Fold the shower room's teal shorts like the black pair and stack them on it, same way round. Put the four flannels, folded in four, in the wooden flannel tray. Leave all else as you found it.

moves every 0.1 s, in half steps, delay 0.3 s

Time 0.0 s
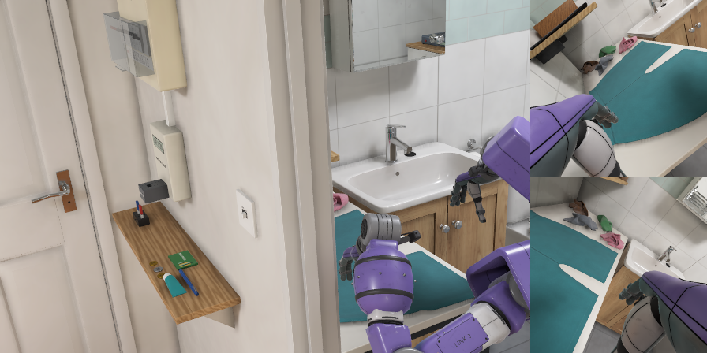C523 R616695625500600500465500594096t515488623i521606624m504606625r487607622e696660626 L539708562500600500535500406096t515512623i521394624m504394625r487393622e545709483

hold
B500497500
B500491500
B500482500
B500475500
B500471500
B500471501
B500475501
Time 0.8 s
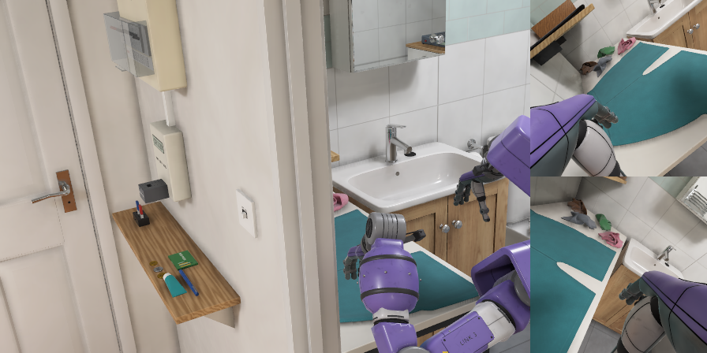C523 R620695626500600500465500594096t515488623i521606624m504606625r487607622e699660627 L543708564500600500535500406096t515512623i521394624m504394625r487393622e549709485

B500481500
B500490500
hold
hold
hold
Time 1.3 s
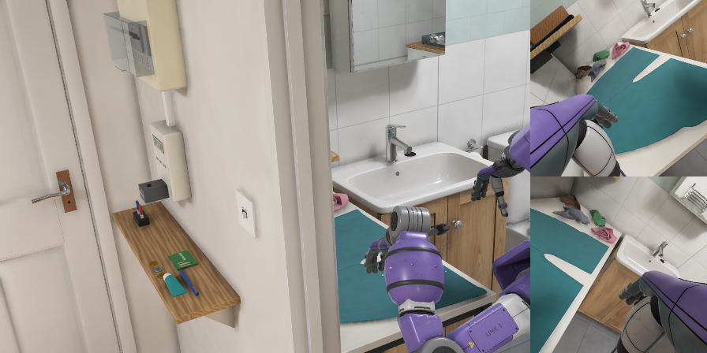C523 R633695631500600500465500594096t515488623i521606624m504606625r487607622e712660632 L556708568500600500535500406096t515512623i521394624m504394625r487393622e561709489

hold
hold
hold
R496506496t500501500i500499500m500499500r500499500 L494504503500498500500t500499500i500501500m500501500r500501500
R494512492500498500500t500506501i500494501m500493500r500493500 L486508506t500494501i500506501m500507500r500507500
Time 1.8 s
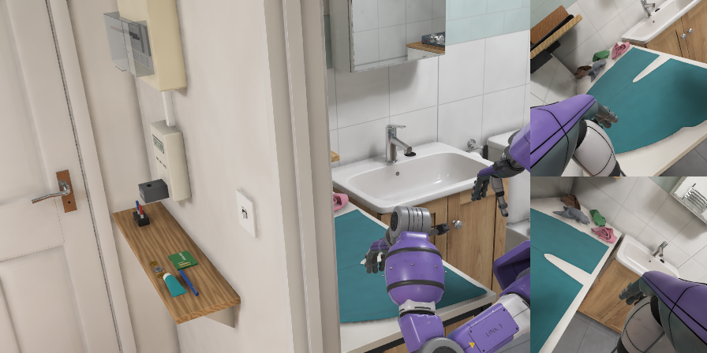C523 R632695631500600500465500594096t515488623i521606624m504606625r487607622e712660632 L556708568500600500535500406096t515512623i521394624m504394625r487393622e562709489

R490524484500496500500t500511501i500489501m500488500r500488500 L475518511500494500500t500489501i500511501m500512500r500512500
R484534479500494500500t500515501i500486501m500488500r500488500 L466524514500492500500t500485501i500514501m500512500r500512500
R482542473500494500500t500513500i500488500m500488500r500488500 L460528517500490500500t500487500i500512500m500512500r500512500
R482542473500494500500t500512500i500489500m500488500r500488500 L456530518500490500500t500488500i500511500m500512500r500512500
R482542473500492500500t500513500i500489500m500488500r500488500 L456530518500490500500t500487500i500511500m500512500r500512500
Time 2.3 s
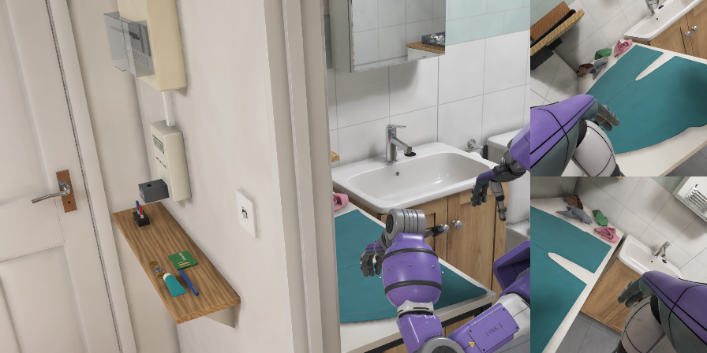C523 R631699629500600500463500593086t515496624i521596625m504597625r488597622e711661632 L552711569500600500538500407086t515504624i521404625m504403625r488402622e562709489

R482540473500492500500t500506500i500490500m500489500r500490500 L458528517501490501500t500494500i500510500m500511500r500510500
R482542473500494500500t500504500i500495500m500495500r500495500 L458528517501490501500t500496500i500505500m500505500r500505500
R480542472500494500500t500503500i500497500m500497500r500497500 L456528518501490501500t500497500i500503500m500503500r500503500
R480542472500494500500t500509499i500494499m500498499 L455528520500490500500t500491499i500506499m500502499
R482542473500494500500t500501500i500499500m500499500 L458528520500490500500t500499500i500501500m500501500
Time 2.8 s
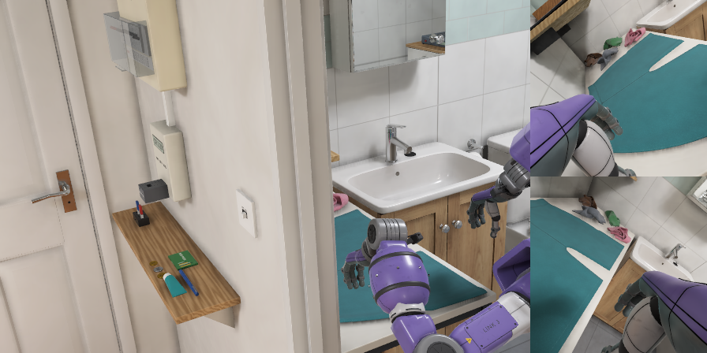C523 R626710622500600500458500591051t515513624i521579626m504579625r488580622e705664633 L541718574500600500546500411051t515487624i521421626m504421625r488420622e562709490

R482542473499494501500t500506500i500497500m500497500 L458530517500488500500t500494500i500503500m500503500
R482542473499492501500t500497500i500503500m500500501 L456530518501488501500t500503500i500497500m500500501
R482542473500492500500t500498500i500502500 L456528518501490501500t500502500i500498500
R482542473500494500500m500501500 L456528518501490501500m500499500
R482542473500494500500 L458528520500490500500
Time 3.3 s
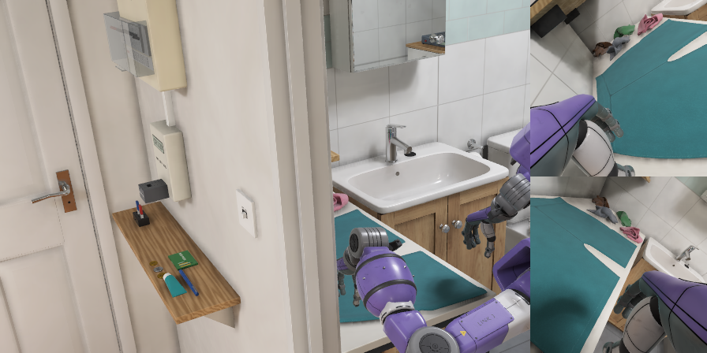C523 R621721615500600500453500588042t515519624i521575625m504576625r488578622e698669633 L530726579501600500554499416041t515481624i521425625m504424625r488422622e560707492

R482542473500494500500 L458530520499490501500
R480540475500494500500 L459528518500490503500
R482538476500494500500 L462526516501490501500
R487528482 L469520511
R493518487499496501500 L482512507500496500500
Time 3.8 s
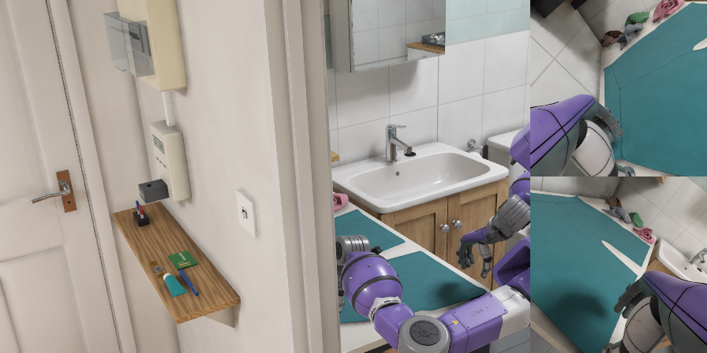C523 R616732608500600500448500585046t515517624i521577625m504577625r488578622e690674632 L518733584500600499561499421046t515483624i521423625m504423625r488422622e557703496

L492506503
L499502501
R500500500
hold
L500500500
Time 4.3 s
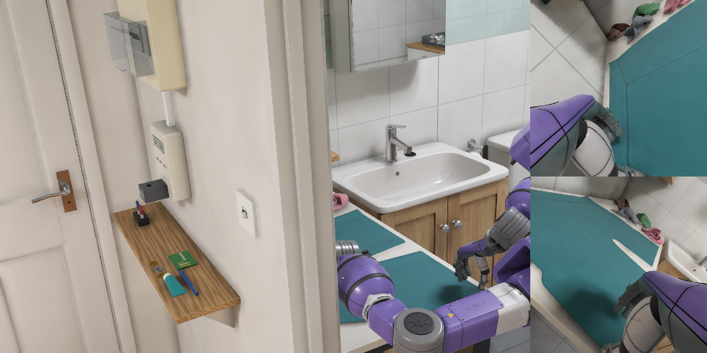C523 R614737604500600500445500583046t515517624i521577625m504577625r488578622e686678631 L513737587501600500565499424046t515483624i521423625m504423625r488422622e556701499

R500502500 L500502500
R500506500 L500506500
R500514500 L500514500
R500520500 L500520500
R500522500 L500522500
R500524500 L500524500
R500524500 L500524500
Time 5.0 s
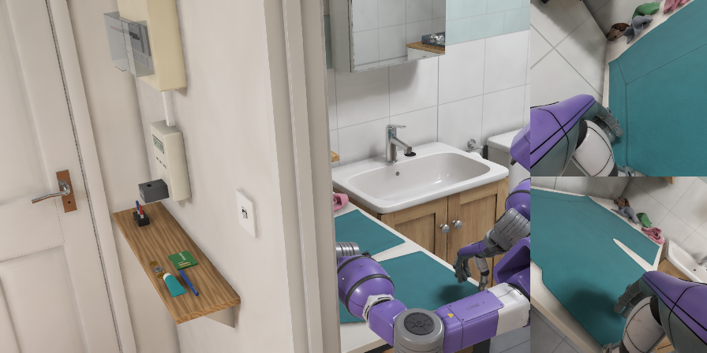C523 R614738604500600500445500583046t515517624i521577625m504577625r488578622e685679632 L513738587500600500565500424046t515483624i521423625m504423625r488422622e556701499

R500522500 L500522500
R500516500 L500516500
R500512500 L501514499
hold
L499514499499500499500m500499501
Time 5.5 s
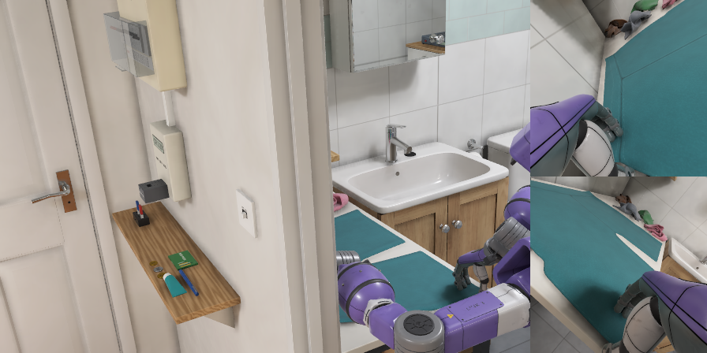C523 R614744604500600500445500583046t515517624i521577625m504577625r488578622e684682632 L513744587500600500565500424045t515483624i521423625m504424625r488422622e556702499

Rm500501501
Lm500498501
Rt500503500i500498500m500498501r500497500 Lt500497500i500502500m500501501r500503500
Rt500505500i500496500m500496500r500495500 L501512499t500495500i500504500m500504500r500505500
Ri500496500r500495500 L501510499r500505500
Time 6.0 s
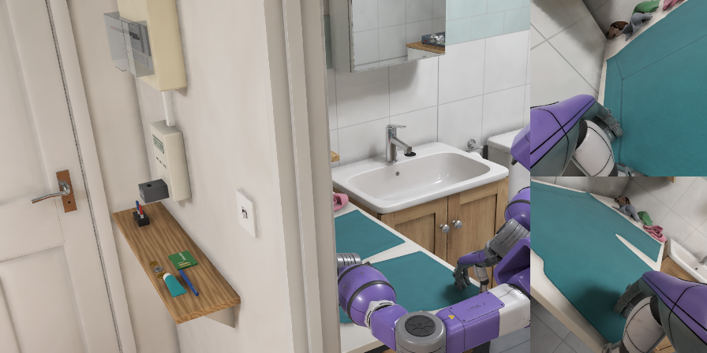C523 R614744604499600501445498583045t515516624i521577625m504577625r488578622e684682632 L513744587499600502565502424045t515484624i521424625m504424625r488422622e556703498

R501508499t500504500i500496500m500496500r500495500 Lt500496500i500504500m500504500r500505500
Rt500504500i500496500m500496500r500495500 L500508497t500496500i500504500m500504500r500505500
Rt500504500i500496500r500495500 Li500504500r500505500
Rt500504500i500496500m500496500r500495500 Lt500496500i500504500m500504500r500505500
Rt500504500i500496500m500496501r500495500 Lt500496500i500504500m500504501r500505500
Rt500504500i500496500r500495500 Lt500496500i500504500r500505500
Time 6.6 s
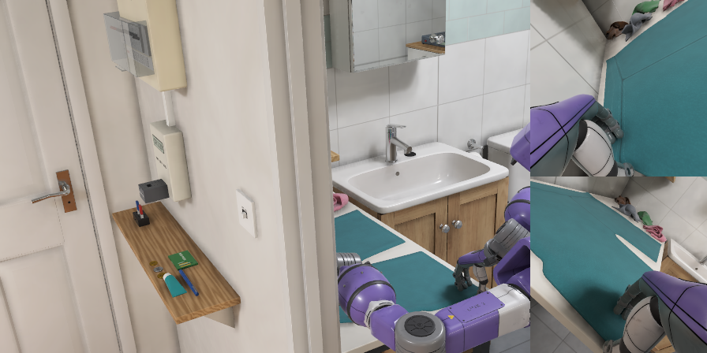C523 R613744605499600501445499583037t515521624i521574625m504573625r488571622e684682632 L513744587499600501565502424036t515478624i521427625m504427625r488429622e556703498

Rt500505500i500496500m500496500r500495500 Lt500496500i500504500m500504500r500505500
Rt500505500i500495500m500495500r500495500 Lt500496500i500504500m500505500r500505500
Rt500505500i500495500m500495500r500495500 Lt500496500i500504500m500505500r500505500
Rt500505500i500495500m500495500r500494500 Lt500496500i500505500r500505500
Rt500505500i500495500m500495500r500494500 Lt500496500i500504500m500505500r500506500
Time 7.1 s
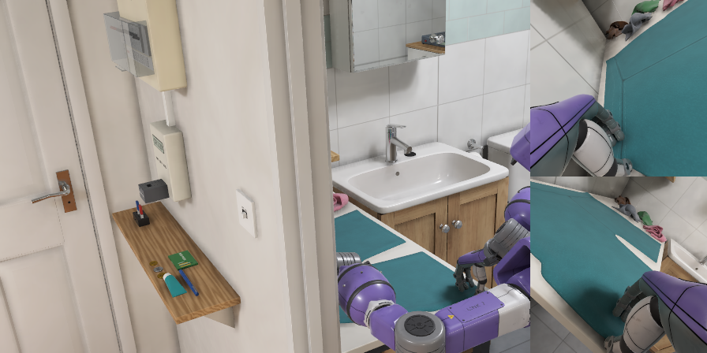C523 R613744605499600501445499583028t515527624i521570625m504570625r488563622e684682632 L513744587499600501565502424026t515472624i521431625m504432625r488436622e556702498

Rt500505500i500494500m500495500r500494500 Lt499495500i500505500m500505500r500506500
Rt500505500i500494500m500495500r500494500 Lt499495500i500505500m500505500r500506500
Rt499506500i500493500m500495500r500494500 Lt500494500i500505500m500505500r500506500
Rt499506500i500493500m500494500r500494499 Lt500493499i500506500m500505500r500506499
Rt499506499i500498499m500494499 Lt500492499i500507500m500505500r500505499
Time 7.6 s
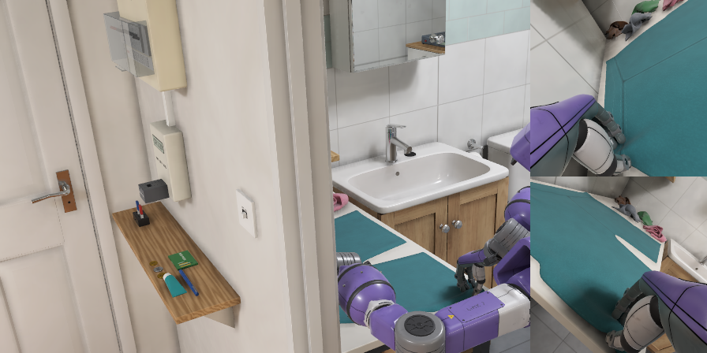C523 R613744605499600501445499583017t516533625i521565626m504565625r488554622e684682632 L513744587499600501565501424016t515468625i521436625m504437625r488445622e556702498

R503510497t499508499m500494499 Lt500492499i500507499m500505500
Rt499508499m500494500r500499500 Li500508500m500505500
Rt499507500m500499500 Lt500494499i500507499m500506499
Rt499507499 Lt500493499i500508498m500501499
Rt500511495i500494498m500496498r500506500 Lt500495499i500505498m500502499
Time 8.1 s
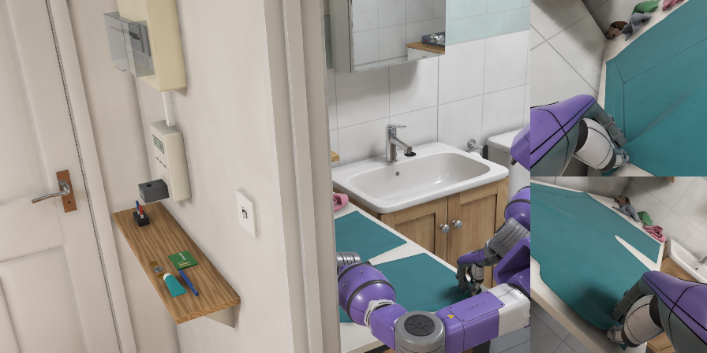C523 R613744605499600501445499583007t516539625i521562626m504559625r487547621e684682632 L513744587499600501565501424003t515461625i521443626m504443626r487452621e556702498

Rt502530486i499482494m501488496r500504500 Lt502479492i499514495m500506498
Rt505544474i499473489m501483493 Lt504464480i498524489m501511495
R500508500t506546471i499472487m501484493 Lt507454470i497531484m501515493
Lm501514492
hold
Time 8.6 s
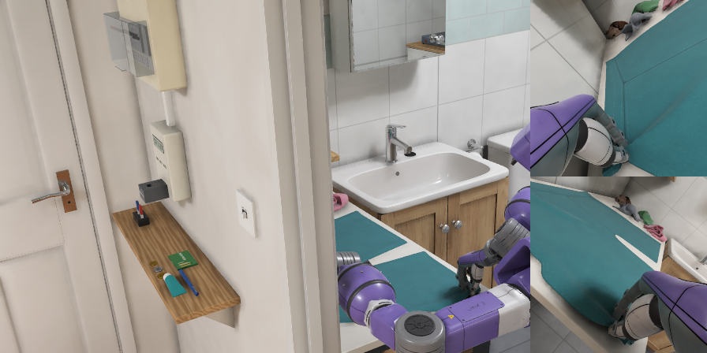C523 R614744604499600500445499583000t516544625i521561625m504557625r487551621e684682632 L513744587499600501565501424000t515460625i521445627m504445625r487453621e556702499

Lt507454471i497532484m503511494
Li497532483
hold
Lt507453470m503511494
hold
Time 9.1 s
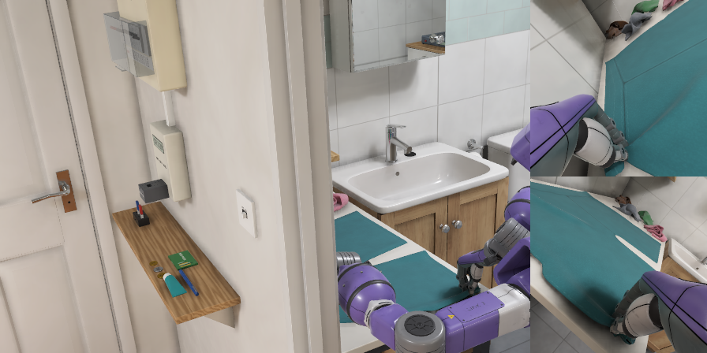C523 R613744604499600500445499583000t515546624i520560626m503557626r487551622e684682632 L513744587500600501565501424000t515458625i521446627m502450624r488453621e556702499

hold
hold
Lt507454471
hold
hold
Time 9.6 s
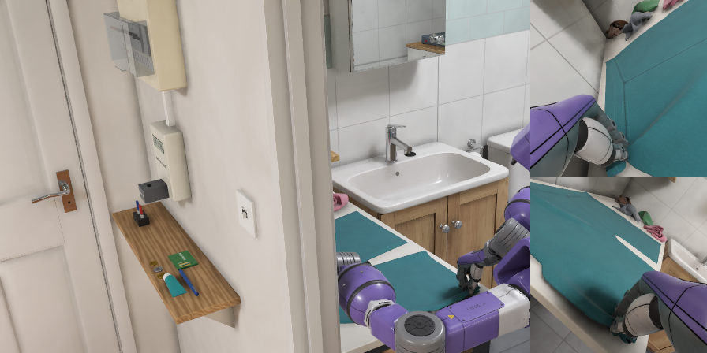C523 R613744604499600500444499583000t515547624i520561626m503557626r487551622e684682632 L513744587499600501565501424000t515457625i522447626m508449625r488453621e556702498

hold
hold
R501504501 L500508497
R501496501 L501504496
R500482503 L504496490
R500466503 L506488486
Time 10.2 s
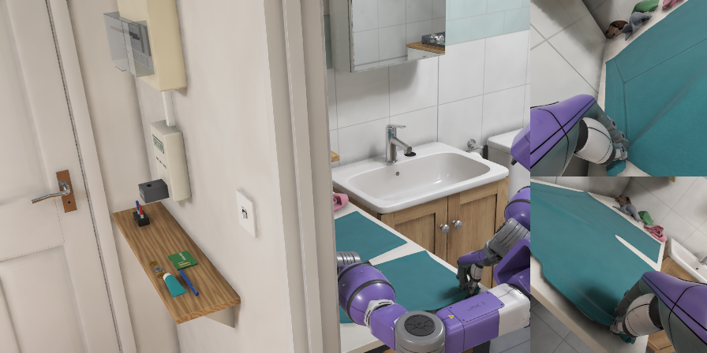C523 R613744604499600500445499583000t515548624i520560625m503557626r487551622e684682632 L513744587500600501565501424000t516457625i522447627m508449625r488453621e556702499

R499456501 L509482483
R499456501 L509478483
R500458503 L509478480e507500484
R499456504 L510478479e509502483
R499456504 L511480477
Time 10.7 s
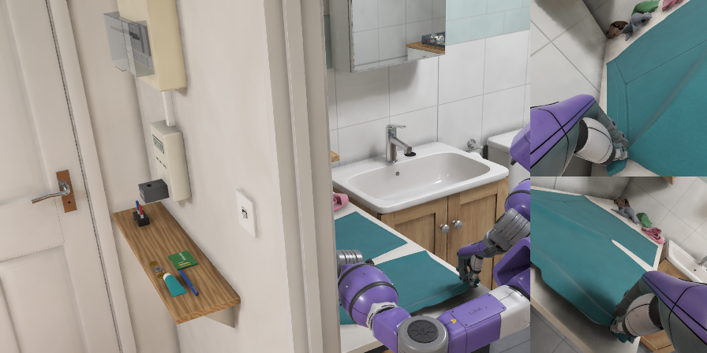C523 R613737604500600500445500583000t515548624i520560625m503557626r487551622e685679632 L514741584500600500565500424000t516457625i522447627m508449625r487453621e557704497

R497456503 L511478475
R499458504 L513478473
R499460504 L513480473
R499472504 L510486479
R497482503 L507490487
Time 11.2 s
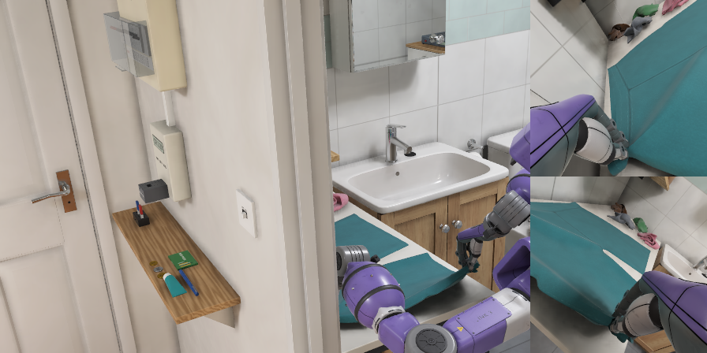C523 R613725605500600500445500583000t515548624i520560625m503557626r487551622e687673631 L517735578500600500565500424000t516456625i522446627m508448625r487453621e560706492

hold
R500496500
hold
hold
hold
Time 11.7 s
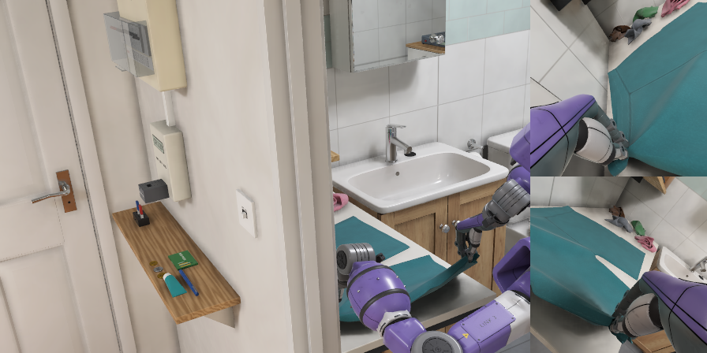C523 R613720606500600500445500583000t515548624i520560625m503557626r487551622e688670630 L519732574500600500565500424000t516456625i522446627m508448625r487453621e562708490

hold
R501494499 L501498499
R504484496
R507470493500498500500 L503494497
R508458492501496499500e510472493 L506490494
R511448492500494500500e514468492 L508484494
R511448492500494500500 L510482493
R510458493 L510482493
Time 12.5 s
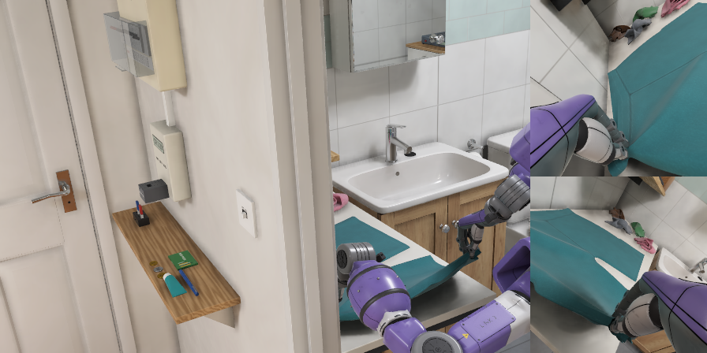C523 R614716605500600500444500583000t515548624i520560625m503557626r487551622e689668630 L519732574500600500565500424000t516456625i522446627m508448625r487453621e562708490

R504478496 L508482492
L504488493
R500500500
hold
hold
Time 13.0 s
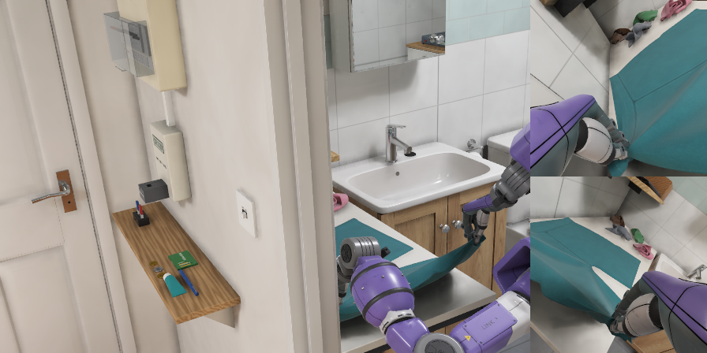C523 R616706604500600500441500581000t515548624i520560625m503557626r487551622e692662628 L521727572500600500565500424000t516456625i522446627m508448625r487453621e562708489

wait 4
R497494508497500497500 L503498500
R493488516496500496500 L504494499
R491478525490500493500 L507490499
R490468527486500491500 L510486499
R493458524484498490500 L513480499
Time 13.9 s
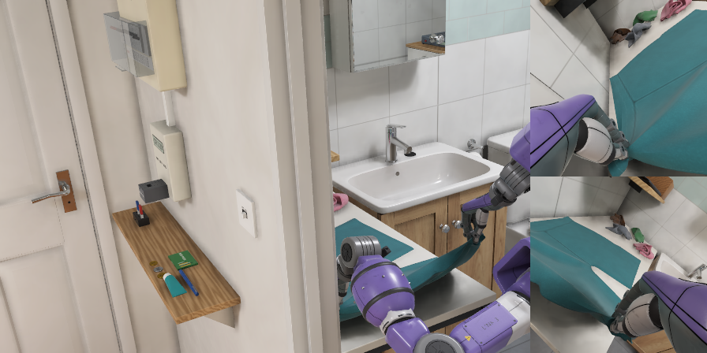C523 R615705605501600499441501581000t516548624i520560625m503557626r487551622e692662628 L522727572500600500565500424000t516456625i522446627m508448625r487453621e562708489

R497446514484494487500 L516474499
R503444508483494486500 L517472497
R503442506483494486500 L517468497
R504442507483494486500 L516466499
R503442506483494486500 L516462499
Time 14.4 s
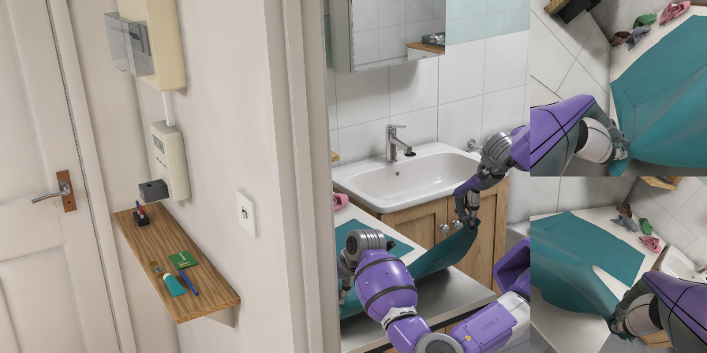C523 R614695609511598486440517578000t515549624i520561626m503559627r487551622e691661627 L525722571500600500565500424000t516456625i522446627m508448625r487453621e562708489

R503442503484496487500 L516460496
R504444501486498489500e484468470 L517458494
R506446500486498489500e484460465 L517454494
R506448500486498489500e486460460 L514454494
R504462499490498490500e487472467 L510466496
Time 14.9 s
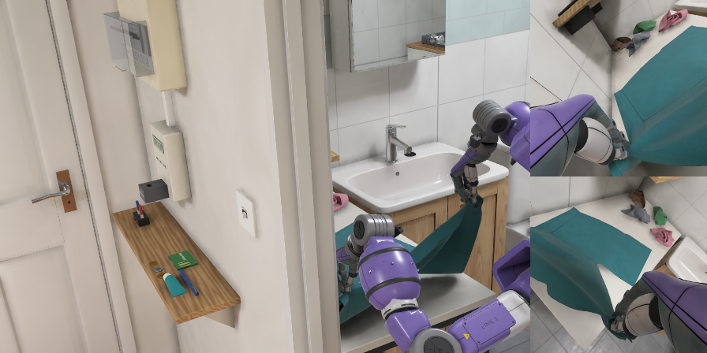C523 R615680610523593472440536572000t515549624i520561626m503559627r487551622e687656623 L529713570500600500565500424000t516456625i522446627m508448625r487453621e560706491

R501474499494498494500e492480477 L507476496
L504488499
hold
R501500499
hold
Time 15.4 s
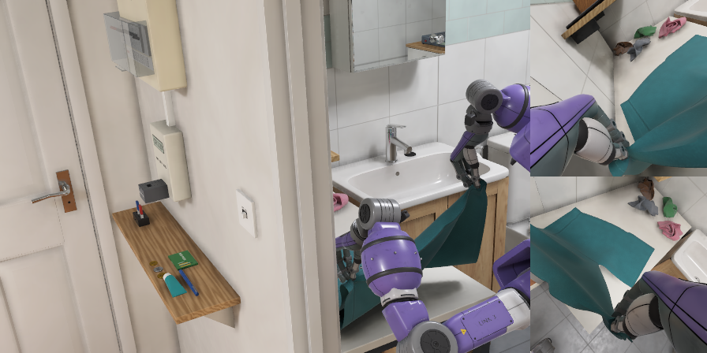C523 R616670610531588464442547567000t515549624i520561626m503558627r487551622e684648615 L532704569500600500565500424000t516456625i522446627m508448625r487453621e558703494

hold
hold
hold
hold
hold
hold
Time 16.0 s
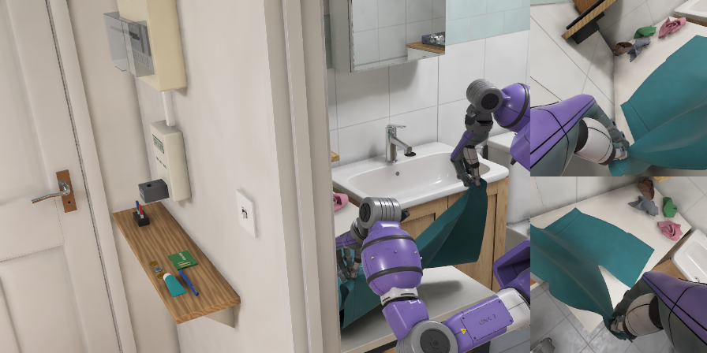C523 R617670610531588464442547567000t515549624i520561626m503558627r487551622e684648614 L532704569500600500565500424000t516456625i522446627m508448625r487453621e558703494

hold
hold
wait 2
B508500500
B522500500
B539500500
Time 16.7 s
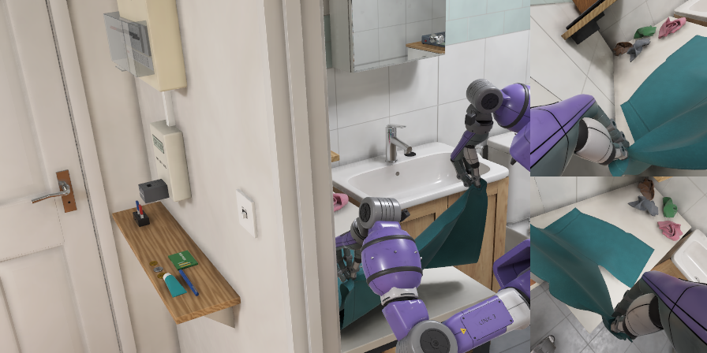C523 R617670610531588464442547567000t515549624i520561626m503558627r487551622e684648614 L532704569500600500565500424000t516456625i522446627m508448625r487453621e558703494

B551500500
B556500500
B553500500
B545500500
B530500500
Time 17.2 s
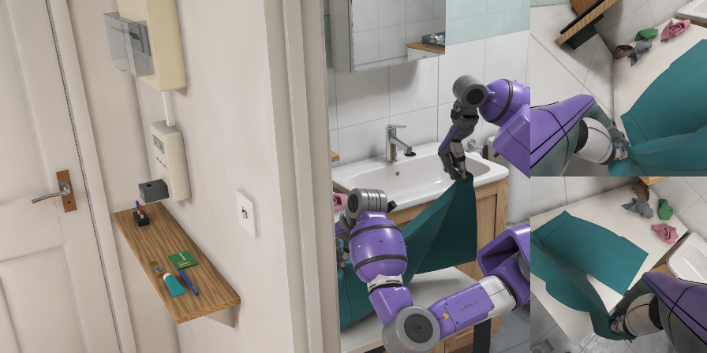C523 R611670626531588464442547567000t515549624i520561626m503558627r487551622e679648627 L526704585500600500565500424000t516456625i522446627m508448625r487453621e554703507

B513500500
R503496492500500500500
hold
B493500500
B489500500
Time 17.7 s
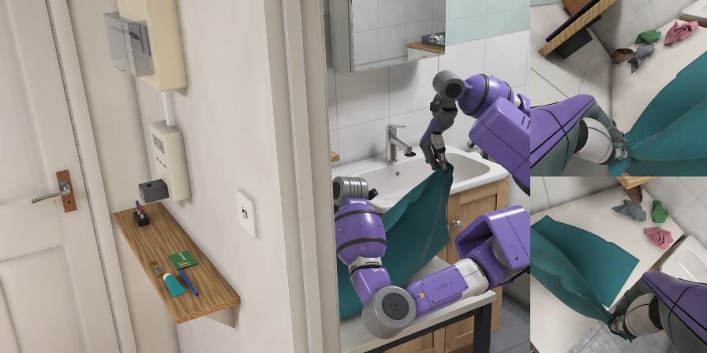C523 R604670642531588464442547567000t515549624i520561626m503558627r487551622e672648646 L520704602500600500565500424000t516456625i522446627m508448625r487453621e547703526

hold
hold
hold
hold
hold
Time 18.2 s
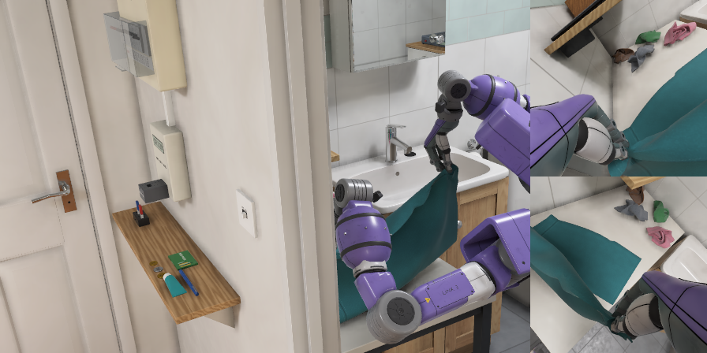C523 R606669637531588465442547567000t515549624i520561626m503558627r487551622e673648642 L522703596500600501565501424000t516456625i522446627m508448625r487453621e548703522

hold
hold
hold
hold
hold
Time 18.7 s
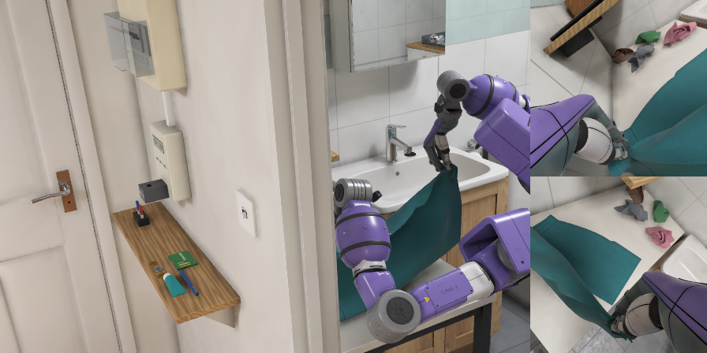C523 R606670638531588464442547567000t515549624i520561626m503558627r487551622e673648643 L522704598500600500565500424000t516456625i522446627m508448625r487453621e548703523

hold
hold
hold
hold
hold
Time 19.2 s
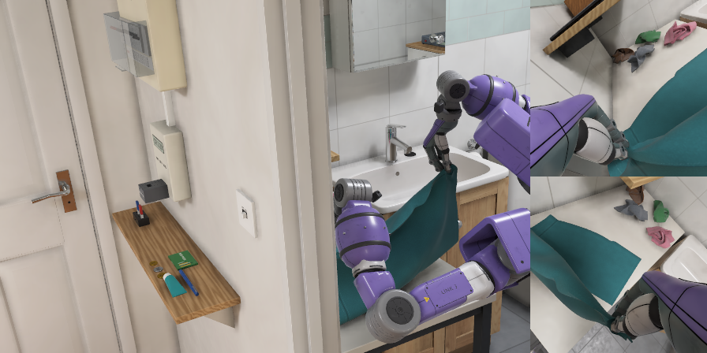C523 R606670638531588464442547567000t515549624i520561626m503558627r487551622e673648643 L521704598500600500565500424000t516456625i522446627m508448625r487453621e548703523

B499500500
B497500500
B495500500
B494500500
B501500500
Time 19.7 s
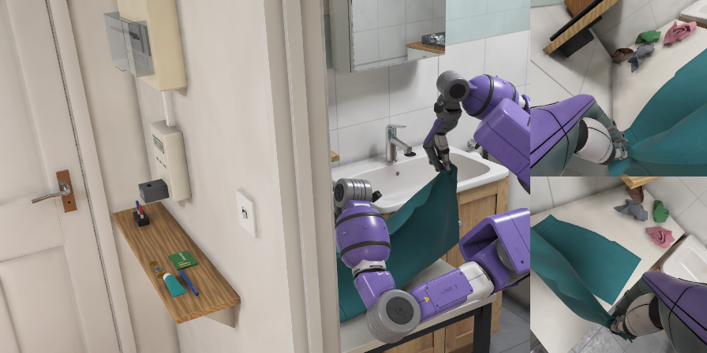C523 R606670638531588464442547567000t515549624i520561626m503558627r487551622e673648643 L521704598500600500565500424000t516456625i522446627m508448625r487453621e548703523

hold
hold
hold
hold
hold
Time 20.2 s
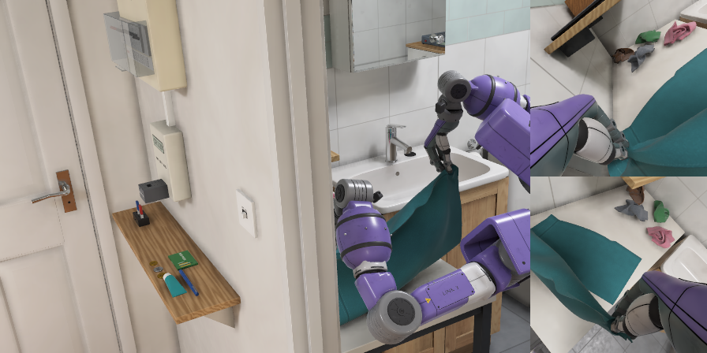C523 R606670638531588464442547567000t515549624i520561626m503558627r487551622e673648642 L522704597500600500565500424000t516456625i522446627m508448625r487453621e548703522

hold
hold
hold
hold
R494502508501500501500 L497502503
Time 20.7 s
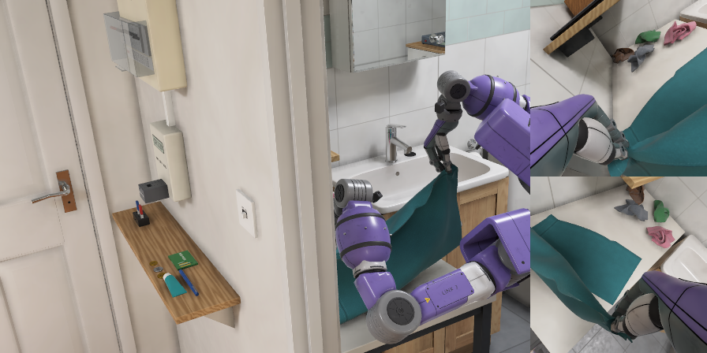C523 R606670637531588464442547567000t515549624i520561626m503558627r487551622e673648642 L522704597500600500565500424000t516456625i522446627m508448625r487453621e548703522

R487506521504500504500e497498497 L494506506
R476514538507500507500e496502499 L491510511
R467518552511500509500 L489514514
R462524561513500510500 L486518517
R459526564513500513500 L483520517
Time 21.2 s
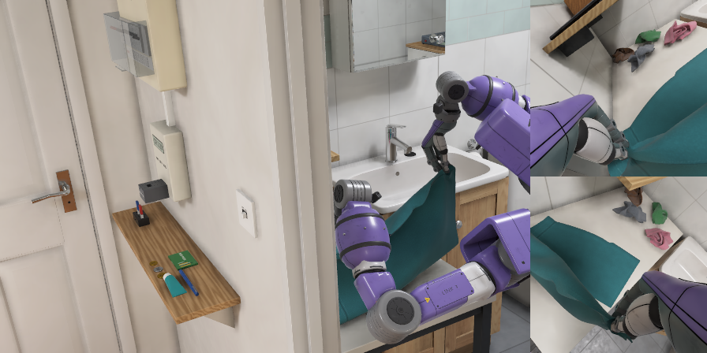C523 R604671640529589466441545568000t515549624i520561626m503558627r487551622e673648642 L521704598500600500565500424000t516456625i522446627m508448625r487453621e548703522

R457530562513500513500 L483518517
R460532559514500511500 L484518518
R460534557516500513500 L484520518
R460536557516500513500 L483522517
R462538552513500513500 L484520516
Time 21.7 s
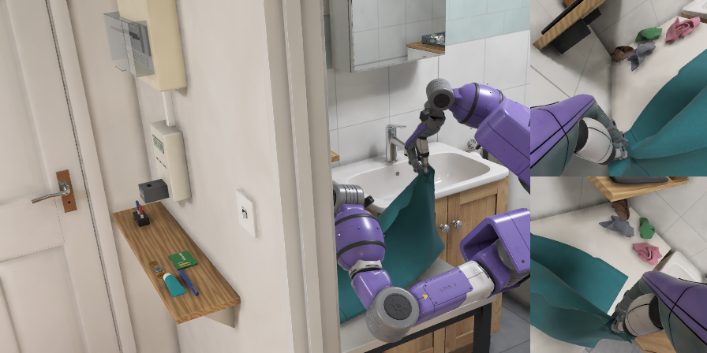C523 R594678656521595476438532572000t515549624i520561626m503558627r487551622e669652642 L517709602500600500565500424000t516456625i522446627m508448625r487453621e547702523

R463538551513502513500 L484520516
R463540551516502513500 L486520517501500501500
R463542548516500513500 L484522516503500503500
R463546545514500514500 L486522514
R463550545514500514500 L486522514504500504500
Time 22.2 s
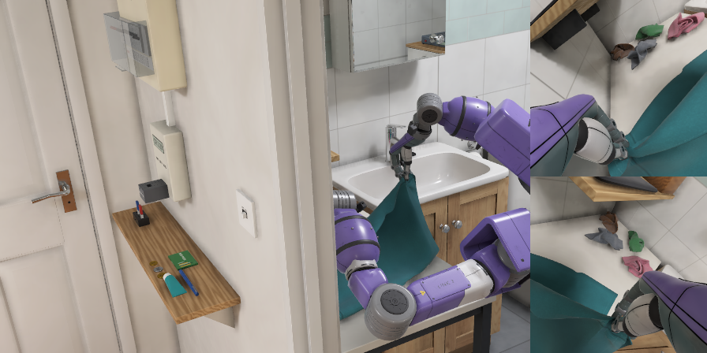C523 R584688671510599488436516575000t515549624i520560626m503558627r487551622e665659644 L513714607500600500565500424000t516456625i522446627m508448625r487453621e547701524

R465554544516500513500 L484522516504500504500
R465554541516500513500 L486524514506500503500
R465558541517500514500 L486524514
R466562540516500516500 L486524514504500504500
R466562537514500514500 L486524514
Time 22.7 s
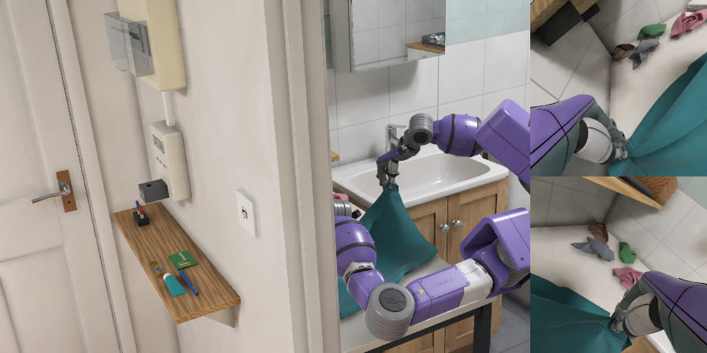C523 R574701684500600501435499576000t515549624i520560625m503558627r487551622e662667647 L509720611497600503565504424000t516456625i522446627m508448625r487453621e547702525

R469558531513500513500e487548507 L486522511503500503500
R477546523511500509500e490542507 L489518508503500503500
R486530514507500507500e494532506 L494512506
R493512507 L497504503501500501500
hold
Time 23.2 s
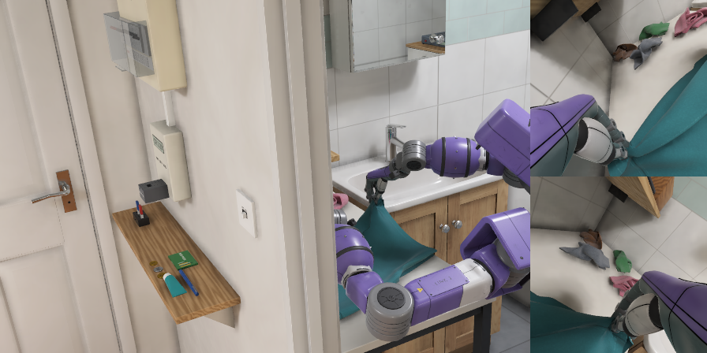C523 R565716693489598513436483575000t515549624i520560625m503558627r487551622e660678649 L505726614495600506565508424000t516456625i522446627m508448625r487453621e546702525

R500498500 L500498500
hold
hold
hold
hold
hold
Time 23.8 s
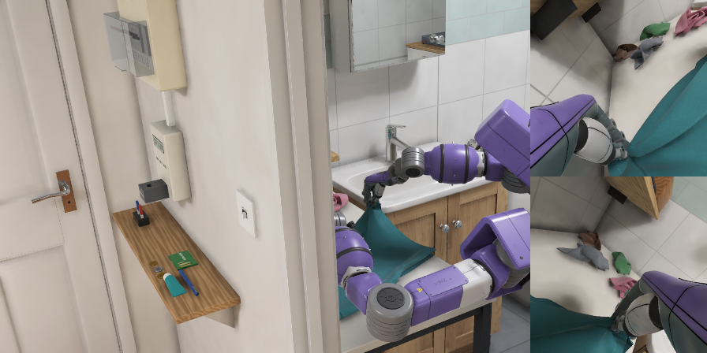C523 R564719695486598515436479574000t515549624i520560625m503558627r487551622e659682650 L505727615494600506565509424000t516456625i522446627m508448625r487453621e546702525

hold
Re500516503
Re496526504
Re497526503
R499502501e494524500
R496506504503500500500 L497502503497500497500
R493514510504500501500 L496504507494502494500
R489522517504500504500 L494506511489504491500
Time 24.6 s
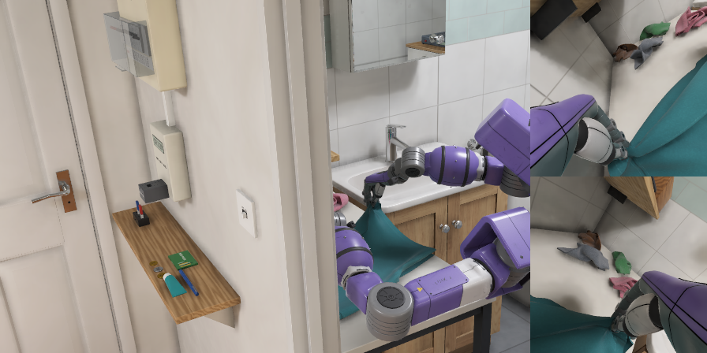C523 R564718695486598515436479574000t515549624i520560625m503558627r487551622e659686650 L505727615494600506565509424000t516456625i522446627m508448625r487453621e546702525

R484532521506500506500 L490510513484504487500
R482534521506500506500 L489512517483504486500
R482536521506502506500 L489514517482504484500
R483534520508500506500 L490514516480504486500
R486534520508500506500 L489516514480504486500
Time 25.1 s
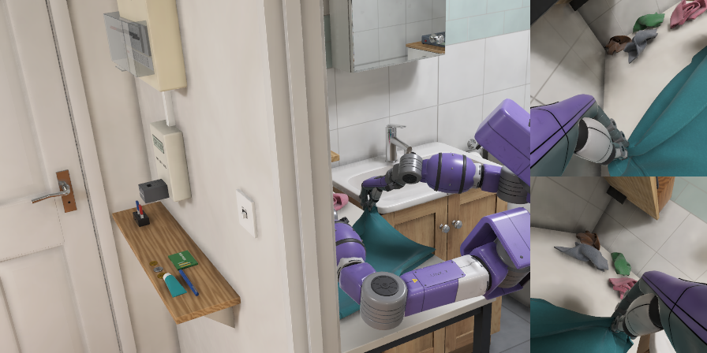C523 R561724699484597519437475573000t515549624i520560625m503558627r487551622e656690649 L503729617502600498563497423000t516456625i522446627m508448625r487453621e544698530

R487532516507500507500 L490518516482504487500
R489532514507500507500 L490520516480504486500
R490530513508500506500 L490522513480502486500
R493530513508500506500 L490522513480502486500
R493528510507502507500 L491524511483502486500
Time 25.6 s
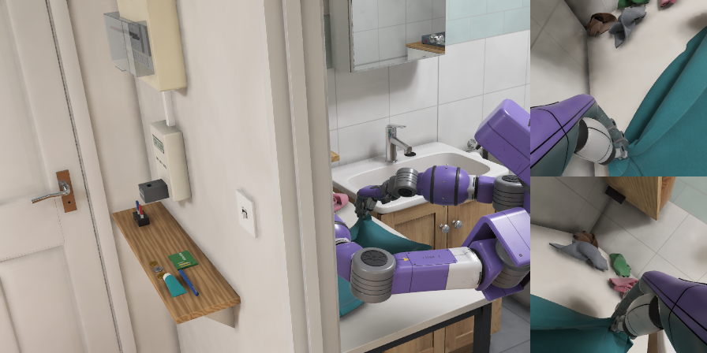C523 R557733703479595524438468572000t515549624i520560625m503558627r487551622e652696645 L501733620514597480559476423000t516456625i522446627m508448625r487453621e541690543

R494524508507502507500 L493524513484504487500
R496518504504500504500 L494518508487502490500
R497510503503500503500 L496512504492502494500
R499504501 L499504501496500499500
hold
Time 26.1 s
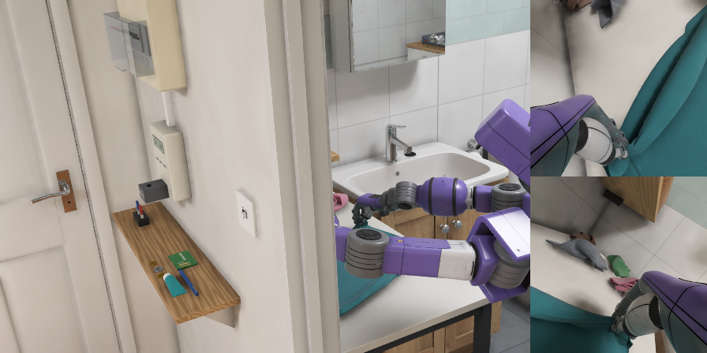C523 R555740706474592530441460570000t515549624i520560625m503558627r487551622e650701643 L499739623526590464552456427000t516456625i522446627m508448625r487453621e540685559

L500500500
hold
Rt506540474i500474488 Lt506457472i495531483
Rt504524486i500484493m501492494r500507501 Lt503472485i497518492m497506496r499492502
R501498501t501493499i501502499m501507498r500512500 L499498501t500503497i498496498m497490499r499481502
Rt500474501i501513500m501514499r500522500 L499496501t500523500i499482500m497480500r500479501
R500496500t500469500i501515500m501517499 Lt501527500i501479499r500479500
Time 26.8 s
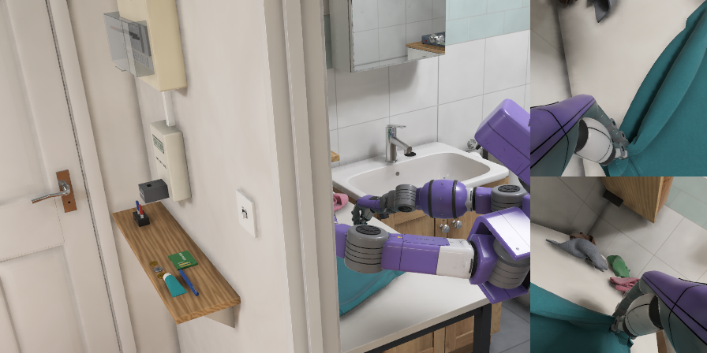C523 R555740706474591531441459570000t515549624i519560625m503558627r487551622e650702642 L499740623527588462552453428000t516456625i523446627m508448625r487453621e541685564

Rt499473500i500513500m500512500 L500498500t500524501i501482499m499485501r501488499
R499496499t500489500i500505500m500505500 L500496500t500509500i500494499m499494500
Rt500498500i500500501 Lt500501500
R500498500t500502501m500499501 L500496503i500502500
R500498500i500499500m500499500
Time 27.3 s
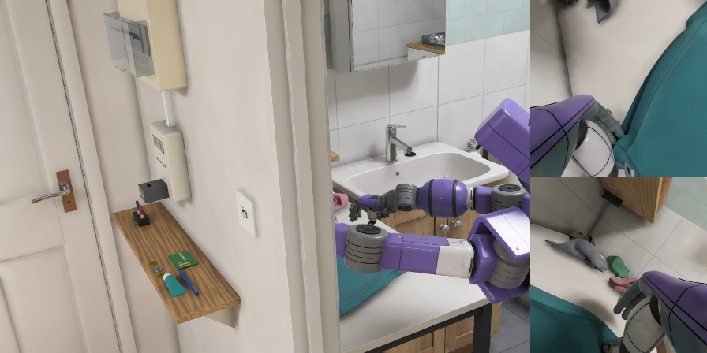C523 R555740706474591531441459570042t515518624i521575625m504575625r487574622e650702642 L499739623527588462552453428042t515482624i521424625m504426625r487426622e541685564

R500496500 L499496501
R500490500 L499492501
R501486499 L499486504
R501484499 L500482503
R500484500 L499482501
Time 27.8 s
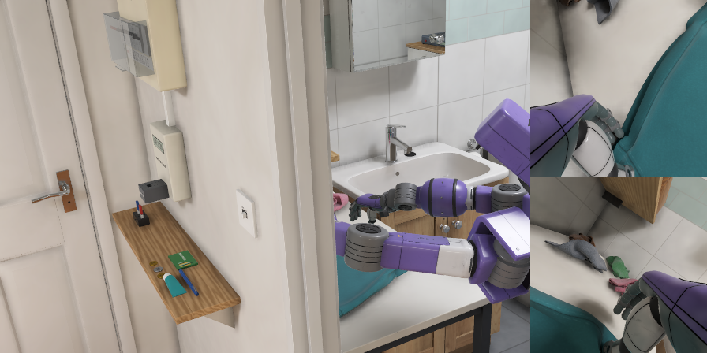C523 R555739706474591531441459570040t515519625i521574625m504574625r487574622e650701642 L499738624527588462552453428041t515481624i521426625m504425625r488425622e541684564

R500482500 L499482499
R500484500 L500486500
L500492500
hold
R500500500
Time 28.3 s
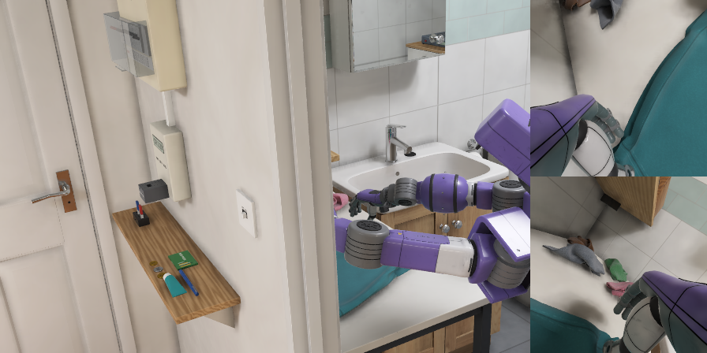C523 R555735706474591531441459570040t515520625i521574625m504574625r487574622e651699644 L499734624527588462552453428041t515481624i521426625m504425625r488425622e541683565

hold
R503498500t500496500i500503500m500503500r500504500 L503498500t500504500i500496500m500496500r500496500
R510490499499500499500t500491500i500509500m500509500r500509500 L508488503501500501500t500509500i500490500m500491500r500490500
R523478497497500497500t500486500i500514500m500514500r500514500 L517476506506500503500t500514500i500485500m500486500r500486500e497502480
R542458492496500496500t500483500i500517500m500517500r500517500 L531456509511500509500t500517500i500483500m500483500r500483500
R561448490493502493500t500486500i500513500m500514500r500514500 L545446511514500511500t500514500i500488500m500487500r500487499
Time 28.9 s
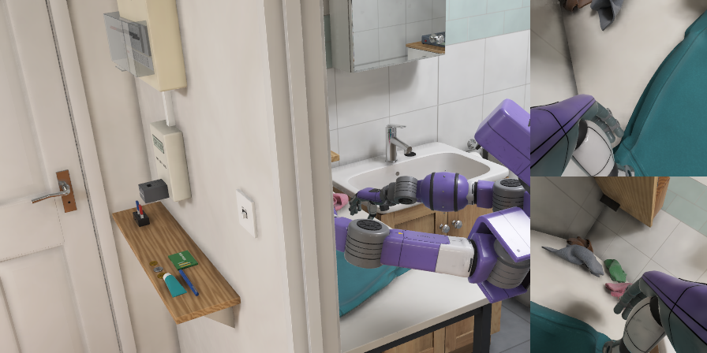C523 R555734706474591531441459570043t515518625i521576625m504576625r487576622e651698644 L499733624527588462552453428045t515483624i521424625m504423625r488423622e541682565

R569456487492502494500i500508500 L557454517516500510500
R571474489490504493500 L562476520513502507500
R571490489490504493500 L564490521511502506500
R571494489492504494500 L566496524507502504500
R571496489492504494500 L569498524507502504500
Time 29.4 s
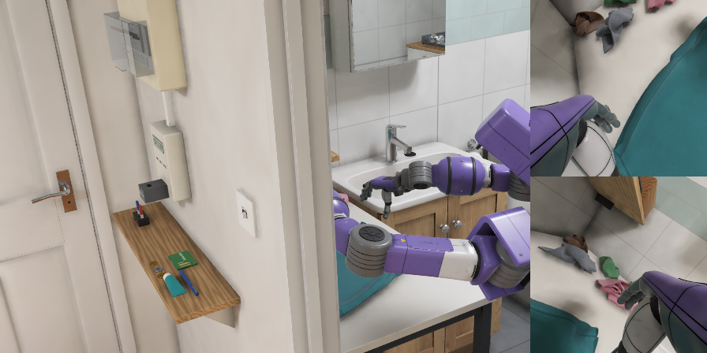C523 R568724704478594527440465572083t515498625i521596626m504596625r487597622e666692656 L509723628520594472555466424084t515503624i521404625m504404625r487403621e541682556

R569496490490504493500 L571498526507502504500
R569496490490504493500 L571498526508502503500
R569496490492504494500 L573498528508502503500
R569496490492504494500 L576498528507502504500
R568498492492504494500 L579498531507502504500e500494517
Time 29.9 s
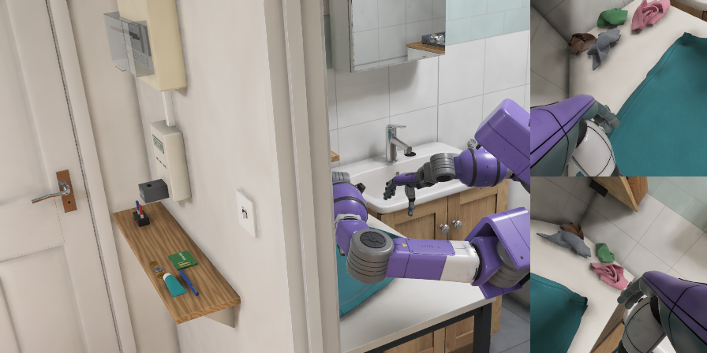C523 R587722700484596521442473577084t515497625i521597626m504596625r487597622e683689664 L527722634514597479555474420084t515503624i521404625m504404625r487403621e541683551

R568498492492504494500 L579498531507504504500e500496525
R568498492490504493500 L583500533507504504500e501490530
R568498492490504493500 L588498534507502504500e504478535
R568498492493502493500 L590498534507502504500
R568498492493504493500 L590500537507502504500
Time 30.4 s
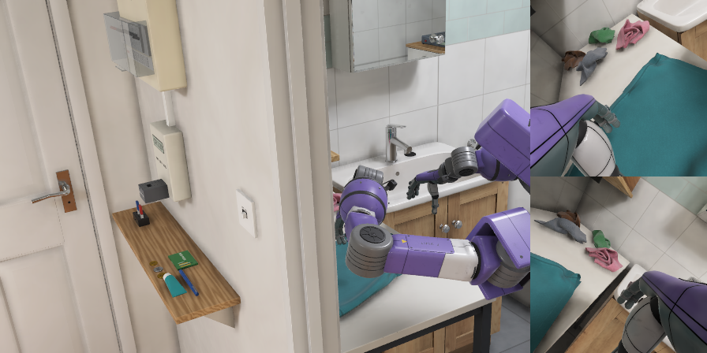C523 R605722698488598515444481580084t515497625i521597626m504596625r487597622e699687668 L547721642510598485554482418084t515503624i521404625m504404625r487403621e541681555

R566498493492504494500 L590500537508502503500
R566498493492504494500 L596500540508502503500
R568500494492504494500 L599500540507502504500e523472574
R566500493492504494500 L603500541507504504500
R565500494492504494500 L602500543507504504500
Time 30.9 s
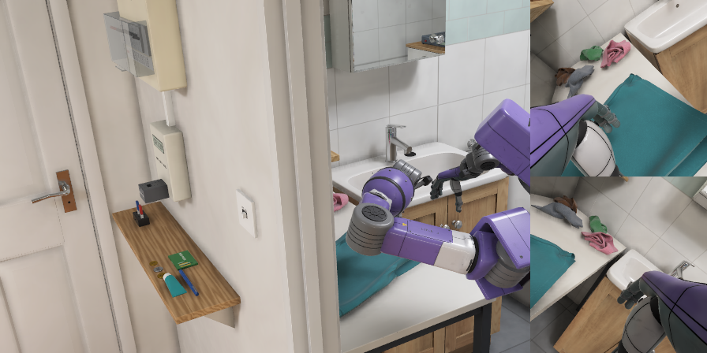C523 R623721695494599508446489583084t515497625i521597626m504596625r487597622e713686668 L570721651505600492553490416084t515503624i521404625m504404625r487403621e543674567

R562500494493504493500 L602498543507502504500
R558500496494504494500 L596500540507502504500e551474582
R542500497496502496500 L572500530506502503500e538490561
R527500499496502499500 L545500520e527494538
L520500509
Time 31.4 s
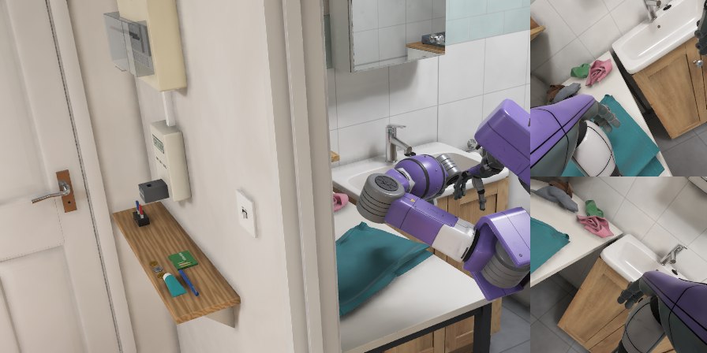C523 R638721693498600503448497585084t515497625i521597626m504596625r487597622e727686666 L594721661501600497551497414084t515503624i521404625m504404625r487403621e553665588

R503498500499500499500 L506500503
hold
hold
hold
B500498501
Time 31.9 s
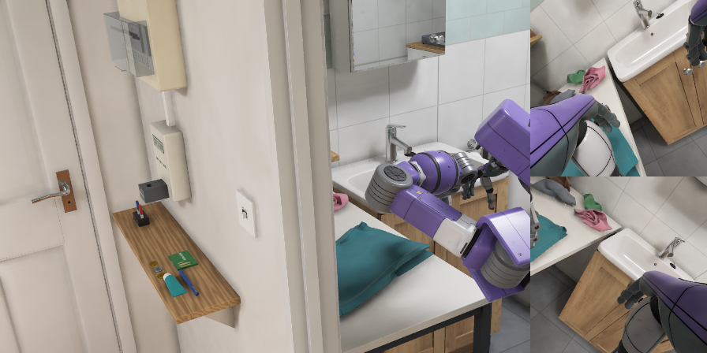C523 R645721693500600500449500586084t515497625i521597626m504596625r487597622e732686664 L606721666500600499551500414084t515503624i521404625m504404625r487403621e559663597

B500495503
B501490505
B502486506
B503483508
B504480509
B505477511
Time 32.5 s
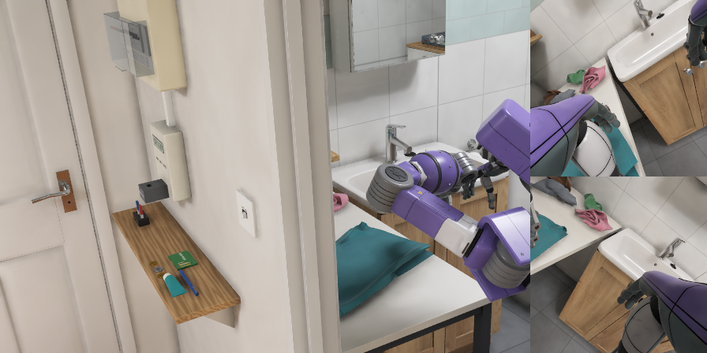C523 R645721693500600500449500586084t515497625i521597626m504596625r487597622e733686665 L606721666500600500551500414084t515503624i521404625m504404625r487403621e561663597

B505473513
B505470514
B506468515
B506466516
B507464518
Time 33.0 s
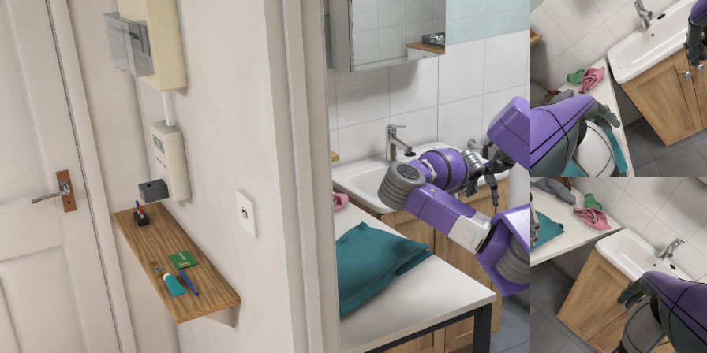C523 R650721698500600500446500584084t515497625i521597626m504596625r487597622e738686673 L612721670500600499554499416084t515503624i521404625m504404625r487403621e569663599

B507462518
B507462518
B507461519
B508460520
B508460519
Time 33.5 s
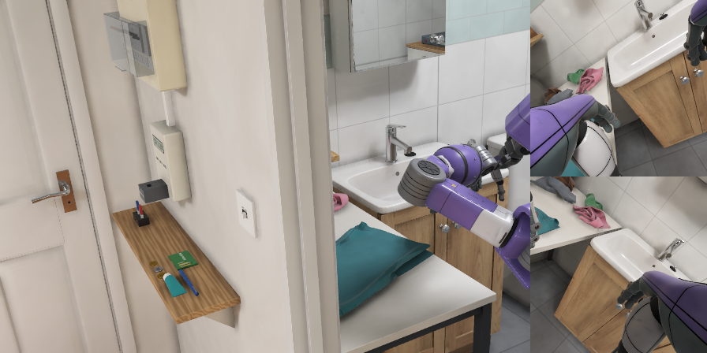C523 R657721706500600500441500580084t515497625i521597626m504596625r487597622e746686687 L621721676500600499559500419084t515503624i521404625m504404625r487403621e582663602

B508459519
B508459519
B507461519
B507463518
B506465517
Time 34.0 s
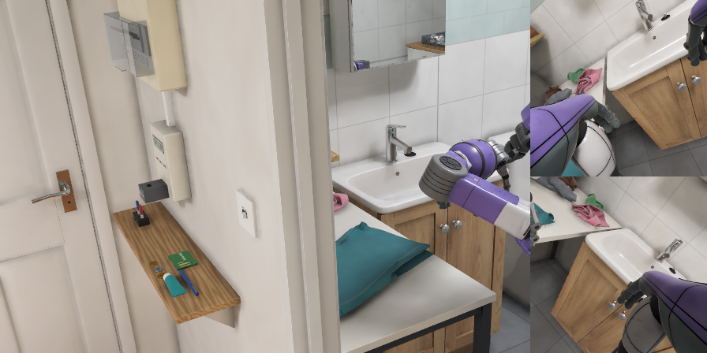C523 R664721716500600500435500576084t515497625i521597626m504596625r487597622e755686703 L630721683500600499565500424084t515503624i521404625m504404625r487403621e596663607

B506466516
B506468515
B506471514
B505474513
B504477511
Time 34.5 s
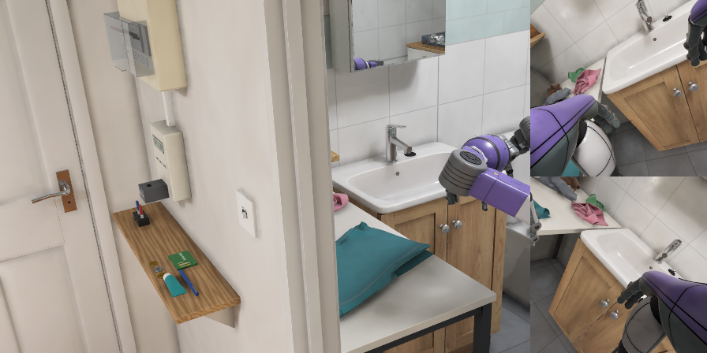C523 R670721726500600500430500572084t515497625i521597626m504596625r487597622e761686718 L638721690500600499569500428084t515503624i521404625m504404625r487403621e609663613

B503481509
B503484507
B502487506
B502491505
B501495503
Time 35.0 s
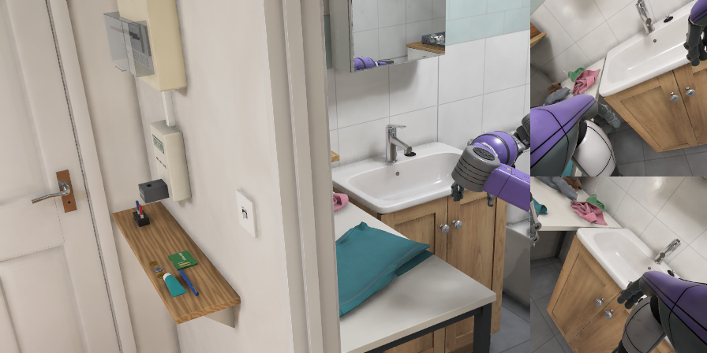C523 R674721733500600500427500569084t515497625i521597626m504596625r487597622e765686729 L644721696500600499573500431084t515503624i521404625m504404625r487403621e618663617

hold
hold
hold
hold
hold
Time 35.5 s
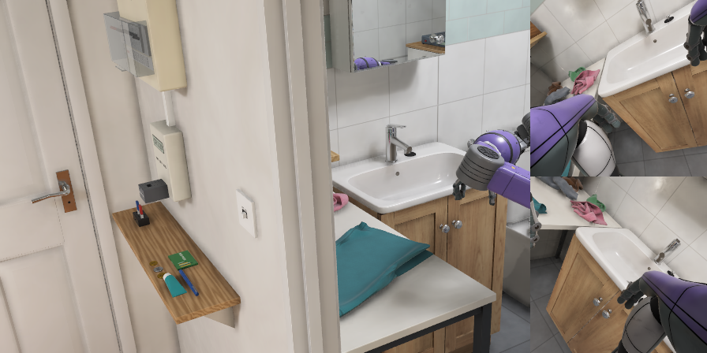C523 R675721735500600500426500568084t515497625i521597626m504596625r487597622e766686733 L645721698500600499574499432084t515503624i521404625m504404625r487403621e621663618

B502498503
B505496510
B510492519
B514488527
B519485534
B523482542
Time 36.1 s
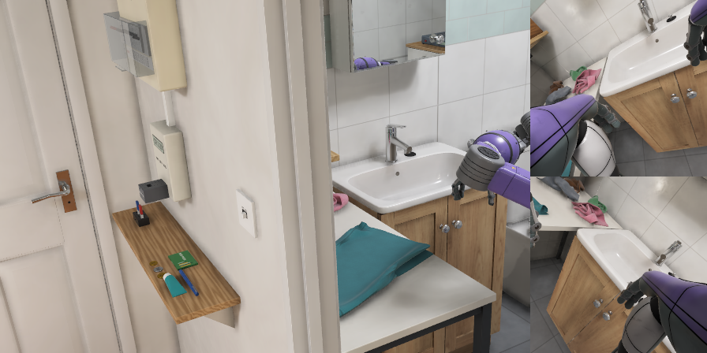C523 R673721735500600500425500566084t515497625i521597626m504596625r487597622e765686734 L643721697500600500575500434084t515503624i521404625m504404625r487403621e621663618

B526479548
B529476555
B533474561
B537472568
B540470573
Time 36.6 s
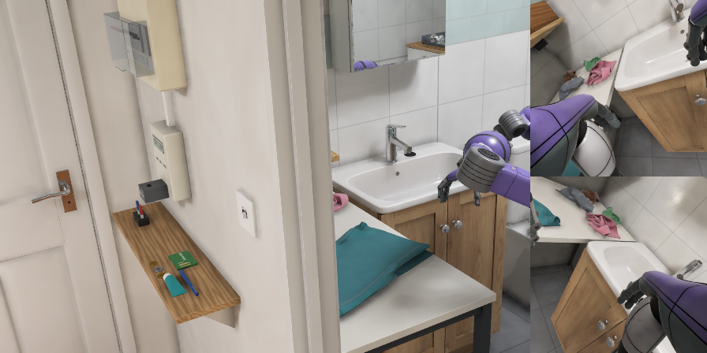C523 R655721738500600500416500555084t515497625i521597626m504596625r487597622e748686749 L631721697500600500583500445084t515503624i521404625m504404625r487403621e620663615

B542469576
B544467579
B546466583
B548465587
B548464587
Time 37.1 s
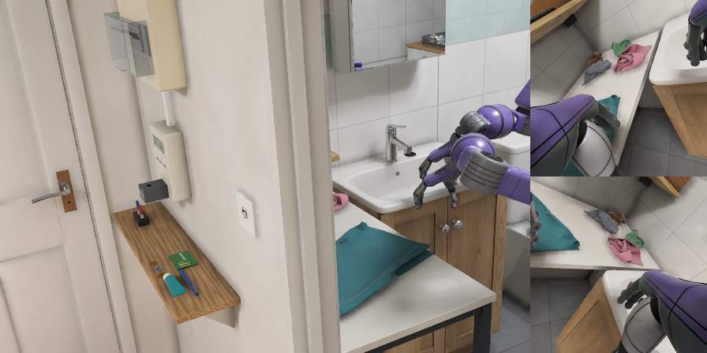C523 R623721737500600500405500532084t515497625i521597626m504596625r487597622e712686771 L610721691500600500595500468084t515503624i521404625m504404625r487403621e620663609

B549464588
B549464588
B547466585
B547465585
B546466583
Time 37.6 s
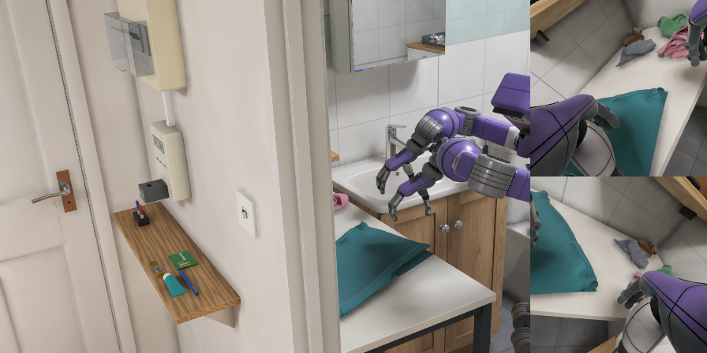C523 R585721725500600500400500501084t515497625i521597626m504596625r487597622e660686784 L588721678500600500600500499084t515503624i521404625m504404625r487403621e623663603

B544467579
B540470574
B538471570
B535473565
B532475559
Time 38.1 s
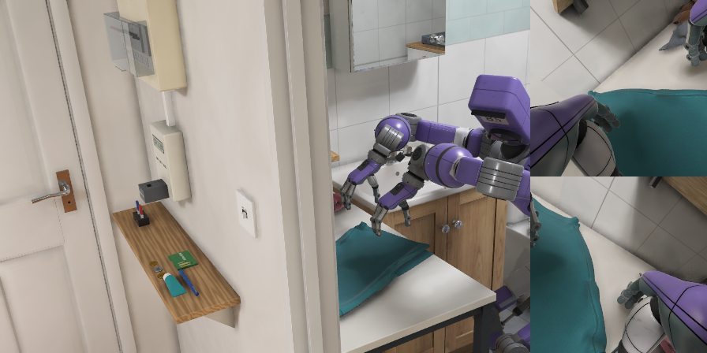C523 R555721704500600500404500472084t515497625i521597626m504596625r487597622e608686782 L571721659501600500596500528084t515503624i521404625m504404625r487403621e626663597

B529477553
B525480546
B521483539
B516487531
B512490523
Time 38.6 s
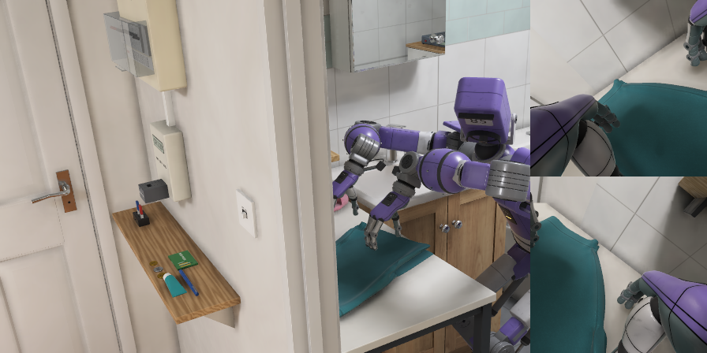C523 R537721682500600500412500452084t515497625i521597626m504596625r487597622e571686769 L563721642501600500588499548084t515503624i521404625m504404625r487403621e630663594

B508493516
hold
hold
hold
hold
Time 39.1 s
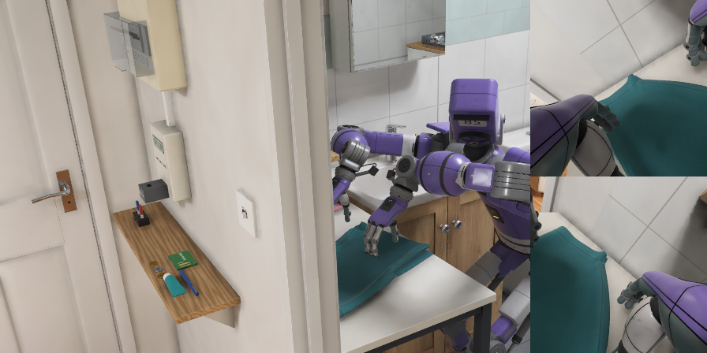C523 R532721672500600500417500444084t515497625i521597626m504596625r487597622e555686761 L561721635501600500583499556084t515503624i521404625m504404625r487403621e633663593

hold
R501506499500498500500 L500506500
R504512496500496500500 L503512500
R506522492500492500500 L504522501500498500500
R506530489500490500500 L504530501
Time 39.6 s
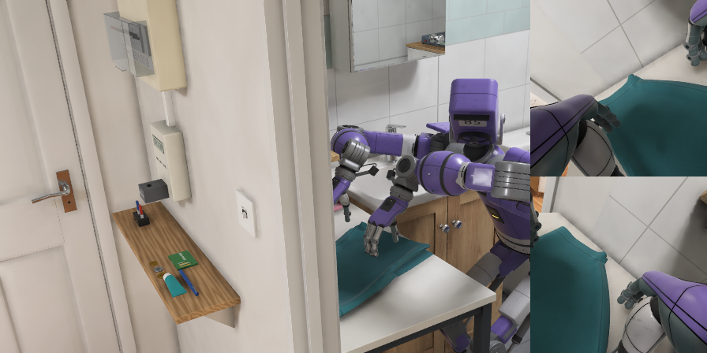C523 R532721672500600500417500444084t515497625i521597626m504596625r487597622e554686761 L561721634501600500583500556084t515503624i521404625m504404625r487403621e633663593

R509536489500488500500 L504536501500498500500
R509540489500486500500 L504538499
R506540492500486500500 L503538500500498500500
R503540494500488500500 L503540500
R501540499500492500500 L501540501499498501500
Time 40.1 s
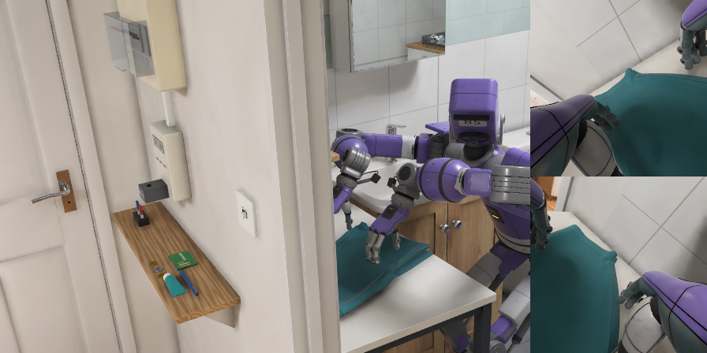C523 R533728670500600500422500437084t515497625i521597626m504596625r487597622e554689760 L562728635501600500582500557084t515503624i521404625m504404625r487403621e631665593

R500540500499496499500 L500540500e489522497
R500538500499498499500 L500538500e489524497
R500536500 L500536500e492526494
R501528501 L500528500e494522494
R500518500 L500518500e497518494
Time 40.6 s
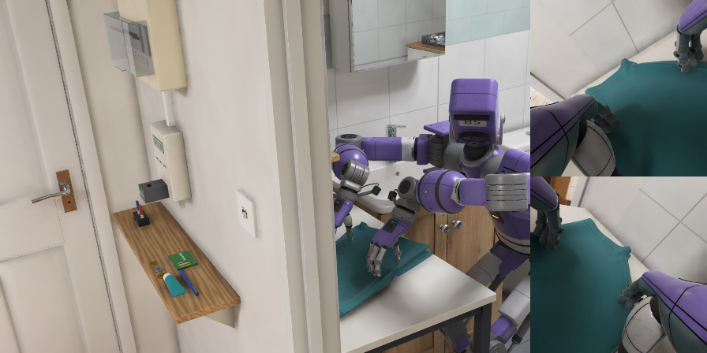C523 R534739669501600500428500431084t515497625i521597626m504596625r487597622e554695761 L562738635500600499581500558084t515503624i521404625m504404625r487403621e629670592

R500510500 L500508500e499514496
Le501506496
hold
hold
R500506500499500501500 L500506500501500501500t500499500
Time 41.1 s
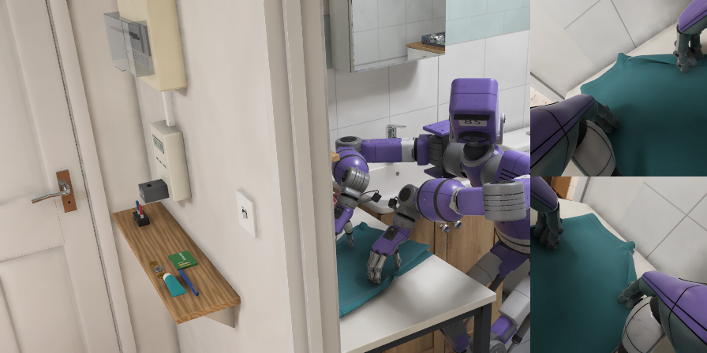C523 R534743669500600500428500431084t515497625i521597626m504596625r487597622e554698762 L562743635500600499581501558084t515503624i521404625m504404625r488403621e627675591

R500510500497500503500 L500508500500500503500m501500500
L500508500
Li500499500
L500506500500500500500t500499501r500500501
Rt501501500 L500506500
Rt500503500i500498500m500497501r500499500 Lt500495501i500502500m500503501r500504500
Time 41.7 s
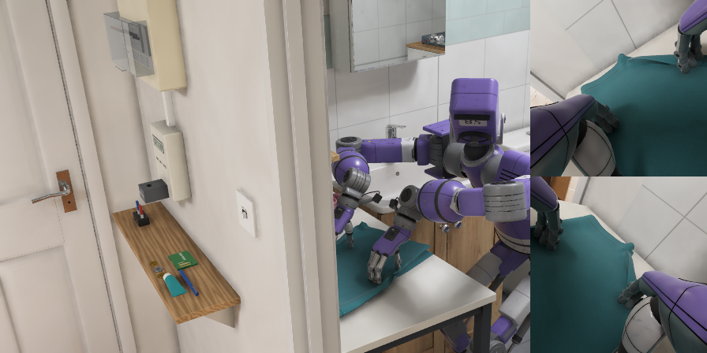C523 R534744669498600498428497431085t515497624i521597626m504596625r487597622e554698763 L562744635498600499581502558084t515503624i521404625m504404625r488403621e627675591

Rt500505500i500496500m500495500r500496500 Lt500496500i500505500m500505500
Ri500496500m500495500 Lm500505500r500504500
Rt500506500i500496500m500495500r500496500 Lt500496500i500505500m500505500r500505500
Rt500507501i500496500m500495501r500496500 Lt500495500i500505500m500505500r500505500
Ri500496500m500494501r500496500 Lt500494500i500505500m500505500r500505500
Rt501507501i500496500r500496500 Lt500494500i500505500m500505500r500505500
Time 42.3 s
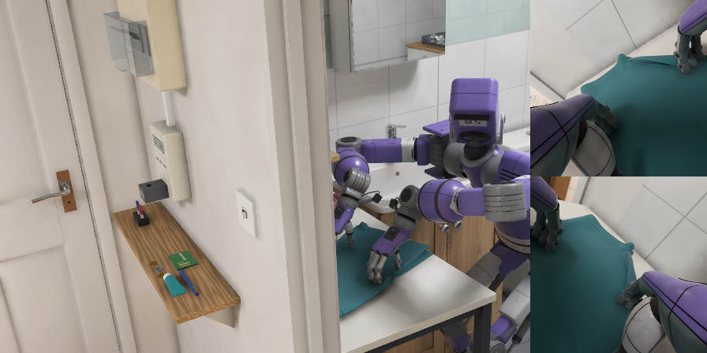C523 R534744669499600498428498431081t515497624i521593626m504594625r487594622e554698762 L562744635498600499581502558081t515502624i521407625m504406625r488407621e627675591

Ri500495500m500495500r500496500 Lt500493500i500505500m500505500r500505500
Ri500495500m500495500r500496500 Lt500492500i500505500m500505500r500505500
Ri500495500r500496500 Li500505500m500505500r500505500
Ri500495500m500495500r500496500 Lt501492500i500505500m500505500r500505500
Ri500495500m500495500r500495500 Lt501492501i500505500m500505500r500505500
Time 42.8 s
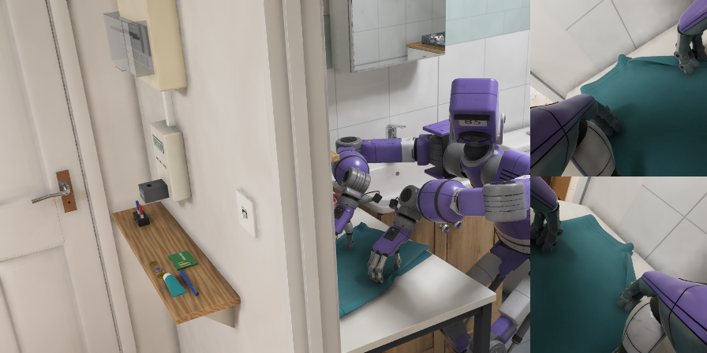C523 R534744669498600498428498431074t515500624i521587625m504590625r487588622e554698762 L562744635498600499581502558073t515500624i521413625m504411625r488414622e627675591

Ri500495500m500495500r500495500 Lt500492501i500505500m500505500r500505500
Ri500495500m500495500r500495500 Li500505500m500505500r500505500
Ri500495500m500495500r500495500 Li500505500m500505500r500505500
Rt500501500i500495500m500495500r500495500 Li500505500m500505500r500505500
Ri500495500m500495500r500494500 Li500505500m500505500r500505500
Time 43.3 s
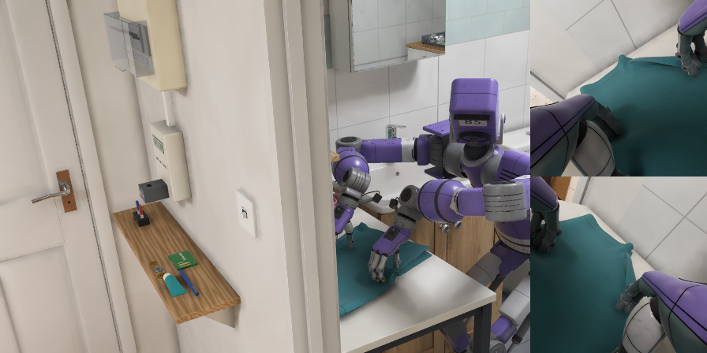C523 R534744669499600498428498431068t515501624i521580625m504587625r487581622e554698762 L562744635498600499581502558062t515495624i521419625m504416625r488421622e627675591

Rt500501500i500494500m500495500r500494500 Li500505500m500505500r500505500
Ri500494500m500495500r500494500 Lt501499500i500505500m500505500r500505500
Ri500494499m500495500r500494500 Li500505500m500505500r500505500
Ri500493499m500495500r500494499 Li500506500m500505500r500505500
Rr500494499 Li500506500m500505500r500505500
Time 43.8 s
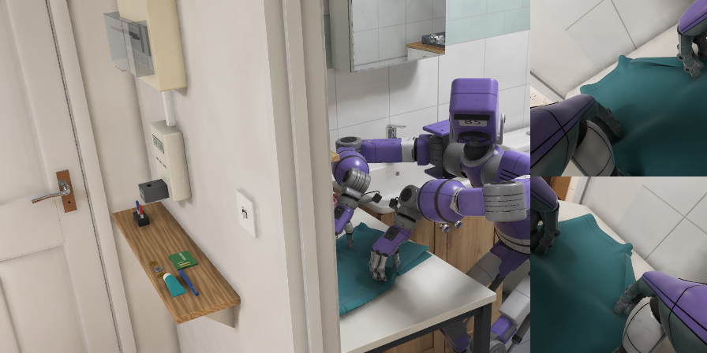C523 R534744669499600498428498431063t515500624i521574626m504582625r487573622e554698762 L562744635498600499581502558056t514494624i521424626m504422625r488429622e627675591

Ri500496500m500496500r500494500 Li499506500m500505500r500505500
Ri500496500m500496500 Li499507499m500505500r500505500
Ri500496500m500496500r500495500 Li500507499m500505500r500505500
Ri500496500m500496500r500494500 Li500507499m500505500r500505500
Ri500496500m500496500r500494500 Lm500505500r500506500
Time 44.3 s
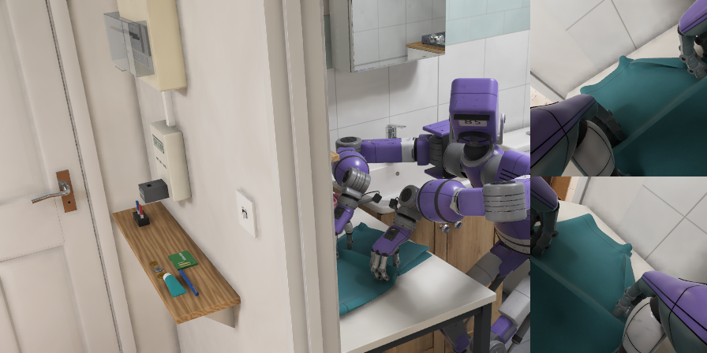C523 R534744668499600498428498431057t514500624i521566625m504577625r487564621e554698762 L562744635498600499581502558051t515495624i521431626m504429625r488436622e627675591

Ri500496500m500496500r500494500 Li500505500m500505500r500506500
Ri500495500m500496501r500494499 Li500505500m500505500r500506500
Ri500495500m500496501r500493499 Li500505500m500505500r500506499
Ri500495500m500496500r500494499 Li500506500m500505500r500506499
Ri500495500m500495500r500494500 Li500506500m500505500r500506499
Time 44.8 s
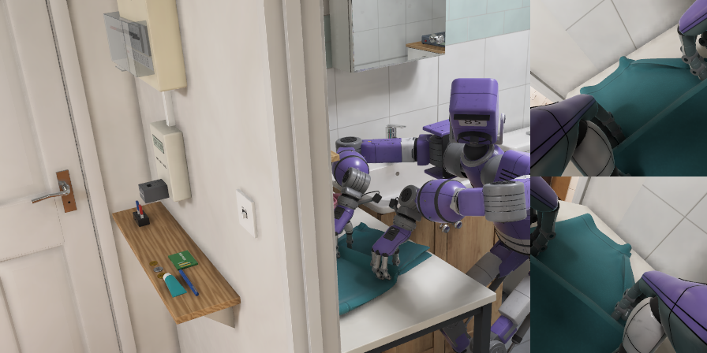C523 R534744668499600498428498431052t514500624i521562625m504572625r487557622e554698762 L562744635498600499581502558044t515495624i521437625m504435625r488443622e627675591

Ri500494500 Li500506500m500505500r500504500
Ri500494499m500496500 Li499507499m500505500
Ri500493499m500496500 Li499507499m500506500
Ri500494498m499496500 Li500507498m500506499
Ri500495499m499496501 Lm500506499
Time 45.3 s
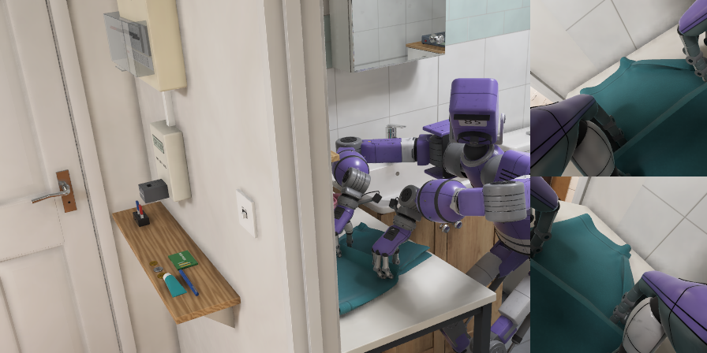C523 R534744668499600498428498431045t514500624i521554626m504565625r487548622e554698762 L562743635498600499581502558037t515495624i522445626m504442626r488452622e627675591

R500508503m500496500 Lm500506500
Rt501501500m500496500
Rm500496500 Lt501482499i499502499m500502499
Rm500496501 Lt502462494i498512495m501506496
Rm500496500 Lt504447485i497521489m501512493
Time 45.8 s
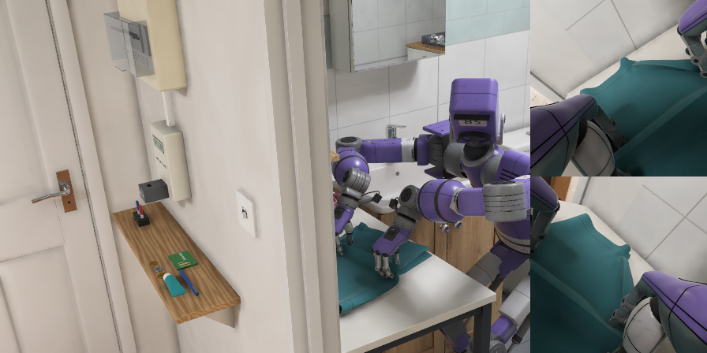C523 R534744668499600498428498431038t514501624i521548625m504560625r487547622e554698762 L562744635498600499581502558029t515495624i521452624m504450625r488453622e627675591

Rm500495500 Lt505451480i497524486m501515492
Rm500495500 Lt504458481
Lt505457480
Rm500495500
Rm500495500 Lt504456479
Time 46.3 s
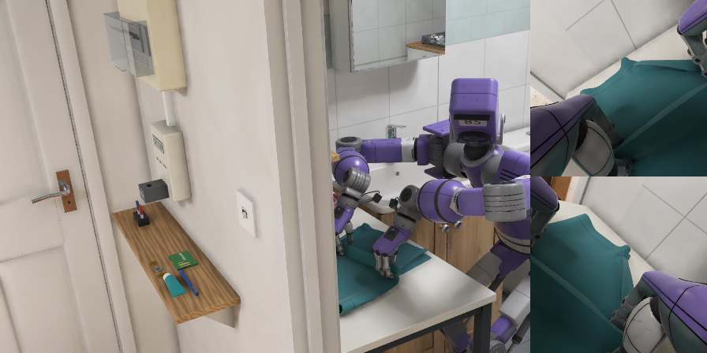C523 R534744669499600498428498431035t515501624i521546624m504555625r487547622e554698762 L562743635498600499581502558004t516474623i520456623m505453624r488453622e627675591

Rt500514500i499495498m500499499 Lt504456478
Rt502533497i498486493m500495496
Rt504550489i497478487m501490494 Lt504456478
Rt505551483i497480487m502485493
Rt504543483m502488495
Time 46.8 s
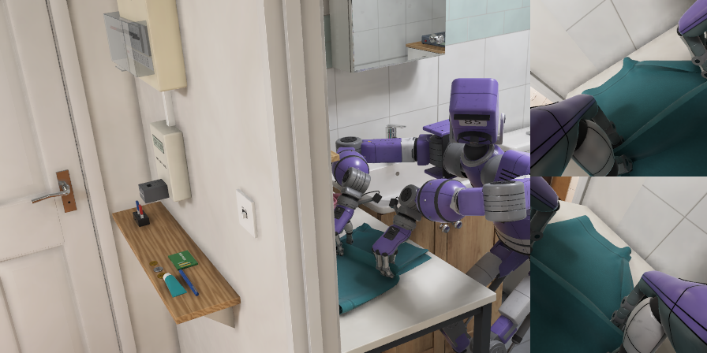C523 R534744669499600498428498431030t515502624i521546624m504549625r487547622e554698762 L562743635498600499581502558003t517473623i521456623m504455624r488453622e627675591

Rt504542483m501492497
Rt504543482
Ri497481488
Rt504543481m501492495
Rt504543481
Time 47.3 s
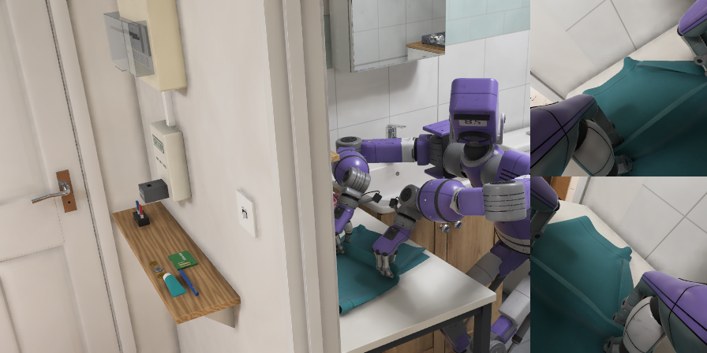C523 R534744669499600498428498431004t516522623i520540622m505541622r487547622e554698762 L562743635498600499581502558003t517473623i521456623m504455624r488453622e627675591

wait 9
R500502500 L500504497
R500494500501502501500 L503496497
R504482501 L506482497499502499500
R508468503500504500500 L506468497
R511460506500506500500 L507460499500502500500
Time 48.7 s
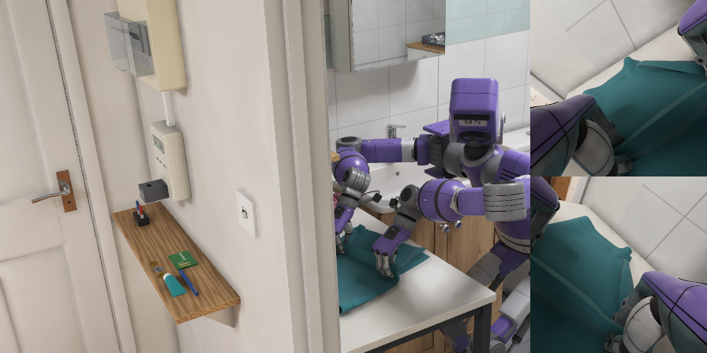C523 R534743669499600498428498431003t516523624i520541622m504542622r487547622e554698763 L562743635498600499581502558003t517473623i521456624m504455624r488453622e627675591

R514458506500508500500 L510460499501504499500
R517460506501508499500 L513460499501506499500
R520460506501508499500 L513460499500506500500
R523464506501508499500 L516464499500508500500
R527464507501508499500 L518464501500508497500
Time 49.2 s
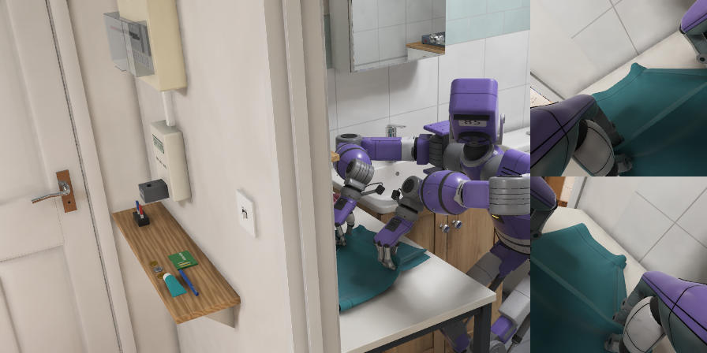C523 R536736670498600498425498434003t516524623i520542623m504542623r487547622e554694762 L564736635499600499583502556002t517472623i521455624m504455624r488453622e631671590

R528466509501508499500e501472499 L520466500500508497500
R531468509501508499500 L520468500501506499500
R534470509501508499500 L523470500501506499500
R534472509501506499500 L521472501501506499500
R525480506500504500500 L517480500500506500500
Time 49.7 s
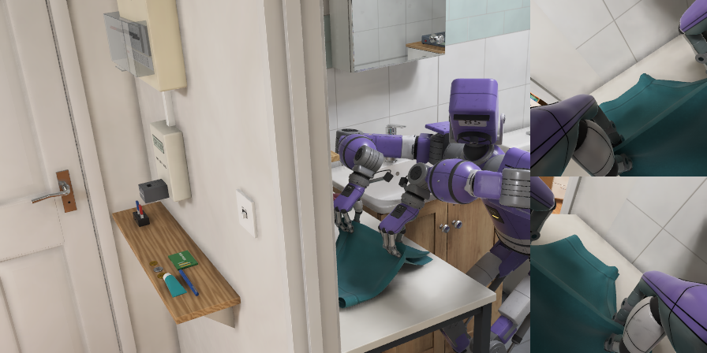C523 R543726671499600499420499440003t516524623i520542623m504542623r487547622e554689762 L568726635499600499586501551002t517472623i521455624m504455624r488453622e637666589

R518488504501504499500 L511488500e511502494
L506494500e503504497
hold
hold
hold
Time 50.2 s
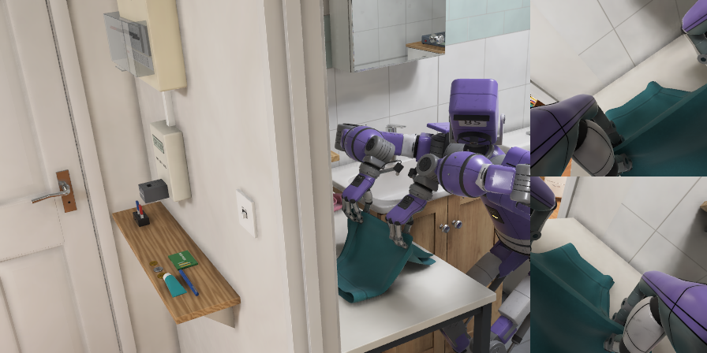C523 R550720673500600499417500444003t516524623i520542623m504542623r487547622e555684760 L573720635499600500588501547002t517472623i521455624m504455624r488453622e643664587

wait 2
R503494500 L503496497
R508488497500502500500 L506488497500502500500
R514478494500504500500 L510478493500504500500t504457478
R520470492500506500500 L514470489500506500500
R523464492500506500500 L516464484500506500500
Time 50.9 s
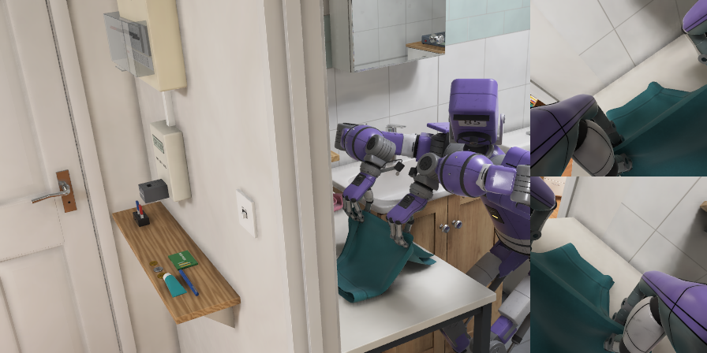C523 R551719673500600500417500445003t516524623i520542623m504542623r487547622e555684760 L573719635500600500588500547002t517472623i521455624m504455624r488453622e643665587

R524462490500506500500 L516462484500506500500
R524462490500506500500 L516462487
R521466490500506500500 L516466487499504499500
R516474493500506500500 L511474489499504499500
R510482496 L506482494
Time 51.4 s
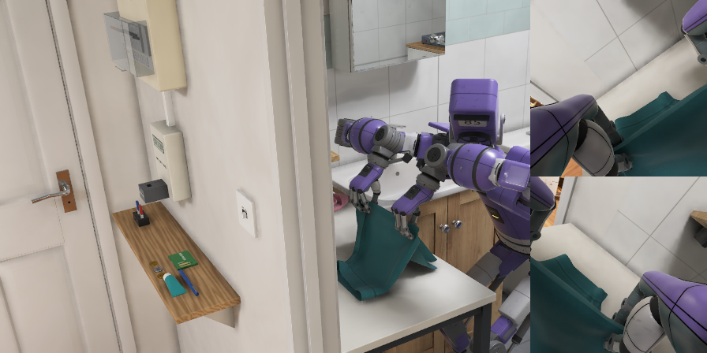C523 R556711671500600499414500449003t516524623i520542623m504542623r487547622e554679755 L577711631499600500591501542002t517471623i521454624m504455624r488453622e650663585

L503492497501502499500
hold
hold
hold
R501500501
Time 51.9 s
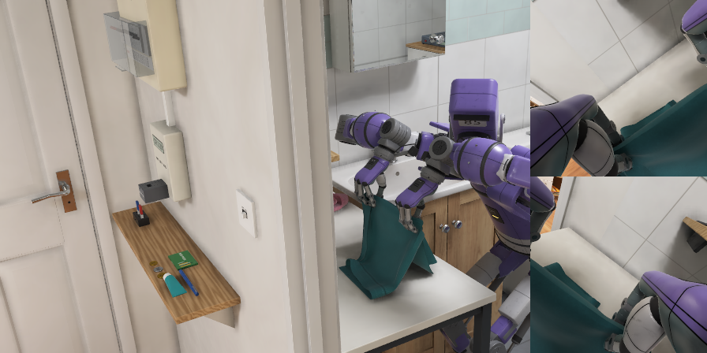C523 R559706669500600499412500452003t516524623i520542623m504542623r487547622e555674751 L579706630500600500592500540002t517471623i521454624m504455624r488453622e654662585

hold
L500498500
R500496500 L500496500
R500490500e500494497 L500490500e504482504
R500480500e501488496 L501480501e513460510
R501472501e503482497 L501470501499500501500e517446514
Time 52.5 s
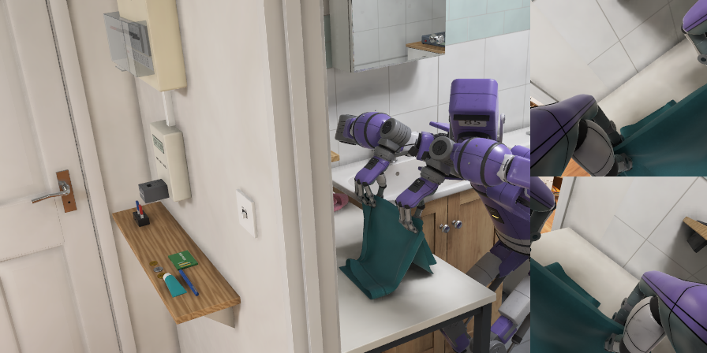C523 R559706669500600499412500452003t516524623i520542623m504542623r487547622e555674751 L579706630500600500592500540002t517471623i521454624m504455624r488453622e654662585

R501466501e503476497 L501464501e516440516
R500456500e504468496 L500456500e517434517
R500448500501500501500e504462496 L500448500e518432518
R500450500e506462497 L501450499e516438516
R500452500e504462499 L501454499e513442513
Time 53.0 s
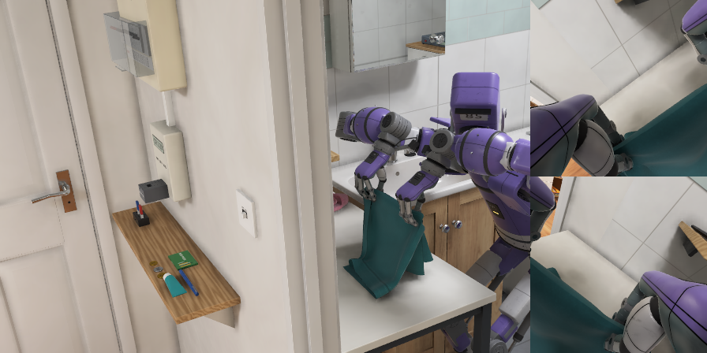C523 R559700669500600499412500452003t516525623i521542623m504543623r487547622e555671751 L579700630500600500592501540002t517471623i521454624m504455624r488453622e657652587

R500456500e506462500 L500456500e510442513
R500456500e504460501 L500456500e510444513
R500456500e504462501 L500456500e510448513
R500458500e504464501 L500456500e508450511
R501458501e506462503 L500458500e508448511
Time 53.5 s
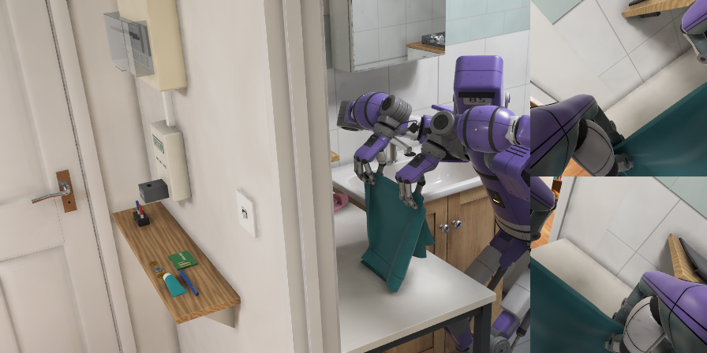C523 R559689669499600500412499452003t516525623i521542623m504543623r487547622e557661750 L579689630500600500592501540002t517471623i521454624m504455624r488453622e661636591

R501460501e506462503 L501462501e507450510
R500456500e506460503 L500456500e508448511
R500456500e506460503 L500456500e508450511
R500460500499500501500e506462503 L501460499499500501500e508452508
R500456500e507460504 L501456501e510448510
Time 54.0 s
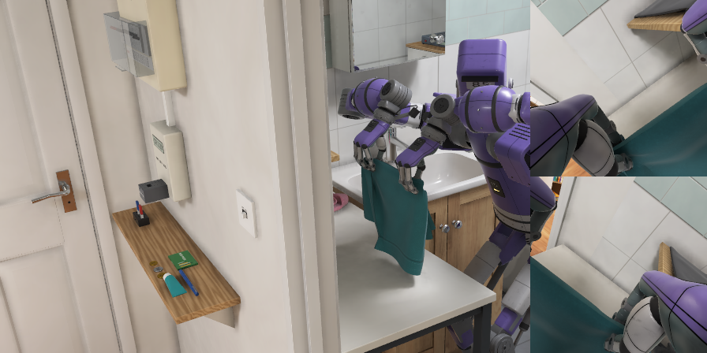C523 R560677669499600500412499452003t516525623i521542623m504543623r487547622e558651750 L579677630500600500592501540002t517471623i521454624m504455624r488453622e663622594

R501456501e507458504 L501456501e508446511
R501458501e508458503 L500458500e507446513
R500456500e508456503 L500454500e508446514
R500456500e510456504 L501454499e510446513
R501454501e511454503 L503454500e510444513
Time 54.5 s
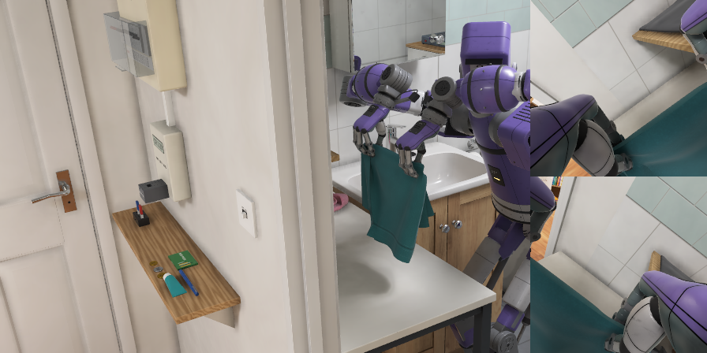C523 R560665669499600499412498452003t516525623i521542623m504543623r487547622e560640751 L579665630499600499592501540002t517471623i521454624m504455624r488453622e665609597

R501454501e513452504 L501456501e508440514
R500452500e514450506 L500454500e508438517
R500454500e517450506 L500454500e510438518
R501452501e518448507 L500452500500500503500e511438520
R501456501e520450509 L501456501e510440521
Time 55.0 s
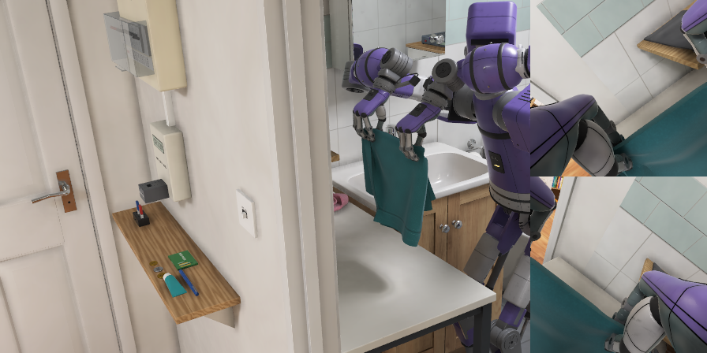C523 R560654669499600499412498452003t516525623i521542623m504543623r487547622e563629752 L579654630499600499592501540002t517471623i521454624m504455624r488453622e667595601

R500456500e523450509 L500456500500500500500e510440524
R500464500e524456507 L501464499e506444525
R499472499e527460507 L499472499e504450524
R497484500e524470507 L499482499501500499500e500460523
R497494500501500499500e516486504 L497494497e497476517
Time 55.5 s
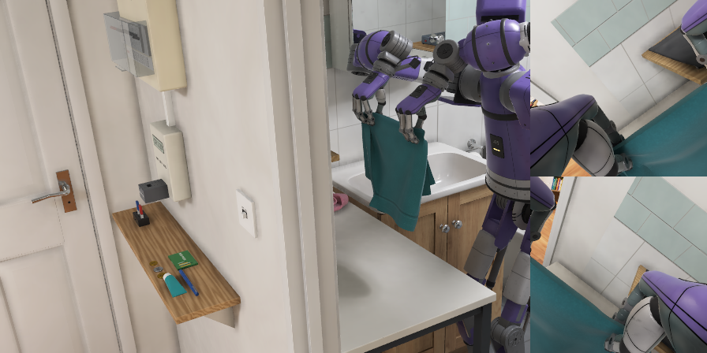C523 R560642669499600499412498452003t516525623i521542623m504543623r487547622e568615753 L579642630498600499592502540002t517471623i521454624m504455624r488453622e669579607

R497504500 L497504497501500499500
R497502500500500497500 L499502499
R500498500
hold
hold
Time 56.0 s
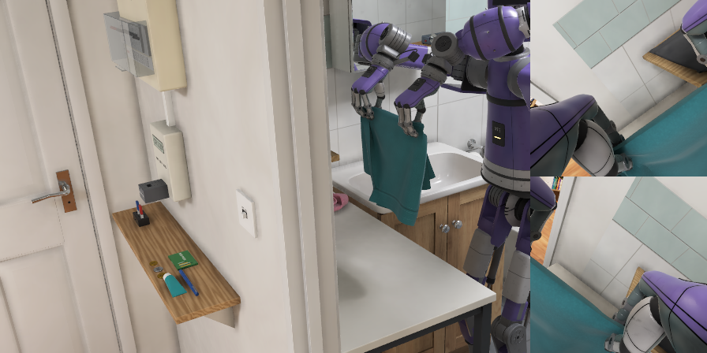C523 R559639669500600500412500452003t516525623i521542623m504543623r487547622e573610754 L579639630500600500592500540002t517471623i521454624m504455624r488453622e669571611

hold
hold
hold
hold
hold
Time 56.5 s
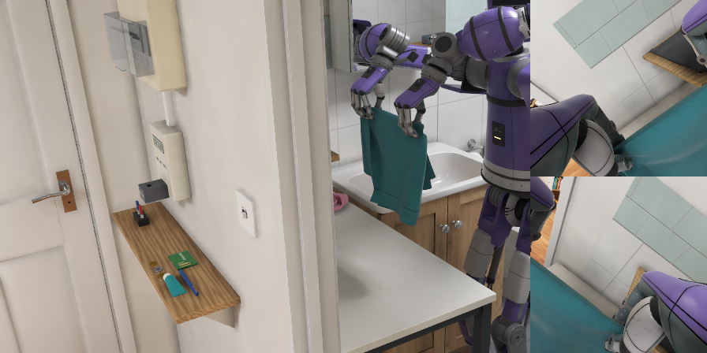C523 R559639669501600500412500452003t516525623i521542623m504543623r487547622e572610754 L579639630500600500592500540002t517471623i521454624m504455624r488453622e669571611

hold
L500498500
hold
hold
hold
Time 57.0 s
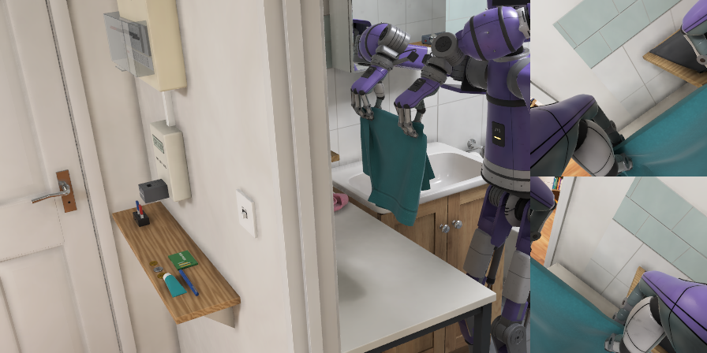C523 R559639669501600500412500452003t516525623i521542623m504543623r487547622e572610754 L579639630500600500592500540002t517471623i521454624m504455624r488453622e669571611

hold
hold
hold
hold
hold
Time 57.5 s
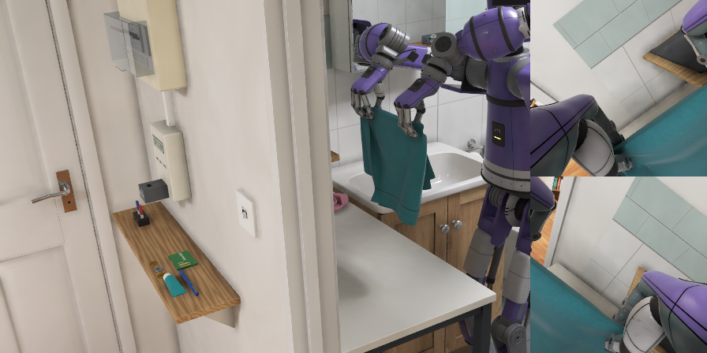C523 R559639669500600500412500452003t516525623i521542623m504543623r487547622e572610754 L579639630499600500592500540002t517471623i521454624m504455624r488453622e669571611

hold
hold
hold
hold
hold
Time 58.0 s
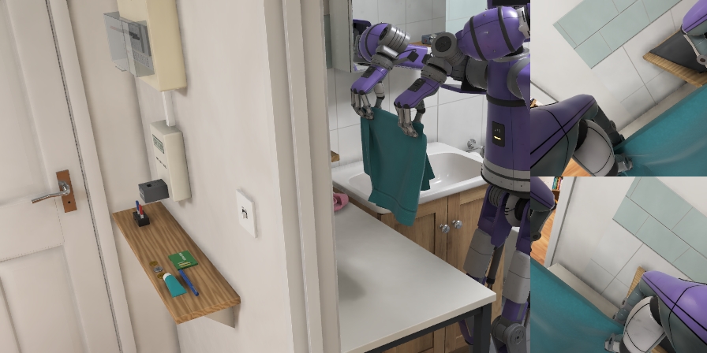C523 R559639669500600500412500452003t516525623i521542623m504543623r487547622e572610754 L579639630499600500592500540002t517471623i521454624m504455624r488453622e669571611

hold
hold
hold
hold
hold
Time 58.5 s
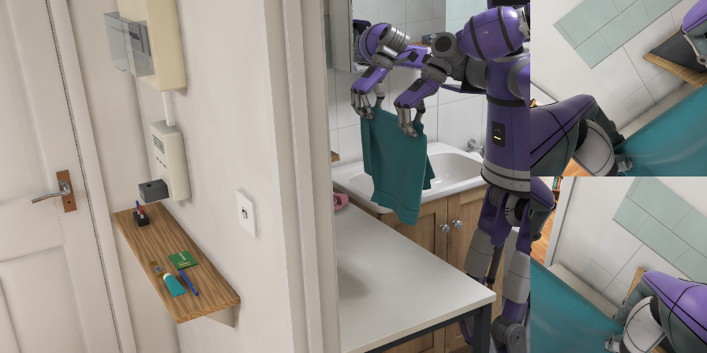C523 R559639669500600500412500452003t516525623i521542623m504543623r487547622e572610754 L579639630499600500592500540002t517471623i521454624m504455624r488453622e669571611

hold
hold
hold
R496488499499500504500 L500488500499498501500
R493474496496496507500 L499474499496496504500e506500497
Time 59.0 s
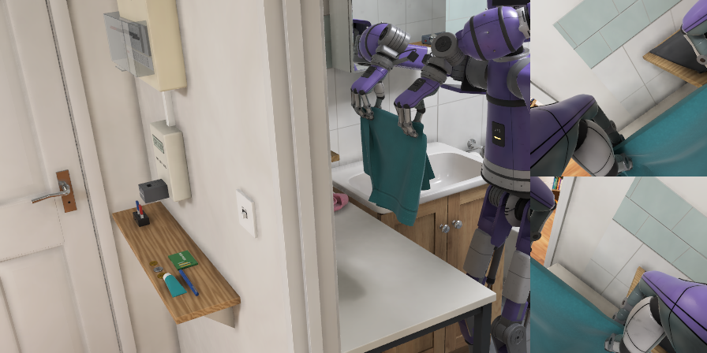C523 R559639669500600500412500452003t516525623i521542623m504543623r487547622e572610754 L579639630499600500592500540002t517471623i521454624m504455624r488453622e669571611

R489452491494492511500 L499452496493492510500e510506490
R483436486490490516500 L499438493491490514500e516510484
R479430479487490518500 L497430492491488517500e513512484
R476424476486488520500 L494426489489488520500e509512486
R476426473487488521500t505542481 L494428486489488520500e504512487
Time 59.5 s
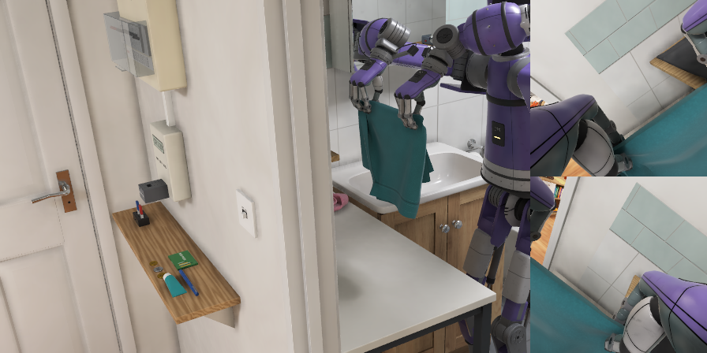C523 R557632668494600497414493449003t516525623i521543623m504543623r487547622e573608755 L578632629494600497590506543002t517471623i521454624m504455624r488453622e671571610

R475432472487488521500 L494432483489488520500e503514486
R473436467486486520500 L493436482487486518500e503502497
R472436466483486520500 L493436479486484520500e503488511
R472438463482484518500 L493438479484484518500e506486511
R473442459482484518500 L493442476484486518500e497498503
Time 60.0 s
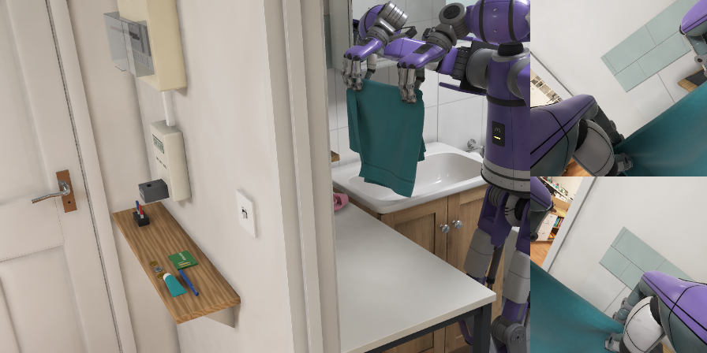C523 R551615661479597485422475443003t516525623i521543623m504543623r487547622e574603753 L576615626480597487583524551001t517471623i521454624m504455624r488453622e673574606

R472446452482484518500 L490446470484486518500e496502499
R470448445480484520500 L489448463484484518500
R472450443480484517500 L490450465484484518500
R475460449482486516500 L492458466486486517500e496500501
R480470460486488514500 L493468473489490514500e494510492
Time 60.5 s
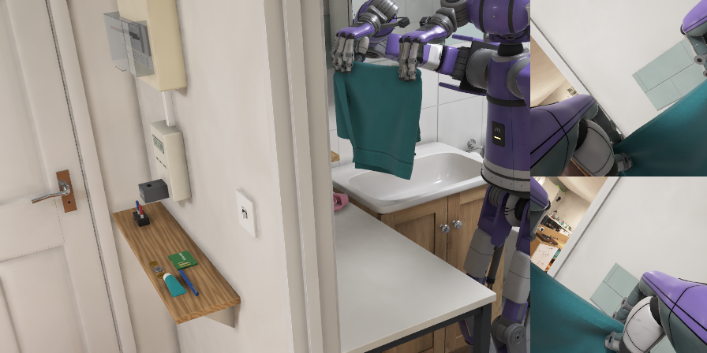C523 R542598649466588466438452438003t517526623i521544623m504544624r487547622e575602749 L573598618466589470568546557001t517470623i521453624m504455624r488453622e673573608

R486480472490492510500 L494480480492494508500e493512490
R494488486 L499490490496496504500
L501498499499498501500
hold
hold
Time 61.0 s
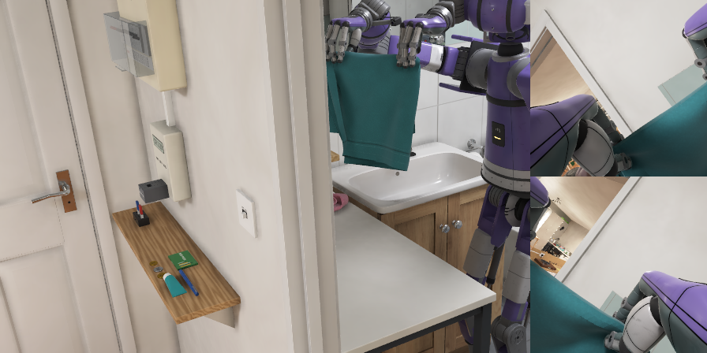C523 R536590637461579452451438439003t517527623i521545624m504544624r487547622e575602742 L571590610459581458557558558001t517470623i521453624m504454624r488453622e671573608

hold
hold
hold
hold
hold
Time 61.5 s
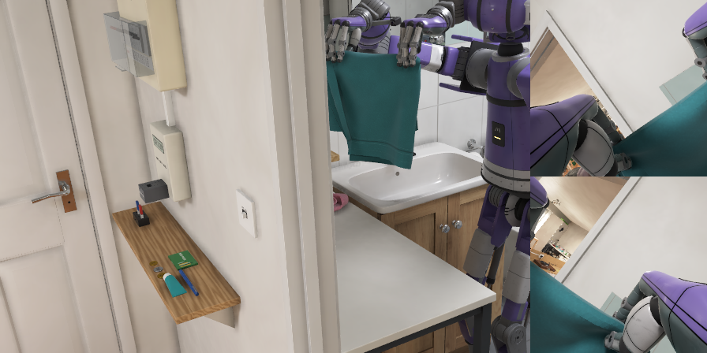C523 R536590637461578452451438439003t517527623i521545624m504544624r487547622e575603742 L571590610459581458557559558001t517470623i521453624m504454624r488453622e671573608

hold
hold
hold
hold
hold
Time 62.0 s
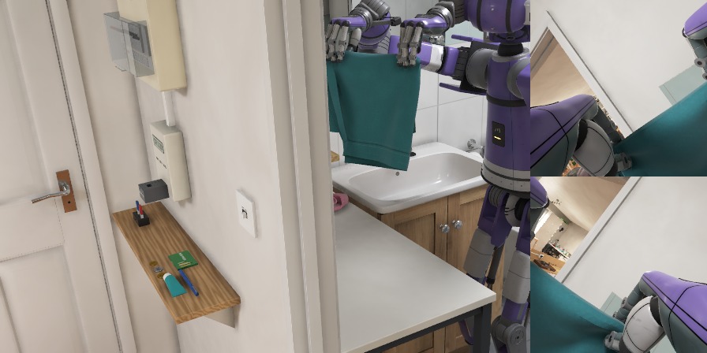C523 R536590638461579452451438439003t517527623i521545624m504544624r487547622e575603742 L571590610459581458557559558001t517470623i521453624m504454624r488453622e671573608

hold
hold
hold
hold
hold
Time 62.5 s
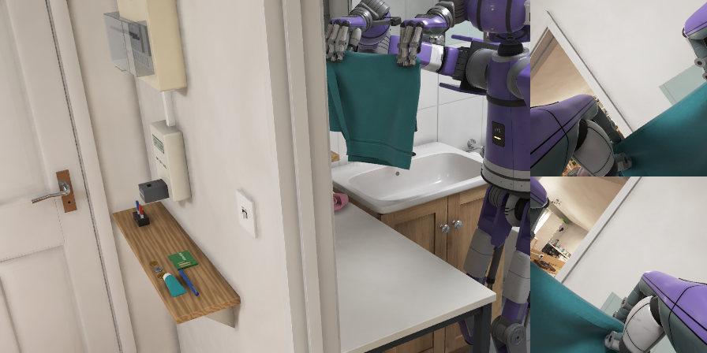C523 R536590638461579452451438439003t517527623i521545624m504544624r487547622e575603742 L571590610459581458557559558001t517470623i521453624m504454624r488453622e671573608

hold
hold
hold
hold
hold
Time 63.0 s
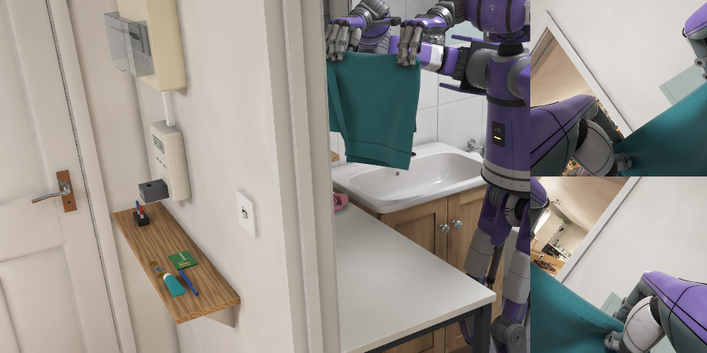C523 R536590638461579452451438439003t517527623i521545624m504544624r487547622e575603742 L571590610459581458557559558001t517470623i521453624m504454624r488453622e671573608

hold
hold
hold
hold
hold
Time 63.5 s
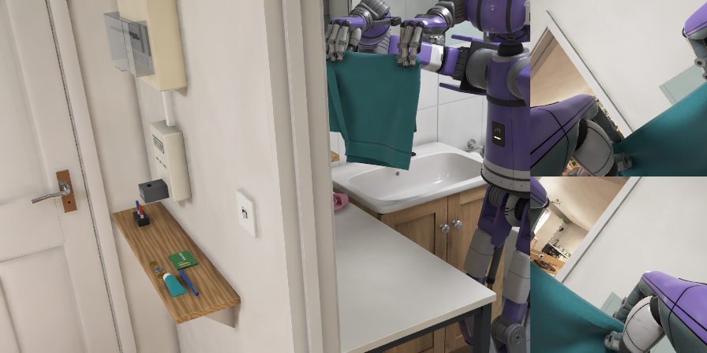C523 R536590638461579452451438439003t517527623i521545624m504544624r487547622e575603742 L571590610459581458557559558001t517470623i521453624m504454624r488453622e671573608

hold
hold
hold
hold
B500500499
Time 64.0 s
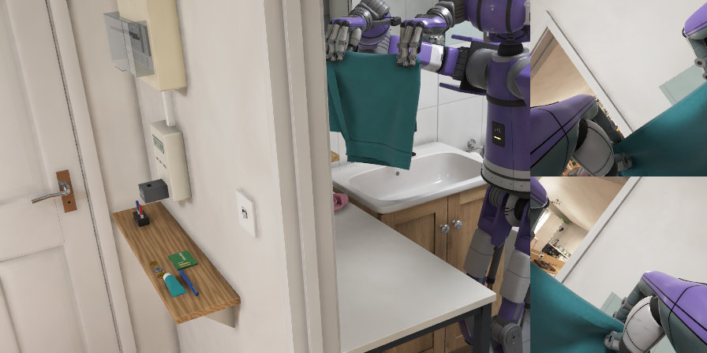C523 R536590638461579452451438439003t517527623i521545624m504544624r487547622e575603742 L571590610459581458557559558001t517470623i521453624m504454624r488453622e671573608

B504498490
B511495477
B514494470
B511495477
hold
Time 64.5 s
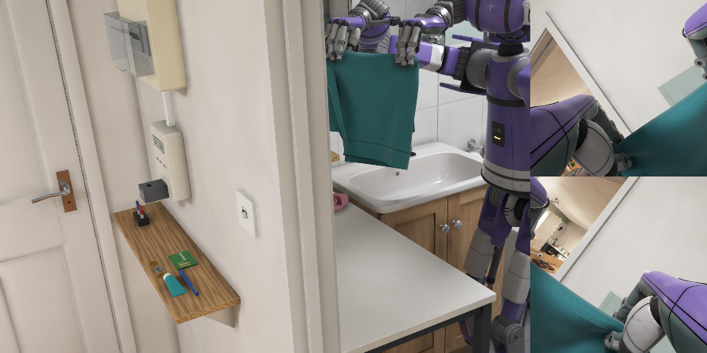C523 R535589640460578453450438440003t517527623i521545624m504544624r487547622e574603743 L569589612458581459558559557001t517470623i521453624m504454624r488453622e670573608

B501499499
R516492499500500503500 B500500499
B501500496
B503499493
B504498492
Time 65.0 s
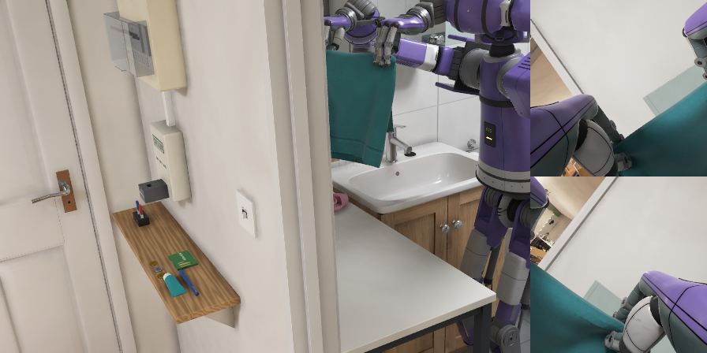C523 R527589647458578455447438443003t517527623i521545624m504544624r487547622e572603749 L560589618456581461561559554001t517470623i521453624m504454624r488453622e659573608

B505498491
B505498490
B505497488
B506497487
B507497486
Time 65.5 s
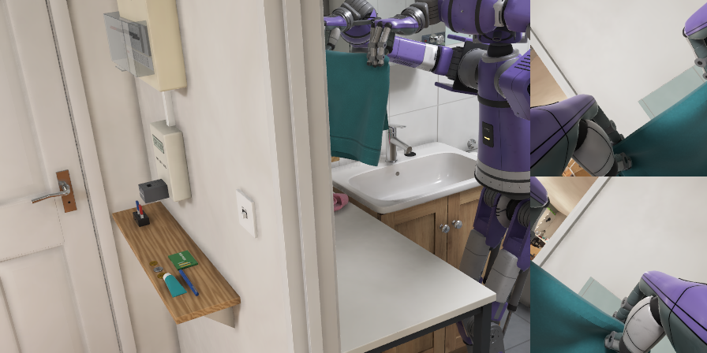C523 R523590651457578456445438444003t517527623i521545624m504544624r487547622e571603751 L555590620456581462562559552001t517470623i521453624m504454624r488453622e655573608

B507497484
B507496484
B508496483
B509496483
B509497482
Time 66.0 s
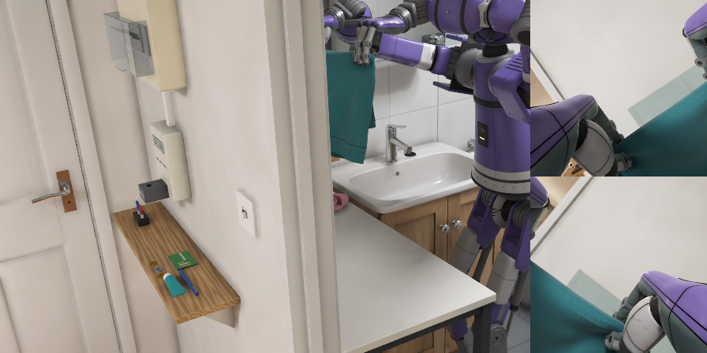C523 R517590659454578458442438447003t517527623i521545624m504544624r487547622e570603756 L547590627453581464565559549001t517470623i521453624m504454624r488453622e647573609

B508496482
B508496481
B508496482
B509496482
B509496482
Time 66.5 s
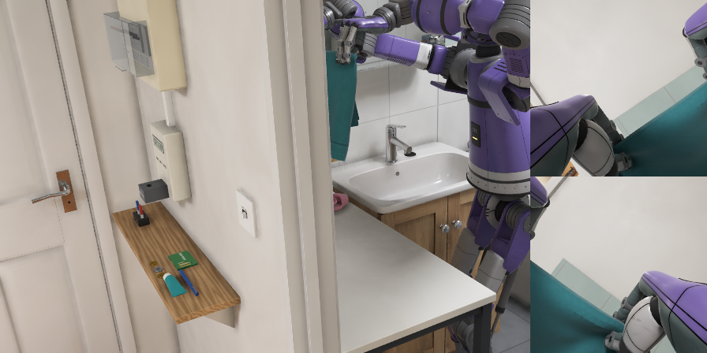C523 R509590669452578461439438451003t517527623i521545624m504544624r487547622e569603763 L537590635451581468568559545001t517470623i521453625m504454624r488453622e636573611

B508496482
B508496483
B508496483
B508497484
B507497485
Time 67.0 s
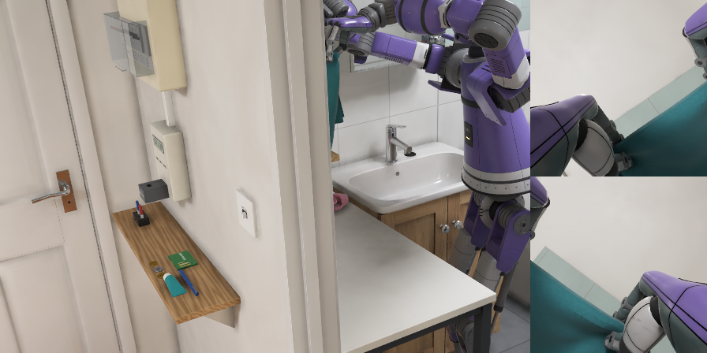C523 R502590680449578464436438455003t516527623i521545624m504544624r487547622e568603769 L528590644449581471570559540001t517470623i521453625m504455624r488453622e625573614

B506497486
B506497487
B505498488
B505498489
B504498491
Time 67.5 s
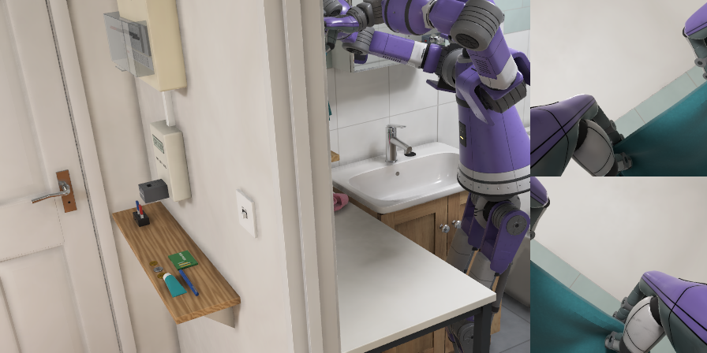C523 R497590689447578467434438458003t516527623i521545624m504544624r487547622e567603775 L521590652448581474573559536001t517470623i521453625m504455624r488453622e615573617

B504498493
B503499494
B502499495
hold
hold
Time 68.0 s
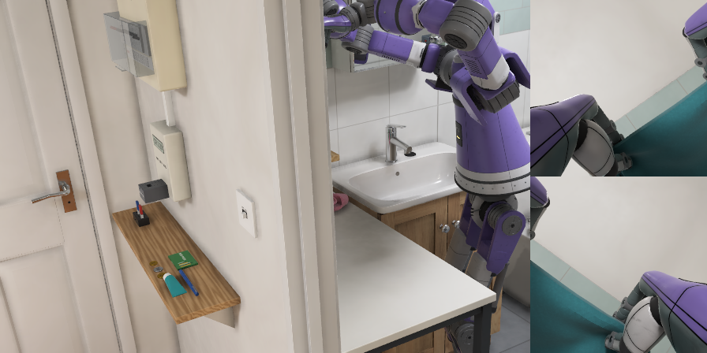C523 R494590695446578469432438461003t516527623i521545624m504544624r487547622e567603779 L516590657447581475574559534001t517470623i521453625m504455624r488453622e609573619

hold
hold
hold
hold
hold
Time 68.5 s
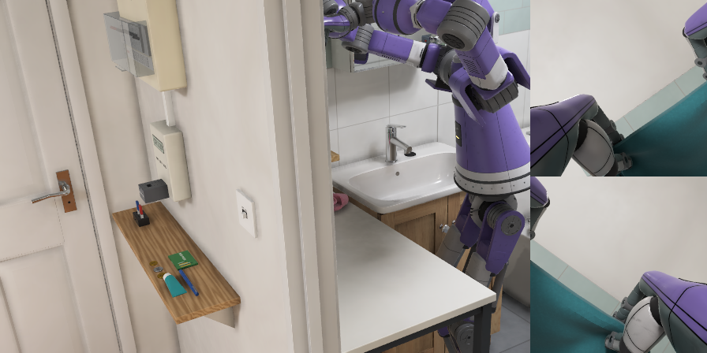C523 R493590697446578469432438461003t516527623i521545624m504544624r487547622e567603780 L516590658447581476574559533001t517470623i521453625m504455624r488453622e608573620

hold
hold
hold
hold
hold
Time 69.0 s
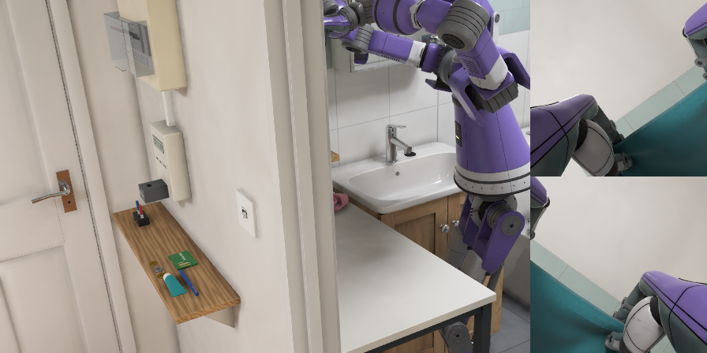C523 R493590697446578469432438461003t516527623i521545624m504544624r487547622e567603780 L516590658447581476574559533001t517470623i521453625m504455624r488453622e608573620

hold
hold
hold
hold
hold
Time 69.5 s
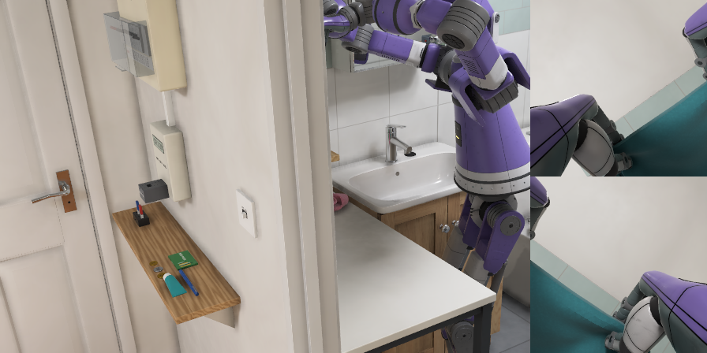C523 R493590697446578469432438461003t516527623i521545624m504544624r487547622e567603780 L516590658447581476574559533001t517470623i521453625m504455624r488453622e608573620

hold
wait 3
B500500499
B502503489
B507508472
B511513454
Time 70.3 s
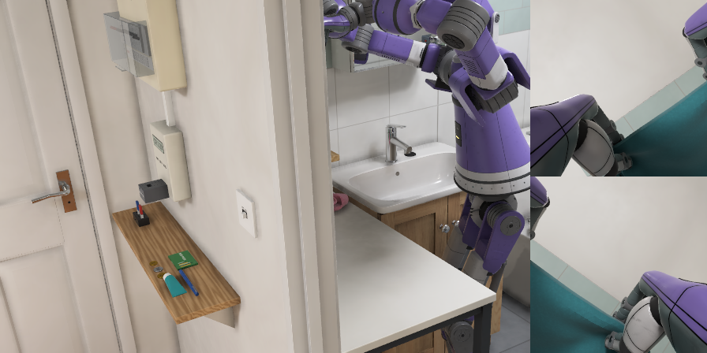C523 R493590697446578469432438461003t516527623i521545624m504544624r487547622e567603780 L516590658447581476574559533001t517470623i521453625m504455624r488453622e608573620

B514517443
B514517442
B513515447
B509511461
B504506481
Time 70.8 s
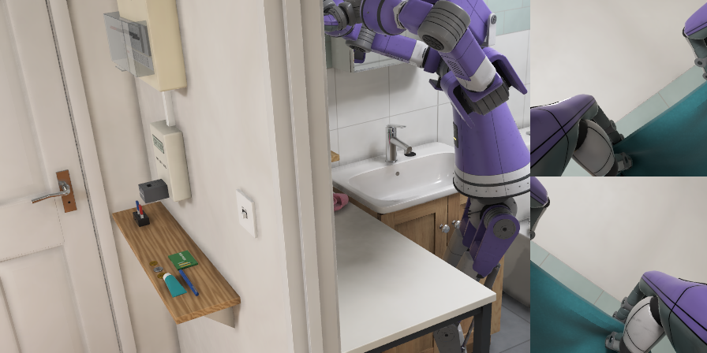C523 R489590709443578476428438469003t516527623i521545624m504544624r487547622e572603783 L507590669444581482577559525001t517470623i521453625m504455624r488453622e594573620

hold
hold
hold
hold
hold
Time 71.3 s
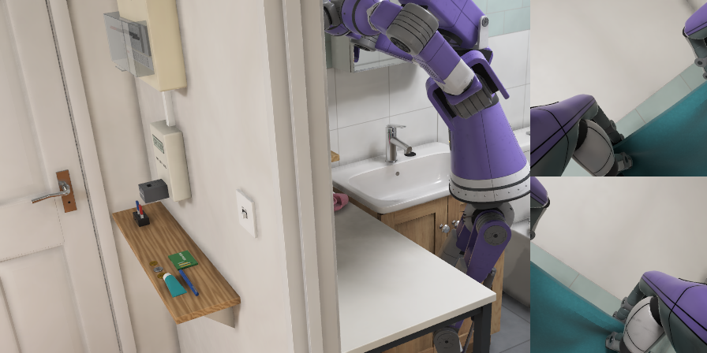C523 R485590722440578483425438478003t516527623i521545624m504544624r487547622e576603786 L498590680443581489580559515001t518470623i521453625m504455624r488453622e579573621

hold
hold
hold
hold
hold
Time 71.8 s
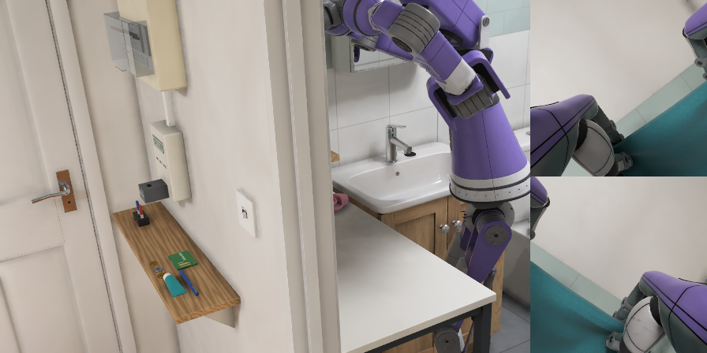C523 R485590722440578483425438478003t516527623i521545624m504544624r487547622e576603786 L499590680442581488580559515001t518470623i521453625m504455624r488453622e580573621

hold
hold
hold
hold
hold
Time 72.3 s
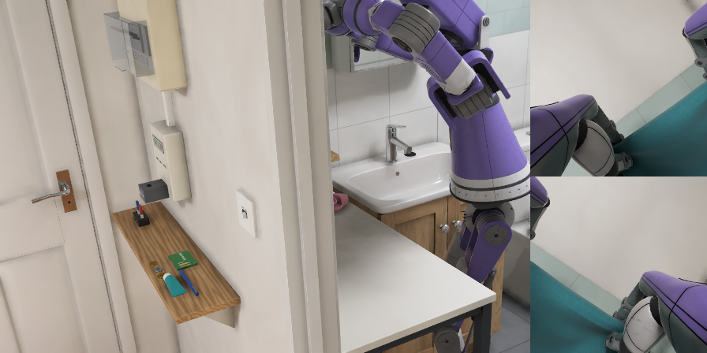C523 R486590722440578483425438478003t516527623i521545624m504544624r487547622e576603786 L499590680442581488579559515001t518470623i521453625m504455624r488453622e580573621

hold
hold
hold
hold
hold
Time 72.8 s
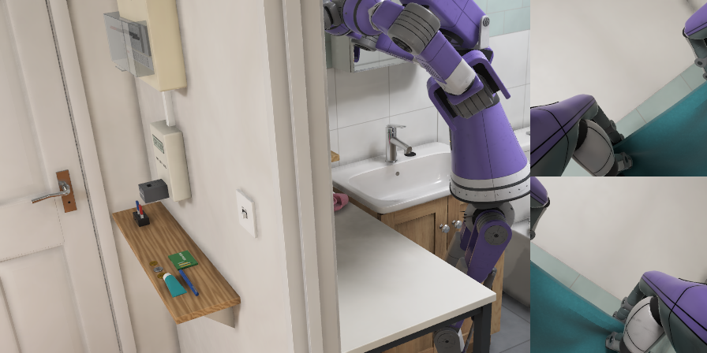C523 R486590722440578483425438478003t516527623i521545624m504544624r487547622e576603786 L499590680442581488579559515001t518470623i521453625m504455624r488453622e580573621

hold
hold
hold
hold
hold
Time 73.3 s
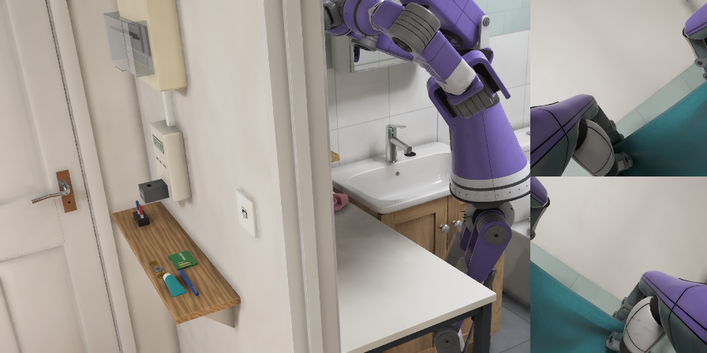C523 R486590722440578483425438478003t516527623i521545624m504544624r487547622e576603786 L499590680442581488579559515001t518470623i521453625m504455624r488453622e580573621

hold
hold
hold
hold
hold
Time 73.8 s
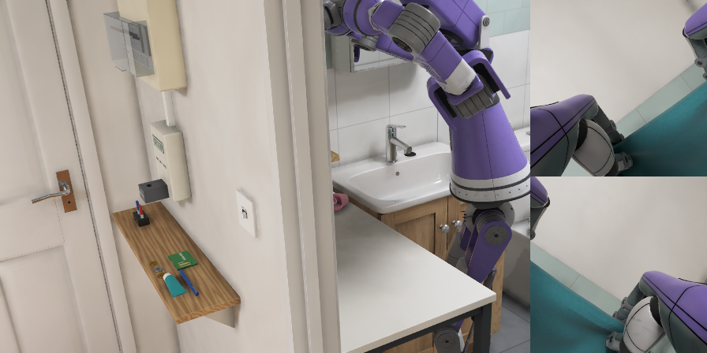C523 R486590722440578483425438478003t516527623i521545624m504544624r487547622e576603786 L499590680442581488579559515001t518470623i521453625m504455624r488453622e580573621

hold
hold
hold
hold
hold
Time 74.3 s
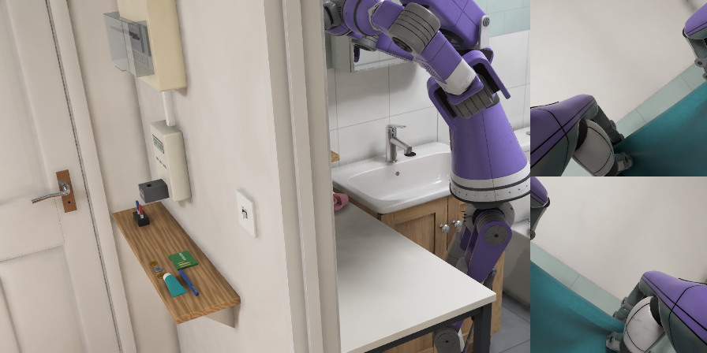C523 R486590722440578483425438478003t516527623i521545624m504544624r487547622e576603786 L499590680442581488579559515001t518470623i521453625m504455624r488453622e580573621

hold
hold
hold
hold
hold
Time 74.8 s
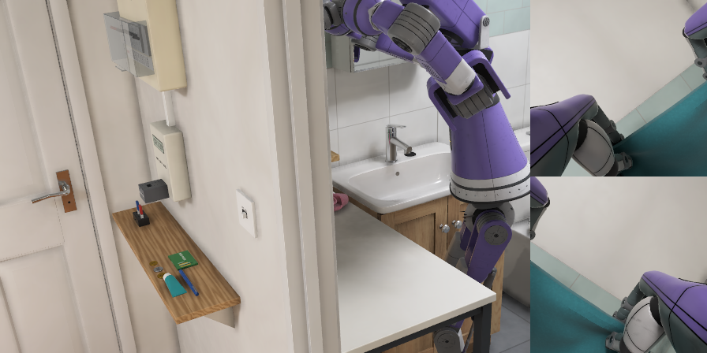C523 R486590722440578483425438478003t516527623i521545624m504544624r487547622e576603786 L499590680442581488579559515001t518470623i521453625m504455624r488453622e580573621

hold
hold
hold
hold
hold
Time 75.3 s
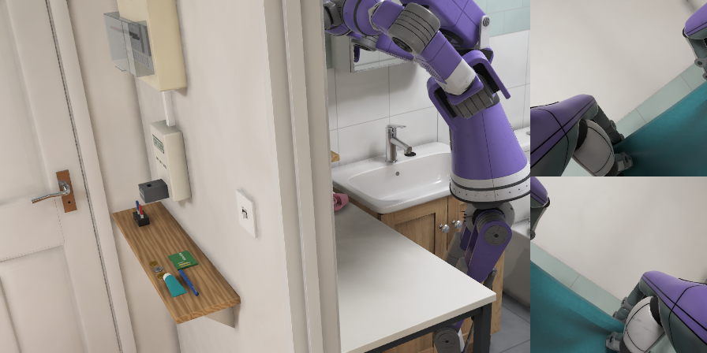C523 R486590722440578483425438478003t516527623i521545624m504544624r487547622e576603786 L499590680442581488579559515001t518470623i521453625m504455624r488453622e580573621

hold
hold
hold
hold
R494500494 L496500496
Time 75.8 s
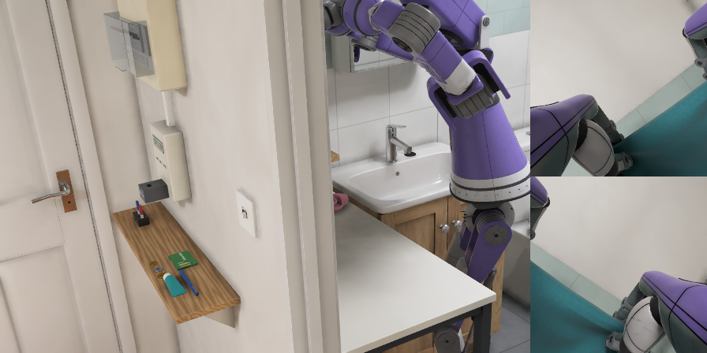C523 R486590722440578483425438478003t516527623i521545624m504544624r487547622e576603786 L499590680442581488579559515001t518470623i521453625m504455624r488453622e580573621

R487500490500500503500 L489500491500498503500
R475500480499500504500 L476500482499498504500
R463500474497500506500 L469500474499498504500
R455502469499500507500 L462502470499496507500
R453504467499500507500 L460502469499496507500
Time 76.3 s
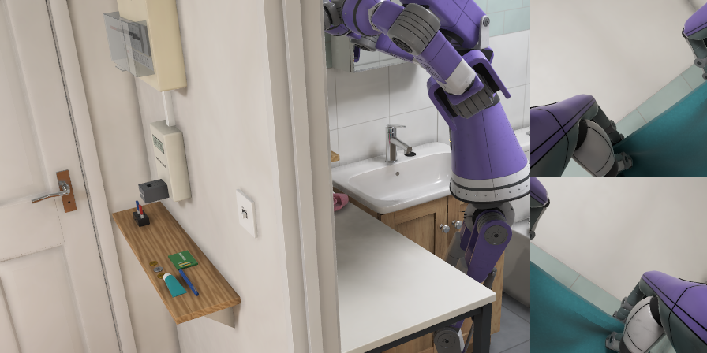C523 R484590721440578482425437477003t516527623i521545624m504544624r487547622e576603785 L498590679442581488579559516001t518470623i521453625m504455624r488453622e580574621

R453502470497500508500 L460502472499496507500
R453502470497500508500 L460502472499496507500
R455504472497500508500 L459504473499496507500
R455504472497500508500 L459504473499496507500
R452506472497500508500 L458506474500496508500
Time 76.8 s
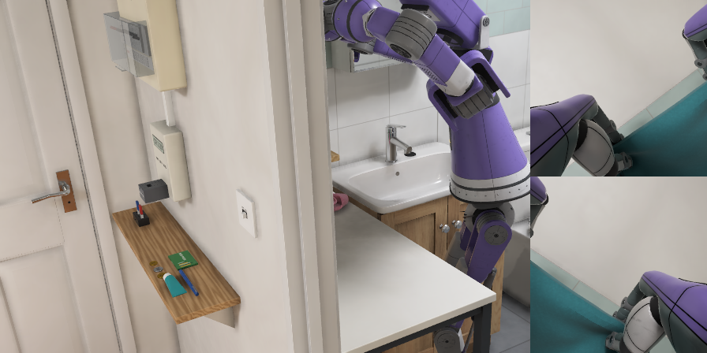C523 R473590713436574481429433478003t516527623i521545624m504544624r487547622e571604774 L488590672438577485575563517001t518470623i521453625m504455624r488453622e578576619

R452508472497498511500 L459508473499498510500
R453512473497498511500 L460512474497498508500
R458514474497498511500e496502439 L463512477497498508500
R469510483497500508500e499498451 L472510486499498507500
R480504491e500498463 L482508490
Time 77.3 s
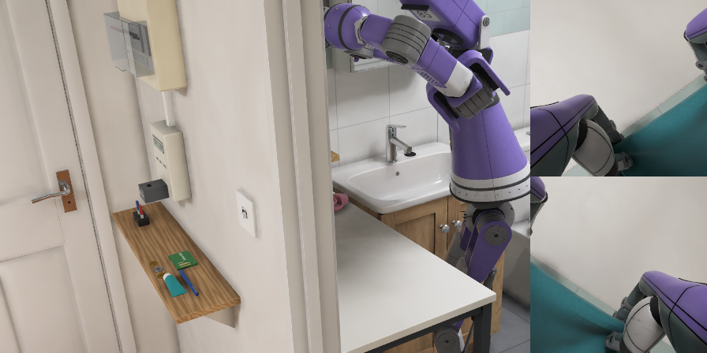C523 R462591707432570479433429479003t516527623i521545624m504545624r487547622e567605760 L478591666435574483571568520001t518470623i521453625m504455624r488453622e574580619

R492502497e500500480
R497500497500500503500e500500492 L499500499499500501500
hold
hold
Ri496476485
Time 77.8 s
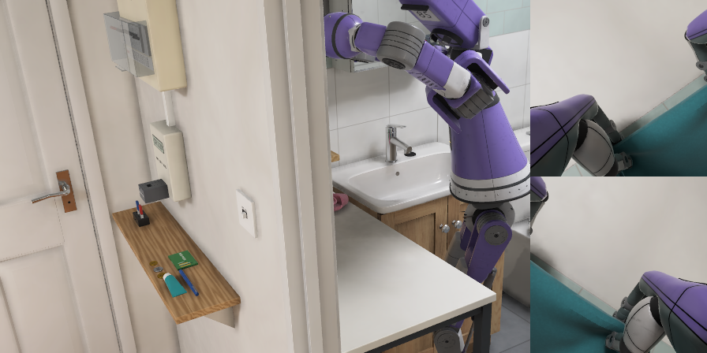C523 R453594702428565477438424480003t516527623i521545624m504545624r487547622e567605749 L470594661431570481567571519001t518469623i521453625m504454624r488453622e572582619

hold
hold
hold
R501498501
hold
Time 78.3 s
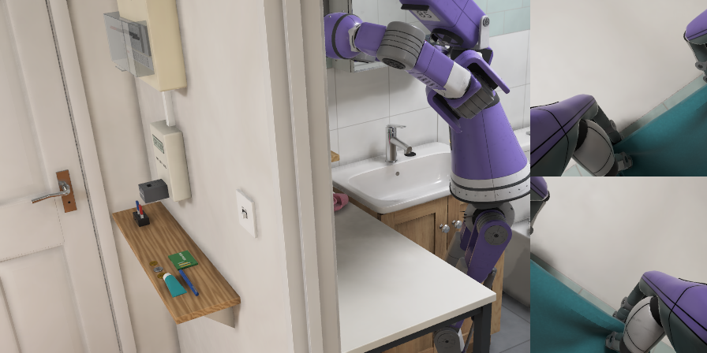C523 R453594702427564477439423480003t516527623i521545624m504545624r487547622e567605748 L470594661431570480567572519001t518469623i521453625m504454624r488453622e572582619

hold
hold
hold
hold
hold
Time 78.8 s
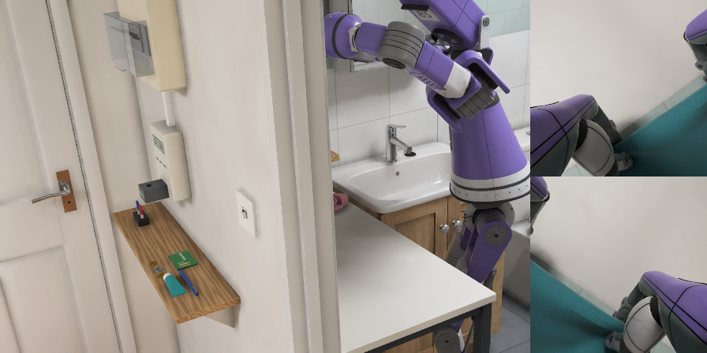C523 R453594702427564477439423480003t516527623i521545624m504545624r487547622e567605749 L470594661431570480567572519001t518469623i521453625m504454624r488453622e572582619

hold
hold
hold
hold
hold
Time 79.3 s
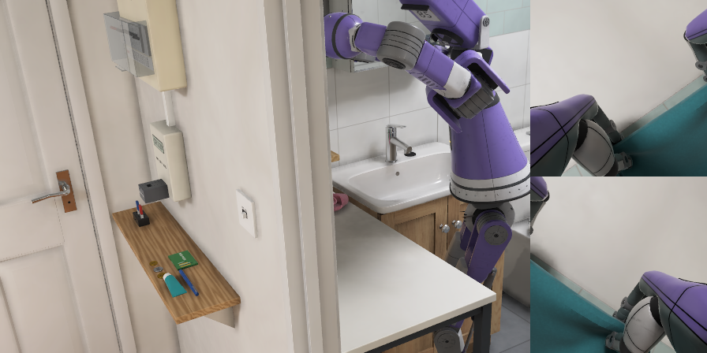C523 R453594702427564477439423480003t516527623i521545624m504545624r487547622e567605749 L470594661431570480567572519001t518469623i521453625m504454624r488453622e572582619

hold
hold
hold
R500504500 L501504501
R500512500499500499500 L503512500
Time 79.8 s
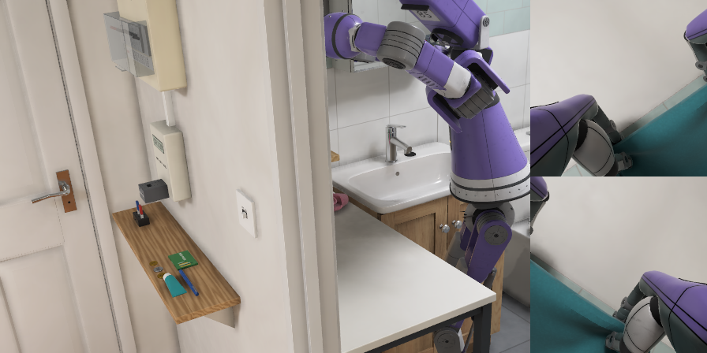C523 R453594702427564477439423480003t516527623i521545624m504545624r487547622e567605749 L470594661431570480567572519001t518469623i521453625m504454624r488453622e572582619

R501524501500498497500e499502518 L503524500501500499500
R506532503501498496500e499504527 L504532501
R507538504501498496500e499510533 L506538503
R508538506501498496500 L510538504500500497500
R511540506503498494500 L510540504500500494500
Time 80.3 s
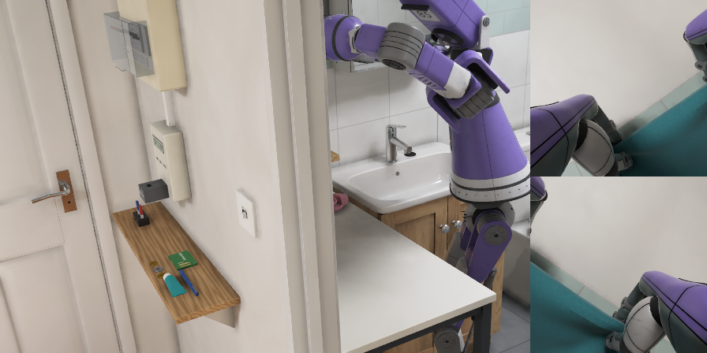C523 R453596702428565476438424480003t516527623i521545624m504545624r487547622e567606750 L470596661431570481567572519001t518469623i521453625m504454624r488453622e572583619

R514534506503498494500 L511534506501500496500
R517534509501498493500 L516534507503500494500
R518536510501498493500 L520534509503500494500
R521532510501498493500 L523534511501500493500
R521528510503498494500 L521530510
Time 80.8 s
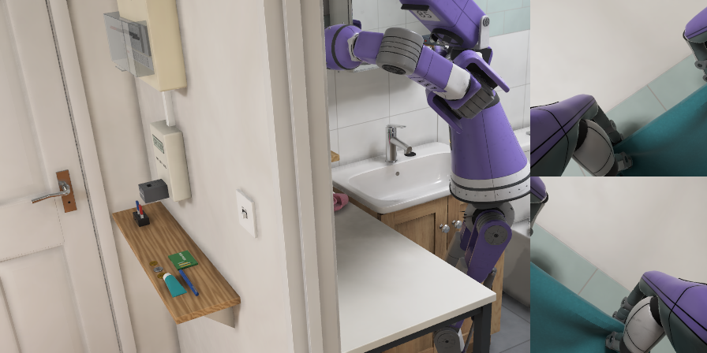C523 R456606703431568477435427478003t516527623i521545624m504545624r487547622e566609759 L473606662433572481569570519001t518469623i521453625m504455624r488453622e571585618

R517522509503498494500 L517522509501500496500
R511516506 L511514506
R506506503 L506506503
hold
hold
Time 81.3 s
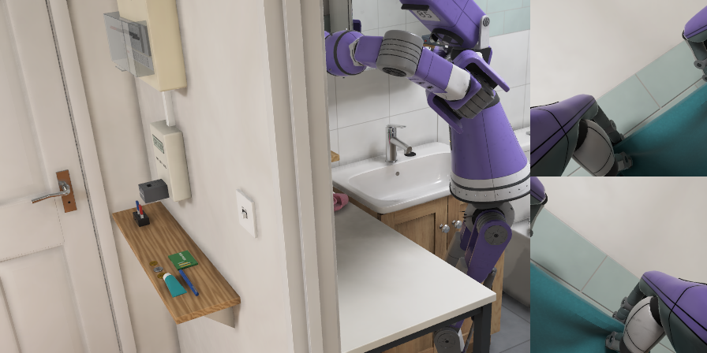C523 R461614706435572477432431475003t516527623i521545624m504545624r487547622e567612767 L478614665436575482572566520001t518469623i521453625m504455624r488453622e571586617

hold
hold
hold
hold
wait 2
R504504501501500499500 L504502501e499506496
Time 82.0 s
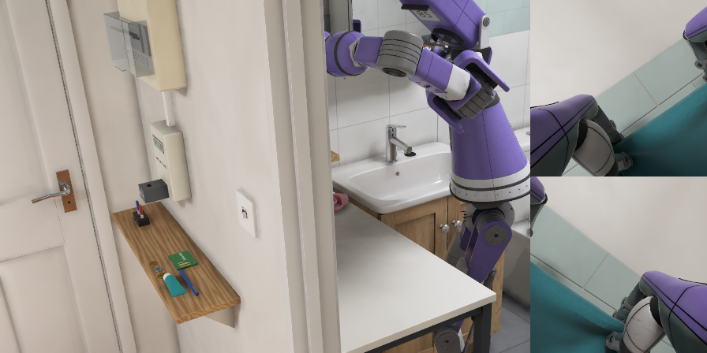C523 R461615706436573477432432475003t516527623i521545624m504545624r487547622e567612768 L478615665437576482573566521001t518469623i521453625m504455624r488453622e571586617

R508508503500500497500 L507508504500500497500
R514516509501500496500 L514516506501500496500
R520522511503500494500 L521522510501500496500
R524526513503500494500 L525526511501500493500
R525526511501500493500 L525526514501500493500
R527526513501500493500 L525526514501500493500
R527528513501498493500 L525526514501500493500
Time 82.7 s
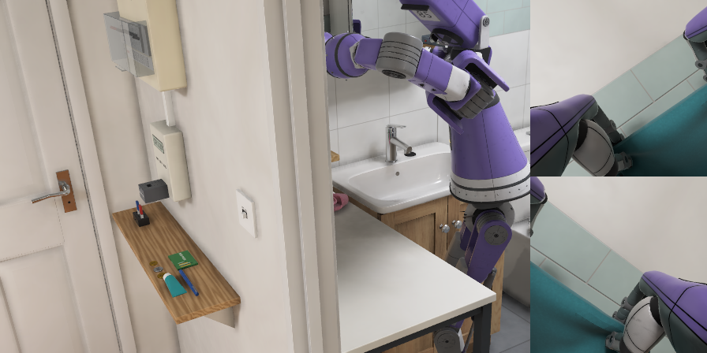C523 R464618707438575478430434474003t516527623i521545624m504545624r487547622e568613772 L481618666438577483574564521001t518470623i521453625m504455624r488453622e570587616

R527528516503498494500 L527528513501500493500
R525526514503498494500 L527526513503500494500
R527526513504498493500i496477486 L527526513501500493500
R527526513503498492500 L527526513501500493500
R527526513501498493500 L527528513501500493500
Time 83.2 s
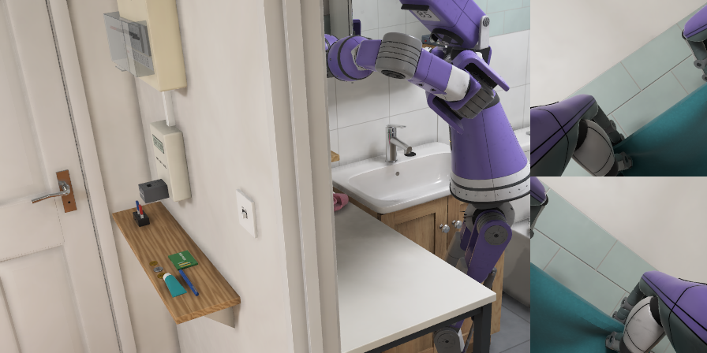C523 R470625710441578478427438473003t516527623i521545624m504544624r487547622e570615780 L487625669443580484577559522001t518470623i521453625m504455624r488453622e570588617

R525528511501498493500 L524528513501498493500
R524530513503500494500 L524528513501500493500
R524530513503500494500 L524530513501500493500
R524530513504498493500 L525530511501500493500
R523528511503498492500 L524528513503500494500
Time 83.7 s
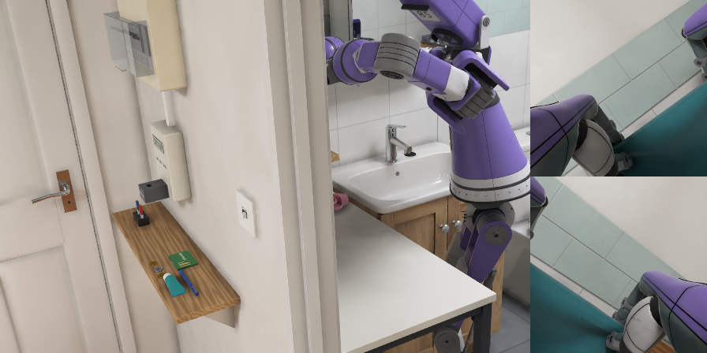C523 R478633714447582479423443471003t516527623i521545624m504544624r487547622e573617787 L495633673448584485581554523001t518470623i521453625m504455624r488453622e569588618

R523528511501500493500 L523528511503500494500
R521528510503500494500 L520528509501500493500
R516522507 L516522507
R510512504501498496500 L508514506501500496500
R504506501
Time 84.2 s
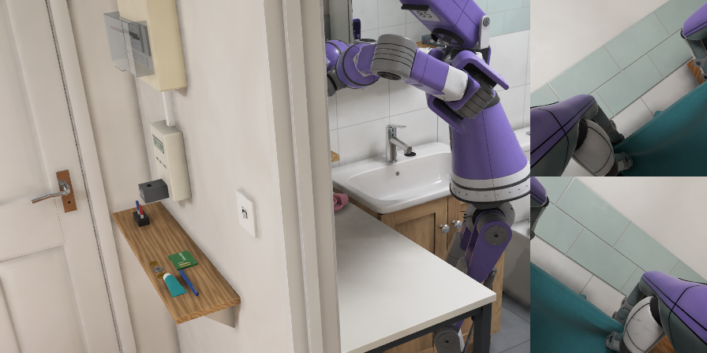C523 R485640717451585481421448469003t516527623i521545624m504544624r487547622e576619792 L502640676452587487584549524001t518470623i521453625m504455624r488453622e567589619

L501502501
hold
hold
hold
R504502501 L503502500
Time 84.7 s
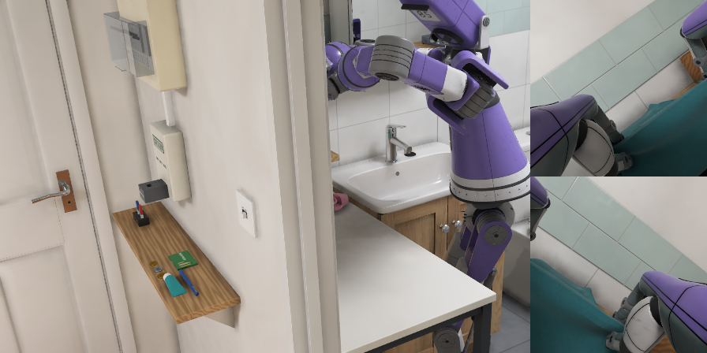C523 R487644718454587482420450468003t516527623i521545624m504544624r487547622e577620794 L504644677455589487585547524001t518470623i521453625m504455624r488453622e566589620

R508506503 L507506501
R514512506501500499500 L514512506500500497500
R520516509501500496500 L518516507501500496500
R523520511 L520518509503500494500e493510504
R523522511501500496500 L523520509503500494500
R524522510 L523522509501500496500
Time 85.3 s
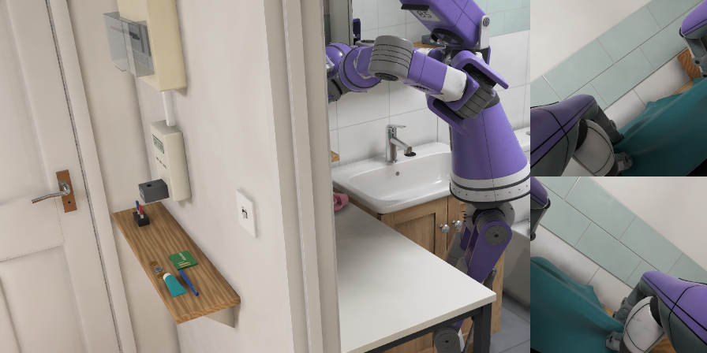C523 R489645719454587482419450468003t516527623i521545624m504544624r487547622e577621795 L506645678456589488586546524001t518470623i521453625m504455624r488453622e566589620

R524522510501500496500 L520522509501500496500
R521524510 L520524509
R520522509 L518522507500500497500
R516518507501500499500 L514518506
R510512504 L508512503500498497500
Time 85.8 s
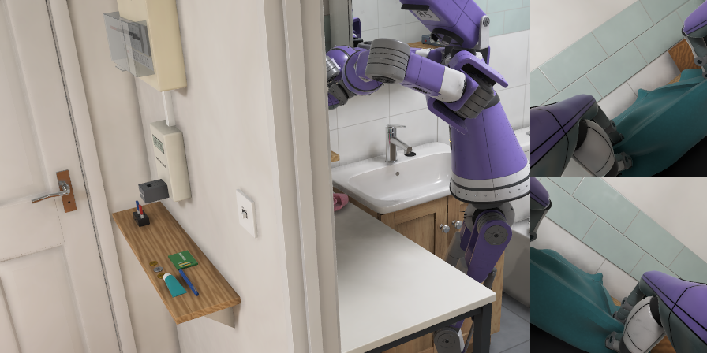C523 R495650722457588483418453467003t516527623i521544624m504544624r487547622e580623799 L511650680459591489587542525001t518470623i521453625m504455624r488453622e564591622

R503508503
L500506500
hold
hold
R500498500t504539482 L500502500t503460480m501512493
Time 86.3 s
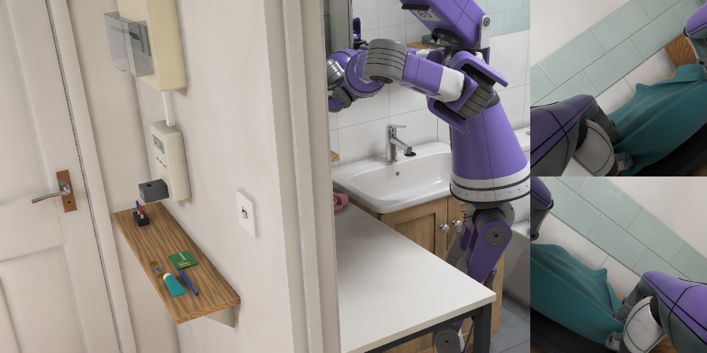C523 R498654723457589483418454467003t516527623i521544624m504544624r487547622e582625802 L514654682461591489588541525001t518470623i521453625m504455624r488453622e563592624

R500496500t503530489i498489494m501499497r500507501 L500498500t501470488i498514493m500502497r499493501
R501494501t500509498i500512501m500513500r499517501 L501496501t499493498i500490500m499482501r499483501
R501492501t499491501i501529502m500530501r499526500 L503494500t497512501i500472502m500472501r499471501
R501492501t499487501i500526501m500527501r500519500 L503492500t497516502i499472500r500480500
R500492500t499484502i499525499m500524500r502510499 L500492500t498519502i499477499m501483500r501490499
R501492501t500494501i499509500m500508500r501507499 L501492501t499507501i500492499m500493500r501496499
R503490500m500501500 L501492501t500501500i500499500m500497500
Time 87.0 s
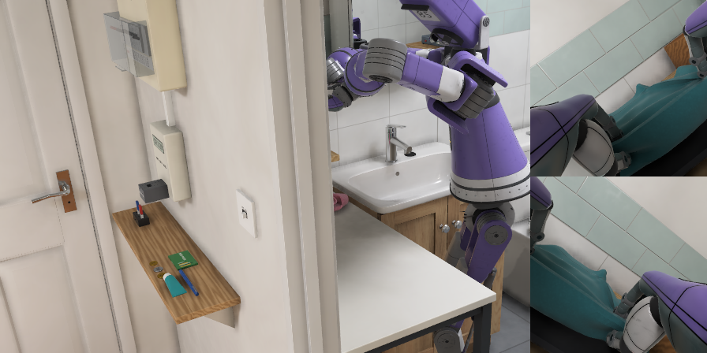C523 R499653723458589483417454467007t516531623i522552625m504553624r486558623e583625802 L515653682461591489588540525007t517467623i521447625m504444625r487442623e563591624

R504490501t500502500i500498501 L503490503i500503501
R506486503i500498500r500501500 L506486503i500502500
R507480504 L508480503t500499500
R510472504 L511474506
R514468506 L513468507
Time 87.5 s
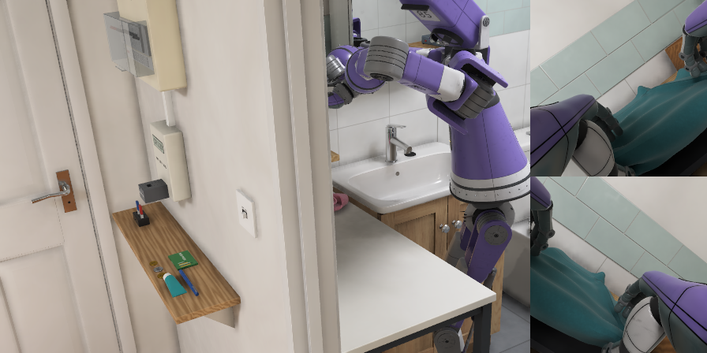C523 R499651723457589483418454467046t515516625i521577626m504577625r487577621e583623802 L515651682461591489588540525046t515484625i521422626m504423626r487424622e564590624

R517464509 L517464509
R517462509 L517462509
R517464509 L517462509
R516464507 L516464507
R514466509 L516468507e508488500
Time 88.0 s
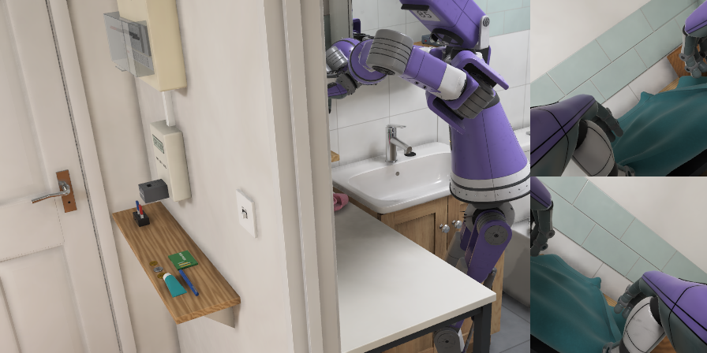C523 R502644725457589483418454467044t515517625i521576625m504577625r487577622e585619804 L519644684461591489588541525045t515483625i521423625m504423626r487424622e567586624

R511474506 L511476506
R508484503 L507484504
R504490501 L503488503
R501498501
hold
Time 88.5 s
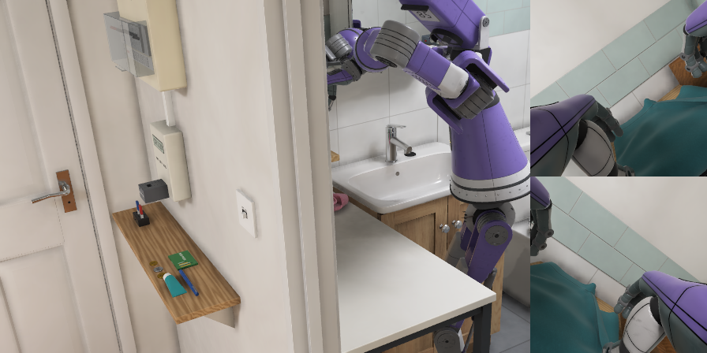C523 R506635727458589483417454467044t515517625i521576625m504577625r487577622e588615806 L523635685461592489588540525045t515483625i521423625m504423626r488424622e569582624

hold
R510500507t500505500i500495500m500496501r500495500
R523502517
R542502534500500503500t500505500i500495500m500495500r500495500
R556504548499500504500t500504500i500496500m500494500r500496500
R500500503500500500500t501510498i500494499m500496499r500497500
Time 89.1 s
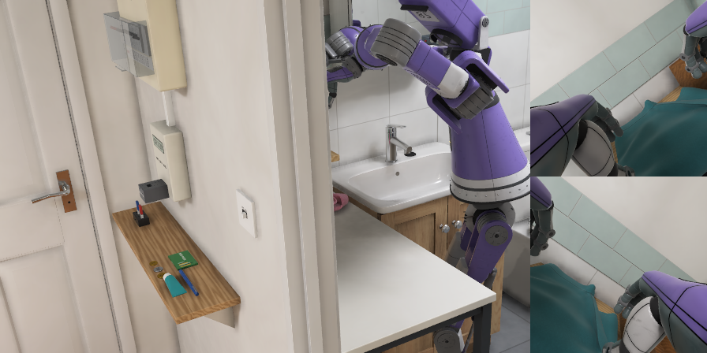C523 R507634727458589483418454467044t515518625i521576625m504577625r487577622e588614807 L523634686461591489588540525045t515483625i521423625m504423626r487424622e570581624

Rt502524493i500486497m500493498
Rt503535486i499479493m500489496
Rt503529488m500490497
Rt502515493i500492496
Rt499478508i501510503m500506503r500498500
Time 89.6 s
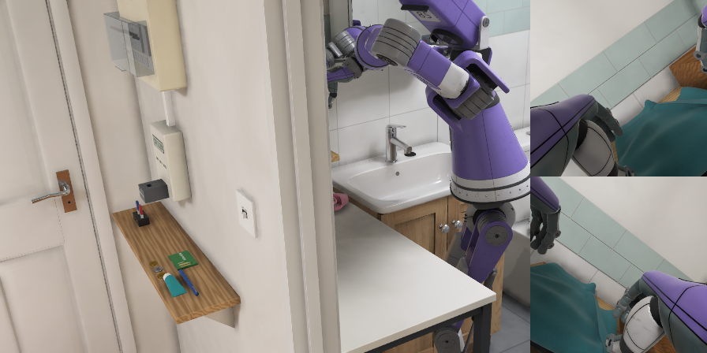C523 R512634730457589483418454466019t516532623i521564624m504568625r487569621e592615810 L523634686461591489588540525045t515483625i521423625m504423626r488424622e570581624

Rt499474507i501511503m500510503r500499500
Rm500509503
Rt499490502r500501500
hold
B500500503
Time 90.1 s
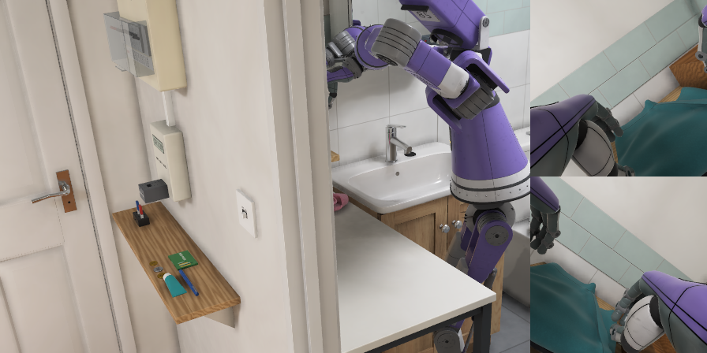C523 R512634730457589483418454466014t516535623i521564625m504564624r487568621e592615810 L523634686461591489588541525045t515483625i521423625m504423626r488424622e570581624

B499500512
B497501525
B496502538
B494502550
B493502560
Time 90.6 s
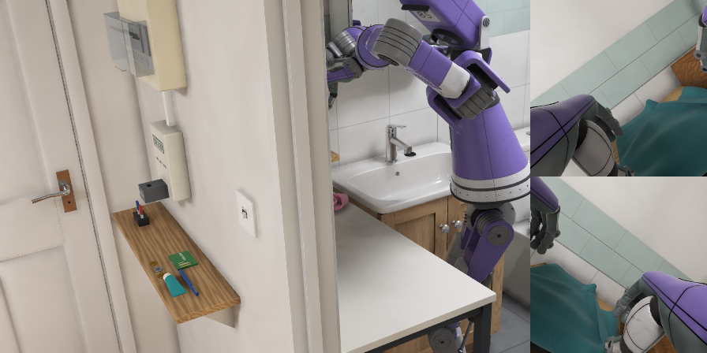C523 R511634728457589482418454465029t515525625i521568625m504568625r487569621e590615809 L524634684461591489587541526045t515483625i521423625m504423626r488424622e571581623

B492502568
B491502575
B491502579
B491502579
B491502578
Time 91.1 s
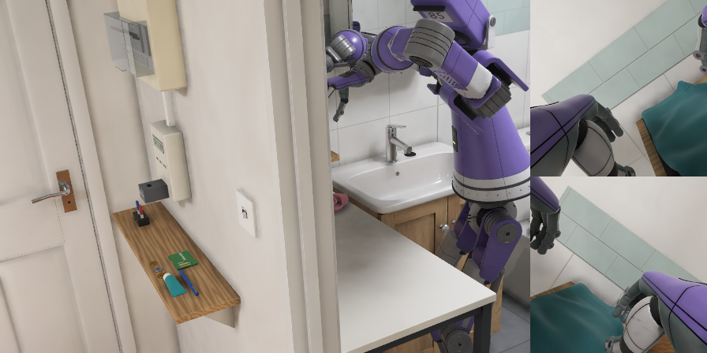C523 R512634703461589475426454451029t515525625i521568625m504568625r487569621e574615798 L532634662464591482581541542045t515483625i521423625m504423626r488424622e590581611

B491502576
B493502569
B494502561
B494502553
B495501541
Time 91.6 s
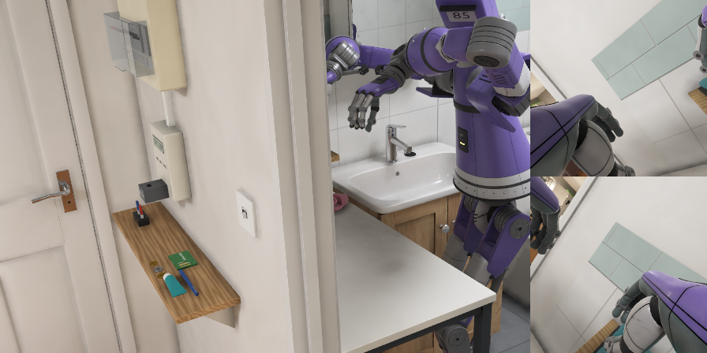C523 R521634667470589465443454432029t515525625i521568625m504568625r487569621e555615775 L552634633470591472566540563045t515483625i521423625m504423626r488424622e622581600

B497501528
B499501514
hold
hold
hold
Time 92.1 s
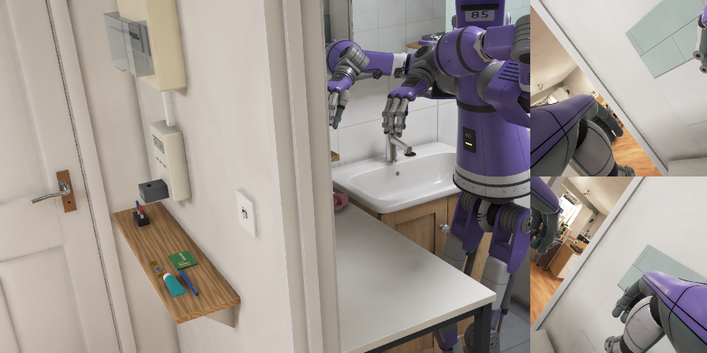C523 R532634646476589460456454423029t515525625i521568625m504568625r487569621e546615759 L568634618476591468554541574045t515483625i521423625m504423626r488424622e642581598

hold
hold
hold
hold
L501500499
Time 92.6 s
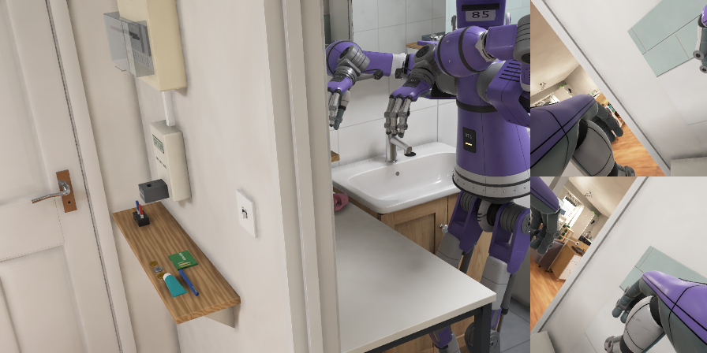C523 R532634645477589460456454423029t515525625i521568625m504568625r487569621e546615758 L568634618476591467554540574045t515483625i521423625m504423626r488424622e643581598

L503498494499500499500
L507496484499500496500
L513494473499500496500
L518492462499500493500
L527490453497500489500
L533488445499500487500
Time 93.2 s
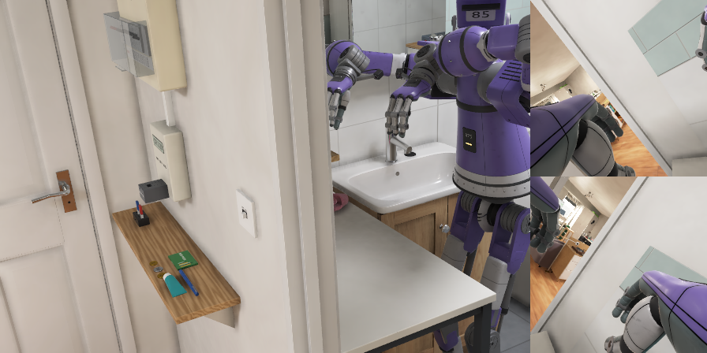C523 R532634645477589460456454423029t515525625i521568625m504568625r487569621e546615758 L569633616477592467554540574045t515483625i521423625m504423626r488424622e644581598

L540488438497502486500
L544490434499504484500
L552494431500506483500
L557500429500508483500
L561506431503510483500
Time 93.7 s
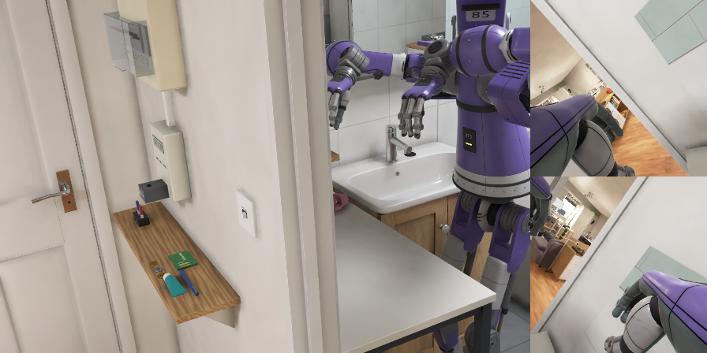C523 R532634645477589460456454423029t515525625i521568625m504568625r487569621e546615758 L577631604486593465558536573045t515483625i521423625m504423626r488424622e657584592

L564512434503514483500
L564520439504518484500
L562528446506522486500
L557536452507528487500
L548542463506532492500
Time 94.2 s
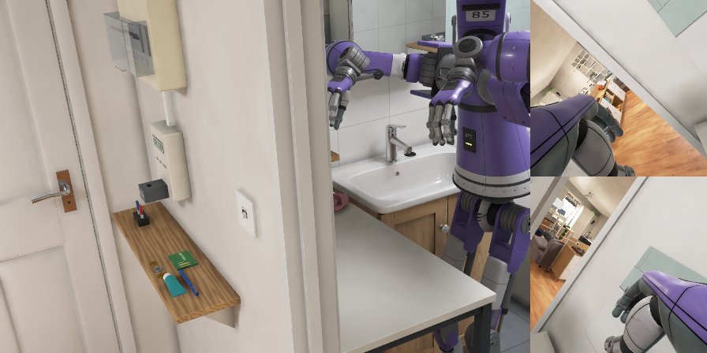C523 R532634645477589460456454423029t515525625i521568625m504568625r487569621e546615758 L592631586497594467569526568045t515483625i521423625m504423626r488424622e679598586

L540550472504536493500
L528554480503540497500e538620516
L516558487501540501500e527628518
L506562494500538506500e507630524
L499566496501534507500e497624531
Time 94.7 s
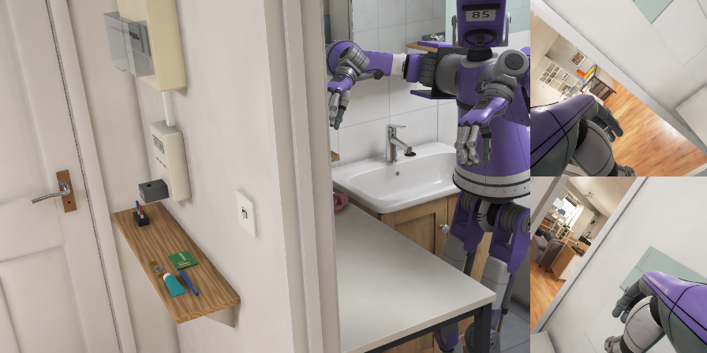C523 R532634645477589460456454423029t515525625i521568625m504568625r487569621e546615758 L605641575498596473586515549045t515483625i521423625m504423626r488424622e697624585

L494578497503528506500e483624537
L489582500504522504500e474618542
L484584507506518503500e466606545
L475582517507520504500e460600551
L467580527506520506500e455592554
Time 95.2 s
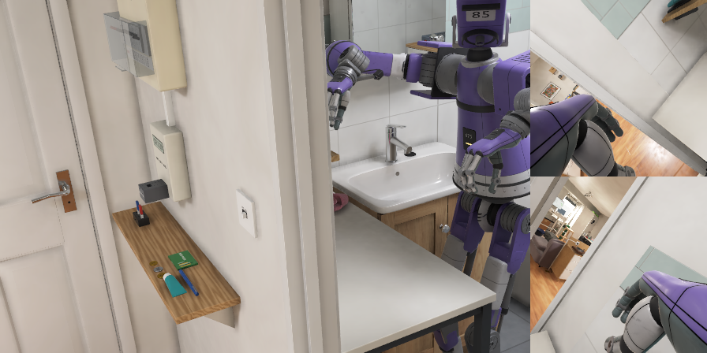C523 R532634645477589460456454423029t515525625i521568625m504568625r487569621e546615758 L606658573486596477596519519045t515483625i521423625m504423626r488424622e698657592

L465570532504520504500e452578554
L463570537506518503500e450570555
L465566538507516501500e452560554
L469566540510512499500e458550551
L476560538510508496500e462540547
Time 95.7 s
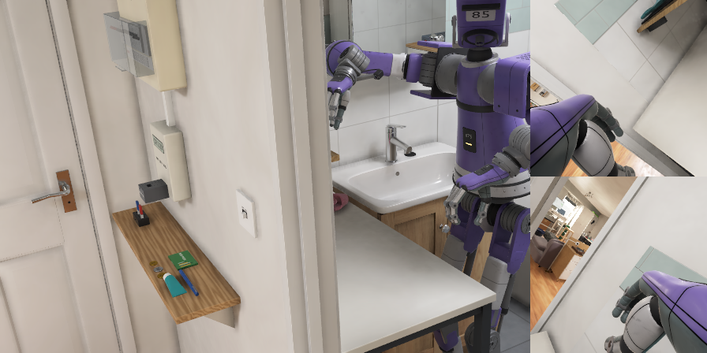C523 R532634645477589460456454423029t515525625i521568625m504568625r487569621e546615758 L599679578478597485597522503045t515483625i521423625m504423626r488424622e688682605

L480556537511506494500e467534544
L487550533510506493500e474526537
L489540528508504494500e479520530
L490528521507502496500e483514523
L494518514504502496500e489508514
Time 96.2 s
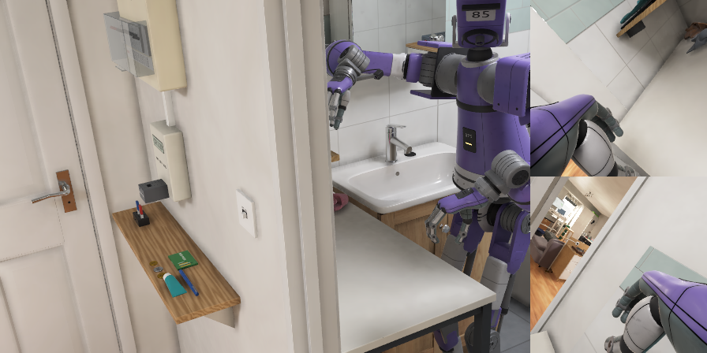C523 R532634645477589460456454423029t515525625i521568625m504568625r487569621e546615758 L592695588479598496598521494045t515483625i521423625m504423626r488424622e677694618

L499508507
L500504503
hold
hold
hold
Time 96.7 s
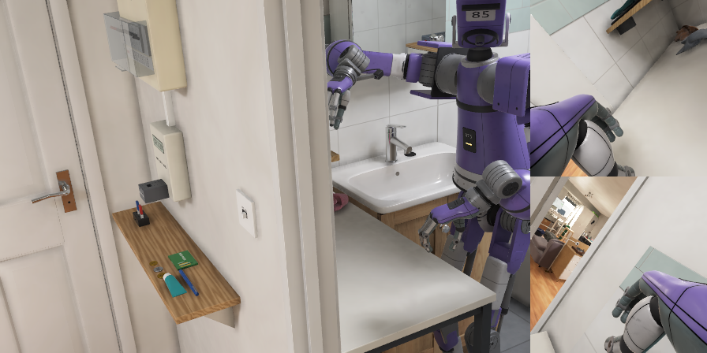C523 R532634645477589460456454423029t515525625i521568625m504568625r487569621e546615758 L590702594483599501598517493045t515483625i521423625m504423626r488424622e673697623

R511502494499498501500
R527506487497494500500
R550510476496488501500
R567514468494484503500
R579516461492480503500
R582518461492480503500
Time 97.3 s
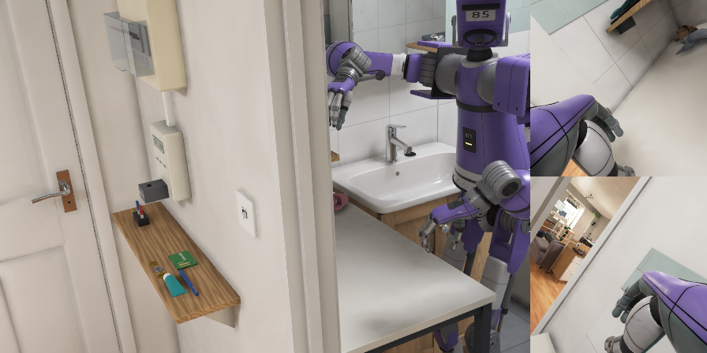C523 R535634644477588459458453423029t515525625i521568625m504568625r487569621e546615757 L590702594483599501598517493045t515483625i521423625m504423626r488424622e673698624

R581518462492480503500
R575516465493482501500
R559512472493486501500
R535508482496492501500
R517504492
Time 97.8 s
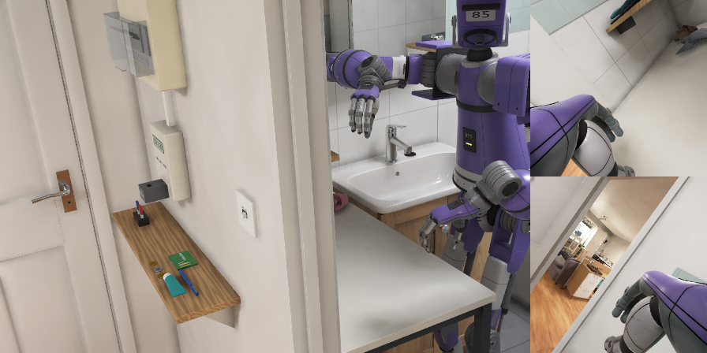C523 R554638634482585450472447420029t515525625i521568625m504568625r487569621e544620749 L590702594483599501598517493045t515483625i521423625m504423626r488424622e673698623

hold
hold
hold
R503502500500498497500
R511506500500496492500
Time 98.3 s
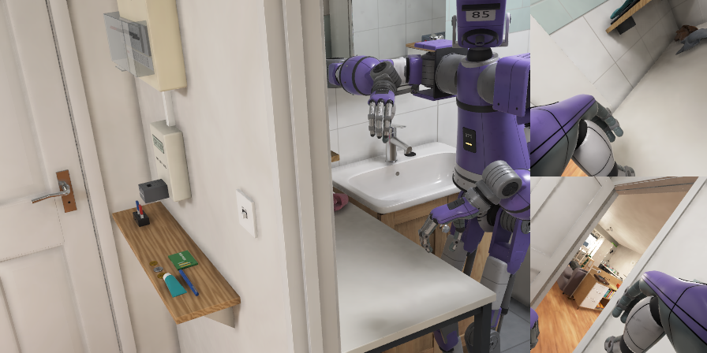C523 R563640630485583446478444420029t515525625i521568625m504568625r487569621e544623743 L590702594483599501598517493045t515483625i521423625m504423626r488424622e673698623

R524512499499494479500
R545520497499492462500e499518499
R566526499499488445500e500528497
R583524502499486428500e501542499
R596514506499484411500e503554500
R606500510502482394500e504564499
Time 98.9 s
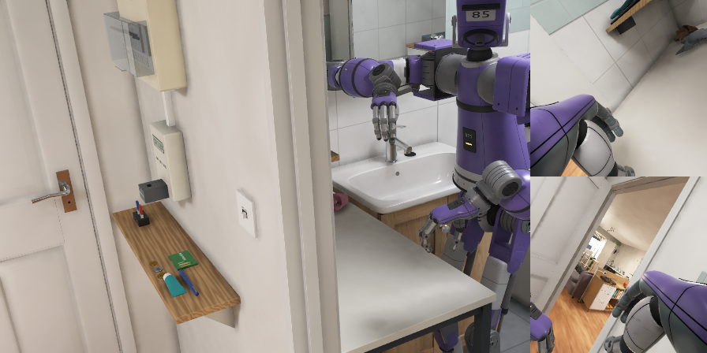C523 R569642629500584445473447420029t515525625i521568625m504568625r487569621e543625743 L590703594483599501598517493045t515483625i521423625m504423626r488424622e673698623

R606482516503482378500e508572500
R596458520504484366500e514580503
R574434526506484353500e521584507
R541420527510484340500
R499412527514484330500
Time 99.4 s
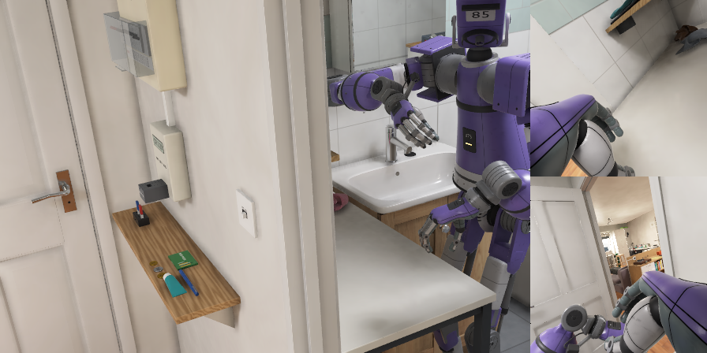C523 R596643631569553450453480414029t515525625i521568625m504568625r487569621e544639743 L590703594483599501598517493045t515483625i521423625m504423626r488424622e673698623

R453422524516484326500
R411444521514484319500
R376480517514486316500
R356526517510486315500
R350578517507490315500e575590530
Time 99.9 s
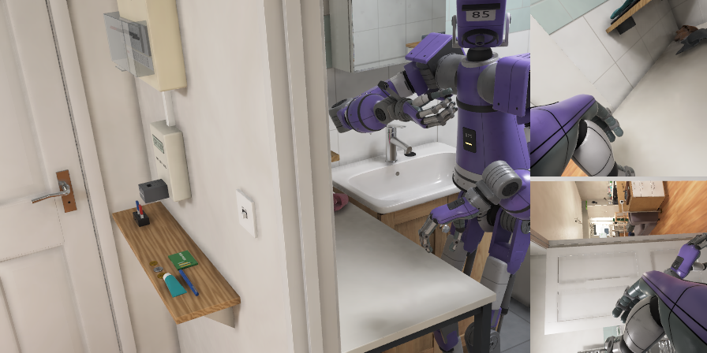C523 R602619638568438460487543411029t515525625i521568625m504568625r487569621e552662746 L590702594483599501598517493045t515483625i521423625m504423626r488424622e673697624

R361628520505494318500e576576534
R388664527504500326500e575562535
R419692535503506330500e582558537
R460704542503514342500e581548535
R499700549503520353500e578538535
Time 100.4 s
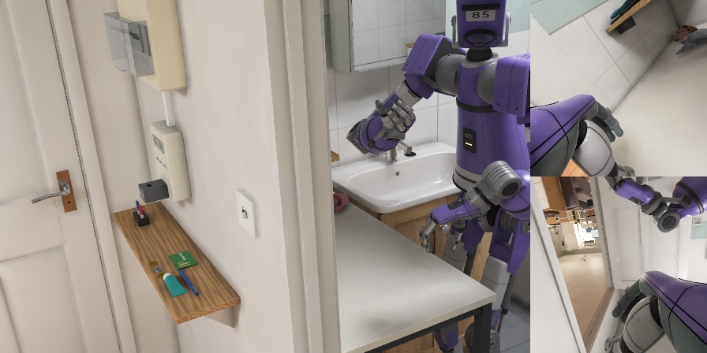C523 R562630643438436455554507416029t515525625i521568625m504569625r487569621e568683754 L590703594483599501598517493045t515483625i521423625m504423626r488424622e674698623

R530690555506522364500e573530534
R552670558507524380500e569524533
R569644558509526393500e562518528
R575616555510524408500
R572590547511520424500
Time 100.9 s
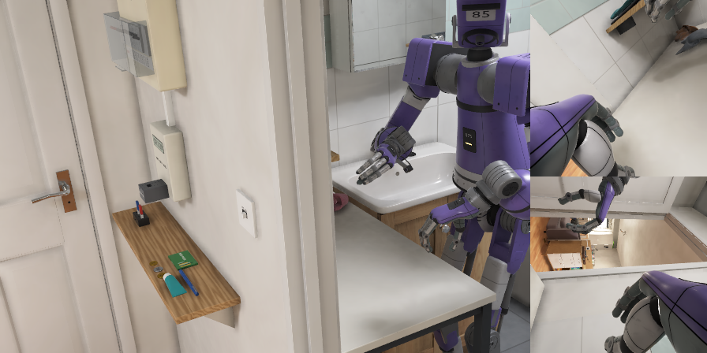C523 R553685655423553465508453412029t515525625i521568625m504569625r487569621e589695764 L590702594483599501598517493045t515483625i521423625m504423626r488424622e674697623

R562566540511518441500
R551548531510514456500
R535528521509508472500
R517514511504504484500
R506504503
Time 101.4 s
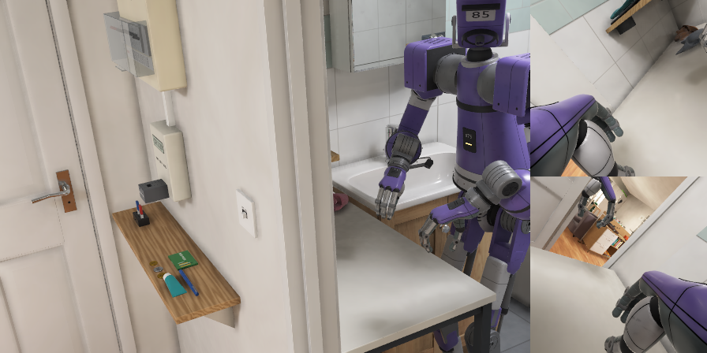C523 R574716669479596481459474413029t515525625i521568625m504569625r487569621e603698770 L590702594483599501598517493045t515483625i521423625m504423626r488424622e673698623

hold
hold
hold
R493500507500504500500t500497500i500503500m500503500r500503500
R489500517500510500500
R482502530499518501500
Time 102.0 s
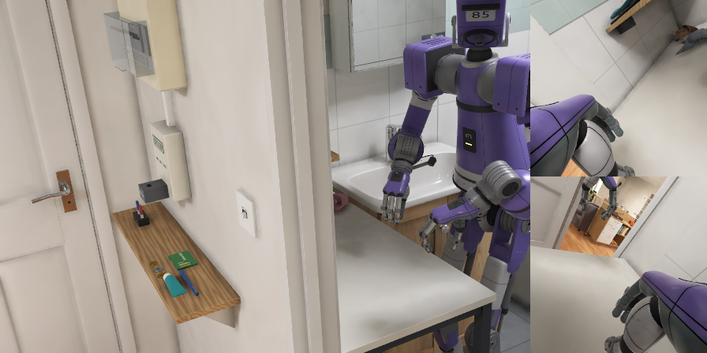C523 R579720672492598485452483414029t515525625i521568625m504569625r487569621e605698771 L590702594483599501598517493045t515483625i521423625m504423626r488424622e673698623

R474502540499524501500
R469502548500528503500e523490531
R467504549500530503500
R467504549500532503500
R469504548499532501500
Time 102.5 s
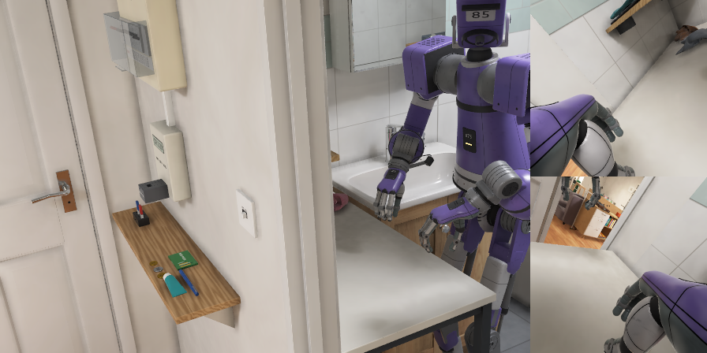C523 R574720679489598485440482422034t515522625i521571625m504571626r487572622e609697775 L590702594483599501598517493045t515483625i521423625m504423626r488424622e673698623

R470504547499530501500
R470504547500530503500
R469504545501530501500
R469504545500532500500
R469506542499530501500
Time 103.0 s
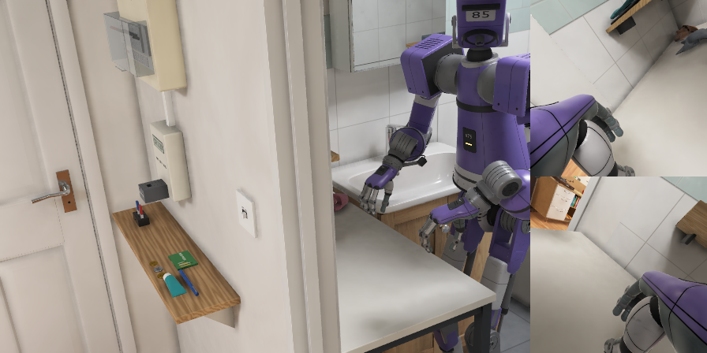C523 R566721691484598488422480441034t515522625i521571625m504571626r487572622e617695781 L590702594483599501598517493045t515483625i521423625m504423626r488424622e673698623

R469506542500532503500e521500499
R470506541501530504500e521502496
R473504541501530507500e525504492
R474506540501530507500
R472504540500530508500
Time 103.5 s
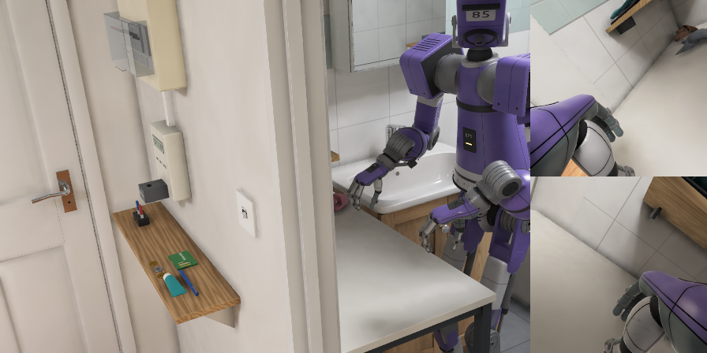C523 R558722703480598492409479466034t515522625i521571625m504571626r487572622e623695782 L590702594483599501598517493045t515483625i521423625m504423626r488424622e673698623

R472506537501530507500
R472508537501530507500
R473506535501530507500
R472506537501530507500
R472506534500530508500
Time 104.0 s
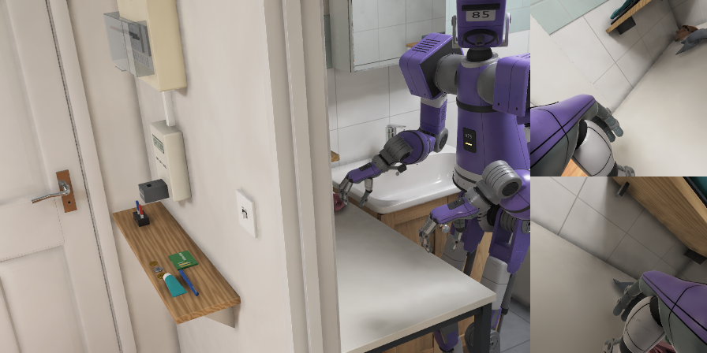C523 R550724714473596499404473491034t515522625i521571625m504571626r487572622e629696779 L590702594483599501598517493045t515483625i521423625m504423626r488424622e673698623

R472508534500530508500e506510475
R474508534501530507500e501510473
R474508534501530507500e499512470
R474508531500530506500e497512469
R476508527500526506500
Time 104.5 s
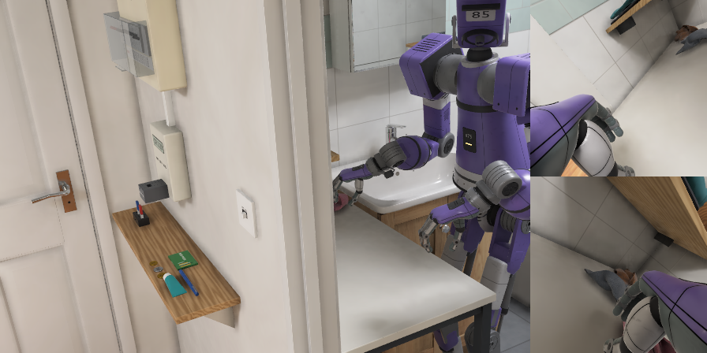C523 R543726723468594507407467516034t515522625i521571625m504571626r487572622e633699772 L590702594483599501598517493045t515483625i521423625m504423626r488424622e673698623

R480504520500520506500e489506483
R489506514500514503500e487504496 L500502500
Re490502501
hold
hold
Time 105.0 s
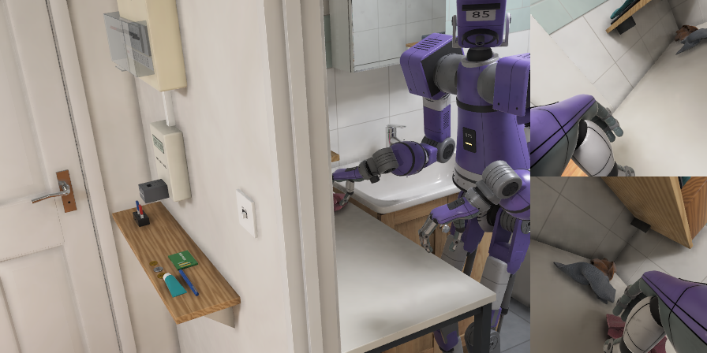C523 R537727731466593515415463537034t515522625i521571625m504571626r487572622e631701765 L590703594483599501598517493045t515483625i521423625m504423626r488424622e673697624

hold
R499502501503502503500
R494504503504506507500
R492508506507510510500
R489514506508514514500e487502490
R486518508511516517500e475502497
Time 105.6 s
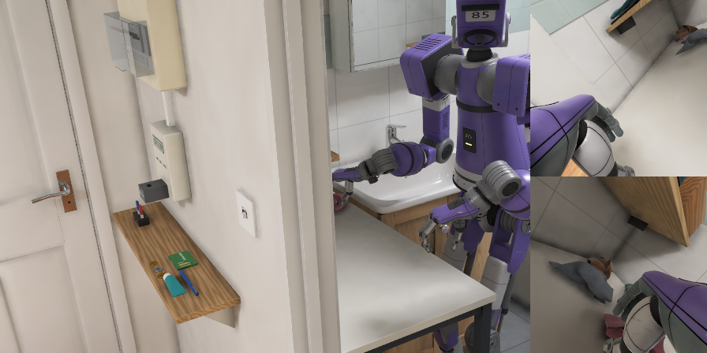C523 R537728731465592516416462538034t515522625i521571625m504571626r487572622e630702765 L590702594483599501598517493045t515483625i521423625m504423626r488424622e673698623

R483520511511518520500e477504491
R484526513511518520500e482508482
R484526510511518520500e476506482
R483528511513518518500e465504484
R480528514513518518500e465504482
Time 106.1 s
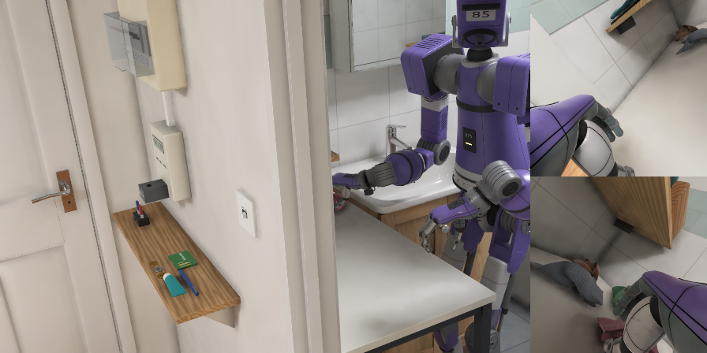C523 R533731734457585529427448544034t515522625i521571625m504571626r487572622e627703763 L590703594483599501598517493045t515483625i521423625m504423626r488424622e673698623

R480532514511516514500e470504476
R480534514510514513500e468504476
R479520518506510508500e469500489
R476512524501506501500
R479502521
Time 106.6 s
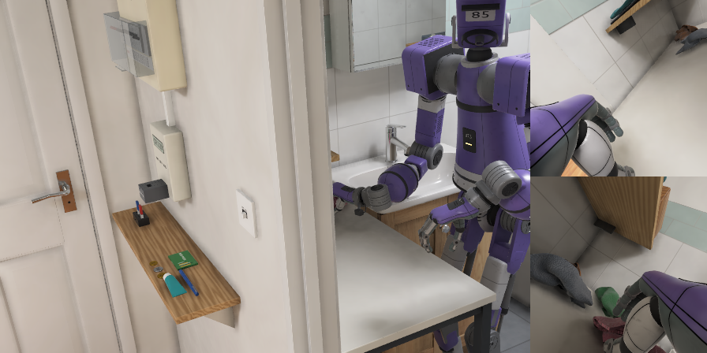C523 R528738738449573545444432548034t515522625i521571625m504571626r487572622e619704757 L590703594483599501598517493045t515483625i521423625m504423626r488424622e673698623

R484502516499502499500
R492500508
hold
hold
Rt501498500
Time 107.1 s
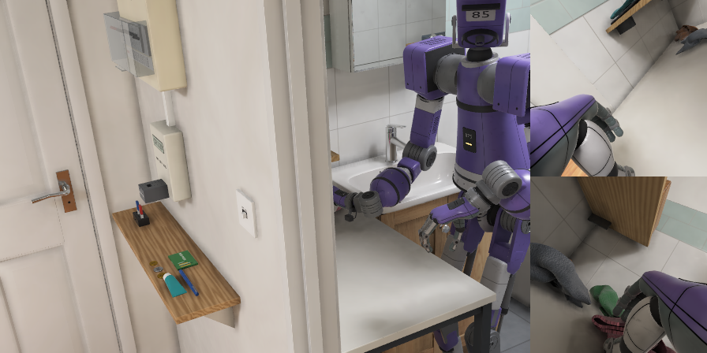C523 R523741743449571549449429549033t515523624i521571625m504571626r487572621e614704757 L590702594483599501598517493045t515483625i521423625m504423626r488424622e673698623

Rt500503500i500497500m500497500r500497500
R501502499t500505500i500495500m500495500r500495500
R503502497i500495500m500495500
Rt500505500i500495500m500494500r500495500
R503500497t500504500i500495500m500494500r500495500
R504500496t500504500i500495500m500494500r500495500
R504502496t500504500i500494500m500494500r500495500
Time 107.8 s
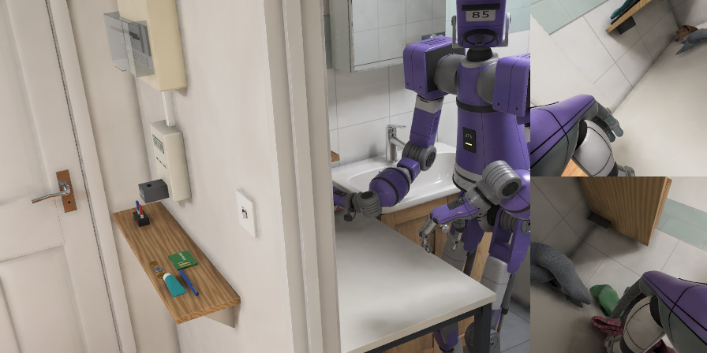C523 R523741743450571549450429550025t515527624i521567625m504567626r487568622e613704757 L590702594483599501598517493045t515483625i521423625m504423626r488424622e673698623

R504502496t500504500i500494500m500494500r500495500
Rt500505500i500494500m500494500r500495500
R503500497t500505500i500494500m500494499r500495500
R503500497t500505500i500494500m500493499r500495500
R504502496t500505500i500493499m500493499r500495500
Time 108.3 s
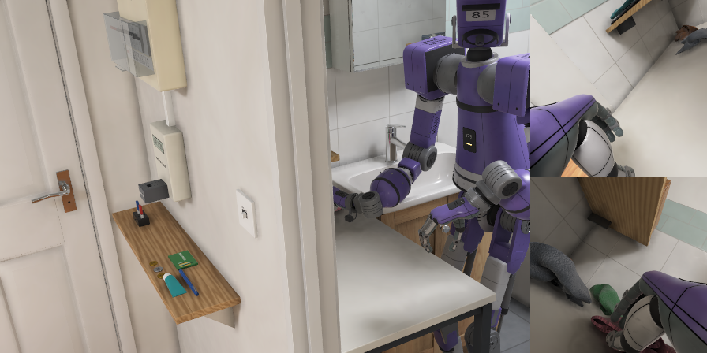C523 R524741742450571549450429550011t515533625i521559626m504559626r487560622e614704756 L590702594483599501598517493045t515483625i521423625m504423626r488424622e673698623

R504502496t500506499i500493498m500494499r500494500
Rt500508499i500493498m500493499r500494500
Rt501513496i499492497m500495497r500494499
Rt503530487i497482493m501490495
Rt506545474i496472486m502485491
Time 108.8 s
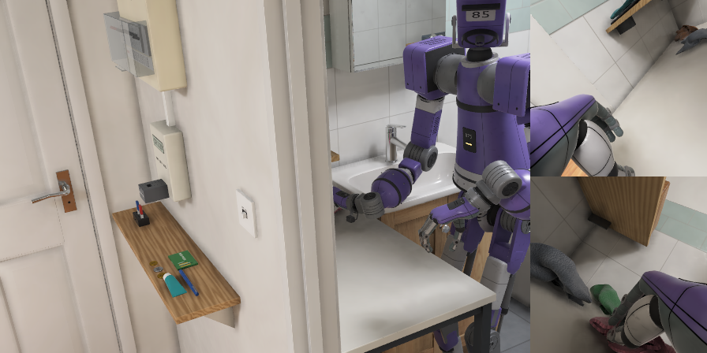C523 R525741741449571549450429550001t515536625i522553626m504552627r487553622e614704756 L590702594483599501598517493045t515483625i521423625m504423626r488424622e673698623

Rt507548470i495470484m502484491
hold
Rt508546471i496470484
R500500500
R500496500500498500500i496470483
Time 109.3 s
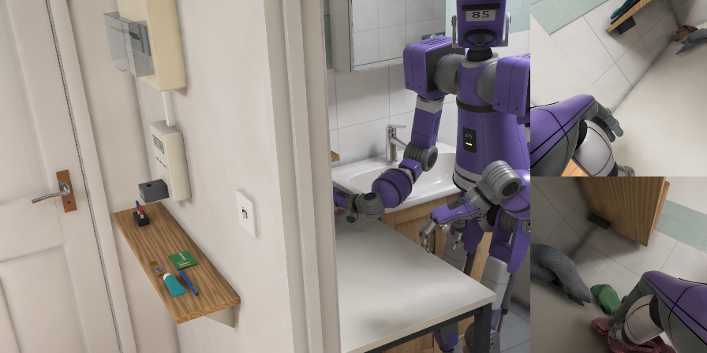C523 R525741741449571549450429550000t514541625i522551626m503549625r487548621e614704756 L590702594483599501598517493045t515483625i521423625m504423626r488424622e673698623

R501490499499496499500
R506478497497494497500
R507468496497492497500t508545471
R508464492497488494500
R510466490496484493500
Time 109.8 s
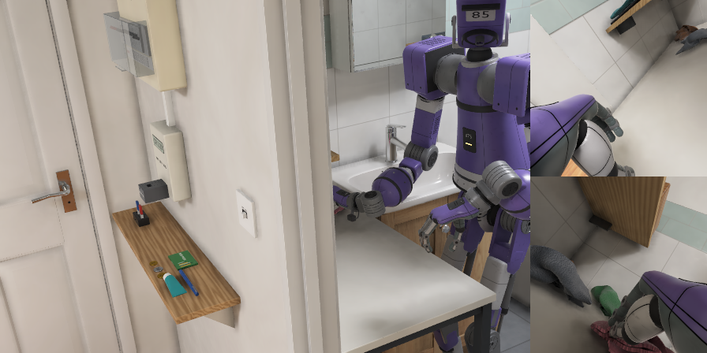C523 R525740741449571548448430549000t514542624i522552626m502549625r487547621e615704757 L590702594483599501598517493045t515483625i521423625m504423626r488424622e673698623

R511466489496482493500
R514466489496480493500m503485492
R516466484496480493500
R516470484494480492500
R517472483494482492500m502485491e506488534
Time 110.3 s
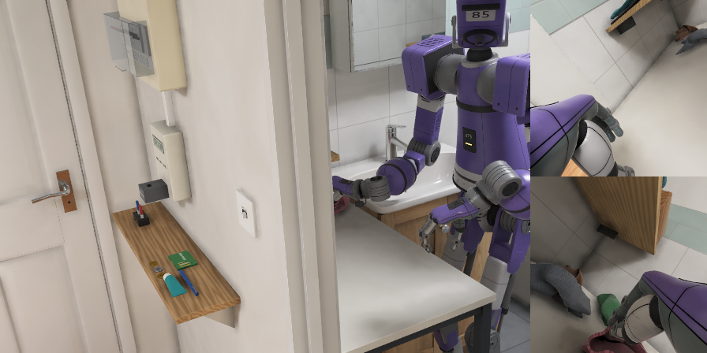C523 R528731738448576539438435544000t514542624i522552626m503549625r487547621e619703764 L590702594483599501598517493045t515483625i521423625m504423626r488424622e673698623

R516472484494482494500
R513480487496486496500
R508488492497492497500
R504496496500496497500
R501498499
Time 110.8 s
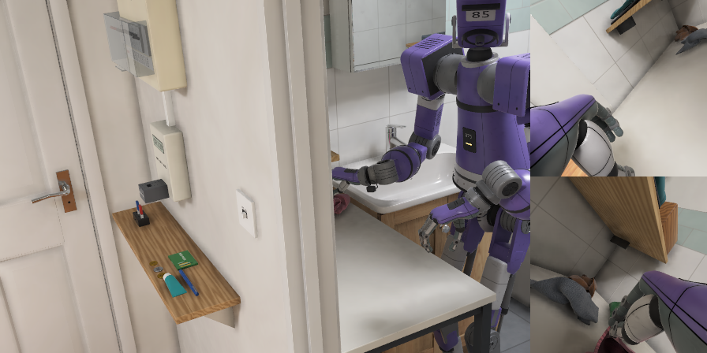C523 R532723733447581526427441535000t514542624i522552626m504549626r487547621e621700772 L590702594483599501598517493045t515483625i521423625m504423626r488424622e673698623

hold
hold
R506498492499496499500
R513498482499492496500
R524494468499484493500
R533492453499478490500
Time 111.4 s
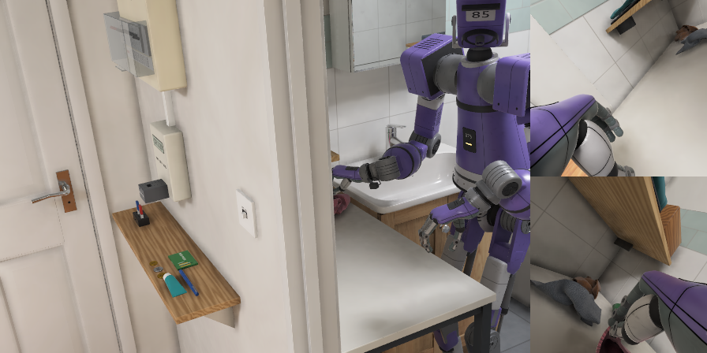C523 R533722732448582524425442533000t514542624i522552626m504549626r487547621e622699774 L590702594483599501598517493045t515483625i521423625m504423626r488424622e673698623

R537488443497472489500
R537488441497472489500e497498506
R535486439499472487500e490498504
R534484438499470487500
R531482441499470487500
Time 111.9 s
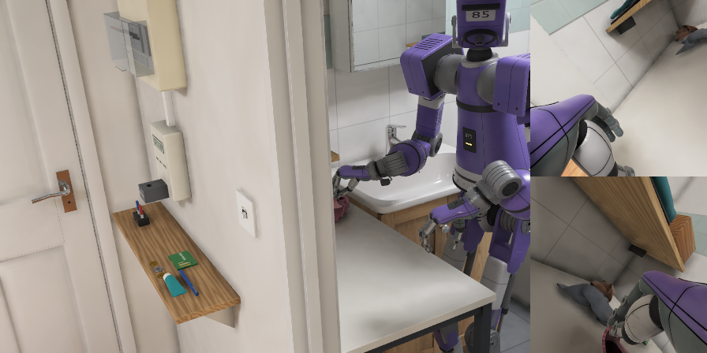C523 R539721723450586515417448522000t514542624i522552626m504549626r487547621e624699775 L590702594483599501598517493045t515483625i521423625m504423626r488424622e673698623

R531484441499470487500
R530480439497470489500
R528480441499472487500
R527478439500472489500e472508480
R527478436501470490500e466508474
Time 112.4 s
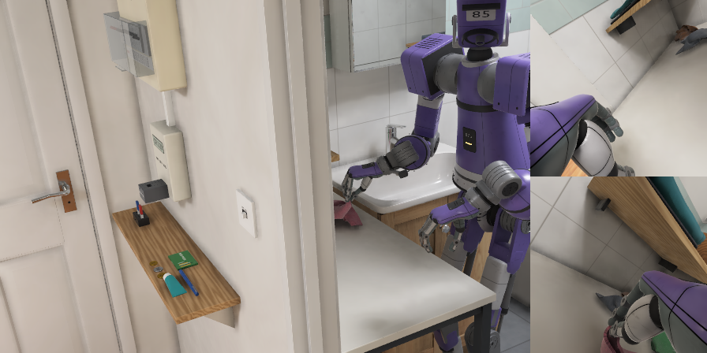C523 R548717706458591502409458500000t514543624i522552626m504549626r487547621e621699774 L590703594483599501598517493045t515483625i521423625m504423626r488424622e673697624

R524478436503468492500e466510469
R523476435503468492500e466510460
R521472434503470492500e462508453
R518468434503470492500
R516468434503470492500
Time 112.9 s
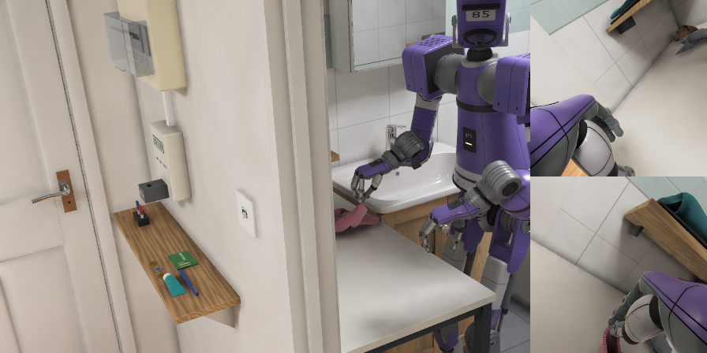C523 R555712690467594493409467475000t514543624i522552626m504549626r487547621e615701767 L590702594483599501598517493045t515483625i521423625m504423626r488424622e673698623

R514468438503468492500
R510464442503470492500
R509462446503472492500
R504456448501476493500
R501452451501480496500e441480443
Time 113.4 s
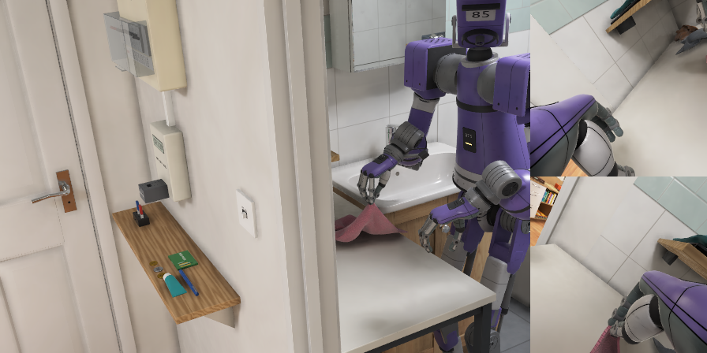C523 R560705674476596489416473453000t514543624i522552626m504549626r487547621e604703754 L590702594483599501598517493045t515483625i521423625m504423626r488424622e673697623

R496444450500486497500e421466446
R490438448499490499500e408454445
R486430449499492499500e404440446
R483426452500492500500e402426450
R479418453500492500500e405414453
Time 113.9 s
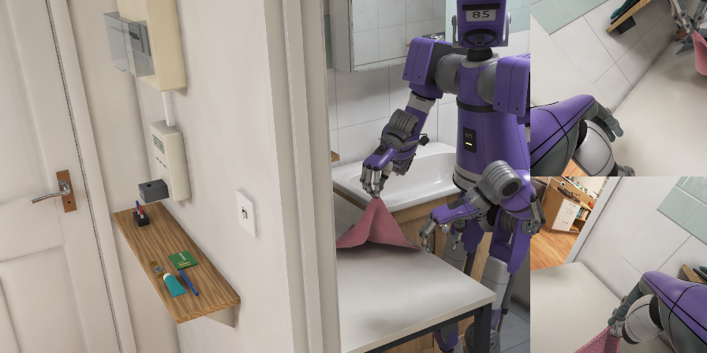C523 R561692659484598486428479434000t514543624i522552626m504549626r487547621e589698739 L590702594483599501598517493045t515483625i521423625m504423626r488424622e673697623

R477422460500492500500e422416459
R479418467497492500500e432416466
R482418473497494500500e443418474
R483418477496496501500e453422479
R484420482494498506500e462426484
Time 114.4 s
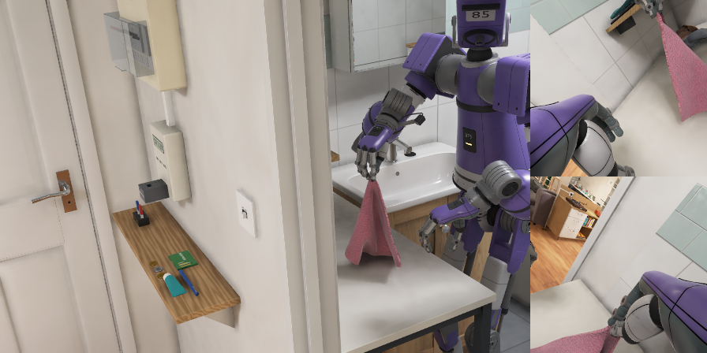C523 R557673646485598486432479429000t514544624i522552626m504549626r487547621e565679726 L590703594483599501598517493045t515483625i521423625m504423626r488424622e673698623

R484422484494500506500e466428486
R486416486493500507500e469422489
R487416487493500504500e476430487
R487422490493500504500e480434491
R492442494494500503500e486446497
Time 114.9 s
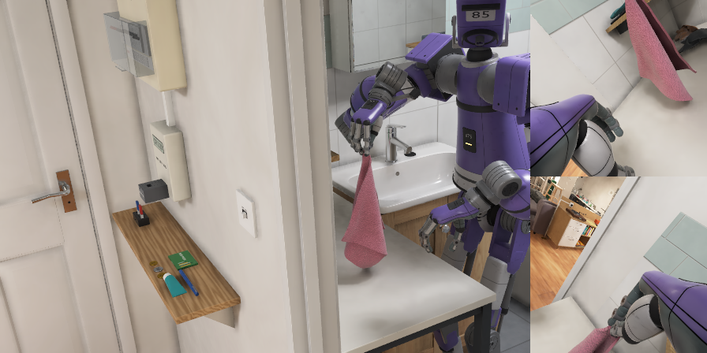C523 R552654641483597482435475428000t514544624i522552626m504549626r487547621e553659721 L590703594483599501598517493045t515483625i521423625m504423626r488424622e673698623

R494462497e490460504
R497482500
hold
hold
hold
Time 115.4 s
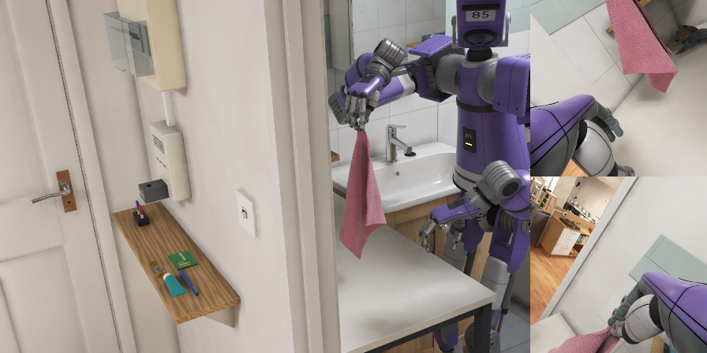C523 R549634638479595477436469430000t514544624i522552626m504549626r487547621e549643719 L590702594483599501598517493045t515483625i521423625m504423626r488424622e673697623

hold
hold
hold
hold
hold
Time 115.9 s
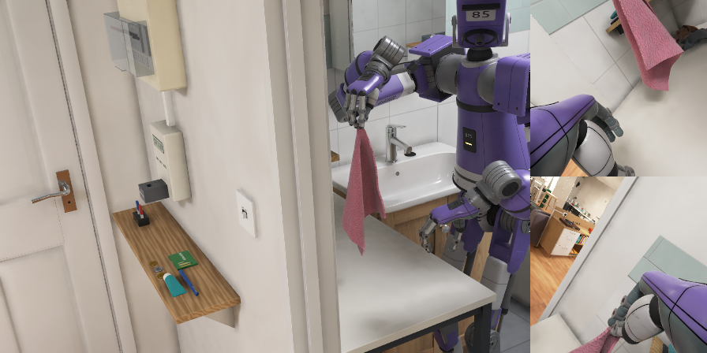C523 R549634638479595477436469430000t514544624i522552626m504549626r487547621e549643719 L590702594483599501598517493045t515483625i521423625m504423626r488424622e673697623

hold
hold
hold
hold
hold
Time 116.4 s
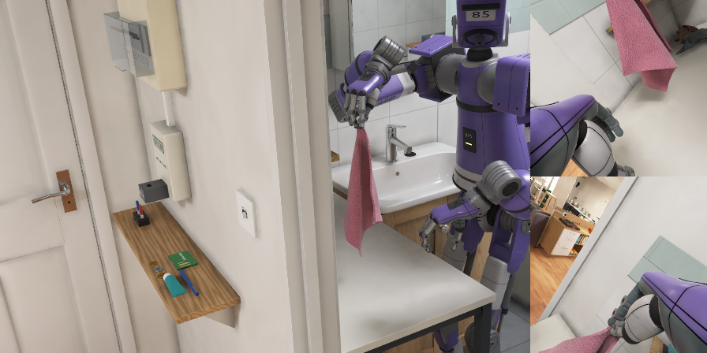C523 R549634638479595477436469430000t514544624i522552626m504549626r487547621e549643719 L590702594483599501598517493045t515483625i521423625m504423626r488424622e673697623

hold
hold
hold
hold
hold
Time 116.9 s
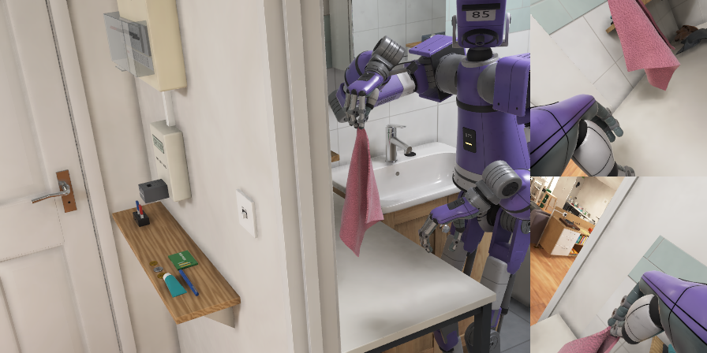C523 R549634638479595477436469430000t514544624i522552626m504549626r487547621e549643719 L590702594483599501598517493045t515483625i521423625m504423626r488424622e673697623

hold
hold
hold
hold
hold
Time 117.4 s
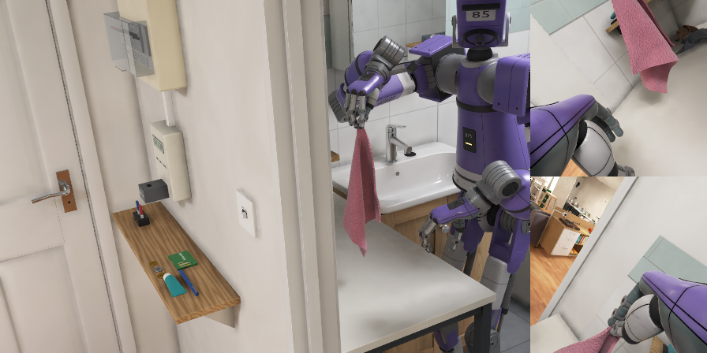C523 R549634638479595477436469430000t514544624i522552626m504549626r487547621e549643719 L590702594483599501598517493045t515483625i521423625m504423626r488424622e673697623

hold
hold
hold
hold
hold
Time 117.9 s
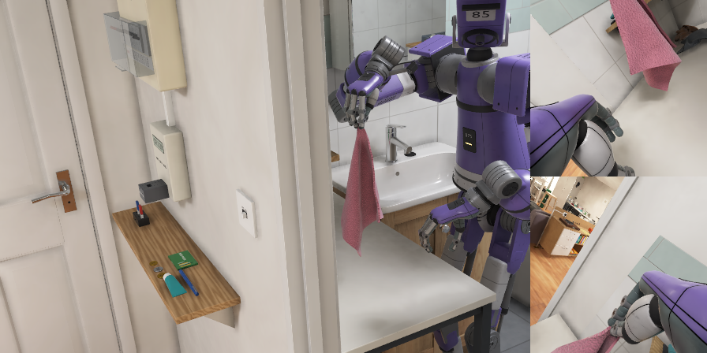C523 R549634638479595477436469430000t514544624i522552626m504549626r487547621e549643719 L590702594483599501598517493045t515483625i521423625m504423626r488424622e673697623

hold
hold
hold
hold
hold
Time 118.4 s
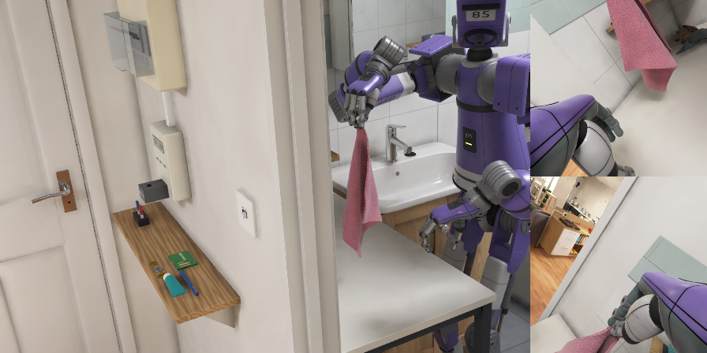C523 R549634638479595477436469430000t514544624i522552626m504549626r487547621e549643719 L590702594483599501598517493045t515483625i521423625m504423626r488424622e673697623

hold
hold
hold
hold
hold
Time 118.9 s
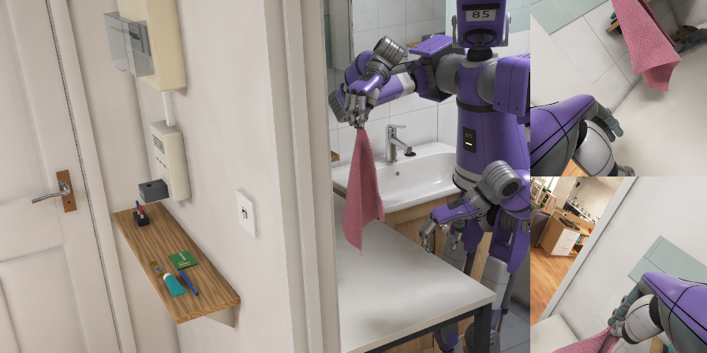C523 R549634638479595477436469430000t514544624i522552626m504549626r487547621e549643719 L590702594483599501598517493045t515483625i521423625m504423626r488424622e673697623

hold
hold
hold
hold
hold
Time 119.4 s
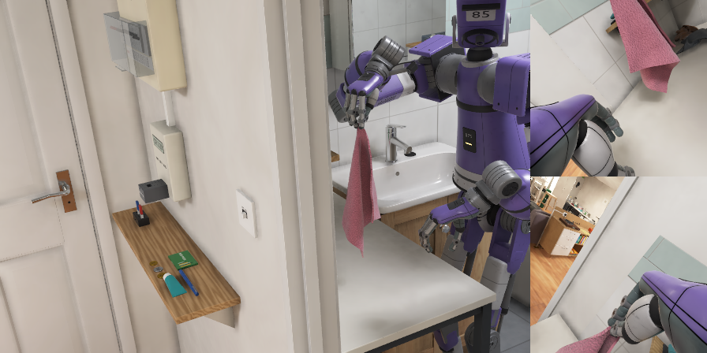C523 R549634638479595477436469430000t514544624i522552626m504549626r487547621e549643719 L590702594483599501598517493045t515483625i521423625m504423626r488424622e673697623

hold
hold
hold
hold
hold
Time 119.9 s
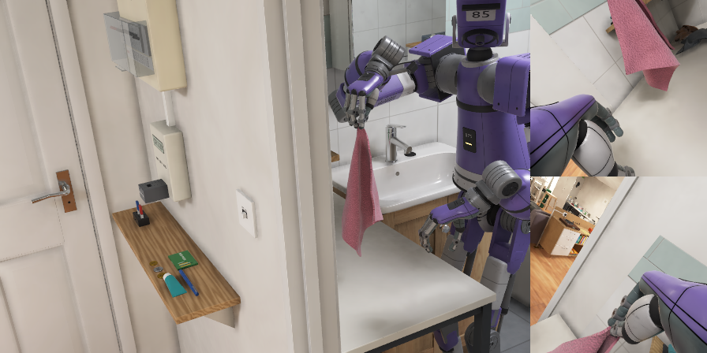C523 R549634638479595477436469430000t514544624i522552626m504549626r487547621e549643719 L590702594483599501598517493045t515483625i521423625m504423626r488424622e673697623

hold
hold
hold
hold
hold
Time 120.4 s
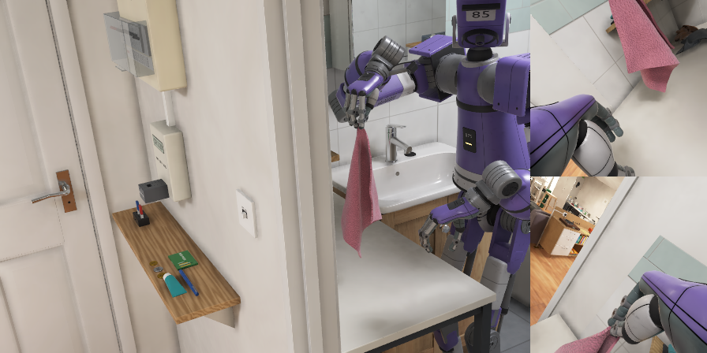C523 R549634638479595477436469430000t514544624i522552626m504549626r487547621e549643719 L590702594483599501598517493045t515483625i521423625m504423626r488424622e673697623

hold
hold
hold
hold
hold
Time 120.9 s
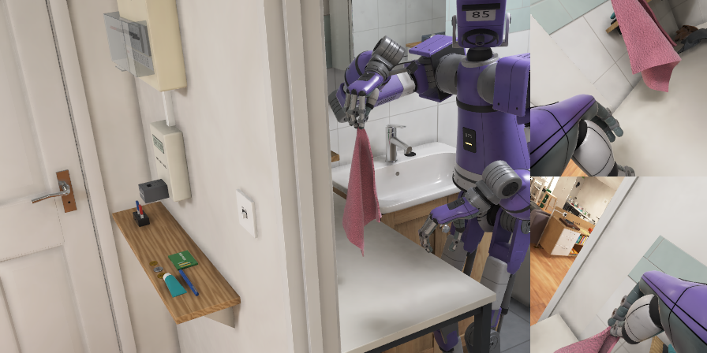C523 R549634638479595477436469430000t514544624i522552626m504549626r487547621e549643719 L590702594483599501598517493045t515483625i521423625m504423626r488424622e673697623

hold
hold
hold
hold
hold
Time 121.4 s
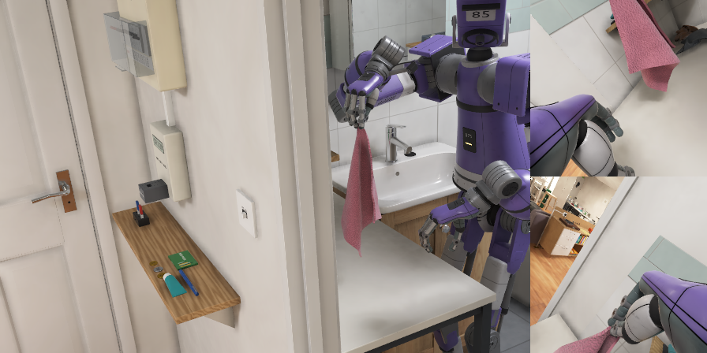C523 R549634638479595477436469430000t514544624i522552626m504549626r487547621e549643719 L590702594483599501598517493045t515483625i521423625m504423626r488424622e673697623

hold
hold
hold
hold
hold
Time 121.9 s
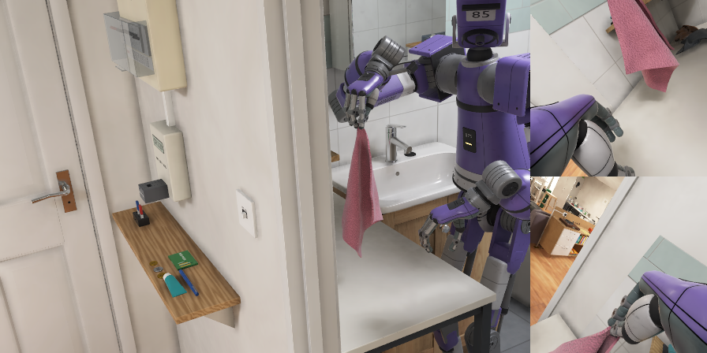C523 R549634638479595477436469430000t514544624i522552626m504549626r487547621e549643719 L590702594483599501598517493045t515483625i521423625m504423626r488424622e673697623

hold
hold
hold
hold
hold
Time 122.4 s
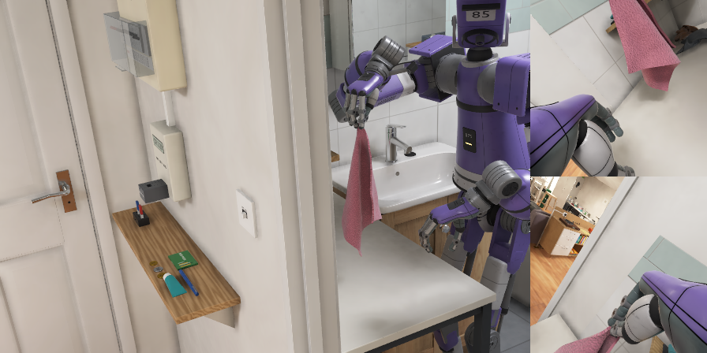C523 R549634638479595477436469430000t514544624i522552626m504549626r487547621e549643719 L590702594483599501598517493045t515483625i521423625m504423626r488424622e673697623

hold
hold
L494498500506500500500t500501500i500499500r500499500
L487494501513498499500
L476490501521498496500
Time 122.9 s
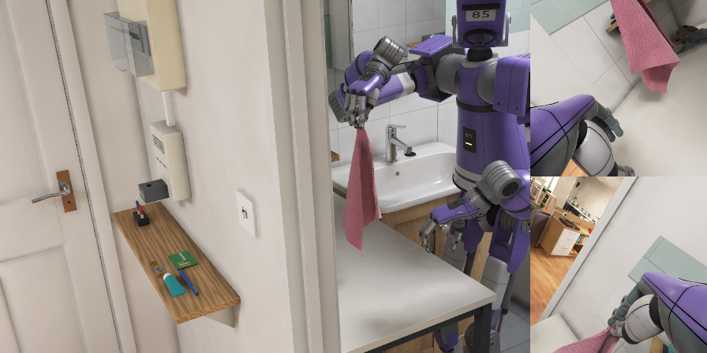C523 R549634638479595477436469430000t514544624i522552626m504549626r487547621e549643719 L590702594483599501598517493045t515483625i521423625m504423626r488424622e673697623

L467486501528496494500
L463484503534496494500
L460486506538494493500
L460486508538494493500
L462486507537494494500
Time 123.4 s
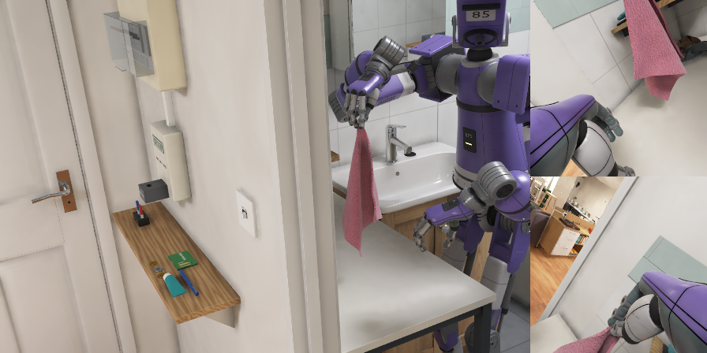C523 R549634638479595477436469430000t514544624i522552626m504549626r487547621e549643719 L586701594485598514599515496046t515484625i521423625m504423626r487423622e667696620

L463488508535496493500
L465488510538496493500
L465488513538496493500
L466490511535494493500
L466492514535494493500
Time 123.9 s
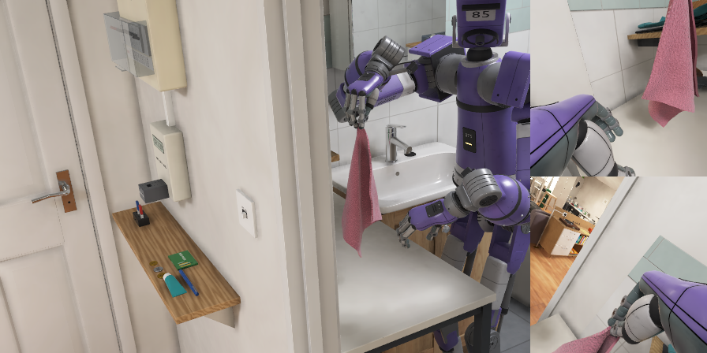C523 R549634638479595477436469430000t514544624i522552626m504549626r487547621e549643719 L576697598490589545600509505046t515484625i521423625m504423626r487423622e654693616

L467492516537494494500
L469492517537494494500
L469494517537494494500
L470494518535496493500
L469494523537496494500
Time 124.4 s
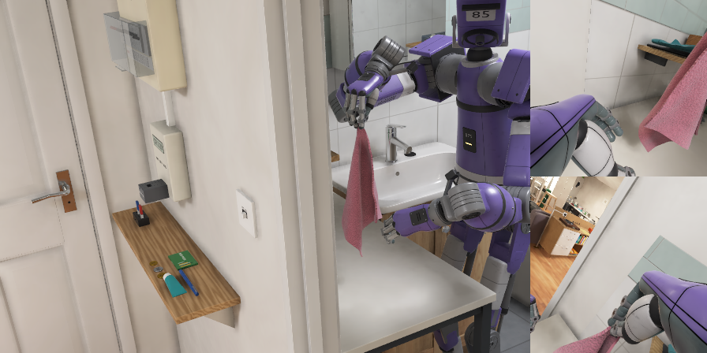C523 R549634638479595477436469430000t514544624i522552626m504549626r487547621e549643719 L567693602493569572599499511046t515484625i521423625m504423626r487423622e643690616

L470494521537494494500
L473498521533494493500e487500507
L480496517525496494500e499500499
L487498510517498497500e503500497
R501498499 L496498504e501500499
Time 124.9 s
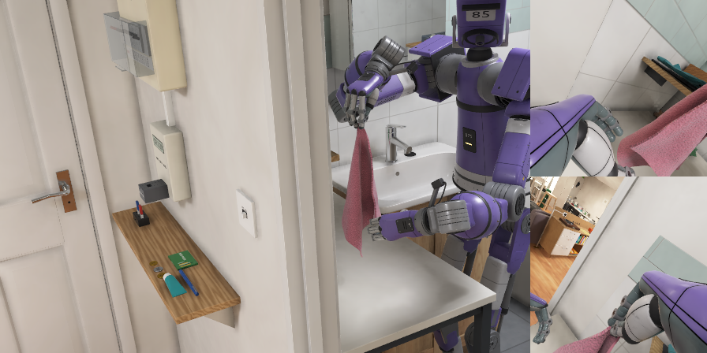C523 R549634638479595477436469430000t514544624i522552626m504549626r487547621e549643719 L559691608493542591599489513046t515484625i521423625m504423626r487423622e636688619

L499500501
hold
hold
hold
hold
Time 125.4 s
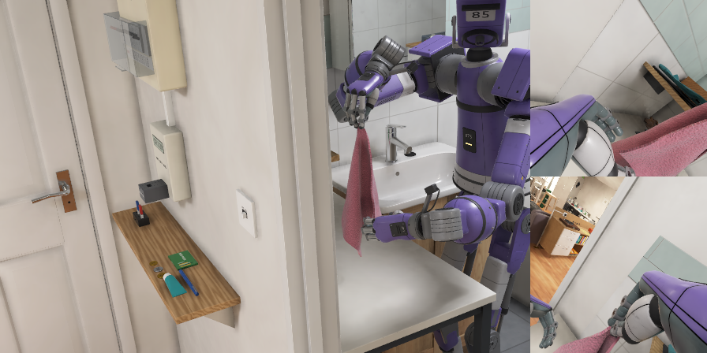C523 R549634638479595477436469430000t514544624i522552626m504549626r487547621e549643719 L556690611492529595598485513046t515484625i521423625m504423626r487423622e635688619

hold
hold
hold
hold
hold
hold
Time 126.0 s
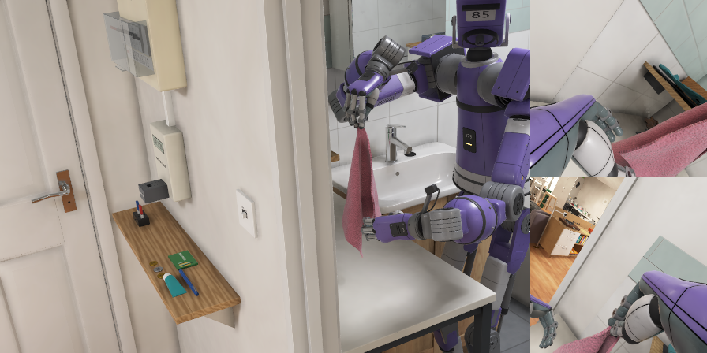C523 R549634638479595477436469430000t514544624i522552626m504549626r487547621e549643719 L556690611492530595598485513046t515484625i521423625m504423626r487423622e635688619

hold
hold
hold
hold
hold
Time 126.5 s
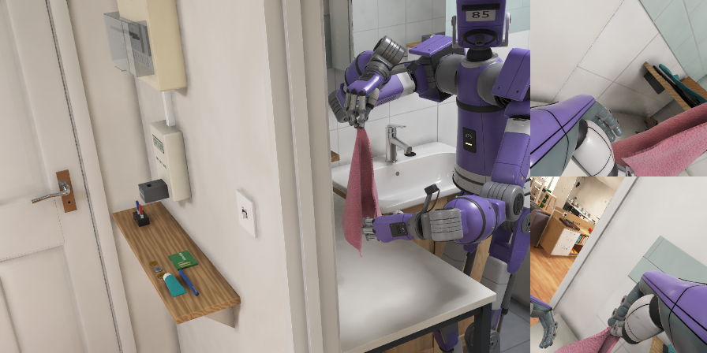C523 R549634638479595477436469430000t514544624i522552626m504549626r487547621e549643719 L556690611492530595598485513046t515484625i521423625m504423626r487423622e635688619

L500502506
L500504511
L497506523e513510507
L496508530e520512506
L497510534e517514511
L497510537e513516518
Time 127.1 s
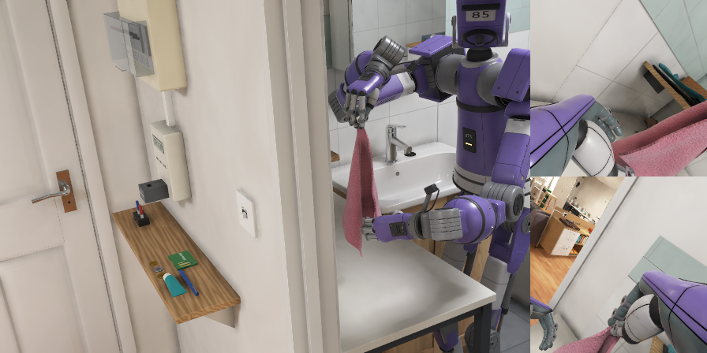C523 R549634638479595477436469430000t514544624i522552626m504549626r487547621e549643719 L556690612492530595598485513046t515484625i521423625m504423626r487423622e636689619

L494508537e514514514
L497508534e518512507
L499506524e516508504
L499504516
L499502507
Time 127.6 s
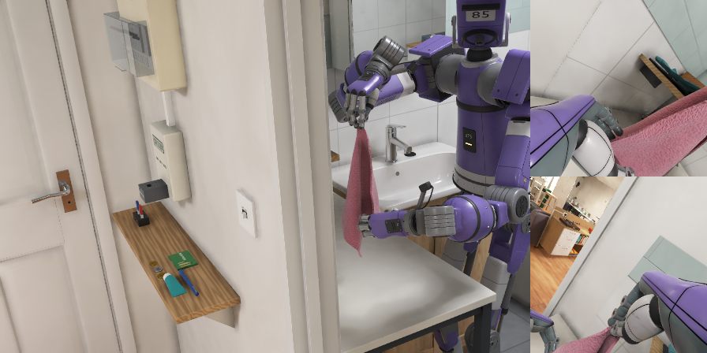C523 R549634638479595477436469430000t514544624i522552626m504549626r487547621e549643719 L555692621492530595598485513046t515484625i521423625m504423626r487423622e640692622

hold
hold
L500500500
hold
hold
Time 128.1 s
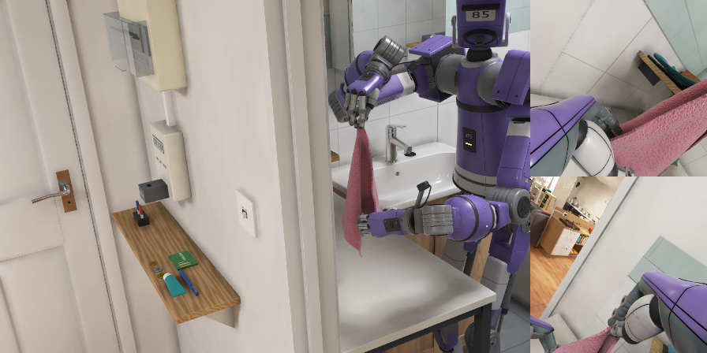C523 R549634638479595477436469430000t514544624i522552626m504549626r487547621e549643719 L555693625492530595598485513046t515484625i521423625m504423626r487423622e642693623

hold
Lt500496500i500502500m500503500r500504500
Lt500494500i500505500m500505500r500506500
Lm500505500
Lt500494500i500505500m500505500r500506500
Lt500495500i500504500m500505500r500506500
Lt500495500i500504500m500505500r500506500
Lt500495500i500504500m500505500r500506500
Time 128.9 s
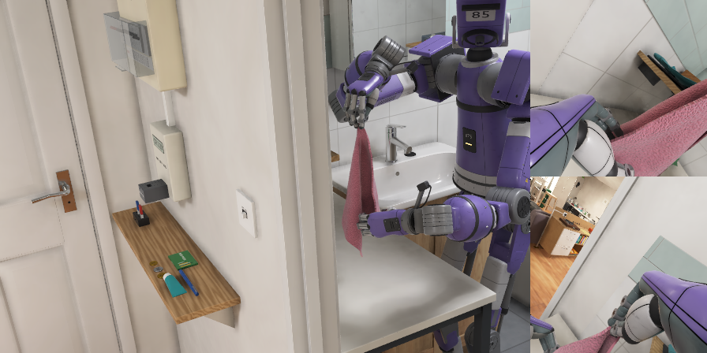C523 R549634638479595477436469430000t514544624i522552626m504549626r487547621e549643719 L555693625492530595598485513037t515479625i521427625m504427626r487428622e642693623

Lt500494500i500504500m500506500r500506500
Lt500494500i500504500m500506500r500506500
Lt500495500i500505500m500506500r500506499
Lt500494499i500505500m500506499r500506499
Lt500494500i500505500m500506500r500506500
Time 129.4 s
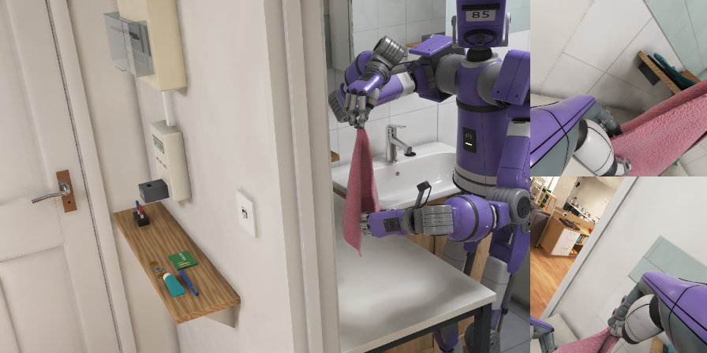C523 R549634638479595477436469430000t514544624i522552626m504549626r487547621e549643719 L555693625492530595598485513023t515471625i521433625m504435626r487437622e642693623

Lt500495500i500505500m500505500r500505500
Lt500496500i500505500m500505500r500505500
Lt500494500i500505500m500505500r500505500
Li500505500m500505500r500505500
Lt500493500i500506500m500506500r500504500
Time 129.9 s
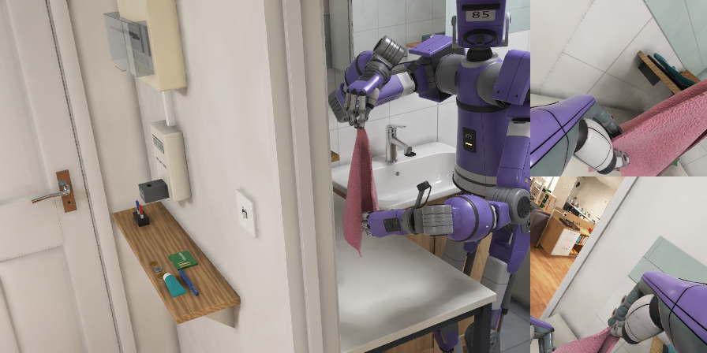C523 R549634638479595477436469430000t514544624i522552626m504549626r487547621e549643719 L555693625492530595598485513006t515463625i521440625m504444626r487446622e642693623

Lt500493499i500507500m500507499
Lt500496498i500508498
Lt500492498i500507498
Lt502471491i499515495m501510495
Lt505453479i497522489m501514491
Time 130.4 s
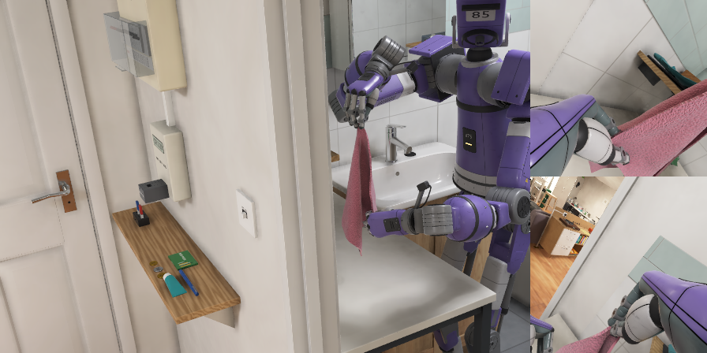C523 R549634638479595477436469430000t514544624i522552626m504549626r487547621e549643719 L555693625492530595598485513001t515462627i521445627m504448628r487453622e642693623

Lt507443467i496529484m502517489
hold
hold
hold
Li496531483
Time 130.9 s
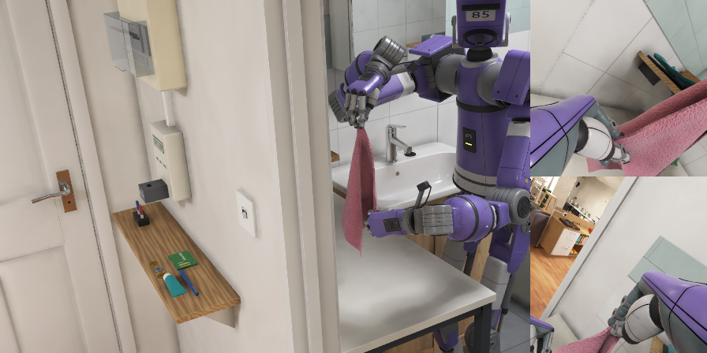C523 R549634638479595477436469430000t514544624i522552626m504549626r487547621e549643719 L555693625492530595598485513000t517461627i523448626m505451627r487453622e642693623

hold
hold
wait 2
R499502504 L506498494496498499500
R499504507500502497500 L510496487492496497500
R499508513500504494500e497500511 L518492476483494494500
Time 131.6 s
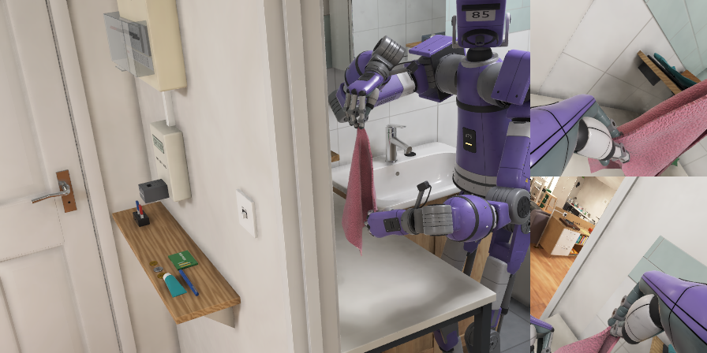C523 R549634638479595477436469430000t514544624i522552626m504549626r487547621e549643719 L555693625492530595598485513000t516460626i522447626m504453626r487453622e642693623

R499512516500506492500e494496517 L526490469475492491500
R499516518501508490500e491492525 L533486465470490490500
R499520521503508489500e490488530 L534484466469488491500
R501522521503508489500e490486530 L534480466469488491500
R503526520501508487500e491488531 L534482466467490490500
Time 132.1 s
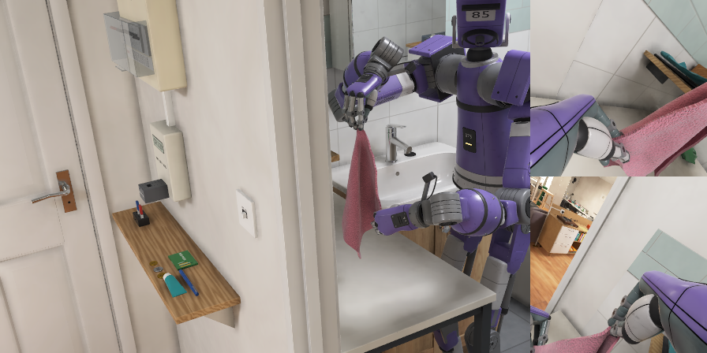C523 R549636641483596478432472432000t514544624i522552626m504549626r487547621e548643721 L559692619489544589596483521000t516460626i522447626m504453626r487453622e645693620

R504528518500508489500e493492530 L534480466466494491500
R507528518500508489500e496502524 L534476469466498491500
R510534518501508487500e499516518 L537474472467500493500
R510538518501508484500e499512521 L535470473466500494500
R511542517501508484500e497506525 L537470475465500493500
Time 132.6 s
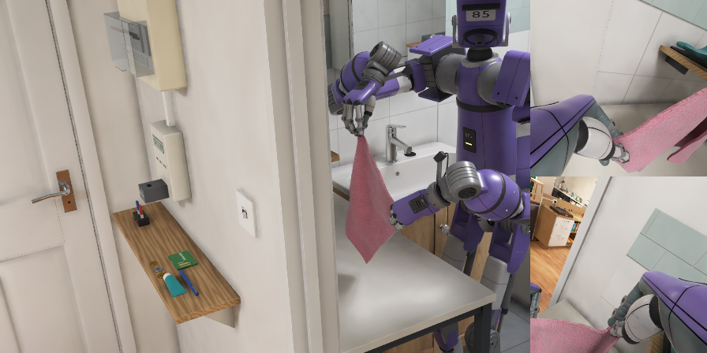C523 R550642646491598480425480437000t514544624i522552626m504549626r487547621e546640729 L568688609486569571593484534000t516460626i522447626m504453625r487453622e654690613

R513544516501508487500e500512523 L533470479466500494500
R514546511500506489500e503524517 L531472480466500494500
R514550509500506489500 L530474484466502494500
R514556509499506487500 L527476487465504493500
R513558507497504489500 L524474490466504494500
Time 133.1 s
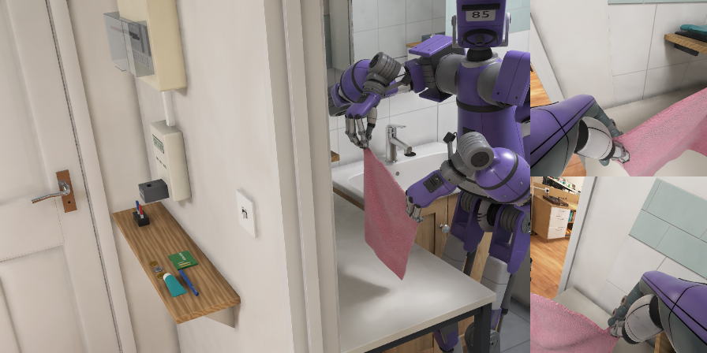C523 R554653651501598481419490443000t514544624i522552626m504549626r487547621e545643735 L577681602489588547592491539000t516460626i522447626m504454625r487453622e660685605

R511562506497504489500 L521476493466504494500e520466469
R513560504499504490500 L520478494470504496500e526460466
R511548503499504493500 L516484496479504496500e520468475
R508532500 L510490499486502497500e509482486
R503514500500502497500 L503494500493500499500m502513492
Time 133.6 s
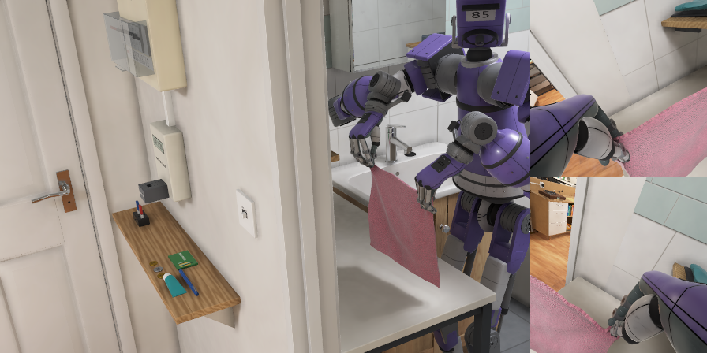C523 R557668652511597479416498446000t514544624i522552626m504549626r487547621e548653739 L584675598495598518593498538000t516460626i522447626m504454625r487453622e664678598

R500506500
hold
L501500499500500500500
hold
hold
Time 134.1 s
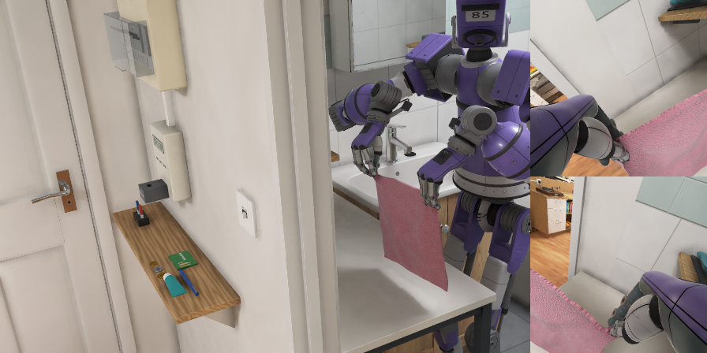C523 R559674652513597478415500448000t514544624i522552626m504549626r487547621e549658741 L585673597496600509593500537000t516459626i522447626m504454625r487453622e666674594

hold
hold
hold
hold
hold
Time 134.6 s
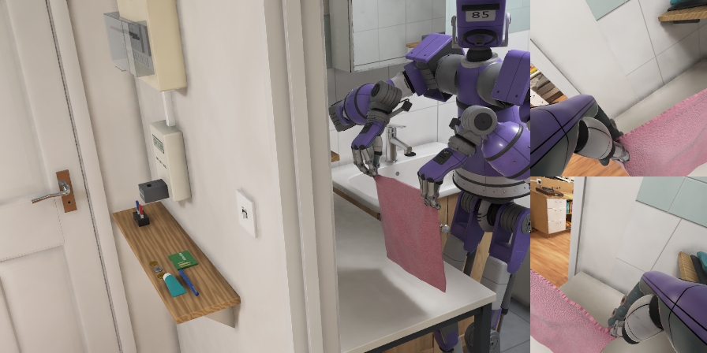C523 R559674652513597478415500448000t514544624i522552626m504549626r487547621e549658741 L585674597496600508593500537000t516459626i522447626m504454625r487453622e667674594

hold
hold
hold
hold
hold
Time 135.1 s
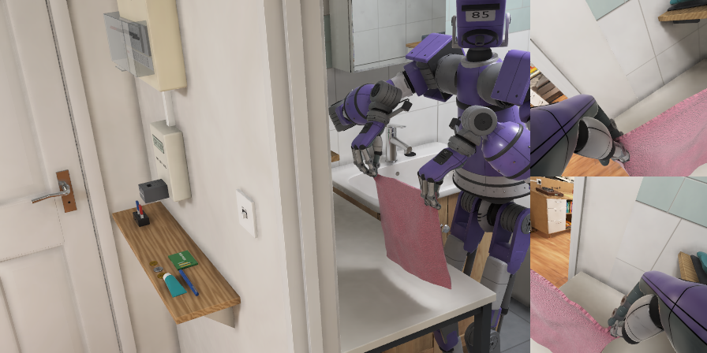C523 R559674652513597478415500448000t514544624i522552626m504549626r487547621e549658741 L585674597496600509593500537000t516459626i522447626m504454625r487453622e667674594

hold
hold
hold
hold
hold
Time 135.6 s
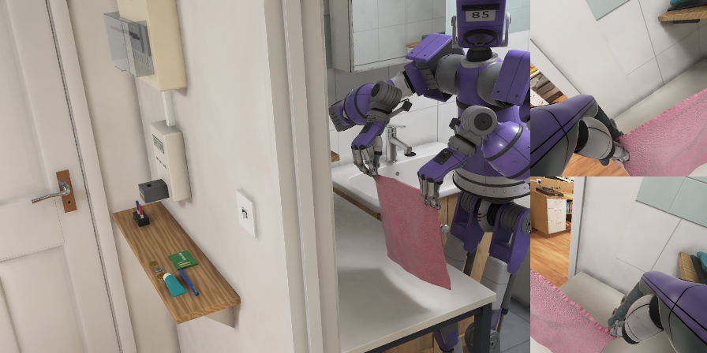C523 R559674652513597478415500448000t514544624i522552626m504549626r487547621e549658741 L585674597496600509593500537000t516459626i522447627m504454625r487453622e666674594

hold
hold
hold
hold
hold
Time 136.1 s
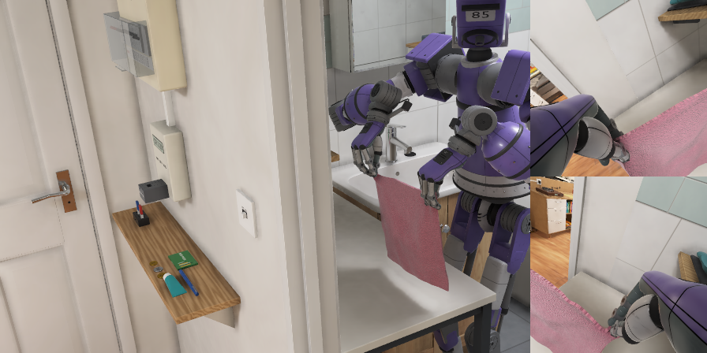C523 R559674652513597478415500448000t514544624i522552626m504549626r487547621e549658741 L585674597496600509593500537000t516459626i522447627m504454625r487453622e666674594

hold
hold
hold
hold
hold
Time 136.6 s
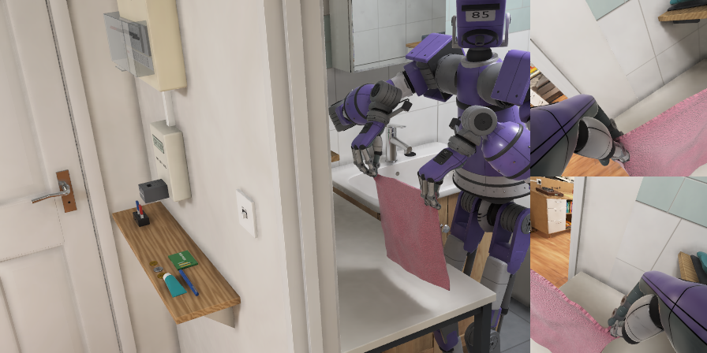C523 R559674652513597478415500448000t514544624i522552626m504549626r487547621e549658741 L585674597496600509593500537000t516459626i522447627m504454625r487453622e666674594

hold
hold
hold
hold
R501508504 L503508500
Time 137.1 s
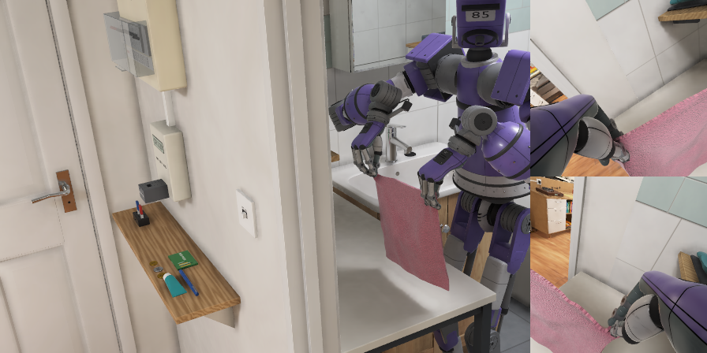C523 R559674652513597478415500448000t514544624i522552626m504549626r487547621e549658741 L585674597496600509593500537000t516459626i522447627m504454625r487453622e667674594

R503516506500502503500 L506518500
R504530507497506506500 L506530500
R501540504496508507500 L503538497499500501500
R487546496496506507500 L489544491497500506500
R472544489496504507500 L475542486496500507500
R465540484496504507500 L465540482497498508500
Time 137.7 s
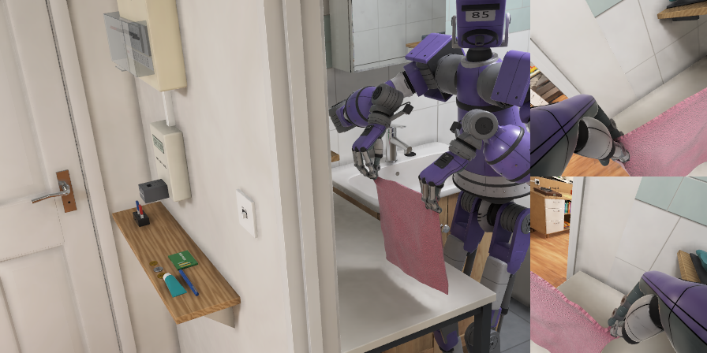C523 R559676653512597478414499449000t514544624i522552626m504549626r487547621e550659742 L586676597496600509593500537000t516459626i522447627m504454625r487453622e669675595

R463540483496502507500e507510510 L463540480497498508500
R463540483496502507500e506508508 L466540480497498508500
R463540483496502507500 L465540482496500507500
R465540484496502507500 L465540482496500507500
R463538483497502508500 L465538482497500508500
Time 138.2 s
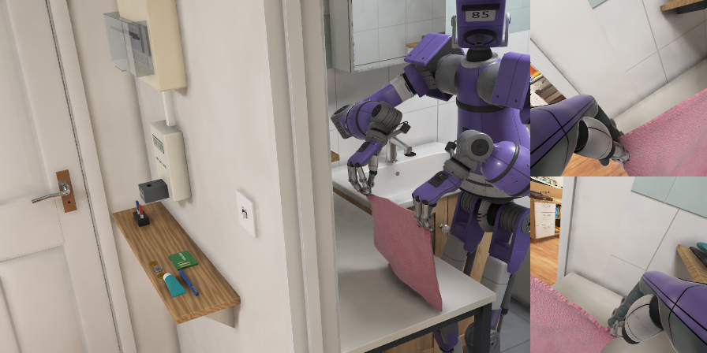C523 R553688650504596473412491453000t514544624i522552626m504549626r487547621e553665745 L580688594491599506592506538000t516459626i522447627m504454625r487453622e671680600

R465540484496504507500 L466540483497498508500
R466542486496504507500 L467540482496498510500
R469544486494502508500 L470542484496498510500
R469546486496502510500 L472544486496500510500
R470546487494504511500 L472546486494500511500
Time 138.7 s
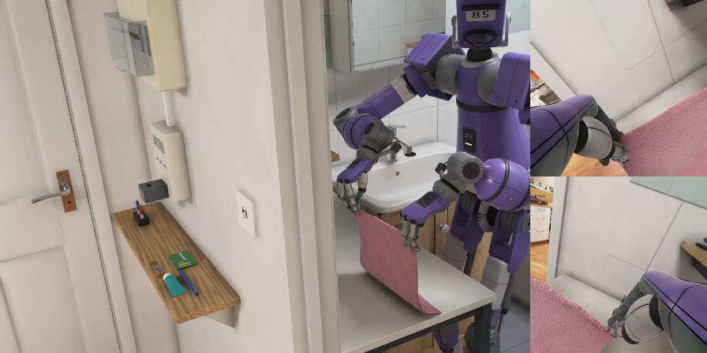C523 R544698645498595470412484455000t514544624i522552626m504549626r487547621e555668746 L571698589485599504592513538000t516459626i522447627m504454625r487453622e668684603

R475548489493504513500e514520497 L475550486494498514500
R482550493493504513500e517524500 L483552491494498514500
R492552497493504513500e523528503 L493550496494498514500
R506552503491504514500e530534507 L507550501494498514500
R518552510491506514500e534538511 L518552507493498516500
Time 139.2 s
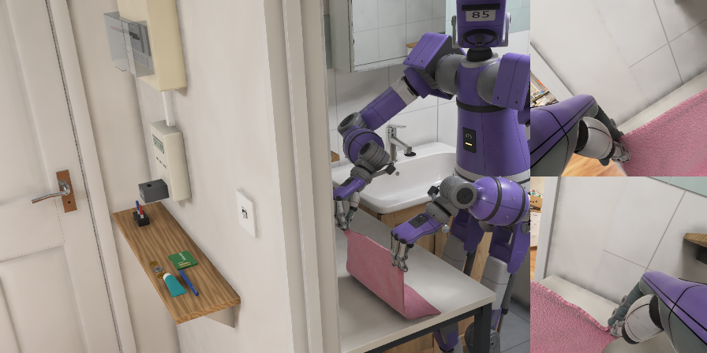C523 R536710642489593466413475458000t514544624i522552626m504549626r487547621e559673745 L563710586476597500590523538000t516459626i522447627m504454625r487453622e667689609

R527552516491506514500e537540514 L527552513493498516500
R530550516491504514500e537538514 L531548514493498516500
R533546516493504513500e537534514 L533542516494498514500
R534544517493504513500e538532513 L534544517496498513500
R534538517494504511500e537528511 L535538516496498513500
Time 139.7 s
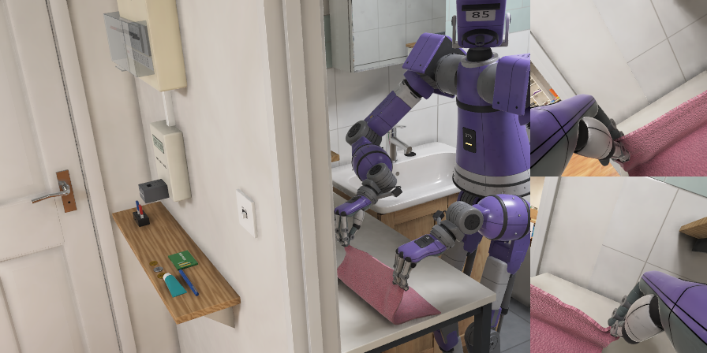C523 R538723643477589460415462464000t514544624i522552626m504549626r487547621e566682746 L565723587463593494586536537000t516459626i522446627m504454625r487453622e675694617

R534536517493504510500e534524511 L535536516496500513500
R527526513496502507500 L527528513497500508500
R518518510497502506500 L518518507497500506500
L508508503
R503504503
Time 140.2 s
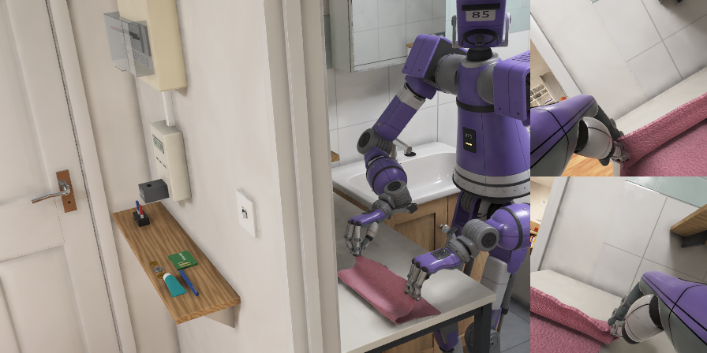C523 R546733646467583456418451469000t514544624i522552626m504549626r487547621e575690749 L573733591453587490580548536000t516459626i522446627m504454625r487453622e686696626

L500500500
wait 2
R503502500 L503500500
R507504501500500503500 L504502499
R516506501501502504500 L510506496499502501500
R521508499501504507500 L514508494497502503500
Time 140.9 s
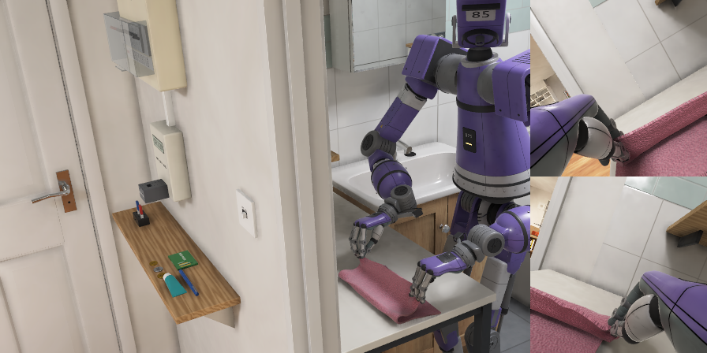C523 R548735648465582455419449470000t514544624i522552626m504549626r487547621e578691750 L575735592450586489579550536000t516459626i522446627m504454625r487453622e689696628

R528510497501504507500 L516510493494502503500
R528512500501504507500 L514512494494502503500
R527512499501504507500 L516512496496502504500
R527512499501506507500 L517512494497502503500
R527512499501506507500 L517512494494504503500
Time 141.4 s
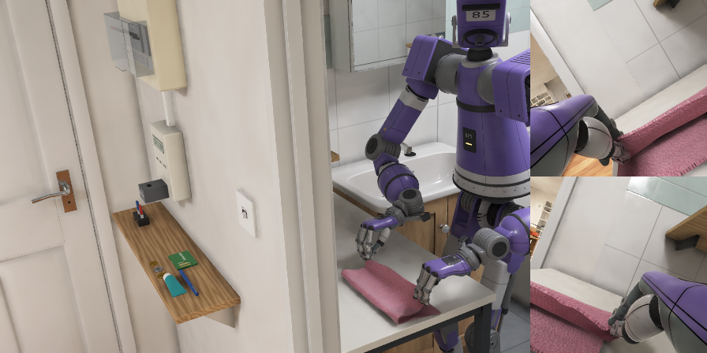C523 R553737647460581456421446471000t514544624i522552626m504549626r487547621e581694749 L578737591449585487578552533000t516459626i522446627m504454625r487453622e691695627

R527512499501506507500 L514512494493504501500
R527514499501504507500 L513512496493504501500
R524512499503504506500 L511510497494504503500
R520510500501504504500 L511510497496504501500
R513506499e504502490 L507506496496502501500
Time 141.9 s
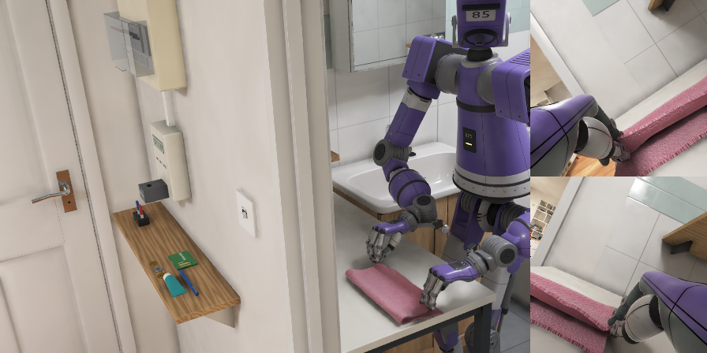C523 R559740647454579459423442474000t514544624i522552626m504549626r487547621e587697745 L582740589447583485578555529000t516459626i522446627m504454625r487453622e694693625

hold
L500502500
hold
hold
R501500501t508542472i495470483 L503500500t506449469
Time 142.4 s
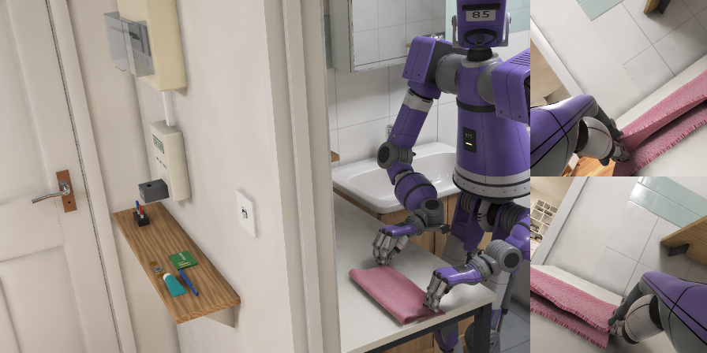C523 R563742647450578461424439476000t514544624i522552626m504549626r487547621e590699743 L584742589445582483578558525000t516459626i522446627m504454625r487453622e695692624

R503500503t505530483i497479490m501493495r500505501 L504498501t504462480i497522489m501505495r500495501
R506498503t502504496i499501499m500508499r500512501 L504496501t500491494i499501498m500489500r500486501
Rt501485501i499511499m500512499r500514500 L504496501t499513499i499489499m500484501r500482500
R504498501t500481501i499515499m500515500r500516500 L504498501t498518499i499487499m500481501r500488499
R504498501t500480501i499514498m500515500r500510500 L504498501t498520499i499488498m501482501r500491499
R507496501t500491500i500507499m500508500 L504498501t499509500i499492498m501488500
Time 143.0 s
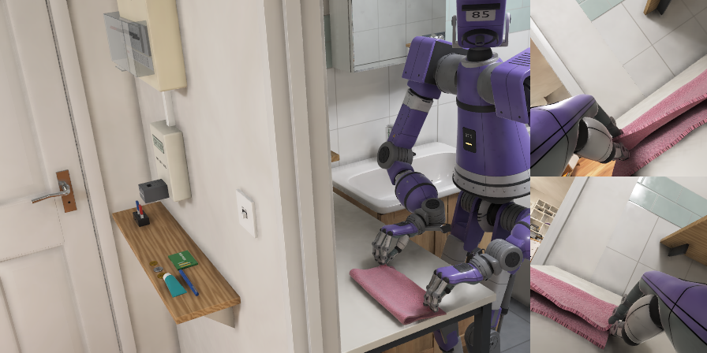C523 R564742647451578461424439475000t515543623i522556627m504553625r487555622e590699743 L584742589445582483578558525000t517457625i522443627m504449624r487444622e696692624

R507496501t500498500i500501500m500502500 L508498503t500504500m501492500
R511498503t500502500 L513498504t500499501i500497500m500497500r500501500
R514496506 L514496506t501488498i500506500m500504500r500502500
R523490509t500501500i500499500 L521490507t503473491i500516497m500510498
R528482509 L528482509t505462482i499524493m500514496
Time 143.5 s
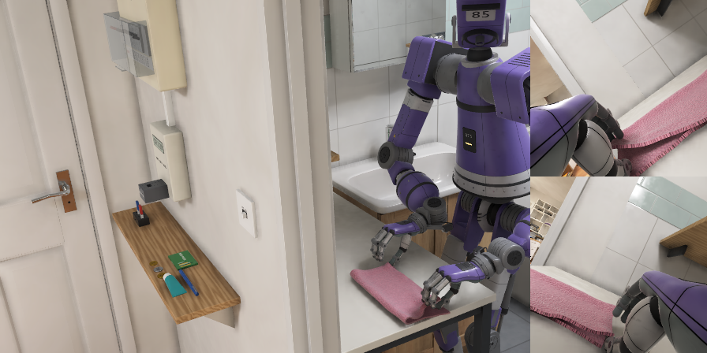C523 R566741648450578461424439476029t515525624i521569625m504568625r487567622e591699743 L586741589445582483578558525031t515474624i521428624m505428625r487432621e697691624

R533474510 L533472510t503472486i499518494r500502500
R530468510 L530468510t501488495i500509497m500505499r500503500
R518478507 L518478507t500496499i500506499m500501500r500503500
Lt500502502i500503500m500500501r500503500
Lt499505503i500502500m500500501r500503500
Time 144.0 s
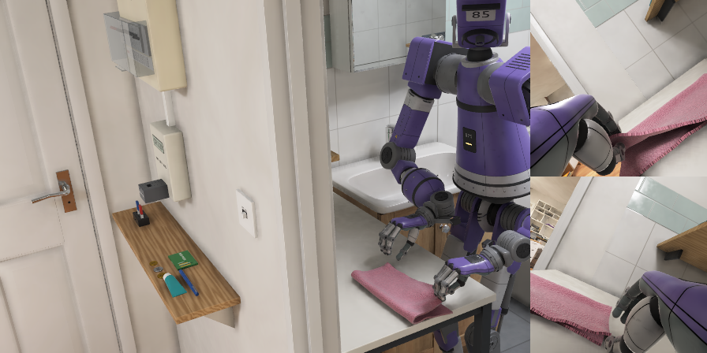C523 R572737650451578461424439475027t515526624i521568625m504567625r487567622e593700746 L593736592445582483578558525000t517452618i520439623m504439622r487435621e704689626

L499500499t499507503i500501500m500499501r500503500
Lt499506503i500500501
Lt499506502i500499501m500499501
Li500499501r500501500
Lt500503501r500501500
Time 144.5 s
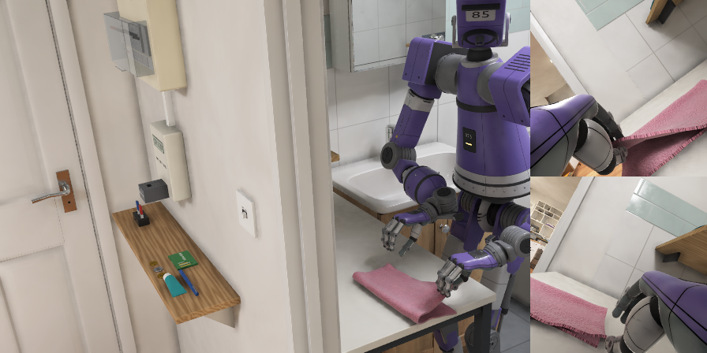C523 R574735650451578461424439475027t515526624i521568625m504567625r487567622e594700747 L594734592445582483578558525004t516458621i521439624m504438624r487440621e707687627

Lt500512502i500495501m500495501r500492500
Lr500491500
Lm500496500
Lt500504500
hold
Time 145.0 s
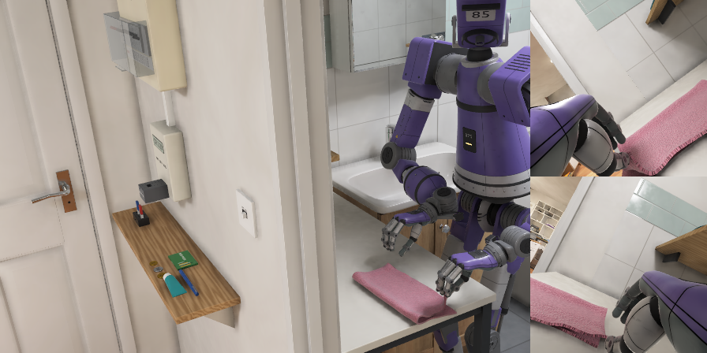C523 R574735650450578461424439475027t515526624i521568625m504567625r487567622e594700747 L594734592445582483578558525018t515468624i521435625m504435625r487437621e707687627

hold
R503496497501496499500t500494500i500506500m500507500r500507500 L504500499
R506494494504492496500t500488500i500512500m500512500r500513500 L511502497500500497500
R509490489510484493500t500487500i500513500m500513500r500513500 L521502496501500496500
R513488482514476489500i500508500e466486503 L527502493501500496500
R514490477516470487500e459482501 L524500490503500494500
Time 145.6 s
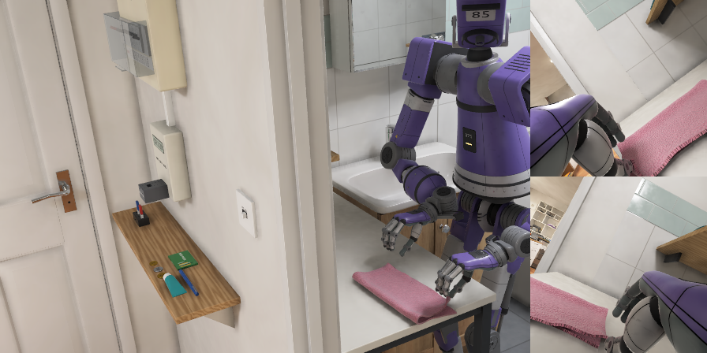C523 R574734650452578461424440474033t515523624i521571625m504571625r487571622e593700747 L595734592445582483578557525026t515474625i521433626m504433625r487432621e707687627

R511492475516468487500e459480499 L516500487503502492500
R510494470516468490500e460480491 L510498487503502492500
R509496466517466492500e459476484 L509496486503504489500
R510498465516466493500e459476479 L507494487503504489500
R509496463516468493500 L503490489503504489500
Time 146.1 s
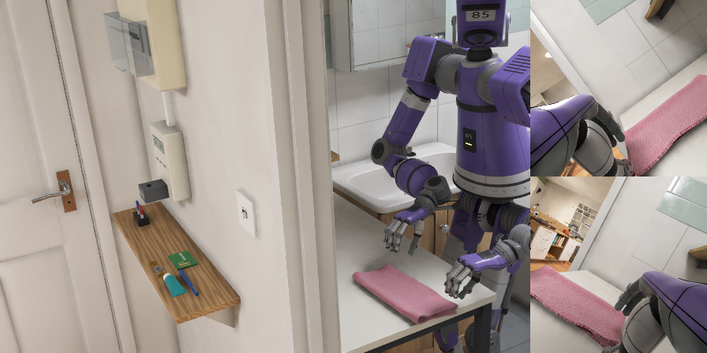C523 R578732645469587462428452450054t515512624i521581625m504582625r487582622e586697747 L600735589450585485581552525026t515474625i521433626m504433625r487432621e711683624

R509498463516466493500 L504490490503504489500
R507496462516466493500 L504486490503504489500
R504498462516466493500 L504488490504504487500
R503498463517466494500 L503486492504504487500
R501498467517466494500 L501486490504504490500
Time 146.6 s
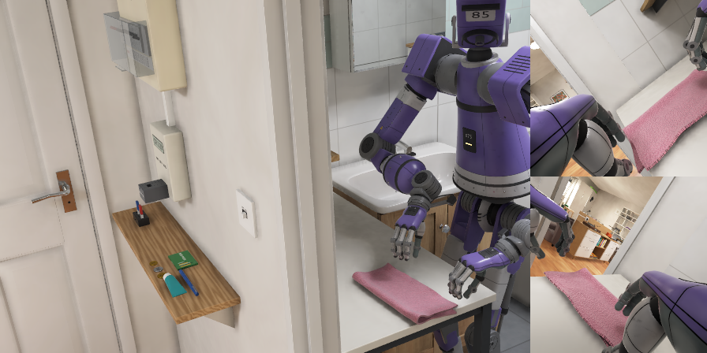C523 R581732636484593467443464426054t515512624i521581625m504582625r487582622e575690741 L602733587457590488586544524026t515474625i521433626m504433625r487432621e711676615

R501498470514466494500e458448458 L501486490504504490500
R500498472513466499500 L499486490507506490500
R497500472511464500500 L496484490510508490500
R497502472511464500500 L494482489511510489500
R494502472510464501500 L493478487511510489500
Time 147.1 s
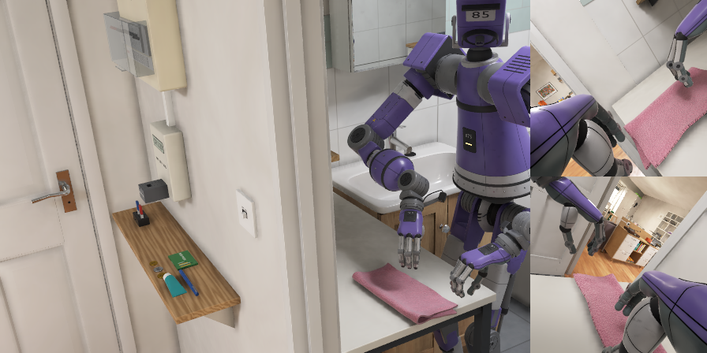C523 R582732627497598479470479407054t515512624i521581625m504582625r487582622e565680731 L603729584467594493592533522026t515474625i521433626m504433625r487432621e710668606

R493504473511464503500 L492476486511510489500
R492504475511464503500 L492472486510508490500
R490504476510464501500 L492468483509508489500
R486504477510464501500 L492466483510508487500
R480504480508466503500 L492460483513510487500
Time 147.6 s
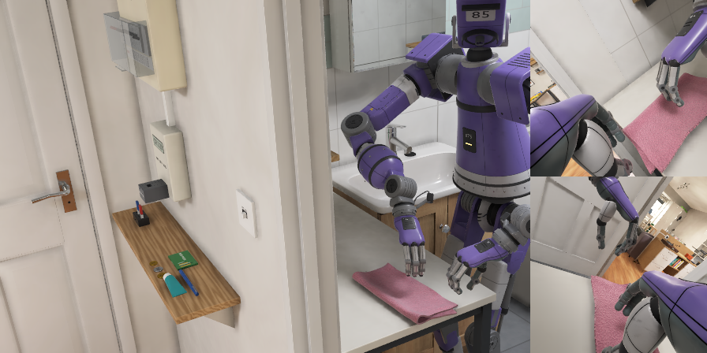C523 R581733620500599489502489401054t515512624i521581625m504582625r487582622e558665718 L601724582477597505596522516026t515474625i521433626m504433625r487432621e702649591

R475504480507466504500e518492465 L490452484517514486500
R473508482504466501500e525532480 L489436483518516484500
R475512483504468499500e531546483 L490428484518516484500
R479510487501476499500e528538483 L493438487514512486500
R486508491500484500500e523526486 L496458490510508490500
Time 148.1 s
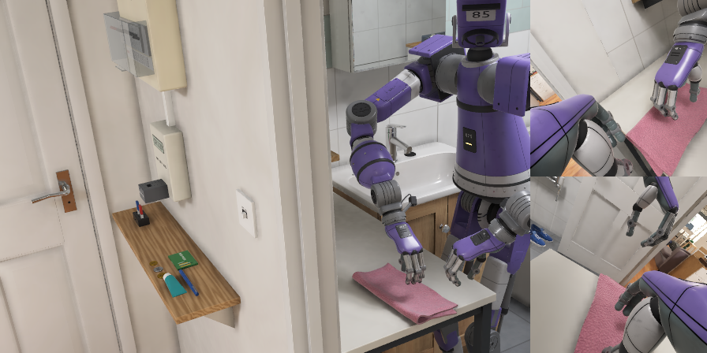C523 R576734615500600497533497406054t515512624i521581625m504582625r487582622e558652704 L600714578489598517599509509026t515474625i521433626m504433625r487432621e696642586

R493504496499492501500 L499480496
L500494500
R500500500
hold
hold
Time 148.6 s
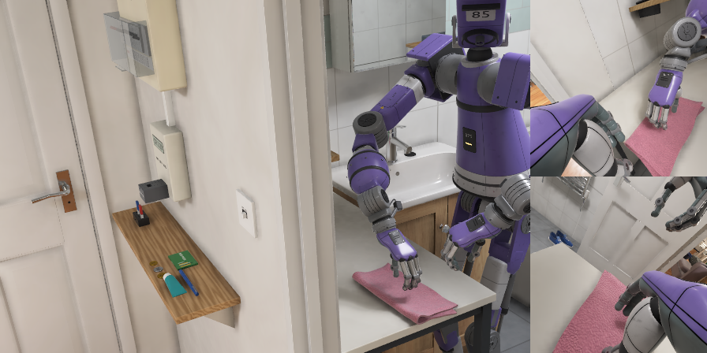C523 R572736612501600498548498412054t515512624i521581625m504582625r487582622e564660701 L599702575500596526600500501026t515474625i521433626m504433625r487432621e692644585

hold
R500504500
R499510499e508514497
R497520497e518524493
R497526497503500500500e523524489
R497528497e524518484
R499528496
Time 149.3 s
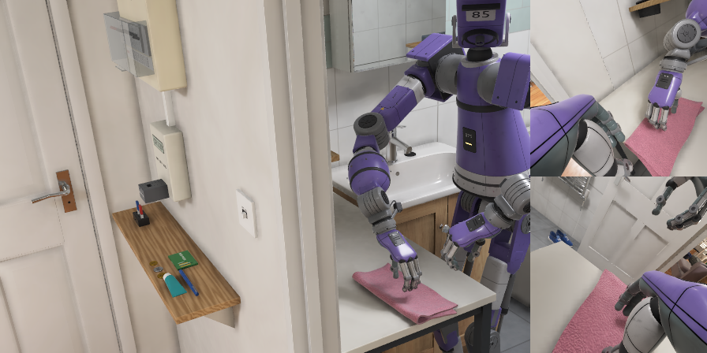C523 R572737612501600498548498412054t515512624i521581625m504582625r487582622e565661700 L599702576499597526600500502026t515474625i521433626m504433625r487432621e692644585

R496522496
R499516499
hold
hold
hold
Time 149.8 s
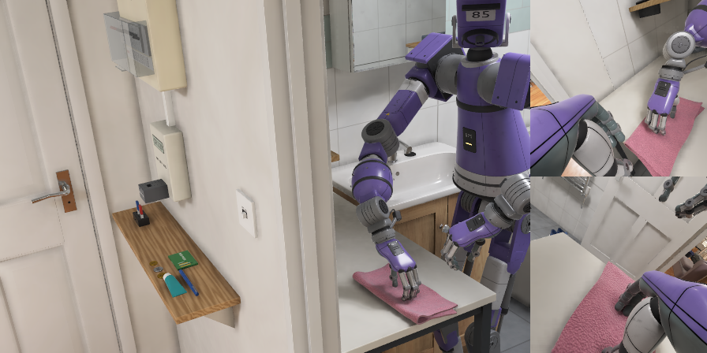C523 R571743611501600499548499412055t515511624i521580625m504581625r487582622e571666697 L599702576499597526600500502026t515474625i521433626m504433625r487432621e692644585

Rt500502501
Rt500505501i500497501m500498501r500497500
Rt500506500i500495500m500496500r500495500
R499510501m500495500r500495500
Ri500494500m500495500r500495500
R499510501i500495500m500496500r500495500
Rt500505500i500495500m500496500r500494500
Ri500494500m500496500r500494500
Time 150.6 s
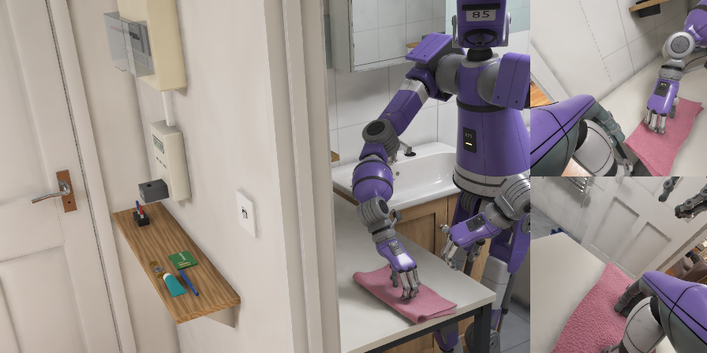C523 R571743611501600499548499412050t515513624i521578625m504578625r487578622e571666696 L599702576499597526600500502026t515474625i521433626m504433625r487432621e692644585

Rt500505500i500494500m500496501r500494500
Rt500506500i500494500m500496501r500494500
Ri500493500m500496501r500494500
Rt500506500i500493500m500495500r500494500
Rt500506500i500493500m500495500r500494499
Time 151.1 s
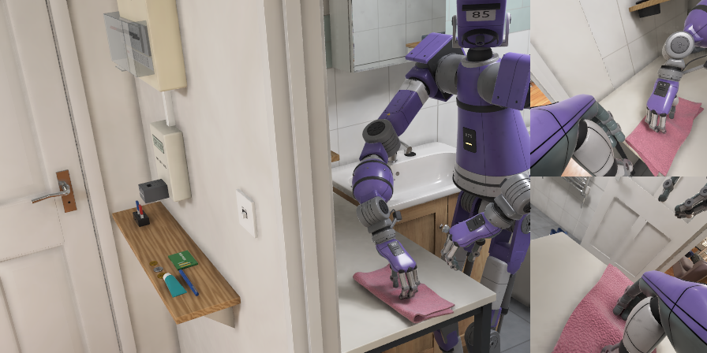C523 R571743611501600499548499412044t515514624i521572626m504572625r487570622e572666696 L599702576499597526600500502026t515474625i521433626m504433625r487432621e692644585

Rt500507500i500492499m500495500r500494499 L499500499
Rt500507500i500492499m500495500r500494500
Rt500508500i500492499m500495500r500495500
Rt500508500i500494500m500495500r500495500
Rt500503499i500494499m500495500r500494500
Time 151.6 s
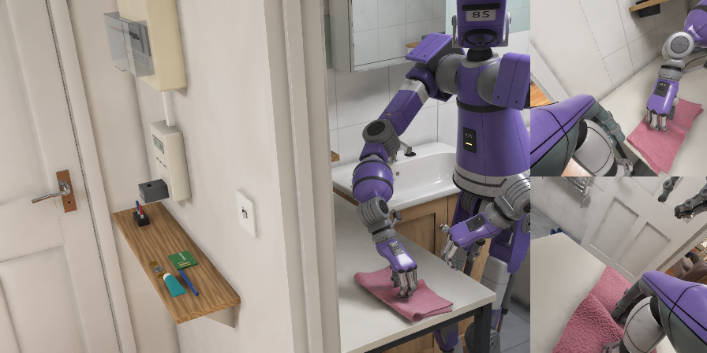C523 R571743611501600499548498412033t515517625i521564626m504565625r487560621e572666696 L599702576499597526600500502026t515474625i521433626m504433625r487432621e692644585

Ri500494499m500495500r501495500
Ri500493499m500495500r501494500
Rm500496500r500494500
Ri500495500m500496500
Ri500495499m499496500
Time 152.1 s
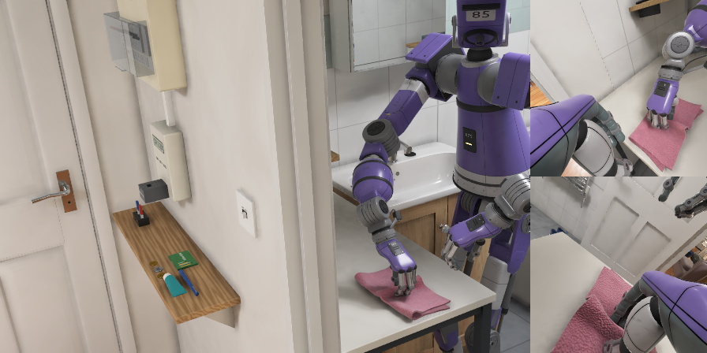C523 R571743611501600499548499412023t515520625i521557626m504558625r487553622e572666696 L599702576499597526600500502026t515474625i521433626m504433625r487432621e692644585

Ri500495499m499496500
Rm500495500
Rm500495500
Rt500515498i499496498m500498499
Rt502533491i498487493m501493496
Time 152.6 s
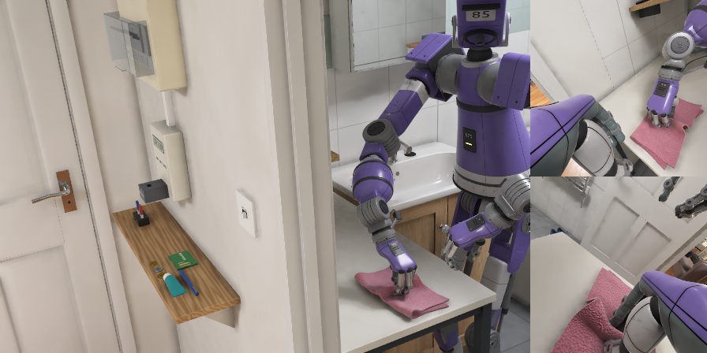C523 R571743611501600499548499412016t515519624i521548625m504551625r487547622e572666696 L599702576499597526600500502026t515474625i521433626m504433625r487432621e692644585

Rt505547481i497478488m501489493
Rt506547478i497476486m501488493
Rt506546477i497475485m500487493
Rt506547476m500486493
Rt506547476m500485493
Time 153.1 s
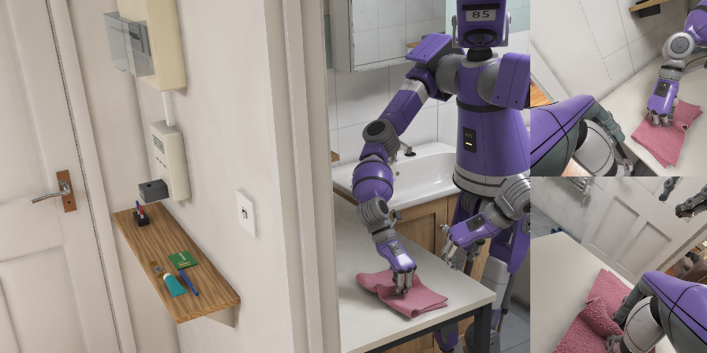C523 R571744611500600499548499412006t515527624i520546624m505548624r487546622e572666696 L599702576499597526600500502026t515474625i521433626m504433625r487432621e692644585

Rt506548476m501485492
hold
R500508503t507548475
R501500504500502500500t507549475
R507490507501506501500
R513470510501510501500e465488532
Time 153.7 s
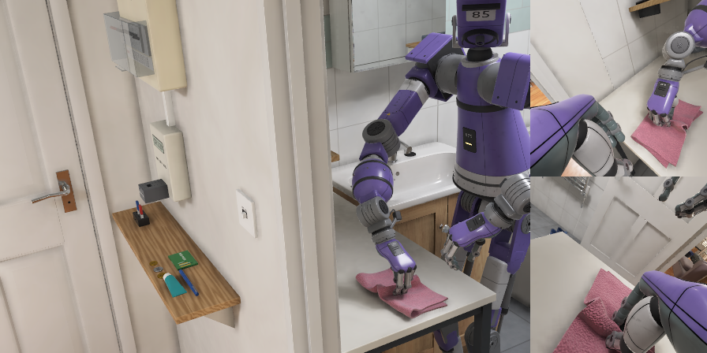C523 R571743611500600499548499412004t515528624i521546624m504547625r487546622e572666696 L599702576499597526600500502026t515474625i521433626m504433625r487432621e692644585

R518450513500516500500e453476541
R520442517500524500500
R523446523501532499500
R521452527501536499500
R520454528500536497500
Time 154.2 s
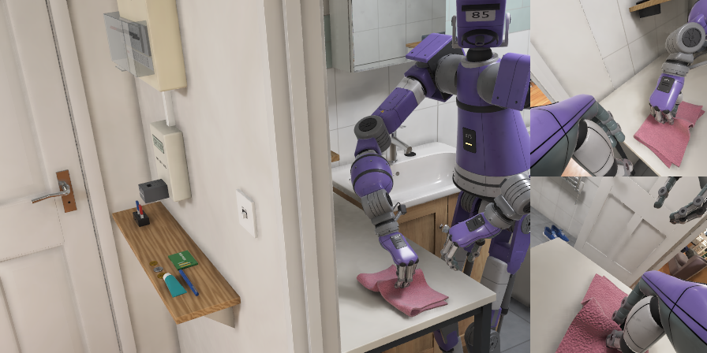C523 R573737613499600499541500409004t515529624i521547625m503548626r487546622e564663702 L599702576499597526600500502026t515474625i521433626m504433625r487432621e692644585

R514454528500536497500
R507450527500536497500
R499448524499536499500
R493446521497536500500
R490446521496536501500e489490525
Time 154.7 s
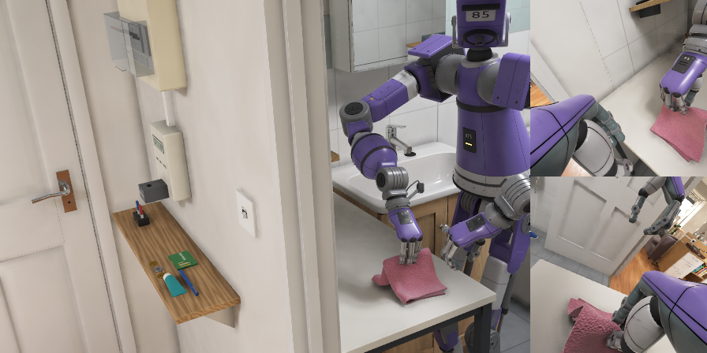C523 R578724619499600500513500401004t513529624i521547624m503548626r487546622e555653712 L599702576499597526600500502026t515474625i521433626m504433625r487432621e692644585

R486446523496536501500e489488523
R484444524496536501500t509548475e489488523
R483446525496534501500e489488520
R482444524496532501500e490484516
R480446523496532501500e491484514
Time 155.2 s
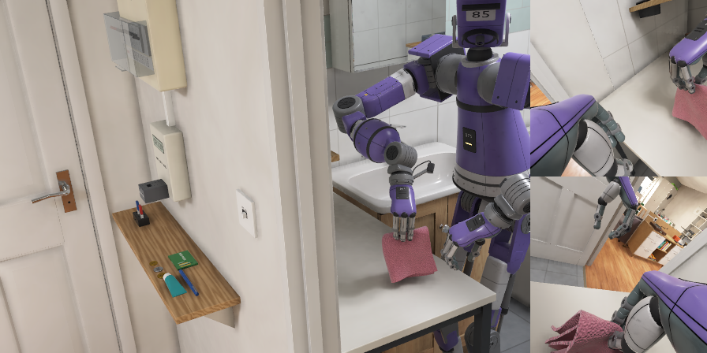C523 R576710625498600496481496402004t511529624i521546624m503549626r487547622e551651719 L599702576499597526600500502026t515474625i521433626m504433625r487432621e692644585

R483460517497524500500e494488508
R487474510497516500500e496490504
R494488506e497496500
R499496501e500498500
hold
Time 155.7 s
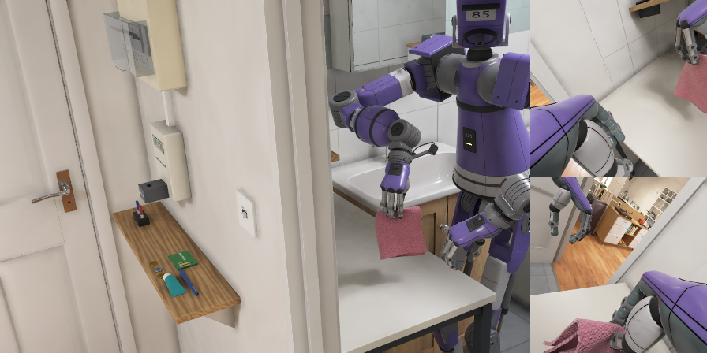C523 R571696631496600492454491412003t510530624i521546624m503550627r487547622e549648724 L599702576499597526600500502026t515474625i521433626m504433625r487432621e692644585

hold
hold
hold
hold
hold
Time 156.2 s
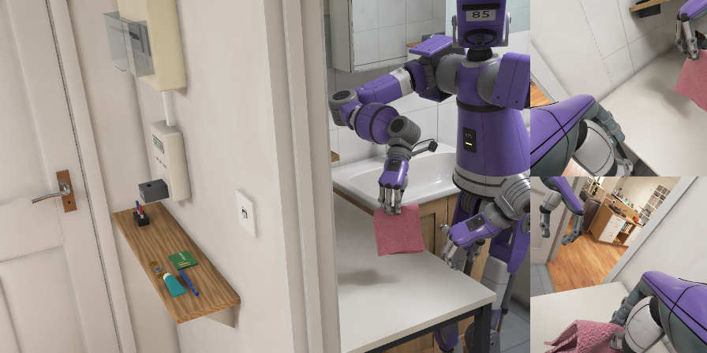C523 R570695632495600492451491413003t510530624i521546624m503550627r487547622e548647724 L599702576499597526600500502026t515474625i521433626m504433625r487432621e692644585

hold
hold
hold
hold
hold
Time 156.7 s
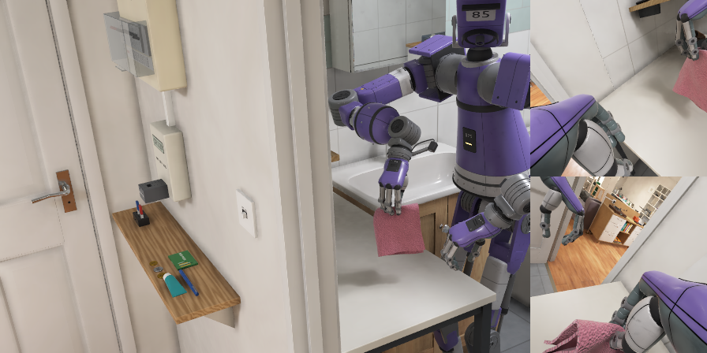C523 R570695632495600492451491413003t510530624i521546624m503550627r487547622e548647724 L599702576499597526600500502026t515474625i521433626m504433625r487432621e692644585

hold
hold
hold
R496488501500502500500
R489472503499506501500
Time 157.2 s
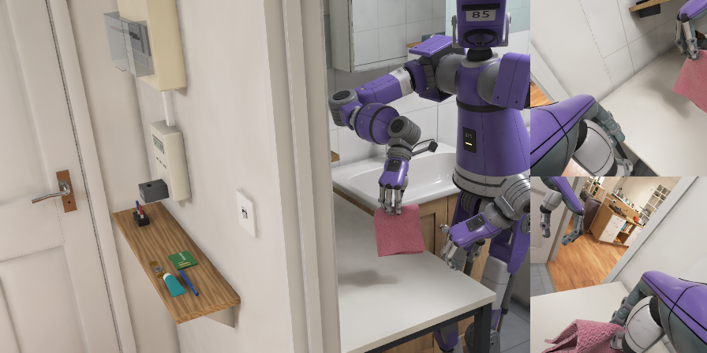C523 R570695632495600492452491413003t510530624i521546624m503550627r487547622e548647724 L599702576499597526600500502026t515474625i521433626m504433625r487432621e692644585

R480448506497508503500
R475430508496510504500
R469414508496512504500
R467412510494514503500e489450508
R467410510494514503500e490448510
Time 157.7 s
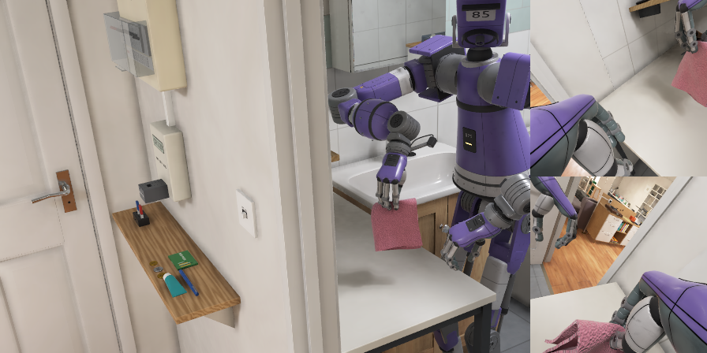C523 R568690632494599491449490415003t509530624i521546624m503550627r487547622e548645725 L599702576499597526600500502026t515474625i521433626m504433625r487432621e692644585

R466410511494514506500e493448510
R467410510494514506500e497450508
R467412510494514506500e497454508
R466406511494512506500e499452510
R466406511494510506500e499452513
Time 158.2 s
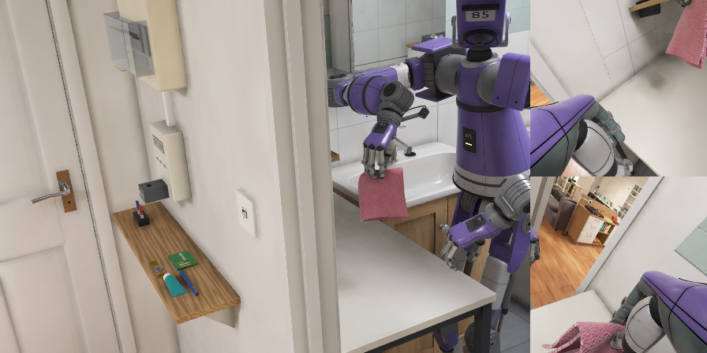C523 R559666635489599487440483422003t509530624i521546624m503550627r487547622e545632728 L599702576499597526600500502026t515474625i521433626m504433625r487432621e692644585

R466398511494508506500e500448511
R467396510494508506500e503448508
R467392510493508507500r501499499e506448508
R469394508493508507500e508448508
R466400511493506507500
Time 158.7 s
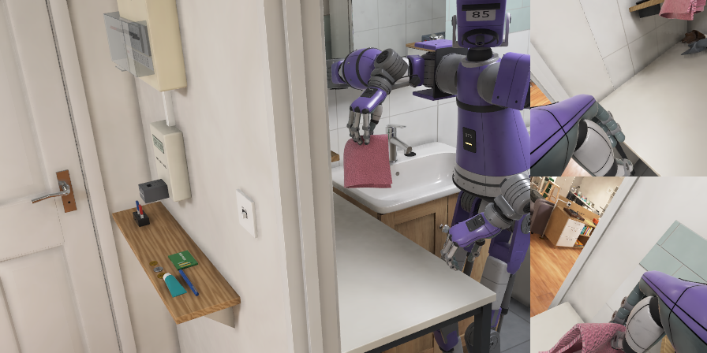C523 R551642637483597483433476430003t508531623i521546624m503550627r487548623e545620730 L599702576499597526600500502026t515474625i521433626m504433625r487432621e692644585

R466410511493506507500
R465422516492508508500
R462436518494508508500
R459454524496508507500
R458468528494508506500
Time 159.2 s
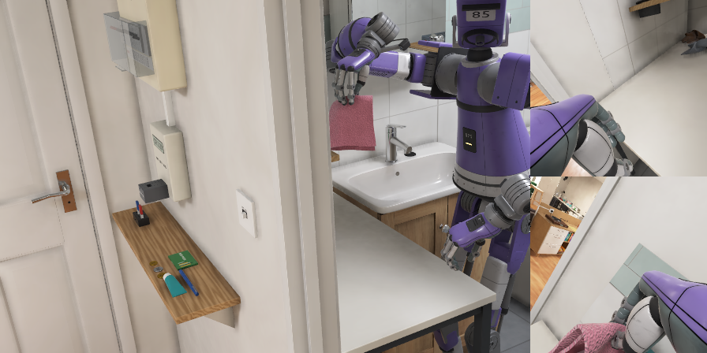C523 R542615640476595478431468436002t508531623i521546624m503551627r487548622e547608732 L599702576499597526600500502026t515474625i521433626m504433625r487432621e692644585

R450478538494510506500
R445478549497510506500e497498545
R441480559497510506500e499500552
R436480566497512506500e500506557
R432482573496512504500e500510559
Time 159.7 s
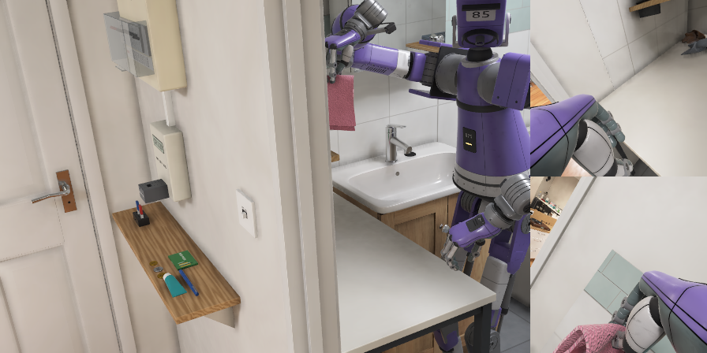C523 R531604647469592476428460443002t508531623i521546624m503551628r487548622e547605738 L599702576499597526600500502026t515474625i521433626m504433625r487432621e692644585

R432486576496510504500e501512561
R429490579497510506500e504516561
R431484583497512506500
R429490582497512506500
R428496581497510506500
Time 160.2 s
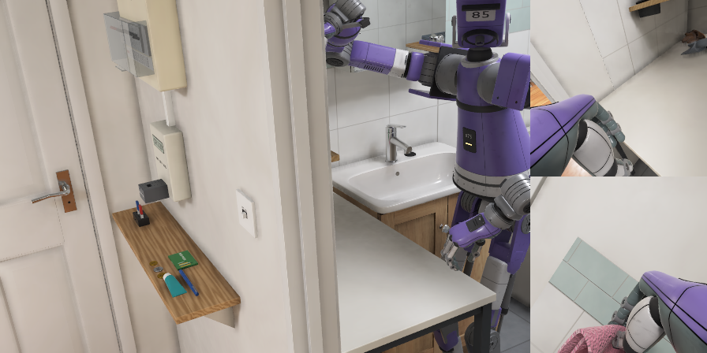C523 R514599664463590476425456451002t507532623i521546624m503551628r487548622e547606753 L599703576500596526600500502026t515474625i521433626m504433625r487432621e692644585

R432496579497510506500
R432496579496512504500
R433498575497510503500e511510540
R435502573499508504500e511508537
R435502573499508504500e511510531
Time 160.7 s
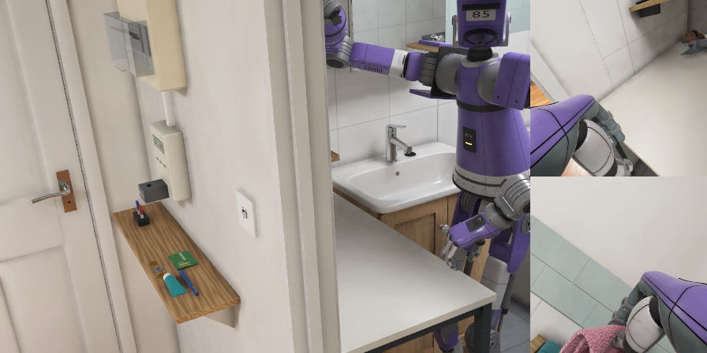C523 R495597686456587478423451460002t507532623i521546624m503551628r487549622e549611767 L599702576499597526600500502026t515474625i521433626m504433625r487432621e692644585

R438500573499508504500e508510523
R436502575499508504500e508508523
R435510573499510504500
R436504572499508504500
R436504575499508504500
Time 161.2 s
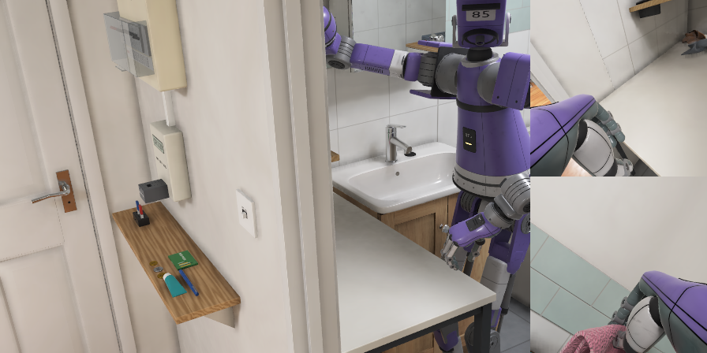C523 R478596706452585480422448467001t506532623i521545624m503551628r487549622e552613775 L599702576499597526600500502026t515474625i521433626m504433625r487432621e692644585

R438508573499508504500
R438510571499510504500
R441510568499508504500
R441512568499508504500
R441516568499506504500
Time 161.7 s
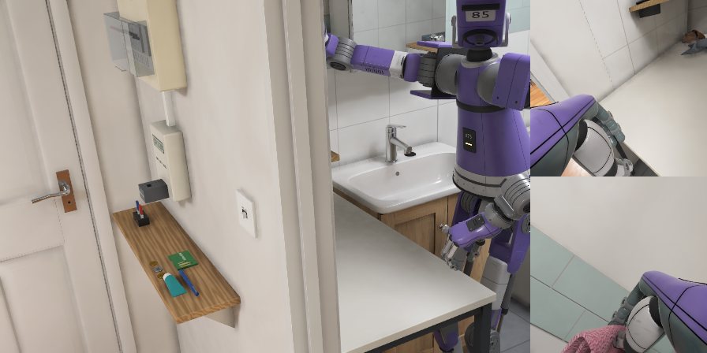C523 R461598725448584482421445473001t506532623i521545624m503551628r487549622e553616778 L599702576499597526600500502026t515474625i521433626m504433625r487432621e692644585

R441524565e494494486
R445536558500502503500
R449544556
R462538541
R473526527
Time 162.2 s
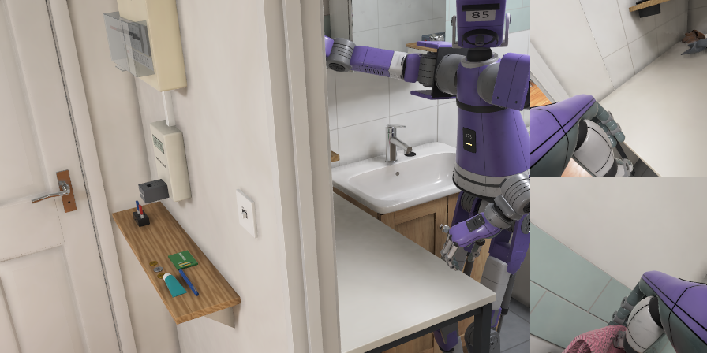C523 R446602743445582484421443477001t506533623i521545624m503552628r487549623e552615775 L599702576499597526600500502026t515474625i521433626m504433625r487432621e692644585

R489510511
R497504503
hold
hold
hold
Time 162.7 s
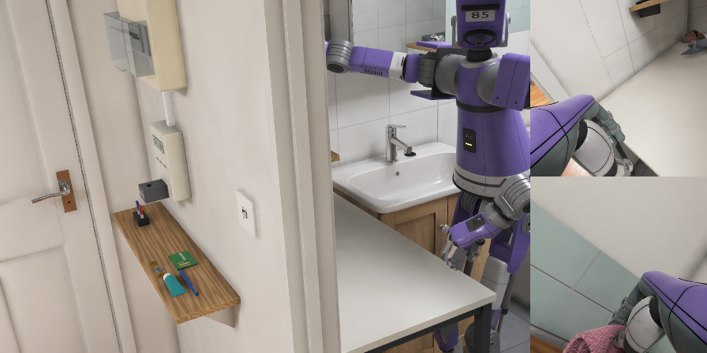C523 R437610753444582484421442478001t506533623i521545624m503552628r487549623e550615771 L599702576499597526600500502026t515474625i521433626m504433625r487432621e692644585

hold
hold
hold
hold
hold
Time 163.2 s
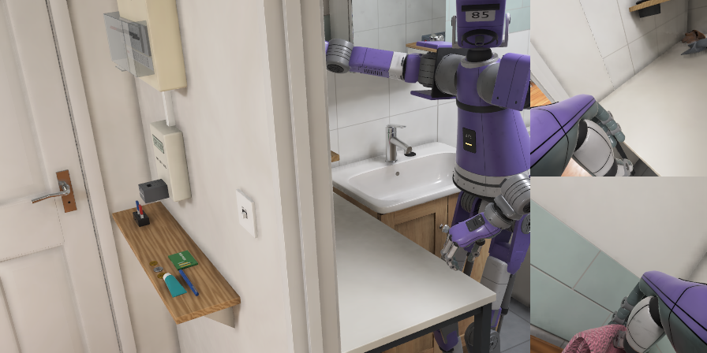C523 R437610753444582485421442478001t506533623i521545624m503552628r487549623e550616771 L599702576499597526600500502026t515474625i521433626m504433625r487432621e692644585

hold
hold
hold
hold
hold
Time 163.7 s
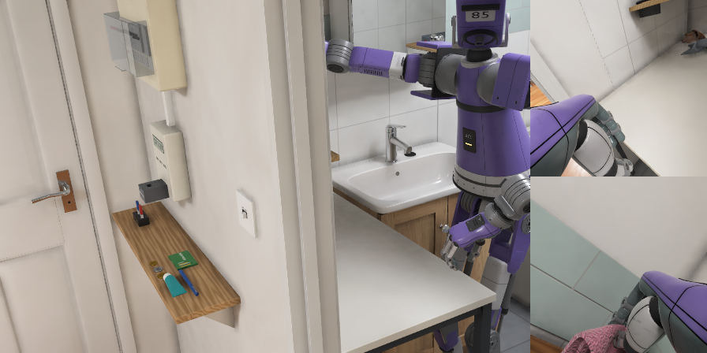C523 R437610753444582485421442478001t506533623i521545624m503552628r487549623e550616771 L599702576499597526600500502026t515474625i521433626m504433625r487432621e692644585

hold
hold
hold
hold
hold
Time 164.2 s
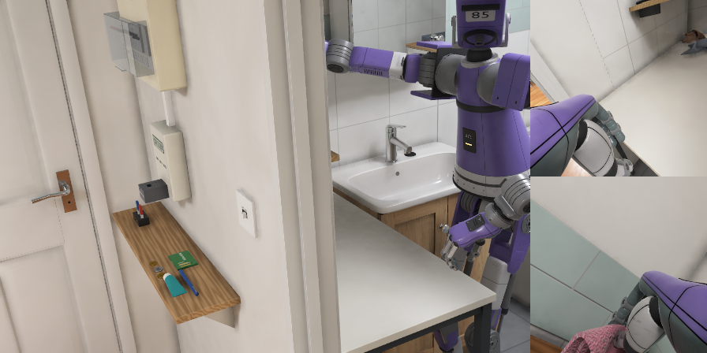C523 R437610753444582485421442478001t506533623i521545624m503552628r487549623e550616771 L599702576499597526600500502026t515474625i521433626m504433625r487432621e692644585

hold
R496506499
R493512499501500499500
R489524497
R486532497500498497500
R486538497
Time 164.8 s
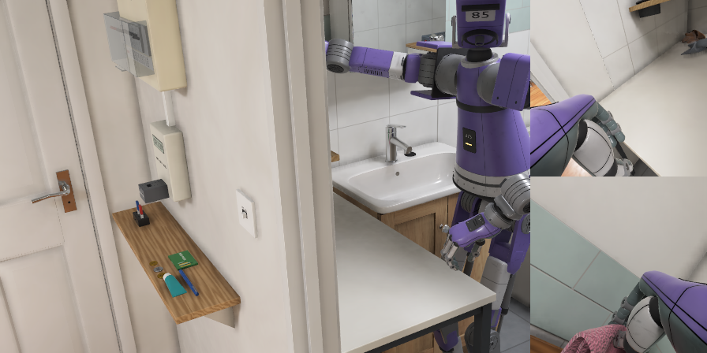C523 R437610753444582485421442478001t506533623i521545624m503552628r487549623e550616771 L599702576499597526600500502026t515474625i521433626m504433625r487432621e692644585

R489538497501498499500
R493540499501498499500
R496540501500498497500
R497540503500498497500
R499538501500496497500
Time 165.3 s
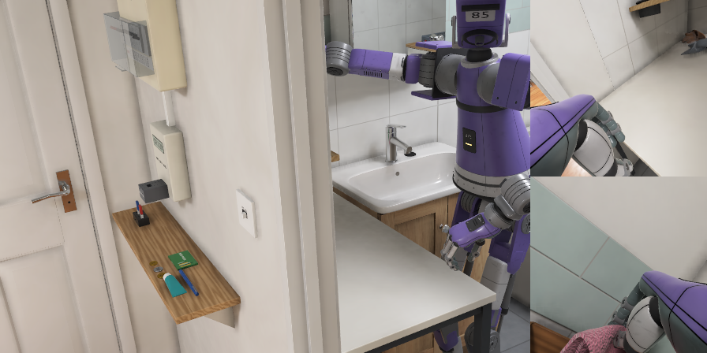C523 R434619752446583484421444477001t506533623i521545624m503552628r487549623e548617767 L599702576499597526600500502026t515474625i521433626m504433625r487432621e692644585

R504540501503496494500
R511538506503496492500
R518534510504498490500
R523526511503498489500
R528522514504498487500
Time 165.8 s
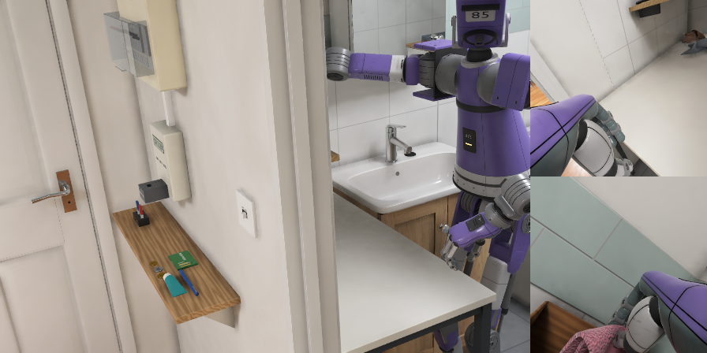C523 R434629752449584483420446474001t506533623i521545624m503552628r487549622e548622768 L599702576499597526600500502026t515474625i521433626m504433625r487432621e692644585

R533518516504498487500
R533518516504498487500
R530520516506496486500
R528524514504496484500
R525528511506498483500
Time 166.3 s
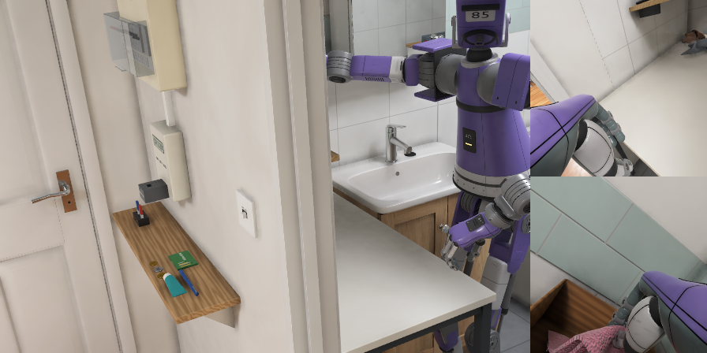C523 R440636755458590486415456471001t506532623i521545624m503551628r487548622e551626775 L599702576499597526600500502026t515474625i521433626m504433625r487432621e692644585

R523528511506498483500e507494510
R523528511506498483500
R524528513507498484500
R523530511507498484500
R521530513506498486500
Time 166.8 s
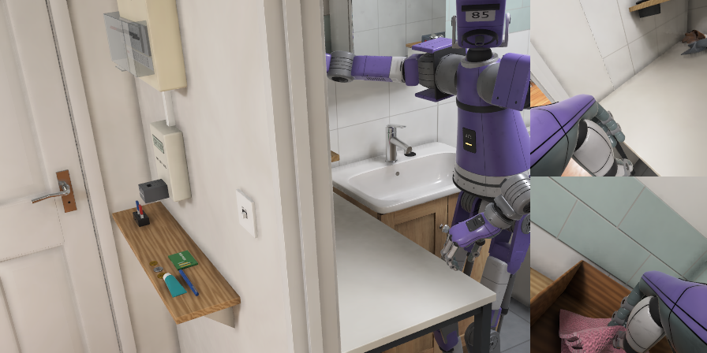C523 R447642759469595489411467467001t506532623i521545624m503551628r487548622e553626780 L599702576499597526600500502026t515474625i521433626m504433625r487432621e692644585

R523530511506498486500
R523528511506498486500
R521526510506498486500
R517520509504500487500
R511514506503500492500
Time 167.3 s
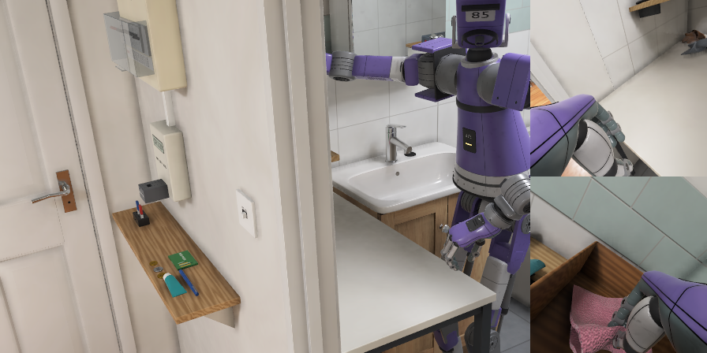C523 R454651762483598494408482464001t506532623i521545624m503551627r488548622e554627783 L599702576499597526600500502026t515474625i521433626m504433625r487432621e692644585

hold
hold
hold
hold
Rt513541480i497481489m502485491r500502500
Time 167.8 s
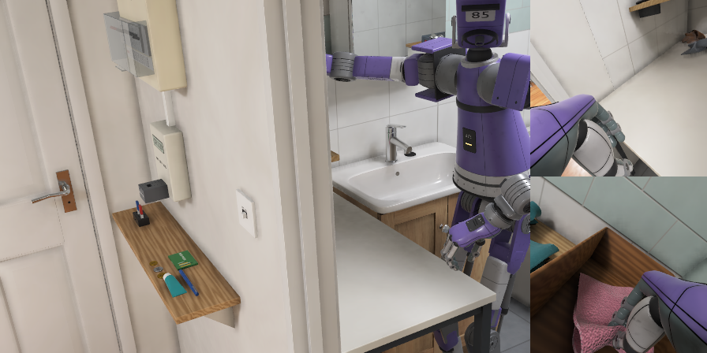C523 R458655764492600497407491463001t506532623i521544623m503551627r488547622e555628783 L599702576499597526600500502026t515474625i521433626m504433625r487432621e692644585

Rt511522492i499500498m501501496r499512501
Rt509498500i500519502m500515498r499522500
Rt508488501i500527502m500517499r500523500
Rt509483502i500526500m500518499r501515499
hold
Rt501496501i500504500m500505500
Rr500501500
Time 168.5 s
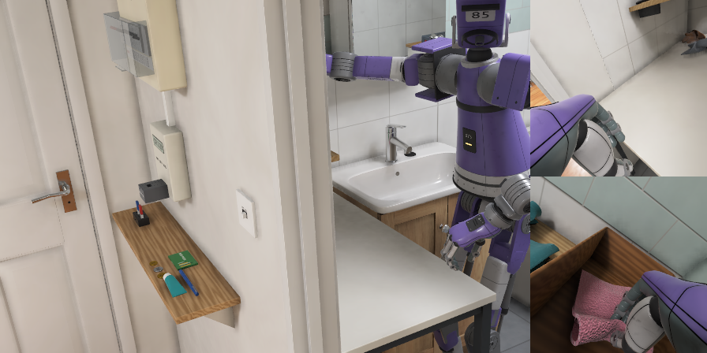C523 R458655764492600497407491463017t513531623i521561625m504563625r487567622e555628783 L599702576499597526600500502026t515474625i521433626m504433625r487432621e692644585

Rt499502500m500499500
hold
Ri500499500
hold
hold
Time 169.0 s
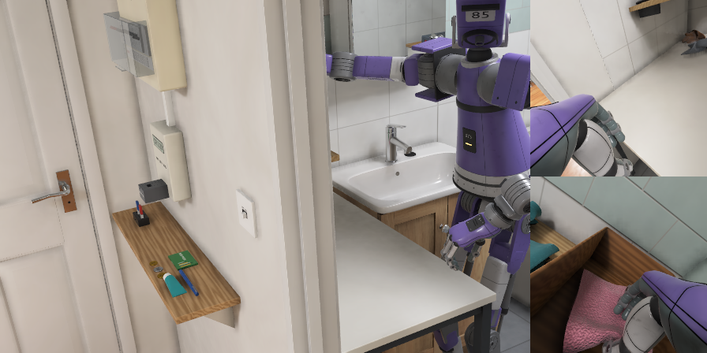C523 R458655764492600497407491463038t515520624i521573625m504574625r488574622e555627783 L599702576499597526600500502026t515474625i521433626m504433625r487432621e692644585

R500492500
R501480501
R504464501
R504452501
R503444500500500503500
R503442497499500504500
R503442492497500506500
R506440486496500507500
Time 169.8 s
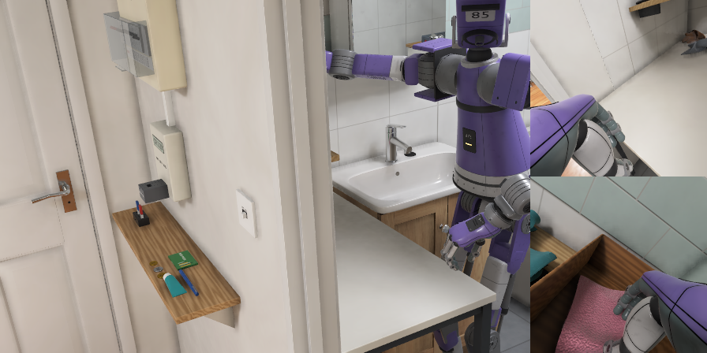C523 R459649764492600497407491463038t515520624i521573625m504574625r488574622e554625782 L599702576499597526600500502026t515474625i521433626m504433625r487432621e692644585

R507442482497500508500
R506448480499500507500
R504460482499500504500
R501476487499500504500
R501488493
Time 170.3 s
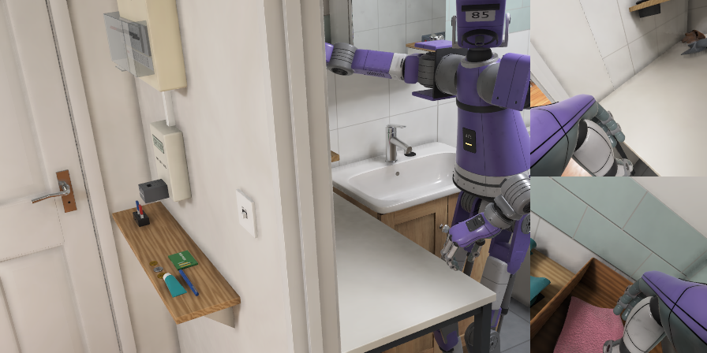C523 R460633762486599495408485463038t515520624i521573625m504574625r488574622e554620782 L599702576499597526600500502026t515474625i521433626m504433625r487432621e692644585

hold
hold
hold
hold
hold
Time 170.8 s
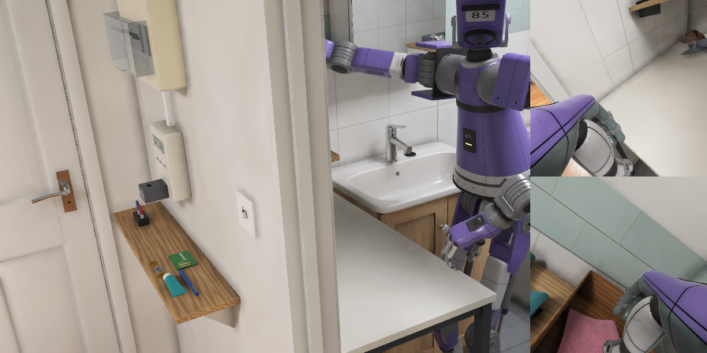C523 R460627759483598494409482464038t515520624i521573625m504574625r488574622e554619781 L599702576499597526600500502026t515474625i521433626m504433625r487432621e692644585

Re493510490
Re490518484
Re489520483
Re487520482
Re489518480
Re489516477
R500500500e487514476
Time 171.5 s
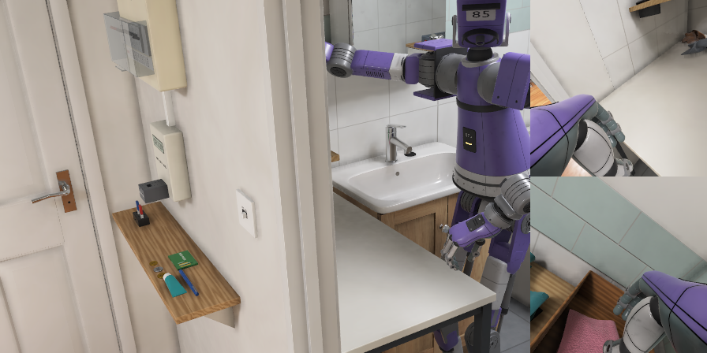C523 R460627759483598494409482464038t515520624i521573625m504574625r488574622e553622779 L599702576500597526600500502026t515474625i521433626m504433625r487432621e692644585

Re486514475
Re489512477
hold
hold
hold
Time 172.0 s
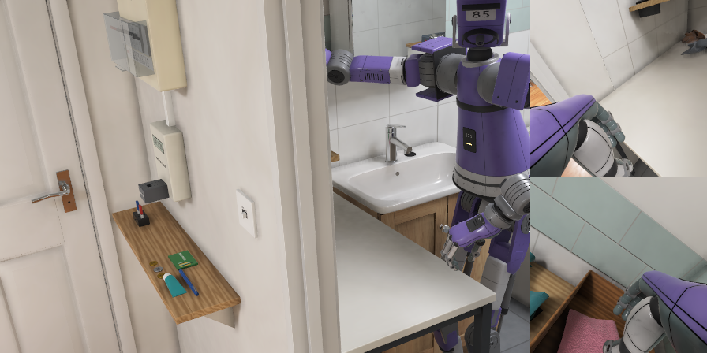C523 R460627759483598494409482464038t515520624i521573625m504574625r488574622e550626773 L599702576500597526600500502026t515474625i521433626m504433625r487432621e692644585

R507496487499500504500t500501500i500499500r500498500
R516490473496498507500t500508499i500495499m500498500
R531482452493496516500t500502500i500498500
R544478436490496521500t500507499i500496500m500498500
R551480432487496524500t500497500i500501500
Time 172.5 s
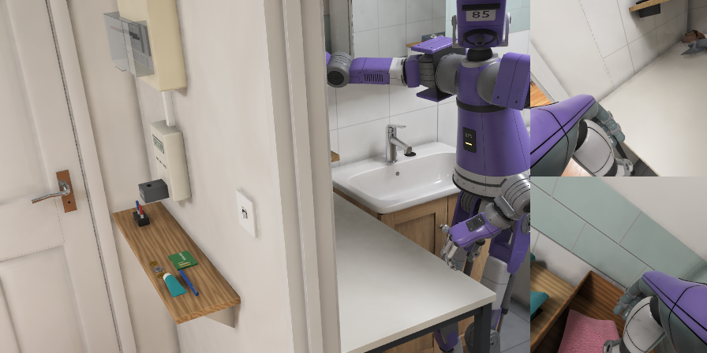C523 R460627759483598494409482464038t515520624i521573625m504574625r488574622e549628772 L599702576499597526600500502026t515474625i521433626m504433625r487432621e692644585

R555484434486494525500i500501500
R554488444486494525500
R557492452486494525500
R554496463486494528500
R550498473486494528500e535558521
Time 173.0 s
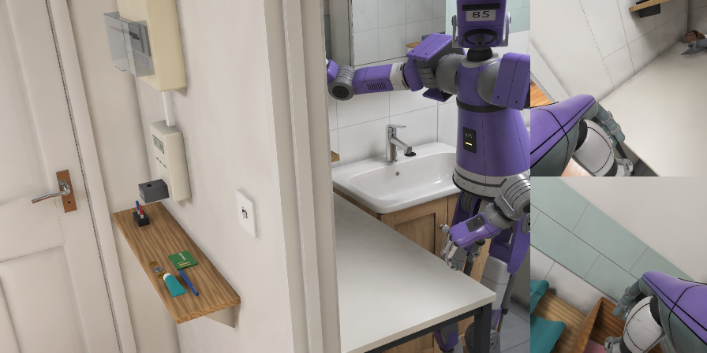C523 R471622743464592485415461463032t515524624i521570625m504571625r488572622e554642779 L599702576499597526600500502026t515474625i521433626m504433625r487432621e692644585

R545500486487492527500
R542502497486494523500
R542508511483500514500
R545512526480506503500
R555522541480510494500
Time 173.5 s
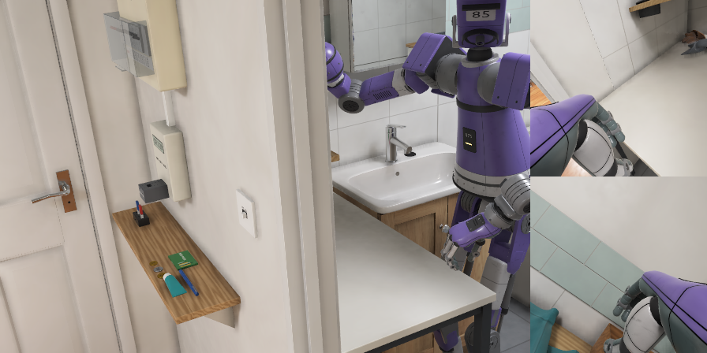C523 R483620733444578472430437465034t515522624i521571625m504571625r488572622e563656785 L599702576499597526600500502026t515474625i521433626m504433625r487432621e692644585

R566534555479512490500
R572544564479512487500
R571552568479512487500
R564558567479514487500e569572476
R552562561480512489500e568566469
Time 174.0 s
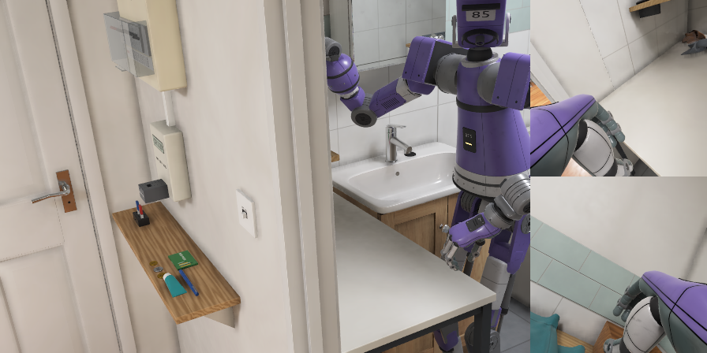C523 R495623739439570464432430478034t515522624i521571625m504571625r488572622e575671787 L599702576499597526600500502026t515474625i521433626m504433625r487432621e692644585

R532564550484512490500e562556469
R515566541489512494500e557548469
R501568533499510501500e557542466
R494576528508508506500e561540465
R491582528511508509500
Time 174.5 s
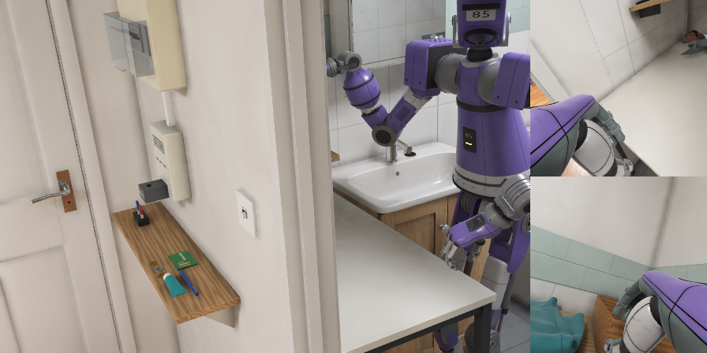C523 R512637755440568457425434500034t515522624i521571625m504571625r488572622e593689781 L599702576499597526600500502026t515474625i521433626m504433625r487432621e692644585

R489590531511508509500
R489592531510510510500
R491590525511510511500
R493594521513508510500e566512479
R496590518511508509500e572496516
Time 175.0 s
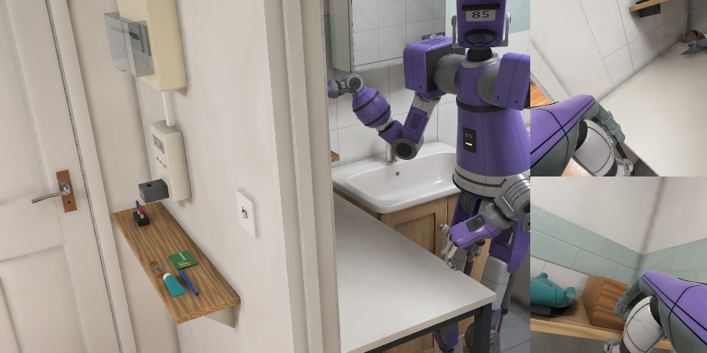C523 R511659765434566465428430504034t515522624i521571625m504571625r488572622e609699772 L599702576499597526600500502026t515474625i521433626m504433625r487432621e692644585

R501588516511506503500e568486537
R506586514510502496500
R508580514510500493500
R513582516510500493500
R517586517511498492500
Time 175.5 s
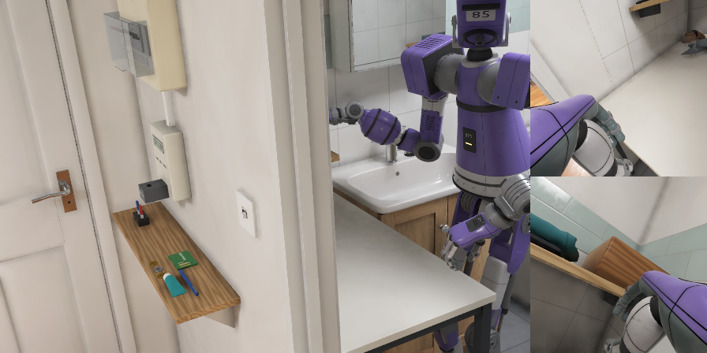C523 R509683771427564477434425501034t515522624i521571625m504571625r488572622e627700771 L599703576500597526600500502026t515474625i521433626m504433625r487432621e692644585

R520582520511498492500
R524582518510498493500e527488513
R525582517510500493500e525492506
R528582517510500493500e521494501
R528576517510500493500
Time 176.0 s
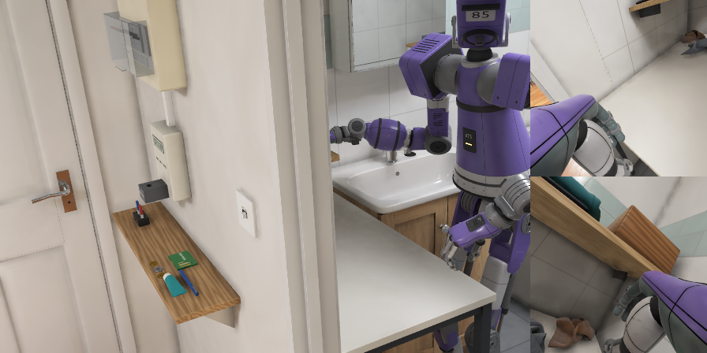C523 R513704776431571483429430494034t515522624i521571625m504571625r488572622e635696777 L599702576499597526600500502026t515474625i521433626m504433625r487432621e692644585

R523556511508500494500
R516538507
R507518504
R503506503501500499500
R500500500
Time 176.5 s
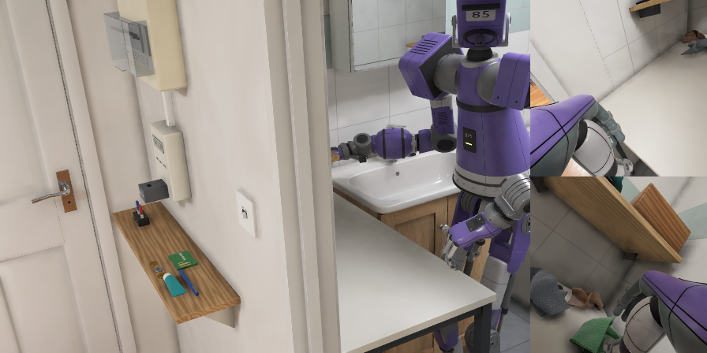C523 R520724780436576489425435488034t515522624i521571625m504571625r488572622e640695776 L599702576499597526600500502026t515474625i521433626m504433625r487432621e692644585

hold
hold
R496506501501498501500
R493512504503494503500
R487522504507490504500
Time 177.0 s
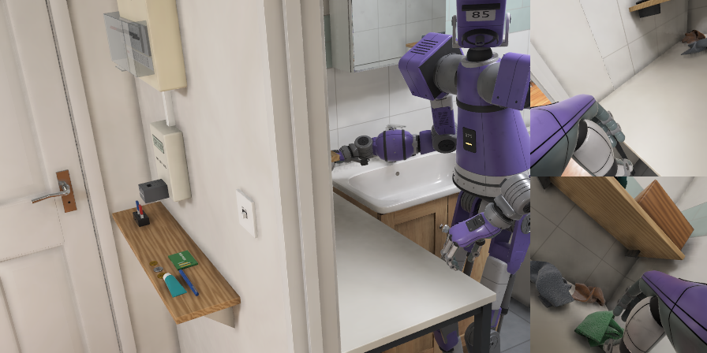C523 R521726780436576490425436487034t515522624i521571625m504571625r488572622e641696776 L599702576499597526600500502026t515474625i521433626m504433625r487432621e692644585

R482528504510488507500
R477532503511488509500
R473532501511486509500
R473530499513486507500
R472526497513486507500
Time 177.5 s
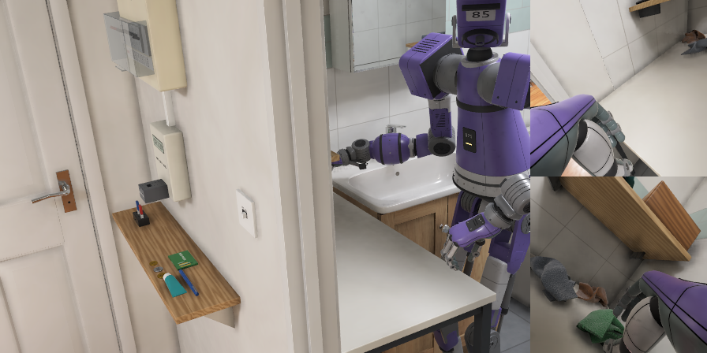C523 R519730781435575489428434480034t515522624i521571625m504571625r488572622e636698773 L599702576499597526600500502026t515474625i521433626m504433625r487432621e692644585

R472524494510488507500
R469520491506492506500
R466516489
R465512487
R466506486501500499500
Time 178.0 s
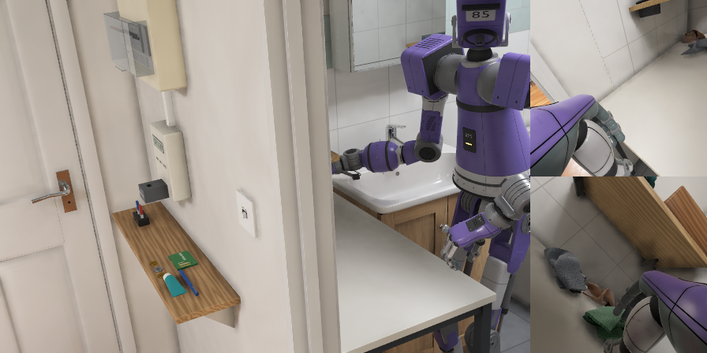C523 R512737781431571489436432465034t515522624i521571625m504571625r488572622e623701769 L599702576499597526600500502026t515474625i521433626m504433625r487432621e692644585

R467502487
R475500491
R483500494
hold
hold
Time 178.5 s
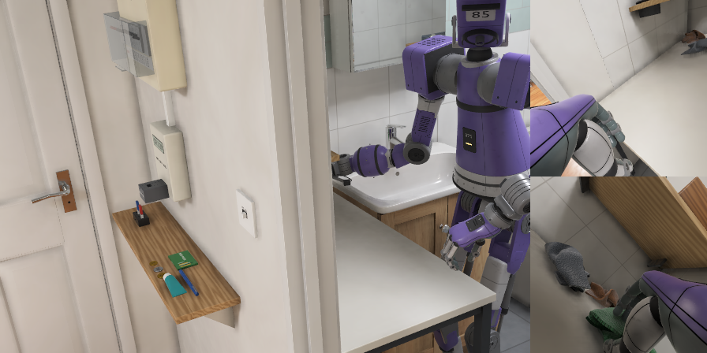C523 R502740777430570488438431462034t515522624i521571625m504571625r488572622e614701767 L599702576499597526600500502026t515474625i521433626m504433625r487432621e692644585

hold
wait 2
Rt500504500i500495500m500495500r500495500
hold
R500498500i500495500m500495500r500495500
R503498500t500503500i500495500m500495500r500495500
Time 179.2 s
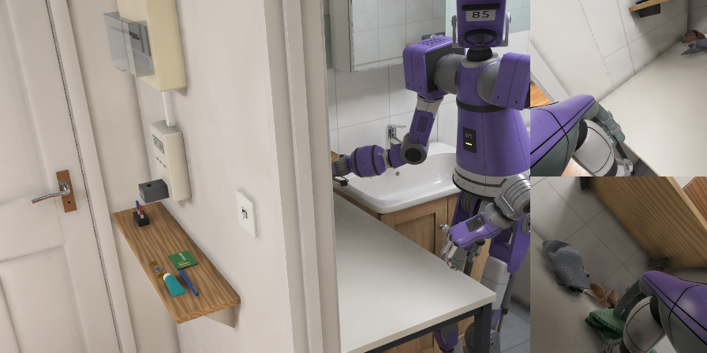C523 R500740777430570488437432462034t515522624i521571625m504571625r488572622e612701767 L599702576499597526600500502026t515474625i521433626m504433625r487432621e692644585

R503498500t500503500i500495500m500495500r500495500
R501498501t500503500i500495500m500495500r500495500
Rt500503500i500495500m500495500r500495500
R500498500t500504500i500495500m500495500r500495500
R501498499i500495500m500495500r500495500
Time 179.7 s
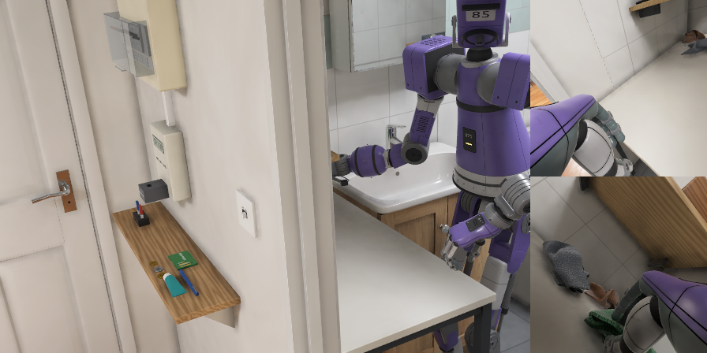C523 R501740777430571488437432462020t515527624i521562625m504563625r488563622e613701767 L599702576499597526600500502026t515474625i521433626m504433625r487432621e692644585

R503498500t499504500i500494500m500495500r500495500
R501498501t499504500i500494500m500494500r500495500
R501498501t500505500i500493499m500494499r500495500
Rt500506500i500493499m500493499r500495500
R501498501t500507499i500493498m500493499r500495500
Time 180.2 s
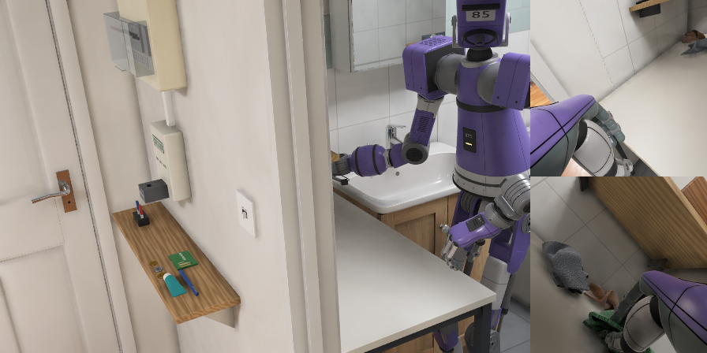C523 R501739777430570488437432462010t515531624i521556626m504556626r488555622e613701767 L599702576499597526600500502026t515474625i521433626m504433625r487432621e692644585

Rt500503499m500493499r500495500
Rt502522493i499488495m501493496
Rt504538483i497479490m502489493
Rt507549472i496473485m502486491
hold
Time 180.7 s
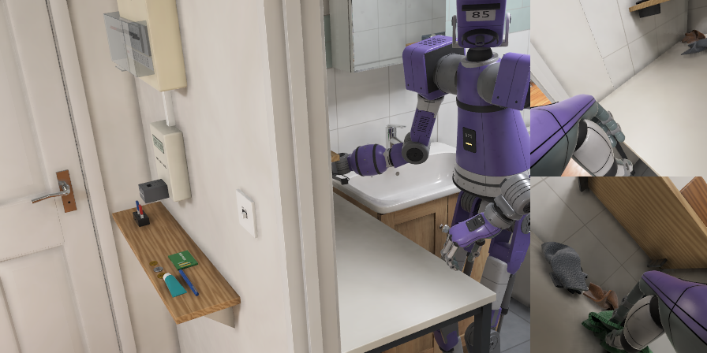C523 R501739777430570488437432462004t515531625i521550626m503550627r488548622e613701768 L599702576499597526600500502026t515474625i521433626m504433625r487432621e692644585

Ri496472484
Rt506546472m501484491
R501498499i496471484 Lt500502500i500498500m500498501r500498500
R506488500 Lt500507500i500492500m500492501r500493500
R514474503501500499500m502484491 Lt500509500i500490500m500490500r500490500
R525454503504498496500
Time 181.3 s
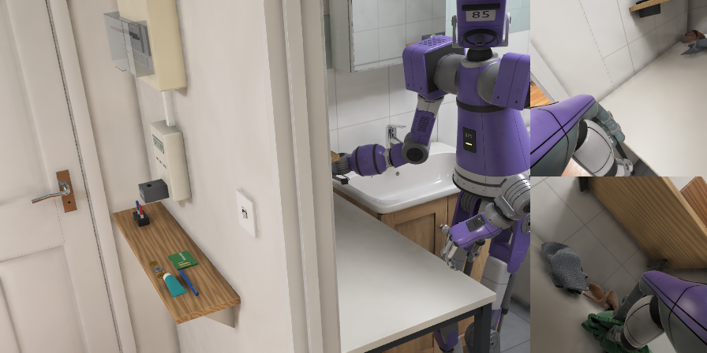C523 R501739777430570488437432462000t516536624i521550626m504551626r488547622e613701768 L599702576499597526600500502026t515474625i521433626m504433625r487432621e692644585

R537436500504498493500e562480554 Lt500504500
R542432492504496493500t506547472 Lr500499500
R542442480503494492500
R542450466499492484500
R544458456494492480500
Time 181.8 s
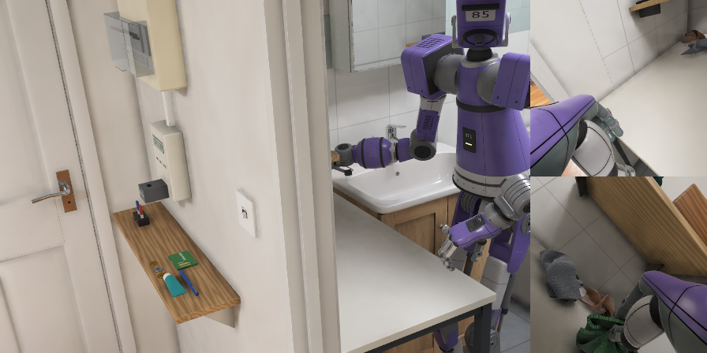C523 R506730777432573490436435460000t516536625i521550625m503549626r488547622e623699774 L599702576499597526600500502045t515483625i521423626m504423625r487422621e692644585

R548462444492490477500
R550466434490490476500
R548474427490490476500
R545482424492490477500e513504490
R540490424496490479500
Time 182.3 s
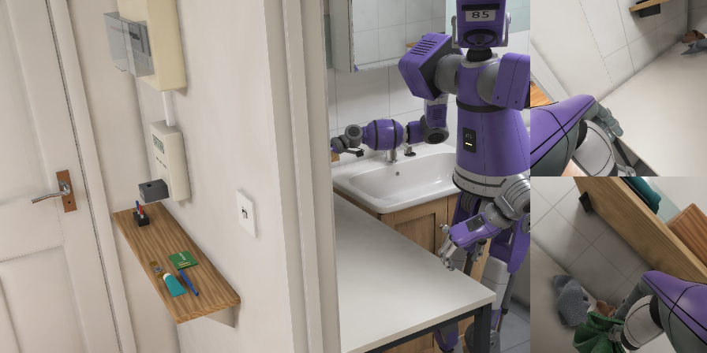C523 R518718768444581485430443457000t516536625i521550625m503549626r488547622e634690788 L599702576499597526600500502046t515483625i521422626m504422625r487422621e692644585

R531496424500490480500
R527500422503490480500
R523498421504490482500
R519498417506490483500
R516498414507490482500
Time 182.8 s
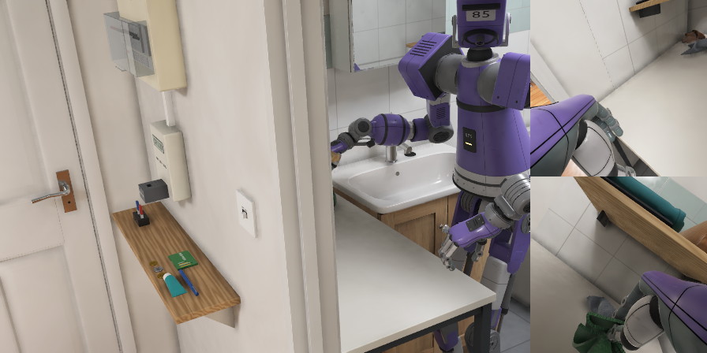C523 R529714750461589477424455454000t516536625i521550625m503548625r488547622e637690786 L599702576499597526600500502046t515483625i521422626m504422625r487422621e692644585

R514498415507490482500e452526463
R514498415504490482500
R516498414504490482500
R517498412504490482500
R517498415506490483500
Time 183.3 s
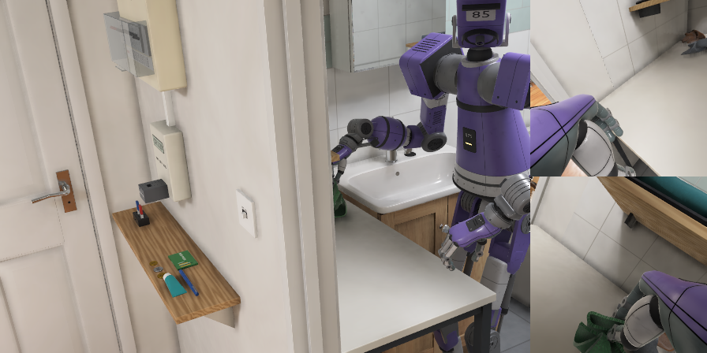C523 R535714726480596479422472444000t516536625i521549625m503548625r488547622e627696779 L599702576500597526600500502046t515483625i521422626m504422625r487422621e692644585

R520500418506490483500
R526500421504490487500
R530496422503490494500e480514449 L500500500499500501500
R535490419499488501500e494514449
R537484421497488508500 L500500503497502503500
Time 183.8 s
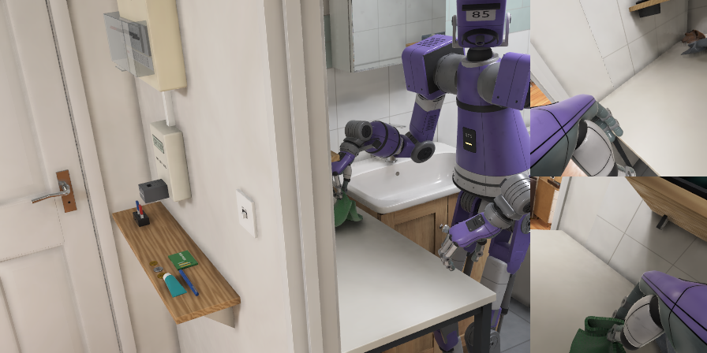C523 R540714704497598483424486437000t516536625i521549625m503547625r488547622e614701768 L599702576500597526600500502046t515483625i521422626m504422625r487422621e692644585

R538476419496488510500 L499498504
R538470419496488510500e480502472 L499500504496500501500
R538466422496488510500e473500473 L499500504
R535464428497488511500e468498473 L497500506497500503500
R533460434497488511500e462494470 L496500507
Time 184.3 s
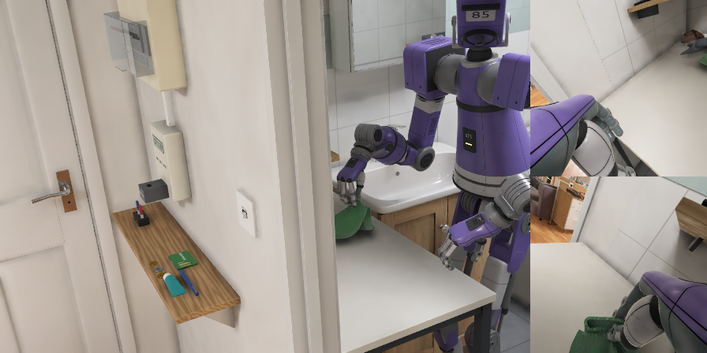C523 R549711683497598482431485430000t516536625i521549625m503547625r488547622e611704756 L598702576498597525600502501046t515483625i521422626m504422625r487422621e692644585

R528458441497490508500e463494466 L497500508497502503500
R523454446496494507500e458490466 L496500510494502503500
R517450449496498507500e442484467 L497500511493502504500
R506442452496502507500e428474465 L494500514493500504500
R499436453496506504500e425470453 L493500518493500504500
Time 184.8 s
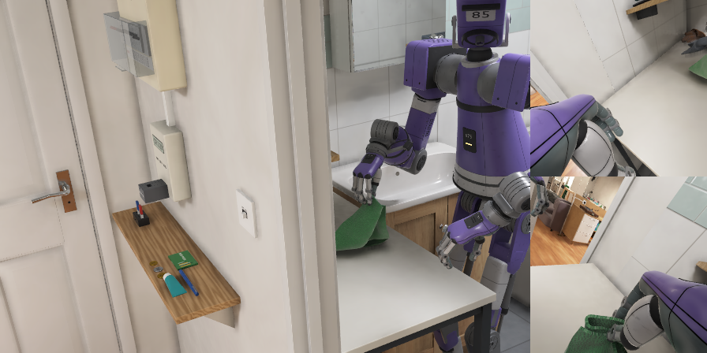C523 R557701665489597479440477424000t516536625i521550625m503547625r488547622e603703748 L598702577497598522600503500046t515483625i521422626m504422625r487422621e693643585

R492426452494506506500e421460443 L490500521493500504500
R489422452496506504500e414448445 L490502524494502506500
R486418455496506507500e405430450 L490500524493502507500
R483418463496506507500e418428455 L489498523492502506500
R482418470496506504500e429428457 L490500524492502506500
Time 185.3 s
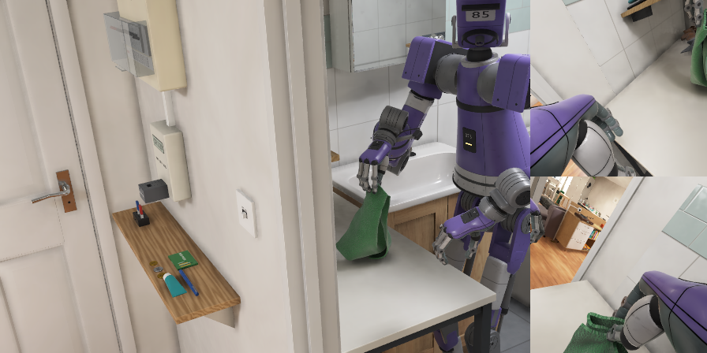C523 R559687653484596477439472426000t516536625i521550625m503547625r488547622e585696737 L596702581494598516600507499046t515483625i521422626m504422625r487422621e694640585

R484418473496504504500e435424463 L490500521493502507500
R486420477494502506500e443424472 L491500520494502506500
R486420483494500506500e451428479 L491500520494502503500
R486418486494498506500e458428480 L491500520493502504500
R486418486494500506500e462426484 L493500518493502504500
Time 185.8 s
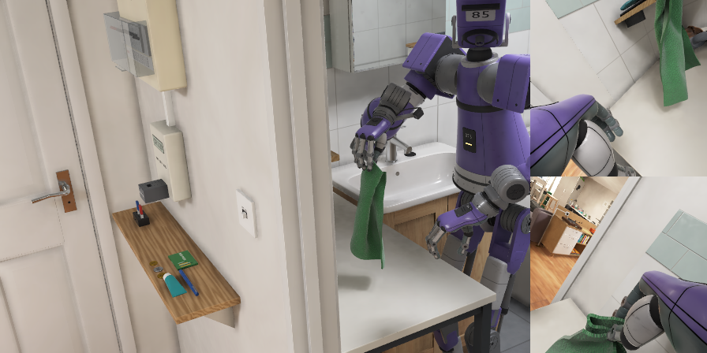C523 R554664642477594474437465431000t516536625i521550625m503547625r488547622e564678725 L593702587488599509599513497046t515483625i521422626m504422625r487422621e695640585

R487418487493500504500e466426489 L493500518494504506500
R487424490493500504500e476438487 L493500518496504504500
R489442494496500504500i496471483e483454491 L494502514496502501500
R494462497497500503500e489468497 L497500508496500501500
R499482499e493482501
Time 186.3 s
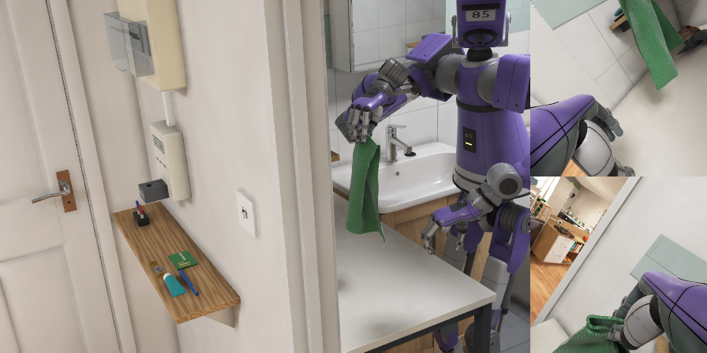C523 R550643638472591470439459433000t516537625i521550626m503547625r488547622e553658720 L591702592484599504598516494046t515483625i521422626m504422625r487422621e694641585

hold
hold
hold
hold
hold
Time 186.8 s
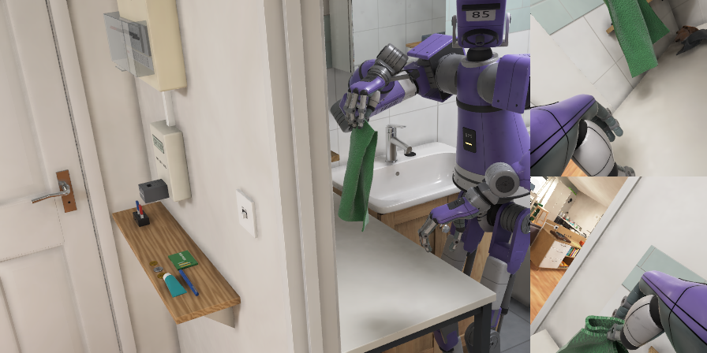C523 R548634637470590468439456434000t516537625i522550626m503547625r488547622e551651719 L590702594483598501598517493046t515483625i521422626m504422625r487422621e694643586

hold
hold
hold
hold
hold
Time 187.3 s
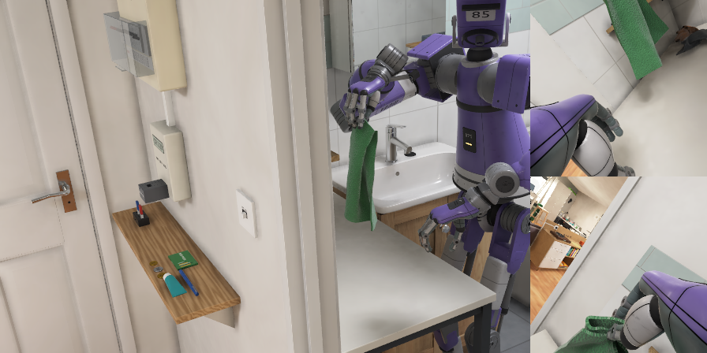C523 R548634637470590468439456434000t516537625i522550626m503547625r488547622e551651719 L590702594483598501598517493046t515483625i521422626m504422625r487422621e694643586

hold
hold
hold
hold
hold
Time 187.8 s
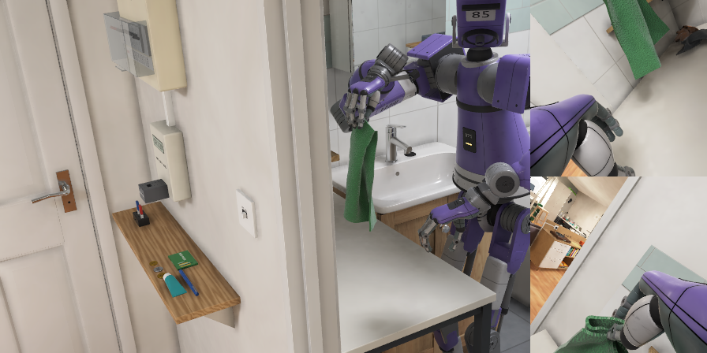C523 R548634637470590468439456434000t516537625i522550626m503547625r488547622e551651719 L590702594483598501598517493046t515483625i521422626m504422625r487422621e694643586

hold
hold
hold
hold
hold
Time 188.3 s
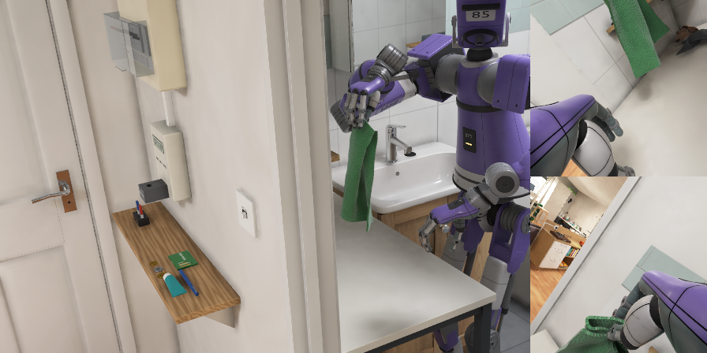C523 R548634637470590468439456434000t516537625i522550626m503547625r488547622e551651719 L590702594483598501598517493046t515483625i521422626m504422625r487422621e694643586

hold
hold
hold
hold
hold
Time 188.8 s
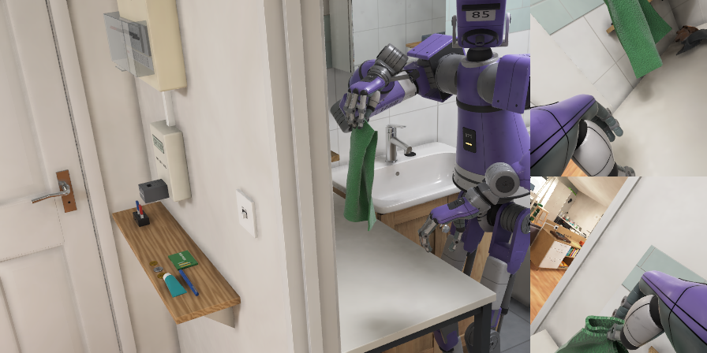C523 R548634637470590468439456434000t516537625i522551626m503547625r488547622e551651719 L590702594483598501598517493046t515483625i521422626m504422625r487422621e694643586

hold
hold
hold
hold
hold
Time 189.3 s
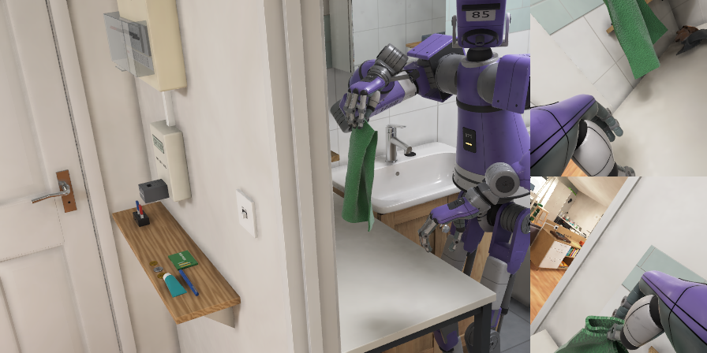C523 R548634637470590468439456434000t516537625i522551626m503547625r488547622e551651719 L590702594483598501598517493046t515483625i521422626m504422625r487422621e694643586

hold
hold
hold
hold
hold
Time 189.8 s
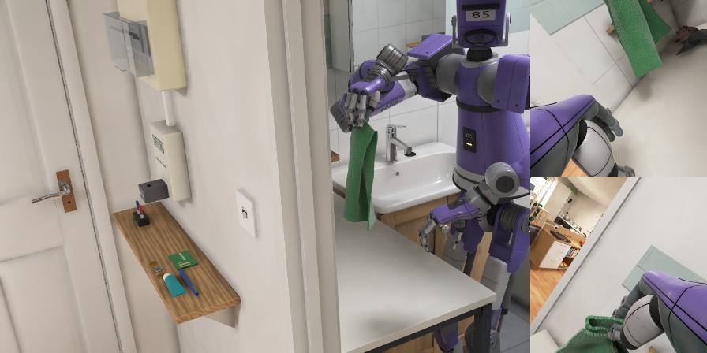C523 R548634637470590468439456434000t516537625i522551626m503547625r488547622e551651719 L590702594483598501598517493046t515483625i521422626m504422625r487422621e694643586

hold
hold
hold
hold
hold
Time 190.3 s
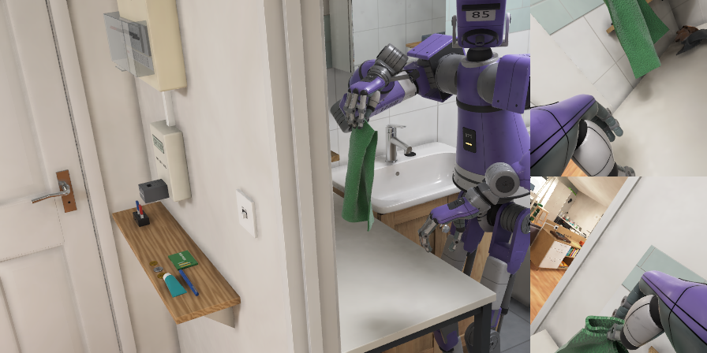C523 R548634637470590468439456434000t516537625i522551626m503547625r488547622e551651719 L590702594483598501598517493046t515483625i521422626m504422625r487422621e694643586

hold
hold
hold
hold
hold
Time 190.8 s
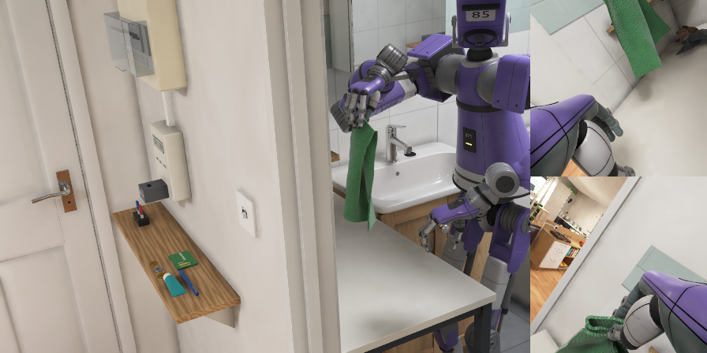C523 R548634637470590468439456434000t516537625i522551626m503547625r488547622e551651719 L590702594483598501598517493046t515483625i521422626m504422625r487422621e694643586

hold
hold
R500500500500498500500 L497500500506500500500
L493500501510500499500
R501500501500496500500 L487498504518500499500
R503500503500492500500 L484498507525502497500
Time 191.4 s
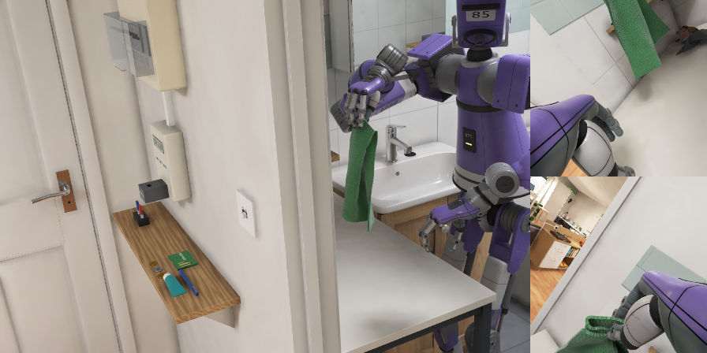C523 R548634637470590468439456434000t516537625i522551626m503547625r488547622e551651719 L590702594483598502598517493046t515483625i521422626m504422625r487422621e694643586

R503500503500490500500 L480498508531502497500
R503500503500490500500 L479498510533502499500
R503500503500492500500 L479498510534500497500
R503498503500492500500 L479498507533500496500
R503498503500490500500 L479500507533500496500
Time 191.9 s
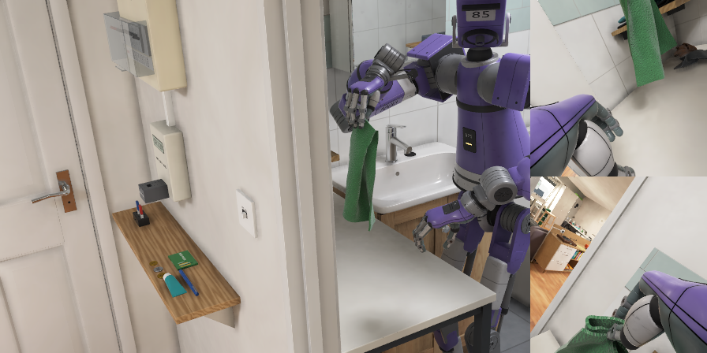C523 R549634638472590466443456430000t517537625i522551626m503547625r488547622e551652721 L586702596485596522599516495046t515483625i521422626m504422625r487422621e691648586

R503500503500490500500 L480500508531502497500
R501502504500492500500 L479500510533502499500
R503500503500492500500 L479502510534500497500
R503500503500490500500 L479500510533500496500
R503500503500490500500t505546472 L482502510531502497500
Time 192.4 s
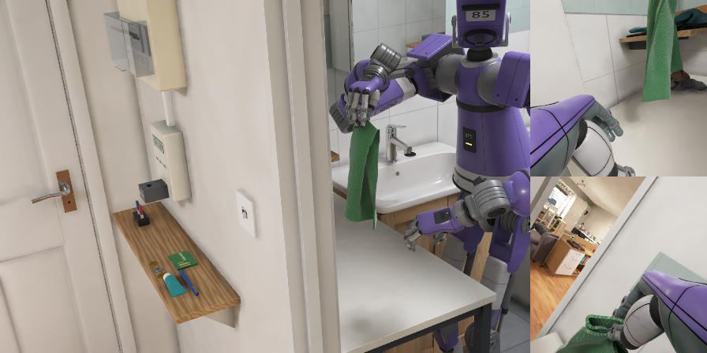C523 R550634638475590464449456426000t517537625i522551626m503547625r488547622e550653723 L581701599488586549599514499046t515483625i521422626m504422625r487422621e684658587

R503500503500492500500 L479502510531502497500
R503500503500492500500 L479502510533500496500
R503500503500490500500 L480500508531500497500
R503500503500490500500 L482502510531502497500
R503500503500490500500 L480502511533502496500
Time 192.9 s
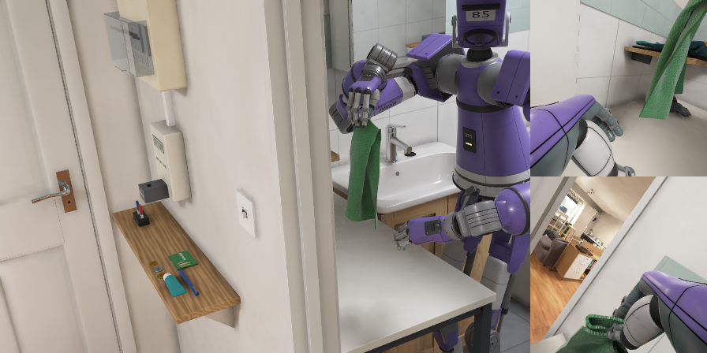C523 R551634639478590462455456422000t517537625i522551626m503547625r488547622e550654725 L576701603491568572599511501046t515483625i521422626m504422625r487422621e674667590

R503500503500492500500 L479504513533500496500
R503500503500492500500 L477502511534500497500
R503500503499490499500 L480502511533500499500
R501500504500490500500 L480502511531502497500
R501500504500492500500 L480504511533502496500
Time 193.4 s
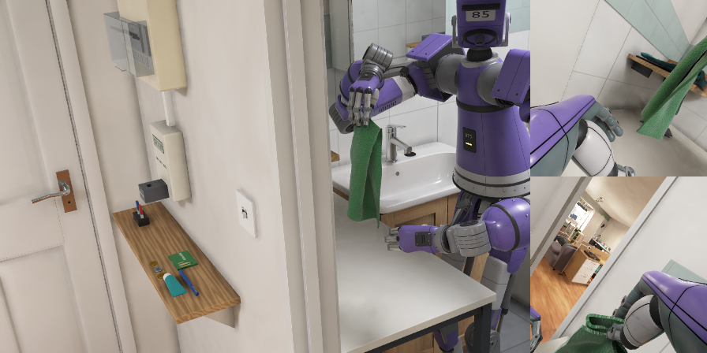C523 R551634639481590461461456419000t517537625i522551626m503547625r488547622e550654727 L571700606494547588600507503046t515483625i521422626m504422625r487422621e665674594

R503498503500492500500 L480504511533502496500
R504500501500490500500 L480504511531500497500
R501500501500490500500 L480502514530500496500
R501500501500492500500 L482502513528502497500
R501500501500494500500 L487502510521502499500
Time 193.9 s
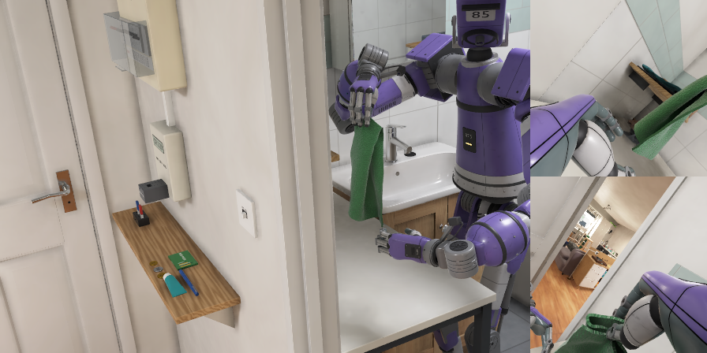C523 R552634640484590459468456416000t517537625i522551626m503546624r488547622e550655729 L566700610496517599600503503046t515483625i521422626m504422625r487422621e654678599

R501500501 L492502506514500497500
L496500501507500499500
hold
hold
hold
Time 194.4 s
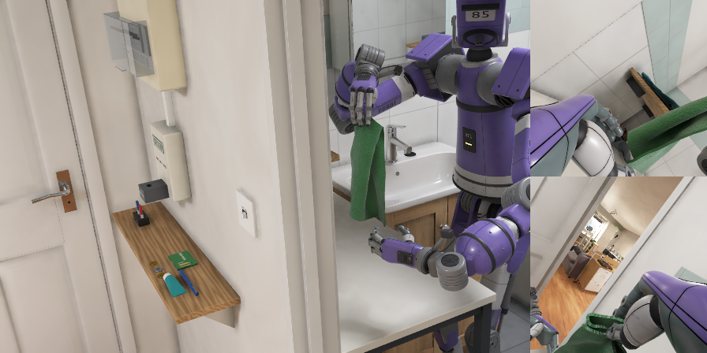C523 R553634641487590458473456414000t518537625i522551626m503546624r488547622e550656731 L562700612497497600600500503046t515483625i521422626m504422625r487422621e646681604

hold
hold
hold
hold
hold
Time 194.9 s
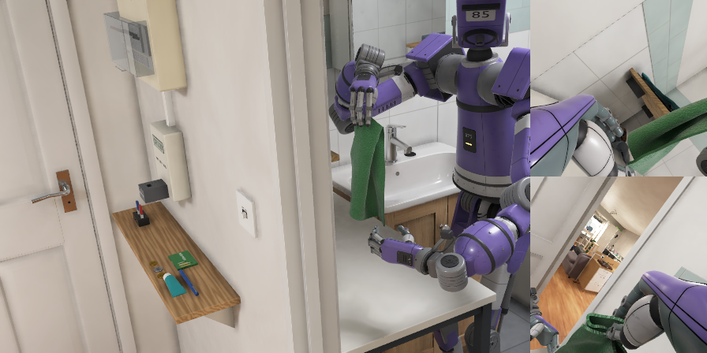C523 R553634641486590458473456414000t518537625i522551626m503546624r488547622e550656731 L562700612497497600600500503046t515483625i521422626m504422625r487422621e645681604

hold
hold
hold
hold
hold
hold
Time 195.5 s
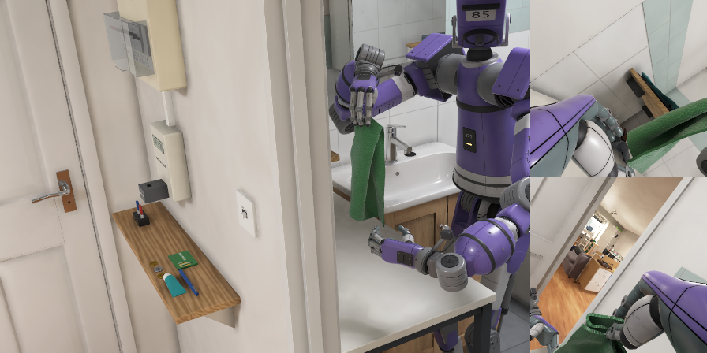C523 R553634641486590458473456414000t518537625i522551626m503546624r488547622e550656731 L562700612497497600600500503046t515483625i521422626m504422625r487422621e645681604

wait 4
L500500508
L499500516
L500498528
L499496538e528512503
L497496545
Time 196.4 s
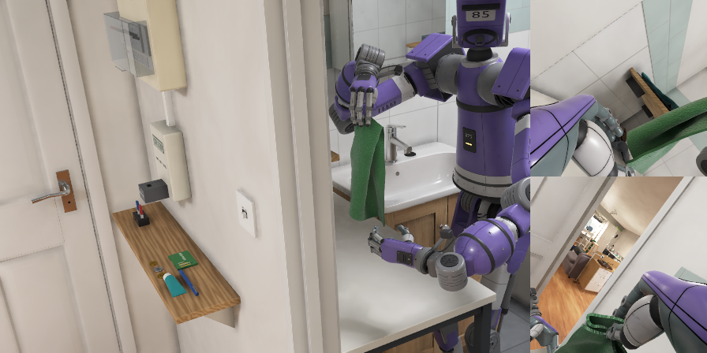C523 R553634641486590458473456414000t518537625i522551626m503546624r488547622e550656731 L562700613497497600600500503046t515483625i521422626m504422625r487422621e645681604

L497496548
L497496548
L499496547
L499498535
L499498521
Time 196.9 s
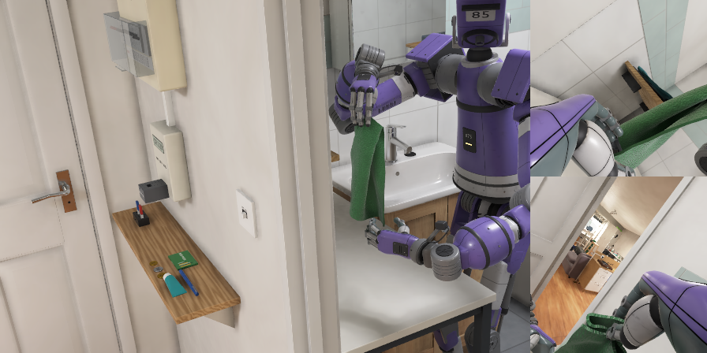C523 R553634641486590458473456414000t518537625i522551626m503546624r488547622e550656731 L561699624497497600600500503046t515483625i521422626m504422625r487422621e651684606

L499500510
hold
hold
hold
Lt500494500i500507500m500505500r500505500
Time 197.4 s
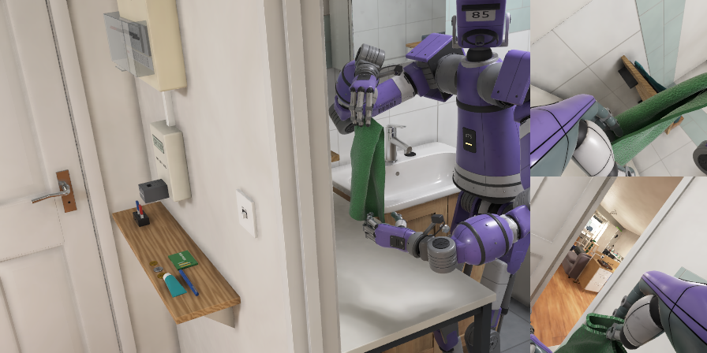C523 R553634641486590458473456414000t518537625i522551626m503546624r488547622e550656731 L561698631497497600600500503046t515483625i521422626m504422625r487422621e655687607

hold
Li500507500m500505500r500505500
Lt500495500i500507500m500505500r500505500
Lt500495500i500507500m500505500r500505500
Li500507500m500505500r500505500
Lt500495500i500507500m500505500r500505500
Lt500495500i500507500m500505500r500505500
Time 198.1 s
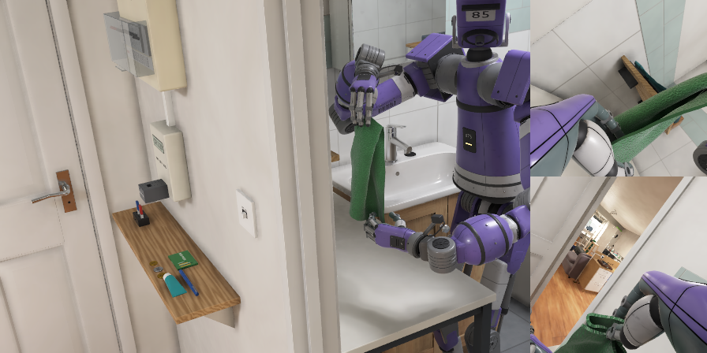C523 R553634641486590458473456414000t518537625i522551626m503546624r488547622e550656731 L561698631497497600600500503033t515477625i521431626m504429625r487428621e655687608

Lt500495500i500507499m500505500r500505500
Lt500495500i500508499m500505500r500505500
Lt500495500i500507500m500505500r500505500
Lt500495500m500505500r500505500
Lt500494500i500506499m500505500r500505500
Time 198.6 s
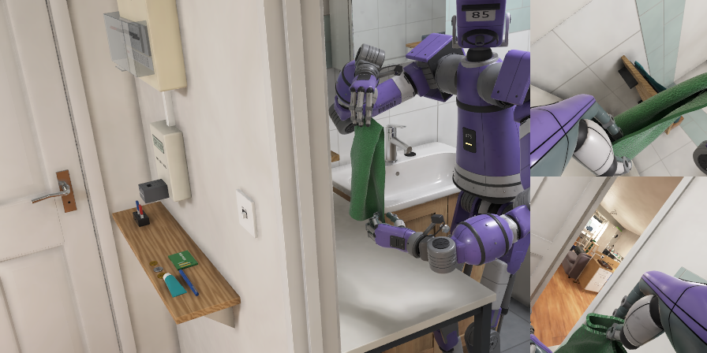C523 R553634641486590458473456414000t518537625i522551626m503546624r488547622e550656731 L561698631497497600600500503016t515470625i521442626m504437625r487436621e654687608

Lt500494500i500506498m500505500r500505500
Lt500493499m500505500r500505500
Li500503499m500505500r500505500
Lt500496499m500506500r500505500
Lm500506499r500505500
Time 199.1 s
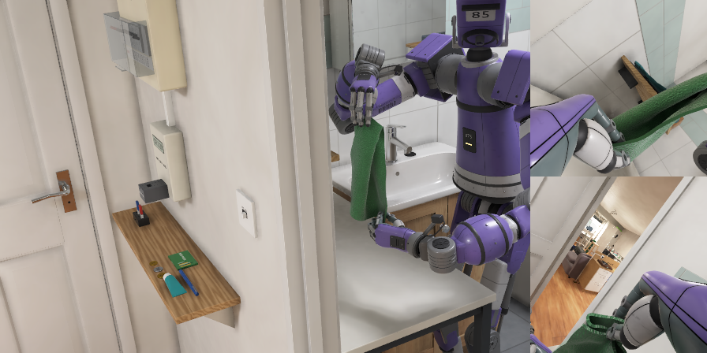C523 R553634641486590458473456414000t518537625i522551626m503546624r488547622e550656731 L561698631497497600600500503003t515464625i521448626m504444626r487444622e654687608

Lt500488496i499507497m500503498r500505500
Lt503469487i498518492m501507495
Lt506455475i497527486m501512492
Lt507452470i497530484m501514492
hold
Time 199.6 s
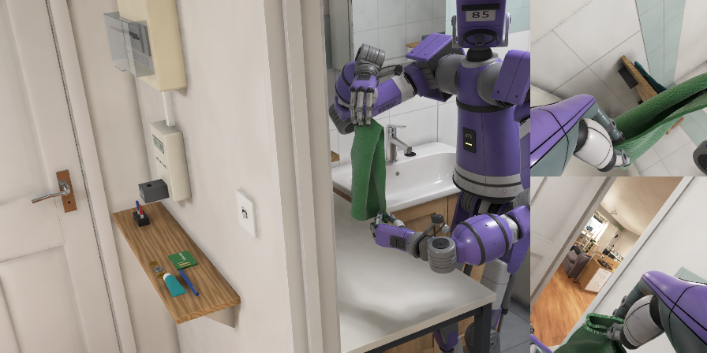C523 R553634641486590458473456414000t518537625i522551626m503546624r488547622e550656731 L561698631497497600600500503000t515464626i521448626m504449626r487451622e654687608

hold
Lt506452470m501514492
Li496530483
hold
hold
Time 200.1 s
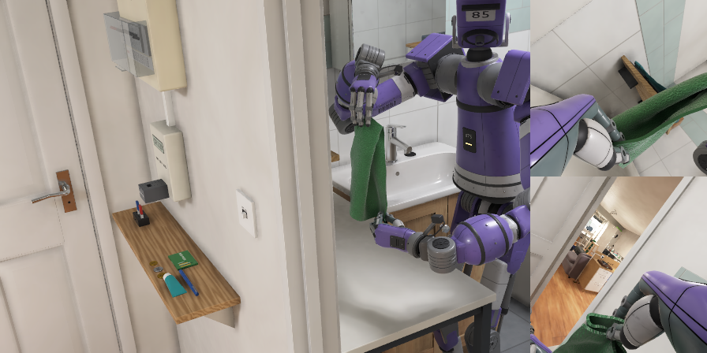C523 R553634641486590458473456414000t518537625i522551626m503546624r488547622e550656731 L561698631497497600600500503000t516462625i521449626m504450625r487453622e655687608

hold
Lt506452470
hold
L503498497497500500500
R500500503 L503496492494498500500
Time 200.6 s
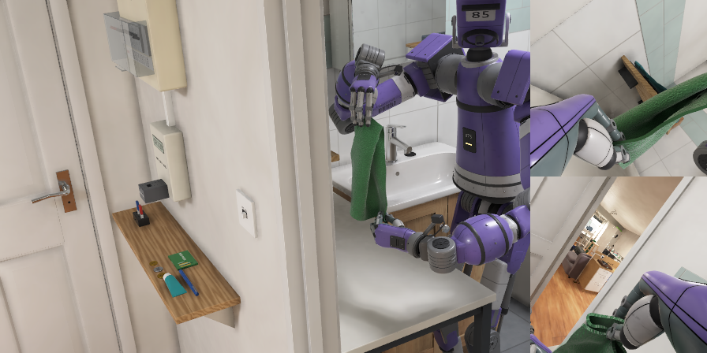C523 R553634641486590458473456414000t518537625i522551626m503546624r488547622e550656731 L561698631497497600600500503000t516461625i522449626m504452624r487453622e655687608

R499500504500502497500 L506490483487498499500
R499502507503506494500 L509484475479498499500
R499504507503508494500 L511478469472498497500
R499504507504508496500 L513476465469496497500
R496506507503508494500 L513474465467496499500
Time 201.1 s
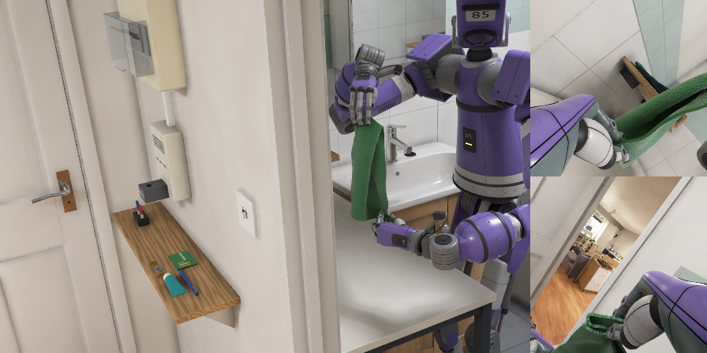C523 R553634641487590458471456415000t518537625i522551626m503546624r488547622e550656731 L562697628496503600600500504000t517461625i522448626m504452624r487453622e656685606

R494506508503508494500 L513474465469496500500
R496508510504508493500 L511472466469498497500e523454463
R497508508506508494500 L511470466469498497500
R497510506504510496500 L513468467469496497500
R497512506503510494500 L514468469469496497500
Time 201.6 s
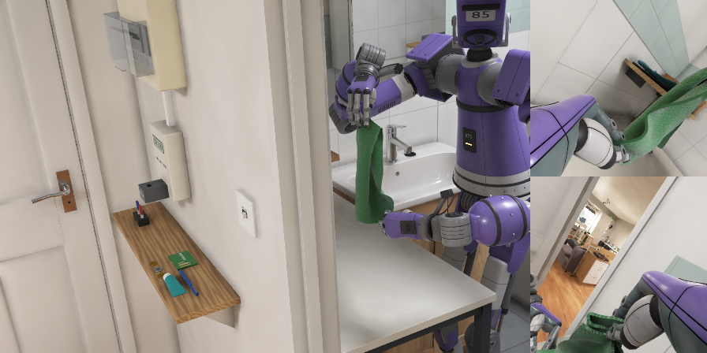C523 R552635643489592462463460416000t517537625i522551626m503546624r488547622e550656731 L565692619493531595600500507000t516460625i522448626m504452624r487453622e662677597

R497512506504508493500 L514468469470496499500
R494512506503508492500 L513466467470496499500
R494514506503510492500 L514464466467494499500
R494516506503510489500 L514462466469494500500
R494518506503510489500 L516462467469494500500
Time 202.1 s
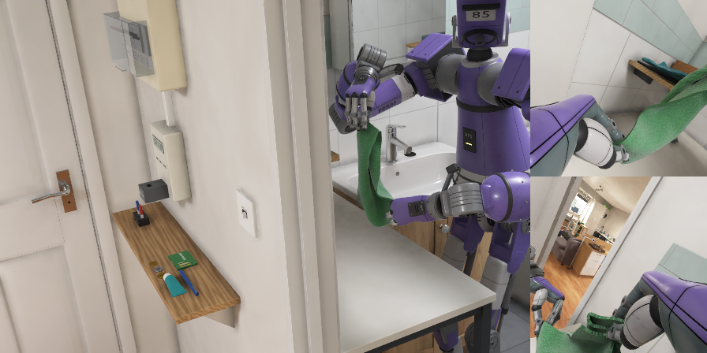C523 R551638645491594466454466418000t517537625i522551626m503546624r488547622e550656731 L568685610491556582599500511000t516460625i522448626m504452624r487453622e668665589

R493520504503510489500 L516460467470494499500
R492522506503510489500 L516458467470492499500
R493524504503510489500 L513458470469492500500
R493528504503510489500 L511454475469492500500
R494528500501510490500 L509454483470494499500
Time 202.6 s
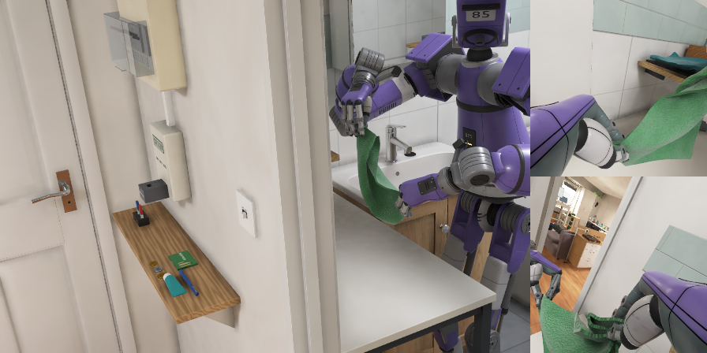C523 R550643647498595468444472422000t517537625i522551626m503546624r488547622e551658732 L572675601487577563599503516000t516459625i522448626m504452624r487453622e674654584

R494532500501510490500 L506454489469494500500
R496536499500510489500 L501452496469494503500
R497544497497510486500 L501448499470494504500
R497548494494510486500 L500446500470494504500
R499554493494510486500 L500446500469494503500
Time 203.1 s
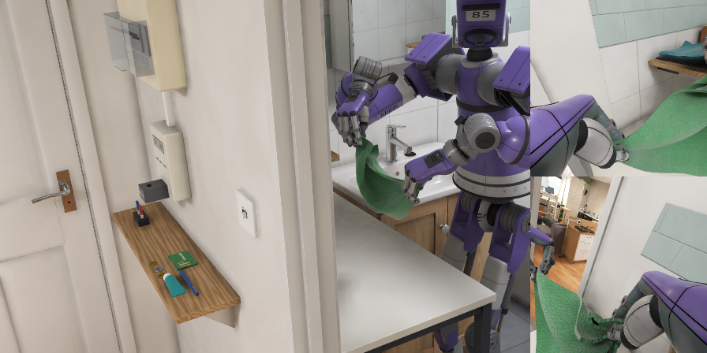C523 R548650647504595470435480427000t516537625i522551626m503546624r488547622e552662733 L574664594484591538597509521000t516459625i522448626m504452624r487453622e677645582

R501558490496510487500 L499444501469496503500
R504562487494510486500 L497446506470496504500
R503562483492510483500 L496448510472498503500
R506566477489512480500 L490450521472498503500
R510566470487512482500 L482452533475500503500
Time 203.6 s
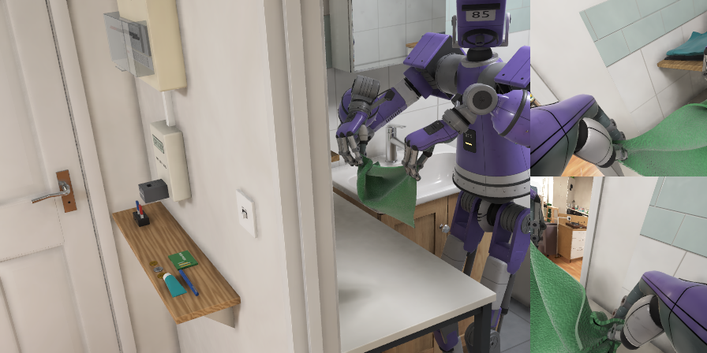C523 R549664645513593465426485434000t516537625i522550626m503546624r488547622e557671736 L574650593479597511596518522000t515457624i522448626m504453624r487453622e674641580

R513558470489510483500 L482460535479500501500
R510544476492506489500 L486472528486500500500
R506526486496504493500 L491484517492500500500
hold
hold
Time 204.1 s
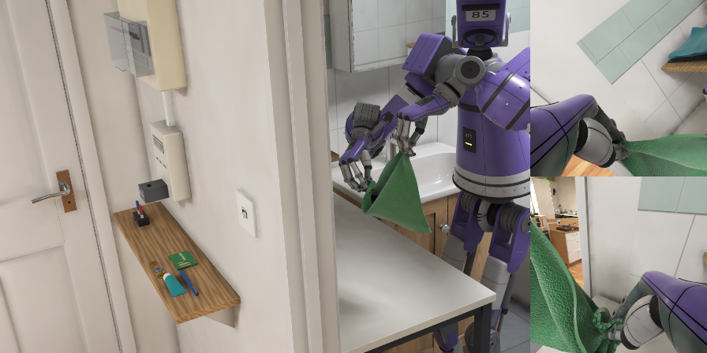C523 R551680638524586454419492442000t516537625i522550626m503546624r488547622e567683737 L570638599477597489595525518000t515457624i522447626m504453624r487453622e663639580

L500500500
hold
hold
hold
hold
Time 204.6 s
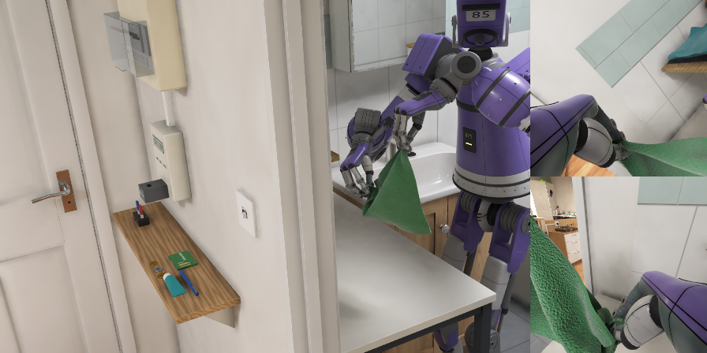C523 R552682637525585453418493443000t516537625i522550626m503546624r488547622e569685737 L570637600476596487595526518000t515457624i522447626m504453624r487453622e659638580

hold
hold
hold
hold
hold
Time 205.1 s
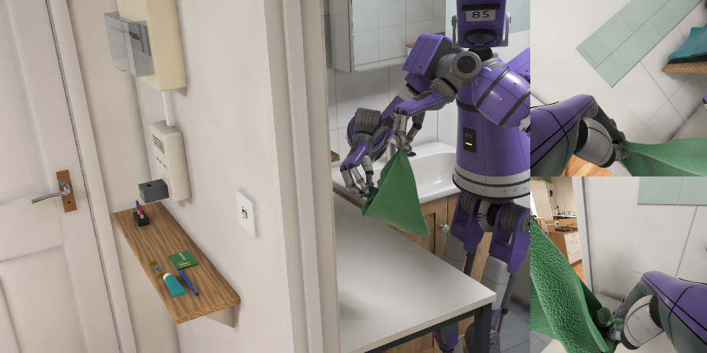C523 R552682637525585453418493443000t516537625i522550626m503546624r488547622e569685737 L570637600476596487595526518000t515457624i522447626m504453624r487453622e659638580

hold
hold
hold
hold
hold
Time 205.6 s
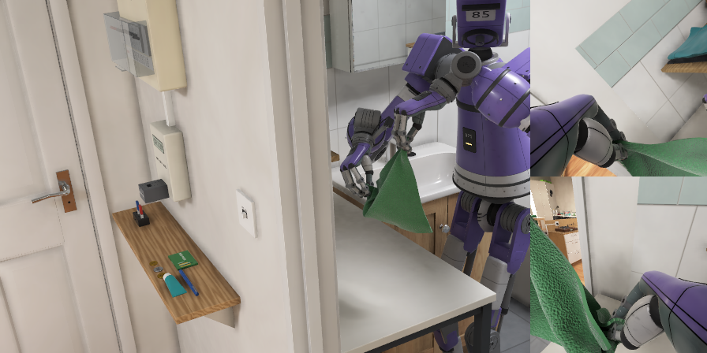C523 R552682637525585453418493443000t516537625i522550626m503546624r488547622e569685737 L570637600476596487595526518000t515457624i522447626m504453624r487453622e659638580

hold
hold
hold
hold
hold
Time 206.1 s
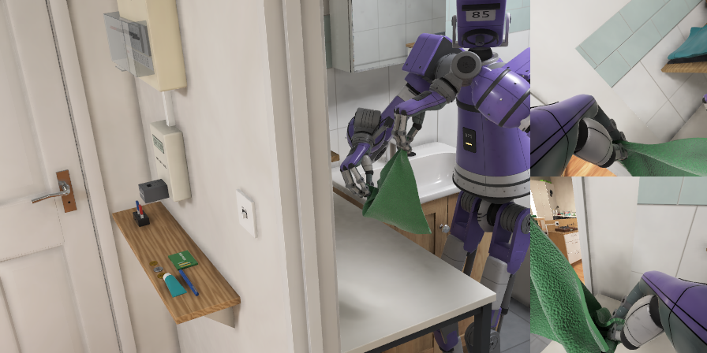C523 R552682637525585453418493443000t516537625i522550626m503546624r488547622e569685737 L570637600476596487595526518000t515457624i522447626m504453624r487453622e659638580

Rt506545472i496471483
Rt504534482i497481491m501497497r499507501
Rt501507496i499504499m500514501r499517501
Rt499483500i500523500m500526502r499526500
Rt499476500i499524500m501524501r500524499
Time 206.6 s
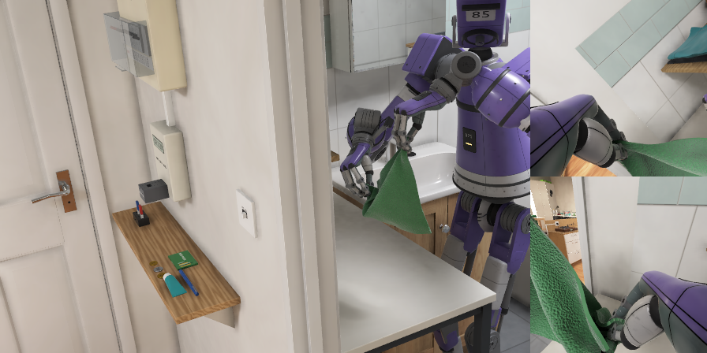C523 R552682637525585453418493443000t516537625i522550626m503546624r488547622e569685737 L570637600476596487595526518000t515457624i522447626m504453624r487453622e659638580

Rt499473501i499524498m501522500r501515499
Rt500488500i499511498m501511499r501507499
Rt500498500i500503499m500504500
Ri500498500r500501500
Ri500498501
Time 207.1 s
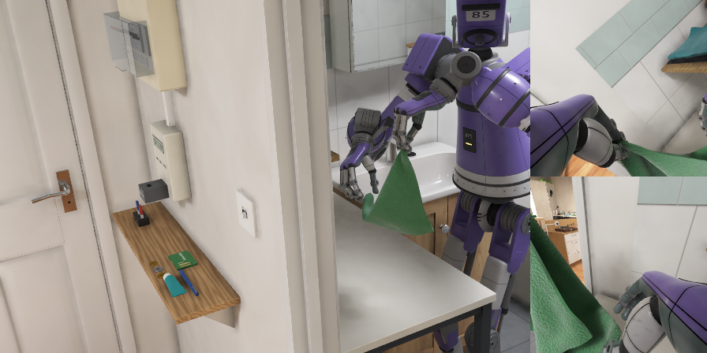C523 R552682637525585453418493443047t515515624i521578625m504576625r487576622e569685737 L570637600476596487595526518000t515457624i522447626m504453624r487453622e659638580

Rt500501500
hold
hold
hold
hold
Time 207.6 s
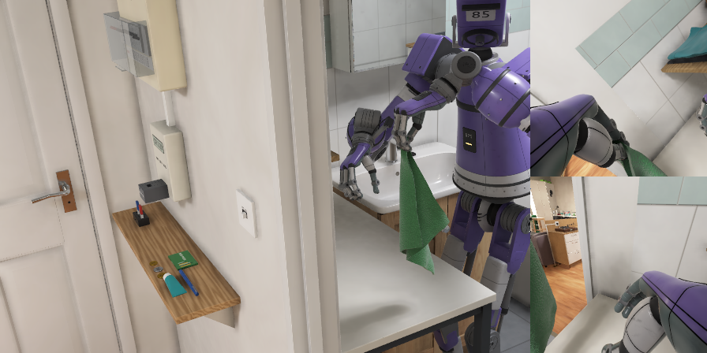C523 R552682637525585453418493443047t515516624i521578625m504578625r487578622e569685737 L570637600476596487595526518000t515457624i522447626m504453624r487453622e659638580

hold
hold
hold
hold
hold
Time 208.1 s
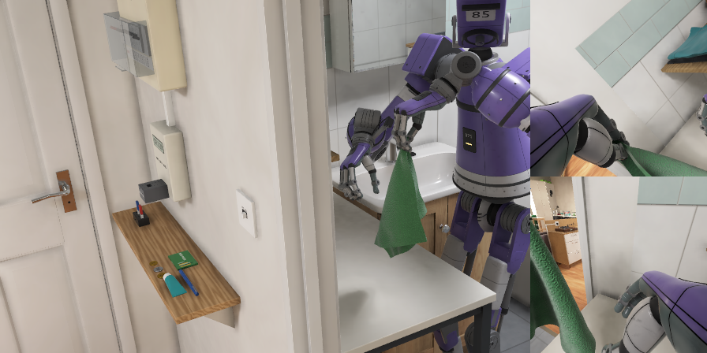C523 R552682637525585453418493443047t515516624i521578625m504578625r487578622e569685737 L570637600476596487595526518000t515457624i522447626m504453624r487453622e659638580

R501496504
R503492511
R501484521
R501478530
R503474534
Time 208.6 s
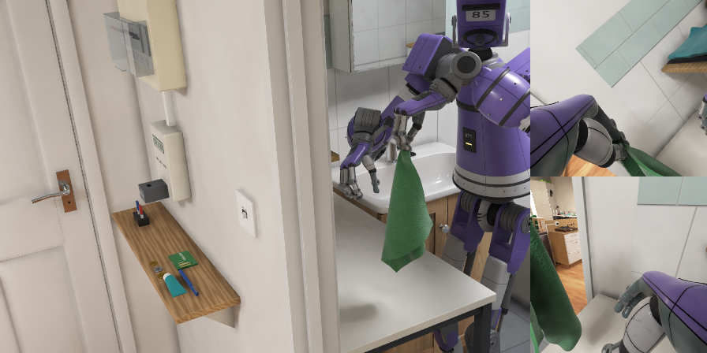C523 R552681638525585453418493443047t515516624i521578625m504578625r487578622e569685737 L570637600476596487595526518000t515457624i522447626m504453624r487453622e659638580

R504476533
R503482525
R500488517
hold
R501498501
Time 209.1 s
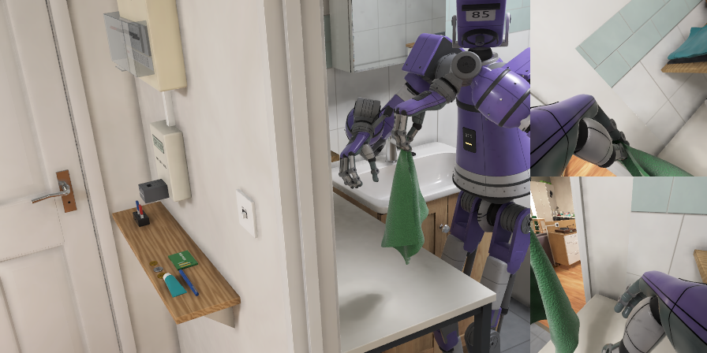C523 R553676645525585453418493443047t515516624i521578625m504578625r487578622e567683741 L570637601476596487595526518000t515457624i522447626m504453624r487453622e659638580

hold
hold
hold
hold
hold
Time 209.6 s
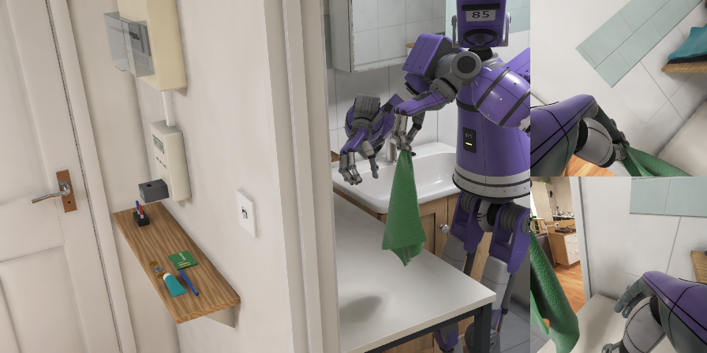C523 R553674647525585453418493443047t515516624i521578625m504578625r487578622e567683742 L570637600476596487595526518000t515457624i522447626m504453624r487453622e659638580

hold
hold
hold
hold
hold
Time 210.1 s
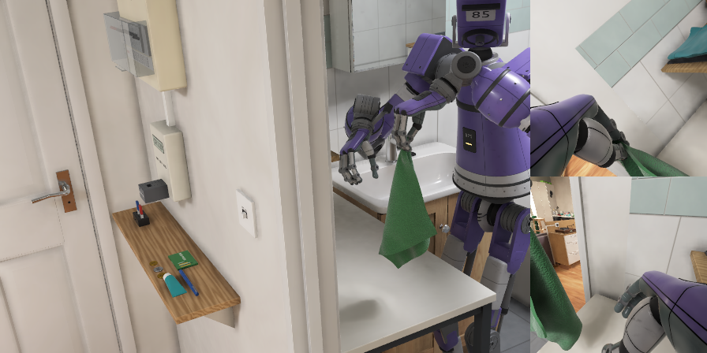C523 R553674646525585453418493443047t515516624i521578625m504578625r487578622e567683742 L570637600476596487595526518000t515457624i522447626m504453624r487453622e659638580

hold
hold
hold
hold
hold
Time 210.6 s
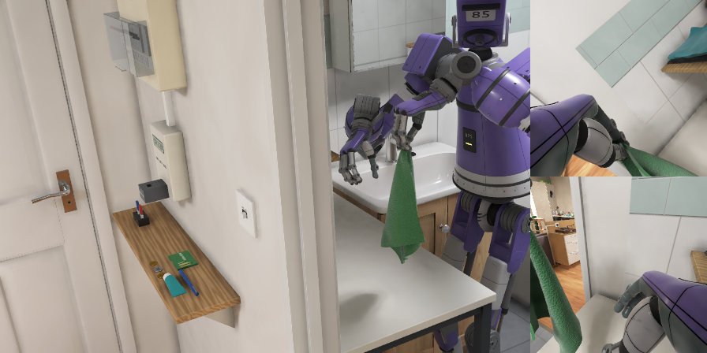C523 R553674646525585453418493443047t515516624i521578625m504578625r487578622e567683742 L570637600476596487595526518000t515457624i522447626m504453624r487453622e659638580

hold
hold
hold
hold
hold
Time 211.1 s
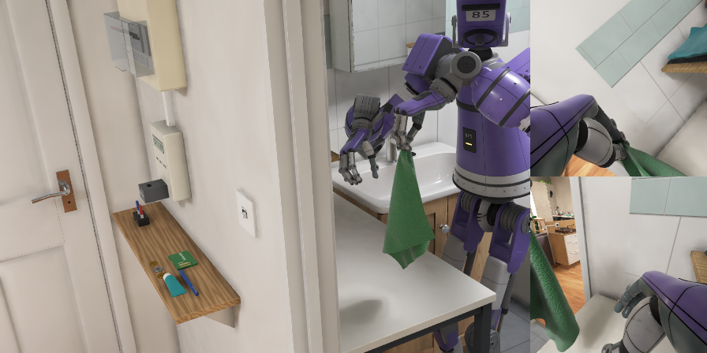C523 R553674646525585453418493443047t515516624i521578625m504578625r487578622e567683742 L570637600476596487595526518000t515457624i522447626m504453624r487453622e659638580

hold
hold
hold
hold
hold
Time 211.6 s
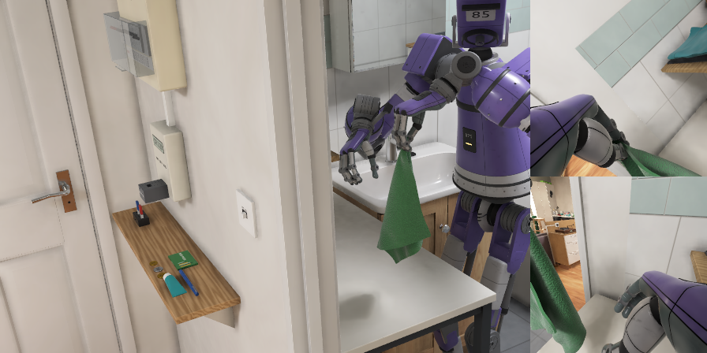C523 R553674646525585453418493443047t515516624i521578625m504578625r487578622e567683742 L570637600476596487595526518000t515457624i522447626m504453624r487453622e659638580

hold
hold
hold
hold
hold
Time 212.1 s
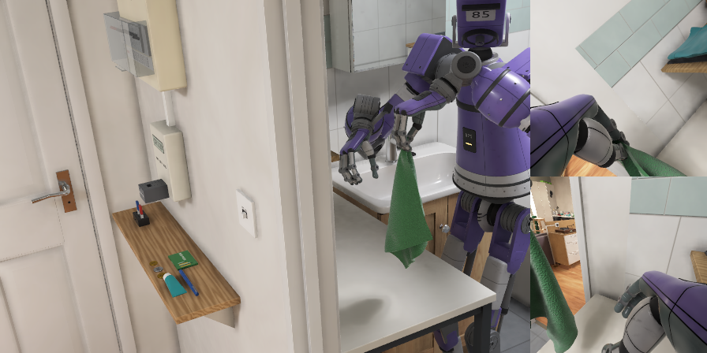C523 R553674646525585453418493443047t515516624i521578625m504578625r487578622e567683742 L570637600476596487595526518000t515457624i522447626m504453624r487453622e659638580

hold
hold
hold
hold
hold
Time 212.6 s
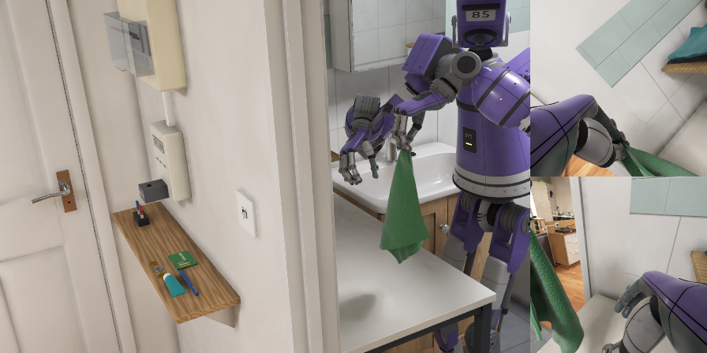C523 R553674646525585453418493443047t515516624i521578625m504578625r487578622e567683742 L570637600476596487595526518000t515457624i522447626m504453624r487453622e659638580

hold
hold
hold
hold
hold
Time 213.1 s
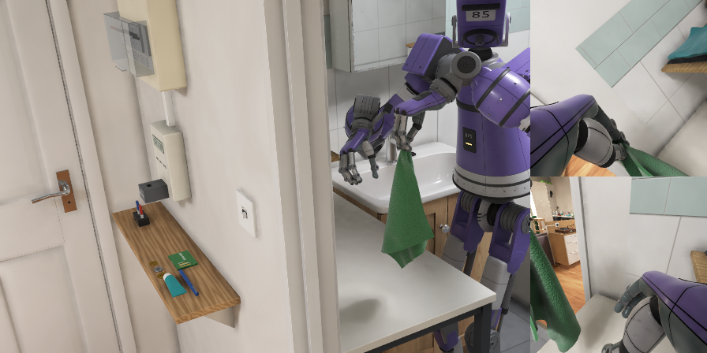C523 R553674646525585453418493443047t515516624i521578625m504578625r487578622e567683742 L570637600476596487595526518000t515457624i522447626m504453624r487453622e659638580

hold
hold
hold
hold
hold
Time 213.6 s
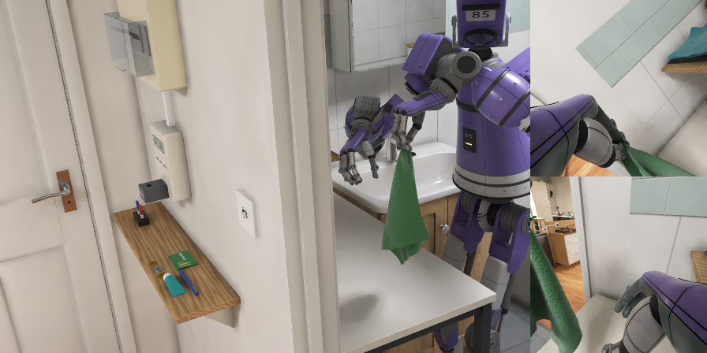C523 R553674646525585453418493443047t515516624i521578625m504578625r487578622e567683742 L570637600476596487595526518000t515457624i522447626m504453624r487453622e659638580

hold
hold
hold
hold
hold
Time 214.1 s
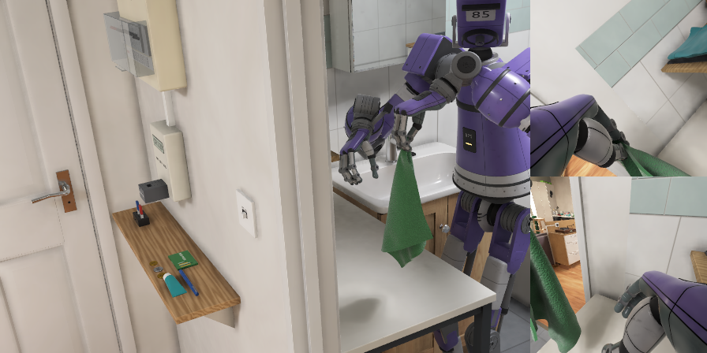C523 R553674646525585453418493443047t515516624i521578625m504578625r487578622e567683742 L570637600476596487595526518000t515457624i522447626m504453624r487453622e659638580

hold
hold
hold
hold
hold
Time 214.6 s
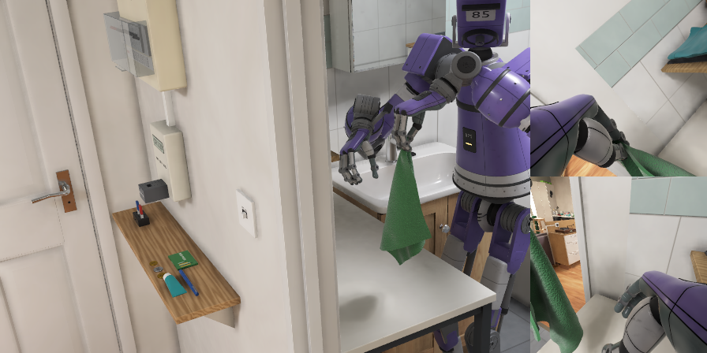C523 R553674646525585453418493443047t515516624i521578625m504578625r487578622e567683742 L570637600476596487595526518000t515457624i522447626m504453624r487453622e659638580

hold
hold
hold
hold
hold
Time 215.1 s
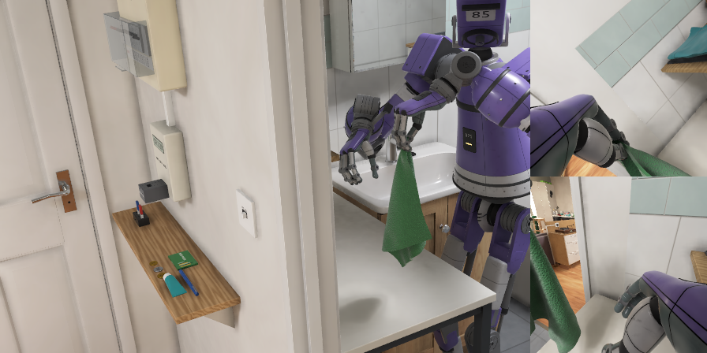C523 R553674646525585453418493443047t515516624i521578625m504578625r487578622e567683742 L570637600476596487595526518000t515457624i522447626m504453624r487453622e659638580

hold
hold
hold
hold
hold
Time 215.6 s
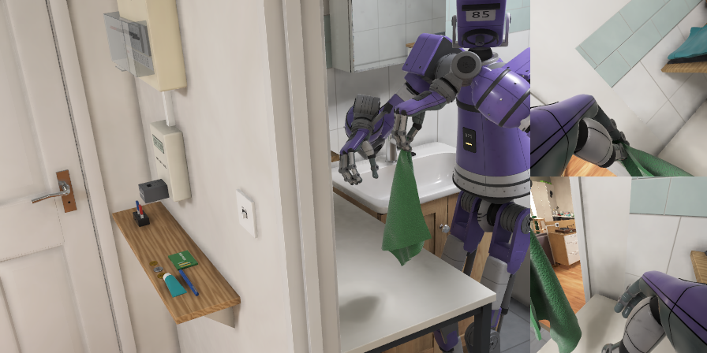C523 R553674646525585453418493443047t515516624i521578625m504578625r487578622e567683742 L570637600476596487595526518000t515457624i522447626m504453624r487453622e659638580

hold
hold
hold
hold
hold
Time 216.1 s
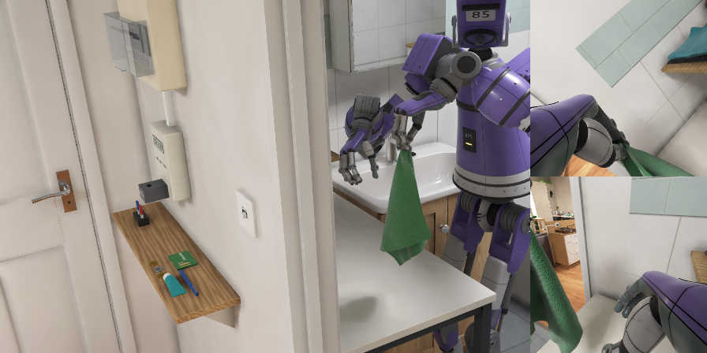C523 R553674646525585453418493443047t515516624i521578625m504578625r487578622e567683742 L570637600476596487595526518000t515457624i522447626m504453624r487453622e659638580

hold
hold
hold
hold
hold
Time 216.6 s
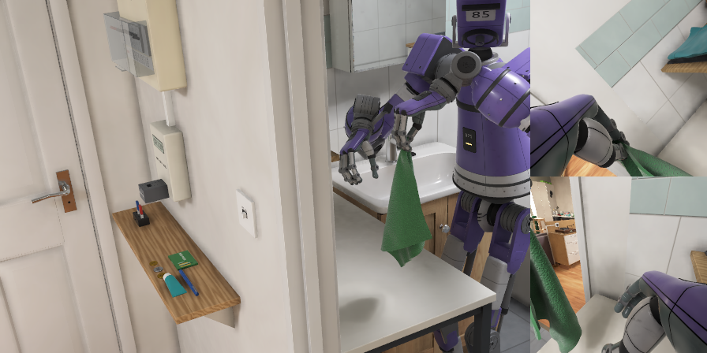C523 R553674646525585453418493443047t515516624i521578625m504578625r487578622e567683742 L570637600476596487595526518000t515457624i522447626m504453624r487453622e659638580

hold
hold
hold
hold
hold
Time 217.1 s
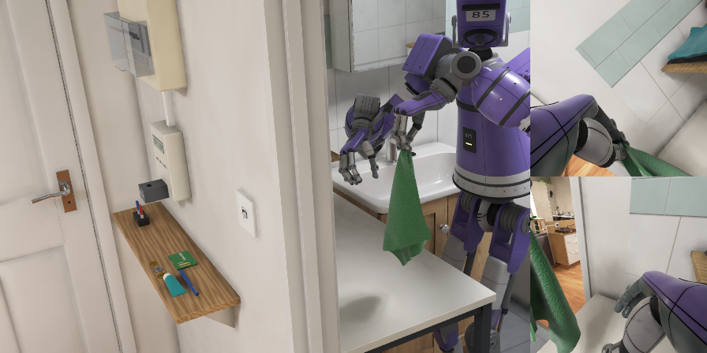C523 R553674646525585453418493443047t515516624i521578625m504578625r487578622e567683742 L570637600476596487595526518000t515457624i522447626m504453624r487453622e659638580

hold
hold
hold
R503502497496502499500r500498500
R508504494493506499500t500509499i500495499m500498499
R520506492490514496500t500502500i500498500m500498500e520518500
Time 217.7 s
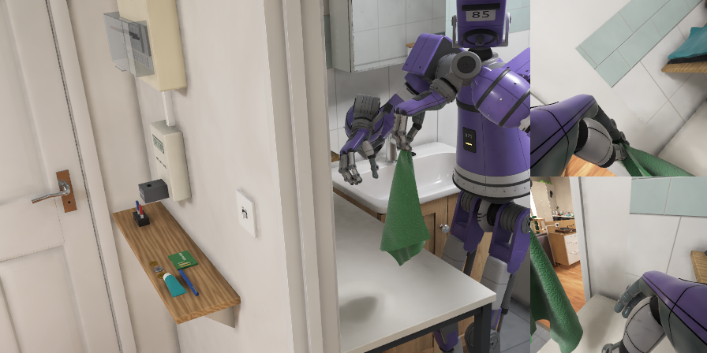C523 R553674646525585453418493443047t515516624i521578625m504578625r487578622e567683742 L570637600476596487595526518000t515457624i522447626m504453624r487453622e659638580

R528508486484518493500t500509499i500495500m500497500
R533512482482520493500t500497501i500501501m500499501
R534514483482522493500i500501500
R535512482480524491500
R534512483480524491500
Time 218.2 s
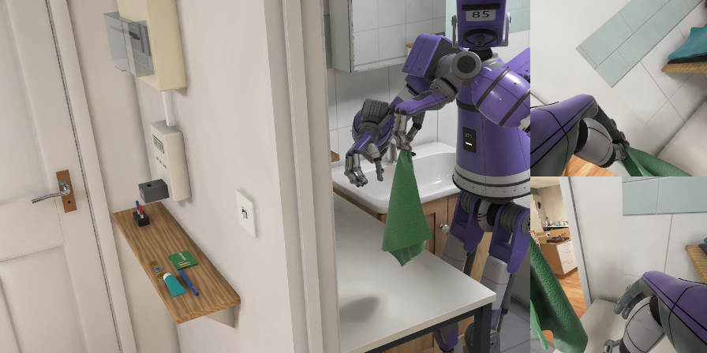C523 R556675644523580445413491451039t515521624i521575625m504576625r487576622e571687742 L570637601476596487595526518000t515457624i522447626m504453624r487453622e659638580

R535512482480524491500
R533512482482522490500e548526492
R535512482482522490500e535518496
R534512483480522491500e531514497
R535512482480524491500e537514494 Le506494500
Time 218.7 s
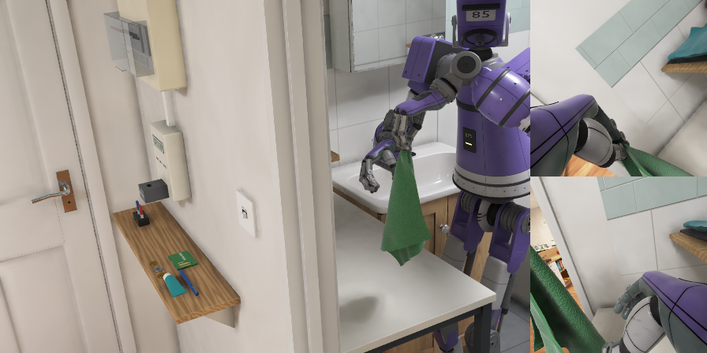C523 R566678638514566426404491473042t515518625i521575625m504575626r487576622e586697739 L570637600476596487595526518000t515457624i522447626m504453624r487453622e659638580

R534514480480524491500e551516489
R535512479482522493500
R535514482483522491500 L500502500500500500500
R535512482482522493500
R531510483482520493500e548508486
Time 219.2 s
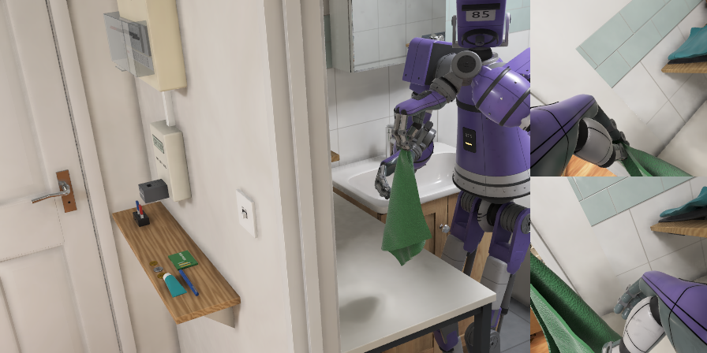C523 R573680633504553415400496493043t515518625i521575625m504575626r487576622e597701737 L570637601476596487595526518000t515457624i522447626m504453624r487453622e659637580

R525508486486516494500e521502490
R514506492492510497500e506500492
R507502496496504499500e501500496
Re499500499
hold
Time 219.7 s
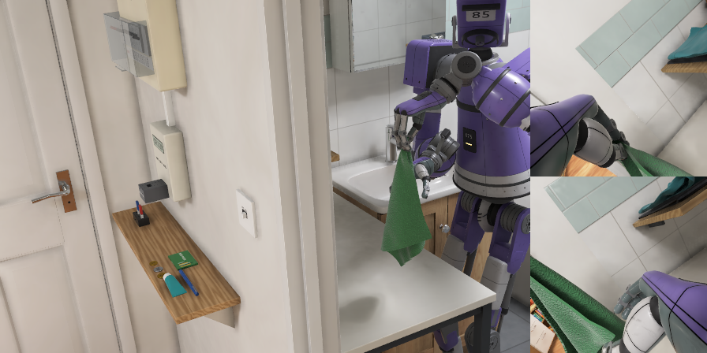C523 R581683628490539408401503512043t515518625i521575625m504575626r487576622e611704733 L570637601476596487595526518000t515457624i522447626m504453624r487453622e659637580

hold
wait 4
R499502496
R497506489
R493508479
R490512470
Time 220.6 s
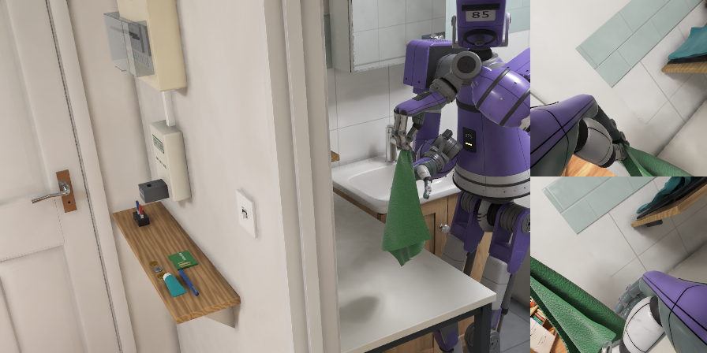C523 R582683628489538408401503513043t515518625i521575625m504575626r487576622e611704733 L570637601476596487595526518000t515457624i522447626m504453624r487453622e659637580

R490514465
R490516462
R492514463e479490473
R492514466e462488476
R493510476e463488483 L500500500
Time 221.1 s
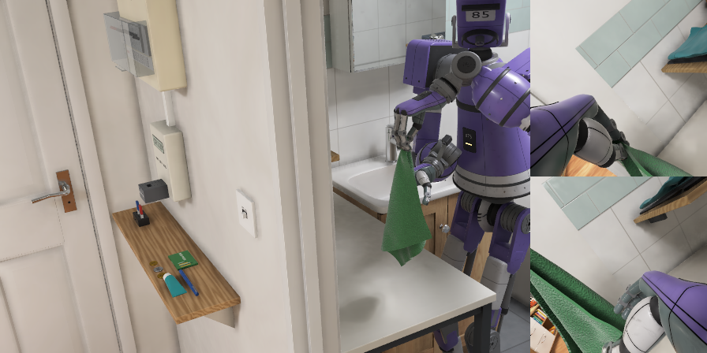C523 R580685623489538408401503513043t515518625i521575625m504575626r487576622e611704729 L570637601476596487595526518000t515457624i522447626m504453624r487453622e659637580

R494508483e475492489
Re487494493
hold
hold
hold
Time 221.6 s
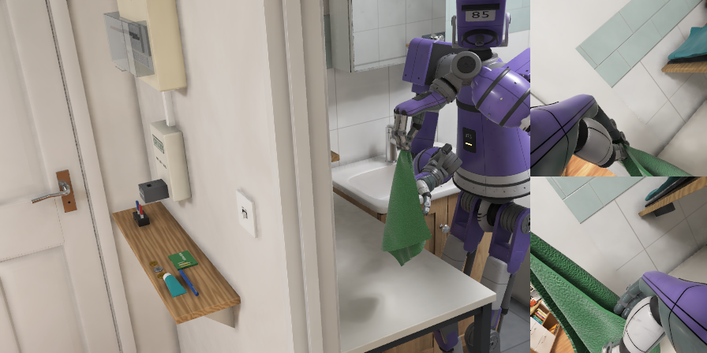C523 R578688615489538408401503513043t515518625i521575625m504575626r487576622e604701724 L570637600476596487595526518000t515457624i522447626m504453624r487453622e660637580

Rt500504500i500498500m500497500r500497500
Rt500506500i500496500m500495500r500495500
Rt500506500m500494500r500495500
Rt500506500i500496501m500494500r500495500
Rt500505500i500496501m500494500r500495500
Rt500505500i500495500m500494500r500495500
Rt500505500i500492500m500494500r500495500
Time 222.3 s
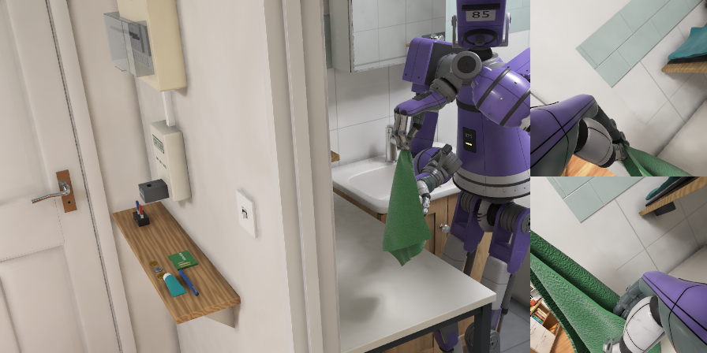C523 R578689614489538408401503513034t515523625i521572625m504571626r487572622e603701724 L570637600476596487595526518000t515457624i522447626m504453624r487453622e660637580

Rt500505500i500492500m500494500r500495500
Rt500505500i500493500m500494500r500495500
Rt500505499i500492499m500494499r500495500
Rt500506499i500493499m500494499r500495500
Rt500505500i500494500m500495500r500495500
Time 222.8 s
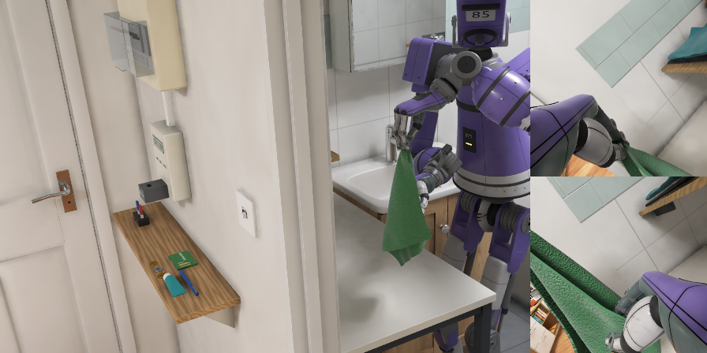C523 R578689614489538408401503513019t515530625i521565626m504562626r487565622e603701724 L570637600476596487595526518000t515457624i522447626m504453624r487453622e660637580

Ri500495500m500496500r500495500
Rt500504500i500494500m500495500r500495500
Rt500506500i500493499m500494500r500495500
Rt500508499i500493498m500494499r500495500
Rt501513496i499492497m500496498r500493500
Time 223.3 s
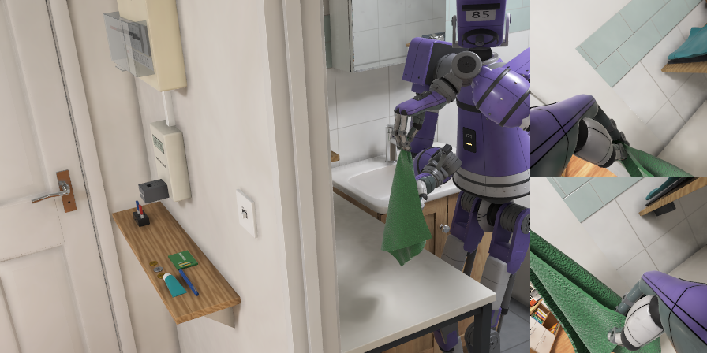C523 R578689614489538408401503513003t515536625i521554626m504554626r487556622e603701724 L570637600476596487595526518000t515457624i522447626m504453624r487453622e660637580

Rt503532486i498482492m501489494r500495500
Rt506547474i497474486m501485491
Rt507551469i497471484m501483490
hold
hold
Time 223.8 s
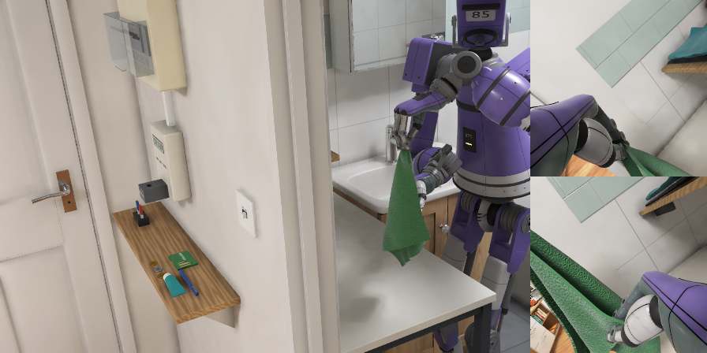C523 R578689614489538408401503513000t515536626i521550626m504552627r487548622e603701724 L570637601476596487595526518000t515457624i522447626m504453624r487453622e660637580

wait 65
R496500504503498500500 L501500499
R492498508507496499500 L504502496
R486494517511492500500 L507504490503498497500
R482492524517486500500 L511506486503496494500
R479492527520484500500 L513506484503496494500
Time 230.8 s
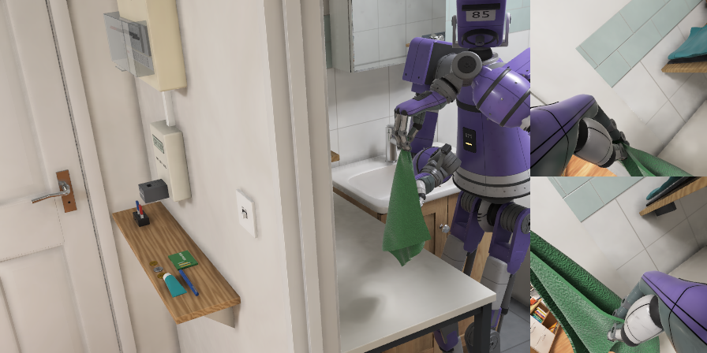C523 R577689615490539409401503512000t516537626i521551626m504553627r487547622e603701724 L570637600476596487595526518000t515457624i522447626m504453624r487453622e660637580

R479490527520484500500e449486517 L516508484503496497500
R479490527520484500500 L516512487503496497500
R480488525521482501500 L517512489503496494500
R483488525520482500500 L514512492503498494500
R483488525521482501500 L516514490503496494500
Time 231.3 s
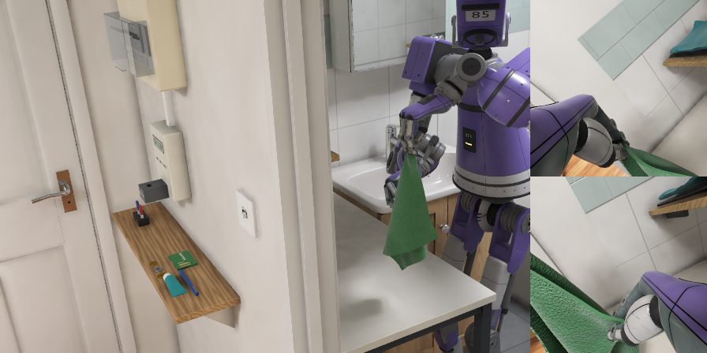C523 R573687622501553415400502501000t516537626i521551626m504553627r487547622e594699728 L573639597480597489595522521000t515457624i522447626m504453624r487453622e663637579

R484488524521484501500 L516516493504496496500
R486488523521486504500 L516516496504496496500
R489488523523488506500 L517518497504496496500
R489486523523490509500 L518520499504496496500
R490484521524490510500e462470493 L520522500504496496500
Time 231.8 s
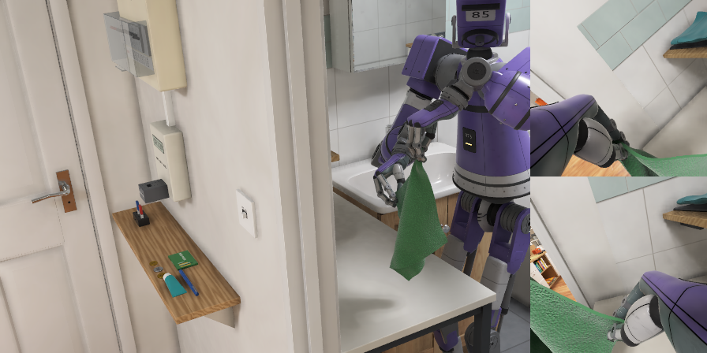C523 R569685628512568427401503486000t516537626i521551626m504552627r487547622e583694730 L577643595484598491595517525000t515457624i522447626m504452624r487453622e668637579

R490484521524488510500e462468493 L520526500504496496500
R491486520523488509500e467472490 L518528501504496496500
R493486518523490509500e472476489 L517530503504496496500
R493484518521490510500 L518530504504496496500
R496484516521488510500 L517530503504496496500
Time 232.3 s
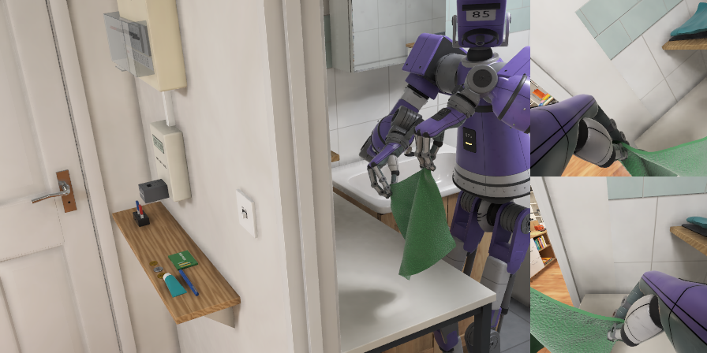C523 R567682634512581442403499478000t516537626i521551626m504553627r487547622e573687729 L582648594488599494595513528000t515457624i522447626m504452624r487453622e674637580

R496488516524488510500 L516534504504496496500
R497488514523490511500 L513534504506496497500
R500488514521490513500e469462489 L511538506507496496500
R503488514521490513500e463452491 L510540504506494494500
R503488514523490511500e469456489 L508544506506494494500
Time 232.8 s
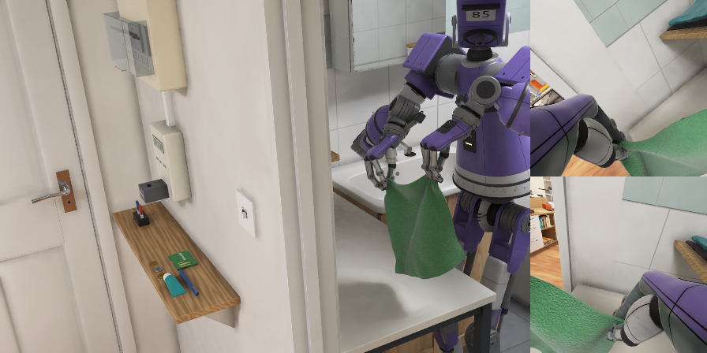C523 R565679640509592463406496467000t516537626i521551626m504553627r487547622e567680726 L587657596492600498594509532000t515457624i522447626m504452624r487453622e680636581

R504488513521490510500e479466484 L507544504504494496500
R507490513520490511500e479464484 L508546506506496497500
R508490511520490511500e476458487 L506544506506496497500
R506492508514492509500e480460491 L504532504504496496500
R503494506510496504500e484466496 L503522503
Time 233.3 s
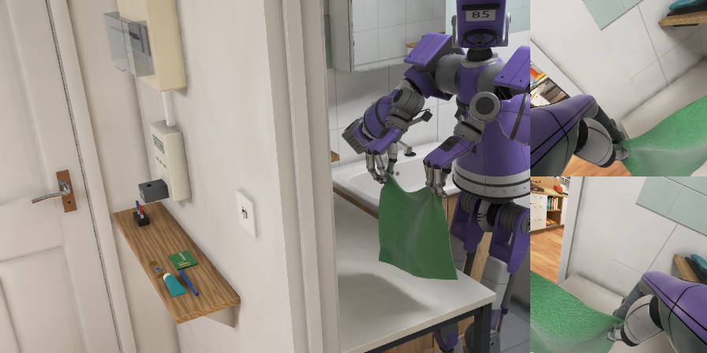C523 R566676644502598481410493457000t516538626i521551626m504553627r487547622e560670723 L589668597496600502593503537000t515457624i522447626m504452624r487453622e684637581

L501512501
R501498501
L500500500
hold
hold
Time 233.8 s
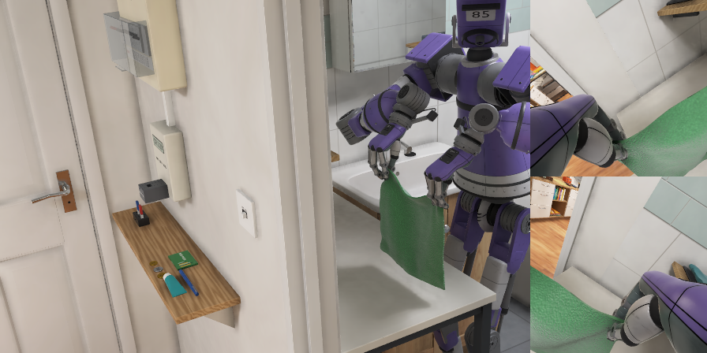C523 R566674647497600491412493453000t516538625i521551626m504553627r487547622e555662721 L590674598498600505592500539000t515456624i522447626m504452624r487453622e685638582

hold
hold
hold
hold
hold
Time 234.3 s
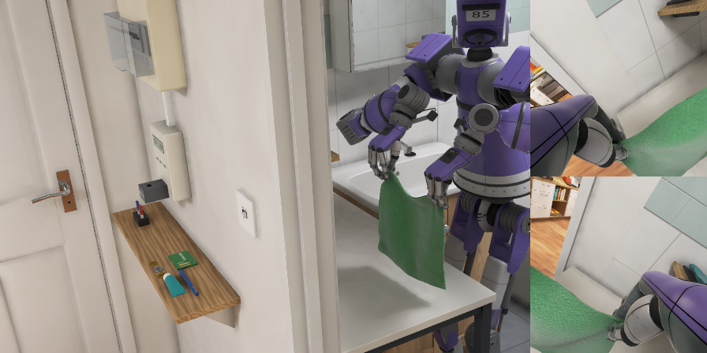C523 R567674647497600491412493453000t516538625i521551626m504553627r487547622e555662721 L590674598498600505592500539000t515456624i522447626m504452624r487453622e685638582

hold
hold
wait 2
R501508504500500503500e493496507 L503508500500500503500
R503518508499500504500e490494516 L506518500497500506500
R503530514497500506500e490496527 L511532500496498510500
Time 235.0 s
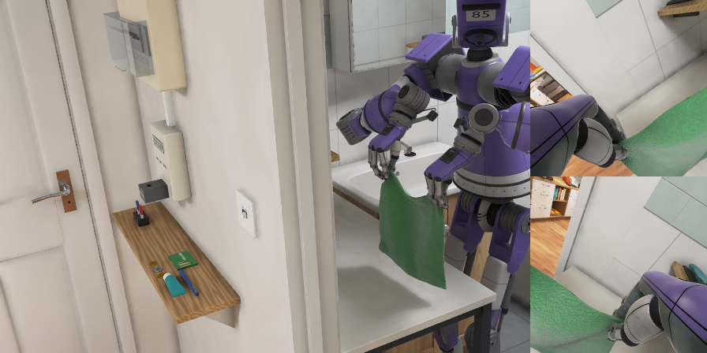C523 R567674647497600490412493453000t516538625i521551626m504553627r487547622e555662721 L590674598498600505592500539000t515456624i522447626m504452624r487453622e685638582

R501538516494500508500e494506531 L510538499494498514500
R494546508494500511500e500514531 L501544496494500514500
R486546497494500511500 L489544494494500514500
R473540487493500510500i496470483 L475542489496500513500
R465542482494502508500 L466544483496500510500t507457472
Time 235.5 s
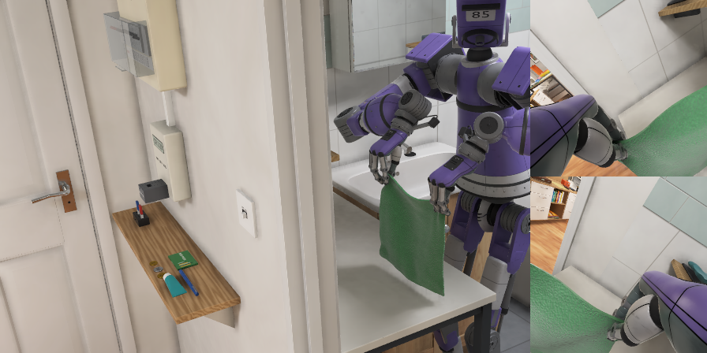C523 R567680649492599488412488453000t516538625i521551626m504553627r487547622e553662726 L591680598491600502592507539000t515456624i522447626m504452624r487453622e691635583

R462540482496502507500 L463540480497498508500
R463540483496500507500 L465538482497498508500
R465538484496500507500 L466538483496500507500
R466536483496500507500 L466538483496500507500
R466538483497500506500 L463540483496498507500
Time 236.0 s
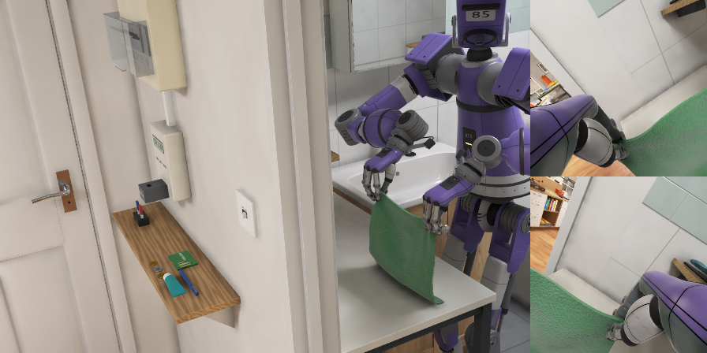C523 R560691646484597484413478455000t516538625i522551626m504553627r487547622e555666731 L585691594481598498590518539000t515456624i523447626m504452624r487453622e688641583

R466540483497500506500 L466540483497498506500
R467540484496500507500 L467540484497500506500
R472540486494500506500 L470540484496500507500
R472544486494500508500 L470544484496500510500
R472546486493500510500 L472546486496498513500
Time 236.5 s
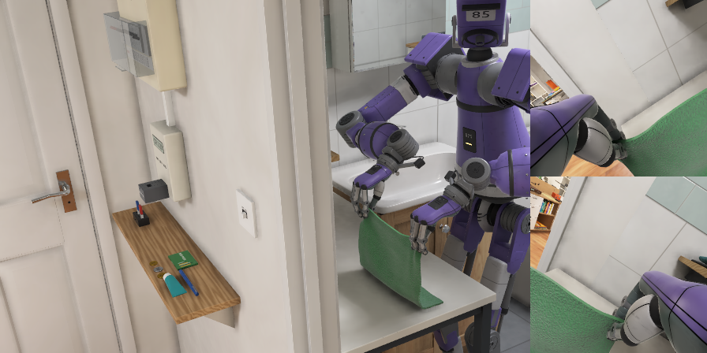C523 R551700642479596482415473455000t517538625i522551626m504553627r487547622e556669733 L576700590476597496589524539000t515456624i523447626m504452624r487453622e682652584

R477548489493502510500 L477548489496498513500
R484550493494502511500 L484550493494498511500e491536517
R500550500494500511500 L499548499494500511500e504534518
R513548507493500510500 L511548506496500510500e517534523
R524550513494500508500 L525550511496498510500e528536528
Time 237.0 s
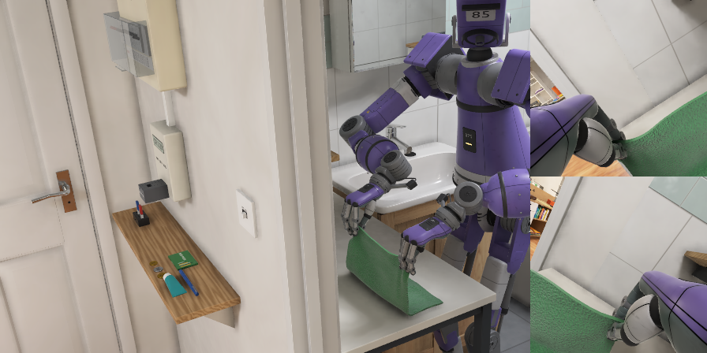C523 R543713638471593477417464457000t517538625i522551626m504553627r487547622e559673733 L568713586468594493586533538000t515456624i523447626m504452624r487453622e678662588

R530546516493502510500 L530546516494498511500
R534546517494502508500 L534548517496500510500
R535542516496500510500e523524506 L534542517496500510500
R535538516496500510500e521522504 L535540516496498510500
R534536517496500507500e521522504 L534536517497498508500
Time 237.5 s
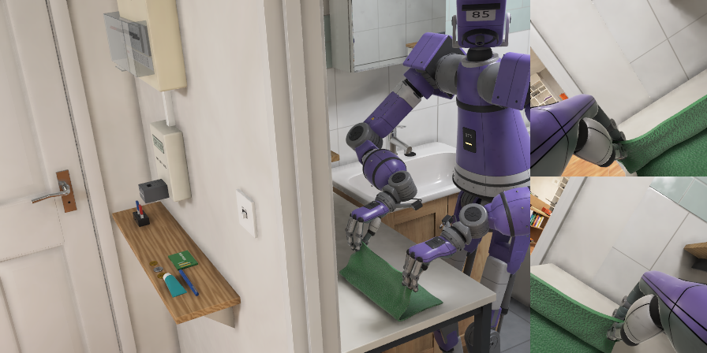C523 R546725639463589473420455460000t517538625i522552626m504553627r487547622e565680735 L571725588459590488583542537000t515456624i522447626m504452624r487453622e682671594

R527526513497500506500 L525526514497500506500
R517516509 L517514509
R507508504 L508508503499500501500
hold
hold
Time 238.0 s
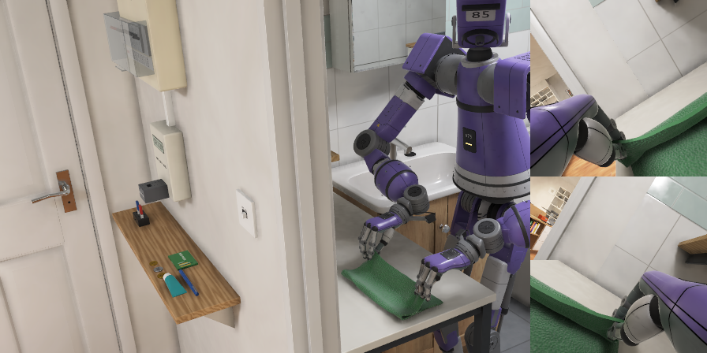C523 R554734643457585470424448462000t517538625i522552626m504553627r487547622e570686736 L579735592453587486579549536000t515455624i523447626m504451624r487453622e692679604

hold
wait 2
R501500504499502501500 L501500504
R504500507 L506500508499498501500
R507502513499500501500 L511500514499498504500
R508502517 L518502518499498504500
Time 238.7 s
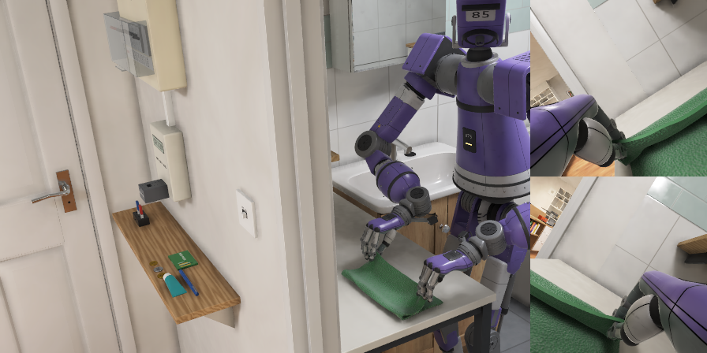C523 R555735644456585470424447462000t517538625i522552626m504553627r487547622e571687737 L580736592452587485579550536000t515455624i523447626m504451624r487453622e693680606

R513504518499500501500 L520506520499498504500
R516508516499500504500 L520508520497496506500
R516514516499500504500 L520512517497496506500
R517520514497500506500 L520518514497496506500
R517522511 L517522511497498506500
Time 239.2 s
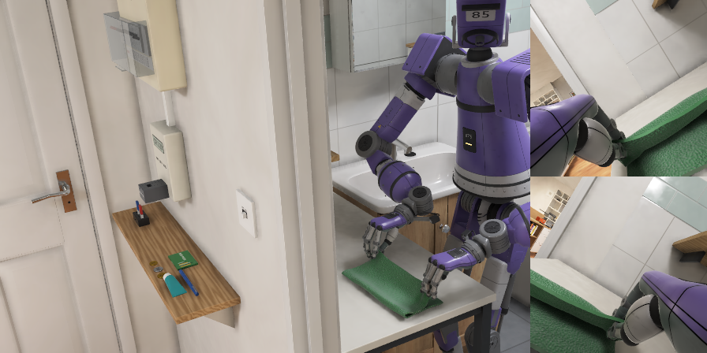C523 R557736647455584469424446463000t517538625i522552626m504553627r487547622e572688739 L584736596450585483577553536000t515455624i523447626m504451624r487453622e697683611

R516522507499500504500 L516524510499498504500
R508516506499500504500 L511518506e506514531
R506512503 L506512503499500501500e503508520
L503506500499500501500
hold
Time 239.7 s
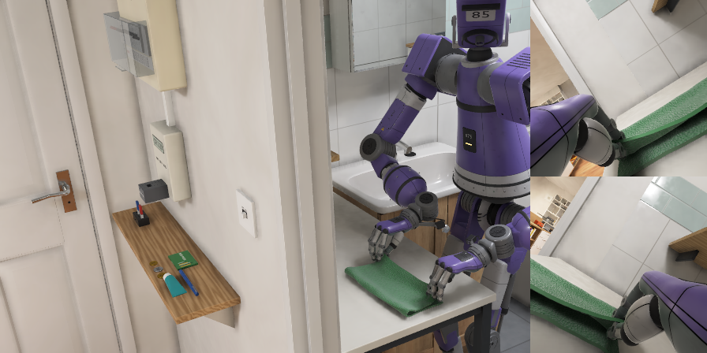C523 R561740650452581467427442464000t517538625i522552626m504553628r487547622e576691741 L588740599447582481574557537000t515454623i523447626m504451625r487453622e701689624

hold
hold
R500500500
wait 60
Rt504543475i496474486m501485491r500502500 Lt506465478i496527486m501510494r500498500
Rt501522490i498490495m500496495r500509500 Lt503486492i498509496m501499498r500491500
Rt499498498i499509500m500510499r499515500 Lt501510500i499493499m501487501r499485500
Rt498489499i499512499m501513499r500513500 Lt501517501i499486500m500485501r500482501
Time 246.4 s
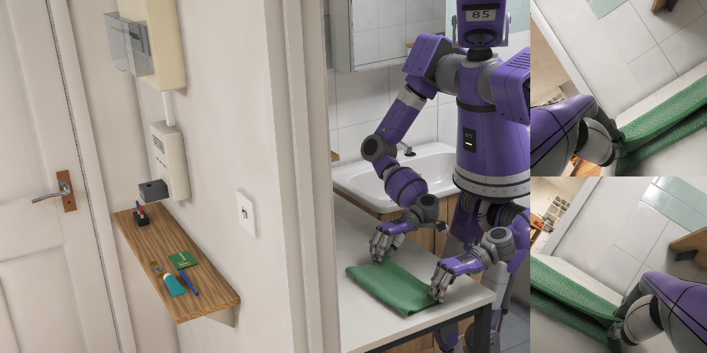C523 R562742650451581467427441464000t517538625i522552626m504553628r487547622e577691741 L589742599446582480573557537000t515454623i523447626m504451625r487453622e702690627

Rt499486500i500513499m501513500r501510500 Lt501520502i498487499m501485501r500489500
Rt499489500i500508499m501506499r501506500 Li499492499m500493500r501495500
Rt500494501i500502500m500501500 Lt500506501i500499499m501498500
Lt500505501i500502500m500501500
Lt499505501
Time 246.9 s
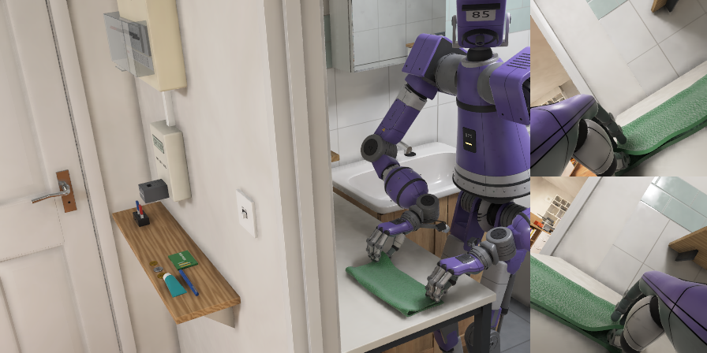C523 R562742650451581467427441464017t515532624i521564625m504564625r487562622e577691741 L589742599446582480573557537017t515468624i521435626m503436625r487435622e702690627

Rt499496501
Rt499495501
Lt499506501
Rt499494501
R506502503 L506502503t499506502
R516500510e501502501 L516500507t499506502
R528498517501502501500e504504504 L528496511503502497500t499507502
R540494520504502504500t500494501e510508504 L541492513504502496500
R547486516508502511500 L544484507504504493500t500506501
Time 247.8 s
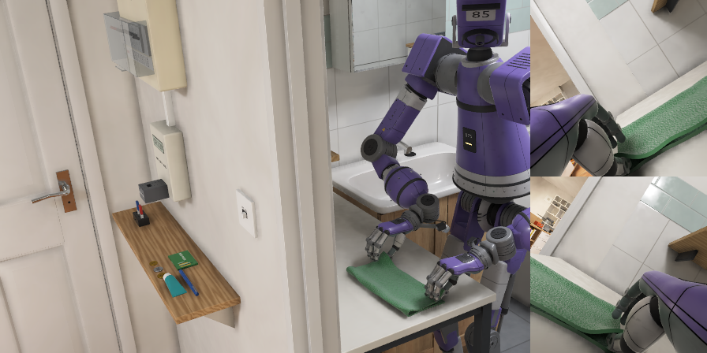C523 R562742650451581467427441464021t515530624i521566625m504565625r488566622e577691741 L589742599446582480573557537021t515470624i521435626m504434625r488434622e702690627

R547476507516504518500t500496501 L541476499507506490500t500504500
R538474496521504518500t500500501 L531472492510508490500t500501500
R525476486523504514500t500503500 L520474489510508490500t500496499
R517482480525500506500t500504499 L511476486507508490500t500495499
R510486473527496493500t500503499 L507480487506506492500
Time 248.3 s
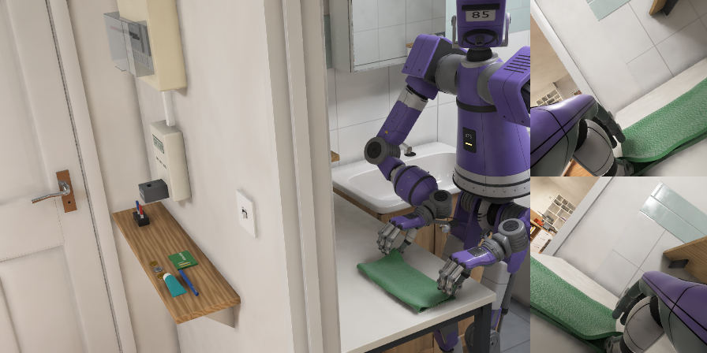C523 R572739655445579473431438462027t515524625i521566625m504565625r488566622e580694740 L599738602450585485577552537027t515477626i521435626m504434625r488434622e710681620

R507488465527494484500e490488462 L506482486504506493500
R507488459528494483500 L504484484506506494500
R507490456528494483500 L504486484506506494500
R507492453527494482500 L503486486503506494500
R506492452527494482500 L503486486503506494500
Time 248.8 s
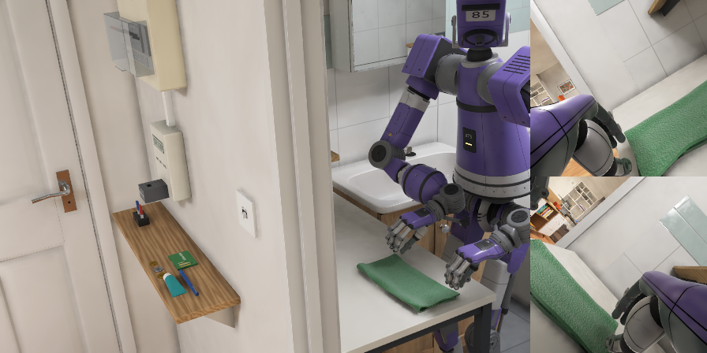C523 R576734649444582491432448448023t515528624i521566625m504565625r488566622e581693731 L602733599456589493583544535023t515472625i521435626m504434625r488434622e710667606

R504492451527494482500 L503486486503506494500
R503494452528492483500 L503488486506506494500
R501494453528492483500e503474441 L501488487506506494500
R500496460527494482500e504472445 L500488489503506494500
R499496465525494483500e501468448 L500486489503506494500
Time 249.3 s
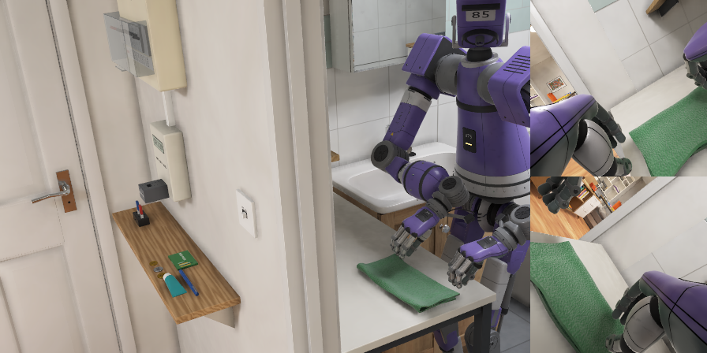C523 R578732638458590510429474435023t515528624i521566625m504565625r488566622e582690718 L603729595460592498587538532023t515472625i521435626m504434625r488434622e708657598

R497496472525492483500e493464450 L499486490503508494500
R497498480523490483500e486462460 L500488492504506493500
R493498487516486482500e473464479 L499486493503506494500
R493498493506478483500e466474503 L497484494501506496500
R493502499499474482500 L497488494501506496500
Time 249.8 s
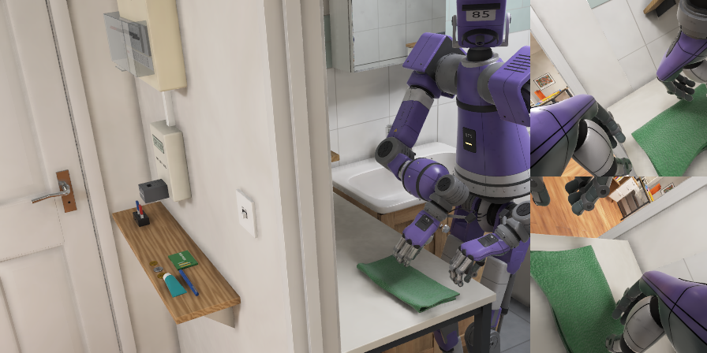C523 R578731629471591530432502427023t515528624i521566625m504565625r488566622e582682703 L604726592465594504590533528023t515472625i521435626m504434625r488434622e705648592

R494500497496472482500 L497486494501506496500
R493498496496472482500 L496488493501506496500
R493500499499472482500 L496488493501506496500
R493500499499474482500 L496488493501506496500
R494500497496472482500 L497488494500506494500
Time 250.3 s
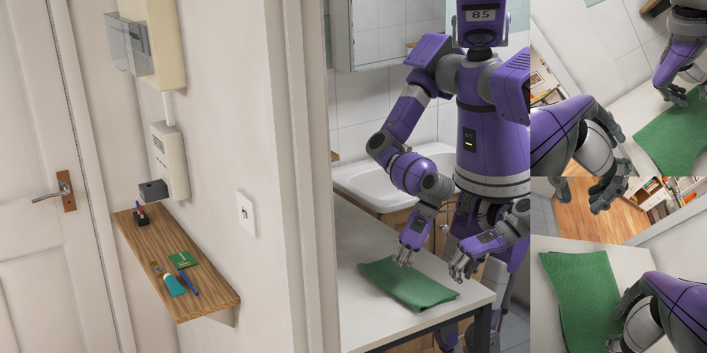C523 R577731627479593531449516416023t515528624i521566625m504565625r488566622e575677704 L603722591470595507593528523023t515472625i521435626m504434625r488434622e701640588

R494500497496472482500 L496486493499506496500
R493502499499472482500 L496486493500506497500
R493502499499474482500 L496488493501506496500
R493502499497472480500 L494486492501506496500
R493502499496472482500 L493484493501506496500
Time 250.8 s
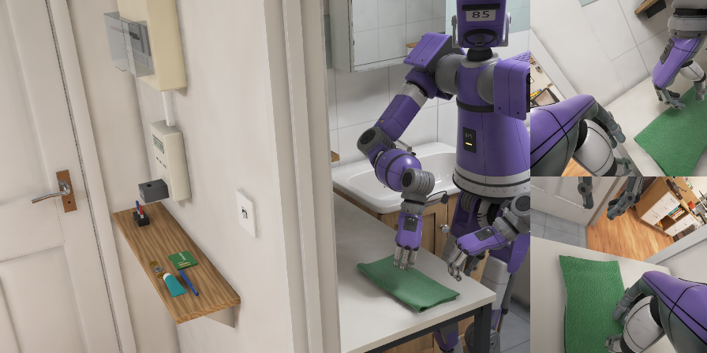C523 R576731626487596524475520405023t515528624i521566625m504565625r488566622e569676710 L602719589474596509595524518023t515472625i521435626m504434625r488434622e698636586

R492502497497472483500 L494484494501506496500
R490502496499472482500 L492484494501506496500
R492502494497474480500 L492484494500506494500
R490502493494474483500 L492482497500508494500
R489504494493474487500 L492478497500508497500
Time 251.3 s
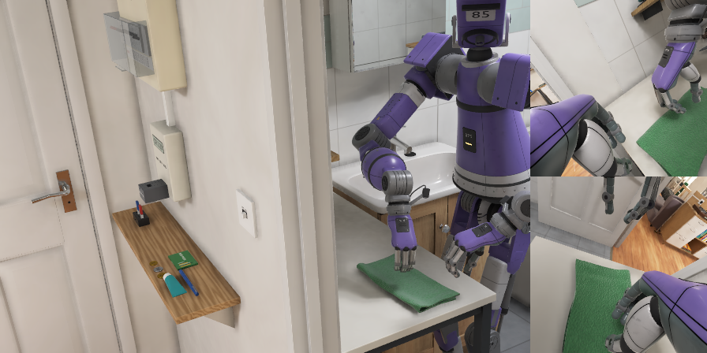C523 R574732625497598520503520402023t515528624i521566625m504565625r488566622e566674713 L601715587477597511597521514023t515472625i521435626m504434625r488434622e697633585

R484504493489474491500 L489474497500510497500
R482508493483476500500 L487472496499510496500
R479512490479478504500 L486468497496512496500
R476516490477478506500 L487468496496512496500
R479514490482482504500 L487472496497510497500
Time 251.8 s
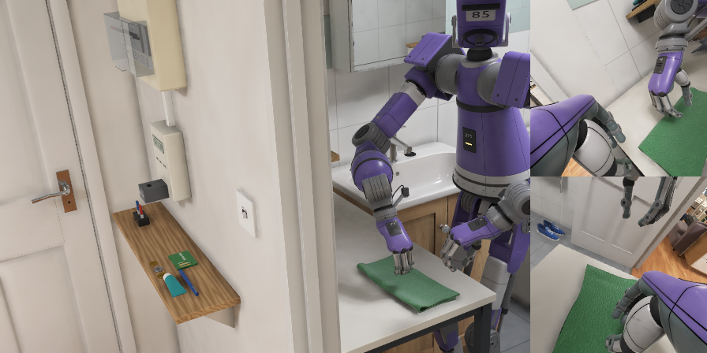C523 R572733623506599515528513405023t515528624i521566625m504565625r488566622e566672711 L599710586482598513598517507023t515472625i521435626m504434625r488434622e696633585

R484512493487488504500 L492480497499506499500
R493506496492494503500 L496488499
hold
hold
Rm500501500r500501500
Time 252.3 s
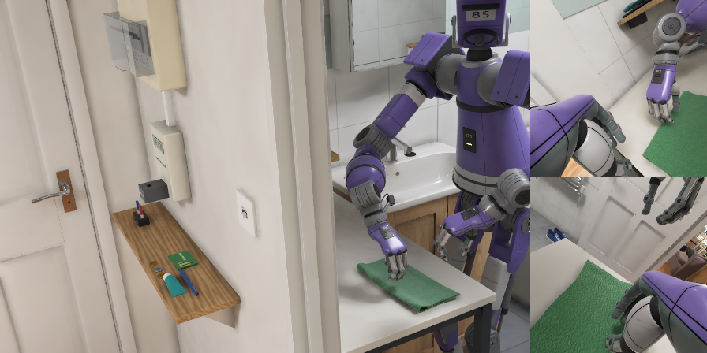C523 R566736620501600500544499410023t515528624i521566625m504565625r488566622e567674712 L596703585486598511599514498023t515472625i521435626m504434625r488434622e695634585

R501500501t500494500i500506500m500506500r500506500
R507500504t500489500i500512500m500512500r500512500 L500500500
R514502509503498500500t500485500i500515500m500514500r500513500
R518502510i500510500r500510500e494500511
R520502511t500494500e493500513
R517502511
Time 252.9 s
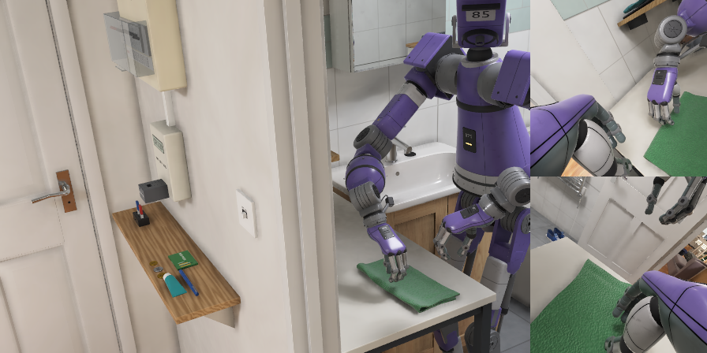C523 R567736620500600498545498411034t515523625i521571625m504571625r488572622e567675713 L596702585486598511599514498023t515472625i521435626m504434625r488434622e695633585

R517504509500498500500
R514506509
R513506507
R511508506501500501500
R510512504
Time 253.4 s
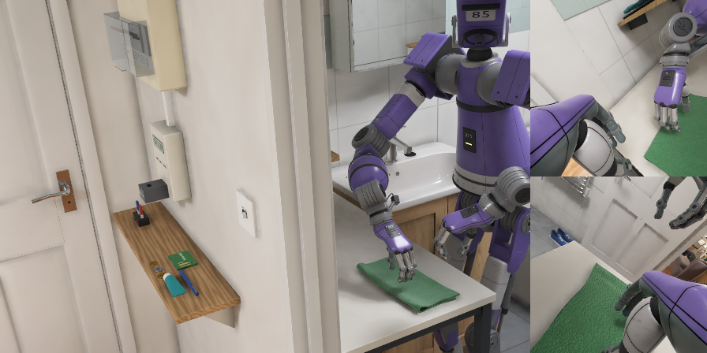C523 R571737623500600499546499411054t515512625i521581625m504581625r488581622e566676715 L596702585486598511599514498023t515472625i521435626m504434625r488434622e695633585

R508514503
R504512501
R501508501
R501504501
hold
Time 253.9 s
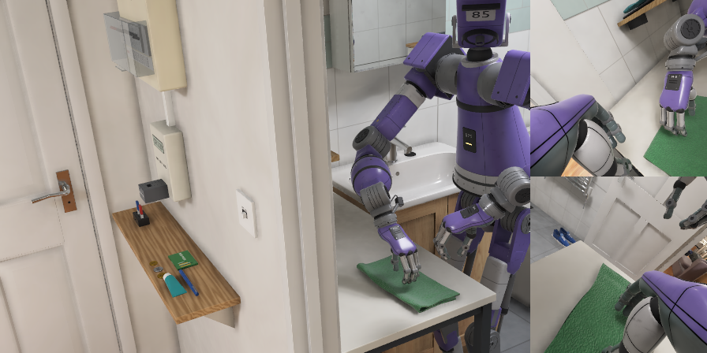C523 R574739624500600499546500411054t515512625i521581625m504581625r488581622e567677717 L596702585486598511599514498023t515472625i521435626m504434625r488434622e695633585

hold
hold
R500504500
R500508500
R500514500
R500518500
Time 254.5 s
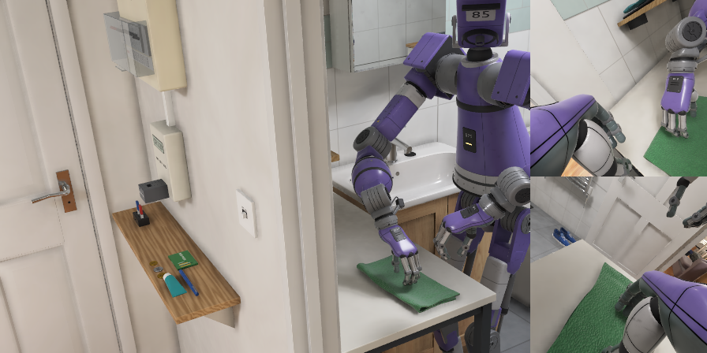C523 R574740625500600499546500411054t515512625i521581625m504581625r488581622e568678717 L596702585486598511599514498023t515472625i521435626m504434625r488434622e695633585

R500518500
R500512500
R499510501m500501500
Rt500501500
Rt500502500i500501500
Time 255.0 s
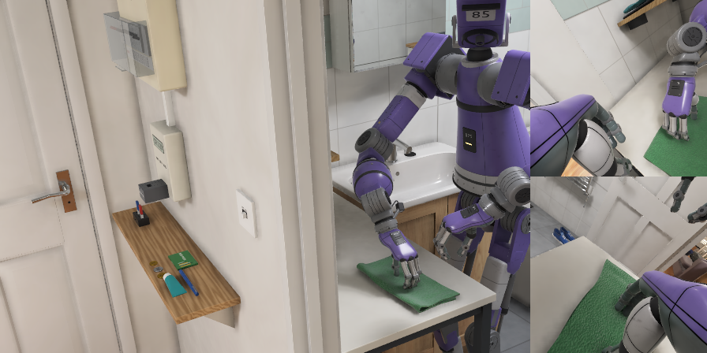C523 R574743624500600499546499411054t515511625i521581625m504581625r488581622e569679716 L596702585486598511599514498023t515472625i521435626m504434625r488434622e695633585

hold
Rt500504500i500498500m500498501r500497500
Rt500506500i500495500m500496500r500495500
Rm500495500r500495500
Ri500495500m500495500r500495500
Rt500505500i500495500m500496500r500495500
Ri500495500m500496500r500495500
Rt500505500i500495500m500495500r500494500
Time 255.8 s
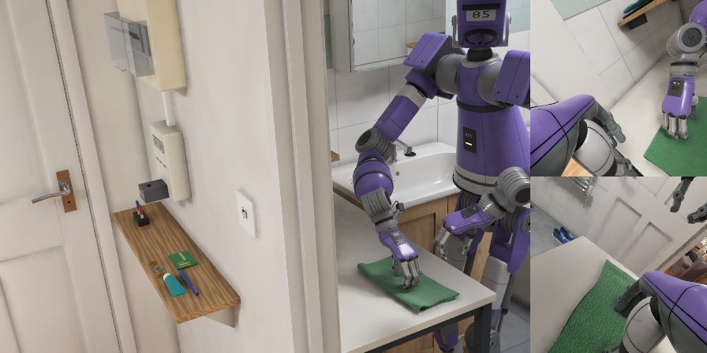C523 R574743624500600499546499411051t515513625i521578625m504578625r488577622e569679716 L596702585486598511599514498023t515472625i521435626m504434625r488434622e695634585

Rt500505500i500495500r500494500
Rt500506500i500495500m500496500r500494500
Rt500506500i500495500m500496500r500494500
Rt500506500i500495500m500496501r500494500
R500510503t500507500i500494500m500496501r500494500
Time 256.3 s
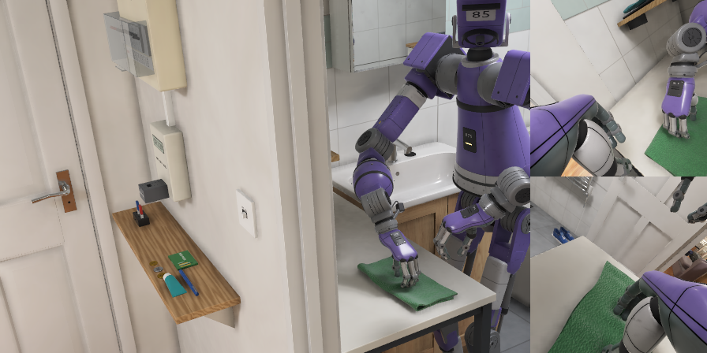C523 R574743624500600499546499411043t515514625i521573625m504572625r488569622e569679716 L596702585486598511599514498023t515472625i521435626m504434625r488434622e695634585

Rt500507500i500494500m500495500r500494500
Rt500508500i500494500m500494500r500494500
Rt501508500i500493500m500494500r500494499
Rt501509499i500493499m500495500r500494499
Rt501509499i500493499m500494499r500494500
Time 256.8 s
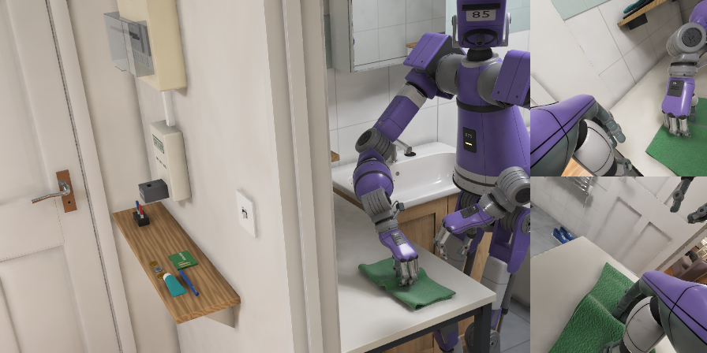C523 R574743624500600499546499411035t515518625i521568626m504567626r488561622e569679716 L596702585486598511599514498023t515472625i521435626m504434625r488434622e695634585

Rt500509499i500493500m500495500r500495500
Rm500495500r500495500
Rt500502500i500494500m500496501r500495500
Ri500492499m500495500
Ri500492499m500494500
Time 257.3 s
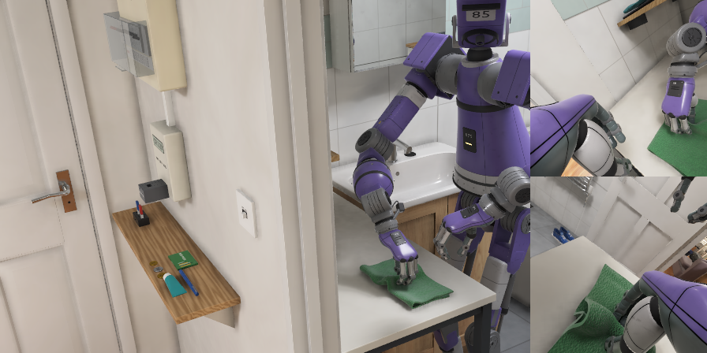C523 R574743624499600499546499411019t515525625i521559625m504559625r488553622e569679716 L596702585486598511599514498023t515472625i521435626m504434625r488434622e695634585

Ri500493498m500494499
Ri500497499m500494499
Rt502514497i500494498m500497498
Rt504532489i498484493m501493495
Rt506546479i497475487m501488493
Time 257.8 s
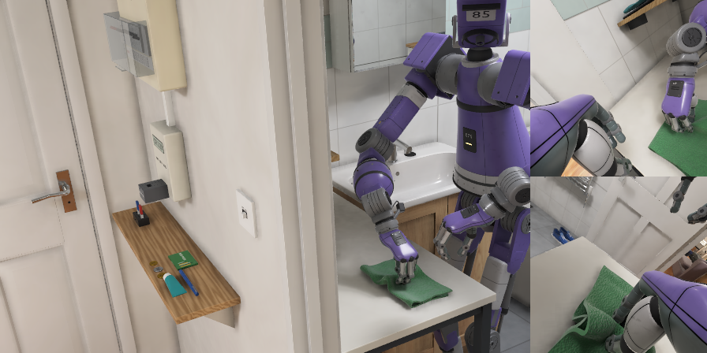C523 R575743624500600499546499411011t514525625i521550626m504552626r488547622e569679716 L596702585486598511599514498023t515472625i521435626m504434625r488434622e695634585

Rt507548474i496473484m501486492
Rm501485492
Rt507547474i496473484
Ri496472484m501484492
Rt507547474
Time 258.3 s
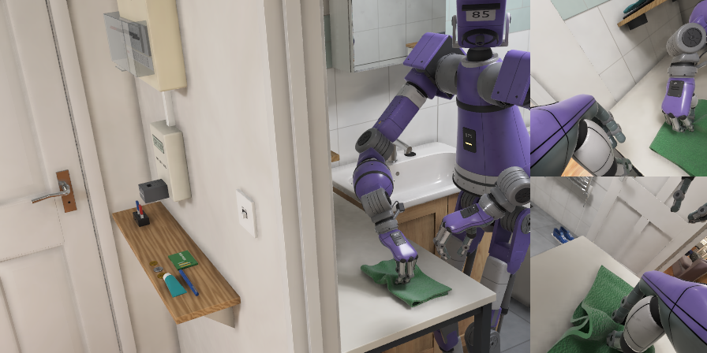C523 R574743624499600499546499411004t515531624i522548625m505551625r488547622e569679716 L596702585486598511599514498023t515472625i521435626m504434625r488434622e695633585

Rm502484492
Rt507548474
Rm501483491
R499502504t507548473
R499492504501502499500m501483491
R500476503501506499500
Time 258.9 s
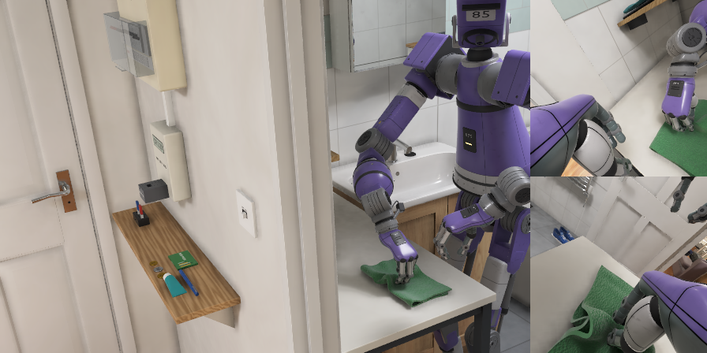C523 R574743624499600499546499411003t515531624i521548625m505550626r488547622e569679716 L596702585486598511599514498023t515472625i521435626m504434625r488434622e695633585

R501458501500512500500
R504448501500516500500t507549473
R506452503500520500500
R506456503500524500500
R506458506500528500500
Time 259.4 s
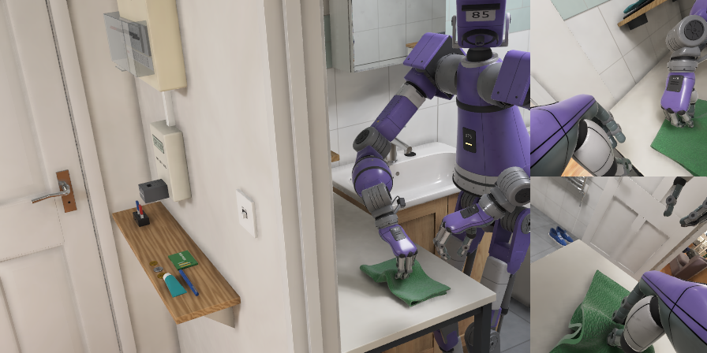C523 R574740625500600500543500410003t514531624i521548625m504550626r488547622e567678718 L596702585486598511599514498023t515472625i521435626m504434625r488434622e695633585

R507460507501528499500
R507462507501528499500
R504464507500528500500
R501462504500526500500e494498508
R500460506499526499500e494496506
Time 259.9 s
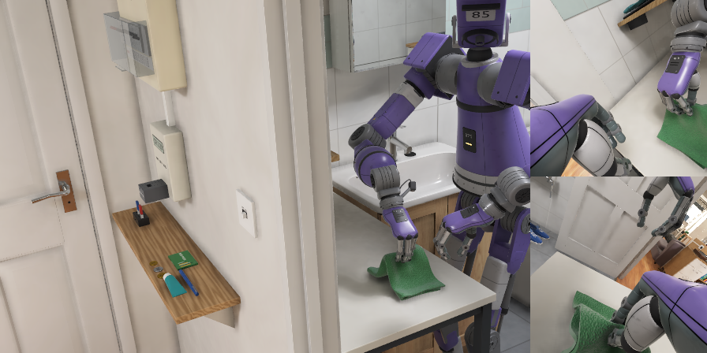C523 R576726626499600500521500402003t513531625i521548625m504550627r488547622e565677723 L596702585486598511599514498023t515472625i521435626m504434625r488434622e695633585

R497458506497528500500
R496458507496528501500
R494458508496526501500
R492456508496526501500
R489456508496526501500
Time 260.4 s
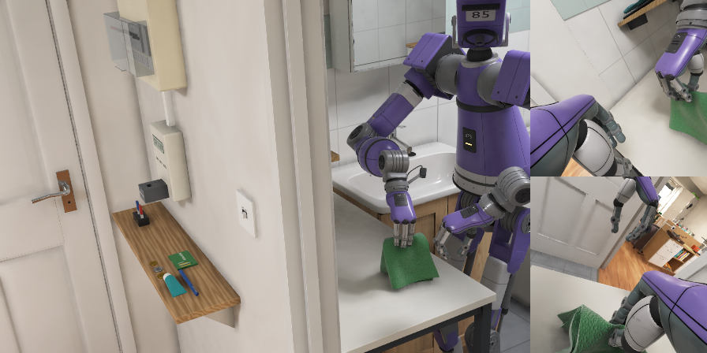C523 R576716627499600498496498400003t511532624i521547625m503551627r488547622e564677725 L596702585486598511599514498023t515472625i521435626m504434625r488434622e695633585

R489454508496528501500t511549473
R487456510497528500500
R486456508497526500500
R484458510496524501500
R487468507497518500500
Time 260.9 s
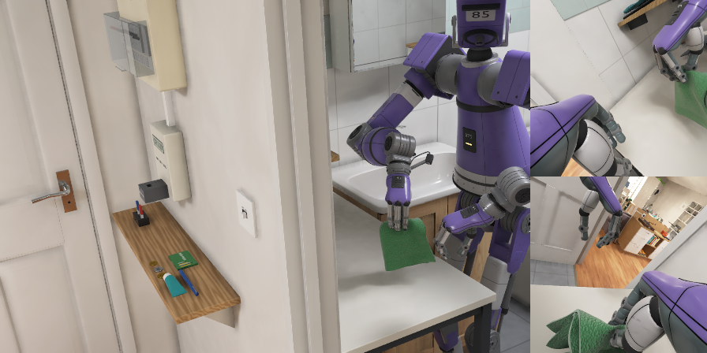C523 R574704630497600494472494404002t510532624i521546624m503551627r488547622e564677726 L596702585486598511599514498023t515472625i521435626m504434625r488434622e695633585

R493480504500512500500
R496490501500506500500
hold
hold
hold
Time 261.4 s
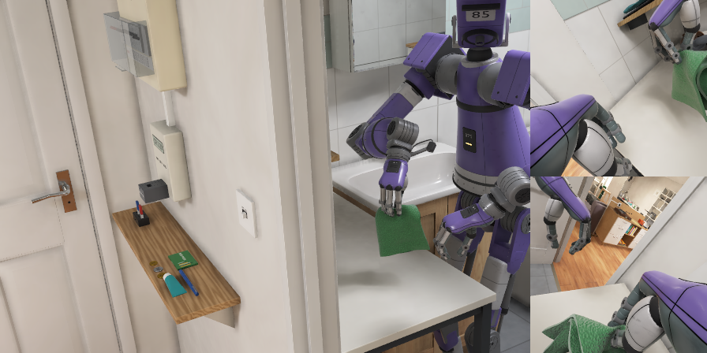C523 R570695631496600492455491411002t509532624i521546624m503551627r487548622e563676725 L596702585486598511599514498023t515472625i521435626m504434625r488434622e695633585

hold
hold
hold
hold
hold
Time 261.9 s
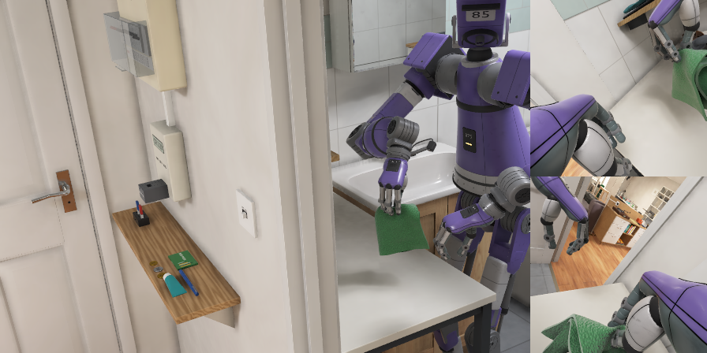C523 R570695632496600492454491411002t509532624i521546624m503551627r487548622e563676725 L596702585486598511599514498023t515472625i521435626m504434625r488434622e695633585

hold
hold
hold
hold
hold
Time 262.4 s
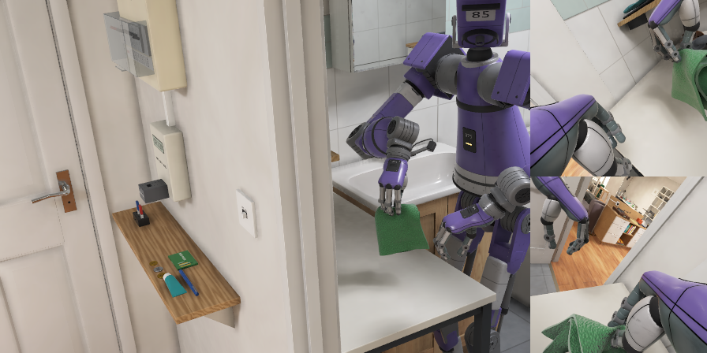C523 R570695632496600492454491411002t509532624i521546624m503551627r487548622e563676725 L596702585486598511599514498023t515472625i521435626m504434625r488434622e695633585

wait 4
R500498500
R496488501499502501500
R492472503499506501500
R480450506497510503500m502481489
R473430507494512503500e479468490
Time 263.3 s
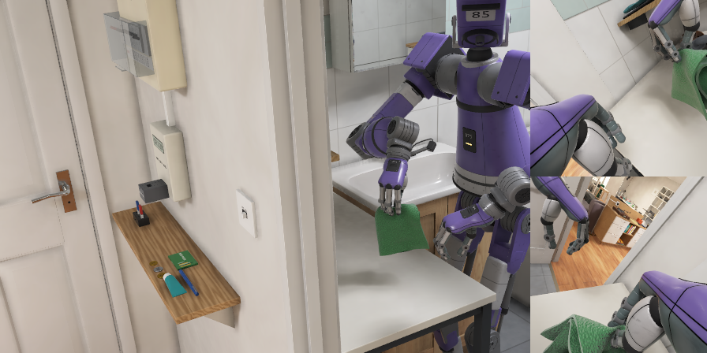C523 R570695632496600492454491411002t509532624i521546624m503551627r487548622e563676725 L596702585486598511599514498023t515472625i521435626m504434625r488434622e695633585

R469418508494514503500e476460487
R467412510496516504500
R467412510496516504500
R467410510493516504500e470444487
R467410510493516504500e465430493
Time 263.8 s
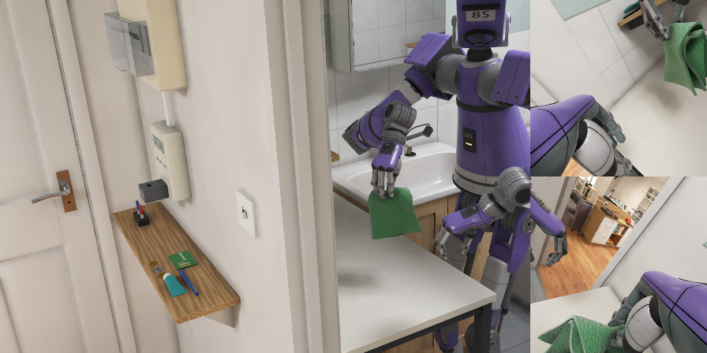C523 R565681633493599489447487416002t508532624i521546624m504552627r487548622e559670723 L596702585486598511599514498023t515472625i521435626m504434625r488434622e695633585

R466410511494516506500e472434491
R466408511494514506500e482442487
R469410511494510506500e486446489
R469404508494508506500e480430497
R469396508493508507500e479414501
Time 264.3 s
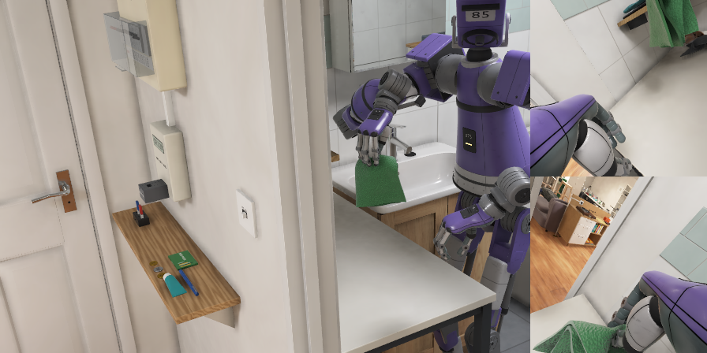C523 R556657636487598485436480425001t508532624i521545624m504552627r487548623e552655720 L596702585486598511599514498023t515472625i521435626m504434625r488434622e695633585

R467392510493508507500e484418501
R467394510493506507500e489418506
R467400510493506507500t514548473e490418513
R466410514493508507500e494432514
R465420516493508507500
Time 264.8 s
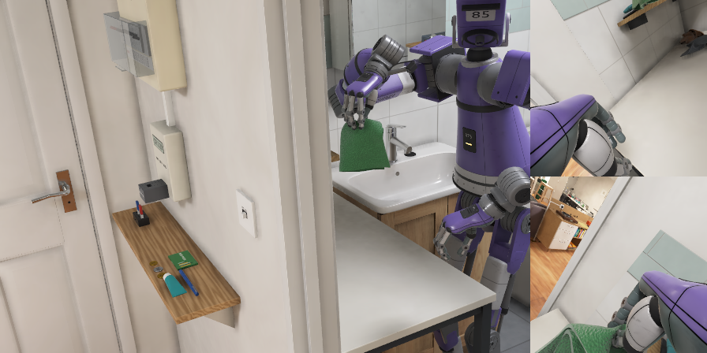C523 R547631638480596481432472432001t507533624i521545624m504552628r487549623e548637719 L596702585486598511599514498023t515472625i521435626m504434625r488434622e695633585

R463432517493506507500
R460454523493508507500
R458468528493508507500
R450476538494508506500
R446478548497510506500
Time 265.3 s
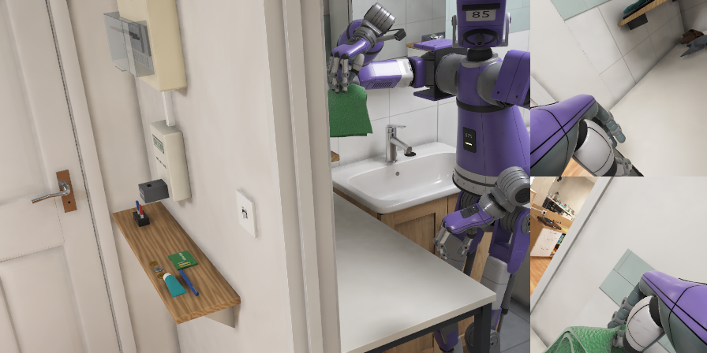C523 R538609642473594477430465438001t507533624i521545624m504552628r487549623e547621721 L596702585486598511599514498023t515472625i521435626m504434625r488434622e695633585

R441480556497510506500
R439482564497510506500
R435484571496510504500
R433484575497508503500
R428486581496508504500e497504568
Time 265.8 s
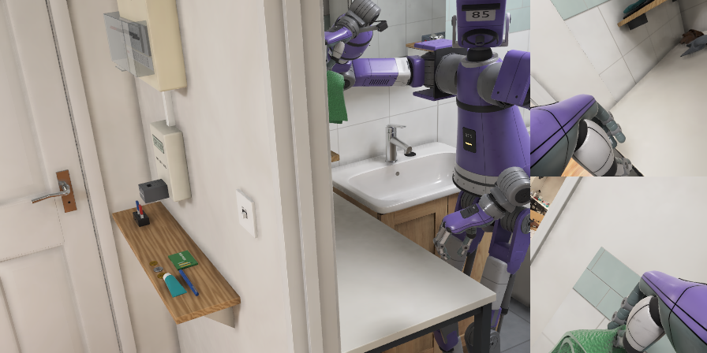C523 R525602652466591476428458445001t506533624i521545624m504552628r487549623e545620730 L596702585486598511599514498023t515472625i521435626m504434625r488434622e695633585

R429488582497510506500
R428490586497510506500
R431492581497510506500
R431494581497510506500
R433496578496510504500
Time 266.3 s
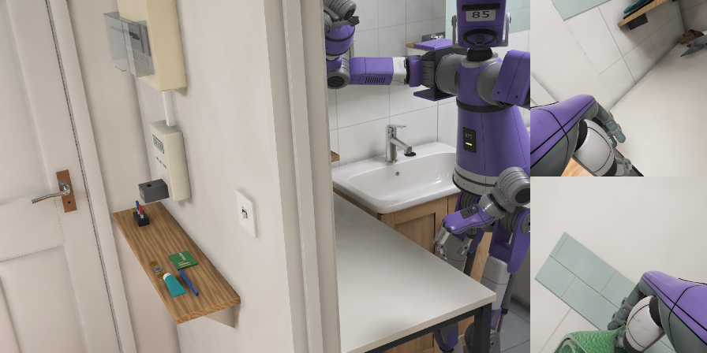C523 R507598672461589476425454453000t506533624i521544624m504553628r487550623e544622747 L596702585486598511599514498023t515472625i521435626m504434625r488434622e695633585

R435498573496508504500
R435502573499508504500
R438502571499506504500
R438502571499506504500
R435502573499506504500
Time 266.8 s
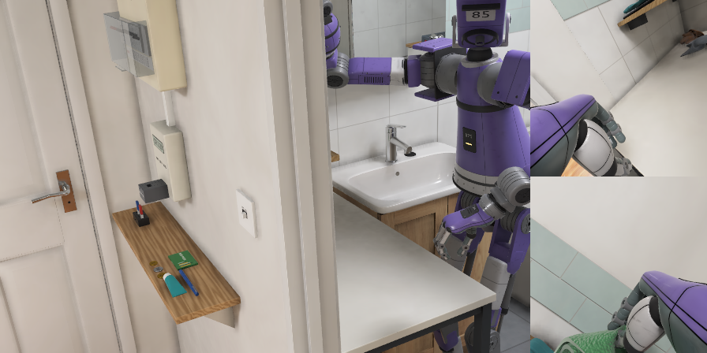C523 R489596693455586477423450460000t505533623i521544623m504553628r487550623e545625759 L596702585486598511599514498023t515472625i521435626m504434625r488434622e695633585

R438504573499506504500
R436506575499506504500
R438506573499506504500
R436506572499506504500
R436506572497506506500
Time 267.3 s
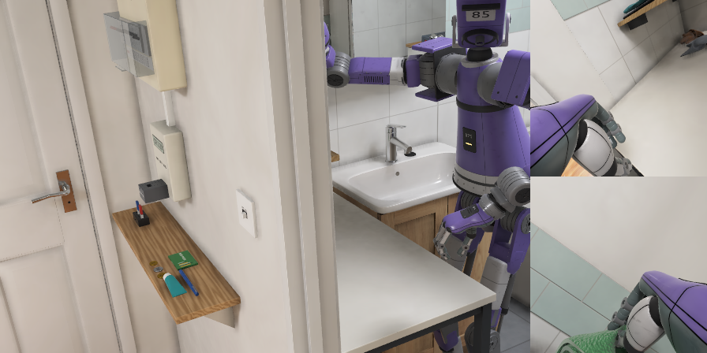C523 R473597712452585478423447464000t505533623i521544623m504553628r487550623e547626767 L596702585486598511599514498023t515472625i521435626m504434625r488434622e695633585

R439508569497506506500
R441508568499506504500
R441510568500506503500
R439516566500506503500r502490495
R439524564
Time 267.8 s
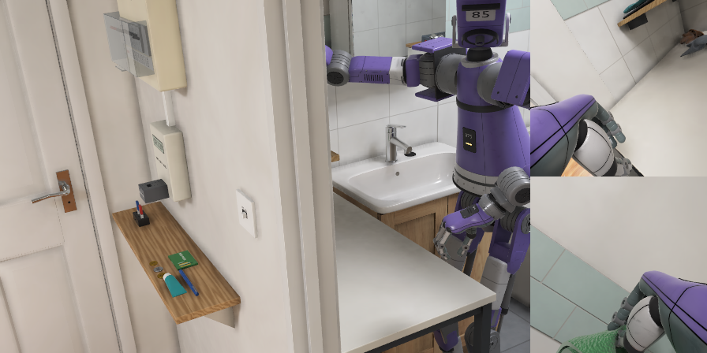C523 R456599731448583479423444469000t505534623i521543623m504553628r487550623e548625769 L596702585486598511599514498023t515472625i521435626m504434625r488434622e695633585

R445530558r502491495
R460526542500502500500
R473518527
R487508513i497478486
R494502503501502501500
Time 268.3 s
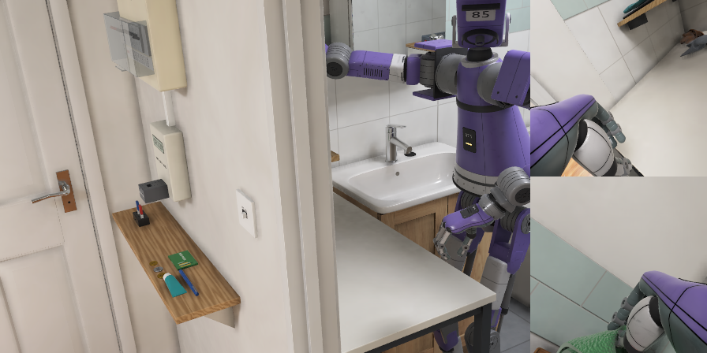C523 R441604749446582480423443472000t505533623i521543623m504553628r487548622e547617765 L596702585486598511599514498023t515472625i521435626m504434625r488434622e695633585

hold
hold
hold
hold
hold
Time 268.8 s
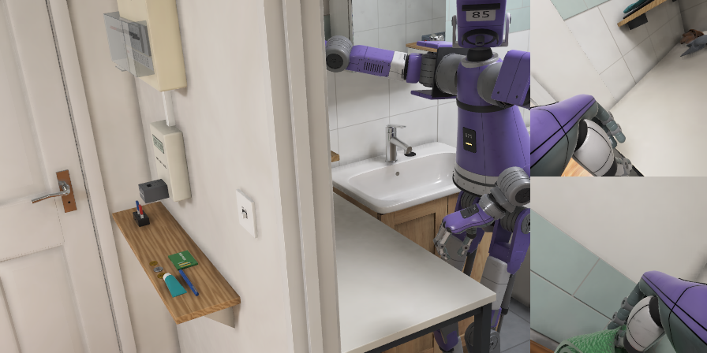C523 R437606752446582481423442472000t505533623i521543623m504553628r487548622e547612762 L596702585486598511599514498023t515472625i521435626m504434625r488434622e695633585

hold
hold
R497504500
R493512499
R489522497499502499500
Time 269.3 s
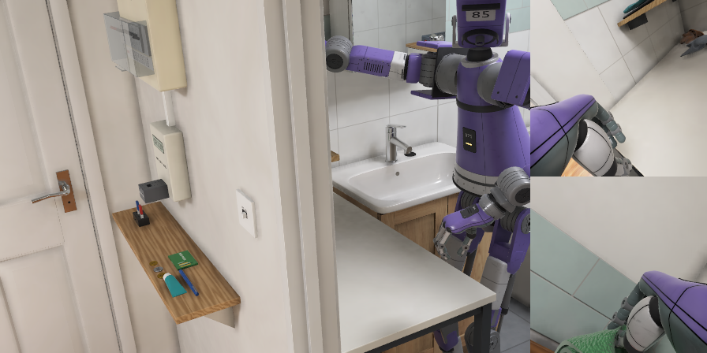C523 R437606752446582481423442472000t505533623i521543623m504553628r487548622e547612762 L596702585486598511599514498023t515472625i521435626m504434625r488434622e695633585

R486532497500502497500
R486538497501502499500
R489538497501502499500
R493540501500504497500
R496536501500504497500
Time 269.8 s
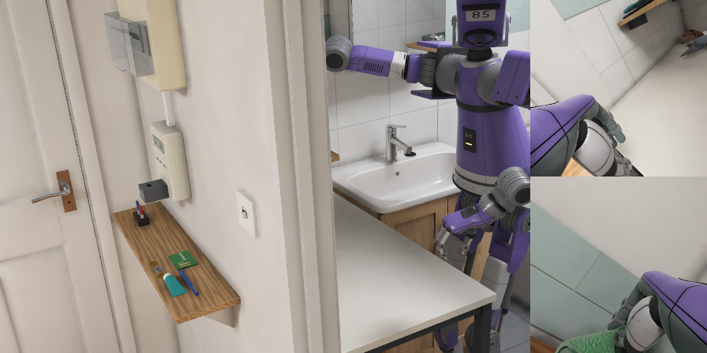C523 R435611752446582481422443473000t505533623i521543623m504553628r487548622e547611760 L596702585486598511599514498023t515472625i521435626m504434625r488434622e695633585

R497540503501502496500
R500538500501500496500
R506540503503498494500
R511538506503498492500
R516530510503498489500
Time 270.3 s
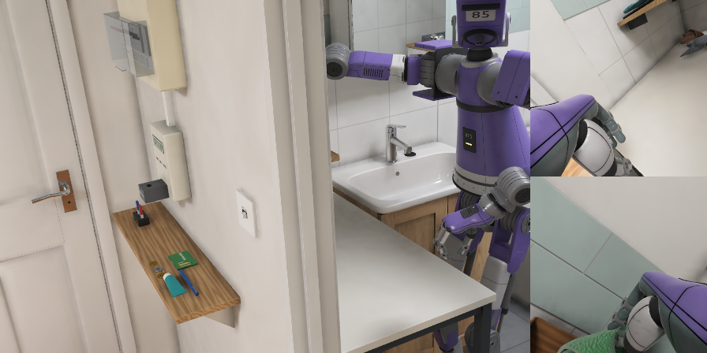C523 R433621752448584483420445474000t505533623i521543623m504553628r487548622e546618761 L596702585486598511599514498023t515472625i521435626m504434625r488434622e695633585

R523524511503498489500
R528518514503498489500
R534518517504498487500
R533518516504498487500
R528522514506498486500
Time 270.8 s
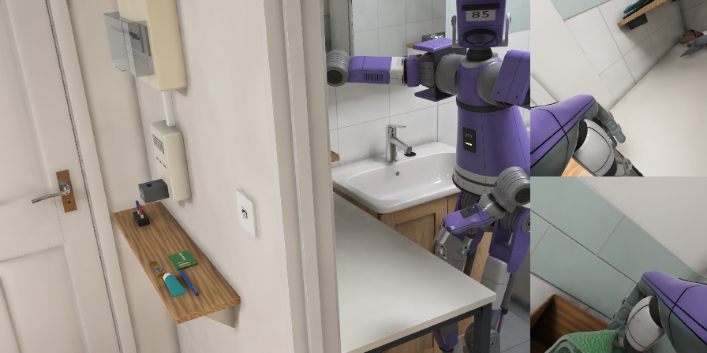C523 R436629753454587485417451472000t505533623i521543623m504552628r487548622e547625765 L596702585486598511599514498023t515472625i521435626m504434625r488434622e695633585

R524526513504498484500
R524528513506498483500
R523528511506498483500
R523530511506498483500
R523530511506498483500
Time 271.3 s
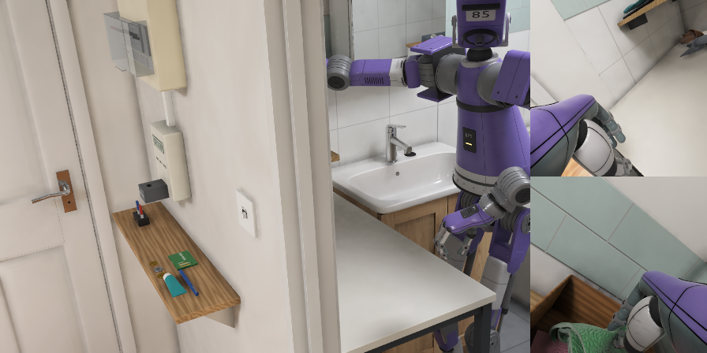C523 R445635758466593488412464469000t505533623i520543623m504552628r487547622e549630771 L596702585486598511599514498023t515472625i521435626m504434625r488434622e695633585

R523530511507498484500
R523530511506498486500
R523530511506498486500e507504516
R523528511506498486500
R520526511506498486500
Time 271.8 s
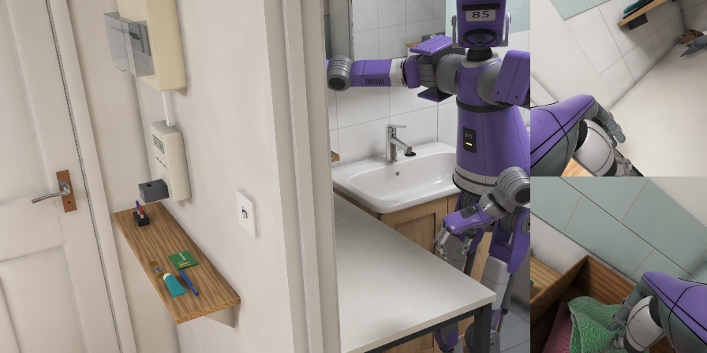C523 R451643761479598492409478465000t505533624i520542623m504552627r487547622e550631774 L596702585486598511599514498023t515472625i521435626m504434625r488434622e695633585

R516520507503500489500
R510514504501500493500
hold
hold
R500500500501500499500
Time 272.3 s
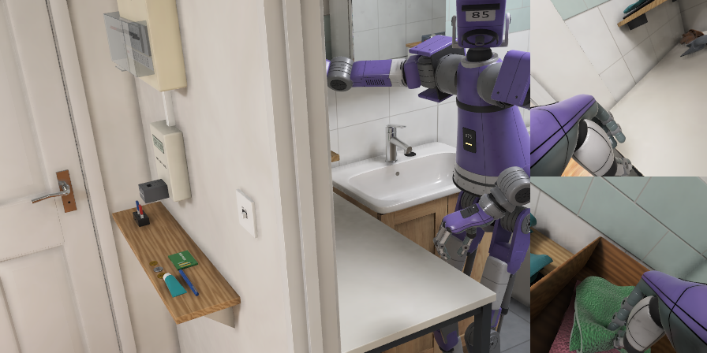C523 R457650763490599496407490463000t505532624i520542623m504551627r487546621e551632776 L596702585486598511599514498023t515472625i521435626m504434625r488434622e695633584

hold
hold
R503500500
R506500503500500497500
R508500506503502494500
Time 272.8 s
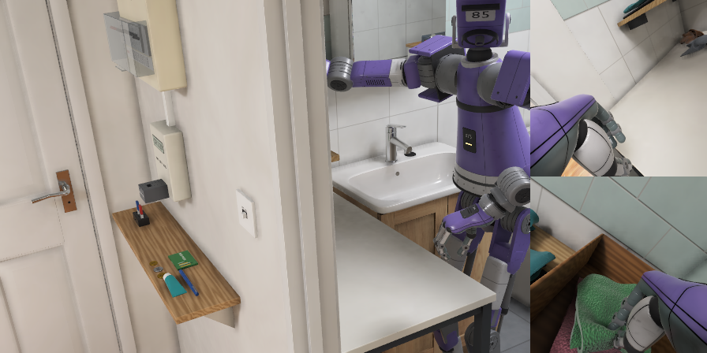C523 R458651764492600497407491463000t505532624i520542622m504551627r487546621e551632776 L596702585486598511599514498023t515472625i521435626m504434625r488434622e695633584

R511498506503502492500
R514498506504502490500
R514498506504502490500
R513500507504502490500i497480487
R513500507503500492500
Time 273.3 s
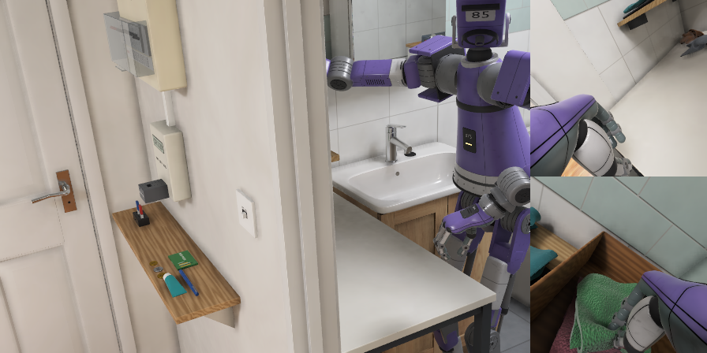C523 R459651765495600498407495464000t505532624i520542622m504551627r487546621e551632777 L596702585486598511599514498023t515472625i521435626m504434625r488434622e695633584

R510500504503500494500t516549473
R506500503
hold
R501500501
hold
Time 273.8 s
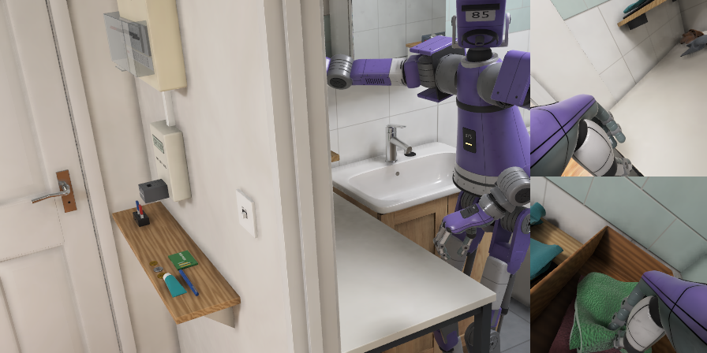C523 R463650766502600501407502464000t505532624i520542622m504551627r487546621e551630776 L596702585486598511599514498023t515472625i521435626m504434625r488434622e695633584

hold
Rt515548475i497481488m501482490r501495497
Rt513538484i499491495m501491494r500502499
Rt511512497i501516504m500508499r499514501
Rt510492501i501528504m499517499r500519501
Rt510487501i501527502m499515499r500520500
Rt507484500i500521498m499515498r501513500
Rt502493500i500508499m500507500r501508500
Rt500499500i500501500m500503500r501503500
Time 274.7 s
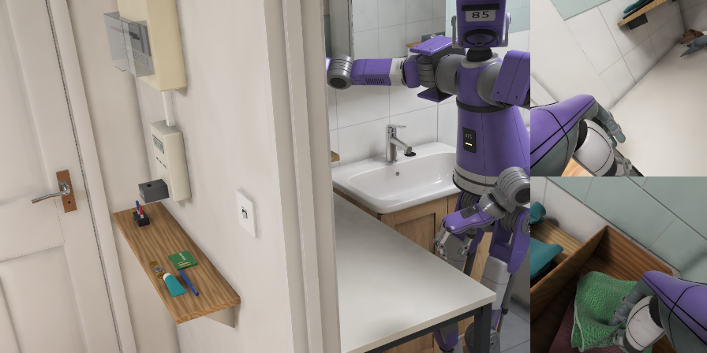C523 R463650766502600501406503465008t510535623i521556626m505560626r487558622e551630777 L596702585486598511599514498023t515472625i521435626m504434625r488434622e695633584

Rm500499501r500501500
Rt499508499i499500500m500499500r500497500
Rt500513498i500497499m500498499
Rt500514497i500496499m500498499
Rt500507499i500497500
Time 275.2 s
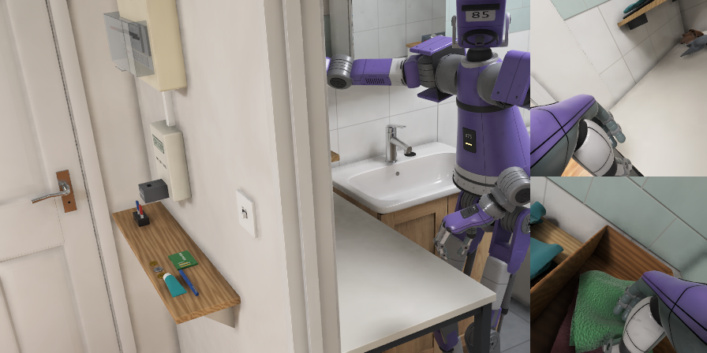C523 R463650766502600501406503465036t516521624i521572625m504572625r488572622e551630777 L596702585486598511599514498023t515472625i521435626m504434625r488434622e695633584

Rt500501500i500500501r500498500
Rt500497501
Rr500497500
Rt500497501m500499501
Ri500501500
R500498500t500498501
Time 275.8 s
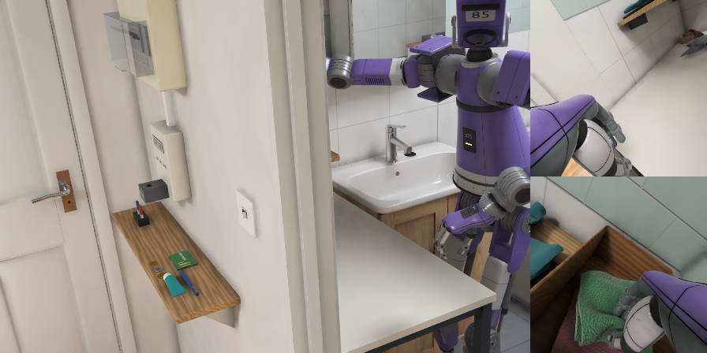C523 R463650766502600501406503465021t516534623i521570625m504570624r488568622e551630777 L596702585486598511599514498023t515472625i521435626m504434625r488434622e695633584

R500492500r500499500
R500484500499500501500
R500470500497500506500
R500456497496500510500
R500450497496500513500t500493500m500503500r500507500
R500450494496500513500
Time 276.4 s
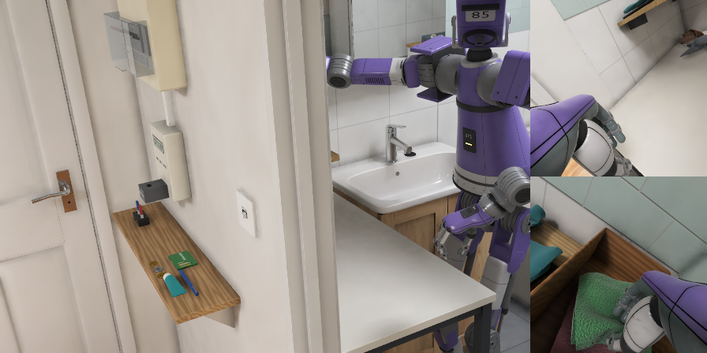C523 R463648766502600501406502465026t515529624i521571625m504569625r488565622e551629776 L596702585486598511599514498023t515472625i521435626m504434625r488434622e695633584

R499452487494498514500m500502500
R499452482493498516500
R497454477493498516500
R497460477494498514500
R497470480496498510500
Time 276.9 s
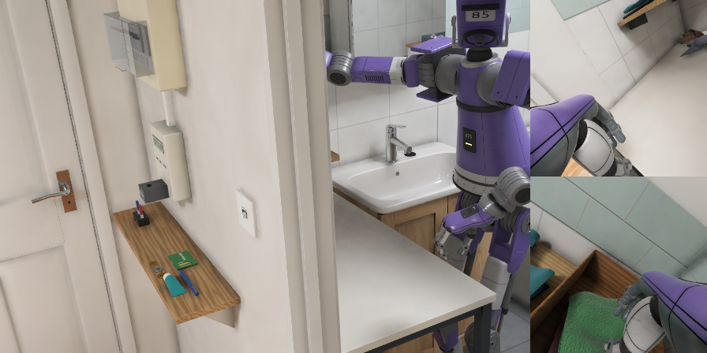C523 R462635764490599497407489464033t515523624i521571625m504571625r488572622e552628778 L596702585486598511599514498023t515472625i521435626m504434625r488434622e695633584

R497482486497500506500
R499492493499500504500
hold
hold
hold
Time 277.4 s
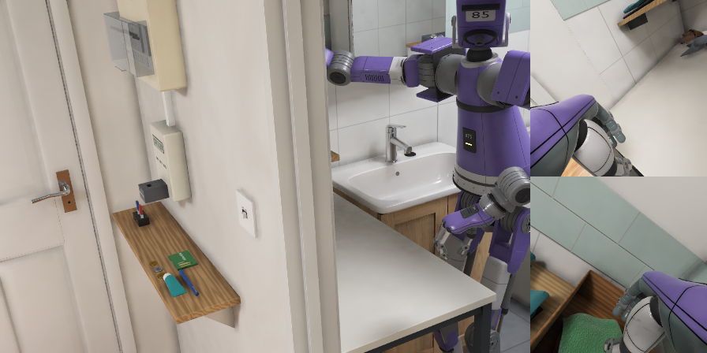C523 R461627759481598493409479464034t515523624i521571625m504571625r488572622e552627778 L596702585486598511599514498023t515472625i521435626m504434625r488434622e695633584

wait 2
Re493506487
Re489512477
Re487514473
R499500499e487512473
R500500500e490510476
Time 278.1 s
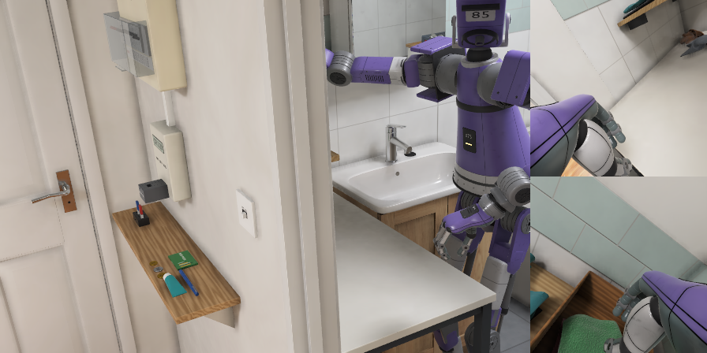C523 R462627760480598493409478464034t515523624i521571625m504571625r488572622e552628778 L596702585486598511599514498023t515472625i521435626m504434625r488434622e695633585

hold
hold
hold
hold
hold
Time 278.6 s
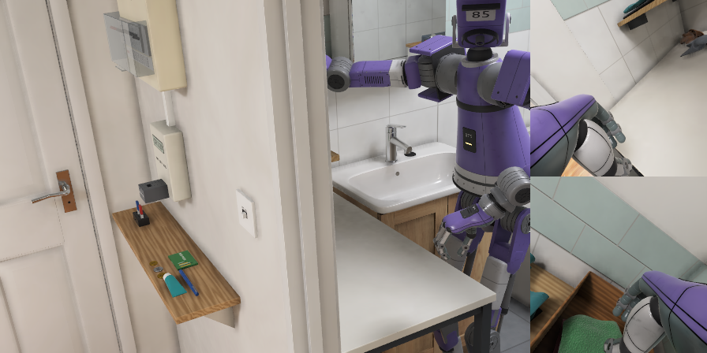C523 R461627759480598492409479464034t515523624i521571625m504571625r488572622e549631772 L596702585486598511599514498023t515472625i521435626m504434625r488434622e695633585

R510498490499500504500
R523498477499498510500
R544498459497496517500
R561496445497494523500
R575498439496492527500
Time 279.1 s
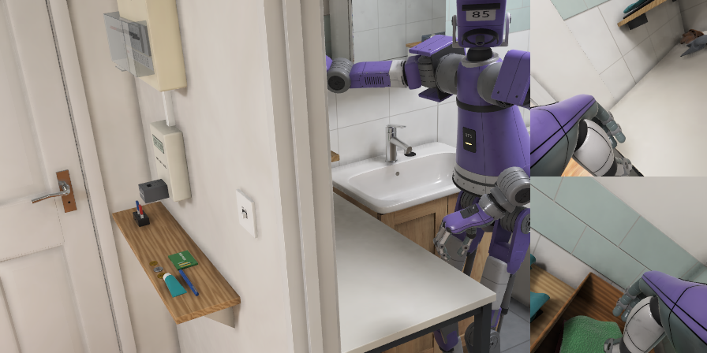C523 R463627758478597492410477464034t515523624i521571625m504571625r488572622e550632773 L596702585486598511599514498023t515472625i521435626m504434625r488434622e695634585

R581498442496492530500
R581500453494492528500
R576500463494492528500
R572502476496490530500e544568513
R569504487494490528500
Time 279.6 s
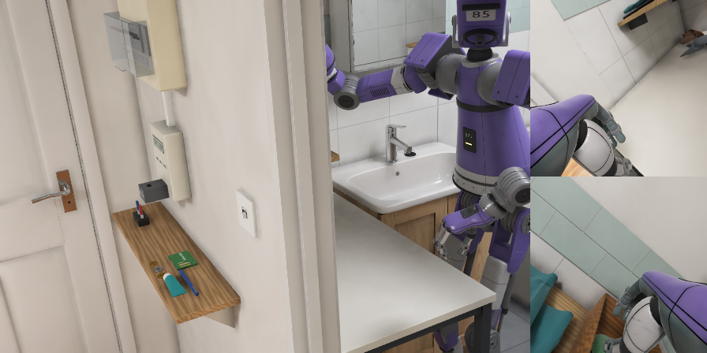C523 R477626745459590489418458460034t515523624i521571625m504571625r488572622e558650781 L596702585486598511599514498023t515472625i521435626m504434625r488434622e695634585

R568506503490492521500
R569512516484492513500
R575528530480490506500
R579546537476488499500
R575560538473488496500e578586465
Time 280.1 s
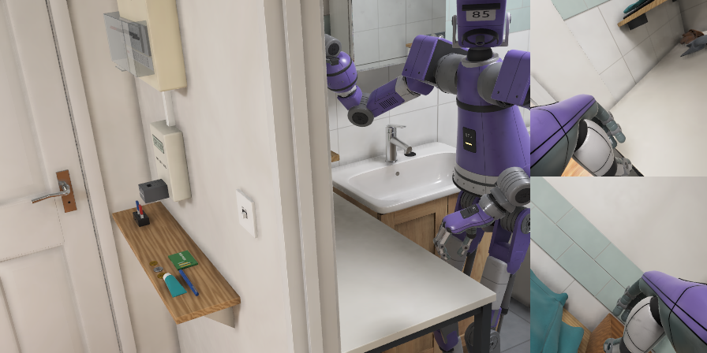C523 R497626740438575479436436458034t515523624i521571625m504571625r488572622e570668785 L596702585486598511599514498023t515472625i521435626m504434625r488434622e695634585

R565570534475488494500e581582456
R541574524483492494500e572564459
R517574517
R500578520504502496500
R491582525511504497500
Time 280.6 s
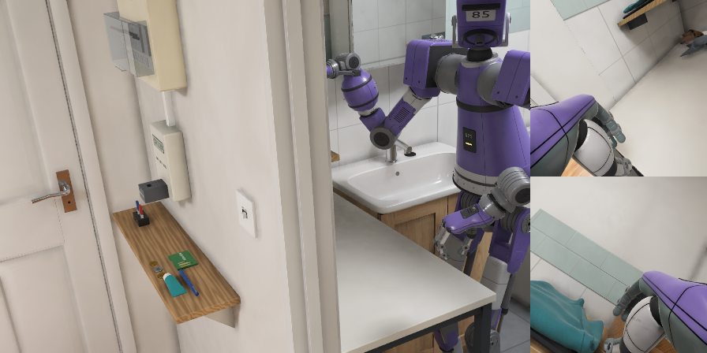C523 R516640747441569458440428467034t515523624i521571625m504571625r488572622e589689778 L596702585486598511599514498023t515472625i521435626m504434625r488434622e695634585

R487584533513506499500
R484586535514506500500
R483592540514506500500e541516482
R483592537514506500500e537514480
R484592533513508499500e535512482
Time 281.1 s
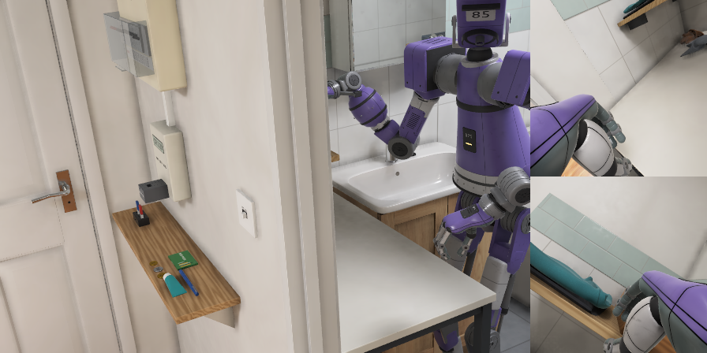C523 R515661754441572463437431464034t515523624i521571625m504571625r488572622e604697772 L596702585486598511599514498023t515472625i521435626m504434625r488434622e695633585

R486590528513506499500e530510484
R487590524508496497500e520504494
R486586517504486496500e506498506
R482584513500482494500e491496511
R477588511497482494500e479494513
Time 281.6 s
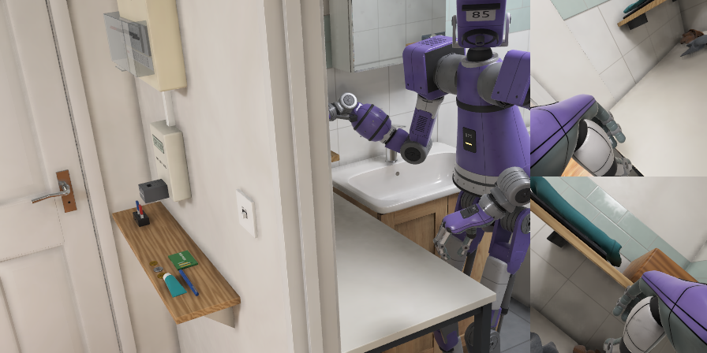C523 R511685763440576474435435459034t515523624i521571625m504571625r488572622e613701768 L596702585486598511599514498023t515472625i521435626m504434625r488434622e695634585

R475586508497480494500e469492511
R472586506499480496500
R469588503500480494500
R467586499500480494500
R466584497500482494500
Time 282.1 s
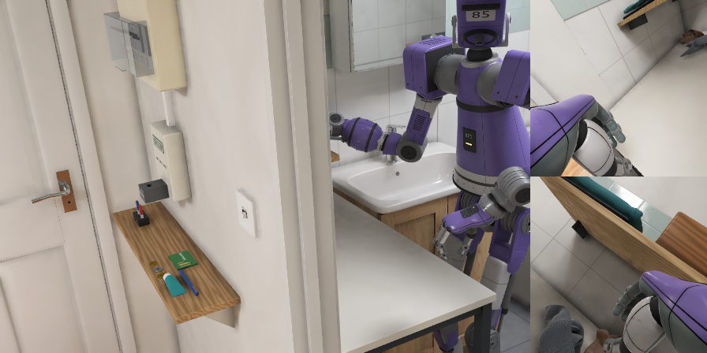C523 R507705766448578465440437451034t515523624i521571625m504571625r488572622e610700770 L596702585486598511599514498023t515472625i521435626m504434625r488434622e695633585

R469580494500484494500
R477560494499488496500
R486538497500492497500
R493520499 L500500500
R497506500501498499500
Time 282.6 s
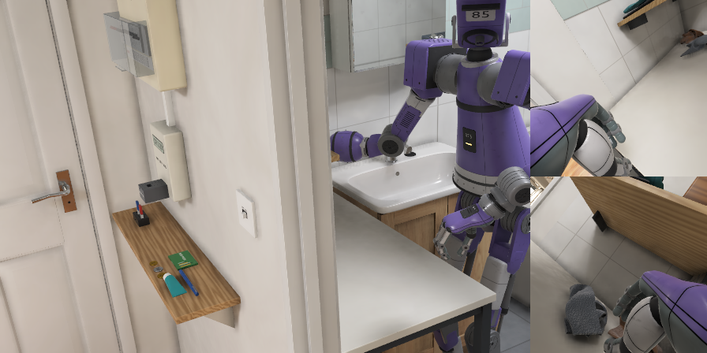C523 R498729765459579455447439441034t515523624i521571625m504571625r488572622e594694772 L596702585486598511599514498023t515472625i521435626m504434625r488434622e695633585

hold
R500500500
Rt500497500i500503500m500502500r500503500
R497504497t500496500i500504500m500504500r500504500
R493506496i500504500
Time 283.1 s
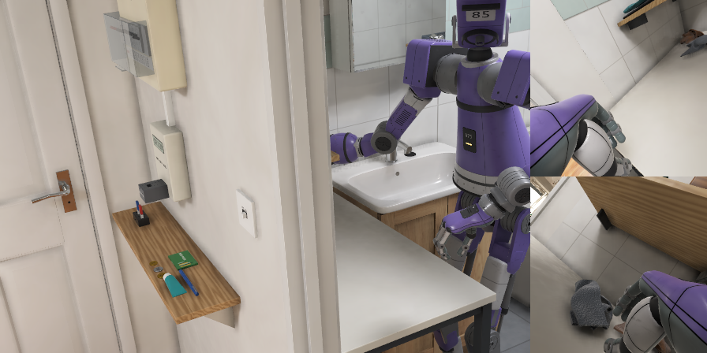C523 R497733764461580454449439439034t515523624i521571625m504571625r488572622e588691773 L596702585486598511599514498023t515472625i521435626m504434625r488434622e695634584

R484508493
R480512489
R477514486499498501500
R479514484
R480510483500498500500
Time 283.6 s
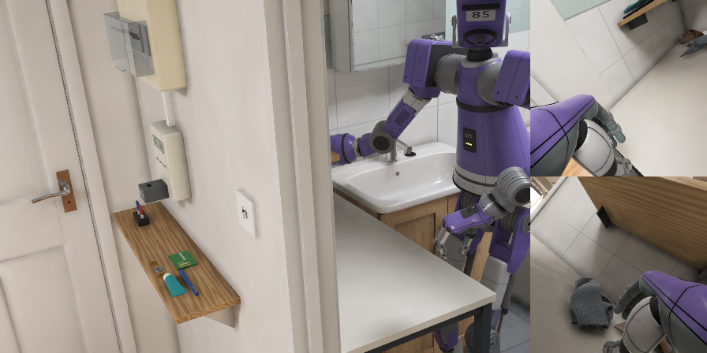C523 R495734763461580454449440439042t515519624i521575625m504575625r488576622e586690772 L596702585486598511599514498023t515472625i521435626m504434625r488434622e695634585

R482510482
R482508482500498500500
R484508482
R486506480
R489506480500498500500
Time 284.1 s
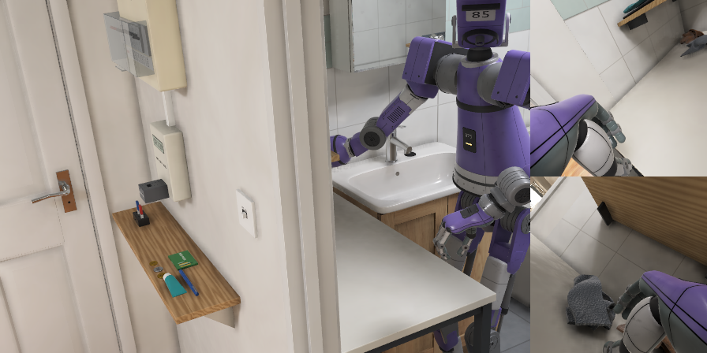C523 R489738759461579453450439439042t515519624i521575625m504575625r488576622e578686771 L595702585486598511599514498023t515472625i521435626m504434625r488434622e695634585

R490502479
R490500479
R492500475
R494498472499500501500
R499496476
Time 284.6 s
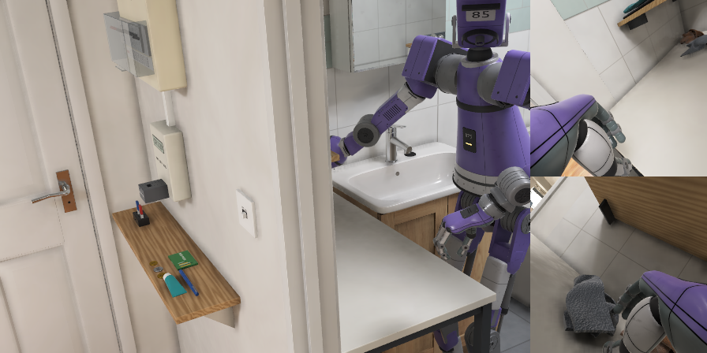C523 R486739754462579452451438438042t515519624i521575625m504575625r488576622e572682769 L595702585486598511599514498023t515472625i521435626m504434625r488434622e695634585

R500492483
R503484489
R503476492
R508478492
R513484493
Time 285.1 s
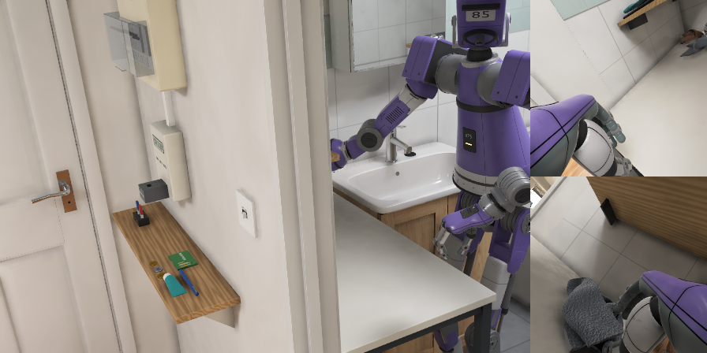C523 R485737748461579452451438438042t515519624i521575625m504575625r488576622e574685765 L595702585486598511599514498023t515472625i521435626m504434625r488434622e695634584

R516494496
R513498499
R507498499
hold
hold
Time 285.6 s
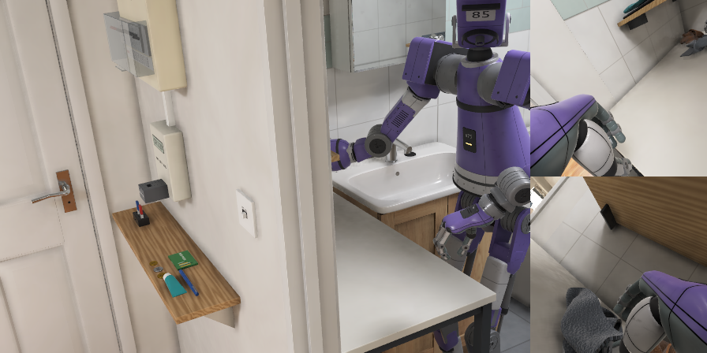C523 R488733746461579452451438438042t515519624i521575625m504575625r488576622e581690764 L596702585486598511599514498023t515472625i521435626m504434625r488434622e695634584

hold
Rt500505500i500495500m500495500r500495500
R499500499
Rt500505500i500495500m500495500r500495500
Rt500504500i500495500m500495500r500495500
Rt500503500i500495500m500495500r500495500
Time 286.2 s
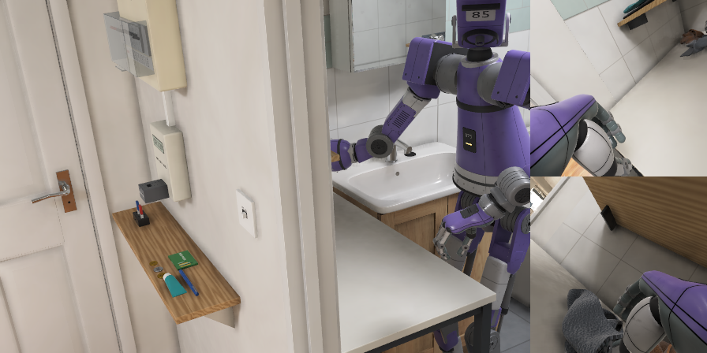C523 R488733746461578452451438438037t515521624i521573625m504573625r488573622e582691764 L595702585486598511599514498023t515472625i521435626m504434625r488434622e695634585

Rt500503500i500495500m500495500r500495500
Rt500503500i500495500m500495500r500495500
Rt500504500i500495500m500495500r500495500
Rt500504500i500495500m500495500r500495500
Rt500504500i500494500m500495500r500495500
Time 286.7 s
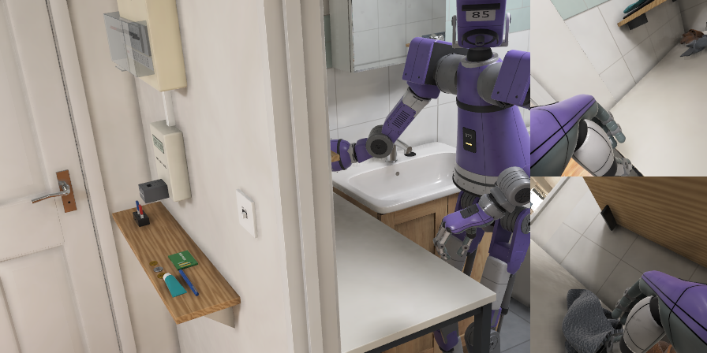C523 R488733746461578452451438438024t515526624i521565625m504565625r488566622e582691764 L595702585486598511599514498023t515472625i521435626m504434625r488434622e695634585

Rt500504500i500494500m500495500r500495500
Rt500504500i500494500m500494500r500495500
Rt500504500i500494500m500494500r500495500
Rt499504500i500494500m500494500r500495500
Rt499504500i500494499m500494500r500495500
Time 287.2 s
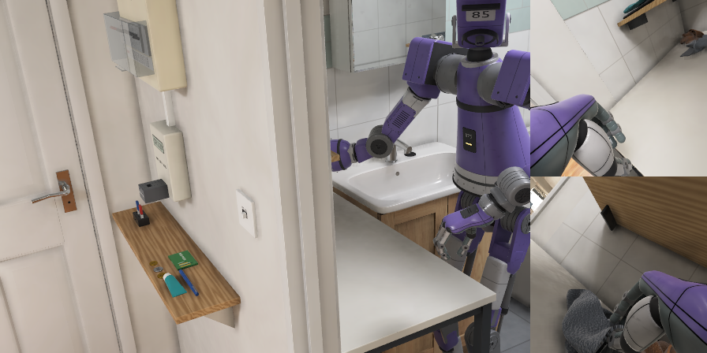C523 R488733746461578452451438438010t516532624i521557626m504557626r488558622e582691764 L595702585486598511599514498023t515472625i521435626m504434625r488434622e695634585

Rt500505500i500494498m500494499r500494500
Rt500507499m500495499r500495500
Rt501511497i499493498m500496498
Rt503529488i498483493m501491495
Rt506543476i497474486m502486491
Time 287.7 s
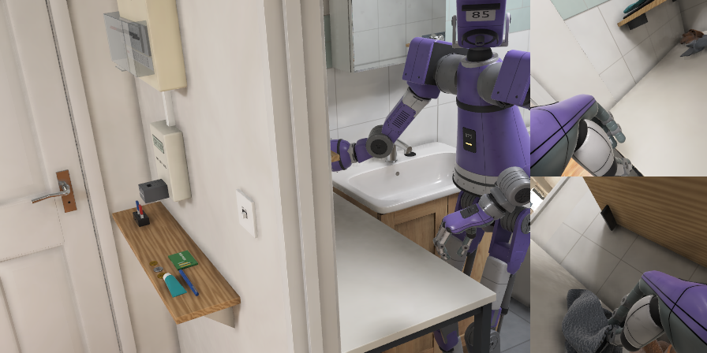C523 R488733746461578452451438438002t515534625i521551626m504550626r488551622e582691764 L595702585486598511599514498023t515472625i521435626m504434625r488434622e695634585

Rt507547471i497471484m502485491
Rm502485491
R501502499
hold
R500502497
hold
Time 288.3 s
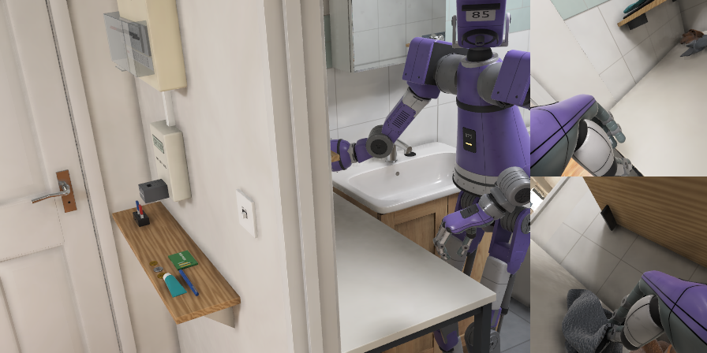C523 R488733746461578452451438438000t515536625i521550626m504549626r488547622e582691764 L595702585486598511599514498023t515472625i521435626m504434625r488434622e695634585

hold
hold
R499500499
hold
R500500497
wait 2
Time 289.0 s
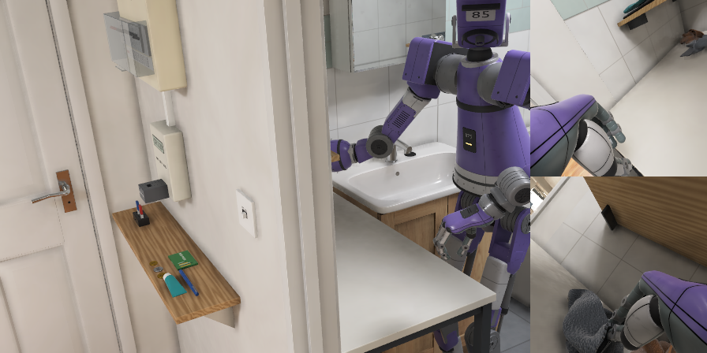C523 R488734745461578452451438438000t515536625i521550626m504549626r488547622e582691763 L595702585486598511599514498023t515472625i521435626m504434625r488434622e695634585

R500502500
R499502499
R499500499
hold
hold
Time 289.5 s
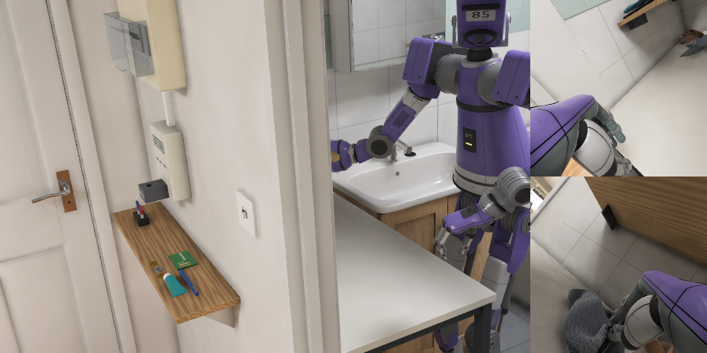C523 R488734745461578452451438438000t515536625i521550626m504549626r488547622e582691763 L595702585486598511599514498023t515472625i521435626m504434625r488434622e695634584

R506494500500502497500
R514484500503502494500
R527470499504506490500
R537460494507508487500
R544460487506508486500
R545462486507506484500
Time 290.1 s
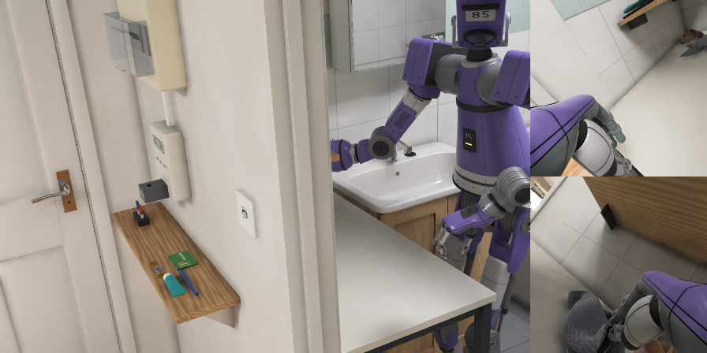C523 R489732745462580452450439438000t515536625i521550626m504549626r488547622e584693763 L595702585486598511599514498023t515472625i521435626m504434625r488434622e695634585

R547466482510502484500
R547468476510498484500
R548472472509498486500
R551474466510498484500
R550478462510498484500e525508497
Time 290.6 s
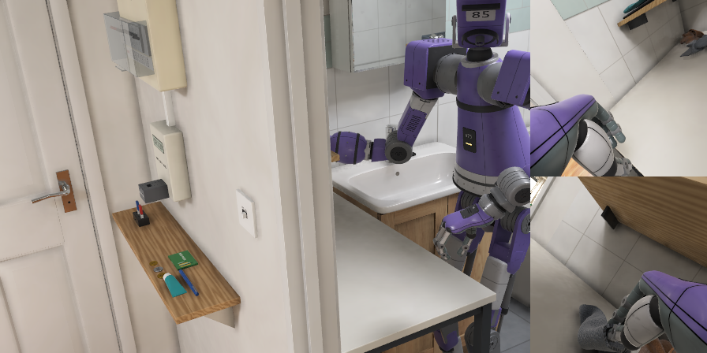C523 R501723742471587461439451438000t515537625i521550626m504549626r488547622e599698766 L595702585486598511599514498023t515472625i521435626m504434625r488434622e695634584

R545484460509498486500e518506493
R537490469507498490500e514504494
R523494480504498493500
R510500490
hold
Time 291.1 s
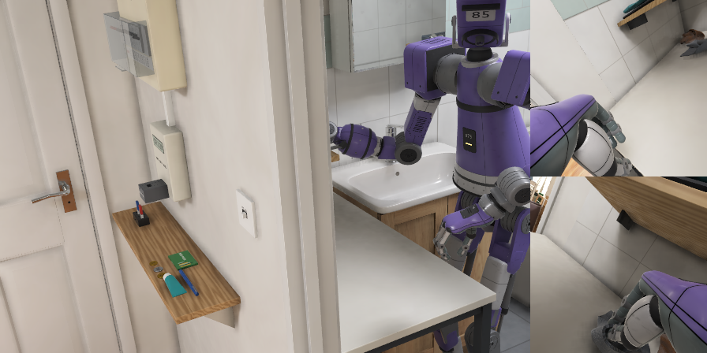C523 R512717734482593468434464434000t515537625i521550626m504549626r488547622e606700766 L596702585486598511599514498023t515472625i521435626m504434625r488434622e695634584

R500500500
hold
hold
hold
hold
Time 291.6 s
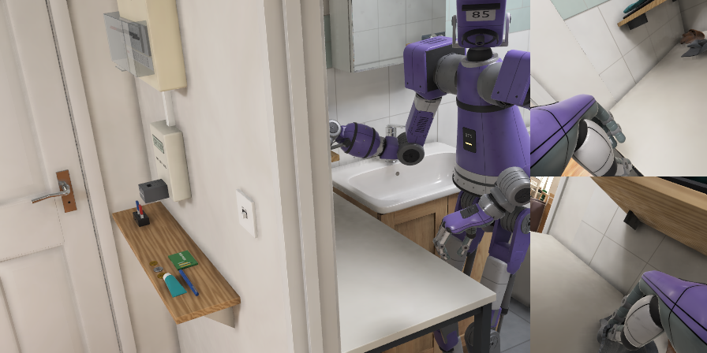C523 R517716731486594470434469432000t515537625i521550626m504549626r488547622e607700766 L595702585486598511599514498023t515472625i521435626m504434625r488434622e695634585

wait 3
R508500492501500499500 Lt500502500i500498500m500498500r500497500
R518498482503502497500 Lt500507500i500492500m500492500r500492500
R534498466506502494500 Lt500511500i500488500m500489500r500488500
R547498451507502493500 Lm500491500
R554498441508502492500 Li500495500
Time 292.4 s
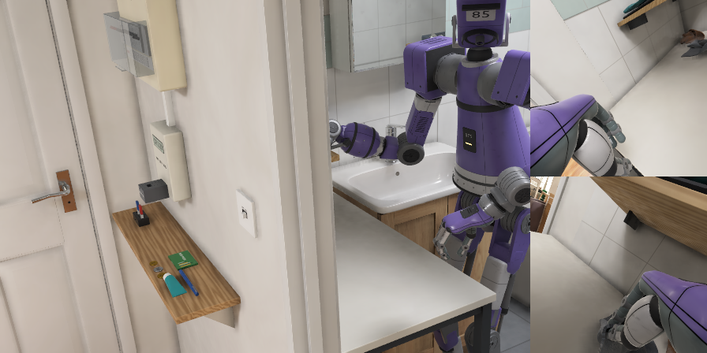C523 R517716731486594470434469432000t515537625i521550626m504549626r488547622e608701766 L595702585486598511599514498023t515472625i521435626m504434625r488434622e695634585

R554494438510504490500e524508484
R551494438510504490500e516504496
R548492438508502492500e510502493
R547492436508502492500e500500497
R543492435508502492500e492502492
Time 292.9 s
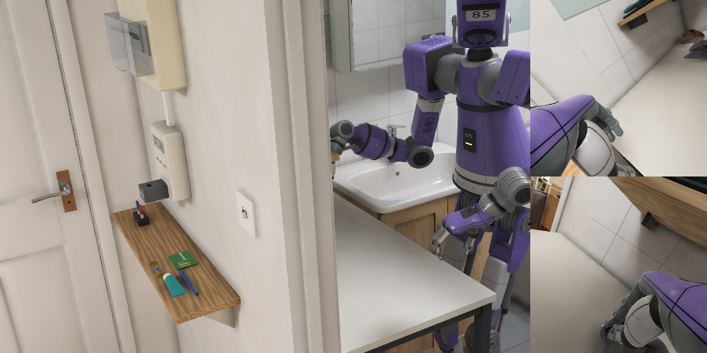C523 R528716720491597476431477432000t515537625i521550626m504549626r488547622e614703762 L596702585486598511599514498045t515483625i521423626m504423625r488422622e695634585

R541492434510502490500e486506475
R537488432508502492500e479504473
R535486428503496497500e479500484
R534486429499488504500e489500486
R534482429497486508500e489502480
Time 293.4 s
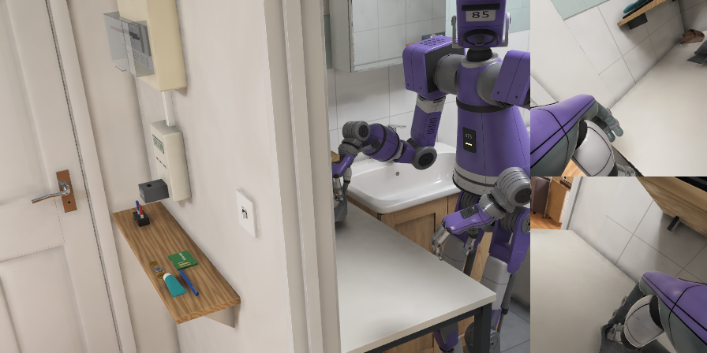C523 R541714702499599486427489432000t515537625i521550626m504549625r488547622e614703759 L596702585486598511599514498046t515483625i521423626m504423625r488422622e695634584

R533476425496486510500e476500484
R533472425497486508500e472498477
R530466425496484510500e463494474
R527464428496484510500e458492474
R523466435499486510500e462494467
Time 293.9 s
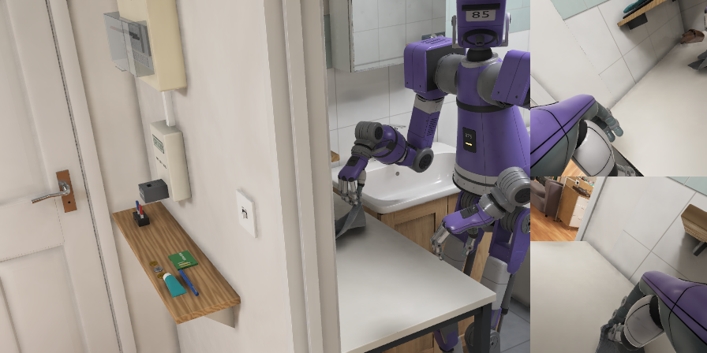C523 R550709683497599486433488427000t515537625i521550626m504549625r488547622e609704754 L596703585486598511599514498046t515483625i521423626m504423625r488422622e695634584

R520460441497486508500e462492462
R517458443497488508500e453486467
R513456451494494506500e449484469 L499500501499502499500
R507448453493500504500e443478466 L497500503497502500500
R501438453494504503500e432468460 L496500504
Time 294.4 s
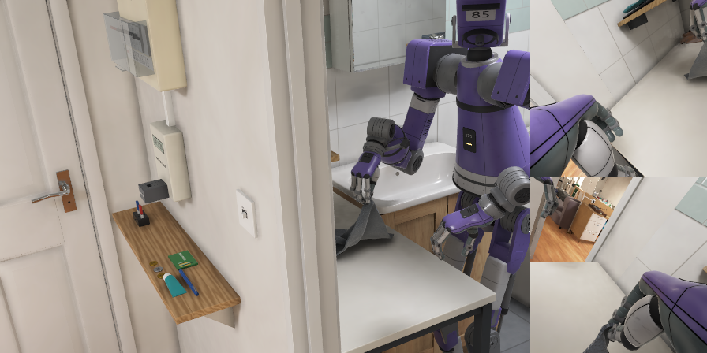C523 R556700665490598483445480419000t515537624i521550626m504548625r488547622e599702746 L595702585486598511599514498046t515483625i521423626m504423625r488422622e695634585

R497432455494506503500e424456460 L497498506497500503500
R493428456494506503500e429454455 L496500507496500501500
R492426460494506503500e435450452 L494502508496500501500
R490424465494504503500e436444456 L493500510
R490422467493504504500e431434465 L493500510499502501500
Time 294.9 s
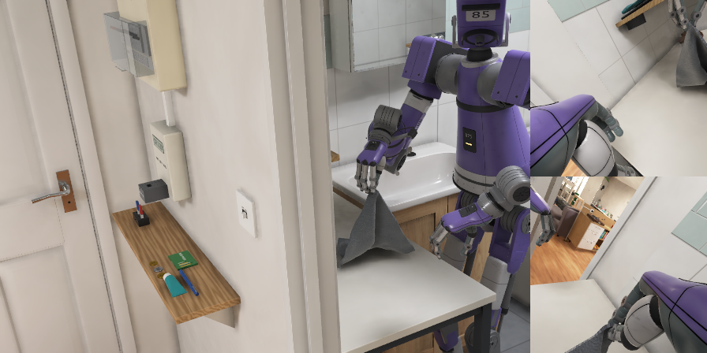C523 R557686652485597479446475420000t515537624i521550626m504548625r488547622e583695737 L595702586486599509599515497046t515483625i521423626m504423625r488422622e695634584

R489426475493504504500e434430473 L493502510496502501500
R489424480493504504500e445432473 L493500510
R489426486496504504500e455432477 L494498511496502501500
R489422486494504506500e459432476 L494498511
R489422486493504504500e459428482 L493500513496502501500
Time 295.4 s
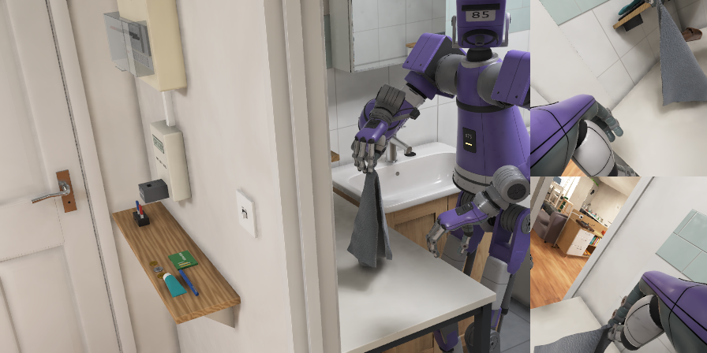C523 R554666643481595475443469424000t515537624i521550626m504549625r488547622e565679727 L593702588485599507599516495046t515483625i521423626m504423625r488422622e694635584

R490424487493504504500e466432480 L491502514
R490424490493504504500e473434482 L491500514496500501500
R492428492496502504500e475432489 L493500516496500501500
R494446494496502504500e482446493 L496500513
R496464499 L496500507499502501500
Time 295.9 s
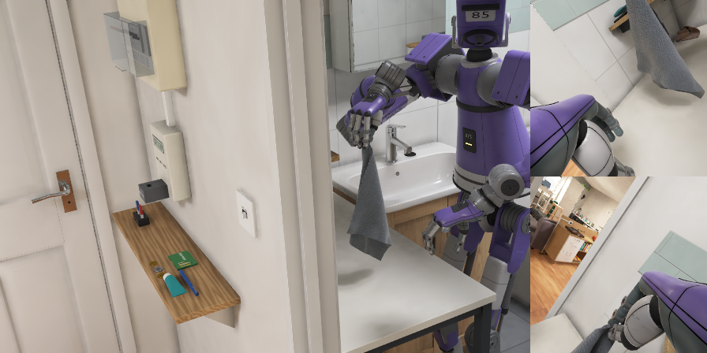C523 R551646639476593471441463428000t515537624i521550626m504549625r488547622e555662721 L591702591484599504598516494046t515483625i521423626m504423625r488422622e694637584

R497482500
L500500500
hold
hold
hold
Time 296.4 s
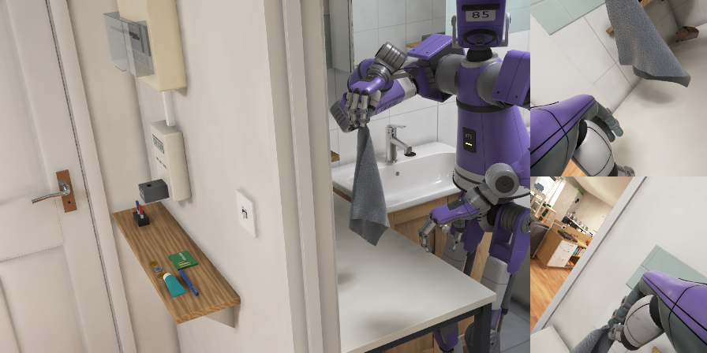C523 R549634638473591469441459430000t515537624i521550626m504549626r488547622e551651719 L590702594483598502598517492046t515483625i521423626m504423625r488422622e693638584

hold
L500500500
hold
hold
hold
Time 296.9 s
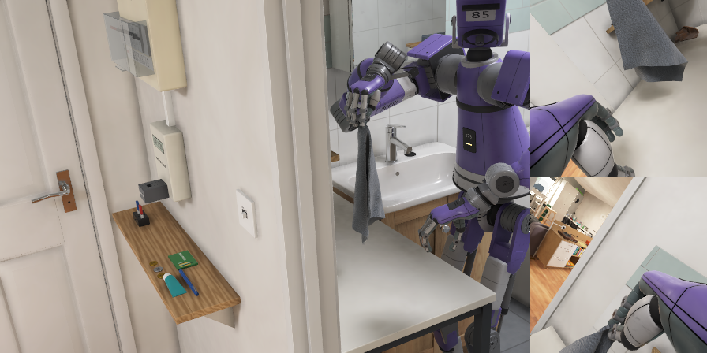C523 R549634638473591469441459430000t515537624i521550626m504549626r488547622e551651719 L590702594483598502598518492046t515483625i521423626m504423625r488422622e693638584

hold
hold
hold
hold
hold
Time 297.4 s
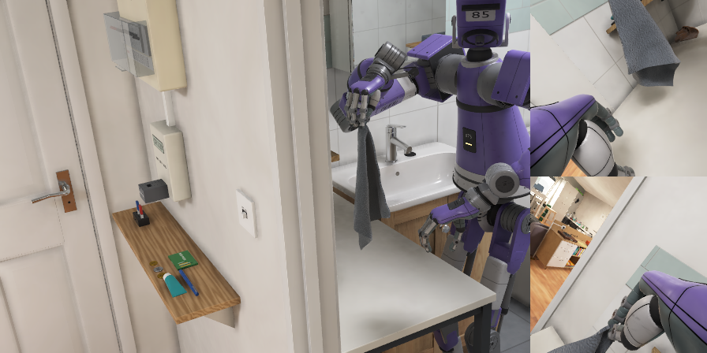C523 R549634638473591469441459430000t515537624i521550626m504549626r488547622e551651719 L590702594483598502598517492046t515483625i521423626m504423625r488422622e693638584

hold
hold
hold
hold
hold
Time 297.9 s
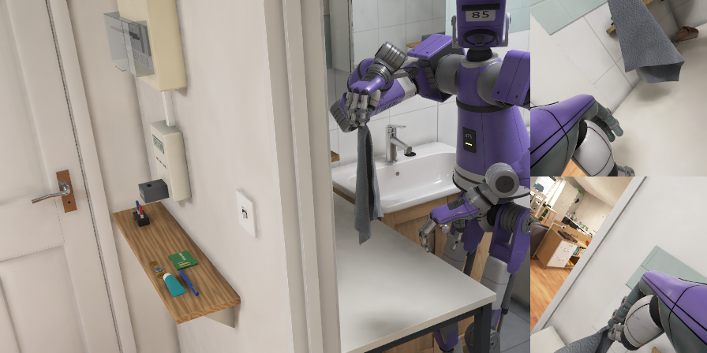C523 R549634638473591469441459430000t515537624i521550626m504549626r488547622e551651719 L590702594483598502598517492046t515483625i521423626m504423625r488422622e693638584

hold
hold
hold
hold
hold
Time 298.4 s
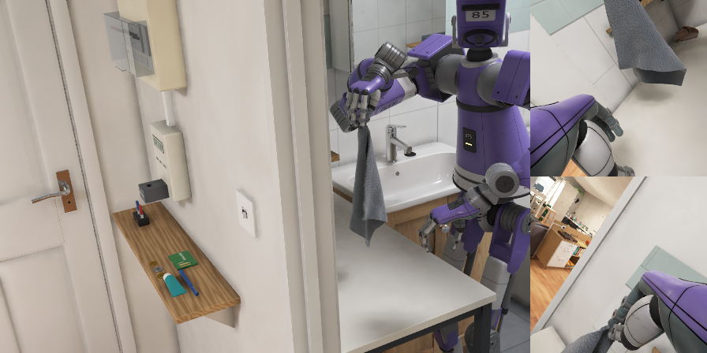C523 R549634638473591469441459430000t515537624i521550626m504549626r488547622e551651719 L590702594483598502598517492046t515483625i521423626m504423625r488422622e693638584

hold
hold
hold
hold
hold
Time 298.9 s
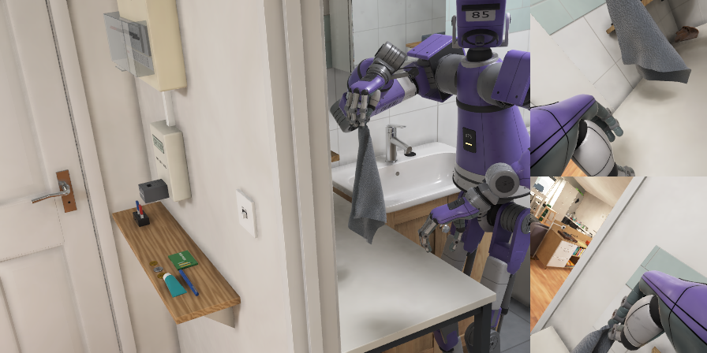C523 R549634638473591469441459430000t515537624i521550626m504549626r488547622e551651719 L590702594483598502598517492046t515483625i521423626m504423625r488422622e693638584

hold
hold
hold
hold
hold
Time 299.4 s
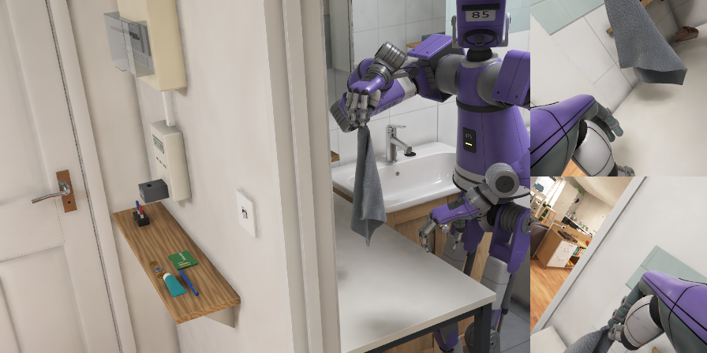C523 R549634638473591469441459430000t515537624i521550626m504549626r488547622e551651719 L590702594483598502598517492046t515483625i521423626m504423625r488422622e693638584

hold
hold
hold
hold
hold
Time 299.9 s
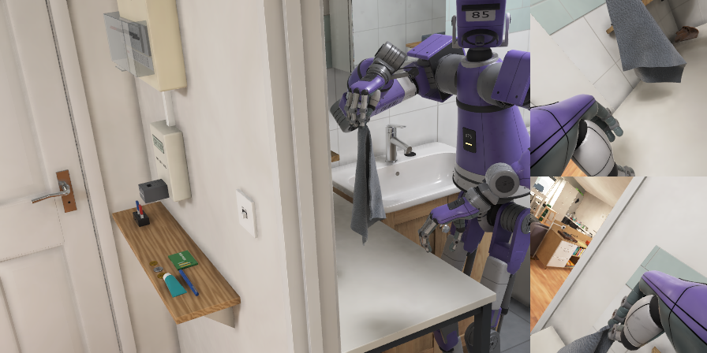C523 R549634638473591469441459430000t515537624i521550626m504549626r488547622e551651719 L590702594483598502598517492046t515483625i521423626m504423625r488422622e693638584

hold
hold
hold
hold
hold
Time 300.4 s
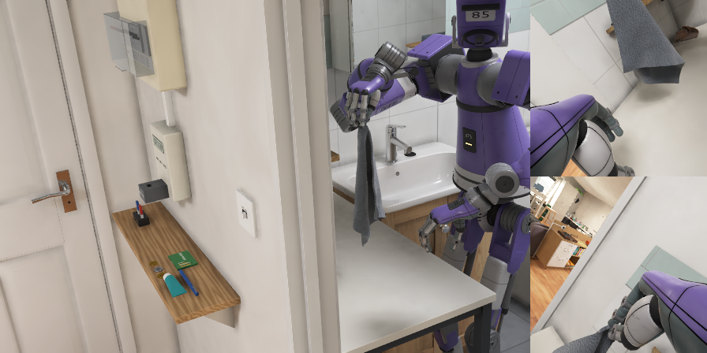C523 R549634638473591469441459430000t515537624i521550626m504549626r488547622e551651719 L590702594483598502598517492046t515483625i521423626m504423625r488422622e693638584

hold
hold
hold
hold
hold
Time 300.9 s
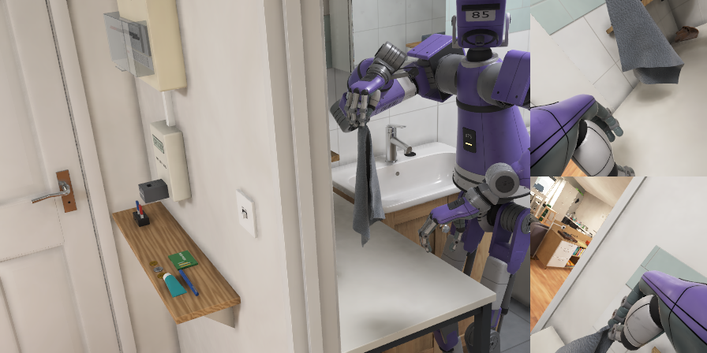C523 R549634638473591469441459430000t515537624i521550626m504549626r488547622e551651719 L590702594483598502598517492046t515483625i521423626m504423625r488422622e693638584

hold
hold
hold
hold
hold
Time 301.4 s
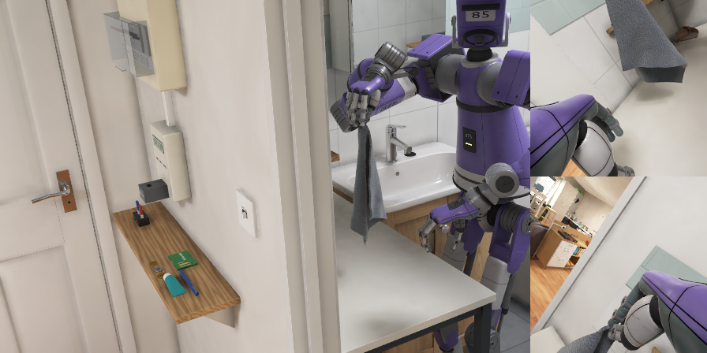C523 R549634638473591469441459430000t515537624i521550626m504549626r488547622e551651719 L590702594483598502598517492046t515483625i521423626m504423625r488422622e693638584

hold
hold
hold
hold
hold
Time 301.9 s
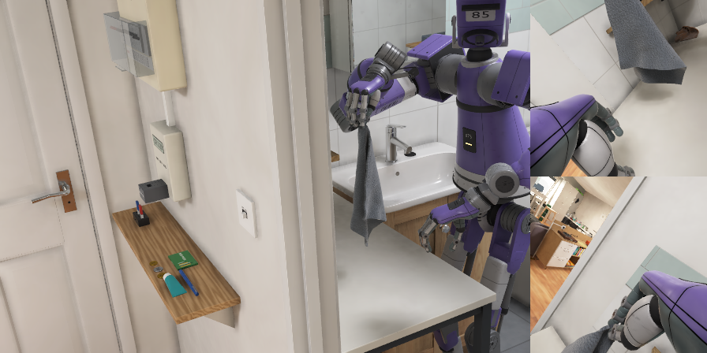C523 R549634638473591469441459430000t515537624i521550626m504549626r488547622e551651719 L590702594483598502598517492046t515483625i521423626m504423625r488422622e693638584

hold
hold
hold
hold
hold
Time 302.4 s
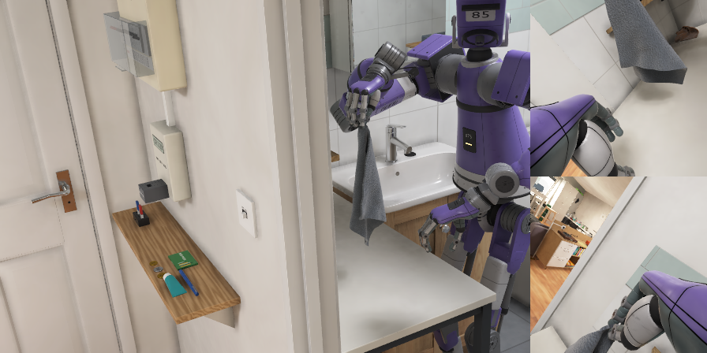C523 R549634638473591469441459430000t515537624i521550626m504549626r488547622e551651719 L590702594483598502598517492046t515483625i521423626m504423625r488422622e693638584

hold
hold
hold
hold
Ri496471484
hold
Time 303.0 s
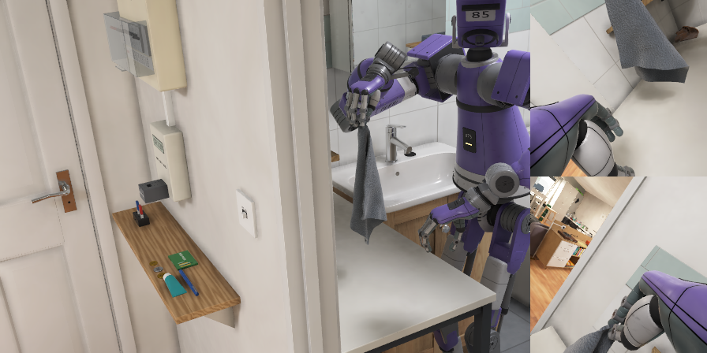C523 R549634638473591469441459430000t515537624i521550626m504549626r488547622e551651719 L590702594483598502598517492046t515483625i521423626m504423625r488422622e693638584

hold
hold
hold
hold
hold
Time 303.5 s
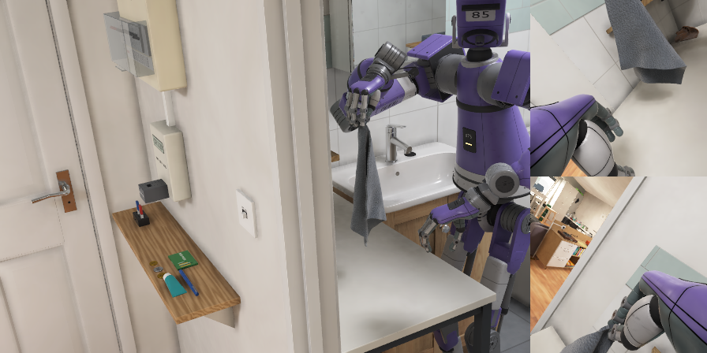C523 R549634638473591469441459430000t515537624i521550625m504549625r488547622e551651719 L590702594483598502598517492046t515483625i521423626m504423625r488422622e693638584

hold
hold
hold
hold
hold
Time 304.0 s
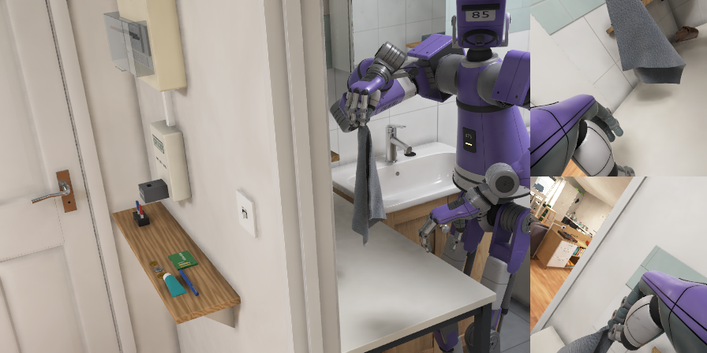C523 R549634638473591469441459430000t515537624i521550625m504549626r488547622e551651719 L590702594483598502598517492046t515483625i521423626m504423625r488422622e693638584

hold
hold
L493496496504500499500e494498497
L486490491510498499500
L473480484517498497500
L463474480525498494500
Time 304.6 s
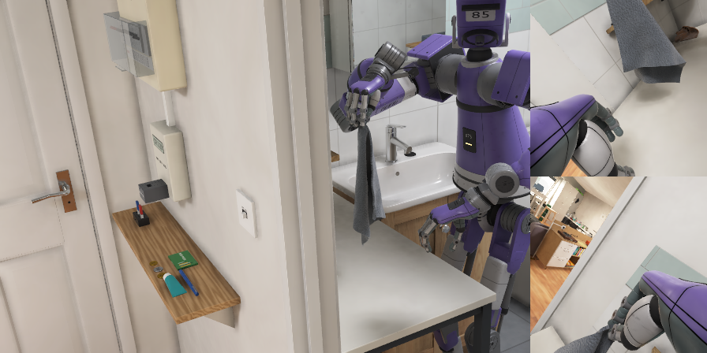C523 R549634638473591469441459430000t515537624i521550625m504549626r488547622e551651719 L590702594483598502598517492046t515483625i521423626m504423625r488422622e693638584

L458470480530500496500
R500500500 L458472483531500494500
L458474486531500494500
L459476490531498494500
L462478493533498496500
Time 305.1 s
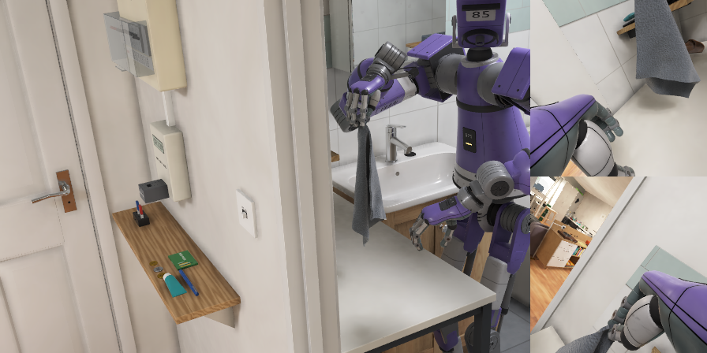C523 R549634638473591469441459430000t515537624i521550625m504549626r488547622e551651719 L584698591486598516599515496046t515483625i521423626m504423625r488422622e686643583

L463480494531498494500
L466482497531498494500
L466486500531498494500
L467488504531500494500
Rt507546472 L470490507531500494500
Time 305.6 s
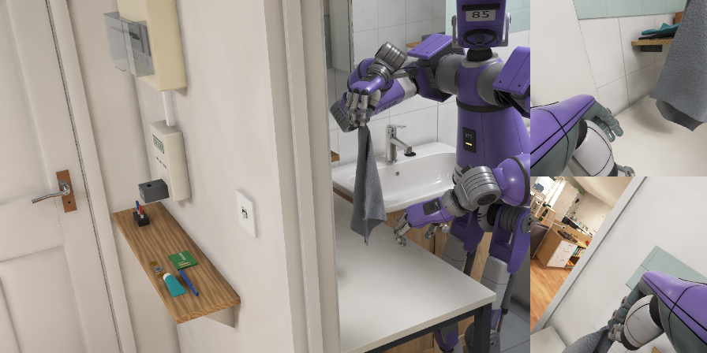C523 R549634638473591469441459430000t515537624i521550625m504549626r488547622e551651719 L574691589490590543599511500046t515483625i521423626m504423625r488422622e673651583

L472492508531498494500
L473494510531498494500
L475494514531498494500
L476496518531500494500
L476500521533500493500
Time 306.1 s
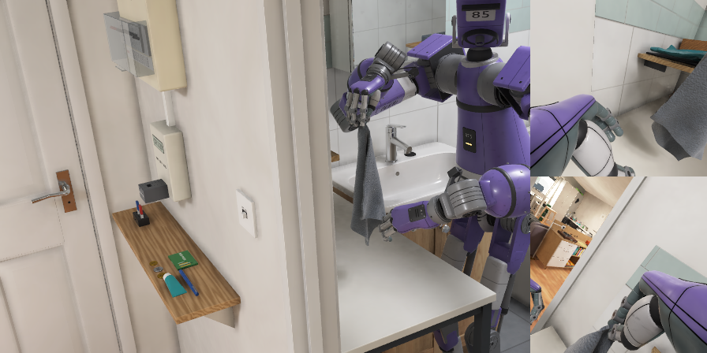C523 R549634638473591469441459430000t515537624i521550625m504549626r488547622e551651719 L565687591495572569600504503046t515483625i521423626m504423625r488422622e660656585

L477500523531498494500
L479502524531498494500
L482502527530498493500
L480504537525500494500
L479506544517500497500e492514508
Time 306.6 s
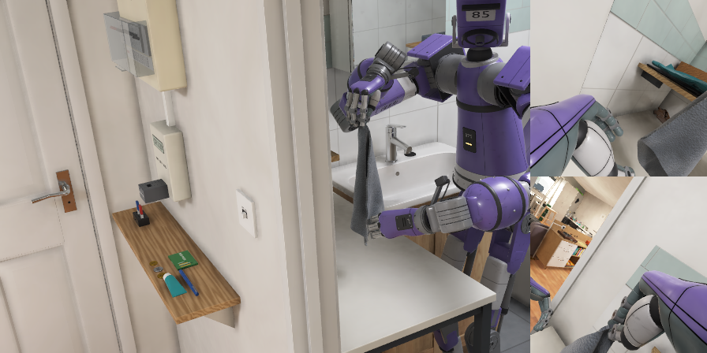C523 R549634638473591469441459430000t515537624i521550625m504549626r488547622e551651719 L559685597498550587600497504046t515483625i521423626m504423625r488422622e650660588

L482510555e503514506
L486514562503500500500e511516506
L493518564e517520509
L500522559
L503518545
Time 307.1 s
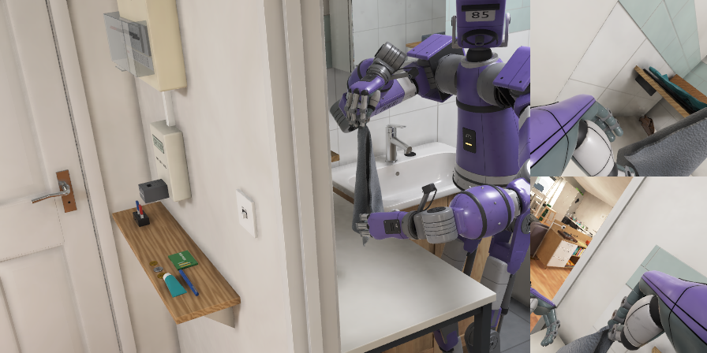C523 R549634638473591469441459430000t515537624i521550625m504549626r488547622e551651719 L554686607499533594600492504046t515483625i521423626m504423625r488422622e646665591

L504512530
L503508514
hold
L500500500
hold
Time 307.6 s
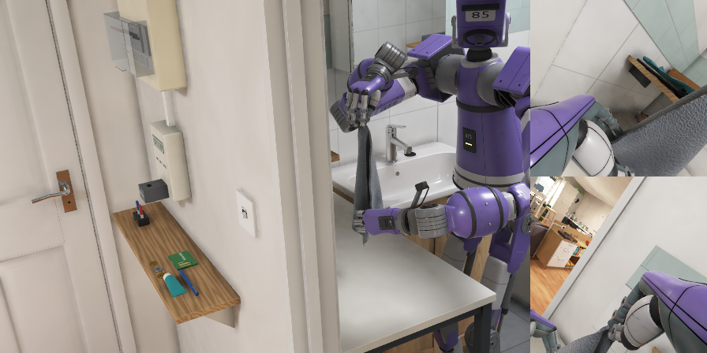C523 R549634638473591469441459430000t515537624i521550625m504549626r488547622e551651719 L553690621499533594600493504046t515483625i521423626m504423625r488422622e650669593

hold
hold
hold
hold
hold
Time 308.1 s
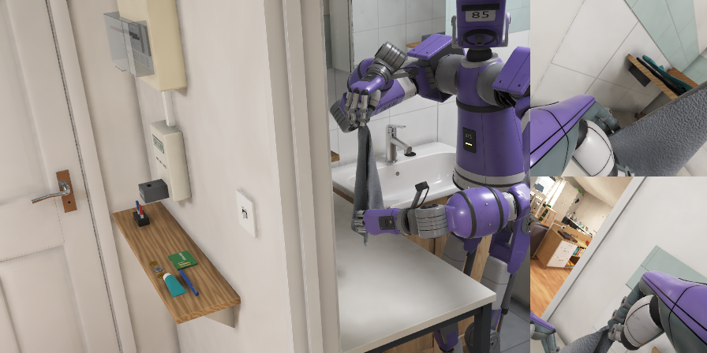C523 R549634638473591469441459430000t515537624i521550625m504549626r488547622e551651719 L553691621499533594600493504046t515483625i521423626m504423625r488422622e650669593

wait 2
Lt500495500i500504500m500503500r500504500
Lt500493500i500506500m500505500r500505500
Li500506500m500505500r500505500
Lt500495500i500506500m500505500r500506500
Lt500496500i500506500m500505500r500506500
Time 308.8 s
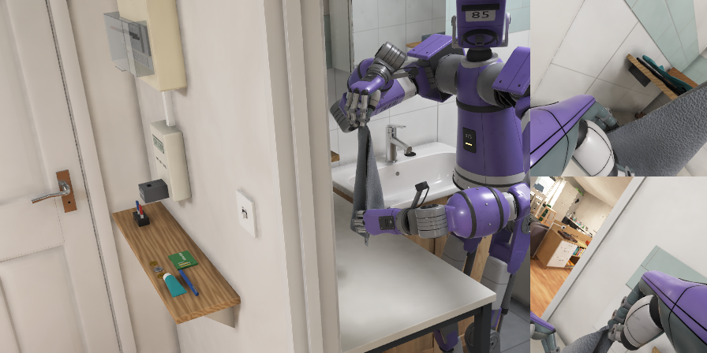C523 R549634638473591469441459430000t515537624i521550625m504549626r488547622e551651719 L553691621499533594600493504046t515483625i521423626m504423625r488422622e650669593

Lt500496500i500506500m500505500r500506500
Lt500496500i500506500m500505500r500506500
Lt500495500i500506500m500505500r500506500
Lt500495500i500506500m500505500r500506500
Lt500495500i500506500m500505500r500506500
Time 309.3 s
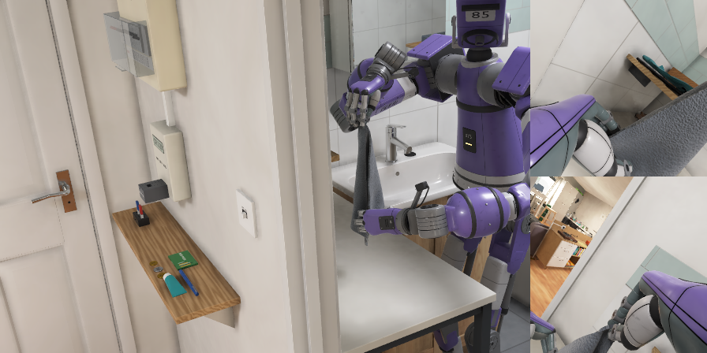C523 R549634638473591469441459430000t515537624i521550625m504549626r488547622e551651719 L553691621499533594600493504028t515475625i521433626m504431625r488431622e650669593

Lt500495500i500506500m500505500r500506500
Lt500495500i500507500m500505500r500506500
Lt500495500i500507500m500505500r500506500
Lt500495500i500506499m500505500r500506499
Lt500494500i500507498m500505500r500506499
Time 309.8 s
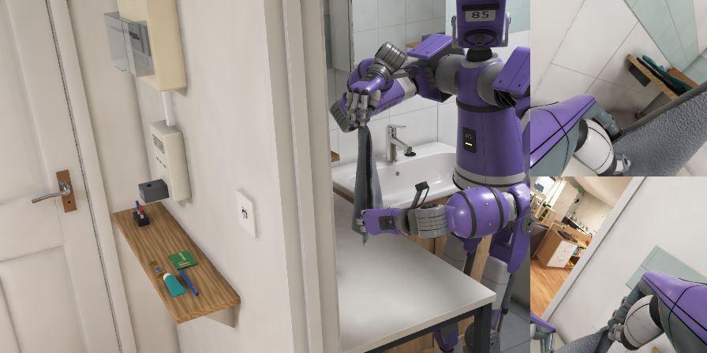C523 R549634638473591469441459430000t515537624i521550625m504549626r488547622e551651719 L553691621499533594600493504013t515468625i521442626m504439625r488440622e650669593

Lt500493499m500505500r500506500
Lt500491499m500506500
Lt500496499i500503499m500506499
Lt500494498i499504499m500502499
Lt502475490i498515494m501507496
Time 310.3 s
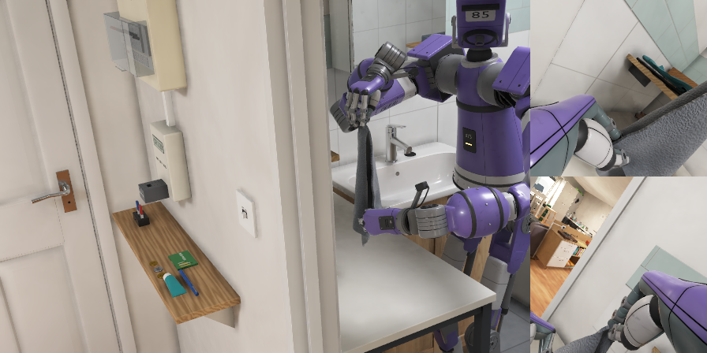C523 R549634638473591469441459430000t515537624i521550625m504549626r488547622e551651719 L553691621499533594600493504001t515463626i521447626m504446626r488451622e650669593

Lt505459479i497525488m501512493
Lt507450469i497530483m501515491
hold
hold
hold
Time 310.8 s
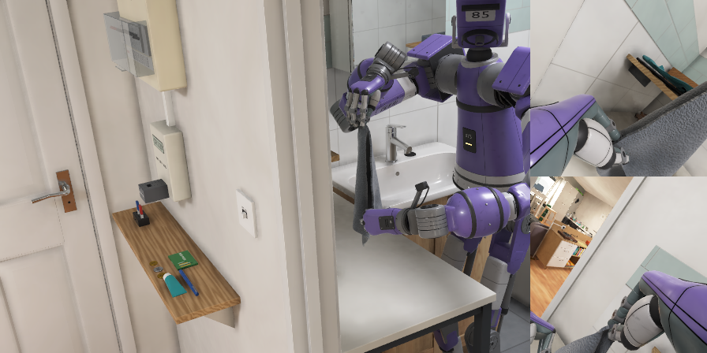C523 R549634638473591469441459430000t515537624i521550625m504549626r488547622e551651719 L553691621499533594600493504000t515462625i521448626m503451625r488453622e650669593

hold
hold
hold
hold
hold
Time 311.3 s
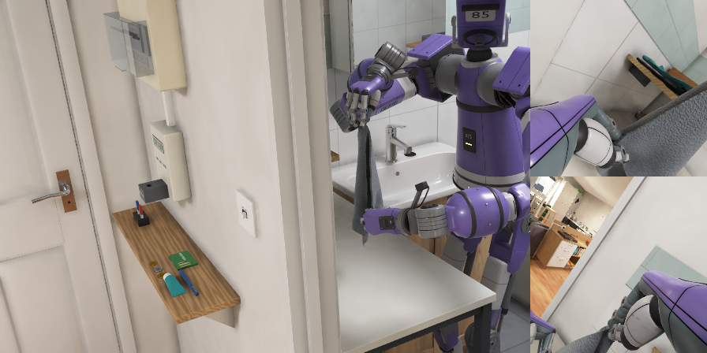C523 R549634638473591469441459430000t515537624i521550625m504549626r488547622e551651719 L553691621499533594600493504000t516461625i522447626m505451625r488453622e650669593

R500502503501502499500 L504500496496498499500
R499504504 L511498492493496499500
R499508507501504496500 L521492484486496497500
R499512513503506494500 L527490479482494496500
R500514514504508493500 L530488476477494494500
R500516514504508493500 L531488475476494493500i496531483
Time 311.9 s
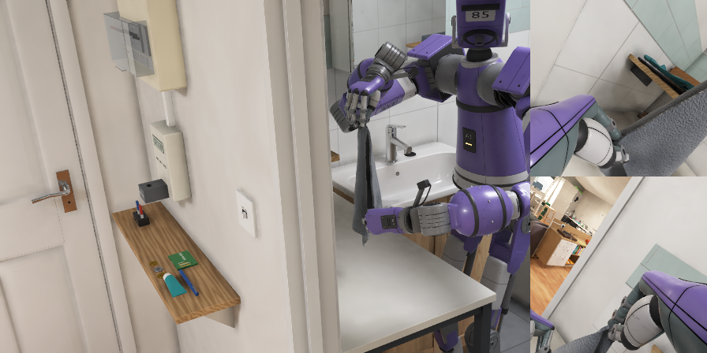C523 R549634638474592470440460431000t515537624i521550625m504549626r488547622e551651719 L555690620498536593600492506000t516461625i522447626m505451625r488453622e652668592

R501518513504508493500 L531486475475492494500
R503518511504508493500 L530486476475492494500
R504520510504508493500e500502506 L530486476475494494500
R506520508503508494500e497496508 L528486477476494496500
R507522510504508496500e496494510 L530484479475494497500
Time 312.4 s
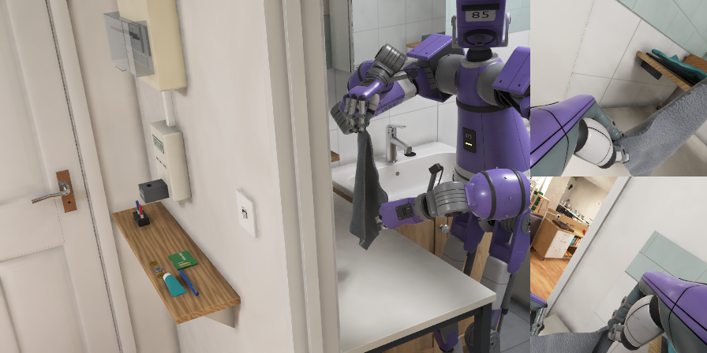C523 R549639642478594474433466434000t515537624i522550625m504549625r488547622e551652720 L562688613494555583598489514000t516461625i522447626m505450625r488453622e662660586

R508524508504508496500e496496507 L528486480476494496500
R511522509504508496500e493490510 L530484479475494494500
R511526509506508494500e491486514 L528484480475494494500
R511526509506508494500e491482514 L525482480475492497500
R511528509504508493500e491484514 L525484483475492497500
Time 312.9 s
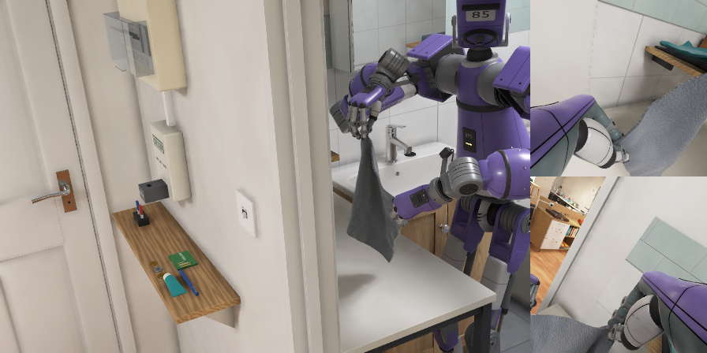C523 R551644644481596479427471438000t515537624i522550625m504549626r488547622e550652722 L570685607492573568597490522000t516460625i522447626m505450625r488453622e671651583

R514528509503508494500e491486511 L527484484476494496500
R514530509504508496500e492484508 L525482486475494494500
R514530506504506496500e493484507 L524484487475496494500
R513532504504506496500e494484508 L524484490473496496500
R514534506503508494500e496486507 L523482492475496494500
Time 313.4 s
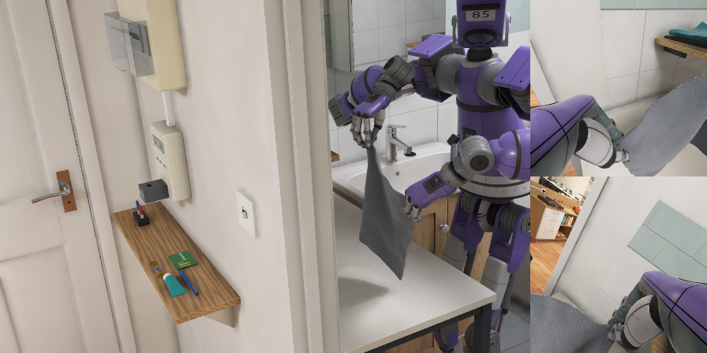C523 R555652647484597484421477443000t515537624i521550625m504549626r488547622e548648725 L577681601491587549595493531000t516460625i522447626m505450625r488453622e679642581

R516536504503508494500e496486504 L521482493475496494500
R517538503504506496500e496488501 L521484493475496494500
R516538501503506497500e497486500 L523484494475498494500
R516538501501506496500e497488500 L521484496477498494500
R516538501501506496500e497488497 L520484497477498494500
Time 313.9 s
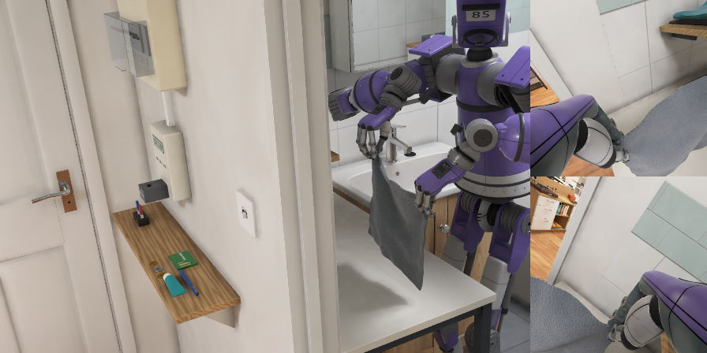C523 R559661648487598488417482447000t515537624i522550625m504549626r488547622e547645727 L583677598493596527593496536000t516460625i522447626m505450625r488453622e683637581

R513528501503506497500e499488496 L514488500482498496500
R508518500e500490497 L508492500489498497500
R503508500m502485491e500494500
Re499500501 L500502500499500499500
L500500500
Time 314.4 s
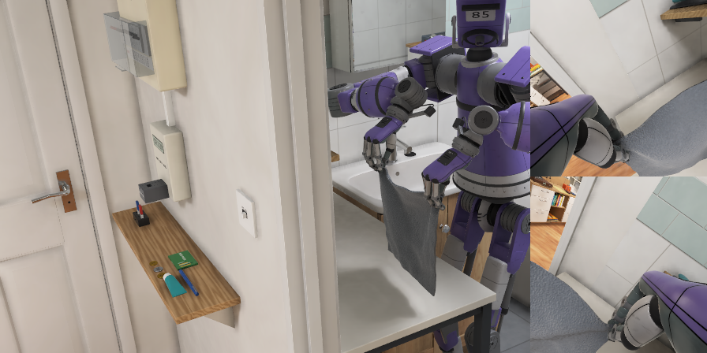C523 R563670649489599490414485451000t515537624i522549625m504549626r488547622e546641726 L588673596497600508592500538000t516460625i522447627m505450625r488453622e685635581

hold
hold
hold
hold
hold
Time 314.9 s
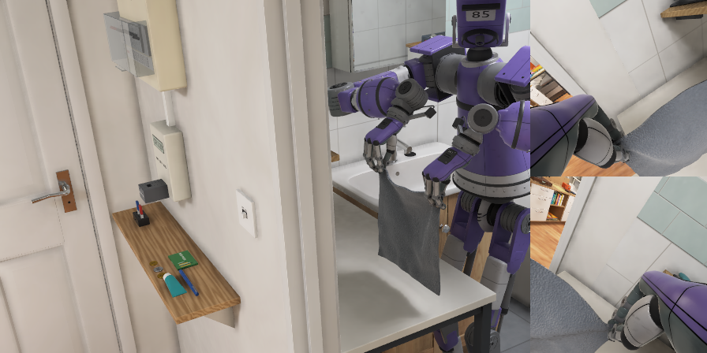C523 R563670649489599490414486451000t515537624i522550625m503548625r488547622e546641726 L588673596497600507592500539000t516460625i522447627m505450625r488453622e684635581

hold
hold
hold
hold
hold
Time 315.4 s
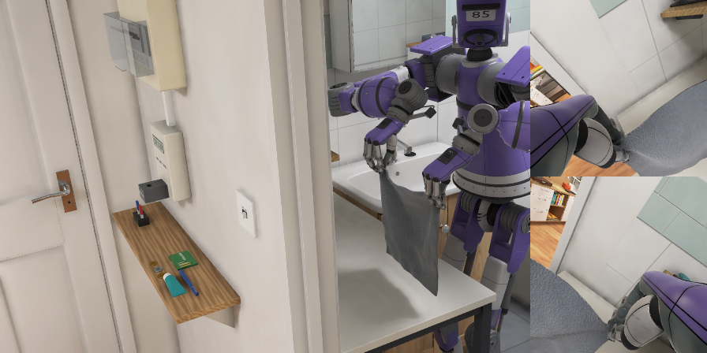C523 R563670649489599490414486451000t515537624i522550625m503548625r488547622e546641726 L588673596497600507592500539000t516460625i522447627m505450625r488453622e684635581

hold
hold
hold
hold
hold
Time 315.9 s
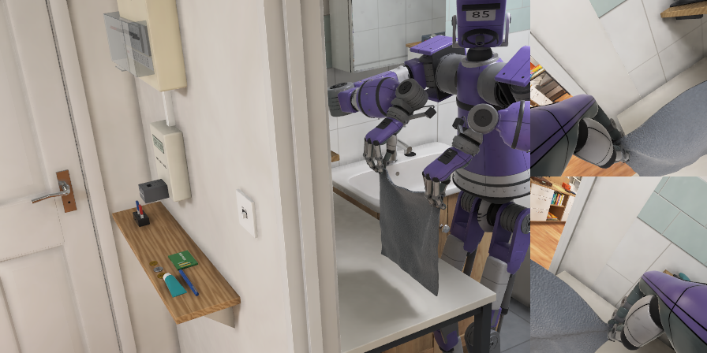C523 R563670649489599490414486451000t515537624i522550625m503548625r488547622e546641726 L588673596497600507592500539000t516460625i522447627m505450625r488453622e684635581

hold
hold
hold
hold
hold
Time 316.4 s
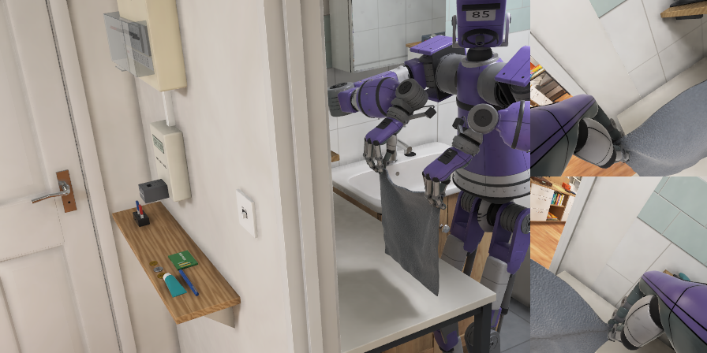C523 R563670649489599490414486451000t515537624i522550625m503548625r488547622e546641726 L588673596497600507592500539000t516460625i522447627m505450625r488453622e684635581

hold
hold
hold
hold
hold
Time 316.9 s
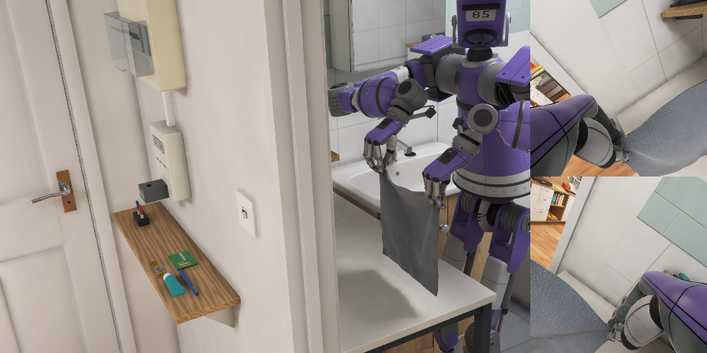C523 R563670649489599490414486451000t515537624i522550625m503548625r488547622e546641726 L588673596497600507592500539000t516460625i522447627m505450625r488453622e684635581

hold
hold
hold
R501504504e497494503 L503506503499500501500
R504510510500502500500e496490507 L506514508497500503500
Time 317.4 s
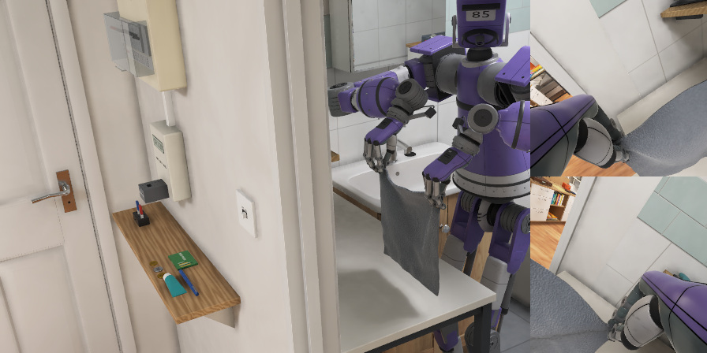C523 R563670649489599490414486451000t515537624i522550625m503548625r488547622e546641726 L588673596497600507592500539000t516460625i522447627m505450625r488453622e684635581

R507520516e496488513 L510526513494500506500
R508528520500502500500e497498514 L513536516493498510500
R507536518500502500500 L513544516494498511500
R506544514 L508548511494500511500
R493544501497502503500 L496544501494500511500
R480544491496500507500 L482542493496500510500
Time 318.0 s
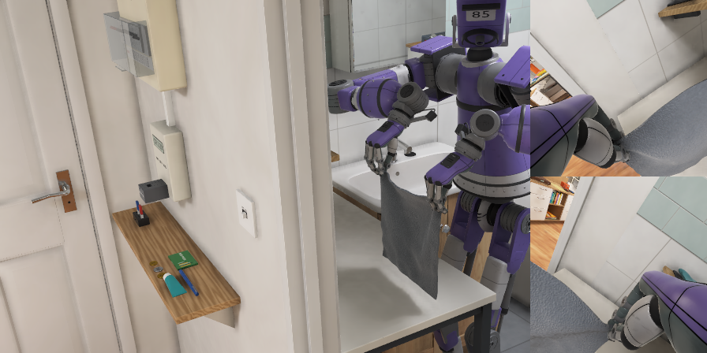C523 R564674651489599490413485452000t515537624i522550625m503548625r488547622e546639728 L590678598493600503592505539000t516460625i522447627m505450625r488453622e688634582

R470540487496500510500 L469540486496500510500
R467538484496500510500 L466540483496500510500
R466536483496500507500e501510507 L467536484497498508500
R466536483496500504500 L469536483499498507500
R466536483496500504500e506524508 L467536484497500506500
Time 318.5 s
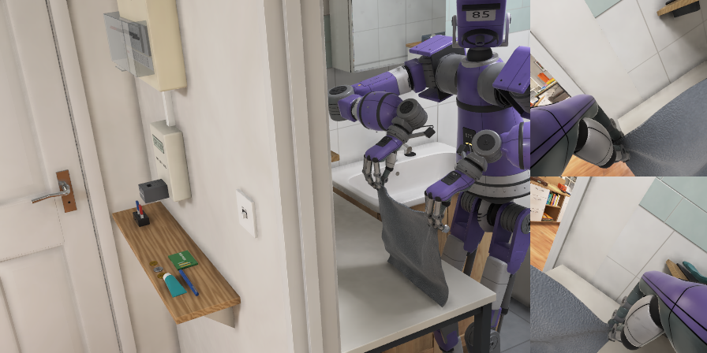C523 R561685652484598488414481453000t515538624i522550625m503548625r488547622e546645731 L587690598484599499591516539000t516460625i522447627m505450625r488453622e688638583

R467536484496500507500 L466536483497500506500
R467536484496500507500 L466536483496500507500
R467534484496500507500 L469536483496500507500
R470538487497502506500 L472538486497500506500
R473540487497502506500 L472538486497498506500e477526506
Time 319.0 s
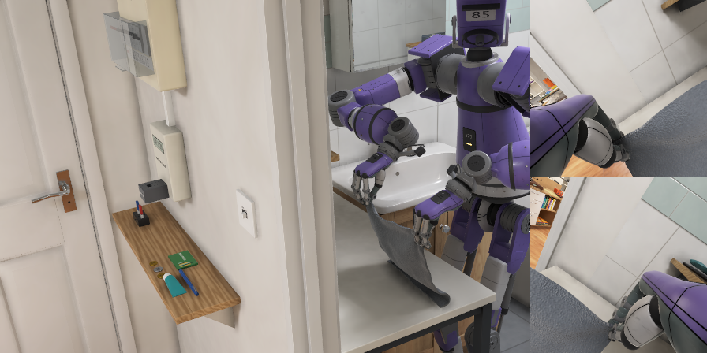C523 R552695647479597485415474454000t515538624i522550625m503548625r488547622e548650733 L578699594478597497590522539000t516460625i522446627m505450625r488453622e682646583

R476540487496500507500 L472540486497498508500e479528507
R476542487494500508500 L472542486496500510500e482534510
R480546491493500510500 L477548489496500510500e486538511
R484546493493500510500 L482544490494498511500
R497546497493500510500 L492544497494498511500
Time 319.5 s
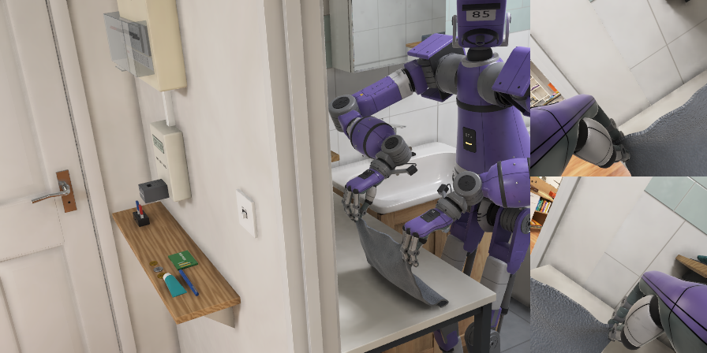C523 R544704643473595483416468455000t515538624i522550625m503548625r488547622e549655732 L570709589472596494588528539000t516459625i522446627m505451625r488453622e677653584

R508546503494500508500e514526497 L504540501496500510500
R518544510494500508500e516526499 L517536509496500510500
R525542514494500508500e517530500 L524534513496500510500
R533544516494500508500e518534501 L528536514497500508500
R534542517494500508500 L528534514497500508500
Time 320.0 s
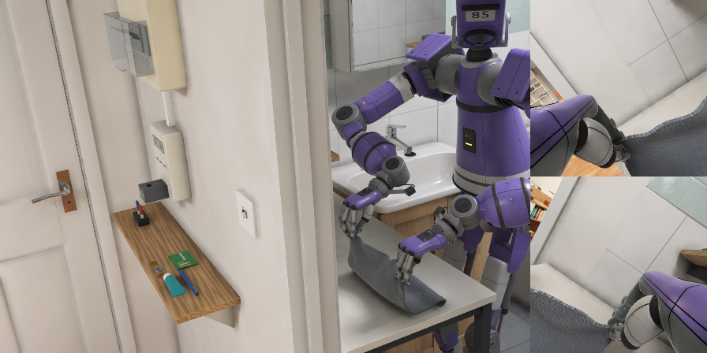C523 R541716642466591478419459457000t515538624i522550626m503548625r488547622e552662732 L566720588464593490585537538000t517459625i522446627m505451625r488453622e675663588

R534540517497502508500 L530534513497498508500
R533538516499502507500 L528532514496498507500
R533536516496500507500 L528530514496500507500
R531536517496500507500 L528528514496500507500
R523526511 L521522510
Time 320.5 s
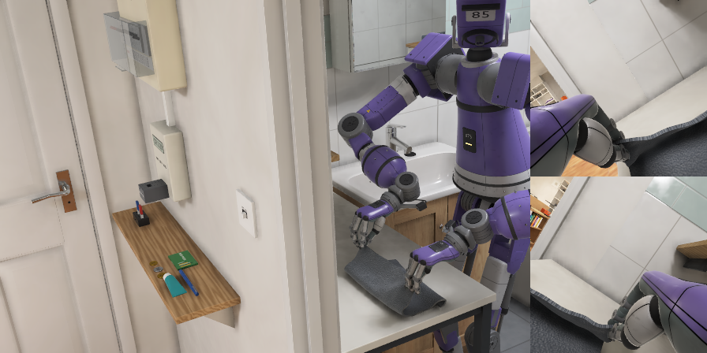C523 R549727646459587474422452459000t515538624i522550626m503548625r488547622e557670732 L573729591457589488582545537000t517459625i522446627m505451625r488453622e683669593

R516516507499500501500 L516514507499500504500
R507506504499500501500 L506506503
Re499496496
R500500500
L500500500
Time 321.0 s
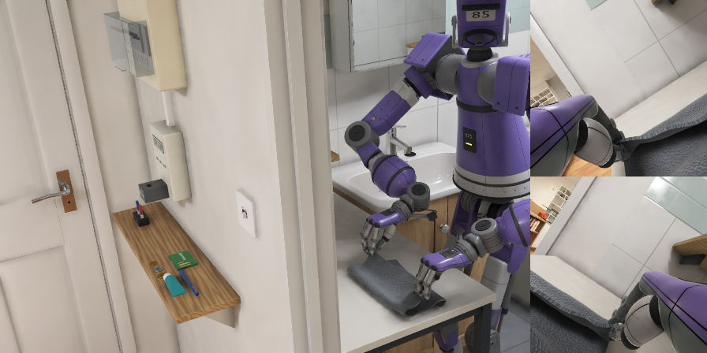C523 R556734649455585472425447461000t515538624i522550626m503548625r488547622e562677733 L579735594452586485579550536000t517459625i522446627m505451625r488453622e689674599

hold
hold
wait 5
R494494497501500499500 L494494497501500499500
R487486493 L489488494
R477474489501500496500 L480478489501500496500
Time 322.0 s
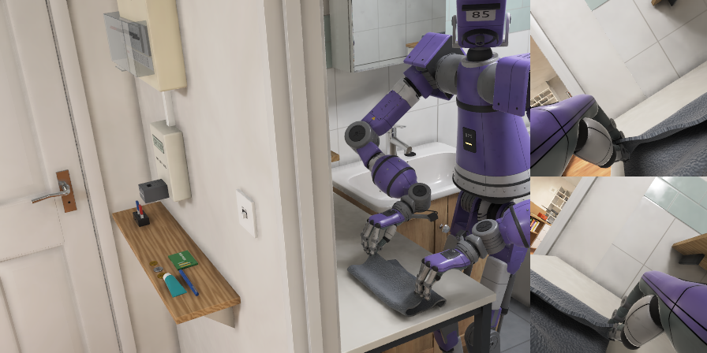C523 R556734649455585472425447461000t515538624i522550626m503548625r488547622e562676732 L579735594452586485579550536000t517459625i522446627m505451625r488453622e689675599

R470464487503500494500 L476470487501500493500
R467456487504500493500 L472460486503500492500
R470452487506498492500e475462500 L473458487503500492500
R473448487506498492500e473460499 L477456489504500490500
R475446486504500490500e476460499 L480454489504500490500
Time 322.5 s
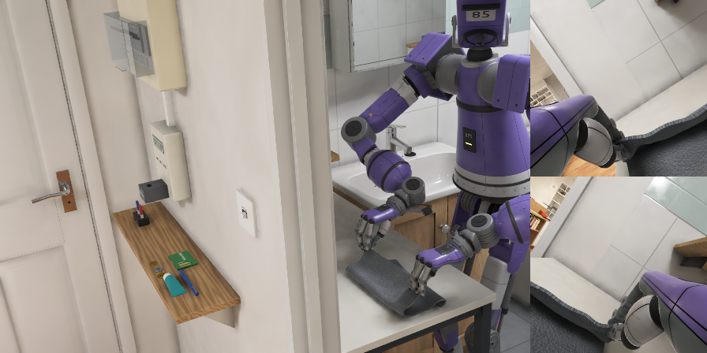C523 R552730647457586473423449460000t515538624i522550626m503548625r488547622e559673732 L575731592454588486580548536000t517459625i522446627m505451625r488453622e686672596

R477444489506500489500 L483450491506502489500
R480440491506500489500 L484448493506502489500
R489442494507500490500 L492448497506500489500
R497442497506500492500e483464500 L500448500504500490500
R504442501506500492500e483464500 L508444503504502490500
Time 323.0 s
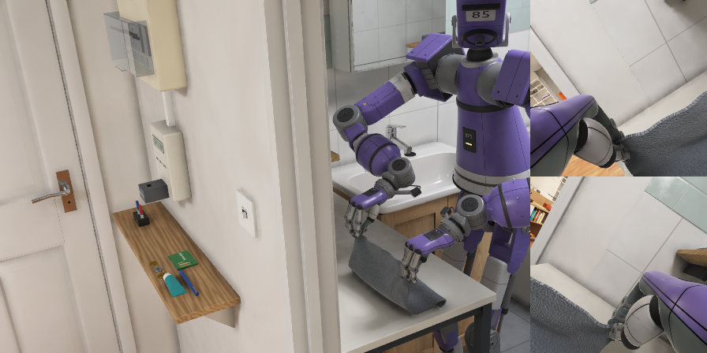C523 R544715644465591478419459457000t515538624i522550626m503548625r488547622e553663733 L570718589463592490585538538000t517459625i522446627m505451625r488453622e679663589

R511442506504500490500e487466501 L514444506504502490500
R516444507504500490500e490470501 L518446510504500490500
R517444509506500492500e490470499 L520446511504500490500
R520452511506500492500e492474497 L523450511504500490500
R521452510504500493500 L521452510503502492500
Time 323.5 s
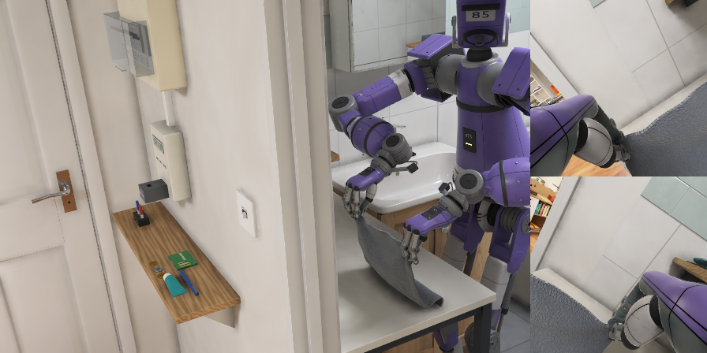C523 R546700644474595482416468456000t515538624i522550626m503548625r488547622e549654733 L571704590472596494588529538000t517459625i522446627m505451625r488453622e678653584

R518464507503500494500 L517464509503502494500
R514478506 L511478506
R506490503501500499500 L506490503501500499500
hold
R500500500501500499500
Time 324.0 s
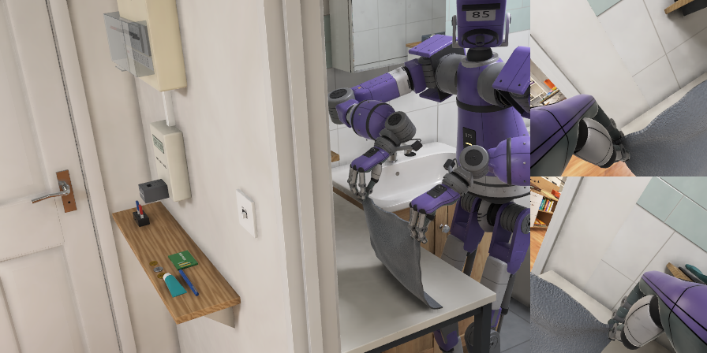C523 R551688647479597485415475455000t515538624i522550626m503548625r488547622e547648733 L577693593478598497590521539000t517459625i522446627m505451625r488453622e682645582

R500500500
hold
hold
hold
hold
hold
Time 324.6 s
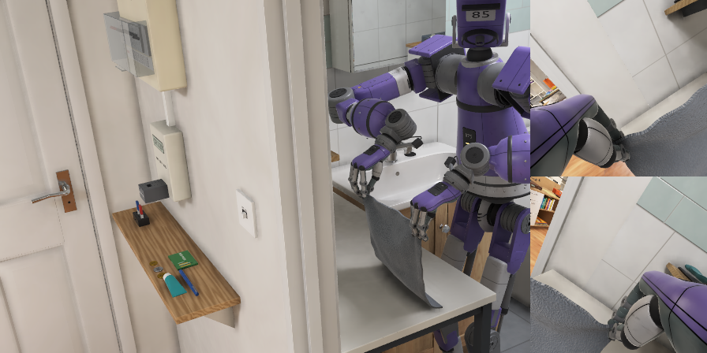C523 R551688647480597486414476454000t515538624i522550626m503548625r488547622e547647733 L577692593478598497590521539000t517459625i522446627m505451625r488453622e682644582

hold
R497508497499500501500 L497506497
R493516496 L492514494499500501500
R487530493499500504500 L486528491497500503500
R483540491497500506500 L480540489497500506500
R482548490497500506500e506520500 L477548489499500507500e483522503
R483548489497500506500e507518499 L477548489499498507500
R482550487496500507500e508522497 L476548484496498507500
R480550489494500508500e510526499 L477550486494500508500
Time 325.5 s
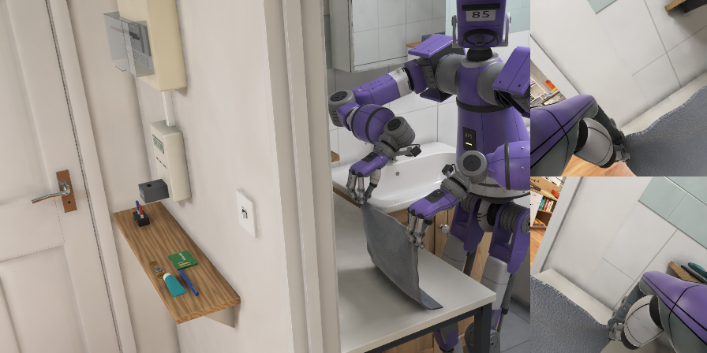C523 R548693646478596484415473455000t515538624i522550626m503548625r488547622e548651733 L574698591476597496589523538000t517459625i522446627m505451625r488453622e680647583

R480554491494500508500e510530499 L476554487496500510500
R483550491493500510500e511528497 L477552489496500510500
R492552494494500511500e514530497 L486550491496498510500
R501548499494500511500e516530496 L497546497494498511500
R516550507494500508500e518534499 L513544504494500511500
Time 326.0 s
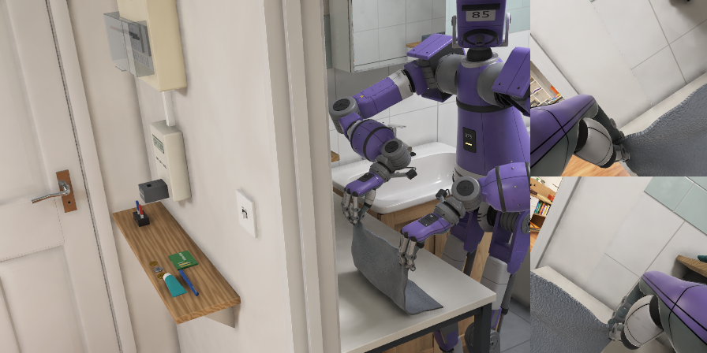C523 R543706642471594481417466456000t515538624i522550626m503548625r488547622e550656732 L568711588469595493587531538000t517459625i522446627m505451625r488453622e676655585

R527552513494500508500e520538500 L524544510496500510500
R533546516494502508500e520536500 L527538513496500510500
R537548517494502508500 L531540514497500508500
R537542517496500507500 L530536513497498508500
R537542517496500507500 L531534514497498508500
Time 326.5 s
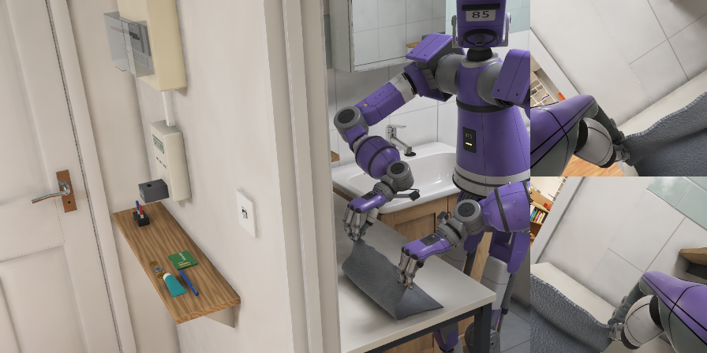C523 R544719643463590476420457458000t515539624i522550626m503548625r488547622e554665732 L568723587461591489584540537000t517459625i522446627m505451625r488453622e677664589

R538542518496500507500 L533534516496500507500
R537536517496500507500 L531530514496500507500
R528526511497500506500e516518496 L521522510497500506500
R517516509 L514514506
R507508504 L507506501499500501500
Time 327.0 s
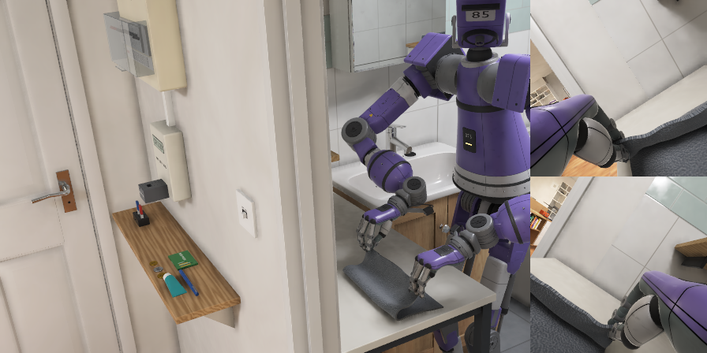C523 R554731647457586473423449460000t515539624i522550626m503548625r488547622e560675732 L576732591455588487580547536000t517459625i522446627m505451625r488453622e686672595

hold
hold
hold
hold
hold
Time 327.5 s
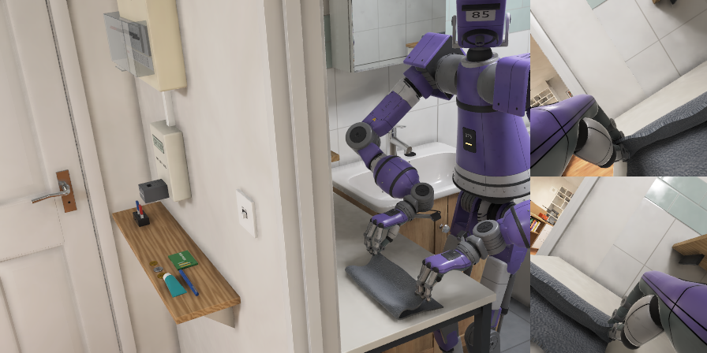C523 R558735649455585472425447461000t515539624i522550626m503548625r488547622e563677732 L579735593452587485579550535000t517459625i522446627m505451625r488453622e689674599

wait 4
R504500499 L501500499
R510500499499502501500 L504500499500500503500
R518502499 L511502497
R525504500500504503500 L516504499499502504500
R528506503500504503500 L517504500
R527510504500504503500 L520508503499502504500
R524514507497504503500 L518510507497500506500
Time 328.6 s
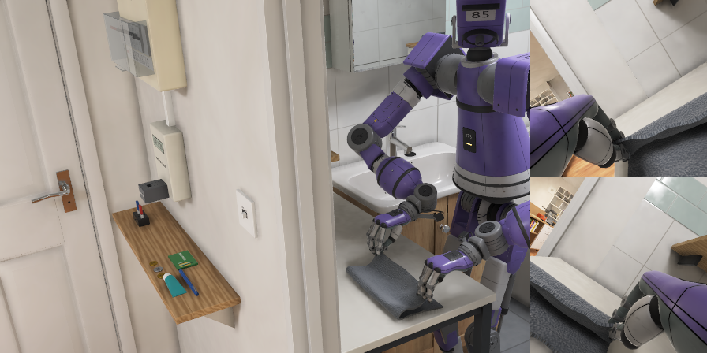C523 R561735649454584472425446462000t515539624i522550626m503548625r488547622e564679731 L581736592451586485579551535000t517459625i522446627m505451625r488453622e690675599

R523518509497504506500e518516490 L520516511497500506500
R521520510497504506500 L518518510497500506500
R517518506497502506500 L517518509497500506500
R510516504 L511514506
R506512503 L506512503
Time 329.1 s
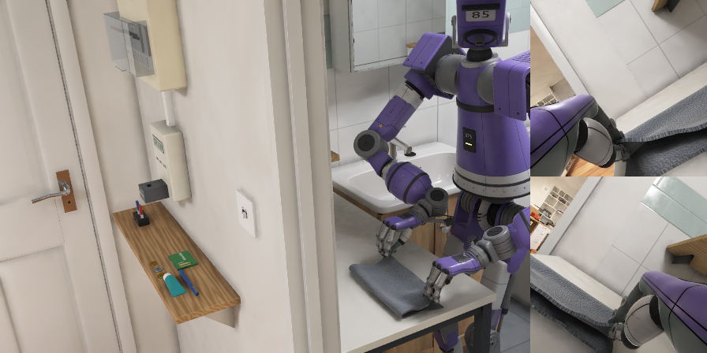C523 R567738650450582473425443466000t515539624i522550626m503547625r488547622e569683729 L585738594447583484577555533000t517459625i522446627m505451625r488453622e695677604

R501506501
L500502500501500501500
hold
L501500501
hold
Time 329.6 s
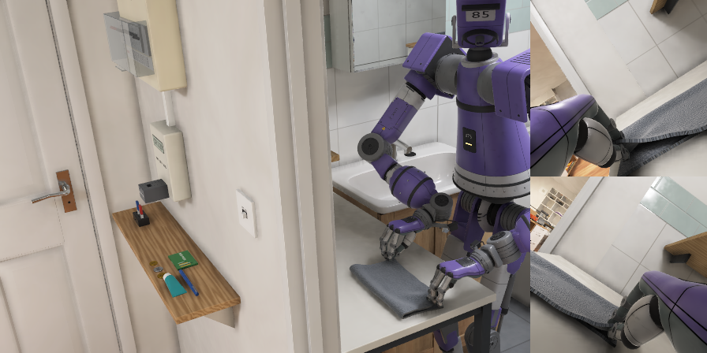C523 R569741651448581472426441467000t515539624i522550626m503547625r488547622e572686728 L587741594445582483575557533000t517459625i522446627m505451625r488453622e698680608

R500500500t506543474 Lt505455471i496532483m500512493
Rt504532483i497481490m502494495r499504500 Lt503466481i497523489m500506495r499496500
Rt501509496i499501499m501507499r499511500 Lt500492494i499504496m499493499r500489500
Rt500492500i499512499m500514500r500516501 Lt499511500i499491499m499485501r500484501
Rt500488500i499514499m499516500r501511500 Lt498514500i499487499m499484501r501490499
Rt500485501i499513499m500513500r501509500 Lt498516501i499489499m500485502r500491500
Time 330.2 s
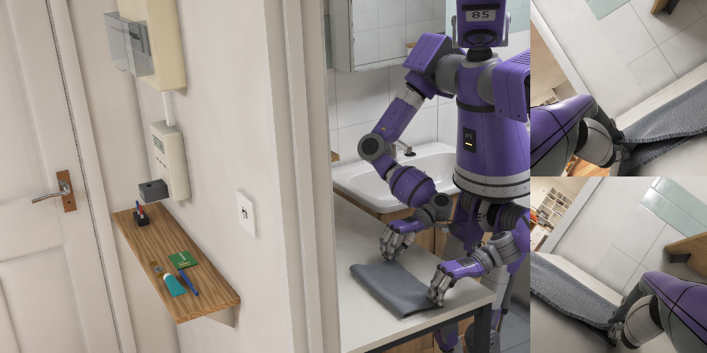C523 R569741651448581472426441467000t515539624i522551626m504549625r487549622e572686728 L587741595445582483575557533000t517459625i522445627m505450624r487451622e698680609

Rt500492501i500507500m500506500 Lt499508500i500495499m500495500
Rt500498500i500501500m500501500 Lt500502500i500501500m500500501r500496500
Rt500501500i500498500 Lm500502500
Rt500502500m500499500
hold
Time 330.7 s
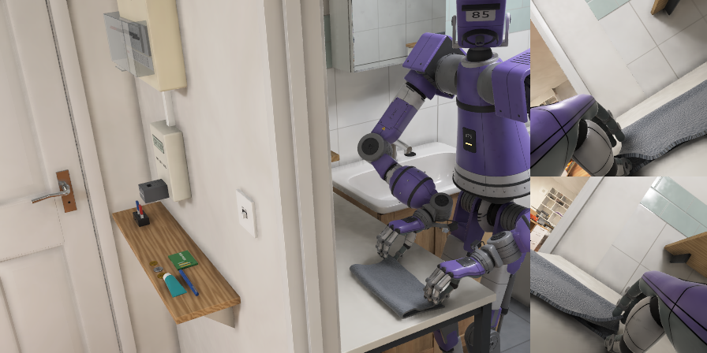C523 R569741651448581472426441467026t515526624i521567625m504567625r488566622e572686728 L587741595445582483575557533025t515473624i521433625m504433625r487435622e698680609

Lt500499500
hold
R501500501
R507498504 L507498504
R514494506 L520492509
R525486511501500504500 L535484513501500499500e525468486
R534478514504500507500e518516510 L542474511503502494500
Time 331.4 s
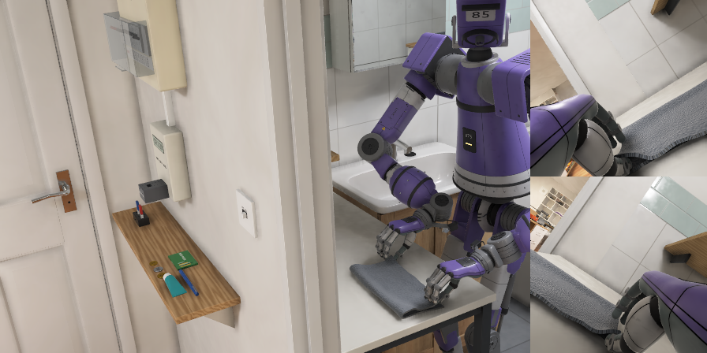C523 R569741651448581472426441467022t515528624i521565625m504566625r488566622e572686728 L587741595445582483575557533022t515472624i521435625m504434625r488434621e698680609

R540472506511498514500e528524506 L542466506509504489500
R540470497520496520500e531524494 L538462499513508484500
R528474483524494513500e524516487 L525464492511508486500
R514484475527494499500e517510489 L513474487509506489500
R504490467530496490500e513506487 L506482489506506492500
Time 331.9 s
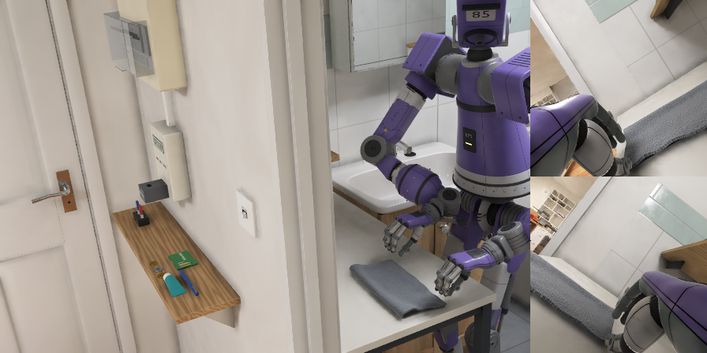C523 R576737654444579475429439464022t515528624i521565625m504566625r488566622e575689730 L596736597448584486578553534022t515471624i521435625m504434625r488434621e704670603

R503490463530494487500e514504480 L503480489504506493500
R501492459528494486500e510498470 L503482489504506493500
R501492453530494484500 L503486489504506493500
R497492452531494486500 L503488489503504494500
R496494453530494484500 L501488490503504494500
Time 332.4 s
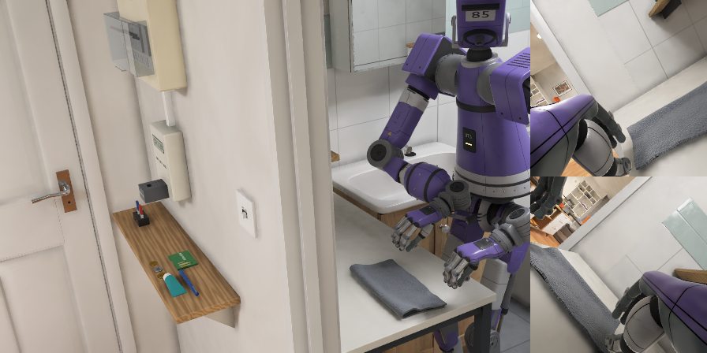C523 R580732648445583492432450447022t515528624i521565625m504566625r488566622e580691726 L600729595456590495584543532022t515471624i521435625m504434625r488434621e703655594

R496496456528494486500 L501488490504506493500
R496496456528494486500 L500488492506506494500
R496498462530494484500 L500488492506504494500
R493496465530494484500e503470449 L500488492504506493500
R493498473525492486500e493466459 L501488493503506494500
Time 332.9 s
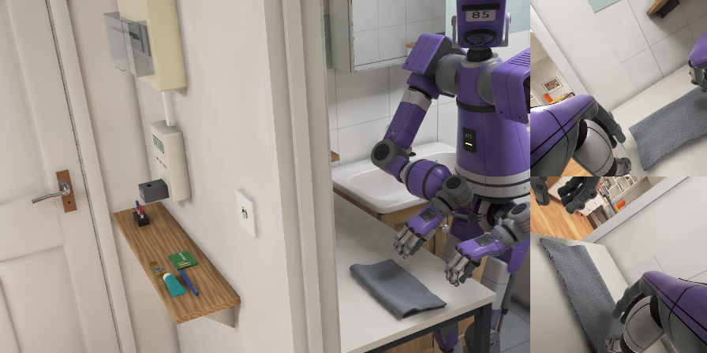C523 R580731636457589513430476433022t515528624i521565625m504566625r488566622e581688713 L601726592461592501588537530022t515471624i521435625m504434625r488434621e701647590

R492498480521488484500e489470472 L500488494503506494500
R490500487511482483500 L500486494503506494500
R492498489503476480500 L499486493500506494500
R492500494499472479500 L499488493500506494500
R492500494499472479500e462488527 L499488493501508496500
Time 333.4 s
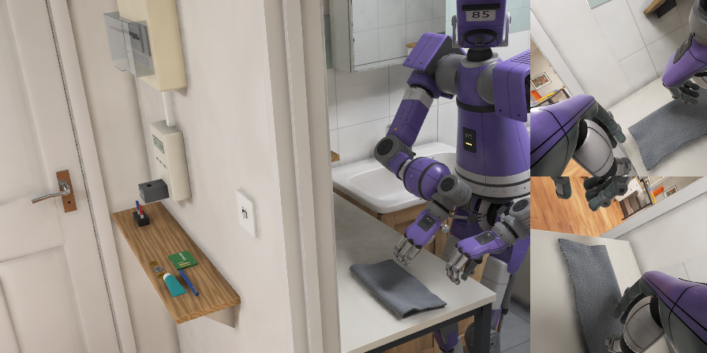C523 R579731629466589531433500426022t515528624i521565625m504566625r488566622e581681702 L601723591466594505591532527022t515471624i521435625m504434625r488434621e699641587

R492500494497472480500e462482524 L499486493501508496500
R492500494497474480500e462478521 L497488494501506496500
R492500494499474479500e467482521 L496486493500506494500
R492502497499472479500e473488521 L497488494500508494500
R490502496497472480500e479490521 L496486493500506494500
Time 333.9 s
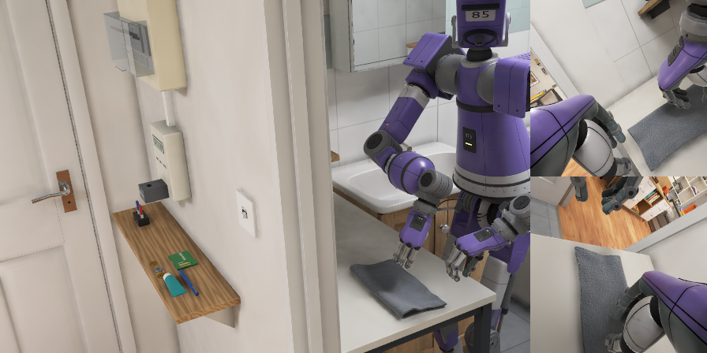C523 R577731627476593527455514412022t515528624i521565625m504566625r488566622e573678707 L601720589471595508594526521022t515471624i521435625m504434625r488434621e698637586

R492504494499474479500 L496486493501506496500
R492504494499474479500 L496484493501506496500
R492502494497472477500 L496484493501508496500
R489504494497472480500 L494484494500508494500
R487504493497474480500 L492482497500508494500
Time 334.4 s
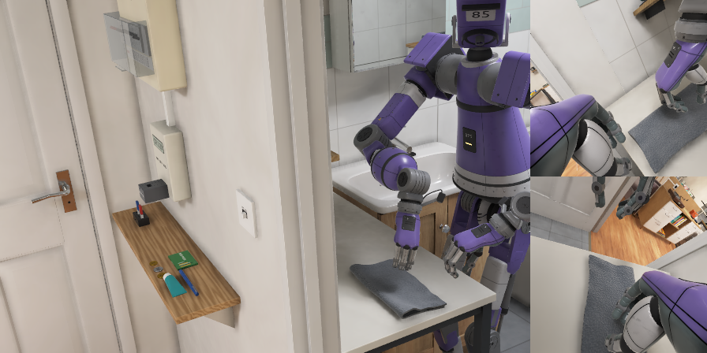C523 R575731625488597521480518404022t515528624i521565625m504566625r488566622e567674711 L600716587476597510596522516022t515471624i521435625m504434625r488434621e697634585

R489504491494474483500 L492480497501508496500
R490504490489474489500 L492480497501508496500
R489508491486472494500 L492474497499510496500
R487512493483472500500 L490472499496512496500
R486514491480474500500 L489468497496512496500
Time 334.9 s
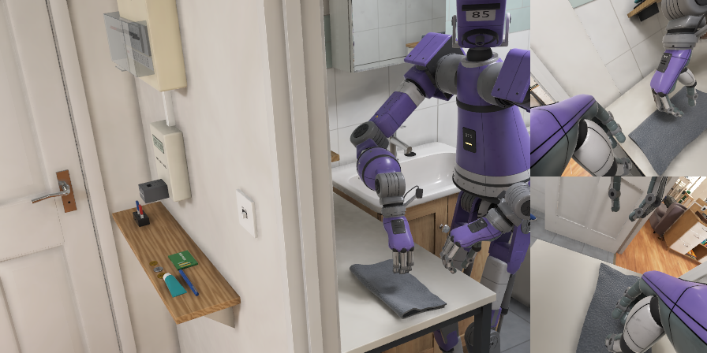C523 R573732623501599517508517402022t515528624i521565625m504566625r488566622e565672712 L599712586481597512598518509022t515471624i521435625m504434625r488434621e696633585

R489514491480476500500 L487470499497510497500
R490512493486482500500 L490476499499506499500
R493508496492488500500 L493484499499504499500
hold
R500500500499498501500
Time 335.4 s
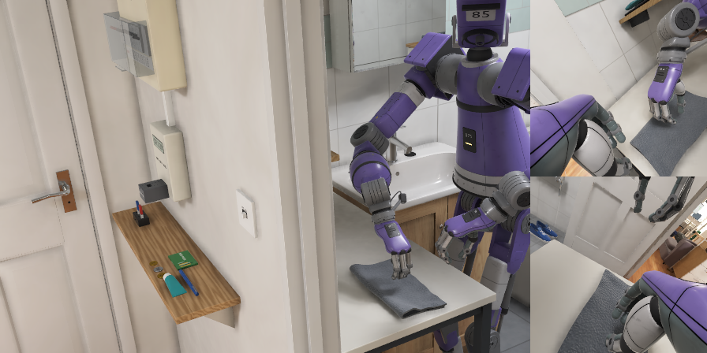C523 R570735620501600502531501405022t515528624i521565625m504566625r488566622e565673714 L596704585486598511599515500022t515471624i521435625m504434625r488434621e695633584

R500500500
hold
Rt500496500i500504500m500503500r500504500
Rt500490500i500509500m500509500r500509500
R499502499t500485500i500514500m500514500r500512500
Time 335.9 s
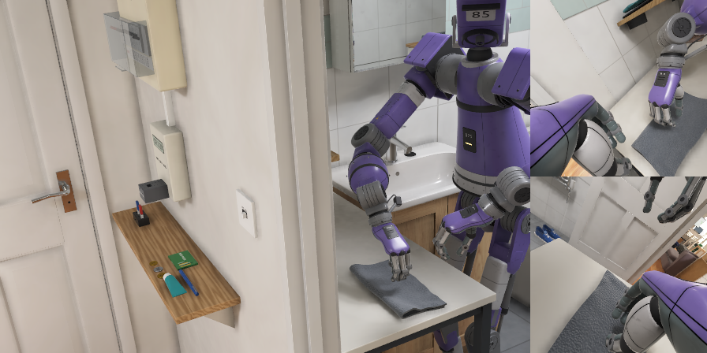C523 R569736620500600498537498407022t515528624i521565625m504566625r488566622e566674714 L595702585486598511599514498022t515471624i521435625m504434625r488434621e695633584

R499504496i500512500m500512500r500512499
R497506494503500500500
R497506497t500497500
R497506497r500501500
R497508497
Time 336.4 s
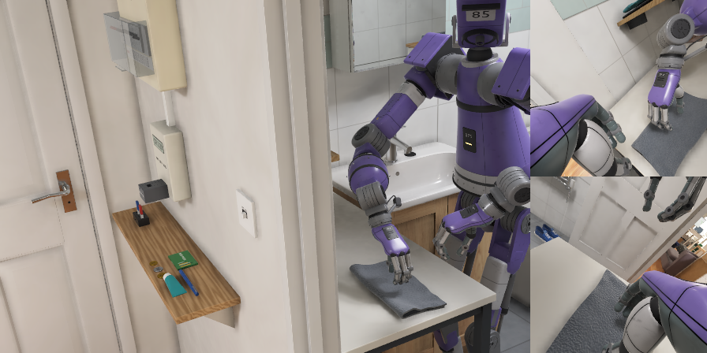C523 R569737619500600498537498407051t515514624i521580625m504580625r488580622e566674713 L595702585486598511599514498022t515471624i521435625m504434625r488434621e695633584

R499506499
R500508500501502501500
R499508501
R500508500500500500500
R499508499
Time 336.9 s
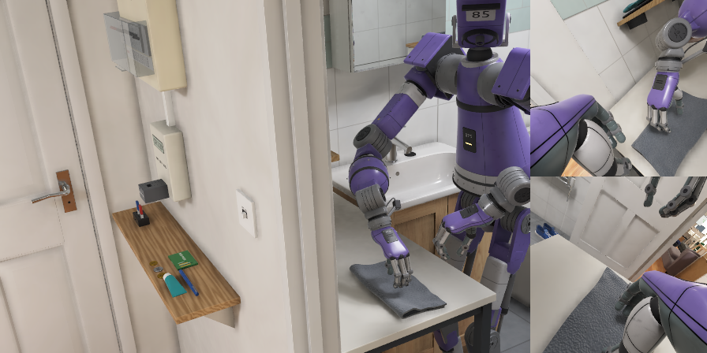C523 R568738619500600499537499407054t515512624i521581625m504581625r488582621e567674712 L595702585486598511599514498022t515471624i521435625m504434625r488434621e695633584

hold
R500504500
hold
hold
hold
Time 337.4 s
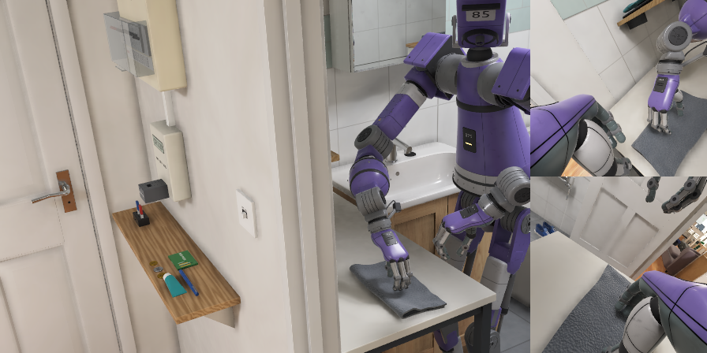C523 R568740619500600499536500407054t515512624i521581625m504581625r488582621e568675711 L595702585486598511599514498022t515471624i521435625m504434625r488434621e695633584

R500502500
R500508500
R500516500
R500518500
R500516500
R500512500
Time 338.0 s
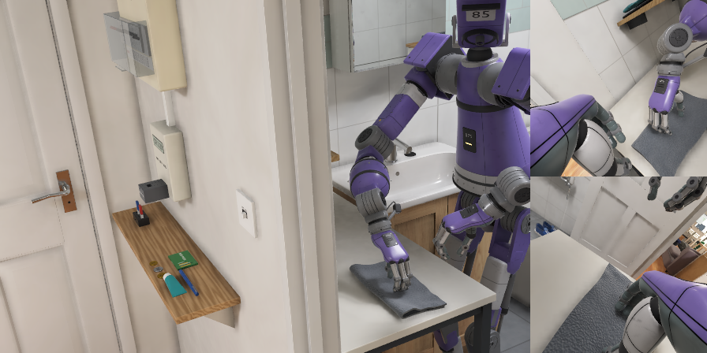C523 R568742619500600500536500407054t515512624i521581625m504581625r488582621e568675711 L595702585486598511599514498022t515471624i521435625m504434625r488434621e695633584

R500510500m500501501
Ri500501501
hold
Rm500502501
Rt500504500i500498500m500498501r500497500
Rt500506500i500495500m500495500r500495500
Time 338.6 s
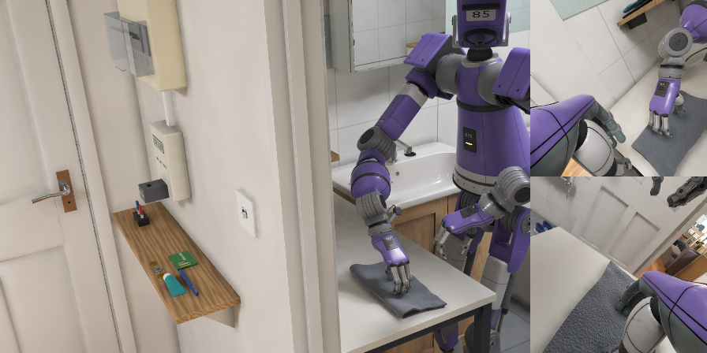C523 R568743618500600499536499407054t515511624i521580625m504580625r488582621e570676710 L596702585486598511599514498022t515471624i521435625m504434625r488434621e695633584

Ri500495500
Ri500495500m500495500r500495500
Rt500505500i500494500m500495500r500495500
Ri500494500m500495500r500495500
Rt500505500i500494500m500495500r500495500
Rt500505500i500494500m500495500r500495500
Rt500505500i500494500m500495500r500495500
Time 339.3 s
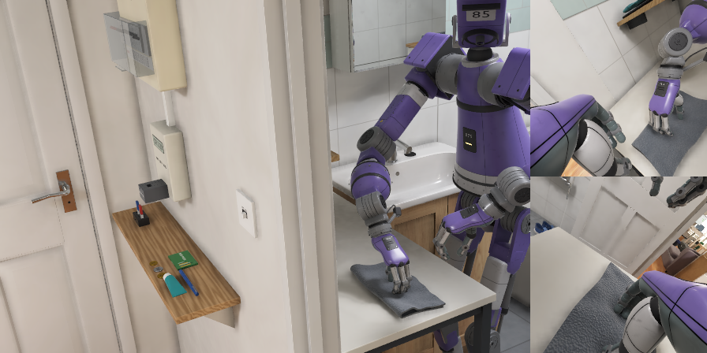C523 R568743618500600499536499407046t515514624i521575626m504575625r488575621e570676710 L596702585486598511599514498022t515471624i521435625m504434625r488434621e695633584

Rt500506500i500493500m500495500r500495500
Rt500506500i500493499m500495500r500495500
Rt500506499i500493499m500495500r500495500
Rt500507499i500493499m500496500r500495500
Rt500506500i500495500m500496500r500495500
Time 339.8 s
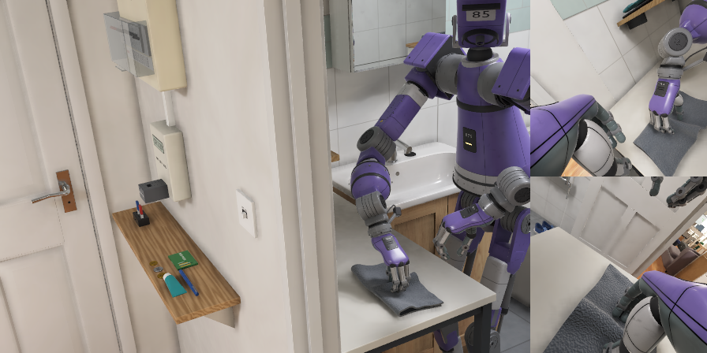C523 R568743618500600499536499407036t515517625i521568626m504568625r488567621e570676710 L596702585486598511599514498022t515471624i521435625m504434625r488434621e695633584

Rt500505500i500495500m500496500r500495500
Rt500505500i500495500m500496500r500495500
Rt500507500i500494500m500496501r500495500
Ri500494500m500496501r500495500
Rt501507500i500493499m500495500r500495500
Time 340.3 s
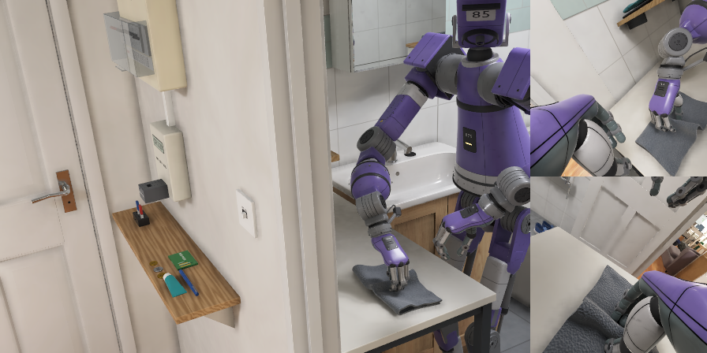C523 R568743618500600499536499407023t515523625i521560626m504561625r488560622e570676710 L596702585486598511599514498022t515471624i521435625m504434625r488434621e695633584

Rt501508500i500492499m500494500r500495500
Rt501508500i500493499m500494500r500495500
Rt501503499i500493498m500494499r500495500
Ri499496499m500493499
Rt501515496i499493497m500496498
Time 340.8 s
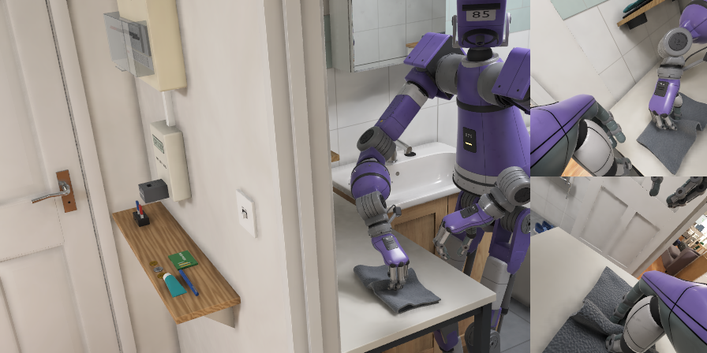C523 R568743618500600499536499407013t514527625i521554626m504555626r488552622e570676710 L596702585486598511599514498022t515471624i521435625m504434625r488434621e695633584

Rt503533489i498483493m501493496
Rt506548478i497475487m501489493
Rt507550473i497472484m501486492
Ri498472484
Rt507548473
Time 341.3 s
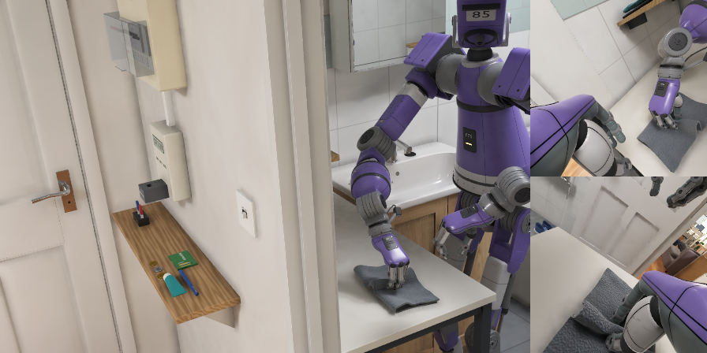C523 R568743618499600499536499407007t514529625i521551626m504551626r488548622e570676710 L596702585486598511599514498022t515471624i521435625m504434625r488434621e695633584

Ri496471484m501485492
Rt507548473
hold
R501504504501502499500i496471483m501484491
R504494507501504499500t507549472
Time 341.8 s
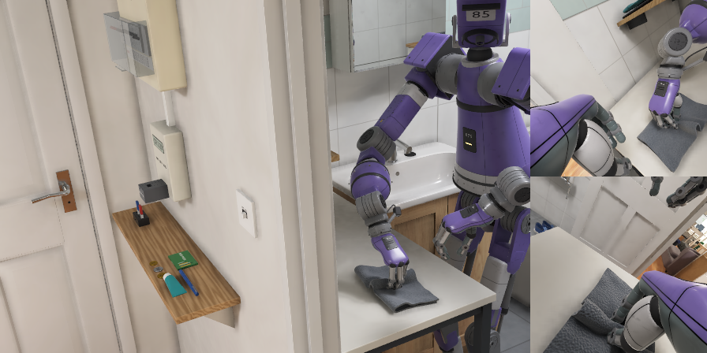C523 R568743618500600499536499407004t515532625i521550625m504552626r488548622e570675710 L596702585486598511599514498022t515471624i521435625m504434625r488434621e695633584

R507476507500506500500r500499499
R510458507500510500500e475486523
R513448507500514500500
R514450509500520500500
R518454513501526499500
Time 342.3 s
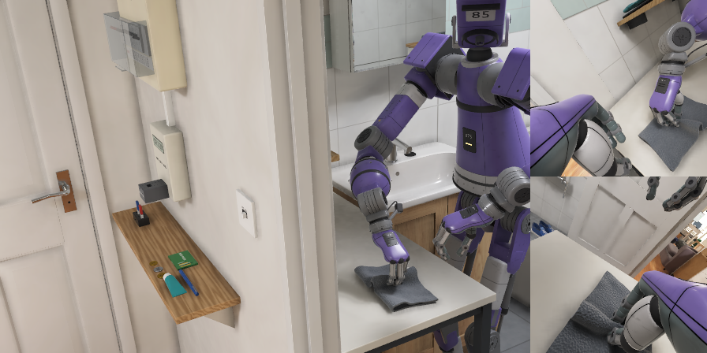C523 R569740619500600499533499406003t515533625i521550626m503552626r487548622e568676712 L595702585486598511599514498022t515471624i521435625m504434625r488434621e695633584

R521456516501528499500
R520458517500528500500
R516458518500528500500
R508458514500528500500
R501456513499530499500
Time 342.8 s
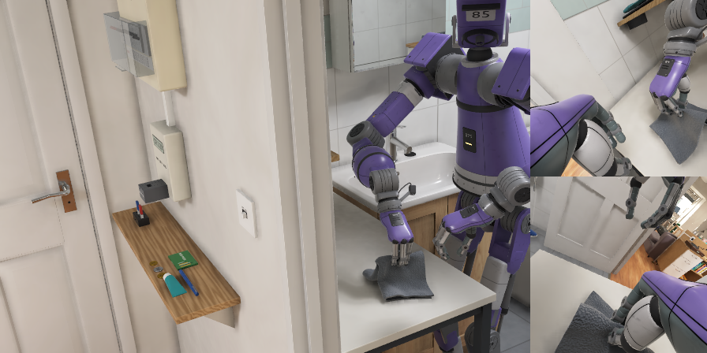C523 R572728622500600500515500401003t514533624i521550625m503552626r487548622e563673719 L595702585486598511599514498022t515471624i521435625m504434625r488434621e695633584

R500452511497530500500
R497454511496528501500
R493452513496526501500
R491450514496528501500
R491450514496528501500
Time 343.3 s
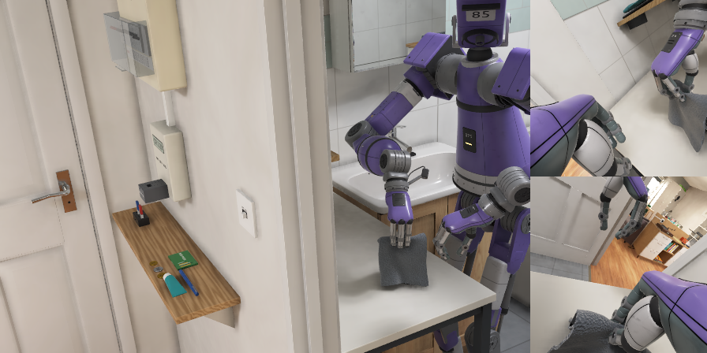C523 R574715626499600498487498401003t513533624i521549625m503552626r487548622e562674724 L595702585486598511599514498022t515471624i521435625m504434625r488434621e695633584

R493450516496528501500e492492500
R490448516496528501500
R489452514496526501500
R490464510497518500500
R493476507500512500500
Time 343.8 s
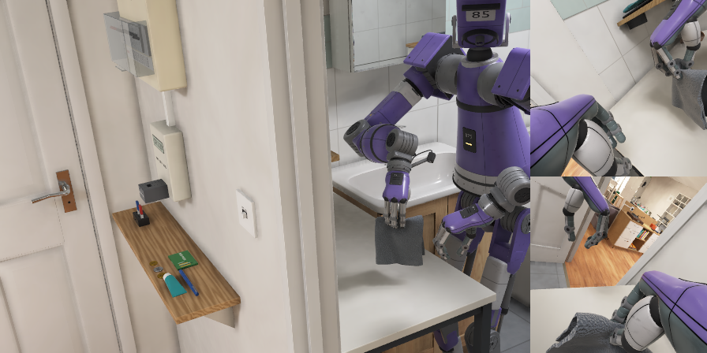C523 R572702629497600493462493408003t512533624i521549625m503552626r487549622e561674726 L595702585486598511599514498022t515471624i521435625m504434625r488434621e695633584

R496488504
hold
hold
hold
hold
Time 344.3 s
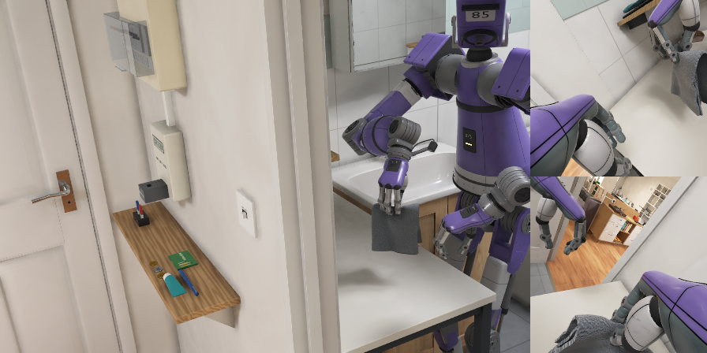C523 R570695632496600492451491413003t511534624i521549625m503553626r487549622e560672725 L595702585486598511599514498022t515471624i521435625m504434625r488434621e695633584

hold
hold
hold
hold
hold
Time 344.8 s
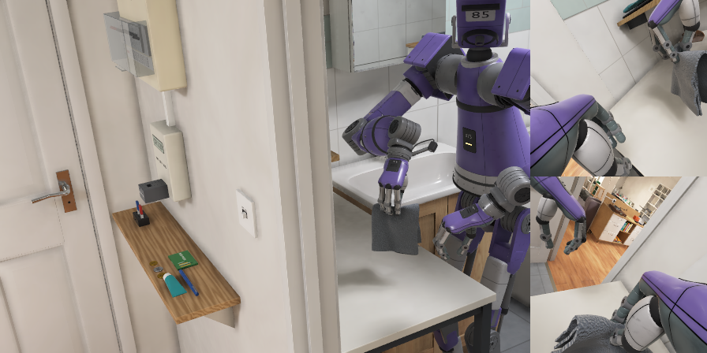C523 R570695632495600492451491413003t511534624i521549625m503553626r487549622e560672725 L595702585486598511599514498022t515471624i521435625m504434625r488434621e695633584

hold
hold
hold
hold
hold
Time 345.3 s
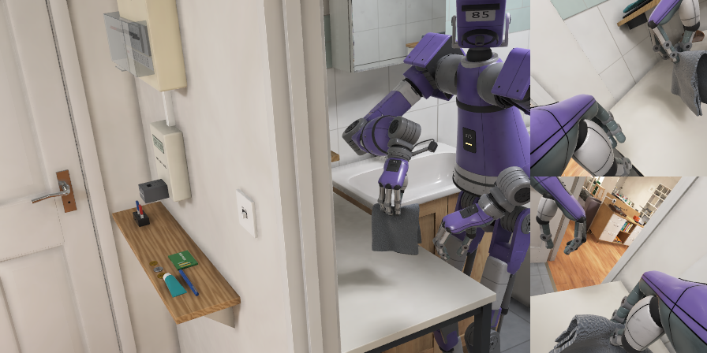C523 R570695632495600492451491413003t511534624i521549625m503553626r487549622e560672725 L595702585486598511599514498022t515471624i521435625m504434625r488434621e695633584

hold
hold
hold
hold
hold
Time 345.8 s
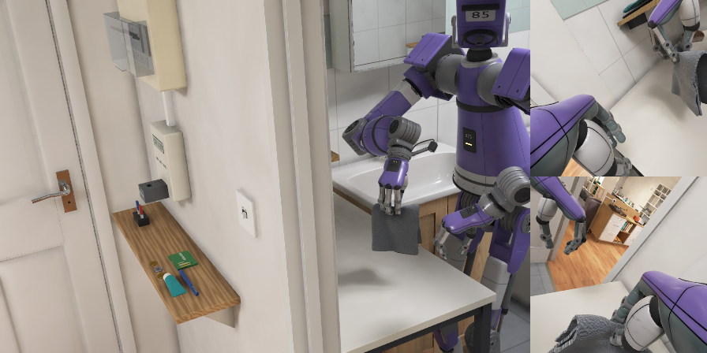C523 R570695632495600492451491413003t511534624i521549625m503553626r487549622e560672725 L595702585486598511599514498022t515471624i521435625m504434625r488434621e695633584

hold
R496488501499502501500
R492472503499506501500
R482448504497508503500
R473430507496510504500
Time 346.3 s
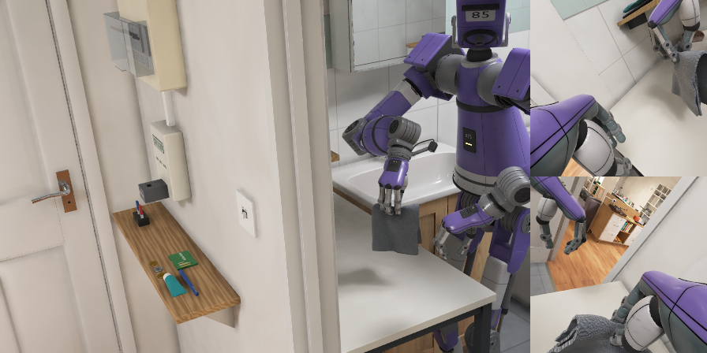C523 R570695632495600492451491413002t511534624i521549625m503553626r487549622e560672725 L595702585486598511599514498022t515471624i521435625m504434625r488434621e695633584

R469416508494512503500
R469414511494514503500e479456490
R467410510494514506500
R467410510494514506500
R467412510494514503500
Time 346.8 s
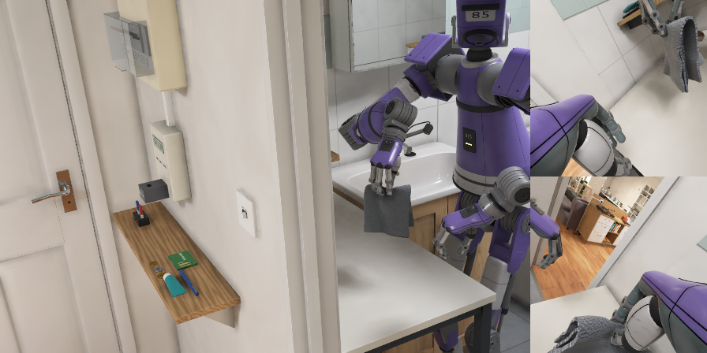C523 R564678633492599489444486418002t511534624i521549625m503553627r487549622e557667723 L595702585486598511599514498022t515471624i521435625m504434625r488434621e695633584

R466410511494514503500
R466412511494512506500
R466404511493512507500
R467402510494510506500
R469398508494508506500e484430493
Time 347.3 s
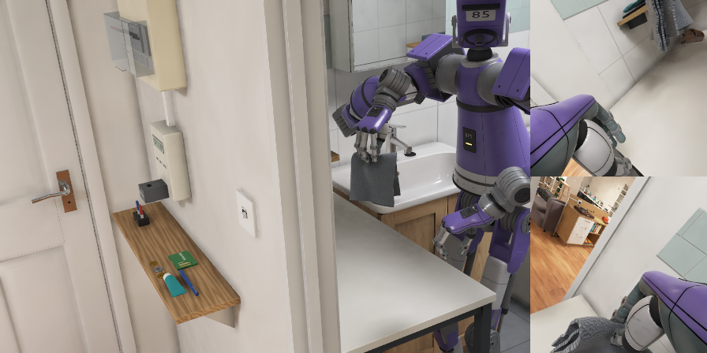C523 R555655636487598485435480426002t510534624i521549625m503553627r487550622e552655720 L595702585486598511599514498022t515471624i521435625m504434625r488434621e695633584

R469392508494506508500e480410506
R467396510494506508500m502482490e484414510
R466400511493508507500e492428506
R467408513493508507500
R466420514492506508500
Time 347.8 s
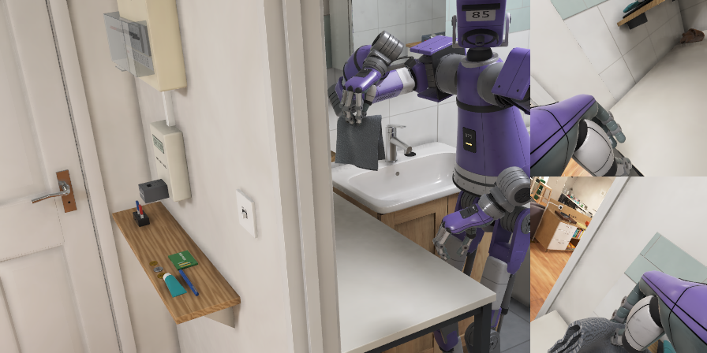C523 R547628638479596481432472432002t510534624i521549625m503553627r487550623e548638718 L595702585486598511599514498022t515471624i521435625m504434625r488434621e695633584

R463436517493506507500
R460454523493508507500
R458466528494508506500
R450476538496508507500
R446476548497508506500
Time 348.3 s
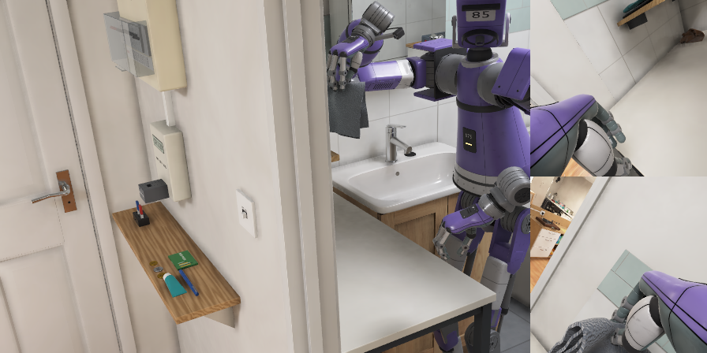C523 R537607642473593476430464439002t510534624i521549625m504554627r487550623e547623720 L595702585486598511599514498022t515471624i521435625m504434625r488434621e695633584

R441480556497510506500
R436480564496510504500
R433484572496510504500
R432486576497508506500
R431488581497508506500e497506568
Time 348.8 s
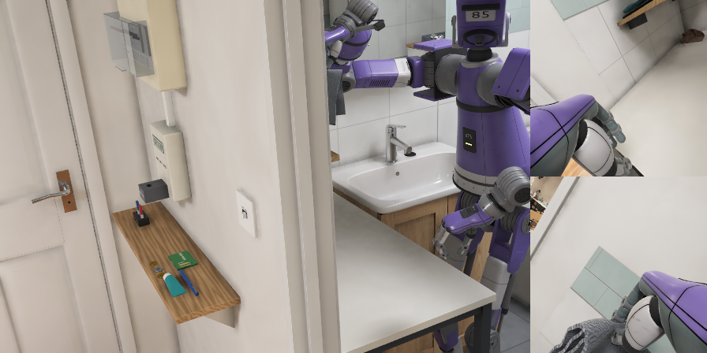C523 R523601654466591476427458445002t510535624i521549625m504554627r487550623e545621728 L595702585486598511599514498022t515471624i521435625m504434625r488434621e695633584

R431488581496508504500
R428488583496510504500
R429494582499510504500
R431494581497508506500
R433496578497508506500
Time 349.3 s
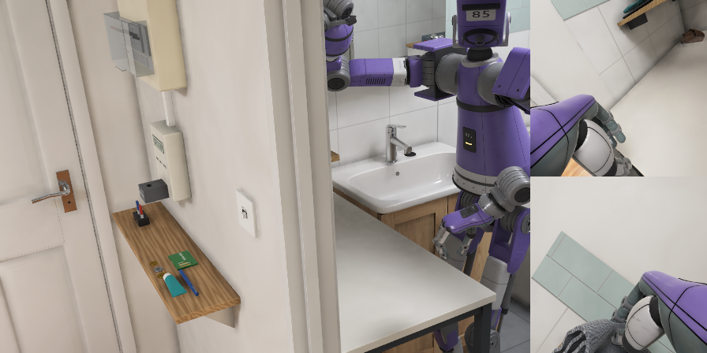C523 R505597674461589475425453452002t509535624i521549625m504554628r487551623e544623745 L595702585486598511599514498022t515471624i521435625m504434625r488434621e695633584

R435500576497508506500
R439500572497506506500
R438500573496506507500
R439502575497504506500
R439504578497504506500
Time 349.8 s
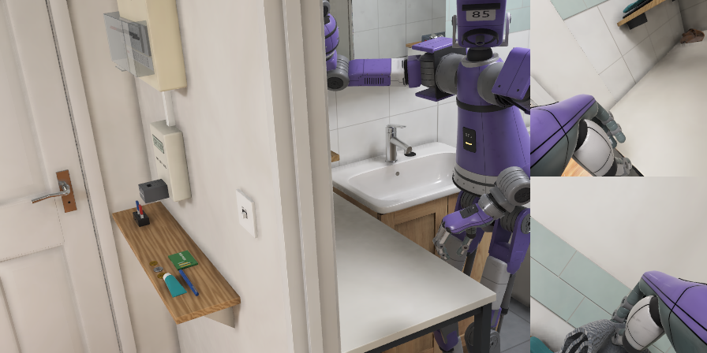C523 R488596695455586476424449459002t509535624i521549625m504554628r487551623e545626758 L595702585486598511599514498022t515471624i521435625m504434625r488434621e695633584

R439506578497504506500
R439506575497506506500
R439504575496506507500
R440506573496504507500
R439508575499504507500
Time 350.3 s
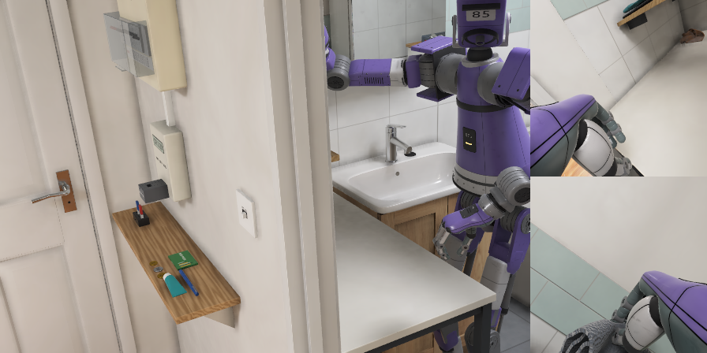C523 R472597715450583476425445463002t509535624i521549625m504554628r487551623e547628767 L595702585486598511599514498022t515471624i521435625m504434625r488434621e695633584

R441508571499504507500
R439508569497506506500
R438512565497504506500
R438516562497504506500
R436524558497504506500
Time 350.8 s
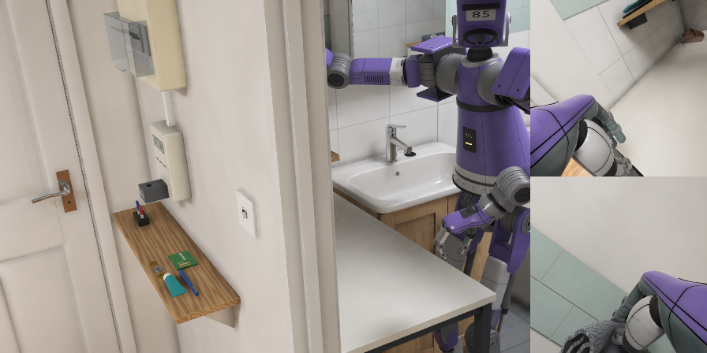C523 R456599734445580475427440467002t509535624i521549625m504554628r487551623e549628770 L595702585486598511599514498022t515471624i521435625m504434625r488434621e695633584

R439530552497504506500
R452528537
R469518523500502503500
R486506508
hold
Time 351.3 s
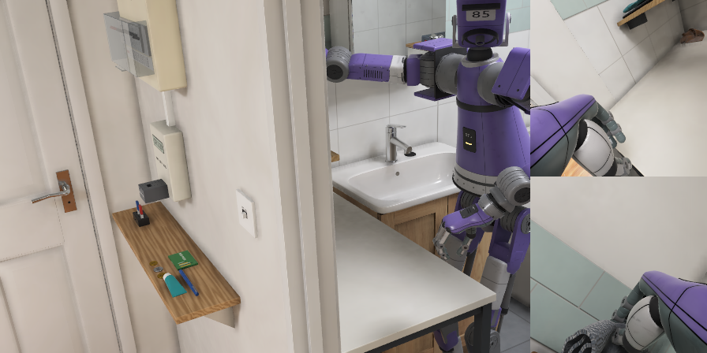C523 R440605750442577475429436470002t509535624i521549625m504555628r487551623e548621767 L595702585486598511599514498022t515471624i521435625m504434625r488434621e695633584

hold
hold
hold
R500500500
hold
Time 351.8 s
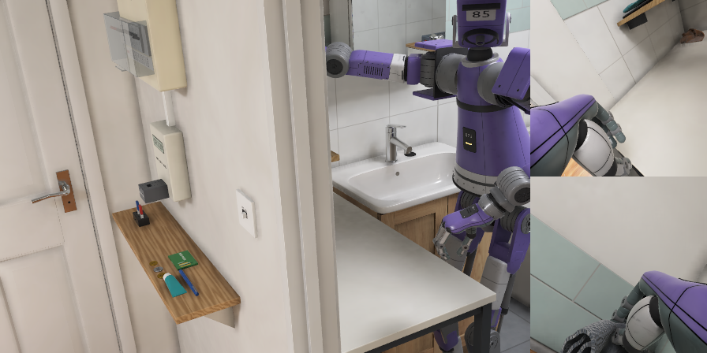C523 R437606751441577475429436470002t509535624i521549625m504555628r487551623e547617764 L595702585486598511599514498022t515471624i521435625m504434625r488434621e695633584

hold
hold
hold
hold
hold
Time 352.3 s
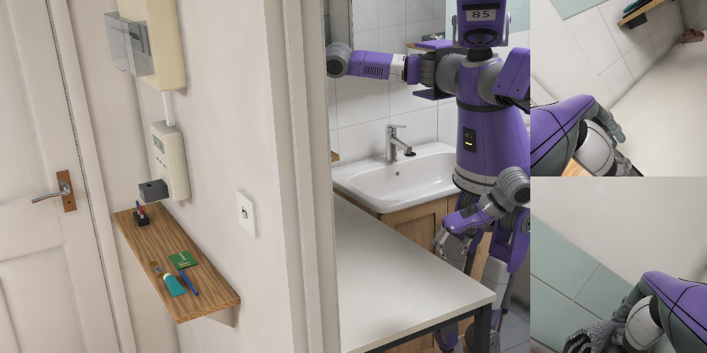C523 R437606751441577475429436470002t509535624i521549625m504555628r487551623e547617764 L595702585486598511599514498022t515471624i521435625m504434625r488434621e695633584

hold
hold
hold
hold
hold
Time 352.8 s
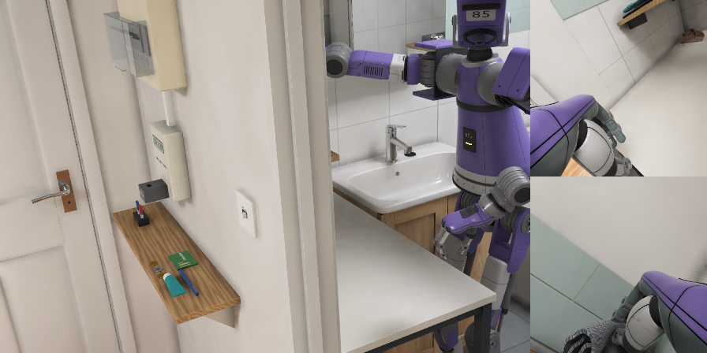C523 R437606751441577475429436470002t509535624i521549625m504555628r487551623e547617764 L595702585486598511599514498022t515471624i521435625m504434625r488434621e695633584

hold
hold
hold
hold
hold
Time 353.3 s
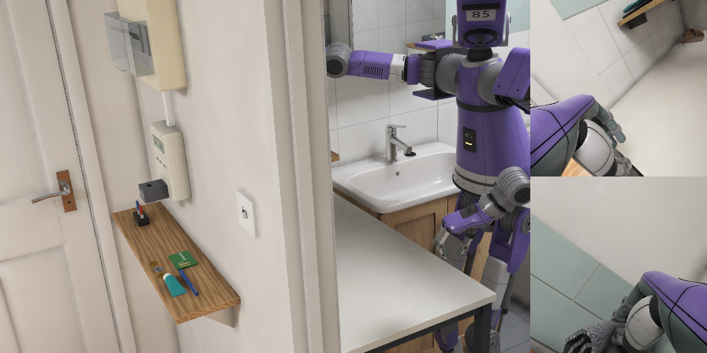C523 R437606751441577475429436470002t509535624i521549625m504555628r487551623e547617764 L595702585486598511599514498022t515471624i521435625m504434625r488434621e695633584

hold
hold
hold
hold
hold
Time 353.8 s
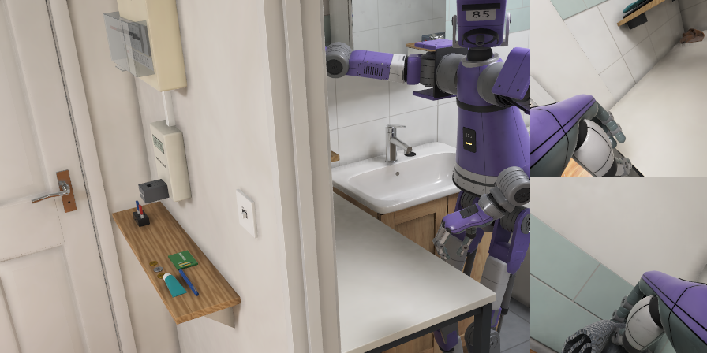C523 R437606751441577475429436470002t509535624i521549625m504555628r487551623e547617764 L595702585486598511599514498022t515471624i521435625m504434625r488434621e695633584

hold
hold
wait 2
R496506499500502503500
R492512497
R487522496499502504500
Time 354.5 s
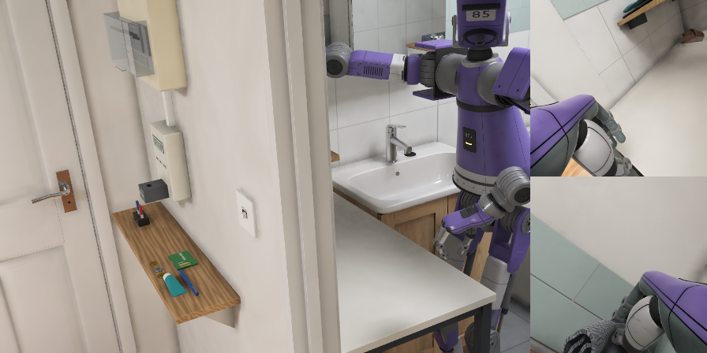C523 R437606751441577475429436470002t509535624i521549625m504555628r487551623e547617764 L595702585486598511599514498022t515471624i521435625m504434625r488434621e695633584

R484530493497502506500
R486538494496502507500
R490538496496502507500
R494538500497504506500
R499540501
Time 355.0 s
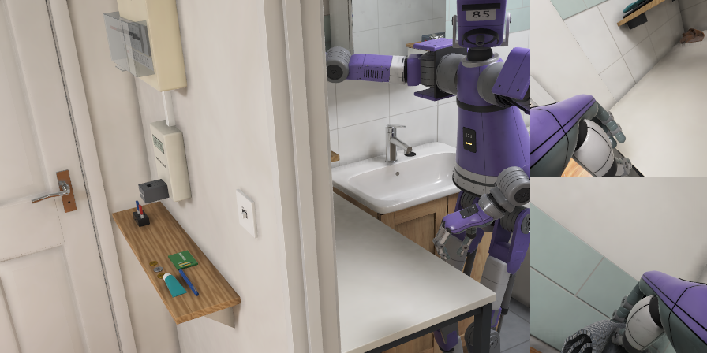C523 R434611750438574475431433472002t509535624i521549625m504555628r487551623e547621764 L595702585486598511599514498022t515471624i521435625m504434625r488434621e695633584

R504538504501502499500t513546474
R510534507503500494500
R517526511504498487500m501480488
R525518514506498483500r502491495
R531510517507498482500
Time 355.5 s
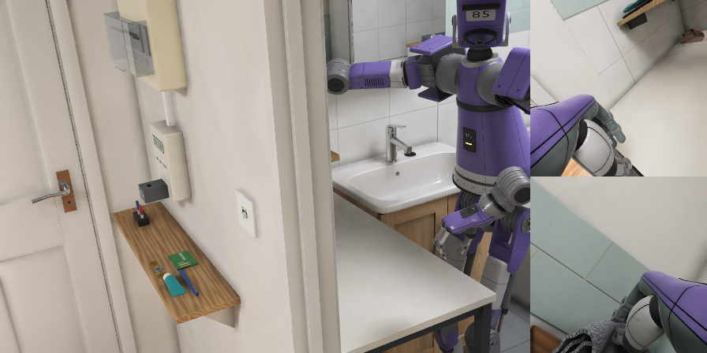C523 R434621751436573476432431474002t509536624i521549625m504555628r487551623e548632767 L595702585486598511599514498022t515471624i521435625m504434625r488434621e695633584

R535512518509498480500
R533512518507498479500
R531516517507498479500r502493497
R527518516509498480500
R527522516510498479500
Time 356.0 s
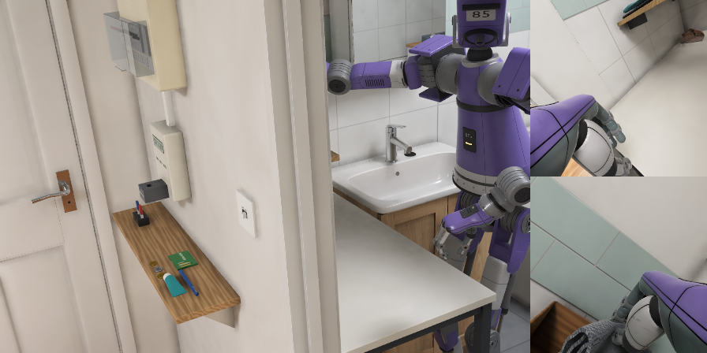C523 R441626755448583480423444469002t509535624i521549625m504554628r487549622e550633772 L595702585486598511599514498022t515471624i521435625m504434625r488434621e695633584

R525522514510498479500
R525524514509498480500
R524524513509498480500t512547473
R523526514509498480500i496472484
R523528514509498480500
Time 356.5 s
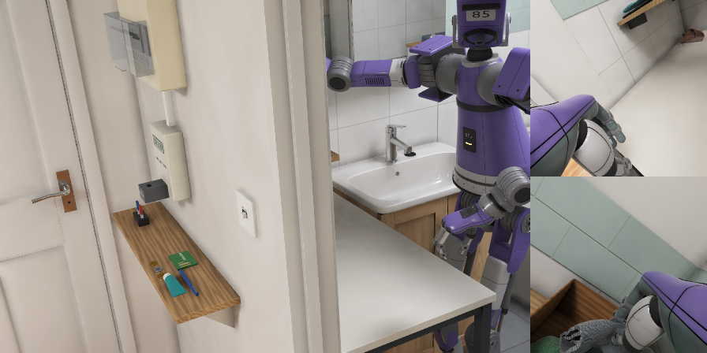C523 R449632759464592486415461464002t509535624i521549625m504554627r488549622e551632775 L595702585486598511599514498022t515471624i521435625m504434625r488434621e695633584

R524530513509498480500
R523528511509498480500
R521528513509498480500
R520528511510498479500
R520526511509498480500
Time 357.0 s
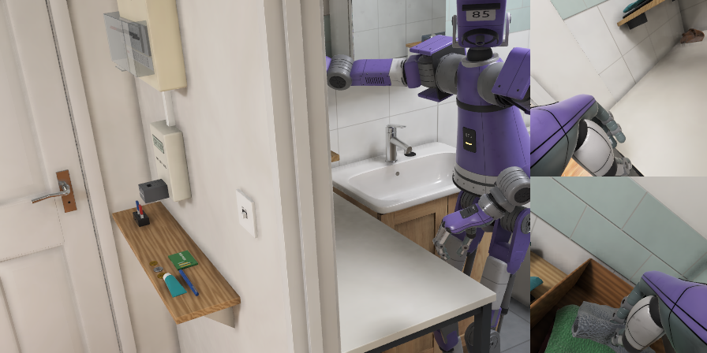C523 R456639762481598492411479461002t509534624i521548625m504554627r488548622e551631776 L595702585486598511599514498022t515471624i521435625m504434625r488434621e695633584

R516518507507498484500
R510512504506500489500
R504506501
hold
hold
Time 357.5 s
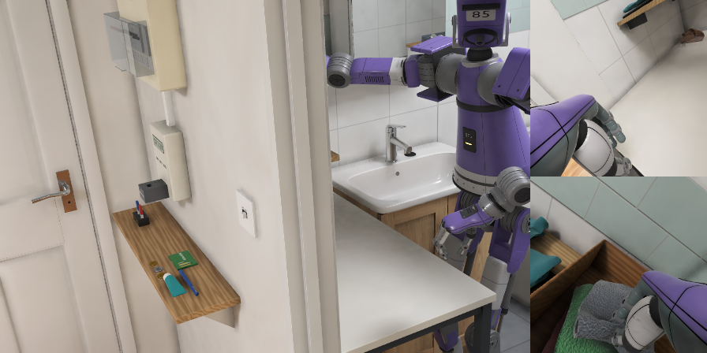C523 R461645765496600499409496458002t509534624i521548625m504553627r488548621e550628774 L595702585486598511599514498022t515471624i521435625m504434625r488434621e695633584

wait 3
Rt511544477i497477487m501484492r500497498
Rt508524490i499497498m500498496r499508500
Rt506498499i500515501m500513498r500516500
Rt506488500i500520501m500513498r500519500
Rt506485501i499523499m500515499r501515500
Rt504486501i499517498m500510500r500511500
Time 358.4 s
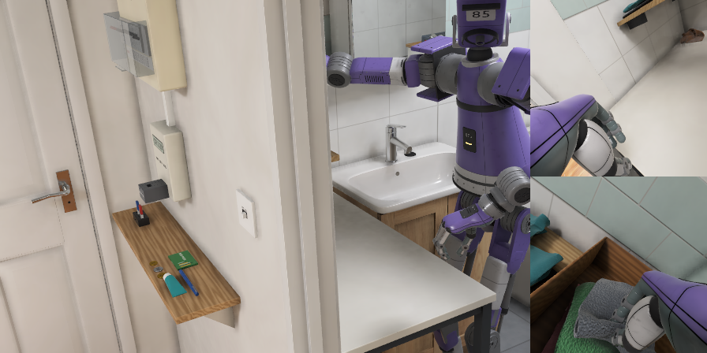C523 R461646766498600500409498458004t509535624i521551626m504556626r487552621e550628774 L595702585486598511599514498022t515471624i521435625m504434625r488434621e695633584

Rt501495500i499511497m500505500r500505500
Rt499500500
Rt499502500i500498501m500499501
Rt499502500i501495502
Ri501494502
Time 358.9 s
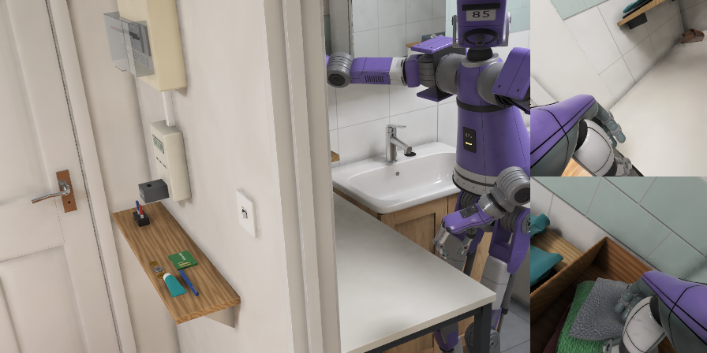C523 R461646766498600500409498459040t516520624i520577623m504572625r487572621e550628774 L595702585486598511599514498022t515471624i521435625m504434625r488434621e695633584

Rt500511498i500497500m500497499r500498500
Rt502523494i500491498m500493498r500497500
Rt502525493i500490498m500492498r500497500
Rt501512497i500494499m500495499r500497500
Rt500500501i500499500r500496500
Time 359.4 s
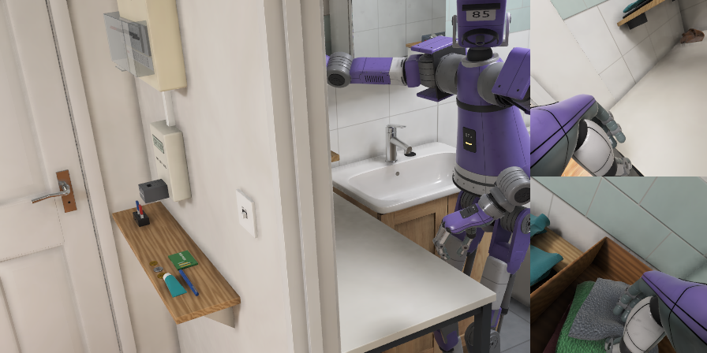C523 R461646766498600500409498459033t515524624i521572625m504570625r487571621e550628774 L595702585486598511599514498022t515471624i521435625m504434625r488434621e695633584

Rt499497502m500498500r500496500
Rt499495502i500501500r500496500
Rt499495502i500502501m500499501
Rt499495502r500498500
R500492500499500501500i500502501
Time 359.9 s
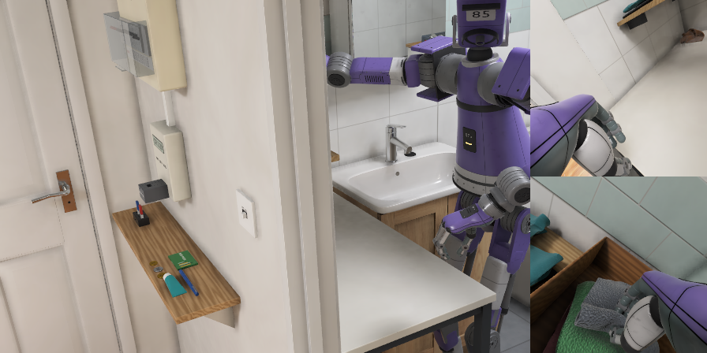C523 R461646765498600500409498458011t516539621i521566624m504564624r487565621e550628774 L595702585486598511599514498022t515471624i521435625m504434625r488434621e695633584

R500482500t500498501m500499500r500498500
R501466499497502506500
R503454497497502508500t500499500
R503450494494502511500
R501450490493502516500
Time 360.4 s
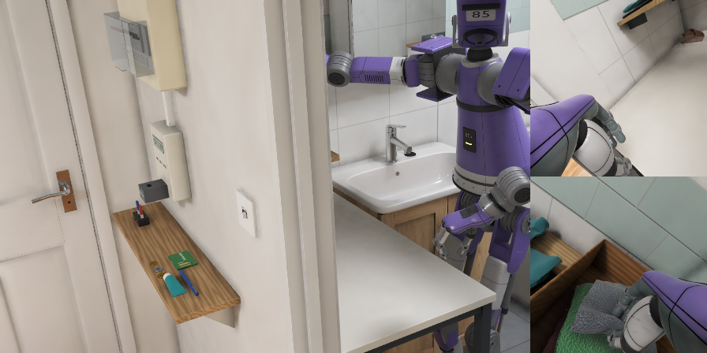C523 R461643765497600499409497459018t515533624i521568625m504564625r487562621e550627774 L595702585486598511599514498022t515471624i521435625m504434625r488434621e695633584

R501452482491504517500
R503458477493502516500t500493500i500499500m500505500r500507500e510510518
R503470477493502513500t500490500i500503500m500508500r500511500
R501482484496500510500
R501490493
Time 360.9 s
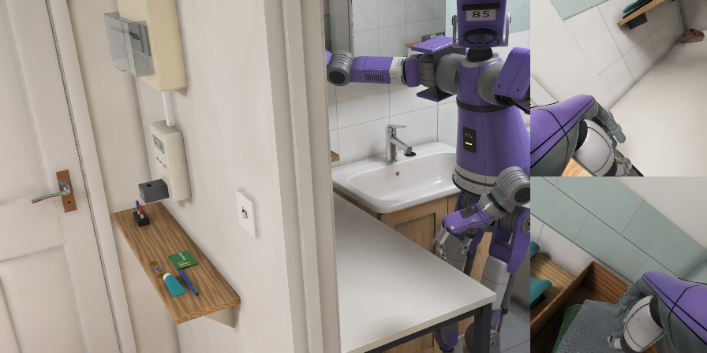C523 R461630762484599494409483462019t515532624i521569625m504563625r487561621e551627776 L595702585486598511599514498022t515471624i521435625m504434625r488434621e695633584

R500498497
hold
hold
hold
Re494506489
Re489512477
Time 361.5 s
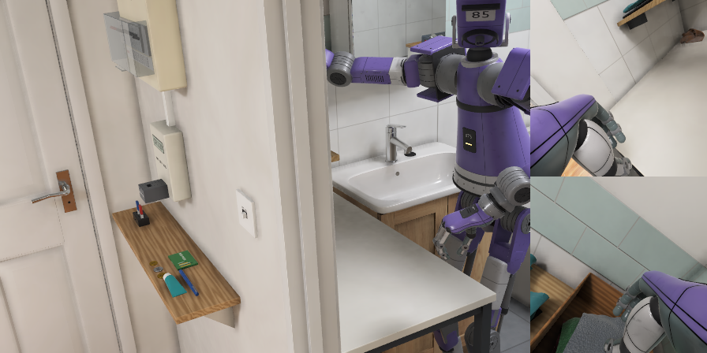C523 R461627759479597492410477462034t515522624i521571625m504571625r487572621e552628778 L595702585486598511599514498022t515471624i521435625m504434625r488434621e695633584

Re486514472
Re487514470
Re486510469
Re489508472
hold
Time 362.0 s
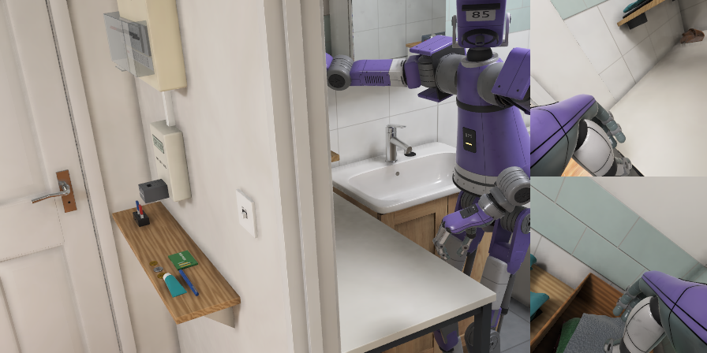C523 R461627759479597491410477462034t515522624i521571625m504571625r487572621e551630775 L595702585486598511599514498022t515471624i521435625m504434625r488434621e695633584

hold
hold
R513500493497504503500r500499500
R530500484496506507500t501506500i500497500m500498500
R555500470491508511500t500501500i500499500m500499500
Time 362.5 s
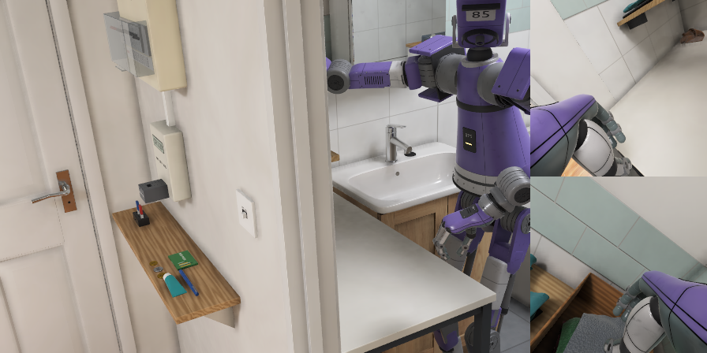C523 R461627759479597491410477462034t515522624i521571625m504571625r487572621e549632770 L595702585486598511599514498022t515471624i521435625m504434625r488434621e695633584

R578500462487512516500t501506499i500496499m500498499
R592502462486514520500t500498500i500501500m500501500e538594524
R595504468486514520500t500498501
R592504479484514518500i500502501m500501501
R588504492484514518500
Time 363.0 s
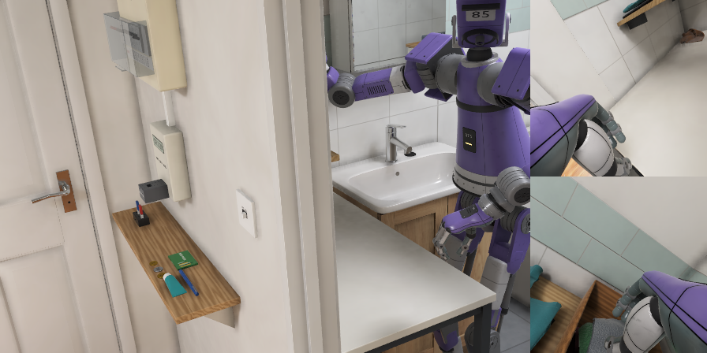C523 R471627754470595488410468470029t515526624i521569625m504570625r487571621e553646775 L595702585486598511599514498022t515471624i521435625m504434625r488434621e695633584

R588512506486508511500
R590526517486500506500
R590542526486496500500e551570492
R585558528487496499500e558578482
R565566523490496499500
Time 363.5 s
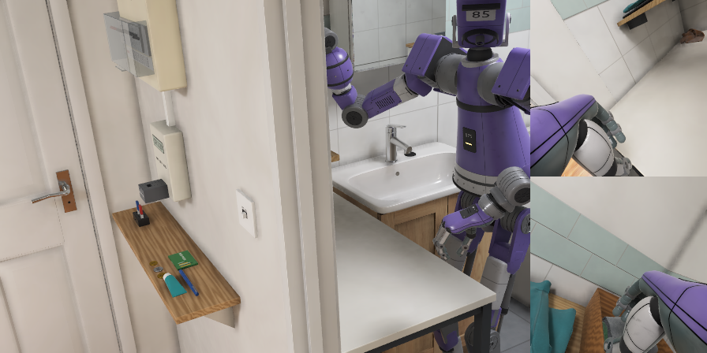C523 R496628750452585480415449486032t515524625i521571626m504570625r487571621e564666778 L595702585486598511599514498022t515471624i521435625m504434625r488434621e695633584

R542572517490498499500
R520574517497504497500
R504582518503510494500
R494588523506512494500
R490594527506512494500
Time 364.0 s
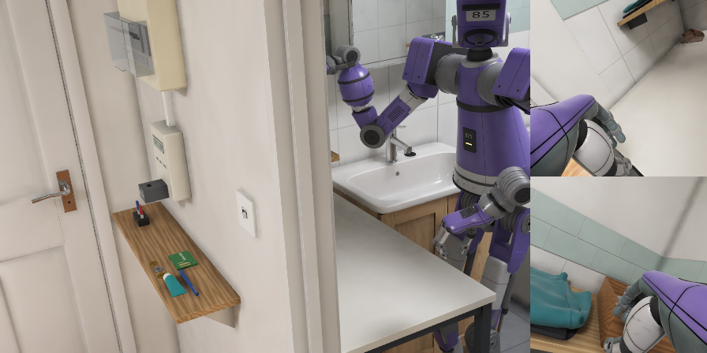C523 R513644755451582470416446490032t515524625i521571626m504570625r487571621e579685773 L595702585486598511599514498022t515471624i521435625m504434625r488434621e695633584

R489598528507514496500e568540466
R489598525506514497500e565536460
R490594518506514497500
R491596511507514496500
R492596500508512497500e569516490
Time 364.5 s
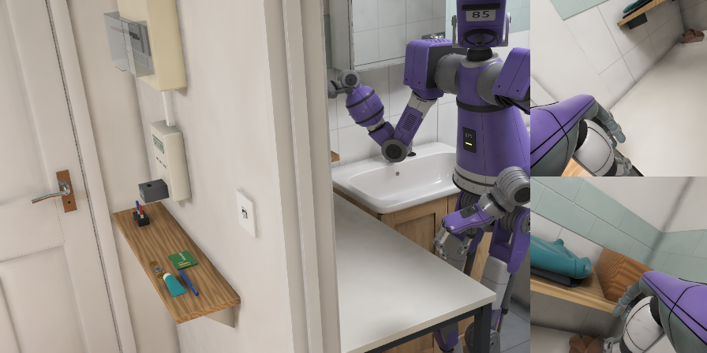C523 R512667762452585479413450497032t515524625i521571626m504570625r487571621e597697766 L595702585486598511599514498022t515471624i521435625m504434625r488434621e695633584

R487600493508510500500e574508517
R480598486510510501500e559500528
R472596480510510501500e538496524
R465580476508510500500e511496511
R460570472508510500500e489502489
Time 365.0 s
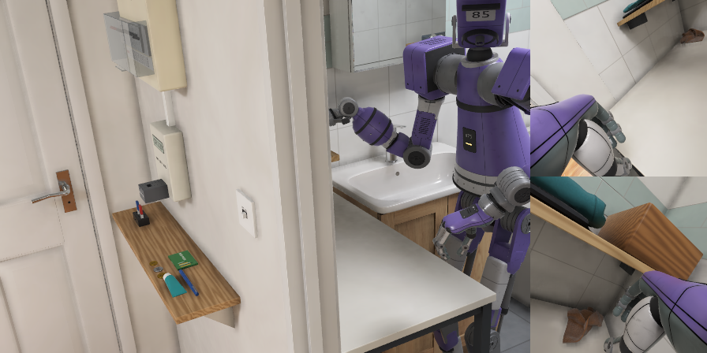C523 R509693763452587490412452503032t515524625i521571626m504570625r487571621e613703762 L595703585486598511599514498022t515471624i521435625m504434625r488434621e695633584

R451554467507512499500e468506473
R441542460504512496500e448504462
R428528456503512497500e431498462
R427524455503512497500e428494456
R439514465503510497500e441492469
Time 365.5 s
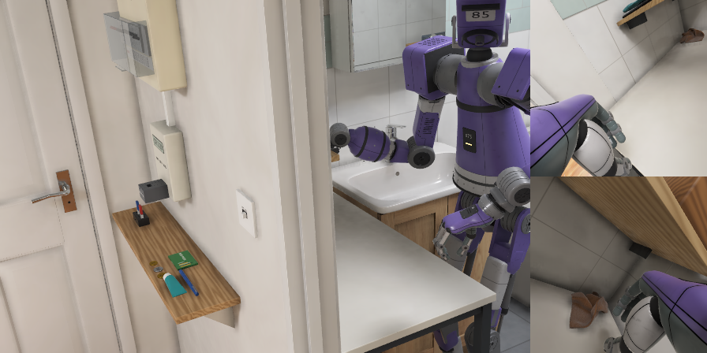C523 R498712757452588502412452508032t515524625i521571626m504570625r487571621e615703762 L596702585486598511599514498022t515471624i521435625m504434625r488434621e695633584

R458504474501508499500e456490487
R480500489
hold
hold
hold
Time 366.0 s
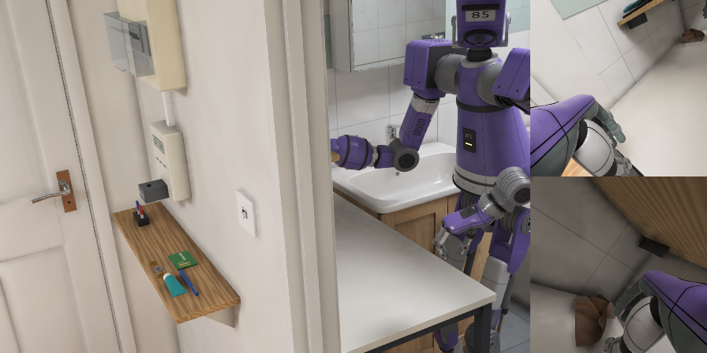C523 R483716748455589508412454515032t515524625i521571626m504570625r487571621e599701754 L595702585486598511599514498022t515471624i521435625m504434625r488434621e695633584

hold
R501504501 L500502500
R503520503501500499500e503512494 L503516500501500499500e494506497
R504542504501500496500e503532489 L503538500503500497500e490516493
R504560501501500496500e503550486 L503558500503500497500e486524489
R501556499e501556484 L501556501e486524489
R499546499e499554487 L499546501e489520491
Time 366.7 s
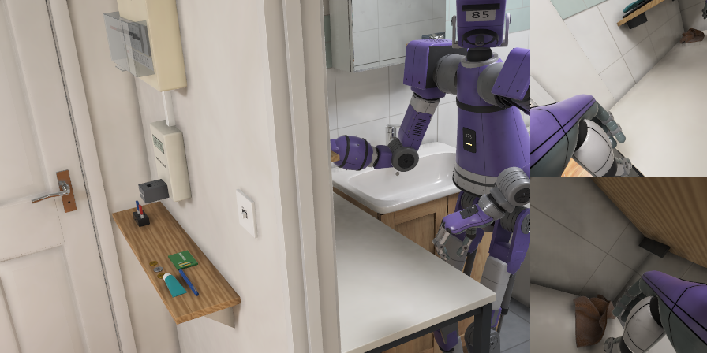C523 R483717748455589508412454515032t515524625i521571626m504570625r487571621e599702753 L596703585487598511599514498022t515471624i521435625m504434625r488434621e695633584

R497536500e497552492 L497538500e489516491
R496530499500500503500e496552490 L497534500499500501500e489512494
R496522499500500503500e494552492 L499524499e490506496
R496500496499500504500e492536492 L496504499499500504500e496496499
Re494516494
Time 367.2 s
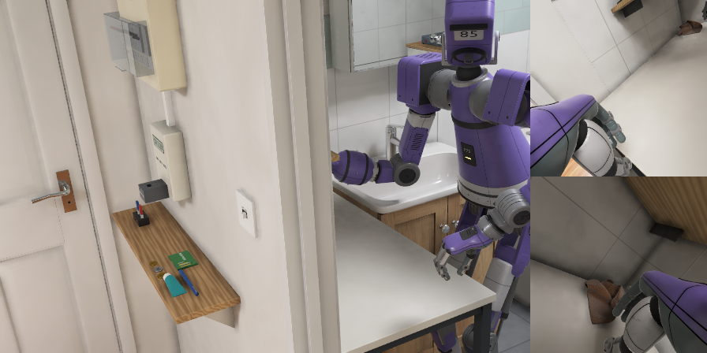C523 R484732748457590508411456514032t515524625i521571626m504570625r487571621e599715750 L596717585488599512599512498022t515471624i521435625m504434625r488434621e691639582

R497494500 L499496499
hold
hold
R499504501500496497500
R496502501499492496500
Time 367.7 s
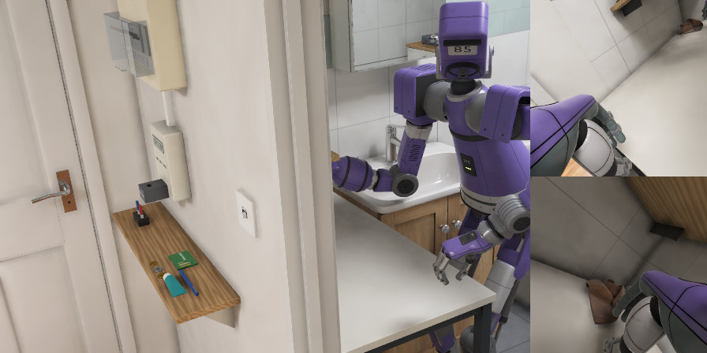C523 R483733748455589508412454514032t515524625i521571626m504570625r487571621e598723749 L595719585486598511599514498022t515471624i521435625m504434625r488434621e690639581

R490502501500484492500
R486504500501478490500
R480506500500476489500
R480506500500474486500
R479504501500472486500
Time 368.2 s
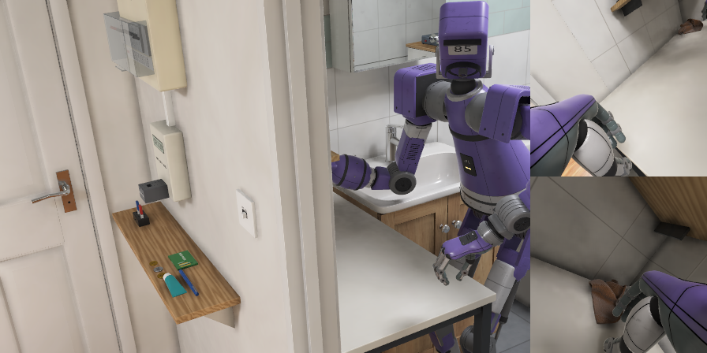C523 R482734748457590505410457509032t515524625i521571626m504570625r487571621e596721753 L595720585486598511599514498022t515471624i521435625m504434625r488434621e690639581

R479506501501472487500
R477506503500474489500
R477506500499474487500
R476508501500474486500
R475508500503474486500
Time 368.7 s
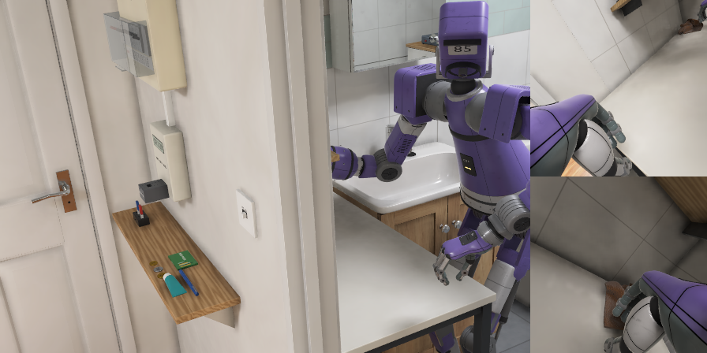C523 R477735748468595497406468487032t515524625i521571626m504570625r487571621e586714768 L595720585486598511599514498022t515471624i521435625m504434625r488434621e690639581

R475510500504474487500
R473510499506472489500
R472512500507472487500
R472512503506474489500
R475514508503482492500
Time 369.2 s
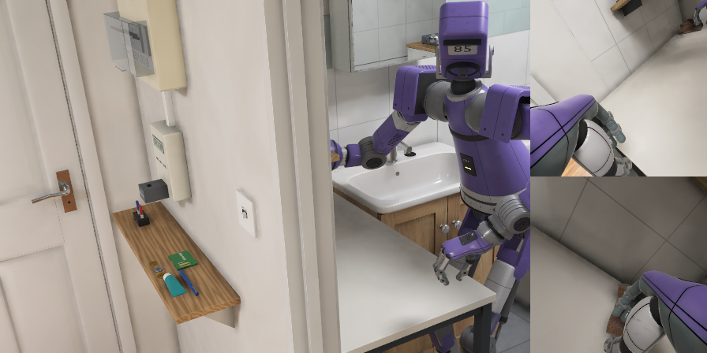C523 R471737748481598493409479465032t515524625i521571626m504570625r487571621e574704774 L595720585486598511599514498022t515471624i521435625m504434625r488434621e690639581

R477514514503488494500
R482512516501494496500
R489508514
hold
R500502503
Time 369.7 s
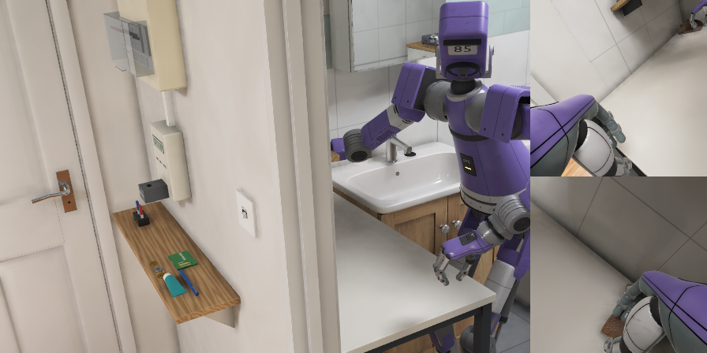C523 R465741749491599494416489447032t515524625i521571626m504570625r487571621e561696771 L595720585486598511599514498022t515471624i521435625m504434625r488434621e690639581

hold
hold
R499504501
R499508501
R499512501
R499516501
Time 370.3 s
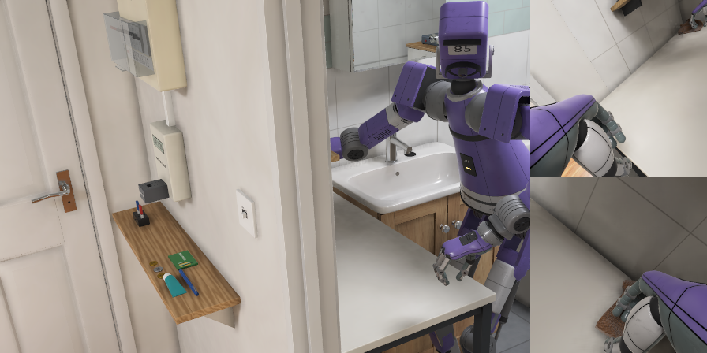C523 R463742751492599494416490446032t515524625i521571626m504570625r487571621e560694770 L595720585486598511599514498022t515471624i521435625m504434625r488434621e690639581

R499514501
R500516500t499500500
hold
R500516500
hold
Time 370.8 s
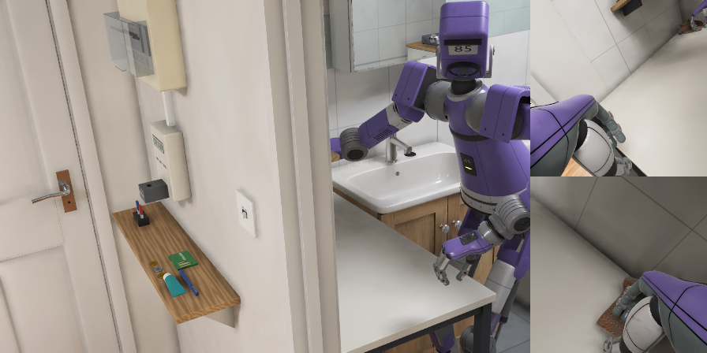C523 R463744752492599494416490446032t516524624i521571626m504570625r487571621e559694769 L596720585486598511599514498022t515471624i521435625m504434625r488434621e690639581

Rt498500500
Rt499502500i500496500m500497500r500498500
Rt499505500i500494500m500495500r500496500
Rt499504500i500494500m500495500r500496500
Rt499505500i500494500m500495500r500496500
Rt499505500i500494500m500495500r500496500
Ri500494500m500495500r500496500
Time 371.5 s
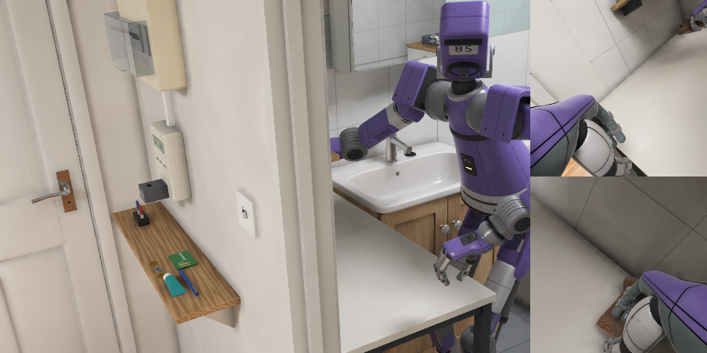C523 R463744752492600494416490446029t516523624i521567626m504568625r487569621e558694769 L596720585486598512599514498022t515471624i521435625m504434625r488434621e690639581

Rt499506500i500493500m500495500r500496500
Rt499507500i500493500m500494500r500496500
Rt499508499i500493499m500494499r500496500
Rt499509499i500493499m500494500r500496500
Rt499510499i500493499m500495500r500496500
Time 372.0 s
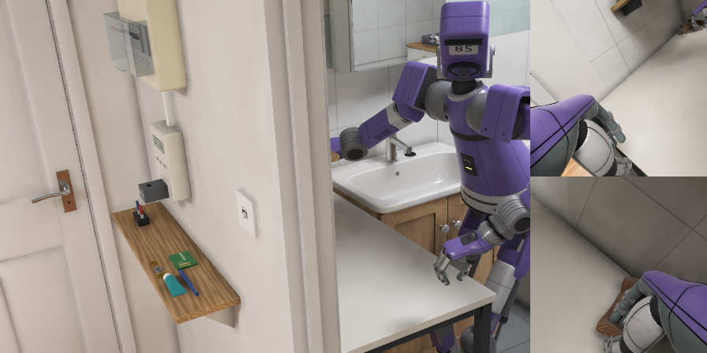C523 R463744752492600494416490446020t516524625i521559626m504560626r488563621e558694769 L596720585486598512599514498022t515471624i521435625m504434625r488434621e690639581

Rt499509499m500495500r500496500
Rt499509499i500496499m500494500r500495500
Rt499509499m500495500r500495500
Rt499509499r500495500
Rt499510499r500495500
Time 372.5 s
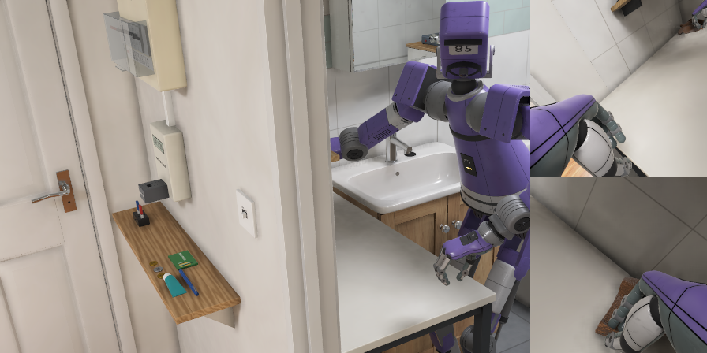C523 R463744752492600494416490446006t516530625i521549625m504552626r487557621e558694769 L596720585486598511599514498022t515471624i521435625m504434625r488434621e690639581

Rt499508498r500495500
Rt501524492i498489495m501493496
Rt504540481i497479489m501488493
Rt507550471i496472484m501485491
Rt507549471
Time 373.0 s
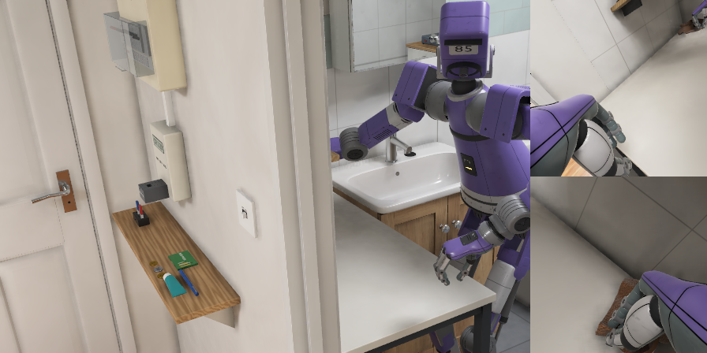C523 R463744752492599494416490446002t516532626i521549625m504548626r487549622e559694769 L596720585486598511599514498022t515471624i521435625m504434625r488434621e690639581

hold
hold
R503508500499500501500
R506500500499500504500
R513486501496500507500
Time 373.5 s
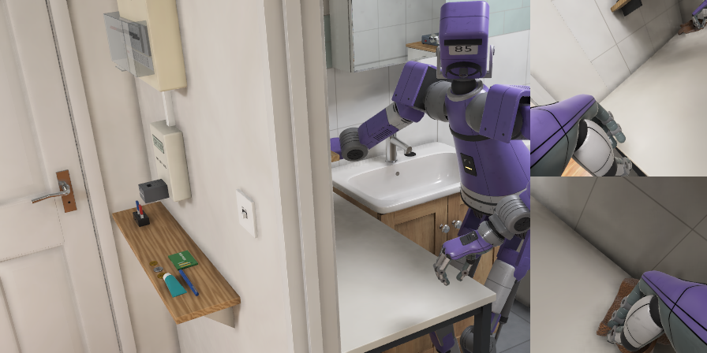C523 R463744752491599494416490446000t515535625i521548625m505546625r487547622e559694769 L596720585486598511599514498022t515471624i521435625m504434625r488434621e690639581

R521474501493500510500
R531470503491498511500
R537476503491496511500
R541480501491494511500
R545484500493494510500
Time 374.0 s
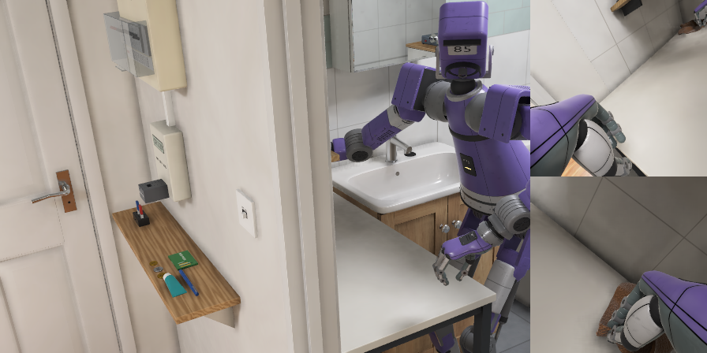C523 R466740752486599491417483447000t515535625i522548625m505547625r487547622e564696773 L595720585486598511599514498022t515471624i521435625m504434625r488434621e690639581

R549488499493496510500
R551490497492496508500
R547492496493494507500
R545492494496494504500
R545494489496496504500
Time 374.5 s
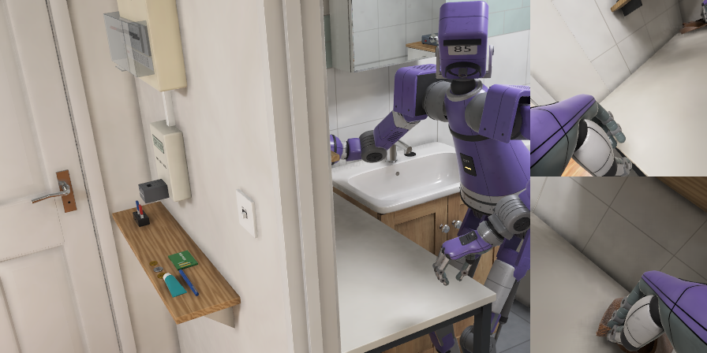C523 R477735752476596484422471445000t515535625i522548625m505547625r487547622e577701781 L595720585486598511599514498022t515471624i521435625m504434625r488434621e690639581

R545494486496496504500
R544496485496496504500
R541498485497496503500
R530500487497496503500
R520500492
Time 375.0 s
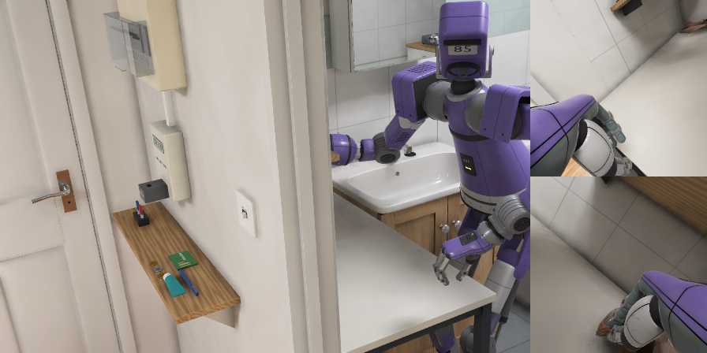C523 R489733749472594479426465443000t515536625i522548625m505547625r487547622e590705784 L595720585486598511599514498022t515471624i521435625m504434625r488434621e690639581

hold
hold
hold
hold
hold
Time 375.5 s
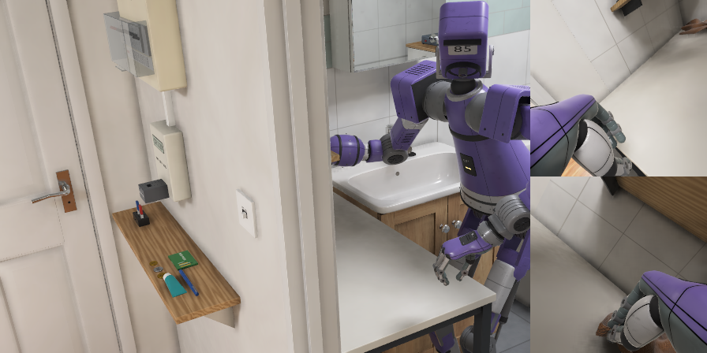C523 R495733746471593477428463442000t515536625i522548625m505547625r487547622e597707785 L595720585486598511599514498022t515471624i521435625m504434625r488434621e690639581

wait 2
R499496499 L500496500
R499480499499500501500e499478507 L499480499499500501500e504490501
R497458497e499452516 L497460500e510478504
R496440499499500504500e497434520 L499442499497500503500e514470506
R499442499e499434518 L500442500e516470507
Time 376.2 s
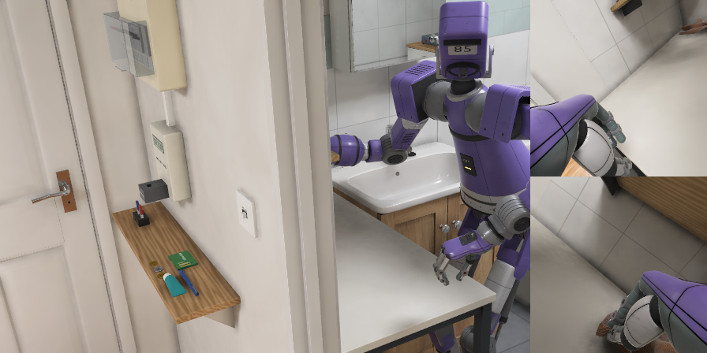C523 R494733746471593477428463442000t515536625i522548625m505547625r487547622e596707785 L595720585486598511599514498022t515471624i521435625m504434625r488434621e690639581

R500444500e500436517 L499442499e516476507
R501454501e500440514 L500454500e514488509
R504470501e501448510 L501470501501500499500e514504509
R504488501501500496500e501456504 L504488501503500497500e511518511
R506506503e501474504 L504504501
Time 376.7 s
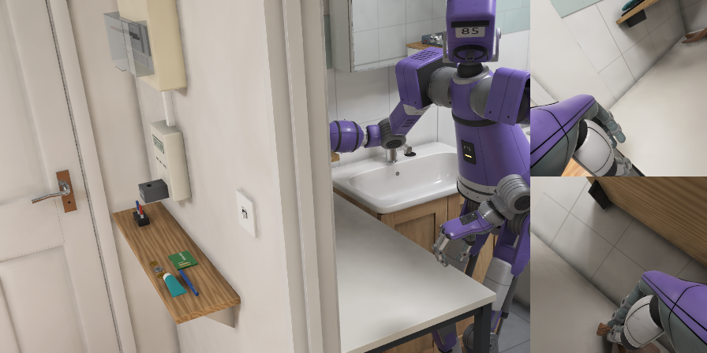C523 R493718746469592476429460442000t515536625i522548625m505547625r487547622e596692789 L595705585484598510599516497022t515471624i521435625m504434625r488434621e693632583

R504512501 L501510501500500497500
hold
hold
hold
hold
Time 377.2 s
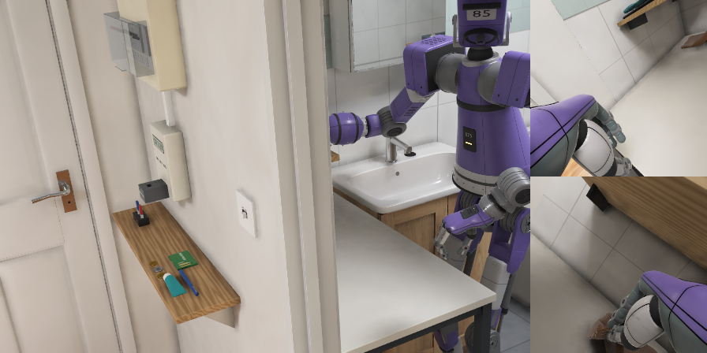C523 R495716746471593477428463442000t515536625i522548625m505547625r487547622e596683791 L596703585487598512599514498022t515471624i521435625m504434625r488434621e695635585

hold
hold
hold
hold
L500500500
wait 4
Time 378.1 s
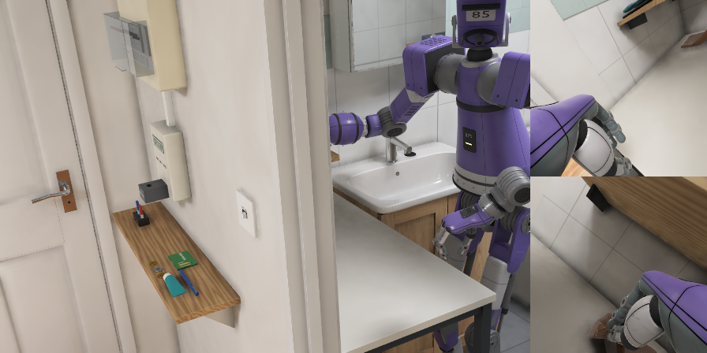C523 R495716746471593476428462442000t515536625i522548625m505547625r487547622e596683791 L595702585486598511599514498022t515471624i521435625m504434625r488434621e695635585

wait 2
R508498494500498497500 Lt500502500i500498500m500499500r500498500
R520496489 Lt500508500i500493500m500493500r500493500
R537494480500496494500 Lt500512500i500488500m500488500r500489500
R551494472500494492500 Lm500490500
R558494465501494490500
R559494460501492490500 Lr500498500
R557494458500492489500
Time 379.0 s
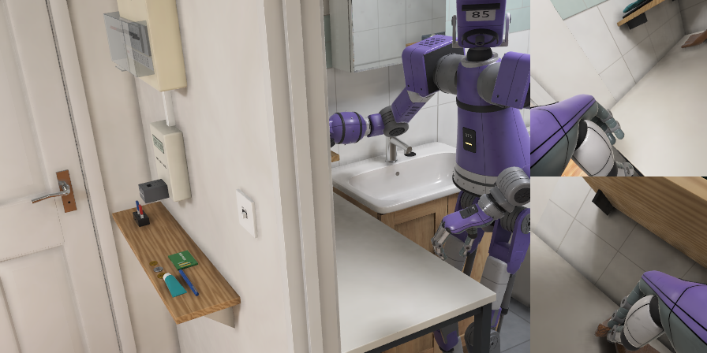C523 R499715744473593476428464441000t515536625i522548625m505547625r487547622e598683792 L595702585486598511599514498035t515478624i521428626m504428625r488428622e695635585

R557494455500492489500
R554496452501494490500
R550496451503496492500
R550496445504498490500
R550498445506500492500
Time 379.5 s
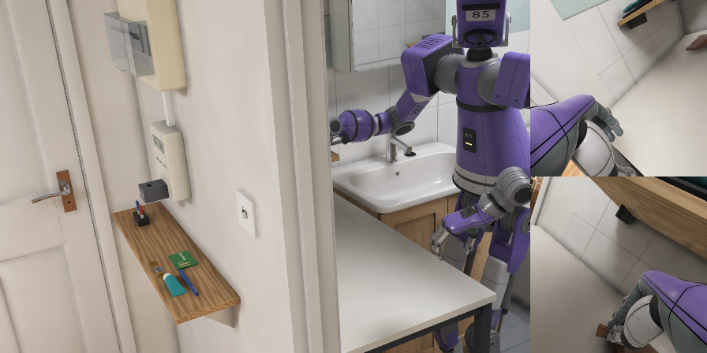C523 R515713732484596476429472436000t515536625i522547625m505547625r487547622e604683794 L595702585486598511599514498046t515484624i521423625m504423625r488422621e695635585

R550498442506500492500
R548498444506500492500e499524470
R547498442506500492500
R545498441506498492500
R544498439506498492500
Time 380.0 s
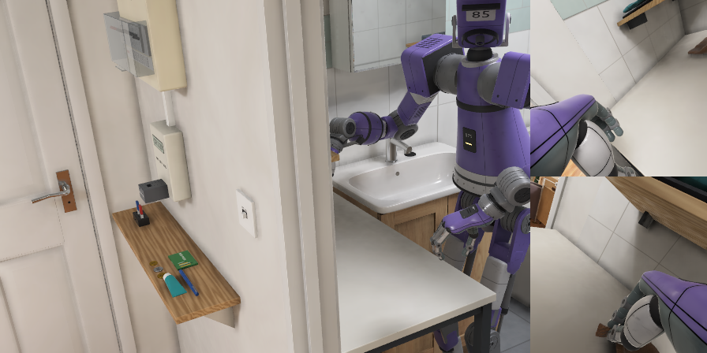C523 R529713718492598480428480434000t515536625i522547625m505547625r487547622e605686791 L595702585486598511599514498046t515484624i521423625m504423625r488422621e695635585

R541498439506500492500
R538498436507500493500
R535496436507498493500
R533494434503494500500
R533490434499490504500
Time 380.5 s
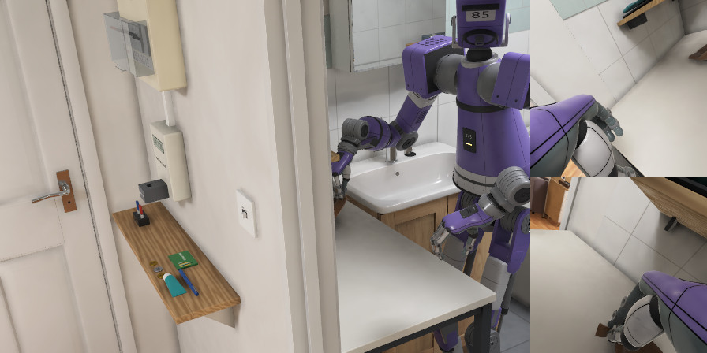C523 R540713703499599485427489433000t515536625i522547625m505547625r487547622e603692782 L595702585486598511599514498046t515484624i521423625m504423625r488422621e695634585

R533484431497486508500
R531478432497486508500
R530474431497486508500
R527472431497486508500
R526468432497486508500
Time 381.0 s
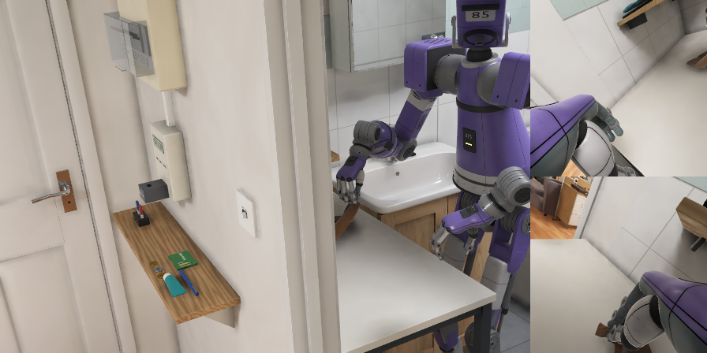C523 R548711687499599487431489428000t515536625i522548625m505547625r487547622e599697769 L595702585486598511599514498046t515484624i521423625m504423625r488422621e695634585

R524466436497488508500
R520462443497488508500
R517462449497488508500e483498446
R513458451496492507500
R509456455496496504500 L500500503
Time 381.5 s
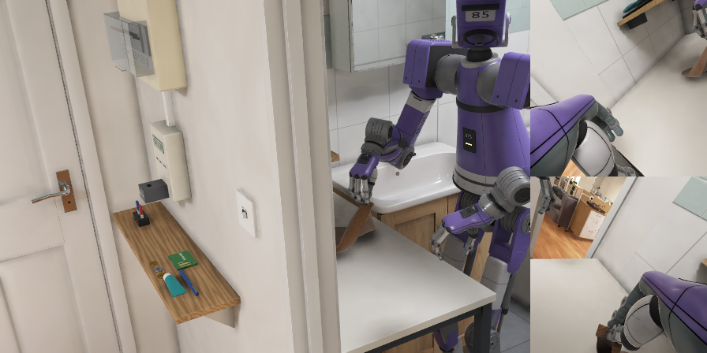C523 R555703669492598484441483421000t515536625i522548625m505547625r487547622e594699755 L595702585486598511599514498046t515484624i521423625m504423625r488422621e695634585

R506450458496502504500e472488446 L499500504499502501500
R500444458496504504500e456476450 L497500506496502501500
R497438458494504503500e446468452 L496500504
R494434460494504503500e436458456 L494498506499500501500
R493432462494506503500e429448460 L494498508497500503500
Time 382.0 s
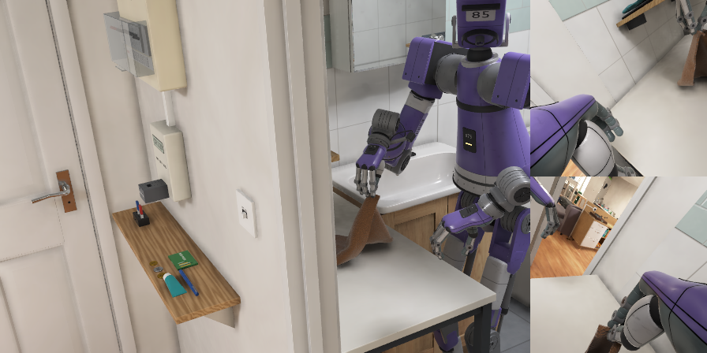C523 R557690655487597481446477419000t515536625i522548625m505547625r487547622e589698741 L595702586486598510599515497046t515484624i521423625m504423625r488422621e695634585

R492428466494506503500e428440465 L494498508496502501500
R490428470494504503500e438440466 L496500510497502500500
R489430475496504504500e446440469 L494500508497500500500
R490428479493504504500e452440472 L494498508496500501500
R490430484493504504500e453438479 L494500508496502501500
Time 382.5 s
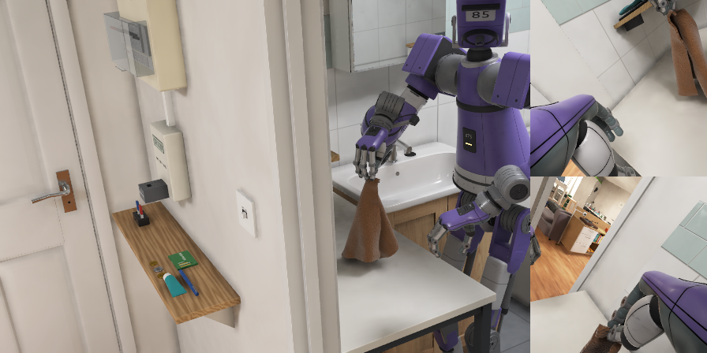C523 R555672645483596477443472423000t515536625i522547625m505547625r487547622e572686730 L594702587485599507599515495046t515484624i521423625m504423625r488422621e695635585

R490432487494504503500e459438482 L494500511497502503500
R490430487496502504500e462434484 L493498513497500503500
R490428487494502506500e465432484 L493500513496500501500
R490430490493504504500e472438483 L493502513497502500500
R490428493494504503500e473434487 L491500514496502501500
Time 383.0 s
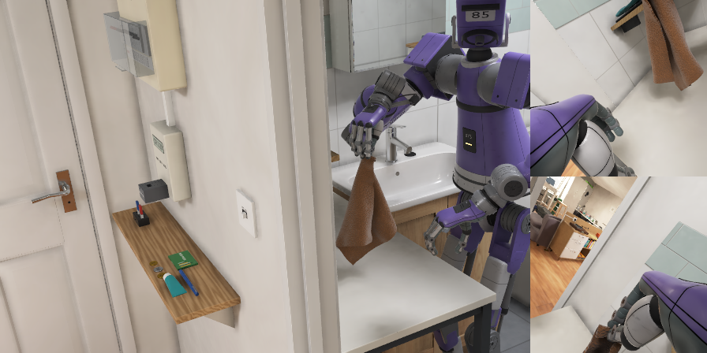C523 R552654640479594473442466426000t515536625i522547625m505547625r487547622e559671724 L592702590484599505598517494046t515484624i521423625m504423625r488422621e695636585

R493430493494502503500e477436489 L493498513
R493448496496502504500 L494500511
R496470499 L496500507
R499484499 L499500504
hold
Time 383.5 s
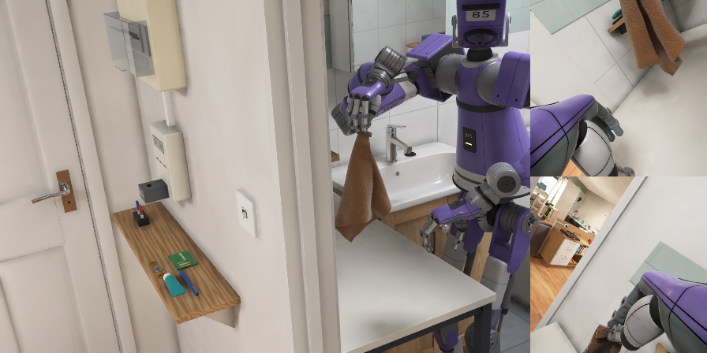C523 R550636638475592470441461429000t515536625i522547625m505547625r487547622e552653720 L590702593483599502598517493046t515484624i521423625m504423625r488422621e694639585

hold
hold
hold
hold
hold
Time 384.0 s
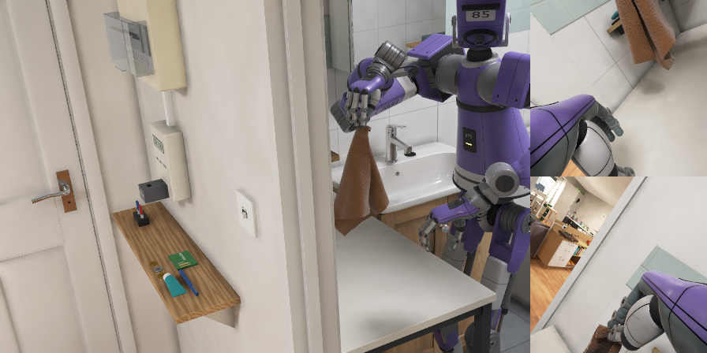C523 R550633638474591469441460430000t515536625i522547625m505547625r487547622e551651719 L590702594483598502598517493046t515484624i521423625m504423625r488422621e694639585

hold
hold
hold
hold
hold
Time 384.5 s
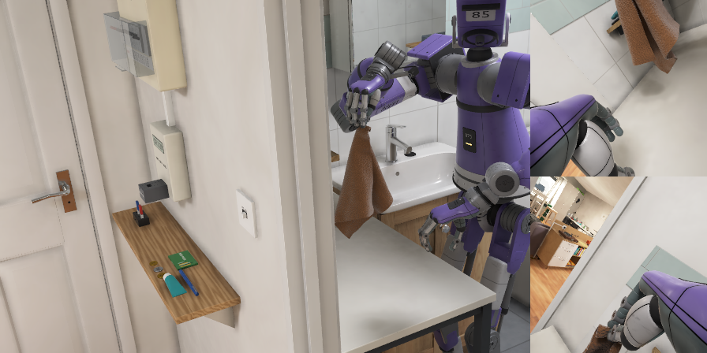C523 R550633638474591469441460430000t515536625i522547625m505547625r487547622e551651719 L590702594483598502598517493046t515484624i521423625m504423625r488422621e694639585

hold
hold
hold
hold
hold
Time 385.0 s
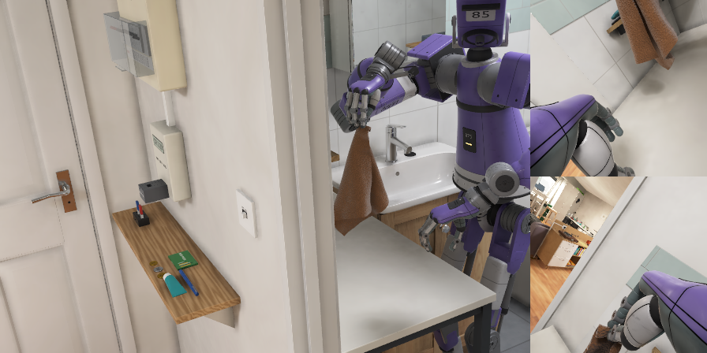C523 R550633638474591469441460430000t515536625i522547625m505547625r487547622e551651719 L590702594483598502598517493046t515484624i521423625m504423625r488422621e694639585

hold
hold
hold
hold
hold
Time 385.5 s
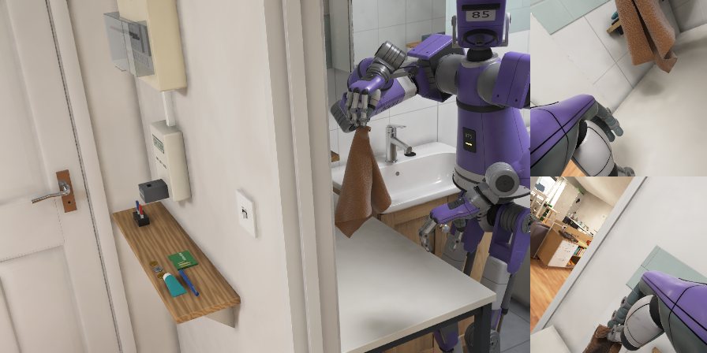C523 R550633638474591469441460430000t515536625i522547625m505547625r487547622e551651719 L590702594483598502598517493046t515484624i521423625m504423625r488422621e694639585

hold
hold
hold
hold
hold
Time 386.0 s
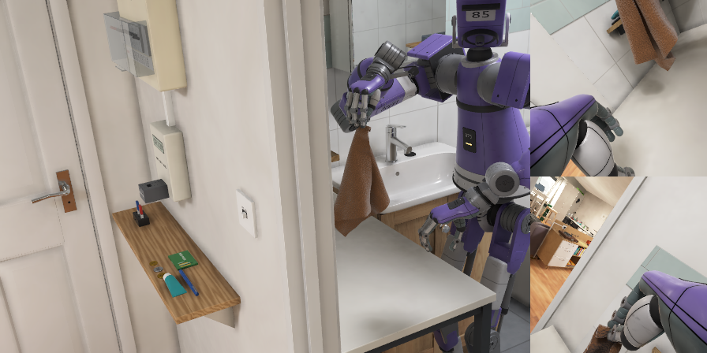C523 R550633638474591469441460430000t515536625i522547625m505547625r487547622e551651719 L590702594483598502598517493046t515484624i521423625m504423625r488422621e694639585

hold
hold
hold
hold
hold
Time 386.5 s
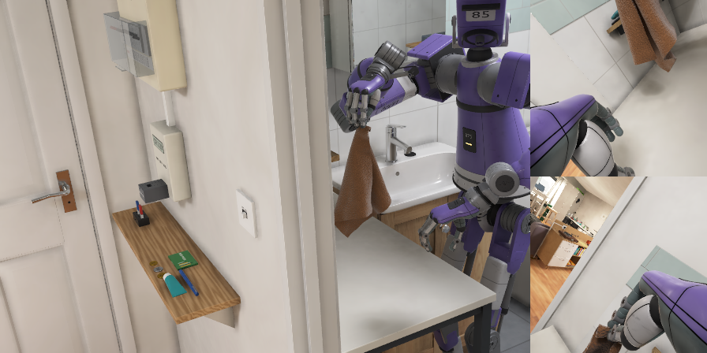C523 R550633638474591469441460430000t515536625i522547625m505547625r487547622e551651719 L590702594483598502598517493046t515484624i521423625m504423625r488422621e694639585

hold
hold
hold
hold
hold
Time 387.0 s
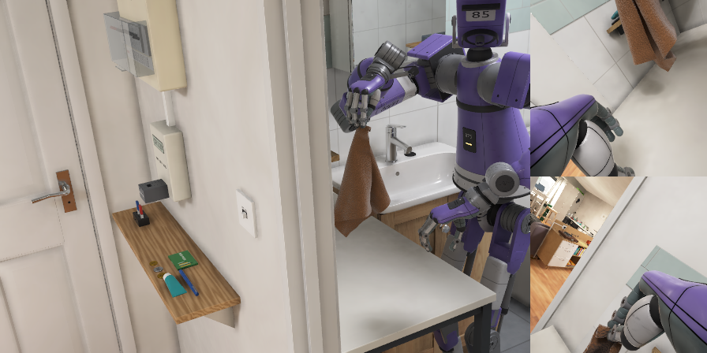C523 R550633638474591469441460430000t515536625i522547625m505547625r487547622e551651719 L590702594483598502598517493046t515484624i521423625m504423625r488422621e694639585

hold
hold
hold
hold
hold
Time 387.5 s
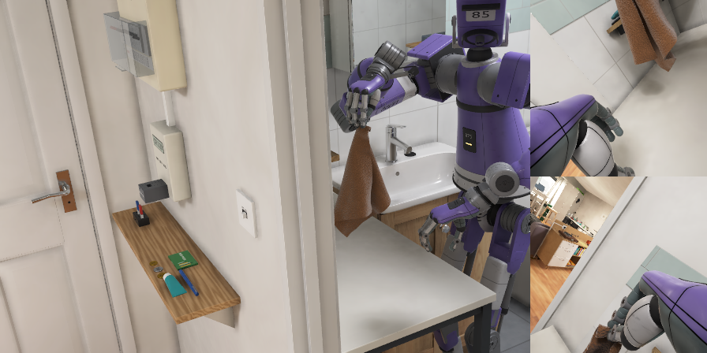C523 R550633638474591469441460430000t515536625i522547625m505547625r487547622e551651719 L590702594483598502598517493046t515484624i521423625m504423625r488422621e694639585

hold
hold
hold
hold
R500498500497500497500
R500498500493502493500
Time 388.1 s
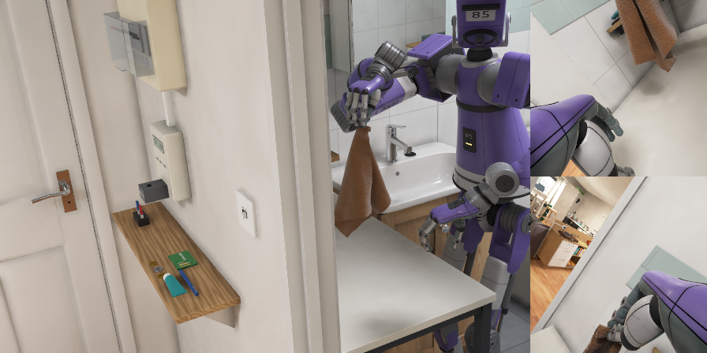C523 R550633638474591469441460430000t515536625i522547625m505547625r487547622e551651719 L590702594483598502598517493046t515484624i521423625m504423625r488422621e694639585

R499500499490502487500
R499500499486500483500
R499498499484500479500
R499500499483500477500
R499500499480502477500
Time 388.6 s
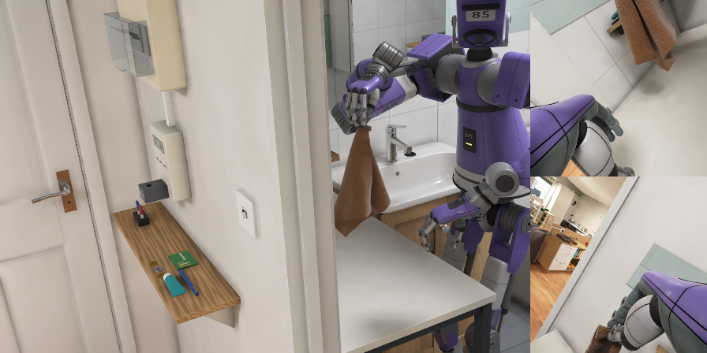C523 R550633637479591465438460432000t515536625i522547625m505547625r487547622e551652719 L590702594483598502598517493046t515484624i521423625m504423625r488422621e694639585

R499500499480502477500
R499500499483500477500e503516517
R499500499483500477500e496508527
R499502499483502477500
R499502499482502479500
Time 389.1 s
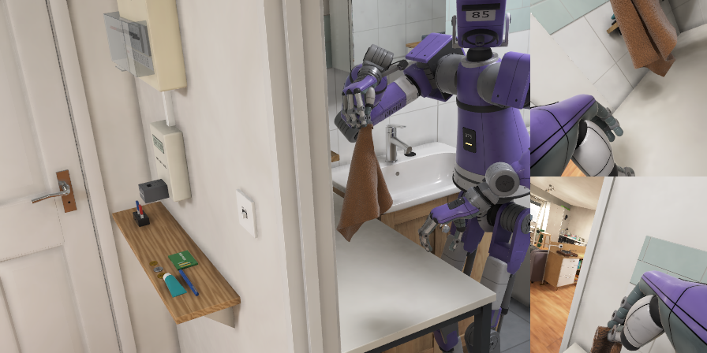C523 R550633636497586450430462439000t515536625i522547625m505547625r487547622e554659720 L590702594483598502598517493046t515484624i521423625m504423625r488422621e694639585

R500500497482500479500 L500500500499500501500
R499500499483500477500
R499500499483502477500
R499502499480502477500
R500502497480500477500
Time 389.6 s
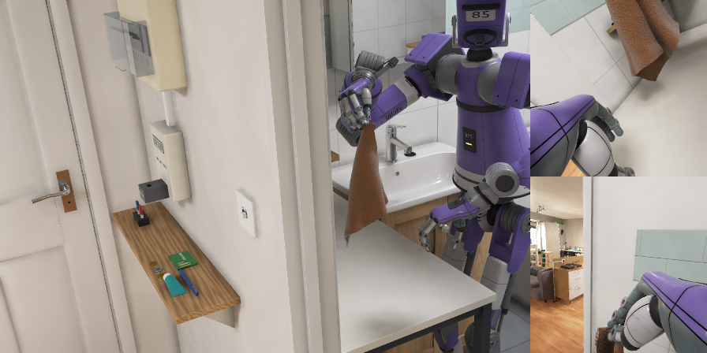C523 R550633635513576437423468445000t515536625i522547625m505547625r487547622e555664724 L590702594482598501598518493046t515484624i521423625m504423625r488422621e694639585

R501502499483500477500
R501502499483500477500e508518514
R500502497483502477500e503514525
R499502499480502477500
R500502497480500477500
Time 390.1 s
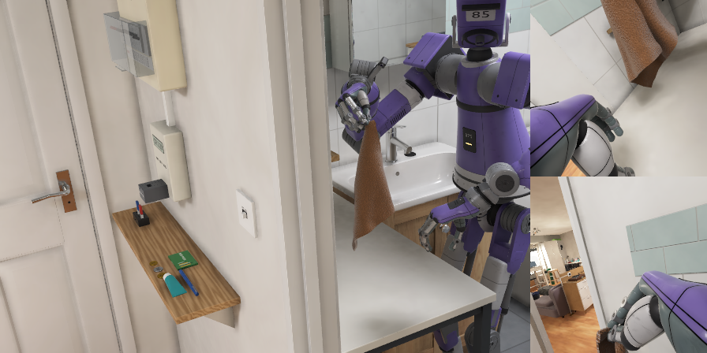C523 R551632635526563427417475450000t515536625i522547625m505547625r487547622e560672724 L590702594482598501598518493046t515484624i521423625m504423625r488422621e694639585

R500504497483500477500
R501502496483502477500e514520511
R501502496483502477500e508516520
R501502499482500479500
R501504499482500479500
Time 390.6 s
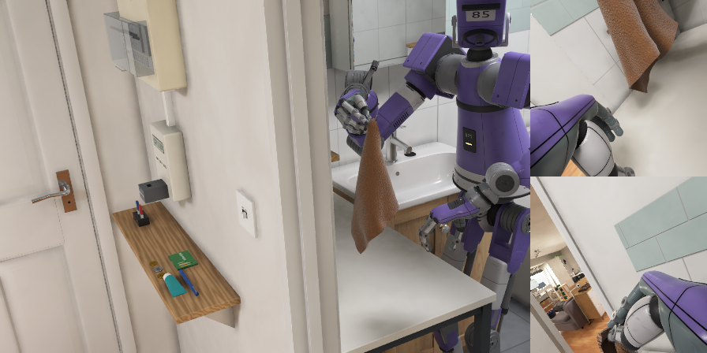C523 R551632633537542417412486454000t515536625i522547625m505547625r487547622e564678728 L590702594482598501598518493046t515484624i521423625m504423625r488422621e694639585

R501504496484502479500
R501502496487502484500e514514503
R500500497492500489500
hold
hold
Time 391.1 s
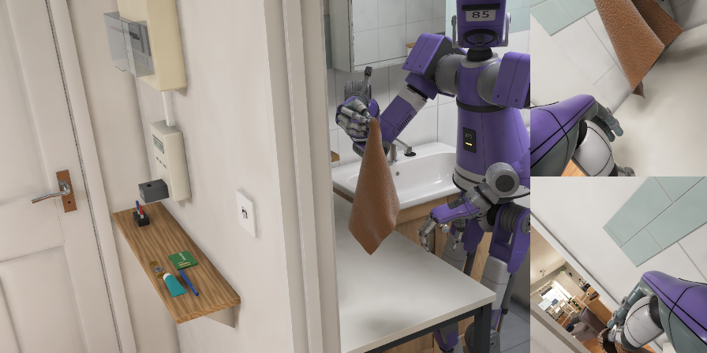C523 R552632632542521412410496456000t514536625i522547625m505547625r487547622e569683729 L590702594482598501598518493046t515484624i521423625m504423625r488422621e694639585

hold
hold
hold
hold
hold
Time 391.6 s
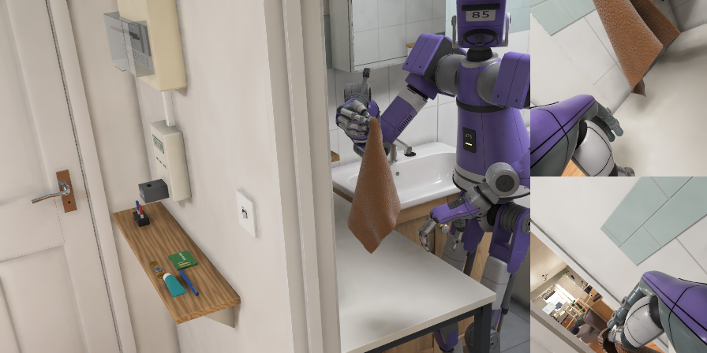C523 R552632632543517411410498456000t514536625i522547624m505547625r487547622e569684730 L590702594482598501598518493046t515484624i521423625m504423625r488422621e694639585

hold
hold
hold
hold
hold
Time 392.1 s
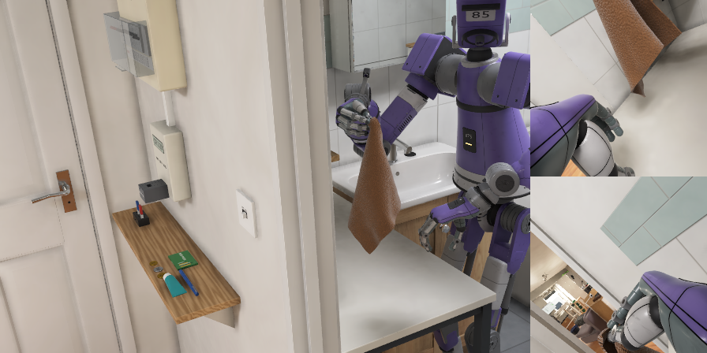C523 R552632632543517411410498456000t514536625i522547624m505547625r487547622e569684730 L590702594482598501598518493046t515484624i521423625m504423625r488422621e694639585

hold
hold
hold
hold
hold
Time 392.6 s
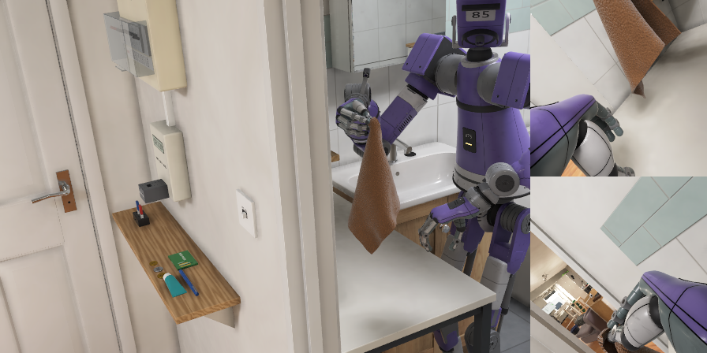C523 R552632632543517411410498456000t514536625i522547624m505547625r487547622e569684730 L590702594482598501598518493046t515484624i521423625m504423625r488422621e694639585

hold
hold
hold
hold
hold
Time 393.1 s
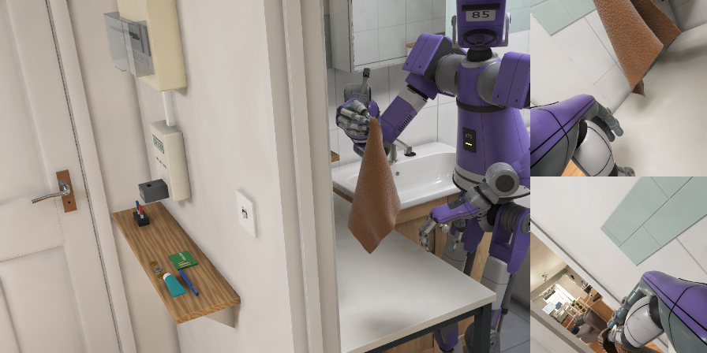C523 R552632632543517411410498456000t514536625i522547624m505547625r487547622e569684730 L590702594482598501598518493046t515484624i521423625m504423625r488422621e694639585

R500500500500502500500 L497498500503500500500t500497500i500503500m500503500r500503500
R499500501500506500500e500500503 L496496501507496501500t500495500i500505500m500505500r500505500
R497500500500510500500e499500504 L494492503511492506500i500505500m500505500r500505500
R496500499500514500500e499500504 L493488507516490507500t500496500i500505500m500505500r500505500
R494500497500516500500 L492486508517488509500t500497500i500504500m500504500
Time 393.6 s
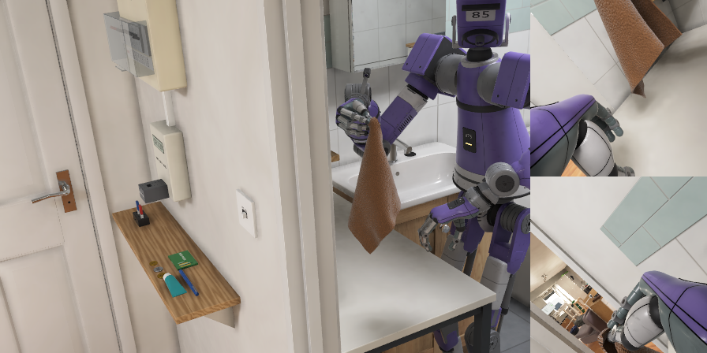C523 R552632632542518411410498457000t514536625i522547624m505547625r487547622e569684730 L590702594482598503598518493044t515482624i521424625m504424625r488424622e694639585

R494500497500516500500e501500499 L490486507520488509500t500500501i500501500m501500500
R494500497500518500500e499498499 L490486507521488510500t501490498i500506498m500503499r500501500
R494500497500518500500e499498499 L490486507521486510500t500499500i500501500m500501500
R494500497500518500500e500500494 L490488510520486509500t500493499i500504500m500502500
R494498497500518500500e500498492 L489486508520488509500t501487497i500508499m500504499
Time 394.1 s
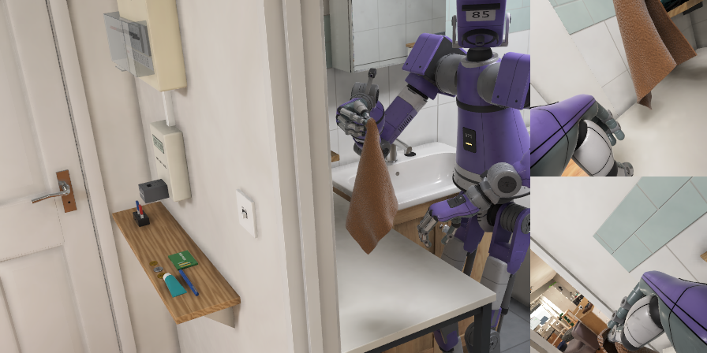C523 R550632632530518406405497469000t514536625i522547624m505547625r487547622e569684730 L587699596475596515597524506033t515478625i521430625m504429625r488430621e694638585

R493500496500516500500m501486491e500498492 L490486507518488510500t500502500i500498500m500499500
R493500496500516500500e500498492 L490486507518486510500t500506501
R494500497500518500500e499498490 L492488508520486509500
R494498497500518500500e499496490 L490488510520488509500
R494500497500518500500e499496490 L490488510520488509500
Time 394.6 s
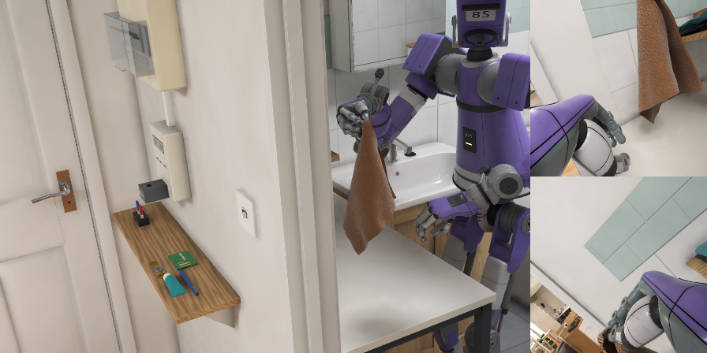C523 R548632631515518403401497484000t514536625i522547624m504547625r487547621e569684729 L584695599465589528593530522021t516469623i521435625m504432625r488430621e695638585

R494500497500518500500e499496487 L490486510521488510500
R494502497500516500500e499496487 L490488510521486510500
R494498497500516500500e497492486 L489488508520486509500
R494498494500518500500e496490484 L489488508520486509500
R494500494500518500500e496490484 L490488510520488509500
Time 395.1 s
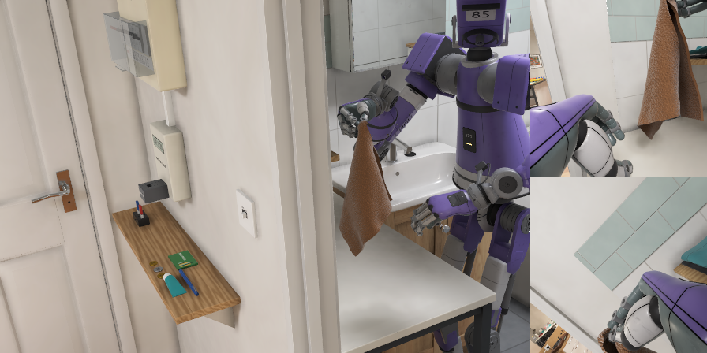C523 R545632630500518402400497500000t514536625i522547624m504547625r487547622e569683727 L581691602454580539587531538030t515475624i521431625m504430625r488430621e696639585

R493502496500518500500e494492486 L492488508518488510500
R494500497500518500500e494490486 L490486510518486510500
R494500497500518500500e494488483 L490488510520486509500
R494498497500516500500e494486483 L490488510521486510500
R493502496500516497500e494486483 L490490510521488510500
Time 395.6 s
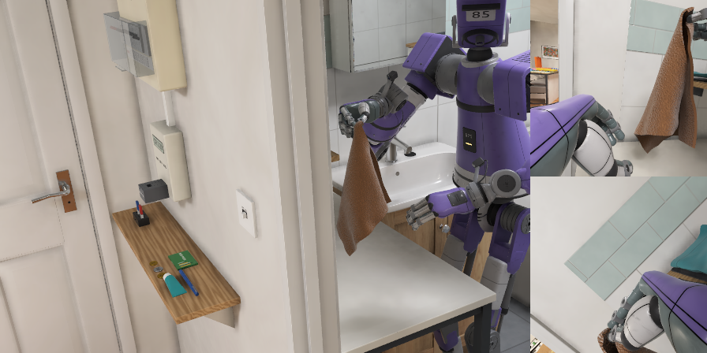C523 R543632629485517403401497515000t514536625i521547624m504547625r487547621e568680723 L578687604443568546579530554030t515475624i521431625m504430625r488430621e698648589

R494500494500518500500e496486482 L490488510518488510500
R493498496500518500500e500490477 L490488510520486509500e500564540
R493500496500518500500e506494475 L490488510520486509500e496568544
R494500494500518500500e509496475 L489486511520488509500
R496498496500518500500e509494475 L489486511518488510500
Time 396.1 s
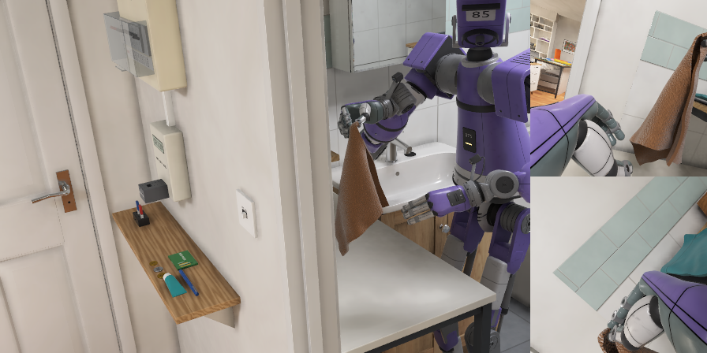C523 R541632628470517406405497530000t514536625i521547624m504547625r487547621e566677719 L575683607433554550570525567030t515475624i521431625m504430625r488430621e700663596

R493500496500516500500 L490490510518486510500
R493502496500516500500 L491492511518488507500
R497500497500512500500 L493490510514492506500
R499500499500508500500 L496494504510494504500
L499498501
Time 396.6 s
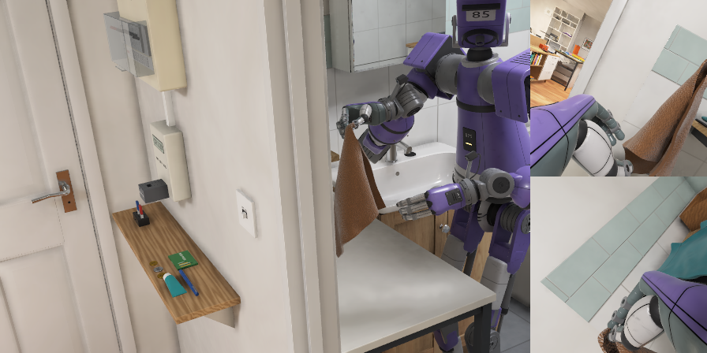C523 R539632627456517412410497544000t514536625i521547624m504547625r487547621e568675712 L572680610423540550559517579030t515475624i521431625m504430625r488430621e698679607

hold
hold
hold
hold
hold
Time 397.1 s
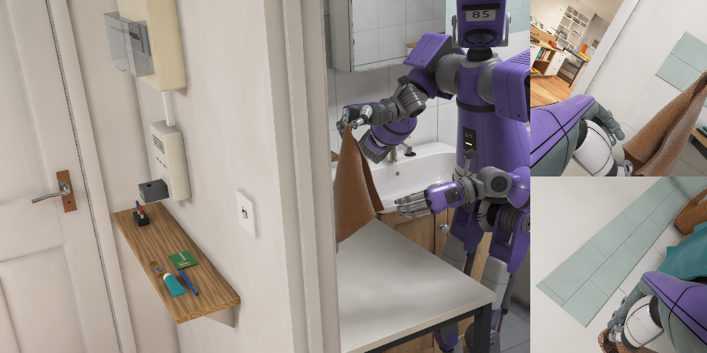C523 R538632627452517414413497548000t514536625i521547624m504547625r487547621e569675710 L572679611420535549556513582030t515475624i521431625m504430625r488430621e696684612

hold
hold
hold
hold
hold
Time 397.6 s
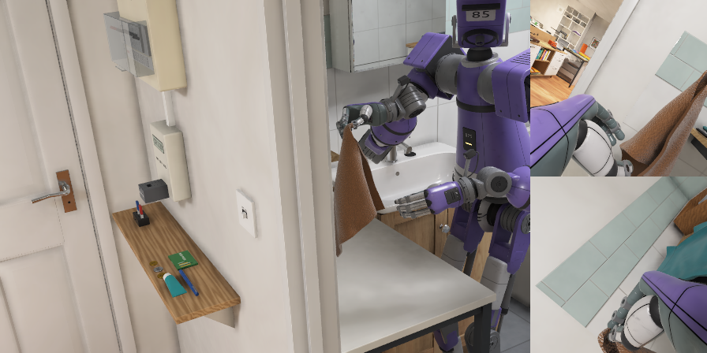C523 R538632627452517414412497548000t514536625i521547624m504547625r487547621e569675710 L572679611420535549556513582030t515475624i521431625m504430625r488430621e696684612

hold
hold
hold
hold
hold
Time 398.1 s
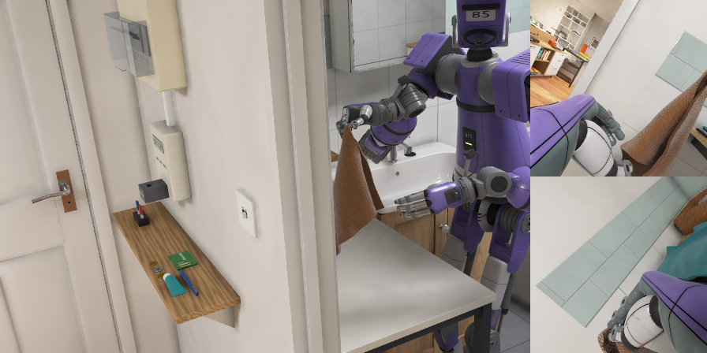C523 R538632627452517414412497548000t514536625i521547624m504547625r487547621e569675710 L572679611420535549556513582030t515475624i521431625m504430625r488430621e696684612

hold
hold
hold
hold
hold
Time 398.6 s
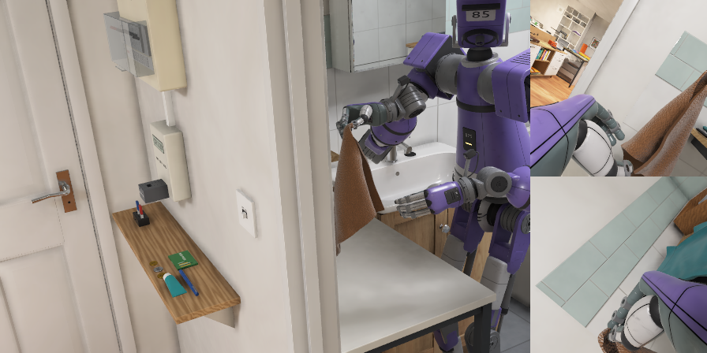C523 R538632627452517414412497548000t514536625i521547624m504547625r487547621e569675710 L572679611420535549556513582030t515475624i521431625m504430625r488430621e696684612

hold
hold
hold
hold
hold
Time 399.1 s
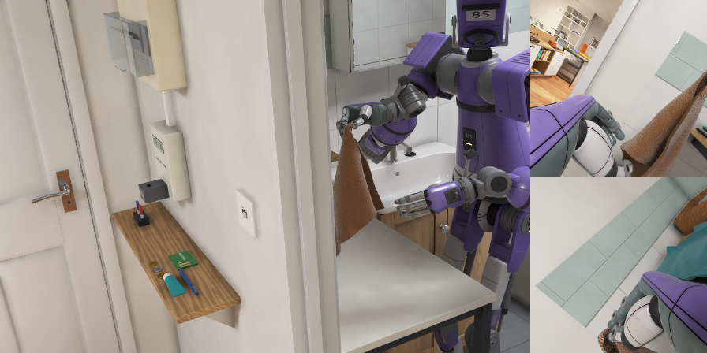C523 R538632627452517414412497548000t514536625i521547624m504547625r487547621e569675710 L572679611420535549556513582030t515475624i521431625m504430625r488430621e696684612

L497500506500496500500
L494502511500492500500
L491504520500486500500
L489504528501480499500
L486504534503476497500
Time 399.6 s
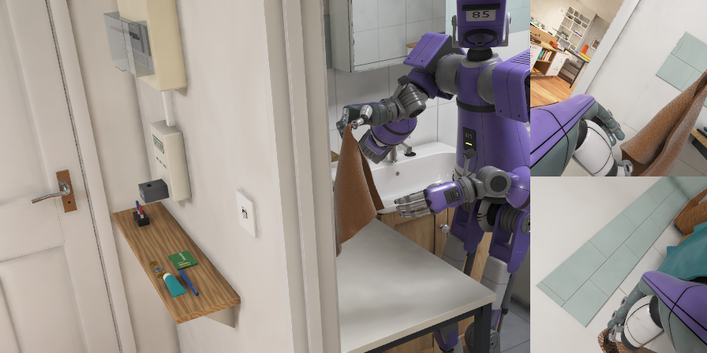C523 R538632627452517414412497548000t514536625i521547624m504547625r487547621e569675710 L571679611419535548555513583030t515475624i521431625m504430625r488430621e696685613

L484506533501476499500
L484508530501476499500
L484508530501478499500
L480510528503480497500e460520568
L476512524501484499500e469512540
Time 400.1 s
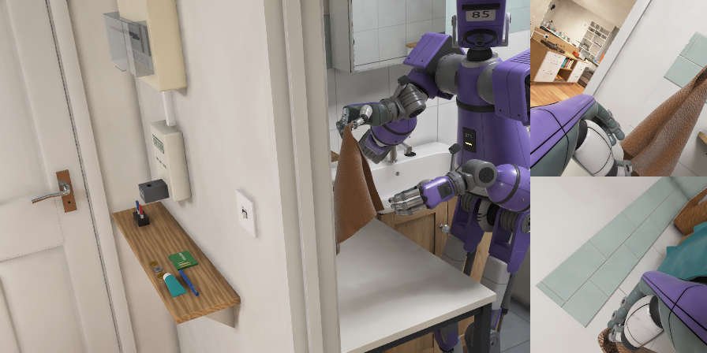C523 R538632627452517414413497548000t514536625i521547624m504547625r487547621e569675710 L568680618412536533539512591030t515475624i521431625m504430625r488430621e687699634

L473512518501488499500e472508520
L473514516501492499500e476504507
L472510511e479502490
L473512507500498500500e482500479
L477510503e487498476
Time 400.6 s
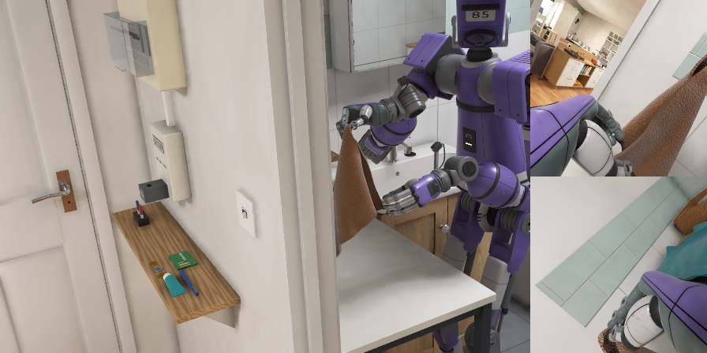C523 R538632627452518414413497548000t514536625i521547624m504547625r487547621e569675710 L562683624409537520525509596030t515475624i521431625m504430625r488430621e678704650

L486506500e493498479
hold
hold
hold
L500500500
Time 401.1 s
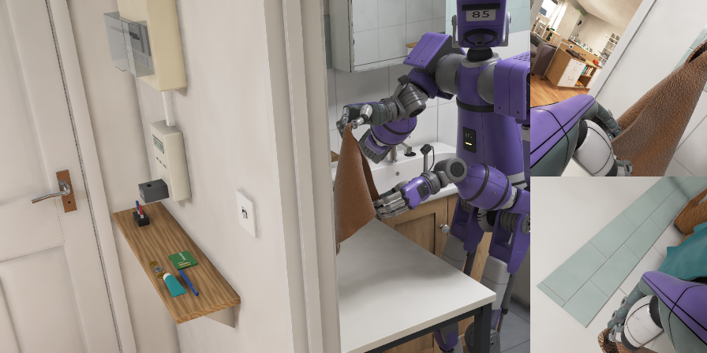C523 R538632627452517414412497548000t514536625i521547624m504547625r487547621e569675710 L556685625409537518523509597030t515475624i521431625m504430625r488430621e674704646

hold
hold
hold
hold
Lt500499500i500501500m500501500r500501500
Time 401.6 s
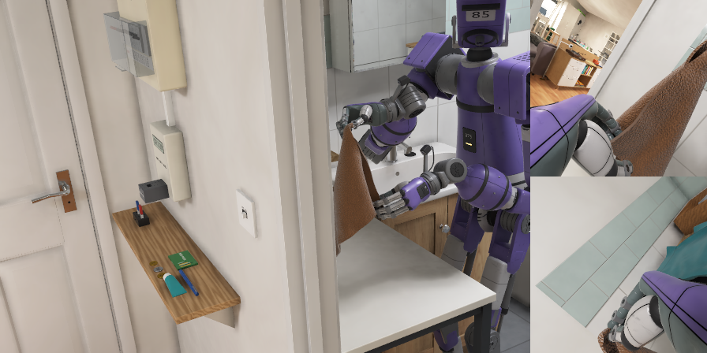C523 R538632627452517414412497548000t514536625i521547624m504547625r487547621e569675710 L556685625409537518523509597030t515475624i521431625m504430625r488430621e674704645

Lt500495500i500504500m500504500r500505500
hold
Li500504500m500504500r500505500
Lt500497500i500504500m500504500r500505500
Lt500497500i500504500m500504500r500505500
Li500504500m500504500r500505500
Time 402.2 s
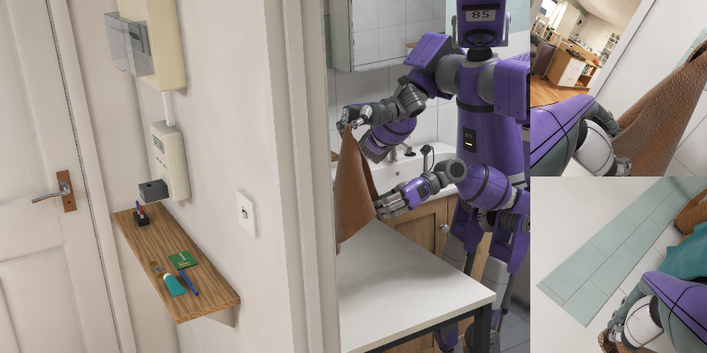C523 R538632627452517414412497548000t514536625i521547624m504547625r487547621e569675710 L557685625409537518523509597022t515471624i521434625m504434625r488435621e674704645

Lt499497500i500504500m500504500r500505500
Lt499497500i500504500m500504500r500505500
Lt500496500i500504500m500504500r500505500
Lt500496500i500505500m500505500r500505500
Lt500496500i500505500m500505500r500505500
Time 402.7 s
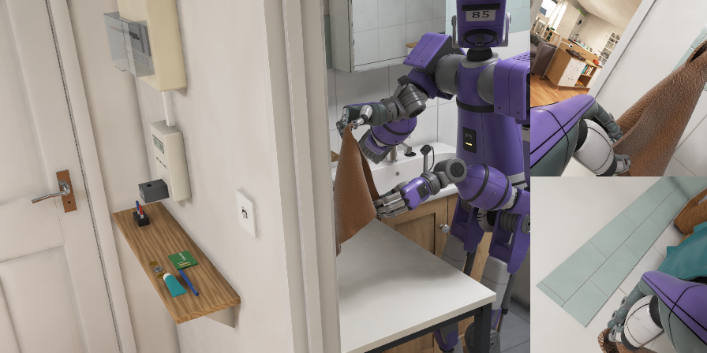C523 R538632627452517414412497548000t514536625i521547624m504547625r487547621e569675710 L557685625409537518523509597012t515467624i521440625m504440625r488442622e674704645

Lt500496500i500505500m500505500r500505500
Lt500496500i500505500m500505500r500505500
Lt500495500i500506499m500505500r500504500
Lt500494500i500507499m500505500
Li500505498m500503499
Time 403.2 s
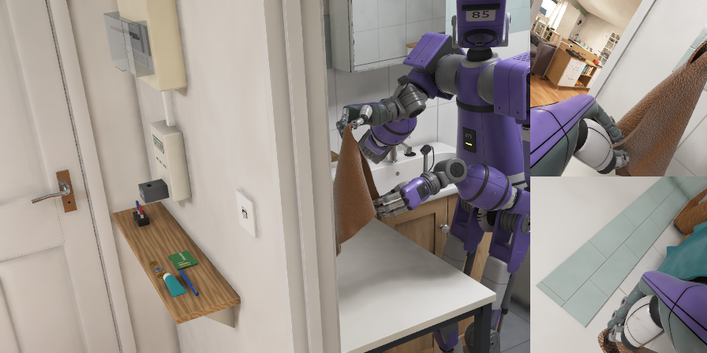C523 R538632627452517414412497548000t514536625i521547624m504547625r487547621e569675710 L557685625409537518523509597001t515463625i521446626m504447625r488450622e674704645

Lt501481493i499512496m500506497
Lt504463482i497521490m501511494
Lt507450469i496529484m502515491
hold
hold
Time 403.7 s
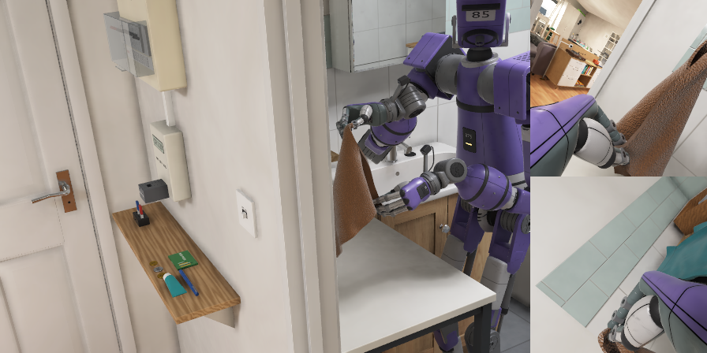C523 R538632627452517414412497548000t514536625i521547624m504547625r487547621e569675710 L557685625409537518523509597000t515462626i522449626m504450626r488453622e674704645

hold
Li496530483
hold
hold
hold
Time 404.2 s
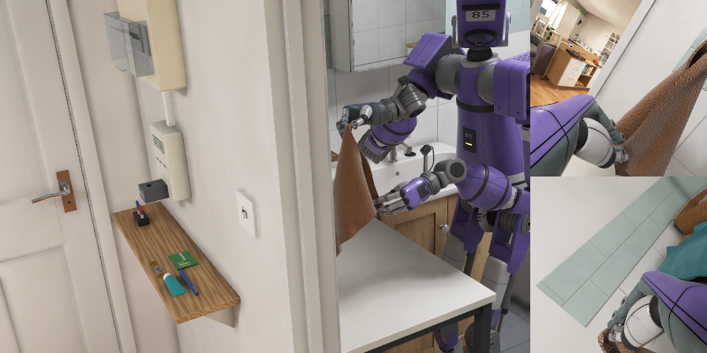C523 R538632627452517414412497548000t514536625i521547624m504547625r487547621e569675710 L557685625409537518523509597000t515460625i521449626m503452625r488453622e674704645

R503500506501498499500 L501500496497502497500
R508502514506494497500 L503498489496506493500
R517504525511488497500 L509496477492510486500
R523508534516484496500 L511494469487514482500
R524510538520482494500e483502534 L513492465486516480500
R521512538521480493500 L513490465486518480500
R518512535520480494500 L513490465486518477500
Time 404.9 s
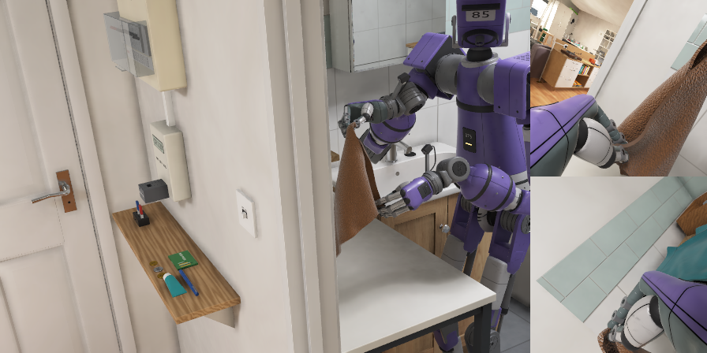C523 R540632630456522413410497544000t514536625i522547624m504547625r487547621e568676712 L557685623412542520527511595000t515460625i522449626m503452625r488453622e674703639

R517514531520478494500 L514488463486520477500e509446404
R513512524520478494500e476486532 L514488463486518477500e509442412
R506514520520478494500e474480534 L514486466484518479500
R501514518520478497500 L516480467482516479500
R499518516520478500500 L518478467479514479500
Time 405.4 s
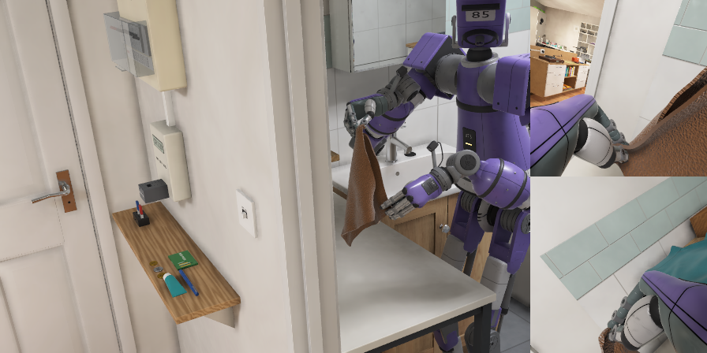C523 R547637640476540412403495525000t514537624i522547625m504547625r487547621e565676720 L562683613427562527547517587000t515460625i522449626m503452625r488453622e676693615

R499516513520476500500 L520470466479512479500
R500518511520474500500 L523464466479512479500
R499520510518476501500 L521458468480512480500
R497522508518476501500 L518454470479514482500
R496524507518476501500 L517452475477514480500
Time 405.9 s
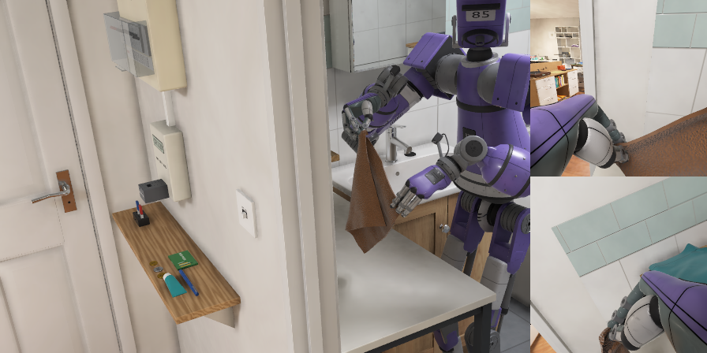C523 R548642644494556417400494504000t514537624i522547625m504547626r487547621e560673729 L567678604443579523561521577000t515460625i522449626m503453625r488453622e677678598

R494526506518476501500 L513450479477512480500
R494532503518476501500 L509448483477510480500
R494538500518476504500 L506448489476510482500
R499546496517474506500 L501444493475508483500
R500554492517474509500 L500440494472506483500
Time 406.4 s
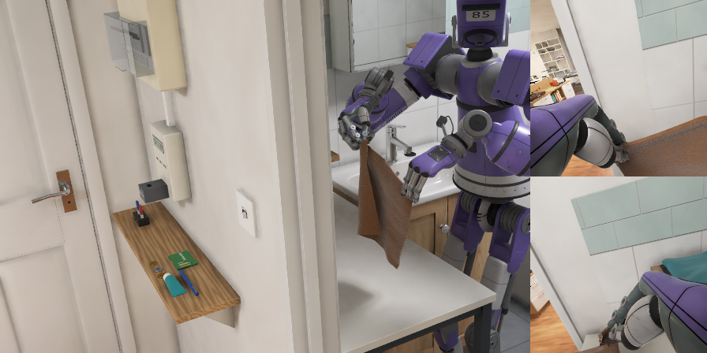C523 R549649645510569428402494481000t515538624i522548625m504548626r487547621e558672736 L572666597460591512573524565000t515460625i522449626m503453625r488453622e675663588

R501560487516476510500e501502521 L499438496472506483500
R503562486514476509500 L499440499475506483500
R503564483513478507500 L496442504479504487500
R504564482511482506500 L493448510484504493500
R506564477510484504500 L487452518489502494500
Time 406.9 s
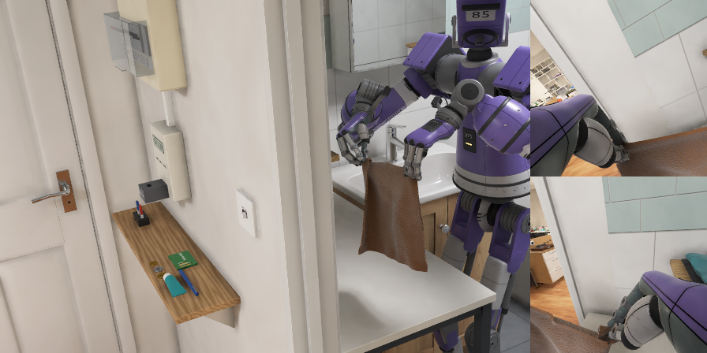C523 R550662643520579442409492459000t515539624i522548625m504547626r487547621e558673741 L573652596475596492581526553000t515460625i522449626m503453625r488453622e663654584

R506562475508486506500 L483454523490500496500e445462501
R503552480507490504500 L483462520492500497500e460460500
R503540489506494503500t506543473 L489472514e476468499
R501528496 Le487482499
L499486499
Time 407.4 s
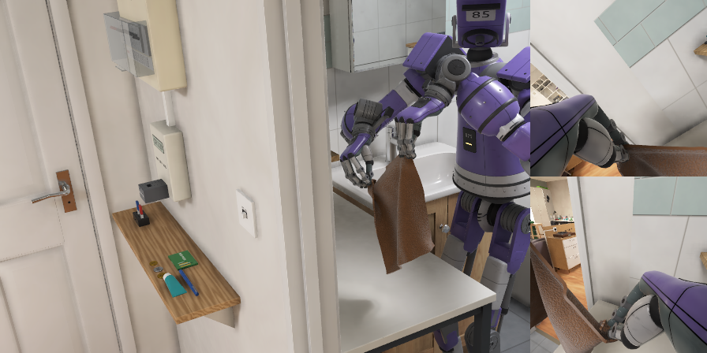C523 R552676637525583450417492444000t516540624i522549625m504548626r487547621e560675741 L570641601482596481584525548000t516459625i522449626m503453625r488453622e648647584

R497516506
hold
hold
hold
hold
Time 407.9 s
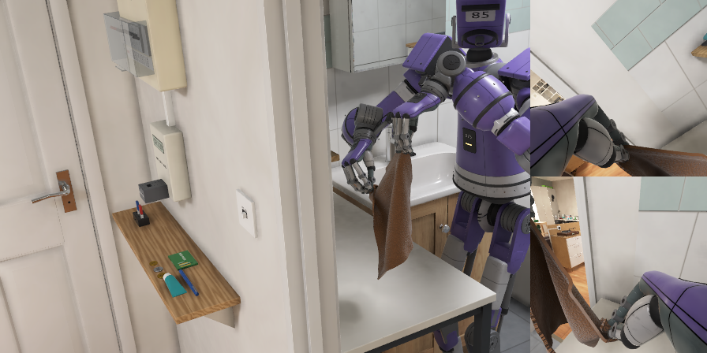C523 R553678635526583451418492443000t516540624i522549625m504548626r487547621e561677739 L569640602483596480585525547000t516459625i522449626m503453625r488453622e645643583

hold
hold
hold
hold
hold
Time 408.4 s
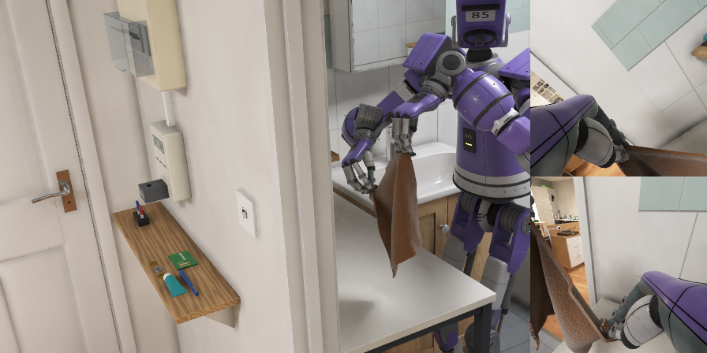C523 R553678635526583451418492443000t516540624i522549625m504548626r487547621e561677740 L569640602483596480585525547000t516459625i522449626m503453625r488453622e645643583

hold
hold
hold
hold
hold
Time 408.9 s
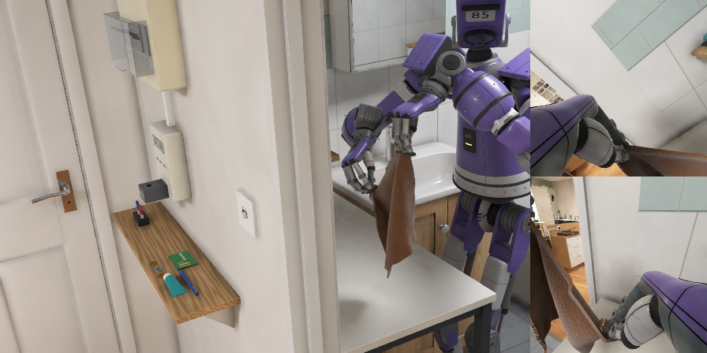C523 R553678635526583451418492443000t516540624i522549625m504548626r487547621e561677740 L569640602483596480585525547000t516459625i522449626m503453625r488453622e645643583

hold
hold
hold
hold
hold
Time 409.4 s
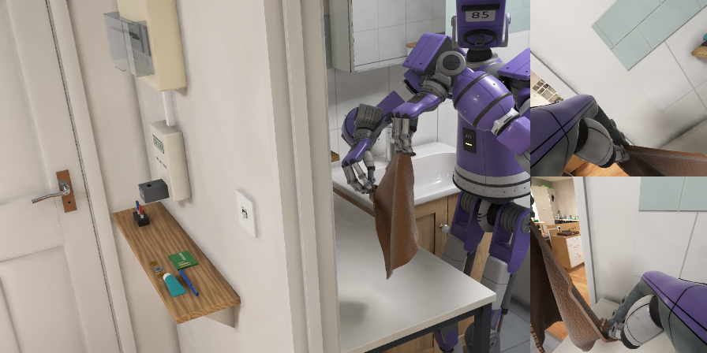C523 R553678635526583451418492443000t516540624i522549625m504548626r487547621e561677740 L569640602483596480585525547000t516459625i522449626m503453625r488453622e645643583

hold
hold
hold
hold
hold
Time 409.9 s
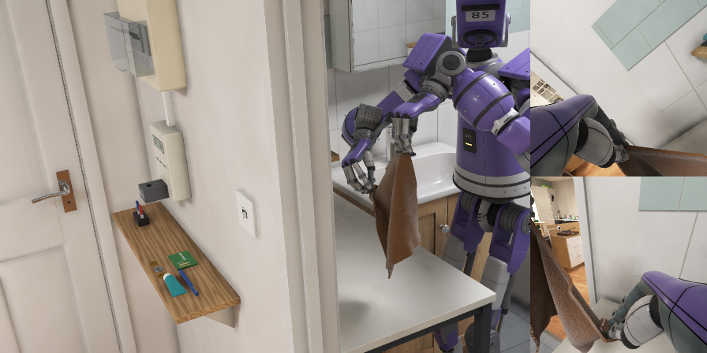C523 R553678635526583451418492443000t516540624i522549625m504548626r487547621e561677740 L569640602483596480585525547000t516459625i522449626m503453625r488453622e645643583

hold
hold
hold
hold
hold
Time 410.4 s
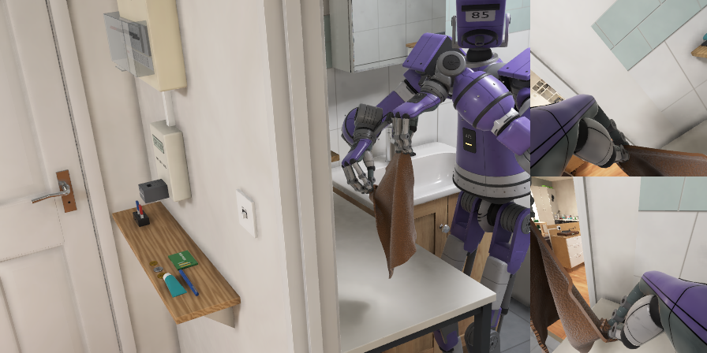C523 R553678635526583451418492443000t516540624i522549625m504548626r487547621e561677740 L569640602483596480585525547000t516459625i522449626m503453625r488453622e645643583

Rt505540475i495474485m502487491r500501500
Rt502522489i498491495m500501497r499510501
Rt500492499i500515501m500519500r499521502
R496514504504500501500t498477501i499526500m500525501r498531501
R499508501t498471501i498523498m501526501r501521499
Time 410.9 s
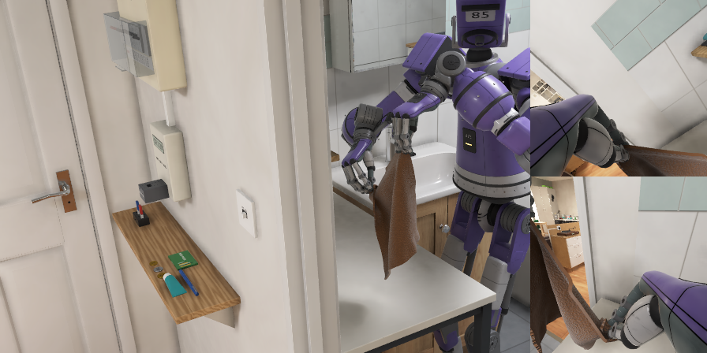C523 R553678635526583451418492443000t516540624i522550625m503547626r487548621e561677740 L569640602483596480585525547000t516459625i522449626m503453625r488453622e645643583

Rt499480501i498516499r501510498 L499500501500500500500
Rt500493500i499505499r501502499
hold
Rt500501500
hold
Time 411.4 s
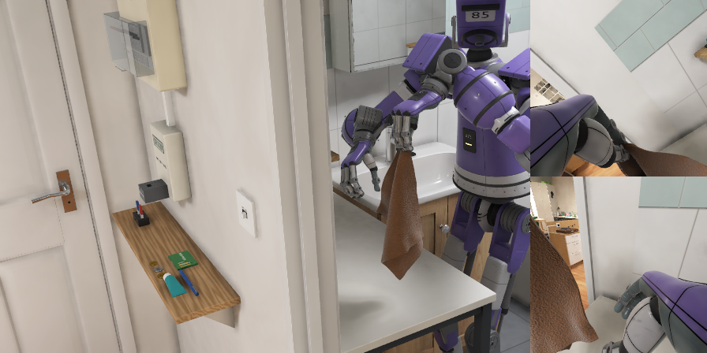C523 R552680636525584453418493443047t515515624i521578625m504577625r487577622e561677740 L569638602482596479584526547000t515459625i522449626m503453624r488453622e645642583

Rt500501500
hold
hold
hold
hold
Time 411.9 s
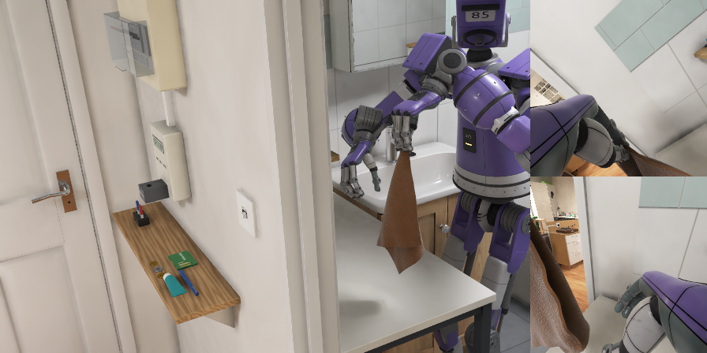C523 R552680636525584453418492443047t515516624i521578625m504578625r487578622e561677740 L569638602482596479584526547000t515459625i522449626m503453624r488453622e645642583

hold
hold
hold
hold
hold
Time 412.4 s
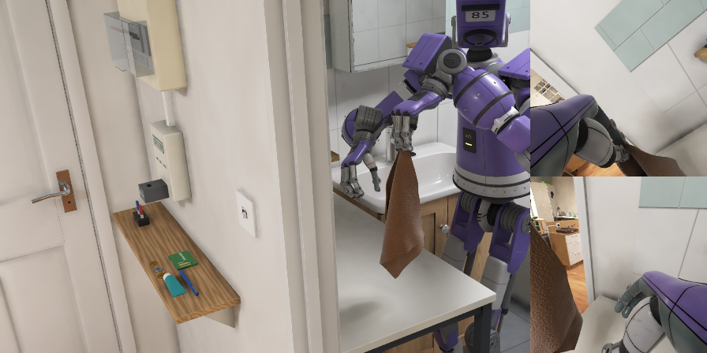C523 R552680636525584453418492443047t515516624i521578625m504578625r487578622e561677740 L569638602482596479584526547000t515459625i522449626m503453624r488453622e645642583

hold
R500498506
R501494513
R501488524
R500482534
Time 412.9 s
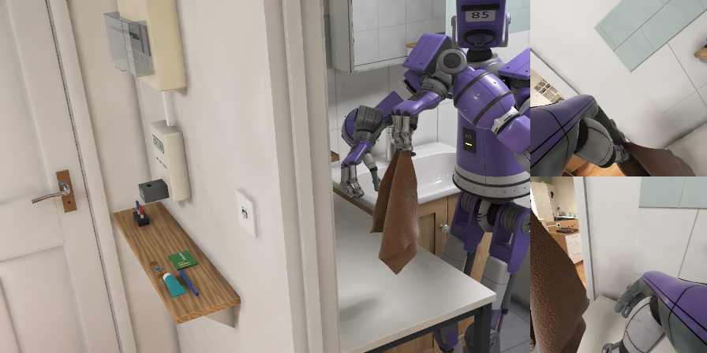C523 R552680636525584453418492443047t515516624i521578625m504578625r487578622e561677740 L569638602482596479584526547000t515459625i522449626m503453624r488453622e645642583

R500480537
R500480534
R501484527
R499490518
R500496508
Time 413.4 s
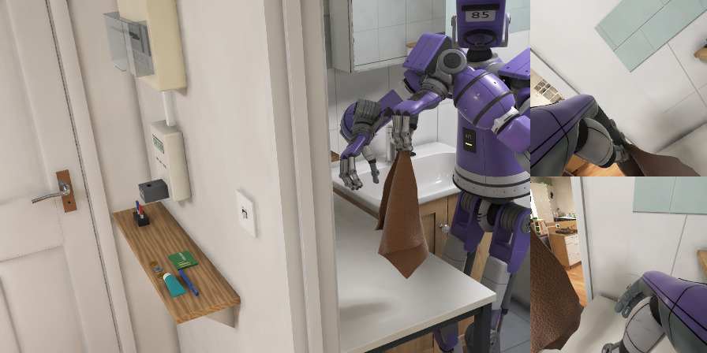C523 R553676643525584453418492443047t515516624i521578625m504578625r487578622e560676745 L569638602482596479584526547000t515459625i522449626m503453624r488453622e645642583

hold
hold
R500500500
hold
hold
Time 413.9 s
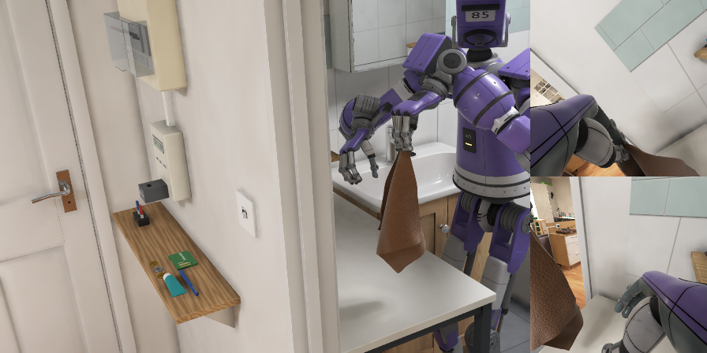C523 R553674646525584453418492443047t515516624i521578625m504578625r487578622e560675749 L569638602482596479584526547000t515459625i522449626m503453624r488453622e645642583

hold
hold
hold
hold
hold
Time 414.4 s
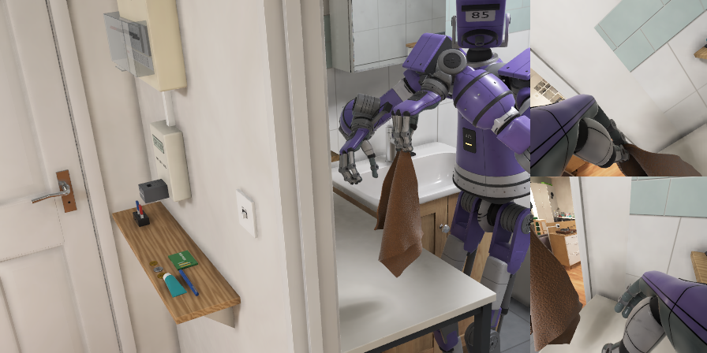C523 R553674646525584453418492443047t515516624i521578625m504578625r487578622e560675749 L569638602482596479584526547000t515459625i522449626m503453624r488453622e645642583

hold
hold
hold
hold
hold
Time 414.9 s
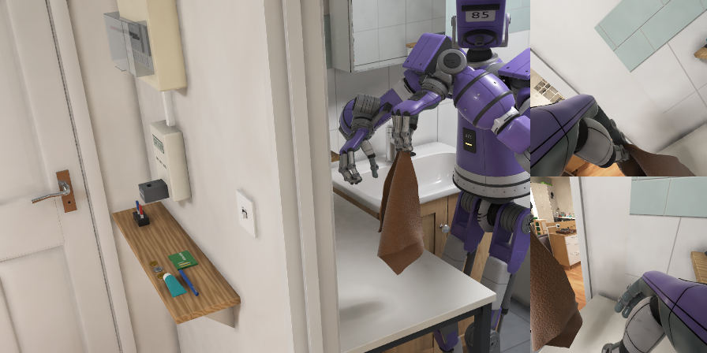C523 R553674646525584453418492443047t515516624i521578625m504578625r487578622e560675749 L569638602482596479584526547000t515459625i522449626m503453624r488453622e645642583

hold
hold
hold
hold
hold
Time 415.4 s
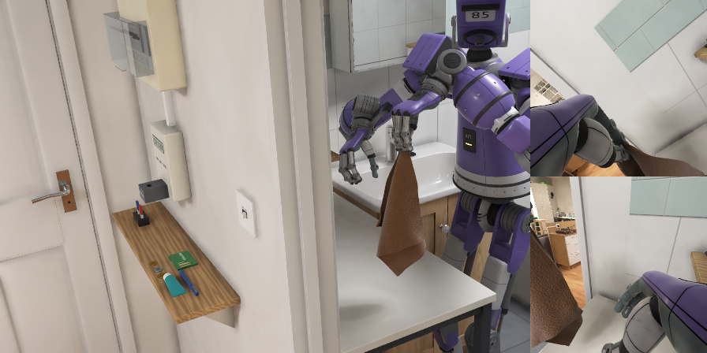C523 R553674646525584453418492443047t515516624i521578625m504578625r487578622e560675749 L569638602482596479584526547000t515459625i522449626m503453624r488453622e645642583

hold
hold
hold
hold
hold
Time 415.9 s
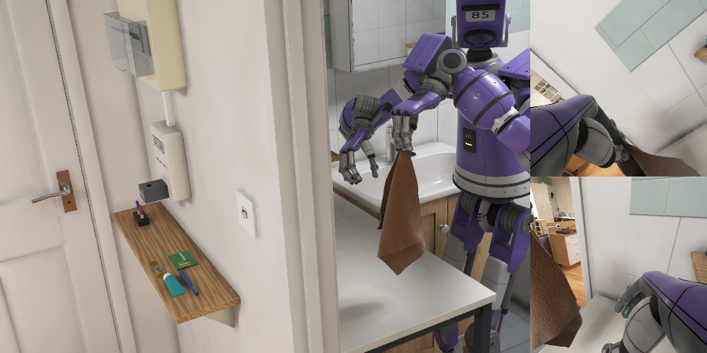C523 R553674646525584453418492443047t515516624i521578625m504578625r487578622e560675749 L569638602482596479584526547000t515459625i522449626m503453624r488453622e645642583

hold
hold
hold
hold
hold
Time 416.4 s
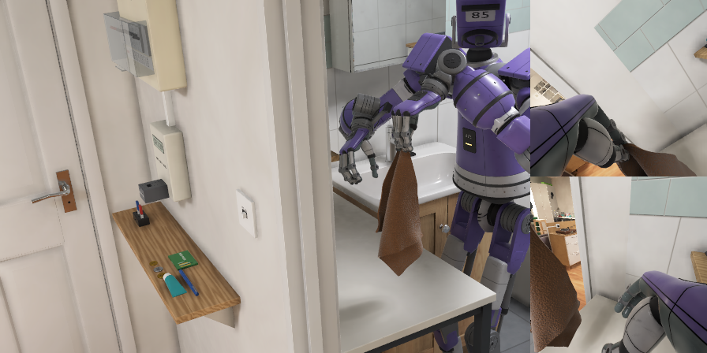C523 R553674646525584453418492443047t515516624i521578625m504578625r487578622e560675749 L569638602482596479584526547000t515459625i522449626m503453624r488453622e645642583

hold
hold
hold
hold
hold
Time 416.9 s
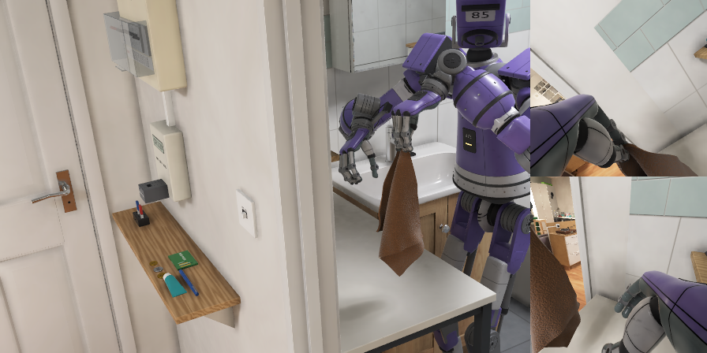C523 R553674646525584453418492443047t515516624i521578625m504578625r487578622e560675749 L569638602482596479584526547000t515459625i522449626m503453624r488453622e645642583

hold
hold
hold
hold
hold
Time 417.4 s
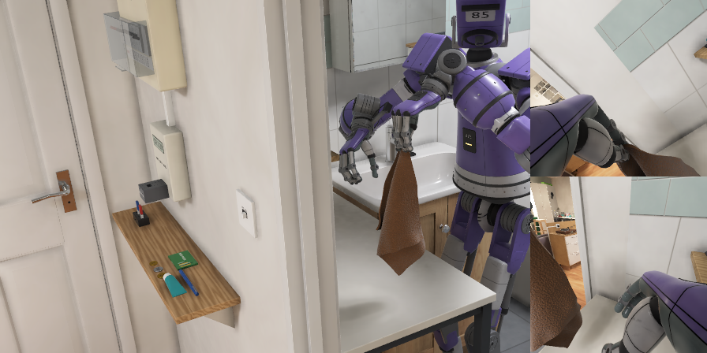C523 R553674646525584453418492443047t515516624i521578625m504578625r487578622e560675749 L569638602482596479584526547000t515459625i522449626m503453624r488453622e645642583

hold
hold
hold
hold
hold
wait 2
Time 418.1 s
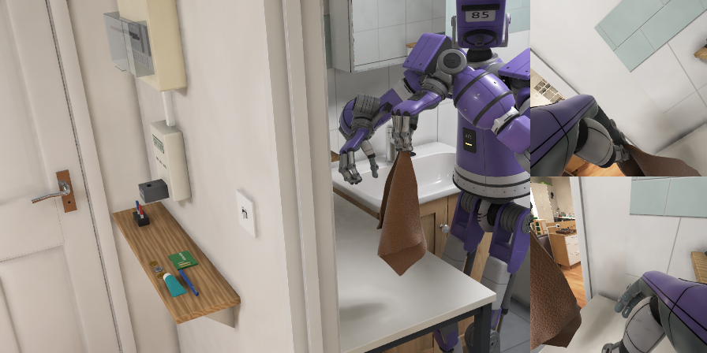C523 R553674646525584453418492443047t515516624i521578625m504578625r487578622e560675749 L569638602482596479584526547000t515459625i522449626m503453624r488453622e645642583

hold
hold
hold
hold
hold
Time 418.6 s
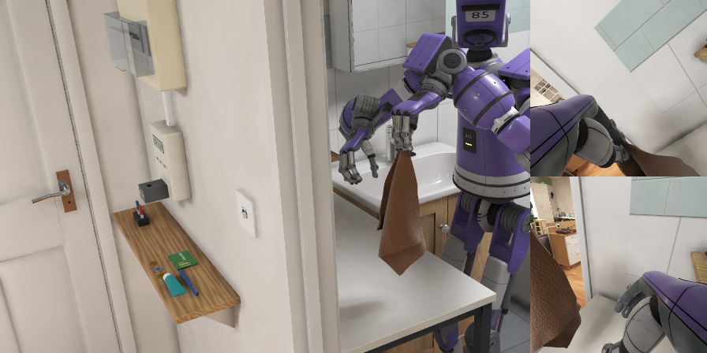C523 R553674646525584453418492443047t515516624i521578625m504578625r487578622e560675749 L569638602482596479584526547000t515459625i522449626m503453624r488453622e645642583

hold
hold
hold
hold
hold
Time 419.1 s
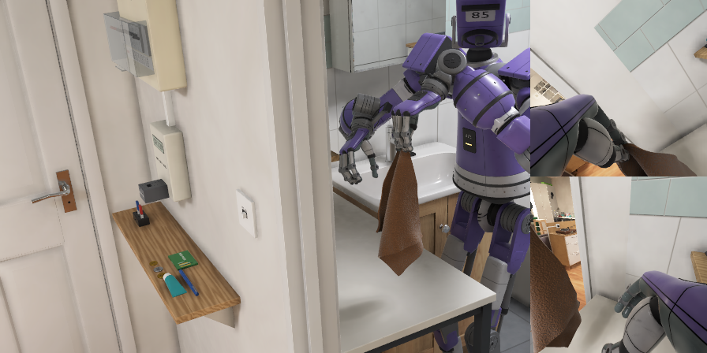C523 R553674646525584453418492443047t515516624i521578625m504578625r487578622e560675749 L569638602482596479584526547000t515459625i522449626m503453624r488453622e645642583

hold
Rt500503500i500497500m500497500r500496500 L500500500500504500500
R500502500t500505500i500496500m500495500r500495500 L500500500500508500500e517490494
R503504500499500499500m500495500r500495500 L503500500500512500500e530482490
R504504499496500496500t500504500i500496500m500496500 L504500501500518500500
R506506500496500496500t500509498i500495499m500497499 L504502501500522500500
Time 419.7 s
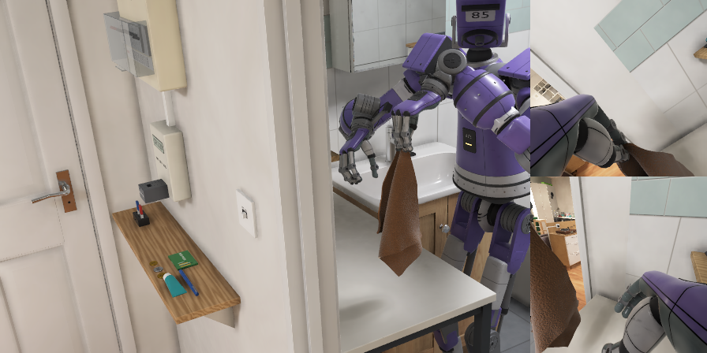C523 R553674646525584453418492443046t515517624i521577625m504577625r487577622e560675749 L569638602482596479585526546000t515459625i522449626m503453624r488453622e645643583

R503506500497500494500t500501500i500500501m500499500 L504500501501522501500
R504504499496500496500t500506499i500497500m500497499 L504500501501522501500
R504504499496500496500t501517496i500491499m500494499 L504500501500524500500
R506506500496500496500t500497501i501500500m500501500 L504502501500524500500
R504504499496500496500 L504500501500524500500
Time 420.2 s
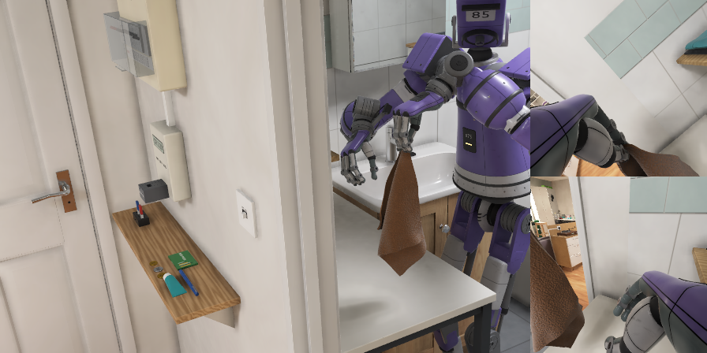C523 R554675646528582451418494443030t515526623i521571625m504571625r487572622e561676750 L570639602479596483591526533000t515459625i522449626m503453624r488453622e653641581

R504504499496500496500 L504502501500522500500
R504506499496500496500 L503502500500522500500
R504506499497500494500 L503502500501524499500
R504504499496500496500 L504500501500524500500
R504504499496500496500 L504500501501522501500
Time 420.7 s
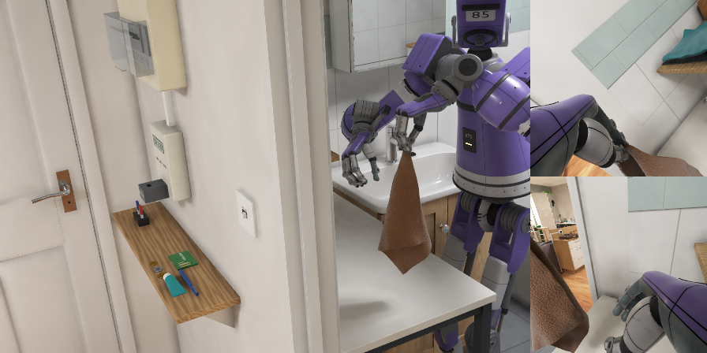C523 R555676646531579447418494443033t515524624i521571625m504571625r487572622e563678751 L571639603475596487596526513000t515459625i522449626m503453624r488453622e659642580

R506506500496500496500 L504502501501522501500
R504506499496500496500 L504500501500522500500
R504506499496502496500 L504500501500524500500
R503504500496502496500 L503500500500524500500
R504504499496500496500 L503502500501524499500
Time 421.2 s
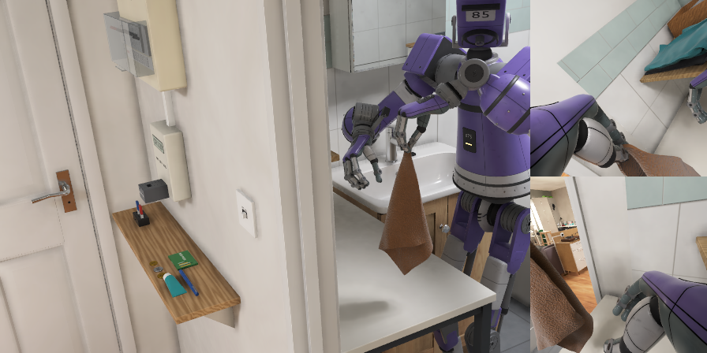C523 R556677645534576445418496443034t515522625i521571625m504572625r487572622e564680752 L572639603473596493596526493000t515459625i522449626m503453624r488453622e664642580

R504506499496500496500 L504502501500522500500
R504506499496500496500 L504502501500522500500
R506504500496500496500 L504502501500522500500
R504504499496500496500 L503500503500524500500
R504506499497500494500 L501500501500524500500
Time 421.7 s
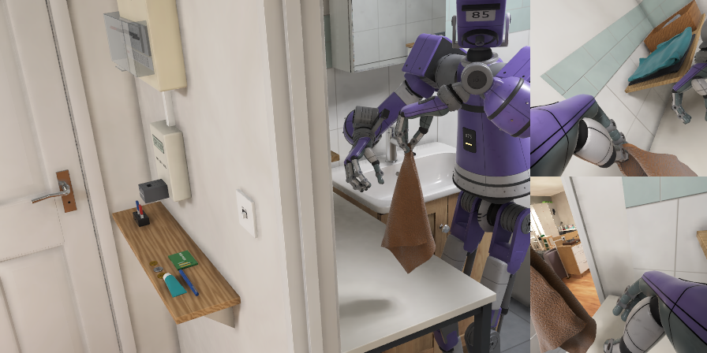C523 R557679645537573442417497444034t515522625i521571625m504572625r487572622e566682753 L573639604472596499593526473000t515459625i522449626m503453624r488453622e665643580

R503506500496500496500 L503500500500524500500
R503506500496500496500 L504502501500524500500
R504506499496500496500 L504502501501522499500
R504504499496500496500 L501500501501522499500
R504504499496500496500 L501500501500522500500
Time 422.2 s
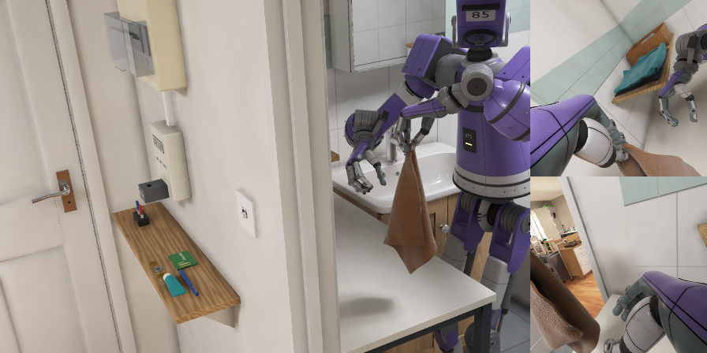C523 R559680645540569439417498444034t515522625i521571625m504572625r487572622e568683754 L573640604473596504585526454000t515459625i522449626m503453624r488453622e664644581

R504506499496502496500 L504502501500524500500
R504506499496502496500 L504502501500524500500
R506504500496500496500 L503500503500524500500
R504504499496500496500 L501500501499524499500
R503506500497500494500 L501502501499522499500
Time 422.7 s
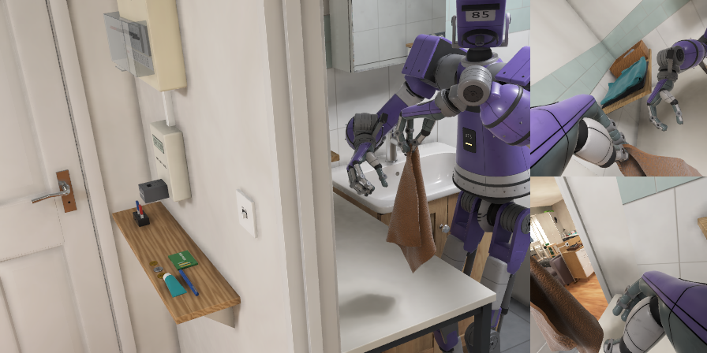C523 R560681644542565436417499445034t515522625i521571625m504572625r487572622e570685755 L574640605474596510574526438000t516459625i522449626m503453624r488453622e660645581

R504506499497500494500 L503502500500522500500
R504506499496500496500 L504502501500522500500
R504506499496500496500 L504500501500524500500
R506506500496500496500 L503500503500524500500
R506504500496500496500 L501502501500522500500
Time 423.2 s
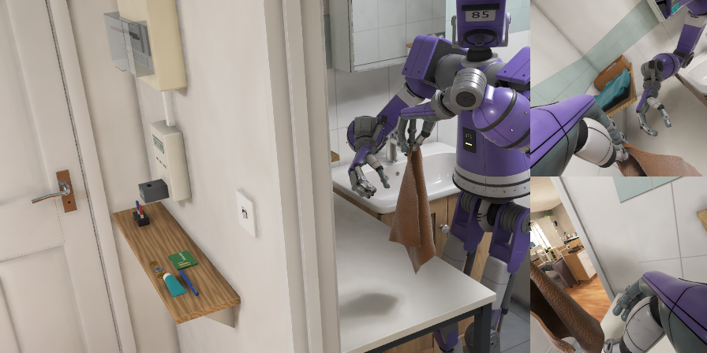C523 R561682644544561434417501445034t515522625i521571625m504572625r487572622e572686756 L575640606477596515559526424000t516459625i522449626m503453624r488453622e655646582

R504504499496500496500 L501502501500524500500e480492503
R504504499496500496500 L503500503499524499500
R504506499496500496500 L503500503499522499500
R503506500496500496500 L501502501500520500500
R503504500 L501500501500516500500
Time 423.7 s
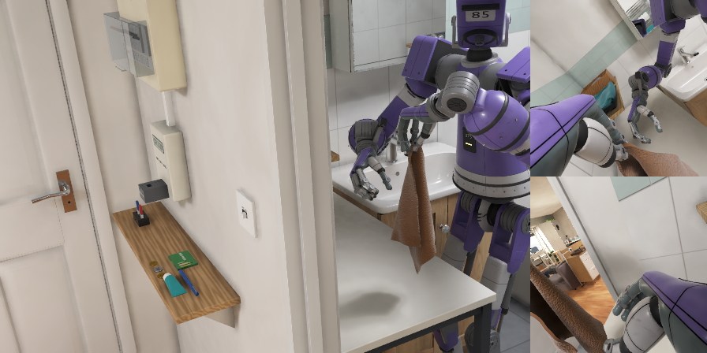C523 R562683643546557432417502445034t515522625i521571625m504572625r487572622e574688757 L576641606480596520542526413000t516458625i522449626m503453624r488453622e649645583

L503500500500510500500
L501500501500506500500
L500500500
hold
hold
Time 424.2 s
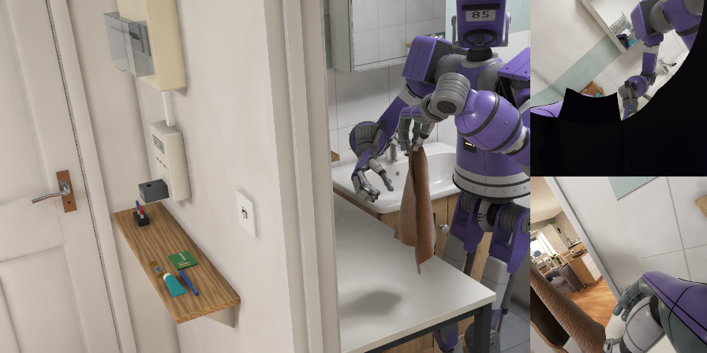C523 R563684643548553430417502445034t515522625i521571625m504572625r487572622e576689758 L577641607484596522528526407000t516458625i522449626m503453624r488453622e644644584

hold
hold
hold
hold
hold
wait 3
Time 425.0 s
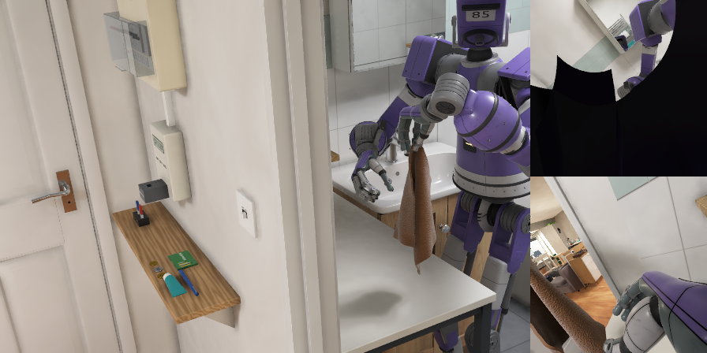C523 R563684643548553430417502445034t515522625i521571625m504572625r487572622e576689758 L577641607484596522527526407000t516458625i522449626m503453624r488453622e644644584

hold
hold
hold
hold
hold
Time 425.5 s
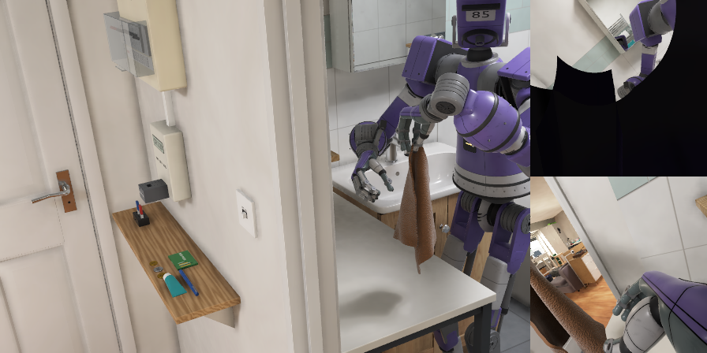C523 R563684643548553430417502445034t515522625i521571625m504572625r487572622e576689758 L577641607484596522527526407000t516458625i522449626m503454624r488453622e644644584

hold
hold
hold
hold
hold
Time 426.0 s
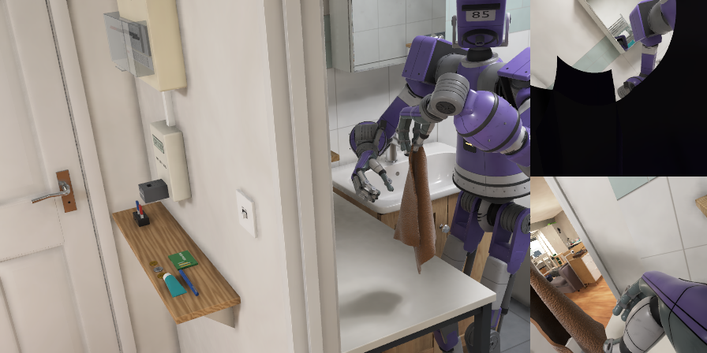C523 R563684643548553430417502445034t515522625i521571625m504572625r487572622e576689758 L577641607484596522527526407000t516458625i522449626m503453624r488453622e644644584

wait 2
R504502496497500497500t500502500i500498500m500498500r500498500
R510504493493500496500t500505499i499498500m500499500
R518508487487500493500t501514497i499493499m500497500
R524510482484500490500t500503499i500499500m499500500
R530514479480500489500t500496501m500499501
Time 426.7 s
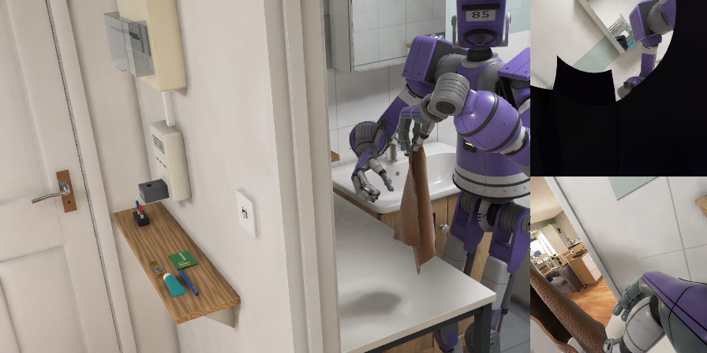C523 R563684643548553430417503445034t515523625i521571625m504571625r487572622e576689758 L577641607484596522527526407000t516458625i522449626m503453624r488453622e644644584

R531514477479500487500
R531514477480500489500
R533514476480498489500t500499500
R531514477480498489500
R528512480480500489500e518510496
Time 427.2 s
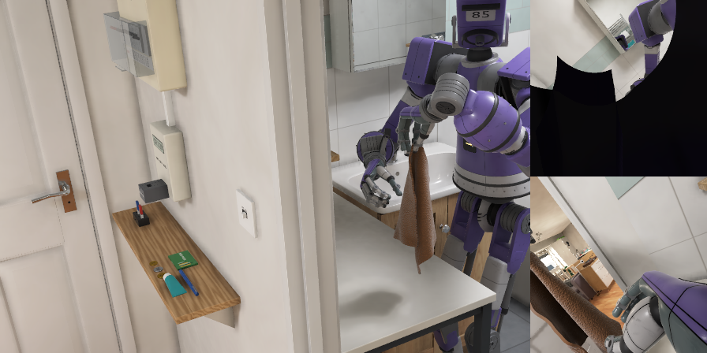C523 R570686638552538423417501444029t515526624i521569625m504569626r487570622e584694757 L577641607484596522527526407000t516458625i522449626m503453624r488453622e644644584

R523510486486500491500e514506497
R513506490492500494500e508504497
R506502494
R501502499499500499500
hold
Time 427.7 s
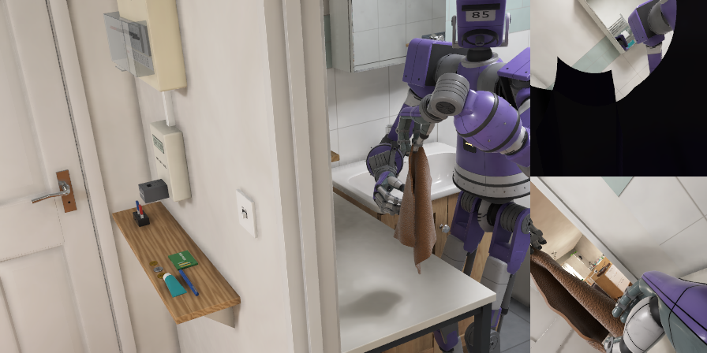C523 R577689632556520419418500443030t515525624i521569625m504569626r487570622e590698756 L577641607484596522527526407000t516458625i522449626m503453624r488453622e644644584

hold
hold
hold
hold
hold
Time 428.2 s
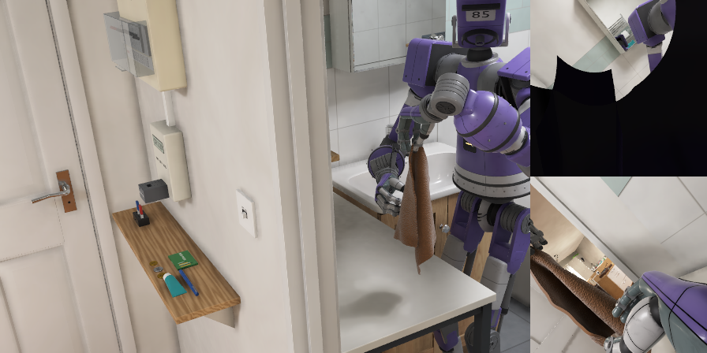C523 R578689632556517419418500443030t515525624i521569625m504569626r487570622e591698755 L577641607484596522527526407000t516458625i522449626m503453624r488453622e644644584

hold
hold
hold
hold
R504502496
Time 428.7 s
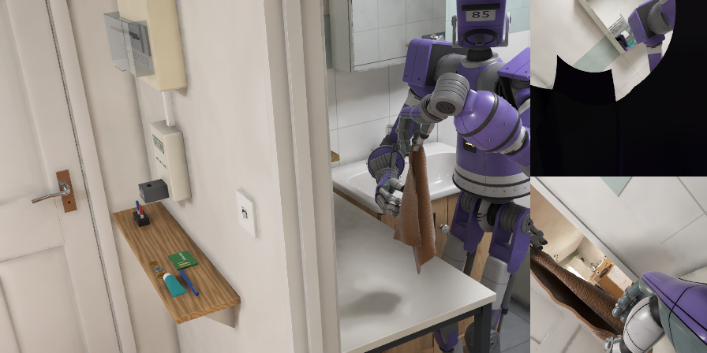C523 R578689632556517419418500443030t515525624i521569625m504569626r487570622e591698755 L577641607484596522527526407000t516458625i522449626m503453624r488453622e644644584

R507502490
R511504483
R516506476
R518506470
R518506470
R518506473
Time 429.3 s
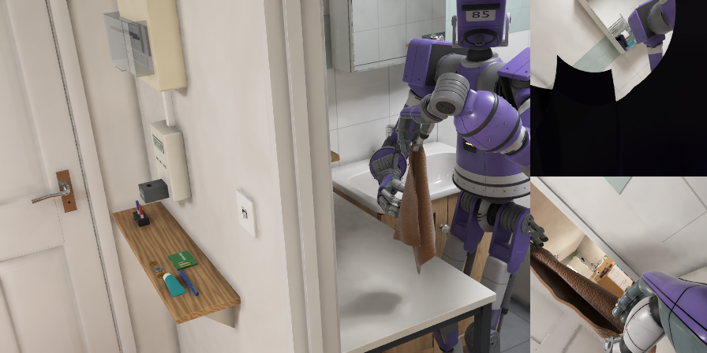C523 R580690629556517419418500443030t515525624i521569625m504569626r487570622e592699753 L577641607484596522527526407000t516458625i522449626m503453624r488453622e644644584

R517506475
R513504479
R509502486
R504502493
hold
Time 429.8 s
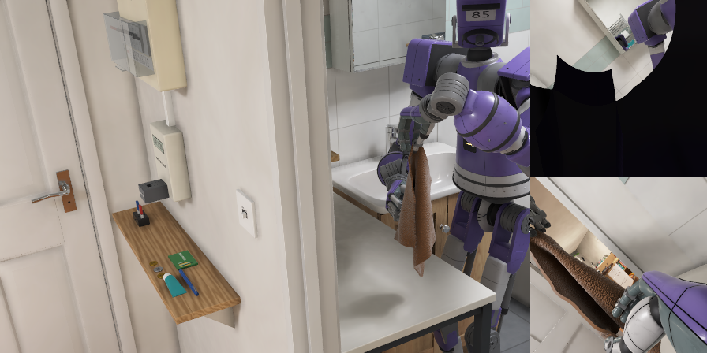C523 R584691622556517419418500443030t515525624i521569625m504569626r487570622e596701746 L577641607484596522527526407000t516458625i522449626m503453624r488453622e644644584

hold
hold
hold
hold
hold
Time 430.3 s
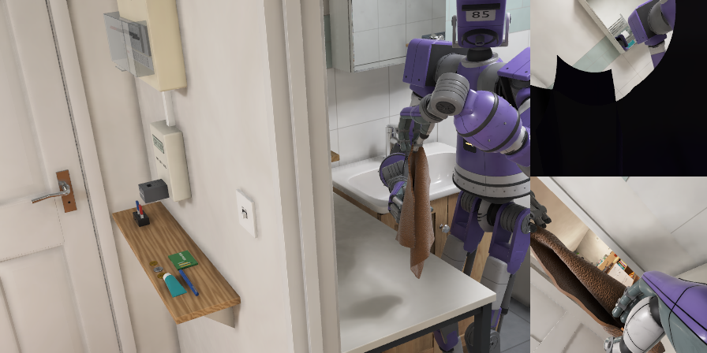C523 R585692621556517419418500443030t515525624i521569625m504569626r487570622e597702744 L577641607484596522527526407000t516458625i522449626m503453624r488453622e644644584

hold
hold
hold
hold
hold
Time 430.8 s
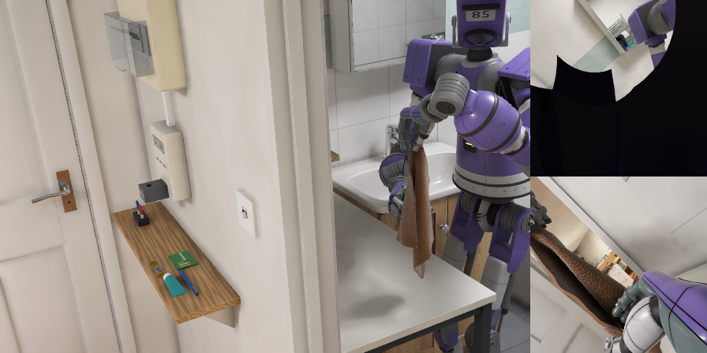C523 R585691621556517419418500443030t515525624i521569625m504569626r487570622e597702744 L577641607484596522527526407000t516458625i522449626m503453624r488453622e644644584

hold
hold
hold
hold
hold
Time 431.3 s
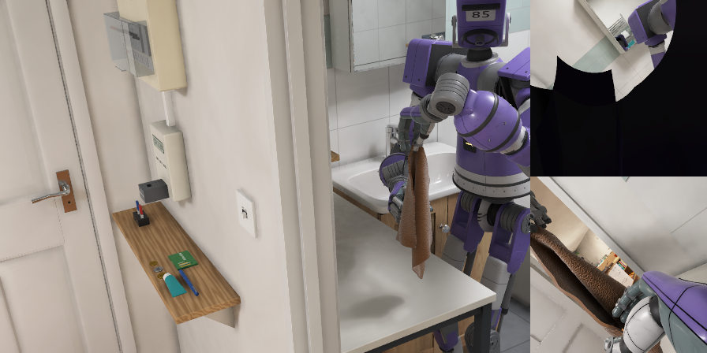C523 R585691621556517419418500443030t515525624i521569625m504569626r487570622e597702744 L577641607484596522527526407000t516458625i522449626m503453624r488453622e644644584

hold
hold
hold
hold
hold
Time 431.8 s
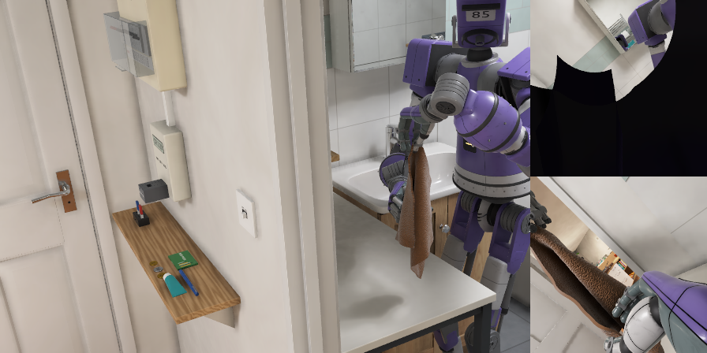C523 R585691621556517419418500443030t515525624i521569625m504569626r487570622e597702744 L577641607484596522527526407000t516458625i522449626m503453624r488453622e644644584

hold
hold
hold
hold
hold
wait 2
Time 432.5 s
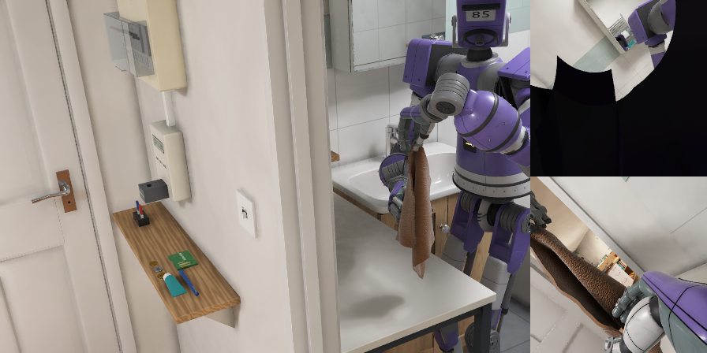C523 R585691621556517419418500443030t515525624i521569625m504569626r487570622e597702744 L577641607484596522527526407000t516458625i522449626m503453624r488453622e644644584

hold
hold
R501500501t500504500i500496500m500496499r500496500
R506500503t501511498i500495499r500493500
R510500504t500501500i500499500r500498500
R511500503t500508498i500496499m500497499r500496500
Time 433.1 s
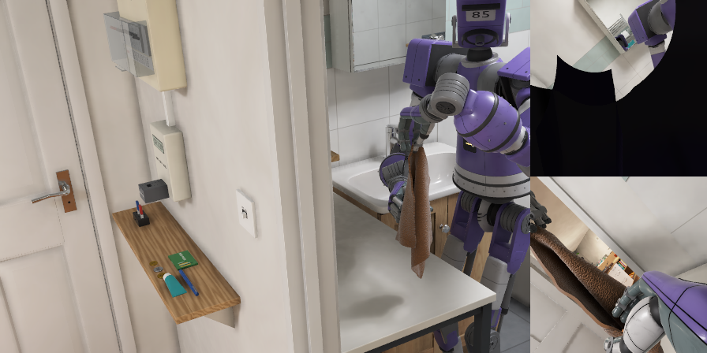C523 R585691621556517419418500443030t515525624i521569625m504569626r487570622e597702744 L577641607484596522527526407000t516458625i522449626m503453624r488453622e644644584

R513500499t501519494i499488497m500494498r500496500
R513500496t500501500i500499500m499500500r500498500
R510500496t499492502i500504501m500502501r500502500
R506500497t499486504
R503500497i500503501
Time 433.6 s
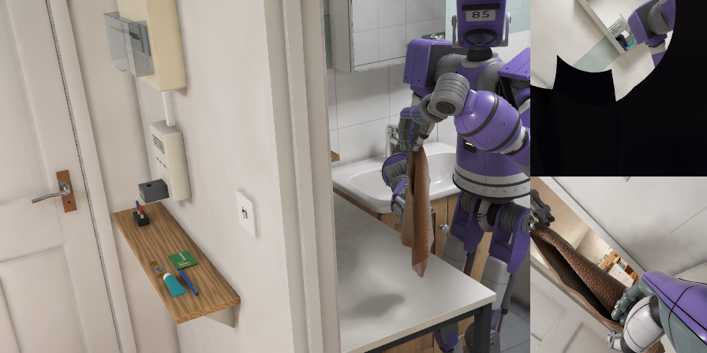C523 R587692621556517419418500443011t516537622i521561624m504563624r487563622e600702744 L577641607484596522527526407000t516458625i522449626m503453624r488453622e644644584

R501500499
hold
hold
hold
hold
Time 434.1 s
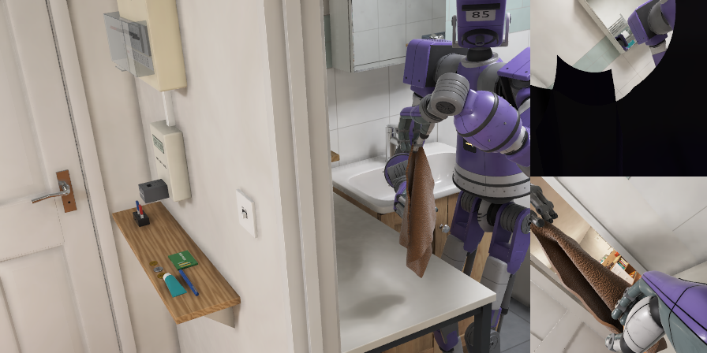C523 R589691620556517419418500443022t515528624i521565625m504565625r487565622e601703743 L577641607484596522527526407000t516458625i522449626m503453624r488453622e644644584

hold
hold
hold
hold
hold
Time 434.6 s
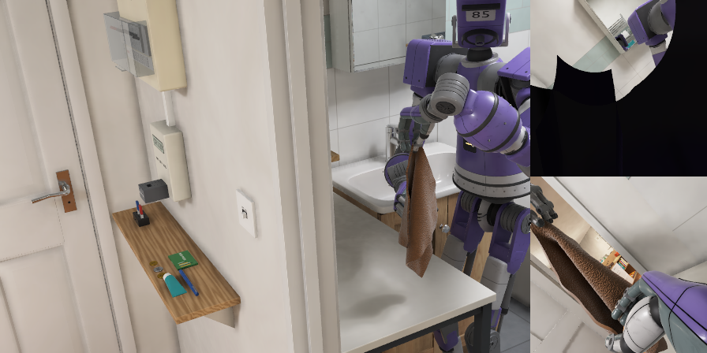C523 R589691620556517419418500443022t515528624i521565625m504565625r487565622e601703743 L577641607484596522527526407000t516458625i522449626m503453624r488453622e644644584

hold
hold
hold
hold
hold
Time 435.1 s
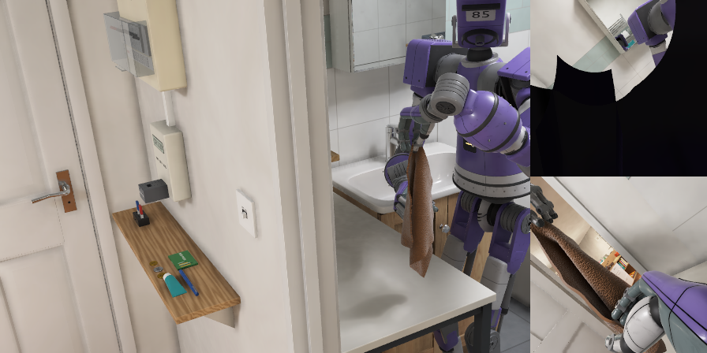C523 R589691620556517419418500443022t515528624i521565625m504565625r487565622e601703743 L577641607484596522527526407000t516458625i522449626m503453624r488453622e644644584

hold
hold
hold
hold
hold
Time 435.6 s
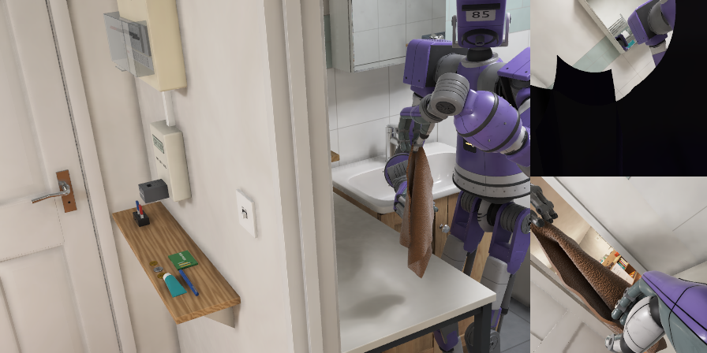C523 R589691620556517419418500443022t515528624i521565625m504565625r487565622e601703743 L577641607484596522527526407000t516458625i522449626m503453624r488453622e644644584

hold
hold
hold
hold
hold
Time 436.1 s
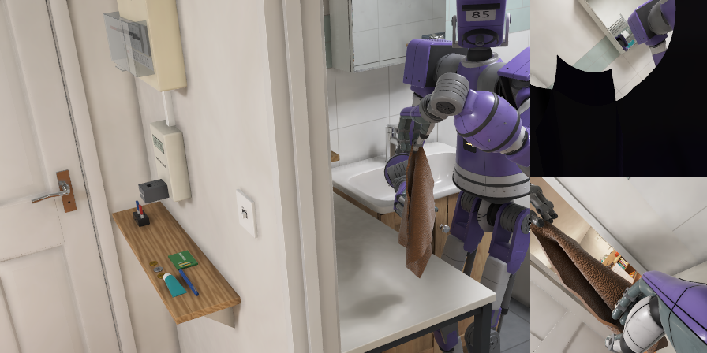C523 R589691620556517419418500443022t515528624i521565625m504565625r487565622e601703743 L577641607484596522527526407000t516458625i522449626m503453624r488453622e644644584

hold
hold
hold
hold
hold
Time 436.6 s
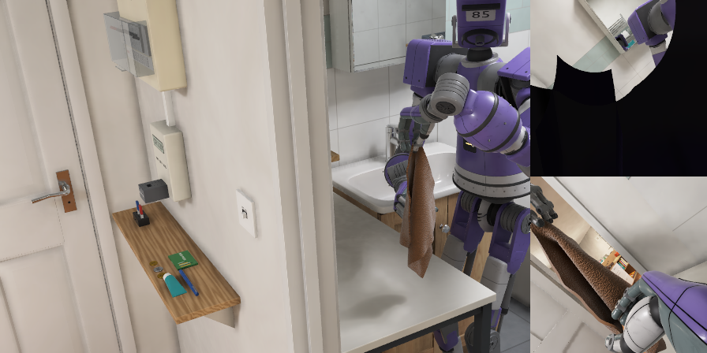C523 R589691620556517419418500443022t515528624i521565625m504565625r487565622e601703743 L577641607484596522527526407000t516458625i522449626m503453624r488453622e644644584

hold
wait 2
Re492498503
Re469490508
Re449482514
Re441478514 L500500500
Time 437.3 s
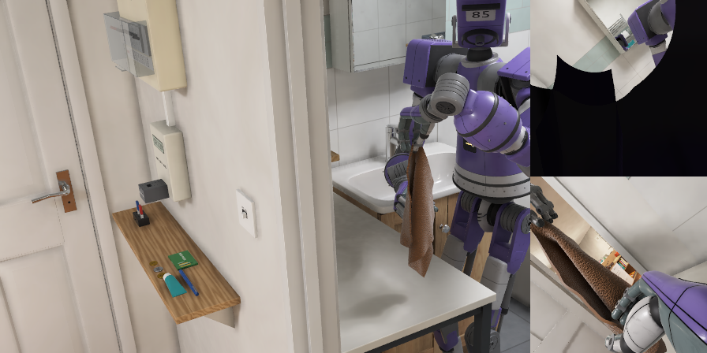C523 R589691620556517419418500443022t515528624i521565625m504565625r487565622e601703743 L577641607484596522527526407000t516458625i522449626m503453624r488453622e644644584

Re443476511
Re449476508
Re452476506
Re453476504
Re463480503
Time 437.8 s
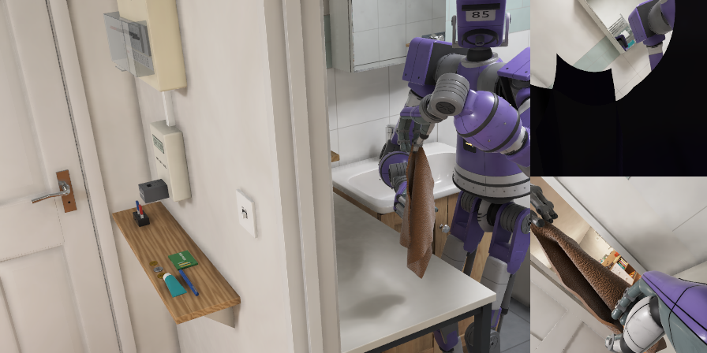C523 R589692620556517419418500443022t515528624i521565625m504565625r487565622e590699746 L577641607484596522527526407000t516458625i522449626m503453624r488453622e644644584

R500498500500502500500 L501498499500498500500
R500500500500504500500 L504500499500494500500
R499500501500506500500 L507500499500490500500
R499498501500508500500 L507500499500488500500
R499500501500510500500 L507500496500486500500
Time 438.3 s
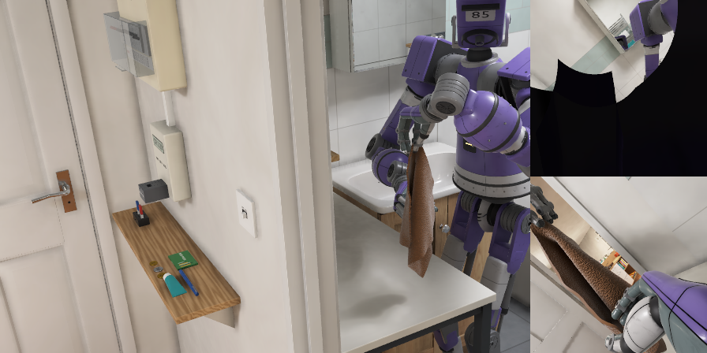C523 R589691620555517419417500444022t515528624i521565625m504565625r487565622e581694747 L577641607484596522527526407000t516458625i522449626m503453624r488453622e644644584

R496502501500510500500 L508500497500486500500
R496500501500510500500 L508500497500486500500
R499500501500510500500 L508500497500486500500
R499500501500512500500 L508500497500486500500
R496502501500512500500 L508498497501484501500
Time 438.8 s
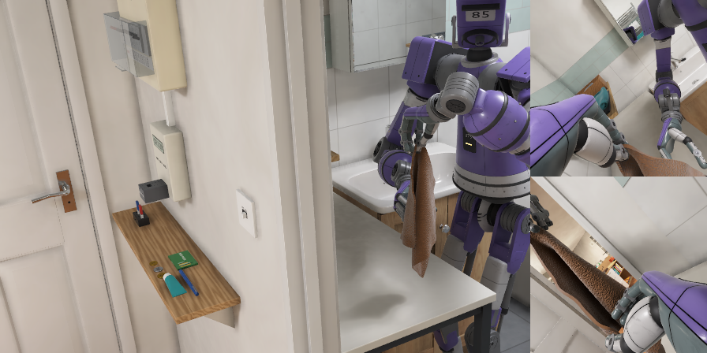C523 R588692621549517415414500450022t515528624i521565625m504565625r487565622e587697747 L579641606482596520538526411000t516458625i522449626m503453624r488453622e650645583

R497500500500510500500 L508500497500486500500
R497500500500510500500 L507500496500486500500
R497500500500510500500 L507500496500486500500
R499500501500510500500 L508500497500486500500
R499498501 L507500499500490500500
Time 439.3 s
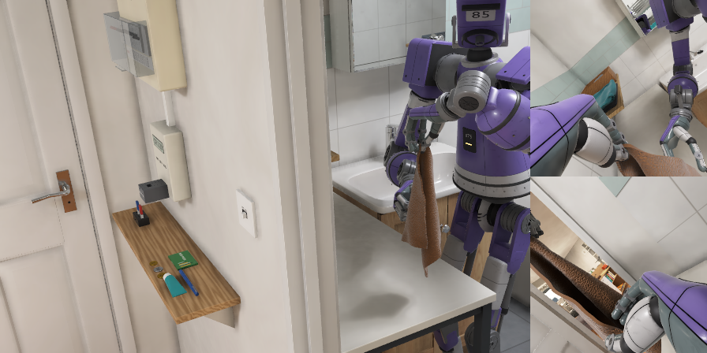C523 R587692621541518411409500458022t515528624i521565625m504565625r487565622e596701747 L581641605479596518549526417000t516458625i522449626m503453624r488453622e656646582

R499500501500504500500
L499500499500498500500
hold
hold
hold
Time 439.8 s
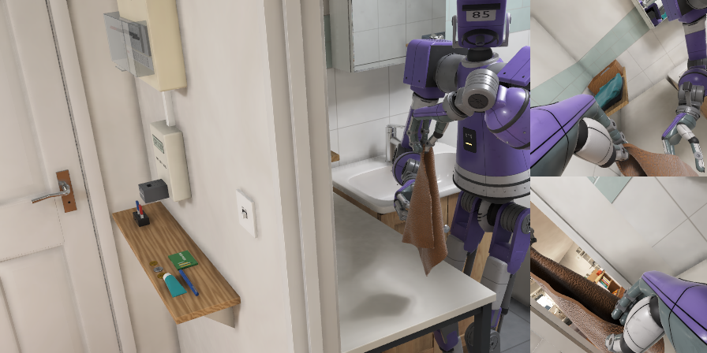C523 R586691621535518408407500464022t515528624i521565625m504565625r487565622e602703746 L582641604478596515557526422000t516458625i522449626m503453624r488453622e661645581

hold
hold
hold
hold
hold
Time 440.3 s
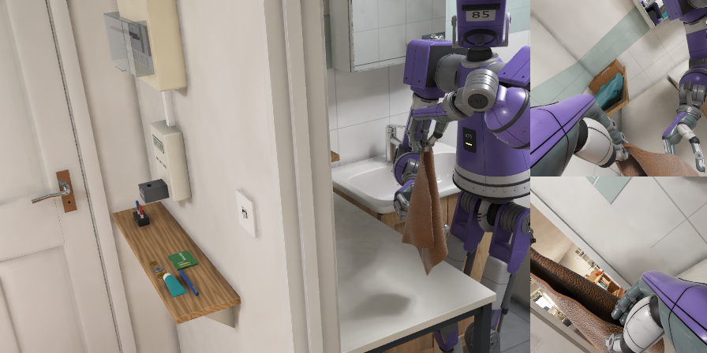C523 R586691621535518408406500465022t515528624i521565625m504565625r487565622e602703746 L582641604477596515557526422000t516458625i522449626m503453624r488453622e661645581

hold
hold
hold
hold
hold
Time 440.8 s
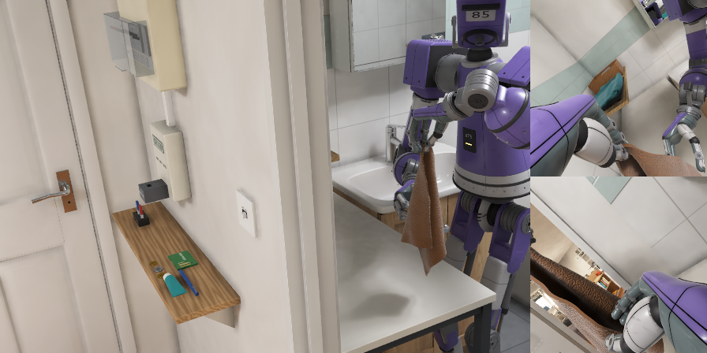C523 R586692621535518408406500465022t515528624i521565625m504565625r487565622e602703746 L582641604477596515557526422000t516458625i522449626m503453624r488453622e661645581

hold
hold
hold
hold
hold
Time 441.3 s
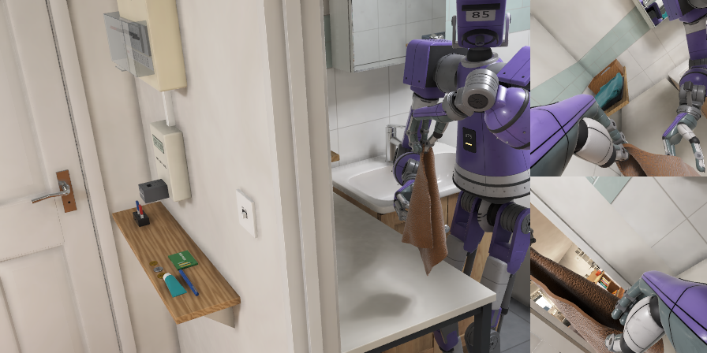C523 R586692621535518408406500465022t515528624i521565625m504565625r487565622e602703746 L582641604477596515557526422000t516458625i522449626m503453624r488453622e661645581

hold
hold
hold
hold
hold
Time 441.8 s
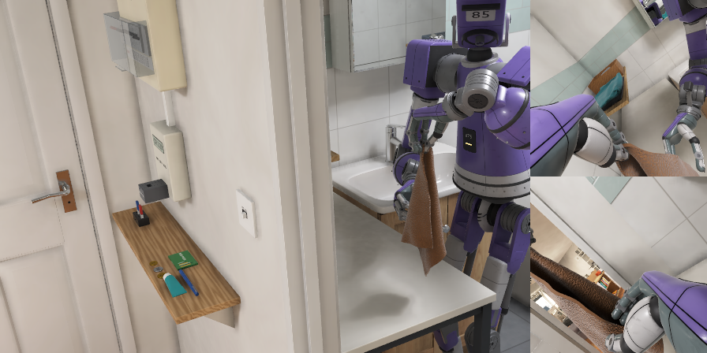C523 R586692621535518408406500465022t515528624i521565625m504565625r487565622e602703746 L582641604477596515557526422000t516458625i522449626m503453624r488453622e661645581

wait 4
R503500500t500503500i500498500m500498500r500497500
R506500497t500505499m500499500r500496500
R510500496t502519494i500490497m500495498e501500496
R511500494t500502500i500498500m500499500
R510500496t501513496i500492498m500496499r500497500
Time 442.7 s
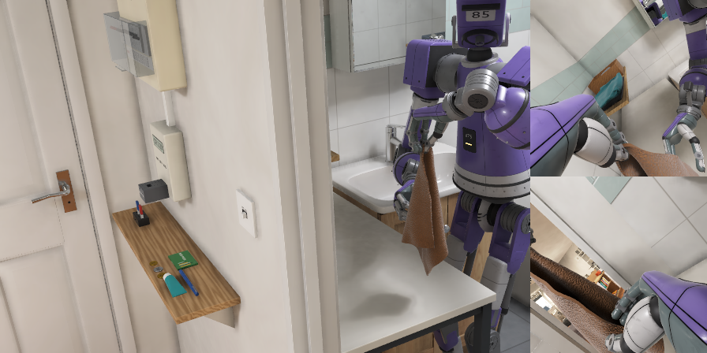C523 R586692621535518408406500465021t515529624i521565625m504565625r487565622e602703746 L582641604477596515557526422000t516458625i522449626m503453624r488453622e661645581

R507500496t502522490i499487495m500493498r500497500
Rt504529485i499483492m500490496r500496500
R501500499t502519491i499487495m500494498r500497500
Rt502511495i500490496m500497499r500497500
Rt501506498i500493498m500499500
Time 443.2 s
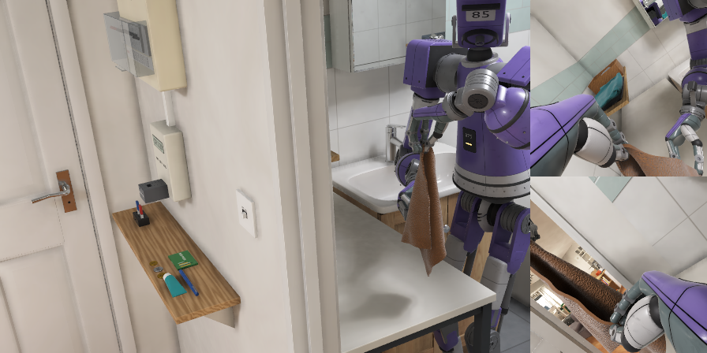C523 R588692620535518408406500465000t516543621i521557624m504559624r487560622e603703745 L582641604477596515557526422000t516458625i522449626m503453624r488453622e661645581

Rt500502500i500495499m500500501r500498500
Rt500499501i499496500
Rt500497502i499497500m500500501r500498500
Rt500497501
Rt500497501i500498499r500498500
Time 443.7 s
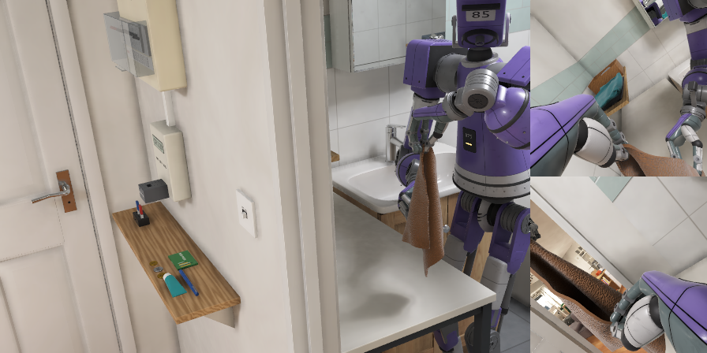C523 R589692620535518408406500465000t516545621i521558624m504557624r487556622e604703744 L582641604477596515557526422000t516458625i522449626m503453624r488453622e661645581

Ri500499500
Rt500498501
Ri500501501
hold
hold
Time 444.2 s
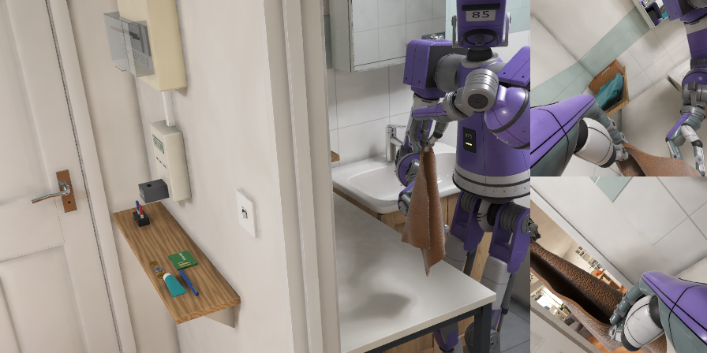C523 R589692620535518408406500465001t515540623i521556624m504557625r487553622e604703744 L582641604477596515557526422000t516458625i522449626m503453624r488453622e661645581

Rr500499500
hold
Rt500499500
Rt500506499i500496499m500498500
Rt502520492i500488495m500494498
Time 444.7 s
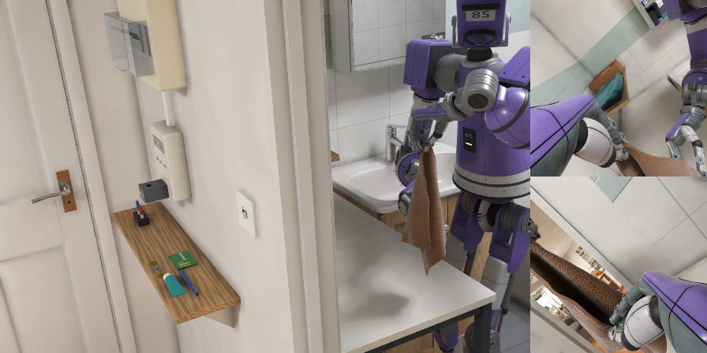C523 R588692620535518408406500465004t515538624i521557626m504557625r487553622e604703744 L582641604477596515557526422000t516458625i522449626m503453624r488453622e661645581

Rt505534482i499480490m501490495
Rt506537476i498477488m501488494r500499500
Rt507533478
hold
Rt501492505i499500501m499500502r500496500
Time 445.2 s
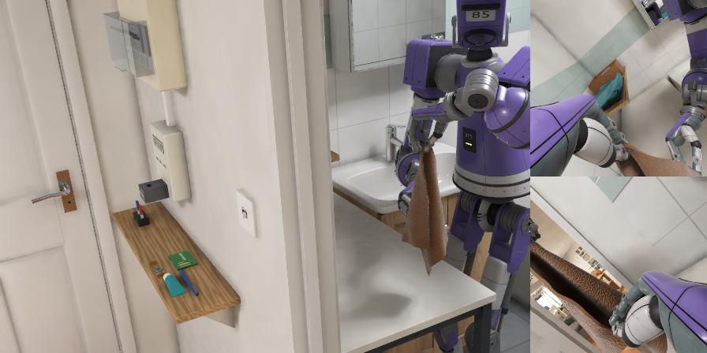C523 R588692620535518408406500465000t514548621i521553624m505553623r487552622e604703744 L582641604477596515557526422000t516458625i522449626m503453624r488453622e661645581

Rt501494505i499498501m499499502
Ri499496500m499498501
Rt501501501i500493499m500495500
Ri500493498m500495500
Rt502507497i499493497m500497498
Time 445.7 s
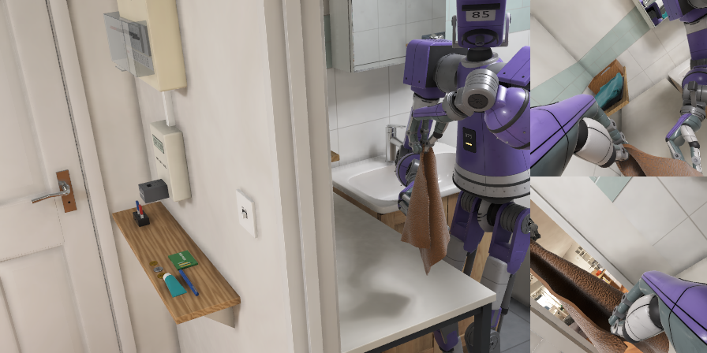C523 R588692620535518408406500465000t514545624i521555626m504553625r487548622e604703744 L582641604477596515557526422000t516458625i522449626m503453624r488453622e661645581

Rt504528488i497481492m501491495
Rt507543476i496473486m502487492
Rt508546471i496469483m502485491
Rt508542472
Rt509538474i496472484m503485492
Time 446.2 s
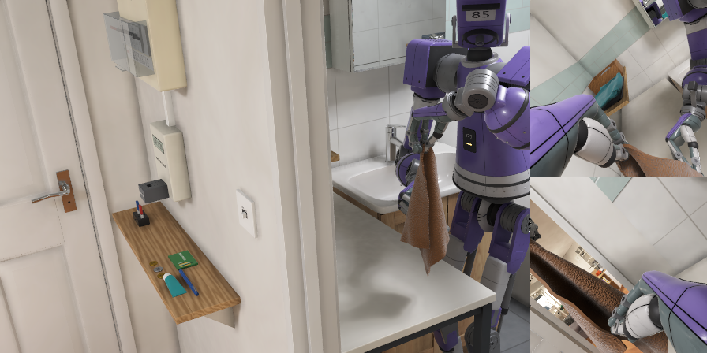C523 R589692620535518408406500465000t514548624i522552626m503550625r487547622e604703744 L582641604477596515557526422000t516458625i522449626m503453624r488453622e661645581

Ri496472484
hold
Rt508538474
hold
hold
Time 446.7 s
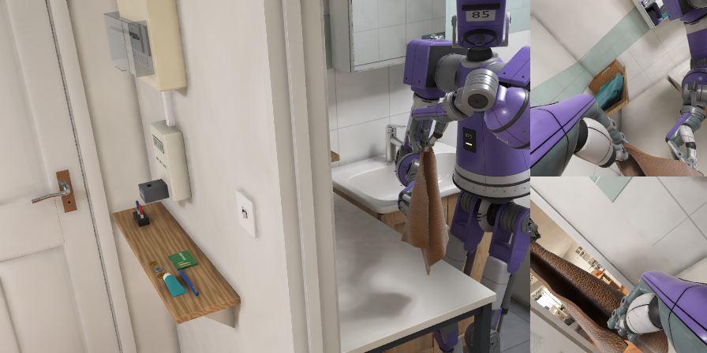C523 R589692620535518408406500465000t514553622i522550625m503550626r487547622e604703744 L582641604477596515557526422000t516458625i522449626m503453624r488453622e661645581

hold
hold
hold
hold
hold
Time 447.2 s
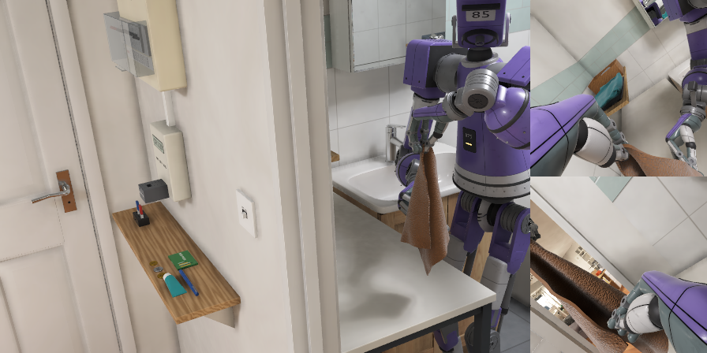C523 R589692620535518408406500465000t514553622i522550625m503550626r487547622e604703744 L582641604477596515557526422000t516458625i522449626m503453624r488453622e661645581

hold
hold
hold
hold
hold
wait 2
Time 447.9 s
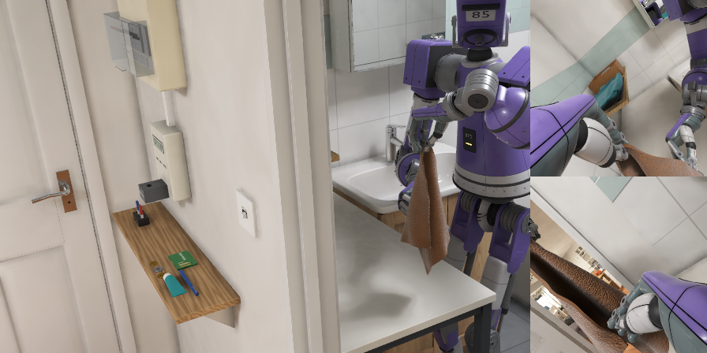C523 R589692620535518408406500465000t514553622i522550625m503550626r487547622e604703744 L582641604477596515557526422000t516458625i522449626m503453624r488453622e661645581

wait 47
R496500504500498500500
R492498508500496500500t506527483i497481490m501492494r500504500
R484496518500490500500t503500497i499499498m500506500r500509500
R480496523500486500500t502483501i499515500m501512500r500517500
R473498524500482500500t502475503i500513500m501515501r500513500
R473496524500480500500t501475503i501514501m500512501r501510500
R473496521500478500500i500507501m500507500r500505500
R472496520500476500500t500495501i499503500r500503500
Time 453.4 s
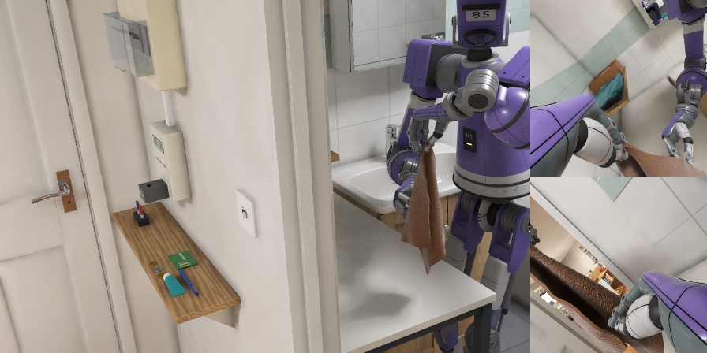C523 R586691623540518410409500459000t513552620i522553625m503553624r487556622e595701749 L582641604477596515557526422000t516458625i522449626m503453624r488453622e661645581

R472496517500474500500
R470494516500474500500
R472496514500476500500
R472496511501478499500
R480498508501484499500
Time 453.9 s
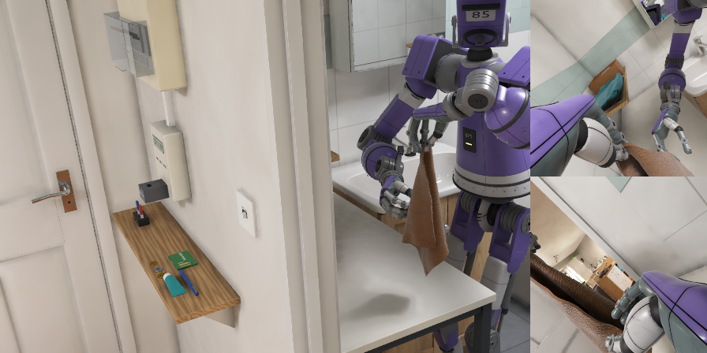C523 R580690629557517420419500442024t515527625i521566625m504567625r487567622e573687756 L582641604477596515557526422000t516458625i522449626m503453624r488453622e661645581

R483496506500488500500
hold
hold
hold
hold
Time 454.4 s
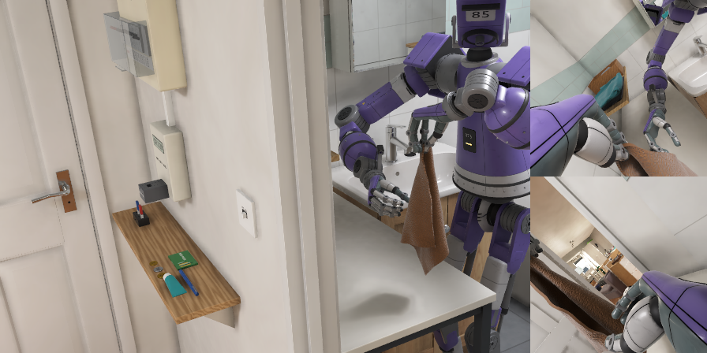C523 R574689632570517430429500429024t515528625i521566625m504567625r487567622e556668755 L582641604478596515557526422000t516458625i522449626m503453624r488453622e661645581

hold
hold
hold
hold
hold
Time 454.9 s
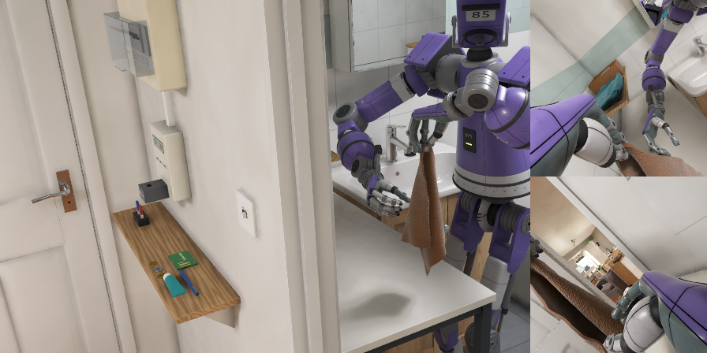C523 R574689632570517431430500429024t515528625i521566625m504567625r487567622e556667755 L582641604477596515557526422000t516458625i522449626m503453624r488453622e661645581

R504502499500502500500
R510504496500504500500
R517508492500508500500
R523508489500512500500
R524510487500514500500
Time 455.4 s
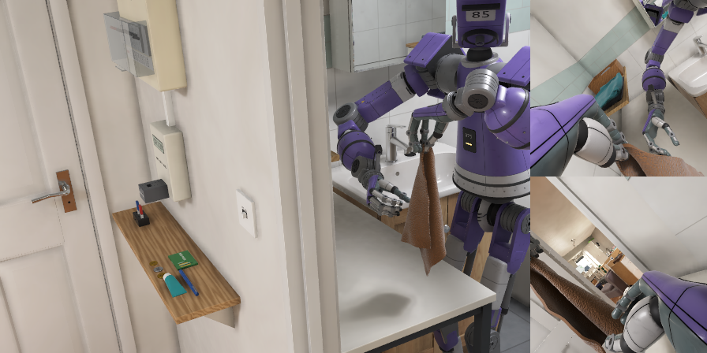C523 R574689632570517431430500429024t515528625i521566625m504567625r487567622e556668755 L582641604477596515557526422000t516458625i522449626m503453624r488453622e661645581

R525508486500514500500
R524510484500514500500
R525508483500512500500
R525508483
R525506483
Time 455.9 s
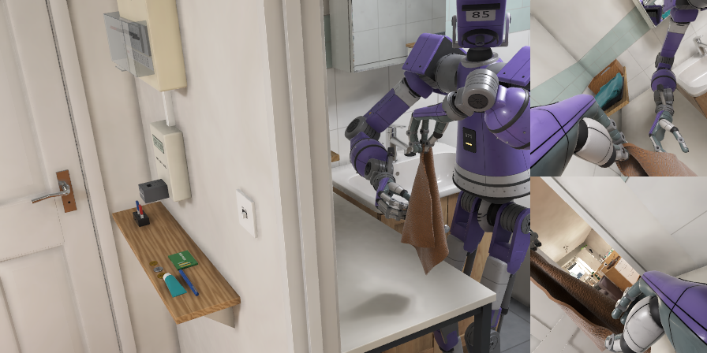C523 R579691628563517424423500436024t515528625i521566625m504567625r487567622e567681755 L582641604477596515557526422000t516458625i522449626m503453624r488453622e661645581

R524506482
R524506482
R524506479
R524506479
R523504480
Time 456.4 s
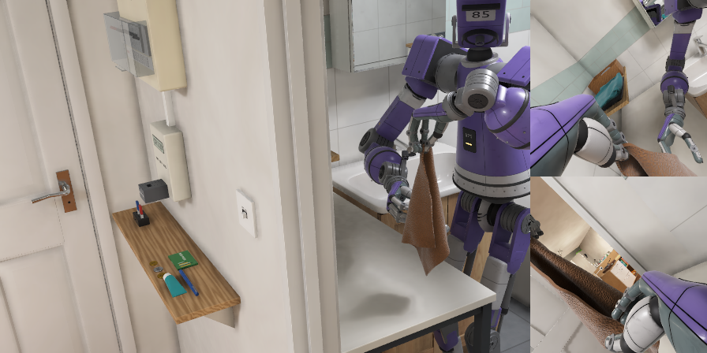C523 R586693624559517421420500440024t515528625i521566625m504567625r487567622e576690751 L582641604477596515557526422000t516458625i522449626m503453624r488453622e661645581

R521502482
R516502487
R511502492
R504500496
hold
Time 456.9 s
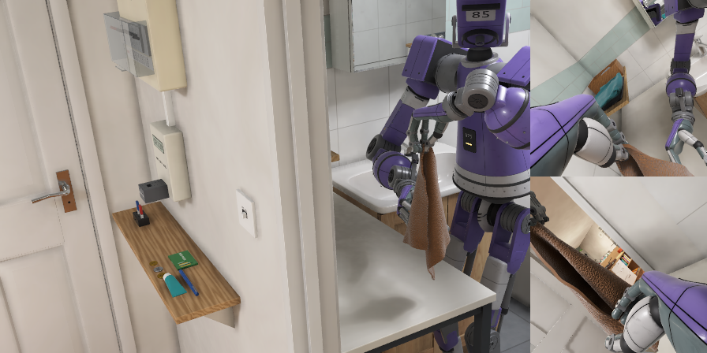C523 R591694619559517421420500440024t515528625i521566625m504567625r487567622e581694745 L582641604477596515557526422000t516458625i522449626m503453624r488453622e661645581

hold
hold
hold
hold
hold
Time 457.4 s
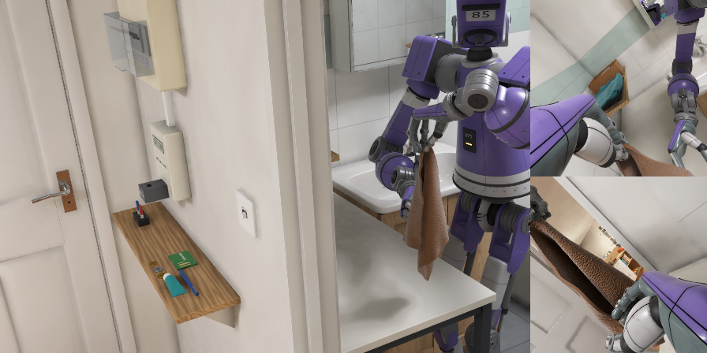C523 R593694617559517421420500440024t515528625i521566625m504567625r487567622e583695744 L582641604477596515557526422000t516458625i522449626m503453624r488453622e661645581

hold
hold
hold
hold
hold
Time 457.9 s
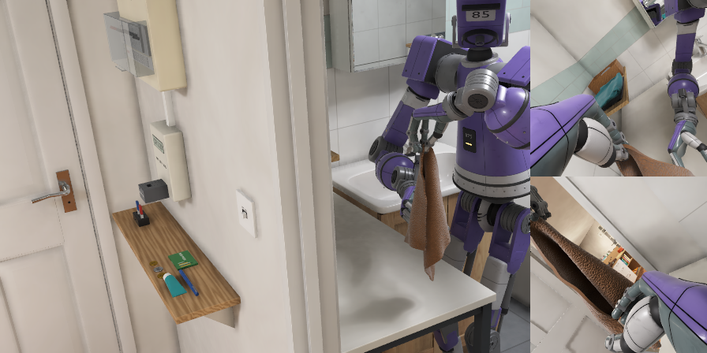C523 R593694617559517421420500440024t515528625i521566625m504567625r487567622e583695744 L582641604477596515557526422000t516458625i522449626m503453624r488453622e661645581

hold
hold
hold
hold
hold
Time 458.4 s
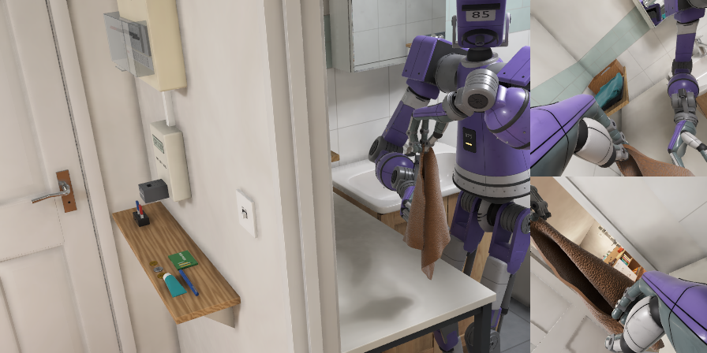C523 R593694617559517421420500440024t515528625i521566625m504567625r487567622e583695744 L582641604477596515557526422000t516458625i522449626m503453624r488453622e661645581

hold
hold
hold
hold
hold
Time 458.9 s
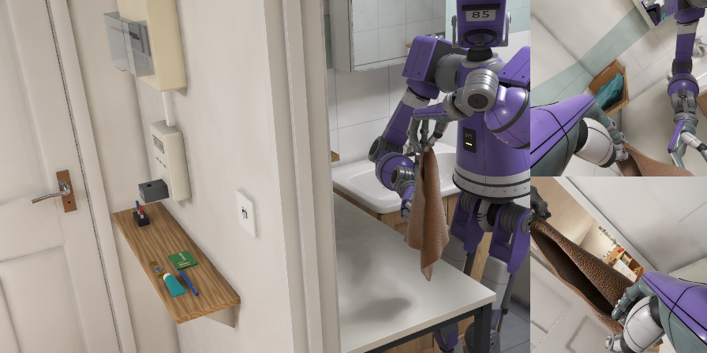C523 R593694617559517421420500440024t515528625i521566625m504567625r487567622e583695744 L582641604477596515557526422000t516458625i522449626m503453624r488453622e661645581

hold
hold
hold
hold
hold
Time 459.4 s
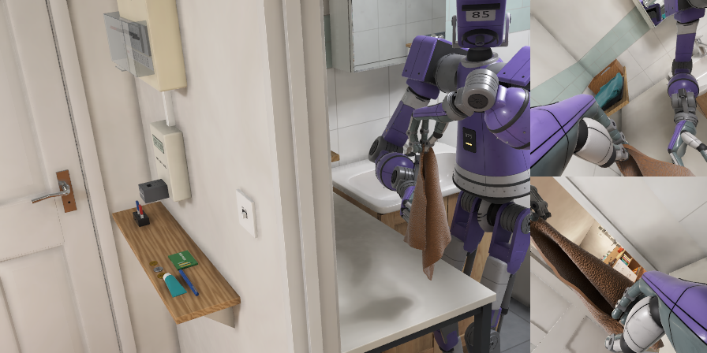C523 R593694617559517421420500440024t515528625i521566625m504567625r487567622e583695744 L582641604477596515557526422000t516458625i522449626m503453624r488453622e661645581

hold
hold
hold
hold
hold
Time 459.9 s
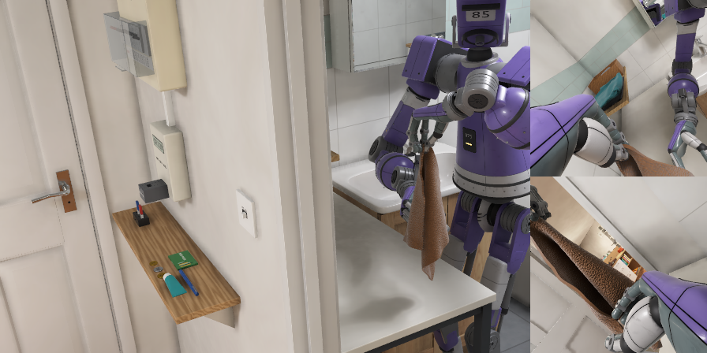C523 R593694617559517421420500440024t515528625i521566625m504567625r487567622e583695744 L582641604477596515557526422000t516458625i522449626m503453624r488453622e661645581

hold
hold
R497500506t500498499i500502500m500502500r500502500e496496504 L500500500500498500500
R493498510500502500500e494496511
R487498518500504500500 L501500501500496500500
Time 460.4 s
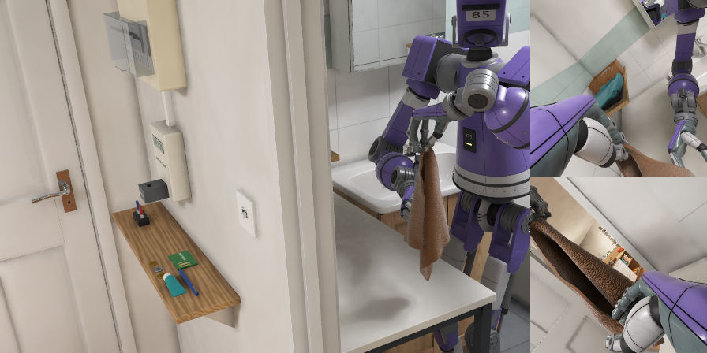C523 R593694617559517421420500440024t515528625i521566625m504567625r487567622e583695744 L582641604477596515557526422000t516458625i522449626m503453624r488453622e661645581

R480500525500504500500t500499500 L501500501500494500500
R477498528500504500500 L500498500500492500500
R477498528500504500500 L500500500500492500500
R476498524500506500500 L500500500500492500500
R476498521500506500500 L500500500500492500500
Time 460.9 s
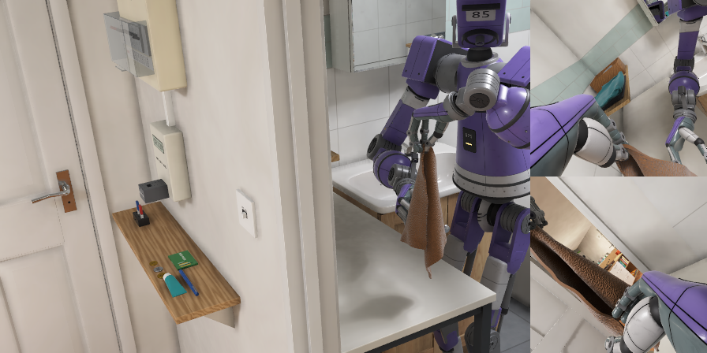C523 R590694622557517420419500442028t515526624i521568625m504569625r487569622e582694748 L582641604477596515559526424000t516458625i522449626m503453624r488453622e662645581

R479500516500504500500 L500500500500492500500
R479500513500504500500 L500500500500490500500
R477500508500506500500 L500500500500488500500
R479500507500508500500 L501500501500486500500
R479500504500508500500 L501500501500486500500
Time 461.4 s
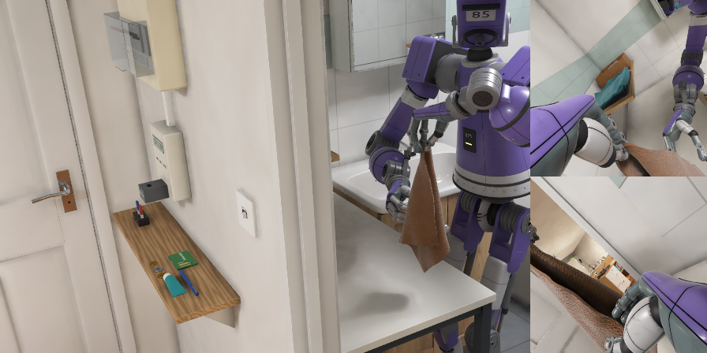C523 R584694627553517417416500446028t515525624i521568625m504569625r487569622e581693754 L582641604476596513565526428000t516458625i522449626m503453624r488453622e665645581

R477500503500508500500 L500498500501486501500
R476500501500508500500 L500498500501484501500
R476500499500508500500 L500500500500484500500
R476500496500506500500 L500500500500486500500
R477500494500506500500 L501500501500488500500
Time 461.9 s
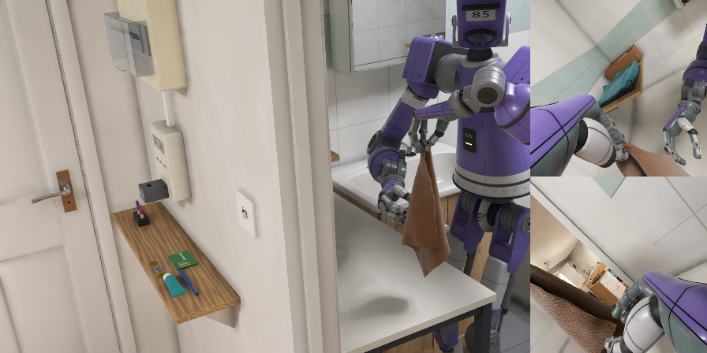C523 R577694629548518414413500451028t515525624i521568625m504569625r487569622e583694756 L582641604474596510573526437000t516458625i522449626m503453624r488453622e669644581

R482500496500506500500 L500500500500490500500
R490500496 L500500500500492500500
hold
hold
hold
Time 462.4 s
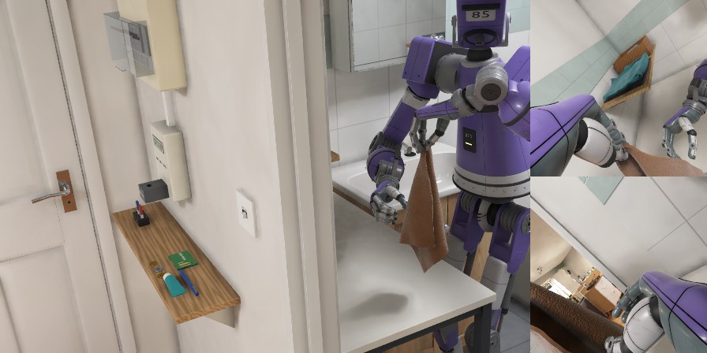C523 R572694628543518411410500456028t515525624i521568625m504569625r487569622e584695754 L582641604473596507580526446000t516458625i522449626m503453624r488453622e672643581

hold
R500500500
hold
hold
hold
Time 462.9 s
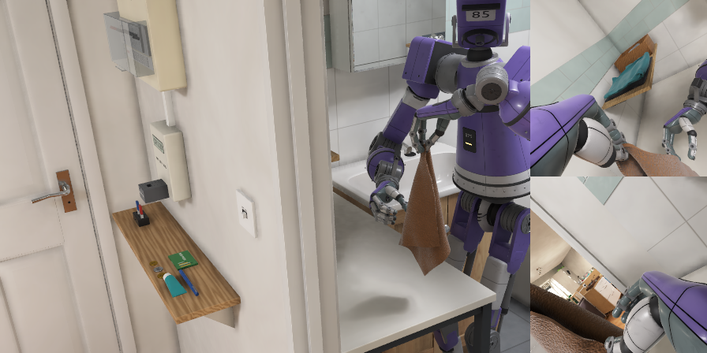C523 R572693627543518411410500456028t515525624i521568625m504569625r487569622e584695754 L582641604473596507580526447000t516458625i522449626m503453624r488453622e673643581

hold
hold
hold
hold
hold
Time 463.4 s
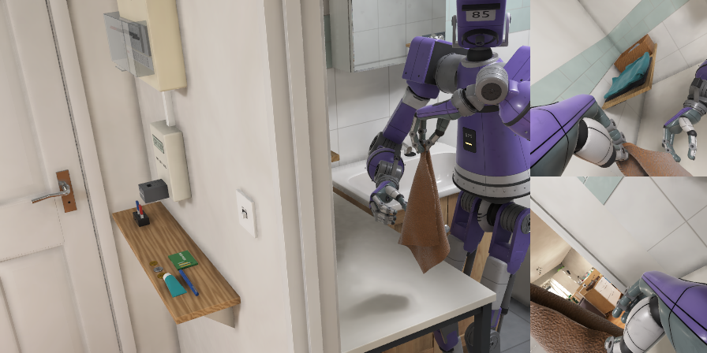C523 R572693627543518411410500456028t515525624i521568625m504569625r487569622e584695754 L582641604473596507580526446000t516458625i522449626m503453624r488453622e673643581

hold
hold
hold
hold
hold
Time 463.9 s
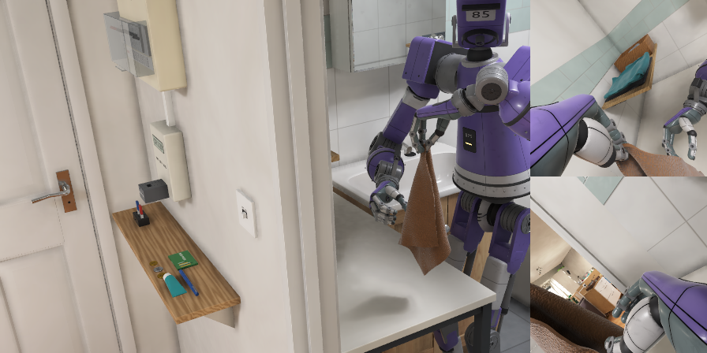C523 R572693627543518411410500456028t515525624i521568625m504569625r487569622e584695754 L582641604473596507580526446000t516458625i522449626m503453624r488453622e673643581

hold
Li496530483
hold
hold
hold
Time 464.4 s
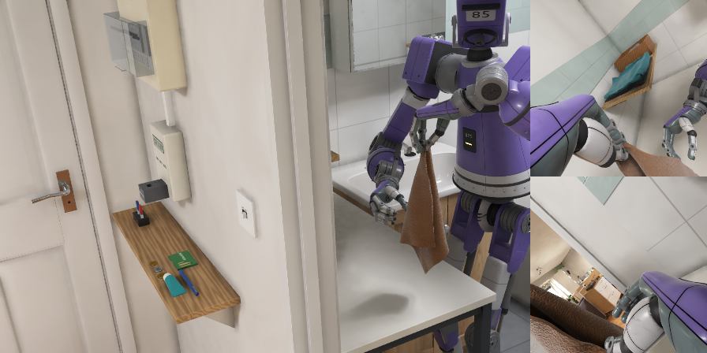C523 R572693627543518411410500456028t515525624i521568625m504569625r487569622e584695754 L582641604473596507580526446000t516458625i522449626m503453624r488453622e673643581

hold
hold
hold
hold
hold
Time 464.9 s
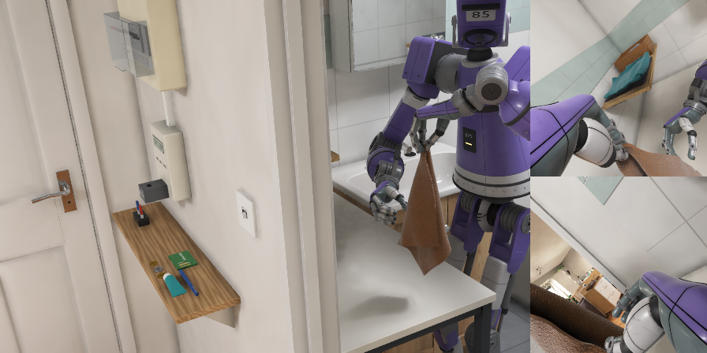C523 R572693627543518411410500456028t515525624i521568625m504569625r487569622e584695754 L582641604473596507580526446000t516458625i522449626m503453624r488453622e673643581

hold
hold
hold
hold
hold
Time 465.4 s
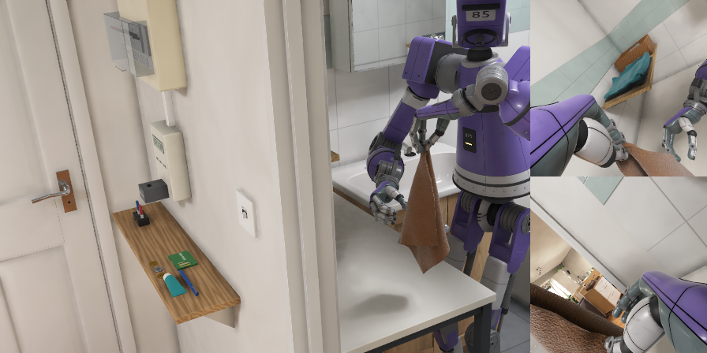C523 R572693627543518411410500456028t515525624i521568625m504569625r487569622e584695754 L582641604473596507580526446000t516458625i522449626m503453624r488453622e673643581

hold
hold
hold
hold
hold
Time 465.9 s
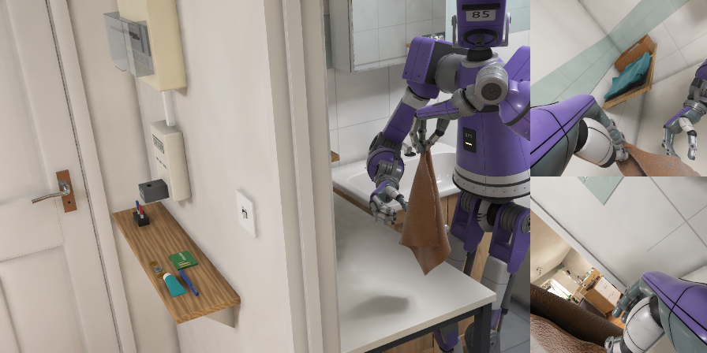C523 R572693627543518411410500456028t515525624i521568625m504569625r487569622e584695754 L582641604473596507580526446000t516458625i522449626m503453624r488453622e673643581

hold
hold
hold
hold
hold
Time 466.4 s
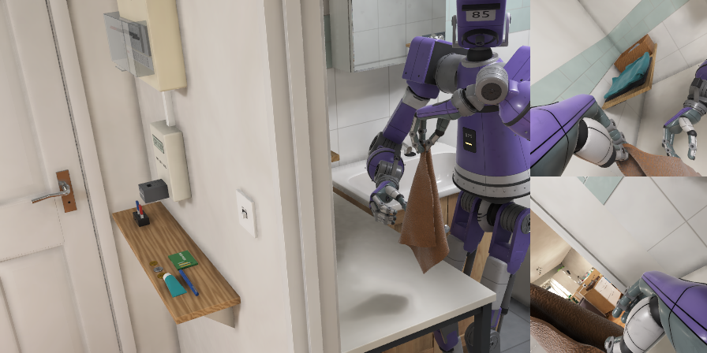C523 R572693627543518411410500456028t515525624i521568625m504569625r487569622e584695754 L582641604473596507580526446000t516458625i522449626m503453624r488453622e673643581

hold
hold
hold
hold
hold
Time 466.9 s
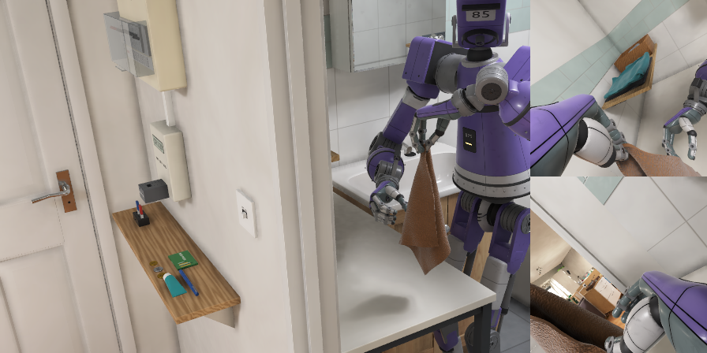C523 R572693627543518411410500456028t515525624i521568625m504569625r487569622e584695754 L582641604473596507580526446000t516458625i522449626m503453624r488453622e673643581

hold
hold
hold
hold
hold
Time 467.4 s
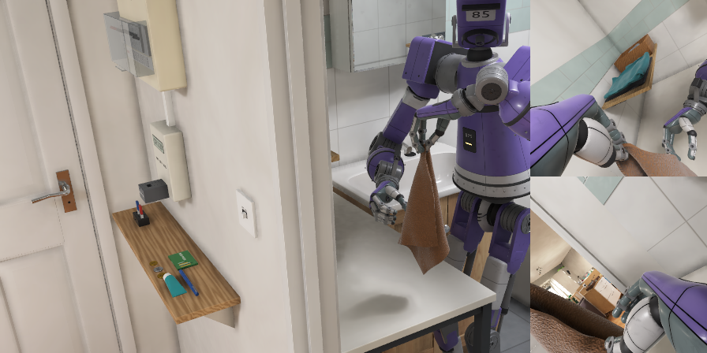C523 R572693627543518411410500456028t515525624i521568625m504569625r487569622e584695754 L582641604473596507580526446000t516458625i522449626m503453624r488453622e673643581

hold
hold
hold
hold
hold
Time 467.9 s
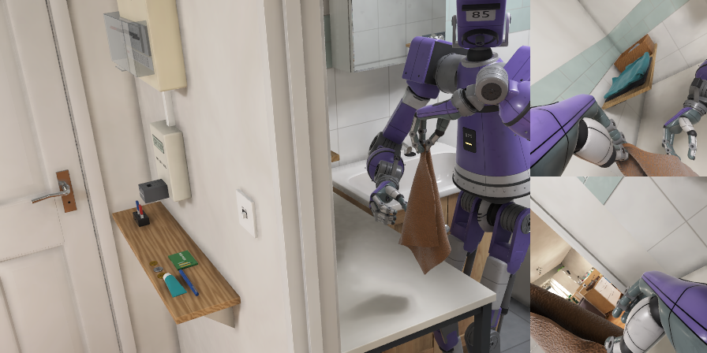C523 R572693627543518411410500456028t515525624i521568625m504569625r487569622e584695754 L582641604473596507580526446000t516458625i522449626m503453624r488453622e673643581

hold
hold
hold
hold
hold
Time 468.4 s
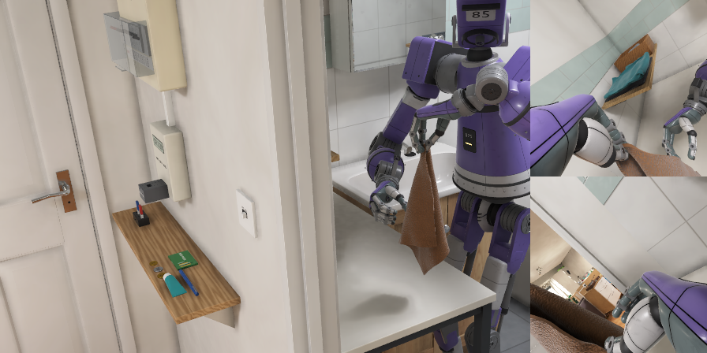C523 R572693627543518411410500456028t515525624i521568625m504569625r487569622e584695754 L582641604473596507580526446000t516458625i522449626m503453624r488453622e673643581

hold
hold
hold
hold
hold
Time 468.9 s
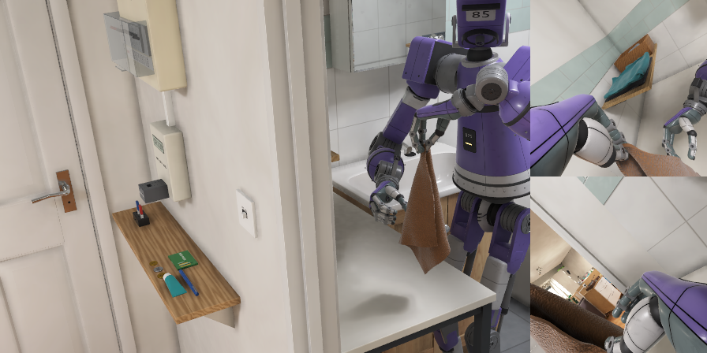C523 R572693627543518411410500456028t515525624i521568625m504569625r487569622e584695754 L582641604473596507580526446000t516458625i522449626m503453624r488453622e673643581

hold
hold
hold
hold
hold
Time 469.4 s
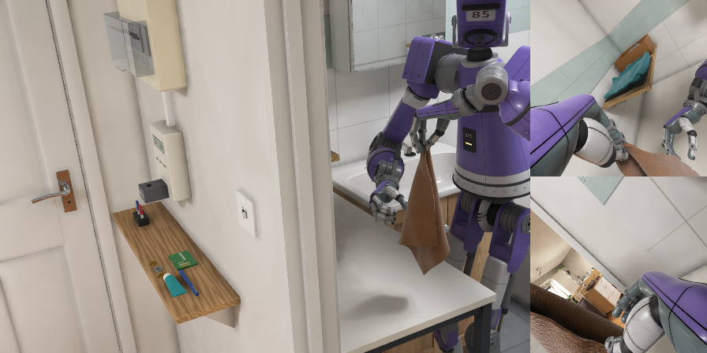C523 R572693627543518411410500456028t515525624i521568625m504569625r487569622e584695754 L582641604473596507580526446000t516458625i522449626m503453624r488453622e673643581

hold
hold
hold
hold
hold
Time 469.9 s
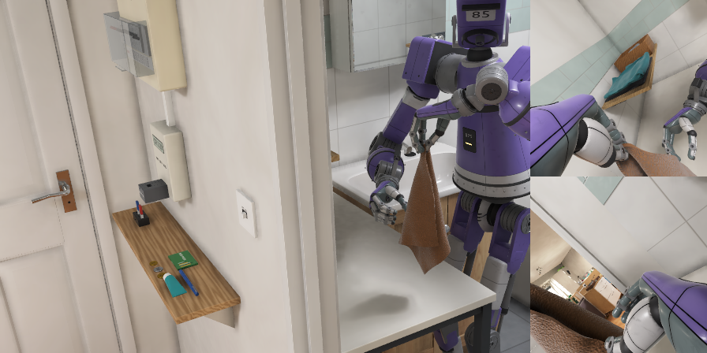C523 R572693627543518411410500456028t515525624i521568625m504569625r487569622e584695754 L582641604473596507580526446000t516458625i522449626m503453624r488453622e673643581

hold
hold
hold
hold
hold
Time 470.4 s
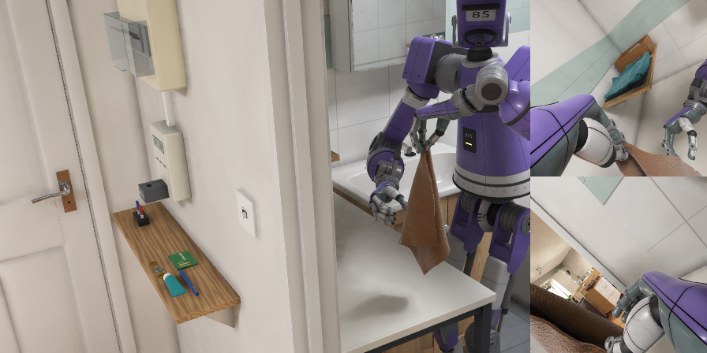C523 R572693627543518411410500456028t515525624i521568625m504569625r487569622e584695754 L582641604473596507580526446000t516458625i522449626m503453624r488453622e673643581

hold
hold
hold
hold
hold
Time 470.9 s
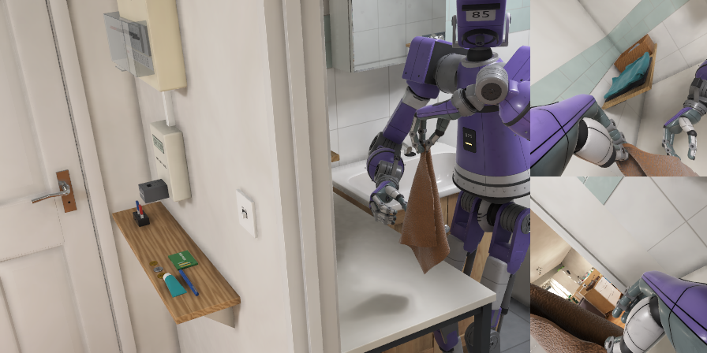C523 R572693627543518411410500456028t515525624i521568625m504569625r487569622e584695754 L582641604473596507580526446000t516458625i522449626m503453624r488453622e673643581

hold
hold
hold
hold
hold
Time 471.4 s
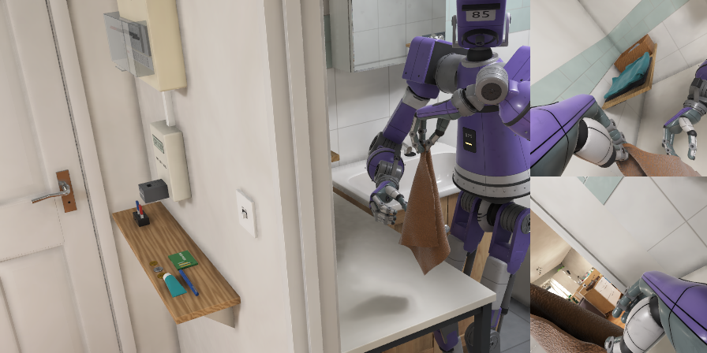C523 R572693627543518411410500456028t515525624i521568625m504569625r487569622e584695754 L582641604473596507580526446000t516458625i522449626m503453624r488453622e673643581

hold
hold
hold
hold
hold
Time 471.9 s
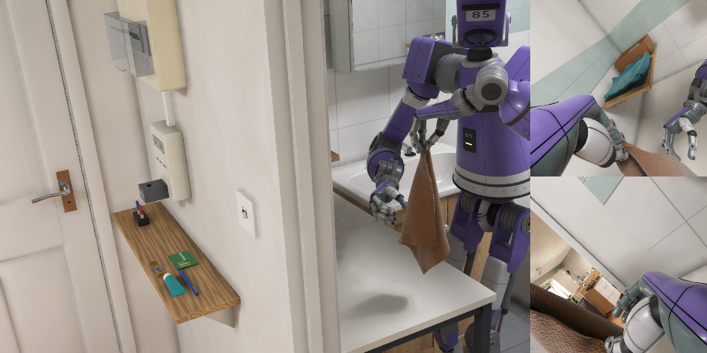C523 R572693627543518411410500456028t515525624i521568625m504569625r487569622e584695754 L582641604473596507580526446000t516458625i522449626m503453624r488453622e673643581

hold
hold
hold
hold
hold
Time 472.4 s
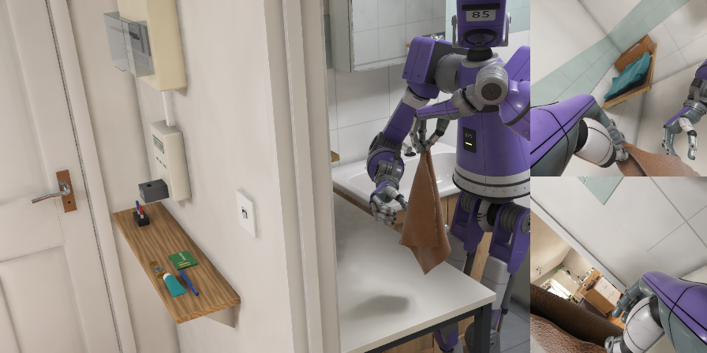C523 R572693627543518411410500456028t515525624i521568625m504569625r487569622e584695754 L582641604473596507580526446000t516458625i522449626m503453624r488453622e673643581

hold
hold
hold
hold
hold
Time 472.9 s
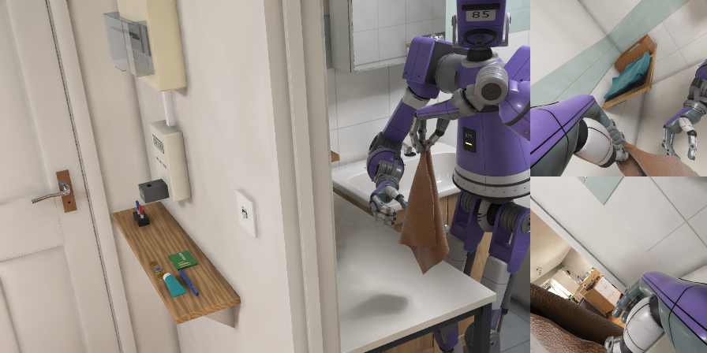C523 R572693627543518411410500456028t515525624i521568625m504569625r487569622e584695754 L582641604473596507580526446000t516458625i522449626m503453624r488453622e673643581

hold
hold
hold
hold
hold
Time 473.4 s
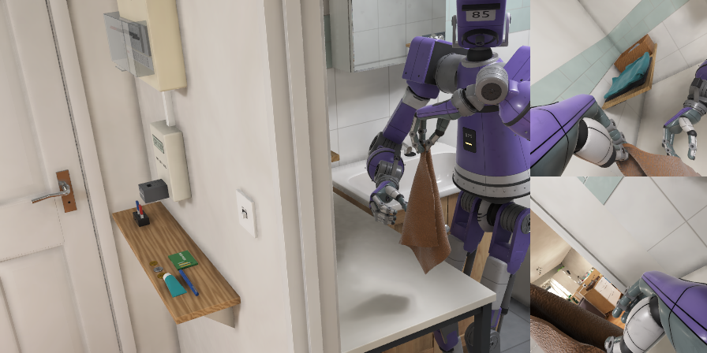C523 R572693627543518411410500456028t515525624i521568625m504569625r487569622e584695754 L582641604473596507580526446000t516458625i522449626m503453624r488453622e673643581

hold
hold
hold
hold
hold
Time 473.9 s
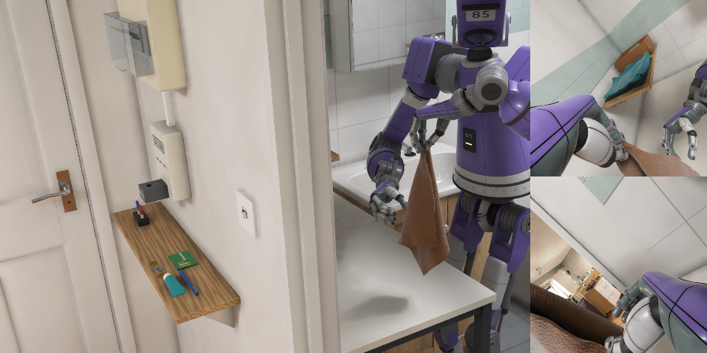C523 R572693627543518411410500456028t515525624i521568625m504569625r487569622e584695754 L582641604473596507580526446000t516458625i522449626m503453624r488453622e673643581

hold
hold
hold
hold
hold
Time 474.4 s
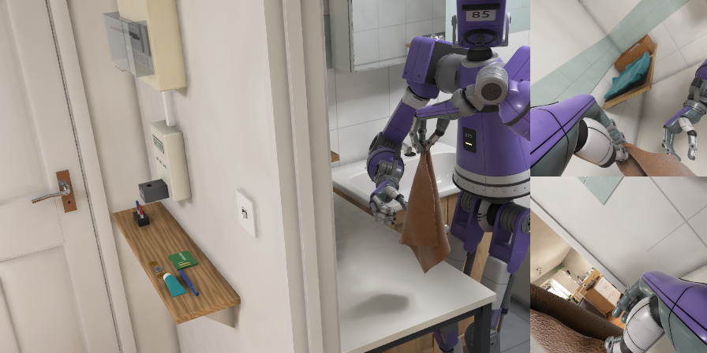C523 R572693627543518411410500456028t515525624i521568625m504569625r487569622e584695754 L582641604473596507580526446000t516458625i522449626m503453624r488453622e673643581

hold
hold
hold
hold
hold
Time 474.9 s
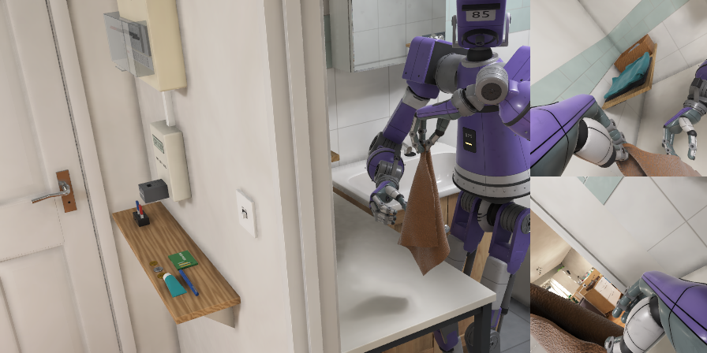C523 R572693627543518411410500456028t515525624i521568625m504569625r487569622e584695754 L582641604473596507580526446000t516458625i522449626m503453624r488453622e673643581

hold
hold
hold
hold
hold
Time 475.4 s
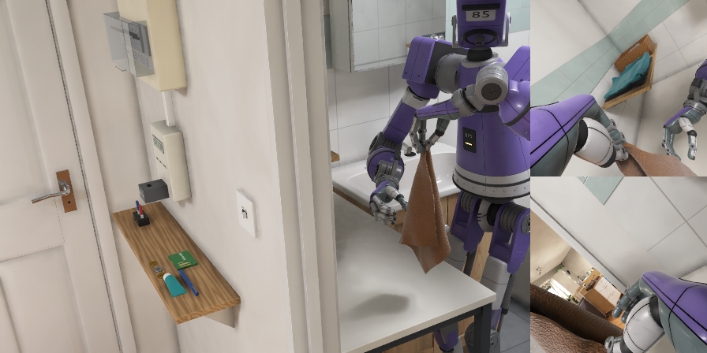C523 R572693627543518411410500456028t515525624i521568625m504569625r487569622e584695754 L582641604473596507580526446000t516458625i522449626m503453624r488453622e673643581

hold
hold
hold
hold
hold
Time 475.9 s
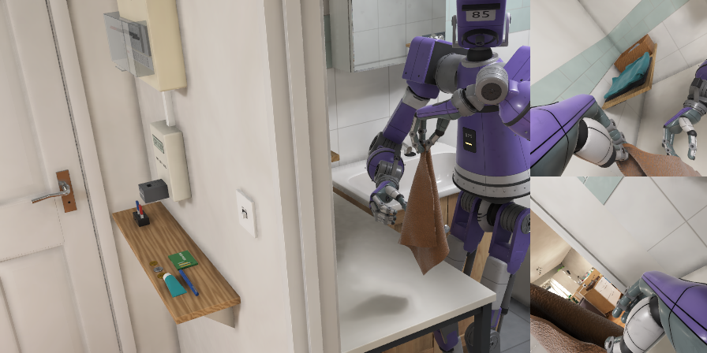C523 R572693627543518411410500456028t515525624i521568625m504569625r487569622e584695754 L582641604473596507580526446000t516458625i522449626m503453624r488453622e673643581

hold
hold
hold
hold
hold
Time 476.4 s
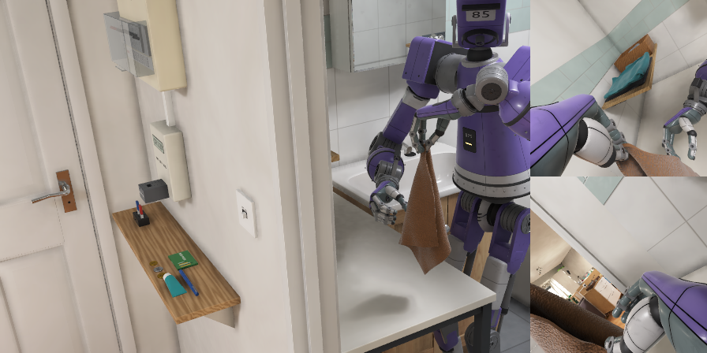C523 R572693627543518411410500456028t515525624i521568625m504569625r487569622e584695754 L582641604473596507580526446000t516458625i522449626m503453624r488453622e673643581

hold
hold
hold
hold
hold
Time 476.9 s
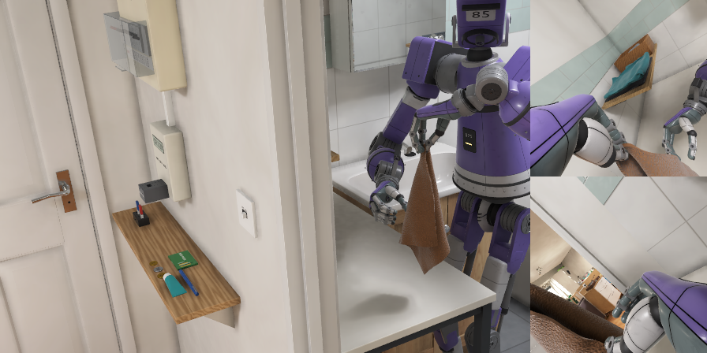C523 R572693627543518411410500456028t515525624i521568625m504569625r487569622e584695754 L582641604473596507580526446000t516458625i522449626m503453624r488453622e673643581

R499500501
L499500499499498501500
R497500503 L496500499499494504500
R497498503500498500500 L494500497497492506500
R497498503 L494500497497492506500
R496500504500498500500 L494500497499492507500
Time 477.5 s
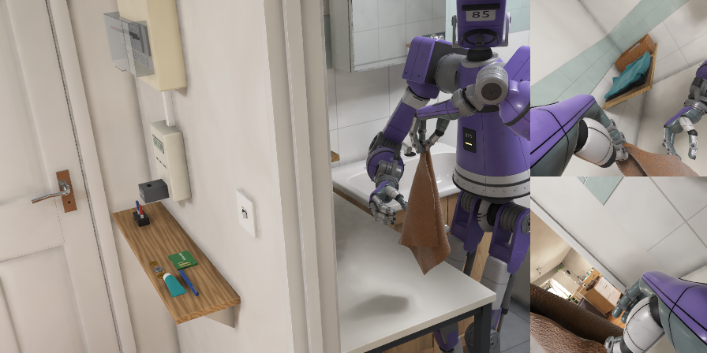C523 R571693627543518411410500456028t515525624i521568625m504569625r487569622e584695754 L582641604472596506581527447000t516458625i522449626m503453624r488453622e673643581

R497500506500498500500 L494500497499492507500
R497498506500498500500 L494500494499492507500
R497498503500496500500 L493500496499492507500
R497500503 L494502497499492507500e516492501
R496500504500498500500 L494500497496492507500
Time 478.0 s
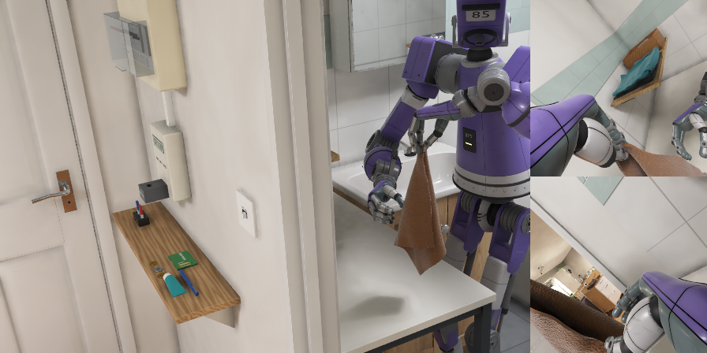C523 R571693628544518412411500455028t515525624i521568625m504569625r487569622e582693755 L580641603467594503582530452000t516458625i522449626m503453624r488453622e676643581

R497498506 L494500497496492507500
R497498506500498500500 L494500497499492507500
R497500503 L493500496499492507500
R496500504500496500500 L494500494499492507500
R496500504 L494500497497492508500
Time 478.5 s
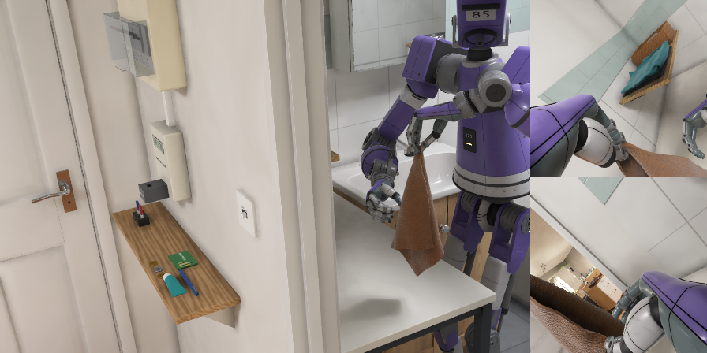C523 R570693630546518413412500453028t515525624i521568625m504569625r487569622e579691757 L578641602461592498584534457000t516458625i522449626m503453624r488453622e679642581

R496498504500498500500 L494500497497492508500
R499498504500498500500 L494500497497492506500
R497500506500498500500 L493502496497492506500
R496500504500498500500 L493500496499492507500
R496500504500498500500 L493500496499492507500
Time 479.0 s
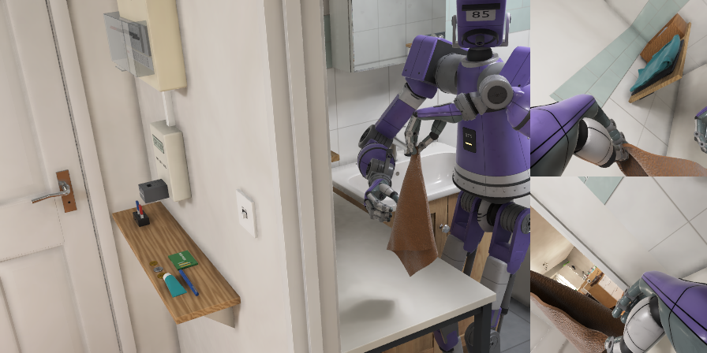C523 R569693631548517414413500451028t515525624i521568625m504569625r487569622e577689758 L576641601455589493584540463000t516458625i522449626m503453624r488453622e682641582

R496498504500496500500 L494500497497490508500
L494502497496490507500
R499498504500498500500 L493500496497492506500
R497498506500498500500 L493502496499492507500
R496498504 L494502497499492507500
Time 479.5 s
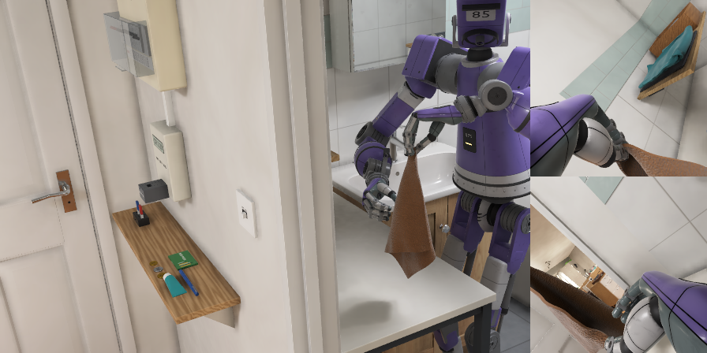C523 R568692632550517415414500449028t515525624i521568625m504569625r487569622e574687759 L574641600450586488584544468000t515458625i522449626m503453624r488453622e684641582

R496500504500498500500 L494500497497492508500
R499500504 L493500499497492508500
R496500504500496500500 L494500497499492507500
R497498503 L494500497497492506500
R497498503 L494500497
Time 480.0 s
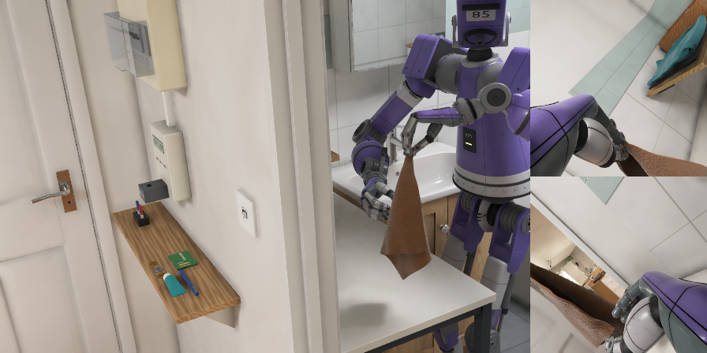C523 R567692633552517416415500448028t515525624i521568625m504569625r487569622e572685760 L572641599446582482583549473000t515458625i522449626m503453624r488453622e685642582

R500500503 L496500499500496503500
hold
hold
hold
hold
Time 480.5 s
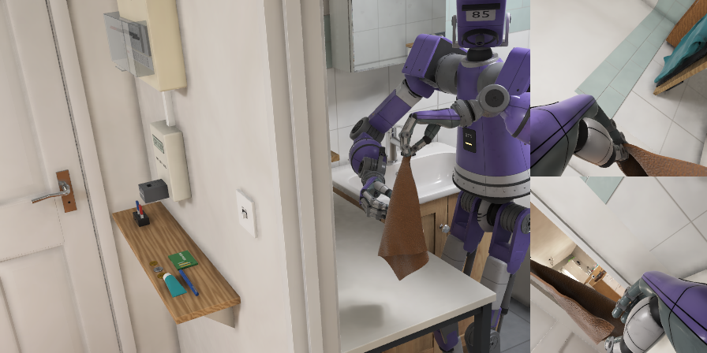C523 R567692634553517417416500446028t515525624i521568625m504569625r487569622e570683761 L571641598444580479582552477000t515458625i522449626m503453624r488453622e684643583

hold
hold
hold
hold
hold
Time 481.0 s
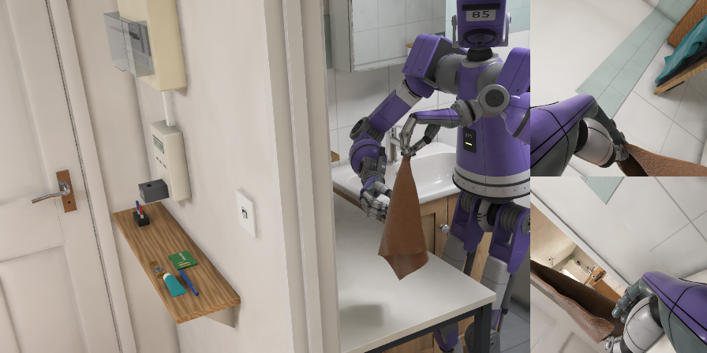C523 R567692634553517417416500446028t515525624i521568625m504569625r487569622e570683761 L571641598444580479582552477000t515458625i522449626m503453624r488453622e684643583

hold
hold
hold
hold
hold
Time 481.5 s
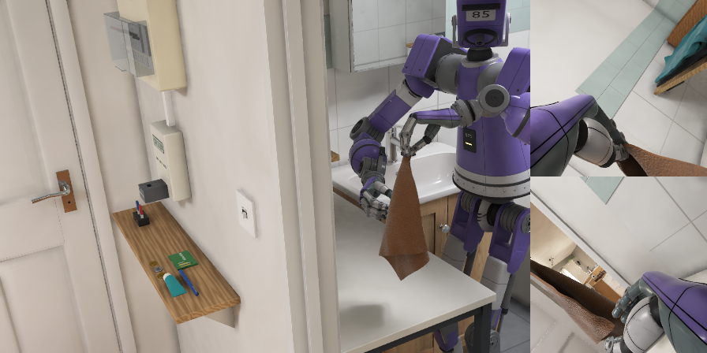C523 R567692634553517417416500446028t515525624i521568625m504569625r487569622e570683761 L571641598444580479582552477000t515458625i522449626m503453624r488453622e684643583

hold
hold
hold
hold
hold
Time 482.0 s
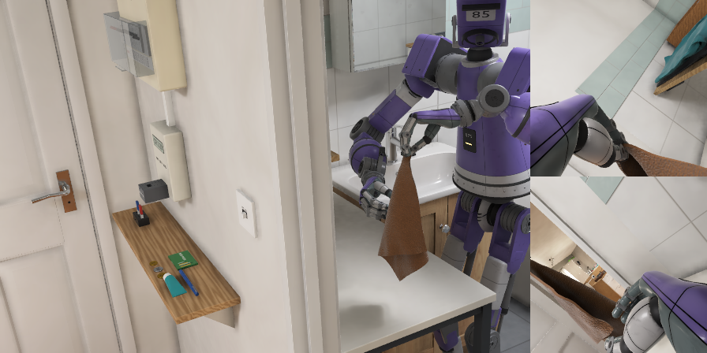C523 R567692634553517417416500446028t515525624i521568625m504569625r487569622e570683761 L571641598444580479582552477000t515458625i522449626m503453624r488453622e684643583

hold
hold
hold
hold
R500500494500502500500
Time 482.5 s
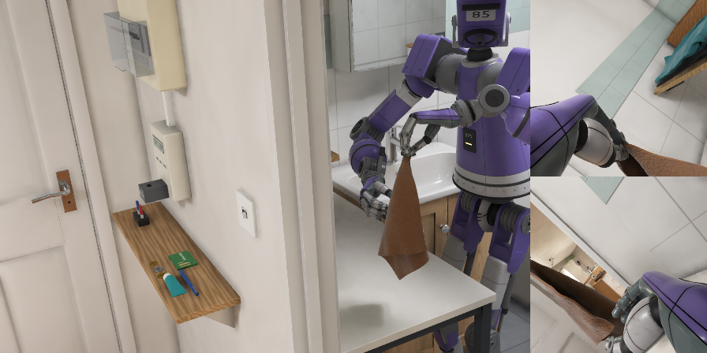C523 R567692634553517417416500446028t515525624i521568625m504569625r487569622e570683761 L571641598444580479582552477000t515458625i522449626m503453624r488453622e684643583

R499502490500504500500
R500504480500508500500
R500506475500512500500
R500508469500514500500
R499508470500516500500
R497508469500516500500e544536462 L500500500
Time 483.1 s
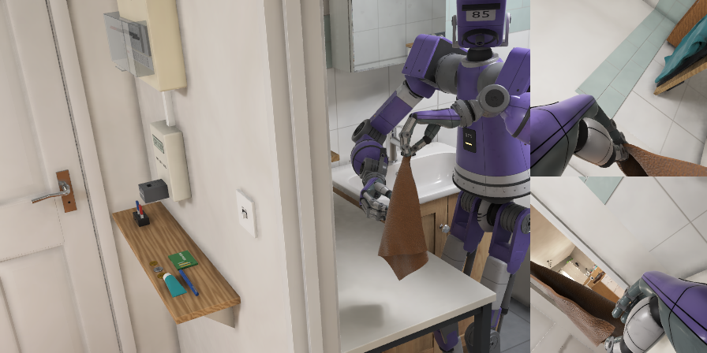C523 R567692633551517416415500448028t515525624i521568625m504569625r487569622e572685759 L571641598444580479582552477000t515458625i522449626m503453624r488453622e684643583

R497506469500516500500e541530462
R499506467500516500500e545530460
R500506472500514500500e548528460
R500506477500510500500e538520470
R500504486500506500500e524512479
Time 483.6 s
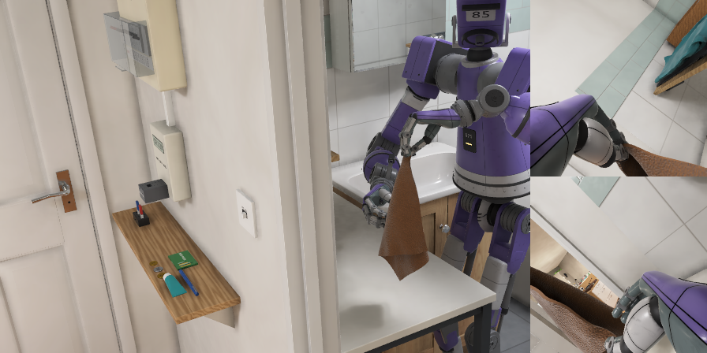C523 R566694624539517410408500460028t515525624i521568625m504569625r487569622e583695750 L571641598444580479582552477000t515458625i522449626m503453624r488453622e684643583

R499502493500504500500e513506490
hold
R500498500
hold
hold
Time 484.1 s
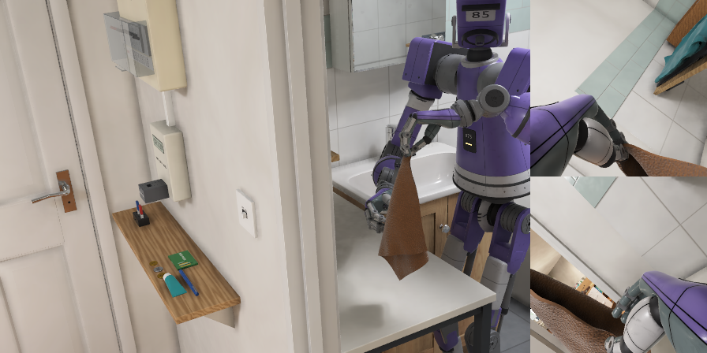C523 R565696618532517407405500468028t515525624i521568625m504569625r487569622e591699743 L571641598444580479582552477000t515458625i522449626m503453624r488453622e684643582

R503500497
R507500496
R511502494
R514502492
R517502489
R520502489
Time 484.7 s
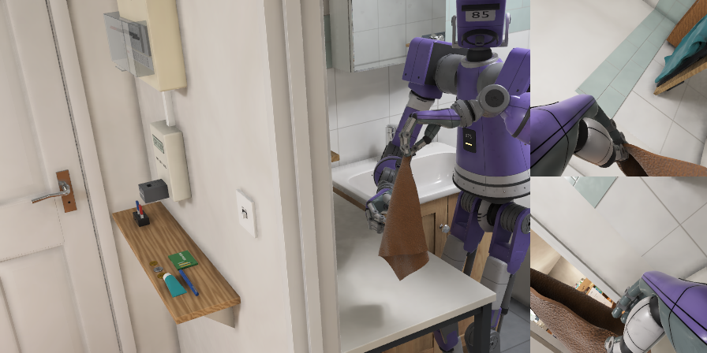C523 R566695618531517407405500468028t515525624i521568625m504569625r487569622e592700742 L571641598444580479582552477000t515458625i522449626m503453624r488453622e684643582

R520504489
R520504489
R520504489
R518502490
R513502493
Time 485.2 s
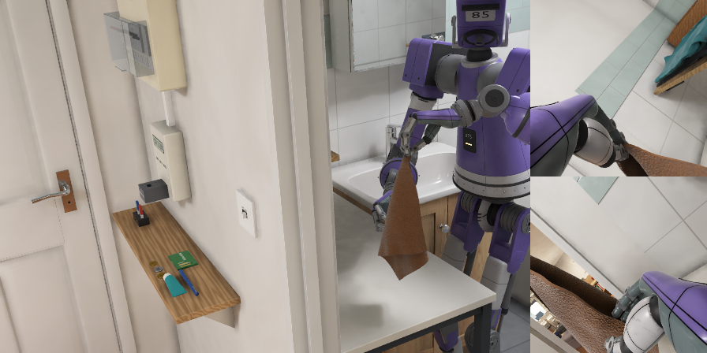C523 R570696615531517407405500468028t515525624i521568625m504569625r487569622e596701740 L571641598444580479582552477000t515458625i522449626m503453624r488453622e684643582

R507502496
R503502497
R501500499
hold
hold
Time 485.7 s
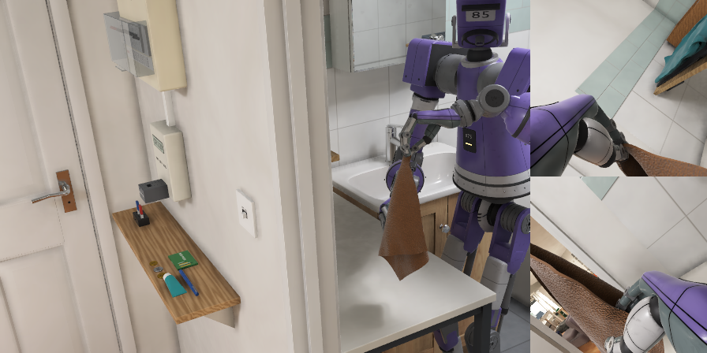C523 R574697613531517407405500468028t515525624i521568625m504569625r487569622e599702737 L571641598444580479582552477000t515458625i522449626m503453624r488453622e684643582

R497500500t500505500i500495500m500495500r500494500
R493500499
R493500499i500495500m500495500r500494500
R493500499t500504500i500495500m500495500r500494500
R494500497i500495500m500495500r500494500
R493500496t500503500i500495500m500495500r500494500
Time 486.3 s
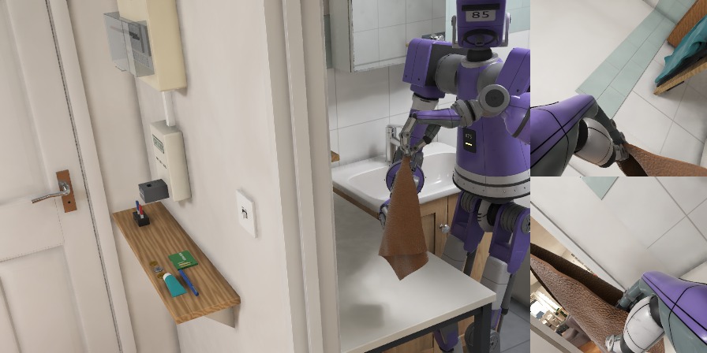C523 R574697613532517407405500468021t515529624i521564625m504565625r487564622e599702737 L571641598444580479582552477000t515458625i522449626m503453624r488453622e684643582

R494500497t500504500i500494500m500495500r500494500
R493500499t500504500i500494500m500495500r500494500
Rt500504500i500494500m500495500r500494500
Rt500504500i500494499m500494500r500494499
Rt500505500i500494499m500494500r500495499
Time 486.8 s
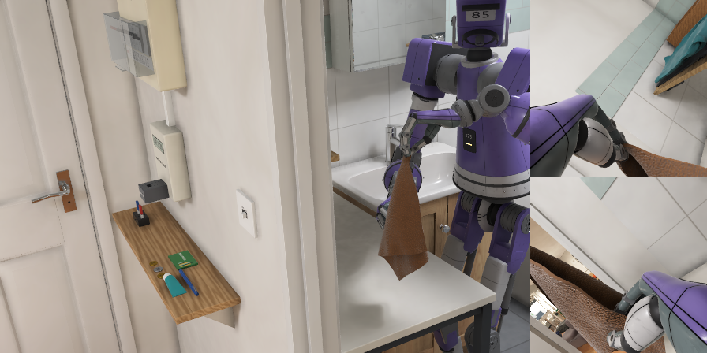C523 R572697612532517407405500468009t515533624i521557626m504558625r487556622e598702736 L571641598444580479582552477000t515458625i522449626m503453624r488453622e684643582

Rt500506500i500494499m500494500
Rt500504499i500497499m501497499
Rt502524491i498486494m501491495
Rt505540480i497477489m502486492
Rt507549470i497470484m502483490
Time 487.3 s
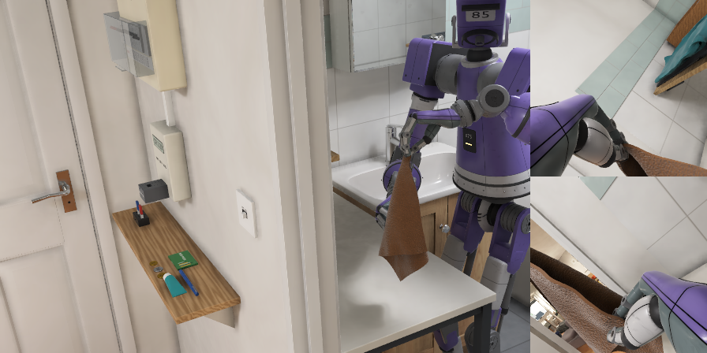C523 R572697612532517407405500468002t515535626i521552626m503552627r487547621e597701736 L571641598444580479582552477000t515458625i522449626m503453624r488453622e684643582

hold
Ri496470483
Ri496470483m503486492
hold
hold
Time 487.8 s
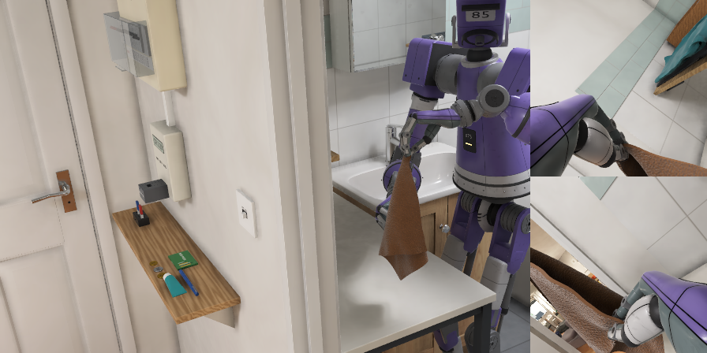C523 R572697612531517407405500468000t515539625i521551626m503547625r487547621e597701736 L571641598444580479582552477000t515458625i522449626m503453624r488453622e684643582

Rt506547471
Ri495469483
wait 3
R499498504504500501500 L503500500501498499500
R496496510508500503500 L506500497501496496500
R491492517514498506500 L510500496503492494500
R487488524520498509500 L516502496506490492500
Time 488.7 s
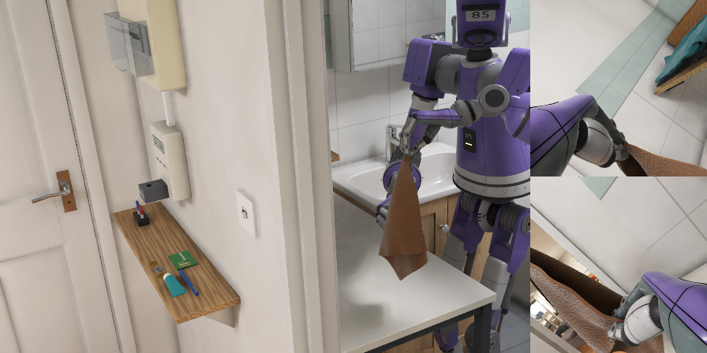C523 R572697612531517407405500468000t516539625i522551626m503546625r487547621e597701736 L571641598444580479582552477000t515458625i522449626m503453624r488453622e684643582

R484486527523498509500e443476523 L518504496507488490500
R486484528525498509500 L518504496509486489500
R487484527525498509500 L517506494509486489500i496530483
R487484527527496510500 L517508494509486489500
R489484528527496510500 L517510494509486489500
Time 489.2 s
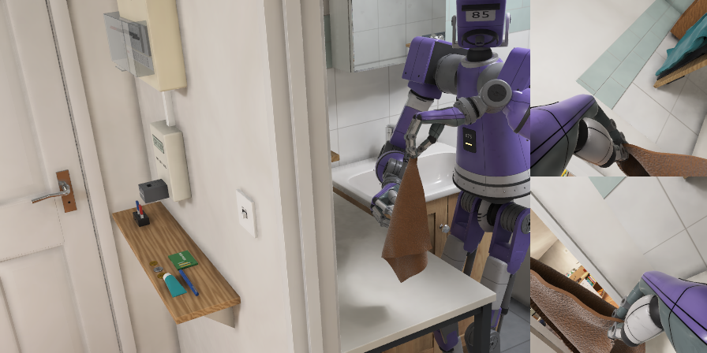C523 R569694618531534411406500467000t516539625i522551626m503546625r487547621e589698740 L575642597451584478587547486000t515458625i522449626m503453624r488453622e685641582

R489482528527498510500 L516510496507486487500
R489484525527498510500 L513512496507486487500
R490482524524496510500 L513512496509488489500
R491482525525496511500 L513514496510488490500
R493480527525498511500e462466493 L514516494511488489500
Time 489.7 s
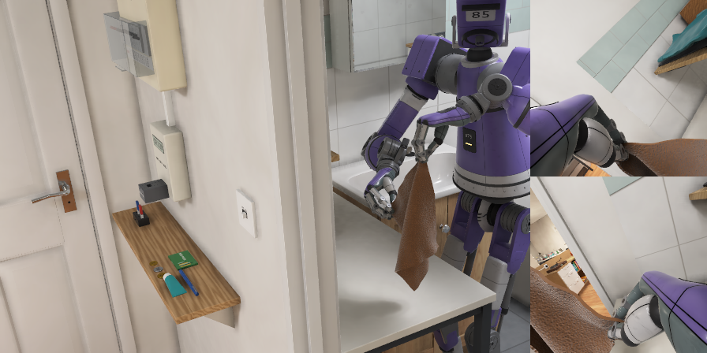C523 R566691626528556422406500465000t516539625i522551626m503546625r487547621e577691743 L580644596463590479592538501000t515458625i522449626m503453624r488453622e685640582

R497480525525498511500 L513520496511488489500
R499480527525498511500 L514524494511488489500
R500478528524498513500 L513528496511488489500
R501478527524498513500 L511528494510488490500
R501478524525498511500 L511528497510488490500
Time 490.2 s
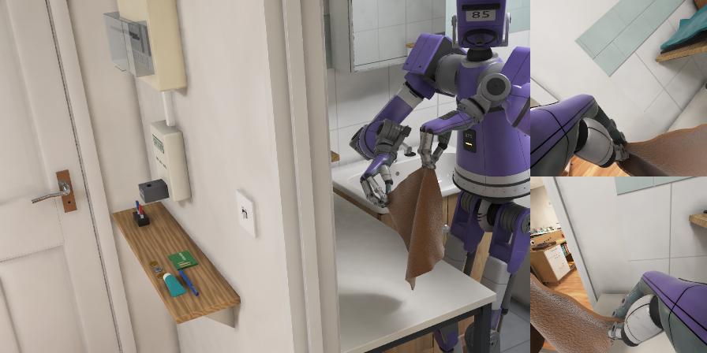C523 R564687633524575438407499463000t516540625i522551626m503546625r487547621e567683741 L583649595474595484595528514000t515458625i522448626m503453624r488453622e684640582

R504478521525498511500 L510530499510488490500
R503480520525496514500 L508532500511488489500
R504482518524496513500 L508534503510490490500
R504480516524496513500 L510534504510492490500
R504480516524494513500e479462470 L510536504508492492500
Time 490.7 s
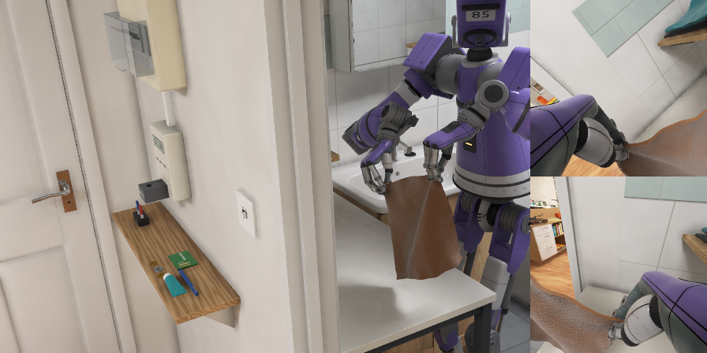C523 R564682640515588456408497461000t516540625i522551626m503546625r487547621e561676737 L587657594484598491595518526000t515458625i522448626m503453624r488453622e684641582

R506480514524494516500 L508538503508492492500
R506480514523494514500 L507540504508494492500
R507480513523494514500e483456472 L508540506510494493500
R507482510521494513500e479446476 L507540507510494493500
R504488507517496509500e482452482 L506528506506494494500
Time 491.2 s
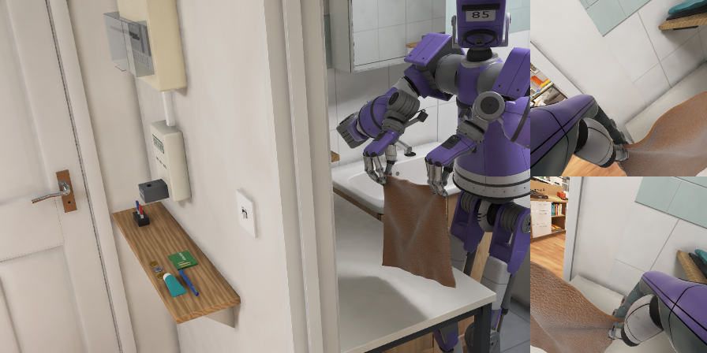C523 R565677645505597476410494456000t516540625i522551626m503546625r487547621e556668729 L589666595493600499594507534000t516458625i522448626m503453624r488453622e684643582

R503494506511498506500e487468487 L503520503504496496500
hold
hold
R500498500
L500500500
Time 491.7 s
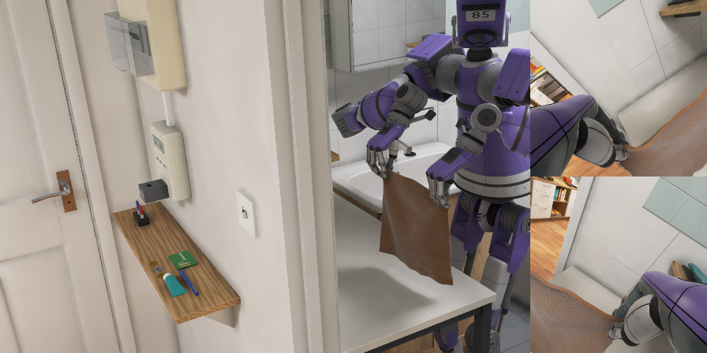C523 R566674648497600491412493452000t516540625i522552626m503546625r487547621e552657724 L591674597498600505592500539000t516458625i522448626m503453624r488453622e685644583

hold
hold
hold
hold
hold
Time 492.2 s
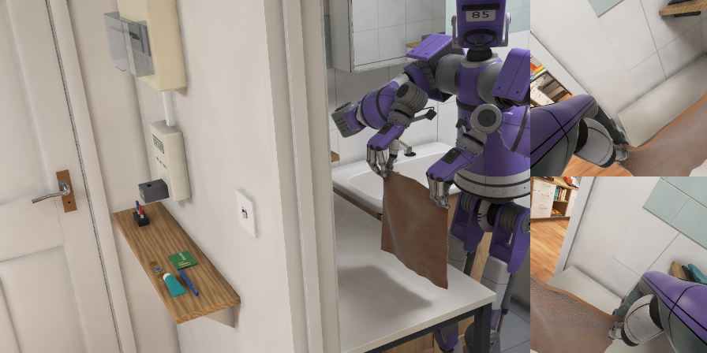C523 R566674648497600491412493452000t516540625i522552626m503546625r487547621e551657724 L591674597498600505592500539000t516458625i522448626m503453624r488453622e685644583

hold
hold
hold
hold
hold
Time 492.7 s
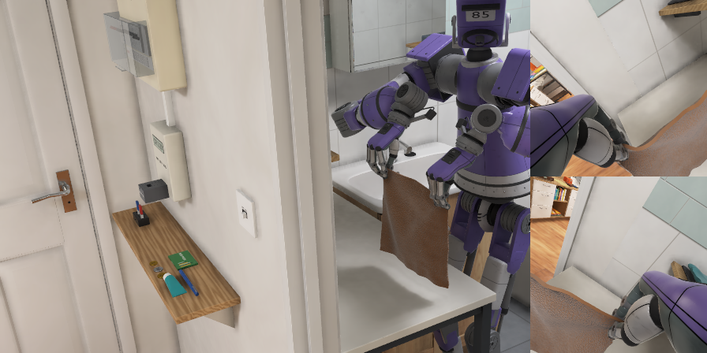C523 R566674648497600491412493452000t516540625i522552626m503546625r487547621e552657724 L591674597498600505592500539000t516458625i522448626m503453624r488453622e685644583

hold
hold
hold
hold
hold
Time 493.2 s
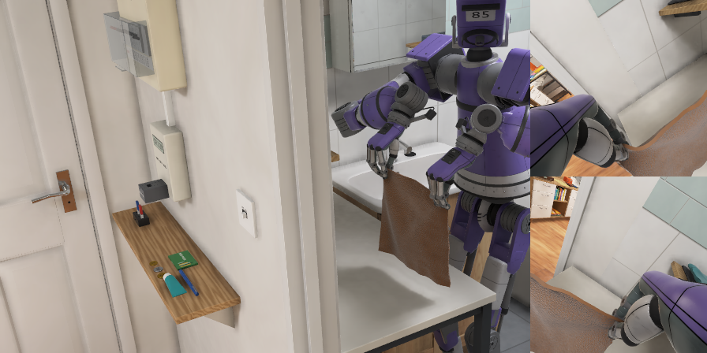C523 R566674648497600491412493452000t516540625i522552626m503546625r487547621e552657724 L591674597498600505592500539000t516458625i522448626m503453624r488453622e685644583

hold
hold
hold
hold
hold
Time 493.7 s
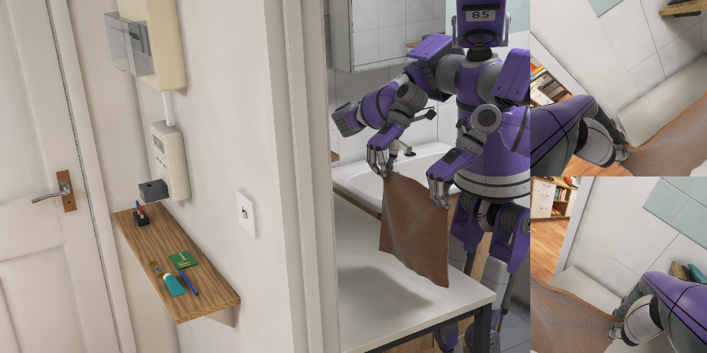C523 R566674648497600491412493452000t516540625i522552626m503546625r487547621e552657724 L591674597498600505592500539000t516458625i522448626m503453624r488453622e685644583

hold
hold
hold
R501508501e497494506 L503508500499500501500
R504518504499500504500e494492511 L504518501497500506500
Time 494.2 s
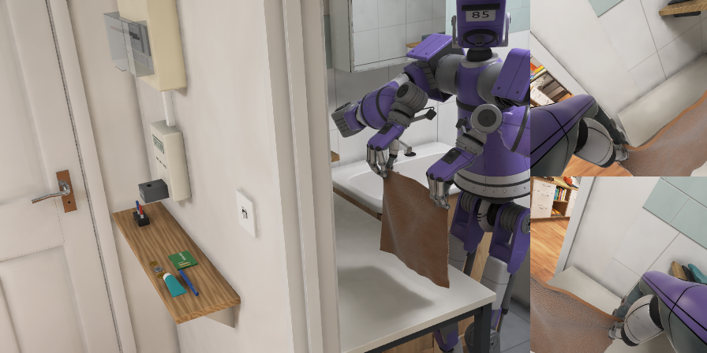C523 R566674648497600491412493452000t516540625i522552626m503546625r487547621e552657724 L591674597498600505592500539000t516458625i522448626m503453624r488453622e685644583

R504532507496500507500e494496517 L507532501496498510500
R503542508494500508500e497508520 L507542501494498514500
R493546501496500510500e503516520 L499544499493500516500
R483544494494502511500e504516518 L487544493494500514500
R472542486494502511500 L473544484496500513500
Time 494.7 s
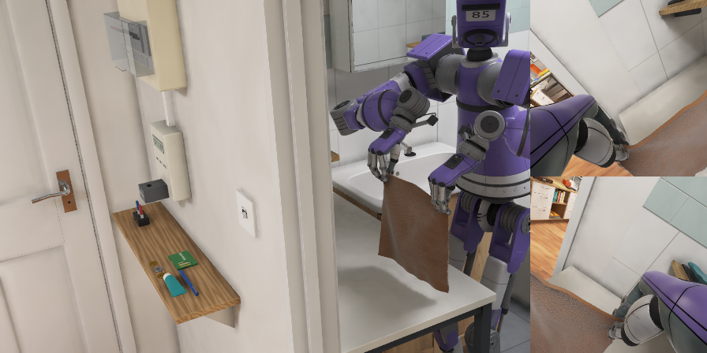C523 R566678649494599489413490452000t516540625i522552626m503546625r487547621e551656726 L591678597494600503592504539000t516458625i522448626m503453624r488453622e689642584

R465542484494500508500 L465542482496498510500
R463540483496500507500 L462538482496498510500
R463540483496500507500 L463538483496498507500
R463538483496500507500 L466540483497500506500
R463540483496500507500 L465538482496500507500
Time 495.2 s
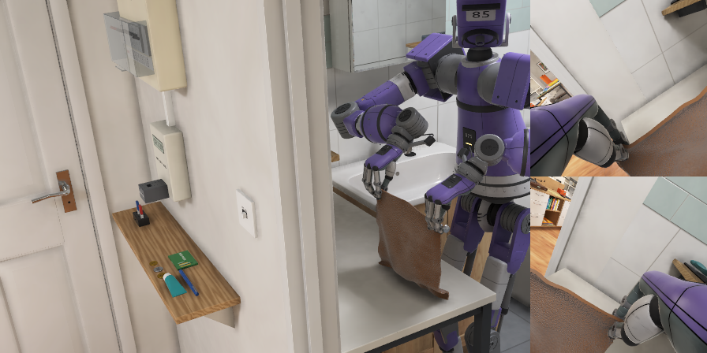C523 R561689647486598485414480454000t516540625i522552626m503547625r487547621e551659730 L587689594482598499591517539000t515458625i522448626m503453624r488453622e691646585

R463538483496502507500 L466538483496500507500
R465540484497502506500 L466538483496500507500
R467542484497500506500 L469542483499500507500
R469542486496500507500 L470542484499498507500
R469542486494500508500 L472544486496498510500
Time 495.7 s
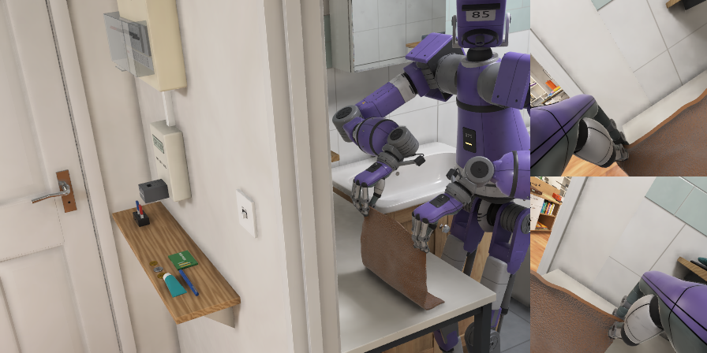C523 R552699642479596482415473455000t516540625i522552626m503547625r487547621e553663732 L577699590476597496589524538000t515458625i522448626m503453624r488453622e685659588

R470548487493500510500 L472548486494498511500
R476548487493502510500 L477548489494500511500
R484550493494502511500 L484548493494500511500
R499548499494500511500 L500548500494498511500e508530525
R513550507493500510500 L514550506496498510500e520530528
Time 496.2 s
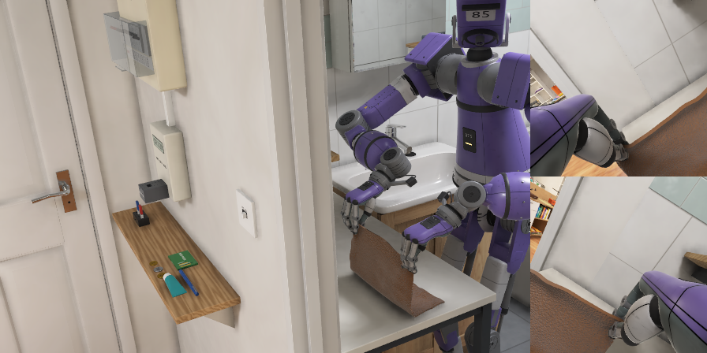C523 R543711638472593478417465456000t516540625i522552626m503547625r487547621e555668733 L568711585468595493587532538000t515458625i522448626m503453624r488453622e680669593

R524548513493500510500 L525550511496500510500e530532535
R530548516494502508500 L530548516496500510500e535536541
R533544516494502508500 L533544516496498510500e537534545
R534544517494502508500 L534544517496498510500
R534538517496500510500 L534538517496500510500
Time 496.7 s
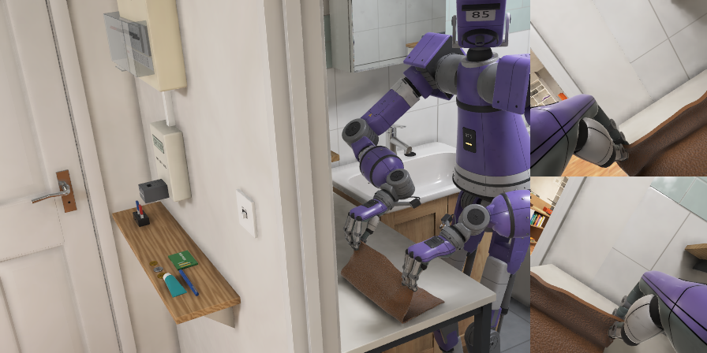C523 R544723638465590474420457459000t516541625i522552626m503547625r487547621e561675733 L569723586461591489584540537000t515458625i522448626m503453624r488453622e683678600

R534534517497500508500e520520503 L534534517496500507500
R527526513497500506500 L527526513497498506500
R517516509 L518516507499498504500
R507508504 L508508503
hold
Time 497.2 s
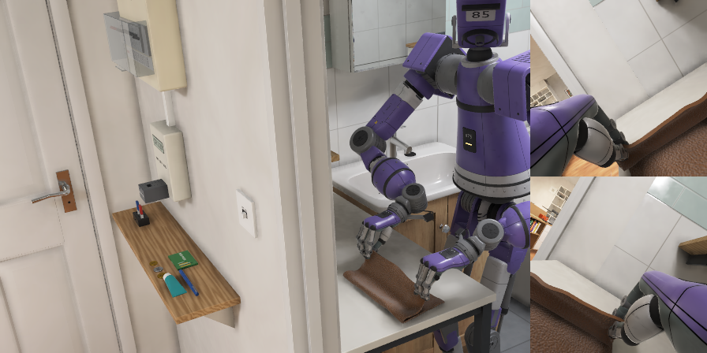C523 R553734643457585470424448462000t516541625i522552626m503547625r487547621e567682735 L578734590453587486580549536000t515458624i522448626m503453624r488453622e692686612

hold
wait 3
R501500504499500501500 L503500503499500501500
R504502507 L506502506
R508506511500500503500 L511506511499500504500
R513508513500498503500 L517508514499498504500
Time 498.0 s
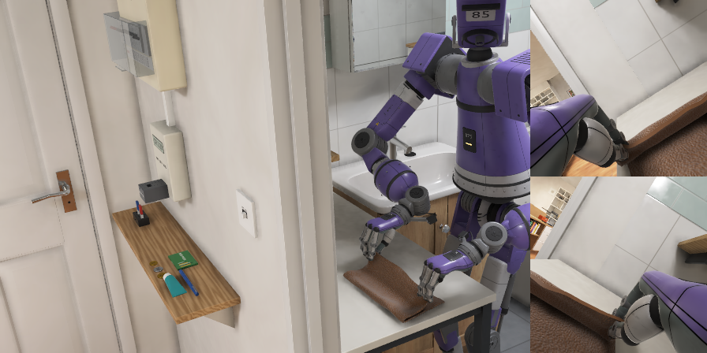C523 R555735644457585470424448462000t516541625i522552626m503547625r487547621e568684735 L580735591452586485579550536000t515458624i522448626m503453624r488453622e694688616

R514508514497498503500 L518510518497498506500
R514508514497498503500 L520508517497498506500
R514512514497498503500 L520512517497498506500
R514514514 L518512516499496504500
R513514513500498503500 L517514514499496504500
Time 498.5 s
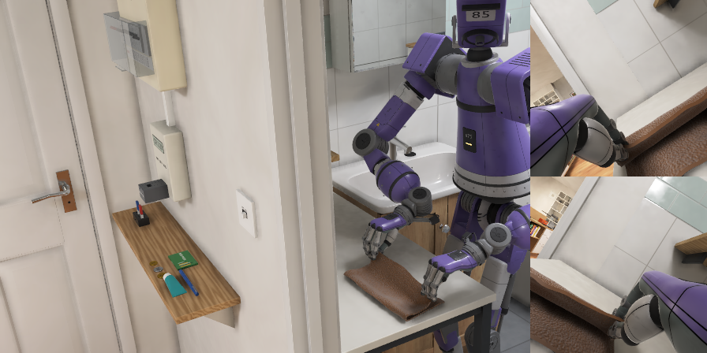C523 R557737647455583468425445462000t516541625i522552626m503547625r487547621e569685737 L583737594449584483577553536000t515458624i522448626m503453624r488453622e697690622

R511514511500498503500 L517514514499498504500
R508512508 L514514511497498503500
R503508506e499498499 L508508506
hold
R500500500
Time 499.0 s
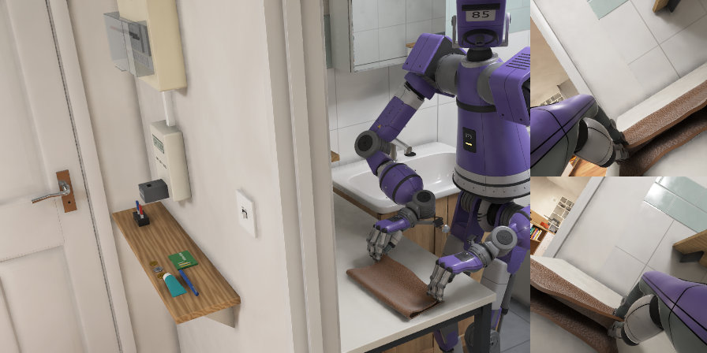C523 R561740650454582466427443461000t516541625i522552626m503547625r487547621e571687740 L588740598446582481574557537000t515458624i522448626m503453624r488453622e701694634

R501500501500500500500
hold
hold
L500500500
hold
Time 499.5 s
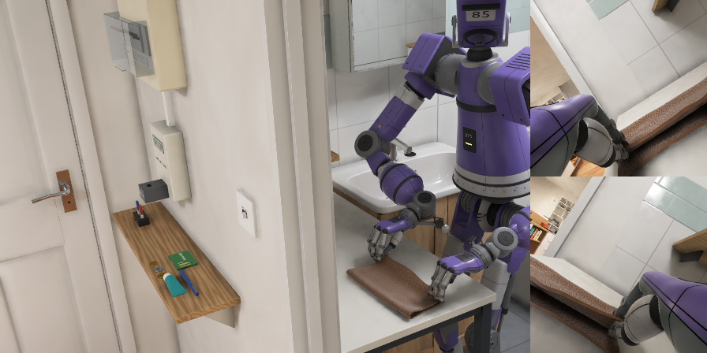C523 R561740650454582466427443461000t516541625i522552626m503547625r487547621e571687739 L589741599446582480573557537000t515458624i522448626m503453624r488453622e701694637

Lt507456471i496530483
Rt504533482i497478489m502494495r500505501 Lt504467481i497521489m502505496r499495500
Rt501509495i498497497m500508499r500509500 Lt501493495i499501498m500492500r499488501
Rt499490500i499513500m500514501r500518501 Lt500512500i499487500m500483501r500485501
Rt499485500i499515500m500515500r500513500 Lt499516500i499485500m500483501r501490500
Rt498482501i499510498m500517501r500510500 Lt499517501i499488499m501485501r501492499
Rt499491501i499505498m501513500 Lt500508500i500496499m501495500r500495499
Rt500498501i500501498 Lt500501500
Rt500502500 Li500502500m500502500
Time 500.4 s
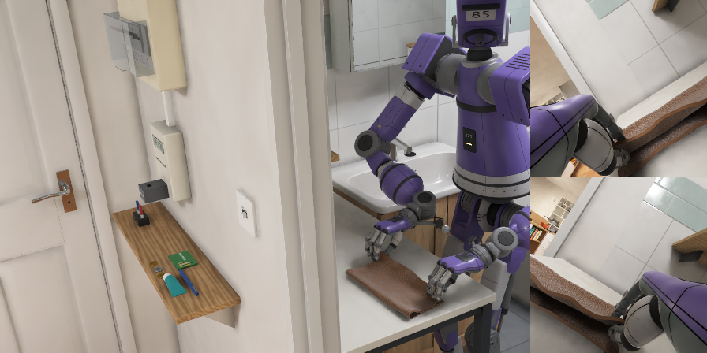C523 R561741650454582466427443461011t515535624i521564626m504559625r487562622e571687739 L589741599446582480573557537012t515465624i521438626m503439625r487439622e701695637

Rt501510498i500499500m500499500r500498500
Rt502521493i500492498m500492498
Rt500499500i500502501m499498500r501500500
Ri500499501m500497500
Rt500499501i500500501r500499500
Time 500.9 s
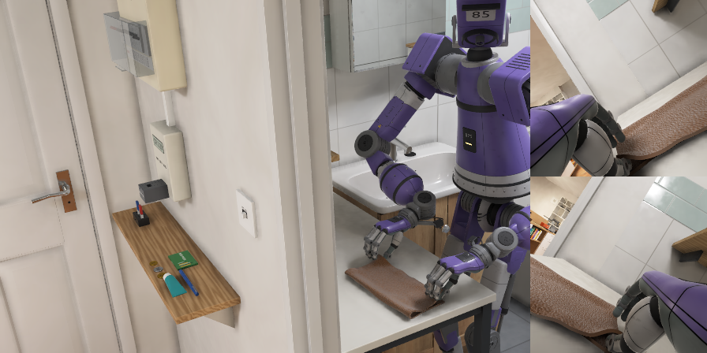C523 R561740650454582466427443461026t515529624i521569624m505571625r487566622e571687740 L589741599446582480573557537023t515472624i521434625m504434625r487434621e701695637

Rt502519493i500489497m500495498
Rt500498500i500501500m500501500r499500500
Rt499489503i500502501m500500501r500502500
Rt499484504
Rt500493502
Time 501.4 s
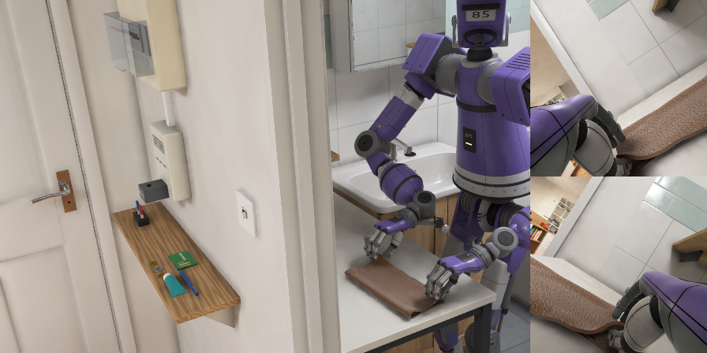C523 R561740650454582466427443461011t516539622i521563624m504565624r487564622e571687739 L589741599446582480573557537023t515472624i521435625m504434625r487434621e701695637

hold
hold
R504498501 L508498503
R511494506 L517494509
R523488511 L528486514
R534484514501500504500 L535480516501502499500
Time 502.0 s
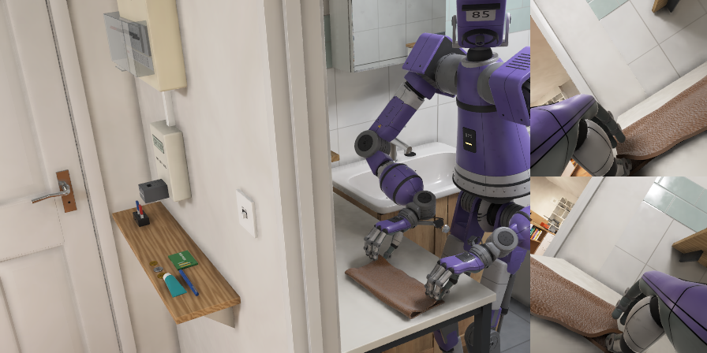C523 R561740650454582466427443461023t515528625i521565625m504565625r487566622e571687739 L589741599446582480573557537023t515472624i521435625m504434625r487434621e701695637

R549480513507504510500 L535476504504506496500
R561478507513508518500e528520469 L534474489508510492500
R562478497516508521500e535522456 L528474477510512487500
R554482489517508520500e544526459 L521476476510512487500
R535486482523504509500e538522473 L513478482509510489500
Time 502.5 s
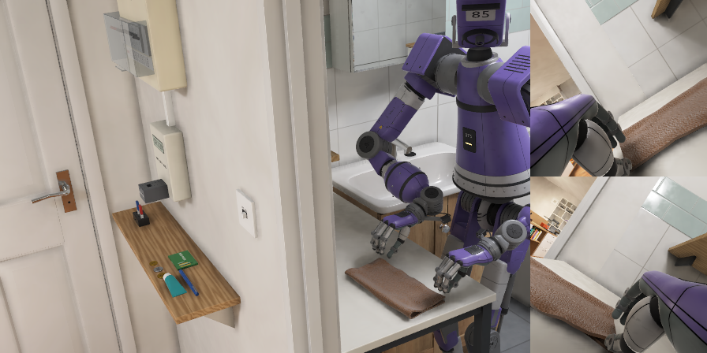C523 R566738653452581467429442461023t515528625i521565625m504565625r487566622e573689740 L595737602447582481574556537023t515472624i521435625m504434625r487434621e709690636

R518488473525498497500e527514482 L509480486506508492500
R506490466528494489500e517506483 L504482487504506493500
R504492465528494486500 L501484487506504494500
R503492460528494486500 L501486487504504496500
R500492458528496486500 L501486487503504494500
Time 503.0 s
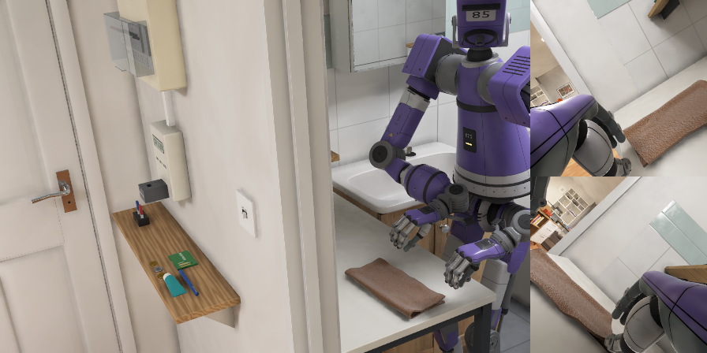C523 R579732650441579485434442453023t515528625i521565625m504565625r487566622e582694732 L601731597454589493583545533023t515472624i521435625m504434625r487434621e713674615

R500494458527496487500 L500488489503504494500
R500494458527494487500 L499488490504506493500
R499494459528494486500 L499488490504506493500
R497494460528494486500e494472443 L499488490504504493500
R494496463528494486500e493468445 L497488492504504496500
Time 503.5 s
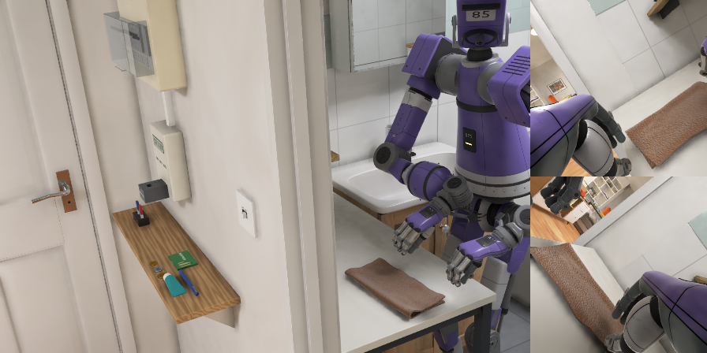C523 R580731641452588504430465438023t515528625i521565625m504565625r487566622e584693721 L602727594459591498586540531023t515472624i521435625m504434625r487434621e712664605

R493498467527494484500e499472451 L497488492504506496500
R494498472527494484500e504476453 L496488493504506493500
R493498476525494486500e497470458 L497488492504506493500
R492498483517486486500e479470476 L497486492503506494500
R492498489506480483500e466478503 L499486493501506496500
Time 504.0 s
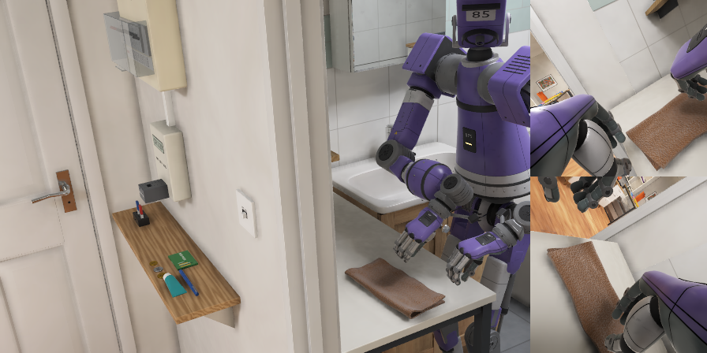C523 R579730632463590525431491428023t515528625i521565625m504565625r487566622e584686707 L602724592464593503590534528023t515472624i521435625m504434625r487434621e708655597

R492500494500476480500e460484520 L499488496501506496500
R493498493497474480500e462484521 L497486494501506496500
R492498492497474480500e459480521 L496488493500506494500
R492502494497474480500e460478520 L499490493500506494500
R492502494497474480500e465480521 L497488494501508496500
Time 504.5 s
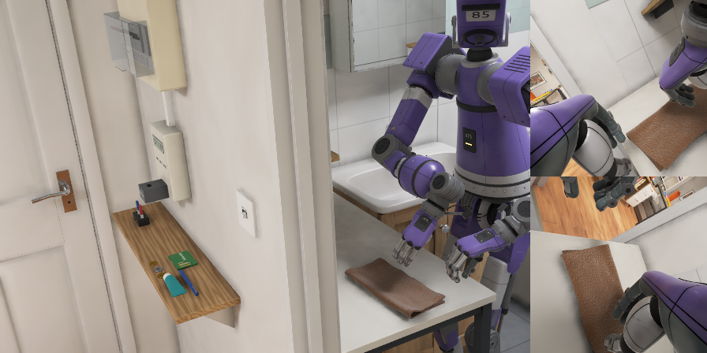C523 R578730628472591532442510419023t515528625i521565625m504565625r487566622e579680704 L601721590469595507593529524023t515472624i521435625m504434625r487434621e703646590

R493502496497474480500 L497486494501508496500
R493502496500474480500 L497488494501506496500
R492502494500474480500 L499488493500506494500
R492502494497474480500 L497488492500506494500
R490502496497476480500 L496486493501506496500
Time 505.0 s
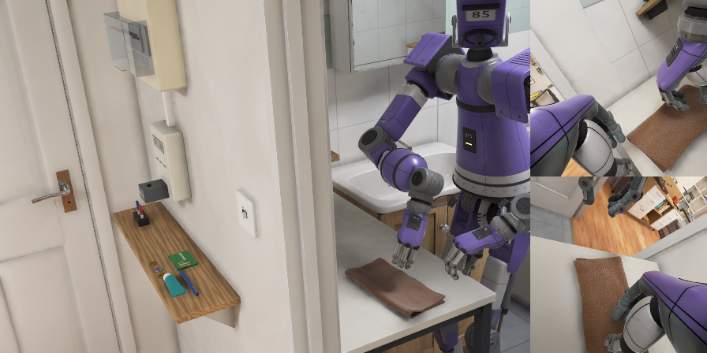C523 R576731626481595524464516408023t515528625i521565625m504565625r487566622e570675709 L600718589473596509595525518023t515472624i521435625m504434625r487434621e699637586

R490502496499476482500 L496486496501506496500
R489504494499474482500 L496484496501506496500
R489504494499474482500 L496484496501506496500
R489504494497474480500 L493482496500508497500
R489504491493476484500 L492480497499508496500
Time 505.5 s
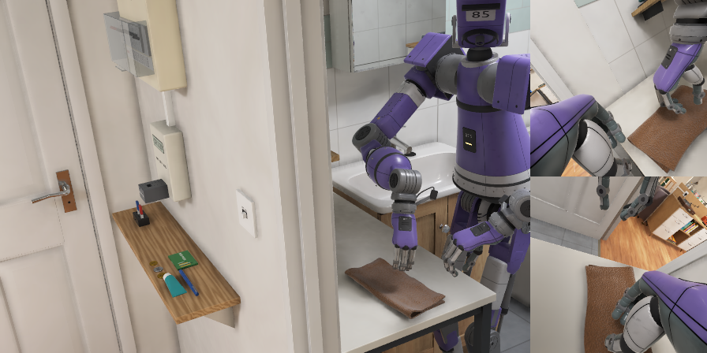C523 R574731625493598520490519402023t515528625i521565625m504565625r487566622e566673712 L600715587478597511597521514023t515472624i521435625m504434625r487434621e697634585

R489506491489476491500 L492478497499510496500
R487508493486474497500 L490474499499510496500
R486510494483474500500 L490472499497510497500
R486512494480476500500 L490472499497510497500
R487514496483478500500 L489472497497508497500
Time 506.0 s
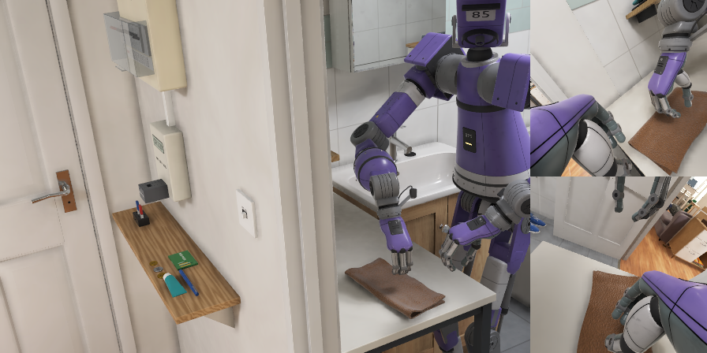C523 R572732622502599515515514402023t515528625i521565625m504565625r487566622e565672712 L598710586482598512598517507023t515472624i521435625m504434625r487434621e697634585

R489512494487482501500 L492478497497506497500
R493506496492488500500 L494486497499504499500
hold
R500502500
hold
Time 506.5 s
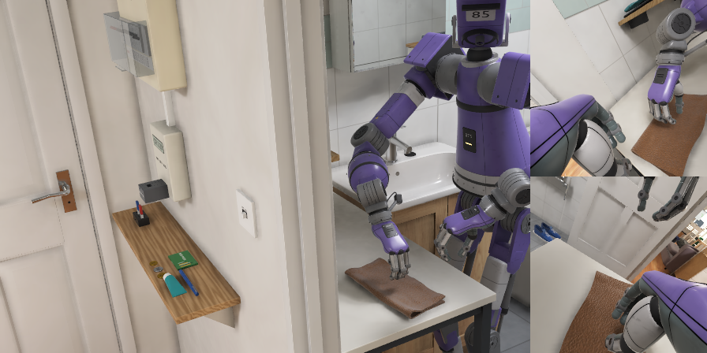C523 R568735620500600500535500406023t515528625i521565625m504565625r487566622e566674714 L596703585486598511599514499023t515472624i521435625m504434625r487434621e696634585

hold
Rt500498500i500502500m500503500r500502500
R500502500500498500500t500492500i500508500m500508500r500508500
R499504499t500487500i500513500m500513500r500513500
R497506500500496500500t500487500i500513500m500513500r500513500
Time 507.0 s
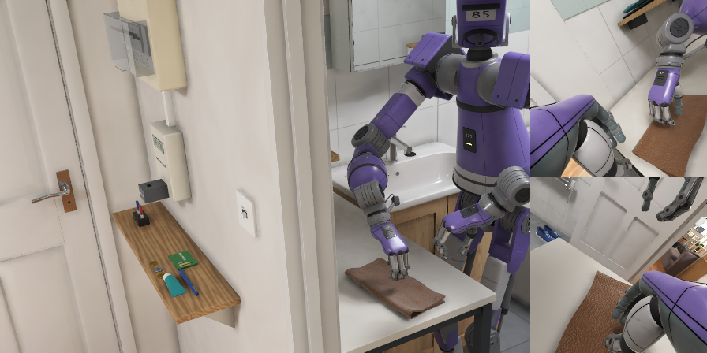C523 R568736620501600499537498407023t515528625i521565625m504565625r487566622e566674714 L596702585486598511599514498023t515472624i521435625m504434625r487434621e696634585

R496506499501496501500
R496508499501496501500i500504500
R497508497500496500500
R499508499500496500500
R496506499501496501500
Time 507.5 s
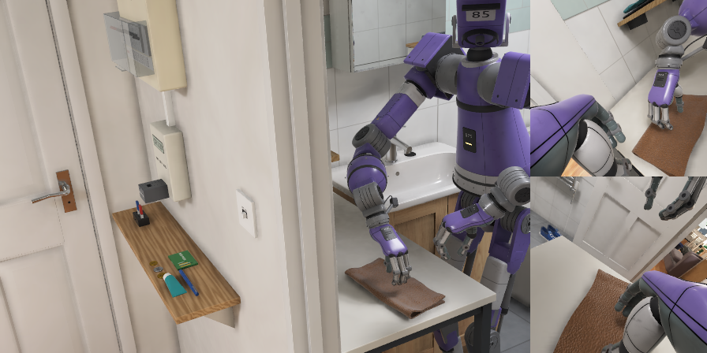C523 R567737620500600499540499408052t515514625i521580625m504581625r487581622e567674713 L596702585486598511599514498023t515472624i521435625m504434625r487434621e696634585

R496506499501496501500
R497508497500494500500
R499508499
R497506500500498500500
R497502500501498501500
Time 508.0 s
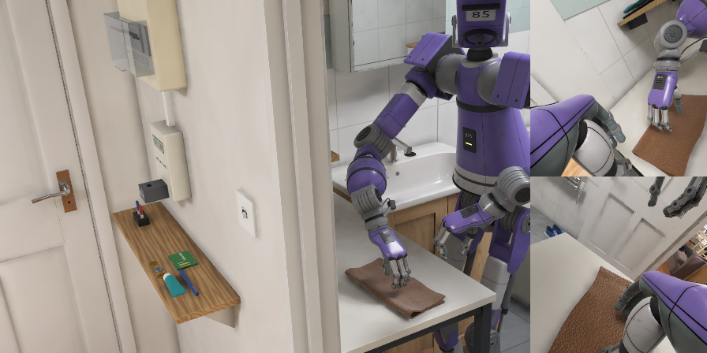C523 R566739620500600500543500410054t515513625i521581625m504581625r487582622e568674711 L596702585486598511599514498023t515472624i521435625m504434625r487434621e696634585

hold
hold
hold
R501504501
R500510500
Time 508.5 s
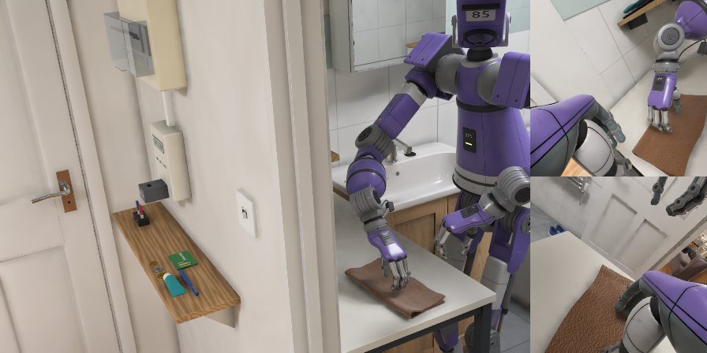C523 R566740619499600500545500411054t515513625i521581625m504581625r487582622e568674709 L596702585486598511599514498023t515472624i521435625m504434625r487434621e696634585

R500516500
R501518499
R500516500
R500512500
hold
hold
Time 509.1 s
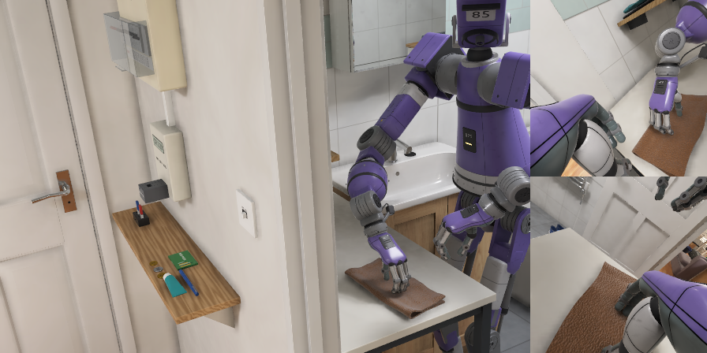C523 R566743619499600500545500411054t515513625i521581625m504581625r487582622e570674708 L596702585486598511599514498023t515472624i521435625m504434625r487434621e696634585

R499508501t500504499i500497500m500498500r500497500
Rt500506500i500495500m500495500r500495500
Rr500495500
Rt500505500i500495500r500495500
Rt500505500i500495500m500496500r500495500
Rm500496500r500495500
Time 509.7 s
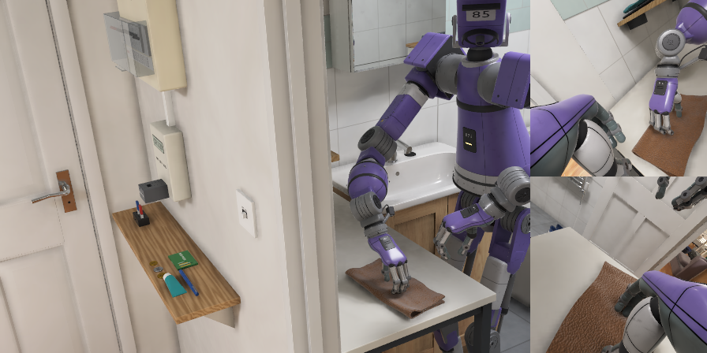C523 R566743619499600500545500411049t515514624i521578625m504578625r487578622e570675708 L596702585486598511599514498023t515472624i521435625m504434625r487434621e696634585

Rt500505500i500495500m500496500r500495500
Rt500505500i500495500m500496500r500495500
Rt500505500m500496501r500495500
Rt500506500i500495500m500496501r500495500
Ri500495500m500496500r500495500
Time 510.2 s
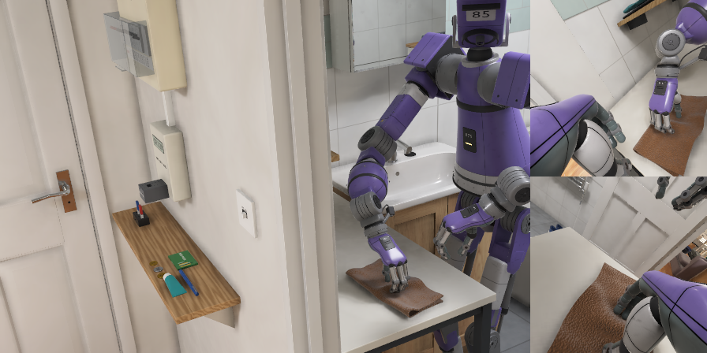C523 R566743619499600500545500411041t515517625i521573625m504573625r487571622e570675708 L596702585486598511599514498023t515472624i521435625m504434625r487434621e696634585

Rt500506500i500495500m500495500r500495500
Rt500507500i500495500m500495500r500495500
Rt500507499i500494500m500495500r500495500
Rt500508499i500494500m500495500r500494500
Rt501508500i500494500m500495500r500494500
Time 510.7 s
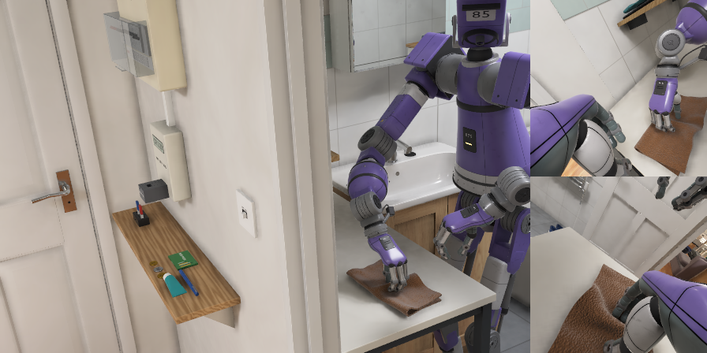C523 R566743619499600500545500411033t515520625i521568626m504568625r487564622e570675708 L596702585486598511599514498023t515472624i521435625m504434625r487434621e696634585

Rt501506500i500494500m500495500r500494500
Rt501506500i500493500m500495500r500494500
Rt500507499i500493499m500495500r500494500
Rt500508499i500492499m500495500r500494499
Rt500508499i500493499m500495500r500495499
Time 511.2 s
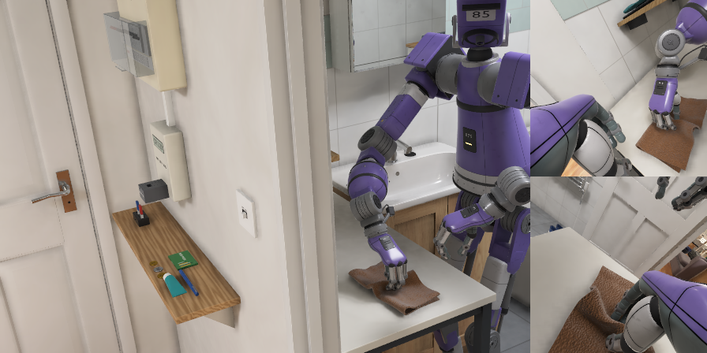C523 R566743619499600500545500411017t515528625i521560626m504560625r487555622e570675708 L596702585486598511599514498023t515472624i521435625m504434625r487434621e696634585

Rt501503499i500493499m500495500
Ri500498499m500495500
Rm500494499
Rm500494499
Rt501513497i499493498m500497498
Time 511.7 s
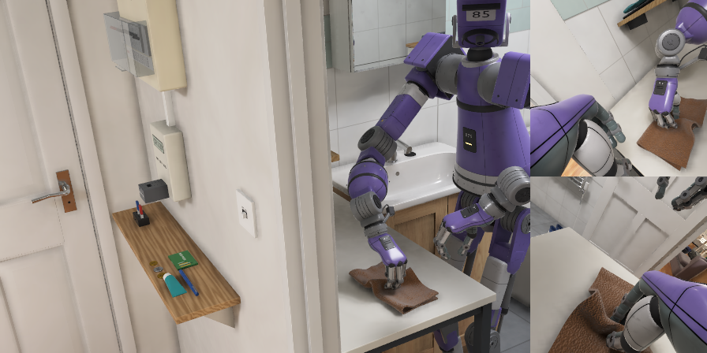C523 R566743619499600500545500411010t514529625i521554626m504554626r487548622e570675708 L596702585486598511599514498023t515472624i521435625m504434625r487434621e696634585

Rt503530489i499483493m500493495
Rt506545478i498474487m501488492
Rt507547474i497473485m501486492
Ri495475486
Rt507546474i497473486
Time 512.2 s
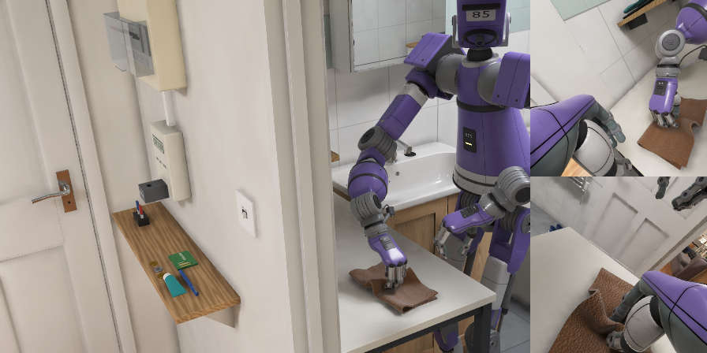C523 R566743619499600500545500411006t515531625i523552625m504552625r487548621e570675708 L596702585486598511599514498023t515472624i521435625m504434625r487434621e696634585

Rt507546474i497473485m499485492
Ri497472485
Rt507547473m499484492
R500506503
R500500503501504499500i497472485
R501490504501506499500t507548473i497472484
R504472504500512500500i497471484m500484491e479492524
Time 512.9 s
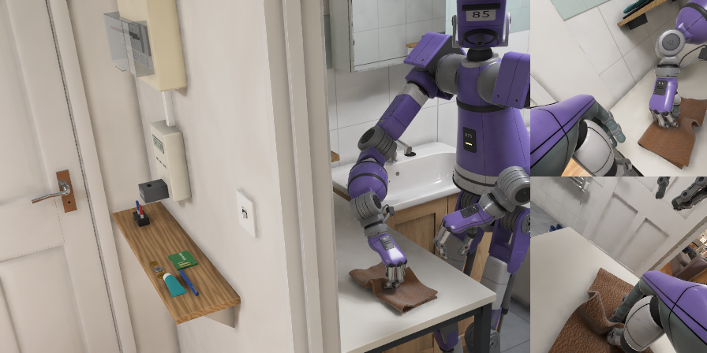C523 R566743619499600500545500411004t515532624i521551626m506552625r487548622e570675708 L596702585486598511599514498023t515472624i521435625m504434625r487434621e696634585

R508456506500518500500m500483491e470488532
R513450507500522500500
R517454509500524500500t508549472
R521454510500528500500m503483491 L500500500
R525458514501530499500
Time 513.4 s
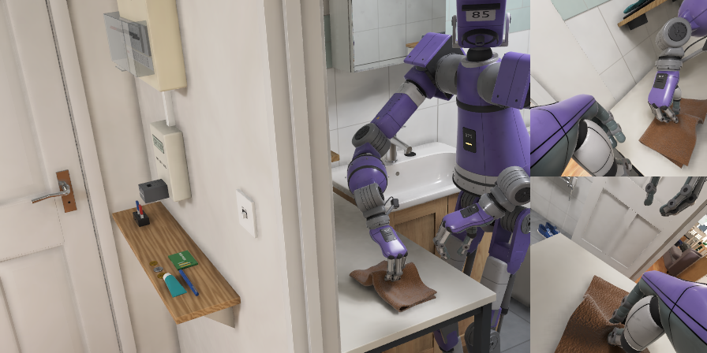C523 R567737620500600500536500407004t513532625i521550626m503551626r487548622e566673712 L596702585486598511599514498023t515472624i521435625m504434625r487434621e696634585

R525462517501530499500i496471484
R521460516500530500500
R517458511499530499500t510550472
R508456508499532499500i496472484m502482491
R503454508497530500500m503481490
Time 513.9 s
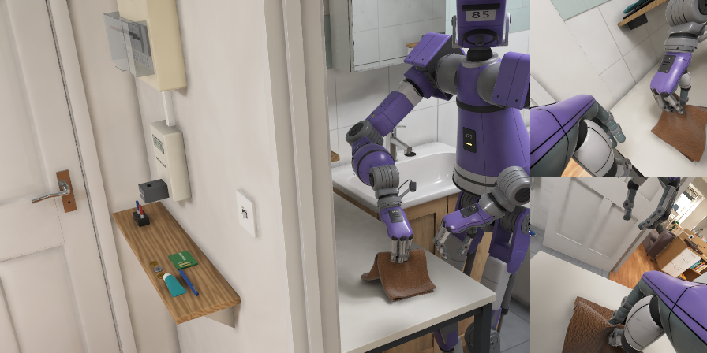C523 R572726623499600500514501401004t512532625i521550625m503551626r487548622e562673720 L596702585486598511599514498023t515472624i521435625m504434625r487434621e696634585

R499454510496530501500
R494450511496530501500t511551471m502481489
R491450514496530501500
R490446516496530501500e493490504
R490446516496528501500e492490503
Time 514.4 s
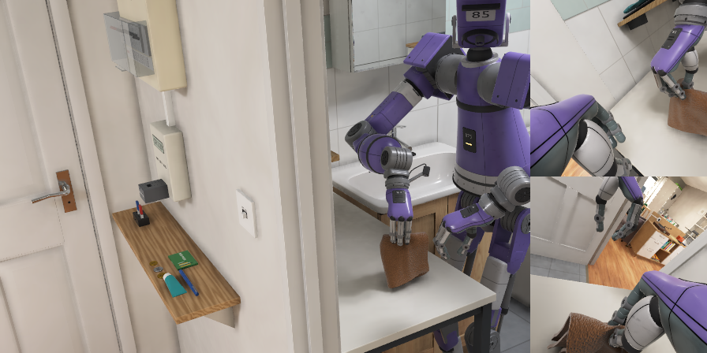C523 R574714626499600498486498401003t511532625i521548625m503552627r487548622e562674724 L596702585486598511599514498023t515472624i521435625m504434625r487434621e696634585

R489444517496528501500e492490500
R489450517496526501500
R490460513497520500500
R493474507499514501500
R497488503t513551472
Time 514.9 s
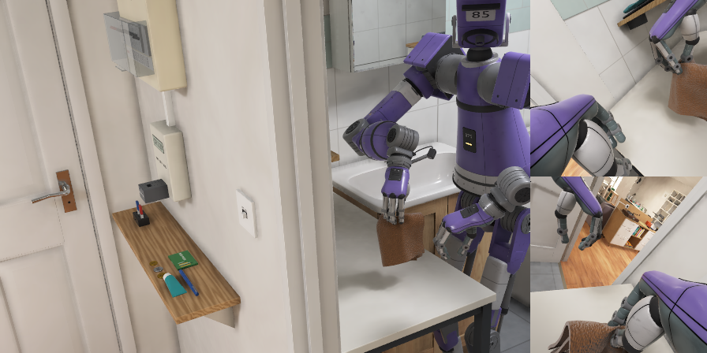C523 R572699630497600493459493409003t509532624i521547625m503552627r487548622e561673725 L596702585486598511599514498023t515472624i521435625m504434625r487434621e696634585

hold
R500500500
hold
hold
hold
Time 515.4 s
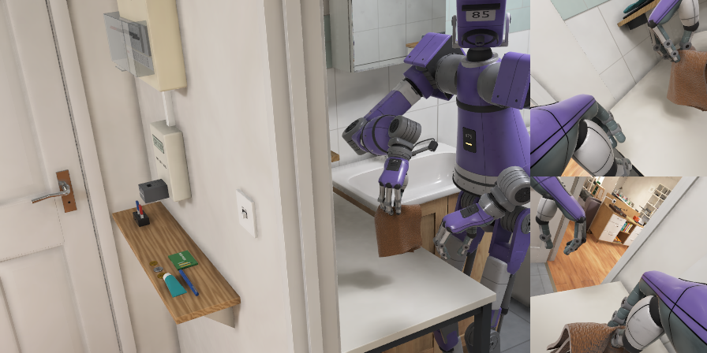C523 R570694632495600492452491413003t508533625i521547625m503553628r487548622e560672725 L596702585486598511599514498023t515472624i521435625m504434625r487434621e696634585

hold
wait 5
R500498500
R496488501500502500500
R489472503497504500500
R482450504496508501500
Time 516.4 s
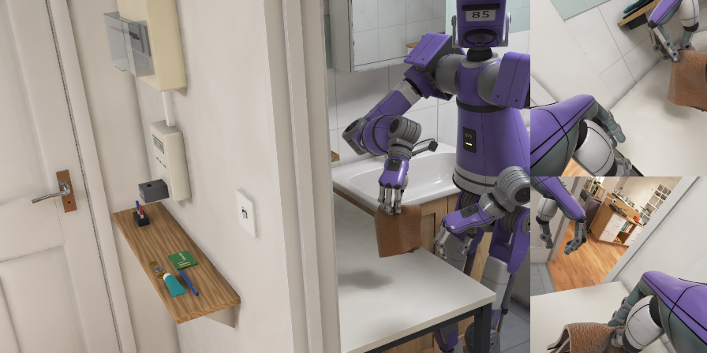C523 R570694632495600493452491413003t508533625i521547625m503553628r487548622e560672725 L596702585486598511599514498023t515472624i521435625m504434625r487434621e696634585

R475430508496512504500
R470416510496512504500
R467412510494514503500e477456489
R466410511494514503500
R466410511494514506500
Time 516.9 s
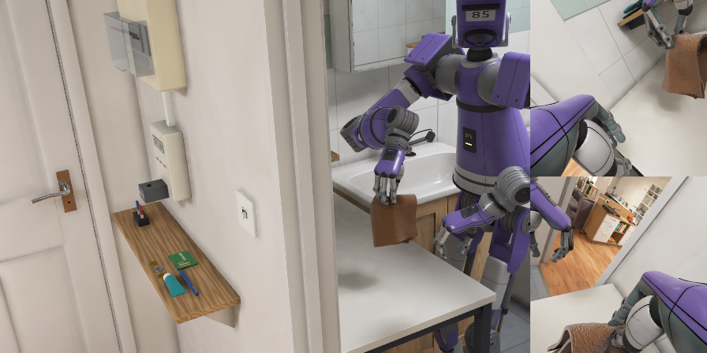C523 R567685633493599490447488416002t508533625i521547625m503553628r487548622e558668724 L596702585486598511599514498023t515472624i521435625m504434625r487434621e696634585

R467412510494514506500
R467410510494514506500
R467408510494512506500m503479488
R466408511494510506500
R467404510494508506500
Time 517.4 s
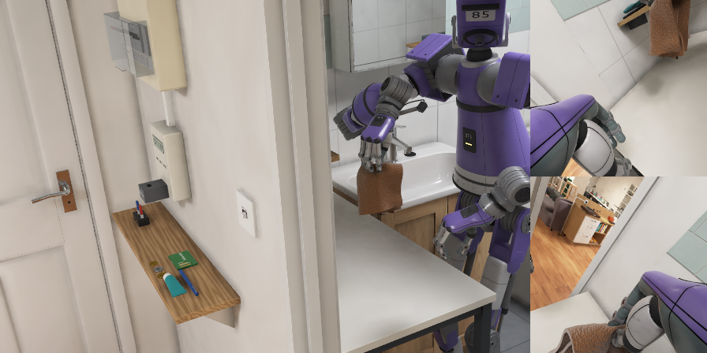C523 R558662635488598486438482424002t507533624i521547624m503553628r487548622e553657721 L596702585486598511599514498023t515472624i521435625m504434625r487434621e696634585

R467398510493508507500e484430496
R469392508493506507500e482410507
R467392510493506507500e484410510
R466398511493508507500e493426504
R466410511493508507500e499444501
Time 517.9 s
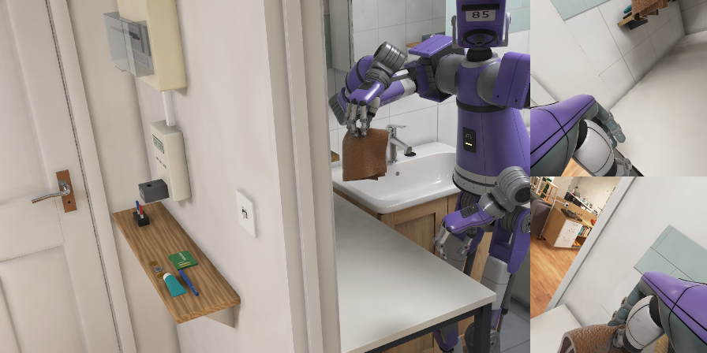C523 R549637638482597482433475431002t506533624i521547624m503554628r487549622e549642718 L596702585486598511599514498023t515472624i521435625m504434625r487434621e696634585

R466418514492506508500
R463438517493506507500
R459454524493508507500
R458466528494508506500
R450474538496508507500
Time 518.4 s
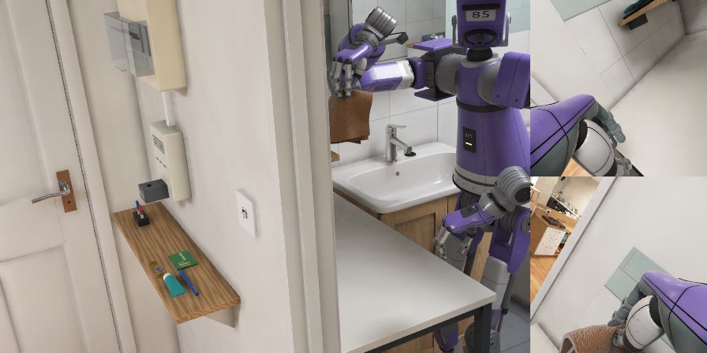C523 R540611641475594478431466436002t506534624i521547624m503554628r487549622e547624719 L596702585486598511599514498023t515472624i521435625m504434625r487434621e696634585

R448478547497508506500
R441480556497510506500
R438482565496510504500
R435484571496508504500
R431484578497508506500t516551471
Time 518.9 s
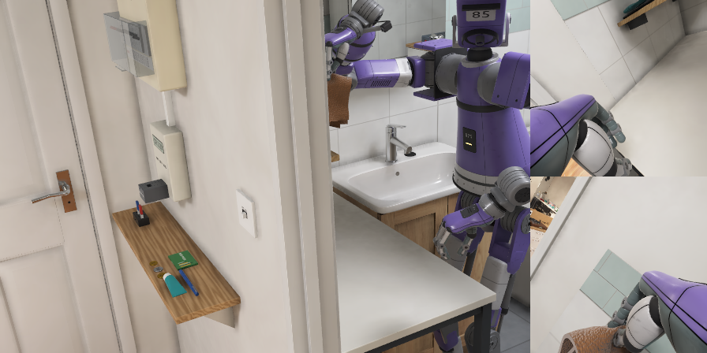C523 R528602649468592476428460443002t506534624i521547624m503554629r487549622e545621726 L596702585486598511599514498023t515472624i521435625m504434625r487434621e696634585

R431486578497508506500
R431488581496508504500e498506566
R428490583496510504500
R429492585497510506500
R429496582497510506500
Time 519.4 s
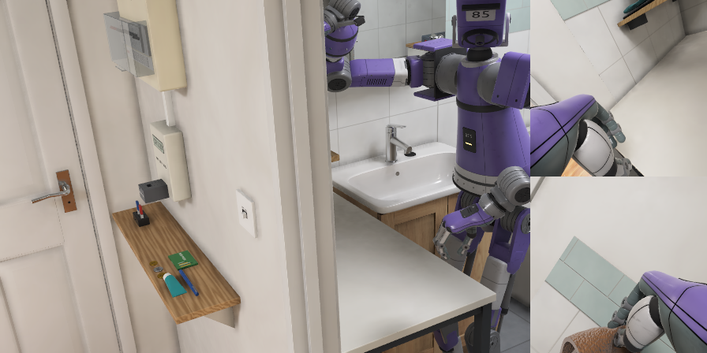C523 R511598668463589475426455450001t505535624i521547624m503555629r487549622e544623741 L596702585486598511599514498023t515472624i521435625m504434625r487434621e696634585

R435496576497508506500
R436498575497506506500e506516537
R436500575497506506500
R439502572497506506500
R438502576497506506500
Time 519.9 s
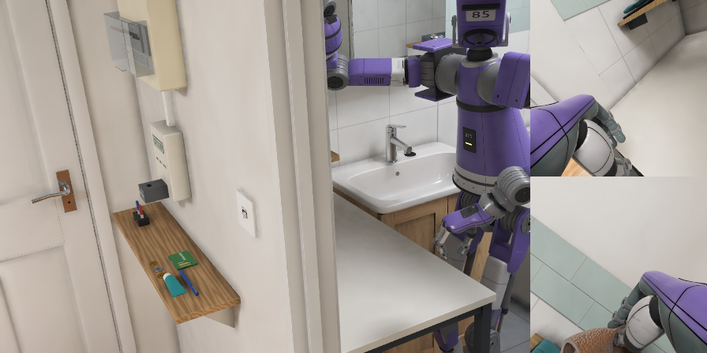C523 R493596689457587476424451457001t505535624i521546624m503555629r487550622e545625755 L596702585486598511599514498023t515472624i521435625m504434625r487434621e696634585

R440502576497504506500
R442502575496504507500
R442504575496504507500
R439506575497504506500
R439506575497504506500r501497499
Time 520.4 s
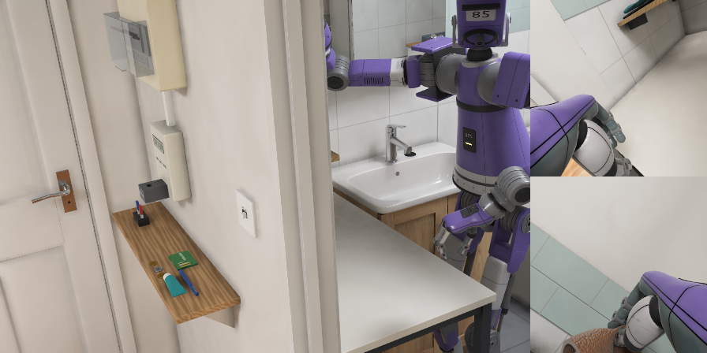C523 R476596709452585476425447461001t505535624i521546624m503555629r487550622e547628764 L596702585486598511599514498023t515472624i521435625m504434625r487434621e696634585

R439506575499506507500
R441506571497506508500
R438506568496504507500
R433510566496504507500
R432514562499504507500
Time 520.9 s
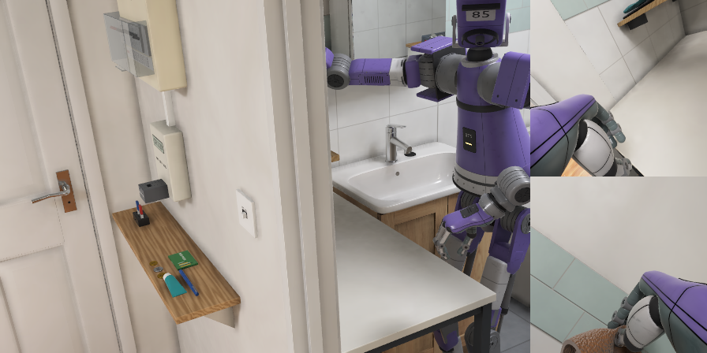C523 R461597729447581476426442465001t505535624i521546624m503555629r487550623e548628769 L596702585486598511599514498023t515472624i521435625m504434625r487434621e696634585

R433520555499504507500
R438524548497504508500
R450524535
R466516523499502504500t517549472
R484506510
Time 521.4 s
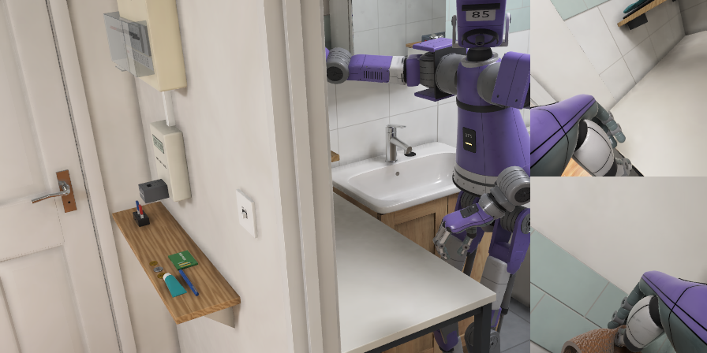C523 R445600744443578475429437469000t504535624i521546624m503555629r487550623e547622766 L596702585486598511599514498023t515472624i521435625m504434625r487434621e696634585

hold
hold
hold
hold
hold
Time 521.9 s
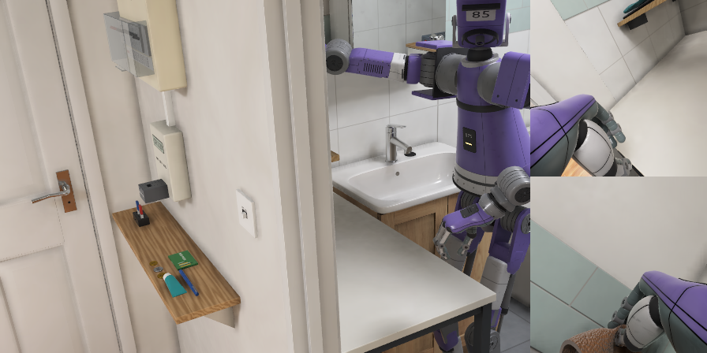C523 R436604751440575474431434471000t504535624i521546624m503555629r487550623e547614762 L596702585486598511599514498023t515472624i521435625m504434625r487434621e696634585

hold
hold
hold
hold
R497504497
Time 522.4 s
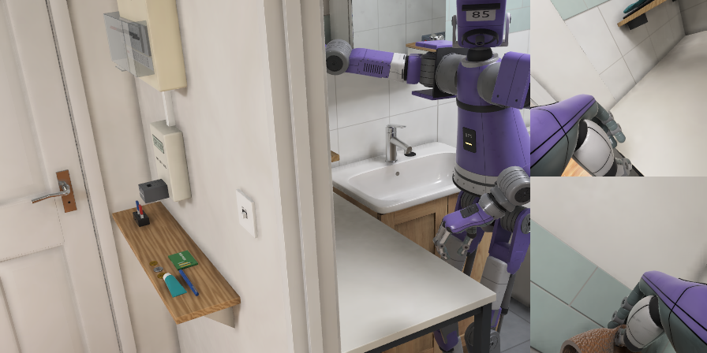C523 R436604751439575475431434471000t504535624i521546624m503555629r487550623e547614762 L596702585486598511599514498023t515472624i521435625m504434625r487434621e696634585

R494510497501502499500
R492520494501504496500
R492526494501506496500
R493532496503506494500
R496534499504506493500
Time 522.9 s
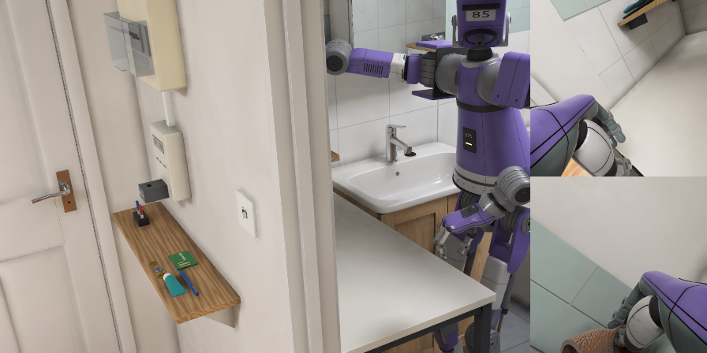C523 R436605751439576475430434471000t504535624i521546624m503555629r487550623e547614762 L596702585486598511599514498023t515472624i521435625m504434625r487434621e696634585

R501532501503504492500
R508532506504502487500
R514526511504500484500
R518522513506498483500
R524516513507498482500
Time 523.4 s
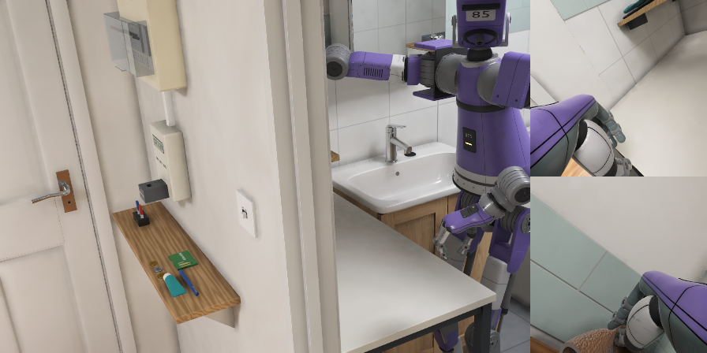C523 R435613750443580480425440473000t504535624i521546624m503555629r487550623e546619762 L596702585486598511599514498023t515472624i521435625m504434625r487434621e696634585

R528512514507498482500
R528510514507498482500
R527514516507498482500
R525516514507498482500
R524518513507498482500
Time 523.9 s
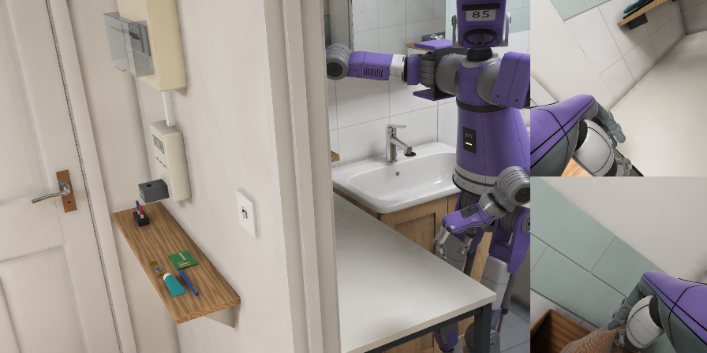C523 R439619753455588484418452469000t504535624i521545624m503555629r487550623e547618764 L596702585486598511599514498023t515472624i521435625m504434625r487434621e696634585

R523518511507498482500
R521518510506498483500
R516514507504498487500
R511510506504500493500
R506504503504500496500
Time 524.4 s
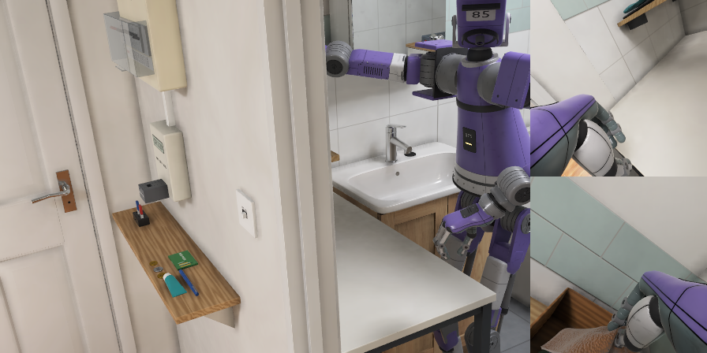C523 R447623757469594488412467466000t504535624i521545624m503554629r487549623e548616765 L596702585486598511599514498023t515472624i521435625m504434625r487434621e696634585

R501502501
hold
hold
hold
hold
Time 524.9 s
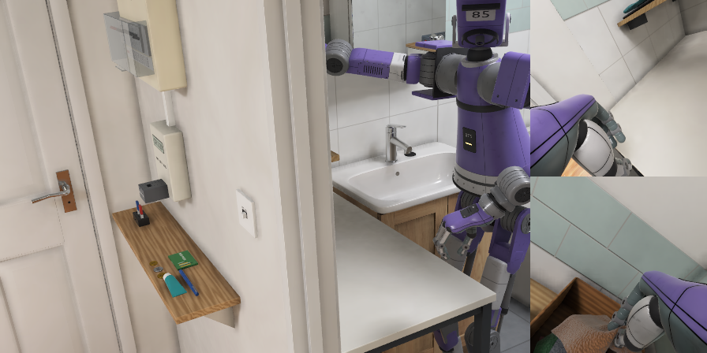C523 R450626759477597492410476464000t504535624i521544624m503554628r487549622e548615765 L596702585486598511599514498023t515472624i521435625m504434625r487434621e696634585

hold
Ri500509503r501509500
hold
Ri500509502r500508500
Ri500509502r500502499
Ri500509501
Rt513538474i500506500
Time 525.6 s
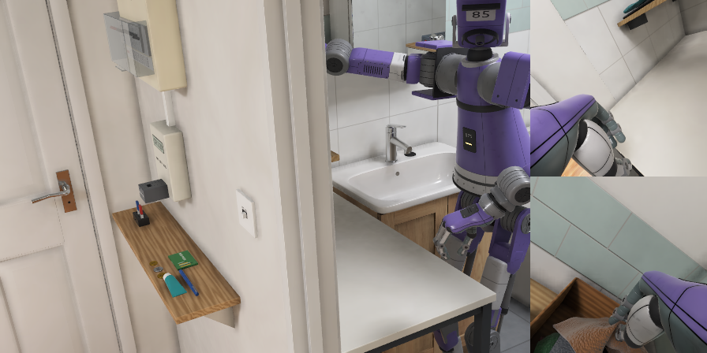C523 R450626759477597492410476464000t506542623i521555627m503556629r487557623e548615765 L596702585486598511599514498023t515472624i521435625m504434625r487434621e696634585

Ri500506500
Ri500506500
hold
hold
hold
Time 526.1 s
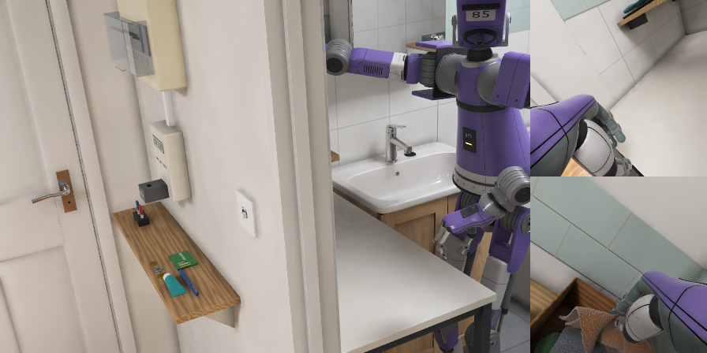C523 R450626759477597492410476464000t514554619i522570629m502559630r487559622e548615765 L596702585486598511599514498023t515472624i521435625m504434625r487434621e696634585

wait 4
R500498500
R499494499499502501500
R497488497497502503500
R496482499497502506500
R494478497497502506500
R494478497497502506500
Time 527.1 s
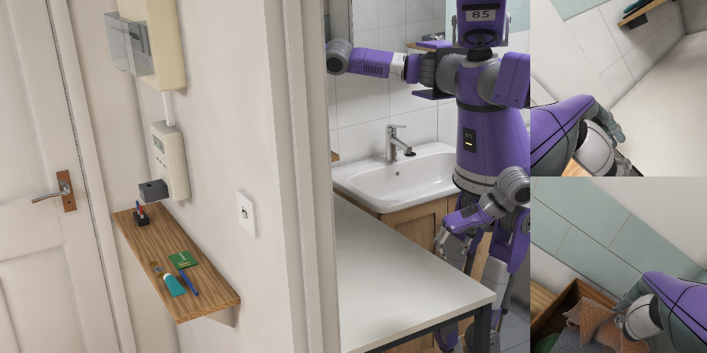C523 R450625758477597491410476464000t515556618i522574629m502559630r487559622e548615765 L596702585486598511599514498023t515472624i521435625m504434625r487434621e696634585

R494478494499502507500
R494478497499502507500
R494480497497502506500
R496480496497502506500
R497486497
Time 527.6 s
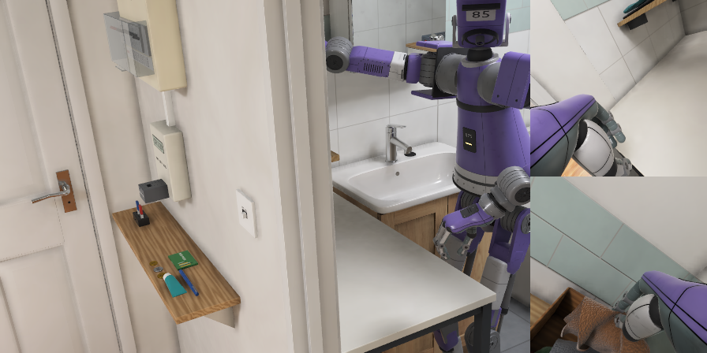C523 R448620757472595490411470466000t516557618i522574629m502559630r487559622e548613764 L596702585486598511599514498023t515472624i521435625m504434625r487434621e696634585

R497490500500502503500
hold
hold
hold
hold
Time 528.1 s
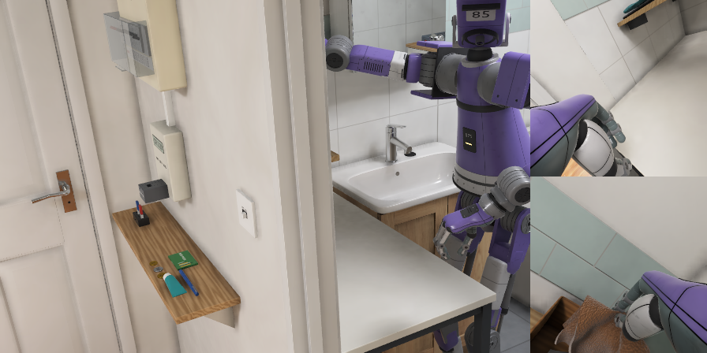C523 R447616757468594489412466468000t516557618i523575629m502558630r487559622e548612764 L596702585486598511599514498023t515472624i521435625m504434625r487434621e696634585

hold
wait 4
Ri499509500
Ri499489499
Ri499486499
hold
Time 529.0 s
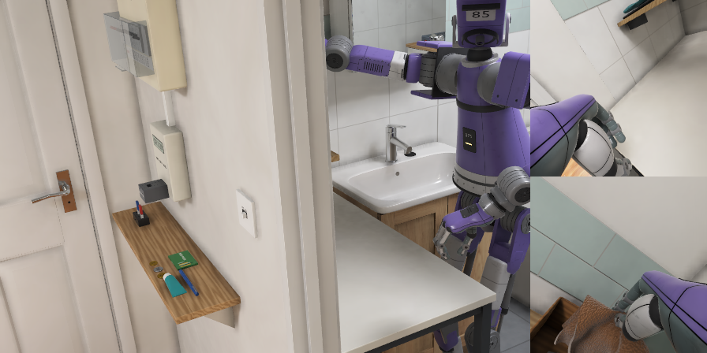C523 R447616757468594489412466468000t516558618i523575629m502558630r487559622e548612764 L596702585486598511599514498023t515472624i521435625m504434625r487434621e696634585

hold
hold
hold
hold
hold
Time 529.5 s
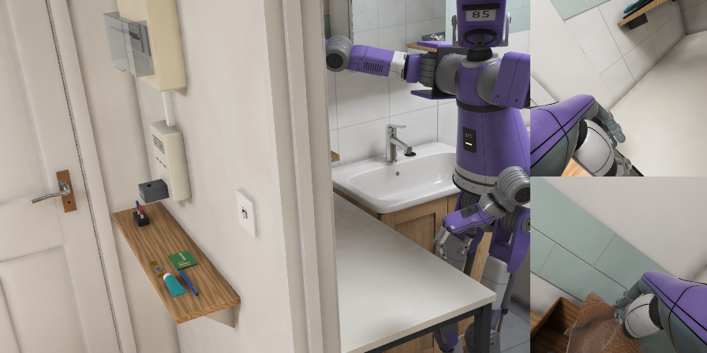C523 R447616757468594489412466468000t520562615i523580629m503552627r487559622e548612764 L596702585486598511599514498023t515472624i521435625m504434625r487434621e696634585

hold
hold
hold
hold
hold
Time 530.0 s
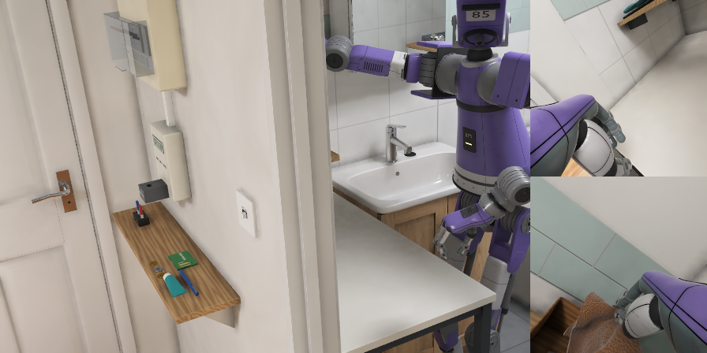C523 R447616757468594489412466468000t520562615i523580629m503552627r487559622e548612764 L596702585486598511599514498023t515472624i521435625m504434625r487434621e696634585

hold
hold
hold
hold
hold
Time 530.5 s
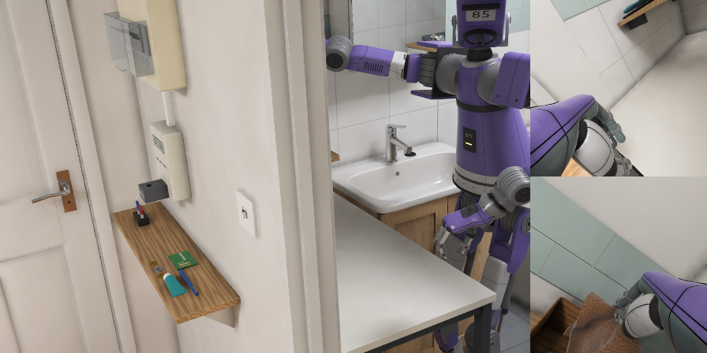C523 R447615757468594489412466468000t520562615i523580629m503552627r487559622e548612764 L596702585486598511599514498023t515472624i521435625m504434625r487434621e696634585

hold
hold
hold
Rt497501497m502509500r501511500
hold
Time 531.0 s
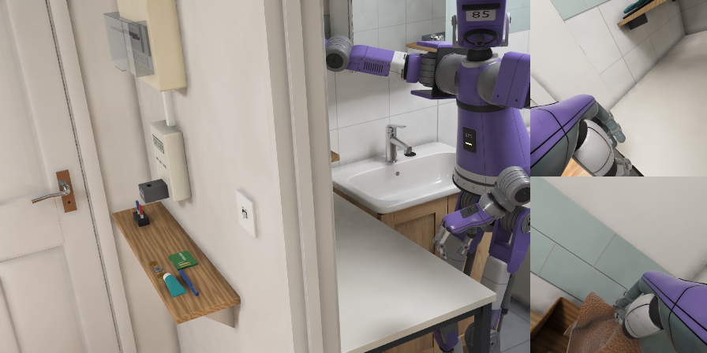C523 R447616757468594489412466468000t520562615i523580629m503552627r487559622e548612764 L596702585486598511599514498023t515472624i521435625m504434625r487434621e696634585

Rm502510500r501512500
Ri498486499m501510499r500513500
Rm501510499r499511500
Rm500510499
Ri499488499m500512500
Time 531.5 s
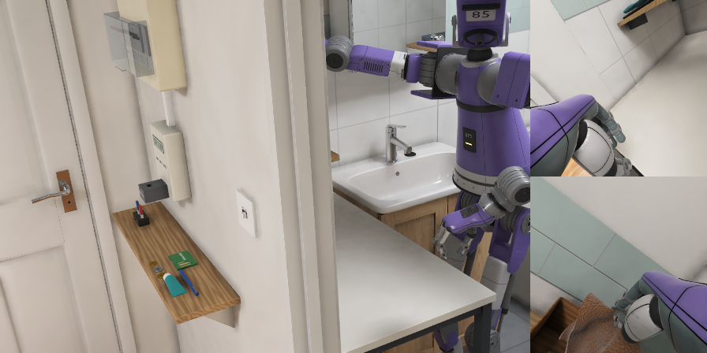C523 R447615757468594489412466468000t520558615i523575630m504557626r488571622e548612764 L596702585486598511599514498023t515472624i521435625m504434625r487434621e696634585

Rm500513501
Rm500512500
hold
hold
hold
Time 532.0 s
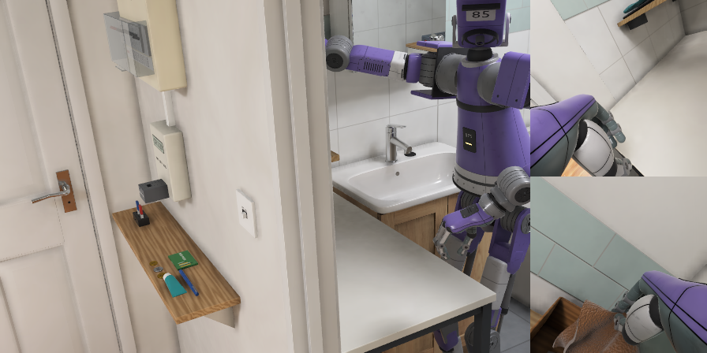C523 R447615757468594489412466468003t517556616i522572629m504575626r487580622e548612764 L596702585486598511599514498023t515472624i521435625m504434625r487434621e696634585

hold
hold
hold
hold
hold
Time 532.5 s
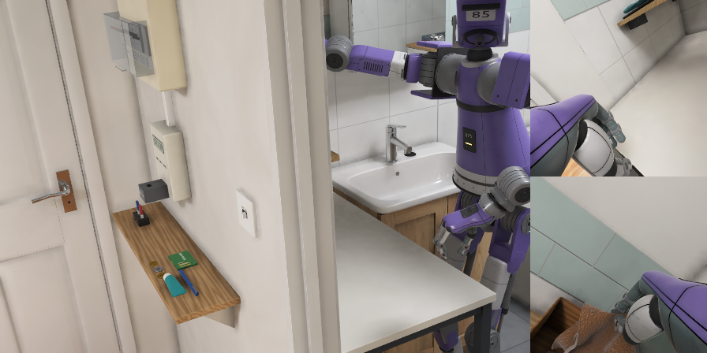C523 R447615757468594489412466468005t516556616i522571629m504580625r487580622e548612764 L596702585486598511599514498023t515472624i521435625m504434625r487434621e696634585

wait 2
R501498499500502500500
R503494500500506500500
R506490500500510500500
R508484500500514500500
R510484499500516500500
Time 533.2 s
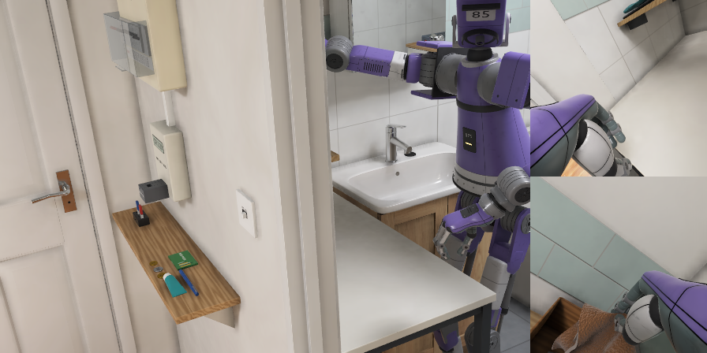C523 R447615757468594489411466469005t516556616i522571629m504580625r487580622e548612764 L596702585486598511599514498023t515472624i521435625m504434625r487434621e696634585

R510484499500518500500e503510514
R510486499500518500500
R511486497499518499500
R511490497499516499500
R511490497500516500500
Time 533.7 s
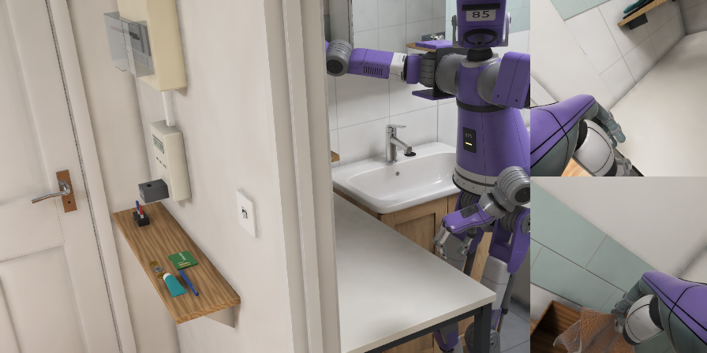C523 R449611757466594494408466481005t516556616i522571629m504580625r487580622e548616766 L596702585486598511599514498023t515472624i521435625m504434625r487434621e696634585

R511494497500518500500
R511498497500518500500
R511500497501518499500
R511498497501518499500
R513498496500518497500
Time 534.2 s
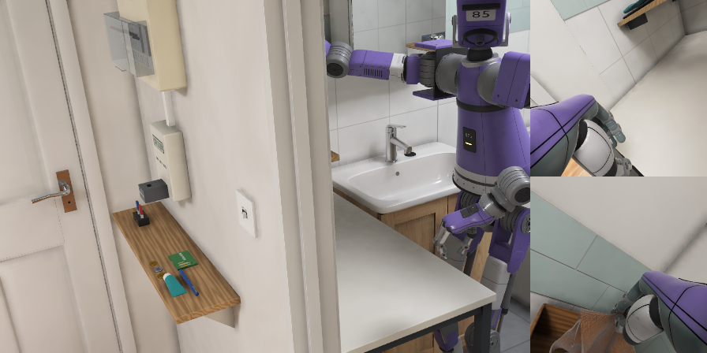C523 R452609756466594499406466497005t516556616i522571629m504580625r487580622e548618768 L596702585486598511599514498023t515472624i521435625m504434625r487434621e696634585

R513500496499518499500
R513500496499518499500
R513500496501518499500
R513498496501518499500
R513498496500518497500
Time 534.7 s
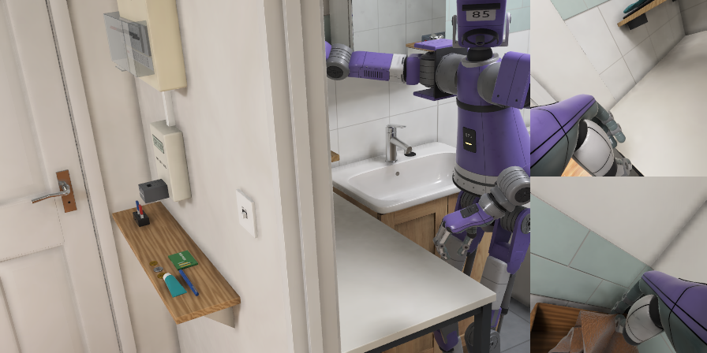C523 R455609756467594504406467512005t515556616i522570629m504580625r487580622e548620768 L596702585486598511599514498023t515472624i521435625m504434625r487434621e696634585

R513500496499518499500
R514500494499516499500
R514500494501516499500
R513498496501516499500
R510500496500512497500
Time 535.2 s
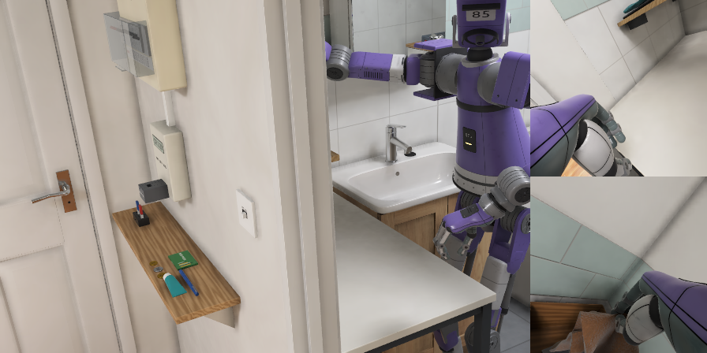C523 R459609755469595509409468528005t515556616i522570629m504580625r487580622e548620767 L596702585486598511599514498023t515472624i521435625m504434625r487434621e696634585

R506500497499508499500
hold
hold
hold
hold
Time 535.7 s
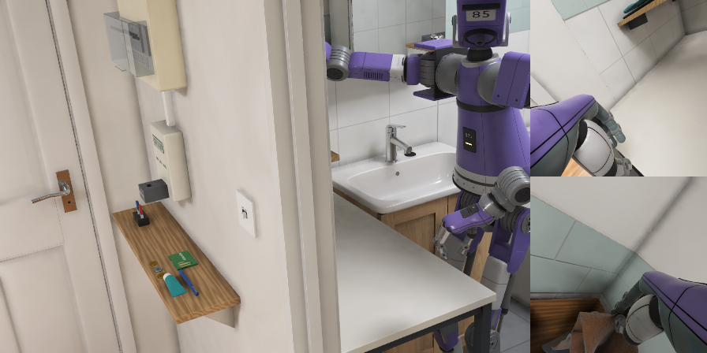C523 R461609754472595512412469537005t515556616i522570629m504580625r487580622e547620765 L596702585486598511599514498023t515472624i521435625m504434625r487434621e696634585

hold
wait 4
R501488499501498501500 Lt500502500i500497500m500497500r500497500
R504472499501494501500
R507448496501488504500
R508436494501484504500
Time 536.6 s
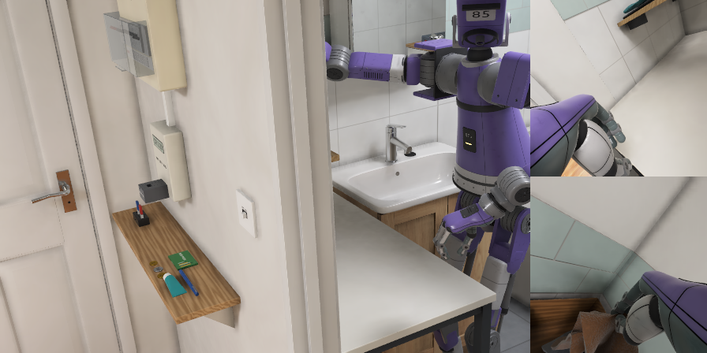C523 R461609754472595512412469537005t515556616i522570629m504580625r487580622e547620765 L596702585486598511599514498023t515472624i521435625m504434625r487434621e696634585

R506454494500488503500
R503482497
hold
R500500500501500501500 Le501512501
Le504520504
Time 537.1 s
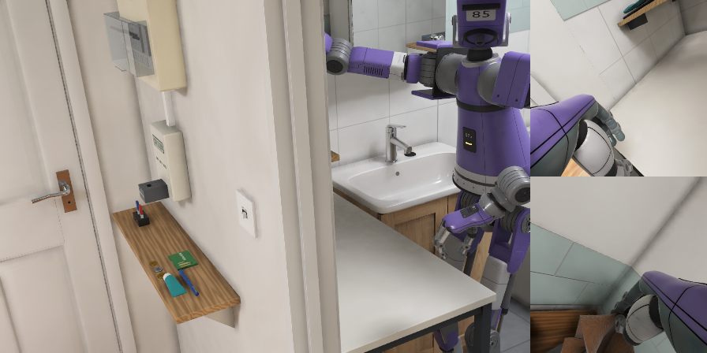C523 R463597753468594510410467529005t515556616i522570629m504580625r487580622e547614763 L596702585486598511599514498028t515474624i521432625m504431625r487431621e696634585

R500500500 Le506524506
Le507526507
Le506534508
Le506542511
R504496493500494500500 Le508536511
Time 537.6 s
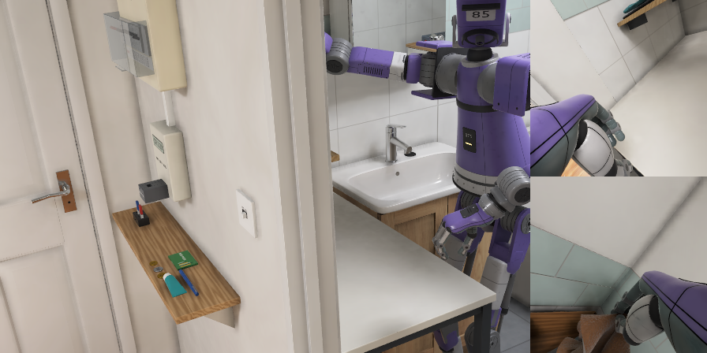C523 R463597753468594510410466528005t515556616i522570629m504580625r487580622e547614763 L595702585486598511599514498028t515474624i521432625m504431625r487431621e696637585

R511492486500488500500e504502510 L500500500503498500500
R518494473501484501500e503504514 L500498500504498501500
R523496463500484503500 L500498500504498501500
R527500451499484501500 L499498501506496500500
R531498441500484500500 L499498501507496501500
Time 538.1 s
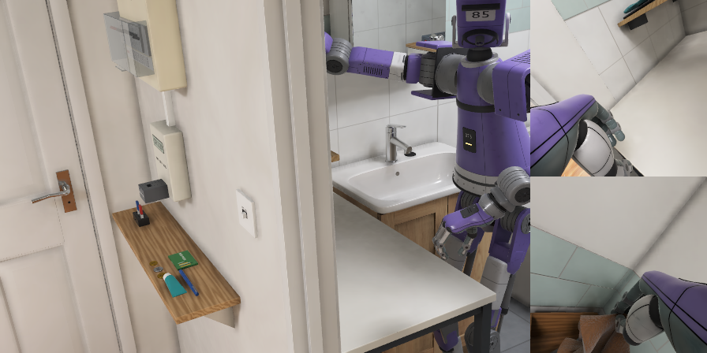C523 R463597751467594509409466524005t515556616i522570629m504580625r487580622e548614764 L596702585486598512599514498028t515474624i521432625m504431625r487431621e698645588

R534498432500482500500 L499498501507496501500
R538498428500482500500 L499496501507496501500
R541500422500484500500 L497494503507496501500
R543500418500484500500 L496496504506496503500
R544500414499484501500 L496496504504496501500
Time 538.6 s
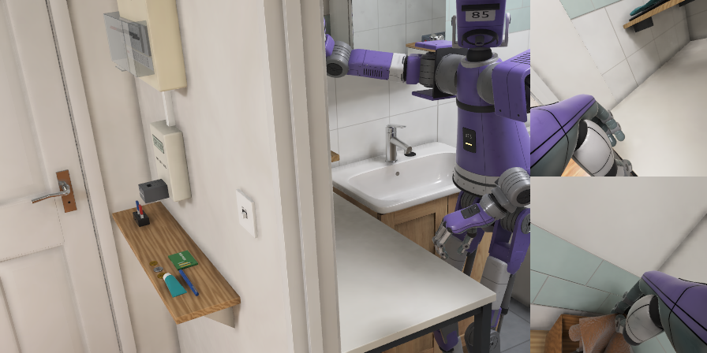C523 R471596738465593504407464511005t515556616i522570629m504580625r487580622e547617764 L595701586485597517599515502028t515474624i521432625m504431625r487431621e698645588

R545500412499482501500 L497494503506496500500
R545498412500482500500e494498469 L497492503507496501500
R544498417500484500500e496494467 L496494504507496501500
R544498419500484500500 L497494506506496503500
R543500421500482500500 L496494504506496503500
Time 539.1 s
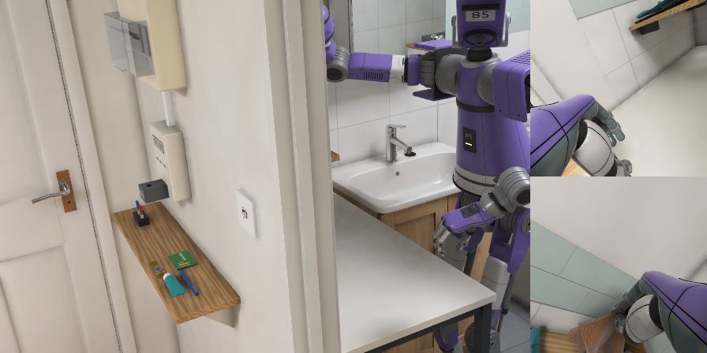C523 R482596716463593499407463497005t515556616i522570629m504580625r487580622e545619757 L594700587483596521598516507028t515474624i521432625m504431625r487431621e698646588

R540502427500484500500 L496496504508494503500
R541500431500484500500 L496494504511492503500
R544502431500482500500 L497492506513490504500
R547502431499482499500 L497492506514488506500
R550506431500482497500 L494490506516488507500
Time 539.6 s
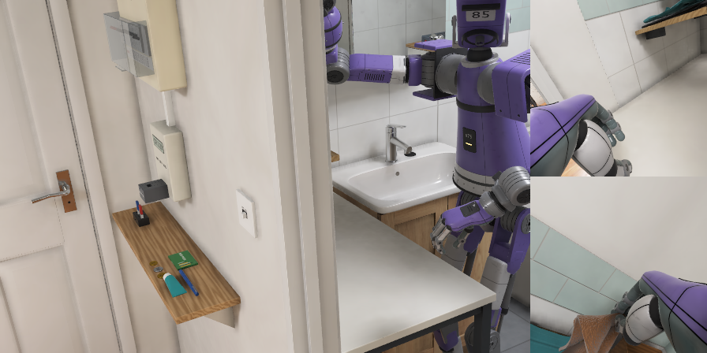C523 R493596695463593494409463483005t515556616i522570629m504580625r487580622e544619748 L593699588480594526598517512028t515474624i521432625m504431625r487431621e699646588

R552506431501482499500 L494490506516488507500
R555508431501482499500e504498465 L494490506516488507500e508520511
R558508431500482497500e504488476 L493490507516488507500e510524513
R558508434499482499500e504476490 L493488507516488507500
R555512436500482500500e503480489 L493490510516488507500
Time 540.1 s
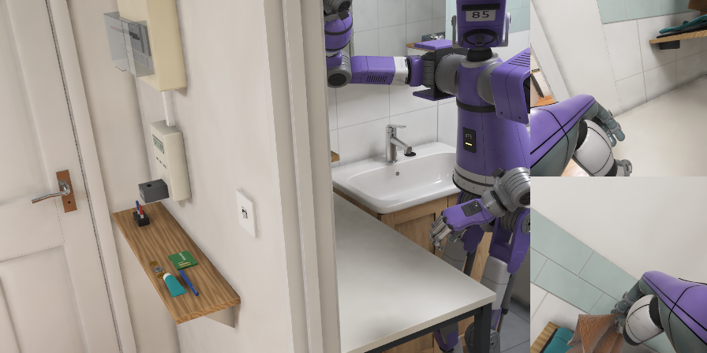C523 R505597677465593488412464469005t515556616i522570629m504580625r487580622e544619737 L592696590472589536595520524028t515474624i521432625m504431625r487431621e701647590

R557512438500482500500e504490476 L493486510516488507500
R554516441500482497500e506500466 L493488510516488507500
R551516444500482497500 L492488508514488509500
R548518449501482499500 L492490508516488507500
R544518453501482499500 L492490508514488506500
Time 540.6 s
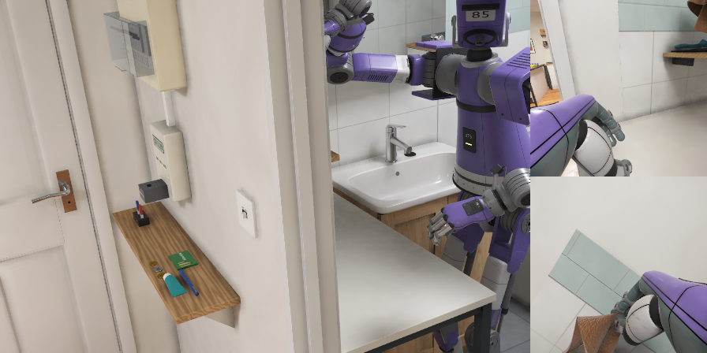C523 R520600659468593484418464455005t515556616i522570629m504580625r487580622e545615732 L590693593463581545590521537028t515474624i521432625m504431625r487431621e703651592

R541518456499482499500 L492488508516488507500
R534520460499480499500 L493492510516488507500
R528524466501480499500 L493492510514488509500
R524530470501478499500 L493492510513488507500
R524540470501476499500 L494492508513488507500
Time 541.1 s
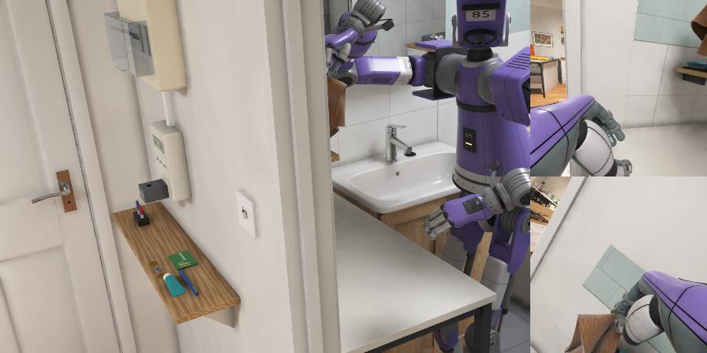C523 R532604645473594479426466442005t515556616i522570629m504580625r487580622e546617723 L587689595453572550584521550028t515474624i521432625m504431625r487431621e704653593

R523554472501474499500 L493494510511486509500
R521562473501476499500 L493494510511486509500
R520570477501476499500 L492494508513488507500
R518576479501476499500 L492492508513488507500
R516584479503474497500 L493494510513488510500
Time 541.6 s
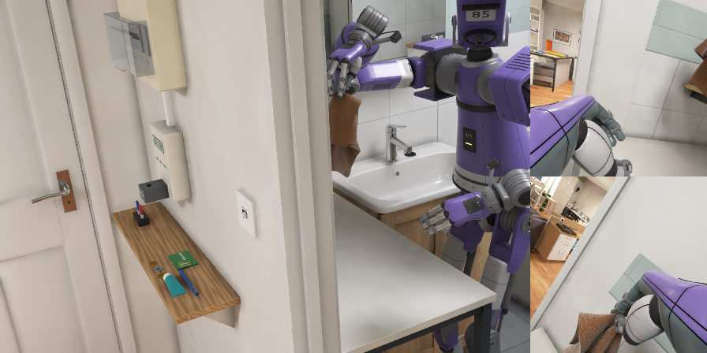C523 R539614637478594475439467428004t515556616i522570629m504580625r487580622e547625721 L585687597442562552577520561028t515474624i521432625m504431625r487431621e705657596

R514590480503474497500e503558520 L493494510513486510500
R513590484501476499500e503556525 L493494510511488509500
R510590490501478499500 L493496510513488507500
R507576493501482499500 L494498508508490506500
R504550496500488497500 L496498504507494504500
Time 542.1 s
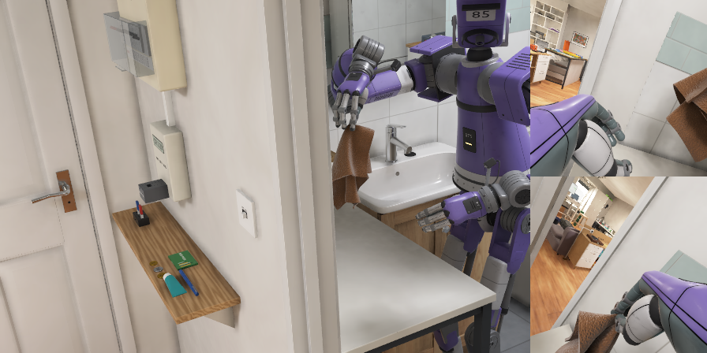C523 R544634631486595473456470415004t515556616i522570629m504580625r487580622e547639724 L583685600432551552568517572028t515474624i521432625m504431625r487431621e706669604

R503526497499492499500 L499498501
L500500500501498501500
R500502500500500500500
hold
hold
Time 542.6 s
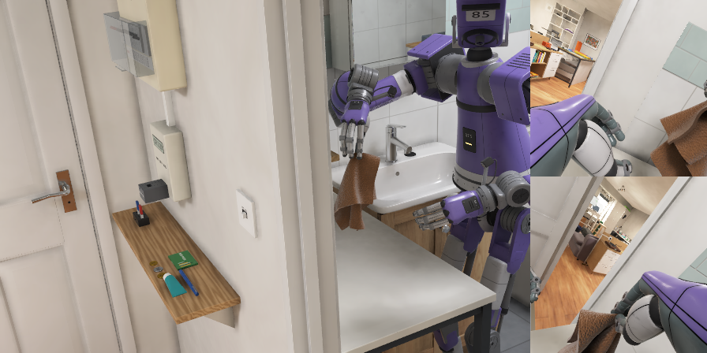C523 R546651629490596472469471410004t515556616i522570629m504580625r487580622e548650728 L581684601426544550562514577028t515474624i521432625m504431625r487431621e704678611

hold
hold
R500498500
hold
hold
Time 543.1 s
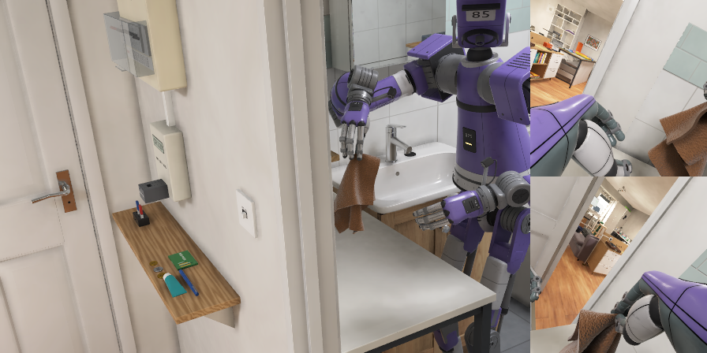C523 R546651629490596472469471410004t515556616i522570629m504580625r487580622e548650728 L581684601425544550561515578028t515474624i521432625m504431625r487431621e704678612

hold
hold
hold
hold
hold
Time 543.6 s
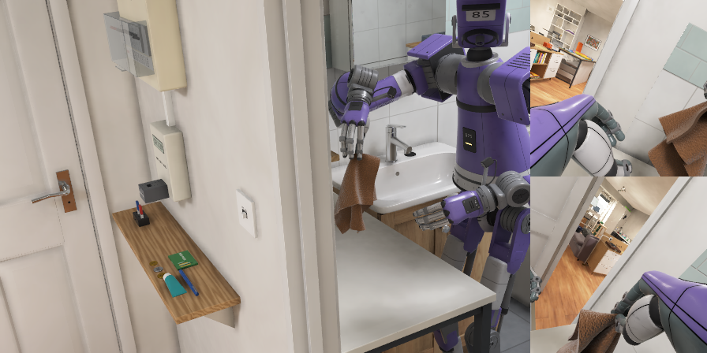C523 R546651629490596472469471410004t515556616i522570629m504580625r487580622e548650728 L581684601425544550561515578028t515474624i521432625m504431625r487431621e704678612

hold
hold
hold
hold
hold
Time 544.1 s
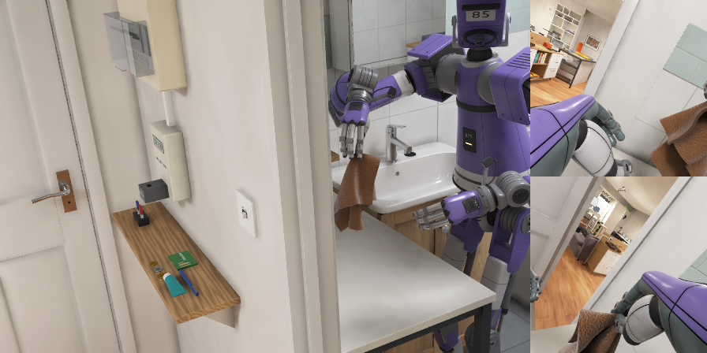C523 R546651629490596472469471410004t515556616i522570629m504580625r487580622e548650728 L581684601425544550561515578028t515474624i521432625m504431625r487431621e704678612

hold
hold
hold
hold
hold
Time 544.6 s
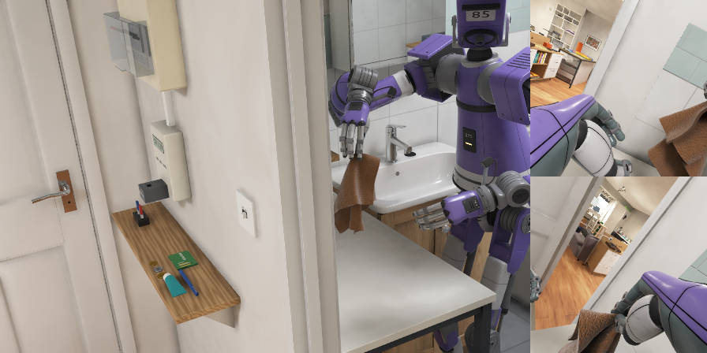C523 R546651629490596472469471410004t515556616i522570629m504580625r487580622e548650728 L581684601425544550561515578028t515474624i521432625m504431625r487431621e704678612

hold
hold
hold
hold
hold
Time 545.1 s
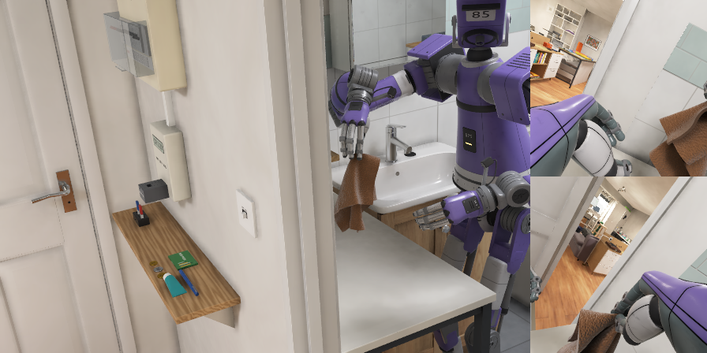C523 R546651629490596472469471410004t515556616i522570629m504580625r487580622e548650728 L581684601425544550561515578028t515474624i521432625m504431625r487431621e704678612

hold
hold
hold
hold
hold
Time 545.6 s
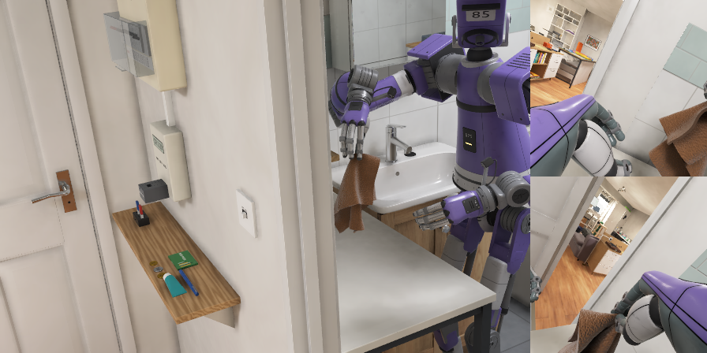C523 R546651629490596472469471410004t515556616i522570629m504580625r487580622e548650728 L581684601425544550561515578028t515474624i521432625m504431625r487431621e704678612

hold
hold
hold
hold
hold
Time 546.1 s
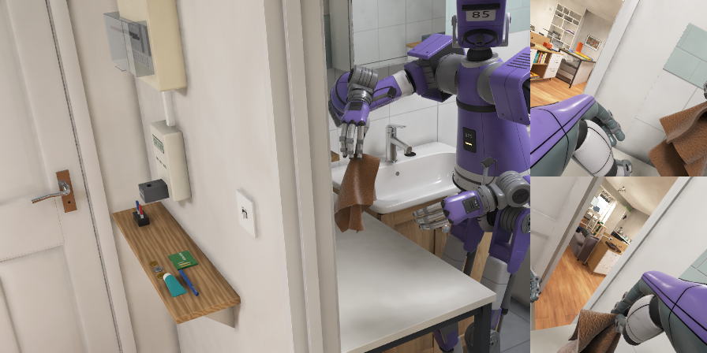C523 R546651629490596472469471410004t515556616i522570629m504580625r487580622e548650728 L581684601425544550561515578028t515474624i521432625m504431625r487431621e704678612

hold
hold
hold
hold
hold
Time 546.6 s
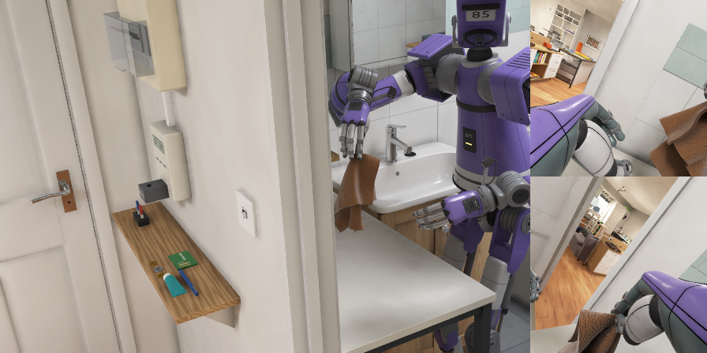C523 R546651629490596472469471410004t515556616i522570629m504580625r487580622e548650728 L581684601425544550561515578028t515474624i521432625m504431625r487431621e704678612

hold
hold
hold
hold
hold
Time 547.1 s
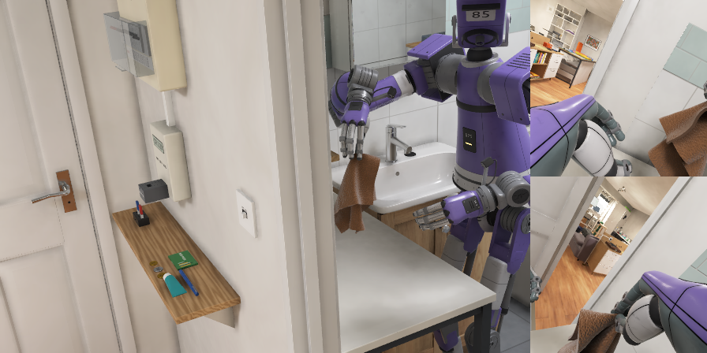C523 R546651629490596472469471410004t515556616i522570629m504580625r487580622e548650728 L581684601425544550561515578028t515474624i521432625m504431625r487431621e704678612

hold
hold
hold
hold
hold
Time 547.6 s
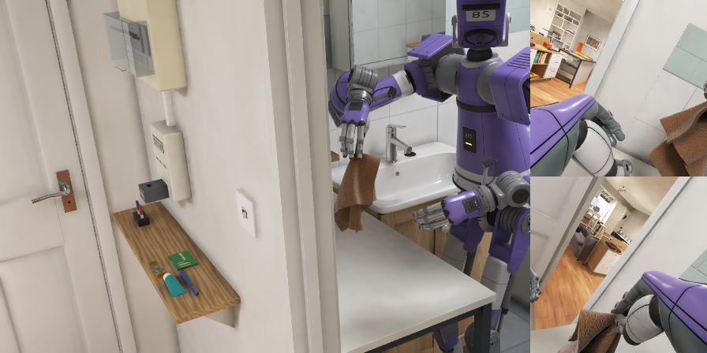C523 R546651629490596472469471410004t515556616i522570629m504580625r487580622e548650728 L581684601425544550561515578028t515474624i521432625m504431625r487431621e704678612

hold
hold
hold
hold
hold
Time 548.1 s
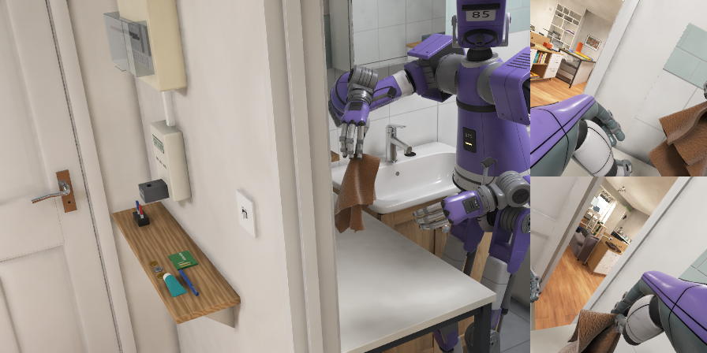C523 R546651629490596472469471410004t515556616i522570629m504580625r487580622e548650728 L581684601425544550561515578028t515474624i521432625m504431625r487431621e704678612

hold
hold
hold
hold
hold
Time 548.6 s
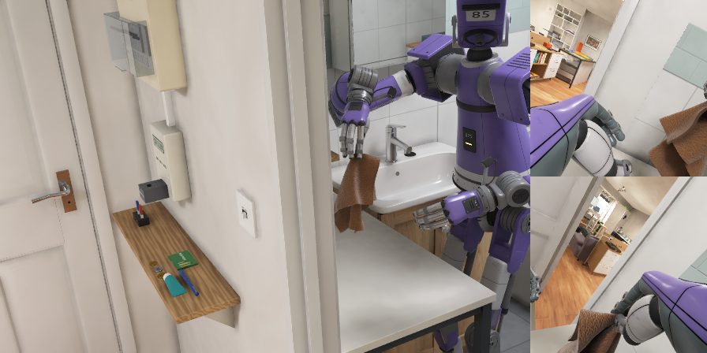C523 R546651629490596472469471410004t515556616i522570629m504580625r487580622e548650728 L581684601425544550561515578028t515474624i521432625m504431625r487431621e704678612

hold
hold
R500500500501502501500 L497496503501498501500
R500500500501504501500 L493492504503496503500
R501500499500506500500 L489486508506492506500
R501500499499510499500 L484480513508490506500
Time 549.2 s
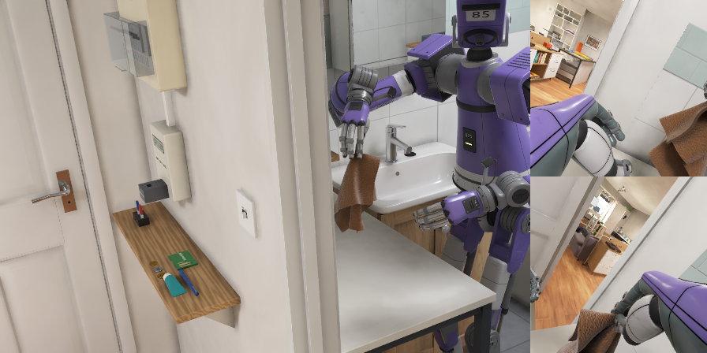C523 R546651629490596472469471410004t515556616i522570629m504580625r487580622e548650728 L581684601425544550561515578028t515474624i521432625m504431625r487431621e704678612

R503500500500512500500 L480476514510486507500
R503498500500512500500 L479476516508486508500
R503498500500512500500 L479478516510486510500
R501500499500514500500 L479476516511486509500
R501500499500514500500 L479474516511486509500
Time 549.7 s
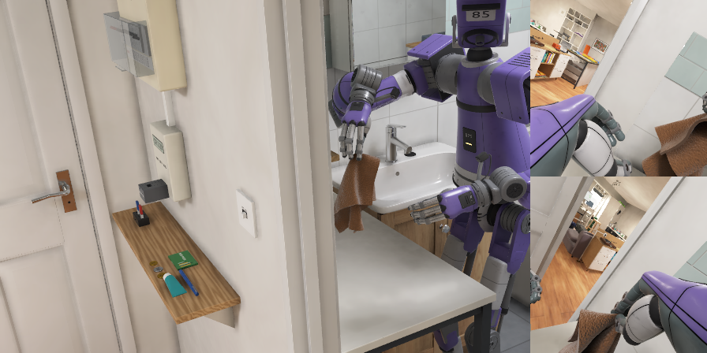C523 R546651629488596473462471412004t515556616i522570629m504580625r487580622e548650727 L578679604420538546554513583028t515474624i521432625m504431625r487431621e699688619

R503500500500512500500 L479476516508486508500
R503500500500512500500 L479476516508486508500
R504500499501512501500 L477474517511484509500
R501500499501512501500 L479476516511486509500
R501500499500514500500 L479476516510486510500e452516542
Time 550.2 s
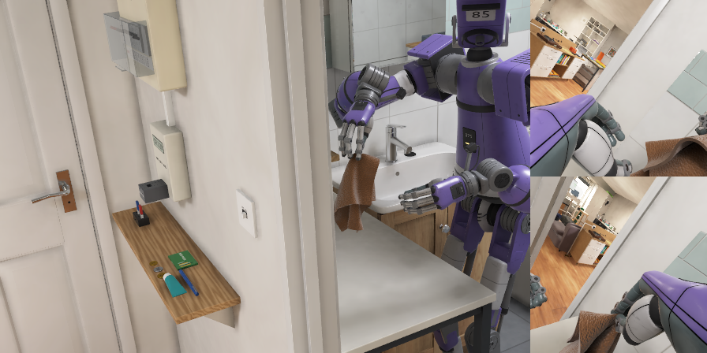C523 R547651629486596475452471417004t515556616i522570629m504580625r487580622e549649725 L572673607412528539542509590028t515474624i521432625m504431625r487431621e687699633

R503500500500512500500 L479478516508486508500e463510528
R504500499500510500500 L480478514508486506500e467506521
R501498499500508500500 L484482513507490507500e475504514
R500500500500506500500 L490490507504494504500e487502507
L496498504
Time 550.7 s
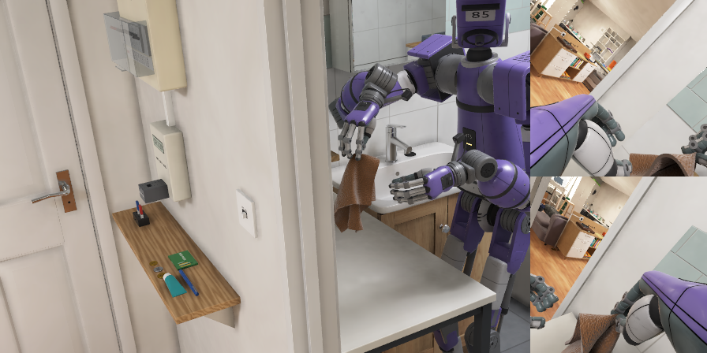C523 R547651628483596477443471423004t515556616i522569629m504580625r487580622e549649721 L566666611406518529530503595028t515474624i521432625m504431625r487431621e675704645

hold
L500502500
hold
R500500500
hold
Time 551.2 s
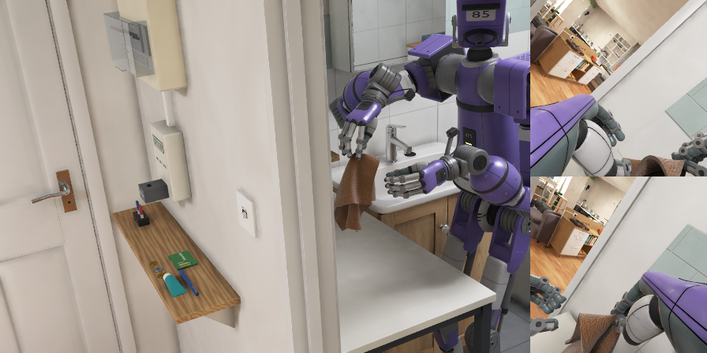C523 R547651628482596478440471425004t515556616i522569629m504580625r487580622e550649720 L564663613404514524524500597028t515474624i521432625m504431625r487431621e671705647

hold
hold
hold
hold
hold
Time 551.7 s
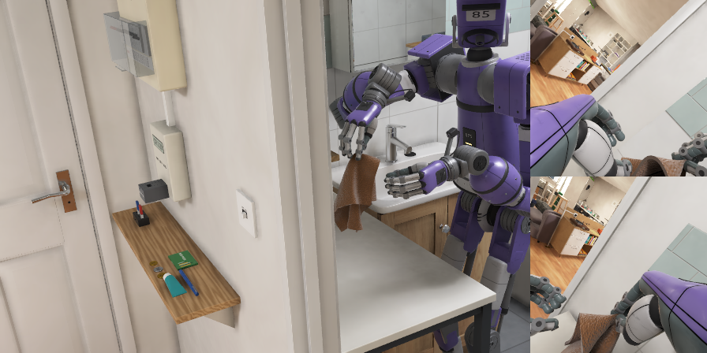C523 R547651628482596478440471425004t515556616i522569629m504580625r487580622e550649720 L564663613404514524525500597028t515474624i521432625m504431625r487431621e671705647

L499500504e500500497
L494498508e500500494
L489498514e494500494
L484496518e489500497
L480500520e484500499
L477498517e482500496
L472500514e480498486
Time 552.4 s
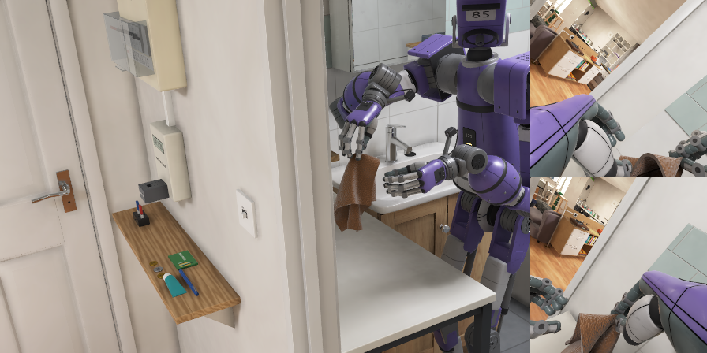C523 R547651628482596478440471425004t515556616i522569629m504580625r487580622e550649720 L563663614404514524525501597028t515474624i521432625m504431625r487431621e670705646

L469500508e480496477
L470500501e482494473
L475502497e484494476
L477510494e492496480
L482518493e500496483
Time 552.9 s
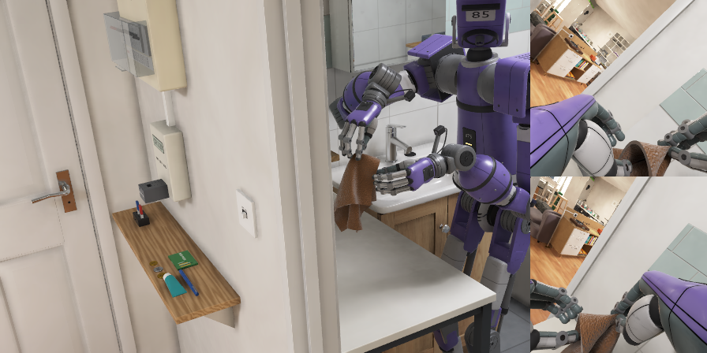C523 R547651628482596478440471425004t515556616i522569629m504580625r487580622e550649720 L557663618404514524524500597028t515474624i521432625m504431625r487431621e666704643

L486526491e509496480
L489530491e510498487
L490532493e507500499
L490528493e503502506
L490528493e503502506
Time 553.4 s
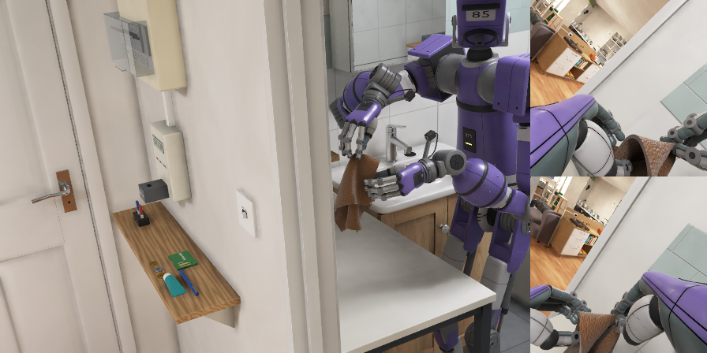C523 R547651628482596478440471425004t515556616i522569629m504580625r487580622e550649720 L551666617404514524525501597028t515474624i521432625m504431625r487431621e664703638

L492528494e503502506
L493526496e504500507
L493526496e503500508
L496520496e503502506
L497514497e500502503
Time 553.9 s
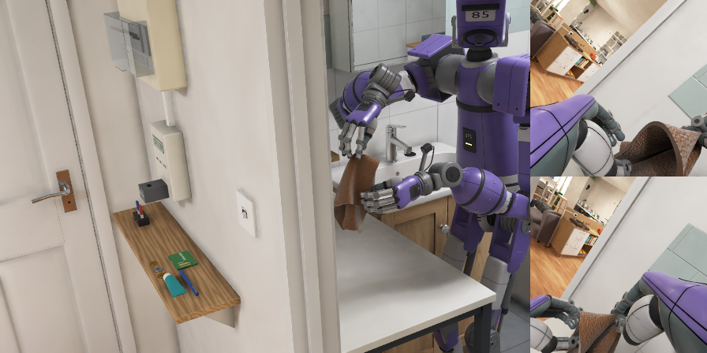C523 R547651628482596478440471425004t515556616i522569629m504580625r487580622e550649720 L548674615404514524525501597028t515474624i521432625m504431625r487431621e666703638

L499506499e500502500
hold
hold
hold
hold
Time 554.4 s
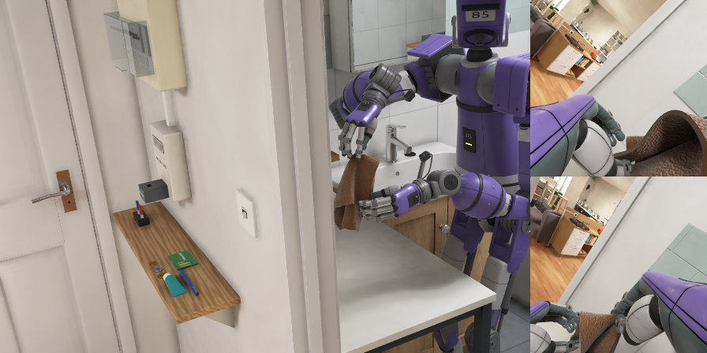C523 R547651628482596478440471425004t515556616i522569629m504580625r487580622e550649720 L547678614404514524525501597028t515474624i521432625m504431625r487431621e666704640

hold
hold
hold
hold
hold
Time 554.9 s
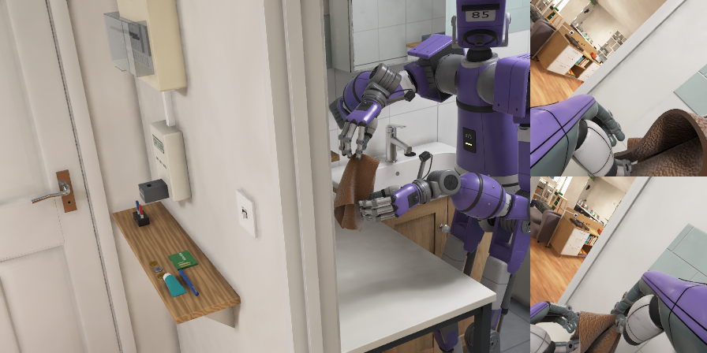C523 R547651628482596478440471425004t515556616i522569629m504580625r487580622e550649720 L547678614404514524525500597028t515474624i521432625m504431625r487431621e666704640

hold
hold
hold
hold
hold
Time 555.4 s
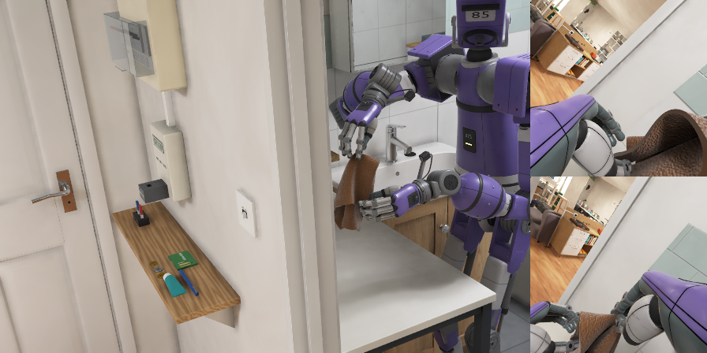C523 R547651628482596478440471425004t515556616i522569629m504580625r487580622e550649720 L547678614404514524525500597028t515474624i521432625m504431625r487431621e666704640

hold
hold
hold
hold
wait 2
L499500501t500498500i500502500m500502500r500503500
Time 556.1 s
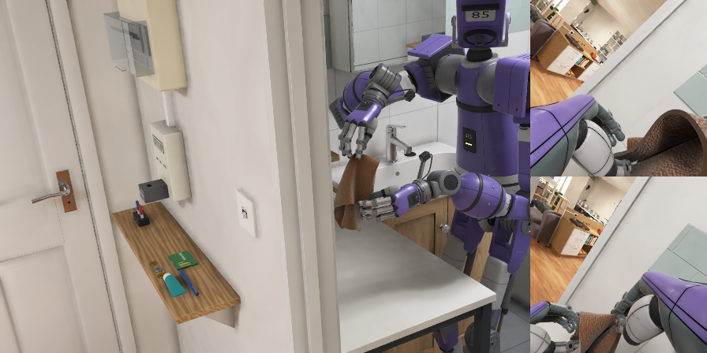C523 R547651628482596478440471425004t515556616i522569629m504580625r487580622e550649720 L547678614404514524525500597028t515474624i521432625m504431625r487431621e666704640

L499500504t500496500i500504500m500504500r500505500
L497500506t500496500i500504500m500504500
L497500506t500496500i500504500m500504500r500505500
L496500504t500497500i500504500m500504500r500505500
Lt500497500i500504500m500504500r500505500e500498494
L497502503t500497500i500504500m500504500r500505500
Lt500497500i500504500m500504500r500505500
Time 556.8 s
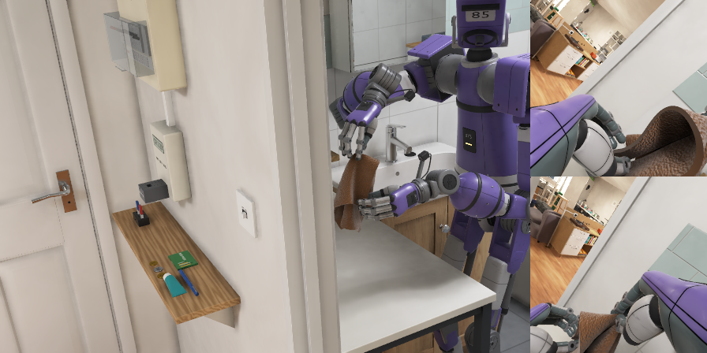C523 R547651628482596478440471425004t515556616i522569629m504580625r487580622e550649720 L546678615404514524524501597018t515470624i521437625m504436625r487437622e665704640

L501502501t500497500i500505500m500505500r500505500
Lt500497500i500505500m500505500r500505500
Lt500496500i500505500m500505500r500505500
Lt500496500i500505500m500505500r500505500
Lt500496500i500505500m500505500r500505500
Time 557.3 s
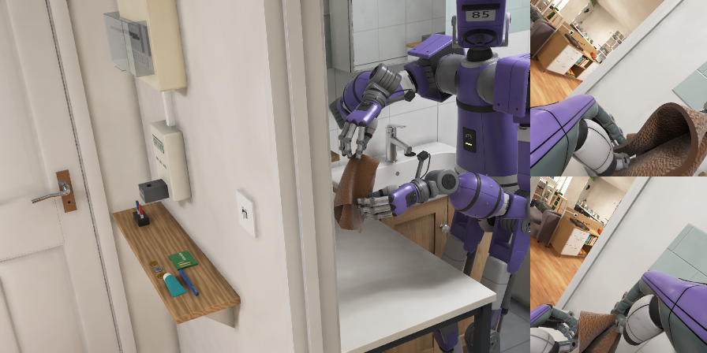C523 R547651628482596478440471425004t515556616i522569629m504580625r487580622e550649720 L546679616404514524525500597007t515465624i521443625m504443625r487445622e665704640

Lt500495500i500506499m500505500r500504500
Lt500494500i500507498m500505500
Lt500495499i500504498m500502499
Lt502480493i498513495m500506497
Lt505463482i497523489m501511493
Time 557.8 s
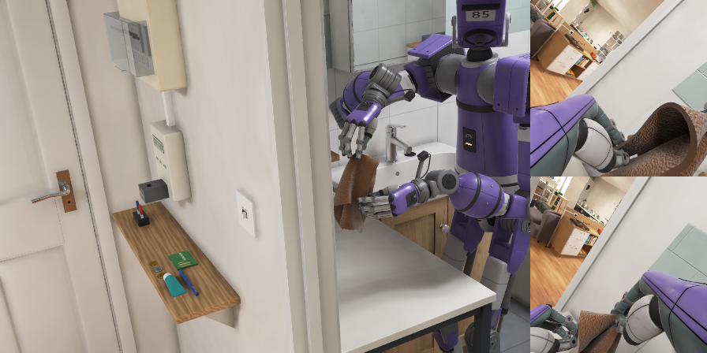C523 R547651628482596478440471425004t515556616i522569629m504580625r487580622e550649720 L546679616404514524525500597000t515464625i521448626m504449626r487452622e666704640

Lt508452470i496531483m502516491
hold
Lm501515491
hold
hold
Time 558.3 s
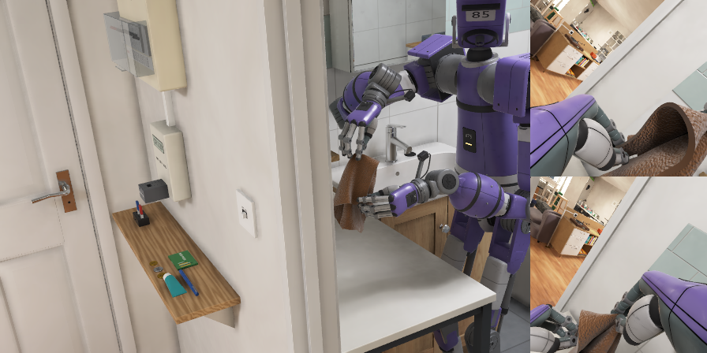C523 R547651628482596478440471425004t515556616i522569629m504580625r487580622e550649720 L546679616404514524525500597000t514461625i521450626m504451626r487453622e665704640

hold
hold
hold
hold
hold
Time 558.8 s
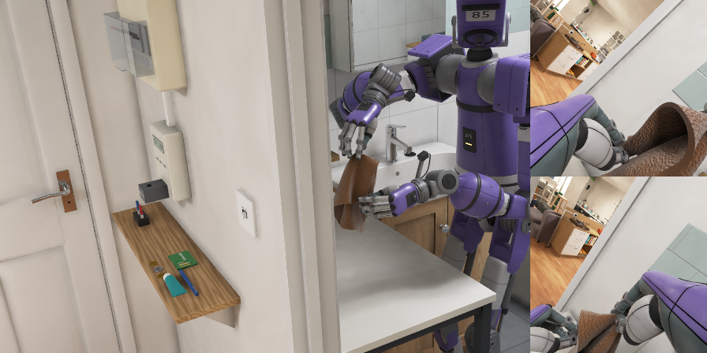C523 R547651628482596478440471425004t515556616i522569629m504580625r487580622e550649720 L546679616404514524525500597000t515461625i522450626m504451625r487453622e666704640

R500496503499502499500 L501494499500502497500
R497494506496504496500 L503488497496504493500
R497488511493504490500 L507478496493506487500
R496484516492506486500 L510472493490508482500e502476425
R494480520490506484500 L511466492487510479500e499468414
R493482518490508482500 L513466490487512476500e494462415
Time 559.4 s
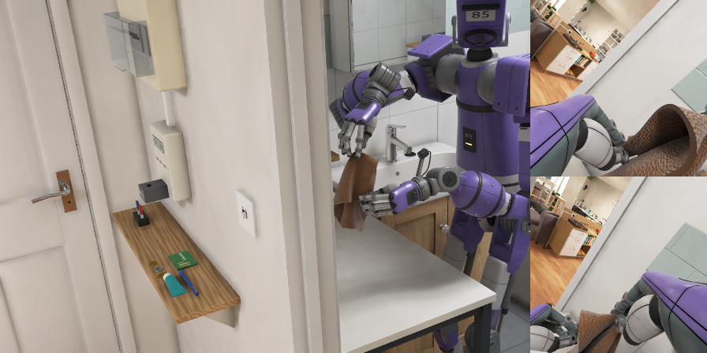C523 R547650629483596476438471427004t515556616i522569629m504580625r487580622e550649721 L546677615405518526526501596000t515461625i522450626m504451625r487453622e666703637

R496484516490508482500 L514466492486512475500
R497486514489508483500 L514466492486512475500
R500490511489506483500 L511468492487512476500
R501494510489506483500 L511468492486512477500
R503496508489506483500 L514468492483514480500
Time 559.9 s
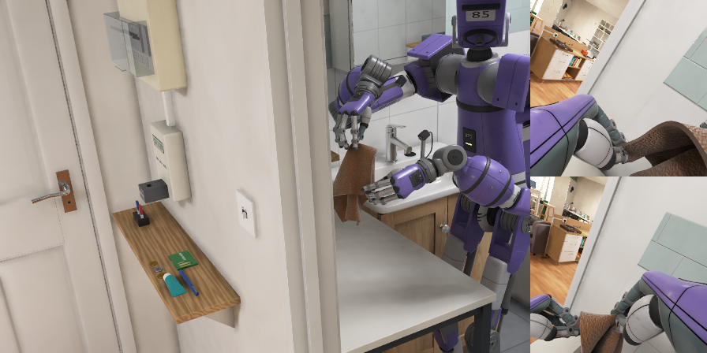C523 R547645633496595468430474434004t514556616i522569629m504580625r487580622e549650724 L550669613413539531536506593000t515461625i522449626m504451625r487453622e664695618

R503498506489506486500 L514468492482514482500
R504500504487504487500 L514468492480512483500
R506500503486504486500 L514468492479512484500
R507500504487506484500 L514468492477514483500
R507498504487506484500 L514468492477514483500
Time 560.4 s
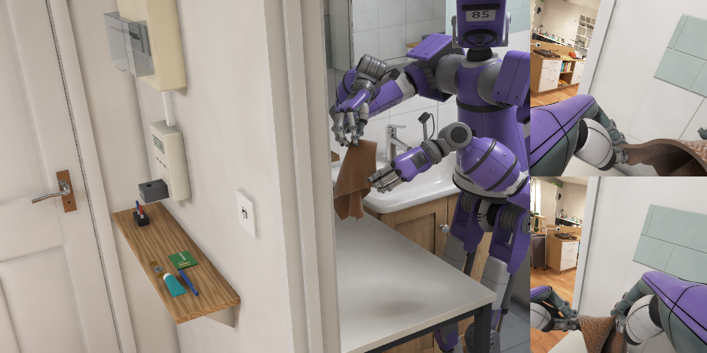C523 R548644635507590458423478440004t514556616i522569629m504580625r487580622e550654726 L554662611426559532547512587000t515460625i522449626m504451625r487453622e661684603

R507502504489504486500 L513470493479512484500t507454471
R506502506487504487500e506518514 L513472493480512483500
R507502504487504487500 L513472493480514483500
R506500503487504484500 L513474490479514484500
R506502503487504484500 L511476492479514484500
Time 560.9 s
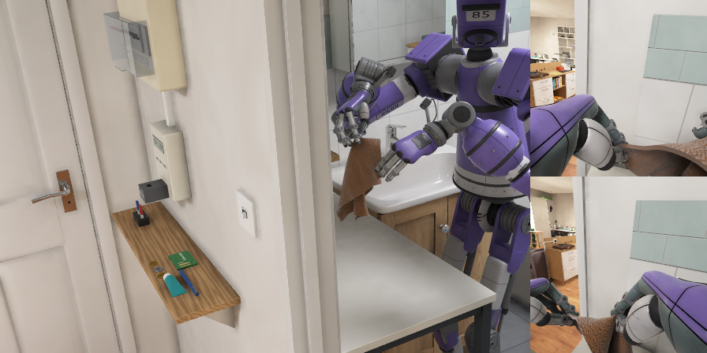C523 R550644636517583447418482446004t514557616i522569629m504580625r487580622e552660729 L558655609439575526559521578000t515460625i522449626m504451625r487453622e658672594

R507502501487504487500 L511476492479512484500
R507502501487504487500 L513478493479512487500
R506504500487502487500 L513480493476514490500
R508508497487502487500 L513482493476514493500
R508512494487502487500 L511482494475514494500
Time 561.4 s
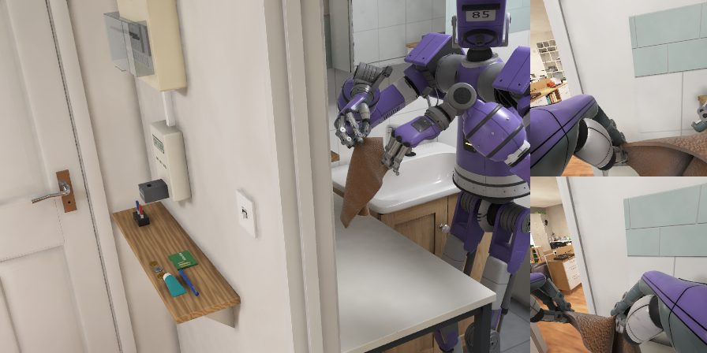C523 R552644636524574437414486451003t514557616i522569629m504580625r487580622e554665731 L562649606453586517570526566000t515460624i522449626m504451625r487453622e655662588

R511516492487500490500 L511484494475514494500
R511518489487500490500 L511484494475514494500
R513520487489502489500 L510486493475512494500
R514520486487502487500 L511486492476512493500
R513522484487500490500 L510488493476512493500
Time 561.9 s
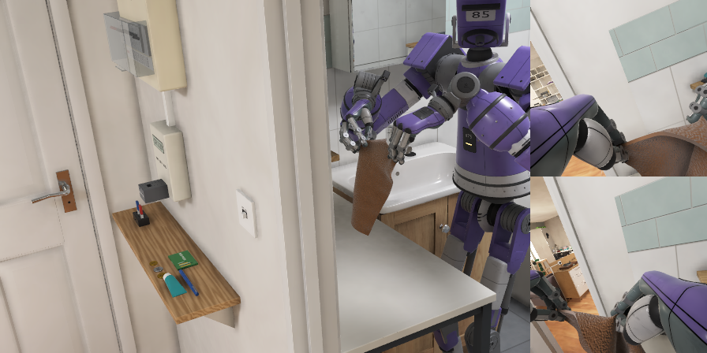C523 R554646634531563429412490453003t514557616i523569629m504580625r487580622e559673733 L565644604459591502580534550000t515460624i522449626m504451625r487453622e656656585

R511522486487500490500 L511490494477512494500
R509518489492500492500 L507494496483510497500
R507510493494500494500 L506496497489506497500
R504504496
L500498500
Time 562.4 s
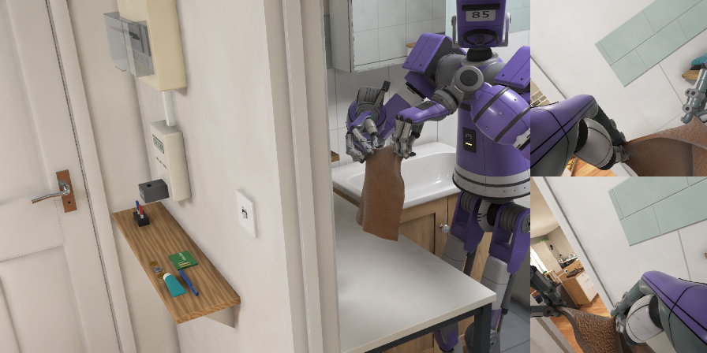C523 R557651630536552422411494455003t514557616i523569629m504580625r487580622e565681733 L568641602464592486586539533000t515460624i522449626m504451625r487453622e658651583

L500498500500502500500
R499502501 L500500500
hold
hold
hold
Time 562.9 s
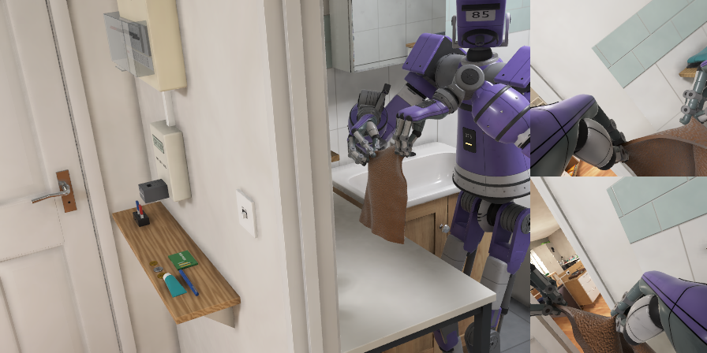C523 R558652629537550421411494455003t514557616i523569629m504580625r487580622e567682733 L569641601464592484587539529000t515460624i522449626m504451625r487453622e658650583

hold
hold
hold
hold
hold
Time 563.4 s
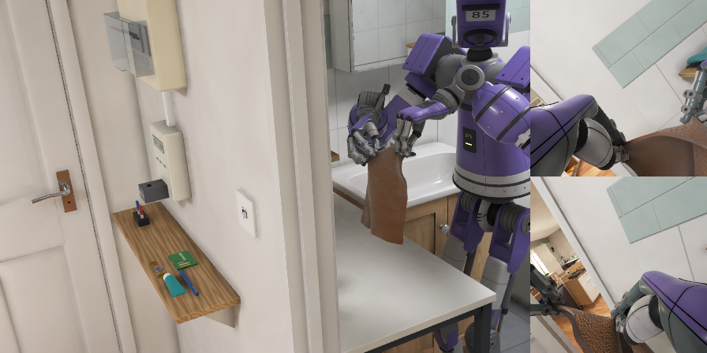C523 R558652630537550422411495455003t514557616i523569629m504580625r487580622e567683733 L569641601464592484587539529000t515460624i522449626m504451625r487453622e659650583

hold
hold
Rt501479507i498495495m500485500r500487500
Rt502456509i498502494m500491500r500491500
Rt503445506i498512493m500499500r500499500
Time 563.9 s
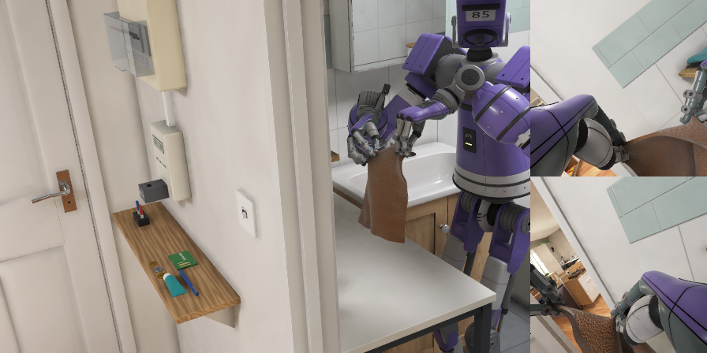C523 R558652630537550422411494455003t514557616i523569629m504580625r487580622e567683733 L569641601464592484587539529000t515460624i522449626m504451625r487453622e659650583

Rt501468502i500515498m500507500r500506500
Rt499494499i500508501
Rt498508500i501501502
Rt499508500i500499502
hold
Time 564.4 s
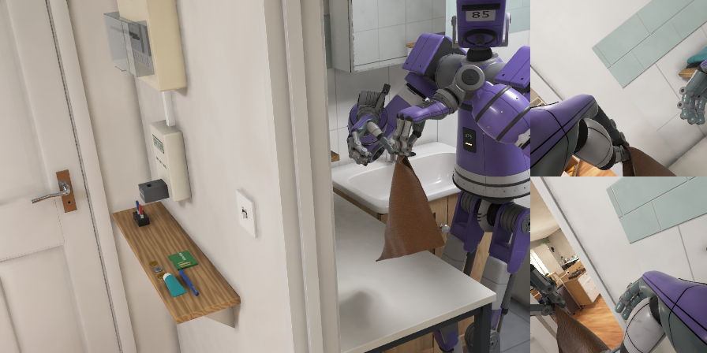C523 R558652630537550421411494455056t516507624i520578623m504576625r487576622e567683733 L569641601464592484587539529000t515460624i522449626m504451625r487453622e659650583

hold
hold
hold
hold
hold
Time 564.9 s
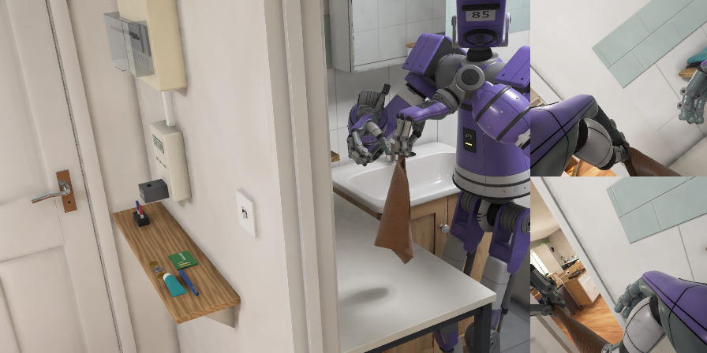C523 R558652630537550422411494455047t515516624i521578625m504578625r487577622e567683733 L569641601464592484587539529000t515460624i522449626m504451625r487453622e659650583

hold
hold
hold
hold
R503504506500502500500
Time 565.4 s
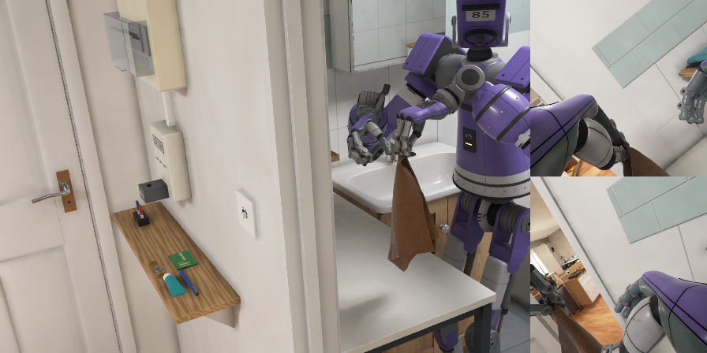C523 R558652630537550422411494455047t515516624i521578625m504578625r487577622e567683733 L569641601464592484587539529000t515460624i522449626m504451625r487453622e659650583

R504508513
R506518525501502499500
R508526534501504499500
R510534535501504499500
R513536530500504497500
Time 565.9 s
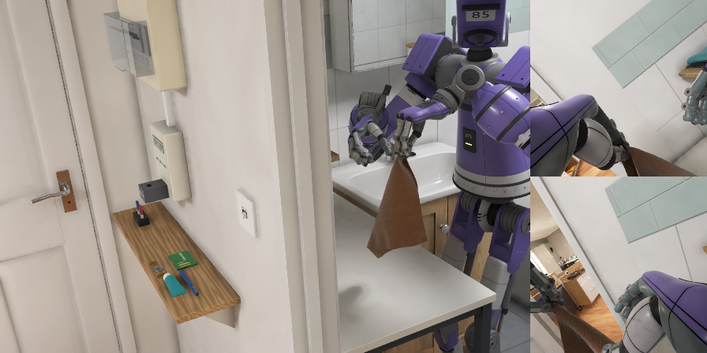C523 R559653631536550421411494456047t515516624i521578625m504578625r487577622e568683734 L569641601464592484587539529000t515460624i522449626m504451625r487453622e659650583

R514538520
R516540513500502497500
R517544509
R516546507500500497500e527518530
R514548506499500496500e527516530
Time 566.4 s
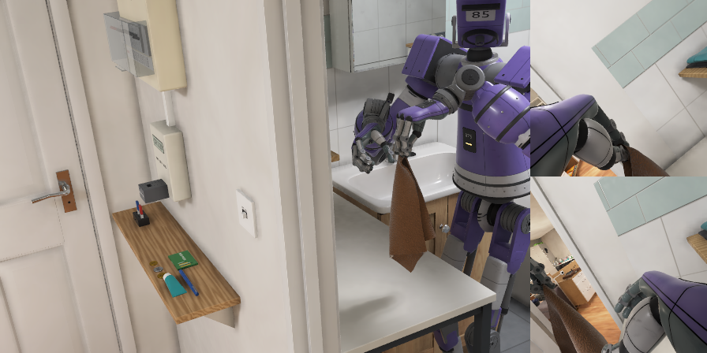C523 R562662638534550420409496459047t515516624i521578625m504578625r487577622e574689743 L569641601464592484587539529000t515460624i522449626m504451625r487453622e659650583

R511548506
R510550504500502497500
R508548503500502497500
R507536501
R504524501499500499500
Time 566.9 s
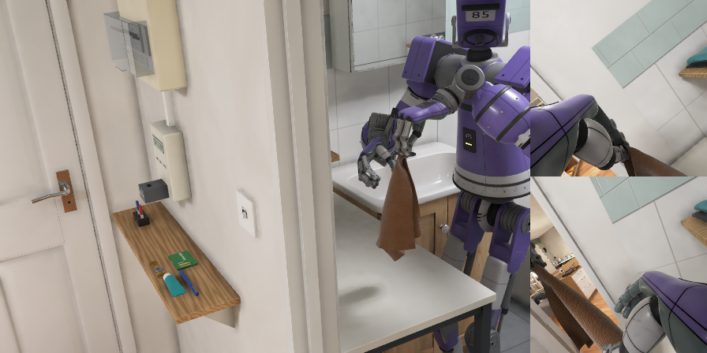C523 R565674640535548420409498459047t515516624i521578625m504578625r487577622e581694750 L569641601464592484587539529000t515460624i522449626m504451625r487453622e659650583

R503512500
hold
hold
hold
hold
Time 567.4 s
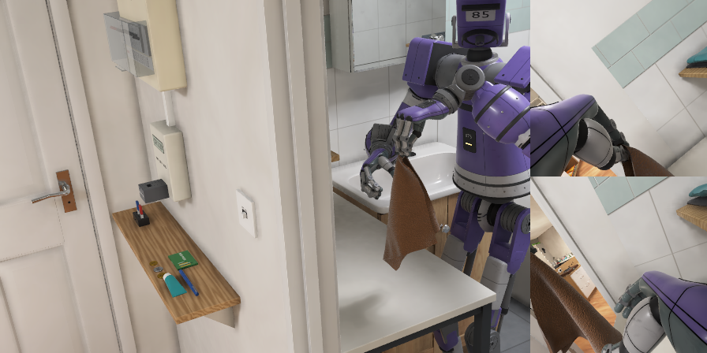C523 R567681640535547419408500460047t515516624i521578625m504578625r487577622e587696754 L569641601464592484587539529000t515460624i522449626m504451625r487453622e659650583

hold
hold
hold
hold
hold
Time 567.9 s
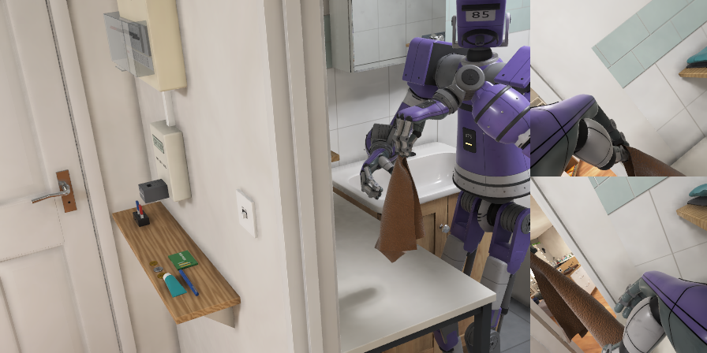C523 R567681640535547419409500460047t515516624i521578625m504578625r487577622e587696754 L569641601464592484587539529000t515460624i522449626m504451625r487453622e659650583

hold
hold
hold
hold
hold
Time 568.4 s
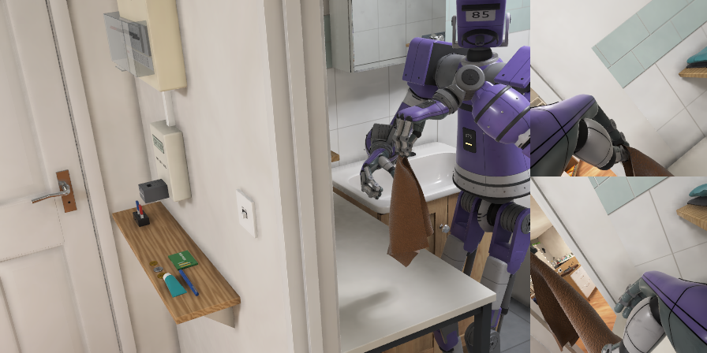C523 R567681640535547419409500460047t515516624i521578625m504578625r487577622e587696754 L569641601464592484587539529000t515460624i522449626m504451625r487453622e659650583

hold
hold
hold
hold
hold
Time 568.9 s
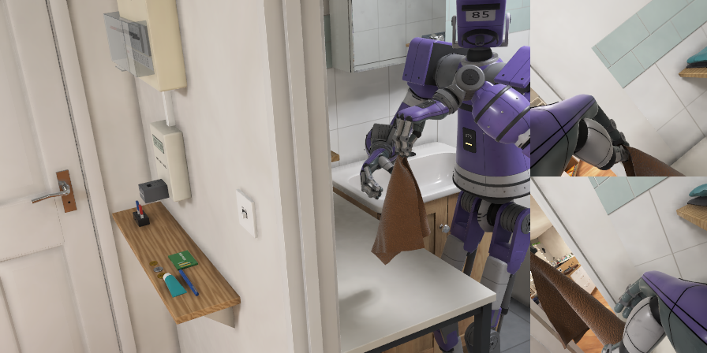C523 R567681640535547419409500460047t515516624i521578625m504578625r487577622e587696754 L569641601464592484587539529000t515460624i522449626m504451625r487453622e659650583

hold
hold
hold
hold
hold
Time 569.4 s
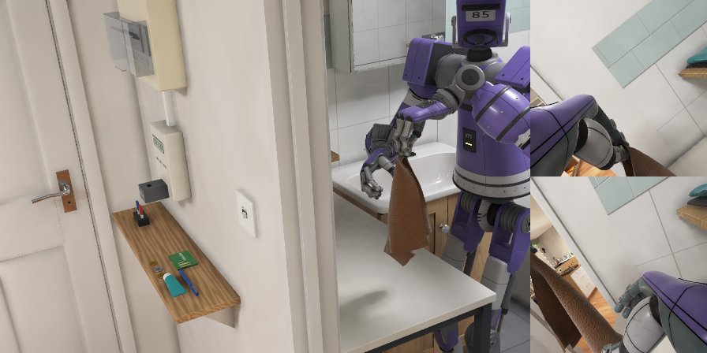C523 R567681640535547419409500460047t515516624i521578625m504578625r487577622e587696754 L569641601464592484587539529000t515460624i522449626m504451625r487453622e659650583

hold
hold
hold
hold
hold
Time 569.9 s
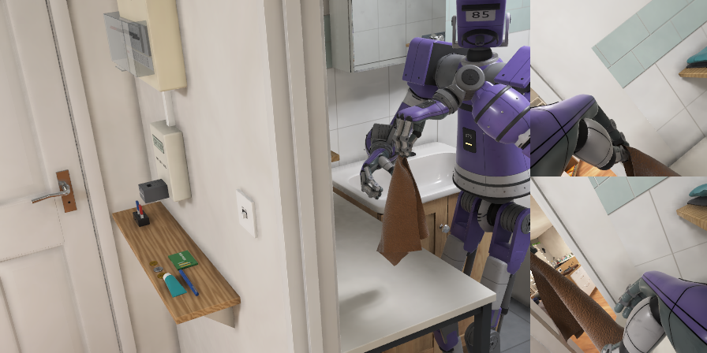C523 R567681640535547419409500460047t515516624i521578625m504578625r487577622e587696754 L569641601464592484587539529000t515460624i522449626m504451625r487453622e659650583

hold
hold
hold
hold
hold
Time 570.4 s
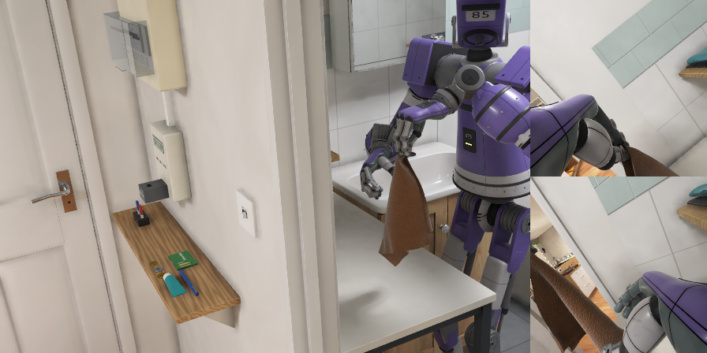C523 R567681640535547419409500460047t515516624i521578625m504578625r487577622e587696754 L569641601464592484587539529000t515460624i522449626m504451625r487453622e659650583

hold
hold
hold
hold
hold
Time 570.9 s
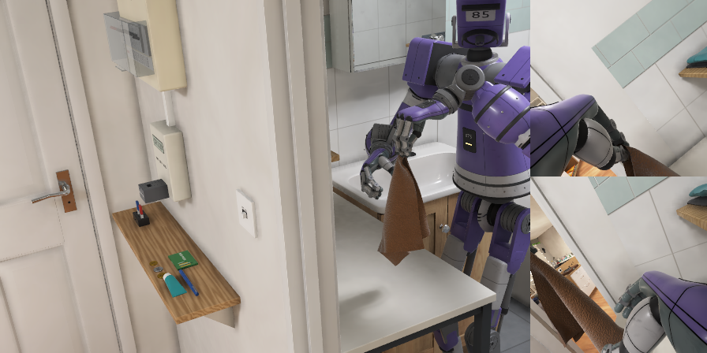C523 R567681640535547419409500460047t515516624i521578625m504578625r487577622e587696754 L569641601464592484587539529000t515460624i522449626m504451625r487453622e659650583

hold
hold
hold
hold
hold
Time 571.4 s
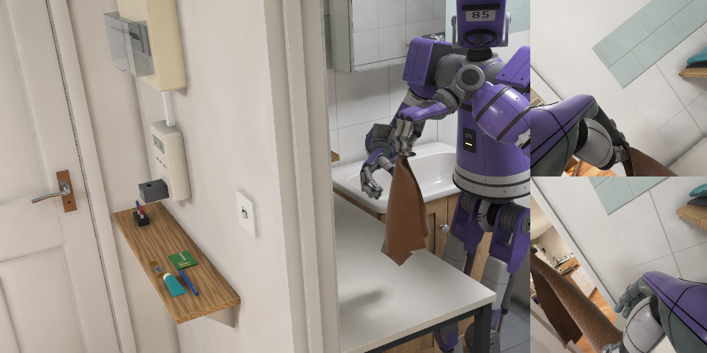C523 R567681640535547419409500460047t515516624i521578625m504578625r487577622e587696754 L569641601464592484587539529000t515460624i522449626m504451625r487453622e659650583

hold
hold
hold
hold
hold
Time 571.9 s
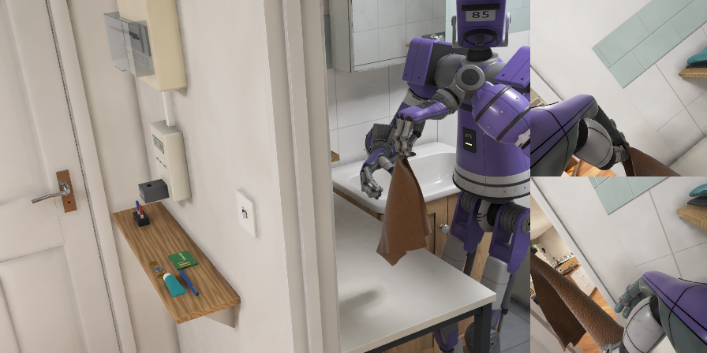C523 R567681640535547419409500460047t515516624i521578625m504578625r487577622e587696754 L569641601464592484587539529000t515460624i522449626m504451625r487453622e659650583

hold
hold
hold
hold
hold
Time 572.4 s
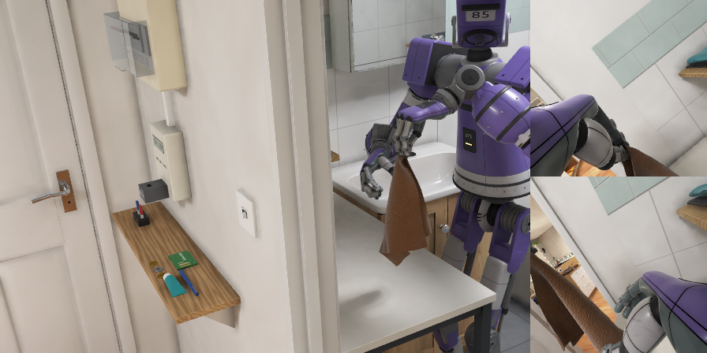C523 R567681640535547419409500460047t515516624i521578625m504578625r487577622e587696754 L569641601464592484587539529000t515460624i522449626m504451625r487453622e659650583

hold
hold
hold
hold
hold
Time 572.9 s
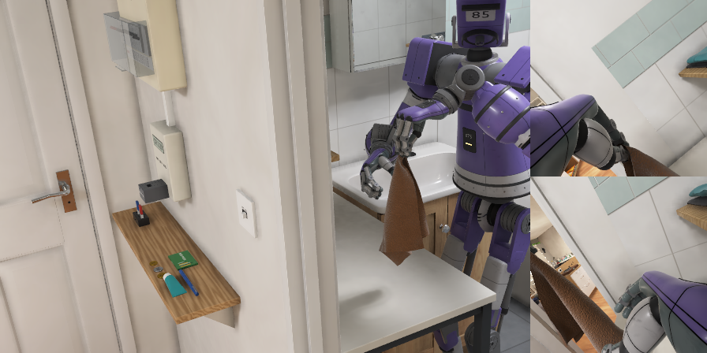C523 R567681640535547419409500460047t515516624i521578625m504578625r487577622e587696754 L569641601464592484587539529000t515460624i522449626m504451625r487453622e659650583

hold
hold
hold
hold
hold
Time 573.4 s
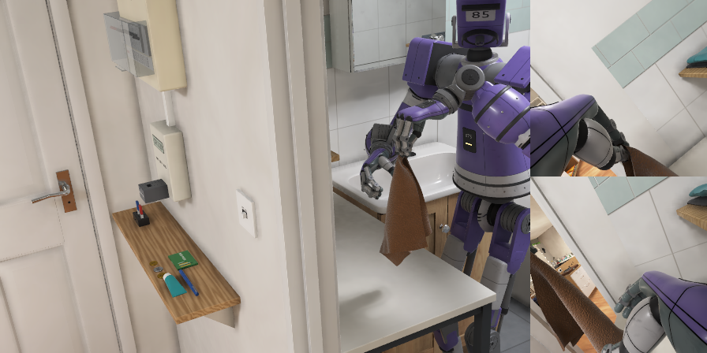C523 R567681640535547419409500460047t515516624i521578625m504578625r487577622e587696754 L569641601464592484587539529000t515460624i522449626m504451625r487453622e659650583

hold
hold
Rt500503500i500496500m500496500r500496500 L500500500500498500500
R500502497499502499500t500509500i500495500m500495500r500494500 L497500500500496500500
R500504494499504499500t500506500i500495500m500495500 L494500500500494500500
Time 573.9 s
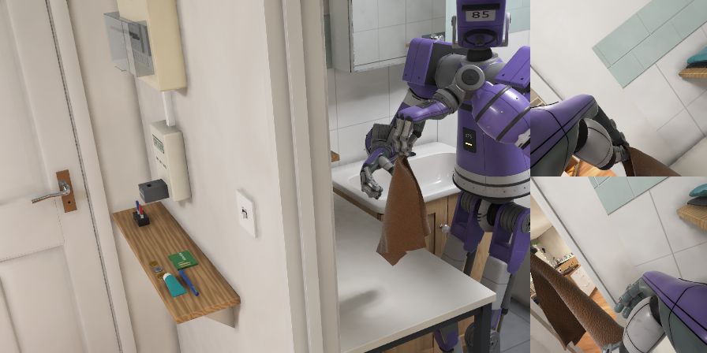C523 R567681640535547419409500460047t515516624i521578625m504578625r487577622e587696754 L569641601464592484587539529000t515460624i522449626m504451625r487453622e659650583

R501506493496506499500i500495500m500495500r500495500 L493502501500490500500
R501506493496508499500t500503500i500495500m500495500 L492502503500488500500
R501506493496508499500i500497500m500499500 L492502503500488500500
R501506493496506499500t501518496i500490498m500495499 L492502500500488500500
R503508492496506499500t500501500i500499500m500499500 L490504501500490500500
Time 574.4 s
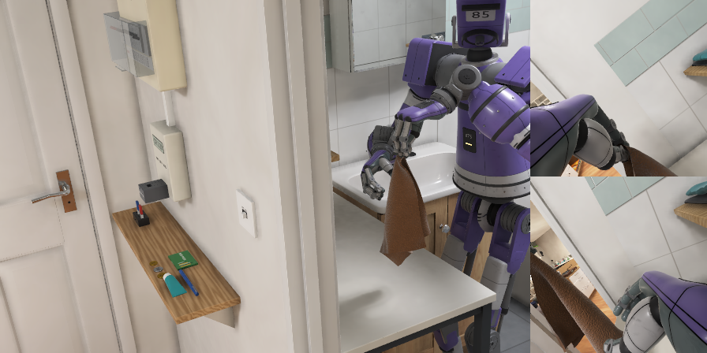C523 R567682639533545417407500463034t515522624i521571626m504571625r487571622e589697753 L567641602465592482585539534000t515459624i522449626m504451625r487453622e656650583

R503506492497508497500t501511497i500493498m500495499 L490502501500490500500
R503508492497508497500t500492502i500504501m500501501 L490502501500488500500
R501506490496508499500 L492502500500488500500
R501508490496508499500 L493504501500488500500
R503506492496508499500m500501500 L492502500500488500500
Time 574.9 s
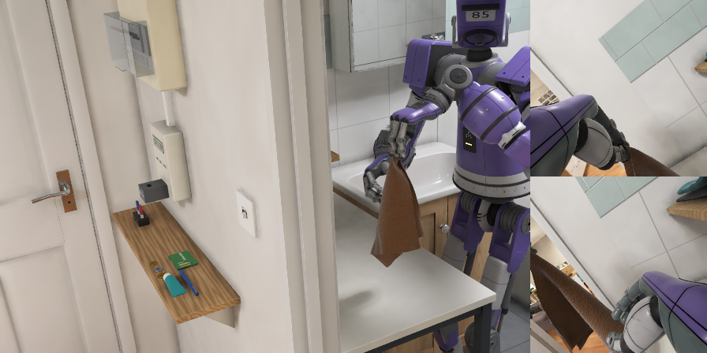C523 R567683637529542414405501469017t516533622i521563624m504566625r487569622e595700750 L565642602467592479581539543000t515459624i522449626m504451625r487453622e650651584

R501506493496506499500 L490502501499488499500
R501506493496506499500 L490502501499488499500
R500506492496508499500 L492502503500488500500
R503508492497508497500e517504492 L492502500500488500500
R503508492497508497500e511502494 L492502500500488500500
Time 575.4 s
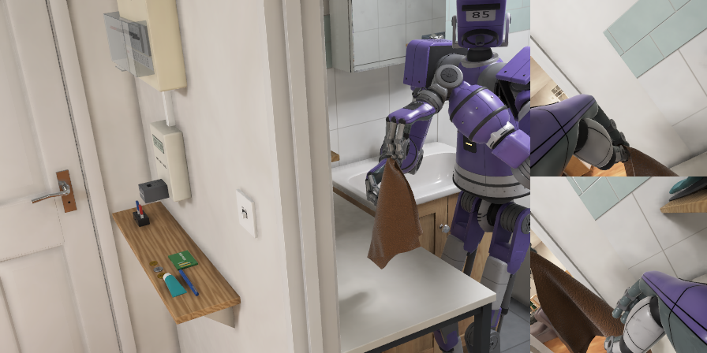C523 R567685635524539411403500474028t515525624i521568625m504568626r487569622e601703747 L563642602469592476577539551000t515459624i522449626m504452625r487453622e644651586

R501506493496508499500e508502497 L490502501500488500500
R501506490496508499500 L492502503500488500500
R501506490496506499500e510502493 L492502503500490500500
R503506492496506499500e507502496 L492502500500488500500
R501508493496508499500e508502497 L490504501500488500500
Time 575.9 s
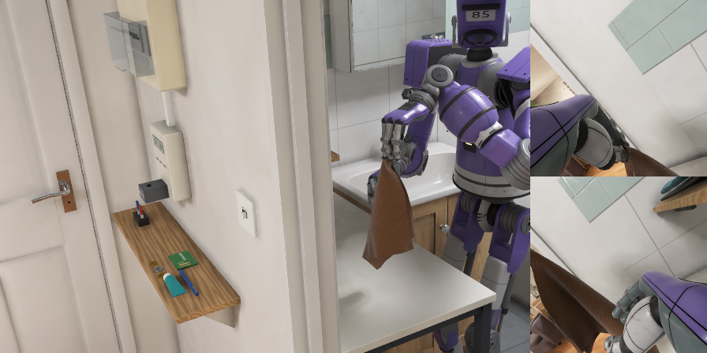C523 R567687632518535408402502482028t515525624i521568625m504568626r487569622e605704745 L561643602472592472570539559000t515459624i522449626m504452625r487453622e638651588

R503508492496508496500e511502494 L490504501500488500500
R503506492496508499500e511502492 L492500500499488501500
R503506492496506499500e511502492 L492502500500488500500e484488504
R501508490496506499500e511502492 L490502501500488500500e490472496
R501504490496508499500e511500492 L490500501500490500500e496456490
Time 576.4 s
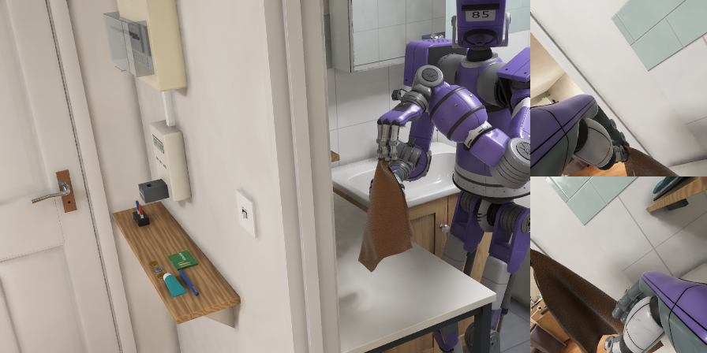C523 R568688630512531406401503488028t515525624i521568625m504568626r487569622e608704744 L558644602475592469564539566000t515459624i522449626m504452625r487453622e633651590

R503508492497508497500e511502492 L490504501500490500500e497452489
R503506492497506497500e510502493 L494504500500490500500m501514492e497452492
R503504494497504497500e503500497 L496500499500492500500e497464494
R500502497497504500500e497500500 L497498500500494500500e497478497
L497502500e497490500
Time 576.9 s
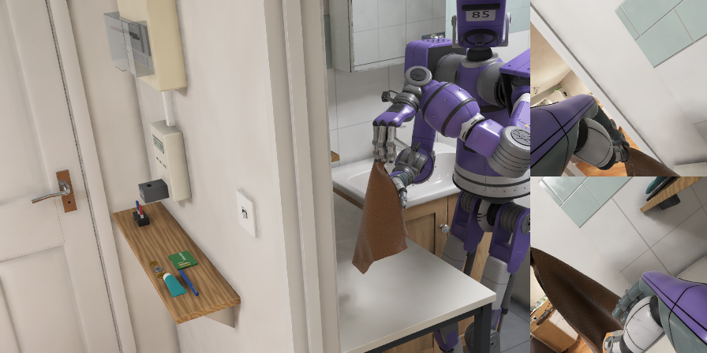C523 R568690627507528404400504494028t515525624i521568625m504568626r487569622e611705742 L556645602478592467557540572000t515459624i522449626m504452625r487453622e630643589

hold
hold
hold
hold
hold
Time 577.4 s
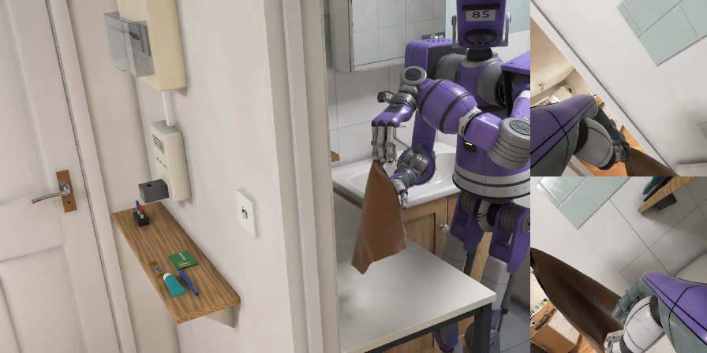C523 R568690627505526404400504496028t515525624i521568625m504568626r487569622e611705741 L556645602480592466554540574000t515459624i522449626m504452625r487453622e630638589

hold
R501502496
R503502492
R506504483
R506506477
R506510472
R506510472
R506508472
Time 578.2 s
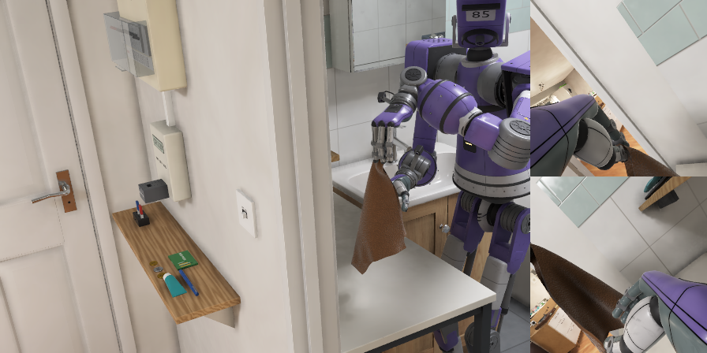C523 R569691624505526404400504496028t515525624i521568625m504568626r487569622e612705740 L556645602480592466554540574000t515459624i522449626m504452625r487453622e630638589

R506508472e487496479
R504508470e476496482
R503510472e483496480
R503508472e496496476
R503506472e490494476
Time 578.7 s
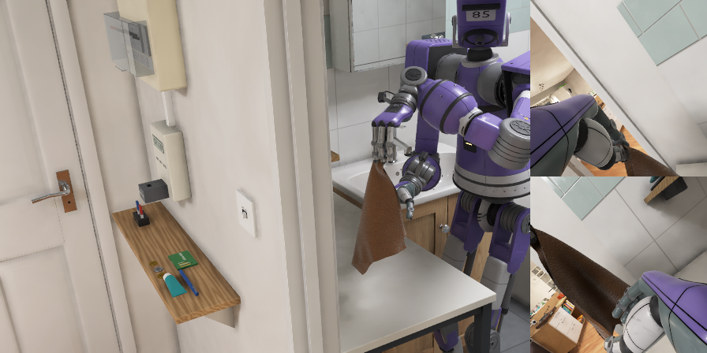C523 R570693617505526404400504496028t515525624i521568625m504568626r487569622e613704733 L556645602480592466554540574000t515459624i522449626m504452625r487453622e630638589

R501506470e484492476
R500508475e483492480
R500506480e484494484
R500506486e486496491
hold
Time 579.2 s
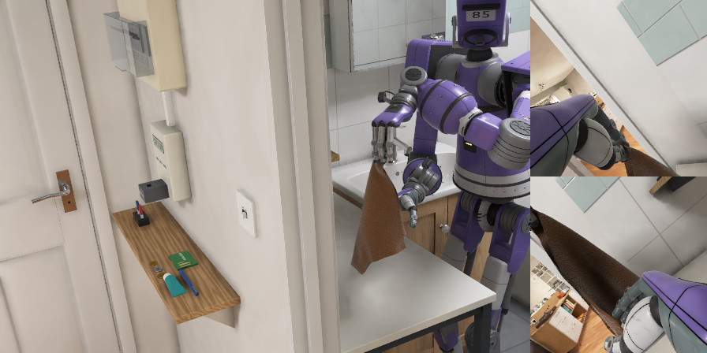C523 R571695609505526404400504496028t515525624i521568625m504568626r487569622e609703728 L556645602480592466554540574000t515459624i522449626m504452625r487453622e630638589

hold
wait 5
R499500499t500503500i500497500m500497500r500496500
R496500499t500506500i500495500m500494500r500494500
Ri500494500r500494500
R496500499t500505500i500494500m500494500r500494500
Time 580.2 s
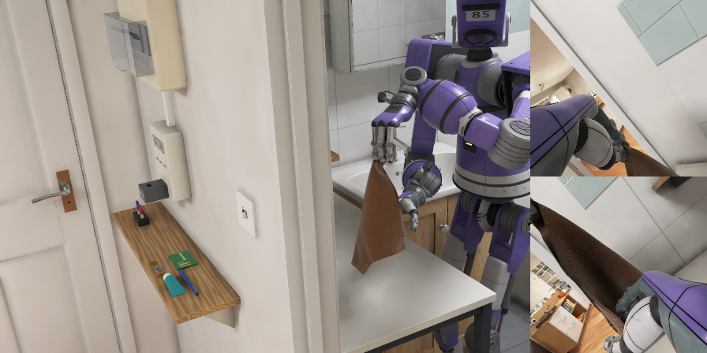C523 R571696607505526404400504496028t515525624i521568625m504568626r487569622e606702725 L556645602480592466554540574000t515459624i522449626m504452625r487453622e630638589

Rt500504500i500494500m500494500r500494500
R496500499t499504500i500494500m500494500r500494500
Rt499505500i500494500m500494500r500494500
R499500499t500505500i500494500m500494500r500494499
Rt500505500i500494500m500494500r500494499
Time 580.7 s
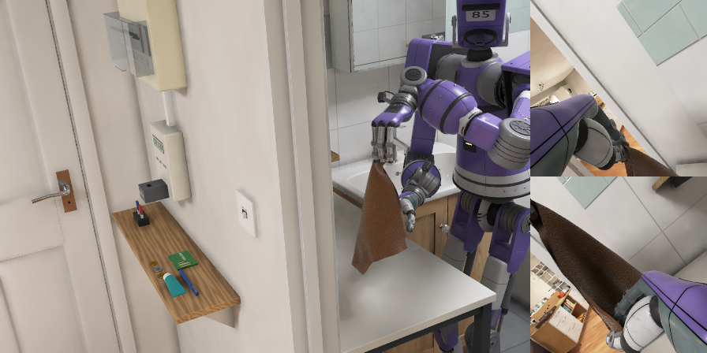C523 R570696607505526404400504496013t516532625i521560626m504560626r487560622e606702725 L556645602480592466554540574000t515459624i522449626m504452625r487453622e630638589

Rt500505500i500493499m500494500r500494500
Rt500506499i500493498m500494499r500495500
Rt500509499r500496500
Rt501515495i499490496m501495497
Rt503532485i498480491m501490494
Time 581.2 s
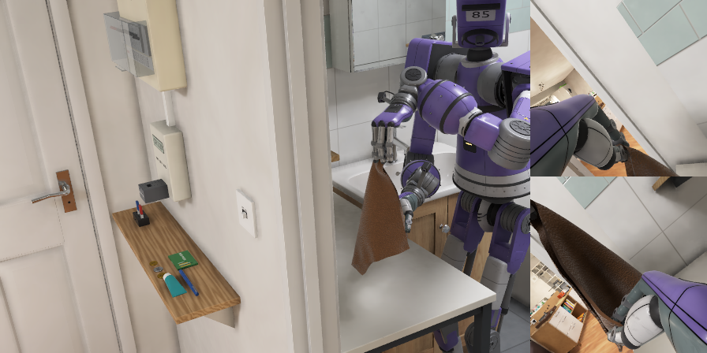C523 R569696606505526404400504496001t515536625i521553626m504551626r487551622e606702725 L556645602480592466554540574000t515459624i522449626m504452625r487453622e630638589

Rt506546472i497471484m502485491
Rt507547470i497469483m502485491
hold
hold
Ri496470483
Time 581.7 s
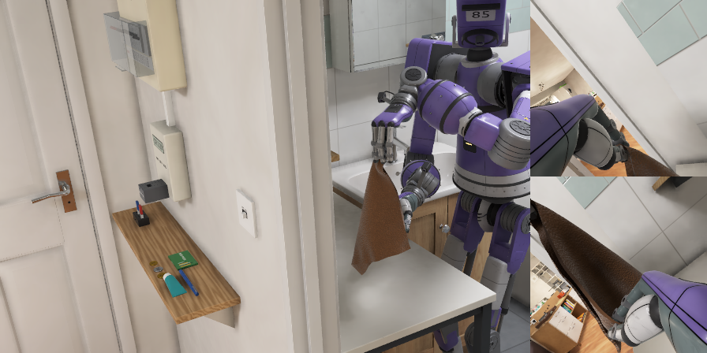C523 R569696606505526404400504496000t515540625i521552626m503547625r487547622e606702725 L556645602480592466554540574000t515459624i522449626m504452625r487453622e630638589

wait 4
R499500507503498500500 L506500497501502499500
R494498517508496500500 L513500493503504497500
R490494530514494500500 L523500489504508496500
R487492538520492503500 L531500483504512496500
R486490545524490504500 L537500480507516496500
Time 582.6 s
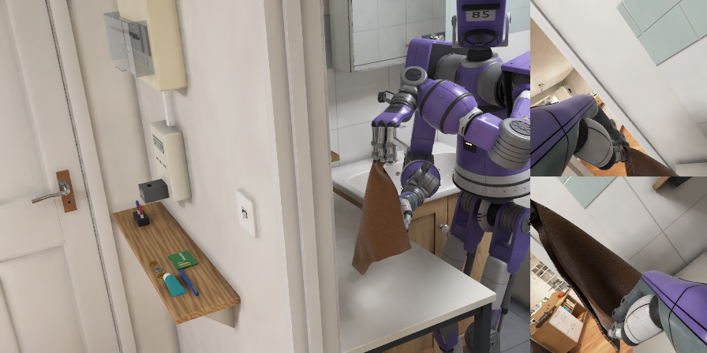C523 R569696607505527404400504496000t516540625i522551626m504547625r487547622e605702725 L556645602480592466555539574000t515459624i522449626m504452625r487453622e630638588

R487490544524488504500e435482537 L537500480507516496500
R487488544523486503500 L535502482506516494500
R487488541524488501500 L533502484506516494500
R489486537525488503500 L533504487507516493500
R490486535525488506500 L533504487507514493500
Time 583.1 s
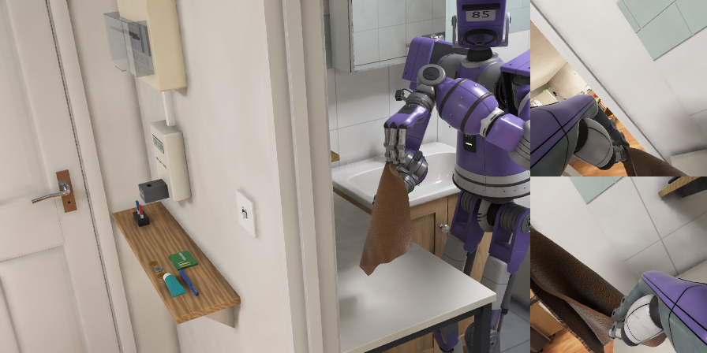C523 R567695617511543410401503489000t516541625i522551626m504547625r487547622e593699733 L564645598480594473564534569000t515459624i522449626m504452625r487453622e642638583

R491486534525490509500 L530506490507512496500
R491484531524492510500 L530510493507512496500
R493482527524492510500 L530512493506510494500
R493480527524492510500e458468497 L531516492506510494500
R494480525524492510500 L530520493506510494500
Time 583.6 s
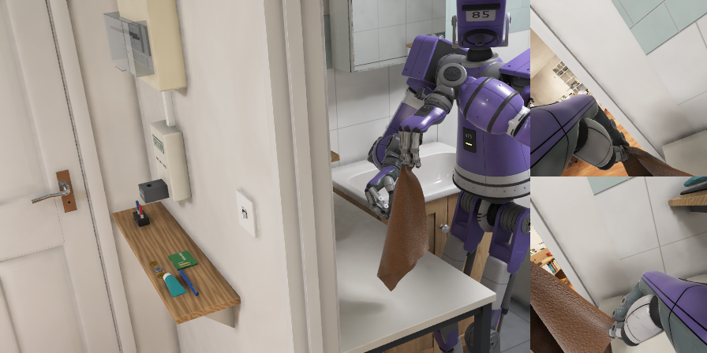C523 R564692627518562424402503480000t516541624i522551626m504547625r487547622e580693739 L572646595482596481574527561000t515459624i522449626m504451625r487453622e656638580

R496480524524492510500 L528522494507510496500
R497478523524490510500 L524524496507510496500
R496478521524490510500 L523524497506510494500
R497478520525492511500 L523528500506510494500
R500478520525492511500 L521526501507508496500
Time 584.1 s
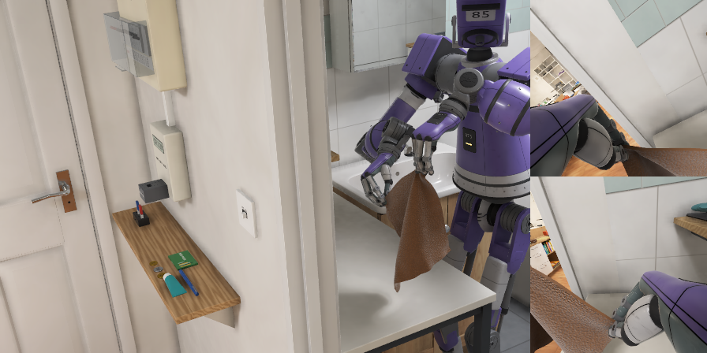C523 R563688635516578440404499473000t516541624i522551626m504547625r487547622e570686738 L580651594484598487581520555000t515459624i522449626m504451625r487453622e669637579

R503478517523492511500 L520528503507508496500
R504478516523492511500 L517530506507510493500
R504480516524492513500 L514532506507510493500
R507478516524490513500 L513534504507508493500
R508478514523490511500t506544472 L513536504507508493500
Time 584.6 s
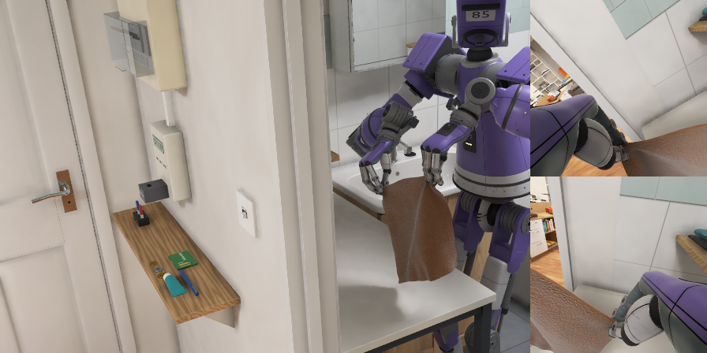C523 R562682641512590459406496465000t516542624i522552626m504547625r487547622e563678733 L585658594488599494586514549000t515459624i522449626m504451625r487453622e679635580

R511478514521490513500e480462475 L513540507507508493500
R513480513521492513500e476456476 L511540506508508494500
R511482511520492511500e479458476 L510538504508508494500
R508486508517494509500e484464482 L507530501506506494500
R506490506511496506500e487470490 L504520501
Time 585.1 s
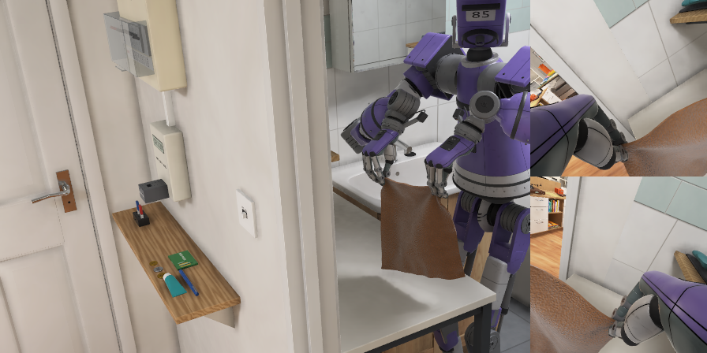C523 R564677646503598479410494457000t516542624i522552626m504547625r487547622e558670726 L589667596494600500590505543000t515459624i522449626m504451625r487453622e685634581

Re493480496 L501510501501502499500
hold
hold
hold
hold
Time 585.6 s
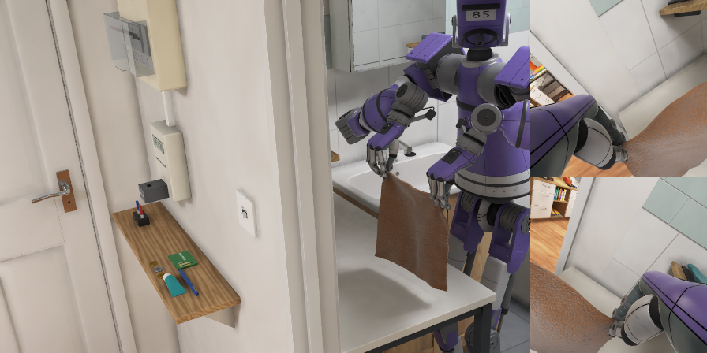C523 R566674648497600491412493452000t516542624i522552626m504547625r487547622e555662723 L591674596498600505592500539000t515459624i522449626m504451625r487453622e687634582

hold
hold
hold
hold
hold
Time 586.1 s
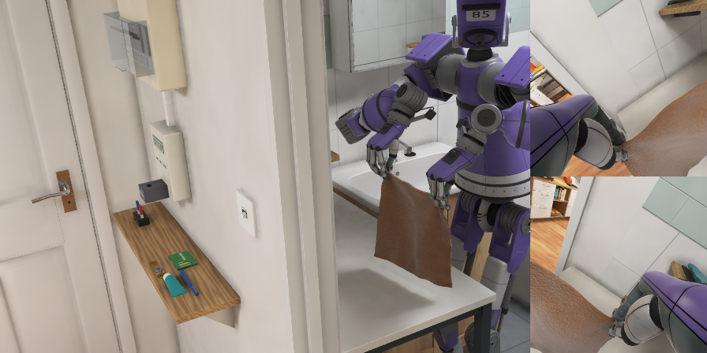C523 R566674648497600491412493452000t516542624i522552626m504547625r487547622e555662723 L591674596498600505592500538000t515459624i522449626m504451625r487453622e687634582

hold
hold
hold
hold
hold
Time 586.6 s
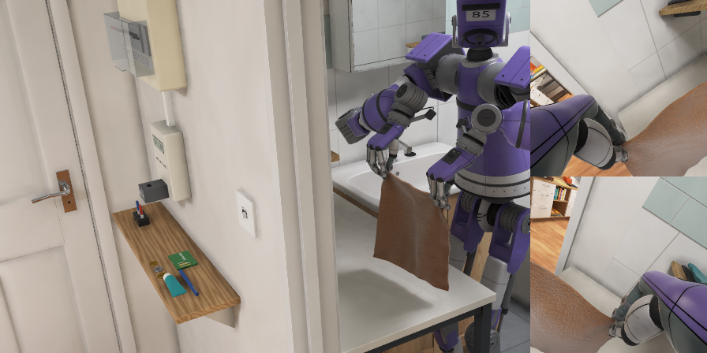C523 R566674648497600490412493452000t516542624i522552626m504547625r487547622e555662723 L591674596498600505592500538000t515459624i522449626m504451625r487453622e687634582

hold
hold
hold
hold
hold
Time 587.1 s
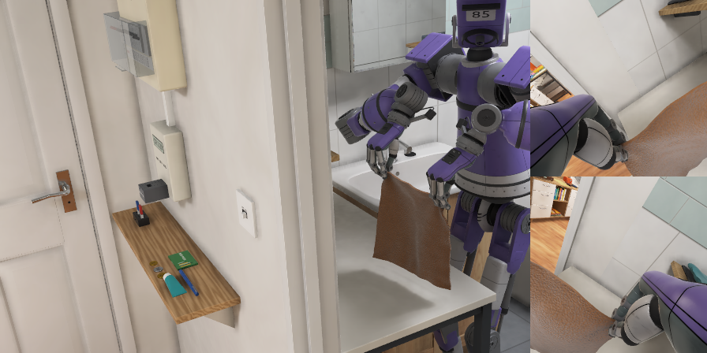C523 R566674648497600490412493452000t516542624i522552626m504547625r487547622e555662723 L591674596498600505592500538000t515459624i522449626m504451625r487453622e687634582

hold
hold
hold
hold
hold
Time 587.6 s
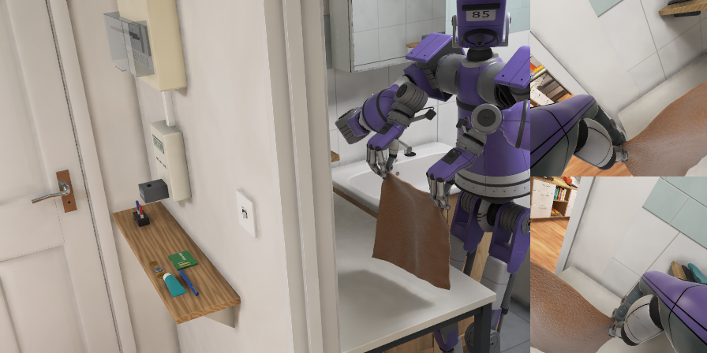C523 R566674648497600490412493452000t516542624i522552626m504547625r487547622e555662723 L591674596498600505592500538000t515459624i522449626m504451625r487453622e687634582

hold
hold
hold
hold
hold
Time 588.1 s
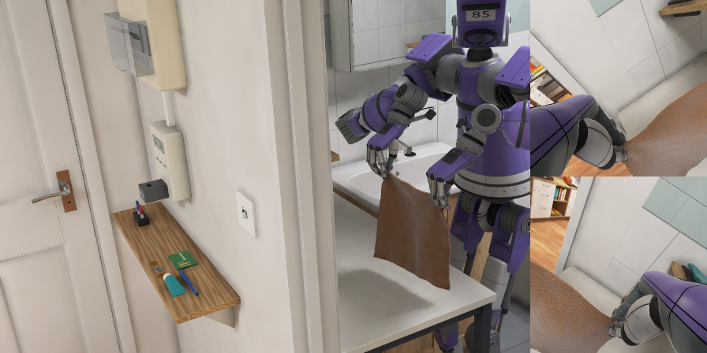C523 R566674648497600490412493452000t516542624i522552626m504547625r487547622e555662723 L591674596498600505592500538000t515459624i522449626m504451625r487453622e687634582

R503502503 L504502501499500501500
R508504506500500503500e497496503 L508504503
R516506510499500504500e492490506 L514506506497500506500
R518508513497500506500e489484508 L520508509497500508500
R521510516497500506500e489482508 L523510509497500508500
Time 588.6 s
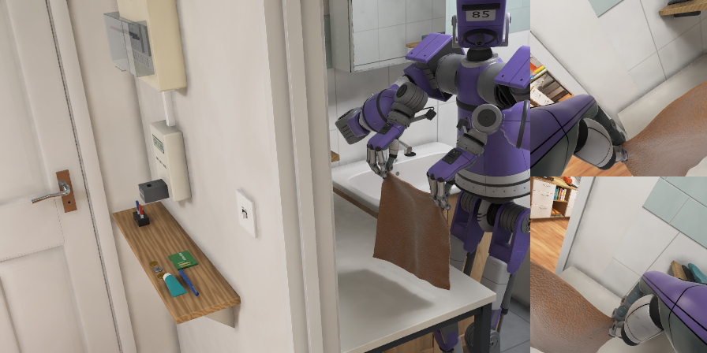C523 R566674649497600490412493452000t516542624i522552626m504547625r487547622e555662723 L591674597497600504592501538000t515459624i522449626m504451625r487453622e687634582

R521508516497500506500e490480507 L521510510497500506500
R517508514e492484506 L517510509499500504500
R510506507499500501500e494488503 L511504506499500504500
R504504504
R501500501
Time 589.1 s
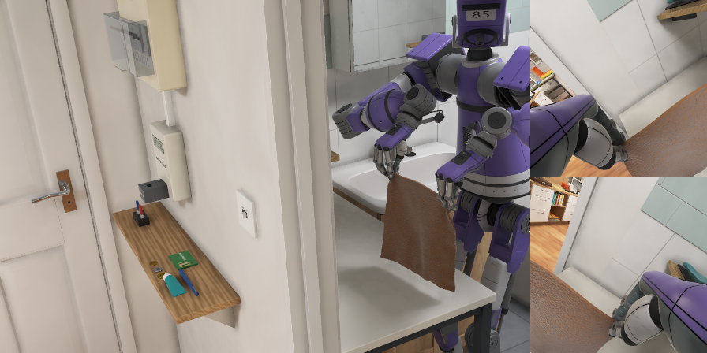C523 R571676652492599488413487453000t516542624i522552626m504547625r487547622e552658725 L596677599491600502592507538000t515459624i522449626m504451625r487453622e695629584

hold
hold
hold
hold
hold
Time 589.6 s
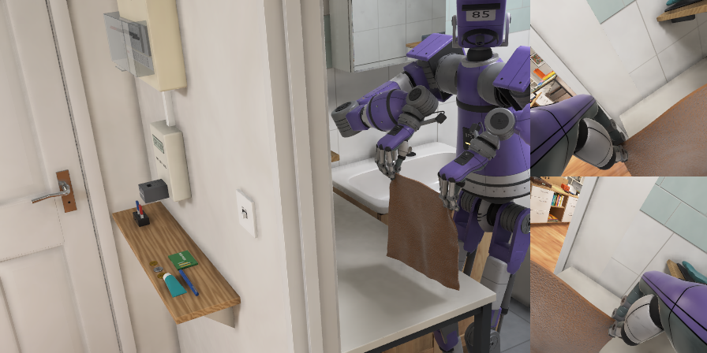C523 R572677653491599487413486453000t516542624i522552626m504547625r487547622e551657725 L597677599490599502592509538000t515459624i522449626m504451625r487453622e697627585

hold
L500502500
hold
hold
hold
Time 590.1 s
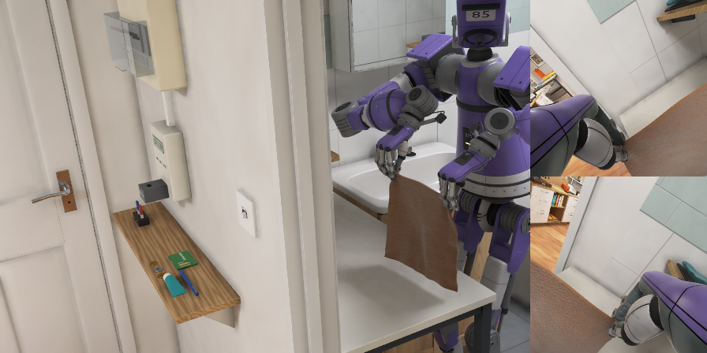C523 R572677653491599487413487453000t516542624i522552626m504547625r487547622e551657725 L597677599490599501592509538000t515459624i522449626m504451625r487453622e697627585

hold
hold
hold
hold
hold
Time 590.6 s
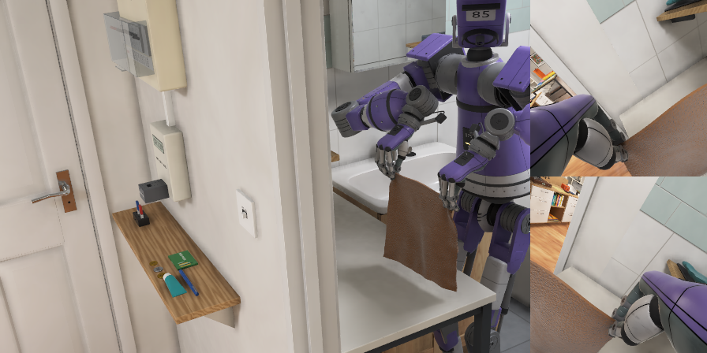C523 R572677653491599487413487453000t516542624i522552626m504547625r487547622e551657725 L597677599490599502592509538000t515459624i522449626m504451625r487453622e697627585

hold
hold
hold
hold
R494502497e496492501 L494504497
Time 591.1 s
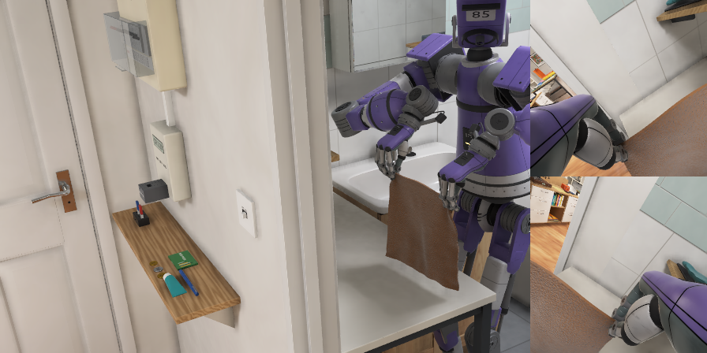C523 R572677653491599487413487453000t516542624i522552626m504547625r487547622e551657725 L597677599490599502592509538000t515459624i522449626m504451625r487453622e697627585

R489508494e492486506 L489510494499500501500
R477516489500500503500e489480514 L480522489499500504500
R469522486499500504500e491488517 L472530486497500506500
R463528483497500506500e494498520 L469536483497500506500
R463536483497500506500 L467540484497498508500
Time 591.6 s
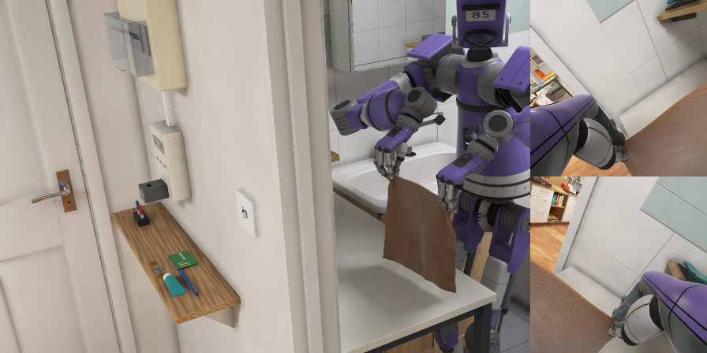C523 R571678652491599488413486453000t516542624i522552626m504547625r487547622e551655726 L595679598489599501592510538000t515459624i522449626m504451625r487453622e696628584

R465536484496500507500 L469538483496498510500
R466540486496500507500 L469540486497500508500
R466540483496500507500 L467540484497500508500
R463540483496500507500 L466540483496500507500
R465540484494500506500 L466538483496500507500
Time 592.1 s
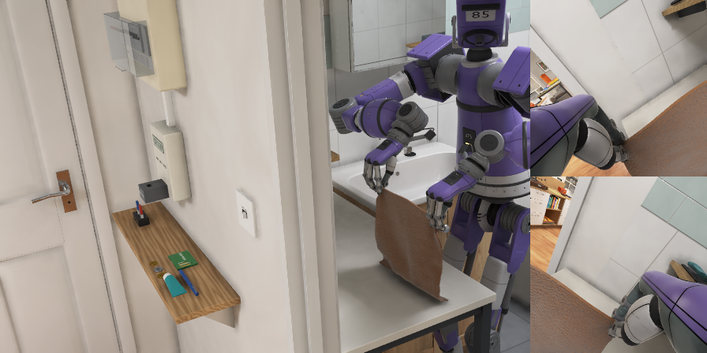C523 R561686648486598485413481454000t516542624i522552626m504547625r487547622e550655729 L587688594483598498591517539000t515459624i522449626m504451625r487453622e690636583

R465540484494500506500 L466538483497500506500i495530483e473526499
R466542483496500507500 L466540483499500507500e475528500
R467540484496500507500 L466536483497498508500
R470542484496500507500 L470542484496498507500
R472542486496500507500 L472540486496500507500
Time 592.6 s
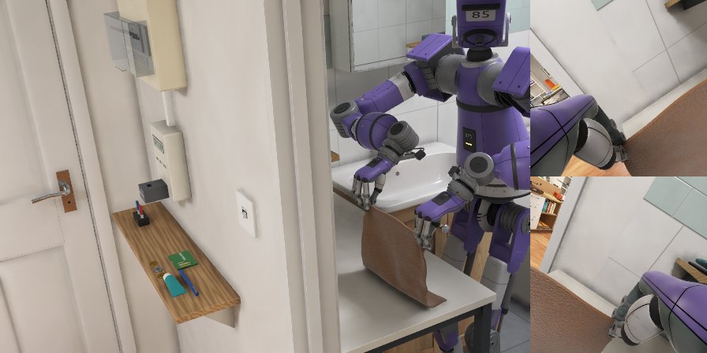C523 R552696643481596482415474455000t516542624i522552626m504547625r487547622e551659732 L578698590477597496590523538000t515459624i522449626m504451625r487453622e684644583

R472548486494500508500 L472544486497500508500
R473548487493500510500 L473546484496500510500
R480548491493502510500 L477548489494498511500
R487548496494502511500 L487548493496498513500
R501552501494500511500 L501548501496500513500
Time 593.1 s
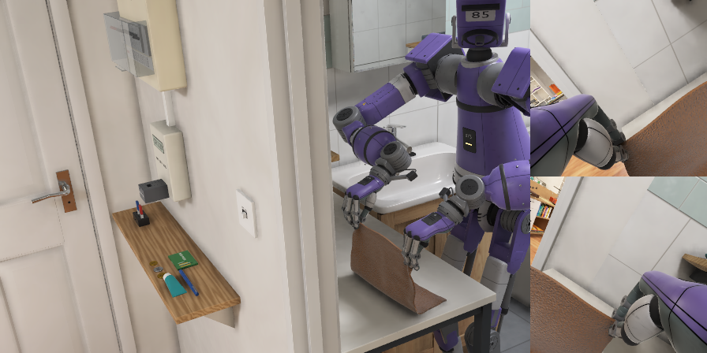C523 R544708639474594479416467456000t516542624i522552626m504547625r487547622e553664732 L570709586471595493588530538000t515459624i522449626m504451625r487453622e678653584

R514550506493500510500 L514548506494500511500
R525550511493500510500e521530504 L525548511496500510500
R531548514493500510500e521528504 L533546516496498510500
R531546517494500508500e524528504 L534542517496498510500e531530526
R531544517496502507500e524530504 L533542516496500510500
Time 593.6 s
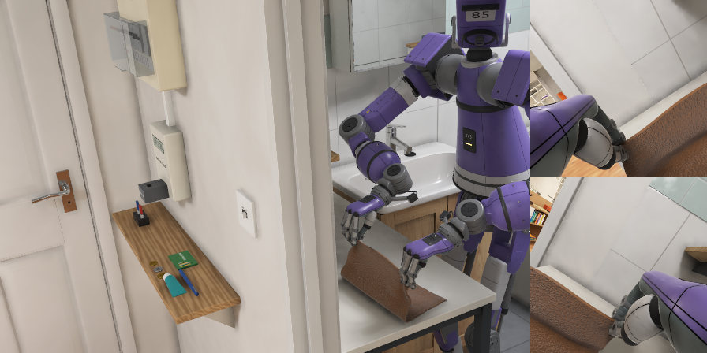C523 R542719638466591475419459458000t516542624i522552626m504547625r487547622e558672733 L568720585462592490584539537000t515459624i522449626m504451625r487453622e678663589

R534540517494502508500e525530503 L533538516496500510500
R534536517494500508500 L534536517496500507500
R527526513497500506500 L527524513497500506500
R517518509499500504500 L517516509
R507508504 L508508503
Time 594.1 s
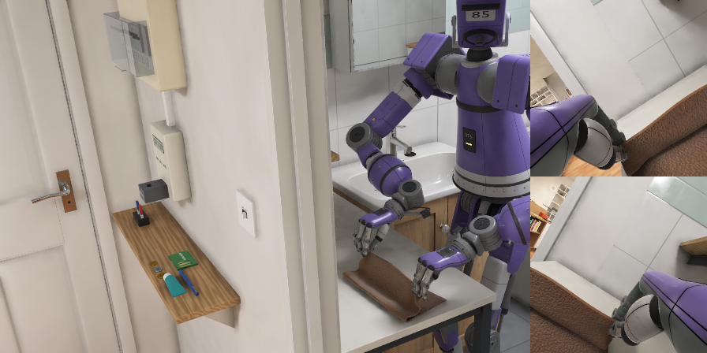C523 R551732643459586470423450462000t516542624i522552626m504547625r487547622e564679734 L577732589454588486580548536000t515459624i522449626m504451625r487453622e686671596

R503504503
hold
hold
R501500501 L503500503499498501500
R503502503 L507502504
R507504507499498501500 L514504509499498504500
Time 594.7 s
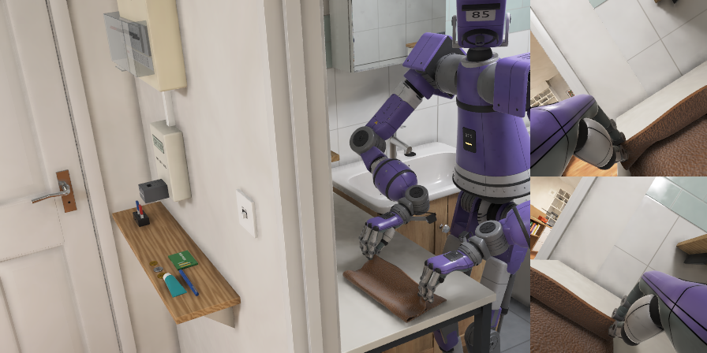C523 R554735644457585469424447462000t516542624i522552626m504547625r487547622e567682735 L580735591452587485579550536000t515459624i522449626m504451625r487453622e690674599

R510506510 L518506513499498504500
R513508513499498504500 L523508517499498504500
R514508511499498504500 L523508514499496504500
R514510511497496503500 L524510516499496504500
R514510511497496503500 L521510516497496506500
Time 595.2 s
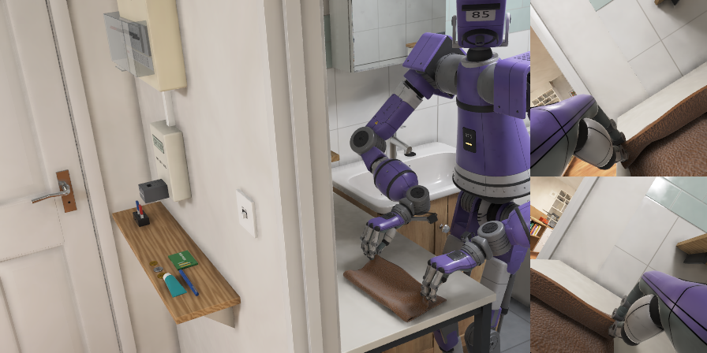C523 R556735645456584469425447461000t516542624i522552626m504547625r487547622e567683736 L583736593451586484578551536000t515459624i522449626m504451625r487453622e693676602

R513512513 L521510516497496506500e517508520
R513512513500496503500 L523510517499496504500e516506516
R511512511 L521510516497496503500
R513514510499496501500e500502503 L520512514499496501500
R508508508 L513508510
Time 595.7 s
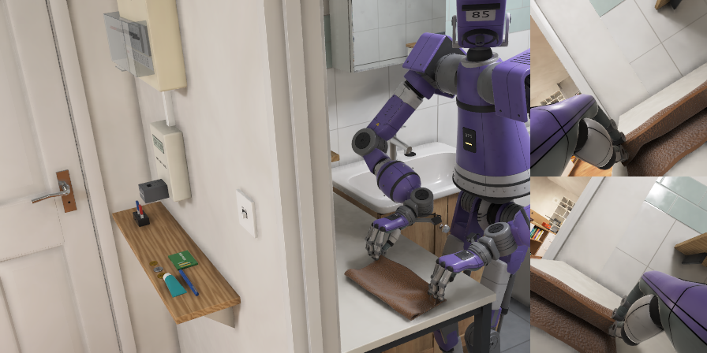C523 R559738648455583466427444460000t516542624i522552626m504547625r487547622e569685738 L588738597448583481574555538000t515459624i522449626m504451625r487453622e698679607

R504506504 L508506506500498503500
R503504503 L506506503
hold
L500500500
hold
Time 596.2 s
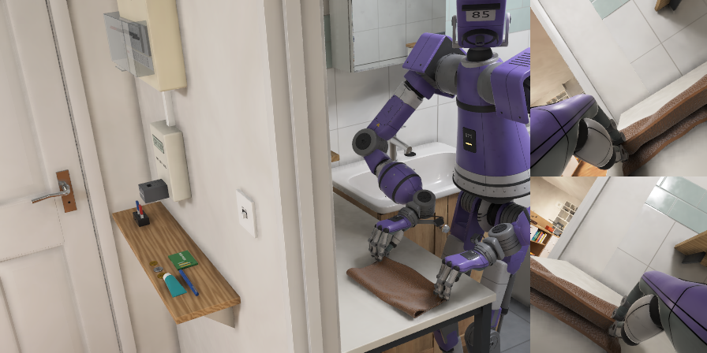C523 R562740650455582465429443459000t516542624i522552626m504547625r487547622e569685739 L593740600447582478572557539000t515459624i522449626m504451625r487453622e702680611

Rt506543472i495470483 Lt507456472
Rt503532482i497479489m500495495r500504501 Lt505468482i496520490m501507495r500496500
Rt500507495i499498497m500508499r500509500 Lt502492495i498501497m500494498r500488501
Rt499489500i499512499m500517501r499516500 Lt500510500i499488500m500486500r500484501
Rt499484501i499514500m501517502r500513500 Lt500514500i498483500m499484500r501490499
Rt499483502i499511499m501515502r501510500 Lt499517501i498487499m499485501r500492499
Rt499492501i500505500m500505501 Lt500508501i499495500m500494501
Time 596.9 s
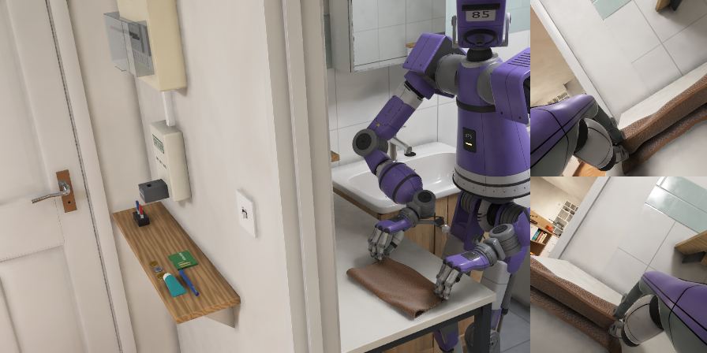C523 R562740650455582465429443459000t516542623i522555626m504551623r487553622e569685739 L593741600447582478572558540000t515458623i522446626m505448624r487446622e702680612

Rt500499500i500499500m500501500 Lt500502501i500501500m500499501
Rm499498500r500501500 Lt500499500m500502500
Lr500499500
Lt500499500
hold
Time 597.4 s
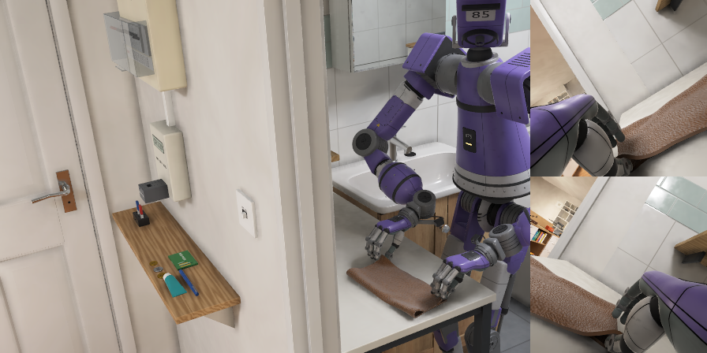C523 R562740650455582465429443459024t515527624i521566626m504567626r488566622e569685739 L593741600446582478572558539025t515473625i521434626m504433626r487435621e702680612

hold
R504498504 L507496504
R511494509 L517492511500502500500
R521490513 L528488514500504500500
R533484516503500503500 L534482514501504499500
R544478513508506511500 L531476503504508493500
R551474506513512518500e530522465 L524472490509514489500
R551478494517514523500 L518472479510516487500
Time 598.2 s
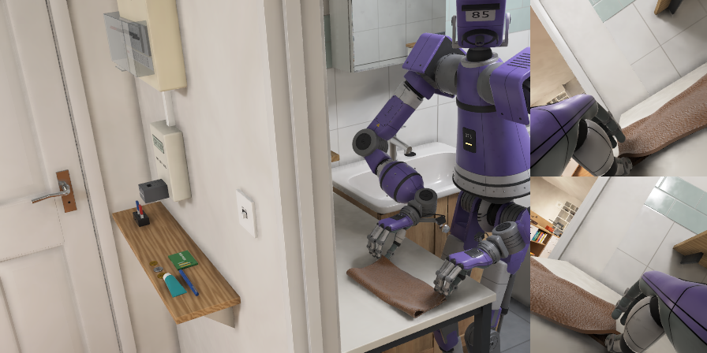C523 R564739652455582464429443459022t515528624i521565626m504565626r488566622e570686740 L596739602446582479572558538023t515472624i521434626m504434625r487434621e705678611

R541482485518512521500e542526452 L514474475511514489500
R528486477523506509500e537522469 L510476479509510489500
R513488473525500494500e524512484 L506480486506508492500
R507490467527494487500e516506484 L501482487504506493500
R506492463528494486500e510500473 L501484487506504494500
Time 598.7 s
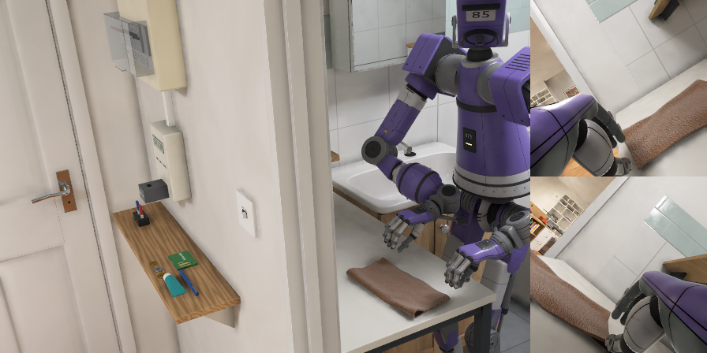C523 R575734653441578478434438458022t515528624i521565626m504565626r488566622e577691733 L602733599452587490581549534023t515472624i521434626m504434625r487434621e707662600

R506494460528494486500 L500488486504504496500
R503492458527494487500 L500486486503504494500
R503494458527494487500 L499488487503504494500
R500494458528494486500 L497488489504506493500
R500494458528494486500 L496490487504506493500
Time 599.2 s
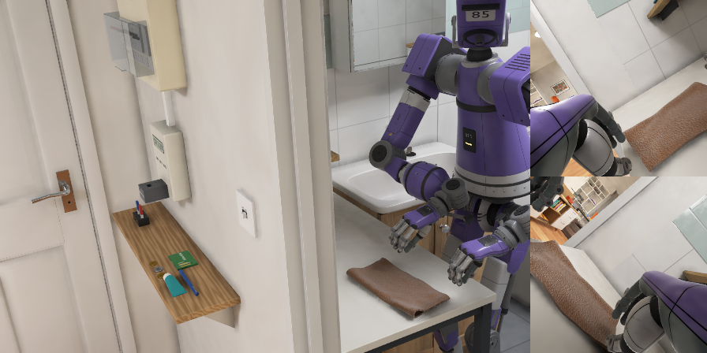C523 R578732645448586497431456442022t515528624i521565626m504565626r488566622e581692726 L603728596457590496585542532023t515472624i521434626m504434625r487434621e705652594

R500494460528494486500e501478448 L496488487503504494500
R497496463528494486500e496470445 L496488490504504496500
R496498467525496486500e497468449 L496488493506506494500
R496498473525496486500e494466452 L496488490504506493500
R494498477525492486500e492462458 L496486490503504494500
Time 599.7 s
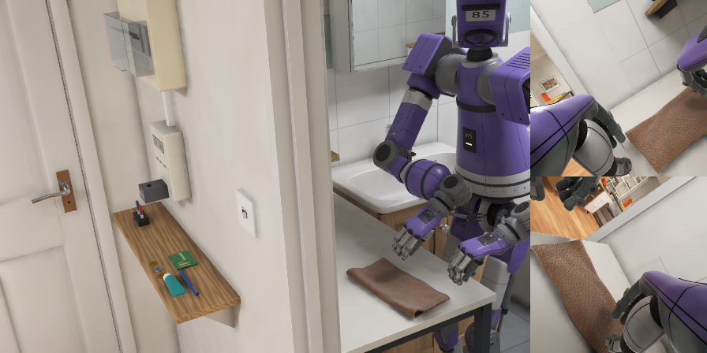C523 R579730635459590517430481431022t515528624i521565626m504565626r488566622e583688712 L603725593462593501589536529023t515472624i521434626m504434625r487434621e702645590

R493498484516484484500e482472482 L497488492503504494500
R492496489504478482500 L496486493501506496500
R492500494500476480500 L497488494501508496500
R492500494499476482500 L497488494501506496500
R492500494497474480500 L497488492500506494500
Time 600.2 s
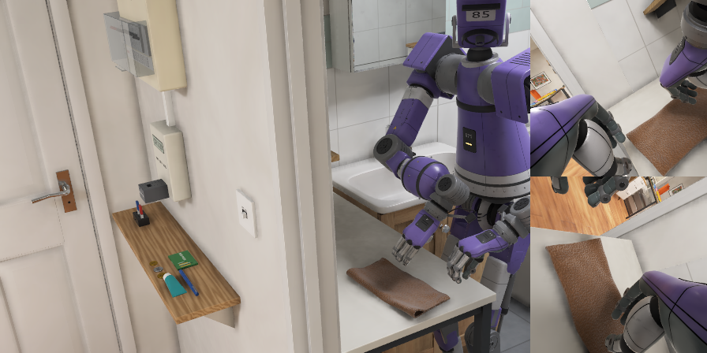C523 R578730629468589534435505424022t515528624i521565626m504565626r488566622e580679701 L602722591467594506591531526023t515472624i521434626m504434625r487434621e700640587

R490500493497474480500 L497488492500506494500
R490502493497474480500 L496488493501508496500
R492502494499474482500 L496488493501506496500
R492502494499476482500 L496488493501506496500
R490502496499476482500 L497488494500506494500
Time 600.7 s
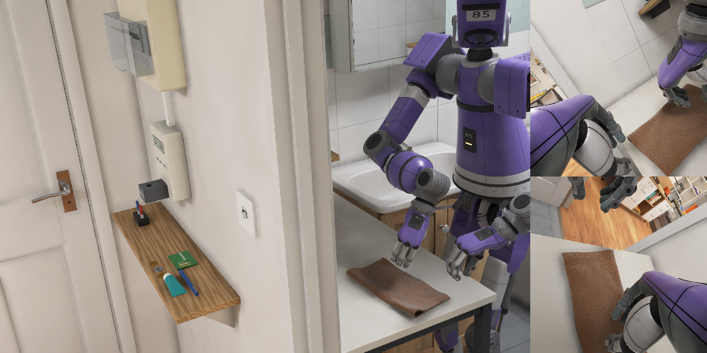C523 R576730627477594527455514412022t515528624i521565626m504565626r488566622e574678708 L601719589472596508594526521023t515472624i521434626m504434625r487434621e698636586

R490502496497474480500 L496488493500506494500
R490502496497474480500 L494486494501506496500
R490504493497476480500 L494486494501506496500
R490504493499474482500 L496484496501508496500
R489504494499474482500 L494484497501508496500
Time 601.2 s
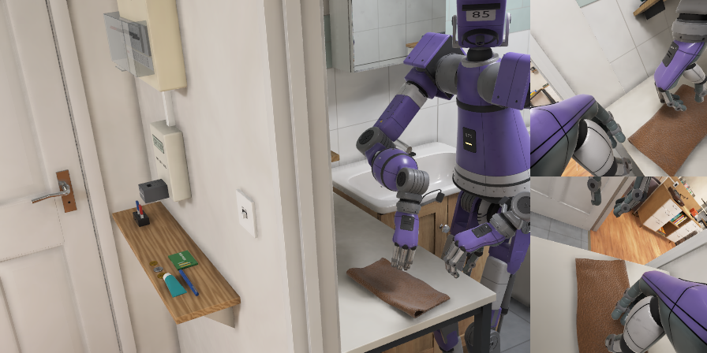C523 R574731625488597521480519404022t515528624i521565626m504565626r488566622e569676712 L600716587476597510596522516023t515472624i521434626m504434625r487434621e697634585

R487504493499474482500 L494482497500508494500
R487504493494476486500 L492480497499508496500
R490504493489476491500 L490478496497508497500
R489508494484474496500 L490476499497510497500
R487512496482474499500 L490474499499510496500
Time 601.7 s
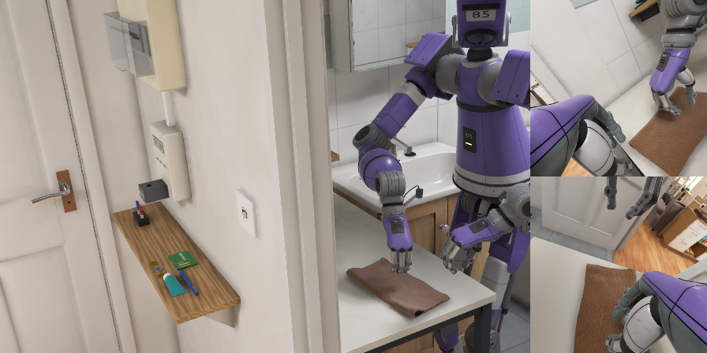C523 R572732623500598518506518402022t515528624i521565626m504565626r488566622e567674712 L599712586481597512598518510023t515472624i521434626m504434625r487434621e697633585

R487514496482476501500 L489470497497510497500
R489514494483478500500 L489472497497508497500
R490510496487484501500 L492478497499506499500
R494506497492488500500 L494486497499504499500
hold
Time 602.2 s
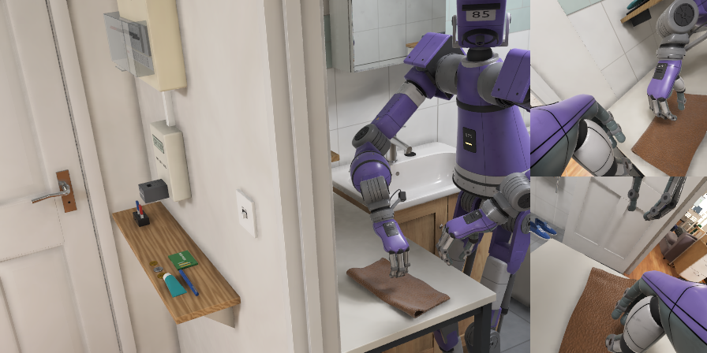C523 R569734621501600505529505404022t515528624i521565626m504565626r488566622e567675714 L597705586485598511599515501023t515472624i521434626m504434625r487434621e696633585

L500498500500502500500
hold
L500500500
Rt500498500i500503500m500503500r500502500
R500502500t500492500i500508500m500508500r500508500
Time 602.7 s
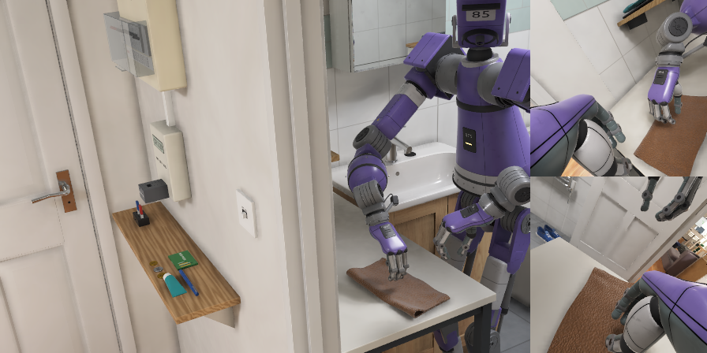C523 R567736620500600498537498407022t515528624i521565626m504565626r488566622e567675714 L596702585486598511599514497023t515472624i521434626m504434625r487434621e695633584

R500504500500498500500t500487500i500514500m500513500r500513500
R501504499500494500500t500487500i500513500m500513500r500513500
R500506497500492500500t500491500
R500506497501494501500
R501508499501494501500
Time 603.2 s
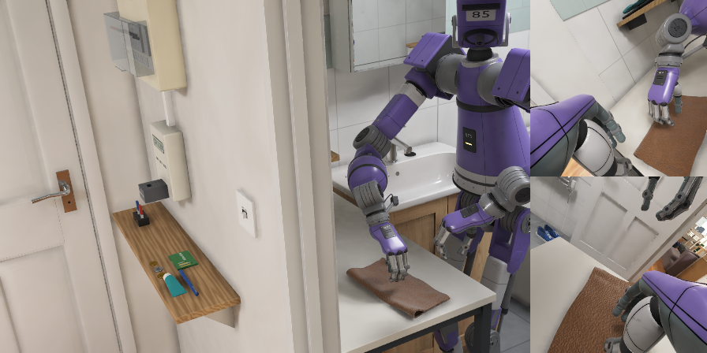C523 R567736620501600499538498407037t515521624i521573626m504573626r488573622e567676714 L596702585486598511599514497023t515472624i521434626m504434625r487434621e695633584

R501506499500492500500
R500508497500492500500
R500506497500492500500
R501508499501492501500
R501508499501492501500
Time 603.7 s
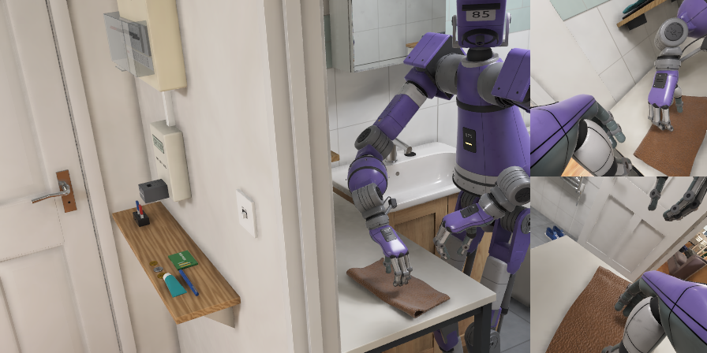C523 R568738620500600499544499410054t515512624i521581626m503581626r488582622e568675711 L596702585486598511599514497023t515472624i521434626m504434625r487434621e695633584

R503506497501492501500
R499504499
R499502499500498500500
hold
hold
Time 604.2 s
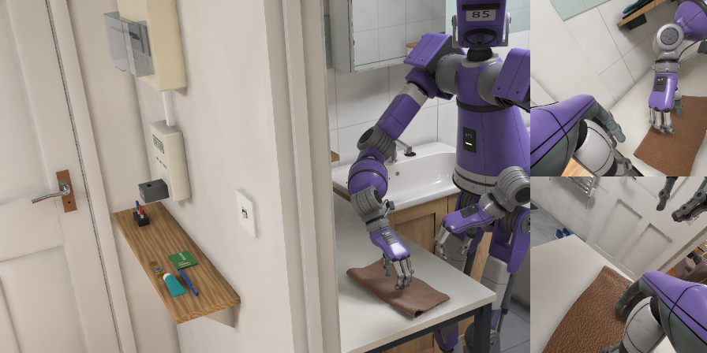C523 R568740619500600500550500414054t515512624i521581626m503581626r488582622e570675708 L596702585486598511599514497023t515472624i521434626m504434625r487434621e695633584

hold
R500504500
R500510500
R500516500
R500518500
R500516500
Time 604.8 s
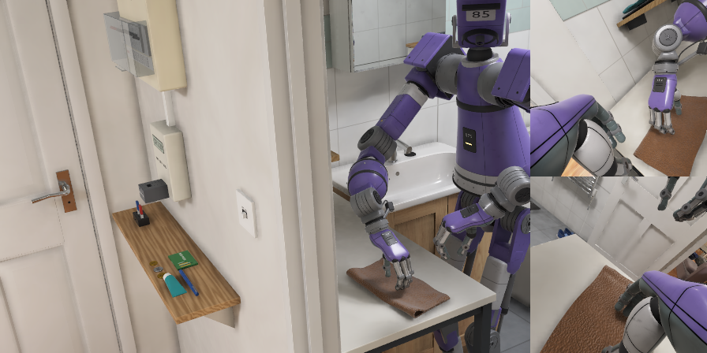C523 R568740619500600500551500414054t515512624i521581626m503581626r488582622e570675708 L596702585486598511599514497023t515472624i521434626m504434625r487434621e695633584

R500512500
Rm501500500
hold
hold
Rt500506500i500495500m500495500r500495500
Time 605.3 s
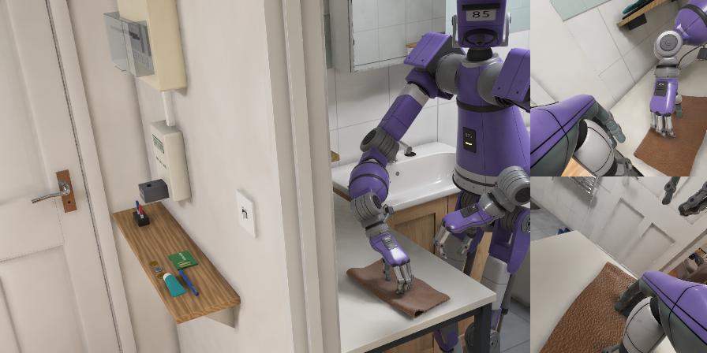C523 R568743619500600499551500414054t515512624i521581626m504581625r488582622e572675706 L596702585486598511599514497023t515472624i521434626m504434625r487434621e695633584

R500508503
Ri500495500r500495500
Rt500505500i500494500m500495500r500495500
Rm500495500r500495500
Rt500505500i500494500m500495500r500495500
Rt500505500i500494500m500495500r500495500
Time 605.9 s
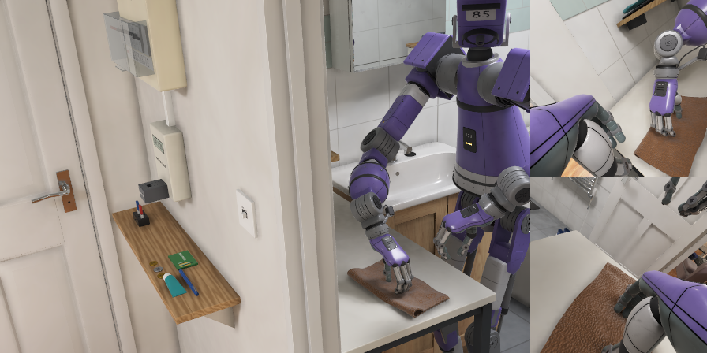C523 R568743619500600499551499414048t515514624i521577626m504577625r488577622e572675706 L596702585486598511599514497023t515472624i521434626m504434625r487434621e695633584

Rt500505500i500494500m500495500r500495500
Rt500505500i500493500r500495500
Rt501506500i500493500m500496501r500495500
Rt501507499i500493499m500496500r500495500
Ri500492499m500495500r500495500
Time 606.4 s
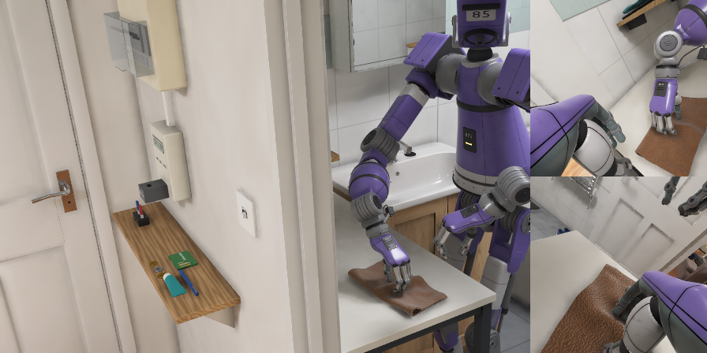C523 R568743619500600499551500414038t514517625i521570626m504570625r488569622e572675706 L596702585486598511599514497023t515472624i521434626m504434625r487434621e695633584

Rt500507500i500493500m500495500r500495500
Rm500496500r500495500
Rt500505500i500493499m500496500r500495500
Rt500507500i500492499m500495500r500494500
Rt500507499i500492499r500494500
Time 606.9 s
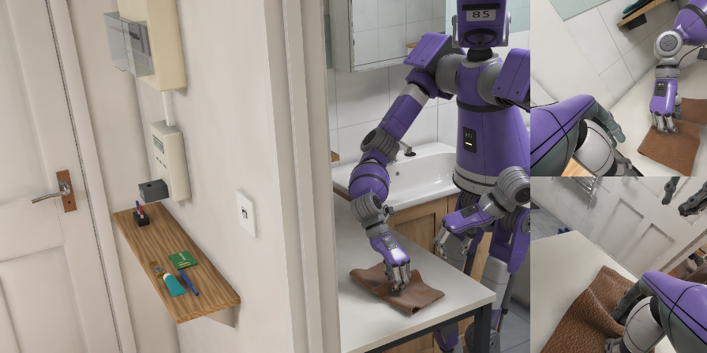C523 R568743619500600499551500414025t515523624i521562626m504564625r488561622e572675706 L596702585486598511599514497023t515472624i521434626m504434625r487434621e695633584

Rt500508499i500493499m500496500r500494500
Rt500503499m500495500r500494499
Ri499498499r500494499
Rm500495500
Rm500495500r500497500
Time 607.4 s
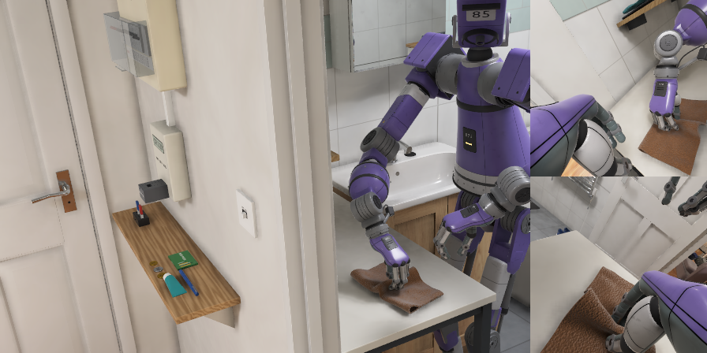C523 R568743619500600499551500414014t514527625i522555626m504558625r488553622e572675706 L596702585486598511599514497023t515472624i521434626m504434625r487434621e695633584

Rm500495500
Rm500494500
Rt501507499i500497499m500498499
Rt502515497i500492498m500496498
Rt503523494i499488496m501494496
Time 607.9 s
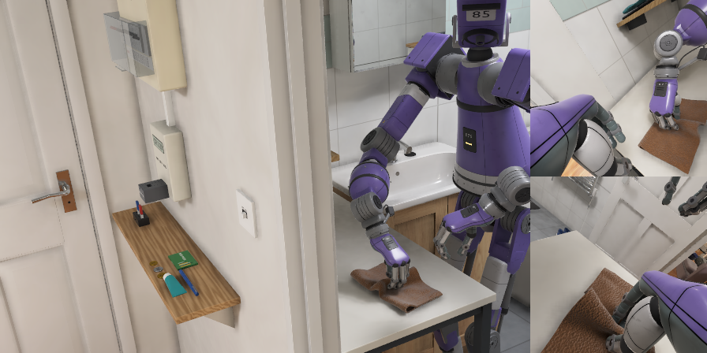C523 R568743619500600499551500414012t514527624i521555626m504553626r487548622e572675706 L596702585486598511599514497023t515472624i521434626m504434625r487434621e695633584

Rt503524493i499487495
Rt503523493i499487495m501492497
hold
Rt503523493m500491496
Ri498487495
hold
R499506504t503524492i499486494m501491496
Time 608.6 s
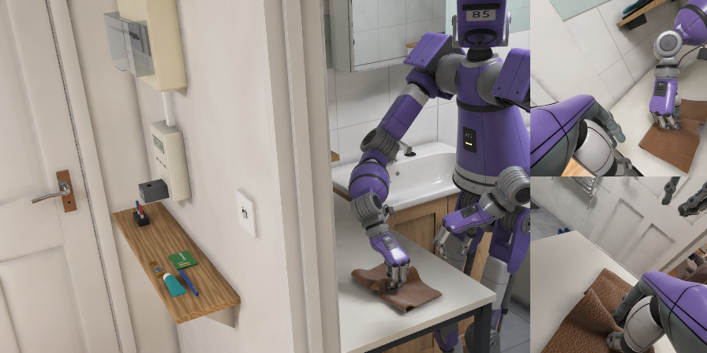C523 R568743619500600499551500414007t514530624i521552626m504552626r487547622e572675706 L596702585486598511599514497023t515472624i521434626m504434625r487434621e695633584

R499498504
R503486506503504500500e483494514
R506468506501510499500i497488495
R510454507500518500500m500490495
R511450509500524500500
R514456511500526500500t503525492i497487495
R517460511499528499500
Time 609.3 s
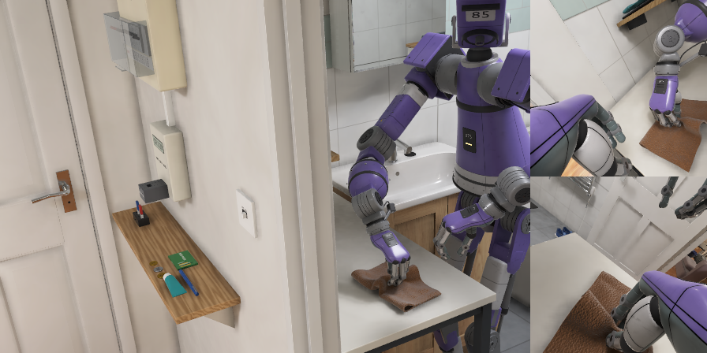C523 R568740619500600500548500412006t515530625i524550625m504551627r487547622e569675709 L596702585486598511599514497023t515472624i521434626m504434625r487434621e695633584

R518462513499528499500
R517462514501528499500t504526492i497487495m502490496
R513462513501528499500
R510462510500530500500
R506460508500528500500t505527491i496487494
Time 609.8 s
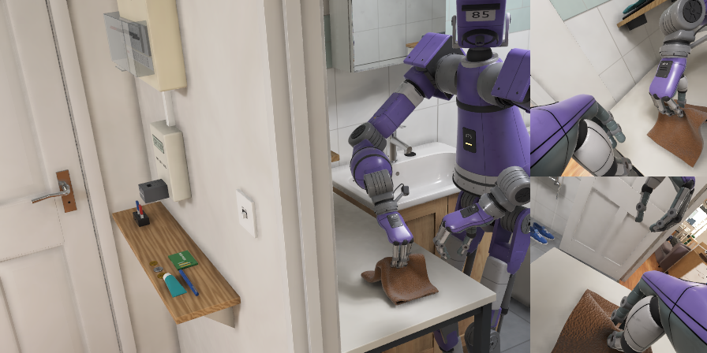C523 R572728622499600499527500404005t513530625i523549625m502551627r487547622e564674719 L596702585486598511599514497023t515472624i521434626m504434625r487434621e695633584

R500458508497528500500
R497456508497528500500m502489494
R496458510497528500500
R494456511496528501500
R493456513496528501500
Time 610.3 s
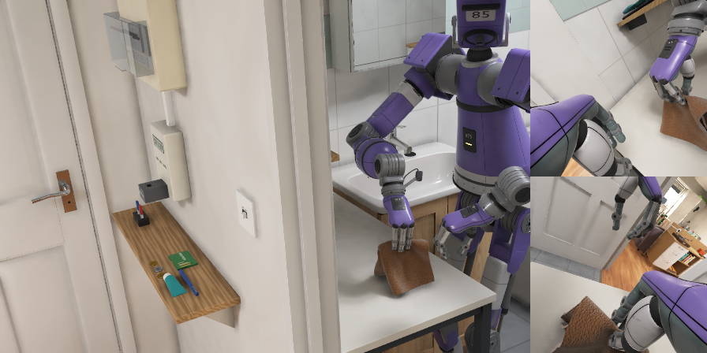C523 R574717625499600499501499400005t511530625i522549625m502551628r487547622e563675723 L596702585486598511599514497023t515472624i521434626m504434625r487434621e695633584

R493456513496528501500e494494506
R491454514496528501500
R491452514496528501500
R493454516497526500500
R493460513497522500500
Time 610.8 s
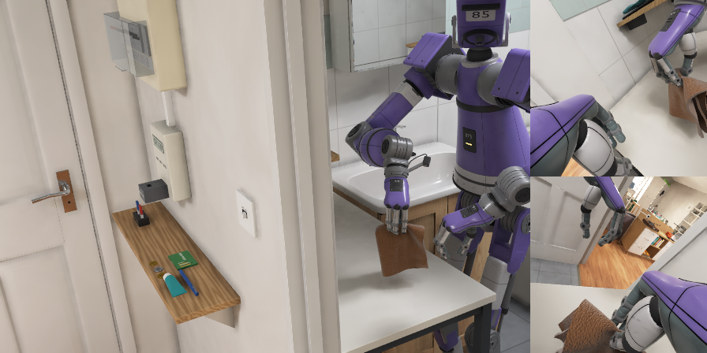C523 R573706628498600495476495403005t509530625i521549625m501551627r487548622e562675725 L596702585486598511599514497023t515472624i521434626m504434625r487434621e695633584

R493472510497516500500
R496486504499510501500
R499494501
hold
hold
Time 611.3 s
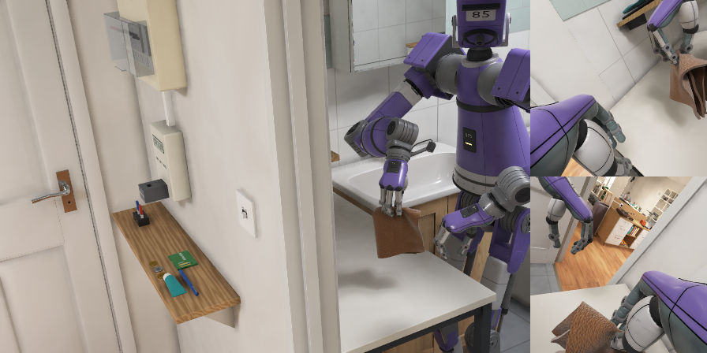C523 R571696631496600493457492410004t508531625i521548625m501551628r487548622e561674725 L596702585486598511599514497023t515472624i521434626m504434625r487434621e695633584

hold
hold
hold
hold
hold
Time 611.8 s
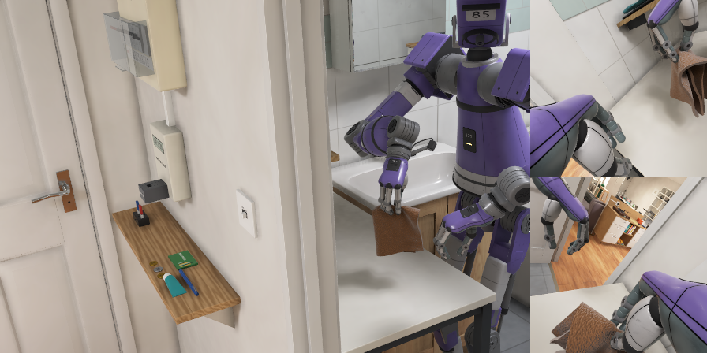C523 R570694632496600492455491411004t508531625i521548625m501551628r487548622e561674725 L596702585486598511599514497023t515472624i521434626m504434625r487434621e695633584

hold
hold
hold
hold
hold
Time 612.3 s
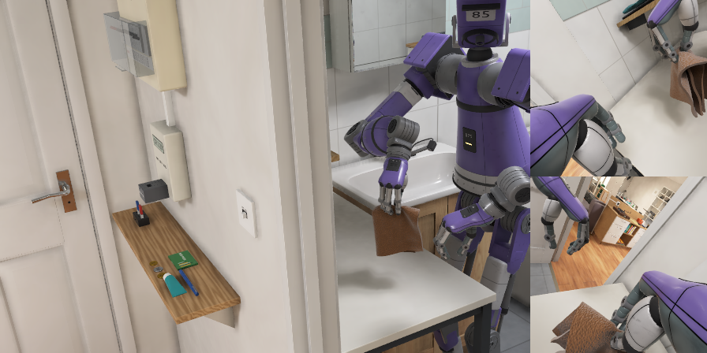C523 R570694631496600492455491411004t508531625i521548625m501551628r487548622e561674725 L596702585486598511599514497023t515472624i521434626m504434625r487434621e695633584

hold
R496488501500502500500
R490474504499504501500
R482450504496508501500
R475432508494514503500
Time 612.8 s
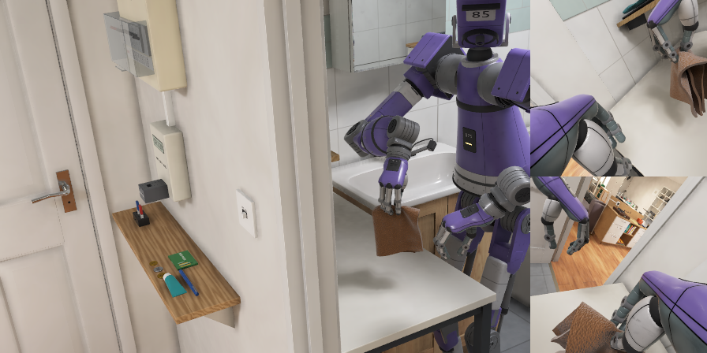C523 R570694631496600492455491411004t508531625i521548625m501551628r487548622e561674725 L596702585486598511599514497023t515472624i521434626m504434625r487434621e695633584

R472418508494516503500t509526492
R469414508496516504500e477458486
R467414510496516504500e476454484
R467416510496514504500
R467416510494514503500
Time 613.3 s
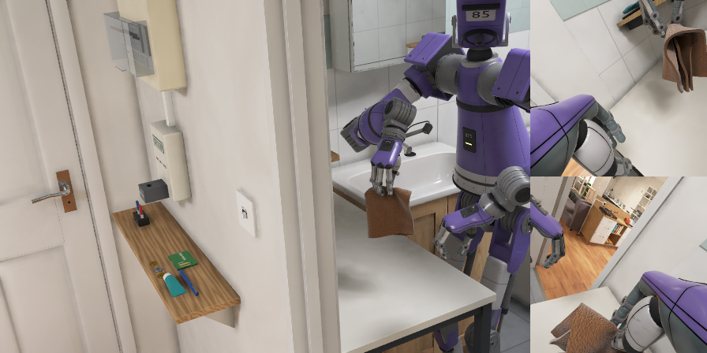C523 R564679633493599489446487417004t508531625i521548625m501551628r487548622e559669723 L596702585486598511599514497023t515472624i521434626m504434625r487434621e695633584

R467412510493516504500
R470416510494514506500e477438494
R470412510494512506500e472424500
R467406510494510506500e477428500
R467404510494508506500e486438494
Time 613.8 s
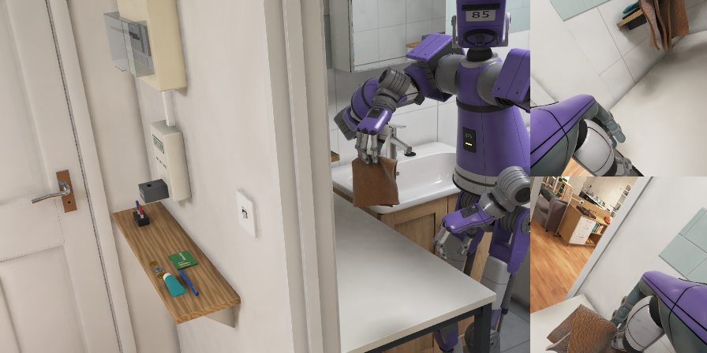C523 R556656636487598485436481425004t508531625i521548625m501552628r487548622e553657719 L596702585486598511599514497023t515472624i521434626m504434625r487434621e695633584

R469396508493506507500e489434494
R469398508493506507500e486418506
R467400510493508507500e487420510
R467406513493508507500e494432506
R467416513493506507500
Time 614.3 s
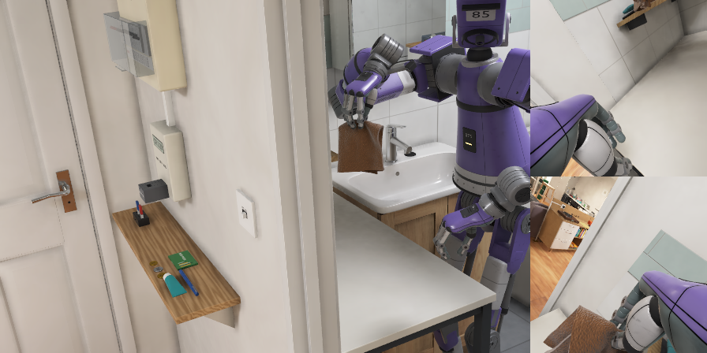C523 R547631638481596481432473431003t508531625i521548625m501552628r487548622e548639718 L596702585486598511599514497023t515472624i521434626m504434625r487434621e695633584

R466426514493506507500
R465444518493508507500
R460458523494508508500
R456470530496508507500
R453474538496508504500
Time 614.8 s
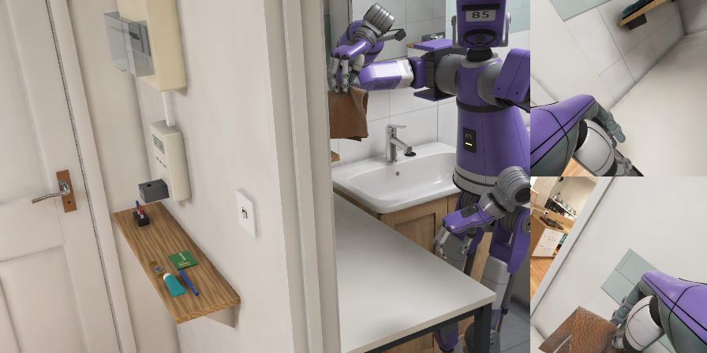C523 R539609641474594477430465437003t508532625i521548625m501552628r487548622e547623720 L596702585486598511599514497023t515472624i521434626m504434625r487434621e695633584

R449480545496508504500
R443482554497508506500t509525492
R441484562497508506500
R438484568496508504500
R435484573496508504500
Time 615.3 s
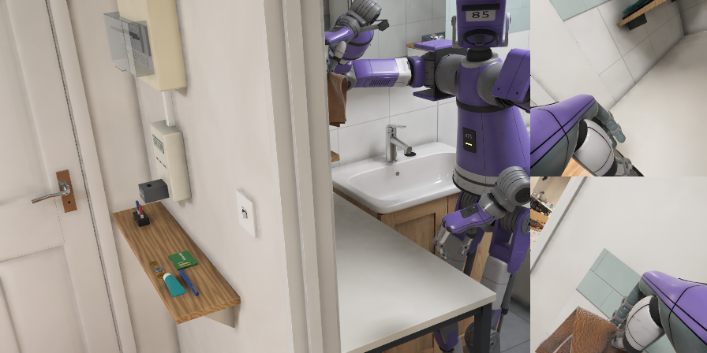C523 R526601651468591475428459444003t508532624i521547625m501552628r487548622e545620727 L596702585486598511599514497023t515472624i521434626m504434625r487434621e695633584

R433486575497508506500e497504562
R432488579497510506500e500504565
R431490581497510503500
R432494579497508503500
R433496578497508506500
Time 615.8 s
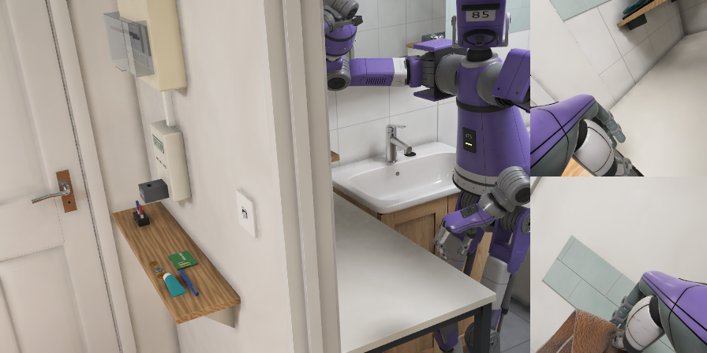C523 R509597669462589475426455450002t507533624i521547625m501552628r487548622e544622741 L596702585486598511599514497023t515472624i521434626m504434625r487434621e695633584

R435496576497508506500
R438498573497508506500
R439498572497508506500
R441500571497506506500
R442502569497504506500
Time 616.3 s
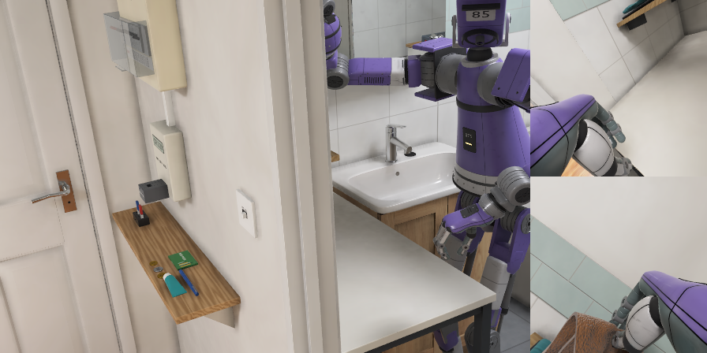C523 R494596688458587476425451456002t507533624i521547625m501552628r487548622e545624756 L596702585486598511599514497023t515472624i521434626m504434625r487434621e695633584

R443502571497504506500
R443504573497504506500
R443502573497504506500
R440504573496504507500
R442504572496504507500
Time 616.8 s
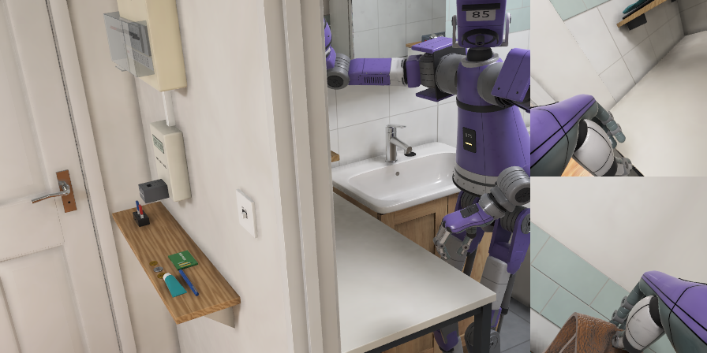C523 R477596709452584476425446461002t507533624i521547625m501552628r487548622e547627765 L596702585486598511599514497023t515472624i521434626m504434625r487434621e695633584

R443506571497506506500
R442504569497506506500
R439506569497504506500
R441508565497504506500
R439510561499504507500
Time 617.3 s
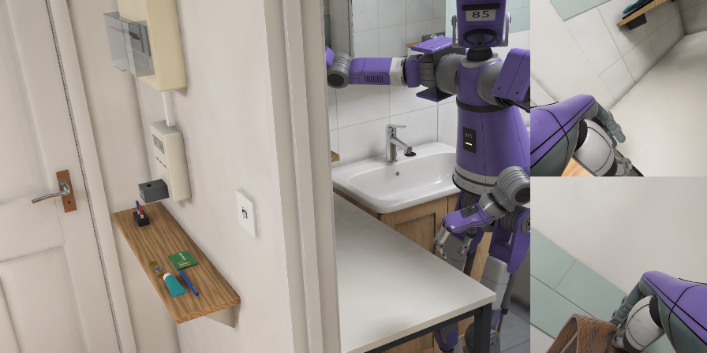C523 R461597728447581475427442465002t507533624i521547625m501552628r487548622e549627770 L596702585486598511599514497023t515472624i521434626m504434625r487434621e695633584

R435514559497504508500
R435520554497504508500
R438526548497504506500
R452522534499504504500
R467516521499504504500
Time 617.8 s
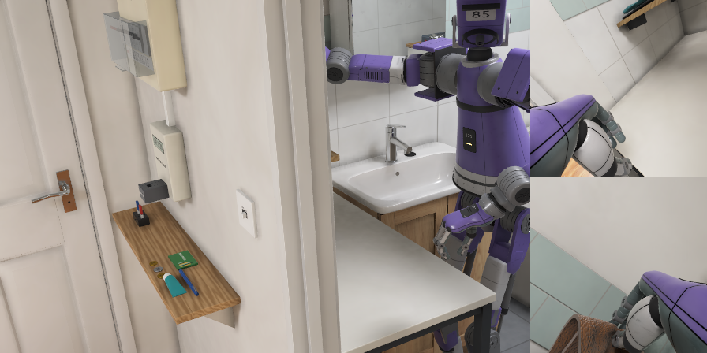C523 R445600744442578475429437469002t507533624i521547625m501552628r487548622e548623768 L596702585486598511599514497023t515472624i521434626m504434625r487434621e695633584

R486506508
hold
R499498499501500501500
hold
hold
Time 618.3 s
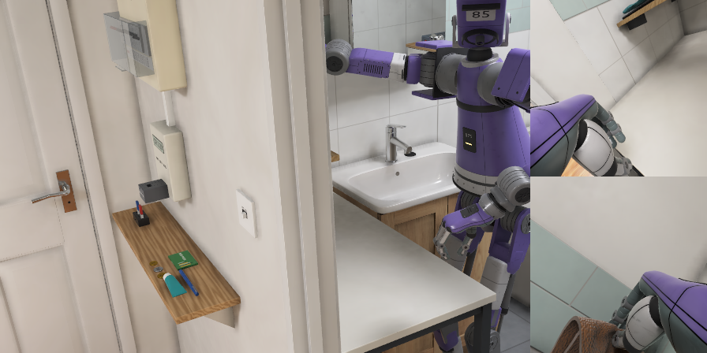C523 R436604751440576475430435471002t507533624i521547625m501552628r487548622e547615763 L596702585486598511599514497023t515472624i521434626m504434625r487434621e695633584

hold
hold
R500500503
hold
hold
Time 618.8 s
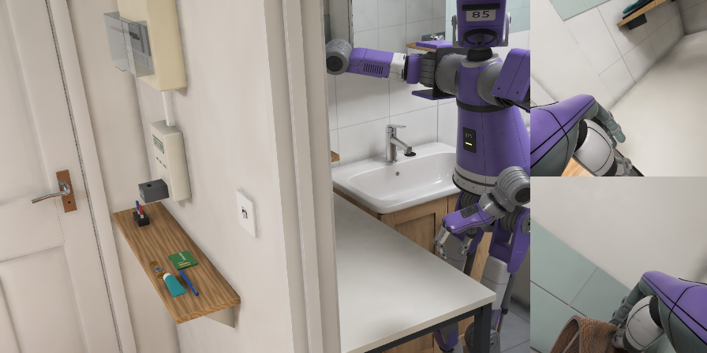C523 R436604751439575475431434470002t507533624i521547625m501552628r487548622e547614763 L596702585486598511599514497023t515472624i521434626m504434625r487434621e695633584

hold
hold
hold
hold
hold
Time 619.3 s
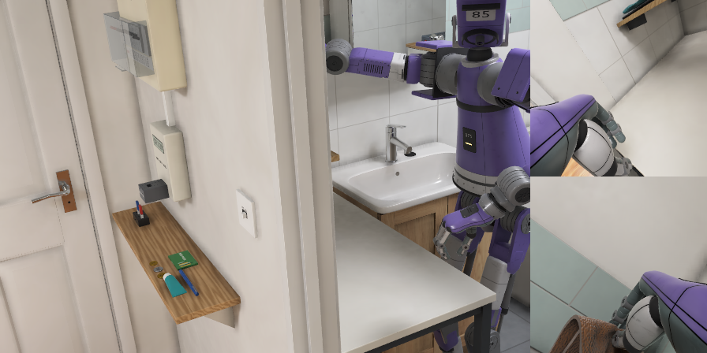C523 R436604751439575475431434471002t507533624i521547625m501552628r487548622e547614763 L596702585486598511599514497023t515472624i521434626m504434625r487434621e695633584

hold
hold
hold
hold
hold
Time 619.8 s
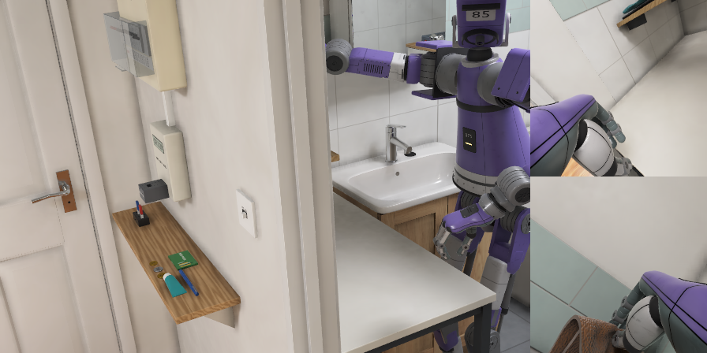C523 R436604751439575475431434471002t507533624i521547625m501552628r487548622e547614763 L596702585486598511599514497023t515472624i521434626m504434625r487434621e695633584

hold
R504500501500500497500
R511500506501500493500
R521498513504500487500
R530498516509500483500
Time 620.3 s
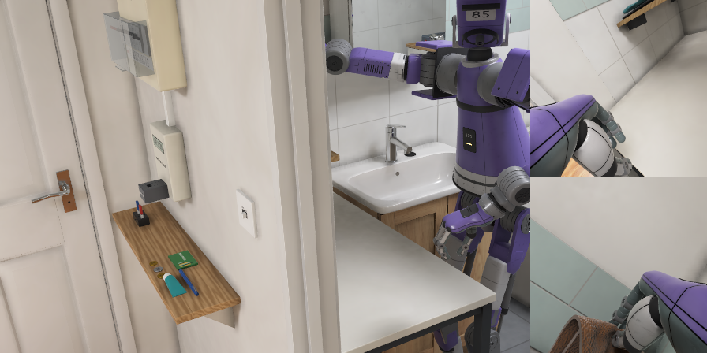C523 R436604751439576475430434471002t507533624i521547625m501552628r487548622e547614763 L596702585486598511599514497023t515472624i521434626m504434625r487434621e695633584

R535498518510500479500
R535500518510500479500
R535500518509500477500
R535504518509500477500
R535502518509500477500
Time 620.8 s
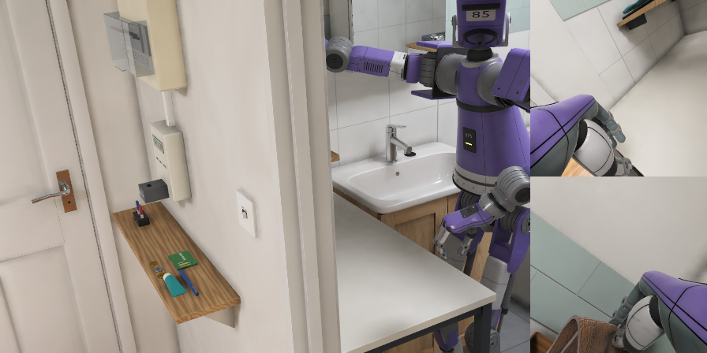C523 R442604754449583479423445467002t507533624i521547625m501552628r487548622e548613765 L596702585486598511599514497023t515472624i521434626m504434625r487434621e695633584

R535504518511500477500
R537504517510500479500
R535508518509502477500
R534510520509502477500
R534512517510502476500
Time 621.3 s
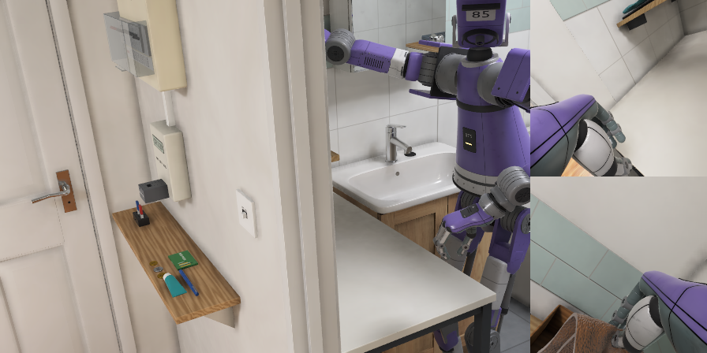C523 R453605760468594487414465464001t508533624i521547624m501552628r487548622e550607766 L596702585486598511599514497023t515472624i521434626m504434625r487434621e695633584

R533512516510500479500
R531512514509500480500
R524512513507502484500
R514508509504502490500
R507504504503500494500
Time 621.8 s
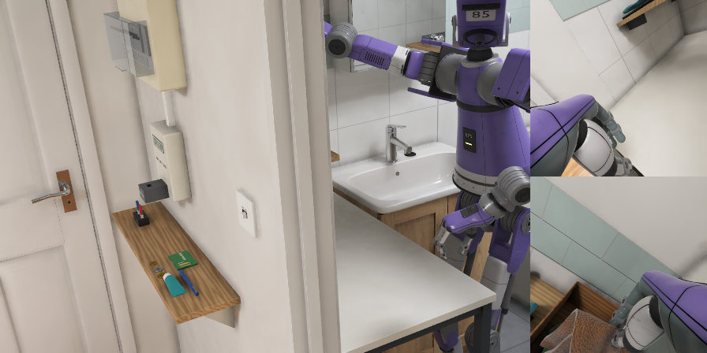C523 R462609765487599495408486463001t508533624i521546624m501551627r487547622e552602766 L596702585486598511599514497023t515472624i521434626m504434625r487434621e695633584

R503500500
hold
hold
hold
hold
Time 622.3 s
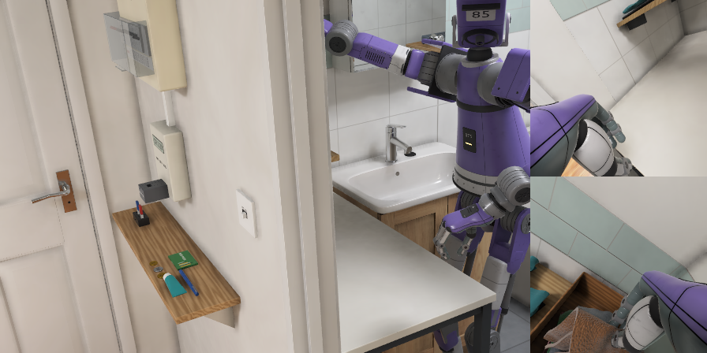C523 R465610766493600498407493463001t508533624i521546624m501551627r487547622e552600765 L596702585486598511599514497023t515472624i521434626m504434625r487434621e695633584

hold
hold
hold
hold
hold
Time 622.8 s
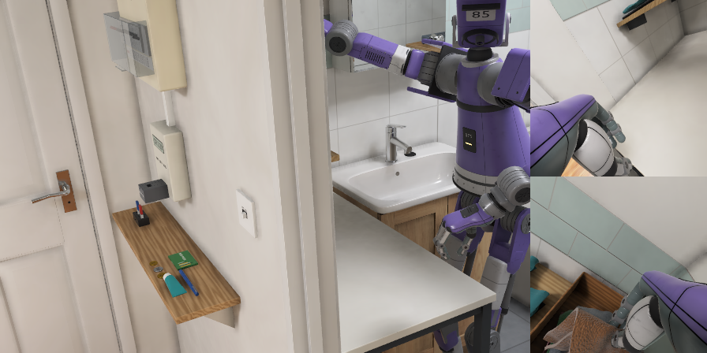C523 R465610766493600498408493463001t508533624i521546624m501551627r487547622e552600765 L596702585486598511599514497023t515472624i521434626m504434625r487434621e695633584

hold
hold
hold
hold
hold
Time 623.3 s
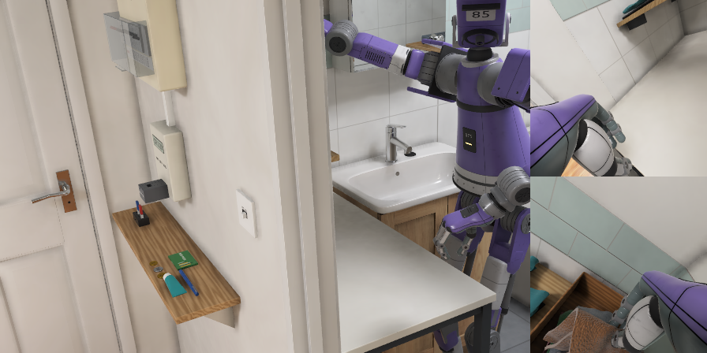C523 R465610766493600498408493463001t508533624i521546624m501551627r487547622e552600765 L596702585486598511599514497023t515472624i521434626m504434625r487434621e695633584

hold
hold
hold
hold
R497504500
R493508499
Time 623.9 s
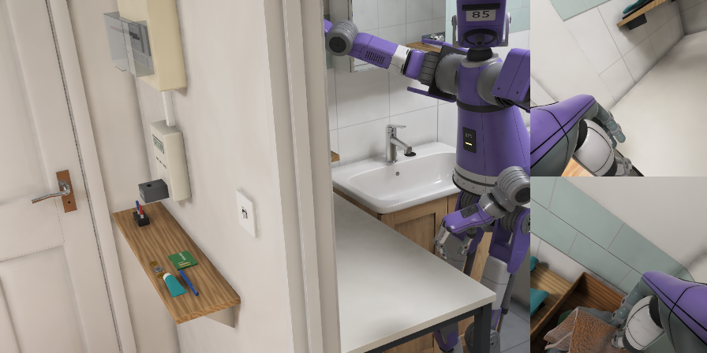C523 R465610766493600498408493463001t508533624i521546624m501551627r487547622e552600765 L596702585486598511599514497023t515472624i521434626m504434625r487434621e695633584

R489514497499500501500
R486520494499500504500
R480524494499500504500
R477524494497500506500
R479522490497500506500
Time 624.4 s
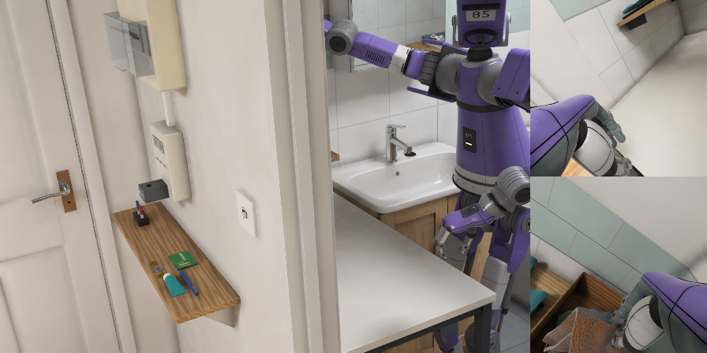C523 R464612766492600497408492463001t508533624i521546624m501551627r487547622e552599764 L596702585486598511599514497023t515472624i521434626m504434625r487434621e695633584

R479524490499500504500
R477522489499500504500
R479520490497500506500
R479524490499500507500
R477524491499502507500
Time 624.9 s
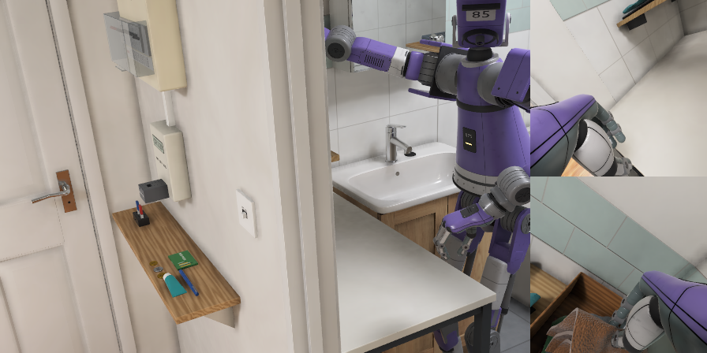C523 R458618764488599495408487463001t508533624i521546624m501551627r487547622e550604764 L596702585486598511599514497023t515472624i521434626m504434625r487434621e695633584

R479524490496500507500
R482524490496500507500
R483526491497500508500
R482526493
R482526493497500506500
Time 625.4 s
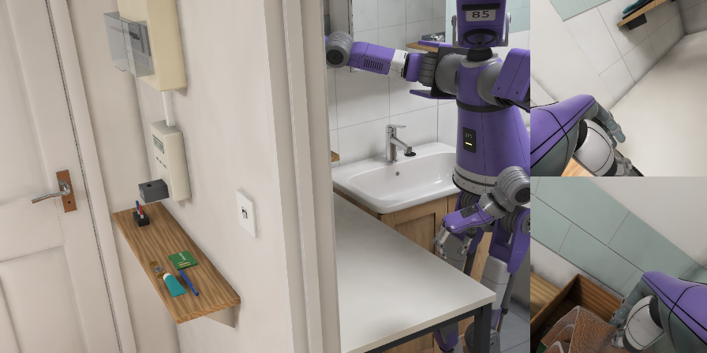C523 R452624761483598493409481463001t508533624i521546624m501551627r487547622e549608764 L596702585486598511599514497023t515472624i521434626m504434625r487434621e695633584

R484526490497500506500
R484530493497500506500
R484528493497500506500
R484528493497500506500
R486526494497500506500
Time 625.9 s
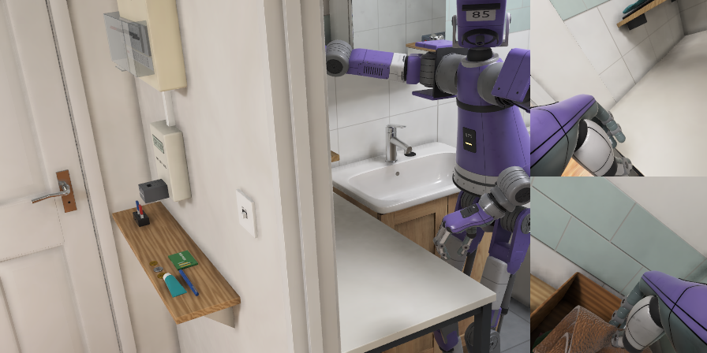C523 R448631759477597491410476464001t508533624i521546624m501551627r487548622e548616764 L596702585486598511599514497023t515472624i521434626m504434625r487434621e695633584

R489520494
R493512496
R497506497
hold
hold
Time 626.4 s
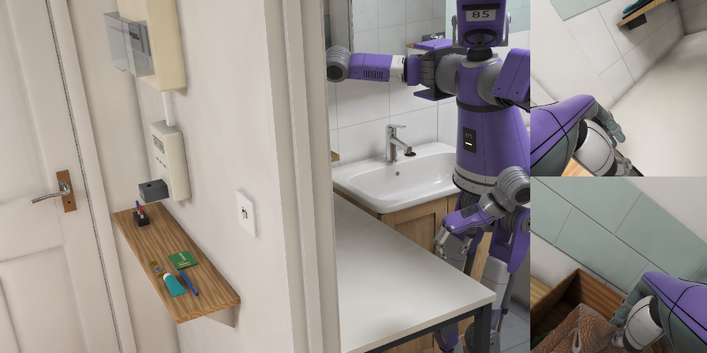C523 R444637757473596489411471464001t508533624i521547624m501552627r487548622e547621764 L596702585486598511599514497023t515472624i521434626m504434625r487434621e695633584

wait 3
Rt508520493i499492496m503492495r500502500
Rt507507498i500506501m502504498r499512501
Rt507491500i500521502m501515499r499522500
Rt506485500i500523501m501517499r500522500
Rt504482500i499523499m502517498r501514499
Rt502486500i499512499m501511499r501508499
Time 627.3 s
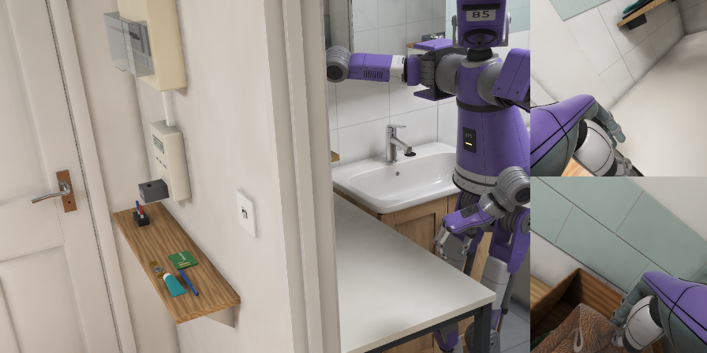C523 R444638757473596489411471464002t509534624i522549625m503554627r487551622e547621764 L596702585486598511599514497023t515472624i521434626m504434625r487434621e695633584

Rt502490500i500504500m500505500
Rm500501500
hold
Rt500498500
Rt499499500
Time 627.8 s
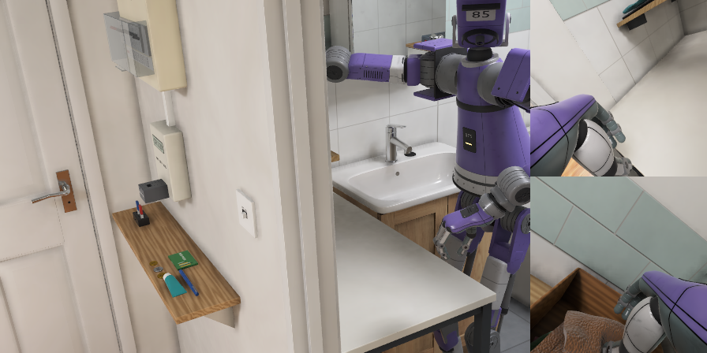C523 R444638757473596489411471464042t516518624i521575625m504574625r487574622e547621764 L596702585486598511599514497023t515472624i521434626m504434625r487434621e695633584

Rt499500500
Rt499500501
Rt499501501
Rt499501501
R501498501
R506496503500500503500t499500500
R510494507t499500500
R518492510499500501500
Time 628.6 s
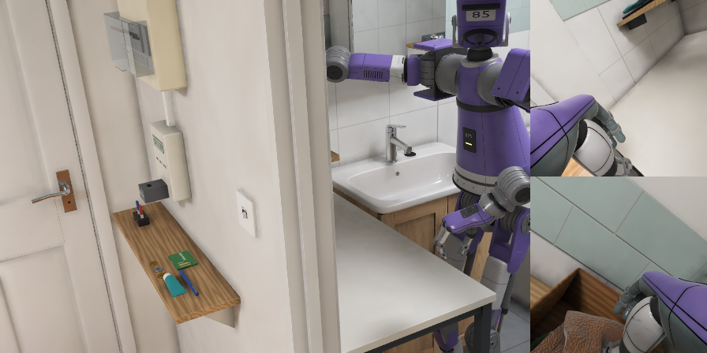C523 R444638757473596489411471464042t515518625i521574626m504574625r487575621e547621764 L596702585486598511599514497023t515472624i521434626m504434625r487434621e695633584

R523488509497500503500e514532542
R524492507499500504500e517532545
R524496504499500504500
R523496500496500504500t501500500
R523502494497500503500
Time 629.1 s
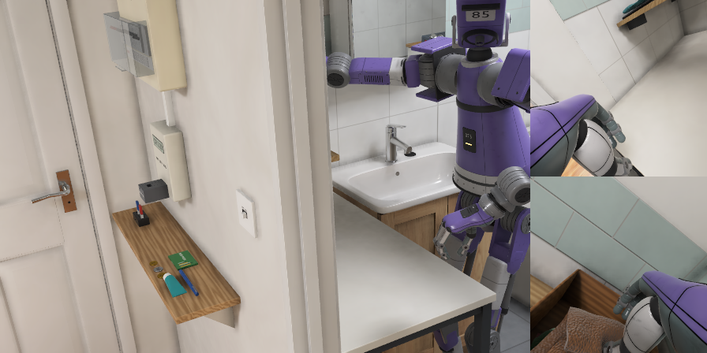C523 R448636759471595489412469465041t514519625i521574626m504574625r487575621e549627770 L596702585486598511599514497023t515472624i521434626m504434625r487434621e695633584

R524502490497500503500
R525502486499498504500
R525504480499498504500
R521504482
R513504487499500501500
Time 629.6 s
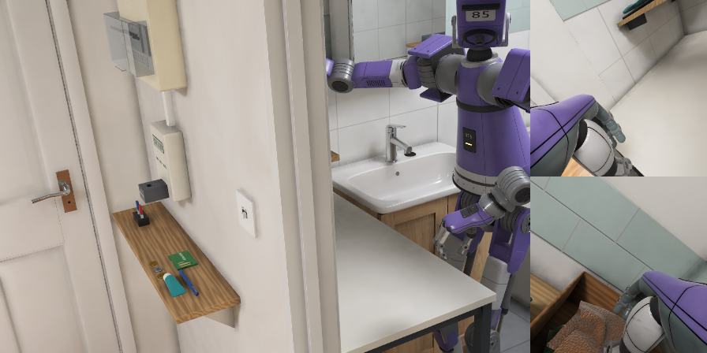C523 R453635758468594488413465465040t515519625i521574626m504574625r487575621e553634779 L596702585486598511599514497023t515472624i521434626m504434625r487434621e695633584

R507502493
hold
hold
hold
hold
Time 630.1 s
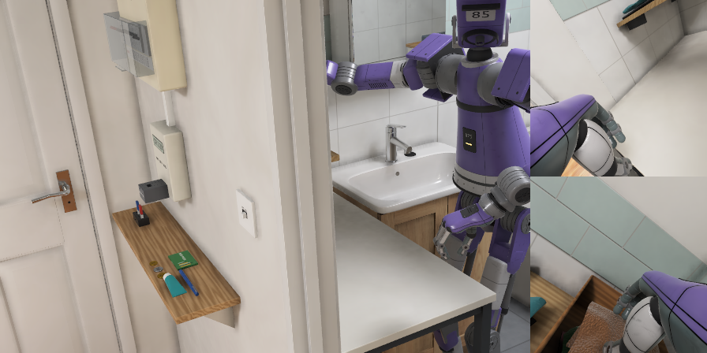C523 R458636754465593487414463465040t515519625i521574626m504574625r487575621e556638784 L596702585486598511599514497023t515472624i521434626m504434625r487434621e695633584

hold
R500496500
R500492500499500501500
R499488499
R497486500499500504500
R490490501
R484494501
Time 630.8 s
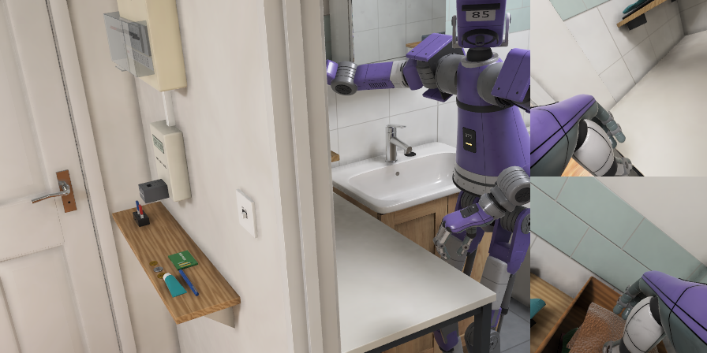C523 R458635754465593486414462465040t515519625i521574626m504574625r487575621e556638784 L596702585486598511599514497023t515472624i521434626m504434625r487434621e695633584

R477498500499500501500
R477502500
R483512500500500503500
R489520503499500504500
R492522503
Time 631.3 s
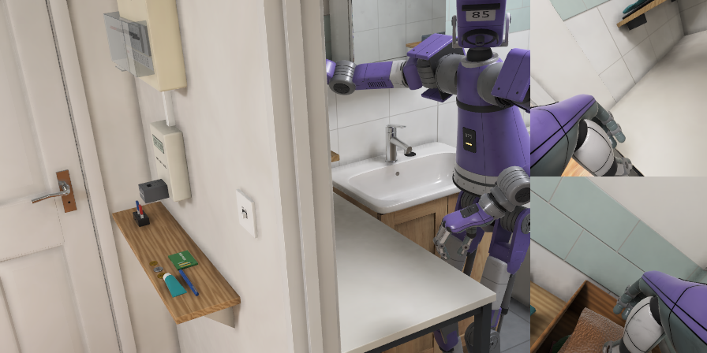C523 R455633754463592485415460466040t515519625i521574626m504574625r487575621e554637781 L596702585486598511599514497023t515472624i521434626m504434625r487434621e695633584

R492518500
R487510493500500503500
R482506490
R479504487499500504500
R477502489
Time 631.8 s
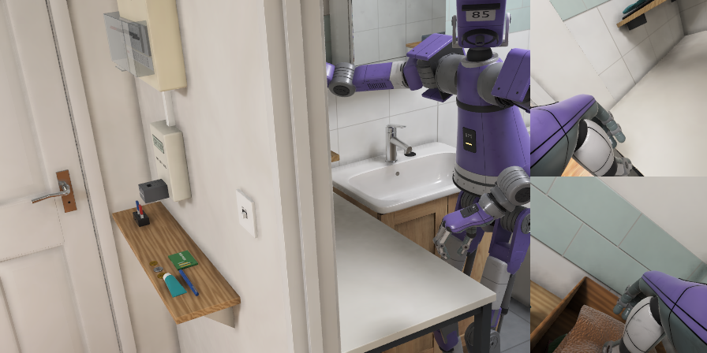C523 R451637754461591484416458466041t515519625i521574626m504574625r487575621e554638780 L596702585486598511599514497023t515472624i521434626m504434625r487434621e695633584

R479502490499500504500
R479500490499500504500t499501500
R479502490
R480500489499500504500
R482500490499502504500
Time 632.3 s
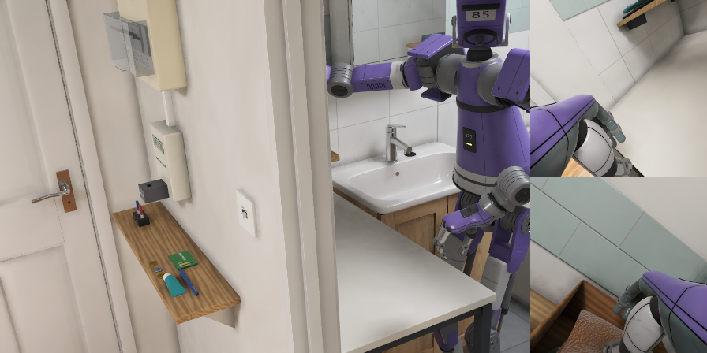C523 R445638752458589484417455466041t515519625i521574626m504574625r487575621e551637775 L596702585486598511599514497023t515472624i521434626m504434625r487434621e695633584

R483500491499502504500
R486498494
R490500496500500503500t501500500
hold
hold
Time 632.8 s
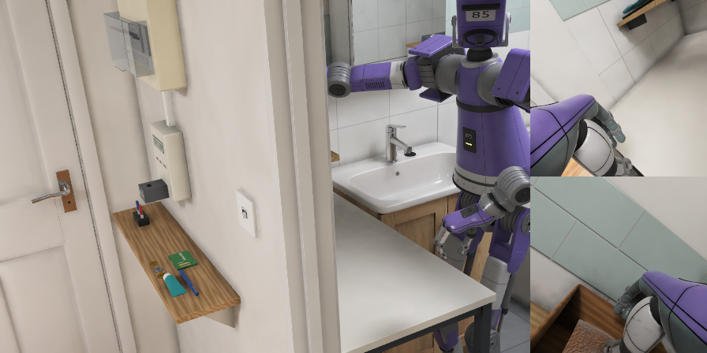C523 R441638749456588483418453467040t514520625i521574626m504574625r487575621e549635770 L596702585486598511599514497023t515472624i521434626m504434625r487434621e695633584

hold
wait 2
R500496500
R500490500
R504480499500500497500
R508476500
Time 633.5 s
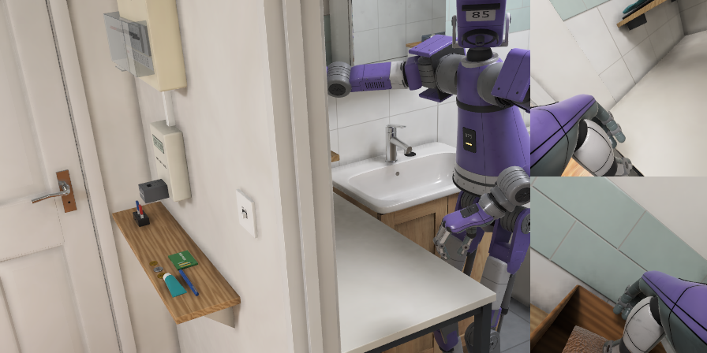C523 R440638749455588483419452467040t515520625i521574626m504574625r487575621e548635769 L596702585486598511599514497023t515472624i521434626m504434625r487434621e695633584

R511480500
R514486500501500499500
R517494500501500496500
R523498500
R528500497501500496500
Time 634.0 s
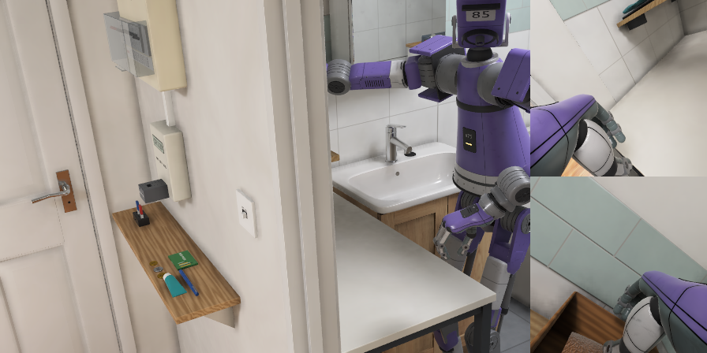C523 R441633749456588483418453467040t515520625i521574626m504574625r487575621e548633769 L596702585486598511599514497023t515472624i521434626m504434625r487434621e695633584

R531502500
R531500500501498496500
R528502500
R524502499500500497500
R520508500500500497500
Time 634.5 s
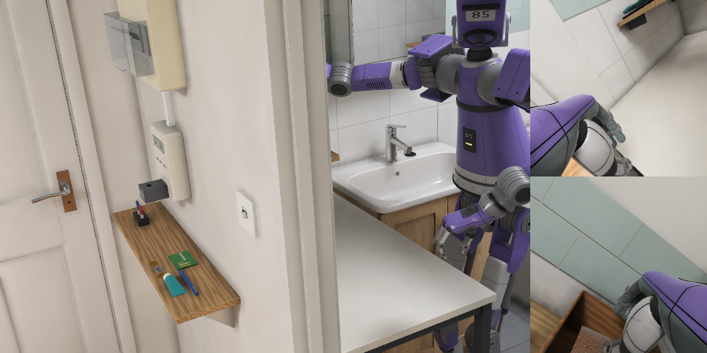C523 R448633749458590484417456467040t515520625i521574626m504574625r487575621e551636774 L596702585486598511599514497023t515472624i521434626m504434625r487434621e695633584

R517514500
R513522501
R504526501
R496524501
R486516497
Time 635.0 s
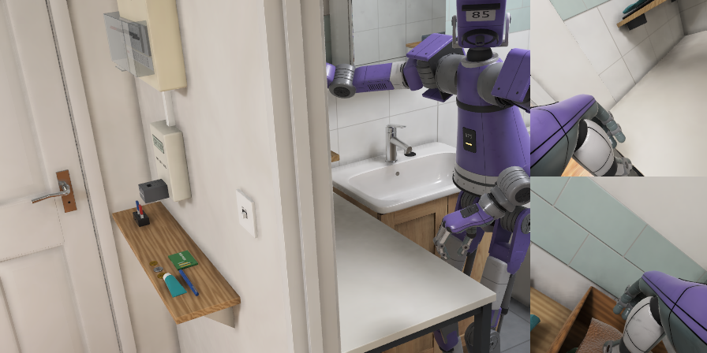C523 R454635748460590484416457466040t515520625i521574626m504574625r487575621e554639780 L596702585486598511599514497023t515472624i521434626m504434625r487434621e695633584

R479508496499500501500
R476502496499500504500
R477502497
R480498500500500503500t499500500
R486500500500500503500
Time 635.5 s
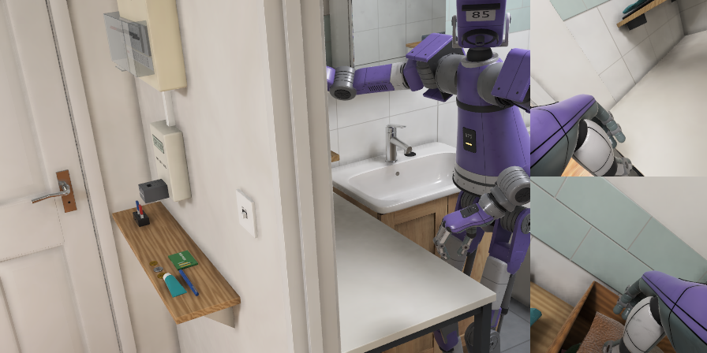C523 R451639748460590484416457467040t515520625i521574626m504574625r487575621e554641779 L596702585486598511599514497023t515472624i521434626m504434625r487434621e695633584

hold
hold
hold
R500494500t500499499
R500488500
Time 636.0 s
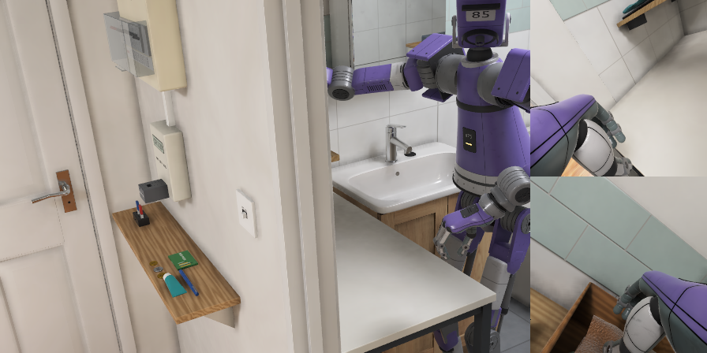C523 R448639748458589483417455467040t515519625i521574626m504574625r487575621e552640776 L596702585486598511599514497023t515472624i521434626m504434625r487434621e695633584

R500476500501500499500
R500468500500500497500
R501464501501500496500t500501501
R503464503503500494500
R507462507503498492500
R511464511503498492500
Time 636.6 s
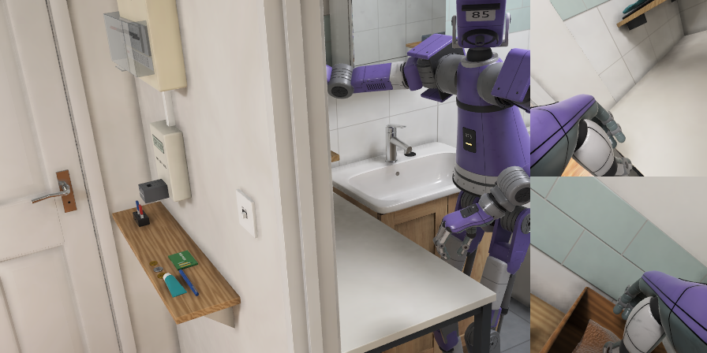C523 R448634748459590484417456467041t515519624i521574626m504574625r487575621e551637775 L596702585486598511599514497023t515472624i521434626m504434625r487434621e695633584

R516466513503498492500
R518468516506500492500
R520470517504500490500
R520472517504500490500
R521474516504498490500
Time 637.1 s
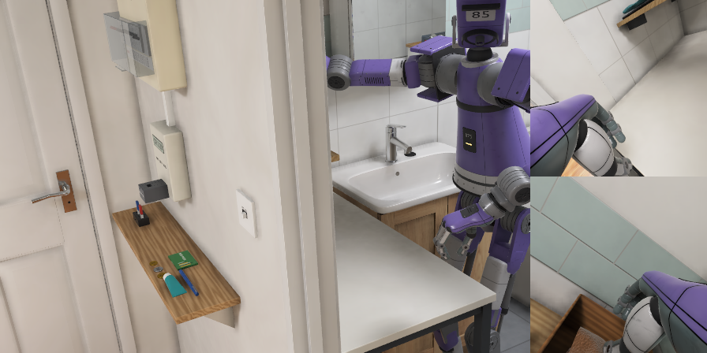C523 R450626750464592485415461465040t515520625i521574626m504574625r487575621e549629772 L596702585486598511599514497023t515472624i521434626m504434625r487434621e695633584

R524478516506500489500
R525480517506500489500
R527482518506500489500
R528484517506500489500
R528486517506500489500
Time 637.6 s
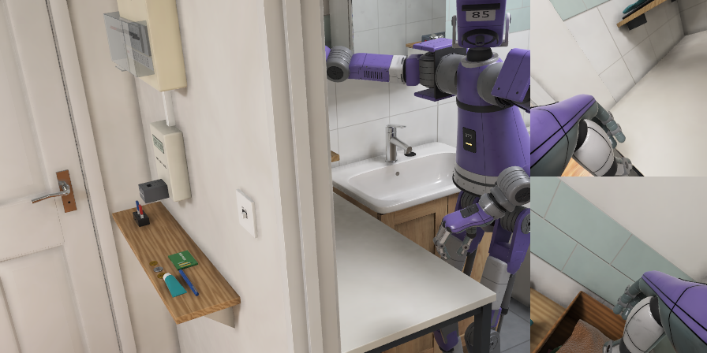C523 R456619754474596489412471463040t515520625i521574626m504574625r487575621e549622771 L596702585486598511599514497023t515472624i521434626m504434625r487434621e695633584

R521490513503500492500
R514494509501500493500
R507498504
hold
hold
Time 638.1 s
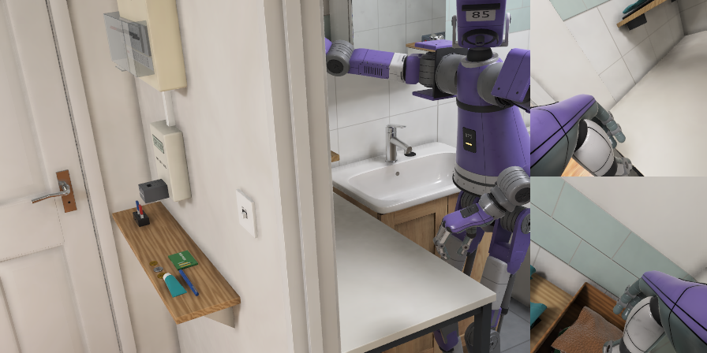C523 R463615759483598493410481462040t515520625i521574626m504574625r487575621e550617772 L596702585486598511599514497023t515472624i521434626m504434625r487434621e695633584

hold
R504498496t500495500i500505500m500505500r500505500 Lt500506500i500495500m500495500r500495500
R508496492t500489500i500510500m500511500r500510500 Lt500511500i500489500m500489500r500489500
R517492486499498501500t500484500i500515500m500515500r500515500 Lt500516500i500484500m500484500r500484500
R523488480t500482500i500517500m500517500r500517500 Lt500517500i500483500m500483500r500483500
R527488476500496500500t500482499i500518499m500517500r500515500e506510514 Lt500518500i500483500m500483500r500482500
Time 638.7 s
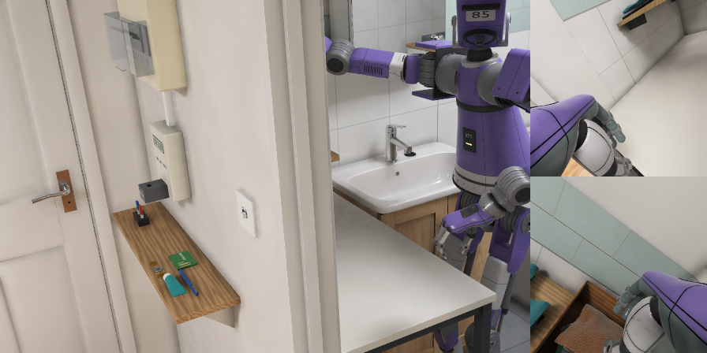C523 R464614759484599494409483462042t515519625i521575626m504575625r487576621e550617772 L596702585486598511599514497025t515473625i521433626m504433625r487433621e695633584

R528488475500496500500t500484498i500515498m500516500r500513500 Lt500518500i500483500m500483500r500483500
R528486475i500510498m500511500r500508500 Lt500518499i500486500m500482500r500486500
R528486475499498501500r500507500 Lt500514498i500490499m500486500r500487500
R525486475 Li500493498
R527486476500496500500t500499500
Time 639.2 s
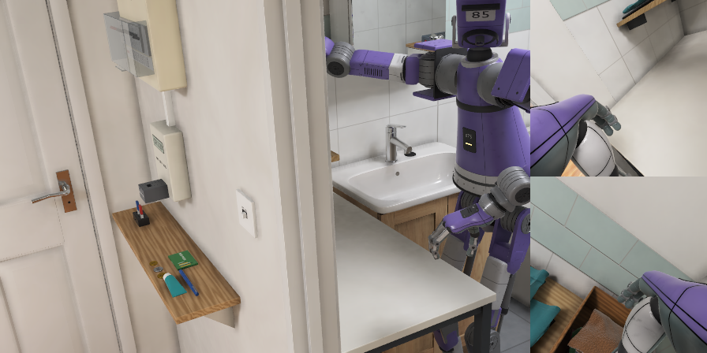C523 R470612754484598493410482460093t515493624i521601625m504601625r487600622e551620775 L596702585486598511599514497077t515499625i521407626m504408625r487406622e695633584

R528486475
R528488475500496500500
R527488473
R528486475499498501500
R528486475497496500500
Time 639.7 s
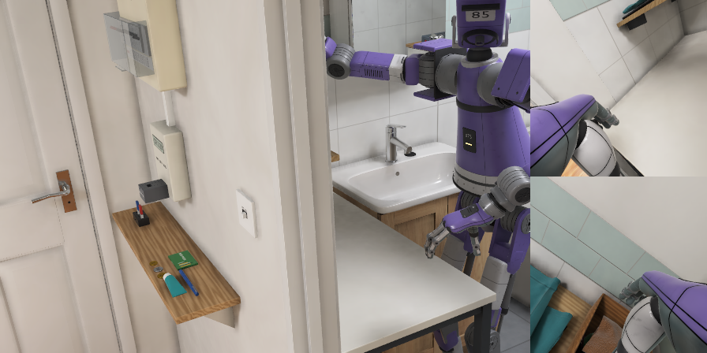C523 R476608748483598493411481458096t515488623i521606624m504606625r487607622e551621776 L596702585486598511599514497096t515512623i521399626m504394625r487394622e695633584

R528486475
R527486473500496500500
R527486473
R528486475500498500500
R527486476499498501500
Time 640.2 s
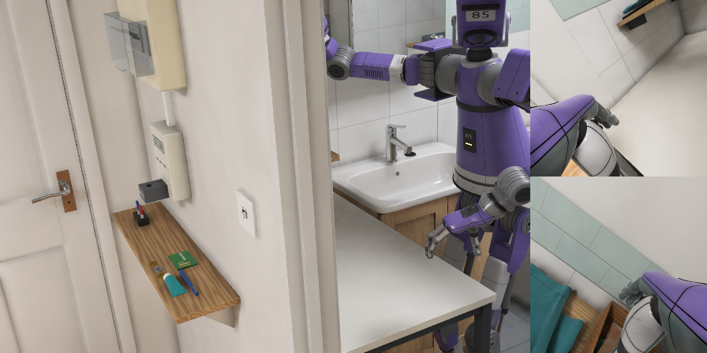C523 R484605740482598491413480456096t515488623i521606624m504606625r487607622e551622776 L596702585486598511599514497096t515513623i521399626m504394625r487394622e695633584

R527486476499496501500
R525488477
R520490483
R511494489
R506498494
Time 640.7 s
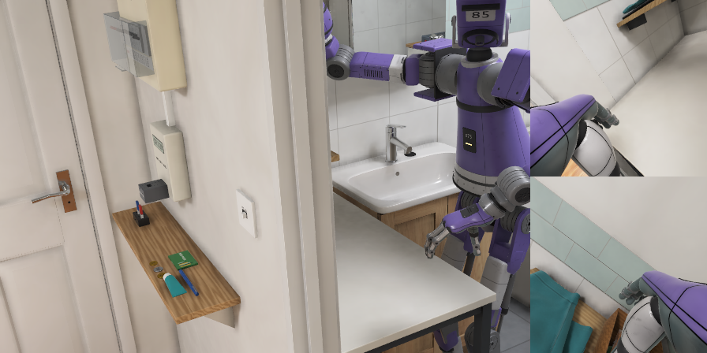C523 R492601734481598491414479454096t515488623i521606624m504606625r487607622e551622775 L596702585486598511599514497096t515513623i521399626m504394625r487394622e695633584

R501500499500498500500
hold
hold
hold
hold
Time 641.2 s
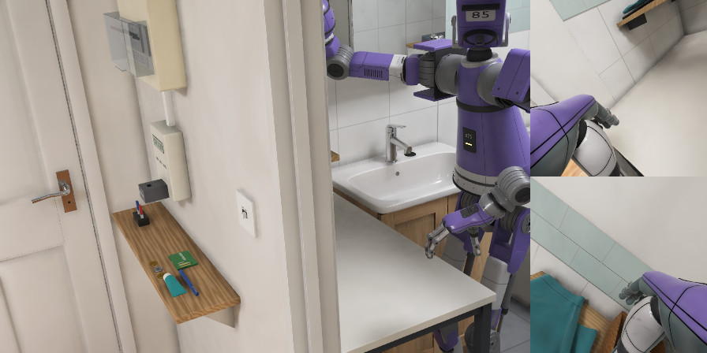C523 R495599731482598490414479453096t515488623i521606624m504606625r487607622e550621774 L596702585486598511599514497096t515513623i521399626m504394625r487394622e695633584

hold
hold
hold
hold
hold
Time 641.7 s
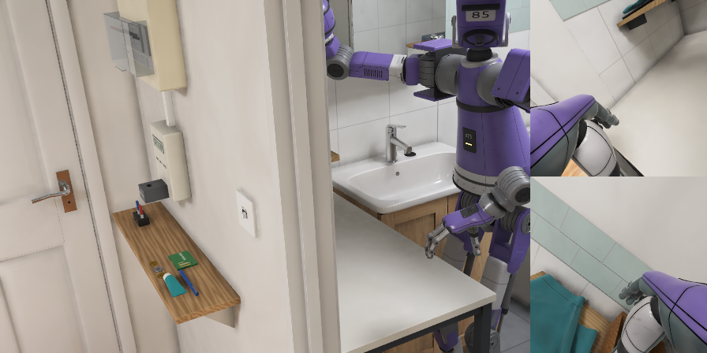C523 R494599731482598490415479452096t515488623i521606624m504606625r487607622e550621774 L596702585486598511599514497096t515513623i521399626m504394625r487394622e695633584

hold
hold
hold
hold
hold
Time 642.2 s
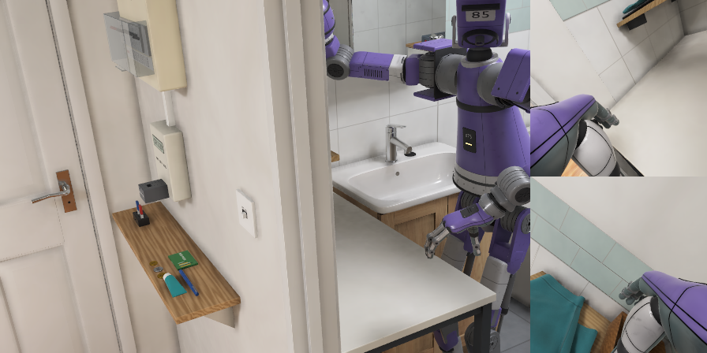C523 R494599731482598490415479452096t515488623i521606624m504606625r487607622e550621774 L596702585486598511599514497096t515513623i521399626m504394625r487394622e695633584

done
